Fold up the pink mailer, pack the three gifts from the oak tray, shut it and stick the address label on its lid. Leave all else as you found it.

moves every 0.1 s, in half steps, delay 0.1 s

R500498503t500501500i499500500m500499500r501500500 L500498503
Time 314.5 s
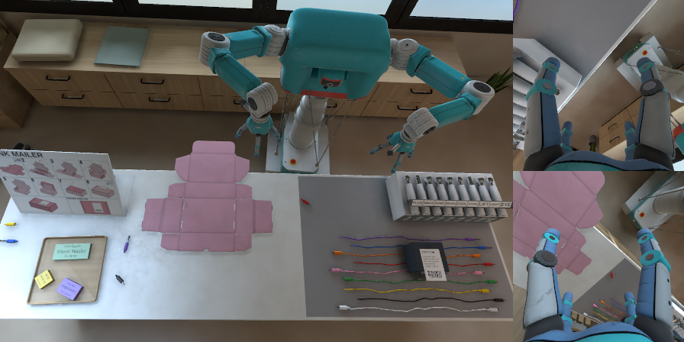C565 R511718387501600501600499492126t500427623i572500623m500572623r428500623e473676448 L641737385501600500400501508126t500573623i573500623m500427623r427500623e704695420

R524498501497510500500t500509500i491500500m500491500r509500500
R561500498494524498500t500512500i488500500m500488500r512500500
R588500496490534497500t500511500i489500500m500489500r511500500
R595500496490538497500t500508499i490500499m500490499r510500499
R594500498490538497500t500506500i490500500m500490500r510500500e546482472
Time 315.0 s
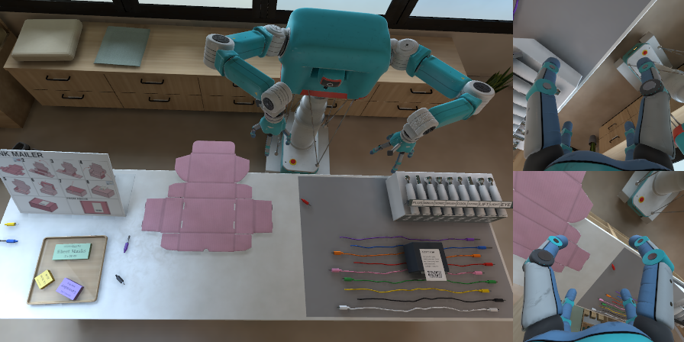C565 R525718386501600496596498473108t500439623i560500624m500560624r440500624e477675444 L641737385501600500400501508126t500573623i573500623m500427623r427500623e704695421

R592500497490536497500t500505500i489500500m500489500r511500500e550480473
R592500497490536497500t500506500i488500500m500488500r512500500e556482472
R592502497490538497500t500507500i489500500m500489500r511500500e559486472
R592502497490538497500t500508500i496500500m500496500r504500500e565486474 L500496500
R592500497491536496500t500508500i495500500m500495500r505500500e569486474
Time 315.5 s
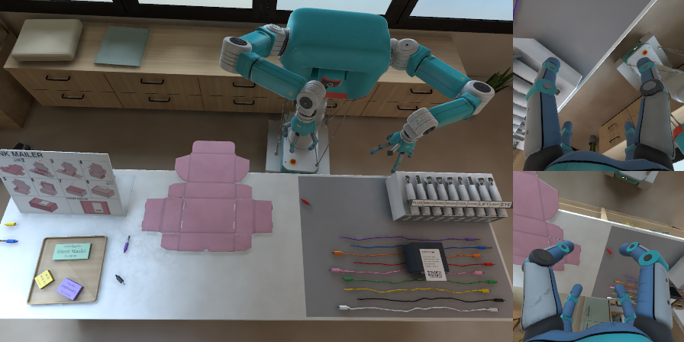C565 R550719385500599486581492442083t500449623i545500623m500545623r455500623e491670437 L641737385501600500400501508126t500573623i573500623m500427623r427500623e704695421

R568500499492528497500t500508500
R532498501t500501500i492500499m500492499r508500499
Rt500511498i478500495m500478495r522500495
Rt500504499i495500499m500495499r505500499
Rt500502500i505500501m500505501r495500501
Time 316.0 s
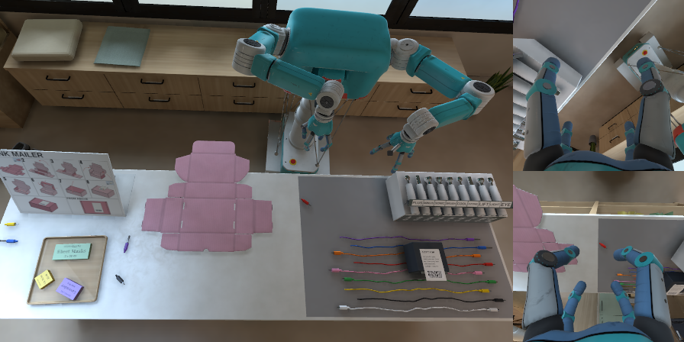C565 R562720384499598482571489431055t500461622i530500621m500530621r470500621e502668433 L641737385501600500400501509126t500573623i573500623m500427623r427500623e704695420

Ri512500502m500512502r488500502
hold
R499494504
hold
hold
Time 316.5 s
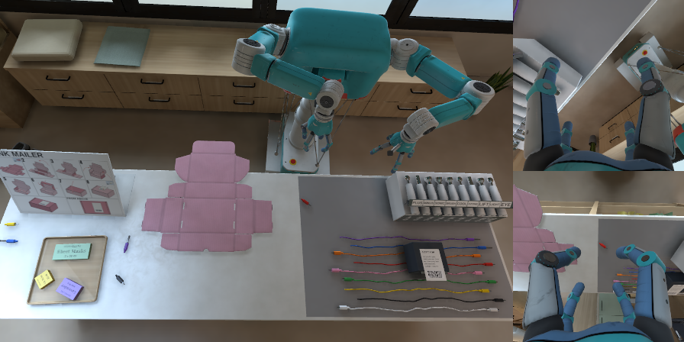C565 R561720384499598482571489431069t500459623i541500623m500541623r459500623e501668433 L641737385501600500400501509126t500573623i573500623m500427623r427500623e704695420

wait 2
L498498503
L492498507502502504500
L484498511506502509500
L478496516508502513500e502500501
L470496520508504519500e502500501
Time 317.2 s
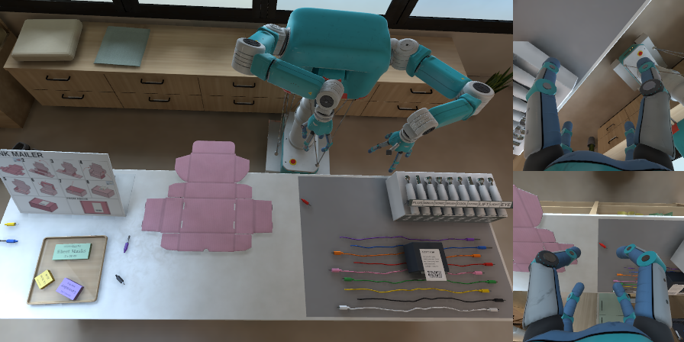C565 R561720384499598482571489431069t500459623i541500623m500541623r459500623e501668433 L638737387495600503401494510126t500573623i573500623m500427623r427500623e704695420

L462494524510504523500e502500501
L456490529514504525500e500500500
L448486533517504530500e500500500
L441480536519504534500e498502499
L440474537521502538500e504508501
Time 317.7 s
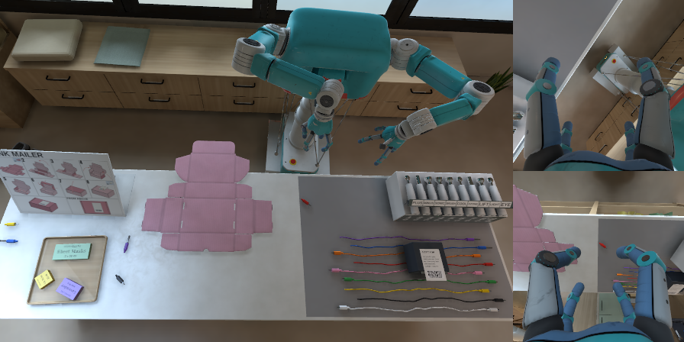C565 R561719384499598482571489431069t500459623i541500623m500541623r459500623e501668433 L624735395470594518406468511126t500573623i573500623m500427623r427500623e704695420

L436464539523500542500e502504501
L433454540525496546500e502502501
L431444536528494549500e502504501
Re502494501 L433430530530490550500e503504500
L436424525533486550500e503510500
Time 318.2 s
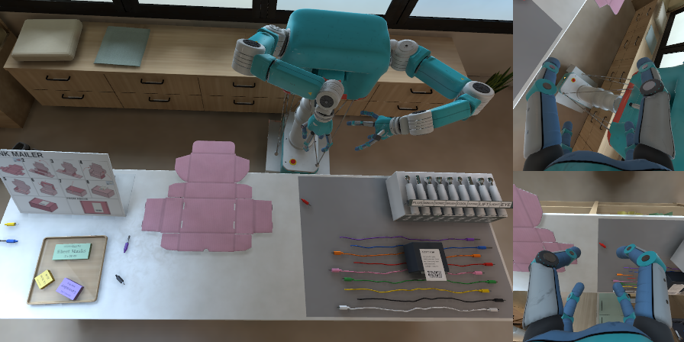C565 R561720384499598483571489431069t500459623i541500623m500541623r459500623e501669433 L607724404438570535425434497126t500573623i573500623m500427623r427500623e704696421

L440414513534482551500e502504501
L444412501539476552500e502506501
L454408485541472548500e506510502
Re500498500 L463408472544468545500e503508500
Re500498500 L471410458546464542500e503506500
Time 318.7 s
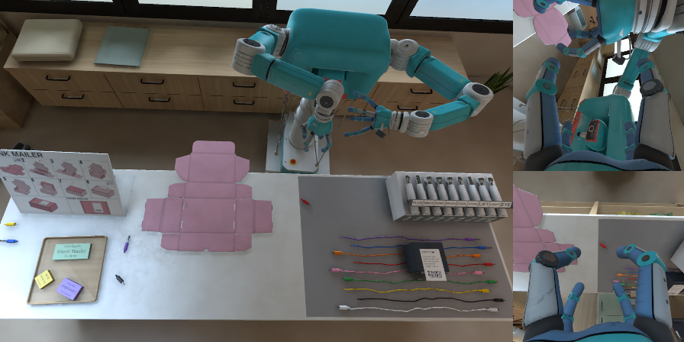C565 R561719384499598482571489431069t500459623i541500623m500541623r459500623e501668433 L590696403407517532469417454126t500573623i573500623m500427623r427500623e704697421

Re500502500 L480424443550460537500e503508500
Re500500500 L491438428553458532500e503508500
Re500500500 L500456420557456528500e503508500
L505474414557456520500e501508498
L508494406559452512500e498508496
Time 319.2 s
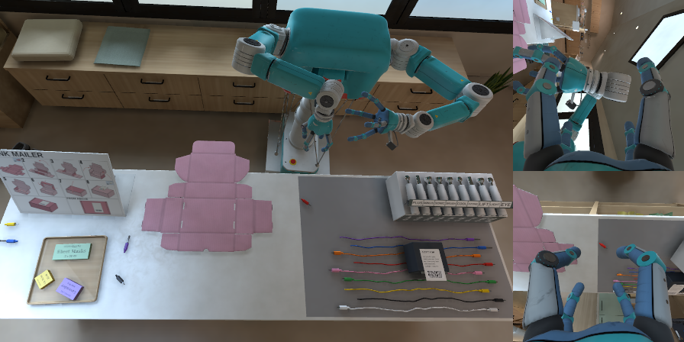C565 R561719385499598482571489431069t500459623i541500623m500541623r459500623e501668433 L588682385401484497511443418126t500573623i573500623m500427623r427500623e705698421

Re500502500 L508516406560452503500e494504495
L507534413558452493500
L506542425552456484500e478492489
L506548439545458476500e477490488
Re500500500 L505554454542464471500e471486486
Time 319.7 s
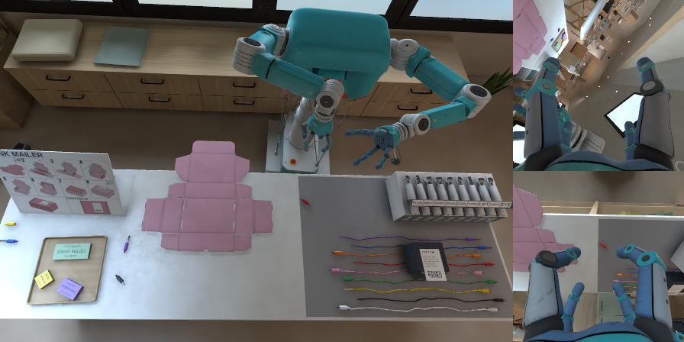C565 R561719384499598482571489431069t500459623i541500623m500541623r459500623e501668433 L590690360413503451548486413126t500573623i573500623m500427623r427500623e702698419

L507554468540468467500e466484485
L509558482538472463500e470486487
L514552495536476462500e468480489
L516554509534480461500e470484490
L517546520534486461500e467480490
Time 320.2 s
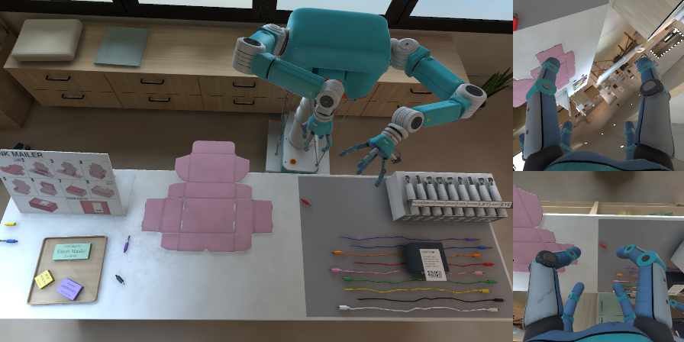C565 R561719384499598482571489431069t500459623i541500623m500541623r459500623e501668433 L593706354436547439567495426126t500573623i573500623m500427623r427500623e694694415

L521542528534490461500e469482492
L522534537532492461500e470484493
L523532542529494464500e470486493
L522524544528498466500e474484495
L522516544527498468500e474486495
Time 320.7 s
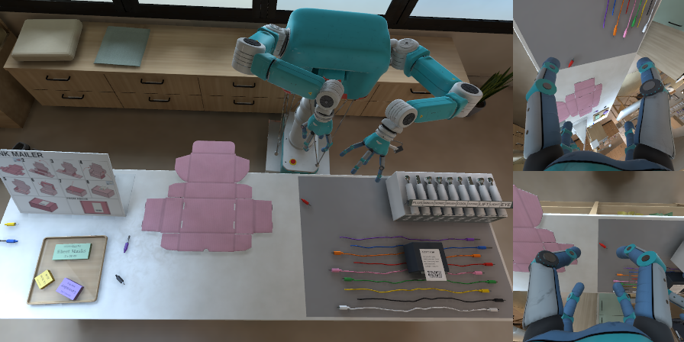C565 R561719384499598482571489431069t500459623i541500623m500541623r459500623e501668433 L600719364466583456571492430126t500573623i573500623m500427623r427500623e685689413

L522510544524500471500
L522506541523502472500
L521504538521502476500
L518498536517504478500
L516496532514504481500
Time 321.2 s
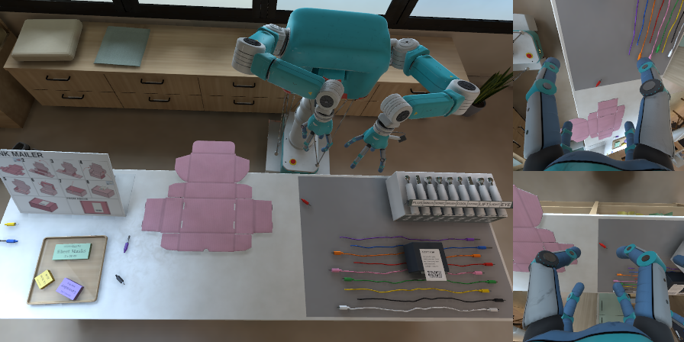C565 R561719384499598482571489431069t500459623i541500623m500541623r459500623e501668433 L606722375488596474567489427126t500573623i573500623m500427623r427500623e680685413

L512496527512502484500e485500496
L510496520510502487500
L508496516509502492500
L504494511
L502496507502500497500
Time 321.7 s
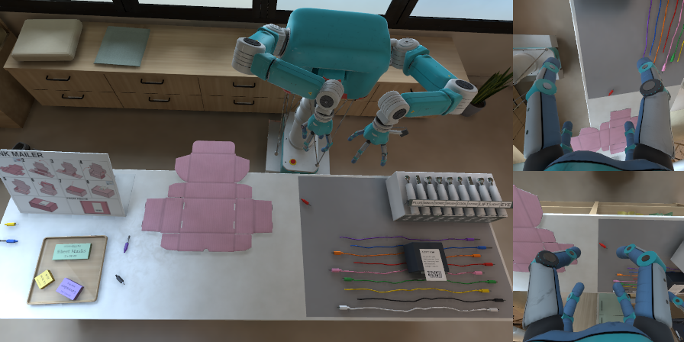C565 R561719384499598482571489431069t500459623i541500623m500541623r459500623e501668433 L609721380498598483565488425126t500573623i573500623m500427623r427500623e678684412

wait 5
L500496503
hold
hold
L499496502
R500506500e494536485 L499504502e498526493
R500522500e490584467 L499520502e495566484
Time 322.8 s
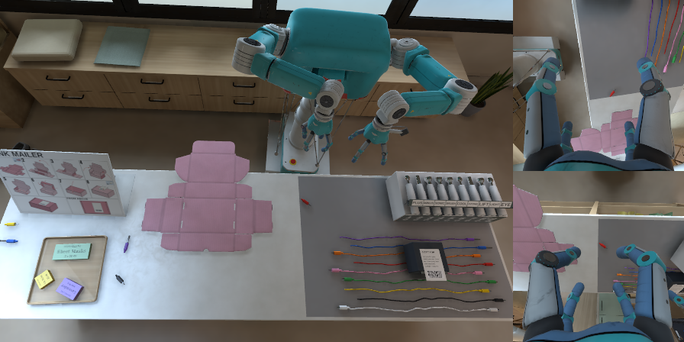C565 R561719384499598482571489431069t500459623i541500623m500541623r459500623e501668433 L609721380499599483565488425126t500573623i573500623m500427623r427500623e677684412

R498538499e490614460 L501540498e491592478
R500542500e496614465 L501542498e492592481
R500534503e503604470 L500534503e489582484
R499518504e508582476 L501516506e488560489
R499502504e508550486 Le494534495
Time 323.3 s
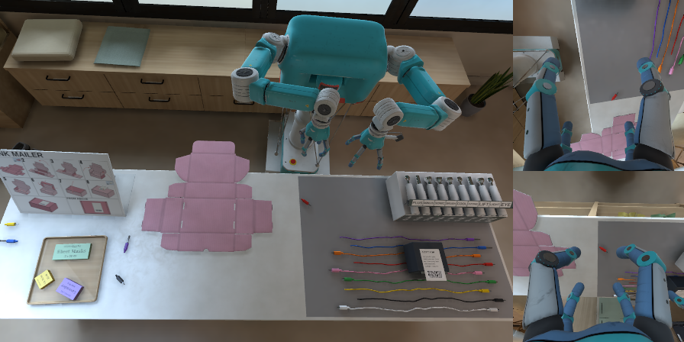C565 R562729384499598483572489431069t500459623i541500623m500541623r459500623e500694425 L609730380499599483565488425126t500573623i573500623m500427623r427500623e675705408

hold
R500496503500502500500
hold
hold
B500500496
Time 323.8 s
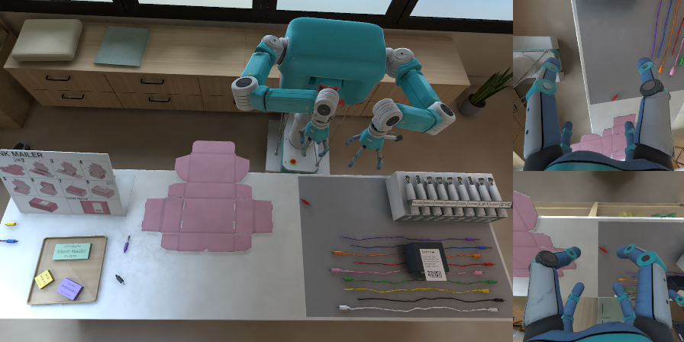C565 R561729384499598483571489430069t500459623i541500623m500541623r459500623e501700423 L609731380499599483565488425126t500573623i573500623m500427623r427500623e674709407

B501500483
B501500465
L496496502 B501499452
R498498503 B502497448
L498498499 B502495454
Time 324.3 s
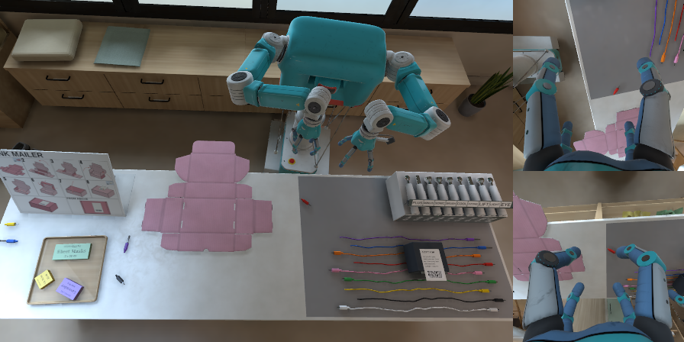C565 R550729388497598483563489423069t500459623i541500623m500541623r459500623e492700435 L596731379497599483556488418126t500573623i573500623m500427623r427500623e662709397

B501493468
R502496501
R505494504 L506496505 B500490497
B500490497
R500498500 B501490495
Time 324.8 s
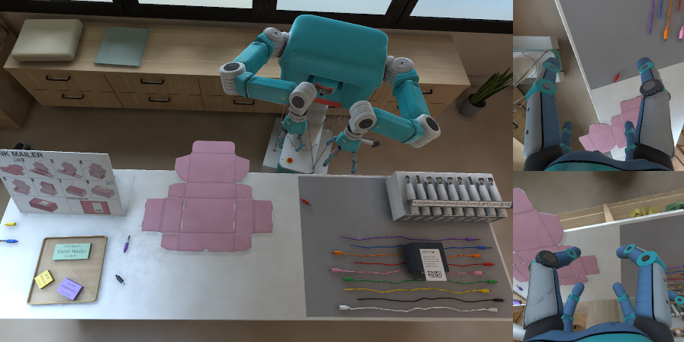C565 R542729391496598483557489419069t500459623i541500623m500541623r459500623e489700440 L588731378496599484550488414126t500573623i573500623m500427623r427500623e657709393

B502490493
B502490492
L500496503 B502490491
B502489489
B503489489
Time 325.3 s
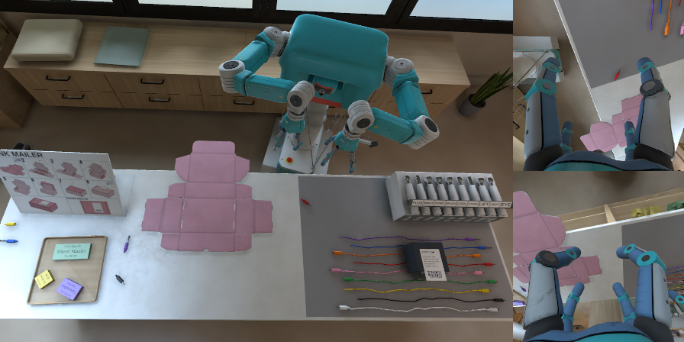C565 R539729393495598483555489417069t500459623i541500623m500541623r459500623e488700444 L585731379495599484548488413126t500573623i573500623m500427623r427500623e654709391

B503488487
B503488488
B503487486
B503487485
B504486484
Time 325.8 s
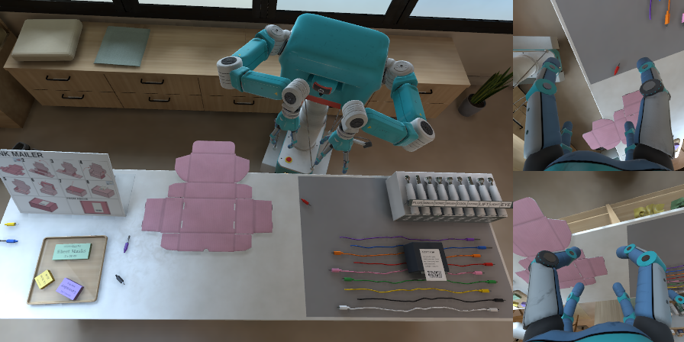C565 R535729395494598484551489415069t500459623i541500623m500541623r459500623e485700449 L579731379494599484543488411126t500573623i573500623m500427623r427500623e649709388

B504486482
B504485484
B504484483
B504483483
B504482483
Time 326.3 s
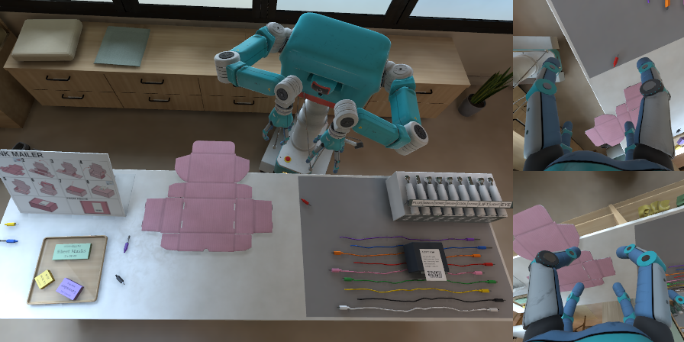C565 R529729399493598484546489412069t500459623i541500623m500541623r459500623e483700454 L573731380493599484538488408126t500573623i573500623m500427623r427500623e643709385

L499496502 B505482483
B504481484
R499498502 L499498502 B504480487
L503498502499500502500 B504480483
B504479484
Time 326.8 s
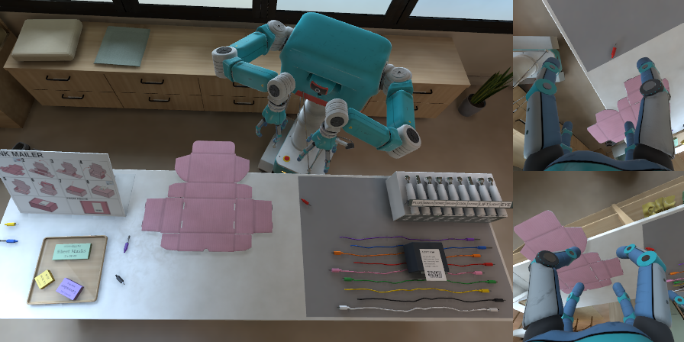C565 R522729403492598484539489409069t500459623i541500623m500541623r459500623e480700462 L564731381492599485531488406126t500573623i573500623m500427623r427500623e634709380

B503478485
L503496502 B503477485
B504477484
B504476486
B503475492
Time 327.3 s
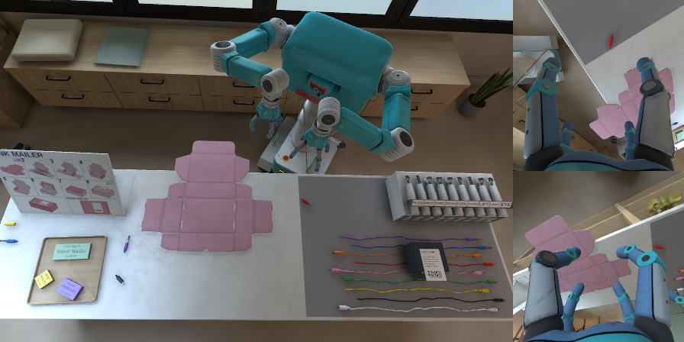C565 R517729406491598485534489407069t500459623i541500623m500541623r459500623e479700467 L558731382491598485526488404126t500573623i573500623m500427623r427500623e628709378

B503475491
B503475489
B502474492
B502474493
B502474492
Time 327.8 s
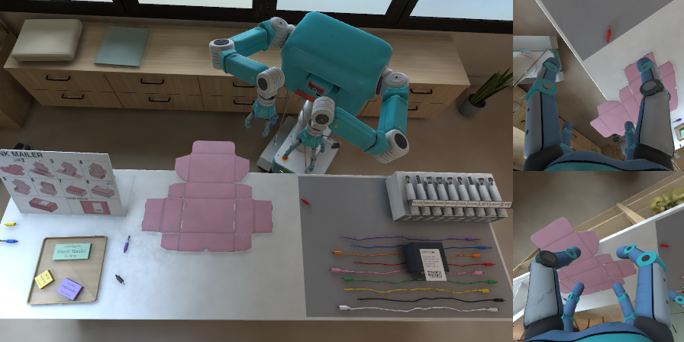C565 R514730408491598485531489406069t500459623i541500623m500541623r459500623e478700470 L554731382491598485523488403126t500573623i573500623m500427623r427500623e625709376

B502473495
hold
hold
hold
hold
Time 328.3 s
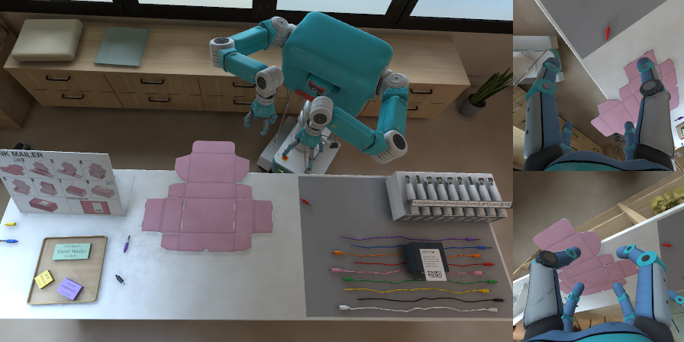C565 R513729409491598485530489405069t500459623i541500623m500541623r459500623e478700472 L553731383490598485522488403126t500573623i573500623m500427623r427500623e623709376

hold
B500500500
hold
hold
hold
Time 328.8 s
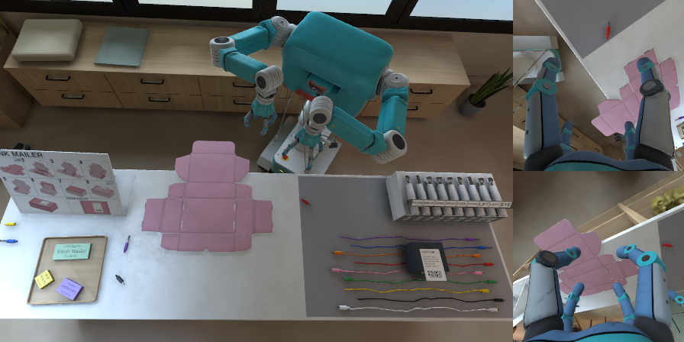C565 R513729410491598485529489405069t500459623i541500623m500541623r459500623e478700472 L553731384490598486521488403126t500573623i573500623m500427623r427500623e623709376

hold
hold
hold
hold
hold
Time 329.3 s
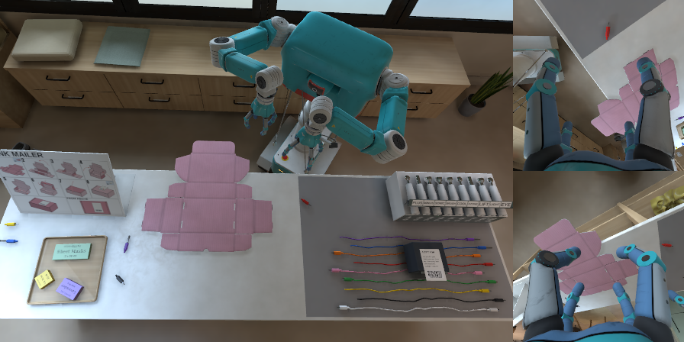C565 R513729409491598485530489405069t500459623i541500623m500541623r459500623e478700472 L553731383490598485522488403126t500573623i573500623m500427623r427500623e623709376

hold
hold
hold
hold
hold
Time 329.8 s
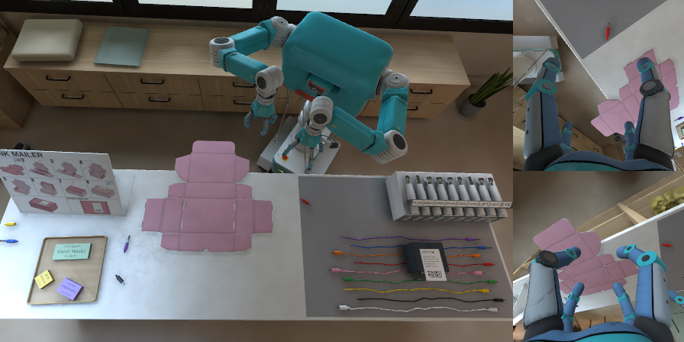C565 R513729409491598485530489405069t500459623i541500623m500541623r459500623e478700471 L553731383490598485522488403126t500573623i573500623m500427623r427500623e623709376

hold
hold
hold
hold
hold
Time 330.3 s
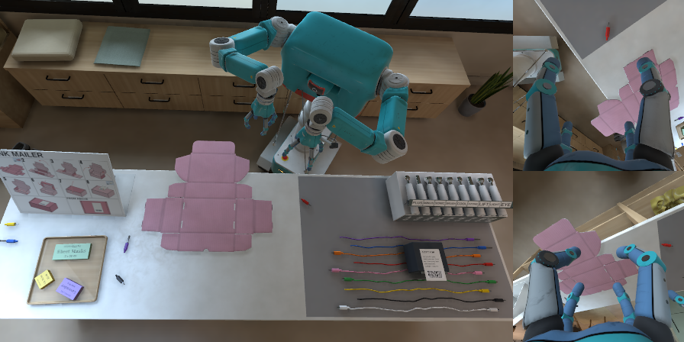C565 R513729409491598485530489405069t500459623i541500623m500541623r459500623e478700471 L553731383490598485522488403126t500573623i573500623m500427623r427500623e623709376

hold
B503500499
B514500499
B527500499
B533500502
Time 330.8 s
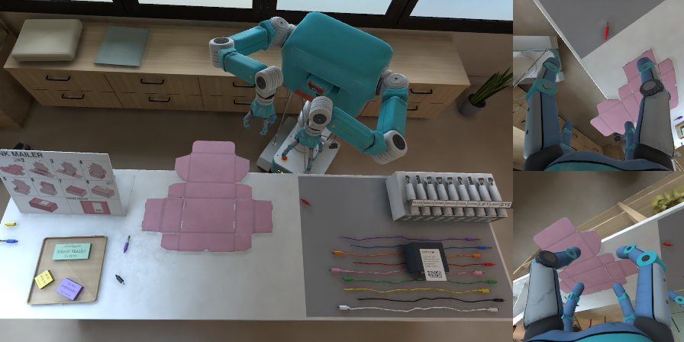C565 R511729407490598485529488405069t500459623i541500623m500541623r459500623e474700468 L550731380490598485521488403126t500573623i573500623m500427623r427500623e619709370

B528500504
B516500506
B505500503
B501501491
B501501479
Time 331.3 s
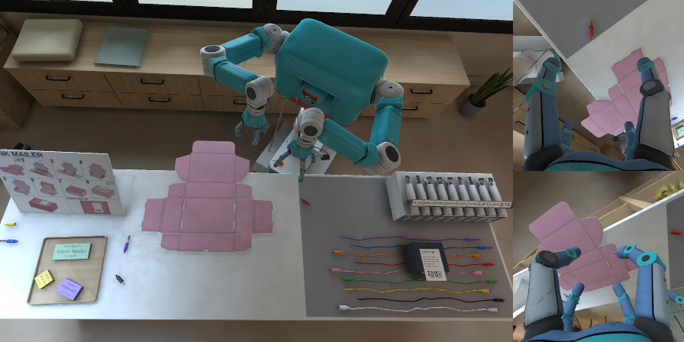C565 R505729398490598485529489405069t500459623i541500623m500541623r459500623e470700461 L545731372490598485521488403126t500573623i573500623m500427623r427500623e615709364

B500500467
B499499459
R501496506 L500496503 B499498453
B500496446
L497498500 B500494440
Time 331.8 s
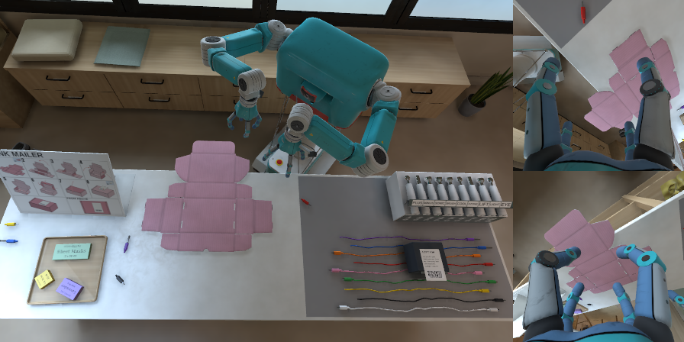C565 R497729408489598486518489402069t500459623i541500623m500541623r459500623e469700474 L533731377489598487510488401126t500573623i573500623m500427623r427500623e602709362

B500492435
B500490432
L500498503 B500487429
R499498502 B500484426
B501481424
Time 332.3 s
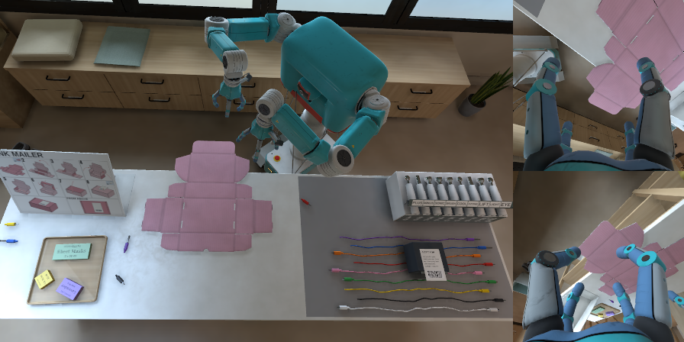C565 R480729435486598490490489401069t500459623i541500623m500541623r459500623e472700510 L506731396486598490482488402126t500573623i573500623m500427623r427500623e564709362

L499498502 B501478425
B500475430
B500472431
B499469430
B499466435
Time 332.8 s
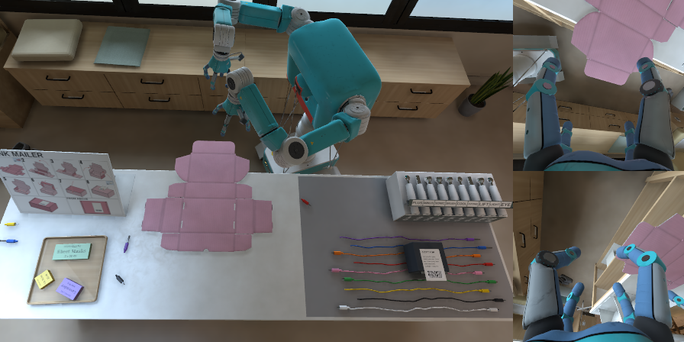C565 R469729469483598495460489409069t500459623i541500623m500541623r459500623e485700542 L482731423483598495453488413126t500573623i573500623m500427623r427500623e527709373

R501498498 B499463438
B499459447
B499456458
B498453465
B497450474
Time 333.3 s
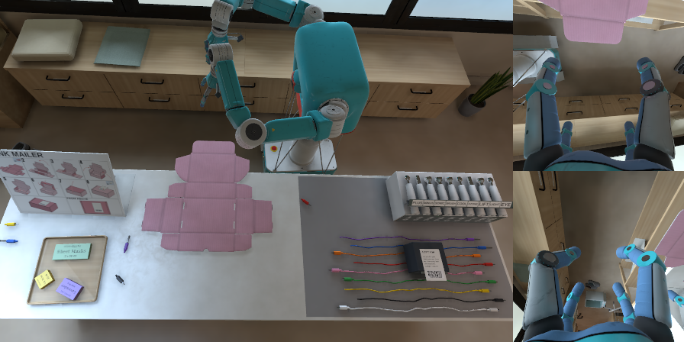C565 R468729499483598500437489423069t500459623i541500623m500541623r459500623e501700564 L467731452483598500431488429126t500573623i573500623m500427623r427500623e499709390

L502496497 B497449475
B497448472
B497446479
B497445481
hold
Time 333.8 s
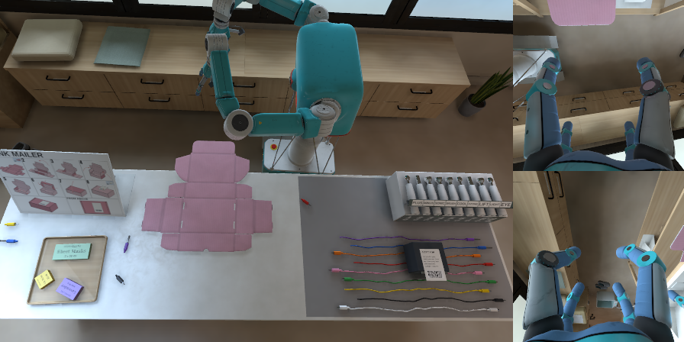C565 R469730506483598501432489427069t500459623i541500623m500541623r459500623e506700568 L465731459483598501426488433126t500573623i573500623m500427623r427500623e494709394

L503498502 B504445482
B515444488
R496500502 B529444511
L492502494 B539445521
B548446522
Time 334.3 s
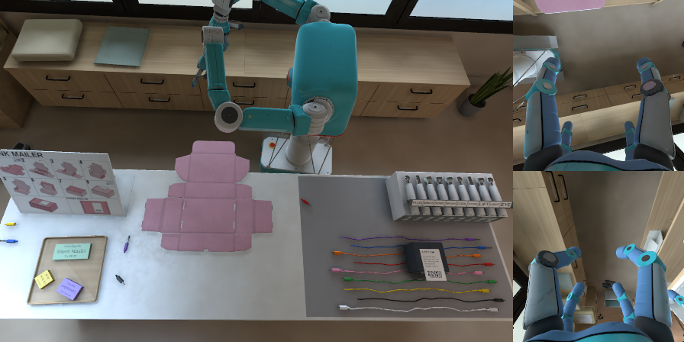C565 R463730515483598502427489432069t500459623i541500623m500541623r459500623e503700575 L457731468483598502422488439126t500573623i573500623m500427623r427500623e478709402

B557447522
R500498500 B564448522
R497500498 B569449522
L503498500 B572450522
B572451522
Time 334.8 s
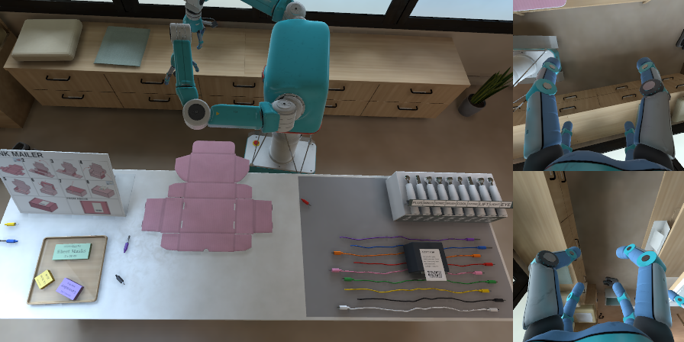C565 R437730519483598502427489433069t500459623i541500623m500541623r459500623e479700578 L430731472483598502422488439126t500573623i573500623m500427623r427500623e454709406

B570452523
B565453523
B558454523
B549455523
B540455523
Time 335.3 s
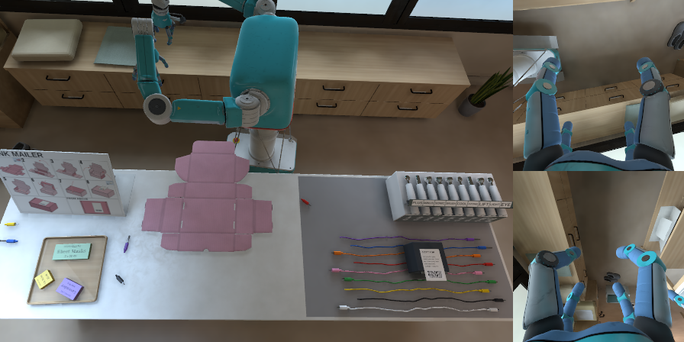C565 R405730524483599502427489433069t500459623i541500623m500541623r459500623e447700582 L398731477483599502421488439126t500573623i573500623m500427623r427500623e422709410

B529456524
B516456524
B509456529
B505456533
B503458534
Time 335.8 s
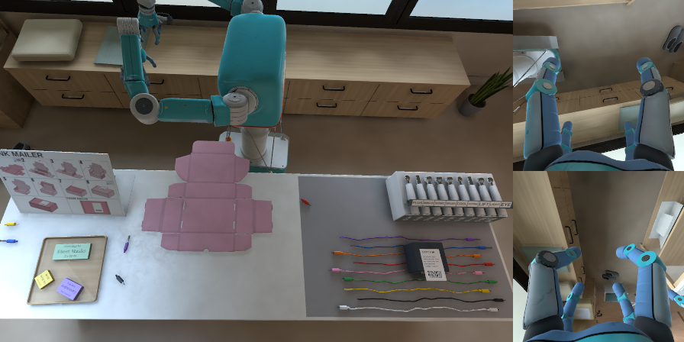C565 R394729521483598502429489430069t500459623i541500623m500541623r459500623e433700582 L388731474483598502424488437126t500573623i573500623m500427623r427500623e414709408

L500498497 B503459535
B503461538
R502498501 B503462557
B502464567
B501467570
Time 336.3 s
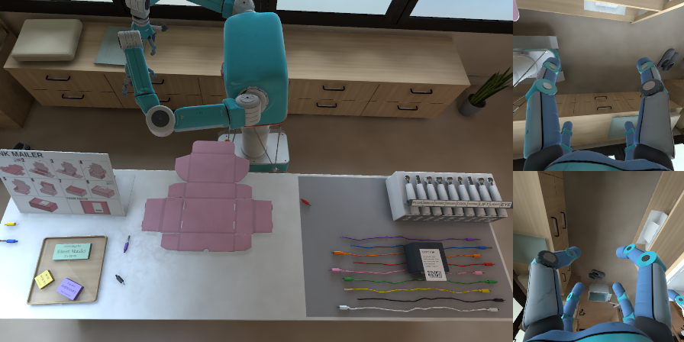C565 R390729502483598498442489419069t500459623i541500623m500541623r459500623e419700568 L393731455483598499436488424126t500573623i573500623m500427623r427500623e430709395

R499498502 L502498501 B500469574
B499472574
B498475568
B498478566
B497481562
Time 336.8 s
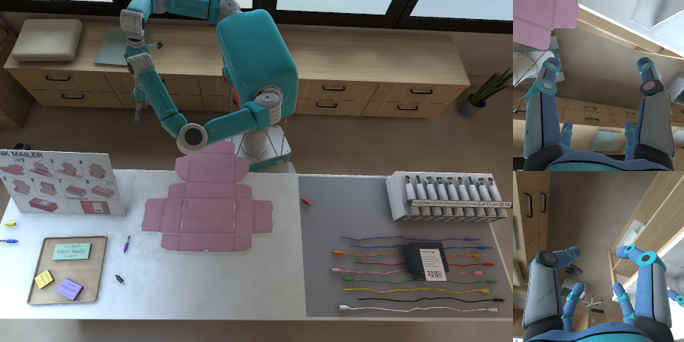C565 R391729470484598494468489406069t500459623i541500623m500541623r459500623e399700539 L408731425484598494460488409126t500573623i573500623m500427623r427500623e463709377

B496483553
B496486539
B497488525
L499496502 B497489515
R503496502
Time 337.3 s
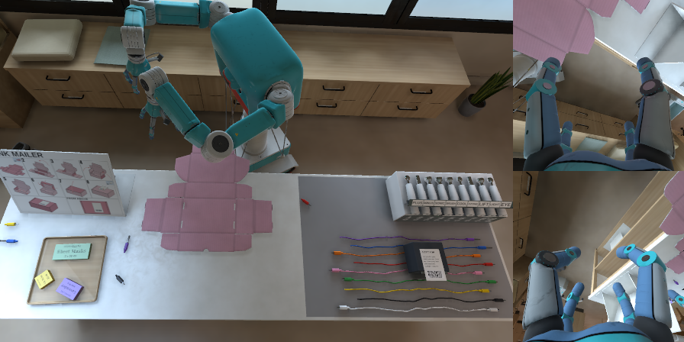C565 R395730453485598492482489402069t500459623i541500623m500541623r459500623e393700525 L419731412485598492474488404126t500573623i573500623m500427623r427500623e478709373

B497491503
L500498503 B498491504
B498491505
B498491508
B498491509
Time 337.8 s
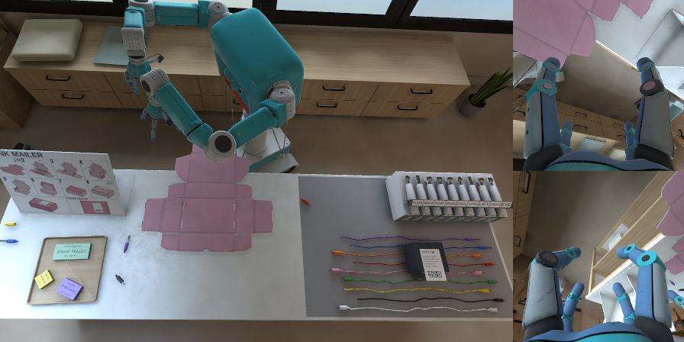C565 R396730452485598491483489402069t500459623i541500623m500541623r459500623e393700524 L419731411485598491475488404126t500573623i573500623m500427623r427500623e479709373

B498492510
B498492511
B498493512
B498493513
B498494514
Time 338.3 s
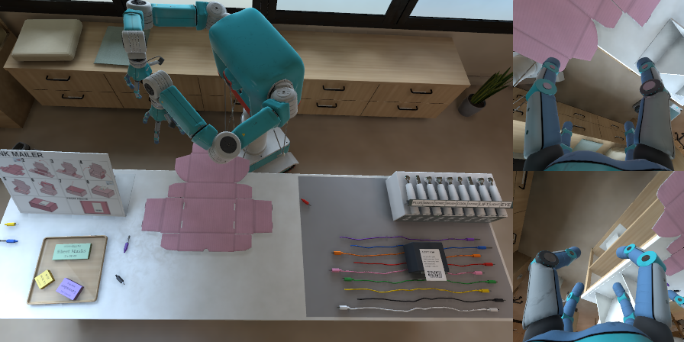C565 R398729448485598491488489401069t500459623i541500623m500541623r459500623e392700519 L423731407485598491479488403126t500573623i573500623m500427623r427500623e485709372

B498494515
B498495516
B498496516
B498497517
B498497517
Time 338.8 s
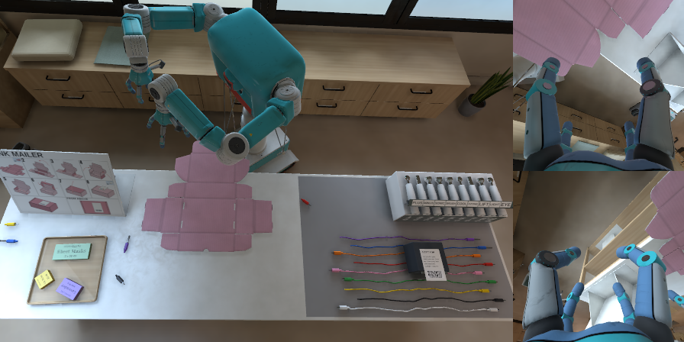C565 R400729442486598490493489401069t500459623i541500623m500541623r459500623e390700512 L428731403486598490485488402126t500573623i573500623m500427623r427500623e492709371

B498498517
B499499517
B499500518
B499500519
B500501518
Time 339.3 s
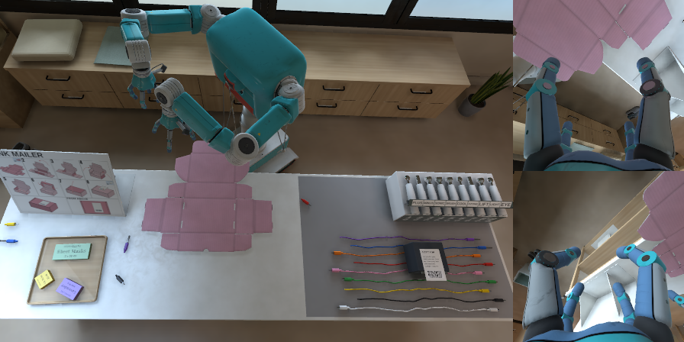C565 R404730435487598489500489401069t500459623i541500623m500541623r459500623e389700505 L434731398487598489492488401126t500573623i573500623m500427623r427500623e500709371

B500502517
B500503518
B500504516
B500505515
B501505515
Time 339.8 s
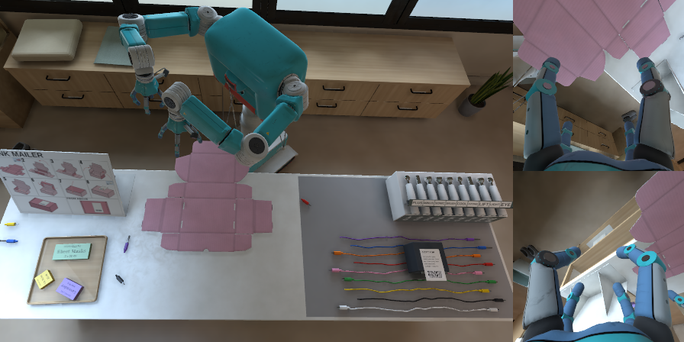C565 R407729430487598488506489401069t500459623i541500623m500541623r459500623e388700499 L439731395487598488497488401126t500573623i573500623m500427623r427500623e506709371

B501506514
B500507512
B500507511
B500508511
B500508509
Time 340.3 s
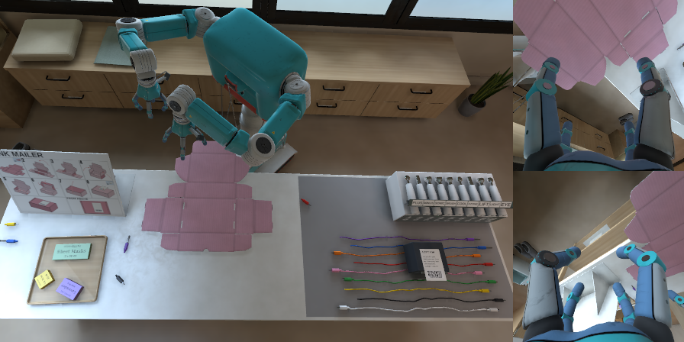C565 R410729425488598487510489401069t500459623i541500623m500541623r459500623e388700494 L444731392488598488502488401126t500573623i573500623m500427623r427500623e511709371

B500509507
B500500498
B501501488
B501502481
hold
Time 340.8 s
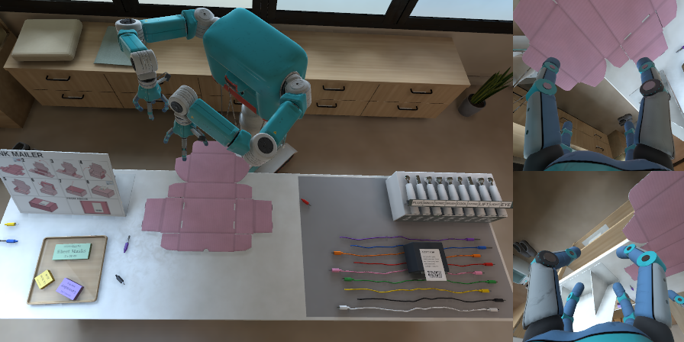C565 R410729425488598488510489401069t500459623i541500623m500541623r459500623e387700494 L443731391488598488502488401126t500573623i573500623m500427623r427500623e510709371

hold
hold
hold
hold
hold
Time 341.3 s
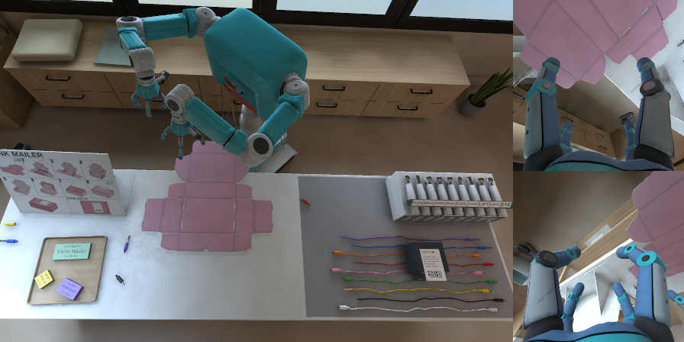C565 R408729427488598488508489401069t500459623i541500623m500541623r459500623e388700496 L441731393488598488500488401126t500573623i573500623m500427623r427500623e508709371

hold
hold
hold
hold
hold
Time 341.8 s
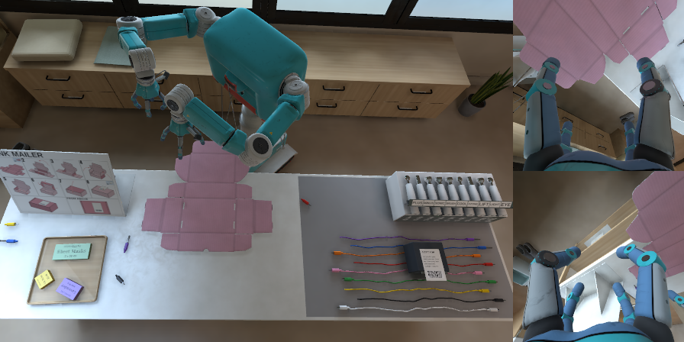C565 R408729427488598488508489401069t500459623i541500623m500541623r459500623e388700496 L441731393487598488500488401126t500573623i573500623m500427623r427500623e508709371

hold
hold
hold
hold
B500500498
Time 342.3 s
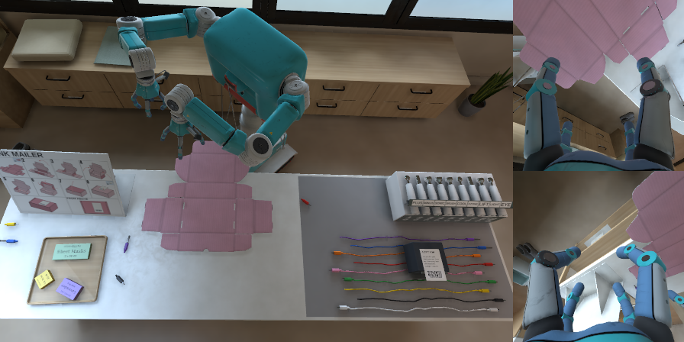C565 R408729427488598488508489401069t500459623i541500623m500541623r459500623e388700496 L441731393487598488500488401126t500573623i573500623m500427623r427500623e508709371

B500500495
B500500492
B500500491
B500500500
hold
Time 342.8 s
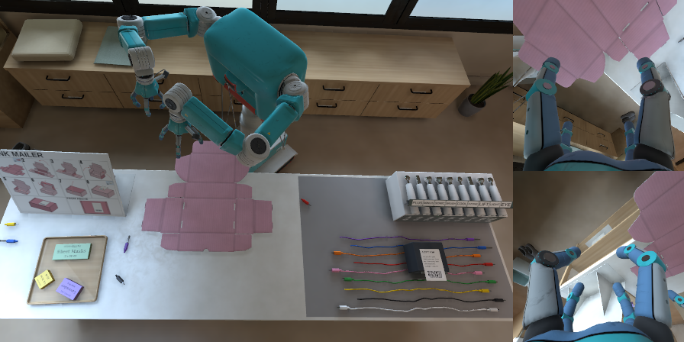C565 R407729429487598488506489401069t500459623i541500623m500541623r459500623e388700498 L439731394487598488498488401126t500573623i573500623m500427623r427500623e506709370

R504498498 L503498500
L504498498
hold
R499496504 L500496503
B505500502
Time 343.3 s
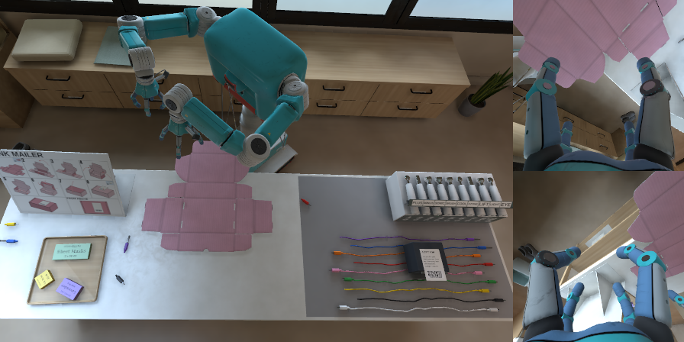C565 R408730428487598488507489401069t500459623i541500623m500541623r459500623e388700498 L440731393487598488498488401126t500573623i573500623m500427623r427500623e507709370

L499496504 B518500502
B530500499
B534500495
B529500494
B515500494
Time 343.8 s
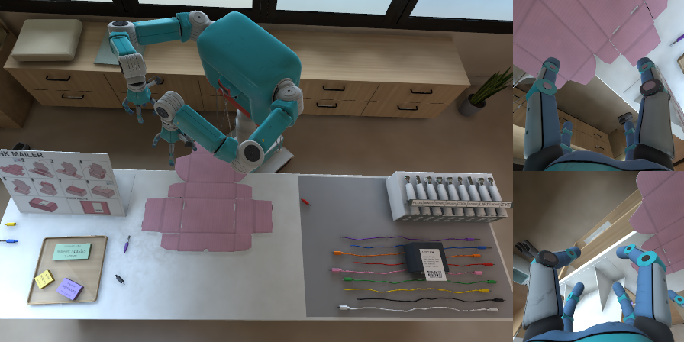C565 R399730418488599488508489401069t500459623i541500623m500541623r459500623e378700487 L432732384488599488500488401126t500573623i573500623m500427623r427500623e498709361

R506494505 B505500501
B501499518
B501499535
R501500496 L502500497 B500500550
R502496497 L504498498 B500501560
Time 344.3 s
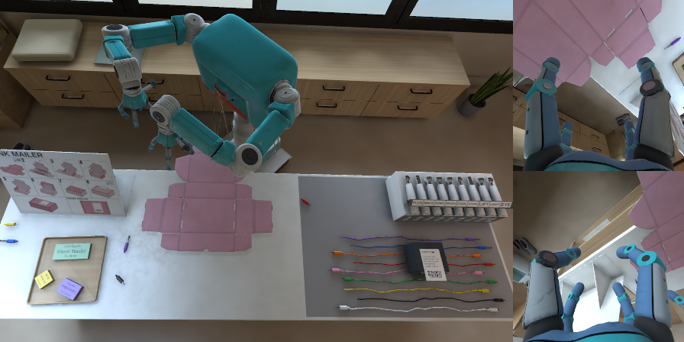C565 R400730414488598487511489401069t500459623i541500623m500541623r459500623e377700482 L434731381488598487503488401126t500573623i573500623m500427623r427500623e501709360

B499504566
B499506570
R502498501 B500509572
B500512571
L501498498 B499514563
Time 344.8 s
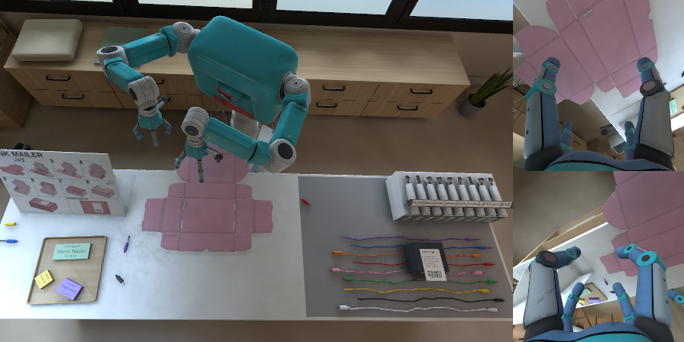C565 R419729392492598485536489407069t500459623i541500623m500541623r459500623e380700451 L460731368491598485528488405126t500573623i573500623m500427623r427500623e531709365

B499517556
B498520548
B498522536
B498524527
B498526511
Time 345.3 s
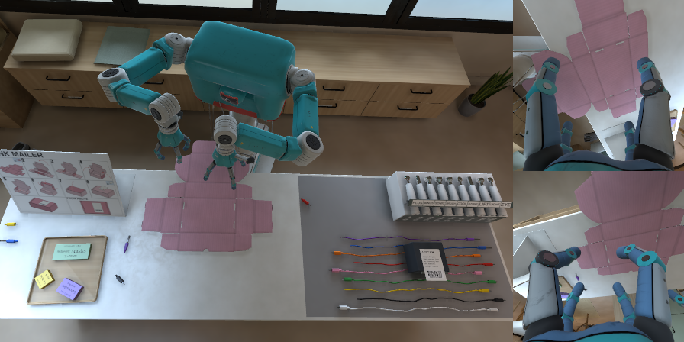C565 R438730376495598484554489417069t500459623i541500623m500541623r459500623e387700427 L483731362495599484547488412126t500573623i573500623m500427623r427500623e552709374

R498498503 L498498503 B503527502
B515527500
B525527487
B524526481
R498496503 L498496503 B513526478
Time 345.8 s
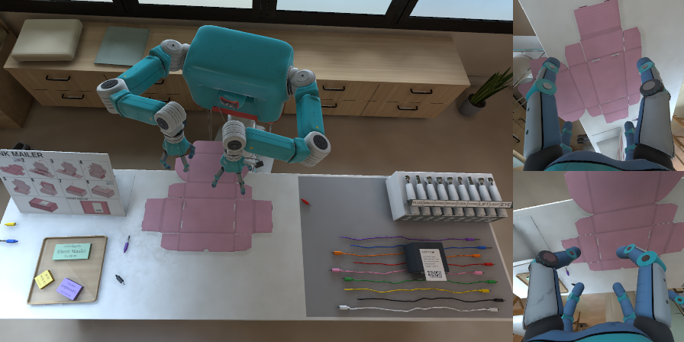C565 R442730366496598483559489420069t500459623i541500623m500541623r459500623e388700414 L487731354495598483552488415126t500573623i573500623m500427623r427500623e556709370

hold
hold
hold
hold
hold
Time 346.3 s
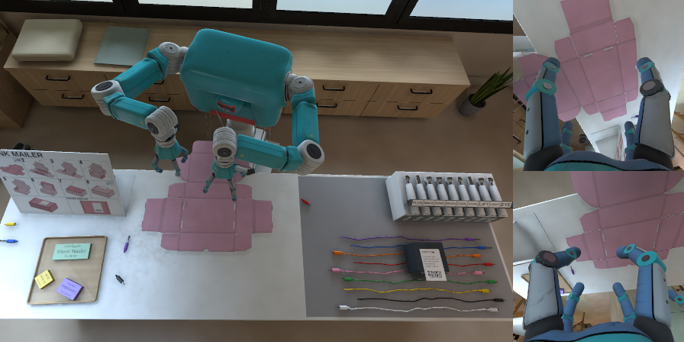C565 R436730364495598483555489418069t500459623i541500623m500541623r459500623e385700414 L482731350495598483548488413126t500573623i573500623m500427623r427500623e551709364

hold
hold
hold
hold
B500500500
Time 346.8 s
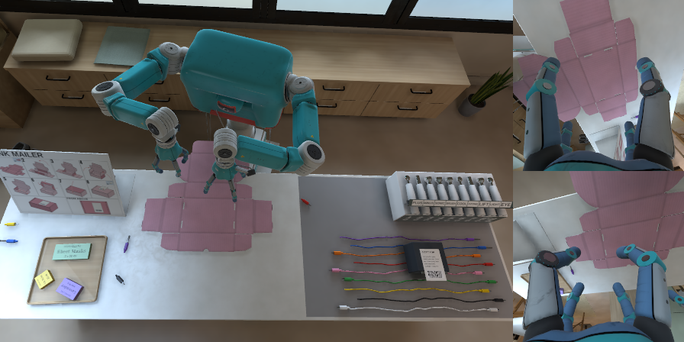C565 R436729364495598483555489418069t500459623i541500623m500541623r459500623e385700414 L482731350495598483548488413126t500573623i573500623m500427623r427500623e551709364

hold
hold
R505496504 L506496505
hold
Rt500501500i499500500m500499500r501500500 Lt500499500i499500500m500501500r501500500
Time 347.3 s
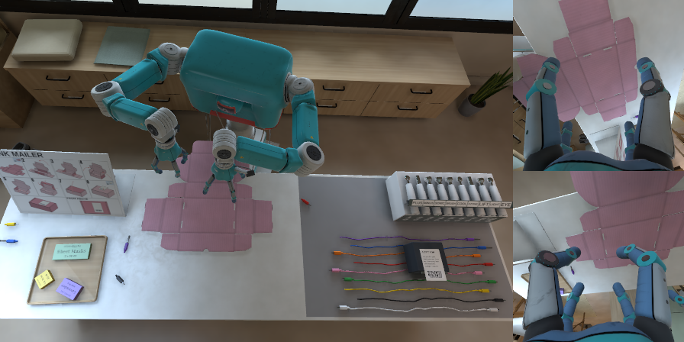C565 R436729364495598483555489417069t500459623i541500623m500541623r459500623e385700414 L482731350495598483548488413126t500573623i573500623m500427623r427500623e551709363

R490508510502496491500t500505500i495500500m500495500r505500500e475504514 L496520489505494506500t500491500i491500500m500509500r509500500e511506498
R478522529501494478500e438514536 L490554473512484517500t500488500i488500500m500512500r512500500e531510498
R466534539501492468500t500505500i495500500m500495500r505500500e419534552 L486576459518480523500t500489500i489500500m500511500r511500500e534526498
R463540540502490464500t500505500i495500500m500495500r505500500 L485584454519478524500t500491500i489500500m500511500r511500500e522550497
R463540540502490464500t500501500i499500500m500499500r501500500 L489588454519478524500t500494500i489500500m500511500r511500500e521566498
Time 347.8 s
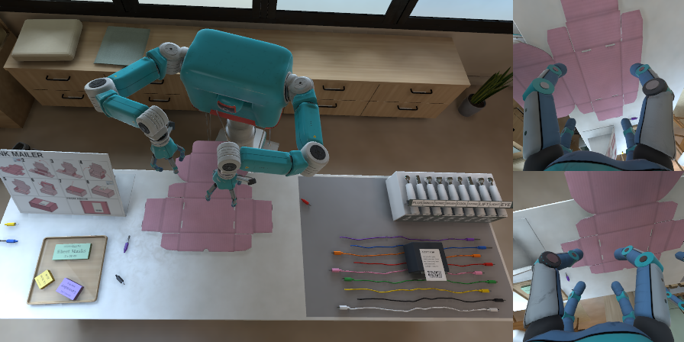C565 R432735370513598484557480420060t500464623i537500623m500537623r463500623e370707423 L479744344484598492558503419108t500561623i561500623m500439623r439500623e557715363

R466538539502490467500t500508498i488500497m500488497r512500497 L491586456518476526500t500495500i489500500m500511500r511500500e514578501
R467536540502490467500t500502500i497500500m500497500r503500500e444564561 L494560468513482520500t500495500i489500500m500511500r511500500
R468538539504490465500t500507498i490500498m500490498r510500498e449568564 L498526486506492509500t500494500i489500500m500511500r511500500
R464540541502490464500t500498501i503500501m500503501r497500501 L498502499t500493500i496500500m500504500r504500500
R466540539502490464500r497500501 Lt500492500i495500500m500505500r505500500
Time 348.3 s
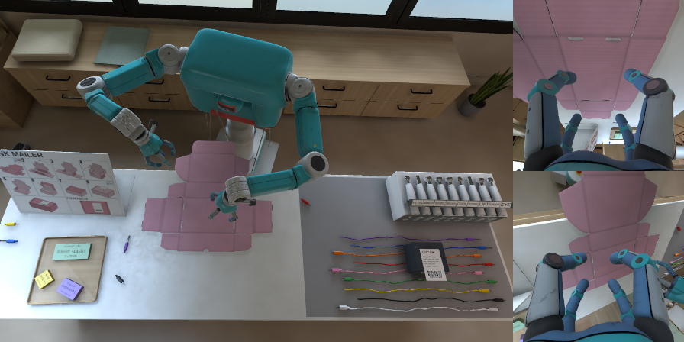C565 R424745379542590488555465424047t500469622i530500622m500530622r470500622e357720437 L477759335469595500567522429086t500553624i547500624m500453624r453500624e559726363

R467538538502492467500 Lt500491500
R468540539502490467500 Lt500499500i492500499m500508499r508500499
R468540539502490467500 Lt500489498i478500495m500522495r523500495
R468542539504490465500 Lt500496499i494500499m500506499r506500499
R468540539502490464500 Lt500498500i505500501m500495501r495500501
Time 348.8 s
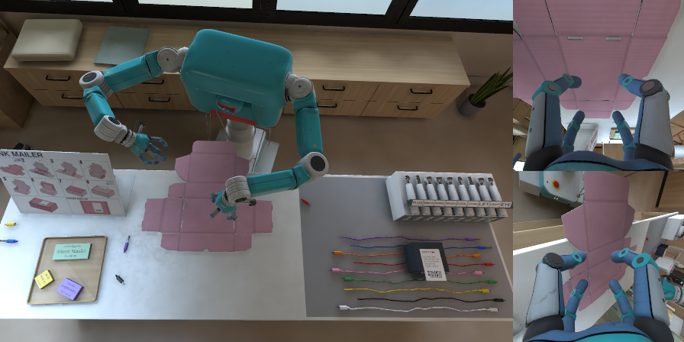C565 R416756390569572494547449428052t500467623i533500623m500533623r467500623e349733456 L477759336469595500567522429067t500544623i537500623m500463623r463500623e559726363

R468540539501490466500 Li512500502m500488502r488500502
R476530529502492474500
R489512514
hold
hold
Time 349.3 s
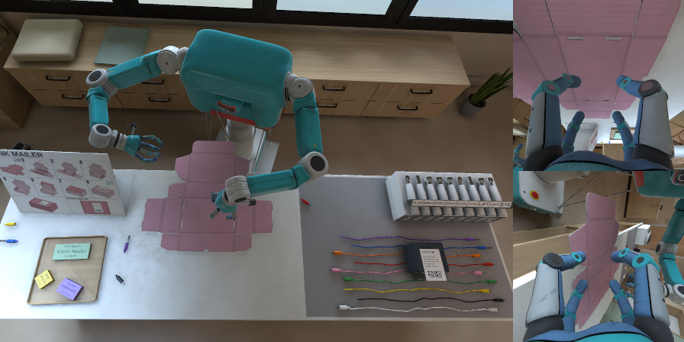C565 R410764397585553500537440430052t500467623i533500623m500533623r467500623e348743467 L477759336469595500567522429070t500542623i541500623m500459623r459500623e559726363

hold
R502530507498508486500 L498534499
R500564513496514472500 L497572498
R499580514496518465500 L494592498
R500574513496518465500 L494584498
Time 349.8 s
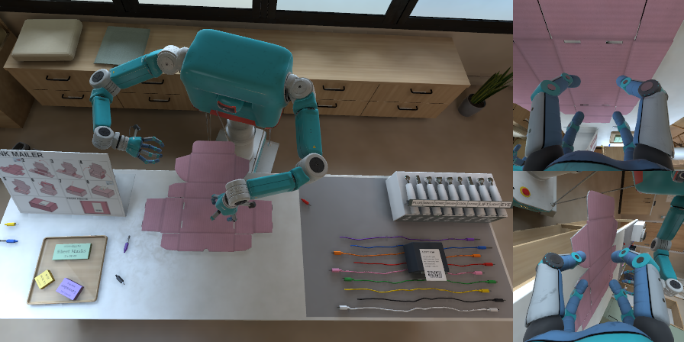C565 R410773399591541494525435428052t500467623i533500623m500533623r467500623e350753475 L476770335469595500567522429070t500542623i542500623m500458623r459500623e559733364

R504576515496518465500e531570546 L496574499
R502576514495518466500e537568540 L496558499
R505576514495518466500e545572534 L498540499
R509574514495516466500e552572527 L500526500
R518576513496514469500e556568519 L499518502
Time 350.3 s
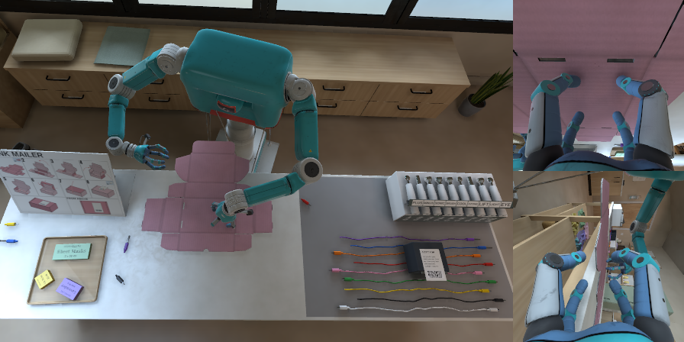C565 R410791402597513478494429429052t500467623i533500623m500533623r467500623e358768484 L475785334469595500567522429069t500541623i542500623m500458623r459500623e558740366

R532572511496512475500
R562542507500508487500
R584510501 Li500500501
R563496500500500500500
Lt500502501
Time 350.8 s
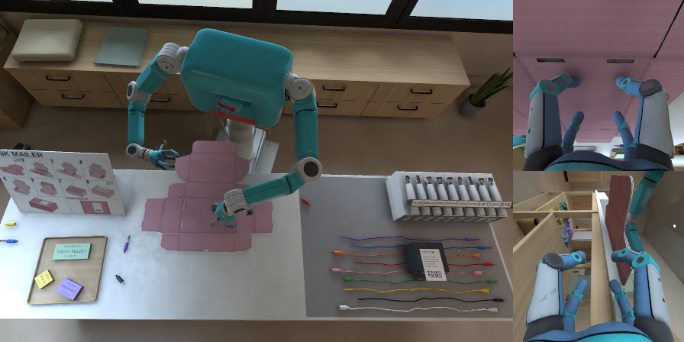C565 R425805404595495469475431433052t500467623i533500623m500533623r467500623e372783488 L475785334470595499568520429069t500541623i542500622m500458623r459500623e557740366

hold
Li500500502
hold
hold
R500500497
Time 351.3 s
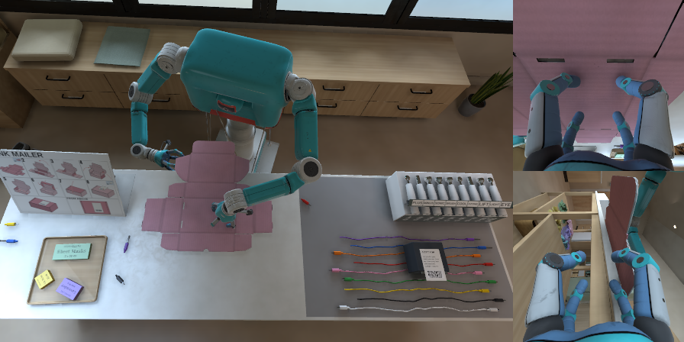C565 R426804404595495469475431433052t500467623i533500623m500533623r467500623e372783488 L475785334470596499567520429069t500541623i542500623m500458623r459500623e557740366

hold
hold
R500498497 Lt500503501
hold
hold
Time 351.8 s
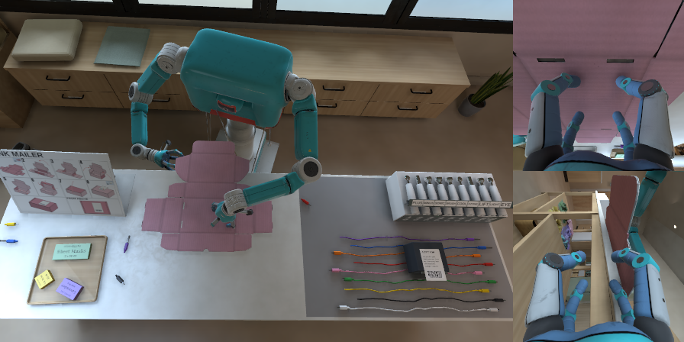C565 R426805404595495469475430433052t500467623i533500623m500533623r467500623e372783488 L475785334470596500567521429069t500541623i542500623m500458623r459500623e557739366

R513460502500502497500e490490510
R525426504499502494500e482484517
R523420500500500493500
R512430491500498493500
R506434485500498493500m500500501
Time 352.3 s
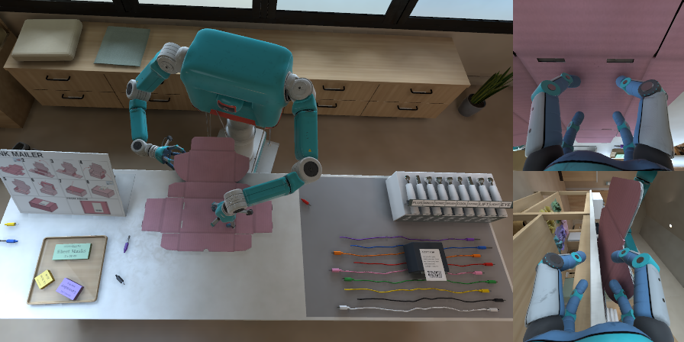C565 R430791404595491469472432433052t500467623i533500623m500532623r467500623e368780489 L475785334471596500567520429069t500541623i542500623m500458623r459500623e557739366

R506436485499498494500 Lt500504500
R505440476500496500500m500501501 Li501500501
R505446464499496504500
R506450459498496509500m500503500e477474450 Lt500504501
R506450459500496510500e476468449
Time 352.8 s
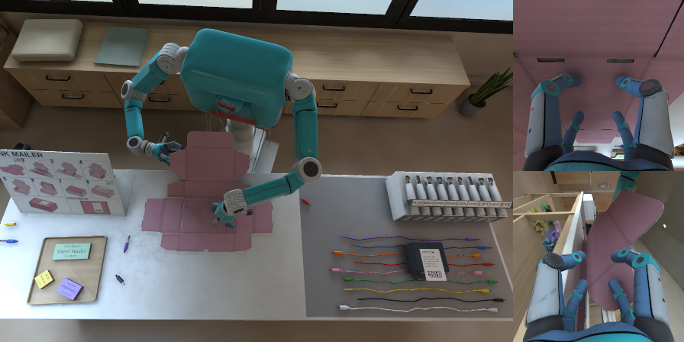C565 R431776397595491471473432432050t500467623i533500623m500531623r467500623e364776481 L475785334471596500567521429070t500541623i541500623m500458623r459500623e557739366

R506450462500500510500e478468453 Li501500502
R507452460500502513500m500504500
R507452460501504516500m500504501
R507452460501506516500 Lt500504501
R508458459500510517500 Li502500501
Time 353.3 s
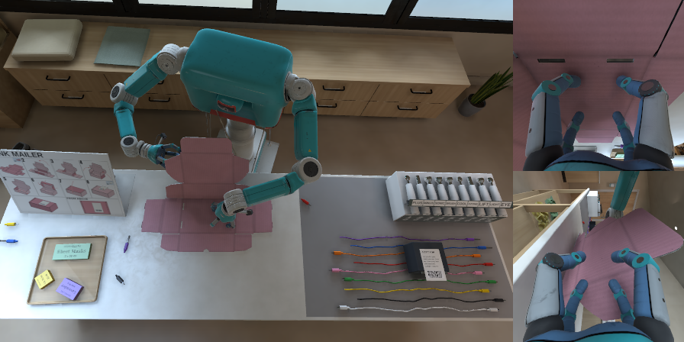C565 R433763387595502470480429432051t500467623i533500623m500532623r467500623e358766469 L475785334470596500567520429070t500542623i541500623m500458623r459500623e557739366

R511466456499514522500
R514468455498516523500m500503500
R511472456498518523500 Li503500501
R511476456498516523500
R509482454498512523500m500502500e488430453
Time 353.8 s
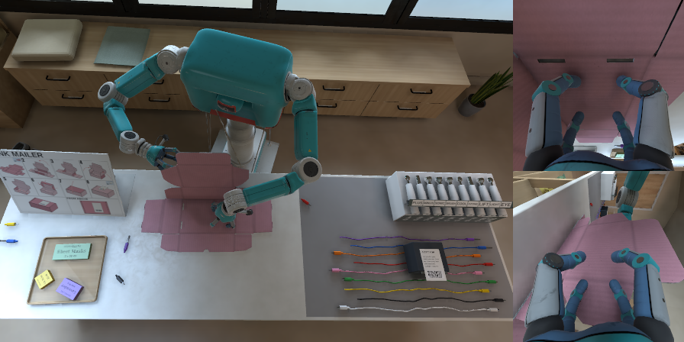C565 R435755375588520458486425436053t500467623i533500623m500533623r467500623e353752459 L475785334470596499567520429070t500542623i541500623m500458623r459500623e557739366

R510484453496510525500e493432452
R508486459498508523500
R505498494500500503500m500501500
R500514530504492485500 Li504500501
R497522548504486475500
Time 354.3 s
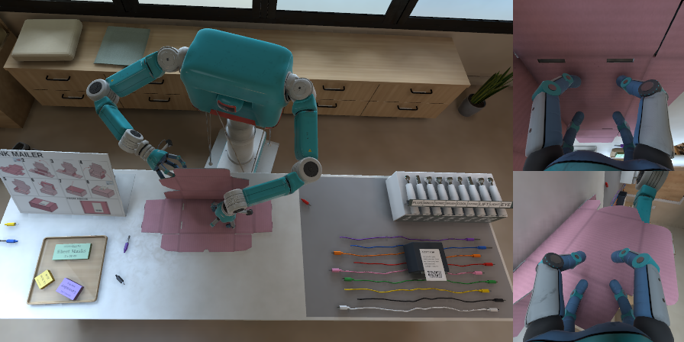C565 R437753367583531453493422438053t500467623i533500623m500534623r467500623e353742452 L475785334470595499567521429070t500542623i541500623m500458623r459500623e557739366

R498520546503486472500m500499500
R498520546503486472500
R498518543504486475500
R498510526502492484500 Lt500504500
R500502507
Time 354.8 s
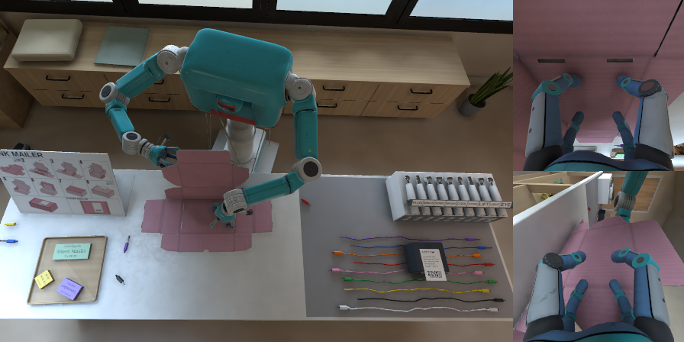C565 R437758380593511464483427434052t500467623i533500623m500533623r467500623e356760464 L475785334470596499567520429070t500542623i541500623m500458623r459500623e557739366

Li505500500
Li505500501
Lt500504501
hold
hold
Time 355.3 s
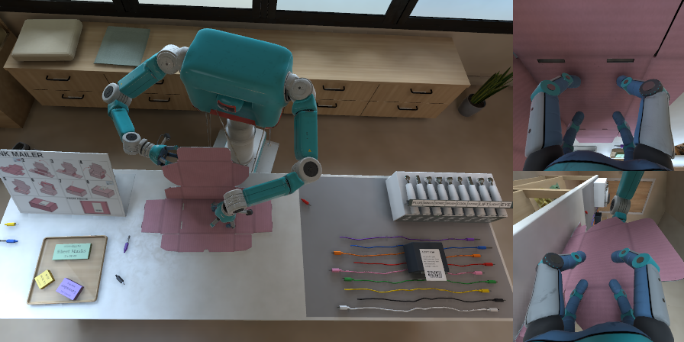C565 R437759381593509465482427434052t500467623i533500623m500533623r467500623e356761465 L475785334470596499567520429070t500542623i541500623m500458623r459500623e557739366

hold
hold
R504524521500494490500 Li506500501
R506550542500490483500
R506560552501488478500e530560550
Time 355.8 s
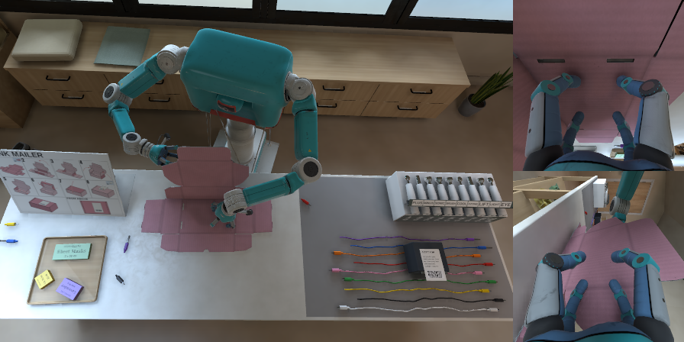C565 R437762385594505467480428433052t500467623i533500623m500533623r467500623e359768469 L475785334470595499567520429070t500542623i541500623m500458623r459500623e557739366

R512556551500490480500 L503514502503498502500
R539550544500494483500 L518498503504490501500
R562538537500500487500 L534482505507478498500
R550518523 L543474502505468496500t500503501i504500501
R518504509500500497500 L543472502504464495500t500499500i498500500
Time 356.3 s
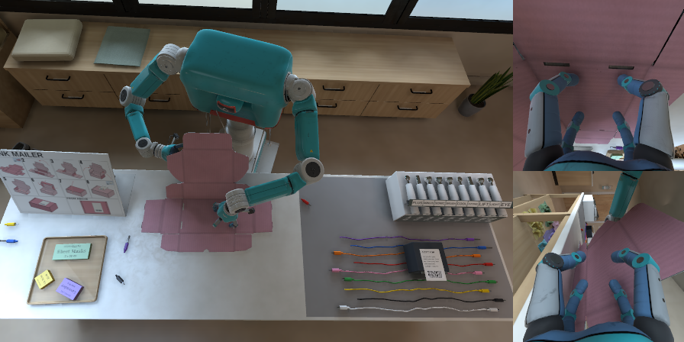C565 R445774396596491472473432432052t500467623i533500623m500533623r467500623e367779478 L478784334472596499573521435073t500545624i546500624m500458623r459500623e560739365

L542480504505464494500t500497499i496500499
L545486504508464493500i495500499
L545488504508462493500
L545490504506462492500t500499500
L546492505506464492500
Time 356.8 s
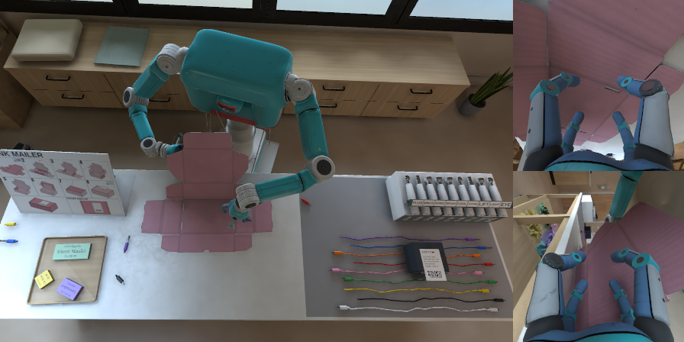C565 R447775397595489472472432432052t500467623i533500623m500533623r467500623e369780478 L491779335479598495593519468071t500542623i542500623m500458623r459500623e571736366

L545494504506464492500
L546494502506464492500e531486506
L545496504505464494500
L545498504506464492500
L545500504506464492500
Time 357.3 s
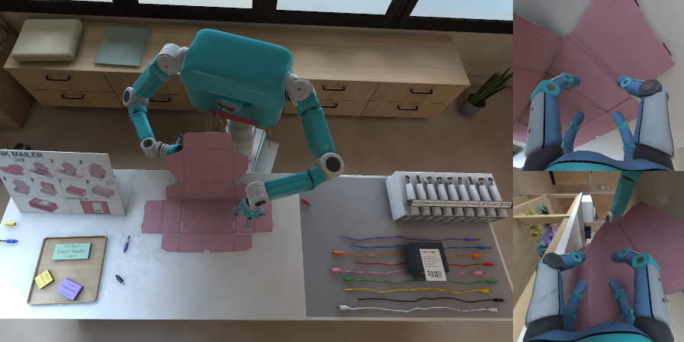C565 R447775397595490472473432432052t500467623i533500623m500533623r467500623e369780478 L503779335486599494599514499070t500542623i542500623m500458623r459500623e577734367

L545502504506464492500
L545508504506464492500
L542514504505464494500
L538520503505464494500
L529530502506462492500
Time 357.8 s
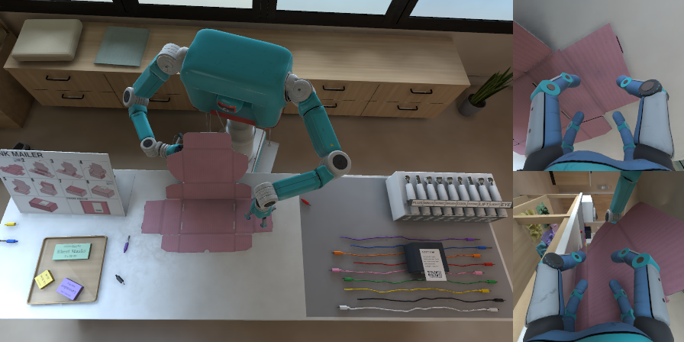C565 R447775397595490472473432432052t500467623i533500623m500533623r467500623e369780478 L516782336495600497593506536070t500542623i542500623m500458623r459500623e584735370

L517536500506464492500
L507536500504478495500
L502530501501490498500
L502522501
L503522502
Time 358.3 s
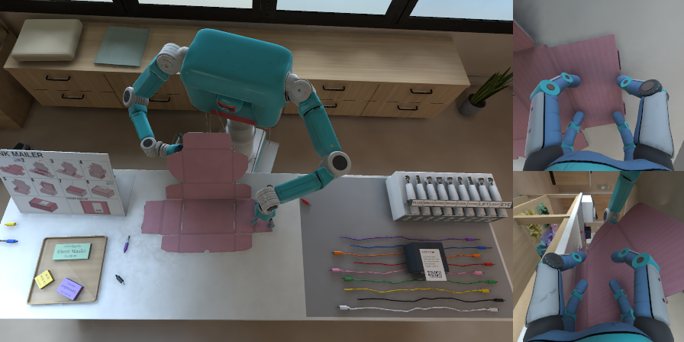C565 R447775397595490472473432432052t500467623i533500623m500533623r467500623e369780478 L519788336499600499583501555070t500542623i542500622m500459623r459500623e584737371

Li500500501
Lm500499501
R502496497
R507482480501500506500 Li500500502r500500502
R513468462500500510500
R518460453500500513500
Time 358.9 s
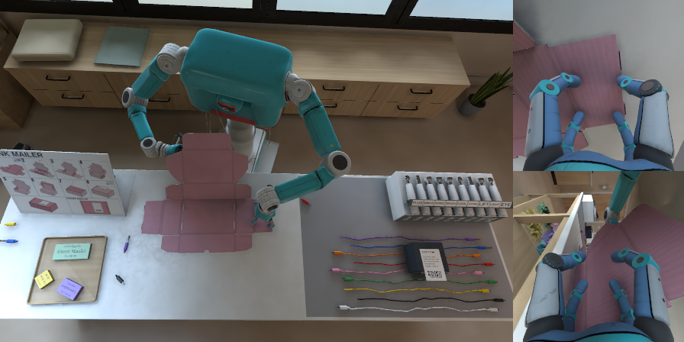C565 R448773394596492472474431432052t500467623i533500623m500533623r467500623e368779476 L519788336499600499583502555069t500542623i541500622m500459623r458500622e584738371

R518460453500502513500e478460436 Lm500498501r499500502
R518460456501506516500e474450441 Li501500502
R521462456500512520500
R521460456499514522500
R521462456500514523500
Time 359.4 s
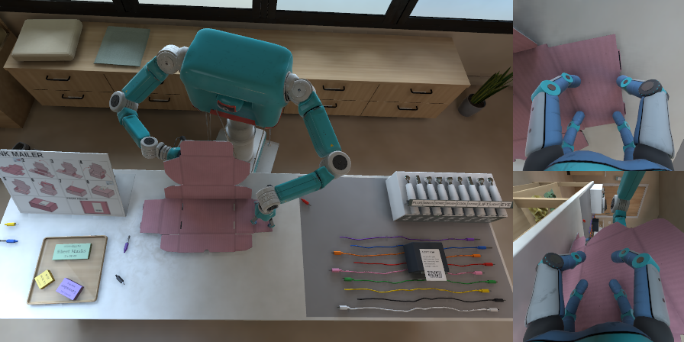C565 R454762381594508465481427434052t500467623i533500623m500532623r467500623e361764457 L519787336499600499583502555069t500542623i541500623m500459623r459500623e584737371

R520468453500514527500
R520474447497516530500 Lm500497500
R517478448497516530500
R514476448497514530500e508378433
R511480428497514530500e528424436 Lr498500501
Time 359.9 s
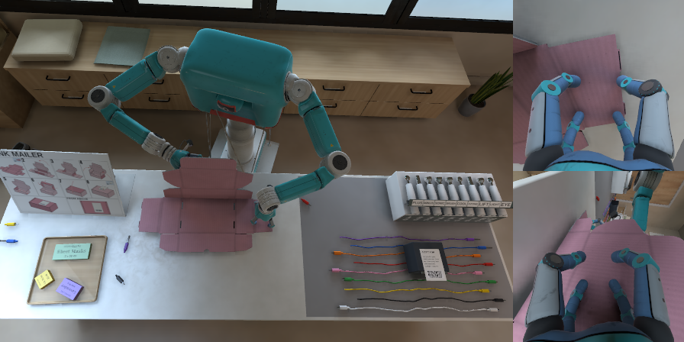C565 R458757369584528454492423437051t500467623i533500623m500532623r467500623e357739441 L519787336499600499583502555071t500542623i541500623m500458623r459500623e584737371

R513486402496514529500e546462432
R509500387497510530500
R508512386502502534500 Li502500501m500500501
R505522409504494531500 Lm500501500
R505524434506492525500
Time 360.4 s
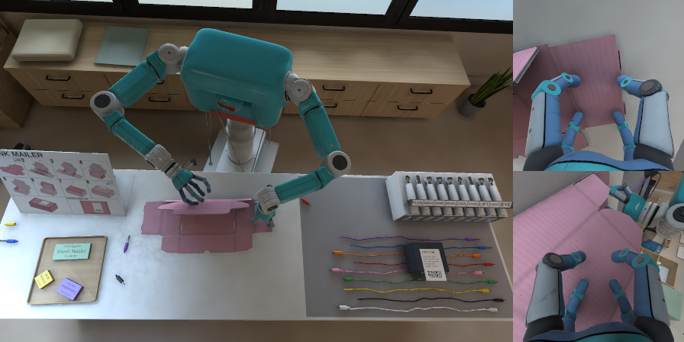C565 R460758342569552450513422438052t500467623i533500623m500533623r469500623e373725420 L519787336499600499583502556072t500542623i541500623m500457623r459500623e584737371

R502526447508492519500
R503526450510490517500r498500501
R504530455511488516500r497500501 Lm500502500r497500501
R502530464512488511500
R501534468513488510500r496500501
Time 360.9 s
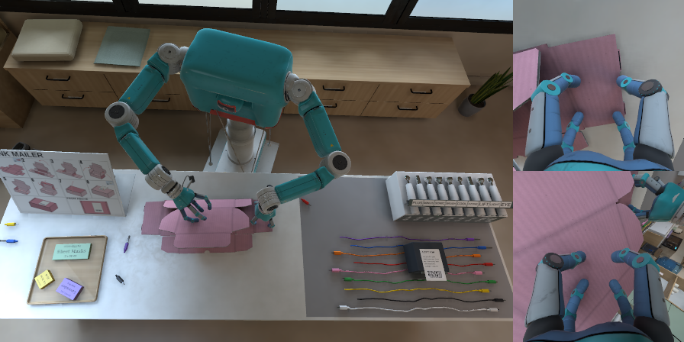C565 R460765331565565460529431434052t500467623i533500623m500533623r470500623e385727412 L519788336499600499583502556072t500542623i542500623m500457623r459500623e584737371

R500534470514488511500r495500501 Lm500503500
R502534474516486509500r494500501
R501534478515486506500r494500501
R500532483512490504500r498500500
R500524487508494503500t500497501r501500500 Lm500503500
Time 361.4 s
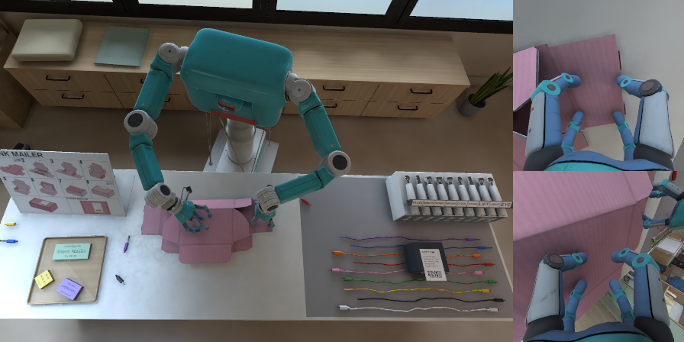C565 R461774325564573478542442430049t500470622i533500623m500533623r465500624e402730405 L519788336499600499583502556071t500542623i541500623m500457623r459500623e584737371

R500520487508494503500t500496501
R498520489508494503500t500495502r502500500 Li503500501
R502518497506496502500t500494502e592490494
R502512501t500494502e551496498
Rt500492502e517502500
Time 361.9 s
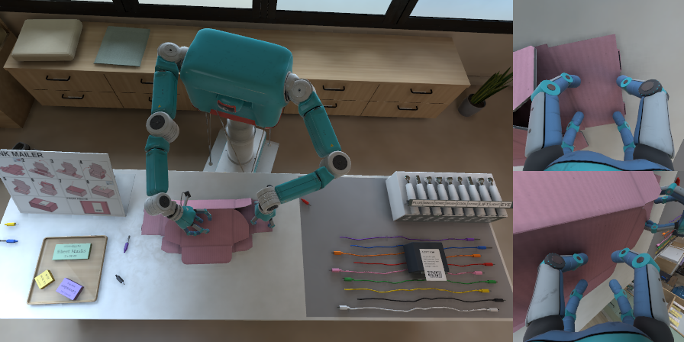C565 R460777324564576486547447429047t500472622i533500623m500533623r467500623e425727403 L519788336499600499583502556071t500542623i541500623m500458623r459500623e584737371

R501506498500500500500t500490502 Lm500504499
Rt500489502 Lr496500501
Rt500488502 Lr496500502
Li503500502m500499500
Rt500487503 Lm500498501
Rt500486503
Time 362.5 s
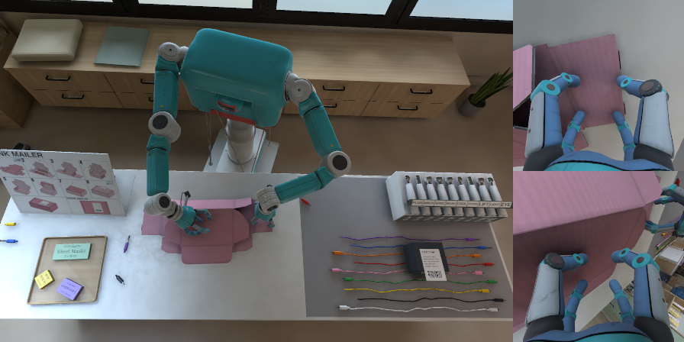C565 R460777323564575486547447429048t500471622i533500623m500533623r467500623e425727403 L519788336499600499583501556068t500542623i542500623m500460623r459500623e584737371

Rt500485503
Lm500499500
Rt500485503
Rt500484503 Lr495500501
hold
Rt500483502
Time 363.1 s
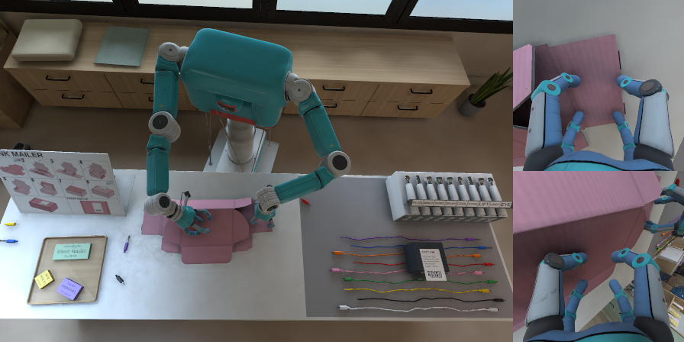C565 R460777323564575486547447429050t500470623i533500623m500533623r467500623e425727403 L519787336499600499583501556070t500542623i542500623m500458623r459500623e584737371

R500506497500502500500e482508501
R498500493497504500500e434512505
R494494501493506500500t500485502e395516507
R491494508493508500500t500488501
R493488510494508498500
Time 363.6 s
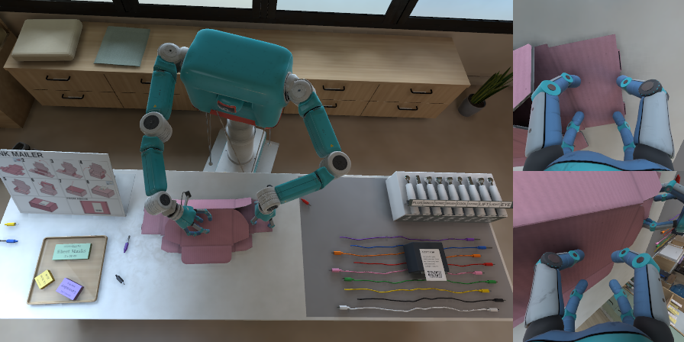C565 R461776323564575482545445430055t500464624i533500623m500533623r467500623e414729403 L519788336499600499583501556070t500542623i541500623m500458623r459500623e584738371

R496488509494508498500t500492501
R497488508491508498500t500495500 Li504500501
R494484511490510497500t500498500 Lr495500502
R490472523488512493500t500500499
R488462533484516488500t500501500 Lr494500502
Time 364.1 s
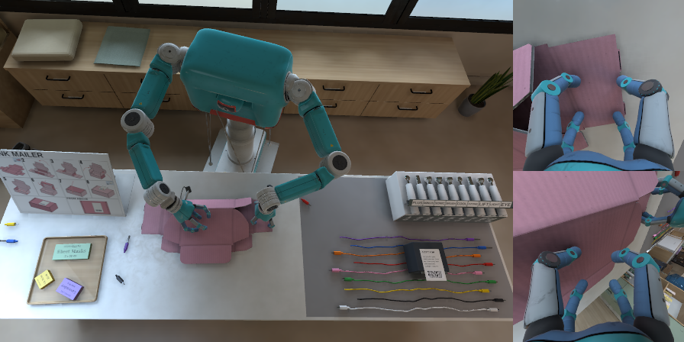C565 R459772325563572472539439431060t500459624i533500623m500533623r467500623e398729407 L519788336499600499583501556070t500542623i542500623m500458623r459500623e584737371

R487460538482518487500t500502500
R487460540484516485500t500503501
R482466544489512482500t500504500
R477472548492508481500t500505500
R476474549493508482500t500504499
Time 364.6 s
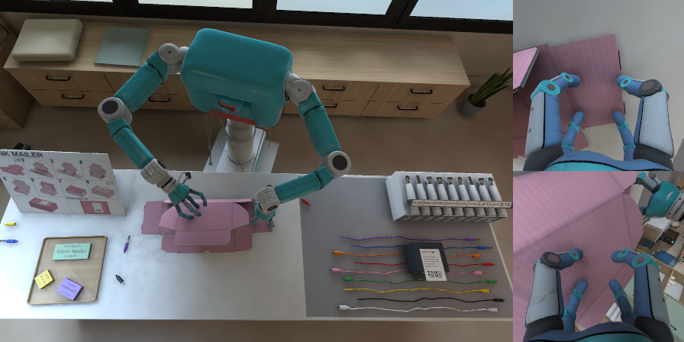C565 R455762336566559454521426436057t500463624i533500623m500533623r467500623e376726417 L519788336499600499583501556070t500542623i542500623m500458623r459500623e584737371

R474476551494506481500
R472482551496504482500 Li504500502
R470488553499502482500
R469490554500500483500 Lr493500501
R468492553500498483500
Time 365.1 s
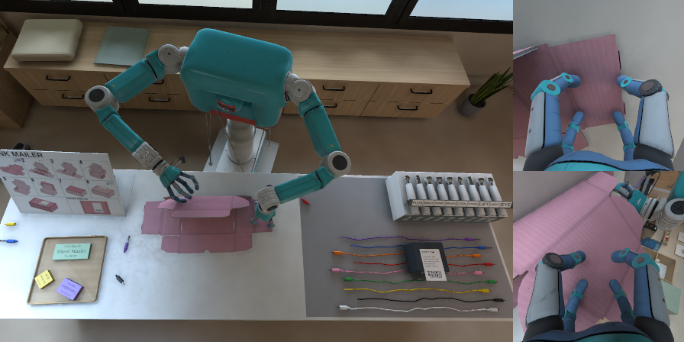C565 R447756351573543447503421439053t500467623i533500623m500533623r467500623e359728435 L519787336499600499583501556070t500542623i541500623m500458623r459500623e584737371

R462498551501496486500
R458502549502494487500
R457504548502492487500
R455506546502492487500
R454508541503492482500
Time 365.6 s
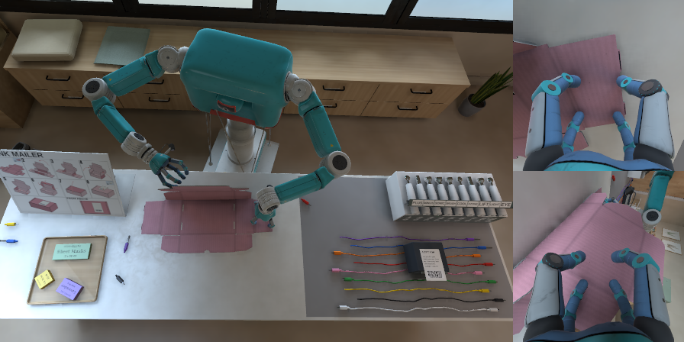C565 R436755365580534451495422438053t500467623i533500623m500533623r467500623e351738452 L519788336499600499583501556070t500542623i541500623m500458623r458500623e584737371

R452510537504490478500 Li505500501
R450512533502490477500
R450512530501492478500
R448510523502492484500 Lr493500502
R442508517501492488500 Li506500501
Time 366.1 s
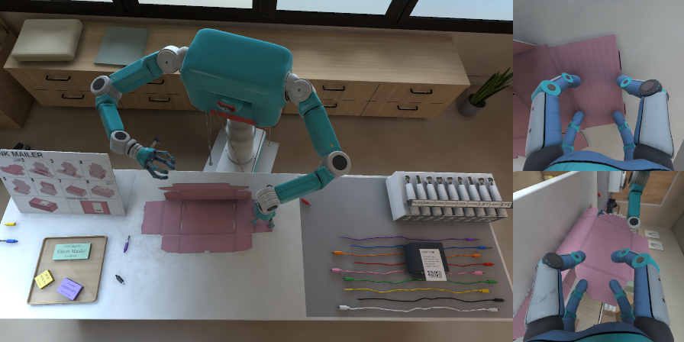C565 R423758375589519458485425435053t500467623i533500623m500533623r467500623e351751466 L519788336499600499583501556070t500542623i541500623m500458623r458500623e584737371

R442508514500494490500
R452508511502496491500
R475504506
R494500501501498498500
hold
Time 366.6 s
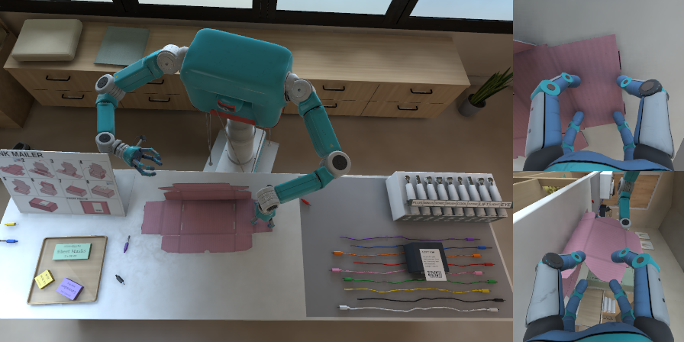C565 R411760379591513462483426434053t500467623i533500623m500533623r467500623e351754470 L519788336499600499583501556070t500542623i542500623m500458623r459500623e584737371

Li506500502
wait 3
Lr492500501
hold
R504494498499498504500t500498500i502500501m500502500r498500500
R514478495497496518500
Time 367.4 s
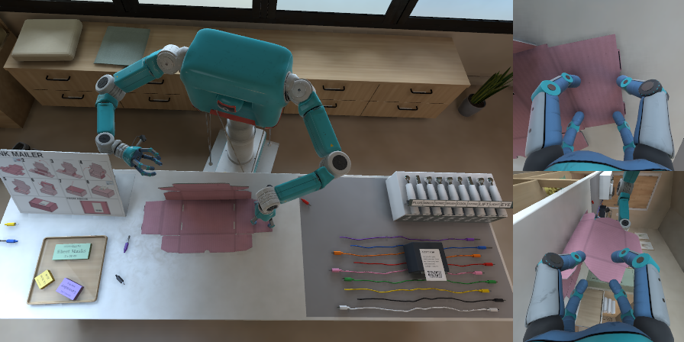C565 R411760379592513462483427434053t500467623i533500623m500533623r467500623e351754470 L519787336499600499583501556070t500542623i541500623m500458623r459500623e584737371

R523462492496492529500i502500500
R526456492495490534500
R526456492495490534500
R528458493495490534500
R528458493495490534500
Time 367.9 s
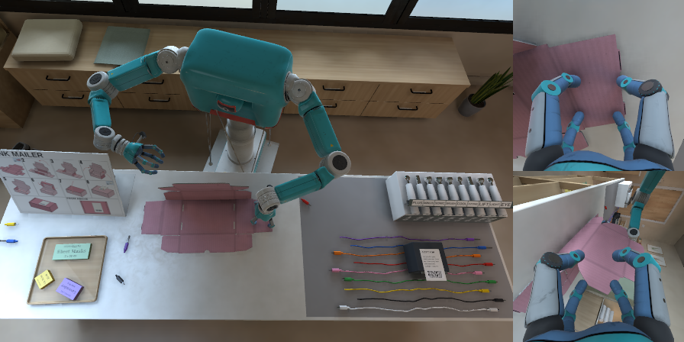C565 R417751377589533468506422437056t500465623i535500623m500535623r465500623e349742463 L519788336499600499583501556070t500542623i541500623m500458623r458500623e584737371

R526458492494492535500
R528456493494490535500 Li507500501
R528456493495490534500
R528456493495490534500 Lr492500501
R528458493495492534500e517442458
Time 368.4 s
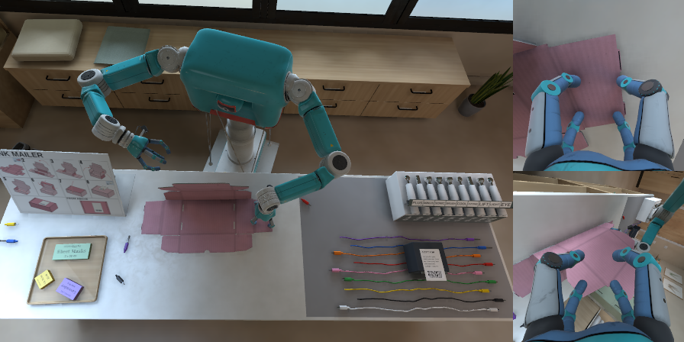C565 R424740376575560474539427444056t500465623i535500623m500535623r465500623e351724449 L519788336499600499583501556070t500542623i542500623m500458623r459500623e584737371

R524462488498492529500
R514472475512494517500
R503484462524498505500
R500488457527500500500 Lr491500502
R501488456527500500500
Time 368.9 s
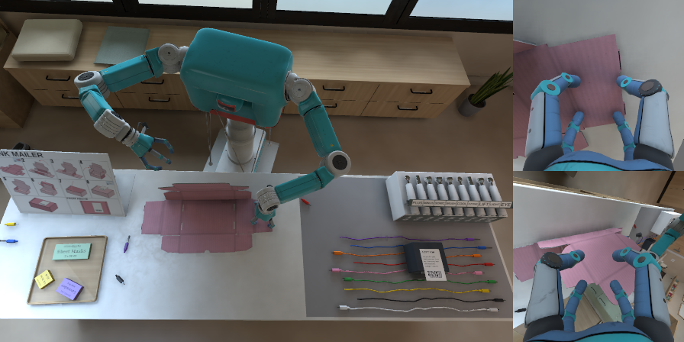C565 R428733371565573482553438442056t500465623i535500623m500535623r465500623e356717438 L519788336499600499583501556070t500542623i542500623m500458623r459500623e584737371

R501488456527500500500 Li507500502
R499492454527500500500
R501500456530500500500
R504506455530502500500
R506508455529502502500
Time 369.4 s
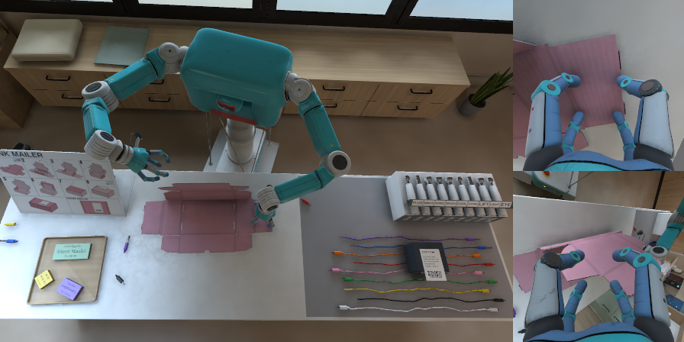C565 R427731360566575502554456428056t500465623i535500623m500535623r465500623e369713423 L519787336499600499583501556070t500542623i542500623m500458623r459500623e584737371

R505508456527500500500
R504506461524500501500
R502506464522500501500 Lr490500501
R508510473517500500500 Li508500501
R520522490
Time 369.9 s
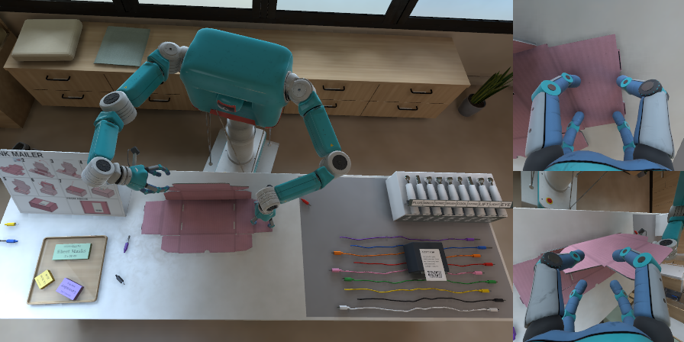C565 R428734349565572522554476419056t500465623i535500623m500535623r465500623e396709407 L519787336499600499583501556070t500542623i542500623m500458623r459500623e584737371

R525530504502502501500
R527532510
R531532508
R531532508
R527528508
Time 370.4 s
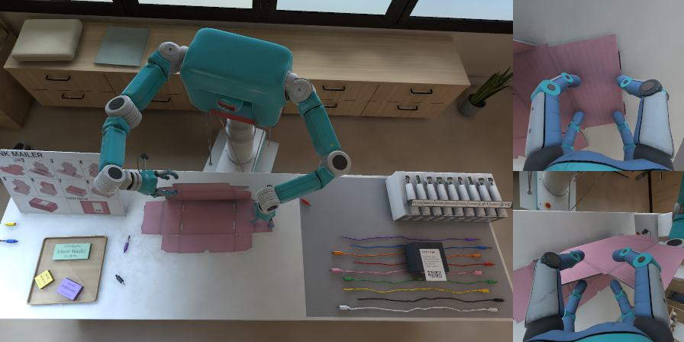C565 R436742351565572523554478419056t500465623i535500623m500535623r465500623e391716409 L519788336499600499583501556070t500542623i542500623m500458623r459500623e584737371

R521522506
R515516504e491508506
R509506502 Lr489500501
R503500500
hold
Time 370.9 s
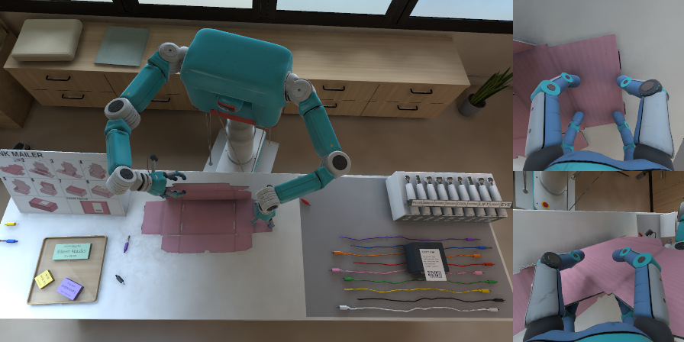C565 R440746352565572523553478418056t500465623i535500623m500535623r465500623e389718409 L519788336499600499583501556070t500542623i542500623m500458623r459500623e584737371

hold
hold
R501498498490488497500
R500498500479478494500
R500498500476474492500
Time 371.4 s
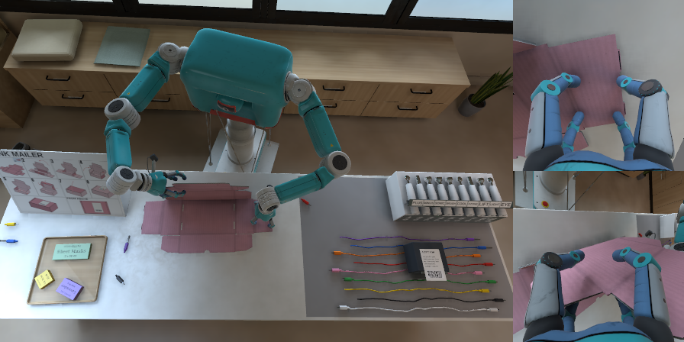C565 R440746352565572523556475421056t500465623i535500623m500535623r465500623e389718409 L519788336499600499583501556070t500542623i542500623m500458623r459500623e584737371

R500498500474474491500
R502500501474474491500
R500500500475474494500 Lr489500501
R500498500475474494500
R502498501475476494500
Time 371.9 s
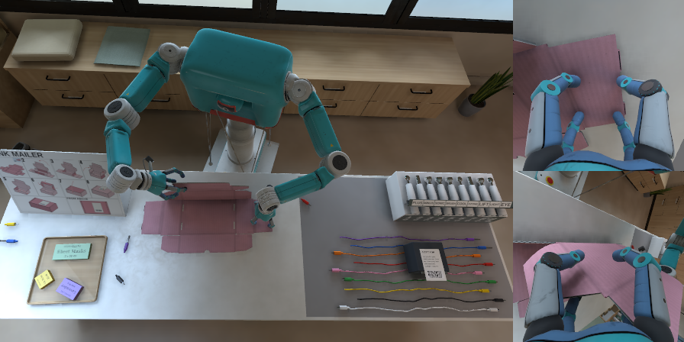C565 R439746353565573521571452448056t500465623i535500623m500535623r465500623e388720410 L519788336499600499583501556070t500542623i542500623m500458623r458500623e584737371

R501496506476484495500
R500494513477494498500 Li509500502
R501494518478500499500e450506530
R501494518480500500500
R500496517480500500500 Lr489500501
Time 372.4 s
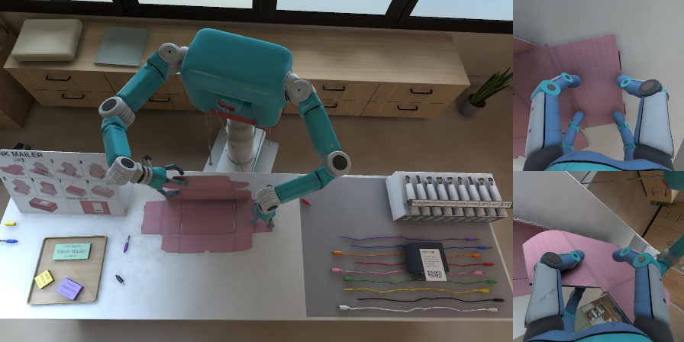C565 R440745355566574512573441466056t500465623i535500623m500535623r465500623e380722414 L519788336499600499583501556070t500542623i541500623m500458623r458500623e584737371

R500496517477500500500
R500498517477500500500
R502498517478500499500
R502500517478500499500
R500500517477500500500t500501500
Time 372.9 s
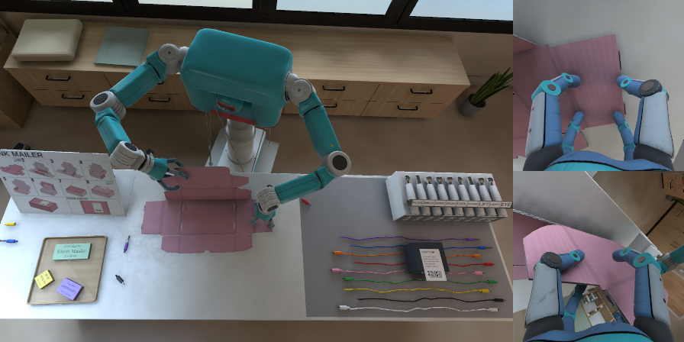C565 R440745360566576497573436478057t500465623i535500623m500535623r465500623e371724422 L519788336499600499583501556070t500542623i541500623m500458623r458500623e584737371

R500502517477500500500
R502504517477500500500 Li510500501
R501504516477500500500
R502506514477500500500
R502508514477500500500e477510530
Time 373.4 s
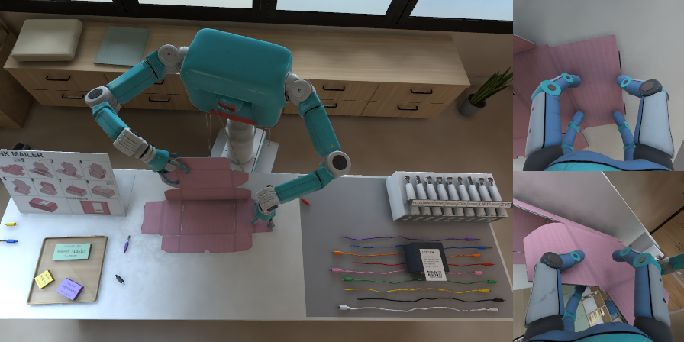C565 R439745365565573481573433491056t500465623i535500623m500535623r465500623e363726430 L519788336499600499583501556070t500542623i541500623m500458623r458500623e584737371

R502508514480498500500e478506529
R504506508486498499500 Lr489500502
hold
Rm500499500
R504502495 Li511500501
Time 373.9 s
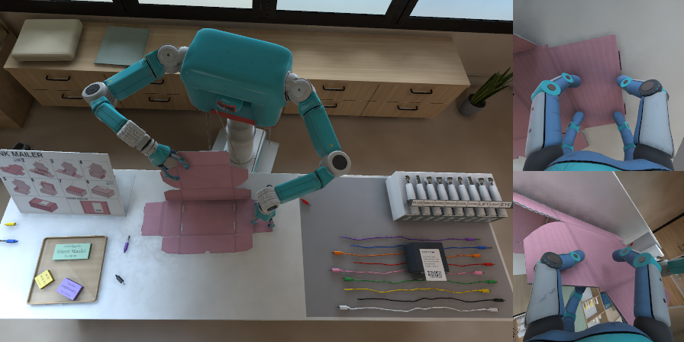C565 R439746368566570472573432501057t500465623i535500623m500535623r465500623e359728435 L519788336499600499583501556070t500542623i541500623m500458623r458500623e584737371

hold
hold
R504504491497496500500
R505504486496494502500
R505506484496494502500 Lr490500501
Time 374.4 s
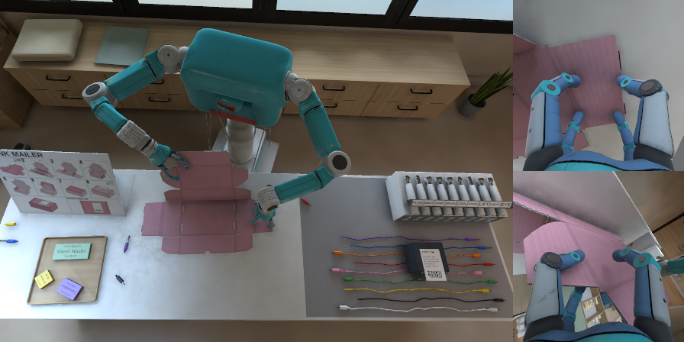C565 R439746368566570472573432502056t500465623i535500623m500535623r465500623e359728435 L519787336499600499583501556070t500542623i541500623m500458623r457500624e584737371

R506506485496492502500
R506508485496492502500
R506508485496492502500m500498499 Lr491500501
R507508488496494502500
R506506492
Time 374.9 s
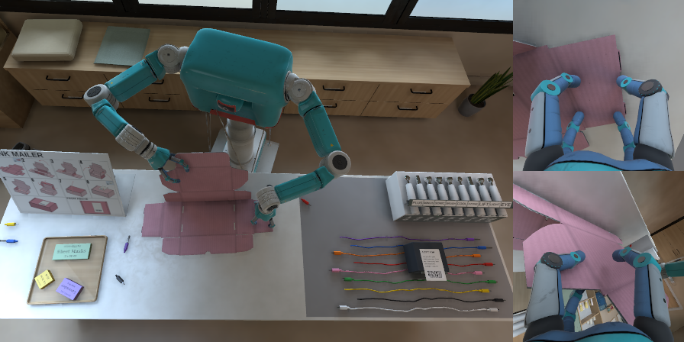C565 R439747365566570474574433507056t500466623i535500623m500536623r465500623e361728433 L519787336499600499583501556070t500542623i541500623m500458623r457500623e584737371

Rm500497500 Li511500501
hold
Rt500499500 Lr492500500
Rt500498501
Rm500497500
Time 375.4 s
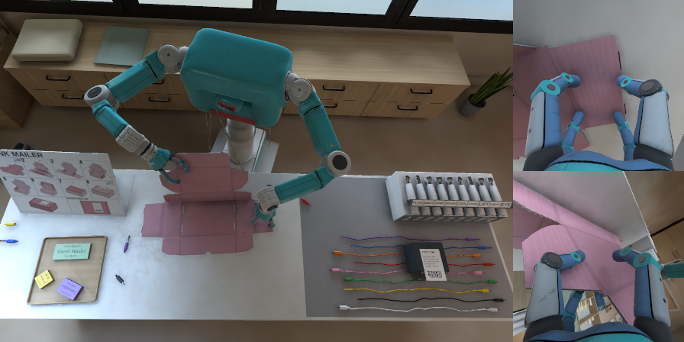C565 R440747365566570474574433508056t500466623i535500623m500535623r465500623e361729432 L519787336499600499583501556070t500542623i542500623m500458623r457500623e584737371

hold
Li511500502r493500501
R504506495496498499500
R504508495492496501500
R505508494490496500500 Lr494500502
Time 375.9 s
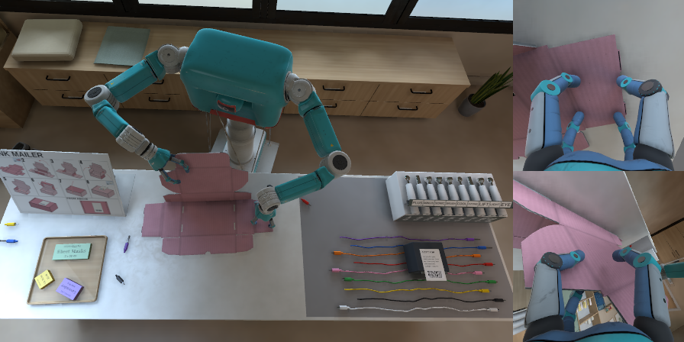C565 R440747365567570473574433510056t500465623i535500623m500535623r465500623e361729433 L519788336499600499583501556070t500542623i542500623m500458623r457500623e584737371

R505508494490498500500 Li512500502
R504510495490498500500
R504508495492496501500
R505506494494496501500 Lr494500501
R505506494
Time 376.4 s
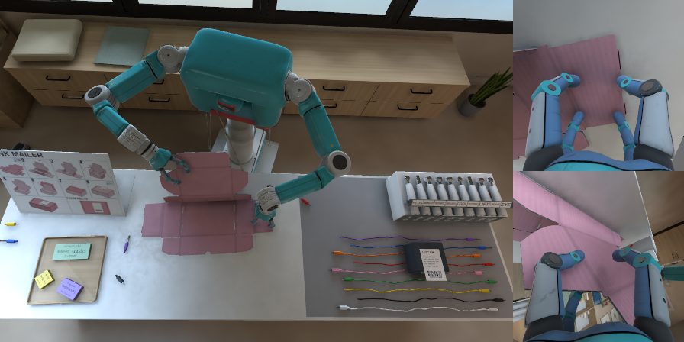C565 R440748364567568469574434515056t500465623i535500623m500535623r465500623e360731434 L519787336499600499583501556070t500542623i542500623m500458623r457500623e584737371

Rt500499500 Li511500501
hold
Rm500498501 Lr495500501
hold
hold
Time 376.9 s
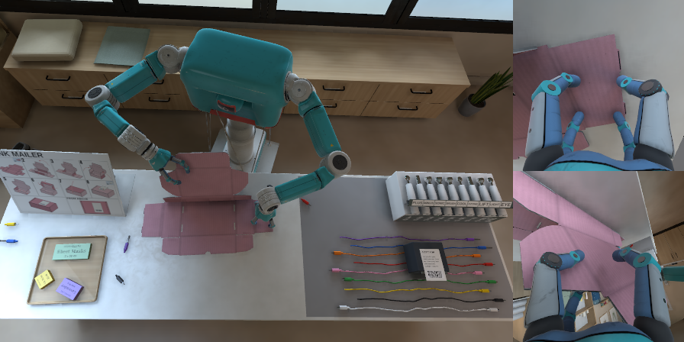C565 R440748364567567469573434516056t500465623i535500623m500534623r465500623e360731434 L519787335499600499583501556070t500542623i542500623m500458623r458500623e584737371

R504504495502500501500
R503500492513504500500
R501494488526506499500
R501492486533508500500m500499499
R501490486534510498500t500500501
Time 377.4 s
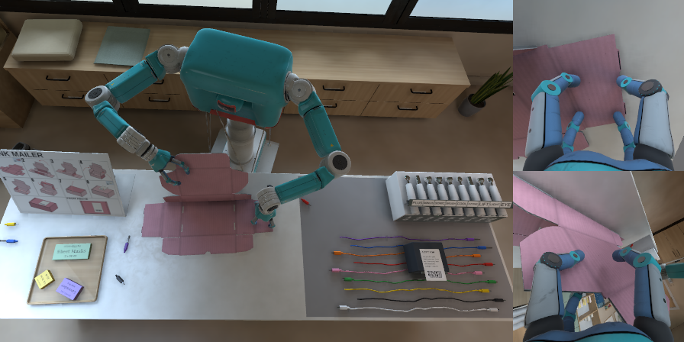C565 R440747363566570475573432505056t500465623i535500623m500534624r465500623e363728430 L519787335499600499583501556070t500542623i542500623m500458623r458500623e584737371

R500488487532512497500 Li511500500r495500501
R498488489532512497500
R499492492531516498500t500501499m500501500
R499496494528520499500 Li510500501r495500501
R501498496524520498500m500501500
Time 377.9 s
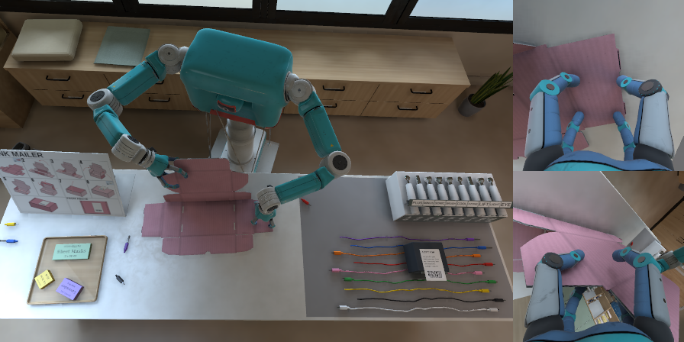C565 R440745361566574488571434475055t500465624i535500623m500533623r465500623e367725425 L519788335499600499583501556070t500542623i543500623m500458623r458500623e584737371

R502498497525522496500m500501500
R502498497527522498500e504486495 Li509500501
R500498497527522498500
R500498497526522499500
R501498496524520498500 Li509500502r496500502
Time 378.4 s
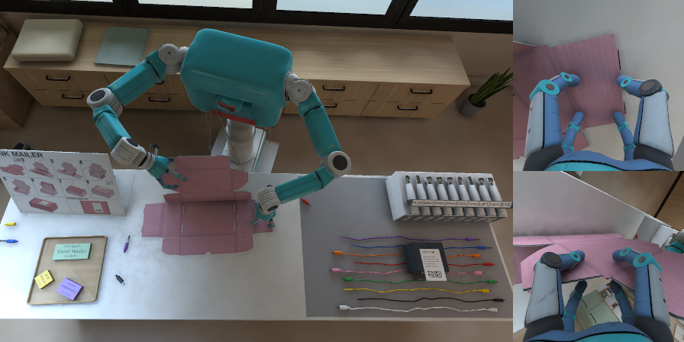C565 R440745360566575493561442446055t500465623i535500623m500534623r465500623e369722423 L519788335499600499583501556070t500542623i543500623m500458623r458500623e584737371

R502498497516512499500
Li508500502m500501501
hold
hold
hold
R478476506496500499500 Lm500500499
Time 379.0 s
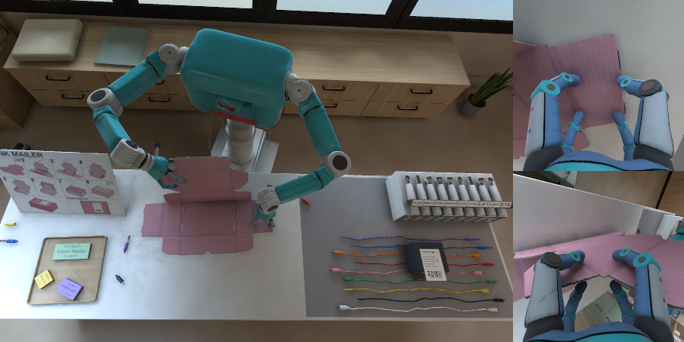C565 R440745360565575495556447437055t500466623i535500623m500534623r465500623e369721423 L519787335499600499583501556070t500542623i543500623m500458623r458500623e584737371

R456454515494500498500
R447442518493500500500
R453446520496502502500 L501516506503500500500t500503500i511500501m500497500r492500501
R463462532498514509500 L500482507500488500500
R475484546504526515500 L500442510499472502500i512500500
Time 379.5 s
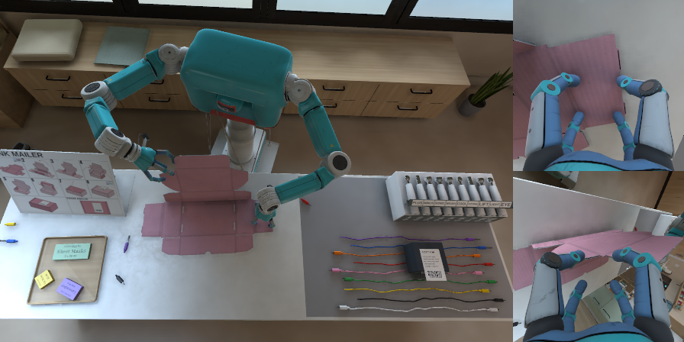C565 R430735363565575491556444439055t500466623i535500623m500534623r465500623e363717429 L519787335499600499582501557071t500542623i543500623m500458623r458500623e584737371

R481494556506532519500 L498406509496466505500i501500499r498500499
R479500554507534520500e470462550 L496396512495464506500i494500499r503500499
R477508550507534520500 L492400514496464505500r504500499
R474514548506532519500 L490402517496464505500i494500499e499440494
R472520547506532519500 L486402519495464504500i497500500e495430494
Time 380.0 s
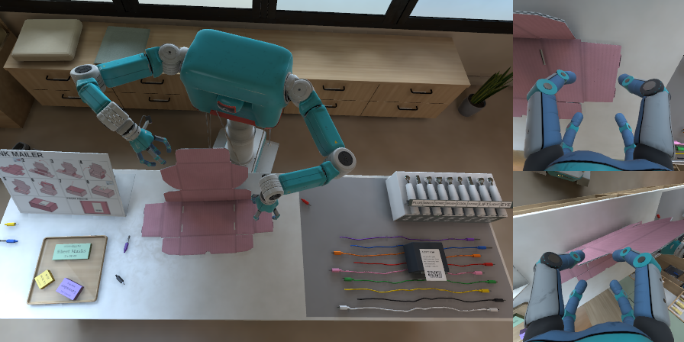C565 R422734377545586478543457420055t500466623i535500623m500534623r465500623e354707444 L518764339496600496559506580075t500545623i547500623m500456623r454500623e586725369

R470524543508534519500 L482402521495464504500e491424496
R470530537508534519500 L476408525496464505500e485430496
R470534533507534520500 L472408527496464505500e486422499
R472538531507532520500 L469412532496464505500e479430502
R471538528507532520500 L463412532496462505500e472426504
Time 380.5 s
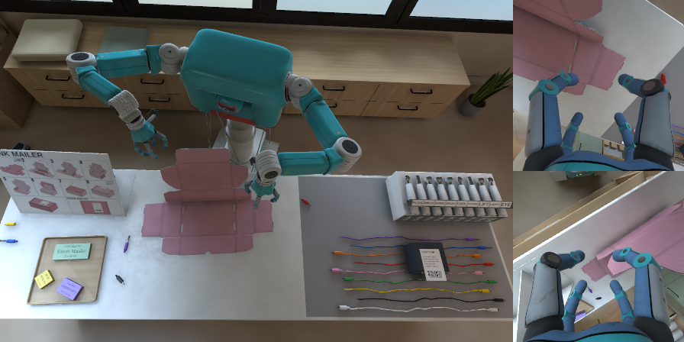C565 R414743387521594474523469408055t500466623i535500623m500534623r465500623e351704451 L512739345494599490529512595075t500545623i545500623m500456623r455500623e582705369

R470540523506534519500 L457420538496464505500e465434504
R473538520506532519500 L450422540496464505500e460430507
R483524512503520512500 L443430542496464505500e450436507
L438436543496462505500e441440508
L431446546496464505500e438440513
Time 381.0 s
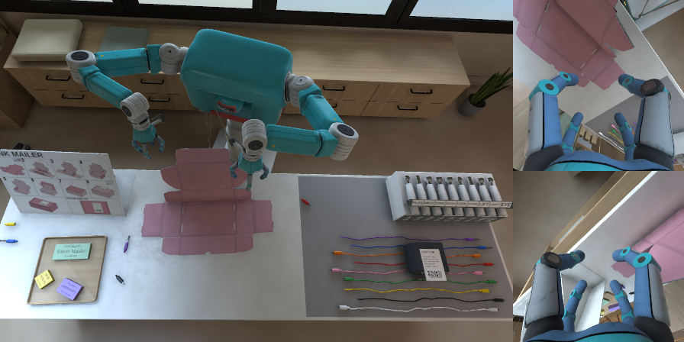C565 R407752392501597476504476403055t500466623i535500623m500534623r465500623e351704451 L499719355495599484494516599075t500545623i545500623m500456623r455500623e569687371

R500498503 L426452545496464505500e432442517
L421460546496464505500e422454517
L416470545496464505500e417464518
L413482543495464506500
L410488540495464506500
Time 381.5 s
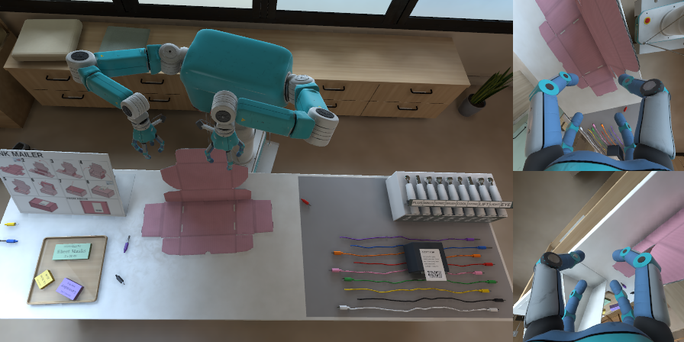C565 R407752392501597476504476403055t500466623i535500623m500534623r465500623e351704452 L478709367497598479461518590075t500545623i545500623m500456623r455500623e548675376

L406496535496464505500
L404504528496462505500
L406510519496464505500
L412514514496466505500
L444510508496478505500
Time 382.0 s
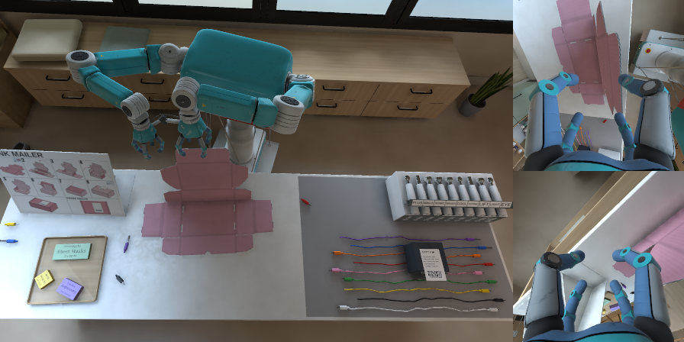C565 R407752392501597476504476403055t500466623i535500623m500534623r465500623e351704452 L455709374500597476435518573075t500545623i545500623m500456623r455500623e527673382

hold
L503496500499500502500
hold
hold
hold
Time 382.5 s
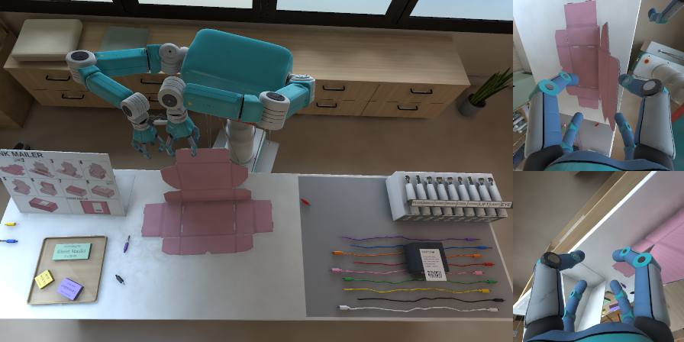C565 R407752392501597476504476403055t500466623i535500623m500534623r465500623e351704452 L448711374500597474428518566075t500545623i545500623m500456623r455500623e519674386

hold
hold
hold
R500496503
hold
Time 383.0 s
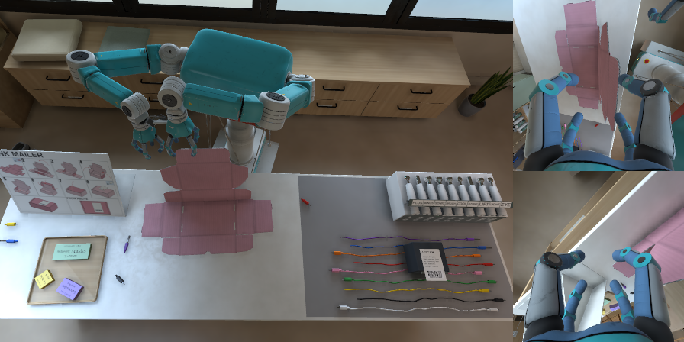C565 R407752392501597476504476403055t500466623i535500623m500534623r465500623e351704452 L448711374500597474428518567075t500545623i545500623m500456623r455500623e520674386

hold
R500498503
hold
L499502504498500499500
L496522515491500498500
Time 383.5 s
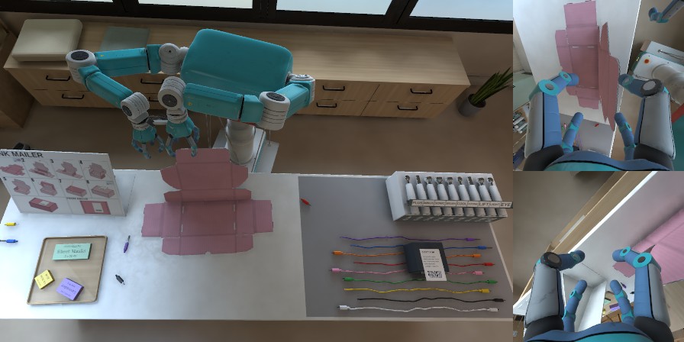C565 R407752393501597476504476403055t500466623i535500623m500534623r465500623e351704452 L448711374500597474428518567075t500545623i545500623m500456623r455500623e520674386

L492542527486498499500
L492552534480498500500e492500504
L493554532482498501500t500496500i496500500m500504500r504500500e491500506
L496546515488498499500t500495500i495500500m500505500r505500500
R502498501 L499538494t500495500i495500500r505500500
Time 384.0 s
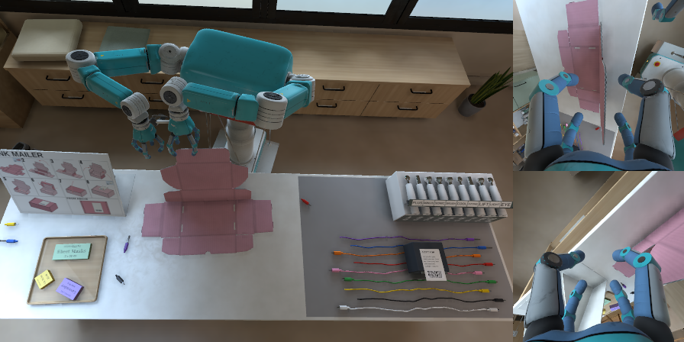C565 R407752393501597476504476403055t500466623i535500623m500534623r465500623e351704452 L447723381501592461427528562073t500543623i544500623m500457623r456500623e517676386

L501528488500500500500t500495500i495500500m500505500r505500500
L502518494t500495500i495500500m500505500r505500500
L501512496t500495500i495500500m500505500r505500500
L501512496t500495500i495500500m500505500r505500500
L502512494t500495500i495500500m500505500r505500500
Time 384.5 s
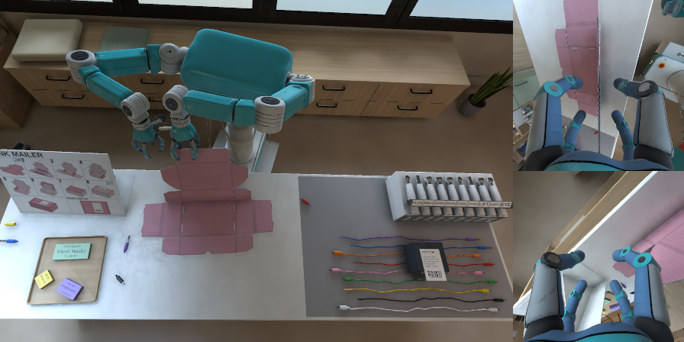C565 R407752393501597476504476403055t500466623i535500623m500534623r465500623e351704452 L447730378502592460427528562058t500536623i537500623m500464623r463500623e517679384

L501512496t500495500i495500500m500505500r505500500
Lt500495500i495500500m500505500r506500500
L500500500t500495500i495500500m500505500r505500500
Lt500495500i495500500m500505500r506500500
Lt500495500i495500500m500505500r506500500
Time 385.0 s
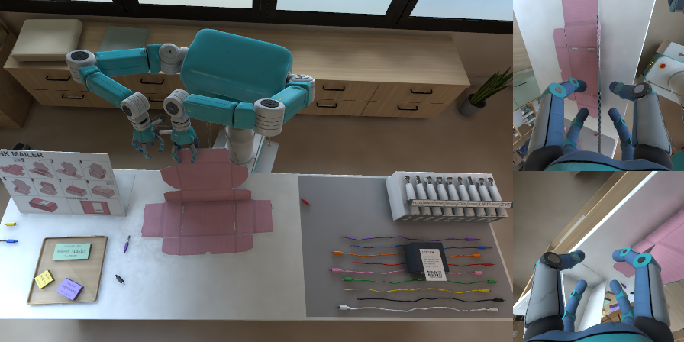C565 R407752393501597476504476403055t500466623i535500623m500534623r465500623e351704452 L447732377502592460427528562046t500529623i531500623m500470623r469500623e517680383

Lt500495500i495500500m500505500r506500500
Lt500495500i495500500m500505500r506500500
Lt500495500i494500500m500505500r506500500
Lt500495500i494500500m500505500r506500500
Lt500495500i494500500m500505500r506500500
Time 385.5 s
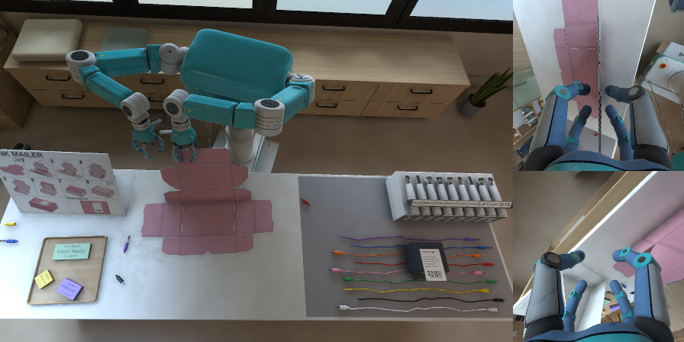C565 R407752393501597476504476403055t500466623i535500623m500534623r465500623e351704452 L447732377502592460427528562031t500521623i524500623m500477623r477500623e517680383

Lt500495500i494500500m500505500r506500500
Lt500495500i494500500m500505500r506500500
Lt500495500i494500500m500505500r506500500
Lt500495500i494500500m500505500r506500500
Lt500495500i494500499m500505500r506500499
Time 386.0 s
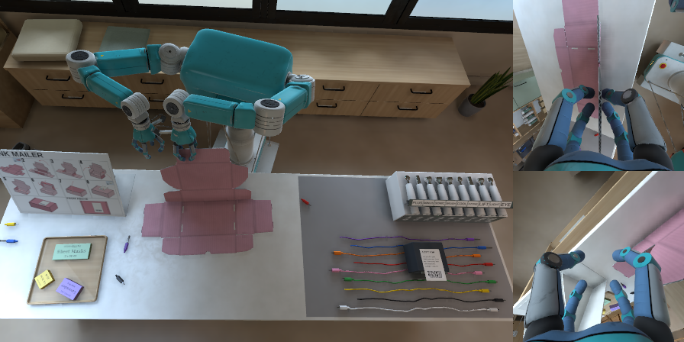C565 R407752393501597476504476403055t500466623i535500623m500534623r465500623e351704452 L447732377502592460427528562017t500514623i516500624m500483623r485500624e517680383

Lt500495500i494500499m500505500r506500499
Lt500495500i494500500m500505500r506500500
Li499500500m500506500r505500500
Lt500500499m500506499r500500499
Lt500493496i489500494m500509495r510500494
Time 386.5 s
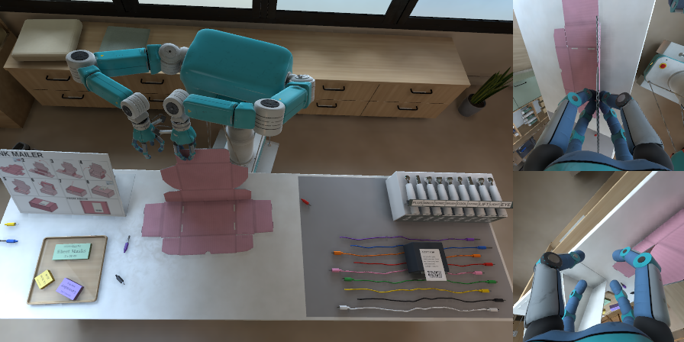C565 R407752393501597476504476403055t500466623i535500623m500534623r465500623e351704452 L447732377502592460427528562007t500509624i511500624m500489624r491500624e517680383

Lt500483489i475500483m500522484r524500483
Lt500474481i465500471m500532471r534500470
Lt500474480i465500469m500533470r535500468
L506496505500502500500
L528492519500516500500
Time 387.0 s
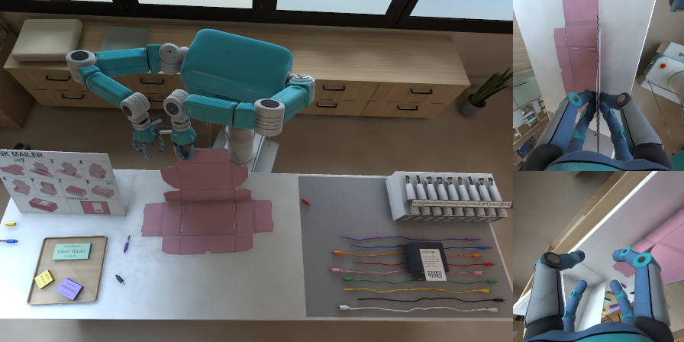C565 R407752393501597476504476403055t500466623i535500623m500534623r465500623e351704452 L447732377502592460427528562001t500506622i508500622m500492622r493500623e518680383

L553486532499532502500
L567486538499538502500
L569488534500538500500
L568492529501540498500e580490480
L570496520500538500500
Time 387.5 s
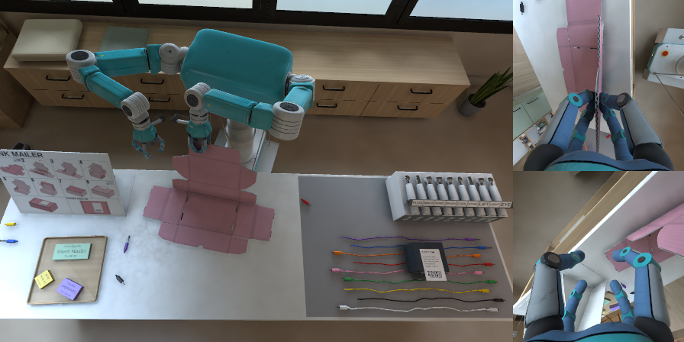C565 R407752393501597476504476403055t500466623i535500623m500534623r465500623e351704452 L461730385489592461448528581001t500506622i508500622m500492622r493500623e537676377

L571498515500538500500
L572496511500538500500
L571496505500538500500
L569498502500538500500
L568498499498540499500
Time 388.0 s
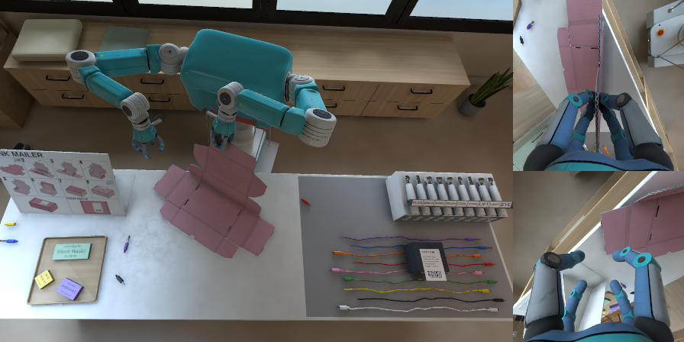C565 R407752393501597476504476403055t500466623i535500623m500534623r465500623e351704452 L478730387477592467477528593001t500506622i508500622m500492622r493500623e556678373

L566498495498540499500
L563496490500538500500
L561496486501538498500
L557498480501538498500
L555498474500538500500e586526532
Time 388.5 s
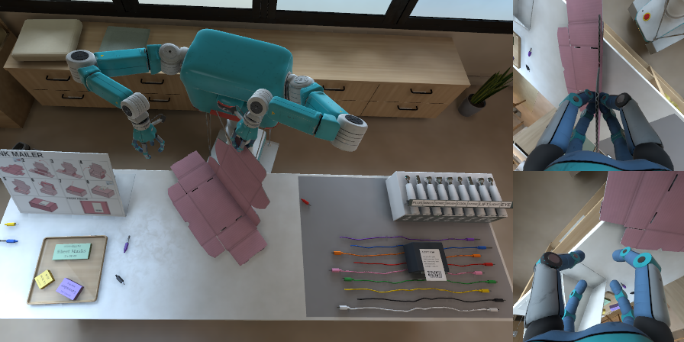C565 R407752393501597476504476403055t500466623i535500623m500534623r465500623e351704452 L495730385468592477512528595001t500506622i508500622m500492622r493500623e582686375

L551498468500540500500
L549498464498540499500i467501470r534501468
L544498461498540499500
L541496458500538500500
L537496458500538500500
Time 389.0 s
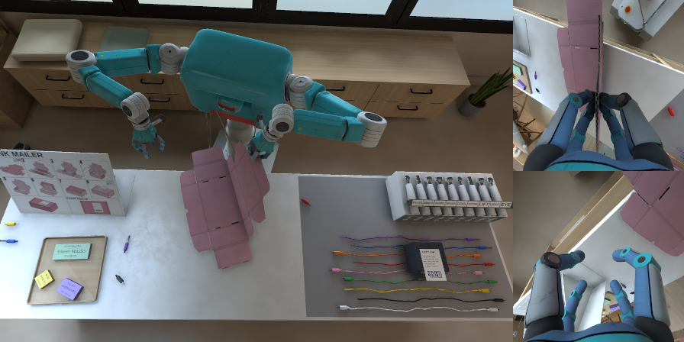C565 R407752393501597476504476403055t500466623i535500623m500534623r465500623e351704452 L510730375461592491548528583001t500506622i508500622m500492622r493500623e603694384

L534498455500540497500
L525498454499540494500
L520496453500540493500
L516496452499540492500
L511496456499536492500
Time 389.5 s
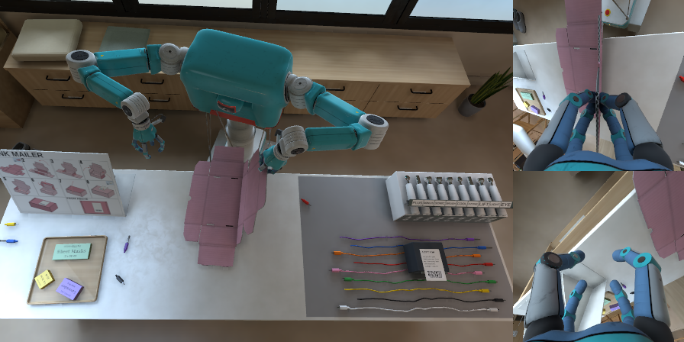C565 R407752393501597476504476403055t500466623i535500623m500534623r465500623e351704452 L517730362464593506575525561001t500506622i508500622m500492622r493500623e602699382

L506498472499522494500i467501470m499532471r534501468
Li467501470m499532471r534501468
L502496501498502499500i467501470m499532471r534501468
L500496503i467501470m499532471r534501468
Li467501470m499532471r534501468
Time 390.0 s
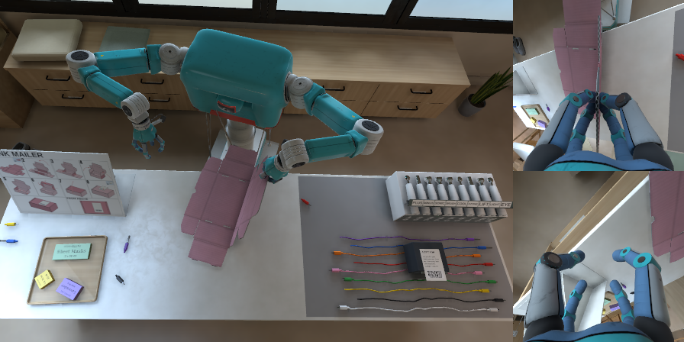C565 R407752393501597476504476403055t500466623i535500623m500534623r465500623e351704452 L518730357469595510584523549001t500506622i508500622m500492622r493500623e600700380

L500498500500502500500i467502470m499532471r534501468
L502496481498516496500i467502470m499532471r534501468
L502496461498530493500i467502470m499532471r534502468
L496498452498538493500i467502470m499532471r534502468
L490498450496540492500i467502470m499532471r534502468
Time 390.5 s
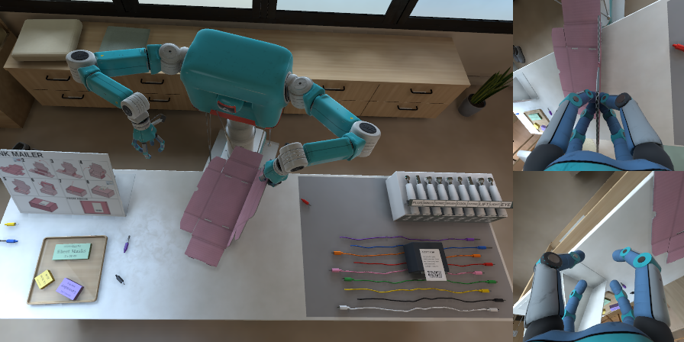C565 R407752393501597476504476403055t500466623i535500623m500534623r465500623e351704452 L518730352474596513591520536001t500506622i508500622m500492622r493500623e594701376

L486496449495538494500i467502471m499532472r534502468e446498472
L480498450495538494500i467502471m499532472r534502468
L476500449493540492500i467502471m499532472r534502468
L472500451492540494500i467502471m499532472r535502468
L468498456492538494500i467502471m499532472r534502468e433490482
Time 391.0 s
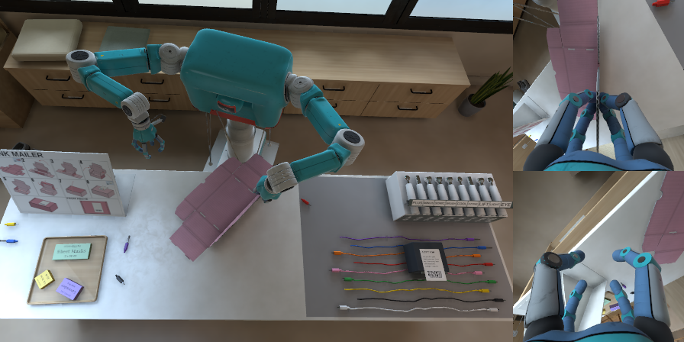C565 R407752393501597476504476403055t500466623i535500623m500534623r465500623e351704452 L513730338485598516599515500001t500506622i508500622m500492622r493500623e577701368

L466498459492538494500i467502471m499532472r534502468e434476491
L462498461491540496500i467502471m499532472r534502468
L458498463491540496500i467502471m499532472r535502468
L458498466491538496500i467502471m499532472r535502468
L454500471490538497500i467502471m499532472r535502468
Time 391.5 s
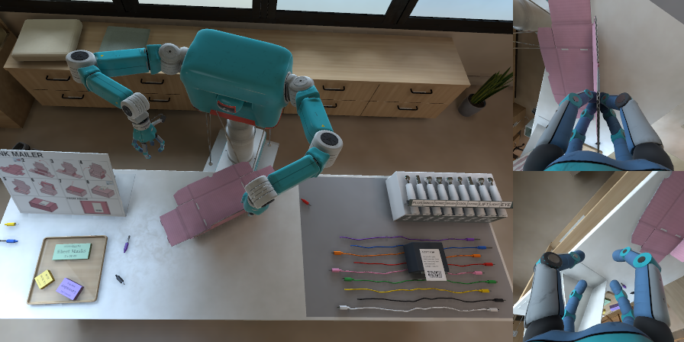C565 R407752393501597476504476403055t500466623i535500623m500534623r465500623e351704452 L505729328494599513594510467001t500507622i508500622m500492622r493500623e561697366

L452500474488540499500i467502470m499532471r535502467
L450500477488540499500i467502470m499532471r535502467
L449502482490540500500i467502471m499532472r535502468
L446504485490540500500i467502471m499532472r535502468
L447506488489538502500i467502471m499532472r535502468
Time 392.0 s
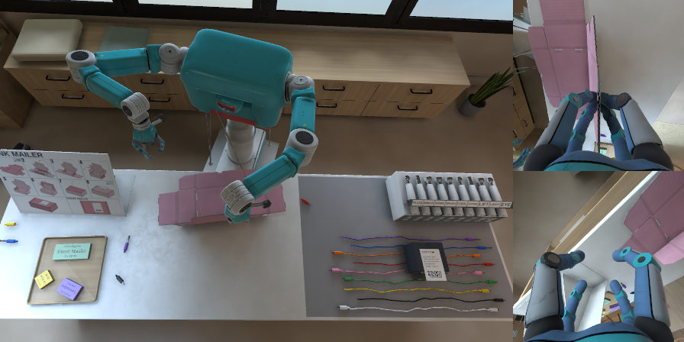C565 R407752393501597476504476403055t500466623i535500623m500534623r465500623e351704452 L492729321500600506576504436001t500507622i508500622m500492622r493500623e542697367

L449508492489536502500i467502470m499532471r535502467
L468506496492524501500i467502470m499532471r535502467
L486502499i467502471m499532472r535502468
L498500499499502502500i467502471m499532472r535502468
Li467503471m499532472r535502468
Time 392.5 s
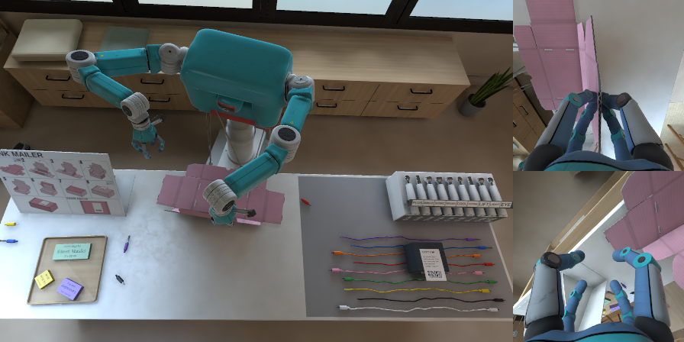C565 R407752393501597476504476403055t500466623i535500623m500534623r465500623e351704452 L483731318500600500558499419001t500507623i508500622m500492622r493500623e530697370

Li467503471m499532472r535502468
Li467503471m499532472r535502468
Li467503471m499531472r535502468
Lt499475480i467503471m499531472r535502467
Rm500501500 Lt499475480i467503471m499531472r535503467
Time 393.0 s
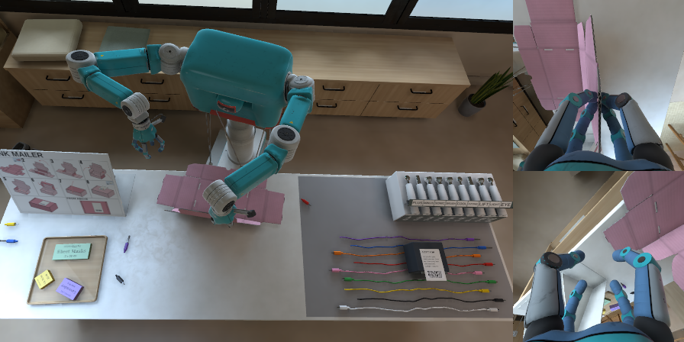C565 R407752393501597476504476403055t500466623i535500623m500534623r465500623e351704452 L483731318500600500558500418001t500507623i508500622m500492622r493500623e530697370

Rt500494502i509500502m500506502r491500501 Lt499475480i467503471m499531472r535503467
Rt500482504i525500503m500518504r473500502 Lt499475480i467503471m499531472r535503467
Rt500471502i547500495m500530502r450500492 Lt499475480i467503471m499531472r535503467
Rt500468498i548500489m500532498r453500489 Lt499475480i467503471m499531472r535503467
Rt500478497i534500487m500524496r467500487 Lt499475480i467503471m499531472r535503467
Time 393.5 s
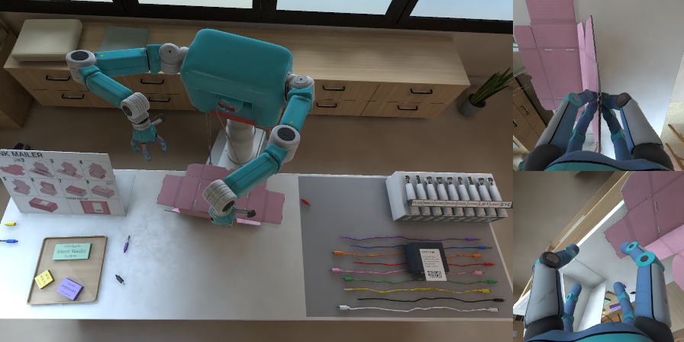C565 R407752393501597476504476403097t500444626i566500625m500555627r433500624e351704452 L483731318500600500558500418001t500507622i508500622m500492622r493500623e530697370

Rt500487497i516500491m500513497r484500491 Lt499475480i467503471m499531472r535503467
Ri510500493r490500493 Lt499475480i467503471m499531472r535503467
Ri508500493 Lt499475480i467503471m499531472r535503467
Rt500505500m500496500r494500495 L500500503t499475480i467503471m499531472r535503467
Rt500513500m500488500 L503500512t499475480i467503471m499531472r535503467
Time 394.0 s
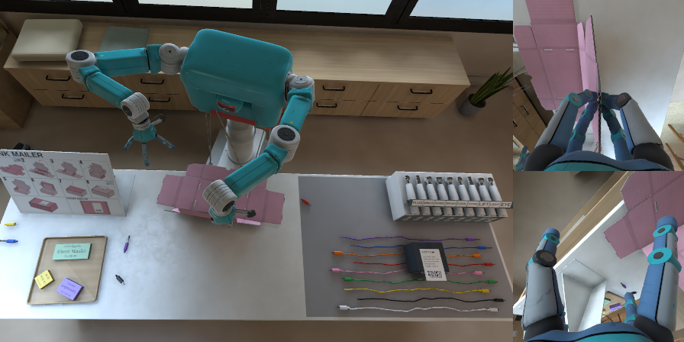C565 R407752393501597476504476403126t500426623i594500611m500573623r406500610e351704452 L483731318500600500558500418001t500507622i508500622m500492622r493500623e530697370

Rr498500498 L510500523t499475480i467503471m499531472r535503467
Rt500511499m500490499 L513500530t499475480i467503471m499531472r535503467
Rt500507500m500490499 L516502529t500481486i474502480m499525481r528502477e553498490
Rt500506500m500489500 L511506518500500500500t500493496i490501495m499510495r511501494
Rt500505500m500488500 L507506508t500501500i501500500m500499500r499500500
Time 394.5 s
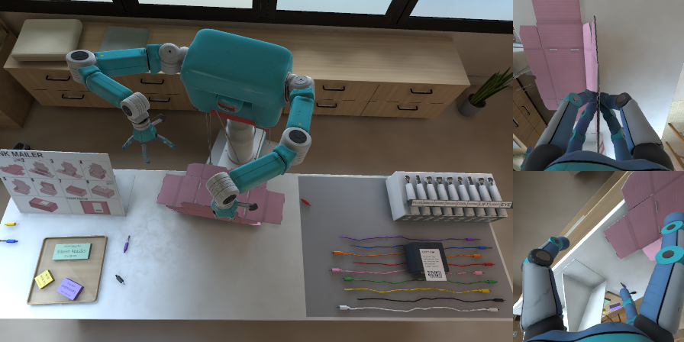C565 R407752393501597476504476403103t500442623i596500608m500558623r404500608e351704452 L484730324500600499558499418001t500507622i508500622m500492622r493500623e540696368

Rt500505500m500488500 Lt500502500i502500500m500498500r498500500
Rt500506500m500488497 Lt500503500i503500500m500497500r497500500
Rt500507500m500488493 Lt500504500i504500500m500496500r496500500
Rt500508500m500488490 Lt500513500i513500500m500487500r486500500
Rt500508499m500488491 Lt500521499i524500499m500478500r476500499
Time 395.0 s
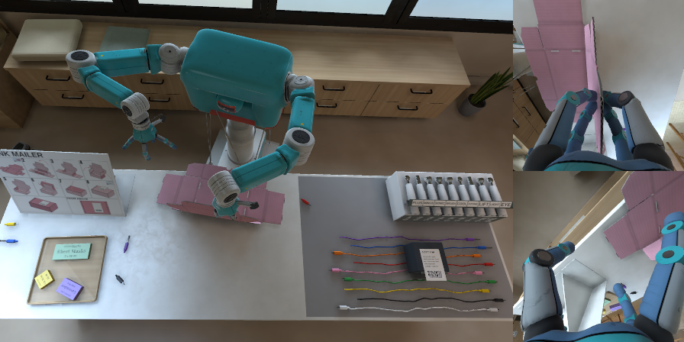C565 R407752393501597476504476403073t500452623i596500608m500538619r404500608e351704452 L485731324500600499557499418010t500511623i512500623m500488623r489500623e542696367

Rt500508497m500489494 Lt500520500i520500500m500481501r479500500
Rt500510493m500490497 Lt500512500i513500500r487500500
Rt500511490m500497499 Li505500501
Rt500512491m500496499 Li501500501m500498500
R503498502t500509494
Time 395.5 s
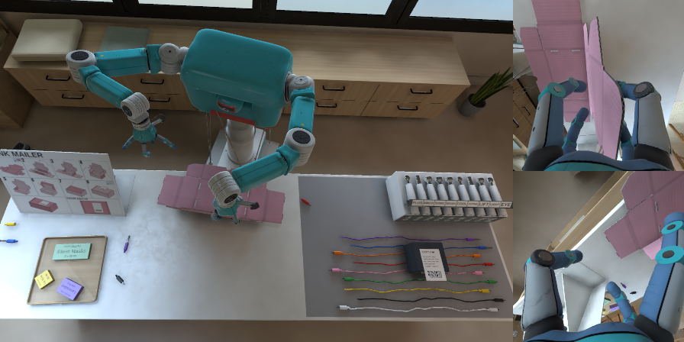C565 R407752393501597476504476403046t500467615i596500608m500526612r404500608e351704452 L485731324500600499558500418050t500532623i532500623m500469623r468500623e542696367

R519502504500502500500t500507498
R538508509500504500500t500503500 L502490501497500500500
R547510510500504500500t500498502i500500501m500492497r502500502 L502452501483500502500
R547510510500504500500t500494501m500499500r499500500 L501416508472500504500t500505500i505500500m500495500r496500500
R546508509500504500500t500504498m500499499 L509438544478500503500t500506500i506500500m500494500r495500500
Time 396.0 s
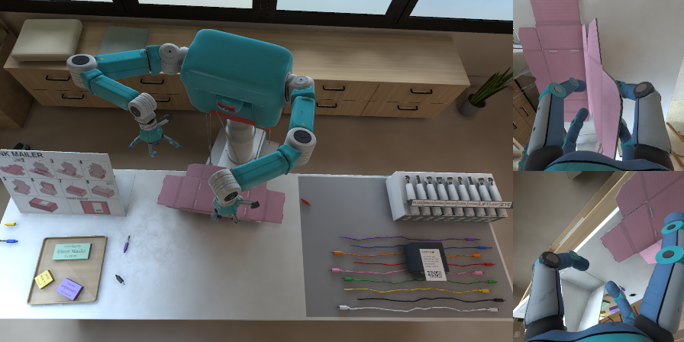C565 R413754394500597476502476403035t500474612i596500608m500523611r404500608e353705447 L485727324499600495558496418050t500532623i532500623m500468623r468500623e543694367

R546508509500504500500t500505498m500503501 L519488579489500502500r495500500
R547510508500504500500 L523534590496500502500e578508496
R546510509500504500500m500502501 L523556587496500502500
R546510509500504500500 L518574576497500500500
R546510509498504499500 L516586559497500500500
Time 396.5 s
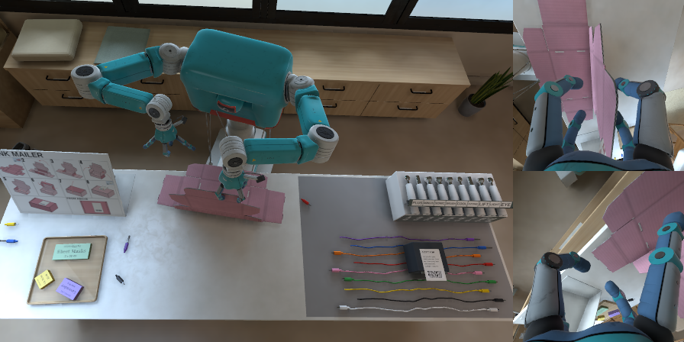C565 R426757396499597476498476403033t500477611i596500609m500523611r405500609e359706436 L489726342497598482558487419062t500538623i538500623m500462623r462500623e560692368

R546510509498504499500 L514596548
R547510510500506500500 L512600541497500500500
R548510509 L510602533e518542493
R546512505500504500500 L510618523500502497500
R546510505501504498500 L506576512
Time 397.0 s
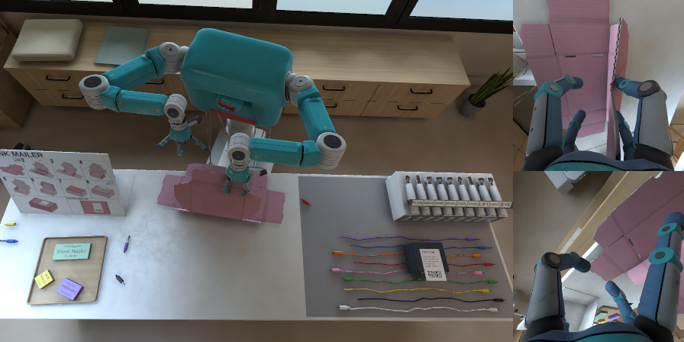C565 R438760399498597476494476403033t500477611i596500609m500523611r405500609e368708425 L492751354496597478558484420063t500538623i538500623m500462623r460500623e568703366

R547510510500504500500 L503530510r504500501
R547510510498504499500 Li498500500m500501500r502500501
R546510509498504499500 L502504501t500496500i493500499m500507499r507500500
R546510509500504500500e547498470 Lt500493498i488500497m500512497r512500498
R546510509500506500500e549500472 Lt500493499i490500498m500510498r511500498
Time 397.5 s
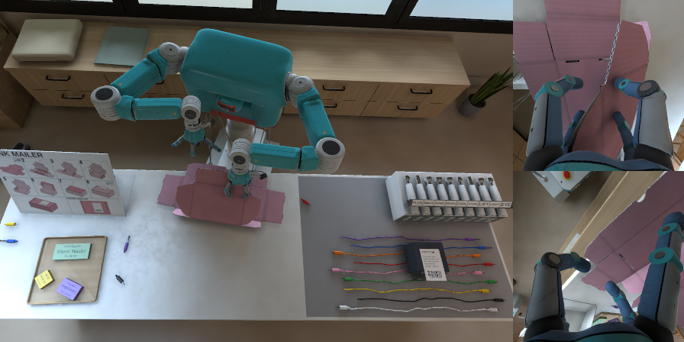C565 R452764401497597476490476404033t500477611i596500609m500523611r405500609e383710413 L493760356495597476558483420059t500537623i535500623m500465623r458500623e569707365

R548508509 Lt500496499i497500499m500502500r508500499
R546510509500504500500 Lt500498500i503500501r505500500
R547510508500504500500 Lt500500501i505500501m500495501r503500500
R546510509500504500500 Lt500501500i505500501r502500500
R530504507 Lt500501500i504500500m500496500r501500500
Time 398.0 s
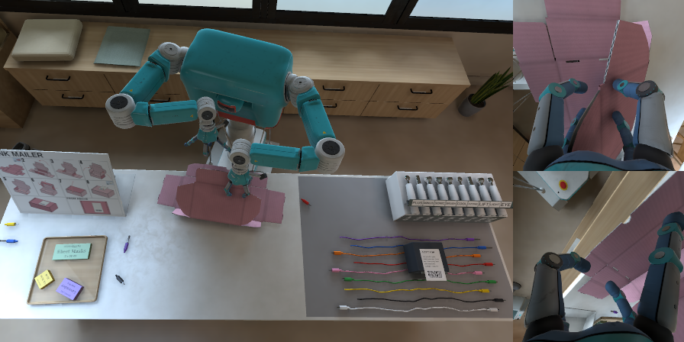C565 R464768403496597476486476404033t500477611i596500609m500523611r405500609e396711407 L493761356496597476557483420054t500536623i531500622m500468622r460500623e569707365

R510500503 Lt500501500
Li503500500r501500500
Lt500501500m500498500
Li502500501m500499501
Lr500500501
Lr501500500
Li499500500m500501500r502500500
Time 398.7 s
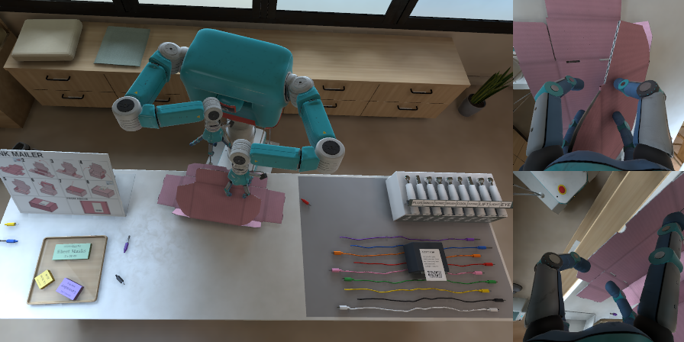C565 R467768403496597476485476404033t500477611i596500609m500523611r405500609e398712406 L493761356496597477558483420060t500537623i536500623m500464623r459500623e569707365

Lt500499500i498500499m500502499r503500500
Rt500495505i498500502m500505505r501500501
Rt500483511i491500507m500519512r508500506
Rt500465514i483500512m500537514r517500511 Li499500500
Rt500458508i479500512m500543507r520500512
Rt500470502m500533501r516500508
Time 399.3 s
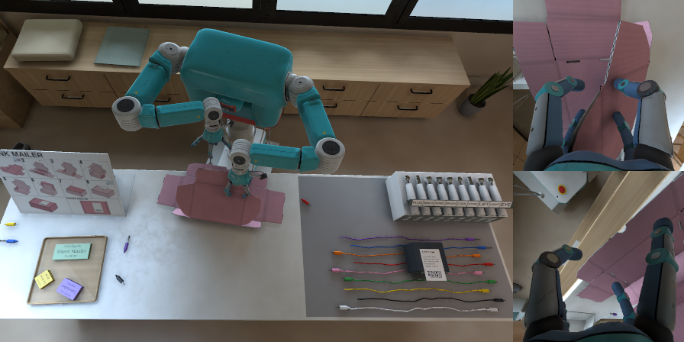C565 R467768403496597476485476404094t500446625i582500619m500554626r418500619e398712406 L493761356496597477558483420058t500537623i534500622m500466622r459500623e569707365

Rt500481497m500519497
Rt500492498r504500502
hold
Rt500502500i495500501m500497500r505500501 L498496499
Rt500514500i487500500m500488500r513500500 L499472492510500497500t500501500i503500500m500498500r501500500
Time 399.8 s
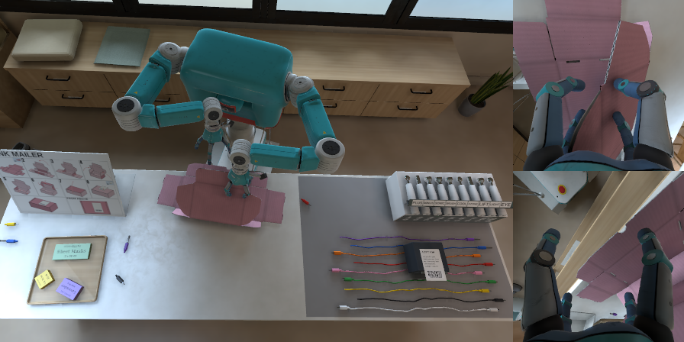C565 R467768403496597476485476404126t500428623i573500623m500572623r427500623e398712406 L493760356496597477558483420058t500537623i534500622m500466622r459500623e569707365

Rt500513500i487500500m500488500r512500500 L498440483517500498500t500505501i508500501m500493501r498500501
Rt500511500i489500500m500489500r511500500 L496424475520498497500t500508501i511500501m500489501r496500501
Rt500506500i488500500m500489500r511500500 L496422469518498496500t500508500i510500500r496500500
Rt500505500i488500500m500489500r512500500 L494424465517500498500i506500500m500493500
Rt500504500i488500500m500489500r511500500 L493426460517500498500t500502500m500497500
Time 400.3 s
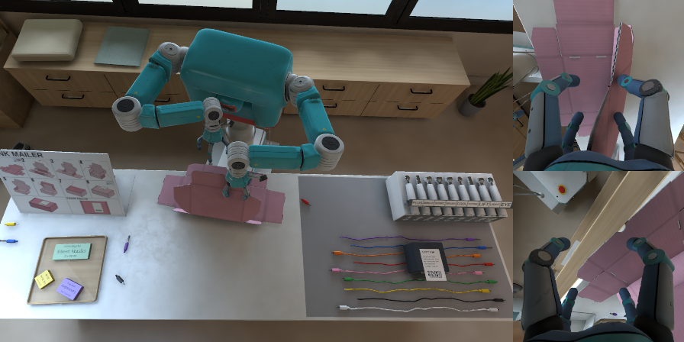C565 R467768403496597476485476404097t500444623i553500623m500554623r446500623e398712406 L492743349498600492558494419077t500545623i544500623m500455623r455500623e565700366

R491496498502486501500t500505500i495500500m500490500r510500500 L492432454515500496500
R479496494502472504500t500506500i495500500m500496500r504500500 L494440451514498498500t500503500i504500500m500497500r496500500
R474496491502466507500t500508500i496500500m500495500r505500500 L522460464508498499500t500511500i512500500m500488500r488500500
R476496489501464508500t500502500i499500500m500499500r501500500 L556482479t500512500i512500500r488500500
R478496489501464508500t500504500i488500499m500487499r513500499 L575494486t500509500e561494508
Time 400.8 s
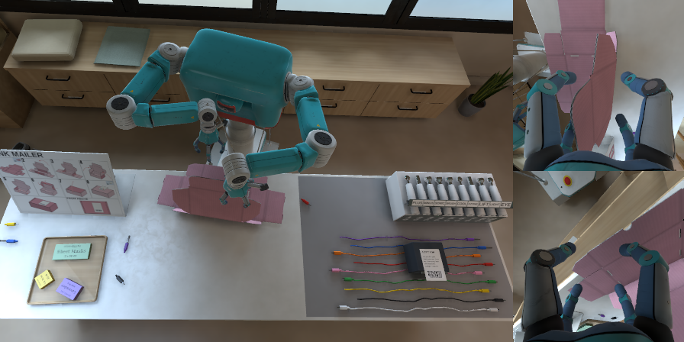C565 R462768401497597477509477403080t500452623i545500623m500545623r455500623e392711409 L497731339500600502559501419094t500554623i553500623m500446624r447500623e561697366

R478496486502464507500t500500499i498500500m500499500r501500500 L576496489e564496511
R479496482502464507500t500504500 L573494489
R482496481501464508500t500503500m500504500 L571496488
R483498480501464508500 L556498489510492507500
R484496478502464507500 L536500492520484517500
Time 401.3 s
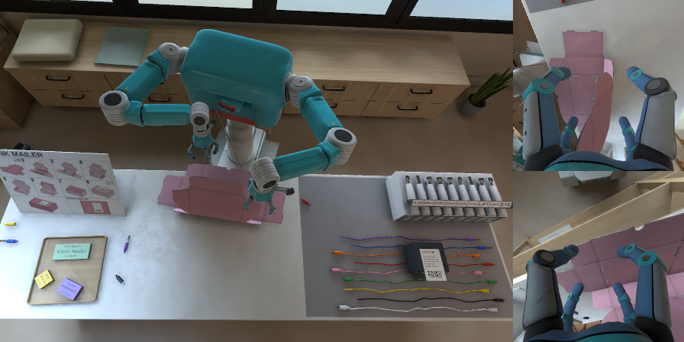C565 R457767396499597478542480411074t500456623i543500623m500543623r457500623e385710412 L515731335498600504561504421102t500558623i557500623m500443623r443500623e577697369

R486496475502464507500i501500500 L526504492523480522500
R491496476502464507500 L523506492522478524500
R494496475501464508500 L523508492523478522500
R495496474501464508500 L523508492523478522500
R495496474502464507500 L523510492523478522500
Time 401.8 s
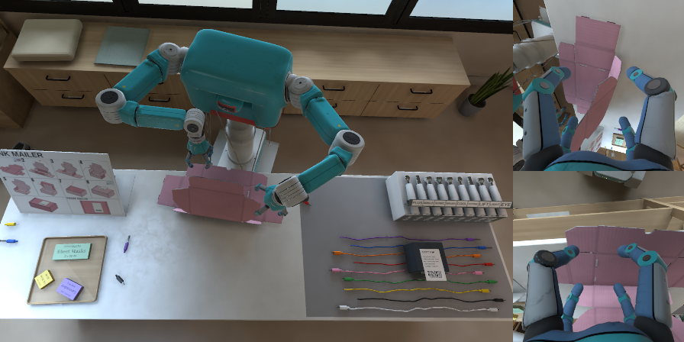C565 R454767389500598479570485430074t500456623i543500623m500543623r456500623e383710413 L521733333474594523570534438102t500558623i557500623m500443623r443500623e585703370

R496496475502464507500 L520512493523478522500
R498496473501464508500 L518514493522478524500
R500496473501462508500 L519516492522478524500e528522509
R502496474502464507500 L516518492523480522500
R502496474502464507500 L513518492523480522500
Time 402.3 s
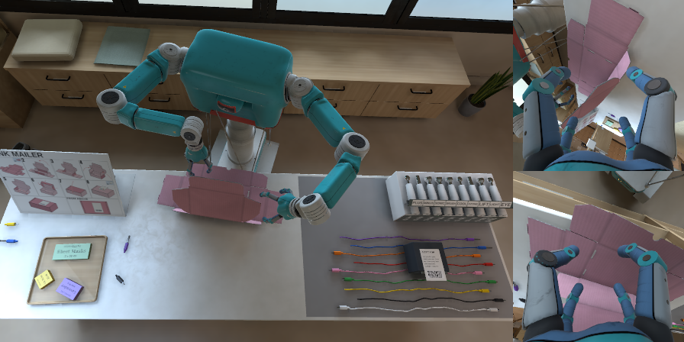C565 R453767381500598482590492458074t500456623i544500623m500544623r456500623e384710412 L525737331450579534570561463102t500558623i557500623m500443623r443500623e591710372

R505496474502464507500 L510520493523478522500
R506496475501464508500e516496492 L511520496523478522500
R506496475501464508500e516496492 L508520496522478524500
R506496475502464507500e519496492 L505522496522478524500
R508498476502464507500 L504522495523480522500
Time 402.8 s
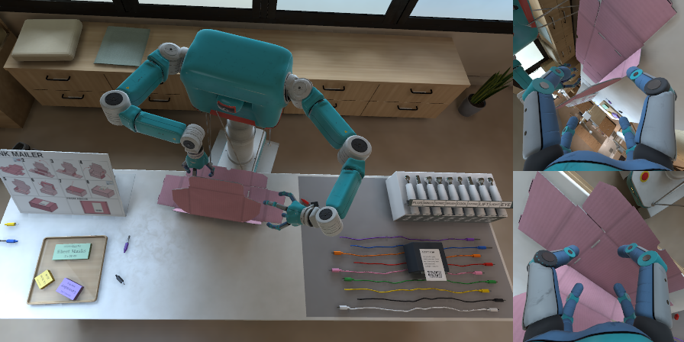C565 R454767374500599484599498487074t500456623i544500623m500544623r456500623e387709411 L527742329429560537561578489102t500558623i557500623m500443623r443500623e596717375

R508498476501464506500 L501522496523480522500e513550510
R508498476501464506500 L500526497523478522500e516564515
R511496476501464508500 L500524497523478522500e516568519
R512496477501464508500 L498520499520478523500e513566520
R511498478502464507500 L497522500522478524500e512566521
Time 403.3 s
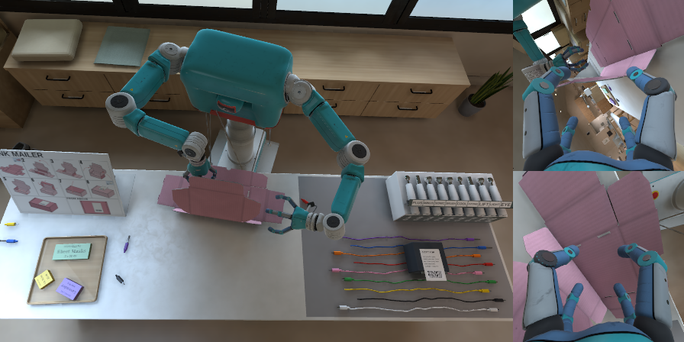C565 R457767367499599485598504521074t500456623i544500623m500544623r456500623e392709409 L526749328412536532543589518102t500558623i557500623m500443623r443500623e600731378

R511498478502464507500 L496522499523480522500e506570525
R513498480501464508500 L496522499523480522500e501574526
R514496481500464507500 L496522499522478524500e499576532
R513496482501466506500 L494522501520478523500e498572533
R508498489502478504500 L496514502515486514500e496546522
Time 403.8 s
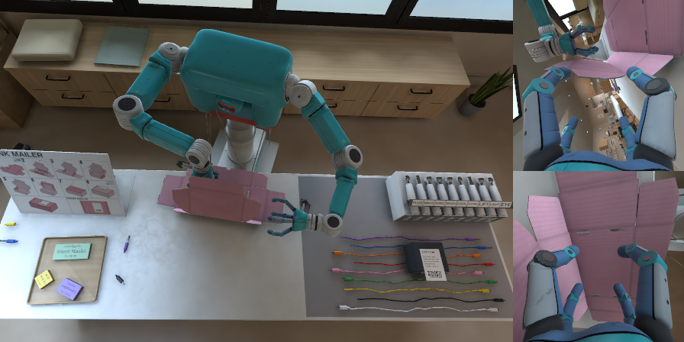C565 R460767361498599486583510555074t500456623i544500623m500544623r456500623e400709406 L524755326402508516515588545102t500558623i557500623m500443623r443500623e602753387

hold
hold
hold
hold
R501540508
R502580517
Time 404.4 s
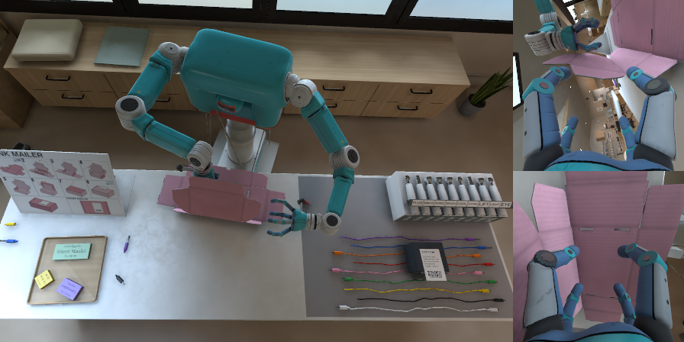C565 R461768360497599487581510558074t500456623i544500623m500544623r456500623e401711405 L524756326401506514512587548102t500558623i557500623m500443623r443500623e601755388

R502592514500498500500
R502576507
R502554504 L502496501
R500536503
R499516502
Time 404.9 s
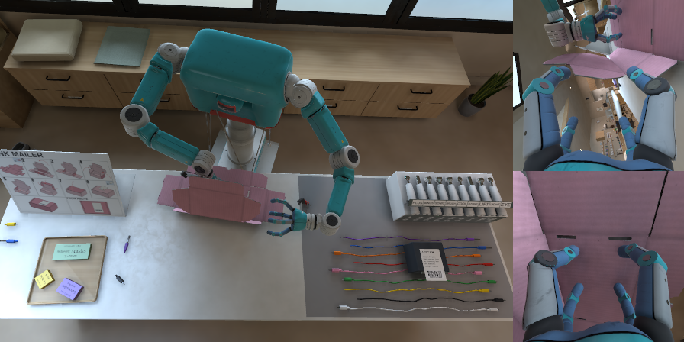C565 R461787363497599487581510558074t500456623i544500623m500544623r456500623e401721405 L524756326401506514512587548102t500558623i557500623m500443623r443500623e601755388

hold
Rm500501501
hold
R499508504 L498496503499500502500
R502510511i500500501 L494496518492500501500e504516511
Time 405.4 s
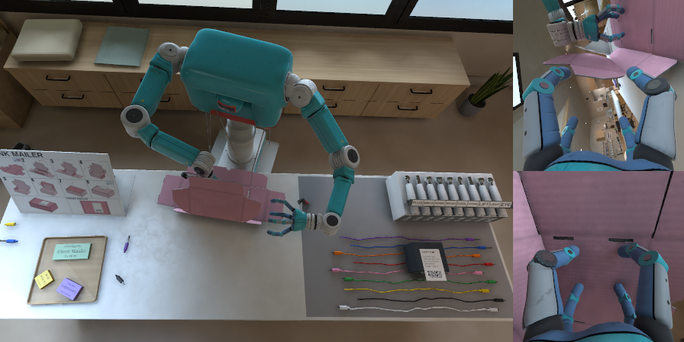C565 R461788363498599487581509558074t500456623i544500623m500543623r456500623e401722405 L524756326401506514512587547102t500558623i557500623m500443623r443500623e601755388

R503510520e494498501 L492498531486500502500e508526523
R502512527m500502501 L491498538483500502500e512524527
R503512530i503500501m500505501 L490496540483502502500e515516526
R503512530 L490496540483502500500e516512525
R502514527i507500502m500508502 L491496536484502501500e514510521
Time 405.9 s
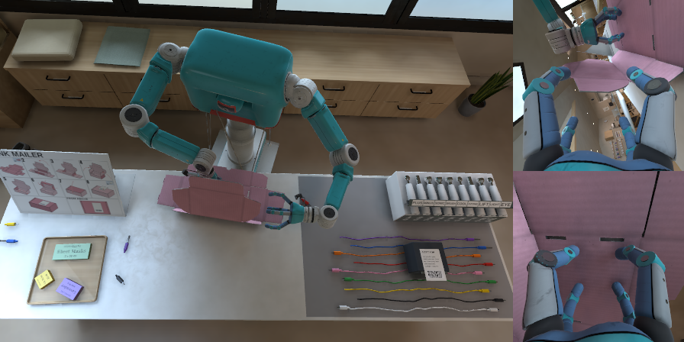C565 R462788367498599487581510558069t500456623i538500622m500539622r456500623e399721405 L522756335401506514510593536102t500558623i557500623m500443623r443500623e605761395

R500518520i509500502m500510502 L493496522490500503500
R499522514i510500502m500511502
Ri512500502m500512502 L499496502500500500500
Ri513500502m500514502
Ri515500502m500515502
Ri516500502m500516502
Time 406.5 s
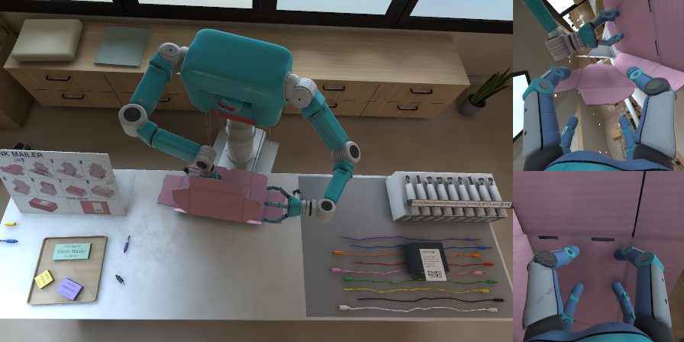C565 R462788369498599486581509558069t500456623i537500622m500538622r456500623e399721406 L521756339401506514510595530102t500558623i557500623m500443623r443500623e606762397

Ri517500502m500517502
Ri518500501m500518502
Ri520500501m500519502
Ri521500501m500521502
Ri522500501m500522501 L497498498
Ri522500501m500524501 L481498486
Ri522500500m500525500 L464500475
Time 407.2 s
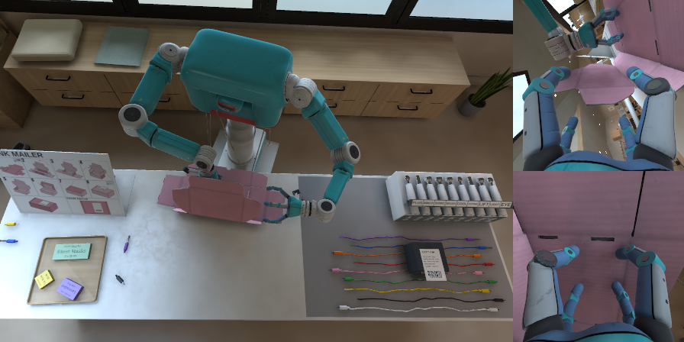C565 R462788369498599487581509558069t500456623i540500623m500539623r456500623e399721406 L519756338401506514510595530102t500558623i557500623m500443623r443500623e604762395

R498524509i523500500m500525500 L451502476
Ri523500500m500526500 L444502485
Ri522500500m500526499 L442502494498500499500
Ri522500500m500526499 L443500500
L445500504
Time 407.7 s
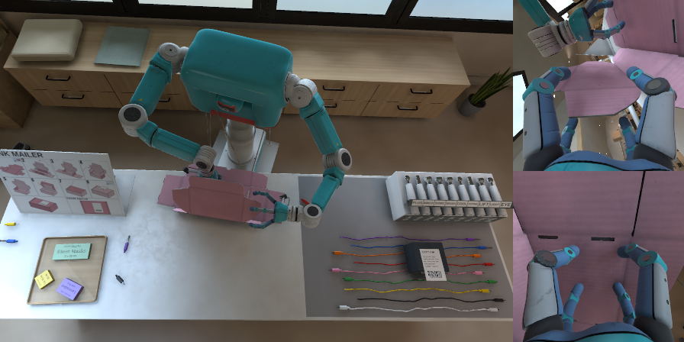C565 R462788369498599487581509558073t500456623i543500623m500542623r456500623e399721406 L506757334401506515510595529102t500558623i557500623m500443623r443500623e597763389

L449500504
R499526512i521500499 L460500503e483500490
L475500504503500500500
Rm500520499 L489500502514500498500
Rm500519499 L496498502527498498500
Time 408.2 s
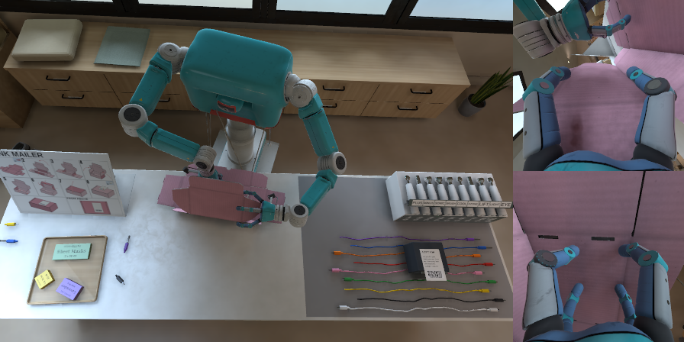C565 R462788369499599487581509558077t500456623i545500623m500546623r456500623e399721406 L495757335401506515511594531102t500558623i557500623m500443623r443500623e591764386

L500498500534498495500
Ri518500499 L500498500534498495500
Ri517500500m500518500 L500498500534498495500
L500498500534498495500
Ri516500500m500517500 L500496500534498495500
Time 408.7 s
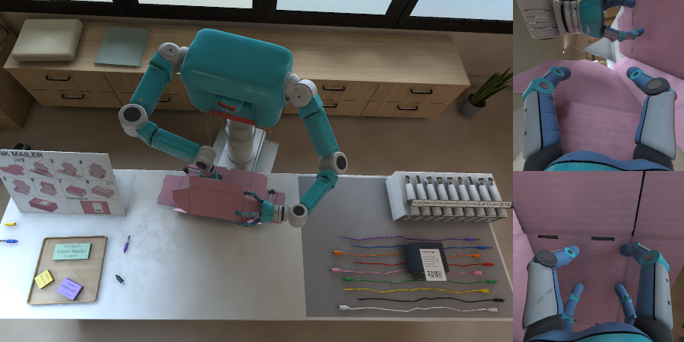C565 R463788369499599487581509558077t500456623i546500623m500546623r456500623e399721406 L495757335401506515514578561102t500558623i557500623m500443623r443500623e592762386

Ri515500500 L500498500534496495500e510486497
Rm500516500 L499498502534498495500
Ri514500500 L499496502532498494500
Rm500515500 L502492501534498495500
Ri513500501 L502486501534500495500
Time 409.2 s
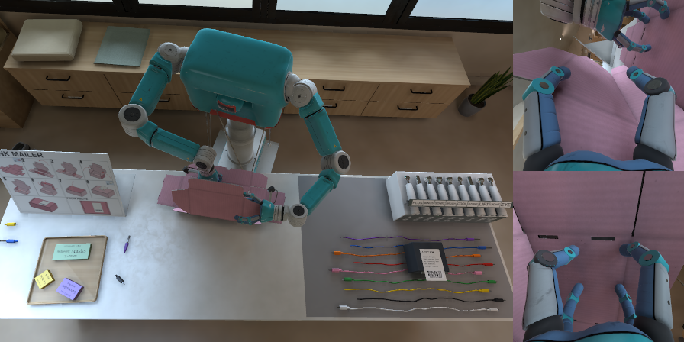C565 R462788369499599487581509558077t500456623i546500623m500546623r456500623e399721406 L495757335401506515516555582102t500558623i557500623m500443623r443500623e594759385

Rm500514500 L500484503535500494500
Ri512500501 L500486503535500494500
Rm500513500 L500490503535500494500e498498496
Ri512500501 L499494502534500495500i501500500
Ri511500501m500512500 L499498502534500495500
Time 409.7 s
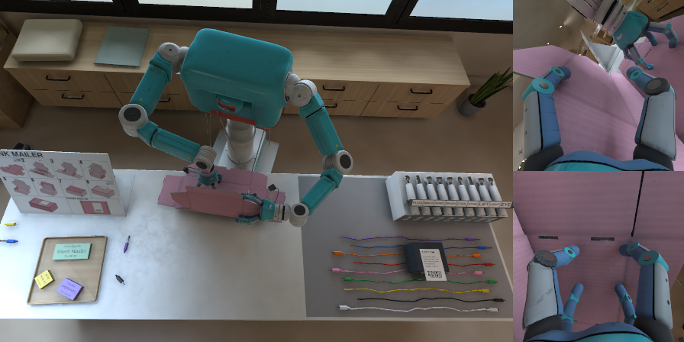C565 R462788369498599488581509558077t500456623i546500623m500546623r456500623e399721406 L496754335402507516518529594102t500558623i557500623m500443623r442500623e594757383

L499500502535500494500e497500498
Ri510500501m500511500 L498504503532500494500r499500500
L499506504532500494500
Ri509500501m500510501 L499506504532500494500
L499506504530500497500r498500500
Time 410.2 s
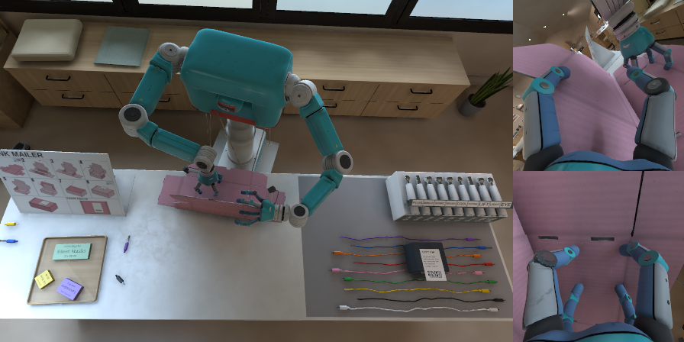C565 R462788369498599488581509558077t500456623i546500623m500546623r456500623e399721406 L496754336402507518518500598102t500558623i558500623m500443623r443500623e594756383

Rm500509501 L499504504518500499500
Ri508500501 L499502504508500499500r498500500
Rm500508501 L499500502r498500500
Ri507500501
Rm500507501 L499498502
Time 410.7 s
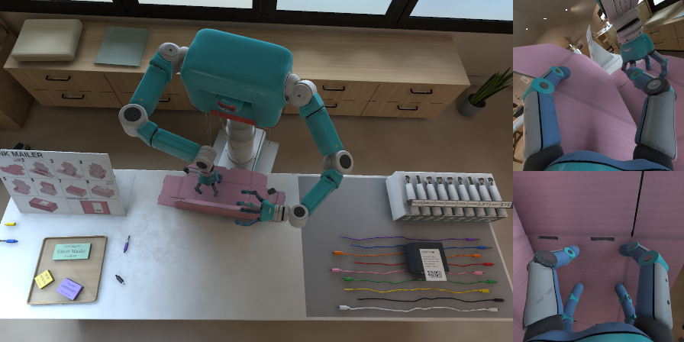C565 R463788369498599488581509558077t500456623i546500623m500546623r456500623e399721406 L496755336402507519518489598102t500558623i558500623m500443623r442500623e594756383

Ri506500501m500506501
hold
Rm500505501
Ri505500501 L500498503503500500500e498508503
Rm500504501 L510502510511498498500e509516514
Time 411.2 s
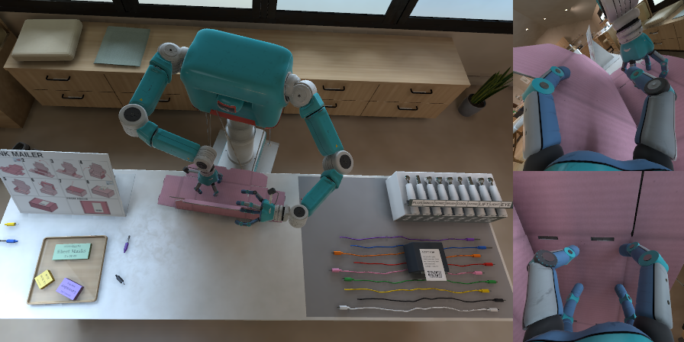C565 R463788369498599488581509558077t500456623i546500623m500546623r456500623e399721406 L496755336402507519518489598102t500558623i558500623m500443623r442500623e594756383

Ri504500501 L517504518517494498500e519518524
Rm500503502 L515502514514494498500r500500499e516512519
Rm500501502
Ri505500501m500500502
Rm500499502
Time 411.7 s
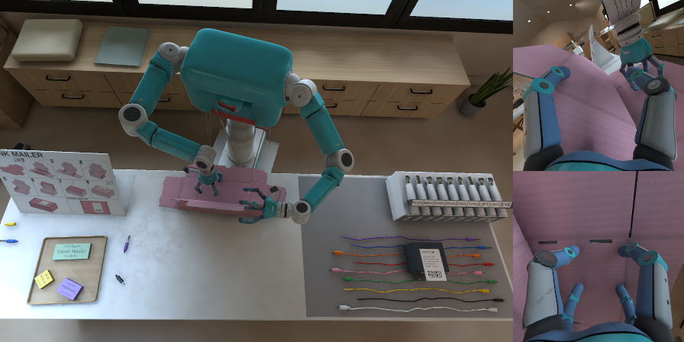C565 R463788370499599488580508559079t500456623i544500623m500548623r456500623e399721406 L498756338401506516514481597102t500558623i558500623m500443623r442500623e597759386

Rm500498502
hold
Rm500497502
Rm500496502 L500498500
Ri504500501m500495502 L500496490494502501500
Rm500494502 L498494479487502500500
Rm500494502 L498492473484502501500
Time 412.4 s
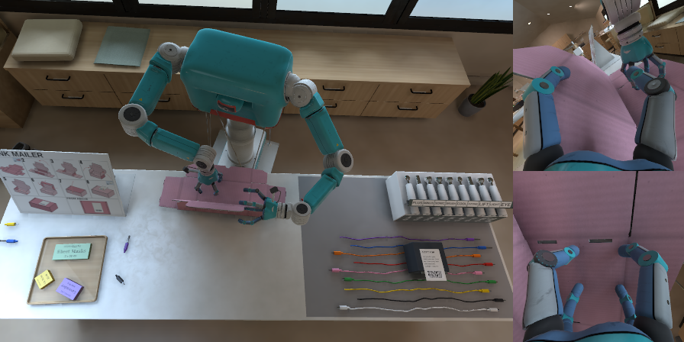C565 R463788370499599488580508559078t500456623i544500623m500547623r456500623e399721406 L498755337402506516515484598102t500558623i558500623m500443623r442500623e596759386

Rm500493502 L498492473483500502500r499500501
L497496478478500503500
Rm500492502 L498498483472502504500
Rm500492501 L498500486471502506500r501500500
Ri503500501m500492501 L497502488471502506500
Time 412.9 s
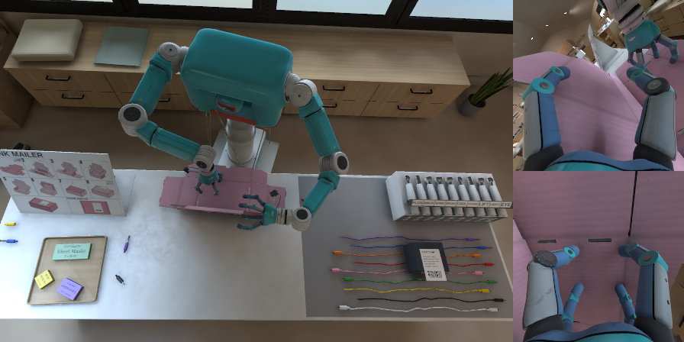C565 R463788370499599488580507559077t500456623i545500623m500546623r456500623e399721406 L497755331402506516517508598102t500558623i558500623m500443623r441500623e590760383

Rm500491501 L498502486469502504500
L498500486469502504500
L498500489469502504500
Rm500490501 L498500489469502504500
L498502486469502504500
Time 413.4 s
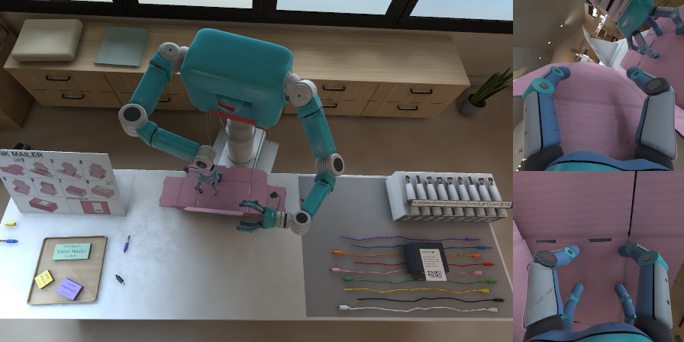C565 R463788370499599488580507559077t500456623i545500623m500546623r456500623e399721406 L497755328402506516517534592102t500558623i558500623m500443623r442500623e587761382

Ri502500501m500489501 L497500488474502505500e490498493
L499500492483500502500
hold
Rm500488501
Rm500488500
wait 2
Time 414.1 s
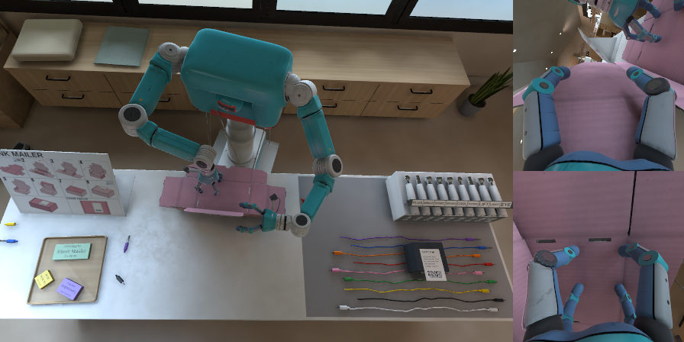C565 R463788370499599488580507559076t500456623i545500623m500545623r456500623e399721406 L497755326401506516517549586102t500558623i558500623m500443623r442500623e585761381

Ri501500502m500487500
hold
L500502497
Rm500487500
Rm500487500
hold
Rm500487500
Rt500504500i496500501m500489500r504500500 L504498498500498500500
Rt500505500i495500500m500493500r505500500 L528496503500486500500
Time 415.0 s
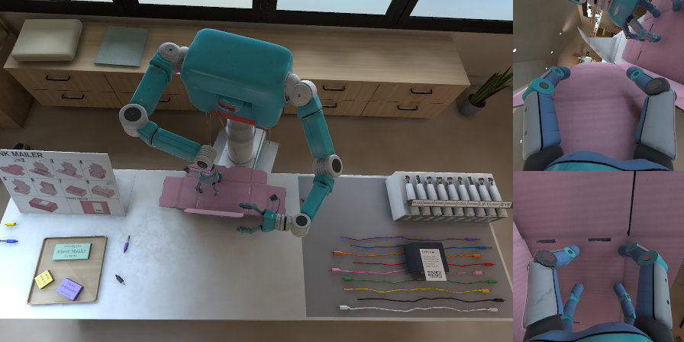C565 R463788370499599489580508559073t500456623i544500623m500542623r456500623e399721406 L497755326401506516517549586102t500558623i558500623m500443623r442500623e585761381

Rt500505500m500496500 L554494508500470500500
Rt500504500r504500500 L566492512500462500500
R494518501t500502500 L566490512500462500500
R491492498492498501500i495500501 L564490511500464500500
R486464495489496502500t500502499i496500500r504500499 L563490512500464500500
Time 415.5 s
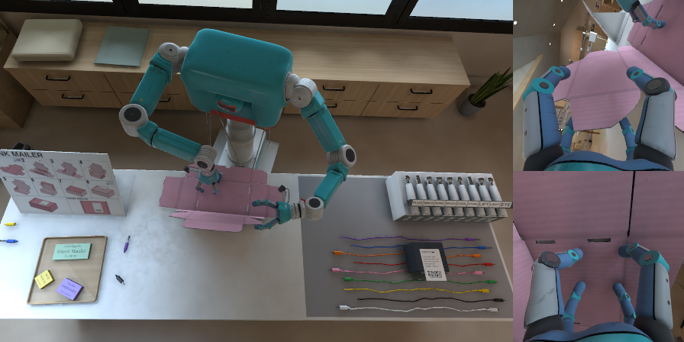C565 R462788370498599488580509559064t500462623i542500623m500540623r462500623e399721406 L513754327402507484489549587102t500558623i558500623m500443623r442500623e606763397

R482438491488494503500t500507499i492500499m500492499r510500498 L550482523500474500500
R474430488489492502500t500499500i497500500m500499500r500500499 L539474532500486500500e549472542
R464440481492492501500t500498500r497500500 L530474533500490500500
R460450477492494501500r495500501 L527476530500492500500
R475470486 L517484520
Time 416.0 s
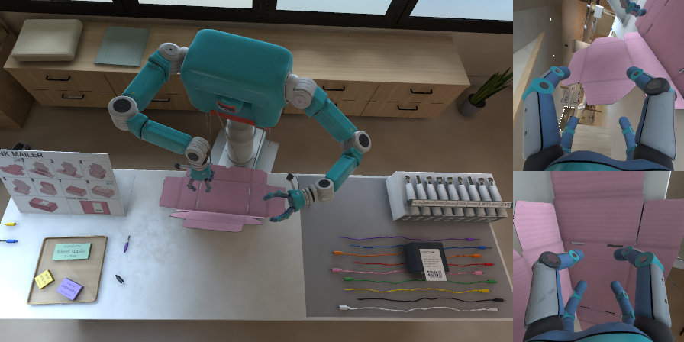C565 R455774366498598479576515563060t500463623i538500623m500536623r464500622e393713408 L524749333405507468475548584102t500558623i558500623m500443623r442500623e617757407

R491488496
hold
hold
L500498503
hold
Lt500501500i502500500m500499500r498500500
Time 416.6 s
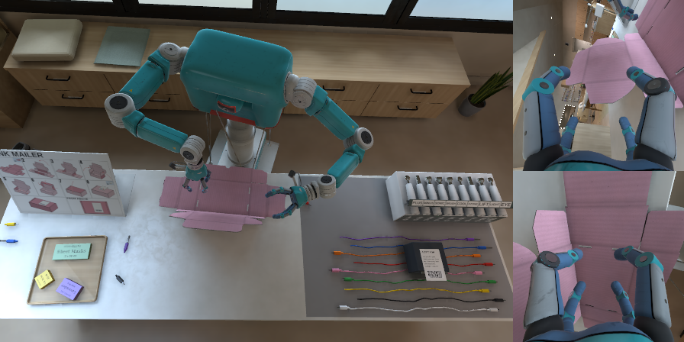C565 R453772364498597478576516563062t500462623i538500623m500537623r462500623e390711409 L525748335406507468475548584102t500558623i558500623m500443623r442500623e619756410

Lt500504501i511500499m500495501r489500499
Lt500510501i524500494m500490501r476500494
Lt500510501i531500489m500487500r466500487
Lt500510499m500489499r475500489
Lt500506499i516500491m500494499r484500491
hold
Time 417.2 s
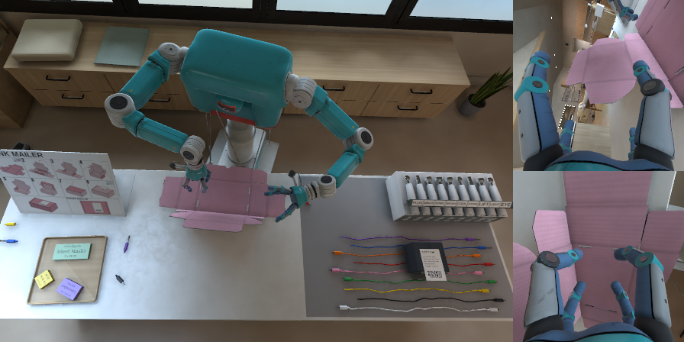C565 R453772364498597478576516563062t500462623i538500623m500537623r462500623e390711409 L525748335406507468475548584126t500569624i586500615m500430624r412500615e619756410

Li505500496r495500496
Li504500497
B498500505
B493500519
L502496504 B486500537
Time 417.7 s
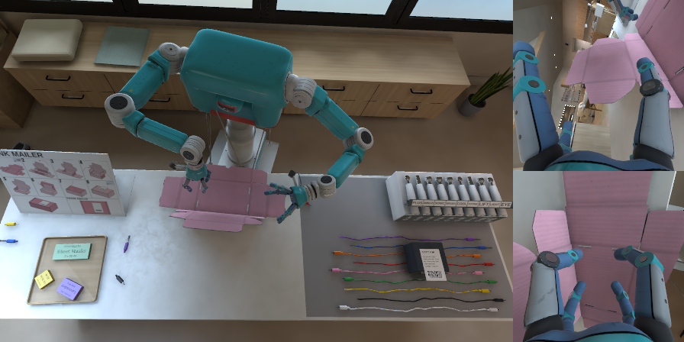C565 R454772364498598478576516564062t500462623i538500623m500537623r462500623e392711409 L526748335406507467474548584126t500573623i596500609m500427623r404500609e621756413

B482500549
R502496501500498500500 L504496505498498499500 B482502552
B486503546
R500500500500500500500 L501500498500500500500 B492504532
R500498500 L498498499
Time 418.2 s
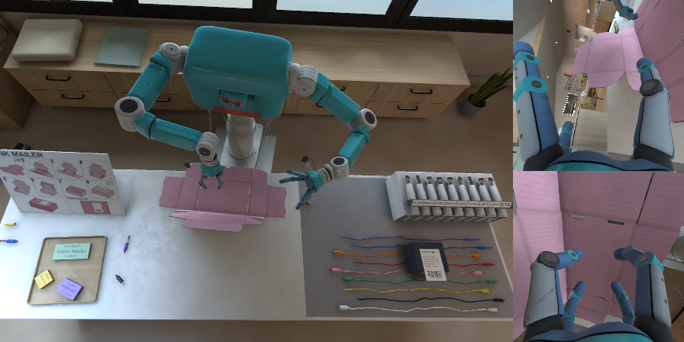C565 R469772369501598478566516573062t500462623i538500623m500537623r462500623e401711405 L544748349411507455464549579126t500573623i596500609m500427623r404500609e628755436

R497498500 L497498498
hold
L499496504
hold
hold
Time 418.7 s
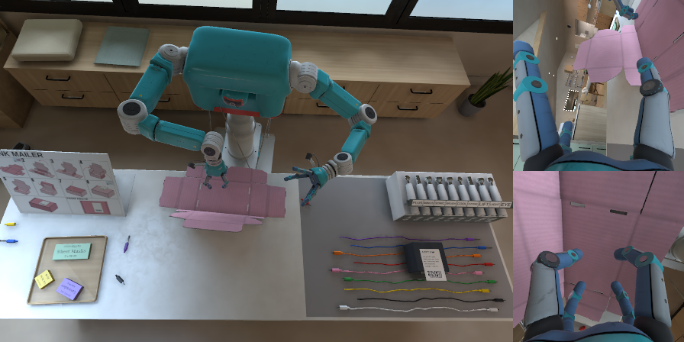C565 R472772369502597478565516575062t500462623i538500623m500537623r462500623e402711403 L548748351412507453461549578126t500573623i596500609m500427623r404500609e629756440

R500498500
hold
hold
R489496484500506500500 L488496516503500490500t500498500m500503500 B500500500
R477492468500512500500 L474494531507498480500t500489500m500511500
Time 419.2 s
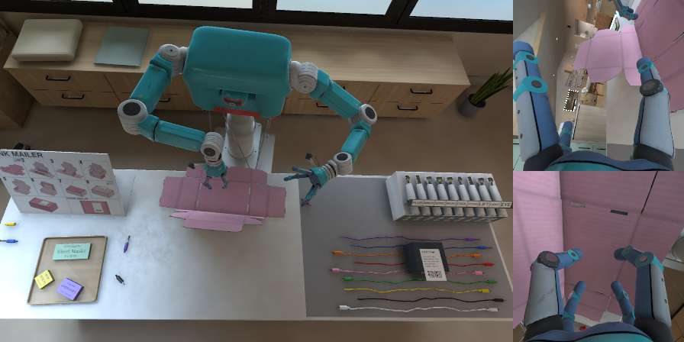C565 R472772368502597478565516575062t500462623i538500623m500537623r462500623e402711403 L548748351412507453461549578126t500573623i596500609m500427623r404500609e629756440

R470492460500514500500 L469494534508498476500t500488500m500512500
R470492463498514499500 L469496534508500476500t500489500m500511500
R473492462498514499500 L469498534508500476500t500493499m500511499
R474492465500512500500 L468500533510498477500t500494500m500511500
R484494478500508500500 L470500533510498477500t500495500m500512500
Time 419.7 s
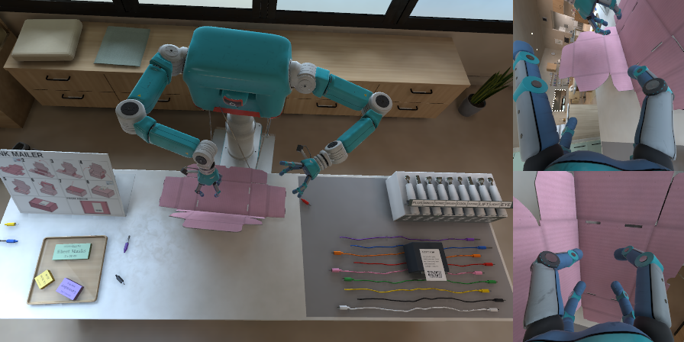C565 R464771357499597478574516565062t500462623i538500623m500537623r462500623e401711403 L539748360417530453472550582101t500558623i596500609m500444623r404500609e635724436

L472500534507498478500t500494500m500512500
L470502533508498479500t500493500m500512497e490458480
R500498503 L469504532510498477500t500492499m500512493
L468504529508498476500t500492500m500512490
L467504528508498476500t500492499m500512491
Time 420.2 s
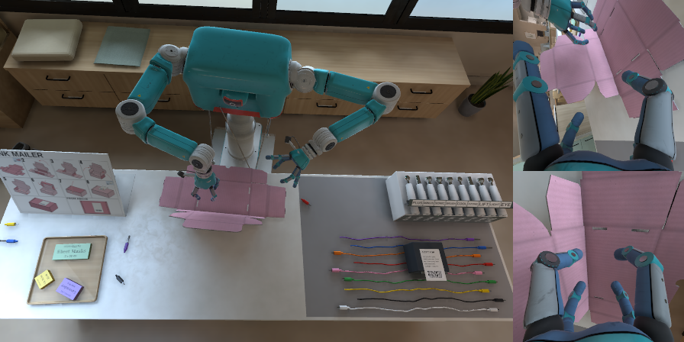C565 R462771355498597478576516564062t500462623i538500623m500537623r462500623e401712403 L532750368425548455480549585076t500549623i596500609m500460621r404500609e633713431

L467506528510498477500t500493497m500511494
L467506528510498477500t500490493m500509497
L466506529508498476500t500489490m500502499
L464508528507498478500t500488491m500504499
L465508526507498478500t500490494
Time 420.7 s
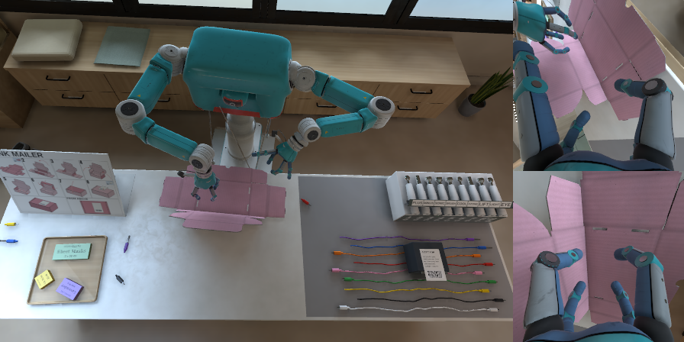C565 R462770355498597477575516564062t500462623i538500623m500537623r462500623e401712403 L523752375438567458489546588048t500535617i596500609m500474612r404500609e626719418

L466510525508498476500t500493498
L465510526510498477500t500498501
L465510526510498477500t500502501i499500501m500508496r502500502
L465510526508498476500t500506501i500500499m500501500r499500500
L464512525508500476500t500496498m500501500
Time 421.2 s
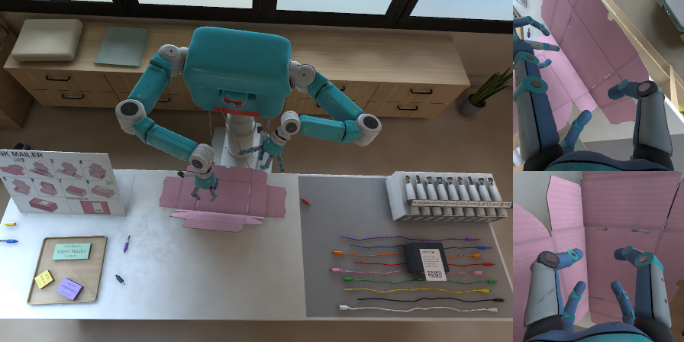C565 R462771355498597477575516564062t500462623i538500623m500537623r462500623e401712403 L514756382455581463497541591036t500526612i596500609m500477611r404500609e610722400

L464512525508500476500t500495499m500496502
L466512525508498476500
L465514524508498476500i502500498
L463514522508498479500i502500498
L465514524508498479500i502500498
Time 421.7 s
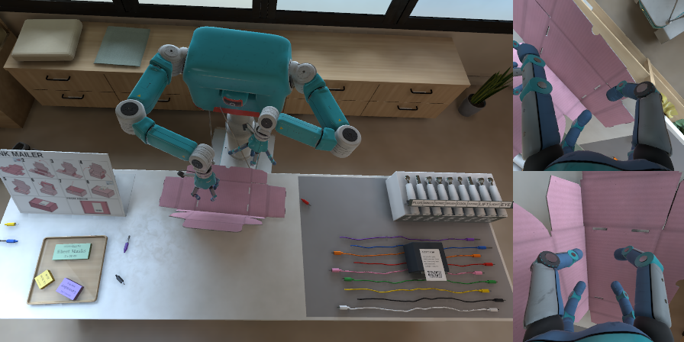C565 R462771355498597477575516564062t500462623i538500623m500537623r462500623e401712403 L504761389477592469505533594033t500523611i593500611m500477611r405500610e584721386

L465514524508500479500i502500498
L463516522510500477500i502500498
L466514522508498479500i504500496
L479508514504498485500
L494500505501500496500
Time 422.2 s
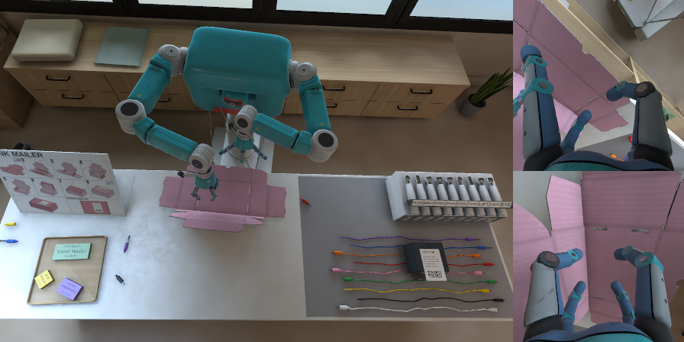C565 R462771355498597478575516564062t500462623i538500623m500537623r462500623e401712403 L495766395497597476509524597033t500523612i591500613m500476611r405500610e565721382

hold
hold
hold
hold
hold
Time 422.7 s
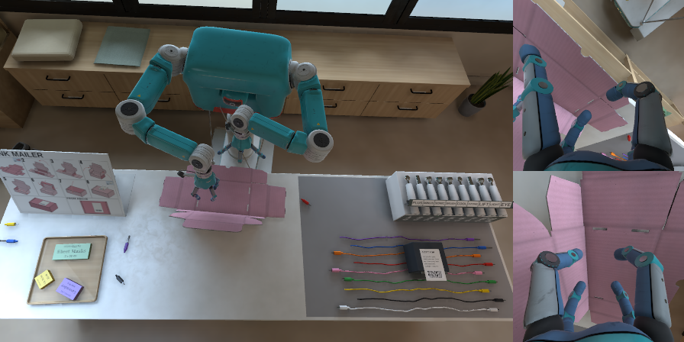C565 R462771355498597478575516564062t500462623i538500623m500537623r462500623e401712403 L495766395497597476510524597033t500523612i592500612m500476611r405500610e565721382

hold
L499496504
hold
hold
hold
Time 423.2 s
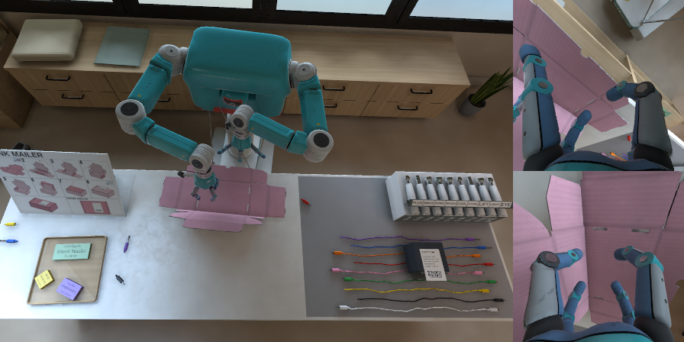C565 R462771355498597478575516564062t500462623i538500623m500537623r462500623e401712403 L495766395497597476510524597033t500523612i592500612m500476611r405500610e565720382

R495532486 L512528497492500501500
R490568473500502500500 L522560491484500501500e520526503
R492578477 L523574492482498501500
R496564489 L518572496482498501500
R498546499 L513574500484500501500
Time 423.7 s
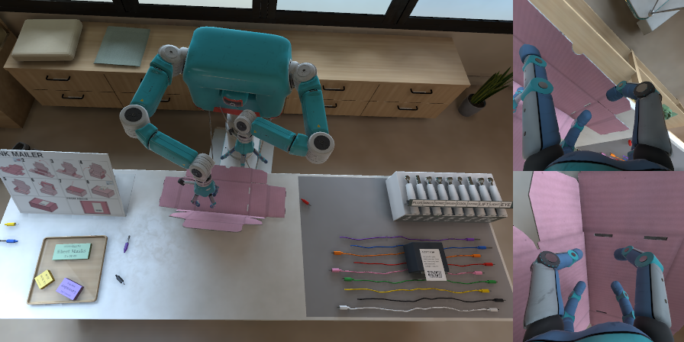C565 R461784351498598478576516563062t500462623i538500623m500537623r462500623e402721402 L499778393497594466509535593033t500523612i592500612m500476611r405500610e568728383

R498530499500502500500 L508570499489500502500
R500514500 L504544501
Ri500500501m500501501
L498500499
hold
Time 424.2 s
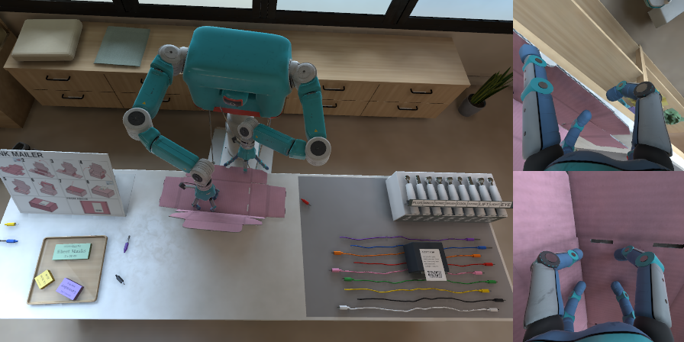C565 R461788351498598478576515563062t500462623i538500622m500537622r462500623e403722402 L500790393496591459508541591033t500523612i592500612m500476611r405500610e569734384

R499512502 L500498500
R500520500m500502502
R500526500i501500502e502508501
R500528500
hold
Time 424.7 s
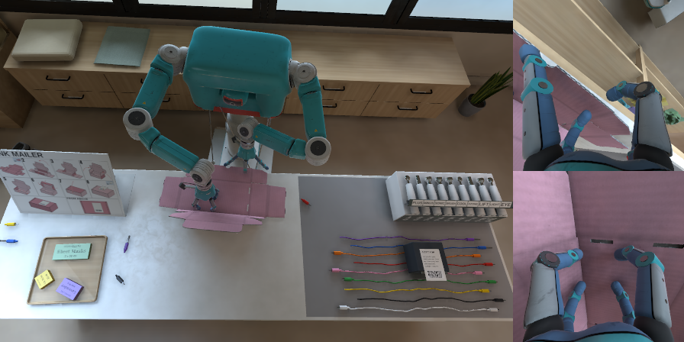C565 R461788351498598478576515563062t500462623i538500622m500537622r462500623e403722402 L500790393496591459508541591033t500523612i592500612m500476611r405500610e569734384

hold
Rm500503502
R499528502i501500503 L501498496
Rm500503503 L499498484
L498498473
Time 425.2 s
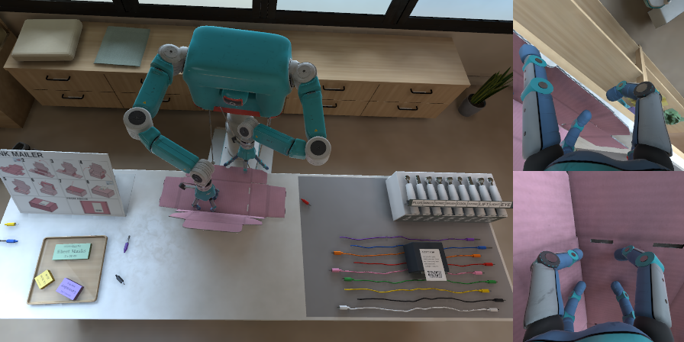C565 R461788351498598479576515563061t500462623i538500622m500537622r462500623e403722402 L500790392496591459508541591033t500523612i592500612m500476611r405500610e569734384

L497498468
Rm500504502 L498496469
Rm500504502 L498482479503500500500
R499530502m500505502 L498466483506500499500t500498499
R499530502497500500500 L498458483508500499500t500496498e505468496
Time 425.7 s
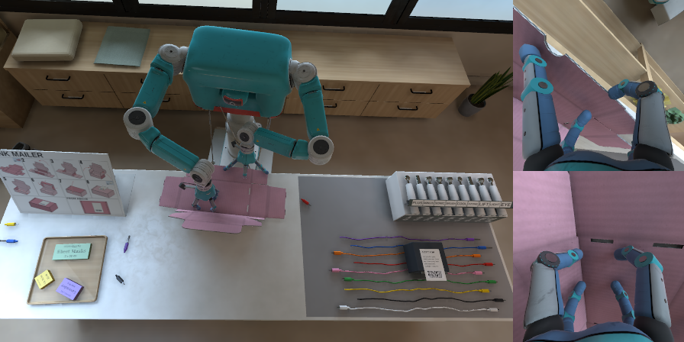C565 R461788351498598479576515563061t500462623i538500623m500536623r462500623e403722402 L500789387496592461509539591037t500527613i592500612m500476611r405500610e571733384

L497456478508500499500t500494497e505464496
Rm500506502 L496456472t500493497
L495456466t500492496
Rm500507502 L494460461499498502500t500491495
L495466454496498502500t500490495
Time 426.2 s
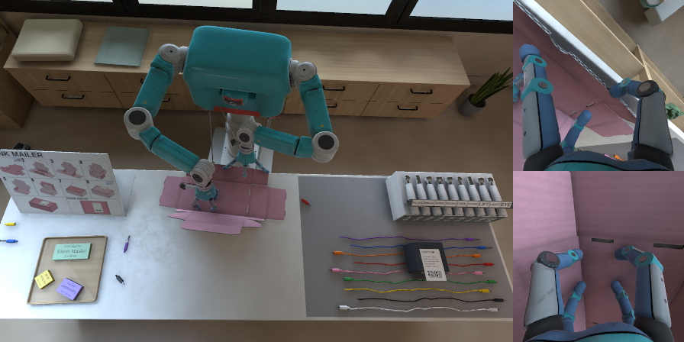C565 R461788350498598478577515562061t500462623i538500623m500536623r462500623e404722402 L500778382497594466510534594038t500528613i592500612m500476611r405500610e572724383

L494474448489498502500t500490496
Rm500508502 L494482448486498502500t500492497
L494488448483500502500
Rm500509502 L495496446482500501500t500497499
L496504449479500502500t500498500
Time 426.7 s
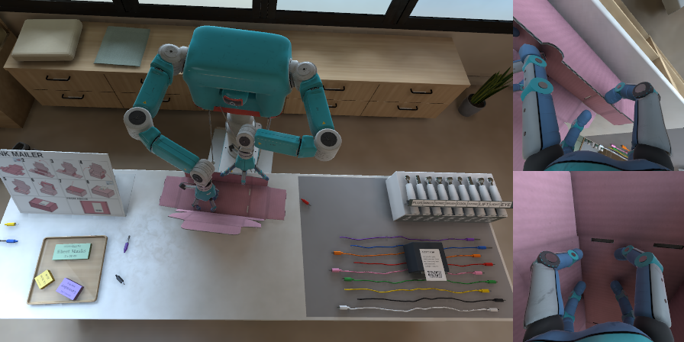C565 R461788350498598478577515562061t500462623i538500623m500536623r462500623e404722402 L498773371496591458508542590030t500520609i592500612m500476611r405500610e573721383

L496510455476500502500t500499500
Rm500510501 L498518459476500502500t500500501
L498524463477500500500e496512499
L498522473482500501500t500501501
Rm500511502 L499516484489500502500t500503502
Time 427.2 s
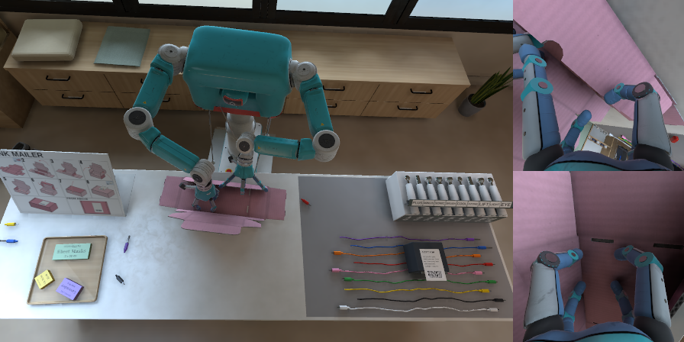C565 R461788350498598478577515562061t500462623i538500623m500536623r462500623e404722402 L497776359495580440508560580029t500519609i592500612m500476611r405500610e572723383

L499508492
Ri502500503 L499506494t500504503
Lt500505504
Rm500512502 Lt500506504
Lt500506505
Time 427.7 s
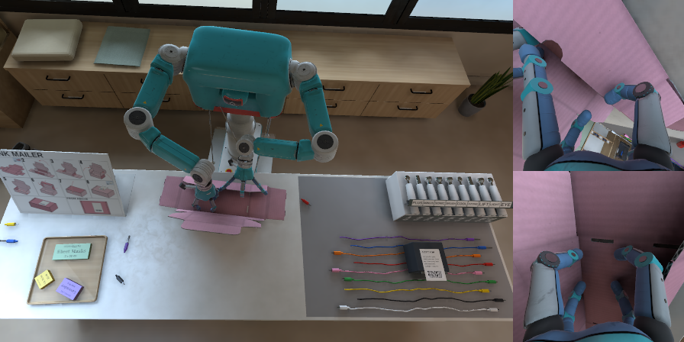C565 R461788350498598478577515562061t500462623i537500623m500536623r462500623e404722402 L497777358494577436507564576030t500520608i592500612m500476611r405500610e572725383

Lt500507505
Lt500507506
Rm500513501 Lt500508506
Lt500509506
L501506498t500509506
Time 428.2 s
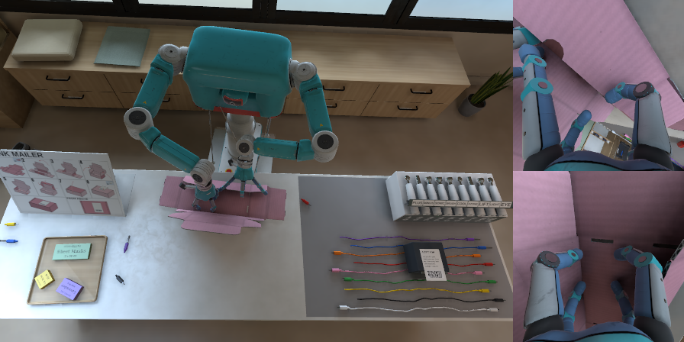C565 R461788350498598478577516562061t500462623i537500623m500537623r462500623e404722402 L497777357494577436507564576031t500521610i592500612m500476611r405500610e572724383

Ri503500502 L501498506508500499500t500509506
Rm500513501 L504488515517500498500t500509506
L504480525520500497500
L502478534521500498500t500503502
Ri504500503m500514502 L502482541526500499500t500501500
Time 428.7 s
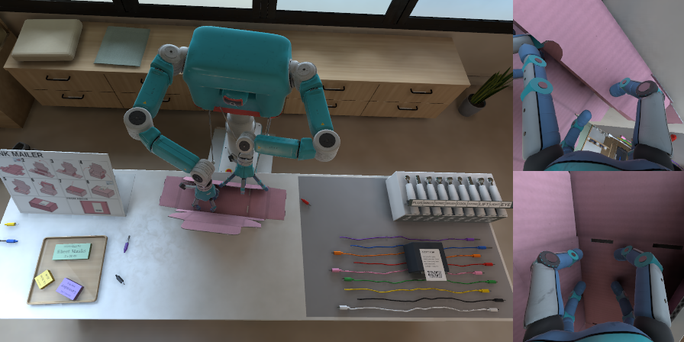C565 R461788351498598479577515562062t500462623i537500623m500537622r462500623e404722402 L498774362495583445508555583040t500530615i592500612m500476611r405500610e573722383

L504486545530500497500t500498499
L506476555532500497500t500496498
L510458557532500497500t500495497e504472501
L518436526535500496500t500495497i502500498
L522424491532500497500
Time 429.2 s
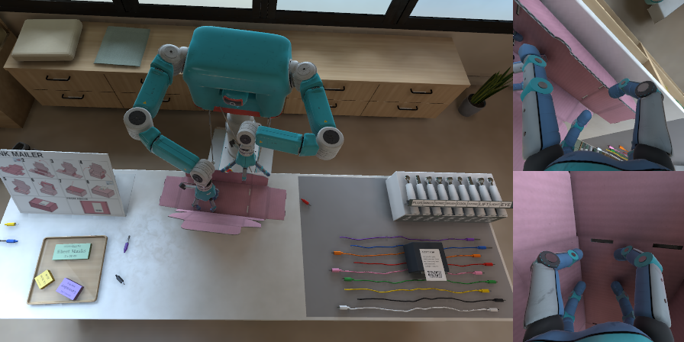C565 R461788351498598479577515562062t500462623i537500623m500537623r462500623e404722402 L500767376497595470509530595037t500526613i592500612m500476611r405500610e574718383

Rm500515502 L515448484521500498500i504500496
Ri505500502 L504480491t500499499
L501498496503500500500
hold
hold
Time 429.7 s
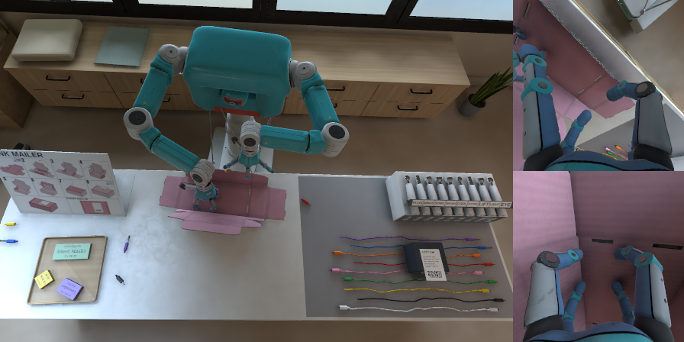C565 R461788351498598479577515562062t500462623i537500623m500537623r462500623e404722402 L502758375498598483509517598034t500524611i592500612m500476611r405500610e576713384

Ri505500503
Rm500516502
Ri506500503 L500502497i502500498
L499502494
Li504500496
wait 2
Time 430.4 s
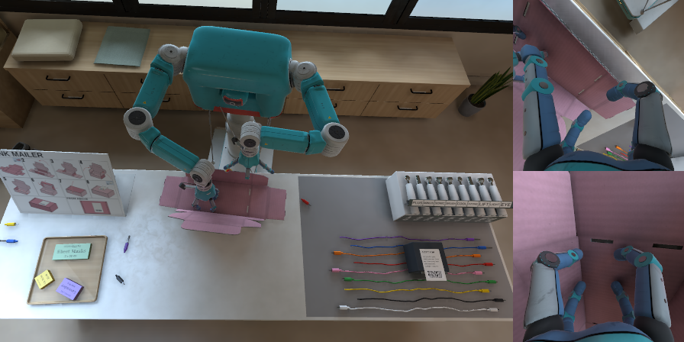C565 R461788351498598479577515562062t500462623i537500623m500537623r462500623e403722402 L502758374498598483509517598034t500523611i592500613m500476611r405500610e576713384

R510508527511500498500m500517502 L537494488506500502500
R520492547522500497500 L575488476509500504500
R527500550524498498500i507500501 L594488468511500506500
R524512541518498499500i501500499m500502500 L590490467512500507500
R514522525516500499500i497500498m500489499 L586496459514500505500
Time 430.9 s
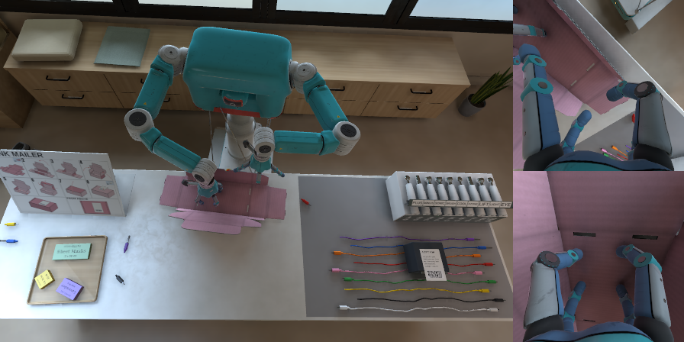C565 R465788359500600493576505564077t500462623i542500625m500552625r462500623e406723402 L517756369495599490509511599034t500523611i592500612m500476611r405500610e593714390

R506526512511500498500i496500498m500486498 L583502452512500504500i502500498
R502524507i496500498m500488498 L580506450511500506500
Ri496500500m500488499 L572510451511500506500
R498520503i496500500m500488499 L546508469508500503500i502500498
Ri496500501m500488500 L516502489
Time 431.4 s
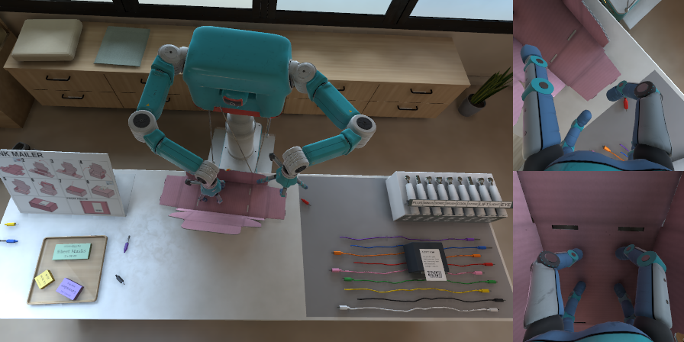C565 R467790361501600500577499564068t500462623i540500622m500544623r463500623e407724402 L538758356489599500509500600034t500523611i591500613m500476611r405500610e604716396

Ri495500501m500487500
Rt500504500i494500501m500494500r506500500 L498498499
Rt500509499i488500499m500491499r513500498
Rt500511498i484500497m500487497r517500496
Rt500497500i498500501m500500501r498500500
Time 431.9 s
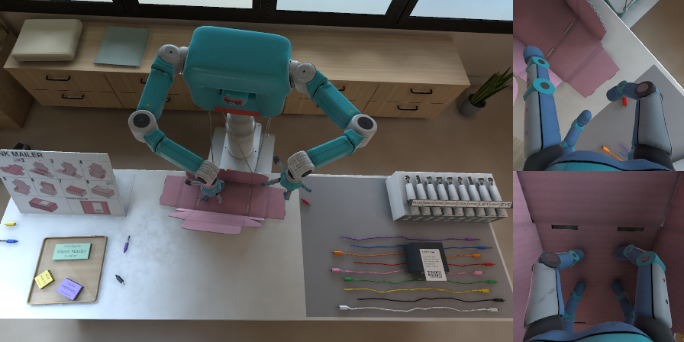C565 R466790361501600500576499564056t500467622i539500622m500537622r467500622e407724402 L539758356490599501509500600034t500523611i590500614m500476611r405500610e604716396

Rt500493501
Rt500490502i503500503m500507503
Rt500492502i503500503m500508503r491500502
Rt500493502i503500503m500509503r492500502
Rt500494502i504500503m500511503r493500502 L500498500
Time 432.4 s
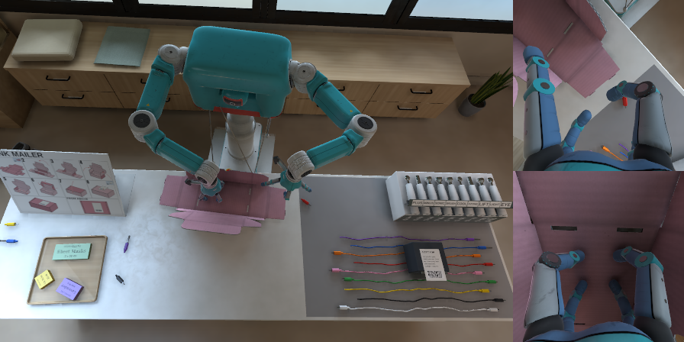C565 R466790361500600500577500564055t500464623i536500622m500532622r465500622e407724402 L538758356490599501509500600034t500523611i590500614m500476611r405500610e604716396

Rt500495501r493500502
R497520500500500500500m500512502r494500501
Ri505500502m500512502
Rm500513502
Rt500499500 L511508486498500499500
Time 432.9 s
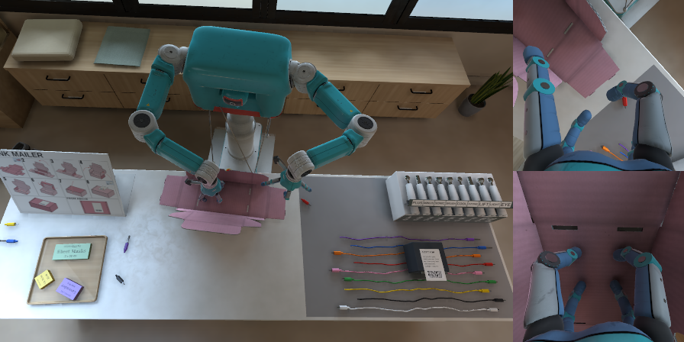C565 R466789361501600500577499564062t500460624i536500623m500535623r462500623e407724401 L538758356490599501509500600034t500523611i590500614m500476611r405500610e604716396

Ri506500502m500513501 L531522458495502494500
Rt500500499 L544536438490502490500e498506499
Rt500501499m500513501 L542540434490500490500
Ri506500502 L536542432490500490500
Rt500502500i507500502 L525546429488500489500
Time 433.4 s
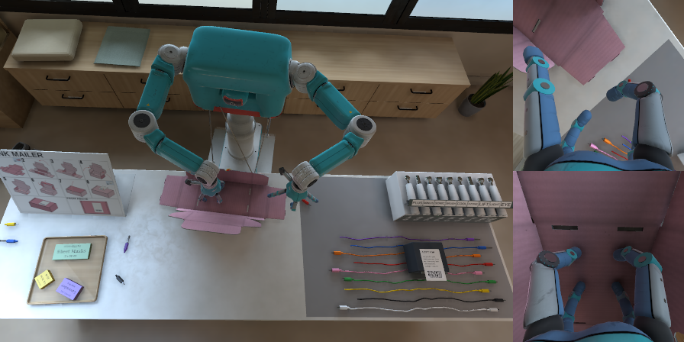C565 R466789361501600500577499564067t500460623i536500623m500540623r461500623e407724401 L547765343496600494509506599034t500524611i590500614m500476611r405500610e603718395

Rt500502500 L515548429488500489500
Rm500507501 L503552432490500490500
Rr497500501 L487556438490502490500
Ri508500502m500506502 L472560447488502489500
L454546471490500493500
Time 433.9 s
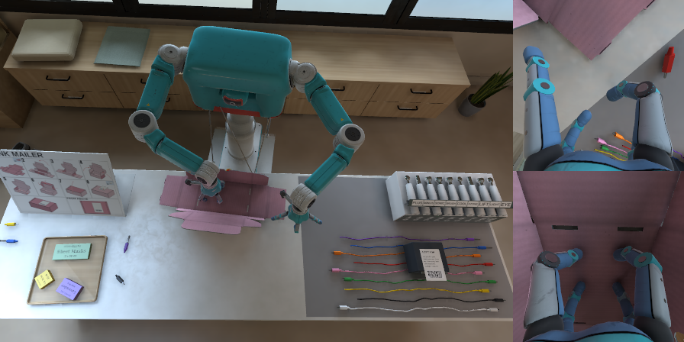C565 R466789361501600500577499564065t500462623i536500623m500541623r461500623e407724402 L548780325506599485511514598034t500524611i590500614m500476611r405500610e590726389

Rm500505502 L436520502495500496500
Ri509500502m500504501 L443496530e485496494
L473486550e521484506
Rm500503501r498500500 L496484559i505500496e538488513
L490482560
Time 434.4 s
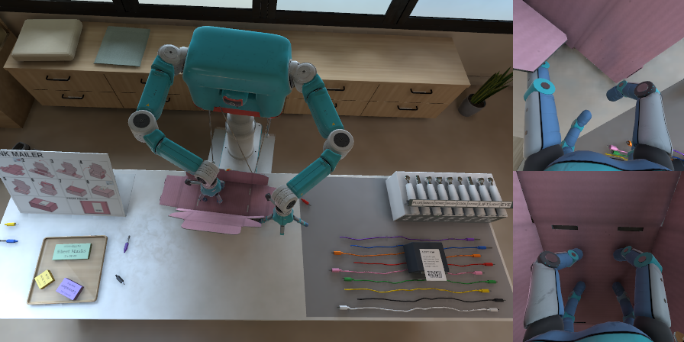C565 R466789361501600501577499564065t500462623i537500623m500541623r461500623e407724402 L538782330509598481512517598034t500524611i589500614m500476611r405500610e589725388

Ri510500502m500502501 L475486554500500500500i506500495
L464490548i505500495
Rm500501501 L455496536i505500496
Rr499500501 L452498524i505500495
Rm500500501 L452500511497500500500
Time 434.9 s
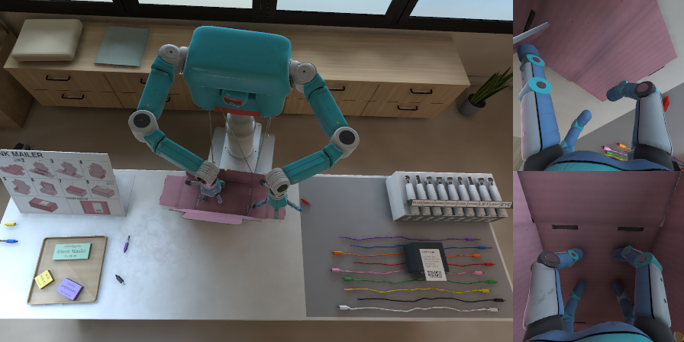C565 R466789361501600501576499564065t500462623i537500623m500540623r461500623e407724401 L530780343509598481512518598034t500524611i593500611m500476611r405500610e588725388

Ri511500502 L453502500490500503500i505500495
Rm500499501 L465502496489500502500i506500494
Rr500500501 L484500498i504500496
Rm500498501 Li503500497
Ri512500502 Li503500497
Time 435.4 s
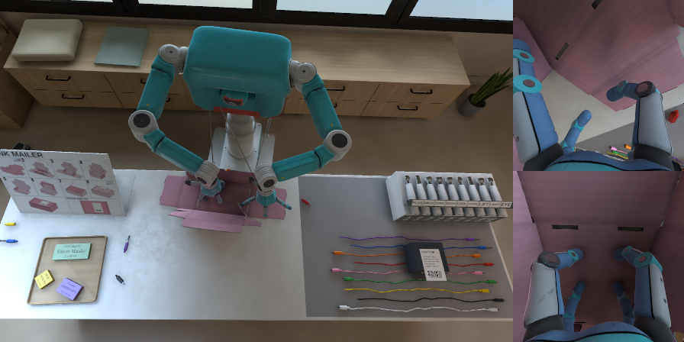C565 R467789361501600500576499564065t500462623i537500623m500540623r461500623e407724402 L521781343508597476511524597034t500524611i598500606m500476611r405500610e584726386

Rm500497501r500500499
Rr500500499
Rm500496501
Ri512500502m500496500
Rm500495500 Li501500499
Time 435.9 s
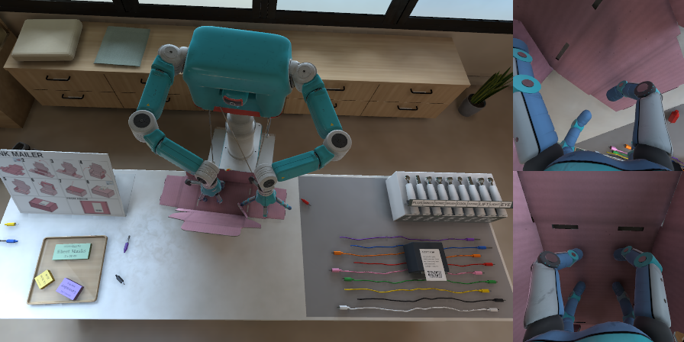C565 R467789361501600501576498565065t500462623i537500623m500540623r462500623e407724401 L521781343508597476511523597034t500524611i599500606m500476611r405500610e584726386

Rr501500500
Ri513500501
Rm500494500 Li500500501
hold
Ri513500502m500493500 L520498503503500500500i499500501
L560496507508500499500
Rm500493500 L586494519511500498500
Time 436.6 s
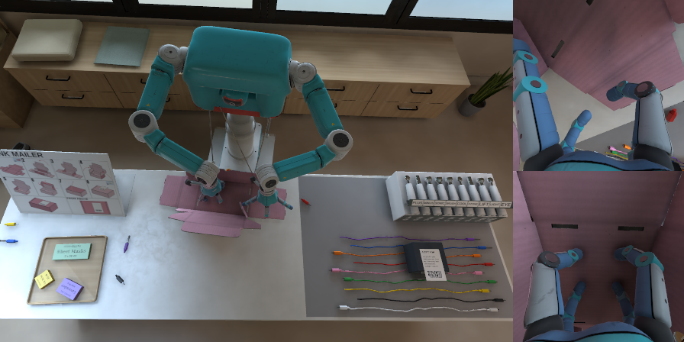C565 R467789361501600501576498565064t500462623i538500623m500540623r462500623e408724401 L525781344508597477512522597034t500524611i597500607m500476611r405500610e585726387

Rm500492500 L590494533511500498500i500500499e575482533
L581496548514500498500i501500499
L570498563514500498500i501500499
Rm500491500 L557502575514500498500
L546504582511500498500
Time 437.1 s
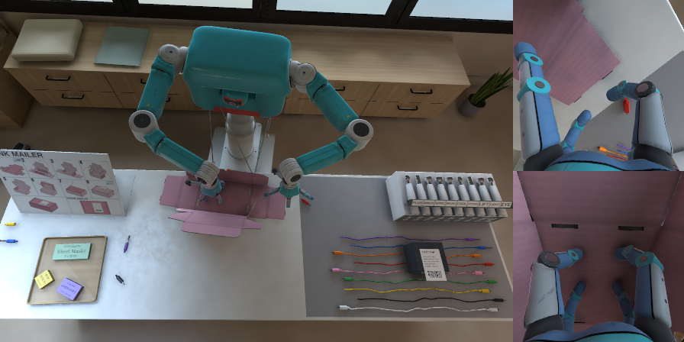C565 R467789361501600501576499565064t500462623i538500623m500539623r462500623e408724401 L548780358509599490512509599034t500524611i595500610m500476611r405500610e607722398

L531508588512500497500
Rm500491500 L516514592514500498500
L487512568511500498500
Rm500490499 L450506527
L439498484503500500500e451506458
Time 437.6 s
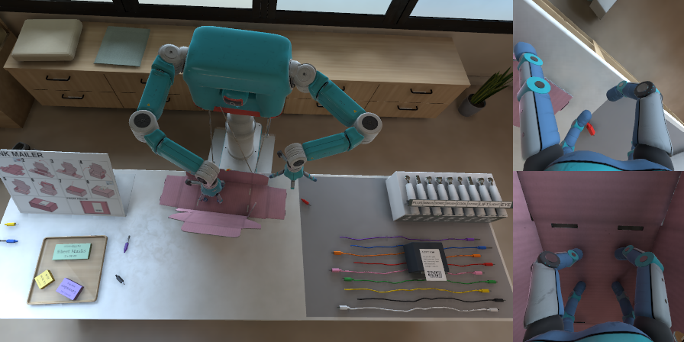C565 R467789361501600501576499565064t500462623i538500623m500539623r463500623e408724401 L550783377511599498512501599034t500524611i595500610m500476611r405500610e613723403

Ri511500502 L462490454e461498468
Rm500493500 L480486440
Ri511500503m500501501 L476488439
Rm500506501 L463492450
Rm500508501r499500501 L453494460i502500498
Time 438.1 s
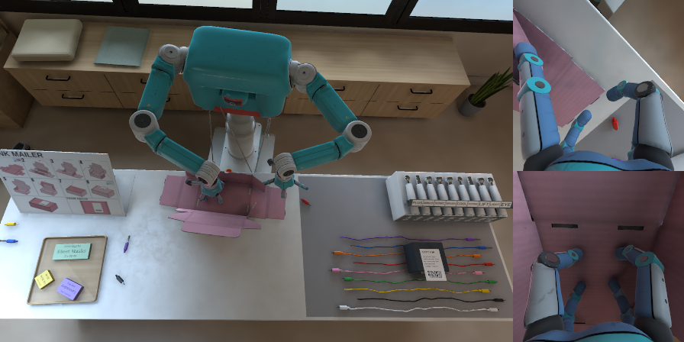C565 R467789361500600501576499564055t500462623i539500623m500530623r463500623e408724401 L538781364511599499512500599034t500524611i594500610m500476611r405500610e600724393

Ri510500503m500509501 L449496474
Rm500509500 L448500486
Rm500508500 L451502498
Rm500507500 L454502508i504500496
L466502512
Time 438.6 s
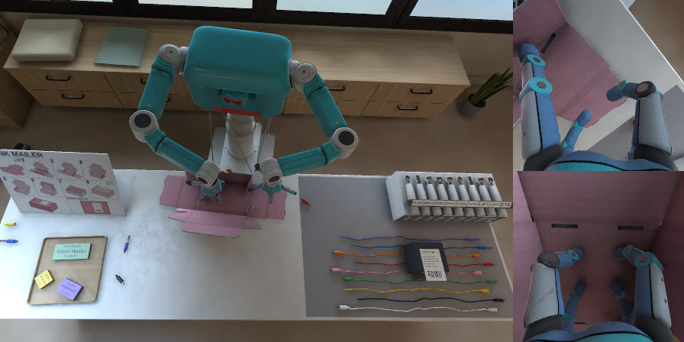C565 R467789361500600501576499564064t500462623i538500623m500540623r463500623e408724401 L526781361511599499512500599034t500524611i593500612m500476611r405500610e588726388

Rm500500501 L482500507i505500495
Rm500498500r499500501
Rm500497500 L500498500i506500494
Ri510500502m500496500
Li506500493
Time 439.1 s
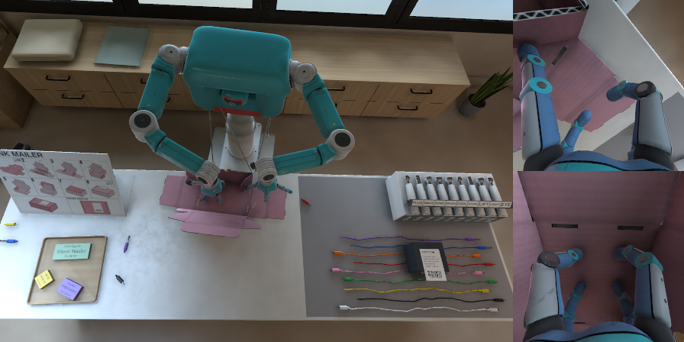C565 R467789361500600501576499564064t500462623i539500623m500539623r463500623e408724401 L524781362511599498512500599034t500524611i594500611m500476611r405500610e587726387

Ri509500502 Li506500493
Rr498500501 Li506500493
L516496495i506500492
L546492489i506500492
L568488486i506500492
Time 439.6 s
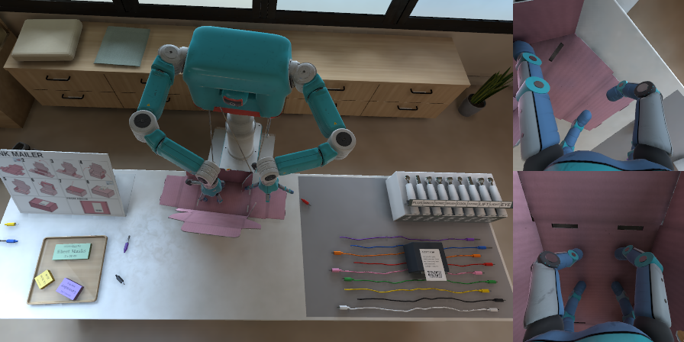C565 R467789361500600500576499564063t500462623i539500623m500538623r463500623e408724401 L528781361511599498512500599034t500524611i597500608m500476611r405500610e590726389

L576484485i505500493
Ri508500502 L576478485i501500498
L572472487i500500501e553472530
Rr497500500 L553478492
L525488496i499500500
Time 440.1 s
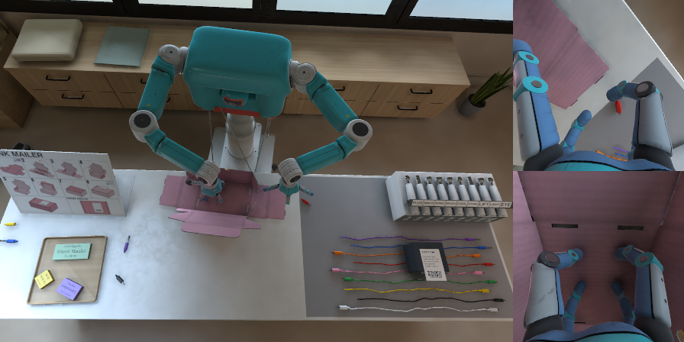C565 R467789361500600500577499564062t500462623i538500623m500538623r463500623e408724401 L547776357510599498512500599034t500524611i597500608m500476611r405500610e604720396

Li499500501
L498498499
Ri508500502
hold
Rm500499501 L498500499500502500500
L497502498500516503500
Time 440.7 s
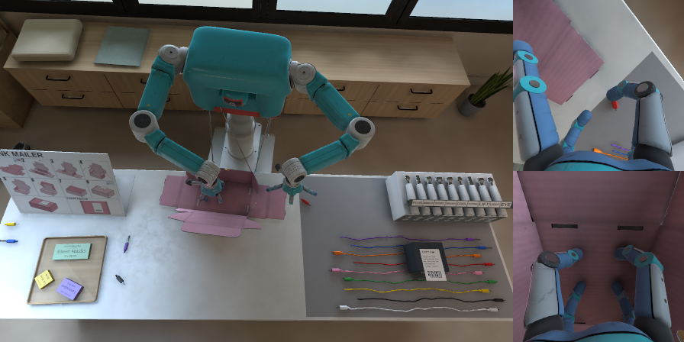C565 R467789361500600501577499564062t500462623i538500623m500538623r462500623e408724401 L547775357511599499512500599034t500524611i596500608m500476611r405500610e604720396

Ri507500502 L494506495499530504500
L492508497498536506500
Rr498500501 L492508497500538507500
L492508497500538507500
L492508497498538506500
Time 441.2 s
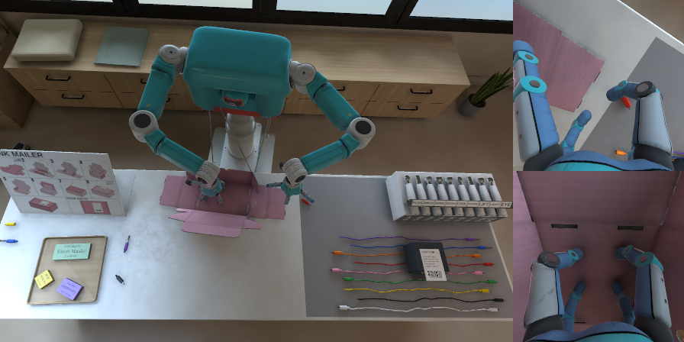C565 R467789361501600501577499564062t500462623i538500623m500538623r462500623e408724401 L546777356505600496540502592034t500524611i596500608m500476611r405500610e605721397

L493508500499538504500
L494510501501538506500
L494510501500538507500
L494508501498538506500
L493508502498538506500
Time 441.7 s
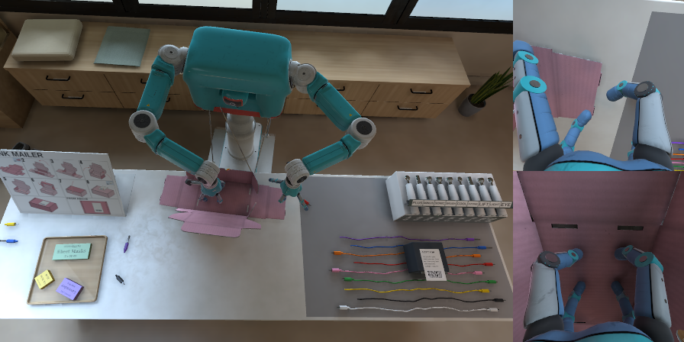C565 R467789361501600501577499564062t500462623i538500623m500538623r462500623e408724401 L544780356498600494569506572034t500524611i596500608m500476611r405500610e607723398

Ri506500502m500499500r499500500 L493510502501538506500
L495508504501536506500
L495508504498538506500
L498508503498538506500e508498506
L498510503500538507500
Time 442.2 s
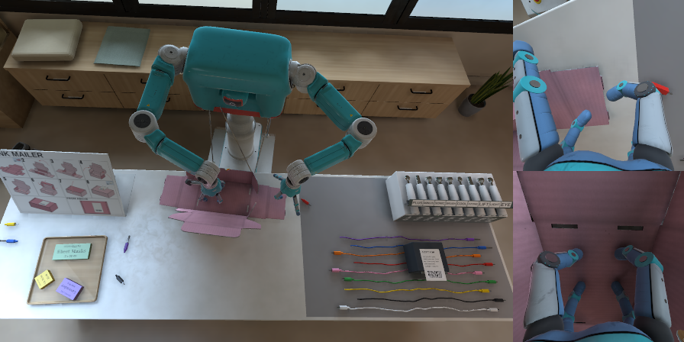C565 R467789361501600501577499564062t500462623i538500623m500538623r462500623e408724401 L542783358490599495591511540034t500524611i596500608m500476611r405500610e609725400

L496508505501538506500
L498510506499538504500
Rr500500501 L498508506498538506500
L498508506500536507500
Ri505500502 L499508504500536507500
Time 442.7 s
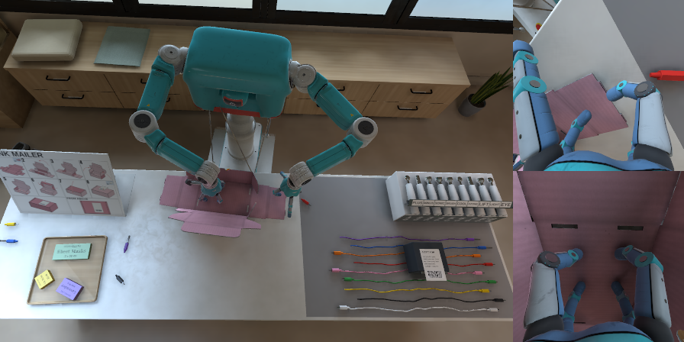C565 R467789361501600501577499564062t500462623i538500623m500538623r462500623e408724401 L542786359483599500598517506034t500524611i596500608m500476611r405500610e611727401

L499510504499536504500
L500518503500522503500
L499526502500508500500
L500518500500502500500
hold
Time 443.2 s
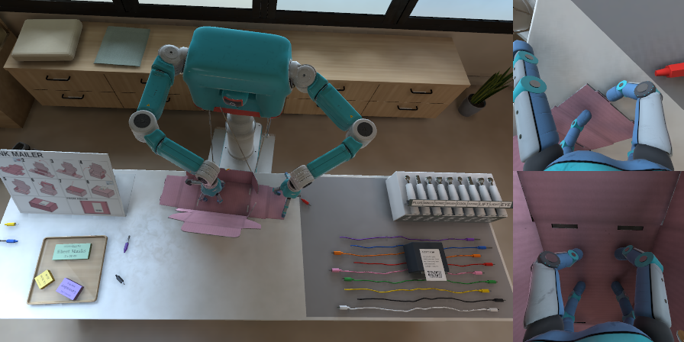C565 R467789361501600500577499564062t500462623i538500623m500538623r462500623e408724401 L542790360481598502597519488034t500523611i596500608m500476611r405500610e611729401

hold
hold
Rr501500500
hold
Ri504500502
hold
hold
L500502500
L500506500
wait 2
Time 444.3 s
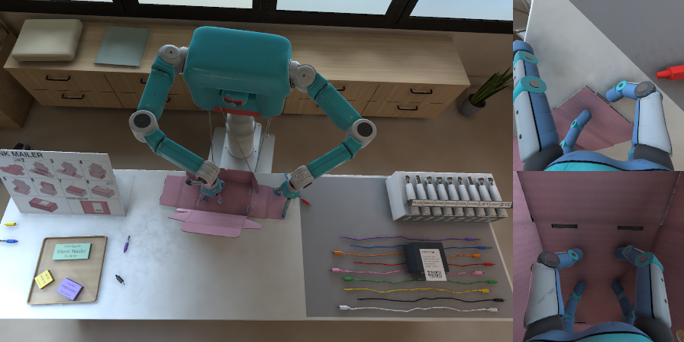C565 R467789361501600500577499564062t500462623i538500623m500538623r462500623e408724401 L542791360481598502598519488033t500523610i596500608m500476611r405500610e611730401

L490502500
Rm500499501 L483500502t500501502
Rr502500500 L478500503t500501502
Ri503500502 L478500503
L483502502
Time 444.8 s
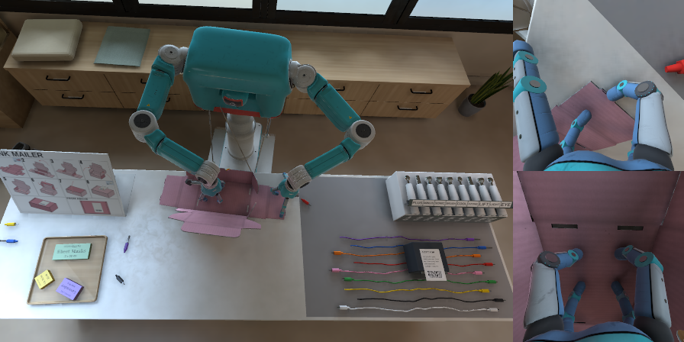C565 R467789361501600501577499564062t500462623i538500623m500538623r462500623e408724401 L539790360482598502598518489037t500526612i596500608m500476611r405500610e609730400

hold
Lt500496500
Lt500495500
L489504502t500494500
L486502502t500493500
L483498502t500492499
L483494502t500491498
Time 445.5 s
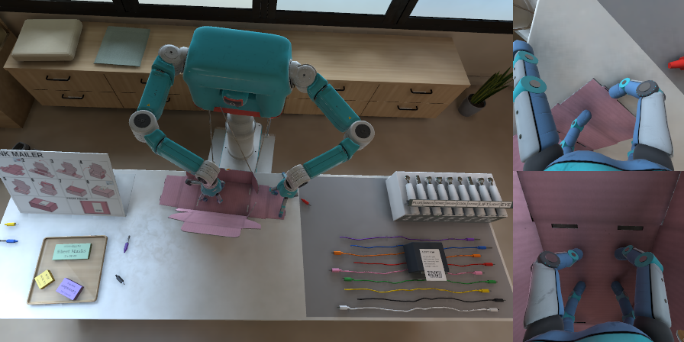C565 R467789361501600501577499564062t500462623i538500623m500538623r462500623e408724401 L539790360482598502598518489038t500528613i596500608m500476611r405500610e608730400

Rm500499500 L485490504t500489497
R496520502i502500501 L486484502t500488496
L486478502t500487494
L484478501t500486493
L483478502t500485492
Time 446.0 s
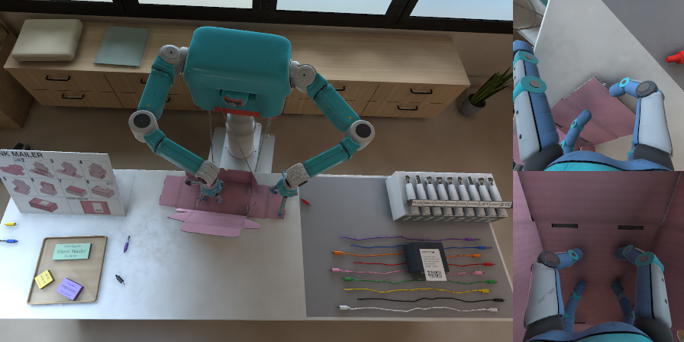C565 R466789361500600501576499565062t500462623i539500623m500538623r463500623e407724401 L538787361482598502598518489039t500529615i596500608m500476611r405500610e608729399

Ri501500502 L482478501t500485492
L480480503t500485491
Ri500500502m500500501 L478480503
L473480502t500486492
L470482503
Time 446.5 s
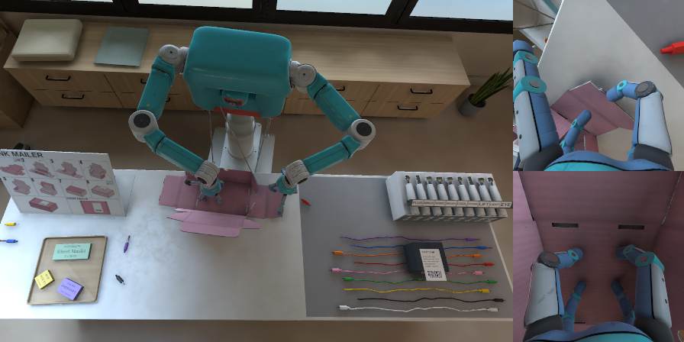C565 R466789361500600501576500565062t500462623i539500623m500537623r463500623e407724401 L536780361482598502598518489031t500521608i596500608m500476611r405500610e607726398

Ri499500501 L468484503
Rr500500501 L466486505t500495501
L468488503500500503500t500499504e486492489
Ri498500501 L470498503503500512500t500502506
Rr499500500 L473508502503500522500t500504507r498500498
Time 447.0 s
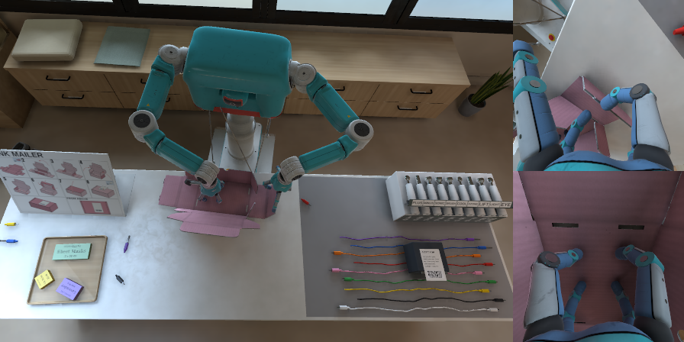C565 R466789361500600500576499565062t500462623i539500623m500537623r463500623e407724401 L529775362478598502597522488023t500513603i596500608m500476611r405500610e605724396

Rm500501501r499500500 L470512503504500521500t500507508
L464514505502500514500t500509510
Ri497500501 L456512505503500510500t500511511r498500497
L454508505t500514513
Rr498500500 L455496504502500507500t500513509r498500497
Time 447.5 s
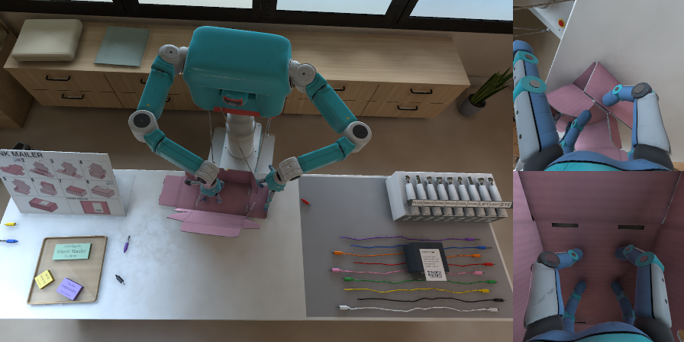C565 R466789361500600501576499565062t500462623i539500623m500537623r463500623e407724401 L520776363467594504593533488032t500522612i596500608m500476611r405500610e602728395

Ri496500501 L462488504501500508500t500508505
L478492503r498500498
Rr498500501 Lt500501500
Ri495500501m500502501 Lt500498498
L501494498500502503500t500496497r498500498
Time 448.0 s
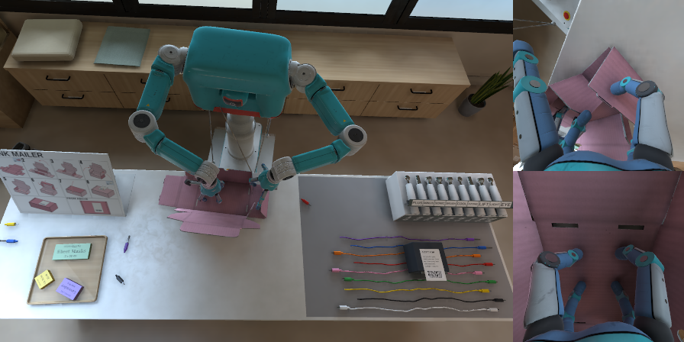C565 R466789361500600501576499565062t500462623i539500623m500537623r463500623e407724401 L514775364464593504592537488041t500530616i596500608m500476611r406500611e600729393

L518462496495512504500t500495496
L537428490489524504500t500494496r498500498
Ri494500501 L554420485486532505500t500495497r498500498
L568432479486532505500t500496498
Rr497500501 L580450473488532506500t500499499r498500498
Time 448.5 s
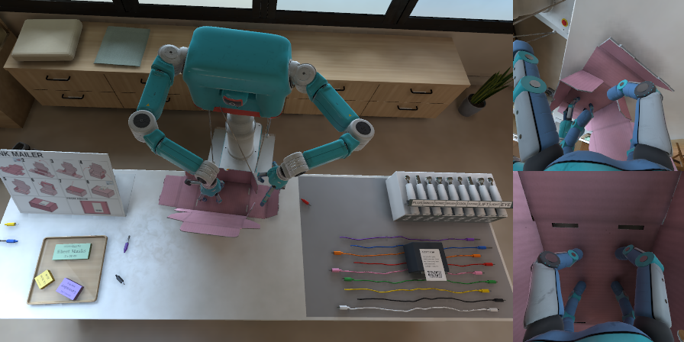C565 R466789361500600501576499565062t500462623i539500623m500537623r463500623e407724401 L523761361461592504587538469034t500524612i596500608m500476611r407500611e605723396

L587466467489532504500r498500498
Ri493500501 L591486465488532503500r498500498e536488532
Rm500503501 L585500466486530505500r498500498
L556504479492520504500r498500498
Lr498500498
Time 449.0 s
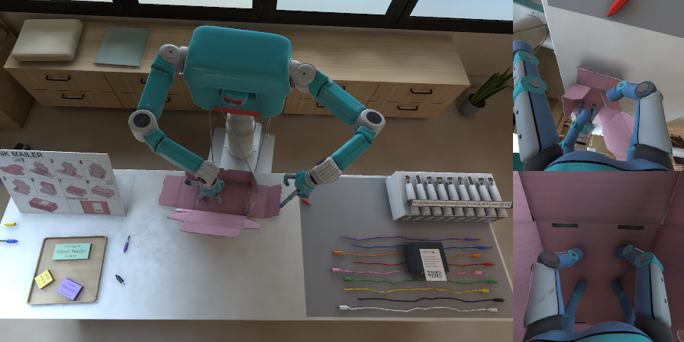C565 R466789361500600500576500565062t500462623i539500623m500537623r463500623e408724401 L545755353458590505573537442034t500523611i596500608m500476611r409500613e615720404

hold
Ri493500500 L498498499
Lr493500493
Ri492500500r497500500 Lt500506505i497500502m500494505r496500496
Lt500517511i489500508m500479512r504500502
Lt500535514i482500512m500466513r514500508
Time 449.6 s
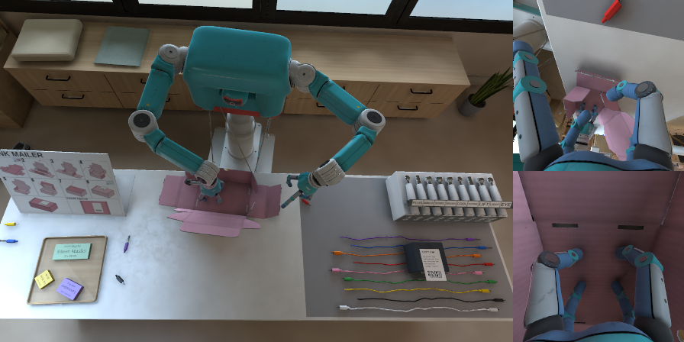C565 R466789361500600501576500565062t500462623i539500623m500537623r462500623e407724401 L546755353458591505572537441039t500526613i595500610m500474614r409500613e615720405

Rm500503501 Lt500542508i480500512m500461508r517500509
Lm500471502r512500506
Lt500518497m500480498
Ri491500500 Lt500507498r500500499
Lr498500498
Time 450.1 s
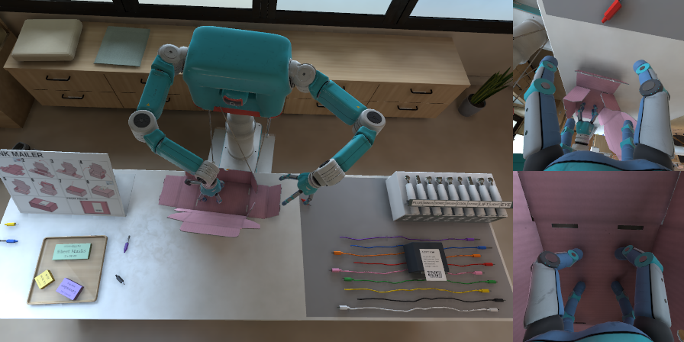C565 R466789361500600501577499564062t500462623i539500623m500537623r462500623e408724401 L546755353458591505572537441124t500570624i575500622m500432624r430500625e615720405

L496498502t500496500i495500500m500503499r501500497
Ri491500499r498500501 L477496518499504494500t500487500i487500500m500512500r508500497
Rm500504501 L453492532497506488500t500487500
L442492541497508488500t500489500i489500500m500511500
Rr499500501 L440492543497508488500t500493500i488500500m500511500r508500499
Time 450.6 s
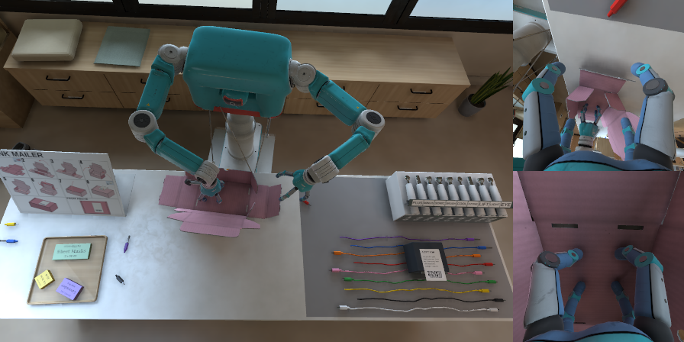C565 R466789361500600501577499564062t500462623i538500623m500537623r462500623e407724401 L541755356462592505572533439111t500562623i563500623m500437624r439500625e614719403

L440494540497508488500i488500500m500511500r511500500
L438496539497508488500t500496500i488500500m500511500r511500500
Ri495500500 L437500538498508489500t500495500i488500500m500511500r511500500
Ri496500500 L438504536497508488500t500493500i495500500m500505500r510500500e454494468
L438510536497508488500t500492500i495500500m500505500r504500500e447492468
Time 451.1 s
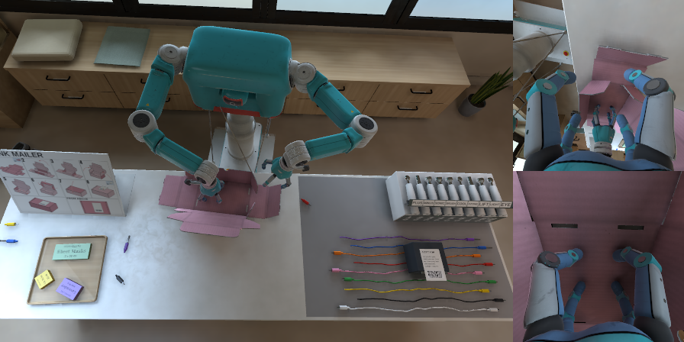C565 R466789361501600500577499564062t500462623i535500623m500537623r462500623e407724402 L525754368473596505570523432088t500553623i547500623m500452623r451500623e604718396

Ri497500501 L438514533498506489500t500492500i497500500m500504500r505500500
L437518530498508489500t500501500i495500500m500505500r505500500
Ri498500501 L438526529497508488500t500490499i480500496m500520496r521500496
L442534524497508488500t500499500i498500500m500502500r501500500
Ri499500501 L444542521497508488500t500487498i487500497m500513497r513500497
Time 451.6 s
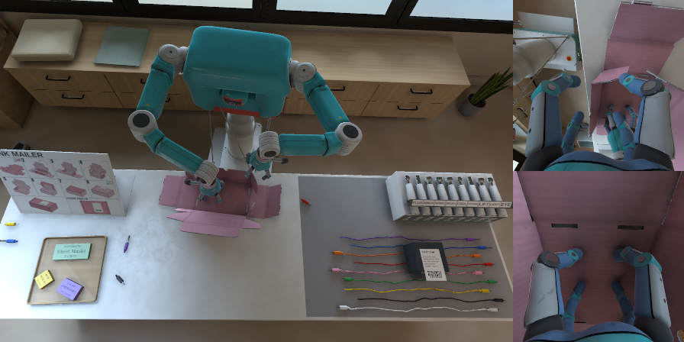C565 R466789361501600500577499564062t500462623i535500623m500537623r462500623e407724402 L509759377485599503567512427072t500546623i539500623m500461623r461500623e588718387

L451550516497508488500t500501500i509500501m500491501r491500501
Ri500500501 L462556511497508488500t500501500
Rr500500501 L474564508498508489500
Ri501500502m500505502 L482564501497506490500i505500501
L490542480498504493500
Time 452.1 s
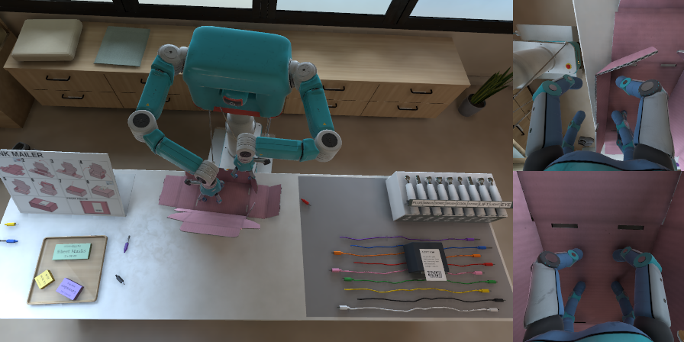C565 R466789361501600500577499564062t500462623i535500623m500537623r462500623e407724402 L497773381497600501562503422068t500541623i539500623m500460623r460500623e572724383

Ri502500502 L493518460
L496508449
Ri503500501 L494510451
L496532469
R499516502499502502500t500496500i508500501m500510501r496500500 L498556489
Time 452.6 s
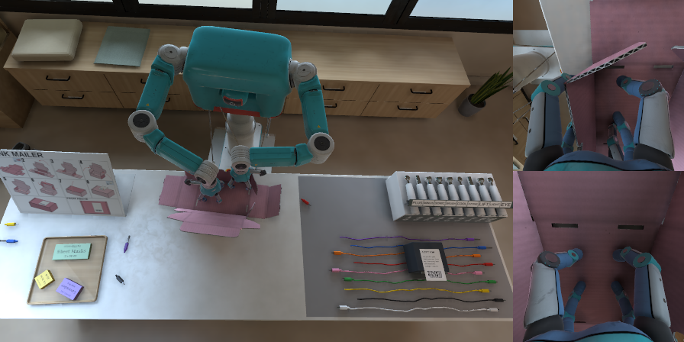C565 R466789361501600500577499564062t500462623i535500623m500537623r462500624e407724402 L495780372500600500561500421070t500542623i542500623m500458623r459500623e567727383

R493488502503516502500t500488500i518500500m500520500r485500499 L501554498e500524503
R483456502508530503500t500480500i531500499m500532498r474500498 L501538498502500501500
R472430501509536504500t500475500i532500498m500532496r469500498 L498524499514500498500
R459430502509536504500t500477500i525500498m500522498r476500499e476456505 L496522499528500496500t500500501
R447440500510536503500t500485500i513500499m500510500r486500500 L496522499524500498500r498500502
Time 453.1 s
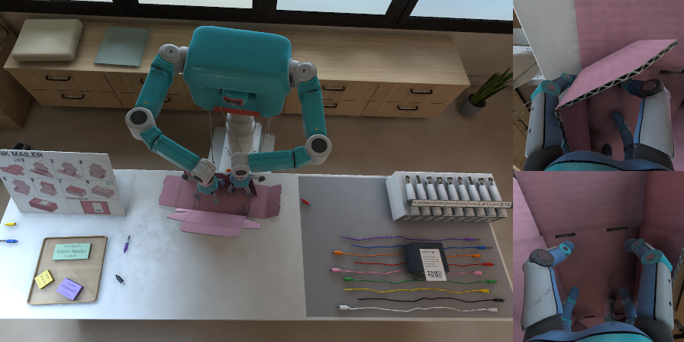C565 R463781362499600505587498550106t500444623i560500624m500564623r441500623e405720402 L494788370500600501561501421071t500542622i542500623m500458623r460500622e566730383

R439446502510536503500i504500500m500502501 Lr497500502
R436452505510536503500t500497500 Lt500499502r496500503
R432458504510536503500t500498500i502500500m500498501
R425466504510536503500 Lr495500503
R423474503510534503500 Lr494500503
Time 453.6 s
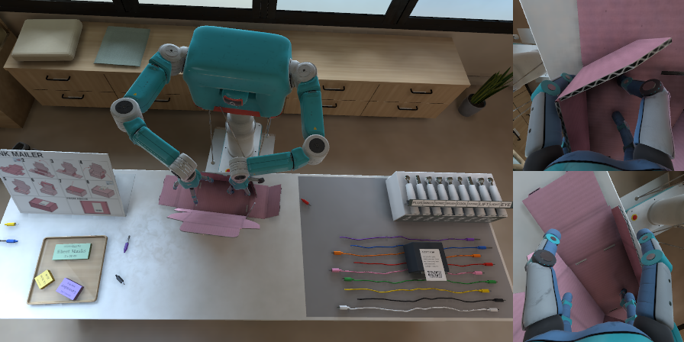C565 R445766363500599515599498514126t500427623i573500623m500573623r427500623e392712406 L494787370501600508562505422071t500542623i542500623m500458623r461500622e564730383

R422482504510534503500i499500500 Li499500499
R426490505510534503500e458492523 Lr493500502
R453496502506522502500e472492517 Lm500501500r492500502
R484498498 Lm500501501r491500502
hold
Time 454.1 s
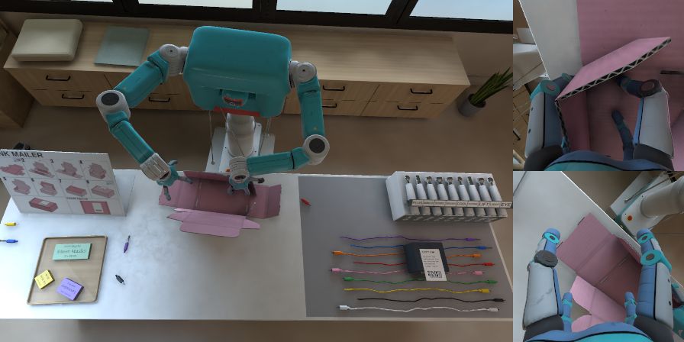C565 R428763365503598521599500488126t500427623i572500623m500573623r427500623e383710411 L494787370501600507562505422071t500542623i541500622m500458623r461500623e564730383

Lr490500502
Lr489500502
Li500500501m500501500
R498500496 Lr488500502
R498502493 Lt500499501i501500501r487500502
hold
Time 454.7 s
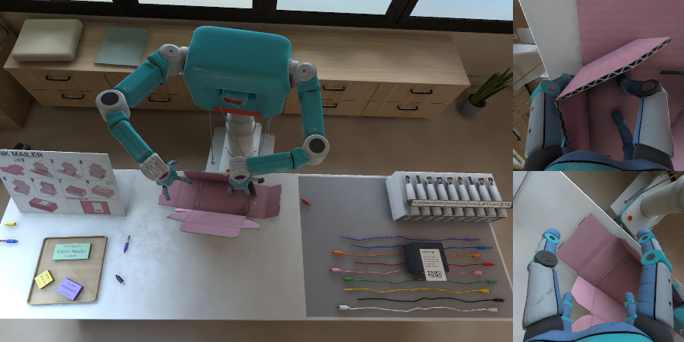C565 R428763365503598522599500488126t500427623i572500623m500573623r427500623e383710411 L494787370501600507562505422070t500542623i542500623m500458624r461500623e564730383

Lm500501499r486500502
Lr485500502
hold
Rt500499500i501500500m500501500 Lr484500502
R500500497t500493497i508500497m500508497r493500497 Li499500500
Rt500481489i520500489m500519489r481500489 Lr483500501
Rt500473480i527500480m500527480r472500480 Lm500499500r482500501
Rt500475478i525500478m500525478r474500478
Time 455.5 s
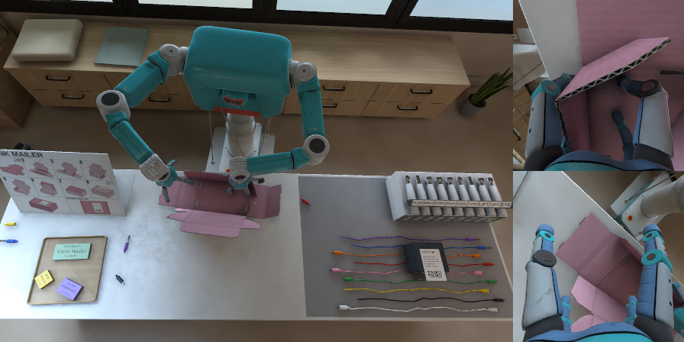C565 R428763364503598522599500488126t500415618i584500618m500584618r417500618e384710411 L494787370501600507562505422069t500542623i542500623m500459623r461500623e564730383

Lr481500501
Rt500493493
Lr480500501
Lr479500501
Rt500503502i499500501m500498501r502500501 Lt500498501
Rt500512510i492500507m500492507r508500507 Li499500499r478500500
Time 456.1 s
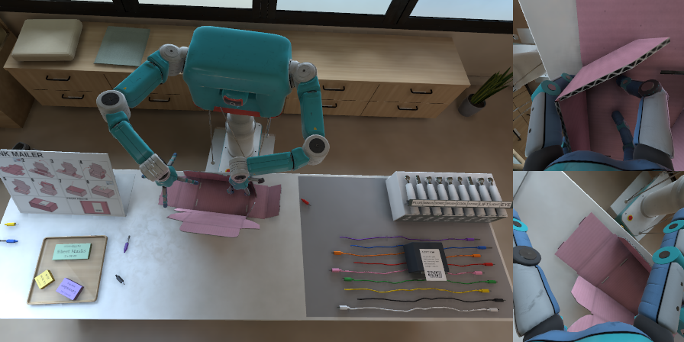C565 R428763364503598522599500488126t500396600i601500603m500602603r398500603e384710411 L494787370501600507562505422070t500542623i542500623m500458623r461500623e564730383

Rt500510508i492500506m500492506r508500506 Lm500500501
Ri494500504m500495503r505500503 Lr477500500
Rt500496494i499500499r500500499
Rt500496494i502500497m500502497r498500497 Li501500500
Rt500504502i514500486m500514486r486500486 Lm500501500
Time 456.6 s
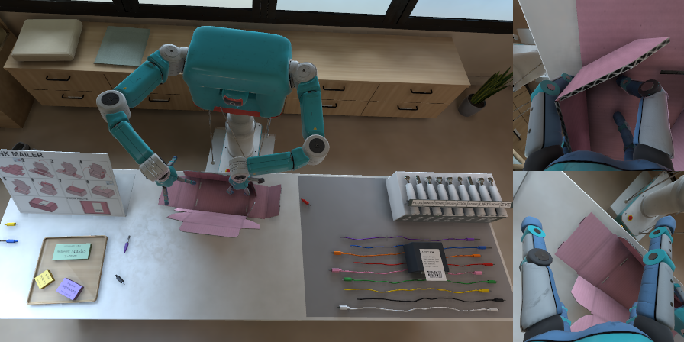C565 R428763364503598522599500488126t500408610i590500613m500590613r409500613e384710411 L494787370501600507562505421071t500542623i541500623m500458624r458500623e564730383

Rt500506504
Rt500504504
Rt500501501i506500494m500506494r494500494 Li500500501r480500501
Rt500507504i496500505m500495505r505500505
Rt500503502i499500501m500498502r502500502 Li500500501r481500501
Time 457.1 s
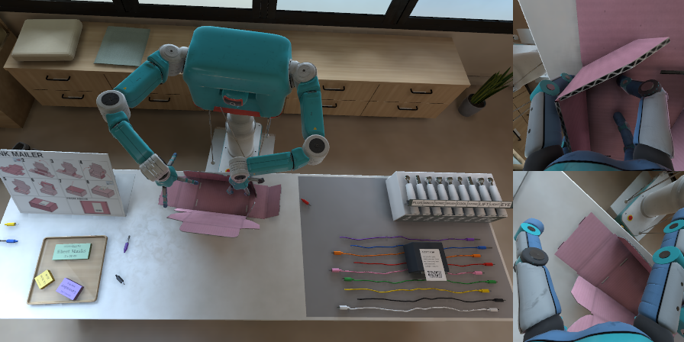C565 R428763364503598522599500488126t500412613i602500603m500602603r398500603e384710411 L494787370501600507562505421070t500542623i542500623m500458624r457500623e564730383

Ri490500508m500489509r511500509
Ri488500508m500490507r511500507 L499528504511502498500m500501499
Ri488500508m500489507r511500507
Rt500504502i497500502m500498502r502500502
Rt500514507i485500509m500485509r515500509
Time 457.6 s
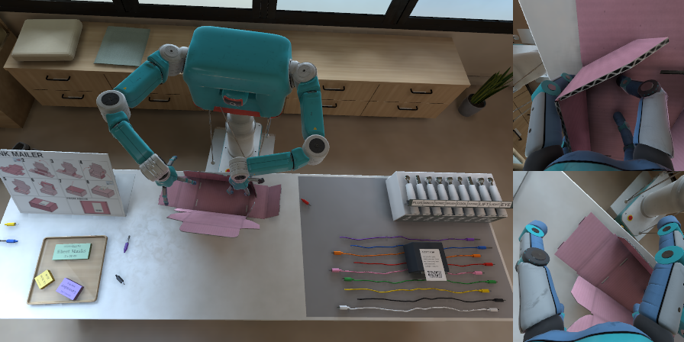C565 R428763364503598522599500488126t500415615i588500613m500589613r411500613e384710411 L494787369501600508562506421069t500542624i542500624m500459623r457500623e564730383

Rt500499500i497500503m500496503r504500503
Rt500505502i488500506m500488506r512500506 Li499500499
Rt500492495i502500498m500502498r498500498 Lt500499500r482500501
Rt500496497r497500498
Ri505500497
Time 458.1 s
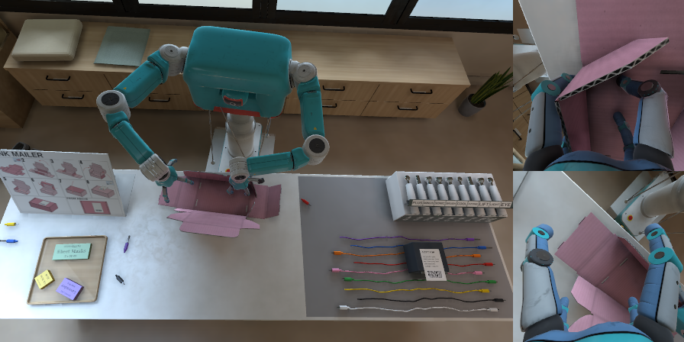C565 R428763364503598522599500488126t500421618i580500618m500580618r420500618e384710411 L494787369501600508562506421069t500542624i541500623m500459623r457500623e564730383

Lm500499501
Rt500499500
hold
Lt500498500
Li501500501
R499508492 Lm500501500r483500501
R494528475
R490548457
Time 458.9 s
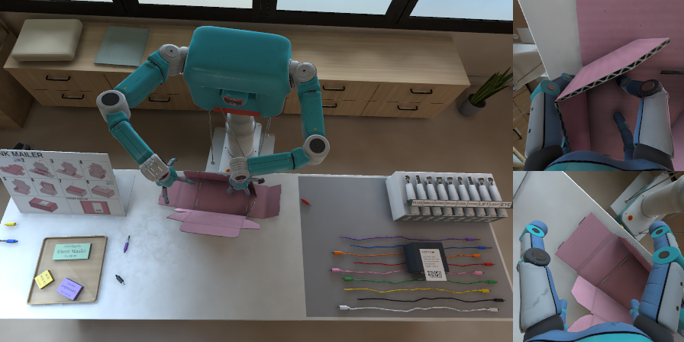C565 R428764363503598522599500488126t500415616i584500616m500584615r415500616e385712410 L494787369500600508562506422071t500542623i542500623m500458624r458500623e565730383

R486556449
R496548455
R522526471500502500500 Lm500501499
R546508485
R556500492500500500500 Li499500499
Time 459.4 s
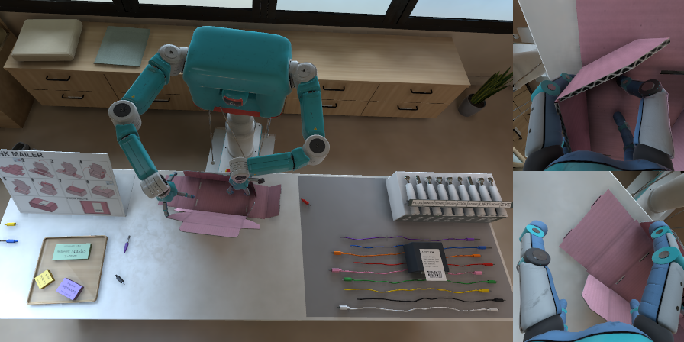C565 R430775354503598522599500488126t500415616i584500616m500584615r415500616e395718405 L494787369500600508562506422070t500542623i543500624m500458623r458500623e565730383

R551500498
R530498510e506494499 Lr484500501
R512496524e484486505 Li499500500
R506494532e473488510 L499528504t500498501r484500502
R508494536e473494510 Lm500500501
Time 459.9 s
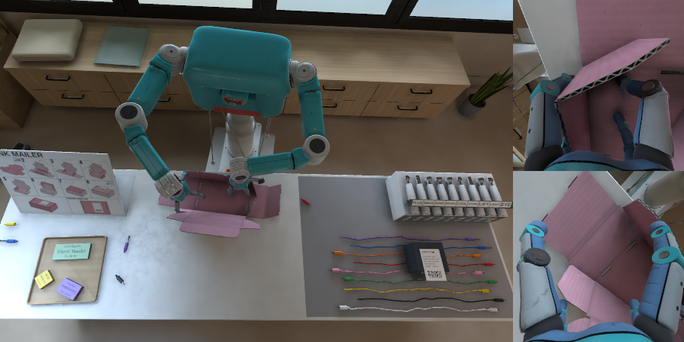C565 R439775356503598522599500488126t500415616i584500616m500584615r415500616e397717404 L494787369500600508562506422070t500542623i542500623m500459623r458500623e565730383

R513498540e472500511
R518500536500502500500
R522500521500510503500r502500502
R524500505500516503500r503500502 Lr484500501
R526502499499520504500 Lt500498500
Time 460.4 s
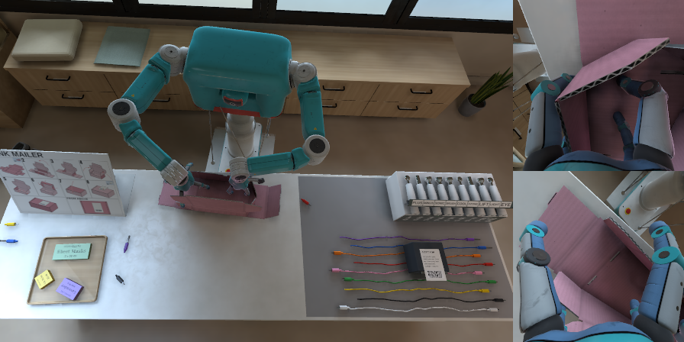C565 R442774365502598521599501484126t500415616i584500616m500584615r413500614e392716406 L494787369500600508562506422070t500542623i541500623m500458623r458500623e565731383

R523504500496518505500r504500502 Li501500501
R514508501490508503500 Lr485500501
R504512501484502501500r504500502
R500514503482500501500
R500514503483498502500r504500502
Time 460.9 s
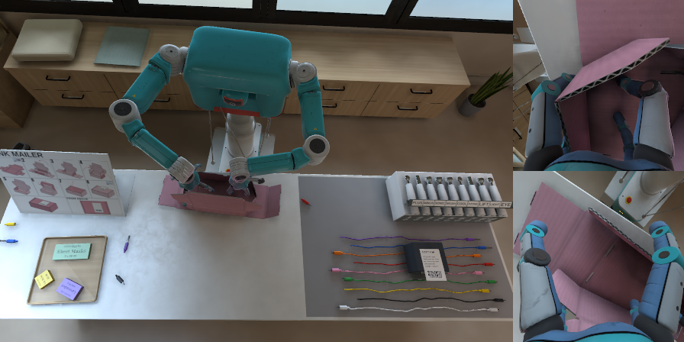C565 R447776365502599512596502472126t500415616i584500616m500584615r414500615e391715406 L494787369500600508562506422070t500542623i542500624m500458624r458500623e565731383

R500514500483498502500 Lm500501499
R501512498484498501500r504500503 Li499500499
R499508494r504500503
R499502492498500496500 Li499500499
R499500492498500486500r505500503 Lm500499500
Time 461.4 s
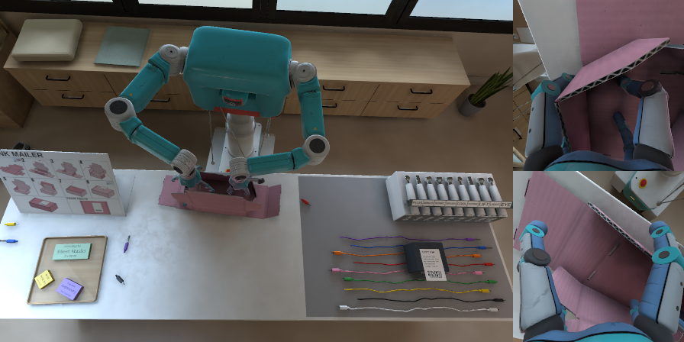C565 R447779365500600500596499472126t500415616i584500616m500584615r414500615e389716408 L494787369500600508562506422069t500542623i542500623m500459623r458500623e565731383

R498498496496498475500r505500503
R498498499497498470500 Lr486500501
R498500499498498473500e463512522
R500500497499500484500 Lm500500501
hold
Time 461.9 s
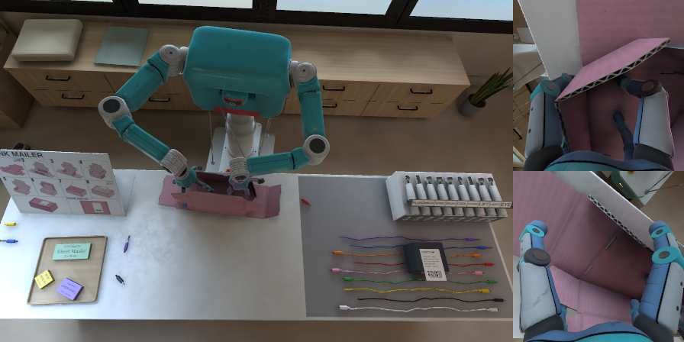C565 R447778364520598497594480473126t500415616i584500616m500585615r416500616e381719412 L494787369500600508562506422070t500542623i541500623m500458623r458500623e565730383

hold
hold
R500500500500500487500r503500501
R500500500499500474500 Li500500501
R497500500498498469500r502500501
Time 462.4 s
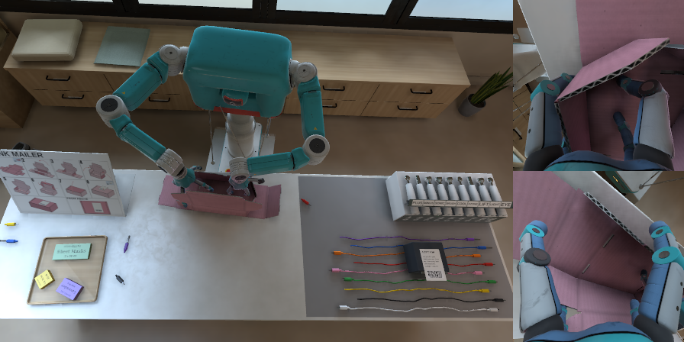C565 R447778364531595496591469473126t500415616i584500616m500585615r416500616e377721414 L494787369500600508562506421070t500542623i542500623m500458624r458500623e564730383

R498500499497498470500 Lr487500502
R498500499497500470500
R498500499498500469500
R498500499497500468500
R498502499497500470500 L498522506t500501501i503500500m500497500r484500501
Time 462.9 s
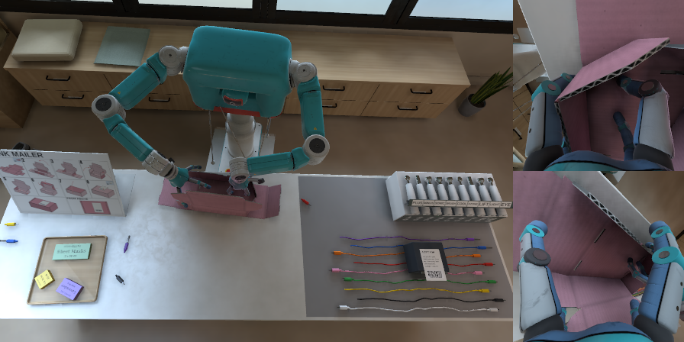C565 R448777364556582492579444475126t500415616i584500616m500585615r415500615e369729421 L494787369500600508562506421070t500542623i542500624m500458624r458500623e564730383

R498502499499500482500 L484488511508502503500r483500501
L472446514508502509500t500502500i504500499m500497499
L478406506504500511500t500502500r495500500
Rr503500502 L496388499500500513500t500502499i501500499r508500499
L516392489499500514500r512500499
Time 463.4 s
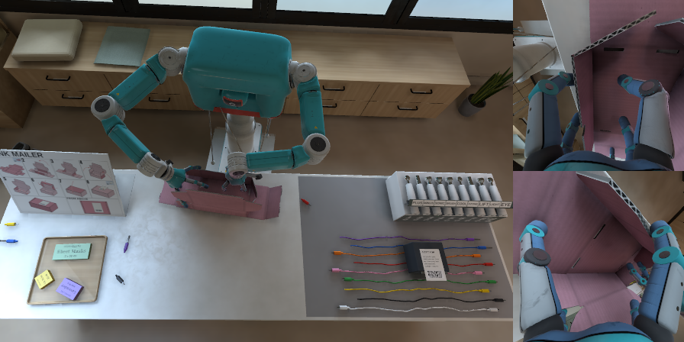C565 R448777364563578492574438475126t500415616i585500615m500585615r417500616e368732423 L490771371493599510561512421076t500544624i546500623m500455623r445500624e565724382

Rr501500501 L534402481500500513500i499500500r510500499
L552412474499500512500e557458508
Ri499500501 L566422469498500513500
L576436465498500513500
Rr501500500 L588450463499498512500r501500500
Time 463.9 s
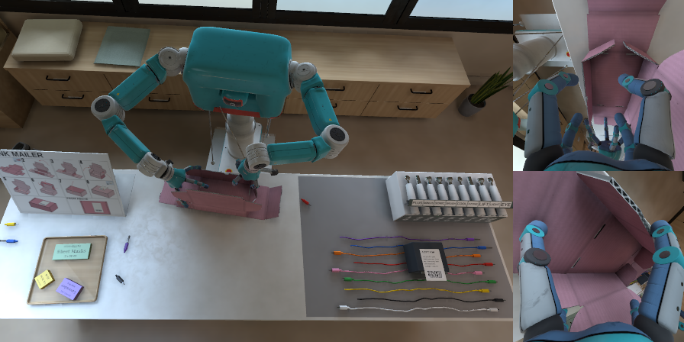C565 R448777364563578492574438475126t500415616i586500615m500585615r416500617e368732423 L504748363480598509559519421077t500545623i545500623m500455623r454500623e580714385

L595470463500498513500
Rr500500499 L598484466498500513500
Ri498500502r499500500 L600502467498500513500
Rr499500500 L598518473498500513500e574514541
Rr499500500 L591538478498500513500
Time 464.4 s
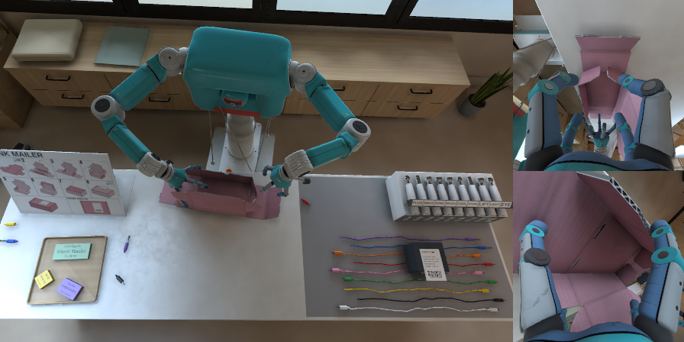C565 R448777364563578492574438475126t500415616i586500616m500585615r415500616e368732423 L529746353468594507556525421077t500545623i545500623m500455623r455500623e601717394

L583554482498498513500
L563574490499498512500
L542580494499500512500
L521554498
Ri497500501
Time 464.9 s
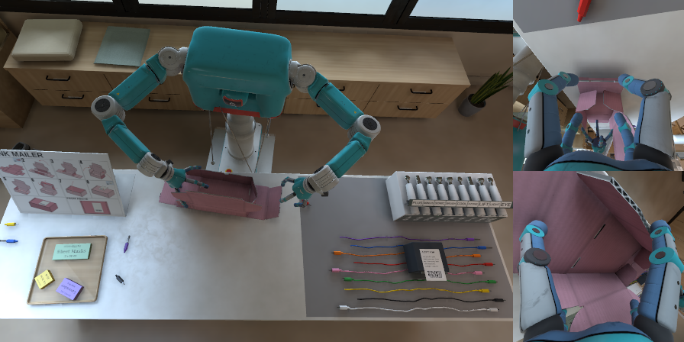C565 R448777364563578492574438475126t500415616i586500616m500585615r415500616e368732423 L544764350458591506554530421077t500545623i545500623m500455623r455500623e613726403

hold
Rr501500500
hold
hold
hold
hold
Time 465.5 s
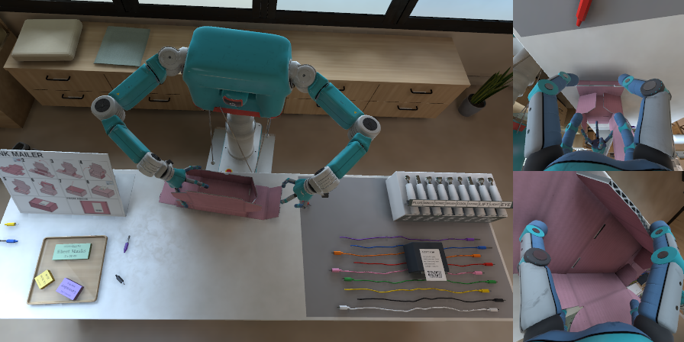C565 R448777364563578492574438475126t500415616i585500616m500585615r415500615e368732423 L544764350458591506554530421077t500545623i545500623m500455623r455500623e613726403

R499496504 L500496503
L499496504
R500496503r501500501
hold
Ri499500500 L502498501
L502500501499500502500
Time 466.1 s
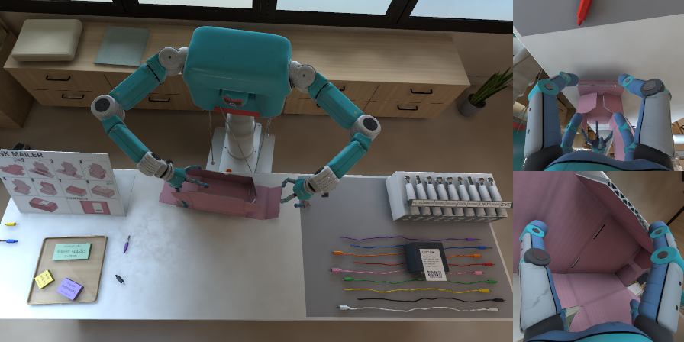C565 R448777364563578492574438475126t500415616i584500616m500585615r415500615e368731424 L544763350458591506554530421077t500545623i545500623m500455623r455500623e613726403

R500500503 L506530495501502508500
R500506503 L511568486503504520500
L498586486504506525500e498556509
R500504500i499500501 L479582492504506525500e487554500
Ri499500501 L463552500502504521500
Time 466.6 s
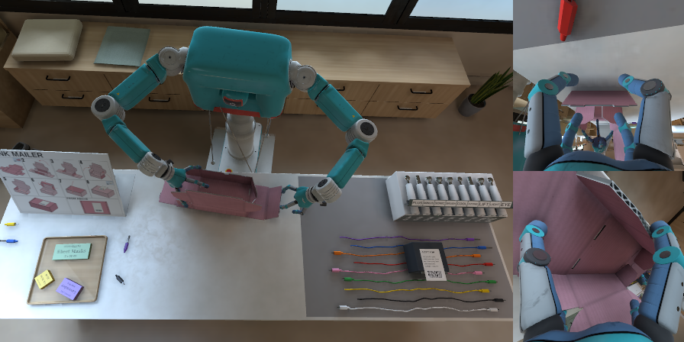C565 R448778364562578492574438475126t500415616i585500615m500585615r415500615e368732424 L544778348446584510546539420077t500545623i545500623m500455623r455500623e613733404

L456520505502500517500
L451500508502500514500
L451498508502500514500
Rr502500502 L458496509502500517500
Ri498500502 L464496508504500521500
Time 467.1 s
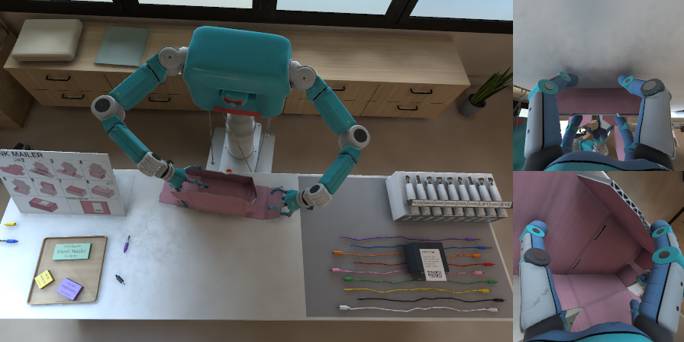C565 R448778364562578492574438475126t500415616i585500615m500585615r415500615e368732423 L530782349433573513538548421077t500545623i545500623m500455623r455500623e608743403

L467496508503500522500
L467496508503500522500
R500502503 L471490506503498520500
Rr503500501 L471484506504498515500
L470472507501500508500
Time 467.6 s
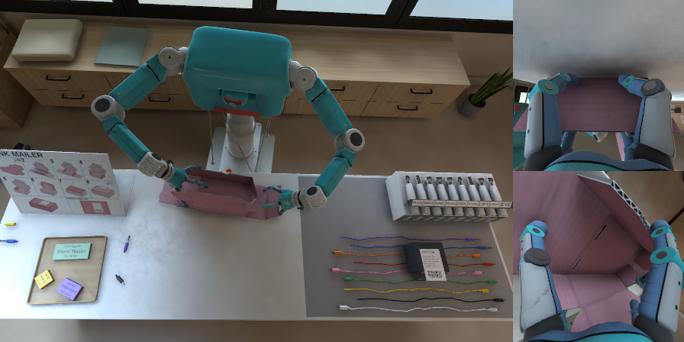C565 R448778364562578492574438475126t500415615i586500615m500585615r415500616e368732424 L522780351421559514529557423078t500546623i545500623m500455623r455500623e606749404

Ri497500502 L464462508499502502500m500500501
L454458505498502489500t500499501e484468475
Ri495500502 L444460505497500478500t500498501i498500501e472452461
Ri502500498m500501500r503500502 L445468504495500474500t500499501i498500501
Rt500507504i496500502m500493504r510500505 L453480502495500474500t500494499i492500500m500507499r507500499
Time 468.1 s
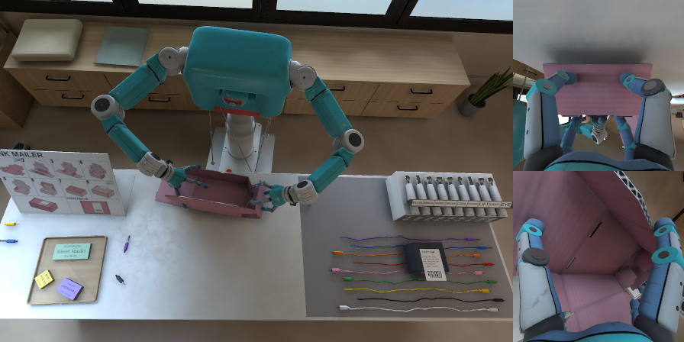C565 R447778364562578492574438475126t500414615i587500614m500585615r413500614e368732424 L511772352429569513536551422078t500546624i547500623m500455623r455500623e601741397

L464486501496500475500t500490498i485500498m500514498r514500498
Rt500508505i495500503m500491505r510500506 L470488500496500475500t500487498i481500497m500518497r518500497
L471492498494502471500t500493499i488500499m500509499r509500499
Rr507500504 L471494498494502468500t500500501i498500500m500499500r499500500
Rt500501500i497500502m500499500r506500503 L471496498492500467500i506500502m500493502r492500502
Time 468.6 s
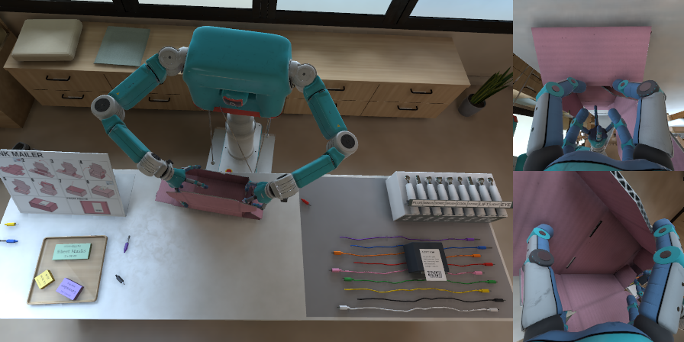C565 R447778364562578491574438475126t500421619i587500614m500576620r418500617e368732424 L504770351447584510545538420052t500535622i531500621m500470621r470500621e592734391

Rt500499499i500500501m500502499r503500502 L474498498492500467500t500510502i513500502m500486502r486500502
Rt500497498i501500499m500504498r501500501 L483498500497500478500t500511500m500489501
Rt500494496i497500502m500509495r496500498 L494498501499500492500t500510500i508500500
Rt500493496r496500498 Lt500502500
Rt500493496i495500503r496500498
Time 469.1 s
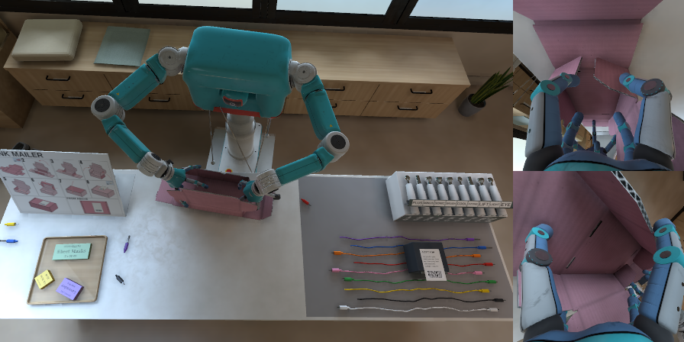C565 R448778364562578492574438475126t500419617i587500614m500582617r415500616e368732424 L500770351465593507552525418078t500547623i544500623m500456623r456500623e581728386

Rt500494497 Lt500497500
Rt500494497i495500503
Rr501500501 L497500500499500494500
Rt500495497r502500501 L493506500497500480500
L490510500494500471500
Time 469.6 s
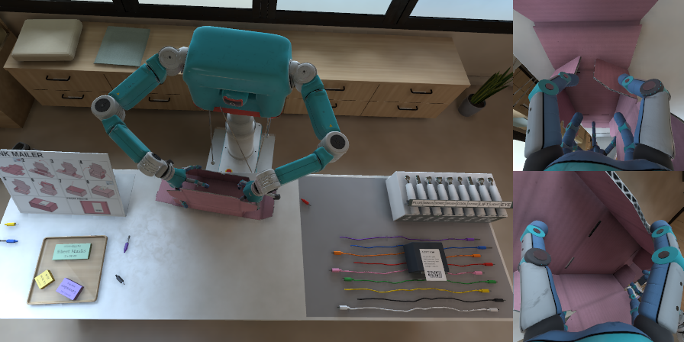C565 R448778364562578492574438475126t500415616i585500615m500585615r413500614e368732424 L500771351471595506553521418076t500545623i544500623m500455623r456500623e579726385

Rt500496497i496500502r503500501 L488510499492500467500
L491512498488500469500t500495500i495500500m500505500r505500500
Rr502500501 L496510499478498479500
Rr502500501 L500510500468498489500t500495500i495500500m500505500r505500500e507486500
Ri498500502 L503512500463498492500t500495500i495500500m500505500r505500500
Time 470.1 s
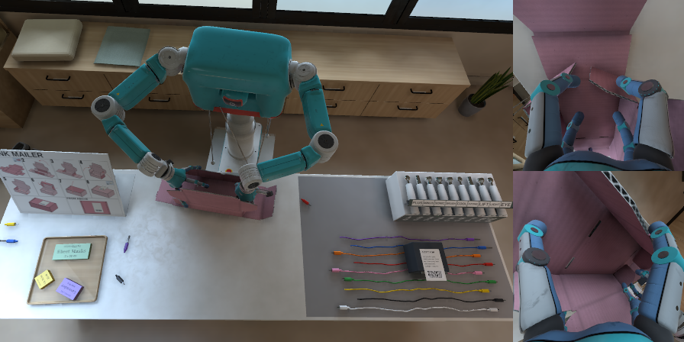C565 R448778364562578492574438475126t500414615i584500616m500585615r415500615e368732423 L499775350493599489557495418067t500540623i540500623m500459623r460500623e571722383

L500512500463500492500t500495500i495500500m500505500r505500500
Ri499500501 L500512500465500494500t500495500i495500500m500505500r505500500
Rt500497499r502500502 L502510501465500494500t500495500i495500500m500505500r505500500
Rt500498499i499500500 L503508502467500498500t500495500i495500500m500505500r505500500
L503506502469502502500t500495500i501500500m500505500r505500500
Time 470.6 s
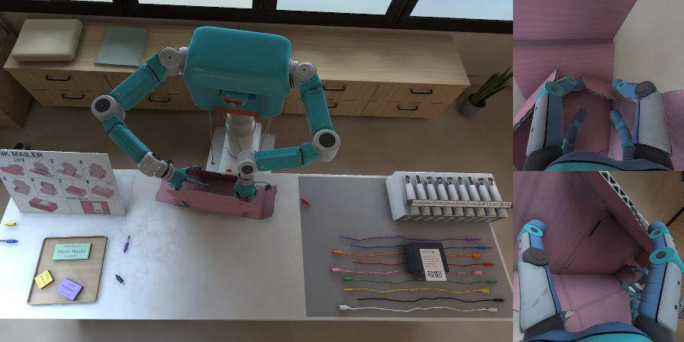C565 R448778364562578492574438475126t500414615i584500617m500585615r415500615e368732423 L499778349498592460556468423055t500534623i535500623m500465623r465500623e572721383

Ri499500500 L504506501468502503500t500495500i501500500m500505500r505500500
Ri501500500 L503504500468502503500t500495500m500505500r505500500
L504506501469502502500t500495500m500505500r505500500
Rt500498499 L504506501476502502500t500499500m500505500r505500500
L503502500486502502500m500505500r505500500
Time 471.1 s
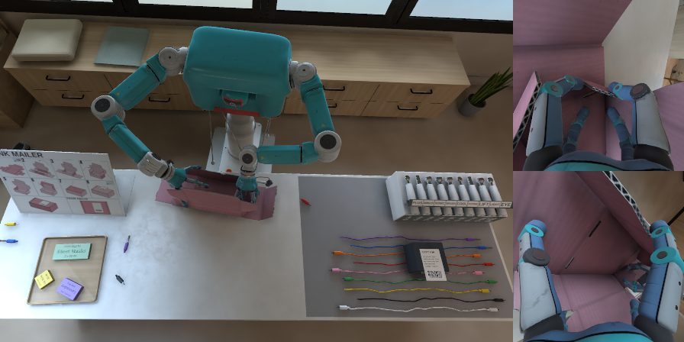C565 R448778364562578492574438475126t500414615i585500616m500585615r415500616e368732424 L500780348495577436555449434043t500528624i537500623m500472623r472500623e575724384

Rt500499499 L503502500t500500499i500500501m500505500r505500500
L504500498m500505500r505500500
L506500499m500505500r505500500
Ri498500500 Lm500505500r506500500
Rt500499500 L504500501m500505500r506500500
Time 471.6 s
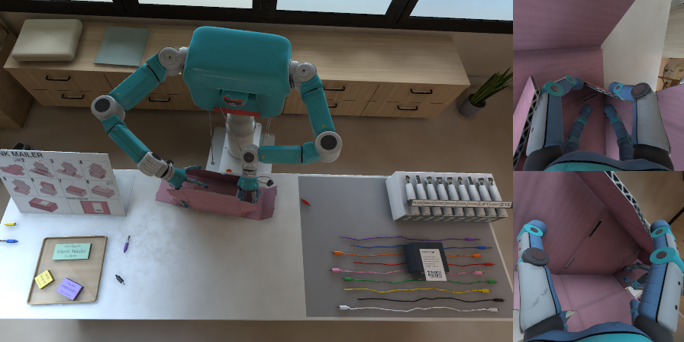C565 R448778364562578492574438475126t500414615i586500616m500585615r415500616e368732424 L501780348494574433555447436037t500529623i537500624m500479623r479500623e576725384

Rr503500501 L504500501m500505500r506500500
Ri498500501 Lm500505500r506500500
Lm500505500r506500500
Rr502500501 Li500500499m500506499r506500499
Rr501500501 Lm500506499r506500499
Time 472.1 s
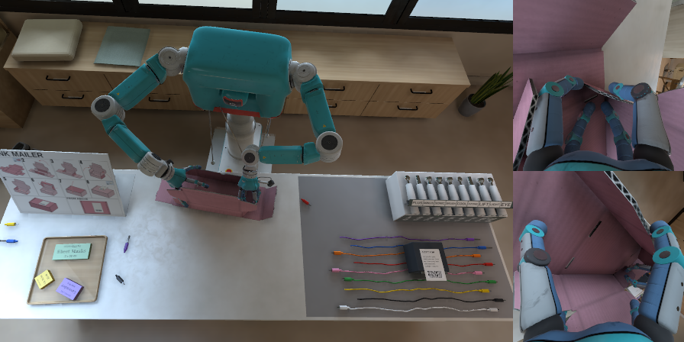C565 R448778364562578492574438475126t500415616i585500615m500585615r416500616e368732424 L502781348494574433555447436030t500528623i537500624m500485623r487500624e577725384

Rt500499500 Lm500505500r506500500
Lm500504500r505500500
Rt500500499r501500501 Lm500504500r505500500
Rt500500499 Lm500505500r505500499
Lm500505500
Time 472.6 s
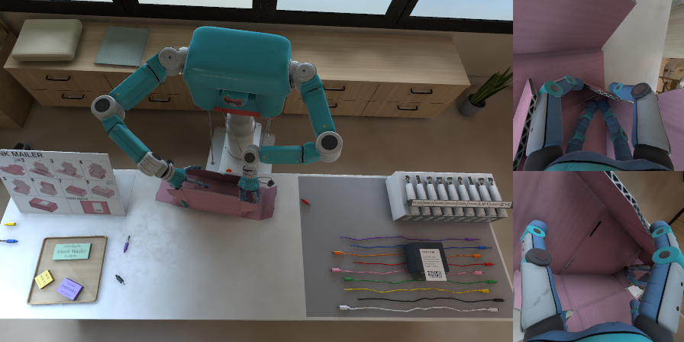C565 R448778364562578492575438475126t500415616i585500615m500585615r415500616e368732423 L502781348494574433555447436024t500528623i537500623m500491623r493500624e577725384

Ri499500502 Lm500506499r504500499
Lt500492498i488500498m500512493r513500493
Lt500484494i475500492m500523483r524500483
Lt500477489i466500485m500531472r532500472
Ri497500501 Lt500487494i480500492m500524482r524500481
Rt500500501r503500502 Lt500496499i495500500m500522487r522500490
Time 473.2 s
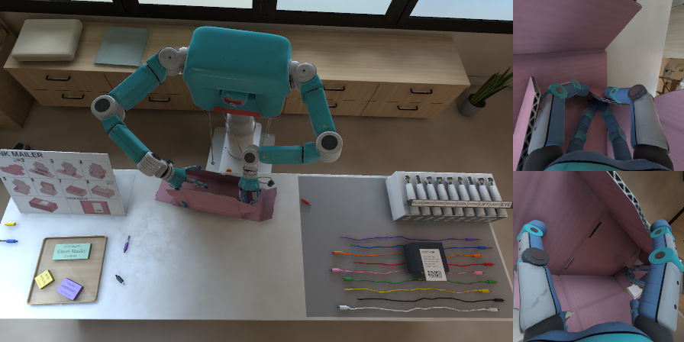C565 R448778364562578492574438475126t500415615i586500616m500585615r414500615e368732424 L502781348494574433555447436010t500517619i521500619m500494623r497500622e577725384

Ri497500501 Lt500494498i493500498m500524484r526500487
Lt500495498i494500498m500519489r519500491
R502506501r504500502 Lt500498498i498500498m500507496r504500496
R502510501 Lt500500499i500500499m500500499r496500498
Lt500501499i502500499m500499498r495500498
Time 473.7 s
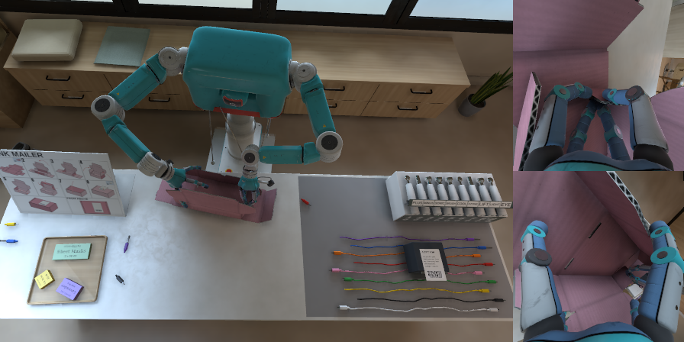C565 R448778364562578492574438474126t500415616i585500616m500585615r414500615e368732423 L502781348494574433555447436012t500517620i521500620m500492625r500500625e577725384

Rr504500502 Lt500503500i503500500m500499499r494500499
Rt500499499 L500498500t500505500i505500501m500497499r493500500
L499494504t500517503i518500503m500481499r477500501
Rr503500502 L502476521t500518503i526500503m500475499r470500501
Rt500499499 L504458535t500513502i528500502
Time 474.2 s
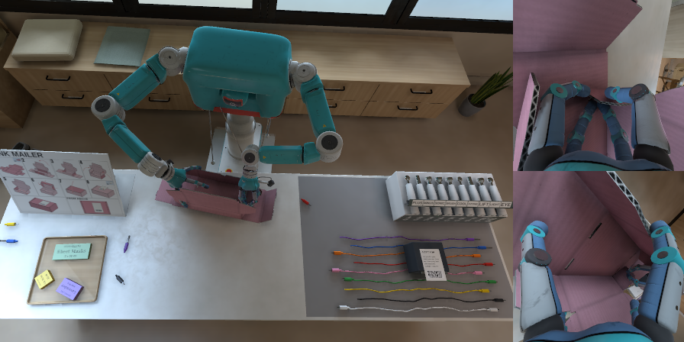C565 R448778364561579492575439474126t500416616i585500616m500585615r416500615e368732423 L502781348494574433555447436024t500523620i527500620m500486624r491500623e577725384

L503450542t500504501i523500500
R500508503 L506448539503500500500t500502501i518500499m500492500r490500500e504464501
Rr503500503 L512434527514500505500t500508501i517500498m500489500r488500500
L522422514524502511500i506500500m500490500
L536420505532506514500t500507500i495500501
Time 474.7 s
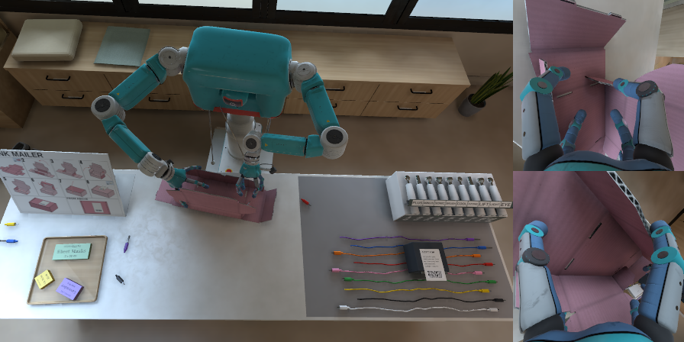C565 R448778364562578492575439474126t500416615i585500616m500585615r414500615e368732423 L504765358492578438557453433066t500540623i562500622m500461623r461500624e583714386

L550428497532506514500i488500502
Ri497500501r505500503 L562442487530504513500i487500501
Rr506500503 L569458482530504513500i489500501
L575472476531506516500i491500500
L578486476531506516500
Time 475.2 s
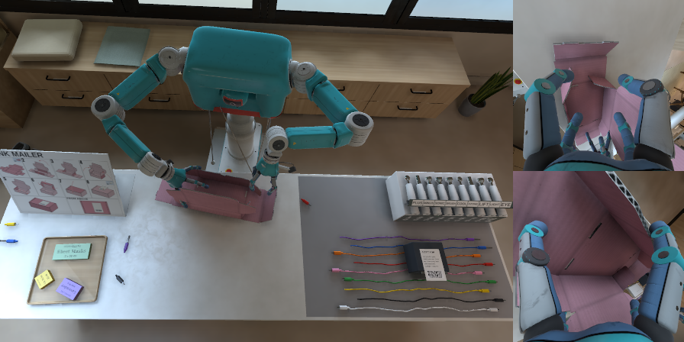C565 R448778364562578491575438474126t500415615i584500616m500585615r415500616e368732423 L519750356478591463557481420076t500545623i549500623m500455623r456500624e603708396

Ri499500501 L579502474532504514500
L575516473530504513500
Rt500498500 L569530474530506513500
L562542477530506513500
Ri499500501 L551554478530504513500
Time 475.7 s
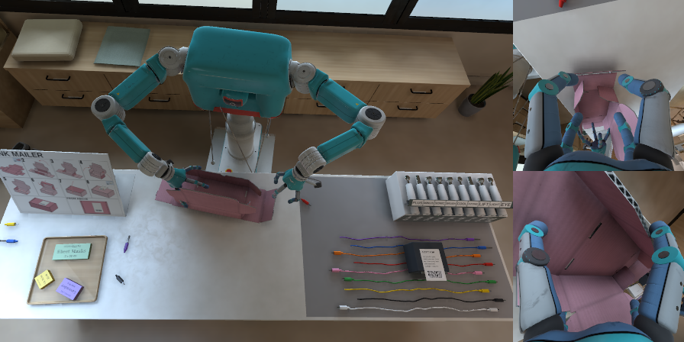C565 R448778364562578491575439474126t500415616i584500616m500585615r415500616e368732423 L539754349465593492554513417076t500545623i545500623m500455623r456500624e612713402

L539554484528504513500
L520534493517504508500e497516498
hold
Rt500498498
hold
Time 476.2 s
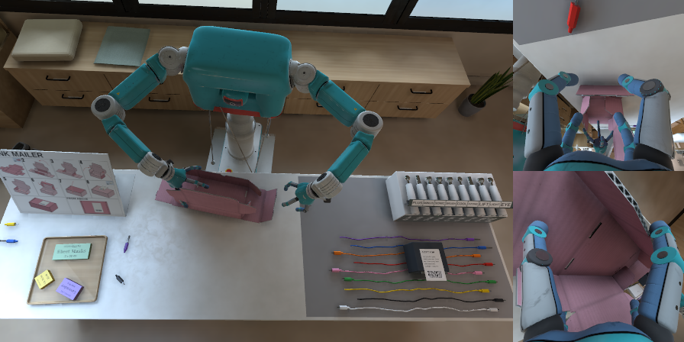C565 R448778364562578492575439474126t500416617i585500616m500585615r416500616e368731423 L546763347458590508550530419076t500545623i545500623m500455623r456500624e611717401

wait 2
Rr503500502
hold
L496496505500500497500
L484490515498500483500
Ri499500500 L470486527494500468500
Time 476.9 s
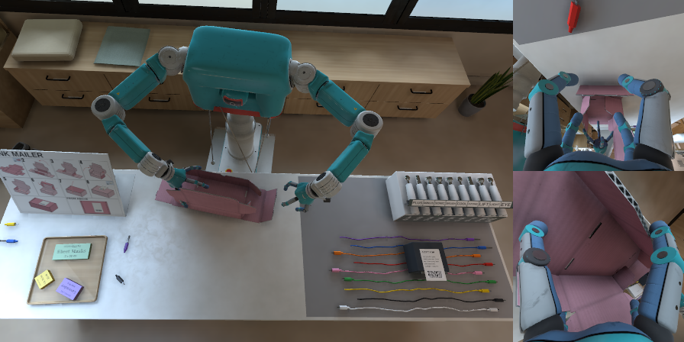C565 R448778364562578492575439474126t500415616i585500616m500585615r415500616e368731423 L545763347459591508550529419076t500545623i545500623m500455623r456500624e611717401

Rt500498499 L461484536493502462500
L461486536493502462500
L459492534492500461500
L458496533492500461500
Ri500500501 L457502530493502462500
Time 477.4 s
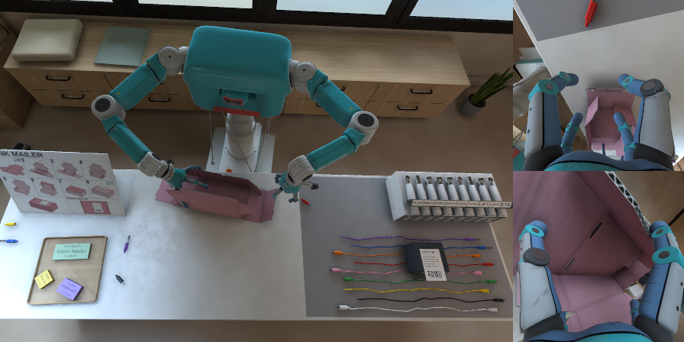C565 R448778364562578492575439474126t500415616i584500615m500585615r415500616e368731423 L537761355491600501556506417076t500545623i545500623m500455623r456500624e603711395

L458506529495502464500
Rt500497499 L460514527493502462500
Rr504500502 L463528522494502465500
Rt500497498i498500501 L470554517495502476500e441516478
L476568509498500489500
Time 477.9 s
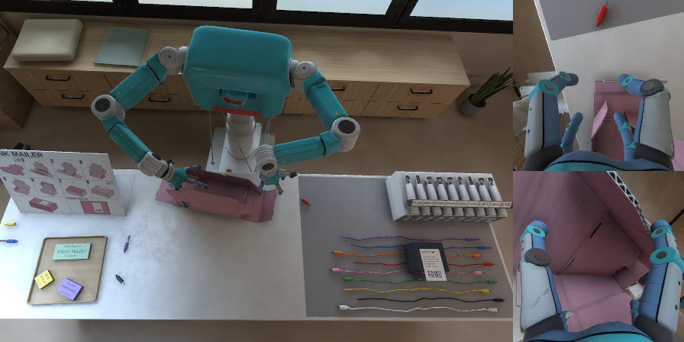C565 R448778364562578492575439474126t500415616i586500615m500585615r415500616e368731423 L527765363525597495552482417076t500545623i545500623m500455623r456500624e584709386

L484546491
Ri498500501 L489516474
L491500466500500500500
Rr503500501 L489498464
Ri498500501 L480498460
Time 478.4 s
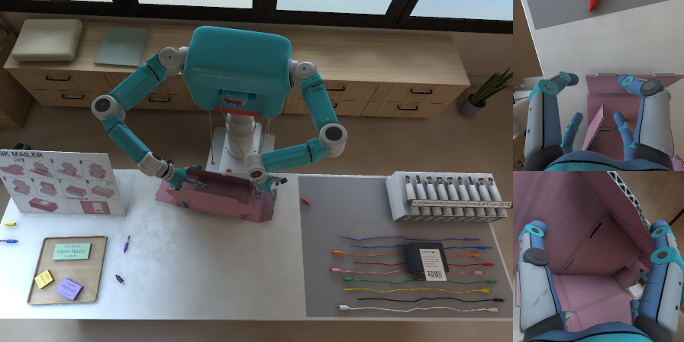C565 R448778364562578492575439474126t500415615i585500615m500585615r416500616e368732423 L522775358530595494552479417076t500545623i545500623m500455623r456500624e575714384

Rr502500501 L467498460499500502500
L458498466502500511500
Ri498500501 L455500476504500521500
L454504491505500524500
Rr502500502 L455502504503500520500
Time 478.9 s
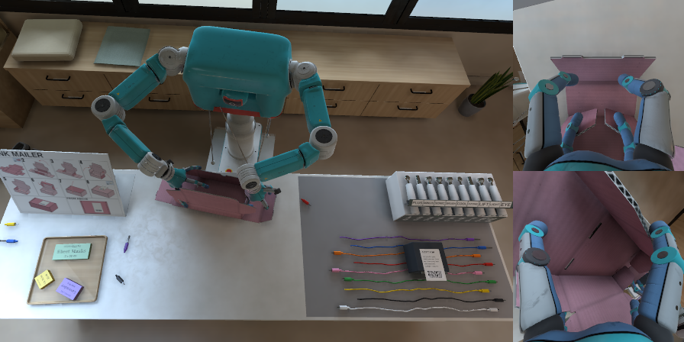C565 R448778364562578492575439474126t500415615i585500616m500585615r416500615e368732423 L514775350523597496553484417076t500545623i545500623m500455623r456500624e568716383

L456500512502500511500
Rr502500502 L461500516r498500499
L475498514
hold
L499498502r497500500
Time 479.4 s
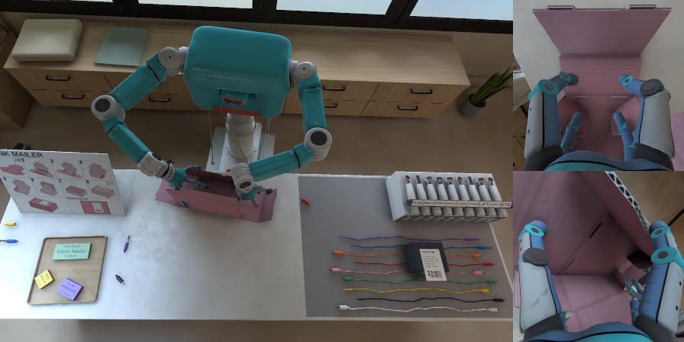C565 R448778364562578492575439474126t500415615i584500616m500585615r415500615e368732423 L504776352514599497554490416075t500545623i545500623m500456623r456500623e564718382

hold
Rt500497499i499500501
hold
hold
Rr503500502 Lr498500500
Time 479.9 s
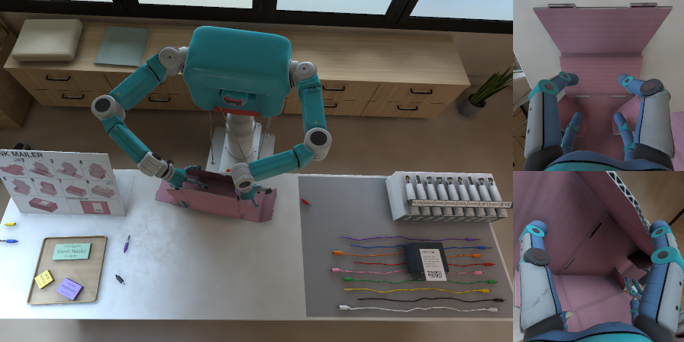C565 R448778364562578492575439474126t500415616i585500616m500585615r415500616e368732423 L504776352514599497554490416075t500545623i545500623m500456623r455500623e563718382

hold
hold
L522494494498500496500m500498500
L547490488496500489500e522480501
Rt500496497r504500502 L558488486496500485500r499500500e528482503
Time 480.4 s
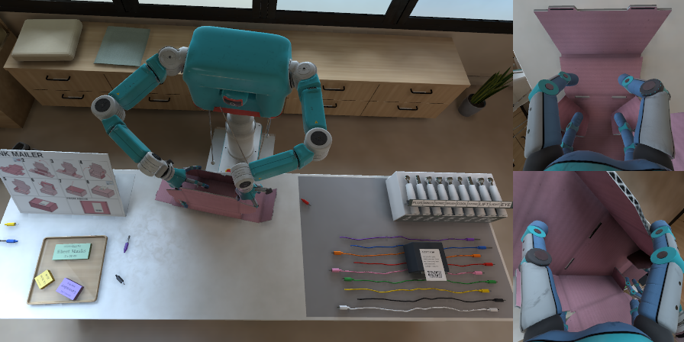C565 R448778364562578492575439474126t500415616i585500616m500585615r415500616e368731423 L505775352515599497554489416076t500545623i545500623m500456623r455500623e565718382

L555484486498500489500r501500500e528486503
Ri498500501 L548468489502500507500m500501500
Rr503500502 L542448491505500524500m500501500
Ri497500501 L543446492508500533500
L548452489508500536500
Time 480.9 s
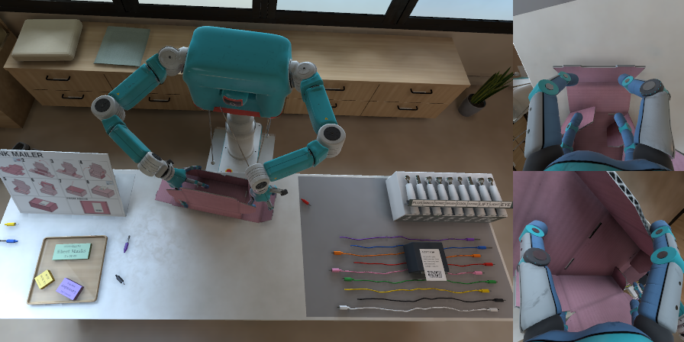C565 R448778364562578492575439474126t500415616i585500616m500585615r415500616e368732423 L520767348510599498554493416076t500545623i545500623m500455623r455500623e581713385

L557464488506500535500
Rr503500502 L561474488506500535500
L563486490508500536500
L561496488508500536500
Ri499500500 L557512488508500536500
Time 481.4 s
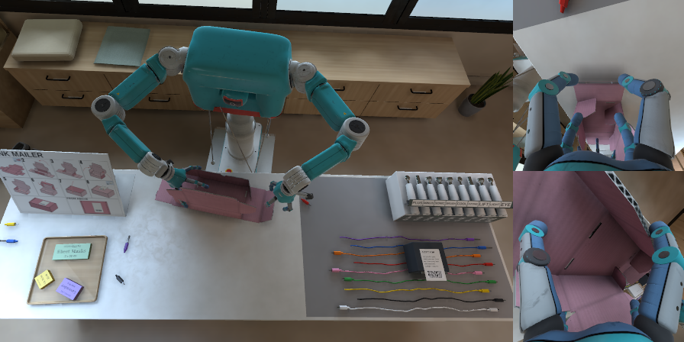C565 R448778364562578492575439474126t500415616i584500616m500585615r415500616e368732423 L533760345480598504553514416076t500545623i545500623m500455623r455500623e598714392

L547522490506498532500e544526528
Re499502502 L528516496503498520500e527514518
Ri500500501 L510502500501500508500
L500496500
Rr504500502 L500498500
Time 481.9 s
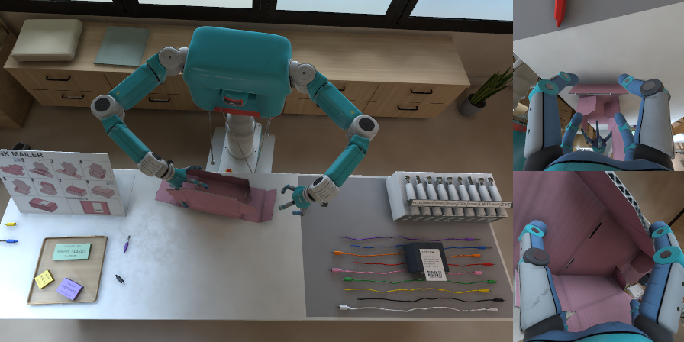C565 R448778364562578491575439474126t500415615i584500615m500585615r415500616e368731423 L543763343458590509548530418076t500545623i545500623m500455623r455500623e607719398

hold
hold
R500508503502498497500t500494496i502500499m500503499r500500499
R500508500505498496500t500493495m500503498r499500499
R500506500508498496500i502500498
R498506499508498496500t500493495r499500499
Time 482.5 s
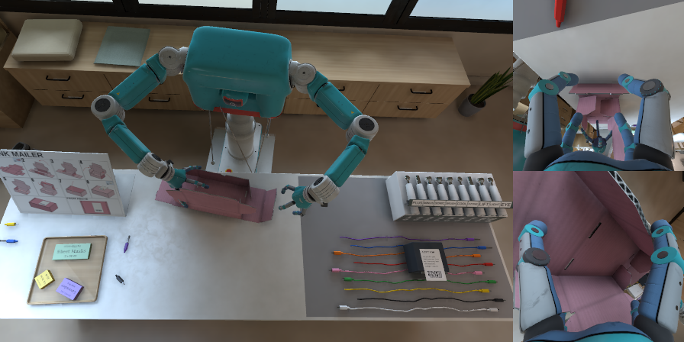C565 R448778364562578493574439474126t500415615i587500615m500587615r415500615e368731423 L543763343458590509548530418076t500545623i545500623m500455623r455500623e607720398

hold
hold
R498506503r501500501
hold
hold
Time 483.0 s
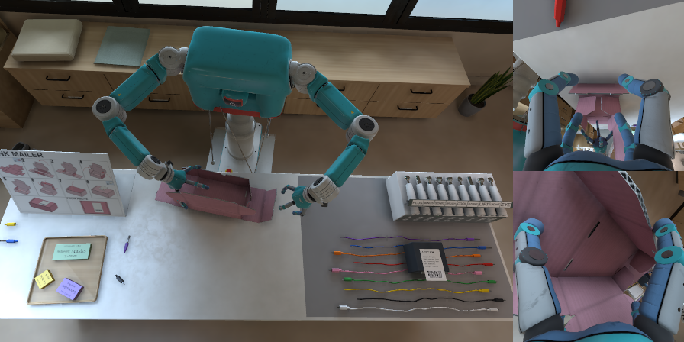C565 R448778364563578496574439472126t500412613i588500613m500587614r412500613e369731422 L543763343458590509548530418076t500545623i545500623m500455623r455500623e607719398

L500540500503500510500
Rr502500502 L500580500504500521500
Rt500497498i499500501m500499501 L485592504504500525500
Rt500503502i494500504m500494504r506500504 L467574508504500525500
Rt500505503i491500505m500491505r509500505 L457544510505500524500e490542500
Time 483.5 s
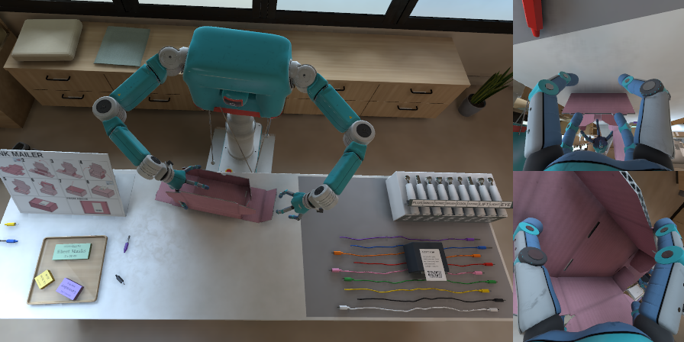C565 R448778364563578496574439472126t500412613i588500613m500587614r412500613e369731422 L540779343446583511543539419076t500545623i545500623m500455623r455500623e608729399

Rt500505503 L457516510505500524500e491526498
Rt500505503i492500504m500494503r507500504 L458500509503500522500
Rt500503502i495500503m500499501r503500502 L458498509505498524500
Rt500501501i498500501m500502499r501500501 L461496508505498524500
Rt500499500i500500501m500504498r499500500 L464496508505500524500
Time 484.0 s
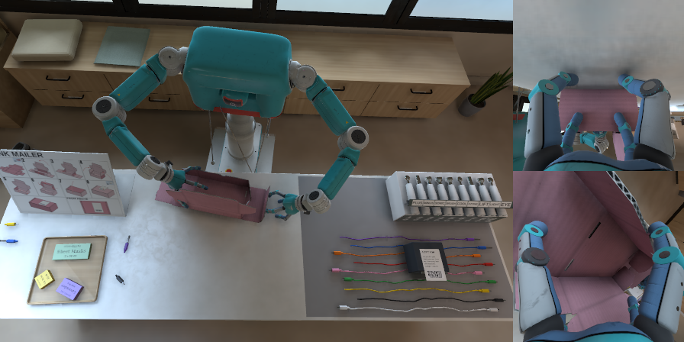C565 R448778364563578496574439472126t500416615i583500616m500579619r417500616e369731422 L528782346429569515533551421076t500545623i545500623m500455623r455500623e606738399

Ri501500500m500504498r499500500 L468496506503500522500
Rt500498499m500504498 L468498509504500521500
Ri500500499m500503498r501500500 L470496507502500517500
Rr501500500 L472494507502500511500
Ri501500500m500502499 L484494505501500506500
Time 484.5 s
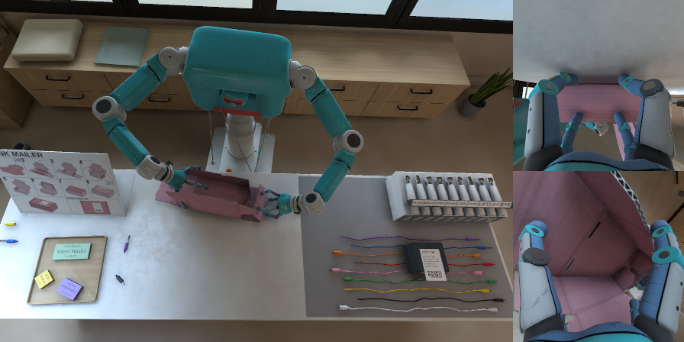C565 R448778364563578496574439472126t500415615i585500615m500584616r414500614e369731422 L520781347418554517523559423076t500545623i545500623m500456623r456500623e603745400

hold
Rr500500501
Rt500498498i499500500 Lm500499500
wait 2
Rr502500501 Lm500499500
Rt500499500i497500502m500498501r504500502
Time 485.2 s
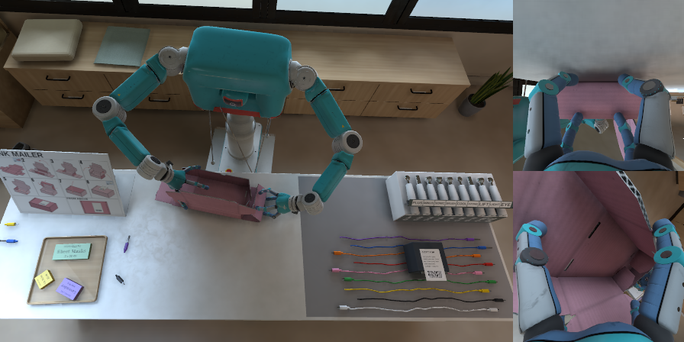C565 R448778364563578496574439472126t500415614i587500614m500586615r411500613e369731422 L518781348417553517522560423076t500545623i545500623m500455623r456500623e603746400

Rt500502502i492500505m500493503r509500505
Rt500503502i491500505m500492504r509500505 L500502500499500494500
Rt500501501i494500503m500496502r506500503 L497506500498500489500
Ri498500501m500501499r503500501 L488504503
Rt500499499m500503498r500500501 L478500506r499500501
Rt500498499i501500500m500504498r499500500 L478488506500500503500
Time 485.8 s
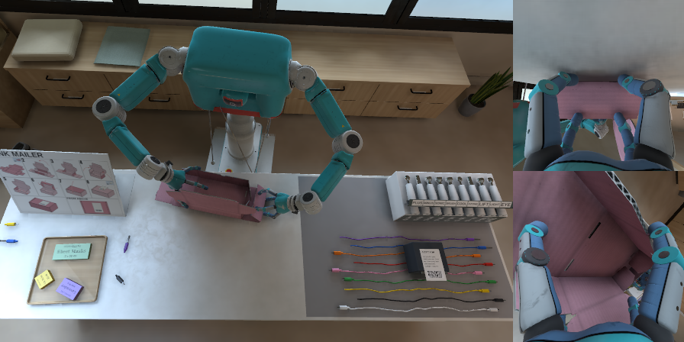C565 R448778364563578496574439472126t500416615i583500616m500580618r417500616e369731422 L518782348420557517525558422076t500544623i545500623m500455623r456500623e602745399

Ri501500500r499500500 L481476506502502507500
Ri501500500m500503499 L478464506500502503500r499500500e496484492
Rm500502499r501500501 L471460506499500494500i498500500e494470485
Ri499500500 L458458506496500482500e482458474
Rt500501500m500501499r503500502 L451464506495502474500e468450466
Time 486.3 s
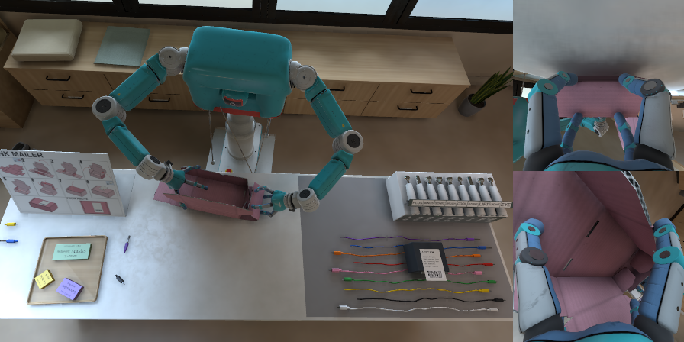C565 R447778364562578496574439471126t500412613i589500613m500584616r410500612e369731422 L514776349420558516526558423077t500546623i546500623m500455623r455500624e602741398

Rt500504503i492500505m500496502r509500506 L462476504496502482500i497500501
Rt500506504i489500506m500493504r512500507
Lt500499500i497500500
Li497500500r501500500
Lt500498500
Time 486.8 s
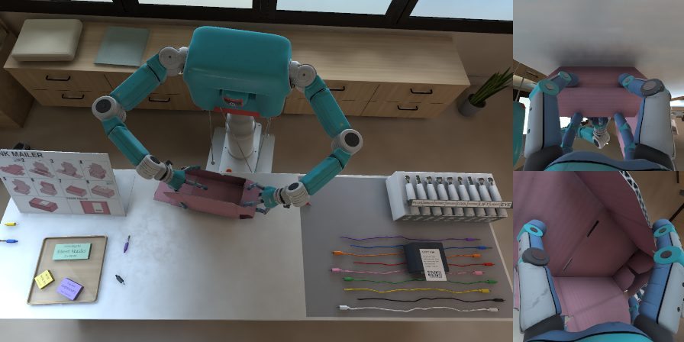C565 R447778364562578496574439471126t500415615i586500614m500580618r415500615e369731422 L508772349429568515533552421077t500545623i545500623m500455623r454500623e598735393

Rt500501500i495500503m500500499r504500502
Ri497500502m500503498r502500501
Rt500499500i498500502m500504498r501500501
Rt500498499i499500501m500505497r499500500 L497496500500500497500
Ri499500501m500504498 L486492499498500489500r502500500
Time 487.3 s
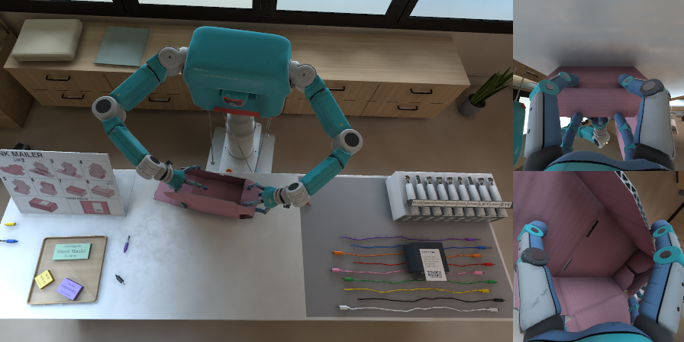C565 R447778364563578496574439471126t500416616i586500615m500581618r415500615e369731422 L507772349429568515533552421076t500545623i545500623m500455623r454500623e598735393

Rm500504498 L476490499496500482500
Ri500500501r501500501 L471488498495500476500
Rt500498499i499500500 L470488500495500474500
Ri499500500 L470492500494500471500
L471496498494500468500t500501500r500500499
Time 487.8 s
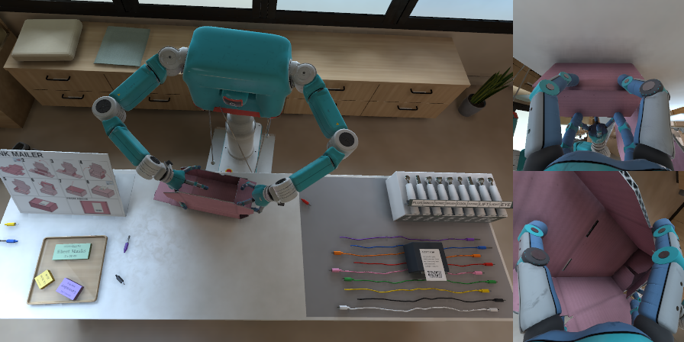C565 R447778364563578496574439471126t500415615i587500614m500585615r412500613e369731422 L501770349445583512543540419075t500544623i544500623m500455623r456500623e588726388

Rr502500501 L472498497494500465500
Ri499500501 L473500500492500464500
Rm500501499 L480506500492500464500r499500500
Rt500497498 L486510499494500465500i499500499
L488512499492500467500e442474491
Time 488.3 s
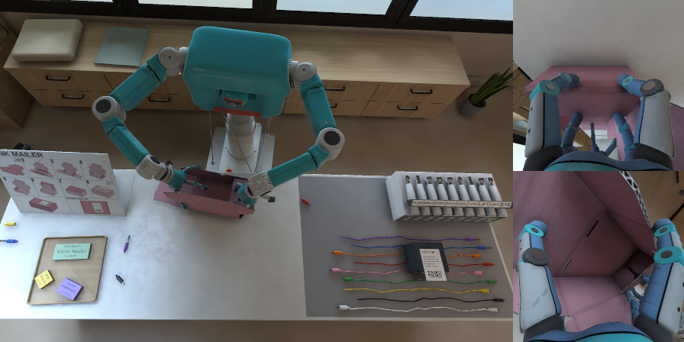C565 R447778364563578496574439471126t500415615i588500614m500586615r412500613e369731422 L496772348475597505553518417076t500545623i544500623m500455623r456500622e572718383

L490512497491500468500t500496500m500504500r504500501
L494512498481500476500t500495500m500505500r505500501
Rt500498499 L498512499470500487500t500499500i500500501
Ri498500501m500499501 L503514500465500494500t500501500m500505500r505500500
L504520498463498492500r505500500
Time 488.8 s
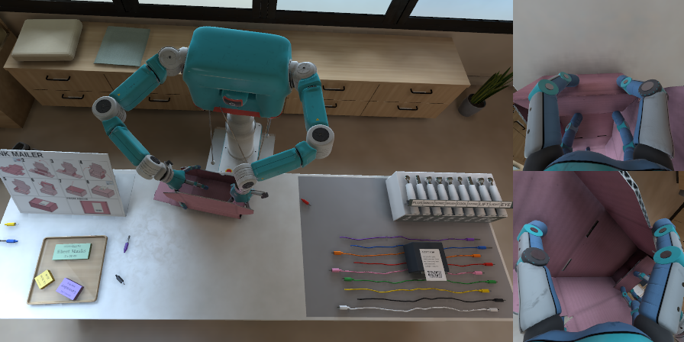C565 R447778364563578496574439472126t500415615i587500614m500586615r412500613e369732422 L494775347492599485554492416075t500543623i544500623m500454623r461500623e566713382

L504520498462498491500m500505500r505500500
L504516498462500494500t500501500m500505500r505500500
L503510500464500498500m500505500r505500500e506488502
L504506501467500500500m500505500r505500500e506490502
Ri499500501 L504504501469502502500m500505500r505500500
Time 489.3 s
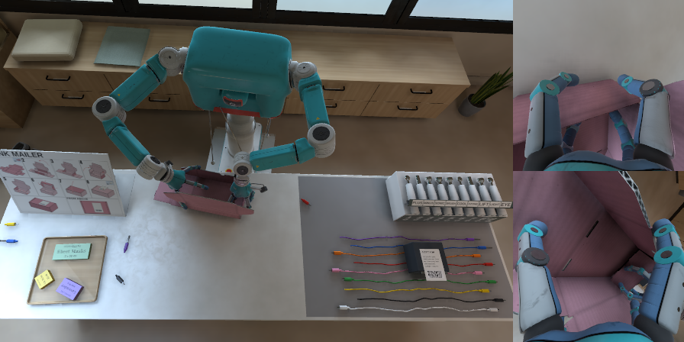C565 R448778364563578496574439472126t500415615i587500614m500585615r412500613e369731422 L495778346496590456554465424073t500544623i544500623m500458623r467500623e566712383

Rm500501499 L506508502469502502500m500505500r505500500
L506508502469502502500m500505500r505500500
L507508500470502503500r505500500
L507506498482502501500m500500501r505500500
L507502498m500499500r505500500
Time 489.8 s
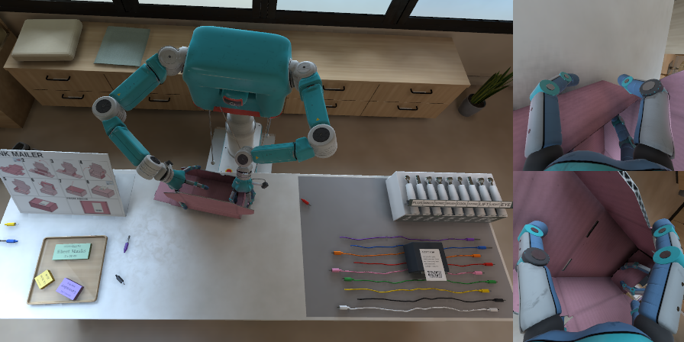C565 R448778364563578496574439472126t500416615i587500614m500586615r412500613e369731422 L496780346492575434554448434070t500544623i544500624m500460623r474500623e568713383

L507504498r505500500
L510506497r505500500
Lr505500500
L510506497t500496500i494500499m500506500r505500498
L511506498t500486498i480500496m500519496r518500491
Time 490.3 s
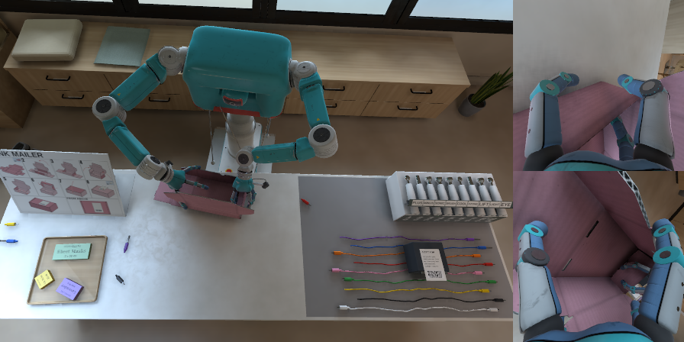C565 R448778364563578496574439472126t500416615i587500614m500586615r412500613e369731422 L496780346492574433554447435072t500544623i544500623m500458623r478500624e569713383

L512508497t500477495i469500491m500531491r528500483
Lt500478493i469500489m500534487r530500480
Rt500496498 Lt500486495i481500493m500526490r526500483
Rr501500501 Lt500484494i480500491m500519492r529500483
Li480500491m500514495
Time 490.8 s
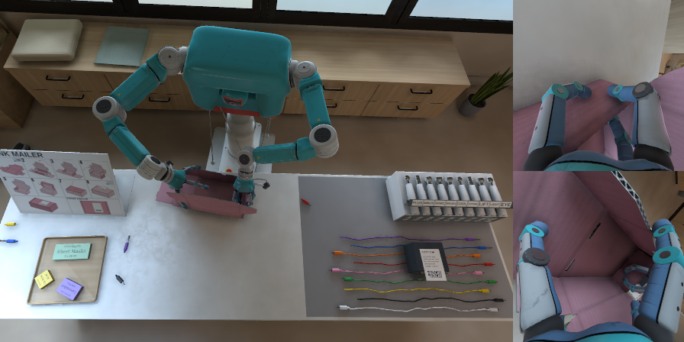C565 R448778364563578496574439472126t500416616i587500614m500586615r412500613e369731422 L497780346492574434554447434028t500525620i522500619m500484617r490500619e569713383

Li479501491m500511497
L506506499i480501490m500505499r526501481
Li480501490r526501480
Li480502489m500503499r526502479
Li480502489r526502479
Li480503489m501502500r526502479
Li480503489m501502500r526503479
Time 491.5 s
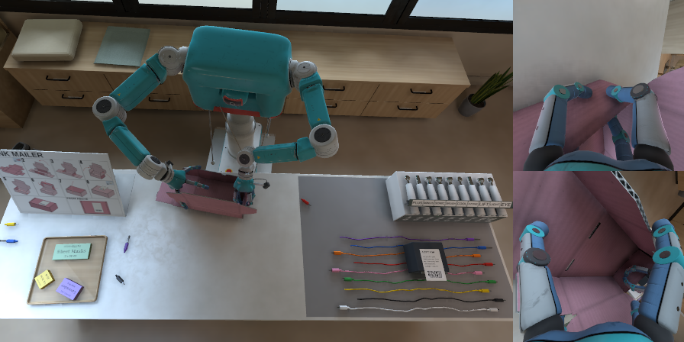C565 R448778364563578496574439472126t500416616i587500614m500586615r412500613e369731422 L497780346492574433554447435022t500524620i521500619m500489616r493500621e569713383

Li479504489m501502500r527503478
Li479504489m501502500r527504478
L503508500500498503500t500492497i488505495m501494504r521505485
L503510500502498507500t500496499i493505497m501488505r517505489
L502514501502500507500t500499500i496506499m501485506r513505492
L500520500t500501500i499503500m500497500r509503495
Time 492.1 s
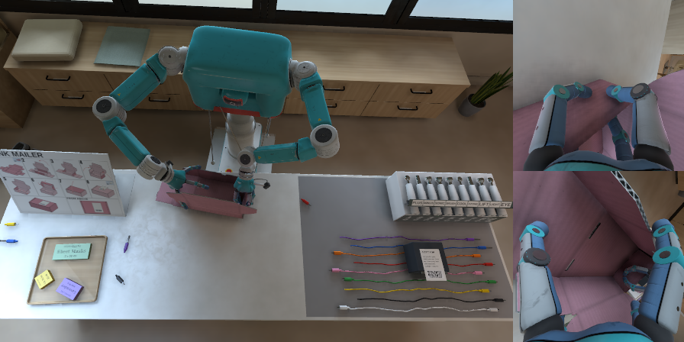C565 R448778364563578496574439472126t500416616i587500614m500586615r412500613e369731422 L497780346490574434556449435028t500524621i522500619m500483620r493500621e570714383

L500526500t500502501i501503501m500500499r506502497
L502532501t500502501i503500502m500501499r505500498
L503532500t500502501i503500502m500498500r503500499
L503530500t500502500i503500501m500496500
Lt500498500i499500500m500500501r504500500
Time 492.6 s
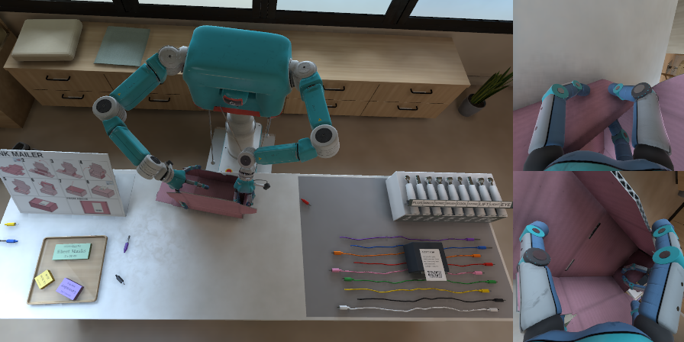C565 R448778364563578496574438472126t500416616i587500614m500586615r412500613e369731422 L497781346490576436556451433036t500528622i525500621m500479621r495500620e570715383

L504524498493500502500r503500500
Li498500500m500501501
L501524498489500494500i499500500
L501524498487502478500t500499500
L501524498488502476500
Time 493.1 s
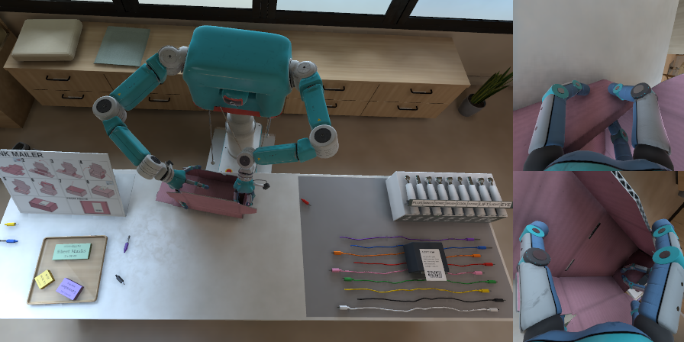C565 R448778364563578496574439473126t500416616i587500614m500586615r412500613e369731422 L497781346493576436554449433036t500527622i525500622m500478622r496500621e569715383

L501522498490500487500
L501522498489498492500
L498524499488498486500
L498526499487498480500
L498522499487500480500
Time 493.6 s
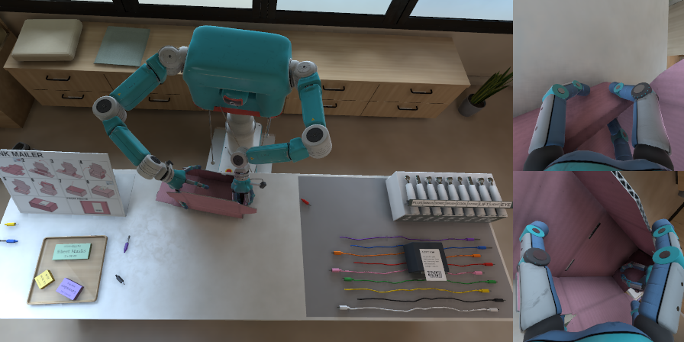C565 R448778364563578496574439472126t500416616i587500614m500586615r412500613e369731422 L497782346504574433545439435038t500529623i525500621m500478622r495500621e563714382

L500520500491502486500
L498520499
L498520499492500497500
hold
hold
hold
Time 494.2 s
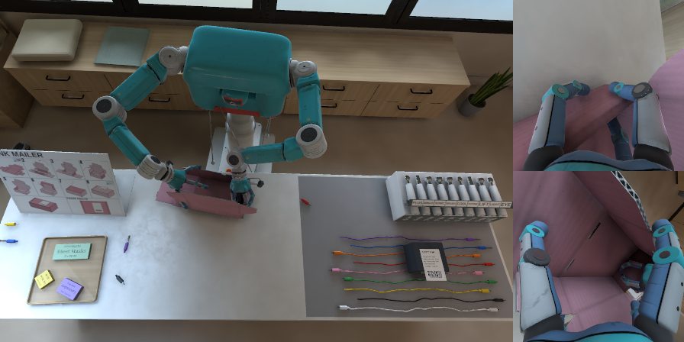C565 R448778364563578496574439472126t500416616i587500614m500586615r412500613e369731422 L497782346510572432539434436038t500530623i525500622m500478622r494500622e558714382

L498512499496500515500
L501504498499498532500
L504498498501498538500
L505494496500502537500m500499500r501500500
L507496498498504526500
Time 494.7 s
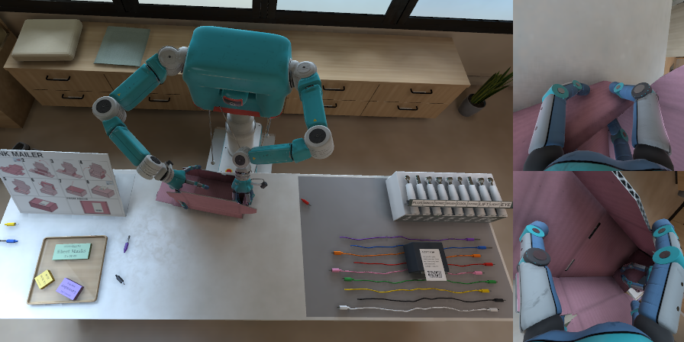C565 R448778364563578496574439472126t500416616i587500614m500586615r412500613e369731422 L497781346496576435553446435037t500529623i526500622m500478622r495500621e565715382

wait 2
L504502498496504502500
hold
Ri499500500 Lt500496499i493500498m500502499r505500497
Rt500492495i504500497m500505497r496500497 Lt500493497i488500496m500507497r510500494
Rt500485490i513500491m500514490r488500491 Lt500492497i487500495m500508496r511500493
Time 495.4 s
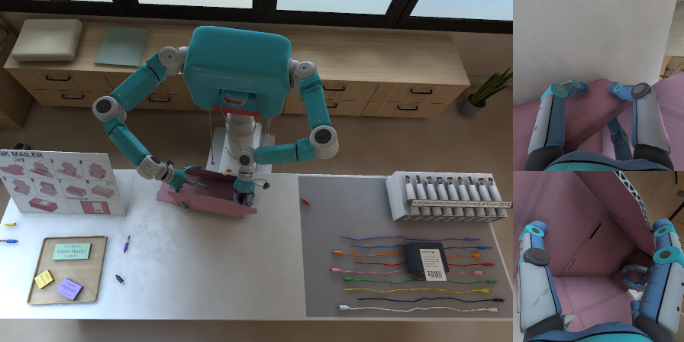C565 R448778364563578496574439472126t500416616i587500614m500586614r412500614e369731422 L497781346491575435557450435037t500529623i527500622m500478621r495500622e570715383

Rt500481485i516500487m500518485r484500486 Lm500507497
Rt500481483i514500488m500515487r486500488 Lm500504499r508500495
Rt500485483 L502502501m500501500r506500497
Rt500491488 Lr505499497
Rt500494491
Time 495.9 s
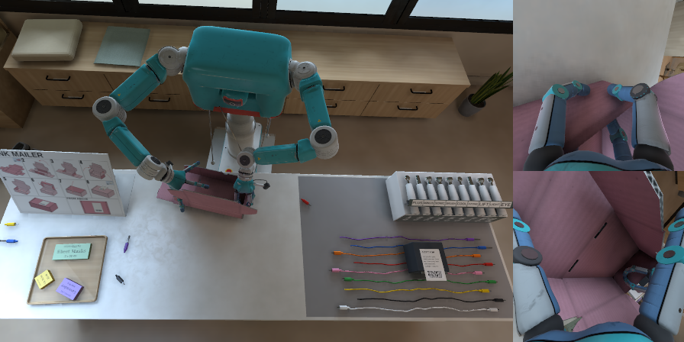C565 R448779364563578497574439472126t500395599i604500601m500604601r396500601e369732422 L497781346491575435557450435027t500526622i525500621m500486618r498500620e570715383

R499498502 Li490499496
R496486502 Li490499496
R493476502 L507502500i490499496r505499497
R496478502t500496495 L525502496i490499496r505499497e525496504
R499490502t500499499 L546502492i490499496r506499496
Rt500500499 L558502489i490499496r506499496
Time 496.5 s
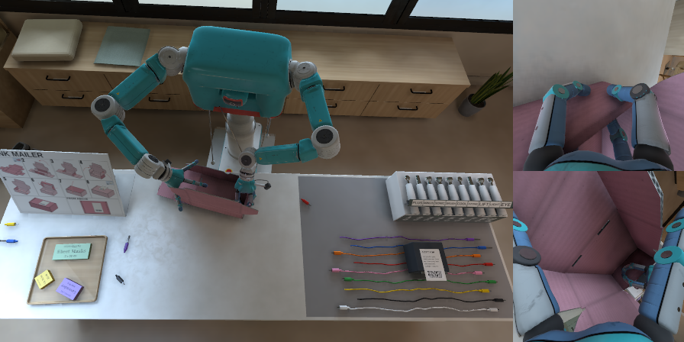C565 R447776364563577496574438472126t500395599i603500602m500604600r396500600e368731423 L500781345490575434557450435026t500525622i524500621m500485619r498500620e575714384

Rt500499499 L561502488i490499496r506499496
L561502488i490499496r506499496
R500496503499498502500 L558502489i490499496r506499497
R498490503497492510500 L561502488i490499496r506499497
R496482505494484521500 L561502488i491499496r506499496
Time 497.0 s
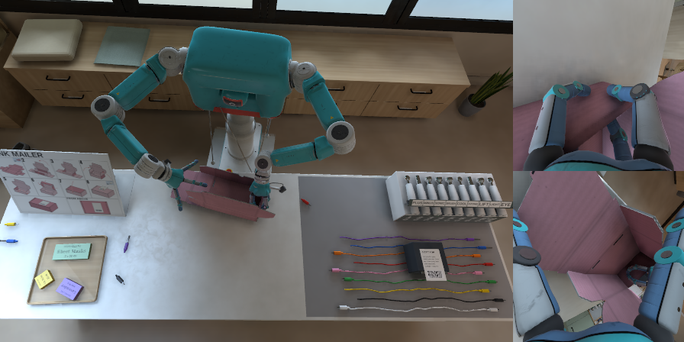C565 R447775364563578497574439473126t500396600i603500602m500604600r396500600e368730423 L514781342490575435556450434026t500525622i523500621m500485619r498500620e586713387

R498478506494478525500 L561502488i493499497r507499496
R497478508494478525500 L556502489i493499497r507499496
R495478506492478527500 L535502494i493499497r507499496
R494478508494478528500 L514502498
R495478506494478528500
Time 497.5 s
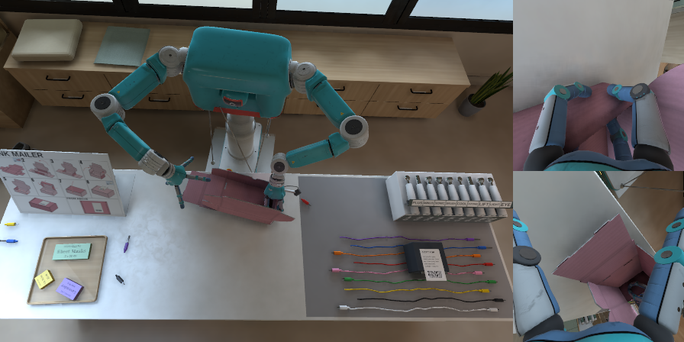C565 R445771365545589502589455491126t500396600i603500602m500604600r396500600e372723418 L527781339490575435557450434027t500525622i522500621m500485619r497500621e597711392

R497480508494478525500
R497480508494478525500 Li493499498r507499496
R497478508494478525500 Li493499498r507499496
R497478508494478525500e521462488 Li493499497r507499495
R496480509492478527500e520466490 Li493499497r507499496
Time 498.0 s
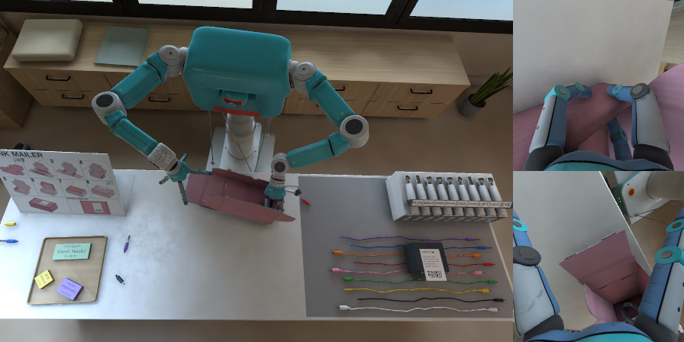C565 R443766367522597503597478512126t500396600i603500602m500604600r396500600e378715414 L527781339490575435557450434027t500526622i521500621m500485619r497500621e597711392

R496480509494478528500 Li494499497r508499496
R497482508494480525500 Li494499497r508499496
R499486504496488515500 Li494499497r508499495
Li494499497r508499495
Lt500496499i494499497r508499495
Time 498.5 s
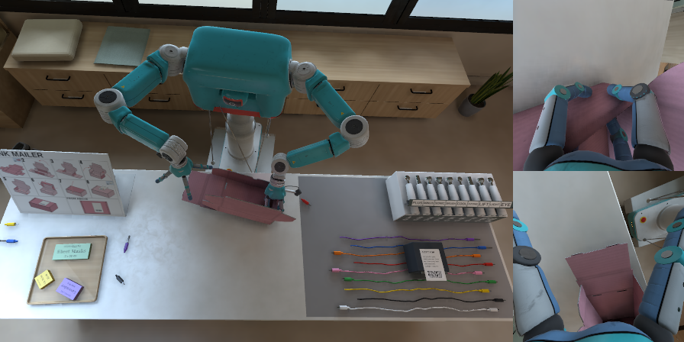C565 R442762369500600500595500531126t500395600i603500602m500604600r396500600e383708412 L527781339490575435557450434027t500526622i521500621m500485619r497500621e597711392

Li494498498r508499496
Li494498497r508498495
Li494498497r508498495
Li494498497r508498495
Li494498497r508498495
Lt500492497i490498496m500504498r512498492
L500504500499502494500t500484493i479498489m500515492r522498483
L498508499501502486500t500477488i471498482m500522485r529499473
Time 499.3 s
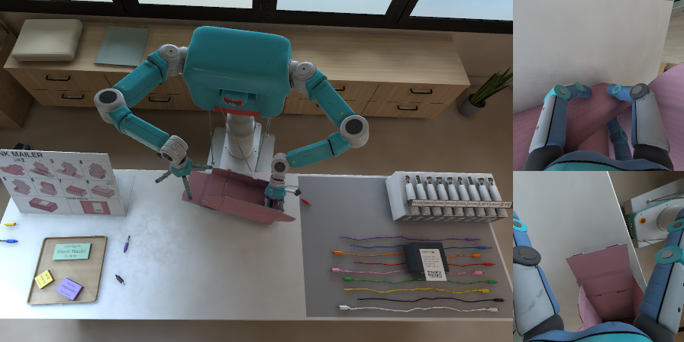C565 R442762369500600500595500530126t500395599i603500601m500604600r396500600e383708411 L527781339490575435556450434025t500525622i521500620m500487618r497500621e597711392

L496510499502500484500i472498482m500519487r529499472
L498512499502500484500t500484492i478499487m500512492r524499480
L501512498503500490500t500495498i492499497m500504498r509499495
R500498500 L504510498t500502500i501500500m500499500r499500500
Lt500503500i502500500m500497500r498500500
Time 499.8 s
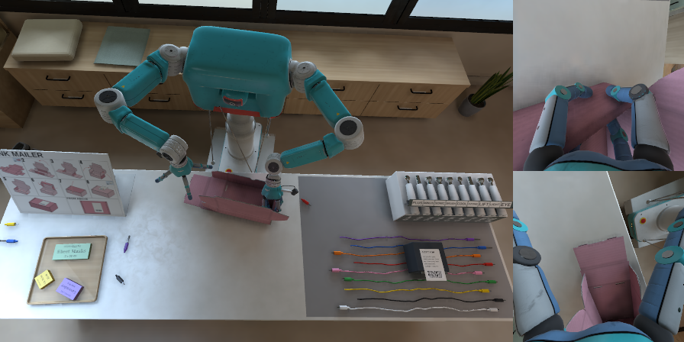C565 R442762369500600500595500530126t500395599i603500601m500604600r396500600e383708411 L526781339498576435550445433019t500524622i520500620m500492616r496500621e592710389

L505508496t500504500i504500500m500496500r497500500
L502504497t500504500i505500500m500495500r496500500
L504500498t500514501i516500502m500482505r476500501
Lt500516501i521500502m500478506r462500500
L503494502502500501500t500511501i522500502m500479506r460500499
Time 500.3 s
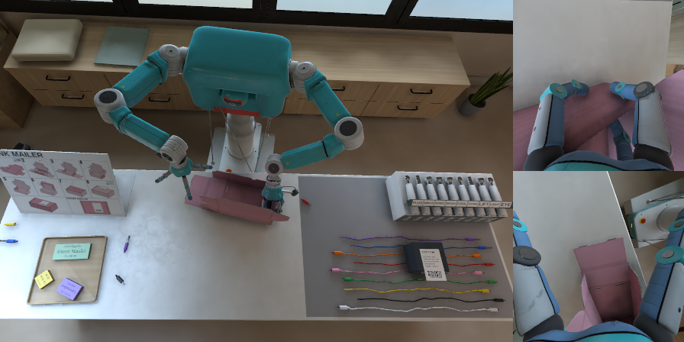C565 R441762369500600500595500530126t500395599i603500601m500604600r396500600e383708411 L527782339499577436550445433039t500534622i530500621m500481618r485500621e592710389

L503472512512500501500t500502501i512500501m500483504r480500501e504472505
L504446525522498501500t500497500i502500500m500487502r496500501
L503434530527498500500i495500500m500490501r505500502
L498438529534498501500t500498500i493500500
L489442524537498500500t500494499i491500499m500510498r508500499
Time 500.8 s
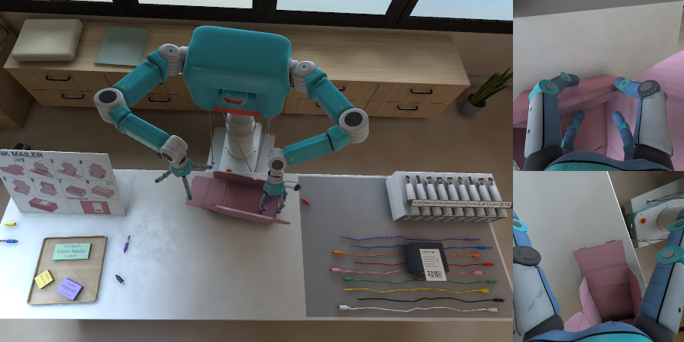C565 R441762369500600500595500530126t500395599i604500601m500604600r396500600e383708412 L528772344499587450551457425067t500538623i542500623m500458623r460500623e593702392

L479450524537498500500t500486497i482500496m500525494r518500496
L466476522536498499500t500482495i476500494m500531491r523500493
L456506515536496499500t500505501i502500501m500496501r496500501
L461534506536496502500t500511503r488500503
L472552501534498501500i517500504
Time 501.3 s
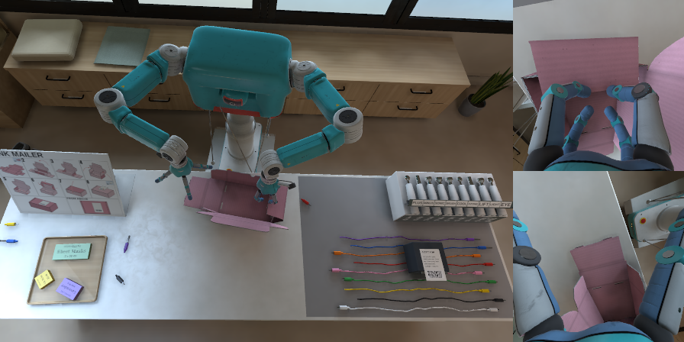C565 R441762369500600500595500530126t500395599i604500601m500604600r396500600e383708412 L519767350500599485554487417047t500532622i525500619m500472622r470500622e584699388

L484576501527498500500i518500505
L493592500520498500500i519500505e470552483
L509612502t500506502i519500505e482558487
L502502497500500503500t500508503i521500505
Lt500510504i523500505
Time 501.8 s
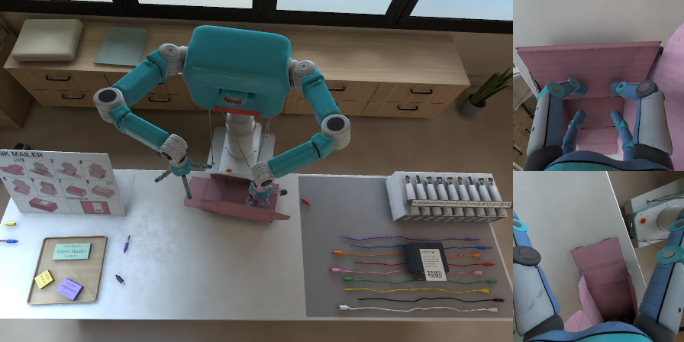C565 R441762369500600500595500530126t500395599i604500601m500604600r396500600e383708412 L514771350500600495553495416058t500534622i531500621m500463623r463500623e577703386

L502506497i523500503
Lt500501500i519500502
Lt500498499
L506512502t500497499
L506508502
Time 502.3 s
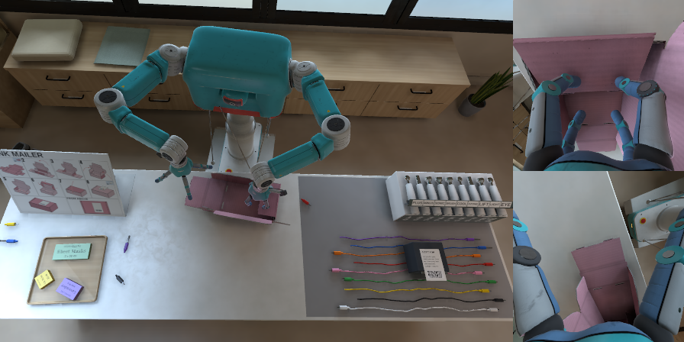C565 R441762369500600500595500530126t500395599i604500601m500604600r396500600e383708412 L513770349499600495553496416063t500539623i541500623m500463623r463500623e577703386

L506508502i512500502
L504506501
L504506501i509500501
L504504501i508500501
L504502501i506500500
R504496501502504501500t500505505i493500506m500493507r507500507 L505492504t500504500i509500500m500496500r496500500
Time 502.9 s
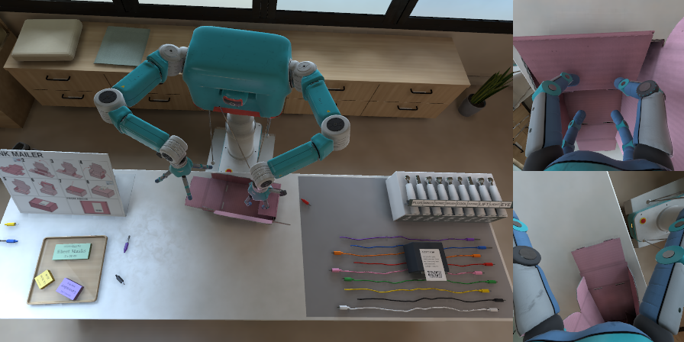C565 R441762369500600500595500530126t500395599i604500601m500604600r396500600e383708412 L513770349499600495553497416062t500538623i544500624m500463623r463500623e577703385

R511498498504510501500t500511510i488500510m500488511r512500511 L504470511500498500500i508500499
R518498496507516500500i489500509m500489509r511500509 L501450518503496500500t500503500i505500499r496500500
R516498495507518500500t500505502i495500503m500495503r505500503 L498442526503494500500i497500499
R516498495509518502500i501500498m500501498r499500498 L500444530503494500500i492500499e507466510
R518498496510518500500t500497496i505500495m500505495r495500495 L501448536504496498500i491500499e507468510
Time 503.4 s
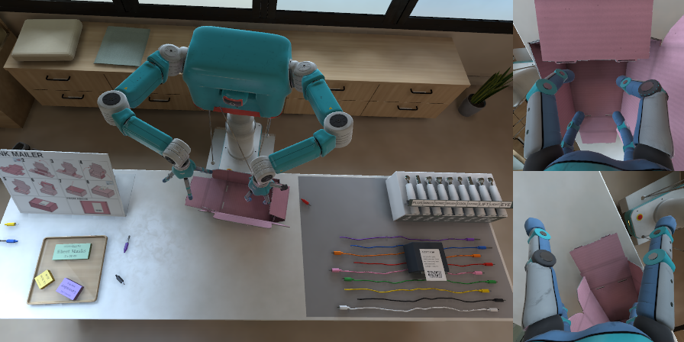C565 R444762368500600505598499520126t500411614i590500614m500590613r410500614e387708409 L513761352499600497556498417069t500541623i551500624m500459623r459500623e578699387

R518498496507518500500t500505503i515500486m500515486r485500486 L499462532504496498500e504476508
R516498495507518500500 L498480519503498500500i496500500
R518498496509516502500t500507505
R518496496509516502500t500506504i498500502m500498502r502500502
R518496496507518500500t500503502i499500500m500499500r501500500
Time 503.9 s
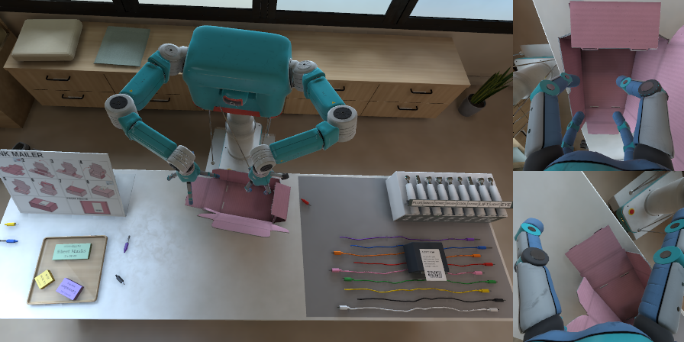C565 R449762366500599513600499504126t500413614i602500603m500602603r398500603e393709406 L513754358500600500558500418069t500541623i542500623m500459623r459500623e579694389

R516498495508518499500i491500507m500491507r509500507
R516498495508518499500i492500505m500492505r508500505
R518498496509518502500i495500503m500495503r505500503
R514498498506514502500i496500501m500496501r504500501
R507498500t500501500i497500502m500497502r503500502
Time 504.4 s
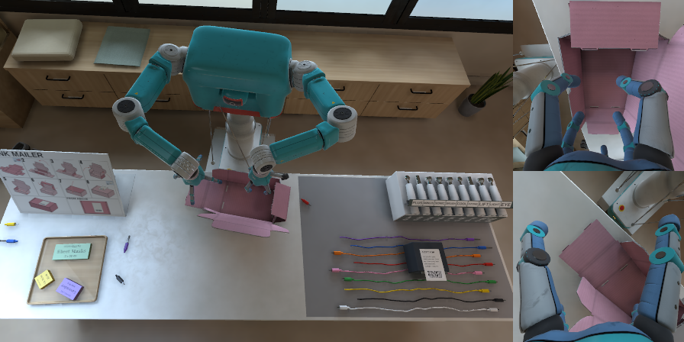C565 R454762365503598521599500487126t500415616i592500612m500592612r408500612e400710404 L513754358500600500558500418069t500541623i542500623m500459623r459500623e579694389

R502498501500502500500t500511505i489500507m500489507r511500507
Rt500500499i498500501m500498501r502500501
Rt500498499i498500501m500498501r502500501
Rt500494497i499500500m500499500r501500500
hold
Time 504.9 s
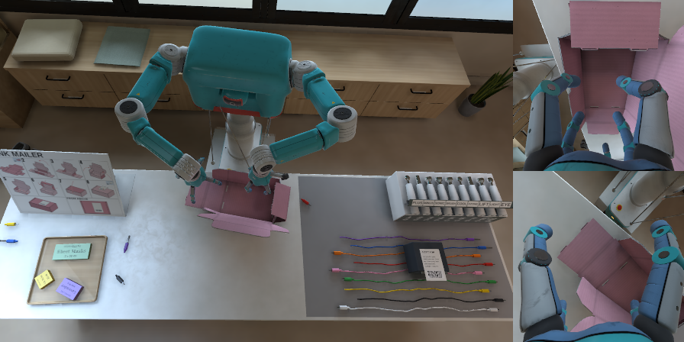C565 R455762365503598522599500484126t500418617i586500614m500586614r414500614e401710403 L513754358500600500558500418069t500541623i542500623m500459623r459500623e579694389

Ri498500501m500498501r502500501
hold
L502498504500494500500
L503500510500478500500
L505502514500466500500
L506502515500462500500
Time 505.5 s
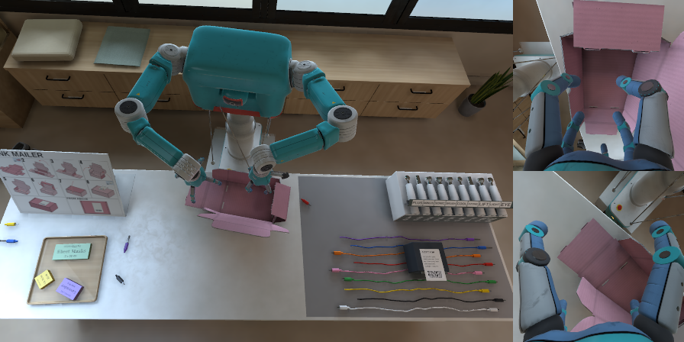C565 R455762365503598522599500484126t500415616i585500615m500585615r415500615e401710403 L513754359500600500566500425069t500541623i542500623m500459623r459500623e580694389

L506502515500462500500
L505502514500462500500
L505504514500462500500
L506504515500462500500e502490504
L506504515498462499500
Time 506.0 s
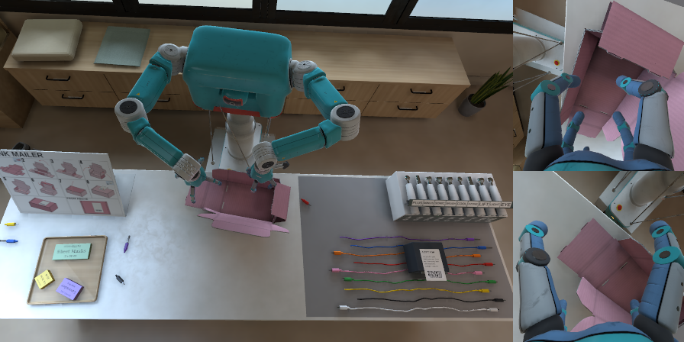C565 R455762365503598522599500484126t500415616i585500615m500585615r415500615e401710403 L514756362500600500586500450069t500541623i542500623m500459623r459500623e582693390

R499496502 L504502515500464500500
L505502516500462500500
L506502515501462498500
L505502514501462498500
L505504514500462500500
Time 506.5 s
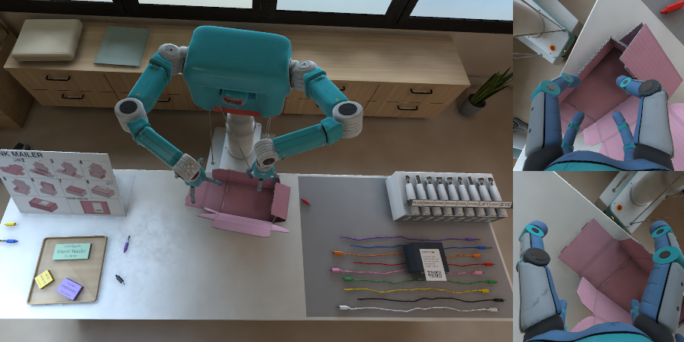C565 R454762365503598522599500484126t500415616i585500615m500585615r415500615e401710403 L516757366500600500599500483069t500541623i542500623m500459623r459500623e584691391

L506504515500462500500
L505504516500464500500e504490505
L504502515500464500500
L504502515500462500500
L506502515500462500500
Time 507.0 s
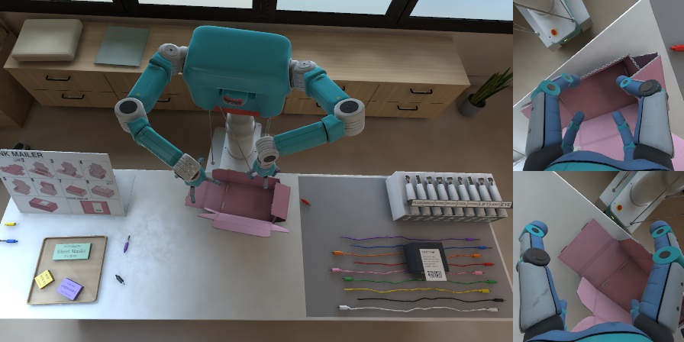C565 R454762365503598522599500484126t500415616i585500615m500585615r415500615e401710403 L517759370500600500598500521069t500541623i542500623m500459623r459500623e585689392

L506504515500462500500
L505504514500462500500
L505502514500462500500
L505516514500470500500e499496502
L504546508
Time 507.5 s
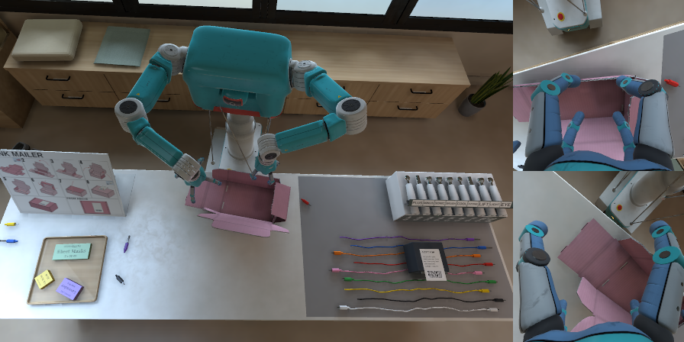C565 R454762365503598522599500484126t500415616i585500615m500585615r415500615e401710403 L519760373500600500586500551069t500541623i542500623m500459623r459500623e587688393

L500568503500496500500
L499576502
L499564494
L497536478
L493514462
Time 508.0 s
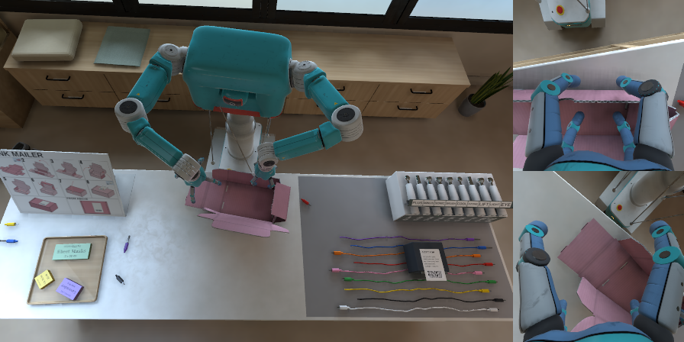C565 R454762365503598522599500484126t500415616i585500615m500585615r415500615e401710403 L519777373500600500582500557069t500541623i542500623m500459623r459500623e585696390

L492506457
L494518468
L496544485e481526488
L498556496e483526490
L500546500
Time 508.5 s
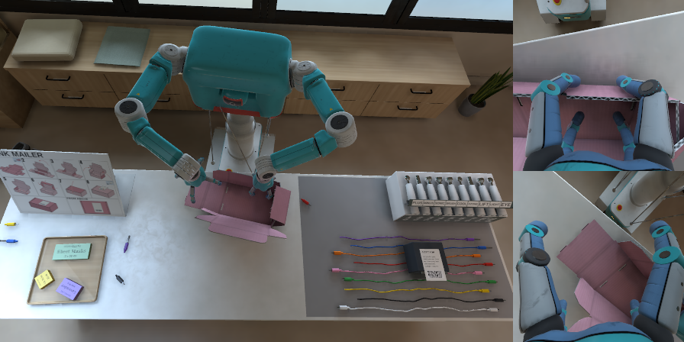C565 R454762365503598522599500484126t500415616i585500615m500585615r415500615e401710403 L517786364500600500582500557069t500542623i542500623m500459623r459500623e580703386

L500526500506500499500
L500520500521500496500m500499501
L500518500526500495500
L500520503520502497500m500498502r500500502
Lr499500503
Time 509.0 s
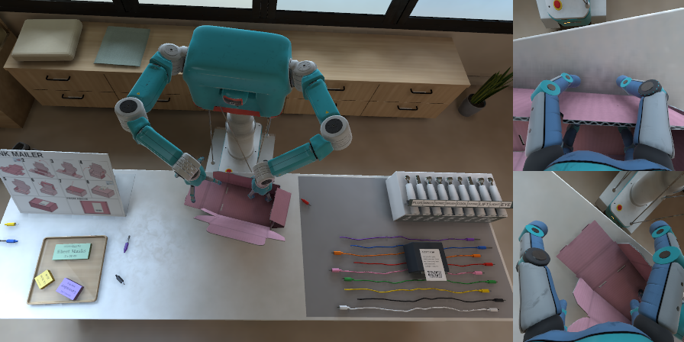C565 R454762365503598522599500484126t500415616i585500615m500585615r415500615e401710403 L517787364502600508581494558068t500542623i542500623m500460622r458500621e577705385

Lm500497503
hold
Lm500496503r499500503
Lr499500503
hold
Lm500495502
Lm500494502r498500503
hold
Lm500493502
hold
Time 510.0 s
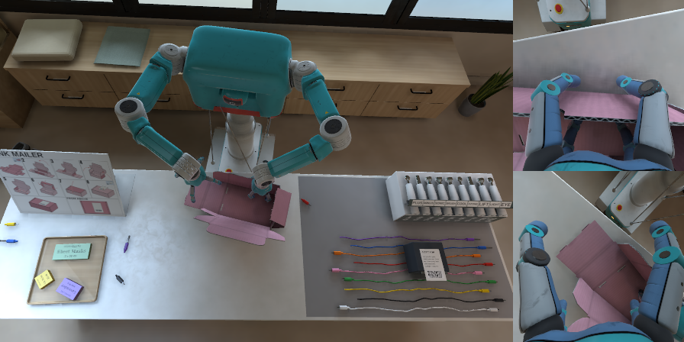C565 R454762365503598522599500484126t500415616i585500615m500585615r415500615e401710403 L517787364502600508582494557068t500542623i542500623m500460623r459500623e577705385

hold
R501500496 Lm500492502r497500502
hold
R501500496 Lm500491501
hold
Lm500490501
Lr496500502
L502518501
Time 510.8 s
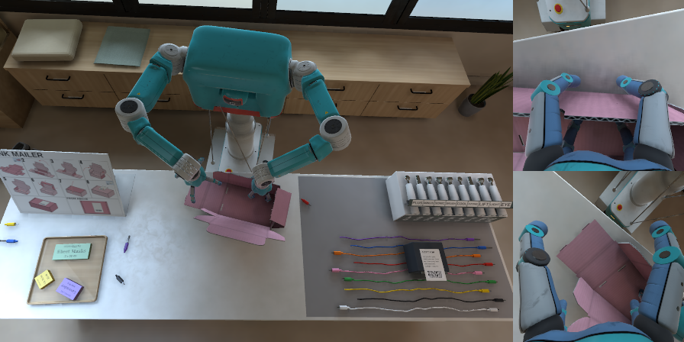C565 R455762365503598522599500484126t500415616i585500615m500585615r415500615e401710403 L517787364502600508582494557068t500542623i542500623m500460623r459500623e577705385

L500510497m500489501
L500508490507504500500
L499510484507508500500m500489501r495500501
L502510481506510499500r494500501
L504512481504510501500
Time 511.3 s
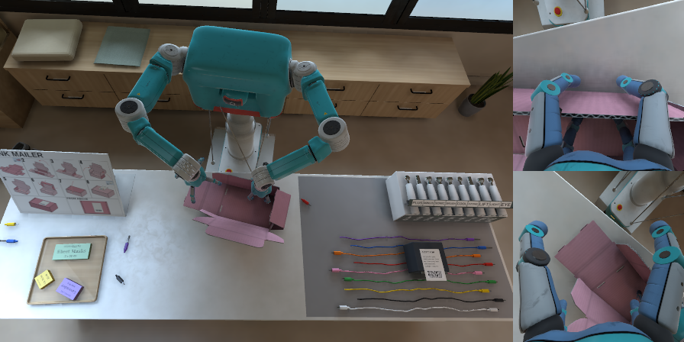C565 R455762364503598522599500484126t500415616i585500615m500585615r415500615e401710403 L516786361503599510584492553071t500542623i542500623m500457623r461500624e576706385

L504518488m500492500r492500500
L504524495m500493500
Lr491500500
L504524498504502498500m500494501r491500501
Lr490500501
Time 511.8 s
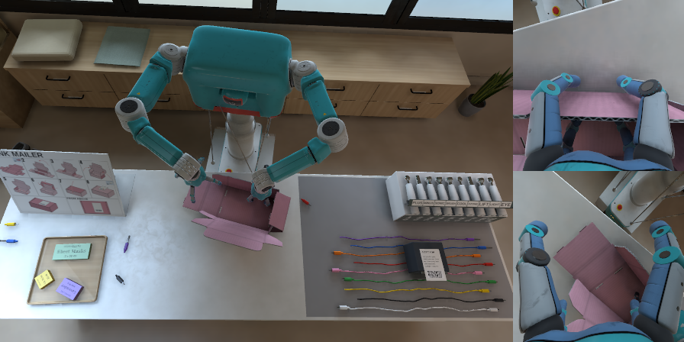C565 R455762365503598522599500484126t500415616i585500615m500585615r415500615e401710403 L516787359502600510586493551072t500542623i542500623m500457622r461500622e575707385

hold
Lm500494502r489500502
hold
Lr488500502
Lm500494502
R499502494
R496522472501506498500 Lm500495502r487500501
R491546446501510498500
R488560433502514501500 Lr486500501
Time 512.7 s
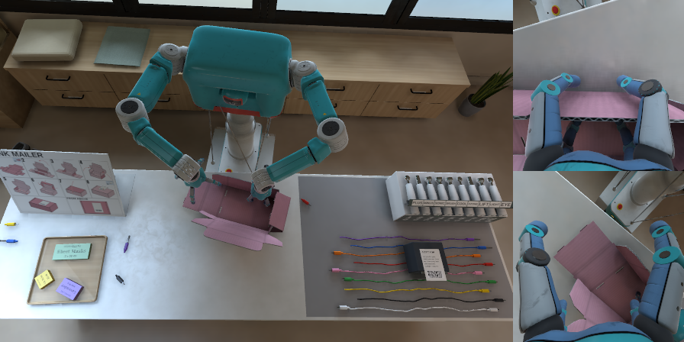C565 R454765361505597522598500481126t500415616i585500615m500585615r415500615e404713402 L516787359502600509586493551071t500542623i542500623m500458623r460500623e575707385

R492558434500514500500 Lt500499500
R514538451500508500500
R542514471 Lr486500501
R558500483 Lm500494502r486500501
R554498488
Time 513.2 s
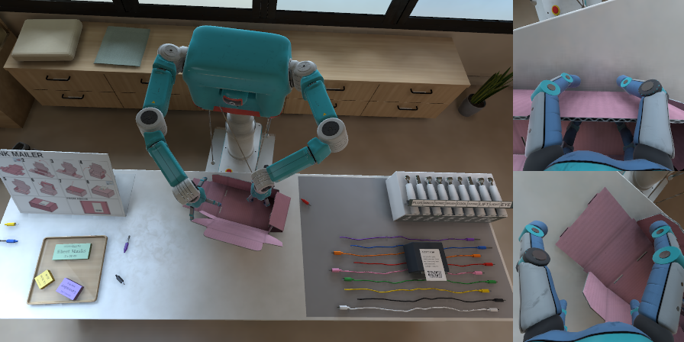C565 R458775349506597522597500474126t500415616i585500615m500585615r415500615e422719400 L516787359502600509586494551070t500542623i542500623m500458623r459500623e575707385

R537498500 Lr485500501
R521498516e487490500
R511498528
R513494532
R519496534
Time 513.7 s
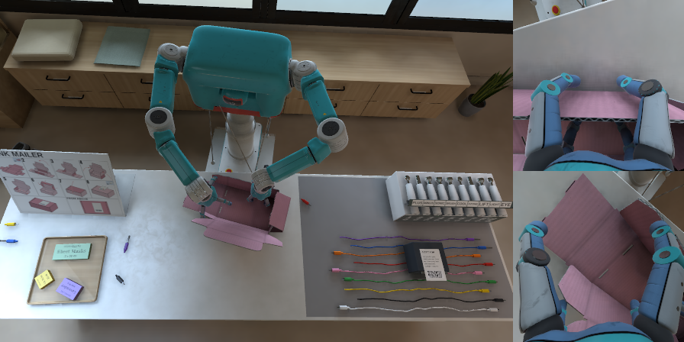C565 R466774352505598521597500474126t500415616i585500615m500585615r415500615e421717400 L516787359502600509586494551070t500542623i542500623m500459623r459500623e575707385

R522498534500502500500
R524500521499508502500r501500501 Lr485500501
R526500505500514503500r502500502
R528502499502518504500 Lt500498500
R527502498499518504500
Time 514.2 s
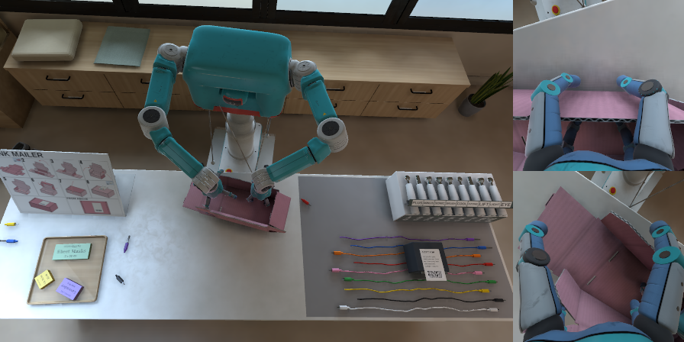C565 R471774358506598520595501468126t500415616i585500615m500585615r413500614e419717400 L516787359502600509586494551070t500542623i542500623m500459623r459500623e575707385

R517506498492512504500r504500503
R508510499486504505500 Lt500499500
R502514501484500505500r504500503
R502514501482500504500 Lm500493501
R502514501482500504500r505500502 Lr484500501
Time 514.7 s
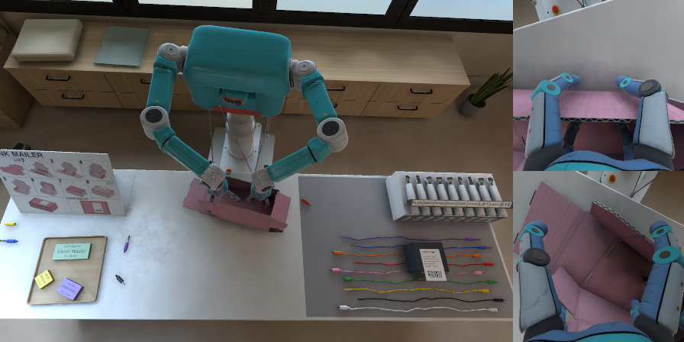C565 R474776358503599511591502459126t500415616i585500615m500585615r414500615e420717400 L516787359502600509586494551069t500541623i542500623m500459623r459500623e575707385

R501512498484498505500r505500502
R501508496490498503500r505500502e498494499 Lt500500499
R499504492e500494500 Lt500500499
R499500492498500489500 Lt500501500
R500500493494500478500i499500501
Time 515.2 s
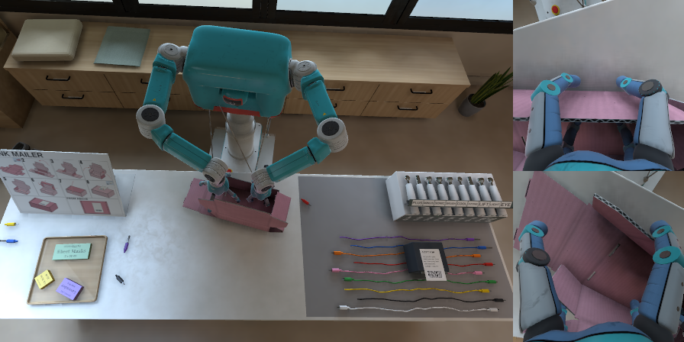C565 R474779357501600499591499459126t500415616i586500615m500585615r416500616e415715400 L516787359502600509586494551069t500541622i542500623m500458623r459500623e575707385

R501500496492500471500r502500502
R500498497493500470500
R500500497494498471500i498500502
R500500497494498471500
R500500500494500471500i498500502
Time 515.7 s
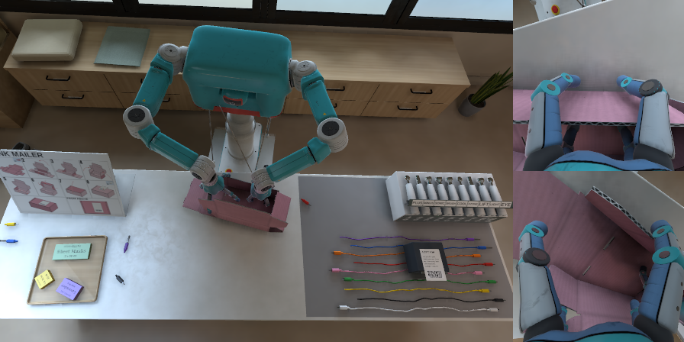C565 R475778357526596492588473460126t500415616i586500615m500585615r415500616e401721403 L516787359502600509586494551070t500542623i542500623m500458623r459500623e575707385

R498500499493500470500 Lm500492501
R500502497493500470500i498500501r502500501
R500502497493500472500i498500501 Lr483500501
R498502499493500472500
R498504499494498471500e464530521
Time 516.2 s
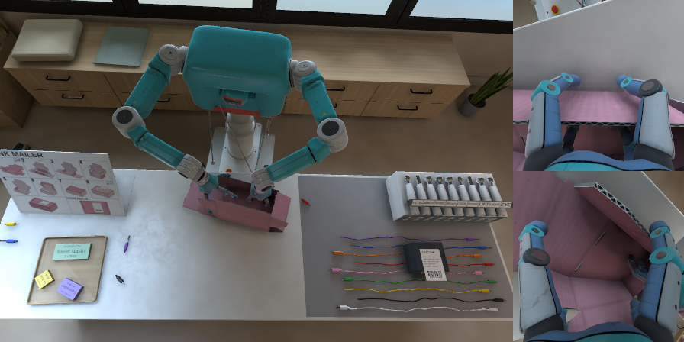C565 R475778357549586486578450463126t500415616i585500616m500585615r415500616e391727407 L516787359502600509586494551070t500542623i542500623m500458623r459500623e575707385

R501504498497500480500
R501502498i499500500
R501500498501500498500
hold
Lr483500502
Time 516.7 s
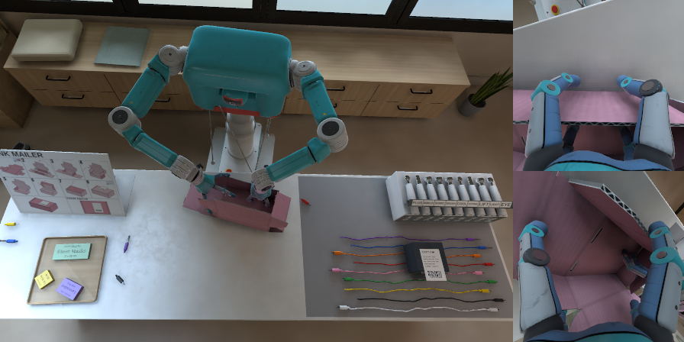C565 R475778357560578483570438465126t500415616i584500616m500585615r415500616e386731410 L516787359502600509586493551070t500542623i542500623m500458623r459500623e575707385

hold
Lr482500502
Ri501500500
Lr482500501
hold
hold
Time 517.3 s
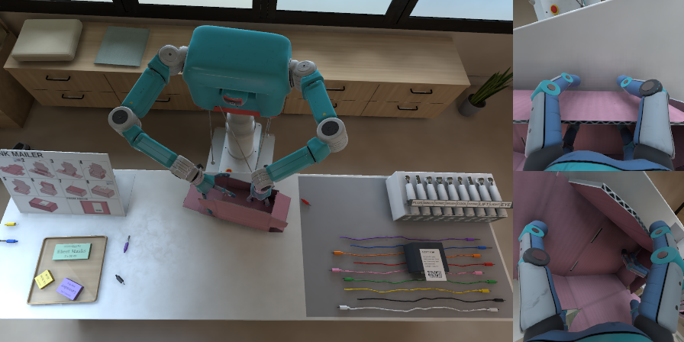C565 R475778357561578483570438465126t500415616i585500616m500585615r415500616e386731410 L516787359503600509586493551070t500542623i542500623m500458623r459500623e575707385

R501506498r502500501
R501510498 L506518502r481500501
R501510498 L508486503
Re503506500 L508450506e510472507
Ri499500500 L502420504m500501500r496500499e512456511
L499408502m500506499r512500499e506452512
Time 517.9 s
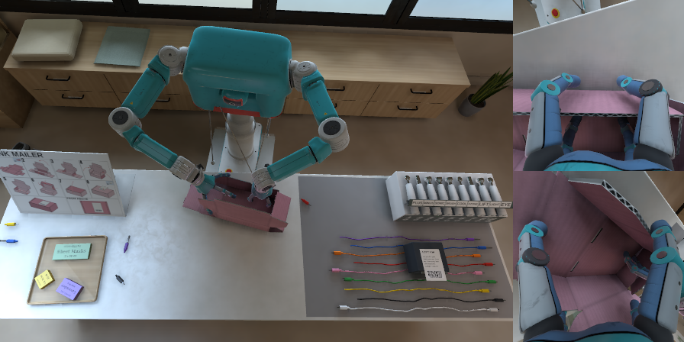C565 R475778356560579484571439464126t500415615i586500615m500585615r415500616e387731410 L517782359503599511586492551077t500542623i542500623m500452624r443500625e576704385

Ri498500501 L500408497r515500499
Ri498500501 L499412494502502501500t500501500i501500500m500500499r497500499
Rt500501501i495500503m500498502r504500503 L501422488497512508500t500503500i503500500m500499500r504500499
Rt500504503i490500505m500493504r509500505 L504432478492524514500
Rt500506503i488500506m500491505r511500506 L510440473490530517500
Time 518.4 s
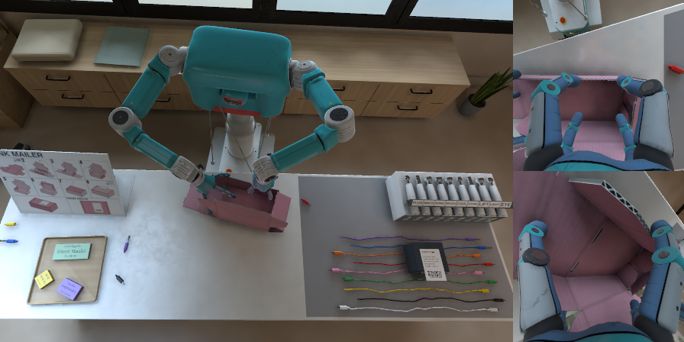C565 R475778357560579484571439464126t500416616i585500615m500584616r415500616e387731410 L517758358500600510589495545075t500543623i543500623m500455623r450500624e580693389

Ri490500505m500493503r509500504 L516442469488530519500
Rt500504502i495500503m500499501r504500502 L521448468488530519500e531486516
Rt500501501i499500501m500503499r501500501 L527452468490530517500e531490516
Ri501500500m500505498r500500501 L532458467490530517500
Rt500499500m500504498r499500500 L538464469490528517500
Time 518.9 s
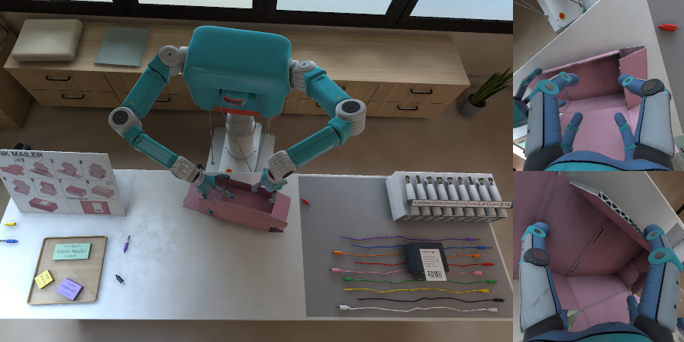C565 R475778356560579484571439464126t500418617i580500618m500579619r419500618e387731410 L522743349485599502597514518077t500545623i544500623m500455623r455500623e589691393

Ri501500499m500503498 L543470470488530519500
Ri501500499m500503498 L546476469488530519500
Rt500499499i501500499r500500499 L548482469490530517500
L550488470490530517500
Ri501500500 L552496471490530517500
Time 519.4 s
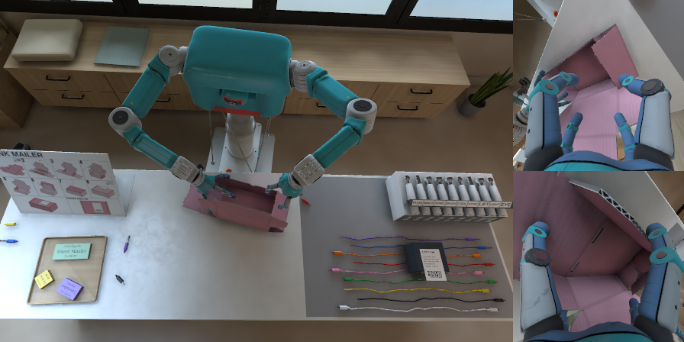C565 R475778356560579484571439464126t500417617i582500617m500583617r417500617e387731410 L532737341470595499595529491077t500545623i544500623m500455623r455500623e597694396

L555500474490530517500
Rm500501499 L554508475490530517500
Rr501500501 L552514477488530519500e521524508
L551522478488530519500
Ri498500501m500499501r502500502 L550526480490530517500
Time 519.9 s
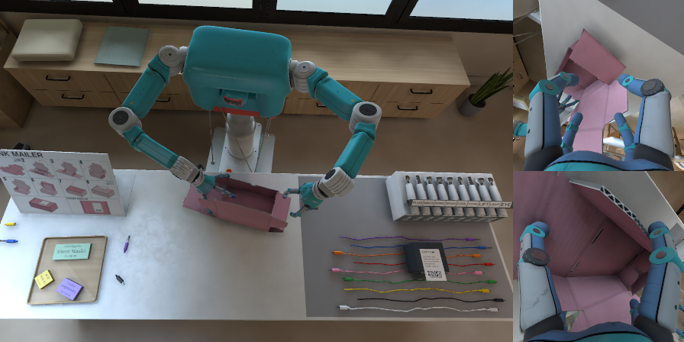C565 R475778356560579484571439464126t500417616i584500617m500584616r416500616e387731410 L546738334455589500583542463077t500545623i544500623m500455623r455500623e603700398

Ri497500501r503500502 L545536484490530517500
L540542487488530519500
L533548492488530519500
Ri499500501r502500501 L525554496490530517500
Rm500501500 L516558499490530517500
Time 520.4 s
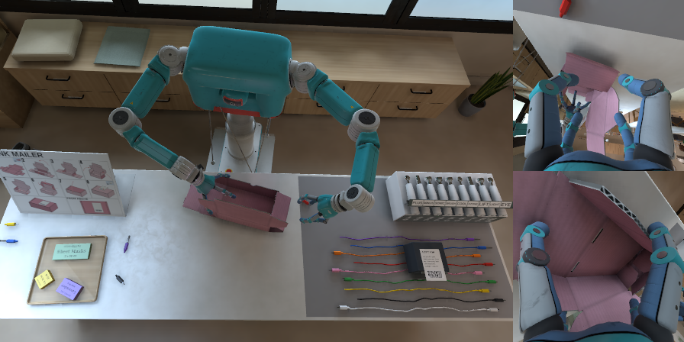C565 R475778356560579484571439464126t500417616i583500617m500583617r416500616e387731410 L557749330441581507561550438077t500545623i544500623m500455623r455500623e605711397

Rr501500501 L508558503490530517500
Ri499500500m500501499 L498560509490530517500
Rt500499500 L493554510490528517500e481536488
L492532507494518511500
L498510503498506503500
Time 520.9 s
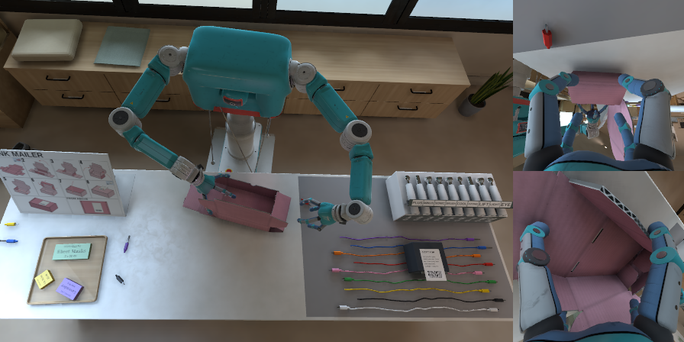C565 R475778356560579484571439464126t500417616i583500616m500584616r416500616e387731410 L558766331432571518531550419077t500545623i544500623m500455623r455500623e600723394

hold
hold
hold
Ri500500501 L481514506500500503500
L462532511501500508500
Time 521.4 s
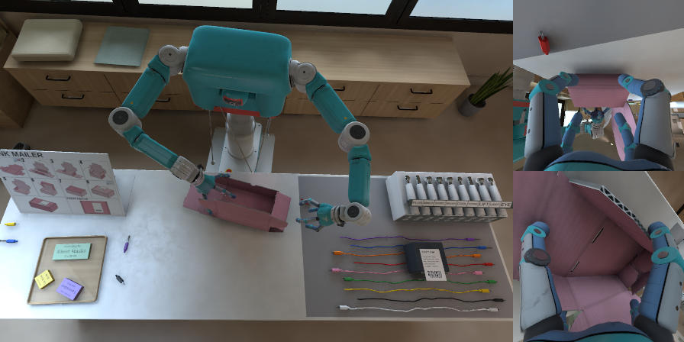C565 R475778356560579484571439464126t500417617i583500616m500584616r416500616e387731410 L558766331431570519530550419077t500545623i544500623m500455623r455500623e601723394

L450538513503500512500
L448530513503500512500
Ri499500500 L444520515503500510500
L442512517502500507500
L446490512498500496500e500488497
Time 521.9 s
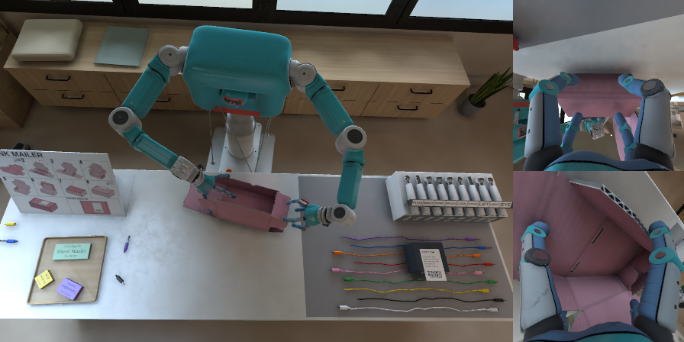C565 R475778356560579484571439464126t500417617i584500616m500584616r416500616e387731410 L543775335425563521524555420077t500545623i544500623m500455623r455500623e600731394

L452474507496500485500
L460472503494500478500
L469482502494500475500
L472486501494500475500
L470488500492500474500
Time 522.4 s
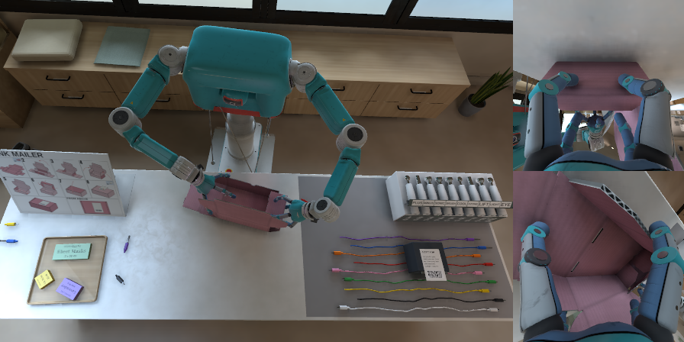C565 R475778356560579484571439464126t500417617i584500616m500584616r416500616e387731410 L533771336435573518531548418077t500545623i545500623m500455623r455500623e599725393

L470492500492500471500
L472494501491500468500i499500500
L472498501491500468500e466464485
L473500502492500467500
L480504500491500466500i498500500
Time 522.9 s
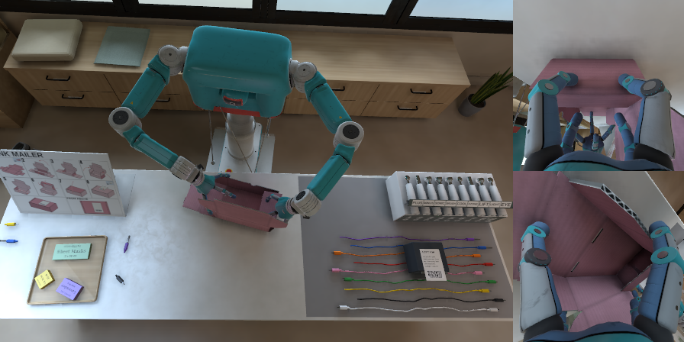C565 R475778356559579484571439464126t500417617i584500616m500584616r416500616e387731410 L526770336457590512543531415077t500545623i546500623m500455623r455500623e592716389

L484510498491502466500
L488512499491502468500t500499501
L490512500488500469500i499500500m500504500r504500500
L493512500480498477500i501500500m500505500r505500500
L497512500468498489500t500500499r505500500
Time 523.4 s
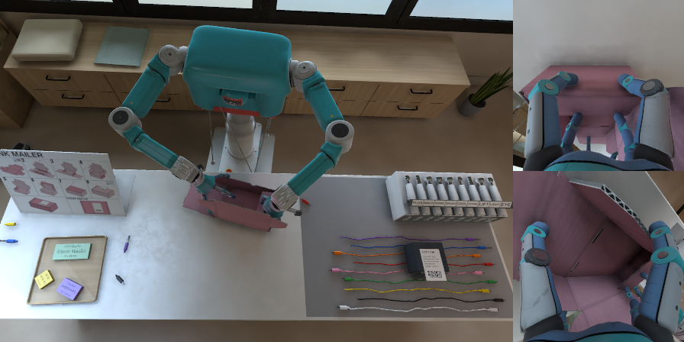C565 R475778356560579484571439464126t500417617i584500616m500584616r416500616e387731410 L523773335486599503549509413076t500545624i546500623m500455623r455500623e581710386

L503512500464498495500t500500499m500505500r505500500e529480512
L501512498464500495500m500505500r505500500e523484510
L500512497464500495500m500505500r505500500e518490509
L501512498465500496500m500505500r505500500e514490505
L503508500466500499500m500505500r505500500
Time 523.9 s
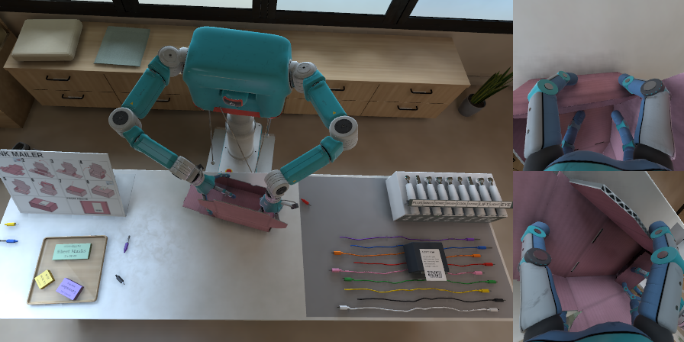C565 R475778356559579484571439464126t500417617i584500616m500584616r416500616e387731409 L523777334494596471550478416070t500545623i546500623m500461623r463500623e586707388

L504508501468502503500m500505500r505500500
L504506501468502506500m500506500r505500500
L504506501469502504500m500506500r505500500
L506506499469502504500m500506500r505500500
L506506499471502506500m500506499r505500500
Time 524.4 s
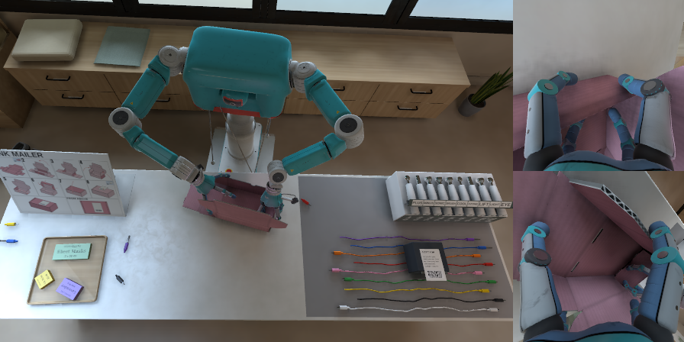C565 R475778356560579484571439464126t500417617i584500616m500584616r416500616e387731409 L524779334491583445550456425064t500545623i546500623m500467624r469500623e591707389

L506504499480500503500m500506499r505500500
L503500500m500506499r505500500
L503498500m500505500r505500500
L506500499m500505500r505500500
Lm500505500r505500500
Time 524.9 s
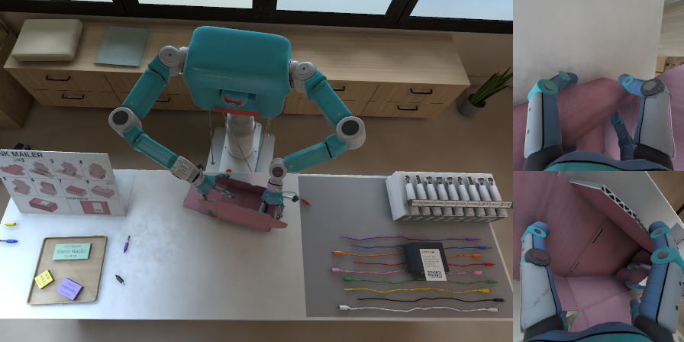C565 R475778356560579484571439464126t500417617i584500616m500584616r416500616e387731409 L525780333489574434550447432058t500545623i546500623m500473623r477500623e594711390

L506500499m500506499r505500500
L507500498m500506499r505500500
L507502498m500507499r505500500
L507502498r505500500
Lm500506499r505500500
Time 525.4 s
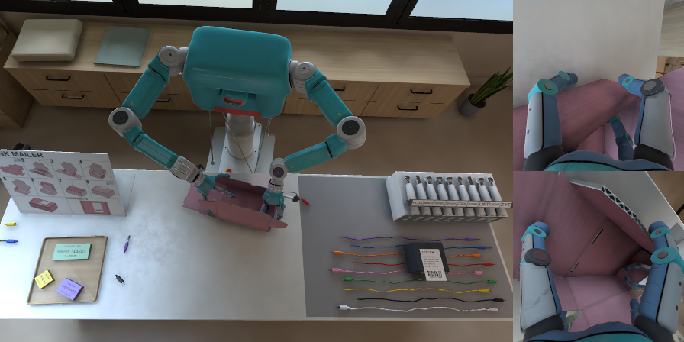C565 R475778356560579484571439464126t500417617i584500616m500584616r416500616e387731409 L525780333489574434550447432054t500545623i546500623m500477624r483500623e594711390

Lm500506499r505500500
Lm500501499r506500500
L504500498499502502500r506500499
Lt500495500i493500499m500508497r507500496
Lt500485498i479500497m500520491r518500488
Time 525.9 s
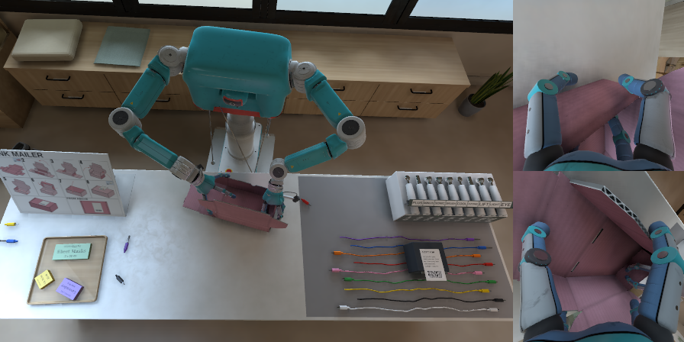C565 R475778356560579484571439464126t500417617i584500616m500584616r416500616e387731409 L525780333489574434550447432052t500545623i546500623m500479623r488500624e594711390

Lt500477495i467500491m500529483r527500479
Lt500479494i469500490m500526482r527500479
Lt500481493i475500490m500522486r524500482
Lt500485495m500525486r528500482
Lr528500481
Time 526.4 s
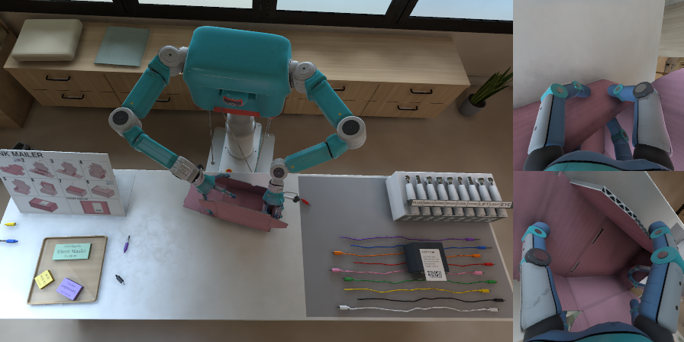C565 R475778356560579484571439464126t500417617i584500616m500584616r416500616e387731409 L525780333489574434551447432019t500525619i523500619m500493617r497500618e594711390

Lm500525484
L503504500499502504500t500493498i490500496m500520487r522500484
L501506498501502508500t500497499i495500498m500516490r518500488
L500510500503502510500t500501500i499500500m500512493r514500491
L500516500t500502501i501500501m500510495r511500494
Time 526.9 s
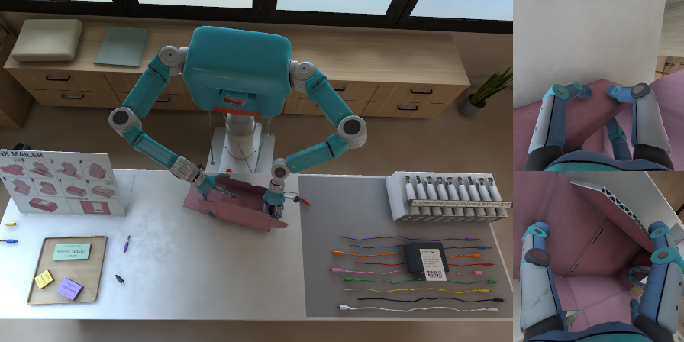C565 R475778356560579484571439464126t500418617i584500616m500584616r416500616e387731409 L525780333486574434552449431018t500525621i523500620m500493621r498500622e596711391

L500522500t500503501i502500501m500508496r509500495
L502528501t500503501i503500501m500507496r507500496
L503530500i503500501m500506497r506500497
L503528500499500502500t500502500i503500501r505500497
Lm500506497r504500498
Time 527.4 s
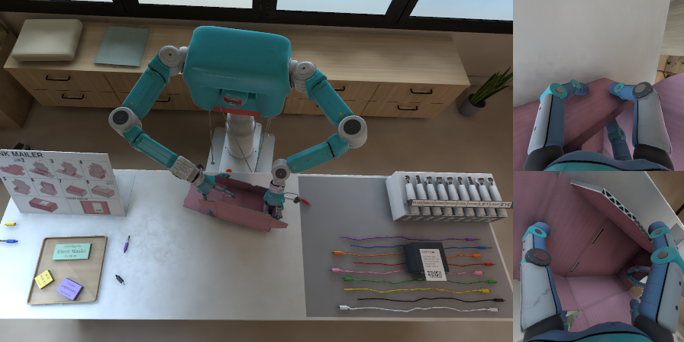C565 R475778357560578484571439465126t500418617i584500616m500584616r416500616e387731409 L525781333485575436552451430025t500529622i528500621m500491622r500500621e595711391

Lt500499500i500500501m500508497r505500499
Lr507500500
L504524498491500496500m500507497r507500500
L503522500487500480500m500508497
L501522498487500478500r506500498
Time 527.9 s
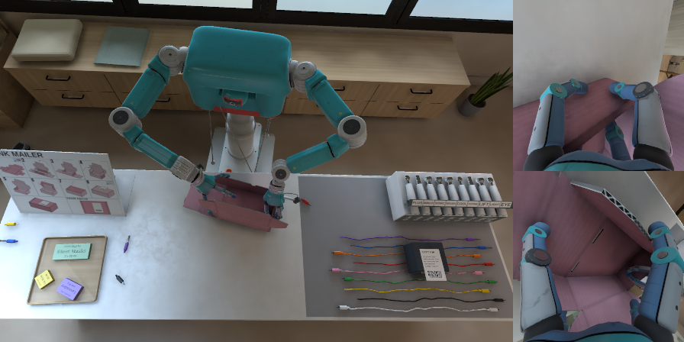C565 R475778357560579484571439465126t500418617i584500616m500584616r416500616e387731409 L525781333487576436551450430026t500530622i529500622m500491623r501500624e594711391

hold
L504516498492500494500
L503518500491500488500
L501518498490500483500
L500518500490500480500
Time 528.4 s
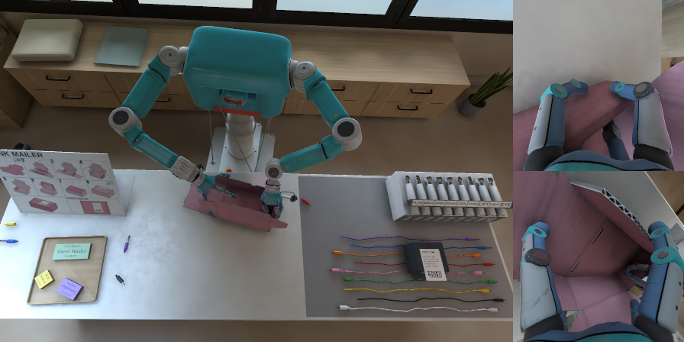C565 R475778357560579484571439464126t500418617i584500616m500584616r416500616e387731409 L525782333497574433543440432027t500531622i528500622m500491624r500500625e590711388

L498518499490498483500
hold
hold
hold
hold
hold
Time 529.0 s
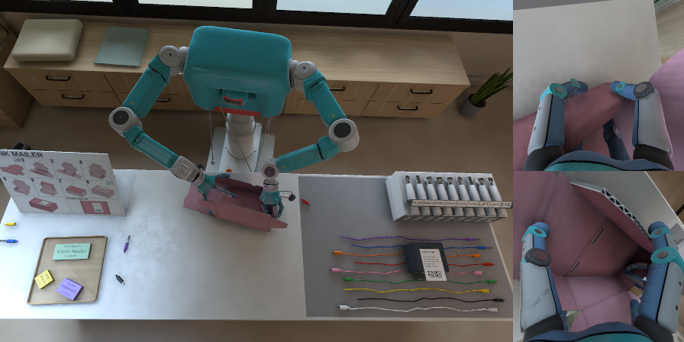C565 R475778357560579484571439464126t500418617i584500616m500584616r416500616e387731409 L526782333503572431535435433027t500531623i529500622m500491624r498500626e587711387

L500510497499494512500
L500504497502494527500
L502498497504496535500e540502517
L505494496504498535500
L507494498500500523500
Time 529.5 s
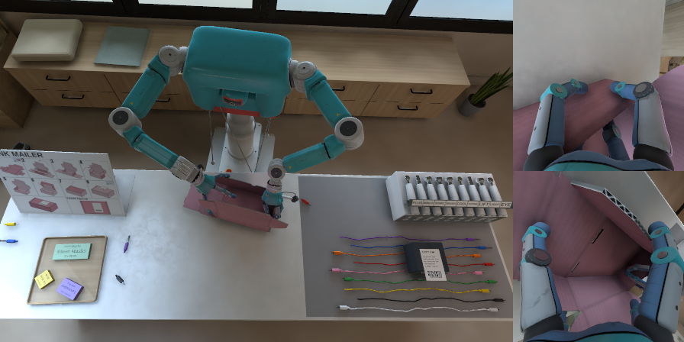C565 R476778357560578484571439464126t500418617i584500616m500584616r416500616e387731410 L525781333490575435549447431027t500531623i529500622m500491624r500500625e592711390

hold
L503500500498502503500
hold
hold
hold
hold
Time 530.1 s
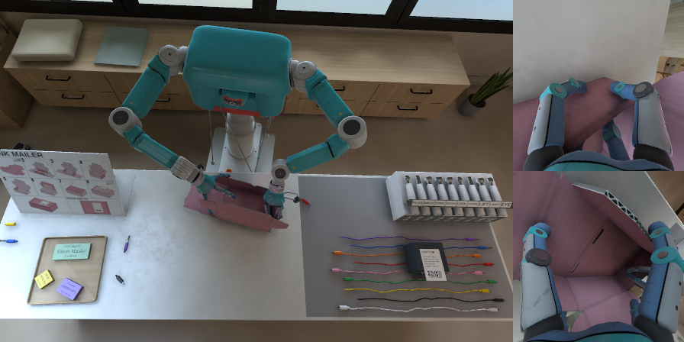C565 R476778356560578484570439464126t500419617i584500616m500584616r416500616e387731410 L525781333486575435553450431026t500531622i530500623m500491624r500500625e595711391

hold
Lt500499500i499500499m500504498r503500498
Lt500501500i499500500m500501500r501500500
Lt500502500i502500500m500498500r497500498
Lt500503500i503500500m500497500r495500498
Lt500504500i504500500m500496499r493500499
Lt500508500i508500500m500489499r487500498
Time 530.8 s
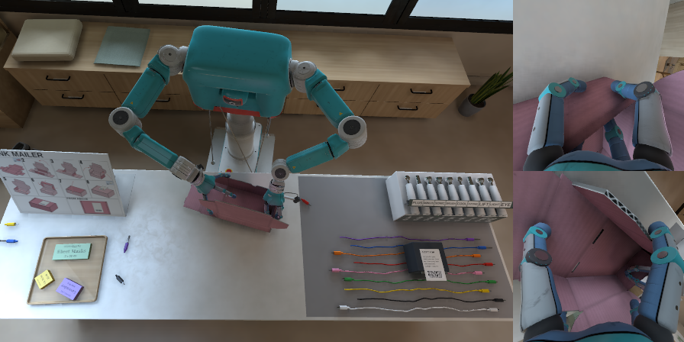C565 R476778356560578484570439464126t500419618i584500616m500584616r416500616e387731410 L525781333486575435553450431031t500533623i532500623m500488624r498500625e595711391

Lt500515500i515500500m500476499r471500497
Lt500510500i516500499m500476499r462500494
Lt500504500i515500499m500481499r465500495
Lt500496500i509500499m500487499r484500500
L503502500t500494500i500500501m500491499r498500502
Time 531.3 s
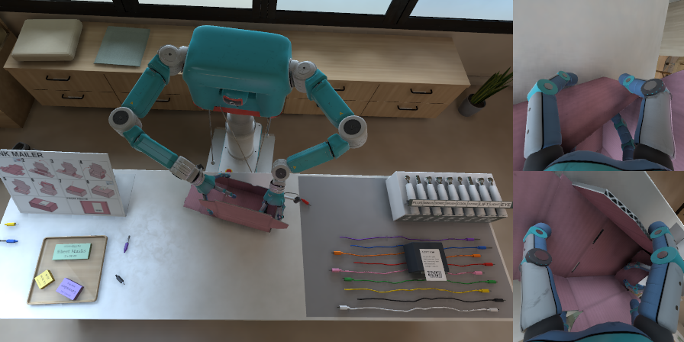C565 R476778357560578484570439464126t500419618i584500616m500584616r416500616e387731410 L525780333485574435553450431067t500545623i550500622m500464623r460500620e595711391

L503500500t500493501i495500501m500494500r504500504
Lt500496500
L503500500i496500500r503500501
Li496500500m500500501
L503498500i494500500m500501501r501500500
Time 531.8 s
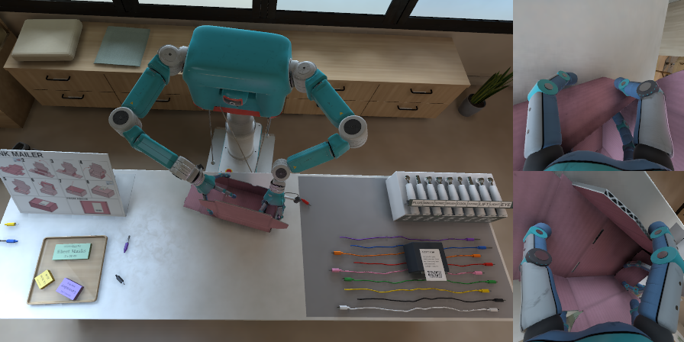C565 R476778357560578484570439464126t500419618i584500616m500584616r416500616e387731410 L525780333485574435553450431067t500538623i546500623m500458623r462500623e596710391

Li493500500m500503501
Li493500500
Lm500504500
Lm500504500
Lm500505499
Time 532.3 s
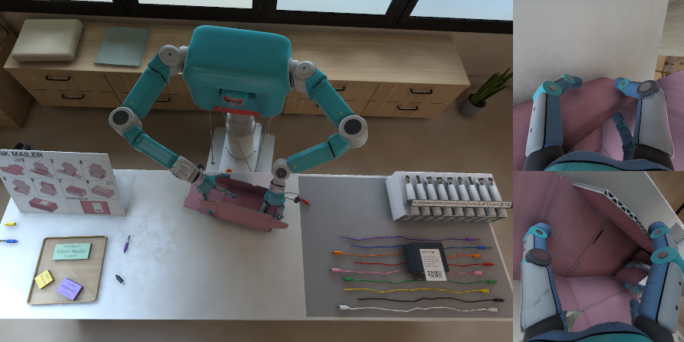C565 R476778356560578484570439464126t500419618i584500616m500584616r416500616e387731410 L525780333485574435553450431065t500538623i538500623m500459624r462500623e596710391

hold
Lm500505499
hold
hold
L502500501500502497500t500496500i495500500m500505500r505500500
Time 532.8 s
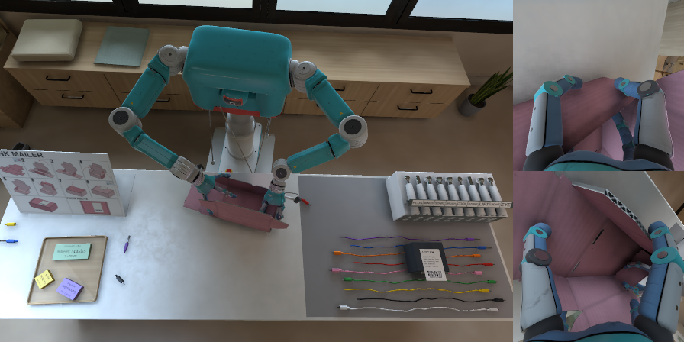C565 R476778356560578484570439464126t500419618i584500616m500584616r416500616e387731410 L525780333485574435553450431062t500538623i538500623m500463623r462500623e596710391

L502500501498502496500
L503500500498500496500t500495500i495500500m500505500r505500500
L503500500499500494500t500495500i495500500m500505500r505500500
L503500500498500493500t500495500i495500500m500500499r505500500
L500500500496500495500t500496500i495500500m500499500r505500500
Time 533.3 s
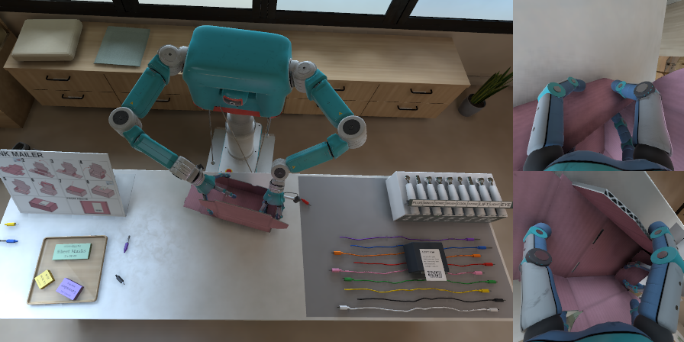C565 R476778356560578484570439464126t500419618i584500616m500584616r416500616e387731410 L526780333489574434550447432054t500532623i531500623m500465623r469500623e594710391

L500498500496502495500t500495500i495500500r505500500
L500500500498502496500t500501500i495500500r505500500
Li495500500r505500500
Li495500500r505500500
Li500500499r505500500
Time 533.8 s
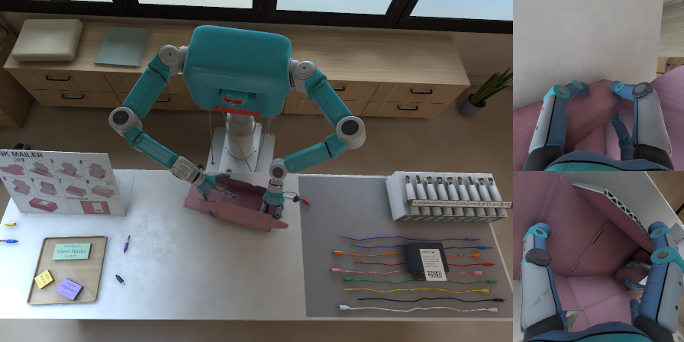C565 R476778356560578484570439464126t500419618i584500616m500584616r416500616e387731410 L526780333491574433549445432055t500531623i526500624m500463623r475500623e593710390

Lr505500500
Lr505500500
Lr505500500
Li501500500r505500500
Lr505500500
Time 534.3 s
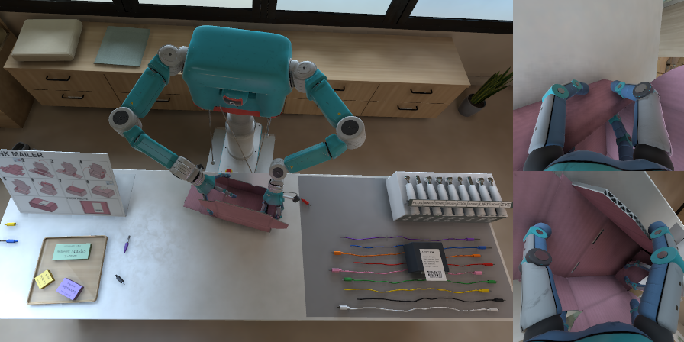C565 R476778356560578484570439464126t500419618i584500616m500584616r416500616e387731410 L526780333491574433549445432055t500532623i527500623m500463623r482500624e593710390

Lr506500500
Lt500495499i494500499m500507499r507500497
Lt500486495i481500493m500520494r518500489
Lt500478491i471500485m500531487r527500480
Lt500479491i471500484m500528487r526500481
Lt500480491i471500483m500520491r519500489
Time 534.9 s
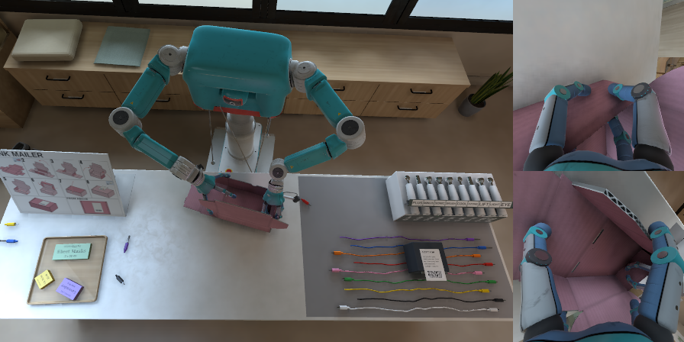C565 R476778357560578484570439464126t500419618i584500616m500584616r416500616e387731410 L526780333491574433549445432033t500525621i522500622m500479619r494500618e593710390

L496500505498504499500t500487495i479500489m500502501r509500497
L495502504496504495500t500491497i484500493m500495505r503500501
L493506502t500494498i488500495m500491505r500500502
L493512502498504499500t500495498i491500496m500490504r497500502
L495518504t500496499i493500497m500491503r496500502
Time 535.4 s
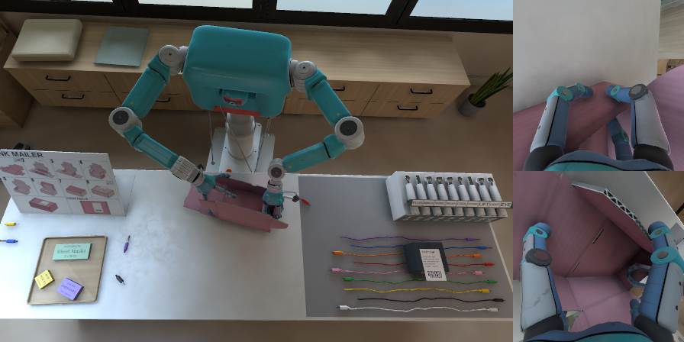C565 R476778357560578484570439464126t500419617i584500616m500584616r416500616e387731410 L526781332494574432547442433024t500523622i520500621m500486618r495500619e592710389

L495522504t500497499i494500498m500493502r496500502
L495526504t500498500i496500499m500494502r501500500
Lt500498499i497500499r502500499
Lt500499499m500496501r502500499
Li498500500r501500500
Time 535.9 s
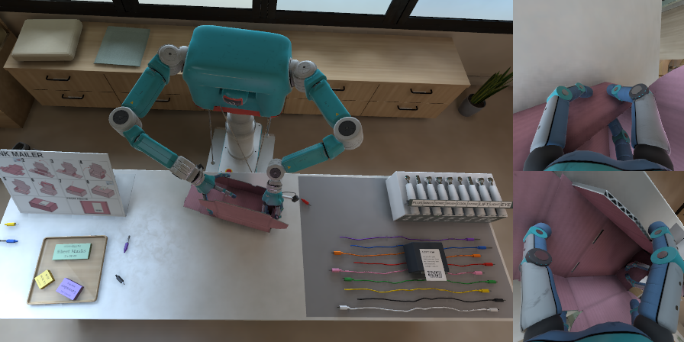C565 R476778357560578484570439464126t500419618i584500616m500584616r416500616e387731410 L526781333496574433546442433035t500525622i520500621m500477621r492500621e591710389

Lt500498500
Lr499500500
hold
Lm500499501
L496520502494502501500
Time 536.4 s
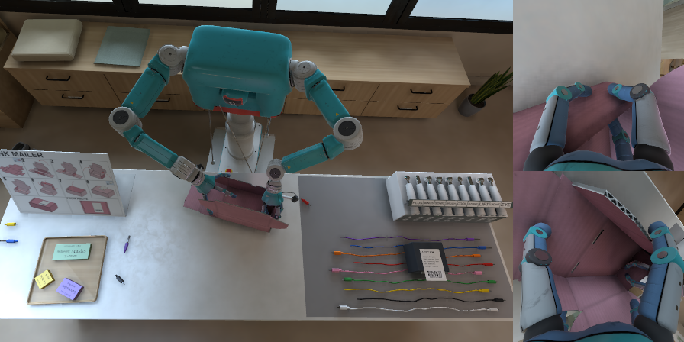C565 R476778357560578484570439464126t500419618i584500616m500584616r416500616e387731410 L526782333495575434546442432038t500526623i522500622m500475621r492500621e591710389

L496520502491502488500t500498499i497500499
L493520502488504479500
L493518502491504486500
L492516504493502492500
L490518503489500484500
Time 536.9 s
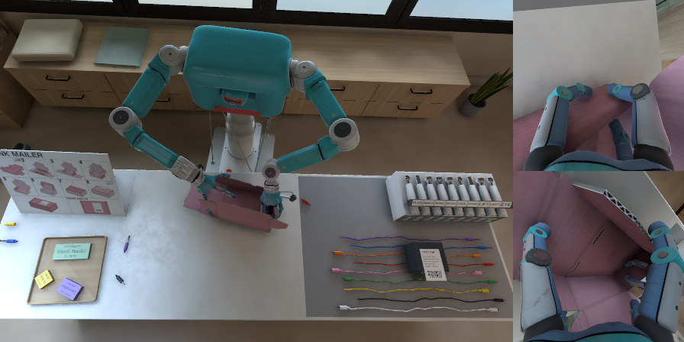C565 R476778357560578484571439464126t500419617i584500616m500584616r416500616e387731410 L526782333503573431538436434040t500527622i520500622m500474622r491500621e587710387

L489520504488502476500
L489520504490500483500
L492518504492498494500
hold
hold
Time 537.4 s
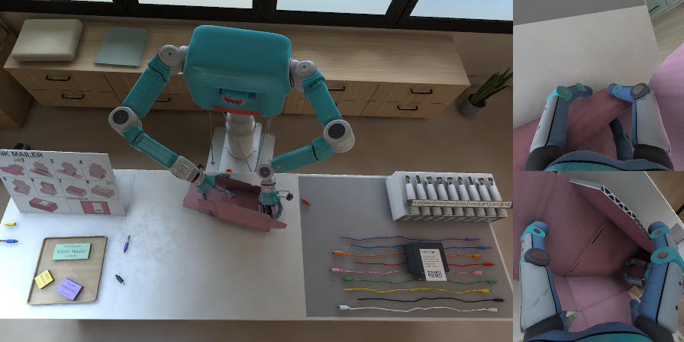C565 R475778357560579484571439464126t500416616i584500616m500584616r416500616e387731410 L526782333511570429528429435039t500526622i520500622m500474622r489500621e582710386

hold
L492520504t500497499i497500499m500502499r505500498
L492520504494498501500t500493498i492500497m500507498r509500496
L492522504493498502500t500491497i489500495m500510496r512500494
L492524504493498502500
Li493500497m500505498
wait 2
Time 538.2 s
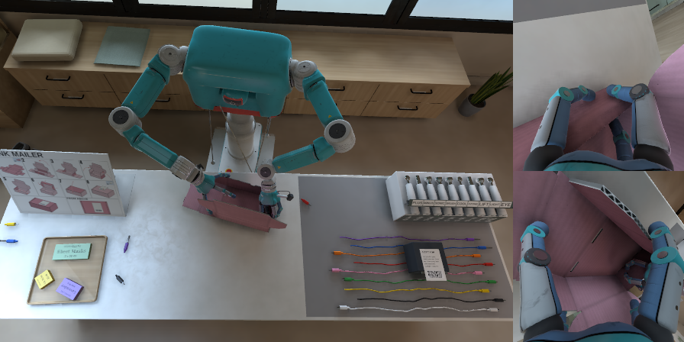C565 R475778357560579484571439464126t500416616i584500616m500584616r416500616e387731410 L526782333510570429530430435030t500525622i515500619m500481619r490500621e583710386

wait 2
Lt500494498i497500499m500499500r508500495
Lt500501500i506500502m500493502r495500500
Lt500508501i517500504m500486504r480500502
Lt500511501i520500504m500484504r475500502
Lt500511501i518500502m500488502r476500501
Lt500508501i513500501r487500501
Lt500503500i509500500m500493500r494500500
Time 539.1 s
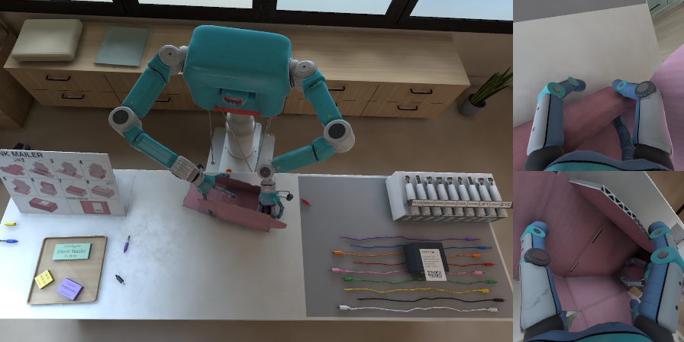C565 R475778357560579484571439464126t500416616i584500616m500584616r416500616e387731410 L526782333511570429529430435052t500535623i535500623m500470623r467500623e582710386

Lt500499500m500492501
L495520504495498506500
L496512505498498516500i501500500m500491501
L498506503499496524500i498500500m500490501
L502500501500496527500i497500500m500491501
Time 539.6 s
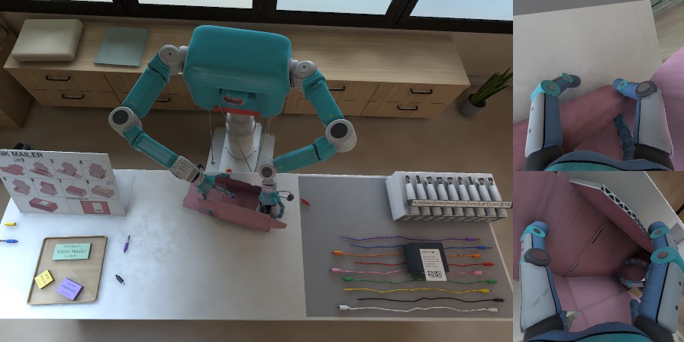C565 R475778357560579484571439464126t500416616i584500616m500584616r416500616e387731410 L525782333506572430534433434056t500536623i542500623m500466623r464500623e584710387

L504494501501498528500i496500500
L504490501502498527500i496500500
L504488501502500521500i496500500
L503492500i496500500m500501500
Li498500500m500503500
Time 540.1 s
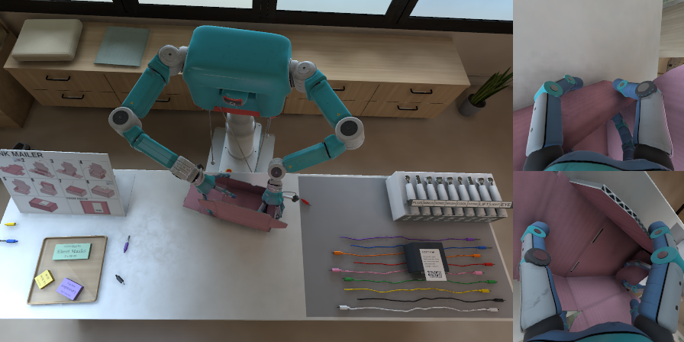C565 R475778357560579484571439464126t500417617i584500616m500584616r416500616e387731410 L525780333491574433548444432064t500536623i537500623m500458624r464500623e593711390

Lm500505500
L503498500499500502500m500506500
Lm500506500
Lm500506500
L500500500m500506499
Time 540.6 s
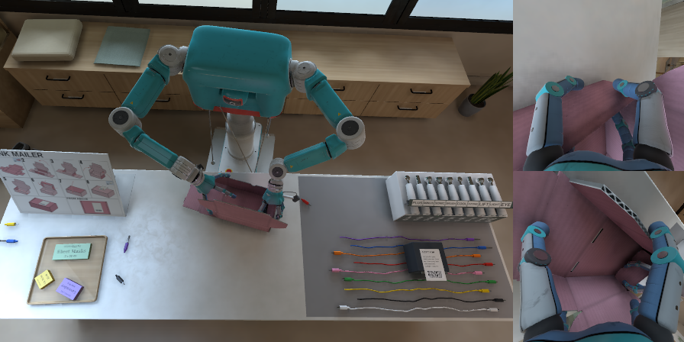C565 R475778357560579484571439464126t500417617i584500616m500584616r416500616e387731410 L525780333491574433548444432061t500536623i536500623m500461624r464500623e593711390

hold
Lt500498500i497500500m500506499r503500500
L502500501498500499500t500495500i495500500m500502500r505500500
L502500501498500496500i495500500m500501500
L500500500499502494500t500495500i495500500r505500500
L500500500499502494500t500495500i495500500r505500500
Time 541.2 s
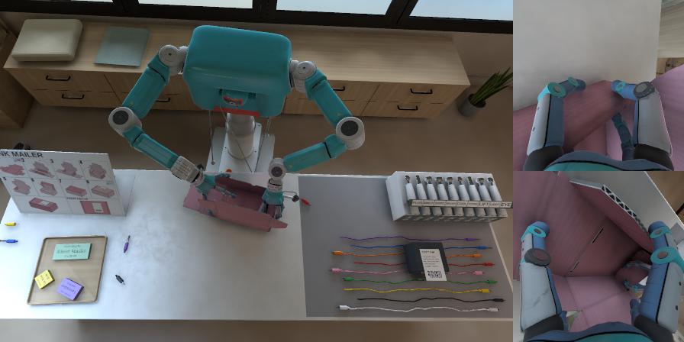C565 R475778357560579484571439464126t500417617i584500616m500584616r416500616e387731410 L525780333492573433548443433055t500532623i532500623m500463624r467500623e593711390

L500500500496500495500t500495500i495500500r505500500
L500500500496500495500t500495500i495500500r505500500
L500500500498500496500t500499500i495500500r505500500
L500500500499500494500t500501500i495500500r505500500
L499500502498502493500i495500500r505500500
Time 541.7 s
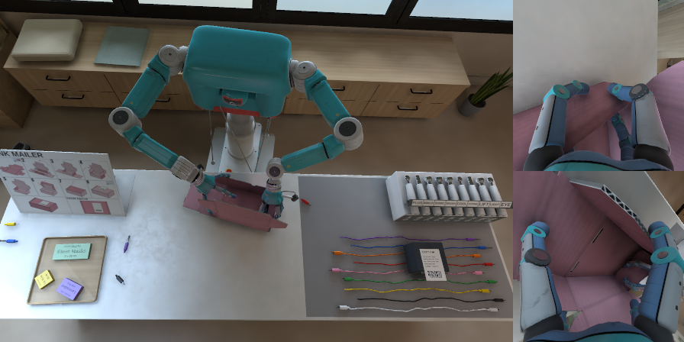C565 R475778357560579484571439464126t500417617i584500616m500584616r416500616e387731410 L526780333496573432545440433050t500527623i526500623m500463624r474500623e591711389

L499500502496502495500i495500500r505500500
L499500502498500496500i495500500r505500500
L500498500499500494500i495500500r505500500
L498498499498500493500i500500499r505500500
L497498500496500495500r505500500
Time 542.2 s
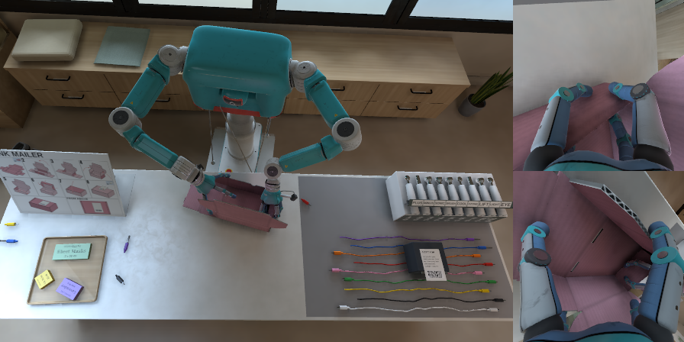C565 R475778357560579484571439464126t500417617i584500616m500584616r416500616e387731410 L526780333500572431541437434051t500529623i520500624m500464624r481500623e589710388

L497498500496500495500r505500500
L499498502498500493500r506500500
L499498502499500494500t500492497i490500496m500511497r510500495
L499498502499500494500t500483493i478500489m500524492r521500487
L497498500498500493500t500476488i470500481m500533485r529500478
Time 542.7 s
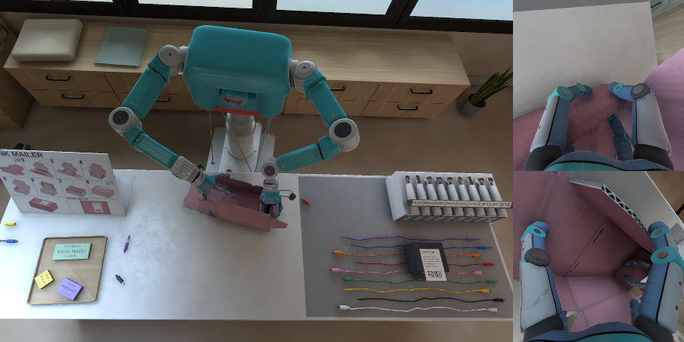C565 R475778356560579484571439464126t500417617i584500616m500584616r416500616e387731410 L526780333503571430538434435049t500528623i520500622m500465623r486500624e587710388

L496498502498502493500t500480490i473500483m500525488r524500482
L495498504498502496500m500513494r521500485
L495498504499500494500t500483492i476500485m500507498r520500485
hold
L495498504498502496500m500507497
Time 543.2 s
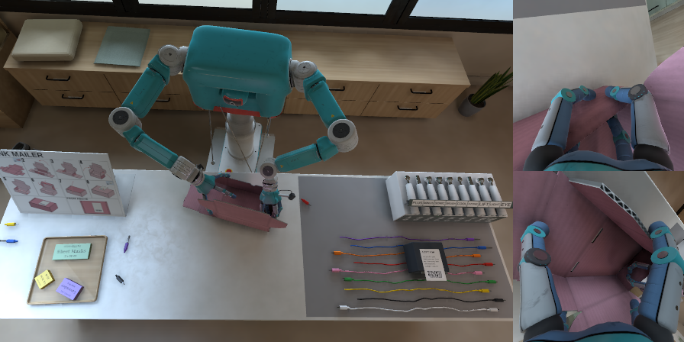C565 R475778356560579484571439464126t500417616i584500616m500584616r416500616e387731410 L526780333507570429535432436021t500522621i514500621m500487615r492500620e585710387

L495500504
hold
hold
L495506504m501508496r520501486
L495512504
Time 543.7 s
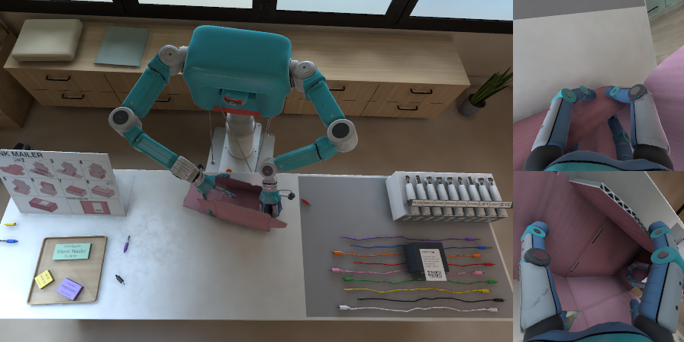C565 R475778357560579484571439464126t500417616i584500616m500584616r416500616e387731410 L526781333507570429535431436021t500522621i514500621m500487615r492500620e585710387

L495514504499502494500
L498518503i476501484m501508496r519501486
L498524503
L498528503m500507498r522500484
L498530503500502493500
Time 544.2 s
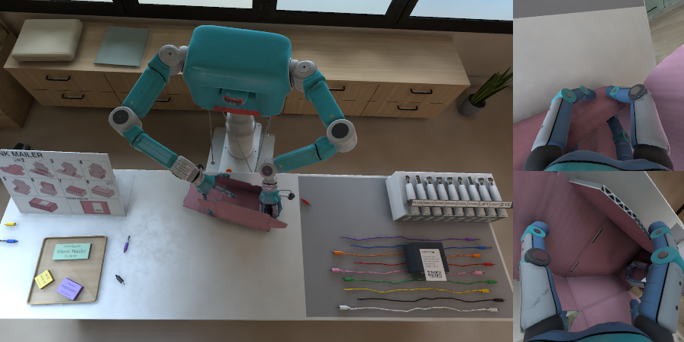C565 R475778357560579484571439464126t500417616i584500616m500584616r416500616e387731410 L526781332507569428535430437021t500522622i514500621m500488615r492500620e585711387

Le480510493
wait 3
Lt500486493i480500488m500502501r517500488
L498530503t500488495i484500491m500499503r514500491
Lt500490496i486500493m500496504r512500493
L498532503500500493500t500491496i488500493m500495504r510500494
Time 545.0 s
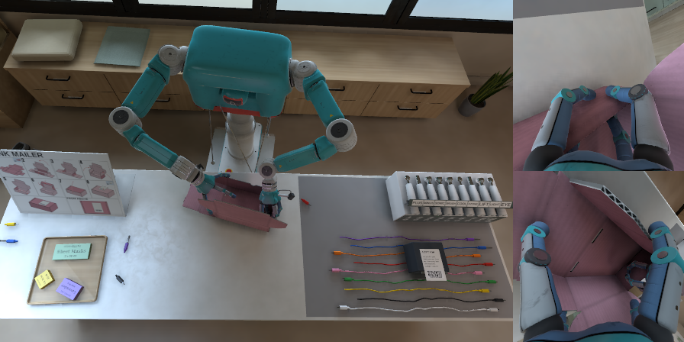C565 R475778357560579484571439464126t500417616i584500616m500584616r416500616e387731410 L526781333507569428534430437022t500523622i514500621m500488615r492500620e584710387

Lt500492497i489500494m500493505r509500495
L498532503500502493500t500493497i490500495m500492505r508500495
Lr507500496
L496530502501500496500t500493498i492500497
Lr507500496
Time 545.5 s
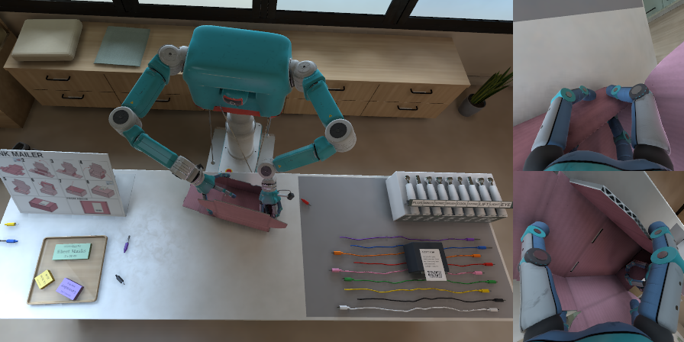C565 R475778357560579484571439464126t500417616i584500616m500584616r416500616e387731410 L526781333509568428532429437030t500524621i514500620m500481619r491500620e583710386

Lt500494498
Li493500497m500499500r507500497
L495528504
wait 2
Lt500496499i496500498m500497501r505500498
Lt500497500i497500499m500495502r503500499
L495528504t500498500i499500500m500494502r502500500
Lt500498500i499500500r501500500
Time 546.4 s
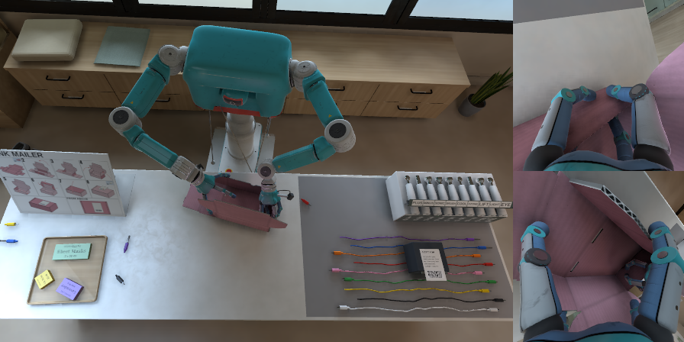C565 R475778357560579484571439464126t500417616i584500616m500584616r416500616e387731410 L526782333510569428531429436033t500524622i514500620m500477620r490500620e583710386

L495528504t500498500i499500500m500496501
Lt500499500i499500500
Li500500501r501500500
Lm500498500r500500501
hold
Li500500499
Lr500500499
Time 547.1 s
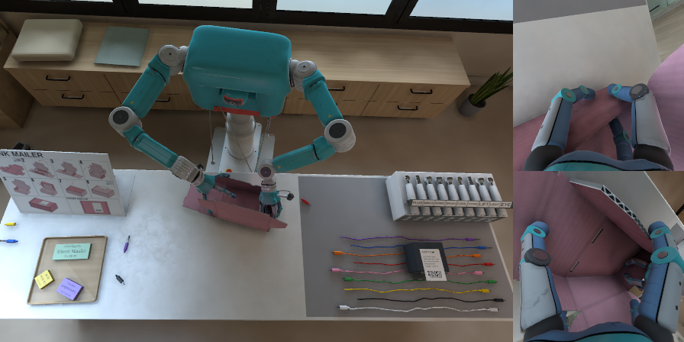C565 R475778357560579484571439464126t500417616i584500616m500584616r416500616e387731410 L526782333510570429530430435041t500526623i515500622m500471622r489500622e583710386

hold
hold
hold
L496516502495500504500
L496508502495500506500t500495498i495500498m500504499r505500498
L497498500496500509500t500492497i491500496m500508498r508500496
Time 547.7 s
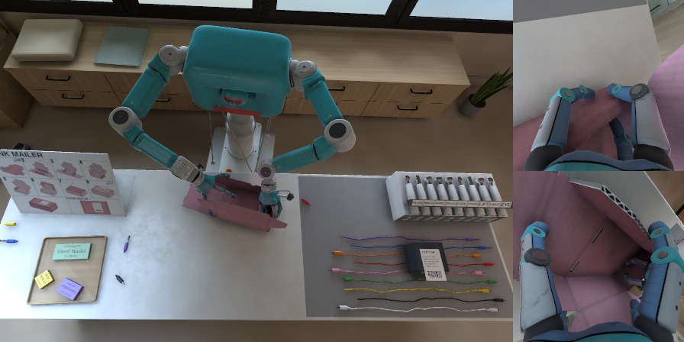C565 R475778357560579484571439464126t500416616i584500616m500584616r416500616e387731410 L526782333509571430531431435042t500526623i516500621m500471622r489500621e584710386

L497492500496498509500m500508498r509500496
L497490500496490512500
L496490502496484515500
L497494500498480516500t500496498
L497496500498476516500
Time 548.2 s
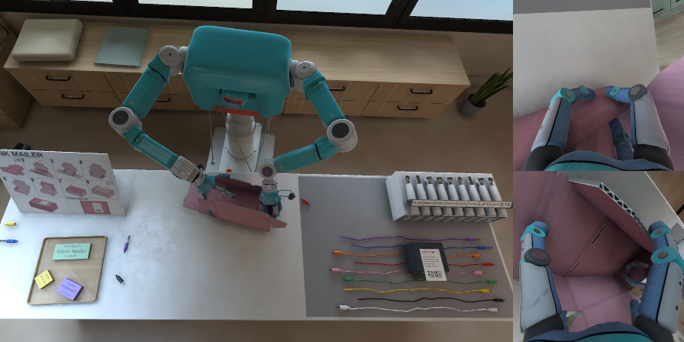C565 R475778356559579484571439464126t500416616i584500616m500584616r416500616e387731410 L526781333508572431543435437029t500521621i516500621m500479620r490500621e585710387

L496496499498474516500t500499500
L497496498498474513500t500498500
L497498498497478508500t500499500
hold
hold
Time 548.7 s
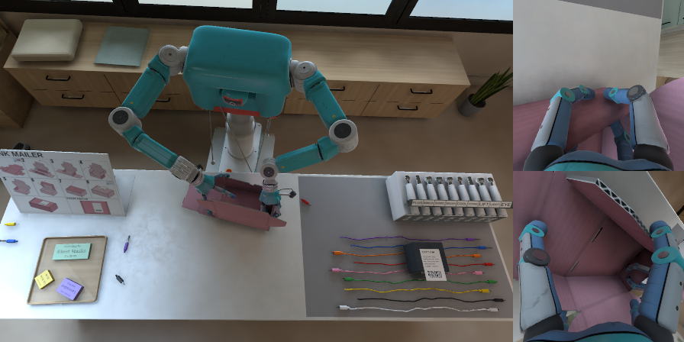C565 R475778356559579484571439465126t500415616i585500615m500584616r416500616e387731410 L526780333507574433557443442026t500519620i516500621m500479620r487500622e587711387

hold
hold
hold
hold
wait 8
L498504496
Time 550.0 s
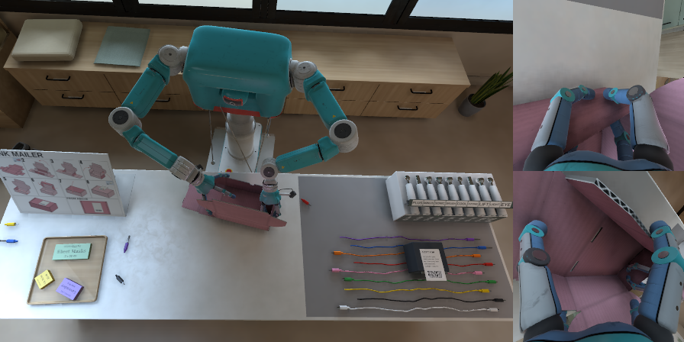C565 R475778356559579484571439465126t500415615i585500615m500584616r416500616e387731410 L526780333506574433558443442026t500518620i516500621m500479620r487500622e587712387

L498510496t500501500i492500496m500499500r509500495
L498514496t500502500i493500497m500498501r509500496
L497516498t500502501i494500498m500497501r508500497
L497520498i495500498m500497501r508500497
L497526498t500501501m500497501r507500497
Li495500498
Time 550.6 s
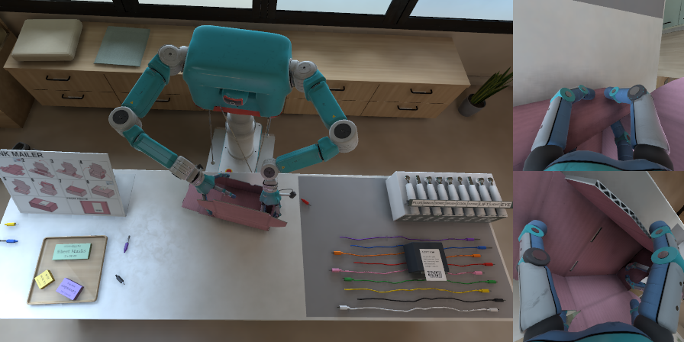C565 R475778356559579484571439465126t500415615i584500616m500584616r415500616e387731410 L526781333506574433557443442031t500520621i516500621m500476621r486500622e587712387

Lt500501500i496500498
Lr507500498
hold
Li496500499
Lm500499500
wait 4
Li497500499
hold
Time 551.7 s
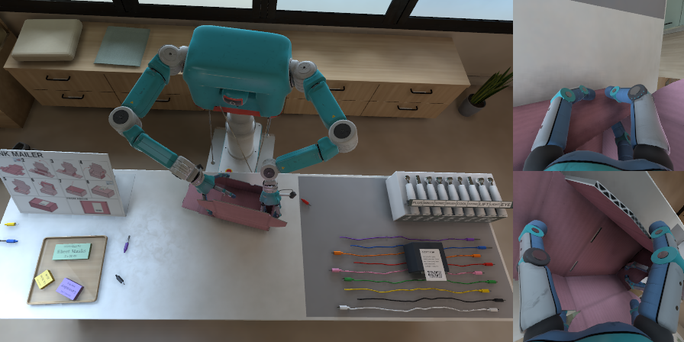C565 R475778356559579484571439465126t500415615i584500616m500584616r415500616e387731410 L526781333507575434558443441034t500521621i515500621m500474621r485500622e587712387

hold
hold
hold
hold
hold
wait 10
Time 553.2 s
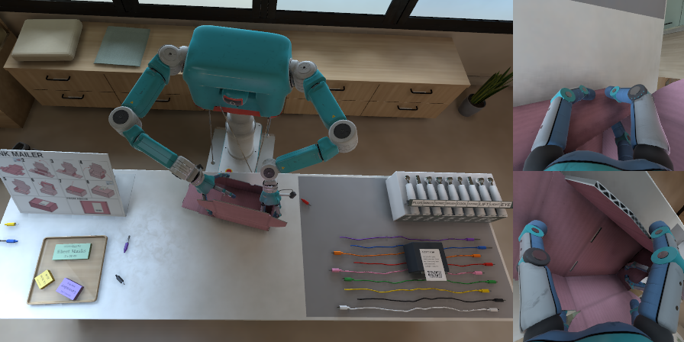C565 R475778356559579484571439465126t500415615i584500616m500584616r415500616e387731410 L526781333507575434558443441034t500521621i515500621m500474621r485500622e587712387

hold
hold
hold
hold
hold
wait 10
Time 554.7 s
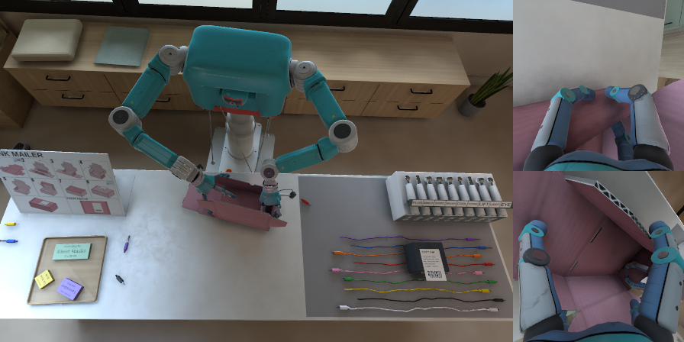C565 R475778356559579484571439465126t500415615i584500616m500584616r415500616e387731410 L526781333507575434558443441034t500521621i515500621m500474621r485500622e587712387

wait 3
R503514500 L497516498
R503518500 L497508500t500501501i500500499r503500499
R502520501 L497500500t500503501i506500501m500500501r495500500
L497494500t500504502i510500502m500500502r490500501
Ri498500501r502500501 L496494499493496490500i510500503r490500501
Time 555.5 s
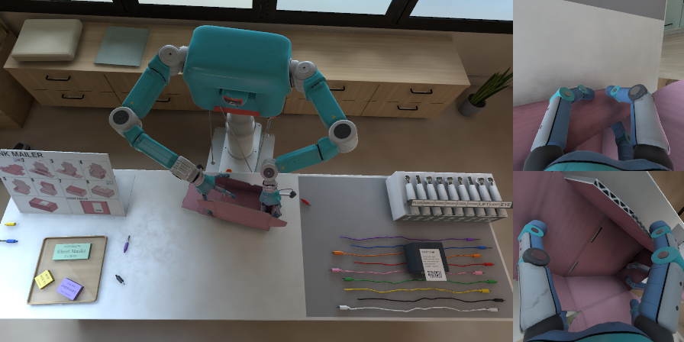C565 R475778356559580484572440464126t500415615i585500616m500584616r415500616e387730409 L526781333508575434558443442036t500523622i518500621m500474622r483500622e587712387

L496496499493506482500i509500502m500501501r491500501
L496496499494512481500i506500501r493500500
Rt500501501i497500502m500499501 L496498499494514481500r498500500
Rt500502501r503500502 L498498499497514480500
Ri496500502m500498501r504500502 L498498499498514483500r502500500
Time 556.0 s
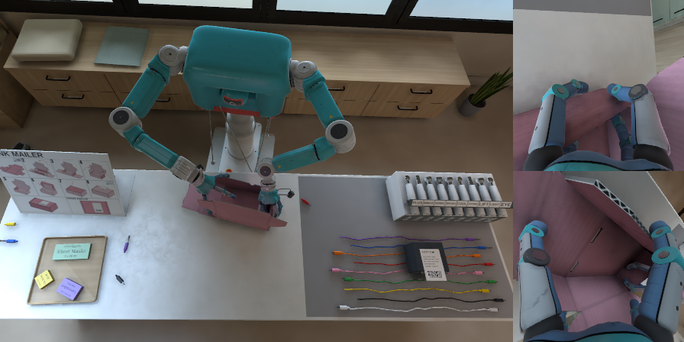C565 R475778356558580484572440464126t500415616i585500616m500584616r416500616e387730409 L526780333511570430543433440039t500525623i529500624m500473623r472500623e584711386

Ri497500502r503500502 L501498498498508489500i499500500m500502500
Rt500501501m500499500 Li498500500
Rt500503502i495500503m500498501r505500502 Li497500500
Rt500504503i493500504m500496502r507500504 Lt500496500i495500499m500506499r504500500
Rm500497502r506500503 Lt500495500i494500499m500507499r505500500
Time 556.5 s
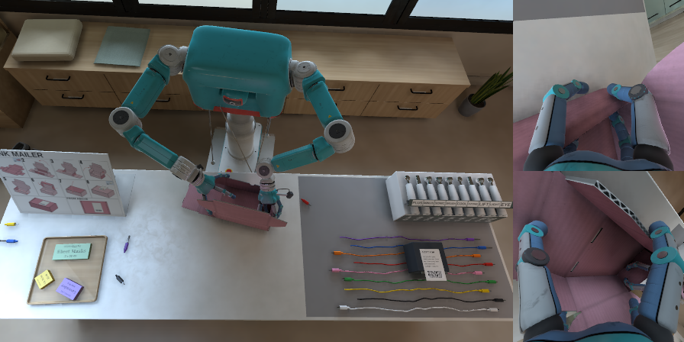C565 R475778356558580484572440464126t500416615i584500616m500581617r418500617e387730409 L526780333512569429536430438038t500525623i526500624m500474624r474500623e582710386

Ri494500503 Lt500497500i494500500r505500500
Rt500502501i496500502m500501499r503500501 Lt500501500i495500500m500506500r505500500
Ri497500502m500502499r501500501 Li495500500m500506499r505500500
Ri498500501m500503498 Li494500500m500507500r505500500
Rt500501501m500503498r500500501 Li495500500m500508499r505500500
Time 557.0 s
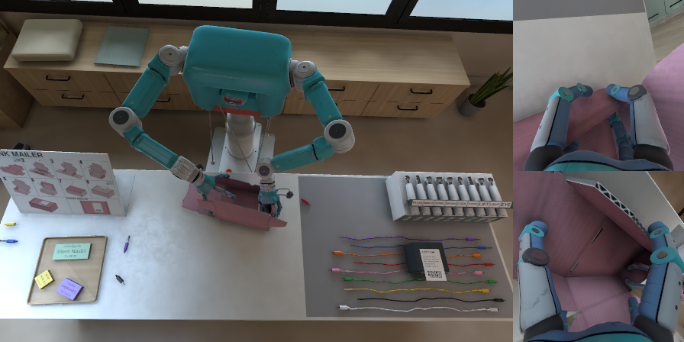C565 R475779356558580484572440464126t500416616i584500616m500581618r417500617e387730409 L526780333512569429536430438033t500525624i519500623m500478624r482500623e582710386

Ri498500501r501500501 Li495500500r505500500
Rm500502499r501500500 Li500500499m500509499r505500500
Rt500501501 Li501500500m500504499r506500500
Ri499500501 Lm500504498r506500500
Ri498500502m500500501r502500502 Lr506500500
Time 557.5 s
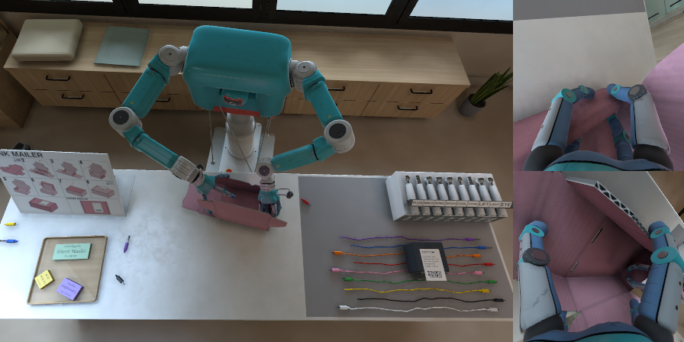C565 R475779356558580484572440464126t500416616i584500616m500584616r416500616e387730409 L526780333512569429536430438031t500525624i516500623m500481625r488500624e583710386

Rt500502501i496500502m500498501r504500502 Lt500498499i498500499m500507497r502500498
Lt500492497i489500495m500515494r510500494
Ri496500502r504500502 Lt500486494i481500490m500523489r518500488
Rr502500501 Lt500483493i479500488m500527485r522500485
Rt500504503i493500504m500497502r506500503 Lt500485493
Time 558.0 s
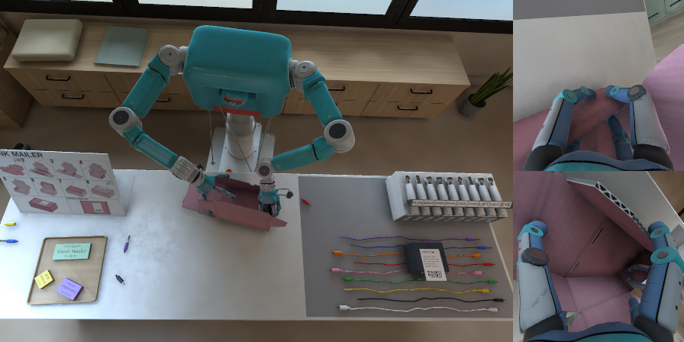C565 R475779356558580484572440464126t500416615i584500616m500582617r418500617e387730409 L526780333512569429536430438025t500522622i513500622m500483624r490500623e583710386

Rt500505504i491500505m500495503r508500504
Lr522500485
Rt500504502i493500503m500497501r506500503
Rt500503501i495500502m500501499r503500501
Rt500502501i497500502m500503498r501500501
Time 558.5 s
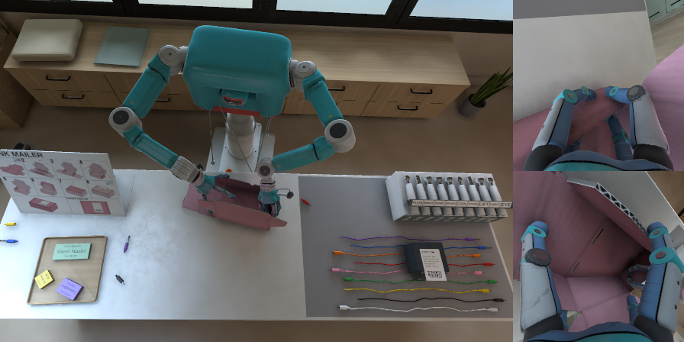C565 R475779356558580485572441464126t500416616i583500617m500577620r420500618e387730409 L526780333511570429537431438024t500521622i513500622m500484624r490500623e583710386

Rt500501501i498500502m500505498r500500501
Ri498500501m500504498r500500501
Ri498500501m500504498r501500500
Rt500500501r501500500 Lt500489495i484500491m500522488r518500488
Ri499500501m500502499 L498500499498498496500t500492497i488500494m500518491r515500491
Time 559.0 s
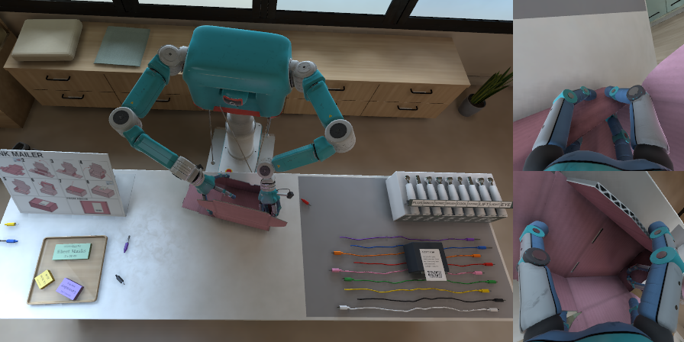C565 R475779356558580484572440464126t500416616i584500616m500583617r418500617e387730409 L526780333511570429537431438024t500521622i513500622m500484624r490500623e583710386

L498500499498496496500t500494498i490500495m500515493r512500493
Rr500500501 L497502500498494496500t500495498i492499496m500513494r511499494
Rt500500499 L497502500498494496500t500495498i493499497m500512495r509499495
L496502499500494497500t500496498i494499497m500511495
Ri498500501r501500501 L496502499498494496500m500510496r508499496
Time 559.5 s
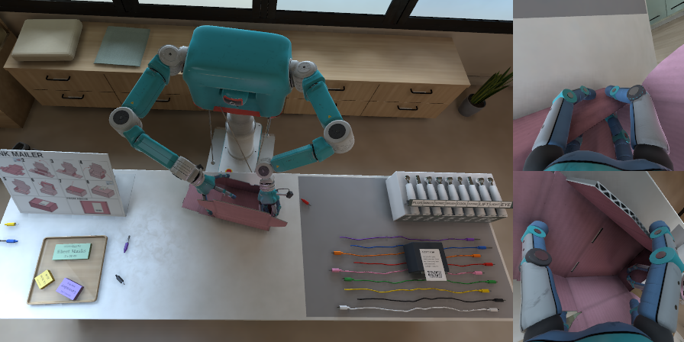C565 R475779356558580484572441464126t500416616i585500616m500584616r415500616e387730409 L526780333513570429538431439025t500522622i514500622m500484624r490500623e582711386

L496502499498494496500t500496499
Rr503500501 Li494500497m500509496r507500496
Rt500501502i497500502m500499501r504500502 Li494500498
Rt500502502i495500502m500498501r506500502 Lt500497499
Rt500503502i494500503m500496502r506500503 Lr507500497
Ri495500502m500498501r504500502 Lm500508497
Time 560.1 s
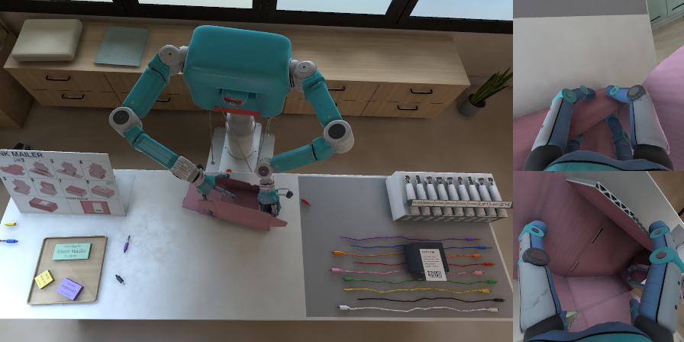C565 R475779356558580484572440464126t500416616i584500616m500583617r418500617e387730409 L526780333514570430538431439025t500522623i515500622m500484624r490500622e582711386

Rt500501501i497500502r501500501
Ri498500501m500501499
L494504501i495500498
L494508501
Ri498500501m500502499r501500500 L494514501
L494520501
Ri499500501 L494524501m500509496r506500497e476514492
Rt500500501m500501499 L496530499e476516492
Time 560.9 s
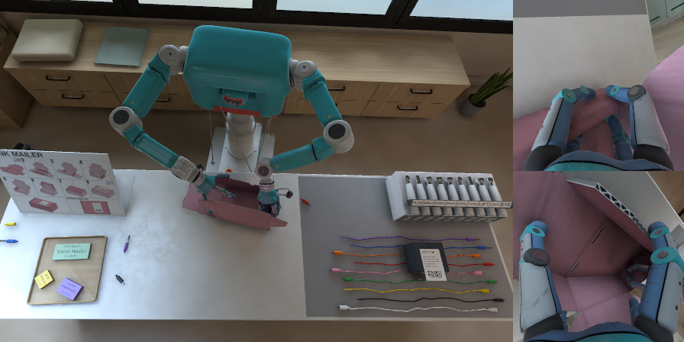C565 R475779356558580484572440465126t500416616i584500616m500583616r417500617e387730409 L526780333513569429538431439025t500522623i515500622m500484624r490500623e582711386

Rt500500501r500500501 L496534499e476518492
Rt500499500
Rm500501500
Rt500500499i499500500
Rr502500501
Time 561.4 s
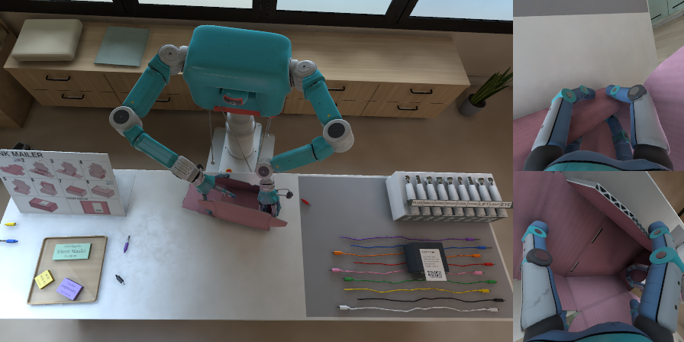C565 R475778356558580484572440465126t500416617i584500616m500584616r415500616e387730409 L526781333513570430538431438025t500523623i515500622m500485623r491500622e581710386

hold
hold
Rt500501501i498500502m500499501r503500502
Rt500503502i495500503m500495502r507500503
Rt500504503i493500504m500494503r508500504 L497530500t500497499i496500498m500505498r504500498
Rt500503502i495500503m500496502r506500503 L497522500497494498500t500499500i499500500m500501500r501500500
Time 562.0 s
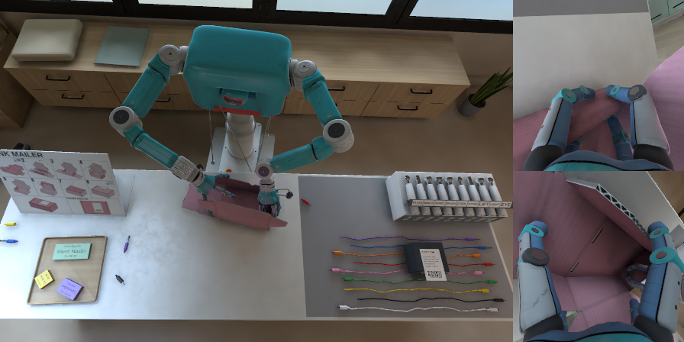C565 R475779357558580484572440465126t500416616i583500617m500581617r418500617e387731409 L526781333513570430538431438025t500523623i515500622m500485623r491500622e582710386

Rt500502502i496500502m500500501r503500502 L498512499497494500500t500501500i501500500m500499500r499500500
Rt500501501i498500501m500502499r501500501 L500504500496496502500i501500500
Ri498500501m500503499 L501498498496498505500t500501500m500499500
Rm500502498r501500500 L504496498499500514500
Ri499500500m500502498r501500500 L504496498502502524500
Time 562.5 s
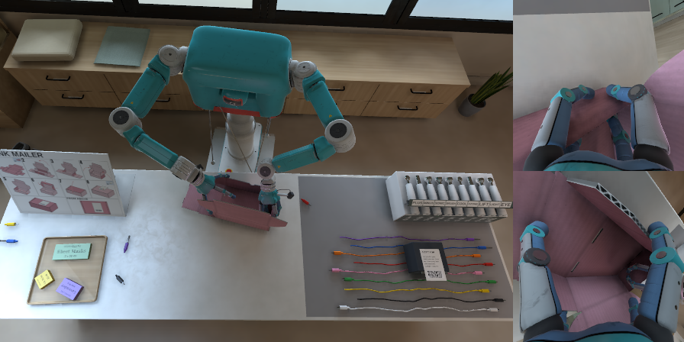C565 R475779356558580484572440464126t500416616i583500617m500582617r418500617e387730409 L526780333508572431542434437028t500524623i517500622m500483623r489500623e585710387

Rt500499500r501500500 L507496498502506527500t500498500
Rm500502499r500500501 L508496496504506528500t500496500
Rr500500501 L511498496505508526500
Ri499500501 L511498496504508525500r502500499
Rr501500501 L505496496501504516500
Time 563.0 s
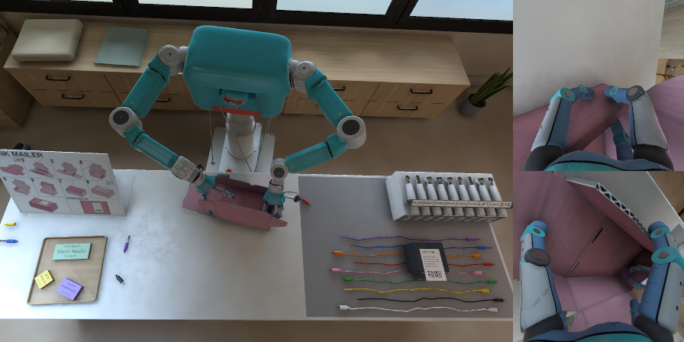C565 R475778356558580484572440464126t500416616i584500616m500584616r415500616e387730409 L527780333489574434551448432024t500521623i517500622m500483623r487500623e594711391

hold
L502496497r505500498
hold
Rr502500501 Lr505500497
Lr506500497
hold
Lr506500497
hold
L505498496r507500497
hold
L505498496r507500497
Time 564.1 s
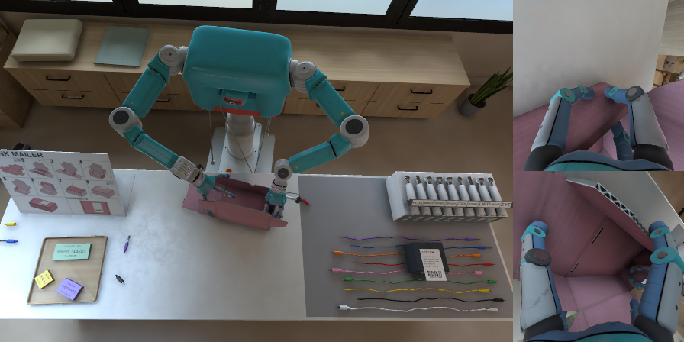C565 R475778356558580484572440464126t500416616i584500616m500585616r416500616e387730409 L527780333484574435552450431024t500520623i517500622m500483623r488500623e597711392

L508498496
Lr507500496
Lr508500496
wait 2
L505502496
L505506496r509500496
L507510498
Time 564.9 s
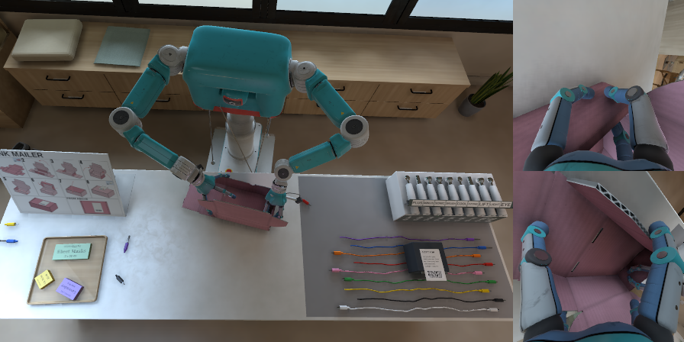C565 R475778356558580484572440464126t500416616i584500616m500585616r416500616e387730409 L527781333484574434552450431024t500520623i517500622m500483623r488500622e597711392

L507514498
L507518498r509500496
L507520498
hold
Lr510500496
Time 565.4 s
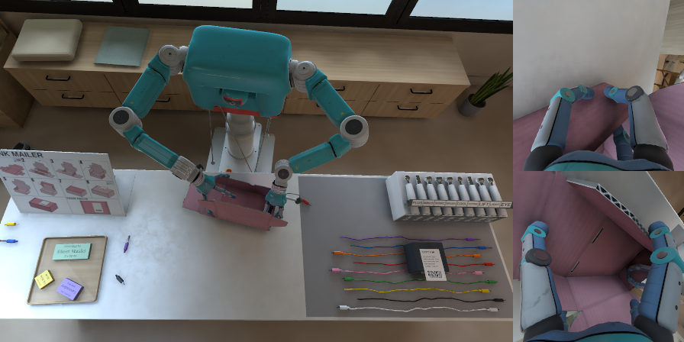C565 R475778356558580484572440465126t500416617i584500616m500585616r415500616e388730409 L527782333484574435552450430024t500520623i517500622m500483623r488500622e597712392

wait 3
L505518496r511500495
hold
L504520498
L504522498
L503524500r511500495
L501526498
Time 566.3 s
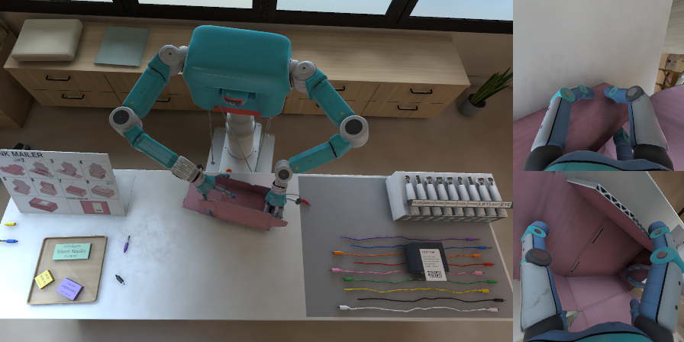C565 R475778356558580484572440465126t500416617i584500616m500585616r415500616e388730409 L527782333483575436551451430024t500520623i517500622m500483623r488500623e597712392

hold
Lr512500494
hold
hold
L501524498496494499500
hold
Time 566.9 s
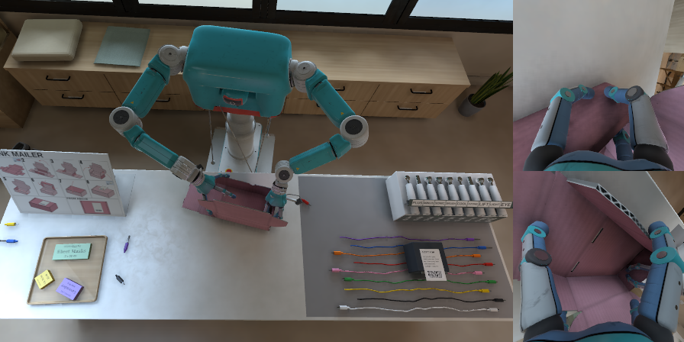C565 R475778356558580484572440465126t500416617i584500616m500585616r415500616e388730409 L527782333483575437551452429024t500520623i517500622m500483623r489500623e597712392

hold
L501516498
L501508498
R502518501t500499499i501500500m500501500r501500500 L501500498
Rt500497498i502500498m500502498r498500498 L501494498
Rt500496497i503500497m500503498r497500497 L502494497
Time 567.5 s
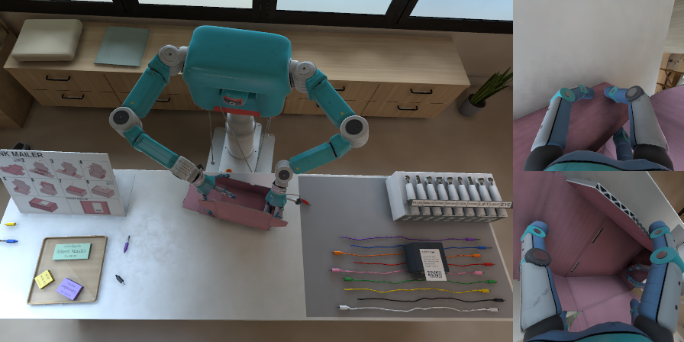C565 R475779356558580484572440464126t500416616i585500616m500585616r415500616e388730409 L527782333483575437551452429024t500520623i517500622m500483623r489500623e597712392

Ri503500497
Rt500496497r498500498
Rt500495497
Ri501500500r499500500 Lr511500493
Rt500494497
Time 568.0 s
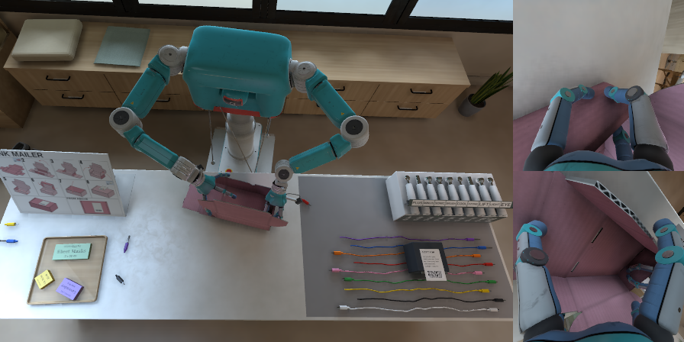C565 R475779356559579484572440464126t500415615i588500613m500587614r412500613e388731409 L527782333483575436552451430024t500520623i517500622m500483623r489500623e597712392

hold
Rt500494496r501500501
Rt500493496i499500500
Rr502500501
Rt500493495
Rt500493495r502500501
Rt500492494r502500501 L502498497
Rt500492495 L502502497
L502506497
L502510497
Rt500491494r501500501 L502516497
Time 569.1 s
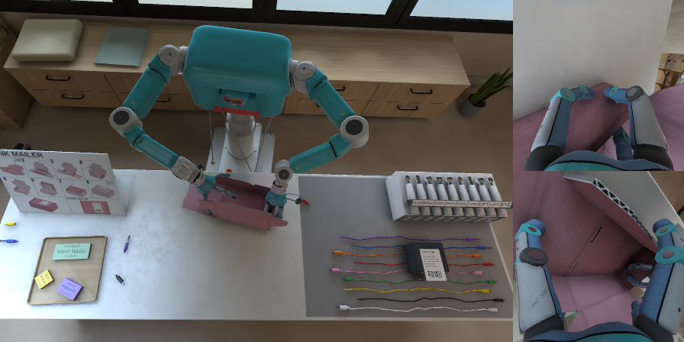C565 R476778356559579484571439465126t500414614i587500613m500587614r412500613e388731409 L527782333483575436551451429024t500520623i517500622m500483623r489500622e597712392

L502520497
L501524498
Lr511500494
hold
Rt500490493
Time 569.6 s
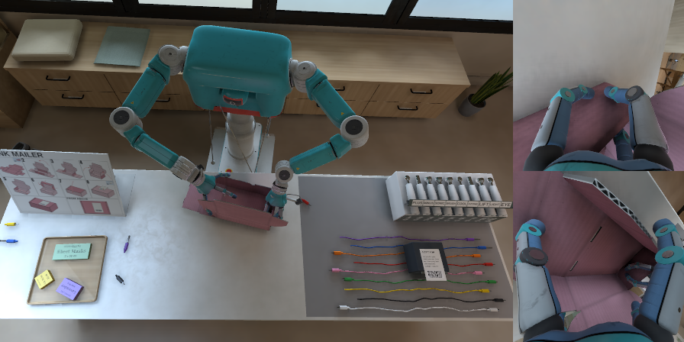C565 R476778356559579484571439465126t500413614i587500613m500587614r412500613e388731409 L527782333482575437551452429024t500520623i517500622m500483623r489500622e597712392

Lr511500495
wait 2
L501516498494494501500t500506500i508500500m500491500r501500496
Rt500490492 L501508498496494502500t500515500i518500501m500482500r484500498
L500502497496494502500t500523500i526500501m500474500r470500498
Rt500490492 L497494498495496504500t500524500i527500501m500473500r460500498
Lr462500497
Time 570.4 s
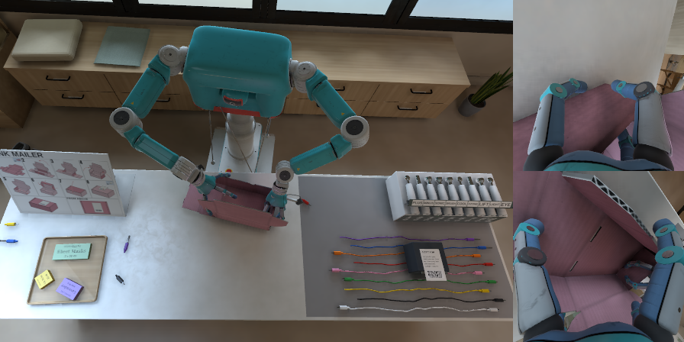C565 R476778356559579484571439465126t500413613i587500613m500587614r412500613e388731409 L527782333482575437553453429066t500541623i538500624m500462623r466500621e598712392

Rt500490493 Lm500486500r481500501
Rt500496499i496500503m500495503r504500503 Lm500491499r495500502
Rt500502502i491500505m500490505r509500505 L497498500m500493499r503500503
Rt500503502i492500505 L498498499m500493499r504500502
Rt500504502i491500505m500491505r509500505 L500496500i501500500
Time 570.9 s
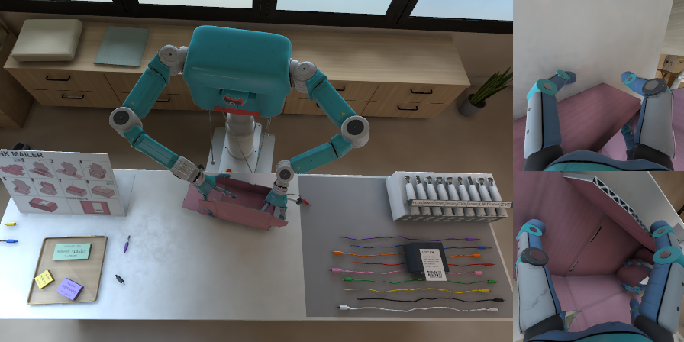C565 R476778356559579484571440465126t500414615i584500615m500582617r415500615e387731409 L527782333482574435554453430086t500549623i549500623m500450623r448500622e598713393

Rt500502501i495500503m500497502r505500503 L503496500m500495500
Rt500500501i498500502m500500501r502500502 L503496500
Rt500499500i501500500m500503499r500500501 L504496498m500498501
Rr499500500 L504496498m500500501
Ri501500499m500503498 L504496498m500502501
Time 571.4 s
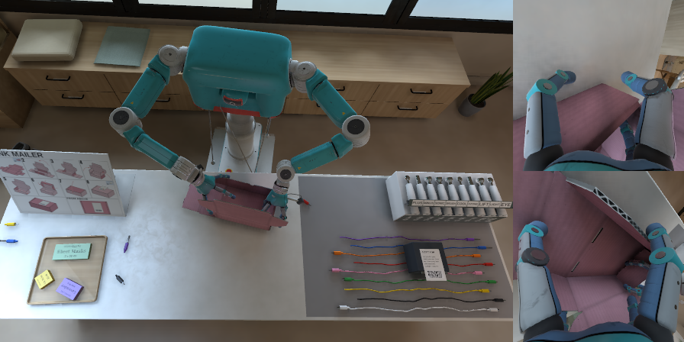C565 R475779356559580484572440464126t500416615i582500617m500579619r417500617e387730409 L528781332482574435554453431091t500549623i549500623m500445623r450500623e599712393

Rt500498499 L506496499m500503500
Rm500502499r500500499 L506494499m500505500
Ri501500500m500502499 L504494498m500506500
L504494498m500506500
L507494498m500507500
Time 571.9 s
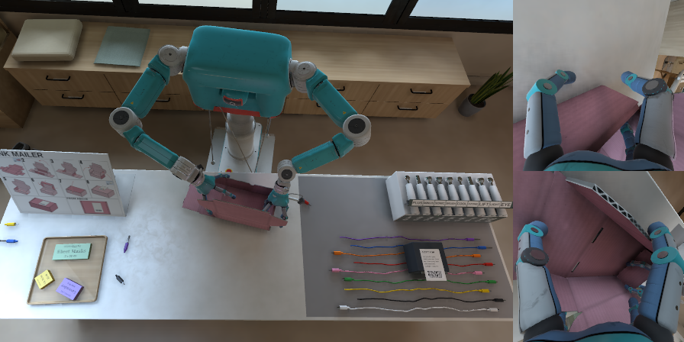C565 R475779356558580484572440464126t500416615i584500616m500582618r416500616e387730409 L528780332482574435554453431090t500549623i549500623m500445623r450500623e600712393

Rr500500501 L506494499m500507500
L506496499m500506500
Rt500498499 L504496498
L504496498m500505500
Rr502500501
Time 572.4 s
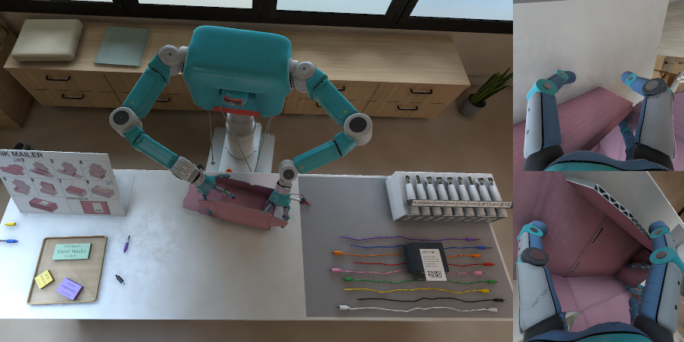C565 R475779356558580484572440464126t500415615i584500616m500582617r414500615e388730409 L530779332482574435554453431086t500549623i549500623m500450623r450500623e601711394

hold
hold
hold
Lm500503500
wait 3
Lm500502500
hold
hold
L504498498
L507498498
L510498497m500502500
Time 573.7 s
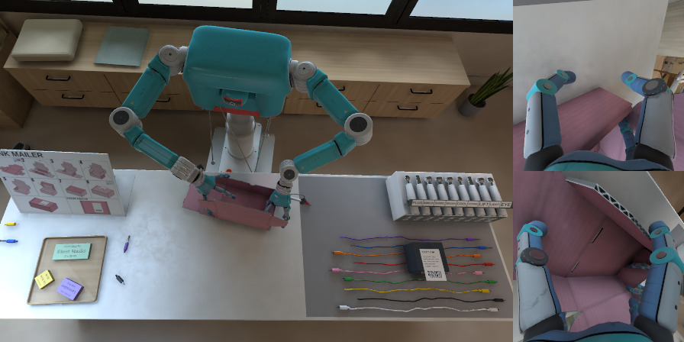C565 R475779356559580484572440464126t500415615i584500616m500582617r415500615e387731409 L530779331482574435554453431085t500549623i549500623m500451623r450500623e601711394

L508496499m500502500
L510496497
L511496496
hold
L510498497
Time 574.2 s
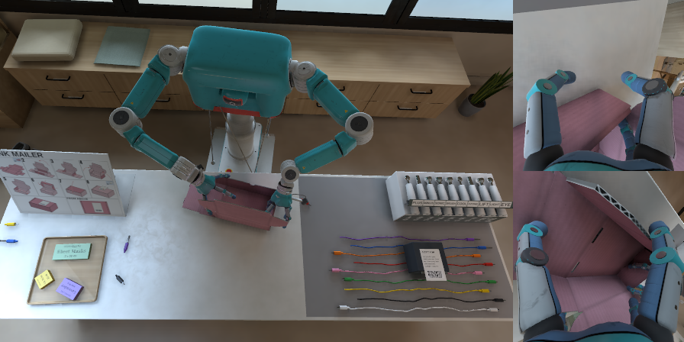C565 R475779356559579484572440464126t500416615i584500616m500582617r415500615e388731409 L531779331482574435554453431087t500549623i549500623m500449623r450500623e602711395

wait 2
Lm500504501
hold
Lm500505501
Lm500505500
hold
L507502498m500505500
L507506498m500505500
L508510499m500505500
L508514499
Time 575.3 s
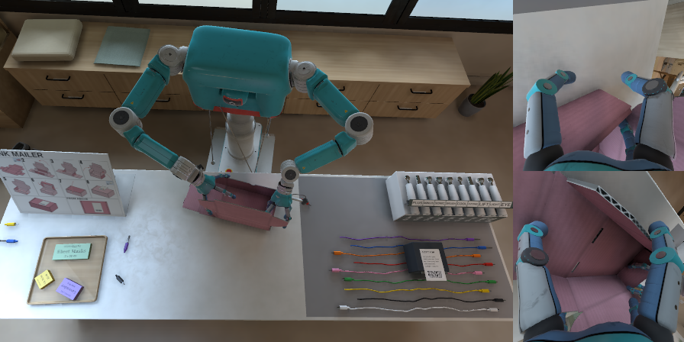C565 R475779356559579484572440464126t500416615i584500616m500582617r415500615e388731409 L531779331482574435555453431086t500549623i549500623m500450623r450500623e601711395

L508518499
L510520497e498504499
L510518497m500502500e498504499
Lm500501500
hold
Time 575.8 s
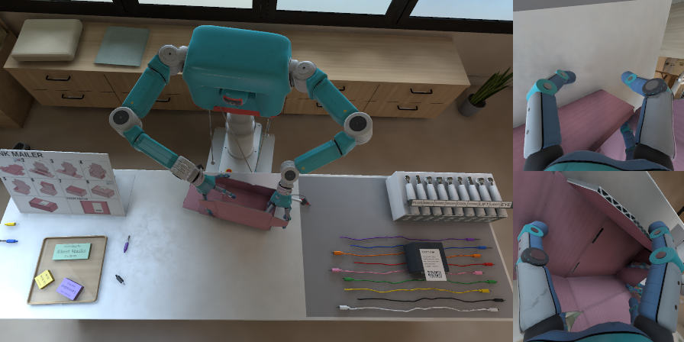C565 R475779356559579484571440465126t500416615i584500616m500582617r415500615e388731409 L531780331482575436555454430083t500549623i549500623m500453623r450500623e601710394

Lm500499500
hold
Lm500498500
hold
Lm500498500
Rm500501500
Rt500494497i503500498m500505498r498500499 L507512498
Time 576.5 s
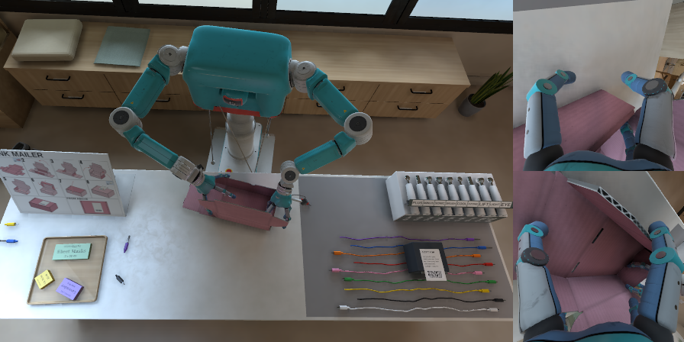C565 R475779356559579484572440465126t500416615i584500616m500582617r415500615e387731409 L531780331482575436555454430085t500550623i549500623m500451623r450500623e601710394

Rt500490493i509500493m500511493r492500494 L506512499
Rt500487491i513500491m500514490r488500492 L503510500
R499514502t500486490i511500492r489500492 L501508498
R489498504t500485488r493500494
R477480508t500484487r498500498 Lm500499500
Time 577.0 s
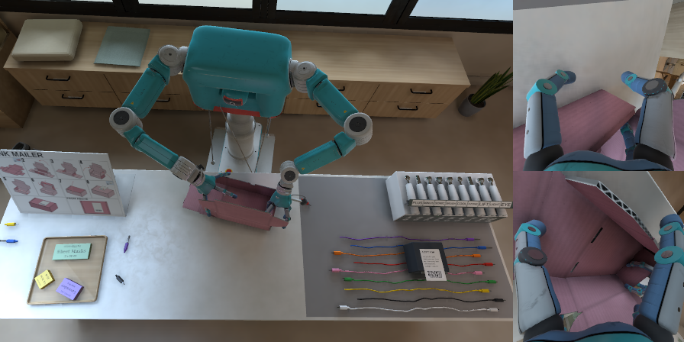C565 R476778356559579484571439465126t500414614i595500609m500595609r404500608e388731409 L531781331482575436555454430086t500550623i549500623m500450623r450500623e600710394

R449468512498500496500t500486488
R432466514497496500500t500496496i501500499
R438476513497488510500t500499499
R460482510497480520500
R471482506496476525500
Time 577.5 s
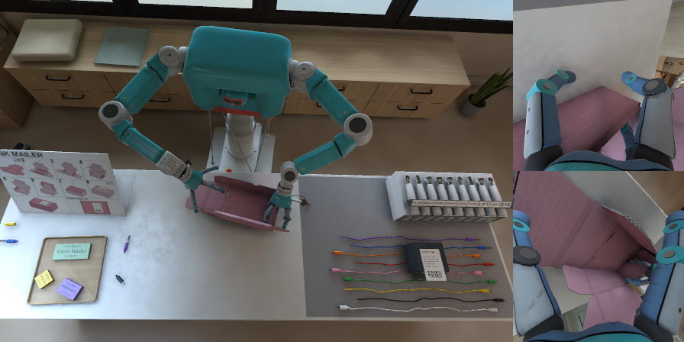C565 R462772359557581486576442470126t500403606i597500607m500597607r402500607e378726414 L531781331482574435554453431087t500549623i549500623m500450623r450500623e601711394

R472484507496476525500t500500499 Lm500501500
R472484507496476525500t500501500
R474482508495476526500
R474480511495476526500
R474480511495476526500t500498499
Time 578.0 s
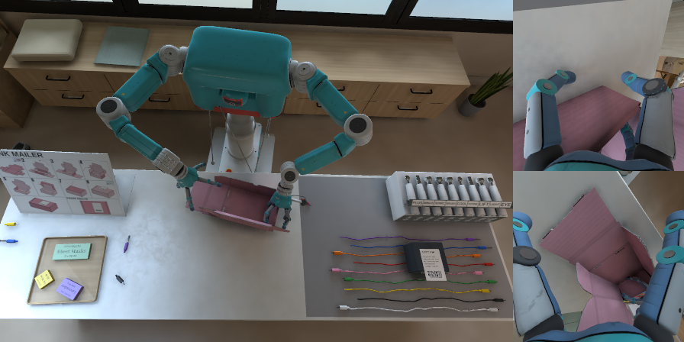C565 R455769361541591493590459489126t500404607i597500607m500597607r402500607e380720413 L531782331482574435554453431086t500549623i549500623m500450623r450500623e601711394

R476480509496476525500
R479478512496478525500e512468494
R480476513496478525500e510464497
R486474512495476524500t500504503i495500503m500497502r505500503
R503480502493472512500t500512510i487500509m500488508r513500509 Lm500501500
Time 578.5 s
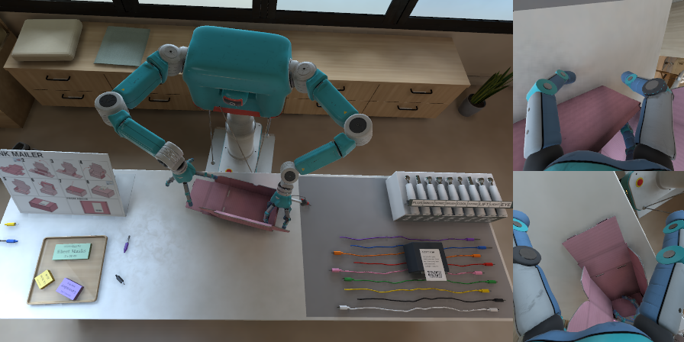C565 R448763364517598496598483513126t500402606i597500607m500597607r402500607e383710411 L531782331482574435554453431086t500549623i549500623m500450623r450500623e601711394

R522488494491470498500i487500509r513500509
R530492490492470491500i488500509m500489508r512500509
R532492491492470491500t500509506i488500508m500490506r512500508
R533490490492470491500t500515508i487500507m500487508r513500508
R530490490492472491500t500514507i485500505m500487507r515500505
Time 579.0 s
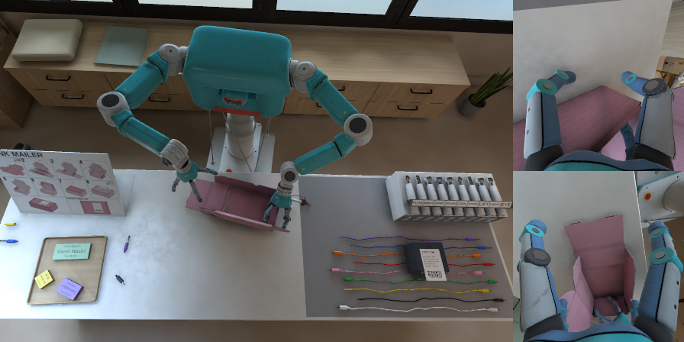C565 R453761362520598494591484538126t500415616i582500618m500584616r417500618e385711410 L531782331482574435554453431085t500549623i549500623m500451623r450500623e601711394

R518492493495484494500t500511505i487500503m500489505r514500503
R508496499498494499500t500506501i489500501m500489502r511500501
R502498501t500505500i487500500m500489501r512500500
Rt500504500i488500500m500488500r512500500
Rt500506500i488500500m500488500r512500500
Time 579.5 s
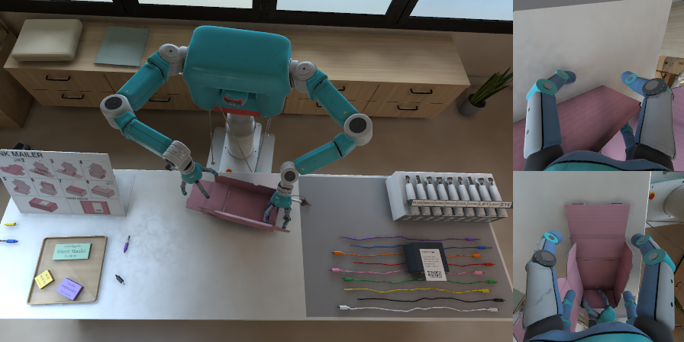C565 R457760360525597493584482551119t500432623i560500623m500565623r439500623e387712409 L531782331482574435554453431085t500549623i549500623m500451623r450500623e601711394

Rt500510500i488500500m500488500r512500500
Rt500510500i495500500m500488500r510500500
Rt500510500i495500500m500489500r505500500
Rt500509500i496500500m500495500r504500500 Lm500500501
Rt500509500m500496500
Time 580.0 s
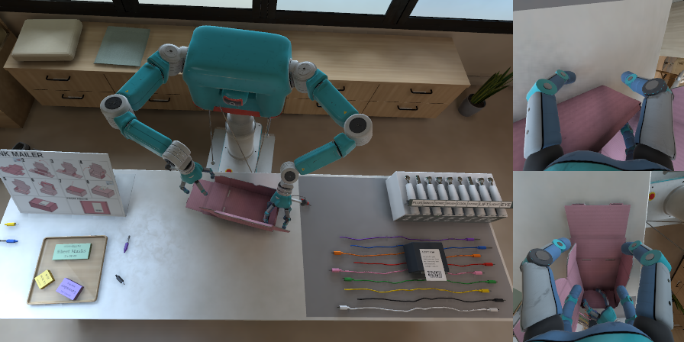C565 R457760360524597493584482550093t500444623i549500623m500550623r453500623e387712409 L531782331482574435554453431085t500549623i549500623m500451623r450500623e601711394

R499496504t500501500i498500500 L500496503
R501496506t500505500i487500498m500485498r514500498 Lm500499500
Rt500501500i499500500m500499500r501500500
Rt500505500m500501500
hold
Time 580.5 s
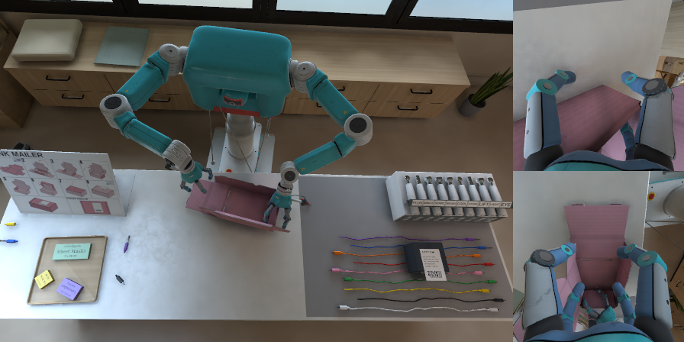C565 R457760361524597493585482550075t500452623i541500623m500540623r460500623e387712409 L531781331482574435554453431086t500549623i549500623m500450624r450500623e601711394

hold
R522494494497500498500t500505500i495500500m500495500r505500500 L502478514503500500500t500495500i495500500m500499500r506500501
R544492488496500495500t500505500i495500500m500495500r505500500 L506458525508498499500
R554492485495500494500t500505500i495500500m500495500r505500500 L510446527510498497500
R554494485494500495500t500502500i499500500m500499500r501500500 L506448525510500497500t500497500i496500500m500505500r504500500
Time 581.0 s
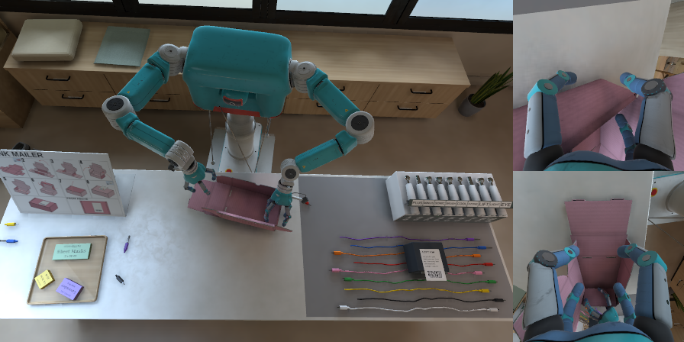C565 R463759359527596492584481551070t500458623i541500623m500541623r459500623e392712406 L532776334483577438555455429083t500545623i546500623m500449623r454500623e603706396

R552496484494498495500t500507499i491500499m500491499r510500499e538494486 L506448522510500497500t500489499i484500498m500518499r516500498
R554496485495498494500t500503500i498500500m500498500r502500500e542500484 L506448519510498500500t500482497i474500494m500529495r526500494
R554496485495500494500t500507499i490500499m500490499r510500499e541506486 L506460512514500505500t500473492i464500487m500539488r536500487
R554500485495500494500t500499500i502500500m500502500r497500500e542504487 L505478504517506510500t500471489i463500482m500538482r537500482
R554502485495500496500e543504490 L507486498519508514500t500476490i471500485m500530485r529500485
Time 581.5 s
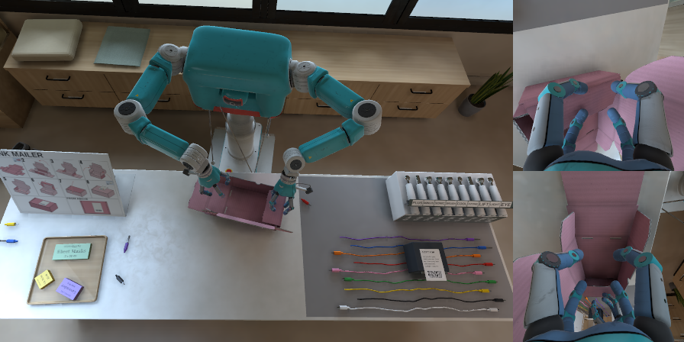C565 R478759354532594487583479552057t500464623i534500623m500534623r466500623e403713403 L534765339482583447555463425030t500523619i517500616m500480618r483500616e606698400

R554502485494500495500e542506491 L507486500521506516500t500484494i482500492m500518492r518500492
R552506484495500494500 L507486500521506516500t500511510i514500513m500489512r486500513
R552508484495500494500 L506486499520506517500t500506510i513500512m500488511r487500512
R552512487494498495500 L507488500520506517500t500508507i510500509m500491508r490500509
R550512487494498495500 L510488500521506516500t500500502m500498503
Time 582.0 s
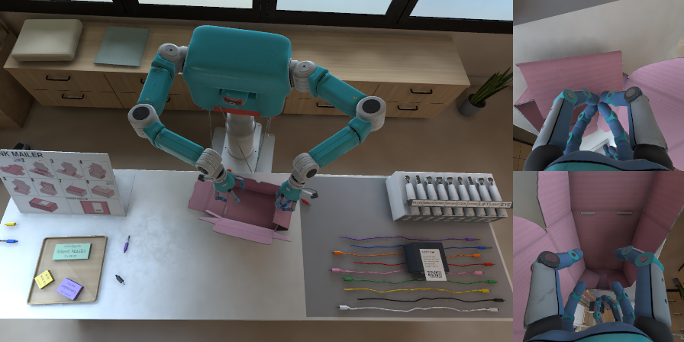C565 R492761349536592483581478554062t500462623i538500623m500538623r462500623e415715400 L535762339467587464554486417019t500516622i514500621m500484621r486500621e609699403

R550518487495500494500 L510488500521508516500t500494497i491500496m500509496r509500496
R548524486495500494500 L510494500521508516500t500484492i478500487m500522488r522500487
R544530488495500496500 L508498499520506517500t500498499i497500499m500503499r503500499
R537534490495500496500 L506502499520506517500t500496498i494500497m500506497r506500497
R530540493495500494500 L504504501521508516500t500506504i509500505m500493505r491500505
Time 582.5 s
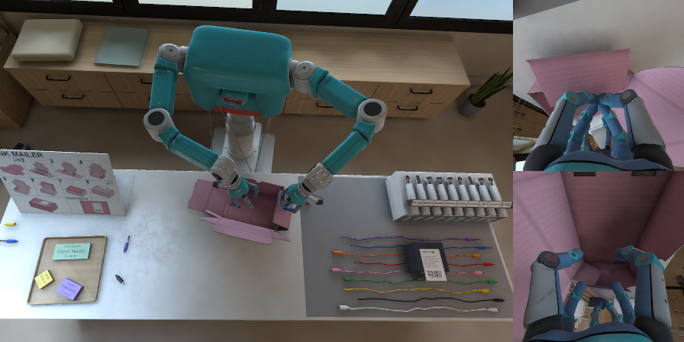C565 R504767346540589480580477555062t500462623i538500623m500538623r462500623e424719400 L537761339453586482549508413003t500509619i506500618m500492618r494500618e610703402

R524546495495500494500 L504506501521508516500
R515540496495500496500 L506506499521506516500t500505503
R508534499497500498500 L504506498520506517500
R504524498497500498500 L504506498518506516500
R502522501497500498500 L503508500519506514500
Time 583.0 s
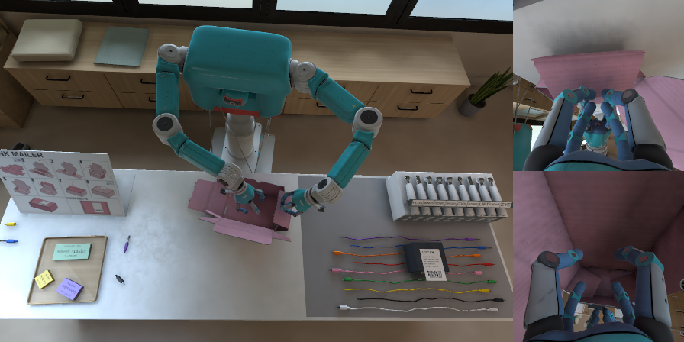C565 R509778344544587476579476556062t500462623i538500623m500538623r462500623e429727401 L538763338440580501540532414016t500515623i514500623m500486623r486500623e608710400

R503514502e497506500 L503506500521506516500
R502510501498500499500e500502500 L501506498519506514500
L501504498513504510500
hold
R500498503
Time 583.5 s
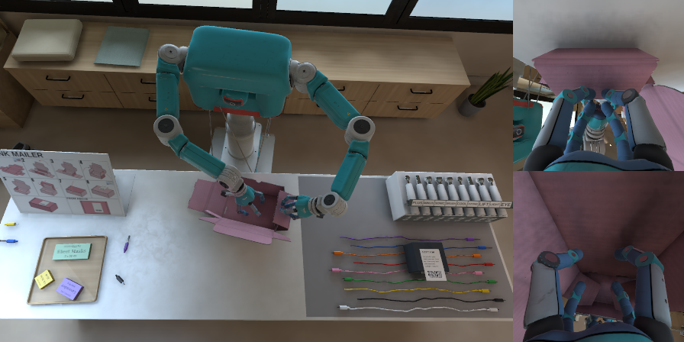C565 R510782344545586475579475557062t500462623i538500623m500538623r462500623e429729401 L538765338431570517531550419016t500515623i515500623m500485623r485500623e604717396

hold
hold
hold
R499470492t500495500i505500500m500505500r495500500 L503486502498500493500t500504500i504500500m500496500r495500500
R496444482t500487500i513500500m500513500r487500500 L505474504497500488500t500512500i513500500m500487500r487500500
R489436484503506502500t500479500i521500500m500521500r479500500 L504468508495500486500t500520500i521500500m500479500r479500500e504462505
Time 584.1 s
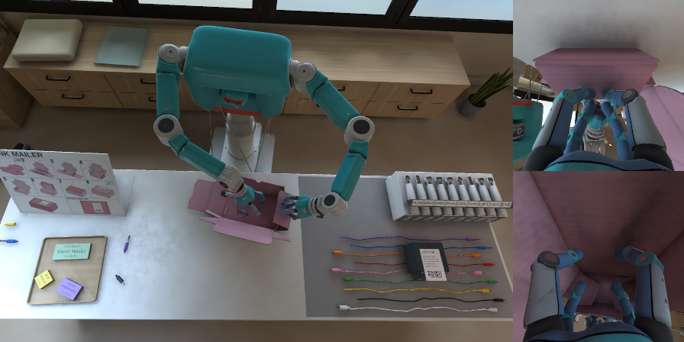C565 R510781343545586475579475556064t500462623i538500623m500538623r461500623e429728401 L539764338432572517532550419017t500516623i515500623m500485623r485500623e604717396

R482444494508514509500t500475500i526500500m500526500r474500500 L502470511495500486500t500523500i524500500m500476500r476500500e504464505
R476446499509518512500t500473498i527500498m500527498r473500498 L501472516496500485500
R470448503509520512500t500472492i529500492m500529492r471500492 L499476522496500485500
R462454507510520510500 L495482524496500485500
R457458508509520512500t500489495 L492484524496500485500
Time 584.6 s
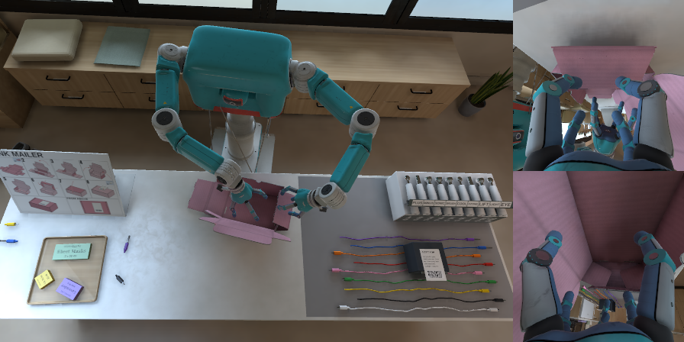C565 R503765341534591476588478543126t500422619i576500620m500576620r423500620e429716400 L539757342444581514539541417069t500541623i541500623m500459623r459500623e606707398

R453466512509520512500t500496498 L491488526496500485500
R450474517510518513500t500498499 L490492527495502486500
R445480516510518513500t500500499e468474503 L487494528495502486500
R446486519509520512500t500501500 L487494528496500485500
R447490520510520510500 L485498526498500486500
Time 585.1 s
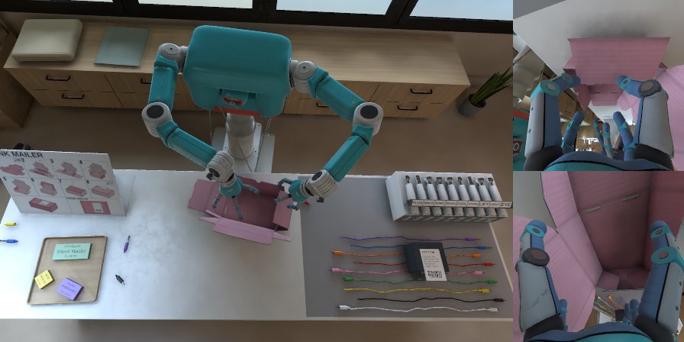C565 R489758344520596480596485525126t500415615i585500616m500584616r415500616e421709400 L537756348455589511543532416070t500542623i542500623m500458623r458500623e606702400

R447496520512520511500 L484498525498500486500e490480497
R449502522510520513500 L484502525496500485500e490476500
R450506523509518512500 L484500525495500486500e490484497
R453510522509518512500 L484502525496500485500e488486496
R457512520512520511500 L484502525496500485500
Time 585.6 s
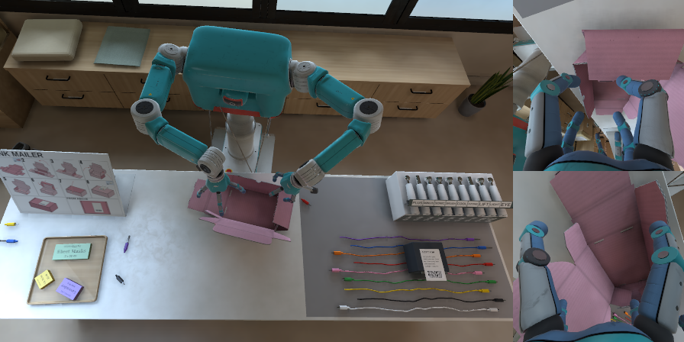C565 R476759349508599485599493508126t500415616i585500616m500585616r415500616e415707401 L533757354466594508547524415070t500542623i542500623m500458623r458500623e604698399

R459516522512520511500 L484504525496502485500
R462520521509520512500 L483506522498502486500
R466524519509520512500 L483506522498500486500
R470526520510520513500 L482506524496500485500
R477528520510518513500 L480504523495500486500
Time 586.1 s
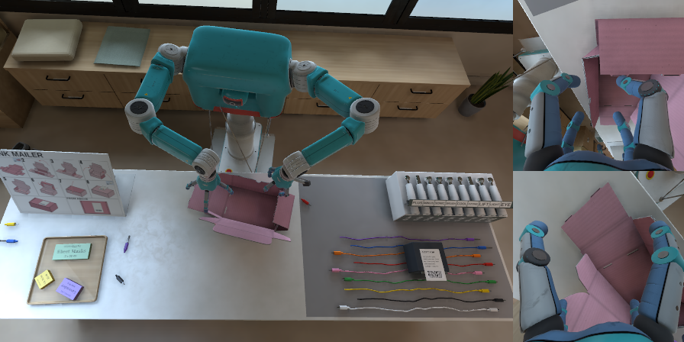C565 R464765355494600495599505487126t500415616i585500616m500585616r415500616e410709401 L529759361481598505550514414070t500542623i542500623m500458623r458500623e599694397

R481534518509518512500 L482504521495500486500
R483542512507514508500 L482506521496500485500
R487552508504510505500e501520498 L482508521496500485500
R491560506 L482508521496500485500
R495560504 L483506520497500488500
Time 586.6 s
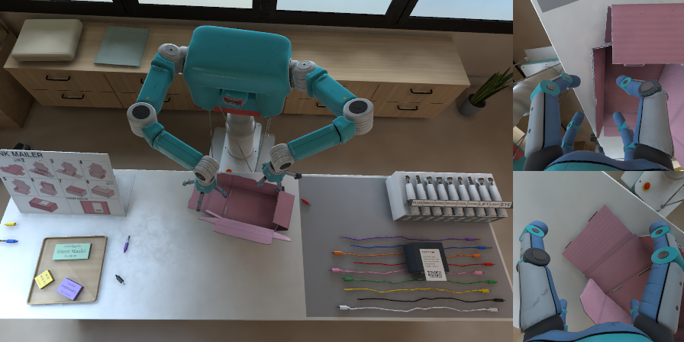C565 R460775359487599503596514476126t500415616i585500616m500585616r415500616e410713401 L524761366493600502551505414070t500542623i542500623m500458623r458500623e593692394

R499546502 L489502514498500493500
R502526501
R502516501500500500500
R499516502
R500516500 L500498500
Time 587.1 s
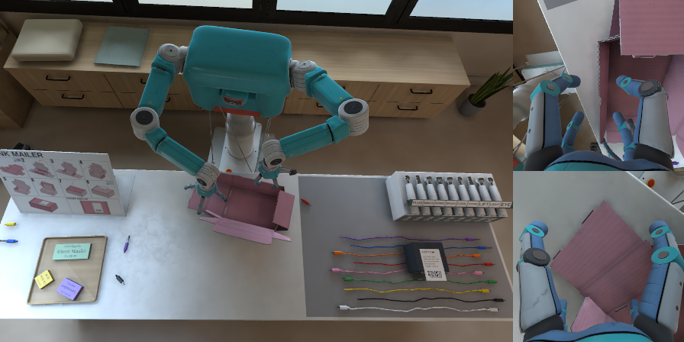C565 R459787359486599503596514475126t500415616i585500616m500585616r415500616e411719401 L522762368499600500551500414070t500542623i542500623m500458623r458500623e589691393

R502514501
R500508503
hold
Rm500499501
hold
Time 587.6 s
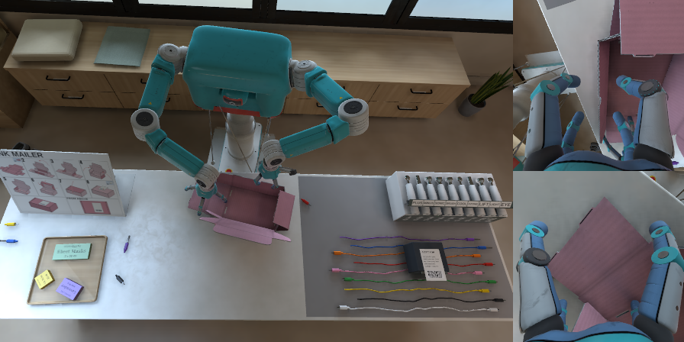C565 R459789359488599503596513475126t500415616i585500616m500586615r415500616e410721401 L522762368499600500551500414070t500542623i542500623m500458623r458500623e589691393

hold
R500508503 L498526499
R502512501m500498502 L496558495e484524485
R502512501 L498572493
L497564490
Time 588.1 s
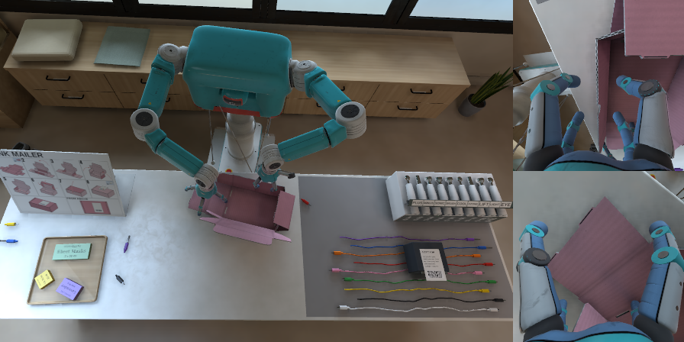C565 R459790359489599502596511475126t500415616i585500616m500587614r415500616e410721401 L522771367499600500551500414070t500542623i542500623m500458623r458500623e588693391

Rm500495503 L496544479500500500500
Rm500494504 L491520466
R498508503m500493504 L488508459
Rm500492505 L492510461
L495534476
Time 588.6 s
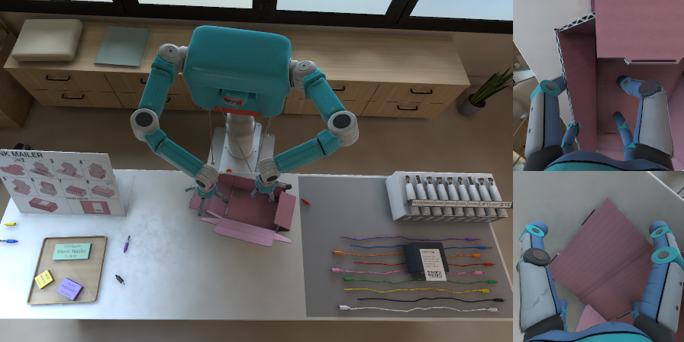C565 R459790359489599502596511475126t500415616i585500616m500589613r415500616e409721401 L520780360500600500551500414070t500542623i542500623m500458623r458500623e583701388

Rm500491506 L498556489e483528490
Rm500490506 L501554498e490528493
Rm500489507 L500534500501500498500e494522495
Rm500488507 L499524502515500496500i499500501e483524492
Rm500488507 L497522500526498495500e471530488
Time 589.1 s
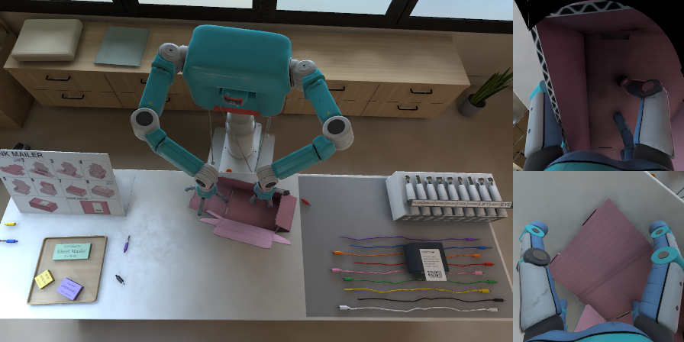C565 R460790359489599502596511474126t500415616i585500616m500588614r415500616e410721401 L519788357500600499551499414070t500542623i542500623m500458623r458500622e580706386

Rm500487507 L497522500524500495500r500500502e479528492
Le485522494
Rm500486507 L500526503510502500500
Rm500486507
Rm500485507 L501526506t500500502r498500503
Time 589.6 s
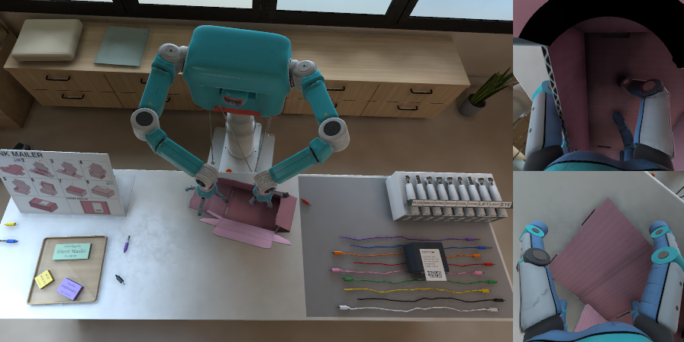C565 R460790359489599502596511474126t500415616i585500616m500587614r415500616e410722401 L519787357502600508552505415071t500542622i542500624m500458623r460500622e577707385

Rm500485508 Lr497500503
Li500500499
Rm500484508
R496504499506498505500 Lt500499501r496500502
R495480484515498496500 Lm500501500
R492450467522500487500m500484508 Lr495500502
R494432455526502479500m500496502
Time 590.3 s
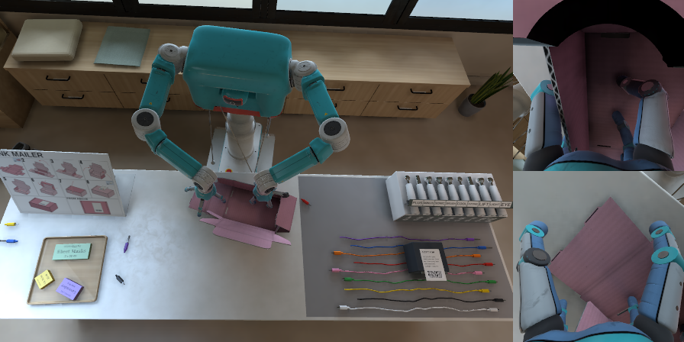C565 R459787357493599508596509475126t500415616i585500616m500576620r415500616e410722401 L518787357502600507552505415070t500542623i541500623m500458623r460500623e577707385

R500432457524500478500m500508496 Lr494500502
R521458468515500486500m500512495 Lr493500502
R544486478m500510495
R556500485m500506497
R552500487500500500500 Lr492500502
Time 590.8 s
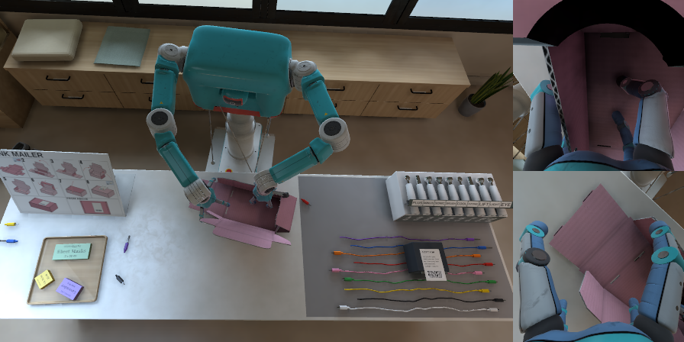C565 R465776349505597522597500475126t500416616i585500616m500583617r415500616e425720400 L518787357502600507552505415070t500542623i542500623m500459623r460500623e577707385

R536498502
R518498519 Lr491500502
R506498525e451490496 Lt500500501
R510496530 Lr490500502
R516496532
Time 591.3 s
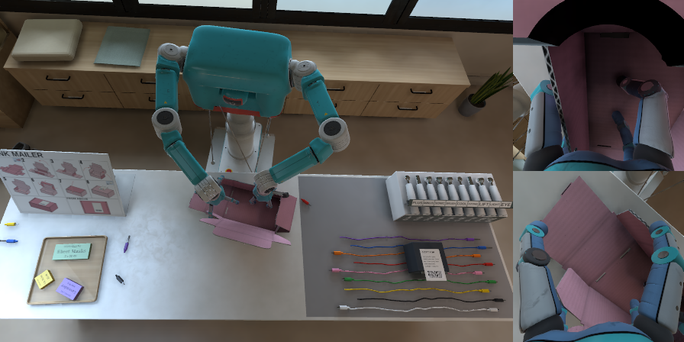C565 R473775353505598522597500475126t500416616i585500616m500585616r415500615e428718400 L518787357502600507552505415070t500542623i542500623m500459623r460500623e577707385

R520498533500502500500 Lr489500502
R526500519499508502500r501500501
R526502505500516503500r502500501 Lm500500499
R527502498501520506500 Lr488500501
R525502496499518504500r503500502
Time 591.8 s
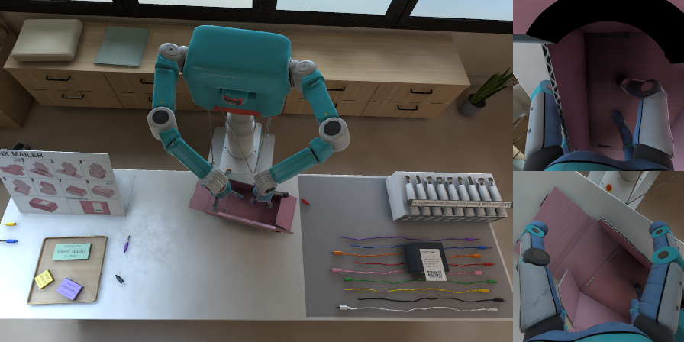C565 R478775358505598520594502467126t500415616i585500616m500585616r414500615e426718400 L518787357502600507552505415069t500542623i542500623m500459623r460500623e577707385

R517508498492510504500 Lr487500501
R506512499485502504500r503500502 Lm500499500
R502514501484500505500 Lr486500501
R502514501484498505500
R501514498482498504500r503500502 Lm500499501
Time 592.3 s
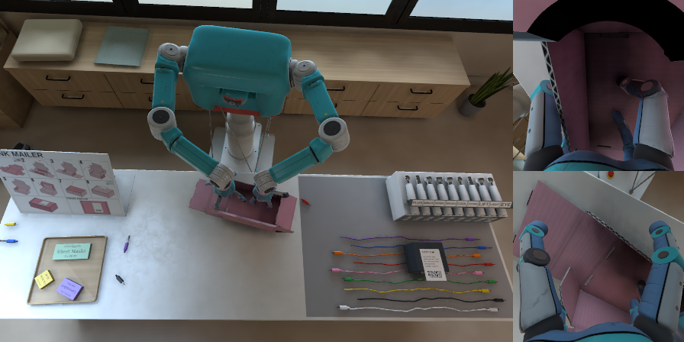C565 R481778358501600508592502460126t500415616i585500616m500585616r414500615e425718400 L519787357502600507552505415070t500542623i542500623m500458622r460500623e577707385

R501514498485498504500 Lr485500501
R501508496490500503500 Lm500500501
R500504490497500498500r503500502 Lr484500501
R497500490498498486500r503500502
R499500494495498476500 Lm500501500
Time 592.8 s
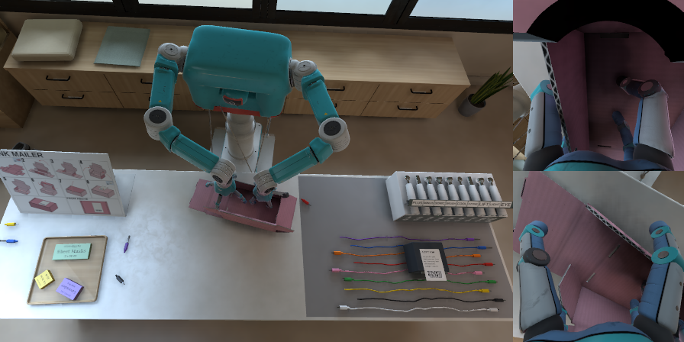C565 R481780357501600499591498460126t500415616i585500616m500585616r415500616e423717400 L519787357502600507552505415071t500541623i542500623m500458623r460500623e577707385

R500500497493498472500e445510504 Lr483500501
R501500498494498471500
R500500497494500471500r503500501 Lt500501500
R500500497494500471500 Lm500501500r482500501
R500500497494498471500
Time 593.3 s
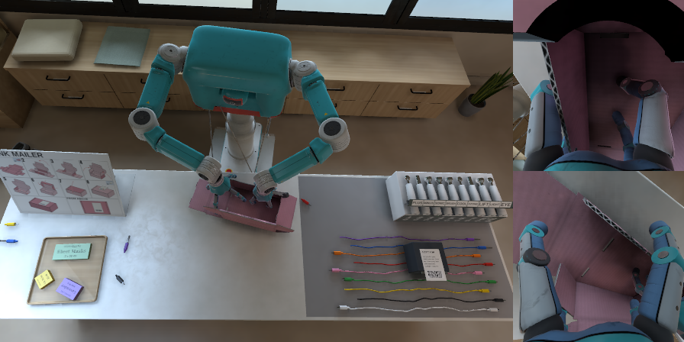C565 R481779357527596492588472461126t500415616i585500616m500585616r416500616e409721401 L519787357502600507552505415070t500542623i542500623m500458623r460500623e577707385

R498500499493498470500 Lr481500501
R498500499493500470500r501500501
R498502499494500471500 Li500500501
R500502497494498471500e461530518 Lr480500501
R500502497494498471500
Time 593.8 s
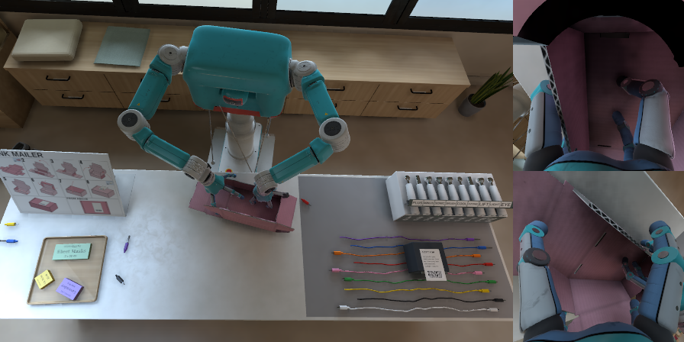C565 R482779357554583485575444465126t500415616i585500616m500585616r415500616e394730406 L519787357502600508552506415070t500542623i542500623m500458623r460500623e577707385

R498502499496500482500 Lt500500501
Lr479500501
R501506498501500498500r501500501
Lm500500499r478500500
Li500500499
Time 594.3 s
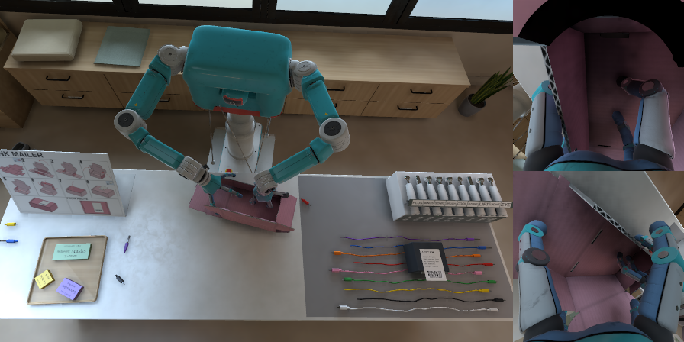C565 R481778356560578484571438466126t500415615i585500616m500585616r416500616e392732408 L519787357502600508552506415070t500542623i542500624m500458623r460500623e577707385

Lt500501501r477500500
Lt500501502
Rr501500500
R504504498t500501501 Lr477500500
R507498498501506498500
R511492496500512497500 Lr481500500
R513490492498518499500 Lm500500501r482500500
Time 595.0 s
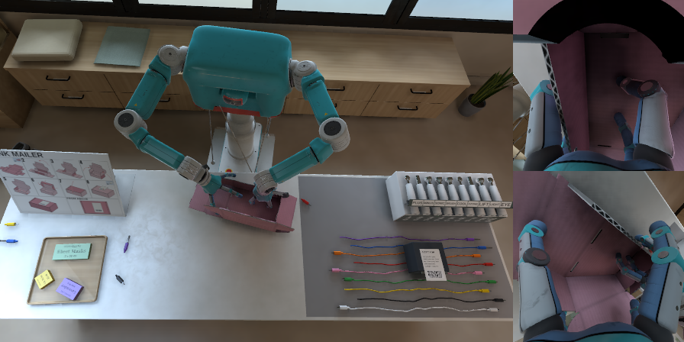C565 R482778356560578484570439464126t500415616i585500616m500585616r415500615e392732407 L519787357502600507552505415070t500541624i542500623m500459623r455500623e577707385

R513496492497520500500r501500501
R514500491497522500500t500499500 Lr483500501
R513502492497520500500 L501528506r484500500
R509508494499512502500 Lt500501500
R505514496 L501522506r485500500
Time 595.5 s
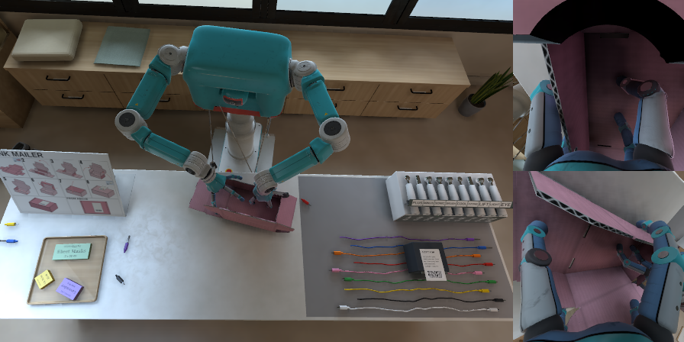C565 R485777355556578471563438454126t500415616i585500616m500585616r414500615e393730406 L519787357502600507552505415070t500541624i542500623m500458623r455500623e577707385

R500514497 L503492510r486500501
R498510499500500500500t500501500r503500502 L503456512r487500501
R498510499 L500422507r497500501
L499408504r511500500e503454510
Rt500501500 L500410500t500499500r514500499e500454510
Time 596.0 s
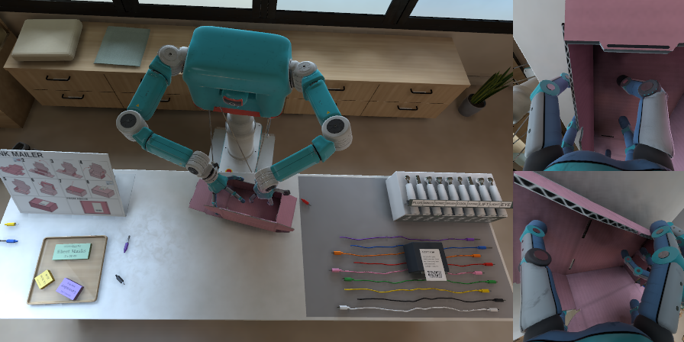C565 R486778354554579470563439452126t500415615i585500615m500585616r414500615e394730406 L519776358502599511552508415070t500542624i542500623m500458623r444500624e579700387

Rr503500502 L502412494502500501500t500495500i496500501m500504500r498500499e503456512
Ri499500501r504500503 L514420488498500509500t500488500i488500501m500512500r501500499
L527428480495500516500t500487499i488500500r507500499
L542442471494500521500t500487499i488500499m500513499r510500499
Ri498500501 L549452462494498521500t500487500i487500500m500513500r511500500
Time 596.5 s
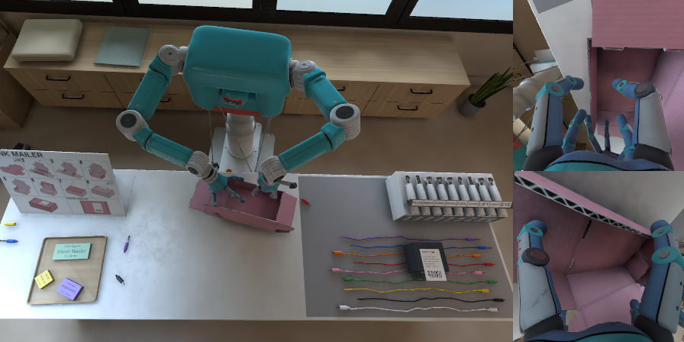C565 R486778354554579470563439452126t500415615i586500615m500585616r415500616e394730406 L523755355494599509551511415050t500531623i532500623m500468624r454500623e587693392

Rt500502501 L555468454494498521500t500488500i488500500m500513500r512500500
L555480454494500518500t500495500i489500500m500510500r512500500
L536490472496500512500t500495500i494500500r512500500
L513496490t500498500i496500500r512500500
Rt500502502i498500502r503500501 Lr512500500
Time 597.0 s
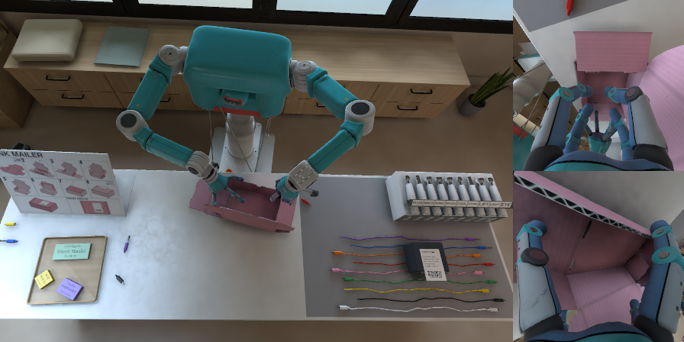C565 R486778354554579470563439452126t500415615i585500615m500585616r415500616e394730406 L534748345479598505549515414024t500519623i519500623m500482623r470500623e596695395

Lt500498499i498500499m500502499r505500499
Lt500495498i493500497m500507497r505500498
Ri497500502 Lt500499500i499500500m500501500r505500500
L499498502t500501501i501500501m500499501
Li503500501
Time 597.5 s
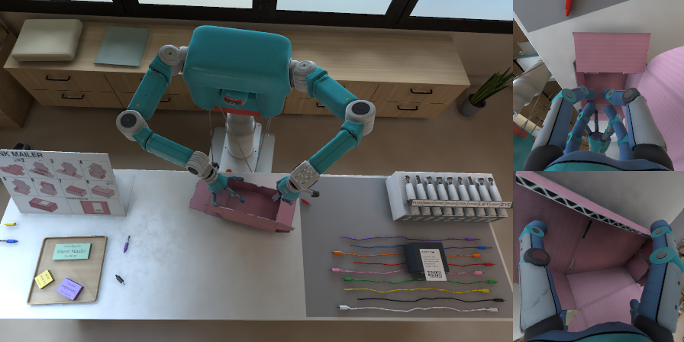C565 R486778354554579471563439452126t500415616i586500616m500585616r417500616e395730406 L534749345479598505550515414016t500515622i515500622m500486622r480500623e596695395

Ri496500501r501500500 L504498498502500501500
L527492488503500512500t500501500m500499500e518506509
L551488478505500526500e537514518
Rr500500501 L566494475508500533500e543526520
L565502474509500534500e535534514
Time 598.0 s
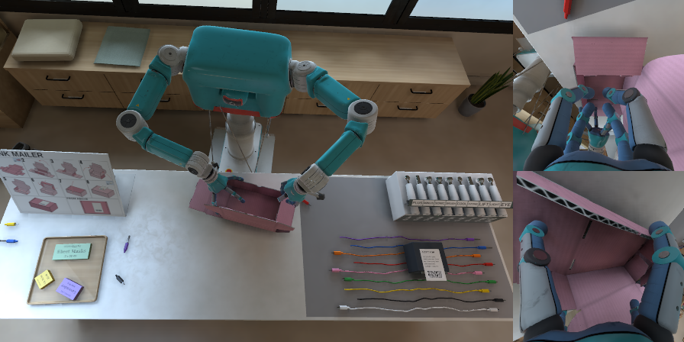C565 R486778354554579471563439452126t500415616i584500616m500585616r416500616e395730406 L539747343470595507548521415021t500517623i517500623m500483623r482500623e600696397

Rr500500501 L562514471509500534500
L556528475509500532500
Ri499500502 L546544479509500532500
L533552482508500533500
Rr502500501 L521558486508500533500
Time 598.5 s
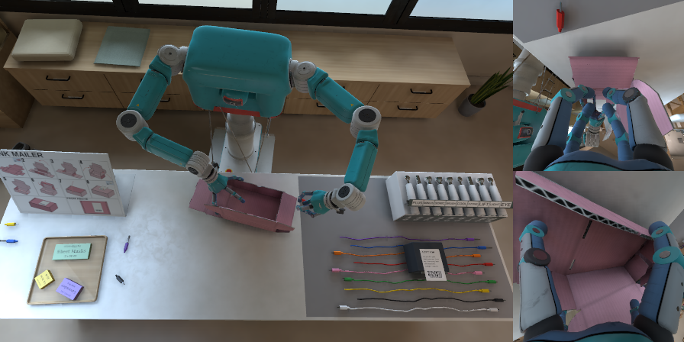C565 R486778354554579470563439452126t500415616i584500615m500585616r414500615e395730406 L554753336443581515537542417021t500518623i517500623m500483623r482500623e606708398

Ri498500501 L512562491508500533500e490582490
L501562496507500530500e484584491
Rr502500501 L496556499507500528500e480574493
L492542501506500522500e479556494
L493528502504500515500e485538496
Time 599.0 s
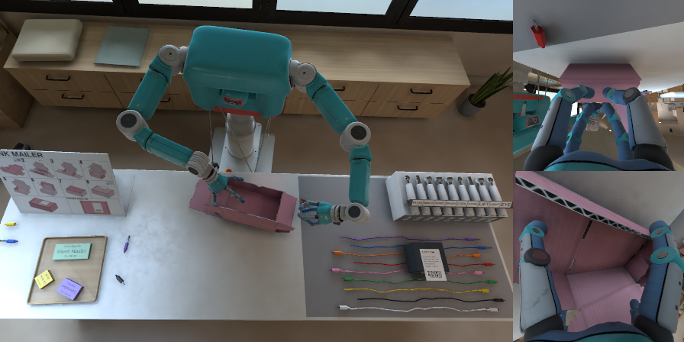C565 R486778354554579471563439452126t500415616i585500616m500585616r415500616e395730406 L555770334421557521521558421021t500518623i517500623m500483623r482500623e601731395

Rr502500501 L496512502501500508500
hold
hold
hold
hold
L486504502502500504500
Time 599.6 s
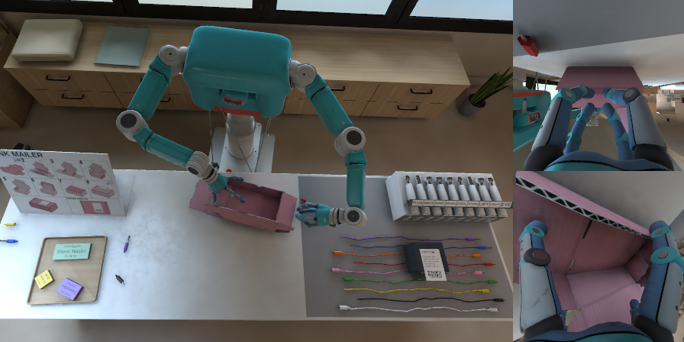C565 R486778354554579471563439452126t500415616i585500616m500585616r415500616e395730406 L554773334418553522518560422021t500518623i517500623m500483623r482500623e600733395

L474508505502500507500e495524504
L468500509502500501500e506520509
Rr501500501 L474486508498500493500e514506511
L474480508497500490500
L470482507497500490500
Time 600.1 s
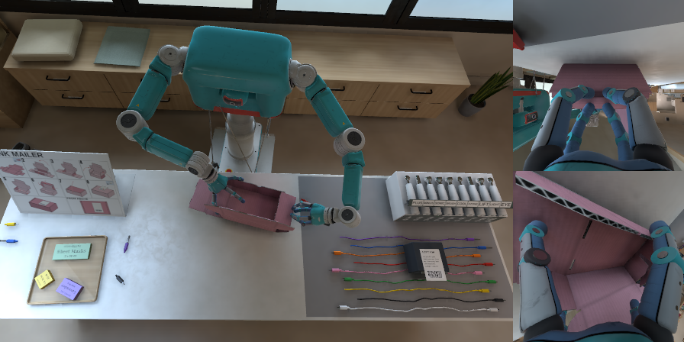C565 R486778354554579471563439452126t500415616i585500616m500585616r415500616e395730406 L548773335418552522518560422021t500518623i517500623m500483623r482500623e601736396

L468486509499500492500
L468490509499500492500
L470494507497500490500
L471498508496500492500i501500501
L481506506
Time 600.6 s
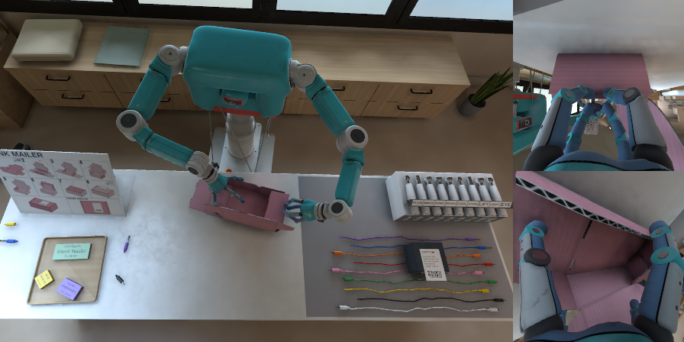C565 R486778354554579471563439452126t500415616i585500616m500585616r415500615e395730406 L540770337422560521523557421021t500518623i516500622m500483623r482500623e603733396

Rr502500501 L493512502501500498500
Li501500501
L500504500
hold
hold
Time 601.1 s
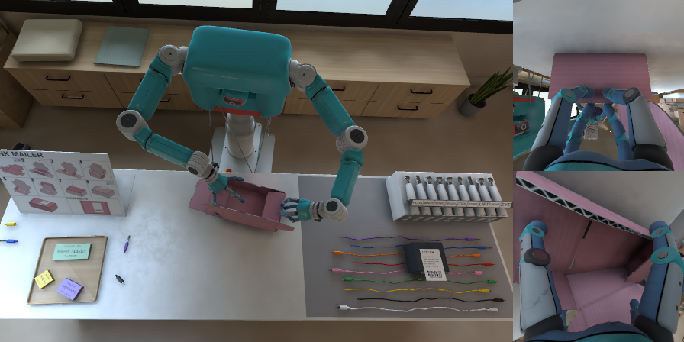C565 R486778354554579471563439452126t500415616i585500616m500585616r415500616e395730406 L538771338424561520524556421022t500518623i517500623m500482623r482500623e602734396

hold
L499506502m500501500
L499508502r501500499
L499512502r502500499
L499514502
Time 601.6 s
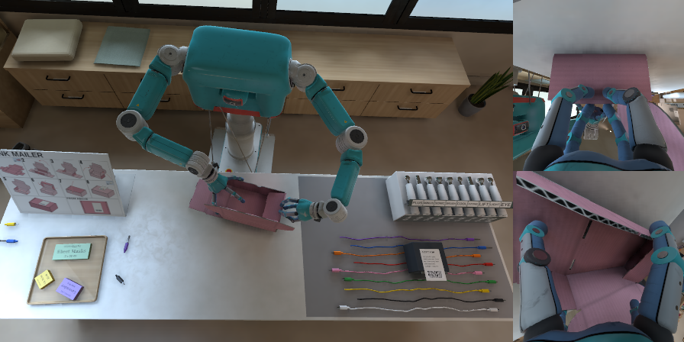C565 R486778354554579471563439452126t500415616i585500616m500585616r415500616e395730406 L538772338423561520524556421022t500517623i517500623m500482624r481500624e602734396

L499512502m500502499
Lm500503499
Ri499500500 Lr504500499
Lm500504499
Lr505500499
hold
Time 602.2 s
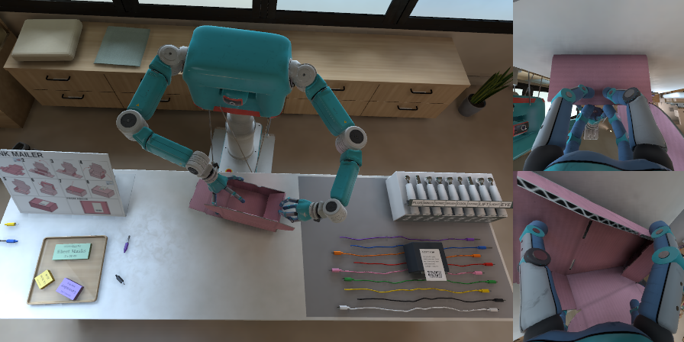C565 R486778354554579470563439452126t500415616i584500615m500585616r415500616e395730406 L538772338423561520523556421023t500517623i517500623m500481624r481500624e602734396

Lm500505498r505500498
Rr501500501 Lr506500498
Lm500506498
L499512502
L499514502
Rt500501500i500500501 L499516502r507500497
L502518501m500507497
Lr508500497
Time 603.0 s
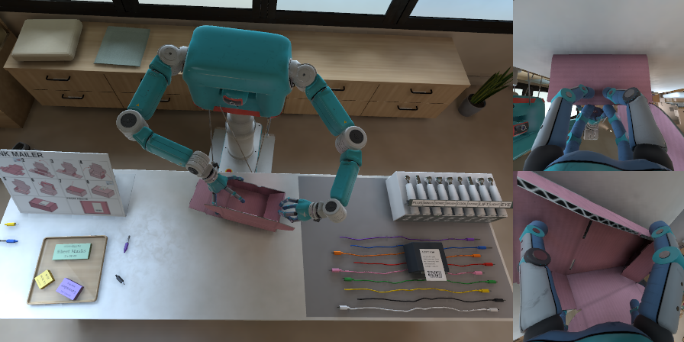C565 R486778354554579470563439452126t500415616i585500615m500585616r415500616e395730406 L537772338423561520523556420023t500517623i517500623m500481624r481500624e602735396

Rr502500501 Lm500508497
Rt500501501 Li501500501
Ri498500501 Lr509500497
Lm500509497r509500497
Lm500509496r509500496
Ri498500501 Lr510500496
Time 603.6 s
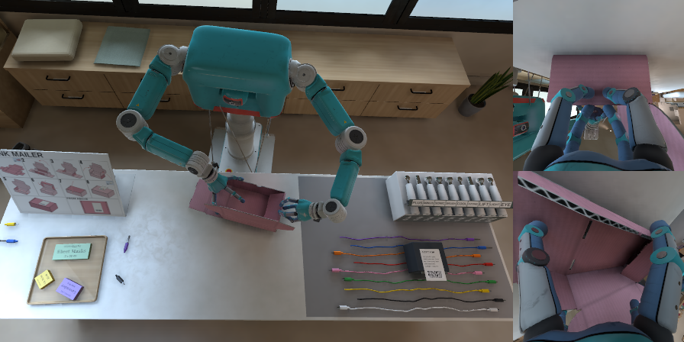C565 R486778354554579470563439452126t500415615i585500616m500585616r415500616e395730406 L538772338423561520523556420023t500517623i517500623m500481624r481500624e602735396

Lm500510496
Rt500496497i503500497m500505496r497500497
Rt500487490i512500491m500512491r487500491 Lr510500495
R498506499t500485489i514500490m500511492r486500490 Li502500501r511500495
R496504499t500484487i510500493r487500490 Lm500511496
R494504501t500487489i503500498r495500496
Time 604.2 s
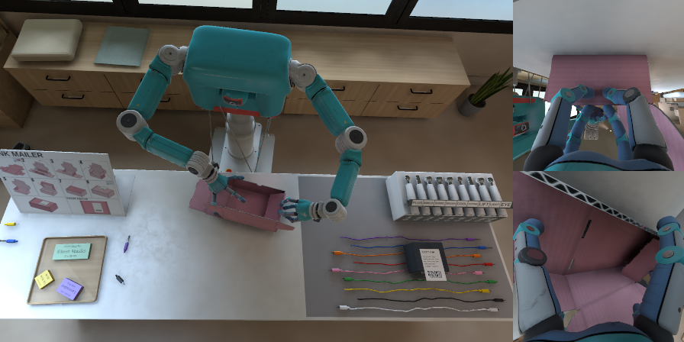C565 R486778354555578470563438453126t500410612i594500610m500593610r405500609e395730406 L538772338423561520523556420023t500517623i517500623m500481624r481500623e602735396

Rt500492491r501500500 Li501500502m500511495r511500495
R496500499t500495495m500501500r501500501
Rt500501501i495500504m500494504r505500505 Lr512500495
R492496501500498500500t500503503i494500505m500492506r505500504 Lm500512495
R467480510502490504500i494500505r506500505
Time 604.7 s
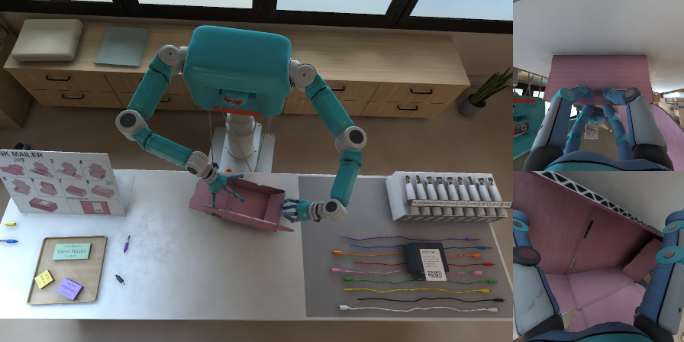C565 R485778354555578470563438453126t500402606i595500609m500593610r403500607e393730407 L538772338423561521523556420023t500517623i517500623m500482623r482500623e602735396

R440462517503482510500t500503503m500495503
R424452521503476512500t500499499i504500497m500507495r497500497e450458520 Li501500502
R425454524504474515500m500509494 Lr513500495
R425456527504476515500i505500496
R432458524503476512500t500502500i499500500m500497501r503500501 Lm500513495
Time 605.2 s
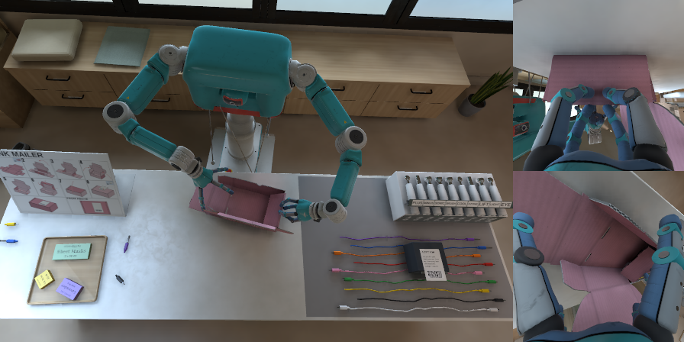C565 R470769359552583480575445463126t500404608i594500610m500593610r406500609e383723411 L538772338423561521523556420022t500517623i517500623m500482623r482500623e602735396

R461466516500478510500t500510508i490500506m500492505r513500509 Lm500513494
R497474508492482507500t500510508 Lr513500494
R516480502489484504500t500511509i489500507m500491506r512500508
R520480500489484504500t500514509i489500507m500491506r513500508
R520482497489486504500t500514508i488500508m500488508r512500507
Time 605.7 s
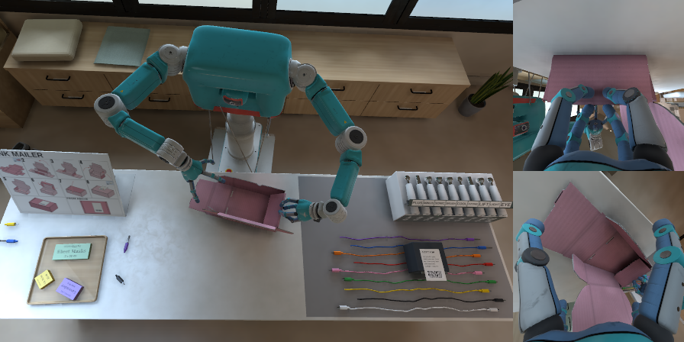C565 R463761363548587486585450482126t500415616i585500615m500587615r417500617e380717413 L538772338423561520523556420022t500517623i517500623m500482624r482500624e602735396

R522486497489486504500t500513506i489500507m500486508r512500505 Lm500514494r514500494
R524488495489484504500t500509502i489500504m500487505r512500502
R525488494489484504500t500506501i487500502m500486503r511500501
R525490494489484504500i488500501m500489501r512500500 Lm500514493r514500493
R526492492489484504500t500502500i488500500m500488500r512500500
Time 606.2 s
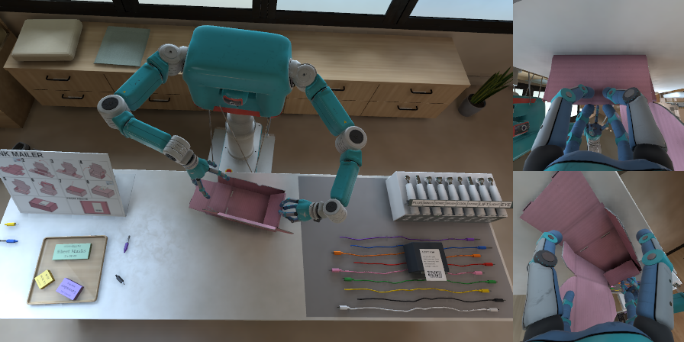C565 R469757362546587484588453499123t500432623i567500623m500568623r436500623e385715410 L538772338423561520523556420022t500517623i517500623m500482624r482500624e602735396

R526492492488484503500t500503500i488500500m500488500r511500500
R526494492488484503500t500509500i489500500m500489500r512500500
R526494492489484504500t500510500i488500500m500488500r512500500 L498518503
R527496490489484504500t500511500i488500500m500488500r512500500 Lm500515493r514500493
R526496489489484504500t500509500i488500500m500488500r511500500e522488491
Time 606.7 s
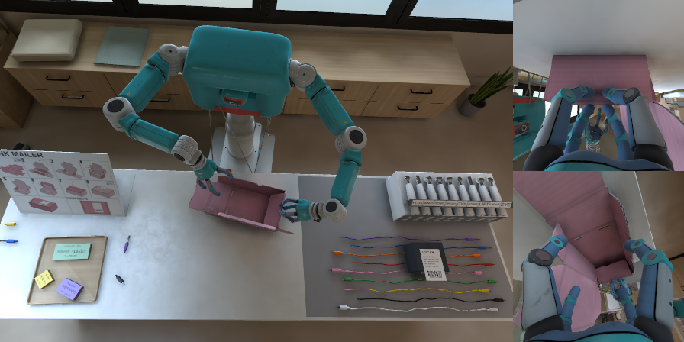C565 R476756360546587482589457518096t500442623i551500623m500551623r452500623e391715407 L538772338423561520523556420022t500517623i518500623m500482623r482500623e602734396

R524498491489486504500t500509500i489500500m500489500r505500500e522492491
R516498492493492502500t500509500i495500500m500495500r505500500
Rt500509500i496500500m500495500
Rt500509500 Lm500515492r515500492
Rt500501499i494500499m500494499r506500499
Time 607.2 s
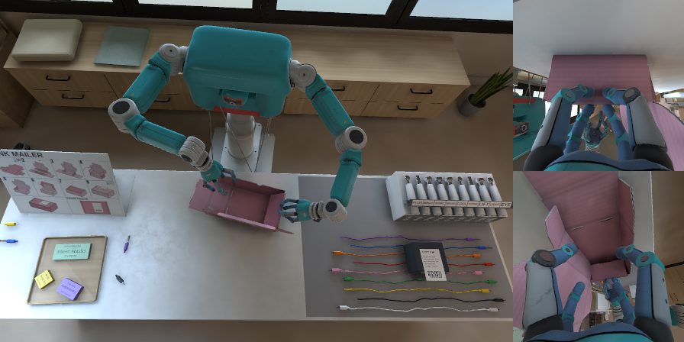C565 R480756358545587480588461527072t500455623i540500623m500540623r461500623e394714405 L538772338423561520523556420022t500517623i518500623m500482623r482500623e602735396

R500498500t500510498i481500495m500481495r518500495
Rt500502500i497500500m500497500r502500500
Rt500512499i489500498m500489498r510500498
Rt500500501i510500502m500510502r490500502 Li500500501
Lm500516492
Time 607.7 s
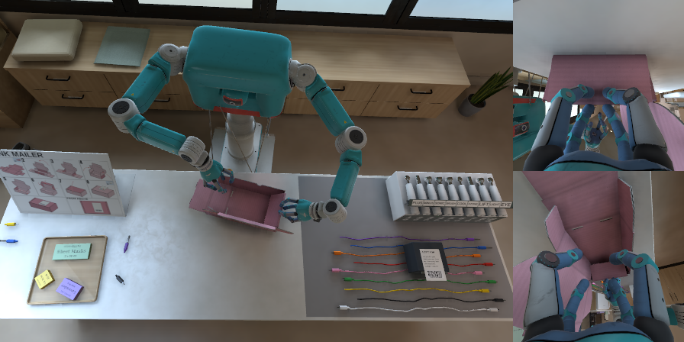C565 R480756358545587480588461527051t500465623i529500622m500529622r471500622e394714406 L538772338423561520523556420022t500517623i518500623m500482623r482500623e602735396

hold
hold
hold
R512500494496492502500 Lr515500492
R523500490490486503500
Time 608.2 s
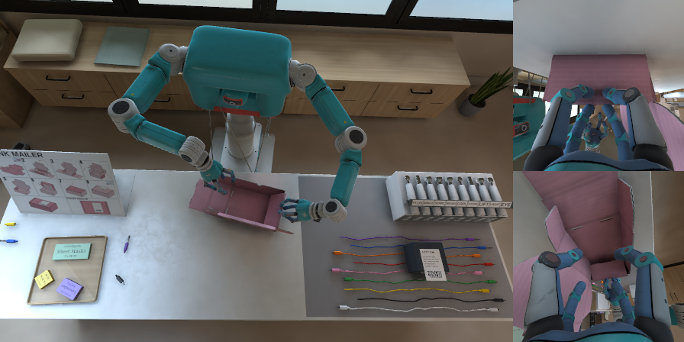C565 R480756358545587480588461527062t500462623i538500623m500538623r462500623e394714406 L538772338423561520523556420022t500517623i518500623m500482623r482500623e602735396

R527500488488484503500
R527500488489484504500
R527502488489484504500
R527502488489484504500 Li499500502
R527502488489484504500
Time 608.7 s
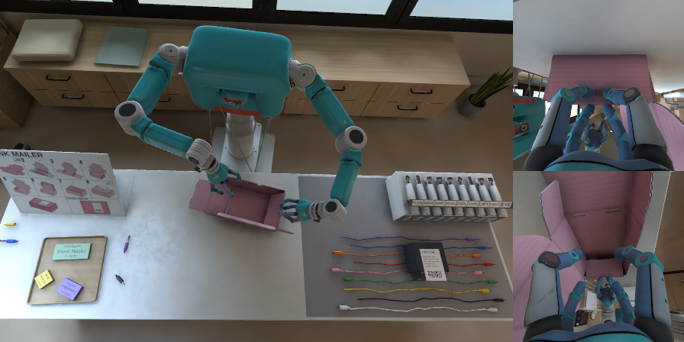C565 R487756355545586478584467543062t500462623i538500623m500538623r462500623e400714403 L538772338423561520523556420022t500517623i518500623m500482623r482500623e602735396

R528502486489486504500
R531506486489488504500 Li499500501m500517492
R534508485490488503500 Lr516500492
R541512486
R548514483
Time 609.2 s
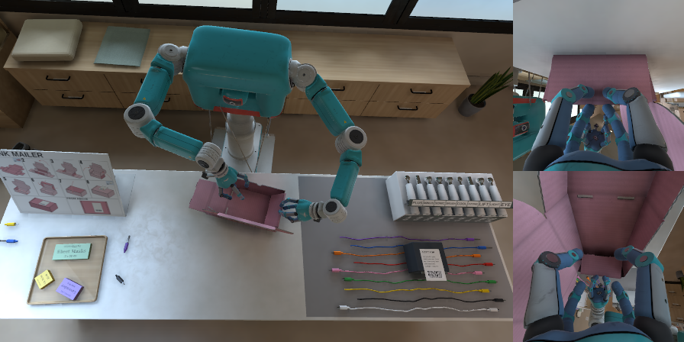C565 R495758351545586476578475557062t500462623i538500623m500538623r462500623e411716401 L538772338423561520523556420022t500517623i518500623m500482623r482500623e602734396

R549520482
R546524482
R543530482
R542534484e550512500 Lm500517491
R535538486
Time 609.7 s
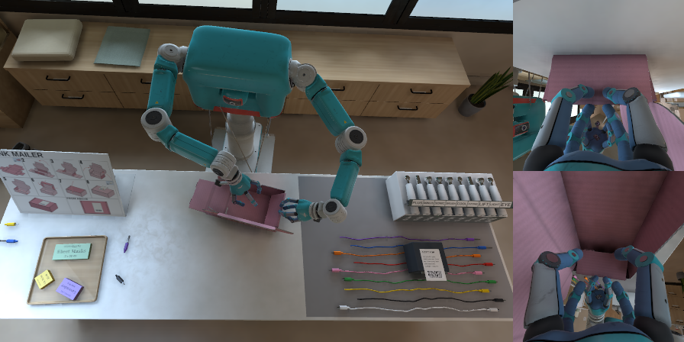C565 R508765346545586476578475557062t500462623i538500623m500538623r462500623e425720400 L538772338423561521523556420022t500517623i518500623m500482623r482500623e602735396

R530538487
R521536488 Li499500500
R515532494
R508526496
R505520496
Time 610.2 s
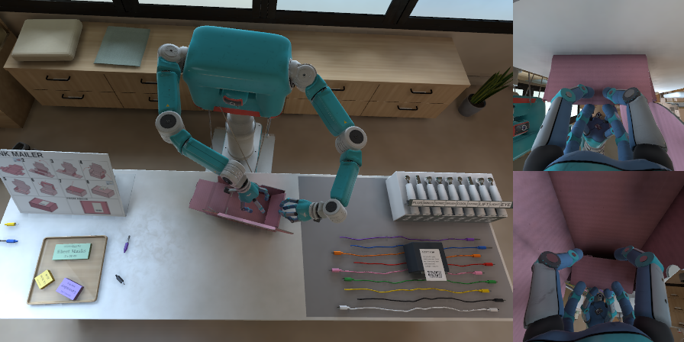C565 R514774344545586476578475557062t500462623i538500623m500538623r462500623e432724401 L538772338423561520523556420022t500517623i518500623m500483623r483500623e602735396

R504514498
R503510500 Li498500501
R501506498
hold
hold
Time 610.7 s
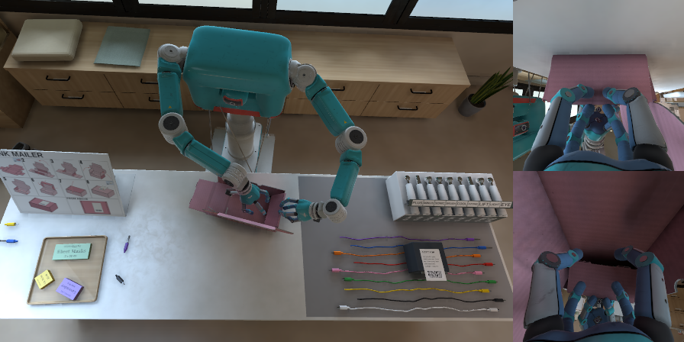C565 R515778343545586475578475557062t500462623i538500623m500538623r462500623e434726401 L538772338423561520523556420022t500517623i518500623m500483623r483500623e602735396

hold
Lr516500493
Li497500501
hold
Li497500500m500517491
R500500500498500499500
R502502497491504496500
R505506494482508491500
R508508493477510488500
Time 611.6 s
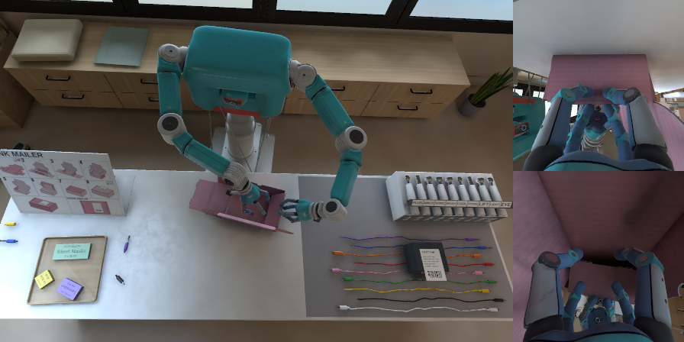C565 R515779343547582468579477557062t500462623i538500623m500538623r462500623e431727401 L538772338423561520523556420022t500517623i518500623m500483623r483500623e602735396

R509508494478510489500
R514508495488506493500 L500516503
R518510496 L500514503i496500500
R519510494 L500510503
R518510493 L500508503r515500492
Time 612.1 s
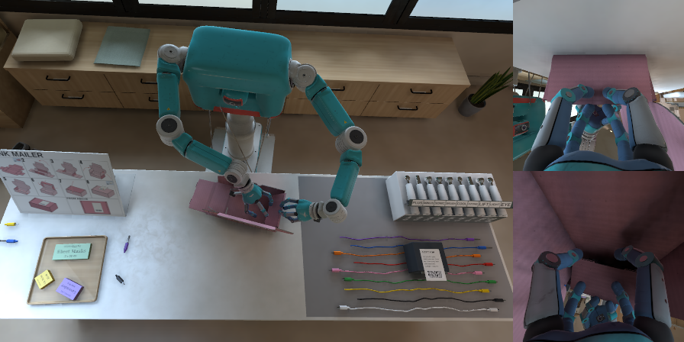C565 R519781341550576458580478555062t500462623i538500623m500538623r462500623e432730401 L538772338423561520523556420021t500517623i518500624m500483623r483500623e602735396

R518506496 Li496500499m500517492
R515504496
R515500496
R516502495
R518502496m500504502 Li495500498
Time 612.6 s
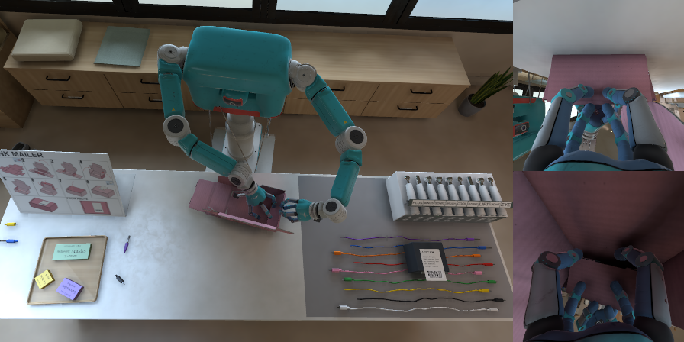C565 R522783340550576458580478556059t500462623i538500623m500534622r462500623e436731402 L538772338424561520523555420020t500517623i518500624m500484623r484500623e602734396

R517500498m500506502 Lr513500493
R516500495m500509503 Lr512500494
R516502495m500512503 Lt500499500i494500498m500515493
R514502498m500514504 Lm500514493r511500495
Rm500517504
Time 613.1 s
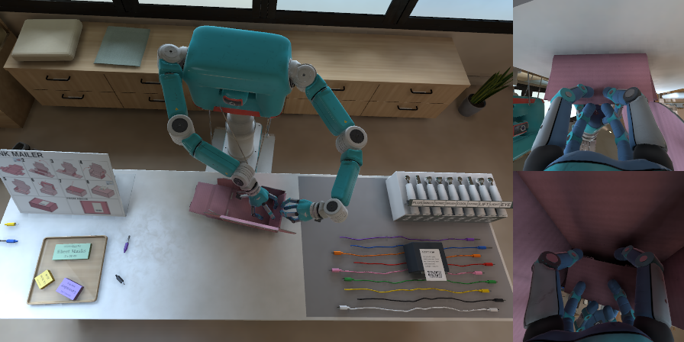C565 R525783339550576458580478556054t500462623i538500623m500529620r462500623e440731403 L538772338424562519524555420020t500518623i518500624m500485623r485500622e603734396

Rm500519504 Lm500513493r510500495
Rm500521504
Rm500522504 Li493500498r509500496
Rm500524504 Lt500498499m500512493
R511502498m500525504 Li493500497r508500496
Rm500527503 Lm500512494
Rm500528503 Lm500511494r507500497
R509500502m500529502 Li492500497
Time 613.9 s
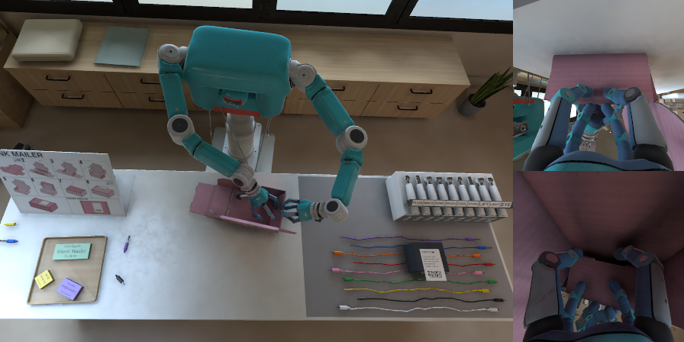C565 R525782339550576458580478556056t500462623i538500623m500532622r462500623e440731403 L539772338424562519525555420020t500518623i518500623m500485622r485500622e603734396

R494492505m500530502 Lt500497500m500511495r506500498
R478482509m500530501e464482491 Lm500510495
R466478512m500526499 L494510505502498501500
R460472510502502501500t500495500i505500500m500520496r495500500 L496512505502496501500i492500497m500510495r505500498
R463450512511506506500t500486500i513500500m500504498r486500500 L502514504501496498500t500497499r505500498
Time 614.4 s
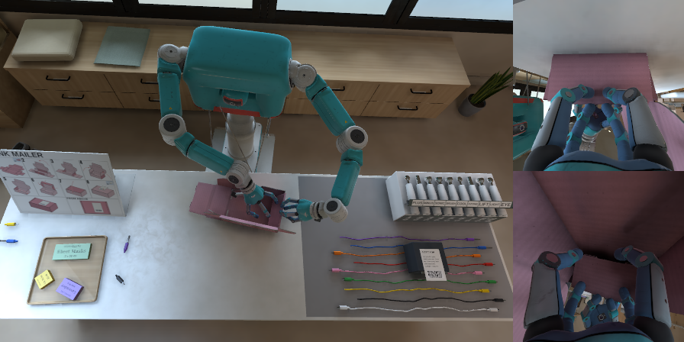C565 R519779341550576458580478556084t500462623i538500623m500560624r462500623e433728401 L538772338423561519525556421020t500518624i517500623m500484623r485500623e603734397

R468426516520512510500t500479500i521500500m500501499r478500500 L505514504501496498500m500510496e508498506
R467420520524514511500t500475500i526500500m500505500r473500500 L505514504501496498500r505500498
R457426520527514510500t500476499i528500498m500514499r472500498 Lt500499499r505500498
R445436524527512510500t500473492i529500492m500521493r472500492 L503514502t500501500i493500498m500509496r505500498
R435448524527512510500i520500492 Lt500502500
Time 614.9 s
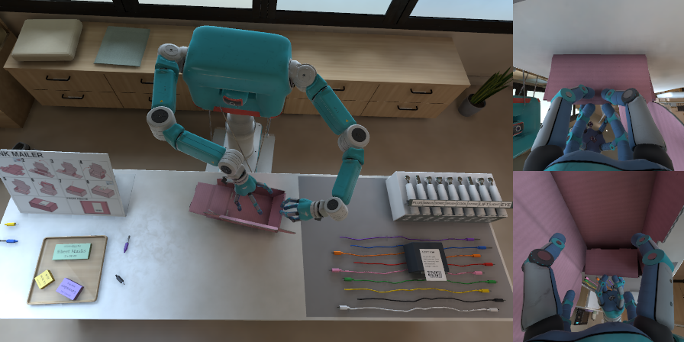C565 R508761346539587469587475542126t500431623i569500623m500573622r430500623e426716400 L538772338422561517527556421018t500515622i517500623m500484623r484500623e605734398

R427466521526514512500t500489494e463468502 Lt500502501r505500498
R421478519526514512500t500495497e460476503
R417492518527514510500t500497499e458486503 Lr504500498
R416504515527512510500t500499499
R416514509520510510500
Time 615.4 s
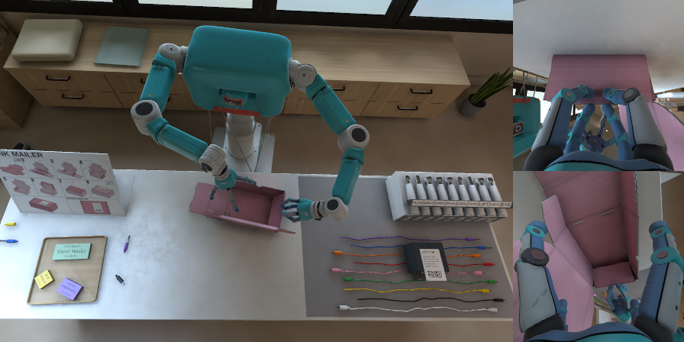C565 R485755352527596489594476523126t500414616i585500616m500585616r416500616e413709401 L539772338422561517527556422020t500517623i517500623m500484623r483500623e604733398

R420518507515508506500t500501500 Lm500508497
R437510510511508506500 Lr504500499
R456502512510510507500
R466500512511510508500 Li494500499
R466500509511512508500
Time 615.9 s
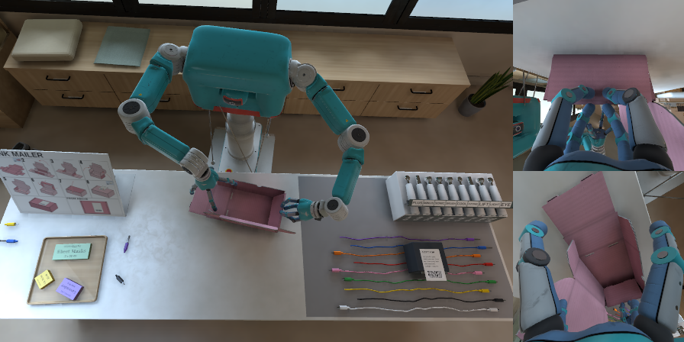C565 R470758354521598497597480513126t500415615i585500616m500585616r415500616e404710403 L539772338422561517527556422020t500517623i517500623m500483623r483500623e605733398

R467500508511512508500
R468502506511512508500
R466504505510512507500e492494501 Li495500498m500508496
R468506503510512507500e489494504
R470508500511512508500
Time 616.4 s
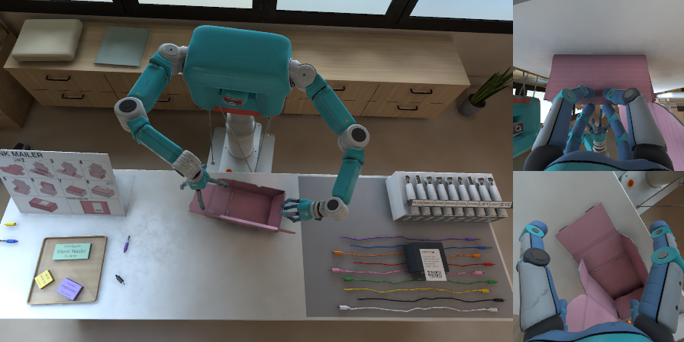C565 R459760357513599506599487499126t500415615i585500616m500585616r415500616e401709404 L539772338422561517527556422021t500517623i516500623m500483623r483500623e605734398

R475512494512510507500 Li496500498
R480520487511510506500
R486526482510512507500
R499528482510512507500 Lm500507497
R510526480510510507500 Li496500499
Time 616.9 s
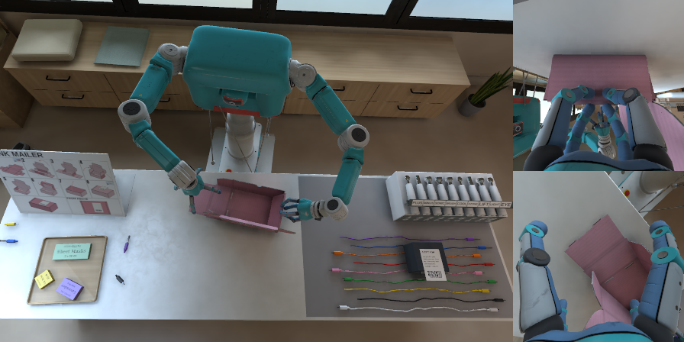C565 R454765354509599514599493489126t500415615i585500616m500585616r415500616e403711403 L539772338422561517527556422021t500517623i516500623m500483623r483500623e605734398

R513522482508508506500
R516516485506508505500
R514514491505506504500
R513510492505504504500 Li497500499
R511508496503504502500
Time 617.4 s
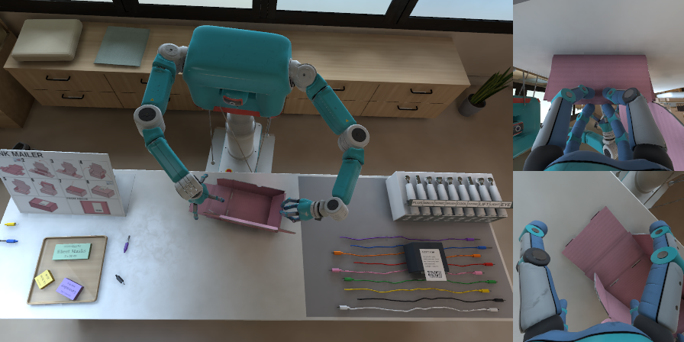C565 R458771350505598521598499481126t500415615i585500616m500585616r415500616e417715400 L539772338422561517527556422021t500517623i517500623m500483623r483500623e605734398

R510506497
R504504498500502503500 Lr504500498
R501500498
R501498498500500500500 Li497500500
R500498500
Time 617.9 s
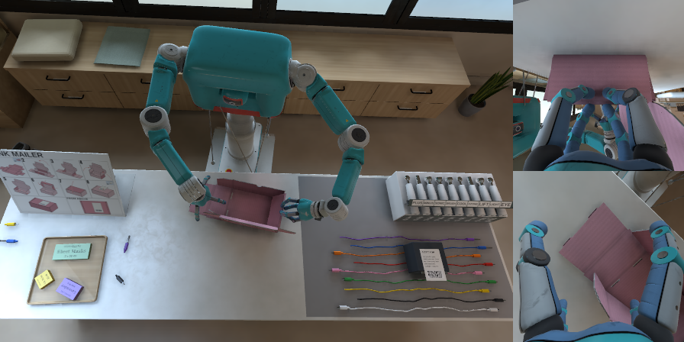C565 R459772349504598522598501479126t500415615i585500616m500585616r415500616e420716400 L539772338422561517527556422021t500517623i517500623m500483623r483500623e605734398

Li498500500r504500499
hold
hold
R521504498
R541512498
R553516500500502500500
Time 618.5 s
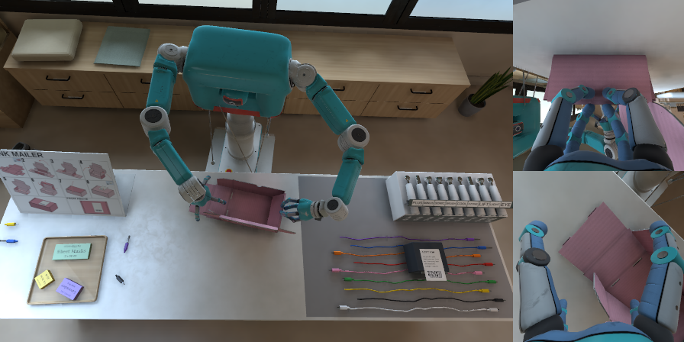C565 R460772349505597522598500479126t500415615i585500616m500585616r415500616e422716400 L539772338422561517527556422021t500517623i516500623m500483623r483500623e605733398

R550514500 Li499500500m500507498
R546508505500504500500
R539502512499506502500
R535498514500506503500
R534498515500508503500
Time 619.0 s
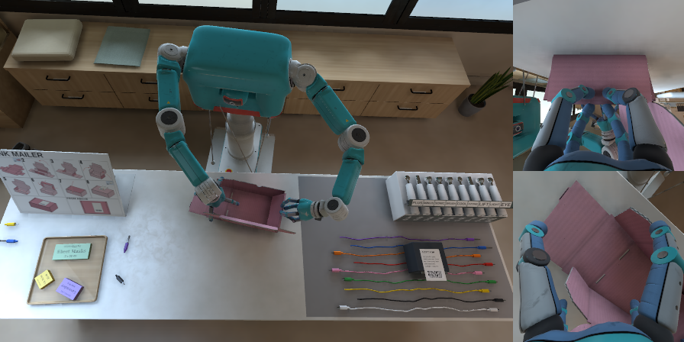C565 R473775350505598522597501476126t500415615i585500616m500585616r415500616e433719401 L539772338422561517527556422021t500517623i516500623m500483623r483500623e605734398

R536500515499512502500
R533502512495514504500 Lm500506497
R523508510486510505500e482490497
R510514507478504506500 Li500500501
R502518504474500505500r502500501
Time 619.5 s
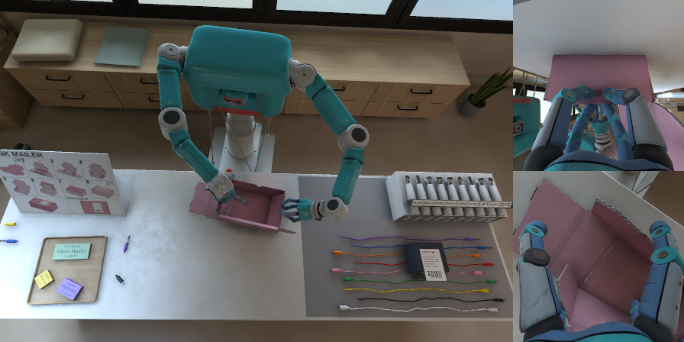C565 R481776353503599516594503467126t500415615i585500616m500585616r414500615e434718401 L539772338422561517527556422021t500517623i516500623m500483623r483500623e605734398

R502518504475498504500
R503510502482500491500
R504502501488502479500r503500502
R504496498492504474500
R505496496493504472500i497500502 Li501500501
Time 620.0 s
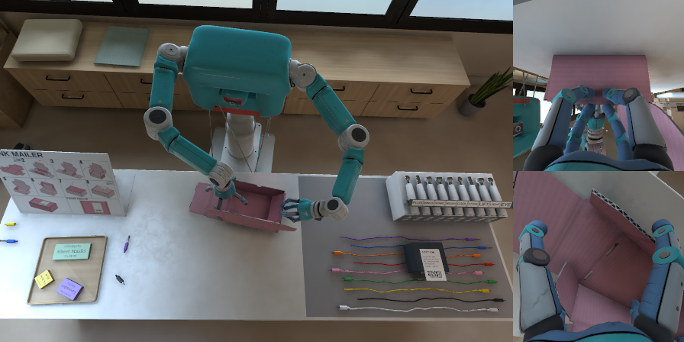C565 R482780354508600497593492465126t500415615i587500614m500585616r414500615e421717400 L539772338422561517527556422021t500517623i516500623m500483623r483500623e605733398

R504494495493504472500
R502496497492504474500i497500502
R504496498493504472500i497500502e455512506
R504494498493504472500i497500502r502500501
R504494498495504474500 Li502500501
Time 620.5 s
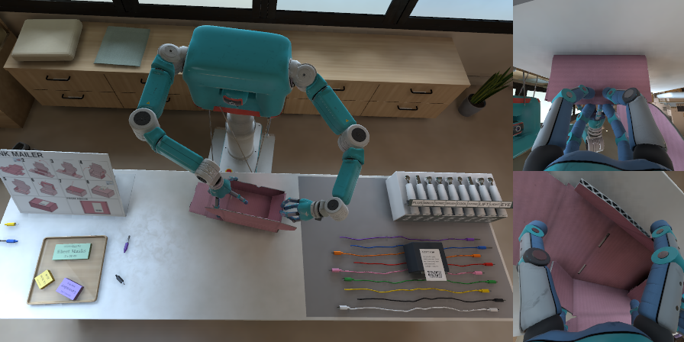C565 R483779353532594490586466463126t500415615i585500615m500585616r415500616e408721401 L539772338422561517527556422021t500517623i516500623m500483623r483500623e605734398

R505494496494504475500
R508498496493510480500i498500501 Lr505500499
R512498494493516482500
R513498492494520485500
R513498492494520488500 Li503500501r505500498
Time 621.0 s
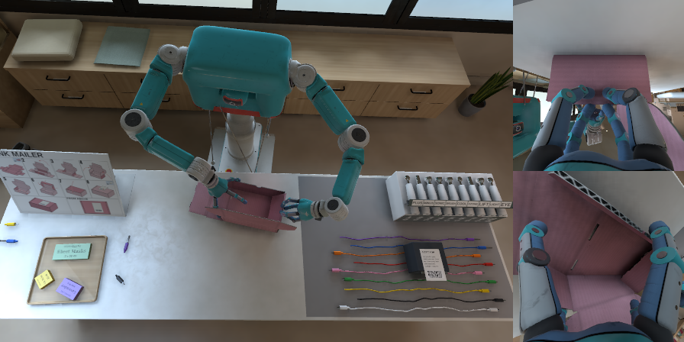C565 R485778352550584480574447459126t500415616i584500616m500585616r415500616e400726404 L539772338422561517527556422021t500517623i517500623m500483623r483500623e605734398

R515500494494520488500 Lm500507498
R515500494494518488500
R509504494498512493500i499500500
R504510498
R501510498i498500501 Lm500506498
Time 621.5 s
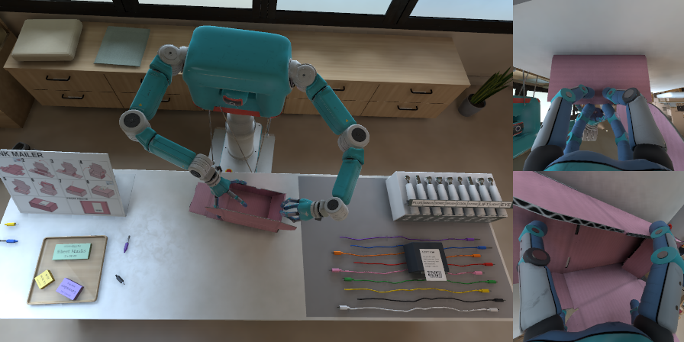C565 R488778350554578468561438451126t500415616i585500615m500585616r414500615e398728404 L539772338422561516527556422021t500517623i517500623m500483623r483500623e605734398

hold
Rr503500502
Lr504500498
Ri497500502
hold
Rr503500503
Ri496500503
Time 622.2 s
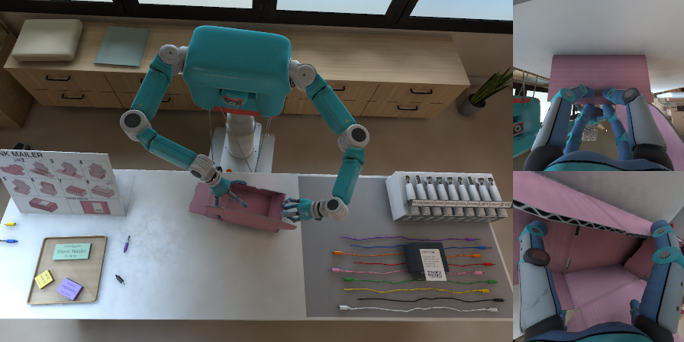C565 R488778350553578468561438450126t500416616i586500615m500585616r414500615e399728404 L539772338422561516527556422021t500517623i517500623m500483623r483500623e605734398

Rr504500503
Rt500499500 L500516503m500505498
L499518502
L500520500
Rr504500502 L500522500
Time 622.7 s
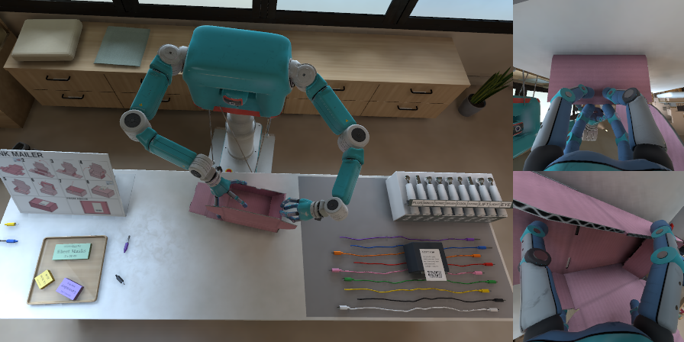C565 R488778350553578468561438450126t500416616i586500615m500585616r415500616e399728404 L538772338422561517527556421021t500517623i518500623m500483623r483500623e604734398

Ri495500503
hold
Lr505500499
Rt500498499r503500501
Li501500502
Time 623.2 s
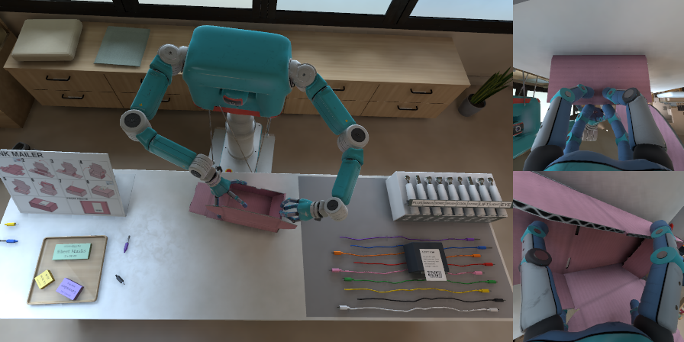C565 R488778350553578468561438450126t500416616i585500616m500585616r416500616e399728404 L538772338422561517527556421022t500517623i518500623m500482623r482500623e604734397

hold
Rt500498498r502500501 Lm500507498
Ri495500502
Rr501500500 Li501500501
R501508498
Rt500498499i495500503r500500501 Lm500507497r506500498
Rt500500501m500495503r502500502
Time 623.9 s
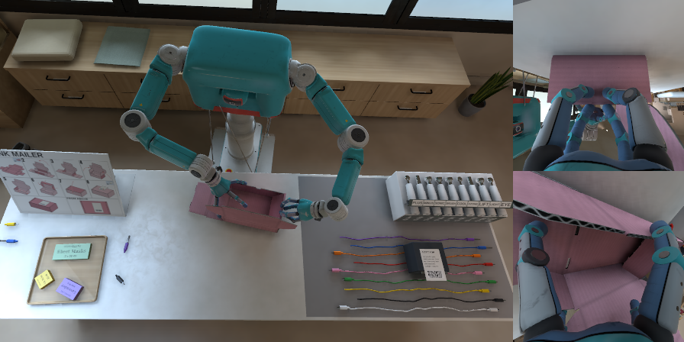C565 R488778350553578468561438450126t500415615i585500615m500585616r416500615e399728404 L539772338422561517527556421022t500517623i518500624m500482623r482500623e604734397

Rt500502501i493500504m500493504r505500503
Rt500499499i498500501m500498501r501500501 Lm500508497
R500506500t500493495i506500497m500509495r493500496 Li500500501
R498504499t500489492i511500493m500516490r488500492 Li500500501
Rt500488491i511500492m500514490r489500492 Li500500501r507500498
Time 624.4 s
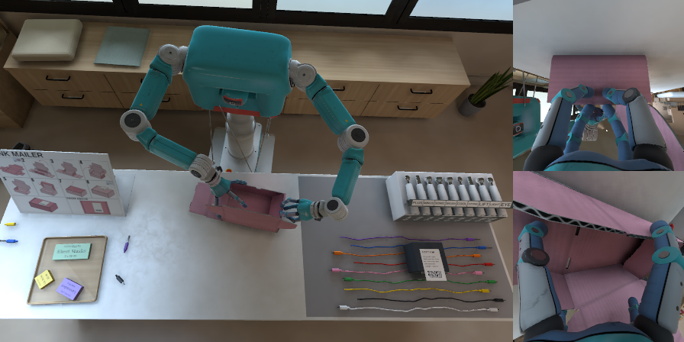C565 R488778350553578468561438450126t500416615i586500615m500583617r414500615e399728404 L538772338422561517527556421022t500517623i518500624m500482623r482500623e604734397

R498502499t500488490i509500493r491500493 Li500500499
R497502500t500490492i504500497r496500497 Li500500499
R496500499t500493493i501500499r499500499
R493496500498498499500r502500501 Li499500500m500508497
R474480508499484502500t500500499i499500501m500498502r502500502
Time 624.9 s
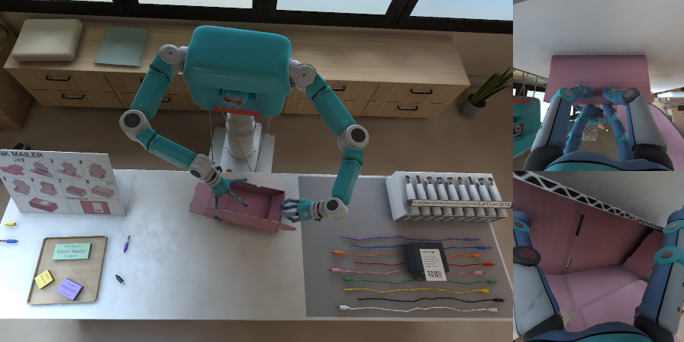C565 R488778350554578468561438450126t500403606i598500607m500595608r402500606e398728404 L538772338422560517526556421022t500517623i518500623m500482623r483500623e604734397

R452460517496470505500m500501499r501500500 Lm500509497
R440450520495464506500t500499500 Lr507500497
R440452523497464508500t500499500
R442452524497462508500i499500500 Li498500501
R447456520497466508500r497500498
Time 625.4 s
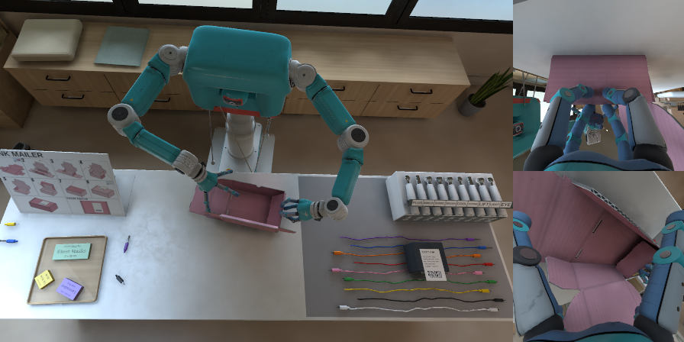C565 R475767355557580481575440471126t500403607i597500607m500595608r407500610e385723409 L538772338422560517526556421021t500517623i518500623m500482623r482500623e604734397

R466472512498478503500
Re492490504
R500500500 Li498500500
hold
Rt500501501i501500499
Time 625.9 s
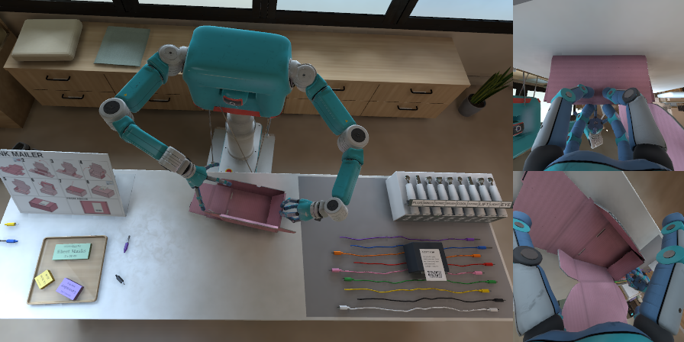C565 R469763358558581487579441483126t500404607i595500609m500595609r404500608e383720411 L539772338422561517526556421022t500517623i518500623m500482623r482500623e604734397

Rt500515511i492500507m500492507r509500508
Rt500542523i467500519m500467520r534500520
Rt500569523i445500523m500444523r557500524 Lm500510496r508500497
Rt500587506i436500517m500435517r565500517
Rt500584483i446500507m500445506r555500507 Li497500500
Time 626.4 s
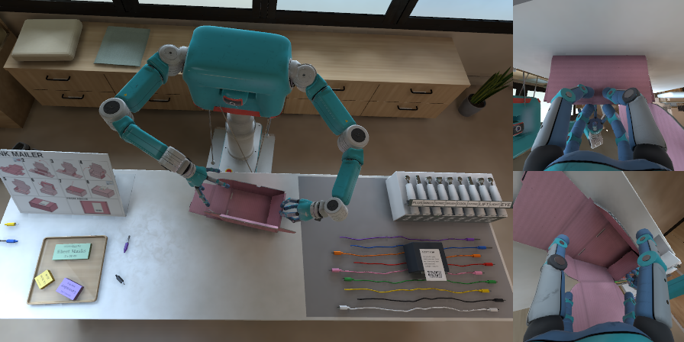C565 R469763358558581487579441483097t500452631i562500628m500562628r437500628e383720411 L539772338422561517526556421022t500517623i518500623m500482623r482500623e604734397

Rt500555480i465500500m500466500
Ri489500499m500490500r511500499
Rt500507494i473500490m500476492r527500490
Rt500495500i446500445m500443446r556500444 Li497500499r509500497
Rt500486501i460500401m500455399r539500398
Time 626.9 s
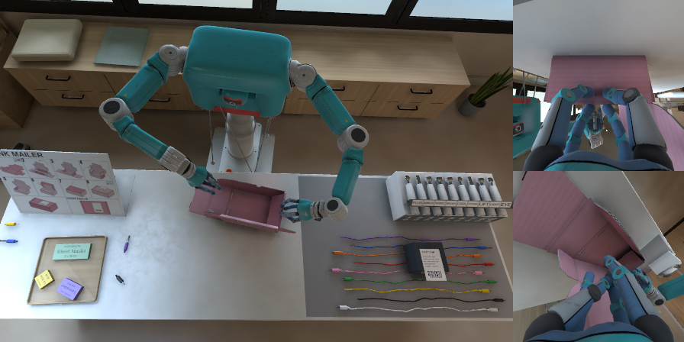C565 R469763358558581487579441483000t500517616i512500628m500520631r489500629e383720411 L539772338422561517527556421022t500517623i518500623m500482623r482500623e604734397

Rt500482500i495500395m500487388r502500392
Rt500487498i499500397m500491390r500500393 Lm500511496
Rt500489501i500500398r499500394
Rt500491503i501500401m500498395r497500396
Rt500492504m500499397r496500399
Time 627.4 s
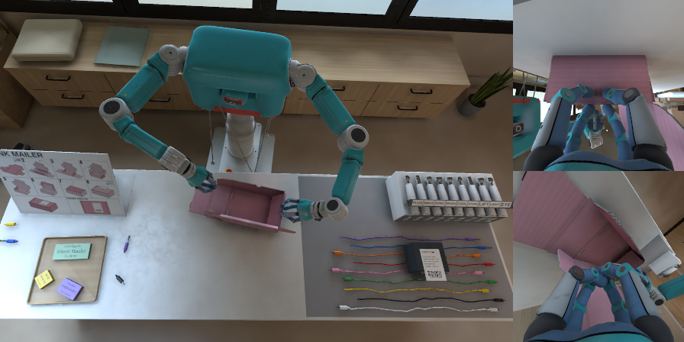C565 R469763358558581487579441483000t500506606i504500616m500507620r498500617e383720411 L538772338422561517526556421021t500517623i518500623m500482623r482500623e604734397

R504498498499498502500t500492506i502500405m500500400r495500402
R523496492487490500500t500492508i503500407m500501404 Li496500500
R545494486477482500500t500491512i503500410m500502408r494500408 Li496500499
R556494485470480500500i504500411
R556496485470478500500t500491515m500503411r494500410 Lm500511495r509500496
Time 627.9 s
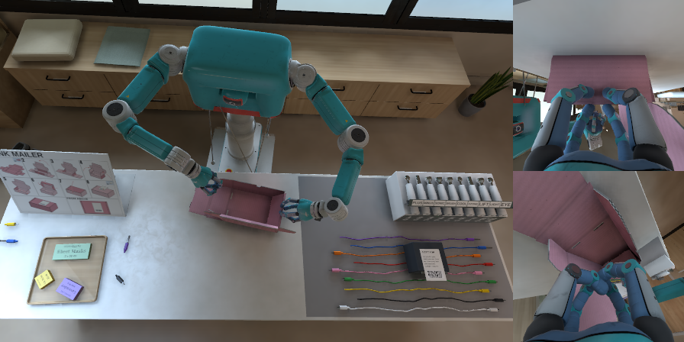C565 R477762356559579482580440500000t500506596i504500606m500506607r496500606e387721408 L539772338422560517526556421021t500517623i518500623m500482623r482500623e604734397

R555500484470478500500i504500413r493500411
R556500482470478500500m500504412
R556502482470478500500t500491516i505500414
R556504482470478497500 Li495500499
R555508484470478497500m500505412
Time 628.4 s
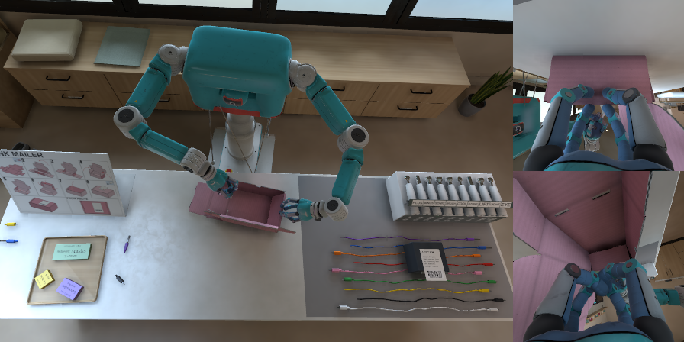C565 R492762351564572473576444533000t500506594i505500605m500506606r496500605e397725404 L539772338422561517527556421021t500517623i518500623m500482623r482500623e604734397

R553510482470478500500t500491516e537512490
R554514481470478500500t500492515e540512490 Lr510500496
R552518481470478500500
R549524482470478500500
R549526482471480498500t500492516
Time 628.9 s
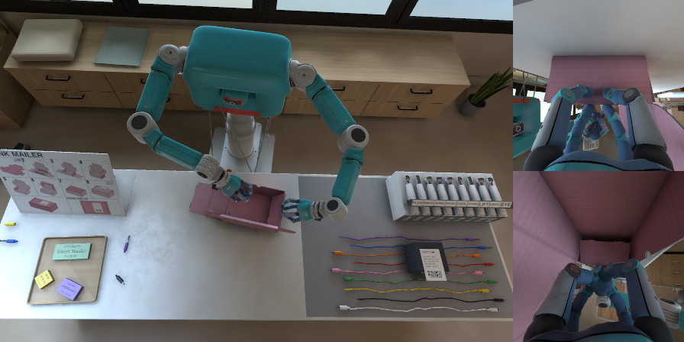C565 R505766347570564469567456560000t500505594i505500605m500506606r496500605e406728402 L539772338422561517527556421021t500517623i518500623m500482623r482500623e604734397

R556538479480486500500
R562552477488492499500t500492515
R558560479t500492516i504500415 Lm500512495
R548558483
R531544488t500492515i504500415r494500413 Li494500499
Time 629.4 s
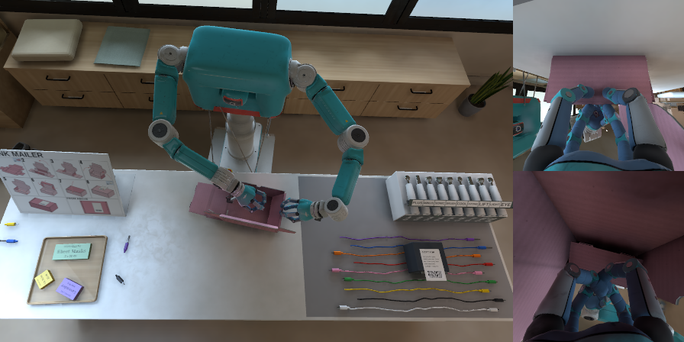C565 R521780341574559467560464571000t500505593i505500604m500507605r496500604e425740403 L539772338422561517527556421021t500517623i518500623m500482623r482500623e604734397

R519530494t500492516
R508512496499500502500r494500413
hold
R500500497500500500500m500504413 Li494500498
Rr492500412
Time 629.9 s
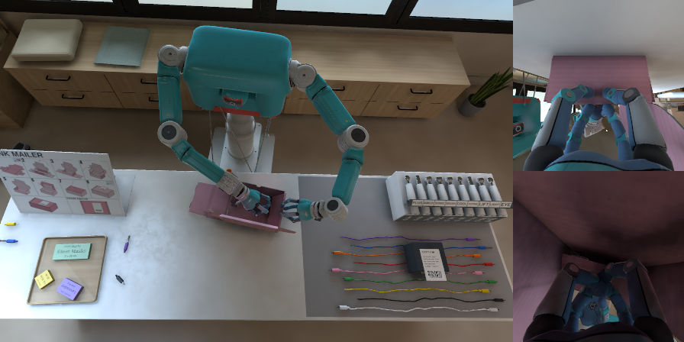C565 R523784340573559467561465571000t500505593i505500604m500507605r496500604e429742404 L539772338422561517527556421021t500517623i518500623m500482623r482500623e604734397

hold
Ri505500415 Lm500512494
Rt500492516
R500498500t500492516r493500412 Lr511500495
Rt500490518
R497494500t500491517
R480474507500506503500t500492516
R459452514501512506500t500491518e439450484
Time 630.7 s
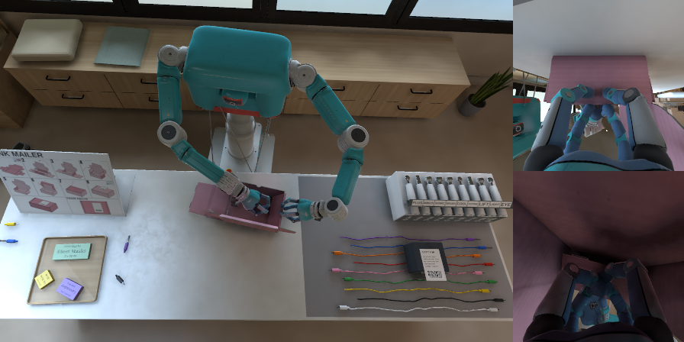C565 R523784341573559467561465571000t500504592i505500603m500507605r496500604e429742404 L539772338422561517527556421021t500517623i518500623m500482623r482500623e604734397

R448440519502514507500t500491517
R454444518502512507500t500491516
R472466511502508504500 Li493500498
Rt500491517
Rt500491517i505500415 Lm500513495
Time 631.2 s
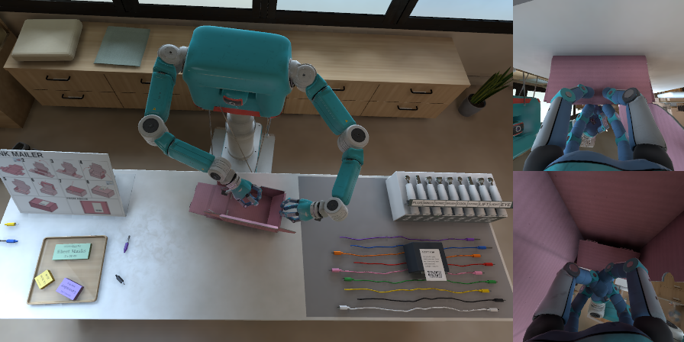C565 R512771345567563461569467564000t500504592i505500603m500507604r496500603e414730401 L539772338422561517527556421021t500517623i518500623m500482623r482500623e604734397

Rr495500414
Rr493500413
Rt500490517r495500414 Lm500513494
Ri502500416r493500413
R501500498t500489518i503500417r495500414
Ri505500416r493500414
Ri503500417r494500413
Rt500490518i500500416r496500415 Lr512500495
Ri504500416r493500414
Rt500488519i495500419m500495417r502500418 Li492500498
Rt500477525i483500439m500481436r517500435
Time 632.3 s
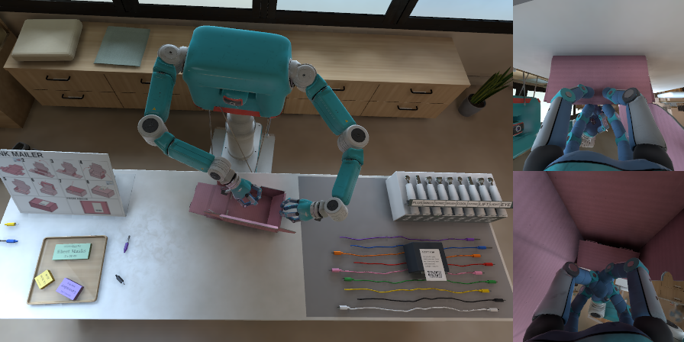C565 R512771345567563461569467564000t500504591i505500602m500507603r496500602e414730401 L539772338422561517526556421021t500517623i518500623m500482623r482500623e604734397

Rt500452532i477500480m500475477r524500475
Rt500434531i508500517m500504515r497500514 Li492500497
Rt500426526i560500524m500555524r447500525
Rt500431519i570500514m500568513r431500514
Rt500467497i563500503m500560503r434500505
Rt500489498m500533492
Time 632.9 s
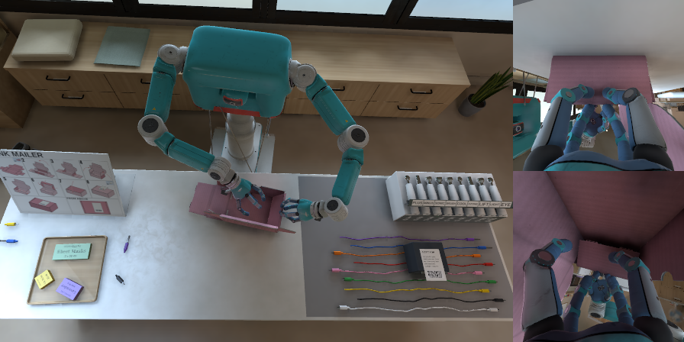C565 R512771345567563461569467564110t500432621i557500629m500555630r449500629e414730401 L539772338422561517527556421021t500517623i518500623m500482623r482500623e604734397

Rt500496500i511500495m500513495r486500495
Rt500500502i502500499m500505498
Rm500501500
Rt500504502i497500500m500497500r503500500
R501500498t500511501i494500500m500494500r506500500
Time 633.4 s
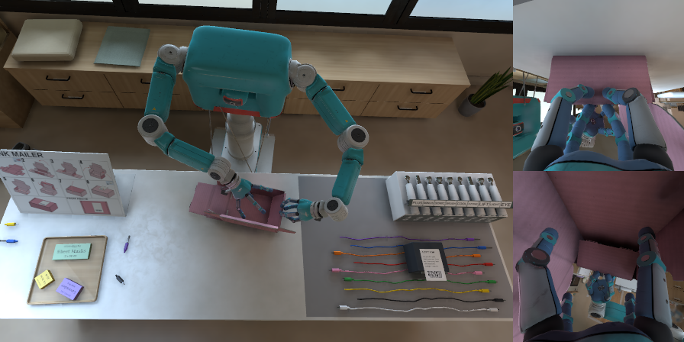C565 R512771345567563461569467564126t500426621i575500623m500575623r426500623e414730401 L539772338422561517527556421021t500517623i518500623m500482623r482500623e604734397

Rt500508501i494500500m500494500 Lm500514493
R503502500
Rt500502500i497500499m500497499r503500499
R501504498i497500500m500496500r504500500 Li491500497
R502504497t500502501i496500500m500496500r505500500
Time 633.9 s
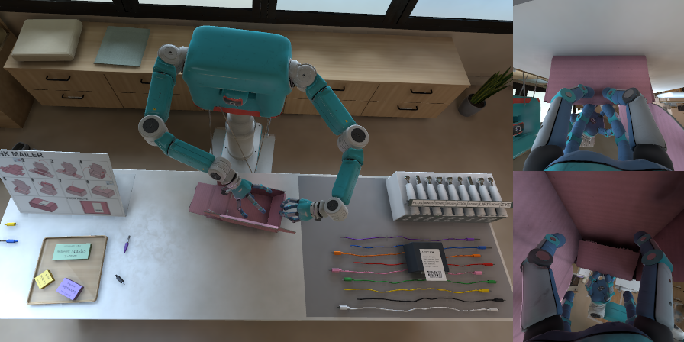C565 R513772345567563461569467564118t500436623i567500623m500567623r433500623e415731401 L538772338422561517527556421021t500517623i518500623m500482623r482500623e604734397

R504504498t500502501i495500500m500495500r505500500
R507502498t500502501m500495500r505500500
R507504498t500502500i496500500m500496500r505500500 Lr513500495
R507504498t500502500i496500500m500496500r505500500
R505504496t500502500i496500500m500496500r505500500
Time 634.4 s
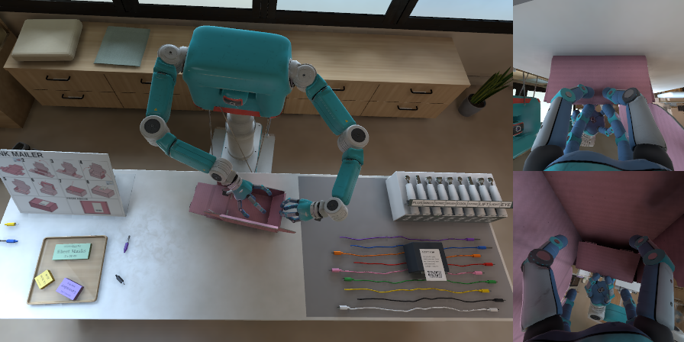C565 R514773344567563461569467564109t500438624i561500623m500561623r440500623e416731401 L538772338422561517527556421021t500517623i518500623m500482623r482500623e604734397

R505504496t500503500i496500500m500496500r505500500
R505506496t500503500i496500500m500495500r505500500
R507506498t500503500i496500500m500495500r505500500
R507504498t500503500i496500500m500495500r505500500
R505504496t500503500i496500500m500495500r505500500
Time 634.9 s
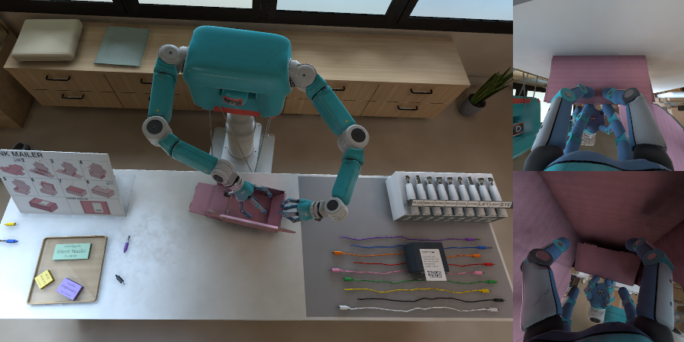C565 R515774343567563461569467564100t500442623i556500623m500555623r446500623e418732401 L538772338422561517527556421021t500517623i518500623m500483623r483500623e604734397

R504506498t500504500i496500500m500495500r505500500 Lr512500494
R504506498t500504500i495500500m500495500r505500500
R505506496t500504500i495500500m500495500r505500500 Li490500497
R505504496t500504500i495500500m500495500r505500500
R507506498t500504500i495500500m500495500r505500500
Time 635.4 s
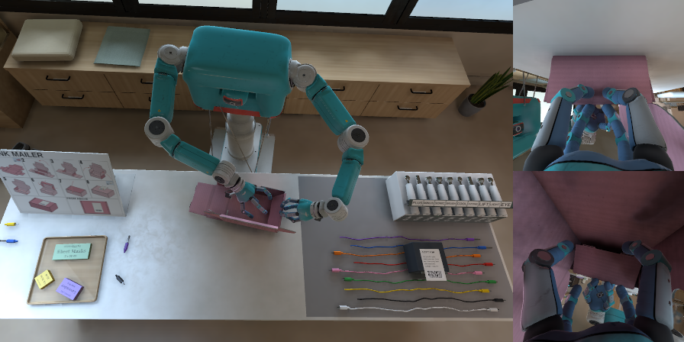C565 R516776343567563461569467564088t500447623i550500623m500549623r453500623e420733401 L538772338422561517527556421021t500517623i518500623m500483623r483500623e604734397

R507506498t500504500i495500500m500495500r505500500 Lr513500494
R505506496t500504500i495500500m500495500r505500500
R502504497t500504500i495500500m500495500r505500500
R504504498t500504500i495500500m500495500r505500500
R505506496t500504500i495500500m500495500r505500500
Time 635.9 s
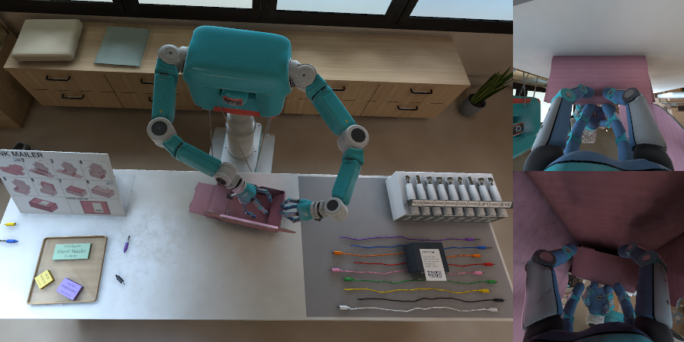C565 R518778342567563461569467564075t500453623i543500623m500542623r460500623e421734401 L538772338422561517527556421021t500517623i518500623m500483623r483500623e604734397

R505506496t500505500i495500500m500495500r505500500
R505506496t500505500i495500500m500495500r505500500 Li490500496m500515493
Rt500505500i495500500m500495500r505500500
Rt500505500i495500500m500495500r505500500
Rt500505500i495500500m500495500r505500500
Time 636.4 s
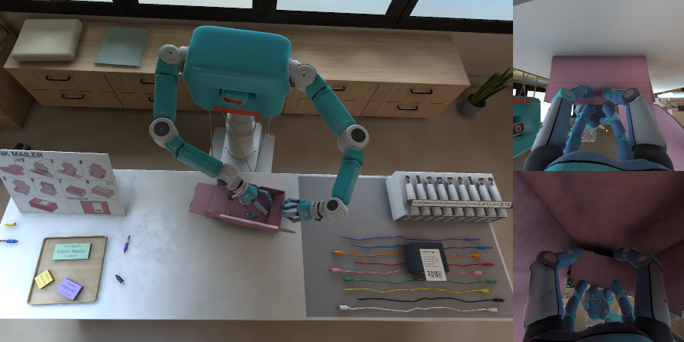C565 R519779342567563461569467564061t500461623i536500623m500535623r467500623e423735402 L538772338422561517527556421021t500517623i518500623m500483623r483500623e604734397

Rt500506500i495500500m500495500r505500500
Rt500506500i495500500m500495500r505500500
Rt500506500i495500500m500495500r505500500
R501500498t500506500i495500500m500495500r505500500
R504502498t500506500i494500500m500495500r505500500
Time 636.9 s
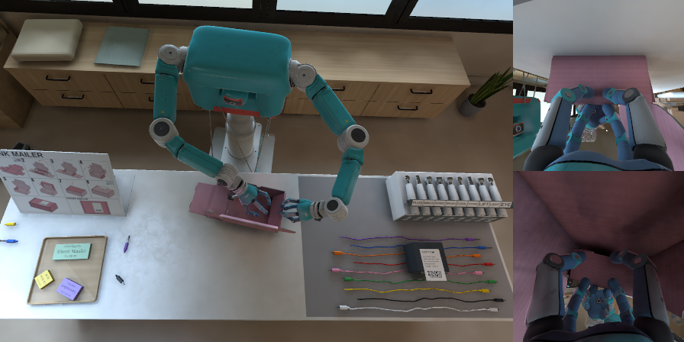C565 R519779342567563461569467564047t500468623i530500623m500529623r473500623e423735402 L538772338422561517527556421021t500517623i518500623m500483623r483500623e604734397

R506506499t500506500i494500500m500495500r505500500
R504506498t500506500i494500500m500495500r505500500
R504506498t500506500i494500500m500495500r505500500
R505506496t500506500i494500500m500494500r505500500 Li489500496
R505506496t500506500i494500500m500494500r505500500
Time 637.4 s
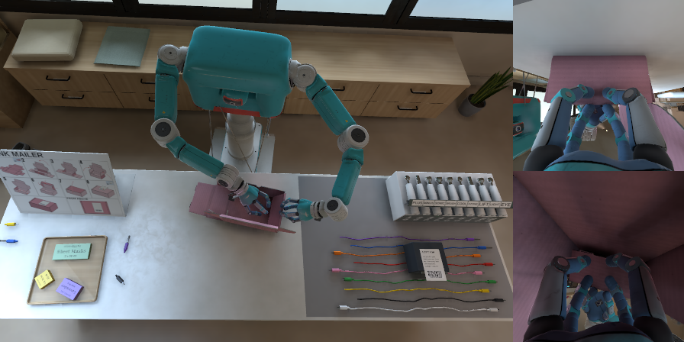C565 R520781342567563461569467564031t500477623i522500623m500522623r480500623e424736402 L538772338422561517527556421021t500517623i518500623m500483623r483500623e604734397

R505506496t500506500i494500500m500494500r505500500
R504506498t500506500i494500500m500494500r505500500
R504506498t500506500i494500500m500494500r505500500
R504506498t500506500i494500500m500494500r506500500
R507506498t500506500i494500500m500494500r506500500
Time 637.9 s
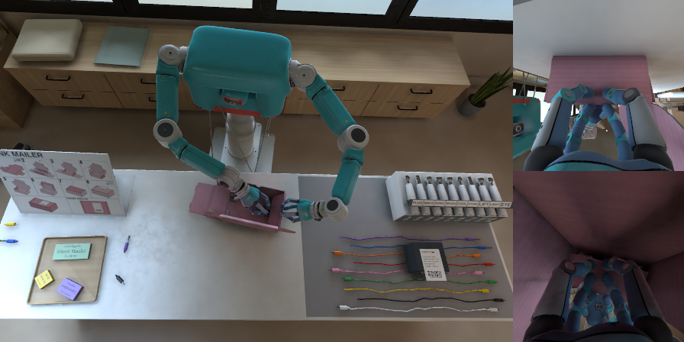C565 R521783341567563461569467564013t500487624i514500624m500513624r487500624e427737402 L538772338422561517527556421021t500517623i518500623m500483623r483500623e604734397

R505506496t500506499i494500499m500494499r506500499
R504506498t500506499i493500499m500494499r506500499
R504506498t500506499i494500499m500494499r506500499
R505506496t500503499i496500499m500497499r503500499
R505506496t500505497i493500496m500492496r507500496
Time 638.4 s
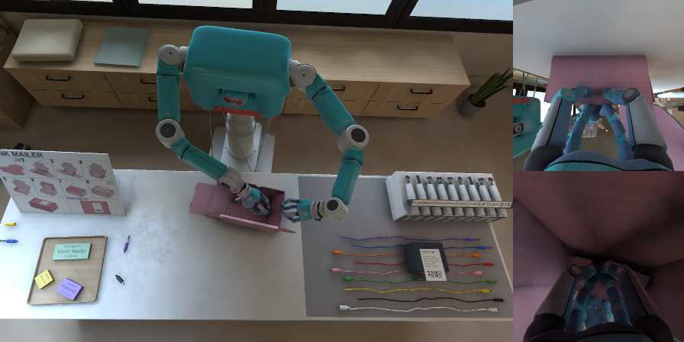C565 R522784340567563461569467564002t500493624i508500624m500508624r492500624e429738403 L538772338422561517527556421021t500517623i518500623m500483623r483500623e604734397

R511504496t500505497i492500496m500492496r508500496
R516502495
R518502493t500505498 Lr514500494
R518502496
R518502496
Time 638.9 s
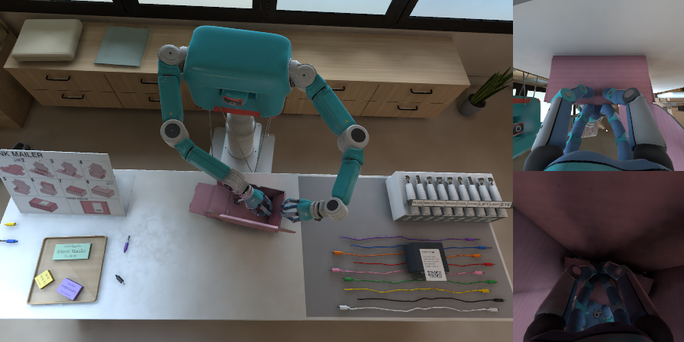C565 R526786339567563461569467564000t500493624i507500624m500507624r493500624e434739403 L538772338422561517527556421021t500517623i518500623m500483623r483500623e604734397

R518500496 Lm500515493
R519500494 Lr513500494
R518500496
hold
hold
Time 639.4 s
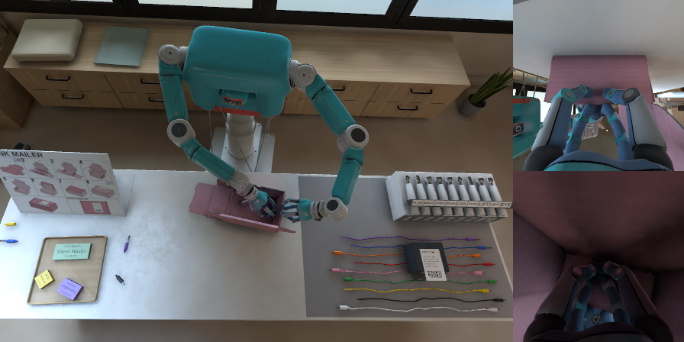C565 R529786338566564460570467564000t500493624i507500624m500506624r493500624e439739404 L538772338422561517527556421021t500517623i517500623m500483623r483500623e604734397

Rr506500496
Rt500504497i493500496m500494496 Li488500496
Rm500494497
Rm500495497r506500497 Lr512500495
Li489500495m500514494
hold
R508498499i494500497
R511498498r505500497
R514498498m500495497
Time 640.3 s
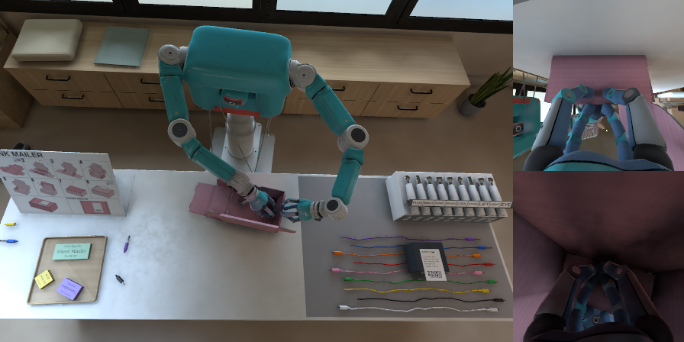C565 R530786338566564460570467564000t500493623i507500624m500506623r493500623e440739405 L538772338422561517527556421021t500517623i517500623m500483623r483500623e604734397

R517498498t500504498 Li489500495
R520498497m500496498 Lr511500495
R518498499m500496498
R517498500r504500498 Lm500513494
R516498499m500497498
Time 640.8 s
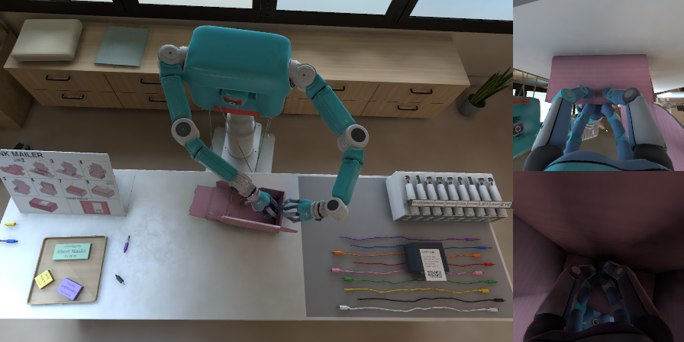C565 R531786338566564460570467564000t500493623i508500624m500506622r493500623e443739405 L539772337422561516527556421020t500517623i516500623m500483623r484500623e604734398

Ri494500497 Lr510500496
Rt500503498 Li491500496
hold
Ri495500497m500498499r503500498 Lt500500499
Li492500497m500513495
Lm500512495
Lr509500497
Lt500500501
Rm500499499r503500499 Li493500497
Ri495500497r502500499
L498518503r509500497
L498514503i493500498
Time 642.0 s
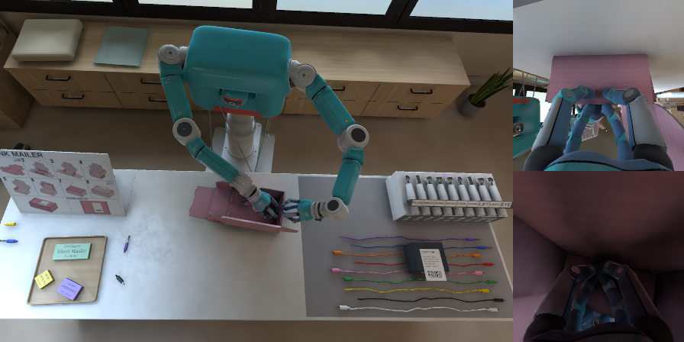C565 R532787337566564460570467564000t500493623i508500623m500506621r493500622e444739406 L539772337422561516527556421020t500517623i516500622m500483623r484500623e604734398

R513496502 Li494500498r508500497
R514496501m500499500 L498512503
R516494502
R516494502 Lm500511495
Rr501500499 Li495500498
Lt500500499
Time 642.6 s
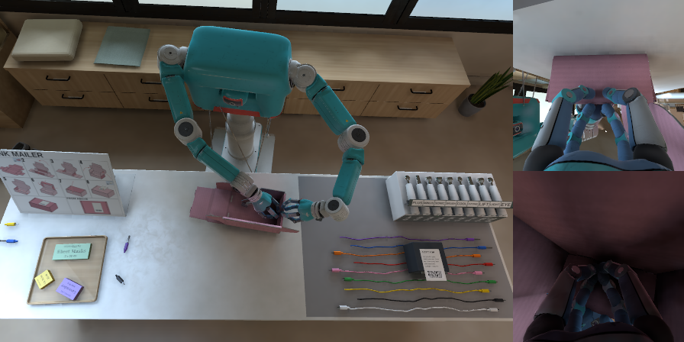C565 R533786337566564460570467564000t500493623i508500623m500505621r493500622e445739406 L539772337423561516528556422020t500517623i516500623m500484623r484500623e605734398

Lm500511496
Li496500499m500510496r507500498
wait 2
L496514505i496500499
Ri495500497 L496518505r506500497
L496520505i497500499m500509496
L496522505t500500501
Li497500500r506500498
L498522503m500509497
Ri496500498 Li498500500r505500498
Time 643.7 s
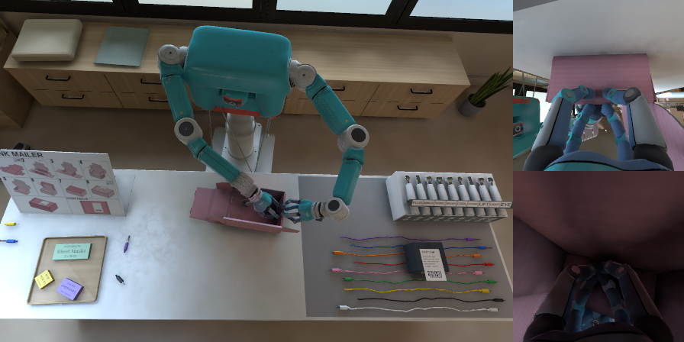C565 R533786337566564460570467564000t500493623i508500623m500505621r492500621e445739406 L540772337422561516527556422020t500517623i516500623m500483623r483500623e604734398

L496522505
Li499500500
Lt500501501r505500499
hold
Li500500501m500509497
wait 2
R505494504 Li501500500
R499494504
R494496505 L496518505t500502500i502500500
R489498504 L496514505
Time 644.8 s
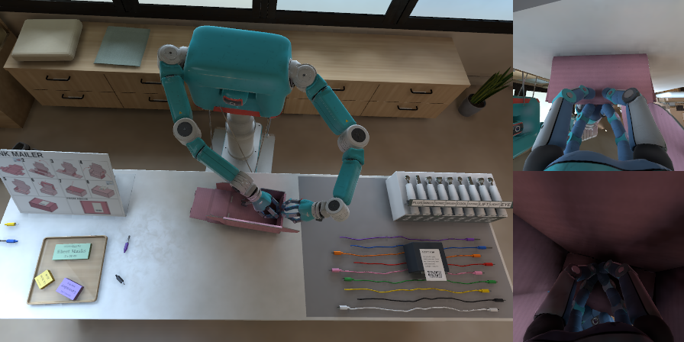C565 R532786338566563460570467564000t500493623i508500623m500506621r491500622e444739406 L540772337422561516527556422020t500517623i516500623m500483623r483500623e604734398

Rt500499500i501500501m500506502r494500502 L499510504
Rt500501500i499500500m500504501r496500501 L500506503
R500500500i499500500m500504501r497500501 L500504503t500501501
Ri498500500m500502501 L500500503m500507497r504500499
Rt500502500i498500500r500500501
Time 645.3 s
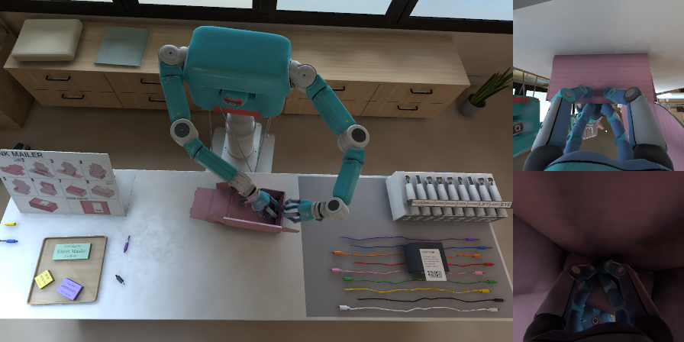C565 R531786338567563460569467564003t500493623i509500624m500509622r488500623e441739405 L539772337423561516528556422021t500518623i517500623m500484623r484500623e605734398

Ri497500499m500501501r501500500
Rt500502497i494500496m500498498r504500497 Lt500499500m500506497r503500499
Rt500506495i489500492m500492495r510500494 Lm500505497
Rt500502498i496500497m500498499r503500498
Rt500501499 Lr502500499
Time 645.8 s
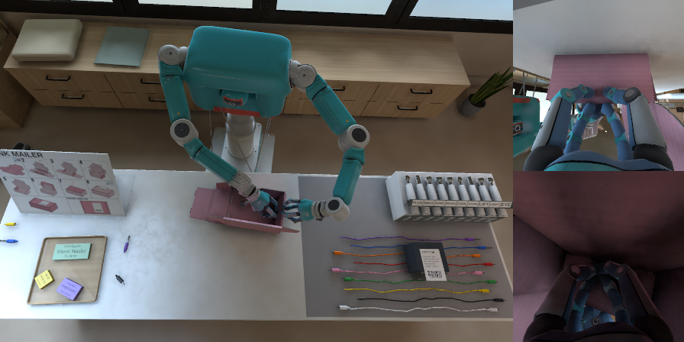C565 R531786338567563461569467564000t500494622i507500622m500507620r491500621e441739405 L540772337423561516528556422021t500518624i517500623m500484623r484500623e605734398

Lm500505497
hold
Lt500498499m500504497
Lm500504498r502500499
R500496503
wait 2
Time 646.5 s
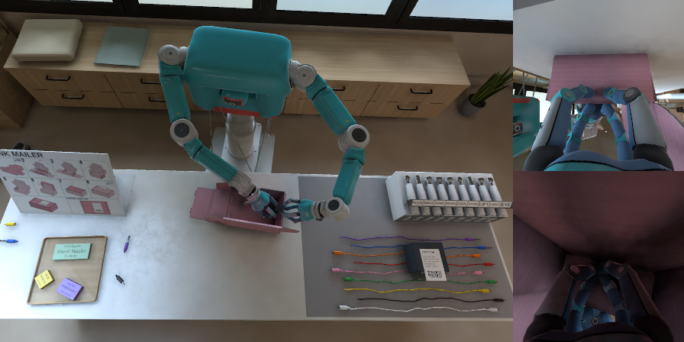C565 R531786338567563461569467564001t500493622i508500623m500508621r490500621e441739405 L540772337423561516528556422021t500518623i517500623m500484622r483500623e605734398

Lt500498499m500504499r501500499
Lt500497499
hold
Lr501500500
Lm500503499
hold
hold
Lr501500500
Lt500497499
hold
Lm500502500r501500501
hold
Lt500497499
hold
hold
hold
Lr501500499
hold
Lt500499499m500501499
hold
hold
Lt500499500m500501500
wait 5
Lt500500501
Lt500500501
Lm500501500
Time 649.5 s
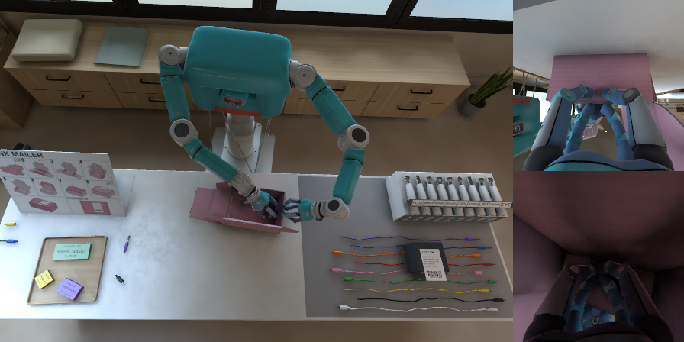C565 R531786338567563461569467564001t500493622i508500623m500507621r490500621e441739405 L540772337423561516528556422020t500516623i517500623m500483623r483500623e605734398

Lt500501500
hold
Lm500501500
hold
Lt500501500
Lm500499500
hold
Lt500501500
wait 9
Lm500500501
Lt500500501
hold
hold
hold
Lr500500501
Lm500499500
hold
R502496501 Lr501500500
R507496500 Lt500500499
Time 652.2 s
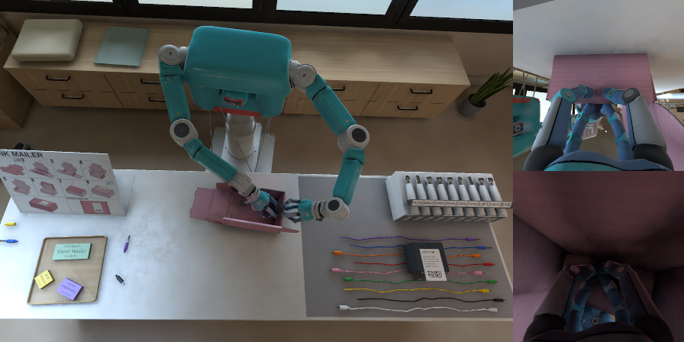C565 R531786338567563461569467564001t500493622i508500623m500507621r490500621e441739405 L540772337423561516528556422021t500517624i517500623m500483623r482500624e605734398

R513498500
R516498499 Lr501500499
R516496499
hold
Rr502500499
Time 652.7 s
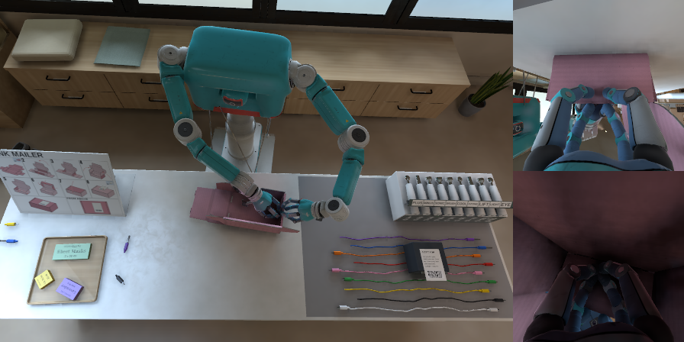C565 R534786338567563461569467564000t500493622i508500623m500507621r490500621e445739406 L539772337423561516528556422021t500517623i517500623m500483623r483500623e605734398

hold
hold
Lt500500501
Rr503500499
hold
hold
Lr502500499
hold
Rr503500499
hold
Lm500501500
Lr502500500
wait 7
Lr502500499
hold
Lm500499500
Lt500500499m500499500
Lm500499500
Lm500500501
hold
hold
hold
Lt500500501
Lm500500499
hold
hold
hold
hold
Lm500501500
hold
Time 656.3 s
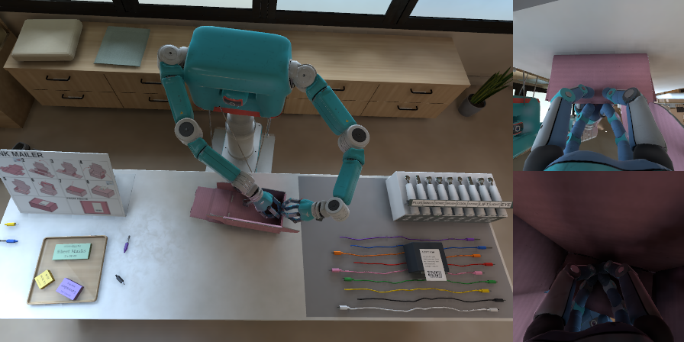C565 R534786337567563461569467564000t500493622i508500623m500507621r491500622e445739406 L540772337423561516528556422021t500517623i517500623m500483624r483500623e605734398

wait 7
Lm500501500
Lt500501500
Lm500501501
hold
hold
Lm500501500
hold
Lr501500499
hold
Lt500500501
Lm500501499
hold
hold
Lr502500500
hold
hold
R504496501 L499504504t500501500
L499506504
R504496501 L498508503
L498512503
L498514503
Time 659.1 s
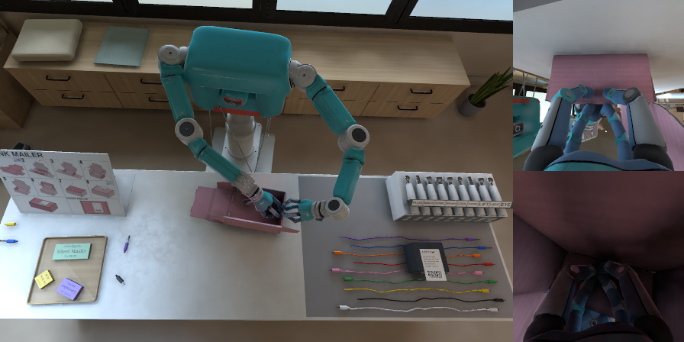C565 R534786337566563461569467564000t500493622i508500623m500507621r491500622e446739406 L540772337423561516528556422021t500517623i518500623m500483623r482500623e605734398

Rm500501500 L499516504
L499520504
L499522504
L499522504
Li499500500r504500499
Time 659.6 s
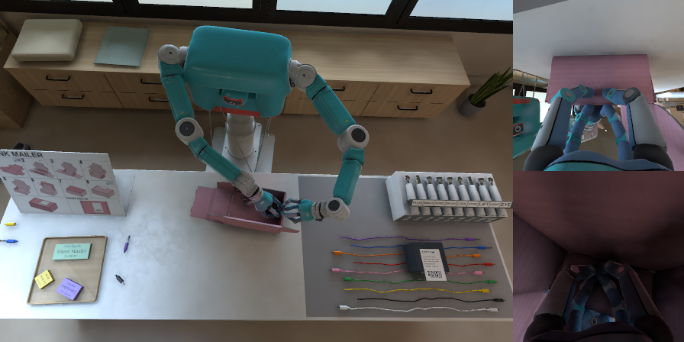C565 R534786338566563460569467564000t500493622i508500623m500506621r491500622e446739406 L540773337422561516527556421022t500517623i517500623m500481623r481500624e604735398

Lm500504499
Lr505500499
hold
Ri496500498 Lt500502501m500505499r506500498
hold
Lr507500498
Lm500506499r507500498
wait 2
Lm500507499r508500497
hold
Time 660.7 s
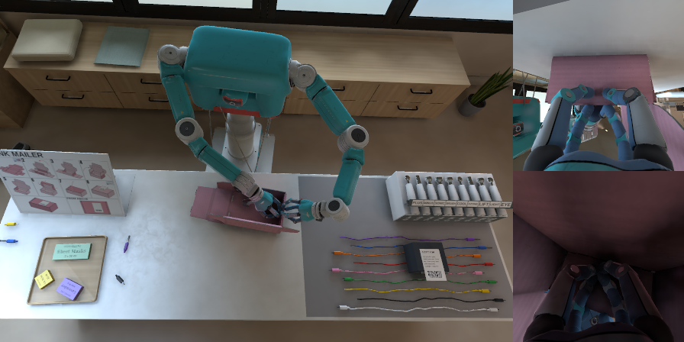C565 R534786338566563460569467564000t500493622i508500623m500506620r491500622e446739406 L540773337422560516527556421022t500517623i517500623m500481623r481500624e604735398

hold
Lr508500497
Lt500502501i499500500m500508498r509500497
hold
hold
Lm500508498
Lm500509498
Lt500502501
Lm500509497r509500496
hold
Li498500500r510500496
hold
Lm500509497
Ri495500498
Lm500510497
Lt500500501m500510496
Lt500499500
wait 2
Li498500499
hold
Lt500498499
Lm500510496r510500497
Li497500499
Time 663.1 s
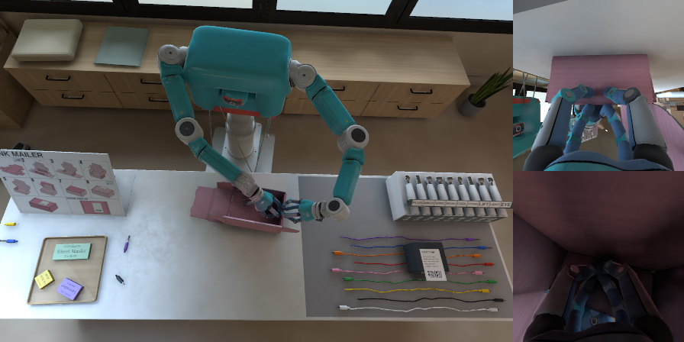C565 R534786338566563460569467564000t500493622i508500623m500506620r491500622e446739406 L540772337422561516527556421023t500519624i518500623m500482623r482500623e604735398

hold
Lt500497498
Lr511500496
hold
Lt500498499
hold
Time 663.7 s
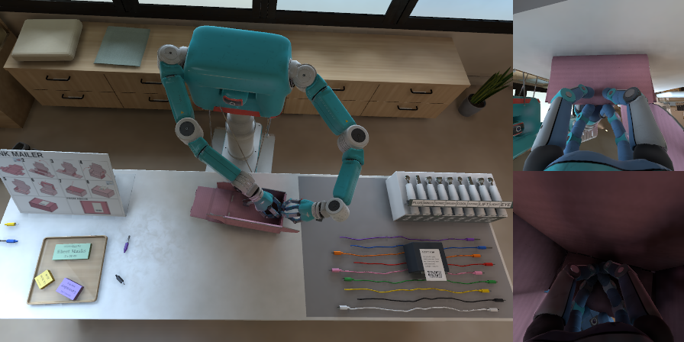C565 R534786338566563460569467564000t500493622i508500623m500506620r491500622e446739406 L540772337422560516527556421021t500517622i518500623m500483623r482500624e604735398

R500498500 Lr511500495
R493498502 Lt500499500
R486498502e478494493 L499520504
R482498501e474494491 L499514504
R484498501e478496493 L502510504
R492500501 L503504502
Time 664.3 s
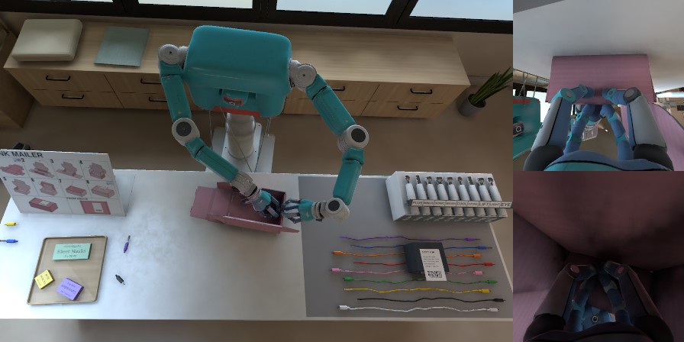C565 R532785338567563460569467564002t500493622i508500623m500508621r491500622e442738405 L540772337422561516527556421021t500517623i518500623m500483623r483500623e604734398

L503500502
L505494504t500499501i497500499m500509497
L505492504i497500499
R499498502 Lm500507497
Lr506500497
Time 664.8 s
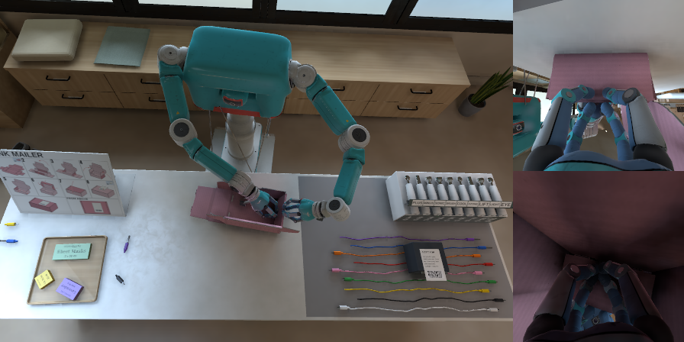C565 R531786338567563461569467564002t500493622i508500623m500508621r491500622e440738404 L540771337423561517528556422018t500517624i516500623m500486623r486500622e605734398

Lt500499499m500503498r504500498
Lr503500499
Li499500500m500502499r502500499
Lt500499499m500501499r501500499
Lm500500499
Lm500499500r499500500
Lt500501500i501500500m500499500
L500500500i501500500m500499500r498500501
Lm500498500r498500501
Li501500500m500497501r497500501
Lr497500502
Lr497500502
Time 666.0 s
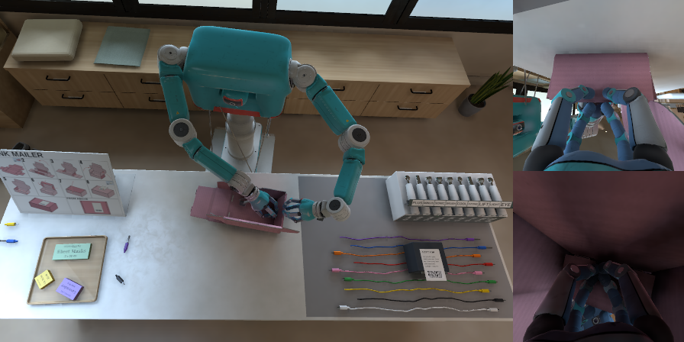C565 R530786338567563461569467564002t500493622i508500623m500508621r491500622e440738404 L540771337423561517527556422020t500517623i516500623m500484622r485500622e605734398

Lr497500502
hold
Lr498500501
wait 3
Lr500500499
Lr501500499
hold
hold
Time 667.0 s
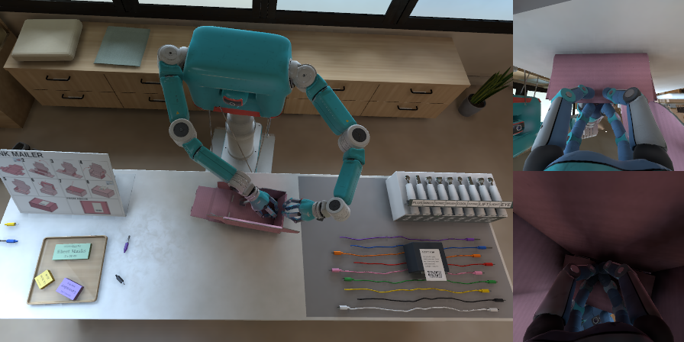C565 R530786338567563461569467564002t500493622i508500623m500508621r491500622e440738404 L540772337423561517528556422021t500517623i517500623m500483623r482500623e605734398

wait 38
R507498500 L498500503
R516498499 L495502504
R521496498
R520496500 L496502502i501500501
R514496501
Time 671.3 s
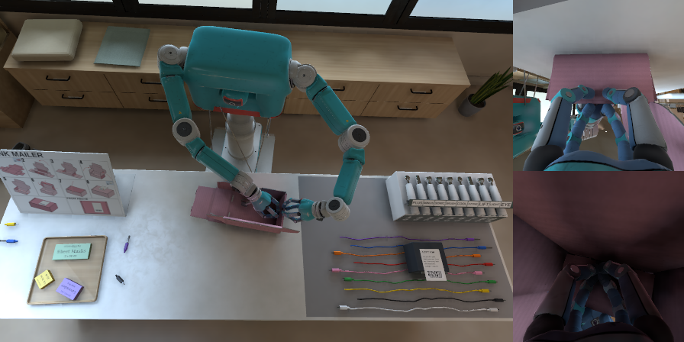C565 R533786337566564461569467564001t500493622i508500623m500507620r491500621e444739405 L540772337423561517528556422021t500517623i517500622m500483623r482500623e605734398

Lm500500501
R506494502 Lt500500501
Lr501500500
R508494503 L495504504
L495508504i501500501
L495510504i501500501
R506496502 L495514504t500502501
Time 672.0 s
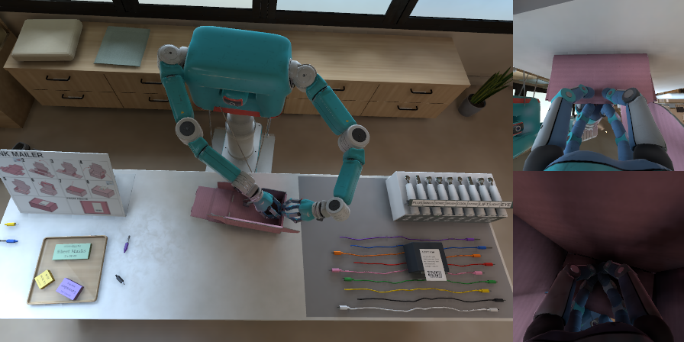C565 R534786337566564460570467564000t500493622i508500623m500506620r491500621e446739406 L540772337423561516528556422021t500516623i517500623m500482624r482500623e605734398

R506496502 L495516504r502500500
L494518505
L494520505t500503501m500502499
L494522505i499500500r503500499
L494522505i499500499m500504498r504500498
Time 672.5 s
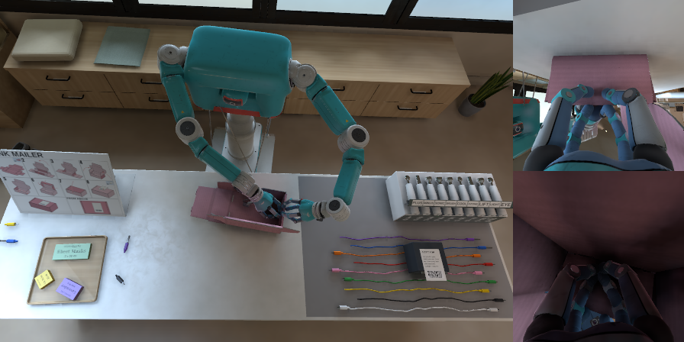C565 R534786337566563460570467564000t500493622i508500623m500506620r491500621e446739406 L540772337422561516528555422022t500516623i518500624m500480624r481500624e605735398

Lt500503501r505500498
R500496503 Lt500503501m500505499
R495496504 Lm500506499r506500498
R492498504 Lm500507499
R490498503 L496520505m500508498r507500498
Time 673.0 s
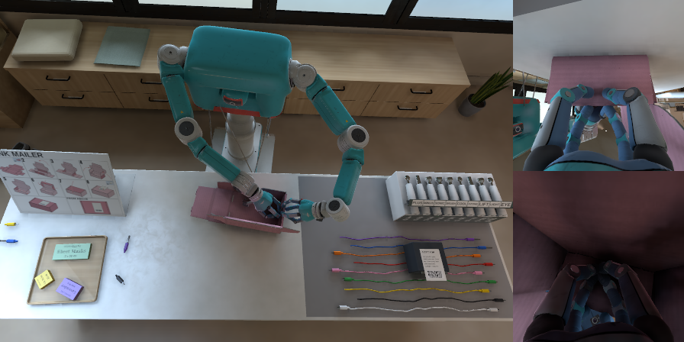C565 R533786338567563460569467564001t500493622i508500623m500507620r491500622e445739406 L540773337422561516527556422024t500517623i518500623m500479624r480500624e604735398

R492498501 Lt500503502r507500497
Li498500500m500509497r508500497
hold
Lm500510496r509500497
hold
Lt500504502m500511496
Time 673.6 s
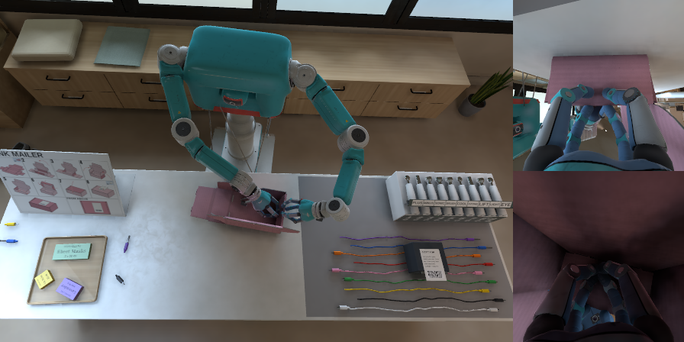C565 R532786338567563460569467564001t500493622i508500623m500508621r491500622e442739405 L540773337422561516527555421024t500517623i518500623m500480624r481500624e605735398

Lm500511496r510500497
Lm500512496
Lm500512495r511500496
hold
R500500497 Li497500500m500513495
Lm500513495r512500495
hold
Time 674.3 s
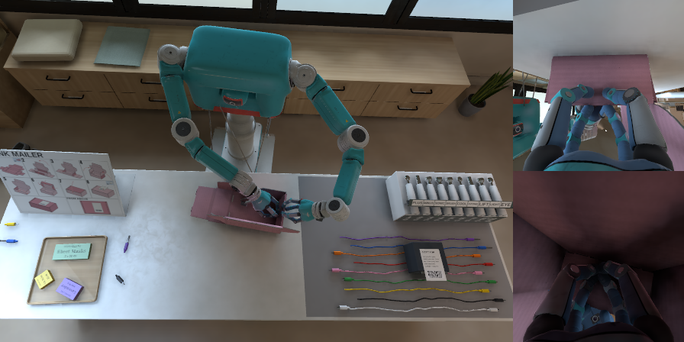C565 R532786338567563460569467564001t500493622i508500623m500508621r491500622e442739405 L540773337422561516527555421024t500518623i518500623m500481624r481500624e604735398

R501498498 Li497500499m500514494
Lr512500495
Lt500499500
Li496500499m500515494
Lt500499499r513500494
Lt500498499
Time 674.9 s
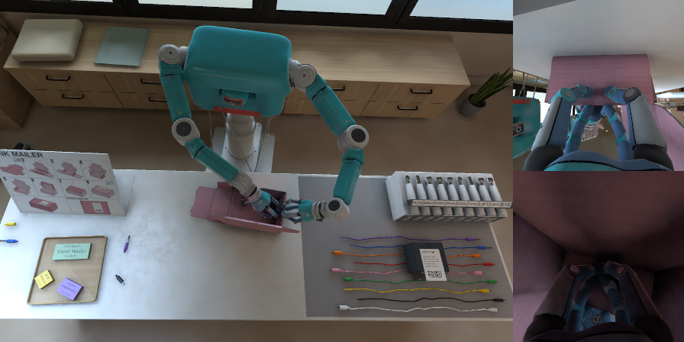C565 R532786338567563460569467564001t500493622i508500623m500508621r491500622e443739405 L540773337422561516527555421026t500520625i518500623m500481624r481500624e604735398

hold
Lt500497499m500516493r513500494
Li495500499
Lt500496498
Lr513500494
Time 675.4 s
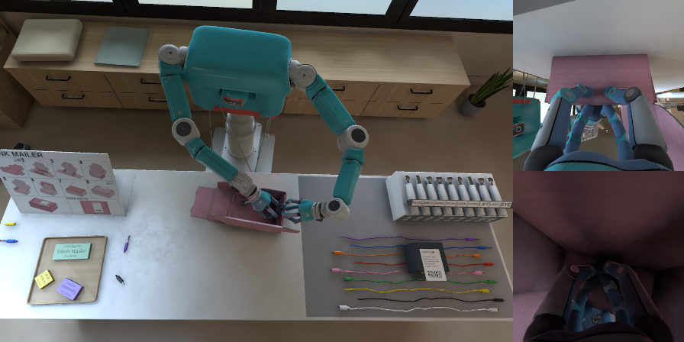C565 R532786338567563460569467564001t500493622i508500623m500508621r491500622e443739405 L540773337422561516527555421024t500519623i518500623m500481623r482500623e604735398

Lt500495498m500517493
hold
Lt500496499i494500499
Lr514500495
Lt500495498m500517492r514500494
Li494500498m500518492
Lr514500494
Lt500496499i493500498
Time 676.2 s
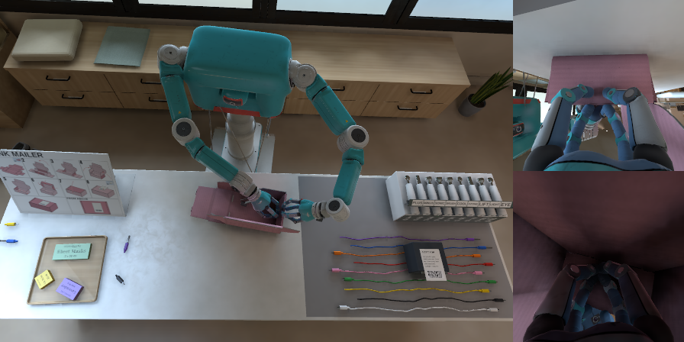C565 R532786338567563460569467564001t500493622i508500623m500508621r491500622e443739405 L540772337422561516527555421022t500517623i518500624m500482624r482500623e604735398

L496522505
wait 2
Li493500497m500518491
hold
Lr515500494
hold
Li492500497
Lm500518491r515500493
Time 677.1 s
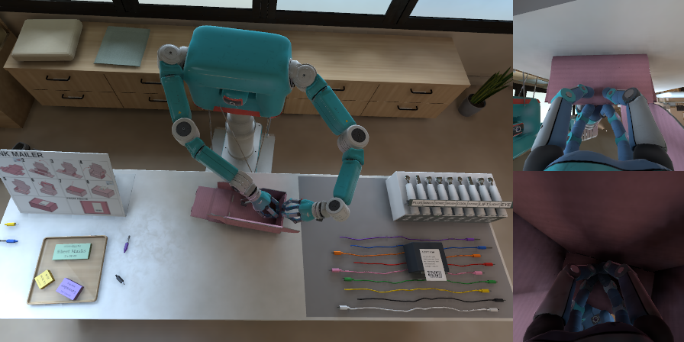C565 R532786338567563460569467564001t500493622i508500623m500508621r491500622e443739405 L540772337422561516527555421021t500517623i518500624m500482623r482500624e604735398

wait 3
Li492500497
Li492500496
hold
Lm500518492
Li493500497
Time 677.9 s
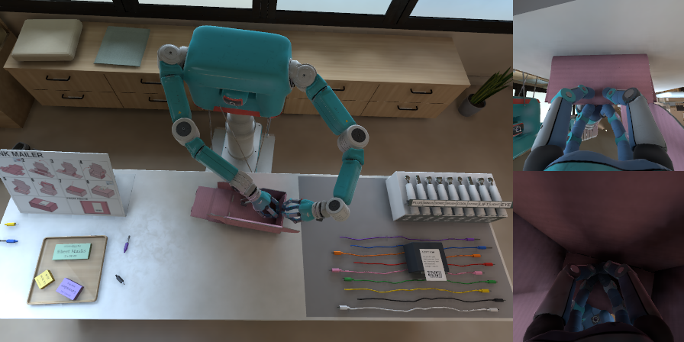C565 R532786338567563460569467564001t500493622i508500623m500508621r491500622e443739405 L540772337422561516527555421021t500517623i516500622m500483623r483500623e604735398

hold
Lr515500492
hold
Li495500498
Lt500497498i495500499r514500493
hold
Li496500499
Lr513500494
hold
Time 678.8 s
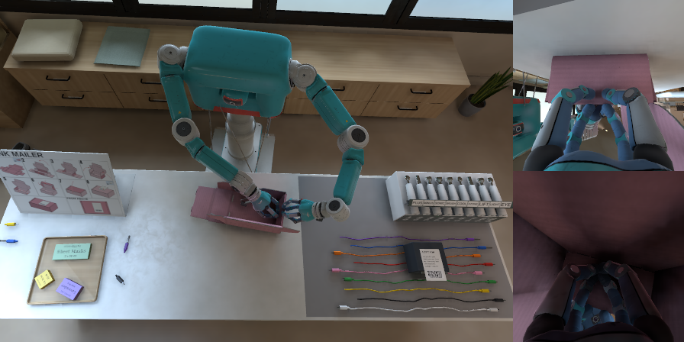C565 R532786338567563460569467564001t500493622i508500623m500508621r491500622e443739405 L540772337422561516527556421019t500516622i516500622m500483623r484500622e604735398

Lt500499500i497500500
hold
hold
Li498500500m500517492r512500495
Lt500500501
hold
Lt500501501i499500501
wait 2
Lt500502501i500500501
Lr511500496
hold
Lt500503501i501500501
R506500499
R511500498 L494522505
R514498498 L492522504i502500502m500516492
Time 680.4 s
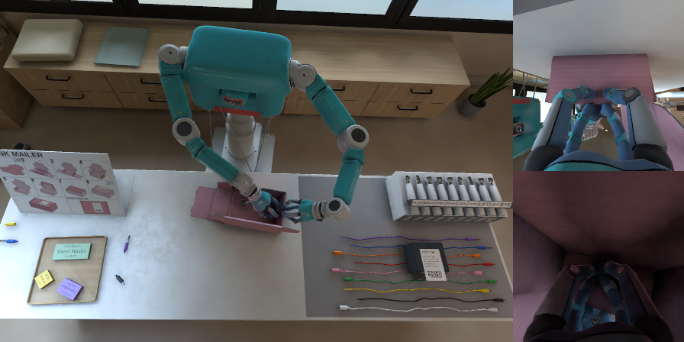C565 R533786338567563460569467564001t500493622i508500623m500507621r491500622e444739406 L540772337422561516527555421021t500518623i516500623m500483623r484500623e604735398

R512498497 L491522506t500499500r510500496
R511498498
Li502500502
L498524506i503500502r509500496
L503524502t500499499m500515492
L505524504r509500497
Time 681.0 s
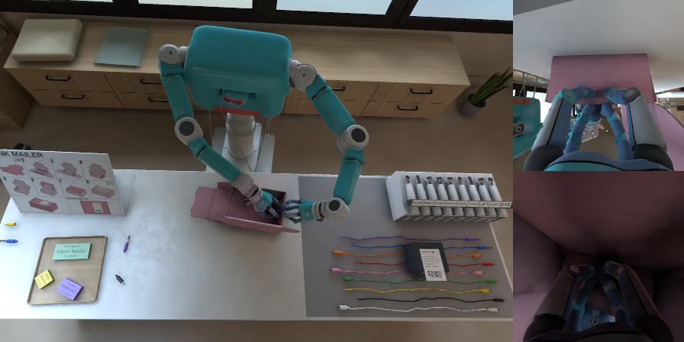C565 R533786337567563461569467564000t500493622i508500623m500506620r492500621e445739406 L540772337422561516527555421021t500518624i516500623m500484623r484500623e604735398

L502524504t500499499r508500497
L494524505i504500502e499504502
L488524506e497504500
L488524506e497504500
L491524506t500500501m500514493
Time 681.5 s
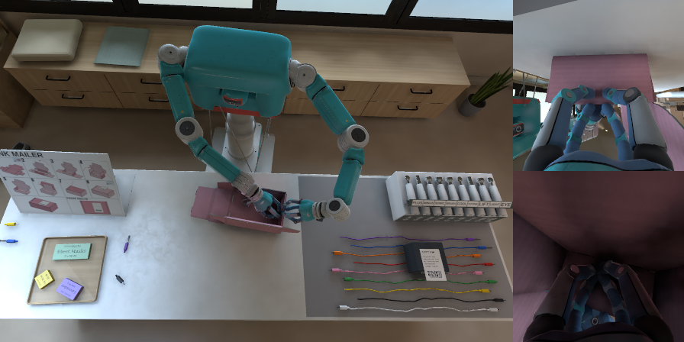C565 R534786337566563460569467564000t500493622i508500623m500506620r492500621e446739406 L540772337422561516527555421020t500517623i516500622m500483623r484500623e604734398

L496524505i505500503r507500497
L504524505t500501501
L505524504
L502524504
L494524505i500500499r507500498
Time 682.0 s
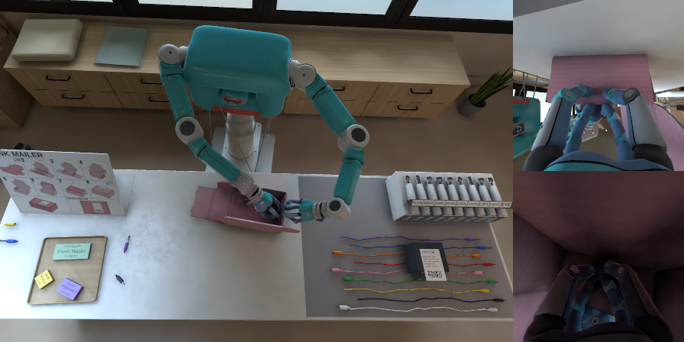C565 R534786337567563460569467564000t500493622i508500623m500506620r492500621e446739406 L540772337422560516527556421020t500517623i520500625m500483623r484500623e604734398

L488524506i497500498r506500498
hold
Li496500498m500513494
L496524505
L503524502
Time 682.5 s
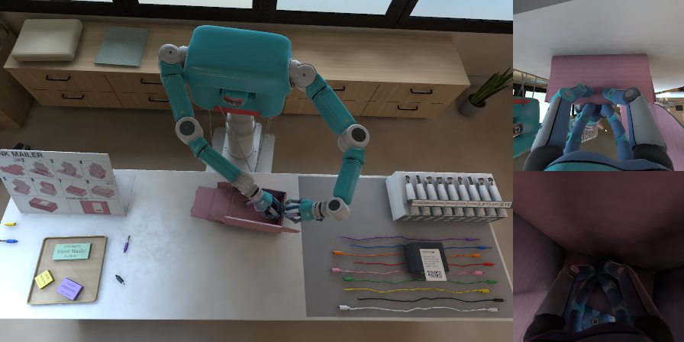C565 R534786337566563460569467564000t500493622i508500623m500506620r492500621e446739406 L540772337422561515528555421020t500517623i518500623m500484622r484500623e605734398

L505524504i497500499
Lr505500499
L499522504i499500500m500513495
L495522504
L494522505
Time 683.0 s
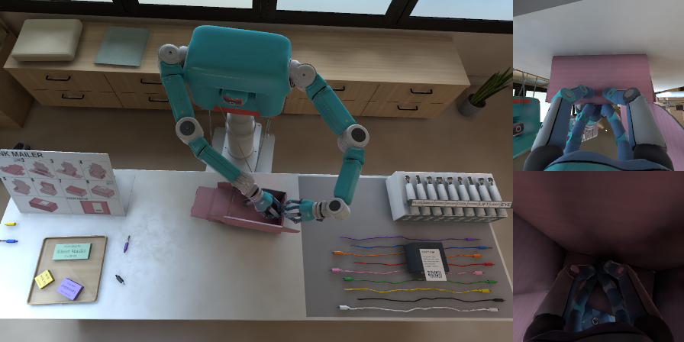C565 R534786337566563460569467564000t500493622i508500623m500506620r492500621e446739406 L540772337422560516527556421020t500517623i517500623m500483623r483500623e605734398

Lm500512495
Lt500501501
L496524505
Ri495500497
Lr505500498
hold
Lt500502500
Lm500511496r504500499
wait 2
Lt500499500
hold
Li499500501r504500499
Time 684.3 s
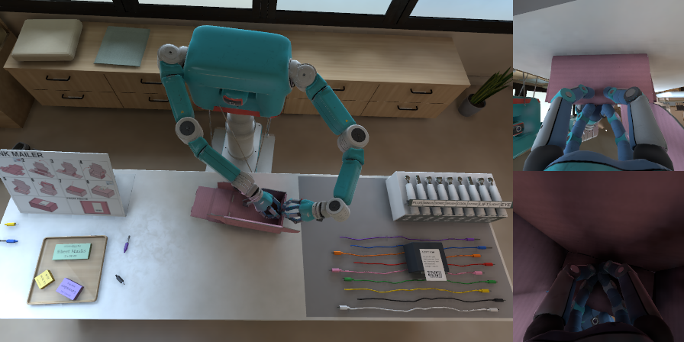C565 R534786337566563460569467564000t500493622i508500623m500506620r492500621e446739406 L540772337422560516527556421021t500517623i517500623m500483623r483500623e604734398

Lt500499500
Lm500510496
hold
hold
hold
hold
Lr503500499
hold
Li500500501
Li500500501
Li501500500m500510496
Lm500509497
hold
hold
Lr503500500
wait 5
Lm500508497
Li500500501
hold
Lm500508498
hold
Li501500501
Lr504500499
Ri494500498
hold
hold
Lm500507498
hold
L496518505
L496508505
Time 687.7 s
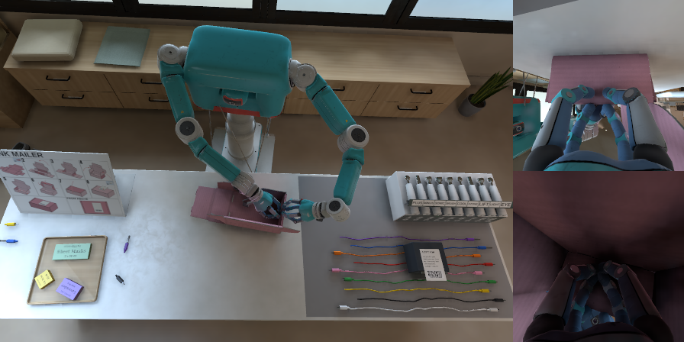C565 R534786337566563460569467564000t500493622i508500623m500506620r492500621e446739406 L540772337422560516527556421021t500517623i517500623m500483623r483500623e604734398

L496502505
L496502505
hold
Lm500505498
L495506504r502500499
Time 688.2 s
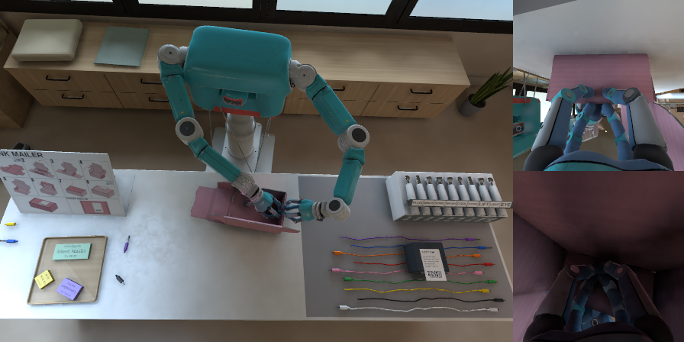C565 R534786337567563461569467564000t500493622i508500623m500507620r491500622e446739406 L540772337423561516528556422020t500517623i518500624m500485623r484500623e605734398

L495512504i500500499m500504498
L496516505
L498522503m500504498
L498524503m500504498r502500499
hold
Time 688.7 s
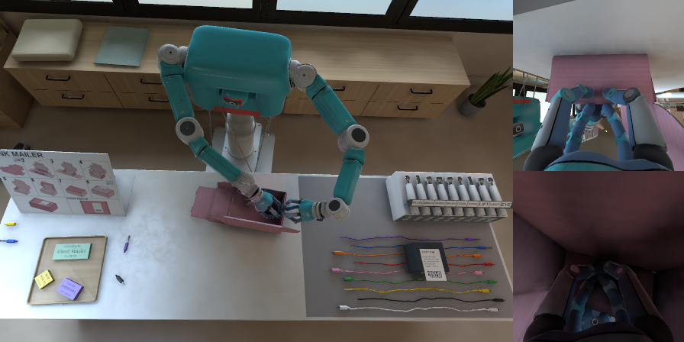C565 R534786337566563460569467564000t500493622i508500623m500507620r491500622e446739406 L540772337422561516527556421020t500516623i518500623m500483623r483500623e604734398

L496524505
L492524507m500505499
L491524506i499500500
hold
L494524505t500502501
L501522506
L505522504m500505500
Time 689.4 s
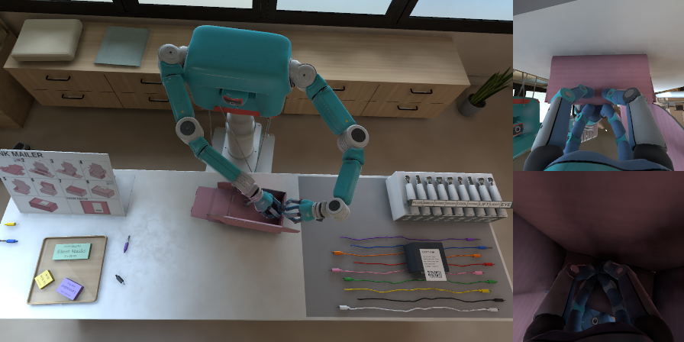C565 R534786337567563460569467564000t500493622i508500623m500507620r491500622e446739406 L540772337422560516527556421020t500516623i517500623m500483622r483500623e604735398

Lt500502501
L499522504t500501500r503500500
L492524507t500499500
L490524507
L491524506t500499500
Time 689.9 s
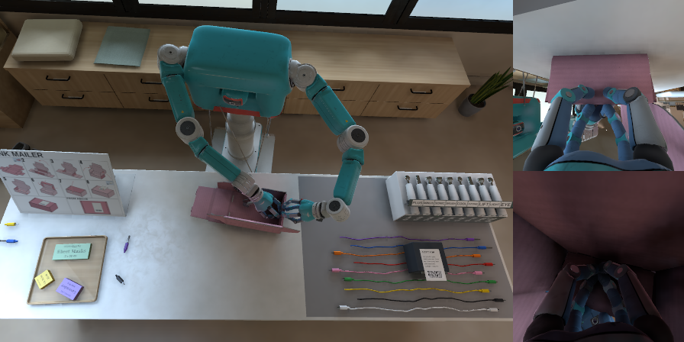C565 R534786337567563460569467564000t500493622i508500623m500507620r491500622e446739406 L540772337422560516527556422022t500518624i517500623m500483623r482500623e604735398

L494524505
L501524506i500500501
L505524504
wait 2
L496524505
L494524505r504500500
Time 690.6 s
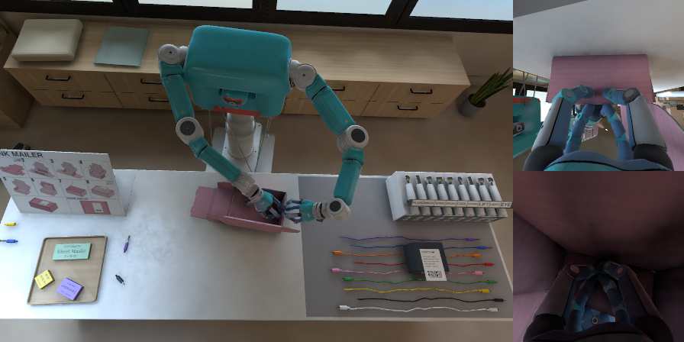C565 R534786337567563460569467564000t500493622i508500623m500507620r491500622e446739406 L540772337422560516527556422021t500517623i517500624m500483623r482500623e604735398

hold
Li500500499
Lr504500499
hold
L496524505
hold
hold
hold
Lr504500498
Lt500500499
hold
Lm500504500
hold
hold
Lt500500501i500500501
Lr504500500
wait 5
Ri494500497 Li501500500
hold
Lr504500498
Lm500503499
hold
hold
hold
hold
Lm500504500
Lt500500499
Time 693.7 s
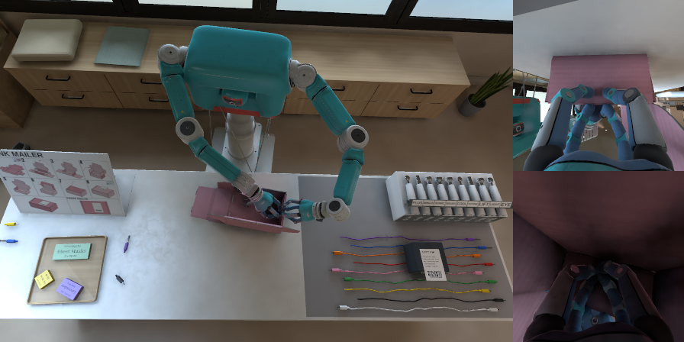C565 R534786337567563460569467564000t500493622i508500623m500507620r491500622e446739406 L540772337422560516527556421021t500517623i518500623m500483623r482500623e604735398

hold
Lr504500500
Li499500500
Lt500500501
hold
hold
hold
Lr505500499
Lm500504501
hold
Li499500499
Lr505500498
hold
Lm500504499
Li501500501
hold
Lm500503499
hold
Lt500500499r504500499
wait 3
Lt500500501i499500500
hold
hold
Li499500499
hold
hold
L496516505
L495510506e501494498
L494502505i501500501
R504500501 L494498505
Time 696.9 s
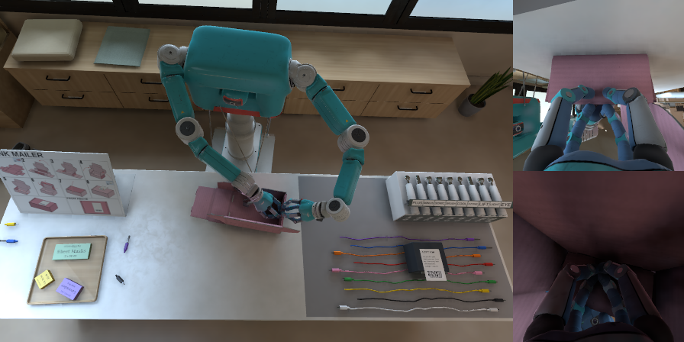C565 R534786337567563461569467564000t500493622i508500623m500507620r491500622e446739406 L540772337422561516527556422021t500518624i517500623m500483623r483500623e605734398

L494498505t500499499
hold
hold
Lm500501500
hold
hold
Lr502500499
Lm500500499
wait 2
Lr501500499
Lm500499500
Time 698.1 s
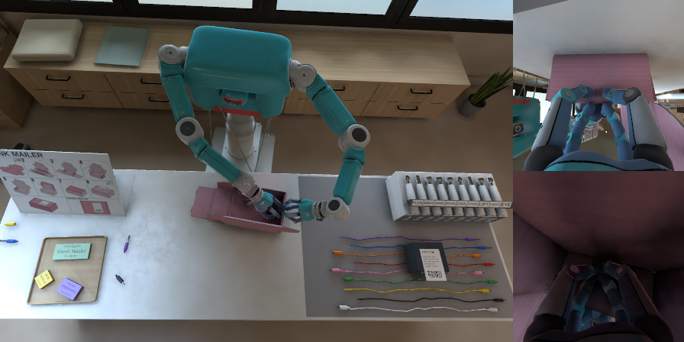C565 R534786337567563461569467564000t500493622i508500623m500507620r491500622e446739406 L540772337423562516528556422020t500517623i517500623m500483622r483500623e605733398

hold
Lt500500501i499500500m500499501r501500500
hold
hold
hold
hold
Lt500501500r501500500
hold
hold
hold
hold
Lm500499501
hold
hold
Lt500499500
hold
Lr501500500
Lm500499500
hold
hold
hold
Lt500499499
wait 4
Lt500501500r500500499
hold
hold
hold
Li500500501r501500500
hold
hold
L495508504
L495516504i501500500r501500500
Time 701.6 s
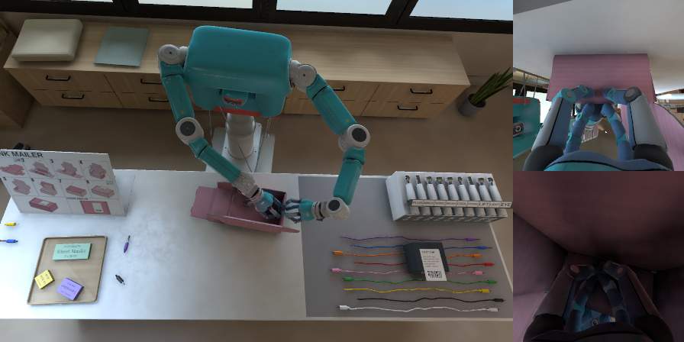C565 R534786337567563461569467564000t500493622i508500623m500507620r491500622e446739406 L540772337423562516528556422021t500518623i517500623m500483623r483500623e605733398

L495520504
L496524505
hold
L498522503i499500500m500502500
L500522503t500496498i494500497m500508497r508500497
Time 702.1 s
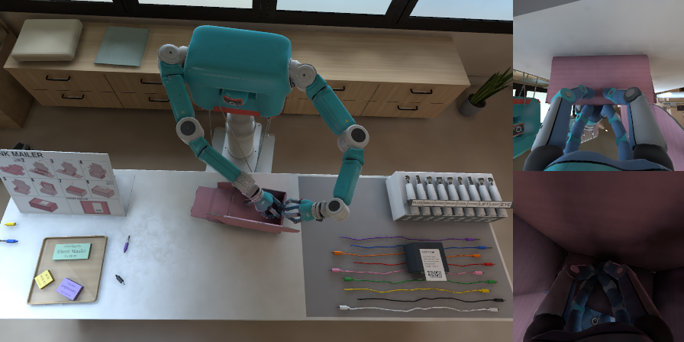C565 R534786337567563460569467564000t500493622i508500623m500507620r491500622e447739407 L540773337422561516527556421023t500518623i517500623m500481623r481500623e604734398

L505522504t500495498i492500497m500510496r509500496
hold
L502522504m500509497
L495522504t500498499i494500497m500510496r509500496
L489522504t500497499i493500497m500511496r511500496
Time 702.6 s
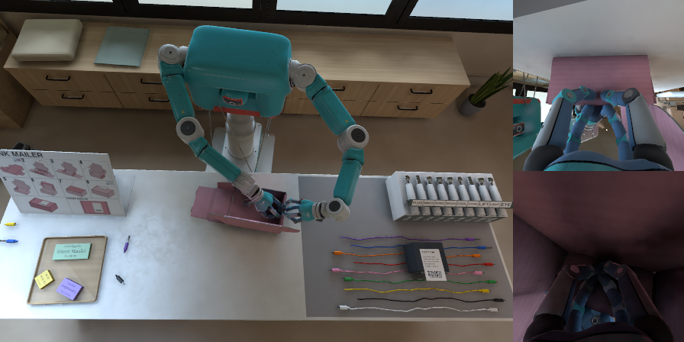C565 R534786337567563460569467564000t500493622i508500623m500506620r491500622e447739407 L540773337422560516527556421018t500513621i514500621m500482623r482500622e604735398

Li492500496m500513494r512500495
L491522506t500496498i490500496m500514494r513500495
L498522503
L503522502
hold
hold
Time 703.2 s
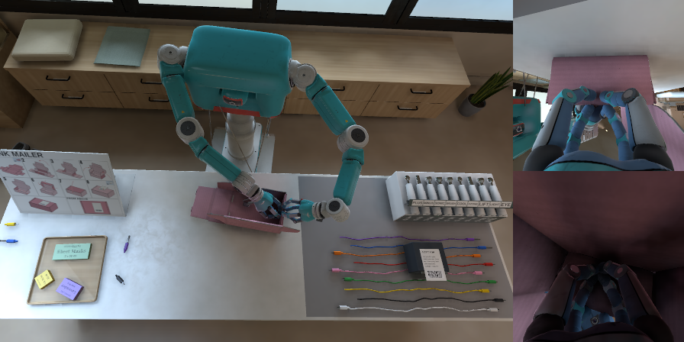C565 R534786337567563460569467564000t500493622i508500623m500507620r491500622e447739407 L540773337422560516527556421016t500511620i513500621m500482623r482500622e604735398

R503498500 L495522504i491500496
L489522504t500499500i492500496m500513495r512500495
L489522504m500512495
L491522506
L498522503
L503522502
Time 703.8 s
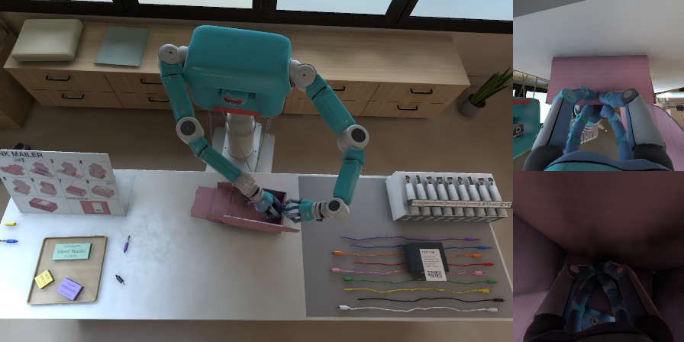C565 R534786337567563460569467564000t500493622i508500623m500506620r491500622e447739406 L540773337422561516527555421016t500511620i513500621m500482623r482500622e604735398

Li493500497r511500496
hold
L498522503i496500498
L495522504t500501500i496500499m500511496r510500496
Lm500510496
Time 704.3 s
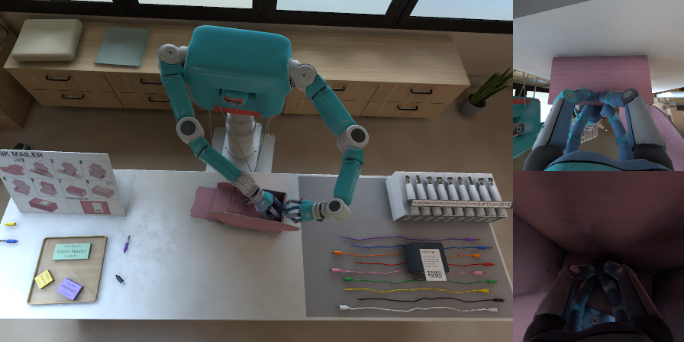C565 R534786337567563460569467564000t500493622i508500623m500506620r491500622e447739407 L540773337422560516527556421016t500511620i511500620m500482623r482500622e604735398

L496522505t500501501i497500499r509500497
Li496500499m500511496r510500497
Lt500499500i495500498m500512495r511500496
hold
Li496500499m500511496r510500496
Lt500500501i497500499m500510496
Lt500501501r509500497
Li498500500m500509497
Lr508500497
Lt500502501i499500500m500508497r507500497
Lr507500498
Li500500501m500507498r506500498
hold
Lt500502501
hold
hold
hold
hold
Lr507500498
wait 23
R494496501
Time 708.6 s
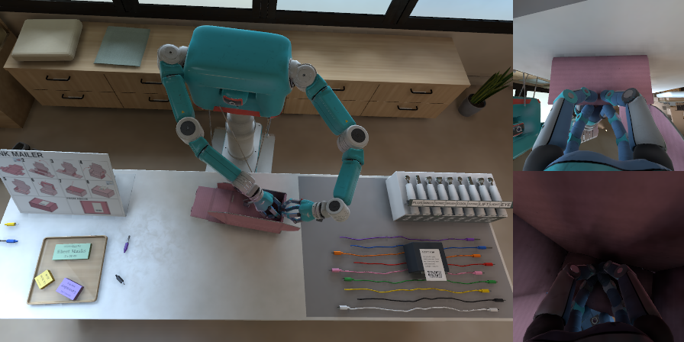C565 R534786337567563460569467564000t500493622i508500623m500506620r491500622e447739406 L540773337422560516527556421018t500513621i511500620m500481623r482500623e604735398

R483496502
R476498502 L498516503
R476500502 L499510504
R486500502 L502504504t500504502i506500503m500501500r501500500
L503498502i507500503m500501500
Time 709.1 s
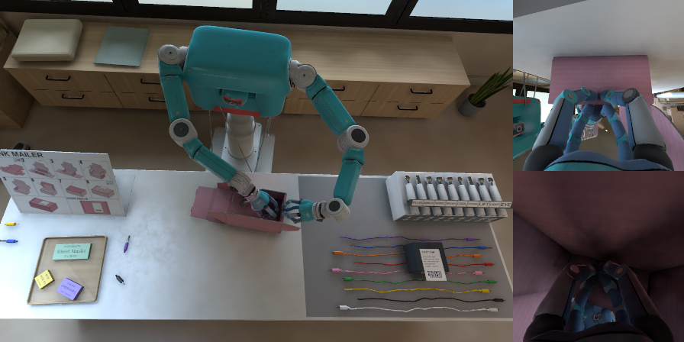C565 R530786338567563460569467564002t500493622i507500623m500508621r491500622e440739405 L540773337422561516527556421018t500513621i512500621m500482623r482500623e604735398

L505494504i508500504m500502500
L504490501i505500502
L504490501i501500500r501500500
Li499500499
Lm500499500
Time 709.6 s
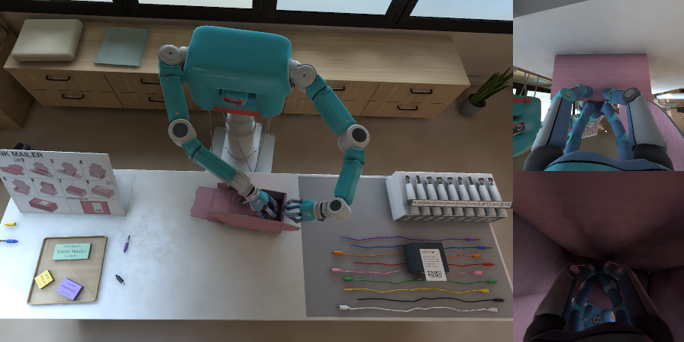C565 R530786338567563461569467564002t500493622i507500623m500508621r491500622e439739404 L541771337423561517528556422020t500517623i518500624m500483623r483500623e605734398

Lm500499500
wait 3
R500496503
R499496504
hold
R500498503
hold
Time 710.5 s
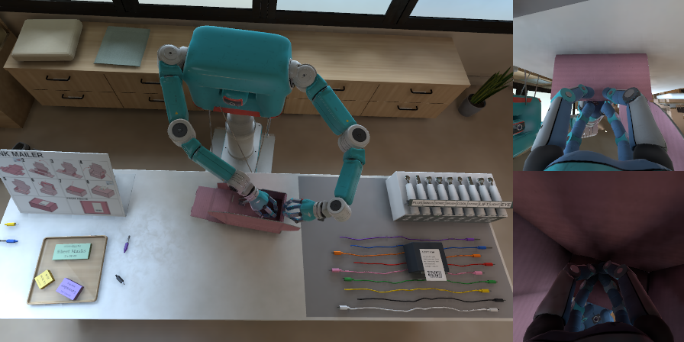C565 R530786338567563461569467564002t500493622i507500623m500508621r491500622e439739404 L541771337423561517528556422021t500517623i518500623m500483623r483500623e605734398

R500498503
hold
hold
hold
hold
hold
hold
Ri495500497
hold
hold
hold
hold
hold
hold
hold
Rt500501499
hold
hold
hold
hold
hold
Rt500502499
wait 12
R466470512502500504500 L507488500t500505500i505500500m500495500r495500500
R432444521505502506500e408452476 L513476500498500499500t500514500i513500500m500487500r486500500
R415432524511506516500 L503460502497500488500t500520500i520500500m500480500r480500500e507464498
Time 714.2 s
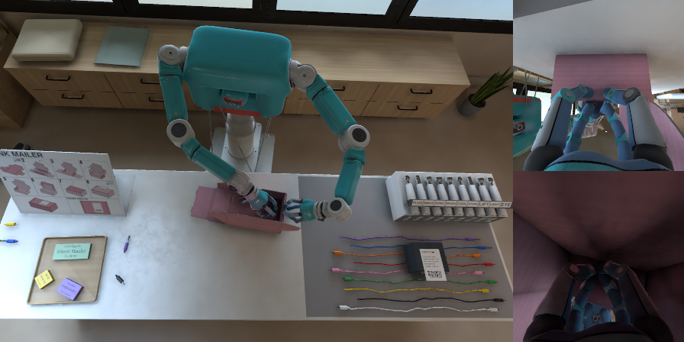C565 R525782340565565461570467563002t500493622i507500623m500508621r491500622e429734402 L542770337423561517528556422025t500519623i519500623m500481623r481500623e605733398

R419434525519508524500 L490450507495500476500e505448496
R420434523523510530500 L476452509493498470500
R416438522523510530500 L463466510494498465500
R413448523523510530500 L456484509493500462500
R410454523523510530500 L454496511493500462500
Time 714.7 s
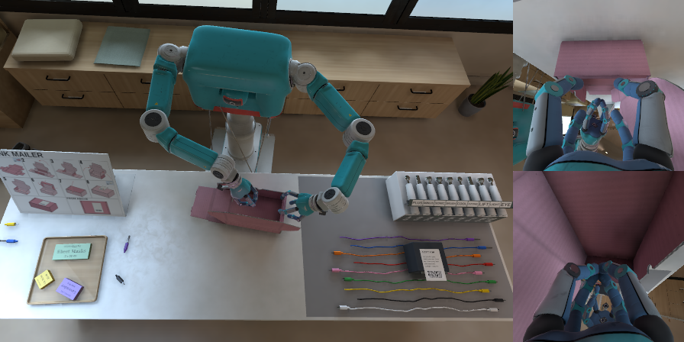C565 R502767346546584469581475552002t500493622i507500623m500508621r491500622e416716400 L537761338440579512541543420062t500538623i538500623m500463623r463500623e603720395

R408462523523510530500 L457510510492498464500
R406470522524510531500 L460520510492498464500
R404480521524510531500e477462508 L464526508493500462500
R403488520523510530500 L472532507493500462500
R403496520523510530500 L475536506492500464500e451486478
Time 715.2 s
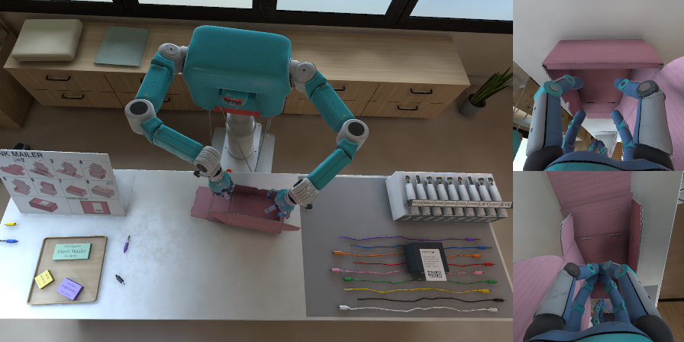C565 R477760351518597486591489540002t500493622i507500623m500508621r491500622e408706402 L527766340471596506553521418062t500538623i538500623m500462623r463500623e592716389

R404504521522508527500 L481540506494498465500
R403512520516506519500 L484546505494498468500
R407520518509504512500 L486556505495500474500
R440514513 L492562504496500485500
L498566503
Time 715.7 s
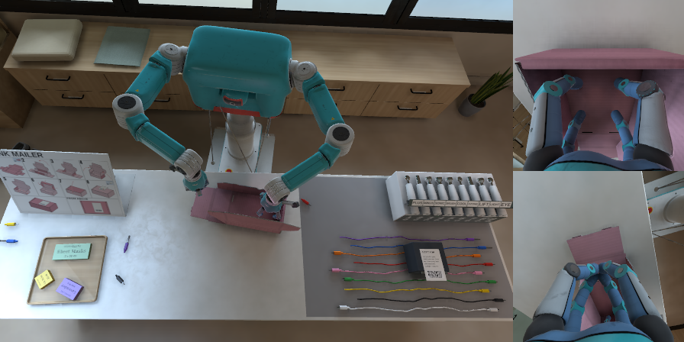C565 R453763356501600499594499534002t500493622i507500623m500508621r491500622e398706405 L524778341498600500556502417062t500538623i538500623m500462623r463500623e582716386

R502496501 L500552503
L500534503
L500522503
L500522503r499500501
Li499500501
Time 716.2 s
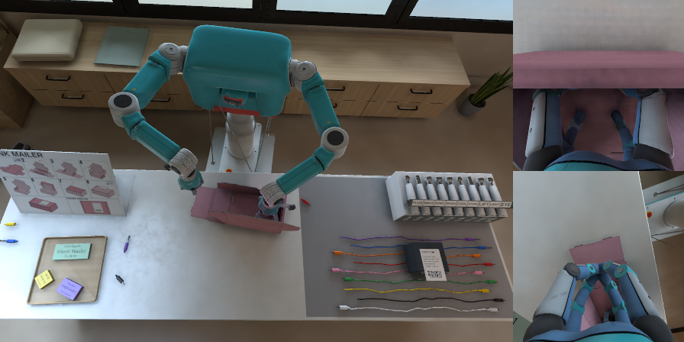C565 R450763357500600499594500534002t500493622i507500623m500508621r491500622e396706405 L523787341500600499557499418062t500538623i538500622m500462623r463500622e580721385

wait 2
Lm500500501
R501498496 Lr498500501
hold
Lr498500502
Li498500502
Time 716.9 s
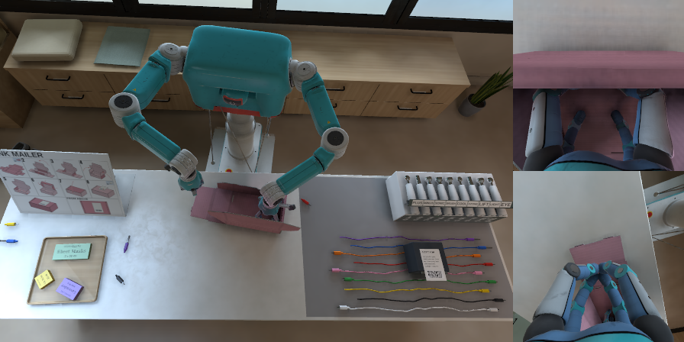C565 R450763357500600499594500534002t500493622i507500623m500508621r491500622e397706405 L523787341500600499557499418062t500538623i539500623m500462623r463500623e580721385

Lt500500501
hold
Ri498500499 Lm500500501
Rt500496502i504500501m500506503r496500502 L500524503r497500501
Rt500475507i529500507m500523507r466500508 Lm500500501
Rt500455507i561500502m500544507r440500502 Lt500500499i497500501r496500501
Rt500441500i579500488m500556501r422500487
Rt500455495i565500481m500541498r443500485
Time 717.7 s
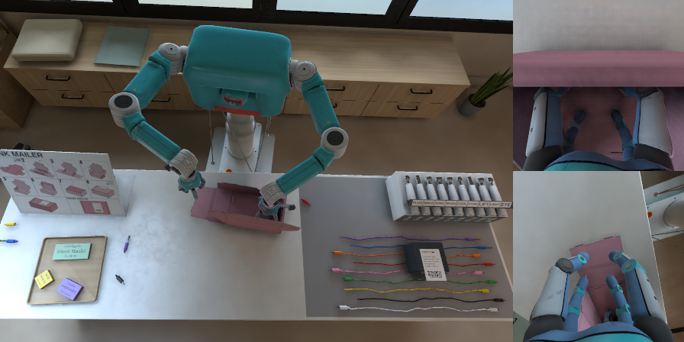C565 R450763357500600499594500534059t500463630i543500631m500534629r455500629e397706405 L523787341500600499557499418062t500538623i539500623m500462623r463500623e580721385

Ri537500482m500530494r468500487
Rt500490496i516500489r487500491 Lr495500501
Rm500508497r493500495
Ri506500495
Rr495500496 Li496500500
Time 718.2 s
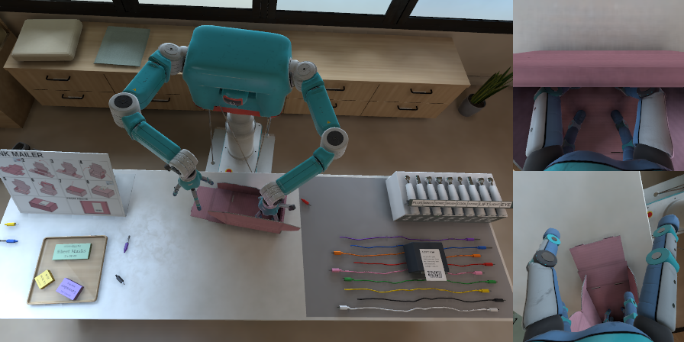C565 R450763357500600499594500534126t500426623i594500611m500573624r409500613e397706405 L523787341500600500557500418062t500538623i539500623m500462623r463500623e580721385

Rt500501500r497500497 Lr494500501
Rr497500497
Rr497500497
Rt500502500m500498500
R490506500500490503500t500510500m500490500e495492504
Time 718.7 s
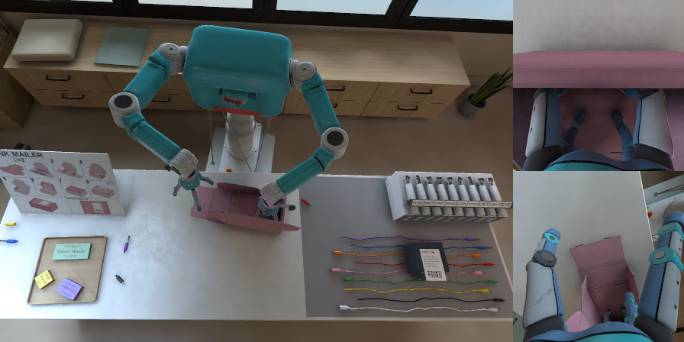C565 R450763357500600499594500534126t500428623i596500609m500573623r405500610e397706405 L523787341500600500557500418062t500538623i539500623m500462623r463500623e580721385

R475514504500476507500t500512500m500488500e486500505 Lr493500501
R466520499498468506500t500511500m500489500e480506507 Lr493500501e500506500
R463524492498466506500t500508500m500490499 Li495500501r493500502
R466524485497466508500t500506500m500490500
R471526476498466509500t500505500m500490500
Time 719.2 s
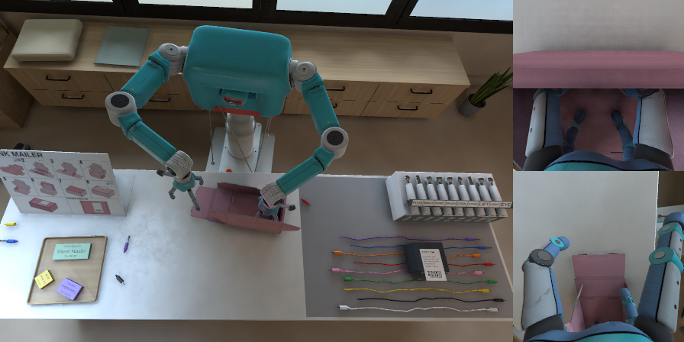C565 R442769356495600497581506558100t500443624i596500609m500556623r404500609e393707407 L523787341500600500557500418062t500538623i538500623m500462623r463500623e580721385

R472526467500466507500t500505500m500489500 Lm500499500r492500502
R478524463498466506500t500506500m500489499 Li495500500
R480522460498466506500t500507500m500489496
R481520458497464508500t500508499m500488492
R487520458497464508500t500508500m500487489 Li494500500
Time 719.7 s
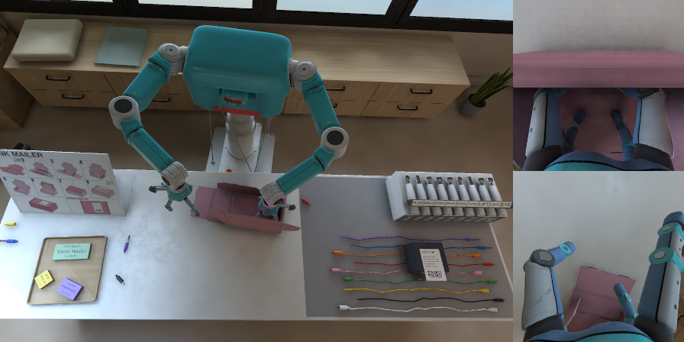C565 R436775347491599493561511579077t500451623i596500609m500542621r404500609e394711406 L523787341500600499557500418062t500538623i539500623m500462623r463500623e580720385

R489518454497466508500t500508498m500488491 Lr491500501
R495518454500466507500t500508495m500489495
R499518454498466506500t500510491m500496498
R504518455497466508500t500511490m500495499 Lr491500502
R508518459497466508500t500511492
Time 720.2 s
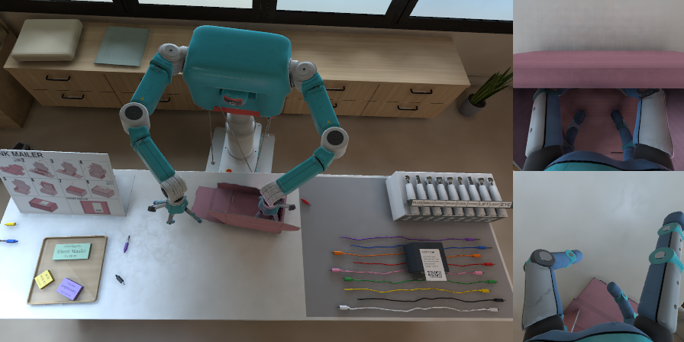C565 R434780335488598488531516594049t500465617i596500609m500527612r404500609e402716403 L523787341500600499557500418062t500538623i538500623m500462623r463500623e580720385

R533514472498476506500t500508496m500497500
R562508491499490502500t500506499 Lr490500503
R558504519t500497503m500495498e520494497 Lr490500503
R534504545t500493503m500499500e474484505 Li493500501r490500502
R520508557t500502499e457488508
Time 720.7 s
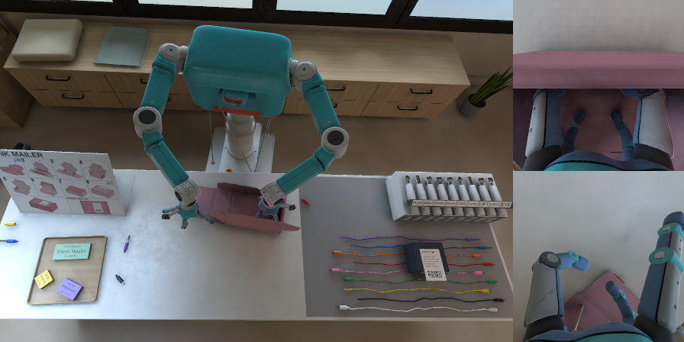C565 R445783335487598484517518597038t500471614i596500609m500522610r404500609e410717401 L523787341500600499557499418062t500538623i538500623m500462623r463500623e580720385

R529510554500500500500e475494504
R540510543 Lr489500502
R550508530t500503499
R554508518
R554504505
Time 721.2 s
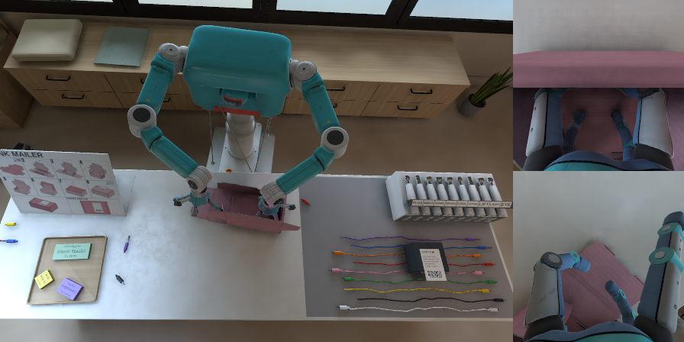C565 R454785346487598484518518597033t500476611i596500609m500523611r405500609e408717401 L523787341500600499557499418062t500538623i538500623m500462623r463500623e580720385

R548502493496500502500
R544502485489500502500r499500500
R538500479486500502500
R533500472485500504500r498500499
R527500468483500502500r500500499 Lm500500501
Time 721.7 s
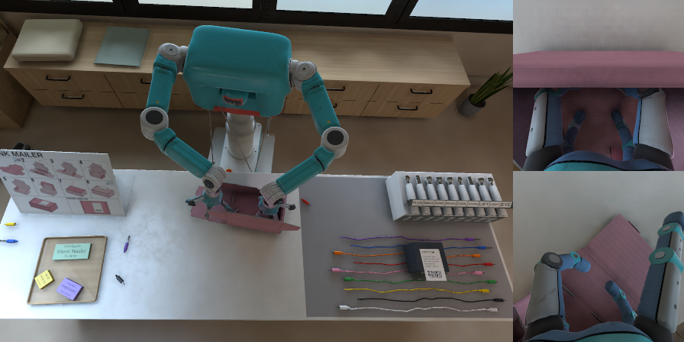C565 R467786342485596475517527595033t500477611i596500609m500523611r405500610e421718400 L523787341500600499557499418062t500538623i538500623m500462623r463500623e580720385

R519500464484500501500r501500500
R510500473490500503500r497500497 Li494500500
R504500488496500502500r496500497 Lr489500501
hold
Lr488500501
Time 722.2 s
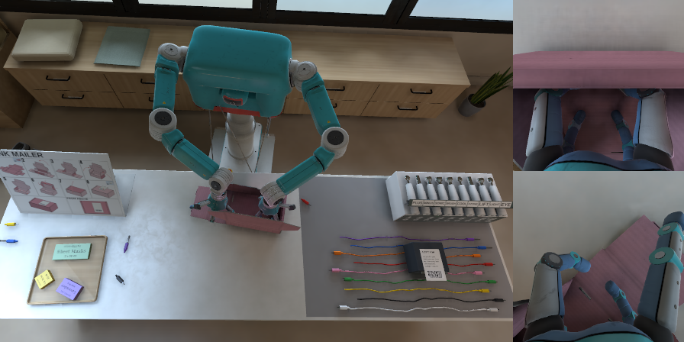C565 R470786337483593468517535592033t500477611i596500609m500523611r403500608e425719400 L523787341500600499557500418062t500538623i538500623m500462623r462500623e580720385

Rr499500499
Rr498500498
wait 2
Rr498500498 Lm500501500
hold
Lr490500501
hold
Li494500500
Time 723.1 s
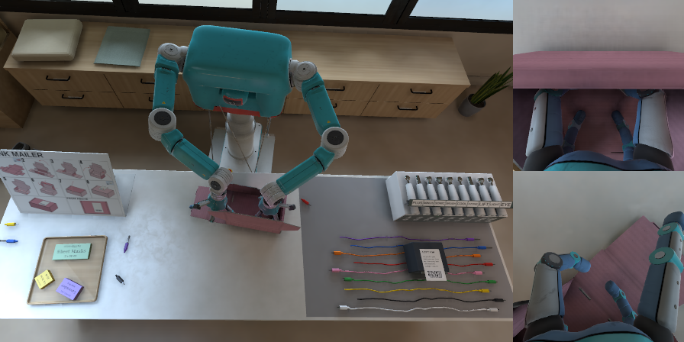C565 R469786337483593468517535592033t500477611i596500609m500523611r401500606e425719400 L523787341500600500557500418062t500538623i538500623m500462623r462500623e580720385

Rr501500500
hold
R500502497 Lm500501500
Rr501500500
hold
Li494500500r491500502
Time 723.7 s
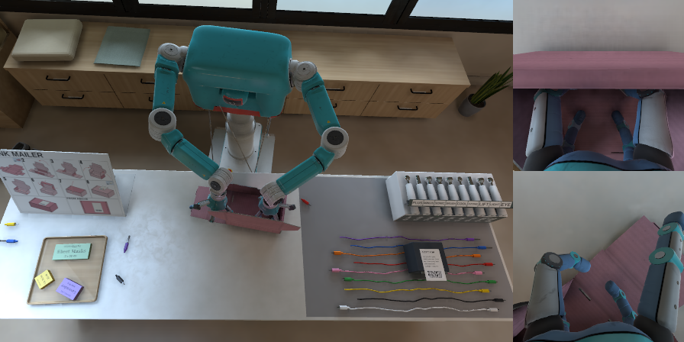C565 R469786337484593468516535592033t500477611i596500609m500523611r405500610e425719400 L523787341500600499557500418062t500538623i538500623m500462623r462500623e580720385

hold
R489498504503500500500
R453490522510500497500r498500497e446480499
R423484540515500496500
R413482553518500496500r497500496
R419486565520500497500
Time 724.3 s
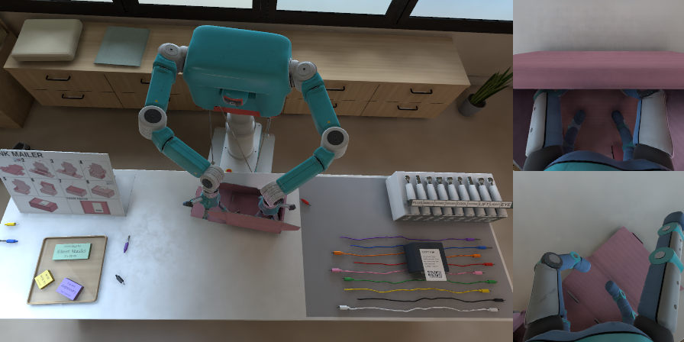C565 R458784343485596475517528595033t500477611i596500609m500523611r407500611e409715401 L523787341500600499557500418062t500538623i538500623m500462623r462500623e580720385

R429490575520500497500r496500497
R443492582520500497500
R459496592520500497500e435484526 Lm500502500
R477502598520500497500e450488523 Lr492500502
R496504599520500497500e464492518
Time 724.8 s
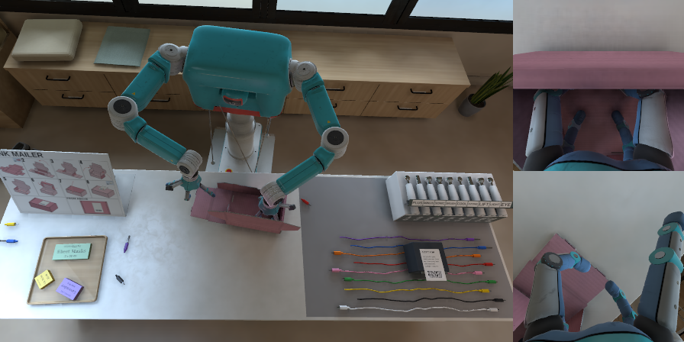C565 R444782363488599489517512598033t500477611i596500609m500523611r404500609e391711407 L523787341500600499557500418062t500538623i538500623m500462623r462500623e580720385

R519504582520500497500
R549502532
R560504483
R533506450
R505508436
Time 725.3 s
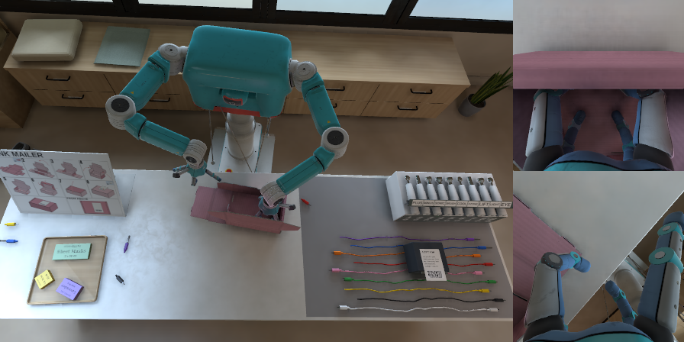C565 R451783378490599501517501599033t500477611i596500609m500523611r403500608e392712406 L523787341500600499557500418062t500538623i538500623m500462623r462500623e580720385

R504508435
R516508439 Lm500502501r492500503
R530508447500502500500
R540508457
R546506469 Lr492500502
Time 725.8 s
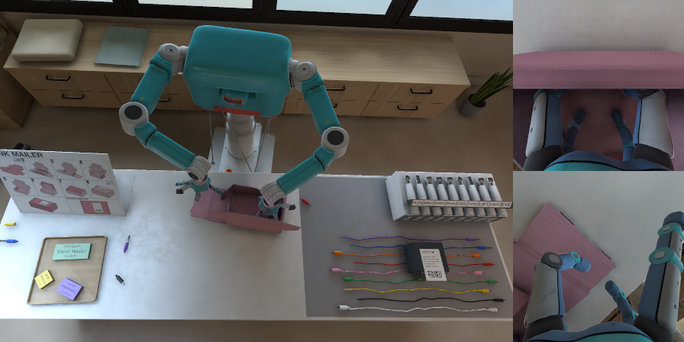C565 R455785362490599502517500598033t500477611i596500609m500523611r404500609e403716402 L523787341500600499557499418062t500538623i538500623m500462623r462500623e581720385

R547504480
R546502492 Li495500500
R544500501e538498496
R541500508e531492498
R538500516e524500498 Lm500502500r492500501
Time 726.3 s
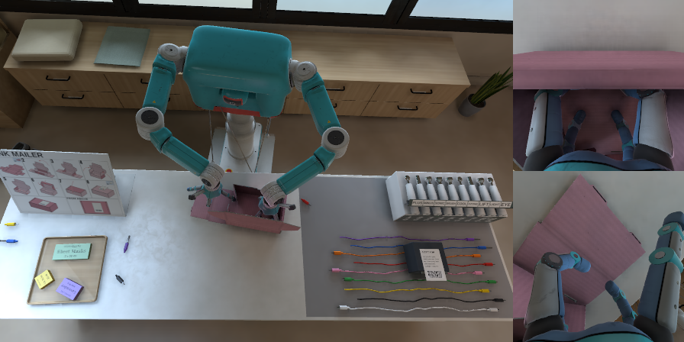C565 R467786358490599501518500598033t500477611i596500609m500523611r405500609e416718400 L523787341499600499557500418062t500538623i537500623m500462624r462500624e581720385

R533500522e516502499
R525500524 Li496500500
R513498512r498500498
hold
R501500498
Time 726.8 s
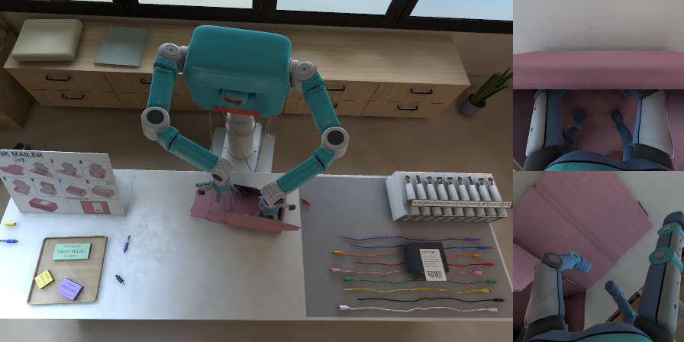C565 R474786363490599501518501598033t500477611i596500609m500523611r404500609e420717400 L523787341499600499557500418062t500538623i537500623m500462623r462500623e581720385

hold
Li496500501
Lm500501500
hold
R487496498
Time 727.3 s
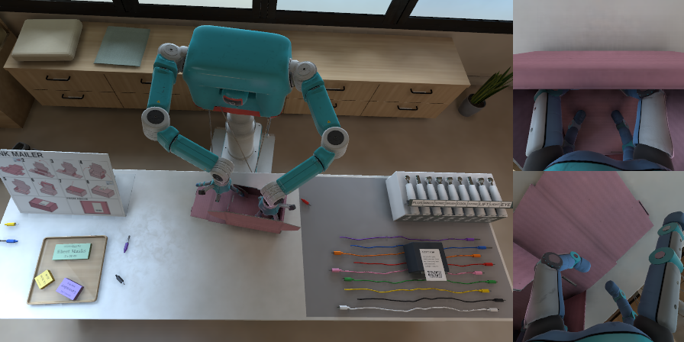C565 R474786363490599501518501598033t500477611i596500609m500523611r404500608e420718400 L523787341499600499557500418062t500538623i537500623m500462623r462500623e581720385

R451488496 Li497500501
R418480493
R403476493
R404472495r501500501e418476519
R406466499e422468524
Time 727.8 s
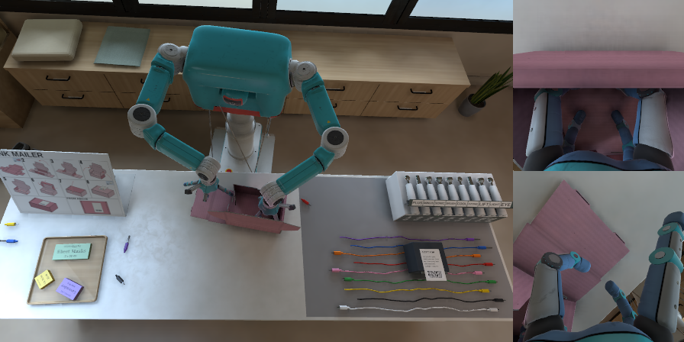C565 R460783362490599501518501598033t500477611i596500609m500523611r403500607e407715402 L523787341500600499557499418062t500538623i537500623m500462623r462500623e580720385

R420466503
R453480502
R486494499
hold
Li498500501
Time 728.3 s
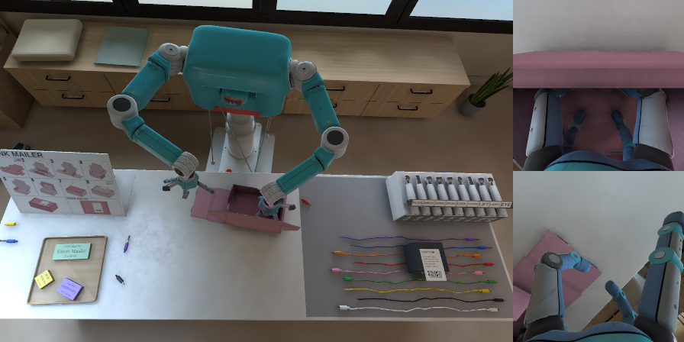C565 R443777363490599501518501598033t500477611i596500609m500523611r404500608e393710406 L523787341500600499557499418062t500538623i537500623m500462623r462500623e580720385

hold
hold
hold
hold
hold
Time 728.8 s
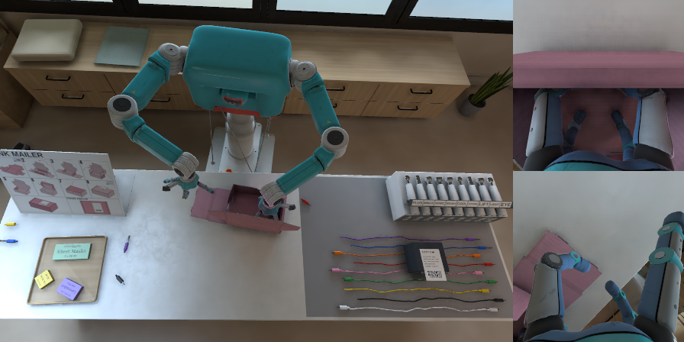C565 R443776363490599501518500598033t500477611i596500609m500523611r404500608e393710406 L523787341500600499557499418062t500538623i537500623m500462623r462500623e580720385

R504502501501516498500
R509506504501532496500
R511508506500538493500
R509508504500538493500 Li499500501r492500501
R508508503502538494500
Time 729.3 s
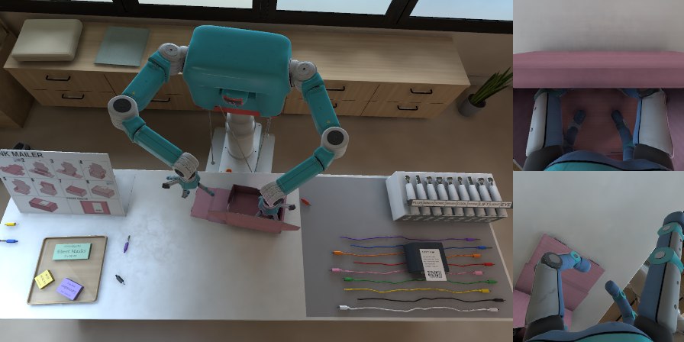C565 R445778364493600503536500593033t500477611i596500609m500523611r404500608e393711406 L523787341500600499557499418062t500538623i537500623m500462623r462500623e580720385

R508510503502538494500
R509510502500538493500 Lm500501500
R509508502500538493500e497500500
R507508500502538494500e496500502
R507508500502538494500
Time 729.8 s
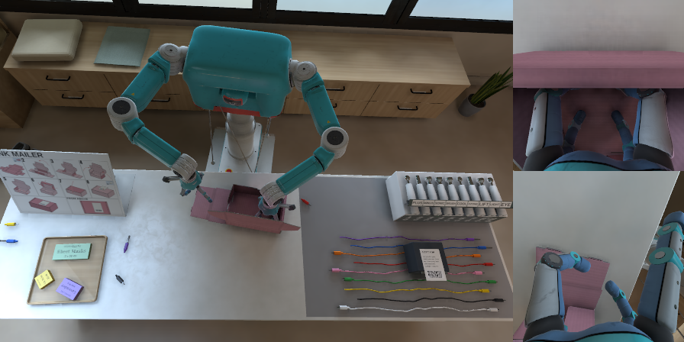C565 R447780365501600505566496575033t500477611i596500609m500523611r404500608e392713406 L523787341500600499557500418062t500538623i537500623m500462623r462500623e580720385

R506510499500538493500
R507510498500538493500
R507510498501538496500
R505510496501538496500 Li500500501
R505510496500536493500
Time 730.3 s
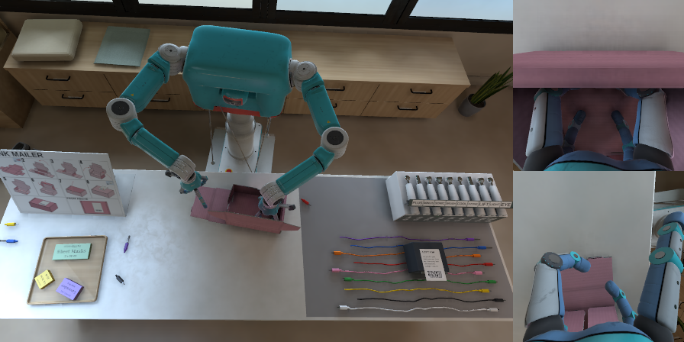C565 R449783365508600505588491547033t500477611i596500609m500523611r404500608e390715407 L523787341500600499557499418062t500538623i537500623m500462623r462500623e580720385

R504510495500536493500
R501510496502538494500 Lr493500502
R501510496502538494500e492500504
R502510494500538493500
R502510494500538493500
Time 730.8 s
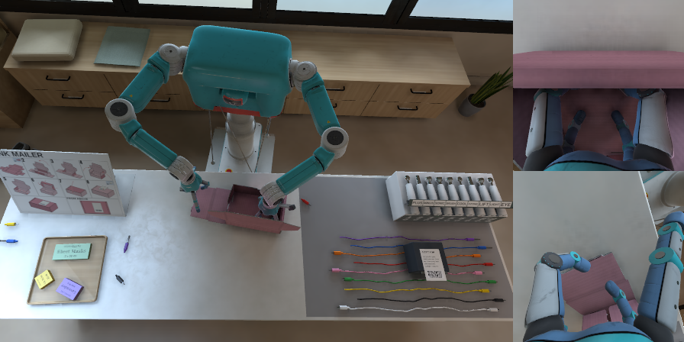C565 R450786364515599501598485510033t500477611i596500609m500523611r404500608e388717408 L523787341500600499557500418062t500538623i538500623m500462623r462500623e580720385

R500512493502538494500
R499514494501534496500
R501520496500522497500 Lr492500502
R501524498 Lm500501501
R500518500
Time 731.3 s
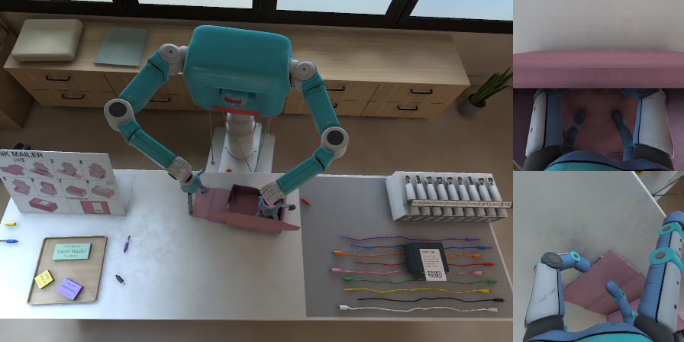C565 R450790363519598497597481482033t500477611i596500609m500523611r404500608e386720409 L523787341500600499557499418062t500538623i538500623m500462623r462500623e580720385

R500508500
hold
Li500500502
Lm500500501
hold
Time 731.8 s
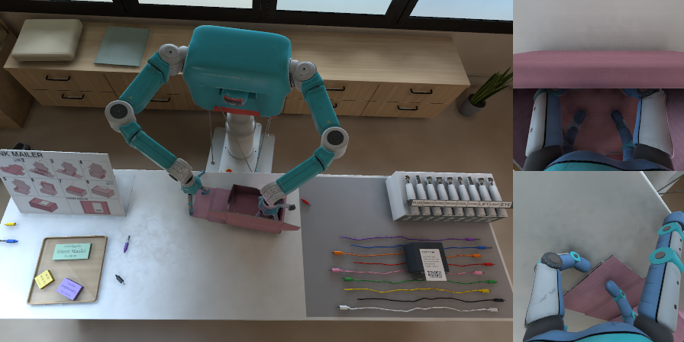C565 R450792363519598497597481482033t500477611i596500609m500523611r404500608e386721409 L523787341499600499557500418062t500538623i538500623m500462623r462500623e580720385

Lr492500502
hold
hold
R501502498 Li501500501
R501506498
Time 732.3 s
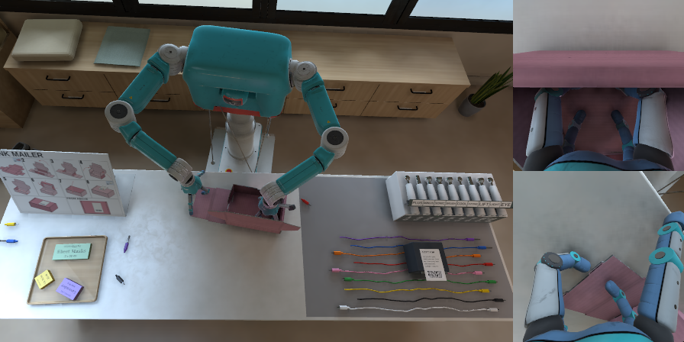C565 R450792363519598497597481483033t500477611i596500609m500523611r404500608e387721409 L523787341500600499557500418062t500538623i538500623m500463623r462500623e580720385

hold
hold
R508502499 Lm500499500
R517500500
R521500498t500499501 Lr491500502
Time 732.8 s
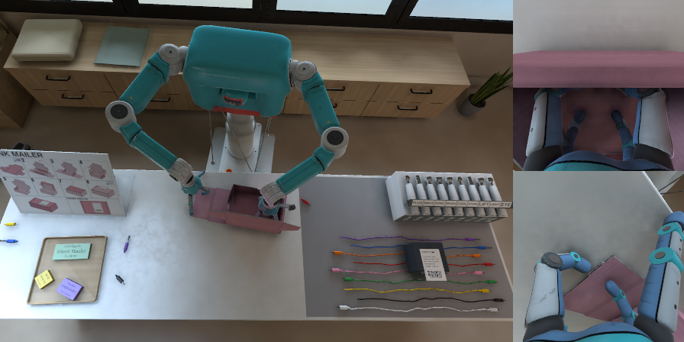C565 R452792363519598497597481483032t500477610i596500609m500523611r404500608e388721408 L523787341500600499557500418062t500538623i538500623m500463623r462500623e580720385

R520500497
R515502496t500500501
hold
Rt500504501 Lr491500501
R508504499t500505500
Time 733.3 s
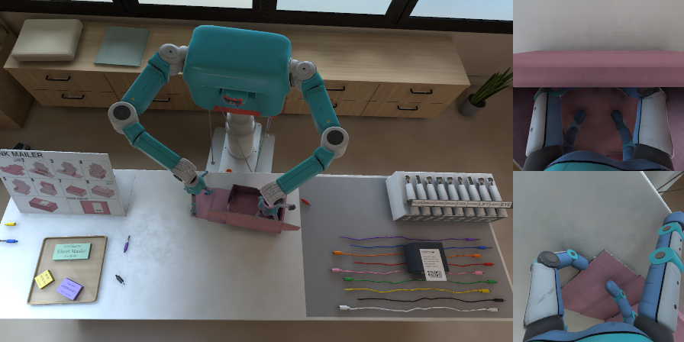C565 R454792363518598497597482482037t500472612i596500609m500523611r404500608e389721407 L523787341500600499557499418062t500538623i538500623m500462623r463500623e580720385

Rt500506500
R512502497t500507500
R517498498t500508499
R517492498t500509499 Li501500501
R515488496t500511497
R514484498t500513496
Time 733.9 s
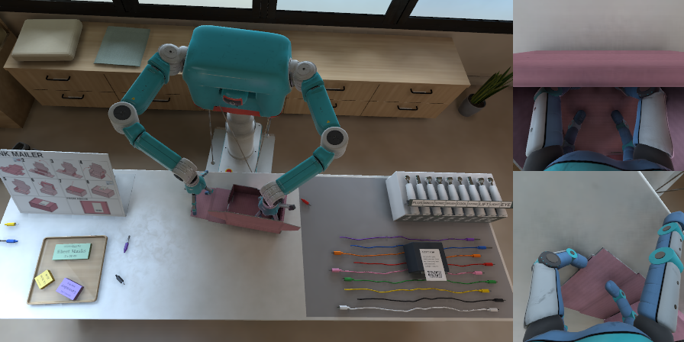C565 R454791363517598497597482482039t500470615i596500609m500523611r404500608e390720407 L523787341500600499557499418062t500538623i538500623m500462623r463500623e580720385

R514480498t500514494 Lr490500502
R517476498t500515492
R518476496t500516491e508484496
R520478497t500517490
R522480497t500517490
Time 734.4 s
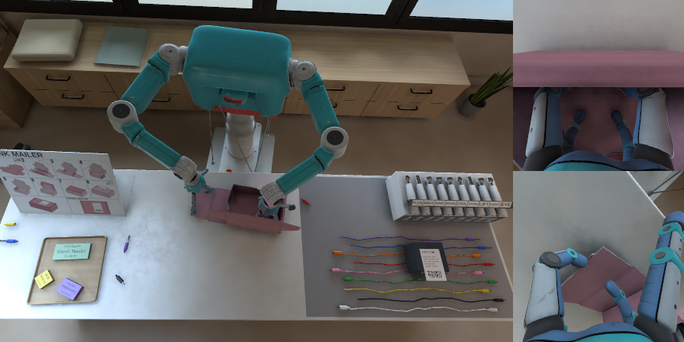C565 R455787362517598497597482482038t500471615i596500609m500523611r404500608e390718407 L523787341500600499557499418062t500538623i538500623m500462623r462500623e580720385

R525480496t500516490
R528480496t500516491
R518482496t500499501
R515480496t500491506
R521480496t500489506
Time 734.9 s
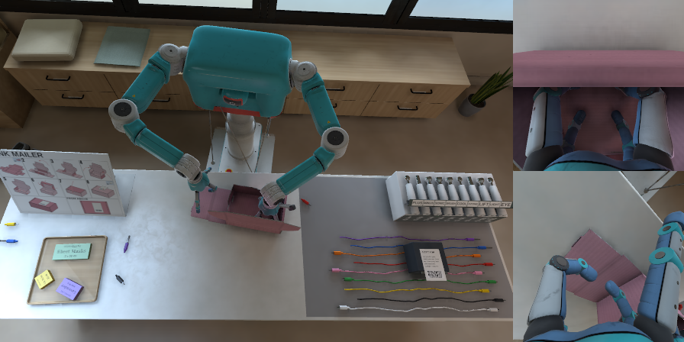C565 R460781362519598497597481483023t500486606i596500609m500523611r404500608e393715406 L523787341500600499557499418062t500538623i538500623m500462623r462500623e580720385

R524482495500500497500t500493504
R522490494498500489500
R519500494496498479500
R524506495497498480500
R532502494498500486500
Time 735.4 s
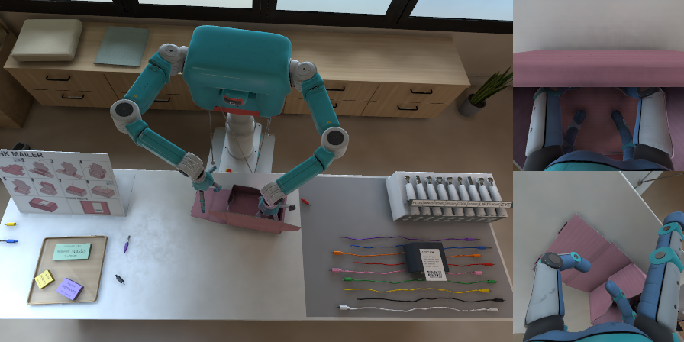C565 R466779361528596495594471484033t500477611i596500609m500523611r404500608e393717406 L523787341500600499557499418062t500538623i538500623m500462623r462500623e580720385

R542494491499500492500
R543490490499500494500 Li500500502
R542488491499500494500e526496492 Lm500498501
R536488495499500492500e520496493
R521492496
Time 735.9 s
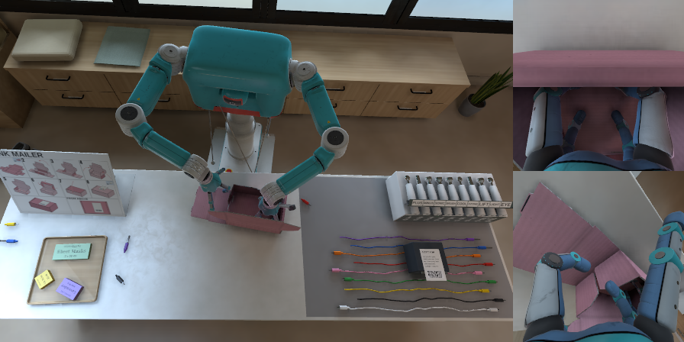C565 R475777359535594494592465484033t500477611i596500609m500523611r404500608e399718404 L523787341500600499557499418062t500538623i538500623m500462623r462500623e580720385

hold
hold
R497494498498498499500
R482462501494486498500
R463430502490474500500
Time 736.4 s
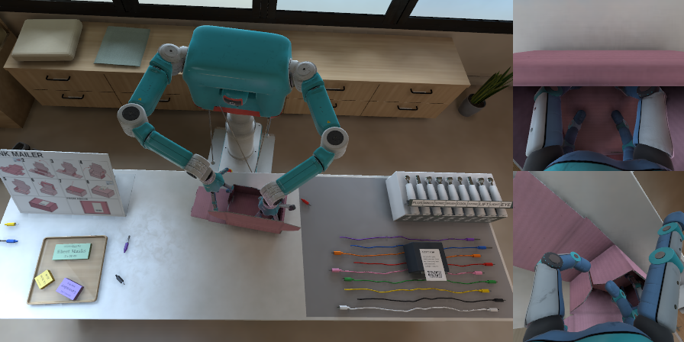C565 R478776359537593494591462485033t500477611i596500609m500523611r404500608e400718403 L523787341500600499557499418062t500538623i538500623m500462623r462500623e580720385

R443420500487470500500
R430430500486468499500
R417450498486468499500
R408468493487468500500e440492533
R403488493487468500500e440500537
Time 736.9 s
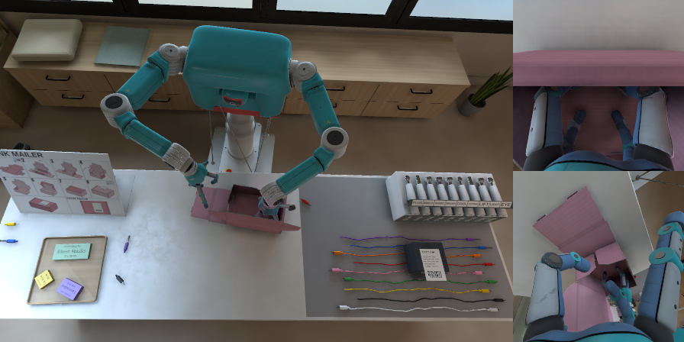C565 R462758359540591492591461514033t500477611i596500609m500523611r404500608e386711409 L523787341500600499557499418062t500538623i538500623m500462623r462500623e580720385

R407500491488470499500e446510535
R442504494493480500500e470508520 Li500500501
R481500496
Lr491500502
hold
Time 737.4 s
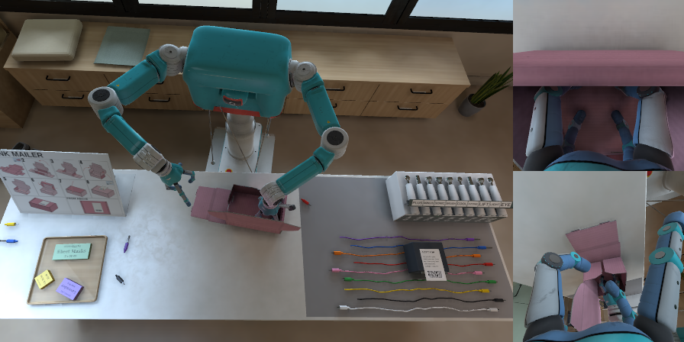C565 R444757358542591493586463536033t500477611i596500609m500523611r404500608e375712416 L523787341500600499557499418062t500538623i538500623m500462623r462500623e580720385

Rt500499500m500501500
Rt500494505i497500503m500506505r503500503
Rt500483511i489500508m500521513r510500508 Lm500497500
Rt500465513i481500512m500534513r518500512
Rt500458507i480500512m500540508r521500512 Lr491500501
Ri485500508
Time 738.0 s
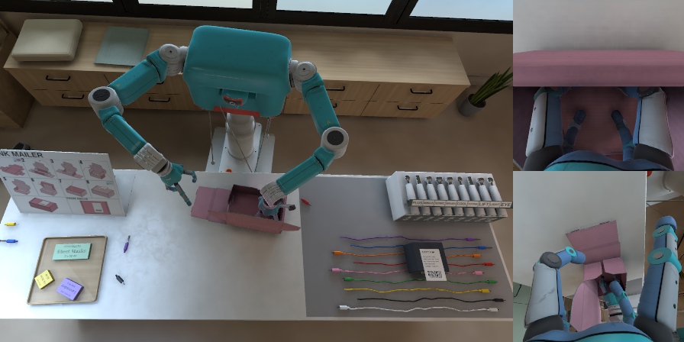C565 R444757357542591493586463536065t500461622i588500615m500540623r411500615e375712416 L523787341500600499557499418062t500538623i538500623m500462623r462500623e580720385

Rt500481498m500520498r509500504
hold
Lm500499500
Rt500504500i495500500m500497499r506500501 Lm500499501
R500506497497494500500t500513500i488500500m500489499r513500500
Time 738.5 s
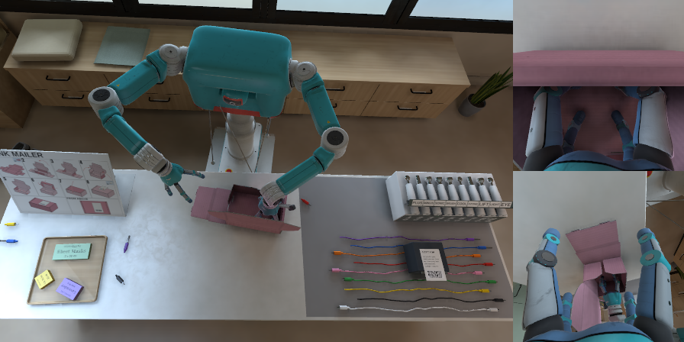C565 R444757357542591493586463536126t500428623i572500623m500571624r428500623e375712416 L523787341500600499557499418063t500538623i538500623m500461623r462500623e580720385

R499512494494490501500i488500500
R500514493494488501500t500510499i489500499m500489499r511500499 Lm500500501
R500514493494488501500t500506500i489500500m500488500r511500500
R499514494496488502500t500505500i489500500m500487500r512500500
R498514493496488502500t500505500i488500500m500487500r512500500
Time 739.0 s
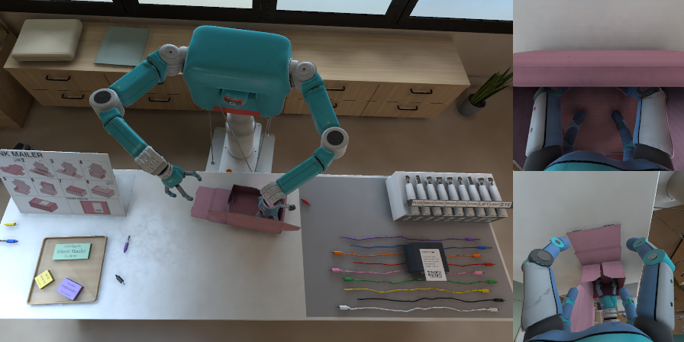C565 R444760356542591493582466546100t500442623i556500623m500555623r445500623e376714416 L523787341500600499557500418063t500538623i538500623m500461623r462500623e580720385

R498514493494486501500t500506500i495500500m500495500r505500500 Lr492500502
R498514493494486501500t500507500i495500500m500495500r505500500
R499514494494488501500t500508500i496500500m500498500
R499512494494488501500t500499500i494500500m500494500r506500500 Lm500501501
R500508497t500509499i479500497m500480497r521500497
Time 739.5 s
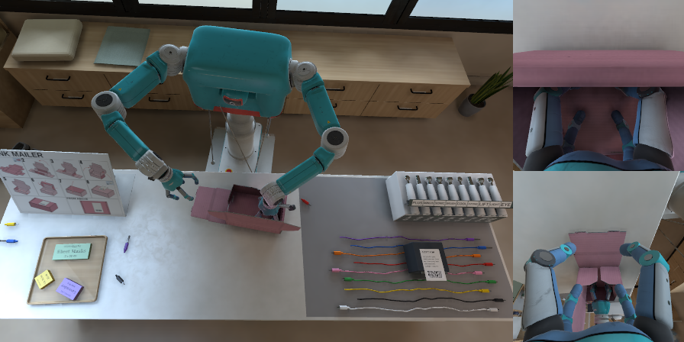C565 R444764355542591493576469557080t500452623i546500623m500546623r454500623e376717415 L523787341500600499557500418063t500538623i538500623m500461623r462500623e580720385

Rt500503500i499500500m500499500r501500500
Ri503500500m500504500r496500500 Li499500501
Rm500510501r490500501
Lm500501500
hold
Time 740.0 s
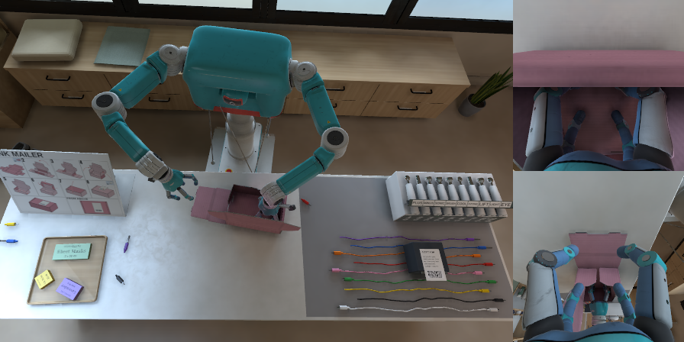C565 R443765355542591493575470559076t500455623i544500623m500544623r456500623e376717415 L523787341500600499557500418063t500538623i538500623m500462623r462500623e580720385

hold
Ri501500500r499500500 Lm500502500
Rt500496501i509500501m500505501r493500501
Rt500487502i524500500m500513502r478500500
Rt500480501i537500495m500522501r463500495
Rt500477499i539500489m500524499r460500489
Ri527500488r471500488
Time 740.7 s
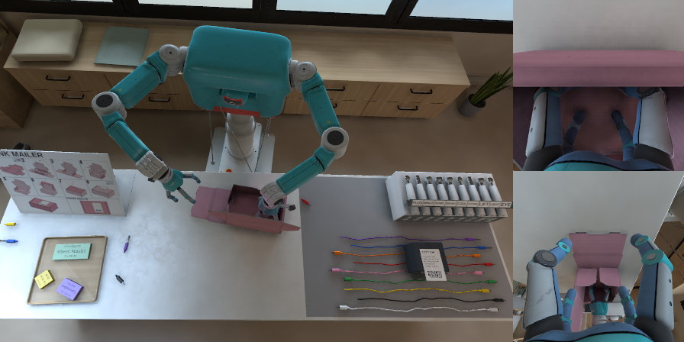C565 R443765355542591493575470559106t500440625i571500623m500560625r430500623e376717415 L523787341500600499557499418063t500538623i538500623m500462623r462500623e580720385

Rt500490498i515500491
Ri510500492r490500492 Lm500503500
Rt500499500i507500495
Rt500505500i505500496m500496500r495500496
R502504501502506501500t500513500m500488500
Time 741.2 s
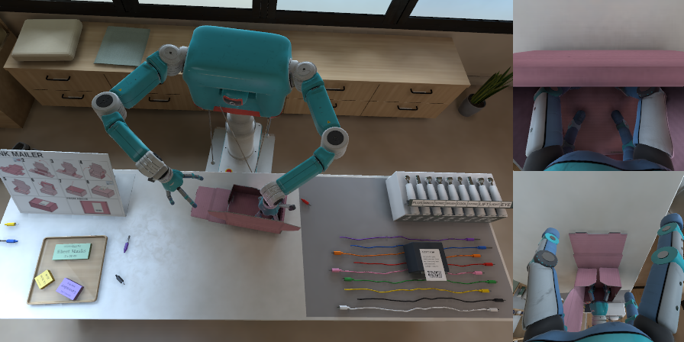C565 R443765355542591493575470559126t500427623i596500609m500572623r405500609e376717415 L523787341500600499557499418063t500538623i538500623m500462623r462500623e580720385

R505510504505512504500m500488500
R506514505505514504500t500510500m500489500
R508514506505514504500t500507500m500489500
R506514505506516502500t500506500m500489500 Lm500504500
R508512503506516502500t500505500m500489500
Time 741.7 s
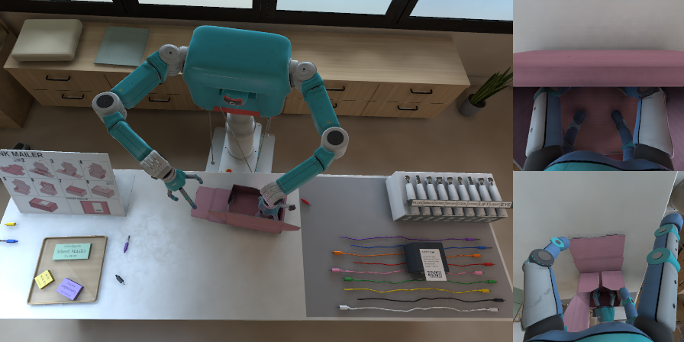C565 R445768357538592492582470549100t500442624i595500610m500556624r404500608e377717415 L523787341500600499557499418063t500538623i538500623m500462623r462500623e580720385

R506512505506514505500t500506500m500489500
R506512505506514505500t500507499m500489496
R506514505505514504500t500508499m500488493
R506514505505516504500t500508500m500488490
R505514504506516505500t500508499m500488491e504494498
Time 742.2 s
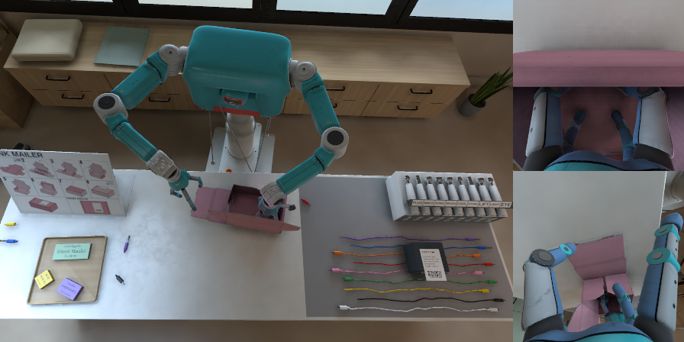C565 R446772358534594492590471534070t500453623i595500610m500536617r404500608e378718414 L523787341500600499557499418063t500538623i538500623m500462623r462500623e580720385

R505514504506514505500t500508497m500489494 Li498500501
R505514504506514502500t500510493m500491497
R506514502506514502500t500511490m500498499 Lm500505500
R506514502505514504500t500511491m500496499
R505514504505516504500t500509494 Lr492500501
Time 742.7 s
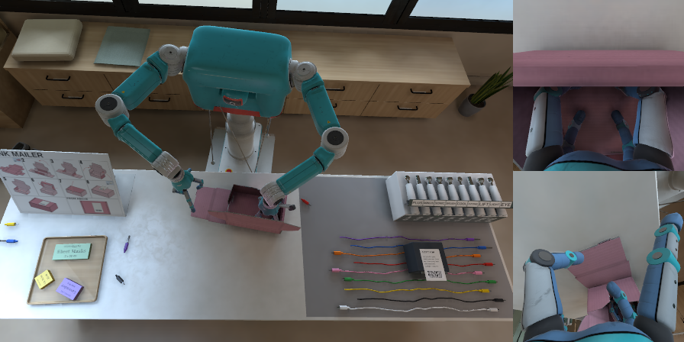C565 R448776359530595493594472521046t500467615i595500610m500526612r404500608e379718413 L523787341500600499557499418062t500538623i538500623m500462623r462500623e580720385

R505514504505516504500t500507498
R505514504506514505500t500502501m500497499
R506514502506514505500t500501500i499500500m500489494r503500503
R503514502505514504500i502500498m500500501r499500500
R503516502505514504500t500503499m500502501
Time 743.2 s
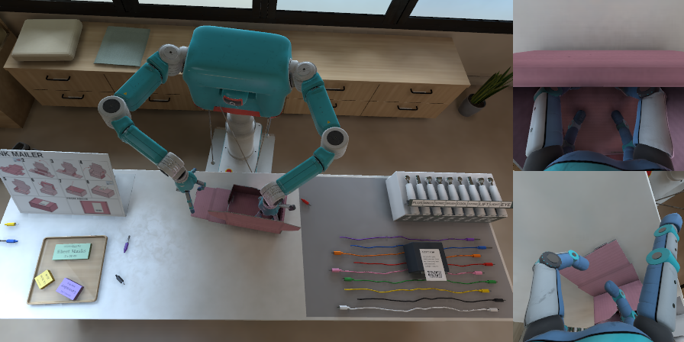C565 R449780361525597494597475505030t500474612i593500611m500518608r404500609e382718411 L523787341500600499557500418062t500538623i538500623m500462623r462500623e580721385

R503516502506516502500i503500497r499500499
R504516501506516502500t500502500i503500497
R504516501505514504500i503500497
R503516502506514505500
R502516501506514505500
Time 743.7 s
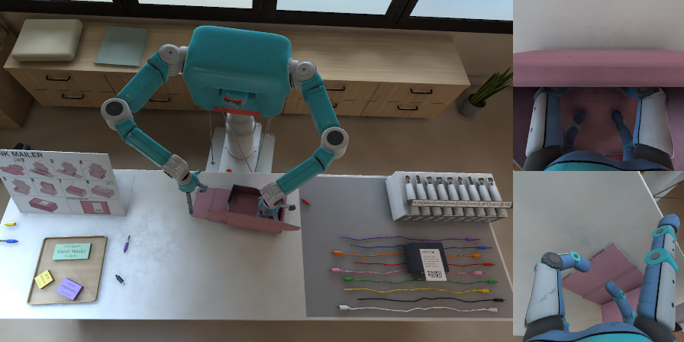C565 R450785362522598495597478492033t500477611i593500611m500523611r405500610e384720410 L523787341500600499557500418062t500538623i538500623m500462623r462500623e580721385

R502518501505512504500
R502520501503510502500
R502520501
R503520502e504504498 Lr493500502
R502518501
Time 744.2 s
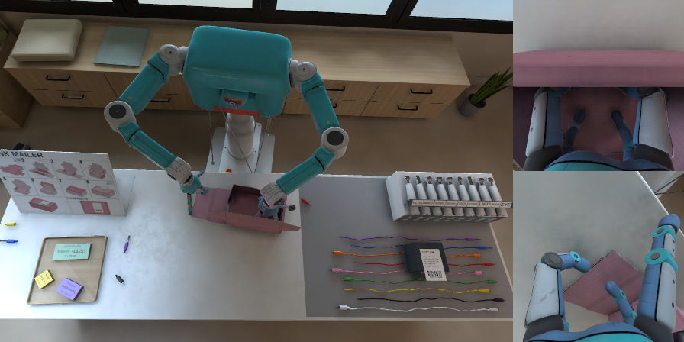C565 R450790362519598497597481483033t500477611i593500611m500523611r405500610e386722409 L523787341500600499557500418062t500538623i538500623m500462623r462500623e580721385

R502514501
R500514500
R501510498
R501510498
hold
R501508498501500498500t500498502
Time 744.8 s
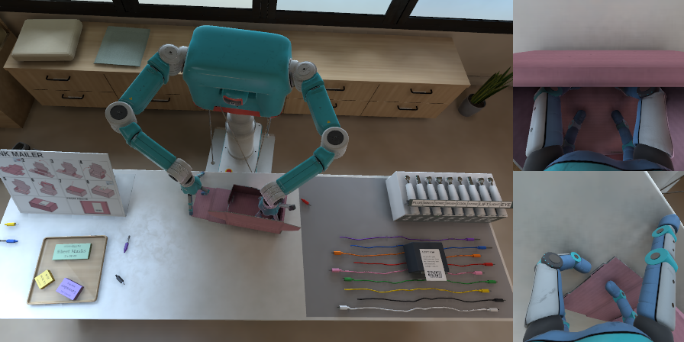C565 R450793363518598496597481483032t500478610i593500611m500523611r405500610e386723409 L523787341500600499557499418062t500538623i538500623m500463623r462500623e580720385

hold
Lm500504499
Rt500498503
Lr493500501
Rt500497503 Lm500499500
R501506498 Lm500497500
R500498487t500497503 Lm500496501
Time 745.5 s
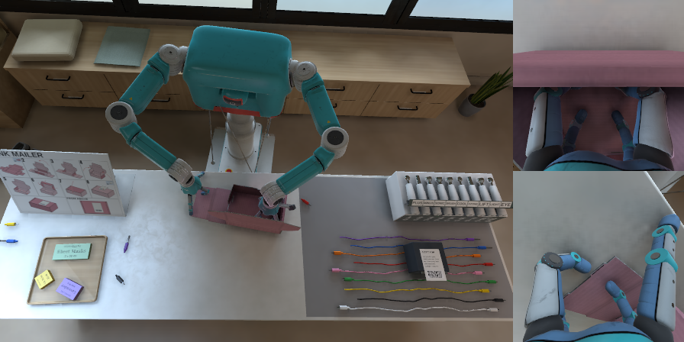C565 R450793363519598497597481482032t500478610i593500611m500523611r405500610e386723409 L523787341500600499557499418059t500538623i538500623m500466622r462500623e580720385

R499492474t500497504
R500498467 Lr494500502
R501506468
R508508479t500499500
R514508488 Lm500498501
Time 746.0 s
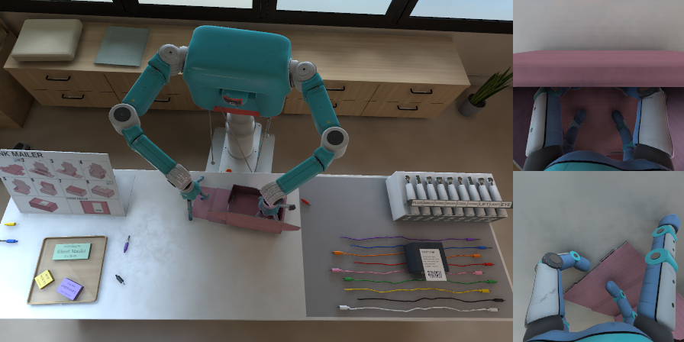C565 R450792356519598497597481482034t500476612i593500611m500523611r405500610e389724408 L523787341500600499557499418061t500538623i538500623m500464623r462500623e580720385

R519506494t500499501 Li498500502m500497501
R521506496 Lr494500502
R514506498
Rt500501501
Li499500501m500497500
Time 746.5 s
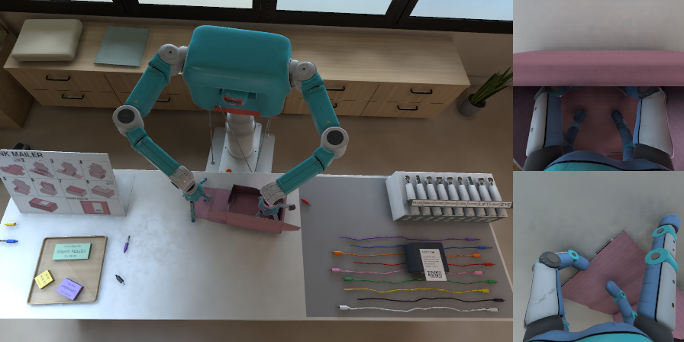C565 R453792355518598497597481482036t500474612i593500611m500523611r405500610e393724406 L523787341500600499557499418061t500538623i538500623m500463623r462500623e580720385

Rt500503500
Lm500497500r495500501
Rt500504500
hold
Rt500505500
R508506499
R511502498t500506500
R516498499t500506500
R517492498 Lm500499501
R516488499t500508498
R514484498t500510497
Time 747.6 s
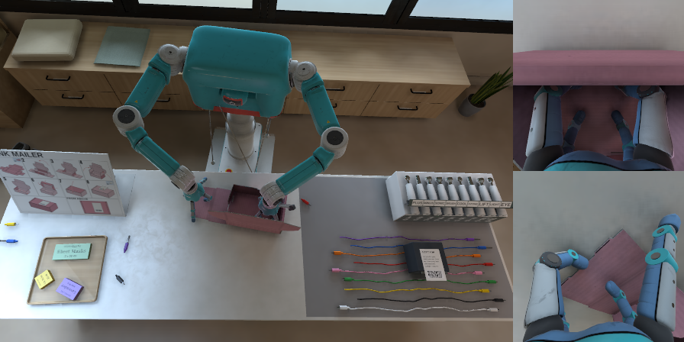C565 R453791355518598497597482482038t500472614i594500611m500523611r405500610e393724406 L523787341500600499557499418063t500538623i538500623m500462623r462500623e580720385

R514480498t500511495
R514478498t500512494
R516478499t500513493
Rt500514492
Rt500514492 Lm500500501
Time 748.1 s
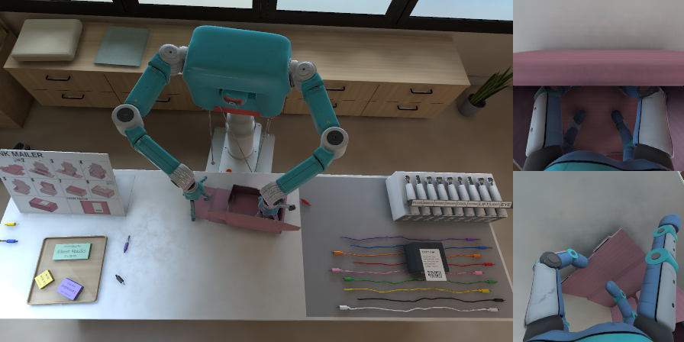C565 R454787355518598497597482482038t500472614i594500611m500523611r405500610e393722406 L523787341500600499557499418063t500538623i538500623m500462623r462500623e580720385

Rt500514492
R516498499t500514492 Lr495500502
Rt500514492
hold
Rt500513493 Li498500500
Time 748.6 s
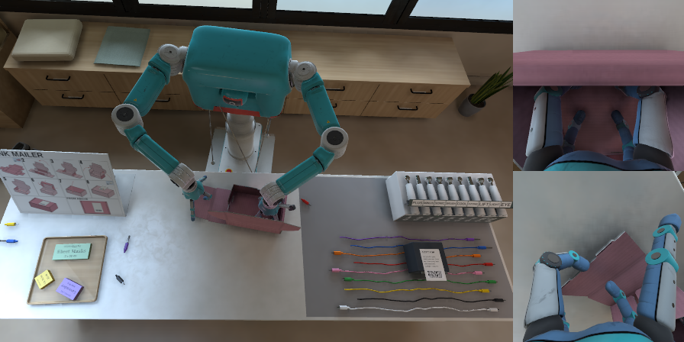C565 R454787355518598497597482482035t500475611i594500611m500523611r405500610e393721406 L523787341500600499557499418063t500538623i538500623m500462623r462500623e580720385

Rt500513494
hold
Rt500512495
R518498499t500512496i503500497
R521492498 Lm500501500
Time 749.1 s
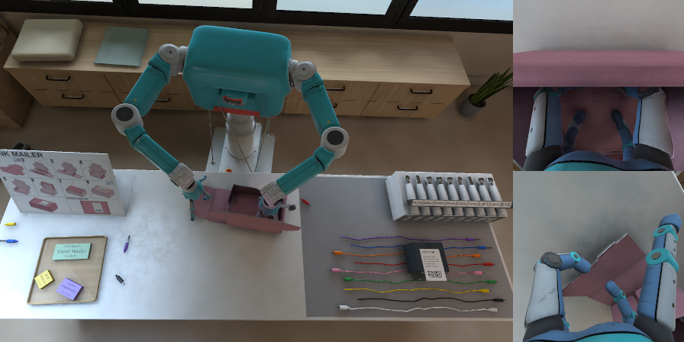C565 R453786355518598497597482482033t500477610i594500611m500523611r405500610e393721406 L523787341499600499557500418063t500538623i538500623m500462623r462500623e581721385

R522484497
R527482498t500511496
R530482497
R532484497t500509497e522488491 Lr494500501
R532486497t500507499
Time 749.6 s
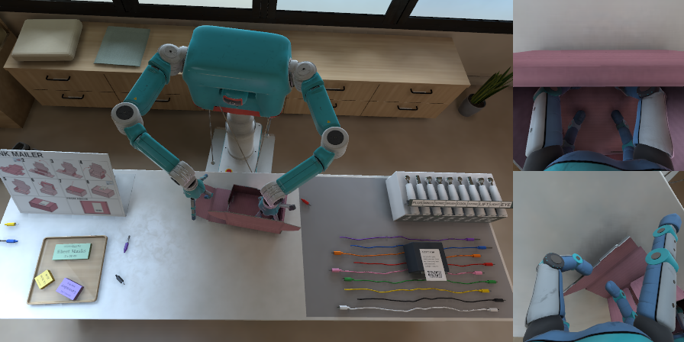C565 R456781354518598497597481482027t500483606i594500611m500523611r405500610e395718405 L523787341500600499557499418063t500538623i538500623m500462623r462500623e581720385

R535490496t500504502
R532494497501500496500t500499505
R528500499498498486500t500496507 Li497500501
R526508502497498478500t500493508 Lm500502500
R530514503499498482500t500490509
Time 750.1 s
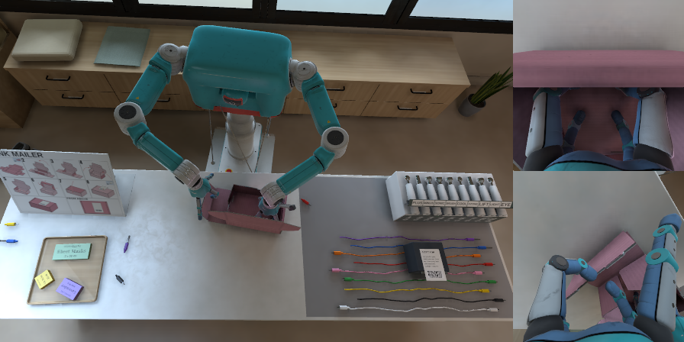C565 R463777353527596495595472483022t500488604i594500611m500523611r405500610e396719405 L523787341500600499557499418063t500538623i538500623m500462623r462500623e580720385

R542514507501498488500t500487510
R552510514500498493500t500484512
R550496513498500493500t500488507 Lr495500501
R549484512499500492500
R544488511499500492500t500498500
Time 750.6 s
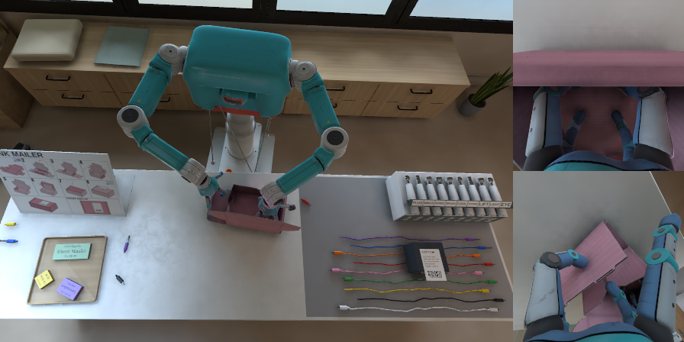C565 R475777356535594494592465484041t500469617i594500611m500523611r405500609e400721403 L523787341500600499557499418063t500538623i538500623m500462623r462500623e580720385

R526492505t500503498 Lm500502501
Rt500506496 Lr495500502
R503498500t500507496 Lm500503501
Rt500508496r498500498
Rt500508496 Li497500501
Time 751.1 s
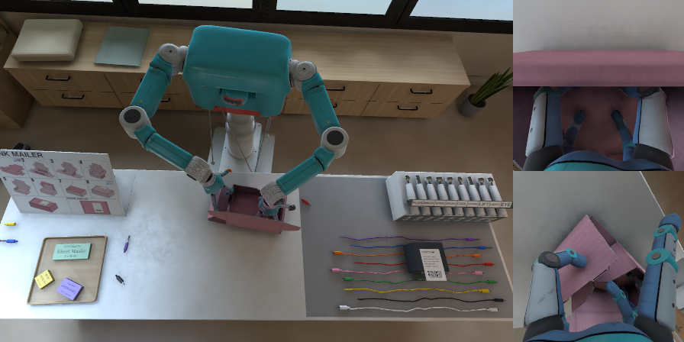C565 R478776357537593494591463485038t500472613i594500611m500523611r405500609e401721403 L523787341500600499557500418062t500538623i538500623m500462623r462500623e580720385

R496488499498496499500t500507496e490488503
R479456502494486498500t500506497
R458426503488474499500t500504498
R439420504486468499500 Lm500503500
R425434504487468500500t500499501
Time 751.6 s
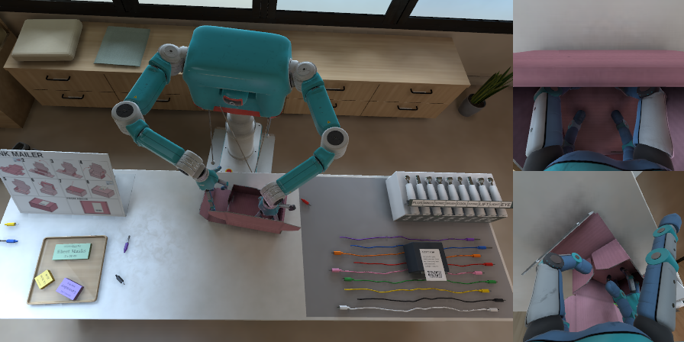C565 R472766357539592493592461500031t500479610i594500611m500523611r405500609e396716405 L523787341500600499557500418062t500538623i538500623m500462623r462500623e580720385

R412454501487468500500t500497501
R403472500487468500500e435490536 Li496500501
R400490497486468499500t500498501
R412500497488472499500
R448506496494484501500
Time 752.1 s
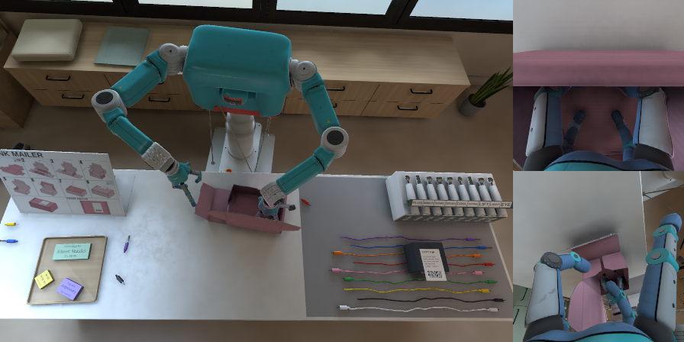C565 R445757358542591493587463534033t500477611i594500610m500523611r405500609e376714416 L523787341500600499557499418062t500538623i538500623m500462623r462500623e580720385

hold
R501500498500498500500
Lr495500501
Lm500504500
Rt500499501i502500498m500501501r499500499
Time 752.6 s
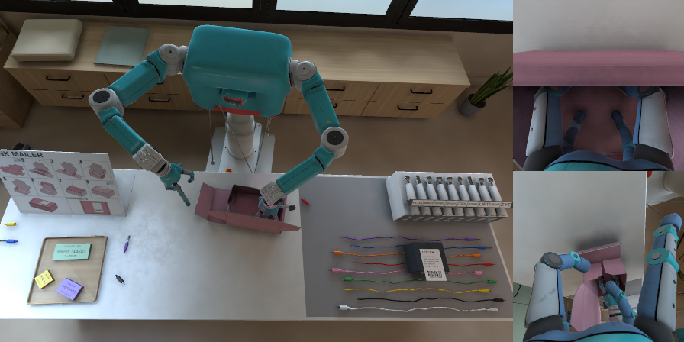C565 R443757358542591493586463536034t500476611i594500610m500523611r405500609e375714416 L523787341500600499557499418062t500538623i538500623m500462623r462500623e580720385

Rt500492507i498500502m500508507r503500503
Rt500477513i490500507m500525513r511500508
R501498498t500460512i483500510m500540512r518500511 Lm500504499
Rt500460506i481500511m500538507r519500511
Ri487500507m500526501r514500507
Rt500486498m500515498 Lm500499500
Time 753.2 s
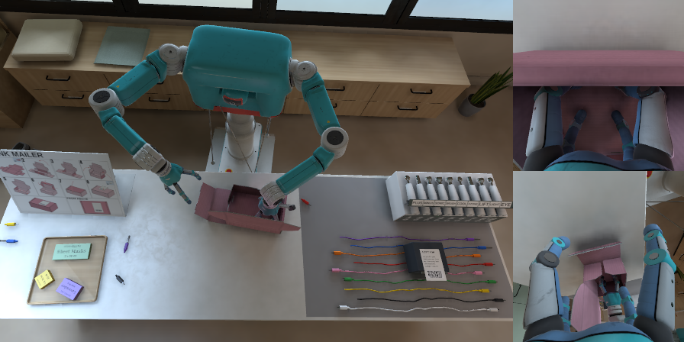C565 R443757358542591493586463536120t500432625i576500622m500565625r424500622e375714416 L523787341500600499557499418059t500538623i538500623m500465623r462500623e580720385

hold
Rt500498499 Lm500497500
R501502498t500506499i493500500m500496499r507500500
R501508496497494500500t500512500i487500500m500489500r513500501 Lm500498500
R500512493496490502500t500511500r512500500 Li497500500
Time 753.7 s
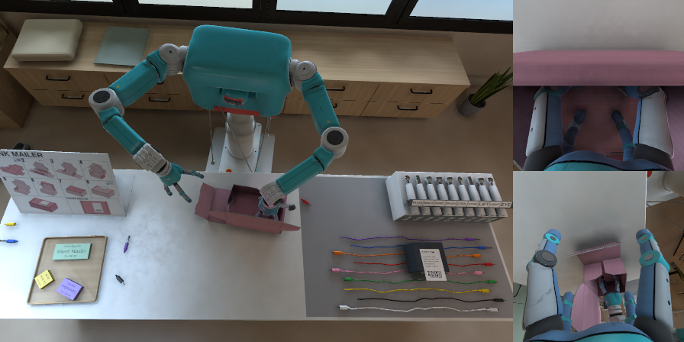C565 R444758358542591493585463537125t500431624i570500624m500569624r431500623e375714416 L523787341500600499557499418061t500538623i538500623m500463623r462500623e580720385

R499514492494488501500t500510499i490500499m500490499r511500499
R499514492494488501500t500507499i490500499m500490499r510500499
R499514492494488501500t500506500i489500500m500490500r511500500 Lm500500501
R500512493494488501500t500505500i488500500m500488500r512500500 Li496500501
R500514493494488501500t500506500i495500500m500495500r506500500
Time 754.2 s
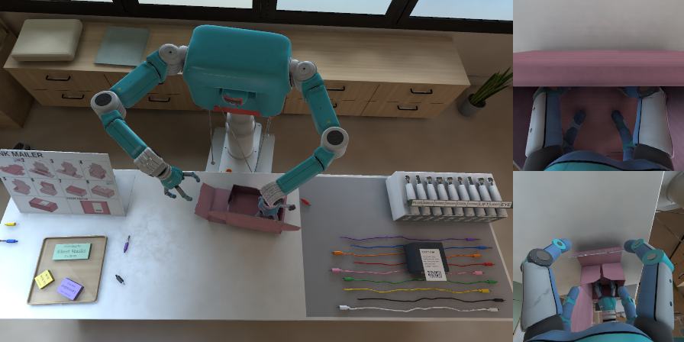C565 R443762356542591493580467549093t500445623i551500623m500552623r450500623e376717415 L523787341500600499557499418062t500538623i538500623m500462623r462500623e580720385

R500514493494488501500t500507500i495500500m500495500r505500500
R499514494494488501500t500508500i497500500m500496500r503500500
R498512493496490502500t500501501i491500500m500492500r509500500
R499506494497494500500t500497500i499500500m500499500r501500500
Rt500499500i499500500m500499500r502500500
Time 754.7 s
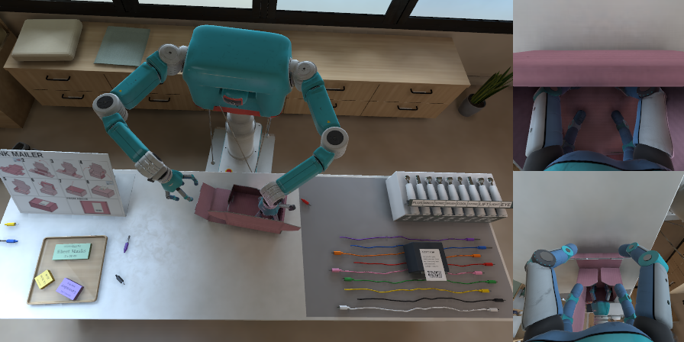C565 R443765354542591493576470558079t500452623i544500623m500544623r457500623e377719415 L523787341500600499557499418062t500538623i538500623m500462623r462500623e580720385

Rt500512498i485500497m500485497r514500497
Rt500505500i501500500m500501500r498500500
Rm500502500 Li496500501r496500502
hold
hold
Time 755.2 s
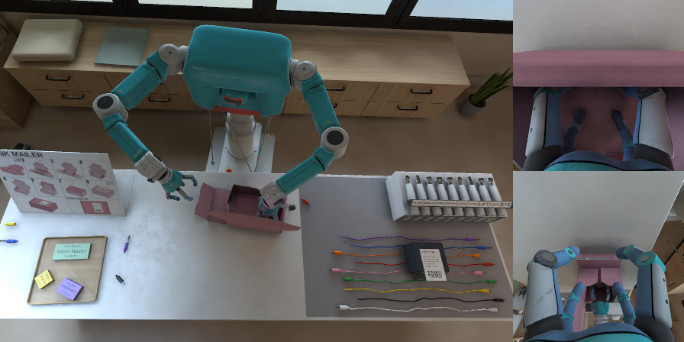C565 R443765354542590493576470558073t500456623i542500623m500542623r458500623e377719415 L523787341500600499557499418062t500538623i538500623m500462623r462500623e580720385

hold
R490542500501500508500
R482584501502500514500e501524498
R498600499504500515500
R520586493502500514500
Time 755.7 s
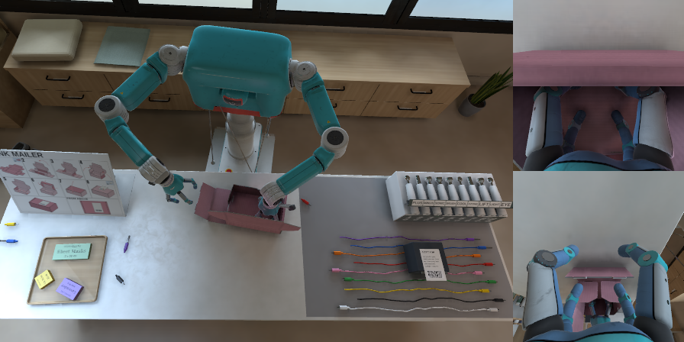C565 R441779355535594494578475558076t500455623i544500623m500544623r455500623e378724414 L523787341500600499557499418062t500538623i538500623m500462623r462500623e580721385

R537552490500500503500
R542516491498500489500
R535498494497500480500 Lm500499501
R526494495495500476500 Li495500501
R518496496495500474500
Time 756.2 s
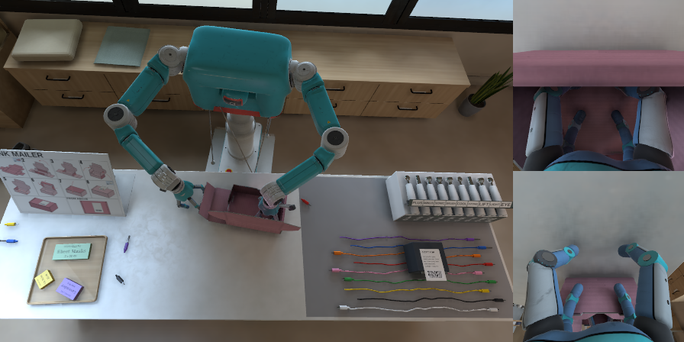C565 R450786353541591493576470558076t500455623i544500623m500544623r455500623e382729412 L523787341500600499557499418062t500538623i538500623m500462623r462500623e580721385

R518496496495500474500
R516496495496500475500
R515496496496500475500
R515496496495500474500
R517494498495498474500e493524512
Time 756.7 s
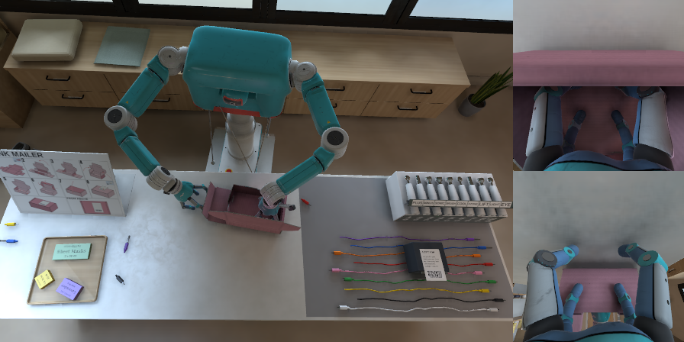C565 R455785352562578489567455560076t500455623i544500623m500544623r455500623e379737415 L523787341500600499557499418062t500538623i538500623m500462623r462500623e580721385

R520494497497498478500m500501500
R521496496496500479500
R522496494497500478500
R522496494497500478500
R532492494497500480500 Lm500499500
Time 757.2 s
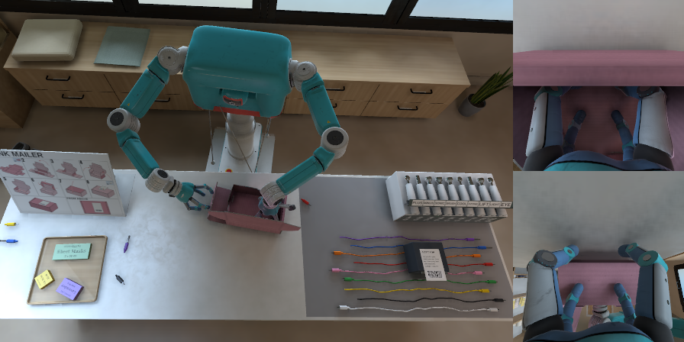C565 R460783351578561486555444562076t500455623i544500623m500544623r456500623e379745418 L523787341500600499557499418062t500538623i538500623m500462623r462500623e580720385

R538490493498500483500r498500500
R526492495
R510496497500500497500
hold
hold
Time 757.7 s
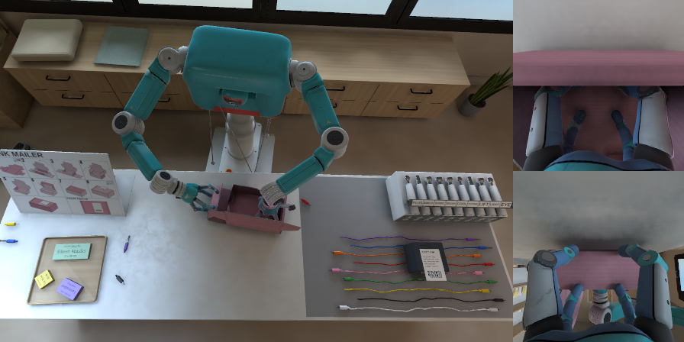C565 R466781350583555485550441563076t500455623i544500623m500545623r455500623e382748418 L523787341500600499557499418062t500538623i538500623m500462623r462500623e580720385

Rr499500501 Li495500500
Lm500498500
hold
hold
R501504498t500498500i502500500m500502500r497500500
R501506498t500495500i505500500m500505500r493500500
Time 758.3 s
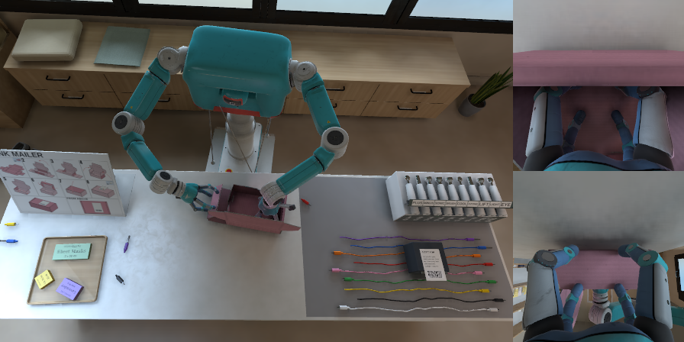C565 R466781350583555485550441563076t500455623i544500623m500545623r455500624e382748418 L523787341500600499557499418062t500538623i538500623m500462623r462500623e580720385

R501508498500500497500r492500500 Lr496500501
R501508498r492500500
R507506498r494500499 Lm500499501
R512502497
R514500498
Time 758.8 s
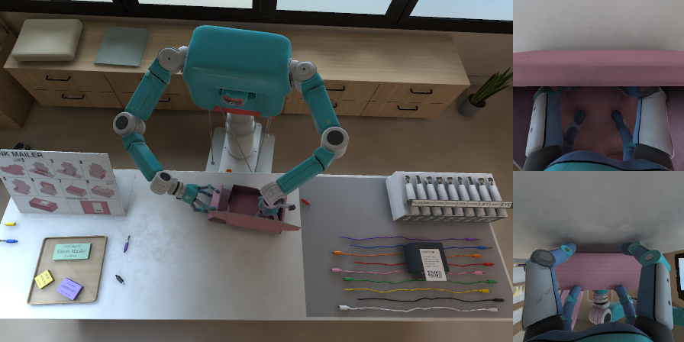C565 R466783350583553485550440563085t500450623i549500623m500549623r448500623e382750418 L523787341500600499557499418062t500538623i538500623m500462623r462500623e580720385

R512498497r502500500
R512494497r504500500
R512490497m500501500
R510488497
R510486497
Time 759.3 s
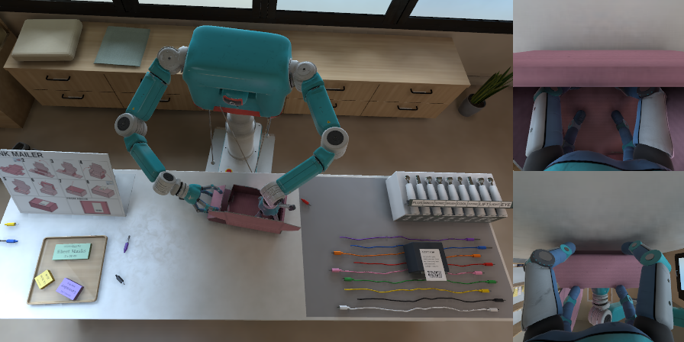C565 R469782350583553485550440563086t500450623i550500623m500549623r449500623e384750417 L523787341500600499557500418062t500538623i538500623m500462623r462500623e580720385

R515476496501500506500
R524468495502500511500t500499500m500496500r505500500
R526472492502500514500t500506500i490500500m500490500r510500500e516456475
R524480491504500518500t500519498i473500496m500473496r527500496
R523482490504500518500t500531494i458500488m500461489r538500489 Li495500501
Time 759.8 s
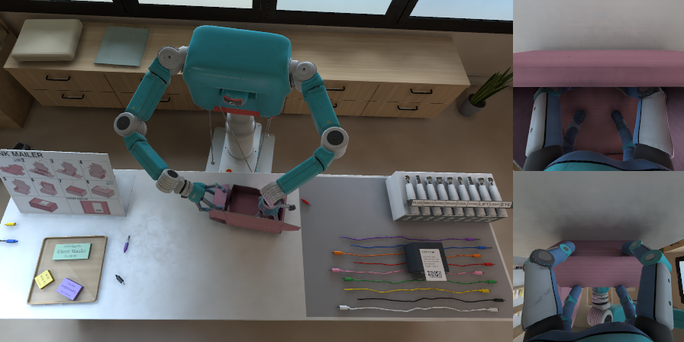C565 R473776349579559486553443562084t500449623i550500623m500547623r453500623e386743413 L523787341500600499557500418062t500538623i538500623m500462623r462500623e580720385

R522484491502500517500t500526493i462500488r534500489
R512490494502500511500t500518495i474500491m500478492r522500492
Rt500483504i524500506m500528507r475500507
Rt500476506i540500509m500543510r466500510
Ri538500507m500550507r462500508
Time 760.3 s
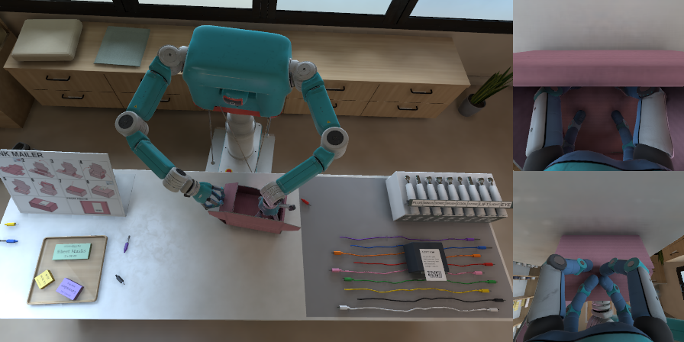C565 R477773347572568488560448561034t500472621i521500620m500519618r481500618e391736408 L523787341500600499557499418062t500538623i538500623m500462623r462500623e580720385

Ri516500501m500539499r476500502
Ri501500499m500512498r486500500
Rm500492500r491500500 L501500498500500500500
Rm500484501r496500500
hold
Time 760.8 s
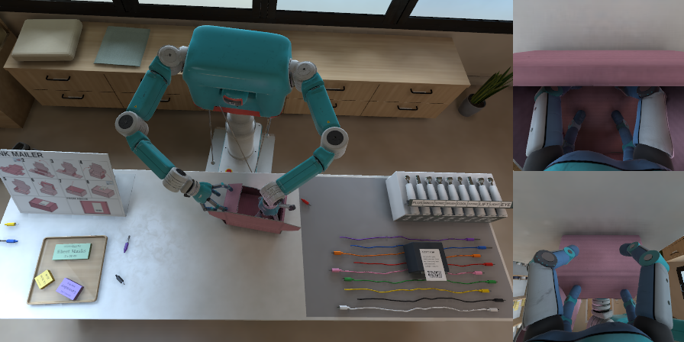C565 R477774347572568488560448561089t500456623i546500623m500558622r450500623e391736409 L523787341500600500557500418063t500538623i537500624m500462624r461500623e580720385

Rr501500500 Li501500500m500501500
Rm500495500r505500500 Li502500499m500501499
R500498500r506500500 Lr498500500
Rm500496500r506500500 Li503500499m500501499r499500500
Rm500496501 L499508504i502500500
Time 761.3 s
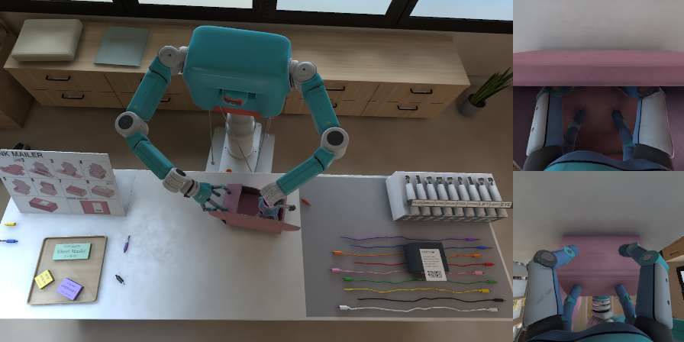C565 R477774347572568488559448561078t500455623i545500623m500546623r451500623e391736409 L523787340500600499557499418062t500538623i536500623m500462623r461500624e580720385

Rr503500500 L500522507503502500500
R499500502499502502500 L501526508
L501526508i501500501m500500501
hold
Lt500500501r499500502
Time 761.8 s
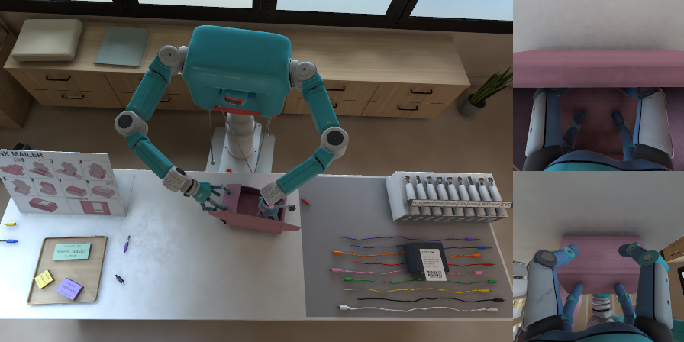C565 R476773347572568487560449561075t500455623i545500623m500544624r455500623e391736409 L523787340499600499557499418062t500538623i537500622m500462622r461500623e580721385

Rm500499500
Li502500502
R504500498
R512496494501500508500 Lr500500501
R520490490503500520500m500500499 Lm500499501
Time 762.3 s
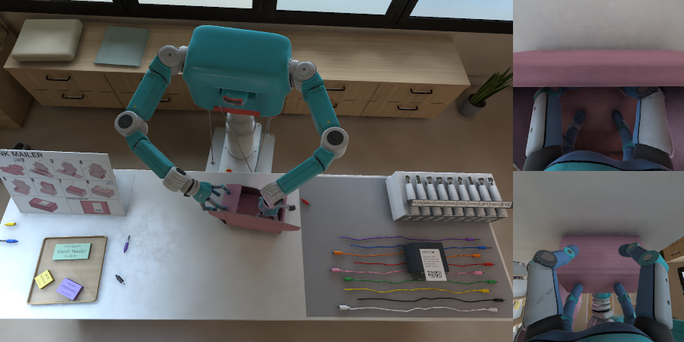C565 R477773347570570487561450561075t500455623i545500623m500544623r455500623e392735408 L523787340500600499557499418062t500537623i537500623m500463623r462500623e580721385

R527488488504500525500
R528490486505502526500m500501500
R527494488506502529500 Lt500501500i503500502
R525496486506500532500
R525498486506500535500m500501500
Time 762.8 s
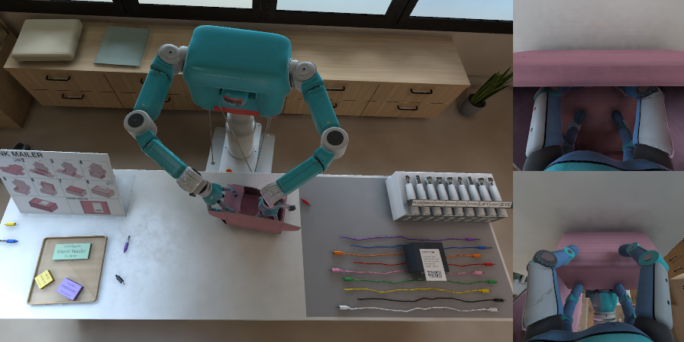C565 R483772344553584491571462559075t500455623i545500623m500544623r455500623e404726403 L523787340500600499557499418062t500538623i537500623m500463623r462500623e580721385

R524502488506500535500
R520504490506500535500 Lm500499501
R514510491506502535500 Li504500502r501500501
R512514491505502536500
R510514493504500535500i497500500m500497500r502500501
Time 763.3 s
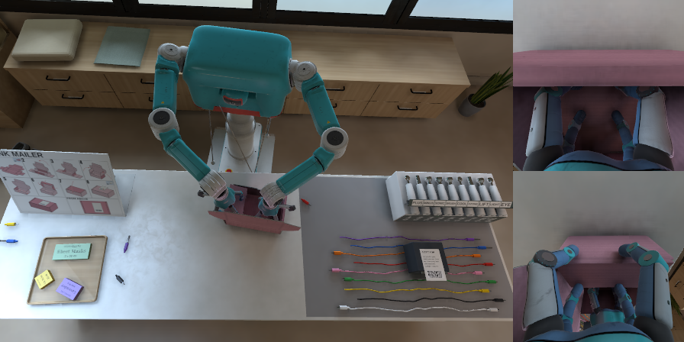C565 R487774342520598497581485557076t500455623i545500623m500545623r456500623e432718400 L523787340500600499557499418062t500538623i537500623m500463623r462500623e580721385

R506512495493500530500i495500500m500495500r505500501
R501514496478502523500 Lm500498501
R498514496470502520500i501500500m500495500r505500500e474482495
R500514497468502519500i502500500m500495500r505500500 Li505500502
R500514497467500520500i502500500m500495500r505500500
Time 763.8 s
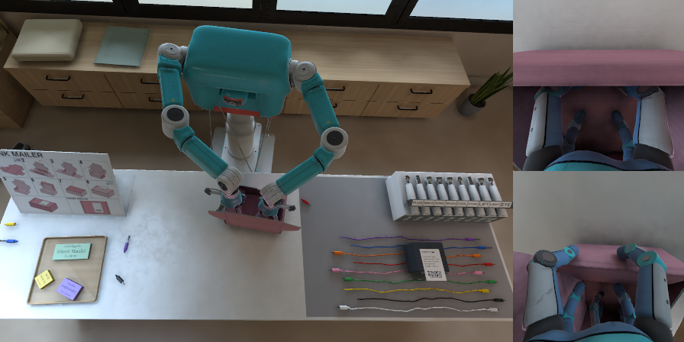C565 R488777341498598478582514556074t500455623i543500623m500542623r461500623e437715401 L523787340499600499557500418062t500538623i537500623m500463623r462500623e580721385

R497516498467500520500r506500500
R498512499471500516500m500495500r506500500 Lt500499500
R497510500472500511500m500495500r506500500
R496508499470498510500m500495500r506500500 Lr502500501
R496506499468498509500m500495500r506500500 Li506500502
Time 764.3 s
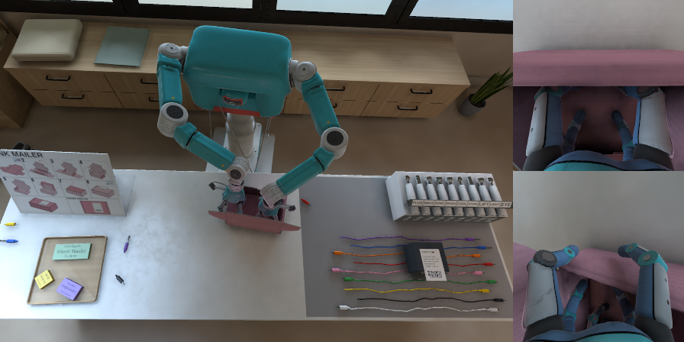C565 R487780340485587452578540548070t500455623i544500623m500538623r469500624e435712401 L523787340500600499557499418062t500538623i537500623m500463623r462500623e580721385

R496506499468498509500m500495500r506500500
R497506500471498508500m500495500r506500500 Lm500497501
R497506500481498506500r506500500e509494502
R494506498m500495500r506500500
R491504498m500495500r506500500
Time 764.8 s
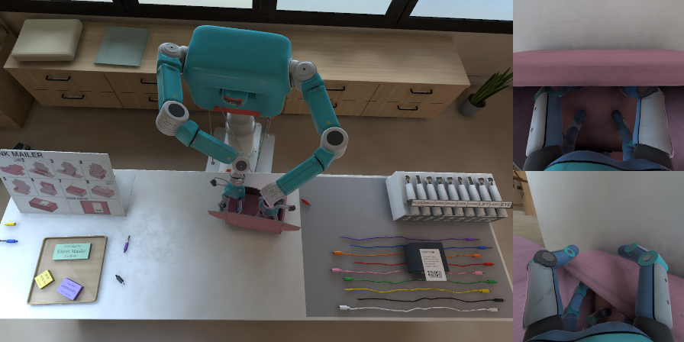C565 R486781340483574435575553540067t500455623i544500623m500536623r477500624e436710401 L523787340499600499557499418061t500537623i537500623m500463623r462500623e580721385

R491504498r506500500 Li507500502
R491504498r506500500
R491506498m500494500r506500500
R488506499500500503500r507500499 Lr502500500
R488506499r501500499
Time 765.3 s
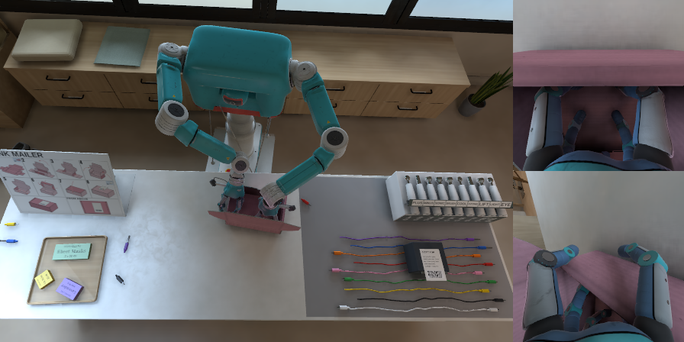C565 R486781340483574435575553540067t500455623i544500623m500536624r483500624e435710401 L523787340499600499557499418061t500537623i537500623m500463623r462500623e580721385

Rt500508499i489500499m500488497r512500494
Rt500517497i476500495m500476491r524500486 Lt500501500i508500502
Rt500525494i465500489m500465484r533500477
Rt500519494 Lm500496501
Rt500510496i484500494m500480490 Lr503500501
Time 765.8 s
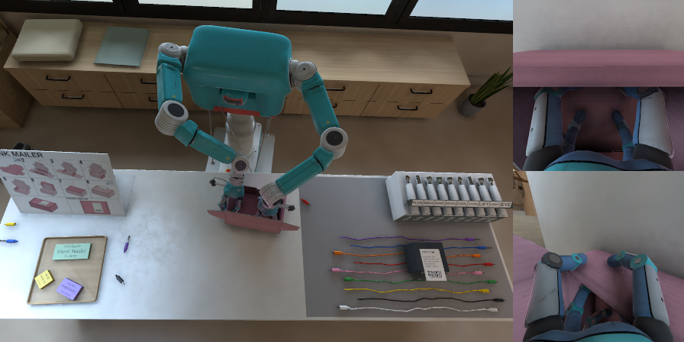C565 R485782340483574435575553540032t500473620i524500619m500518618r490500622e435710401 L522787341500600499556500417061t500537623i537500623m500463623r462500623e579721385

Rt500514495i480500491m500480491r533500478
Lt500501500
Rm500483492 Li509500502
Ri480500491m500488493r530500476
Rr530500475
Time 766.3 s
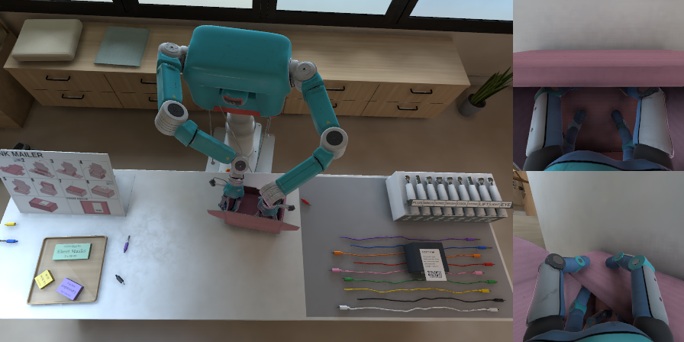C565 R485781340482574435575553540021t500475620i523500619m500509617r494500623e435710401 L522787341499600499556500417062t500538623i537500623m500463623r462500623e580721385

Lm500496500
Lr503500500
Ri480499490
R491506498504502501500t500510496i484499493m500493496r527499478 Li510500502
R491504498516502495500t500507497i489499495m501497498r524499482 Lt500499500
R491502498527500490500t500504498i492499497m501500500r521499485
R492502497531500488500t500502499i493498498m501502501r520499487 Lm500499501
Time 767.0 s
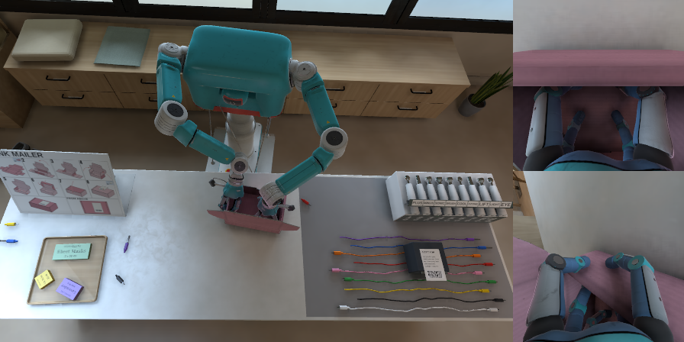C565 R485781340485579440576548543020t500476620i522500620m500509617r494500623e433710401 L522787341500600499556500417064t500538623i537500623m500461623r462500623e579721385

R492502497534502488500t500501500i495498498m501503502r519498488
R494502498534502488500t500500501i495498498m501503502r518498488
R494502498534502488500t500499501i496498498m500501500r517498489 Li510500502
R494502498534502488500i496498499r517498490 Lm500500501
R494502498533502490500i496498499r516498490
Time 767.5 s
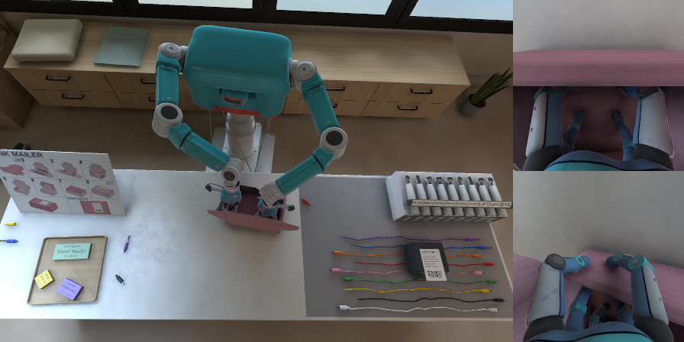C565 R485781340494592461580528553023t500475620i523500620m500512618r494500623e431713400 L522787341500600499556500417064t500538623i537500623m500461623r462500623e579721385

R494502498534502488500i496498498m500501500r515498490
R493502500531502488500i496498498m500501501r515498490 Li511500502m500501500
Ri496498498r515498491
Ri497500499m500501501r514500492
Ri498500499
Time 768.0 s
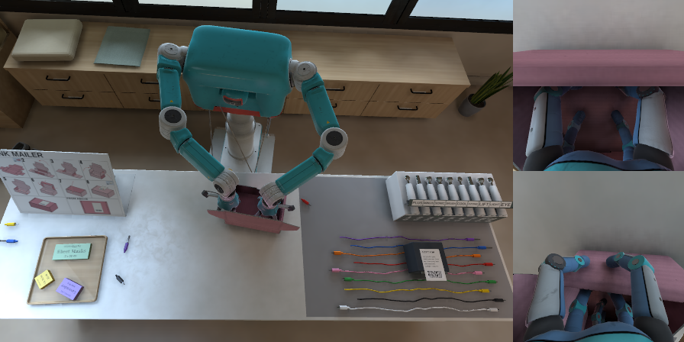C565 R485781340503599484582507556024t500475621i523500621m500512618r494500623e435718401 L522787341499600499556500417064t500538623i537500623m500461623r462500623e580721385

Rt500499500r514500492 Lm500502501r502500501
Rt500504498i492500496m500495497r520500487
Rt500513494i480500489m500484489r530500475
Rt500518491i473500484m500478484r535500467 Lm500503500
R496502502503500500500t500515493m500483488
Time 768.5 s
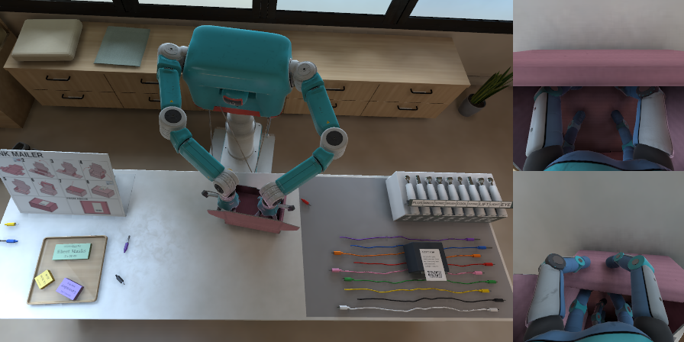C565 R485781340502599484582507556018t500477619i522500620m500509616r494500623e435718401 L522787341499600499556500417063t500538623i537500623m500461623r462500623e580721385

Rt500512494r534500468
Li512500502m500503500r502500500
hold
Rm500484488 L508518506t500495500i500500502m500506500r506500500
L508494506i496500501r505500500
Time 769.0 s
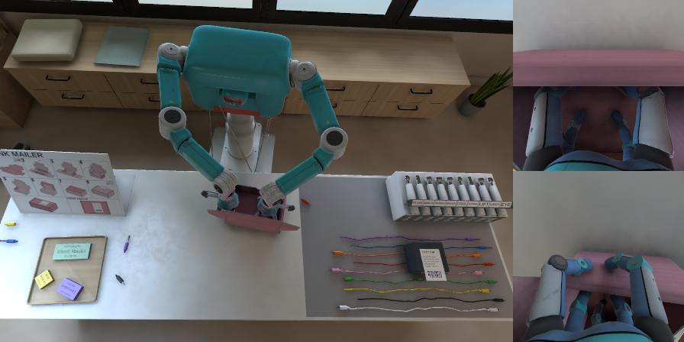C565 R484781340503599484582507557014t500480619i521500619m500508616r495500622e435718401 L522787341499600499556500417063t500538623i538500623m500461623r463500623e580721385

Ri476500486 L506468505t500495500i495500500
Rt500510495 L499448504t500495500i494500499m500506500r505500500
Ri477501486 L491444508498500503500t500495500i493500499m500506500r505500500
Ri477501486 L489448512495500506500t500495500i494500500m500506500r505500500
Ri477501486r533501468 L486452512490502510500t500495500i495500500m500506500r505500500
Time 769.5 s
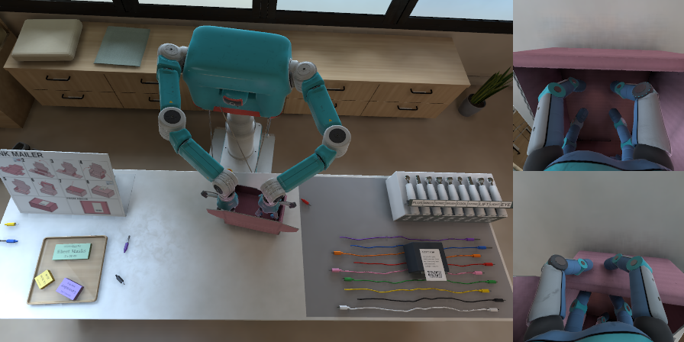C565 R484781340502599485582507556014t500480618i520500619m500508616r495500622e434718401 L522779342499600500556500417048t500530623i532500623m500469623r468500623e581717385

Ri477501486r533501468 L484456515486504515500t500495500i495500500m500506500r505500500e527476510
Ri477501486r533501468 L481462518484504518500t500495500i495500500m500506500r505500500
Ri477501486r533501468 L479464522483504520500t500495500i495500500m500506500r505500500
Ri477501487r533501468 L476470525483504520500t500495500i495500500m500506500r505500500
Ri477501486r533501467 L472472524483504520500t500495500i495500500m500506500r505500500
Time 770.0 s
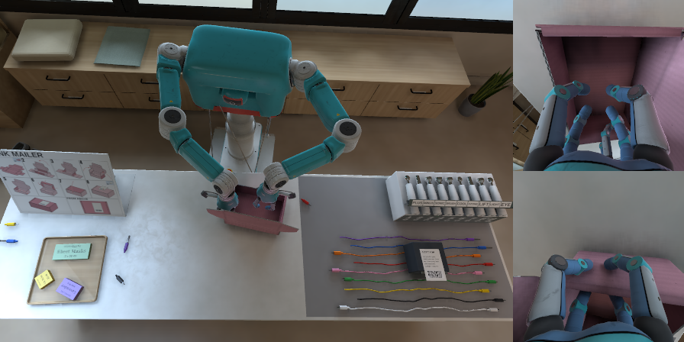C565 R484781340502599485582507556014t500480618i520500619m500508615r495500622e435717401 L517768346484598486554497416031t500522623i524500623m500478624r476500623e591711389

Ri477501486r533501467 L471476526483506520500t500495500i495500500m500506500r505500500
Ri477501486r533501467 L469480524483506520500t500495500i495500500m500506500r505500500
Ri477501486r533501467 L469484524484504518500t500495500i495500500m500506500r505500500
Ri477501486r533501467 L465488526484504518500t500495500i495500500m500506500r505500500
Ri477502486r533501467 L464490525483504520500t500495500i494500500m500506500r506500500
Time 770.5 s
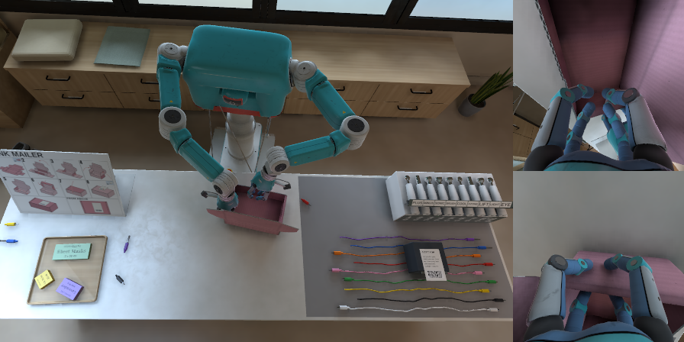C565 R484781340502599485582507556014t500480618i520500619m500508615r495500622e435717401 L509763352468591474551493414017t500515623i518500623m500485624r482500623e595711391

Ri477502486r533501467 L464494525483504520500t500495500i494500500m500506499r506500500
Ri477502486r533501467 L464498525484504518500t500495500i494500500m500507499r506500500
Ri477502486r534501467 L460502523485504516500t500495500i494500500m500506500r506500500e494518495
Ri477502486r534501467 L457508520490502513500t500495500i494500500m500505500r506500500e483518490
Ri477502486r534501467 L458516516495502506500t500495500i494500500m500504500r506500500e471520486
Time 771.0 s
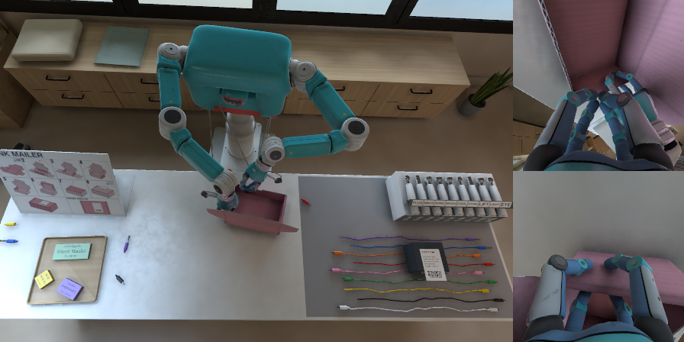C565 R484781340502599485582507556014t500480618i520500619m500507615r495500622e434718401 L499762358452579462549489414002t500508623i510500624m500493624r489500624e596715391

Ri477502486r533501467 L462514511i493500499r507500499
Ri477502486r533502467 L478510506t500495497i491500495m500509495r509500495
Ri477502486r534502467 Lt500494497i490500495m500509495r510500495
Ri478502487r534502467 Lr509500495
Ri477502487r534502467
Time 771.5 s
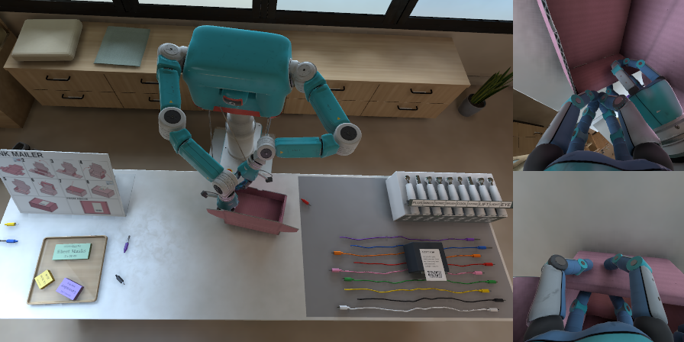C565 R484781340502599485582507556014t500480618i520500619m500507615r496500622e434718401 L491765361449577461549488413000t500506624i508500625m500494624r492500625e591718389

Ri477502487r534502467 Lt500494497
Ri477502487r534502467
Ri477502487r534502467
Ri477502487r534502467
Ri477503486r534502466 L497498500501500498500
Ri477503486r534502466 L491500498506500495500
Ri477503486r534502466 L485502496514500491500i491500495
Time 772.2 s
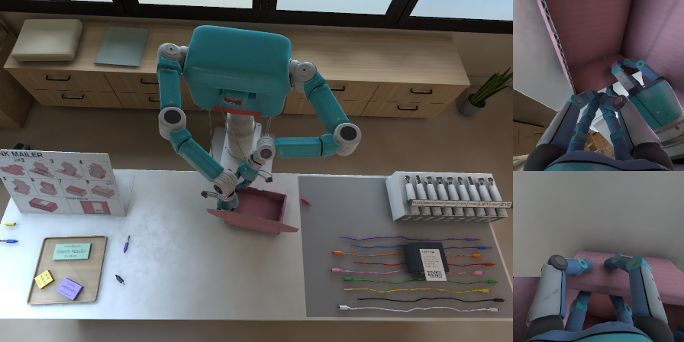C565 R484781340502599485582507556014t500480618i520500619m500507615r496500622e434718401 L490765360451579463548489413000t500506624i508500625m500494624r492500625e589718388

Ri477503486r534502466 L482504497517500488500
Ri477503486r534502466 L482504497516500489500
Rt500509496i478503486r534502466 L491506498t500495497r508500496
Ri478503486r534502466 L497508500
Ri478503486r534502466 L502512501i492500496m500507496
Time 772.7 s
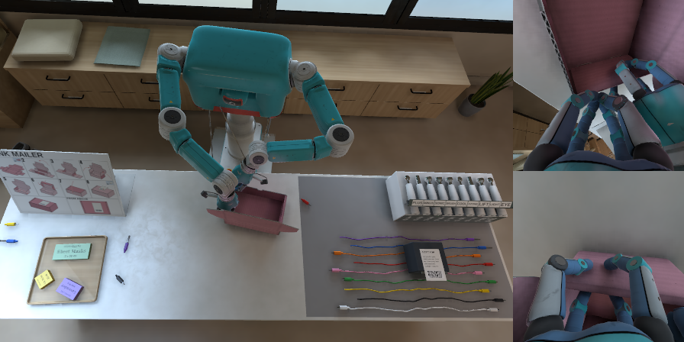C565 R484781340502599485582507556014t500480618i520500619m500507615r496500622e434718401 L487768359456585471548495412000t500506624i508500624m500494624r492500625e583717386

Ri478503486r534502466 L500510500i492500496
R502500501i478503487r534502466 L500512500i493500496
R502502501i478503487r534502466 L500516500
Ri478503487r534502466 L500518500t500495497i494500497
R502504501i478503487r534502466 L500520500i495500498
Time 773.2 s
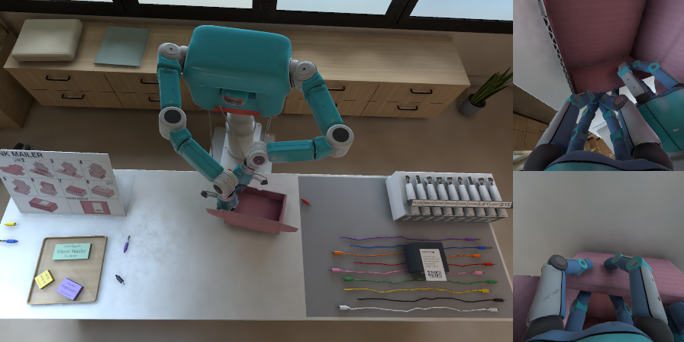C565 R484781340502599485582507556014t500480618i519500619m500507615r496500622e434718401 L487769360456585471548495412000t500506624i506500622m500493624r492500625e583718386

Ri478503487r534502466 L500522500t500495497m500507496
Ri478503487r534502466 L501526498t500496497i496500499
Ri478503487r534502466 L501526498502498497500
Ri478503487r534502466 Li497500499
Ri478503487r534502466 Lm500507496r507500496
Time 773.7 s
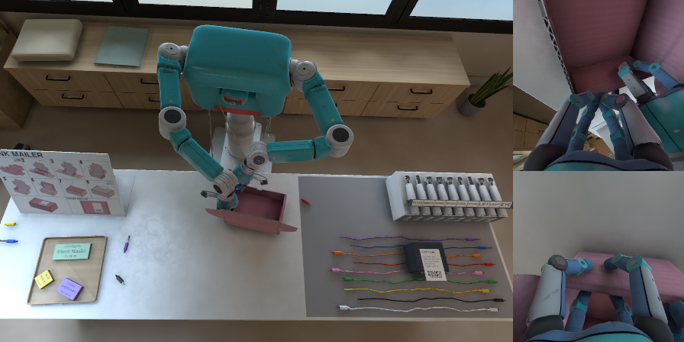C565 R484781340502599485582507556014t500480619i519500619m500507615r496500622e434718401 L487769360455584470548494413000t500507623i505500622m500493624r492500624e583718386

Rt499509496i478503487r534502466 Lt500496498m500506496
Rt499509496i478503487r534502466 Li498500499
Rt499509496i478503487r534502465 Lt500497498
Ri478503487r534502465 Lm500506497
Ri478503487r534502465 Li498500500
Rt499508496i478503487r534502465 Lt500497498
Rt499508496i478503487r534502465 Li499500500
Rt499508496i478503487r534502465 L503518500
Ri478503487r534502465 L503500500t500498498m500505497
Ri478503487r534502465 L502486501502498494500
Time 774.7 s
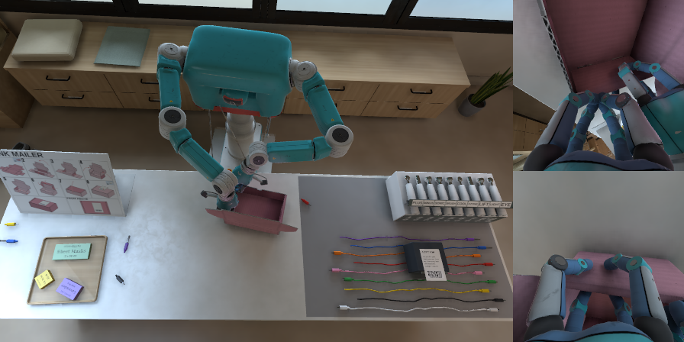C565 R484781340502599485582507556014t500480618i519500619m500507615r496500622e434718401 L487769360456585470548495413001t500507623i506500621m500493623r492500624e583718386

Rt499508497i478503487r534502465 L502484501498494486500
Rt499508497i478503487r534502465 L504488501494490478500
Rt499508497i479503487r534502465 L507496500493488472500t500503501i504500502m500498501r500500499
Ri479503487r534502465 L507500500494490475500t500502501i503500502m500500501r503500500
Ri479503487r534502465 L503510502497494488500i502500501
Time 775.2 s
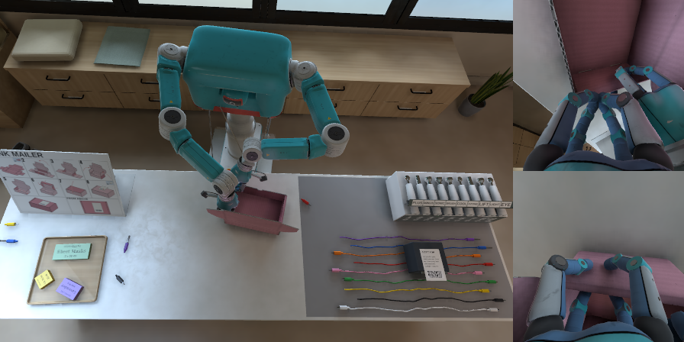C565 R484781340502599485582507557014t500480619i519500619m500507615r496500622e434718401 L489767359473590465553483417003t500508622i509500623m500492623r492500624e575712384

R502506501t499508497i479503488r534502465 L500518503t500501500i499500500m500501500r504500499
R502508501502500504500t499508497i479503488r534502465 L500518500i497500500
R502510501502500507500t499508497i479503488r534502465 L500518500501500498500r502500498
R502510501502500507500i479503488r534502465 L500524500t500502499i499500498m500499499r505500497
R502512501502500507500i479503488r534502465 L500528500t500498497i494500494m500504496r511500494
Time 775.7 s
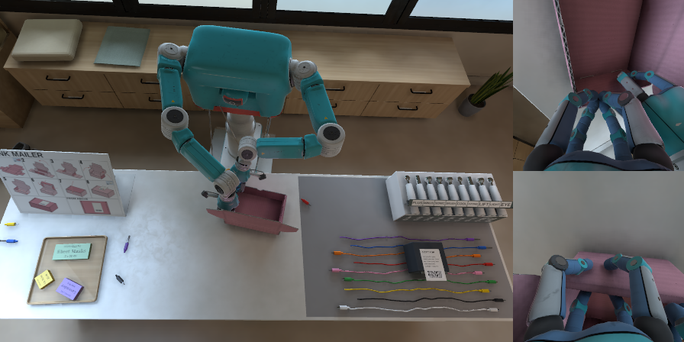C565 R484781340500599485582509557014t500480619i519500619m500507615r496500622e437718401 L489769359477590463554480418003t500510623i510500624m500494623r492500624e574713384

R502514501504502508500t499508496i479503488r534502465 Lt500497497
R502516501504502508500t499508496i479504488r534502465 Lt500496498m500503497r510500495
Rt499508496i479504488r534502465 L499526504
Rt499509496i479504488r534502465 L498526503t500500501i499500500m500499500r506500498
Rt499509496i479504488r534502465
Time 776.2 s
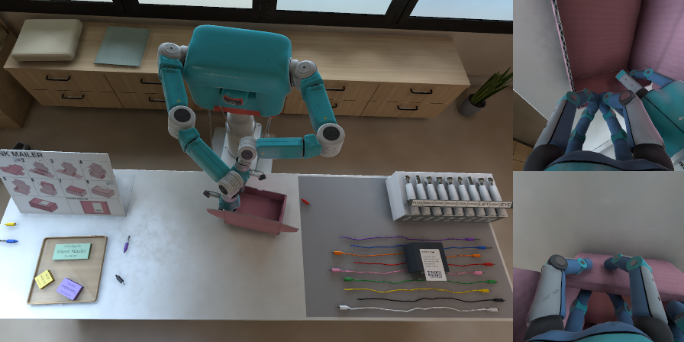C565 R484782340494599486582513556014t500480619i519500619m500507615r496500622e442719402 L489769359476590462554480419001t500508621i508500621m500494620r493500622e574714384

Rt499509496i479504488r534502464
R500516503503500500500t499509496i479504488r534502464 L505526504i498500499r505500499
Rt499509496i479504488r534503464 L509526502t500497499i494500497m500502499r508500497
Rt499509496i480504488r534503464 L509526502
Rt499508496i480504488r534503464 L506526502r509500496
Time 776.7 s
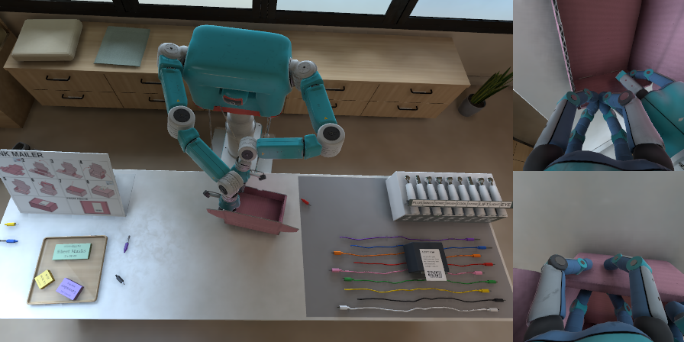C565 R484782340494599486581513557014t500480619i519500619m500507615r496500622e442719402 L489770359476589462554480418001t500508621i508500621m500494620r492500623e574714384

Rt499508497i480504489r534503465 L500526503t500501500i499500499m500499500r505500498
Rt499508496i480504489r534503464 L498526503t500501500
Rt499508496i480504489r534503464 L498524503
Rt499508496i480504489r534503464 Lt500497498i495500497m500501499r509500496
Rt499508497i480504489r535503464 L503524502
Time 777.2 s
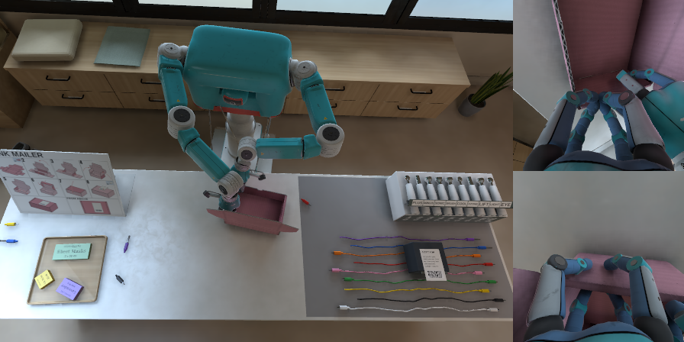C565 R484782340494599486581513557015t500479619i519500619m500507615r496500622e442719402 L489770359477590462554480418001t500509621i509500621m500495619r492500622e574714384

Rt499508497i480504489r535503464
Rt499508497i480504490r535503464 Lt500501501i498500500m500498502r505500499
Rt499508497i481504490r535503464
Rt499508497i481504490r535503464
Rt499508497i481504490r535503464 Lt500497499i494500497m500501500r508500497
Rt499508497i481504490r535503464
Rt499508497i481504490r535503464
Rt499508497i481504490r535503464 Lt500501500i498500499m500497501r505500499
Rt499508497i481504490r535503464 Lt500501500
Rt499508497i481504490r535503464 Lr504500499
Rt499508497i481504490r535503464 Lt500499499i497500498m500499501r506500498
Rt499508497i481504490r535503463 Lt500497498i495500497m500501500r508500497
Rt499508497i481504490r535503463
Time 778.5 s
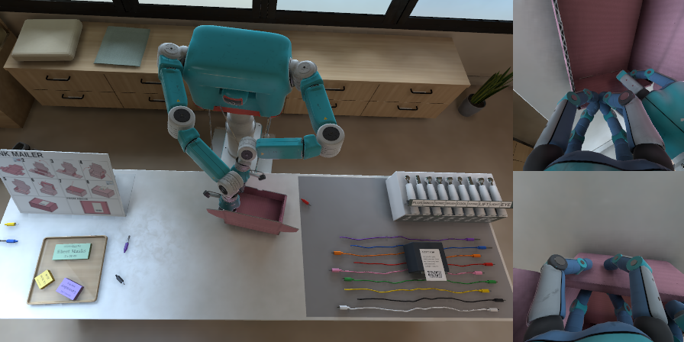C565 R484782340494599486581513557015t500479619i519500619m500507615r496500622e442719402 L489770359476590462554480418001t500508621i508500621m500494619r492500622e574714384

Rt499508497i481504490r535503463 Lt500498499i496500498m500500501r507500497
Rt499508497i481504490r535503463 Lt500500501i498500500m500497502r504500499
Rt499508497i481504490r535503463
Rt499508497i481504490r535503463 Li498500499
Rt499508497i481504491r535503463 Lt500497498i494500497m500501500r508500497
Rt499508497i482504491r535503463 Lm500501500
Rt499508497i482504491r535503463 Lt500499499i496500498m500498501r506500498
Rt499508497i482504491r535503463 Lt500501500i498500499m500497502r504500499
Rt499508497i482504491r535503463
Rt499508497i482504491r535503463
Rt499508497i482504491r535503463 Lt500497499i494500497m500500499r508500497
Rt499508497i482504491r535503463 Lm500500499
Rt499508497i482504491r535503463 Lm500501500
Rt499508497i482504491r535503463 Lt500501500i498500499m500497502r504500499
Rt499508497i482504491r535503463 Lt500501500
Rt499508497i482504491r535503463
Rt499508497i482504491r535503463 Lt500497499i495500497m500500501r507500497
Rt499508497i482504491r535503462
Rt499508497i482504491r535503462
Rt499508497i482504491r535503462 Lt500499500i497500499m500498502r505500499
Rt499508497i482504491r535503462 L503522502t500501500i498500499m500497502r504500499
Rt499508497i482504491r535503462
Rt499507497i482504491r535503462
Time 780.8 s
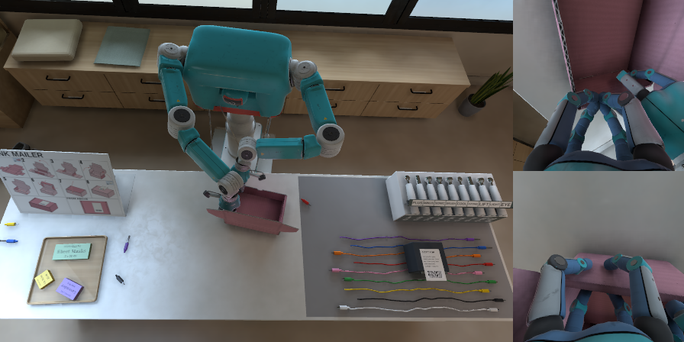C565 R484782340494599486581513557015t500479619i519500619m500507615r496500622e442719402 L489770359477590462554480418001t500509621i509500622m500494619r492500621e574714384

Rt499507497i482504491r535503462 Lt500497499i494500497m500499500r508500497
Rt499507497i483504491r535503462 Lm500500501
Rt499507497i483504491r535503462 Lt500497499m500500501
Rt499507497i483504491r535503461 Lt500499500i498500499m500497502r504500499
Rt499507498i483504492r535503462 Lt500501500
Rt499507498i483504492r535503462 Lt500499500
Rt499507498i483504492r535503462 Lt500499500
Rt499507497i483504492r535503462 Lt500497499i494500497m500500501r508500498
Rt499507497i483504492r535503462 Lt500499499i497500498m500497502r505500499
Rt499507497i483504492r535503462 Li498500499r504500500
Rt499507497i483504492r535503462
Rt499507498i483504492r535503462
Rt499507498i483504492r535503462 Lr504500499
Rt499507497i483504492r535503461
Rt499507497i483504492r535503461
Rt499507497i483504492r535503461
Rt499507497i483504492r535503461
R499512502t499504499i491502497m500492495r522502484 L503516502
R499508502502500497500t500500501i499500500m500499500r501500500 L506504502
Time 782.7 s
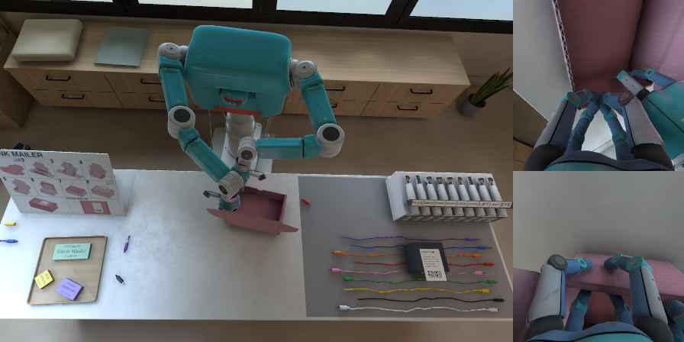C565 R484782340494599486581513557015t500479619i520500619m500507615r496500622e442719402 L489770359477590463554480418001t500508621i509500622m500494619r492500622e574714384

R496504502501500496500t500498500i501500500m500501500r499500500 L506494502t500497499i494500497m500501500r508500497
R495500504499502494500t500497500i503500500m500503500r497500500 L504482501m500501500e502482501
R494498501t500496500i504500500m500504500r497500499 L503478500m500502499
Rt500493502i507500502m500511503r491500500 Lt500500501i498500499m500499501r504500499
Rt500490503i510500503m500514505r480500500 Lt500500501
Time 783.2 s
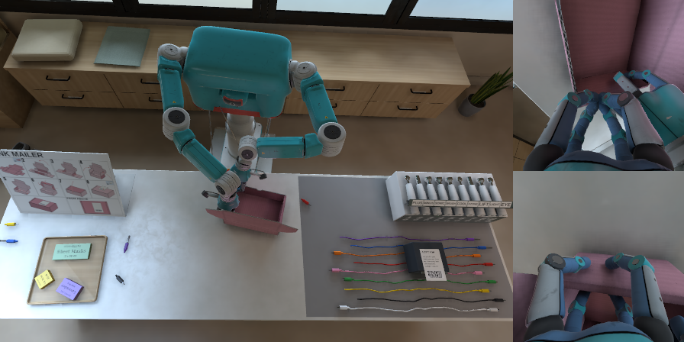C565 R483782340497599486582510556022t500476619i523500619m500511616r492500622e438718401 L490767359478591464554481418002t500508621i508500622m500493620r493500622e574711384

Rt500488504i512500504m500515506r474500499 Lt500500499
Rt500494502i512500503m500511504r474500498 Lt500499499i498500499r504500498
Rt500500501i505500502m500509503r488500500
Rt500504500i498500500m500507502r499500501
Rt500503500i496500500m500504502r501500502 Lr504500498
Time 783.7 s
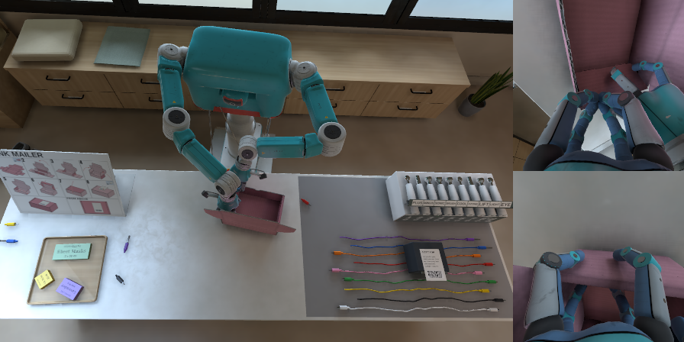C565 R483782340497599486582510556049t500466623i535500624m500529623r465500622e438718401 L490767359478591464554481418004t500508622i508500622m500491621r493500623e574711384

Rt500499500i494500499m500501500r503500501
Rt500502500m500496499 Lm500501500
Rt500513496i482500494m500480493r517500495 Li497500499
R500498503t500523491i471500487m500469485r529500487 Lm500502500
Rt500521491i472500486m500471485r528500487
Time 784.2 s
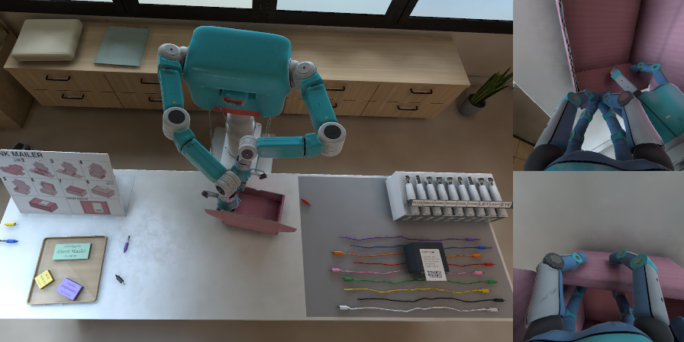C565 R483782340497599486582510556027t500477620i521500620m500518619r480500619e438718401 L490767359478591464554481418004t500508622i508500622m500491621r493500623e574711384

Rt500512496i484500493m500483493r515500494 Lm500502499
Rt500484507i518500507m500521507r481500508
Rt500481508i521500508m500525508r476500509 Lm500502499
Rt500479507i524500507m500528507r473500508
Rt500489502i512500502m500520502r490500502
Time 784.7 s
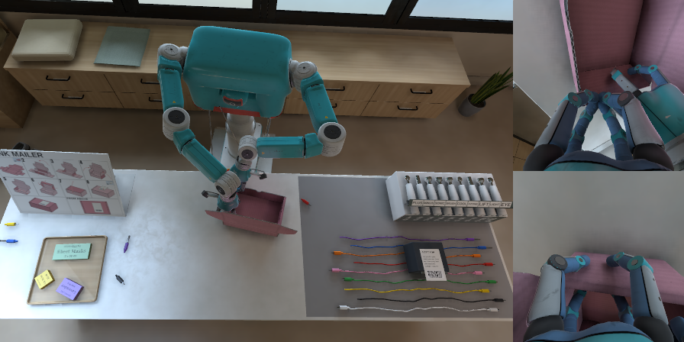C565 R483782340497599486582510556044t500471623i528500623m500528623r473500623e438718401 L490767359478591464554481418004t500508622i508500622m500491621r493500623e574711384

Rt500500499i500500499r501500499 Li497500498
R499498504t500505499i495500499m500505500 Li496500498m500503499
R499496504t500505499i494500499m500499500r504500499
Rm500495500
Rm500492499
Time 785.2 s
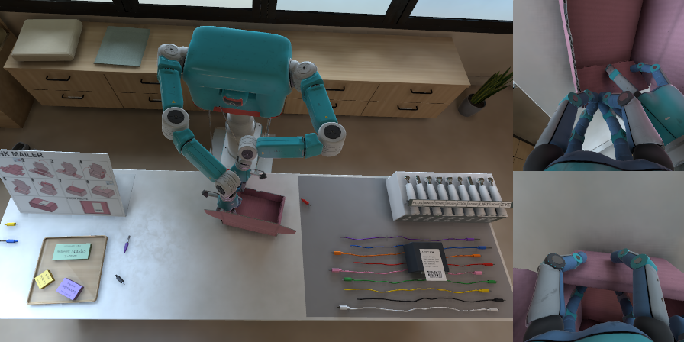C565 R483781340497599486582510556060t500469624i531500624m500542625r469500623e437718401 L490767359478591464554481418004t500508622i507500622m500492621r493500623e574711384

Rt500502500m500490499
Rm500490499
Rm500490499
Rt500502499m500491498 Lm500503499r505500498
hold
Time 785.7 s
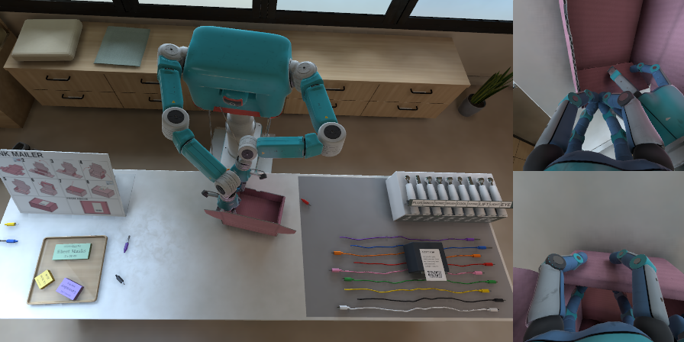C565 R483781340497599486582510556049t500470624i530500623m500532624r470500623e437718401 L490767359478591464554481418004t500509622i507500622m500492621r493500623e574711384

Rm500494498
hold
hold
hold
Rm500498500
hold
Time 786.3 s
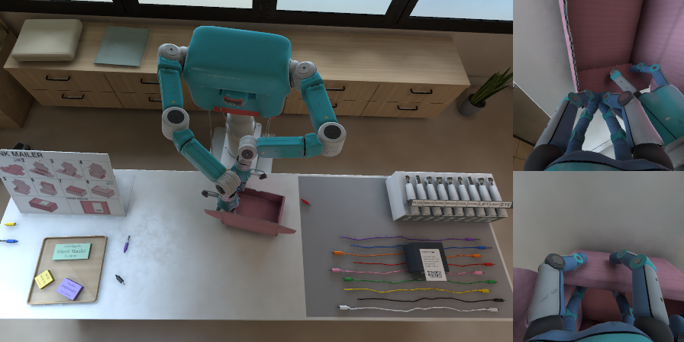C565 R483781340497599486582510556044t500470623i530500623m500528623r470500623e437718401 L490767359478591464554481418004t500509622i507500622m500492622r493500623e574711384

hold
Rm500499500
hold
Rm500500501
hold
Rm500501500
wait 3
Rm500501500
hold
hold
Lr505500498
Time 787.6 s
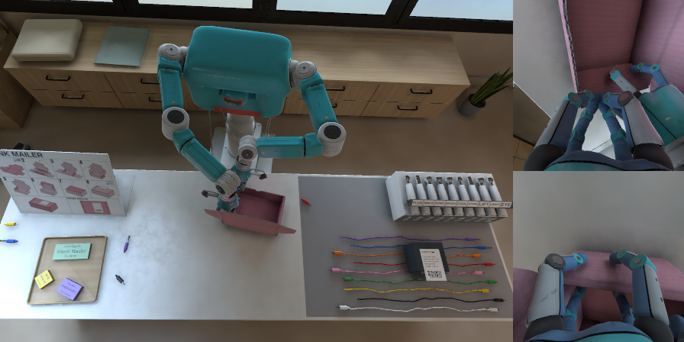C565 R483782340497599486582510556046t500470623i530500623m500529623r470500623e437718401 L490767359478591464554481418004t500509622i507500622m500492622r493500623e574711384

hold
hold
hold
Lr505500497
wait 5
Rm500500501
Lr506500498
hold
hold
Rt500501500
Lm500504499
Rm500499499 Lr505500497
hold
R500498503i495500500m500498499r505500500 L502494501
R500502503501498498500m500499500 L502490501
R499504502t500501500i495500500r505500500 L502486501
R500504500503500500500t500500499i499500500r505500500 L502486501
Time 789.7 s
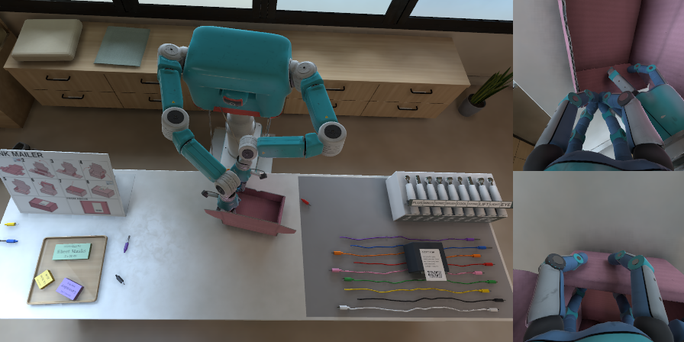C565 R483782340498599487582509557046t500470623i527500623m500529623r473500623e437718401 L490766359478591464554481418004t500509622i507500622m500492622r494500623e574711384

R500504500t500499500r505500500 L502488501
R500504503503500500500r505500500 L502492501
R499504502i498500500m500499500r501500500
R499504502503500500500t500510497i484500494m500485495r514500494
R499502502t500520492i471500485m500471486r527500485
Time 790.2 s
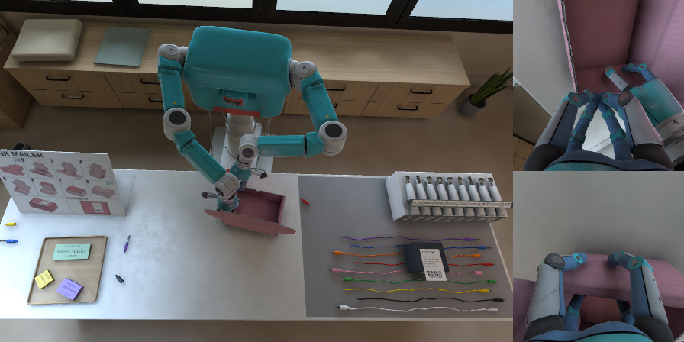C565 R483784340498599489582508557046t500470623i526500624m500529623r477500623e438720401 L490765359478591464554481418004t500509622i507500622m500492622r494500623e575710384

Rt500527486i463500475m500463477r535500475
Rt500519489i471500479m500473482r527500480
Rt500509495i477500484m500482489r520500486
Rt500504498i485500491m500490495r513500492
hold
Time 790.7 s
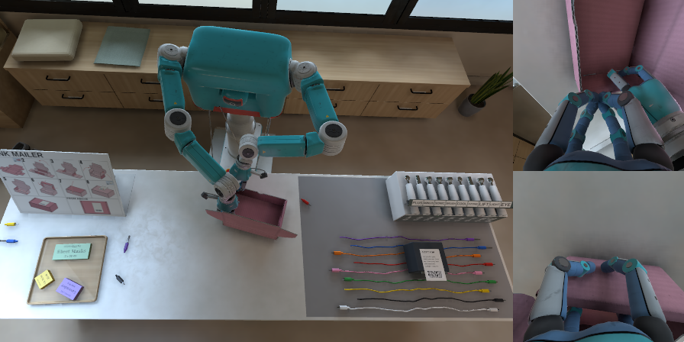C565 R483784340498599490582507557014t500485618i514500619m500512617r490500618e439720401 L490765359478591464554481418004t500509622i507500622m500492622r494500623e575710384

hold
hold
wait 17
R500502500 L502500497499506504500
R500508500 L506502492500510507500
R500512503 L508504489498512509500
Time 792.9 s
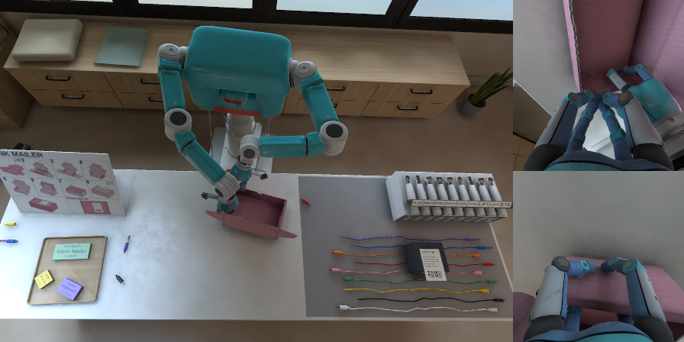C565 R483785340498599490582507557015t500484618i514500619m500512617r490500618e439720402 L490765358475590465552482416004t500509622i507500622m500492622r494500623e576710384

R500510503 L506502492498510509500
Rt500508496i482500489m500487492r516500489 L504500495499506504500
Rt500510494i478500485m500483489r519500486 L501498498
R500510503t500512493i475500483m500481487r522500484
hold
hold
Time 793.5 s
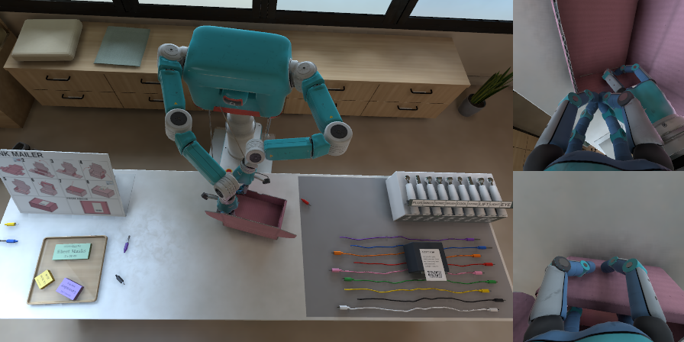C565 R483785340498599489582507557014t500485618i514500619m500512617r490500618e439721402 L491766357469589466548483414004t500509622i507500622m500492622r494500623e580712385

R500510503503500500500 L497502500498502506500
R500510503506500499500 L496504499496504509500
R500510503508500499500 L498506499494504511500
R500510503508500499500 L496506499493504510500
L497514500495502506500
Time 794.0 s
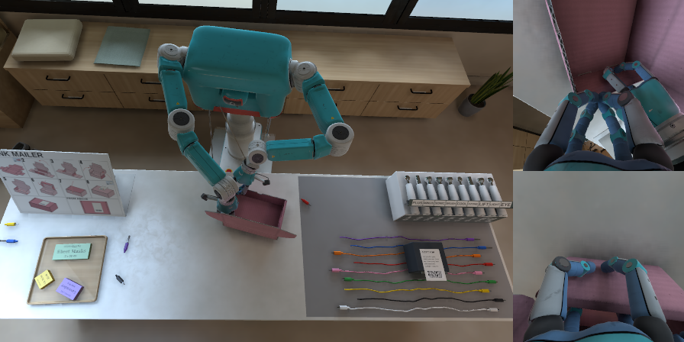C565 R483785340499600494582504557014t500485618i514500619m500512617r490500618e443722402 L490768357462585463546483413004t500509622i507500622m500492622r494500623e583715386

R500510503 L500520500
R500510503503500502500 L500518500
R500512503504500505500 L500512500
L500514500m500502499
L500516500m500501499
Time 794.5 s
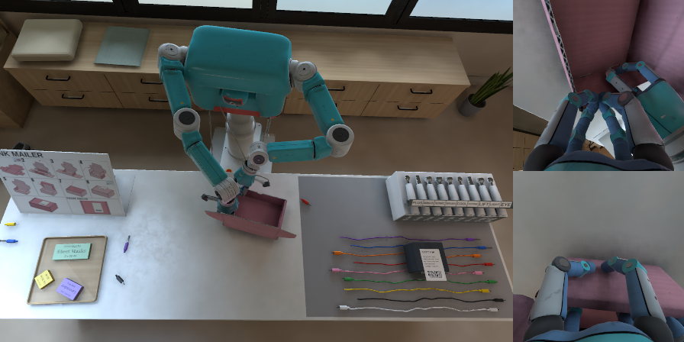C565 R483785340497600495582505557014t500485618i514500619m500512617r490500618e446723404 L490770357460584462546483413001t500509622i508500622m500494621r493500623e583718386

L500520500
L499520502r505500497
Li497500498
L499520502
L496520502m500499500
L493522502r504500497
L493522502
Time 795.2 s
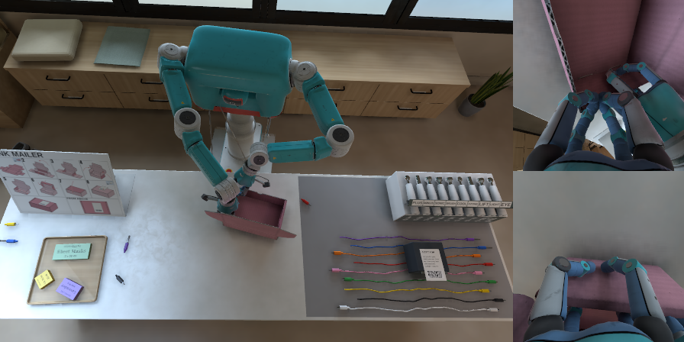C565 R483785340497600495582505557014t500485618i514500619m500512617r490500618e446723404 L490771356460584463546483413001t500509622i507500622m500494620r493500623e583718386

Li498500499r504500498
R502512504 L502522501
L506522499
Lr504500498
Li498500499
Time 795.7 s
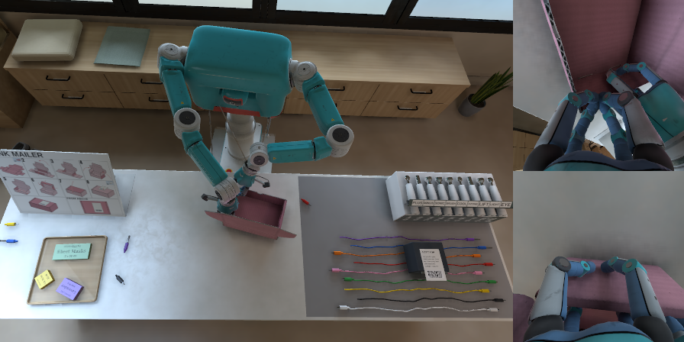C565 R483785340497600494582505557014t500485618i514500619m500512617r490500618e446723404 L490771356460584463546484413001t500509622i507500622m500494620r493500623e584718386

L498520503500500497500m500498501
L492520504
Lr503500498
hold
L502522501i499500498
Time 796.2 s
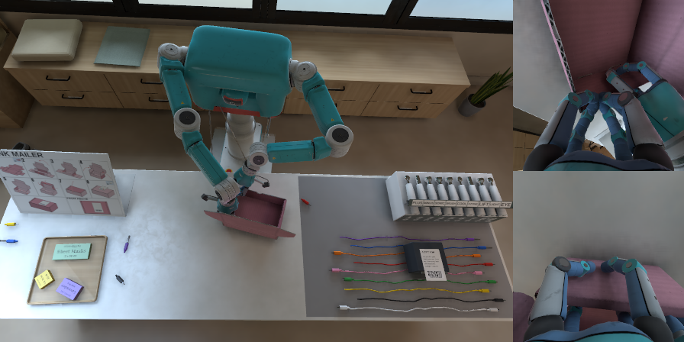C565 R483785340497600495582505557014t500485618i514500619m500512617r490500618e446723404 L490771356460584463546483413001t500509622i507500622m500494620r493500623e583718386

L506522499i499500499
hold
Li499500499
L502520501
L499520502
hold
Lr503500498
Li500500499
hold
Lm500497501
Lr503500499
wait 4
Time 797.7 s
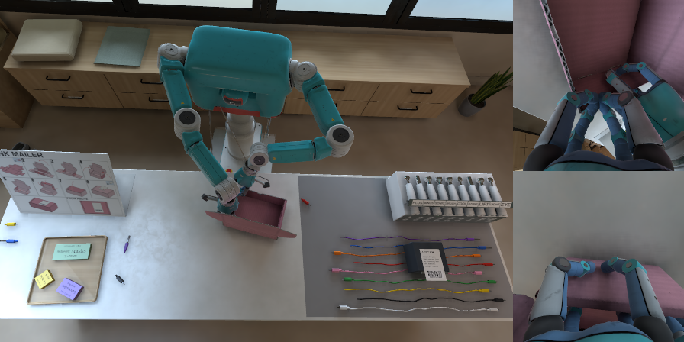C565 R483785340497600495582505557014t500485618i514500619m500512617r490500618e446723404 L490771356460584463546483413001t500509622i508500621m500494619r493500622e584718386

Li501500500
Lm500498501
hold
hold
hold
hold
hold
hold
hold
hold
Li502500500
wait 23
L500496503
L500474503
L496472502
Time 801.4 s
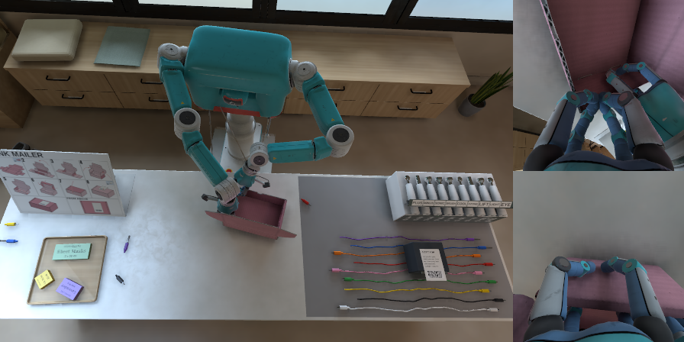C565 R483785340497600495582505557014t500485618i514500619m500512617r490500618e446723403 L490770357460584464546484413003t500509622i509500621m500492620r492500623e584717386

L494486501i499500500
L494508501i498500500m500501500
L497518500i497500500
L500520500
L500516500i497500499
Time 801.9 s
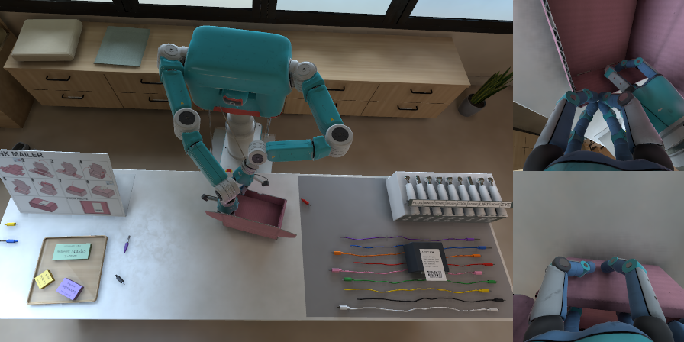C565 R483785340497600495582505557014t500485618i514500619m500512617r490500618e446723404 L489769357461584463546483413003t500509622i509500621m500492620r493500623e583717386

L500518500
L500524500
hold
hold
Li497500499
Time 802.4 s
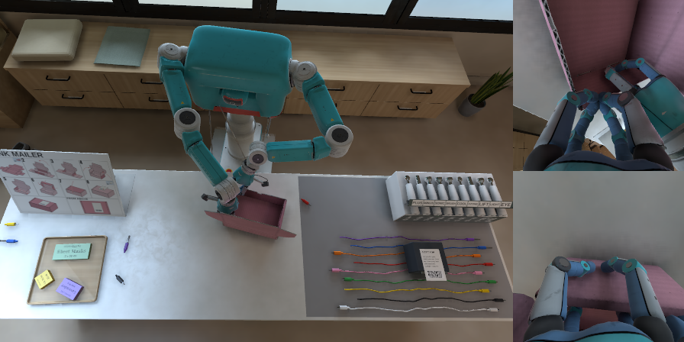C565 R483785340497600495582505557014t500485618i514500619m500512617r490500618e446723404 L489770357459583462546482413001t500508622i509500622m500494619r492500622e583718386

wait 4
Rt500507496i480500487m500486491r517500488
Rt500504498i484500491m500489494r513500492
Rt500502499i487500493m500492496r510500494
Rt500501500i489500494m500495497r508500495
Rt500500501i491500495m500496498r507500496
Rt500499501i492500496m500497499r506500497 L503522500
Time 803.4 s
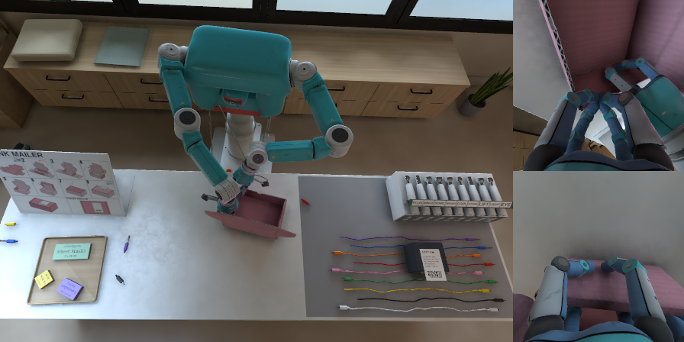C565 R483786340497600495582505557015t500484618i514500619m500512617r489500618e446723404 L489770357459583462546482413001t500508622i508500622m500494619r492500622e583718386

Ri493500497m500498499r505500498
Ri494500497m500499499r504500498
Ri495500498
Rr504500498
Rt500499500i496500499m500499500 L500520500
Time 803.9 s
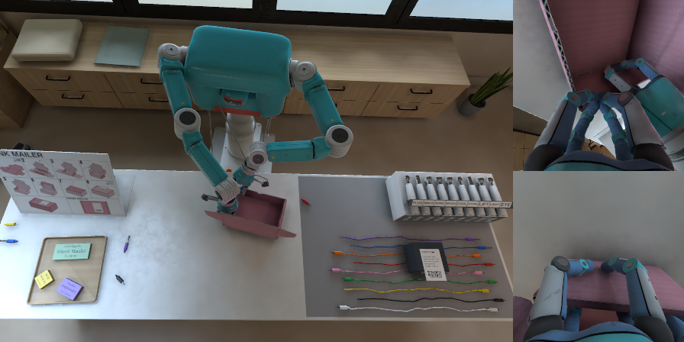C565 R483786340497600495582505557017t500483619i514500618m500513617r489500618e446723404 L489770357459583462546483413001t500508622i508500622m500494619r492500622e583719386

L497522500i496500499
Rr503500499 L497524500
Ri497500499 L499524502r504500499
Rt500501500 L503524500i497500498
Rm500500501 L507524498
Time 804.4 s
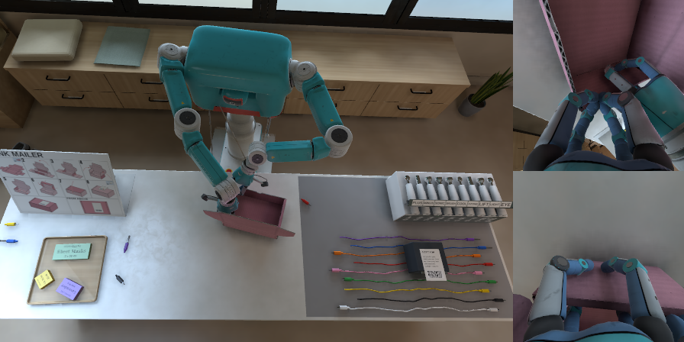C565 R483786340497600495582505557018t500482619i514500618m500513618r489500618e446723404 L488770357459583462546482413001t500509622i508500622m500494619r492500622e583719386

L510524497
Ri497499500
Rm500499499 L503524500
Ri498499500 L497522500t500498500
Ri498499500 L496522502
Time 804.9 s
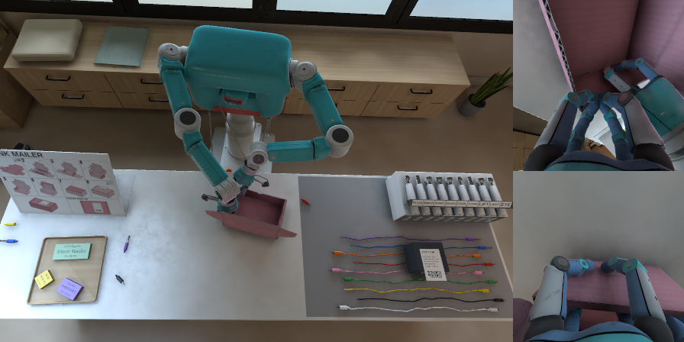C565 R483786340497600495582505557018t500482619i514500619m500513618r489500618e447723404 L489771357459583462546482413001t500508622i508500622m500494619r492500622e583719386

Ri497499499m499500500 L496524502
Ri497499499m499500500 L500524500
Ri497499499m499500500 L506524499
Rt500501499i497499499m499500500 L508524499
R502506501i498499499m499500500r503499498 Lr505500499
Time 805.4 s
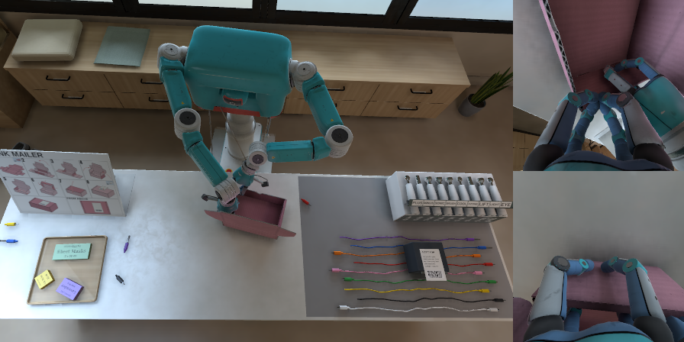C565 R483786340497600495582505557018t500482619i514500619m500513618r489500618e446723404 L489771357459583462546482413001t500508623i508500622m500494619r492500622e583719386

Ri498499500r503499499
Ri498499500m499500500r503499498 L500522500
Ri498499500m499500500r503499499
Ri498499500m499500501r503499499
Ri497499500m499500501r503499499
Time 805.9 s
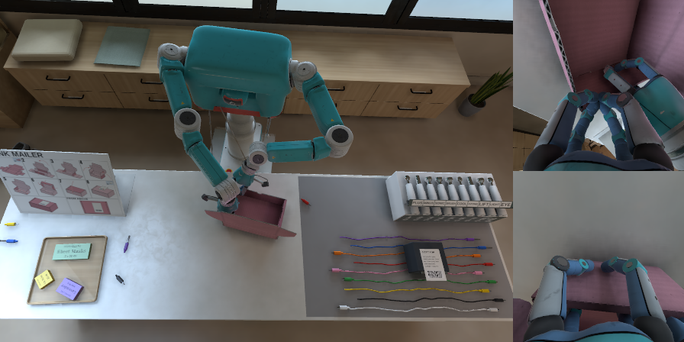C565 R483786341497600495582505557018t500482619i514500619m500513618r489500618e446723404 L489770357459583462546482413001t500508623i508500622m500494619r492500622e583719386

Ri497499500m499500501r503499499
Ri497499499m499499500r503499499
Ri497499499m499499500r503499499
Ri497499499m499499499r503499499
Ri498499499m499499499r503499499
Ri498499499m499499500r503499499
Ri497499499m499499500r503499499
Ri497499499m499499500r503499499
Ri497499499m499499500r503499499
Ri497499499m499499500r503499499
Ri497499500m499499500r503499499
Ri497499499m499499499r503499499
Ri497498499m499499499r503499499
Ri497498499m499499500r503499499
Ri498498499m499499500r503498499
Ri498498499m499499500r503498499
Ri498498499m499499499r503498499 Lr506500499
Ri497498499m499499499r503498499
Ri497498500m499499500r503498499
Ri497498499m498499500r503498499 Li497500499
Ri497498499m498499500r503498499 L503524500
Ri497498499m498499500r503498499
Ri498498499m498499500r503498499
Ri498498499m498499500r503498499 Li497500498
Ri498498499m498499499r503498499
Ri497498499m498499499r503498499
Ri497498500m498499500r503498499
Ri497498500m498499500r503498499
Ri498498500m498499500r503498499
Ri498498499m498499500r503498499 Lr506500498
Ri497498499m498499500r503498499
Ri497498499m498499500r503498499
Ri497498499m498499500r503498499
Ri497498499m498499500r503498499
Ri497498499m498499500r503498499
Ri498498499m498499499r503498499
Ri498498499m498499499r503498499
Ri498498499m498499499r503498499
Ri497498499m498499500r503498499
Ri497498499m498499500r503498499
Ri498498499m498499500r503498499
Ri498498499m498499499r503498498
Ri498498499m498499499r503498498
Ri498498500m498499500r503498499
R500504500498502499500i499499500m499500500r502499500 L503518500
R500500500496504495500t500501500r501500500 L504506498
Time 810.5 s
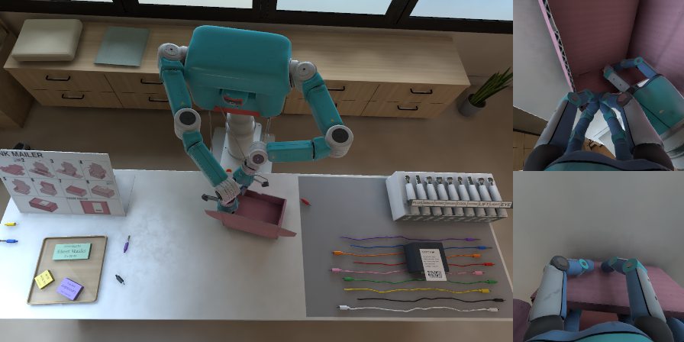C565 R483786341497600495582505557018t500482618i514500619m500513618r489500618e445723403 L489770357459583462546482413001t500508623i508500622m500494619r492500623e583719386

R499498502496508492500t500499500i501500500r499500500 L504492498e496484499
R499496502494510491500 L504480498m500500501
R498494503493508490500 L504472501
R498492503493508490500i499500500r501500500 L503482502
R496492502494508491500t500502500 Li496500499m500502499
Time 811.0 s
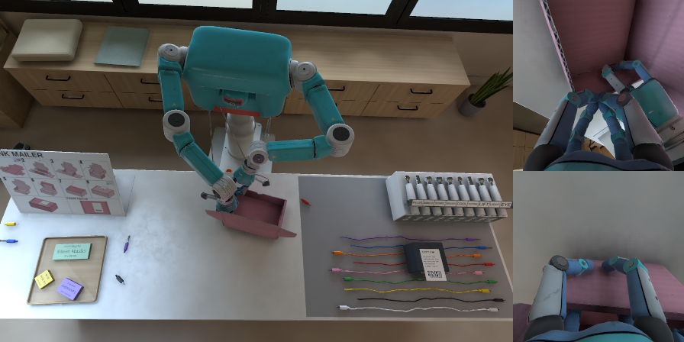C565 R483786341503600491586502552019t500482619i516500620m500514618r487500619e436722401 L490767356460584463546483413003t500508623i508500622m500492621r493500623e583715386

R499494502t500503500
Rr502500499
Ri498500499 Lt500498499
hold
Li496500498
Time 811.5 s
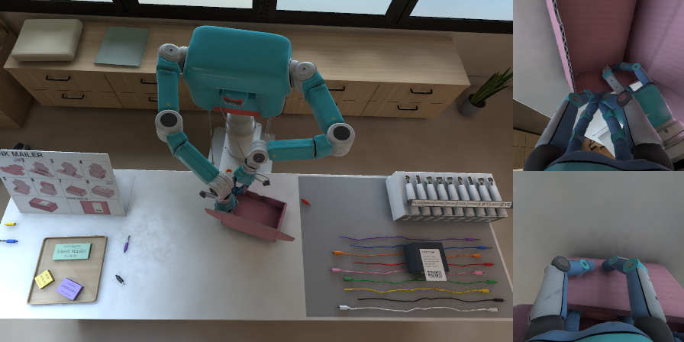C565 R483785341507599488587500549017t500484619i515500620m500514618r488500619e431721400 L490767356461584463546483413003t500508623i507500622m500492621r493500623e583715386

Rr503500498
Rt500502499i498500499
hold
Rr503500498
Rt500502499
Rt500496500i505500500m500506501r496500499
Rt500486502i515500502m500517503r483500502
Rt500482504i520500503m500521504r478500503
Ri516500503m500515504r480500504
Rt500493502i508500502r490500503
Rm500502501
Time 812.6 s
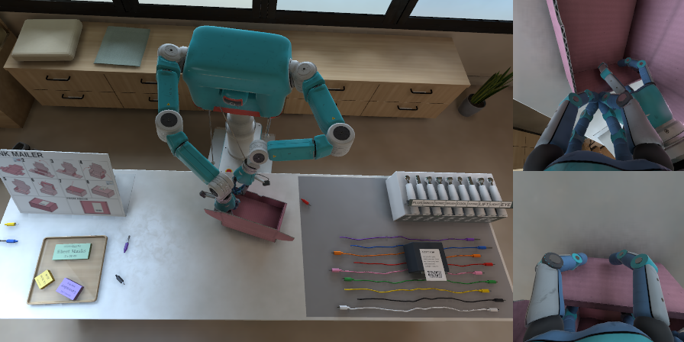C565 R483785341507599488587500549050t500468622i531500622m500531622r470500621e431721400 L490767356461584463546483413003t500508623i507500622m500492621r493500623e583715386

Rt500500501
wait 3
L517458510
L537420518500498500500t500505500i504500500m500494501r497500500
L546414519503488502500t500521502i521500502m500476504r478500503
L545432516508476503500t500529501i534500501m500462502r467500501
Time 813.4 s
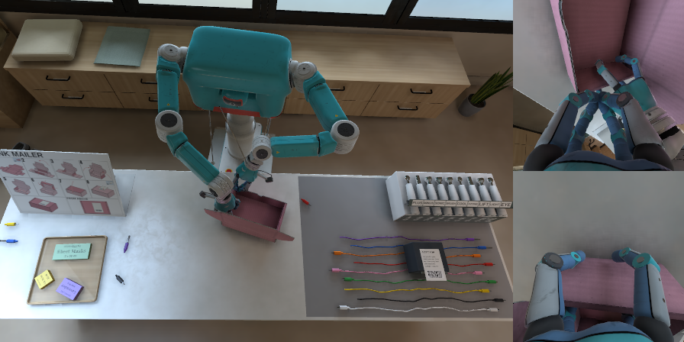C565 R483785341507599488587500549054t500466623i534500623m500533623r466500623e431721400 L495756359461584462547483414007t500510623i509500622m500490621r492500623e589708389

L543446512510468503500t500529500i534500500m500465501r463500500
R500492503 L546450512510464503500t500520499i523500499r475500498
R500456507 L548452513510464503500m500490498
R498418513e478448499 L550454513510464503500m500497499
R492400521 L552454511510464503500
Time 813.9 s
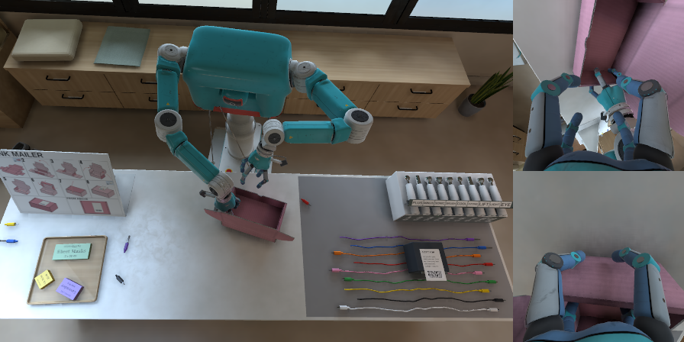C565 R483782341507599488587500549054t500466623i534500623m500533623r466500623e430719400 L506744361469586460570492429076t500543624i543500623m500454623r456500624e595701393

R486402529 L552456511510464503500m500501500
R477406538 L554460511510464503500r501500500
R468412543500502500500 L554460511510466503500r501500500
R461418546503504500500e440448513 L554462511510466503500m500501500e526474529
R456422549e438448519 L554462511510464503500
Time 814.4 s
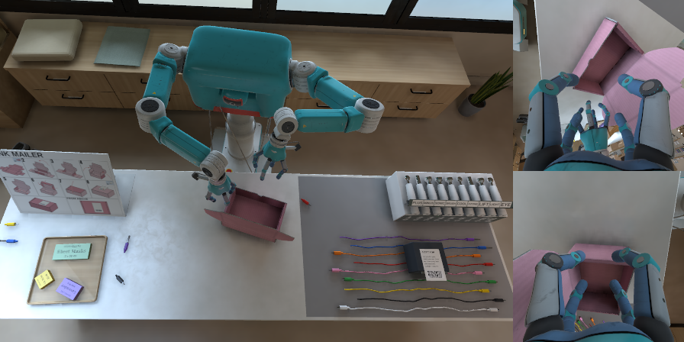C565 R477755350507599488588500548054t500466623i534500623m500533623r466500623e415701402 L522732364481590460591501458077t500544623i544500623m500454623r455500623e605693401

R450426553504504498500 L556464512510464503500m500501500
R448430553506506499500 L557464510510464503500
R443436552 L557464510510464503500m500501500
R442436554503504500500 L560464510510464503500
R441440556504506498500 L559466512509466502500
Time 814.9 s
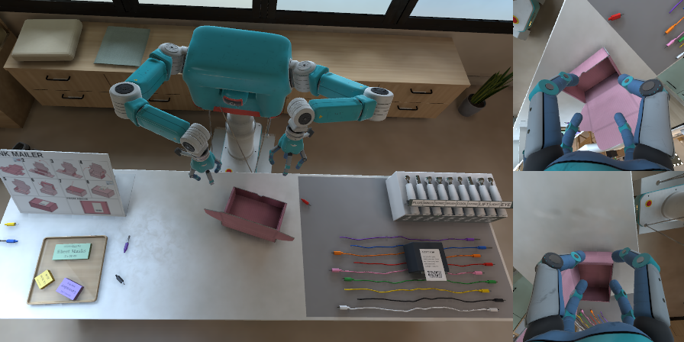C565 R464738362507599491590498545054t500466623i534500623m500533623r466500623e400692407 L537724366490593464599506488076t500544623i544500623m500455623r455500623e610690408

R438442556506506499500 L557468510509466502500
R436444555506504499500e439472544 L557468510510464503500
R435446556504504498500 L559468512510464503500
R435446556503504500500 L562468511510464503500
R438452553504504501500 L560468510510464503500
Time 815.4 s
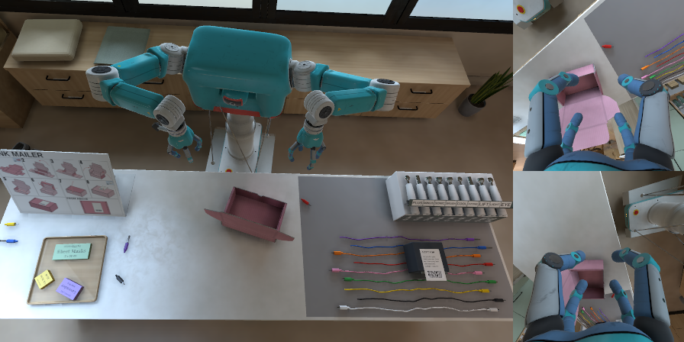C565 R448723377509599494591495540054t500466623i534500623m500533623r466500623e383685419 L553716369498596471597509521076t500544623i544500623m500455623r455500623e616687416

R462470534 L560468510509464504500
R488488513 L560470510509464504500
L563472510510464503500
L556474509509468502500
L534482508506480502500
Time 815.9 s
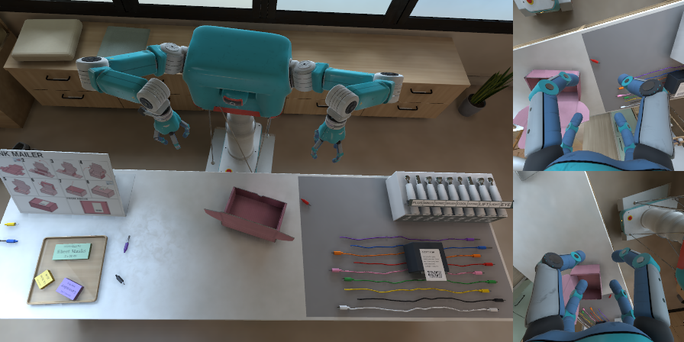C565 R439717384508600495592494538054t500466623i534500623m500533623r466500623e376683425 L569709371502598480584509553076t500544623i544500623m500455623r455500623e621687422

L512490504
L502496501
hold
hold
B499500500
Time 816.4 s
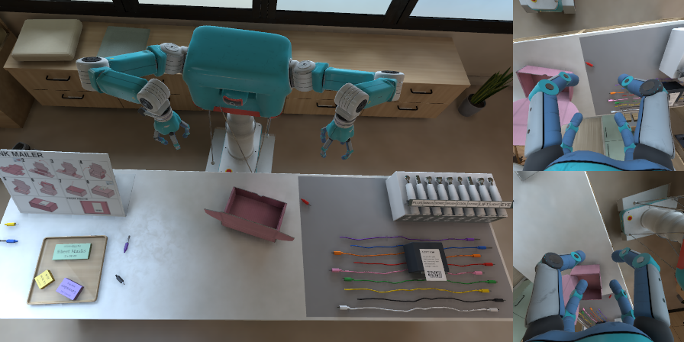C565 R439717384508600495592494538054t500466623i534500623m500533623r466500623e377683425 L574706372503598483579508561076t500544623i544500623m500455623r455500623e622686424

B494500500
B486500500
B485500500
hold
B498500495
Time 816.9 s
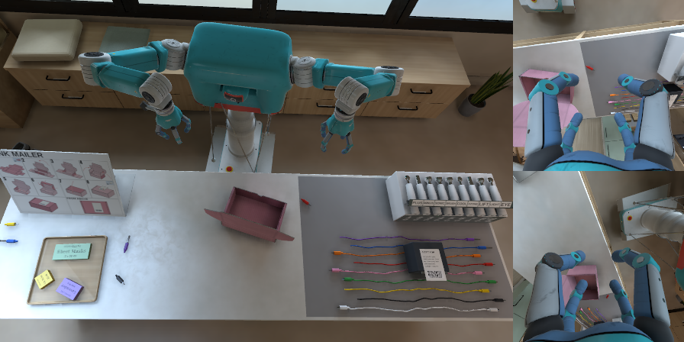C565 R440716390508600495592494538054t500466623i534500623m500533623r466500623e377683430 L574706378503598482579508560076t500544623i544500623m500455623r455500623e622686429

L499502494501500498500 B499500487
B499500476
L500494507 B500499466
R499498502 L498498499 B500498457
R497500498 L496500495 B500497449
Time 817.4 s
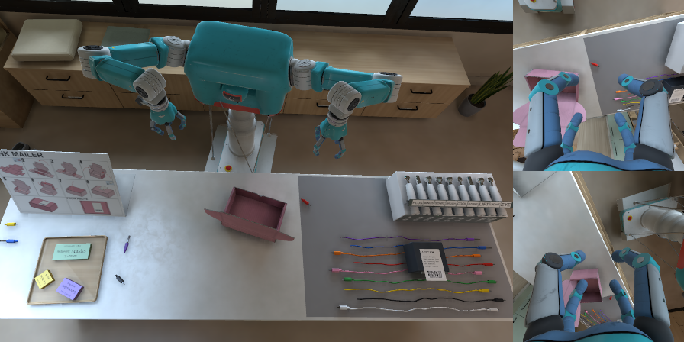C565 R432717395508600495595494530054t500466623i534500623m500533623r466500623e373683441 L565706370502598483585507553076t500544623i544500623m500455623r455500623e617686417

R499498502500502500500 B500496443
R500496503 B501494438
B501492432
B500490428
R499498502 B500487425
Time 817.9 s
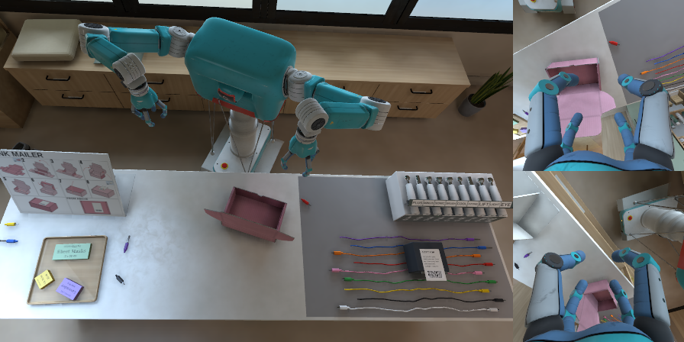C565 R413717411506600493600494505054t500466623i534500623m500533623r466500623e367683470 L536707356498598483595507531076t500544623i544500623m500455623r455500623e598686389

B501484421
R497498500 L496498499 B502482417
R499498502 B503480418
B503477422
B504474433
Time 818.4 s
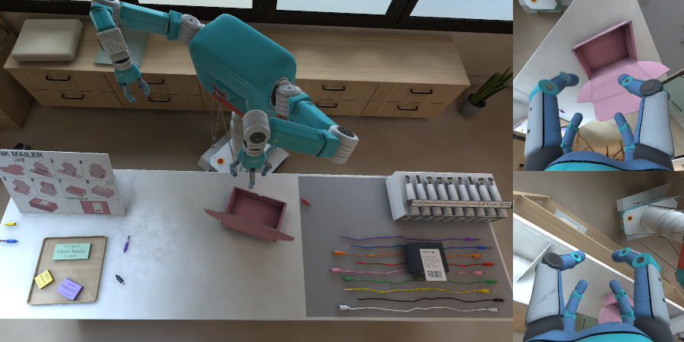C565 R395717439504600491596494474054t500466623i534500623m500533623r466500623e370683509 L494706347493598484600507500076t500544623i544500623m500455623r455500623e563686359

B503471437
L502498501 B503468441
R500498500 B502466446
B501464453
B501461459
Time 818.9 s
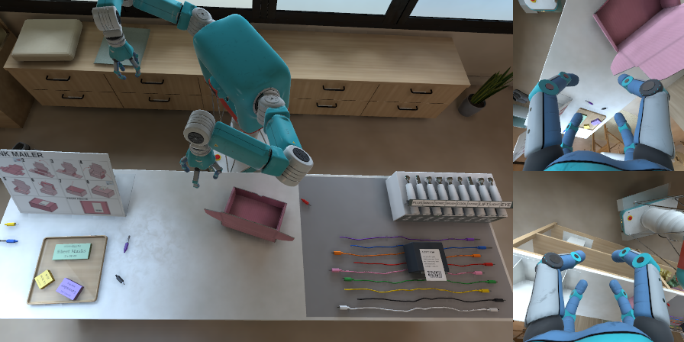C565 R386717462502600491587494451054t500466623i534500623m500533623r466500623e379683537 L460706349489598486597507475076t500544623i544500623m500455623r455500623e530686343

B501460463
B501458475
B500456486
L507496500 B499455493
R504496501 B498454497
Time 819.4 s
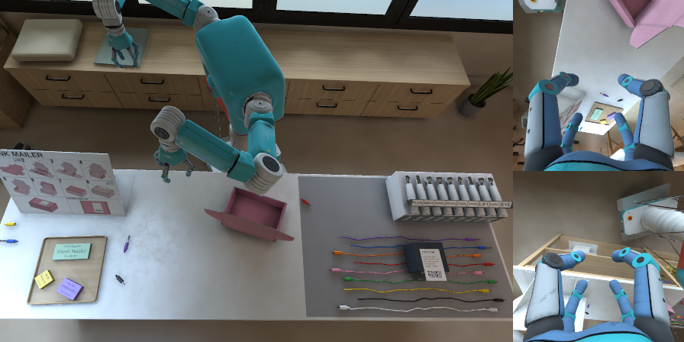C565 R383717473500600491581494441054t500466623i534500623m500533623r466500623e385683548 L444706352488598488593507465076t500544623i544500623m500455623r455500623e513686339

B501454495
B510454487
B523453488
B534454485
B544454477
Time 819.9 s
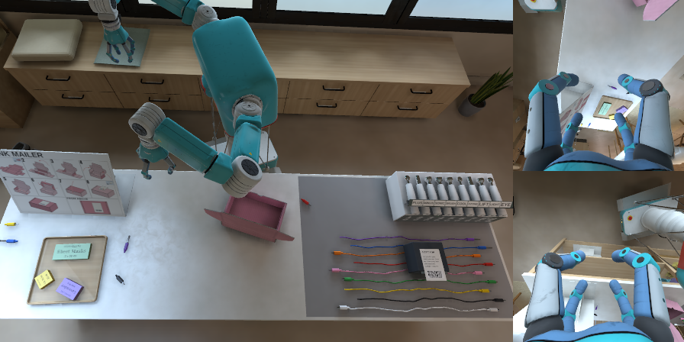C565 R376717480499600490576494435054t500466623i534500623m500533623r466500623e384683553 L426706354486598489590507457076t500544623i544500623m500455623r455500623e497686335

B553453470
B560452465
B562452461
R502496501 B564451461
B562450465
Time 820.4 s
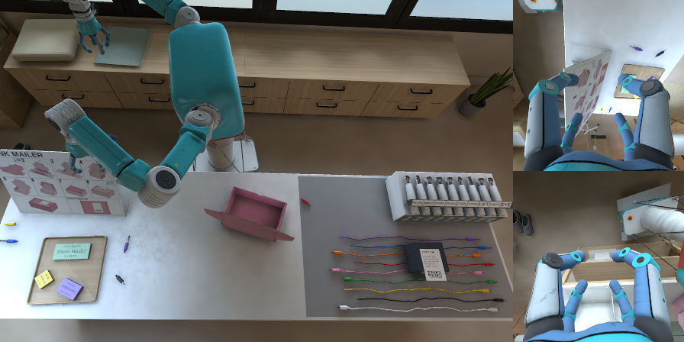C565 R344717494497600491560494420054t500466623i534500623m500533623r466500623e368683564 L366706360484598492578507438076t500544623i544500623m500455623r455500623e427686327

B558449469
L502498501 B551448476
B541447485
L506496499 B530446495
B518445506
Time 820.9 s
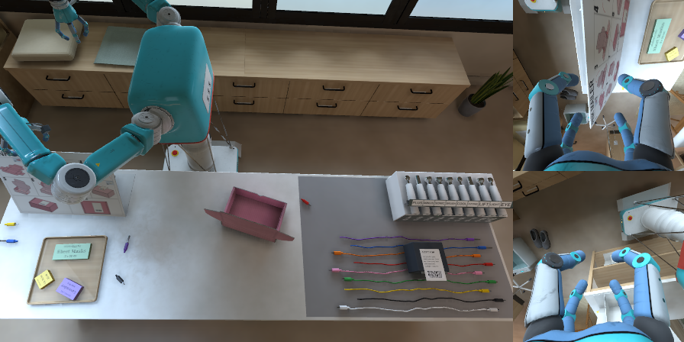C565 R322717507496600491547494412054t500466623i534500623m500533623r466500623e358683573 L324707372484599494568507427076t500544623i544500623m500455623r455500623e383686329

R507494498 L508494499
R507496498500498500500 L508496499
R505496494500498500500
R499496502
R496502509 L493498510
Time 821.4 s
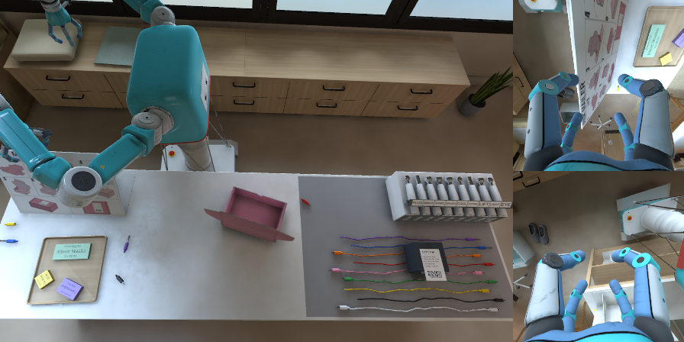C565 R319717504497600491550494414054t500466623i534500623m500533623r466500623e351683571 L326706369483598494571508430076t500544623i544500623m500455623r455500623e383686328

hold
hold
R504496498
L506496499
hold
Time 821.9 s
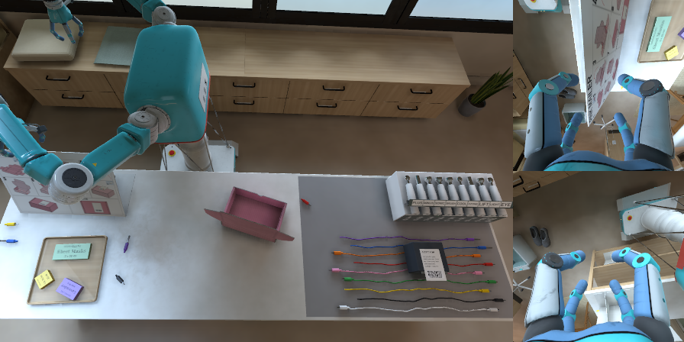C565 R319717504497600491550494414054t500466623i534500623m500533623r466500623e351683572 L325707369484598494570507429076t500544623i544500623m500455623r455500623e382686328

L502498501 B500500499
hold
L499498502
hold
hold
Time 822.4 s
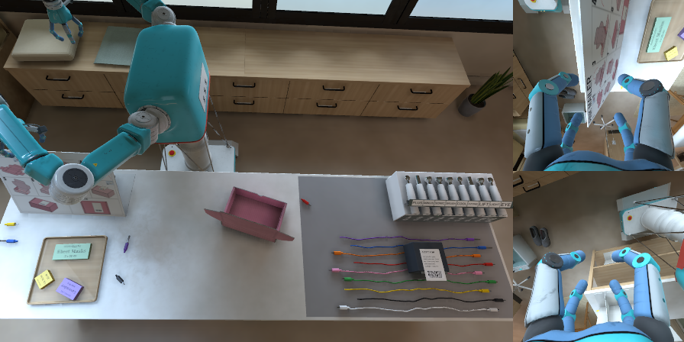C565 R319717505497600491550494414054t500466623i534500623m500533623r466500623e352683572 L324707370484598494570507429076t500544623i544500623m500455623r455500623e382686328

L499500454501500498500i499500500m500501500
L495506409501502496500t500495499i493500499m500507499r507500499
L497512388501502496500t500498500i498500500m500503500r503500500
L496518392501502496500t500494499i492500499m500508499r508500499
L494524398501502496500t500501500i501500500m500499500r499500500
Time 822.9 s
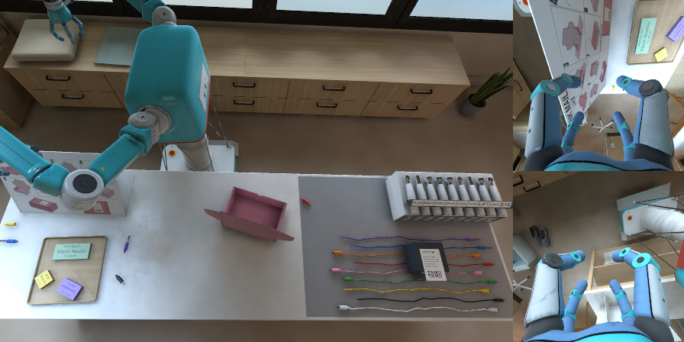C565 R319717504497600491550494414054t500466623i534500623m500533623r466500623e352683572 L323709351486599495570506428069t500542623i541500623m500459623r459500623e388689325

L494532398502502494500t500501500
L495538399m500497501
L496540402501502496500i502500501
L496544405501502496500
L495550406501502496500
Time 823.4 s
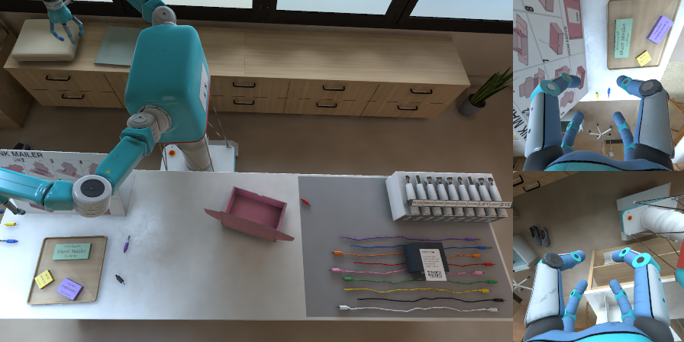C565 R319717504497600491550494414054t500466623i534500623m500533623r466500623e352683572 L321719324491600497568504427071t500542623i542500623m500458623r458500623e394693322

L497554408501500496500
L495554409501502496500
L496558412501502496500
L495562414501502496500e469514504
L495564414501502496500
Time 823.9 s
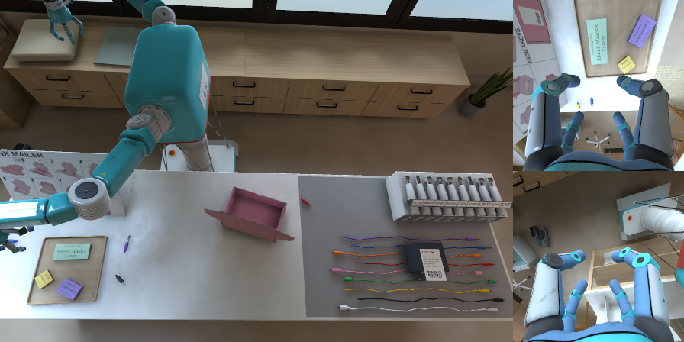C565 R319717504497600491550494414054t500466623i534500623m500533623r466500623e352683572 L320737297497600499567502426071t500542623i542500623m500458623r458500623e389698322

L495562419
L498556433500500497500
L497542448500500497500
L496538455500502497500
L499530464501502498500
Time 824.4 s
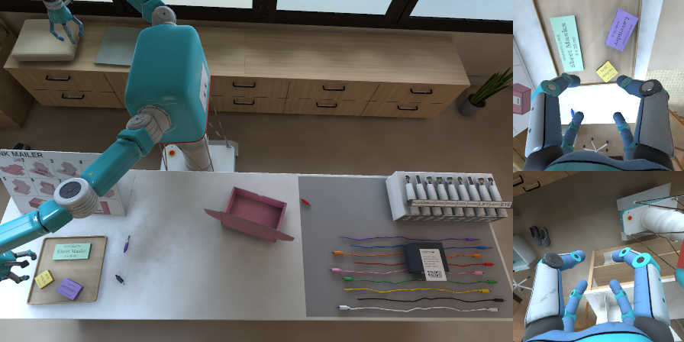C565 R319717504497600491550494414054t500466623i534500623m500533623r466500623e352683572 L318750281499600500567501426071t500542623i542500623m500458623r458500623e378704324

L502514481
hold
hold
hold
hold
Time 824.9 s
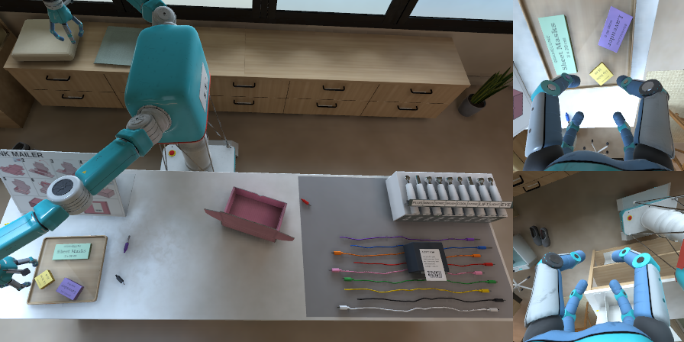C565 R319717504497600491550494414054t500466623i534500623m500533623r466500623e352683572 L318753278500600500566501425071t500542623i542500623m500458623r458500623e370708328

hold
hold
L502540497500502500500t500498500i496500500m500503500r503500500
L501584496500504500500t500494499i491500498m500509498r509500499
L500604493500506500500t500498500i497500500m500503500r503500500
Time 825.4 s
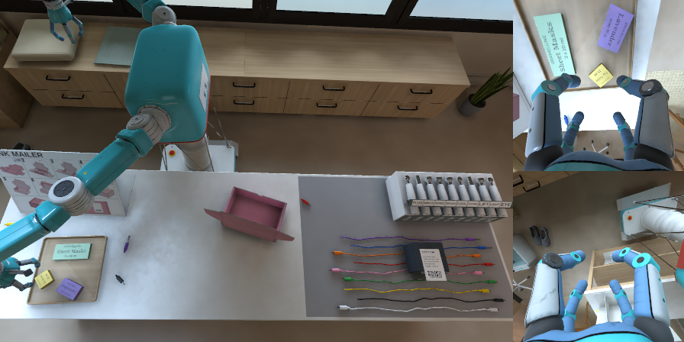C565 R319717505497600491550494414054t500466623i534500623m500533623r466500623e351683572 L318759277500600500566500424069t500541623i541500623m500459623r459500623e370709327

L501600496499506502500t500501500i502500500m500499500r499500500
L501590498t500502501
L502574497i503500500
L501554498500500500500
L501534498
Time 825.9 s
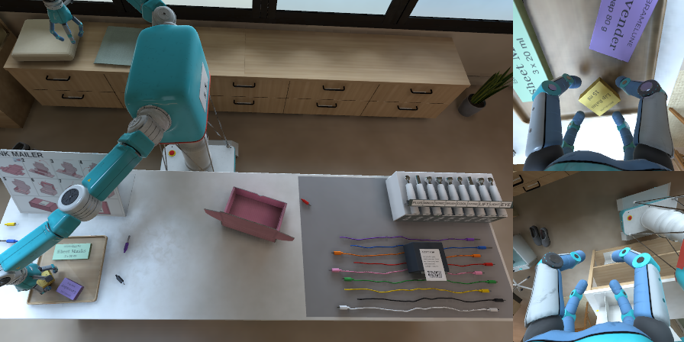C565 R319717504497600491550494414054t500466623i534500623m500533623r466500623e351683572 L318784276500600500563500423067t500540623i540500623m500460623r460500623e370722327

L503516500
hold
hold
Lt500495499i496500500m500504500r504500500
Li495500500m500505500
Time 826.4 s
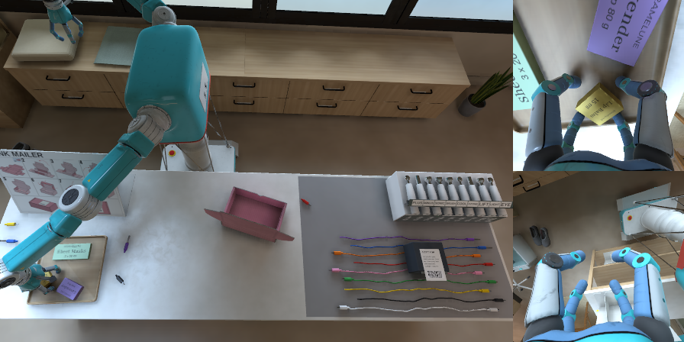C565 R319717504497600491550494414054t500466623i534500623m500533623r466500623e351683572 L318787276499600500563500422067t500540623i540500623m500460623r459500623e369725328

Lt500495499r505500500
Lt500496500i495500500m500505500r504500500
Lt500496500i495500500m500505500r504500500
Li495500500r504500500
Lt500496500i495500500m500505500r504500500
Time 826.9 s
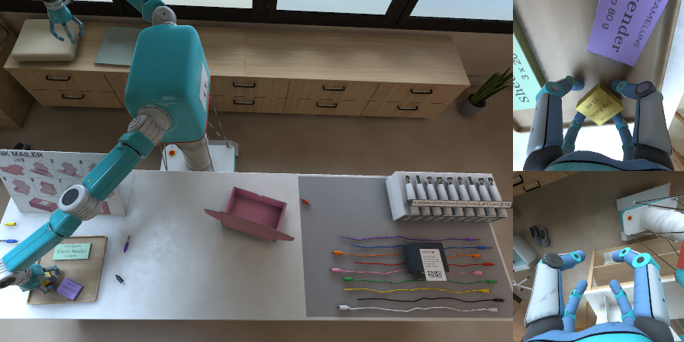C565 R319717504497600491550494414054t500466623i534500623m500533623r466500623e351683572 L318787276499600500563500422054t500533623i534500623m500465623r464500623e369725328

Lt500496500i495500500m500505500r504500500
Li495500500r504500500
Lt500496500i495500500m500505500r504500500
Lt500496500i495500500r504500500
Li495500500m500502500r504500500
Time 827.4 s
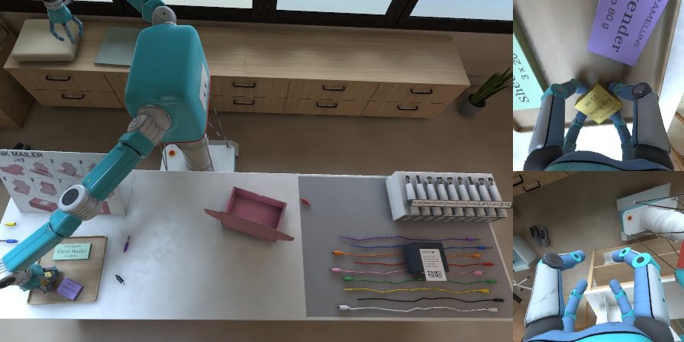C565 R319717504497600491550494414054t500466623i534500623m500533623r466500623e351683572 L318787276499600500563500422046t500528623i528500623m500468623r468500623e369725328

Lt500501500i499500500m500501500r500500501
Lt500496499i492500498m500509498r508500498
Lt500490496i485500494m500516495r515500495
Lt500486494i480500491m500521492r521500492
hold
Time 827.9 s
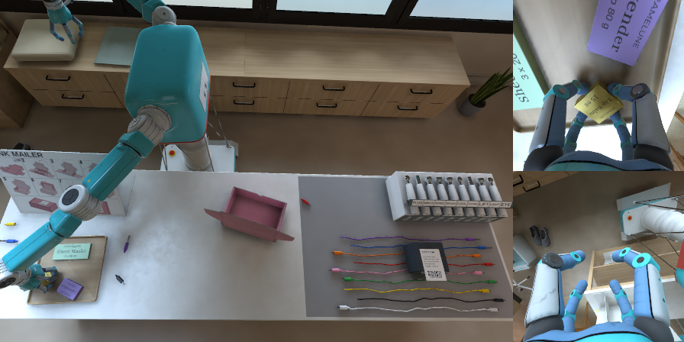C565 R319717504497600491550494414054t500466623i534500623m500533623r466500623e351683572 L318787276499600500563500422043t500526622i526500623m500470623r469500623e369725328

hold
L502468501500492500500t500488495r519500493
L502440504500484500500
L503436512500474500500e529448482
L503450520500468500500
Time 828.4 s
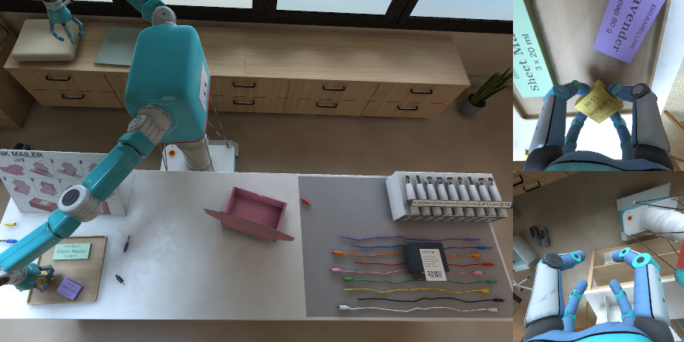C565 R319717504497600491550494414054t500466623i534500623m500533623r466500623e351683572 L318780277500600500569500428043t500526622i526500622m500470623r470500622e371721326

L505466526500466500500
L506474535500464500500
L510482540500464500500
L509488542500464500500
L509492542500464500500
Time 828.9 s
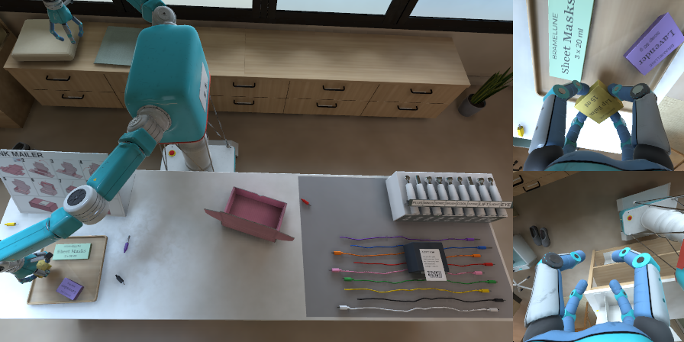C565 R319717504497600491550494414054t500466623i534500623m500533623r466500623e351683572 L320773285500600500589500454043t500526622i526500622m500470623r470500622e382711322

L510496543500464500500
L510500543500464500500
L509504542500464500500
L507508540500464500500
L508516536500466500500
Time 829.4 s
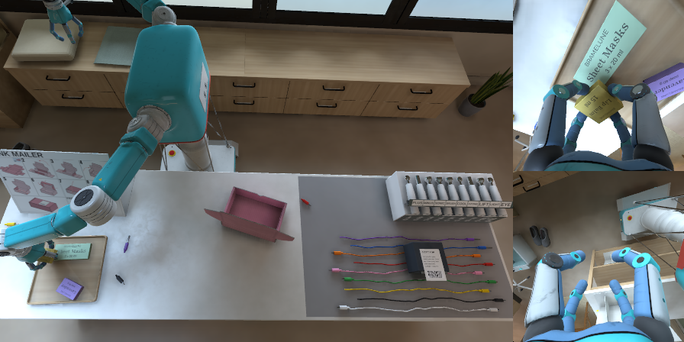C565 R319717504497600491550494414054t500466623i534500623m500533623r466500623e351683572 L322774297500600499599500486043t500526622i526500622m500470623r470500622e390706320

L507528528502474501500
L505538516502482501500
L504536508
L502528504500498500500t500491497i486500495m499515495r515500495
L502514501t500497499i495500499m500505499r505500499
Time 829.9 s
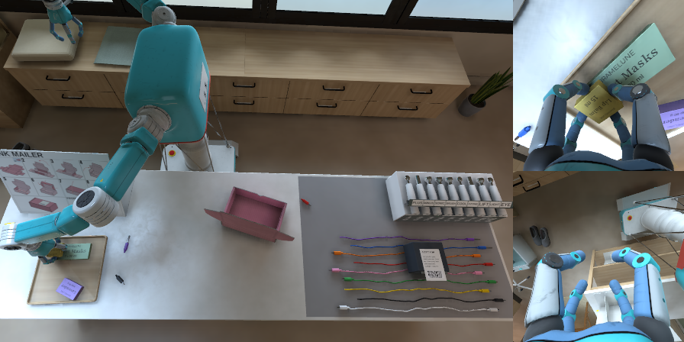C565 R319717504497600491550494414054t500466623i534500623m500533623r466500623e351683572 L323783302500600500600500504043t500526622i526500622m500470623r470500622e391707319

Lt500501500i501500500m500499500r499500500
Lt500502500i502500500m500498500r498500500
Lt500503500i503500500m500497500r497500500
L500498500t500504500i504500500m500496500r496500500
Lt500506500i507500500m500495500r495500500
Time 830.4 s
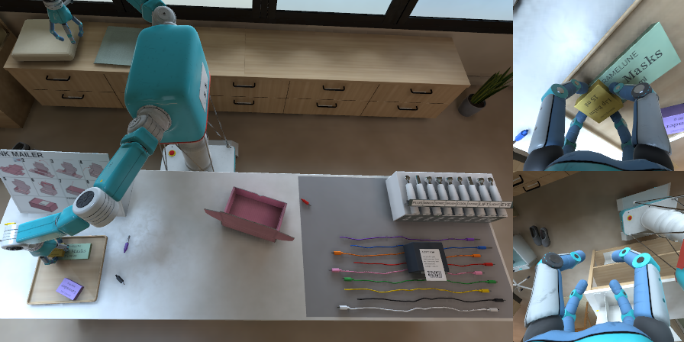C565 R319717504497600491550494414054t500466623i534500623m500533623r466500623e351683572 L323784302500600500600500504050t500530623i529500623m500467623r466500623e391708319

Lm500498500r498500500
Li505500500m500499500
Lt500502500
hold
hold
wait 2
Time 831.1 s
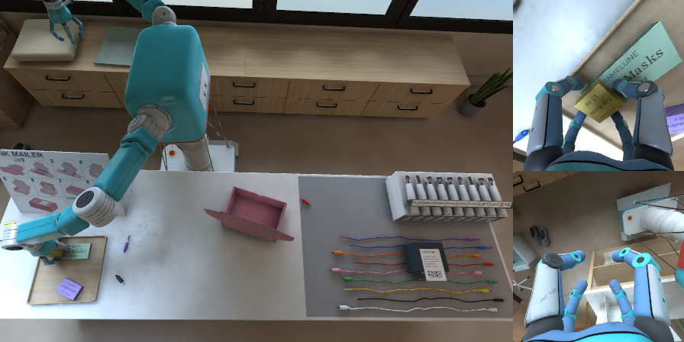C565 R319717504497600491550494414054t500466623i534500623m500533623r466500623e351683572 L323784302500600500600500504058t500536623i535500623m500464623r464500623e391708319

L500496500
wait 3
L512458484t500509500i509500500m500491500r491500500
L522420467500504500500t500517500i517500500m500483500r483500500
L535418446500516500500
L543440432500530500500t500510500
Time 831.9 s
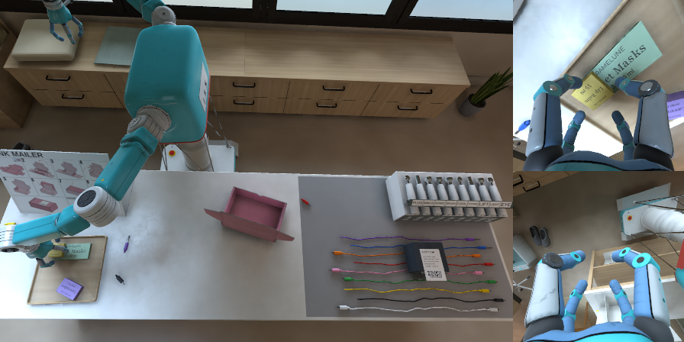C565 R319717504497600491550494414054t500466623i534500623m500533623r466500623e351683572 L325776299500600500600500502071t500543623i542500623m500458623r458500623e393705319

L550456423500538500500
L553464420500540500500
L555472416500540500500
L551480421500536500500
L532488451500524500500
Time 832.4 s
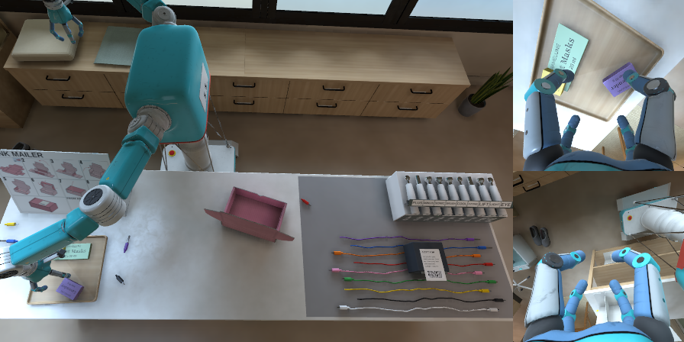C565 R319717504497600491550494414054t500466623i534500623m500533623r466500623e351683572 L338764278500600500595500470091t500552623i552500623m500448623r447500623e398702318

L511494486
L501496498
hold
hold
hold
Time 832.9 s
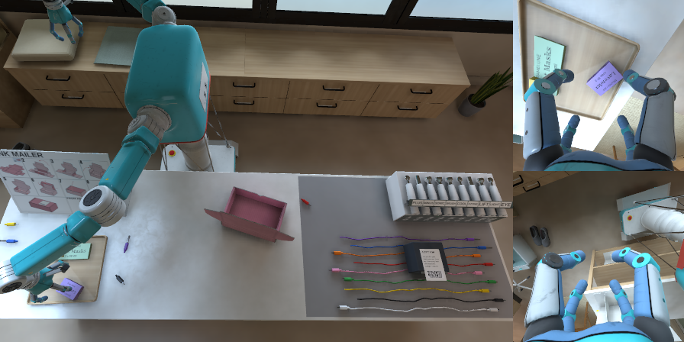C565 R319717504497600491550494414054t500466623i534500623m500533623r466500623e351683572 L342763272500600500592500460091t500552623i552500623m500448623r447500623e398703318

L500542500
L500586500
L503596500
L503580500e483522500
L502558501e486516502
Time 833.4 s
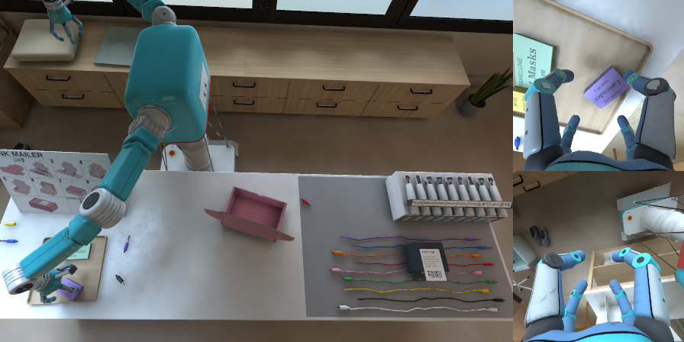C565 R319717504497600491550494414054t500466623i534500623m500533623r466500623e351683572 L342777272500600500592500460091t500552623i552500623m500448623r447500623e396707318

L500536500
L503518500
hold
hold
Lt500494500i496500500m500505500r505500500
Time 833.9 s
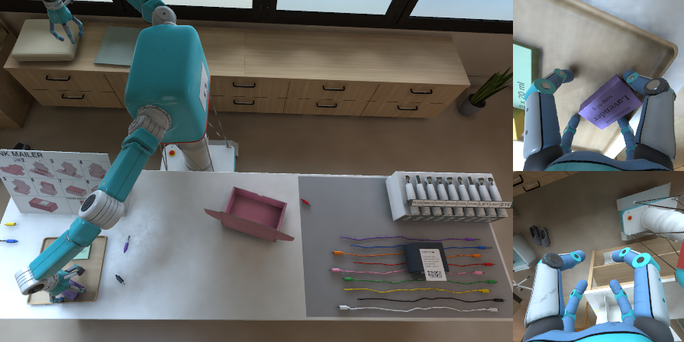C565 R319717504497600491550494414054t500466623i534500623m500533623r466500623e351683572 L342787272500600500592500460091t500552623i552500623m500448623r447500623e394710318

Lt500493500i495500500r506500500
Li495500500m500505500
Lt500502500i495500500m500505500r506500500
Lt500504500i495500500m500505500r506500500
Li495500500m500505500
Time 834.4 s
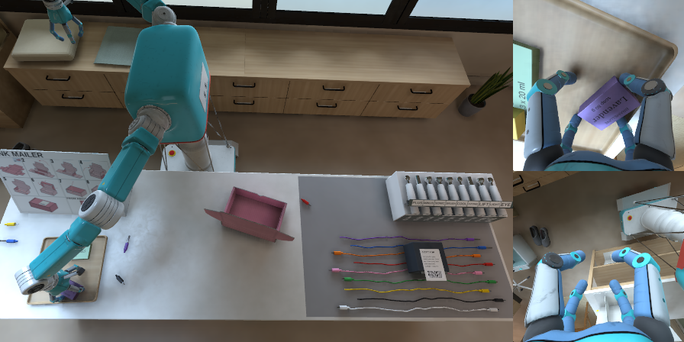C565 R319717504497600491550494414054t500466623i534500623m500533623r466500623e351683572 L342787272500600500592500460081t500548623i547500623m500453623r453500623e394710318

Li495500500m500505500r505500500
Li495500500m500505500r505500500
Li495500500m500505500r505500500
Li495500500m500505500r505500500
Li495500500m500505500r505500500
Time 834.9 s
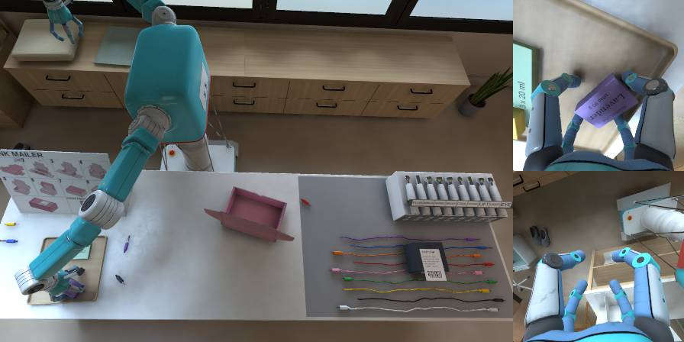C565 R319717504497600491550494414054t500466623i534500623m500533623r466500623e351683572 L342787272500600500592500460078t500551623i541500623m500459623r459500623e394710318

Li495500500m500505500r500500501
Li495500500m500499500r499500500
Li495500500m500499500
Li495500500
Li495500500m500499500
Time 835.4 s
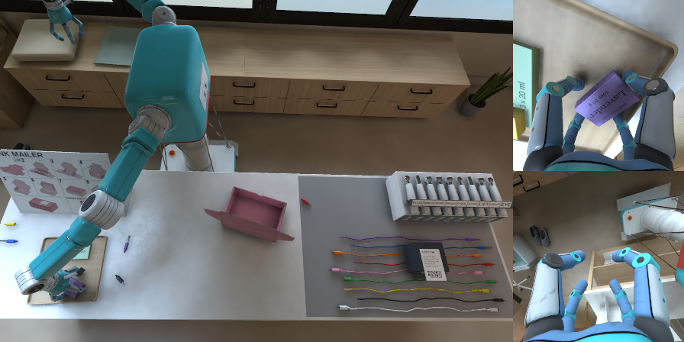C565 R319717504497600491550494414054t500466623i534500623m500533623r466500623e351683572 L342787272500600500592500460076t500551623i533500623m500462623r460500623e394710318

Li495500500
Li495500500
Li495500500
Li495500500
Li495500500
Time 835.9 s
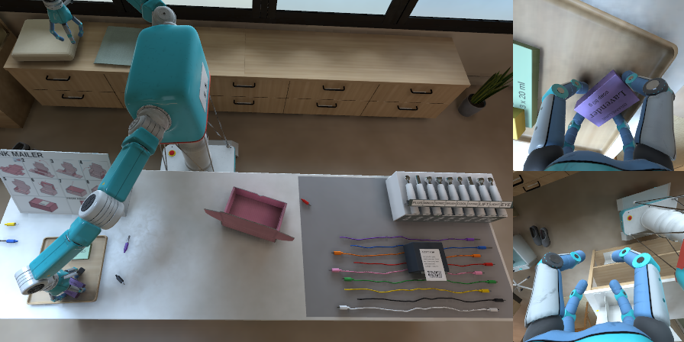C565 R319717504497600491550494414054t500466623i534500623m500533623r466500623e351683572 L342787272500600500592500460076t500551623i527500623m500461623r460500623e394710318

Li495500500
Li495500500
Li495500500
Lt500498500i499500499m500501500r501500500
Lt500492500i492500497m500509499r509500499
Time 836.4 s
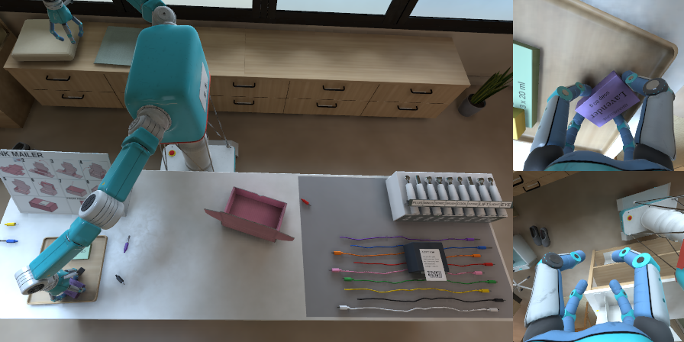C565 R319717504497600491550494414054t500466623i534500623m500533623r466500623e351683572 L342787272500600500592500460076t500551623i521500624m500461623r460500623e394710318

Lt500486499i485500492m500517496r518500496
Lt500483498i480500490m500521494r523500494
hold
Lr521500494
Li482500491
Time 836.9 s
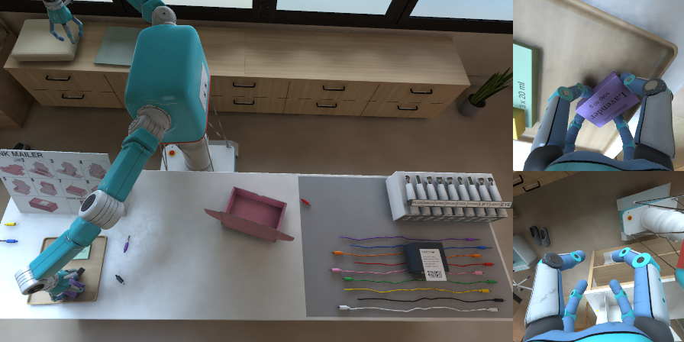C565 R319717504497600491550494414054t500466623i534500623m500533623r466500623e351683572 L342787272500600500592500460070t500548623i520500622m500464623r462500623e394710318

hold
hold
L501458506500494500500
L500424517500486500500
L502426544500478500500
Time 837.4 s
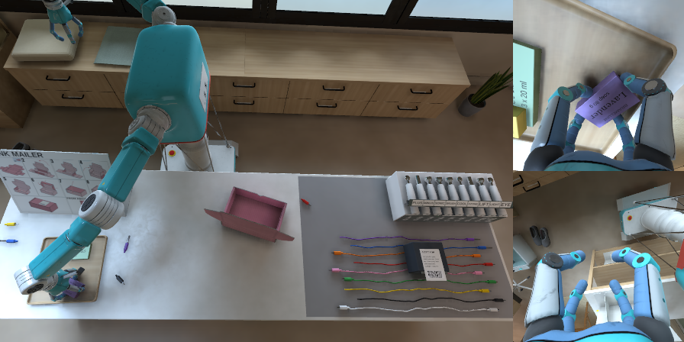C565 R319717504497600491550494414054t500466623i534500623m500533623r466500623e351683572 L341782272500600500593500463070t500548623i520500622m500465623r462500623e396706318

L503452570500472500500
L502474584500468500500
L502488591500466500500
L502504591500466500500
L501516586500468500500
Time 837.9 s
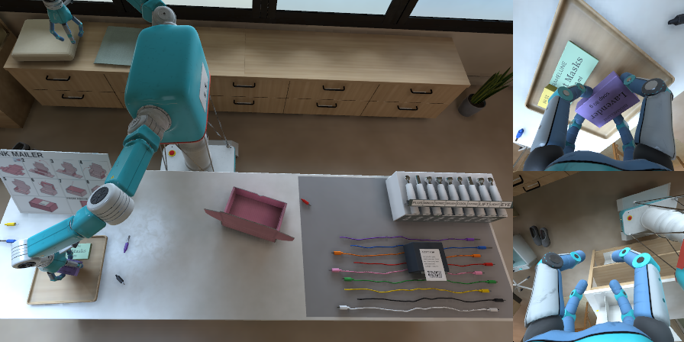C565 R319717504497600491550494414054t500466623i534500623m500533623r466500623e351683572 L342773293500600499599500490070t500548623i520500622m500465623r462500623e407697319

L500530560500478500500
L502540534500490500500
L502538514503496500500
L502526504t500489499i486500494m500514496r516500496
L502512501t500496500i495500498m500505499r506500499
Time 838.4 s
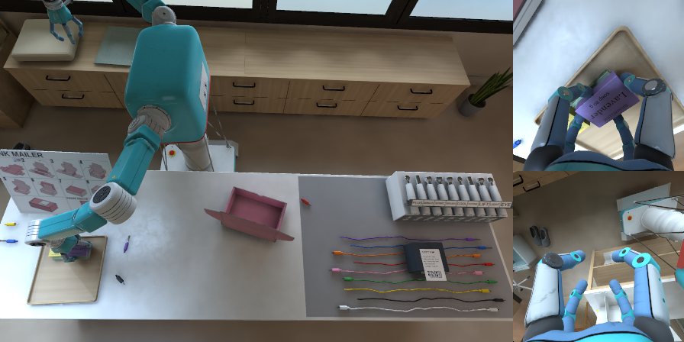C565 R319717504497600491550494414054t500466623i534500623m500533623r466500623e351683572 L342781304500600500600500504070t500548623i520500622m500465623r462500623e407698319

Lt500501500i501500500m500499500r499500500
Lt500502500i502500500m500498500r498500500
Lt500503500i503500500m500497500r497500500
Lt500504500i504500500m500496500r496500500
Lt500507500i516500500m500489500r492500500
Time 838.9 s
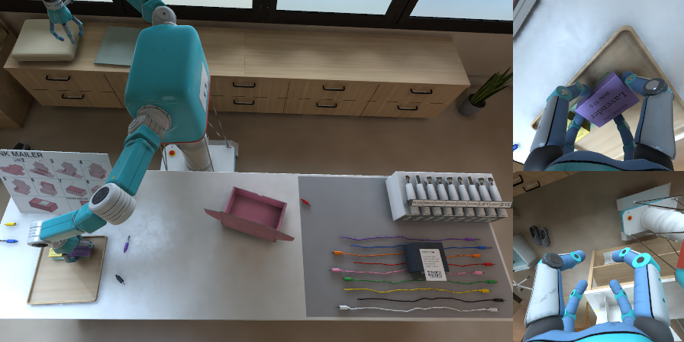C565 R319717504497600491550494414054t500466623i534500623m500533623r466500623e351683572 L342783304500600500600500504075t500551623i523500623m500462623r459500623e406698318

Lt500504500i524500500
Lt500499500i523500500
Lt500495500i515500500
Lt500494500
hold
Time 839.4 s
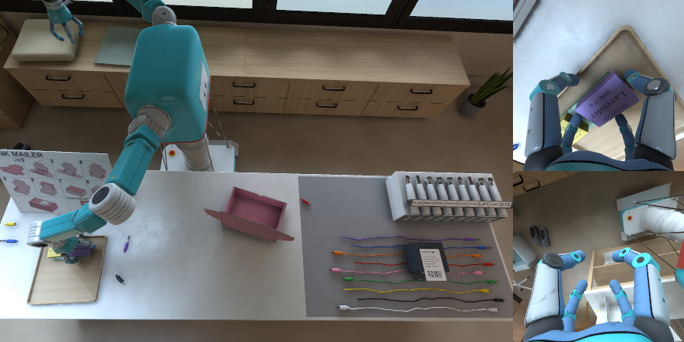C565 R319717504497600491550494414054t500466623i534500623m500533623r466500623e351683572 L342783304500600500600500504087t500552623i547500623m500452623r452500623e406698318

hold
L500464500t500507500i509500500m500491500r491500500
L498436499500498500500t500509500i510500500
L498442499500484500500t500508500m500492500r492500500
L496468499500472500500t500503500
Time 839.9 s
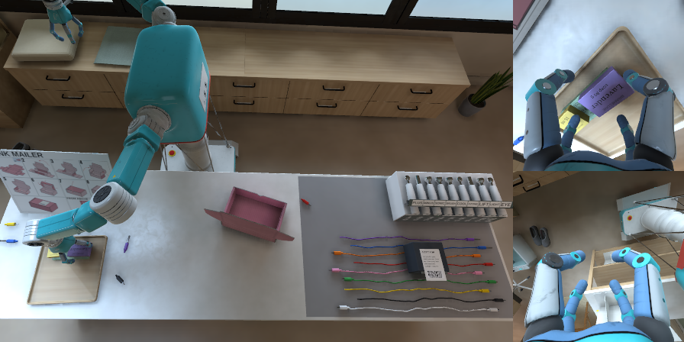C565 R319717504497600491550494414054t500466623i534500623m500533623r466500623e351683572 L342777304500600500600500504095t500555623i554500623m500446623r446500623e408696319

L494482498500466500500
L492486497498464499500
L490490497499466502500
L488492496500466500500
L486496495500466500500
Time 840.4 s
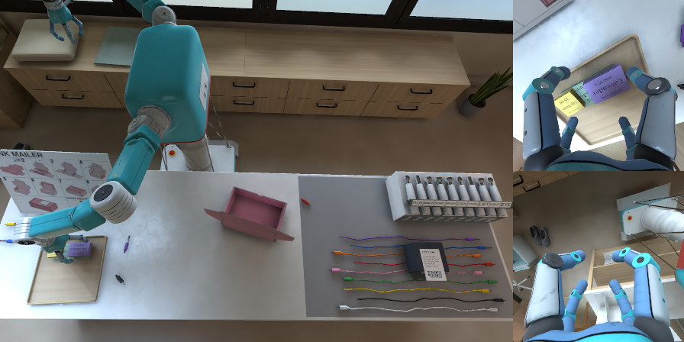C565 R319717504497600491550494414054t500466623i534500623m500533623r466500623e351683572 L340771304500600500594500533101t500558623i558500623m500443623r443500623e408696319

L484498495500466500500
L485498496500466500500
L486498495499466502500
L486498495499464502500
L486498495500466500500
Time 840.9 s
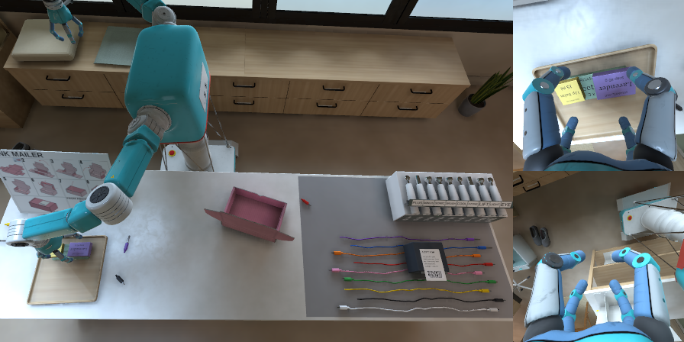C565 R319717504497600491550494414054t500466623i534500623m500533623r466500623e351683572 L335771302500600500579500562101t500558623i558500623m500443623r443500623e404698319

L492498497500480500500
L498498499
hold
hold
hold
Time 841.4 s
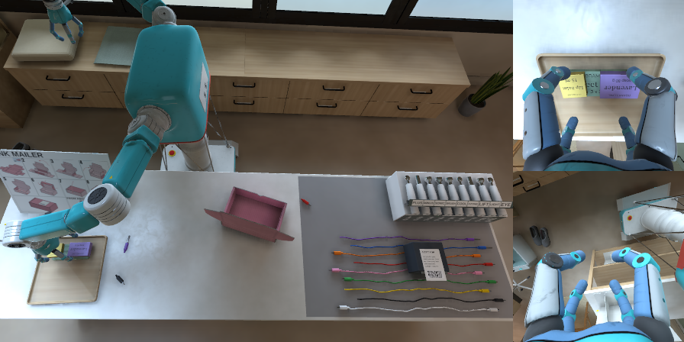C565 R319717504497600491550494414054t500466623i534500623m500533623r466500623e351683572 L333771302500600500568500573101t500558623i558500623m500443623r443500623e402700318

L506524499
L510550497
L510560497
L506552499
L504540501
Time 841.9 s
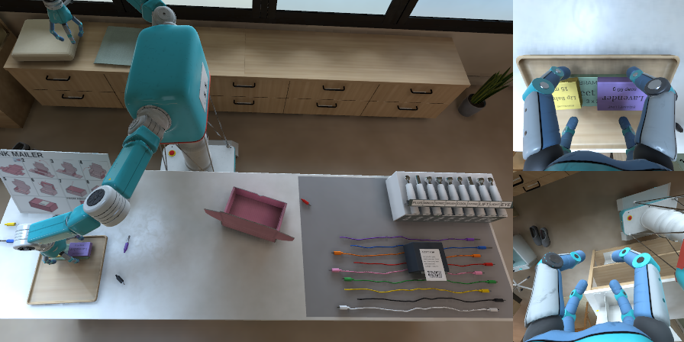C565 R319717504497600491550494414054t500466623i534500623m500533623r466500623e351683572 L335783301500600500568500573101t500558623i558500623m500443623r443500623e401702318

L503528500
L502514501
hold
hold
L501496498t500493500i496500500m500505500r504500500
Lt500492500i495500500r505500500
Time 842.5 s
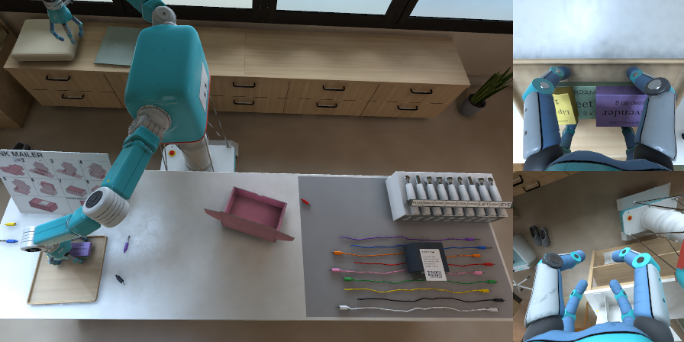C565 R319717504497600491550494414054t500466623i534500623m500533623r466500623e351683572 L335787301500600500568500573101t500558623i558500623m500443623r443500623e400704318

Lm500506500r505500500
Lt500498500i495500500m500506500r505500500
Li495500500m500506500r505500500
Li495500500m500501500r505500500
Lt500499500i495500500r505500500
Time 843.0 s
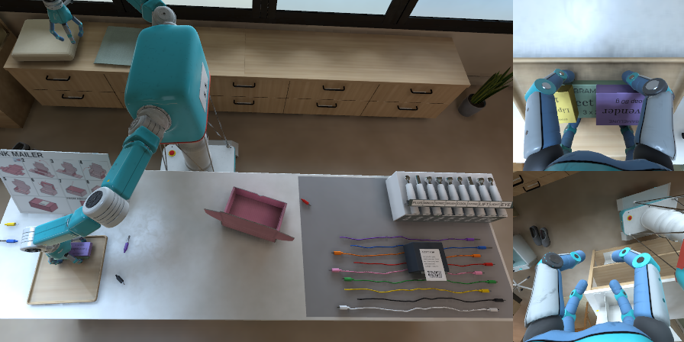C565 R319717504497600491550494414054t500466623i534500623m500533623r466500623e351683572 L335787301500600500568500573087t500551623i551500623m500450623r449500623e400704318

L502498501t500497500i495500500r501500500
Li499500500
Lt500497500i501500500
Lt500497500i501500500
Lt500501500i499500500m500502500
Lt500494500i488500500m500512500r512500500
Lt500487499i477500497m500523498r523500498
Lt500481497i472500494m500528495r529500495
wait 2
Li474500495
hold
L500490500
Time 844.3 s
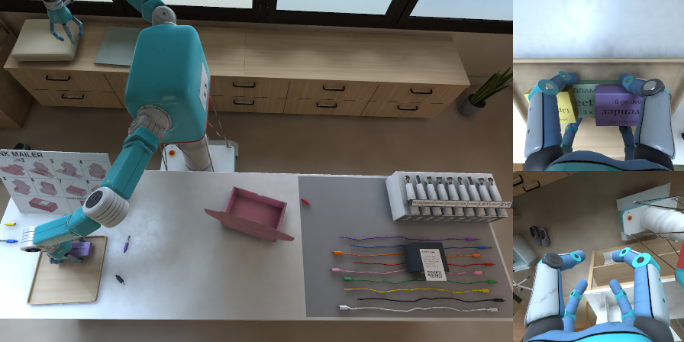C565 R319717504497600491550494414054t500466623i534500623m500533623r466500623e351683572 L335787301500600500568500573079t500546623i546500623m500453623r453500623e400704318

L499456502
L498420503500502500500
L500404507500508500500
L497410510500516500500
L496418512500524500500
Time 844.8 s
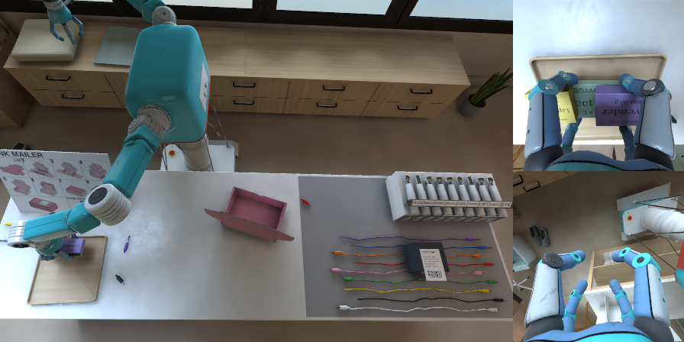C565 R319717504497600491550494414054t500466623i534500623m500533623r466500623e351683572 L334770303500600500572500569079t500546623i546500623m500453623r453500623e404699319

L494422515500528500500
L495424516500528500500
L493426520500528500500
L493428522501530498500
L491428526501530498500
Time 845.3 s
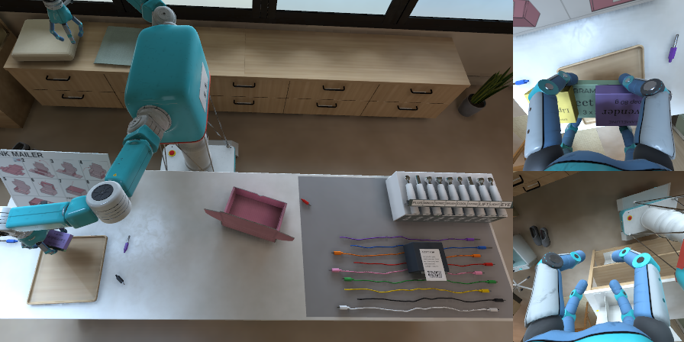C565 R319717504497600491550494414054t500466623i534500623m500533623r466500623e351683572 L332750307500600500588500547079t500546623i546500623m500453623r453500623e405696319

L491428528500530500500
L490430533500528500500
L492434537500528500500
L491436538500530500500
L490438543500530500500e479496504
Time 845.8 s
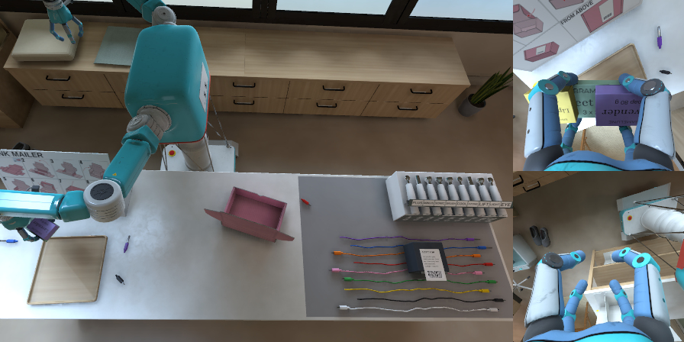C565 R319717504497600491550494414054t500466623i534500623m500533623r466500623e351683572 L330734315500600500597500524079t500546623i546500623m500453623r453500623e402695320

L492440547500528500500e478492506
L492444551500528500500i474501495r527501495
L492448554501528498500i474501495r527501495
L491452558503530500500i474501495r527501495
L493458560502530501500i474501495r527501495
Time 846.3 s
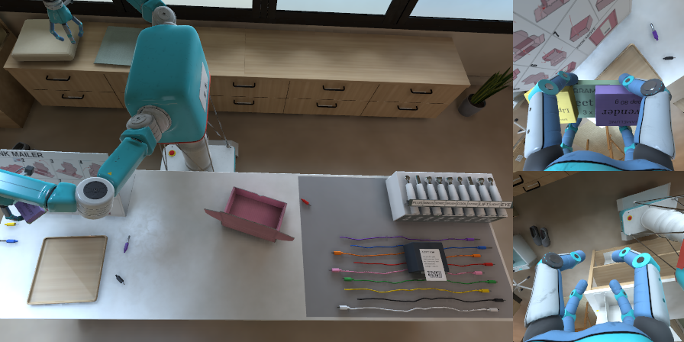C565 R319717504497600491550494414054t500466623i534500623m500533623r466500623e351683572 L328719329500600500600500497079t500546623i546500623m500453623r453500623e395694321

L495462564500530500500i474502495r527502495
L495468566500528500500i474502495r527502495e473486512
L495474571500528500500i474502495r527502495e476478515
L496478572500528500500i474502495r527502495e476482515
L498484573501530498500i474502495r527502495
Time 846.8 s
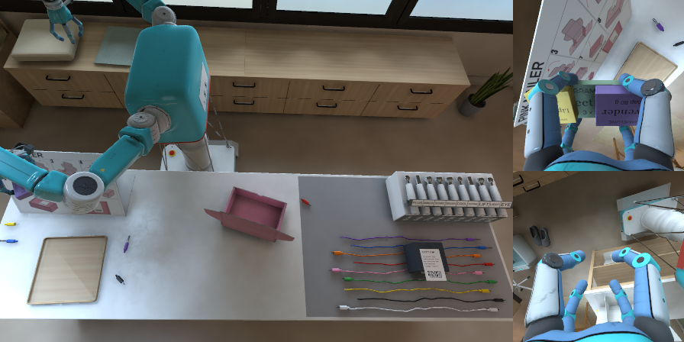C565 R319717504497600491550494414054t500466623i534500623m500533623r466500623e351683572 L326711349500600499595500467079t500546623i546500623m500453623r453500623e386690325

L499488572503530500500i474502495r527502495
L501492573502528501500i474502495r527502495
L503496570500526500500i474502495r527502495
L502498544500518500500i474502495r527502495
Li474502495r526502495
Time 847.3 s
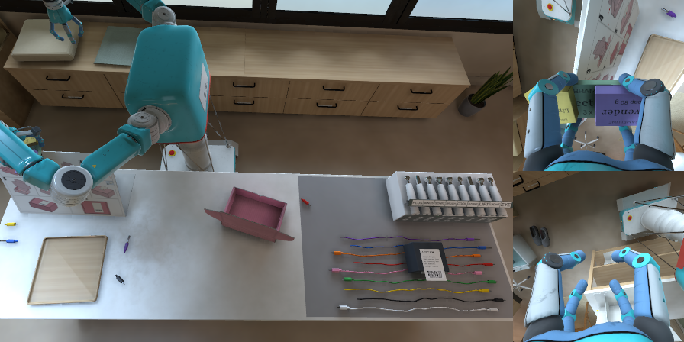C565 R319717504497600491550494414054t500466623i534500623m500533623r466500623e351683572 L325710366500600499585499447079t500546623i546500623m500453623r453500623e380689328

Li474502495r526502495
L503496500i474502495r527502495
Li474502495r527502495
Li474502495r527502495
Li474502495r526502495
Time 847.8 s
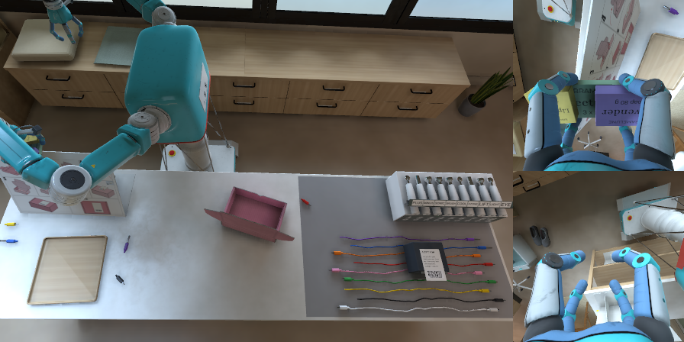C565 R319717504497600491550494414054t500466623i534500623m500533623r466500623e351683572 L325710366500600500584500446079t500546623i546500623m500453623r453500623e379689329

Li474502495m499525496r526502495
Li474502495m499525496r527502495
Li474503495m499525496r527502495 B496500501
Li474503494m499525495r527503494 B489500503
Li474503494m499525495r526503494 B481500506
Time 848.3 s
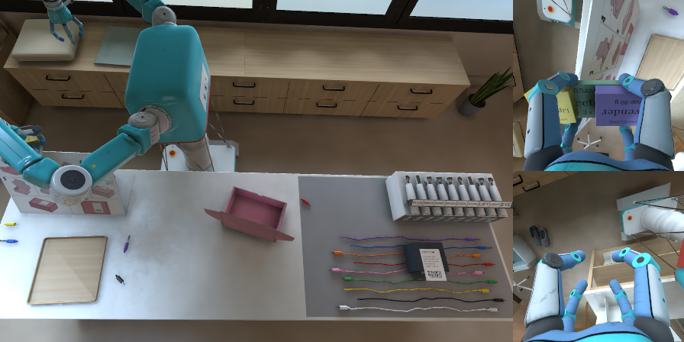C565 R320717504497600491550493414054t500466623i534500623m500533623r466500623e352683572 L326710366500600500584499446079t500546623i546500623m500453623r453500623e380689329

Li474503494m499525495r526503494 B473500508
Li474503495m499525496r526503495 B465500510
Li474503495m499525496r526503495 B458501513
Li474503495m499525496r526503495 B450501516
Li474503495m499525496r526503495 B445501520
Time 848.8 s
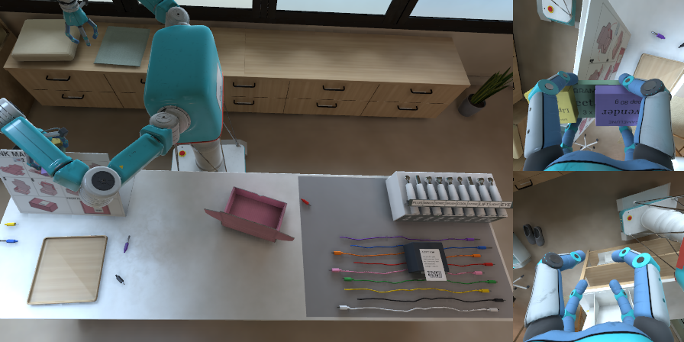C565 R340717501497600491553494416054t500466623i534500623m500533623r466500623e370683570 L351710364500600500586500449079t500546623i546500623m500453623r453500623e406689328

Li474503495m499525496r526503495 B439501523
L503496500i474503495m499525496r526503495 B435501525
R506496499 Li474503495m499525496r526503495 B433501527
Li474503495m499525496r526503495 B430501530
Li474503495m499525496r526503495 B428500533
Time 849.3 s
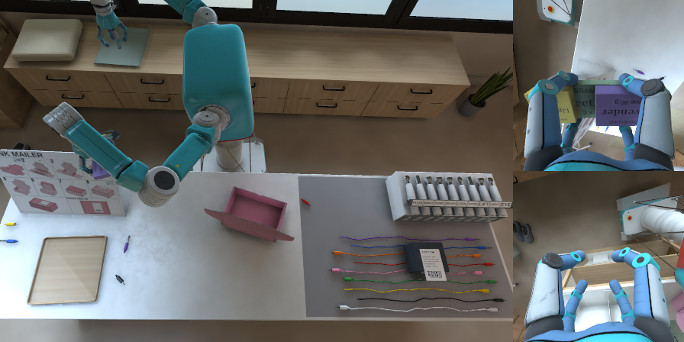C565 R373717498498600491558494419054t500466623i534500623m500533623r466500623e399683568 L392710361500600500589500454079t500546623i546500623m500453623r453500623e449689329

Li474503495m499525496r526503495 B428500535
L503496500i474503495m499525496r526503495 B429500536
Li474503495m499525496r526503495 B430500538
Li474503495m499525496r526503495 B434499538
R500498500 Li474504495m499525496r526503495 B438500537
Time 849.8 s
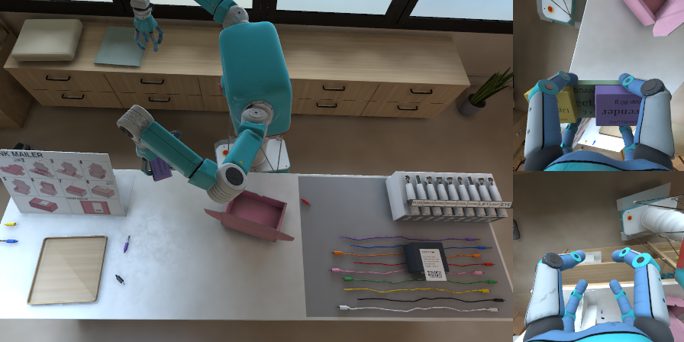C565 R405717496498600490563494422054t500466623i534500623m500533623r466500623e424683568 L433710361500600500591500459079t500546623i546500623m500453623r453500623e487689332

Li474504495m499525496r526504495 B442500535
Li474504495m499525496r526504495 B447500535
Li474504495m499525496r526504495 B453500533
Li474504495m499525496r526504495 B461500530
Li474504495m499525496r526504495 B468500528
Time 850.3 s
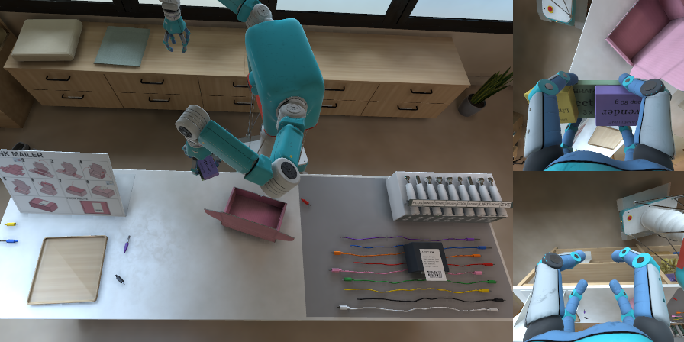C565 R432717496499600490567494426054t500466623i534500623m500533623r466500623e447683568 L468710362500600500594500465079t500546623i546500623m500453623r453500623e525689336

Li474504495m499525496r526504495 B476501525
Li474504495m499525496r526504495 B484501523
Li474504495m499525496r526504495
R499498502 L497496500i474504495m499525496r526504495
Li474504495m499525496r526504495
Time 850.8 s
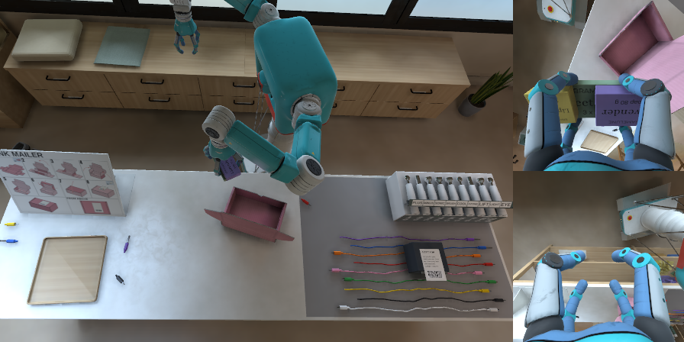C565 R439717493499600490571494430054t500466623i534500623m500533623r466500623e453683566 L482710361500600500595500470079t500546623i546500623m500453623r453500623e543689339

Li474504495m499525496r526504495
Li474504495m499525496r526504495
Li474504495m499525496r526504495
Li474504495m499525496r526504495
Li474504495m499525496r526504495
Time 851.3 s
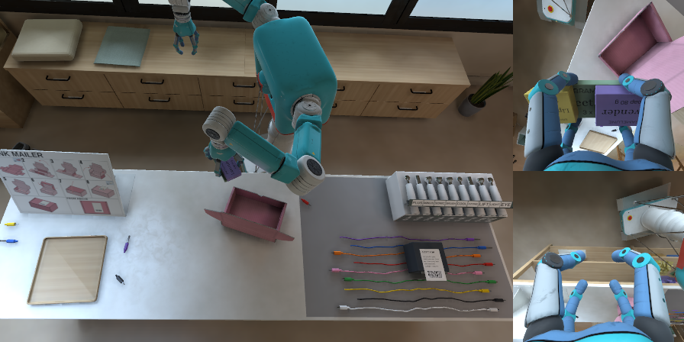C565 R439717493499600490571494430054t500466623i534500623m500533623r466500623e453683566 L482710361500600500595500470079t500546623i546500623m500453623r453500623e544689339

R504496501 Li474504495m499525496r526504495
Li474504495m499525496r526504495
Li474504495m499525496r526504495 B500500500
Li474504495m499525496r526504495
Li474504495m499525496r526504495
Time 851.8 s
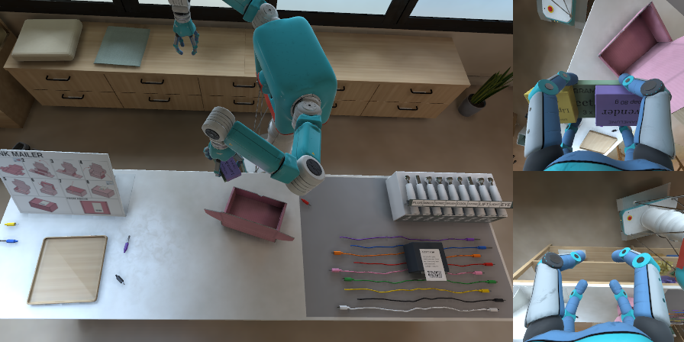C565 R440717493499600490571494430054t500466623i534500623m500533623r466500623e453683566 L482710361500600500595500470079t500546623i546500623m500453623r453500623e544689339

Li474504495m499525496r526504495
Li474504495m499525496r526504495
R502498501 Li474504495m499525496r526504495
Li474504495m499525496r526504495 B495500500
Li474504495m499525496r526504495 B486500500
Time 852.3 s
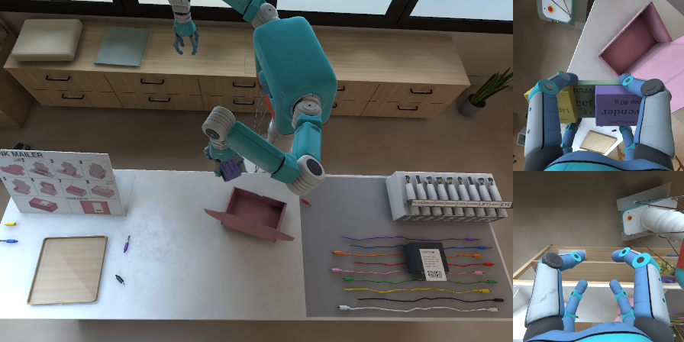C565 R440717493499600490571494430054t500466623i534500623m500533623r466500623e453683566 L482710361500600500595500470079t500546623i546500623m500453623r453500623e544689339

Li474505495m499525496r526504495 B482500501
Li474505495m499525496r526504495 B487499504
Li474505495m499525496r526505495 B495499507
Li474505495m499525496r526505495 B499499512
Li474505495m499524496r526505495 B499499518
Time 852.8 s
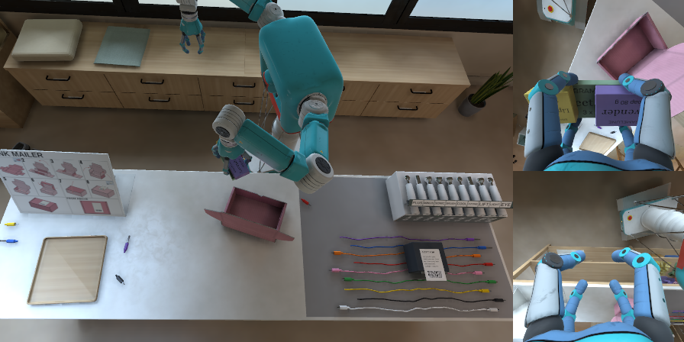C565 R444717493500600490572494431054t500466623i534500623m500533623r466500623e458684567 L488710362501600500596499471079t500546623i546500623m500453623r453500623e551689340

Li474505495m499524496r527505495 B499500525
L507494500i474505495m499524496r527505495 B500501534
R500498497 Lt500483497i474505495m499524495r527505494 B500502543
Li474505495m499524495r526505494 B500503550
R503496500 L504496501i474505495m499524495r526505494 B501505556
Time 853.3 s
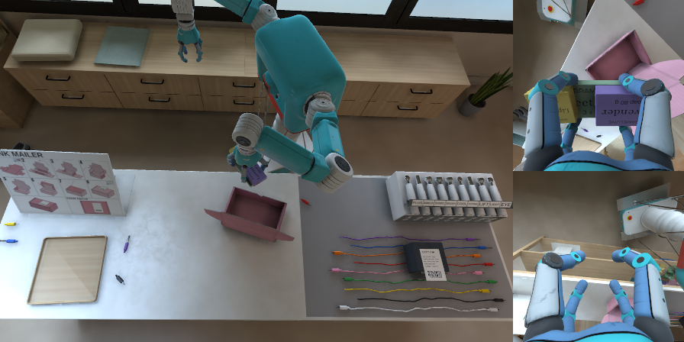C565 R444717481501600490579494439054t500466623i534500623m500533623r466500623e450684557 L503710356500600500598500482079t500546623i546500623m500453623r453500623e565689341

Li474505495m499524496r527505495 B500507562
Li474505495m499524496r526505495 B500509567
R502498501 L503494502i474505495m499524496r527505495 B501511573
Li474505495m499524496r527505495 B502513577
L501498498i474505495m499524496r527505495 B502516578
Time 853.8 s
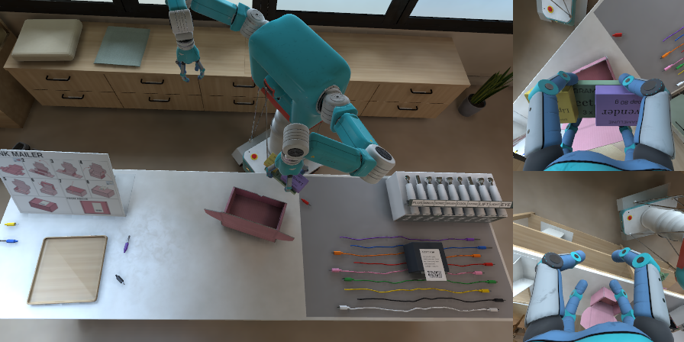C565 R448717451503600491593494464054t500466623i534500623m500533623r466500623e431684524 L540710348500600500599500510079t500546623i546500623m500453623r453500623e605689352

Li474505495m499524496r527505495 B502518578
R502496501 Li474505495m499524496r527505495 B503521576
Li474505495m499524496r527505495 B503524573
Li474505495m499524496r527505495 B502527567
Li474505495m499524496r527505495 B501529567
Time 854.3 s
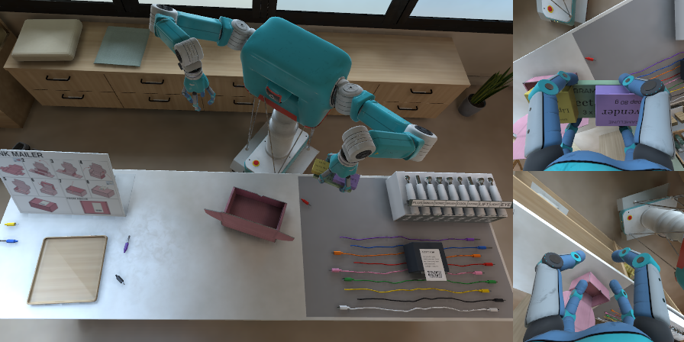C565 R459717423506600492599494491054t500466623i534500623m500533623r466500623e423683491 L576710349500600500593500537079t500546623i546500623m500453623r453500623e635689369

Li475505495m499524496r527505495 B501532566
Li475505495m499524496r527505495 B501535562
Lt500482497i475505495m499524496r527505495 B501537554
Li474505495m499524496r527505495 B500540541
L497496500i474505495m499524496r527505494 B500543534
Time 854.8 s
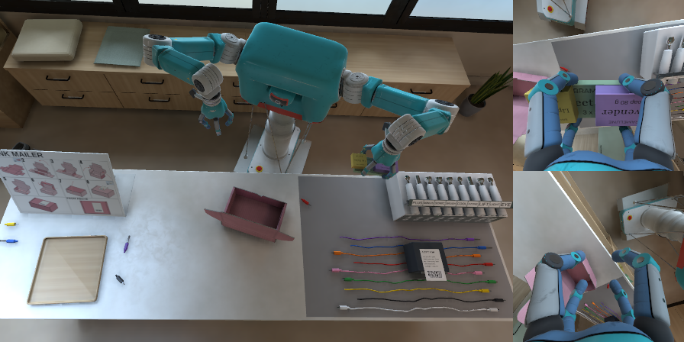C565 R476717398507600494598494519054t500466623i534500623m500533623r466500623e423683453 L609710359500600500579500562079t500546623i546500623m500453623r453500623e661689396

Lt500483497i475505495m499524496r527505494 B499545533
Li475505495m499524496r527505494 B499547524
L497496500i475505495m499523496r527505494 B498548516
Li475505495m499523496r527505494 B497550509
Li475505495m498523496r527505494 B496551503
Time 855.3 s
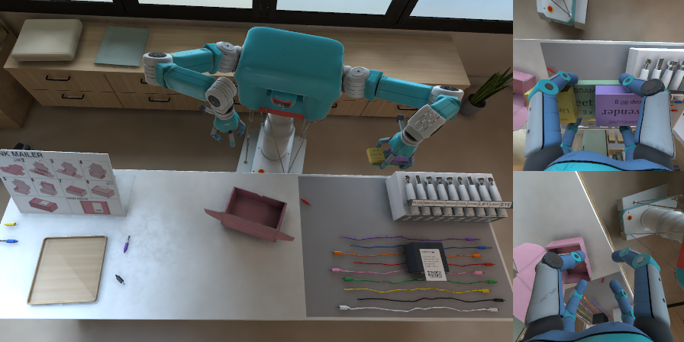C565 R486717387508600495595494531054t500466623i534500623m500533623r466500623e427683432 L623710366500600500570500571079t500546623i546500623m500453623r453500623e670689411

Li475505495m498523496r527505494 B498551503
Li475505495m498523496r527505494 B506551504
R503498500 Li475505495m498523496r527505494 B520551491
L496500492i475506495m498523496r527505494 B527551482
R494502495 Li475506495m498523496r527505494 B522550480
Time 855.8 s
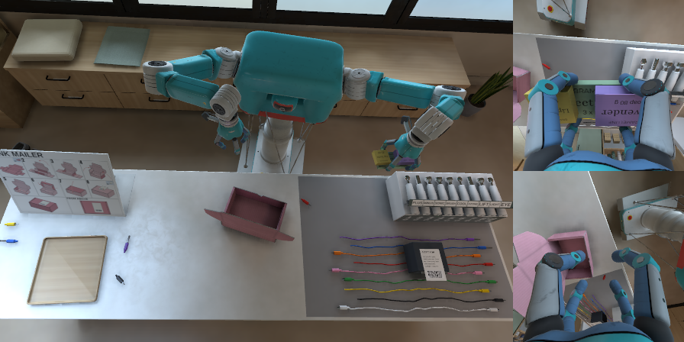C565 R489717375509600495593494536054t500466623i534500623m500533623r466500623e427683418 L626710359500600500567500574079t500546623i546500623m500453623r453500623e672690407

L501494506i475506495m498523496r527505494
Li475506495m498523496r527505494
Lt500482497i475506495m498523496r527506494
R502502497 L503496500i475506495m498523496r527506494
Lt500483497i475506495m498523496r527506494
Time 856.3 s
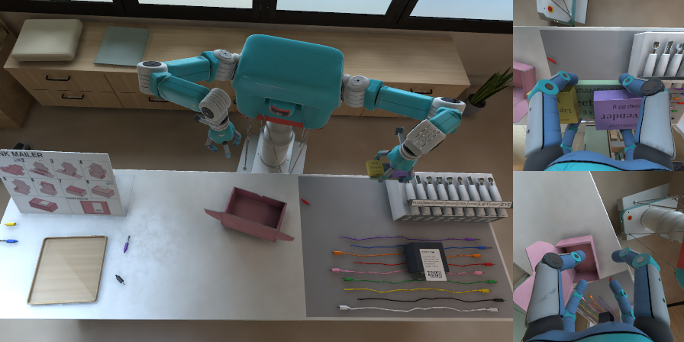C565 R485717375508600495595494532054t500466623i534500623m500533623r466500623e425684420 L622710354500600500570500572079t500546623i546500623m500453623r453500623e669689399

Li475506495m498523496r526506494
Li475506495m498523496r527506494
Li475506495m498523496r527506494
Li475506495m498523496r526506494
Li475506495m498523496r526506495
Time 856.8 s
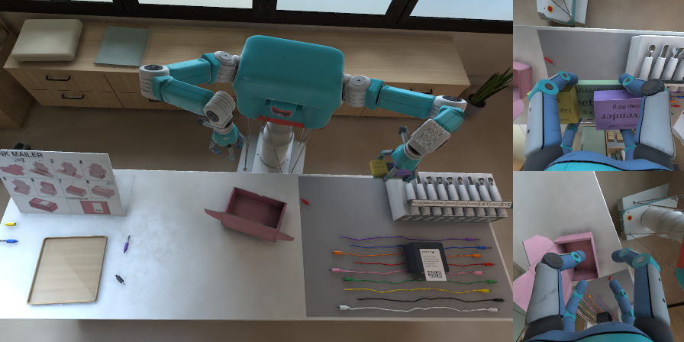C565 R485717374508600495594494532054t500466623i534500623m500533623r466500623e425683419 L622710354500600500569500572079t500546623i546500623m500453623r453500623e669689400

Li475506495m498523496r526506495 B500500501
Li475506495m498523496r527506494
R499500494 L500500497i475506495m498523496r527506494
R508498499500498500500 L511496508500498500500i475506495m498523496r527506494
R508492506 L509492512i475506495m498523496r526506495
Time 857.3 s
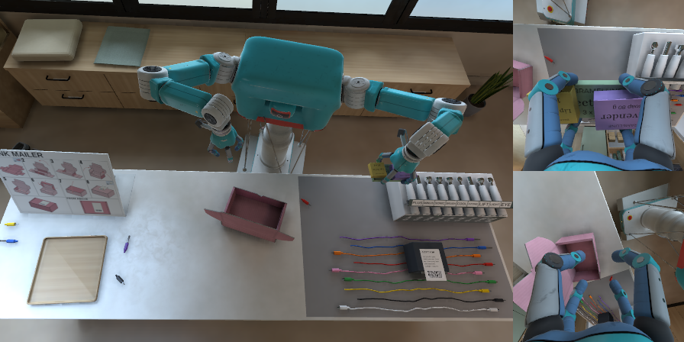C565 R485717373508600495594494532054t500466623i534500623m500533623r466500623e425684419 L622710353500600500569500572079t500546623i546500623m500453623r453500623e669690399

R499498502500500500500 L493496500500500500500i475506495m498523496r526506494
R494500501 L457506490500504500500i475506495m498523496r527506494e483492482
L426514489500506500500i475506495m498522496r527506494e466488465
L407516491500508500500i475506495m498522496r526506495e455490454
L404518488500508500500i475506495m498522496r526506495
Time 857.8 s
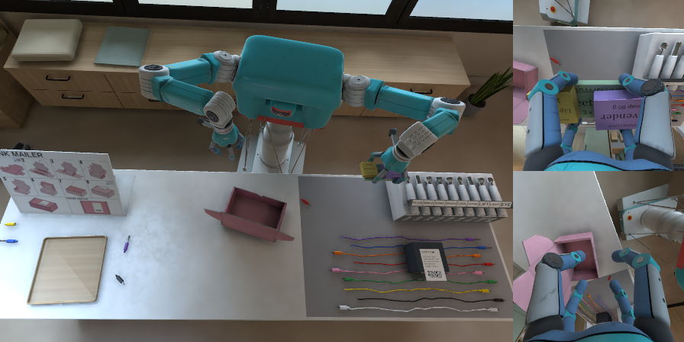C565 R486717375508600495594494533054t500466623i534500623m500533623r466500623e426683419 L612712353500600500571499571079t500546623i546500623m500453623r453500623e666688397

R499496502500502500500 L404520488499508502500i475506495m498522496r526506495
L406520489499506502500i475506495m498522496r526506494
L409520492500506500500i475506495m498522496r526506494
L408522489500508500500i475506495m498522496r526506494
L408522489499508502500t500482497i475506495m498522496r526506494
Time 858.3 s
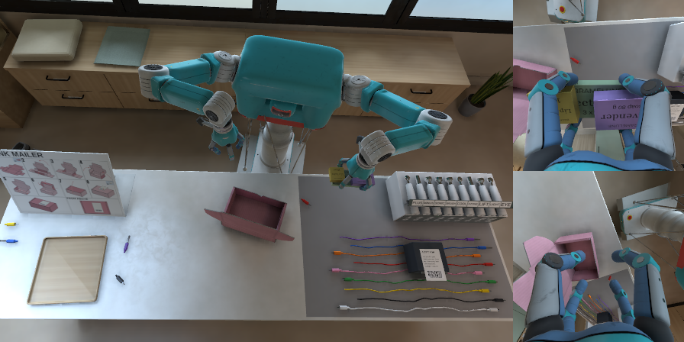C565 R485717375508600495594494532054t500466623i534500623m500533623r466500623e425683419 L587719350501600500576499566079t500546623i546500623m500453623r453500623e650688383

L407522491499508502500i475506495m498522496r526506495e429502465
L409524492500506500500i475506495m498522496r526506495e428504469
R500498503 L407526491500506500500t500483497i475506495m498522496r526506495e424508471
L409528492499508502500i475506495m498522496r526506495e422510474
L410528490499508502500i475506495m498522496r526506495
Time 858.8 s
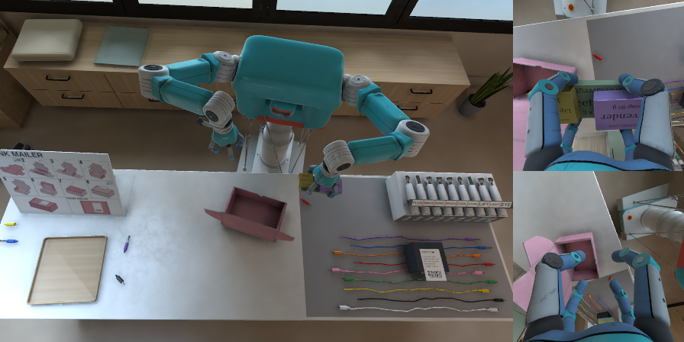C565 R485717374508600495594494532054t500466623i534500623m500533623r466500623e425684419 L559728347500600500580500560079t500546623i546500623m500453623r453500623e626690372

L412530491499506502500t500482497i475506495m498522496r526506494
L412532491499506502500i475506495m498522496r526506494
L413536493500508500500i475506495m498522496r526506495
L414538491500508500500t500483497i475506495m498522496r526506495
L417544491499506502500i475506495m498522496r526506495
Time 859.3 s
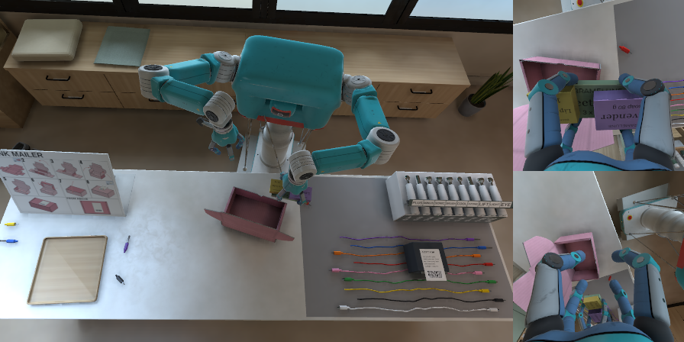C565 R485717375508600495594494532054t500466623i534500623m500533623r466500623e425684419 L538736344500600501584499555079t500546623i546500623m500453623r453500623e608694369

L420548490499506502500i475507495m498522496r526506495
L427554491499508502500t500482497i475507495m498522496r526506495
L433564492498508499500i475507495m498522496r526506495e425532514
L449574492498506499500i475507495m498522496r526506495e439544512
L464576491499506502500i475507495m498522496r526506495
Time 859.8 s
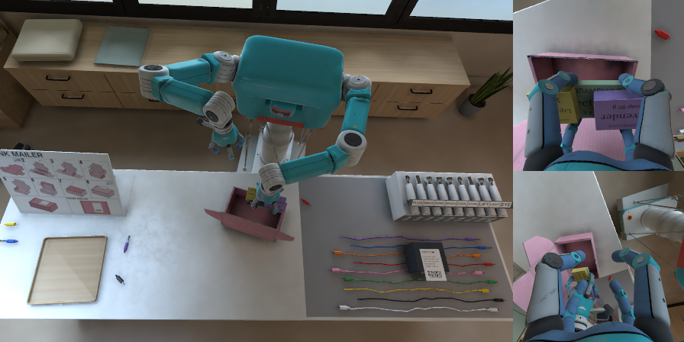C565 R485717375508600495594494532054t500466623i534500623m500533623r466500623e425684419 L518753341501600500587499549079t500546623i546500623m500453623r453500623e586703371

L482552494t500483497i475507495m498522496r526507495
Li475507495m498522496r526507495
L499496502i475507495m498522496r526507494
Lt500482497i475507495m498522496r527507494
Li475507495m498522496r527507494
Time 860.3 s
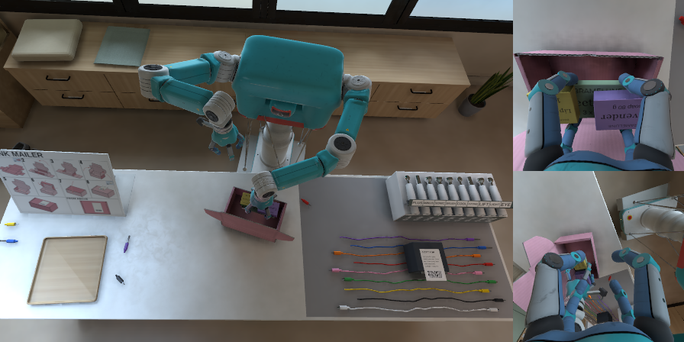C565 R485717375508600495594494532054t500466623i534500623m500533623r466500623e425683419 L514762340500600500588500547079t500546623i546500623m500453623r453500623e580710372

Lt500483497i475507495m498522496r526507495
Li475507495m498522496r526507495
Li475507495m498522496r526507495
Lt500482497i475507495m498522496r527507494
Li475507495m498522496r527507494
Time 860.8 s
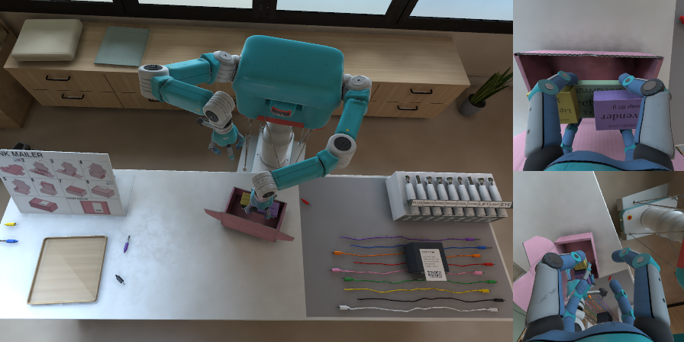C565 R485717375508600495594494532054t500466623i534500623m500533623r466500623e425683419 L514762340500600500588500547079t500546623i546500623m500453623r453500623e580710372

L502496504t500483497i475507495m498521496r526507494
Li475507495m498521496r526507495
Li475507495m498521497r526507495
Lt500482497i475507495m498521497r526507495
Li475507495m498521497r526507495
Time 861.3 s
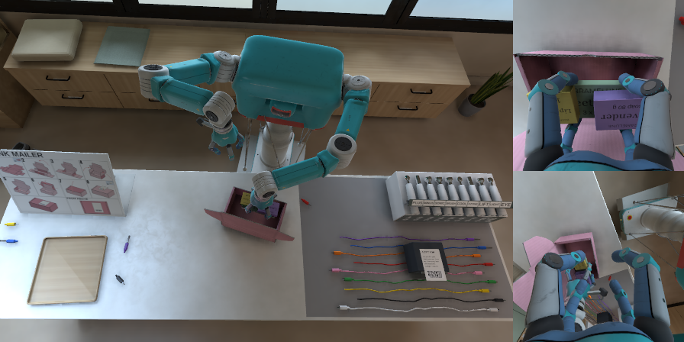C565 R485717375508600495594494532054t500466623i534500623m500533623r466500623e425683419 L514762340500600500588500547079t500546623i546500623m500453623r453500623e581710372

Li475507495m498521497r526507495
L494506498500502500500t500483497i475507495m498521497r526507495
L480530490500504500500i475507495m498521497r526507495
L474554488501504498500i475507495m498521497r526507495
L483566492t500482497i475507495m498521497r526507495
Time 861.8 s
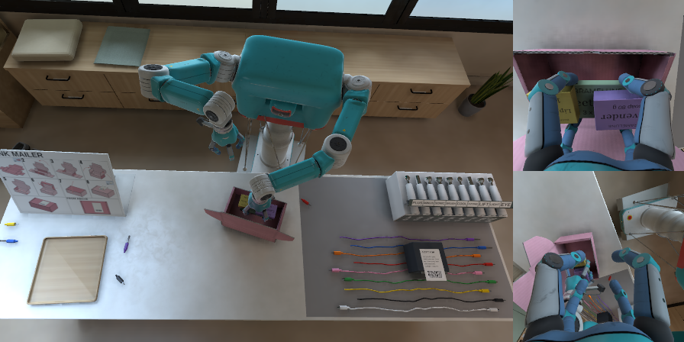C565 R485717375508600495594494532054t500466623i534500623m500533623r466500623e425683419 L511769338500600501589500545079t500546623i546500623m500453623r453500623e574715374

L494568498i475507495m498521497r526507495
L498564499i475507495m498521497r526507495
L499556502t500483497i475507495m498521497r526507495
L500540503i475507495m498521497r526507495
L502522501i475507495m498521497r526507495
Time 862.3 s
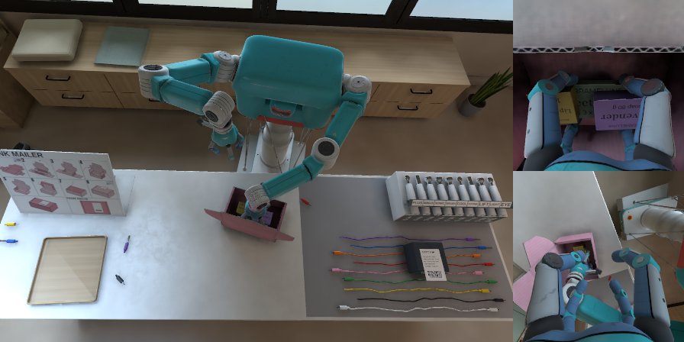C565 R485717375508600495594494532054t500466623i534500623m500533623r466500623e425683419 L510785338501600501589499545079t500546623i546500623m500453623r453500623e571725376

Lt500482497i475507495m498521497r526507495
Li475507495m498521497r527507495
L500498503t500483497i475507495m498521497r526507495
Li475507495m498521497r526507495
Li475507495m498521497r526507495
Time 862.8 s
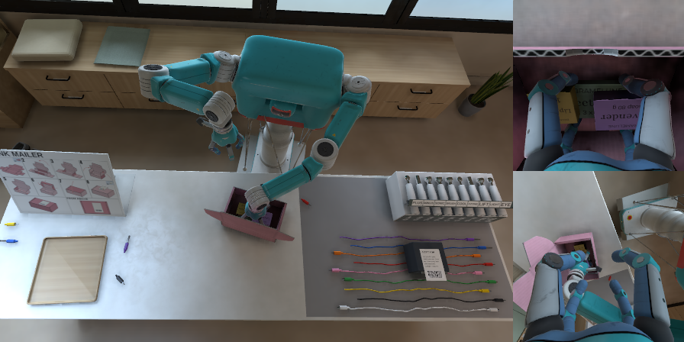C565 R485717375508600495594494532054t500466623i534500623m500533623r466500623e425683419 L510787338501600500589499545079t500546623i546500623m500453623r453500623e571725376

Lt500490499i486503498m499512499r515503498
Lt500499500i499500500m500501500r502500500
Lt500501500i501500500m500499500r499500500
Lt500503500i502500500m500498500r498500500
Lt500503500i503500500m500497500r497500500
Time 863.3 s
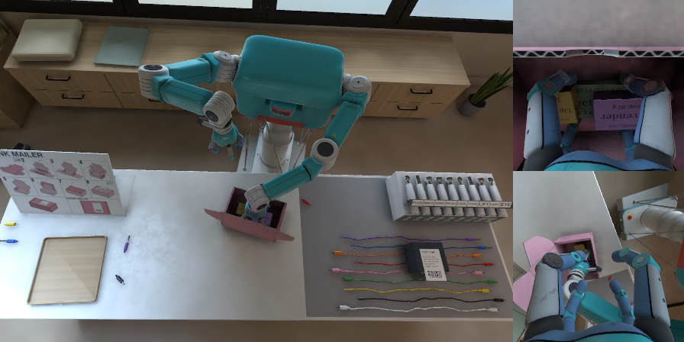C565 R485717375508600495594494532054t500466623i534500623m500533623r466500623e425683419 L510787338501600500589499545083t500547623i548500623m500451623r451500623e571725376

Lt500507500i507500500m500493500r494500500
Lt500509500i509500500m500491500r492500500
L500498500t500506500i507500500m500494500
Li503500500m500498500r498500500
Lm500501500
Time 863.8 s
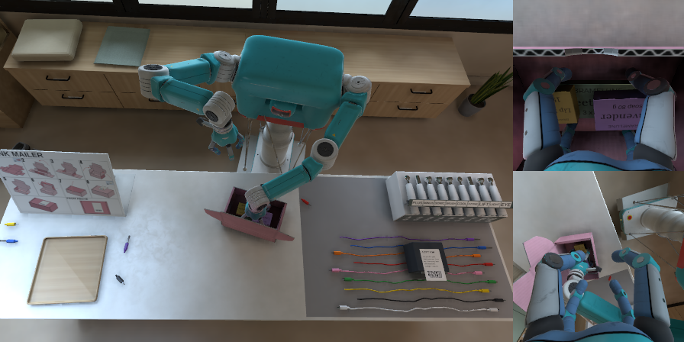C565 R485717375508600495594494532054t500466623i534500623m500533623r466500623e425683419 L510787337500600500589499545100t500556623i556500623m500443623r443500623e571725376

L500488503
L500468503
L502452501
L500450500
L502442501499502502500t500492500i493500500m500508500r509500500e509462492
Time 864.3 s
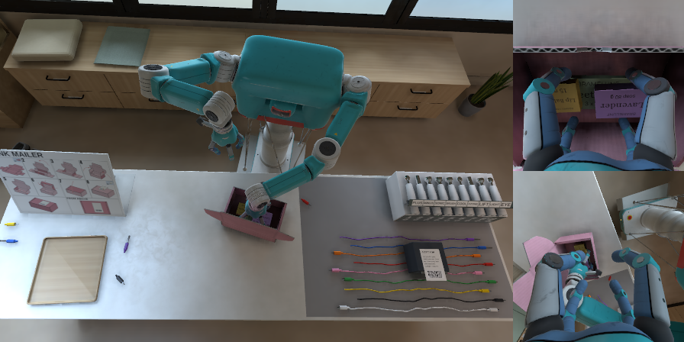C565 R485717375508600495594494532054t500466623i534500623m500533623r466500623e425683419 L510779338500600500589499545099t500556623i556500623m500444623r444500623e572721375

L508424503499506502500t500488500i489500500m500513500r513500500
R502496501 L512422504498512503500i489500500r513500500
L512444507497524508500t500493500i488500500m500512500r513500500
L511468506496534509500t500496500i488500500m500512500r512500500
L514478505494536511500t500497500i488500500m500512500r512500500
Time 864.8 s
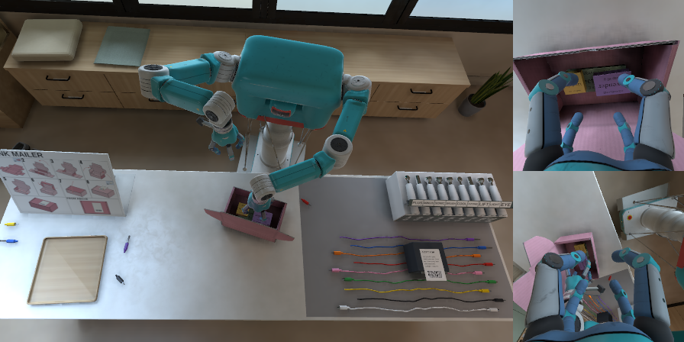C565 R485717374508600495594494532054t500466623i534500623m500533623r466500623e425684419 L512764338495600498596505529071t500544623i542500623m500459623r460500623e581712371

L515480506494536511500t500494500i488500500m500512500r512500500
L517480508494536511500t500488500i489500500m500505500r505500500
L518482509494536511500t500488500i494500500m500505500r504500500
L521484508494536511500t500495499i496500499m500503499r503500499
L521486508494538511500t500491497i483500494m500518495r518500495e547496490
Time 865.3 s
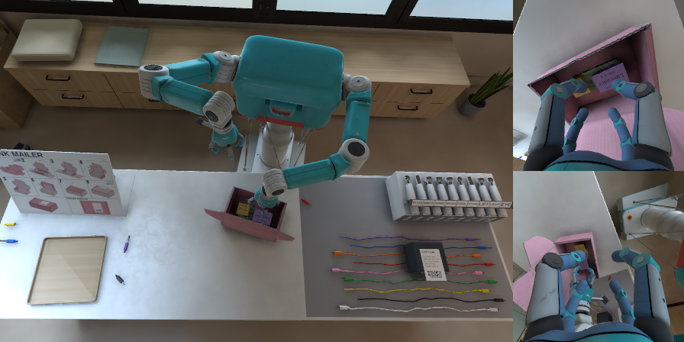C565 R485717374509600495594493532054t500466623i534500623m500533623r466500623e425684419 L516760340486599496599514499049t500532623i529500623m500469623r470500623e591712368

L522490511496538509500t500498500i497500499m500502500r502500500
R501490486496498502500t500505500i495500500m500496500r505500500 L522492511496536509500t500489497i486500495m500513496r512500496
R503478452491496506500 L523494512494536511500t500501501i507500502m500494502r493500502
R507472423487496510500t500505500m500496500 L524496511494536511500t500501501i507500502
R512476414484494511500t500503499i497500499m500497499r503500499 L524500511494536511500i509500503
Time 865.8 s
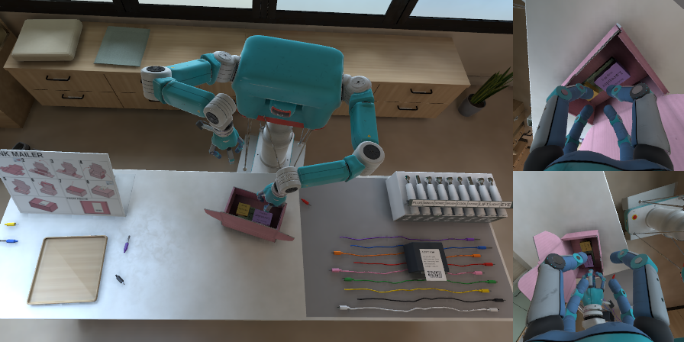C565 R486714365505599490594499535046t500471623i530500623m500530623r470500623e431683415 L522759343475597498589523461037t500526622i523500621m500477622r476500622e606713366

R516480412483494512500t500508497i489500497m500489497r511500497e558488466 L522500511496536512500t500501501
R519486412483494512500t500502500i498500500m500499500r502500500e562488467 L520500513497536510500
R523492412483496510500t500505499i493500499m500494499r507500499 L520502513496536509500
R523498412483496510500t500496502i504500502m500503502r496500502 L522502511494536511500
R527502413484494511500t500497501 L522504511494536511500
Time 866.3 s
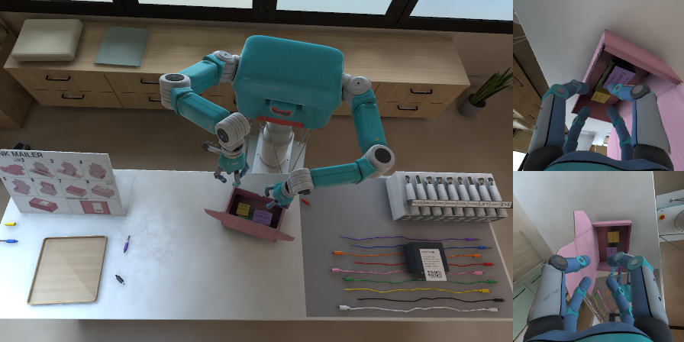C565 R491711340496597476591513538035t500476622i523500622m500524622r477500622e448681405 L528760346466594505568528433041t500528623i527500623m500473623r472500623e616717365

R532506414483494512500 L520504513494536511500
R533510415482494511500 L520506513494536511500
R532514417482494511500i501500500m500501500r499500500 L520506513494538511500
R529512432486496509500 L516504509497530508500
R515506466 L508500506498514503500
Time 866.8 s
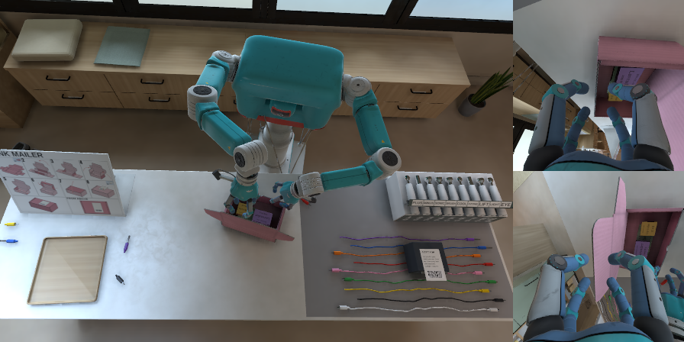C565 R498715319488592463587527540041t500473623i527500623m500527623r473500623e466684399 L533762348460591512542530414041t500528623i527500623m500473623r472500623e622722366

hold
hold
L499498502500500500500
hold
hold
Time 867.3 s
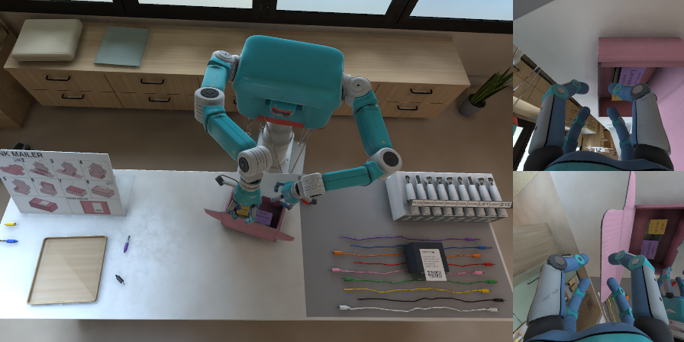C565 R499715317487591461587529540042t500473623i528500623m500528623r473500623e471686398 L533762349460591513539530413041t500528623i527500623m500473623r472500623e623723366

hold
R502496501
hold
hold
hold
hold
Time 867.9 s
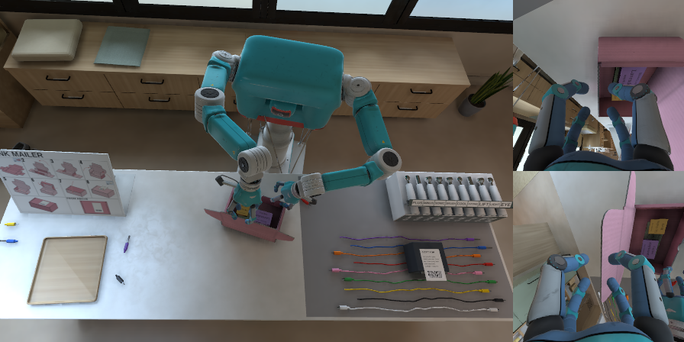C565 R499715316487591461587529540042t500473623i528500623m500528623r473500623e471686398 L533762349460591513539530413041t500528623i527500623m500473623r472500623e623723366

hold
hold
L492518504t500493500i493500500m500507500r506500500e496504499
R502496501 L482538507t500494500i496500500m500504500r505500500
L480546507t500492497i489500496m500511496r511500496
L480546507500498500500t500498500i498500500m500502500r502500500
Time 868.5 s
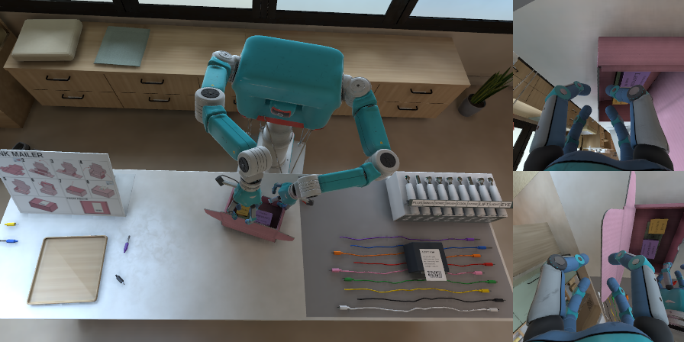C565 R499715316487591461587529540042t500473623i528500623m500528623r473500623e471686398 L530768349460591513539530413032t500522623i523500623m500477623r476500623e622724366

L480548507t500496501i497500501m500503501r503500501
L480544507t500499501
L489524504t500497500i497500501m500503501r502500501
L498506503t500498499i497500499m500503499r502500499
Lt500488495i484500492m500516492r516500492
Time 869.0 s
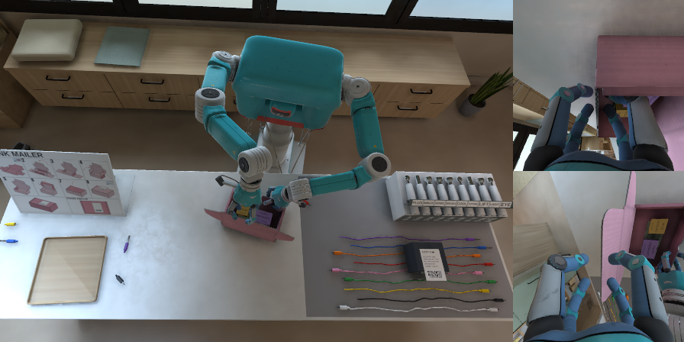C565 R499715316487591461587529540042t500473623i528500623m500528623r473500623e471686398 L526778351460591513539530413023t500518623i519500623m500481623r481500623e618731366

Lt500498500i497500500m500503500r503500500
Lt500498501i498500501m500502501r502500501
Lt500501503i507500504m500493504r498500504
Lt500498502r501500502
Lt500496501r503500501
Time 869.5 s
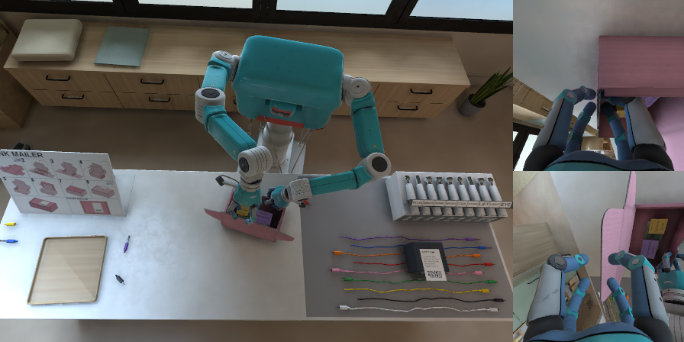C565 R499715316487591461587529540042t500473623i528500623m500528623r473500623e471686398 L526778351460591513540530413016t500513623i516500623m500484623r486500623e618731366

Lt500495500i502500500m500498500r505500500
Lt500494500r505500500
Lt500499500r506500500
Lt500500499r506500500
Lr506500500
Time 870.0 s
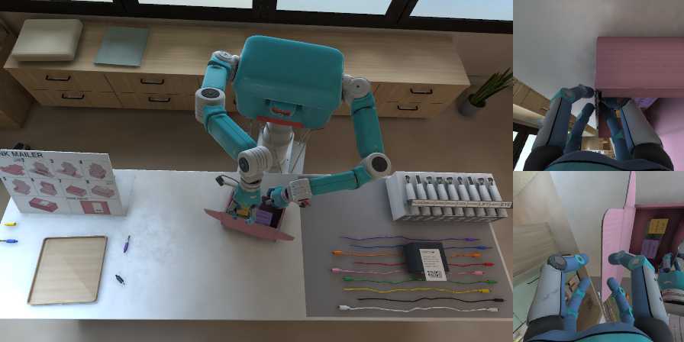C565 R499715316487591461587529540042t500473623i528500623m500528623r473500623e471686398 L526778351460591512540530413014t500509624i518500623m500482623r491500624e618731366

Lt500494497i494500498m500506498r507500496
Lt500486493i484500492m500516492r516500488
Lt500481489i476500486m500524486r524500481
R500496503 Lt500487493i486500492m500515492r517500488
Lt500486491i485500491m500515491r520500485
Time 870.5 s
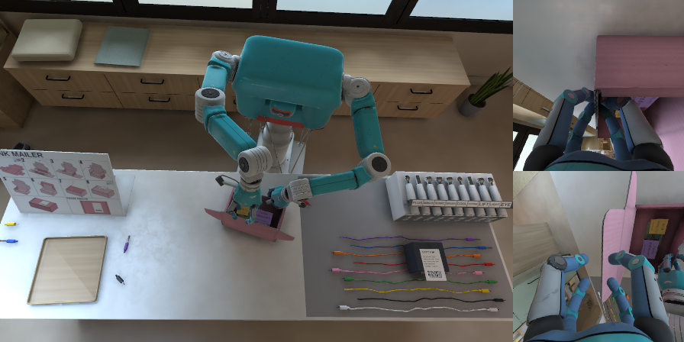C565 R499715316487591461587529540042t500473623i528500623m500528623r473500623e471686398 L526778351460591513540529413003t500506622i511500620m500489620r494500622e618731366

Lt500483489i483500489m500518488r523500482
Lt500482488i480500487m500520487r525500480
Lt500481487i480500486m500521486r526500479
hold
L500496503t500481486i479500485m500522485r527500478
R505496504500496500500 L500496510500496500500t500480486m500522484r528500477
R509496504500490500500 L500496517500492500500t500480485i478500484m500523483r528500476
R512498504500488500500 L500496520500490500500t500479484i477500483r529500475
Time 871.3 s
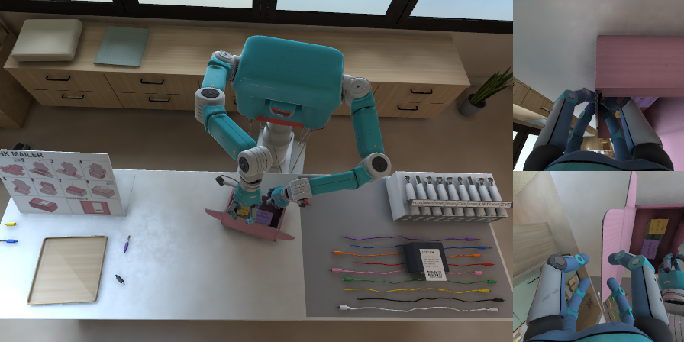C565 R500715317488591461586529542042t500473623i528500623m500528623r473500623e471686398 L526778352459591512541530414003t500505622i510500620m500490620r495500622e618731366

R512498504500490500500 L500496520500490500500m500524482
R512498504500490500500 L500496520500490500500t500478484i476500482r530500474
R511496506498490499500 L500496520500492500500t500478483i476500481m500525481r530500473
L500496513500494500500i475500481m500526480r531500472
R503496502500498500500 Lt500477481i475500480r531500471
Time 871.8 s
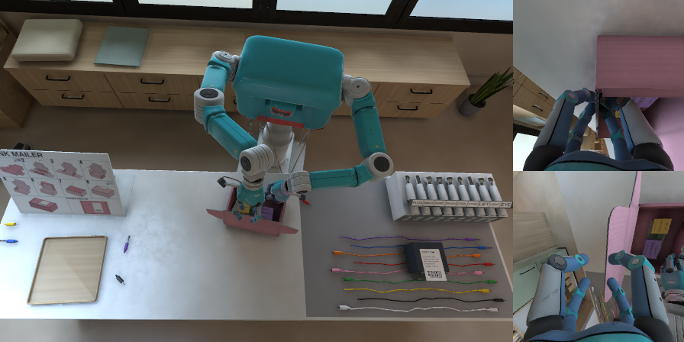C565 R503715317492591460582529550042t500473623i528500623m500528623r473500623e470686398 L526778356459591508548530418002t500505622i510500620m500490620r495500622e620731367

R502498501 Li474500480m500526479r532500471
Lt500476481i474500479m500527478r532500470
Li473500479r533500469
hold
hold
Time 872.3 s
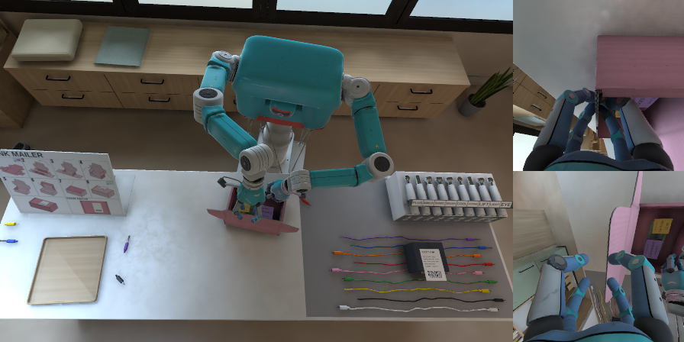C565 R503715317492591460582529550042t500473623i528500623m500528623r473500623e470686398 L526778357459591508549530418002t500505622i510500620m500490620r495500622e620731367

R501516506511500498500t500509500i491500500m500492500r509500500
R501536508522500497500t500512500i488500500m500488500r512500500
R502546507526502495500t500512500i487500500m500488500r513500500 Lt500476480
R502542507526502495500t500503498i495500498m500495498r505500498
R501526506517500498500t500512494i483500491m500483491r517500491
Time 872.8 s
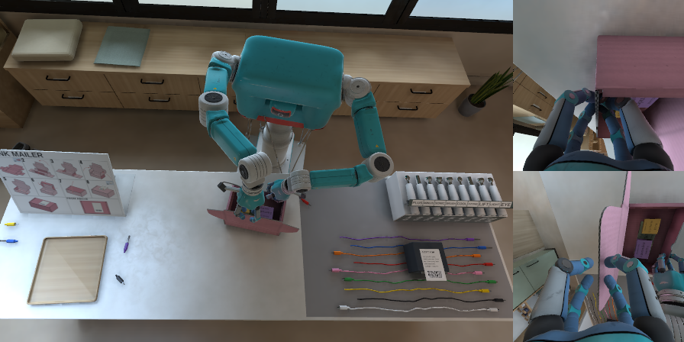C565 R503722318494596472583520553023t500483623i519500624m500519624r481500624e475690396 L526778357459591508549530418002t500505622i510500620m500490620r495500622e620731367

Rt500502499i497500499m500497499r503500499
Rt500511496i485500493m500486494r515500493
R500496503t500516491i476500485m500478486r524500484
Rt500522484i470500475m500471477r532500474
R500498503t500520486i471500477r530500476
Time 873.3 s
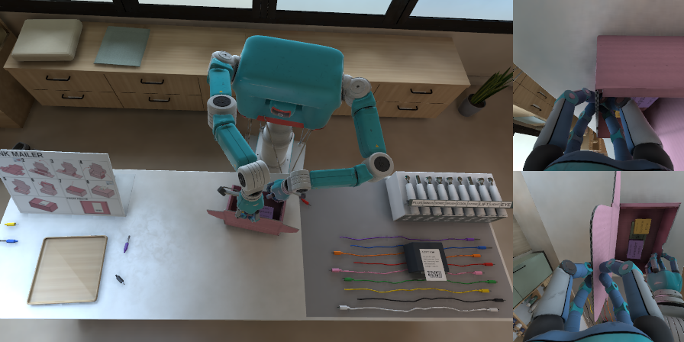C565 R503726319496598480583515554006t500490621i510500620m500509620r490500620e480692395 L526778357459591508549530418002t500505622i510500620m500490620r495500622e620731367

R502496511t500519486i471500476r529500476
R503496522e450488503
R504496528 Lt500475479i474500479
R504496528
R505496526
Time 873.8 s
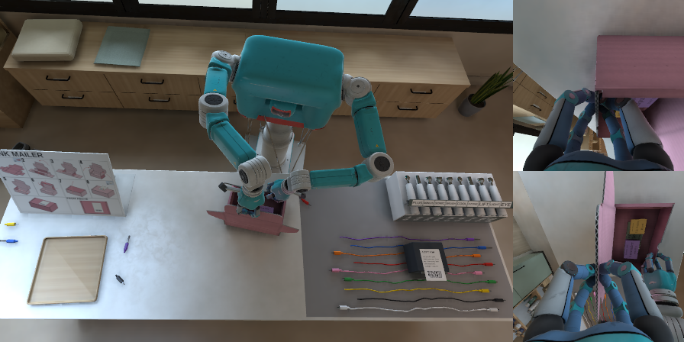C565 R504726323496598480583515554003t500492619i508500620m500508619r492500620e473690396 L526778357459591508549530418002t500505622i510500620m500490620r495500622e620730367

R505496526
R503496520
hold
hold
Rt500517488i472500475m500473477
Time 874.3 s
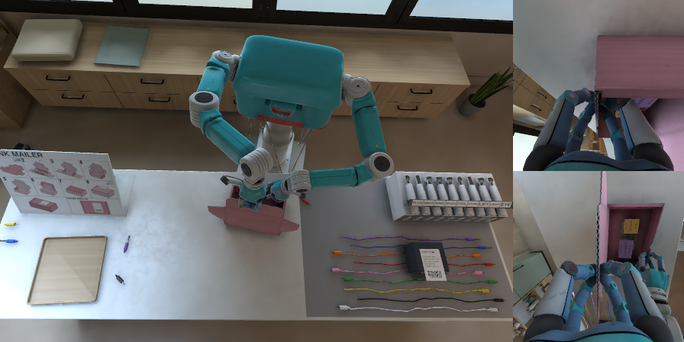C565 R505726328496598480583515554003t500492619i508500620m500508620r492500620e467690396 L526778357459591508549530418002t500505622i510500620m500490620r495500622e620730367

R500496503497500500500
R501498508488500503500
R500500513476500505500
R501500516472500507500
R502502514472500507500
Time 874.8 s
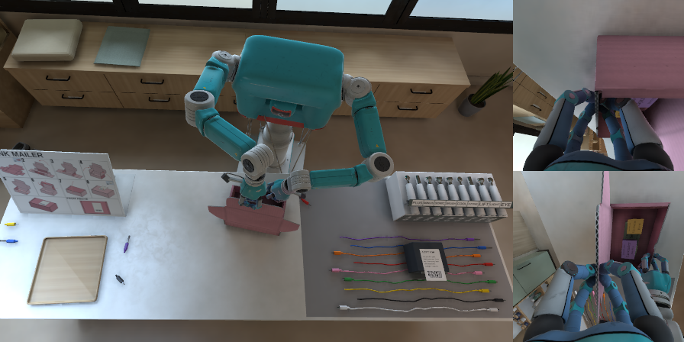C565 R505726329494596471583521552003t500492620i508500620m500508620r492500620e461689398 L526778357459591508549530418002t500505622i510500620m500490620r495500622e620730367

R504502515471500506500e465488514 Lt500474478i474500480m500527479
R502502517471500506500e466488515
R502504514468500506500e470492513
R502506511465500506500e474496511
R500508510465500506500e478498509
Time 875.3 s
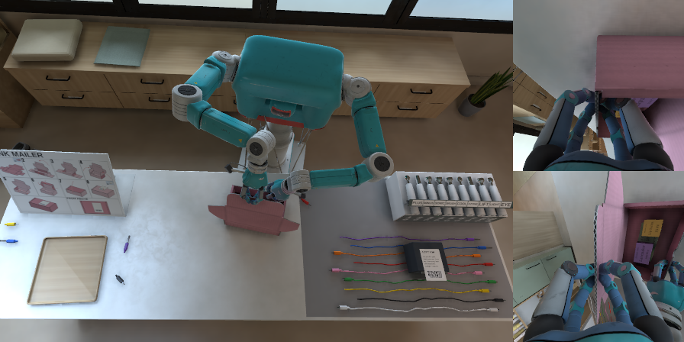C565 R506727332489585448581538544003t500492620i508500620m500508620r492500620e452686401 L526778357459591508549530418002t500505622i510500620m500490620r495500622e620730367

R500510510465500506500
R500510510464500508500
R500510510466500509500
R500512507467500508500
R501514506465500506500
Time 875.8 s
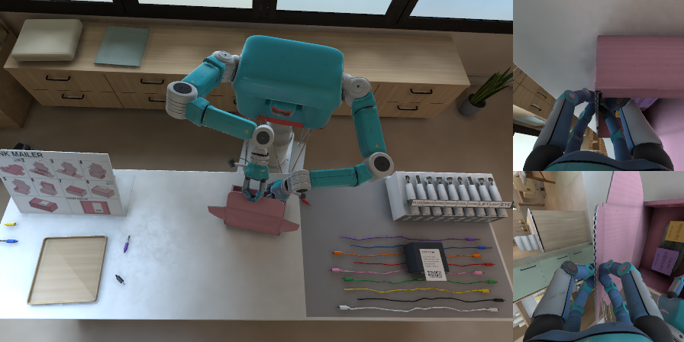C565 R506729334485564425578555530003t500492620i508500620m500508619r492500620e448686403 L526778357459591508549530418002t500505622i510500620m500490620r495500622e620731367

R501514506465500506500
R500514507467500508500
R500514507467502508500 Lt500474477i475499481m500526480
R501516506465502506500
R500516503465500506500
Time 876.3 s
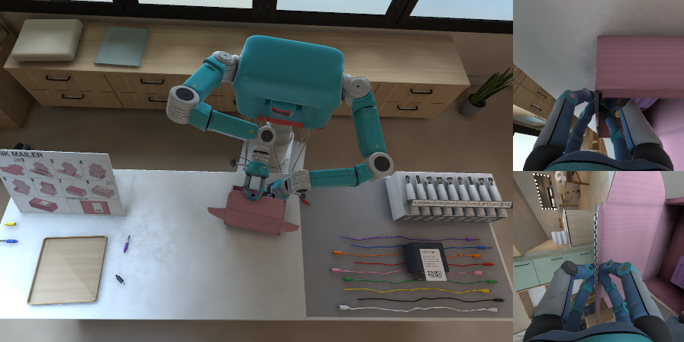C565 R506733336482538409575565512003t500492620i508500620m500508619r492500620e449691401 L526778357459591508549530418002t500505622i510500620m500490620r495500622e620731367

R498514499467500508500
R498514496467502508500e524522485
R498514496467502508500
R500514497467500508500
R499514494467500508500
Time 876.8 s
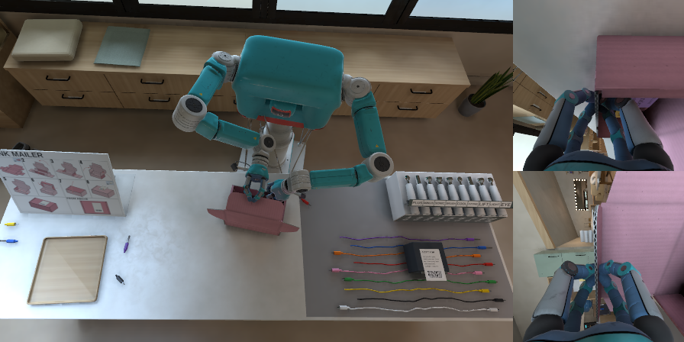C565 R506737335480505402570571490003t500492620i508500620m500508619r492500620e455699396 L526778357459591508549530418002t500505622i510500620m500490620r495500622e620731367

R496512485471500506500
R493510472476500505500
R492508467480500503500
R492510464480500503500
R492514457483500502500
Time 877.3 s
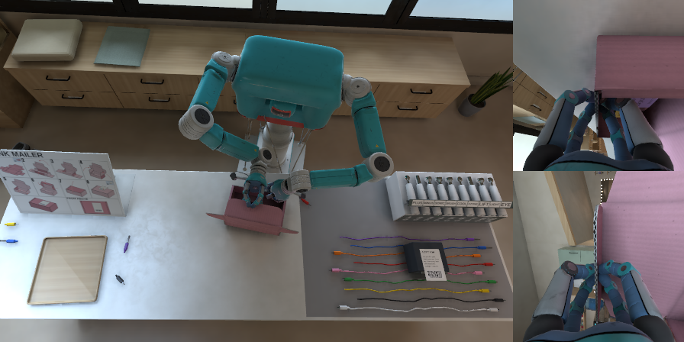C565 R505741329480483403567570474003t500492620i508500620m500508619r492500620e459707394 L526778357459591508549530418002t500505622i510500620m500490620r495500622e620731367

R490514450488500503500
R489516452
R490514460 Lt500473476i475499482
R495506476e512508497
hold
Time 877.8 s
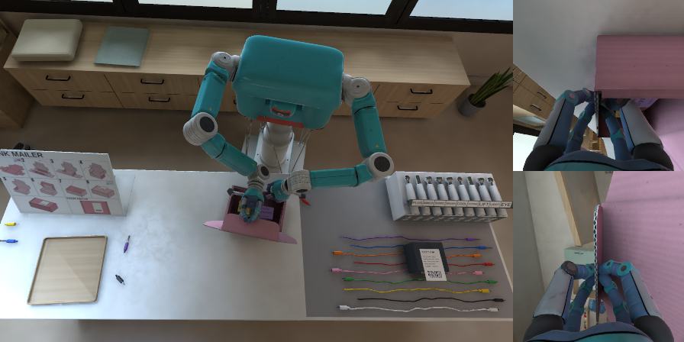C565 R503745318481476405566569470003t500492620i508500620m500508619r492500620e461713393 L526778356459591508549530418002t500505622i510500620m500490620r495500622e620730367

R498494499
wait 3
Rt500517488i472501475m499473477r528501476
Ri472501475m499473477r528501476
Ri472501475m499473477r528501476
Ri472501475m499473477r528501476 Lt500473475i476499482
Ri472501475m499473477r528501476 Li476499482
Ri472501475m499473477r528501476 Li476499482m500526481
R499492504i472501475m499473477r528501476 Li476499482
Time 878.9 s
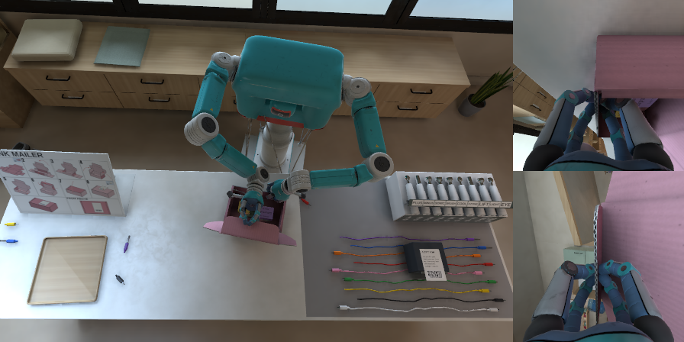C565 R503746317481476405566569470003t500492620i508500620m500508619r492500620e462712392 L526778356459591508549530418002t500505621i510500620m500490620r495500622e620730367

R503482520508500499500i472501475m499473477r528501476 Li476499482
R506472535517500498500i472501475m499473477r528501476 Li476499482
R509466544521500496500i472501475m499473477r528501476 Li476499482
R508466546521502496500t500513491i477501482m499479483r522501483 Li476499483
R507470540522500497500t500504497i492500495m500492495r508501495 Li476499483
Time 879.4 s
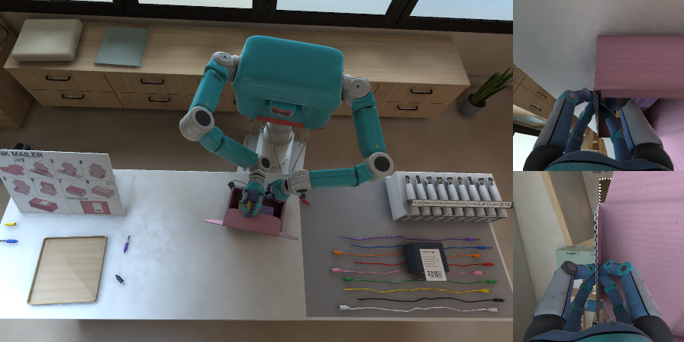C565 R504741324481489402568570479003t500492620i508500620m500508620r492500620e458706394 L526778357459591508549530418002t500505621i510500620m500490620r495500622e620731367

R506476535522500497500t500499500i501500500m500501500r499500500 Li476499483
R506478532521500496500t500498500i502500500m500502500r498500500 Li476499483
R506480529521500496500t500497500i504500500m500504500r497500500 Li476498483
R504482528521500496500t500496500i504500500m500504500r496500500e492470511 Li476498483
R505484526520500497500t500487502i514500502m500514502r487500502 Lt500478482i481499487m500520486r527500478
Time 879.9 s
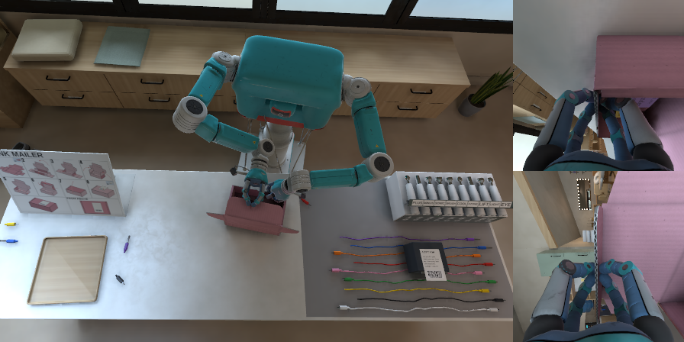C565 R506736332480510402571570493009t500489620i510500620m500511620r489500620e454698397 L526778357459591508549530418002t500505621i510500620m500490620r495500622e620731367

R505486526520500497500t500486502i514500502m500513503r487500502 Lt500492495i493500496m500507496r510500494
R505486526518500496500t500490502i512500502m500511503r489500502 Lt500501500i501500500m500499500r499500500
R508480536515500496500t500495501 Lt500502500i502500500m500498500r498500500
R510472547514500498500i503500501m500503501r497500501 Lt500503500i503500500m500497500r497500500
R510470550514500498500 Lt500503500i504500500m500496500r496500500
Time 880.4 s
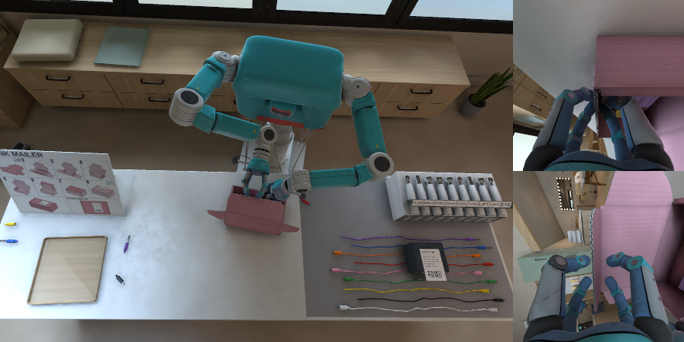C565 R507732342481528406573568505036t500475623i525500622m500524623r475500623e451690400 L526778357459591508549530418008t500508622i513500621m500487621r492500623e620731367

R510472547512500497500 L503490500t500516500i515500501m500485501r485500500
R506482529507500498500m500501500 L518458496t500523500i520500502m500479502r480500500e516472499
R502492511503500500500 L531430496t500518500i516500502m500484502
L525444496t500509500i507500501m500493501
L510480500
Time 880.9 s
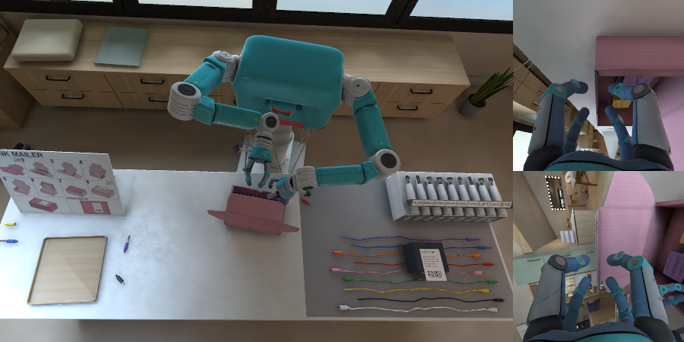C565 R509729348481534408574567510037t500474623i525500623m500525623r475500623e450686402 L530769356458591508549530418046t500529622i530500623m500470623r474500623e623725367

hold
hold
L500496503
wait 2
R477500510510496490500t500495500i505500500m500505500r495500500 L534470491501500506500t500503500i503500500m500497500r496500500
R453504520523490480500t500493500i507500500m500507500r493500500 L569444482503500512500
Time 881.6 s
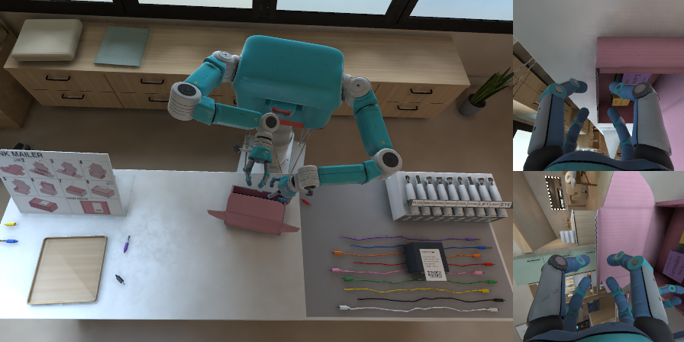C565 R507729348483537409576564512039t500474623i526500623m500526623r474500623e447686403 L533766355457590508548531418047t500530623i530500623m500470623r470500623e627724367

R439506524528488476500e398500556 L581432475504500515500
R440508523528488476500 L578432469505502514500
R441508518528488476500 L572436457506502515500
R440508517528486476500 L565438446505500516500
R439510514528486476500 L553442432504500515500e518486509
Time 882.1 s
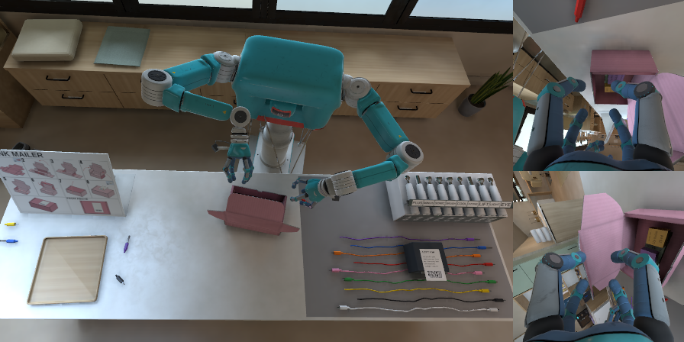C565 R492732354505561421585540535051t500468623i532500623m500532623r468500623e422688420 L553749344445582513543541420052t500533623i533500623m500467623r467500623e645721373

R437510510528488476500 L541446421505500514500
R436510505528488476500 L523458410505500514500
R439510502528488476500 L506472402504500515500
R442508497525488476500 L491482406504500515500
R449508492523488480500 L482492414505498514500
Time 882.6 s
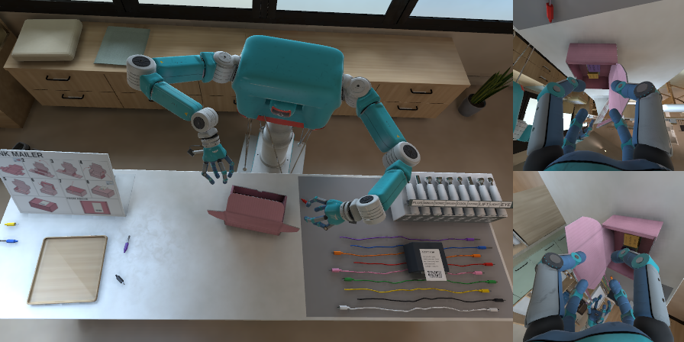C565 R476736355528575440586509551051t500468623i532500623m500532623r468500623e408692437 L558739320434573517536550421052t500533623i533500623m500467623r467500623e634719369

R452508484523488480500 L483496440503498510500
R450508473527488478500 L492498471
R455508464528488476500
R464508455528488476500
R470506447528486476500
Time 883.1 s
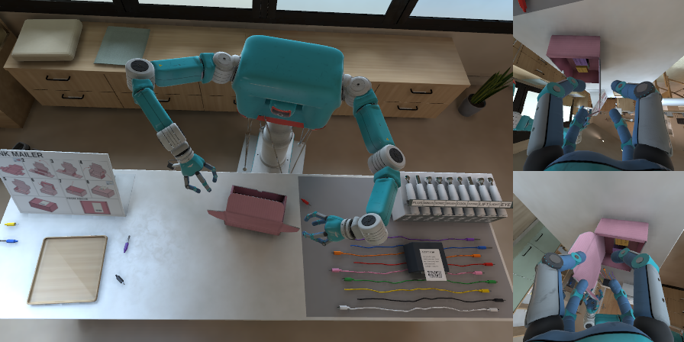C565 R464738349547578459580482557051t500468623i532500623m500532623r468500623e407697437 L555738312431570517534553422052t500533623i533500623m500467623r467500623e624718366

R478504443526486475500
R485502444525488476500e550528420
R491500446524490478500e561522421
R494498451519492482500
R496498472511496488500
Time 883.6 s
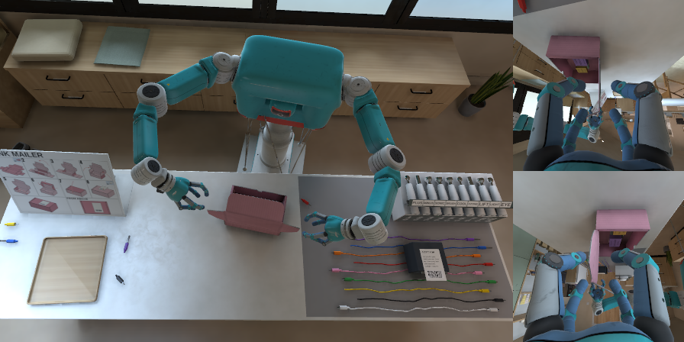C565 R460740334567572484566451558051t500468623i532500623m500532623r468500623e418706417 L555739312431570517535553422052t500533623i533500623m500467623r467500623e624718366

R499496492
L499494504
hold
hold
hold
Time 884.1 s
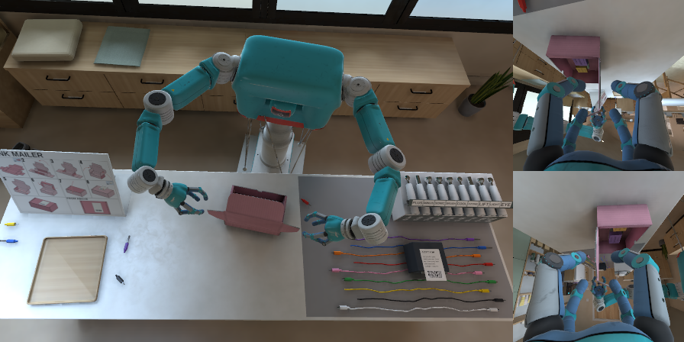C565 R460740332570570487563448557051t500468623i532500623m500532623r468500623e424708411 L555738312431570517535553422052t500533623i533500623m500467623r467500623e624718366

hold
hold
R514510498t500503500i496500500m500496500r504500500 L485512506t500497500i497500500m500504500r504500500
R528524493500502500500t500504500m500495500r505500500 L470524510t500496500i496500500
R537530490i496500500 L464530511m500504500r504500500e491514498
R536528492499504502500t500504500i495500500m500496500r504500500 L466530509t500496500i496500500m500504500r504500500
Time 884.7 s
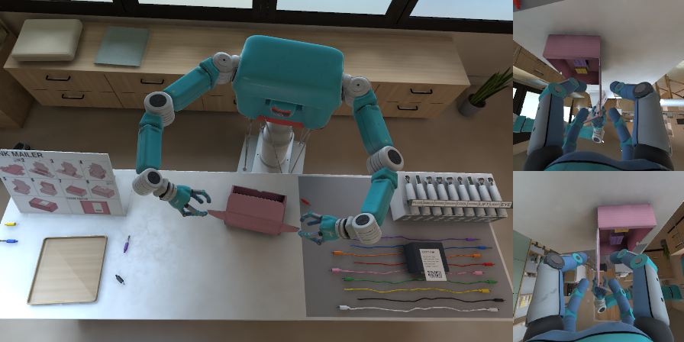C565 R464744330570570487564447556046t500470623i530500623m500529623r471500623e424709410 L551742313431570517535553422047t500530623i530500623m500470623r470500623e623720366

R536528492t500502500i496500499m500496499r504500499 L464528511498500499500t500496500i496500500m500504500r504500500
R530526493t500510497i485500495m500485495r515500495 L466526512t500494498i491500497m500510497r510500497
R521516496500502500500t500502500i496500499m500496499r504500499 L480516507t500499500i498500500m500502500r502500500
Rt500508498i488500496m500488496r513500496 Lt500495498i492500497m500509497r509500497
Rt500497502i506500503m500507503r493500503 Lt500489496i484500494m500516494r516500494
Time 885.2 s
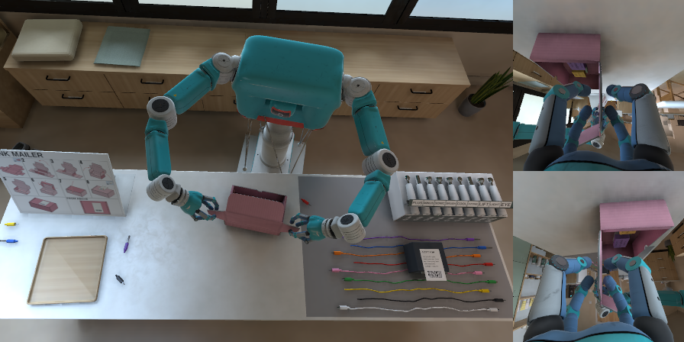C565 R471750328569571485566448555029t500477622i520500621m500519621r481500621e426712408 L544749315432571517535552422034t500525622i524500622m500477622r477500622e621723366

Rt500501501i501500502m500501502r499500502 L499496502t500500501i499500500m500501500r502500500
Rt500501502i501500503m500501503r499500503 Lt500494498i490500496m500510496r510500496
Rt500503501 Lt500502504i504500505m500496505r496500505
Rt500504500i496500500m500496500r504500500 Lt500500502
Rt500505500i495500500m500495500r505500500 Lt500500503i503500504m500497504r497500504
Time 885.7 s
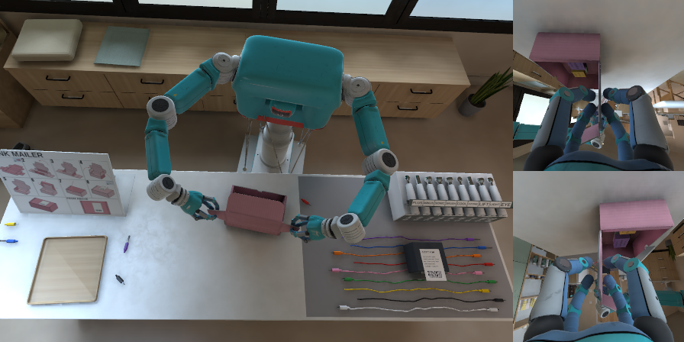C565 R471750328569571485566448555027t500480623i519500623m500519623r481500623e426712409 L543749315431571517535552422020t500518622i516500620m500485621r485500621e620723366

Rt500505500i495500500m500495500r505500500 Lt500497501i498500501m500502501r503500501
Rt500505500i496500500m500495500r505500500 Lt500495500i495500500m500505500r505500500
Rt500505500i495500500m500495500r505500500 Lt500494500m500505500r505500500
Rt500505500i495500500m500495500r506500500 Lt500494500i495500500m500505500r505500500
Rt500505500i495500500m500495500r505500500 Lt500495500i495500500m500505500r506500500
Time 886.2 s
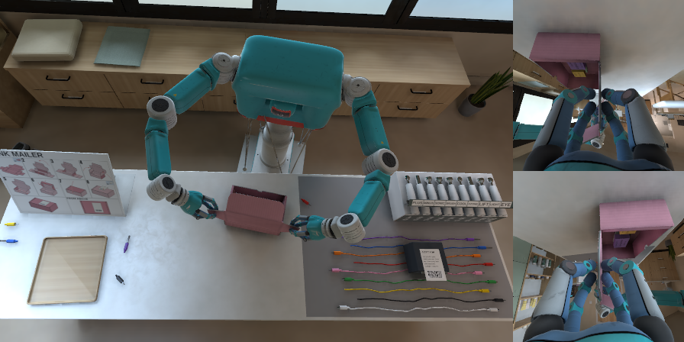C565 R471750328569571485566448555014t500487623i513500623m500514624r487500623e426712409 L543749315431571517535552422014t500514623i514500623m500487623r487500623e620723366

Rt500505500i495500500m500500499r506500500 Lt500494500i495500500m500505500r506500500
Rt500505500i495500500r506500500 Lt500494500i495500500m500506500
Rt500500499i499500499m500501499r506500499 Lt500496500i495500500m500504500r501500499
R502498501t500510494i485500491m500483492r515500491 Lt500491495i487500493m500513492r515500492
Rt500519486i472500478m500471481r527500477 L500498503t500482486i474500480m500527479r528500479
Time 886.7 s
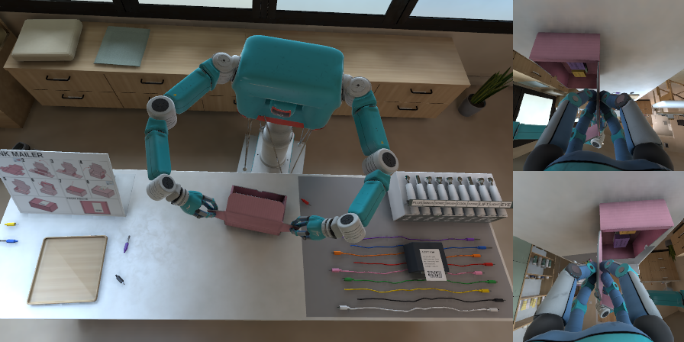C565 R471750328569571485566448555009t500490624i510500624m500513623r492500625e426712409 L544749315431571516535552422005t500509625i510500624m500491625r490500624e620723366

Rt500523484i468500473m500467476r531500472 Lt500474478i465500467m500536466r537500466
Rt500521485i470500475m500470477 Li467500469m500534468
Rr530500474 Lt500477481i468500470m500533469r535500468
Rt500518488i473500479m500474481r527500478
Rt500516489i474500481m500475483r525500480
hold
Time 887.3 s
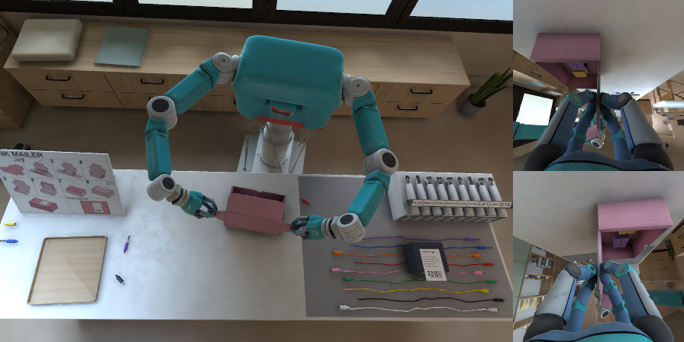C565 R471750328569571485566448555002t500493622i508500622m500509622r494500623e426713408 L543749315431571517535552422000t500507622i507500622m500493623r492500623e620724366

R499496504497502500500t500518488i473500479m500474481r527500478 L502496501500498500500
R502496511494516501500t500516489i474500481m500475482r526500479 L503496510497486500500
R504498521492530501500t500518488i473499479m500474481r527500478e447482550 L504496518493476500500
R508498529489536502500m500474480e444470561 L505496524492470501500
R508498529489536502500t500520485i470499475m500471476r530499473e454472555 L503496522493470502500
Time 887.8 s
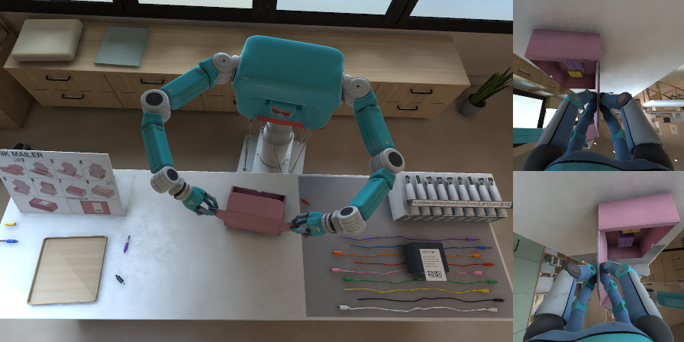C565 R472751331565570472573451547002t500493622i508500622m500509622r494500623e420711414 L544749317430571506544550425001t500507622i507500622m500493623r493500623e627725367

R506498519492524501500t500522483i468499472m500468473r533499470 L502496524493470502500
R503498510497510500500t500517488i474499480m500474481r527499478 L502498524493468500500
R505498506498516499500i473499479m500474480r527499477 L500498520494466501500
R506498512496528499500t500520486i470499476m500471477r530499474 L496498519496466502500e532480511
R510500517496534499500t500522484i468499472m500468473r533499470e492460524 L494498521498466503500
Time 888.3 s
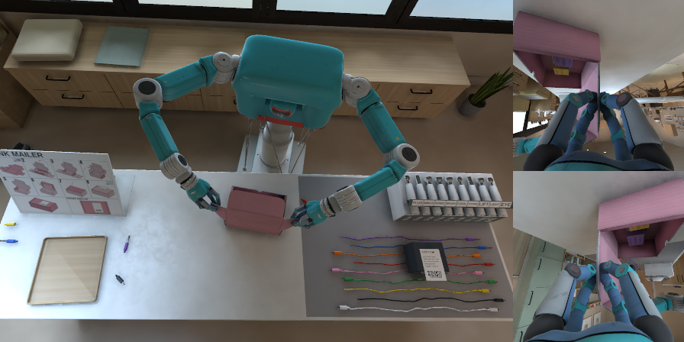C565 R473751334556569454583453531002t500493622i508500622m500509622r494500623e412705424 L544750322431569479565547440001t500507622i507500622m500493622r493500623e642722372

R512500514497536498500t500523482i467499470m500467471r534499467e502448517 L494498521498466503500
R512500514497536498500t500521484i469499473m500469474r531499471 L496498519498466503500
R512500514496534499500t500522484i468499472m500468473r532499470 L494498518498466503500
R512500514497534498500t500519486i471499476m500471477r530499474 L492498517498466503500
R513500512495532496500t500517488i473499479m500474480r527499477e504494498 L491498516498468503500
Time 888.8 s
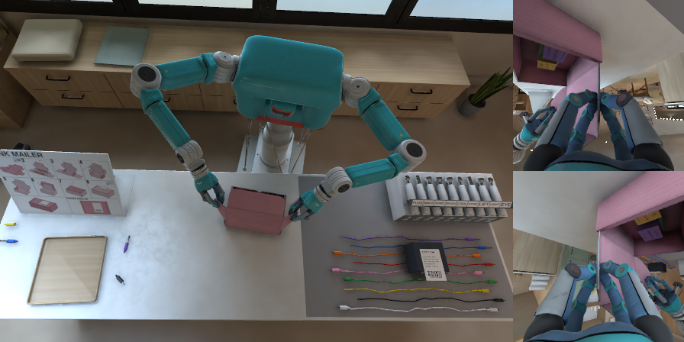C565 R476751338540566437588452506002t500493622i508500622m500509622r494500623e415691427 L543750326438566457579548461001t500507622i507500622m500493623r493500623e645720373

R513500510495532496500t500519486i471499476m500471477r530499474 L491500516496468505500
R514500508492534497500t500522484i468499472m500468473r533499470 L488500516496468505500
R515500506492534497500t500523483i467499470m500467471r534499468 L489500514496466505500
R514500508494534495500i467498470r534499468 L489500514496466505500
R516498509495534496500i467498471r534498468 L488500516496468505500
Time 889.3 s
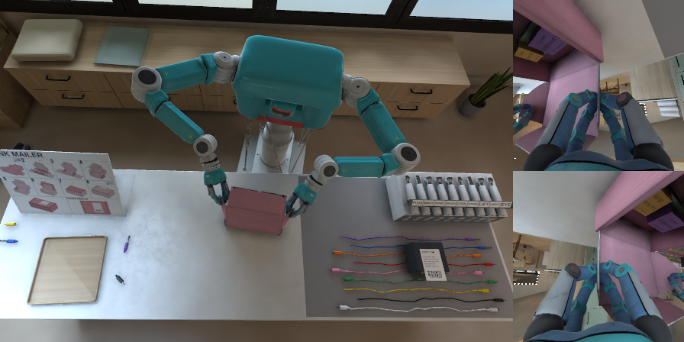C565 R479752340524562426585449485002t500493622i508500622m500508622r494500623e414696425 L541751329450562440584550482001t500507622i507500622m500493622r493500623e641723371

R516498509494534498500i467498471r534498468 L490500517496466505500
R517500508492536497500t500522483i467498471r534498468 L488502516496466505500
R516500505492536494500i467498471r534498468 L486502512496466505500
R518500503492536494500i467498470r534498467 L484502511497466508500e444510488
R516500505492536494500i467498470r534498467 L484500511497464508500
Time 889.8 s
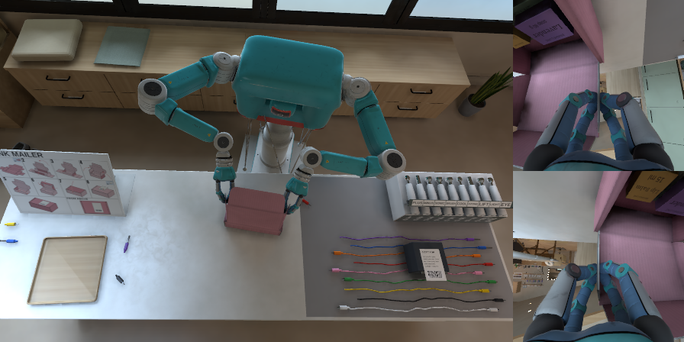C565 R483753342499557418573444460002t500493622i508500622m500508622r494500623e421702415 L537752332469557424583556508001t500507622i507500622m500493622r493500623e627728367

R516500505492534494500i467498470r534498467 L486500512495464506500
R518502503492534494500i467498470m500467470r534498467e547514458 L486502512495464506500
R518502503492536494500t500521484i468498472m500468472r533498469e552508457 L486502509497466508500t500477483m499533469r534500469
R516500505492534497500t500515490i475497482m501475481r526497479e554512461 L487502510495466506500m499533469
R513504510487522500500t500517488i472497478m501472478r529497475 L492506514488478506500m499533468
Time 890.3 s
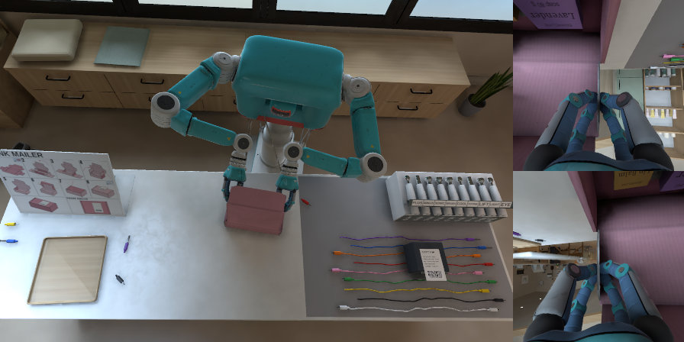C565 R487754342478553418556438445002t500493622i508500622m500508622r494500623e430705406 L534752334489553416573562529001t500507622i507500622m500493623r493500623e614730366

R506510515480508503500t500515490i475497481m501475481r526497479 L500510517481492506500
R504514518476500505500i475497481r526497478 L504514518479500504500
R501514518476498505500t500518488i472497478m501472478r529497475 L504514518478502503500
R501514518478498506500t500515490i475497481m501475481r527497478 L505514516478502503500
R501514516478496506500i475497481r526497478 L506514515479504502500
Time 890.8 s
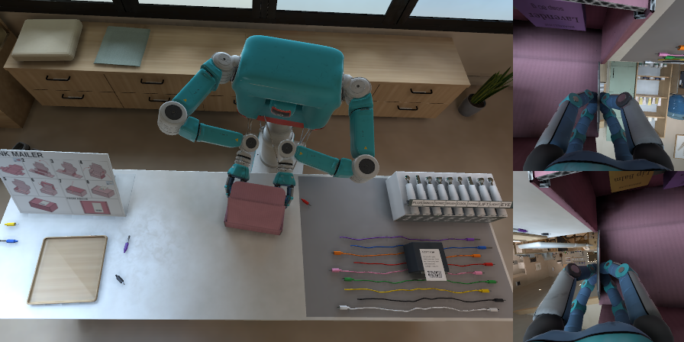C565 R488757346473535410555430456002t500493622i508500622m500508622r493500623e436712402 L534756338491535407568571520001t500507622i507500622m500493622r493500623e609736367

R500516513478496506500i475497481r526497478 L506516515479504502500m499534468
R500514513481496506500i475497481r527497478 L506516512480502503500
R500510510486498505500i475496482r527497479 L503510510486502502500m499534468
Ri475496482r527497479 L502502504m499534468
Rt500516490i475496482r527496479 Lt499477482m499534468
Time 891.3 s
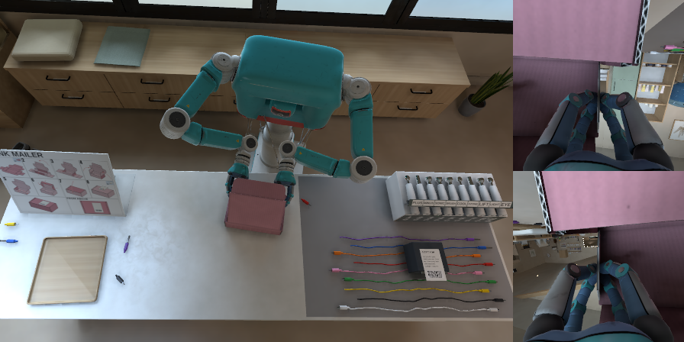C565 R488761348475521406560427468002t500493622i508500622m500508622r493500623e437717401 L535759341488521403568573507001t500507622i507500622m500493623r493500623e610739368

Ri475496482r527496479 Lt499477482m499534468
Ri475496482r527496479 Lt499477482m499534468
Ri475496481r527496478 Lt499477482m499534468
Ri475496481r527496478 Lt499477482m499534468
Ri475496481r527496478 Lt499477482m499534468
Ri475496481r527496478 Lm499534468
Ri475496481r527496478 Lm498534468
Ri475496481r527496478 Lm498534468
R498498499t500516489i475496481r527496478 Lm498534468
Ri475496481r527496478e504494498 Lm498534468
Ri475496481r527496478 Lm498534468
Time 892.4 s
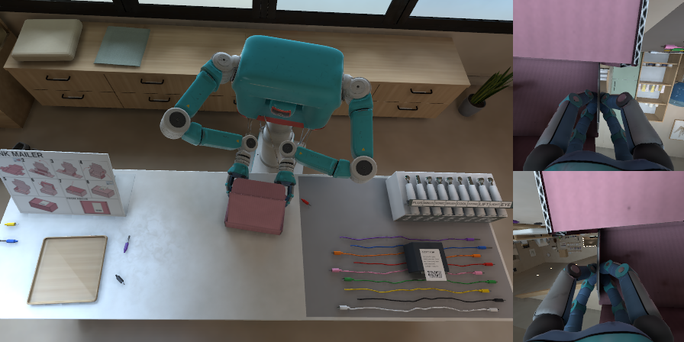C565 R488761348475521406560427468002t500493622i508500622m500509622r493500623e437717401 L535759341488521403568573507001t500507622i507500622m500493623r493500623e610739368

Ri475496481r527496478 Lt499477483m498534468
Ri475496481r527496478 Lt499477483m498534468
Rt500510494i484498490m500484490r517498488 Lt499477483m498534468
Rt500502499i497499498m500497498r503499498 Lt499477482m498534467
Rt500499500i501500500m500501500r499500500 Lt499477482m498534467
Rt500498500i503500500m500502500r498500500 Lt499477482m498534467
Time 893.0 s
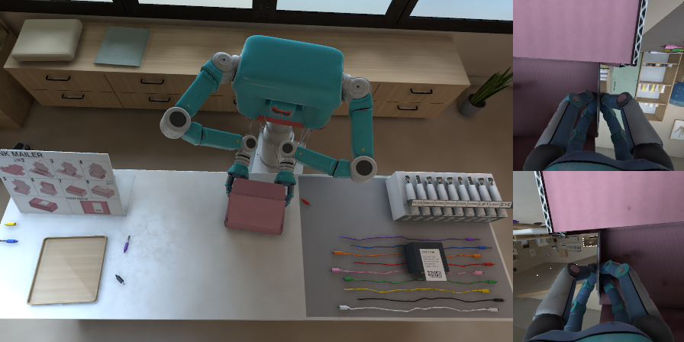C565 R488761348474521406560427467004t500492623i509500623m500510622r492500623e437716401 L535759341488521403568573507001t500507622i507500622m500493622r493500623e610739368

Rt500497500i503500500m500503500r497500500 Lt499477483m498534468
Rt500493500i506500500m500506500r492500500 Lt499477482m498534467
Rt500489500i510500500m500511500r488500499 Lt499477482m498534467
Rt500488500m500509501 Lt499477482m498534467
Rt500491500i506500501m500505501r494500500 Lt499477483m498534467
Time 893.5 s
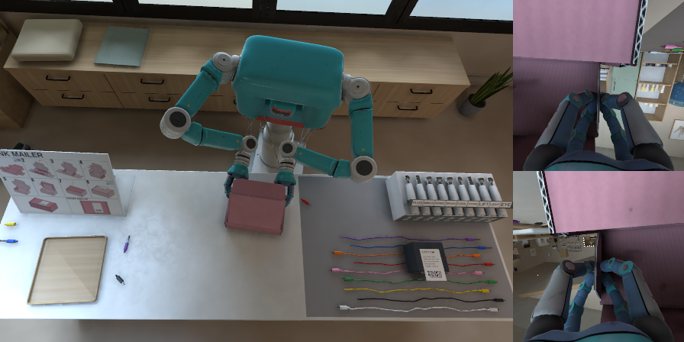C565 R488761348474521406560427467021t500483623i516500622m500517622r484500623e437716401 L535759341488521403568573508001t500507622i507500622m500493622r493500623e610739368

Rt500494500i502500501 Lt499477483m498534467
R505494516r500500501 Lt499477483m498534467
R513486552t500502500 Lt499477483m498534467
R503476572t500495500i509500500m500509500r491500500 Lt499477482m498534467
R459466554t500487500i518500500m500517500r483500500e459472524 Lt499477482m498534467
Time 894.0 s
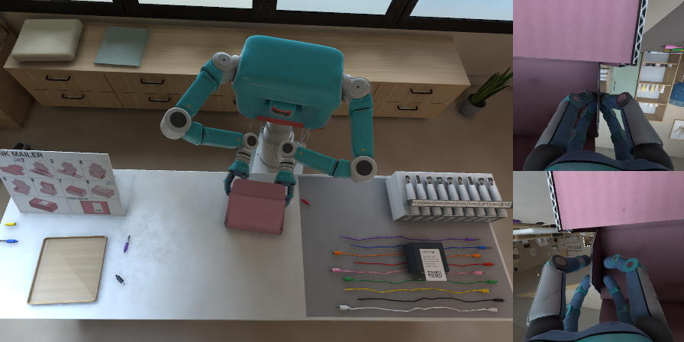C565 R490759355474521406560427467031t500476623i520500623m500520623r480500623e437717401 L535759341488521403568573508001t500507622i507500622m500493622r493500623e610739368

R424456528506500499500t500479501i524500500m500524500r476500500e425446554 Lt499477483m498534467e498494499
R424450511522500497500t500484500m500521499e413428573 Lt499477483m498534467e498492499
R440444503534498495500m500514499e425422581 Lt499477483m498534467
R454440498536496495500m500506500e441420583 Lt499477483m498534467
R466434495536496495500m500501500e461420576 Lt499477483m498534467
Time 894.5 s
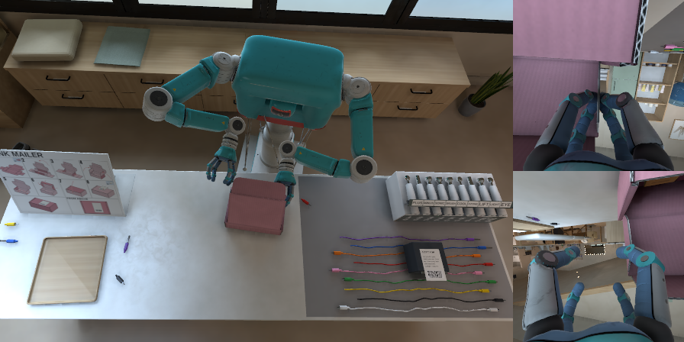C565 R475749360475535410558431458074t500457623i542500624m500544623r457500623e421703415 L535759341488521403568573508001t500507622i507500622m500493623r493500623e610737368

R486428489538496493500 Lt499477483m498534467
R505428484538496493500 Lt499477483m498534467
R523436480538496493500 Lt499477483m498534467
R540444477538496493500 Lt499477483m498534467
R555458476538494493500 Lt499477483m498534467
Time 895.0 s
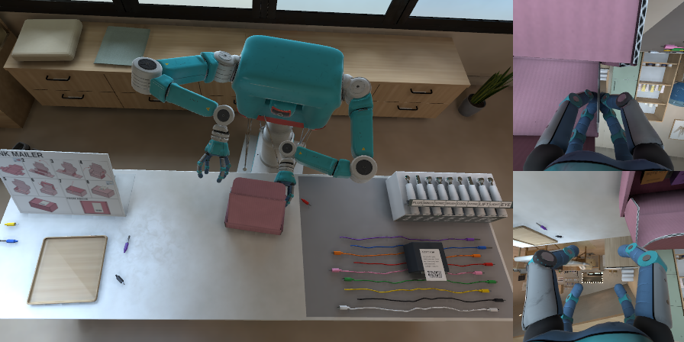C565 R472732357482564426557445439076t500456623i544500623m500545623r455500623e418685427 L535759341488521403568573508001t500507622i507500622m500493622r493500623e610738368

R562470477538494493500 Lt499477483m498534467
R566480475538496493500 Lt499477483i469500471m498534467
R569488474538496493500e572488447 Lt499477483m498534467
R571498475538496493500e577494447 Lt499477482m498534466
R571504478538496493500 Lt499477482m498534466
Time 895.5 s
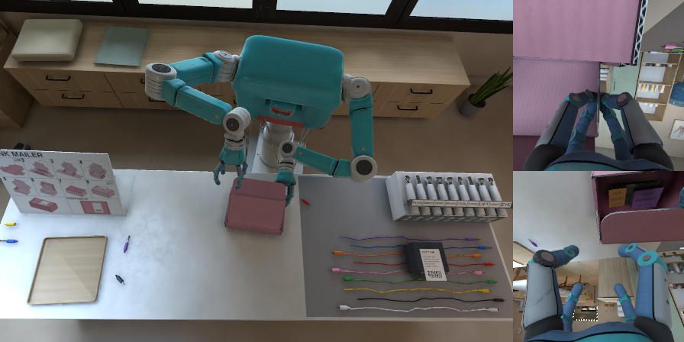C565 R489726350490587452557465425076t500456623i544500623m500545623r455500623e434680415 L535759341488521403568573508001t500507622i507500622m500493622r493500623e610738368

R573512479538496493500 Lt499477482m498534466
R572518481536496495500 Lt499477482m498534466
R570524483536496495500 Lt499477482m497534466
R570528483532496494500 Lt499478482m497534466
R576534485526496495500 Lt499478482m497534466
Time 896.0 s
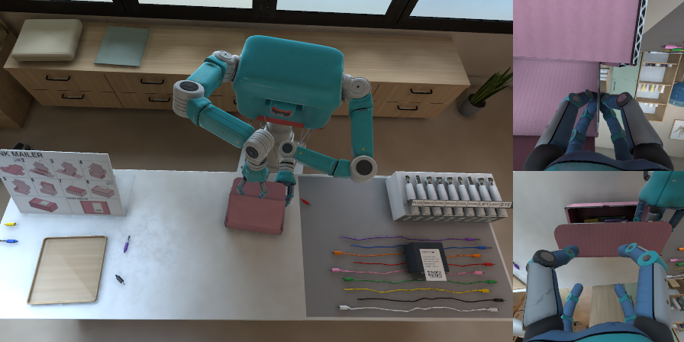C565 R511731345497599488559492419076t500456623i544500623m500545623r455500623e462686399 L535759341488521403568573508001t500507622i507500622m500493622r493500623e610738368

R566530489521498496500 Lt499478483m497534466
R536516495 Lt499478483m497534466
R508502499 Lt499478483m497534466
Lt499478483m497534466
Lt499478483m497534466
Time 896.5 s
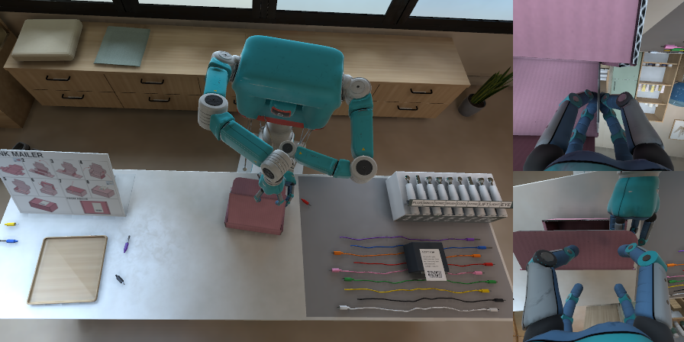C565 R522736343500600500560500420076t500456623i544500623m500545623r455500623e473691396 L535759341488521403568573508001t500507622i507500622m500493622r493500623e610738368

Lt499478483m497534466
Lt499478483m497534466
Lt499478483m497534466
Lt499478483m497534466
R502502501 Lt499478483m497534466
R501516498 Lt499478483m497534466
R502528497 Lt499478483m497534466
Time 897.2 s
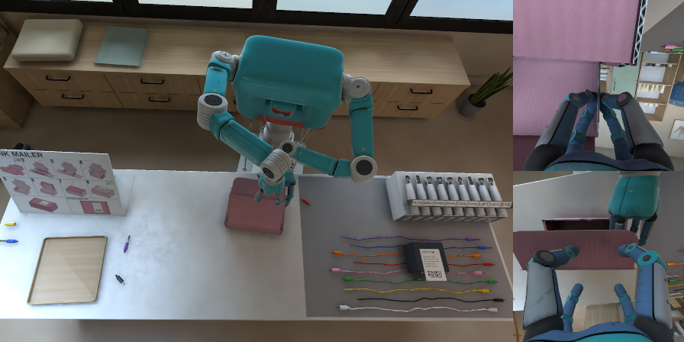C565 R522737343500600500560500420076t500456623i544500623m500545623r455500623e473692395 L535759341488521403568573508001t500507622i507500622m500493622r493500623e610738368

R501530498e497510498 Lt499478484i469500472m497534466
R500524503 Lt499486491i479500485m498524482r523500484
Lt500497499i496500498m500505498r504500498
Ri501500500 Lt500501500i501500500m500499500r499500500
R500498500 Lt500502500i502500500m500498500r497500500
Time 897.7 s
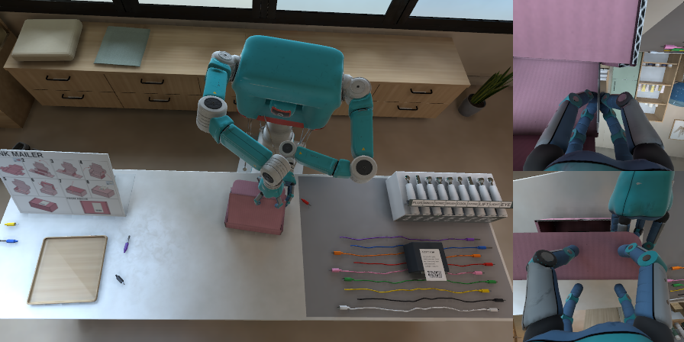C565 R522743342500600500560500420076t500456623i544500623m500545623r455500623e472694395 L536759341488521403568573508003t500508623i508500623m500492623r492500623e610738368

Lt500503499i503500499m500497499r497500499
Lt500506499i506500499m500493499r493500499
Lt500511500i511500500m500488500r489500500
Lt500512500i509500501r488500500
Lt500510501m500494501r494500501
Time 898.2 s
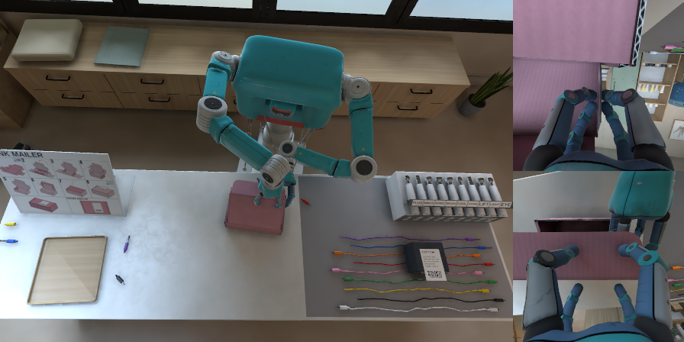C565 R522743342500600500560500420076t500456623i545500623m500545623r455500623e472694395 L536759341488521403568573508015t500515622i514500622m500486622r486500622e610738368

Lt500507501m500497501
L500496507t500501500i499500500m500501500r501500500
L501492518t500493497i491500496m500509496r509500496
L504490528t500485494i482500491m500518491r518500491
L504490531t500481491i476500486m500524486r524500486
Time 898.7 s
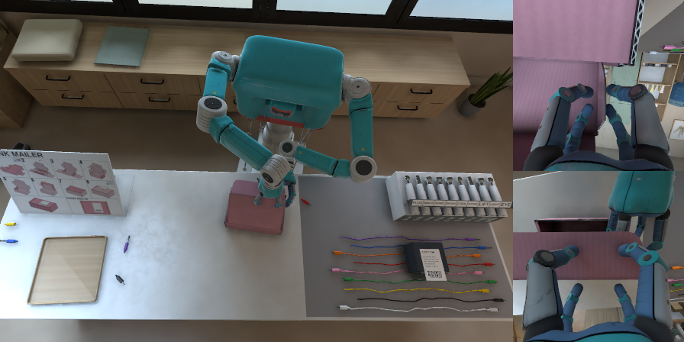C565 R522743342500600500560500420076t500456623i545500623m500545623r455500623e472694395 L536759342488521403568573508028t500523622i518500622m500482622r481500623e610738368

L503490532t500487494i485500491m500515491r517500490
L497492538500502500500t500496499i494500497m500507497r509500495e494538511
Ri497500500 L498490539t500499501i496500499m500505498r507500497e504616541
L528494526500500500500i498500499m500502499r503500498e533624550
Ri493500500 L563502512t500500499i500500499m500500499r500500499
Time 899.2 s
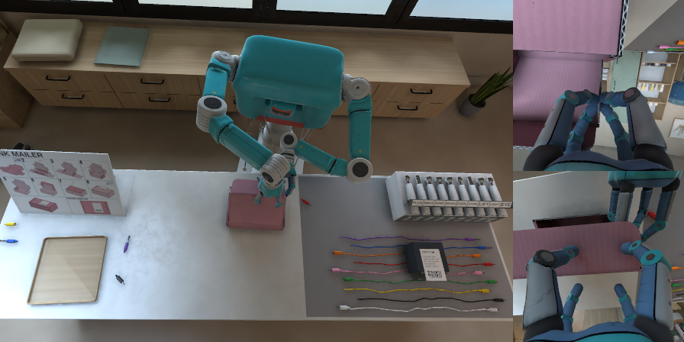C565 R522742343501600500560500420076t500456623i550500623m500545623r455500623e472693395 L536758350487522403568573507006t500511619i507500618m500492618r489500619e609749371

Ri491500500 L575504503503500500500t500502499i502500499m500499499r498500500
Ri489500500 L573506499508502496500t500504500i503500500m500499499r496500501
Ri489500501 L568504496515506494500t500505500i505500501m500499498r495500501
Ri489500501 L563504492522508491500t500513503i515500504m500489500r486500503
Ri490500501 L561502488524508491500t500523504i526500505m500477500r477500503e582470511
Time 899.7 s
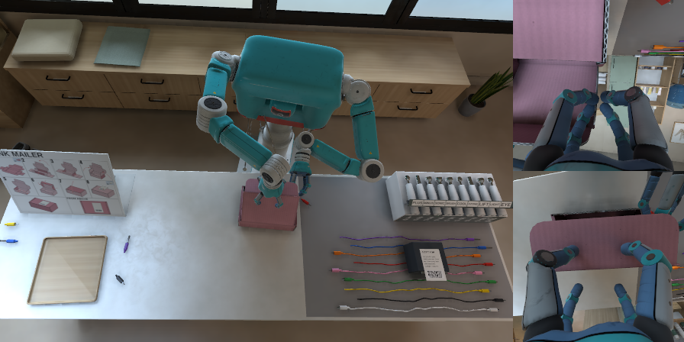C565 R522743342501600500560500420076t500456623i548500622m500545623r455500623e472694395 L553760351486528405570571510016t500514618i509500617m500484621r487500619e628757377

Ri490500500 L558502483524510491500t500530505i533500505m500465500r469500504
L552502477524510491500t500533503i536500503m500456496r467500502
L548504473526510489500t500526501i530500501m500456493r471500501
Ri498500500 L540506467524510488500i520500500m500465492
Ri500500501 L534506461526510489500i512500499m500477492
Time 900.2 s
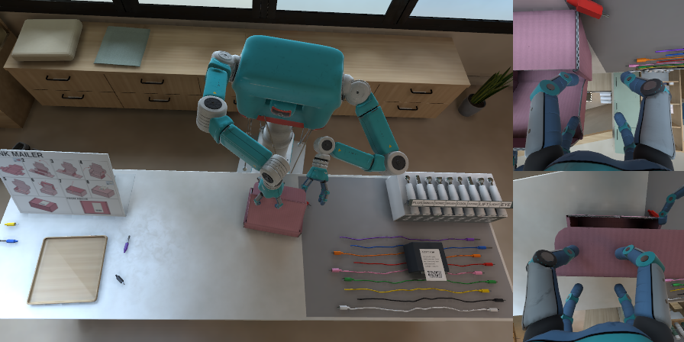C565 R522743342500600500560500420076t500456623i538500623m500545623r455500623e472694395 L568762345481552417578559519108t500555624i550500624m500434620r447500624e651745381

Ri502500501 L526510455526510489500i510500499m500489496
Ri503500501 L519510452524508491500i509500499m500500501
Ri503500500 L509512452524508491500i509500499m500505503
Ri504500500 L500514450524510491500m500511506
Ri504500500m500497500 L491516448526508489500i509500498m500516507
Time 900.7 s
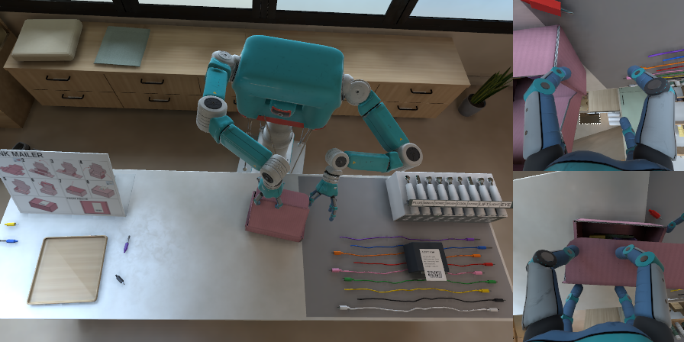C565 R522743342500600500559500420078t500456623i541500624m500548623r455500623e472694395 L572765335480569431585548522126t500559623i557500624m500417615r441500623e655738382

Rm500495500 L483520450527506490500m500521508
Rm500494500 L476518455527506490500i511500498m500523508
Rm500497500 L472514461524508491500i501500500m500517505
Rm500498500 L466512465524510491500i496500501
Rm500498500 L463514470524510491500i494500501m500506501
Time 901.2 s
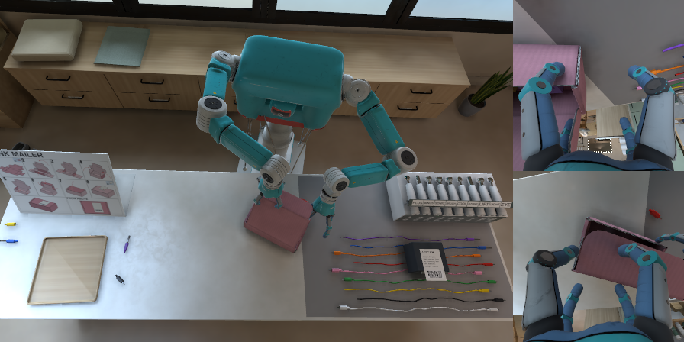C565 R522743342500600500559500420076t500456623i544500624m500545623r455500623e472694395 L567770322482586452592532524106t500560623i565500622m500441623r441500623e642735374

L460514473524508491500i494500501
L457514478524508491500i495500501m500499500
L454514481524510491500i498500500m500497499
L454514485524510488500
Rm500502501 L456512495516506489500i501500500
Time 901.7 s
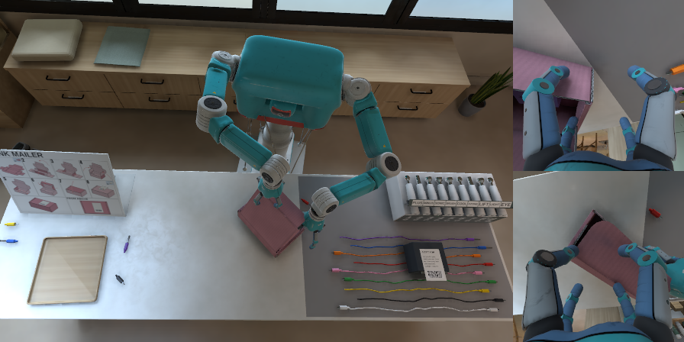C565 R522743342500600500559500419074t500456623i544500624m500543623r455500623e472693395 L557774316485595473596521521104t500559623i559500623m500442624r441500623e627734368

L459508504506502495500m500499500
R500498503 L464504511m500499500
Rm500501500 L467504510
L475502516
L491500526
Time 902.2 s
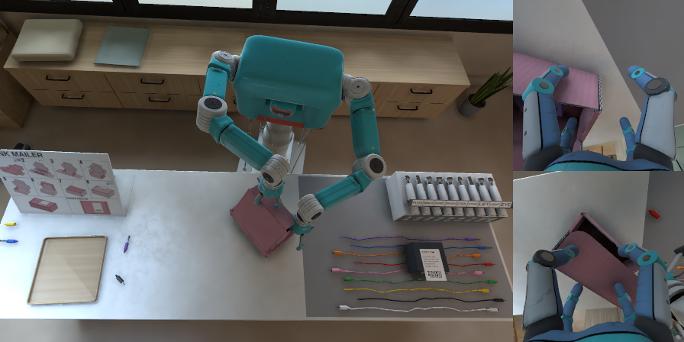C565 R522743342500600500560500420076t500456623i544500624m500545624r455500623e472694395 L547777316489598481597515520106t500559623i560500623m500441623r441500623e614733367

Rr501500500 L500498523
hold
Rr502500500
hold
hold
Rr503500500
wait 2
R502498504
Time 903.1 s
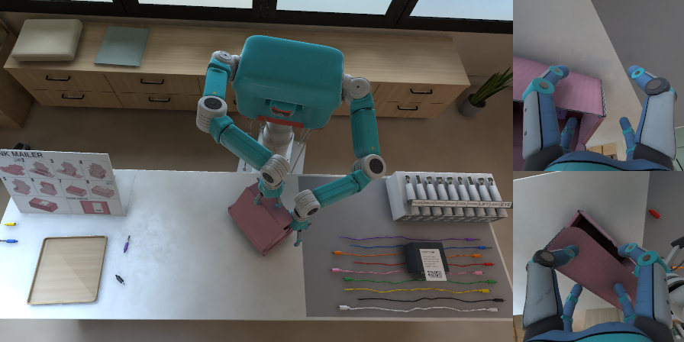C565 R522743342500600500560500420076t500456623i544500624m500545624r454500623e472694395 L545778320489597480597515520106t500559623i560500623m500441623r441500623e614734367

hold
Rr504500500
hold
Lt500498500i499500500m500501500r501500500
L502496504t500495500i496500500m500505500r504500500
L504496505e506494499
Rr505500499 L504498508i495500500m500505500r504500500
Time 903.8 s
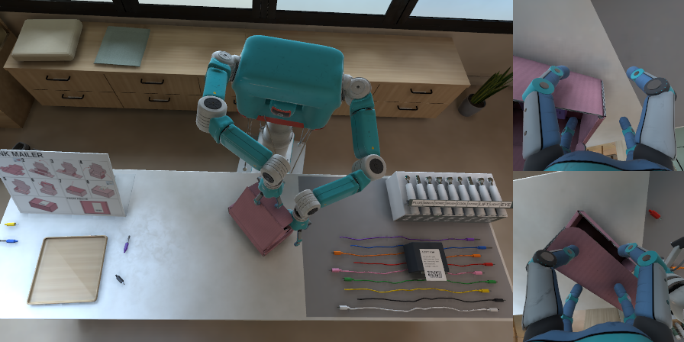C565 R522743342500600500560500420076t500456623i544500624m500545624r454500623e472694395 L546778320489597480597515520101t500557623i558500623m500443623r442500623e615734367

L504496508t500498500i495500500m500505500r505500500
L505496506i495500500m500505500
L505496506t500498500i495500500m500505500r505500500
Rr502500500 Lt500498500i495500500m500505500r505500500
L502498504t500497500i495500500m500505500r505500500
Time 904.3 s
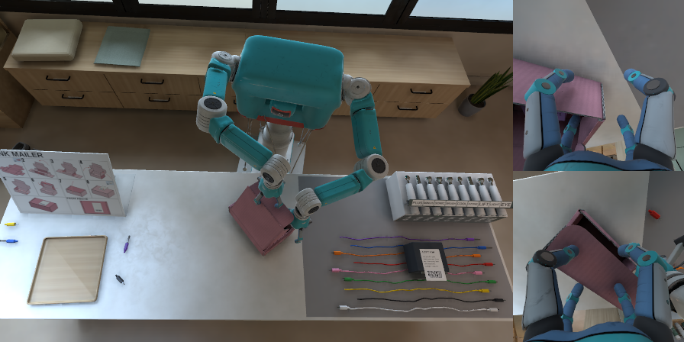C565 R522743343500600500560500420076t500456623i544500624m500545623r457500623e472694395 L547777322489597480597515520090t500553623i551500623m500450623r449500623e617734367

Rr501500500 Lt500497500i495500500m500505500r505500500
Lt500496500i495500500m500505500r505500500
Rr500500501 Lt500496500i495500500m500505500r505500500
Lt500496500i495500500m500505500r505500500
Lt500496500i495500500m500505500r505500500
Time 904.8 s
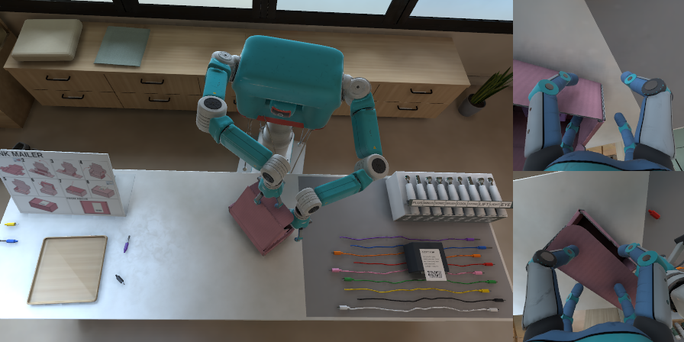C565 R522743343500600500560500420076t500456623i544500624m500545623r456500623e472694395 L547778322489597480597515520079t500548623i545500623m500456623r455500623e617734367

Lt500496500i495500500m500505500r505500500
Lt500495500i495500500m500505500r505500500
Rr499500500 Lt500495500i495500500m500505500r505500500
Lt500495500i495500500m500505500r505500500
Lt500495500i495500500m500505500r505500500
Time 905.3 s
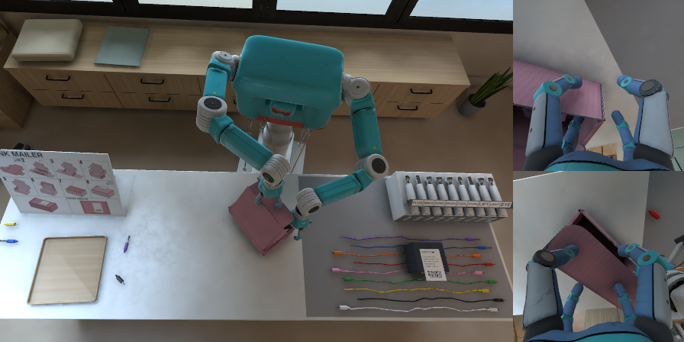C565 R522743343500600500560500420076t500456623i544500624m500545623r456500623e472694395 L547778322489597480597514520064t500541623i537500623m500463623r463500623e617734367

Lt500495500i495500500m500505500r505500500
Lt500495500i495500500m500505500r505500500
Lt500495500i495500500m500505500r505500500
Lt500495500i495500500m500505500r505500500
Rm500499500 Lt500495500i495500500m500505500r505500500
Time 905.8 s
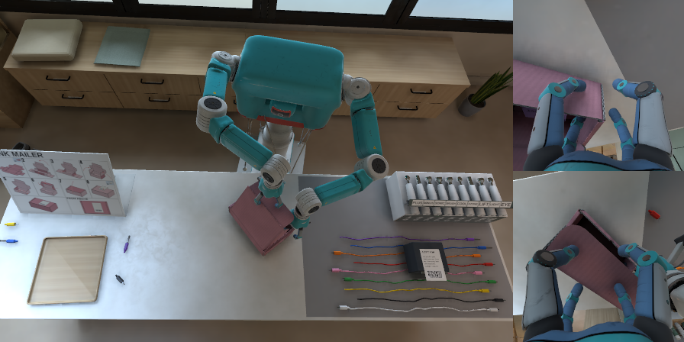C565 R522743343500600500560500420076t500456623i544500624m500545623r456500623e472694395 L547778322489597480597515520050t500534623i531500623m500470623r469500623e617734367

Lt500495500i495500500m500505500r505500500
Rm500499499 Lt500495500i495500500m500505500r505500500
Lt500495500i495500500m500505500r505500500
Lt500495500i495500500m500505500r505500500
Rm500501500 Lt500495500i495500500m500505500r505500500
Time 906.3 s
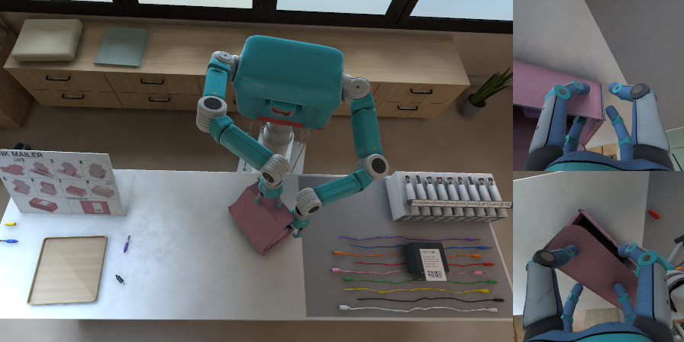C565 R522743343500600500560500420075t500456623i544500624m500544623r456500623e472694395 L547778322489597480597515520036t500526623i524500623m500477623r476500623e617734367

Lt500495500i495500500m500505500r506500500
Lt500495500i494500500m500505500r506500500
Lt500495500i494500500m500505500r506500500
Lt500495500i494500500m500505500r506500500
Lt500495500i494500500m500506500r504500500
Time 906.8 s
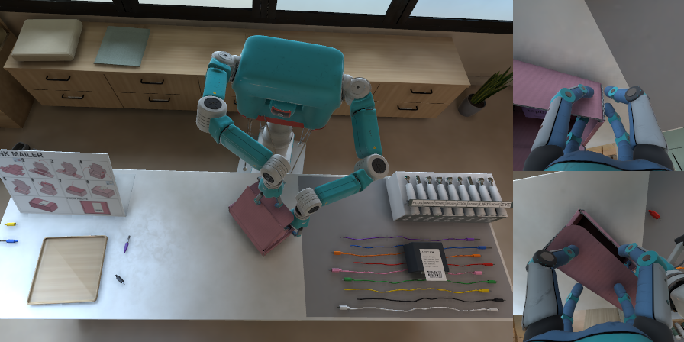C565 R522743343500600500560500420075t500456623i544500624m500544623r456500623e472694395 L547778322489597480597515520022t500519623i517500624m500484623r483500624e617734367

Lt500495500i494500500m500506500r501500499
Lt500495500i494500500m500506500
Lt500495500i494500499m500507499
Lt500495500i494500499m500507499
Lt500495500i494500500m500503499
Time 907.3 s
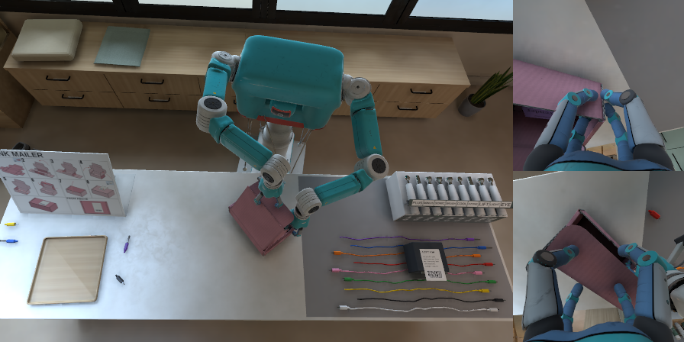C565 R522743343500600500560500420076t500456623i544500624m500545623r455500623e472694395 L547778322489597480597515520010t500512623i509500623m500488625r482500624e617734367

Lt500495500i494500500
Lt500495499i494500499
Lt500494499
R498496503 L500496507500496500500t500497498i493500496m500507497r505500498
R492496504 L501496516500490500500t500496497i491500495m500509495r507500497
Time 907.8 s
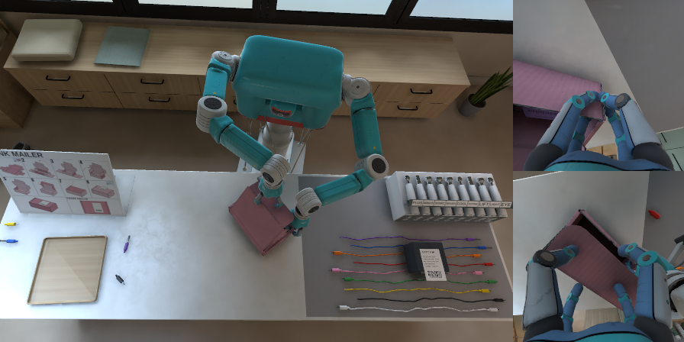C565 R522743343500600500560500420076t500456623i544500624m500545623r455500623e472694395 L547778322490598480597514521006t500507624i507500625m500488625r482500624e617734367

R487498508 L500496523500486500500t500497497
R486498509 L500496527498484499500m500509496
R484498508m500500501 L500496530498482499500
R482498507 L499496534500480500500
R481498508 L498496536500478500500
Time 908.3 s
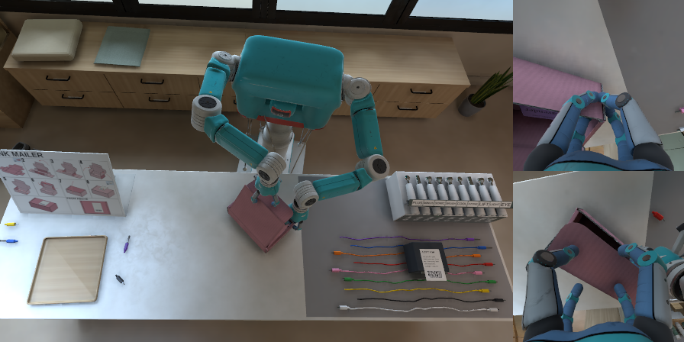C565 R518743344500600500560500420076t500456623i544500624m500545623r455500623e468693395 L547778328493597479593514534005t500507623i507500624m500489624r482500623e618735367

R480500507 L497496538500478500500
R478500506 L496496539500478500500i492500496
R478502506502502501500 L494496541500476500500
R479502504 L493498542500474500500t500498499i493500496
R479502504 L492498541500476500500
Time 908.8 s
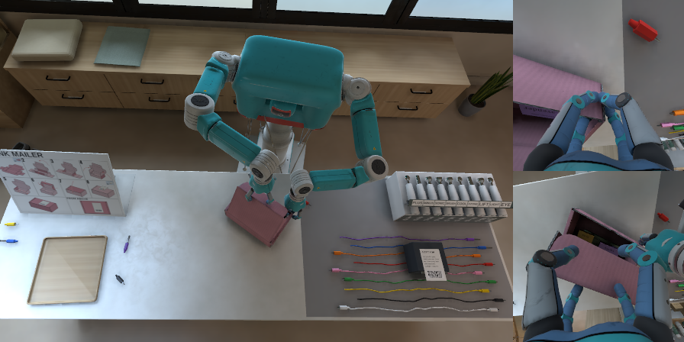C565 R513743346500600499560499420075t500456623i544500624m500544623r455500623e461693396 L546777340497597477582515555005t500507623i507500624m500488625r482500623e618738368

R478502503 L490498540500476500500
R479504502m500501500 L489496542501476498500e487494498
R482506501 L488496539501478498500e486480495
R482506501m500503500r504500500 L488496536500478500500t500498498e486476495
R482506501r505500500 L486498535500480500500e486476495
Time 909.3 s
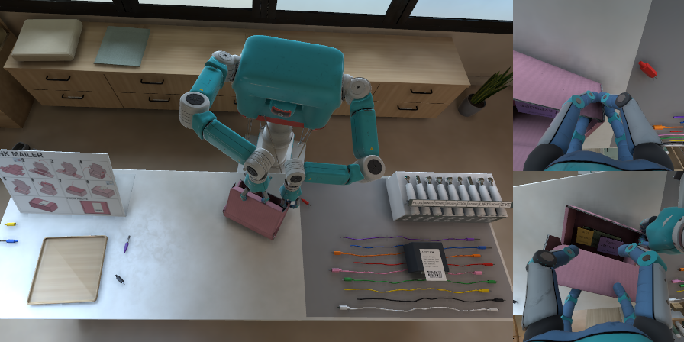C565 R510742347500600499561499420073t500456623i544500624m500542623r452500623e458692397 L543777349502597477570515570006t500507623i506500624m500488625r483500623e615737367

R483508500502506501500m500505501r506500500 L486498532500482500500e484482495
R483510500m500506501r508500500 L487498528501484498500e482490497
R486510499m500508501 L489498524501486498500e484492498
R487510498m500509501r511500500 L492496517500492500500e491492498
Rm500510501r512500500
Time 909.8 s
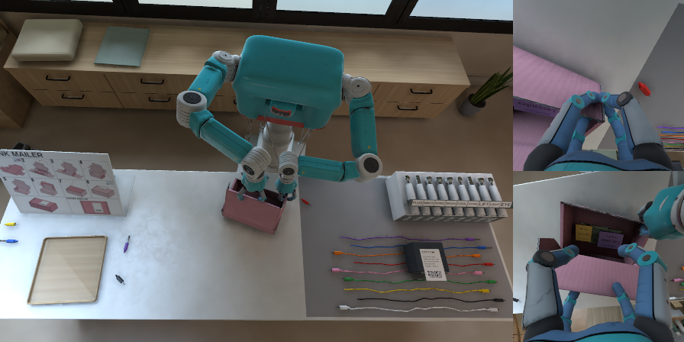C565 R508742347500600498561498421071t500456623i544500624m500540622r449500622e455692398 L540777356506597477558515580006t500508622i506500624m500488625r482500623e611733366

Rm500511501r513500500
Rm500512502r514500501 Li494500497
Rm500513502r515500501
Rm500514501r516500500
Rm500515501r517500500
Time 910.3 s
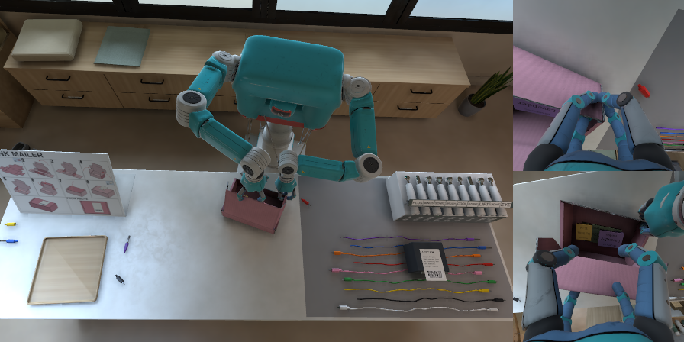C565 R507741346500600498561498421071t500456623i544500624m500540623r450500623e455692398 L540777356506597477558515580006t500508622i506500624m500488625r482500623e610732366

Rm500516500r518500500
Rm500517500
Rr519500500 Lt500498499
Rm500518499r520500499
Rm500519500r521500499
Rm500520499r522500498
Rm500521499
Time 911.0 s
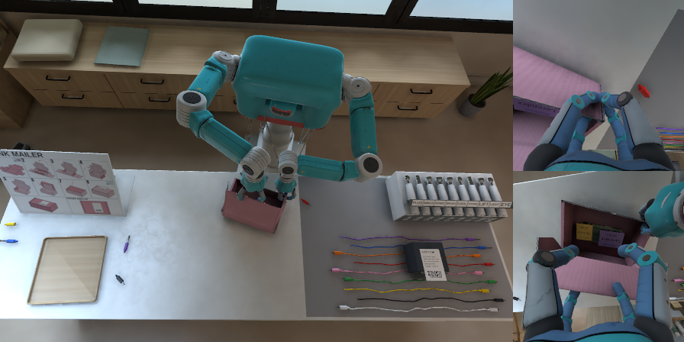C565 R507741346500600498561498421072t500456623i544500624m500541623r451500623e455692398 L540777356506597477558515580007t500508622i506500624m500488625r482500623e610732366

Rr523500498
Rm500522499r524500498
Rm500523498
Rr525500497 Li495500497
Rm500524498r526500497
Rm500525498
Rr527500497
Rm500526497r528500496
Rm500527497
Rr529500496 Lt500499498
Rm500528497
Rr530500495
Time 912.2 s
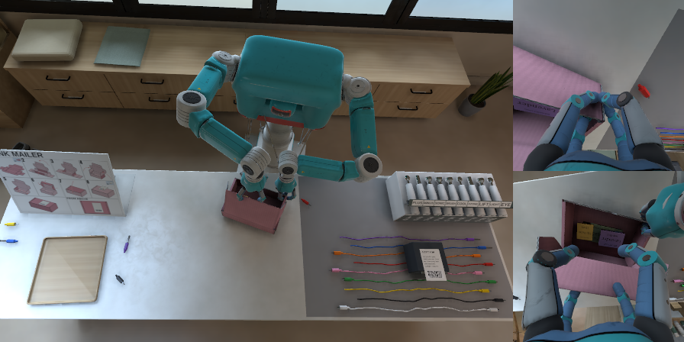C565 R507741346499600498562499422072t500456623i544500624m500542623r452500623e455692398 L540778356506597477558515580007t500508622i506500624m500488625r482500623e610732366

Rm500529496r531500495 Lt500498499
hold
R497512500m500530496r532500495
Rr532500494
Rm500531495r533500494
hold
Rm500532495r533500494 L498496503502500501500
Rr534500493
hold
Rm500533495r535500493
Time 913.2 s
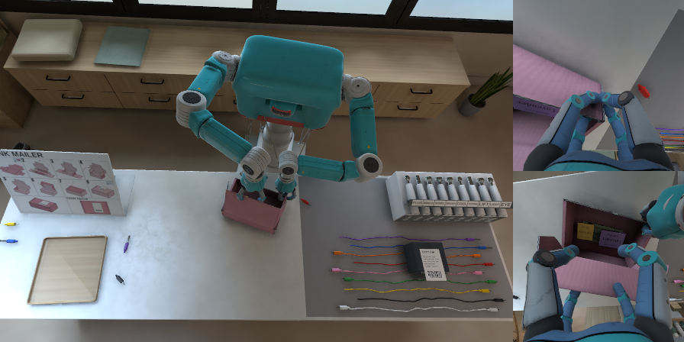C565 R507741346499600498563499422073t500456623i544500624m500542623r452500623e455692398 L540778356505597478557515580007t500508621i506500623m500488625r482500624e610732366

Rm500533494
Rm500534494r536500492
hold
Rm500534494
Rm500535493r537500491
hold
hold
Rm500535493r537500491
hold
Rm500536493r538500491
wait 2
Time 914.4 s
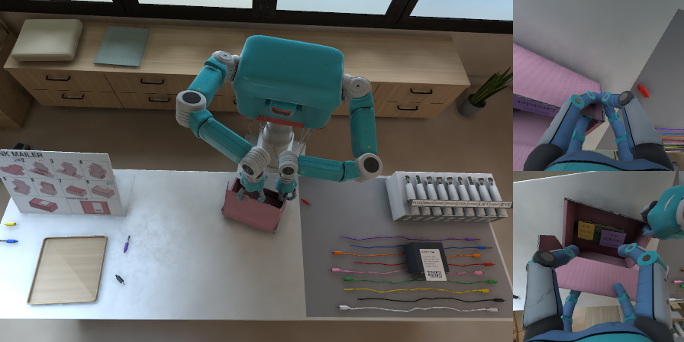C565 R507741347499600498563499422074t500456623i544500624m500543623r453500623e455692398 L541778356506597478557515581007t500508621i506500623m500488625r482500624e611732366

Lt500499499
Rm500537492
hold
hold
hold
Rm500538492
hold
hold
Rm500538491r538500490
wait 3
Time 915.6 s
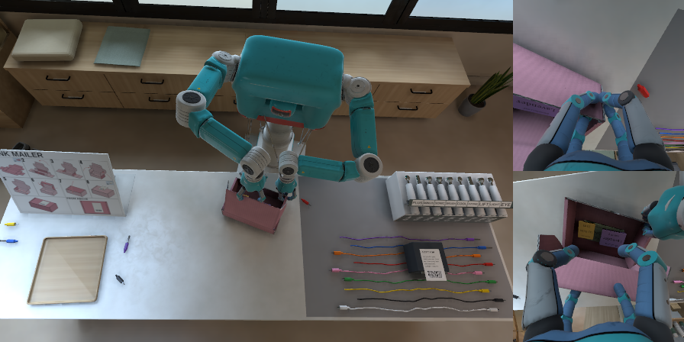C565 R506741347499600497563499422075t500456623i544500624m500544623r454500623e455692398 L541778356506597478557515581007t500509621i506500623m500488625r482500624e611732366

Rm500538491
hold
R500506500
R500490500
R500476500m500538491
R504466501 L494496505
R505458504m500527492r534500490e512478504
R500448507m500521494r530500491e506472509
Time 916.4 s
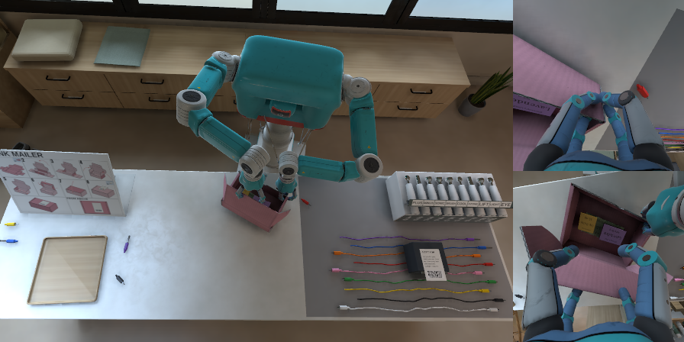C565 R506737347499600499561500421089t500456623i544500624m500558622r460500623e456690398 L541778356506597478557515581007t500509621i504500623m500488625r481500624e611732366

R489444514m500512496r524500492e495470514 L495498504500500500500
R477450528m500482504r491500503 L499498502500490500500e494490498
R476462529m500471506r473500507 L499496502500484500500i497500498e494484498
R485480516m500471505r470500507 L500494503500482500500
Rr478500503 L502498504500482500500e496490499
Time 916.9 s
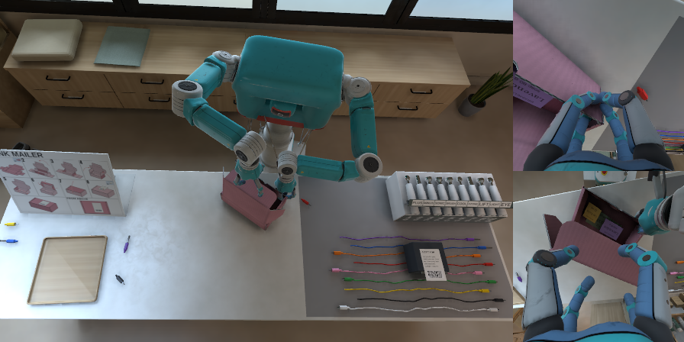C565 R502725351500600499559500419094t500456623i544500624m500564621r477500619e452683403 L540778356507597478553515584008t500509621i505500623m500487625r488500621e610730366

Rm500491501 L503498502500482500500
R500498503r495500501 L502496501500482500500
Rm500498500 L500496503500482500500e494492498
L500498503500486500500
hold
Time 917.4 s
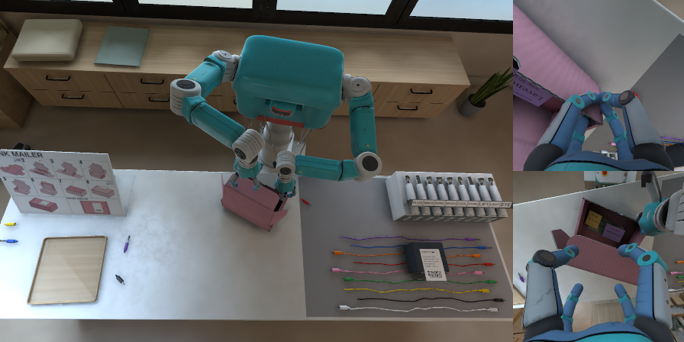C565 R502725351500600500558500419076t500456623i544500624m500545623r455500623e452683403 L541778357510597480537515591009t500509621i504500622m500486625r489500621e608728366

hold
hold
hold
Lt500499499
Li498500499
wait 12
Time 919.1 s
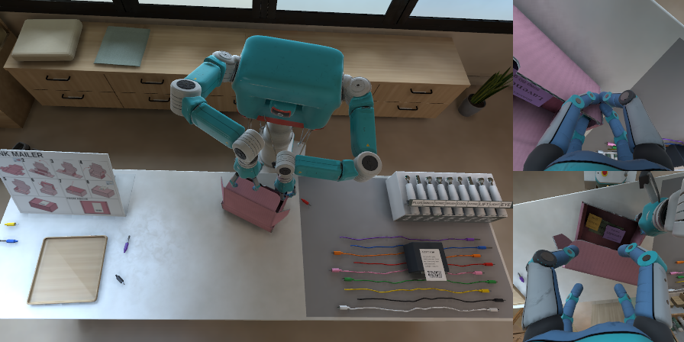C565 R502725351500600500559500419076t500456623i544500624m500545623r456500623e452683403 L541778357511597480536515592009t500509621i505500623m500487625r489500621e608728366

hold
hold
hold
hold
hold
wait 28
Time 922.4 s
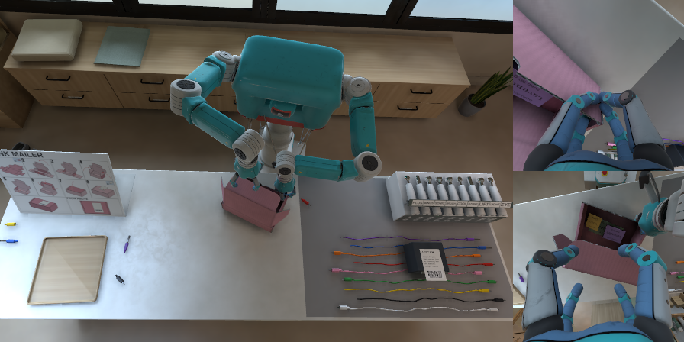C565 R502725351500600500559500419076t500456623i544500624m500545623r456500623e452683403 L541778357511597480536515592009t500509621i505500623m500487625r489500621e608728366

hold
hold
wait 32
R502514537496504502500 Lt500500499m500510495
R505534574492510504500 Lt500504500i504500500m500506496r497500501
R506546589490512503500 Lt500511501i514500501m500498497r493500501
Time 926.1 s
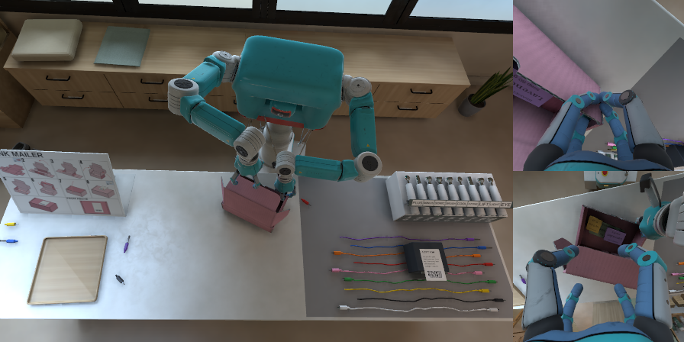C565 R502727356499600498557499418076t500456623i544500624m500545623r456500623e450683404 L541778357511597480536515592010t500510621i505500622m500487625r489500621e608728366

R509552584489512502500 Lt500514502i519500502m500493498r491500502
R511558578489510502500 Li520500502m500493498
R512562571490510503500e484500508 L500496503500498500500t500505501i516500502m500494499
R514570565490512503500 Li510500500m500496499
R517576558490512503500 Lt500499500m500498500
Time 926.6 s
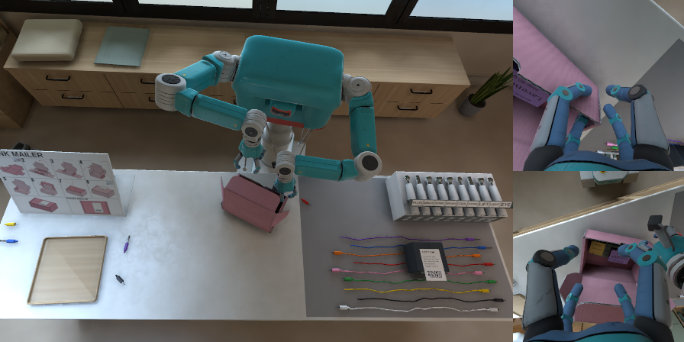C565 R505745379495599487547491412076t500456623i544500624m500545623r456500623e440683408 L541777357511597480535515592031t500523623i525500624m500479623r480500623e608728366

R518584546490512503500 L500498500i502500499
R518586536490512503500 Lt500499500i499500499m500501500
R516590525490510503500 Lt500499500i498500500
R515592514490510503500 Lt500499500i497500500
R512594501490512503500e538546469 Lt500499500i496500500m500501500
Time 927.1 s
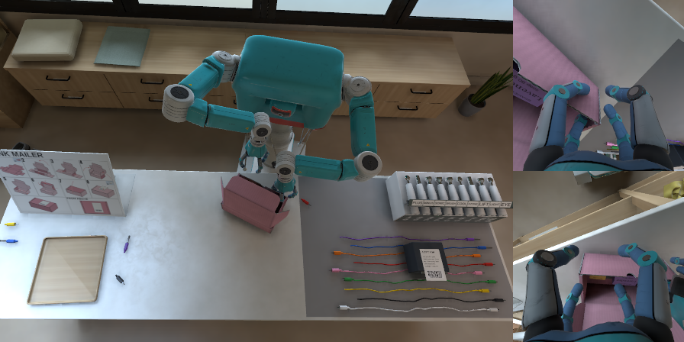C565 R509770387490597479538485409076t500456623i544500624m500545623r456500623e446693401 L541777357511597480535515592030t500522623i525500623m500479623r480500623e608728366

R508586493490512503500e535546474 Lt500499500i496500500
R496552482 Li496500500
R488514473497500500500
R481498468498490499500
R480496470498482499500
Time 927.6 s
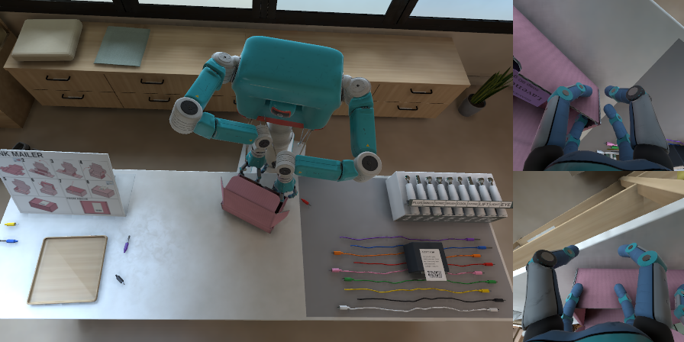C565 R508782383487596476534481408076t500456623i544500624m500545623r456500623e450700397 L541777357511597480535515592028t500521623i521500623m500479623r480500623e608728366

R477496470500478500500
R478496469499476502500 Lm500501500
R481496468499476502500 Li501500500
R483498470500476500500
R486498469500478500500
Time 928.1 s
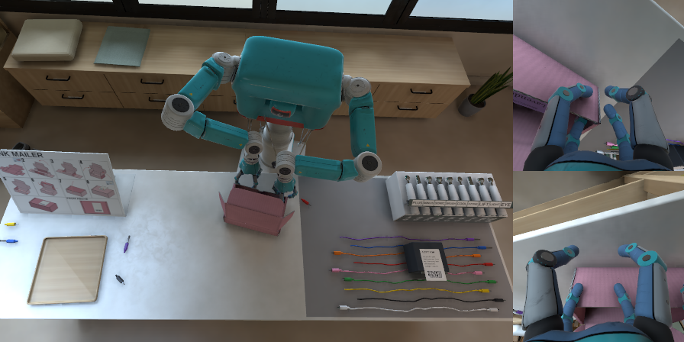C565 R502782373494596473555481419075t500456623i544500624m500544623r456500623e441700401 L541777357511597480535515592030t500521623i521500623m500478623r480500623e608728366

R486496469500480500500m500501501 Lm500502500
R492496481500486500500
Rm500502501
hold
Lm500503499
hold
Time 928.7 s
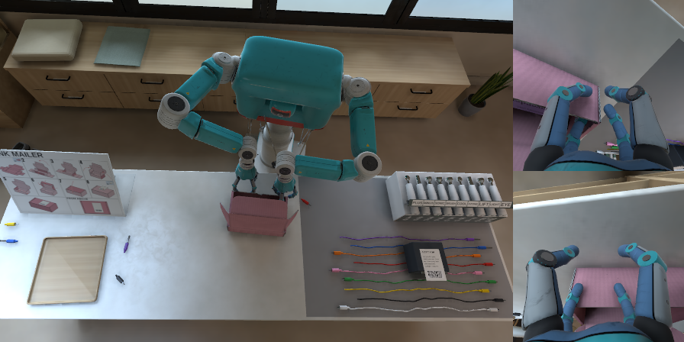C565 R500782369497596472563480425075t500456623i544500624m500544623r456500623e439700402 L541777357511597480535515592029t500521623i521500623m500479624r480500623e608728366

Rm500501499
hold
Lm500503499
Lt500505500i505500500m500498499r495500500
L499498502t500513500i513500500m500488499r486500500
L497498500t500520500i520500500m500477499r479500500
L496498502
L496496502m500487500
L497496500m500496500r495500500
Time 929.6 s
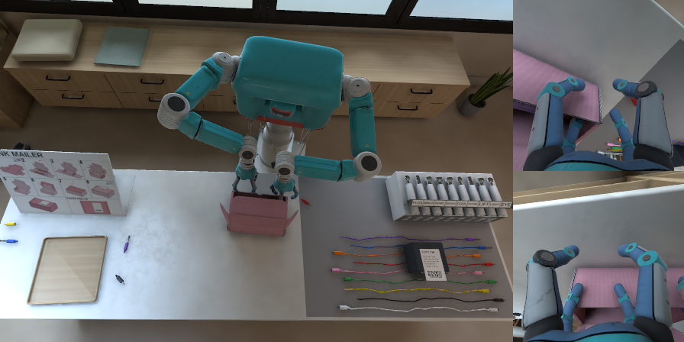C565 R501782369497596472563480425076t500456623i544500624m500545623r456500623e439700402 L540778357511597480535515592067t500540623i538500623m500460623r461500623e607728366

L497496500
L497498500
L497492500
L497468500e498470499
L499444502e500440497
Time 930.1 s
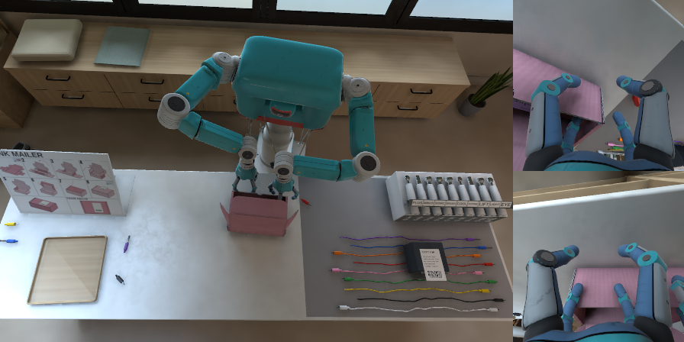C565 R501782369497596472563480425076t500456623i544500624m500545623r456500623e439700402 L539777357511597480535515592070t500542623i541500623m500458623r459500623e607728366

Rm500502500 L500432503e497440498
R500498503 L503430502501502498500e503440500
R500490513m500500501 L520430493502508501500e522438501
R500476523t500503500i497500499m500496500r502500499 L541430486500514503500e548448503
R486448519t500505500i492500499m500492500r508500499 L546442482501524506500e556468505
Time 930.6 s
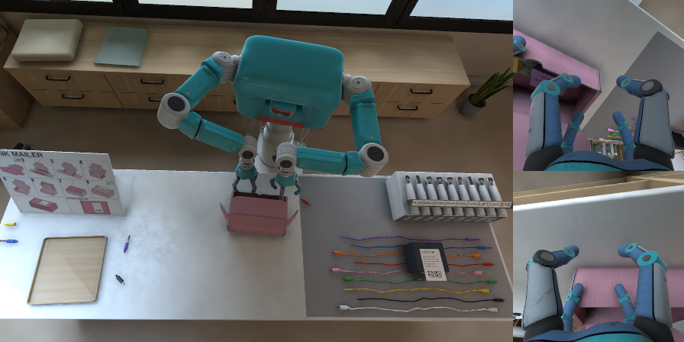C565 R500781370497596472563480425077t500456623i544500624m500546623r456500623e438699403 L542759356510597480539515591070t500542623i541500623m500458623r459500623e612710366

R467418508500498500500t500512498i482500497m500482497r518500497 L538450479501534506500
R452410497503490500500t500503500i496500500m500496500r504500500 L532456477501538506500
R446412489505480496500t500498501i504500501m500503501r496500501 L532456474502538507500
R443416480505472494500t500494501m500508501 L530456470501538508500
R440420470503468492500 L527458468500538507500
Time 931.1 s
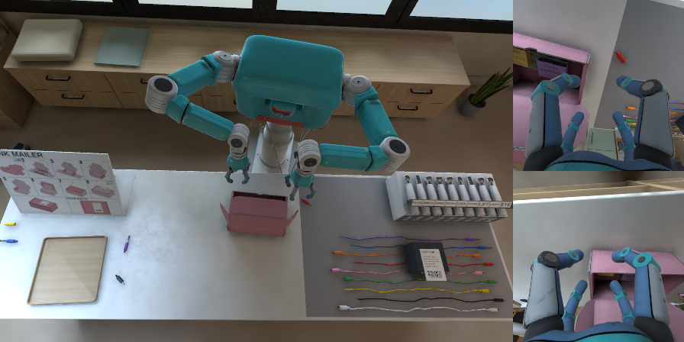C565 R492763370500596474568481429061t500462623i535500623m500536623r465500623e428690413 L551748350499598480562516577070t500542623i541500623m500458623r459500623e623706367

R440424460505468494500 L525460464501538506500
R442432451505468494500e478494529 L523464460502538507500
R444438441505466494500 L522466454501538508500
R449442432503466492500 L518468453500538507500
R457452423503466492500 L512470451501538506500
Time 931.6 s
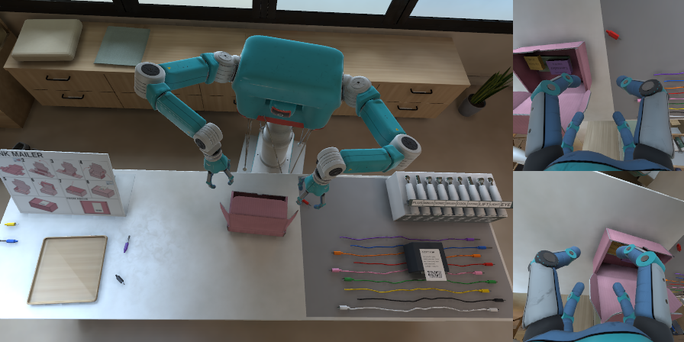C565 R476744358514597479584477451070t500458623i541500623m500542623r459500623e419688423 L557738339486598484583520551070t500542623i541500623m500458623r459500623e632705369

R466462415505468494500 L507474450501538506500
R476472412504470495500 L506480449500536507500
R486480415502472494500 L503484452500534507500
R492488431501478496500 L498488463499526504500
R496494455501486498500 L495492476500516503500
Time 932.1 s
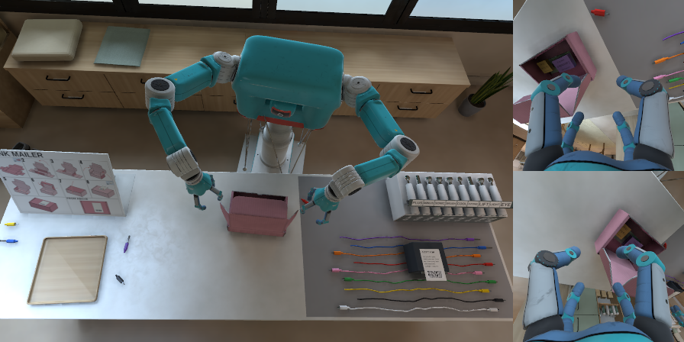C565 R468735334527596490593472478070t500458623i541500623m500542623r459500623e434694407 L558732325475597492595526518070t500542623i541500623m500458623r459500623e627706368

R500496470500490497500 L495494486500512503500
R503496472500492497500 L497496488499512502500
R502498474500492500500 L495498486499510502500
R503496472500492500500 L496498485499510502500
R502496471501492498500 L498496486500510503500
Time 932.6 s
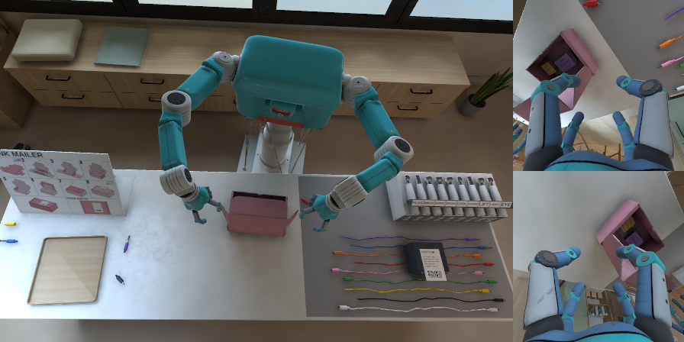C565 R468735325529595493595470487070t500458623i541500623m500542623r459500623e447697399 L557731320473596495596528508070t500542623i541500623m500458623r459500623e623706367

R503498480501492498500 L493498482500514503500
L484502465502524504500
R498496499 L479502462501528506500
L486502479
L498500496497506500500
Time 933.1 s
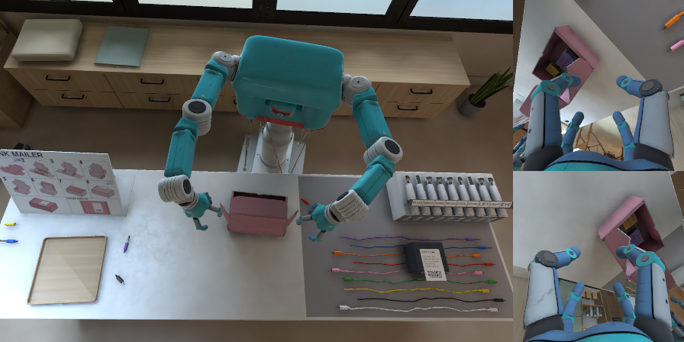C565 R468735321530595495595469491070t500458623i541500623m500542623r459500623e461699395 L553732312469595502595531490070t500542623i541500623m500458623r459500623e612705366

hold
L500496503500500500500
R499498502 L502496501
hold
hold
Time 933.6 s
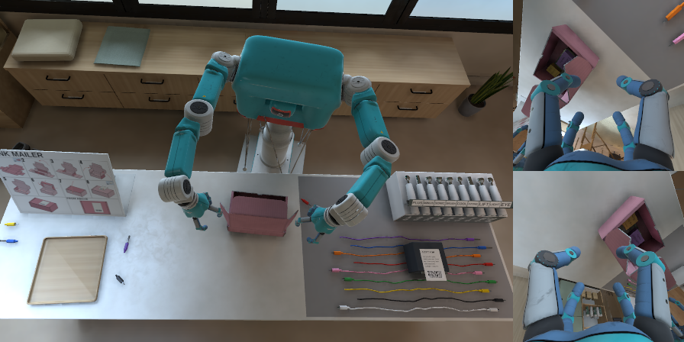C565 R468734321530595495595470491070t500458623i541500623m500542623r459500623e461698395 L554732312469595502594531490070t500542623i541500623m500458623r459500623e612705366

hold
R510522500497500500500t500496500i504500500m500504500r496500500 L489522504497500500500t500504500i504500500m500496500r496500500
R520546497494500501500 L480546507494500501500
R521560498493500500500r496500500e440520513 L474562508493498500500e514534495
R528562496493500500500e461520508 L476564509493498500500e512532497
R529548502493500500500 L474548511494500501500
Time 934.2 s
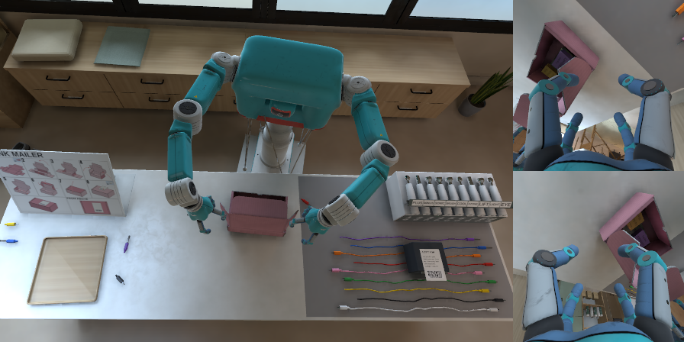C565 R472743321530595492595470492077t500455623i544500624m500545623r456500623e450701397 L550741313469595498595531489077t500545623i545500623m500455623r455500623e614710366

R528522503494498501500 L473520510494500501500
R528500506494500501500 L474500511494500501500
R531496508496500499500 L475496514496500502500
R528496509492500501500i501500500 L475498516492500501500i501500500
R528498513486500502500 L476498519486500502500
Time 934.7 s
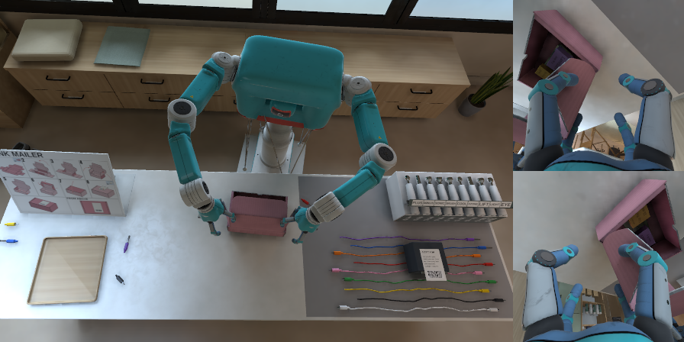C565 R479750321529595487595470493077t500455623i545500623m500545623r455500623e446703398 L543748315468595494594531487078t500545623i545500623m500454623r455500623e614714365

R524498521479500502500 L479498524479500502500
R521498526474500501500 L482498527474500501500
R514502528470500503500i500500499 L490500530470500503500
R509504532468500503500e446478542 L498504533466500505500
R507504530468500503500e454482538 L502504534468500503500
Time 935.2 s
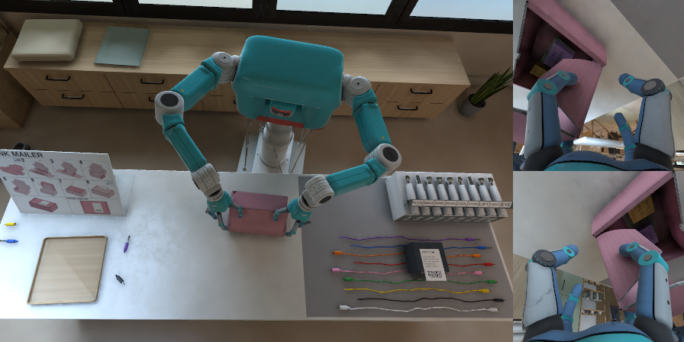C565 R485751326527591469596471500078t500454623i546500623m500545623r455500623e434700405 L538748321467591475594529481078t500546623i547500623m500454623r455500623e620715366

R505504526473500502500e464490531 L501504528473500502500
R503506520479500502500e476494522 L500506520478500503500i498500501m500500501
R501506518479500502500 L501506518480500503500e519502504
R502508521474500501500i500500501 L504508521476498502500
R500512527469502502500 L505512526469498502500
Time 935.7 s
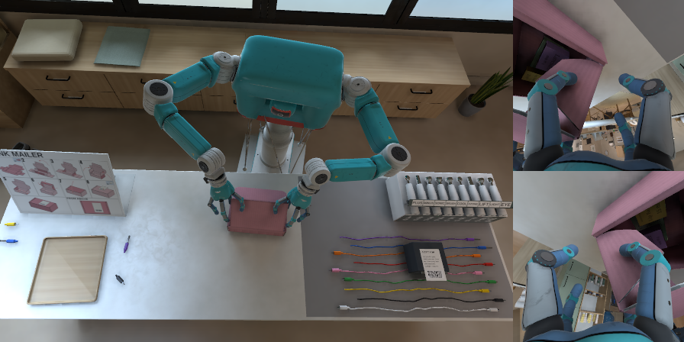C565 R486752332525581447596475506078t500454623i546500622m500545623r455500623e425696413 L538750327464581454593526474078t500546623i547500623m500454623r455500623e629716367

R500510523473500502500i499500501 L503510522473500502500i497500500
R502502511 L502504511
hold
Lm500501499
Li498500499
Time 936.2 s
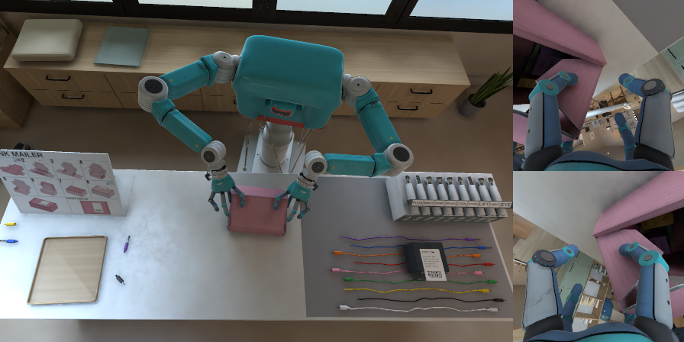C565 R486754336524572435597477511078t500454623i546500623m500545623r455500623e420698417 L539752331463572441593523470078t500546623i546500624m500454624r455500623e632718368

hold
Li498500499
hold
Li498500500
R490494500i499500500
R473488500t500501500m500499500r501500500
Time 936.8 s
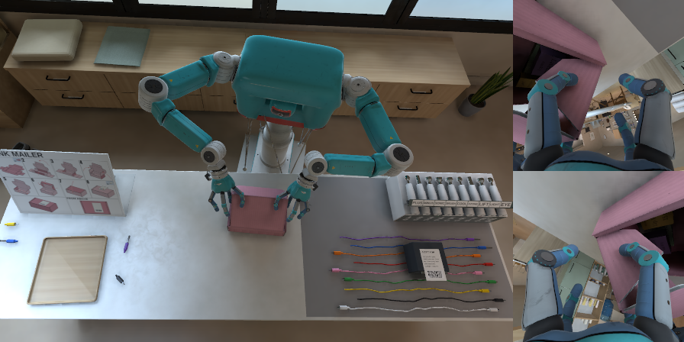C565 R486754335524572435597477511078t500454623i546500623m500545623r455500623e420698417 L539752331463572441593523470078t500546623i546500623m500455623r455500623e632718368

R471470508503506500500i498500500
R482446524508510499500i499500500
R497436530516518499500
R504446525522524497500
R510456520527526498500
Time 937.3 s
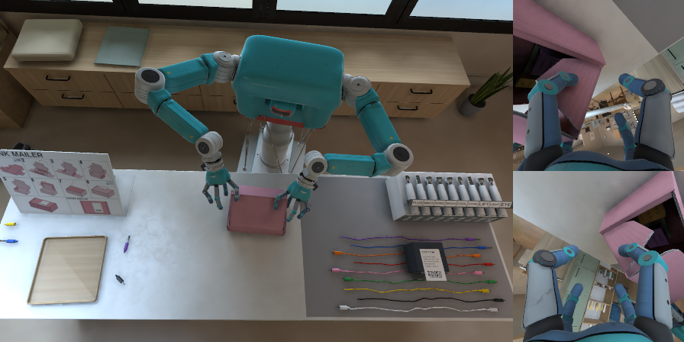C565 R481744340518577439597476499076t500455623i545500623m500545623r455500623e418692421 L539752331463572441593523470078t500546623i545500623m500454623r455500623e632718368

R514458518527528498500 Lm500500501
R520460517527528498500
R524464515526528499500e542466481 Li499500501
R528470516526528499500
R534474515527528498500
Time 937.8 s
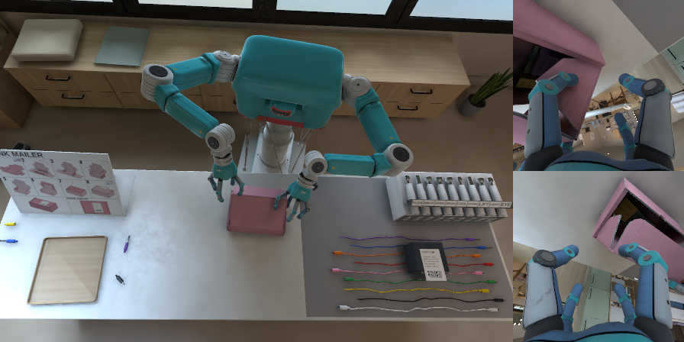C565 R486734345505591458591479465076t500455623i545500623m500545623r455500623e430682416 L539752331463572441593523470079t500546623i545500623m500454624r455500623e632718368

R538480513525528496500
R539486512524528498500 Lm500501500
R543492510526528499500 Li500500499
R542500507527528498500
R544508505527528498500
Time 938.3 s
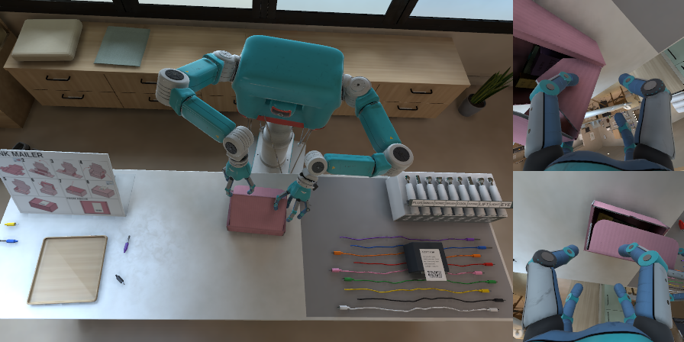C565 R497732347500598481578489439076t500455623i545500623m500545623r455500623e445680408 L539752331463572441593523470078t500546623i545500623m500454624r455500623e632718368

R542516504525528496500 Lm500501499
R542534501522524497500 Li501500500
R540552500517518498500e547526470 Lm500501499
R530546500510512500500 Li501500501
R513518500
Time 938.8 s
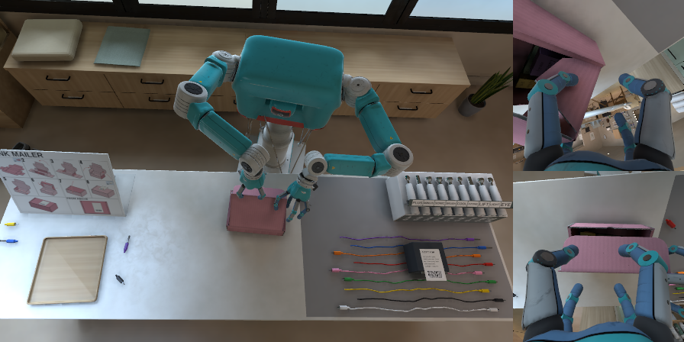C565 R507741348499600499565500424076t500455623i545500623m500545623r455500623e456684401 L539752331463572441593523470077t500546623i545500623m500455623r455500623e632719368

R502500501
R500496503500500500500
hold
Lm500499500
Lm500499501
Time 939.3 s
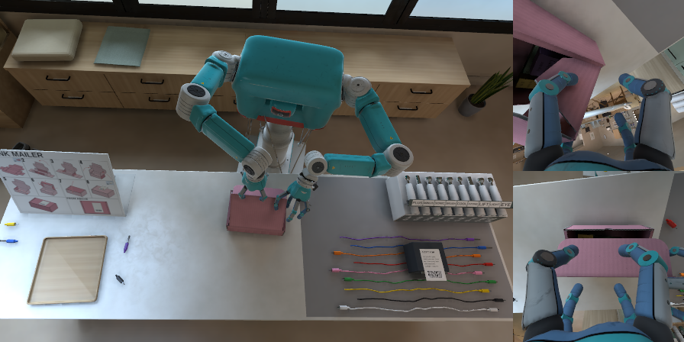C565 R508742348499600500564501423076t500455623i545500623m500545623r455500623e458685400 L539752331463572441593523470077t500546623i546500624m500455623r455500623e632719368

hold
hold
R500508500
R501524498 Li501500499
R501536498
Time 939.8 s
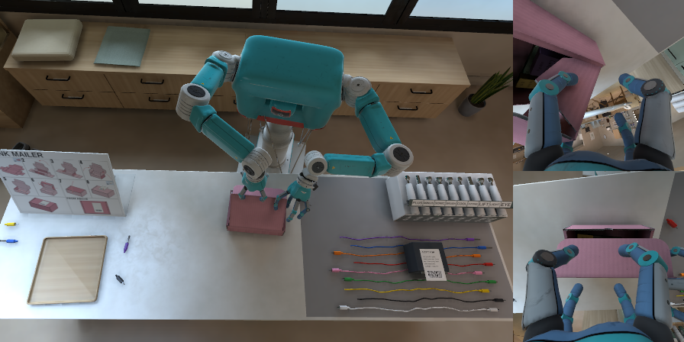C565 R508745348499600500564501423076t500455623i545500623m500545623r455500623e458687399 L539752331463572441593523470078t500546623i546500623m500454623r455500623e632719368

R500536500
R500526500
Li499500500
L514492498
L533484492t500501500i500500501r499500500
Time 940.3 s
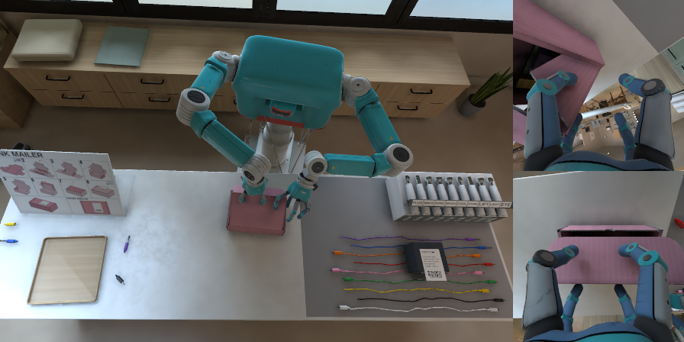C565 R508750347499600500564500423077t500455623i545500623m500545623r455500623e457689398 L540752330463572441593523470078t500546623i546500623m500454624r455500623e633718368

R500498503 L551482476500498500500t500509500i509500500m500491499r490500500
L560488457506494499500t500514500i514500500m500486499r485500500
L556500449514488498500m500487500r487500500
L546508455522484497500t500507500m500492500
Rr500500499 L534520461526480495500i503500500
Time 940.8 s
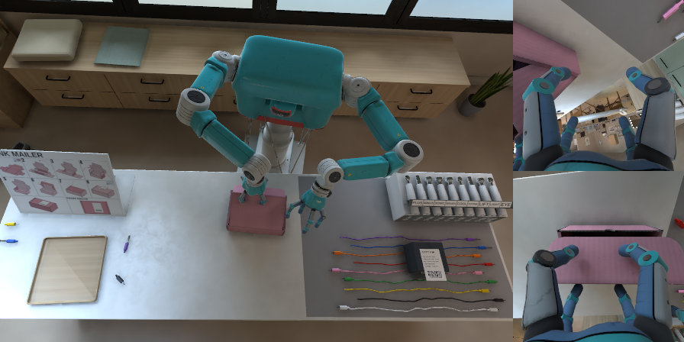C565 R508750347499600500564500423077t500455623i545500623m500545623r455500623e457689398 L553751321467576444594524478103t500558623i558500623m500442623r442500623e640717371

L526530465528478493500
L517542470528478493500
L508550476528478496500
Rm500498500 L498554486528478496500
Rr500500501 L492556494526478495500e448518486
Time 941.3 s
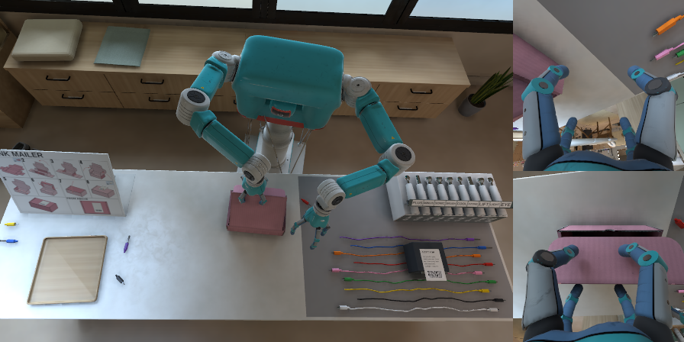C565 R508750347499600500564500423077t500455623i545500623m500545623r455500622e457689398 L558762313481590461597522503105t500559623i560500623m500441623r441500623e634719369

L483556502526478495500e448514489
L478556509526478495500e444522491
L474544511521484496500e448522493
L468522509
Rm500499500 L466506509502498501500
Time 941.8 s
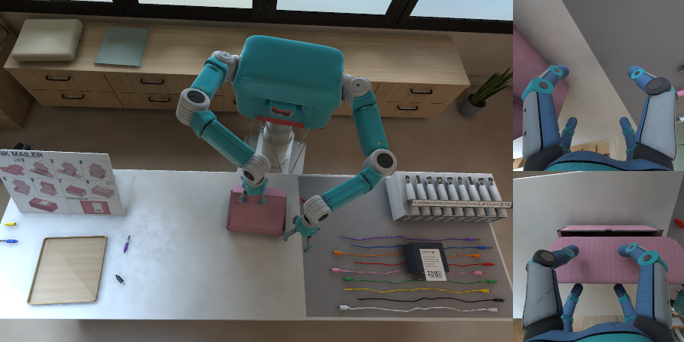C565 R508750347499600500564500423076t500455623i545500623m500545623r455500623e457689398 L553776314490598480596514524106t500559623i560500623m500441623r441500623e620724366

L466502509
L475502514
L488498523498500499500
L499496522
hold
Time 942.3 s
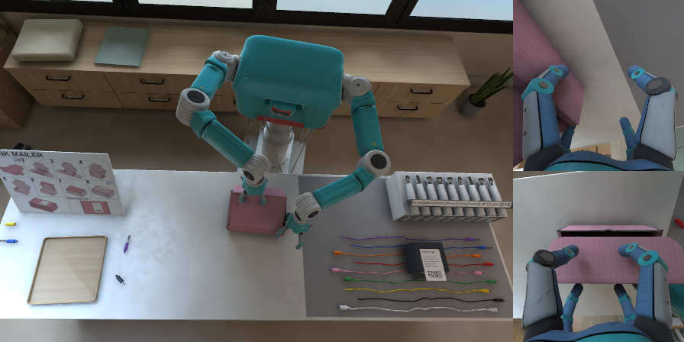C565 R508750347499600500564500423076t500455623i545500623m500545623r455500623e457689398 L546777318490597479596515525106t500559623i560500623m500441623r441500623e615725366

hold
hold
Rm500500501
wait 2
R527502500m500499500
R557506498500498497500
R574506498498498499500
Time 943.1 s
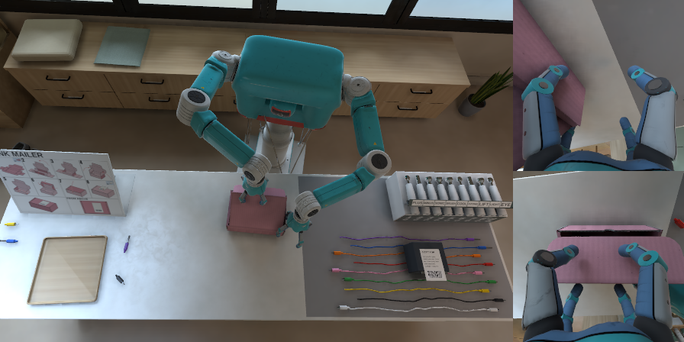C565 R511751347500600500564500423076t500455623i545500623m500545624r455500623e461690397 L546777318491597479596515525106t500559623i560500623m500441623r441500623e615725366

R570504497496498499500e556504492
R543504500492500501500e533494500
R514506498487500500500
R501506498484500501500
R498504499482500501500m500499499
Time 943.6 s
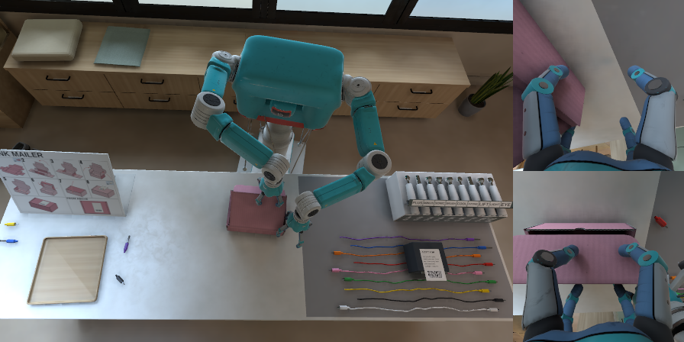C565 R523753346500600494565495424076t500455623i545500623m500545623r455500623e469690396 L547777318490597479596515525106t500559623i560500623m500441623r441500623e615725366

R500502497480500503500m500500499
R498504496480500503500
R500504497482500501500m500501500
R500504497483500500500
R500502500489500502500i499500500
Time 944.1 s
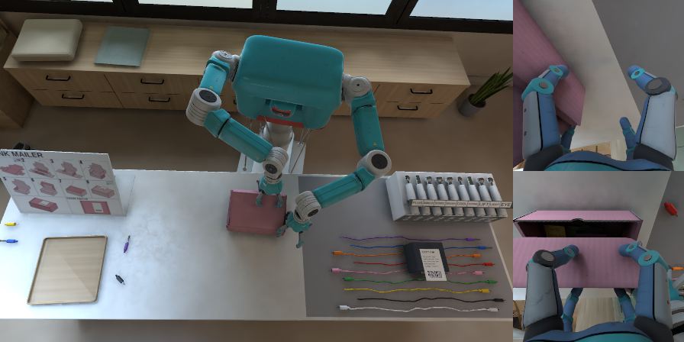C565 R523755344498597477565484426076t500455623i545500623m500544623r455500623e466687398 L546777318490597479596515525106t500559623i560500623m500441623r441500623e615725366

R500500500
hold
hold
Ri498500500
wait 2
R501510508493500500500
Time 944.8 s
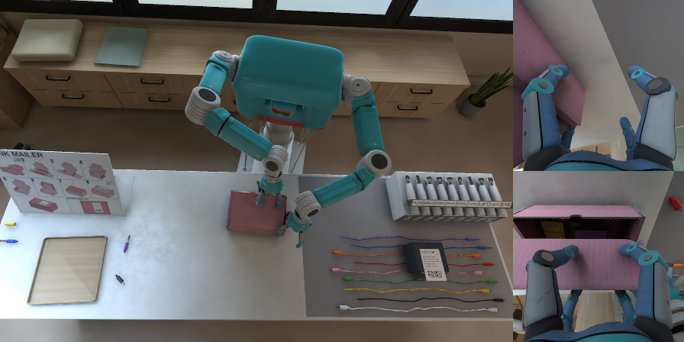C565 R523755344498596473565481426076t500455623i545500623m500545623r455500623e465687398 L546777318490597479596515525106t500559623i560500623m500441623r441500623e615725366

R503522512487500500500
R502532517479500502500e502490504
R503538520473500502500
R502538517473500502500
R502536514476500502500
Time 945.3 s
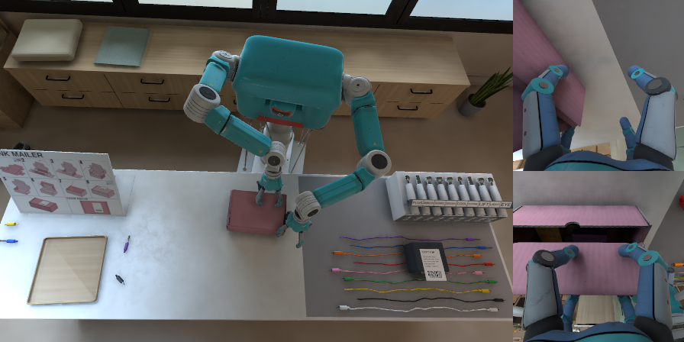C565 R523761347496591459565471430077t500455623i545500623m500545623r455500623e465685399 L547778318491597479596515525106t500559623i560500623m500441623r441500623e615726366

R501524508484500501500r501500500
Rm500499501
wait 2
Rm500498500r502500499
Rm500498500
hold
Rr502500500
Rm500497500
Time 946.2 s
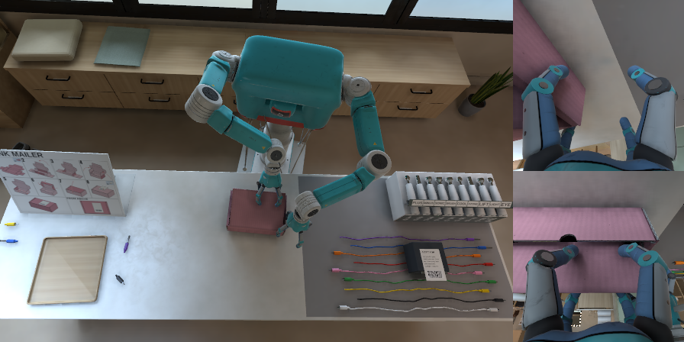C565 R523766348496586448565463434077t500455623i544500623m500546623r455500623e466685399 L546777318490597479596515525106t500559623i560500623m500441623r441500623e615726366

R502498504508500499500r503500500
R500498507518500499500i500500499
R500498510523500500500
R500498510523500500500
R500500507527500498500r503500501
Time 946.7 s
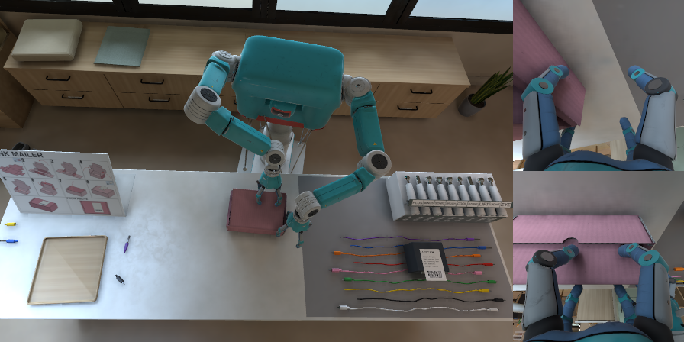C565 R523766350497591459565471430077t500455623i544500622m500546623r455500623e465686398 L546777318490597479596515525106t500559623i560500623m500441623r441500623e615726366

R498502506530500497500i500500501m500496500
R501504506532500497500
R501506506534500498500m500498500e510524490
R501512506536500499500m500499500r502500500
R501516506534500498500r501500500 L500498503
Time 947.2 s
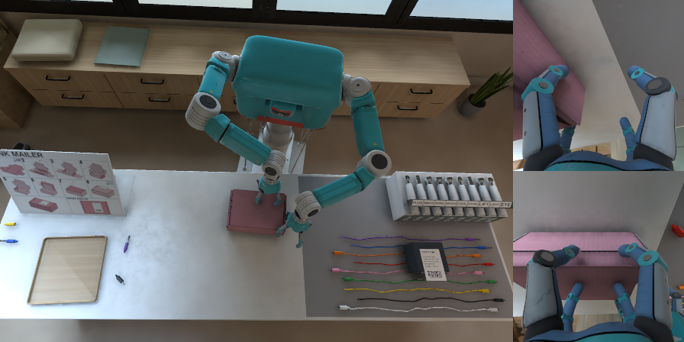C565 R523768351499599487565490424075t500455623i545500623m500544623r456500624e465692396 L546777318490597479596515525106t500559623i560500623m500441623r441500623e615725366

R501520506522500497500
R499520504r499500500
R499514504
Rm500500499
hold
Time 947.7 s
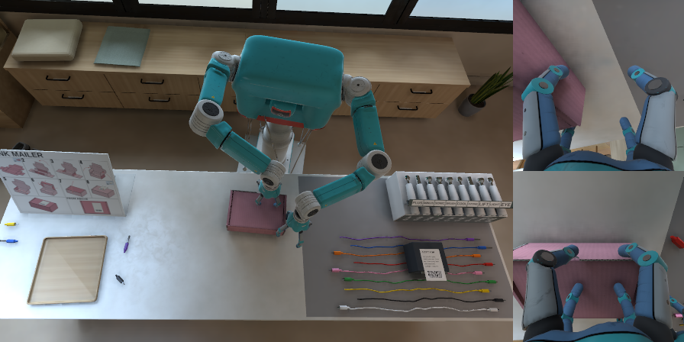C565 R524772352501600499565499424075t500455623i544500623m500544623r456500623e467698394 L546777319490597479596515525106t500559623i560500623m500441623r441500623e615725366

hold
Rm500501500
Rr499500500
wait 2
R490460503t500508500i492500500m500492500r508500500 L513456492t500490500i491500500m500508500r508500500
R479422504501502498500t500512500i488500500m500488500r512500500 L528418486t500486500i488500500m500512500r512500500
R462406507498500489500t500512500i488500500m500488500r512500500 L543402490i488500500r512500500
R446418512498500479500t500512500i488500500m500488500r512500500e413464533 L552410497i488500500m500512500r512500500
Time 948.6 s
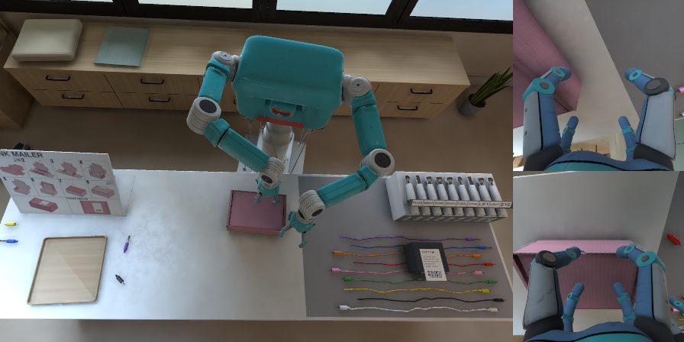C565 R521762353502600500564499423060t500463623i537500623m500537623r463500623e461692397 L550767317490597479596515525088t500549623i552500623m500448623r448500623e619719366

R428432513498500473500t500511500i488500500m500489500r512500500e394474541 L563420502503492500500i488500500m500512500r512500500e547456508
R419440515499500472500t500507498i489500497m500491498r510500498e388488549 L575432513506484499500t500498500i488500500m500512500r512500500e556460512
R414452515499500472500t500502500i497500500m500498500r502500500e393502553 L584446521508478499500t500496500i488500500m500512500r512500500
R408462516499500472500t500504499i494500498m500495499r505500499e396512559 L590458523510474500500t500492500i488500500m500512500r512500500
R405468517498498473500t500513496i483500493m500484494r517500493e402518564 L594466525508472499500t500488500i488500500m500512500r512500500
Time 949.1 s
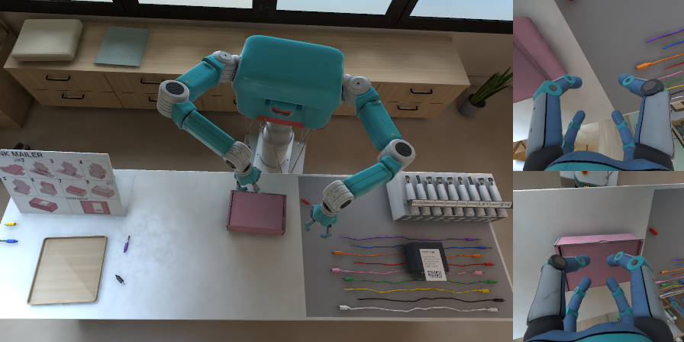C565 R501746356527596498562481424038t500475622i524500622m500525622r475500622e432689410 L570749319493598483592513537066t500543623i536500623m500464623r464500623e635710370

R410474517496498475500t500501500i497500500m500498500r503500500e416522562 L596472529510472497500t500488500i488500500m500512500r512500500
R443484512499500484500t500508497i487500495m500487495r513500495 L597478530510474497500t500488500i495500500m500506500r506500500
R479494504t500494503i509500504m500507504r492500504 L597484530511474498500t500488500i495500500m500506500r506500500
L598486529510474500500t500496499i493500498m500507498r507500498
R502498501500500500500 L599488531508472499500t500489495i479500491m500521491r521500491
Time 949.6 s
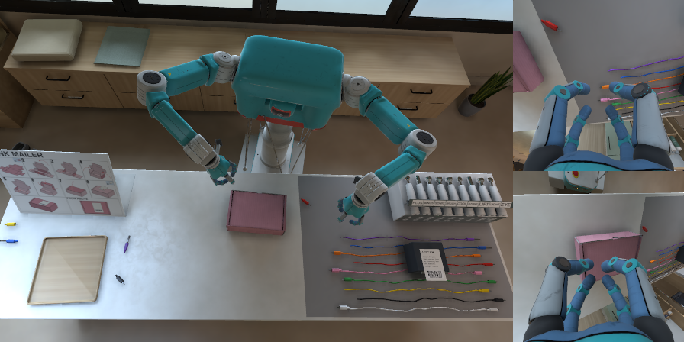C565 R486742359541591496558471424020t500482621i514500619m500515619r485500619e421692419 L593744325497599489581508558039t500528623i525500623m500475623r476500623e650707377

L596490532508474499500t500498499i497500499m500503499r503500499
L596492532510474497500t500490497i490500495m500511495r511500495
L596494532510474497500t500503503i509500504m500490504r490500504
L590494530508474499500t500500501i500500501m500499501r499500501
L556496519506484499500t500503503i509500504m500491504r490500504
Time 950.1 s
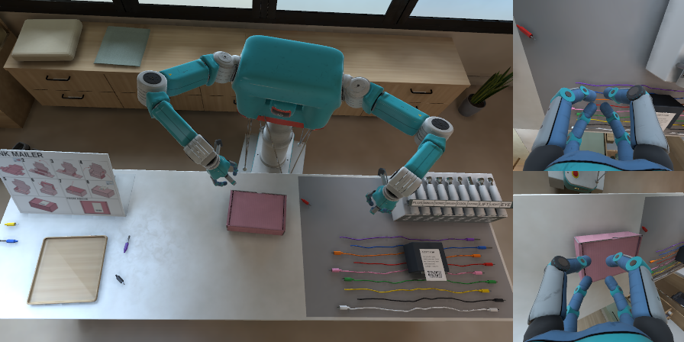C565 R486742358541591496558471424033t500477623i523500623m500523623r477500623e421693419 L620742334500600497564502577017t500518621i513500619m500488619r488500619e666705390

L520496507t500501501r494500502
L502498501i505500502
hold
hold
L499496502 B495501500
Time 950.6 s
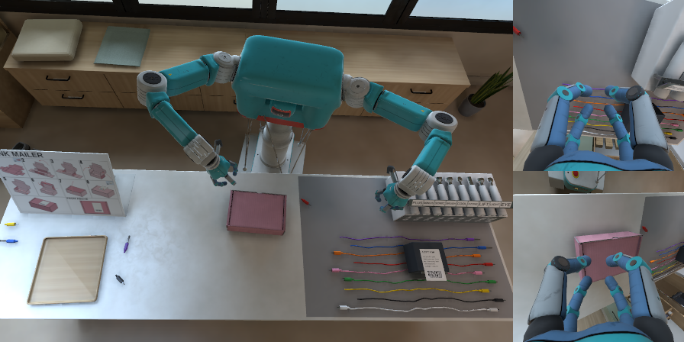C565 R486742358541591496558471424033t500477623i523500623m500523623r477500623e421692419 L627742336500600500558500581029t500522623i521500623m500479623r479500623e669705394

R499498502 B483501500
B471500503
B466499510
B471499510
B484499509
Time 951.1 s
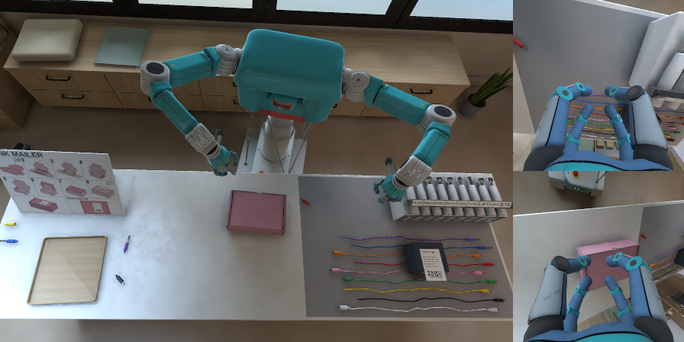C565 R486742370541591495557471423033t500477623i523500623m500523623r477500623e422692431 L627742345500600500560500580029t500522623i522500623m500479623r479500623e670704402

B495499506
B499499496
B499499485
B500499474
R498496503 L497498500 B500499466
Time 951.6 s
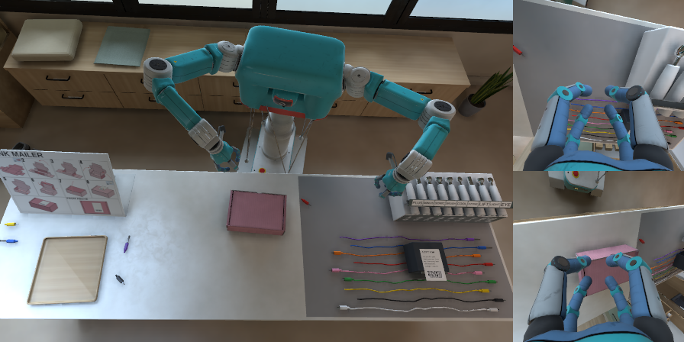C565 R487742374541591496557471423033t500477623i523500623m500523623r477500623e423693435 L628742349500600500560500580029t500522623i522500623m500479623r479500623e671705406

B500498460
B501496455
L500496503 B501495451
B501493445
R499498502 L499498502 B500491441
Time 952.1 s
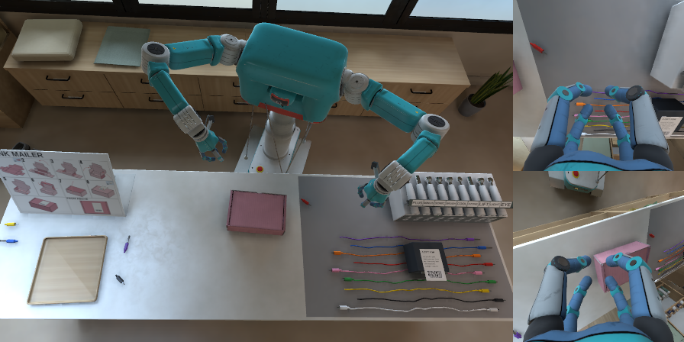C565 R471742385539591489543471415033t500477623i523500623m500523623r477500623e417693459 L605742337500600500572500569029t500522623i522500623m500479623r478500623e655705383

L497498500 B500489438
B500487432
R499496502 B501485427
R499498502 B502482423
B503480423
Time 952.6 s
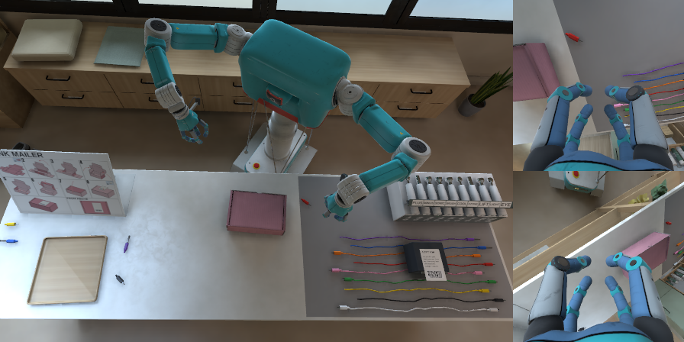C565 R450742407535591479520471406033t500477623i523500623m500523623r477500623e418693494 L568742326500600500588500548029t500522623i522500623m500479623r478500623e627705357

B503477426
L500498500 B503474428
B503471426
R499498502 B503468427
B502465431
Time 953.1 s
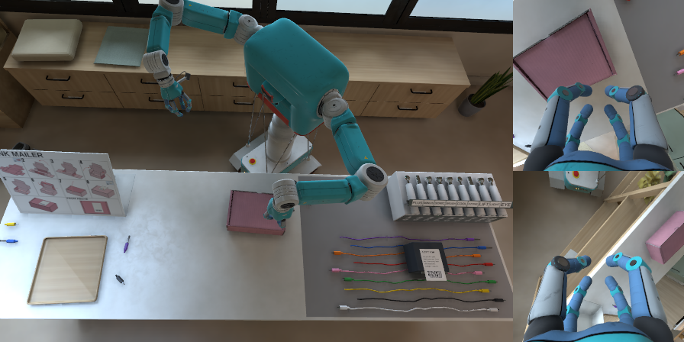C565 R433742436528591470492471405033t500477623i523500623m500523623r477500623e425693525 L522742325500600500598500521029t500522623i522500623m500479623r478500623e592705339

B502462435
B501459435
L498496503 B502456440
B501453443
B501450447
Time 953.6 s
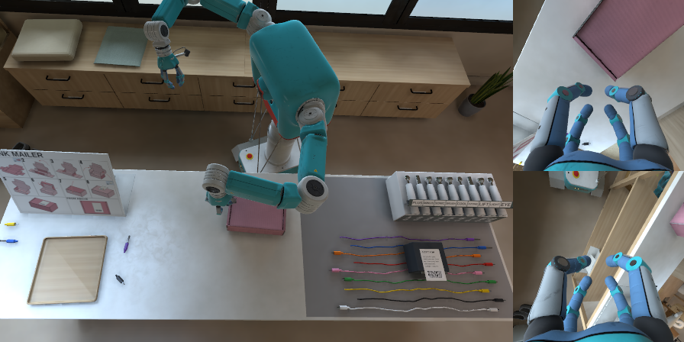C565 R424742471517591463463471412033t500477623i523500623m500523623r477500623e444693557 L474742337500600500599500490029t500522623i522500623m500479623r478500623e545705329

B500447453
R500498500 B500445456
L503498500 B499442461
B499440465
B498437471
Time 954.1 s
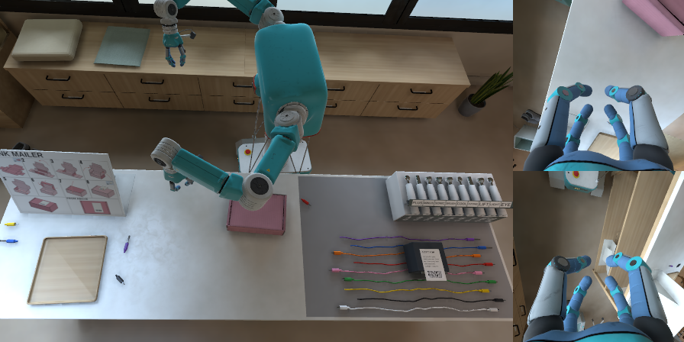C565 R424742503506591460440471425033t500477623i523500623m500523623r477500623e469693581 L436742360500600500593500463029t500522623i522500623m500479623r478500623e498705333

B498436477
B498434483
B497432489
L502498497 B497431494
B496432475
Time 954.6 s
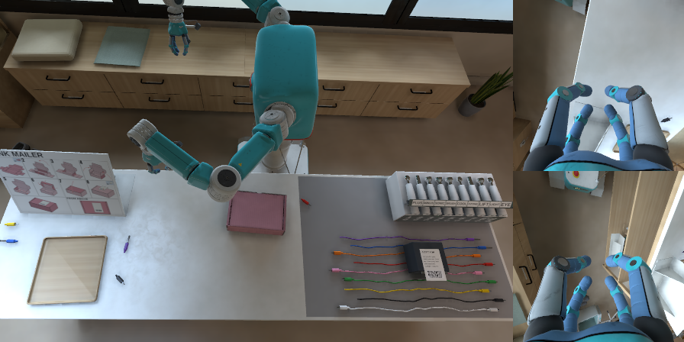C565 R424742513503591459434471431033t500477623i523500623m500523623r477500623e475693586 L423742370500600499589499454029t500522623i522500623m500479623r478500623e487705336

B497433463
B499432472
hold
hold
L506496495
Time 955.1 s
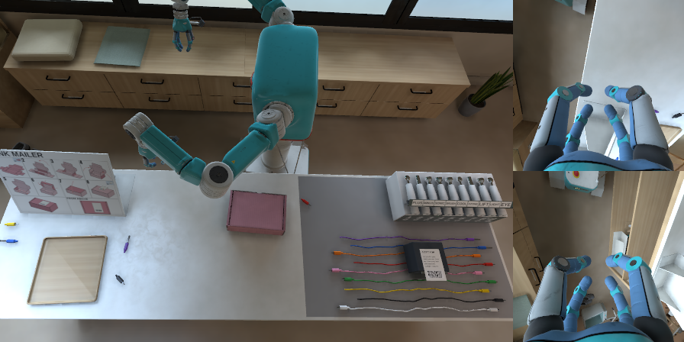C565 R429742521500591459429471436033t500477623i523500623m500523623r477500623e484693590 L417742378500600500586500448029t500522623i522500623m500479623r478500623e478705340

hold
L500496507
hold
hold
R501498496
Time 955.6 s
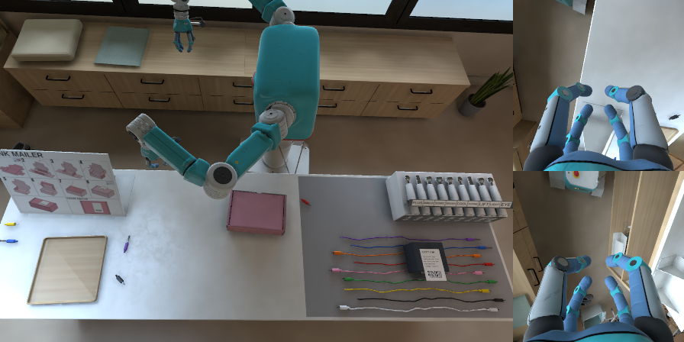C565 R430742522499591459428471437033t500477623i523500623m500523623r477500623e486693591 L418742380500600500585500447029t500522623i522500623m500479623r478500623e478705341

L508496493
R506494499 L504496498 B500501487
R504498521500504500500 L487498520500504500500
R502504534498508499500 L474498538498508499500
R506498495500500500500 L497498498500502500500
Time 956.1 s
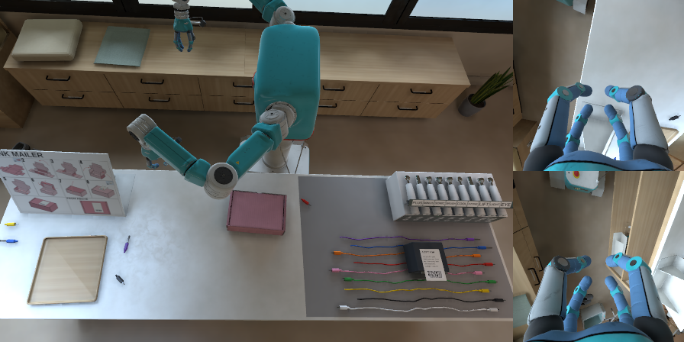C565 R431743526499591459427471438033t500477623i523500623m500523623r477500623e487693593 L417742383500600499584499446029t500522623i522500623m500479623r478500623e476705344

R499490474502496501500 L518498473502496501500
R494498488500496500500 L515496486
L507498498 B497503503
B486503505
B474503505
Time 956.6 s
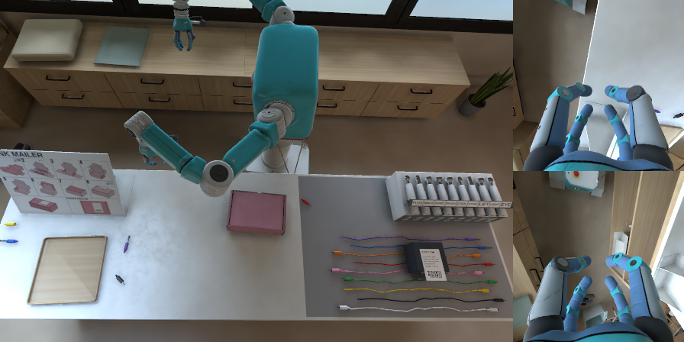C565 R430743522500591459429471436033t500477623i523500623m500523623r477500623e485693591 L418743380500600500585500448029t500522623i522500623m500479623r478500623e479705341

B463503506
B453503509
B445502511
B439502514
B436501515
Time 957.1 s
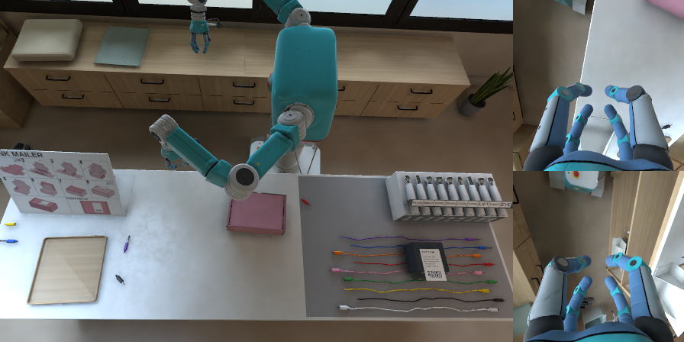C565 R451742519500591459429471436033t500477623i523500623m500523623r477500623e506693589 L440742377500600500586500448029t500522623i522500623m500479623r478500623e501705339

B434501517
B435501517
B439500518
B444500519
B452500517
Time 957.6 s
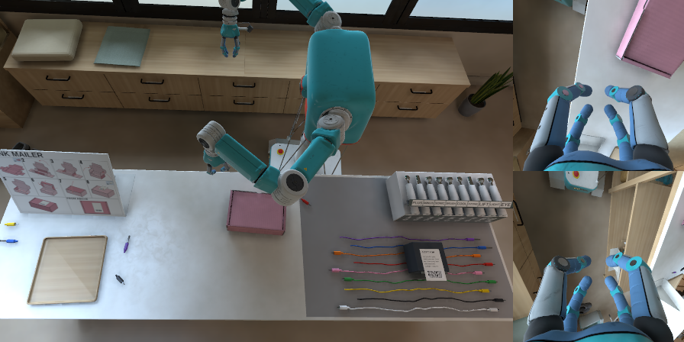C565 R487742513501591459431471434033t500477623i523500623m500523623r477500623e543693584 L480742371500600500587500450029t500522623i522500623m500479623r478500623e544705334

B461500517
B471500516
B484500515
hold
hold
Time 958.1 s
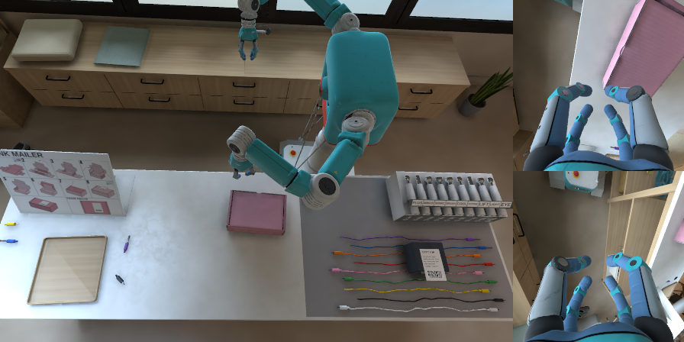C565 R502742510502591459432471432033t500477623i523500623m500523623r477500623e553693581 L498742367499600500588500452029t500522623i522500623m500479623r478500623e560705332

hold
hold
hold
hold
hold
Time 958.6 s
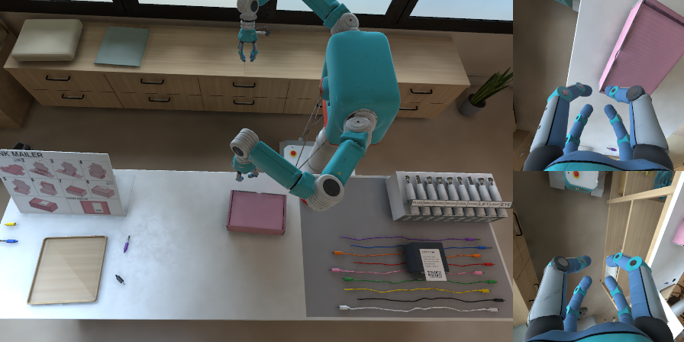C565 R501742508502591459433471432033t500477623i523500623m500523623r477500623e552693581 L499742366500600500588500453029t500522623i522500623m500479623r478500623e561705331

hold
B500500500
hold
hold
hold
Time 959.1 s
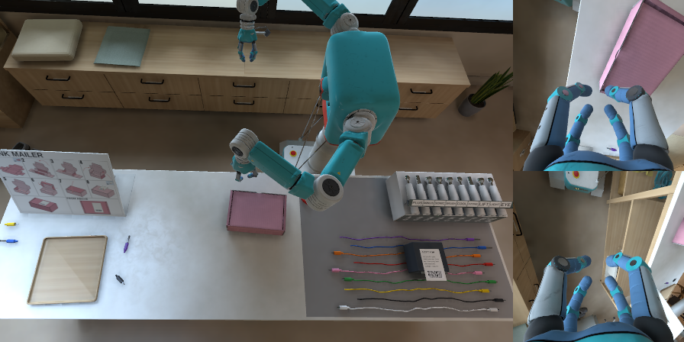C565 R501742508502591459433471432033t500477623i523500623m500523623r477500623e552693581 L498742366500600500588500453029t500522623i522500623m500479623r478500623e561705331

hold
L526498462
L552498424
L567498408
L565498414
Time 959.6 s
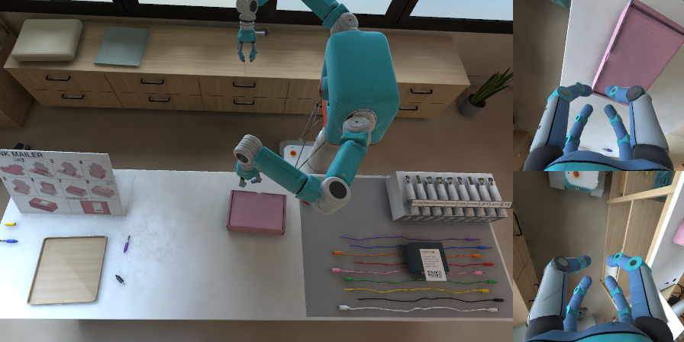C565 R501742508502591459433471432033t500477623i523500623m500523623r477500623e552693581 L505742355500600500588500453029t500522623i522500623m500479623r478500623e574702325

L565500416
L568500416
L571500418
L573500419
L573502422
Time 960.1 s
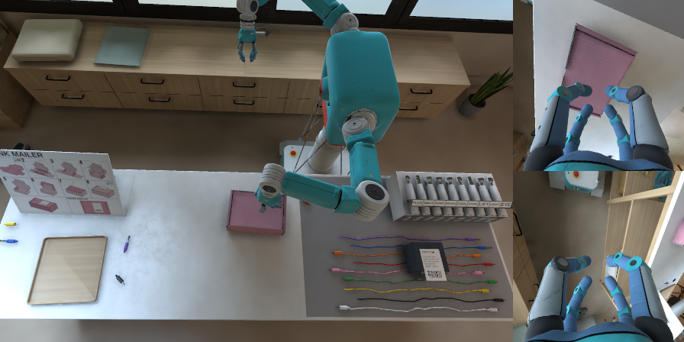C565 R501742508502591459433471432033t500477623i523500623m500523623r477500623e552693581 L523744332499600500588501453029t500522623i522500623m500479623r478500623e598693322

L576502422
L577502423
L581502425500500497500e561478516
L580502430504500488500
L580504433507498480500
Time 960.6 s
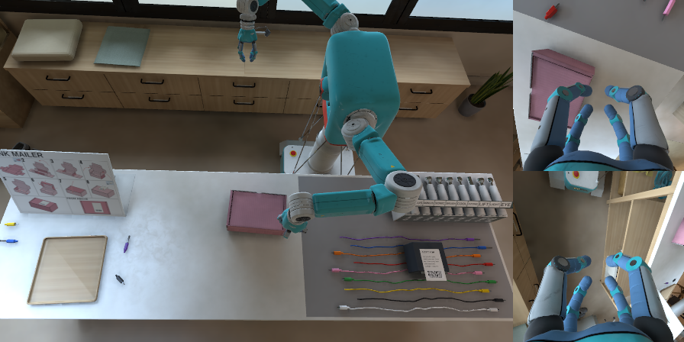C565 R501742508502591459433471432033t500477623i523500623m500523623r477500623e552693581 L542745313500600500588500453029t500522623i522500623m500479623r478500623e613686326

L582506434508498476500
L585504436508498476500
L588504439508498476500
L590506443508498476500
L591508448508498476500
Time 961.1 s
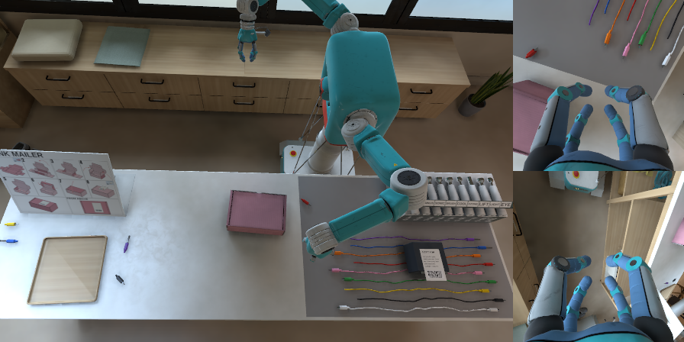C565 R501742508502591459433471432033t500477623i523500623m500523623r477500623e552693581 L567747294522597508587484454029t500522623i522500623m500479623r478500623e617684327

L593508452508498476500
L596508455509498474500
L597508457506498475500
L596510462508498476500
L598510466508498476500
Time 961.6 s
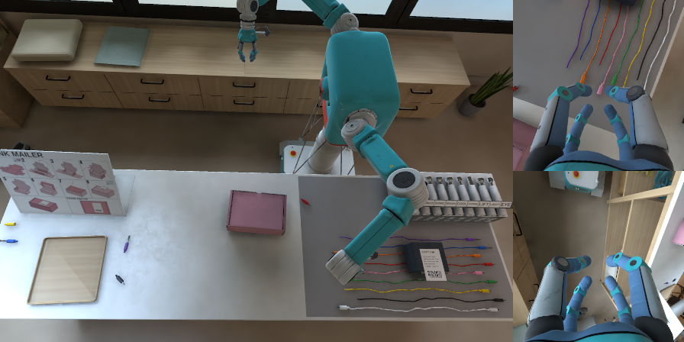C565 R501742508502591459433471432033t500477623i523500623m500523623r477500623e552693581 L593750282543589516583468454029t500522623i522500623m500479623r478500623e616684327

L600510470508498476500
L604510475508498476500
L603512479508498476500
L604514481508500476500
L604514485508500476500
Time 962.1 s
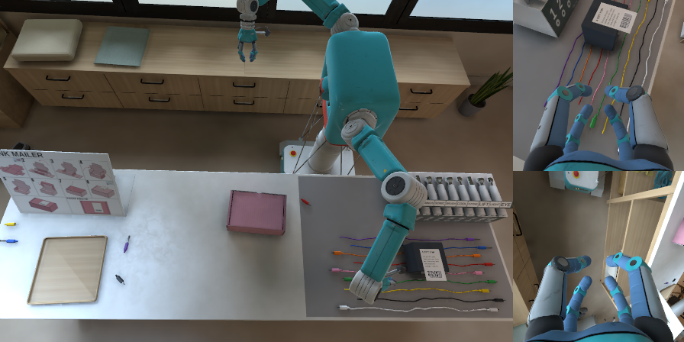C565 R501742508502591459433471432033t500477623i523500623m500523623r477500623e552693581 L621754275561575524575454452029t500522623i522500623m500479623r478500623e613687325

L604512491508498476500
L606512495508498476500
L606514499508498476500
L604516501508498476500
L598514503507498478500
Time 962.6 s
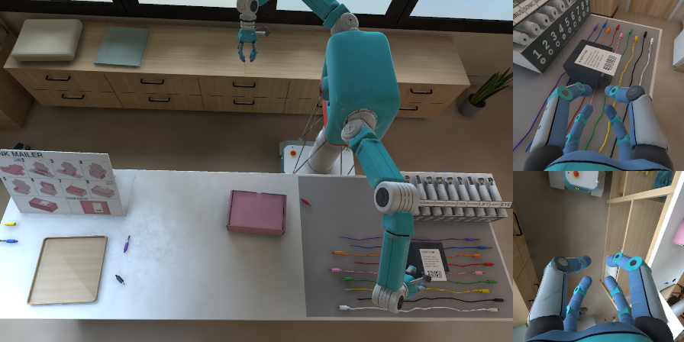C565 R501742508502591459433471432033t500477623i523500623m500523623r477500623e552693581 L646757273575560530565444449029t500522623i522500623m500479623r478500623e610693322

L560506503505500486500
L523500502
hold
hold
hold
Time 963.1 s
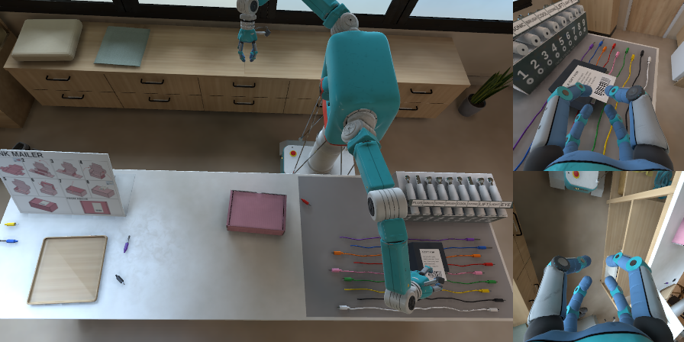C565 R501742508502591459433471432033t500477623i523500623m500523623r477500623e552693581 L660759274580550532559439447029t500522623i522500623m500479623r478500623e606699320

L500498500
hold
L500500500
hold
hold
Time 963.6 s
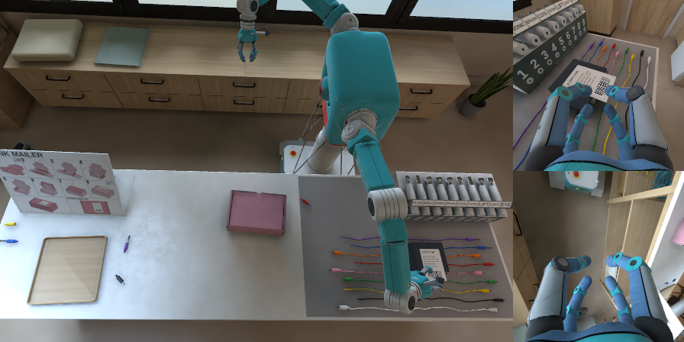C565 R501742508502591459433471432033t500477623i523500623m500523623r477500623e552693581 L660759273580550532559439447029t500522623i522500623m500479623r478500623e606699320

hold
L496514495505500486500t500498499i496500499m500503499r503500499
L490528490510500473500t500494498i491500497m500509497r509500497
L490538487511500468500t500498499i497500499m500503499r503500499e466598482
L497538490511500468500t500495498i492500497m500508497r508500497e486602489
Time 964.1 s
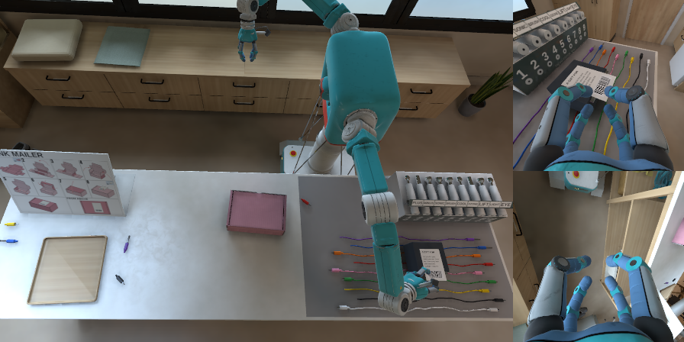C565 R501742508502591459433471432033t500477623i523500623m500523623r477500623e552693581 L659762272585541534553436445025t500520622i519500623m500481622r481500622e601707318

L509536494511500468500t500502502i504500502m500496502r497500502e501606496
L514538498512500471500e516604499
L531530506509500482500t500503502i505500502m500495502e523568502
L543522512504500491500e526528502
L538510513
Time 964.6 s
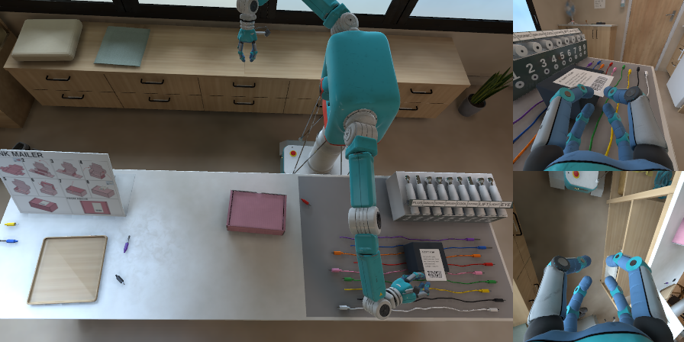C565 R501742508502591459433471432033t500477623i523500623m500523623r477500623e552693581 L662772272592515537536430438025t500520623i519500623m500481623r482500623e602732317

L526502509r499500500
L514498505
hold
hold
Lt500495500i496500500m500504500r504500500
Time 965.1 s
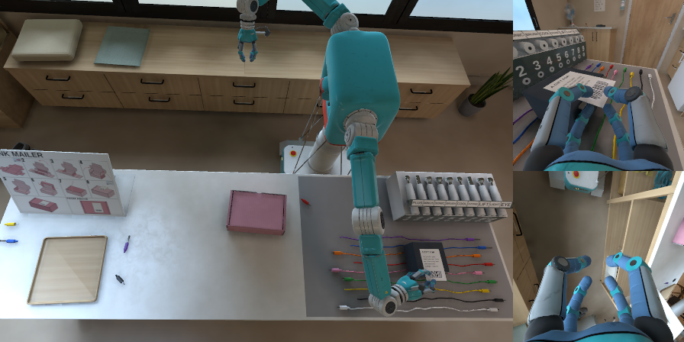C565 R501742508502591459433471432033t500477623i523500623m500523623r477500623e552693581 L668773274592513537535430438026t500520623i520500623m500481623r480500623e605731317

Lt500494500i495500500r505500500
Li495500500m500505500r505500500
Lt500494500i495500500m500505500r505500500
Lt500494500i495500500m500505500r505500500
Lt500494500i495500500m500505500r505500500
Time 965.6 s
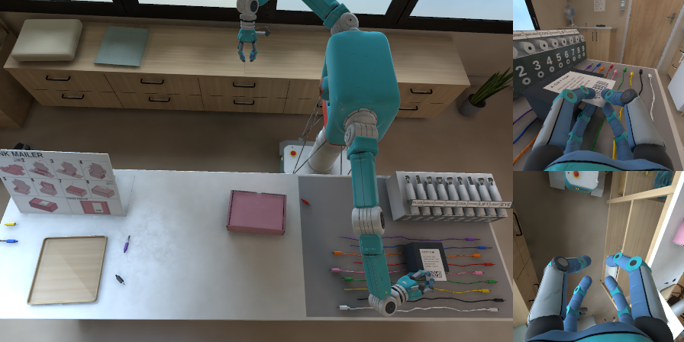C565 R501742508502591459433471432033t500477623i523500623m500523623r477500623e552693581 L668773274592514537535430438015t500514623i515500623m500485623r485500623e604731317

Lt500494500i494500500m500505500r506500500
Lt500494500i494500500m500505500r506500500
Lt500494500i494500500m500505500r506500500
Lt500499499i493500499m500506500r501500499
Lt500493496i491500495m500508496r509500495
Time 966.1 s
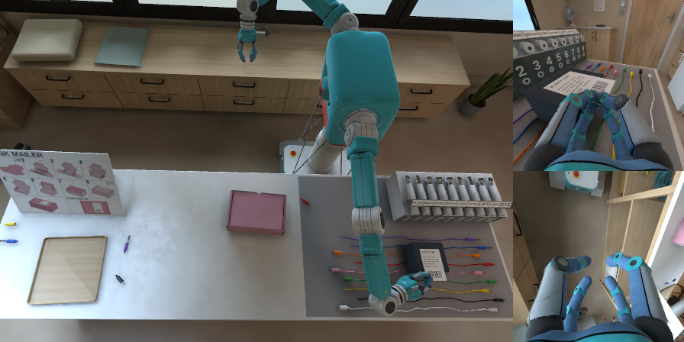C565 R501742508502591459433471432033t500477623i523500623m500523623r477500623e552693581 L668773274592514536535430438002t500507625i509500624m500491624r491500624e604731317

Lt500482488i477500483m500522484r524500483
Lt500474480i466500469m500532471r534500471
Lt500472477i464500465m500534466r535500467
Li465500467m500533469r534500469
Li466500467
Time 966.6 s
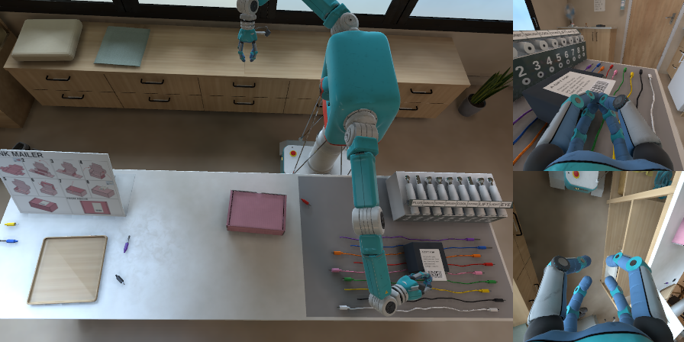C565 R501742508502591459433471432033t500477623i523500623m500523623r477500623e552693581 L668773274592513537535430438000t500505623i506500623m500494622r494500622e604731317

hold
hold
L499476494501500498500
L499454492
L497444490500500497500
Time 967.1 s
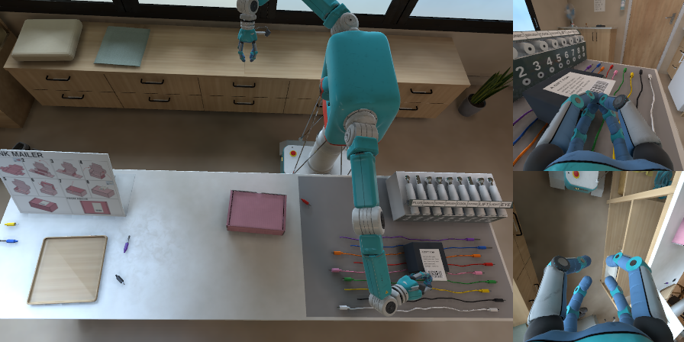C565 R501742508502591459433471432033t500477623i523500623m500523623r477500623e552693581 L668770273592513537534430438000t500505623i506500623m500494622r494500622e604728316

L500446493501500496500
L502446491502500497500
L499448492502500497500
L499448492
L500450493502500497500
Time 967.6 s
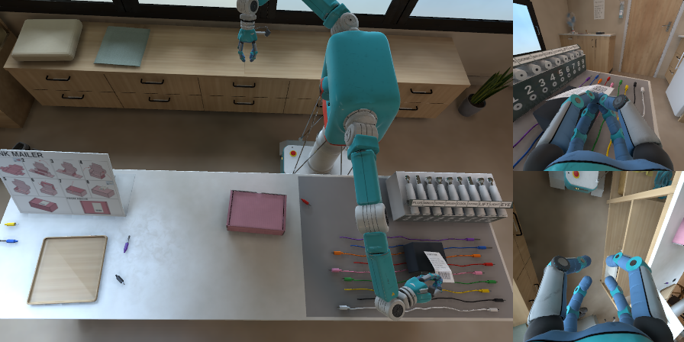C565 R501742508502591459433471432033t500477623i523500623m500523623r477500623e552693581 L668758271592510537533429437000t500505623i506500623m500494622r494500622e604722316

L502468497
L501486498
hold
hold
hold
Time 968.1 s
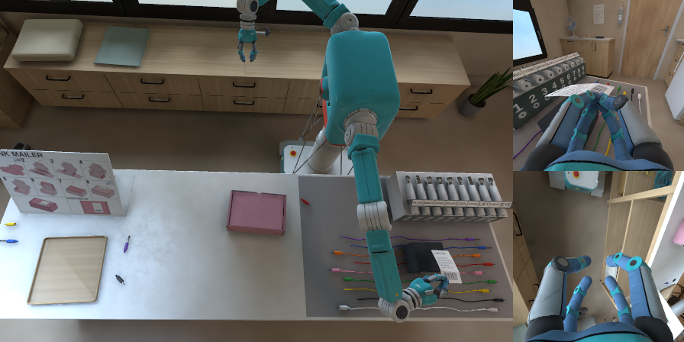C565 R501742508502591459433471432033t500477623i523500623m500523623r477500623e552693581 L667751270593508537532430436000t500505623i506500623m500494622r494500622e604719316

L490496477498514503500
L476492452498528506500r533501471
L452488427498542509500
L431488411498552509500
L413486413499556512500
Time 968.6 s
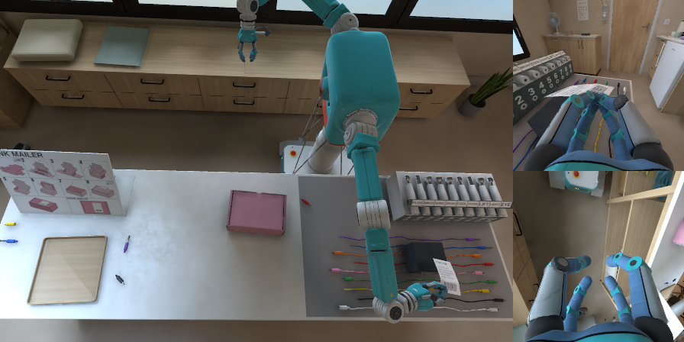C565 R501742508502591459433471432033t500477623i523500623m500523623r477500623e552693581 L662750260597512519522430432000t500505623i506500623m500494622r494500622e602715317

L401484421502556511500
L389484435502558511500
L380488450502558511500
L366486465504560511500
L357484478506562509500
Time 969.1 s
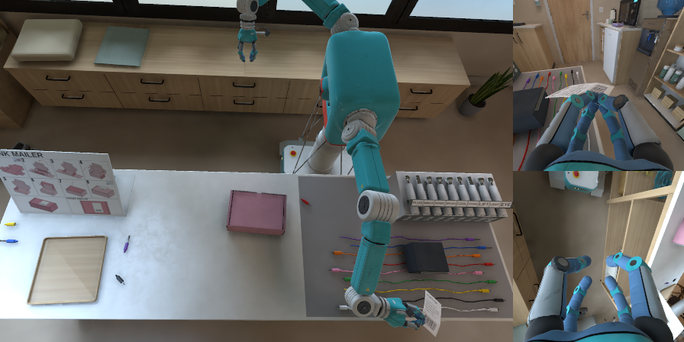C565 R501742508502591459433471432033t500477623i523500623m500523623r477500623e552693581 L630746239590524464489431428000t500505623i506500623m500494622r494500622e602698320

L355486494504562508500
L356488509505560506500
L356488525506558505500
L358488536506556505500
L360488547506558505500e520486507
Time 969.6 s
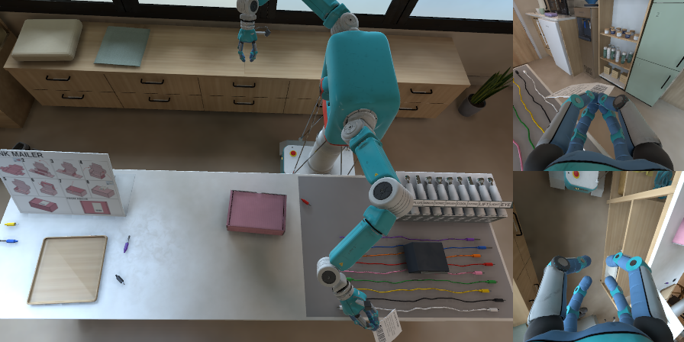C565 R501742508502591459433471432033t500477623i523500623m500523623r477500623e552693581 L590743240556532424456433440000t500505623i506500623m500494622r494500622e607689324

L364490558508558503500
L370492567508556503500
L378492573506552502500
L383492580504552501500
L388492586504552501500
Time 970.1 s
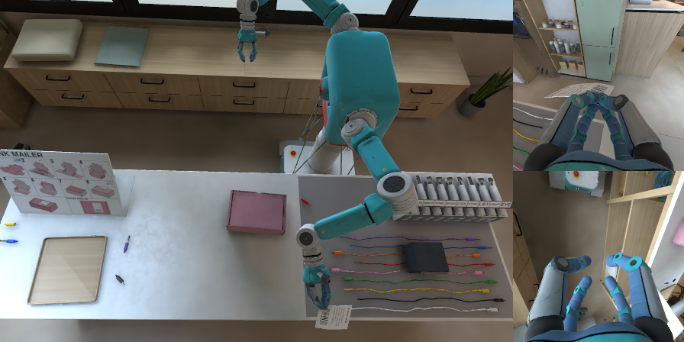C565 R501742508502591459433471432033t500477623i523500623m500523623r477500623e552693581 L556741255515538409435434462000t500505623i506500623m500494622r494500622e610687325

L389492595504552501500
L388494603503554500500
L393496607503556500500
L401494606503554500500t500473477r532501472
L404494608501552498500
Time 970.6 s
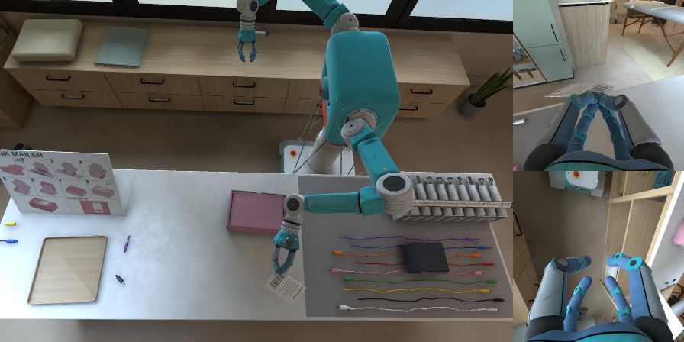C565 R501742508502591459433471432033t500477623i523500623m500523623r477500623e552693581 L525739282470540413424435496000t500505623i506500623m500494622r494500622e608688324

L407496611500552500500
L409496615500552500500
L414496615500552500500
L417498618502552501500
L419498622500552503500
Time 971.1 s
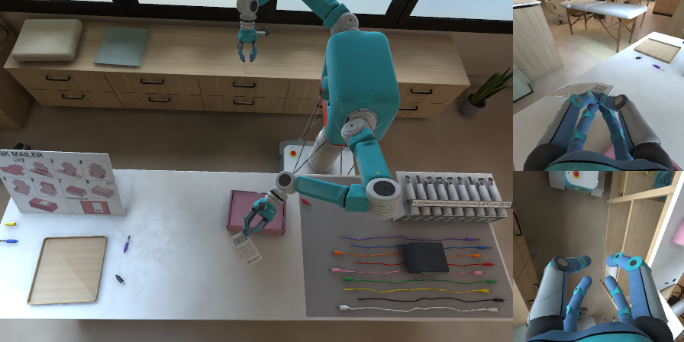C565 R501742508502591459433471432033t500477623i523500623m500523623r477500623e552693581 L499738313433540437431436532000t500505623i506500623m500494622r494500622e599693322

L425496627499552504500
L433498630499552504500
L443498632500552503500e446526505
L451498638499552504500
L462498644499552504500r532501472
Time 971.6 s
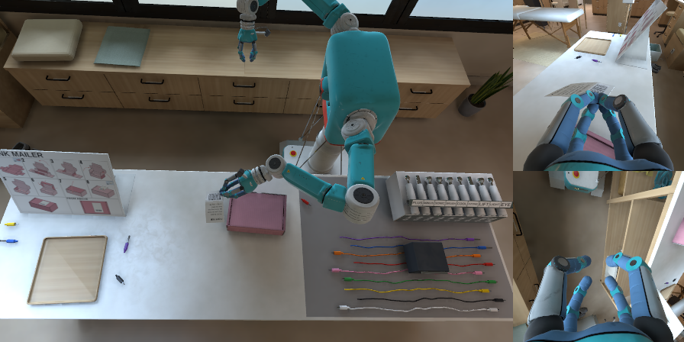C565 R501742508502591459433471432033t500477623i523500623m500523623r477500623e552693581 L479738348411538475455434561000t500505623i506500623m500494622r494500622e586702322

L472502644501552506500r532501472
L484498645501552506500r532501472
L494498645501552506500r532501472
L505500641502550507500r532501472
L513500637502548507500r532501472
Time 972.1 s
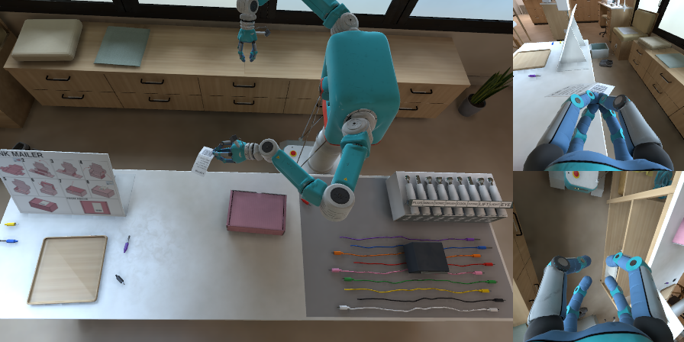C565 R501742509502591459433471432033t500477623i523500623m500523623r477500623e552693581 L472738393409533524496433574000t500505623i506500623m500494622r494500622e568711326

L523500637504550505500r532501472
L533500640505550506500r532501472
L547500645505554506500r532501472
L558502646505556506500r532501472e447514538
L569500639508556506500r532502472e449508542
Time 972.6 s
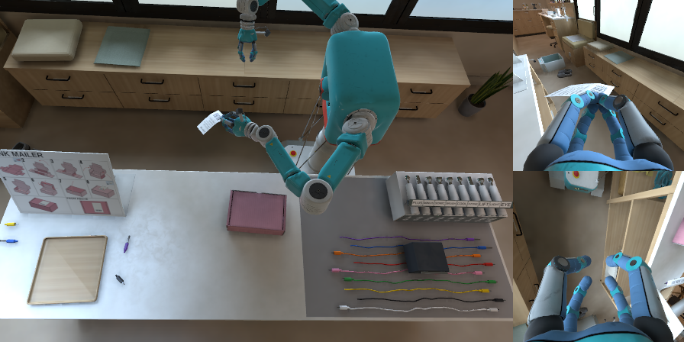C565 R501742508502591459433471432033t500477623i523500623m500523623r477500623e552693581 L480739428425527561530432567000t500505623i506500623m500494622r494500622e557716333

L573500622509552504500r532502473e454504541
L563498592505540504500r532502473
L549500564503530502500r532502473
L528498533t500472476r532502472
L510498510502506501500r532502472
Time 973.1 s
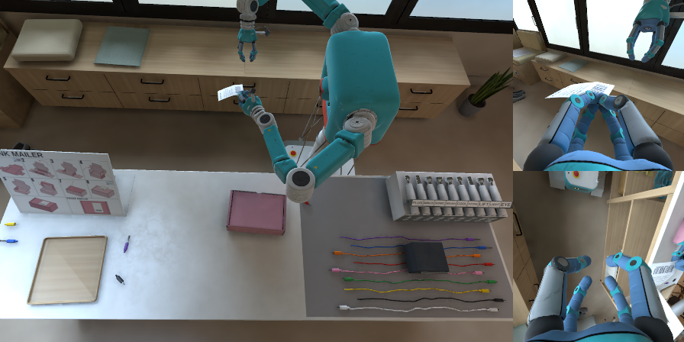C565 R501742509502591459433471432033t500477623i523500623m500523623r477500623e552693581 L498740459457521588557431544000t500505623i506500623m500494622r494500622e545718343

L504496501500502500500r532502472
Lr532502472
Lr532502472
Lr532502472
Lr532502472
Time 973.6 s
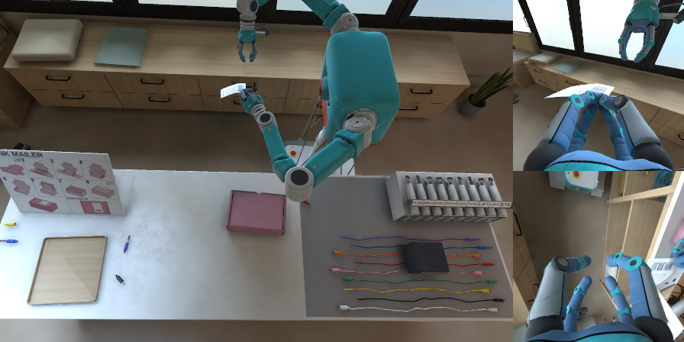C565 R501742508502591459433471432033t500477623i523500623m500523623r477500623e552693581 L499740459458521588557431543000t500505623i506500623m500494622r494500622e545718344

Lr532502472
L501496498r532502473
Lr532502473
Lr532502473
Lr532502473
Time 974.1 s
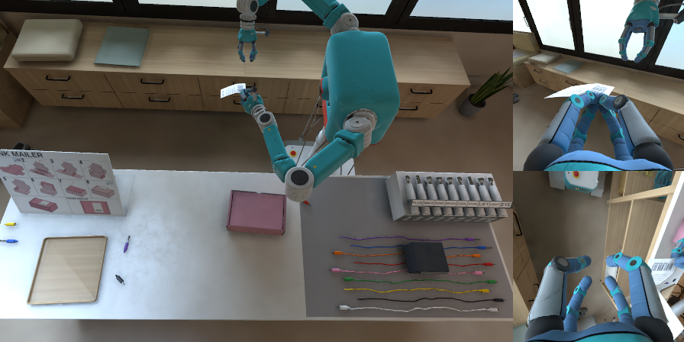C565 R501742508502591459433471432033t500477623i523500623m500523623r477500623e552693581 L498740459458521588557431543000t500505623i506500623m500494622r494500622e545718343

Lr532502473
Lr532502473 B503500499
Lr532502473 B511500494
Lr532502473 B522500487
Lr532502473 B534499479
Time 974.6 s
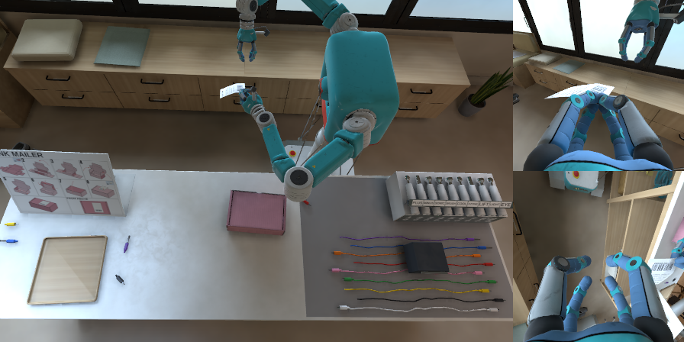C565 R500742509502591459433471432033t500477623i523500623m500523623r477500623e550693581 L497739459458521588558431543000t500505623i506500623m500494622r494500623e543718344

L500498503r532502473 B544498473
Lr531502473 B552497471
R499500502 Lr531502473 B559496471
Lr531502473 B564495472
Lr531502473 B566495473
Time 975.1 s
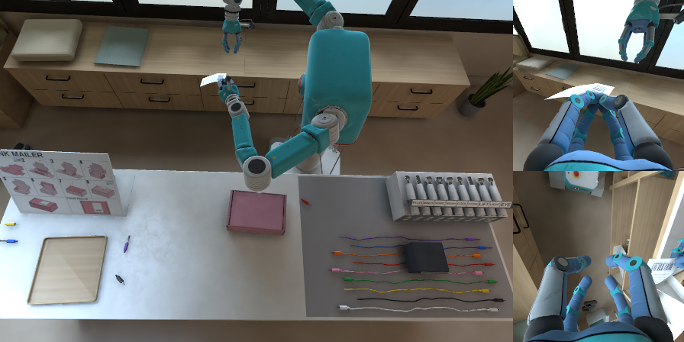C565 R480742523497591459426471440033t500477623i523500623m500523623r477500623e538693590 L472739474468521592562431537000t500505623i506500623m500494622r494500622e505718354

Lr531502473 B566494478
Lr531502473 B562493482
R501496498 Lr531502473 B556493489
L504494498r531502474 B549493497
Lr531502474 B539492503
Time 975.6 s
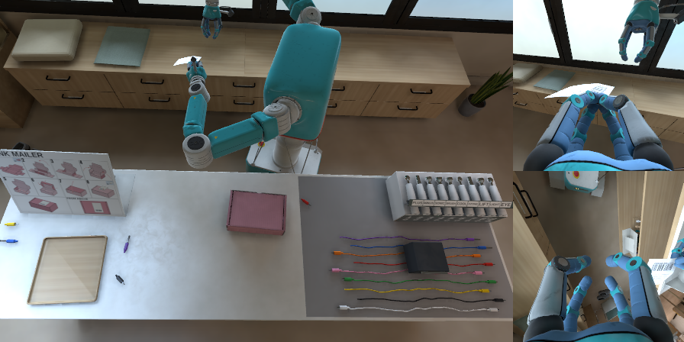C565 R455742547491591460417471452033t500477623i523500623m500523623r477500623e522693605 L439740501483521596567430527000t500505623i506500623m500494622r494500622e450718378

Lr531502474 B530492508
Lr531502473 B518491515
R504496498 Lr531502474
Lr531502474 B502492518
Lr531502474 B501493512
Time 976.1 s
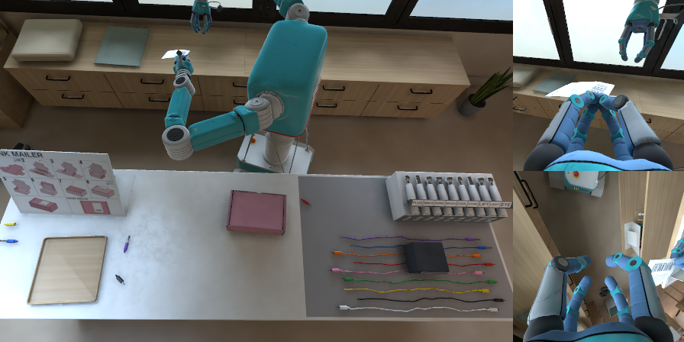C565 R445742550492591460417471452033t500477623i523500623m500523623r477500623e513693607 L429740503483521596567431527000t500505623i506500623m500494622r494500623e445717379

Lr531502474 B502493515
Lr531502474 B502494521
Lr531502474 B501495528
L502496497r531502474 B501496533
Lr531502474 B502497537
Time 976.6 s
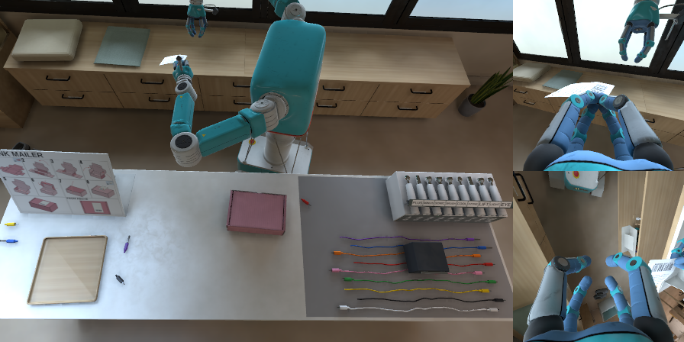C565 R440742542495591459422471445033t500477623i523500623m500523623r477500623e502693604 L428739494475521595564431532000t500505623i506500623m500494622r494500623e454717371

R498498499 Lr531502474 B502498543
Lr531502474 B501499548
L501498498r531502474 B501501552
Lr531502474 B501503557
Lr531502474 B501505562
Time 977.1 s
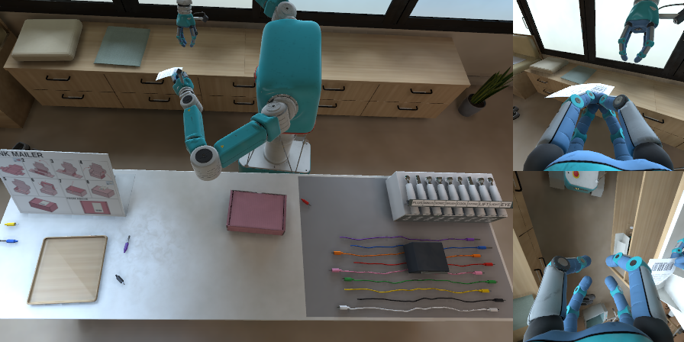C565 R431742526501591459431471434033t500477623i523500623m500523623r477500623e484693597 L427739477461521590559431542000t500505623i506500623m500494622r494500623e470717360

R500498497 Lr531502474 B501507565
Lr531502474 B501509568
L501498498t500472475r531502474 B501512570
Lr531502474 B501514573
Lr531502474 B501517575
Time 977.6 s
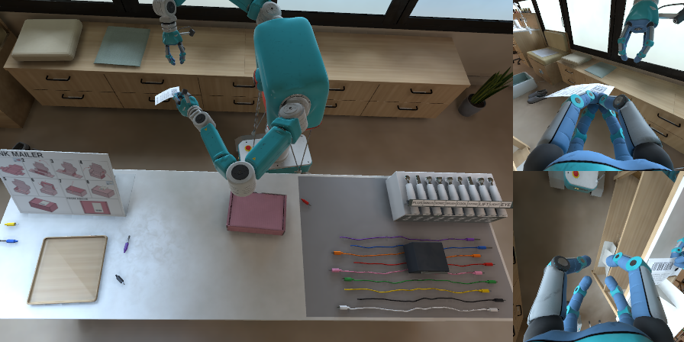C565 R422742498511591461449471419033t500477623i523500623m500523623r477500623e456693580 L431740449440521577546431555000t500505623i506500623m500494622r494500623e501718346

Lr531502474 B501520576
R501498498 Lr531502474 B501523578
Lr531502474 B502525582
L501498498r531502474 B504528586
Lr531502474 B505531582
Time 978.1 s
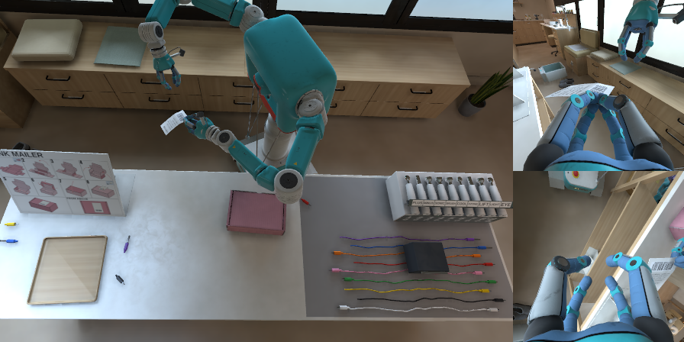C565 R421742462522591465476471408033t500477623i523500623m500523623r477500623e429693550 L444739418420521556528431566000t500505623i506500623m500494622r494500623e541718341

Lr531503474 B506534570
Lr531503474 B505537564
Lr531503474 B504540563
Lr531503474 B504543564
Lr531503474 B504546564
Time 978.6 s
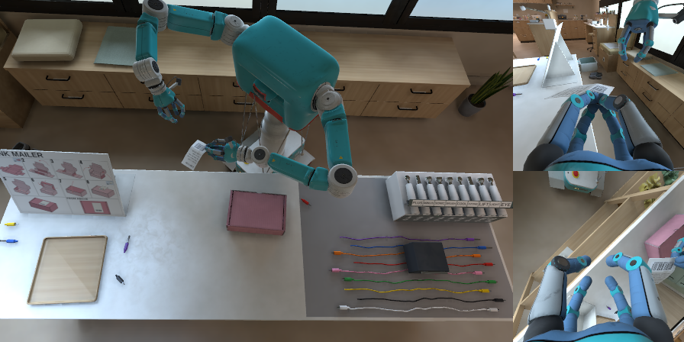C565 R431742422532591475508471405033t500477623i523500623m500523623r477500623e409693507 L467740388406521526504431572000t500505623i506500623m500494622r494500623e585718348

Lr531503474 B503549559
R502498501 Lr531503474 B503552556
Lr531503474 B503555553
Lr531503474 B502557551
Lr531503474 B501560547
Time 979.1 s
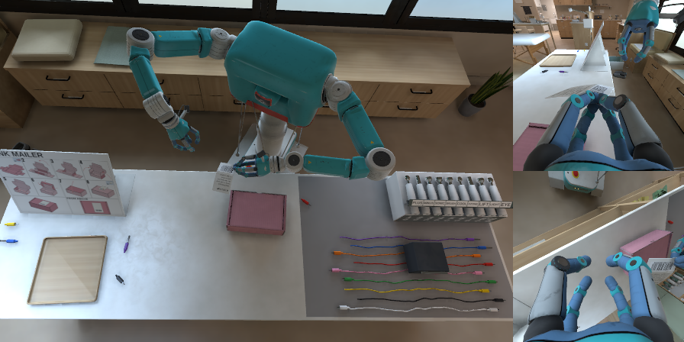C565 R452742387539591487539471412033t500477623i523500623m500523623r477500623e403693457 L497740366402521494481431569000t500505623i506500623m500494622r494500623e624718369

Lr531503474 B501563543
Lr531503474 B501565540
Lr531503474 B501567537
Lr531503474 B500570532
Lr531503475 B500572526
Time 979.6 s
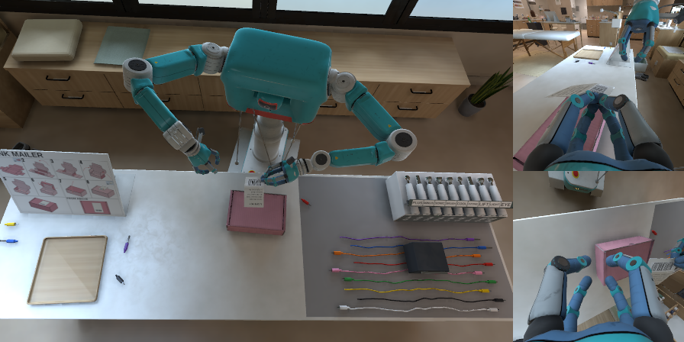C565 R471742368541591496556471423033t500477623i523500623m500523623r477500623e407693430 L519740357406521473467431564000t500505623i506500623m500494622r494500623e640718385

Lr531503475 B499574521
Lr531503475 B498576516
Lr531503474 B498577512
Lr531503474 B498579506
R499498502 L499496502r531503474 B497580501
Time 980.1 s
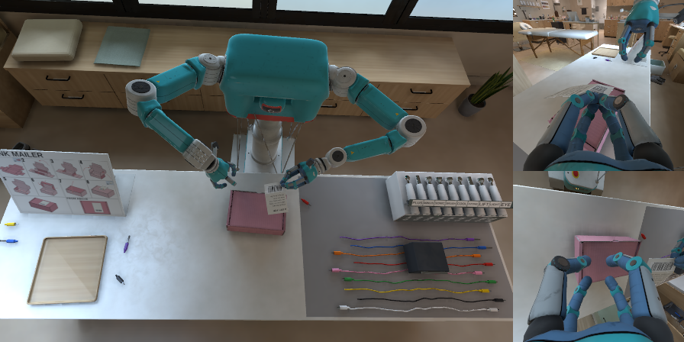C565 R487742356541591502568471433033t500477623i523500623m500523623r477500623e415693405 L537740353412521458457431557000t500505623i506500623m500494622r494500623e653718401

Lr531503474 B496582495
R496496505 Lr531503474 B496582495
Lr531503474
Lr531503474
Lr531503474
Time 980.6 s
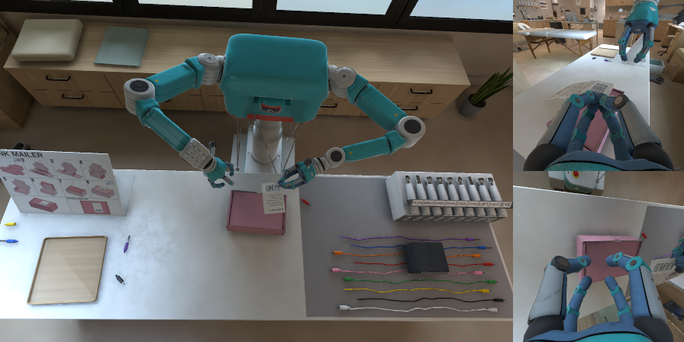C565 R484742357541591501567471431033t500477623i523500623m500523623r477500623e413693409 L534739354411521460458431559000t500505623i506500623m500494622r494500623e651717397

Lm499532469r531503474
Lm499532469r531503474
Lm499532469r531503474
R498494506 Lm499532469r531503474
L508500499m499532469r531503474
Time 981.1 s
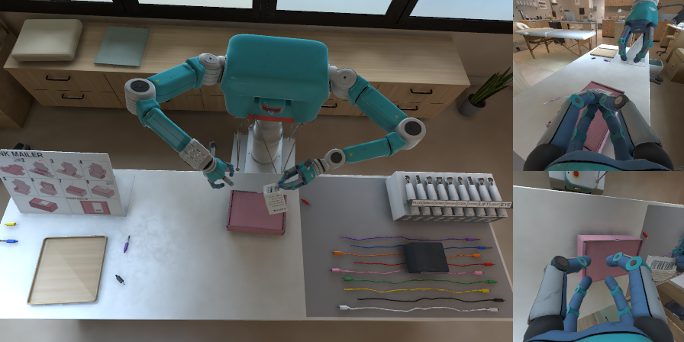C565 R483742359541591500565471430033t500477623i523500623m500523623r477500623e413693411 L532739354410521462459431559000t500505623i506500623m500494622r494500623e650717397

Lm499532469r531503474
Lm499532469r531503474
R497498500 L497498500m499532469r531503474 B499500498
Lm499532469r531503474
L508496503m499532469r531503474
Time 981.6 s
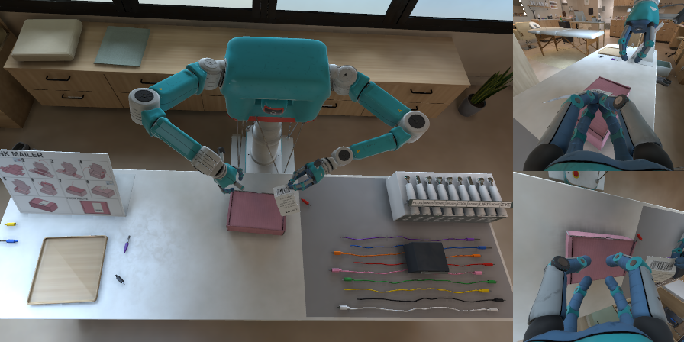C565 R491742353541591503570471435033t500477623i523500623m500523623r477500623e417693402 L541740353413521456455430556000t500505623i506500623m500494622r494500623e655718403

R497498498 L497498500m499532469r531503474
Lm499532469r531503474
L500496503m499532469r531503474
R493504480500506500500 L484510501499504502500m499532469r531503474
R476518445500516500500 L452526497498510503500m499532469r531503474
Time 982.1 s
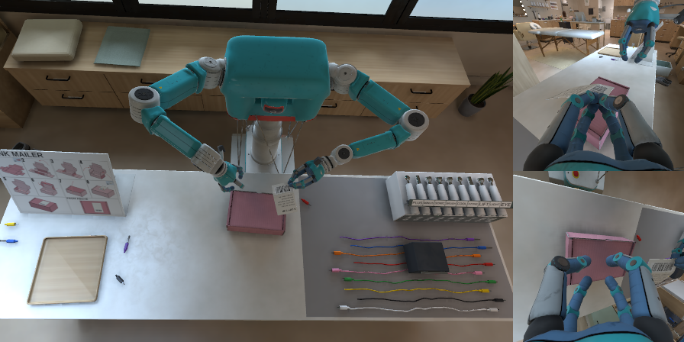C565 R492742354541591503571471435033t500477623i523500623m500523623r477500623e418693402 L542740354413520455455431556000t500505623i506500623m500494622r494500623e654719404

R466526425500524500500 L431534496498514506500m499532469r531503474
R465524424500526500500 L428534496498514506500m499532469r531503474
R474514448498518499500 L427534498496516505500m499532469r531503474
L428536496496516505500m499532469r531503474
R498496499 L451524498498510503500m499532469r531503474
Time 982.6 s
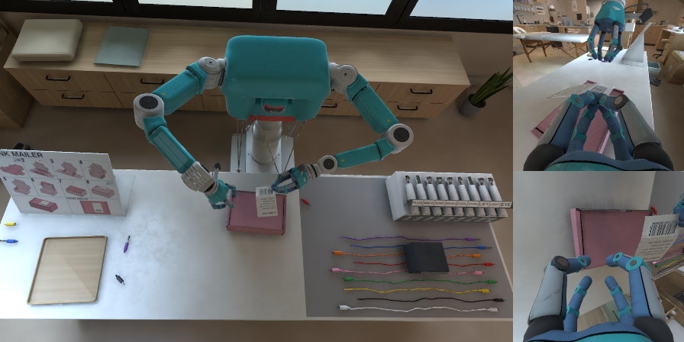C565 R485748338541591497558471424033t500477623i523500623m500523623r477500623e420698399 L525748353408516465465430562000t500505623i506500623m500494622r494500623e643730396

R500496503499500502500 L479508502499504502500m499532469r531503474
Lm499532469r531503474
Lm499532469r531503474
Lm499532469r531503474
Lm499532469r531503474
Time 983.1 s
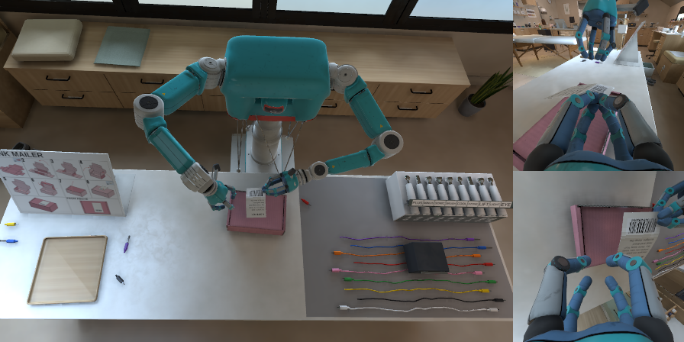C565 R484748338541591496558471424033t500477623i523500623m500523623r477500623e420698398 L518752352406514470469430564000t500505623i506500623m500494622r494500623e637734393

Lm499532469r531503475
R499496502 Lm499532469r531503475
Lm499532469r531503475
Lm499532469r531503474
Lm499532469r531503474
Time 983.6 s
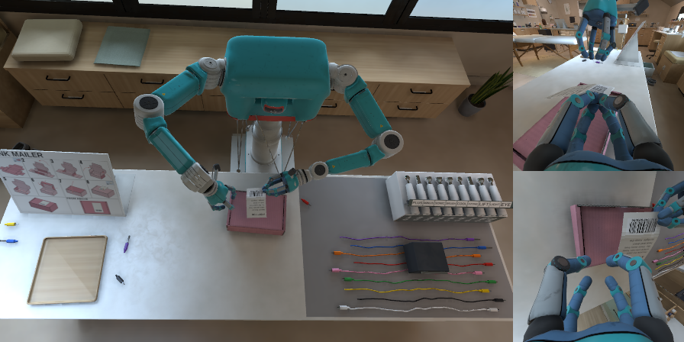C565 R485748338541591496558471424033t500477623i523500623m500523623r477500623e420698398 L519752352406514470469430564000t500505623i506500623m500494622r494500623e637734393

R499496502 Lm499532469r531503474
R497496500 L499498502m499532469r531503474
Lm499532469r531503474
Lm499532469r531503474
R500498503 Lm499532469r531503474
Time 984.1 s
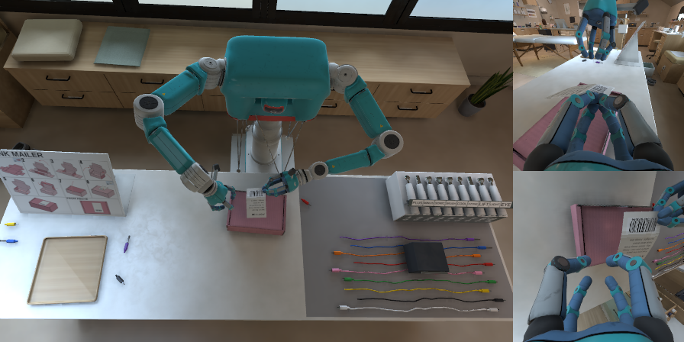C565 R484748337541591496558471424033t500477623i523500623m500523623r477500623e420698398 L518752352406514469469430564000t500505623i506500623m500494622r494500623e637734393

R503498502 L497500500m499532469r531503474
R511502498 L493514492501502498500m499532469r531503475
R520504493e518498489 L489528484m499532469r531503475
R522506491 L486534482502502497500m499532469r531503474
R522504491 L488532486502500494500m499532469r531503474
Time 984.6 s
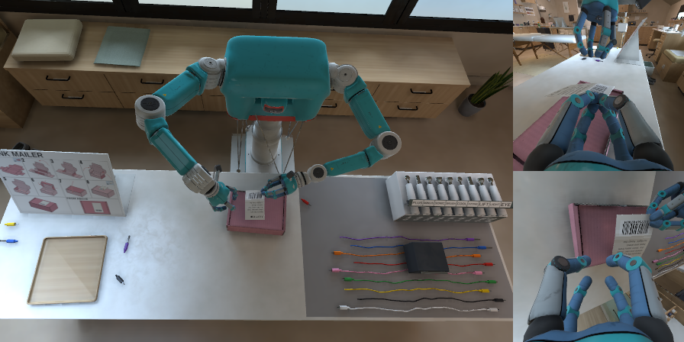C565 R486749337541591496558471424033t500477623i523500623m500523623r477500623e422698397 L517755350406515470469430564000t500505623i506500623m500494622r494500623e635736393

R522506491500502500500 L492520494502500491500m499532469r531503474
R523506492 L497516498503500490500m499532469r531503475
R523506492 L500512500503500490500m499532469r531503475
R520506493 L499512502504500488500m499532469r531503474
R522506494 L498512503505500486500m499532469r531503474
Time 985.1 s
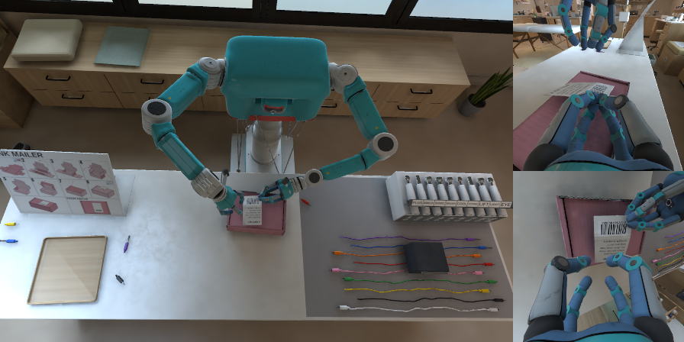C565 R492751334540591496558471424033t500477623i523500623m500523623r477500623e427699394 L515762348407523471463431563000t500505623i506500623m500494622r494500623e631733390

R525506494 L499510502505500486500m499532469r531503474
R536510495 Lm499532469r531503475
R545516494 L502500501501500496500m499532469r531503475
R545524496e534508485 Lm499532469r531503474
R540532497500502500500 Lm499532469r531503474
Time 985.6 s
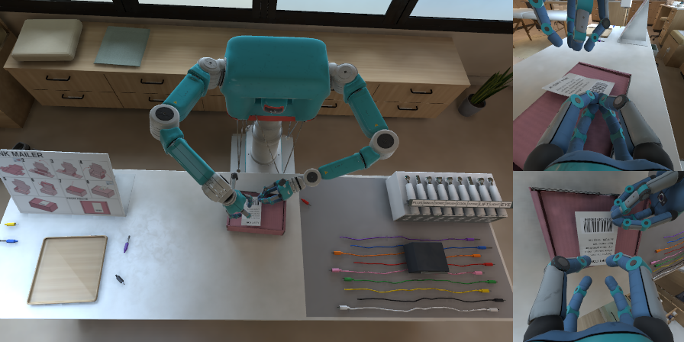C565 R502755332540591496558471424033t500477623i523500623m500523623r477500623e436702389 L515765348410532472457433561000t500505623i506500623m500494622r494500623e629725388

R534538498 Lm499532469r531503474
R526544499 Lm499532469r531503475
R516546499500502500500 Lm499532469r531503475
R510544500 Lm499532469r531504474
R507536500 Lm499532469r531504474
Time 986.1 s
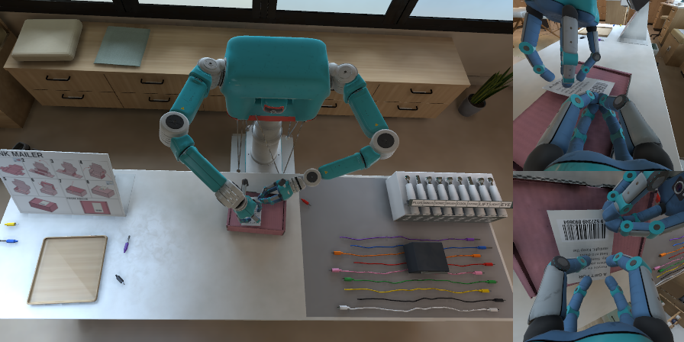C565 R509766331540592496557472423033t500477623i523500623m500523623r477500623e440707387 L515765348410533472457433560000t500505623i506500623m500494622r494500623e629725388

R503528502 Lm499532469r531504475
R502518504500500500500t500494502 Lm499532469r530504475
Rt500492503 Lm499532469r530504475
R501514506t500490503r496500502 Lm499532469r530504475
Rt500489504r495500502 Lm499532469r531504475
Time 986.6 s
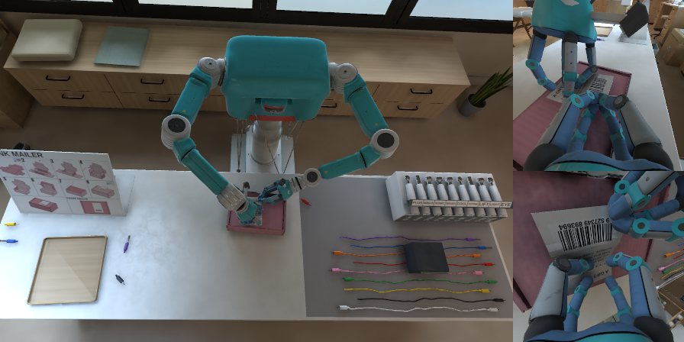C565 R510770330540591495556471423027t500483621i523500623m500523623r480500621e441709386 L516766348410533472457433560000t500505623i506500623m500494622r494500623e629725388

Rt500488504r494500503 Lm499532469r530504475
Rt500487505 Lm499532469r530504475
Rt500485505r493500503 Lm499532469r530504475
Rt500484505r492500503 Lm499532469r530504475
Rt500483506r491500504 Lm499532469r530504475
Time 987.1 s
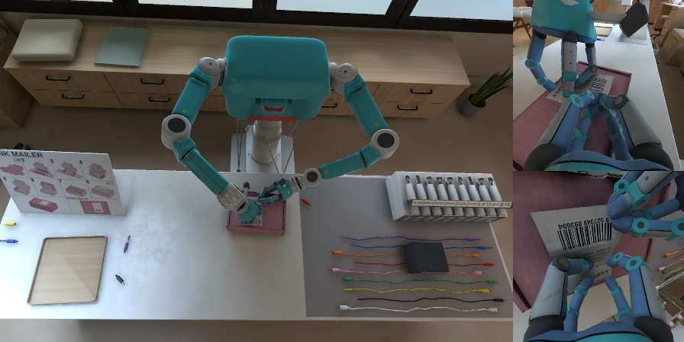C565 R510770330540591495556471422028t500482621i523500623m500523623r480500622e441709386 L516766348410533472457433560000t500505623i506500623m500494622r494500623e629725388

Rt500482506 Lm499532469r530504475
Rt500481506r490500504 Lt500480485i475500481m499524482r522502485
Rt500480505r489500503 Lt500495497i493500496m500506496r506501497
Rt500480505r489500503 Lt500501500i501500500m500499500r499500500
Rt500479505r488500504 Lt500502500i502500500m500498500r498500500
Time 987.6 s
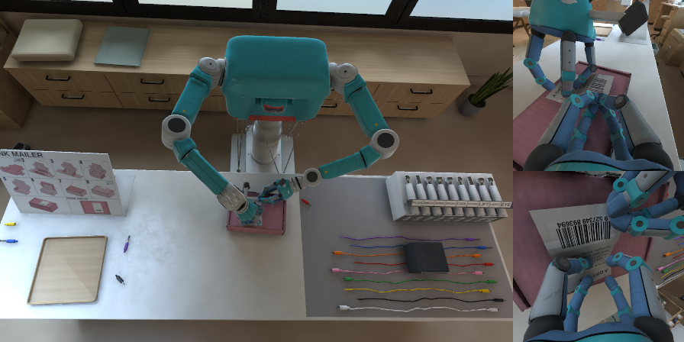C565 R510770330541591494556470423029t500481622i523500623m500523623r479500622e441709386 L516765348410533472457433560000t500505623i506500623m500494622r494500623e629725388

Rt500478505 Lt500503499i503500499m500497499r497500499
Rt500478505r488500504 Lt500505499i504500499m500495500r495500500
Rt500477505r487500504 Lt500512499i509500500m500487500r490500500
Lt500513499m500485500
Rr487500503 Lt500511499m500485500
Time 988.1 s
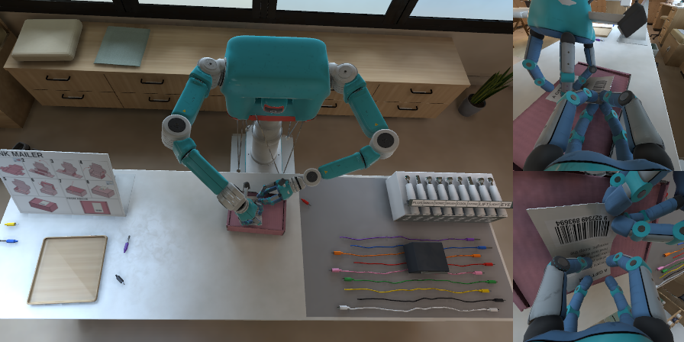C565 R510770330541591494556470423031t500479622i523500623m500523623r478500623e441709386 L515765348410533472457433561010t500513623i512500623m500489622r488500623e628725388

Rr487500503 Lt500503500i504500500m500490500
L507498500t500498501
Rt500481504 L521496506
L536494509m500495501
Rt500483504 L546492509m500497501
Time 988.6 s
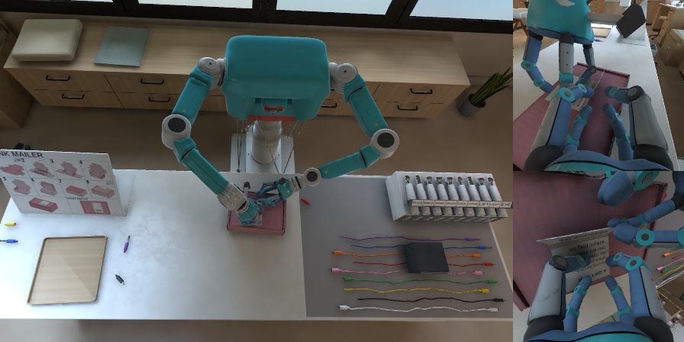C565 R510769330541591495556470423035t500475623i523500623m500523623r476500624e441709386 L516765349409532473458433561030t500520623i519500623m500476623r481500623e629725388

Rt500484504 L547492508m500500501
Rt500485503 L538490513m500506500
Rt500486503 L535484514m500507500
Rt500487503 L542462514m500507499
Rr490500502 L549442514
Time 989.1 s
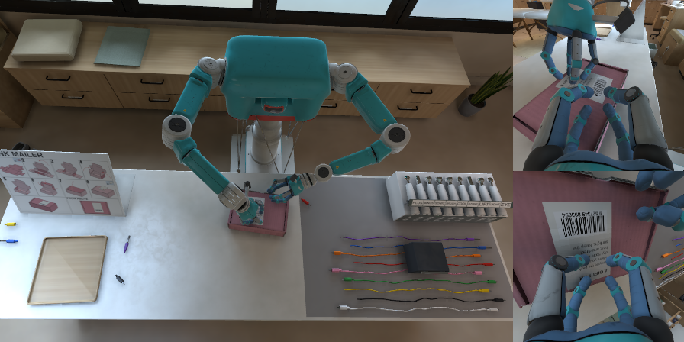C565 R511769331541591495556471423036t500474623i523500623m500523623r475500624e441709386 L528762352410532472457433560027t500519623i519500623m500478624r481500623e642719394

Rt500488503 L554434518
Rt500489503 L558436519
L560442520
Rt500490503r491500502 L563444520
L564446521
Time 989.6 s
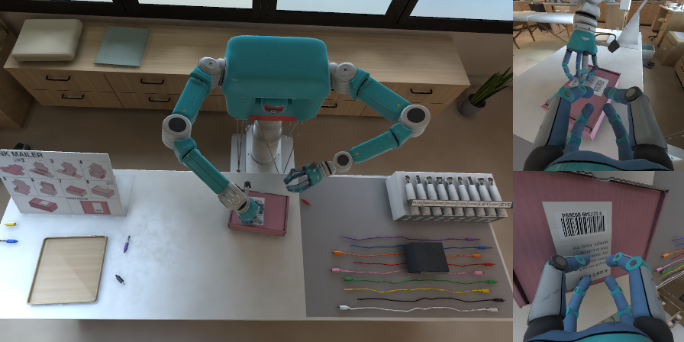C565 R511769331541591495556471423035t500475623i523500623m500523623r475500623e441709386 L544745357410532472457433560025t500519623i519500623m500481623r481500623e655703407

Rt500491503 L557452518
Rr492500502 L531474508
Rt500492503 L509492502
hold
Rt500492503r493500503
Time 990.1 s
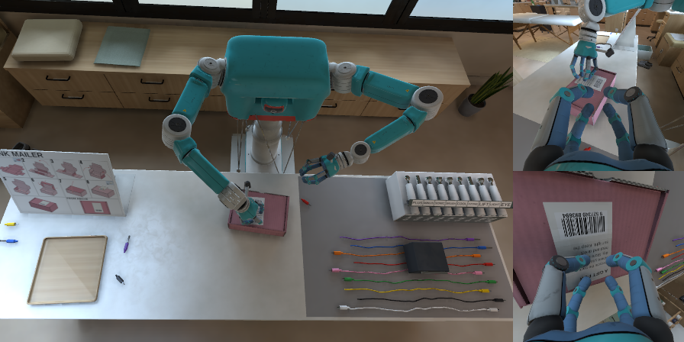C565 R511769331541591495556471423035t500475623i523500623m500523623r475500623e441709386 L554738361410533472457433560025t500519623i519500623m500481623r481500623e659698414

Rt500493503
hold
Rr494500502
Rt500493502
Rr494500502
Rt500494502
Rr494500502 L498500496
Rt500494502
L498500496
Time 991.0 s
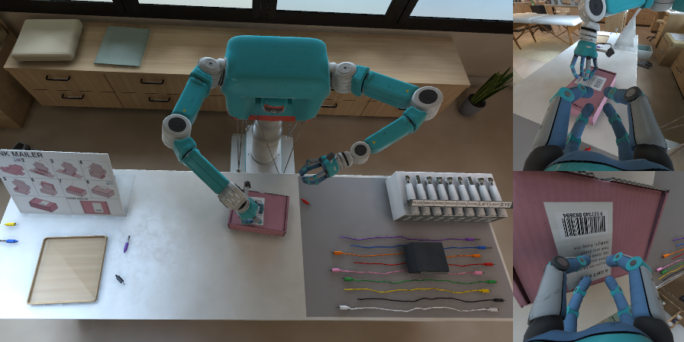C565 R511769331541591495556471423034t500476623i523500623m500523623r475500623e441709386 L554738360410533472457433560025t500519623i519500623m500481623r481500623e659698414

Rr495500502
Rt500495501
Rt500494501m500501500
R494506505502500507500t500485501i509500500m500509500r485500501
R496484512504502515500t500479501i512500500m500512500r479500501e514468501
R499470522503502522500t500479500r477500500e522456501
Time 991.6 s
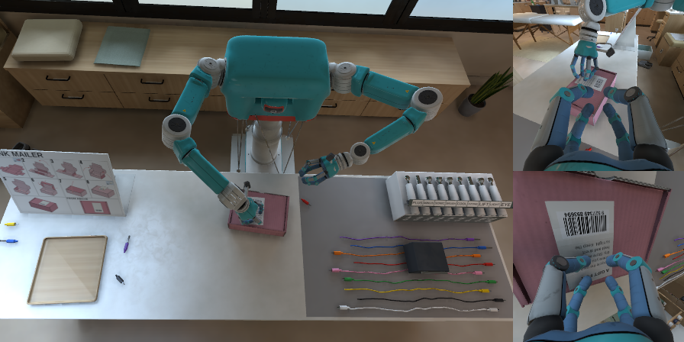C565 R510770331539592495557472422036t500475623i525500623m500525623r476500623e441709386 L553738360410533472457433560025t500519623i519500623m500481623r481500623e659698414

R501466528502502527500t500491499r487500499e525454504
R501476536503502530500t500504499r501500499
R500488540503502530500t500508500r507500500
R500498540503502530500
R498504539504504531500r505500500
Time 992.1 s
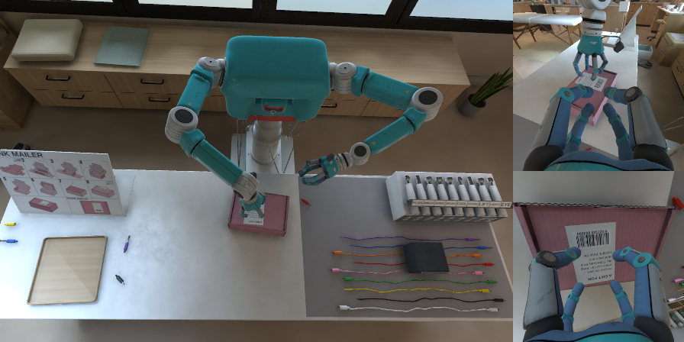C565 R510764338516599498560489421061t500461623i535500623m500535623r459500623e448698387 L553738360410533472457433560025t500519623i519500623m500481623r481500623e659698414

R500504530503502522500
hold
R499498504500500503500
hold
hold
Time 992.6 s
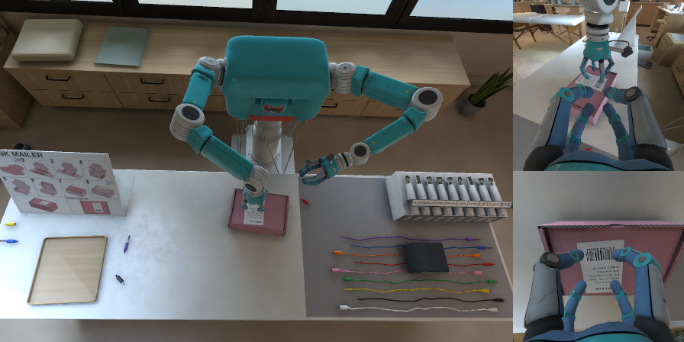C565 R509765344500600500560500420058t500464623i535500623m500535623r464500623e453695387 L553738360410533472457433560025t500519623i519500623m500481623r481500623e659698414

hold
R499500502
R503516502500496500500
R506534502500492500500
R506536502500490500500
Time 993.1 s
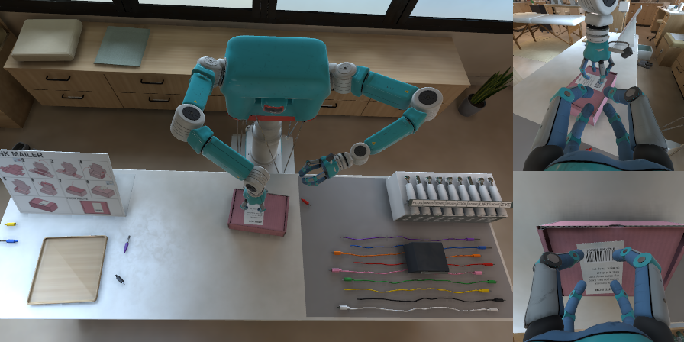C565 R509767344500600500561500420058t500464623i535500623m500535623r464500623e453696387 L553738360410533472457433560025t500519623i519500623m500481623r481500623e659698414

R504528501500492500500
R503514502
hold
Rm500502500
R502508501m500502501
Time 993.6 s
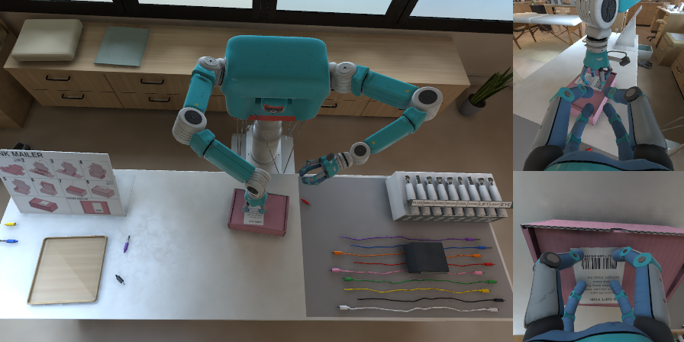C565 R510772344500600499564499423057t500464623i535500623m500534623r464500623e454699386 L553738360410533472457433560025t500519623i519500623m500481623r481500623e659698414

R501492496
R501474488m500503501e508488503
R498468476m500502500
R496474465m500500499
R497500460m500499500
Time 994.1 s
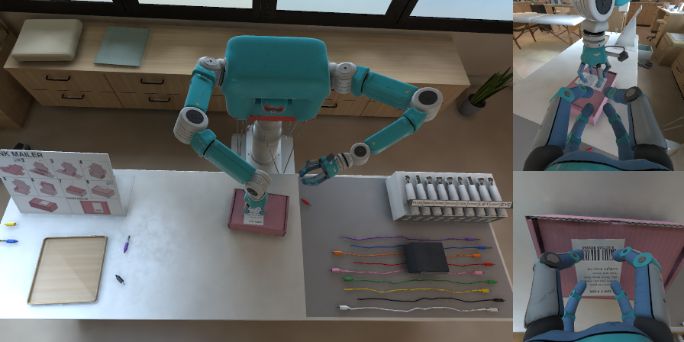C565 R510768341500600500565500424059t500464623i535500623m500536623r464500623e456697386 L553738360410533472457433560025t500519623i519500623m500481623r481500623e659698414

R498518463
R497524478
R497522490
R500514497
hold
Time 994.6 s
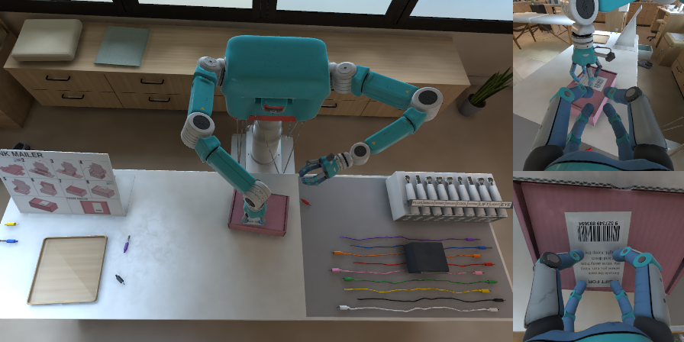C565 R509771333500600499565500424057t500464623i535500623m500535623r465500623e460703384 L553738360410533472457433560025t500519623i519500623m500481623r481500623e659698414

hold
Rm500502501
hold
Rm500503501
Rr499500501
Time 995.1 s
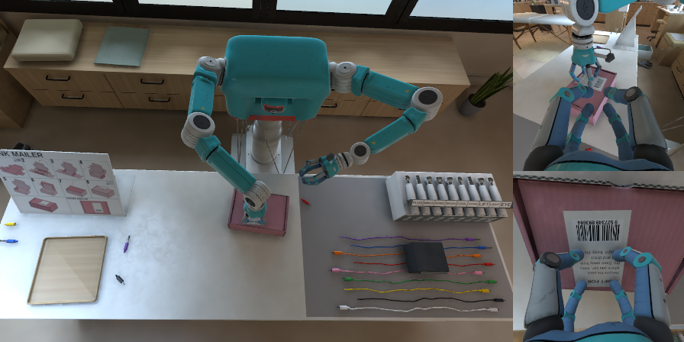C565 R510771333500600499565499424057t500464623i535500623m500534623r465500623e460703385 L553738360410533472457433560025t500519623i519500623m500481623r481500623e659698414

hold
R499506502m500504501 Lt500504500i504500500m500496500r496500500
R499486502 L504496501t500512500i513500500m500487500r487500500
R498458503t500496500i505500500m500509501r494500501 L509494502t500520500i521500500m500479500r479500500
R492426511t500488500i513500500m500514500r486500500e488458509 L510492503t500522500i523500500m500477500r477500500
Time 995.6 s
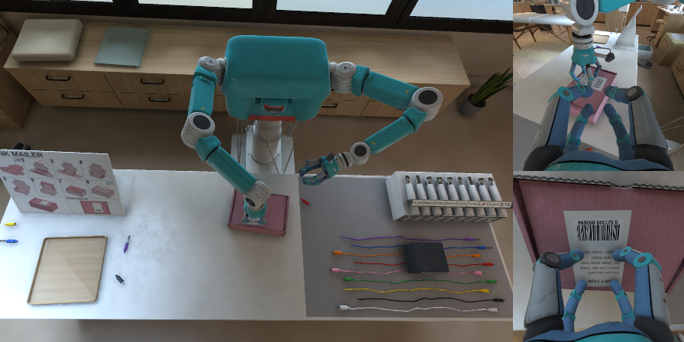C565 R509771333500600499565500424059t500464623i535500623m500536623r464500623e460703385 L554738360410533472457433560031t500523623i522500623m500478623r478500623e659698414

R484408521t500480500i521500500m500519500r480500500e475444516 L511492506
R468410533t500482500i519500500m500516499r482500499e454442521 L511494506
R454424545e435446526 L510496503
R442436554e423450533 L509494502
R437448560m500502500 L509494504
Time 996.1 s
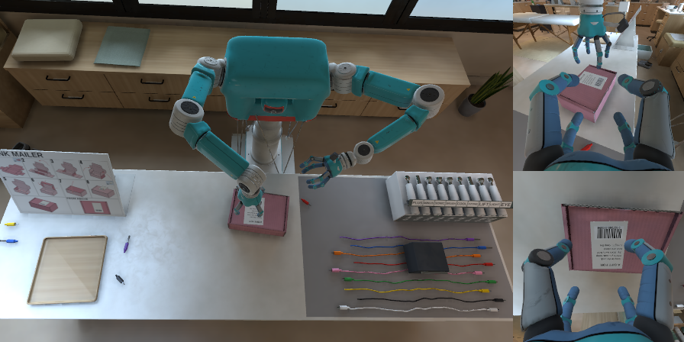C565 R501749341500600499565500424100t500443623i557500623m500556623r444500623e446686391 L557737360410533472457433560075t500544623i544500623m500456623r456500623e661697417

R435458564r499500500 L510494503
R434464565 L510494503
R431470566 L509494504
R435476564e429480552 L509494504
R459486542 L510494503
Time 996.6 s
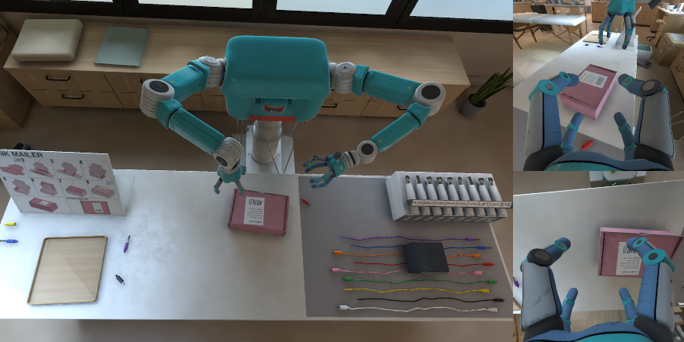C565 R483739358500600499565500424102t500442623i558500623m500558623r442500623e425679404 L560736361410533472457433560076t500545623i544500623m500455623r456500623e663696419

R486494515 L510494503
L512494501
L510494503
hold
hold
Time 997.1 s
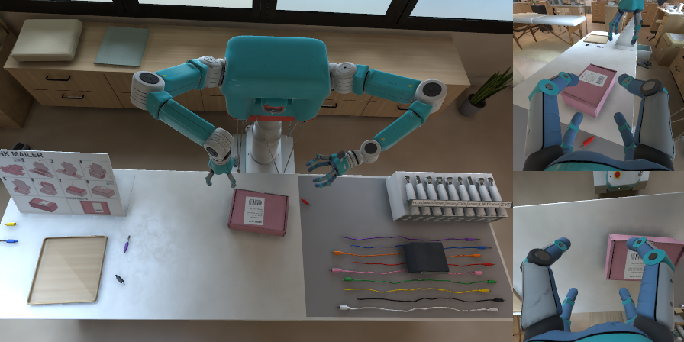C565 R480738361500600500565500424102t500442623i558500623m500558623r442500623e423679405 L562735361410533472457433560076t500545623i544500623m500455623r456500623e664696421

hold
hold
hold
hold
hold
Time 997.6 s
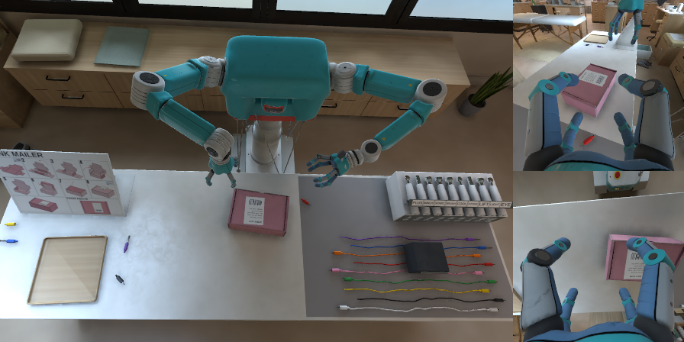C565 R480738361500600500565500424102t500442623i558500623m500558623r442500623e423679405 L562735361410533472457433560076t500545623i544500623m500455623r456500623e664696421

L501496506
hold
hold
hold
hold
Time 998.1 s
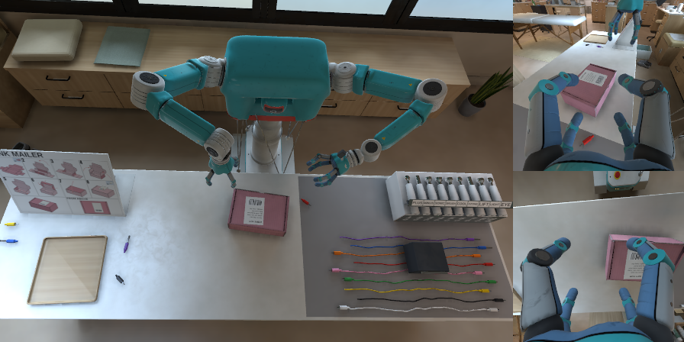C565 R480738361500600500565500424102t500442623i558500623m500558623r442500623e423679405 L562735361410533472457433560076t500545623i544500623m500455623r456500623e664695421

hold
hold
hold
hold
hold
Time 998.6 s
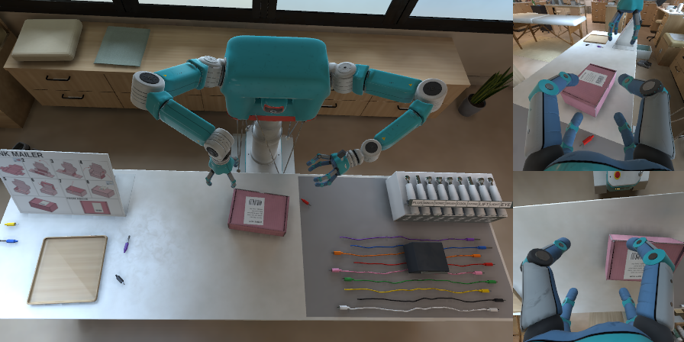C565 R480738361500600500565500424102t500442623i558500623m500558623r442500623e423679405 L562735361410533472457433560076t500545623i544500623m500455623r456500623e664695421

hold
hold
hold
hold
hold
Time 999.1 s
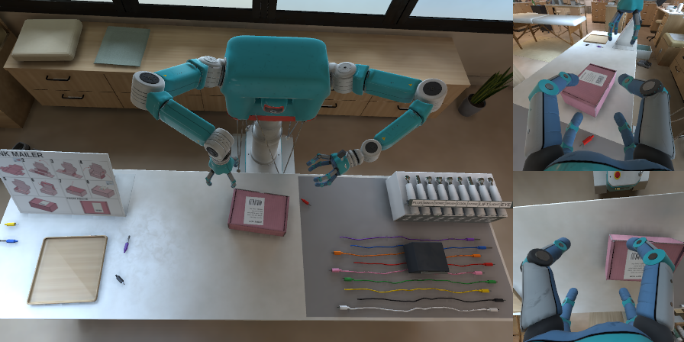C565 R480738361500600500565500424102t500442623i558500623m500558623r442500623e423679405 L562735361410533472457433560076t500545623i544500623m500455623r456500623e664695421

hold
hold
hold
hold
hold
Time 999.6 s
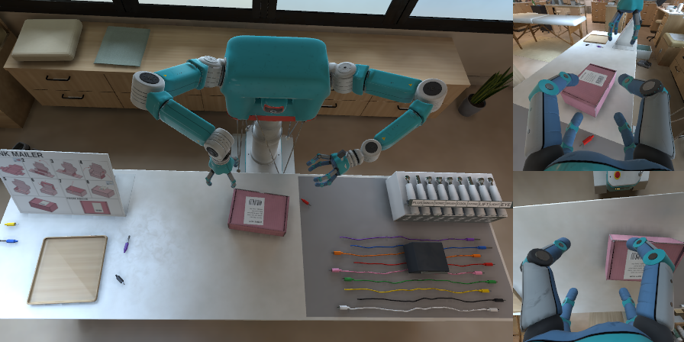C565 R480738361500600500565500424102t500442623i558500623m500558623r442500623e423679405 L562735361410533472457433560076t500545623i544500623m500455623r456500623e664695421

done
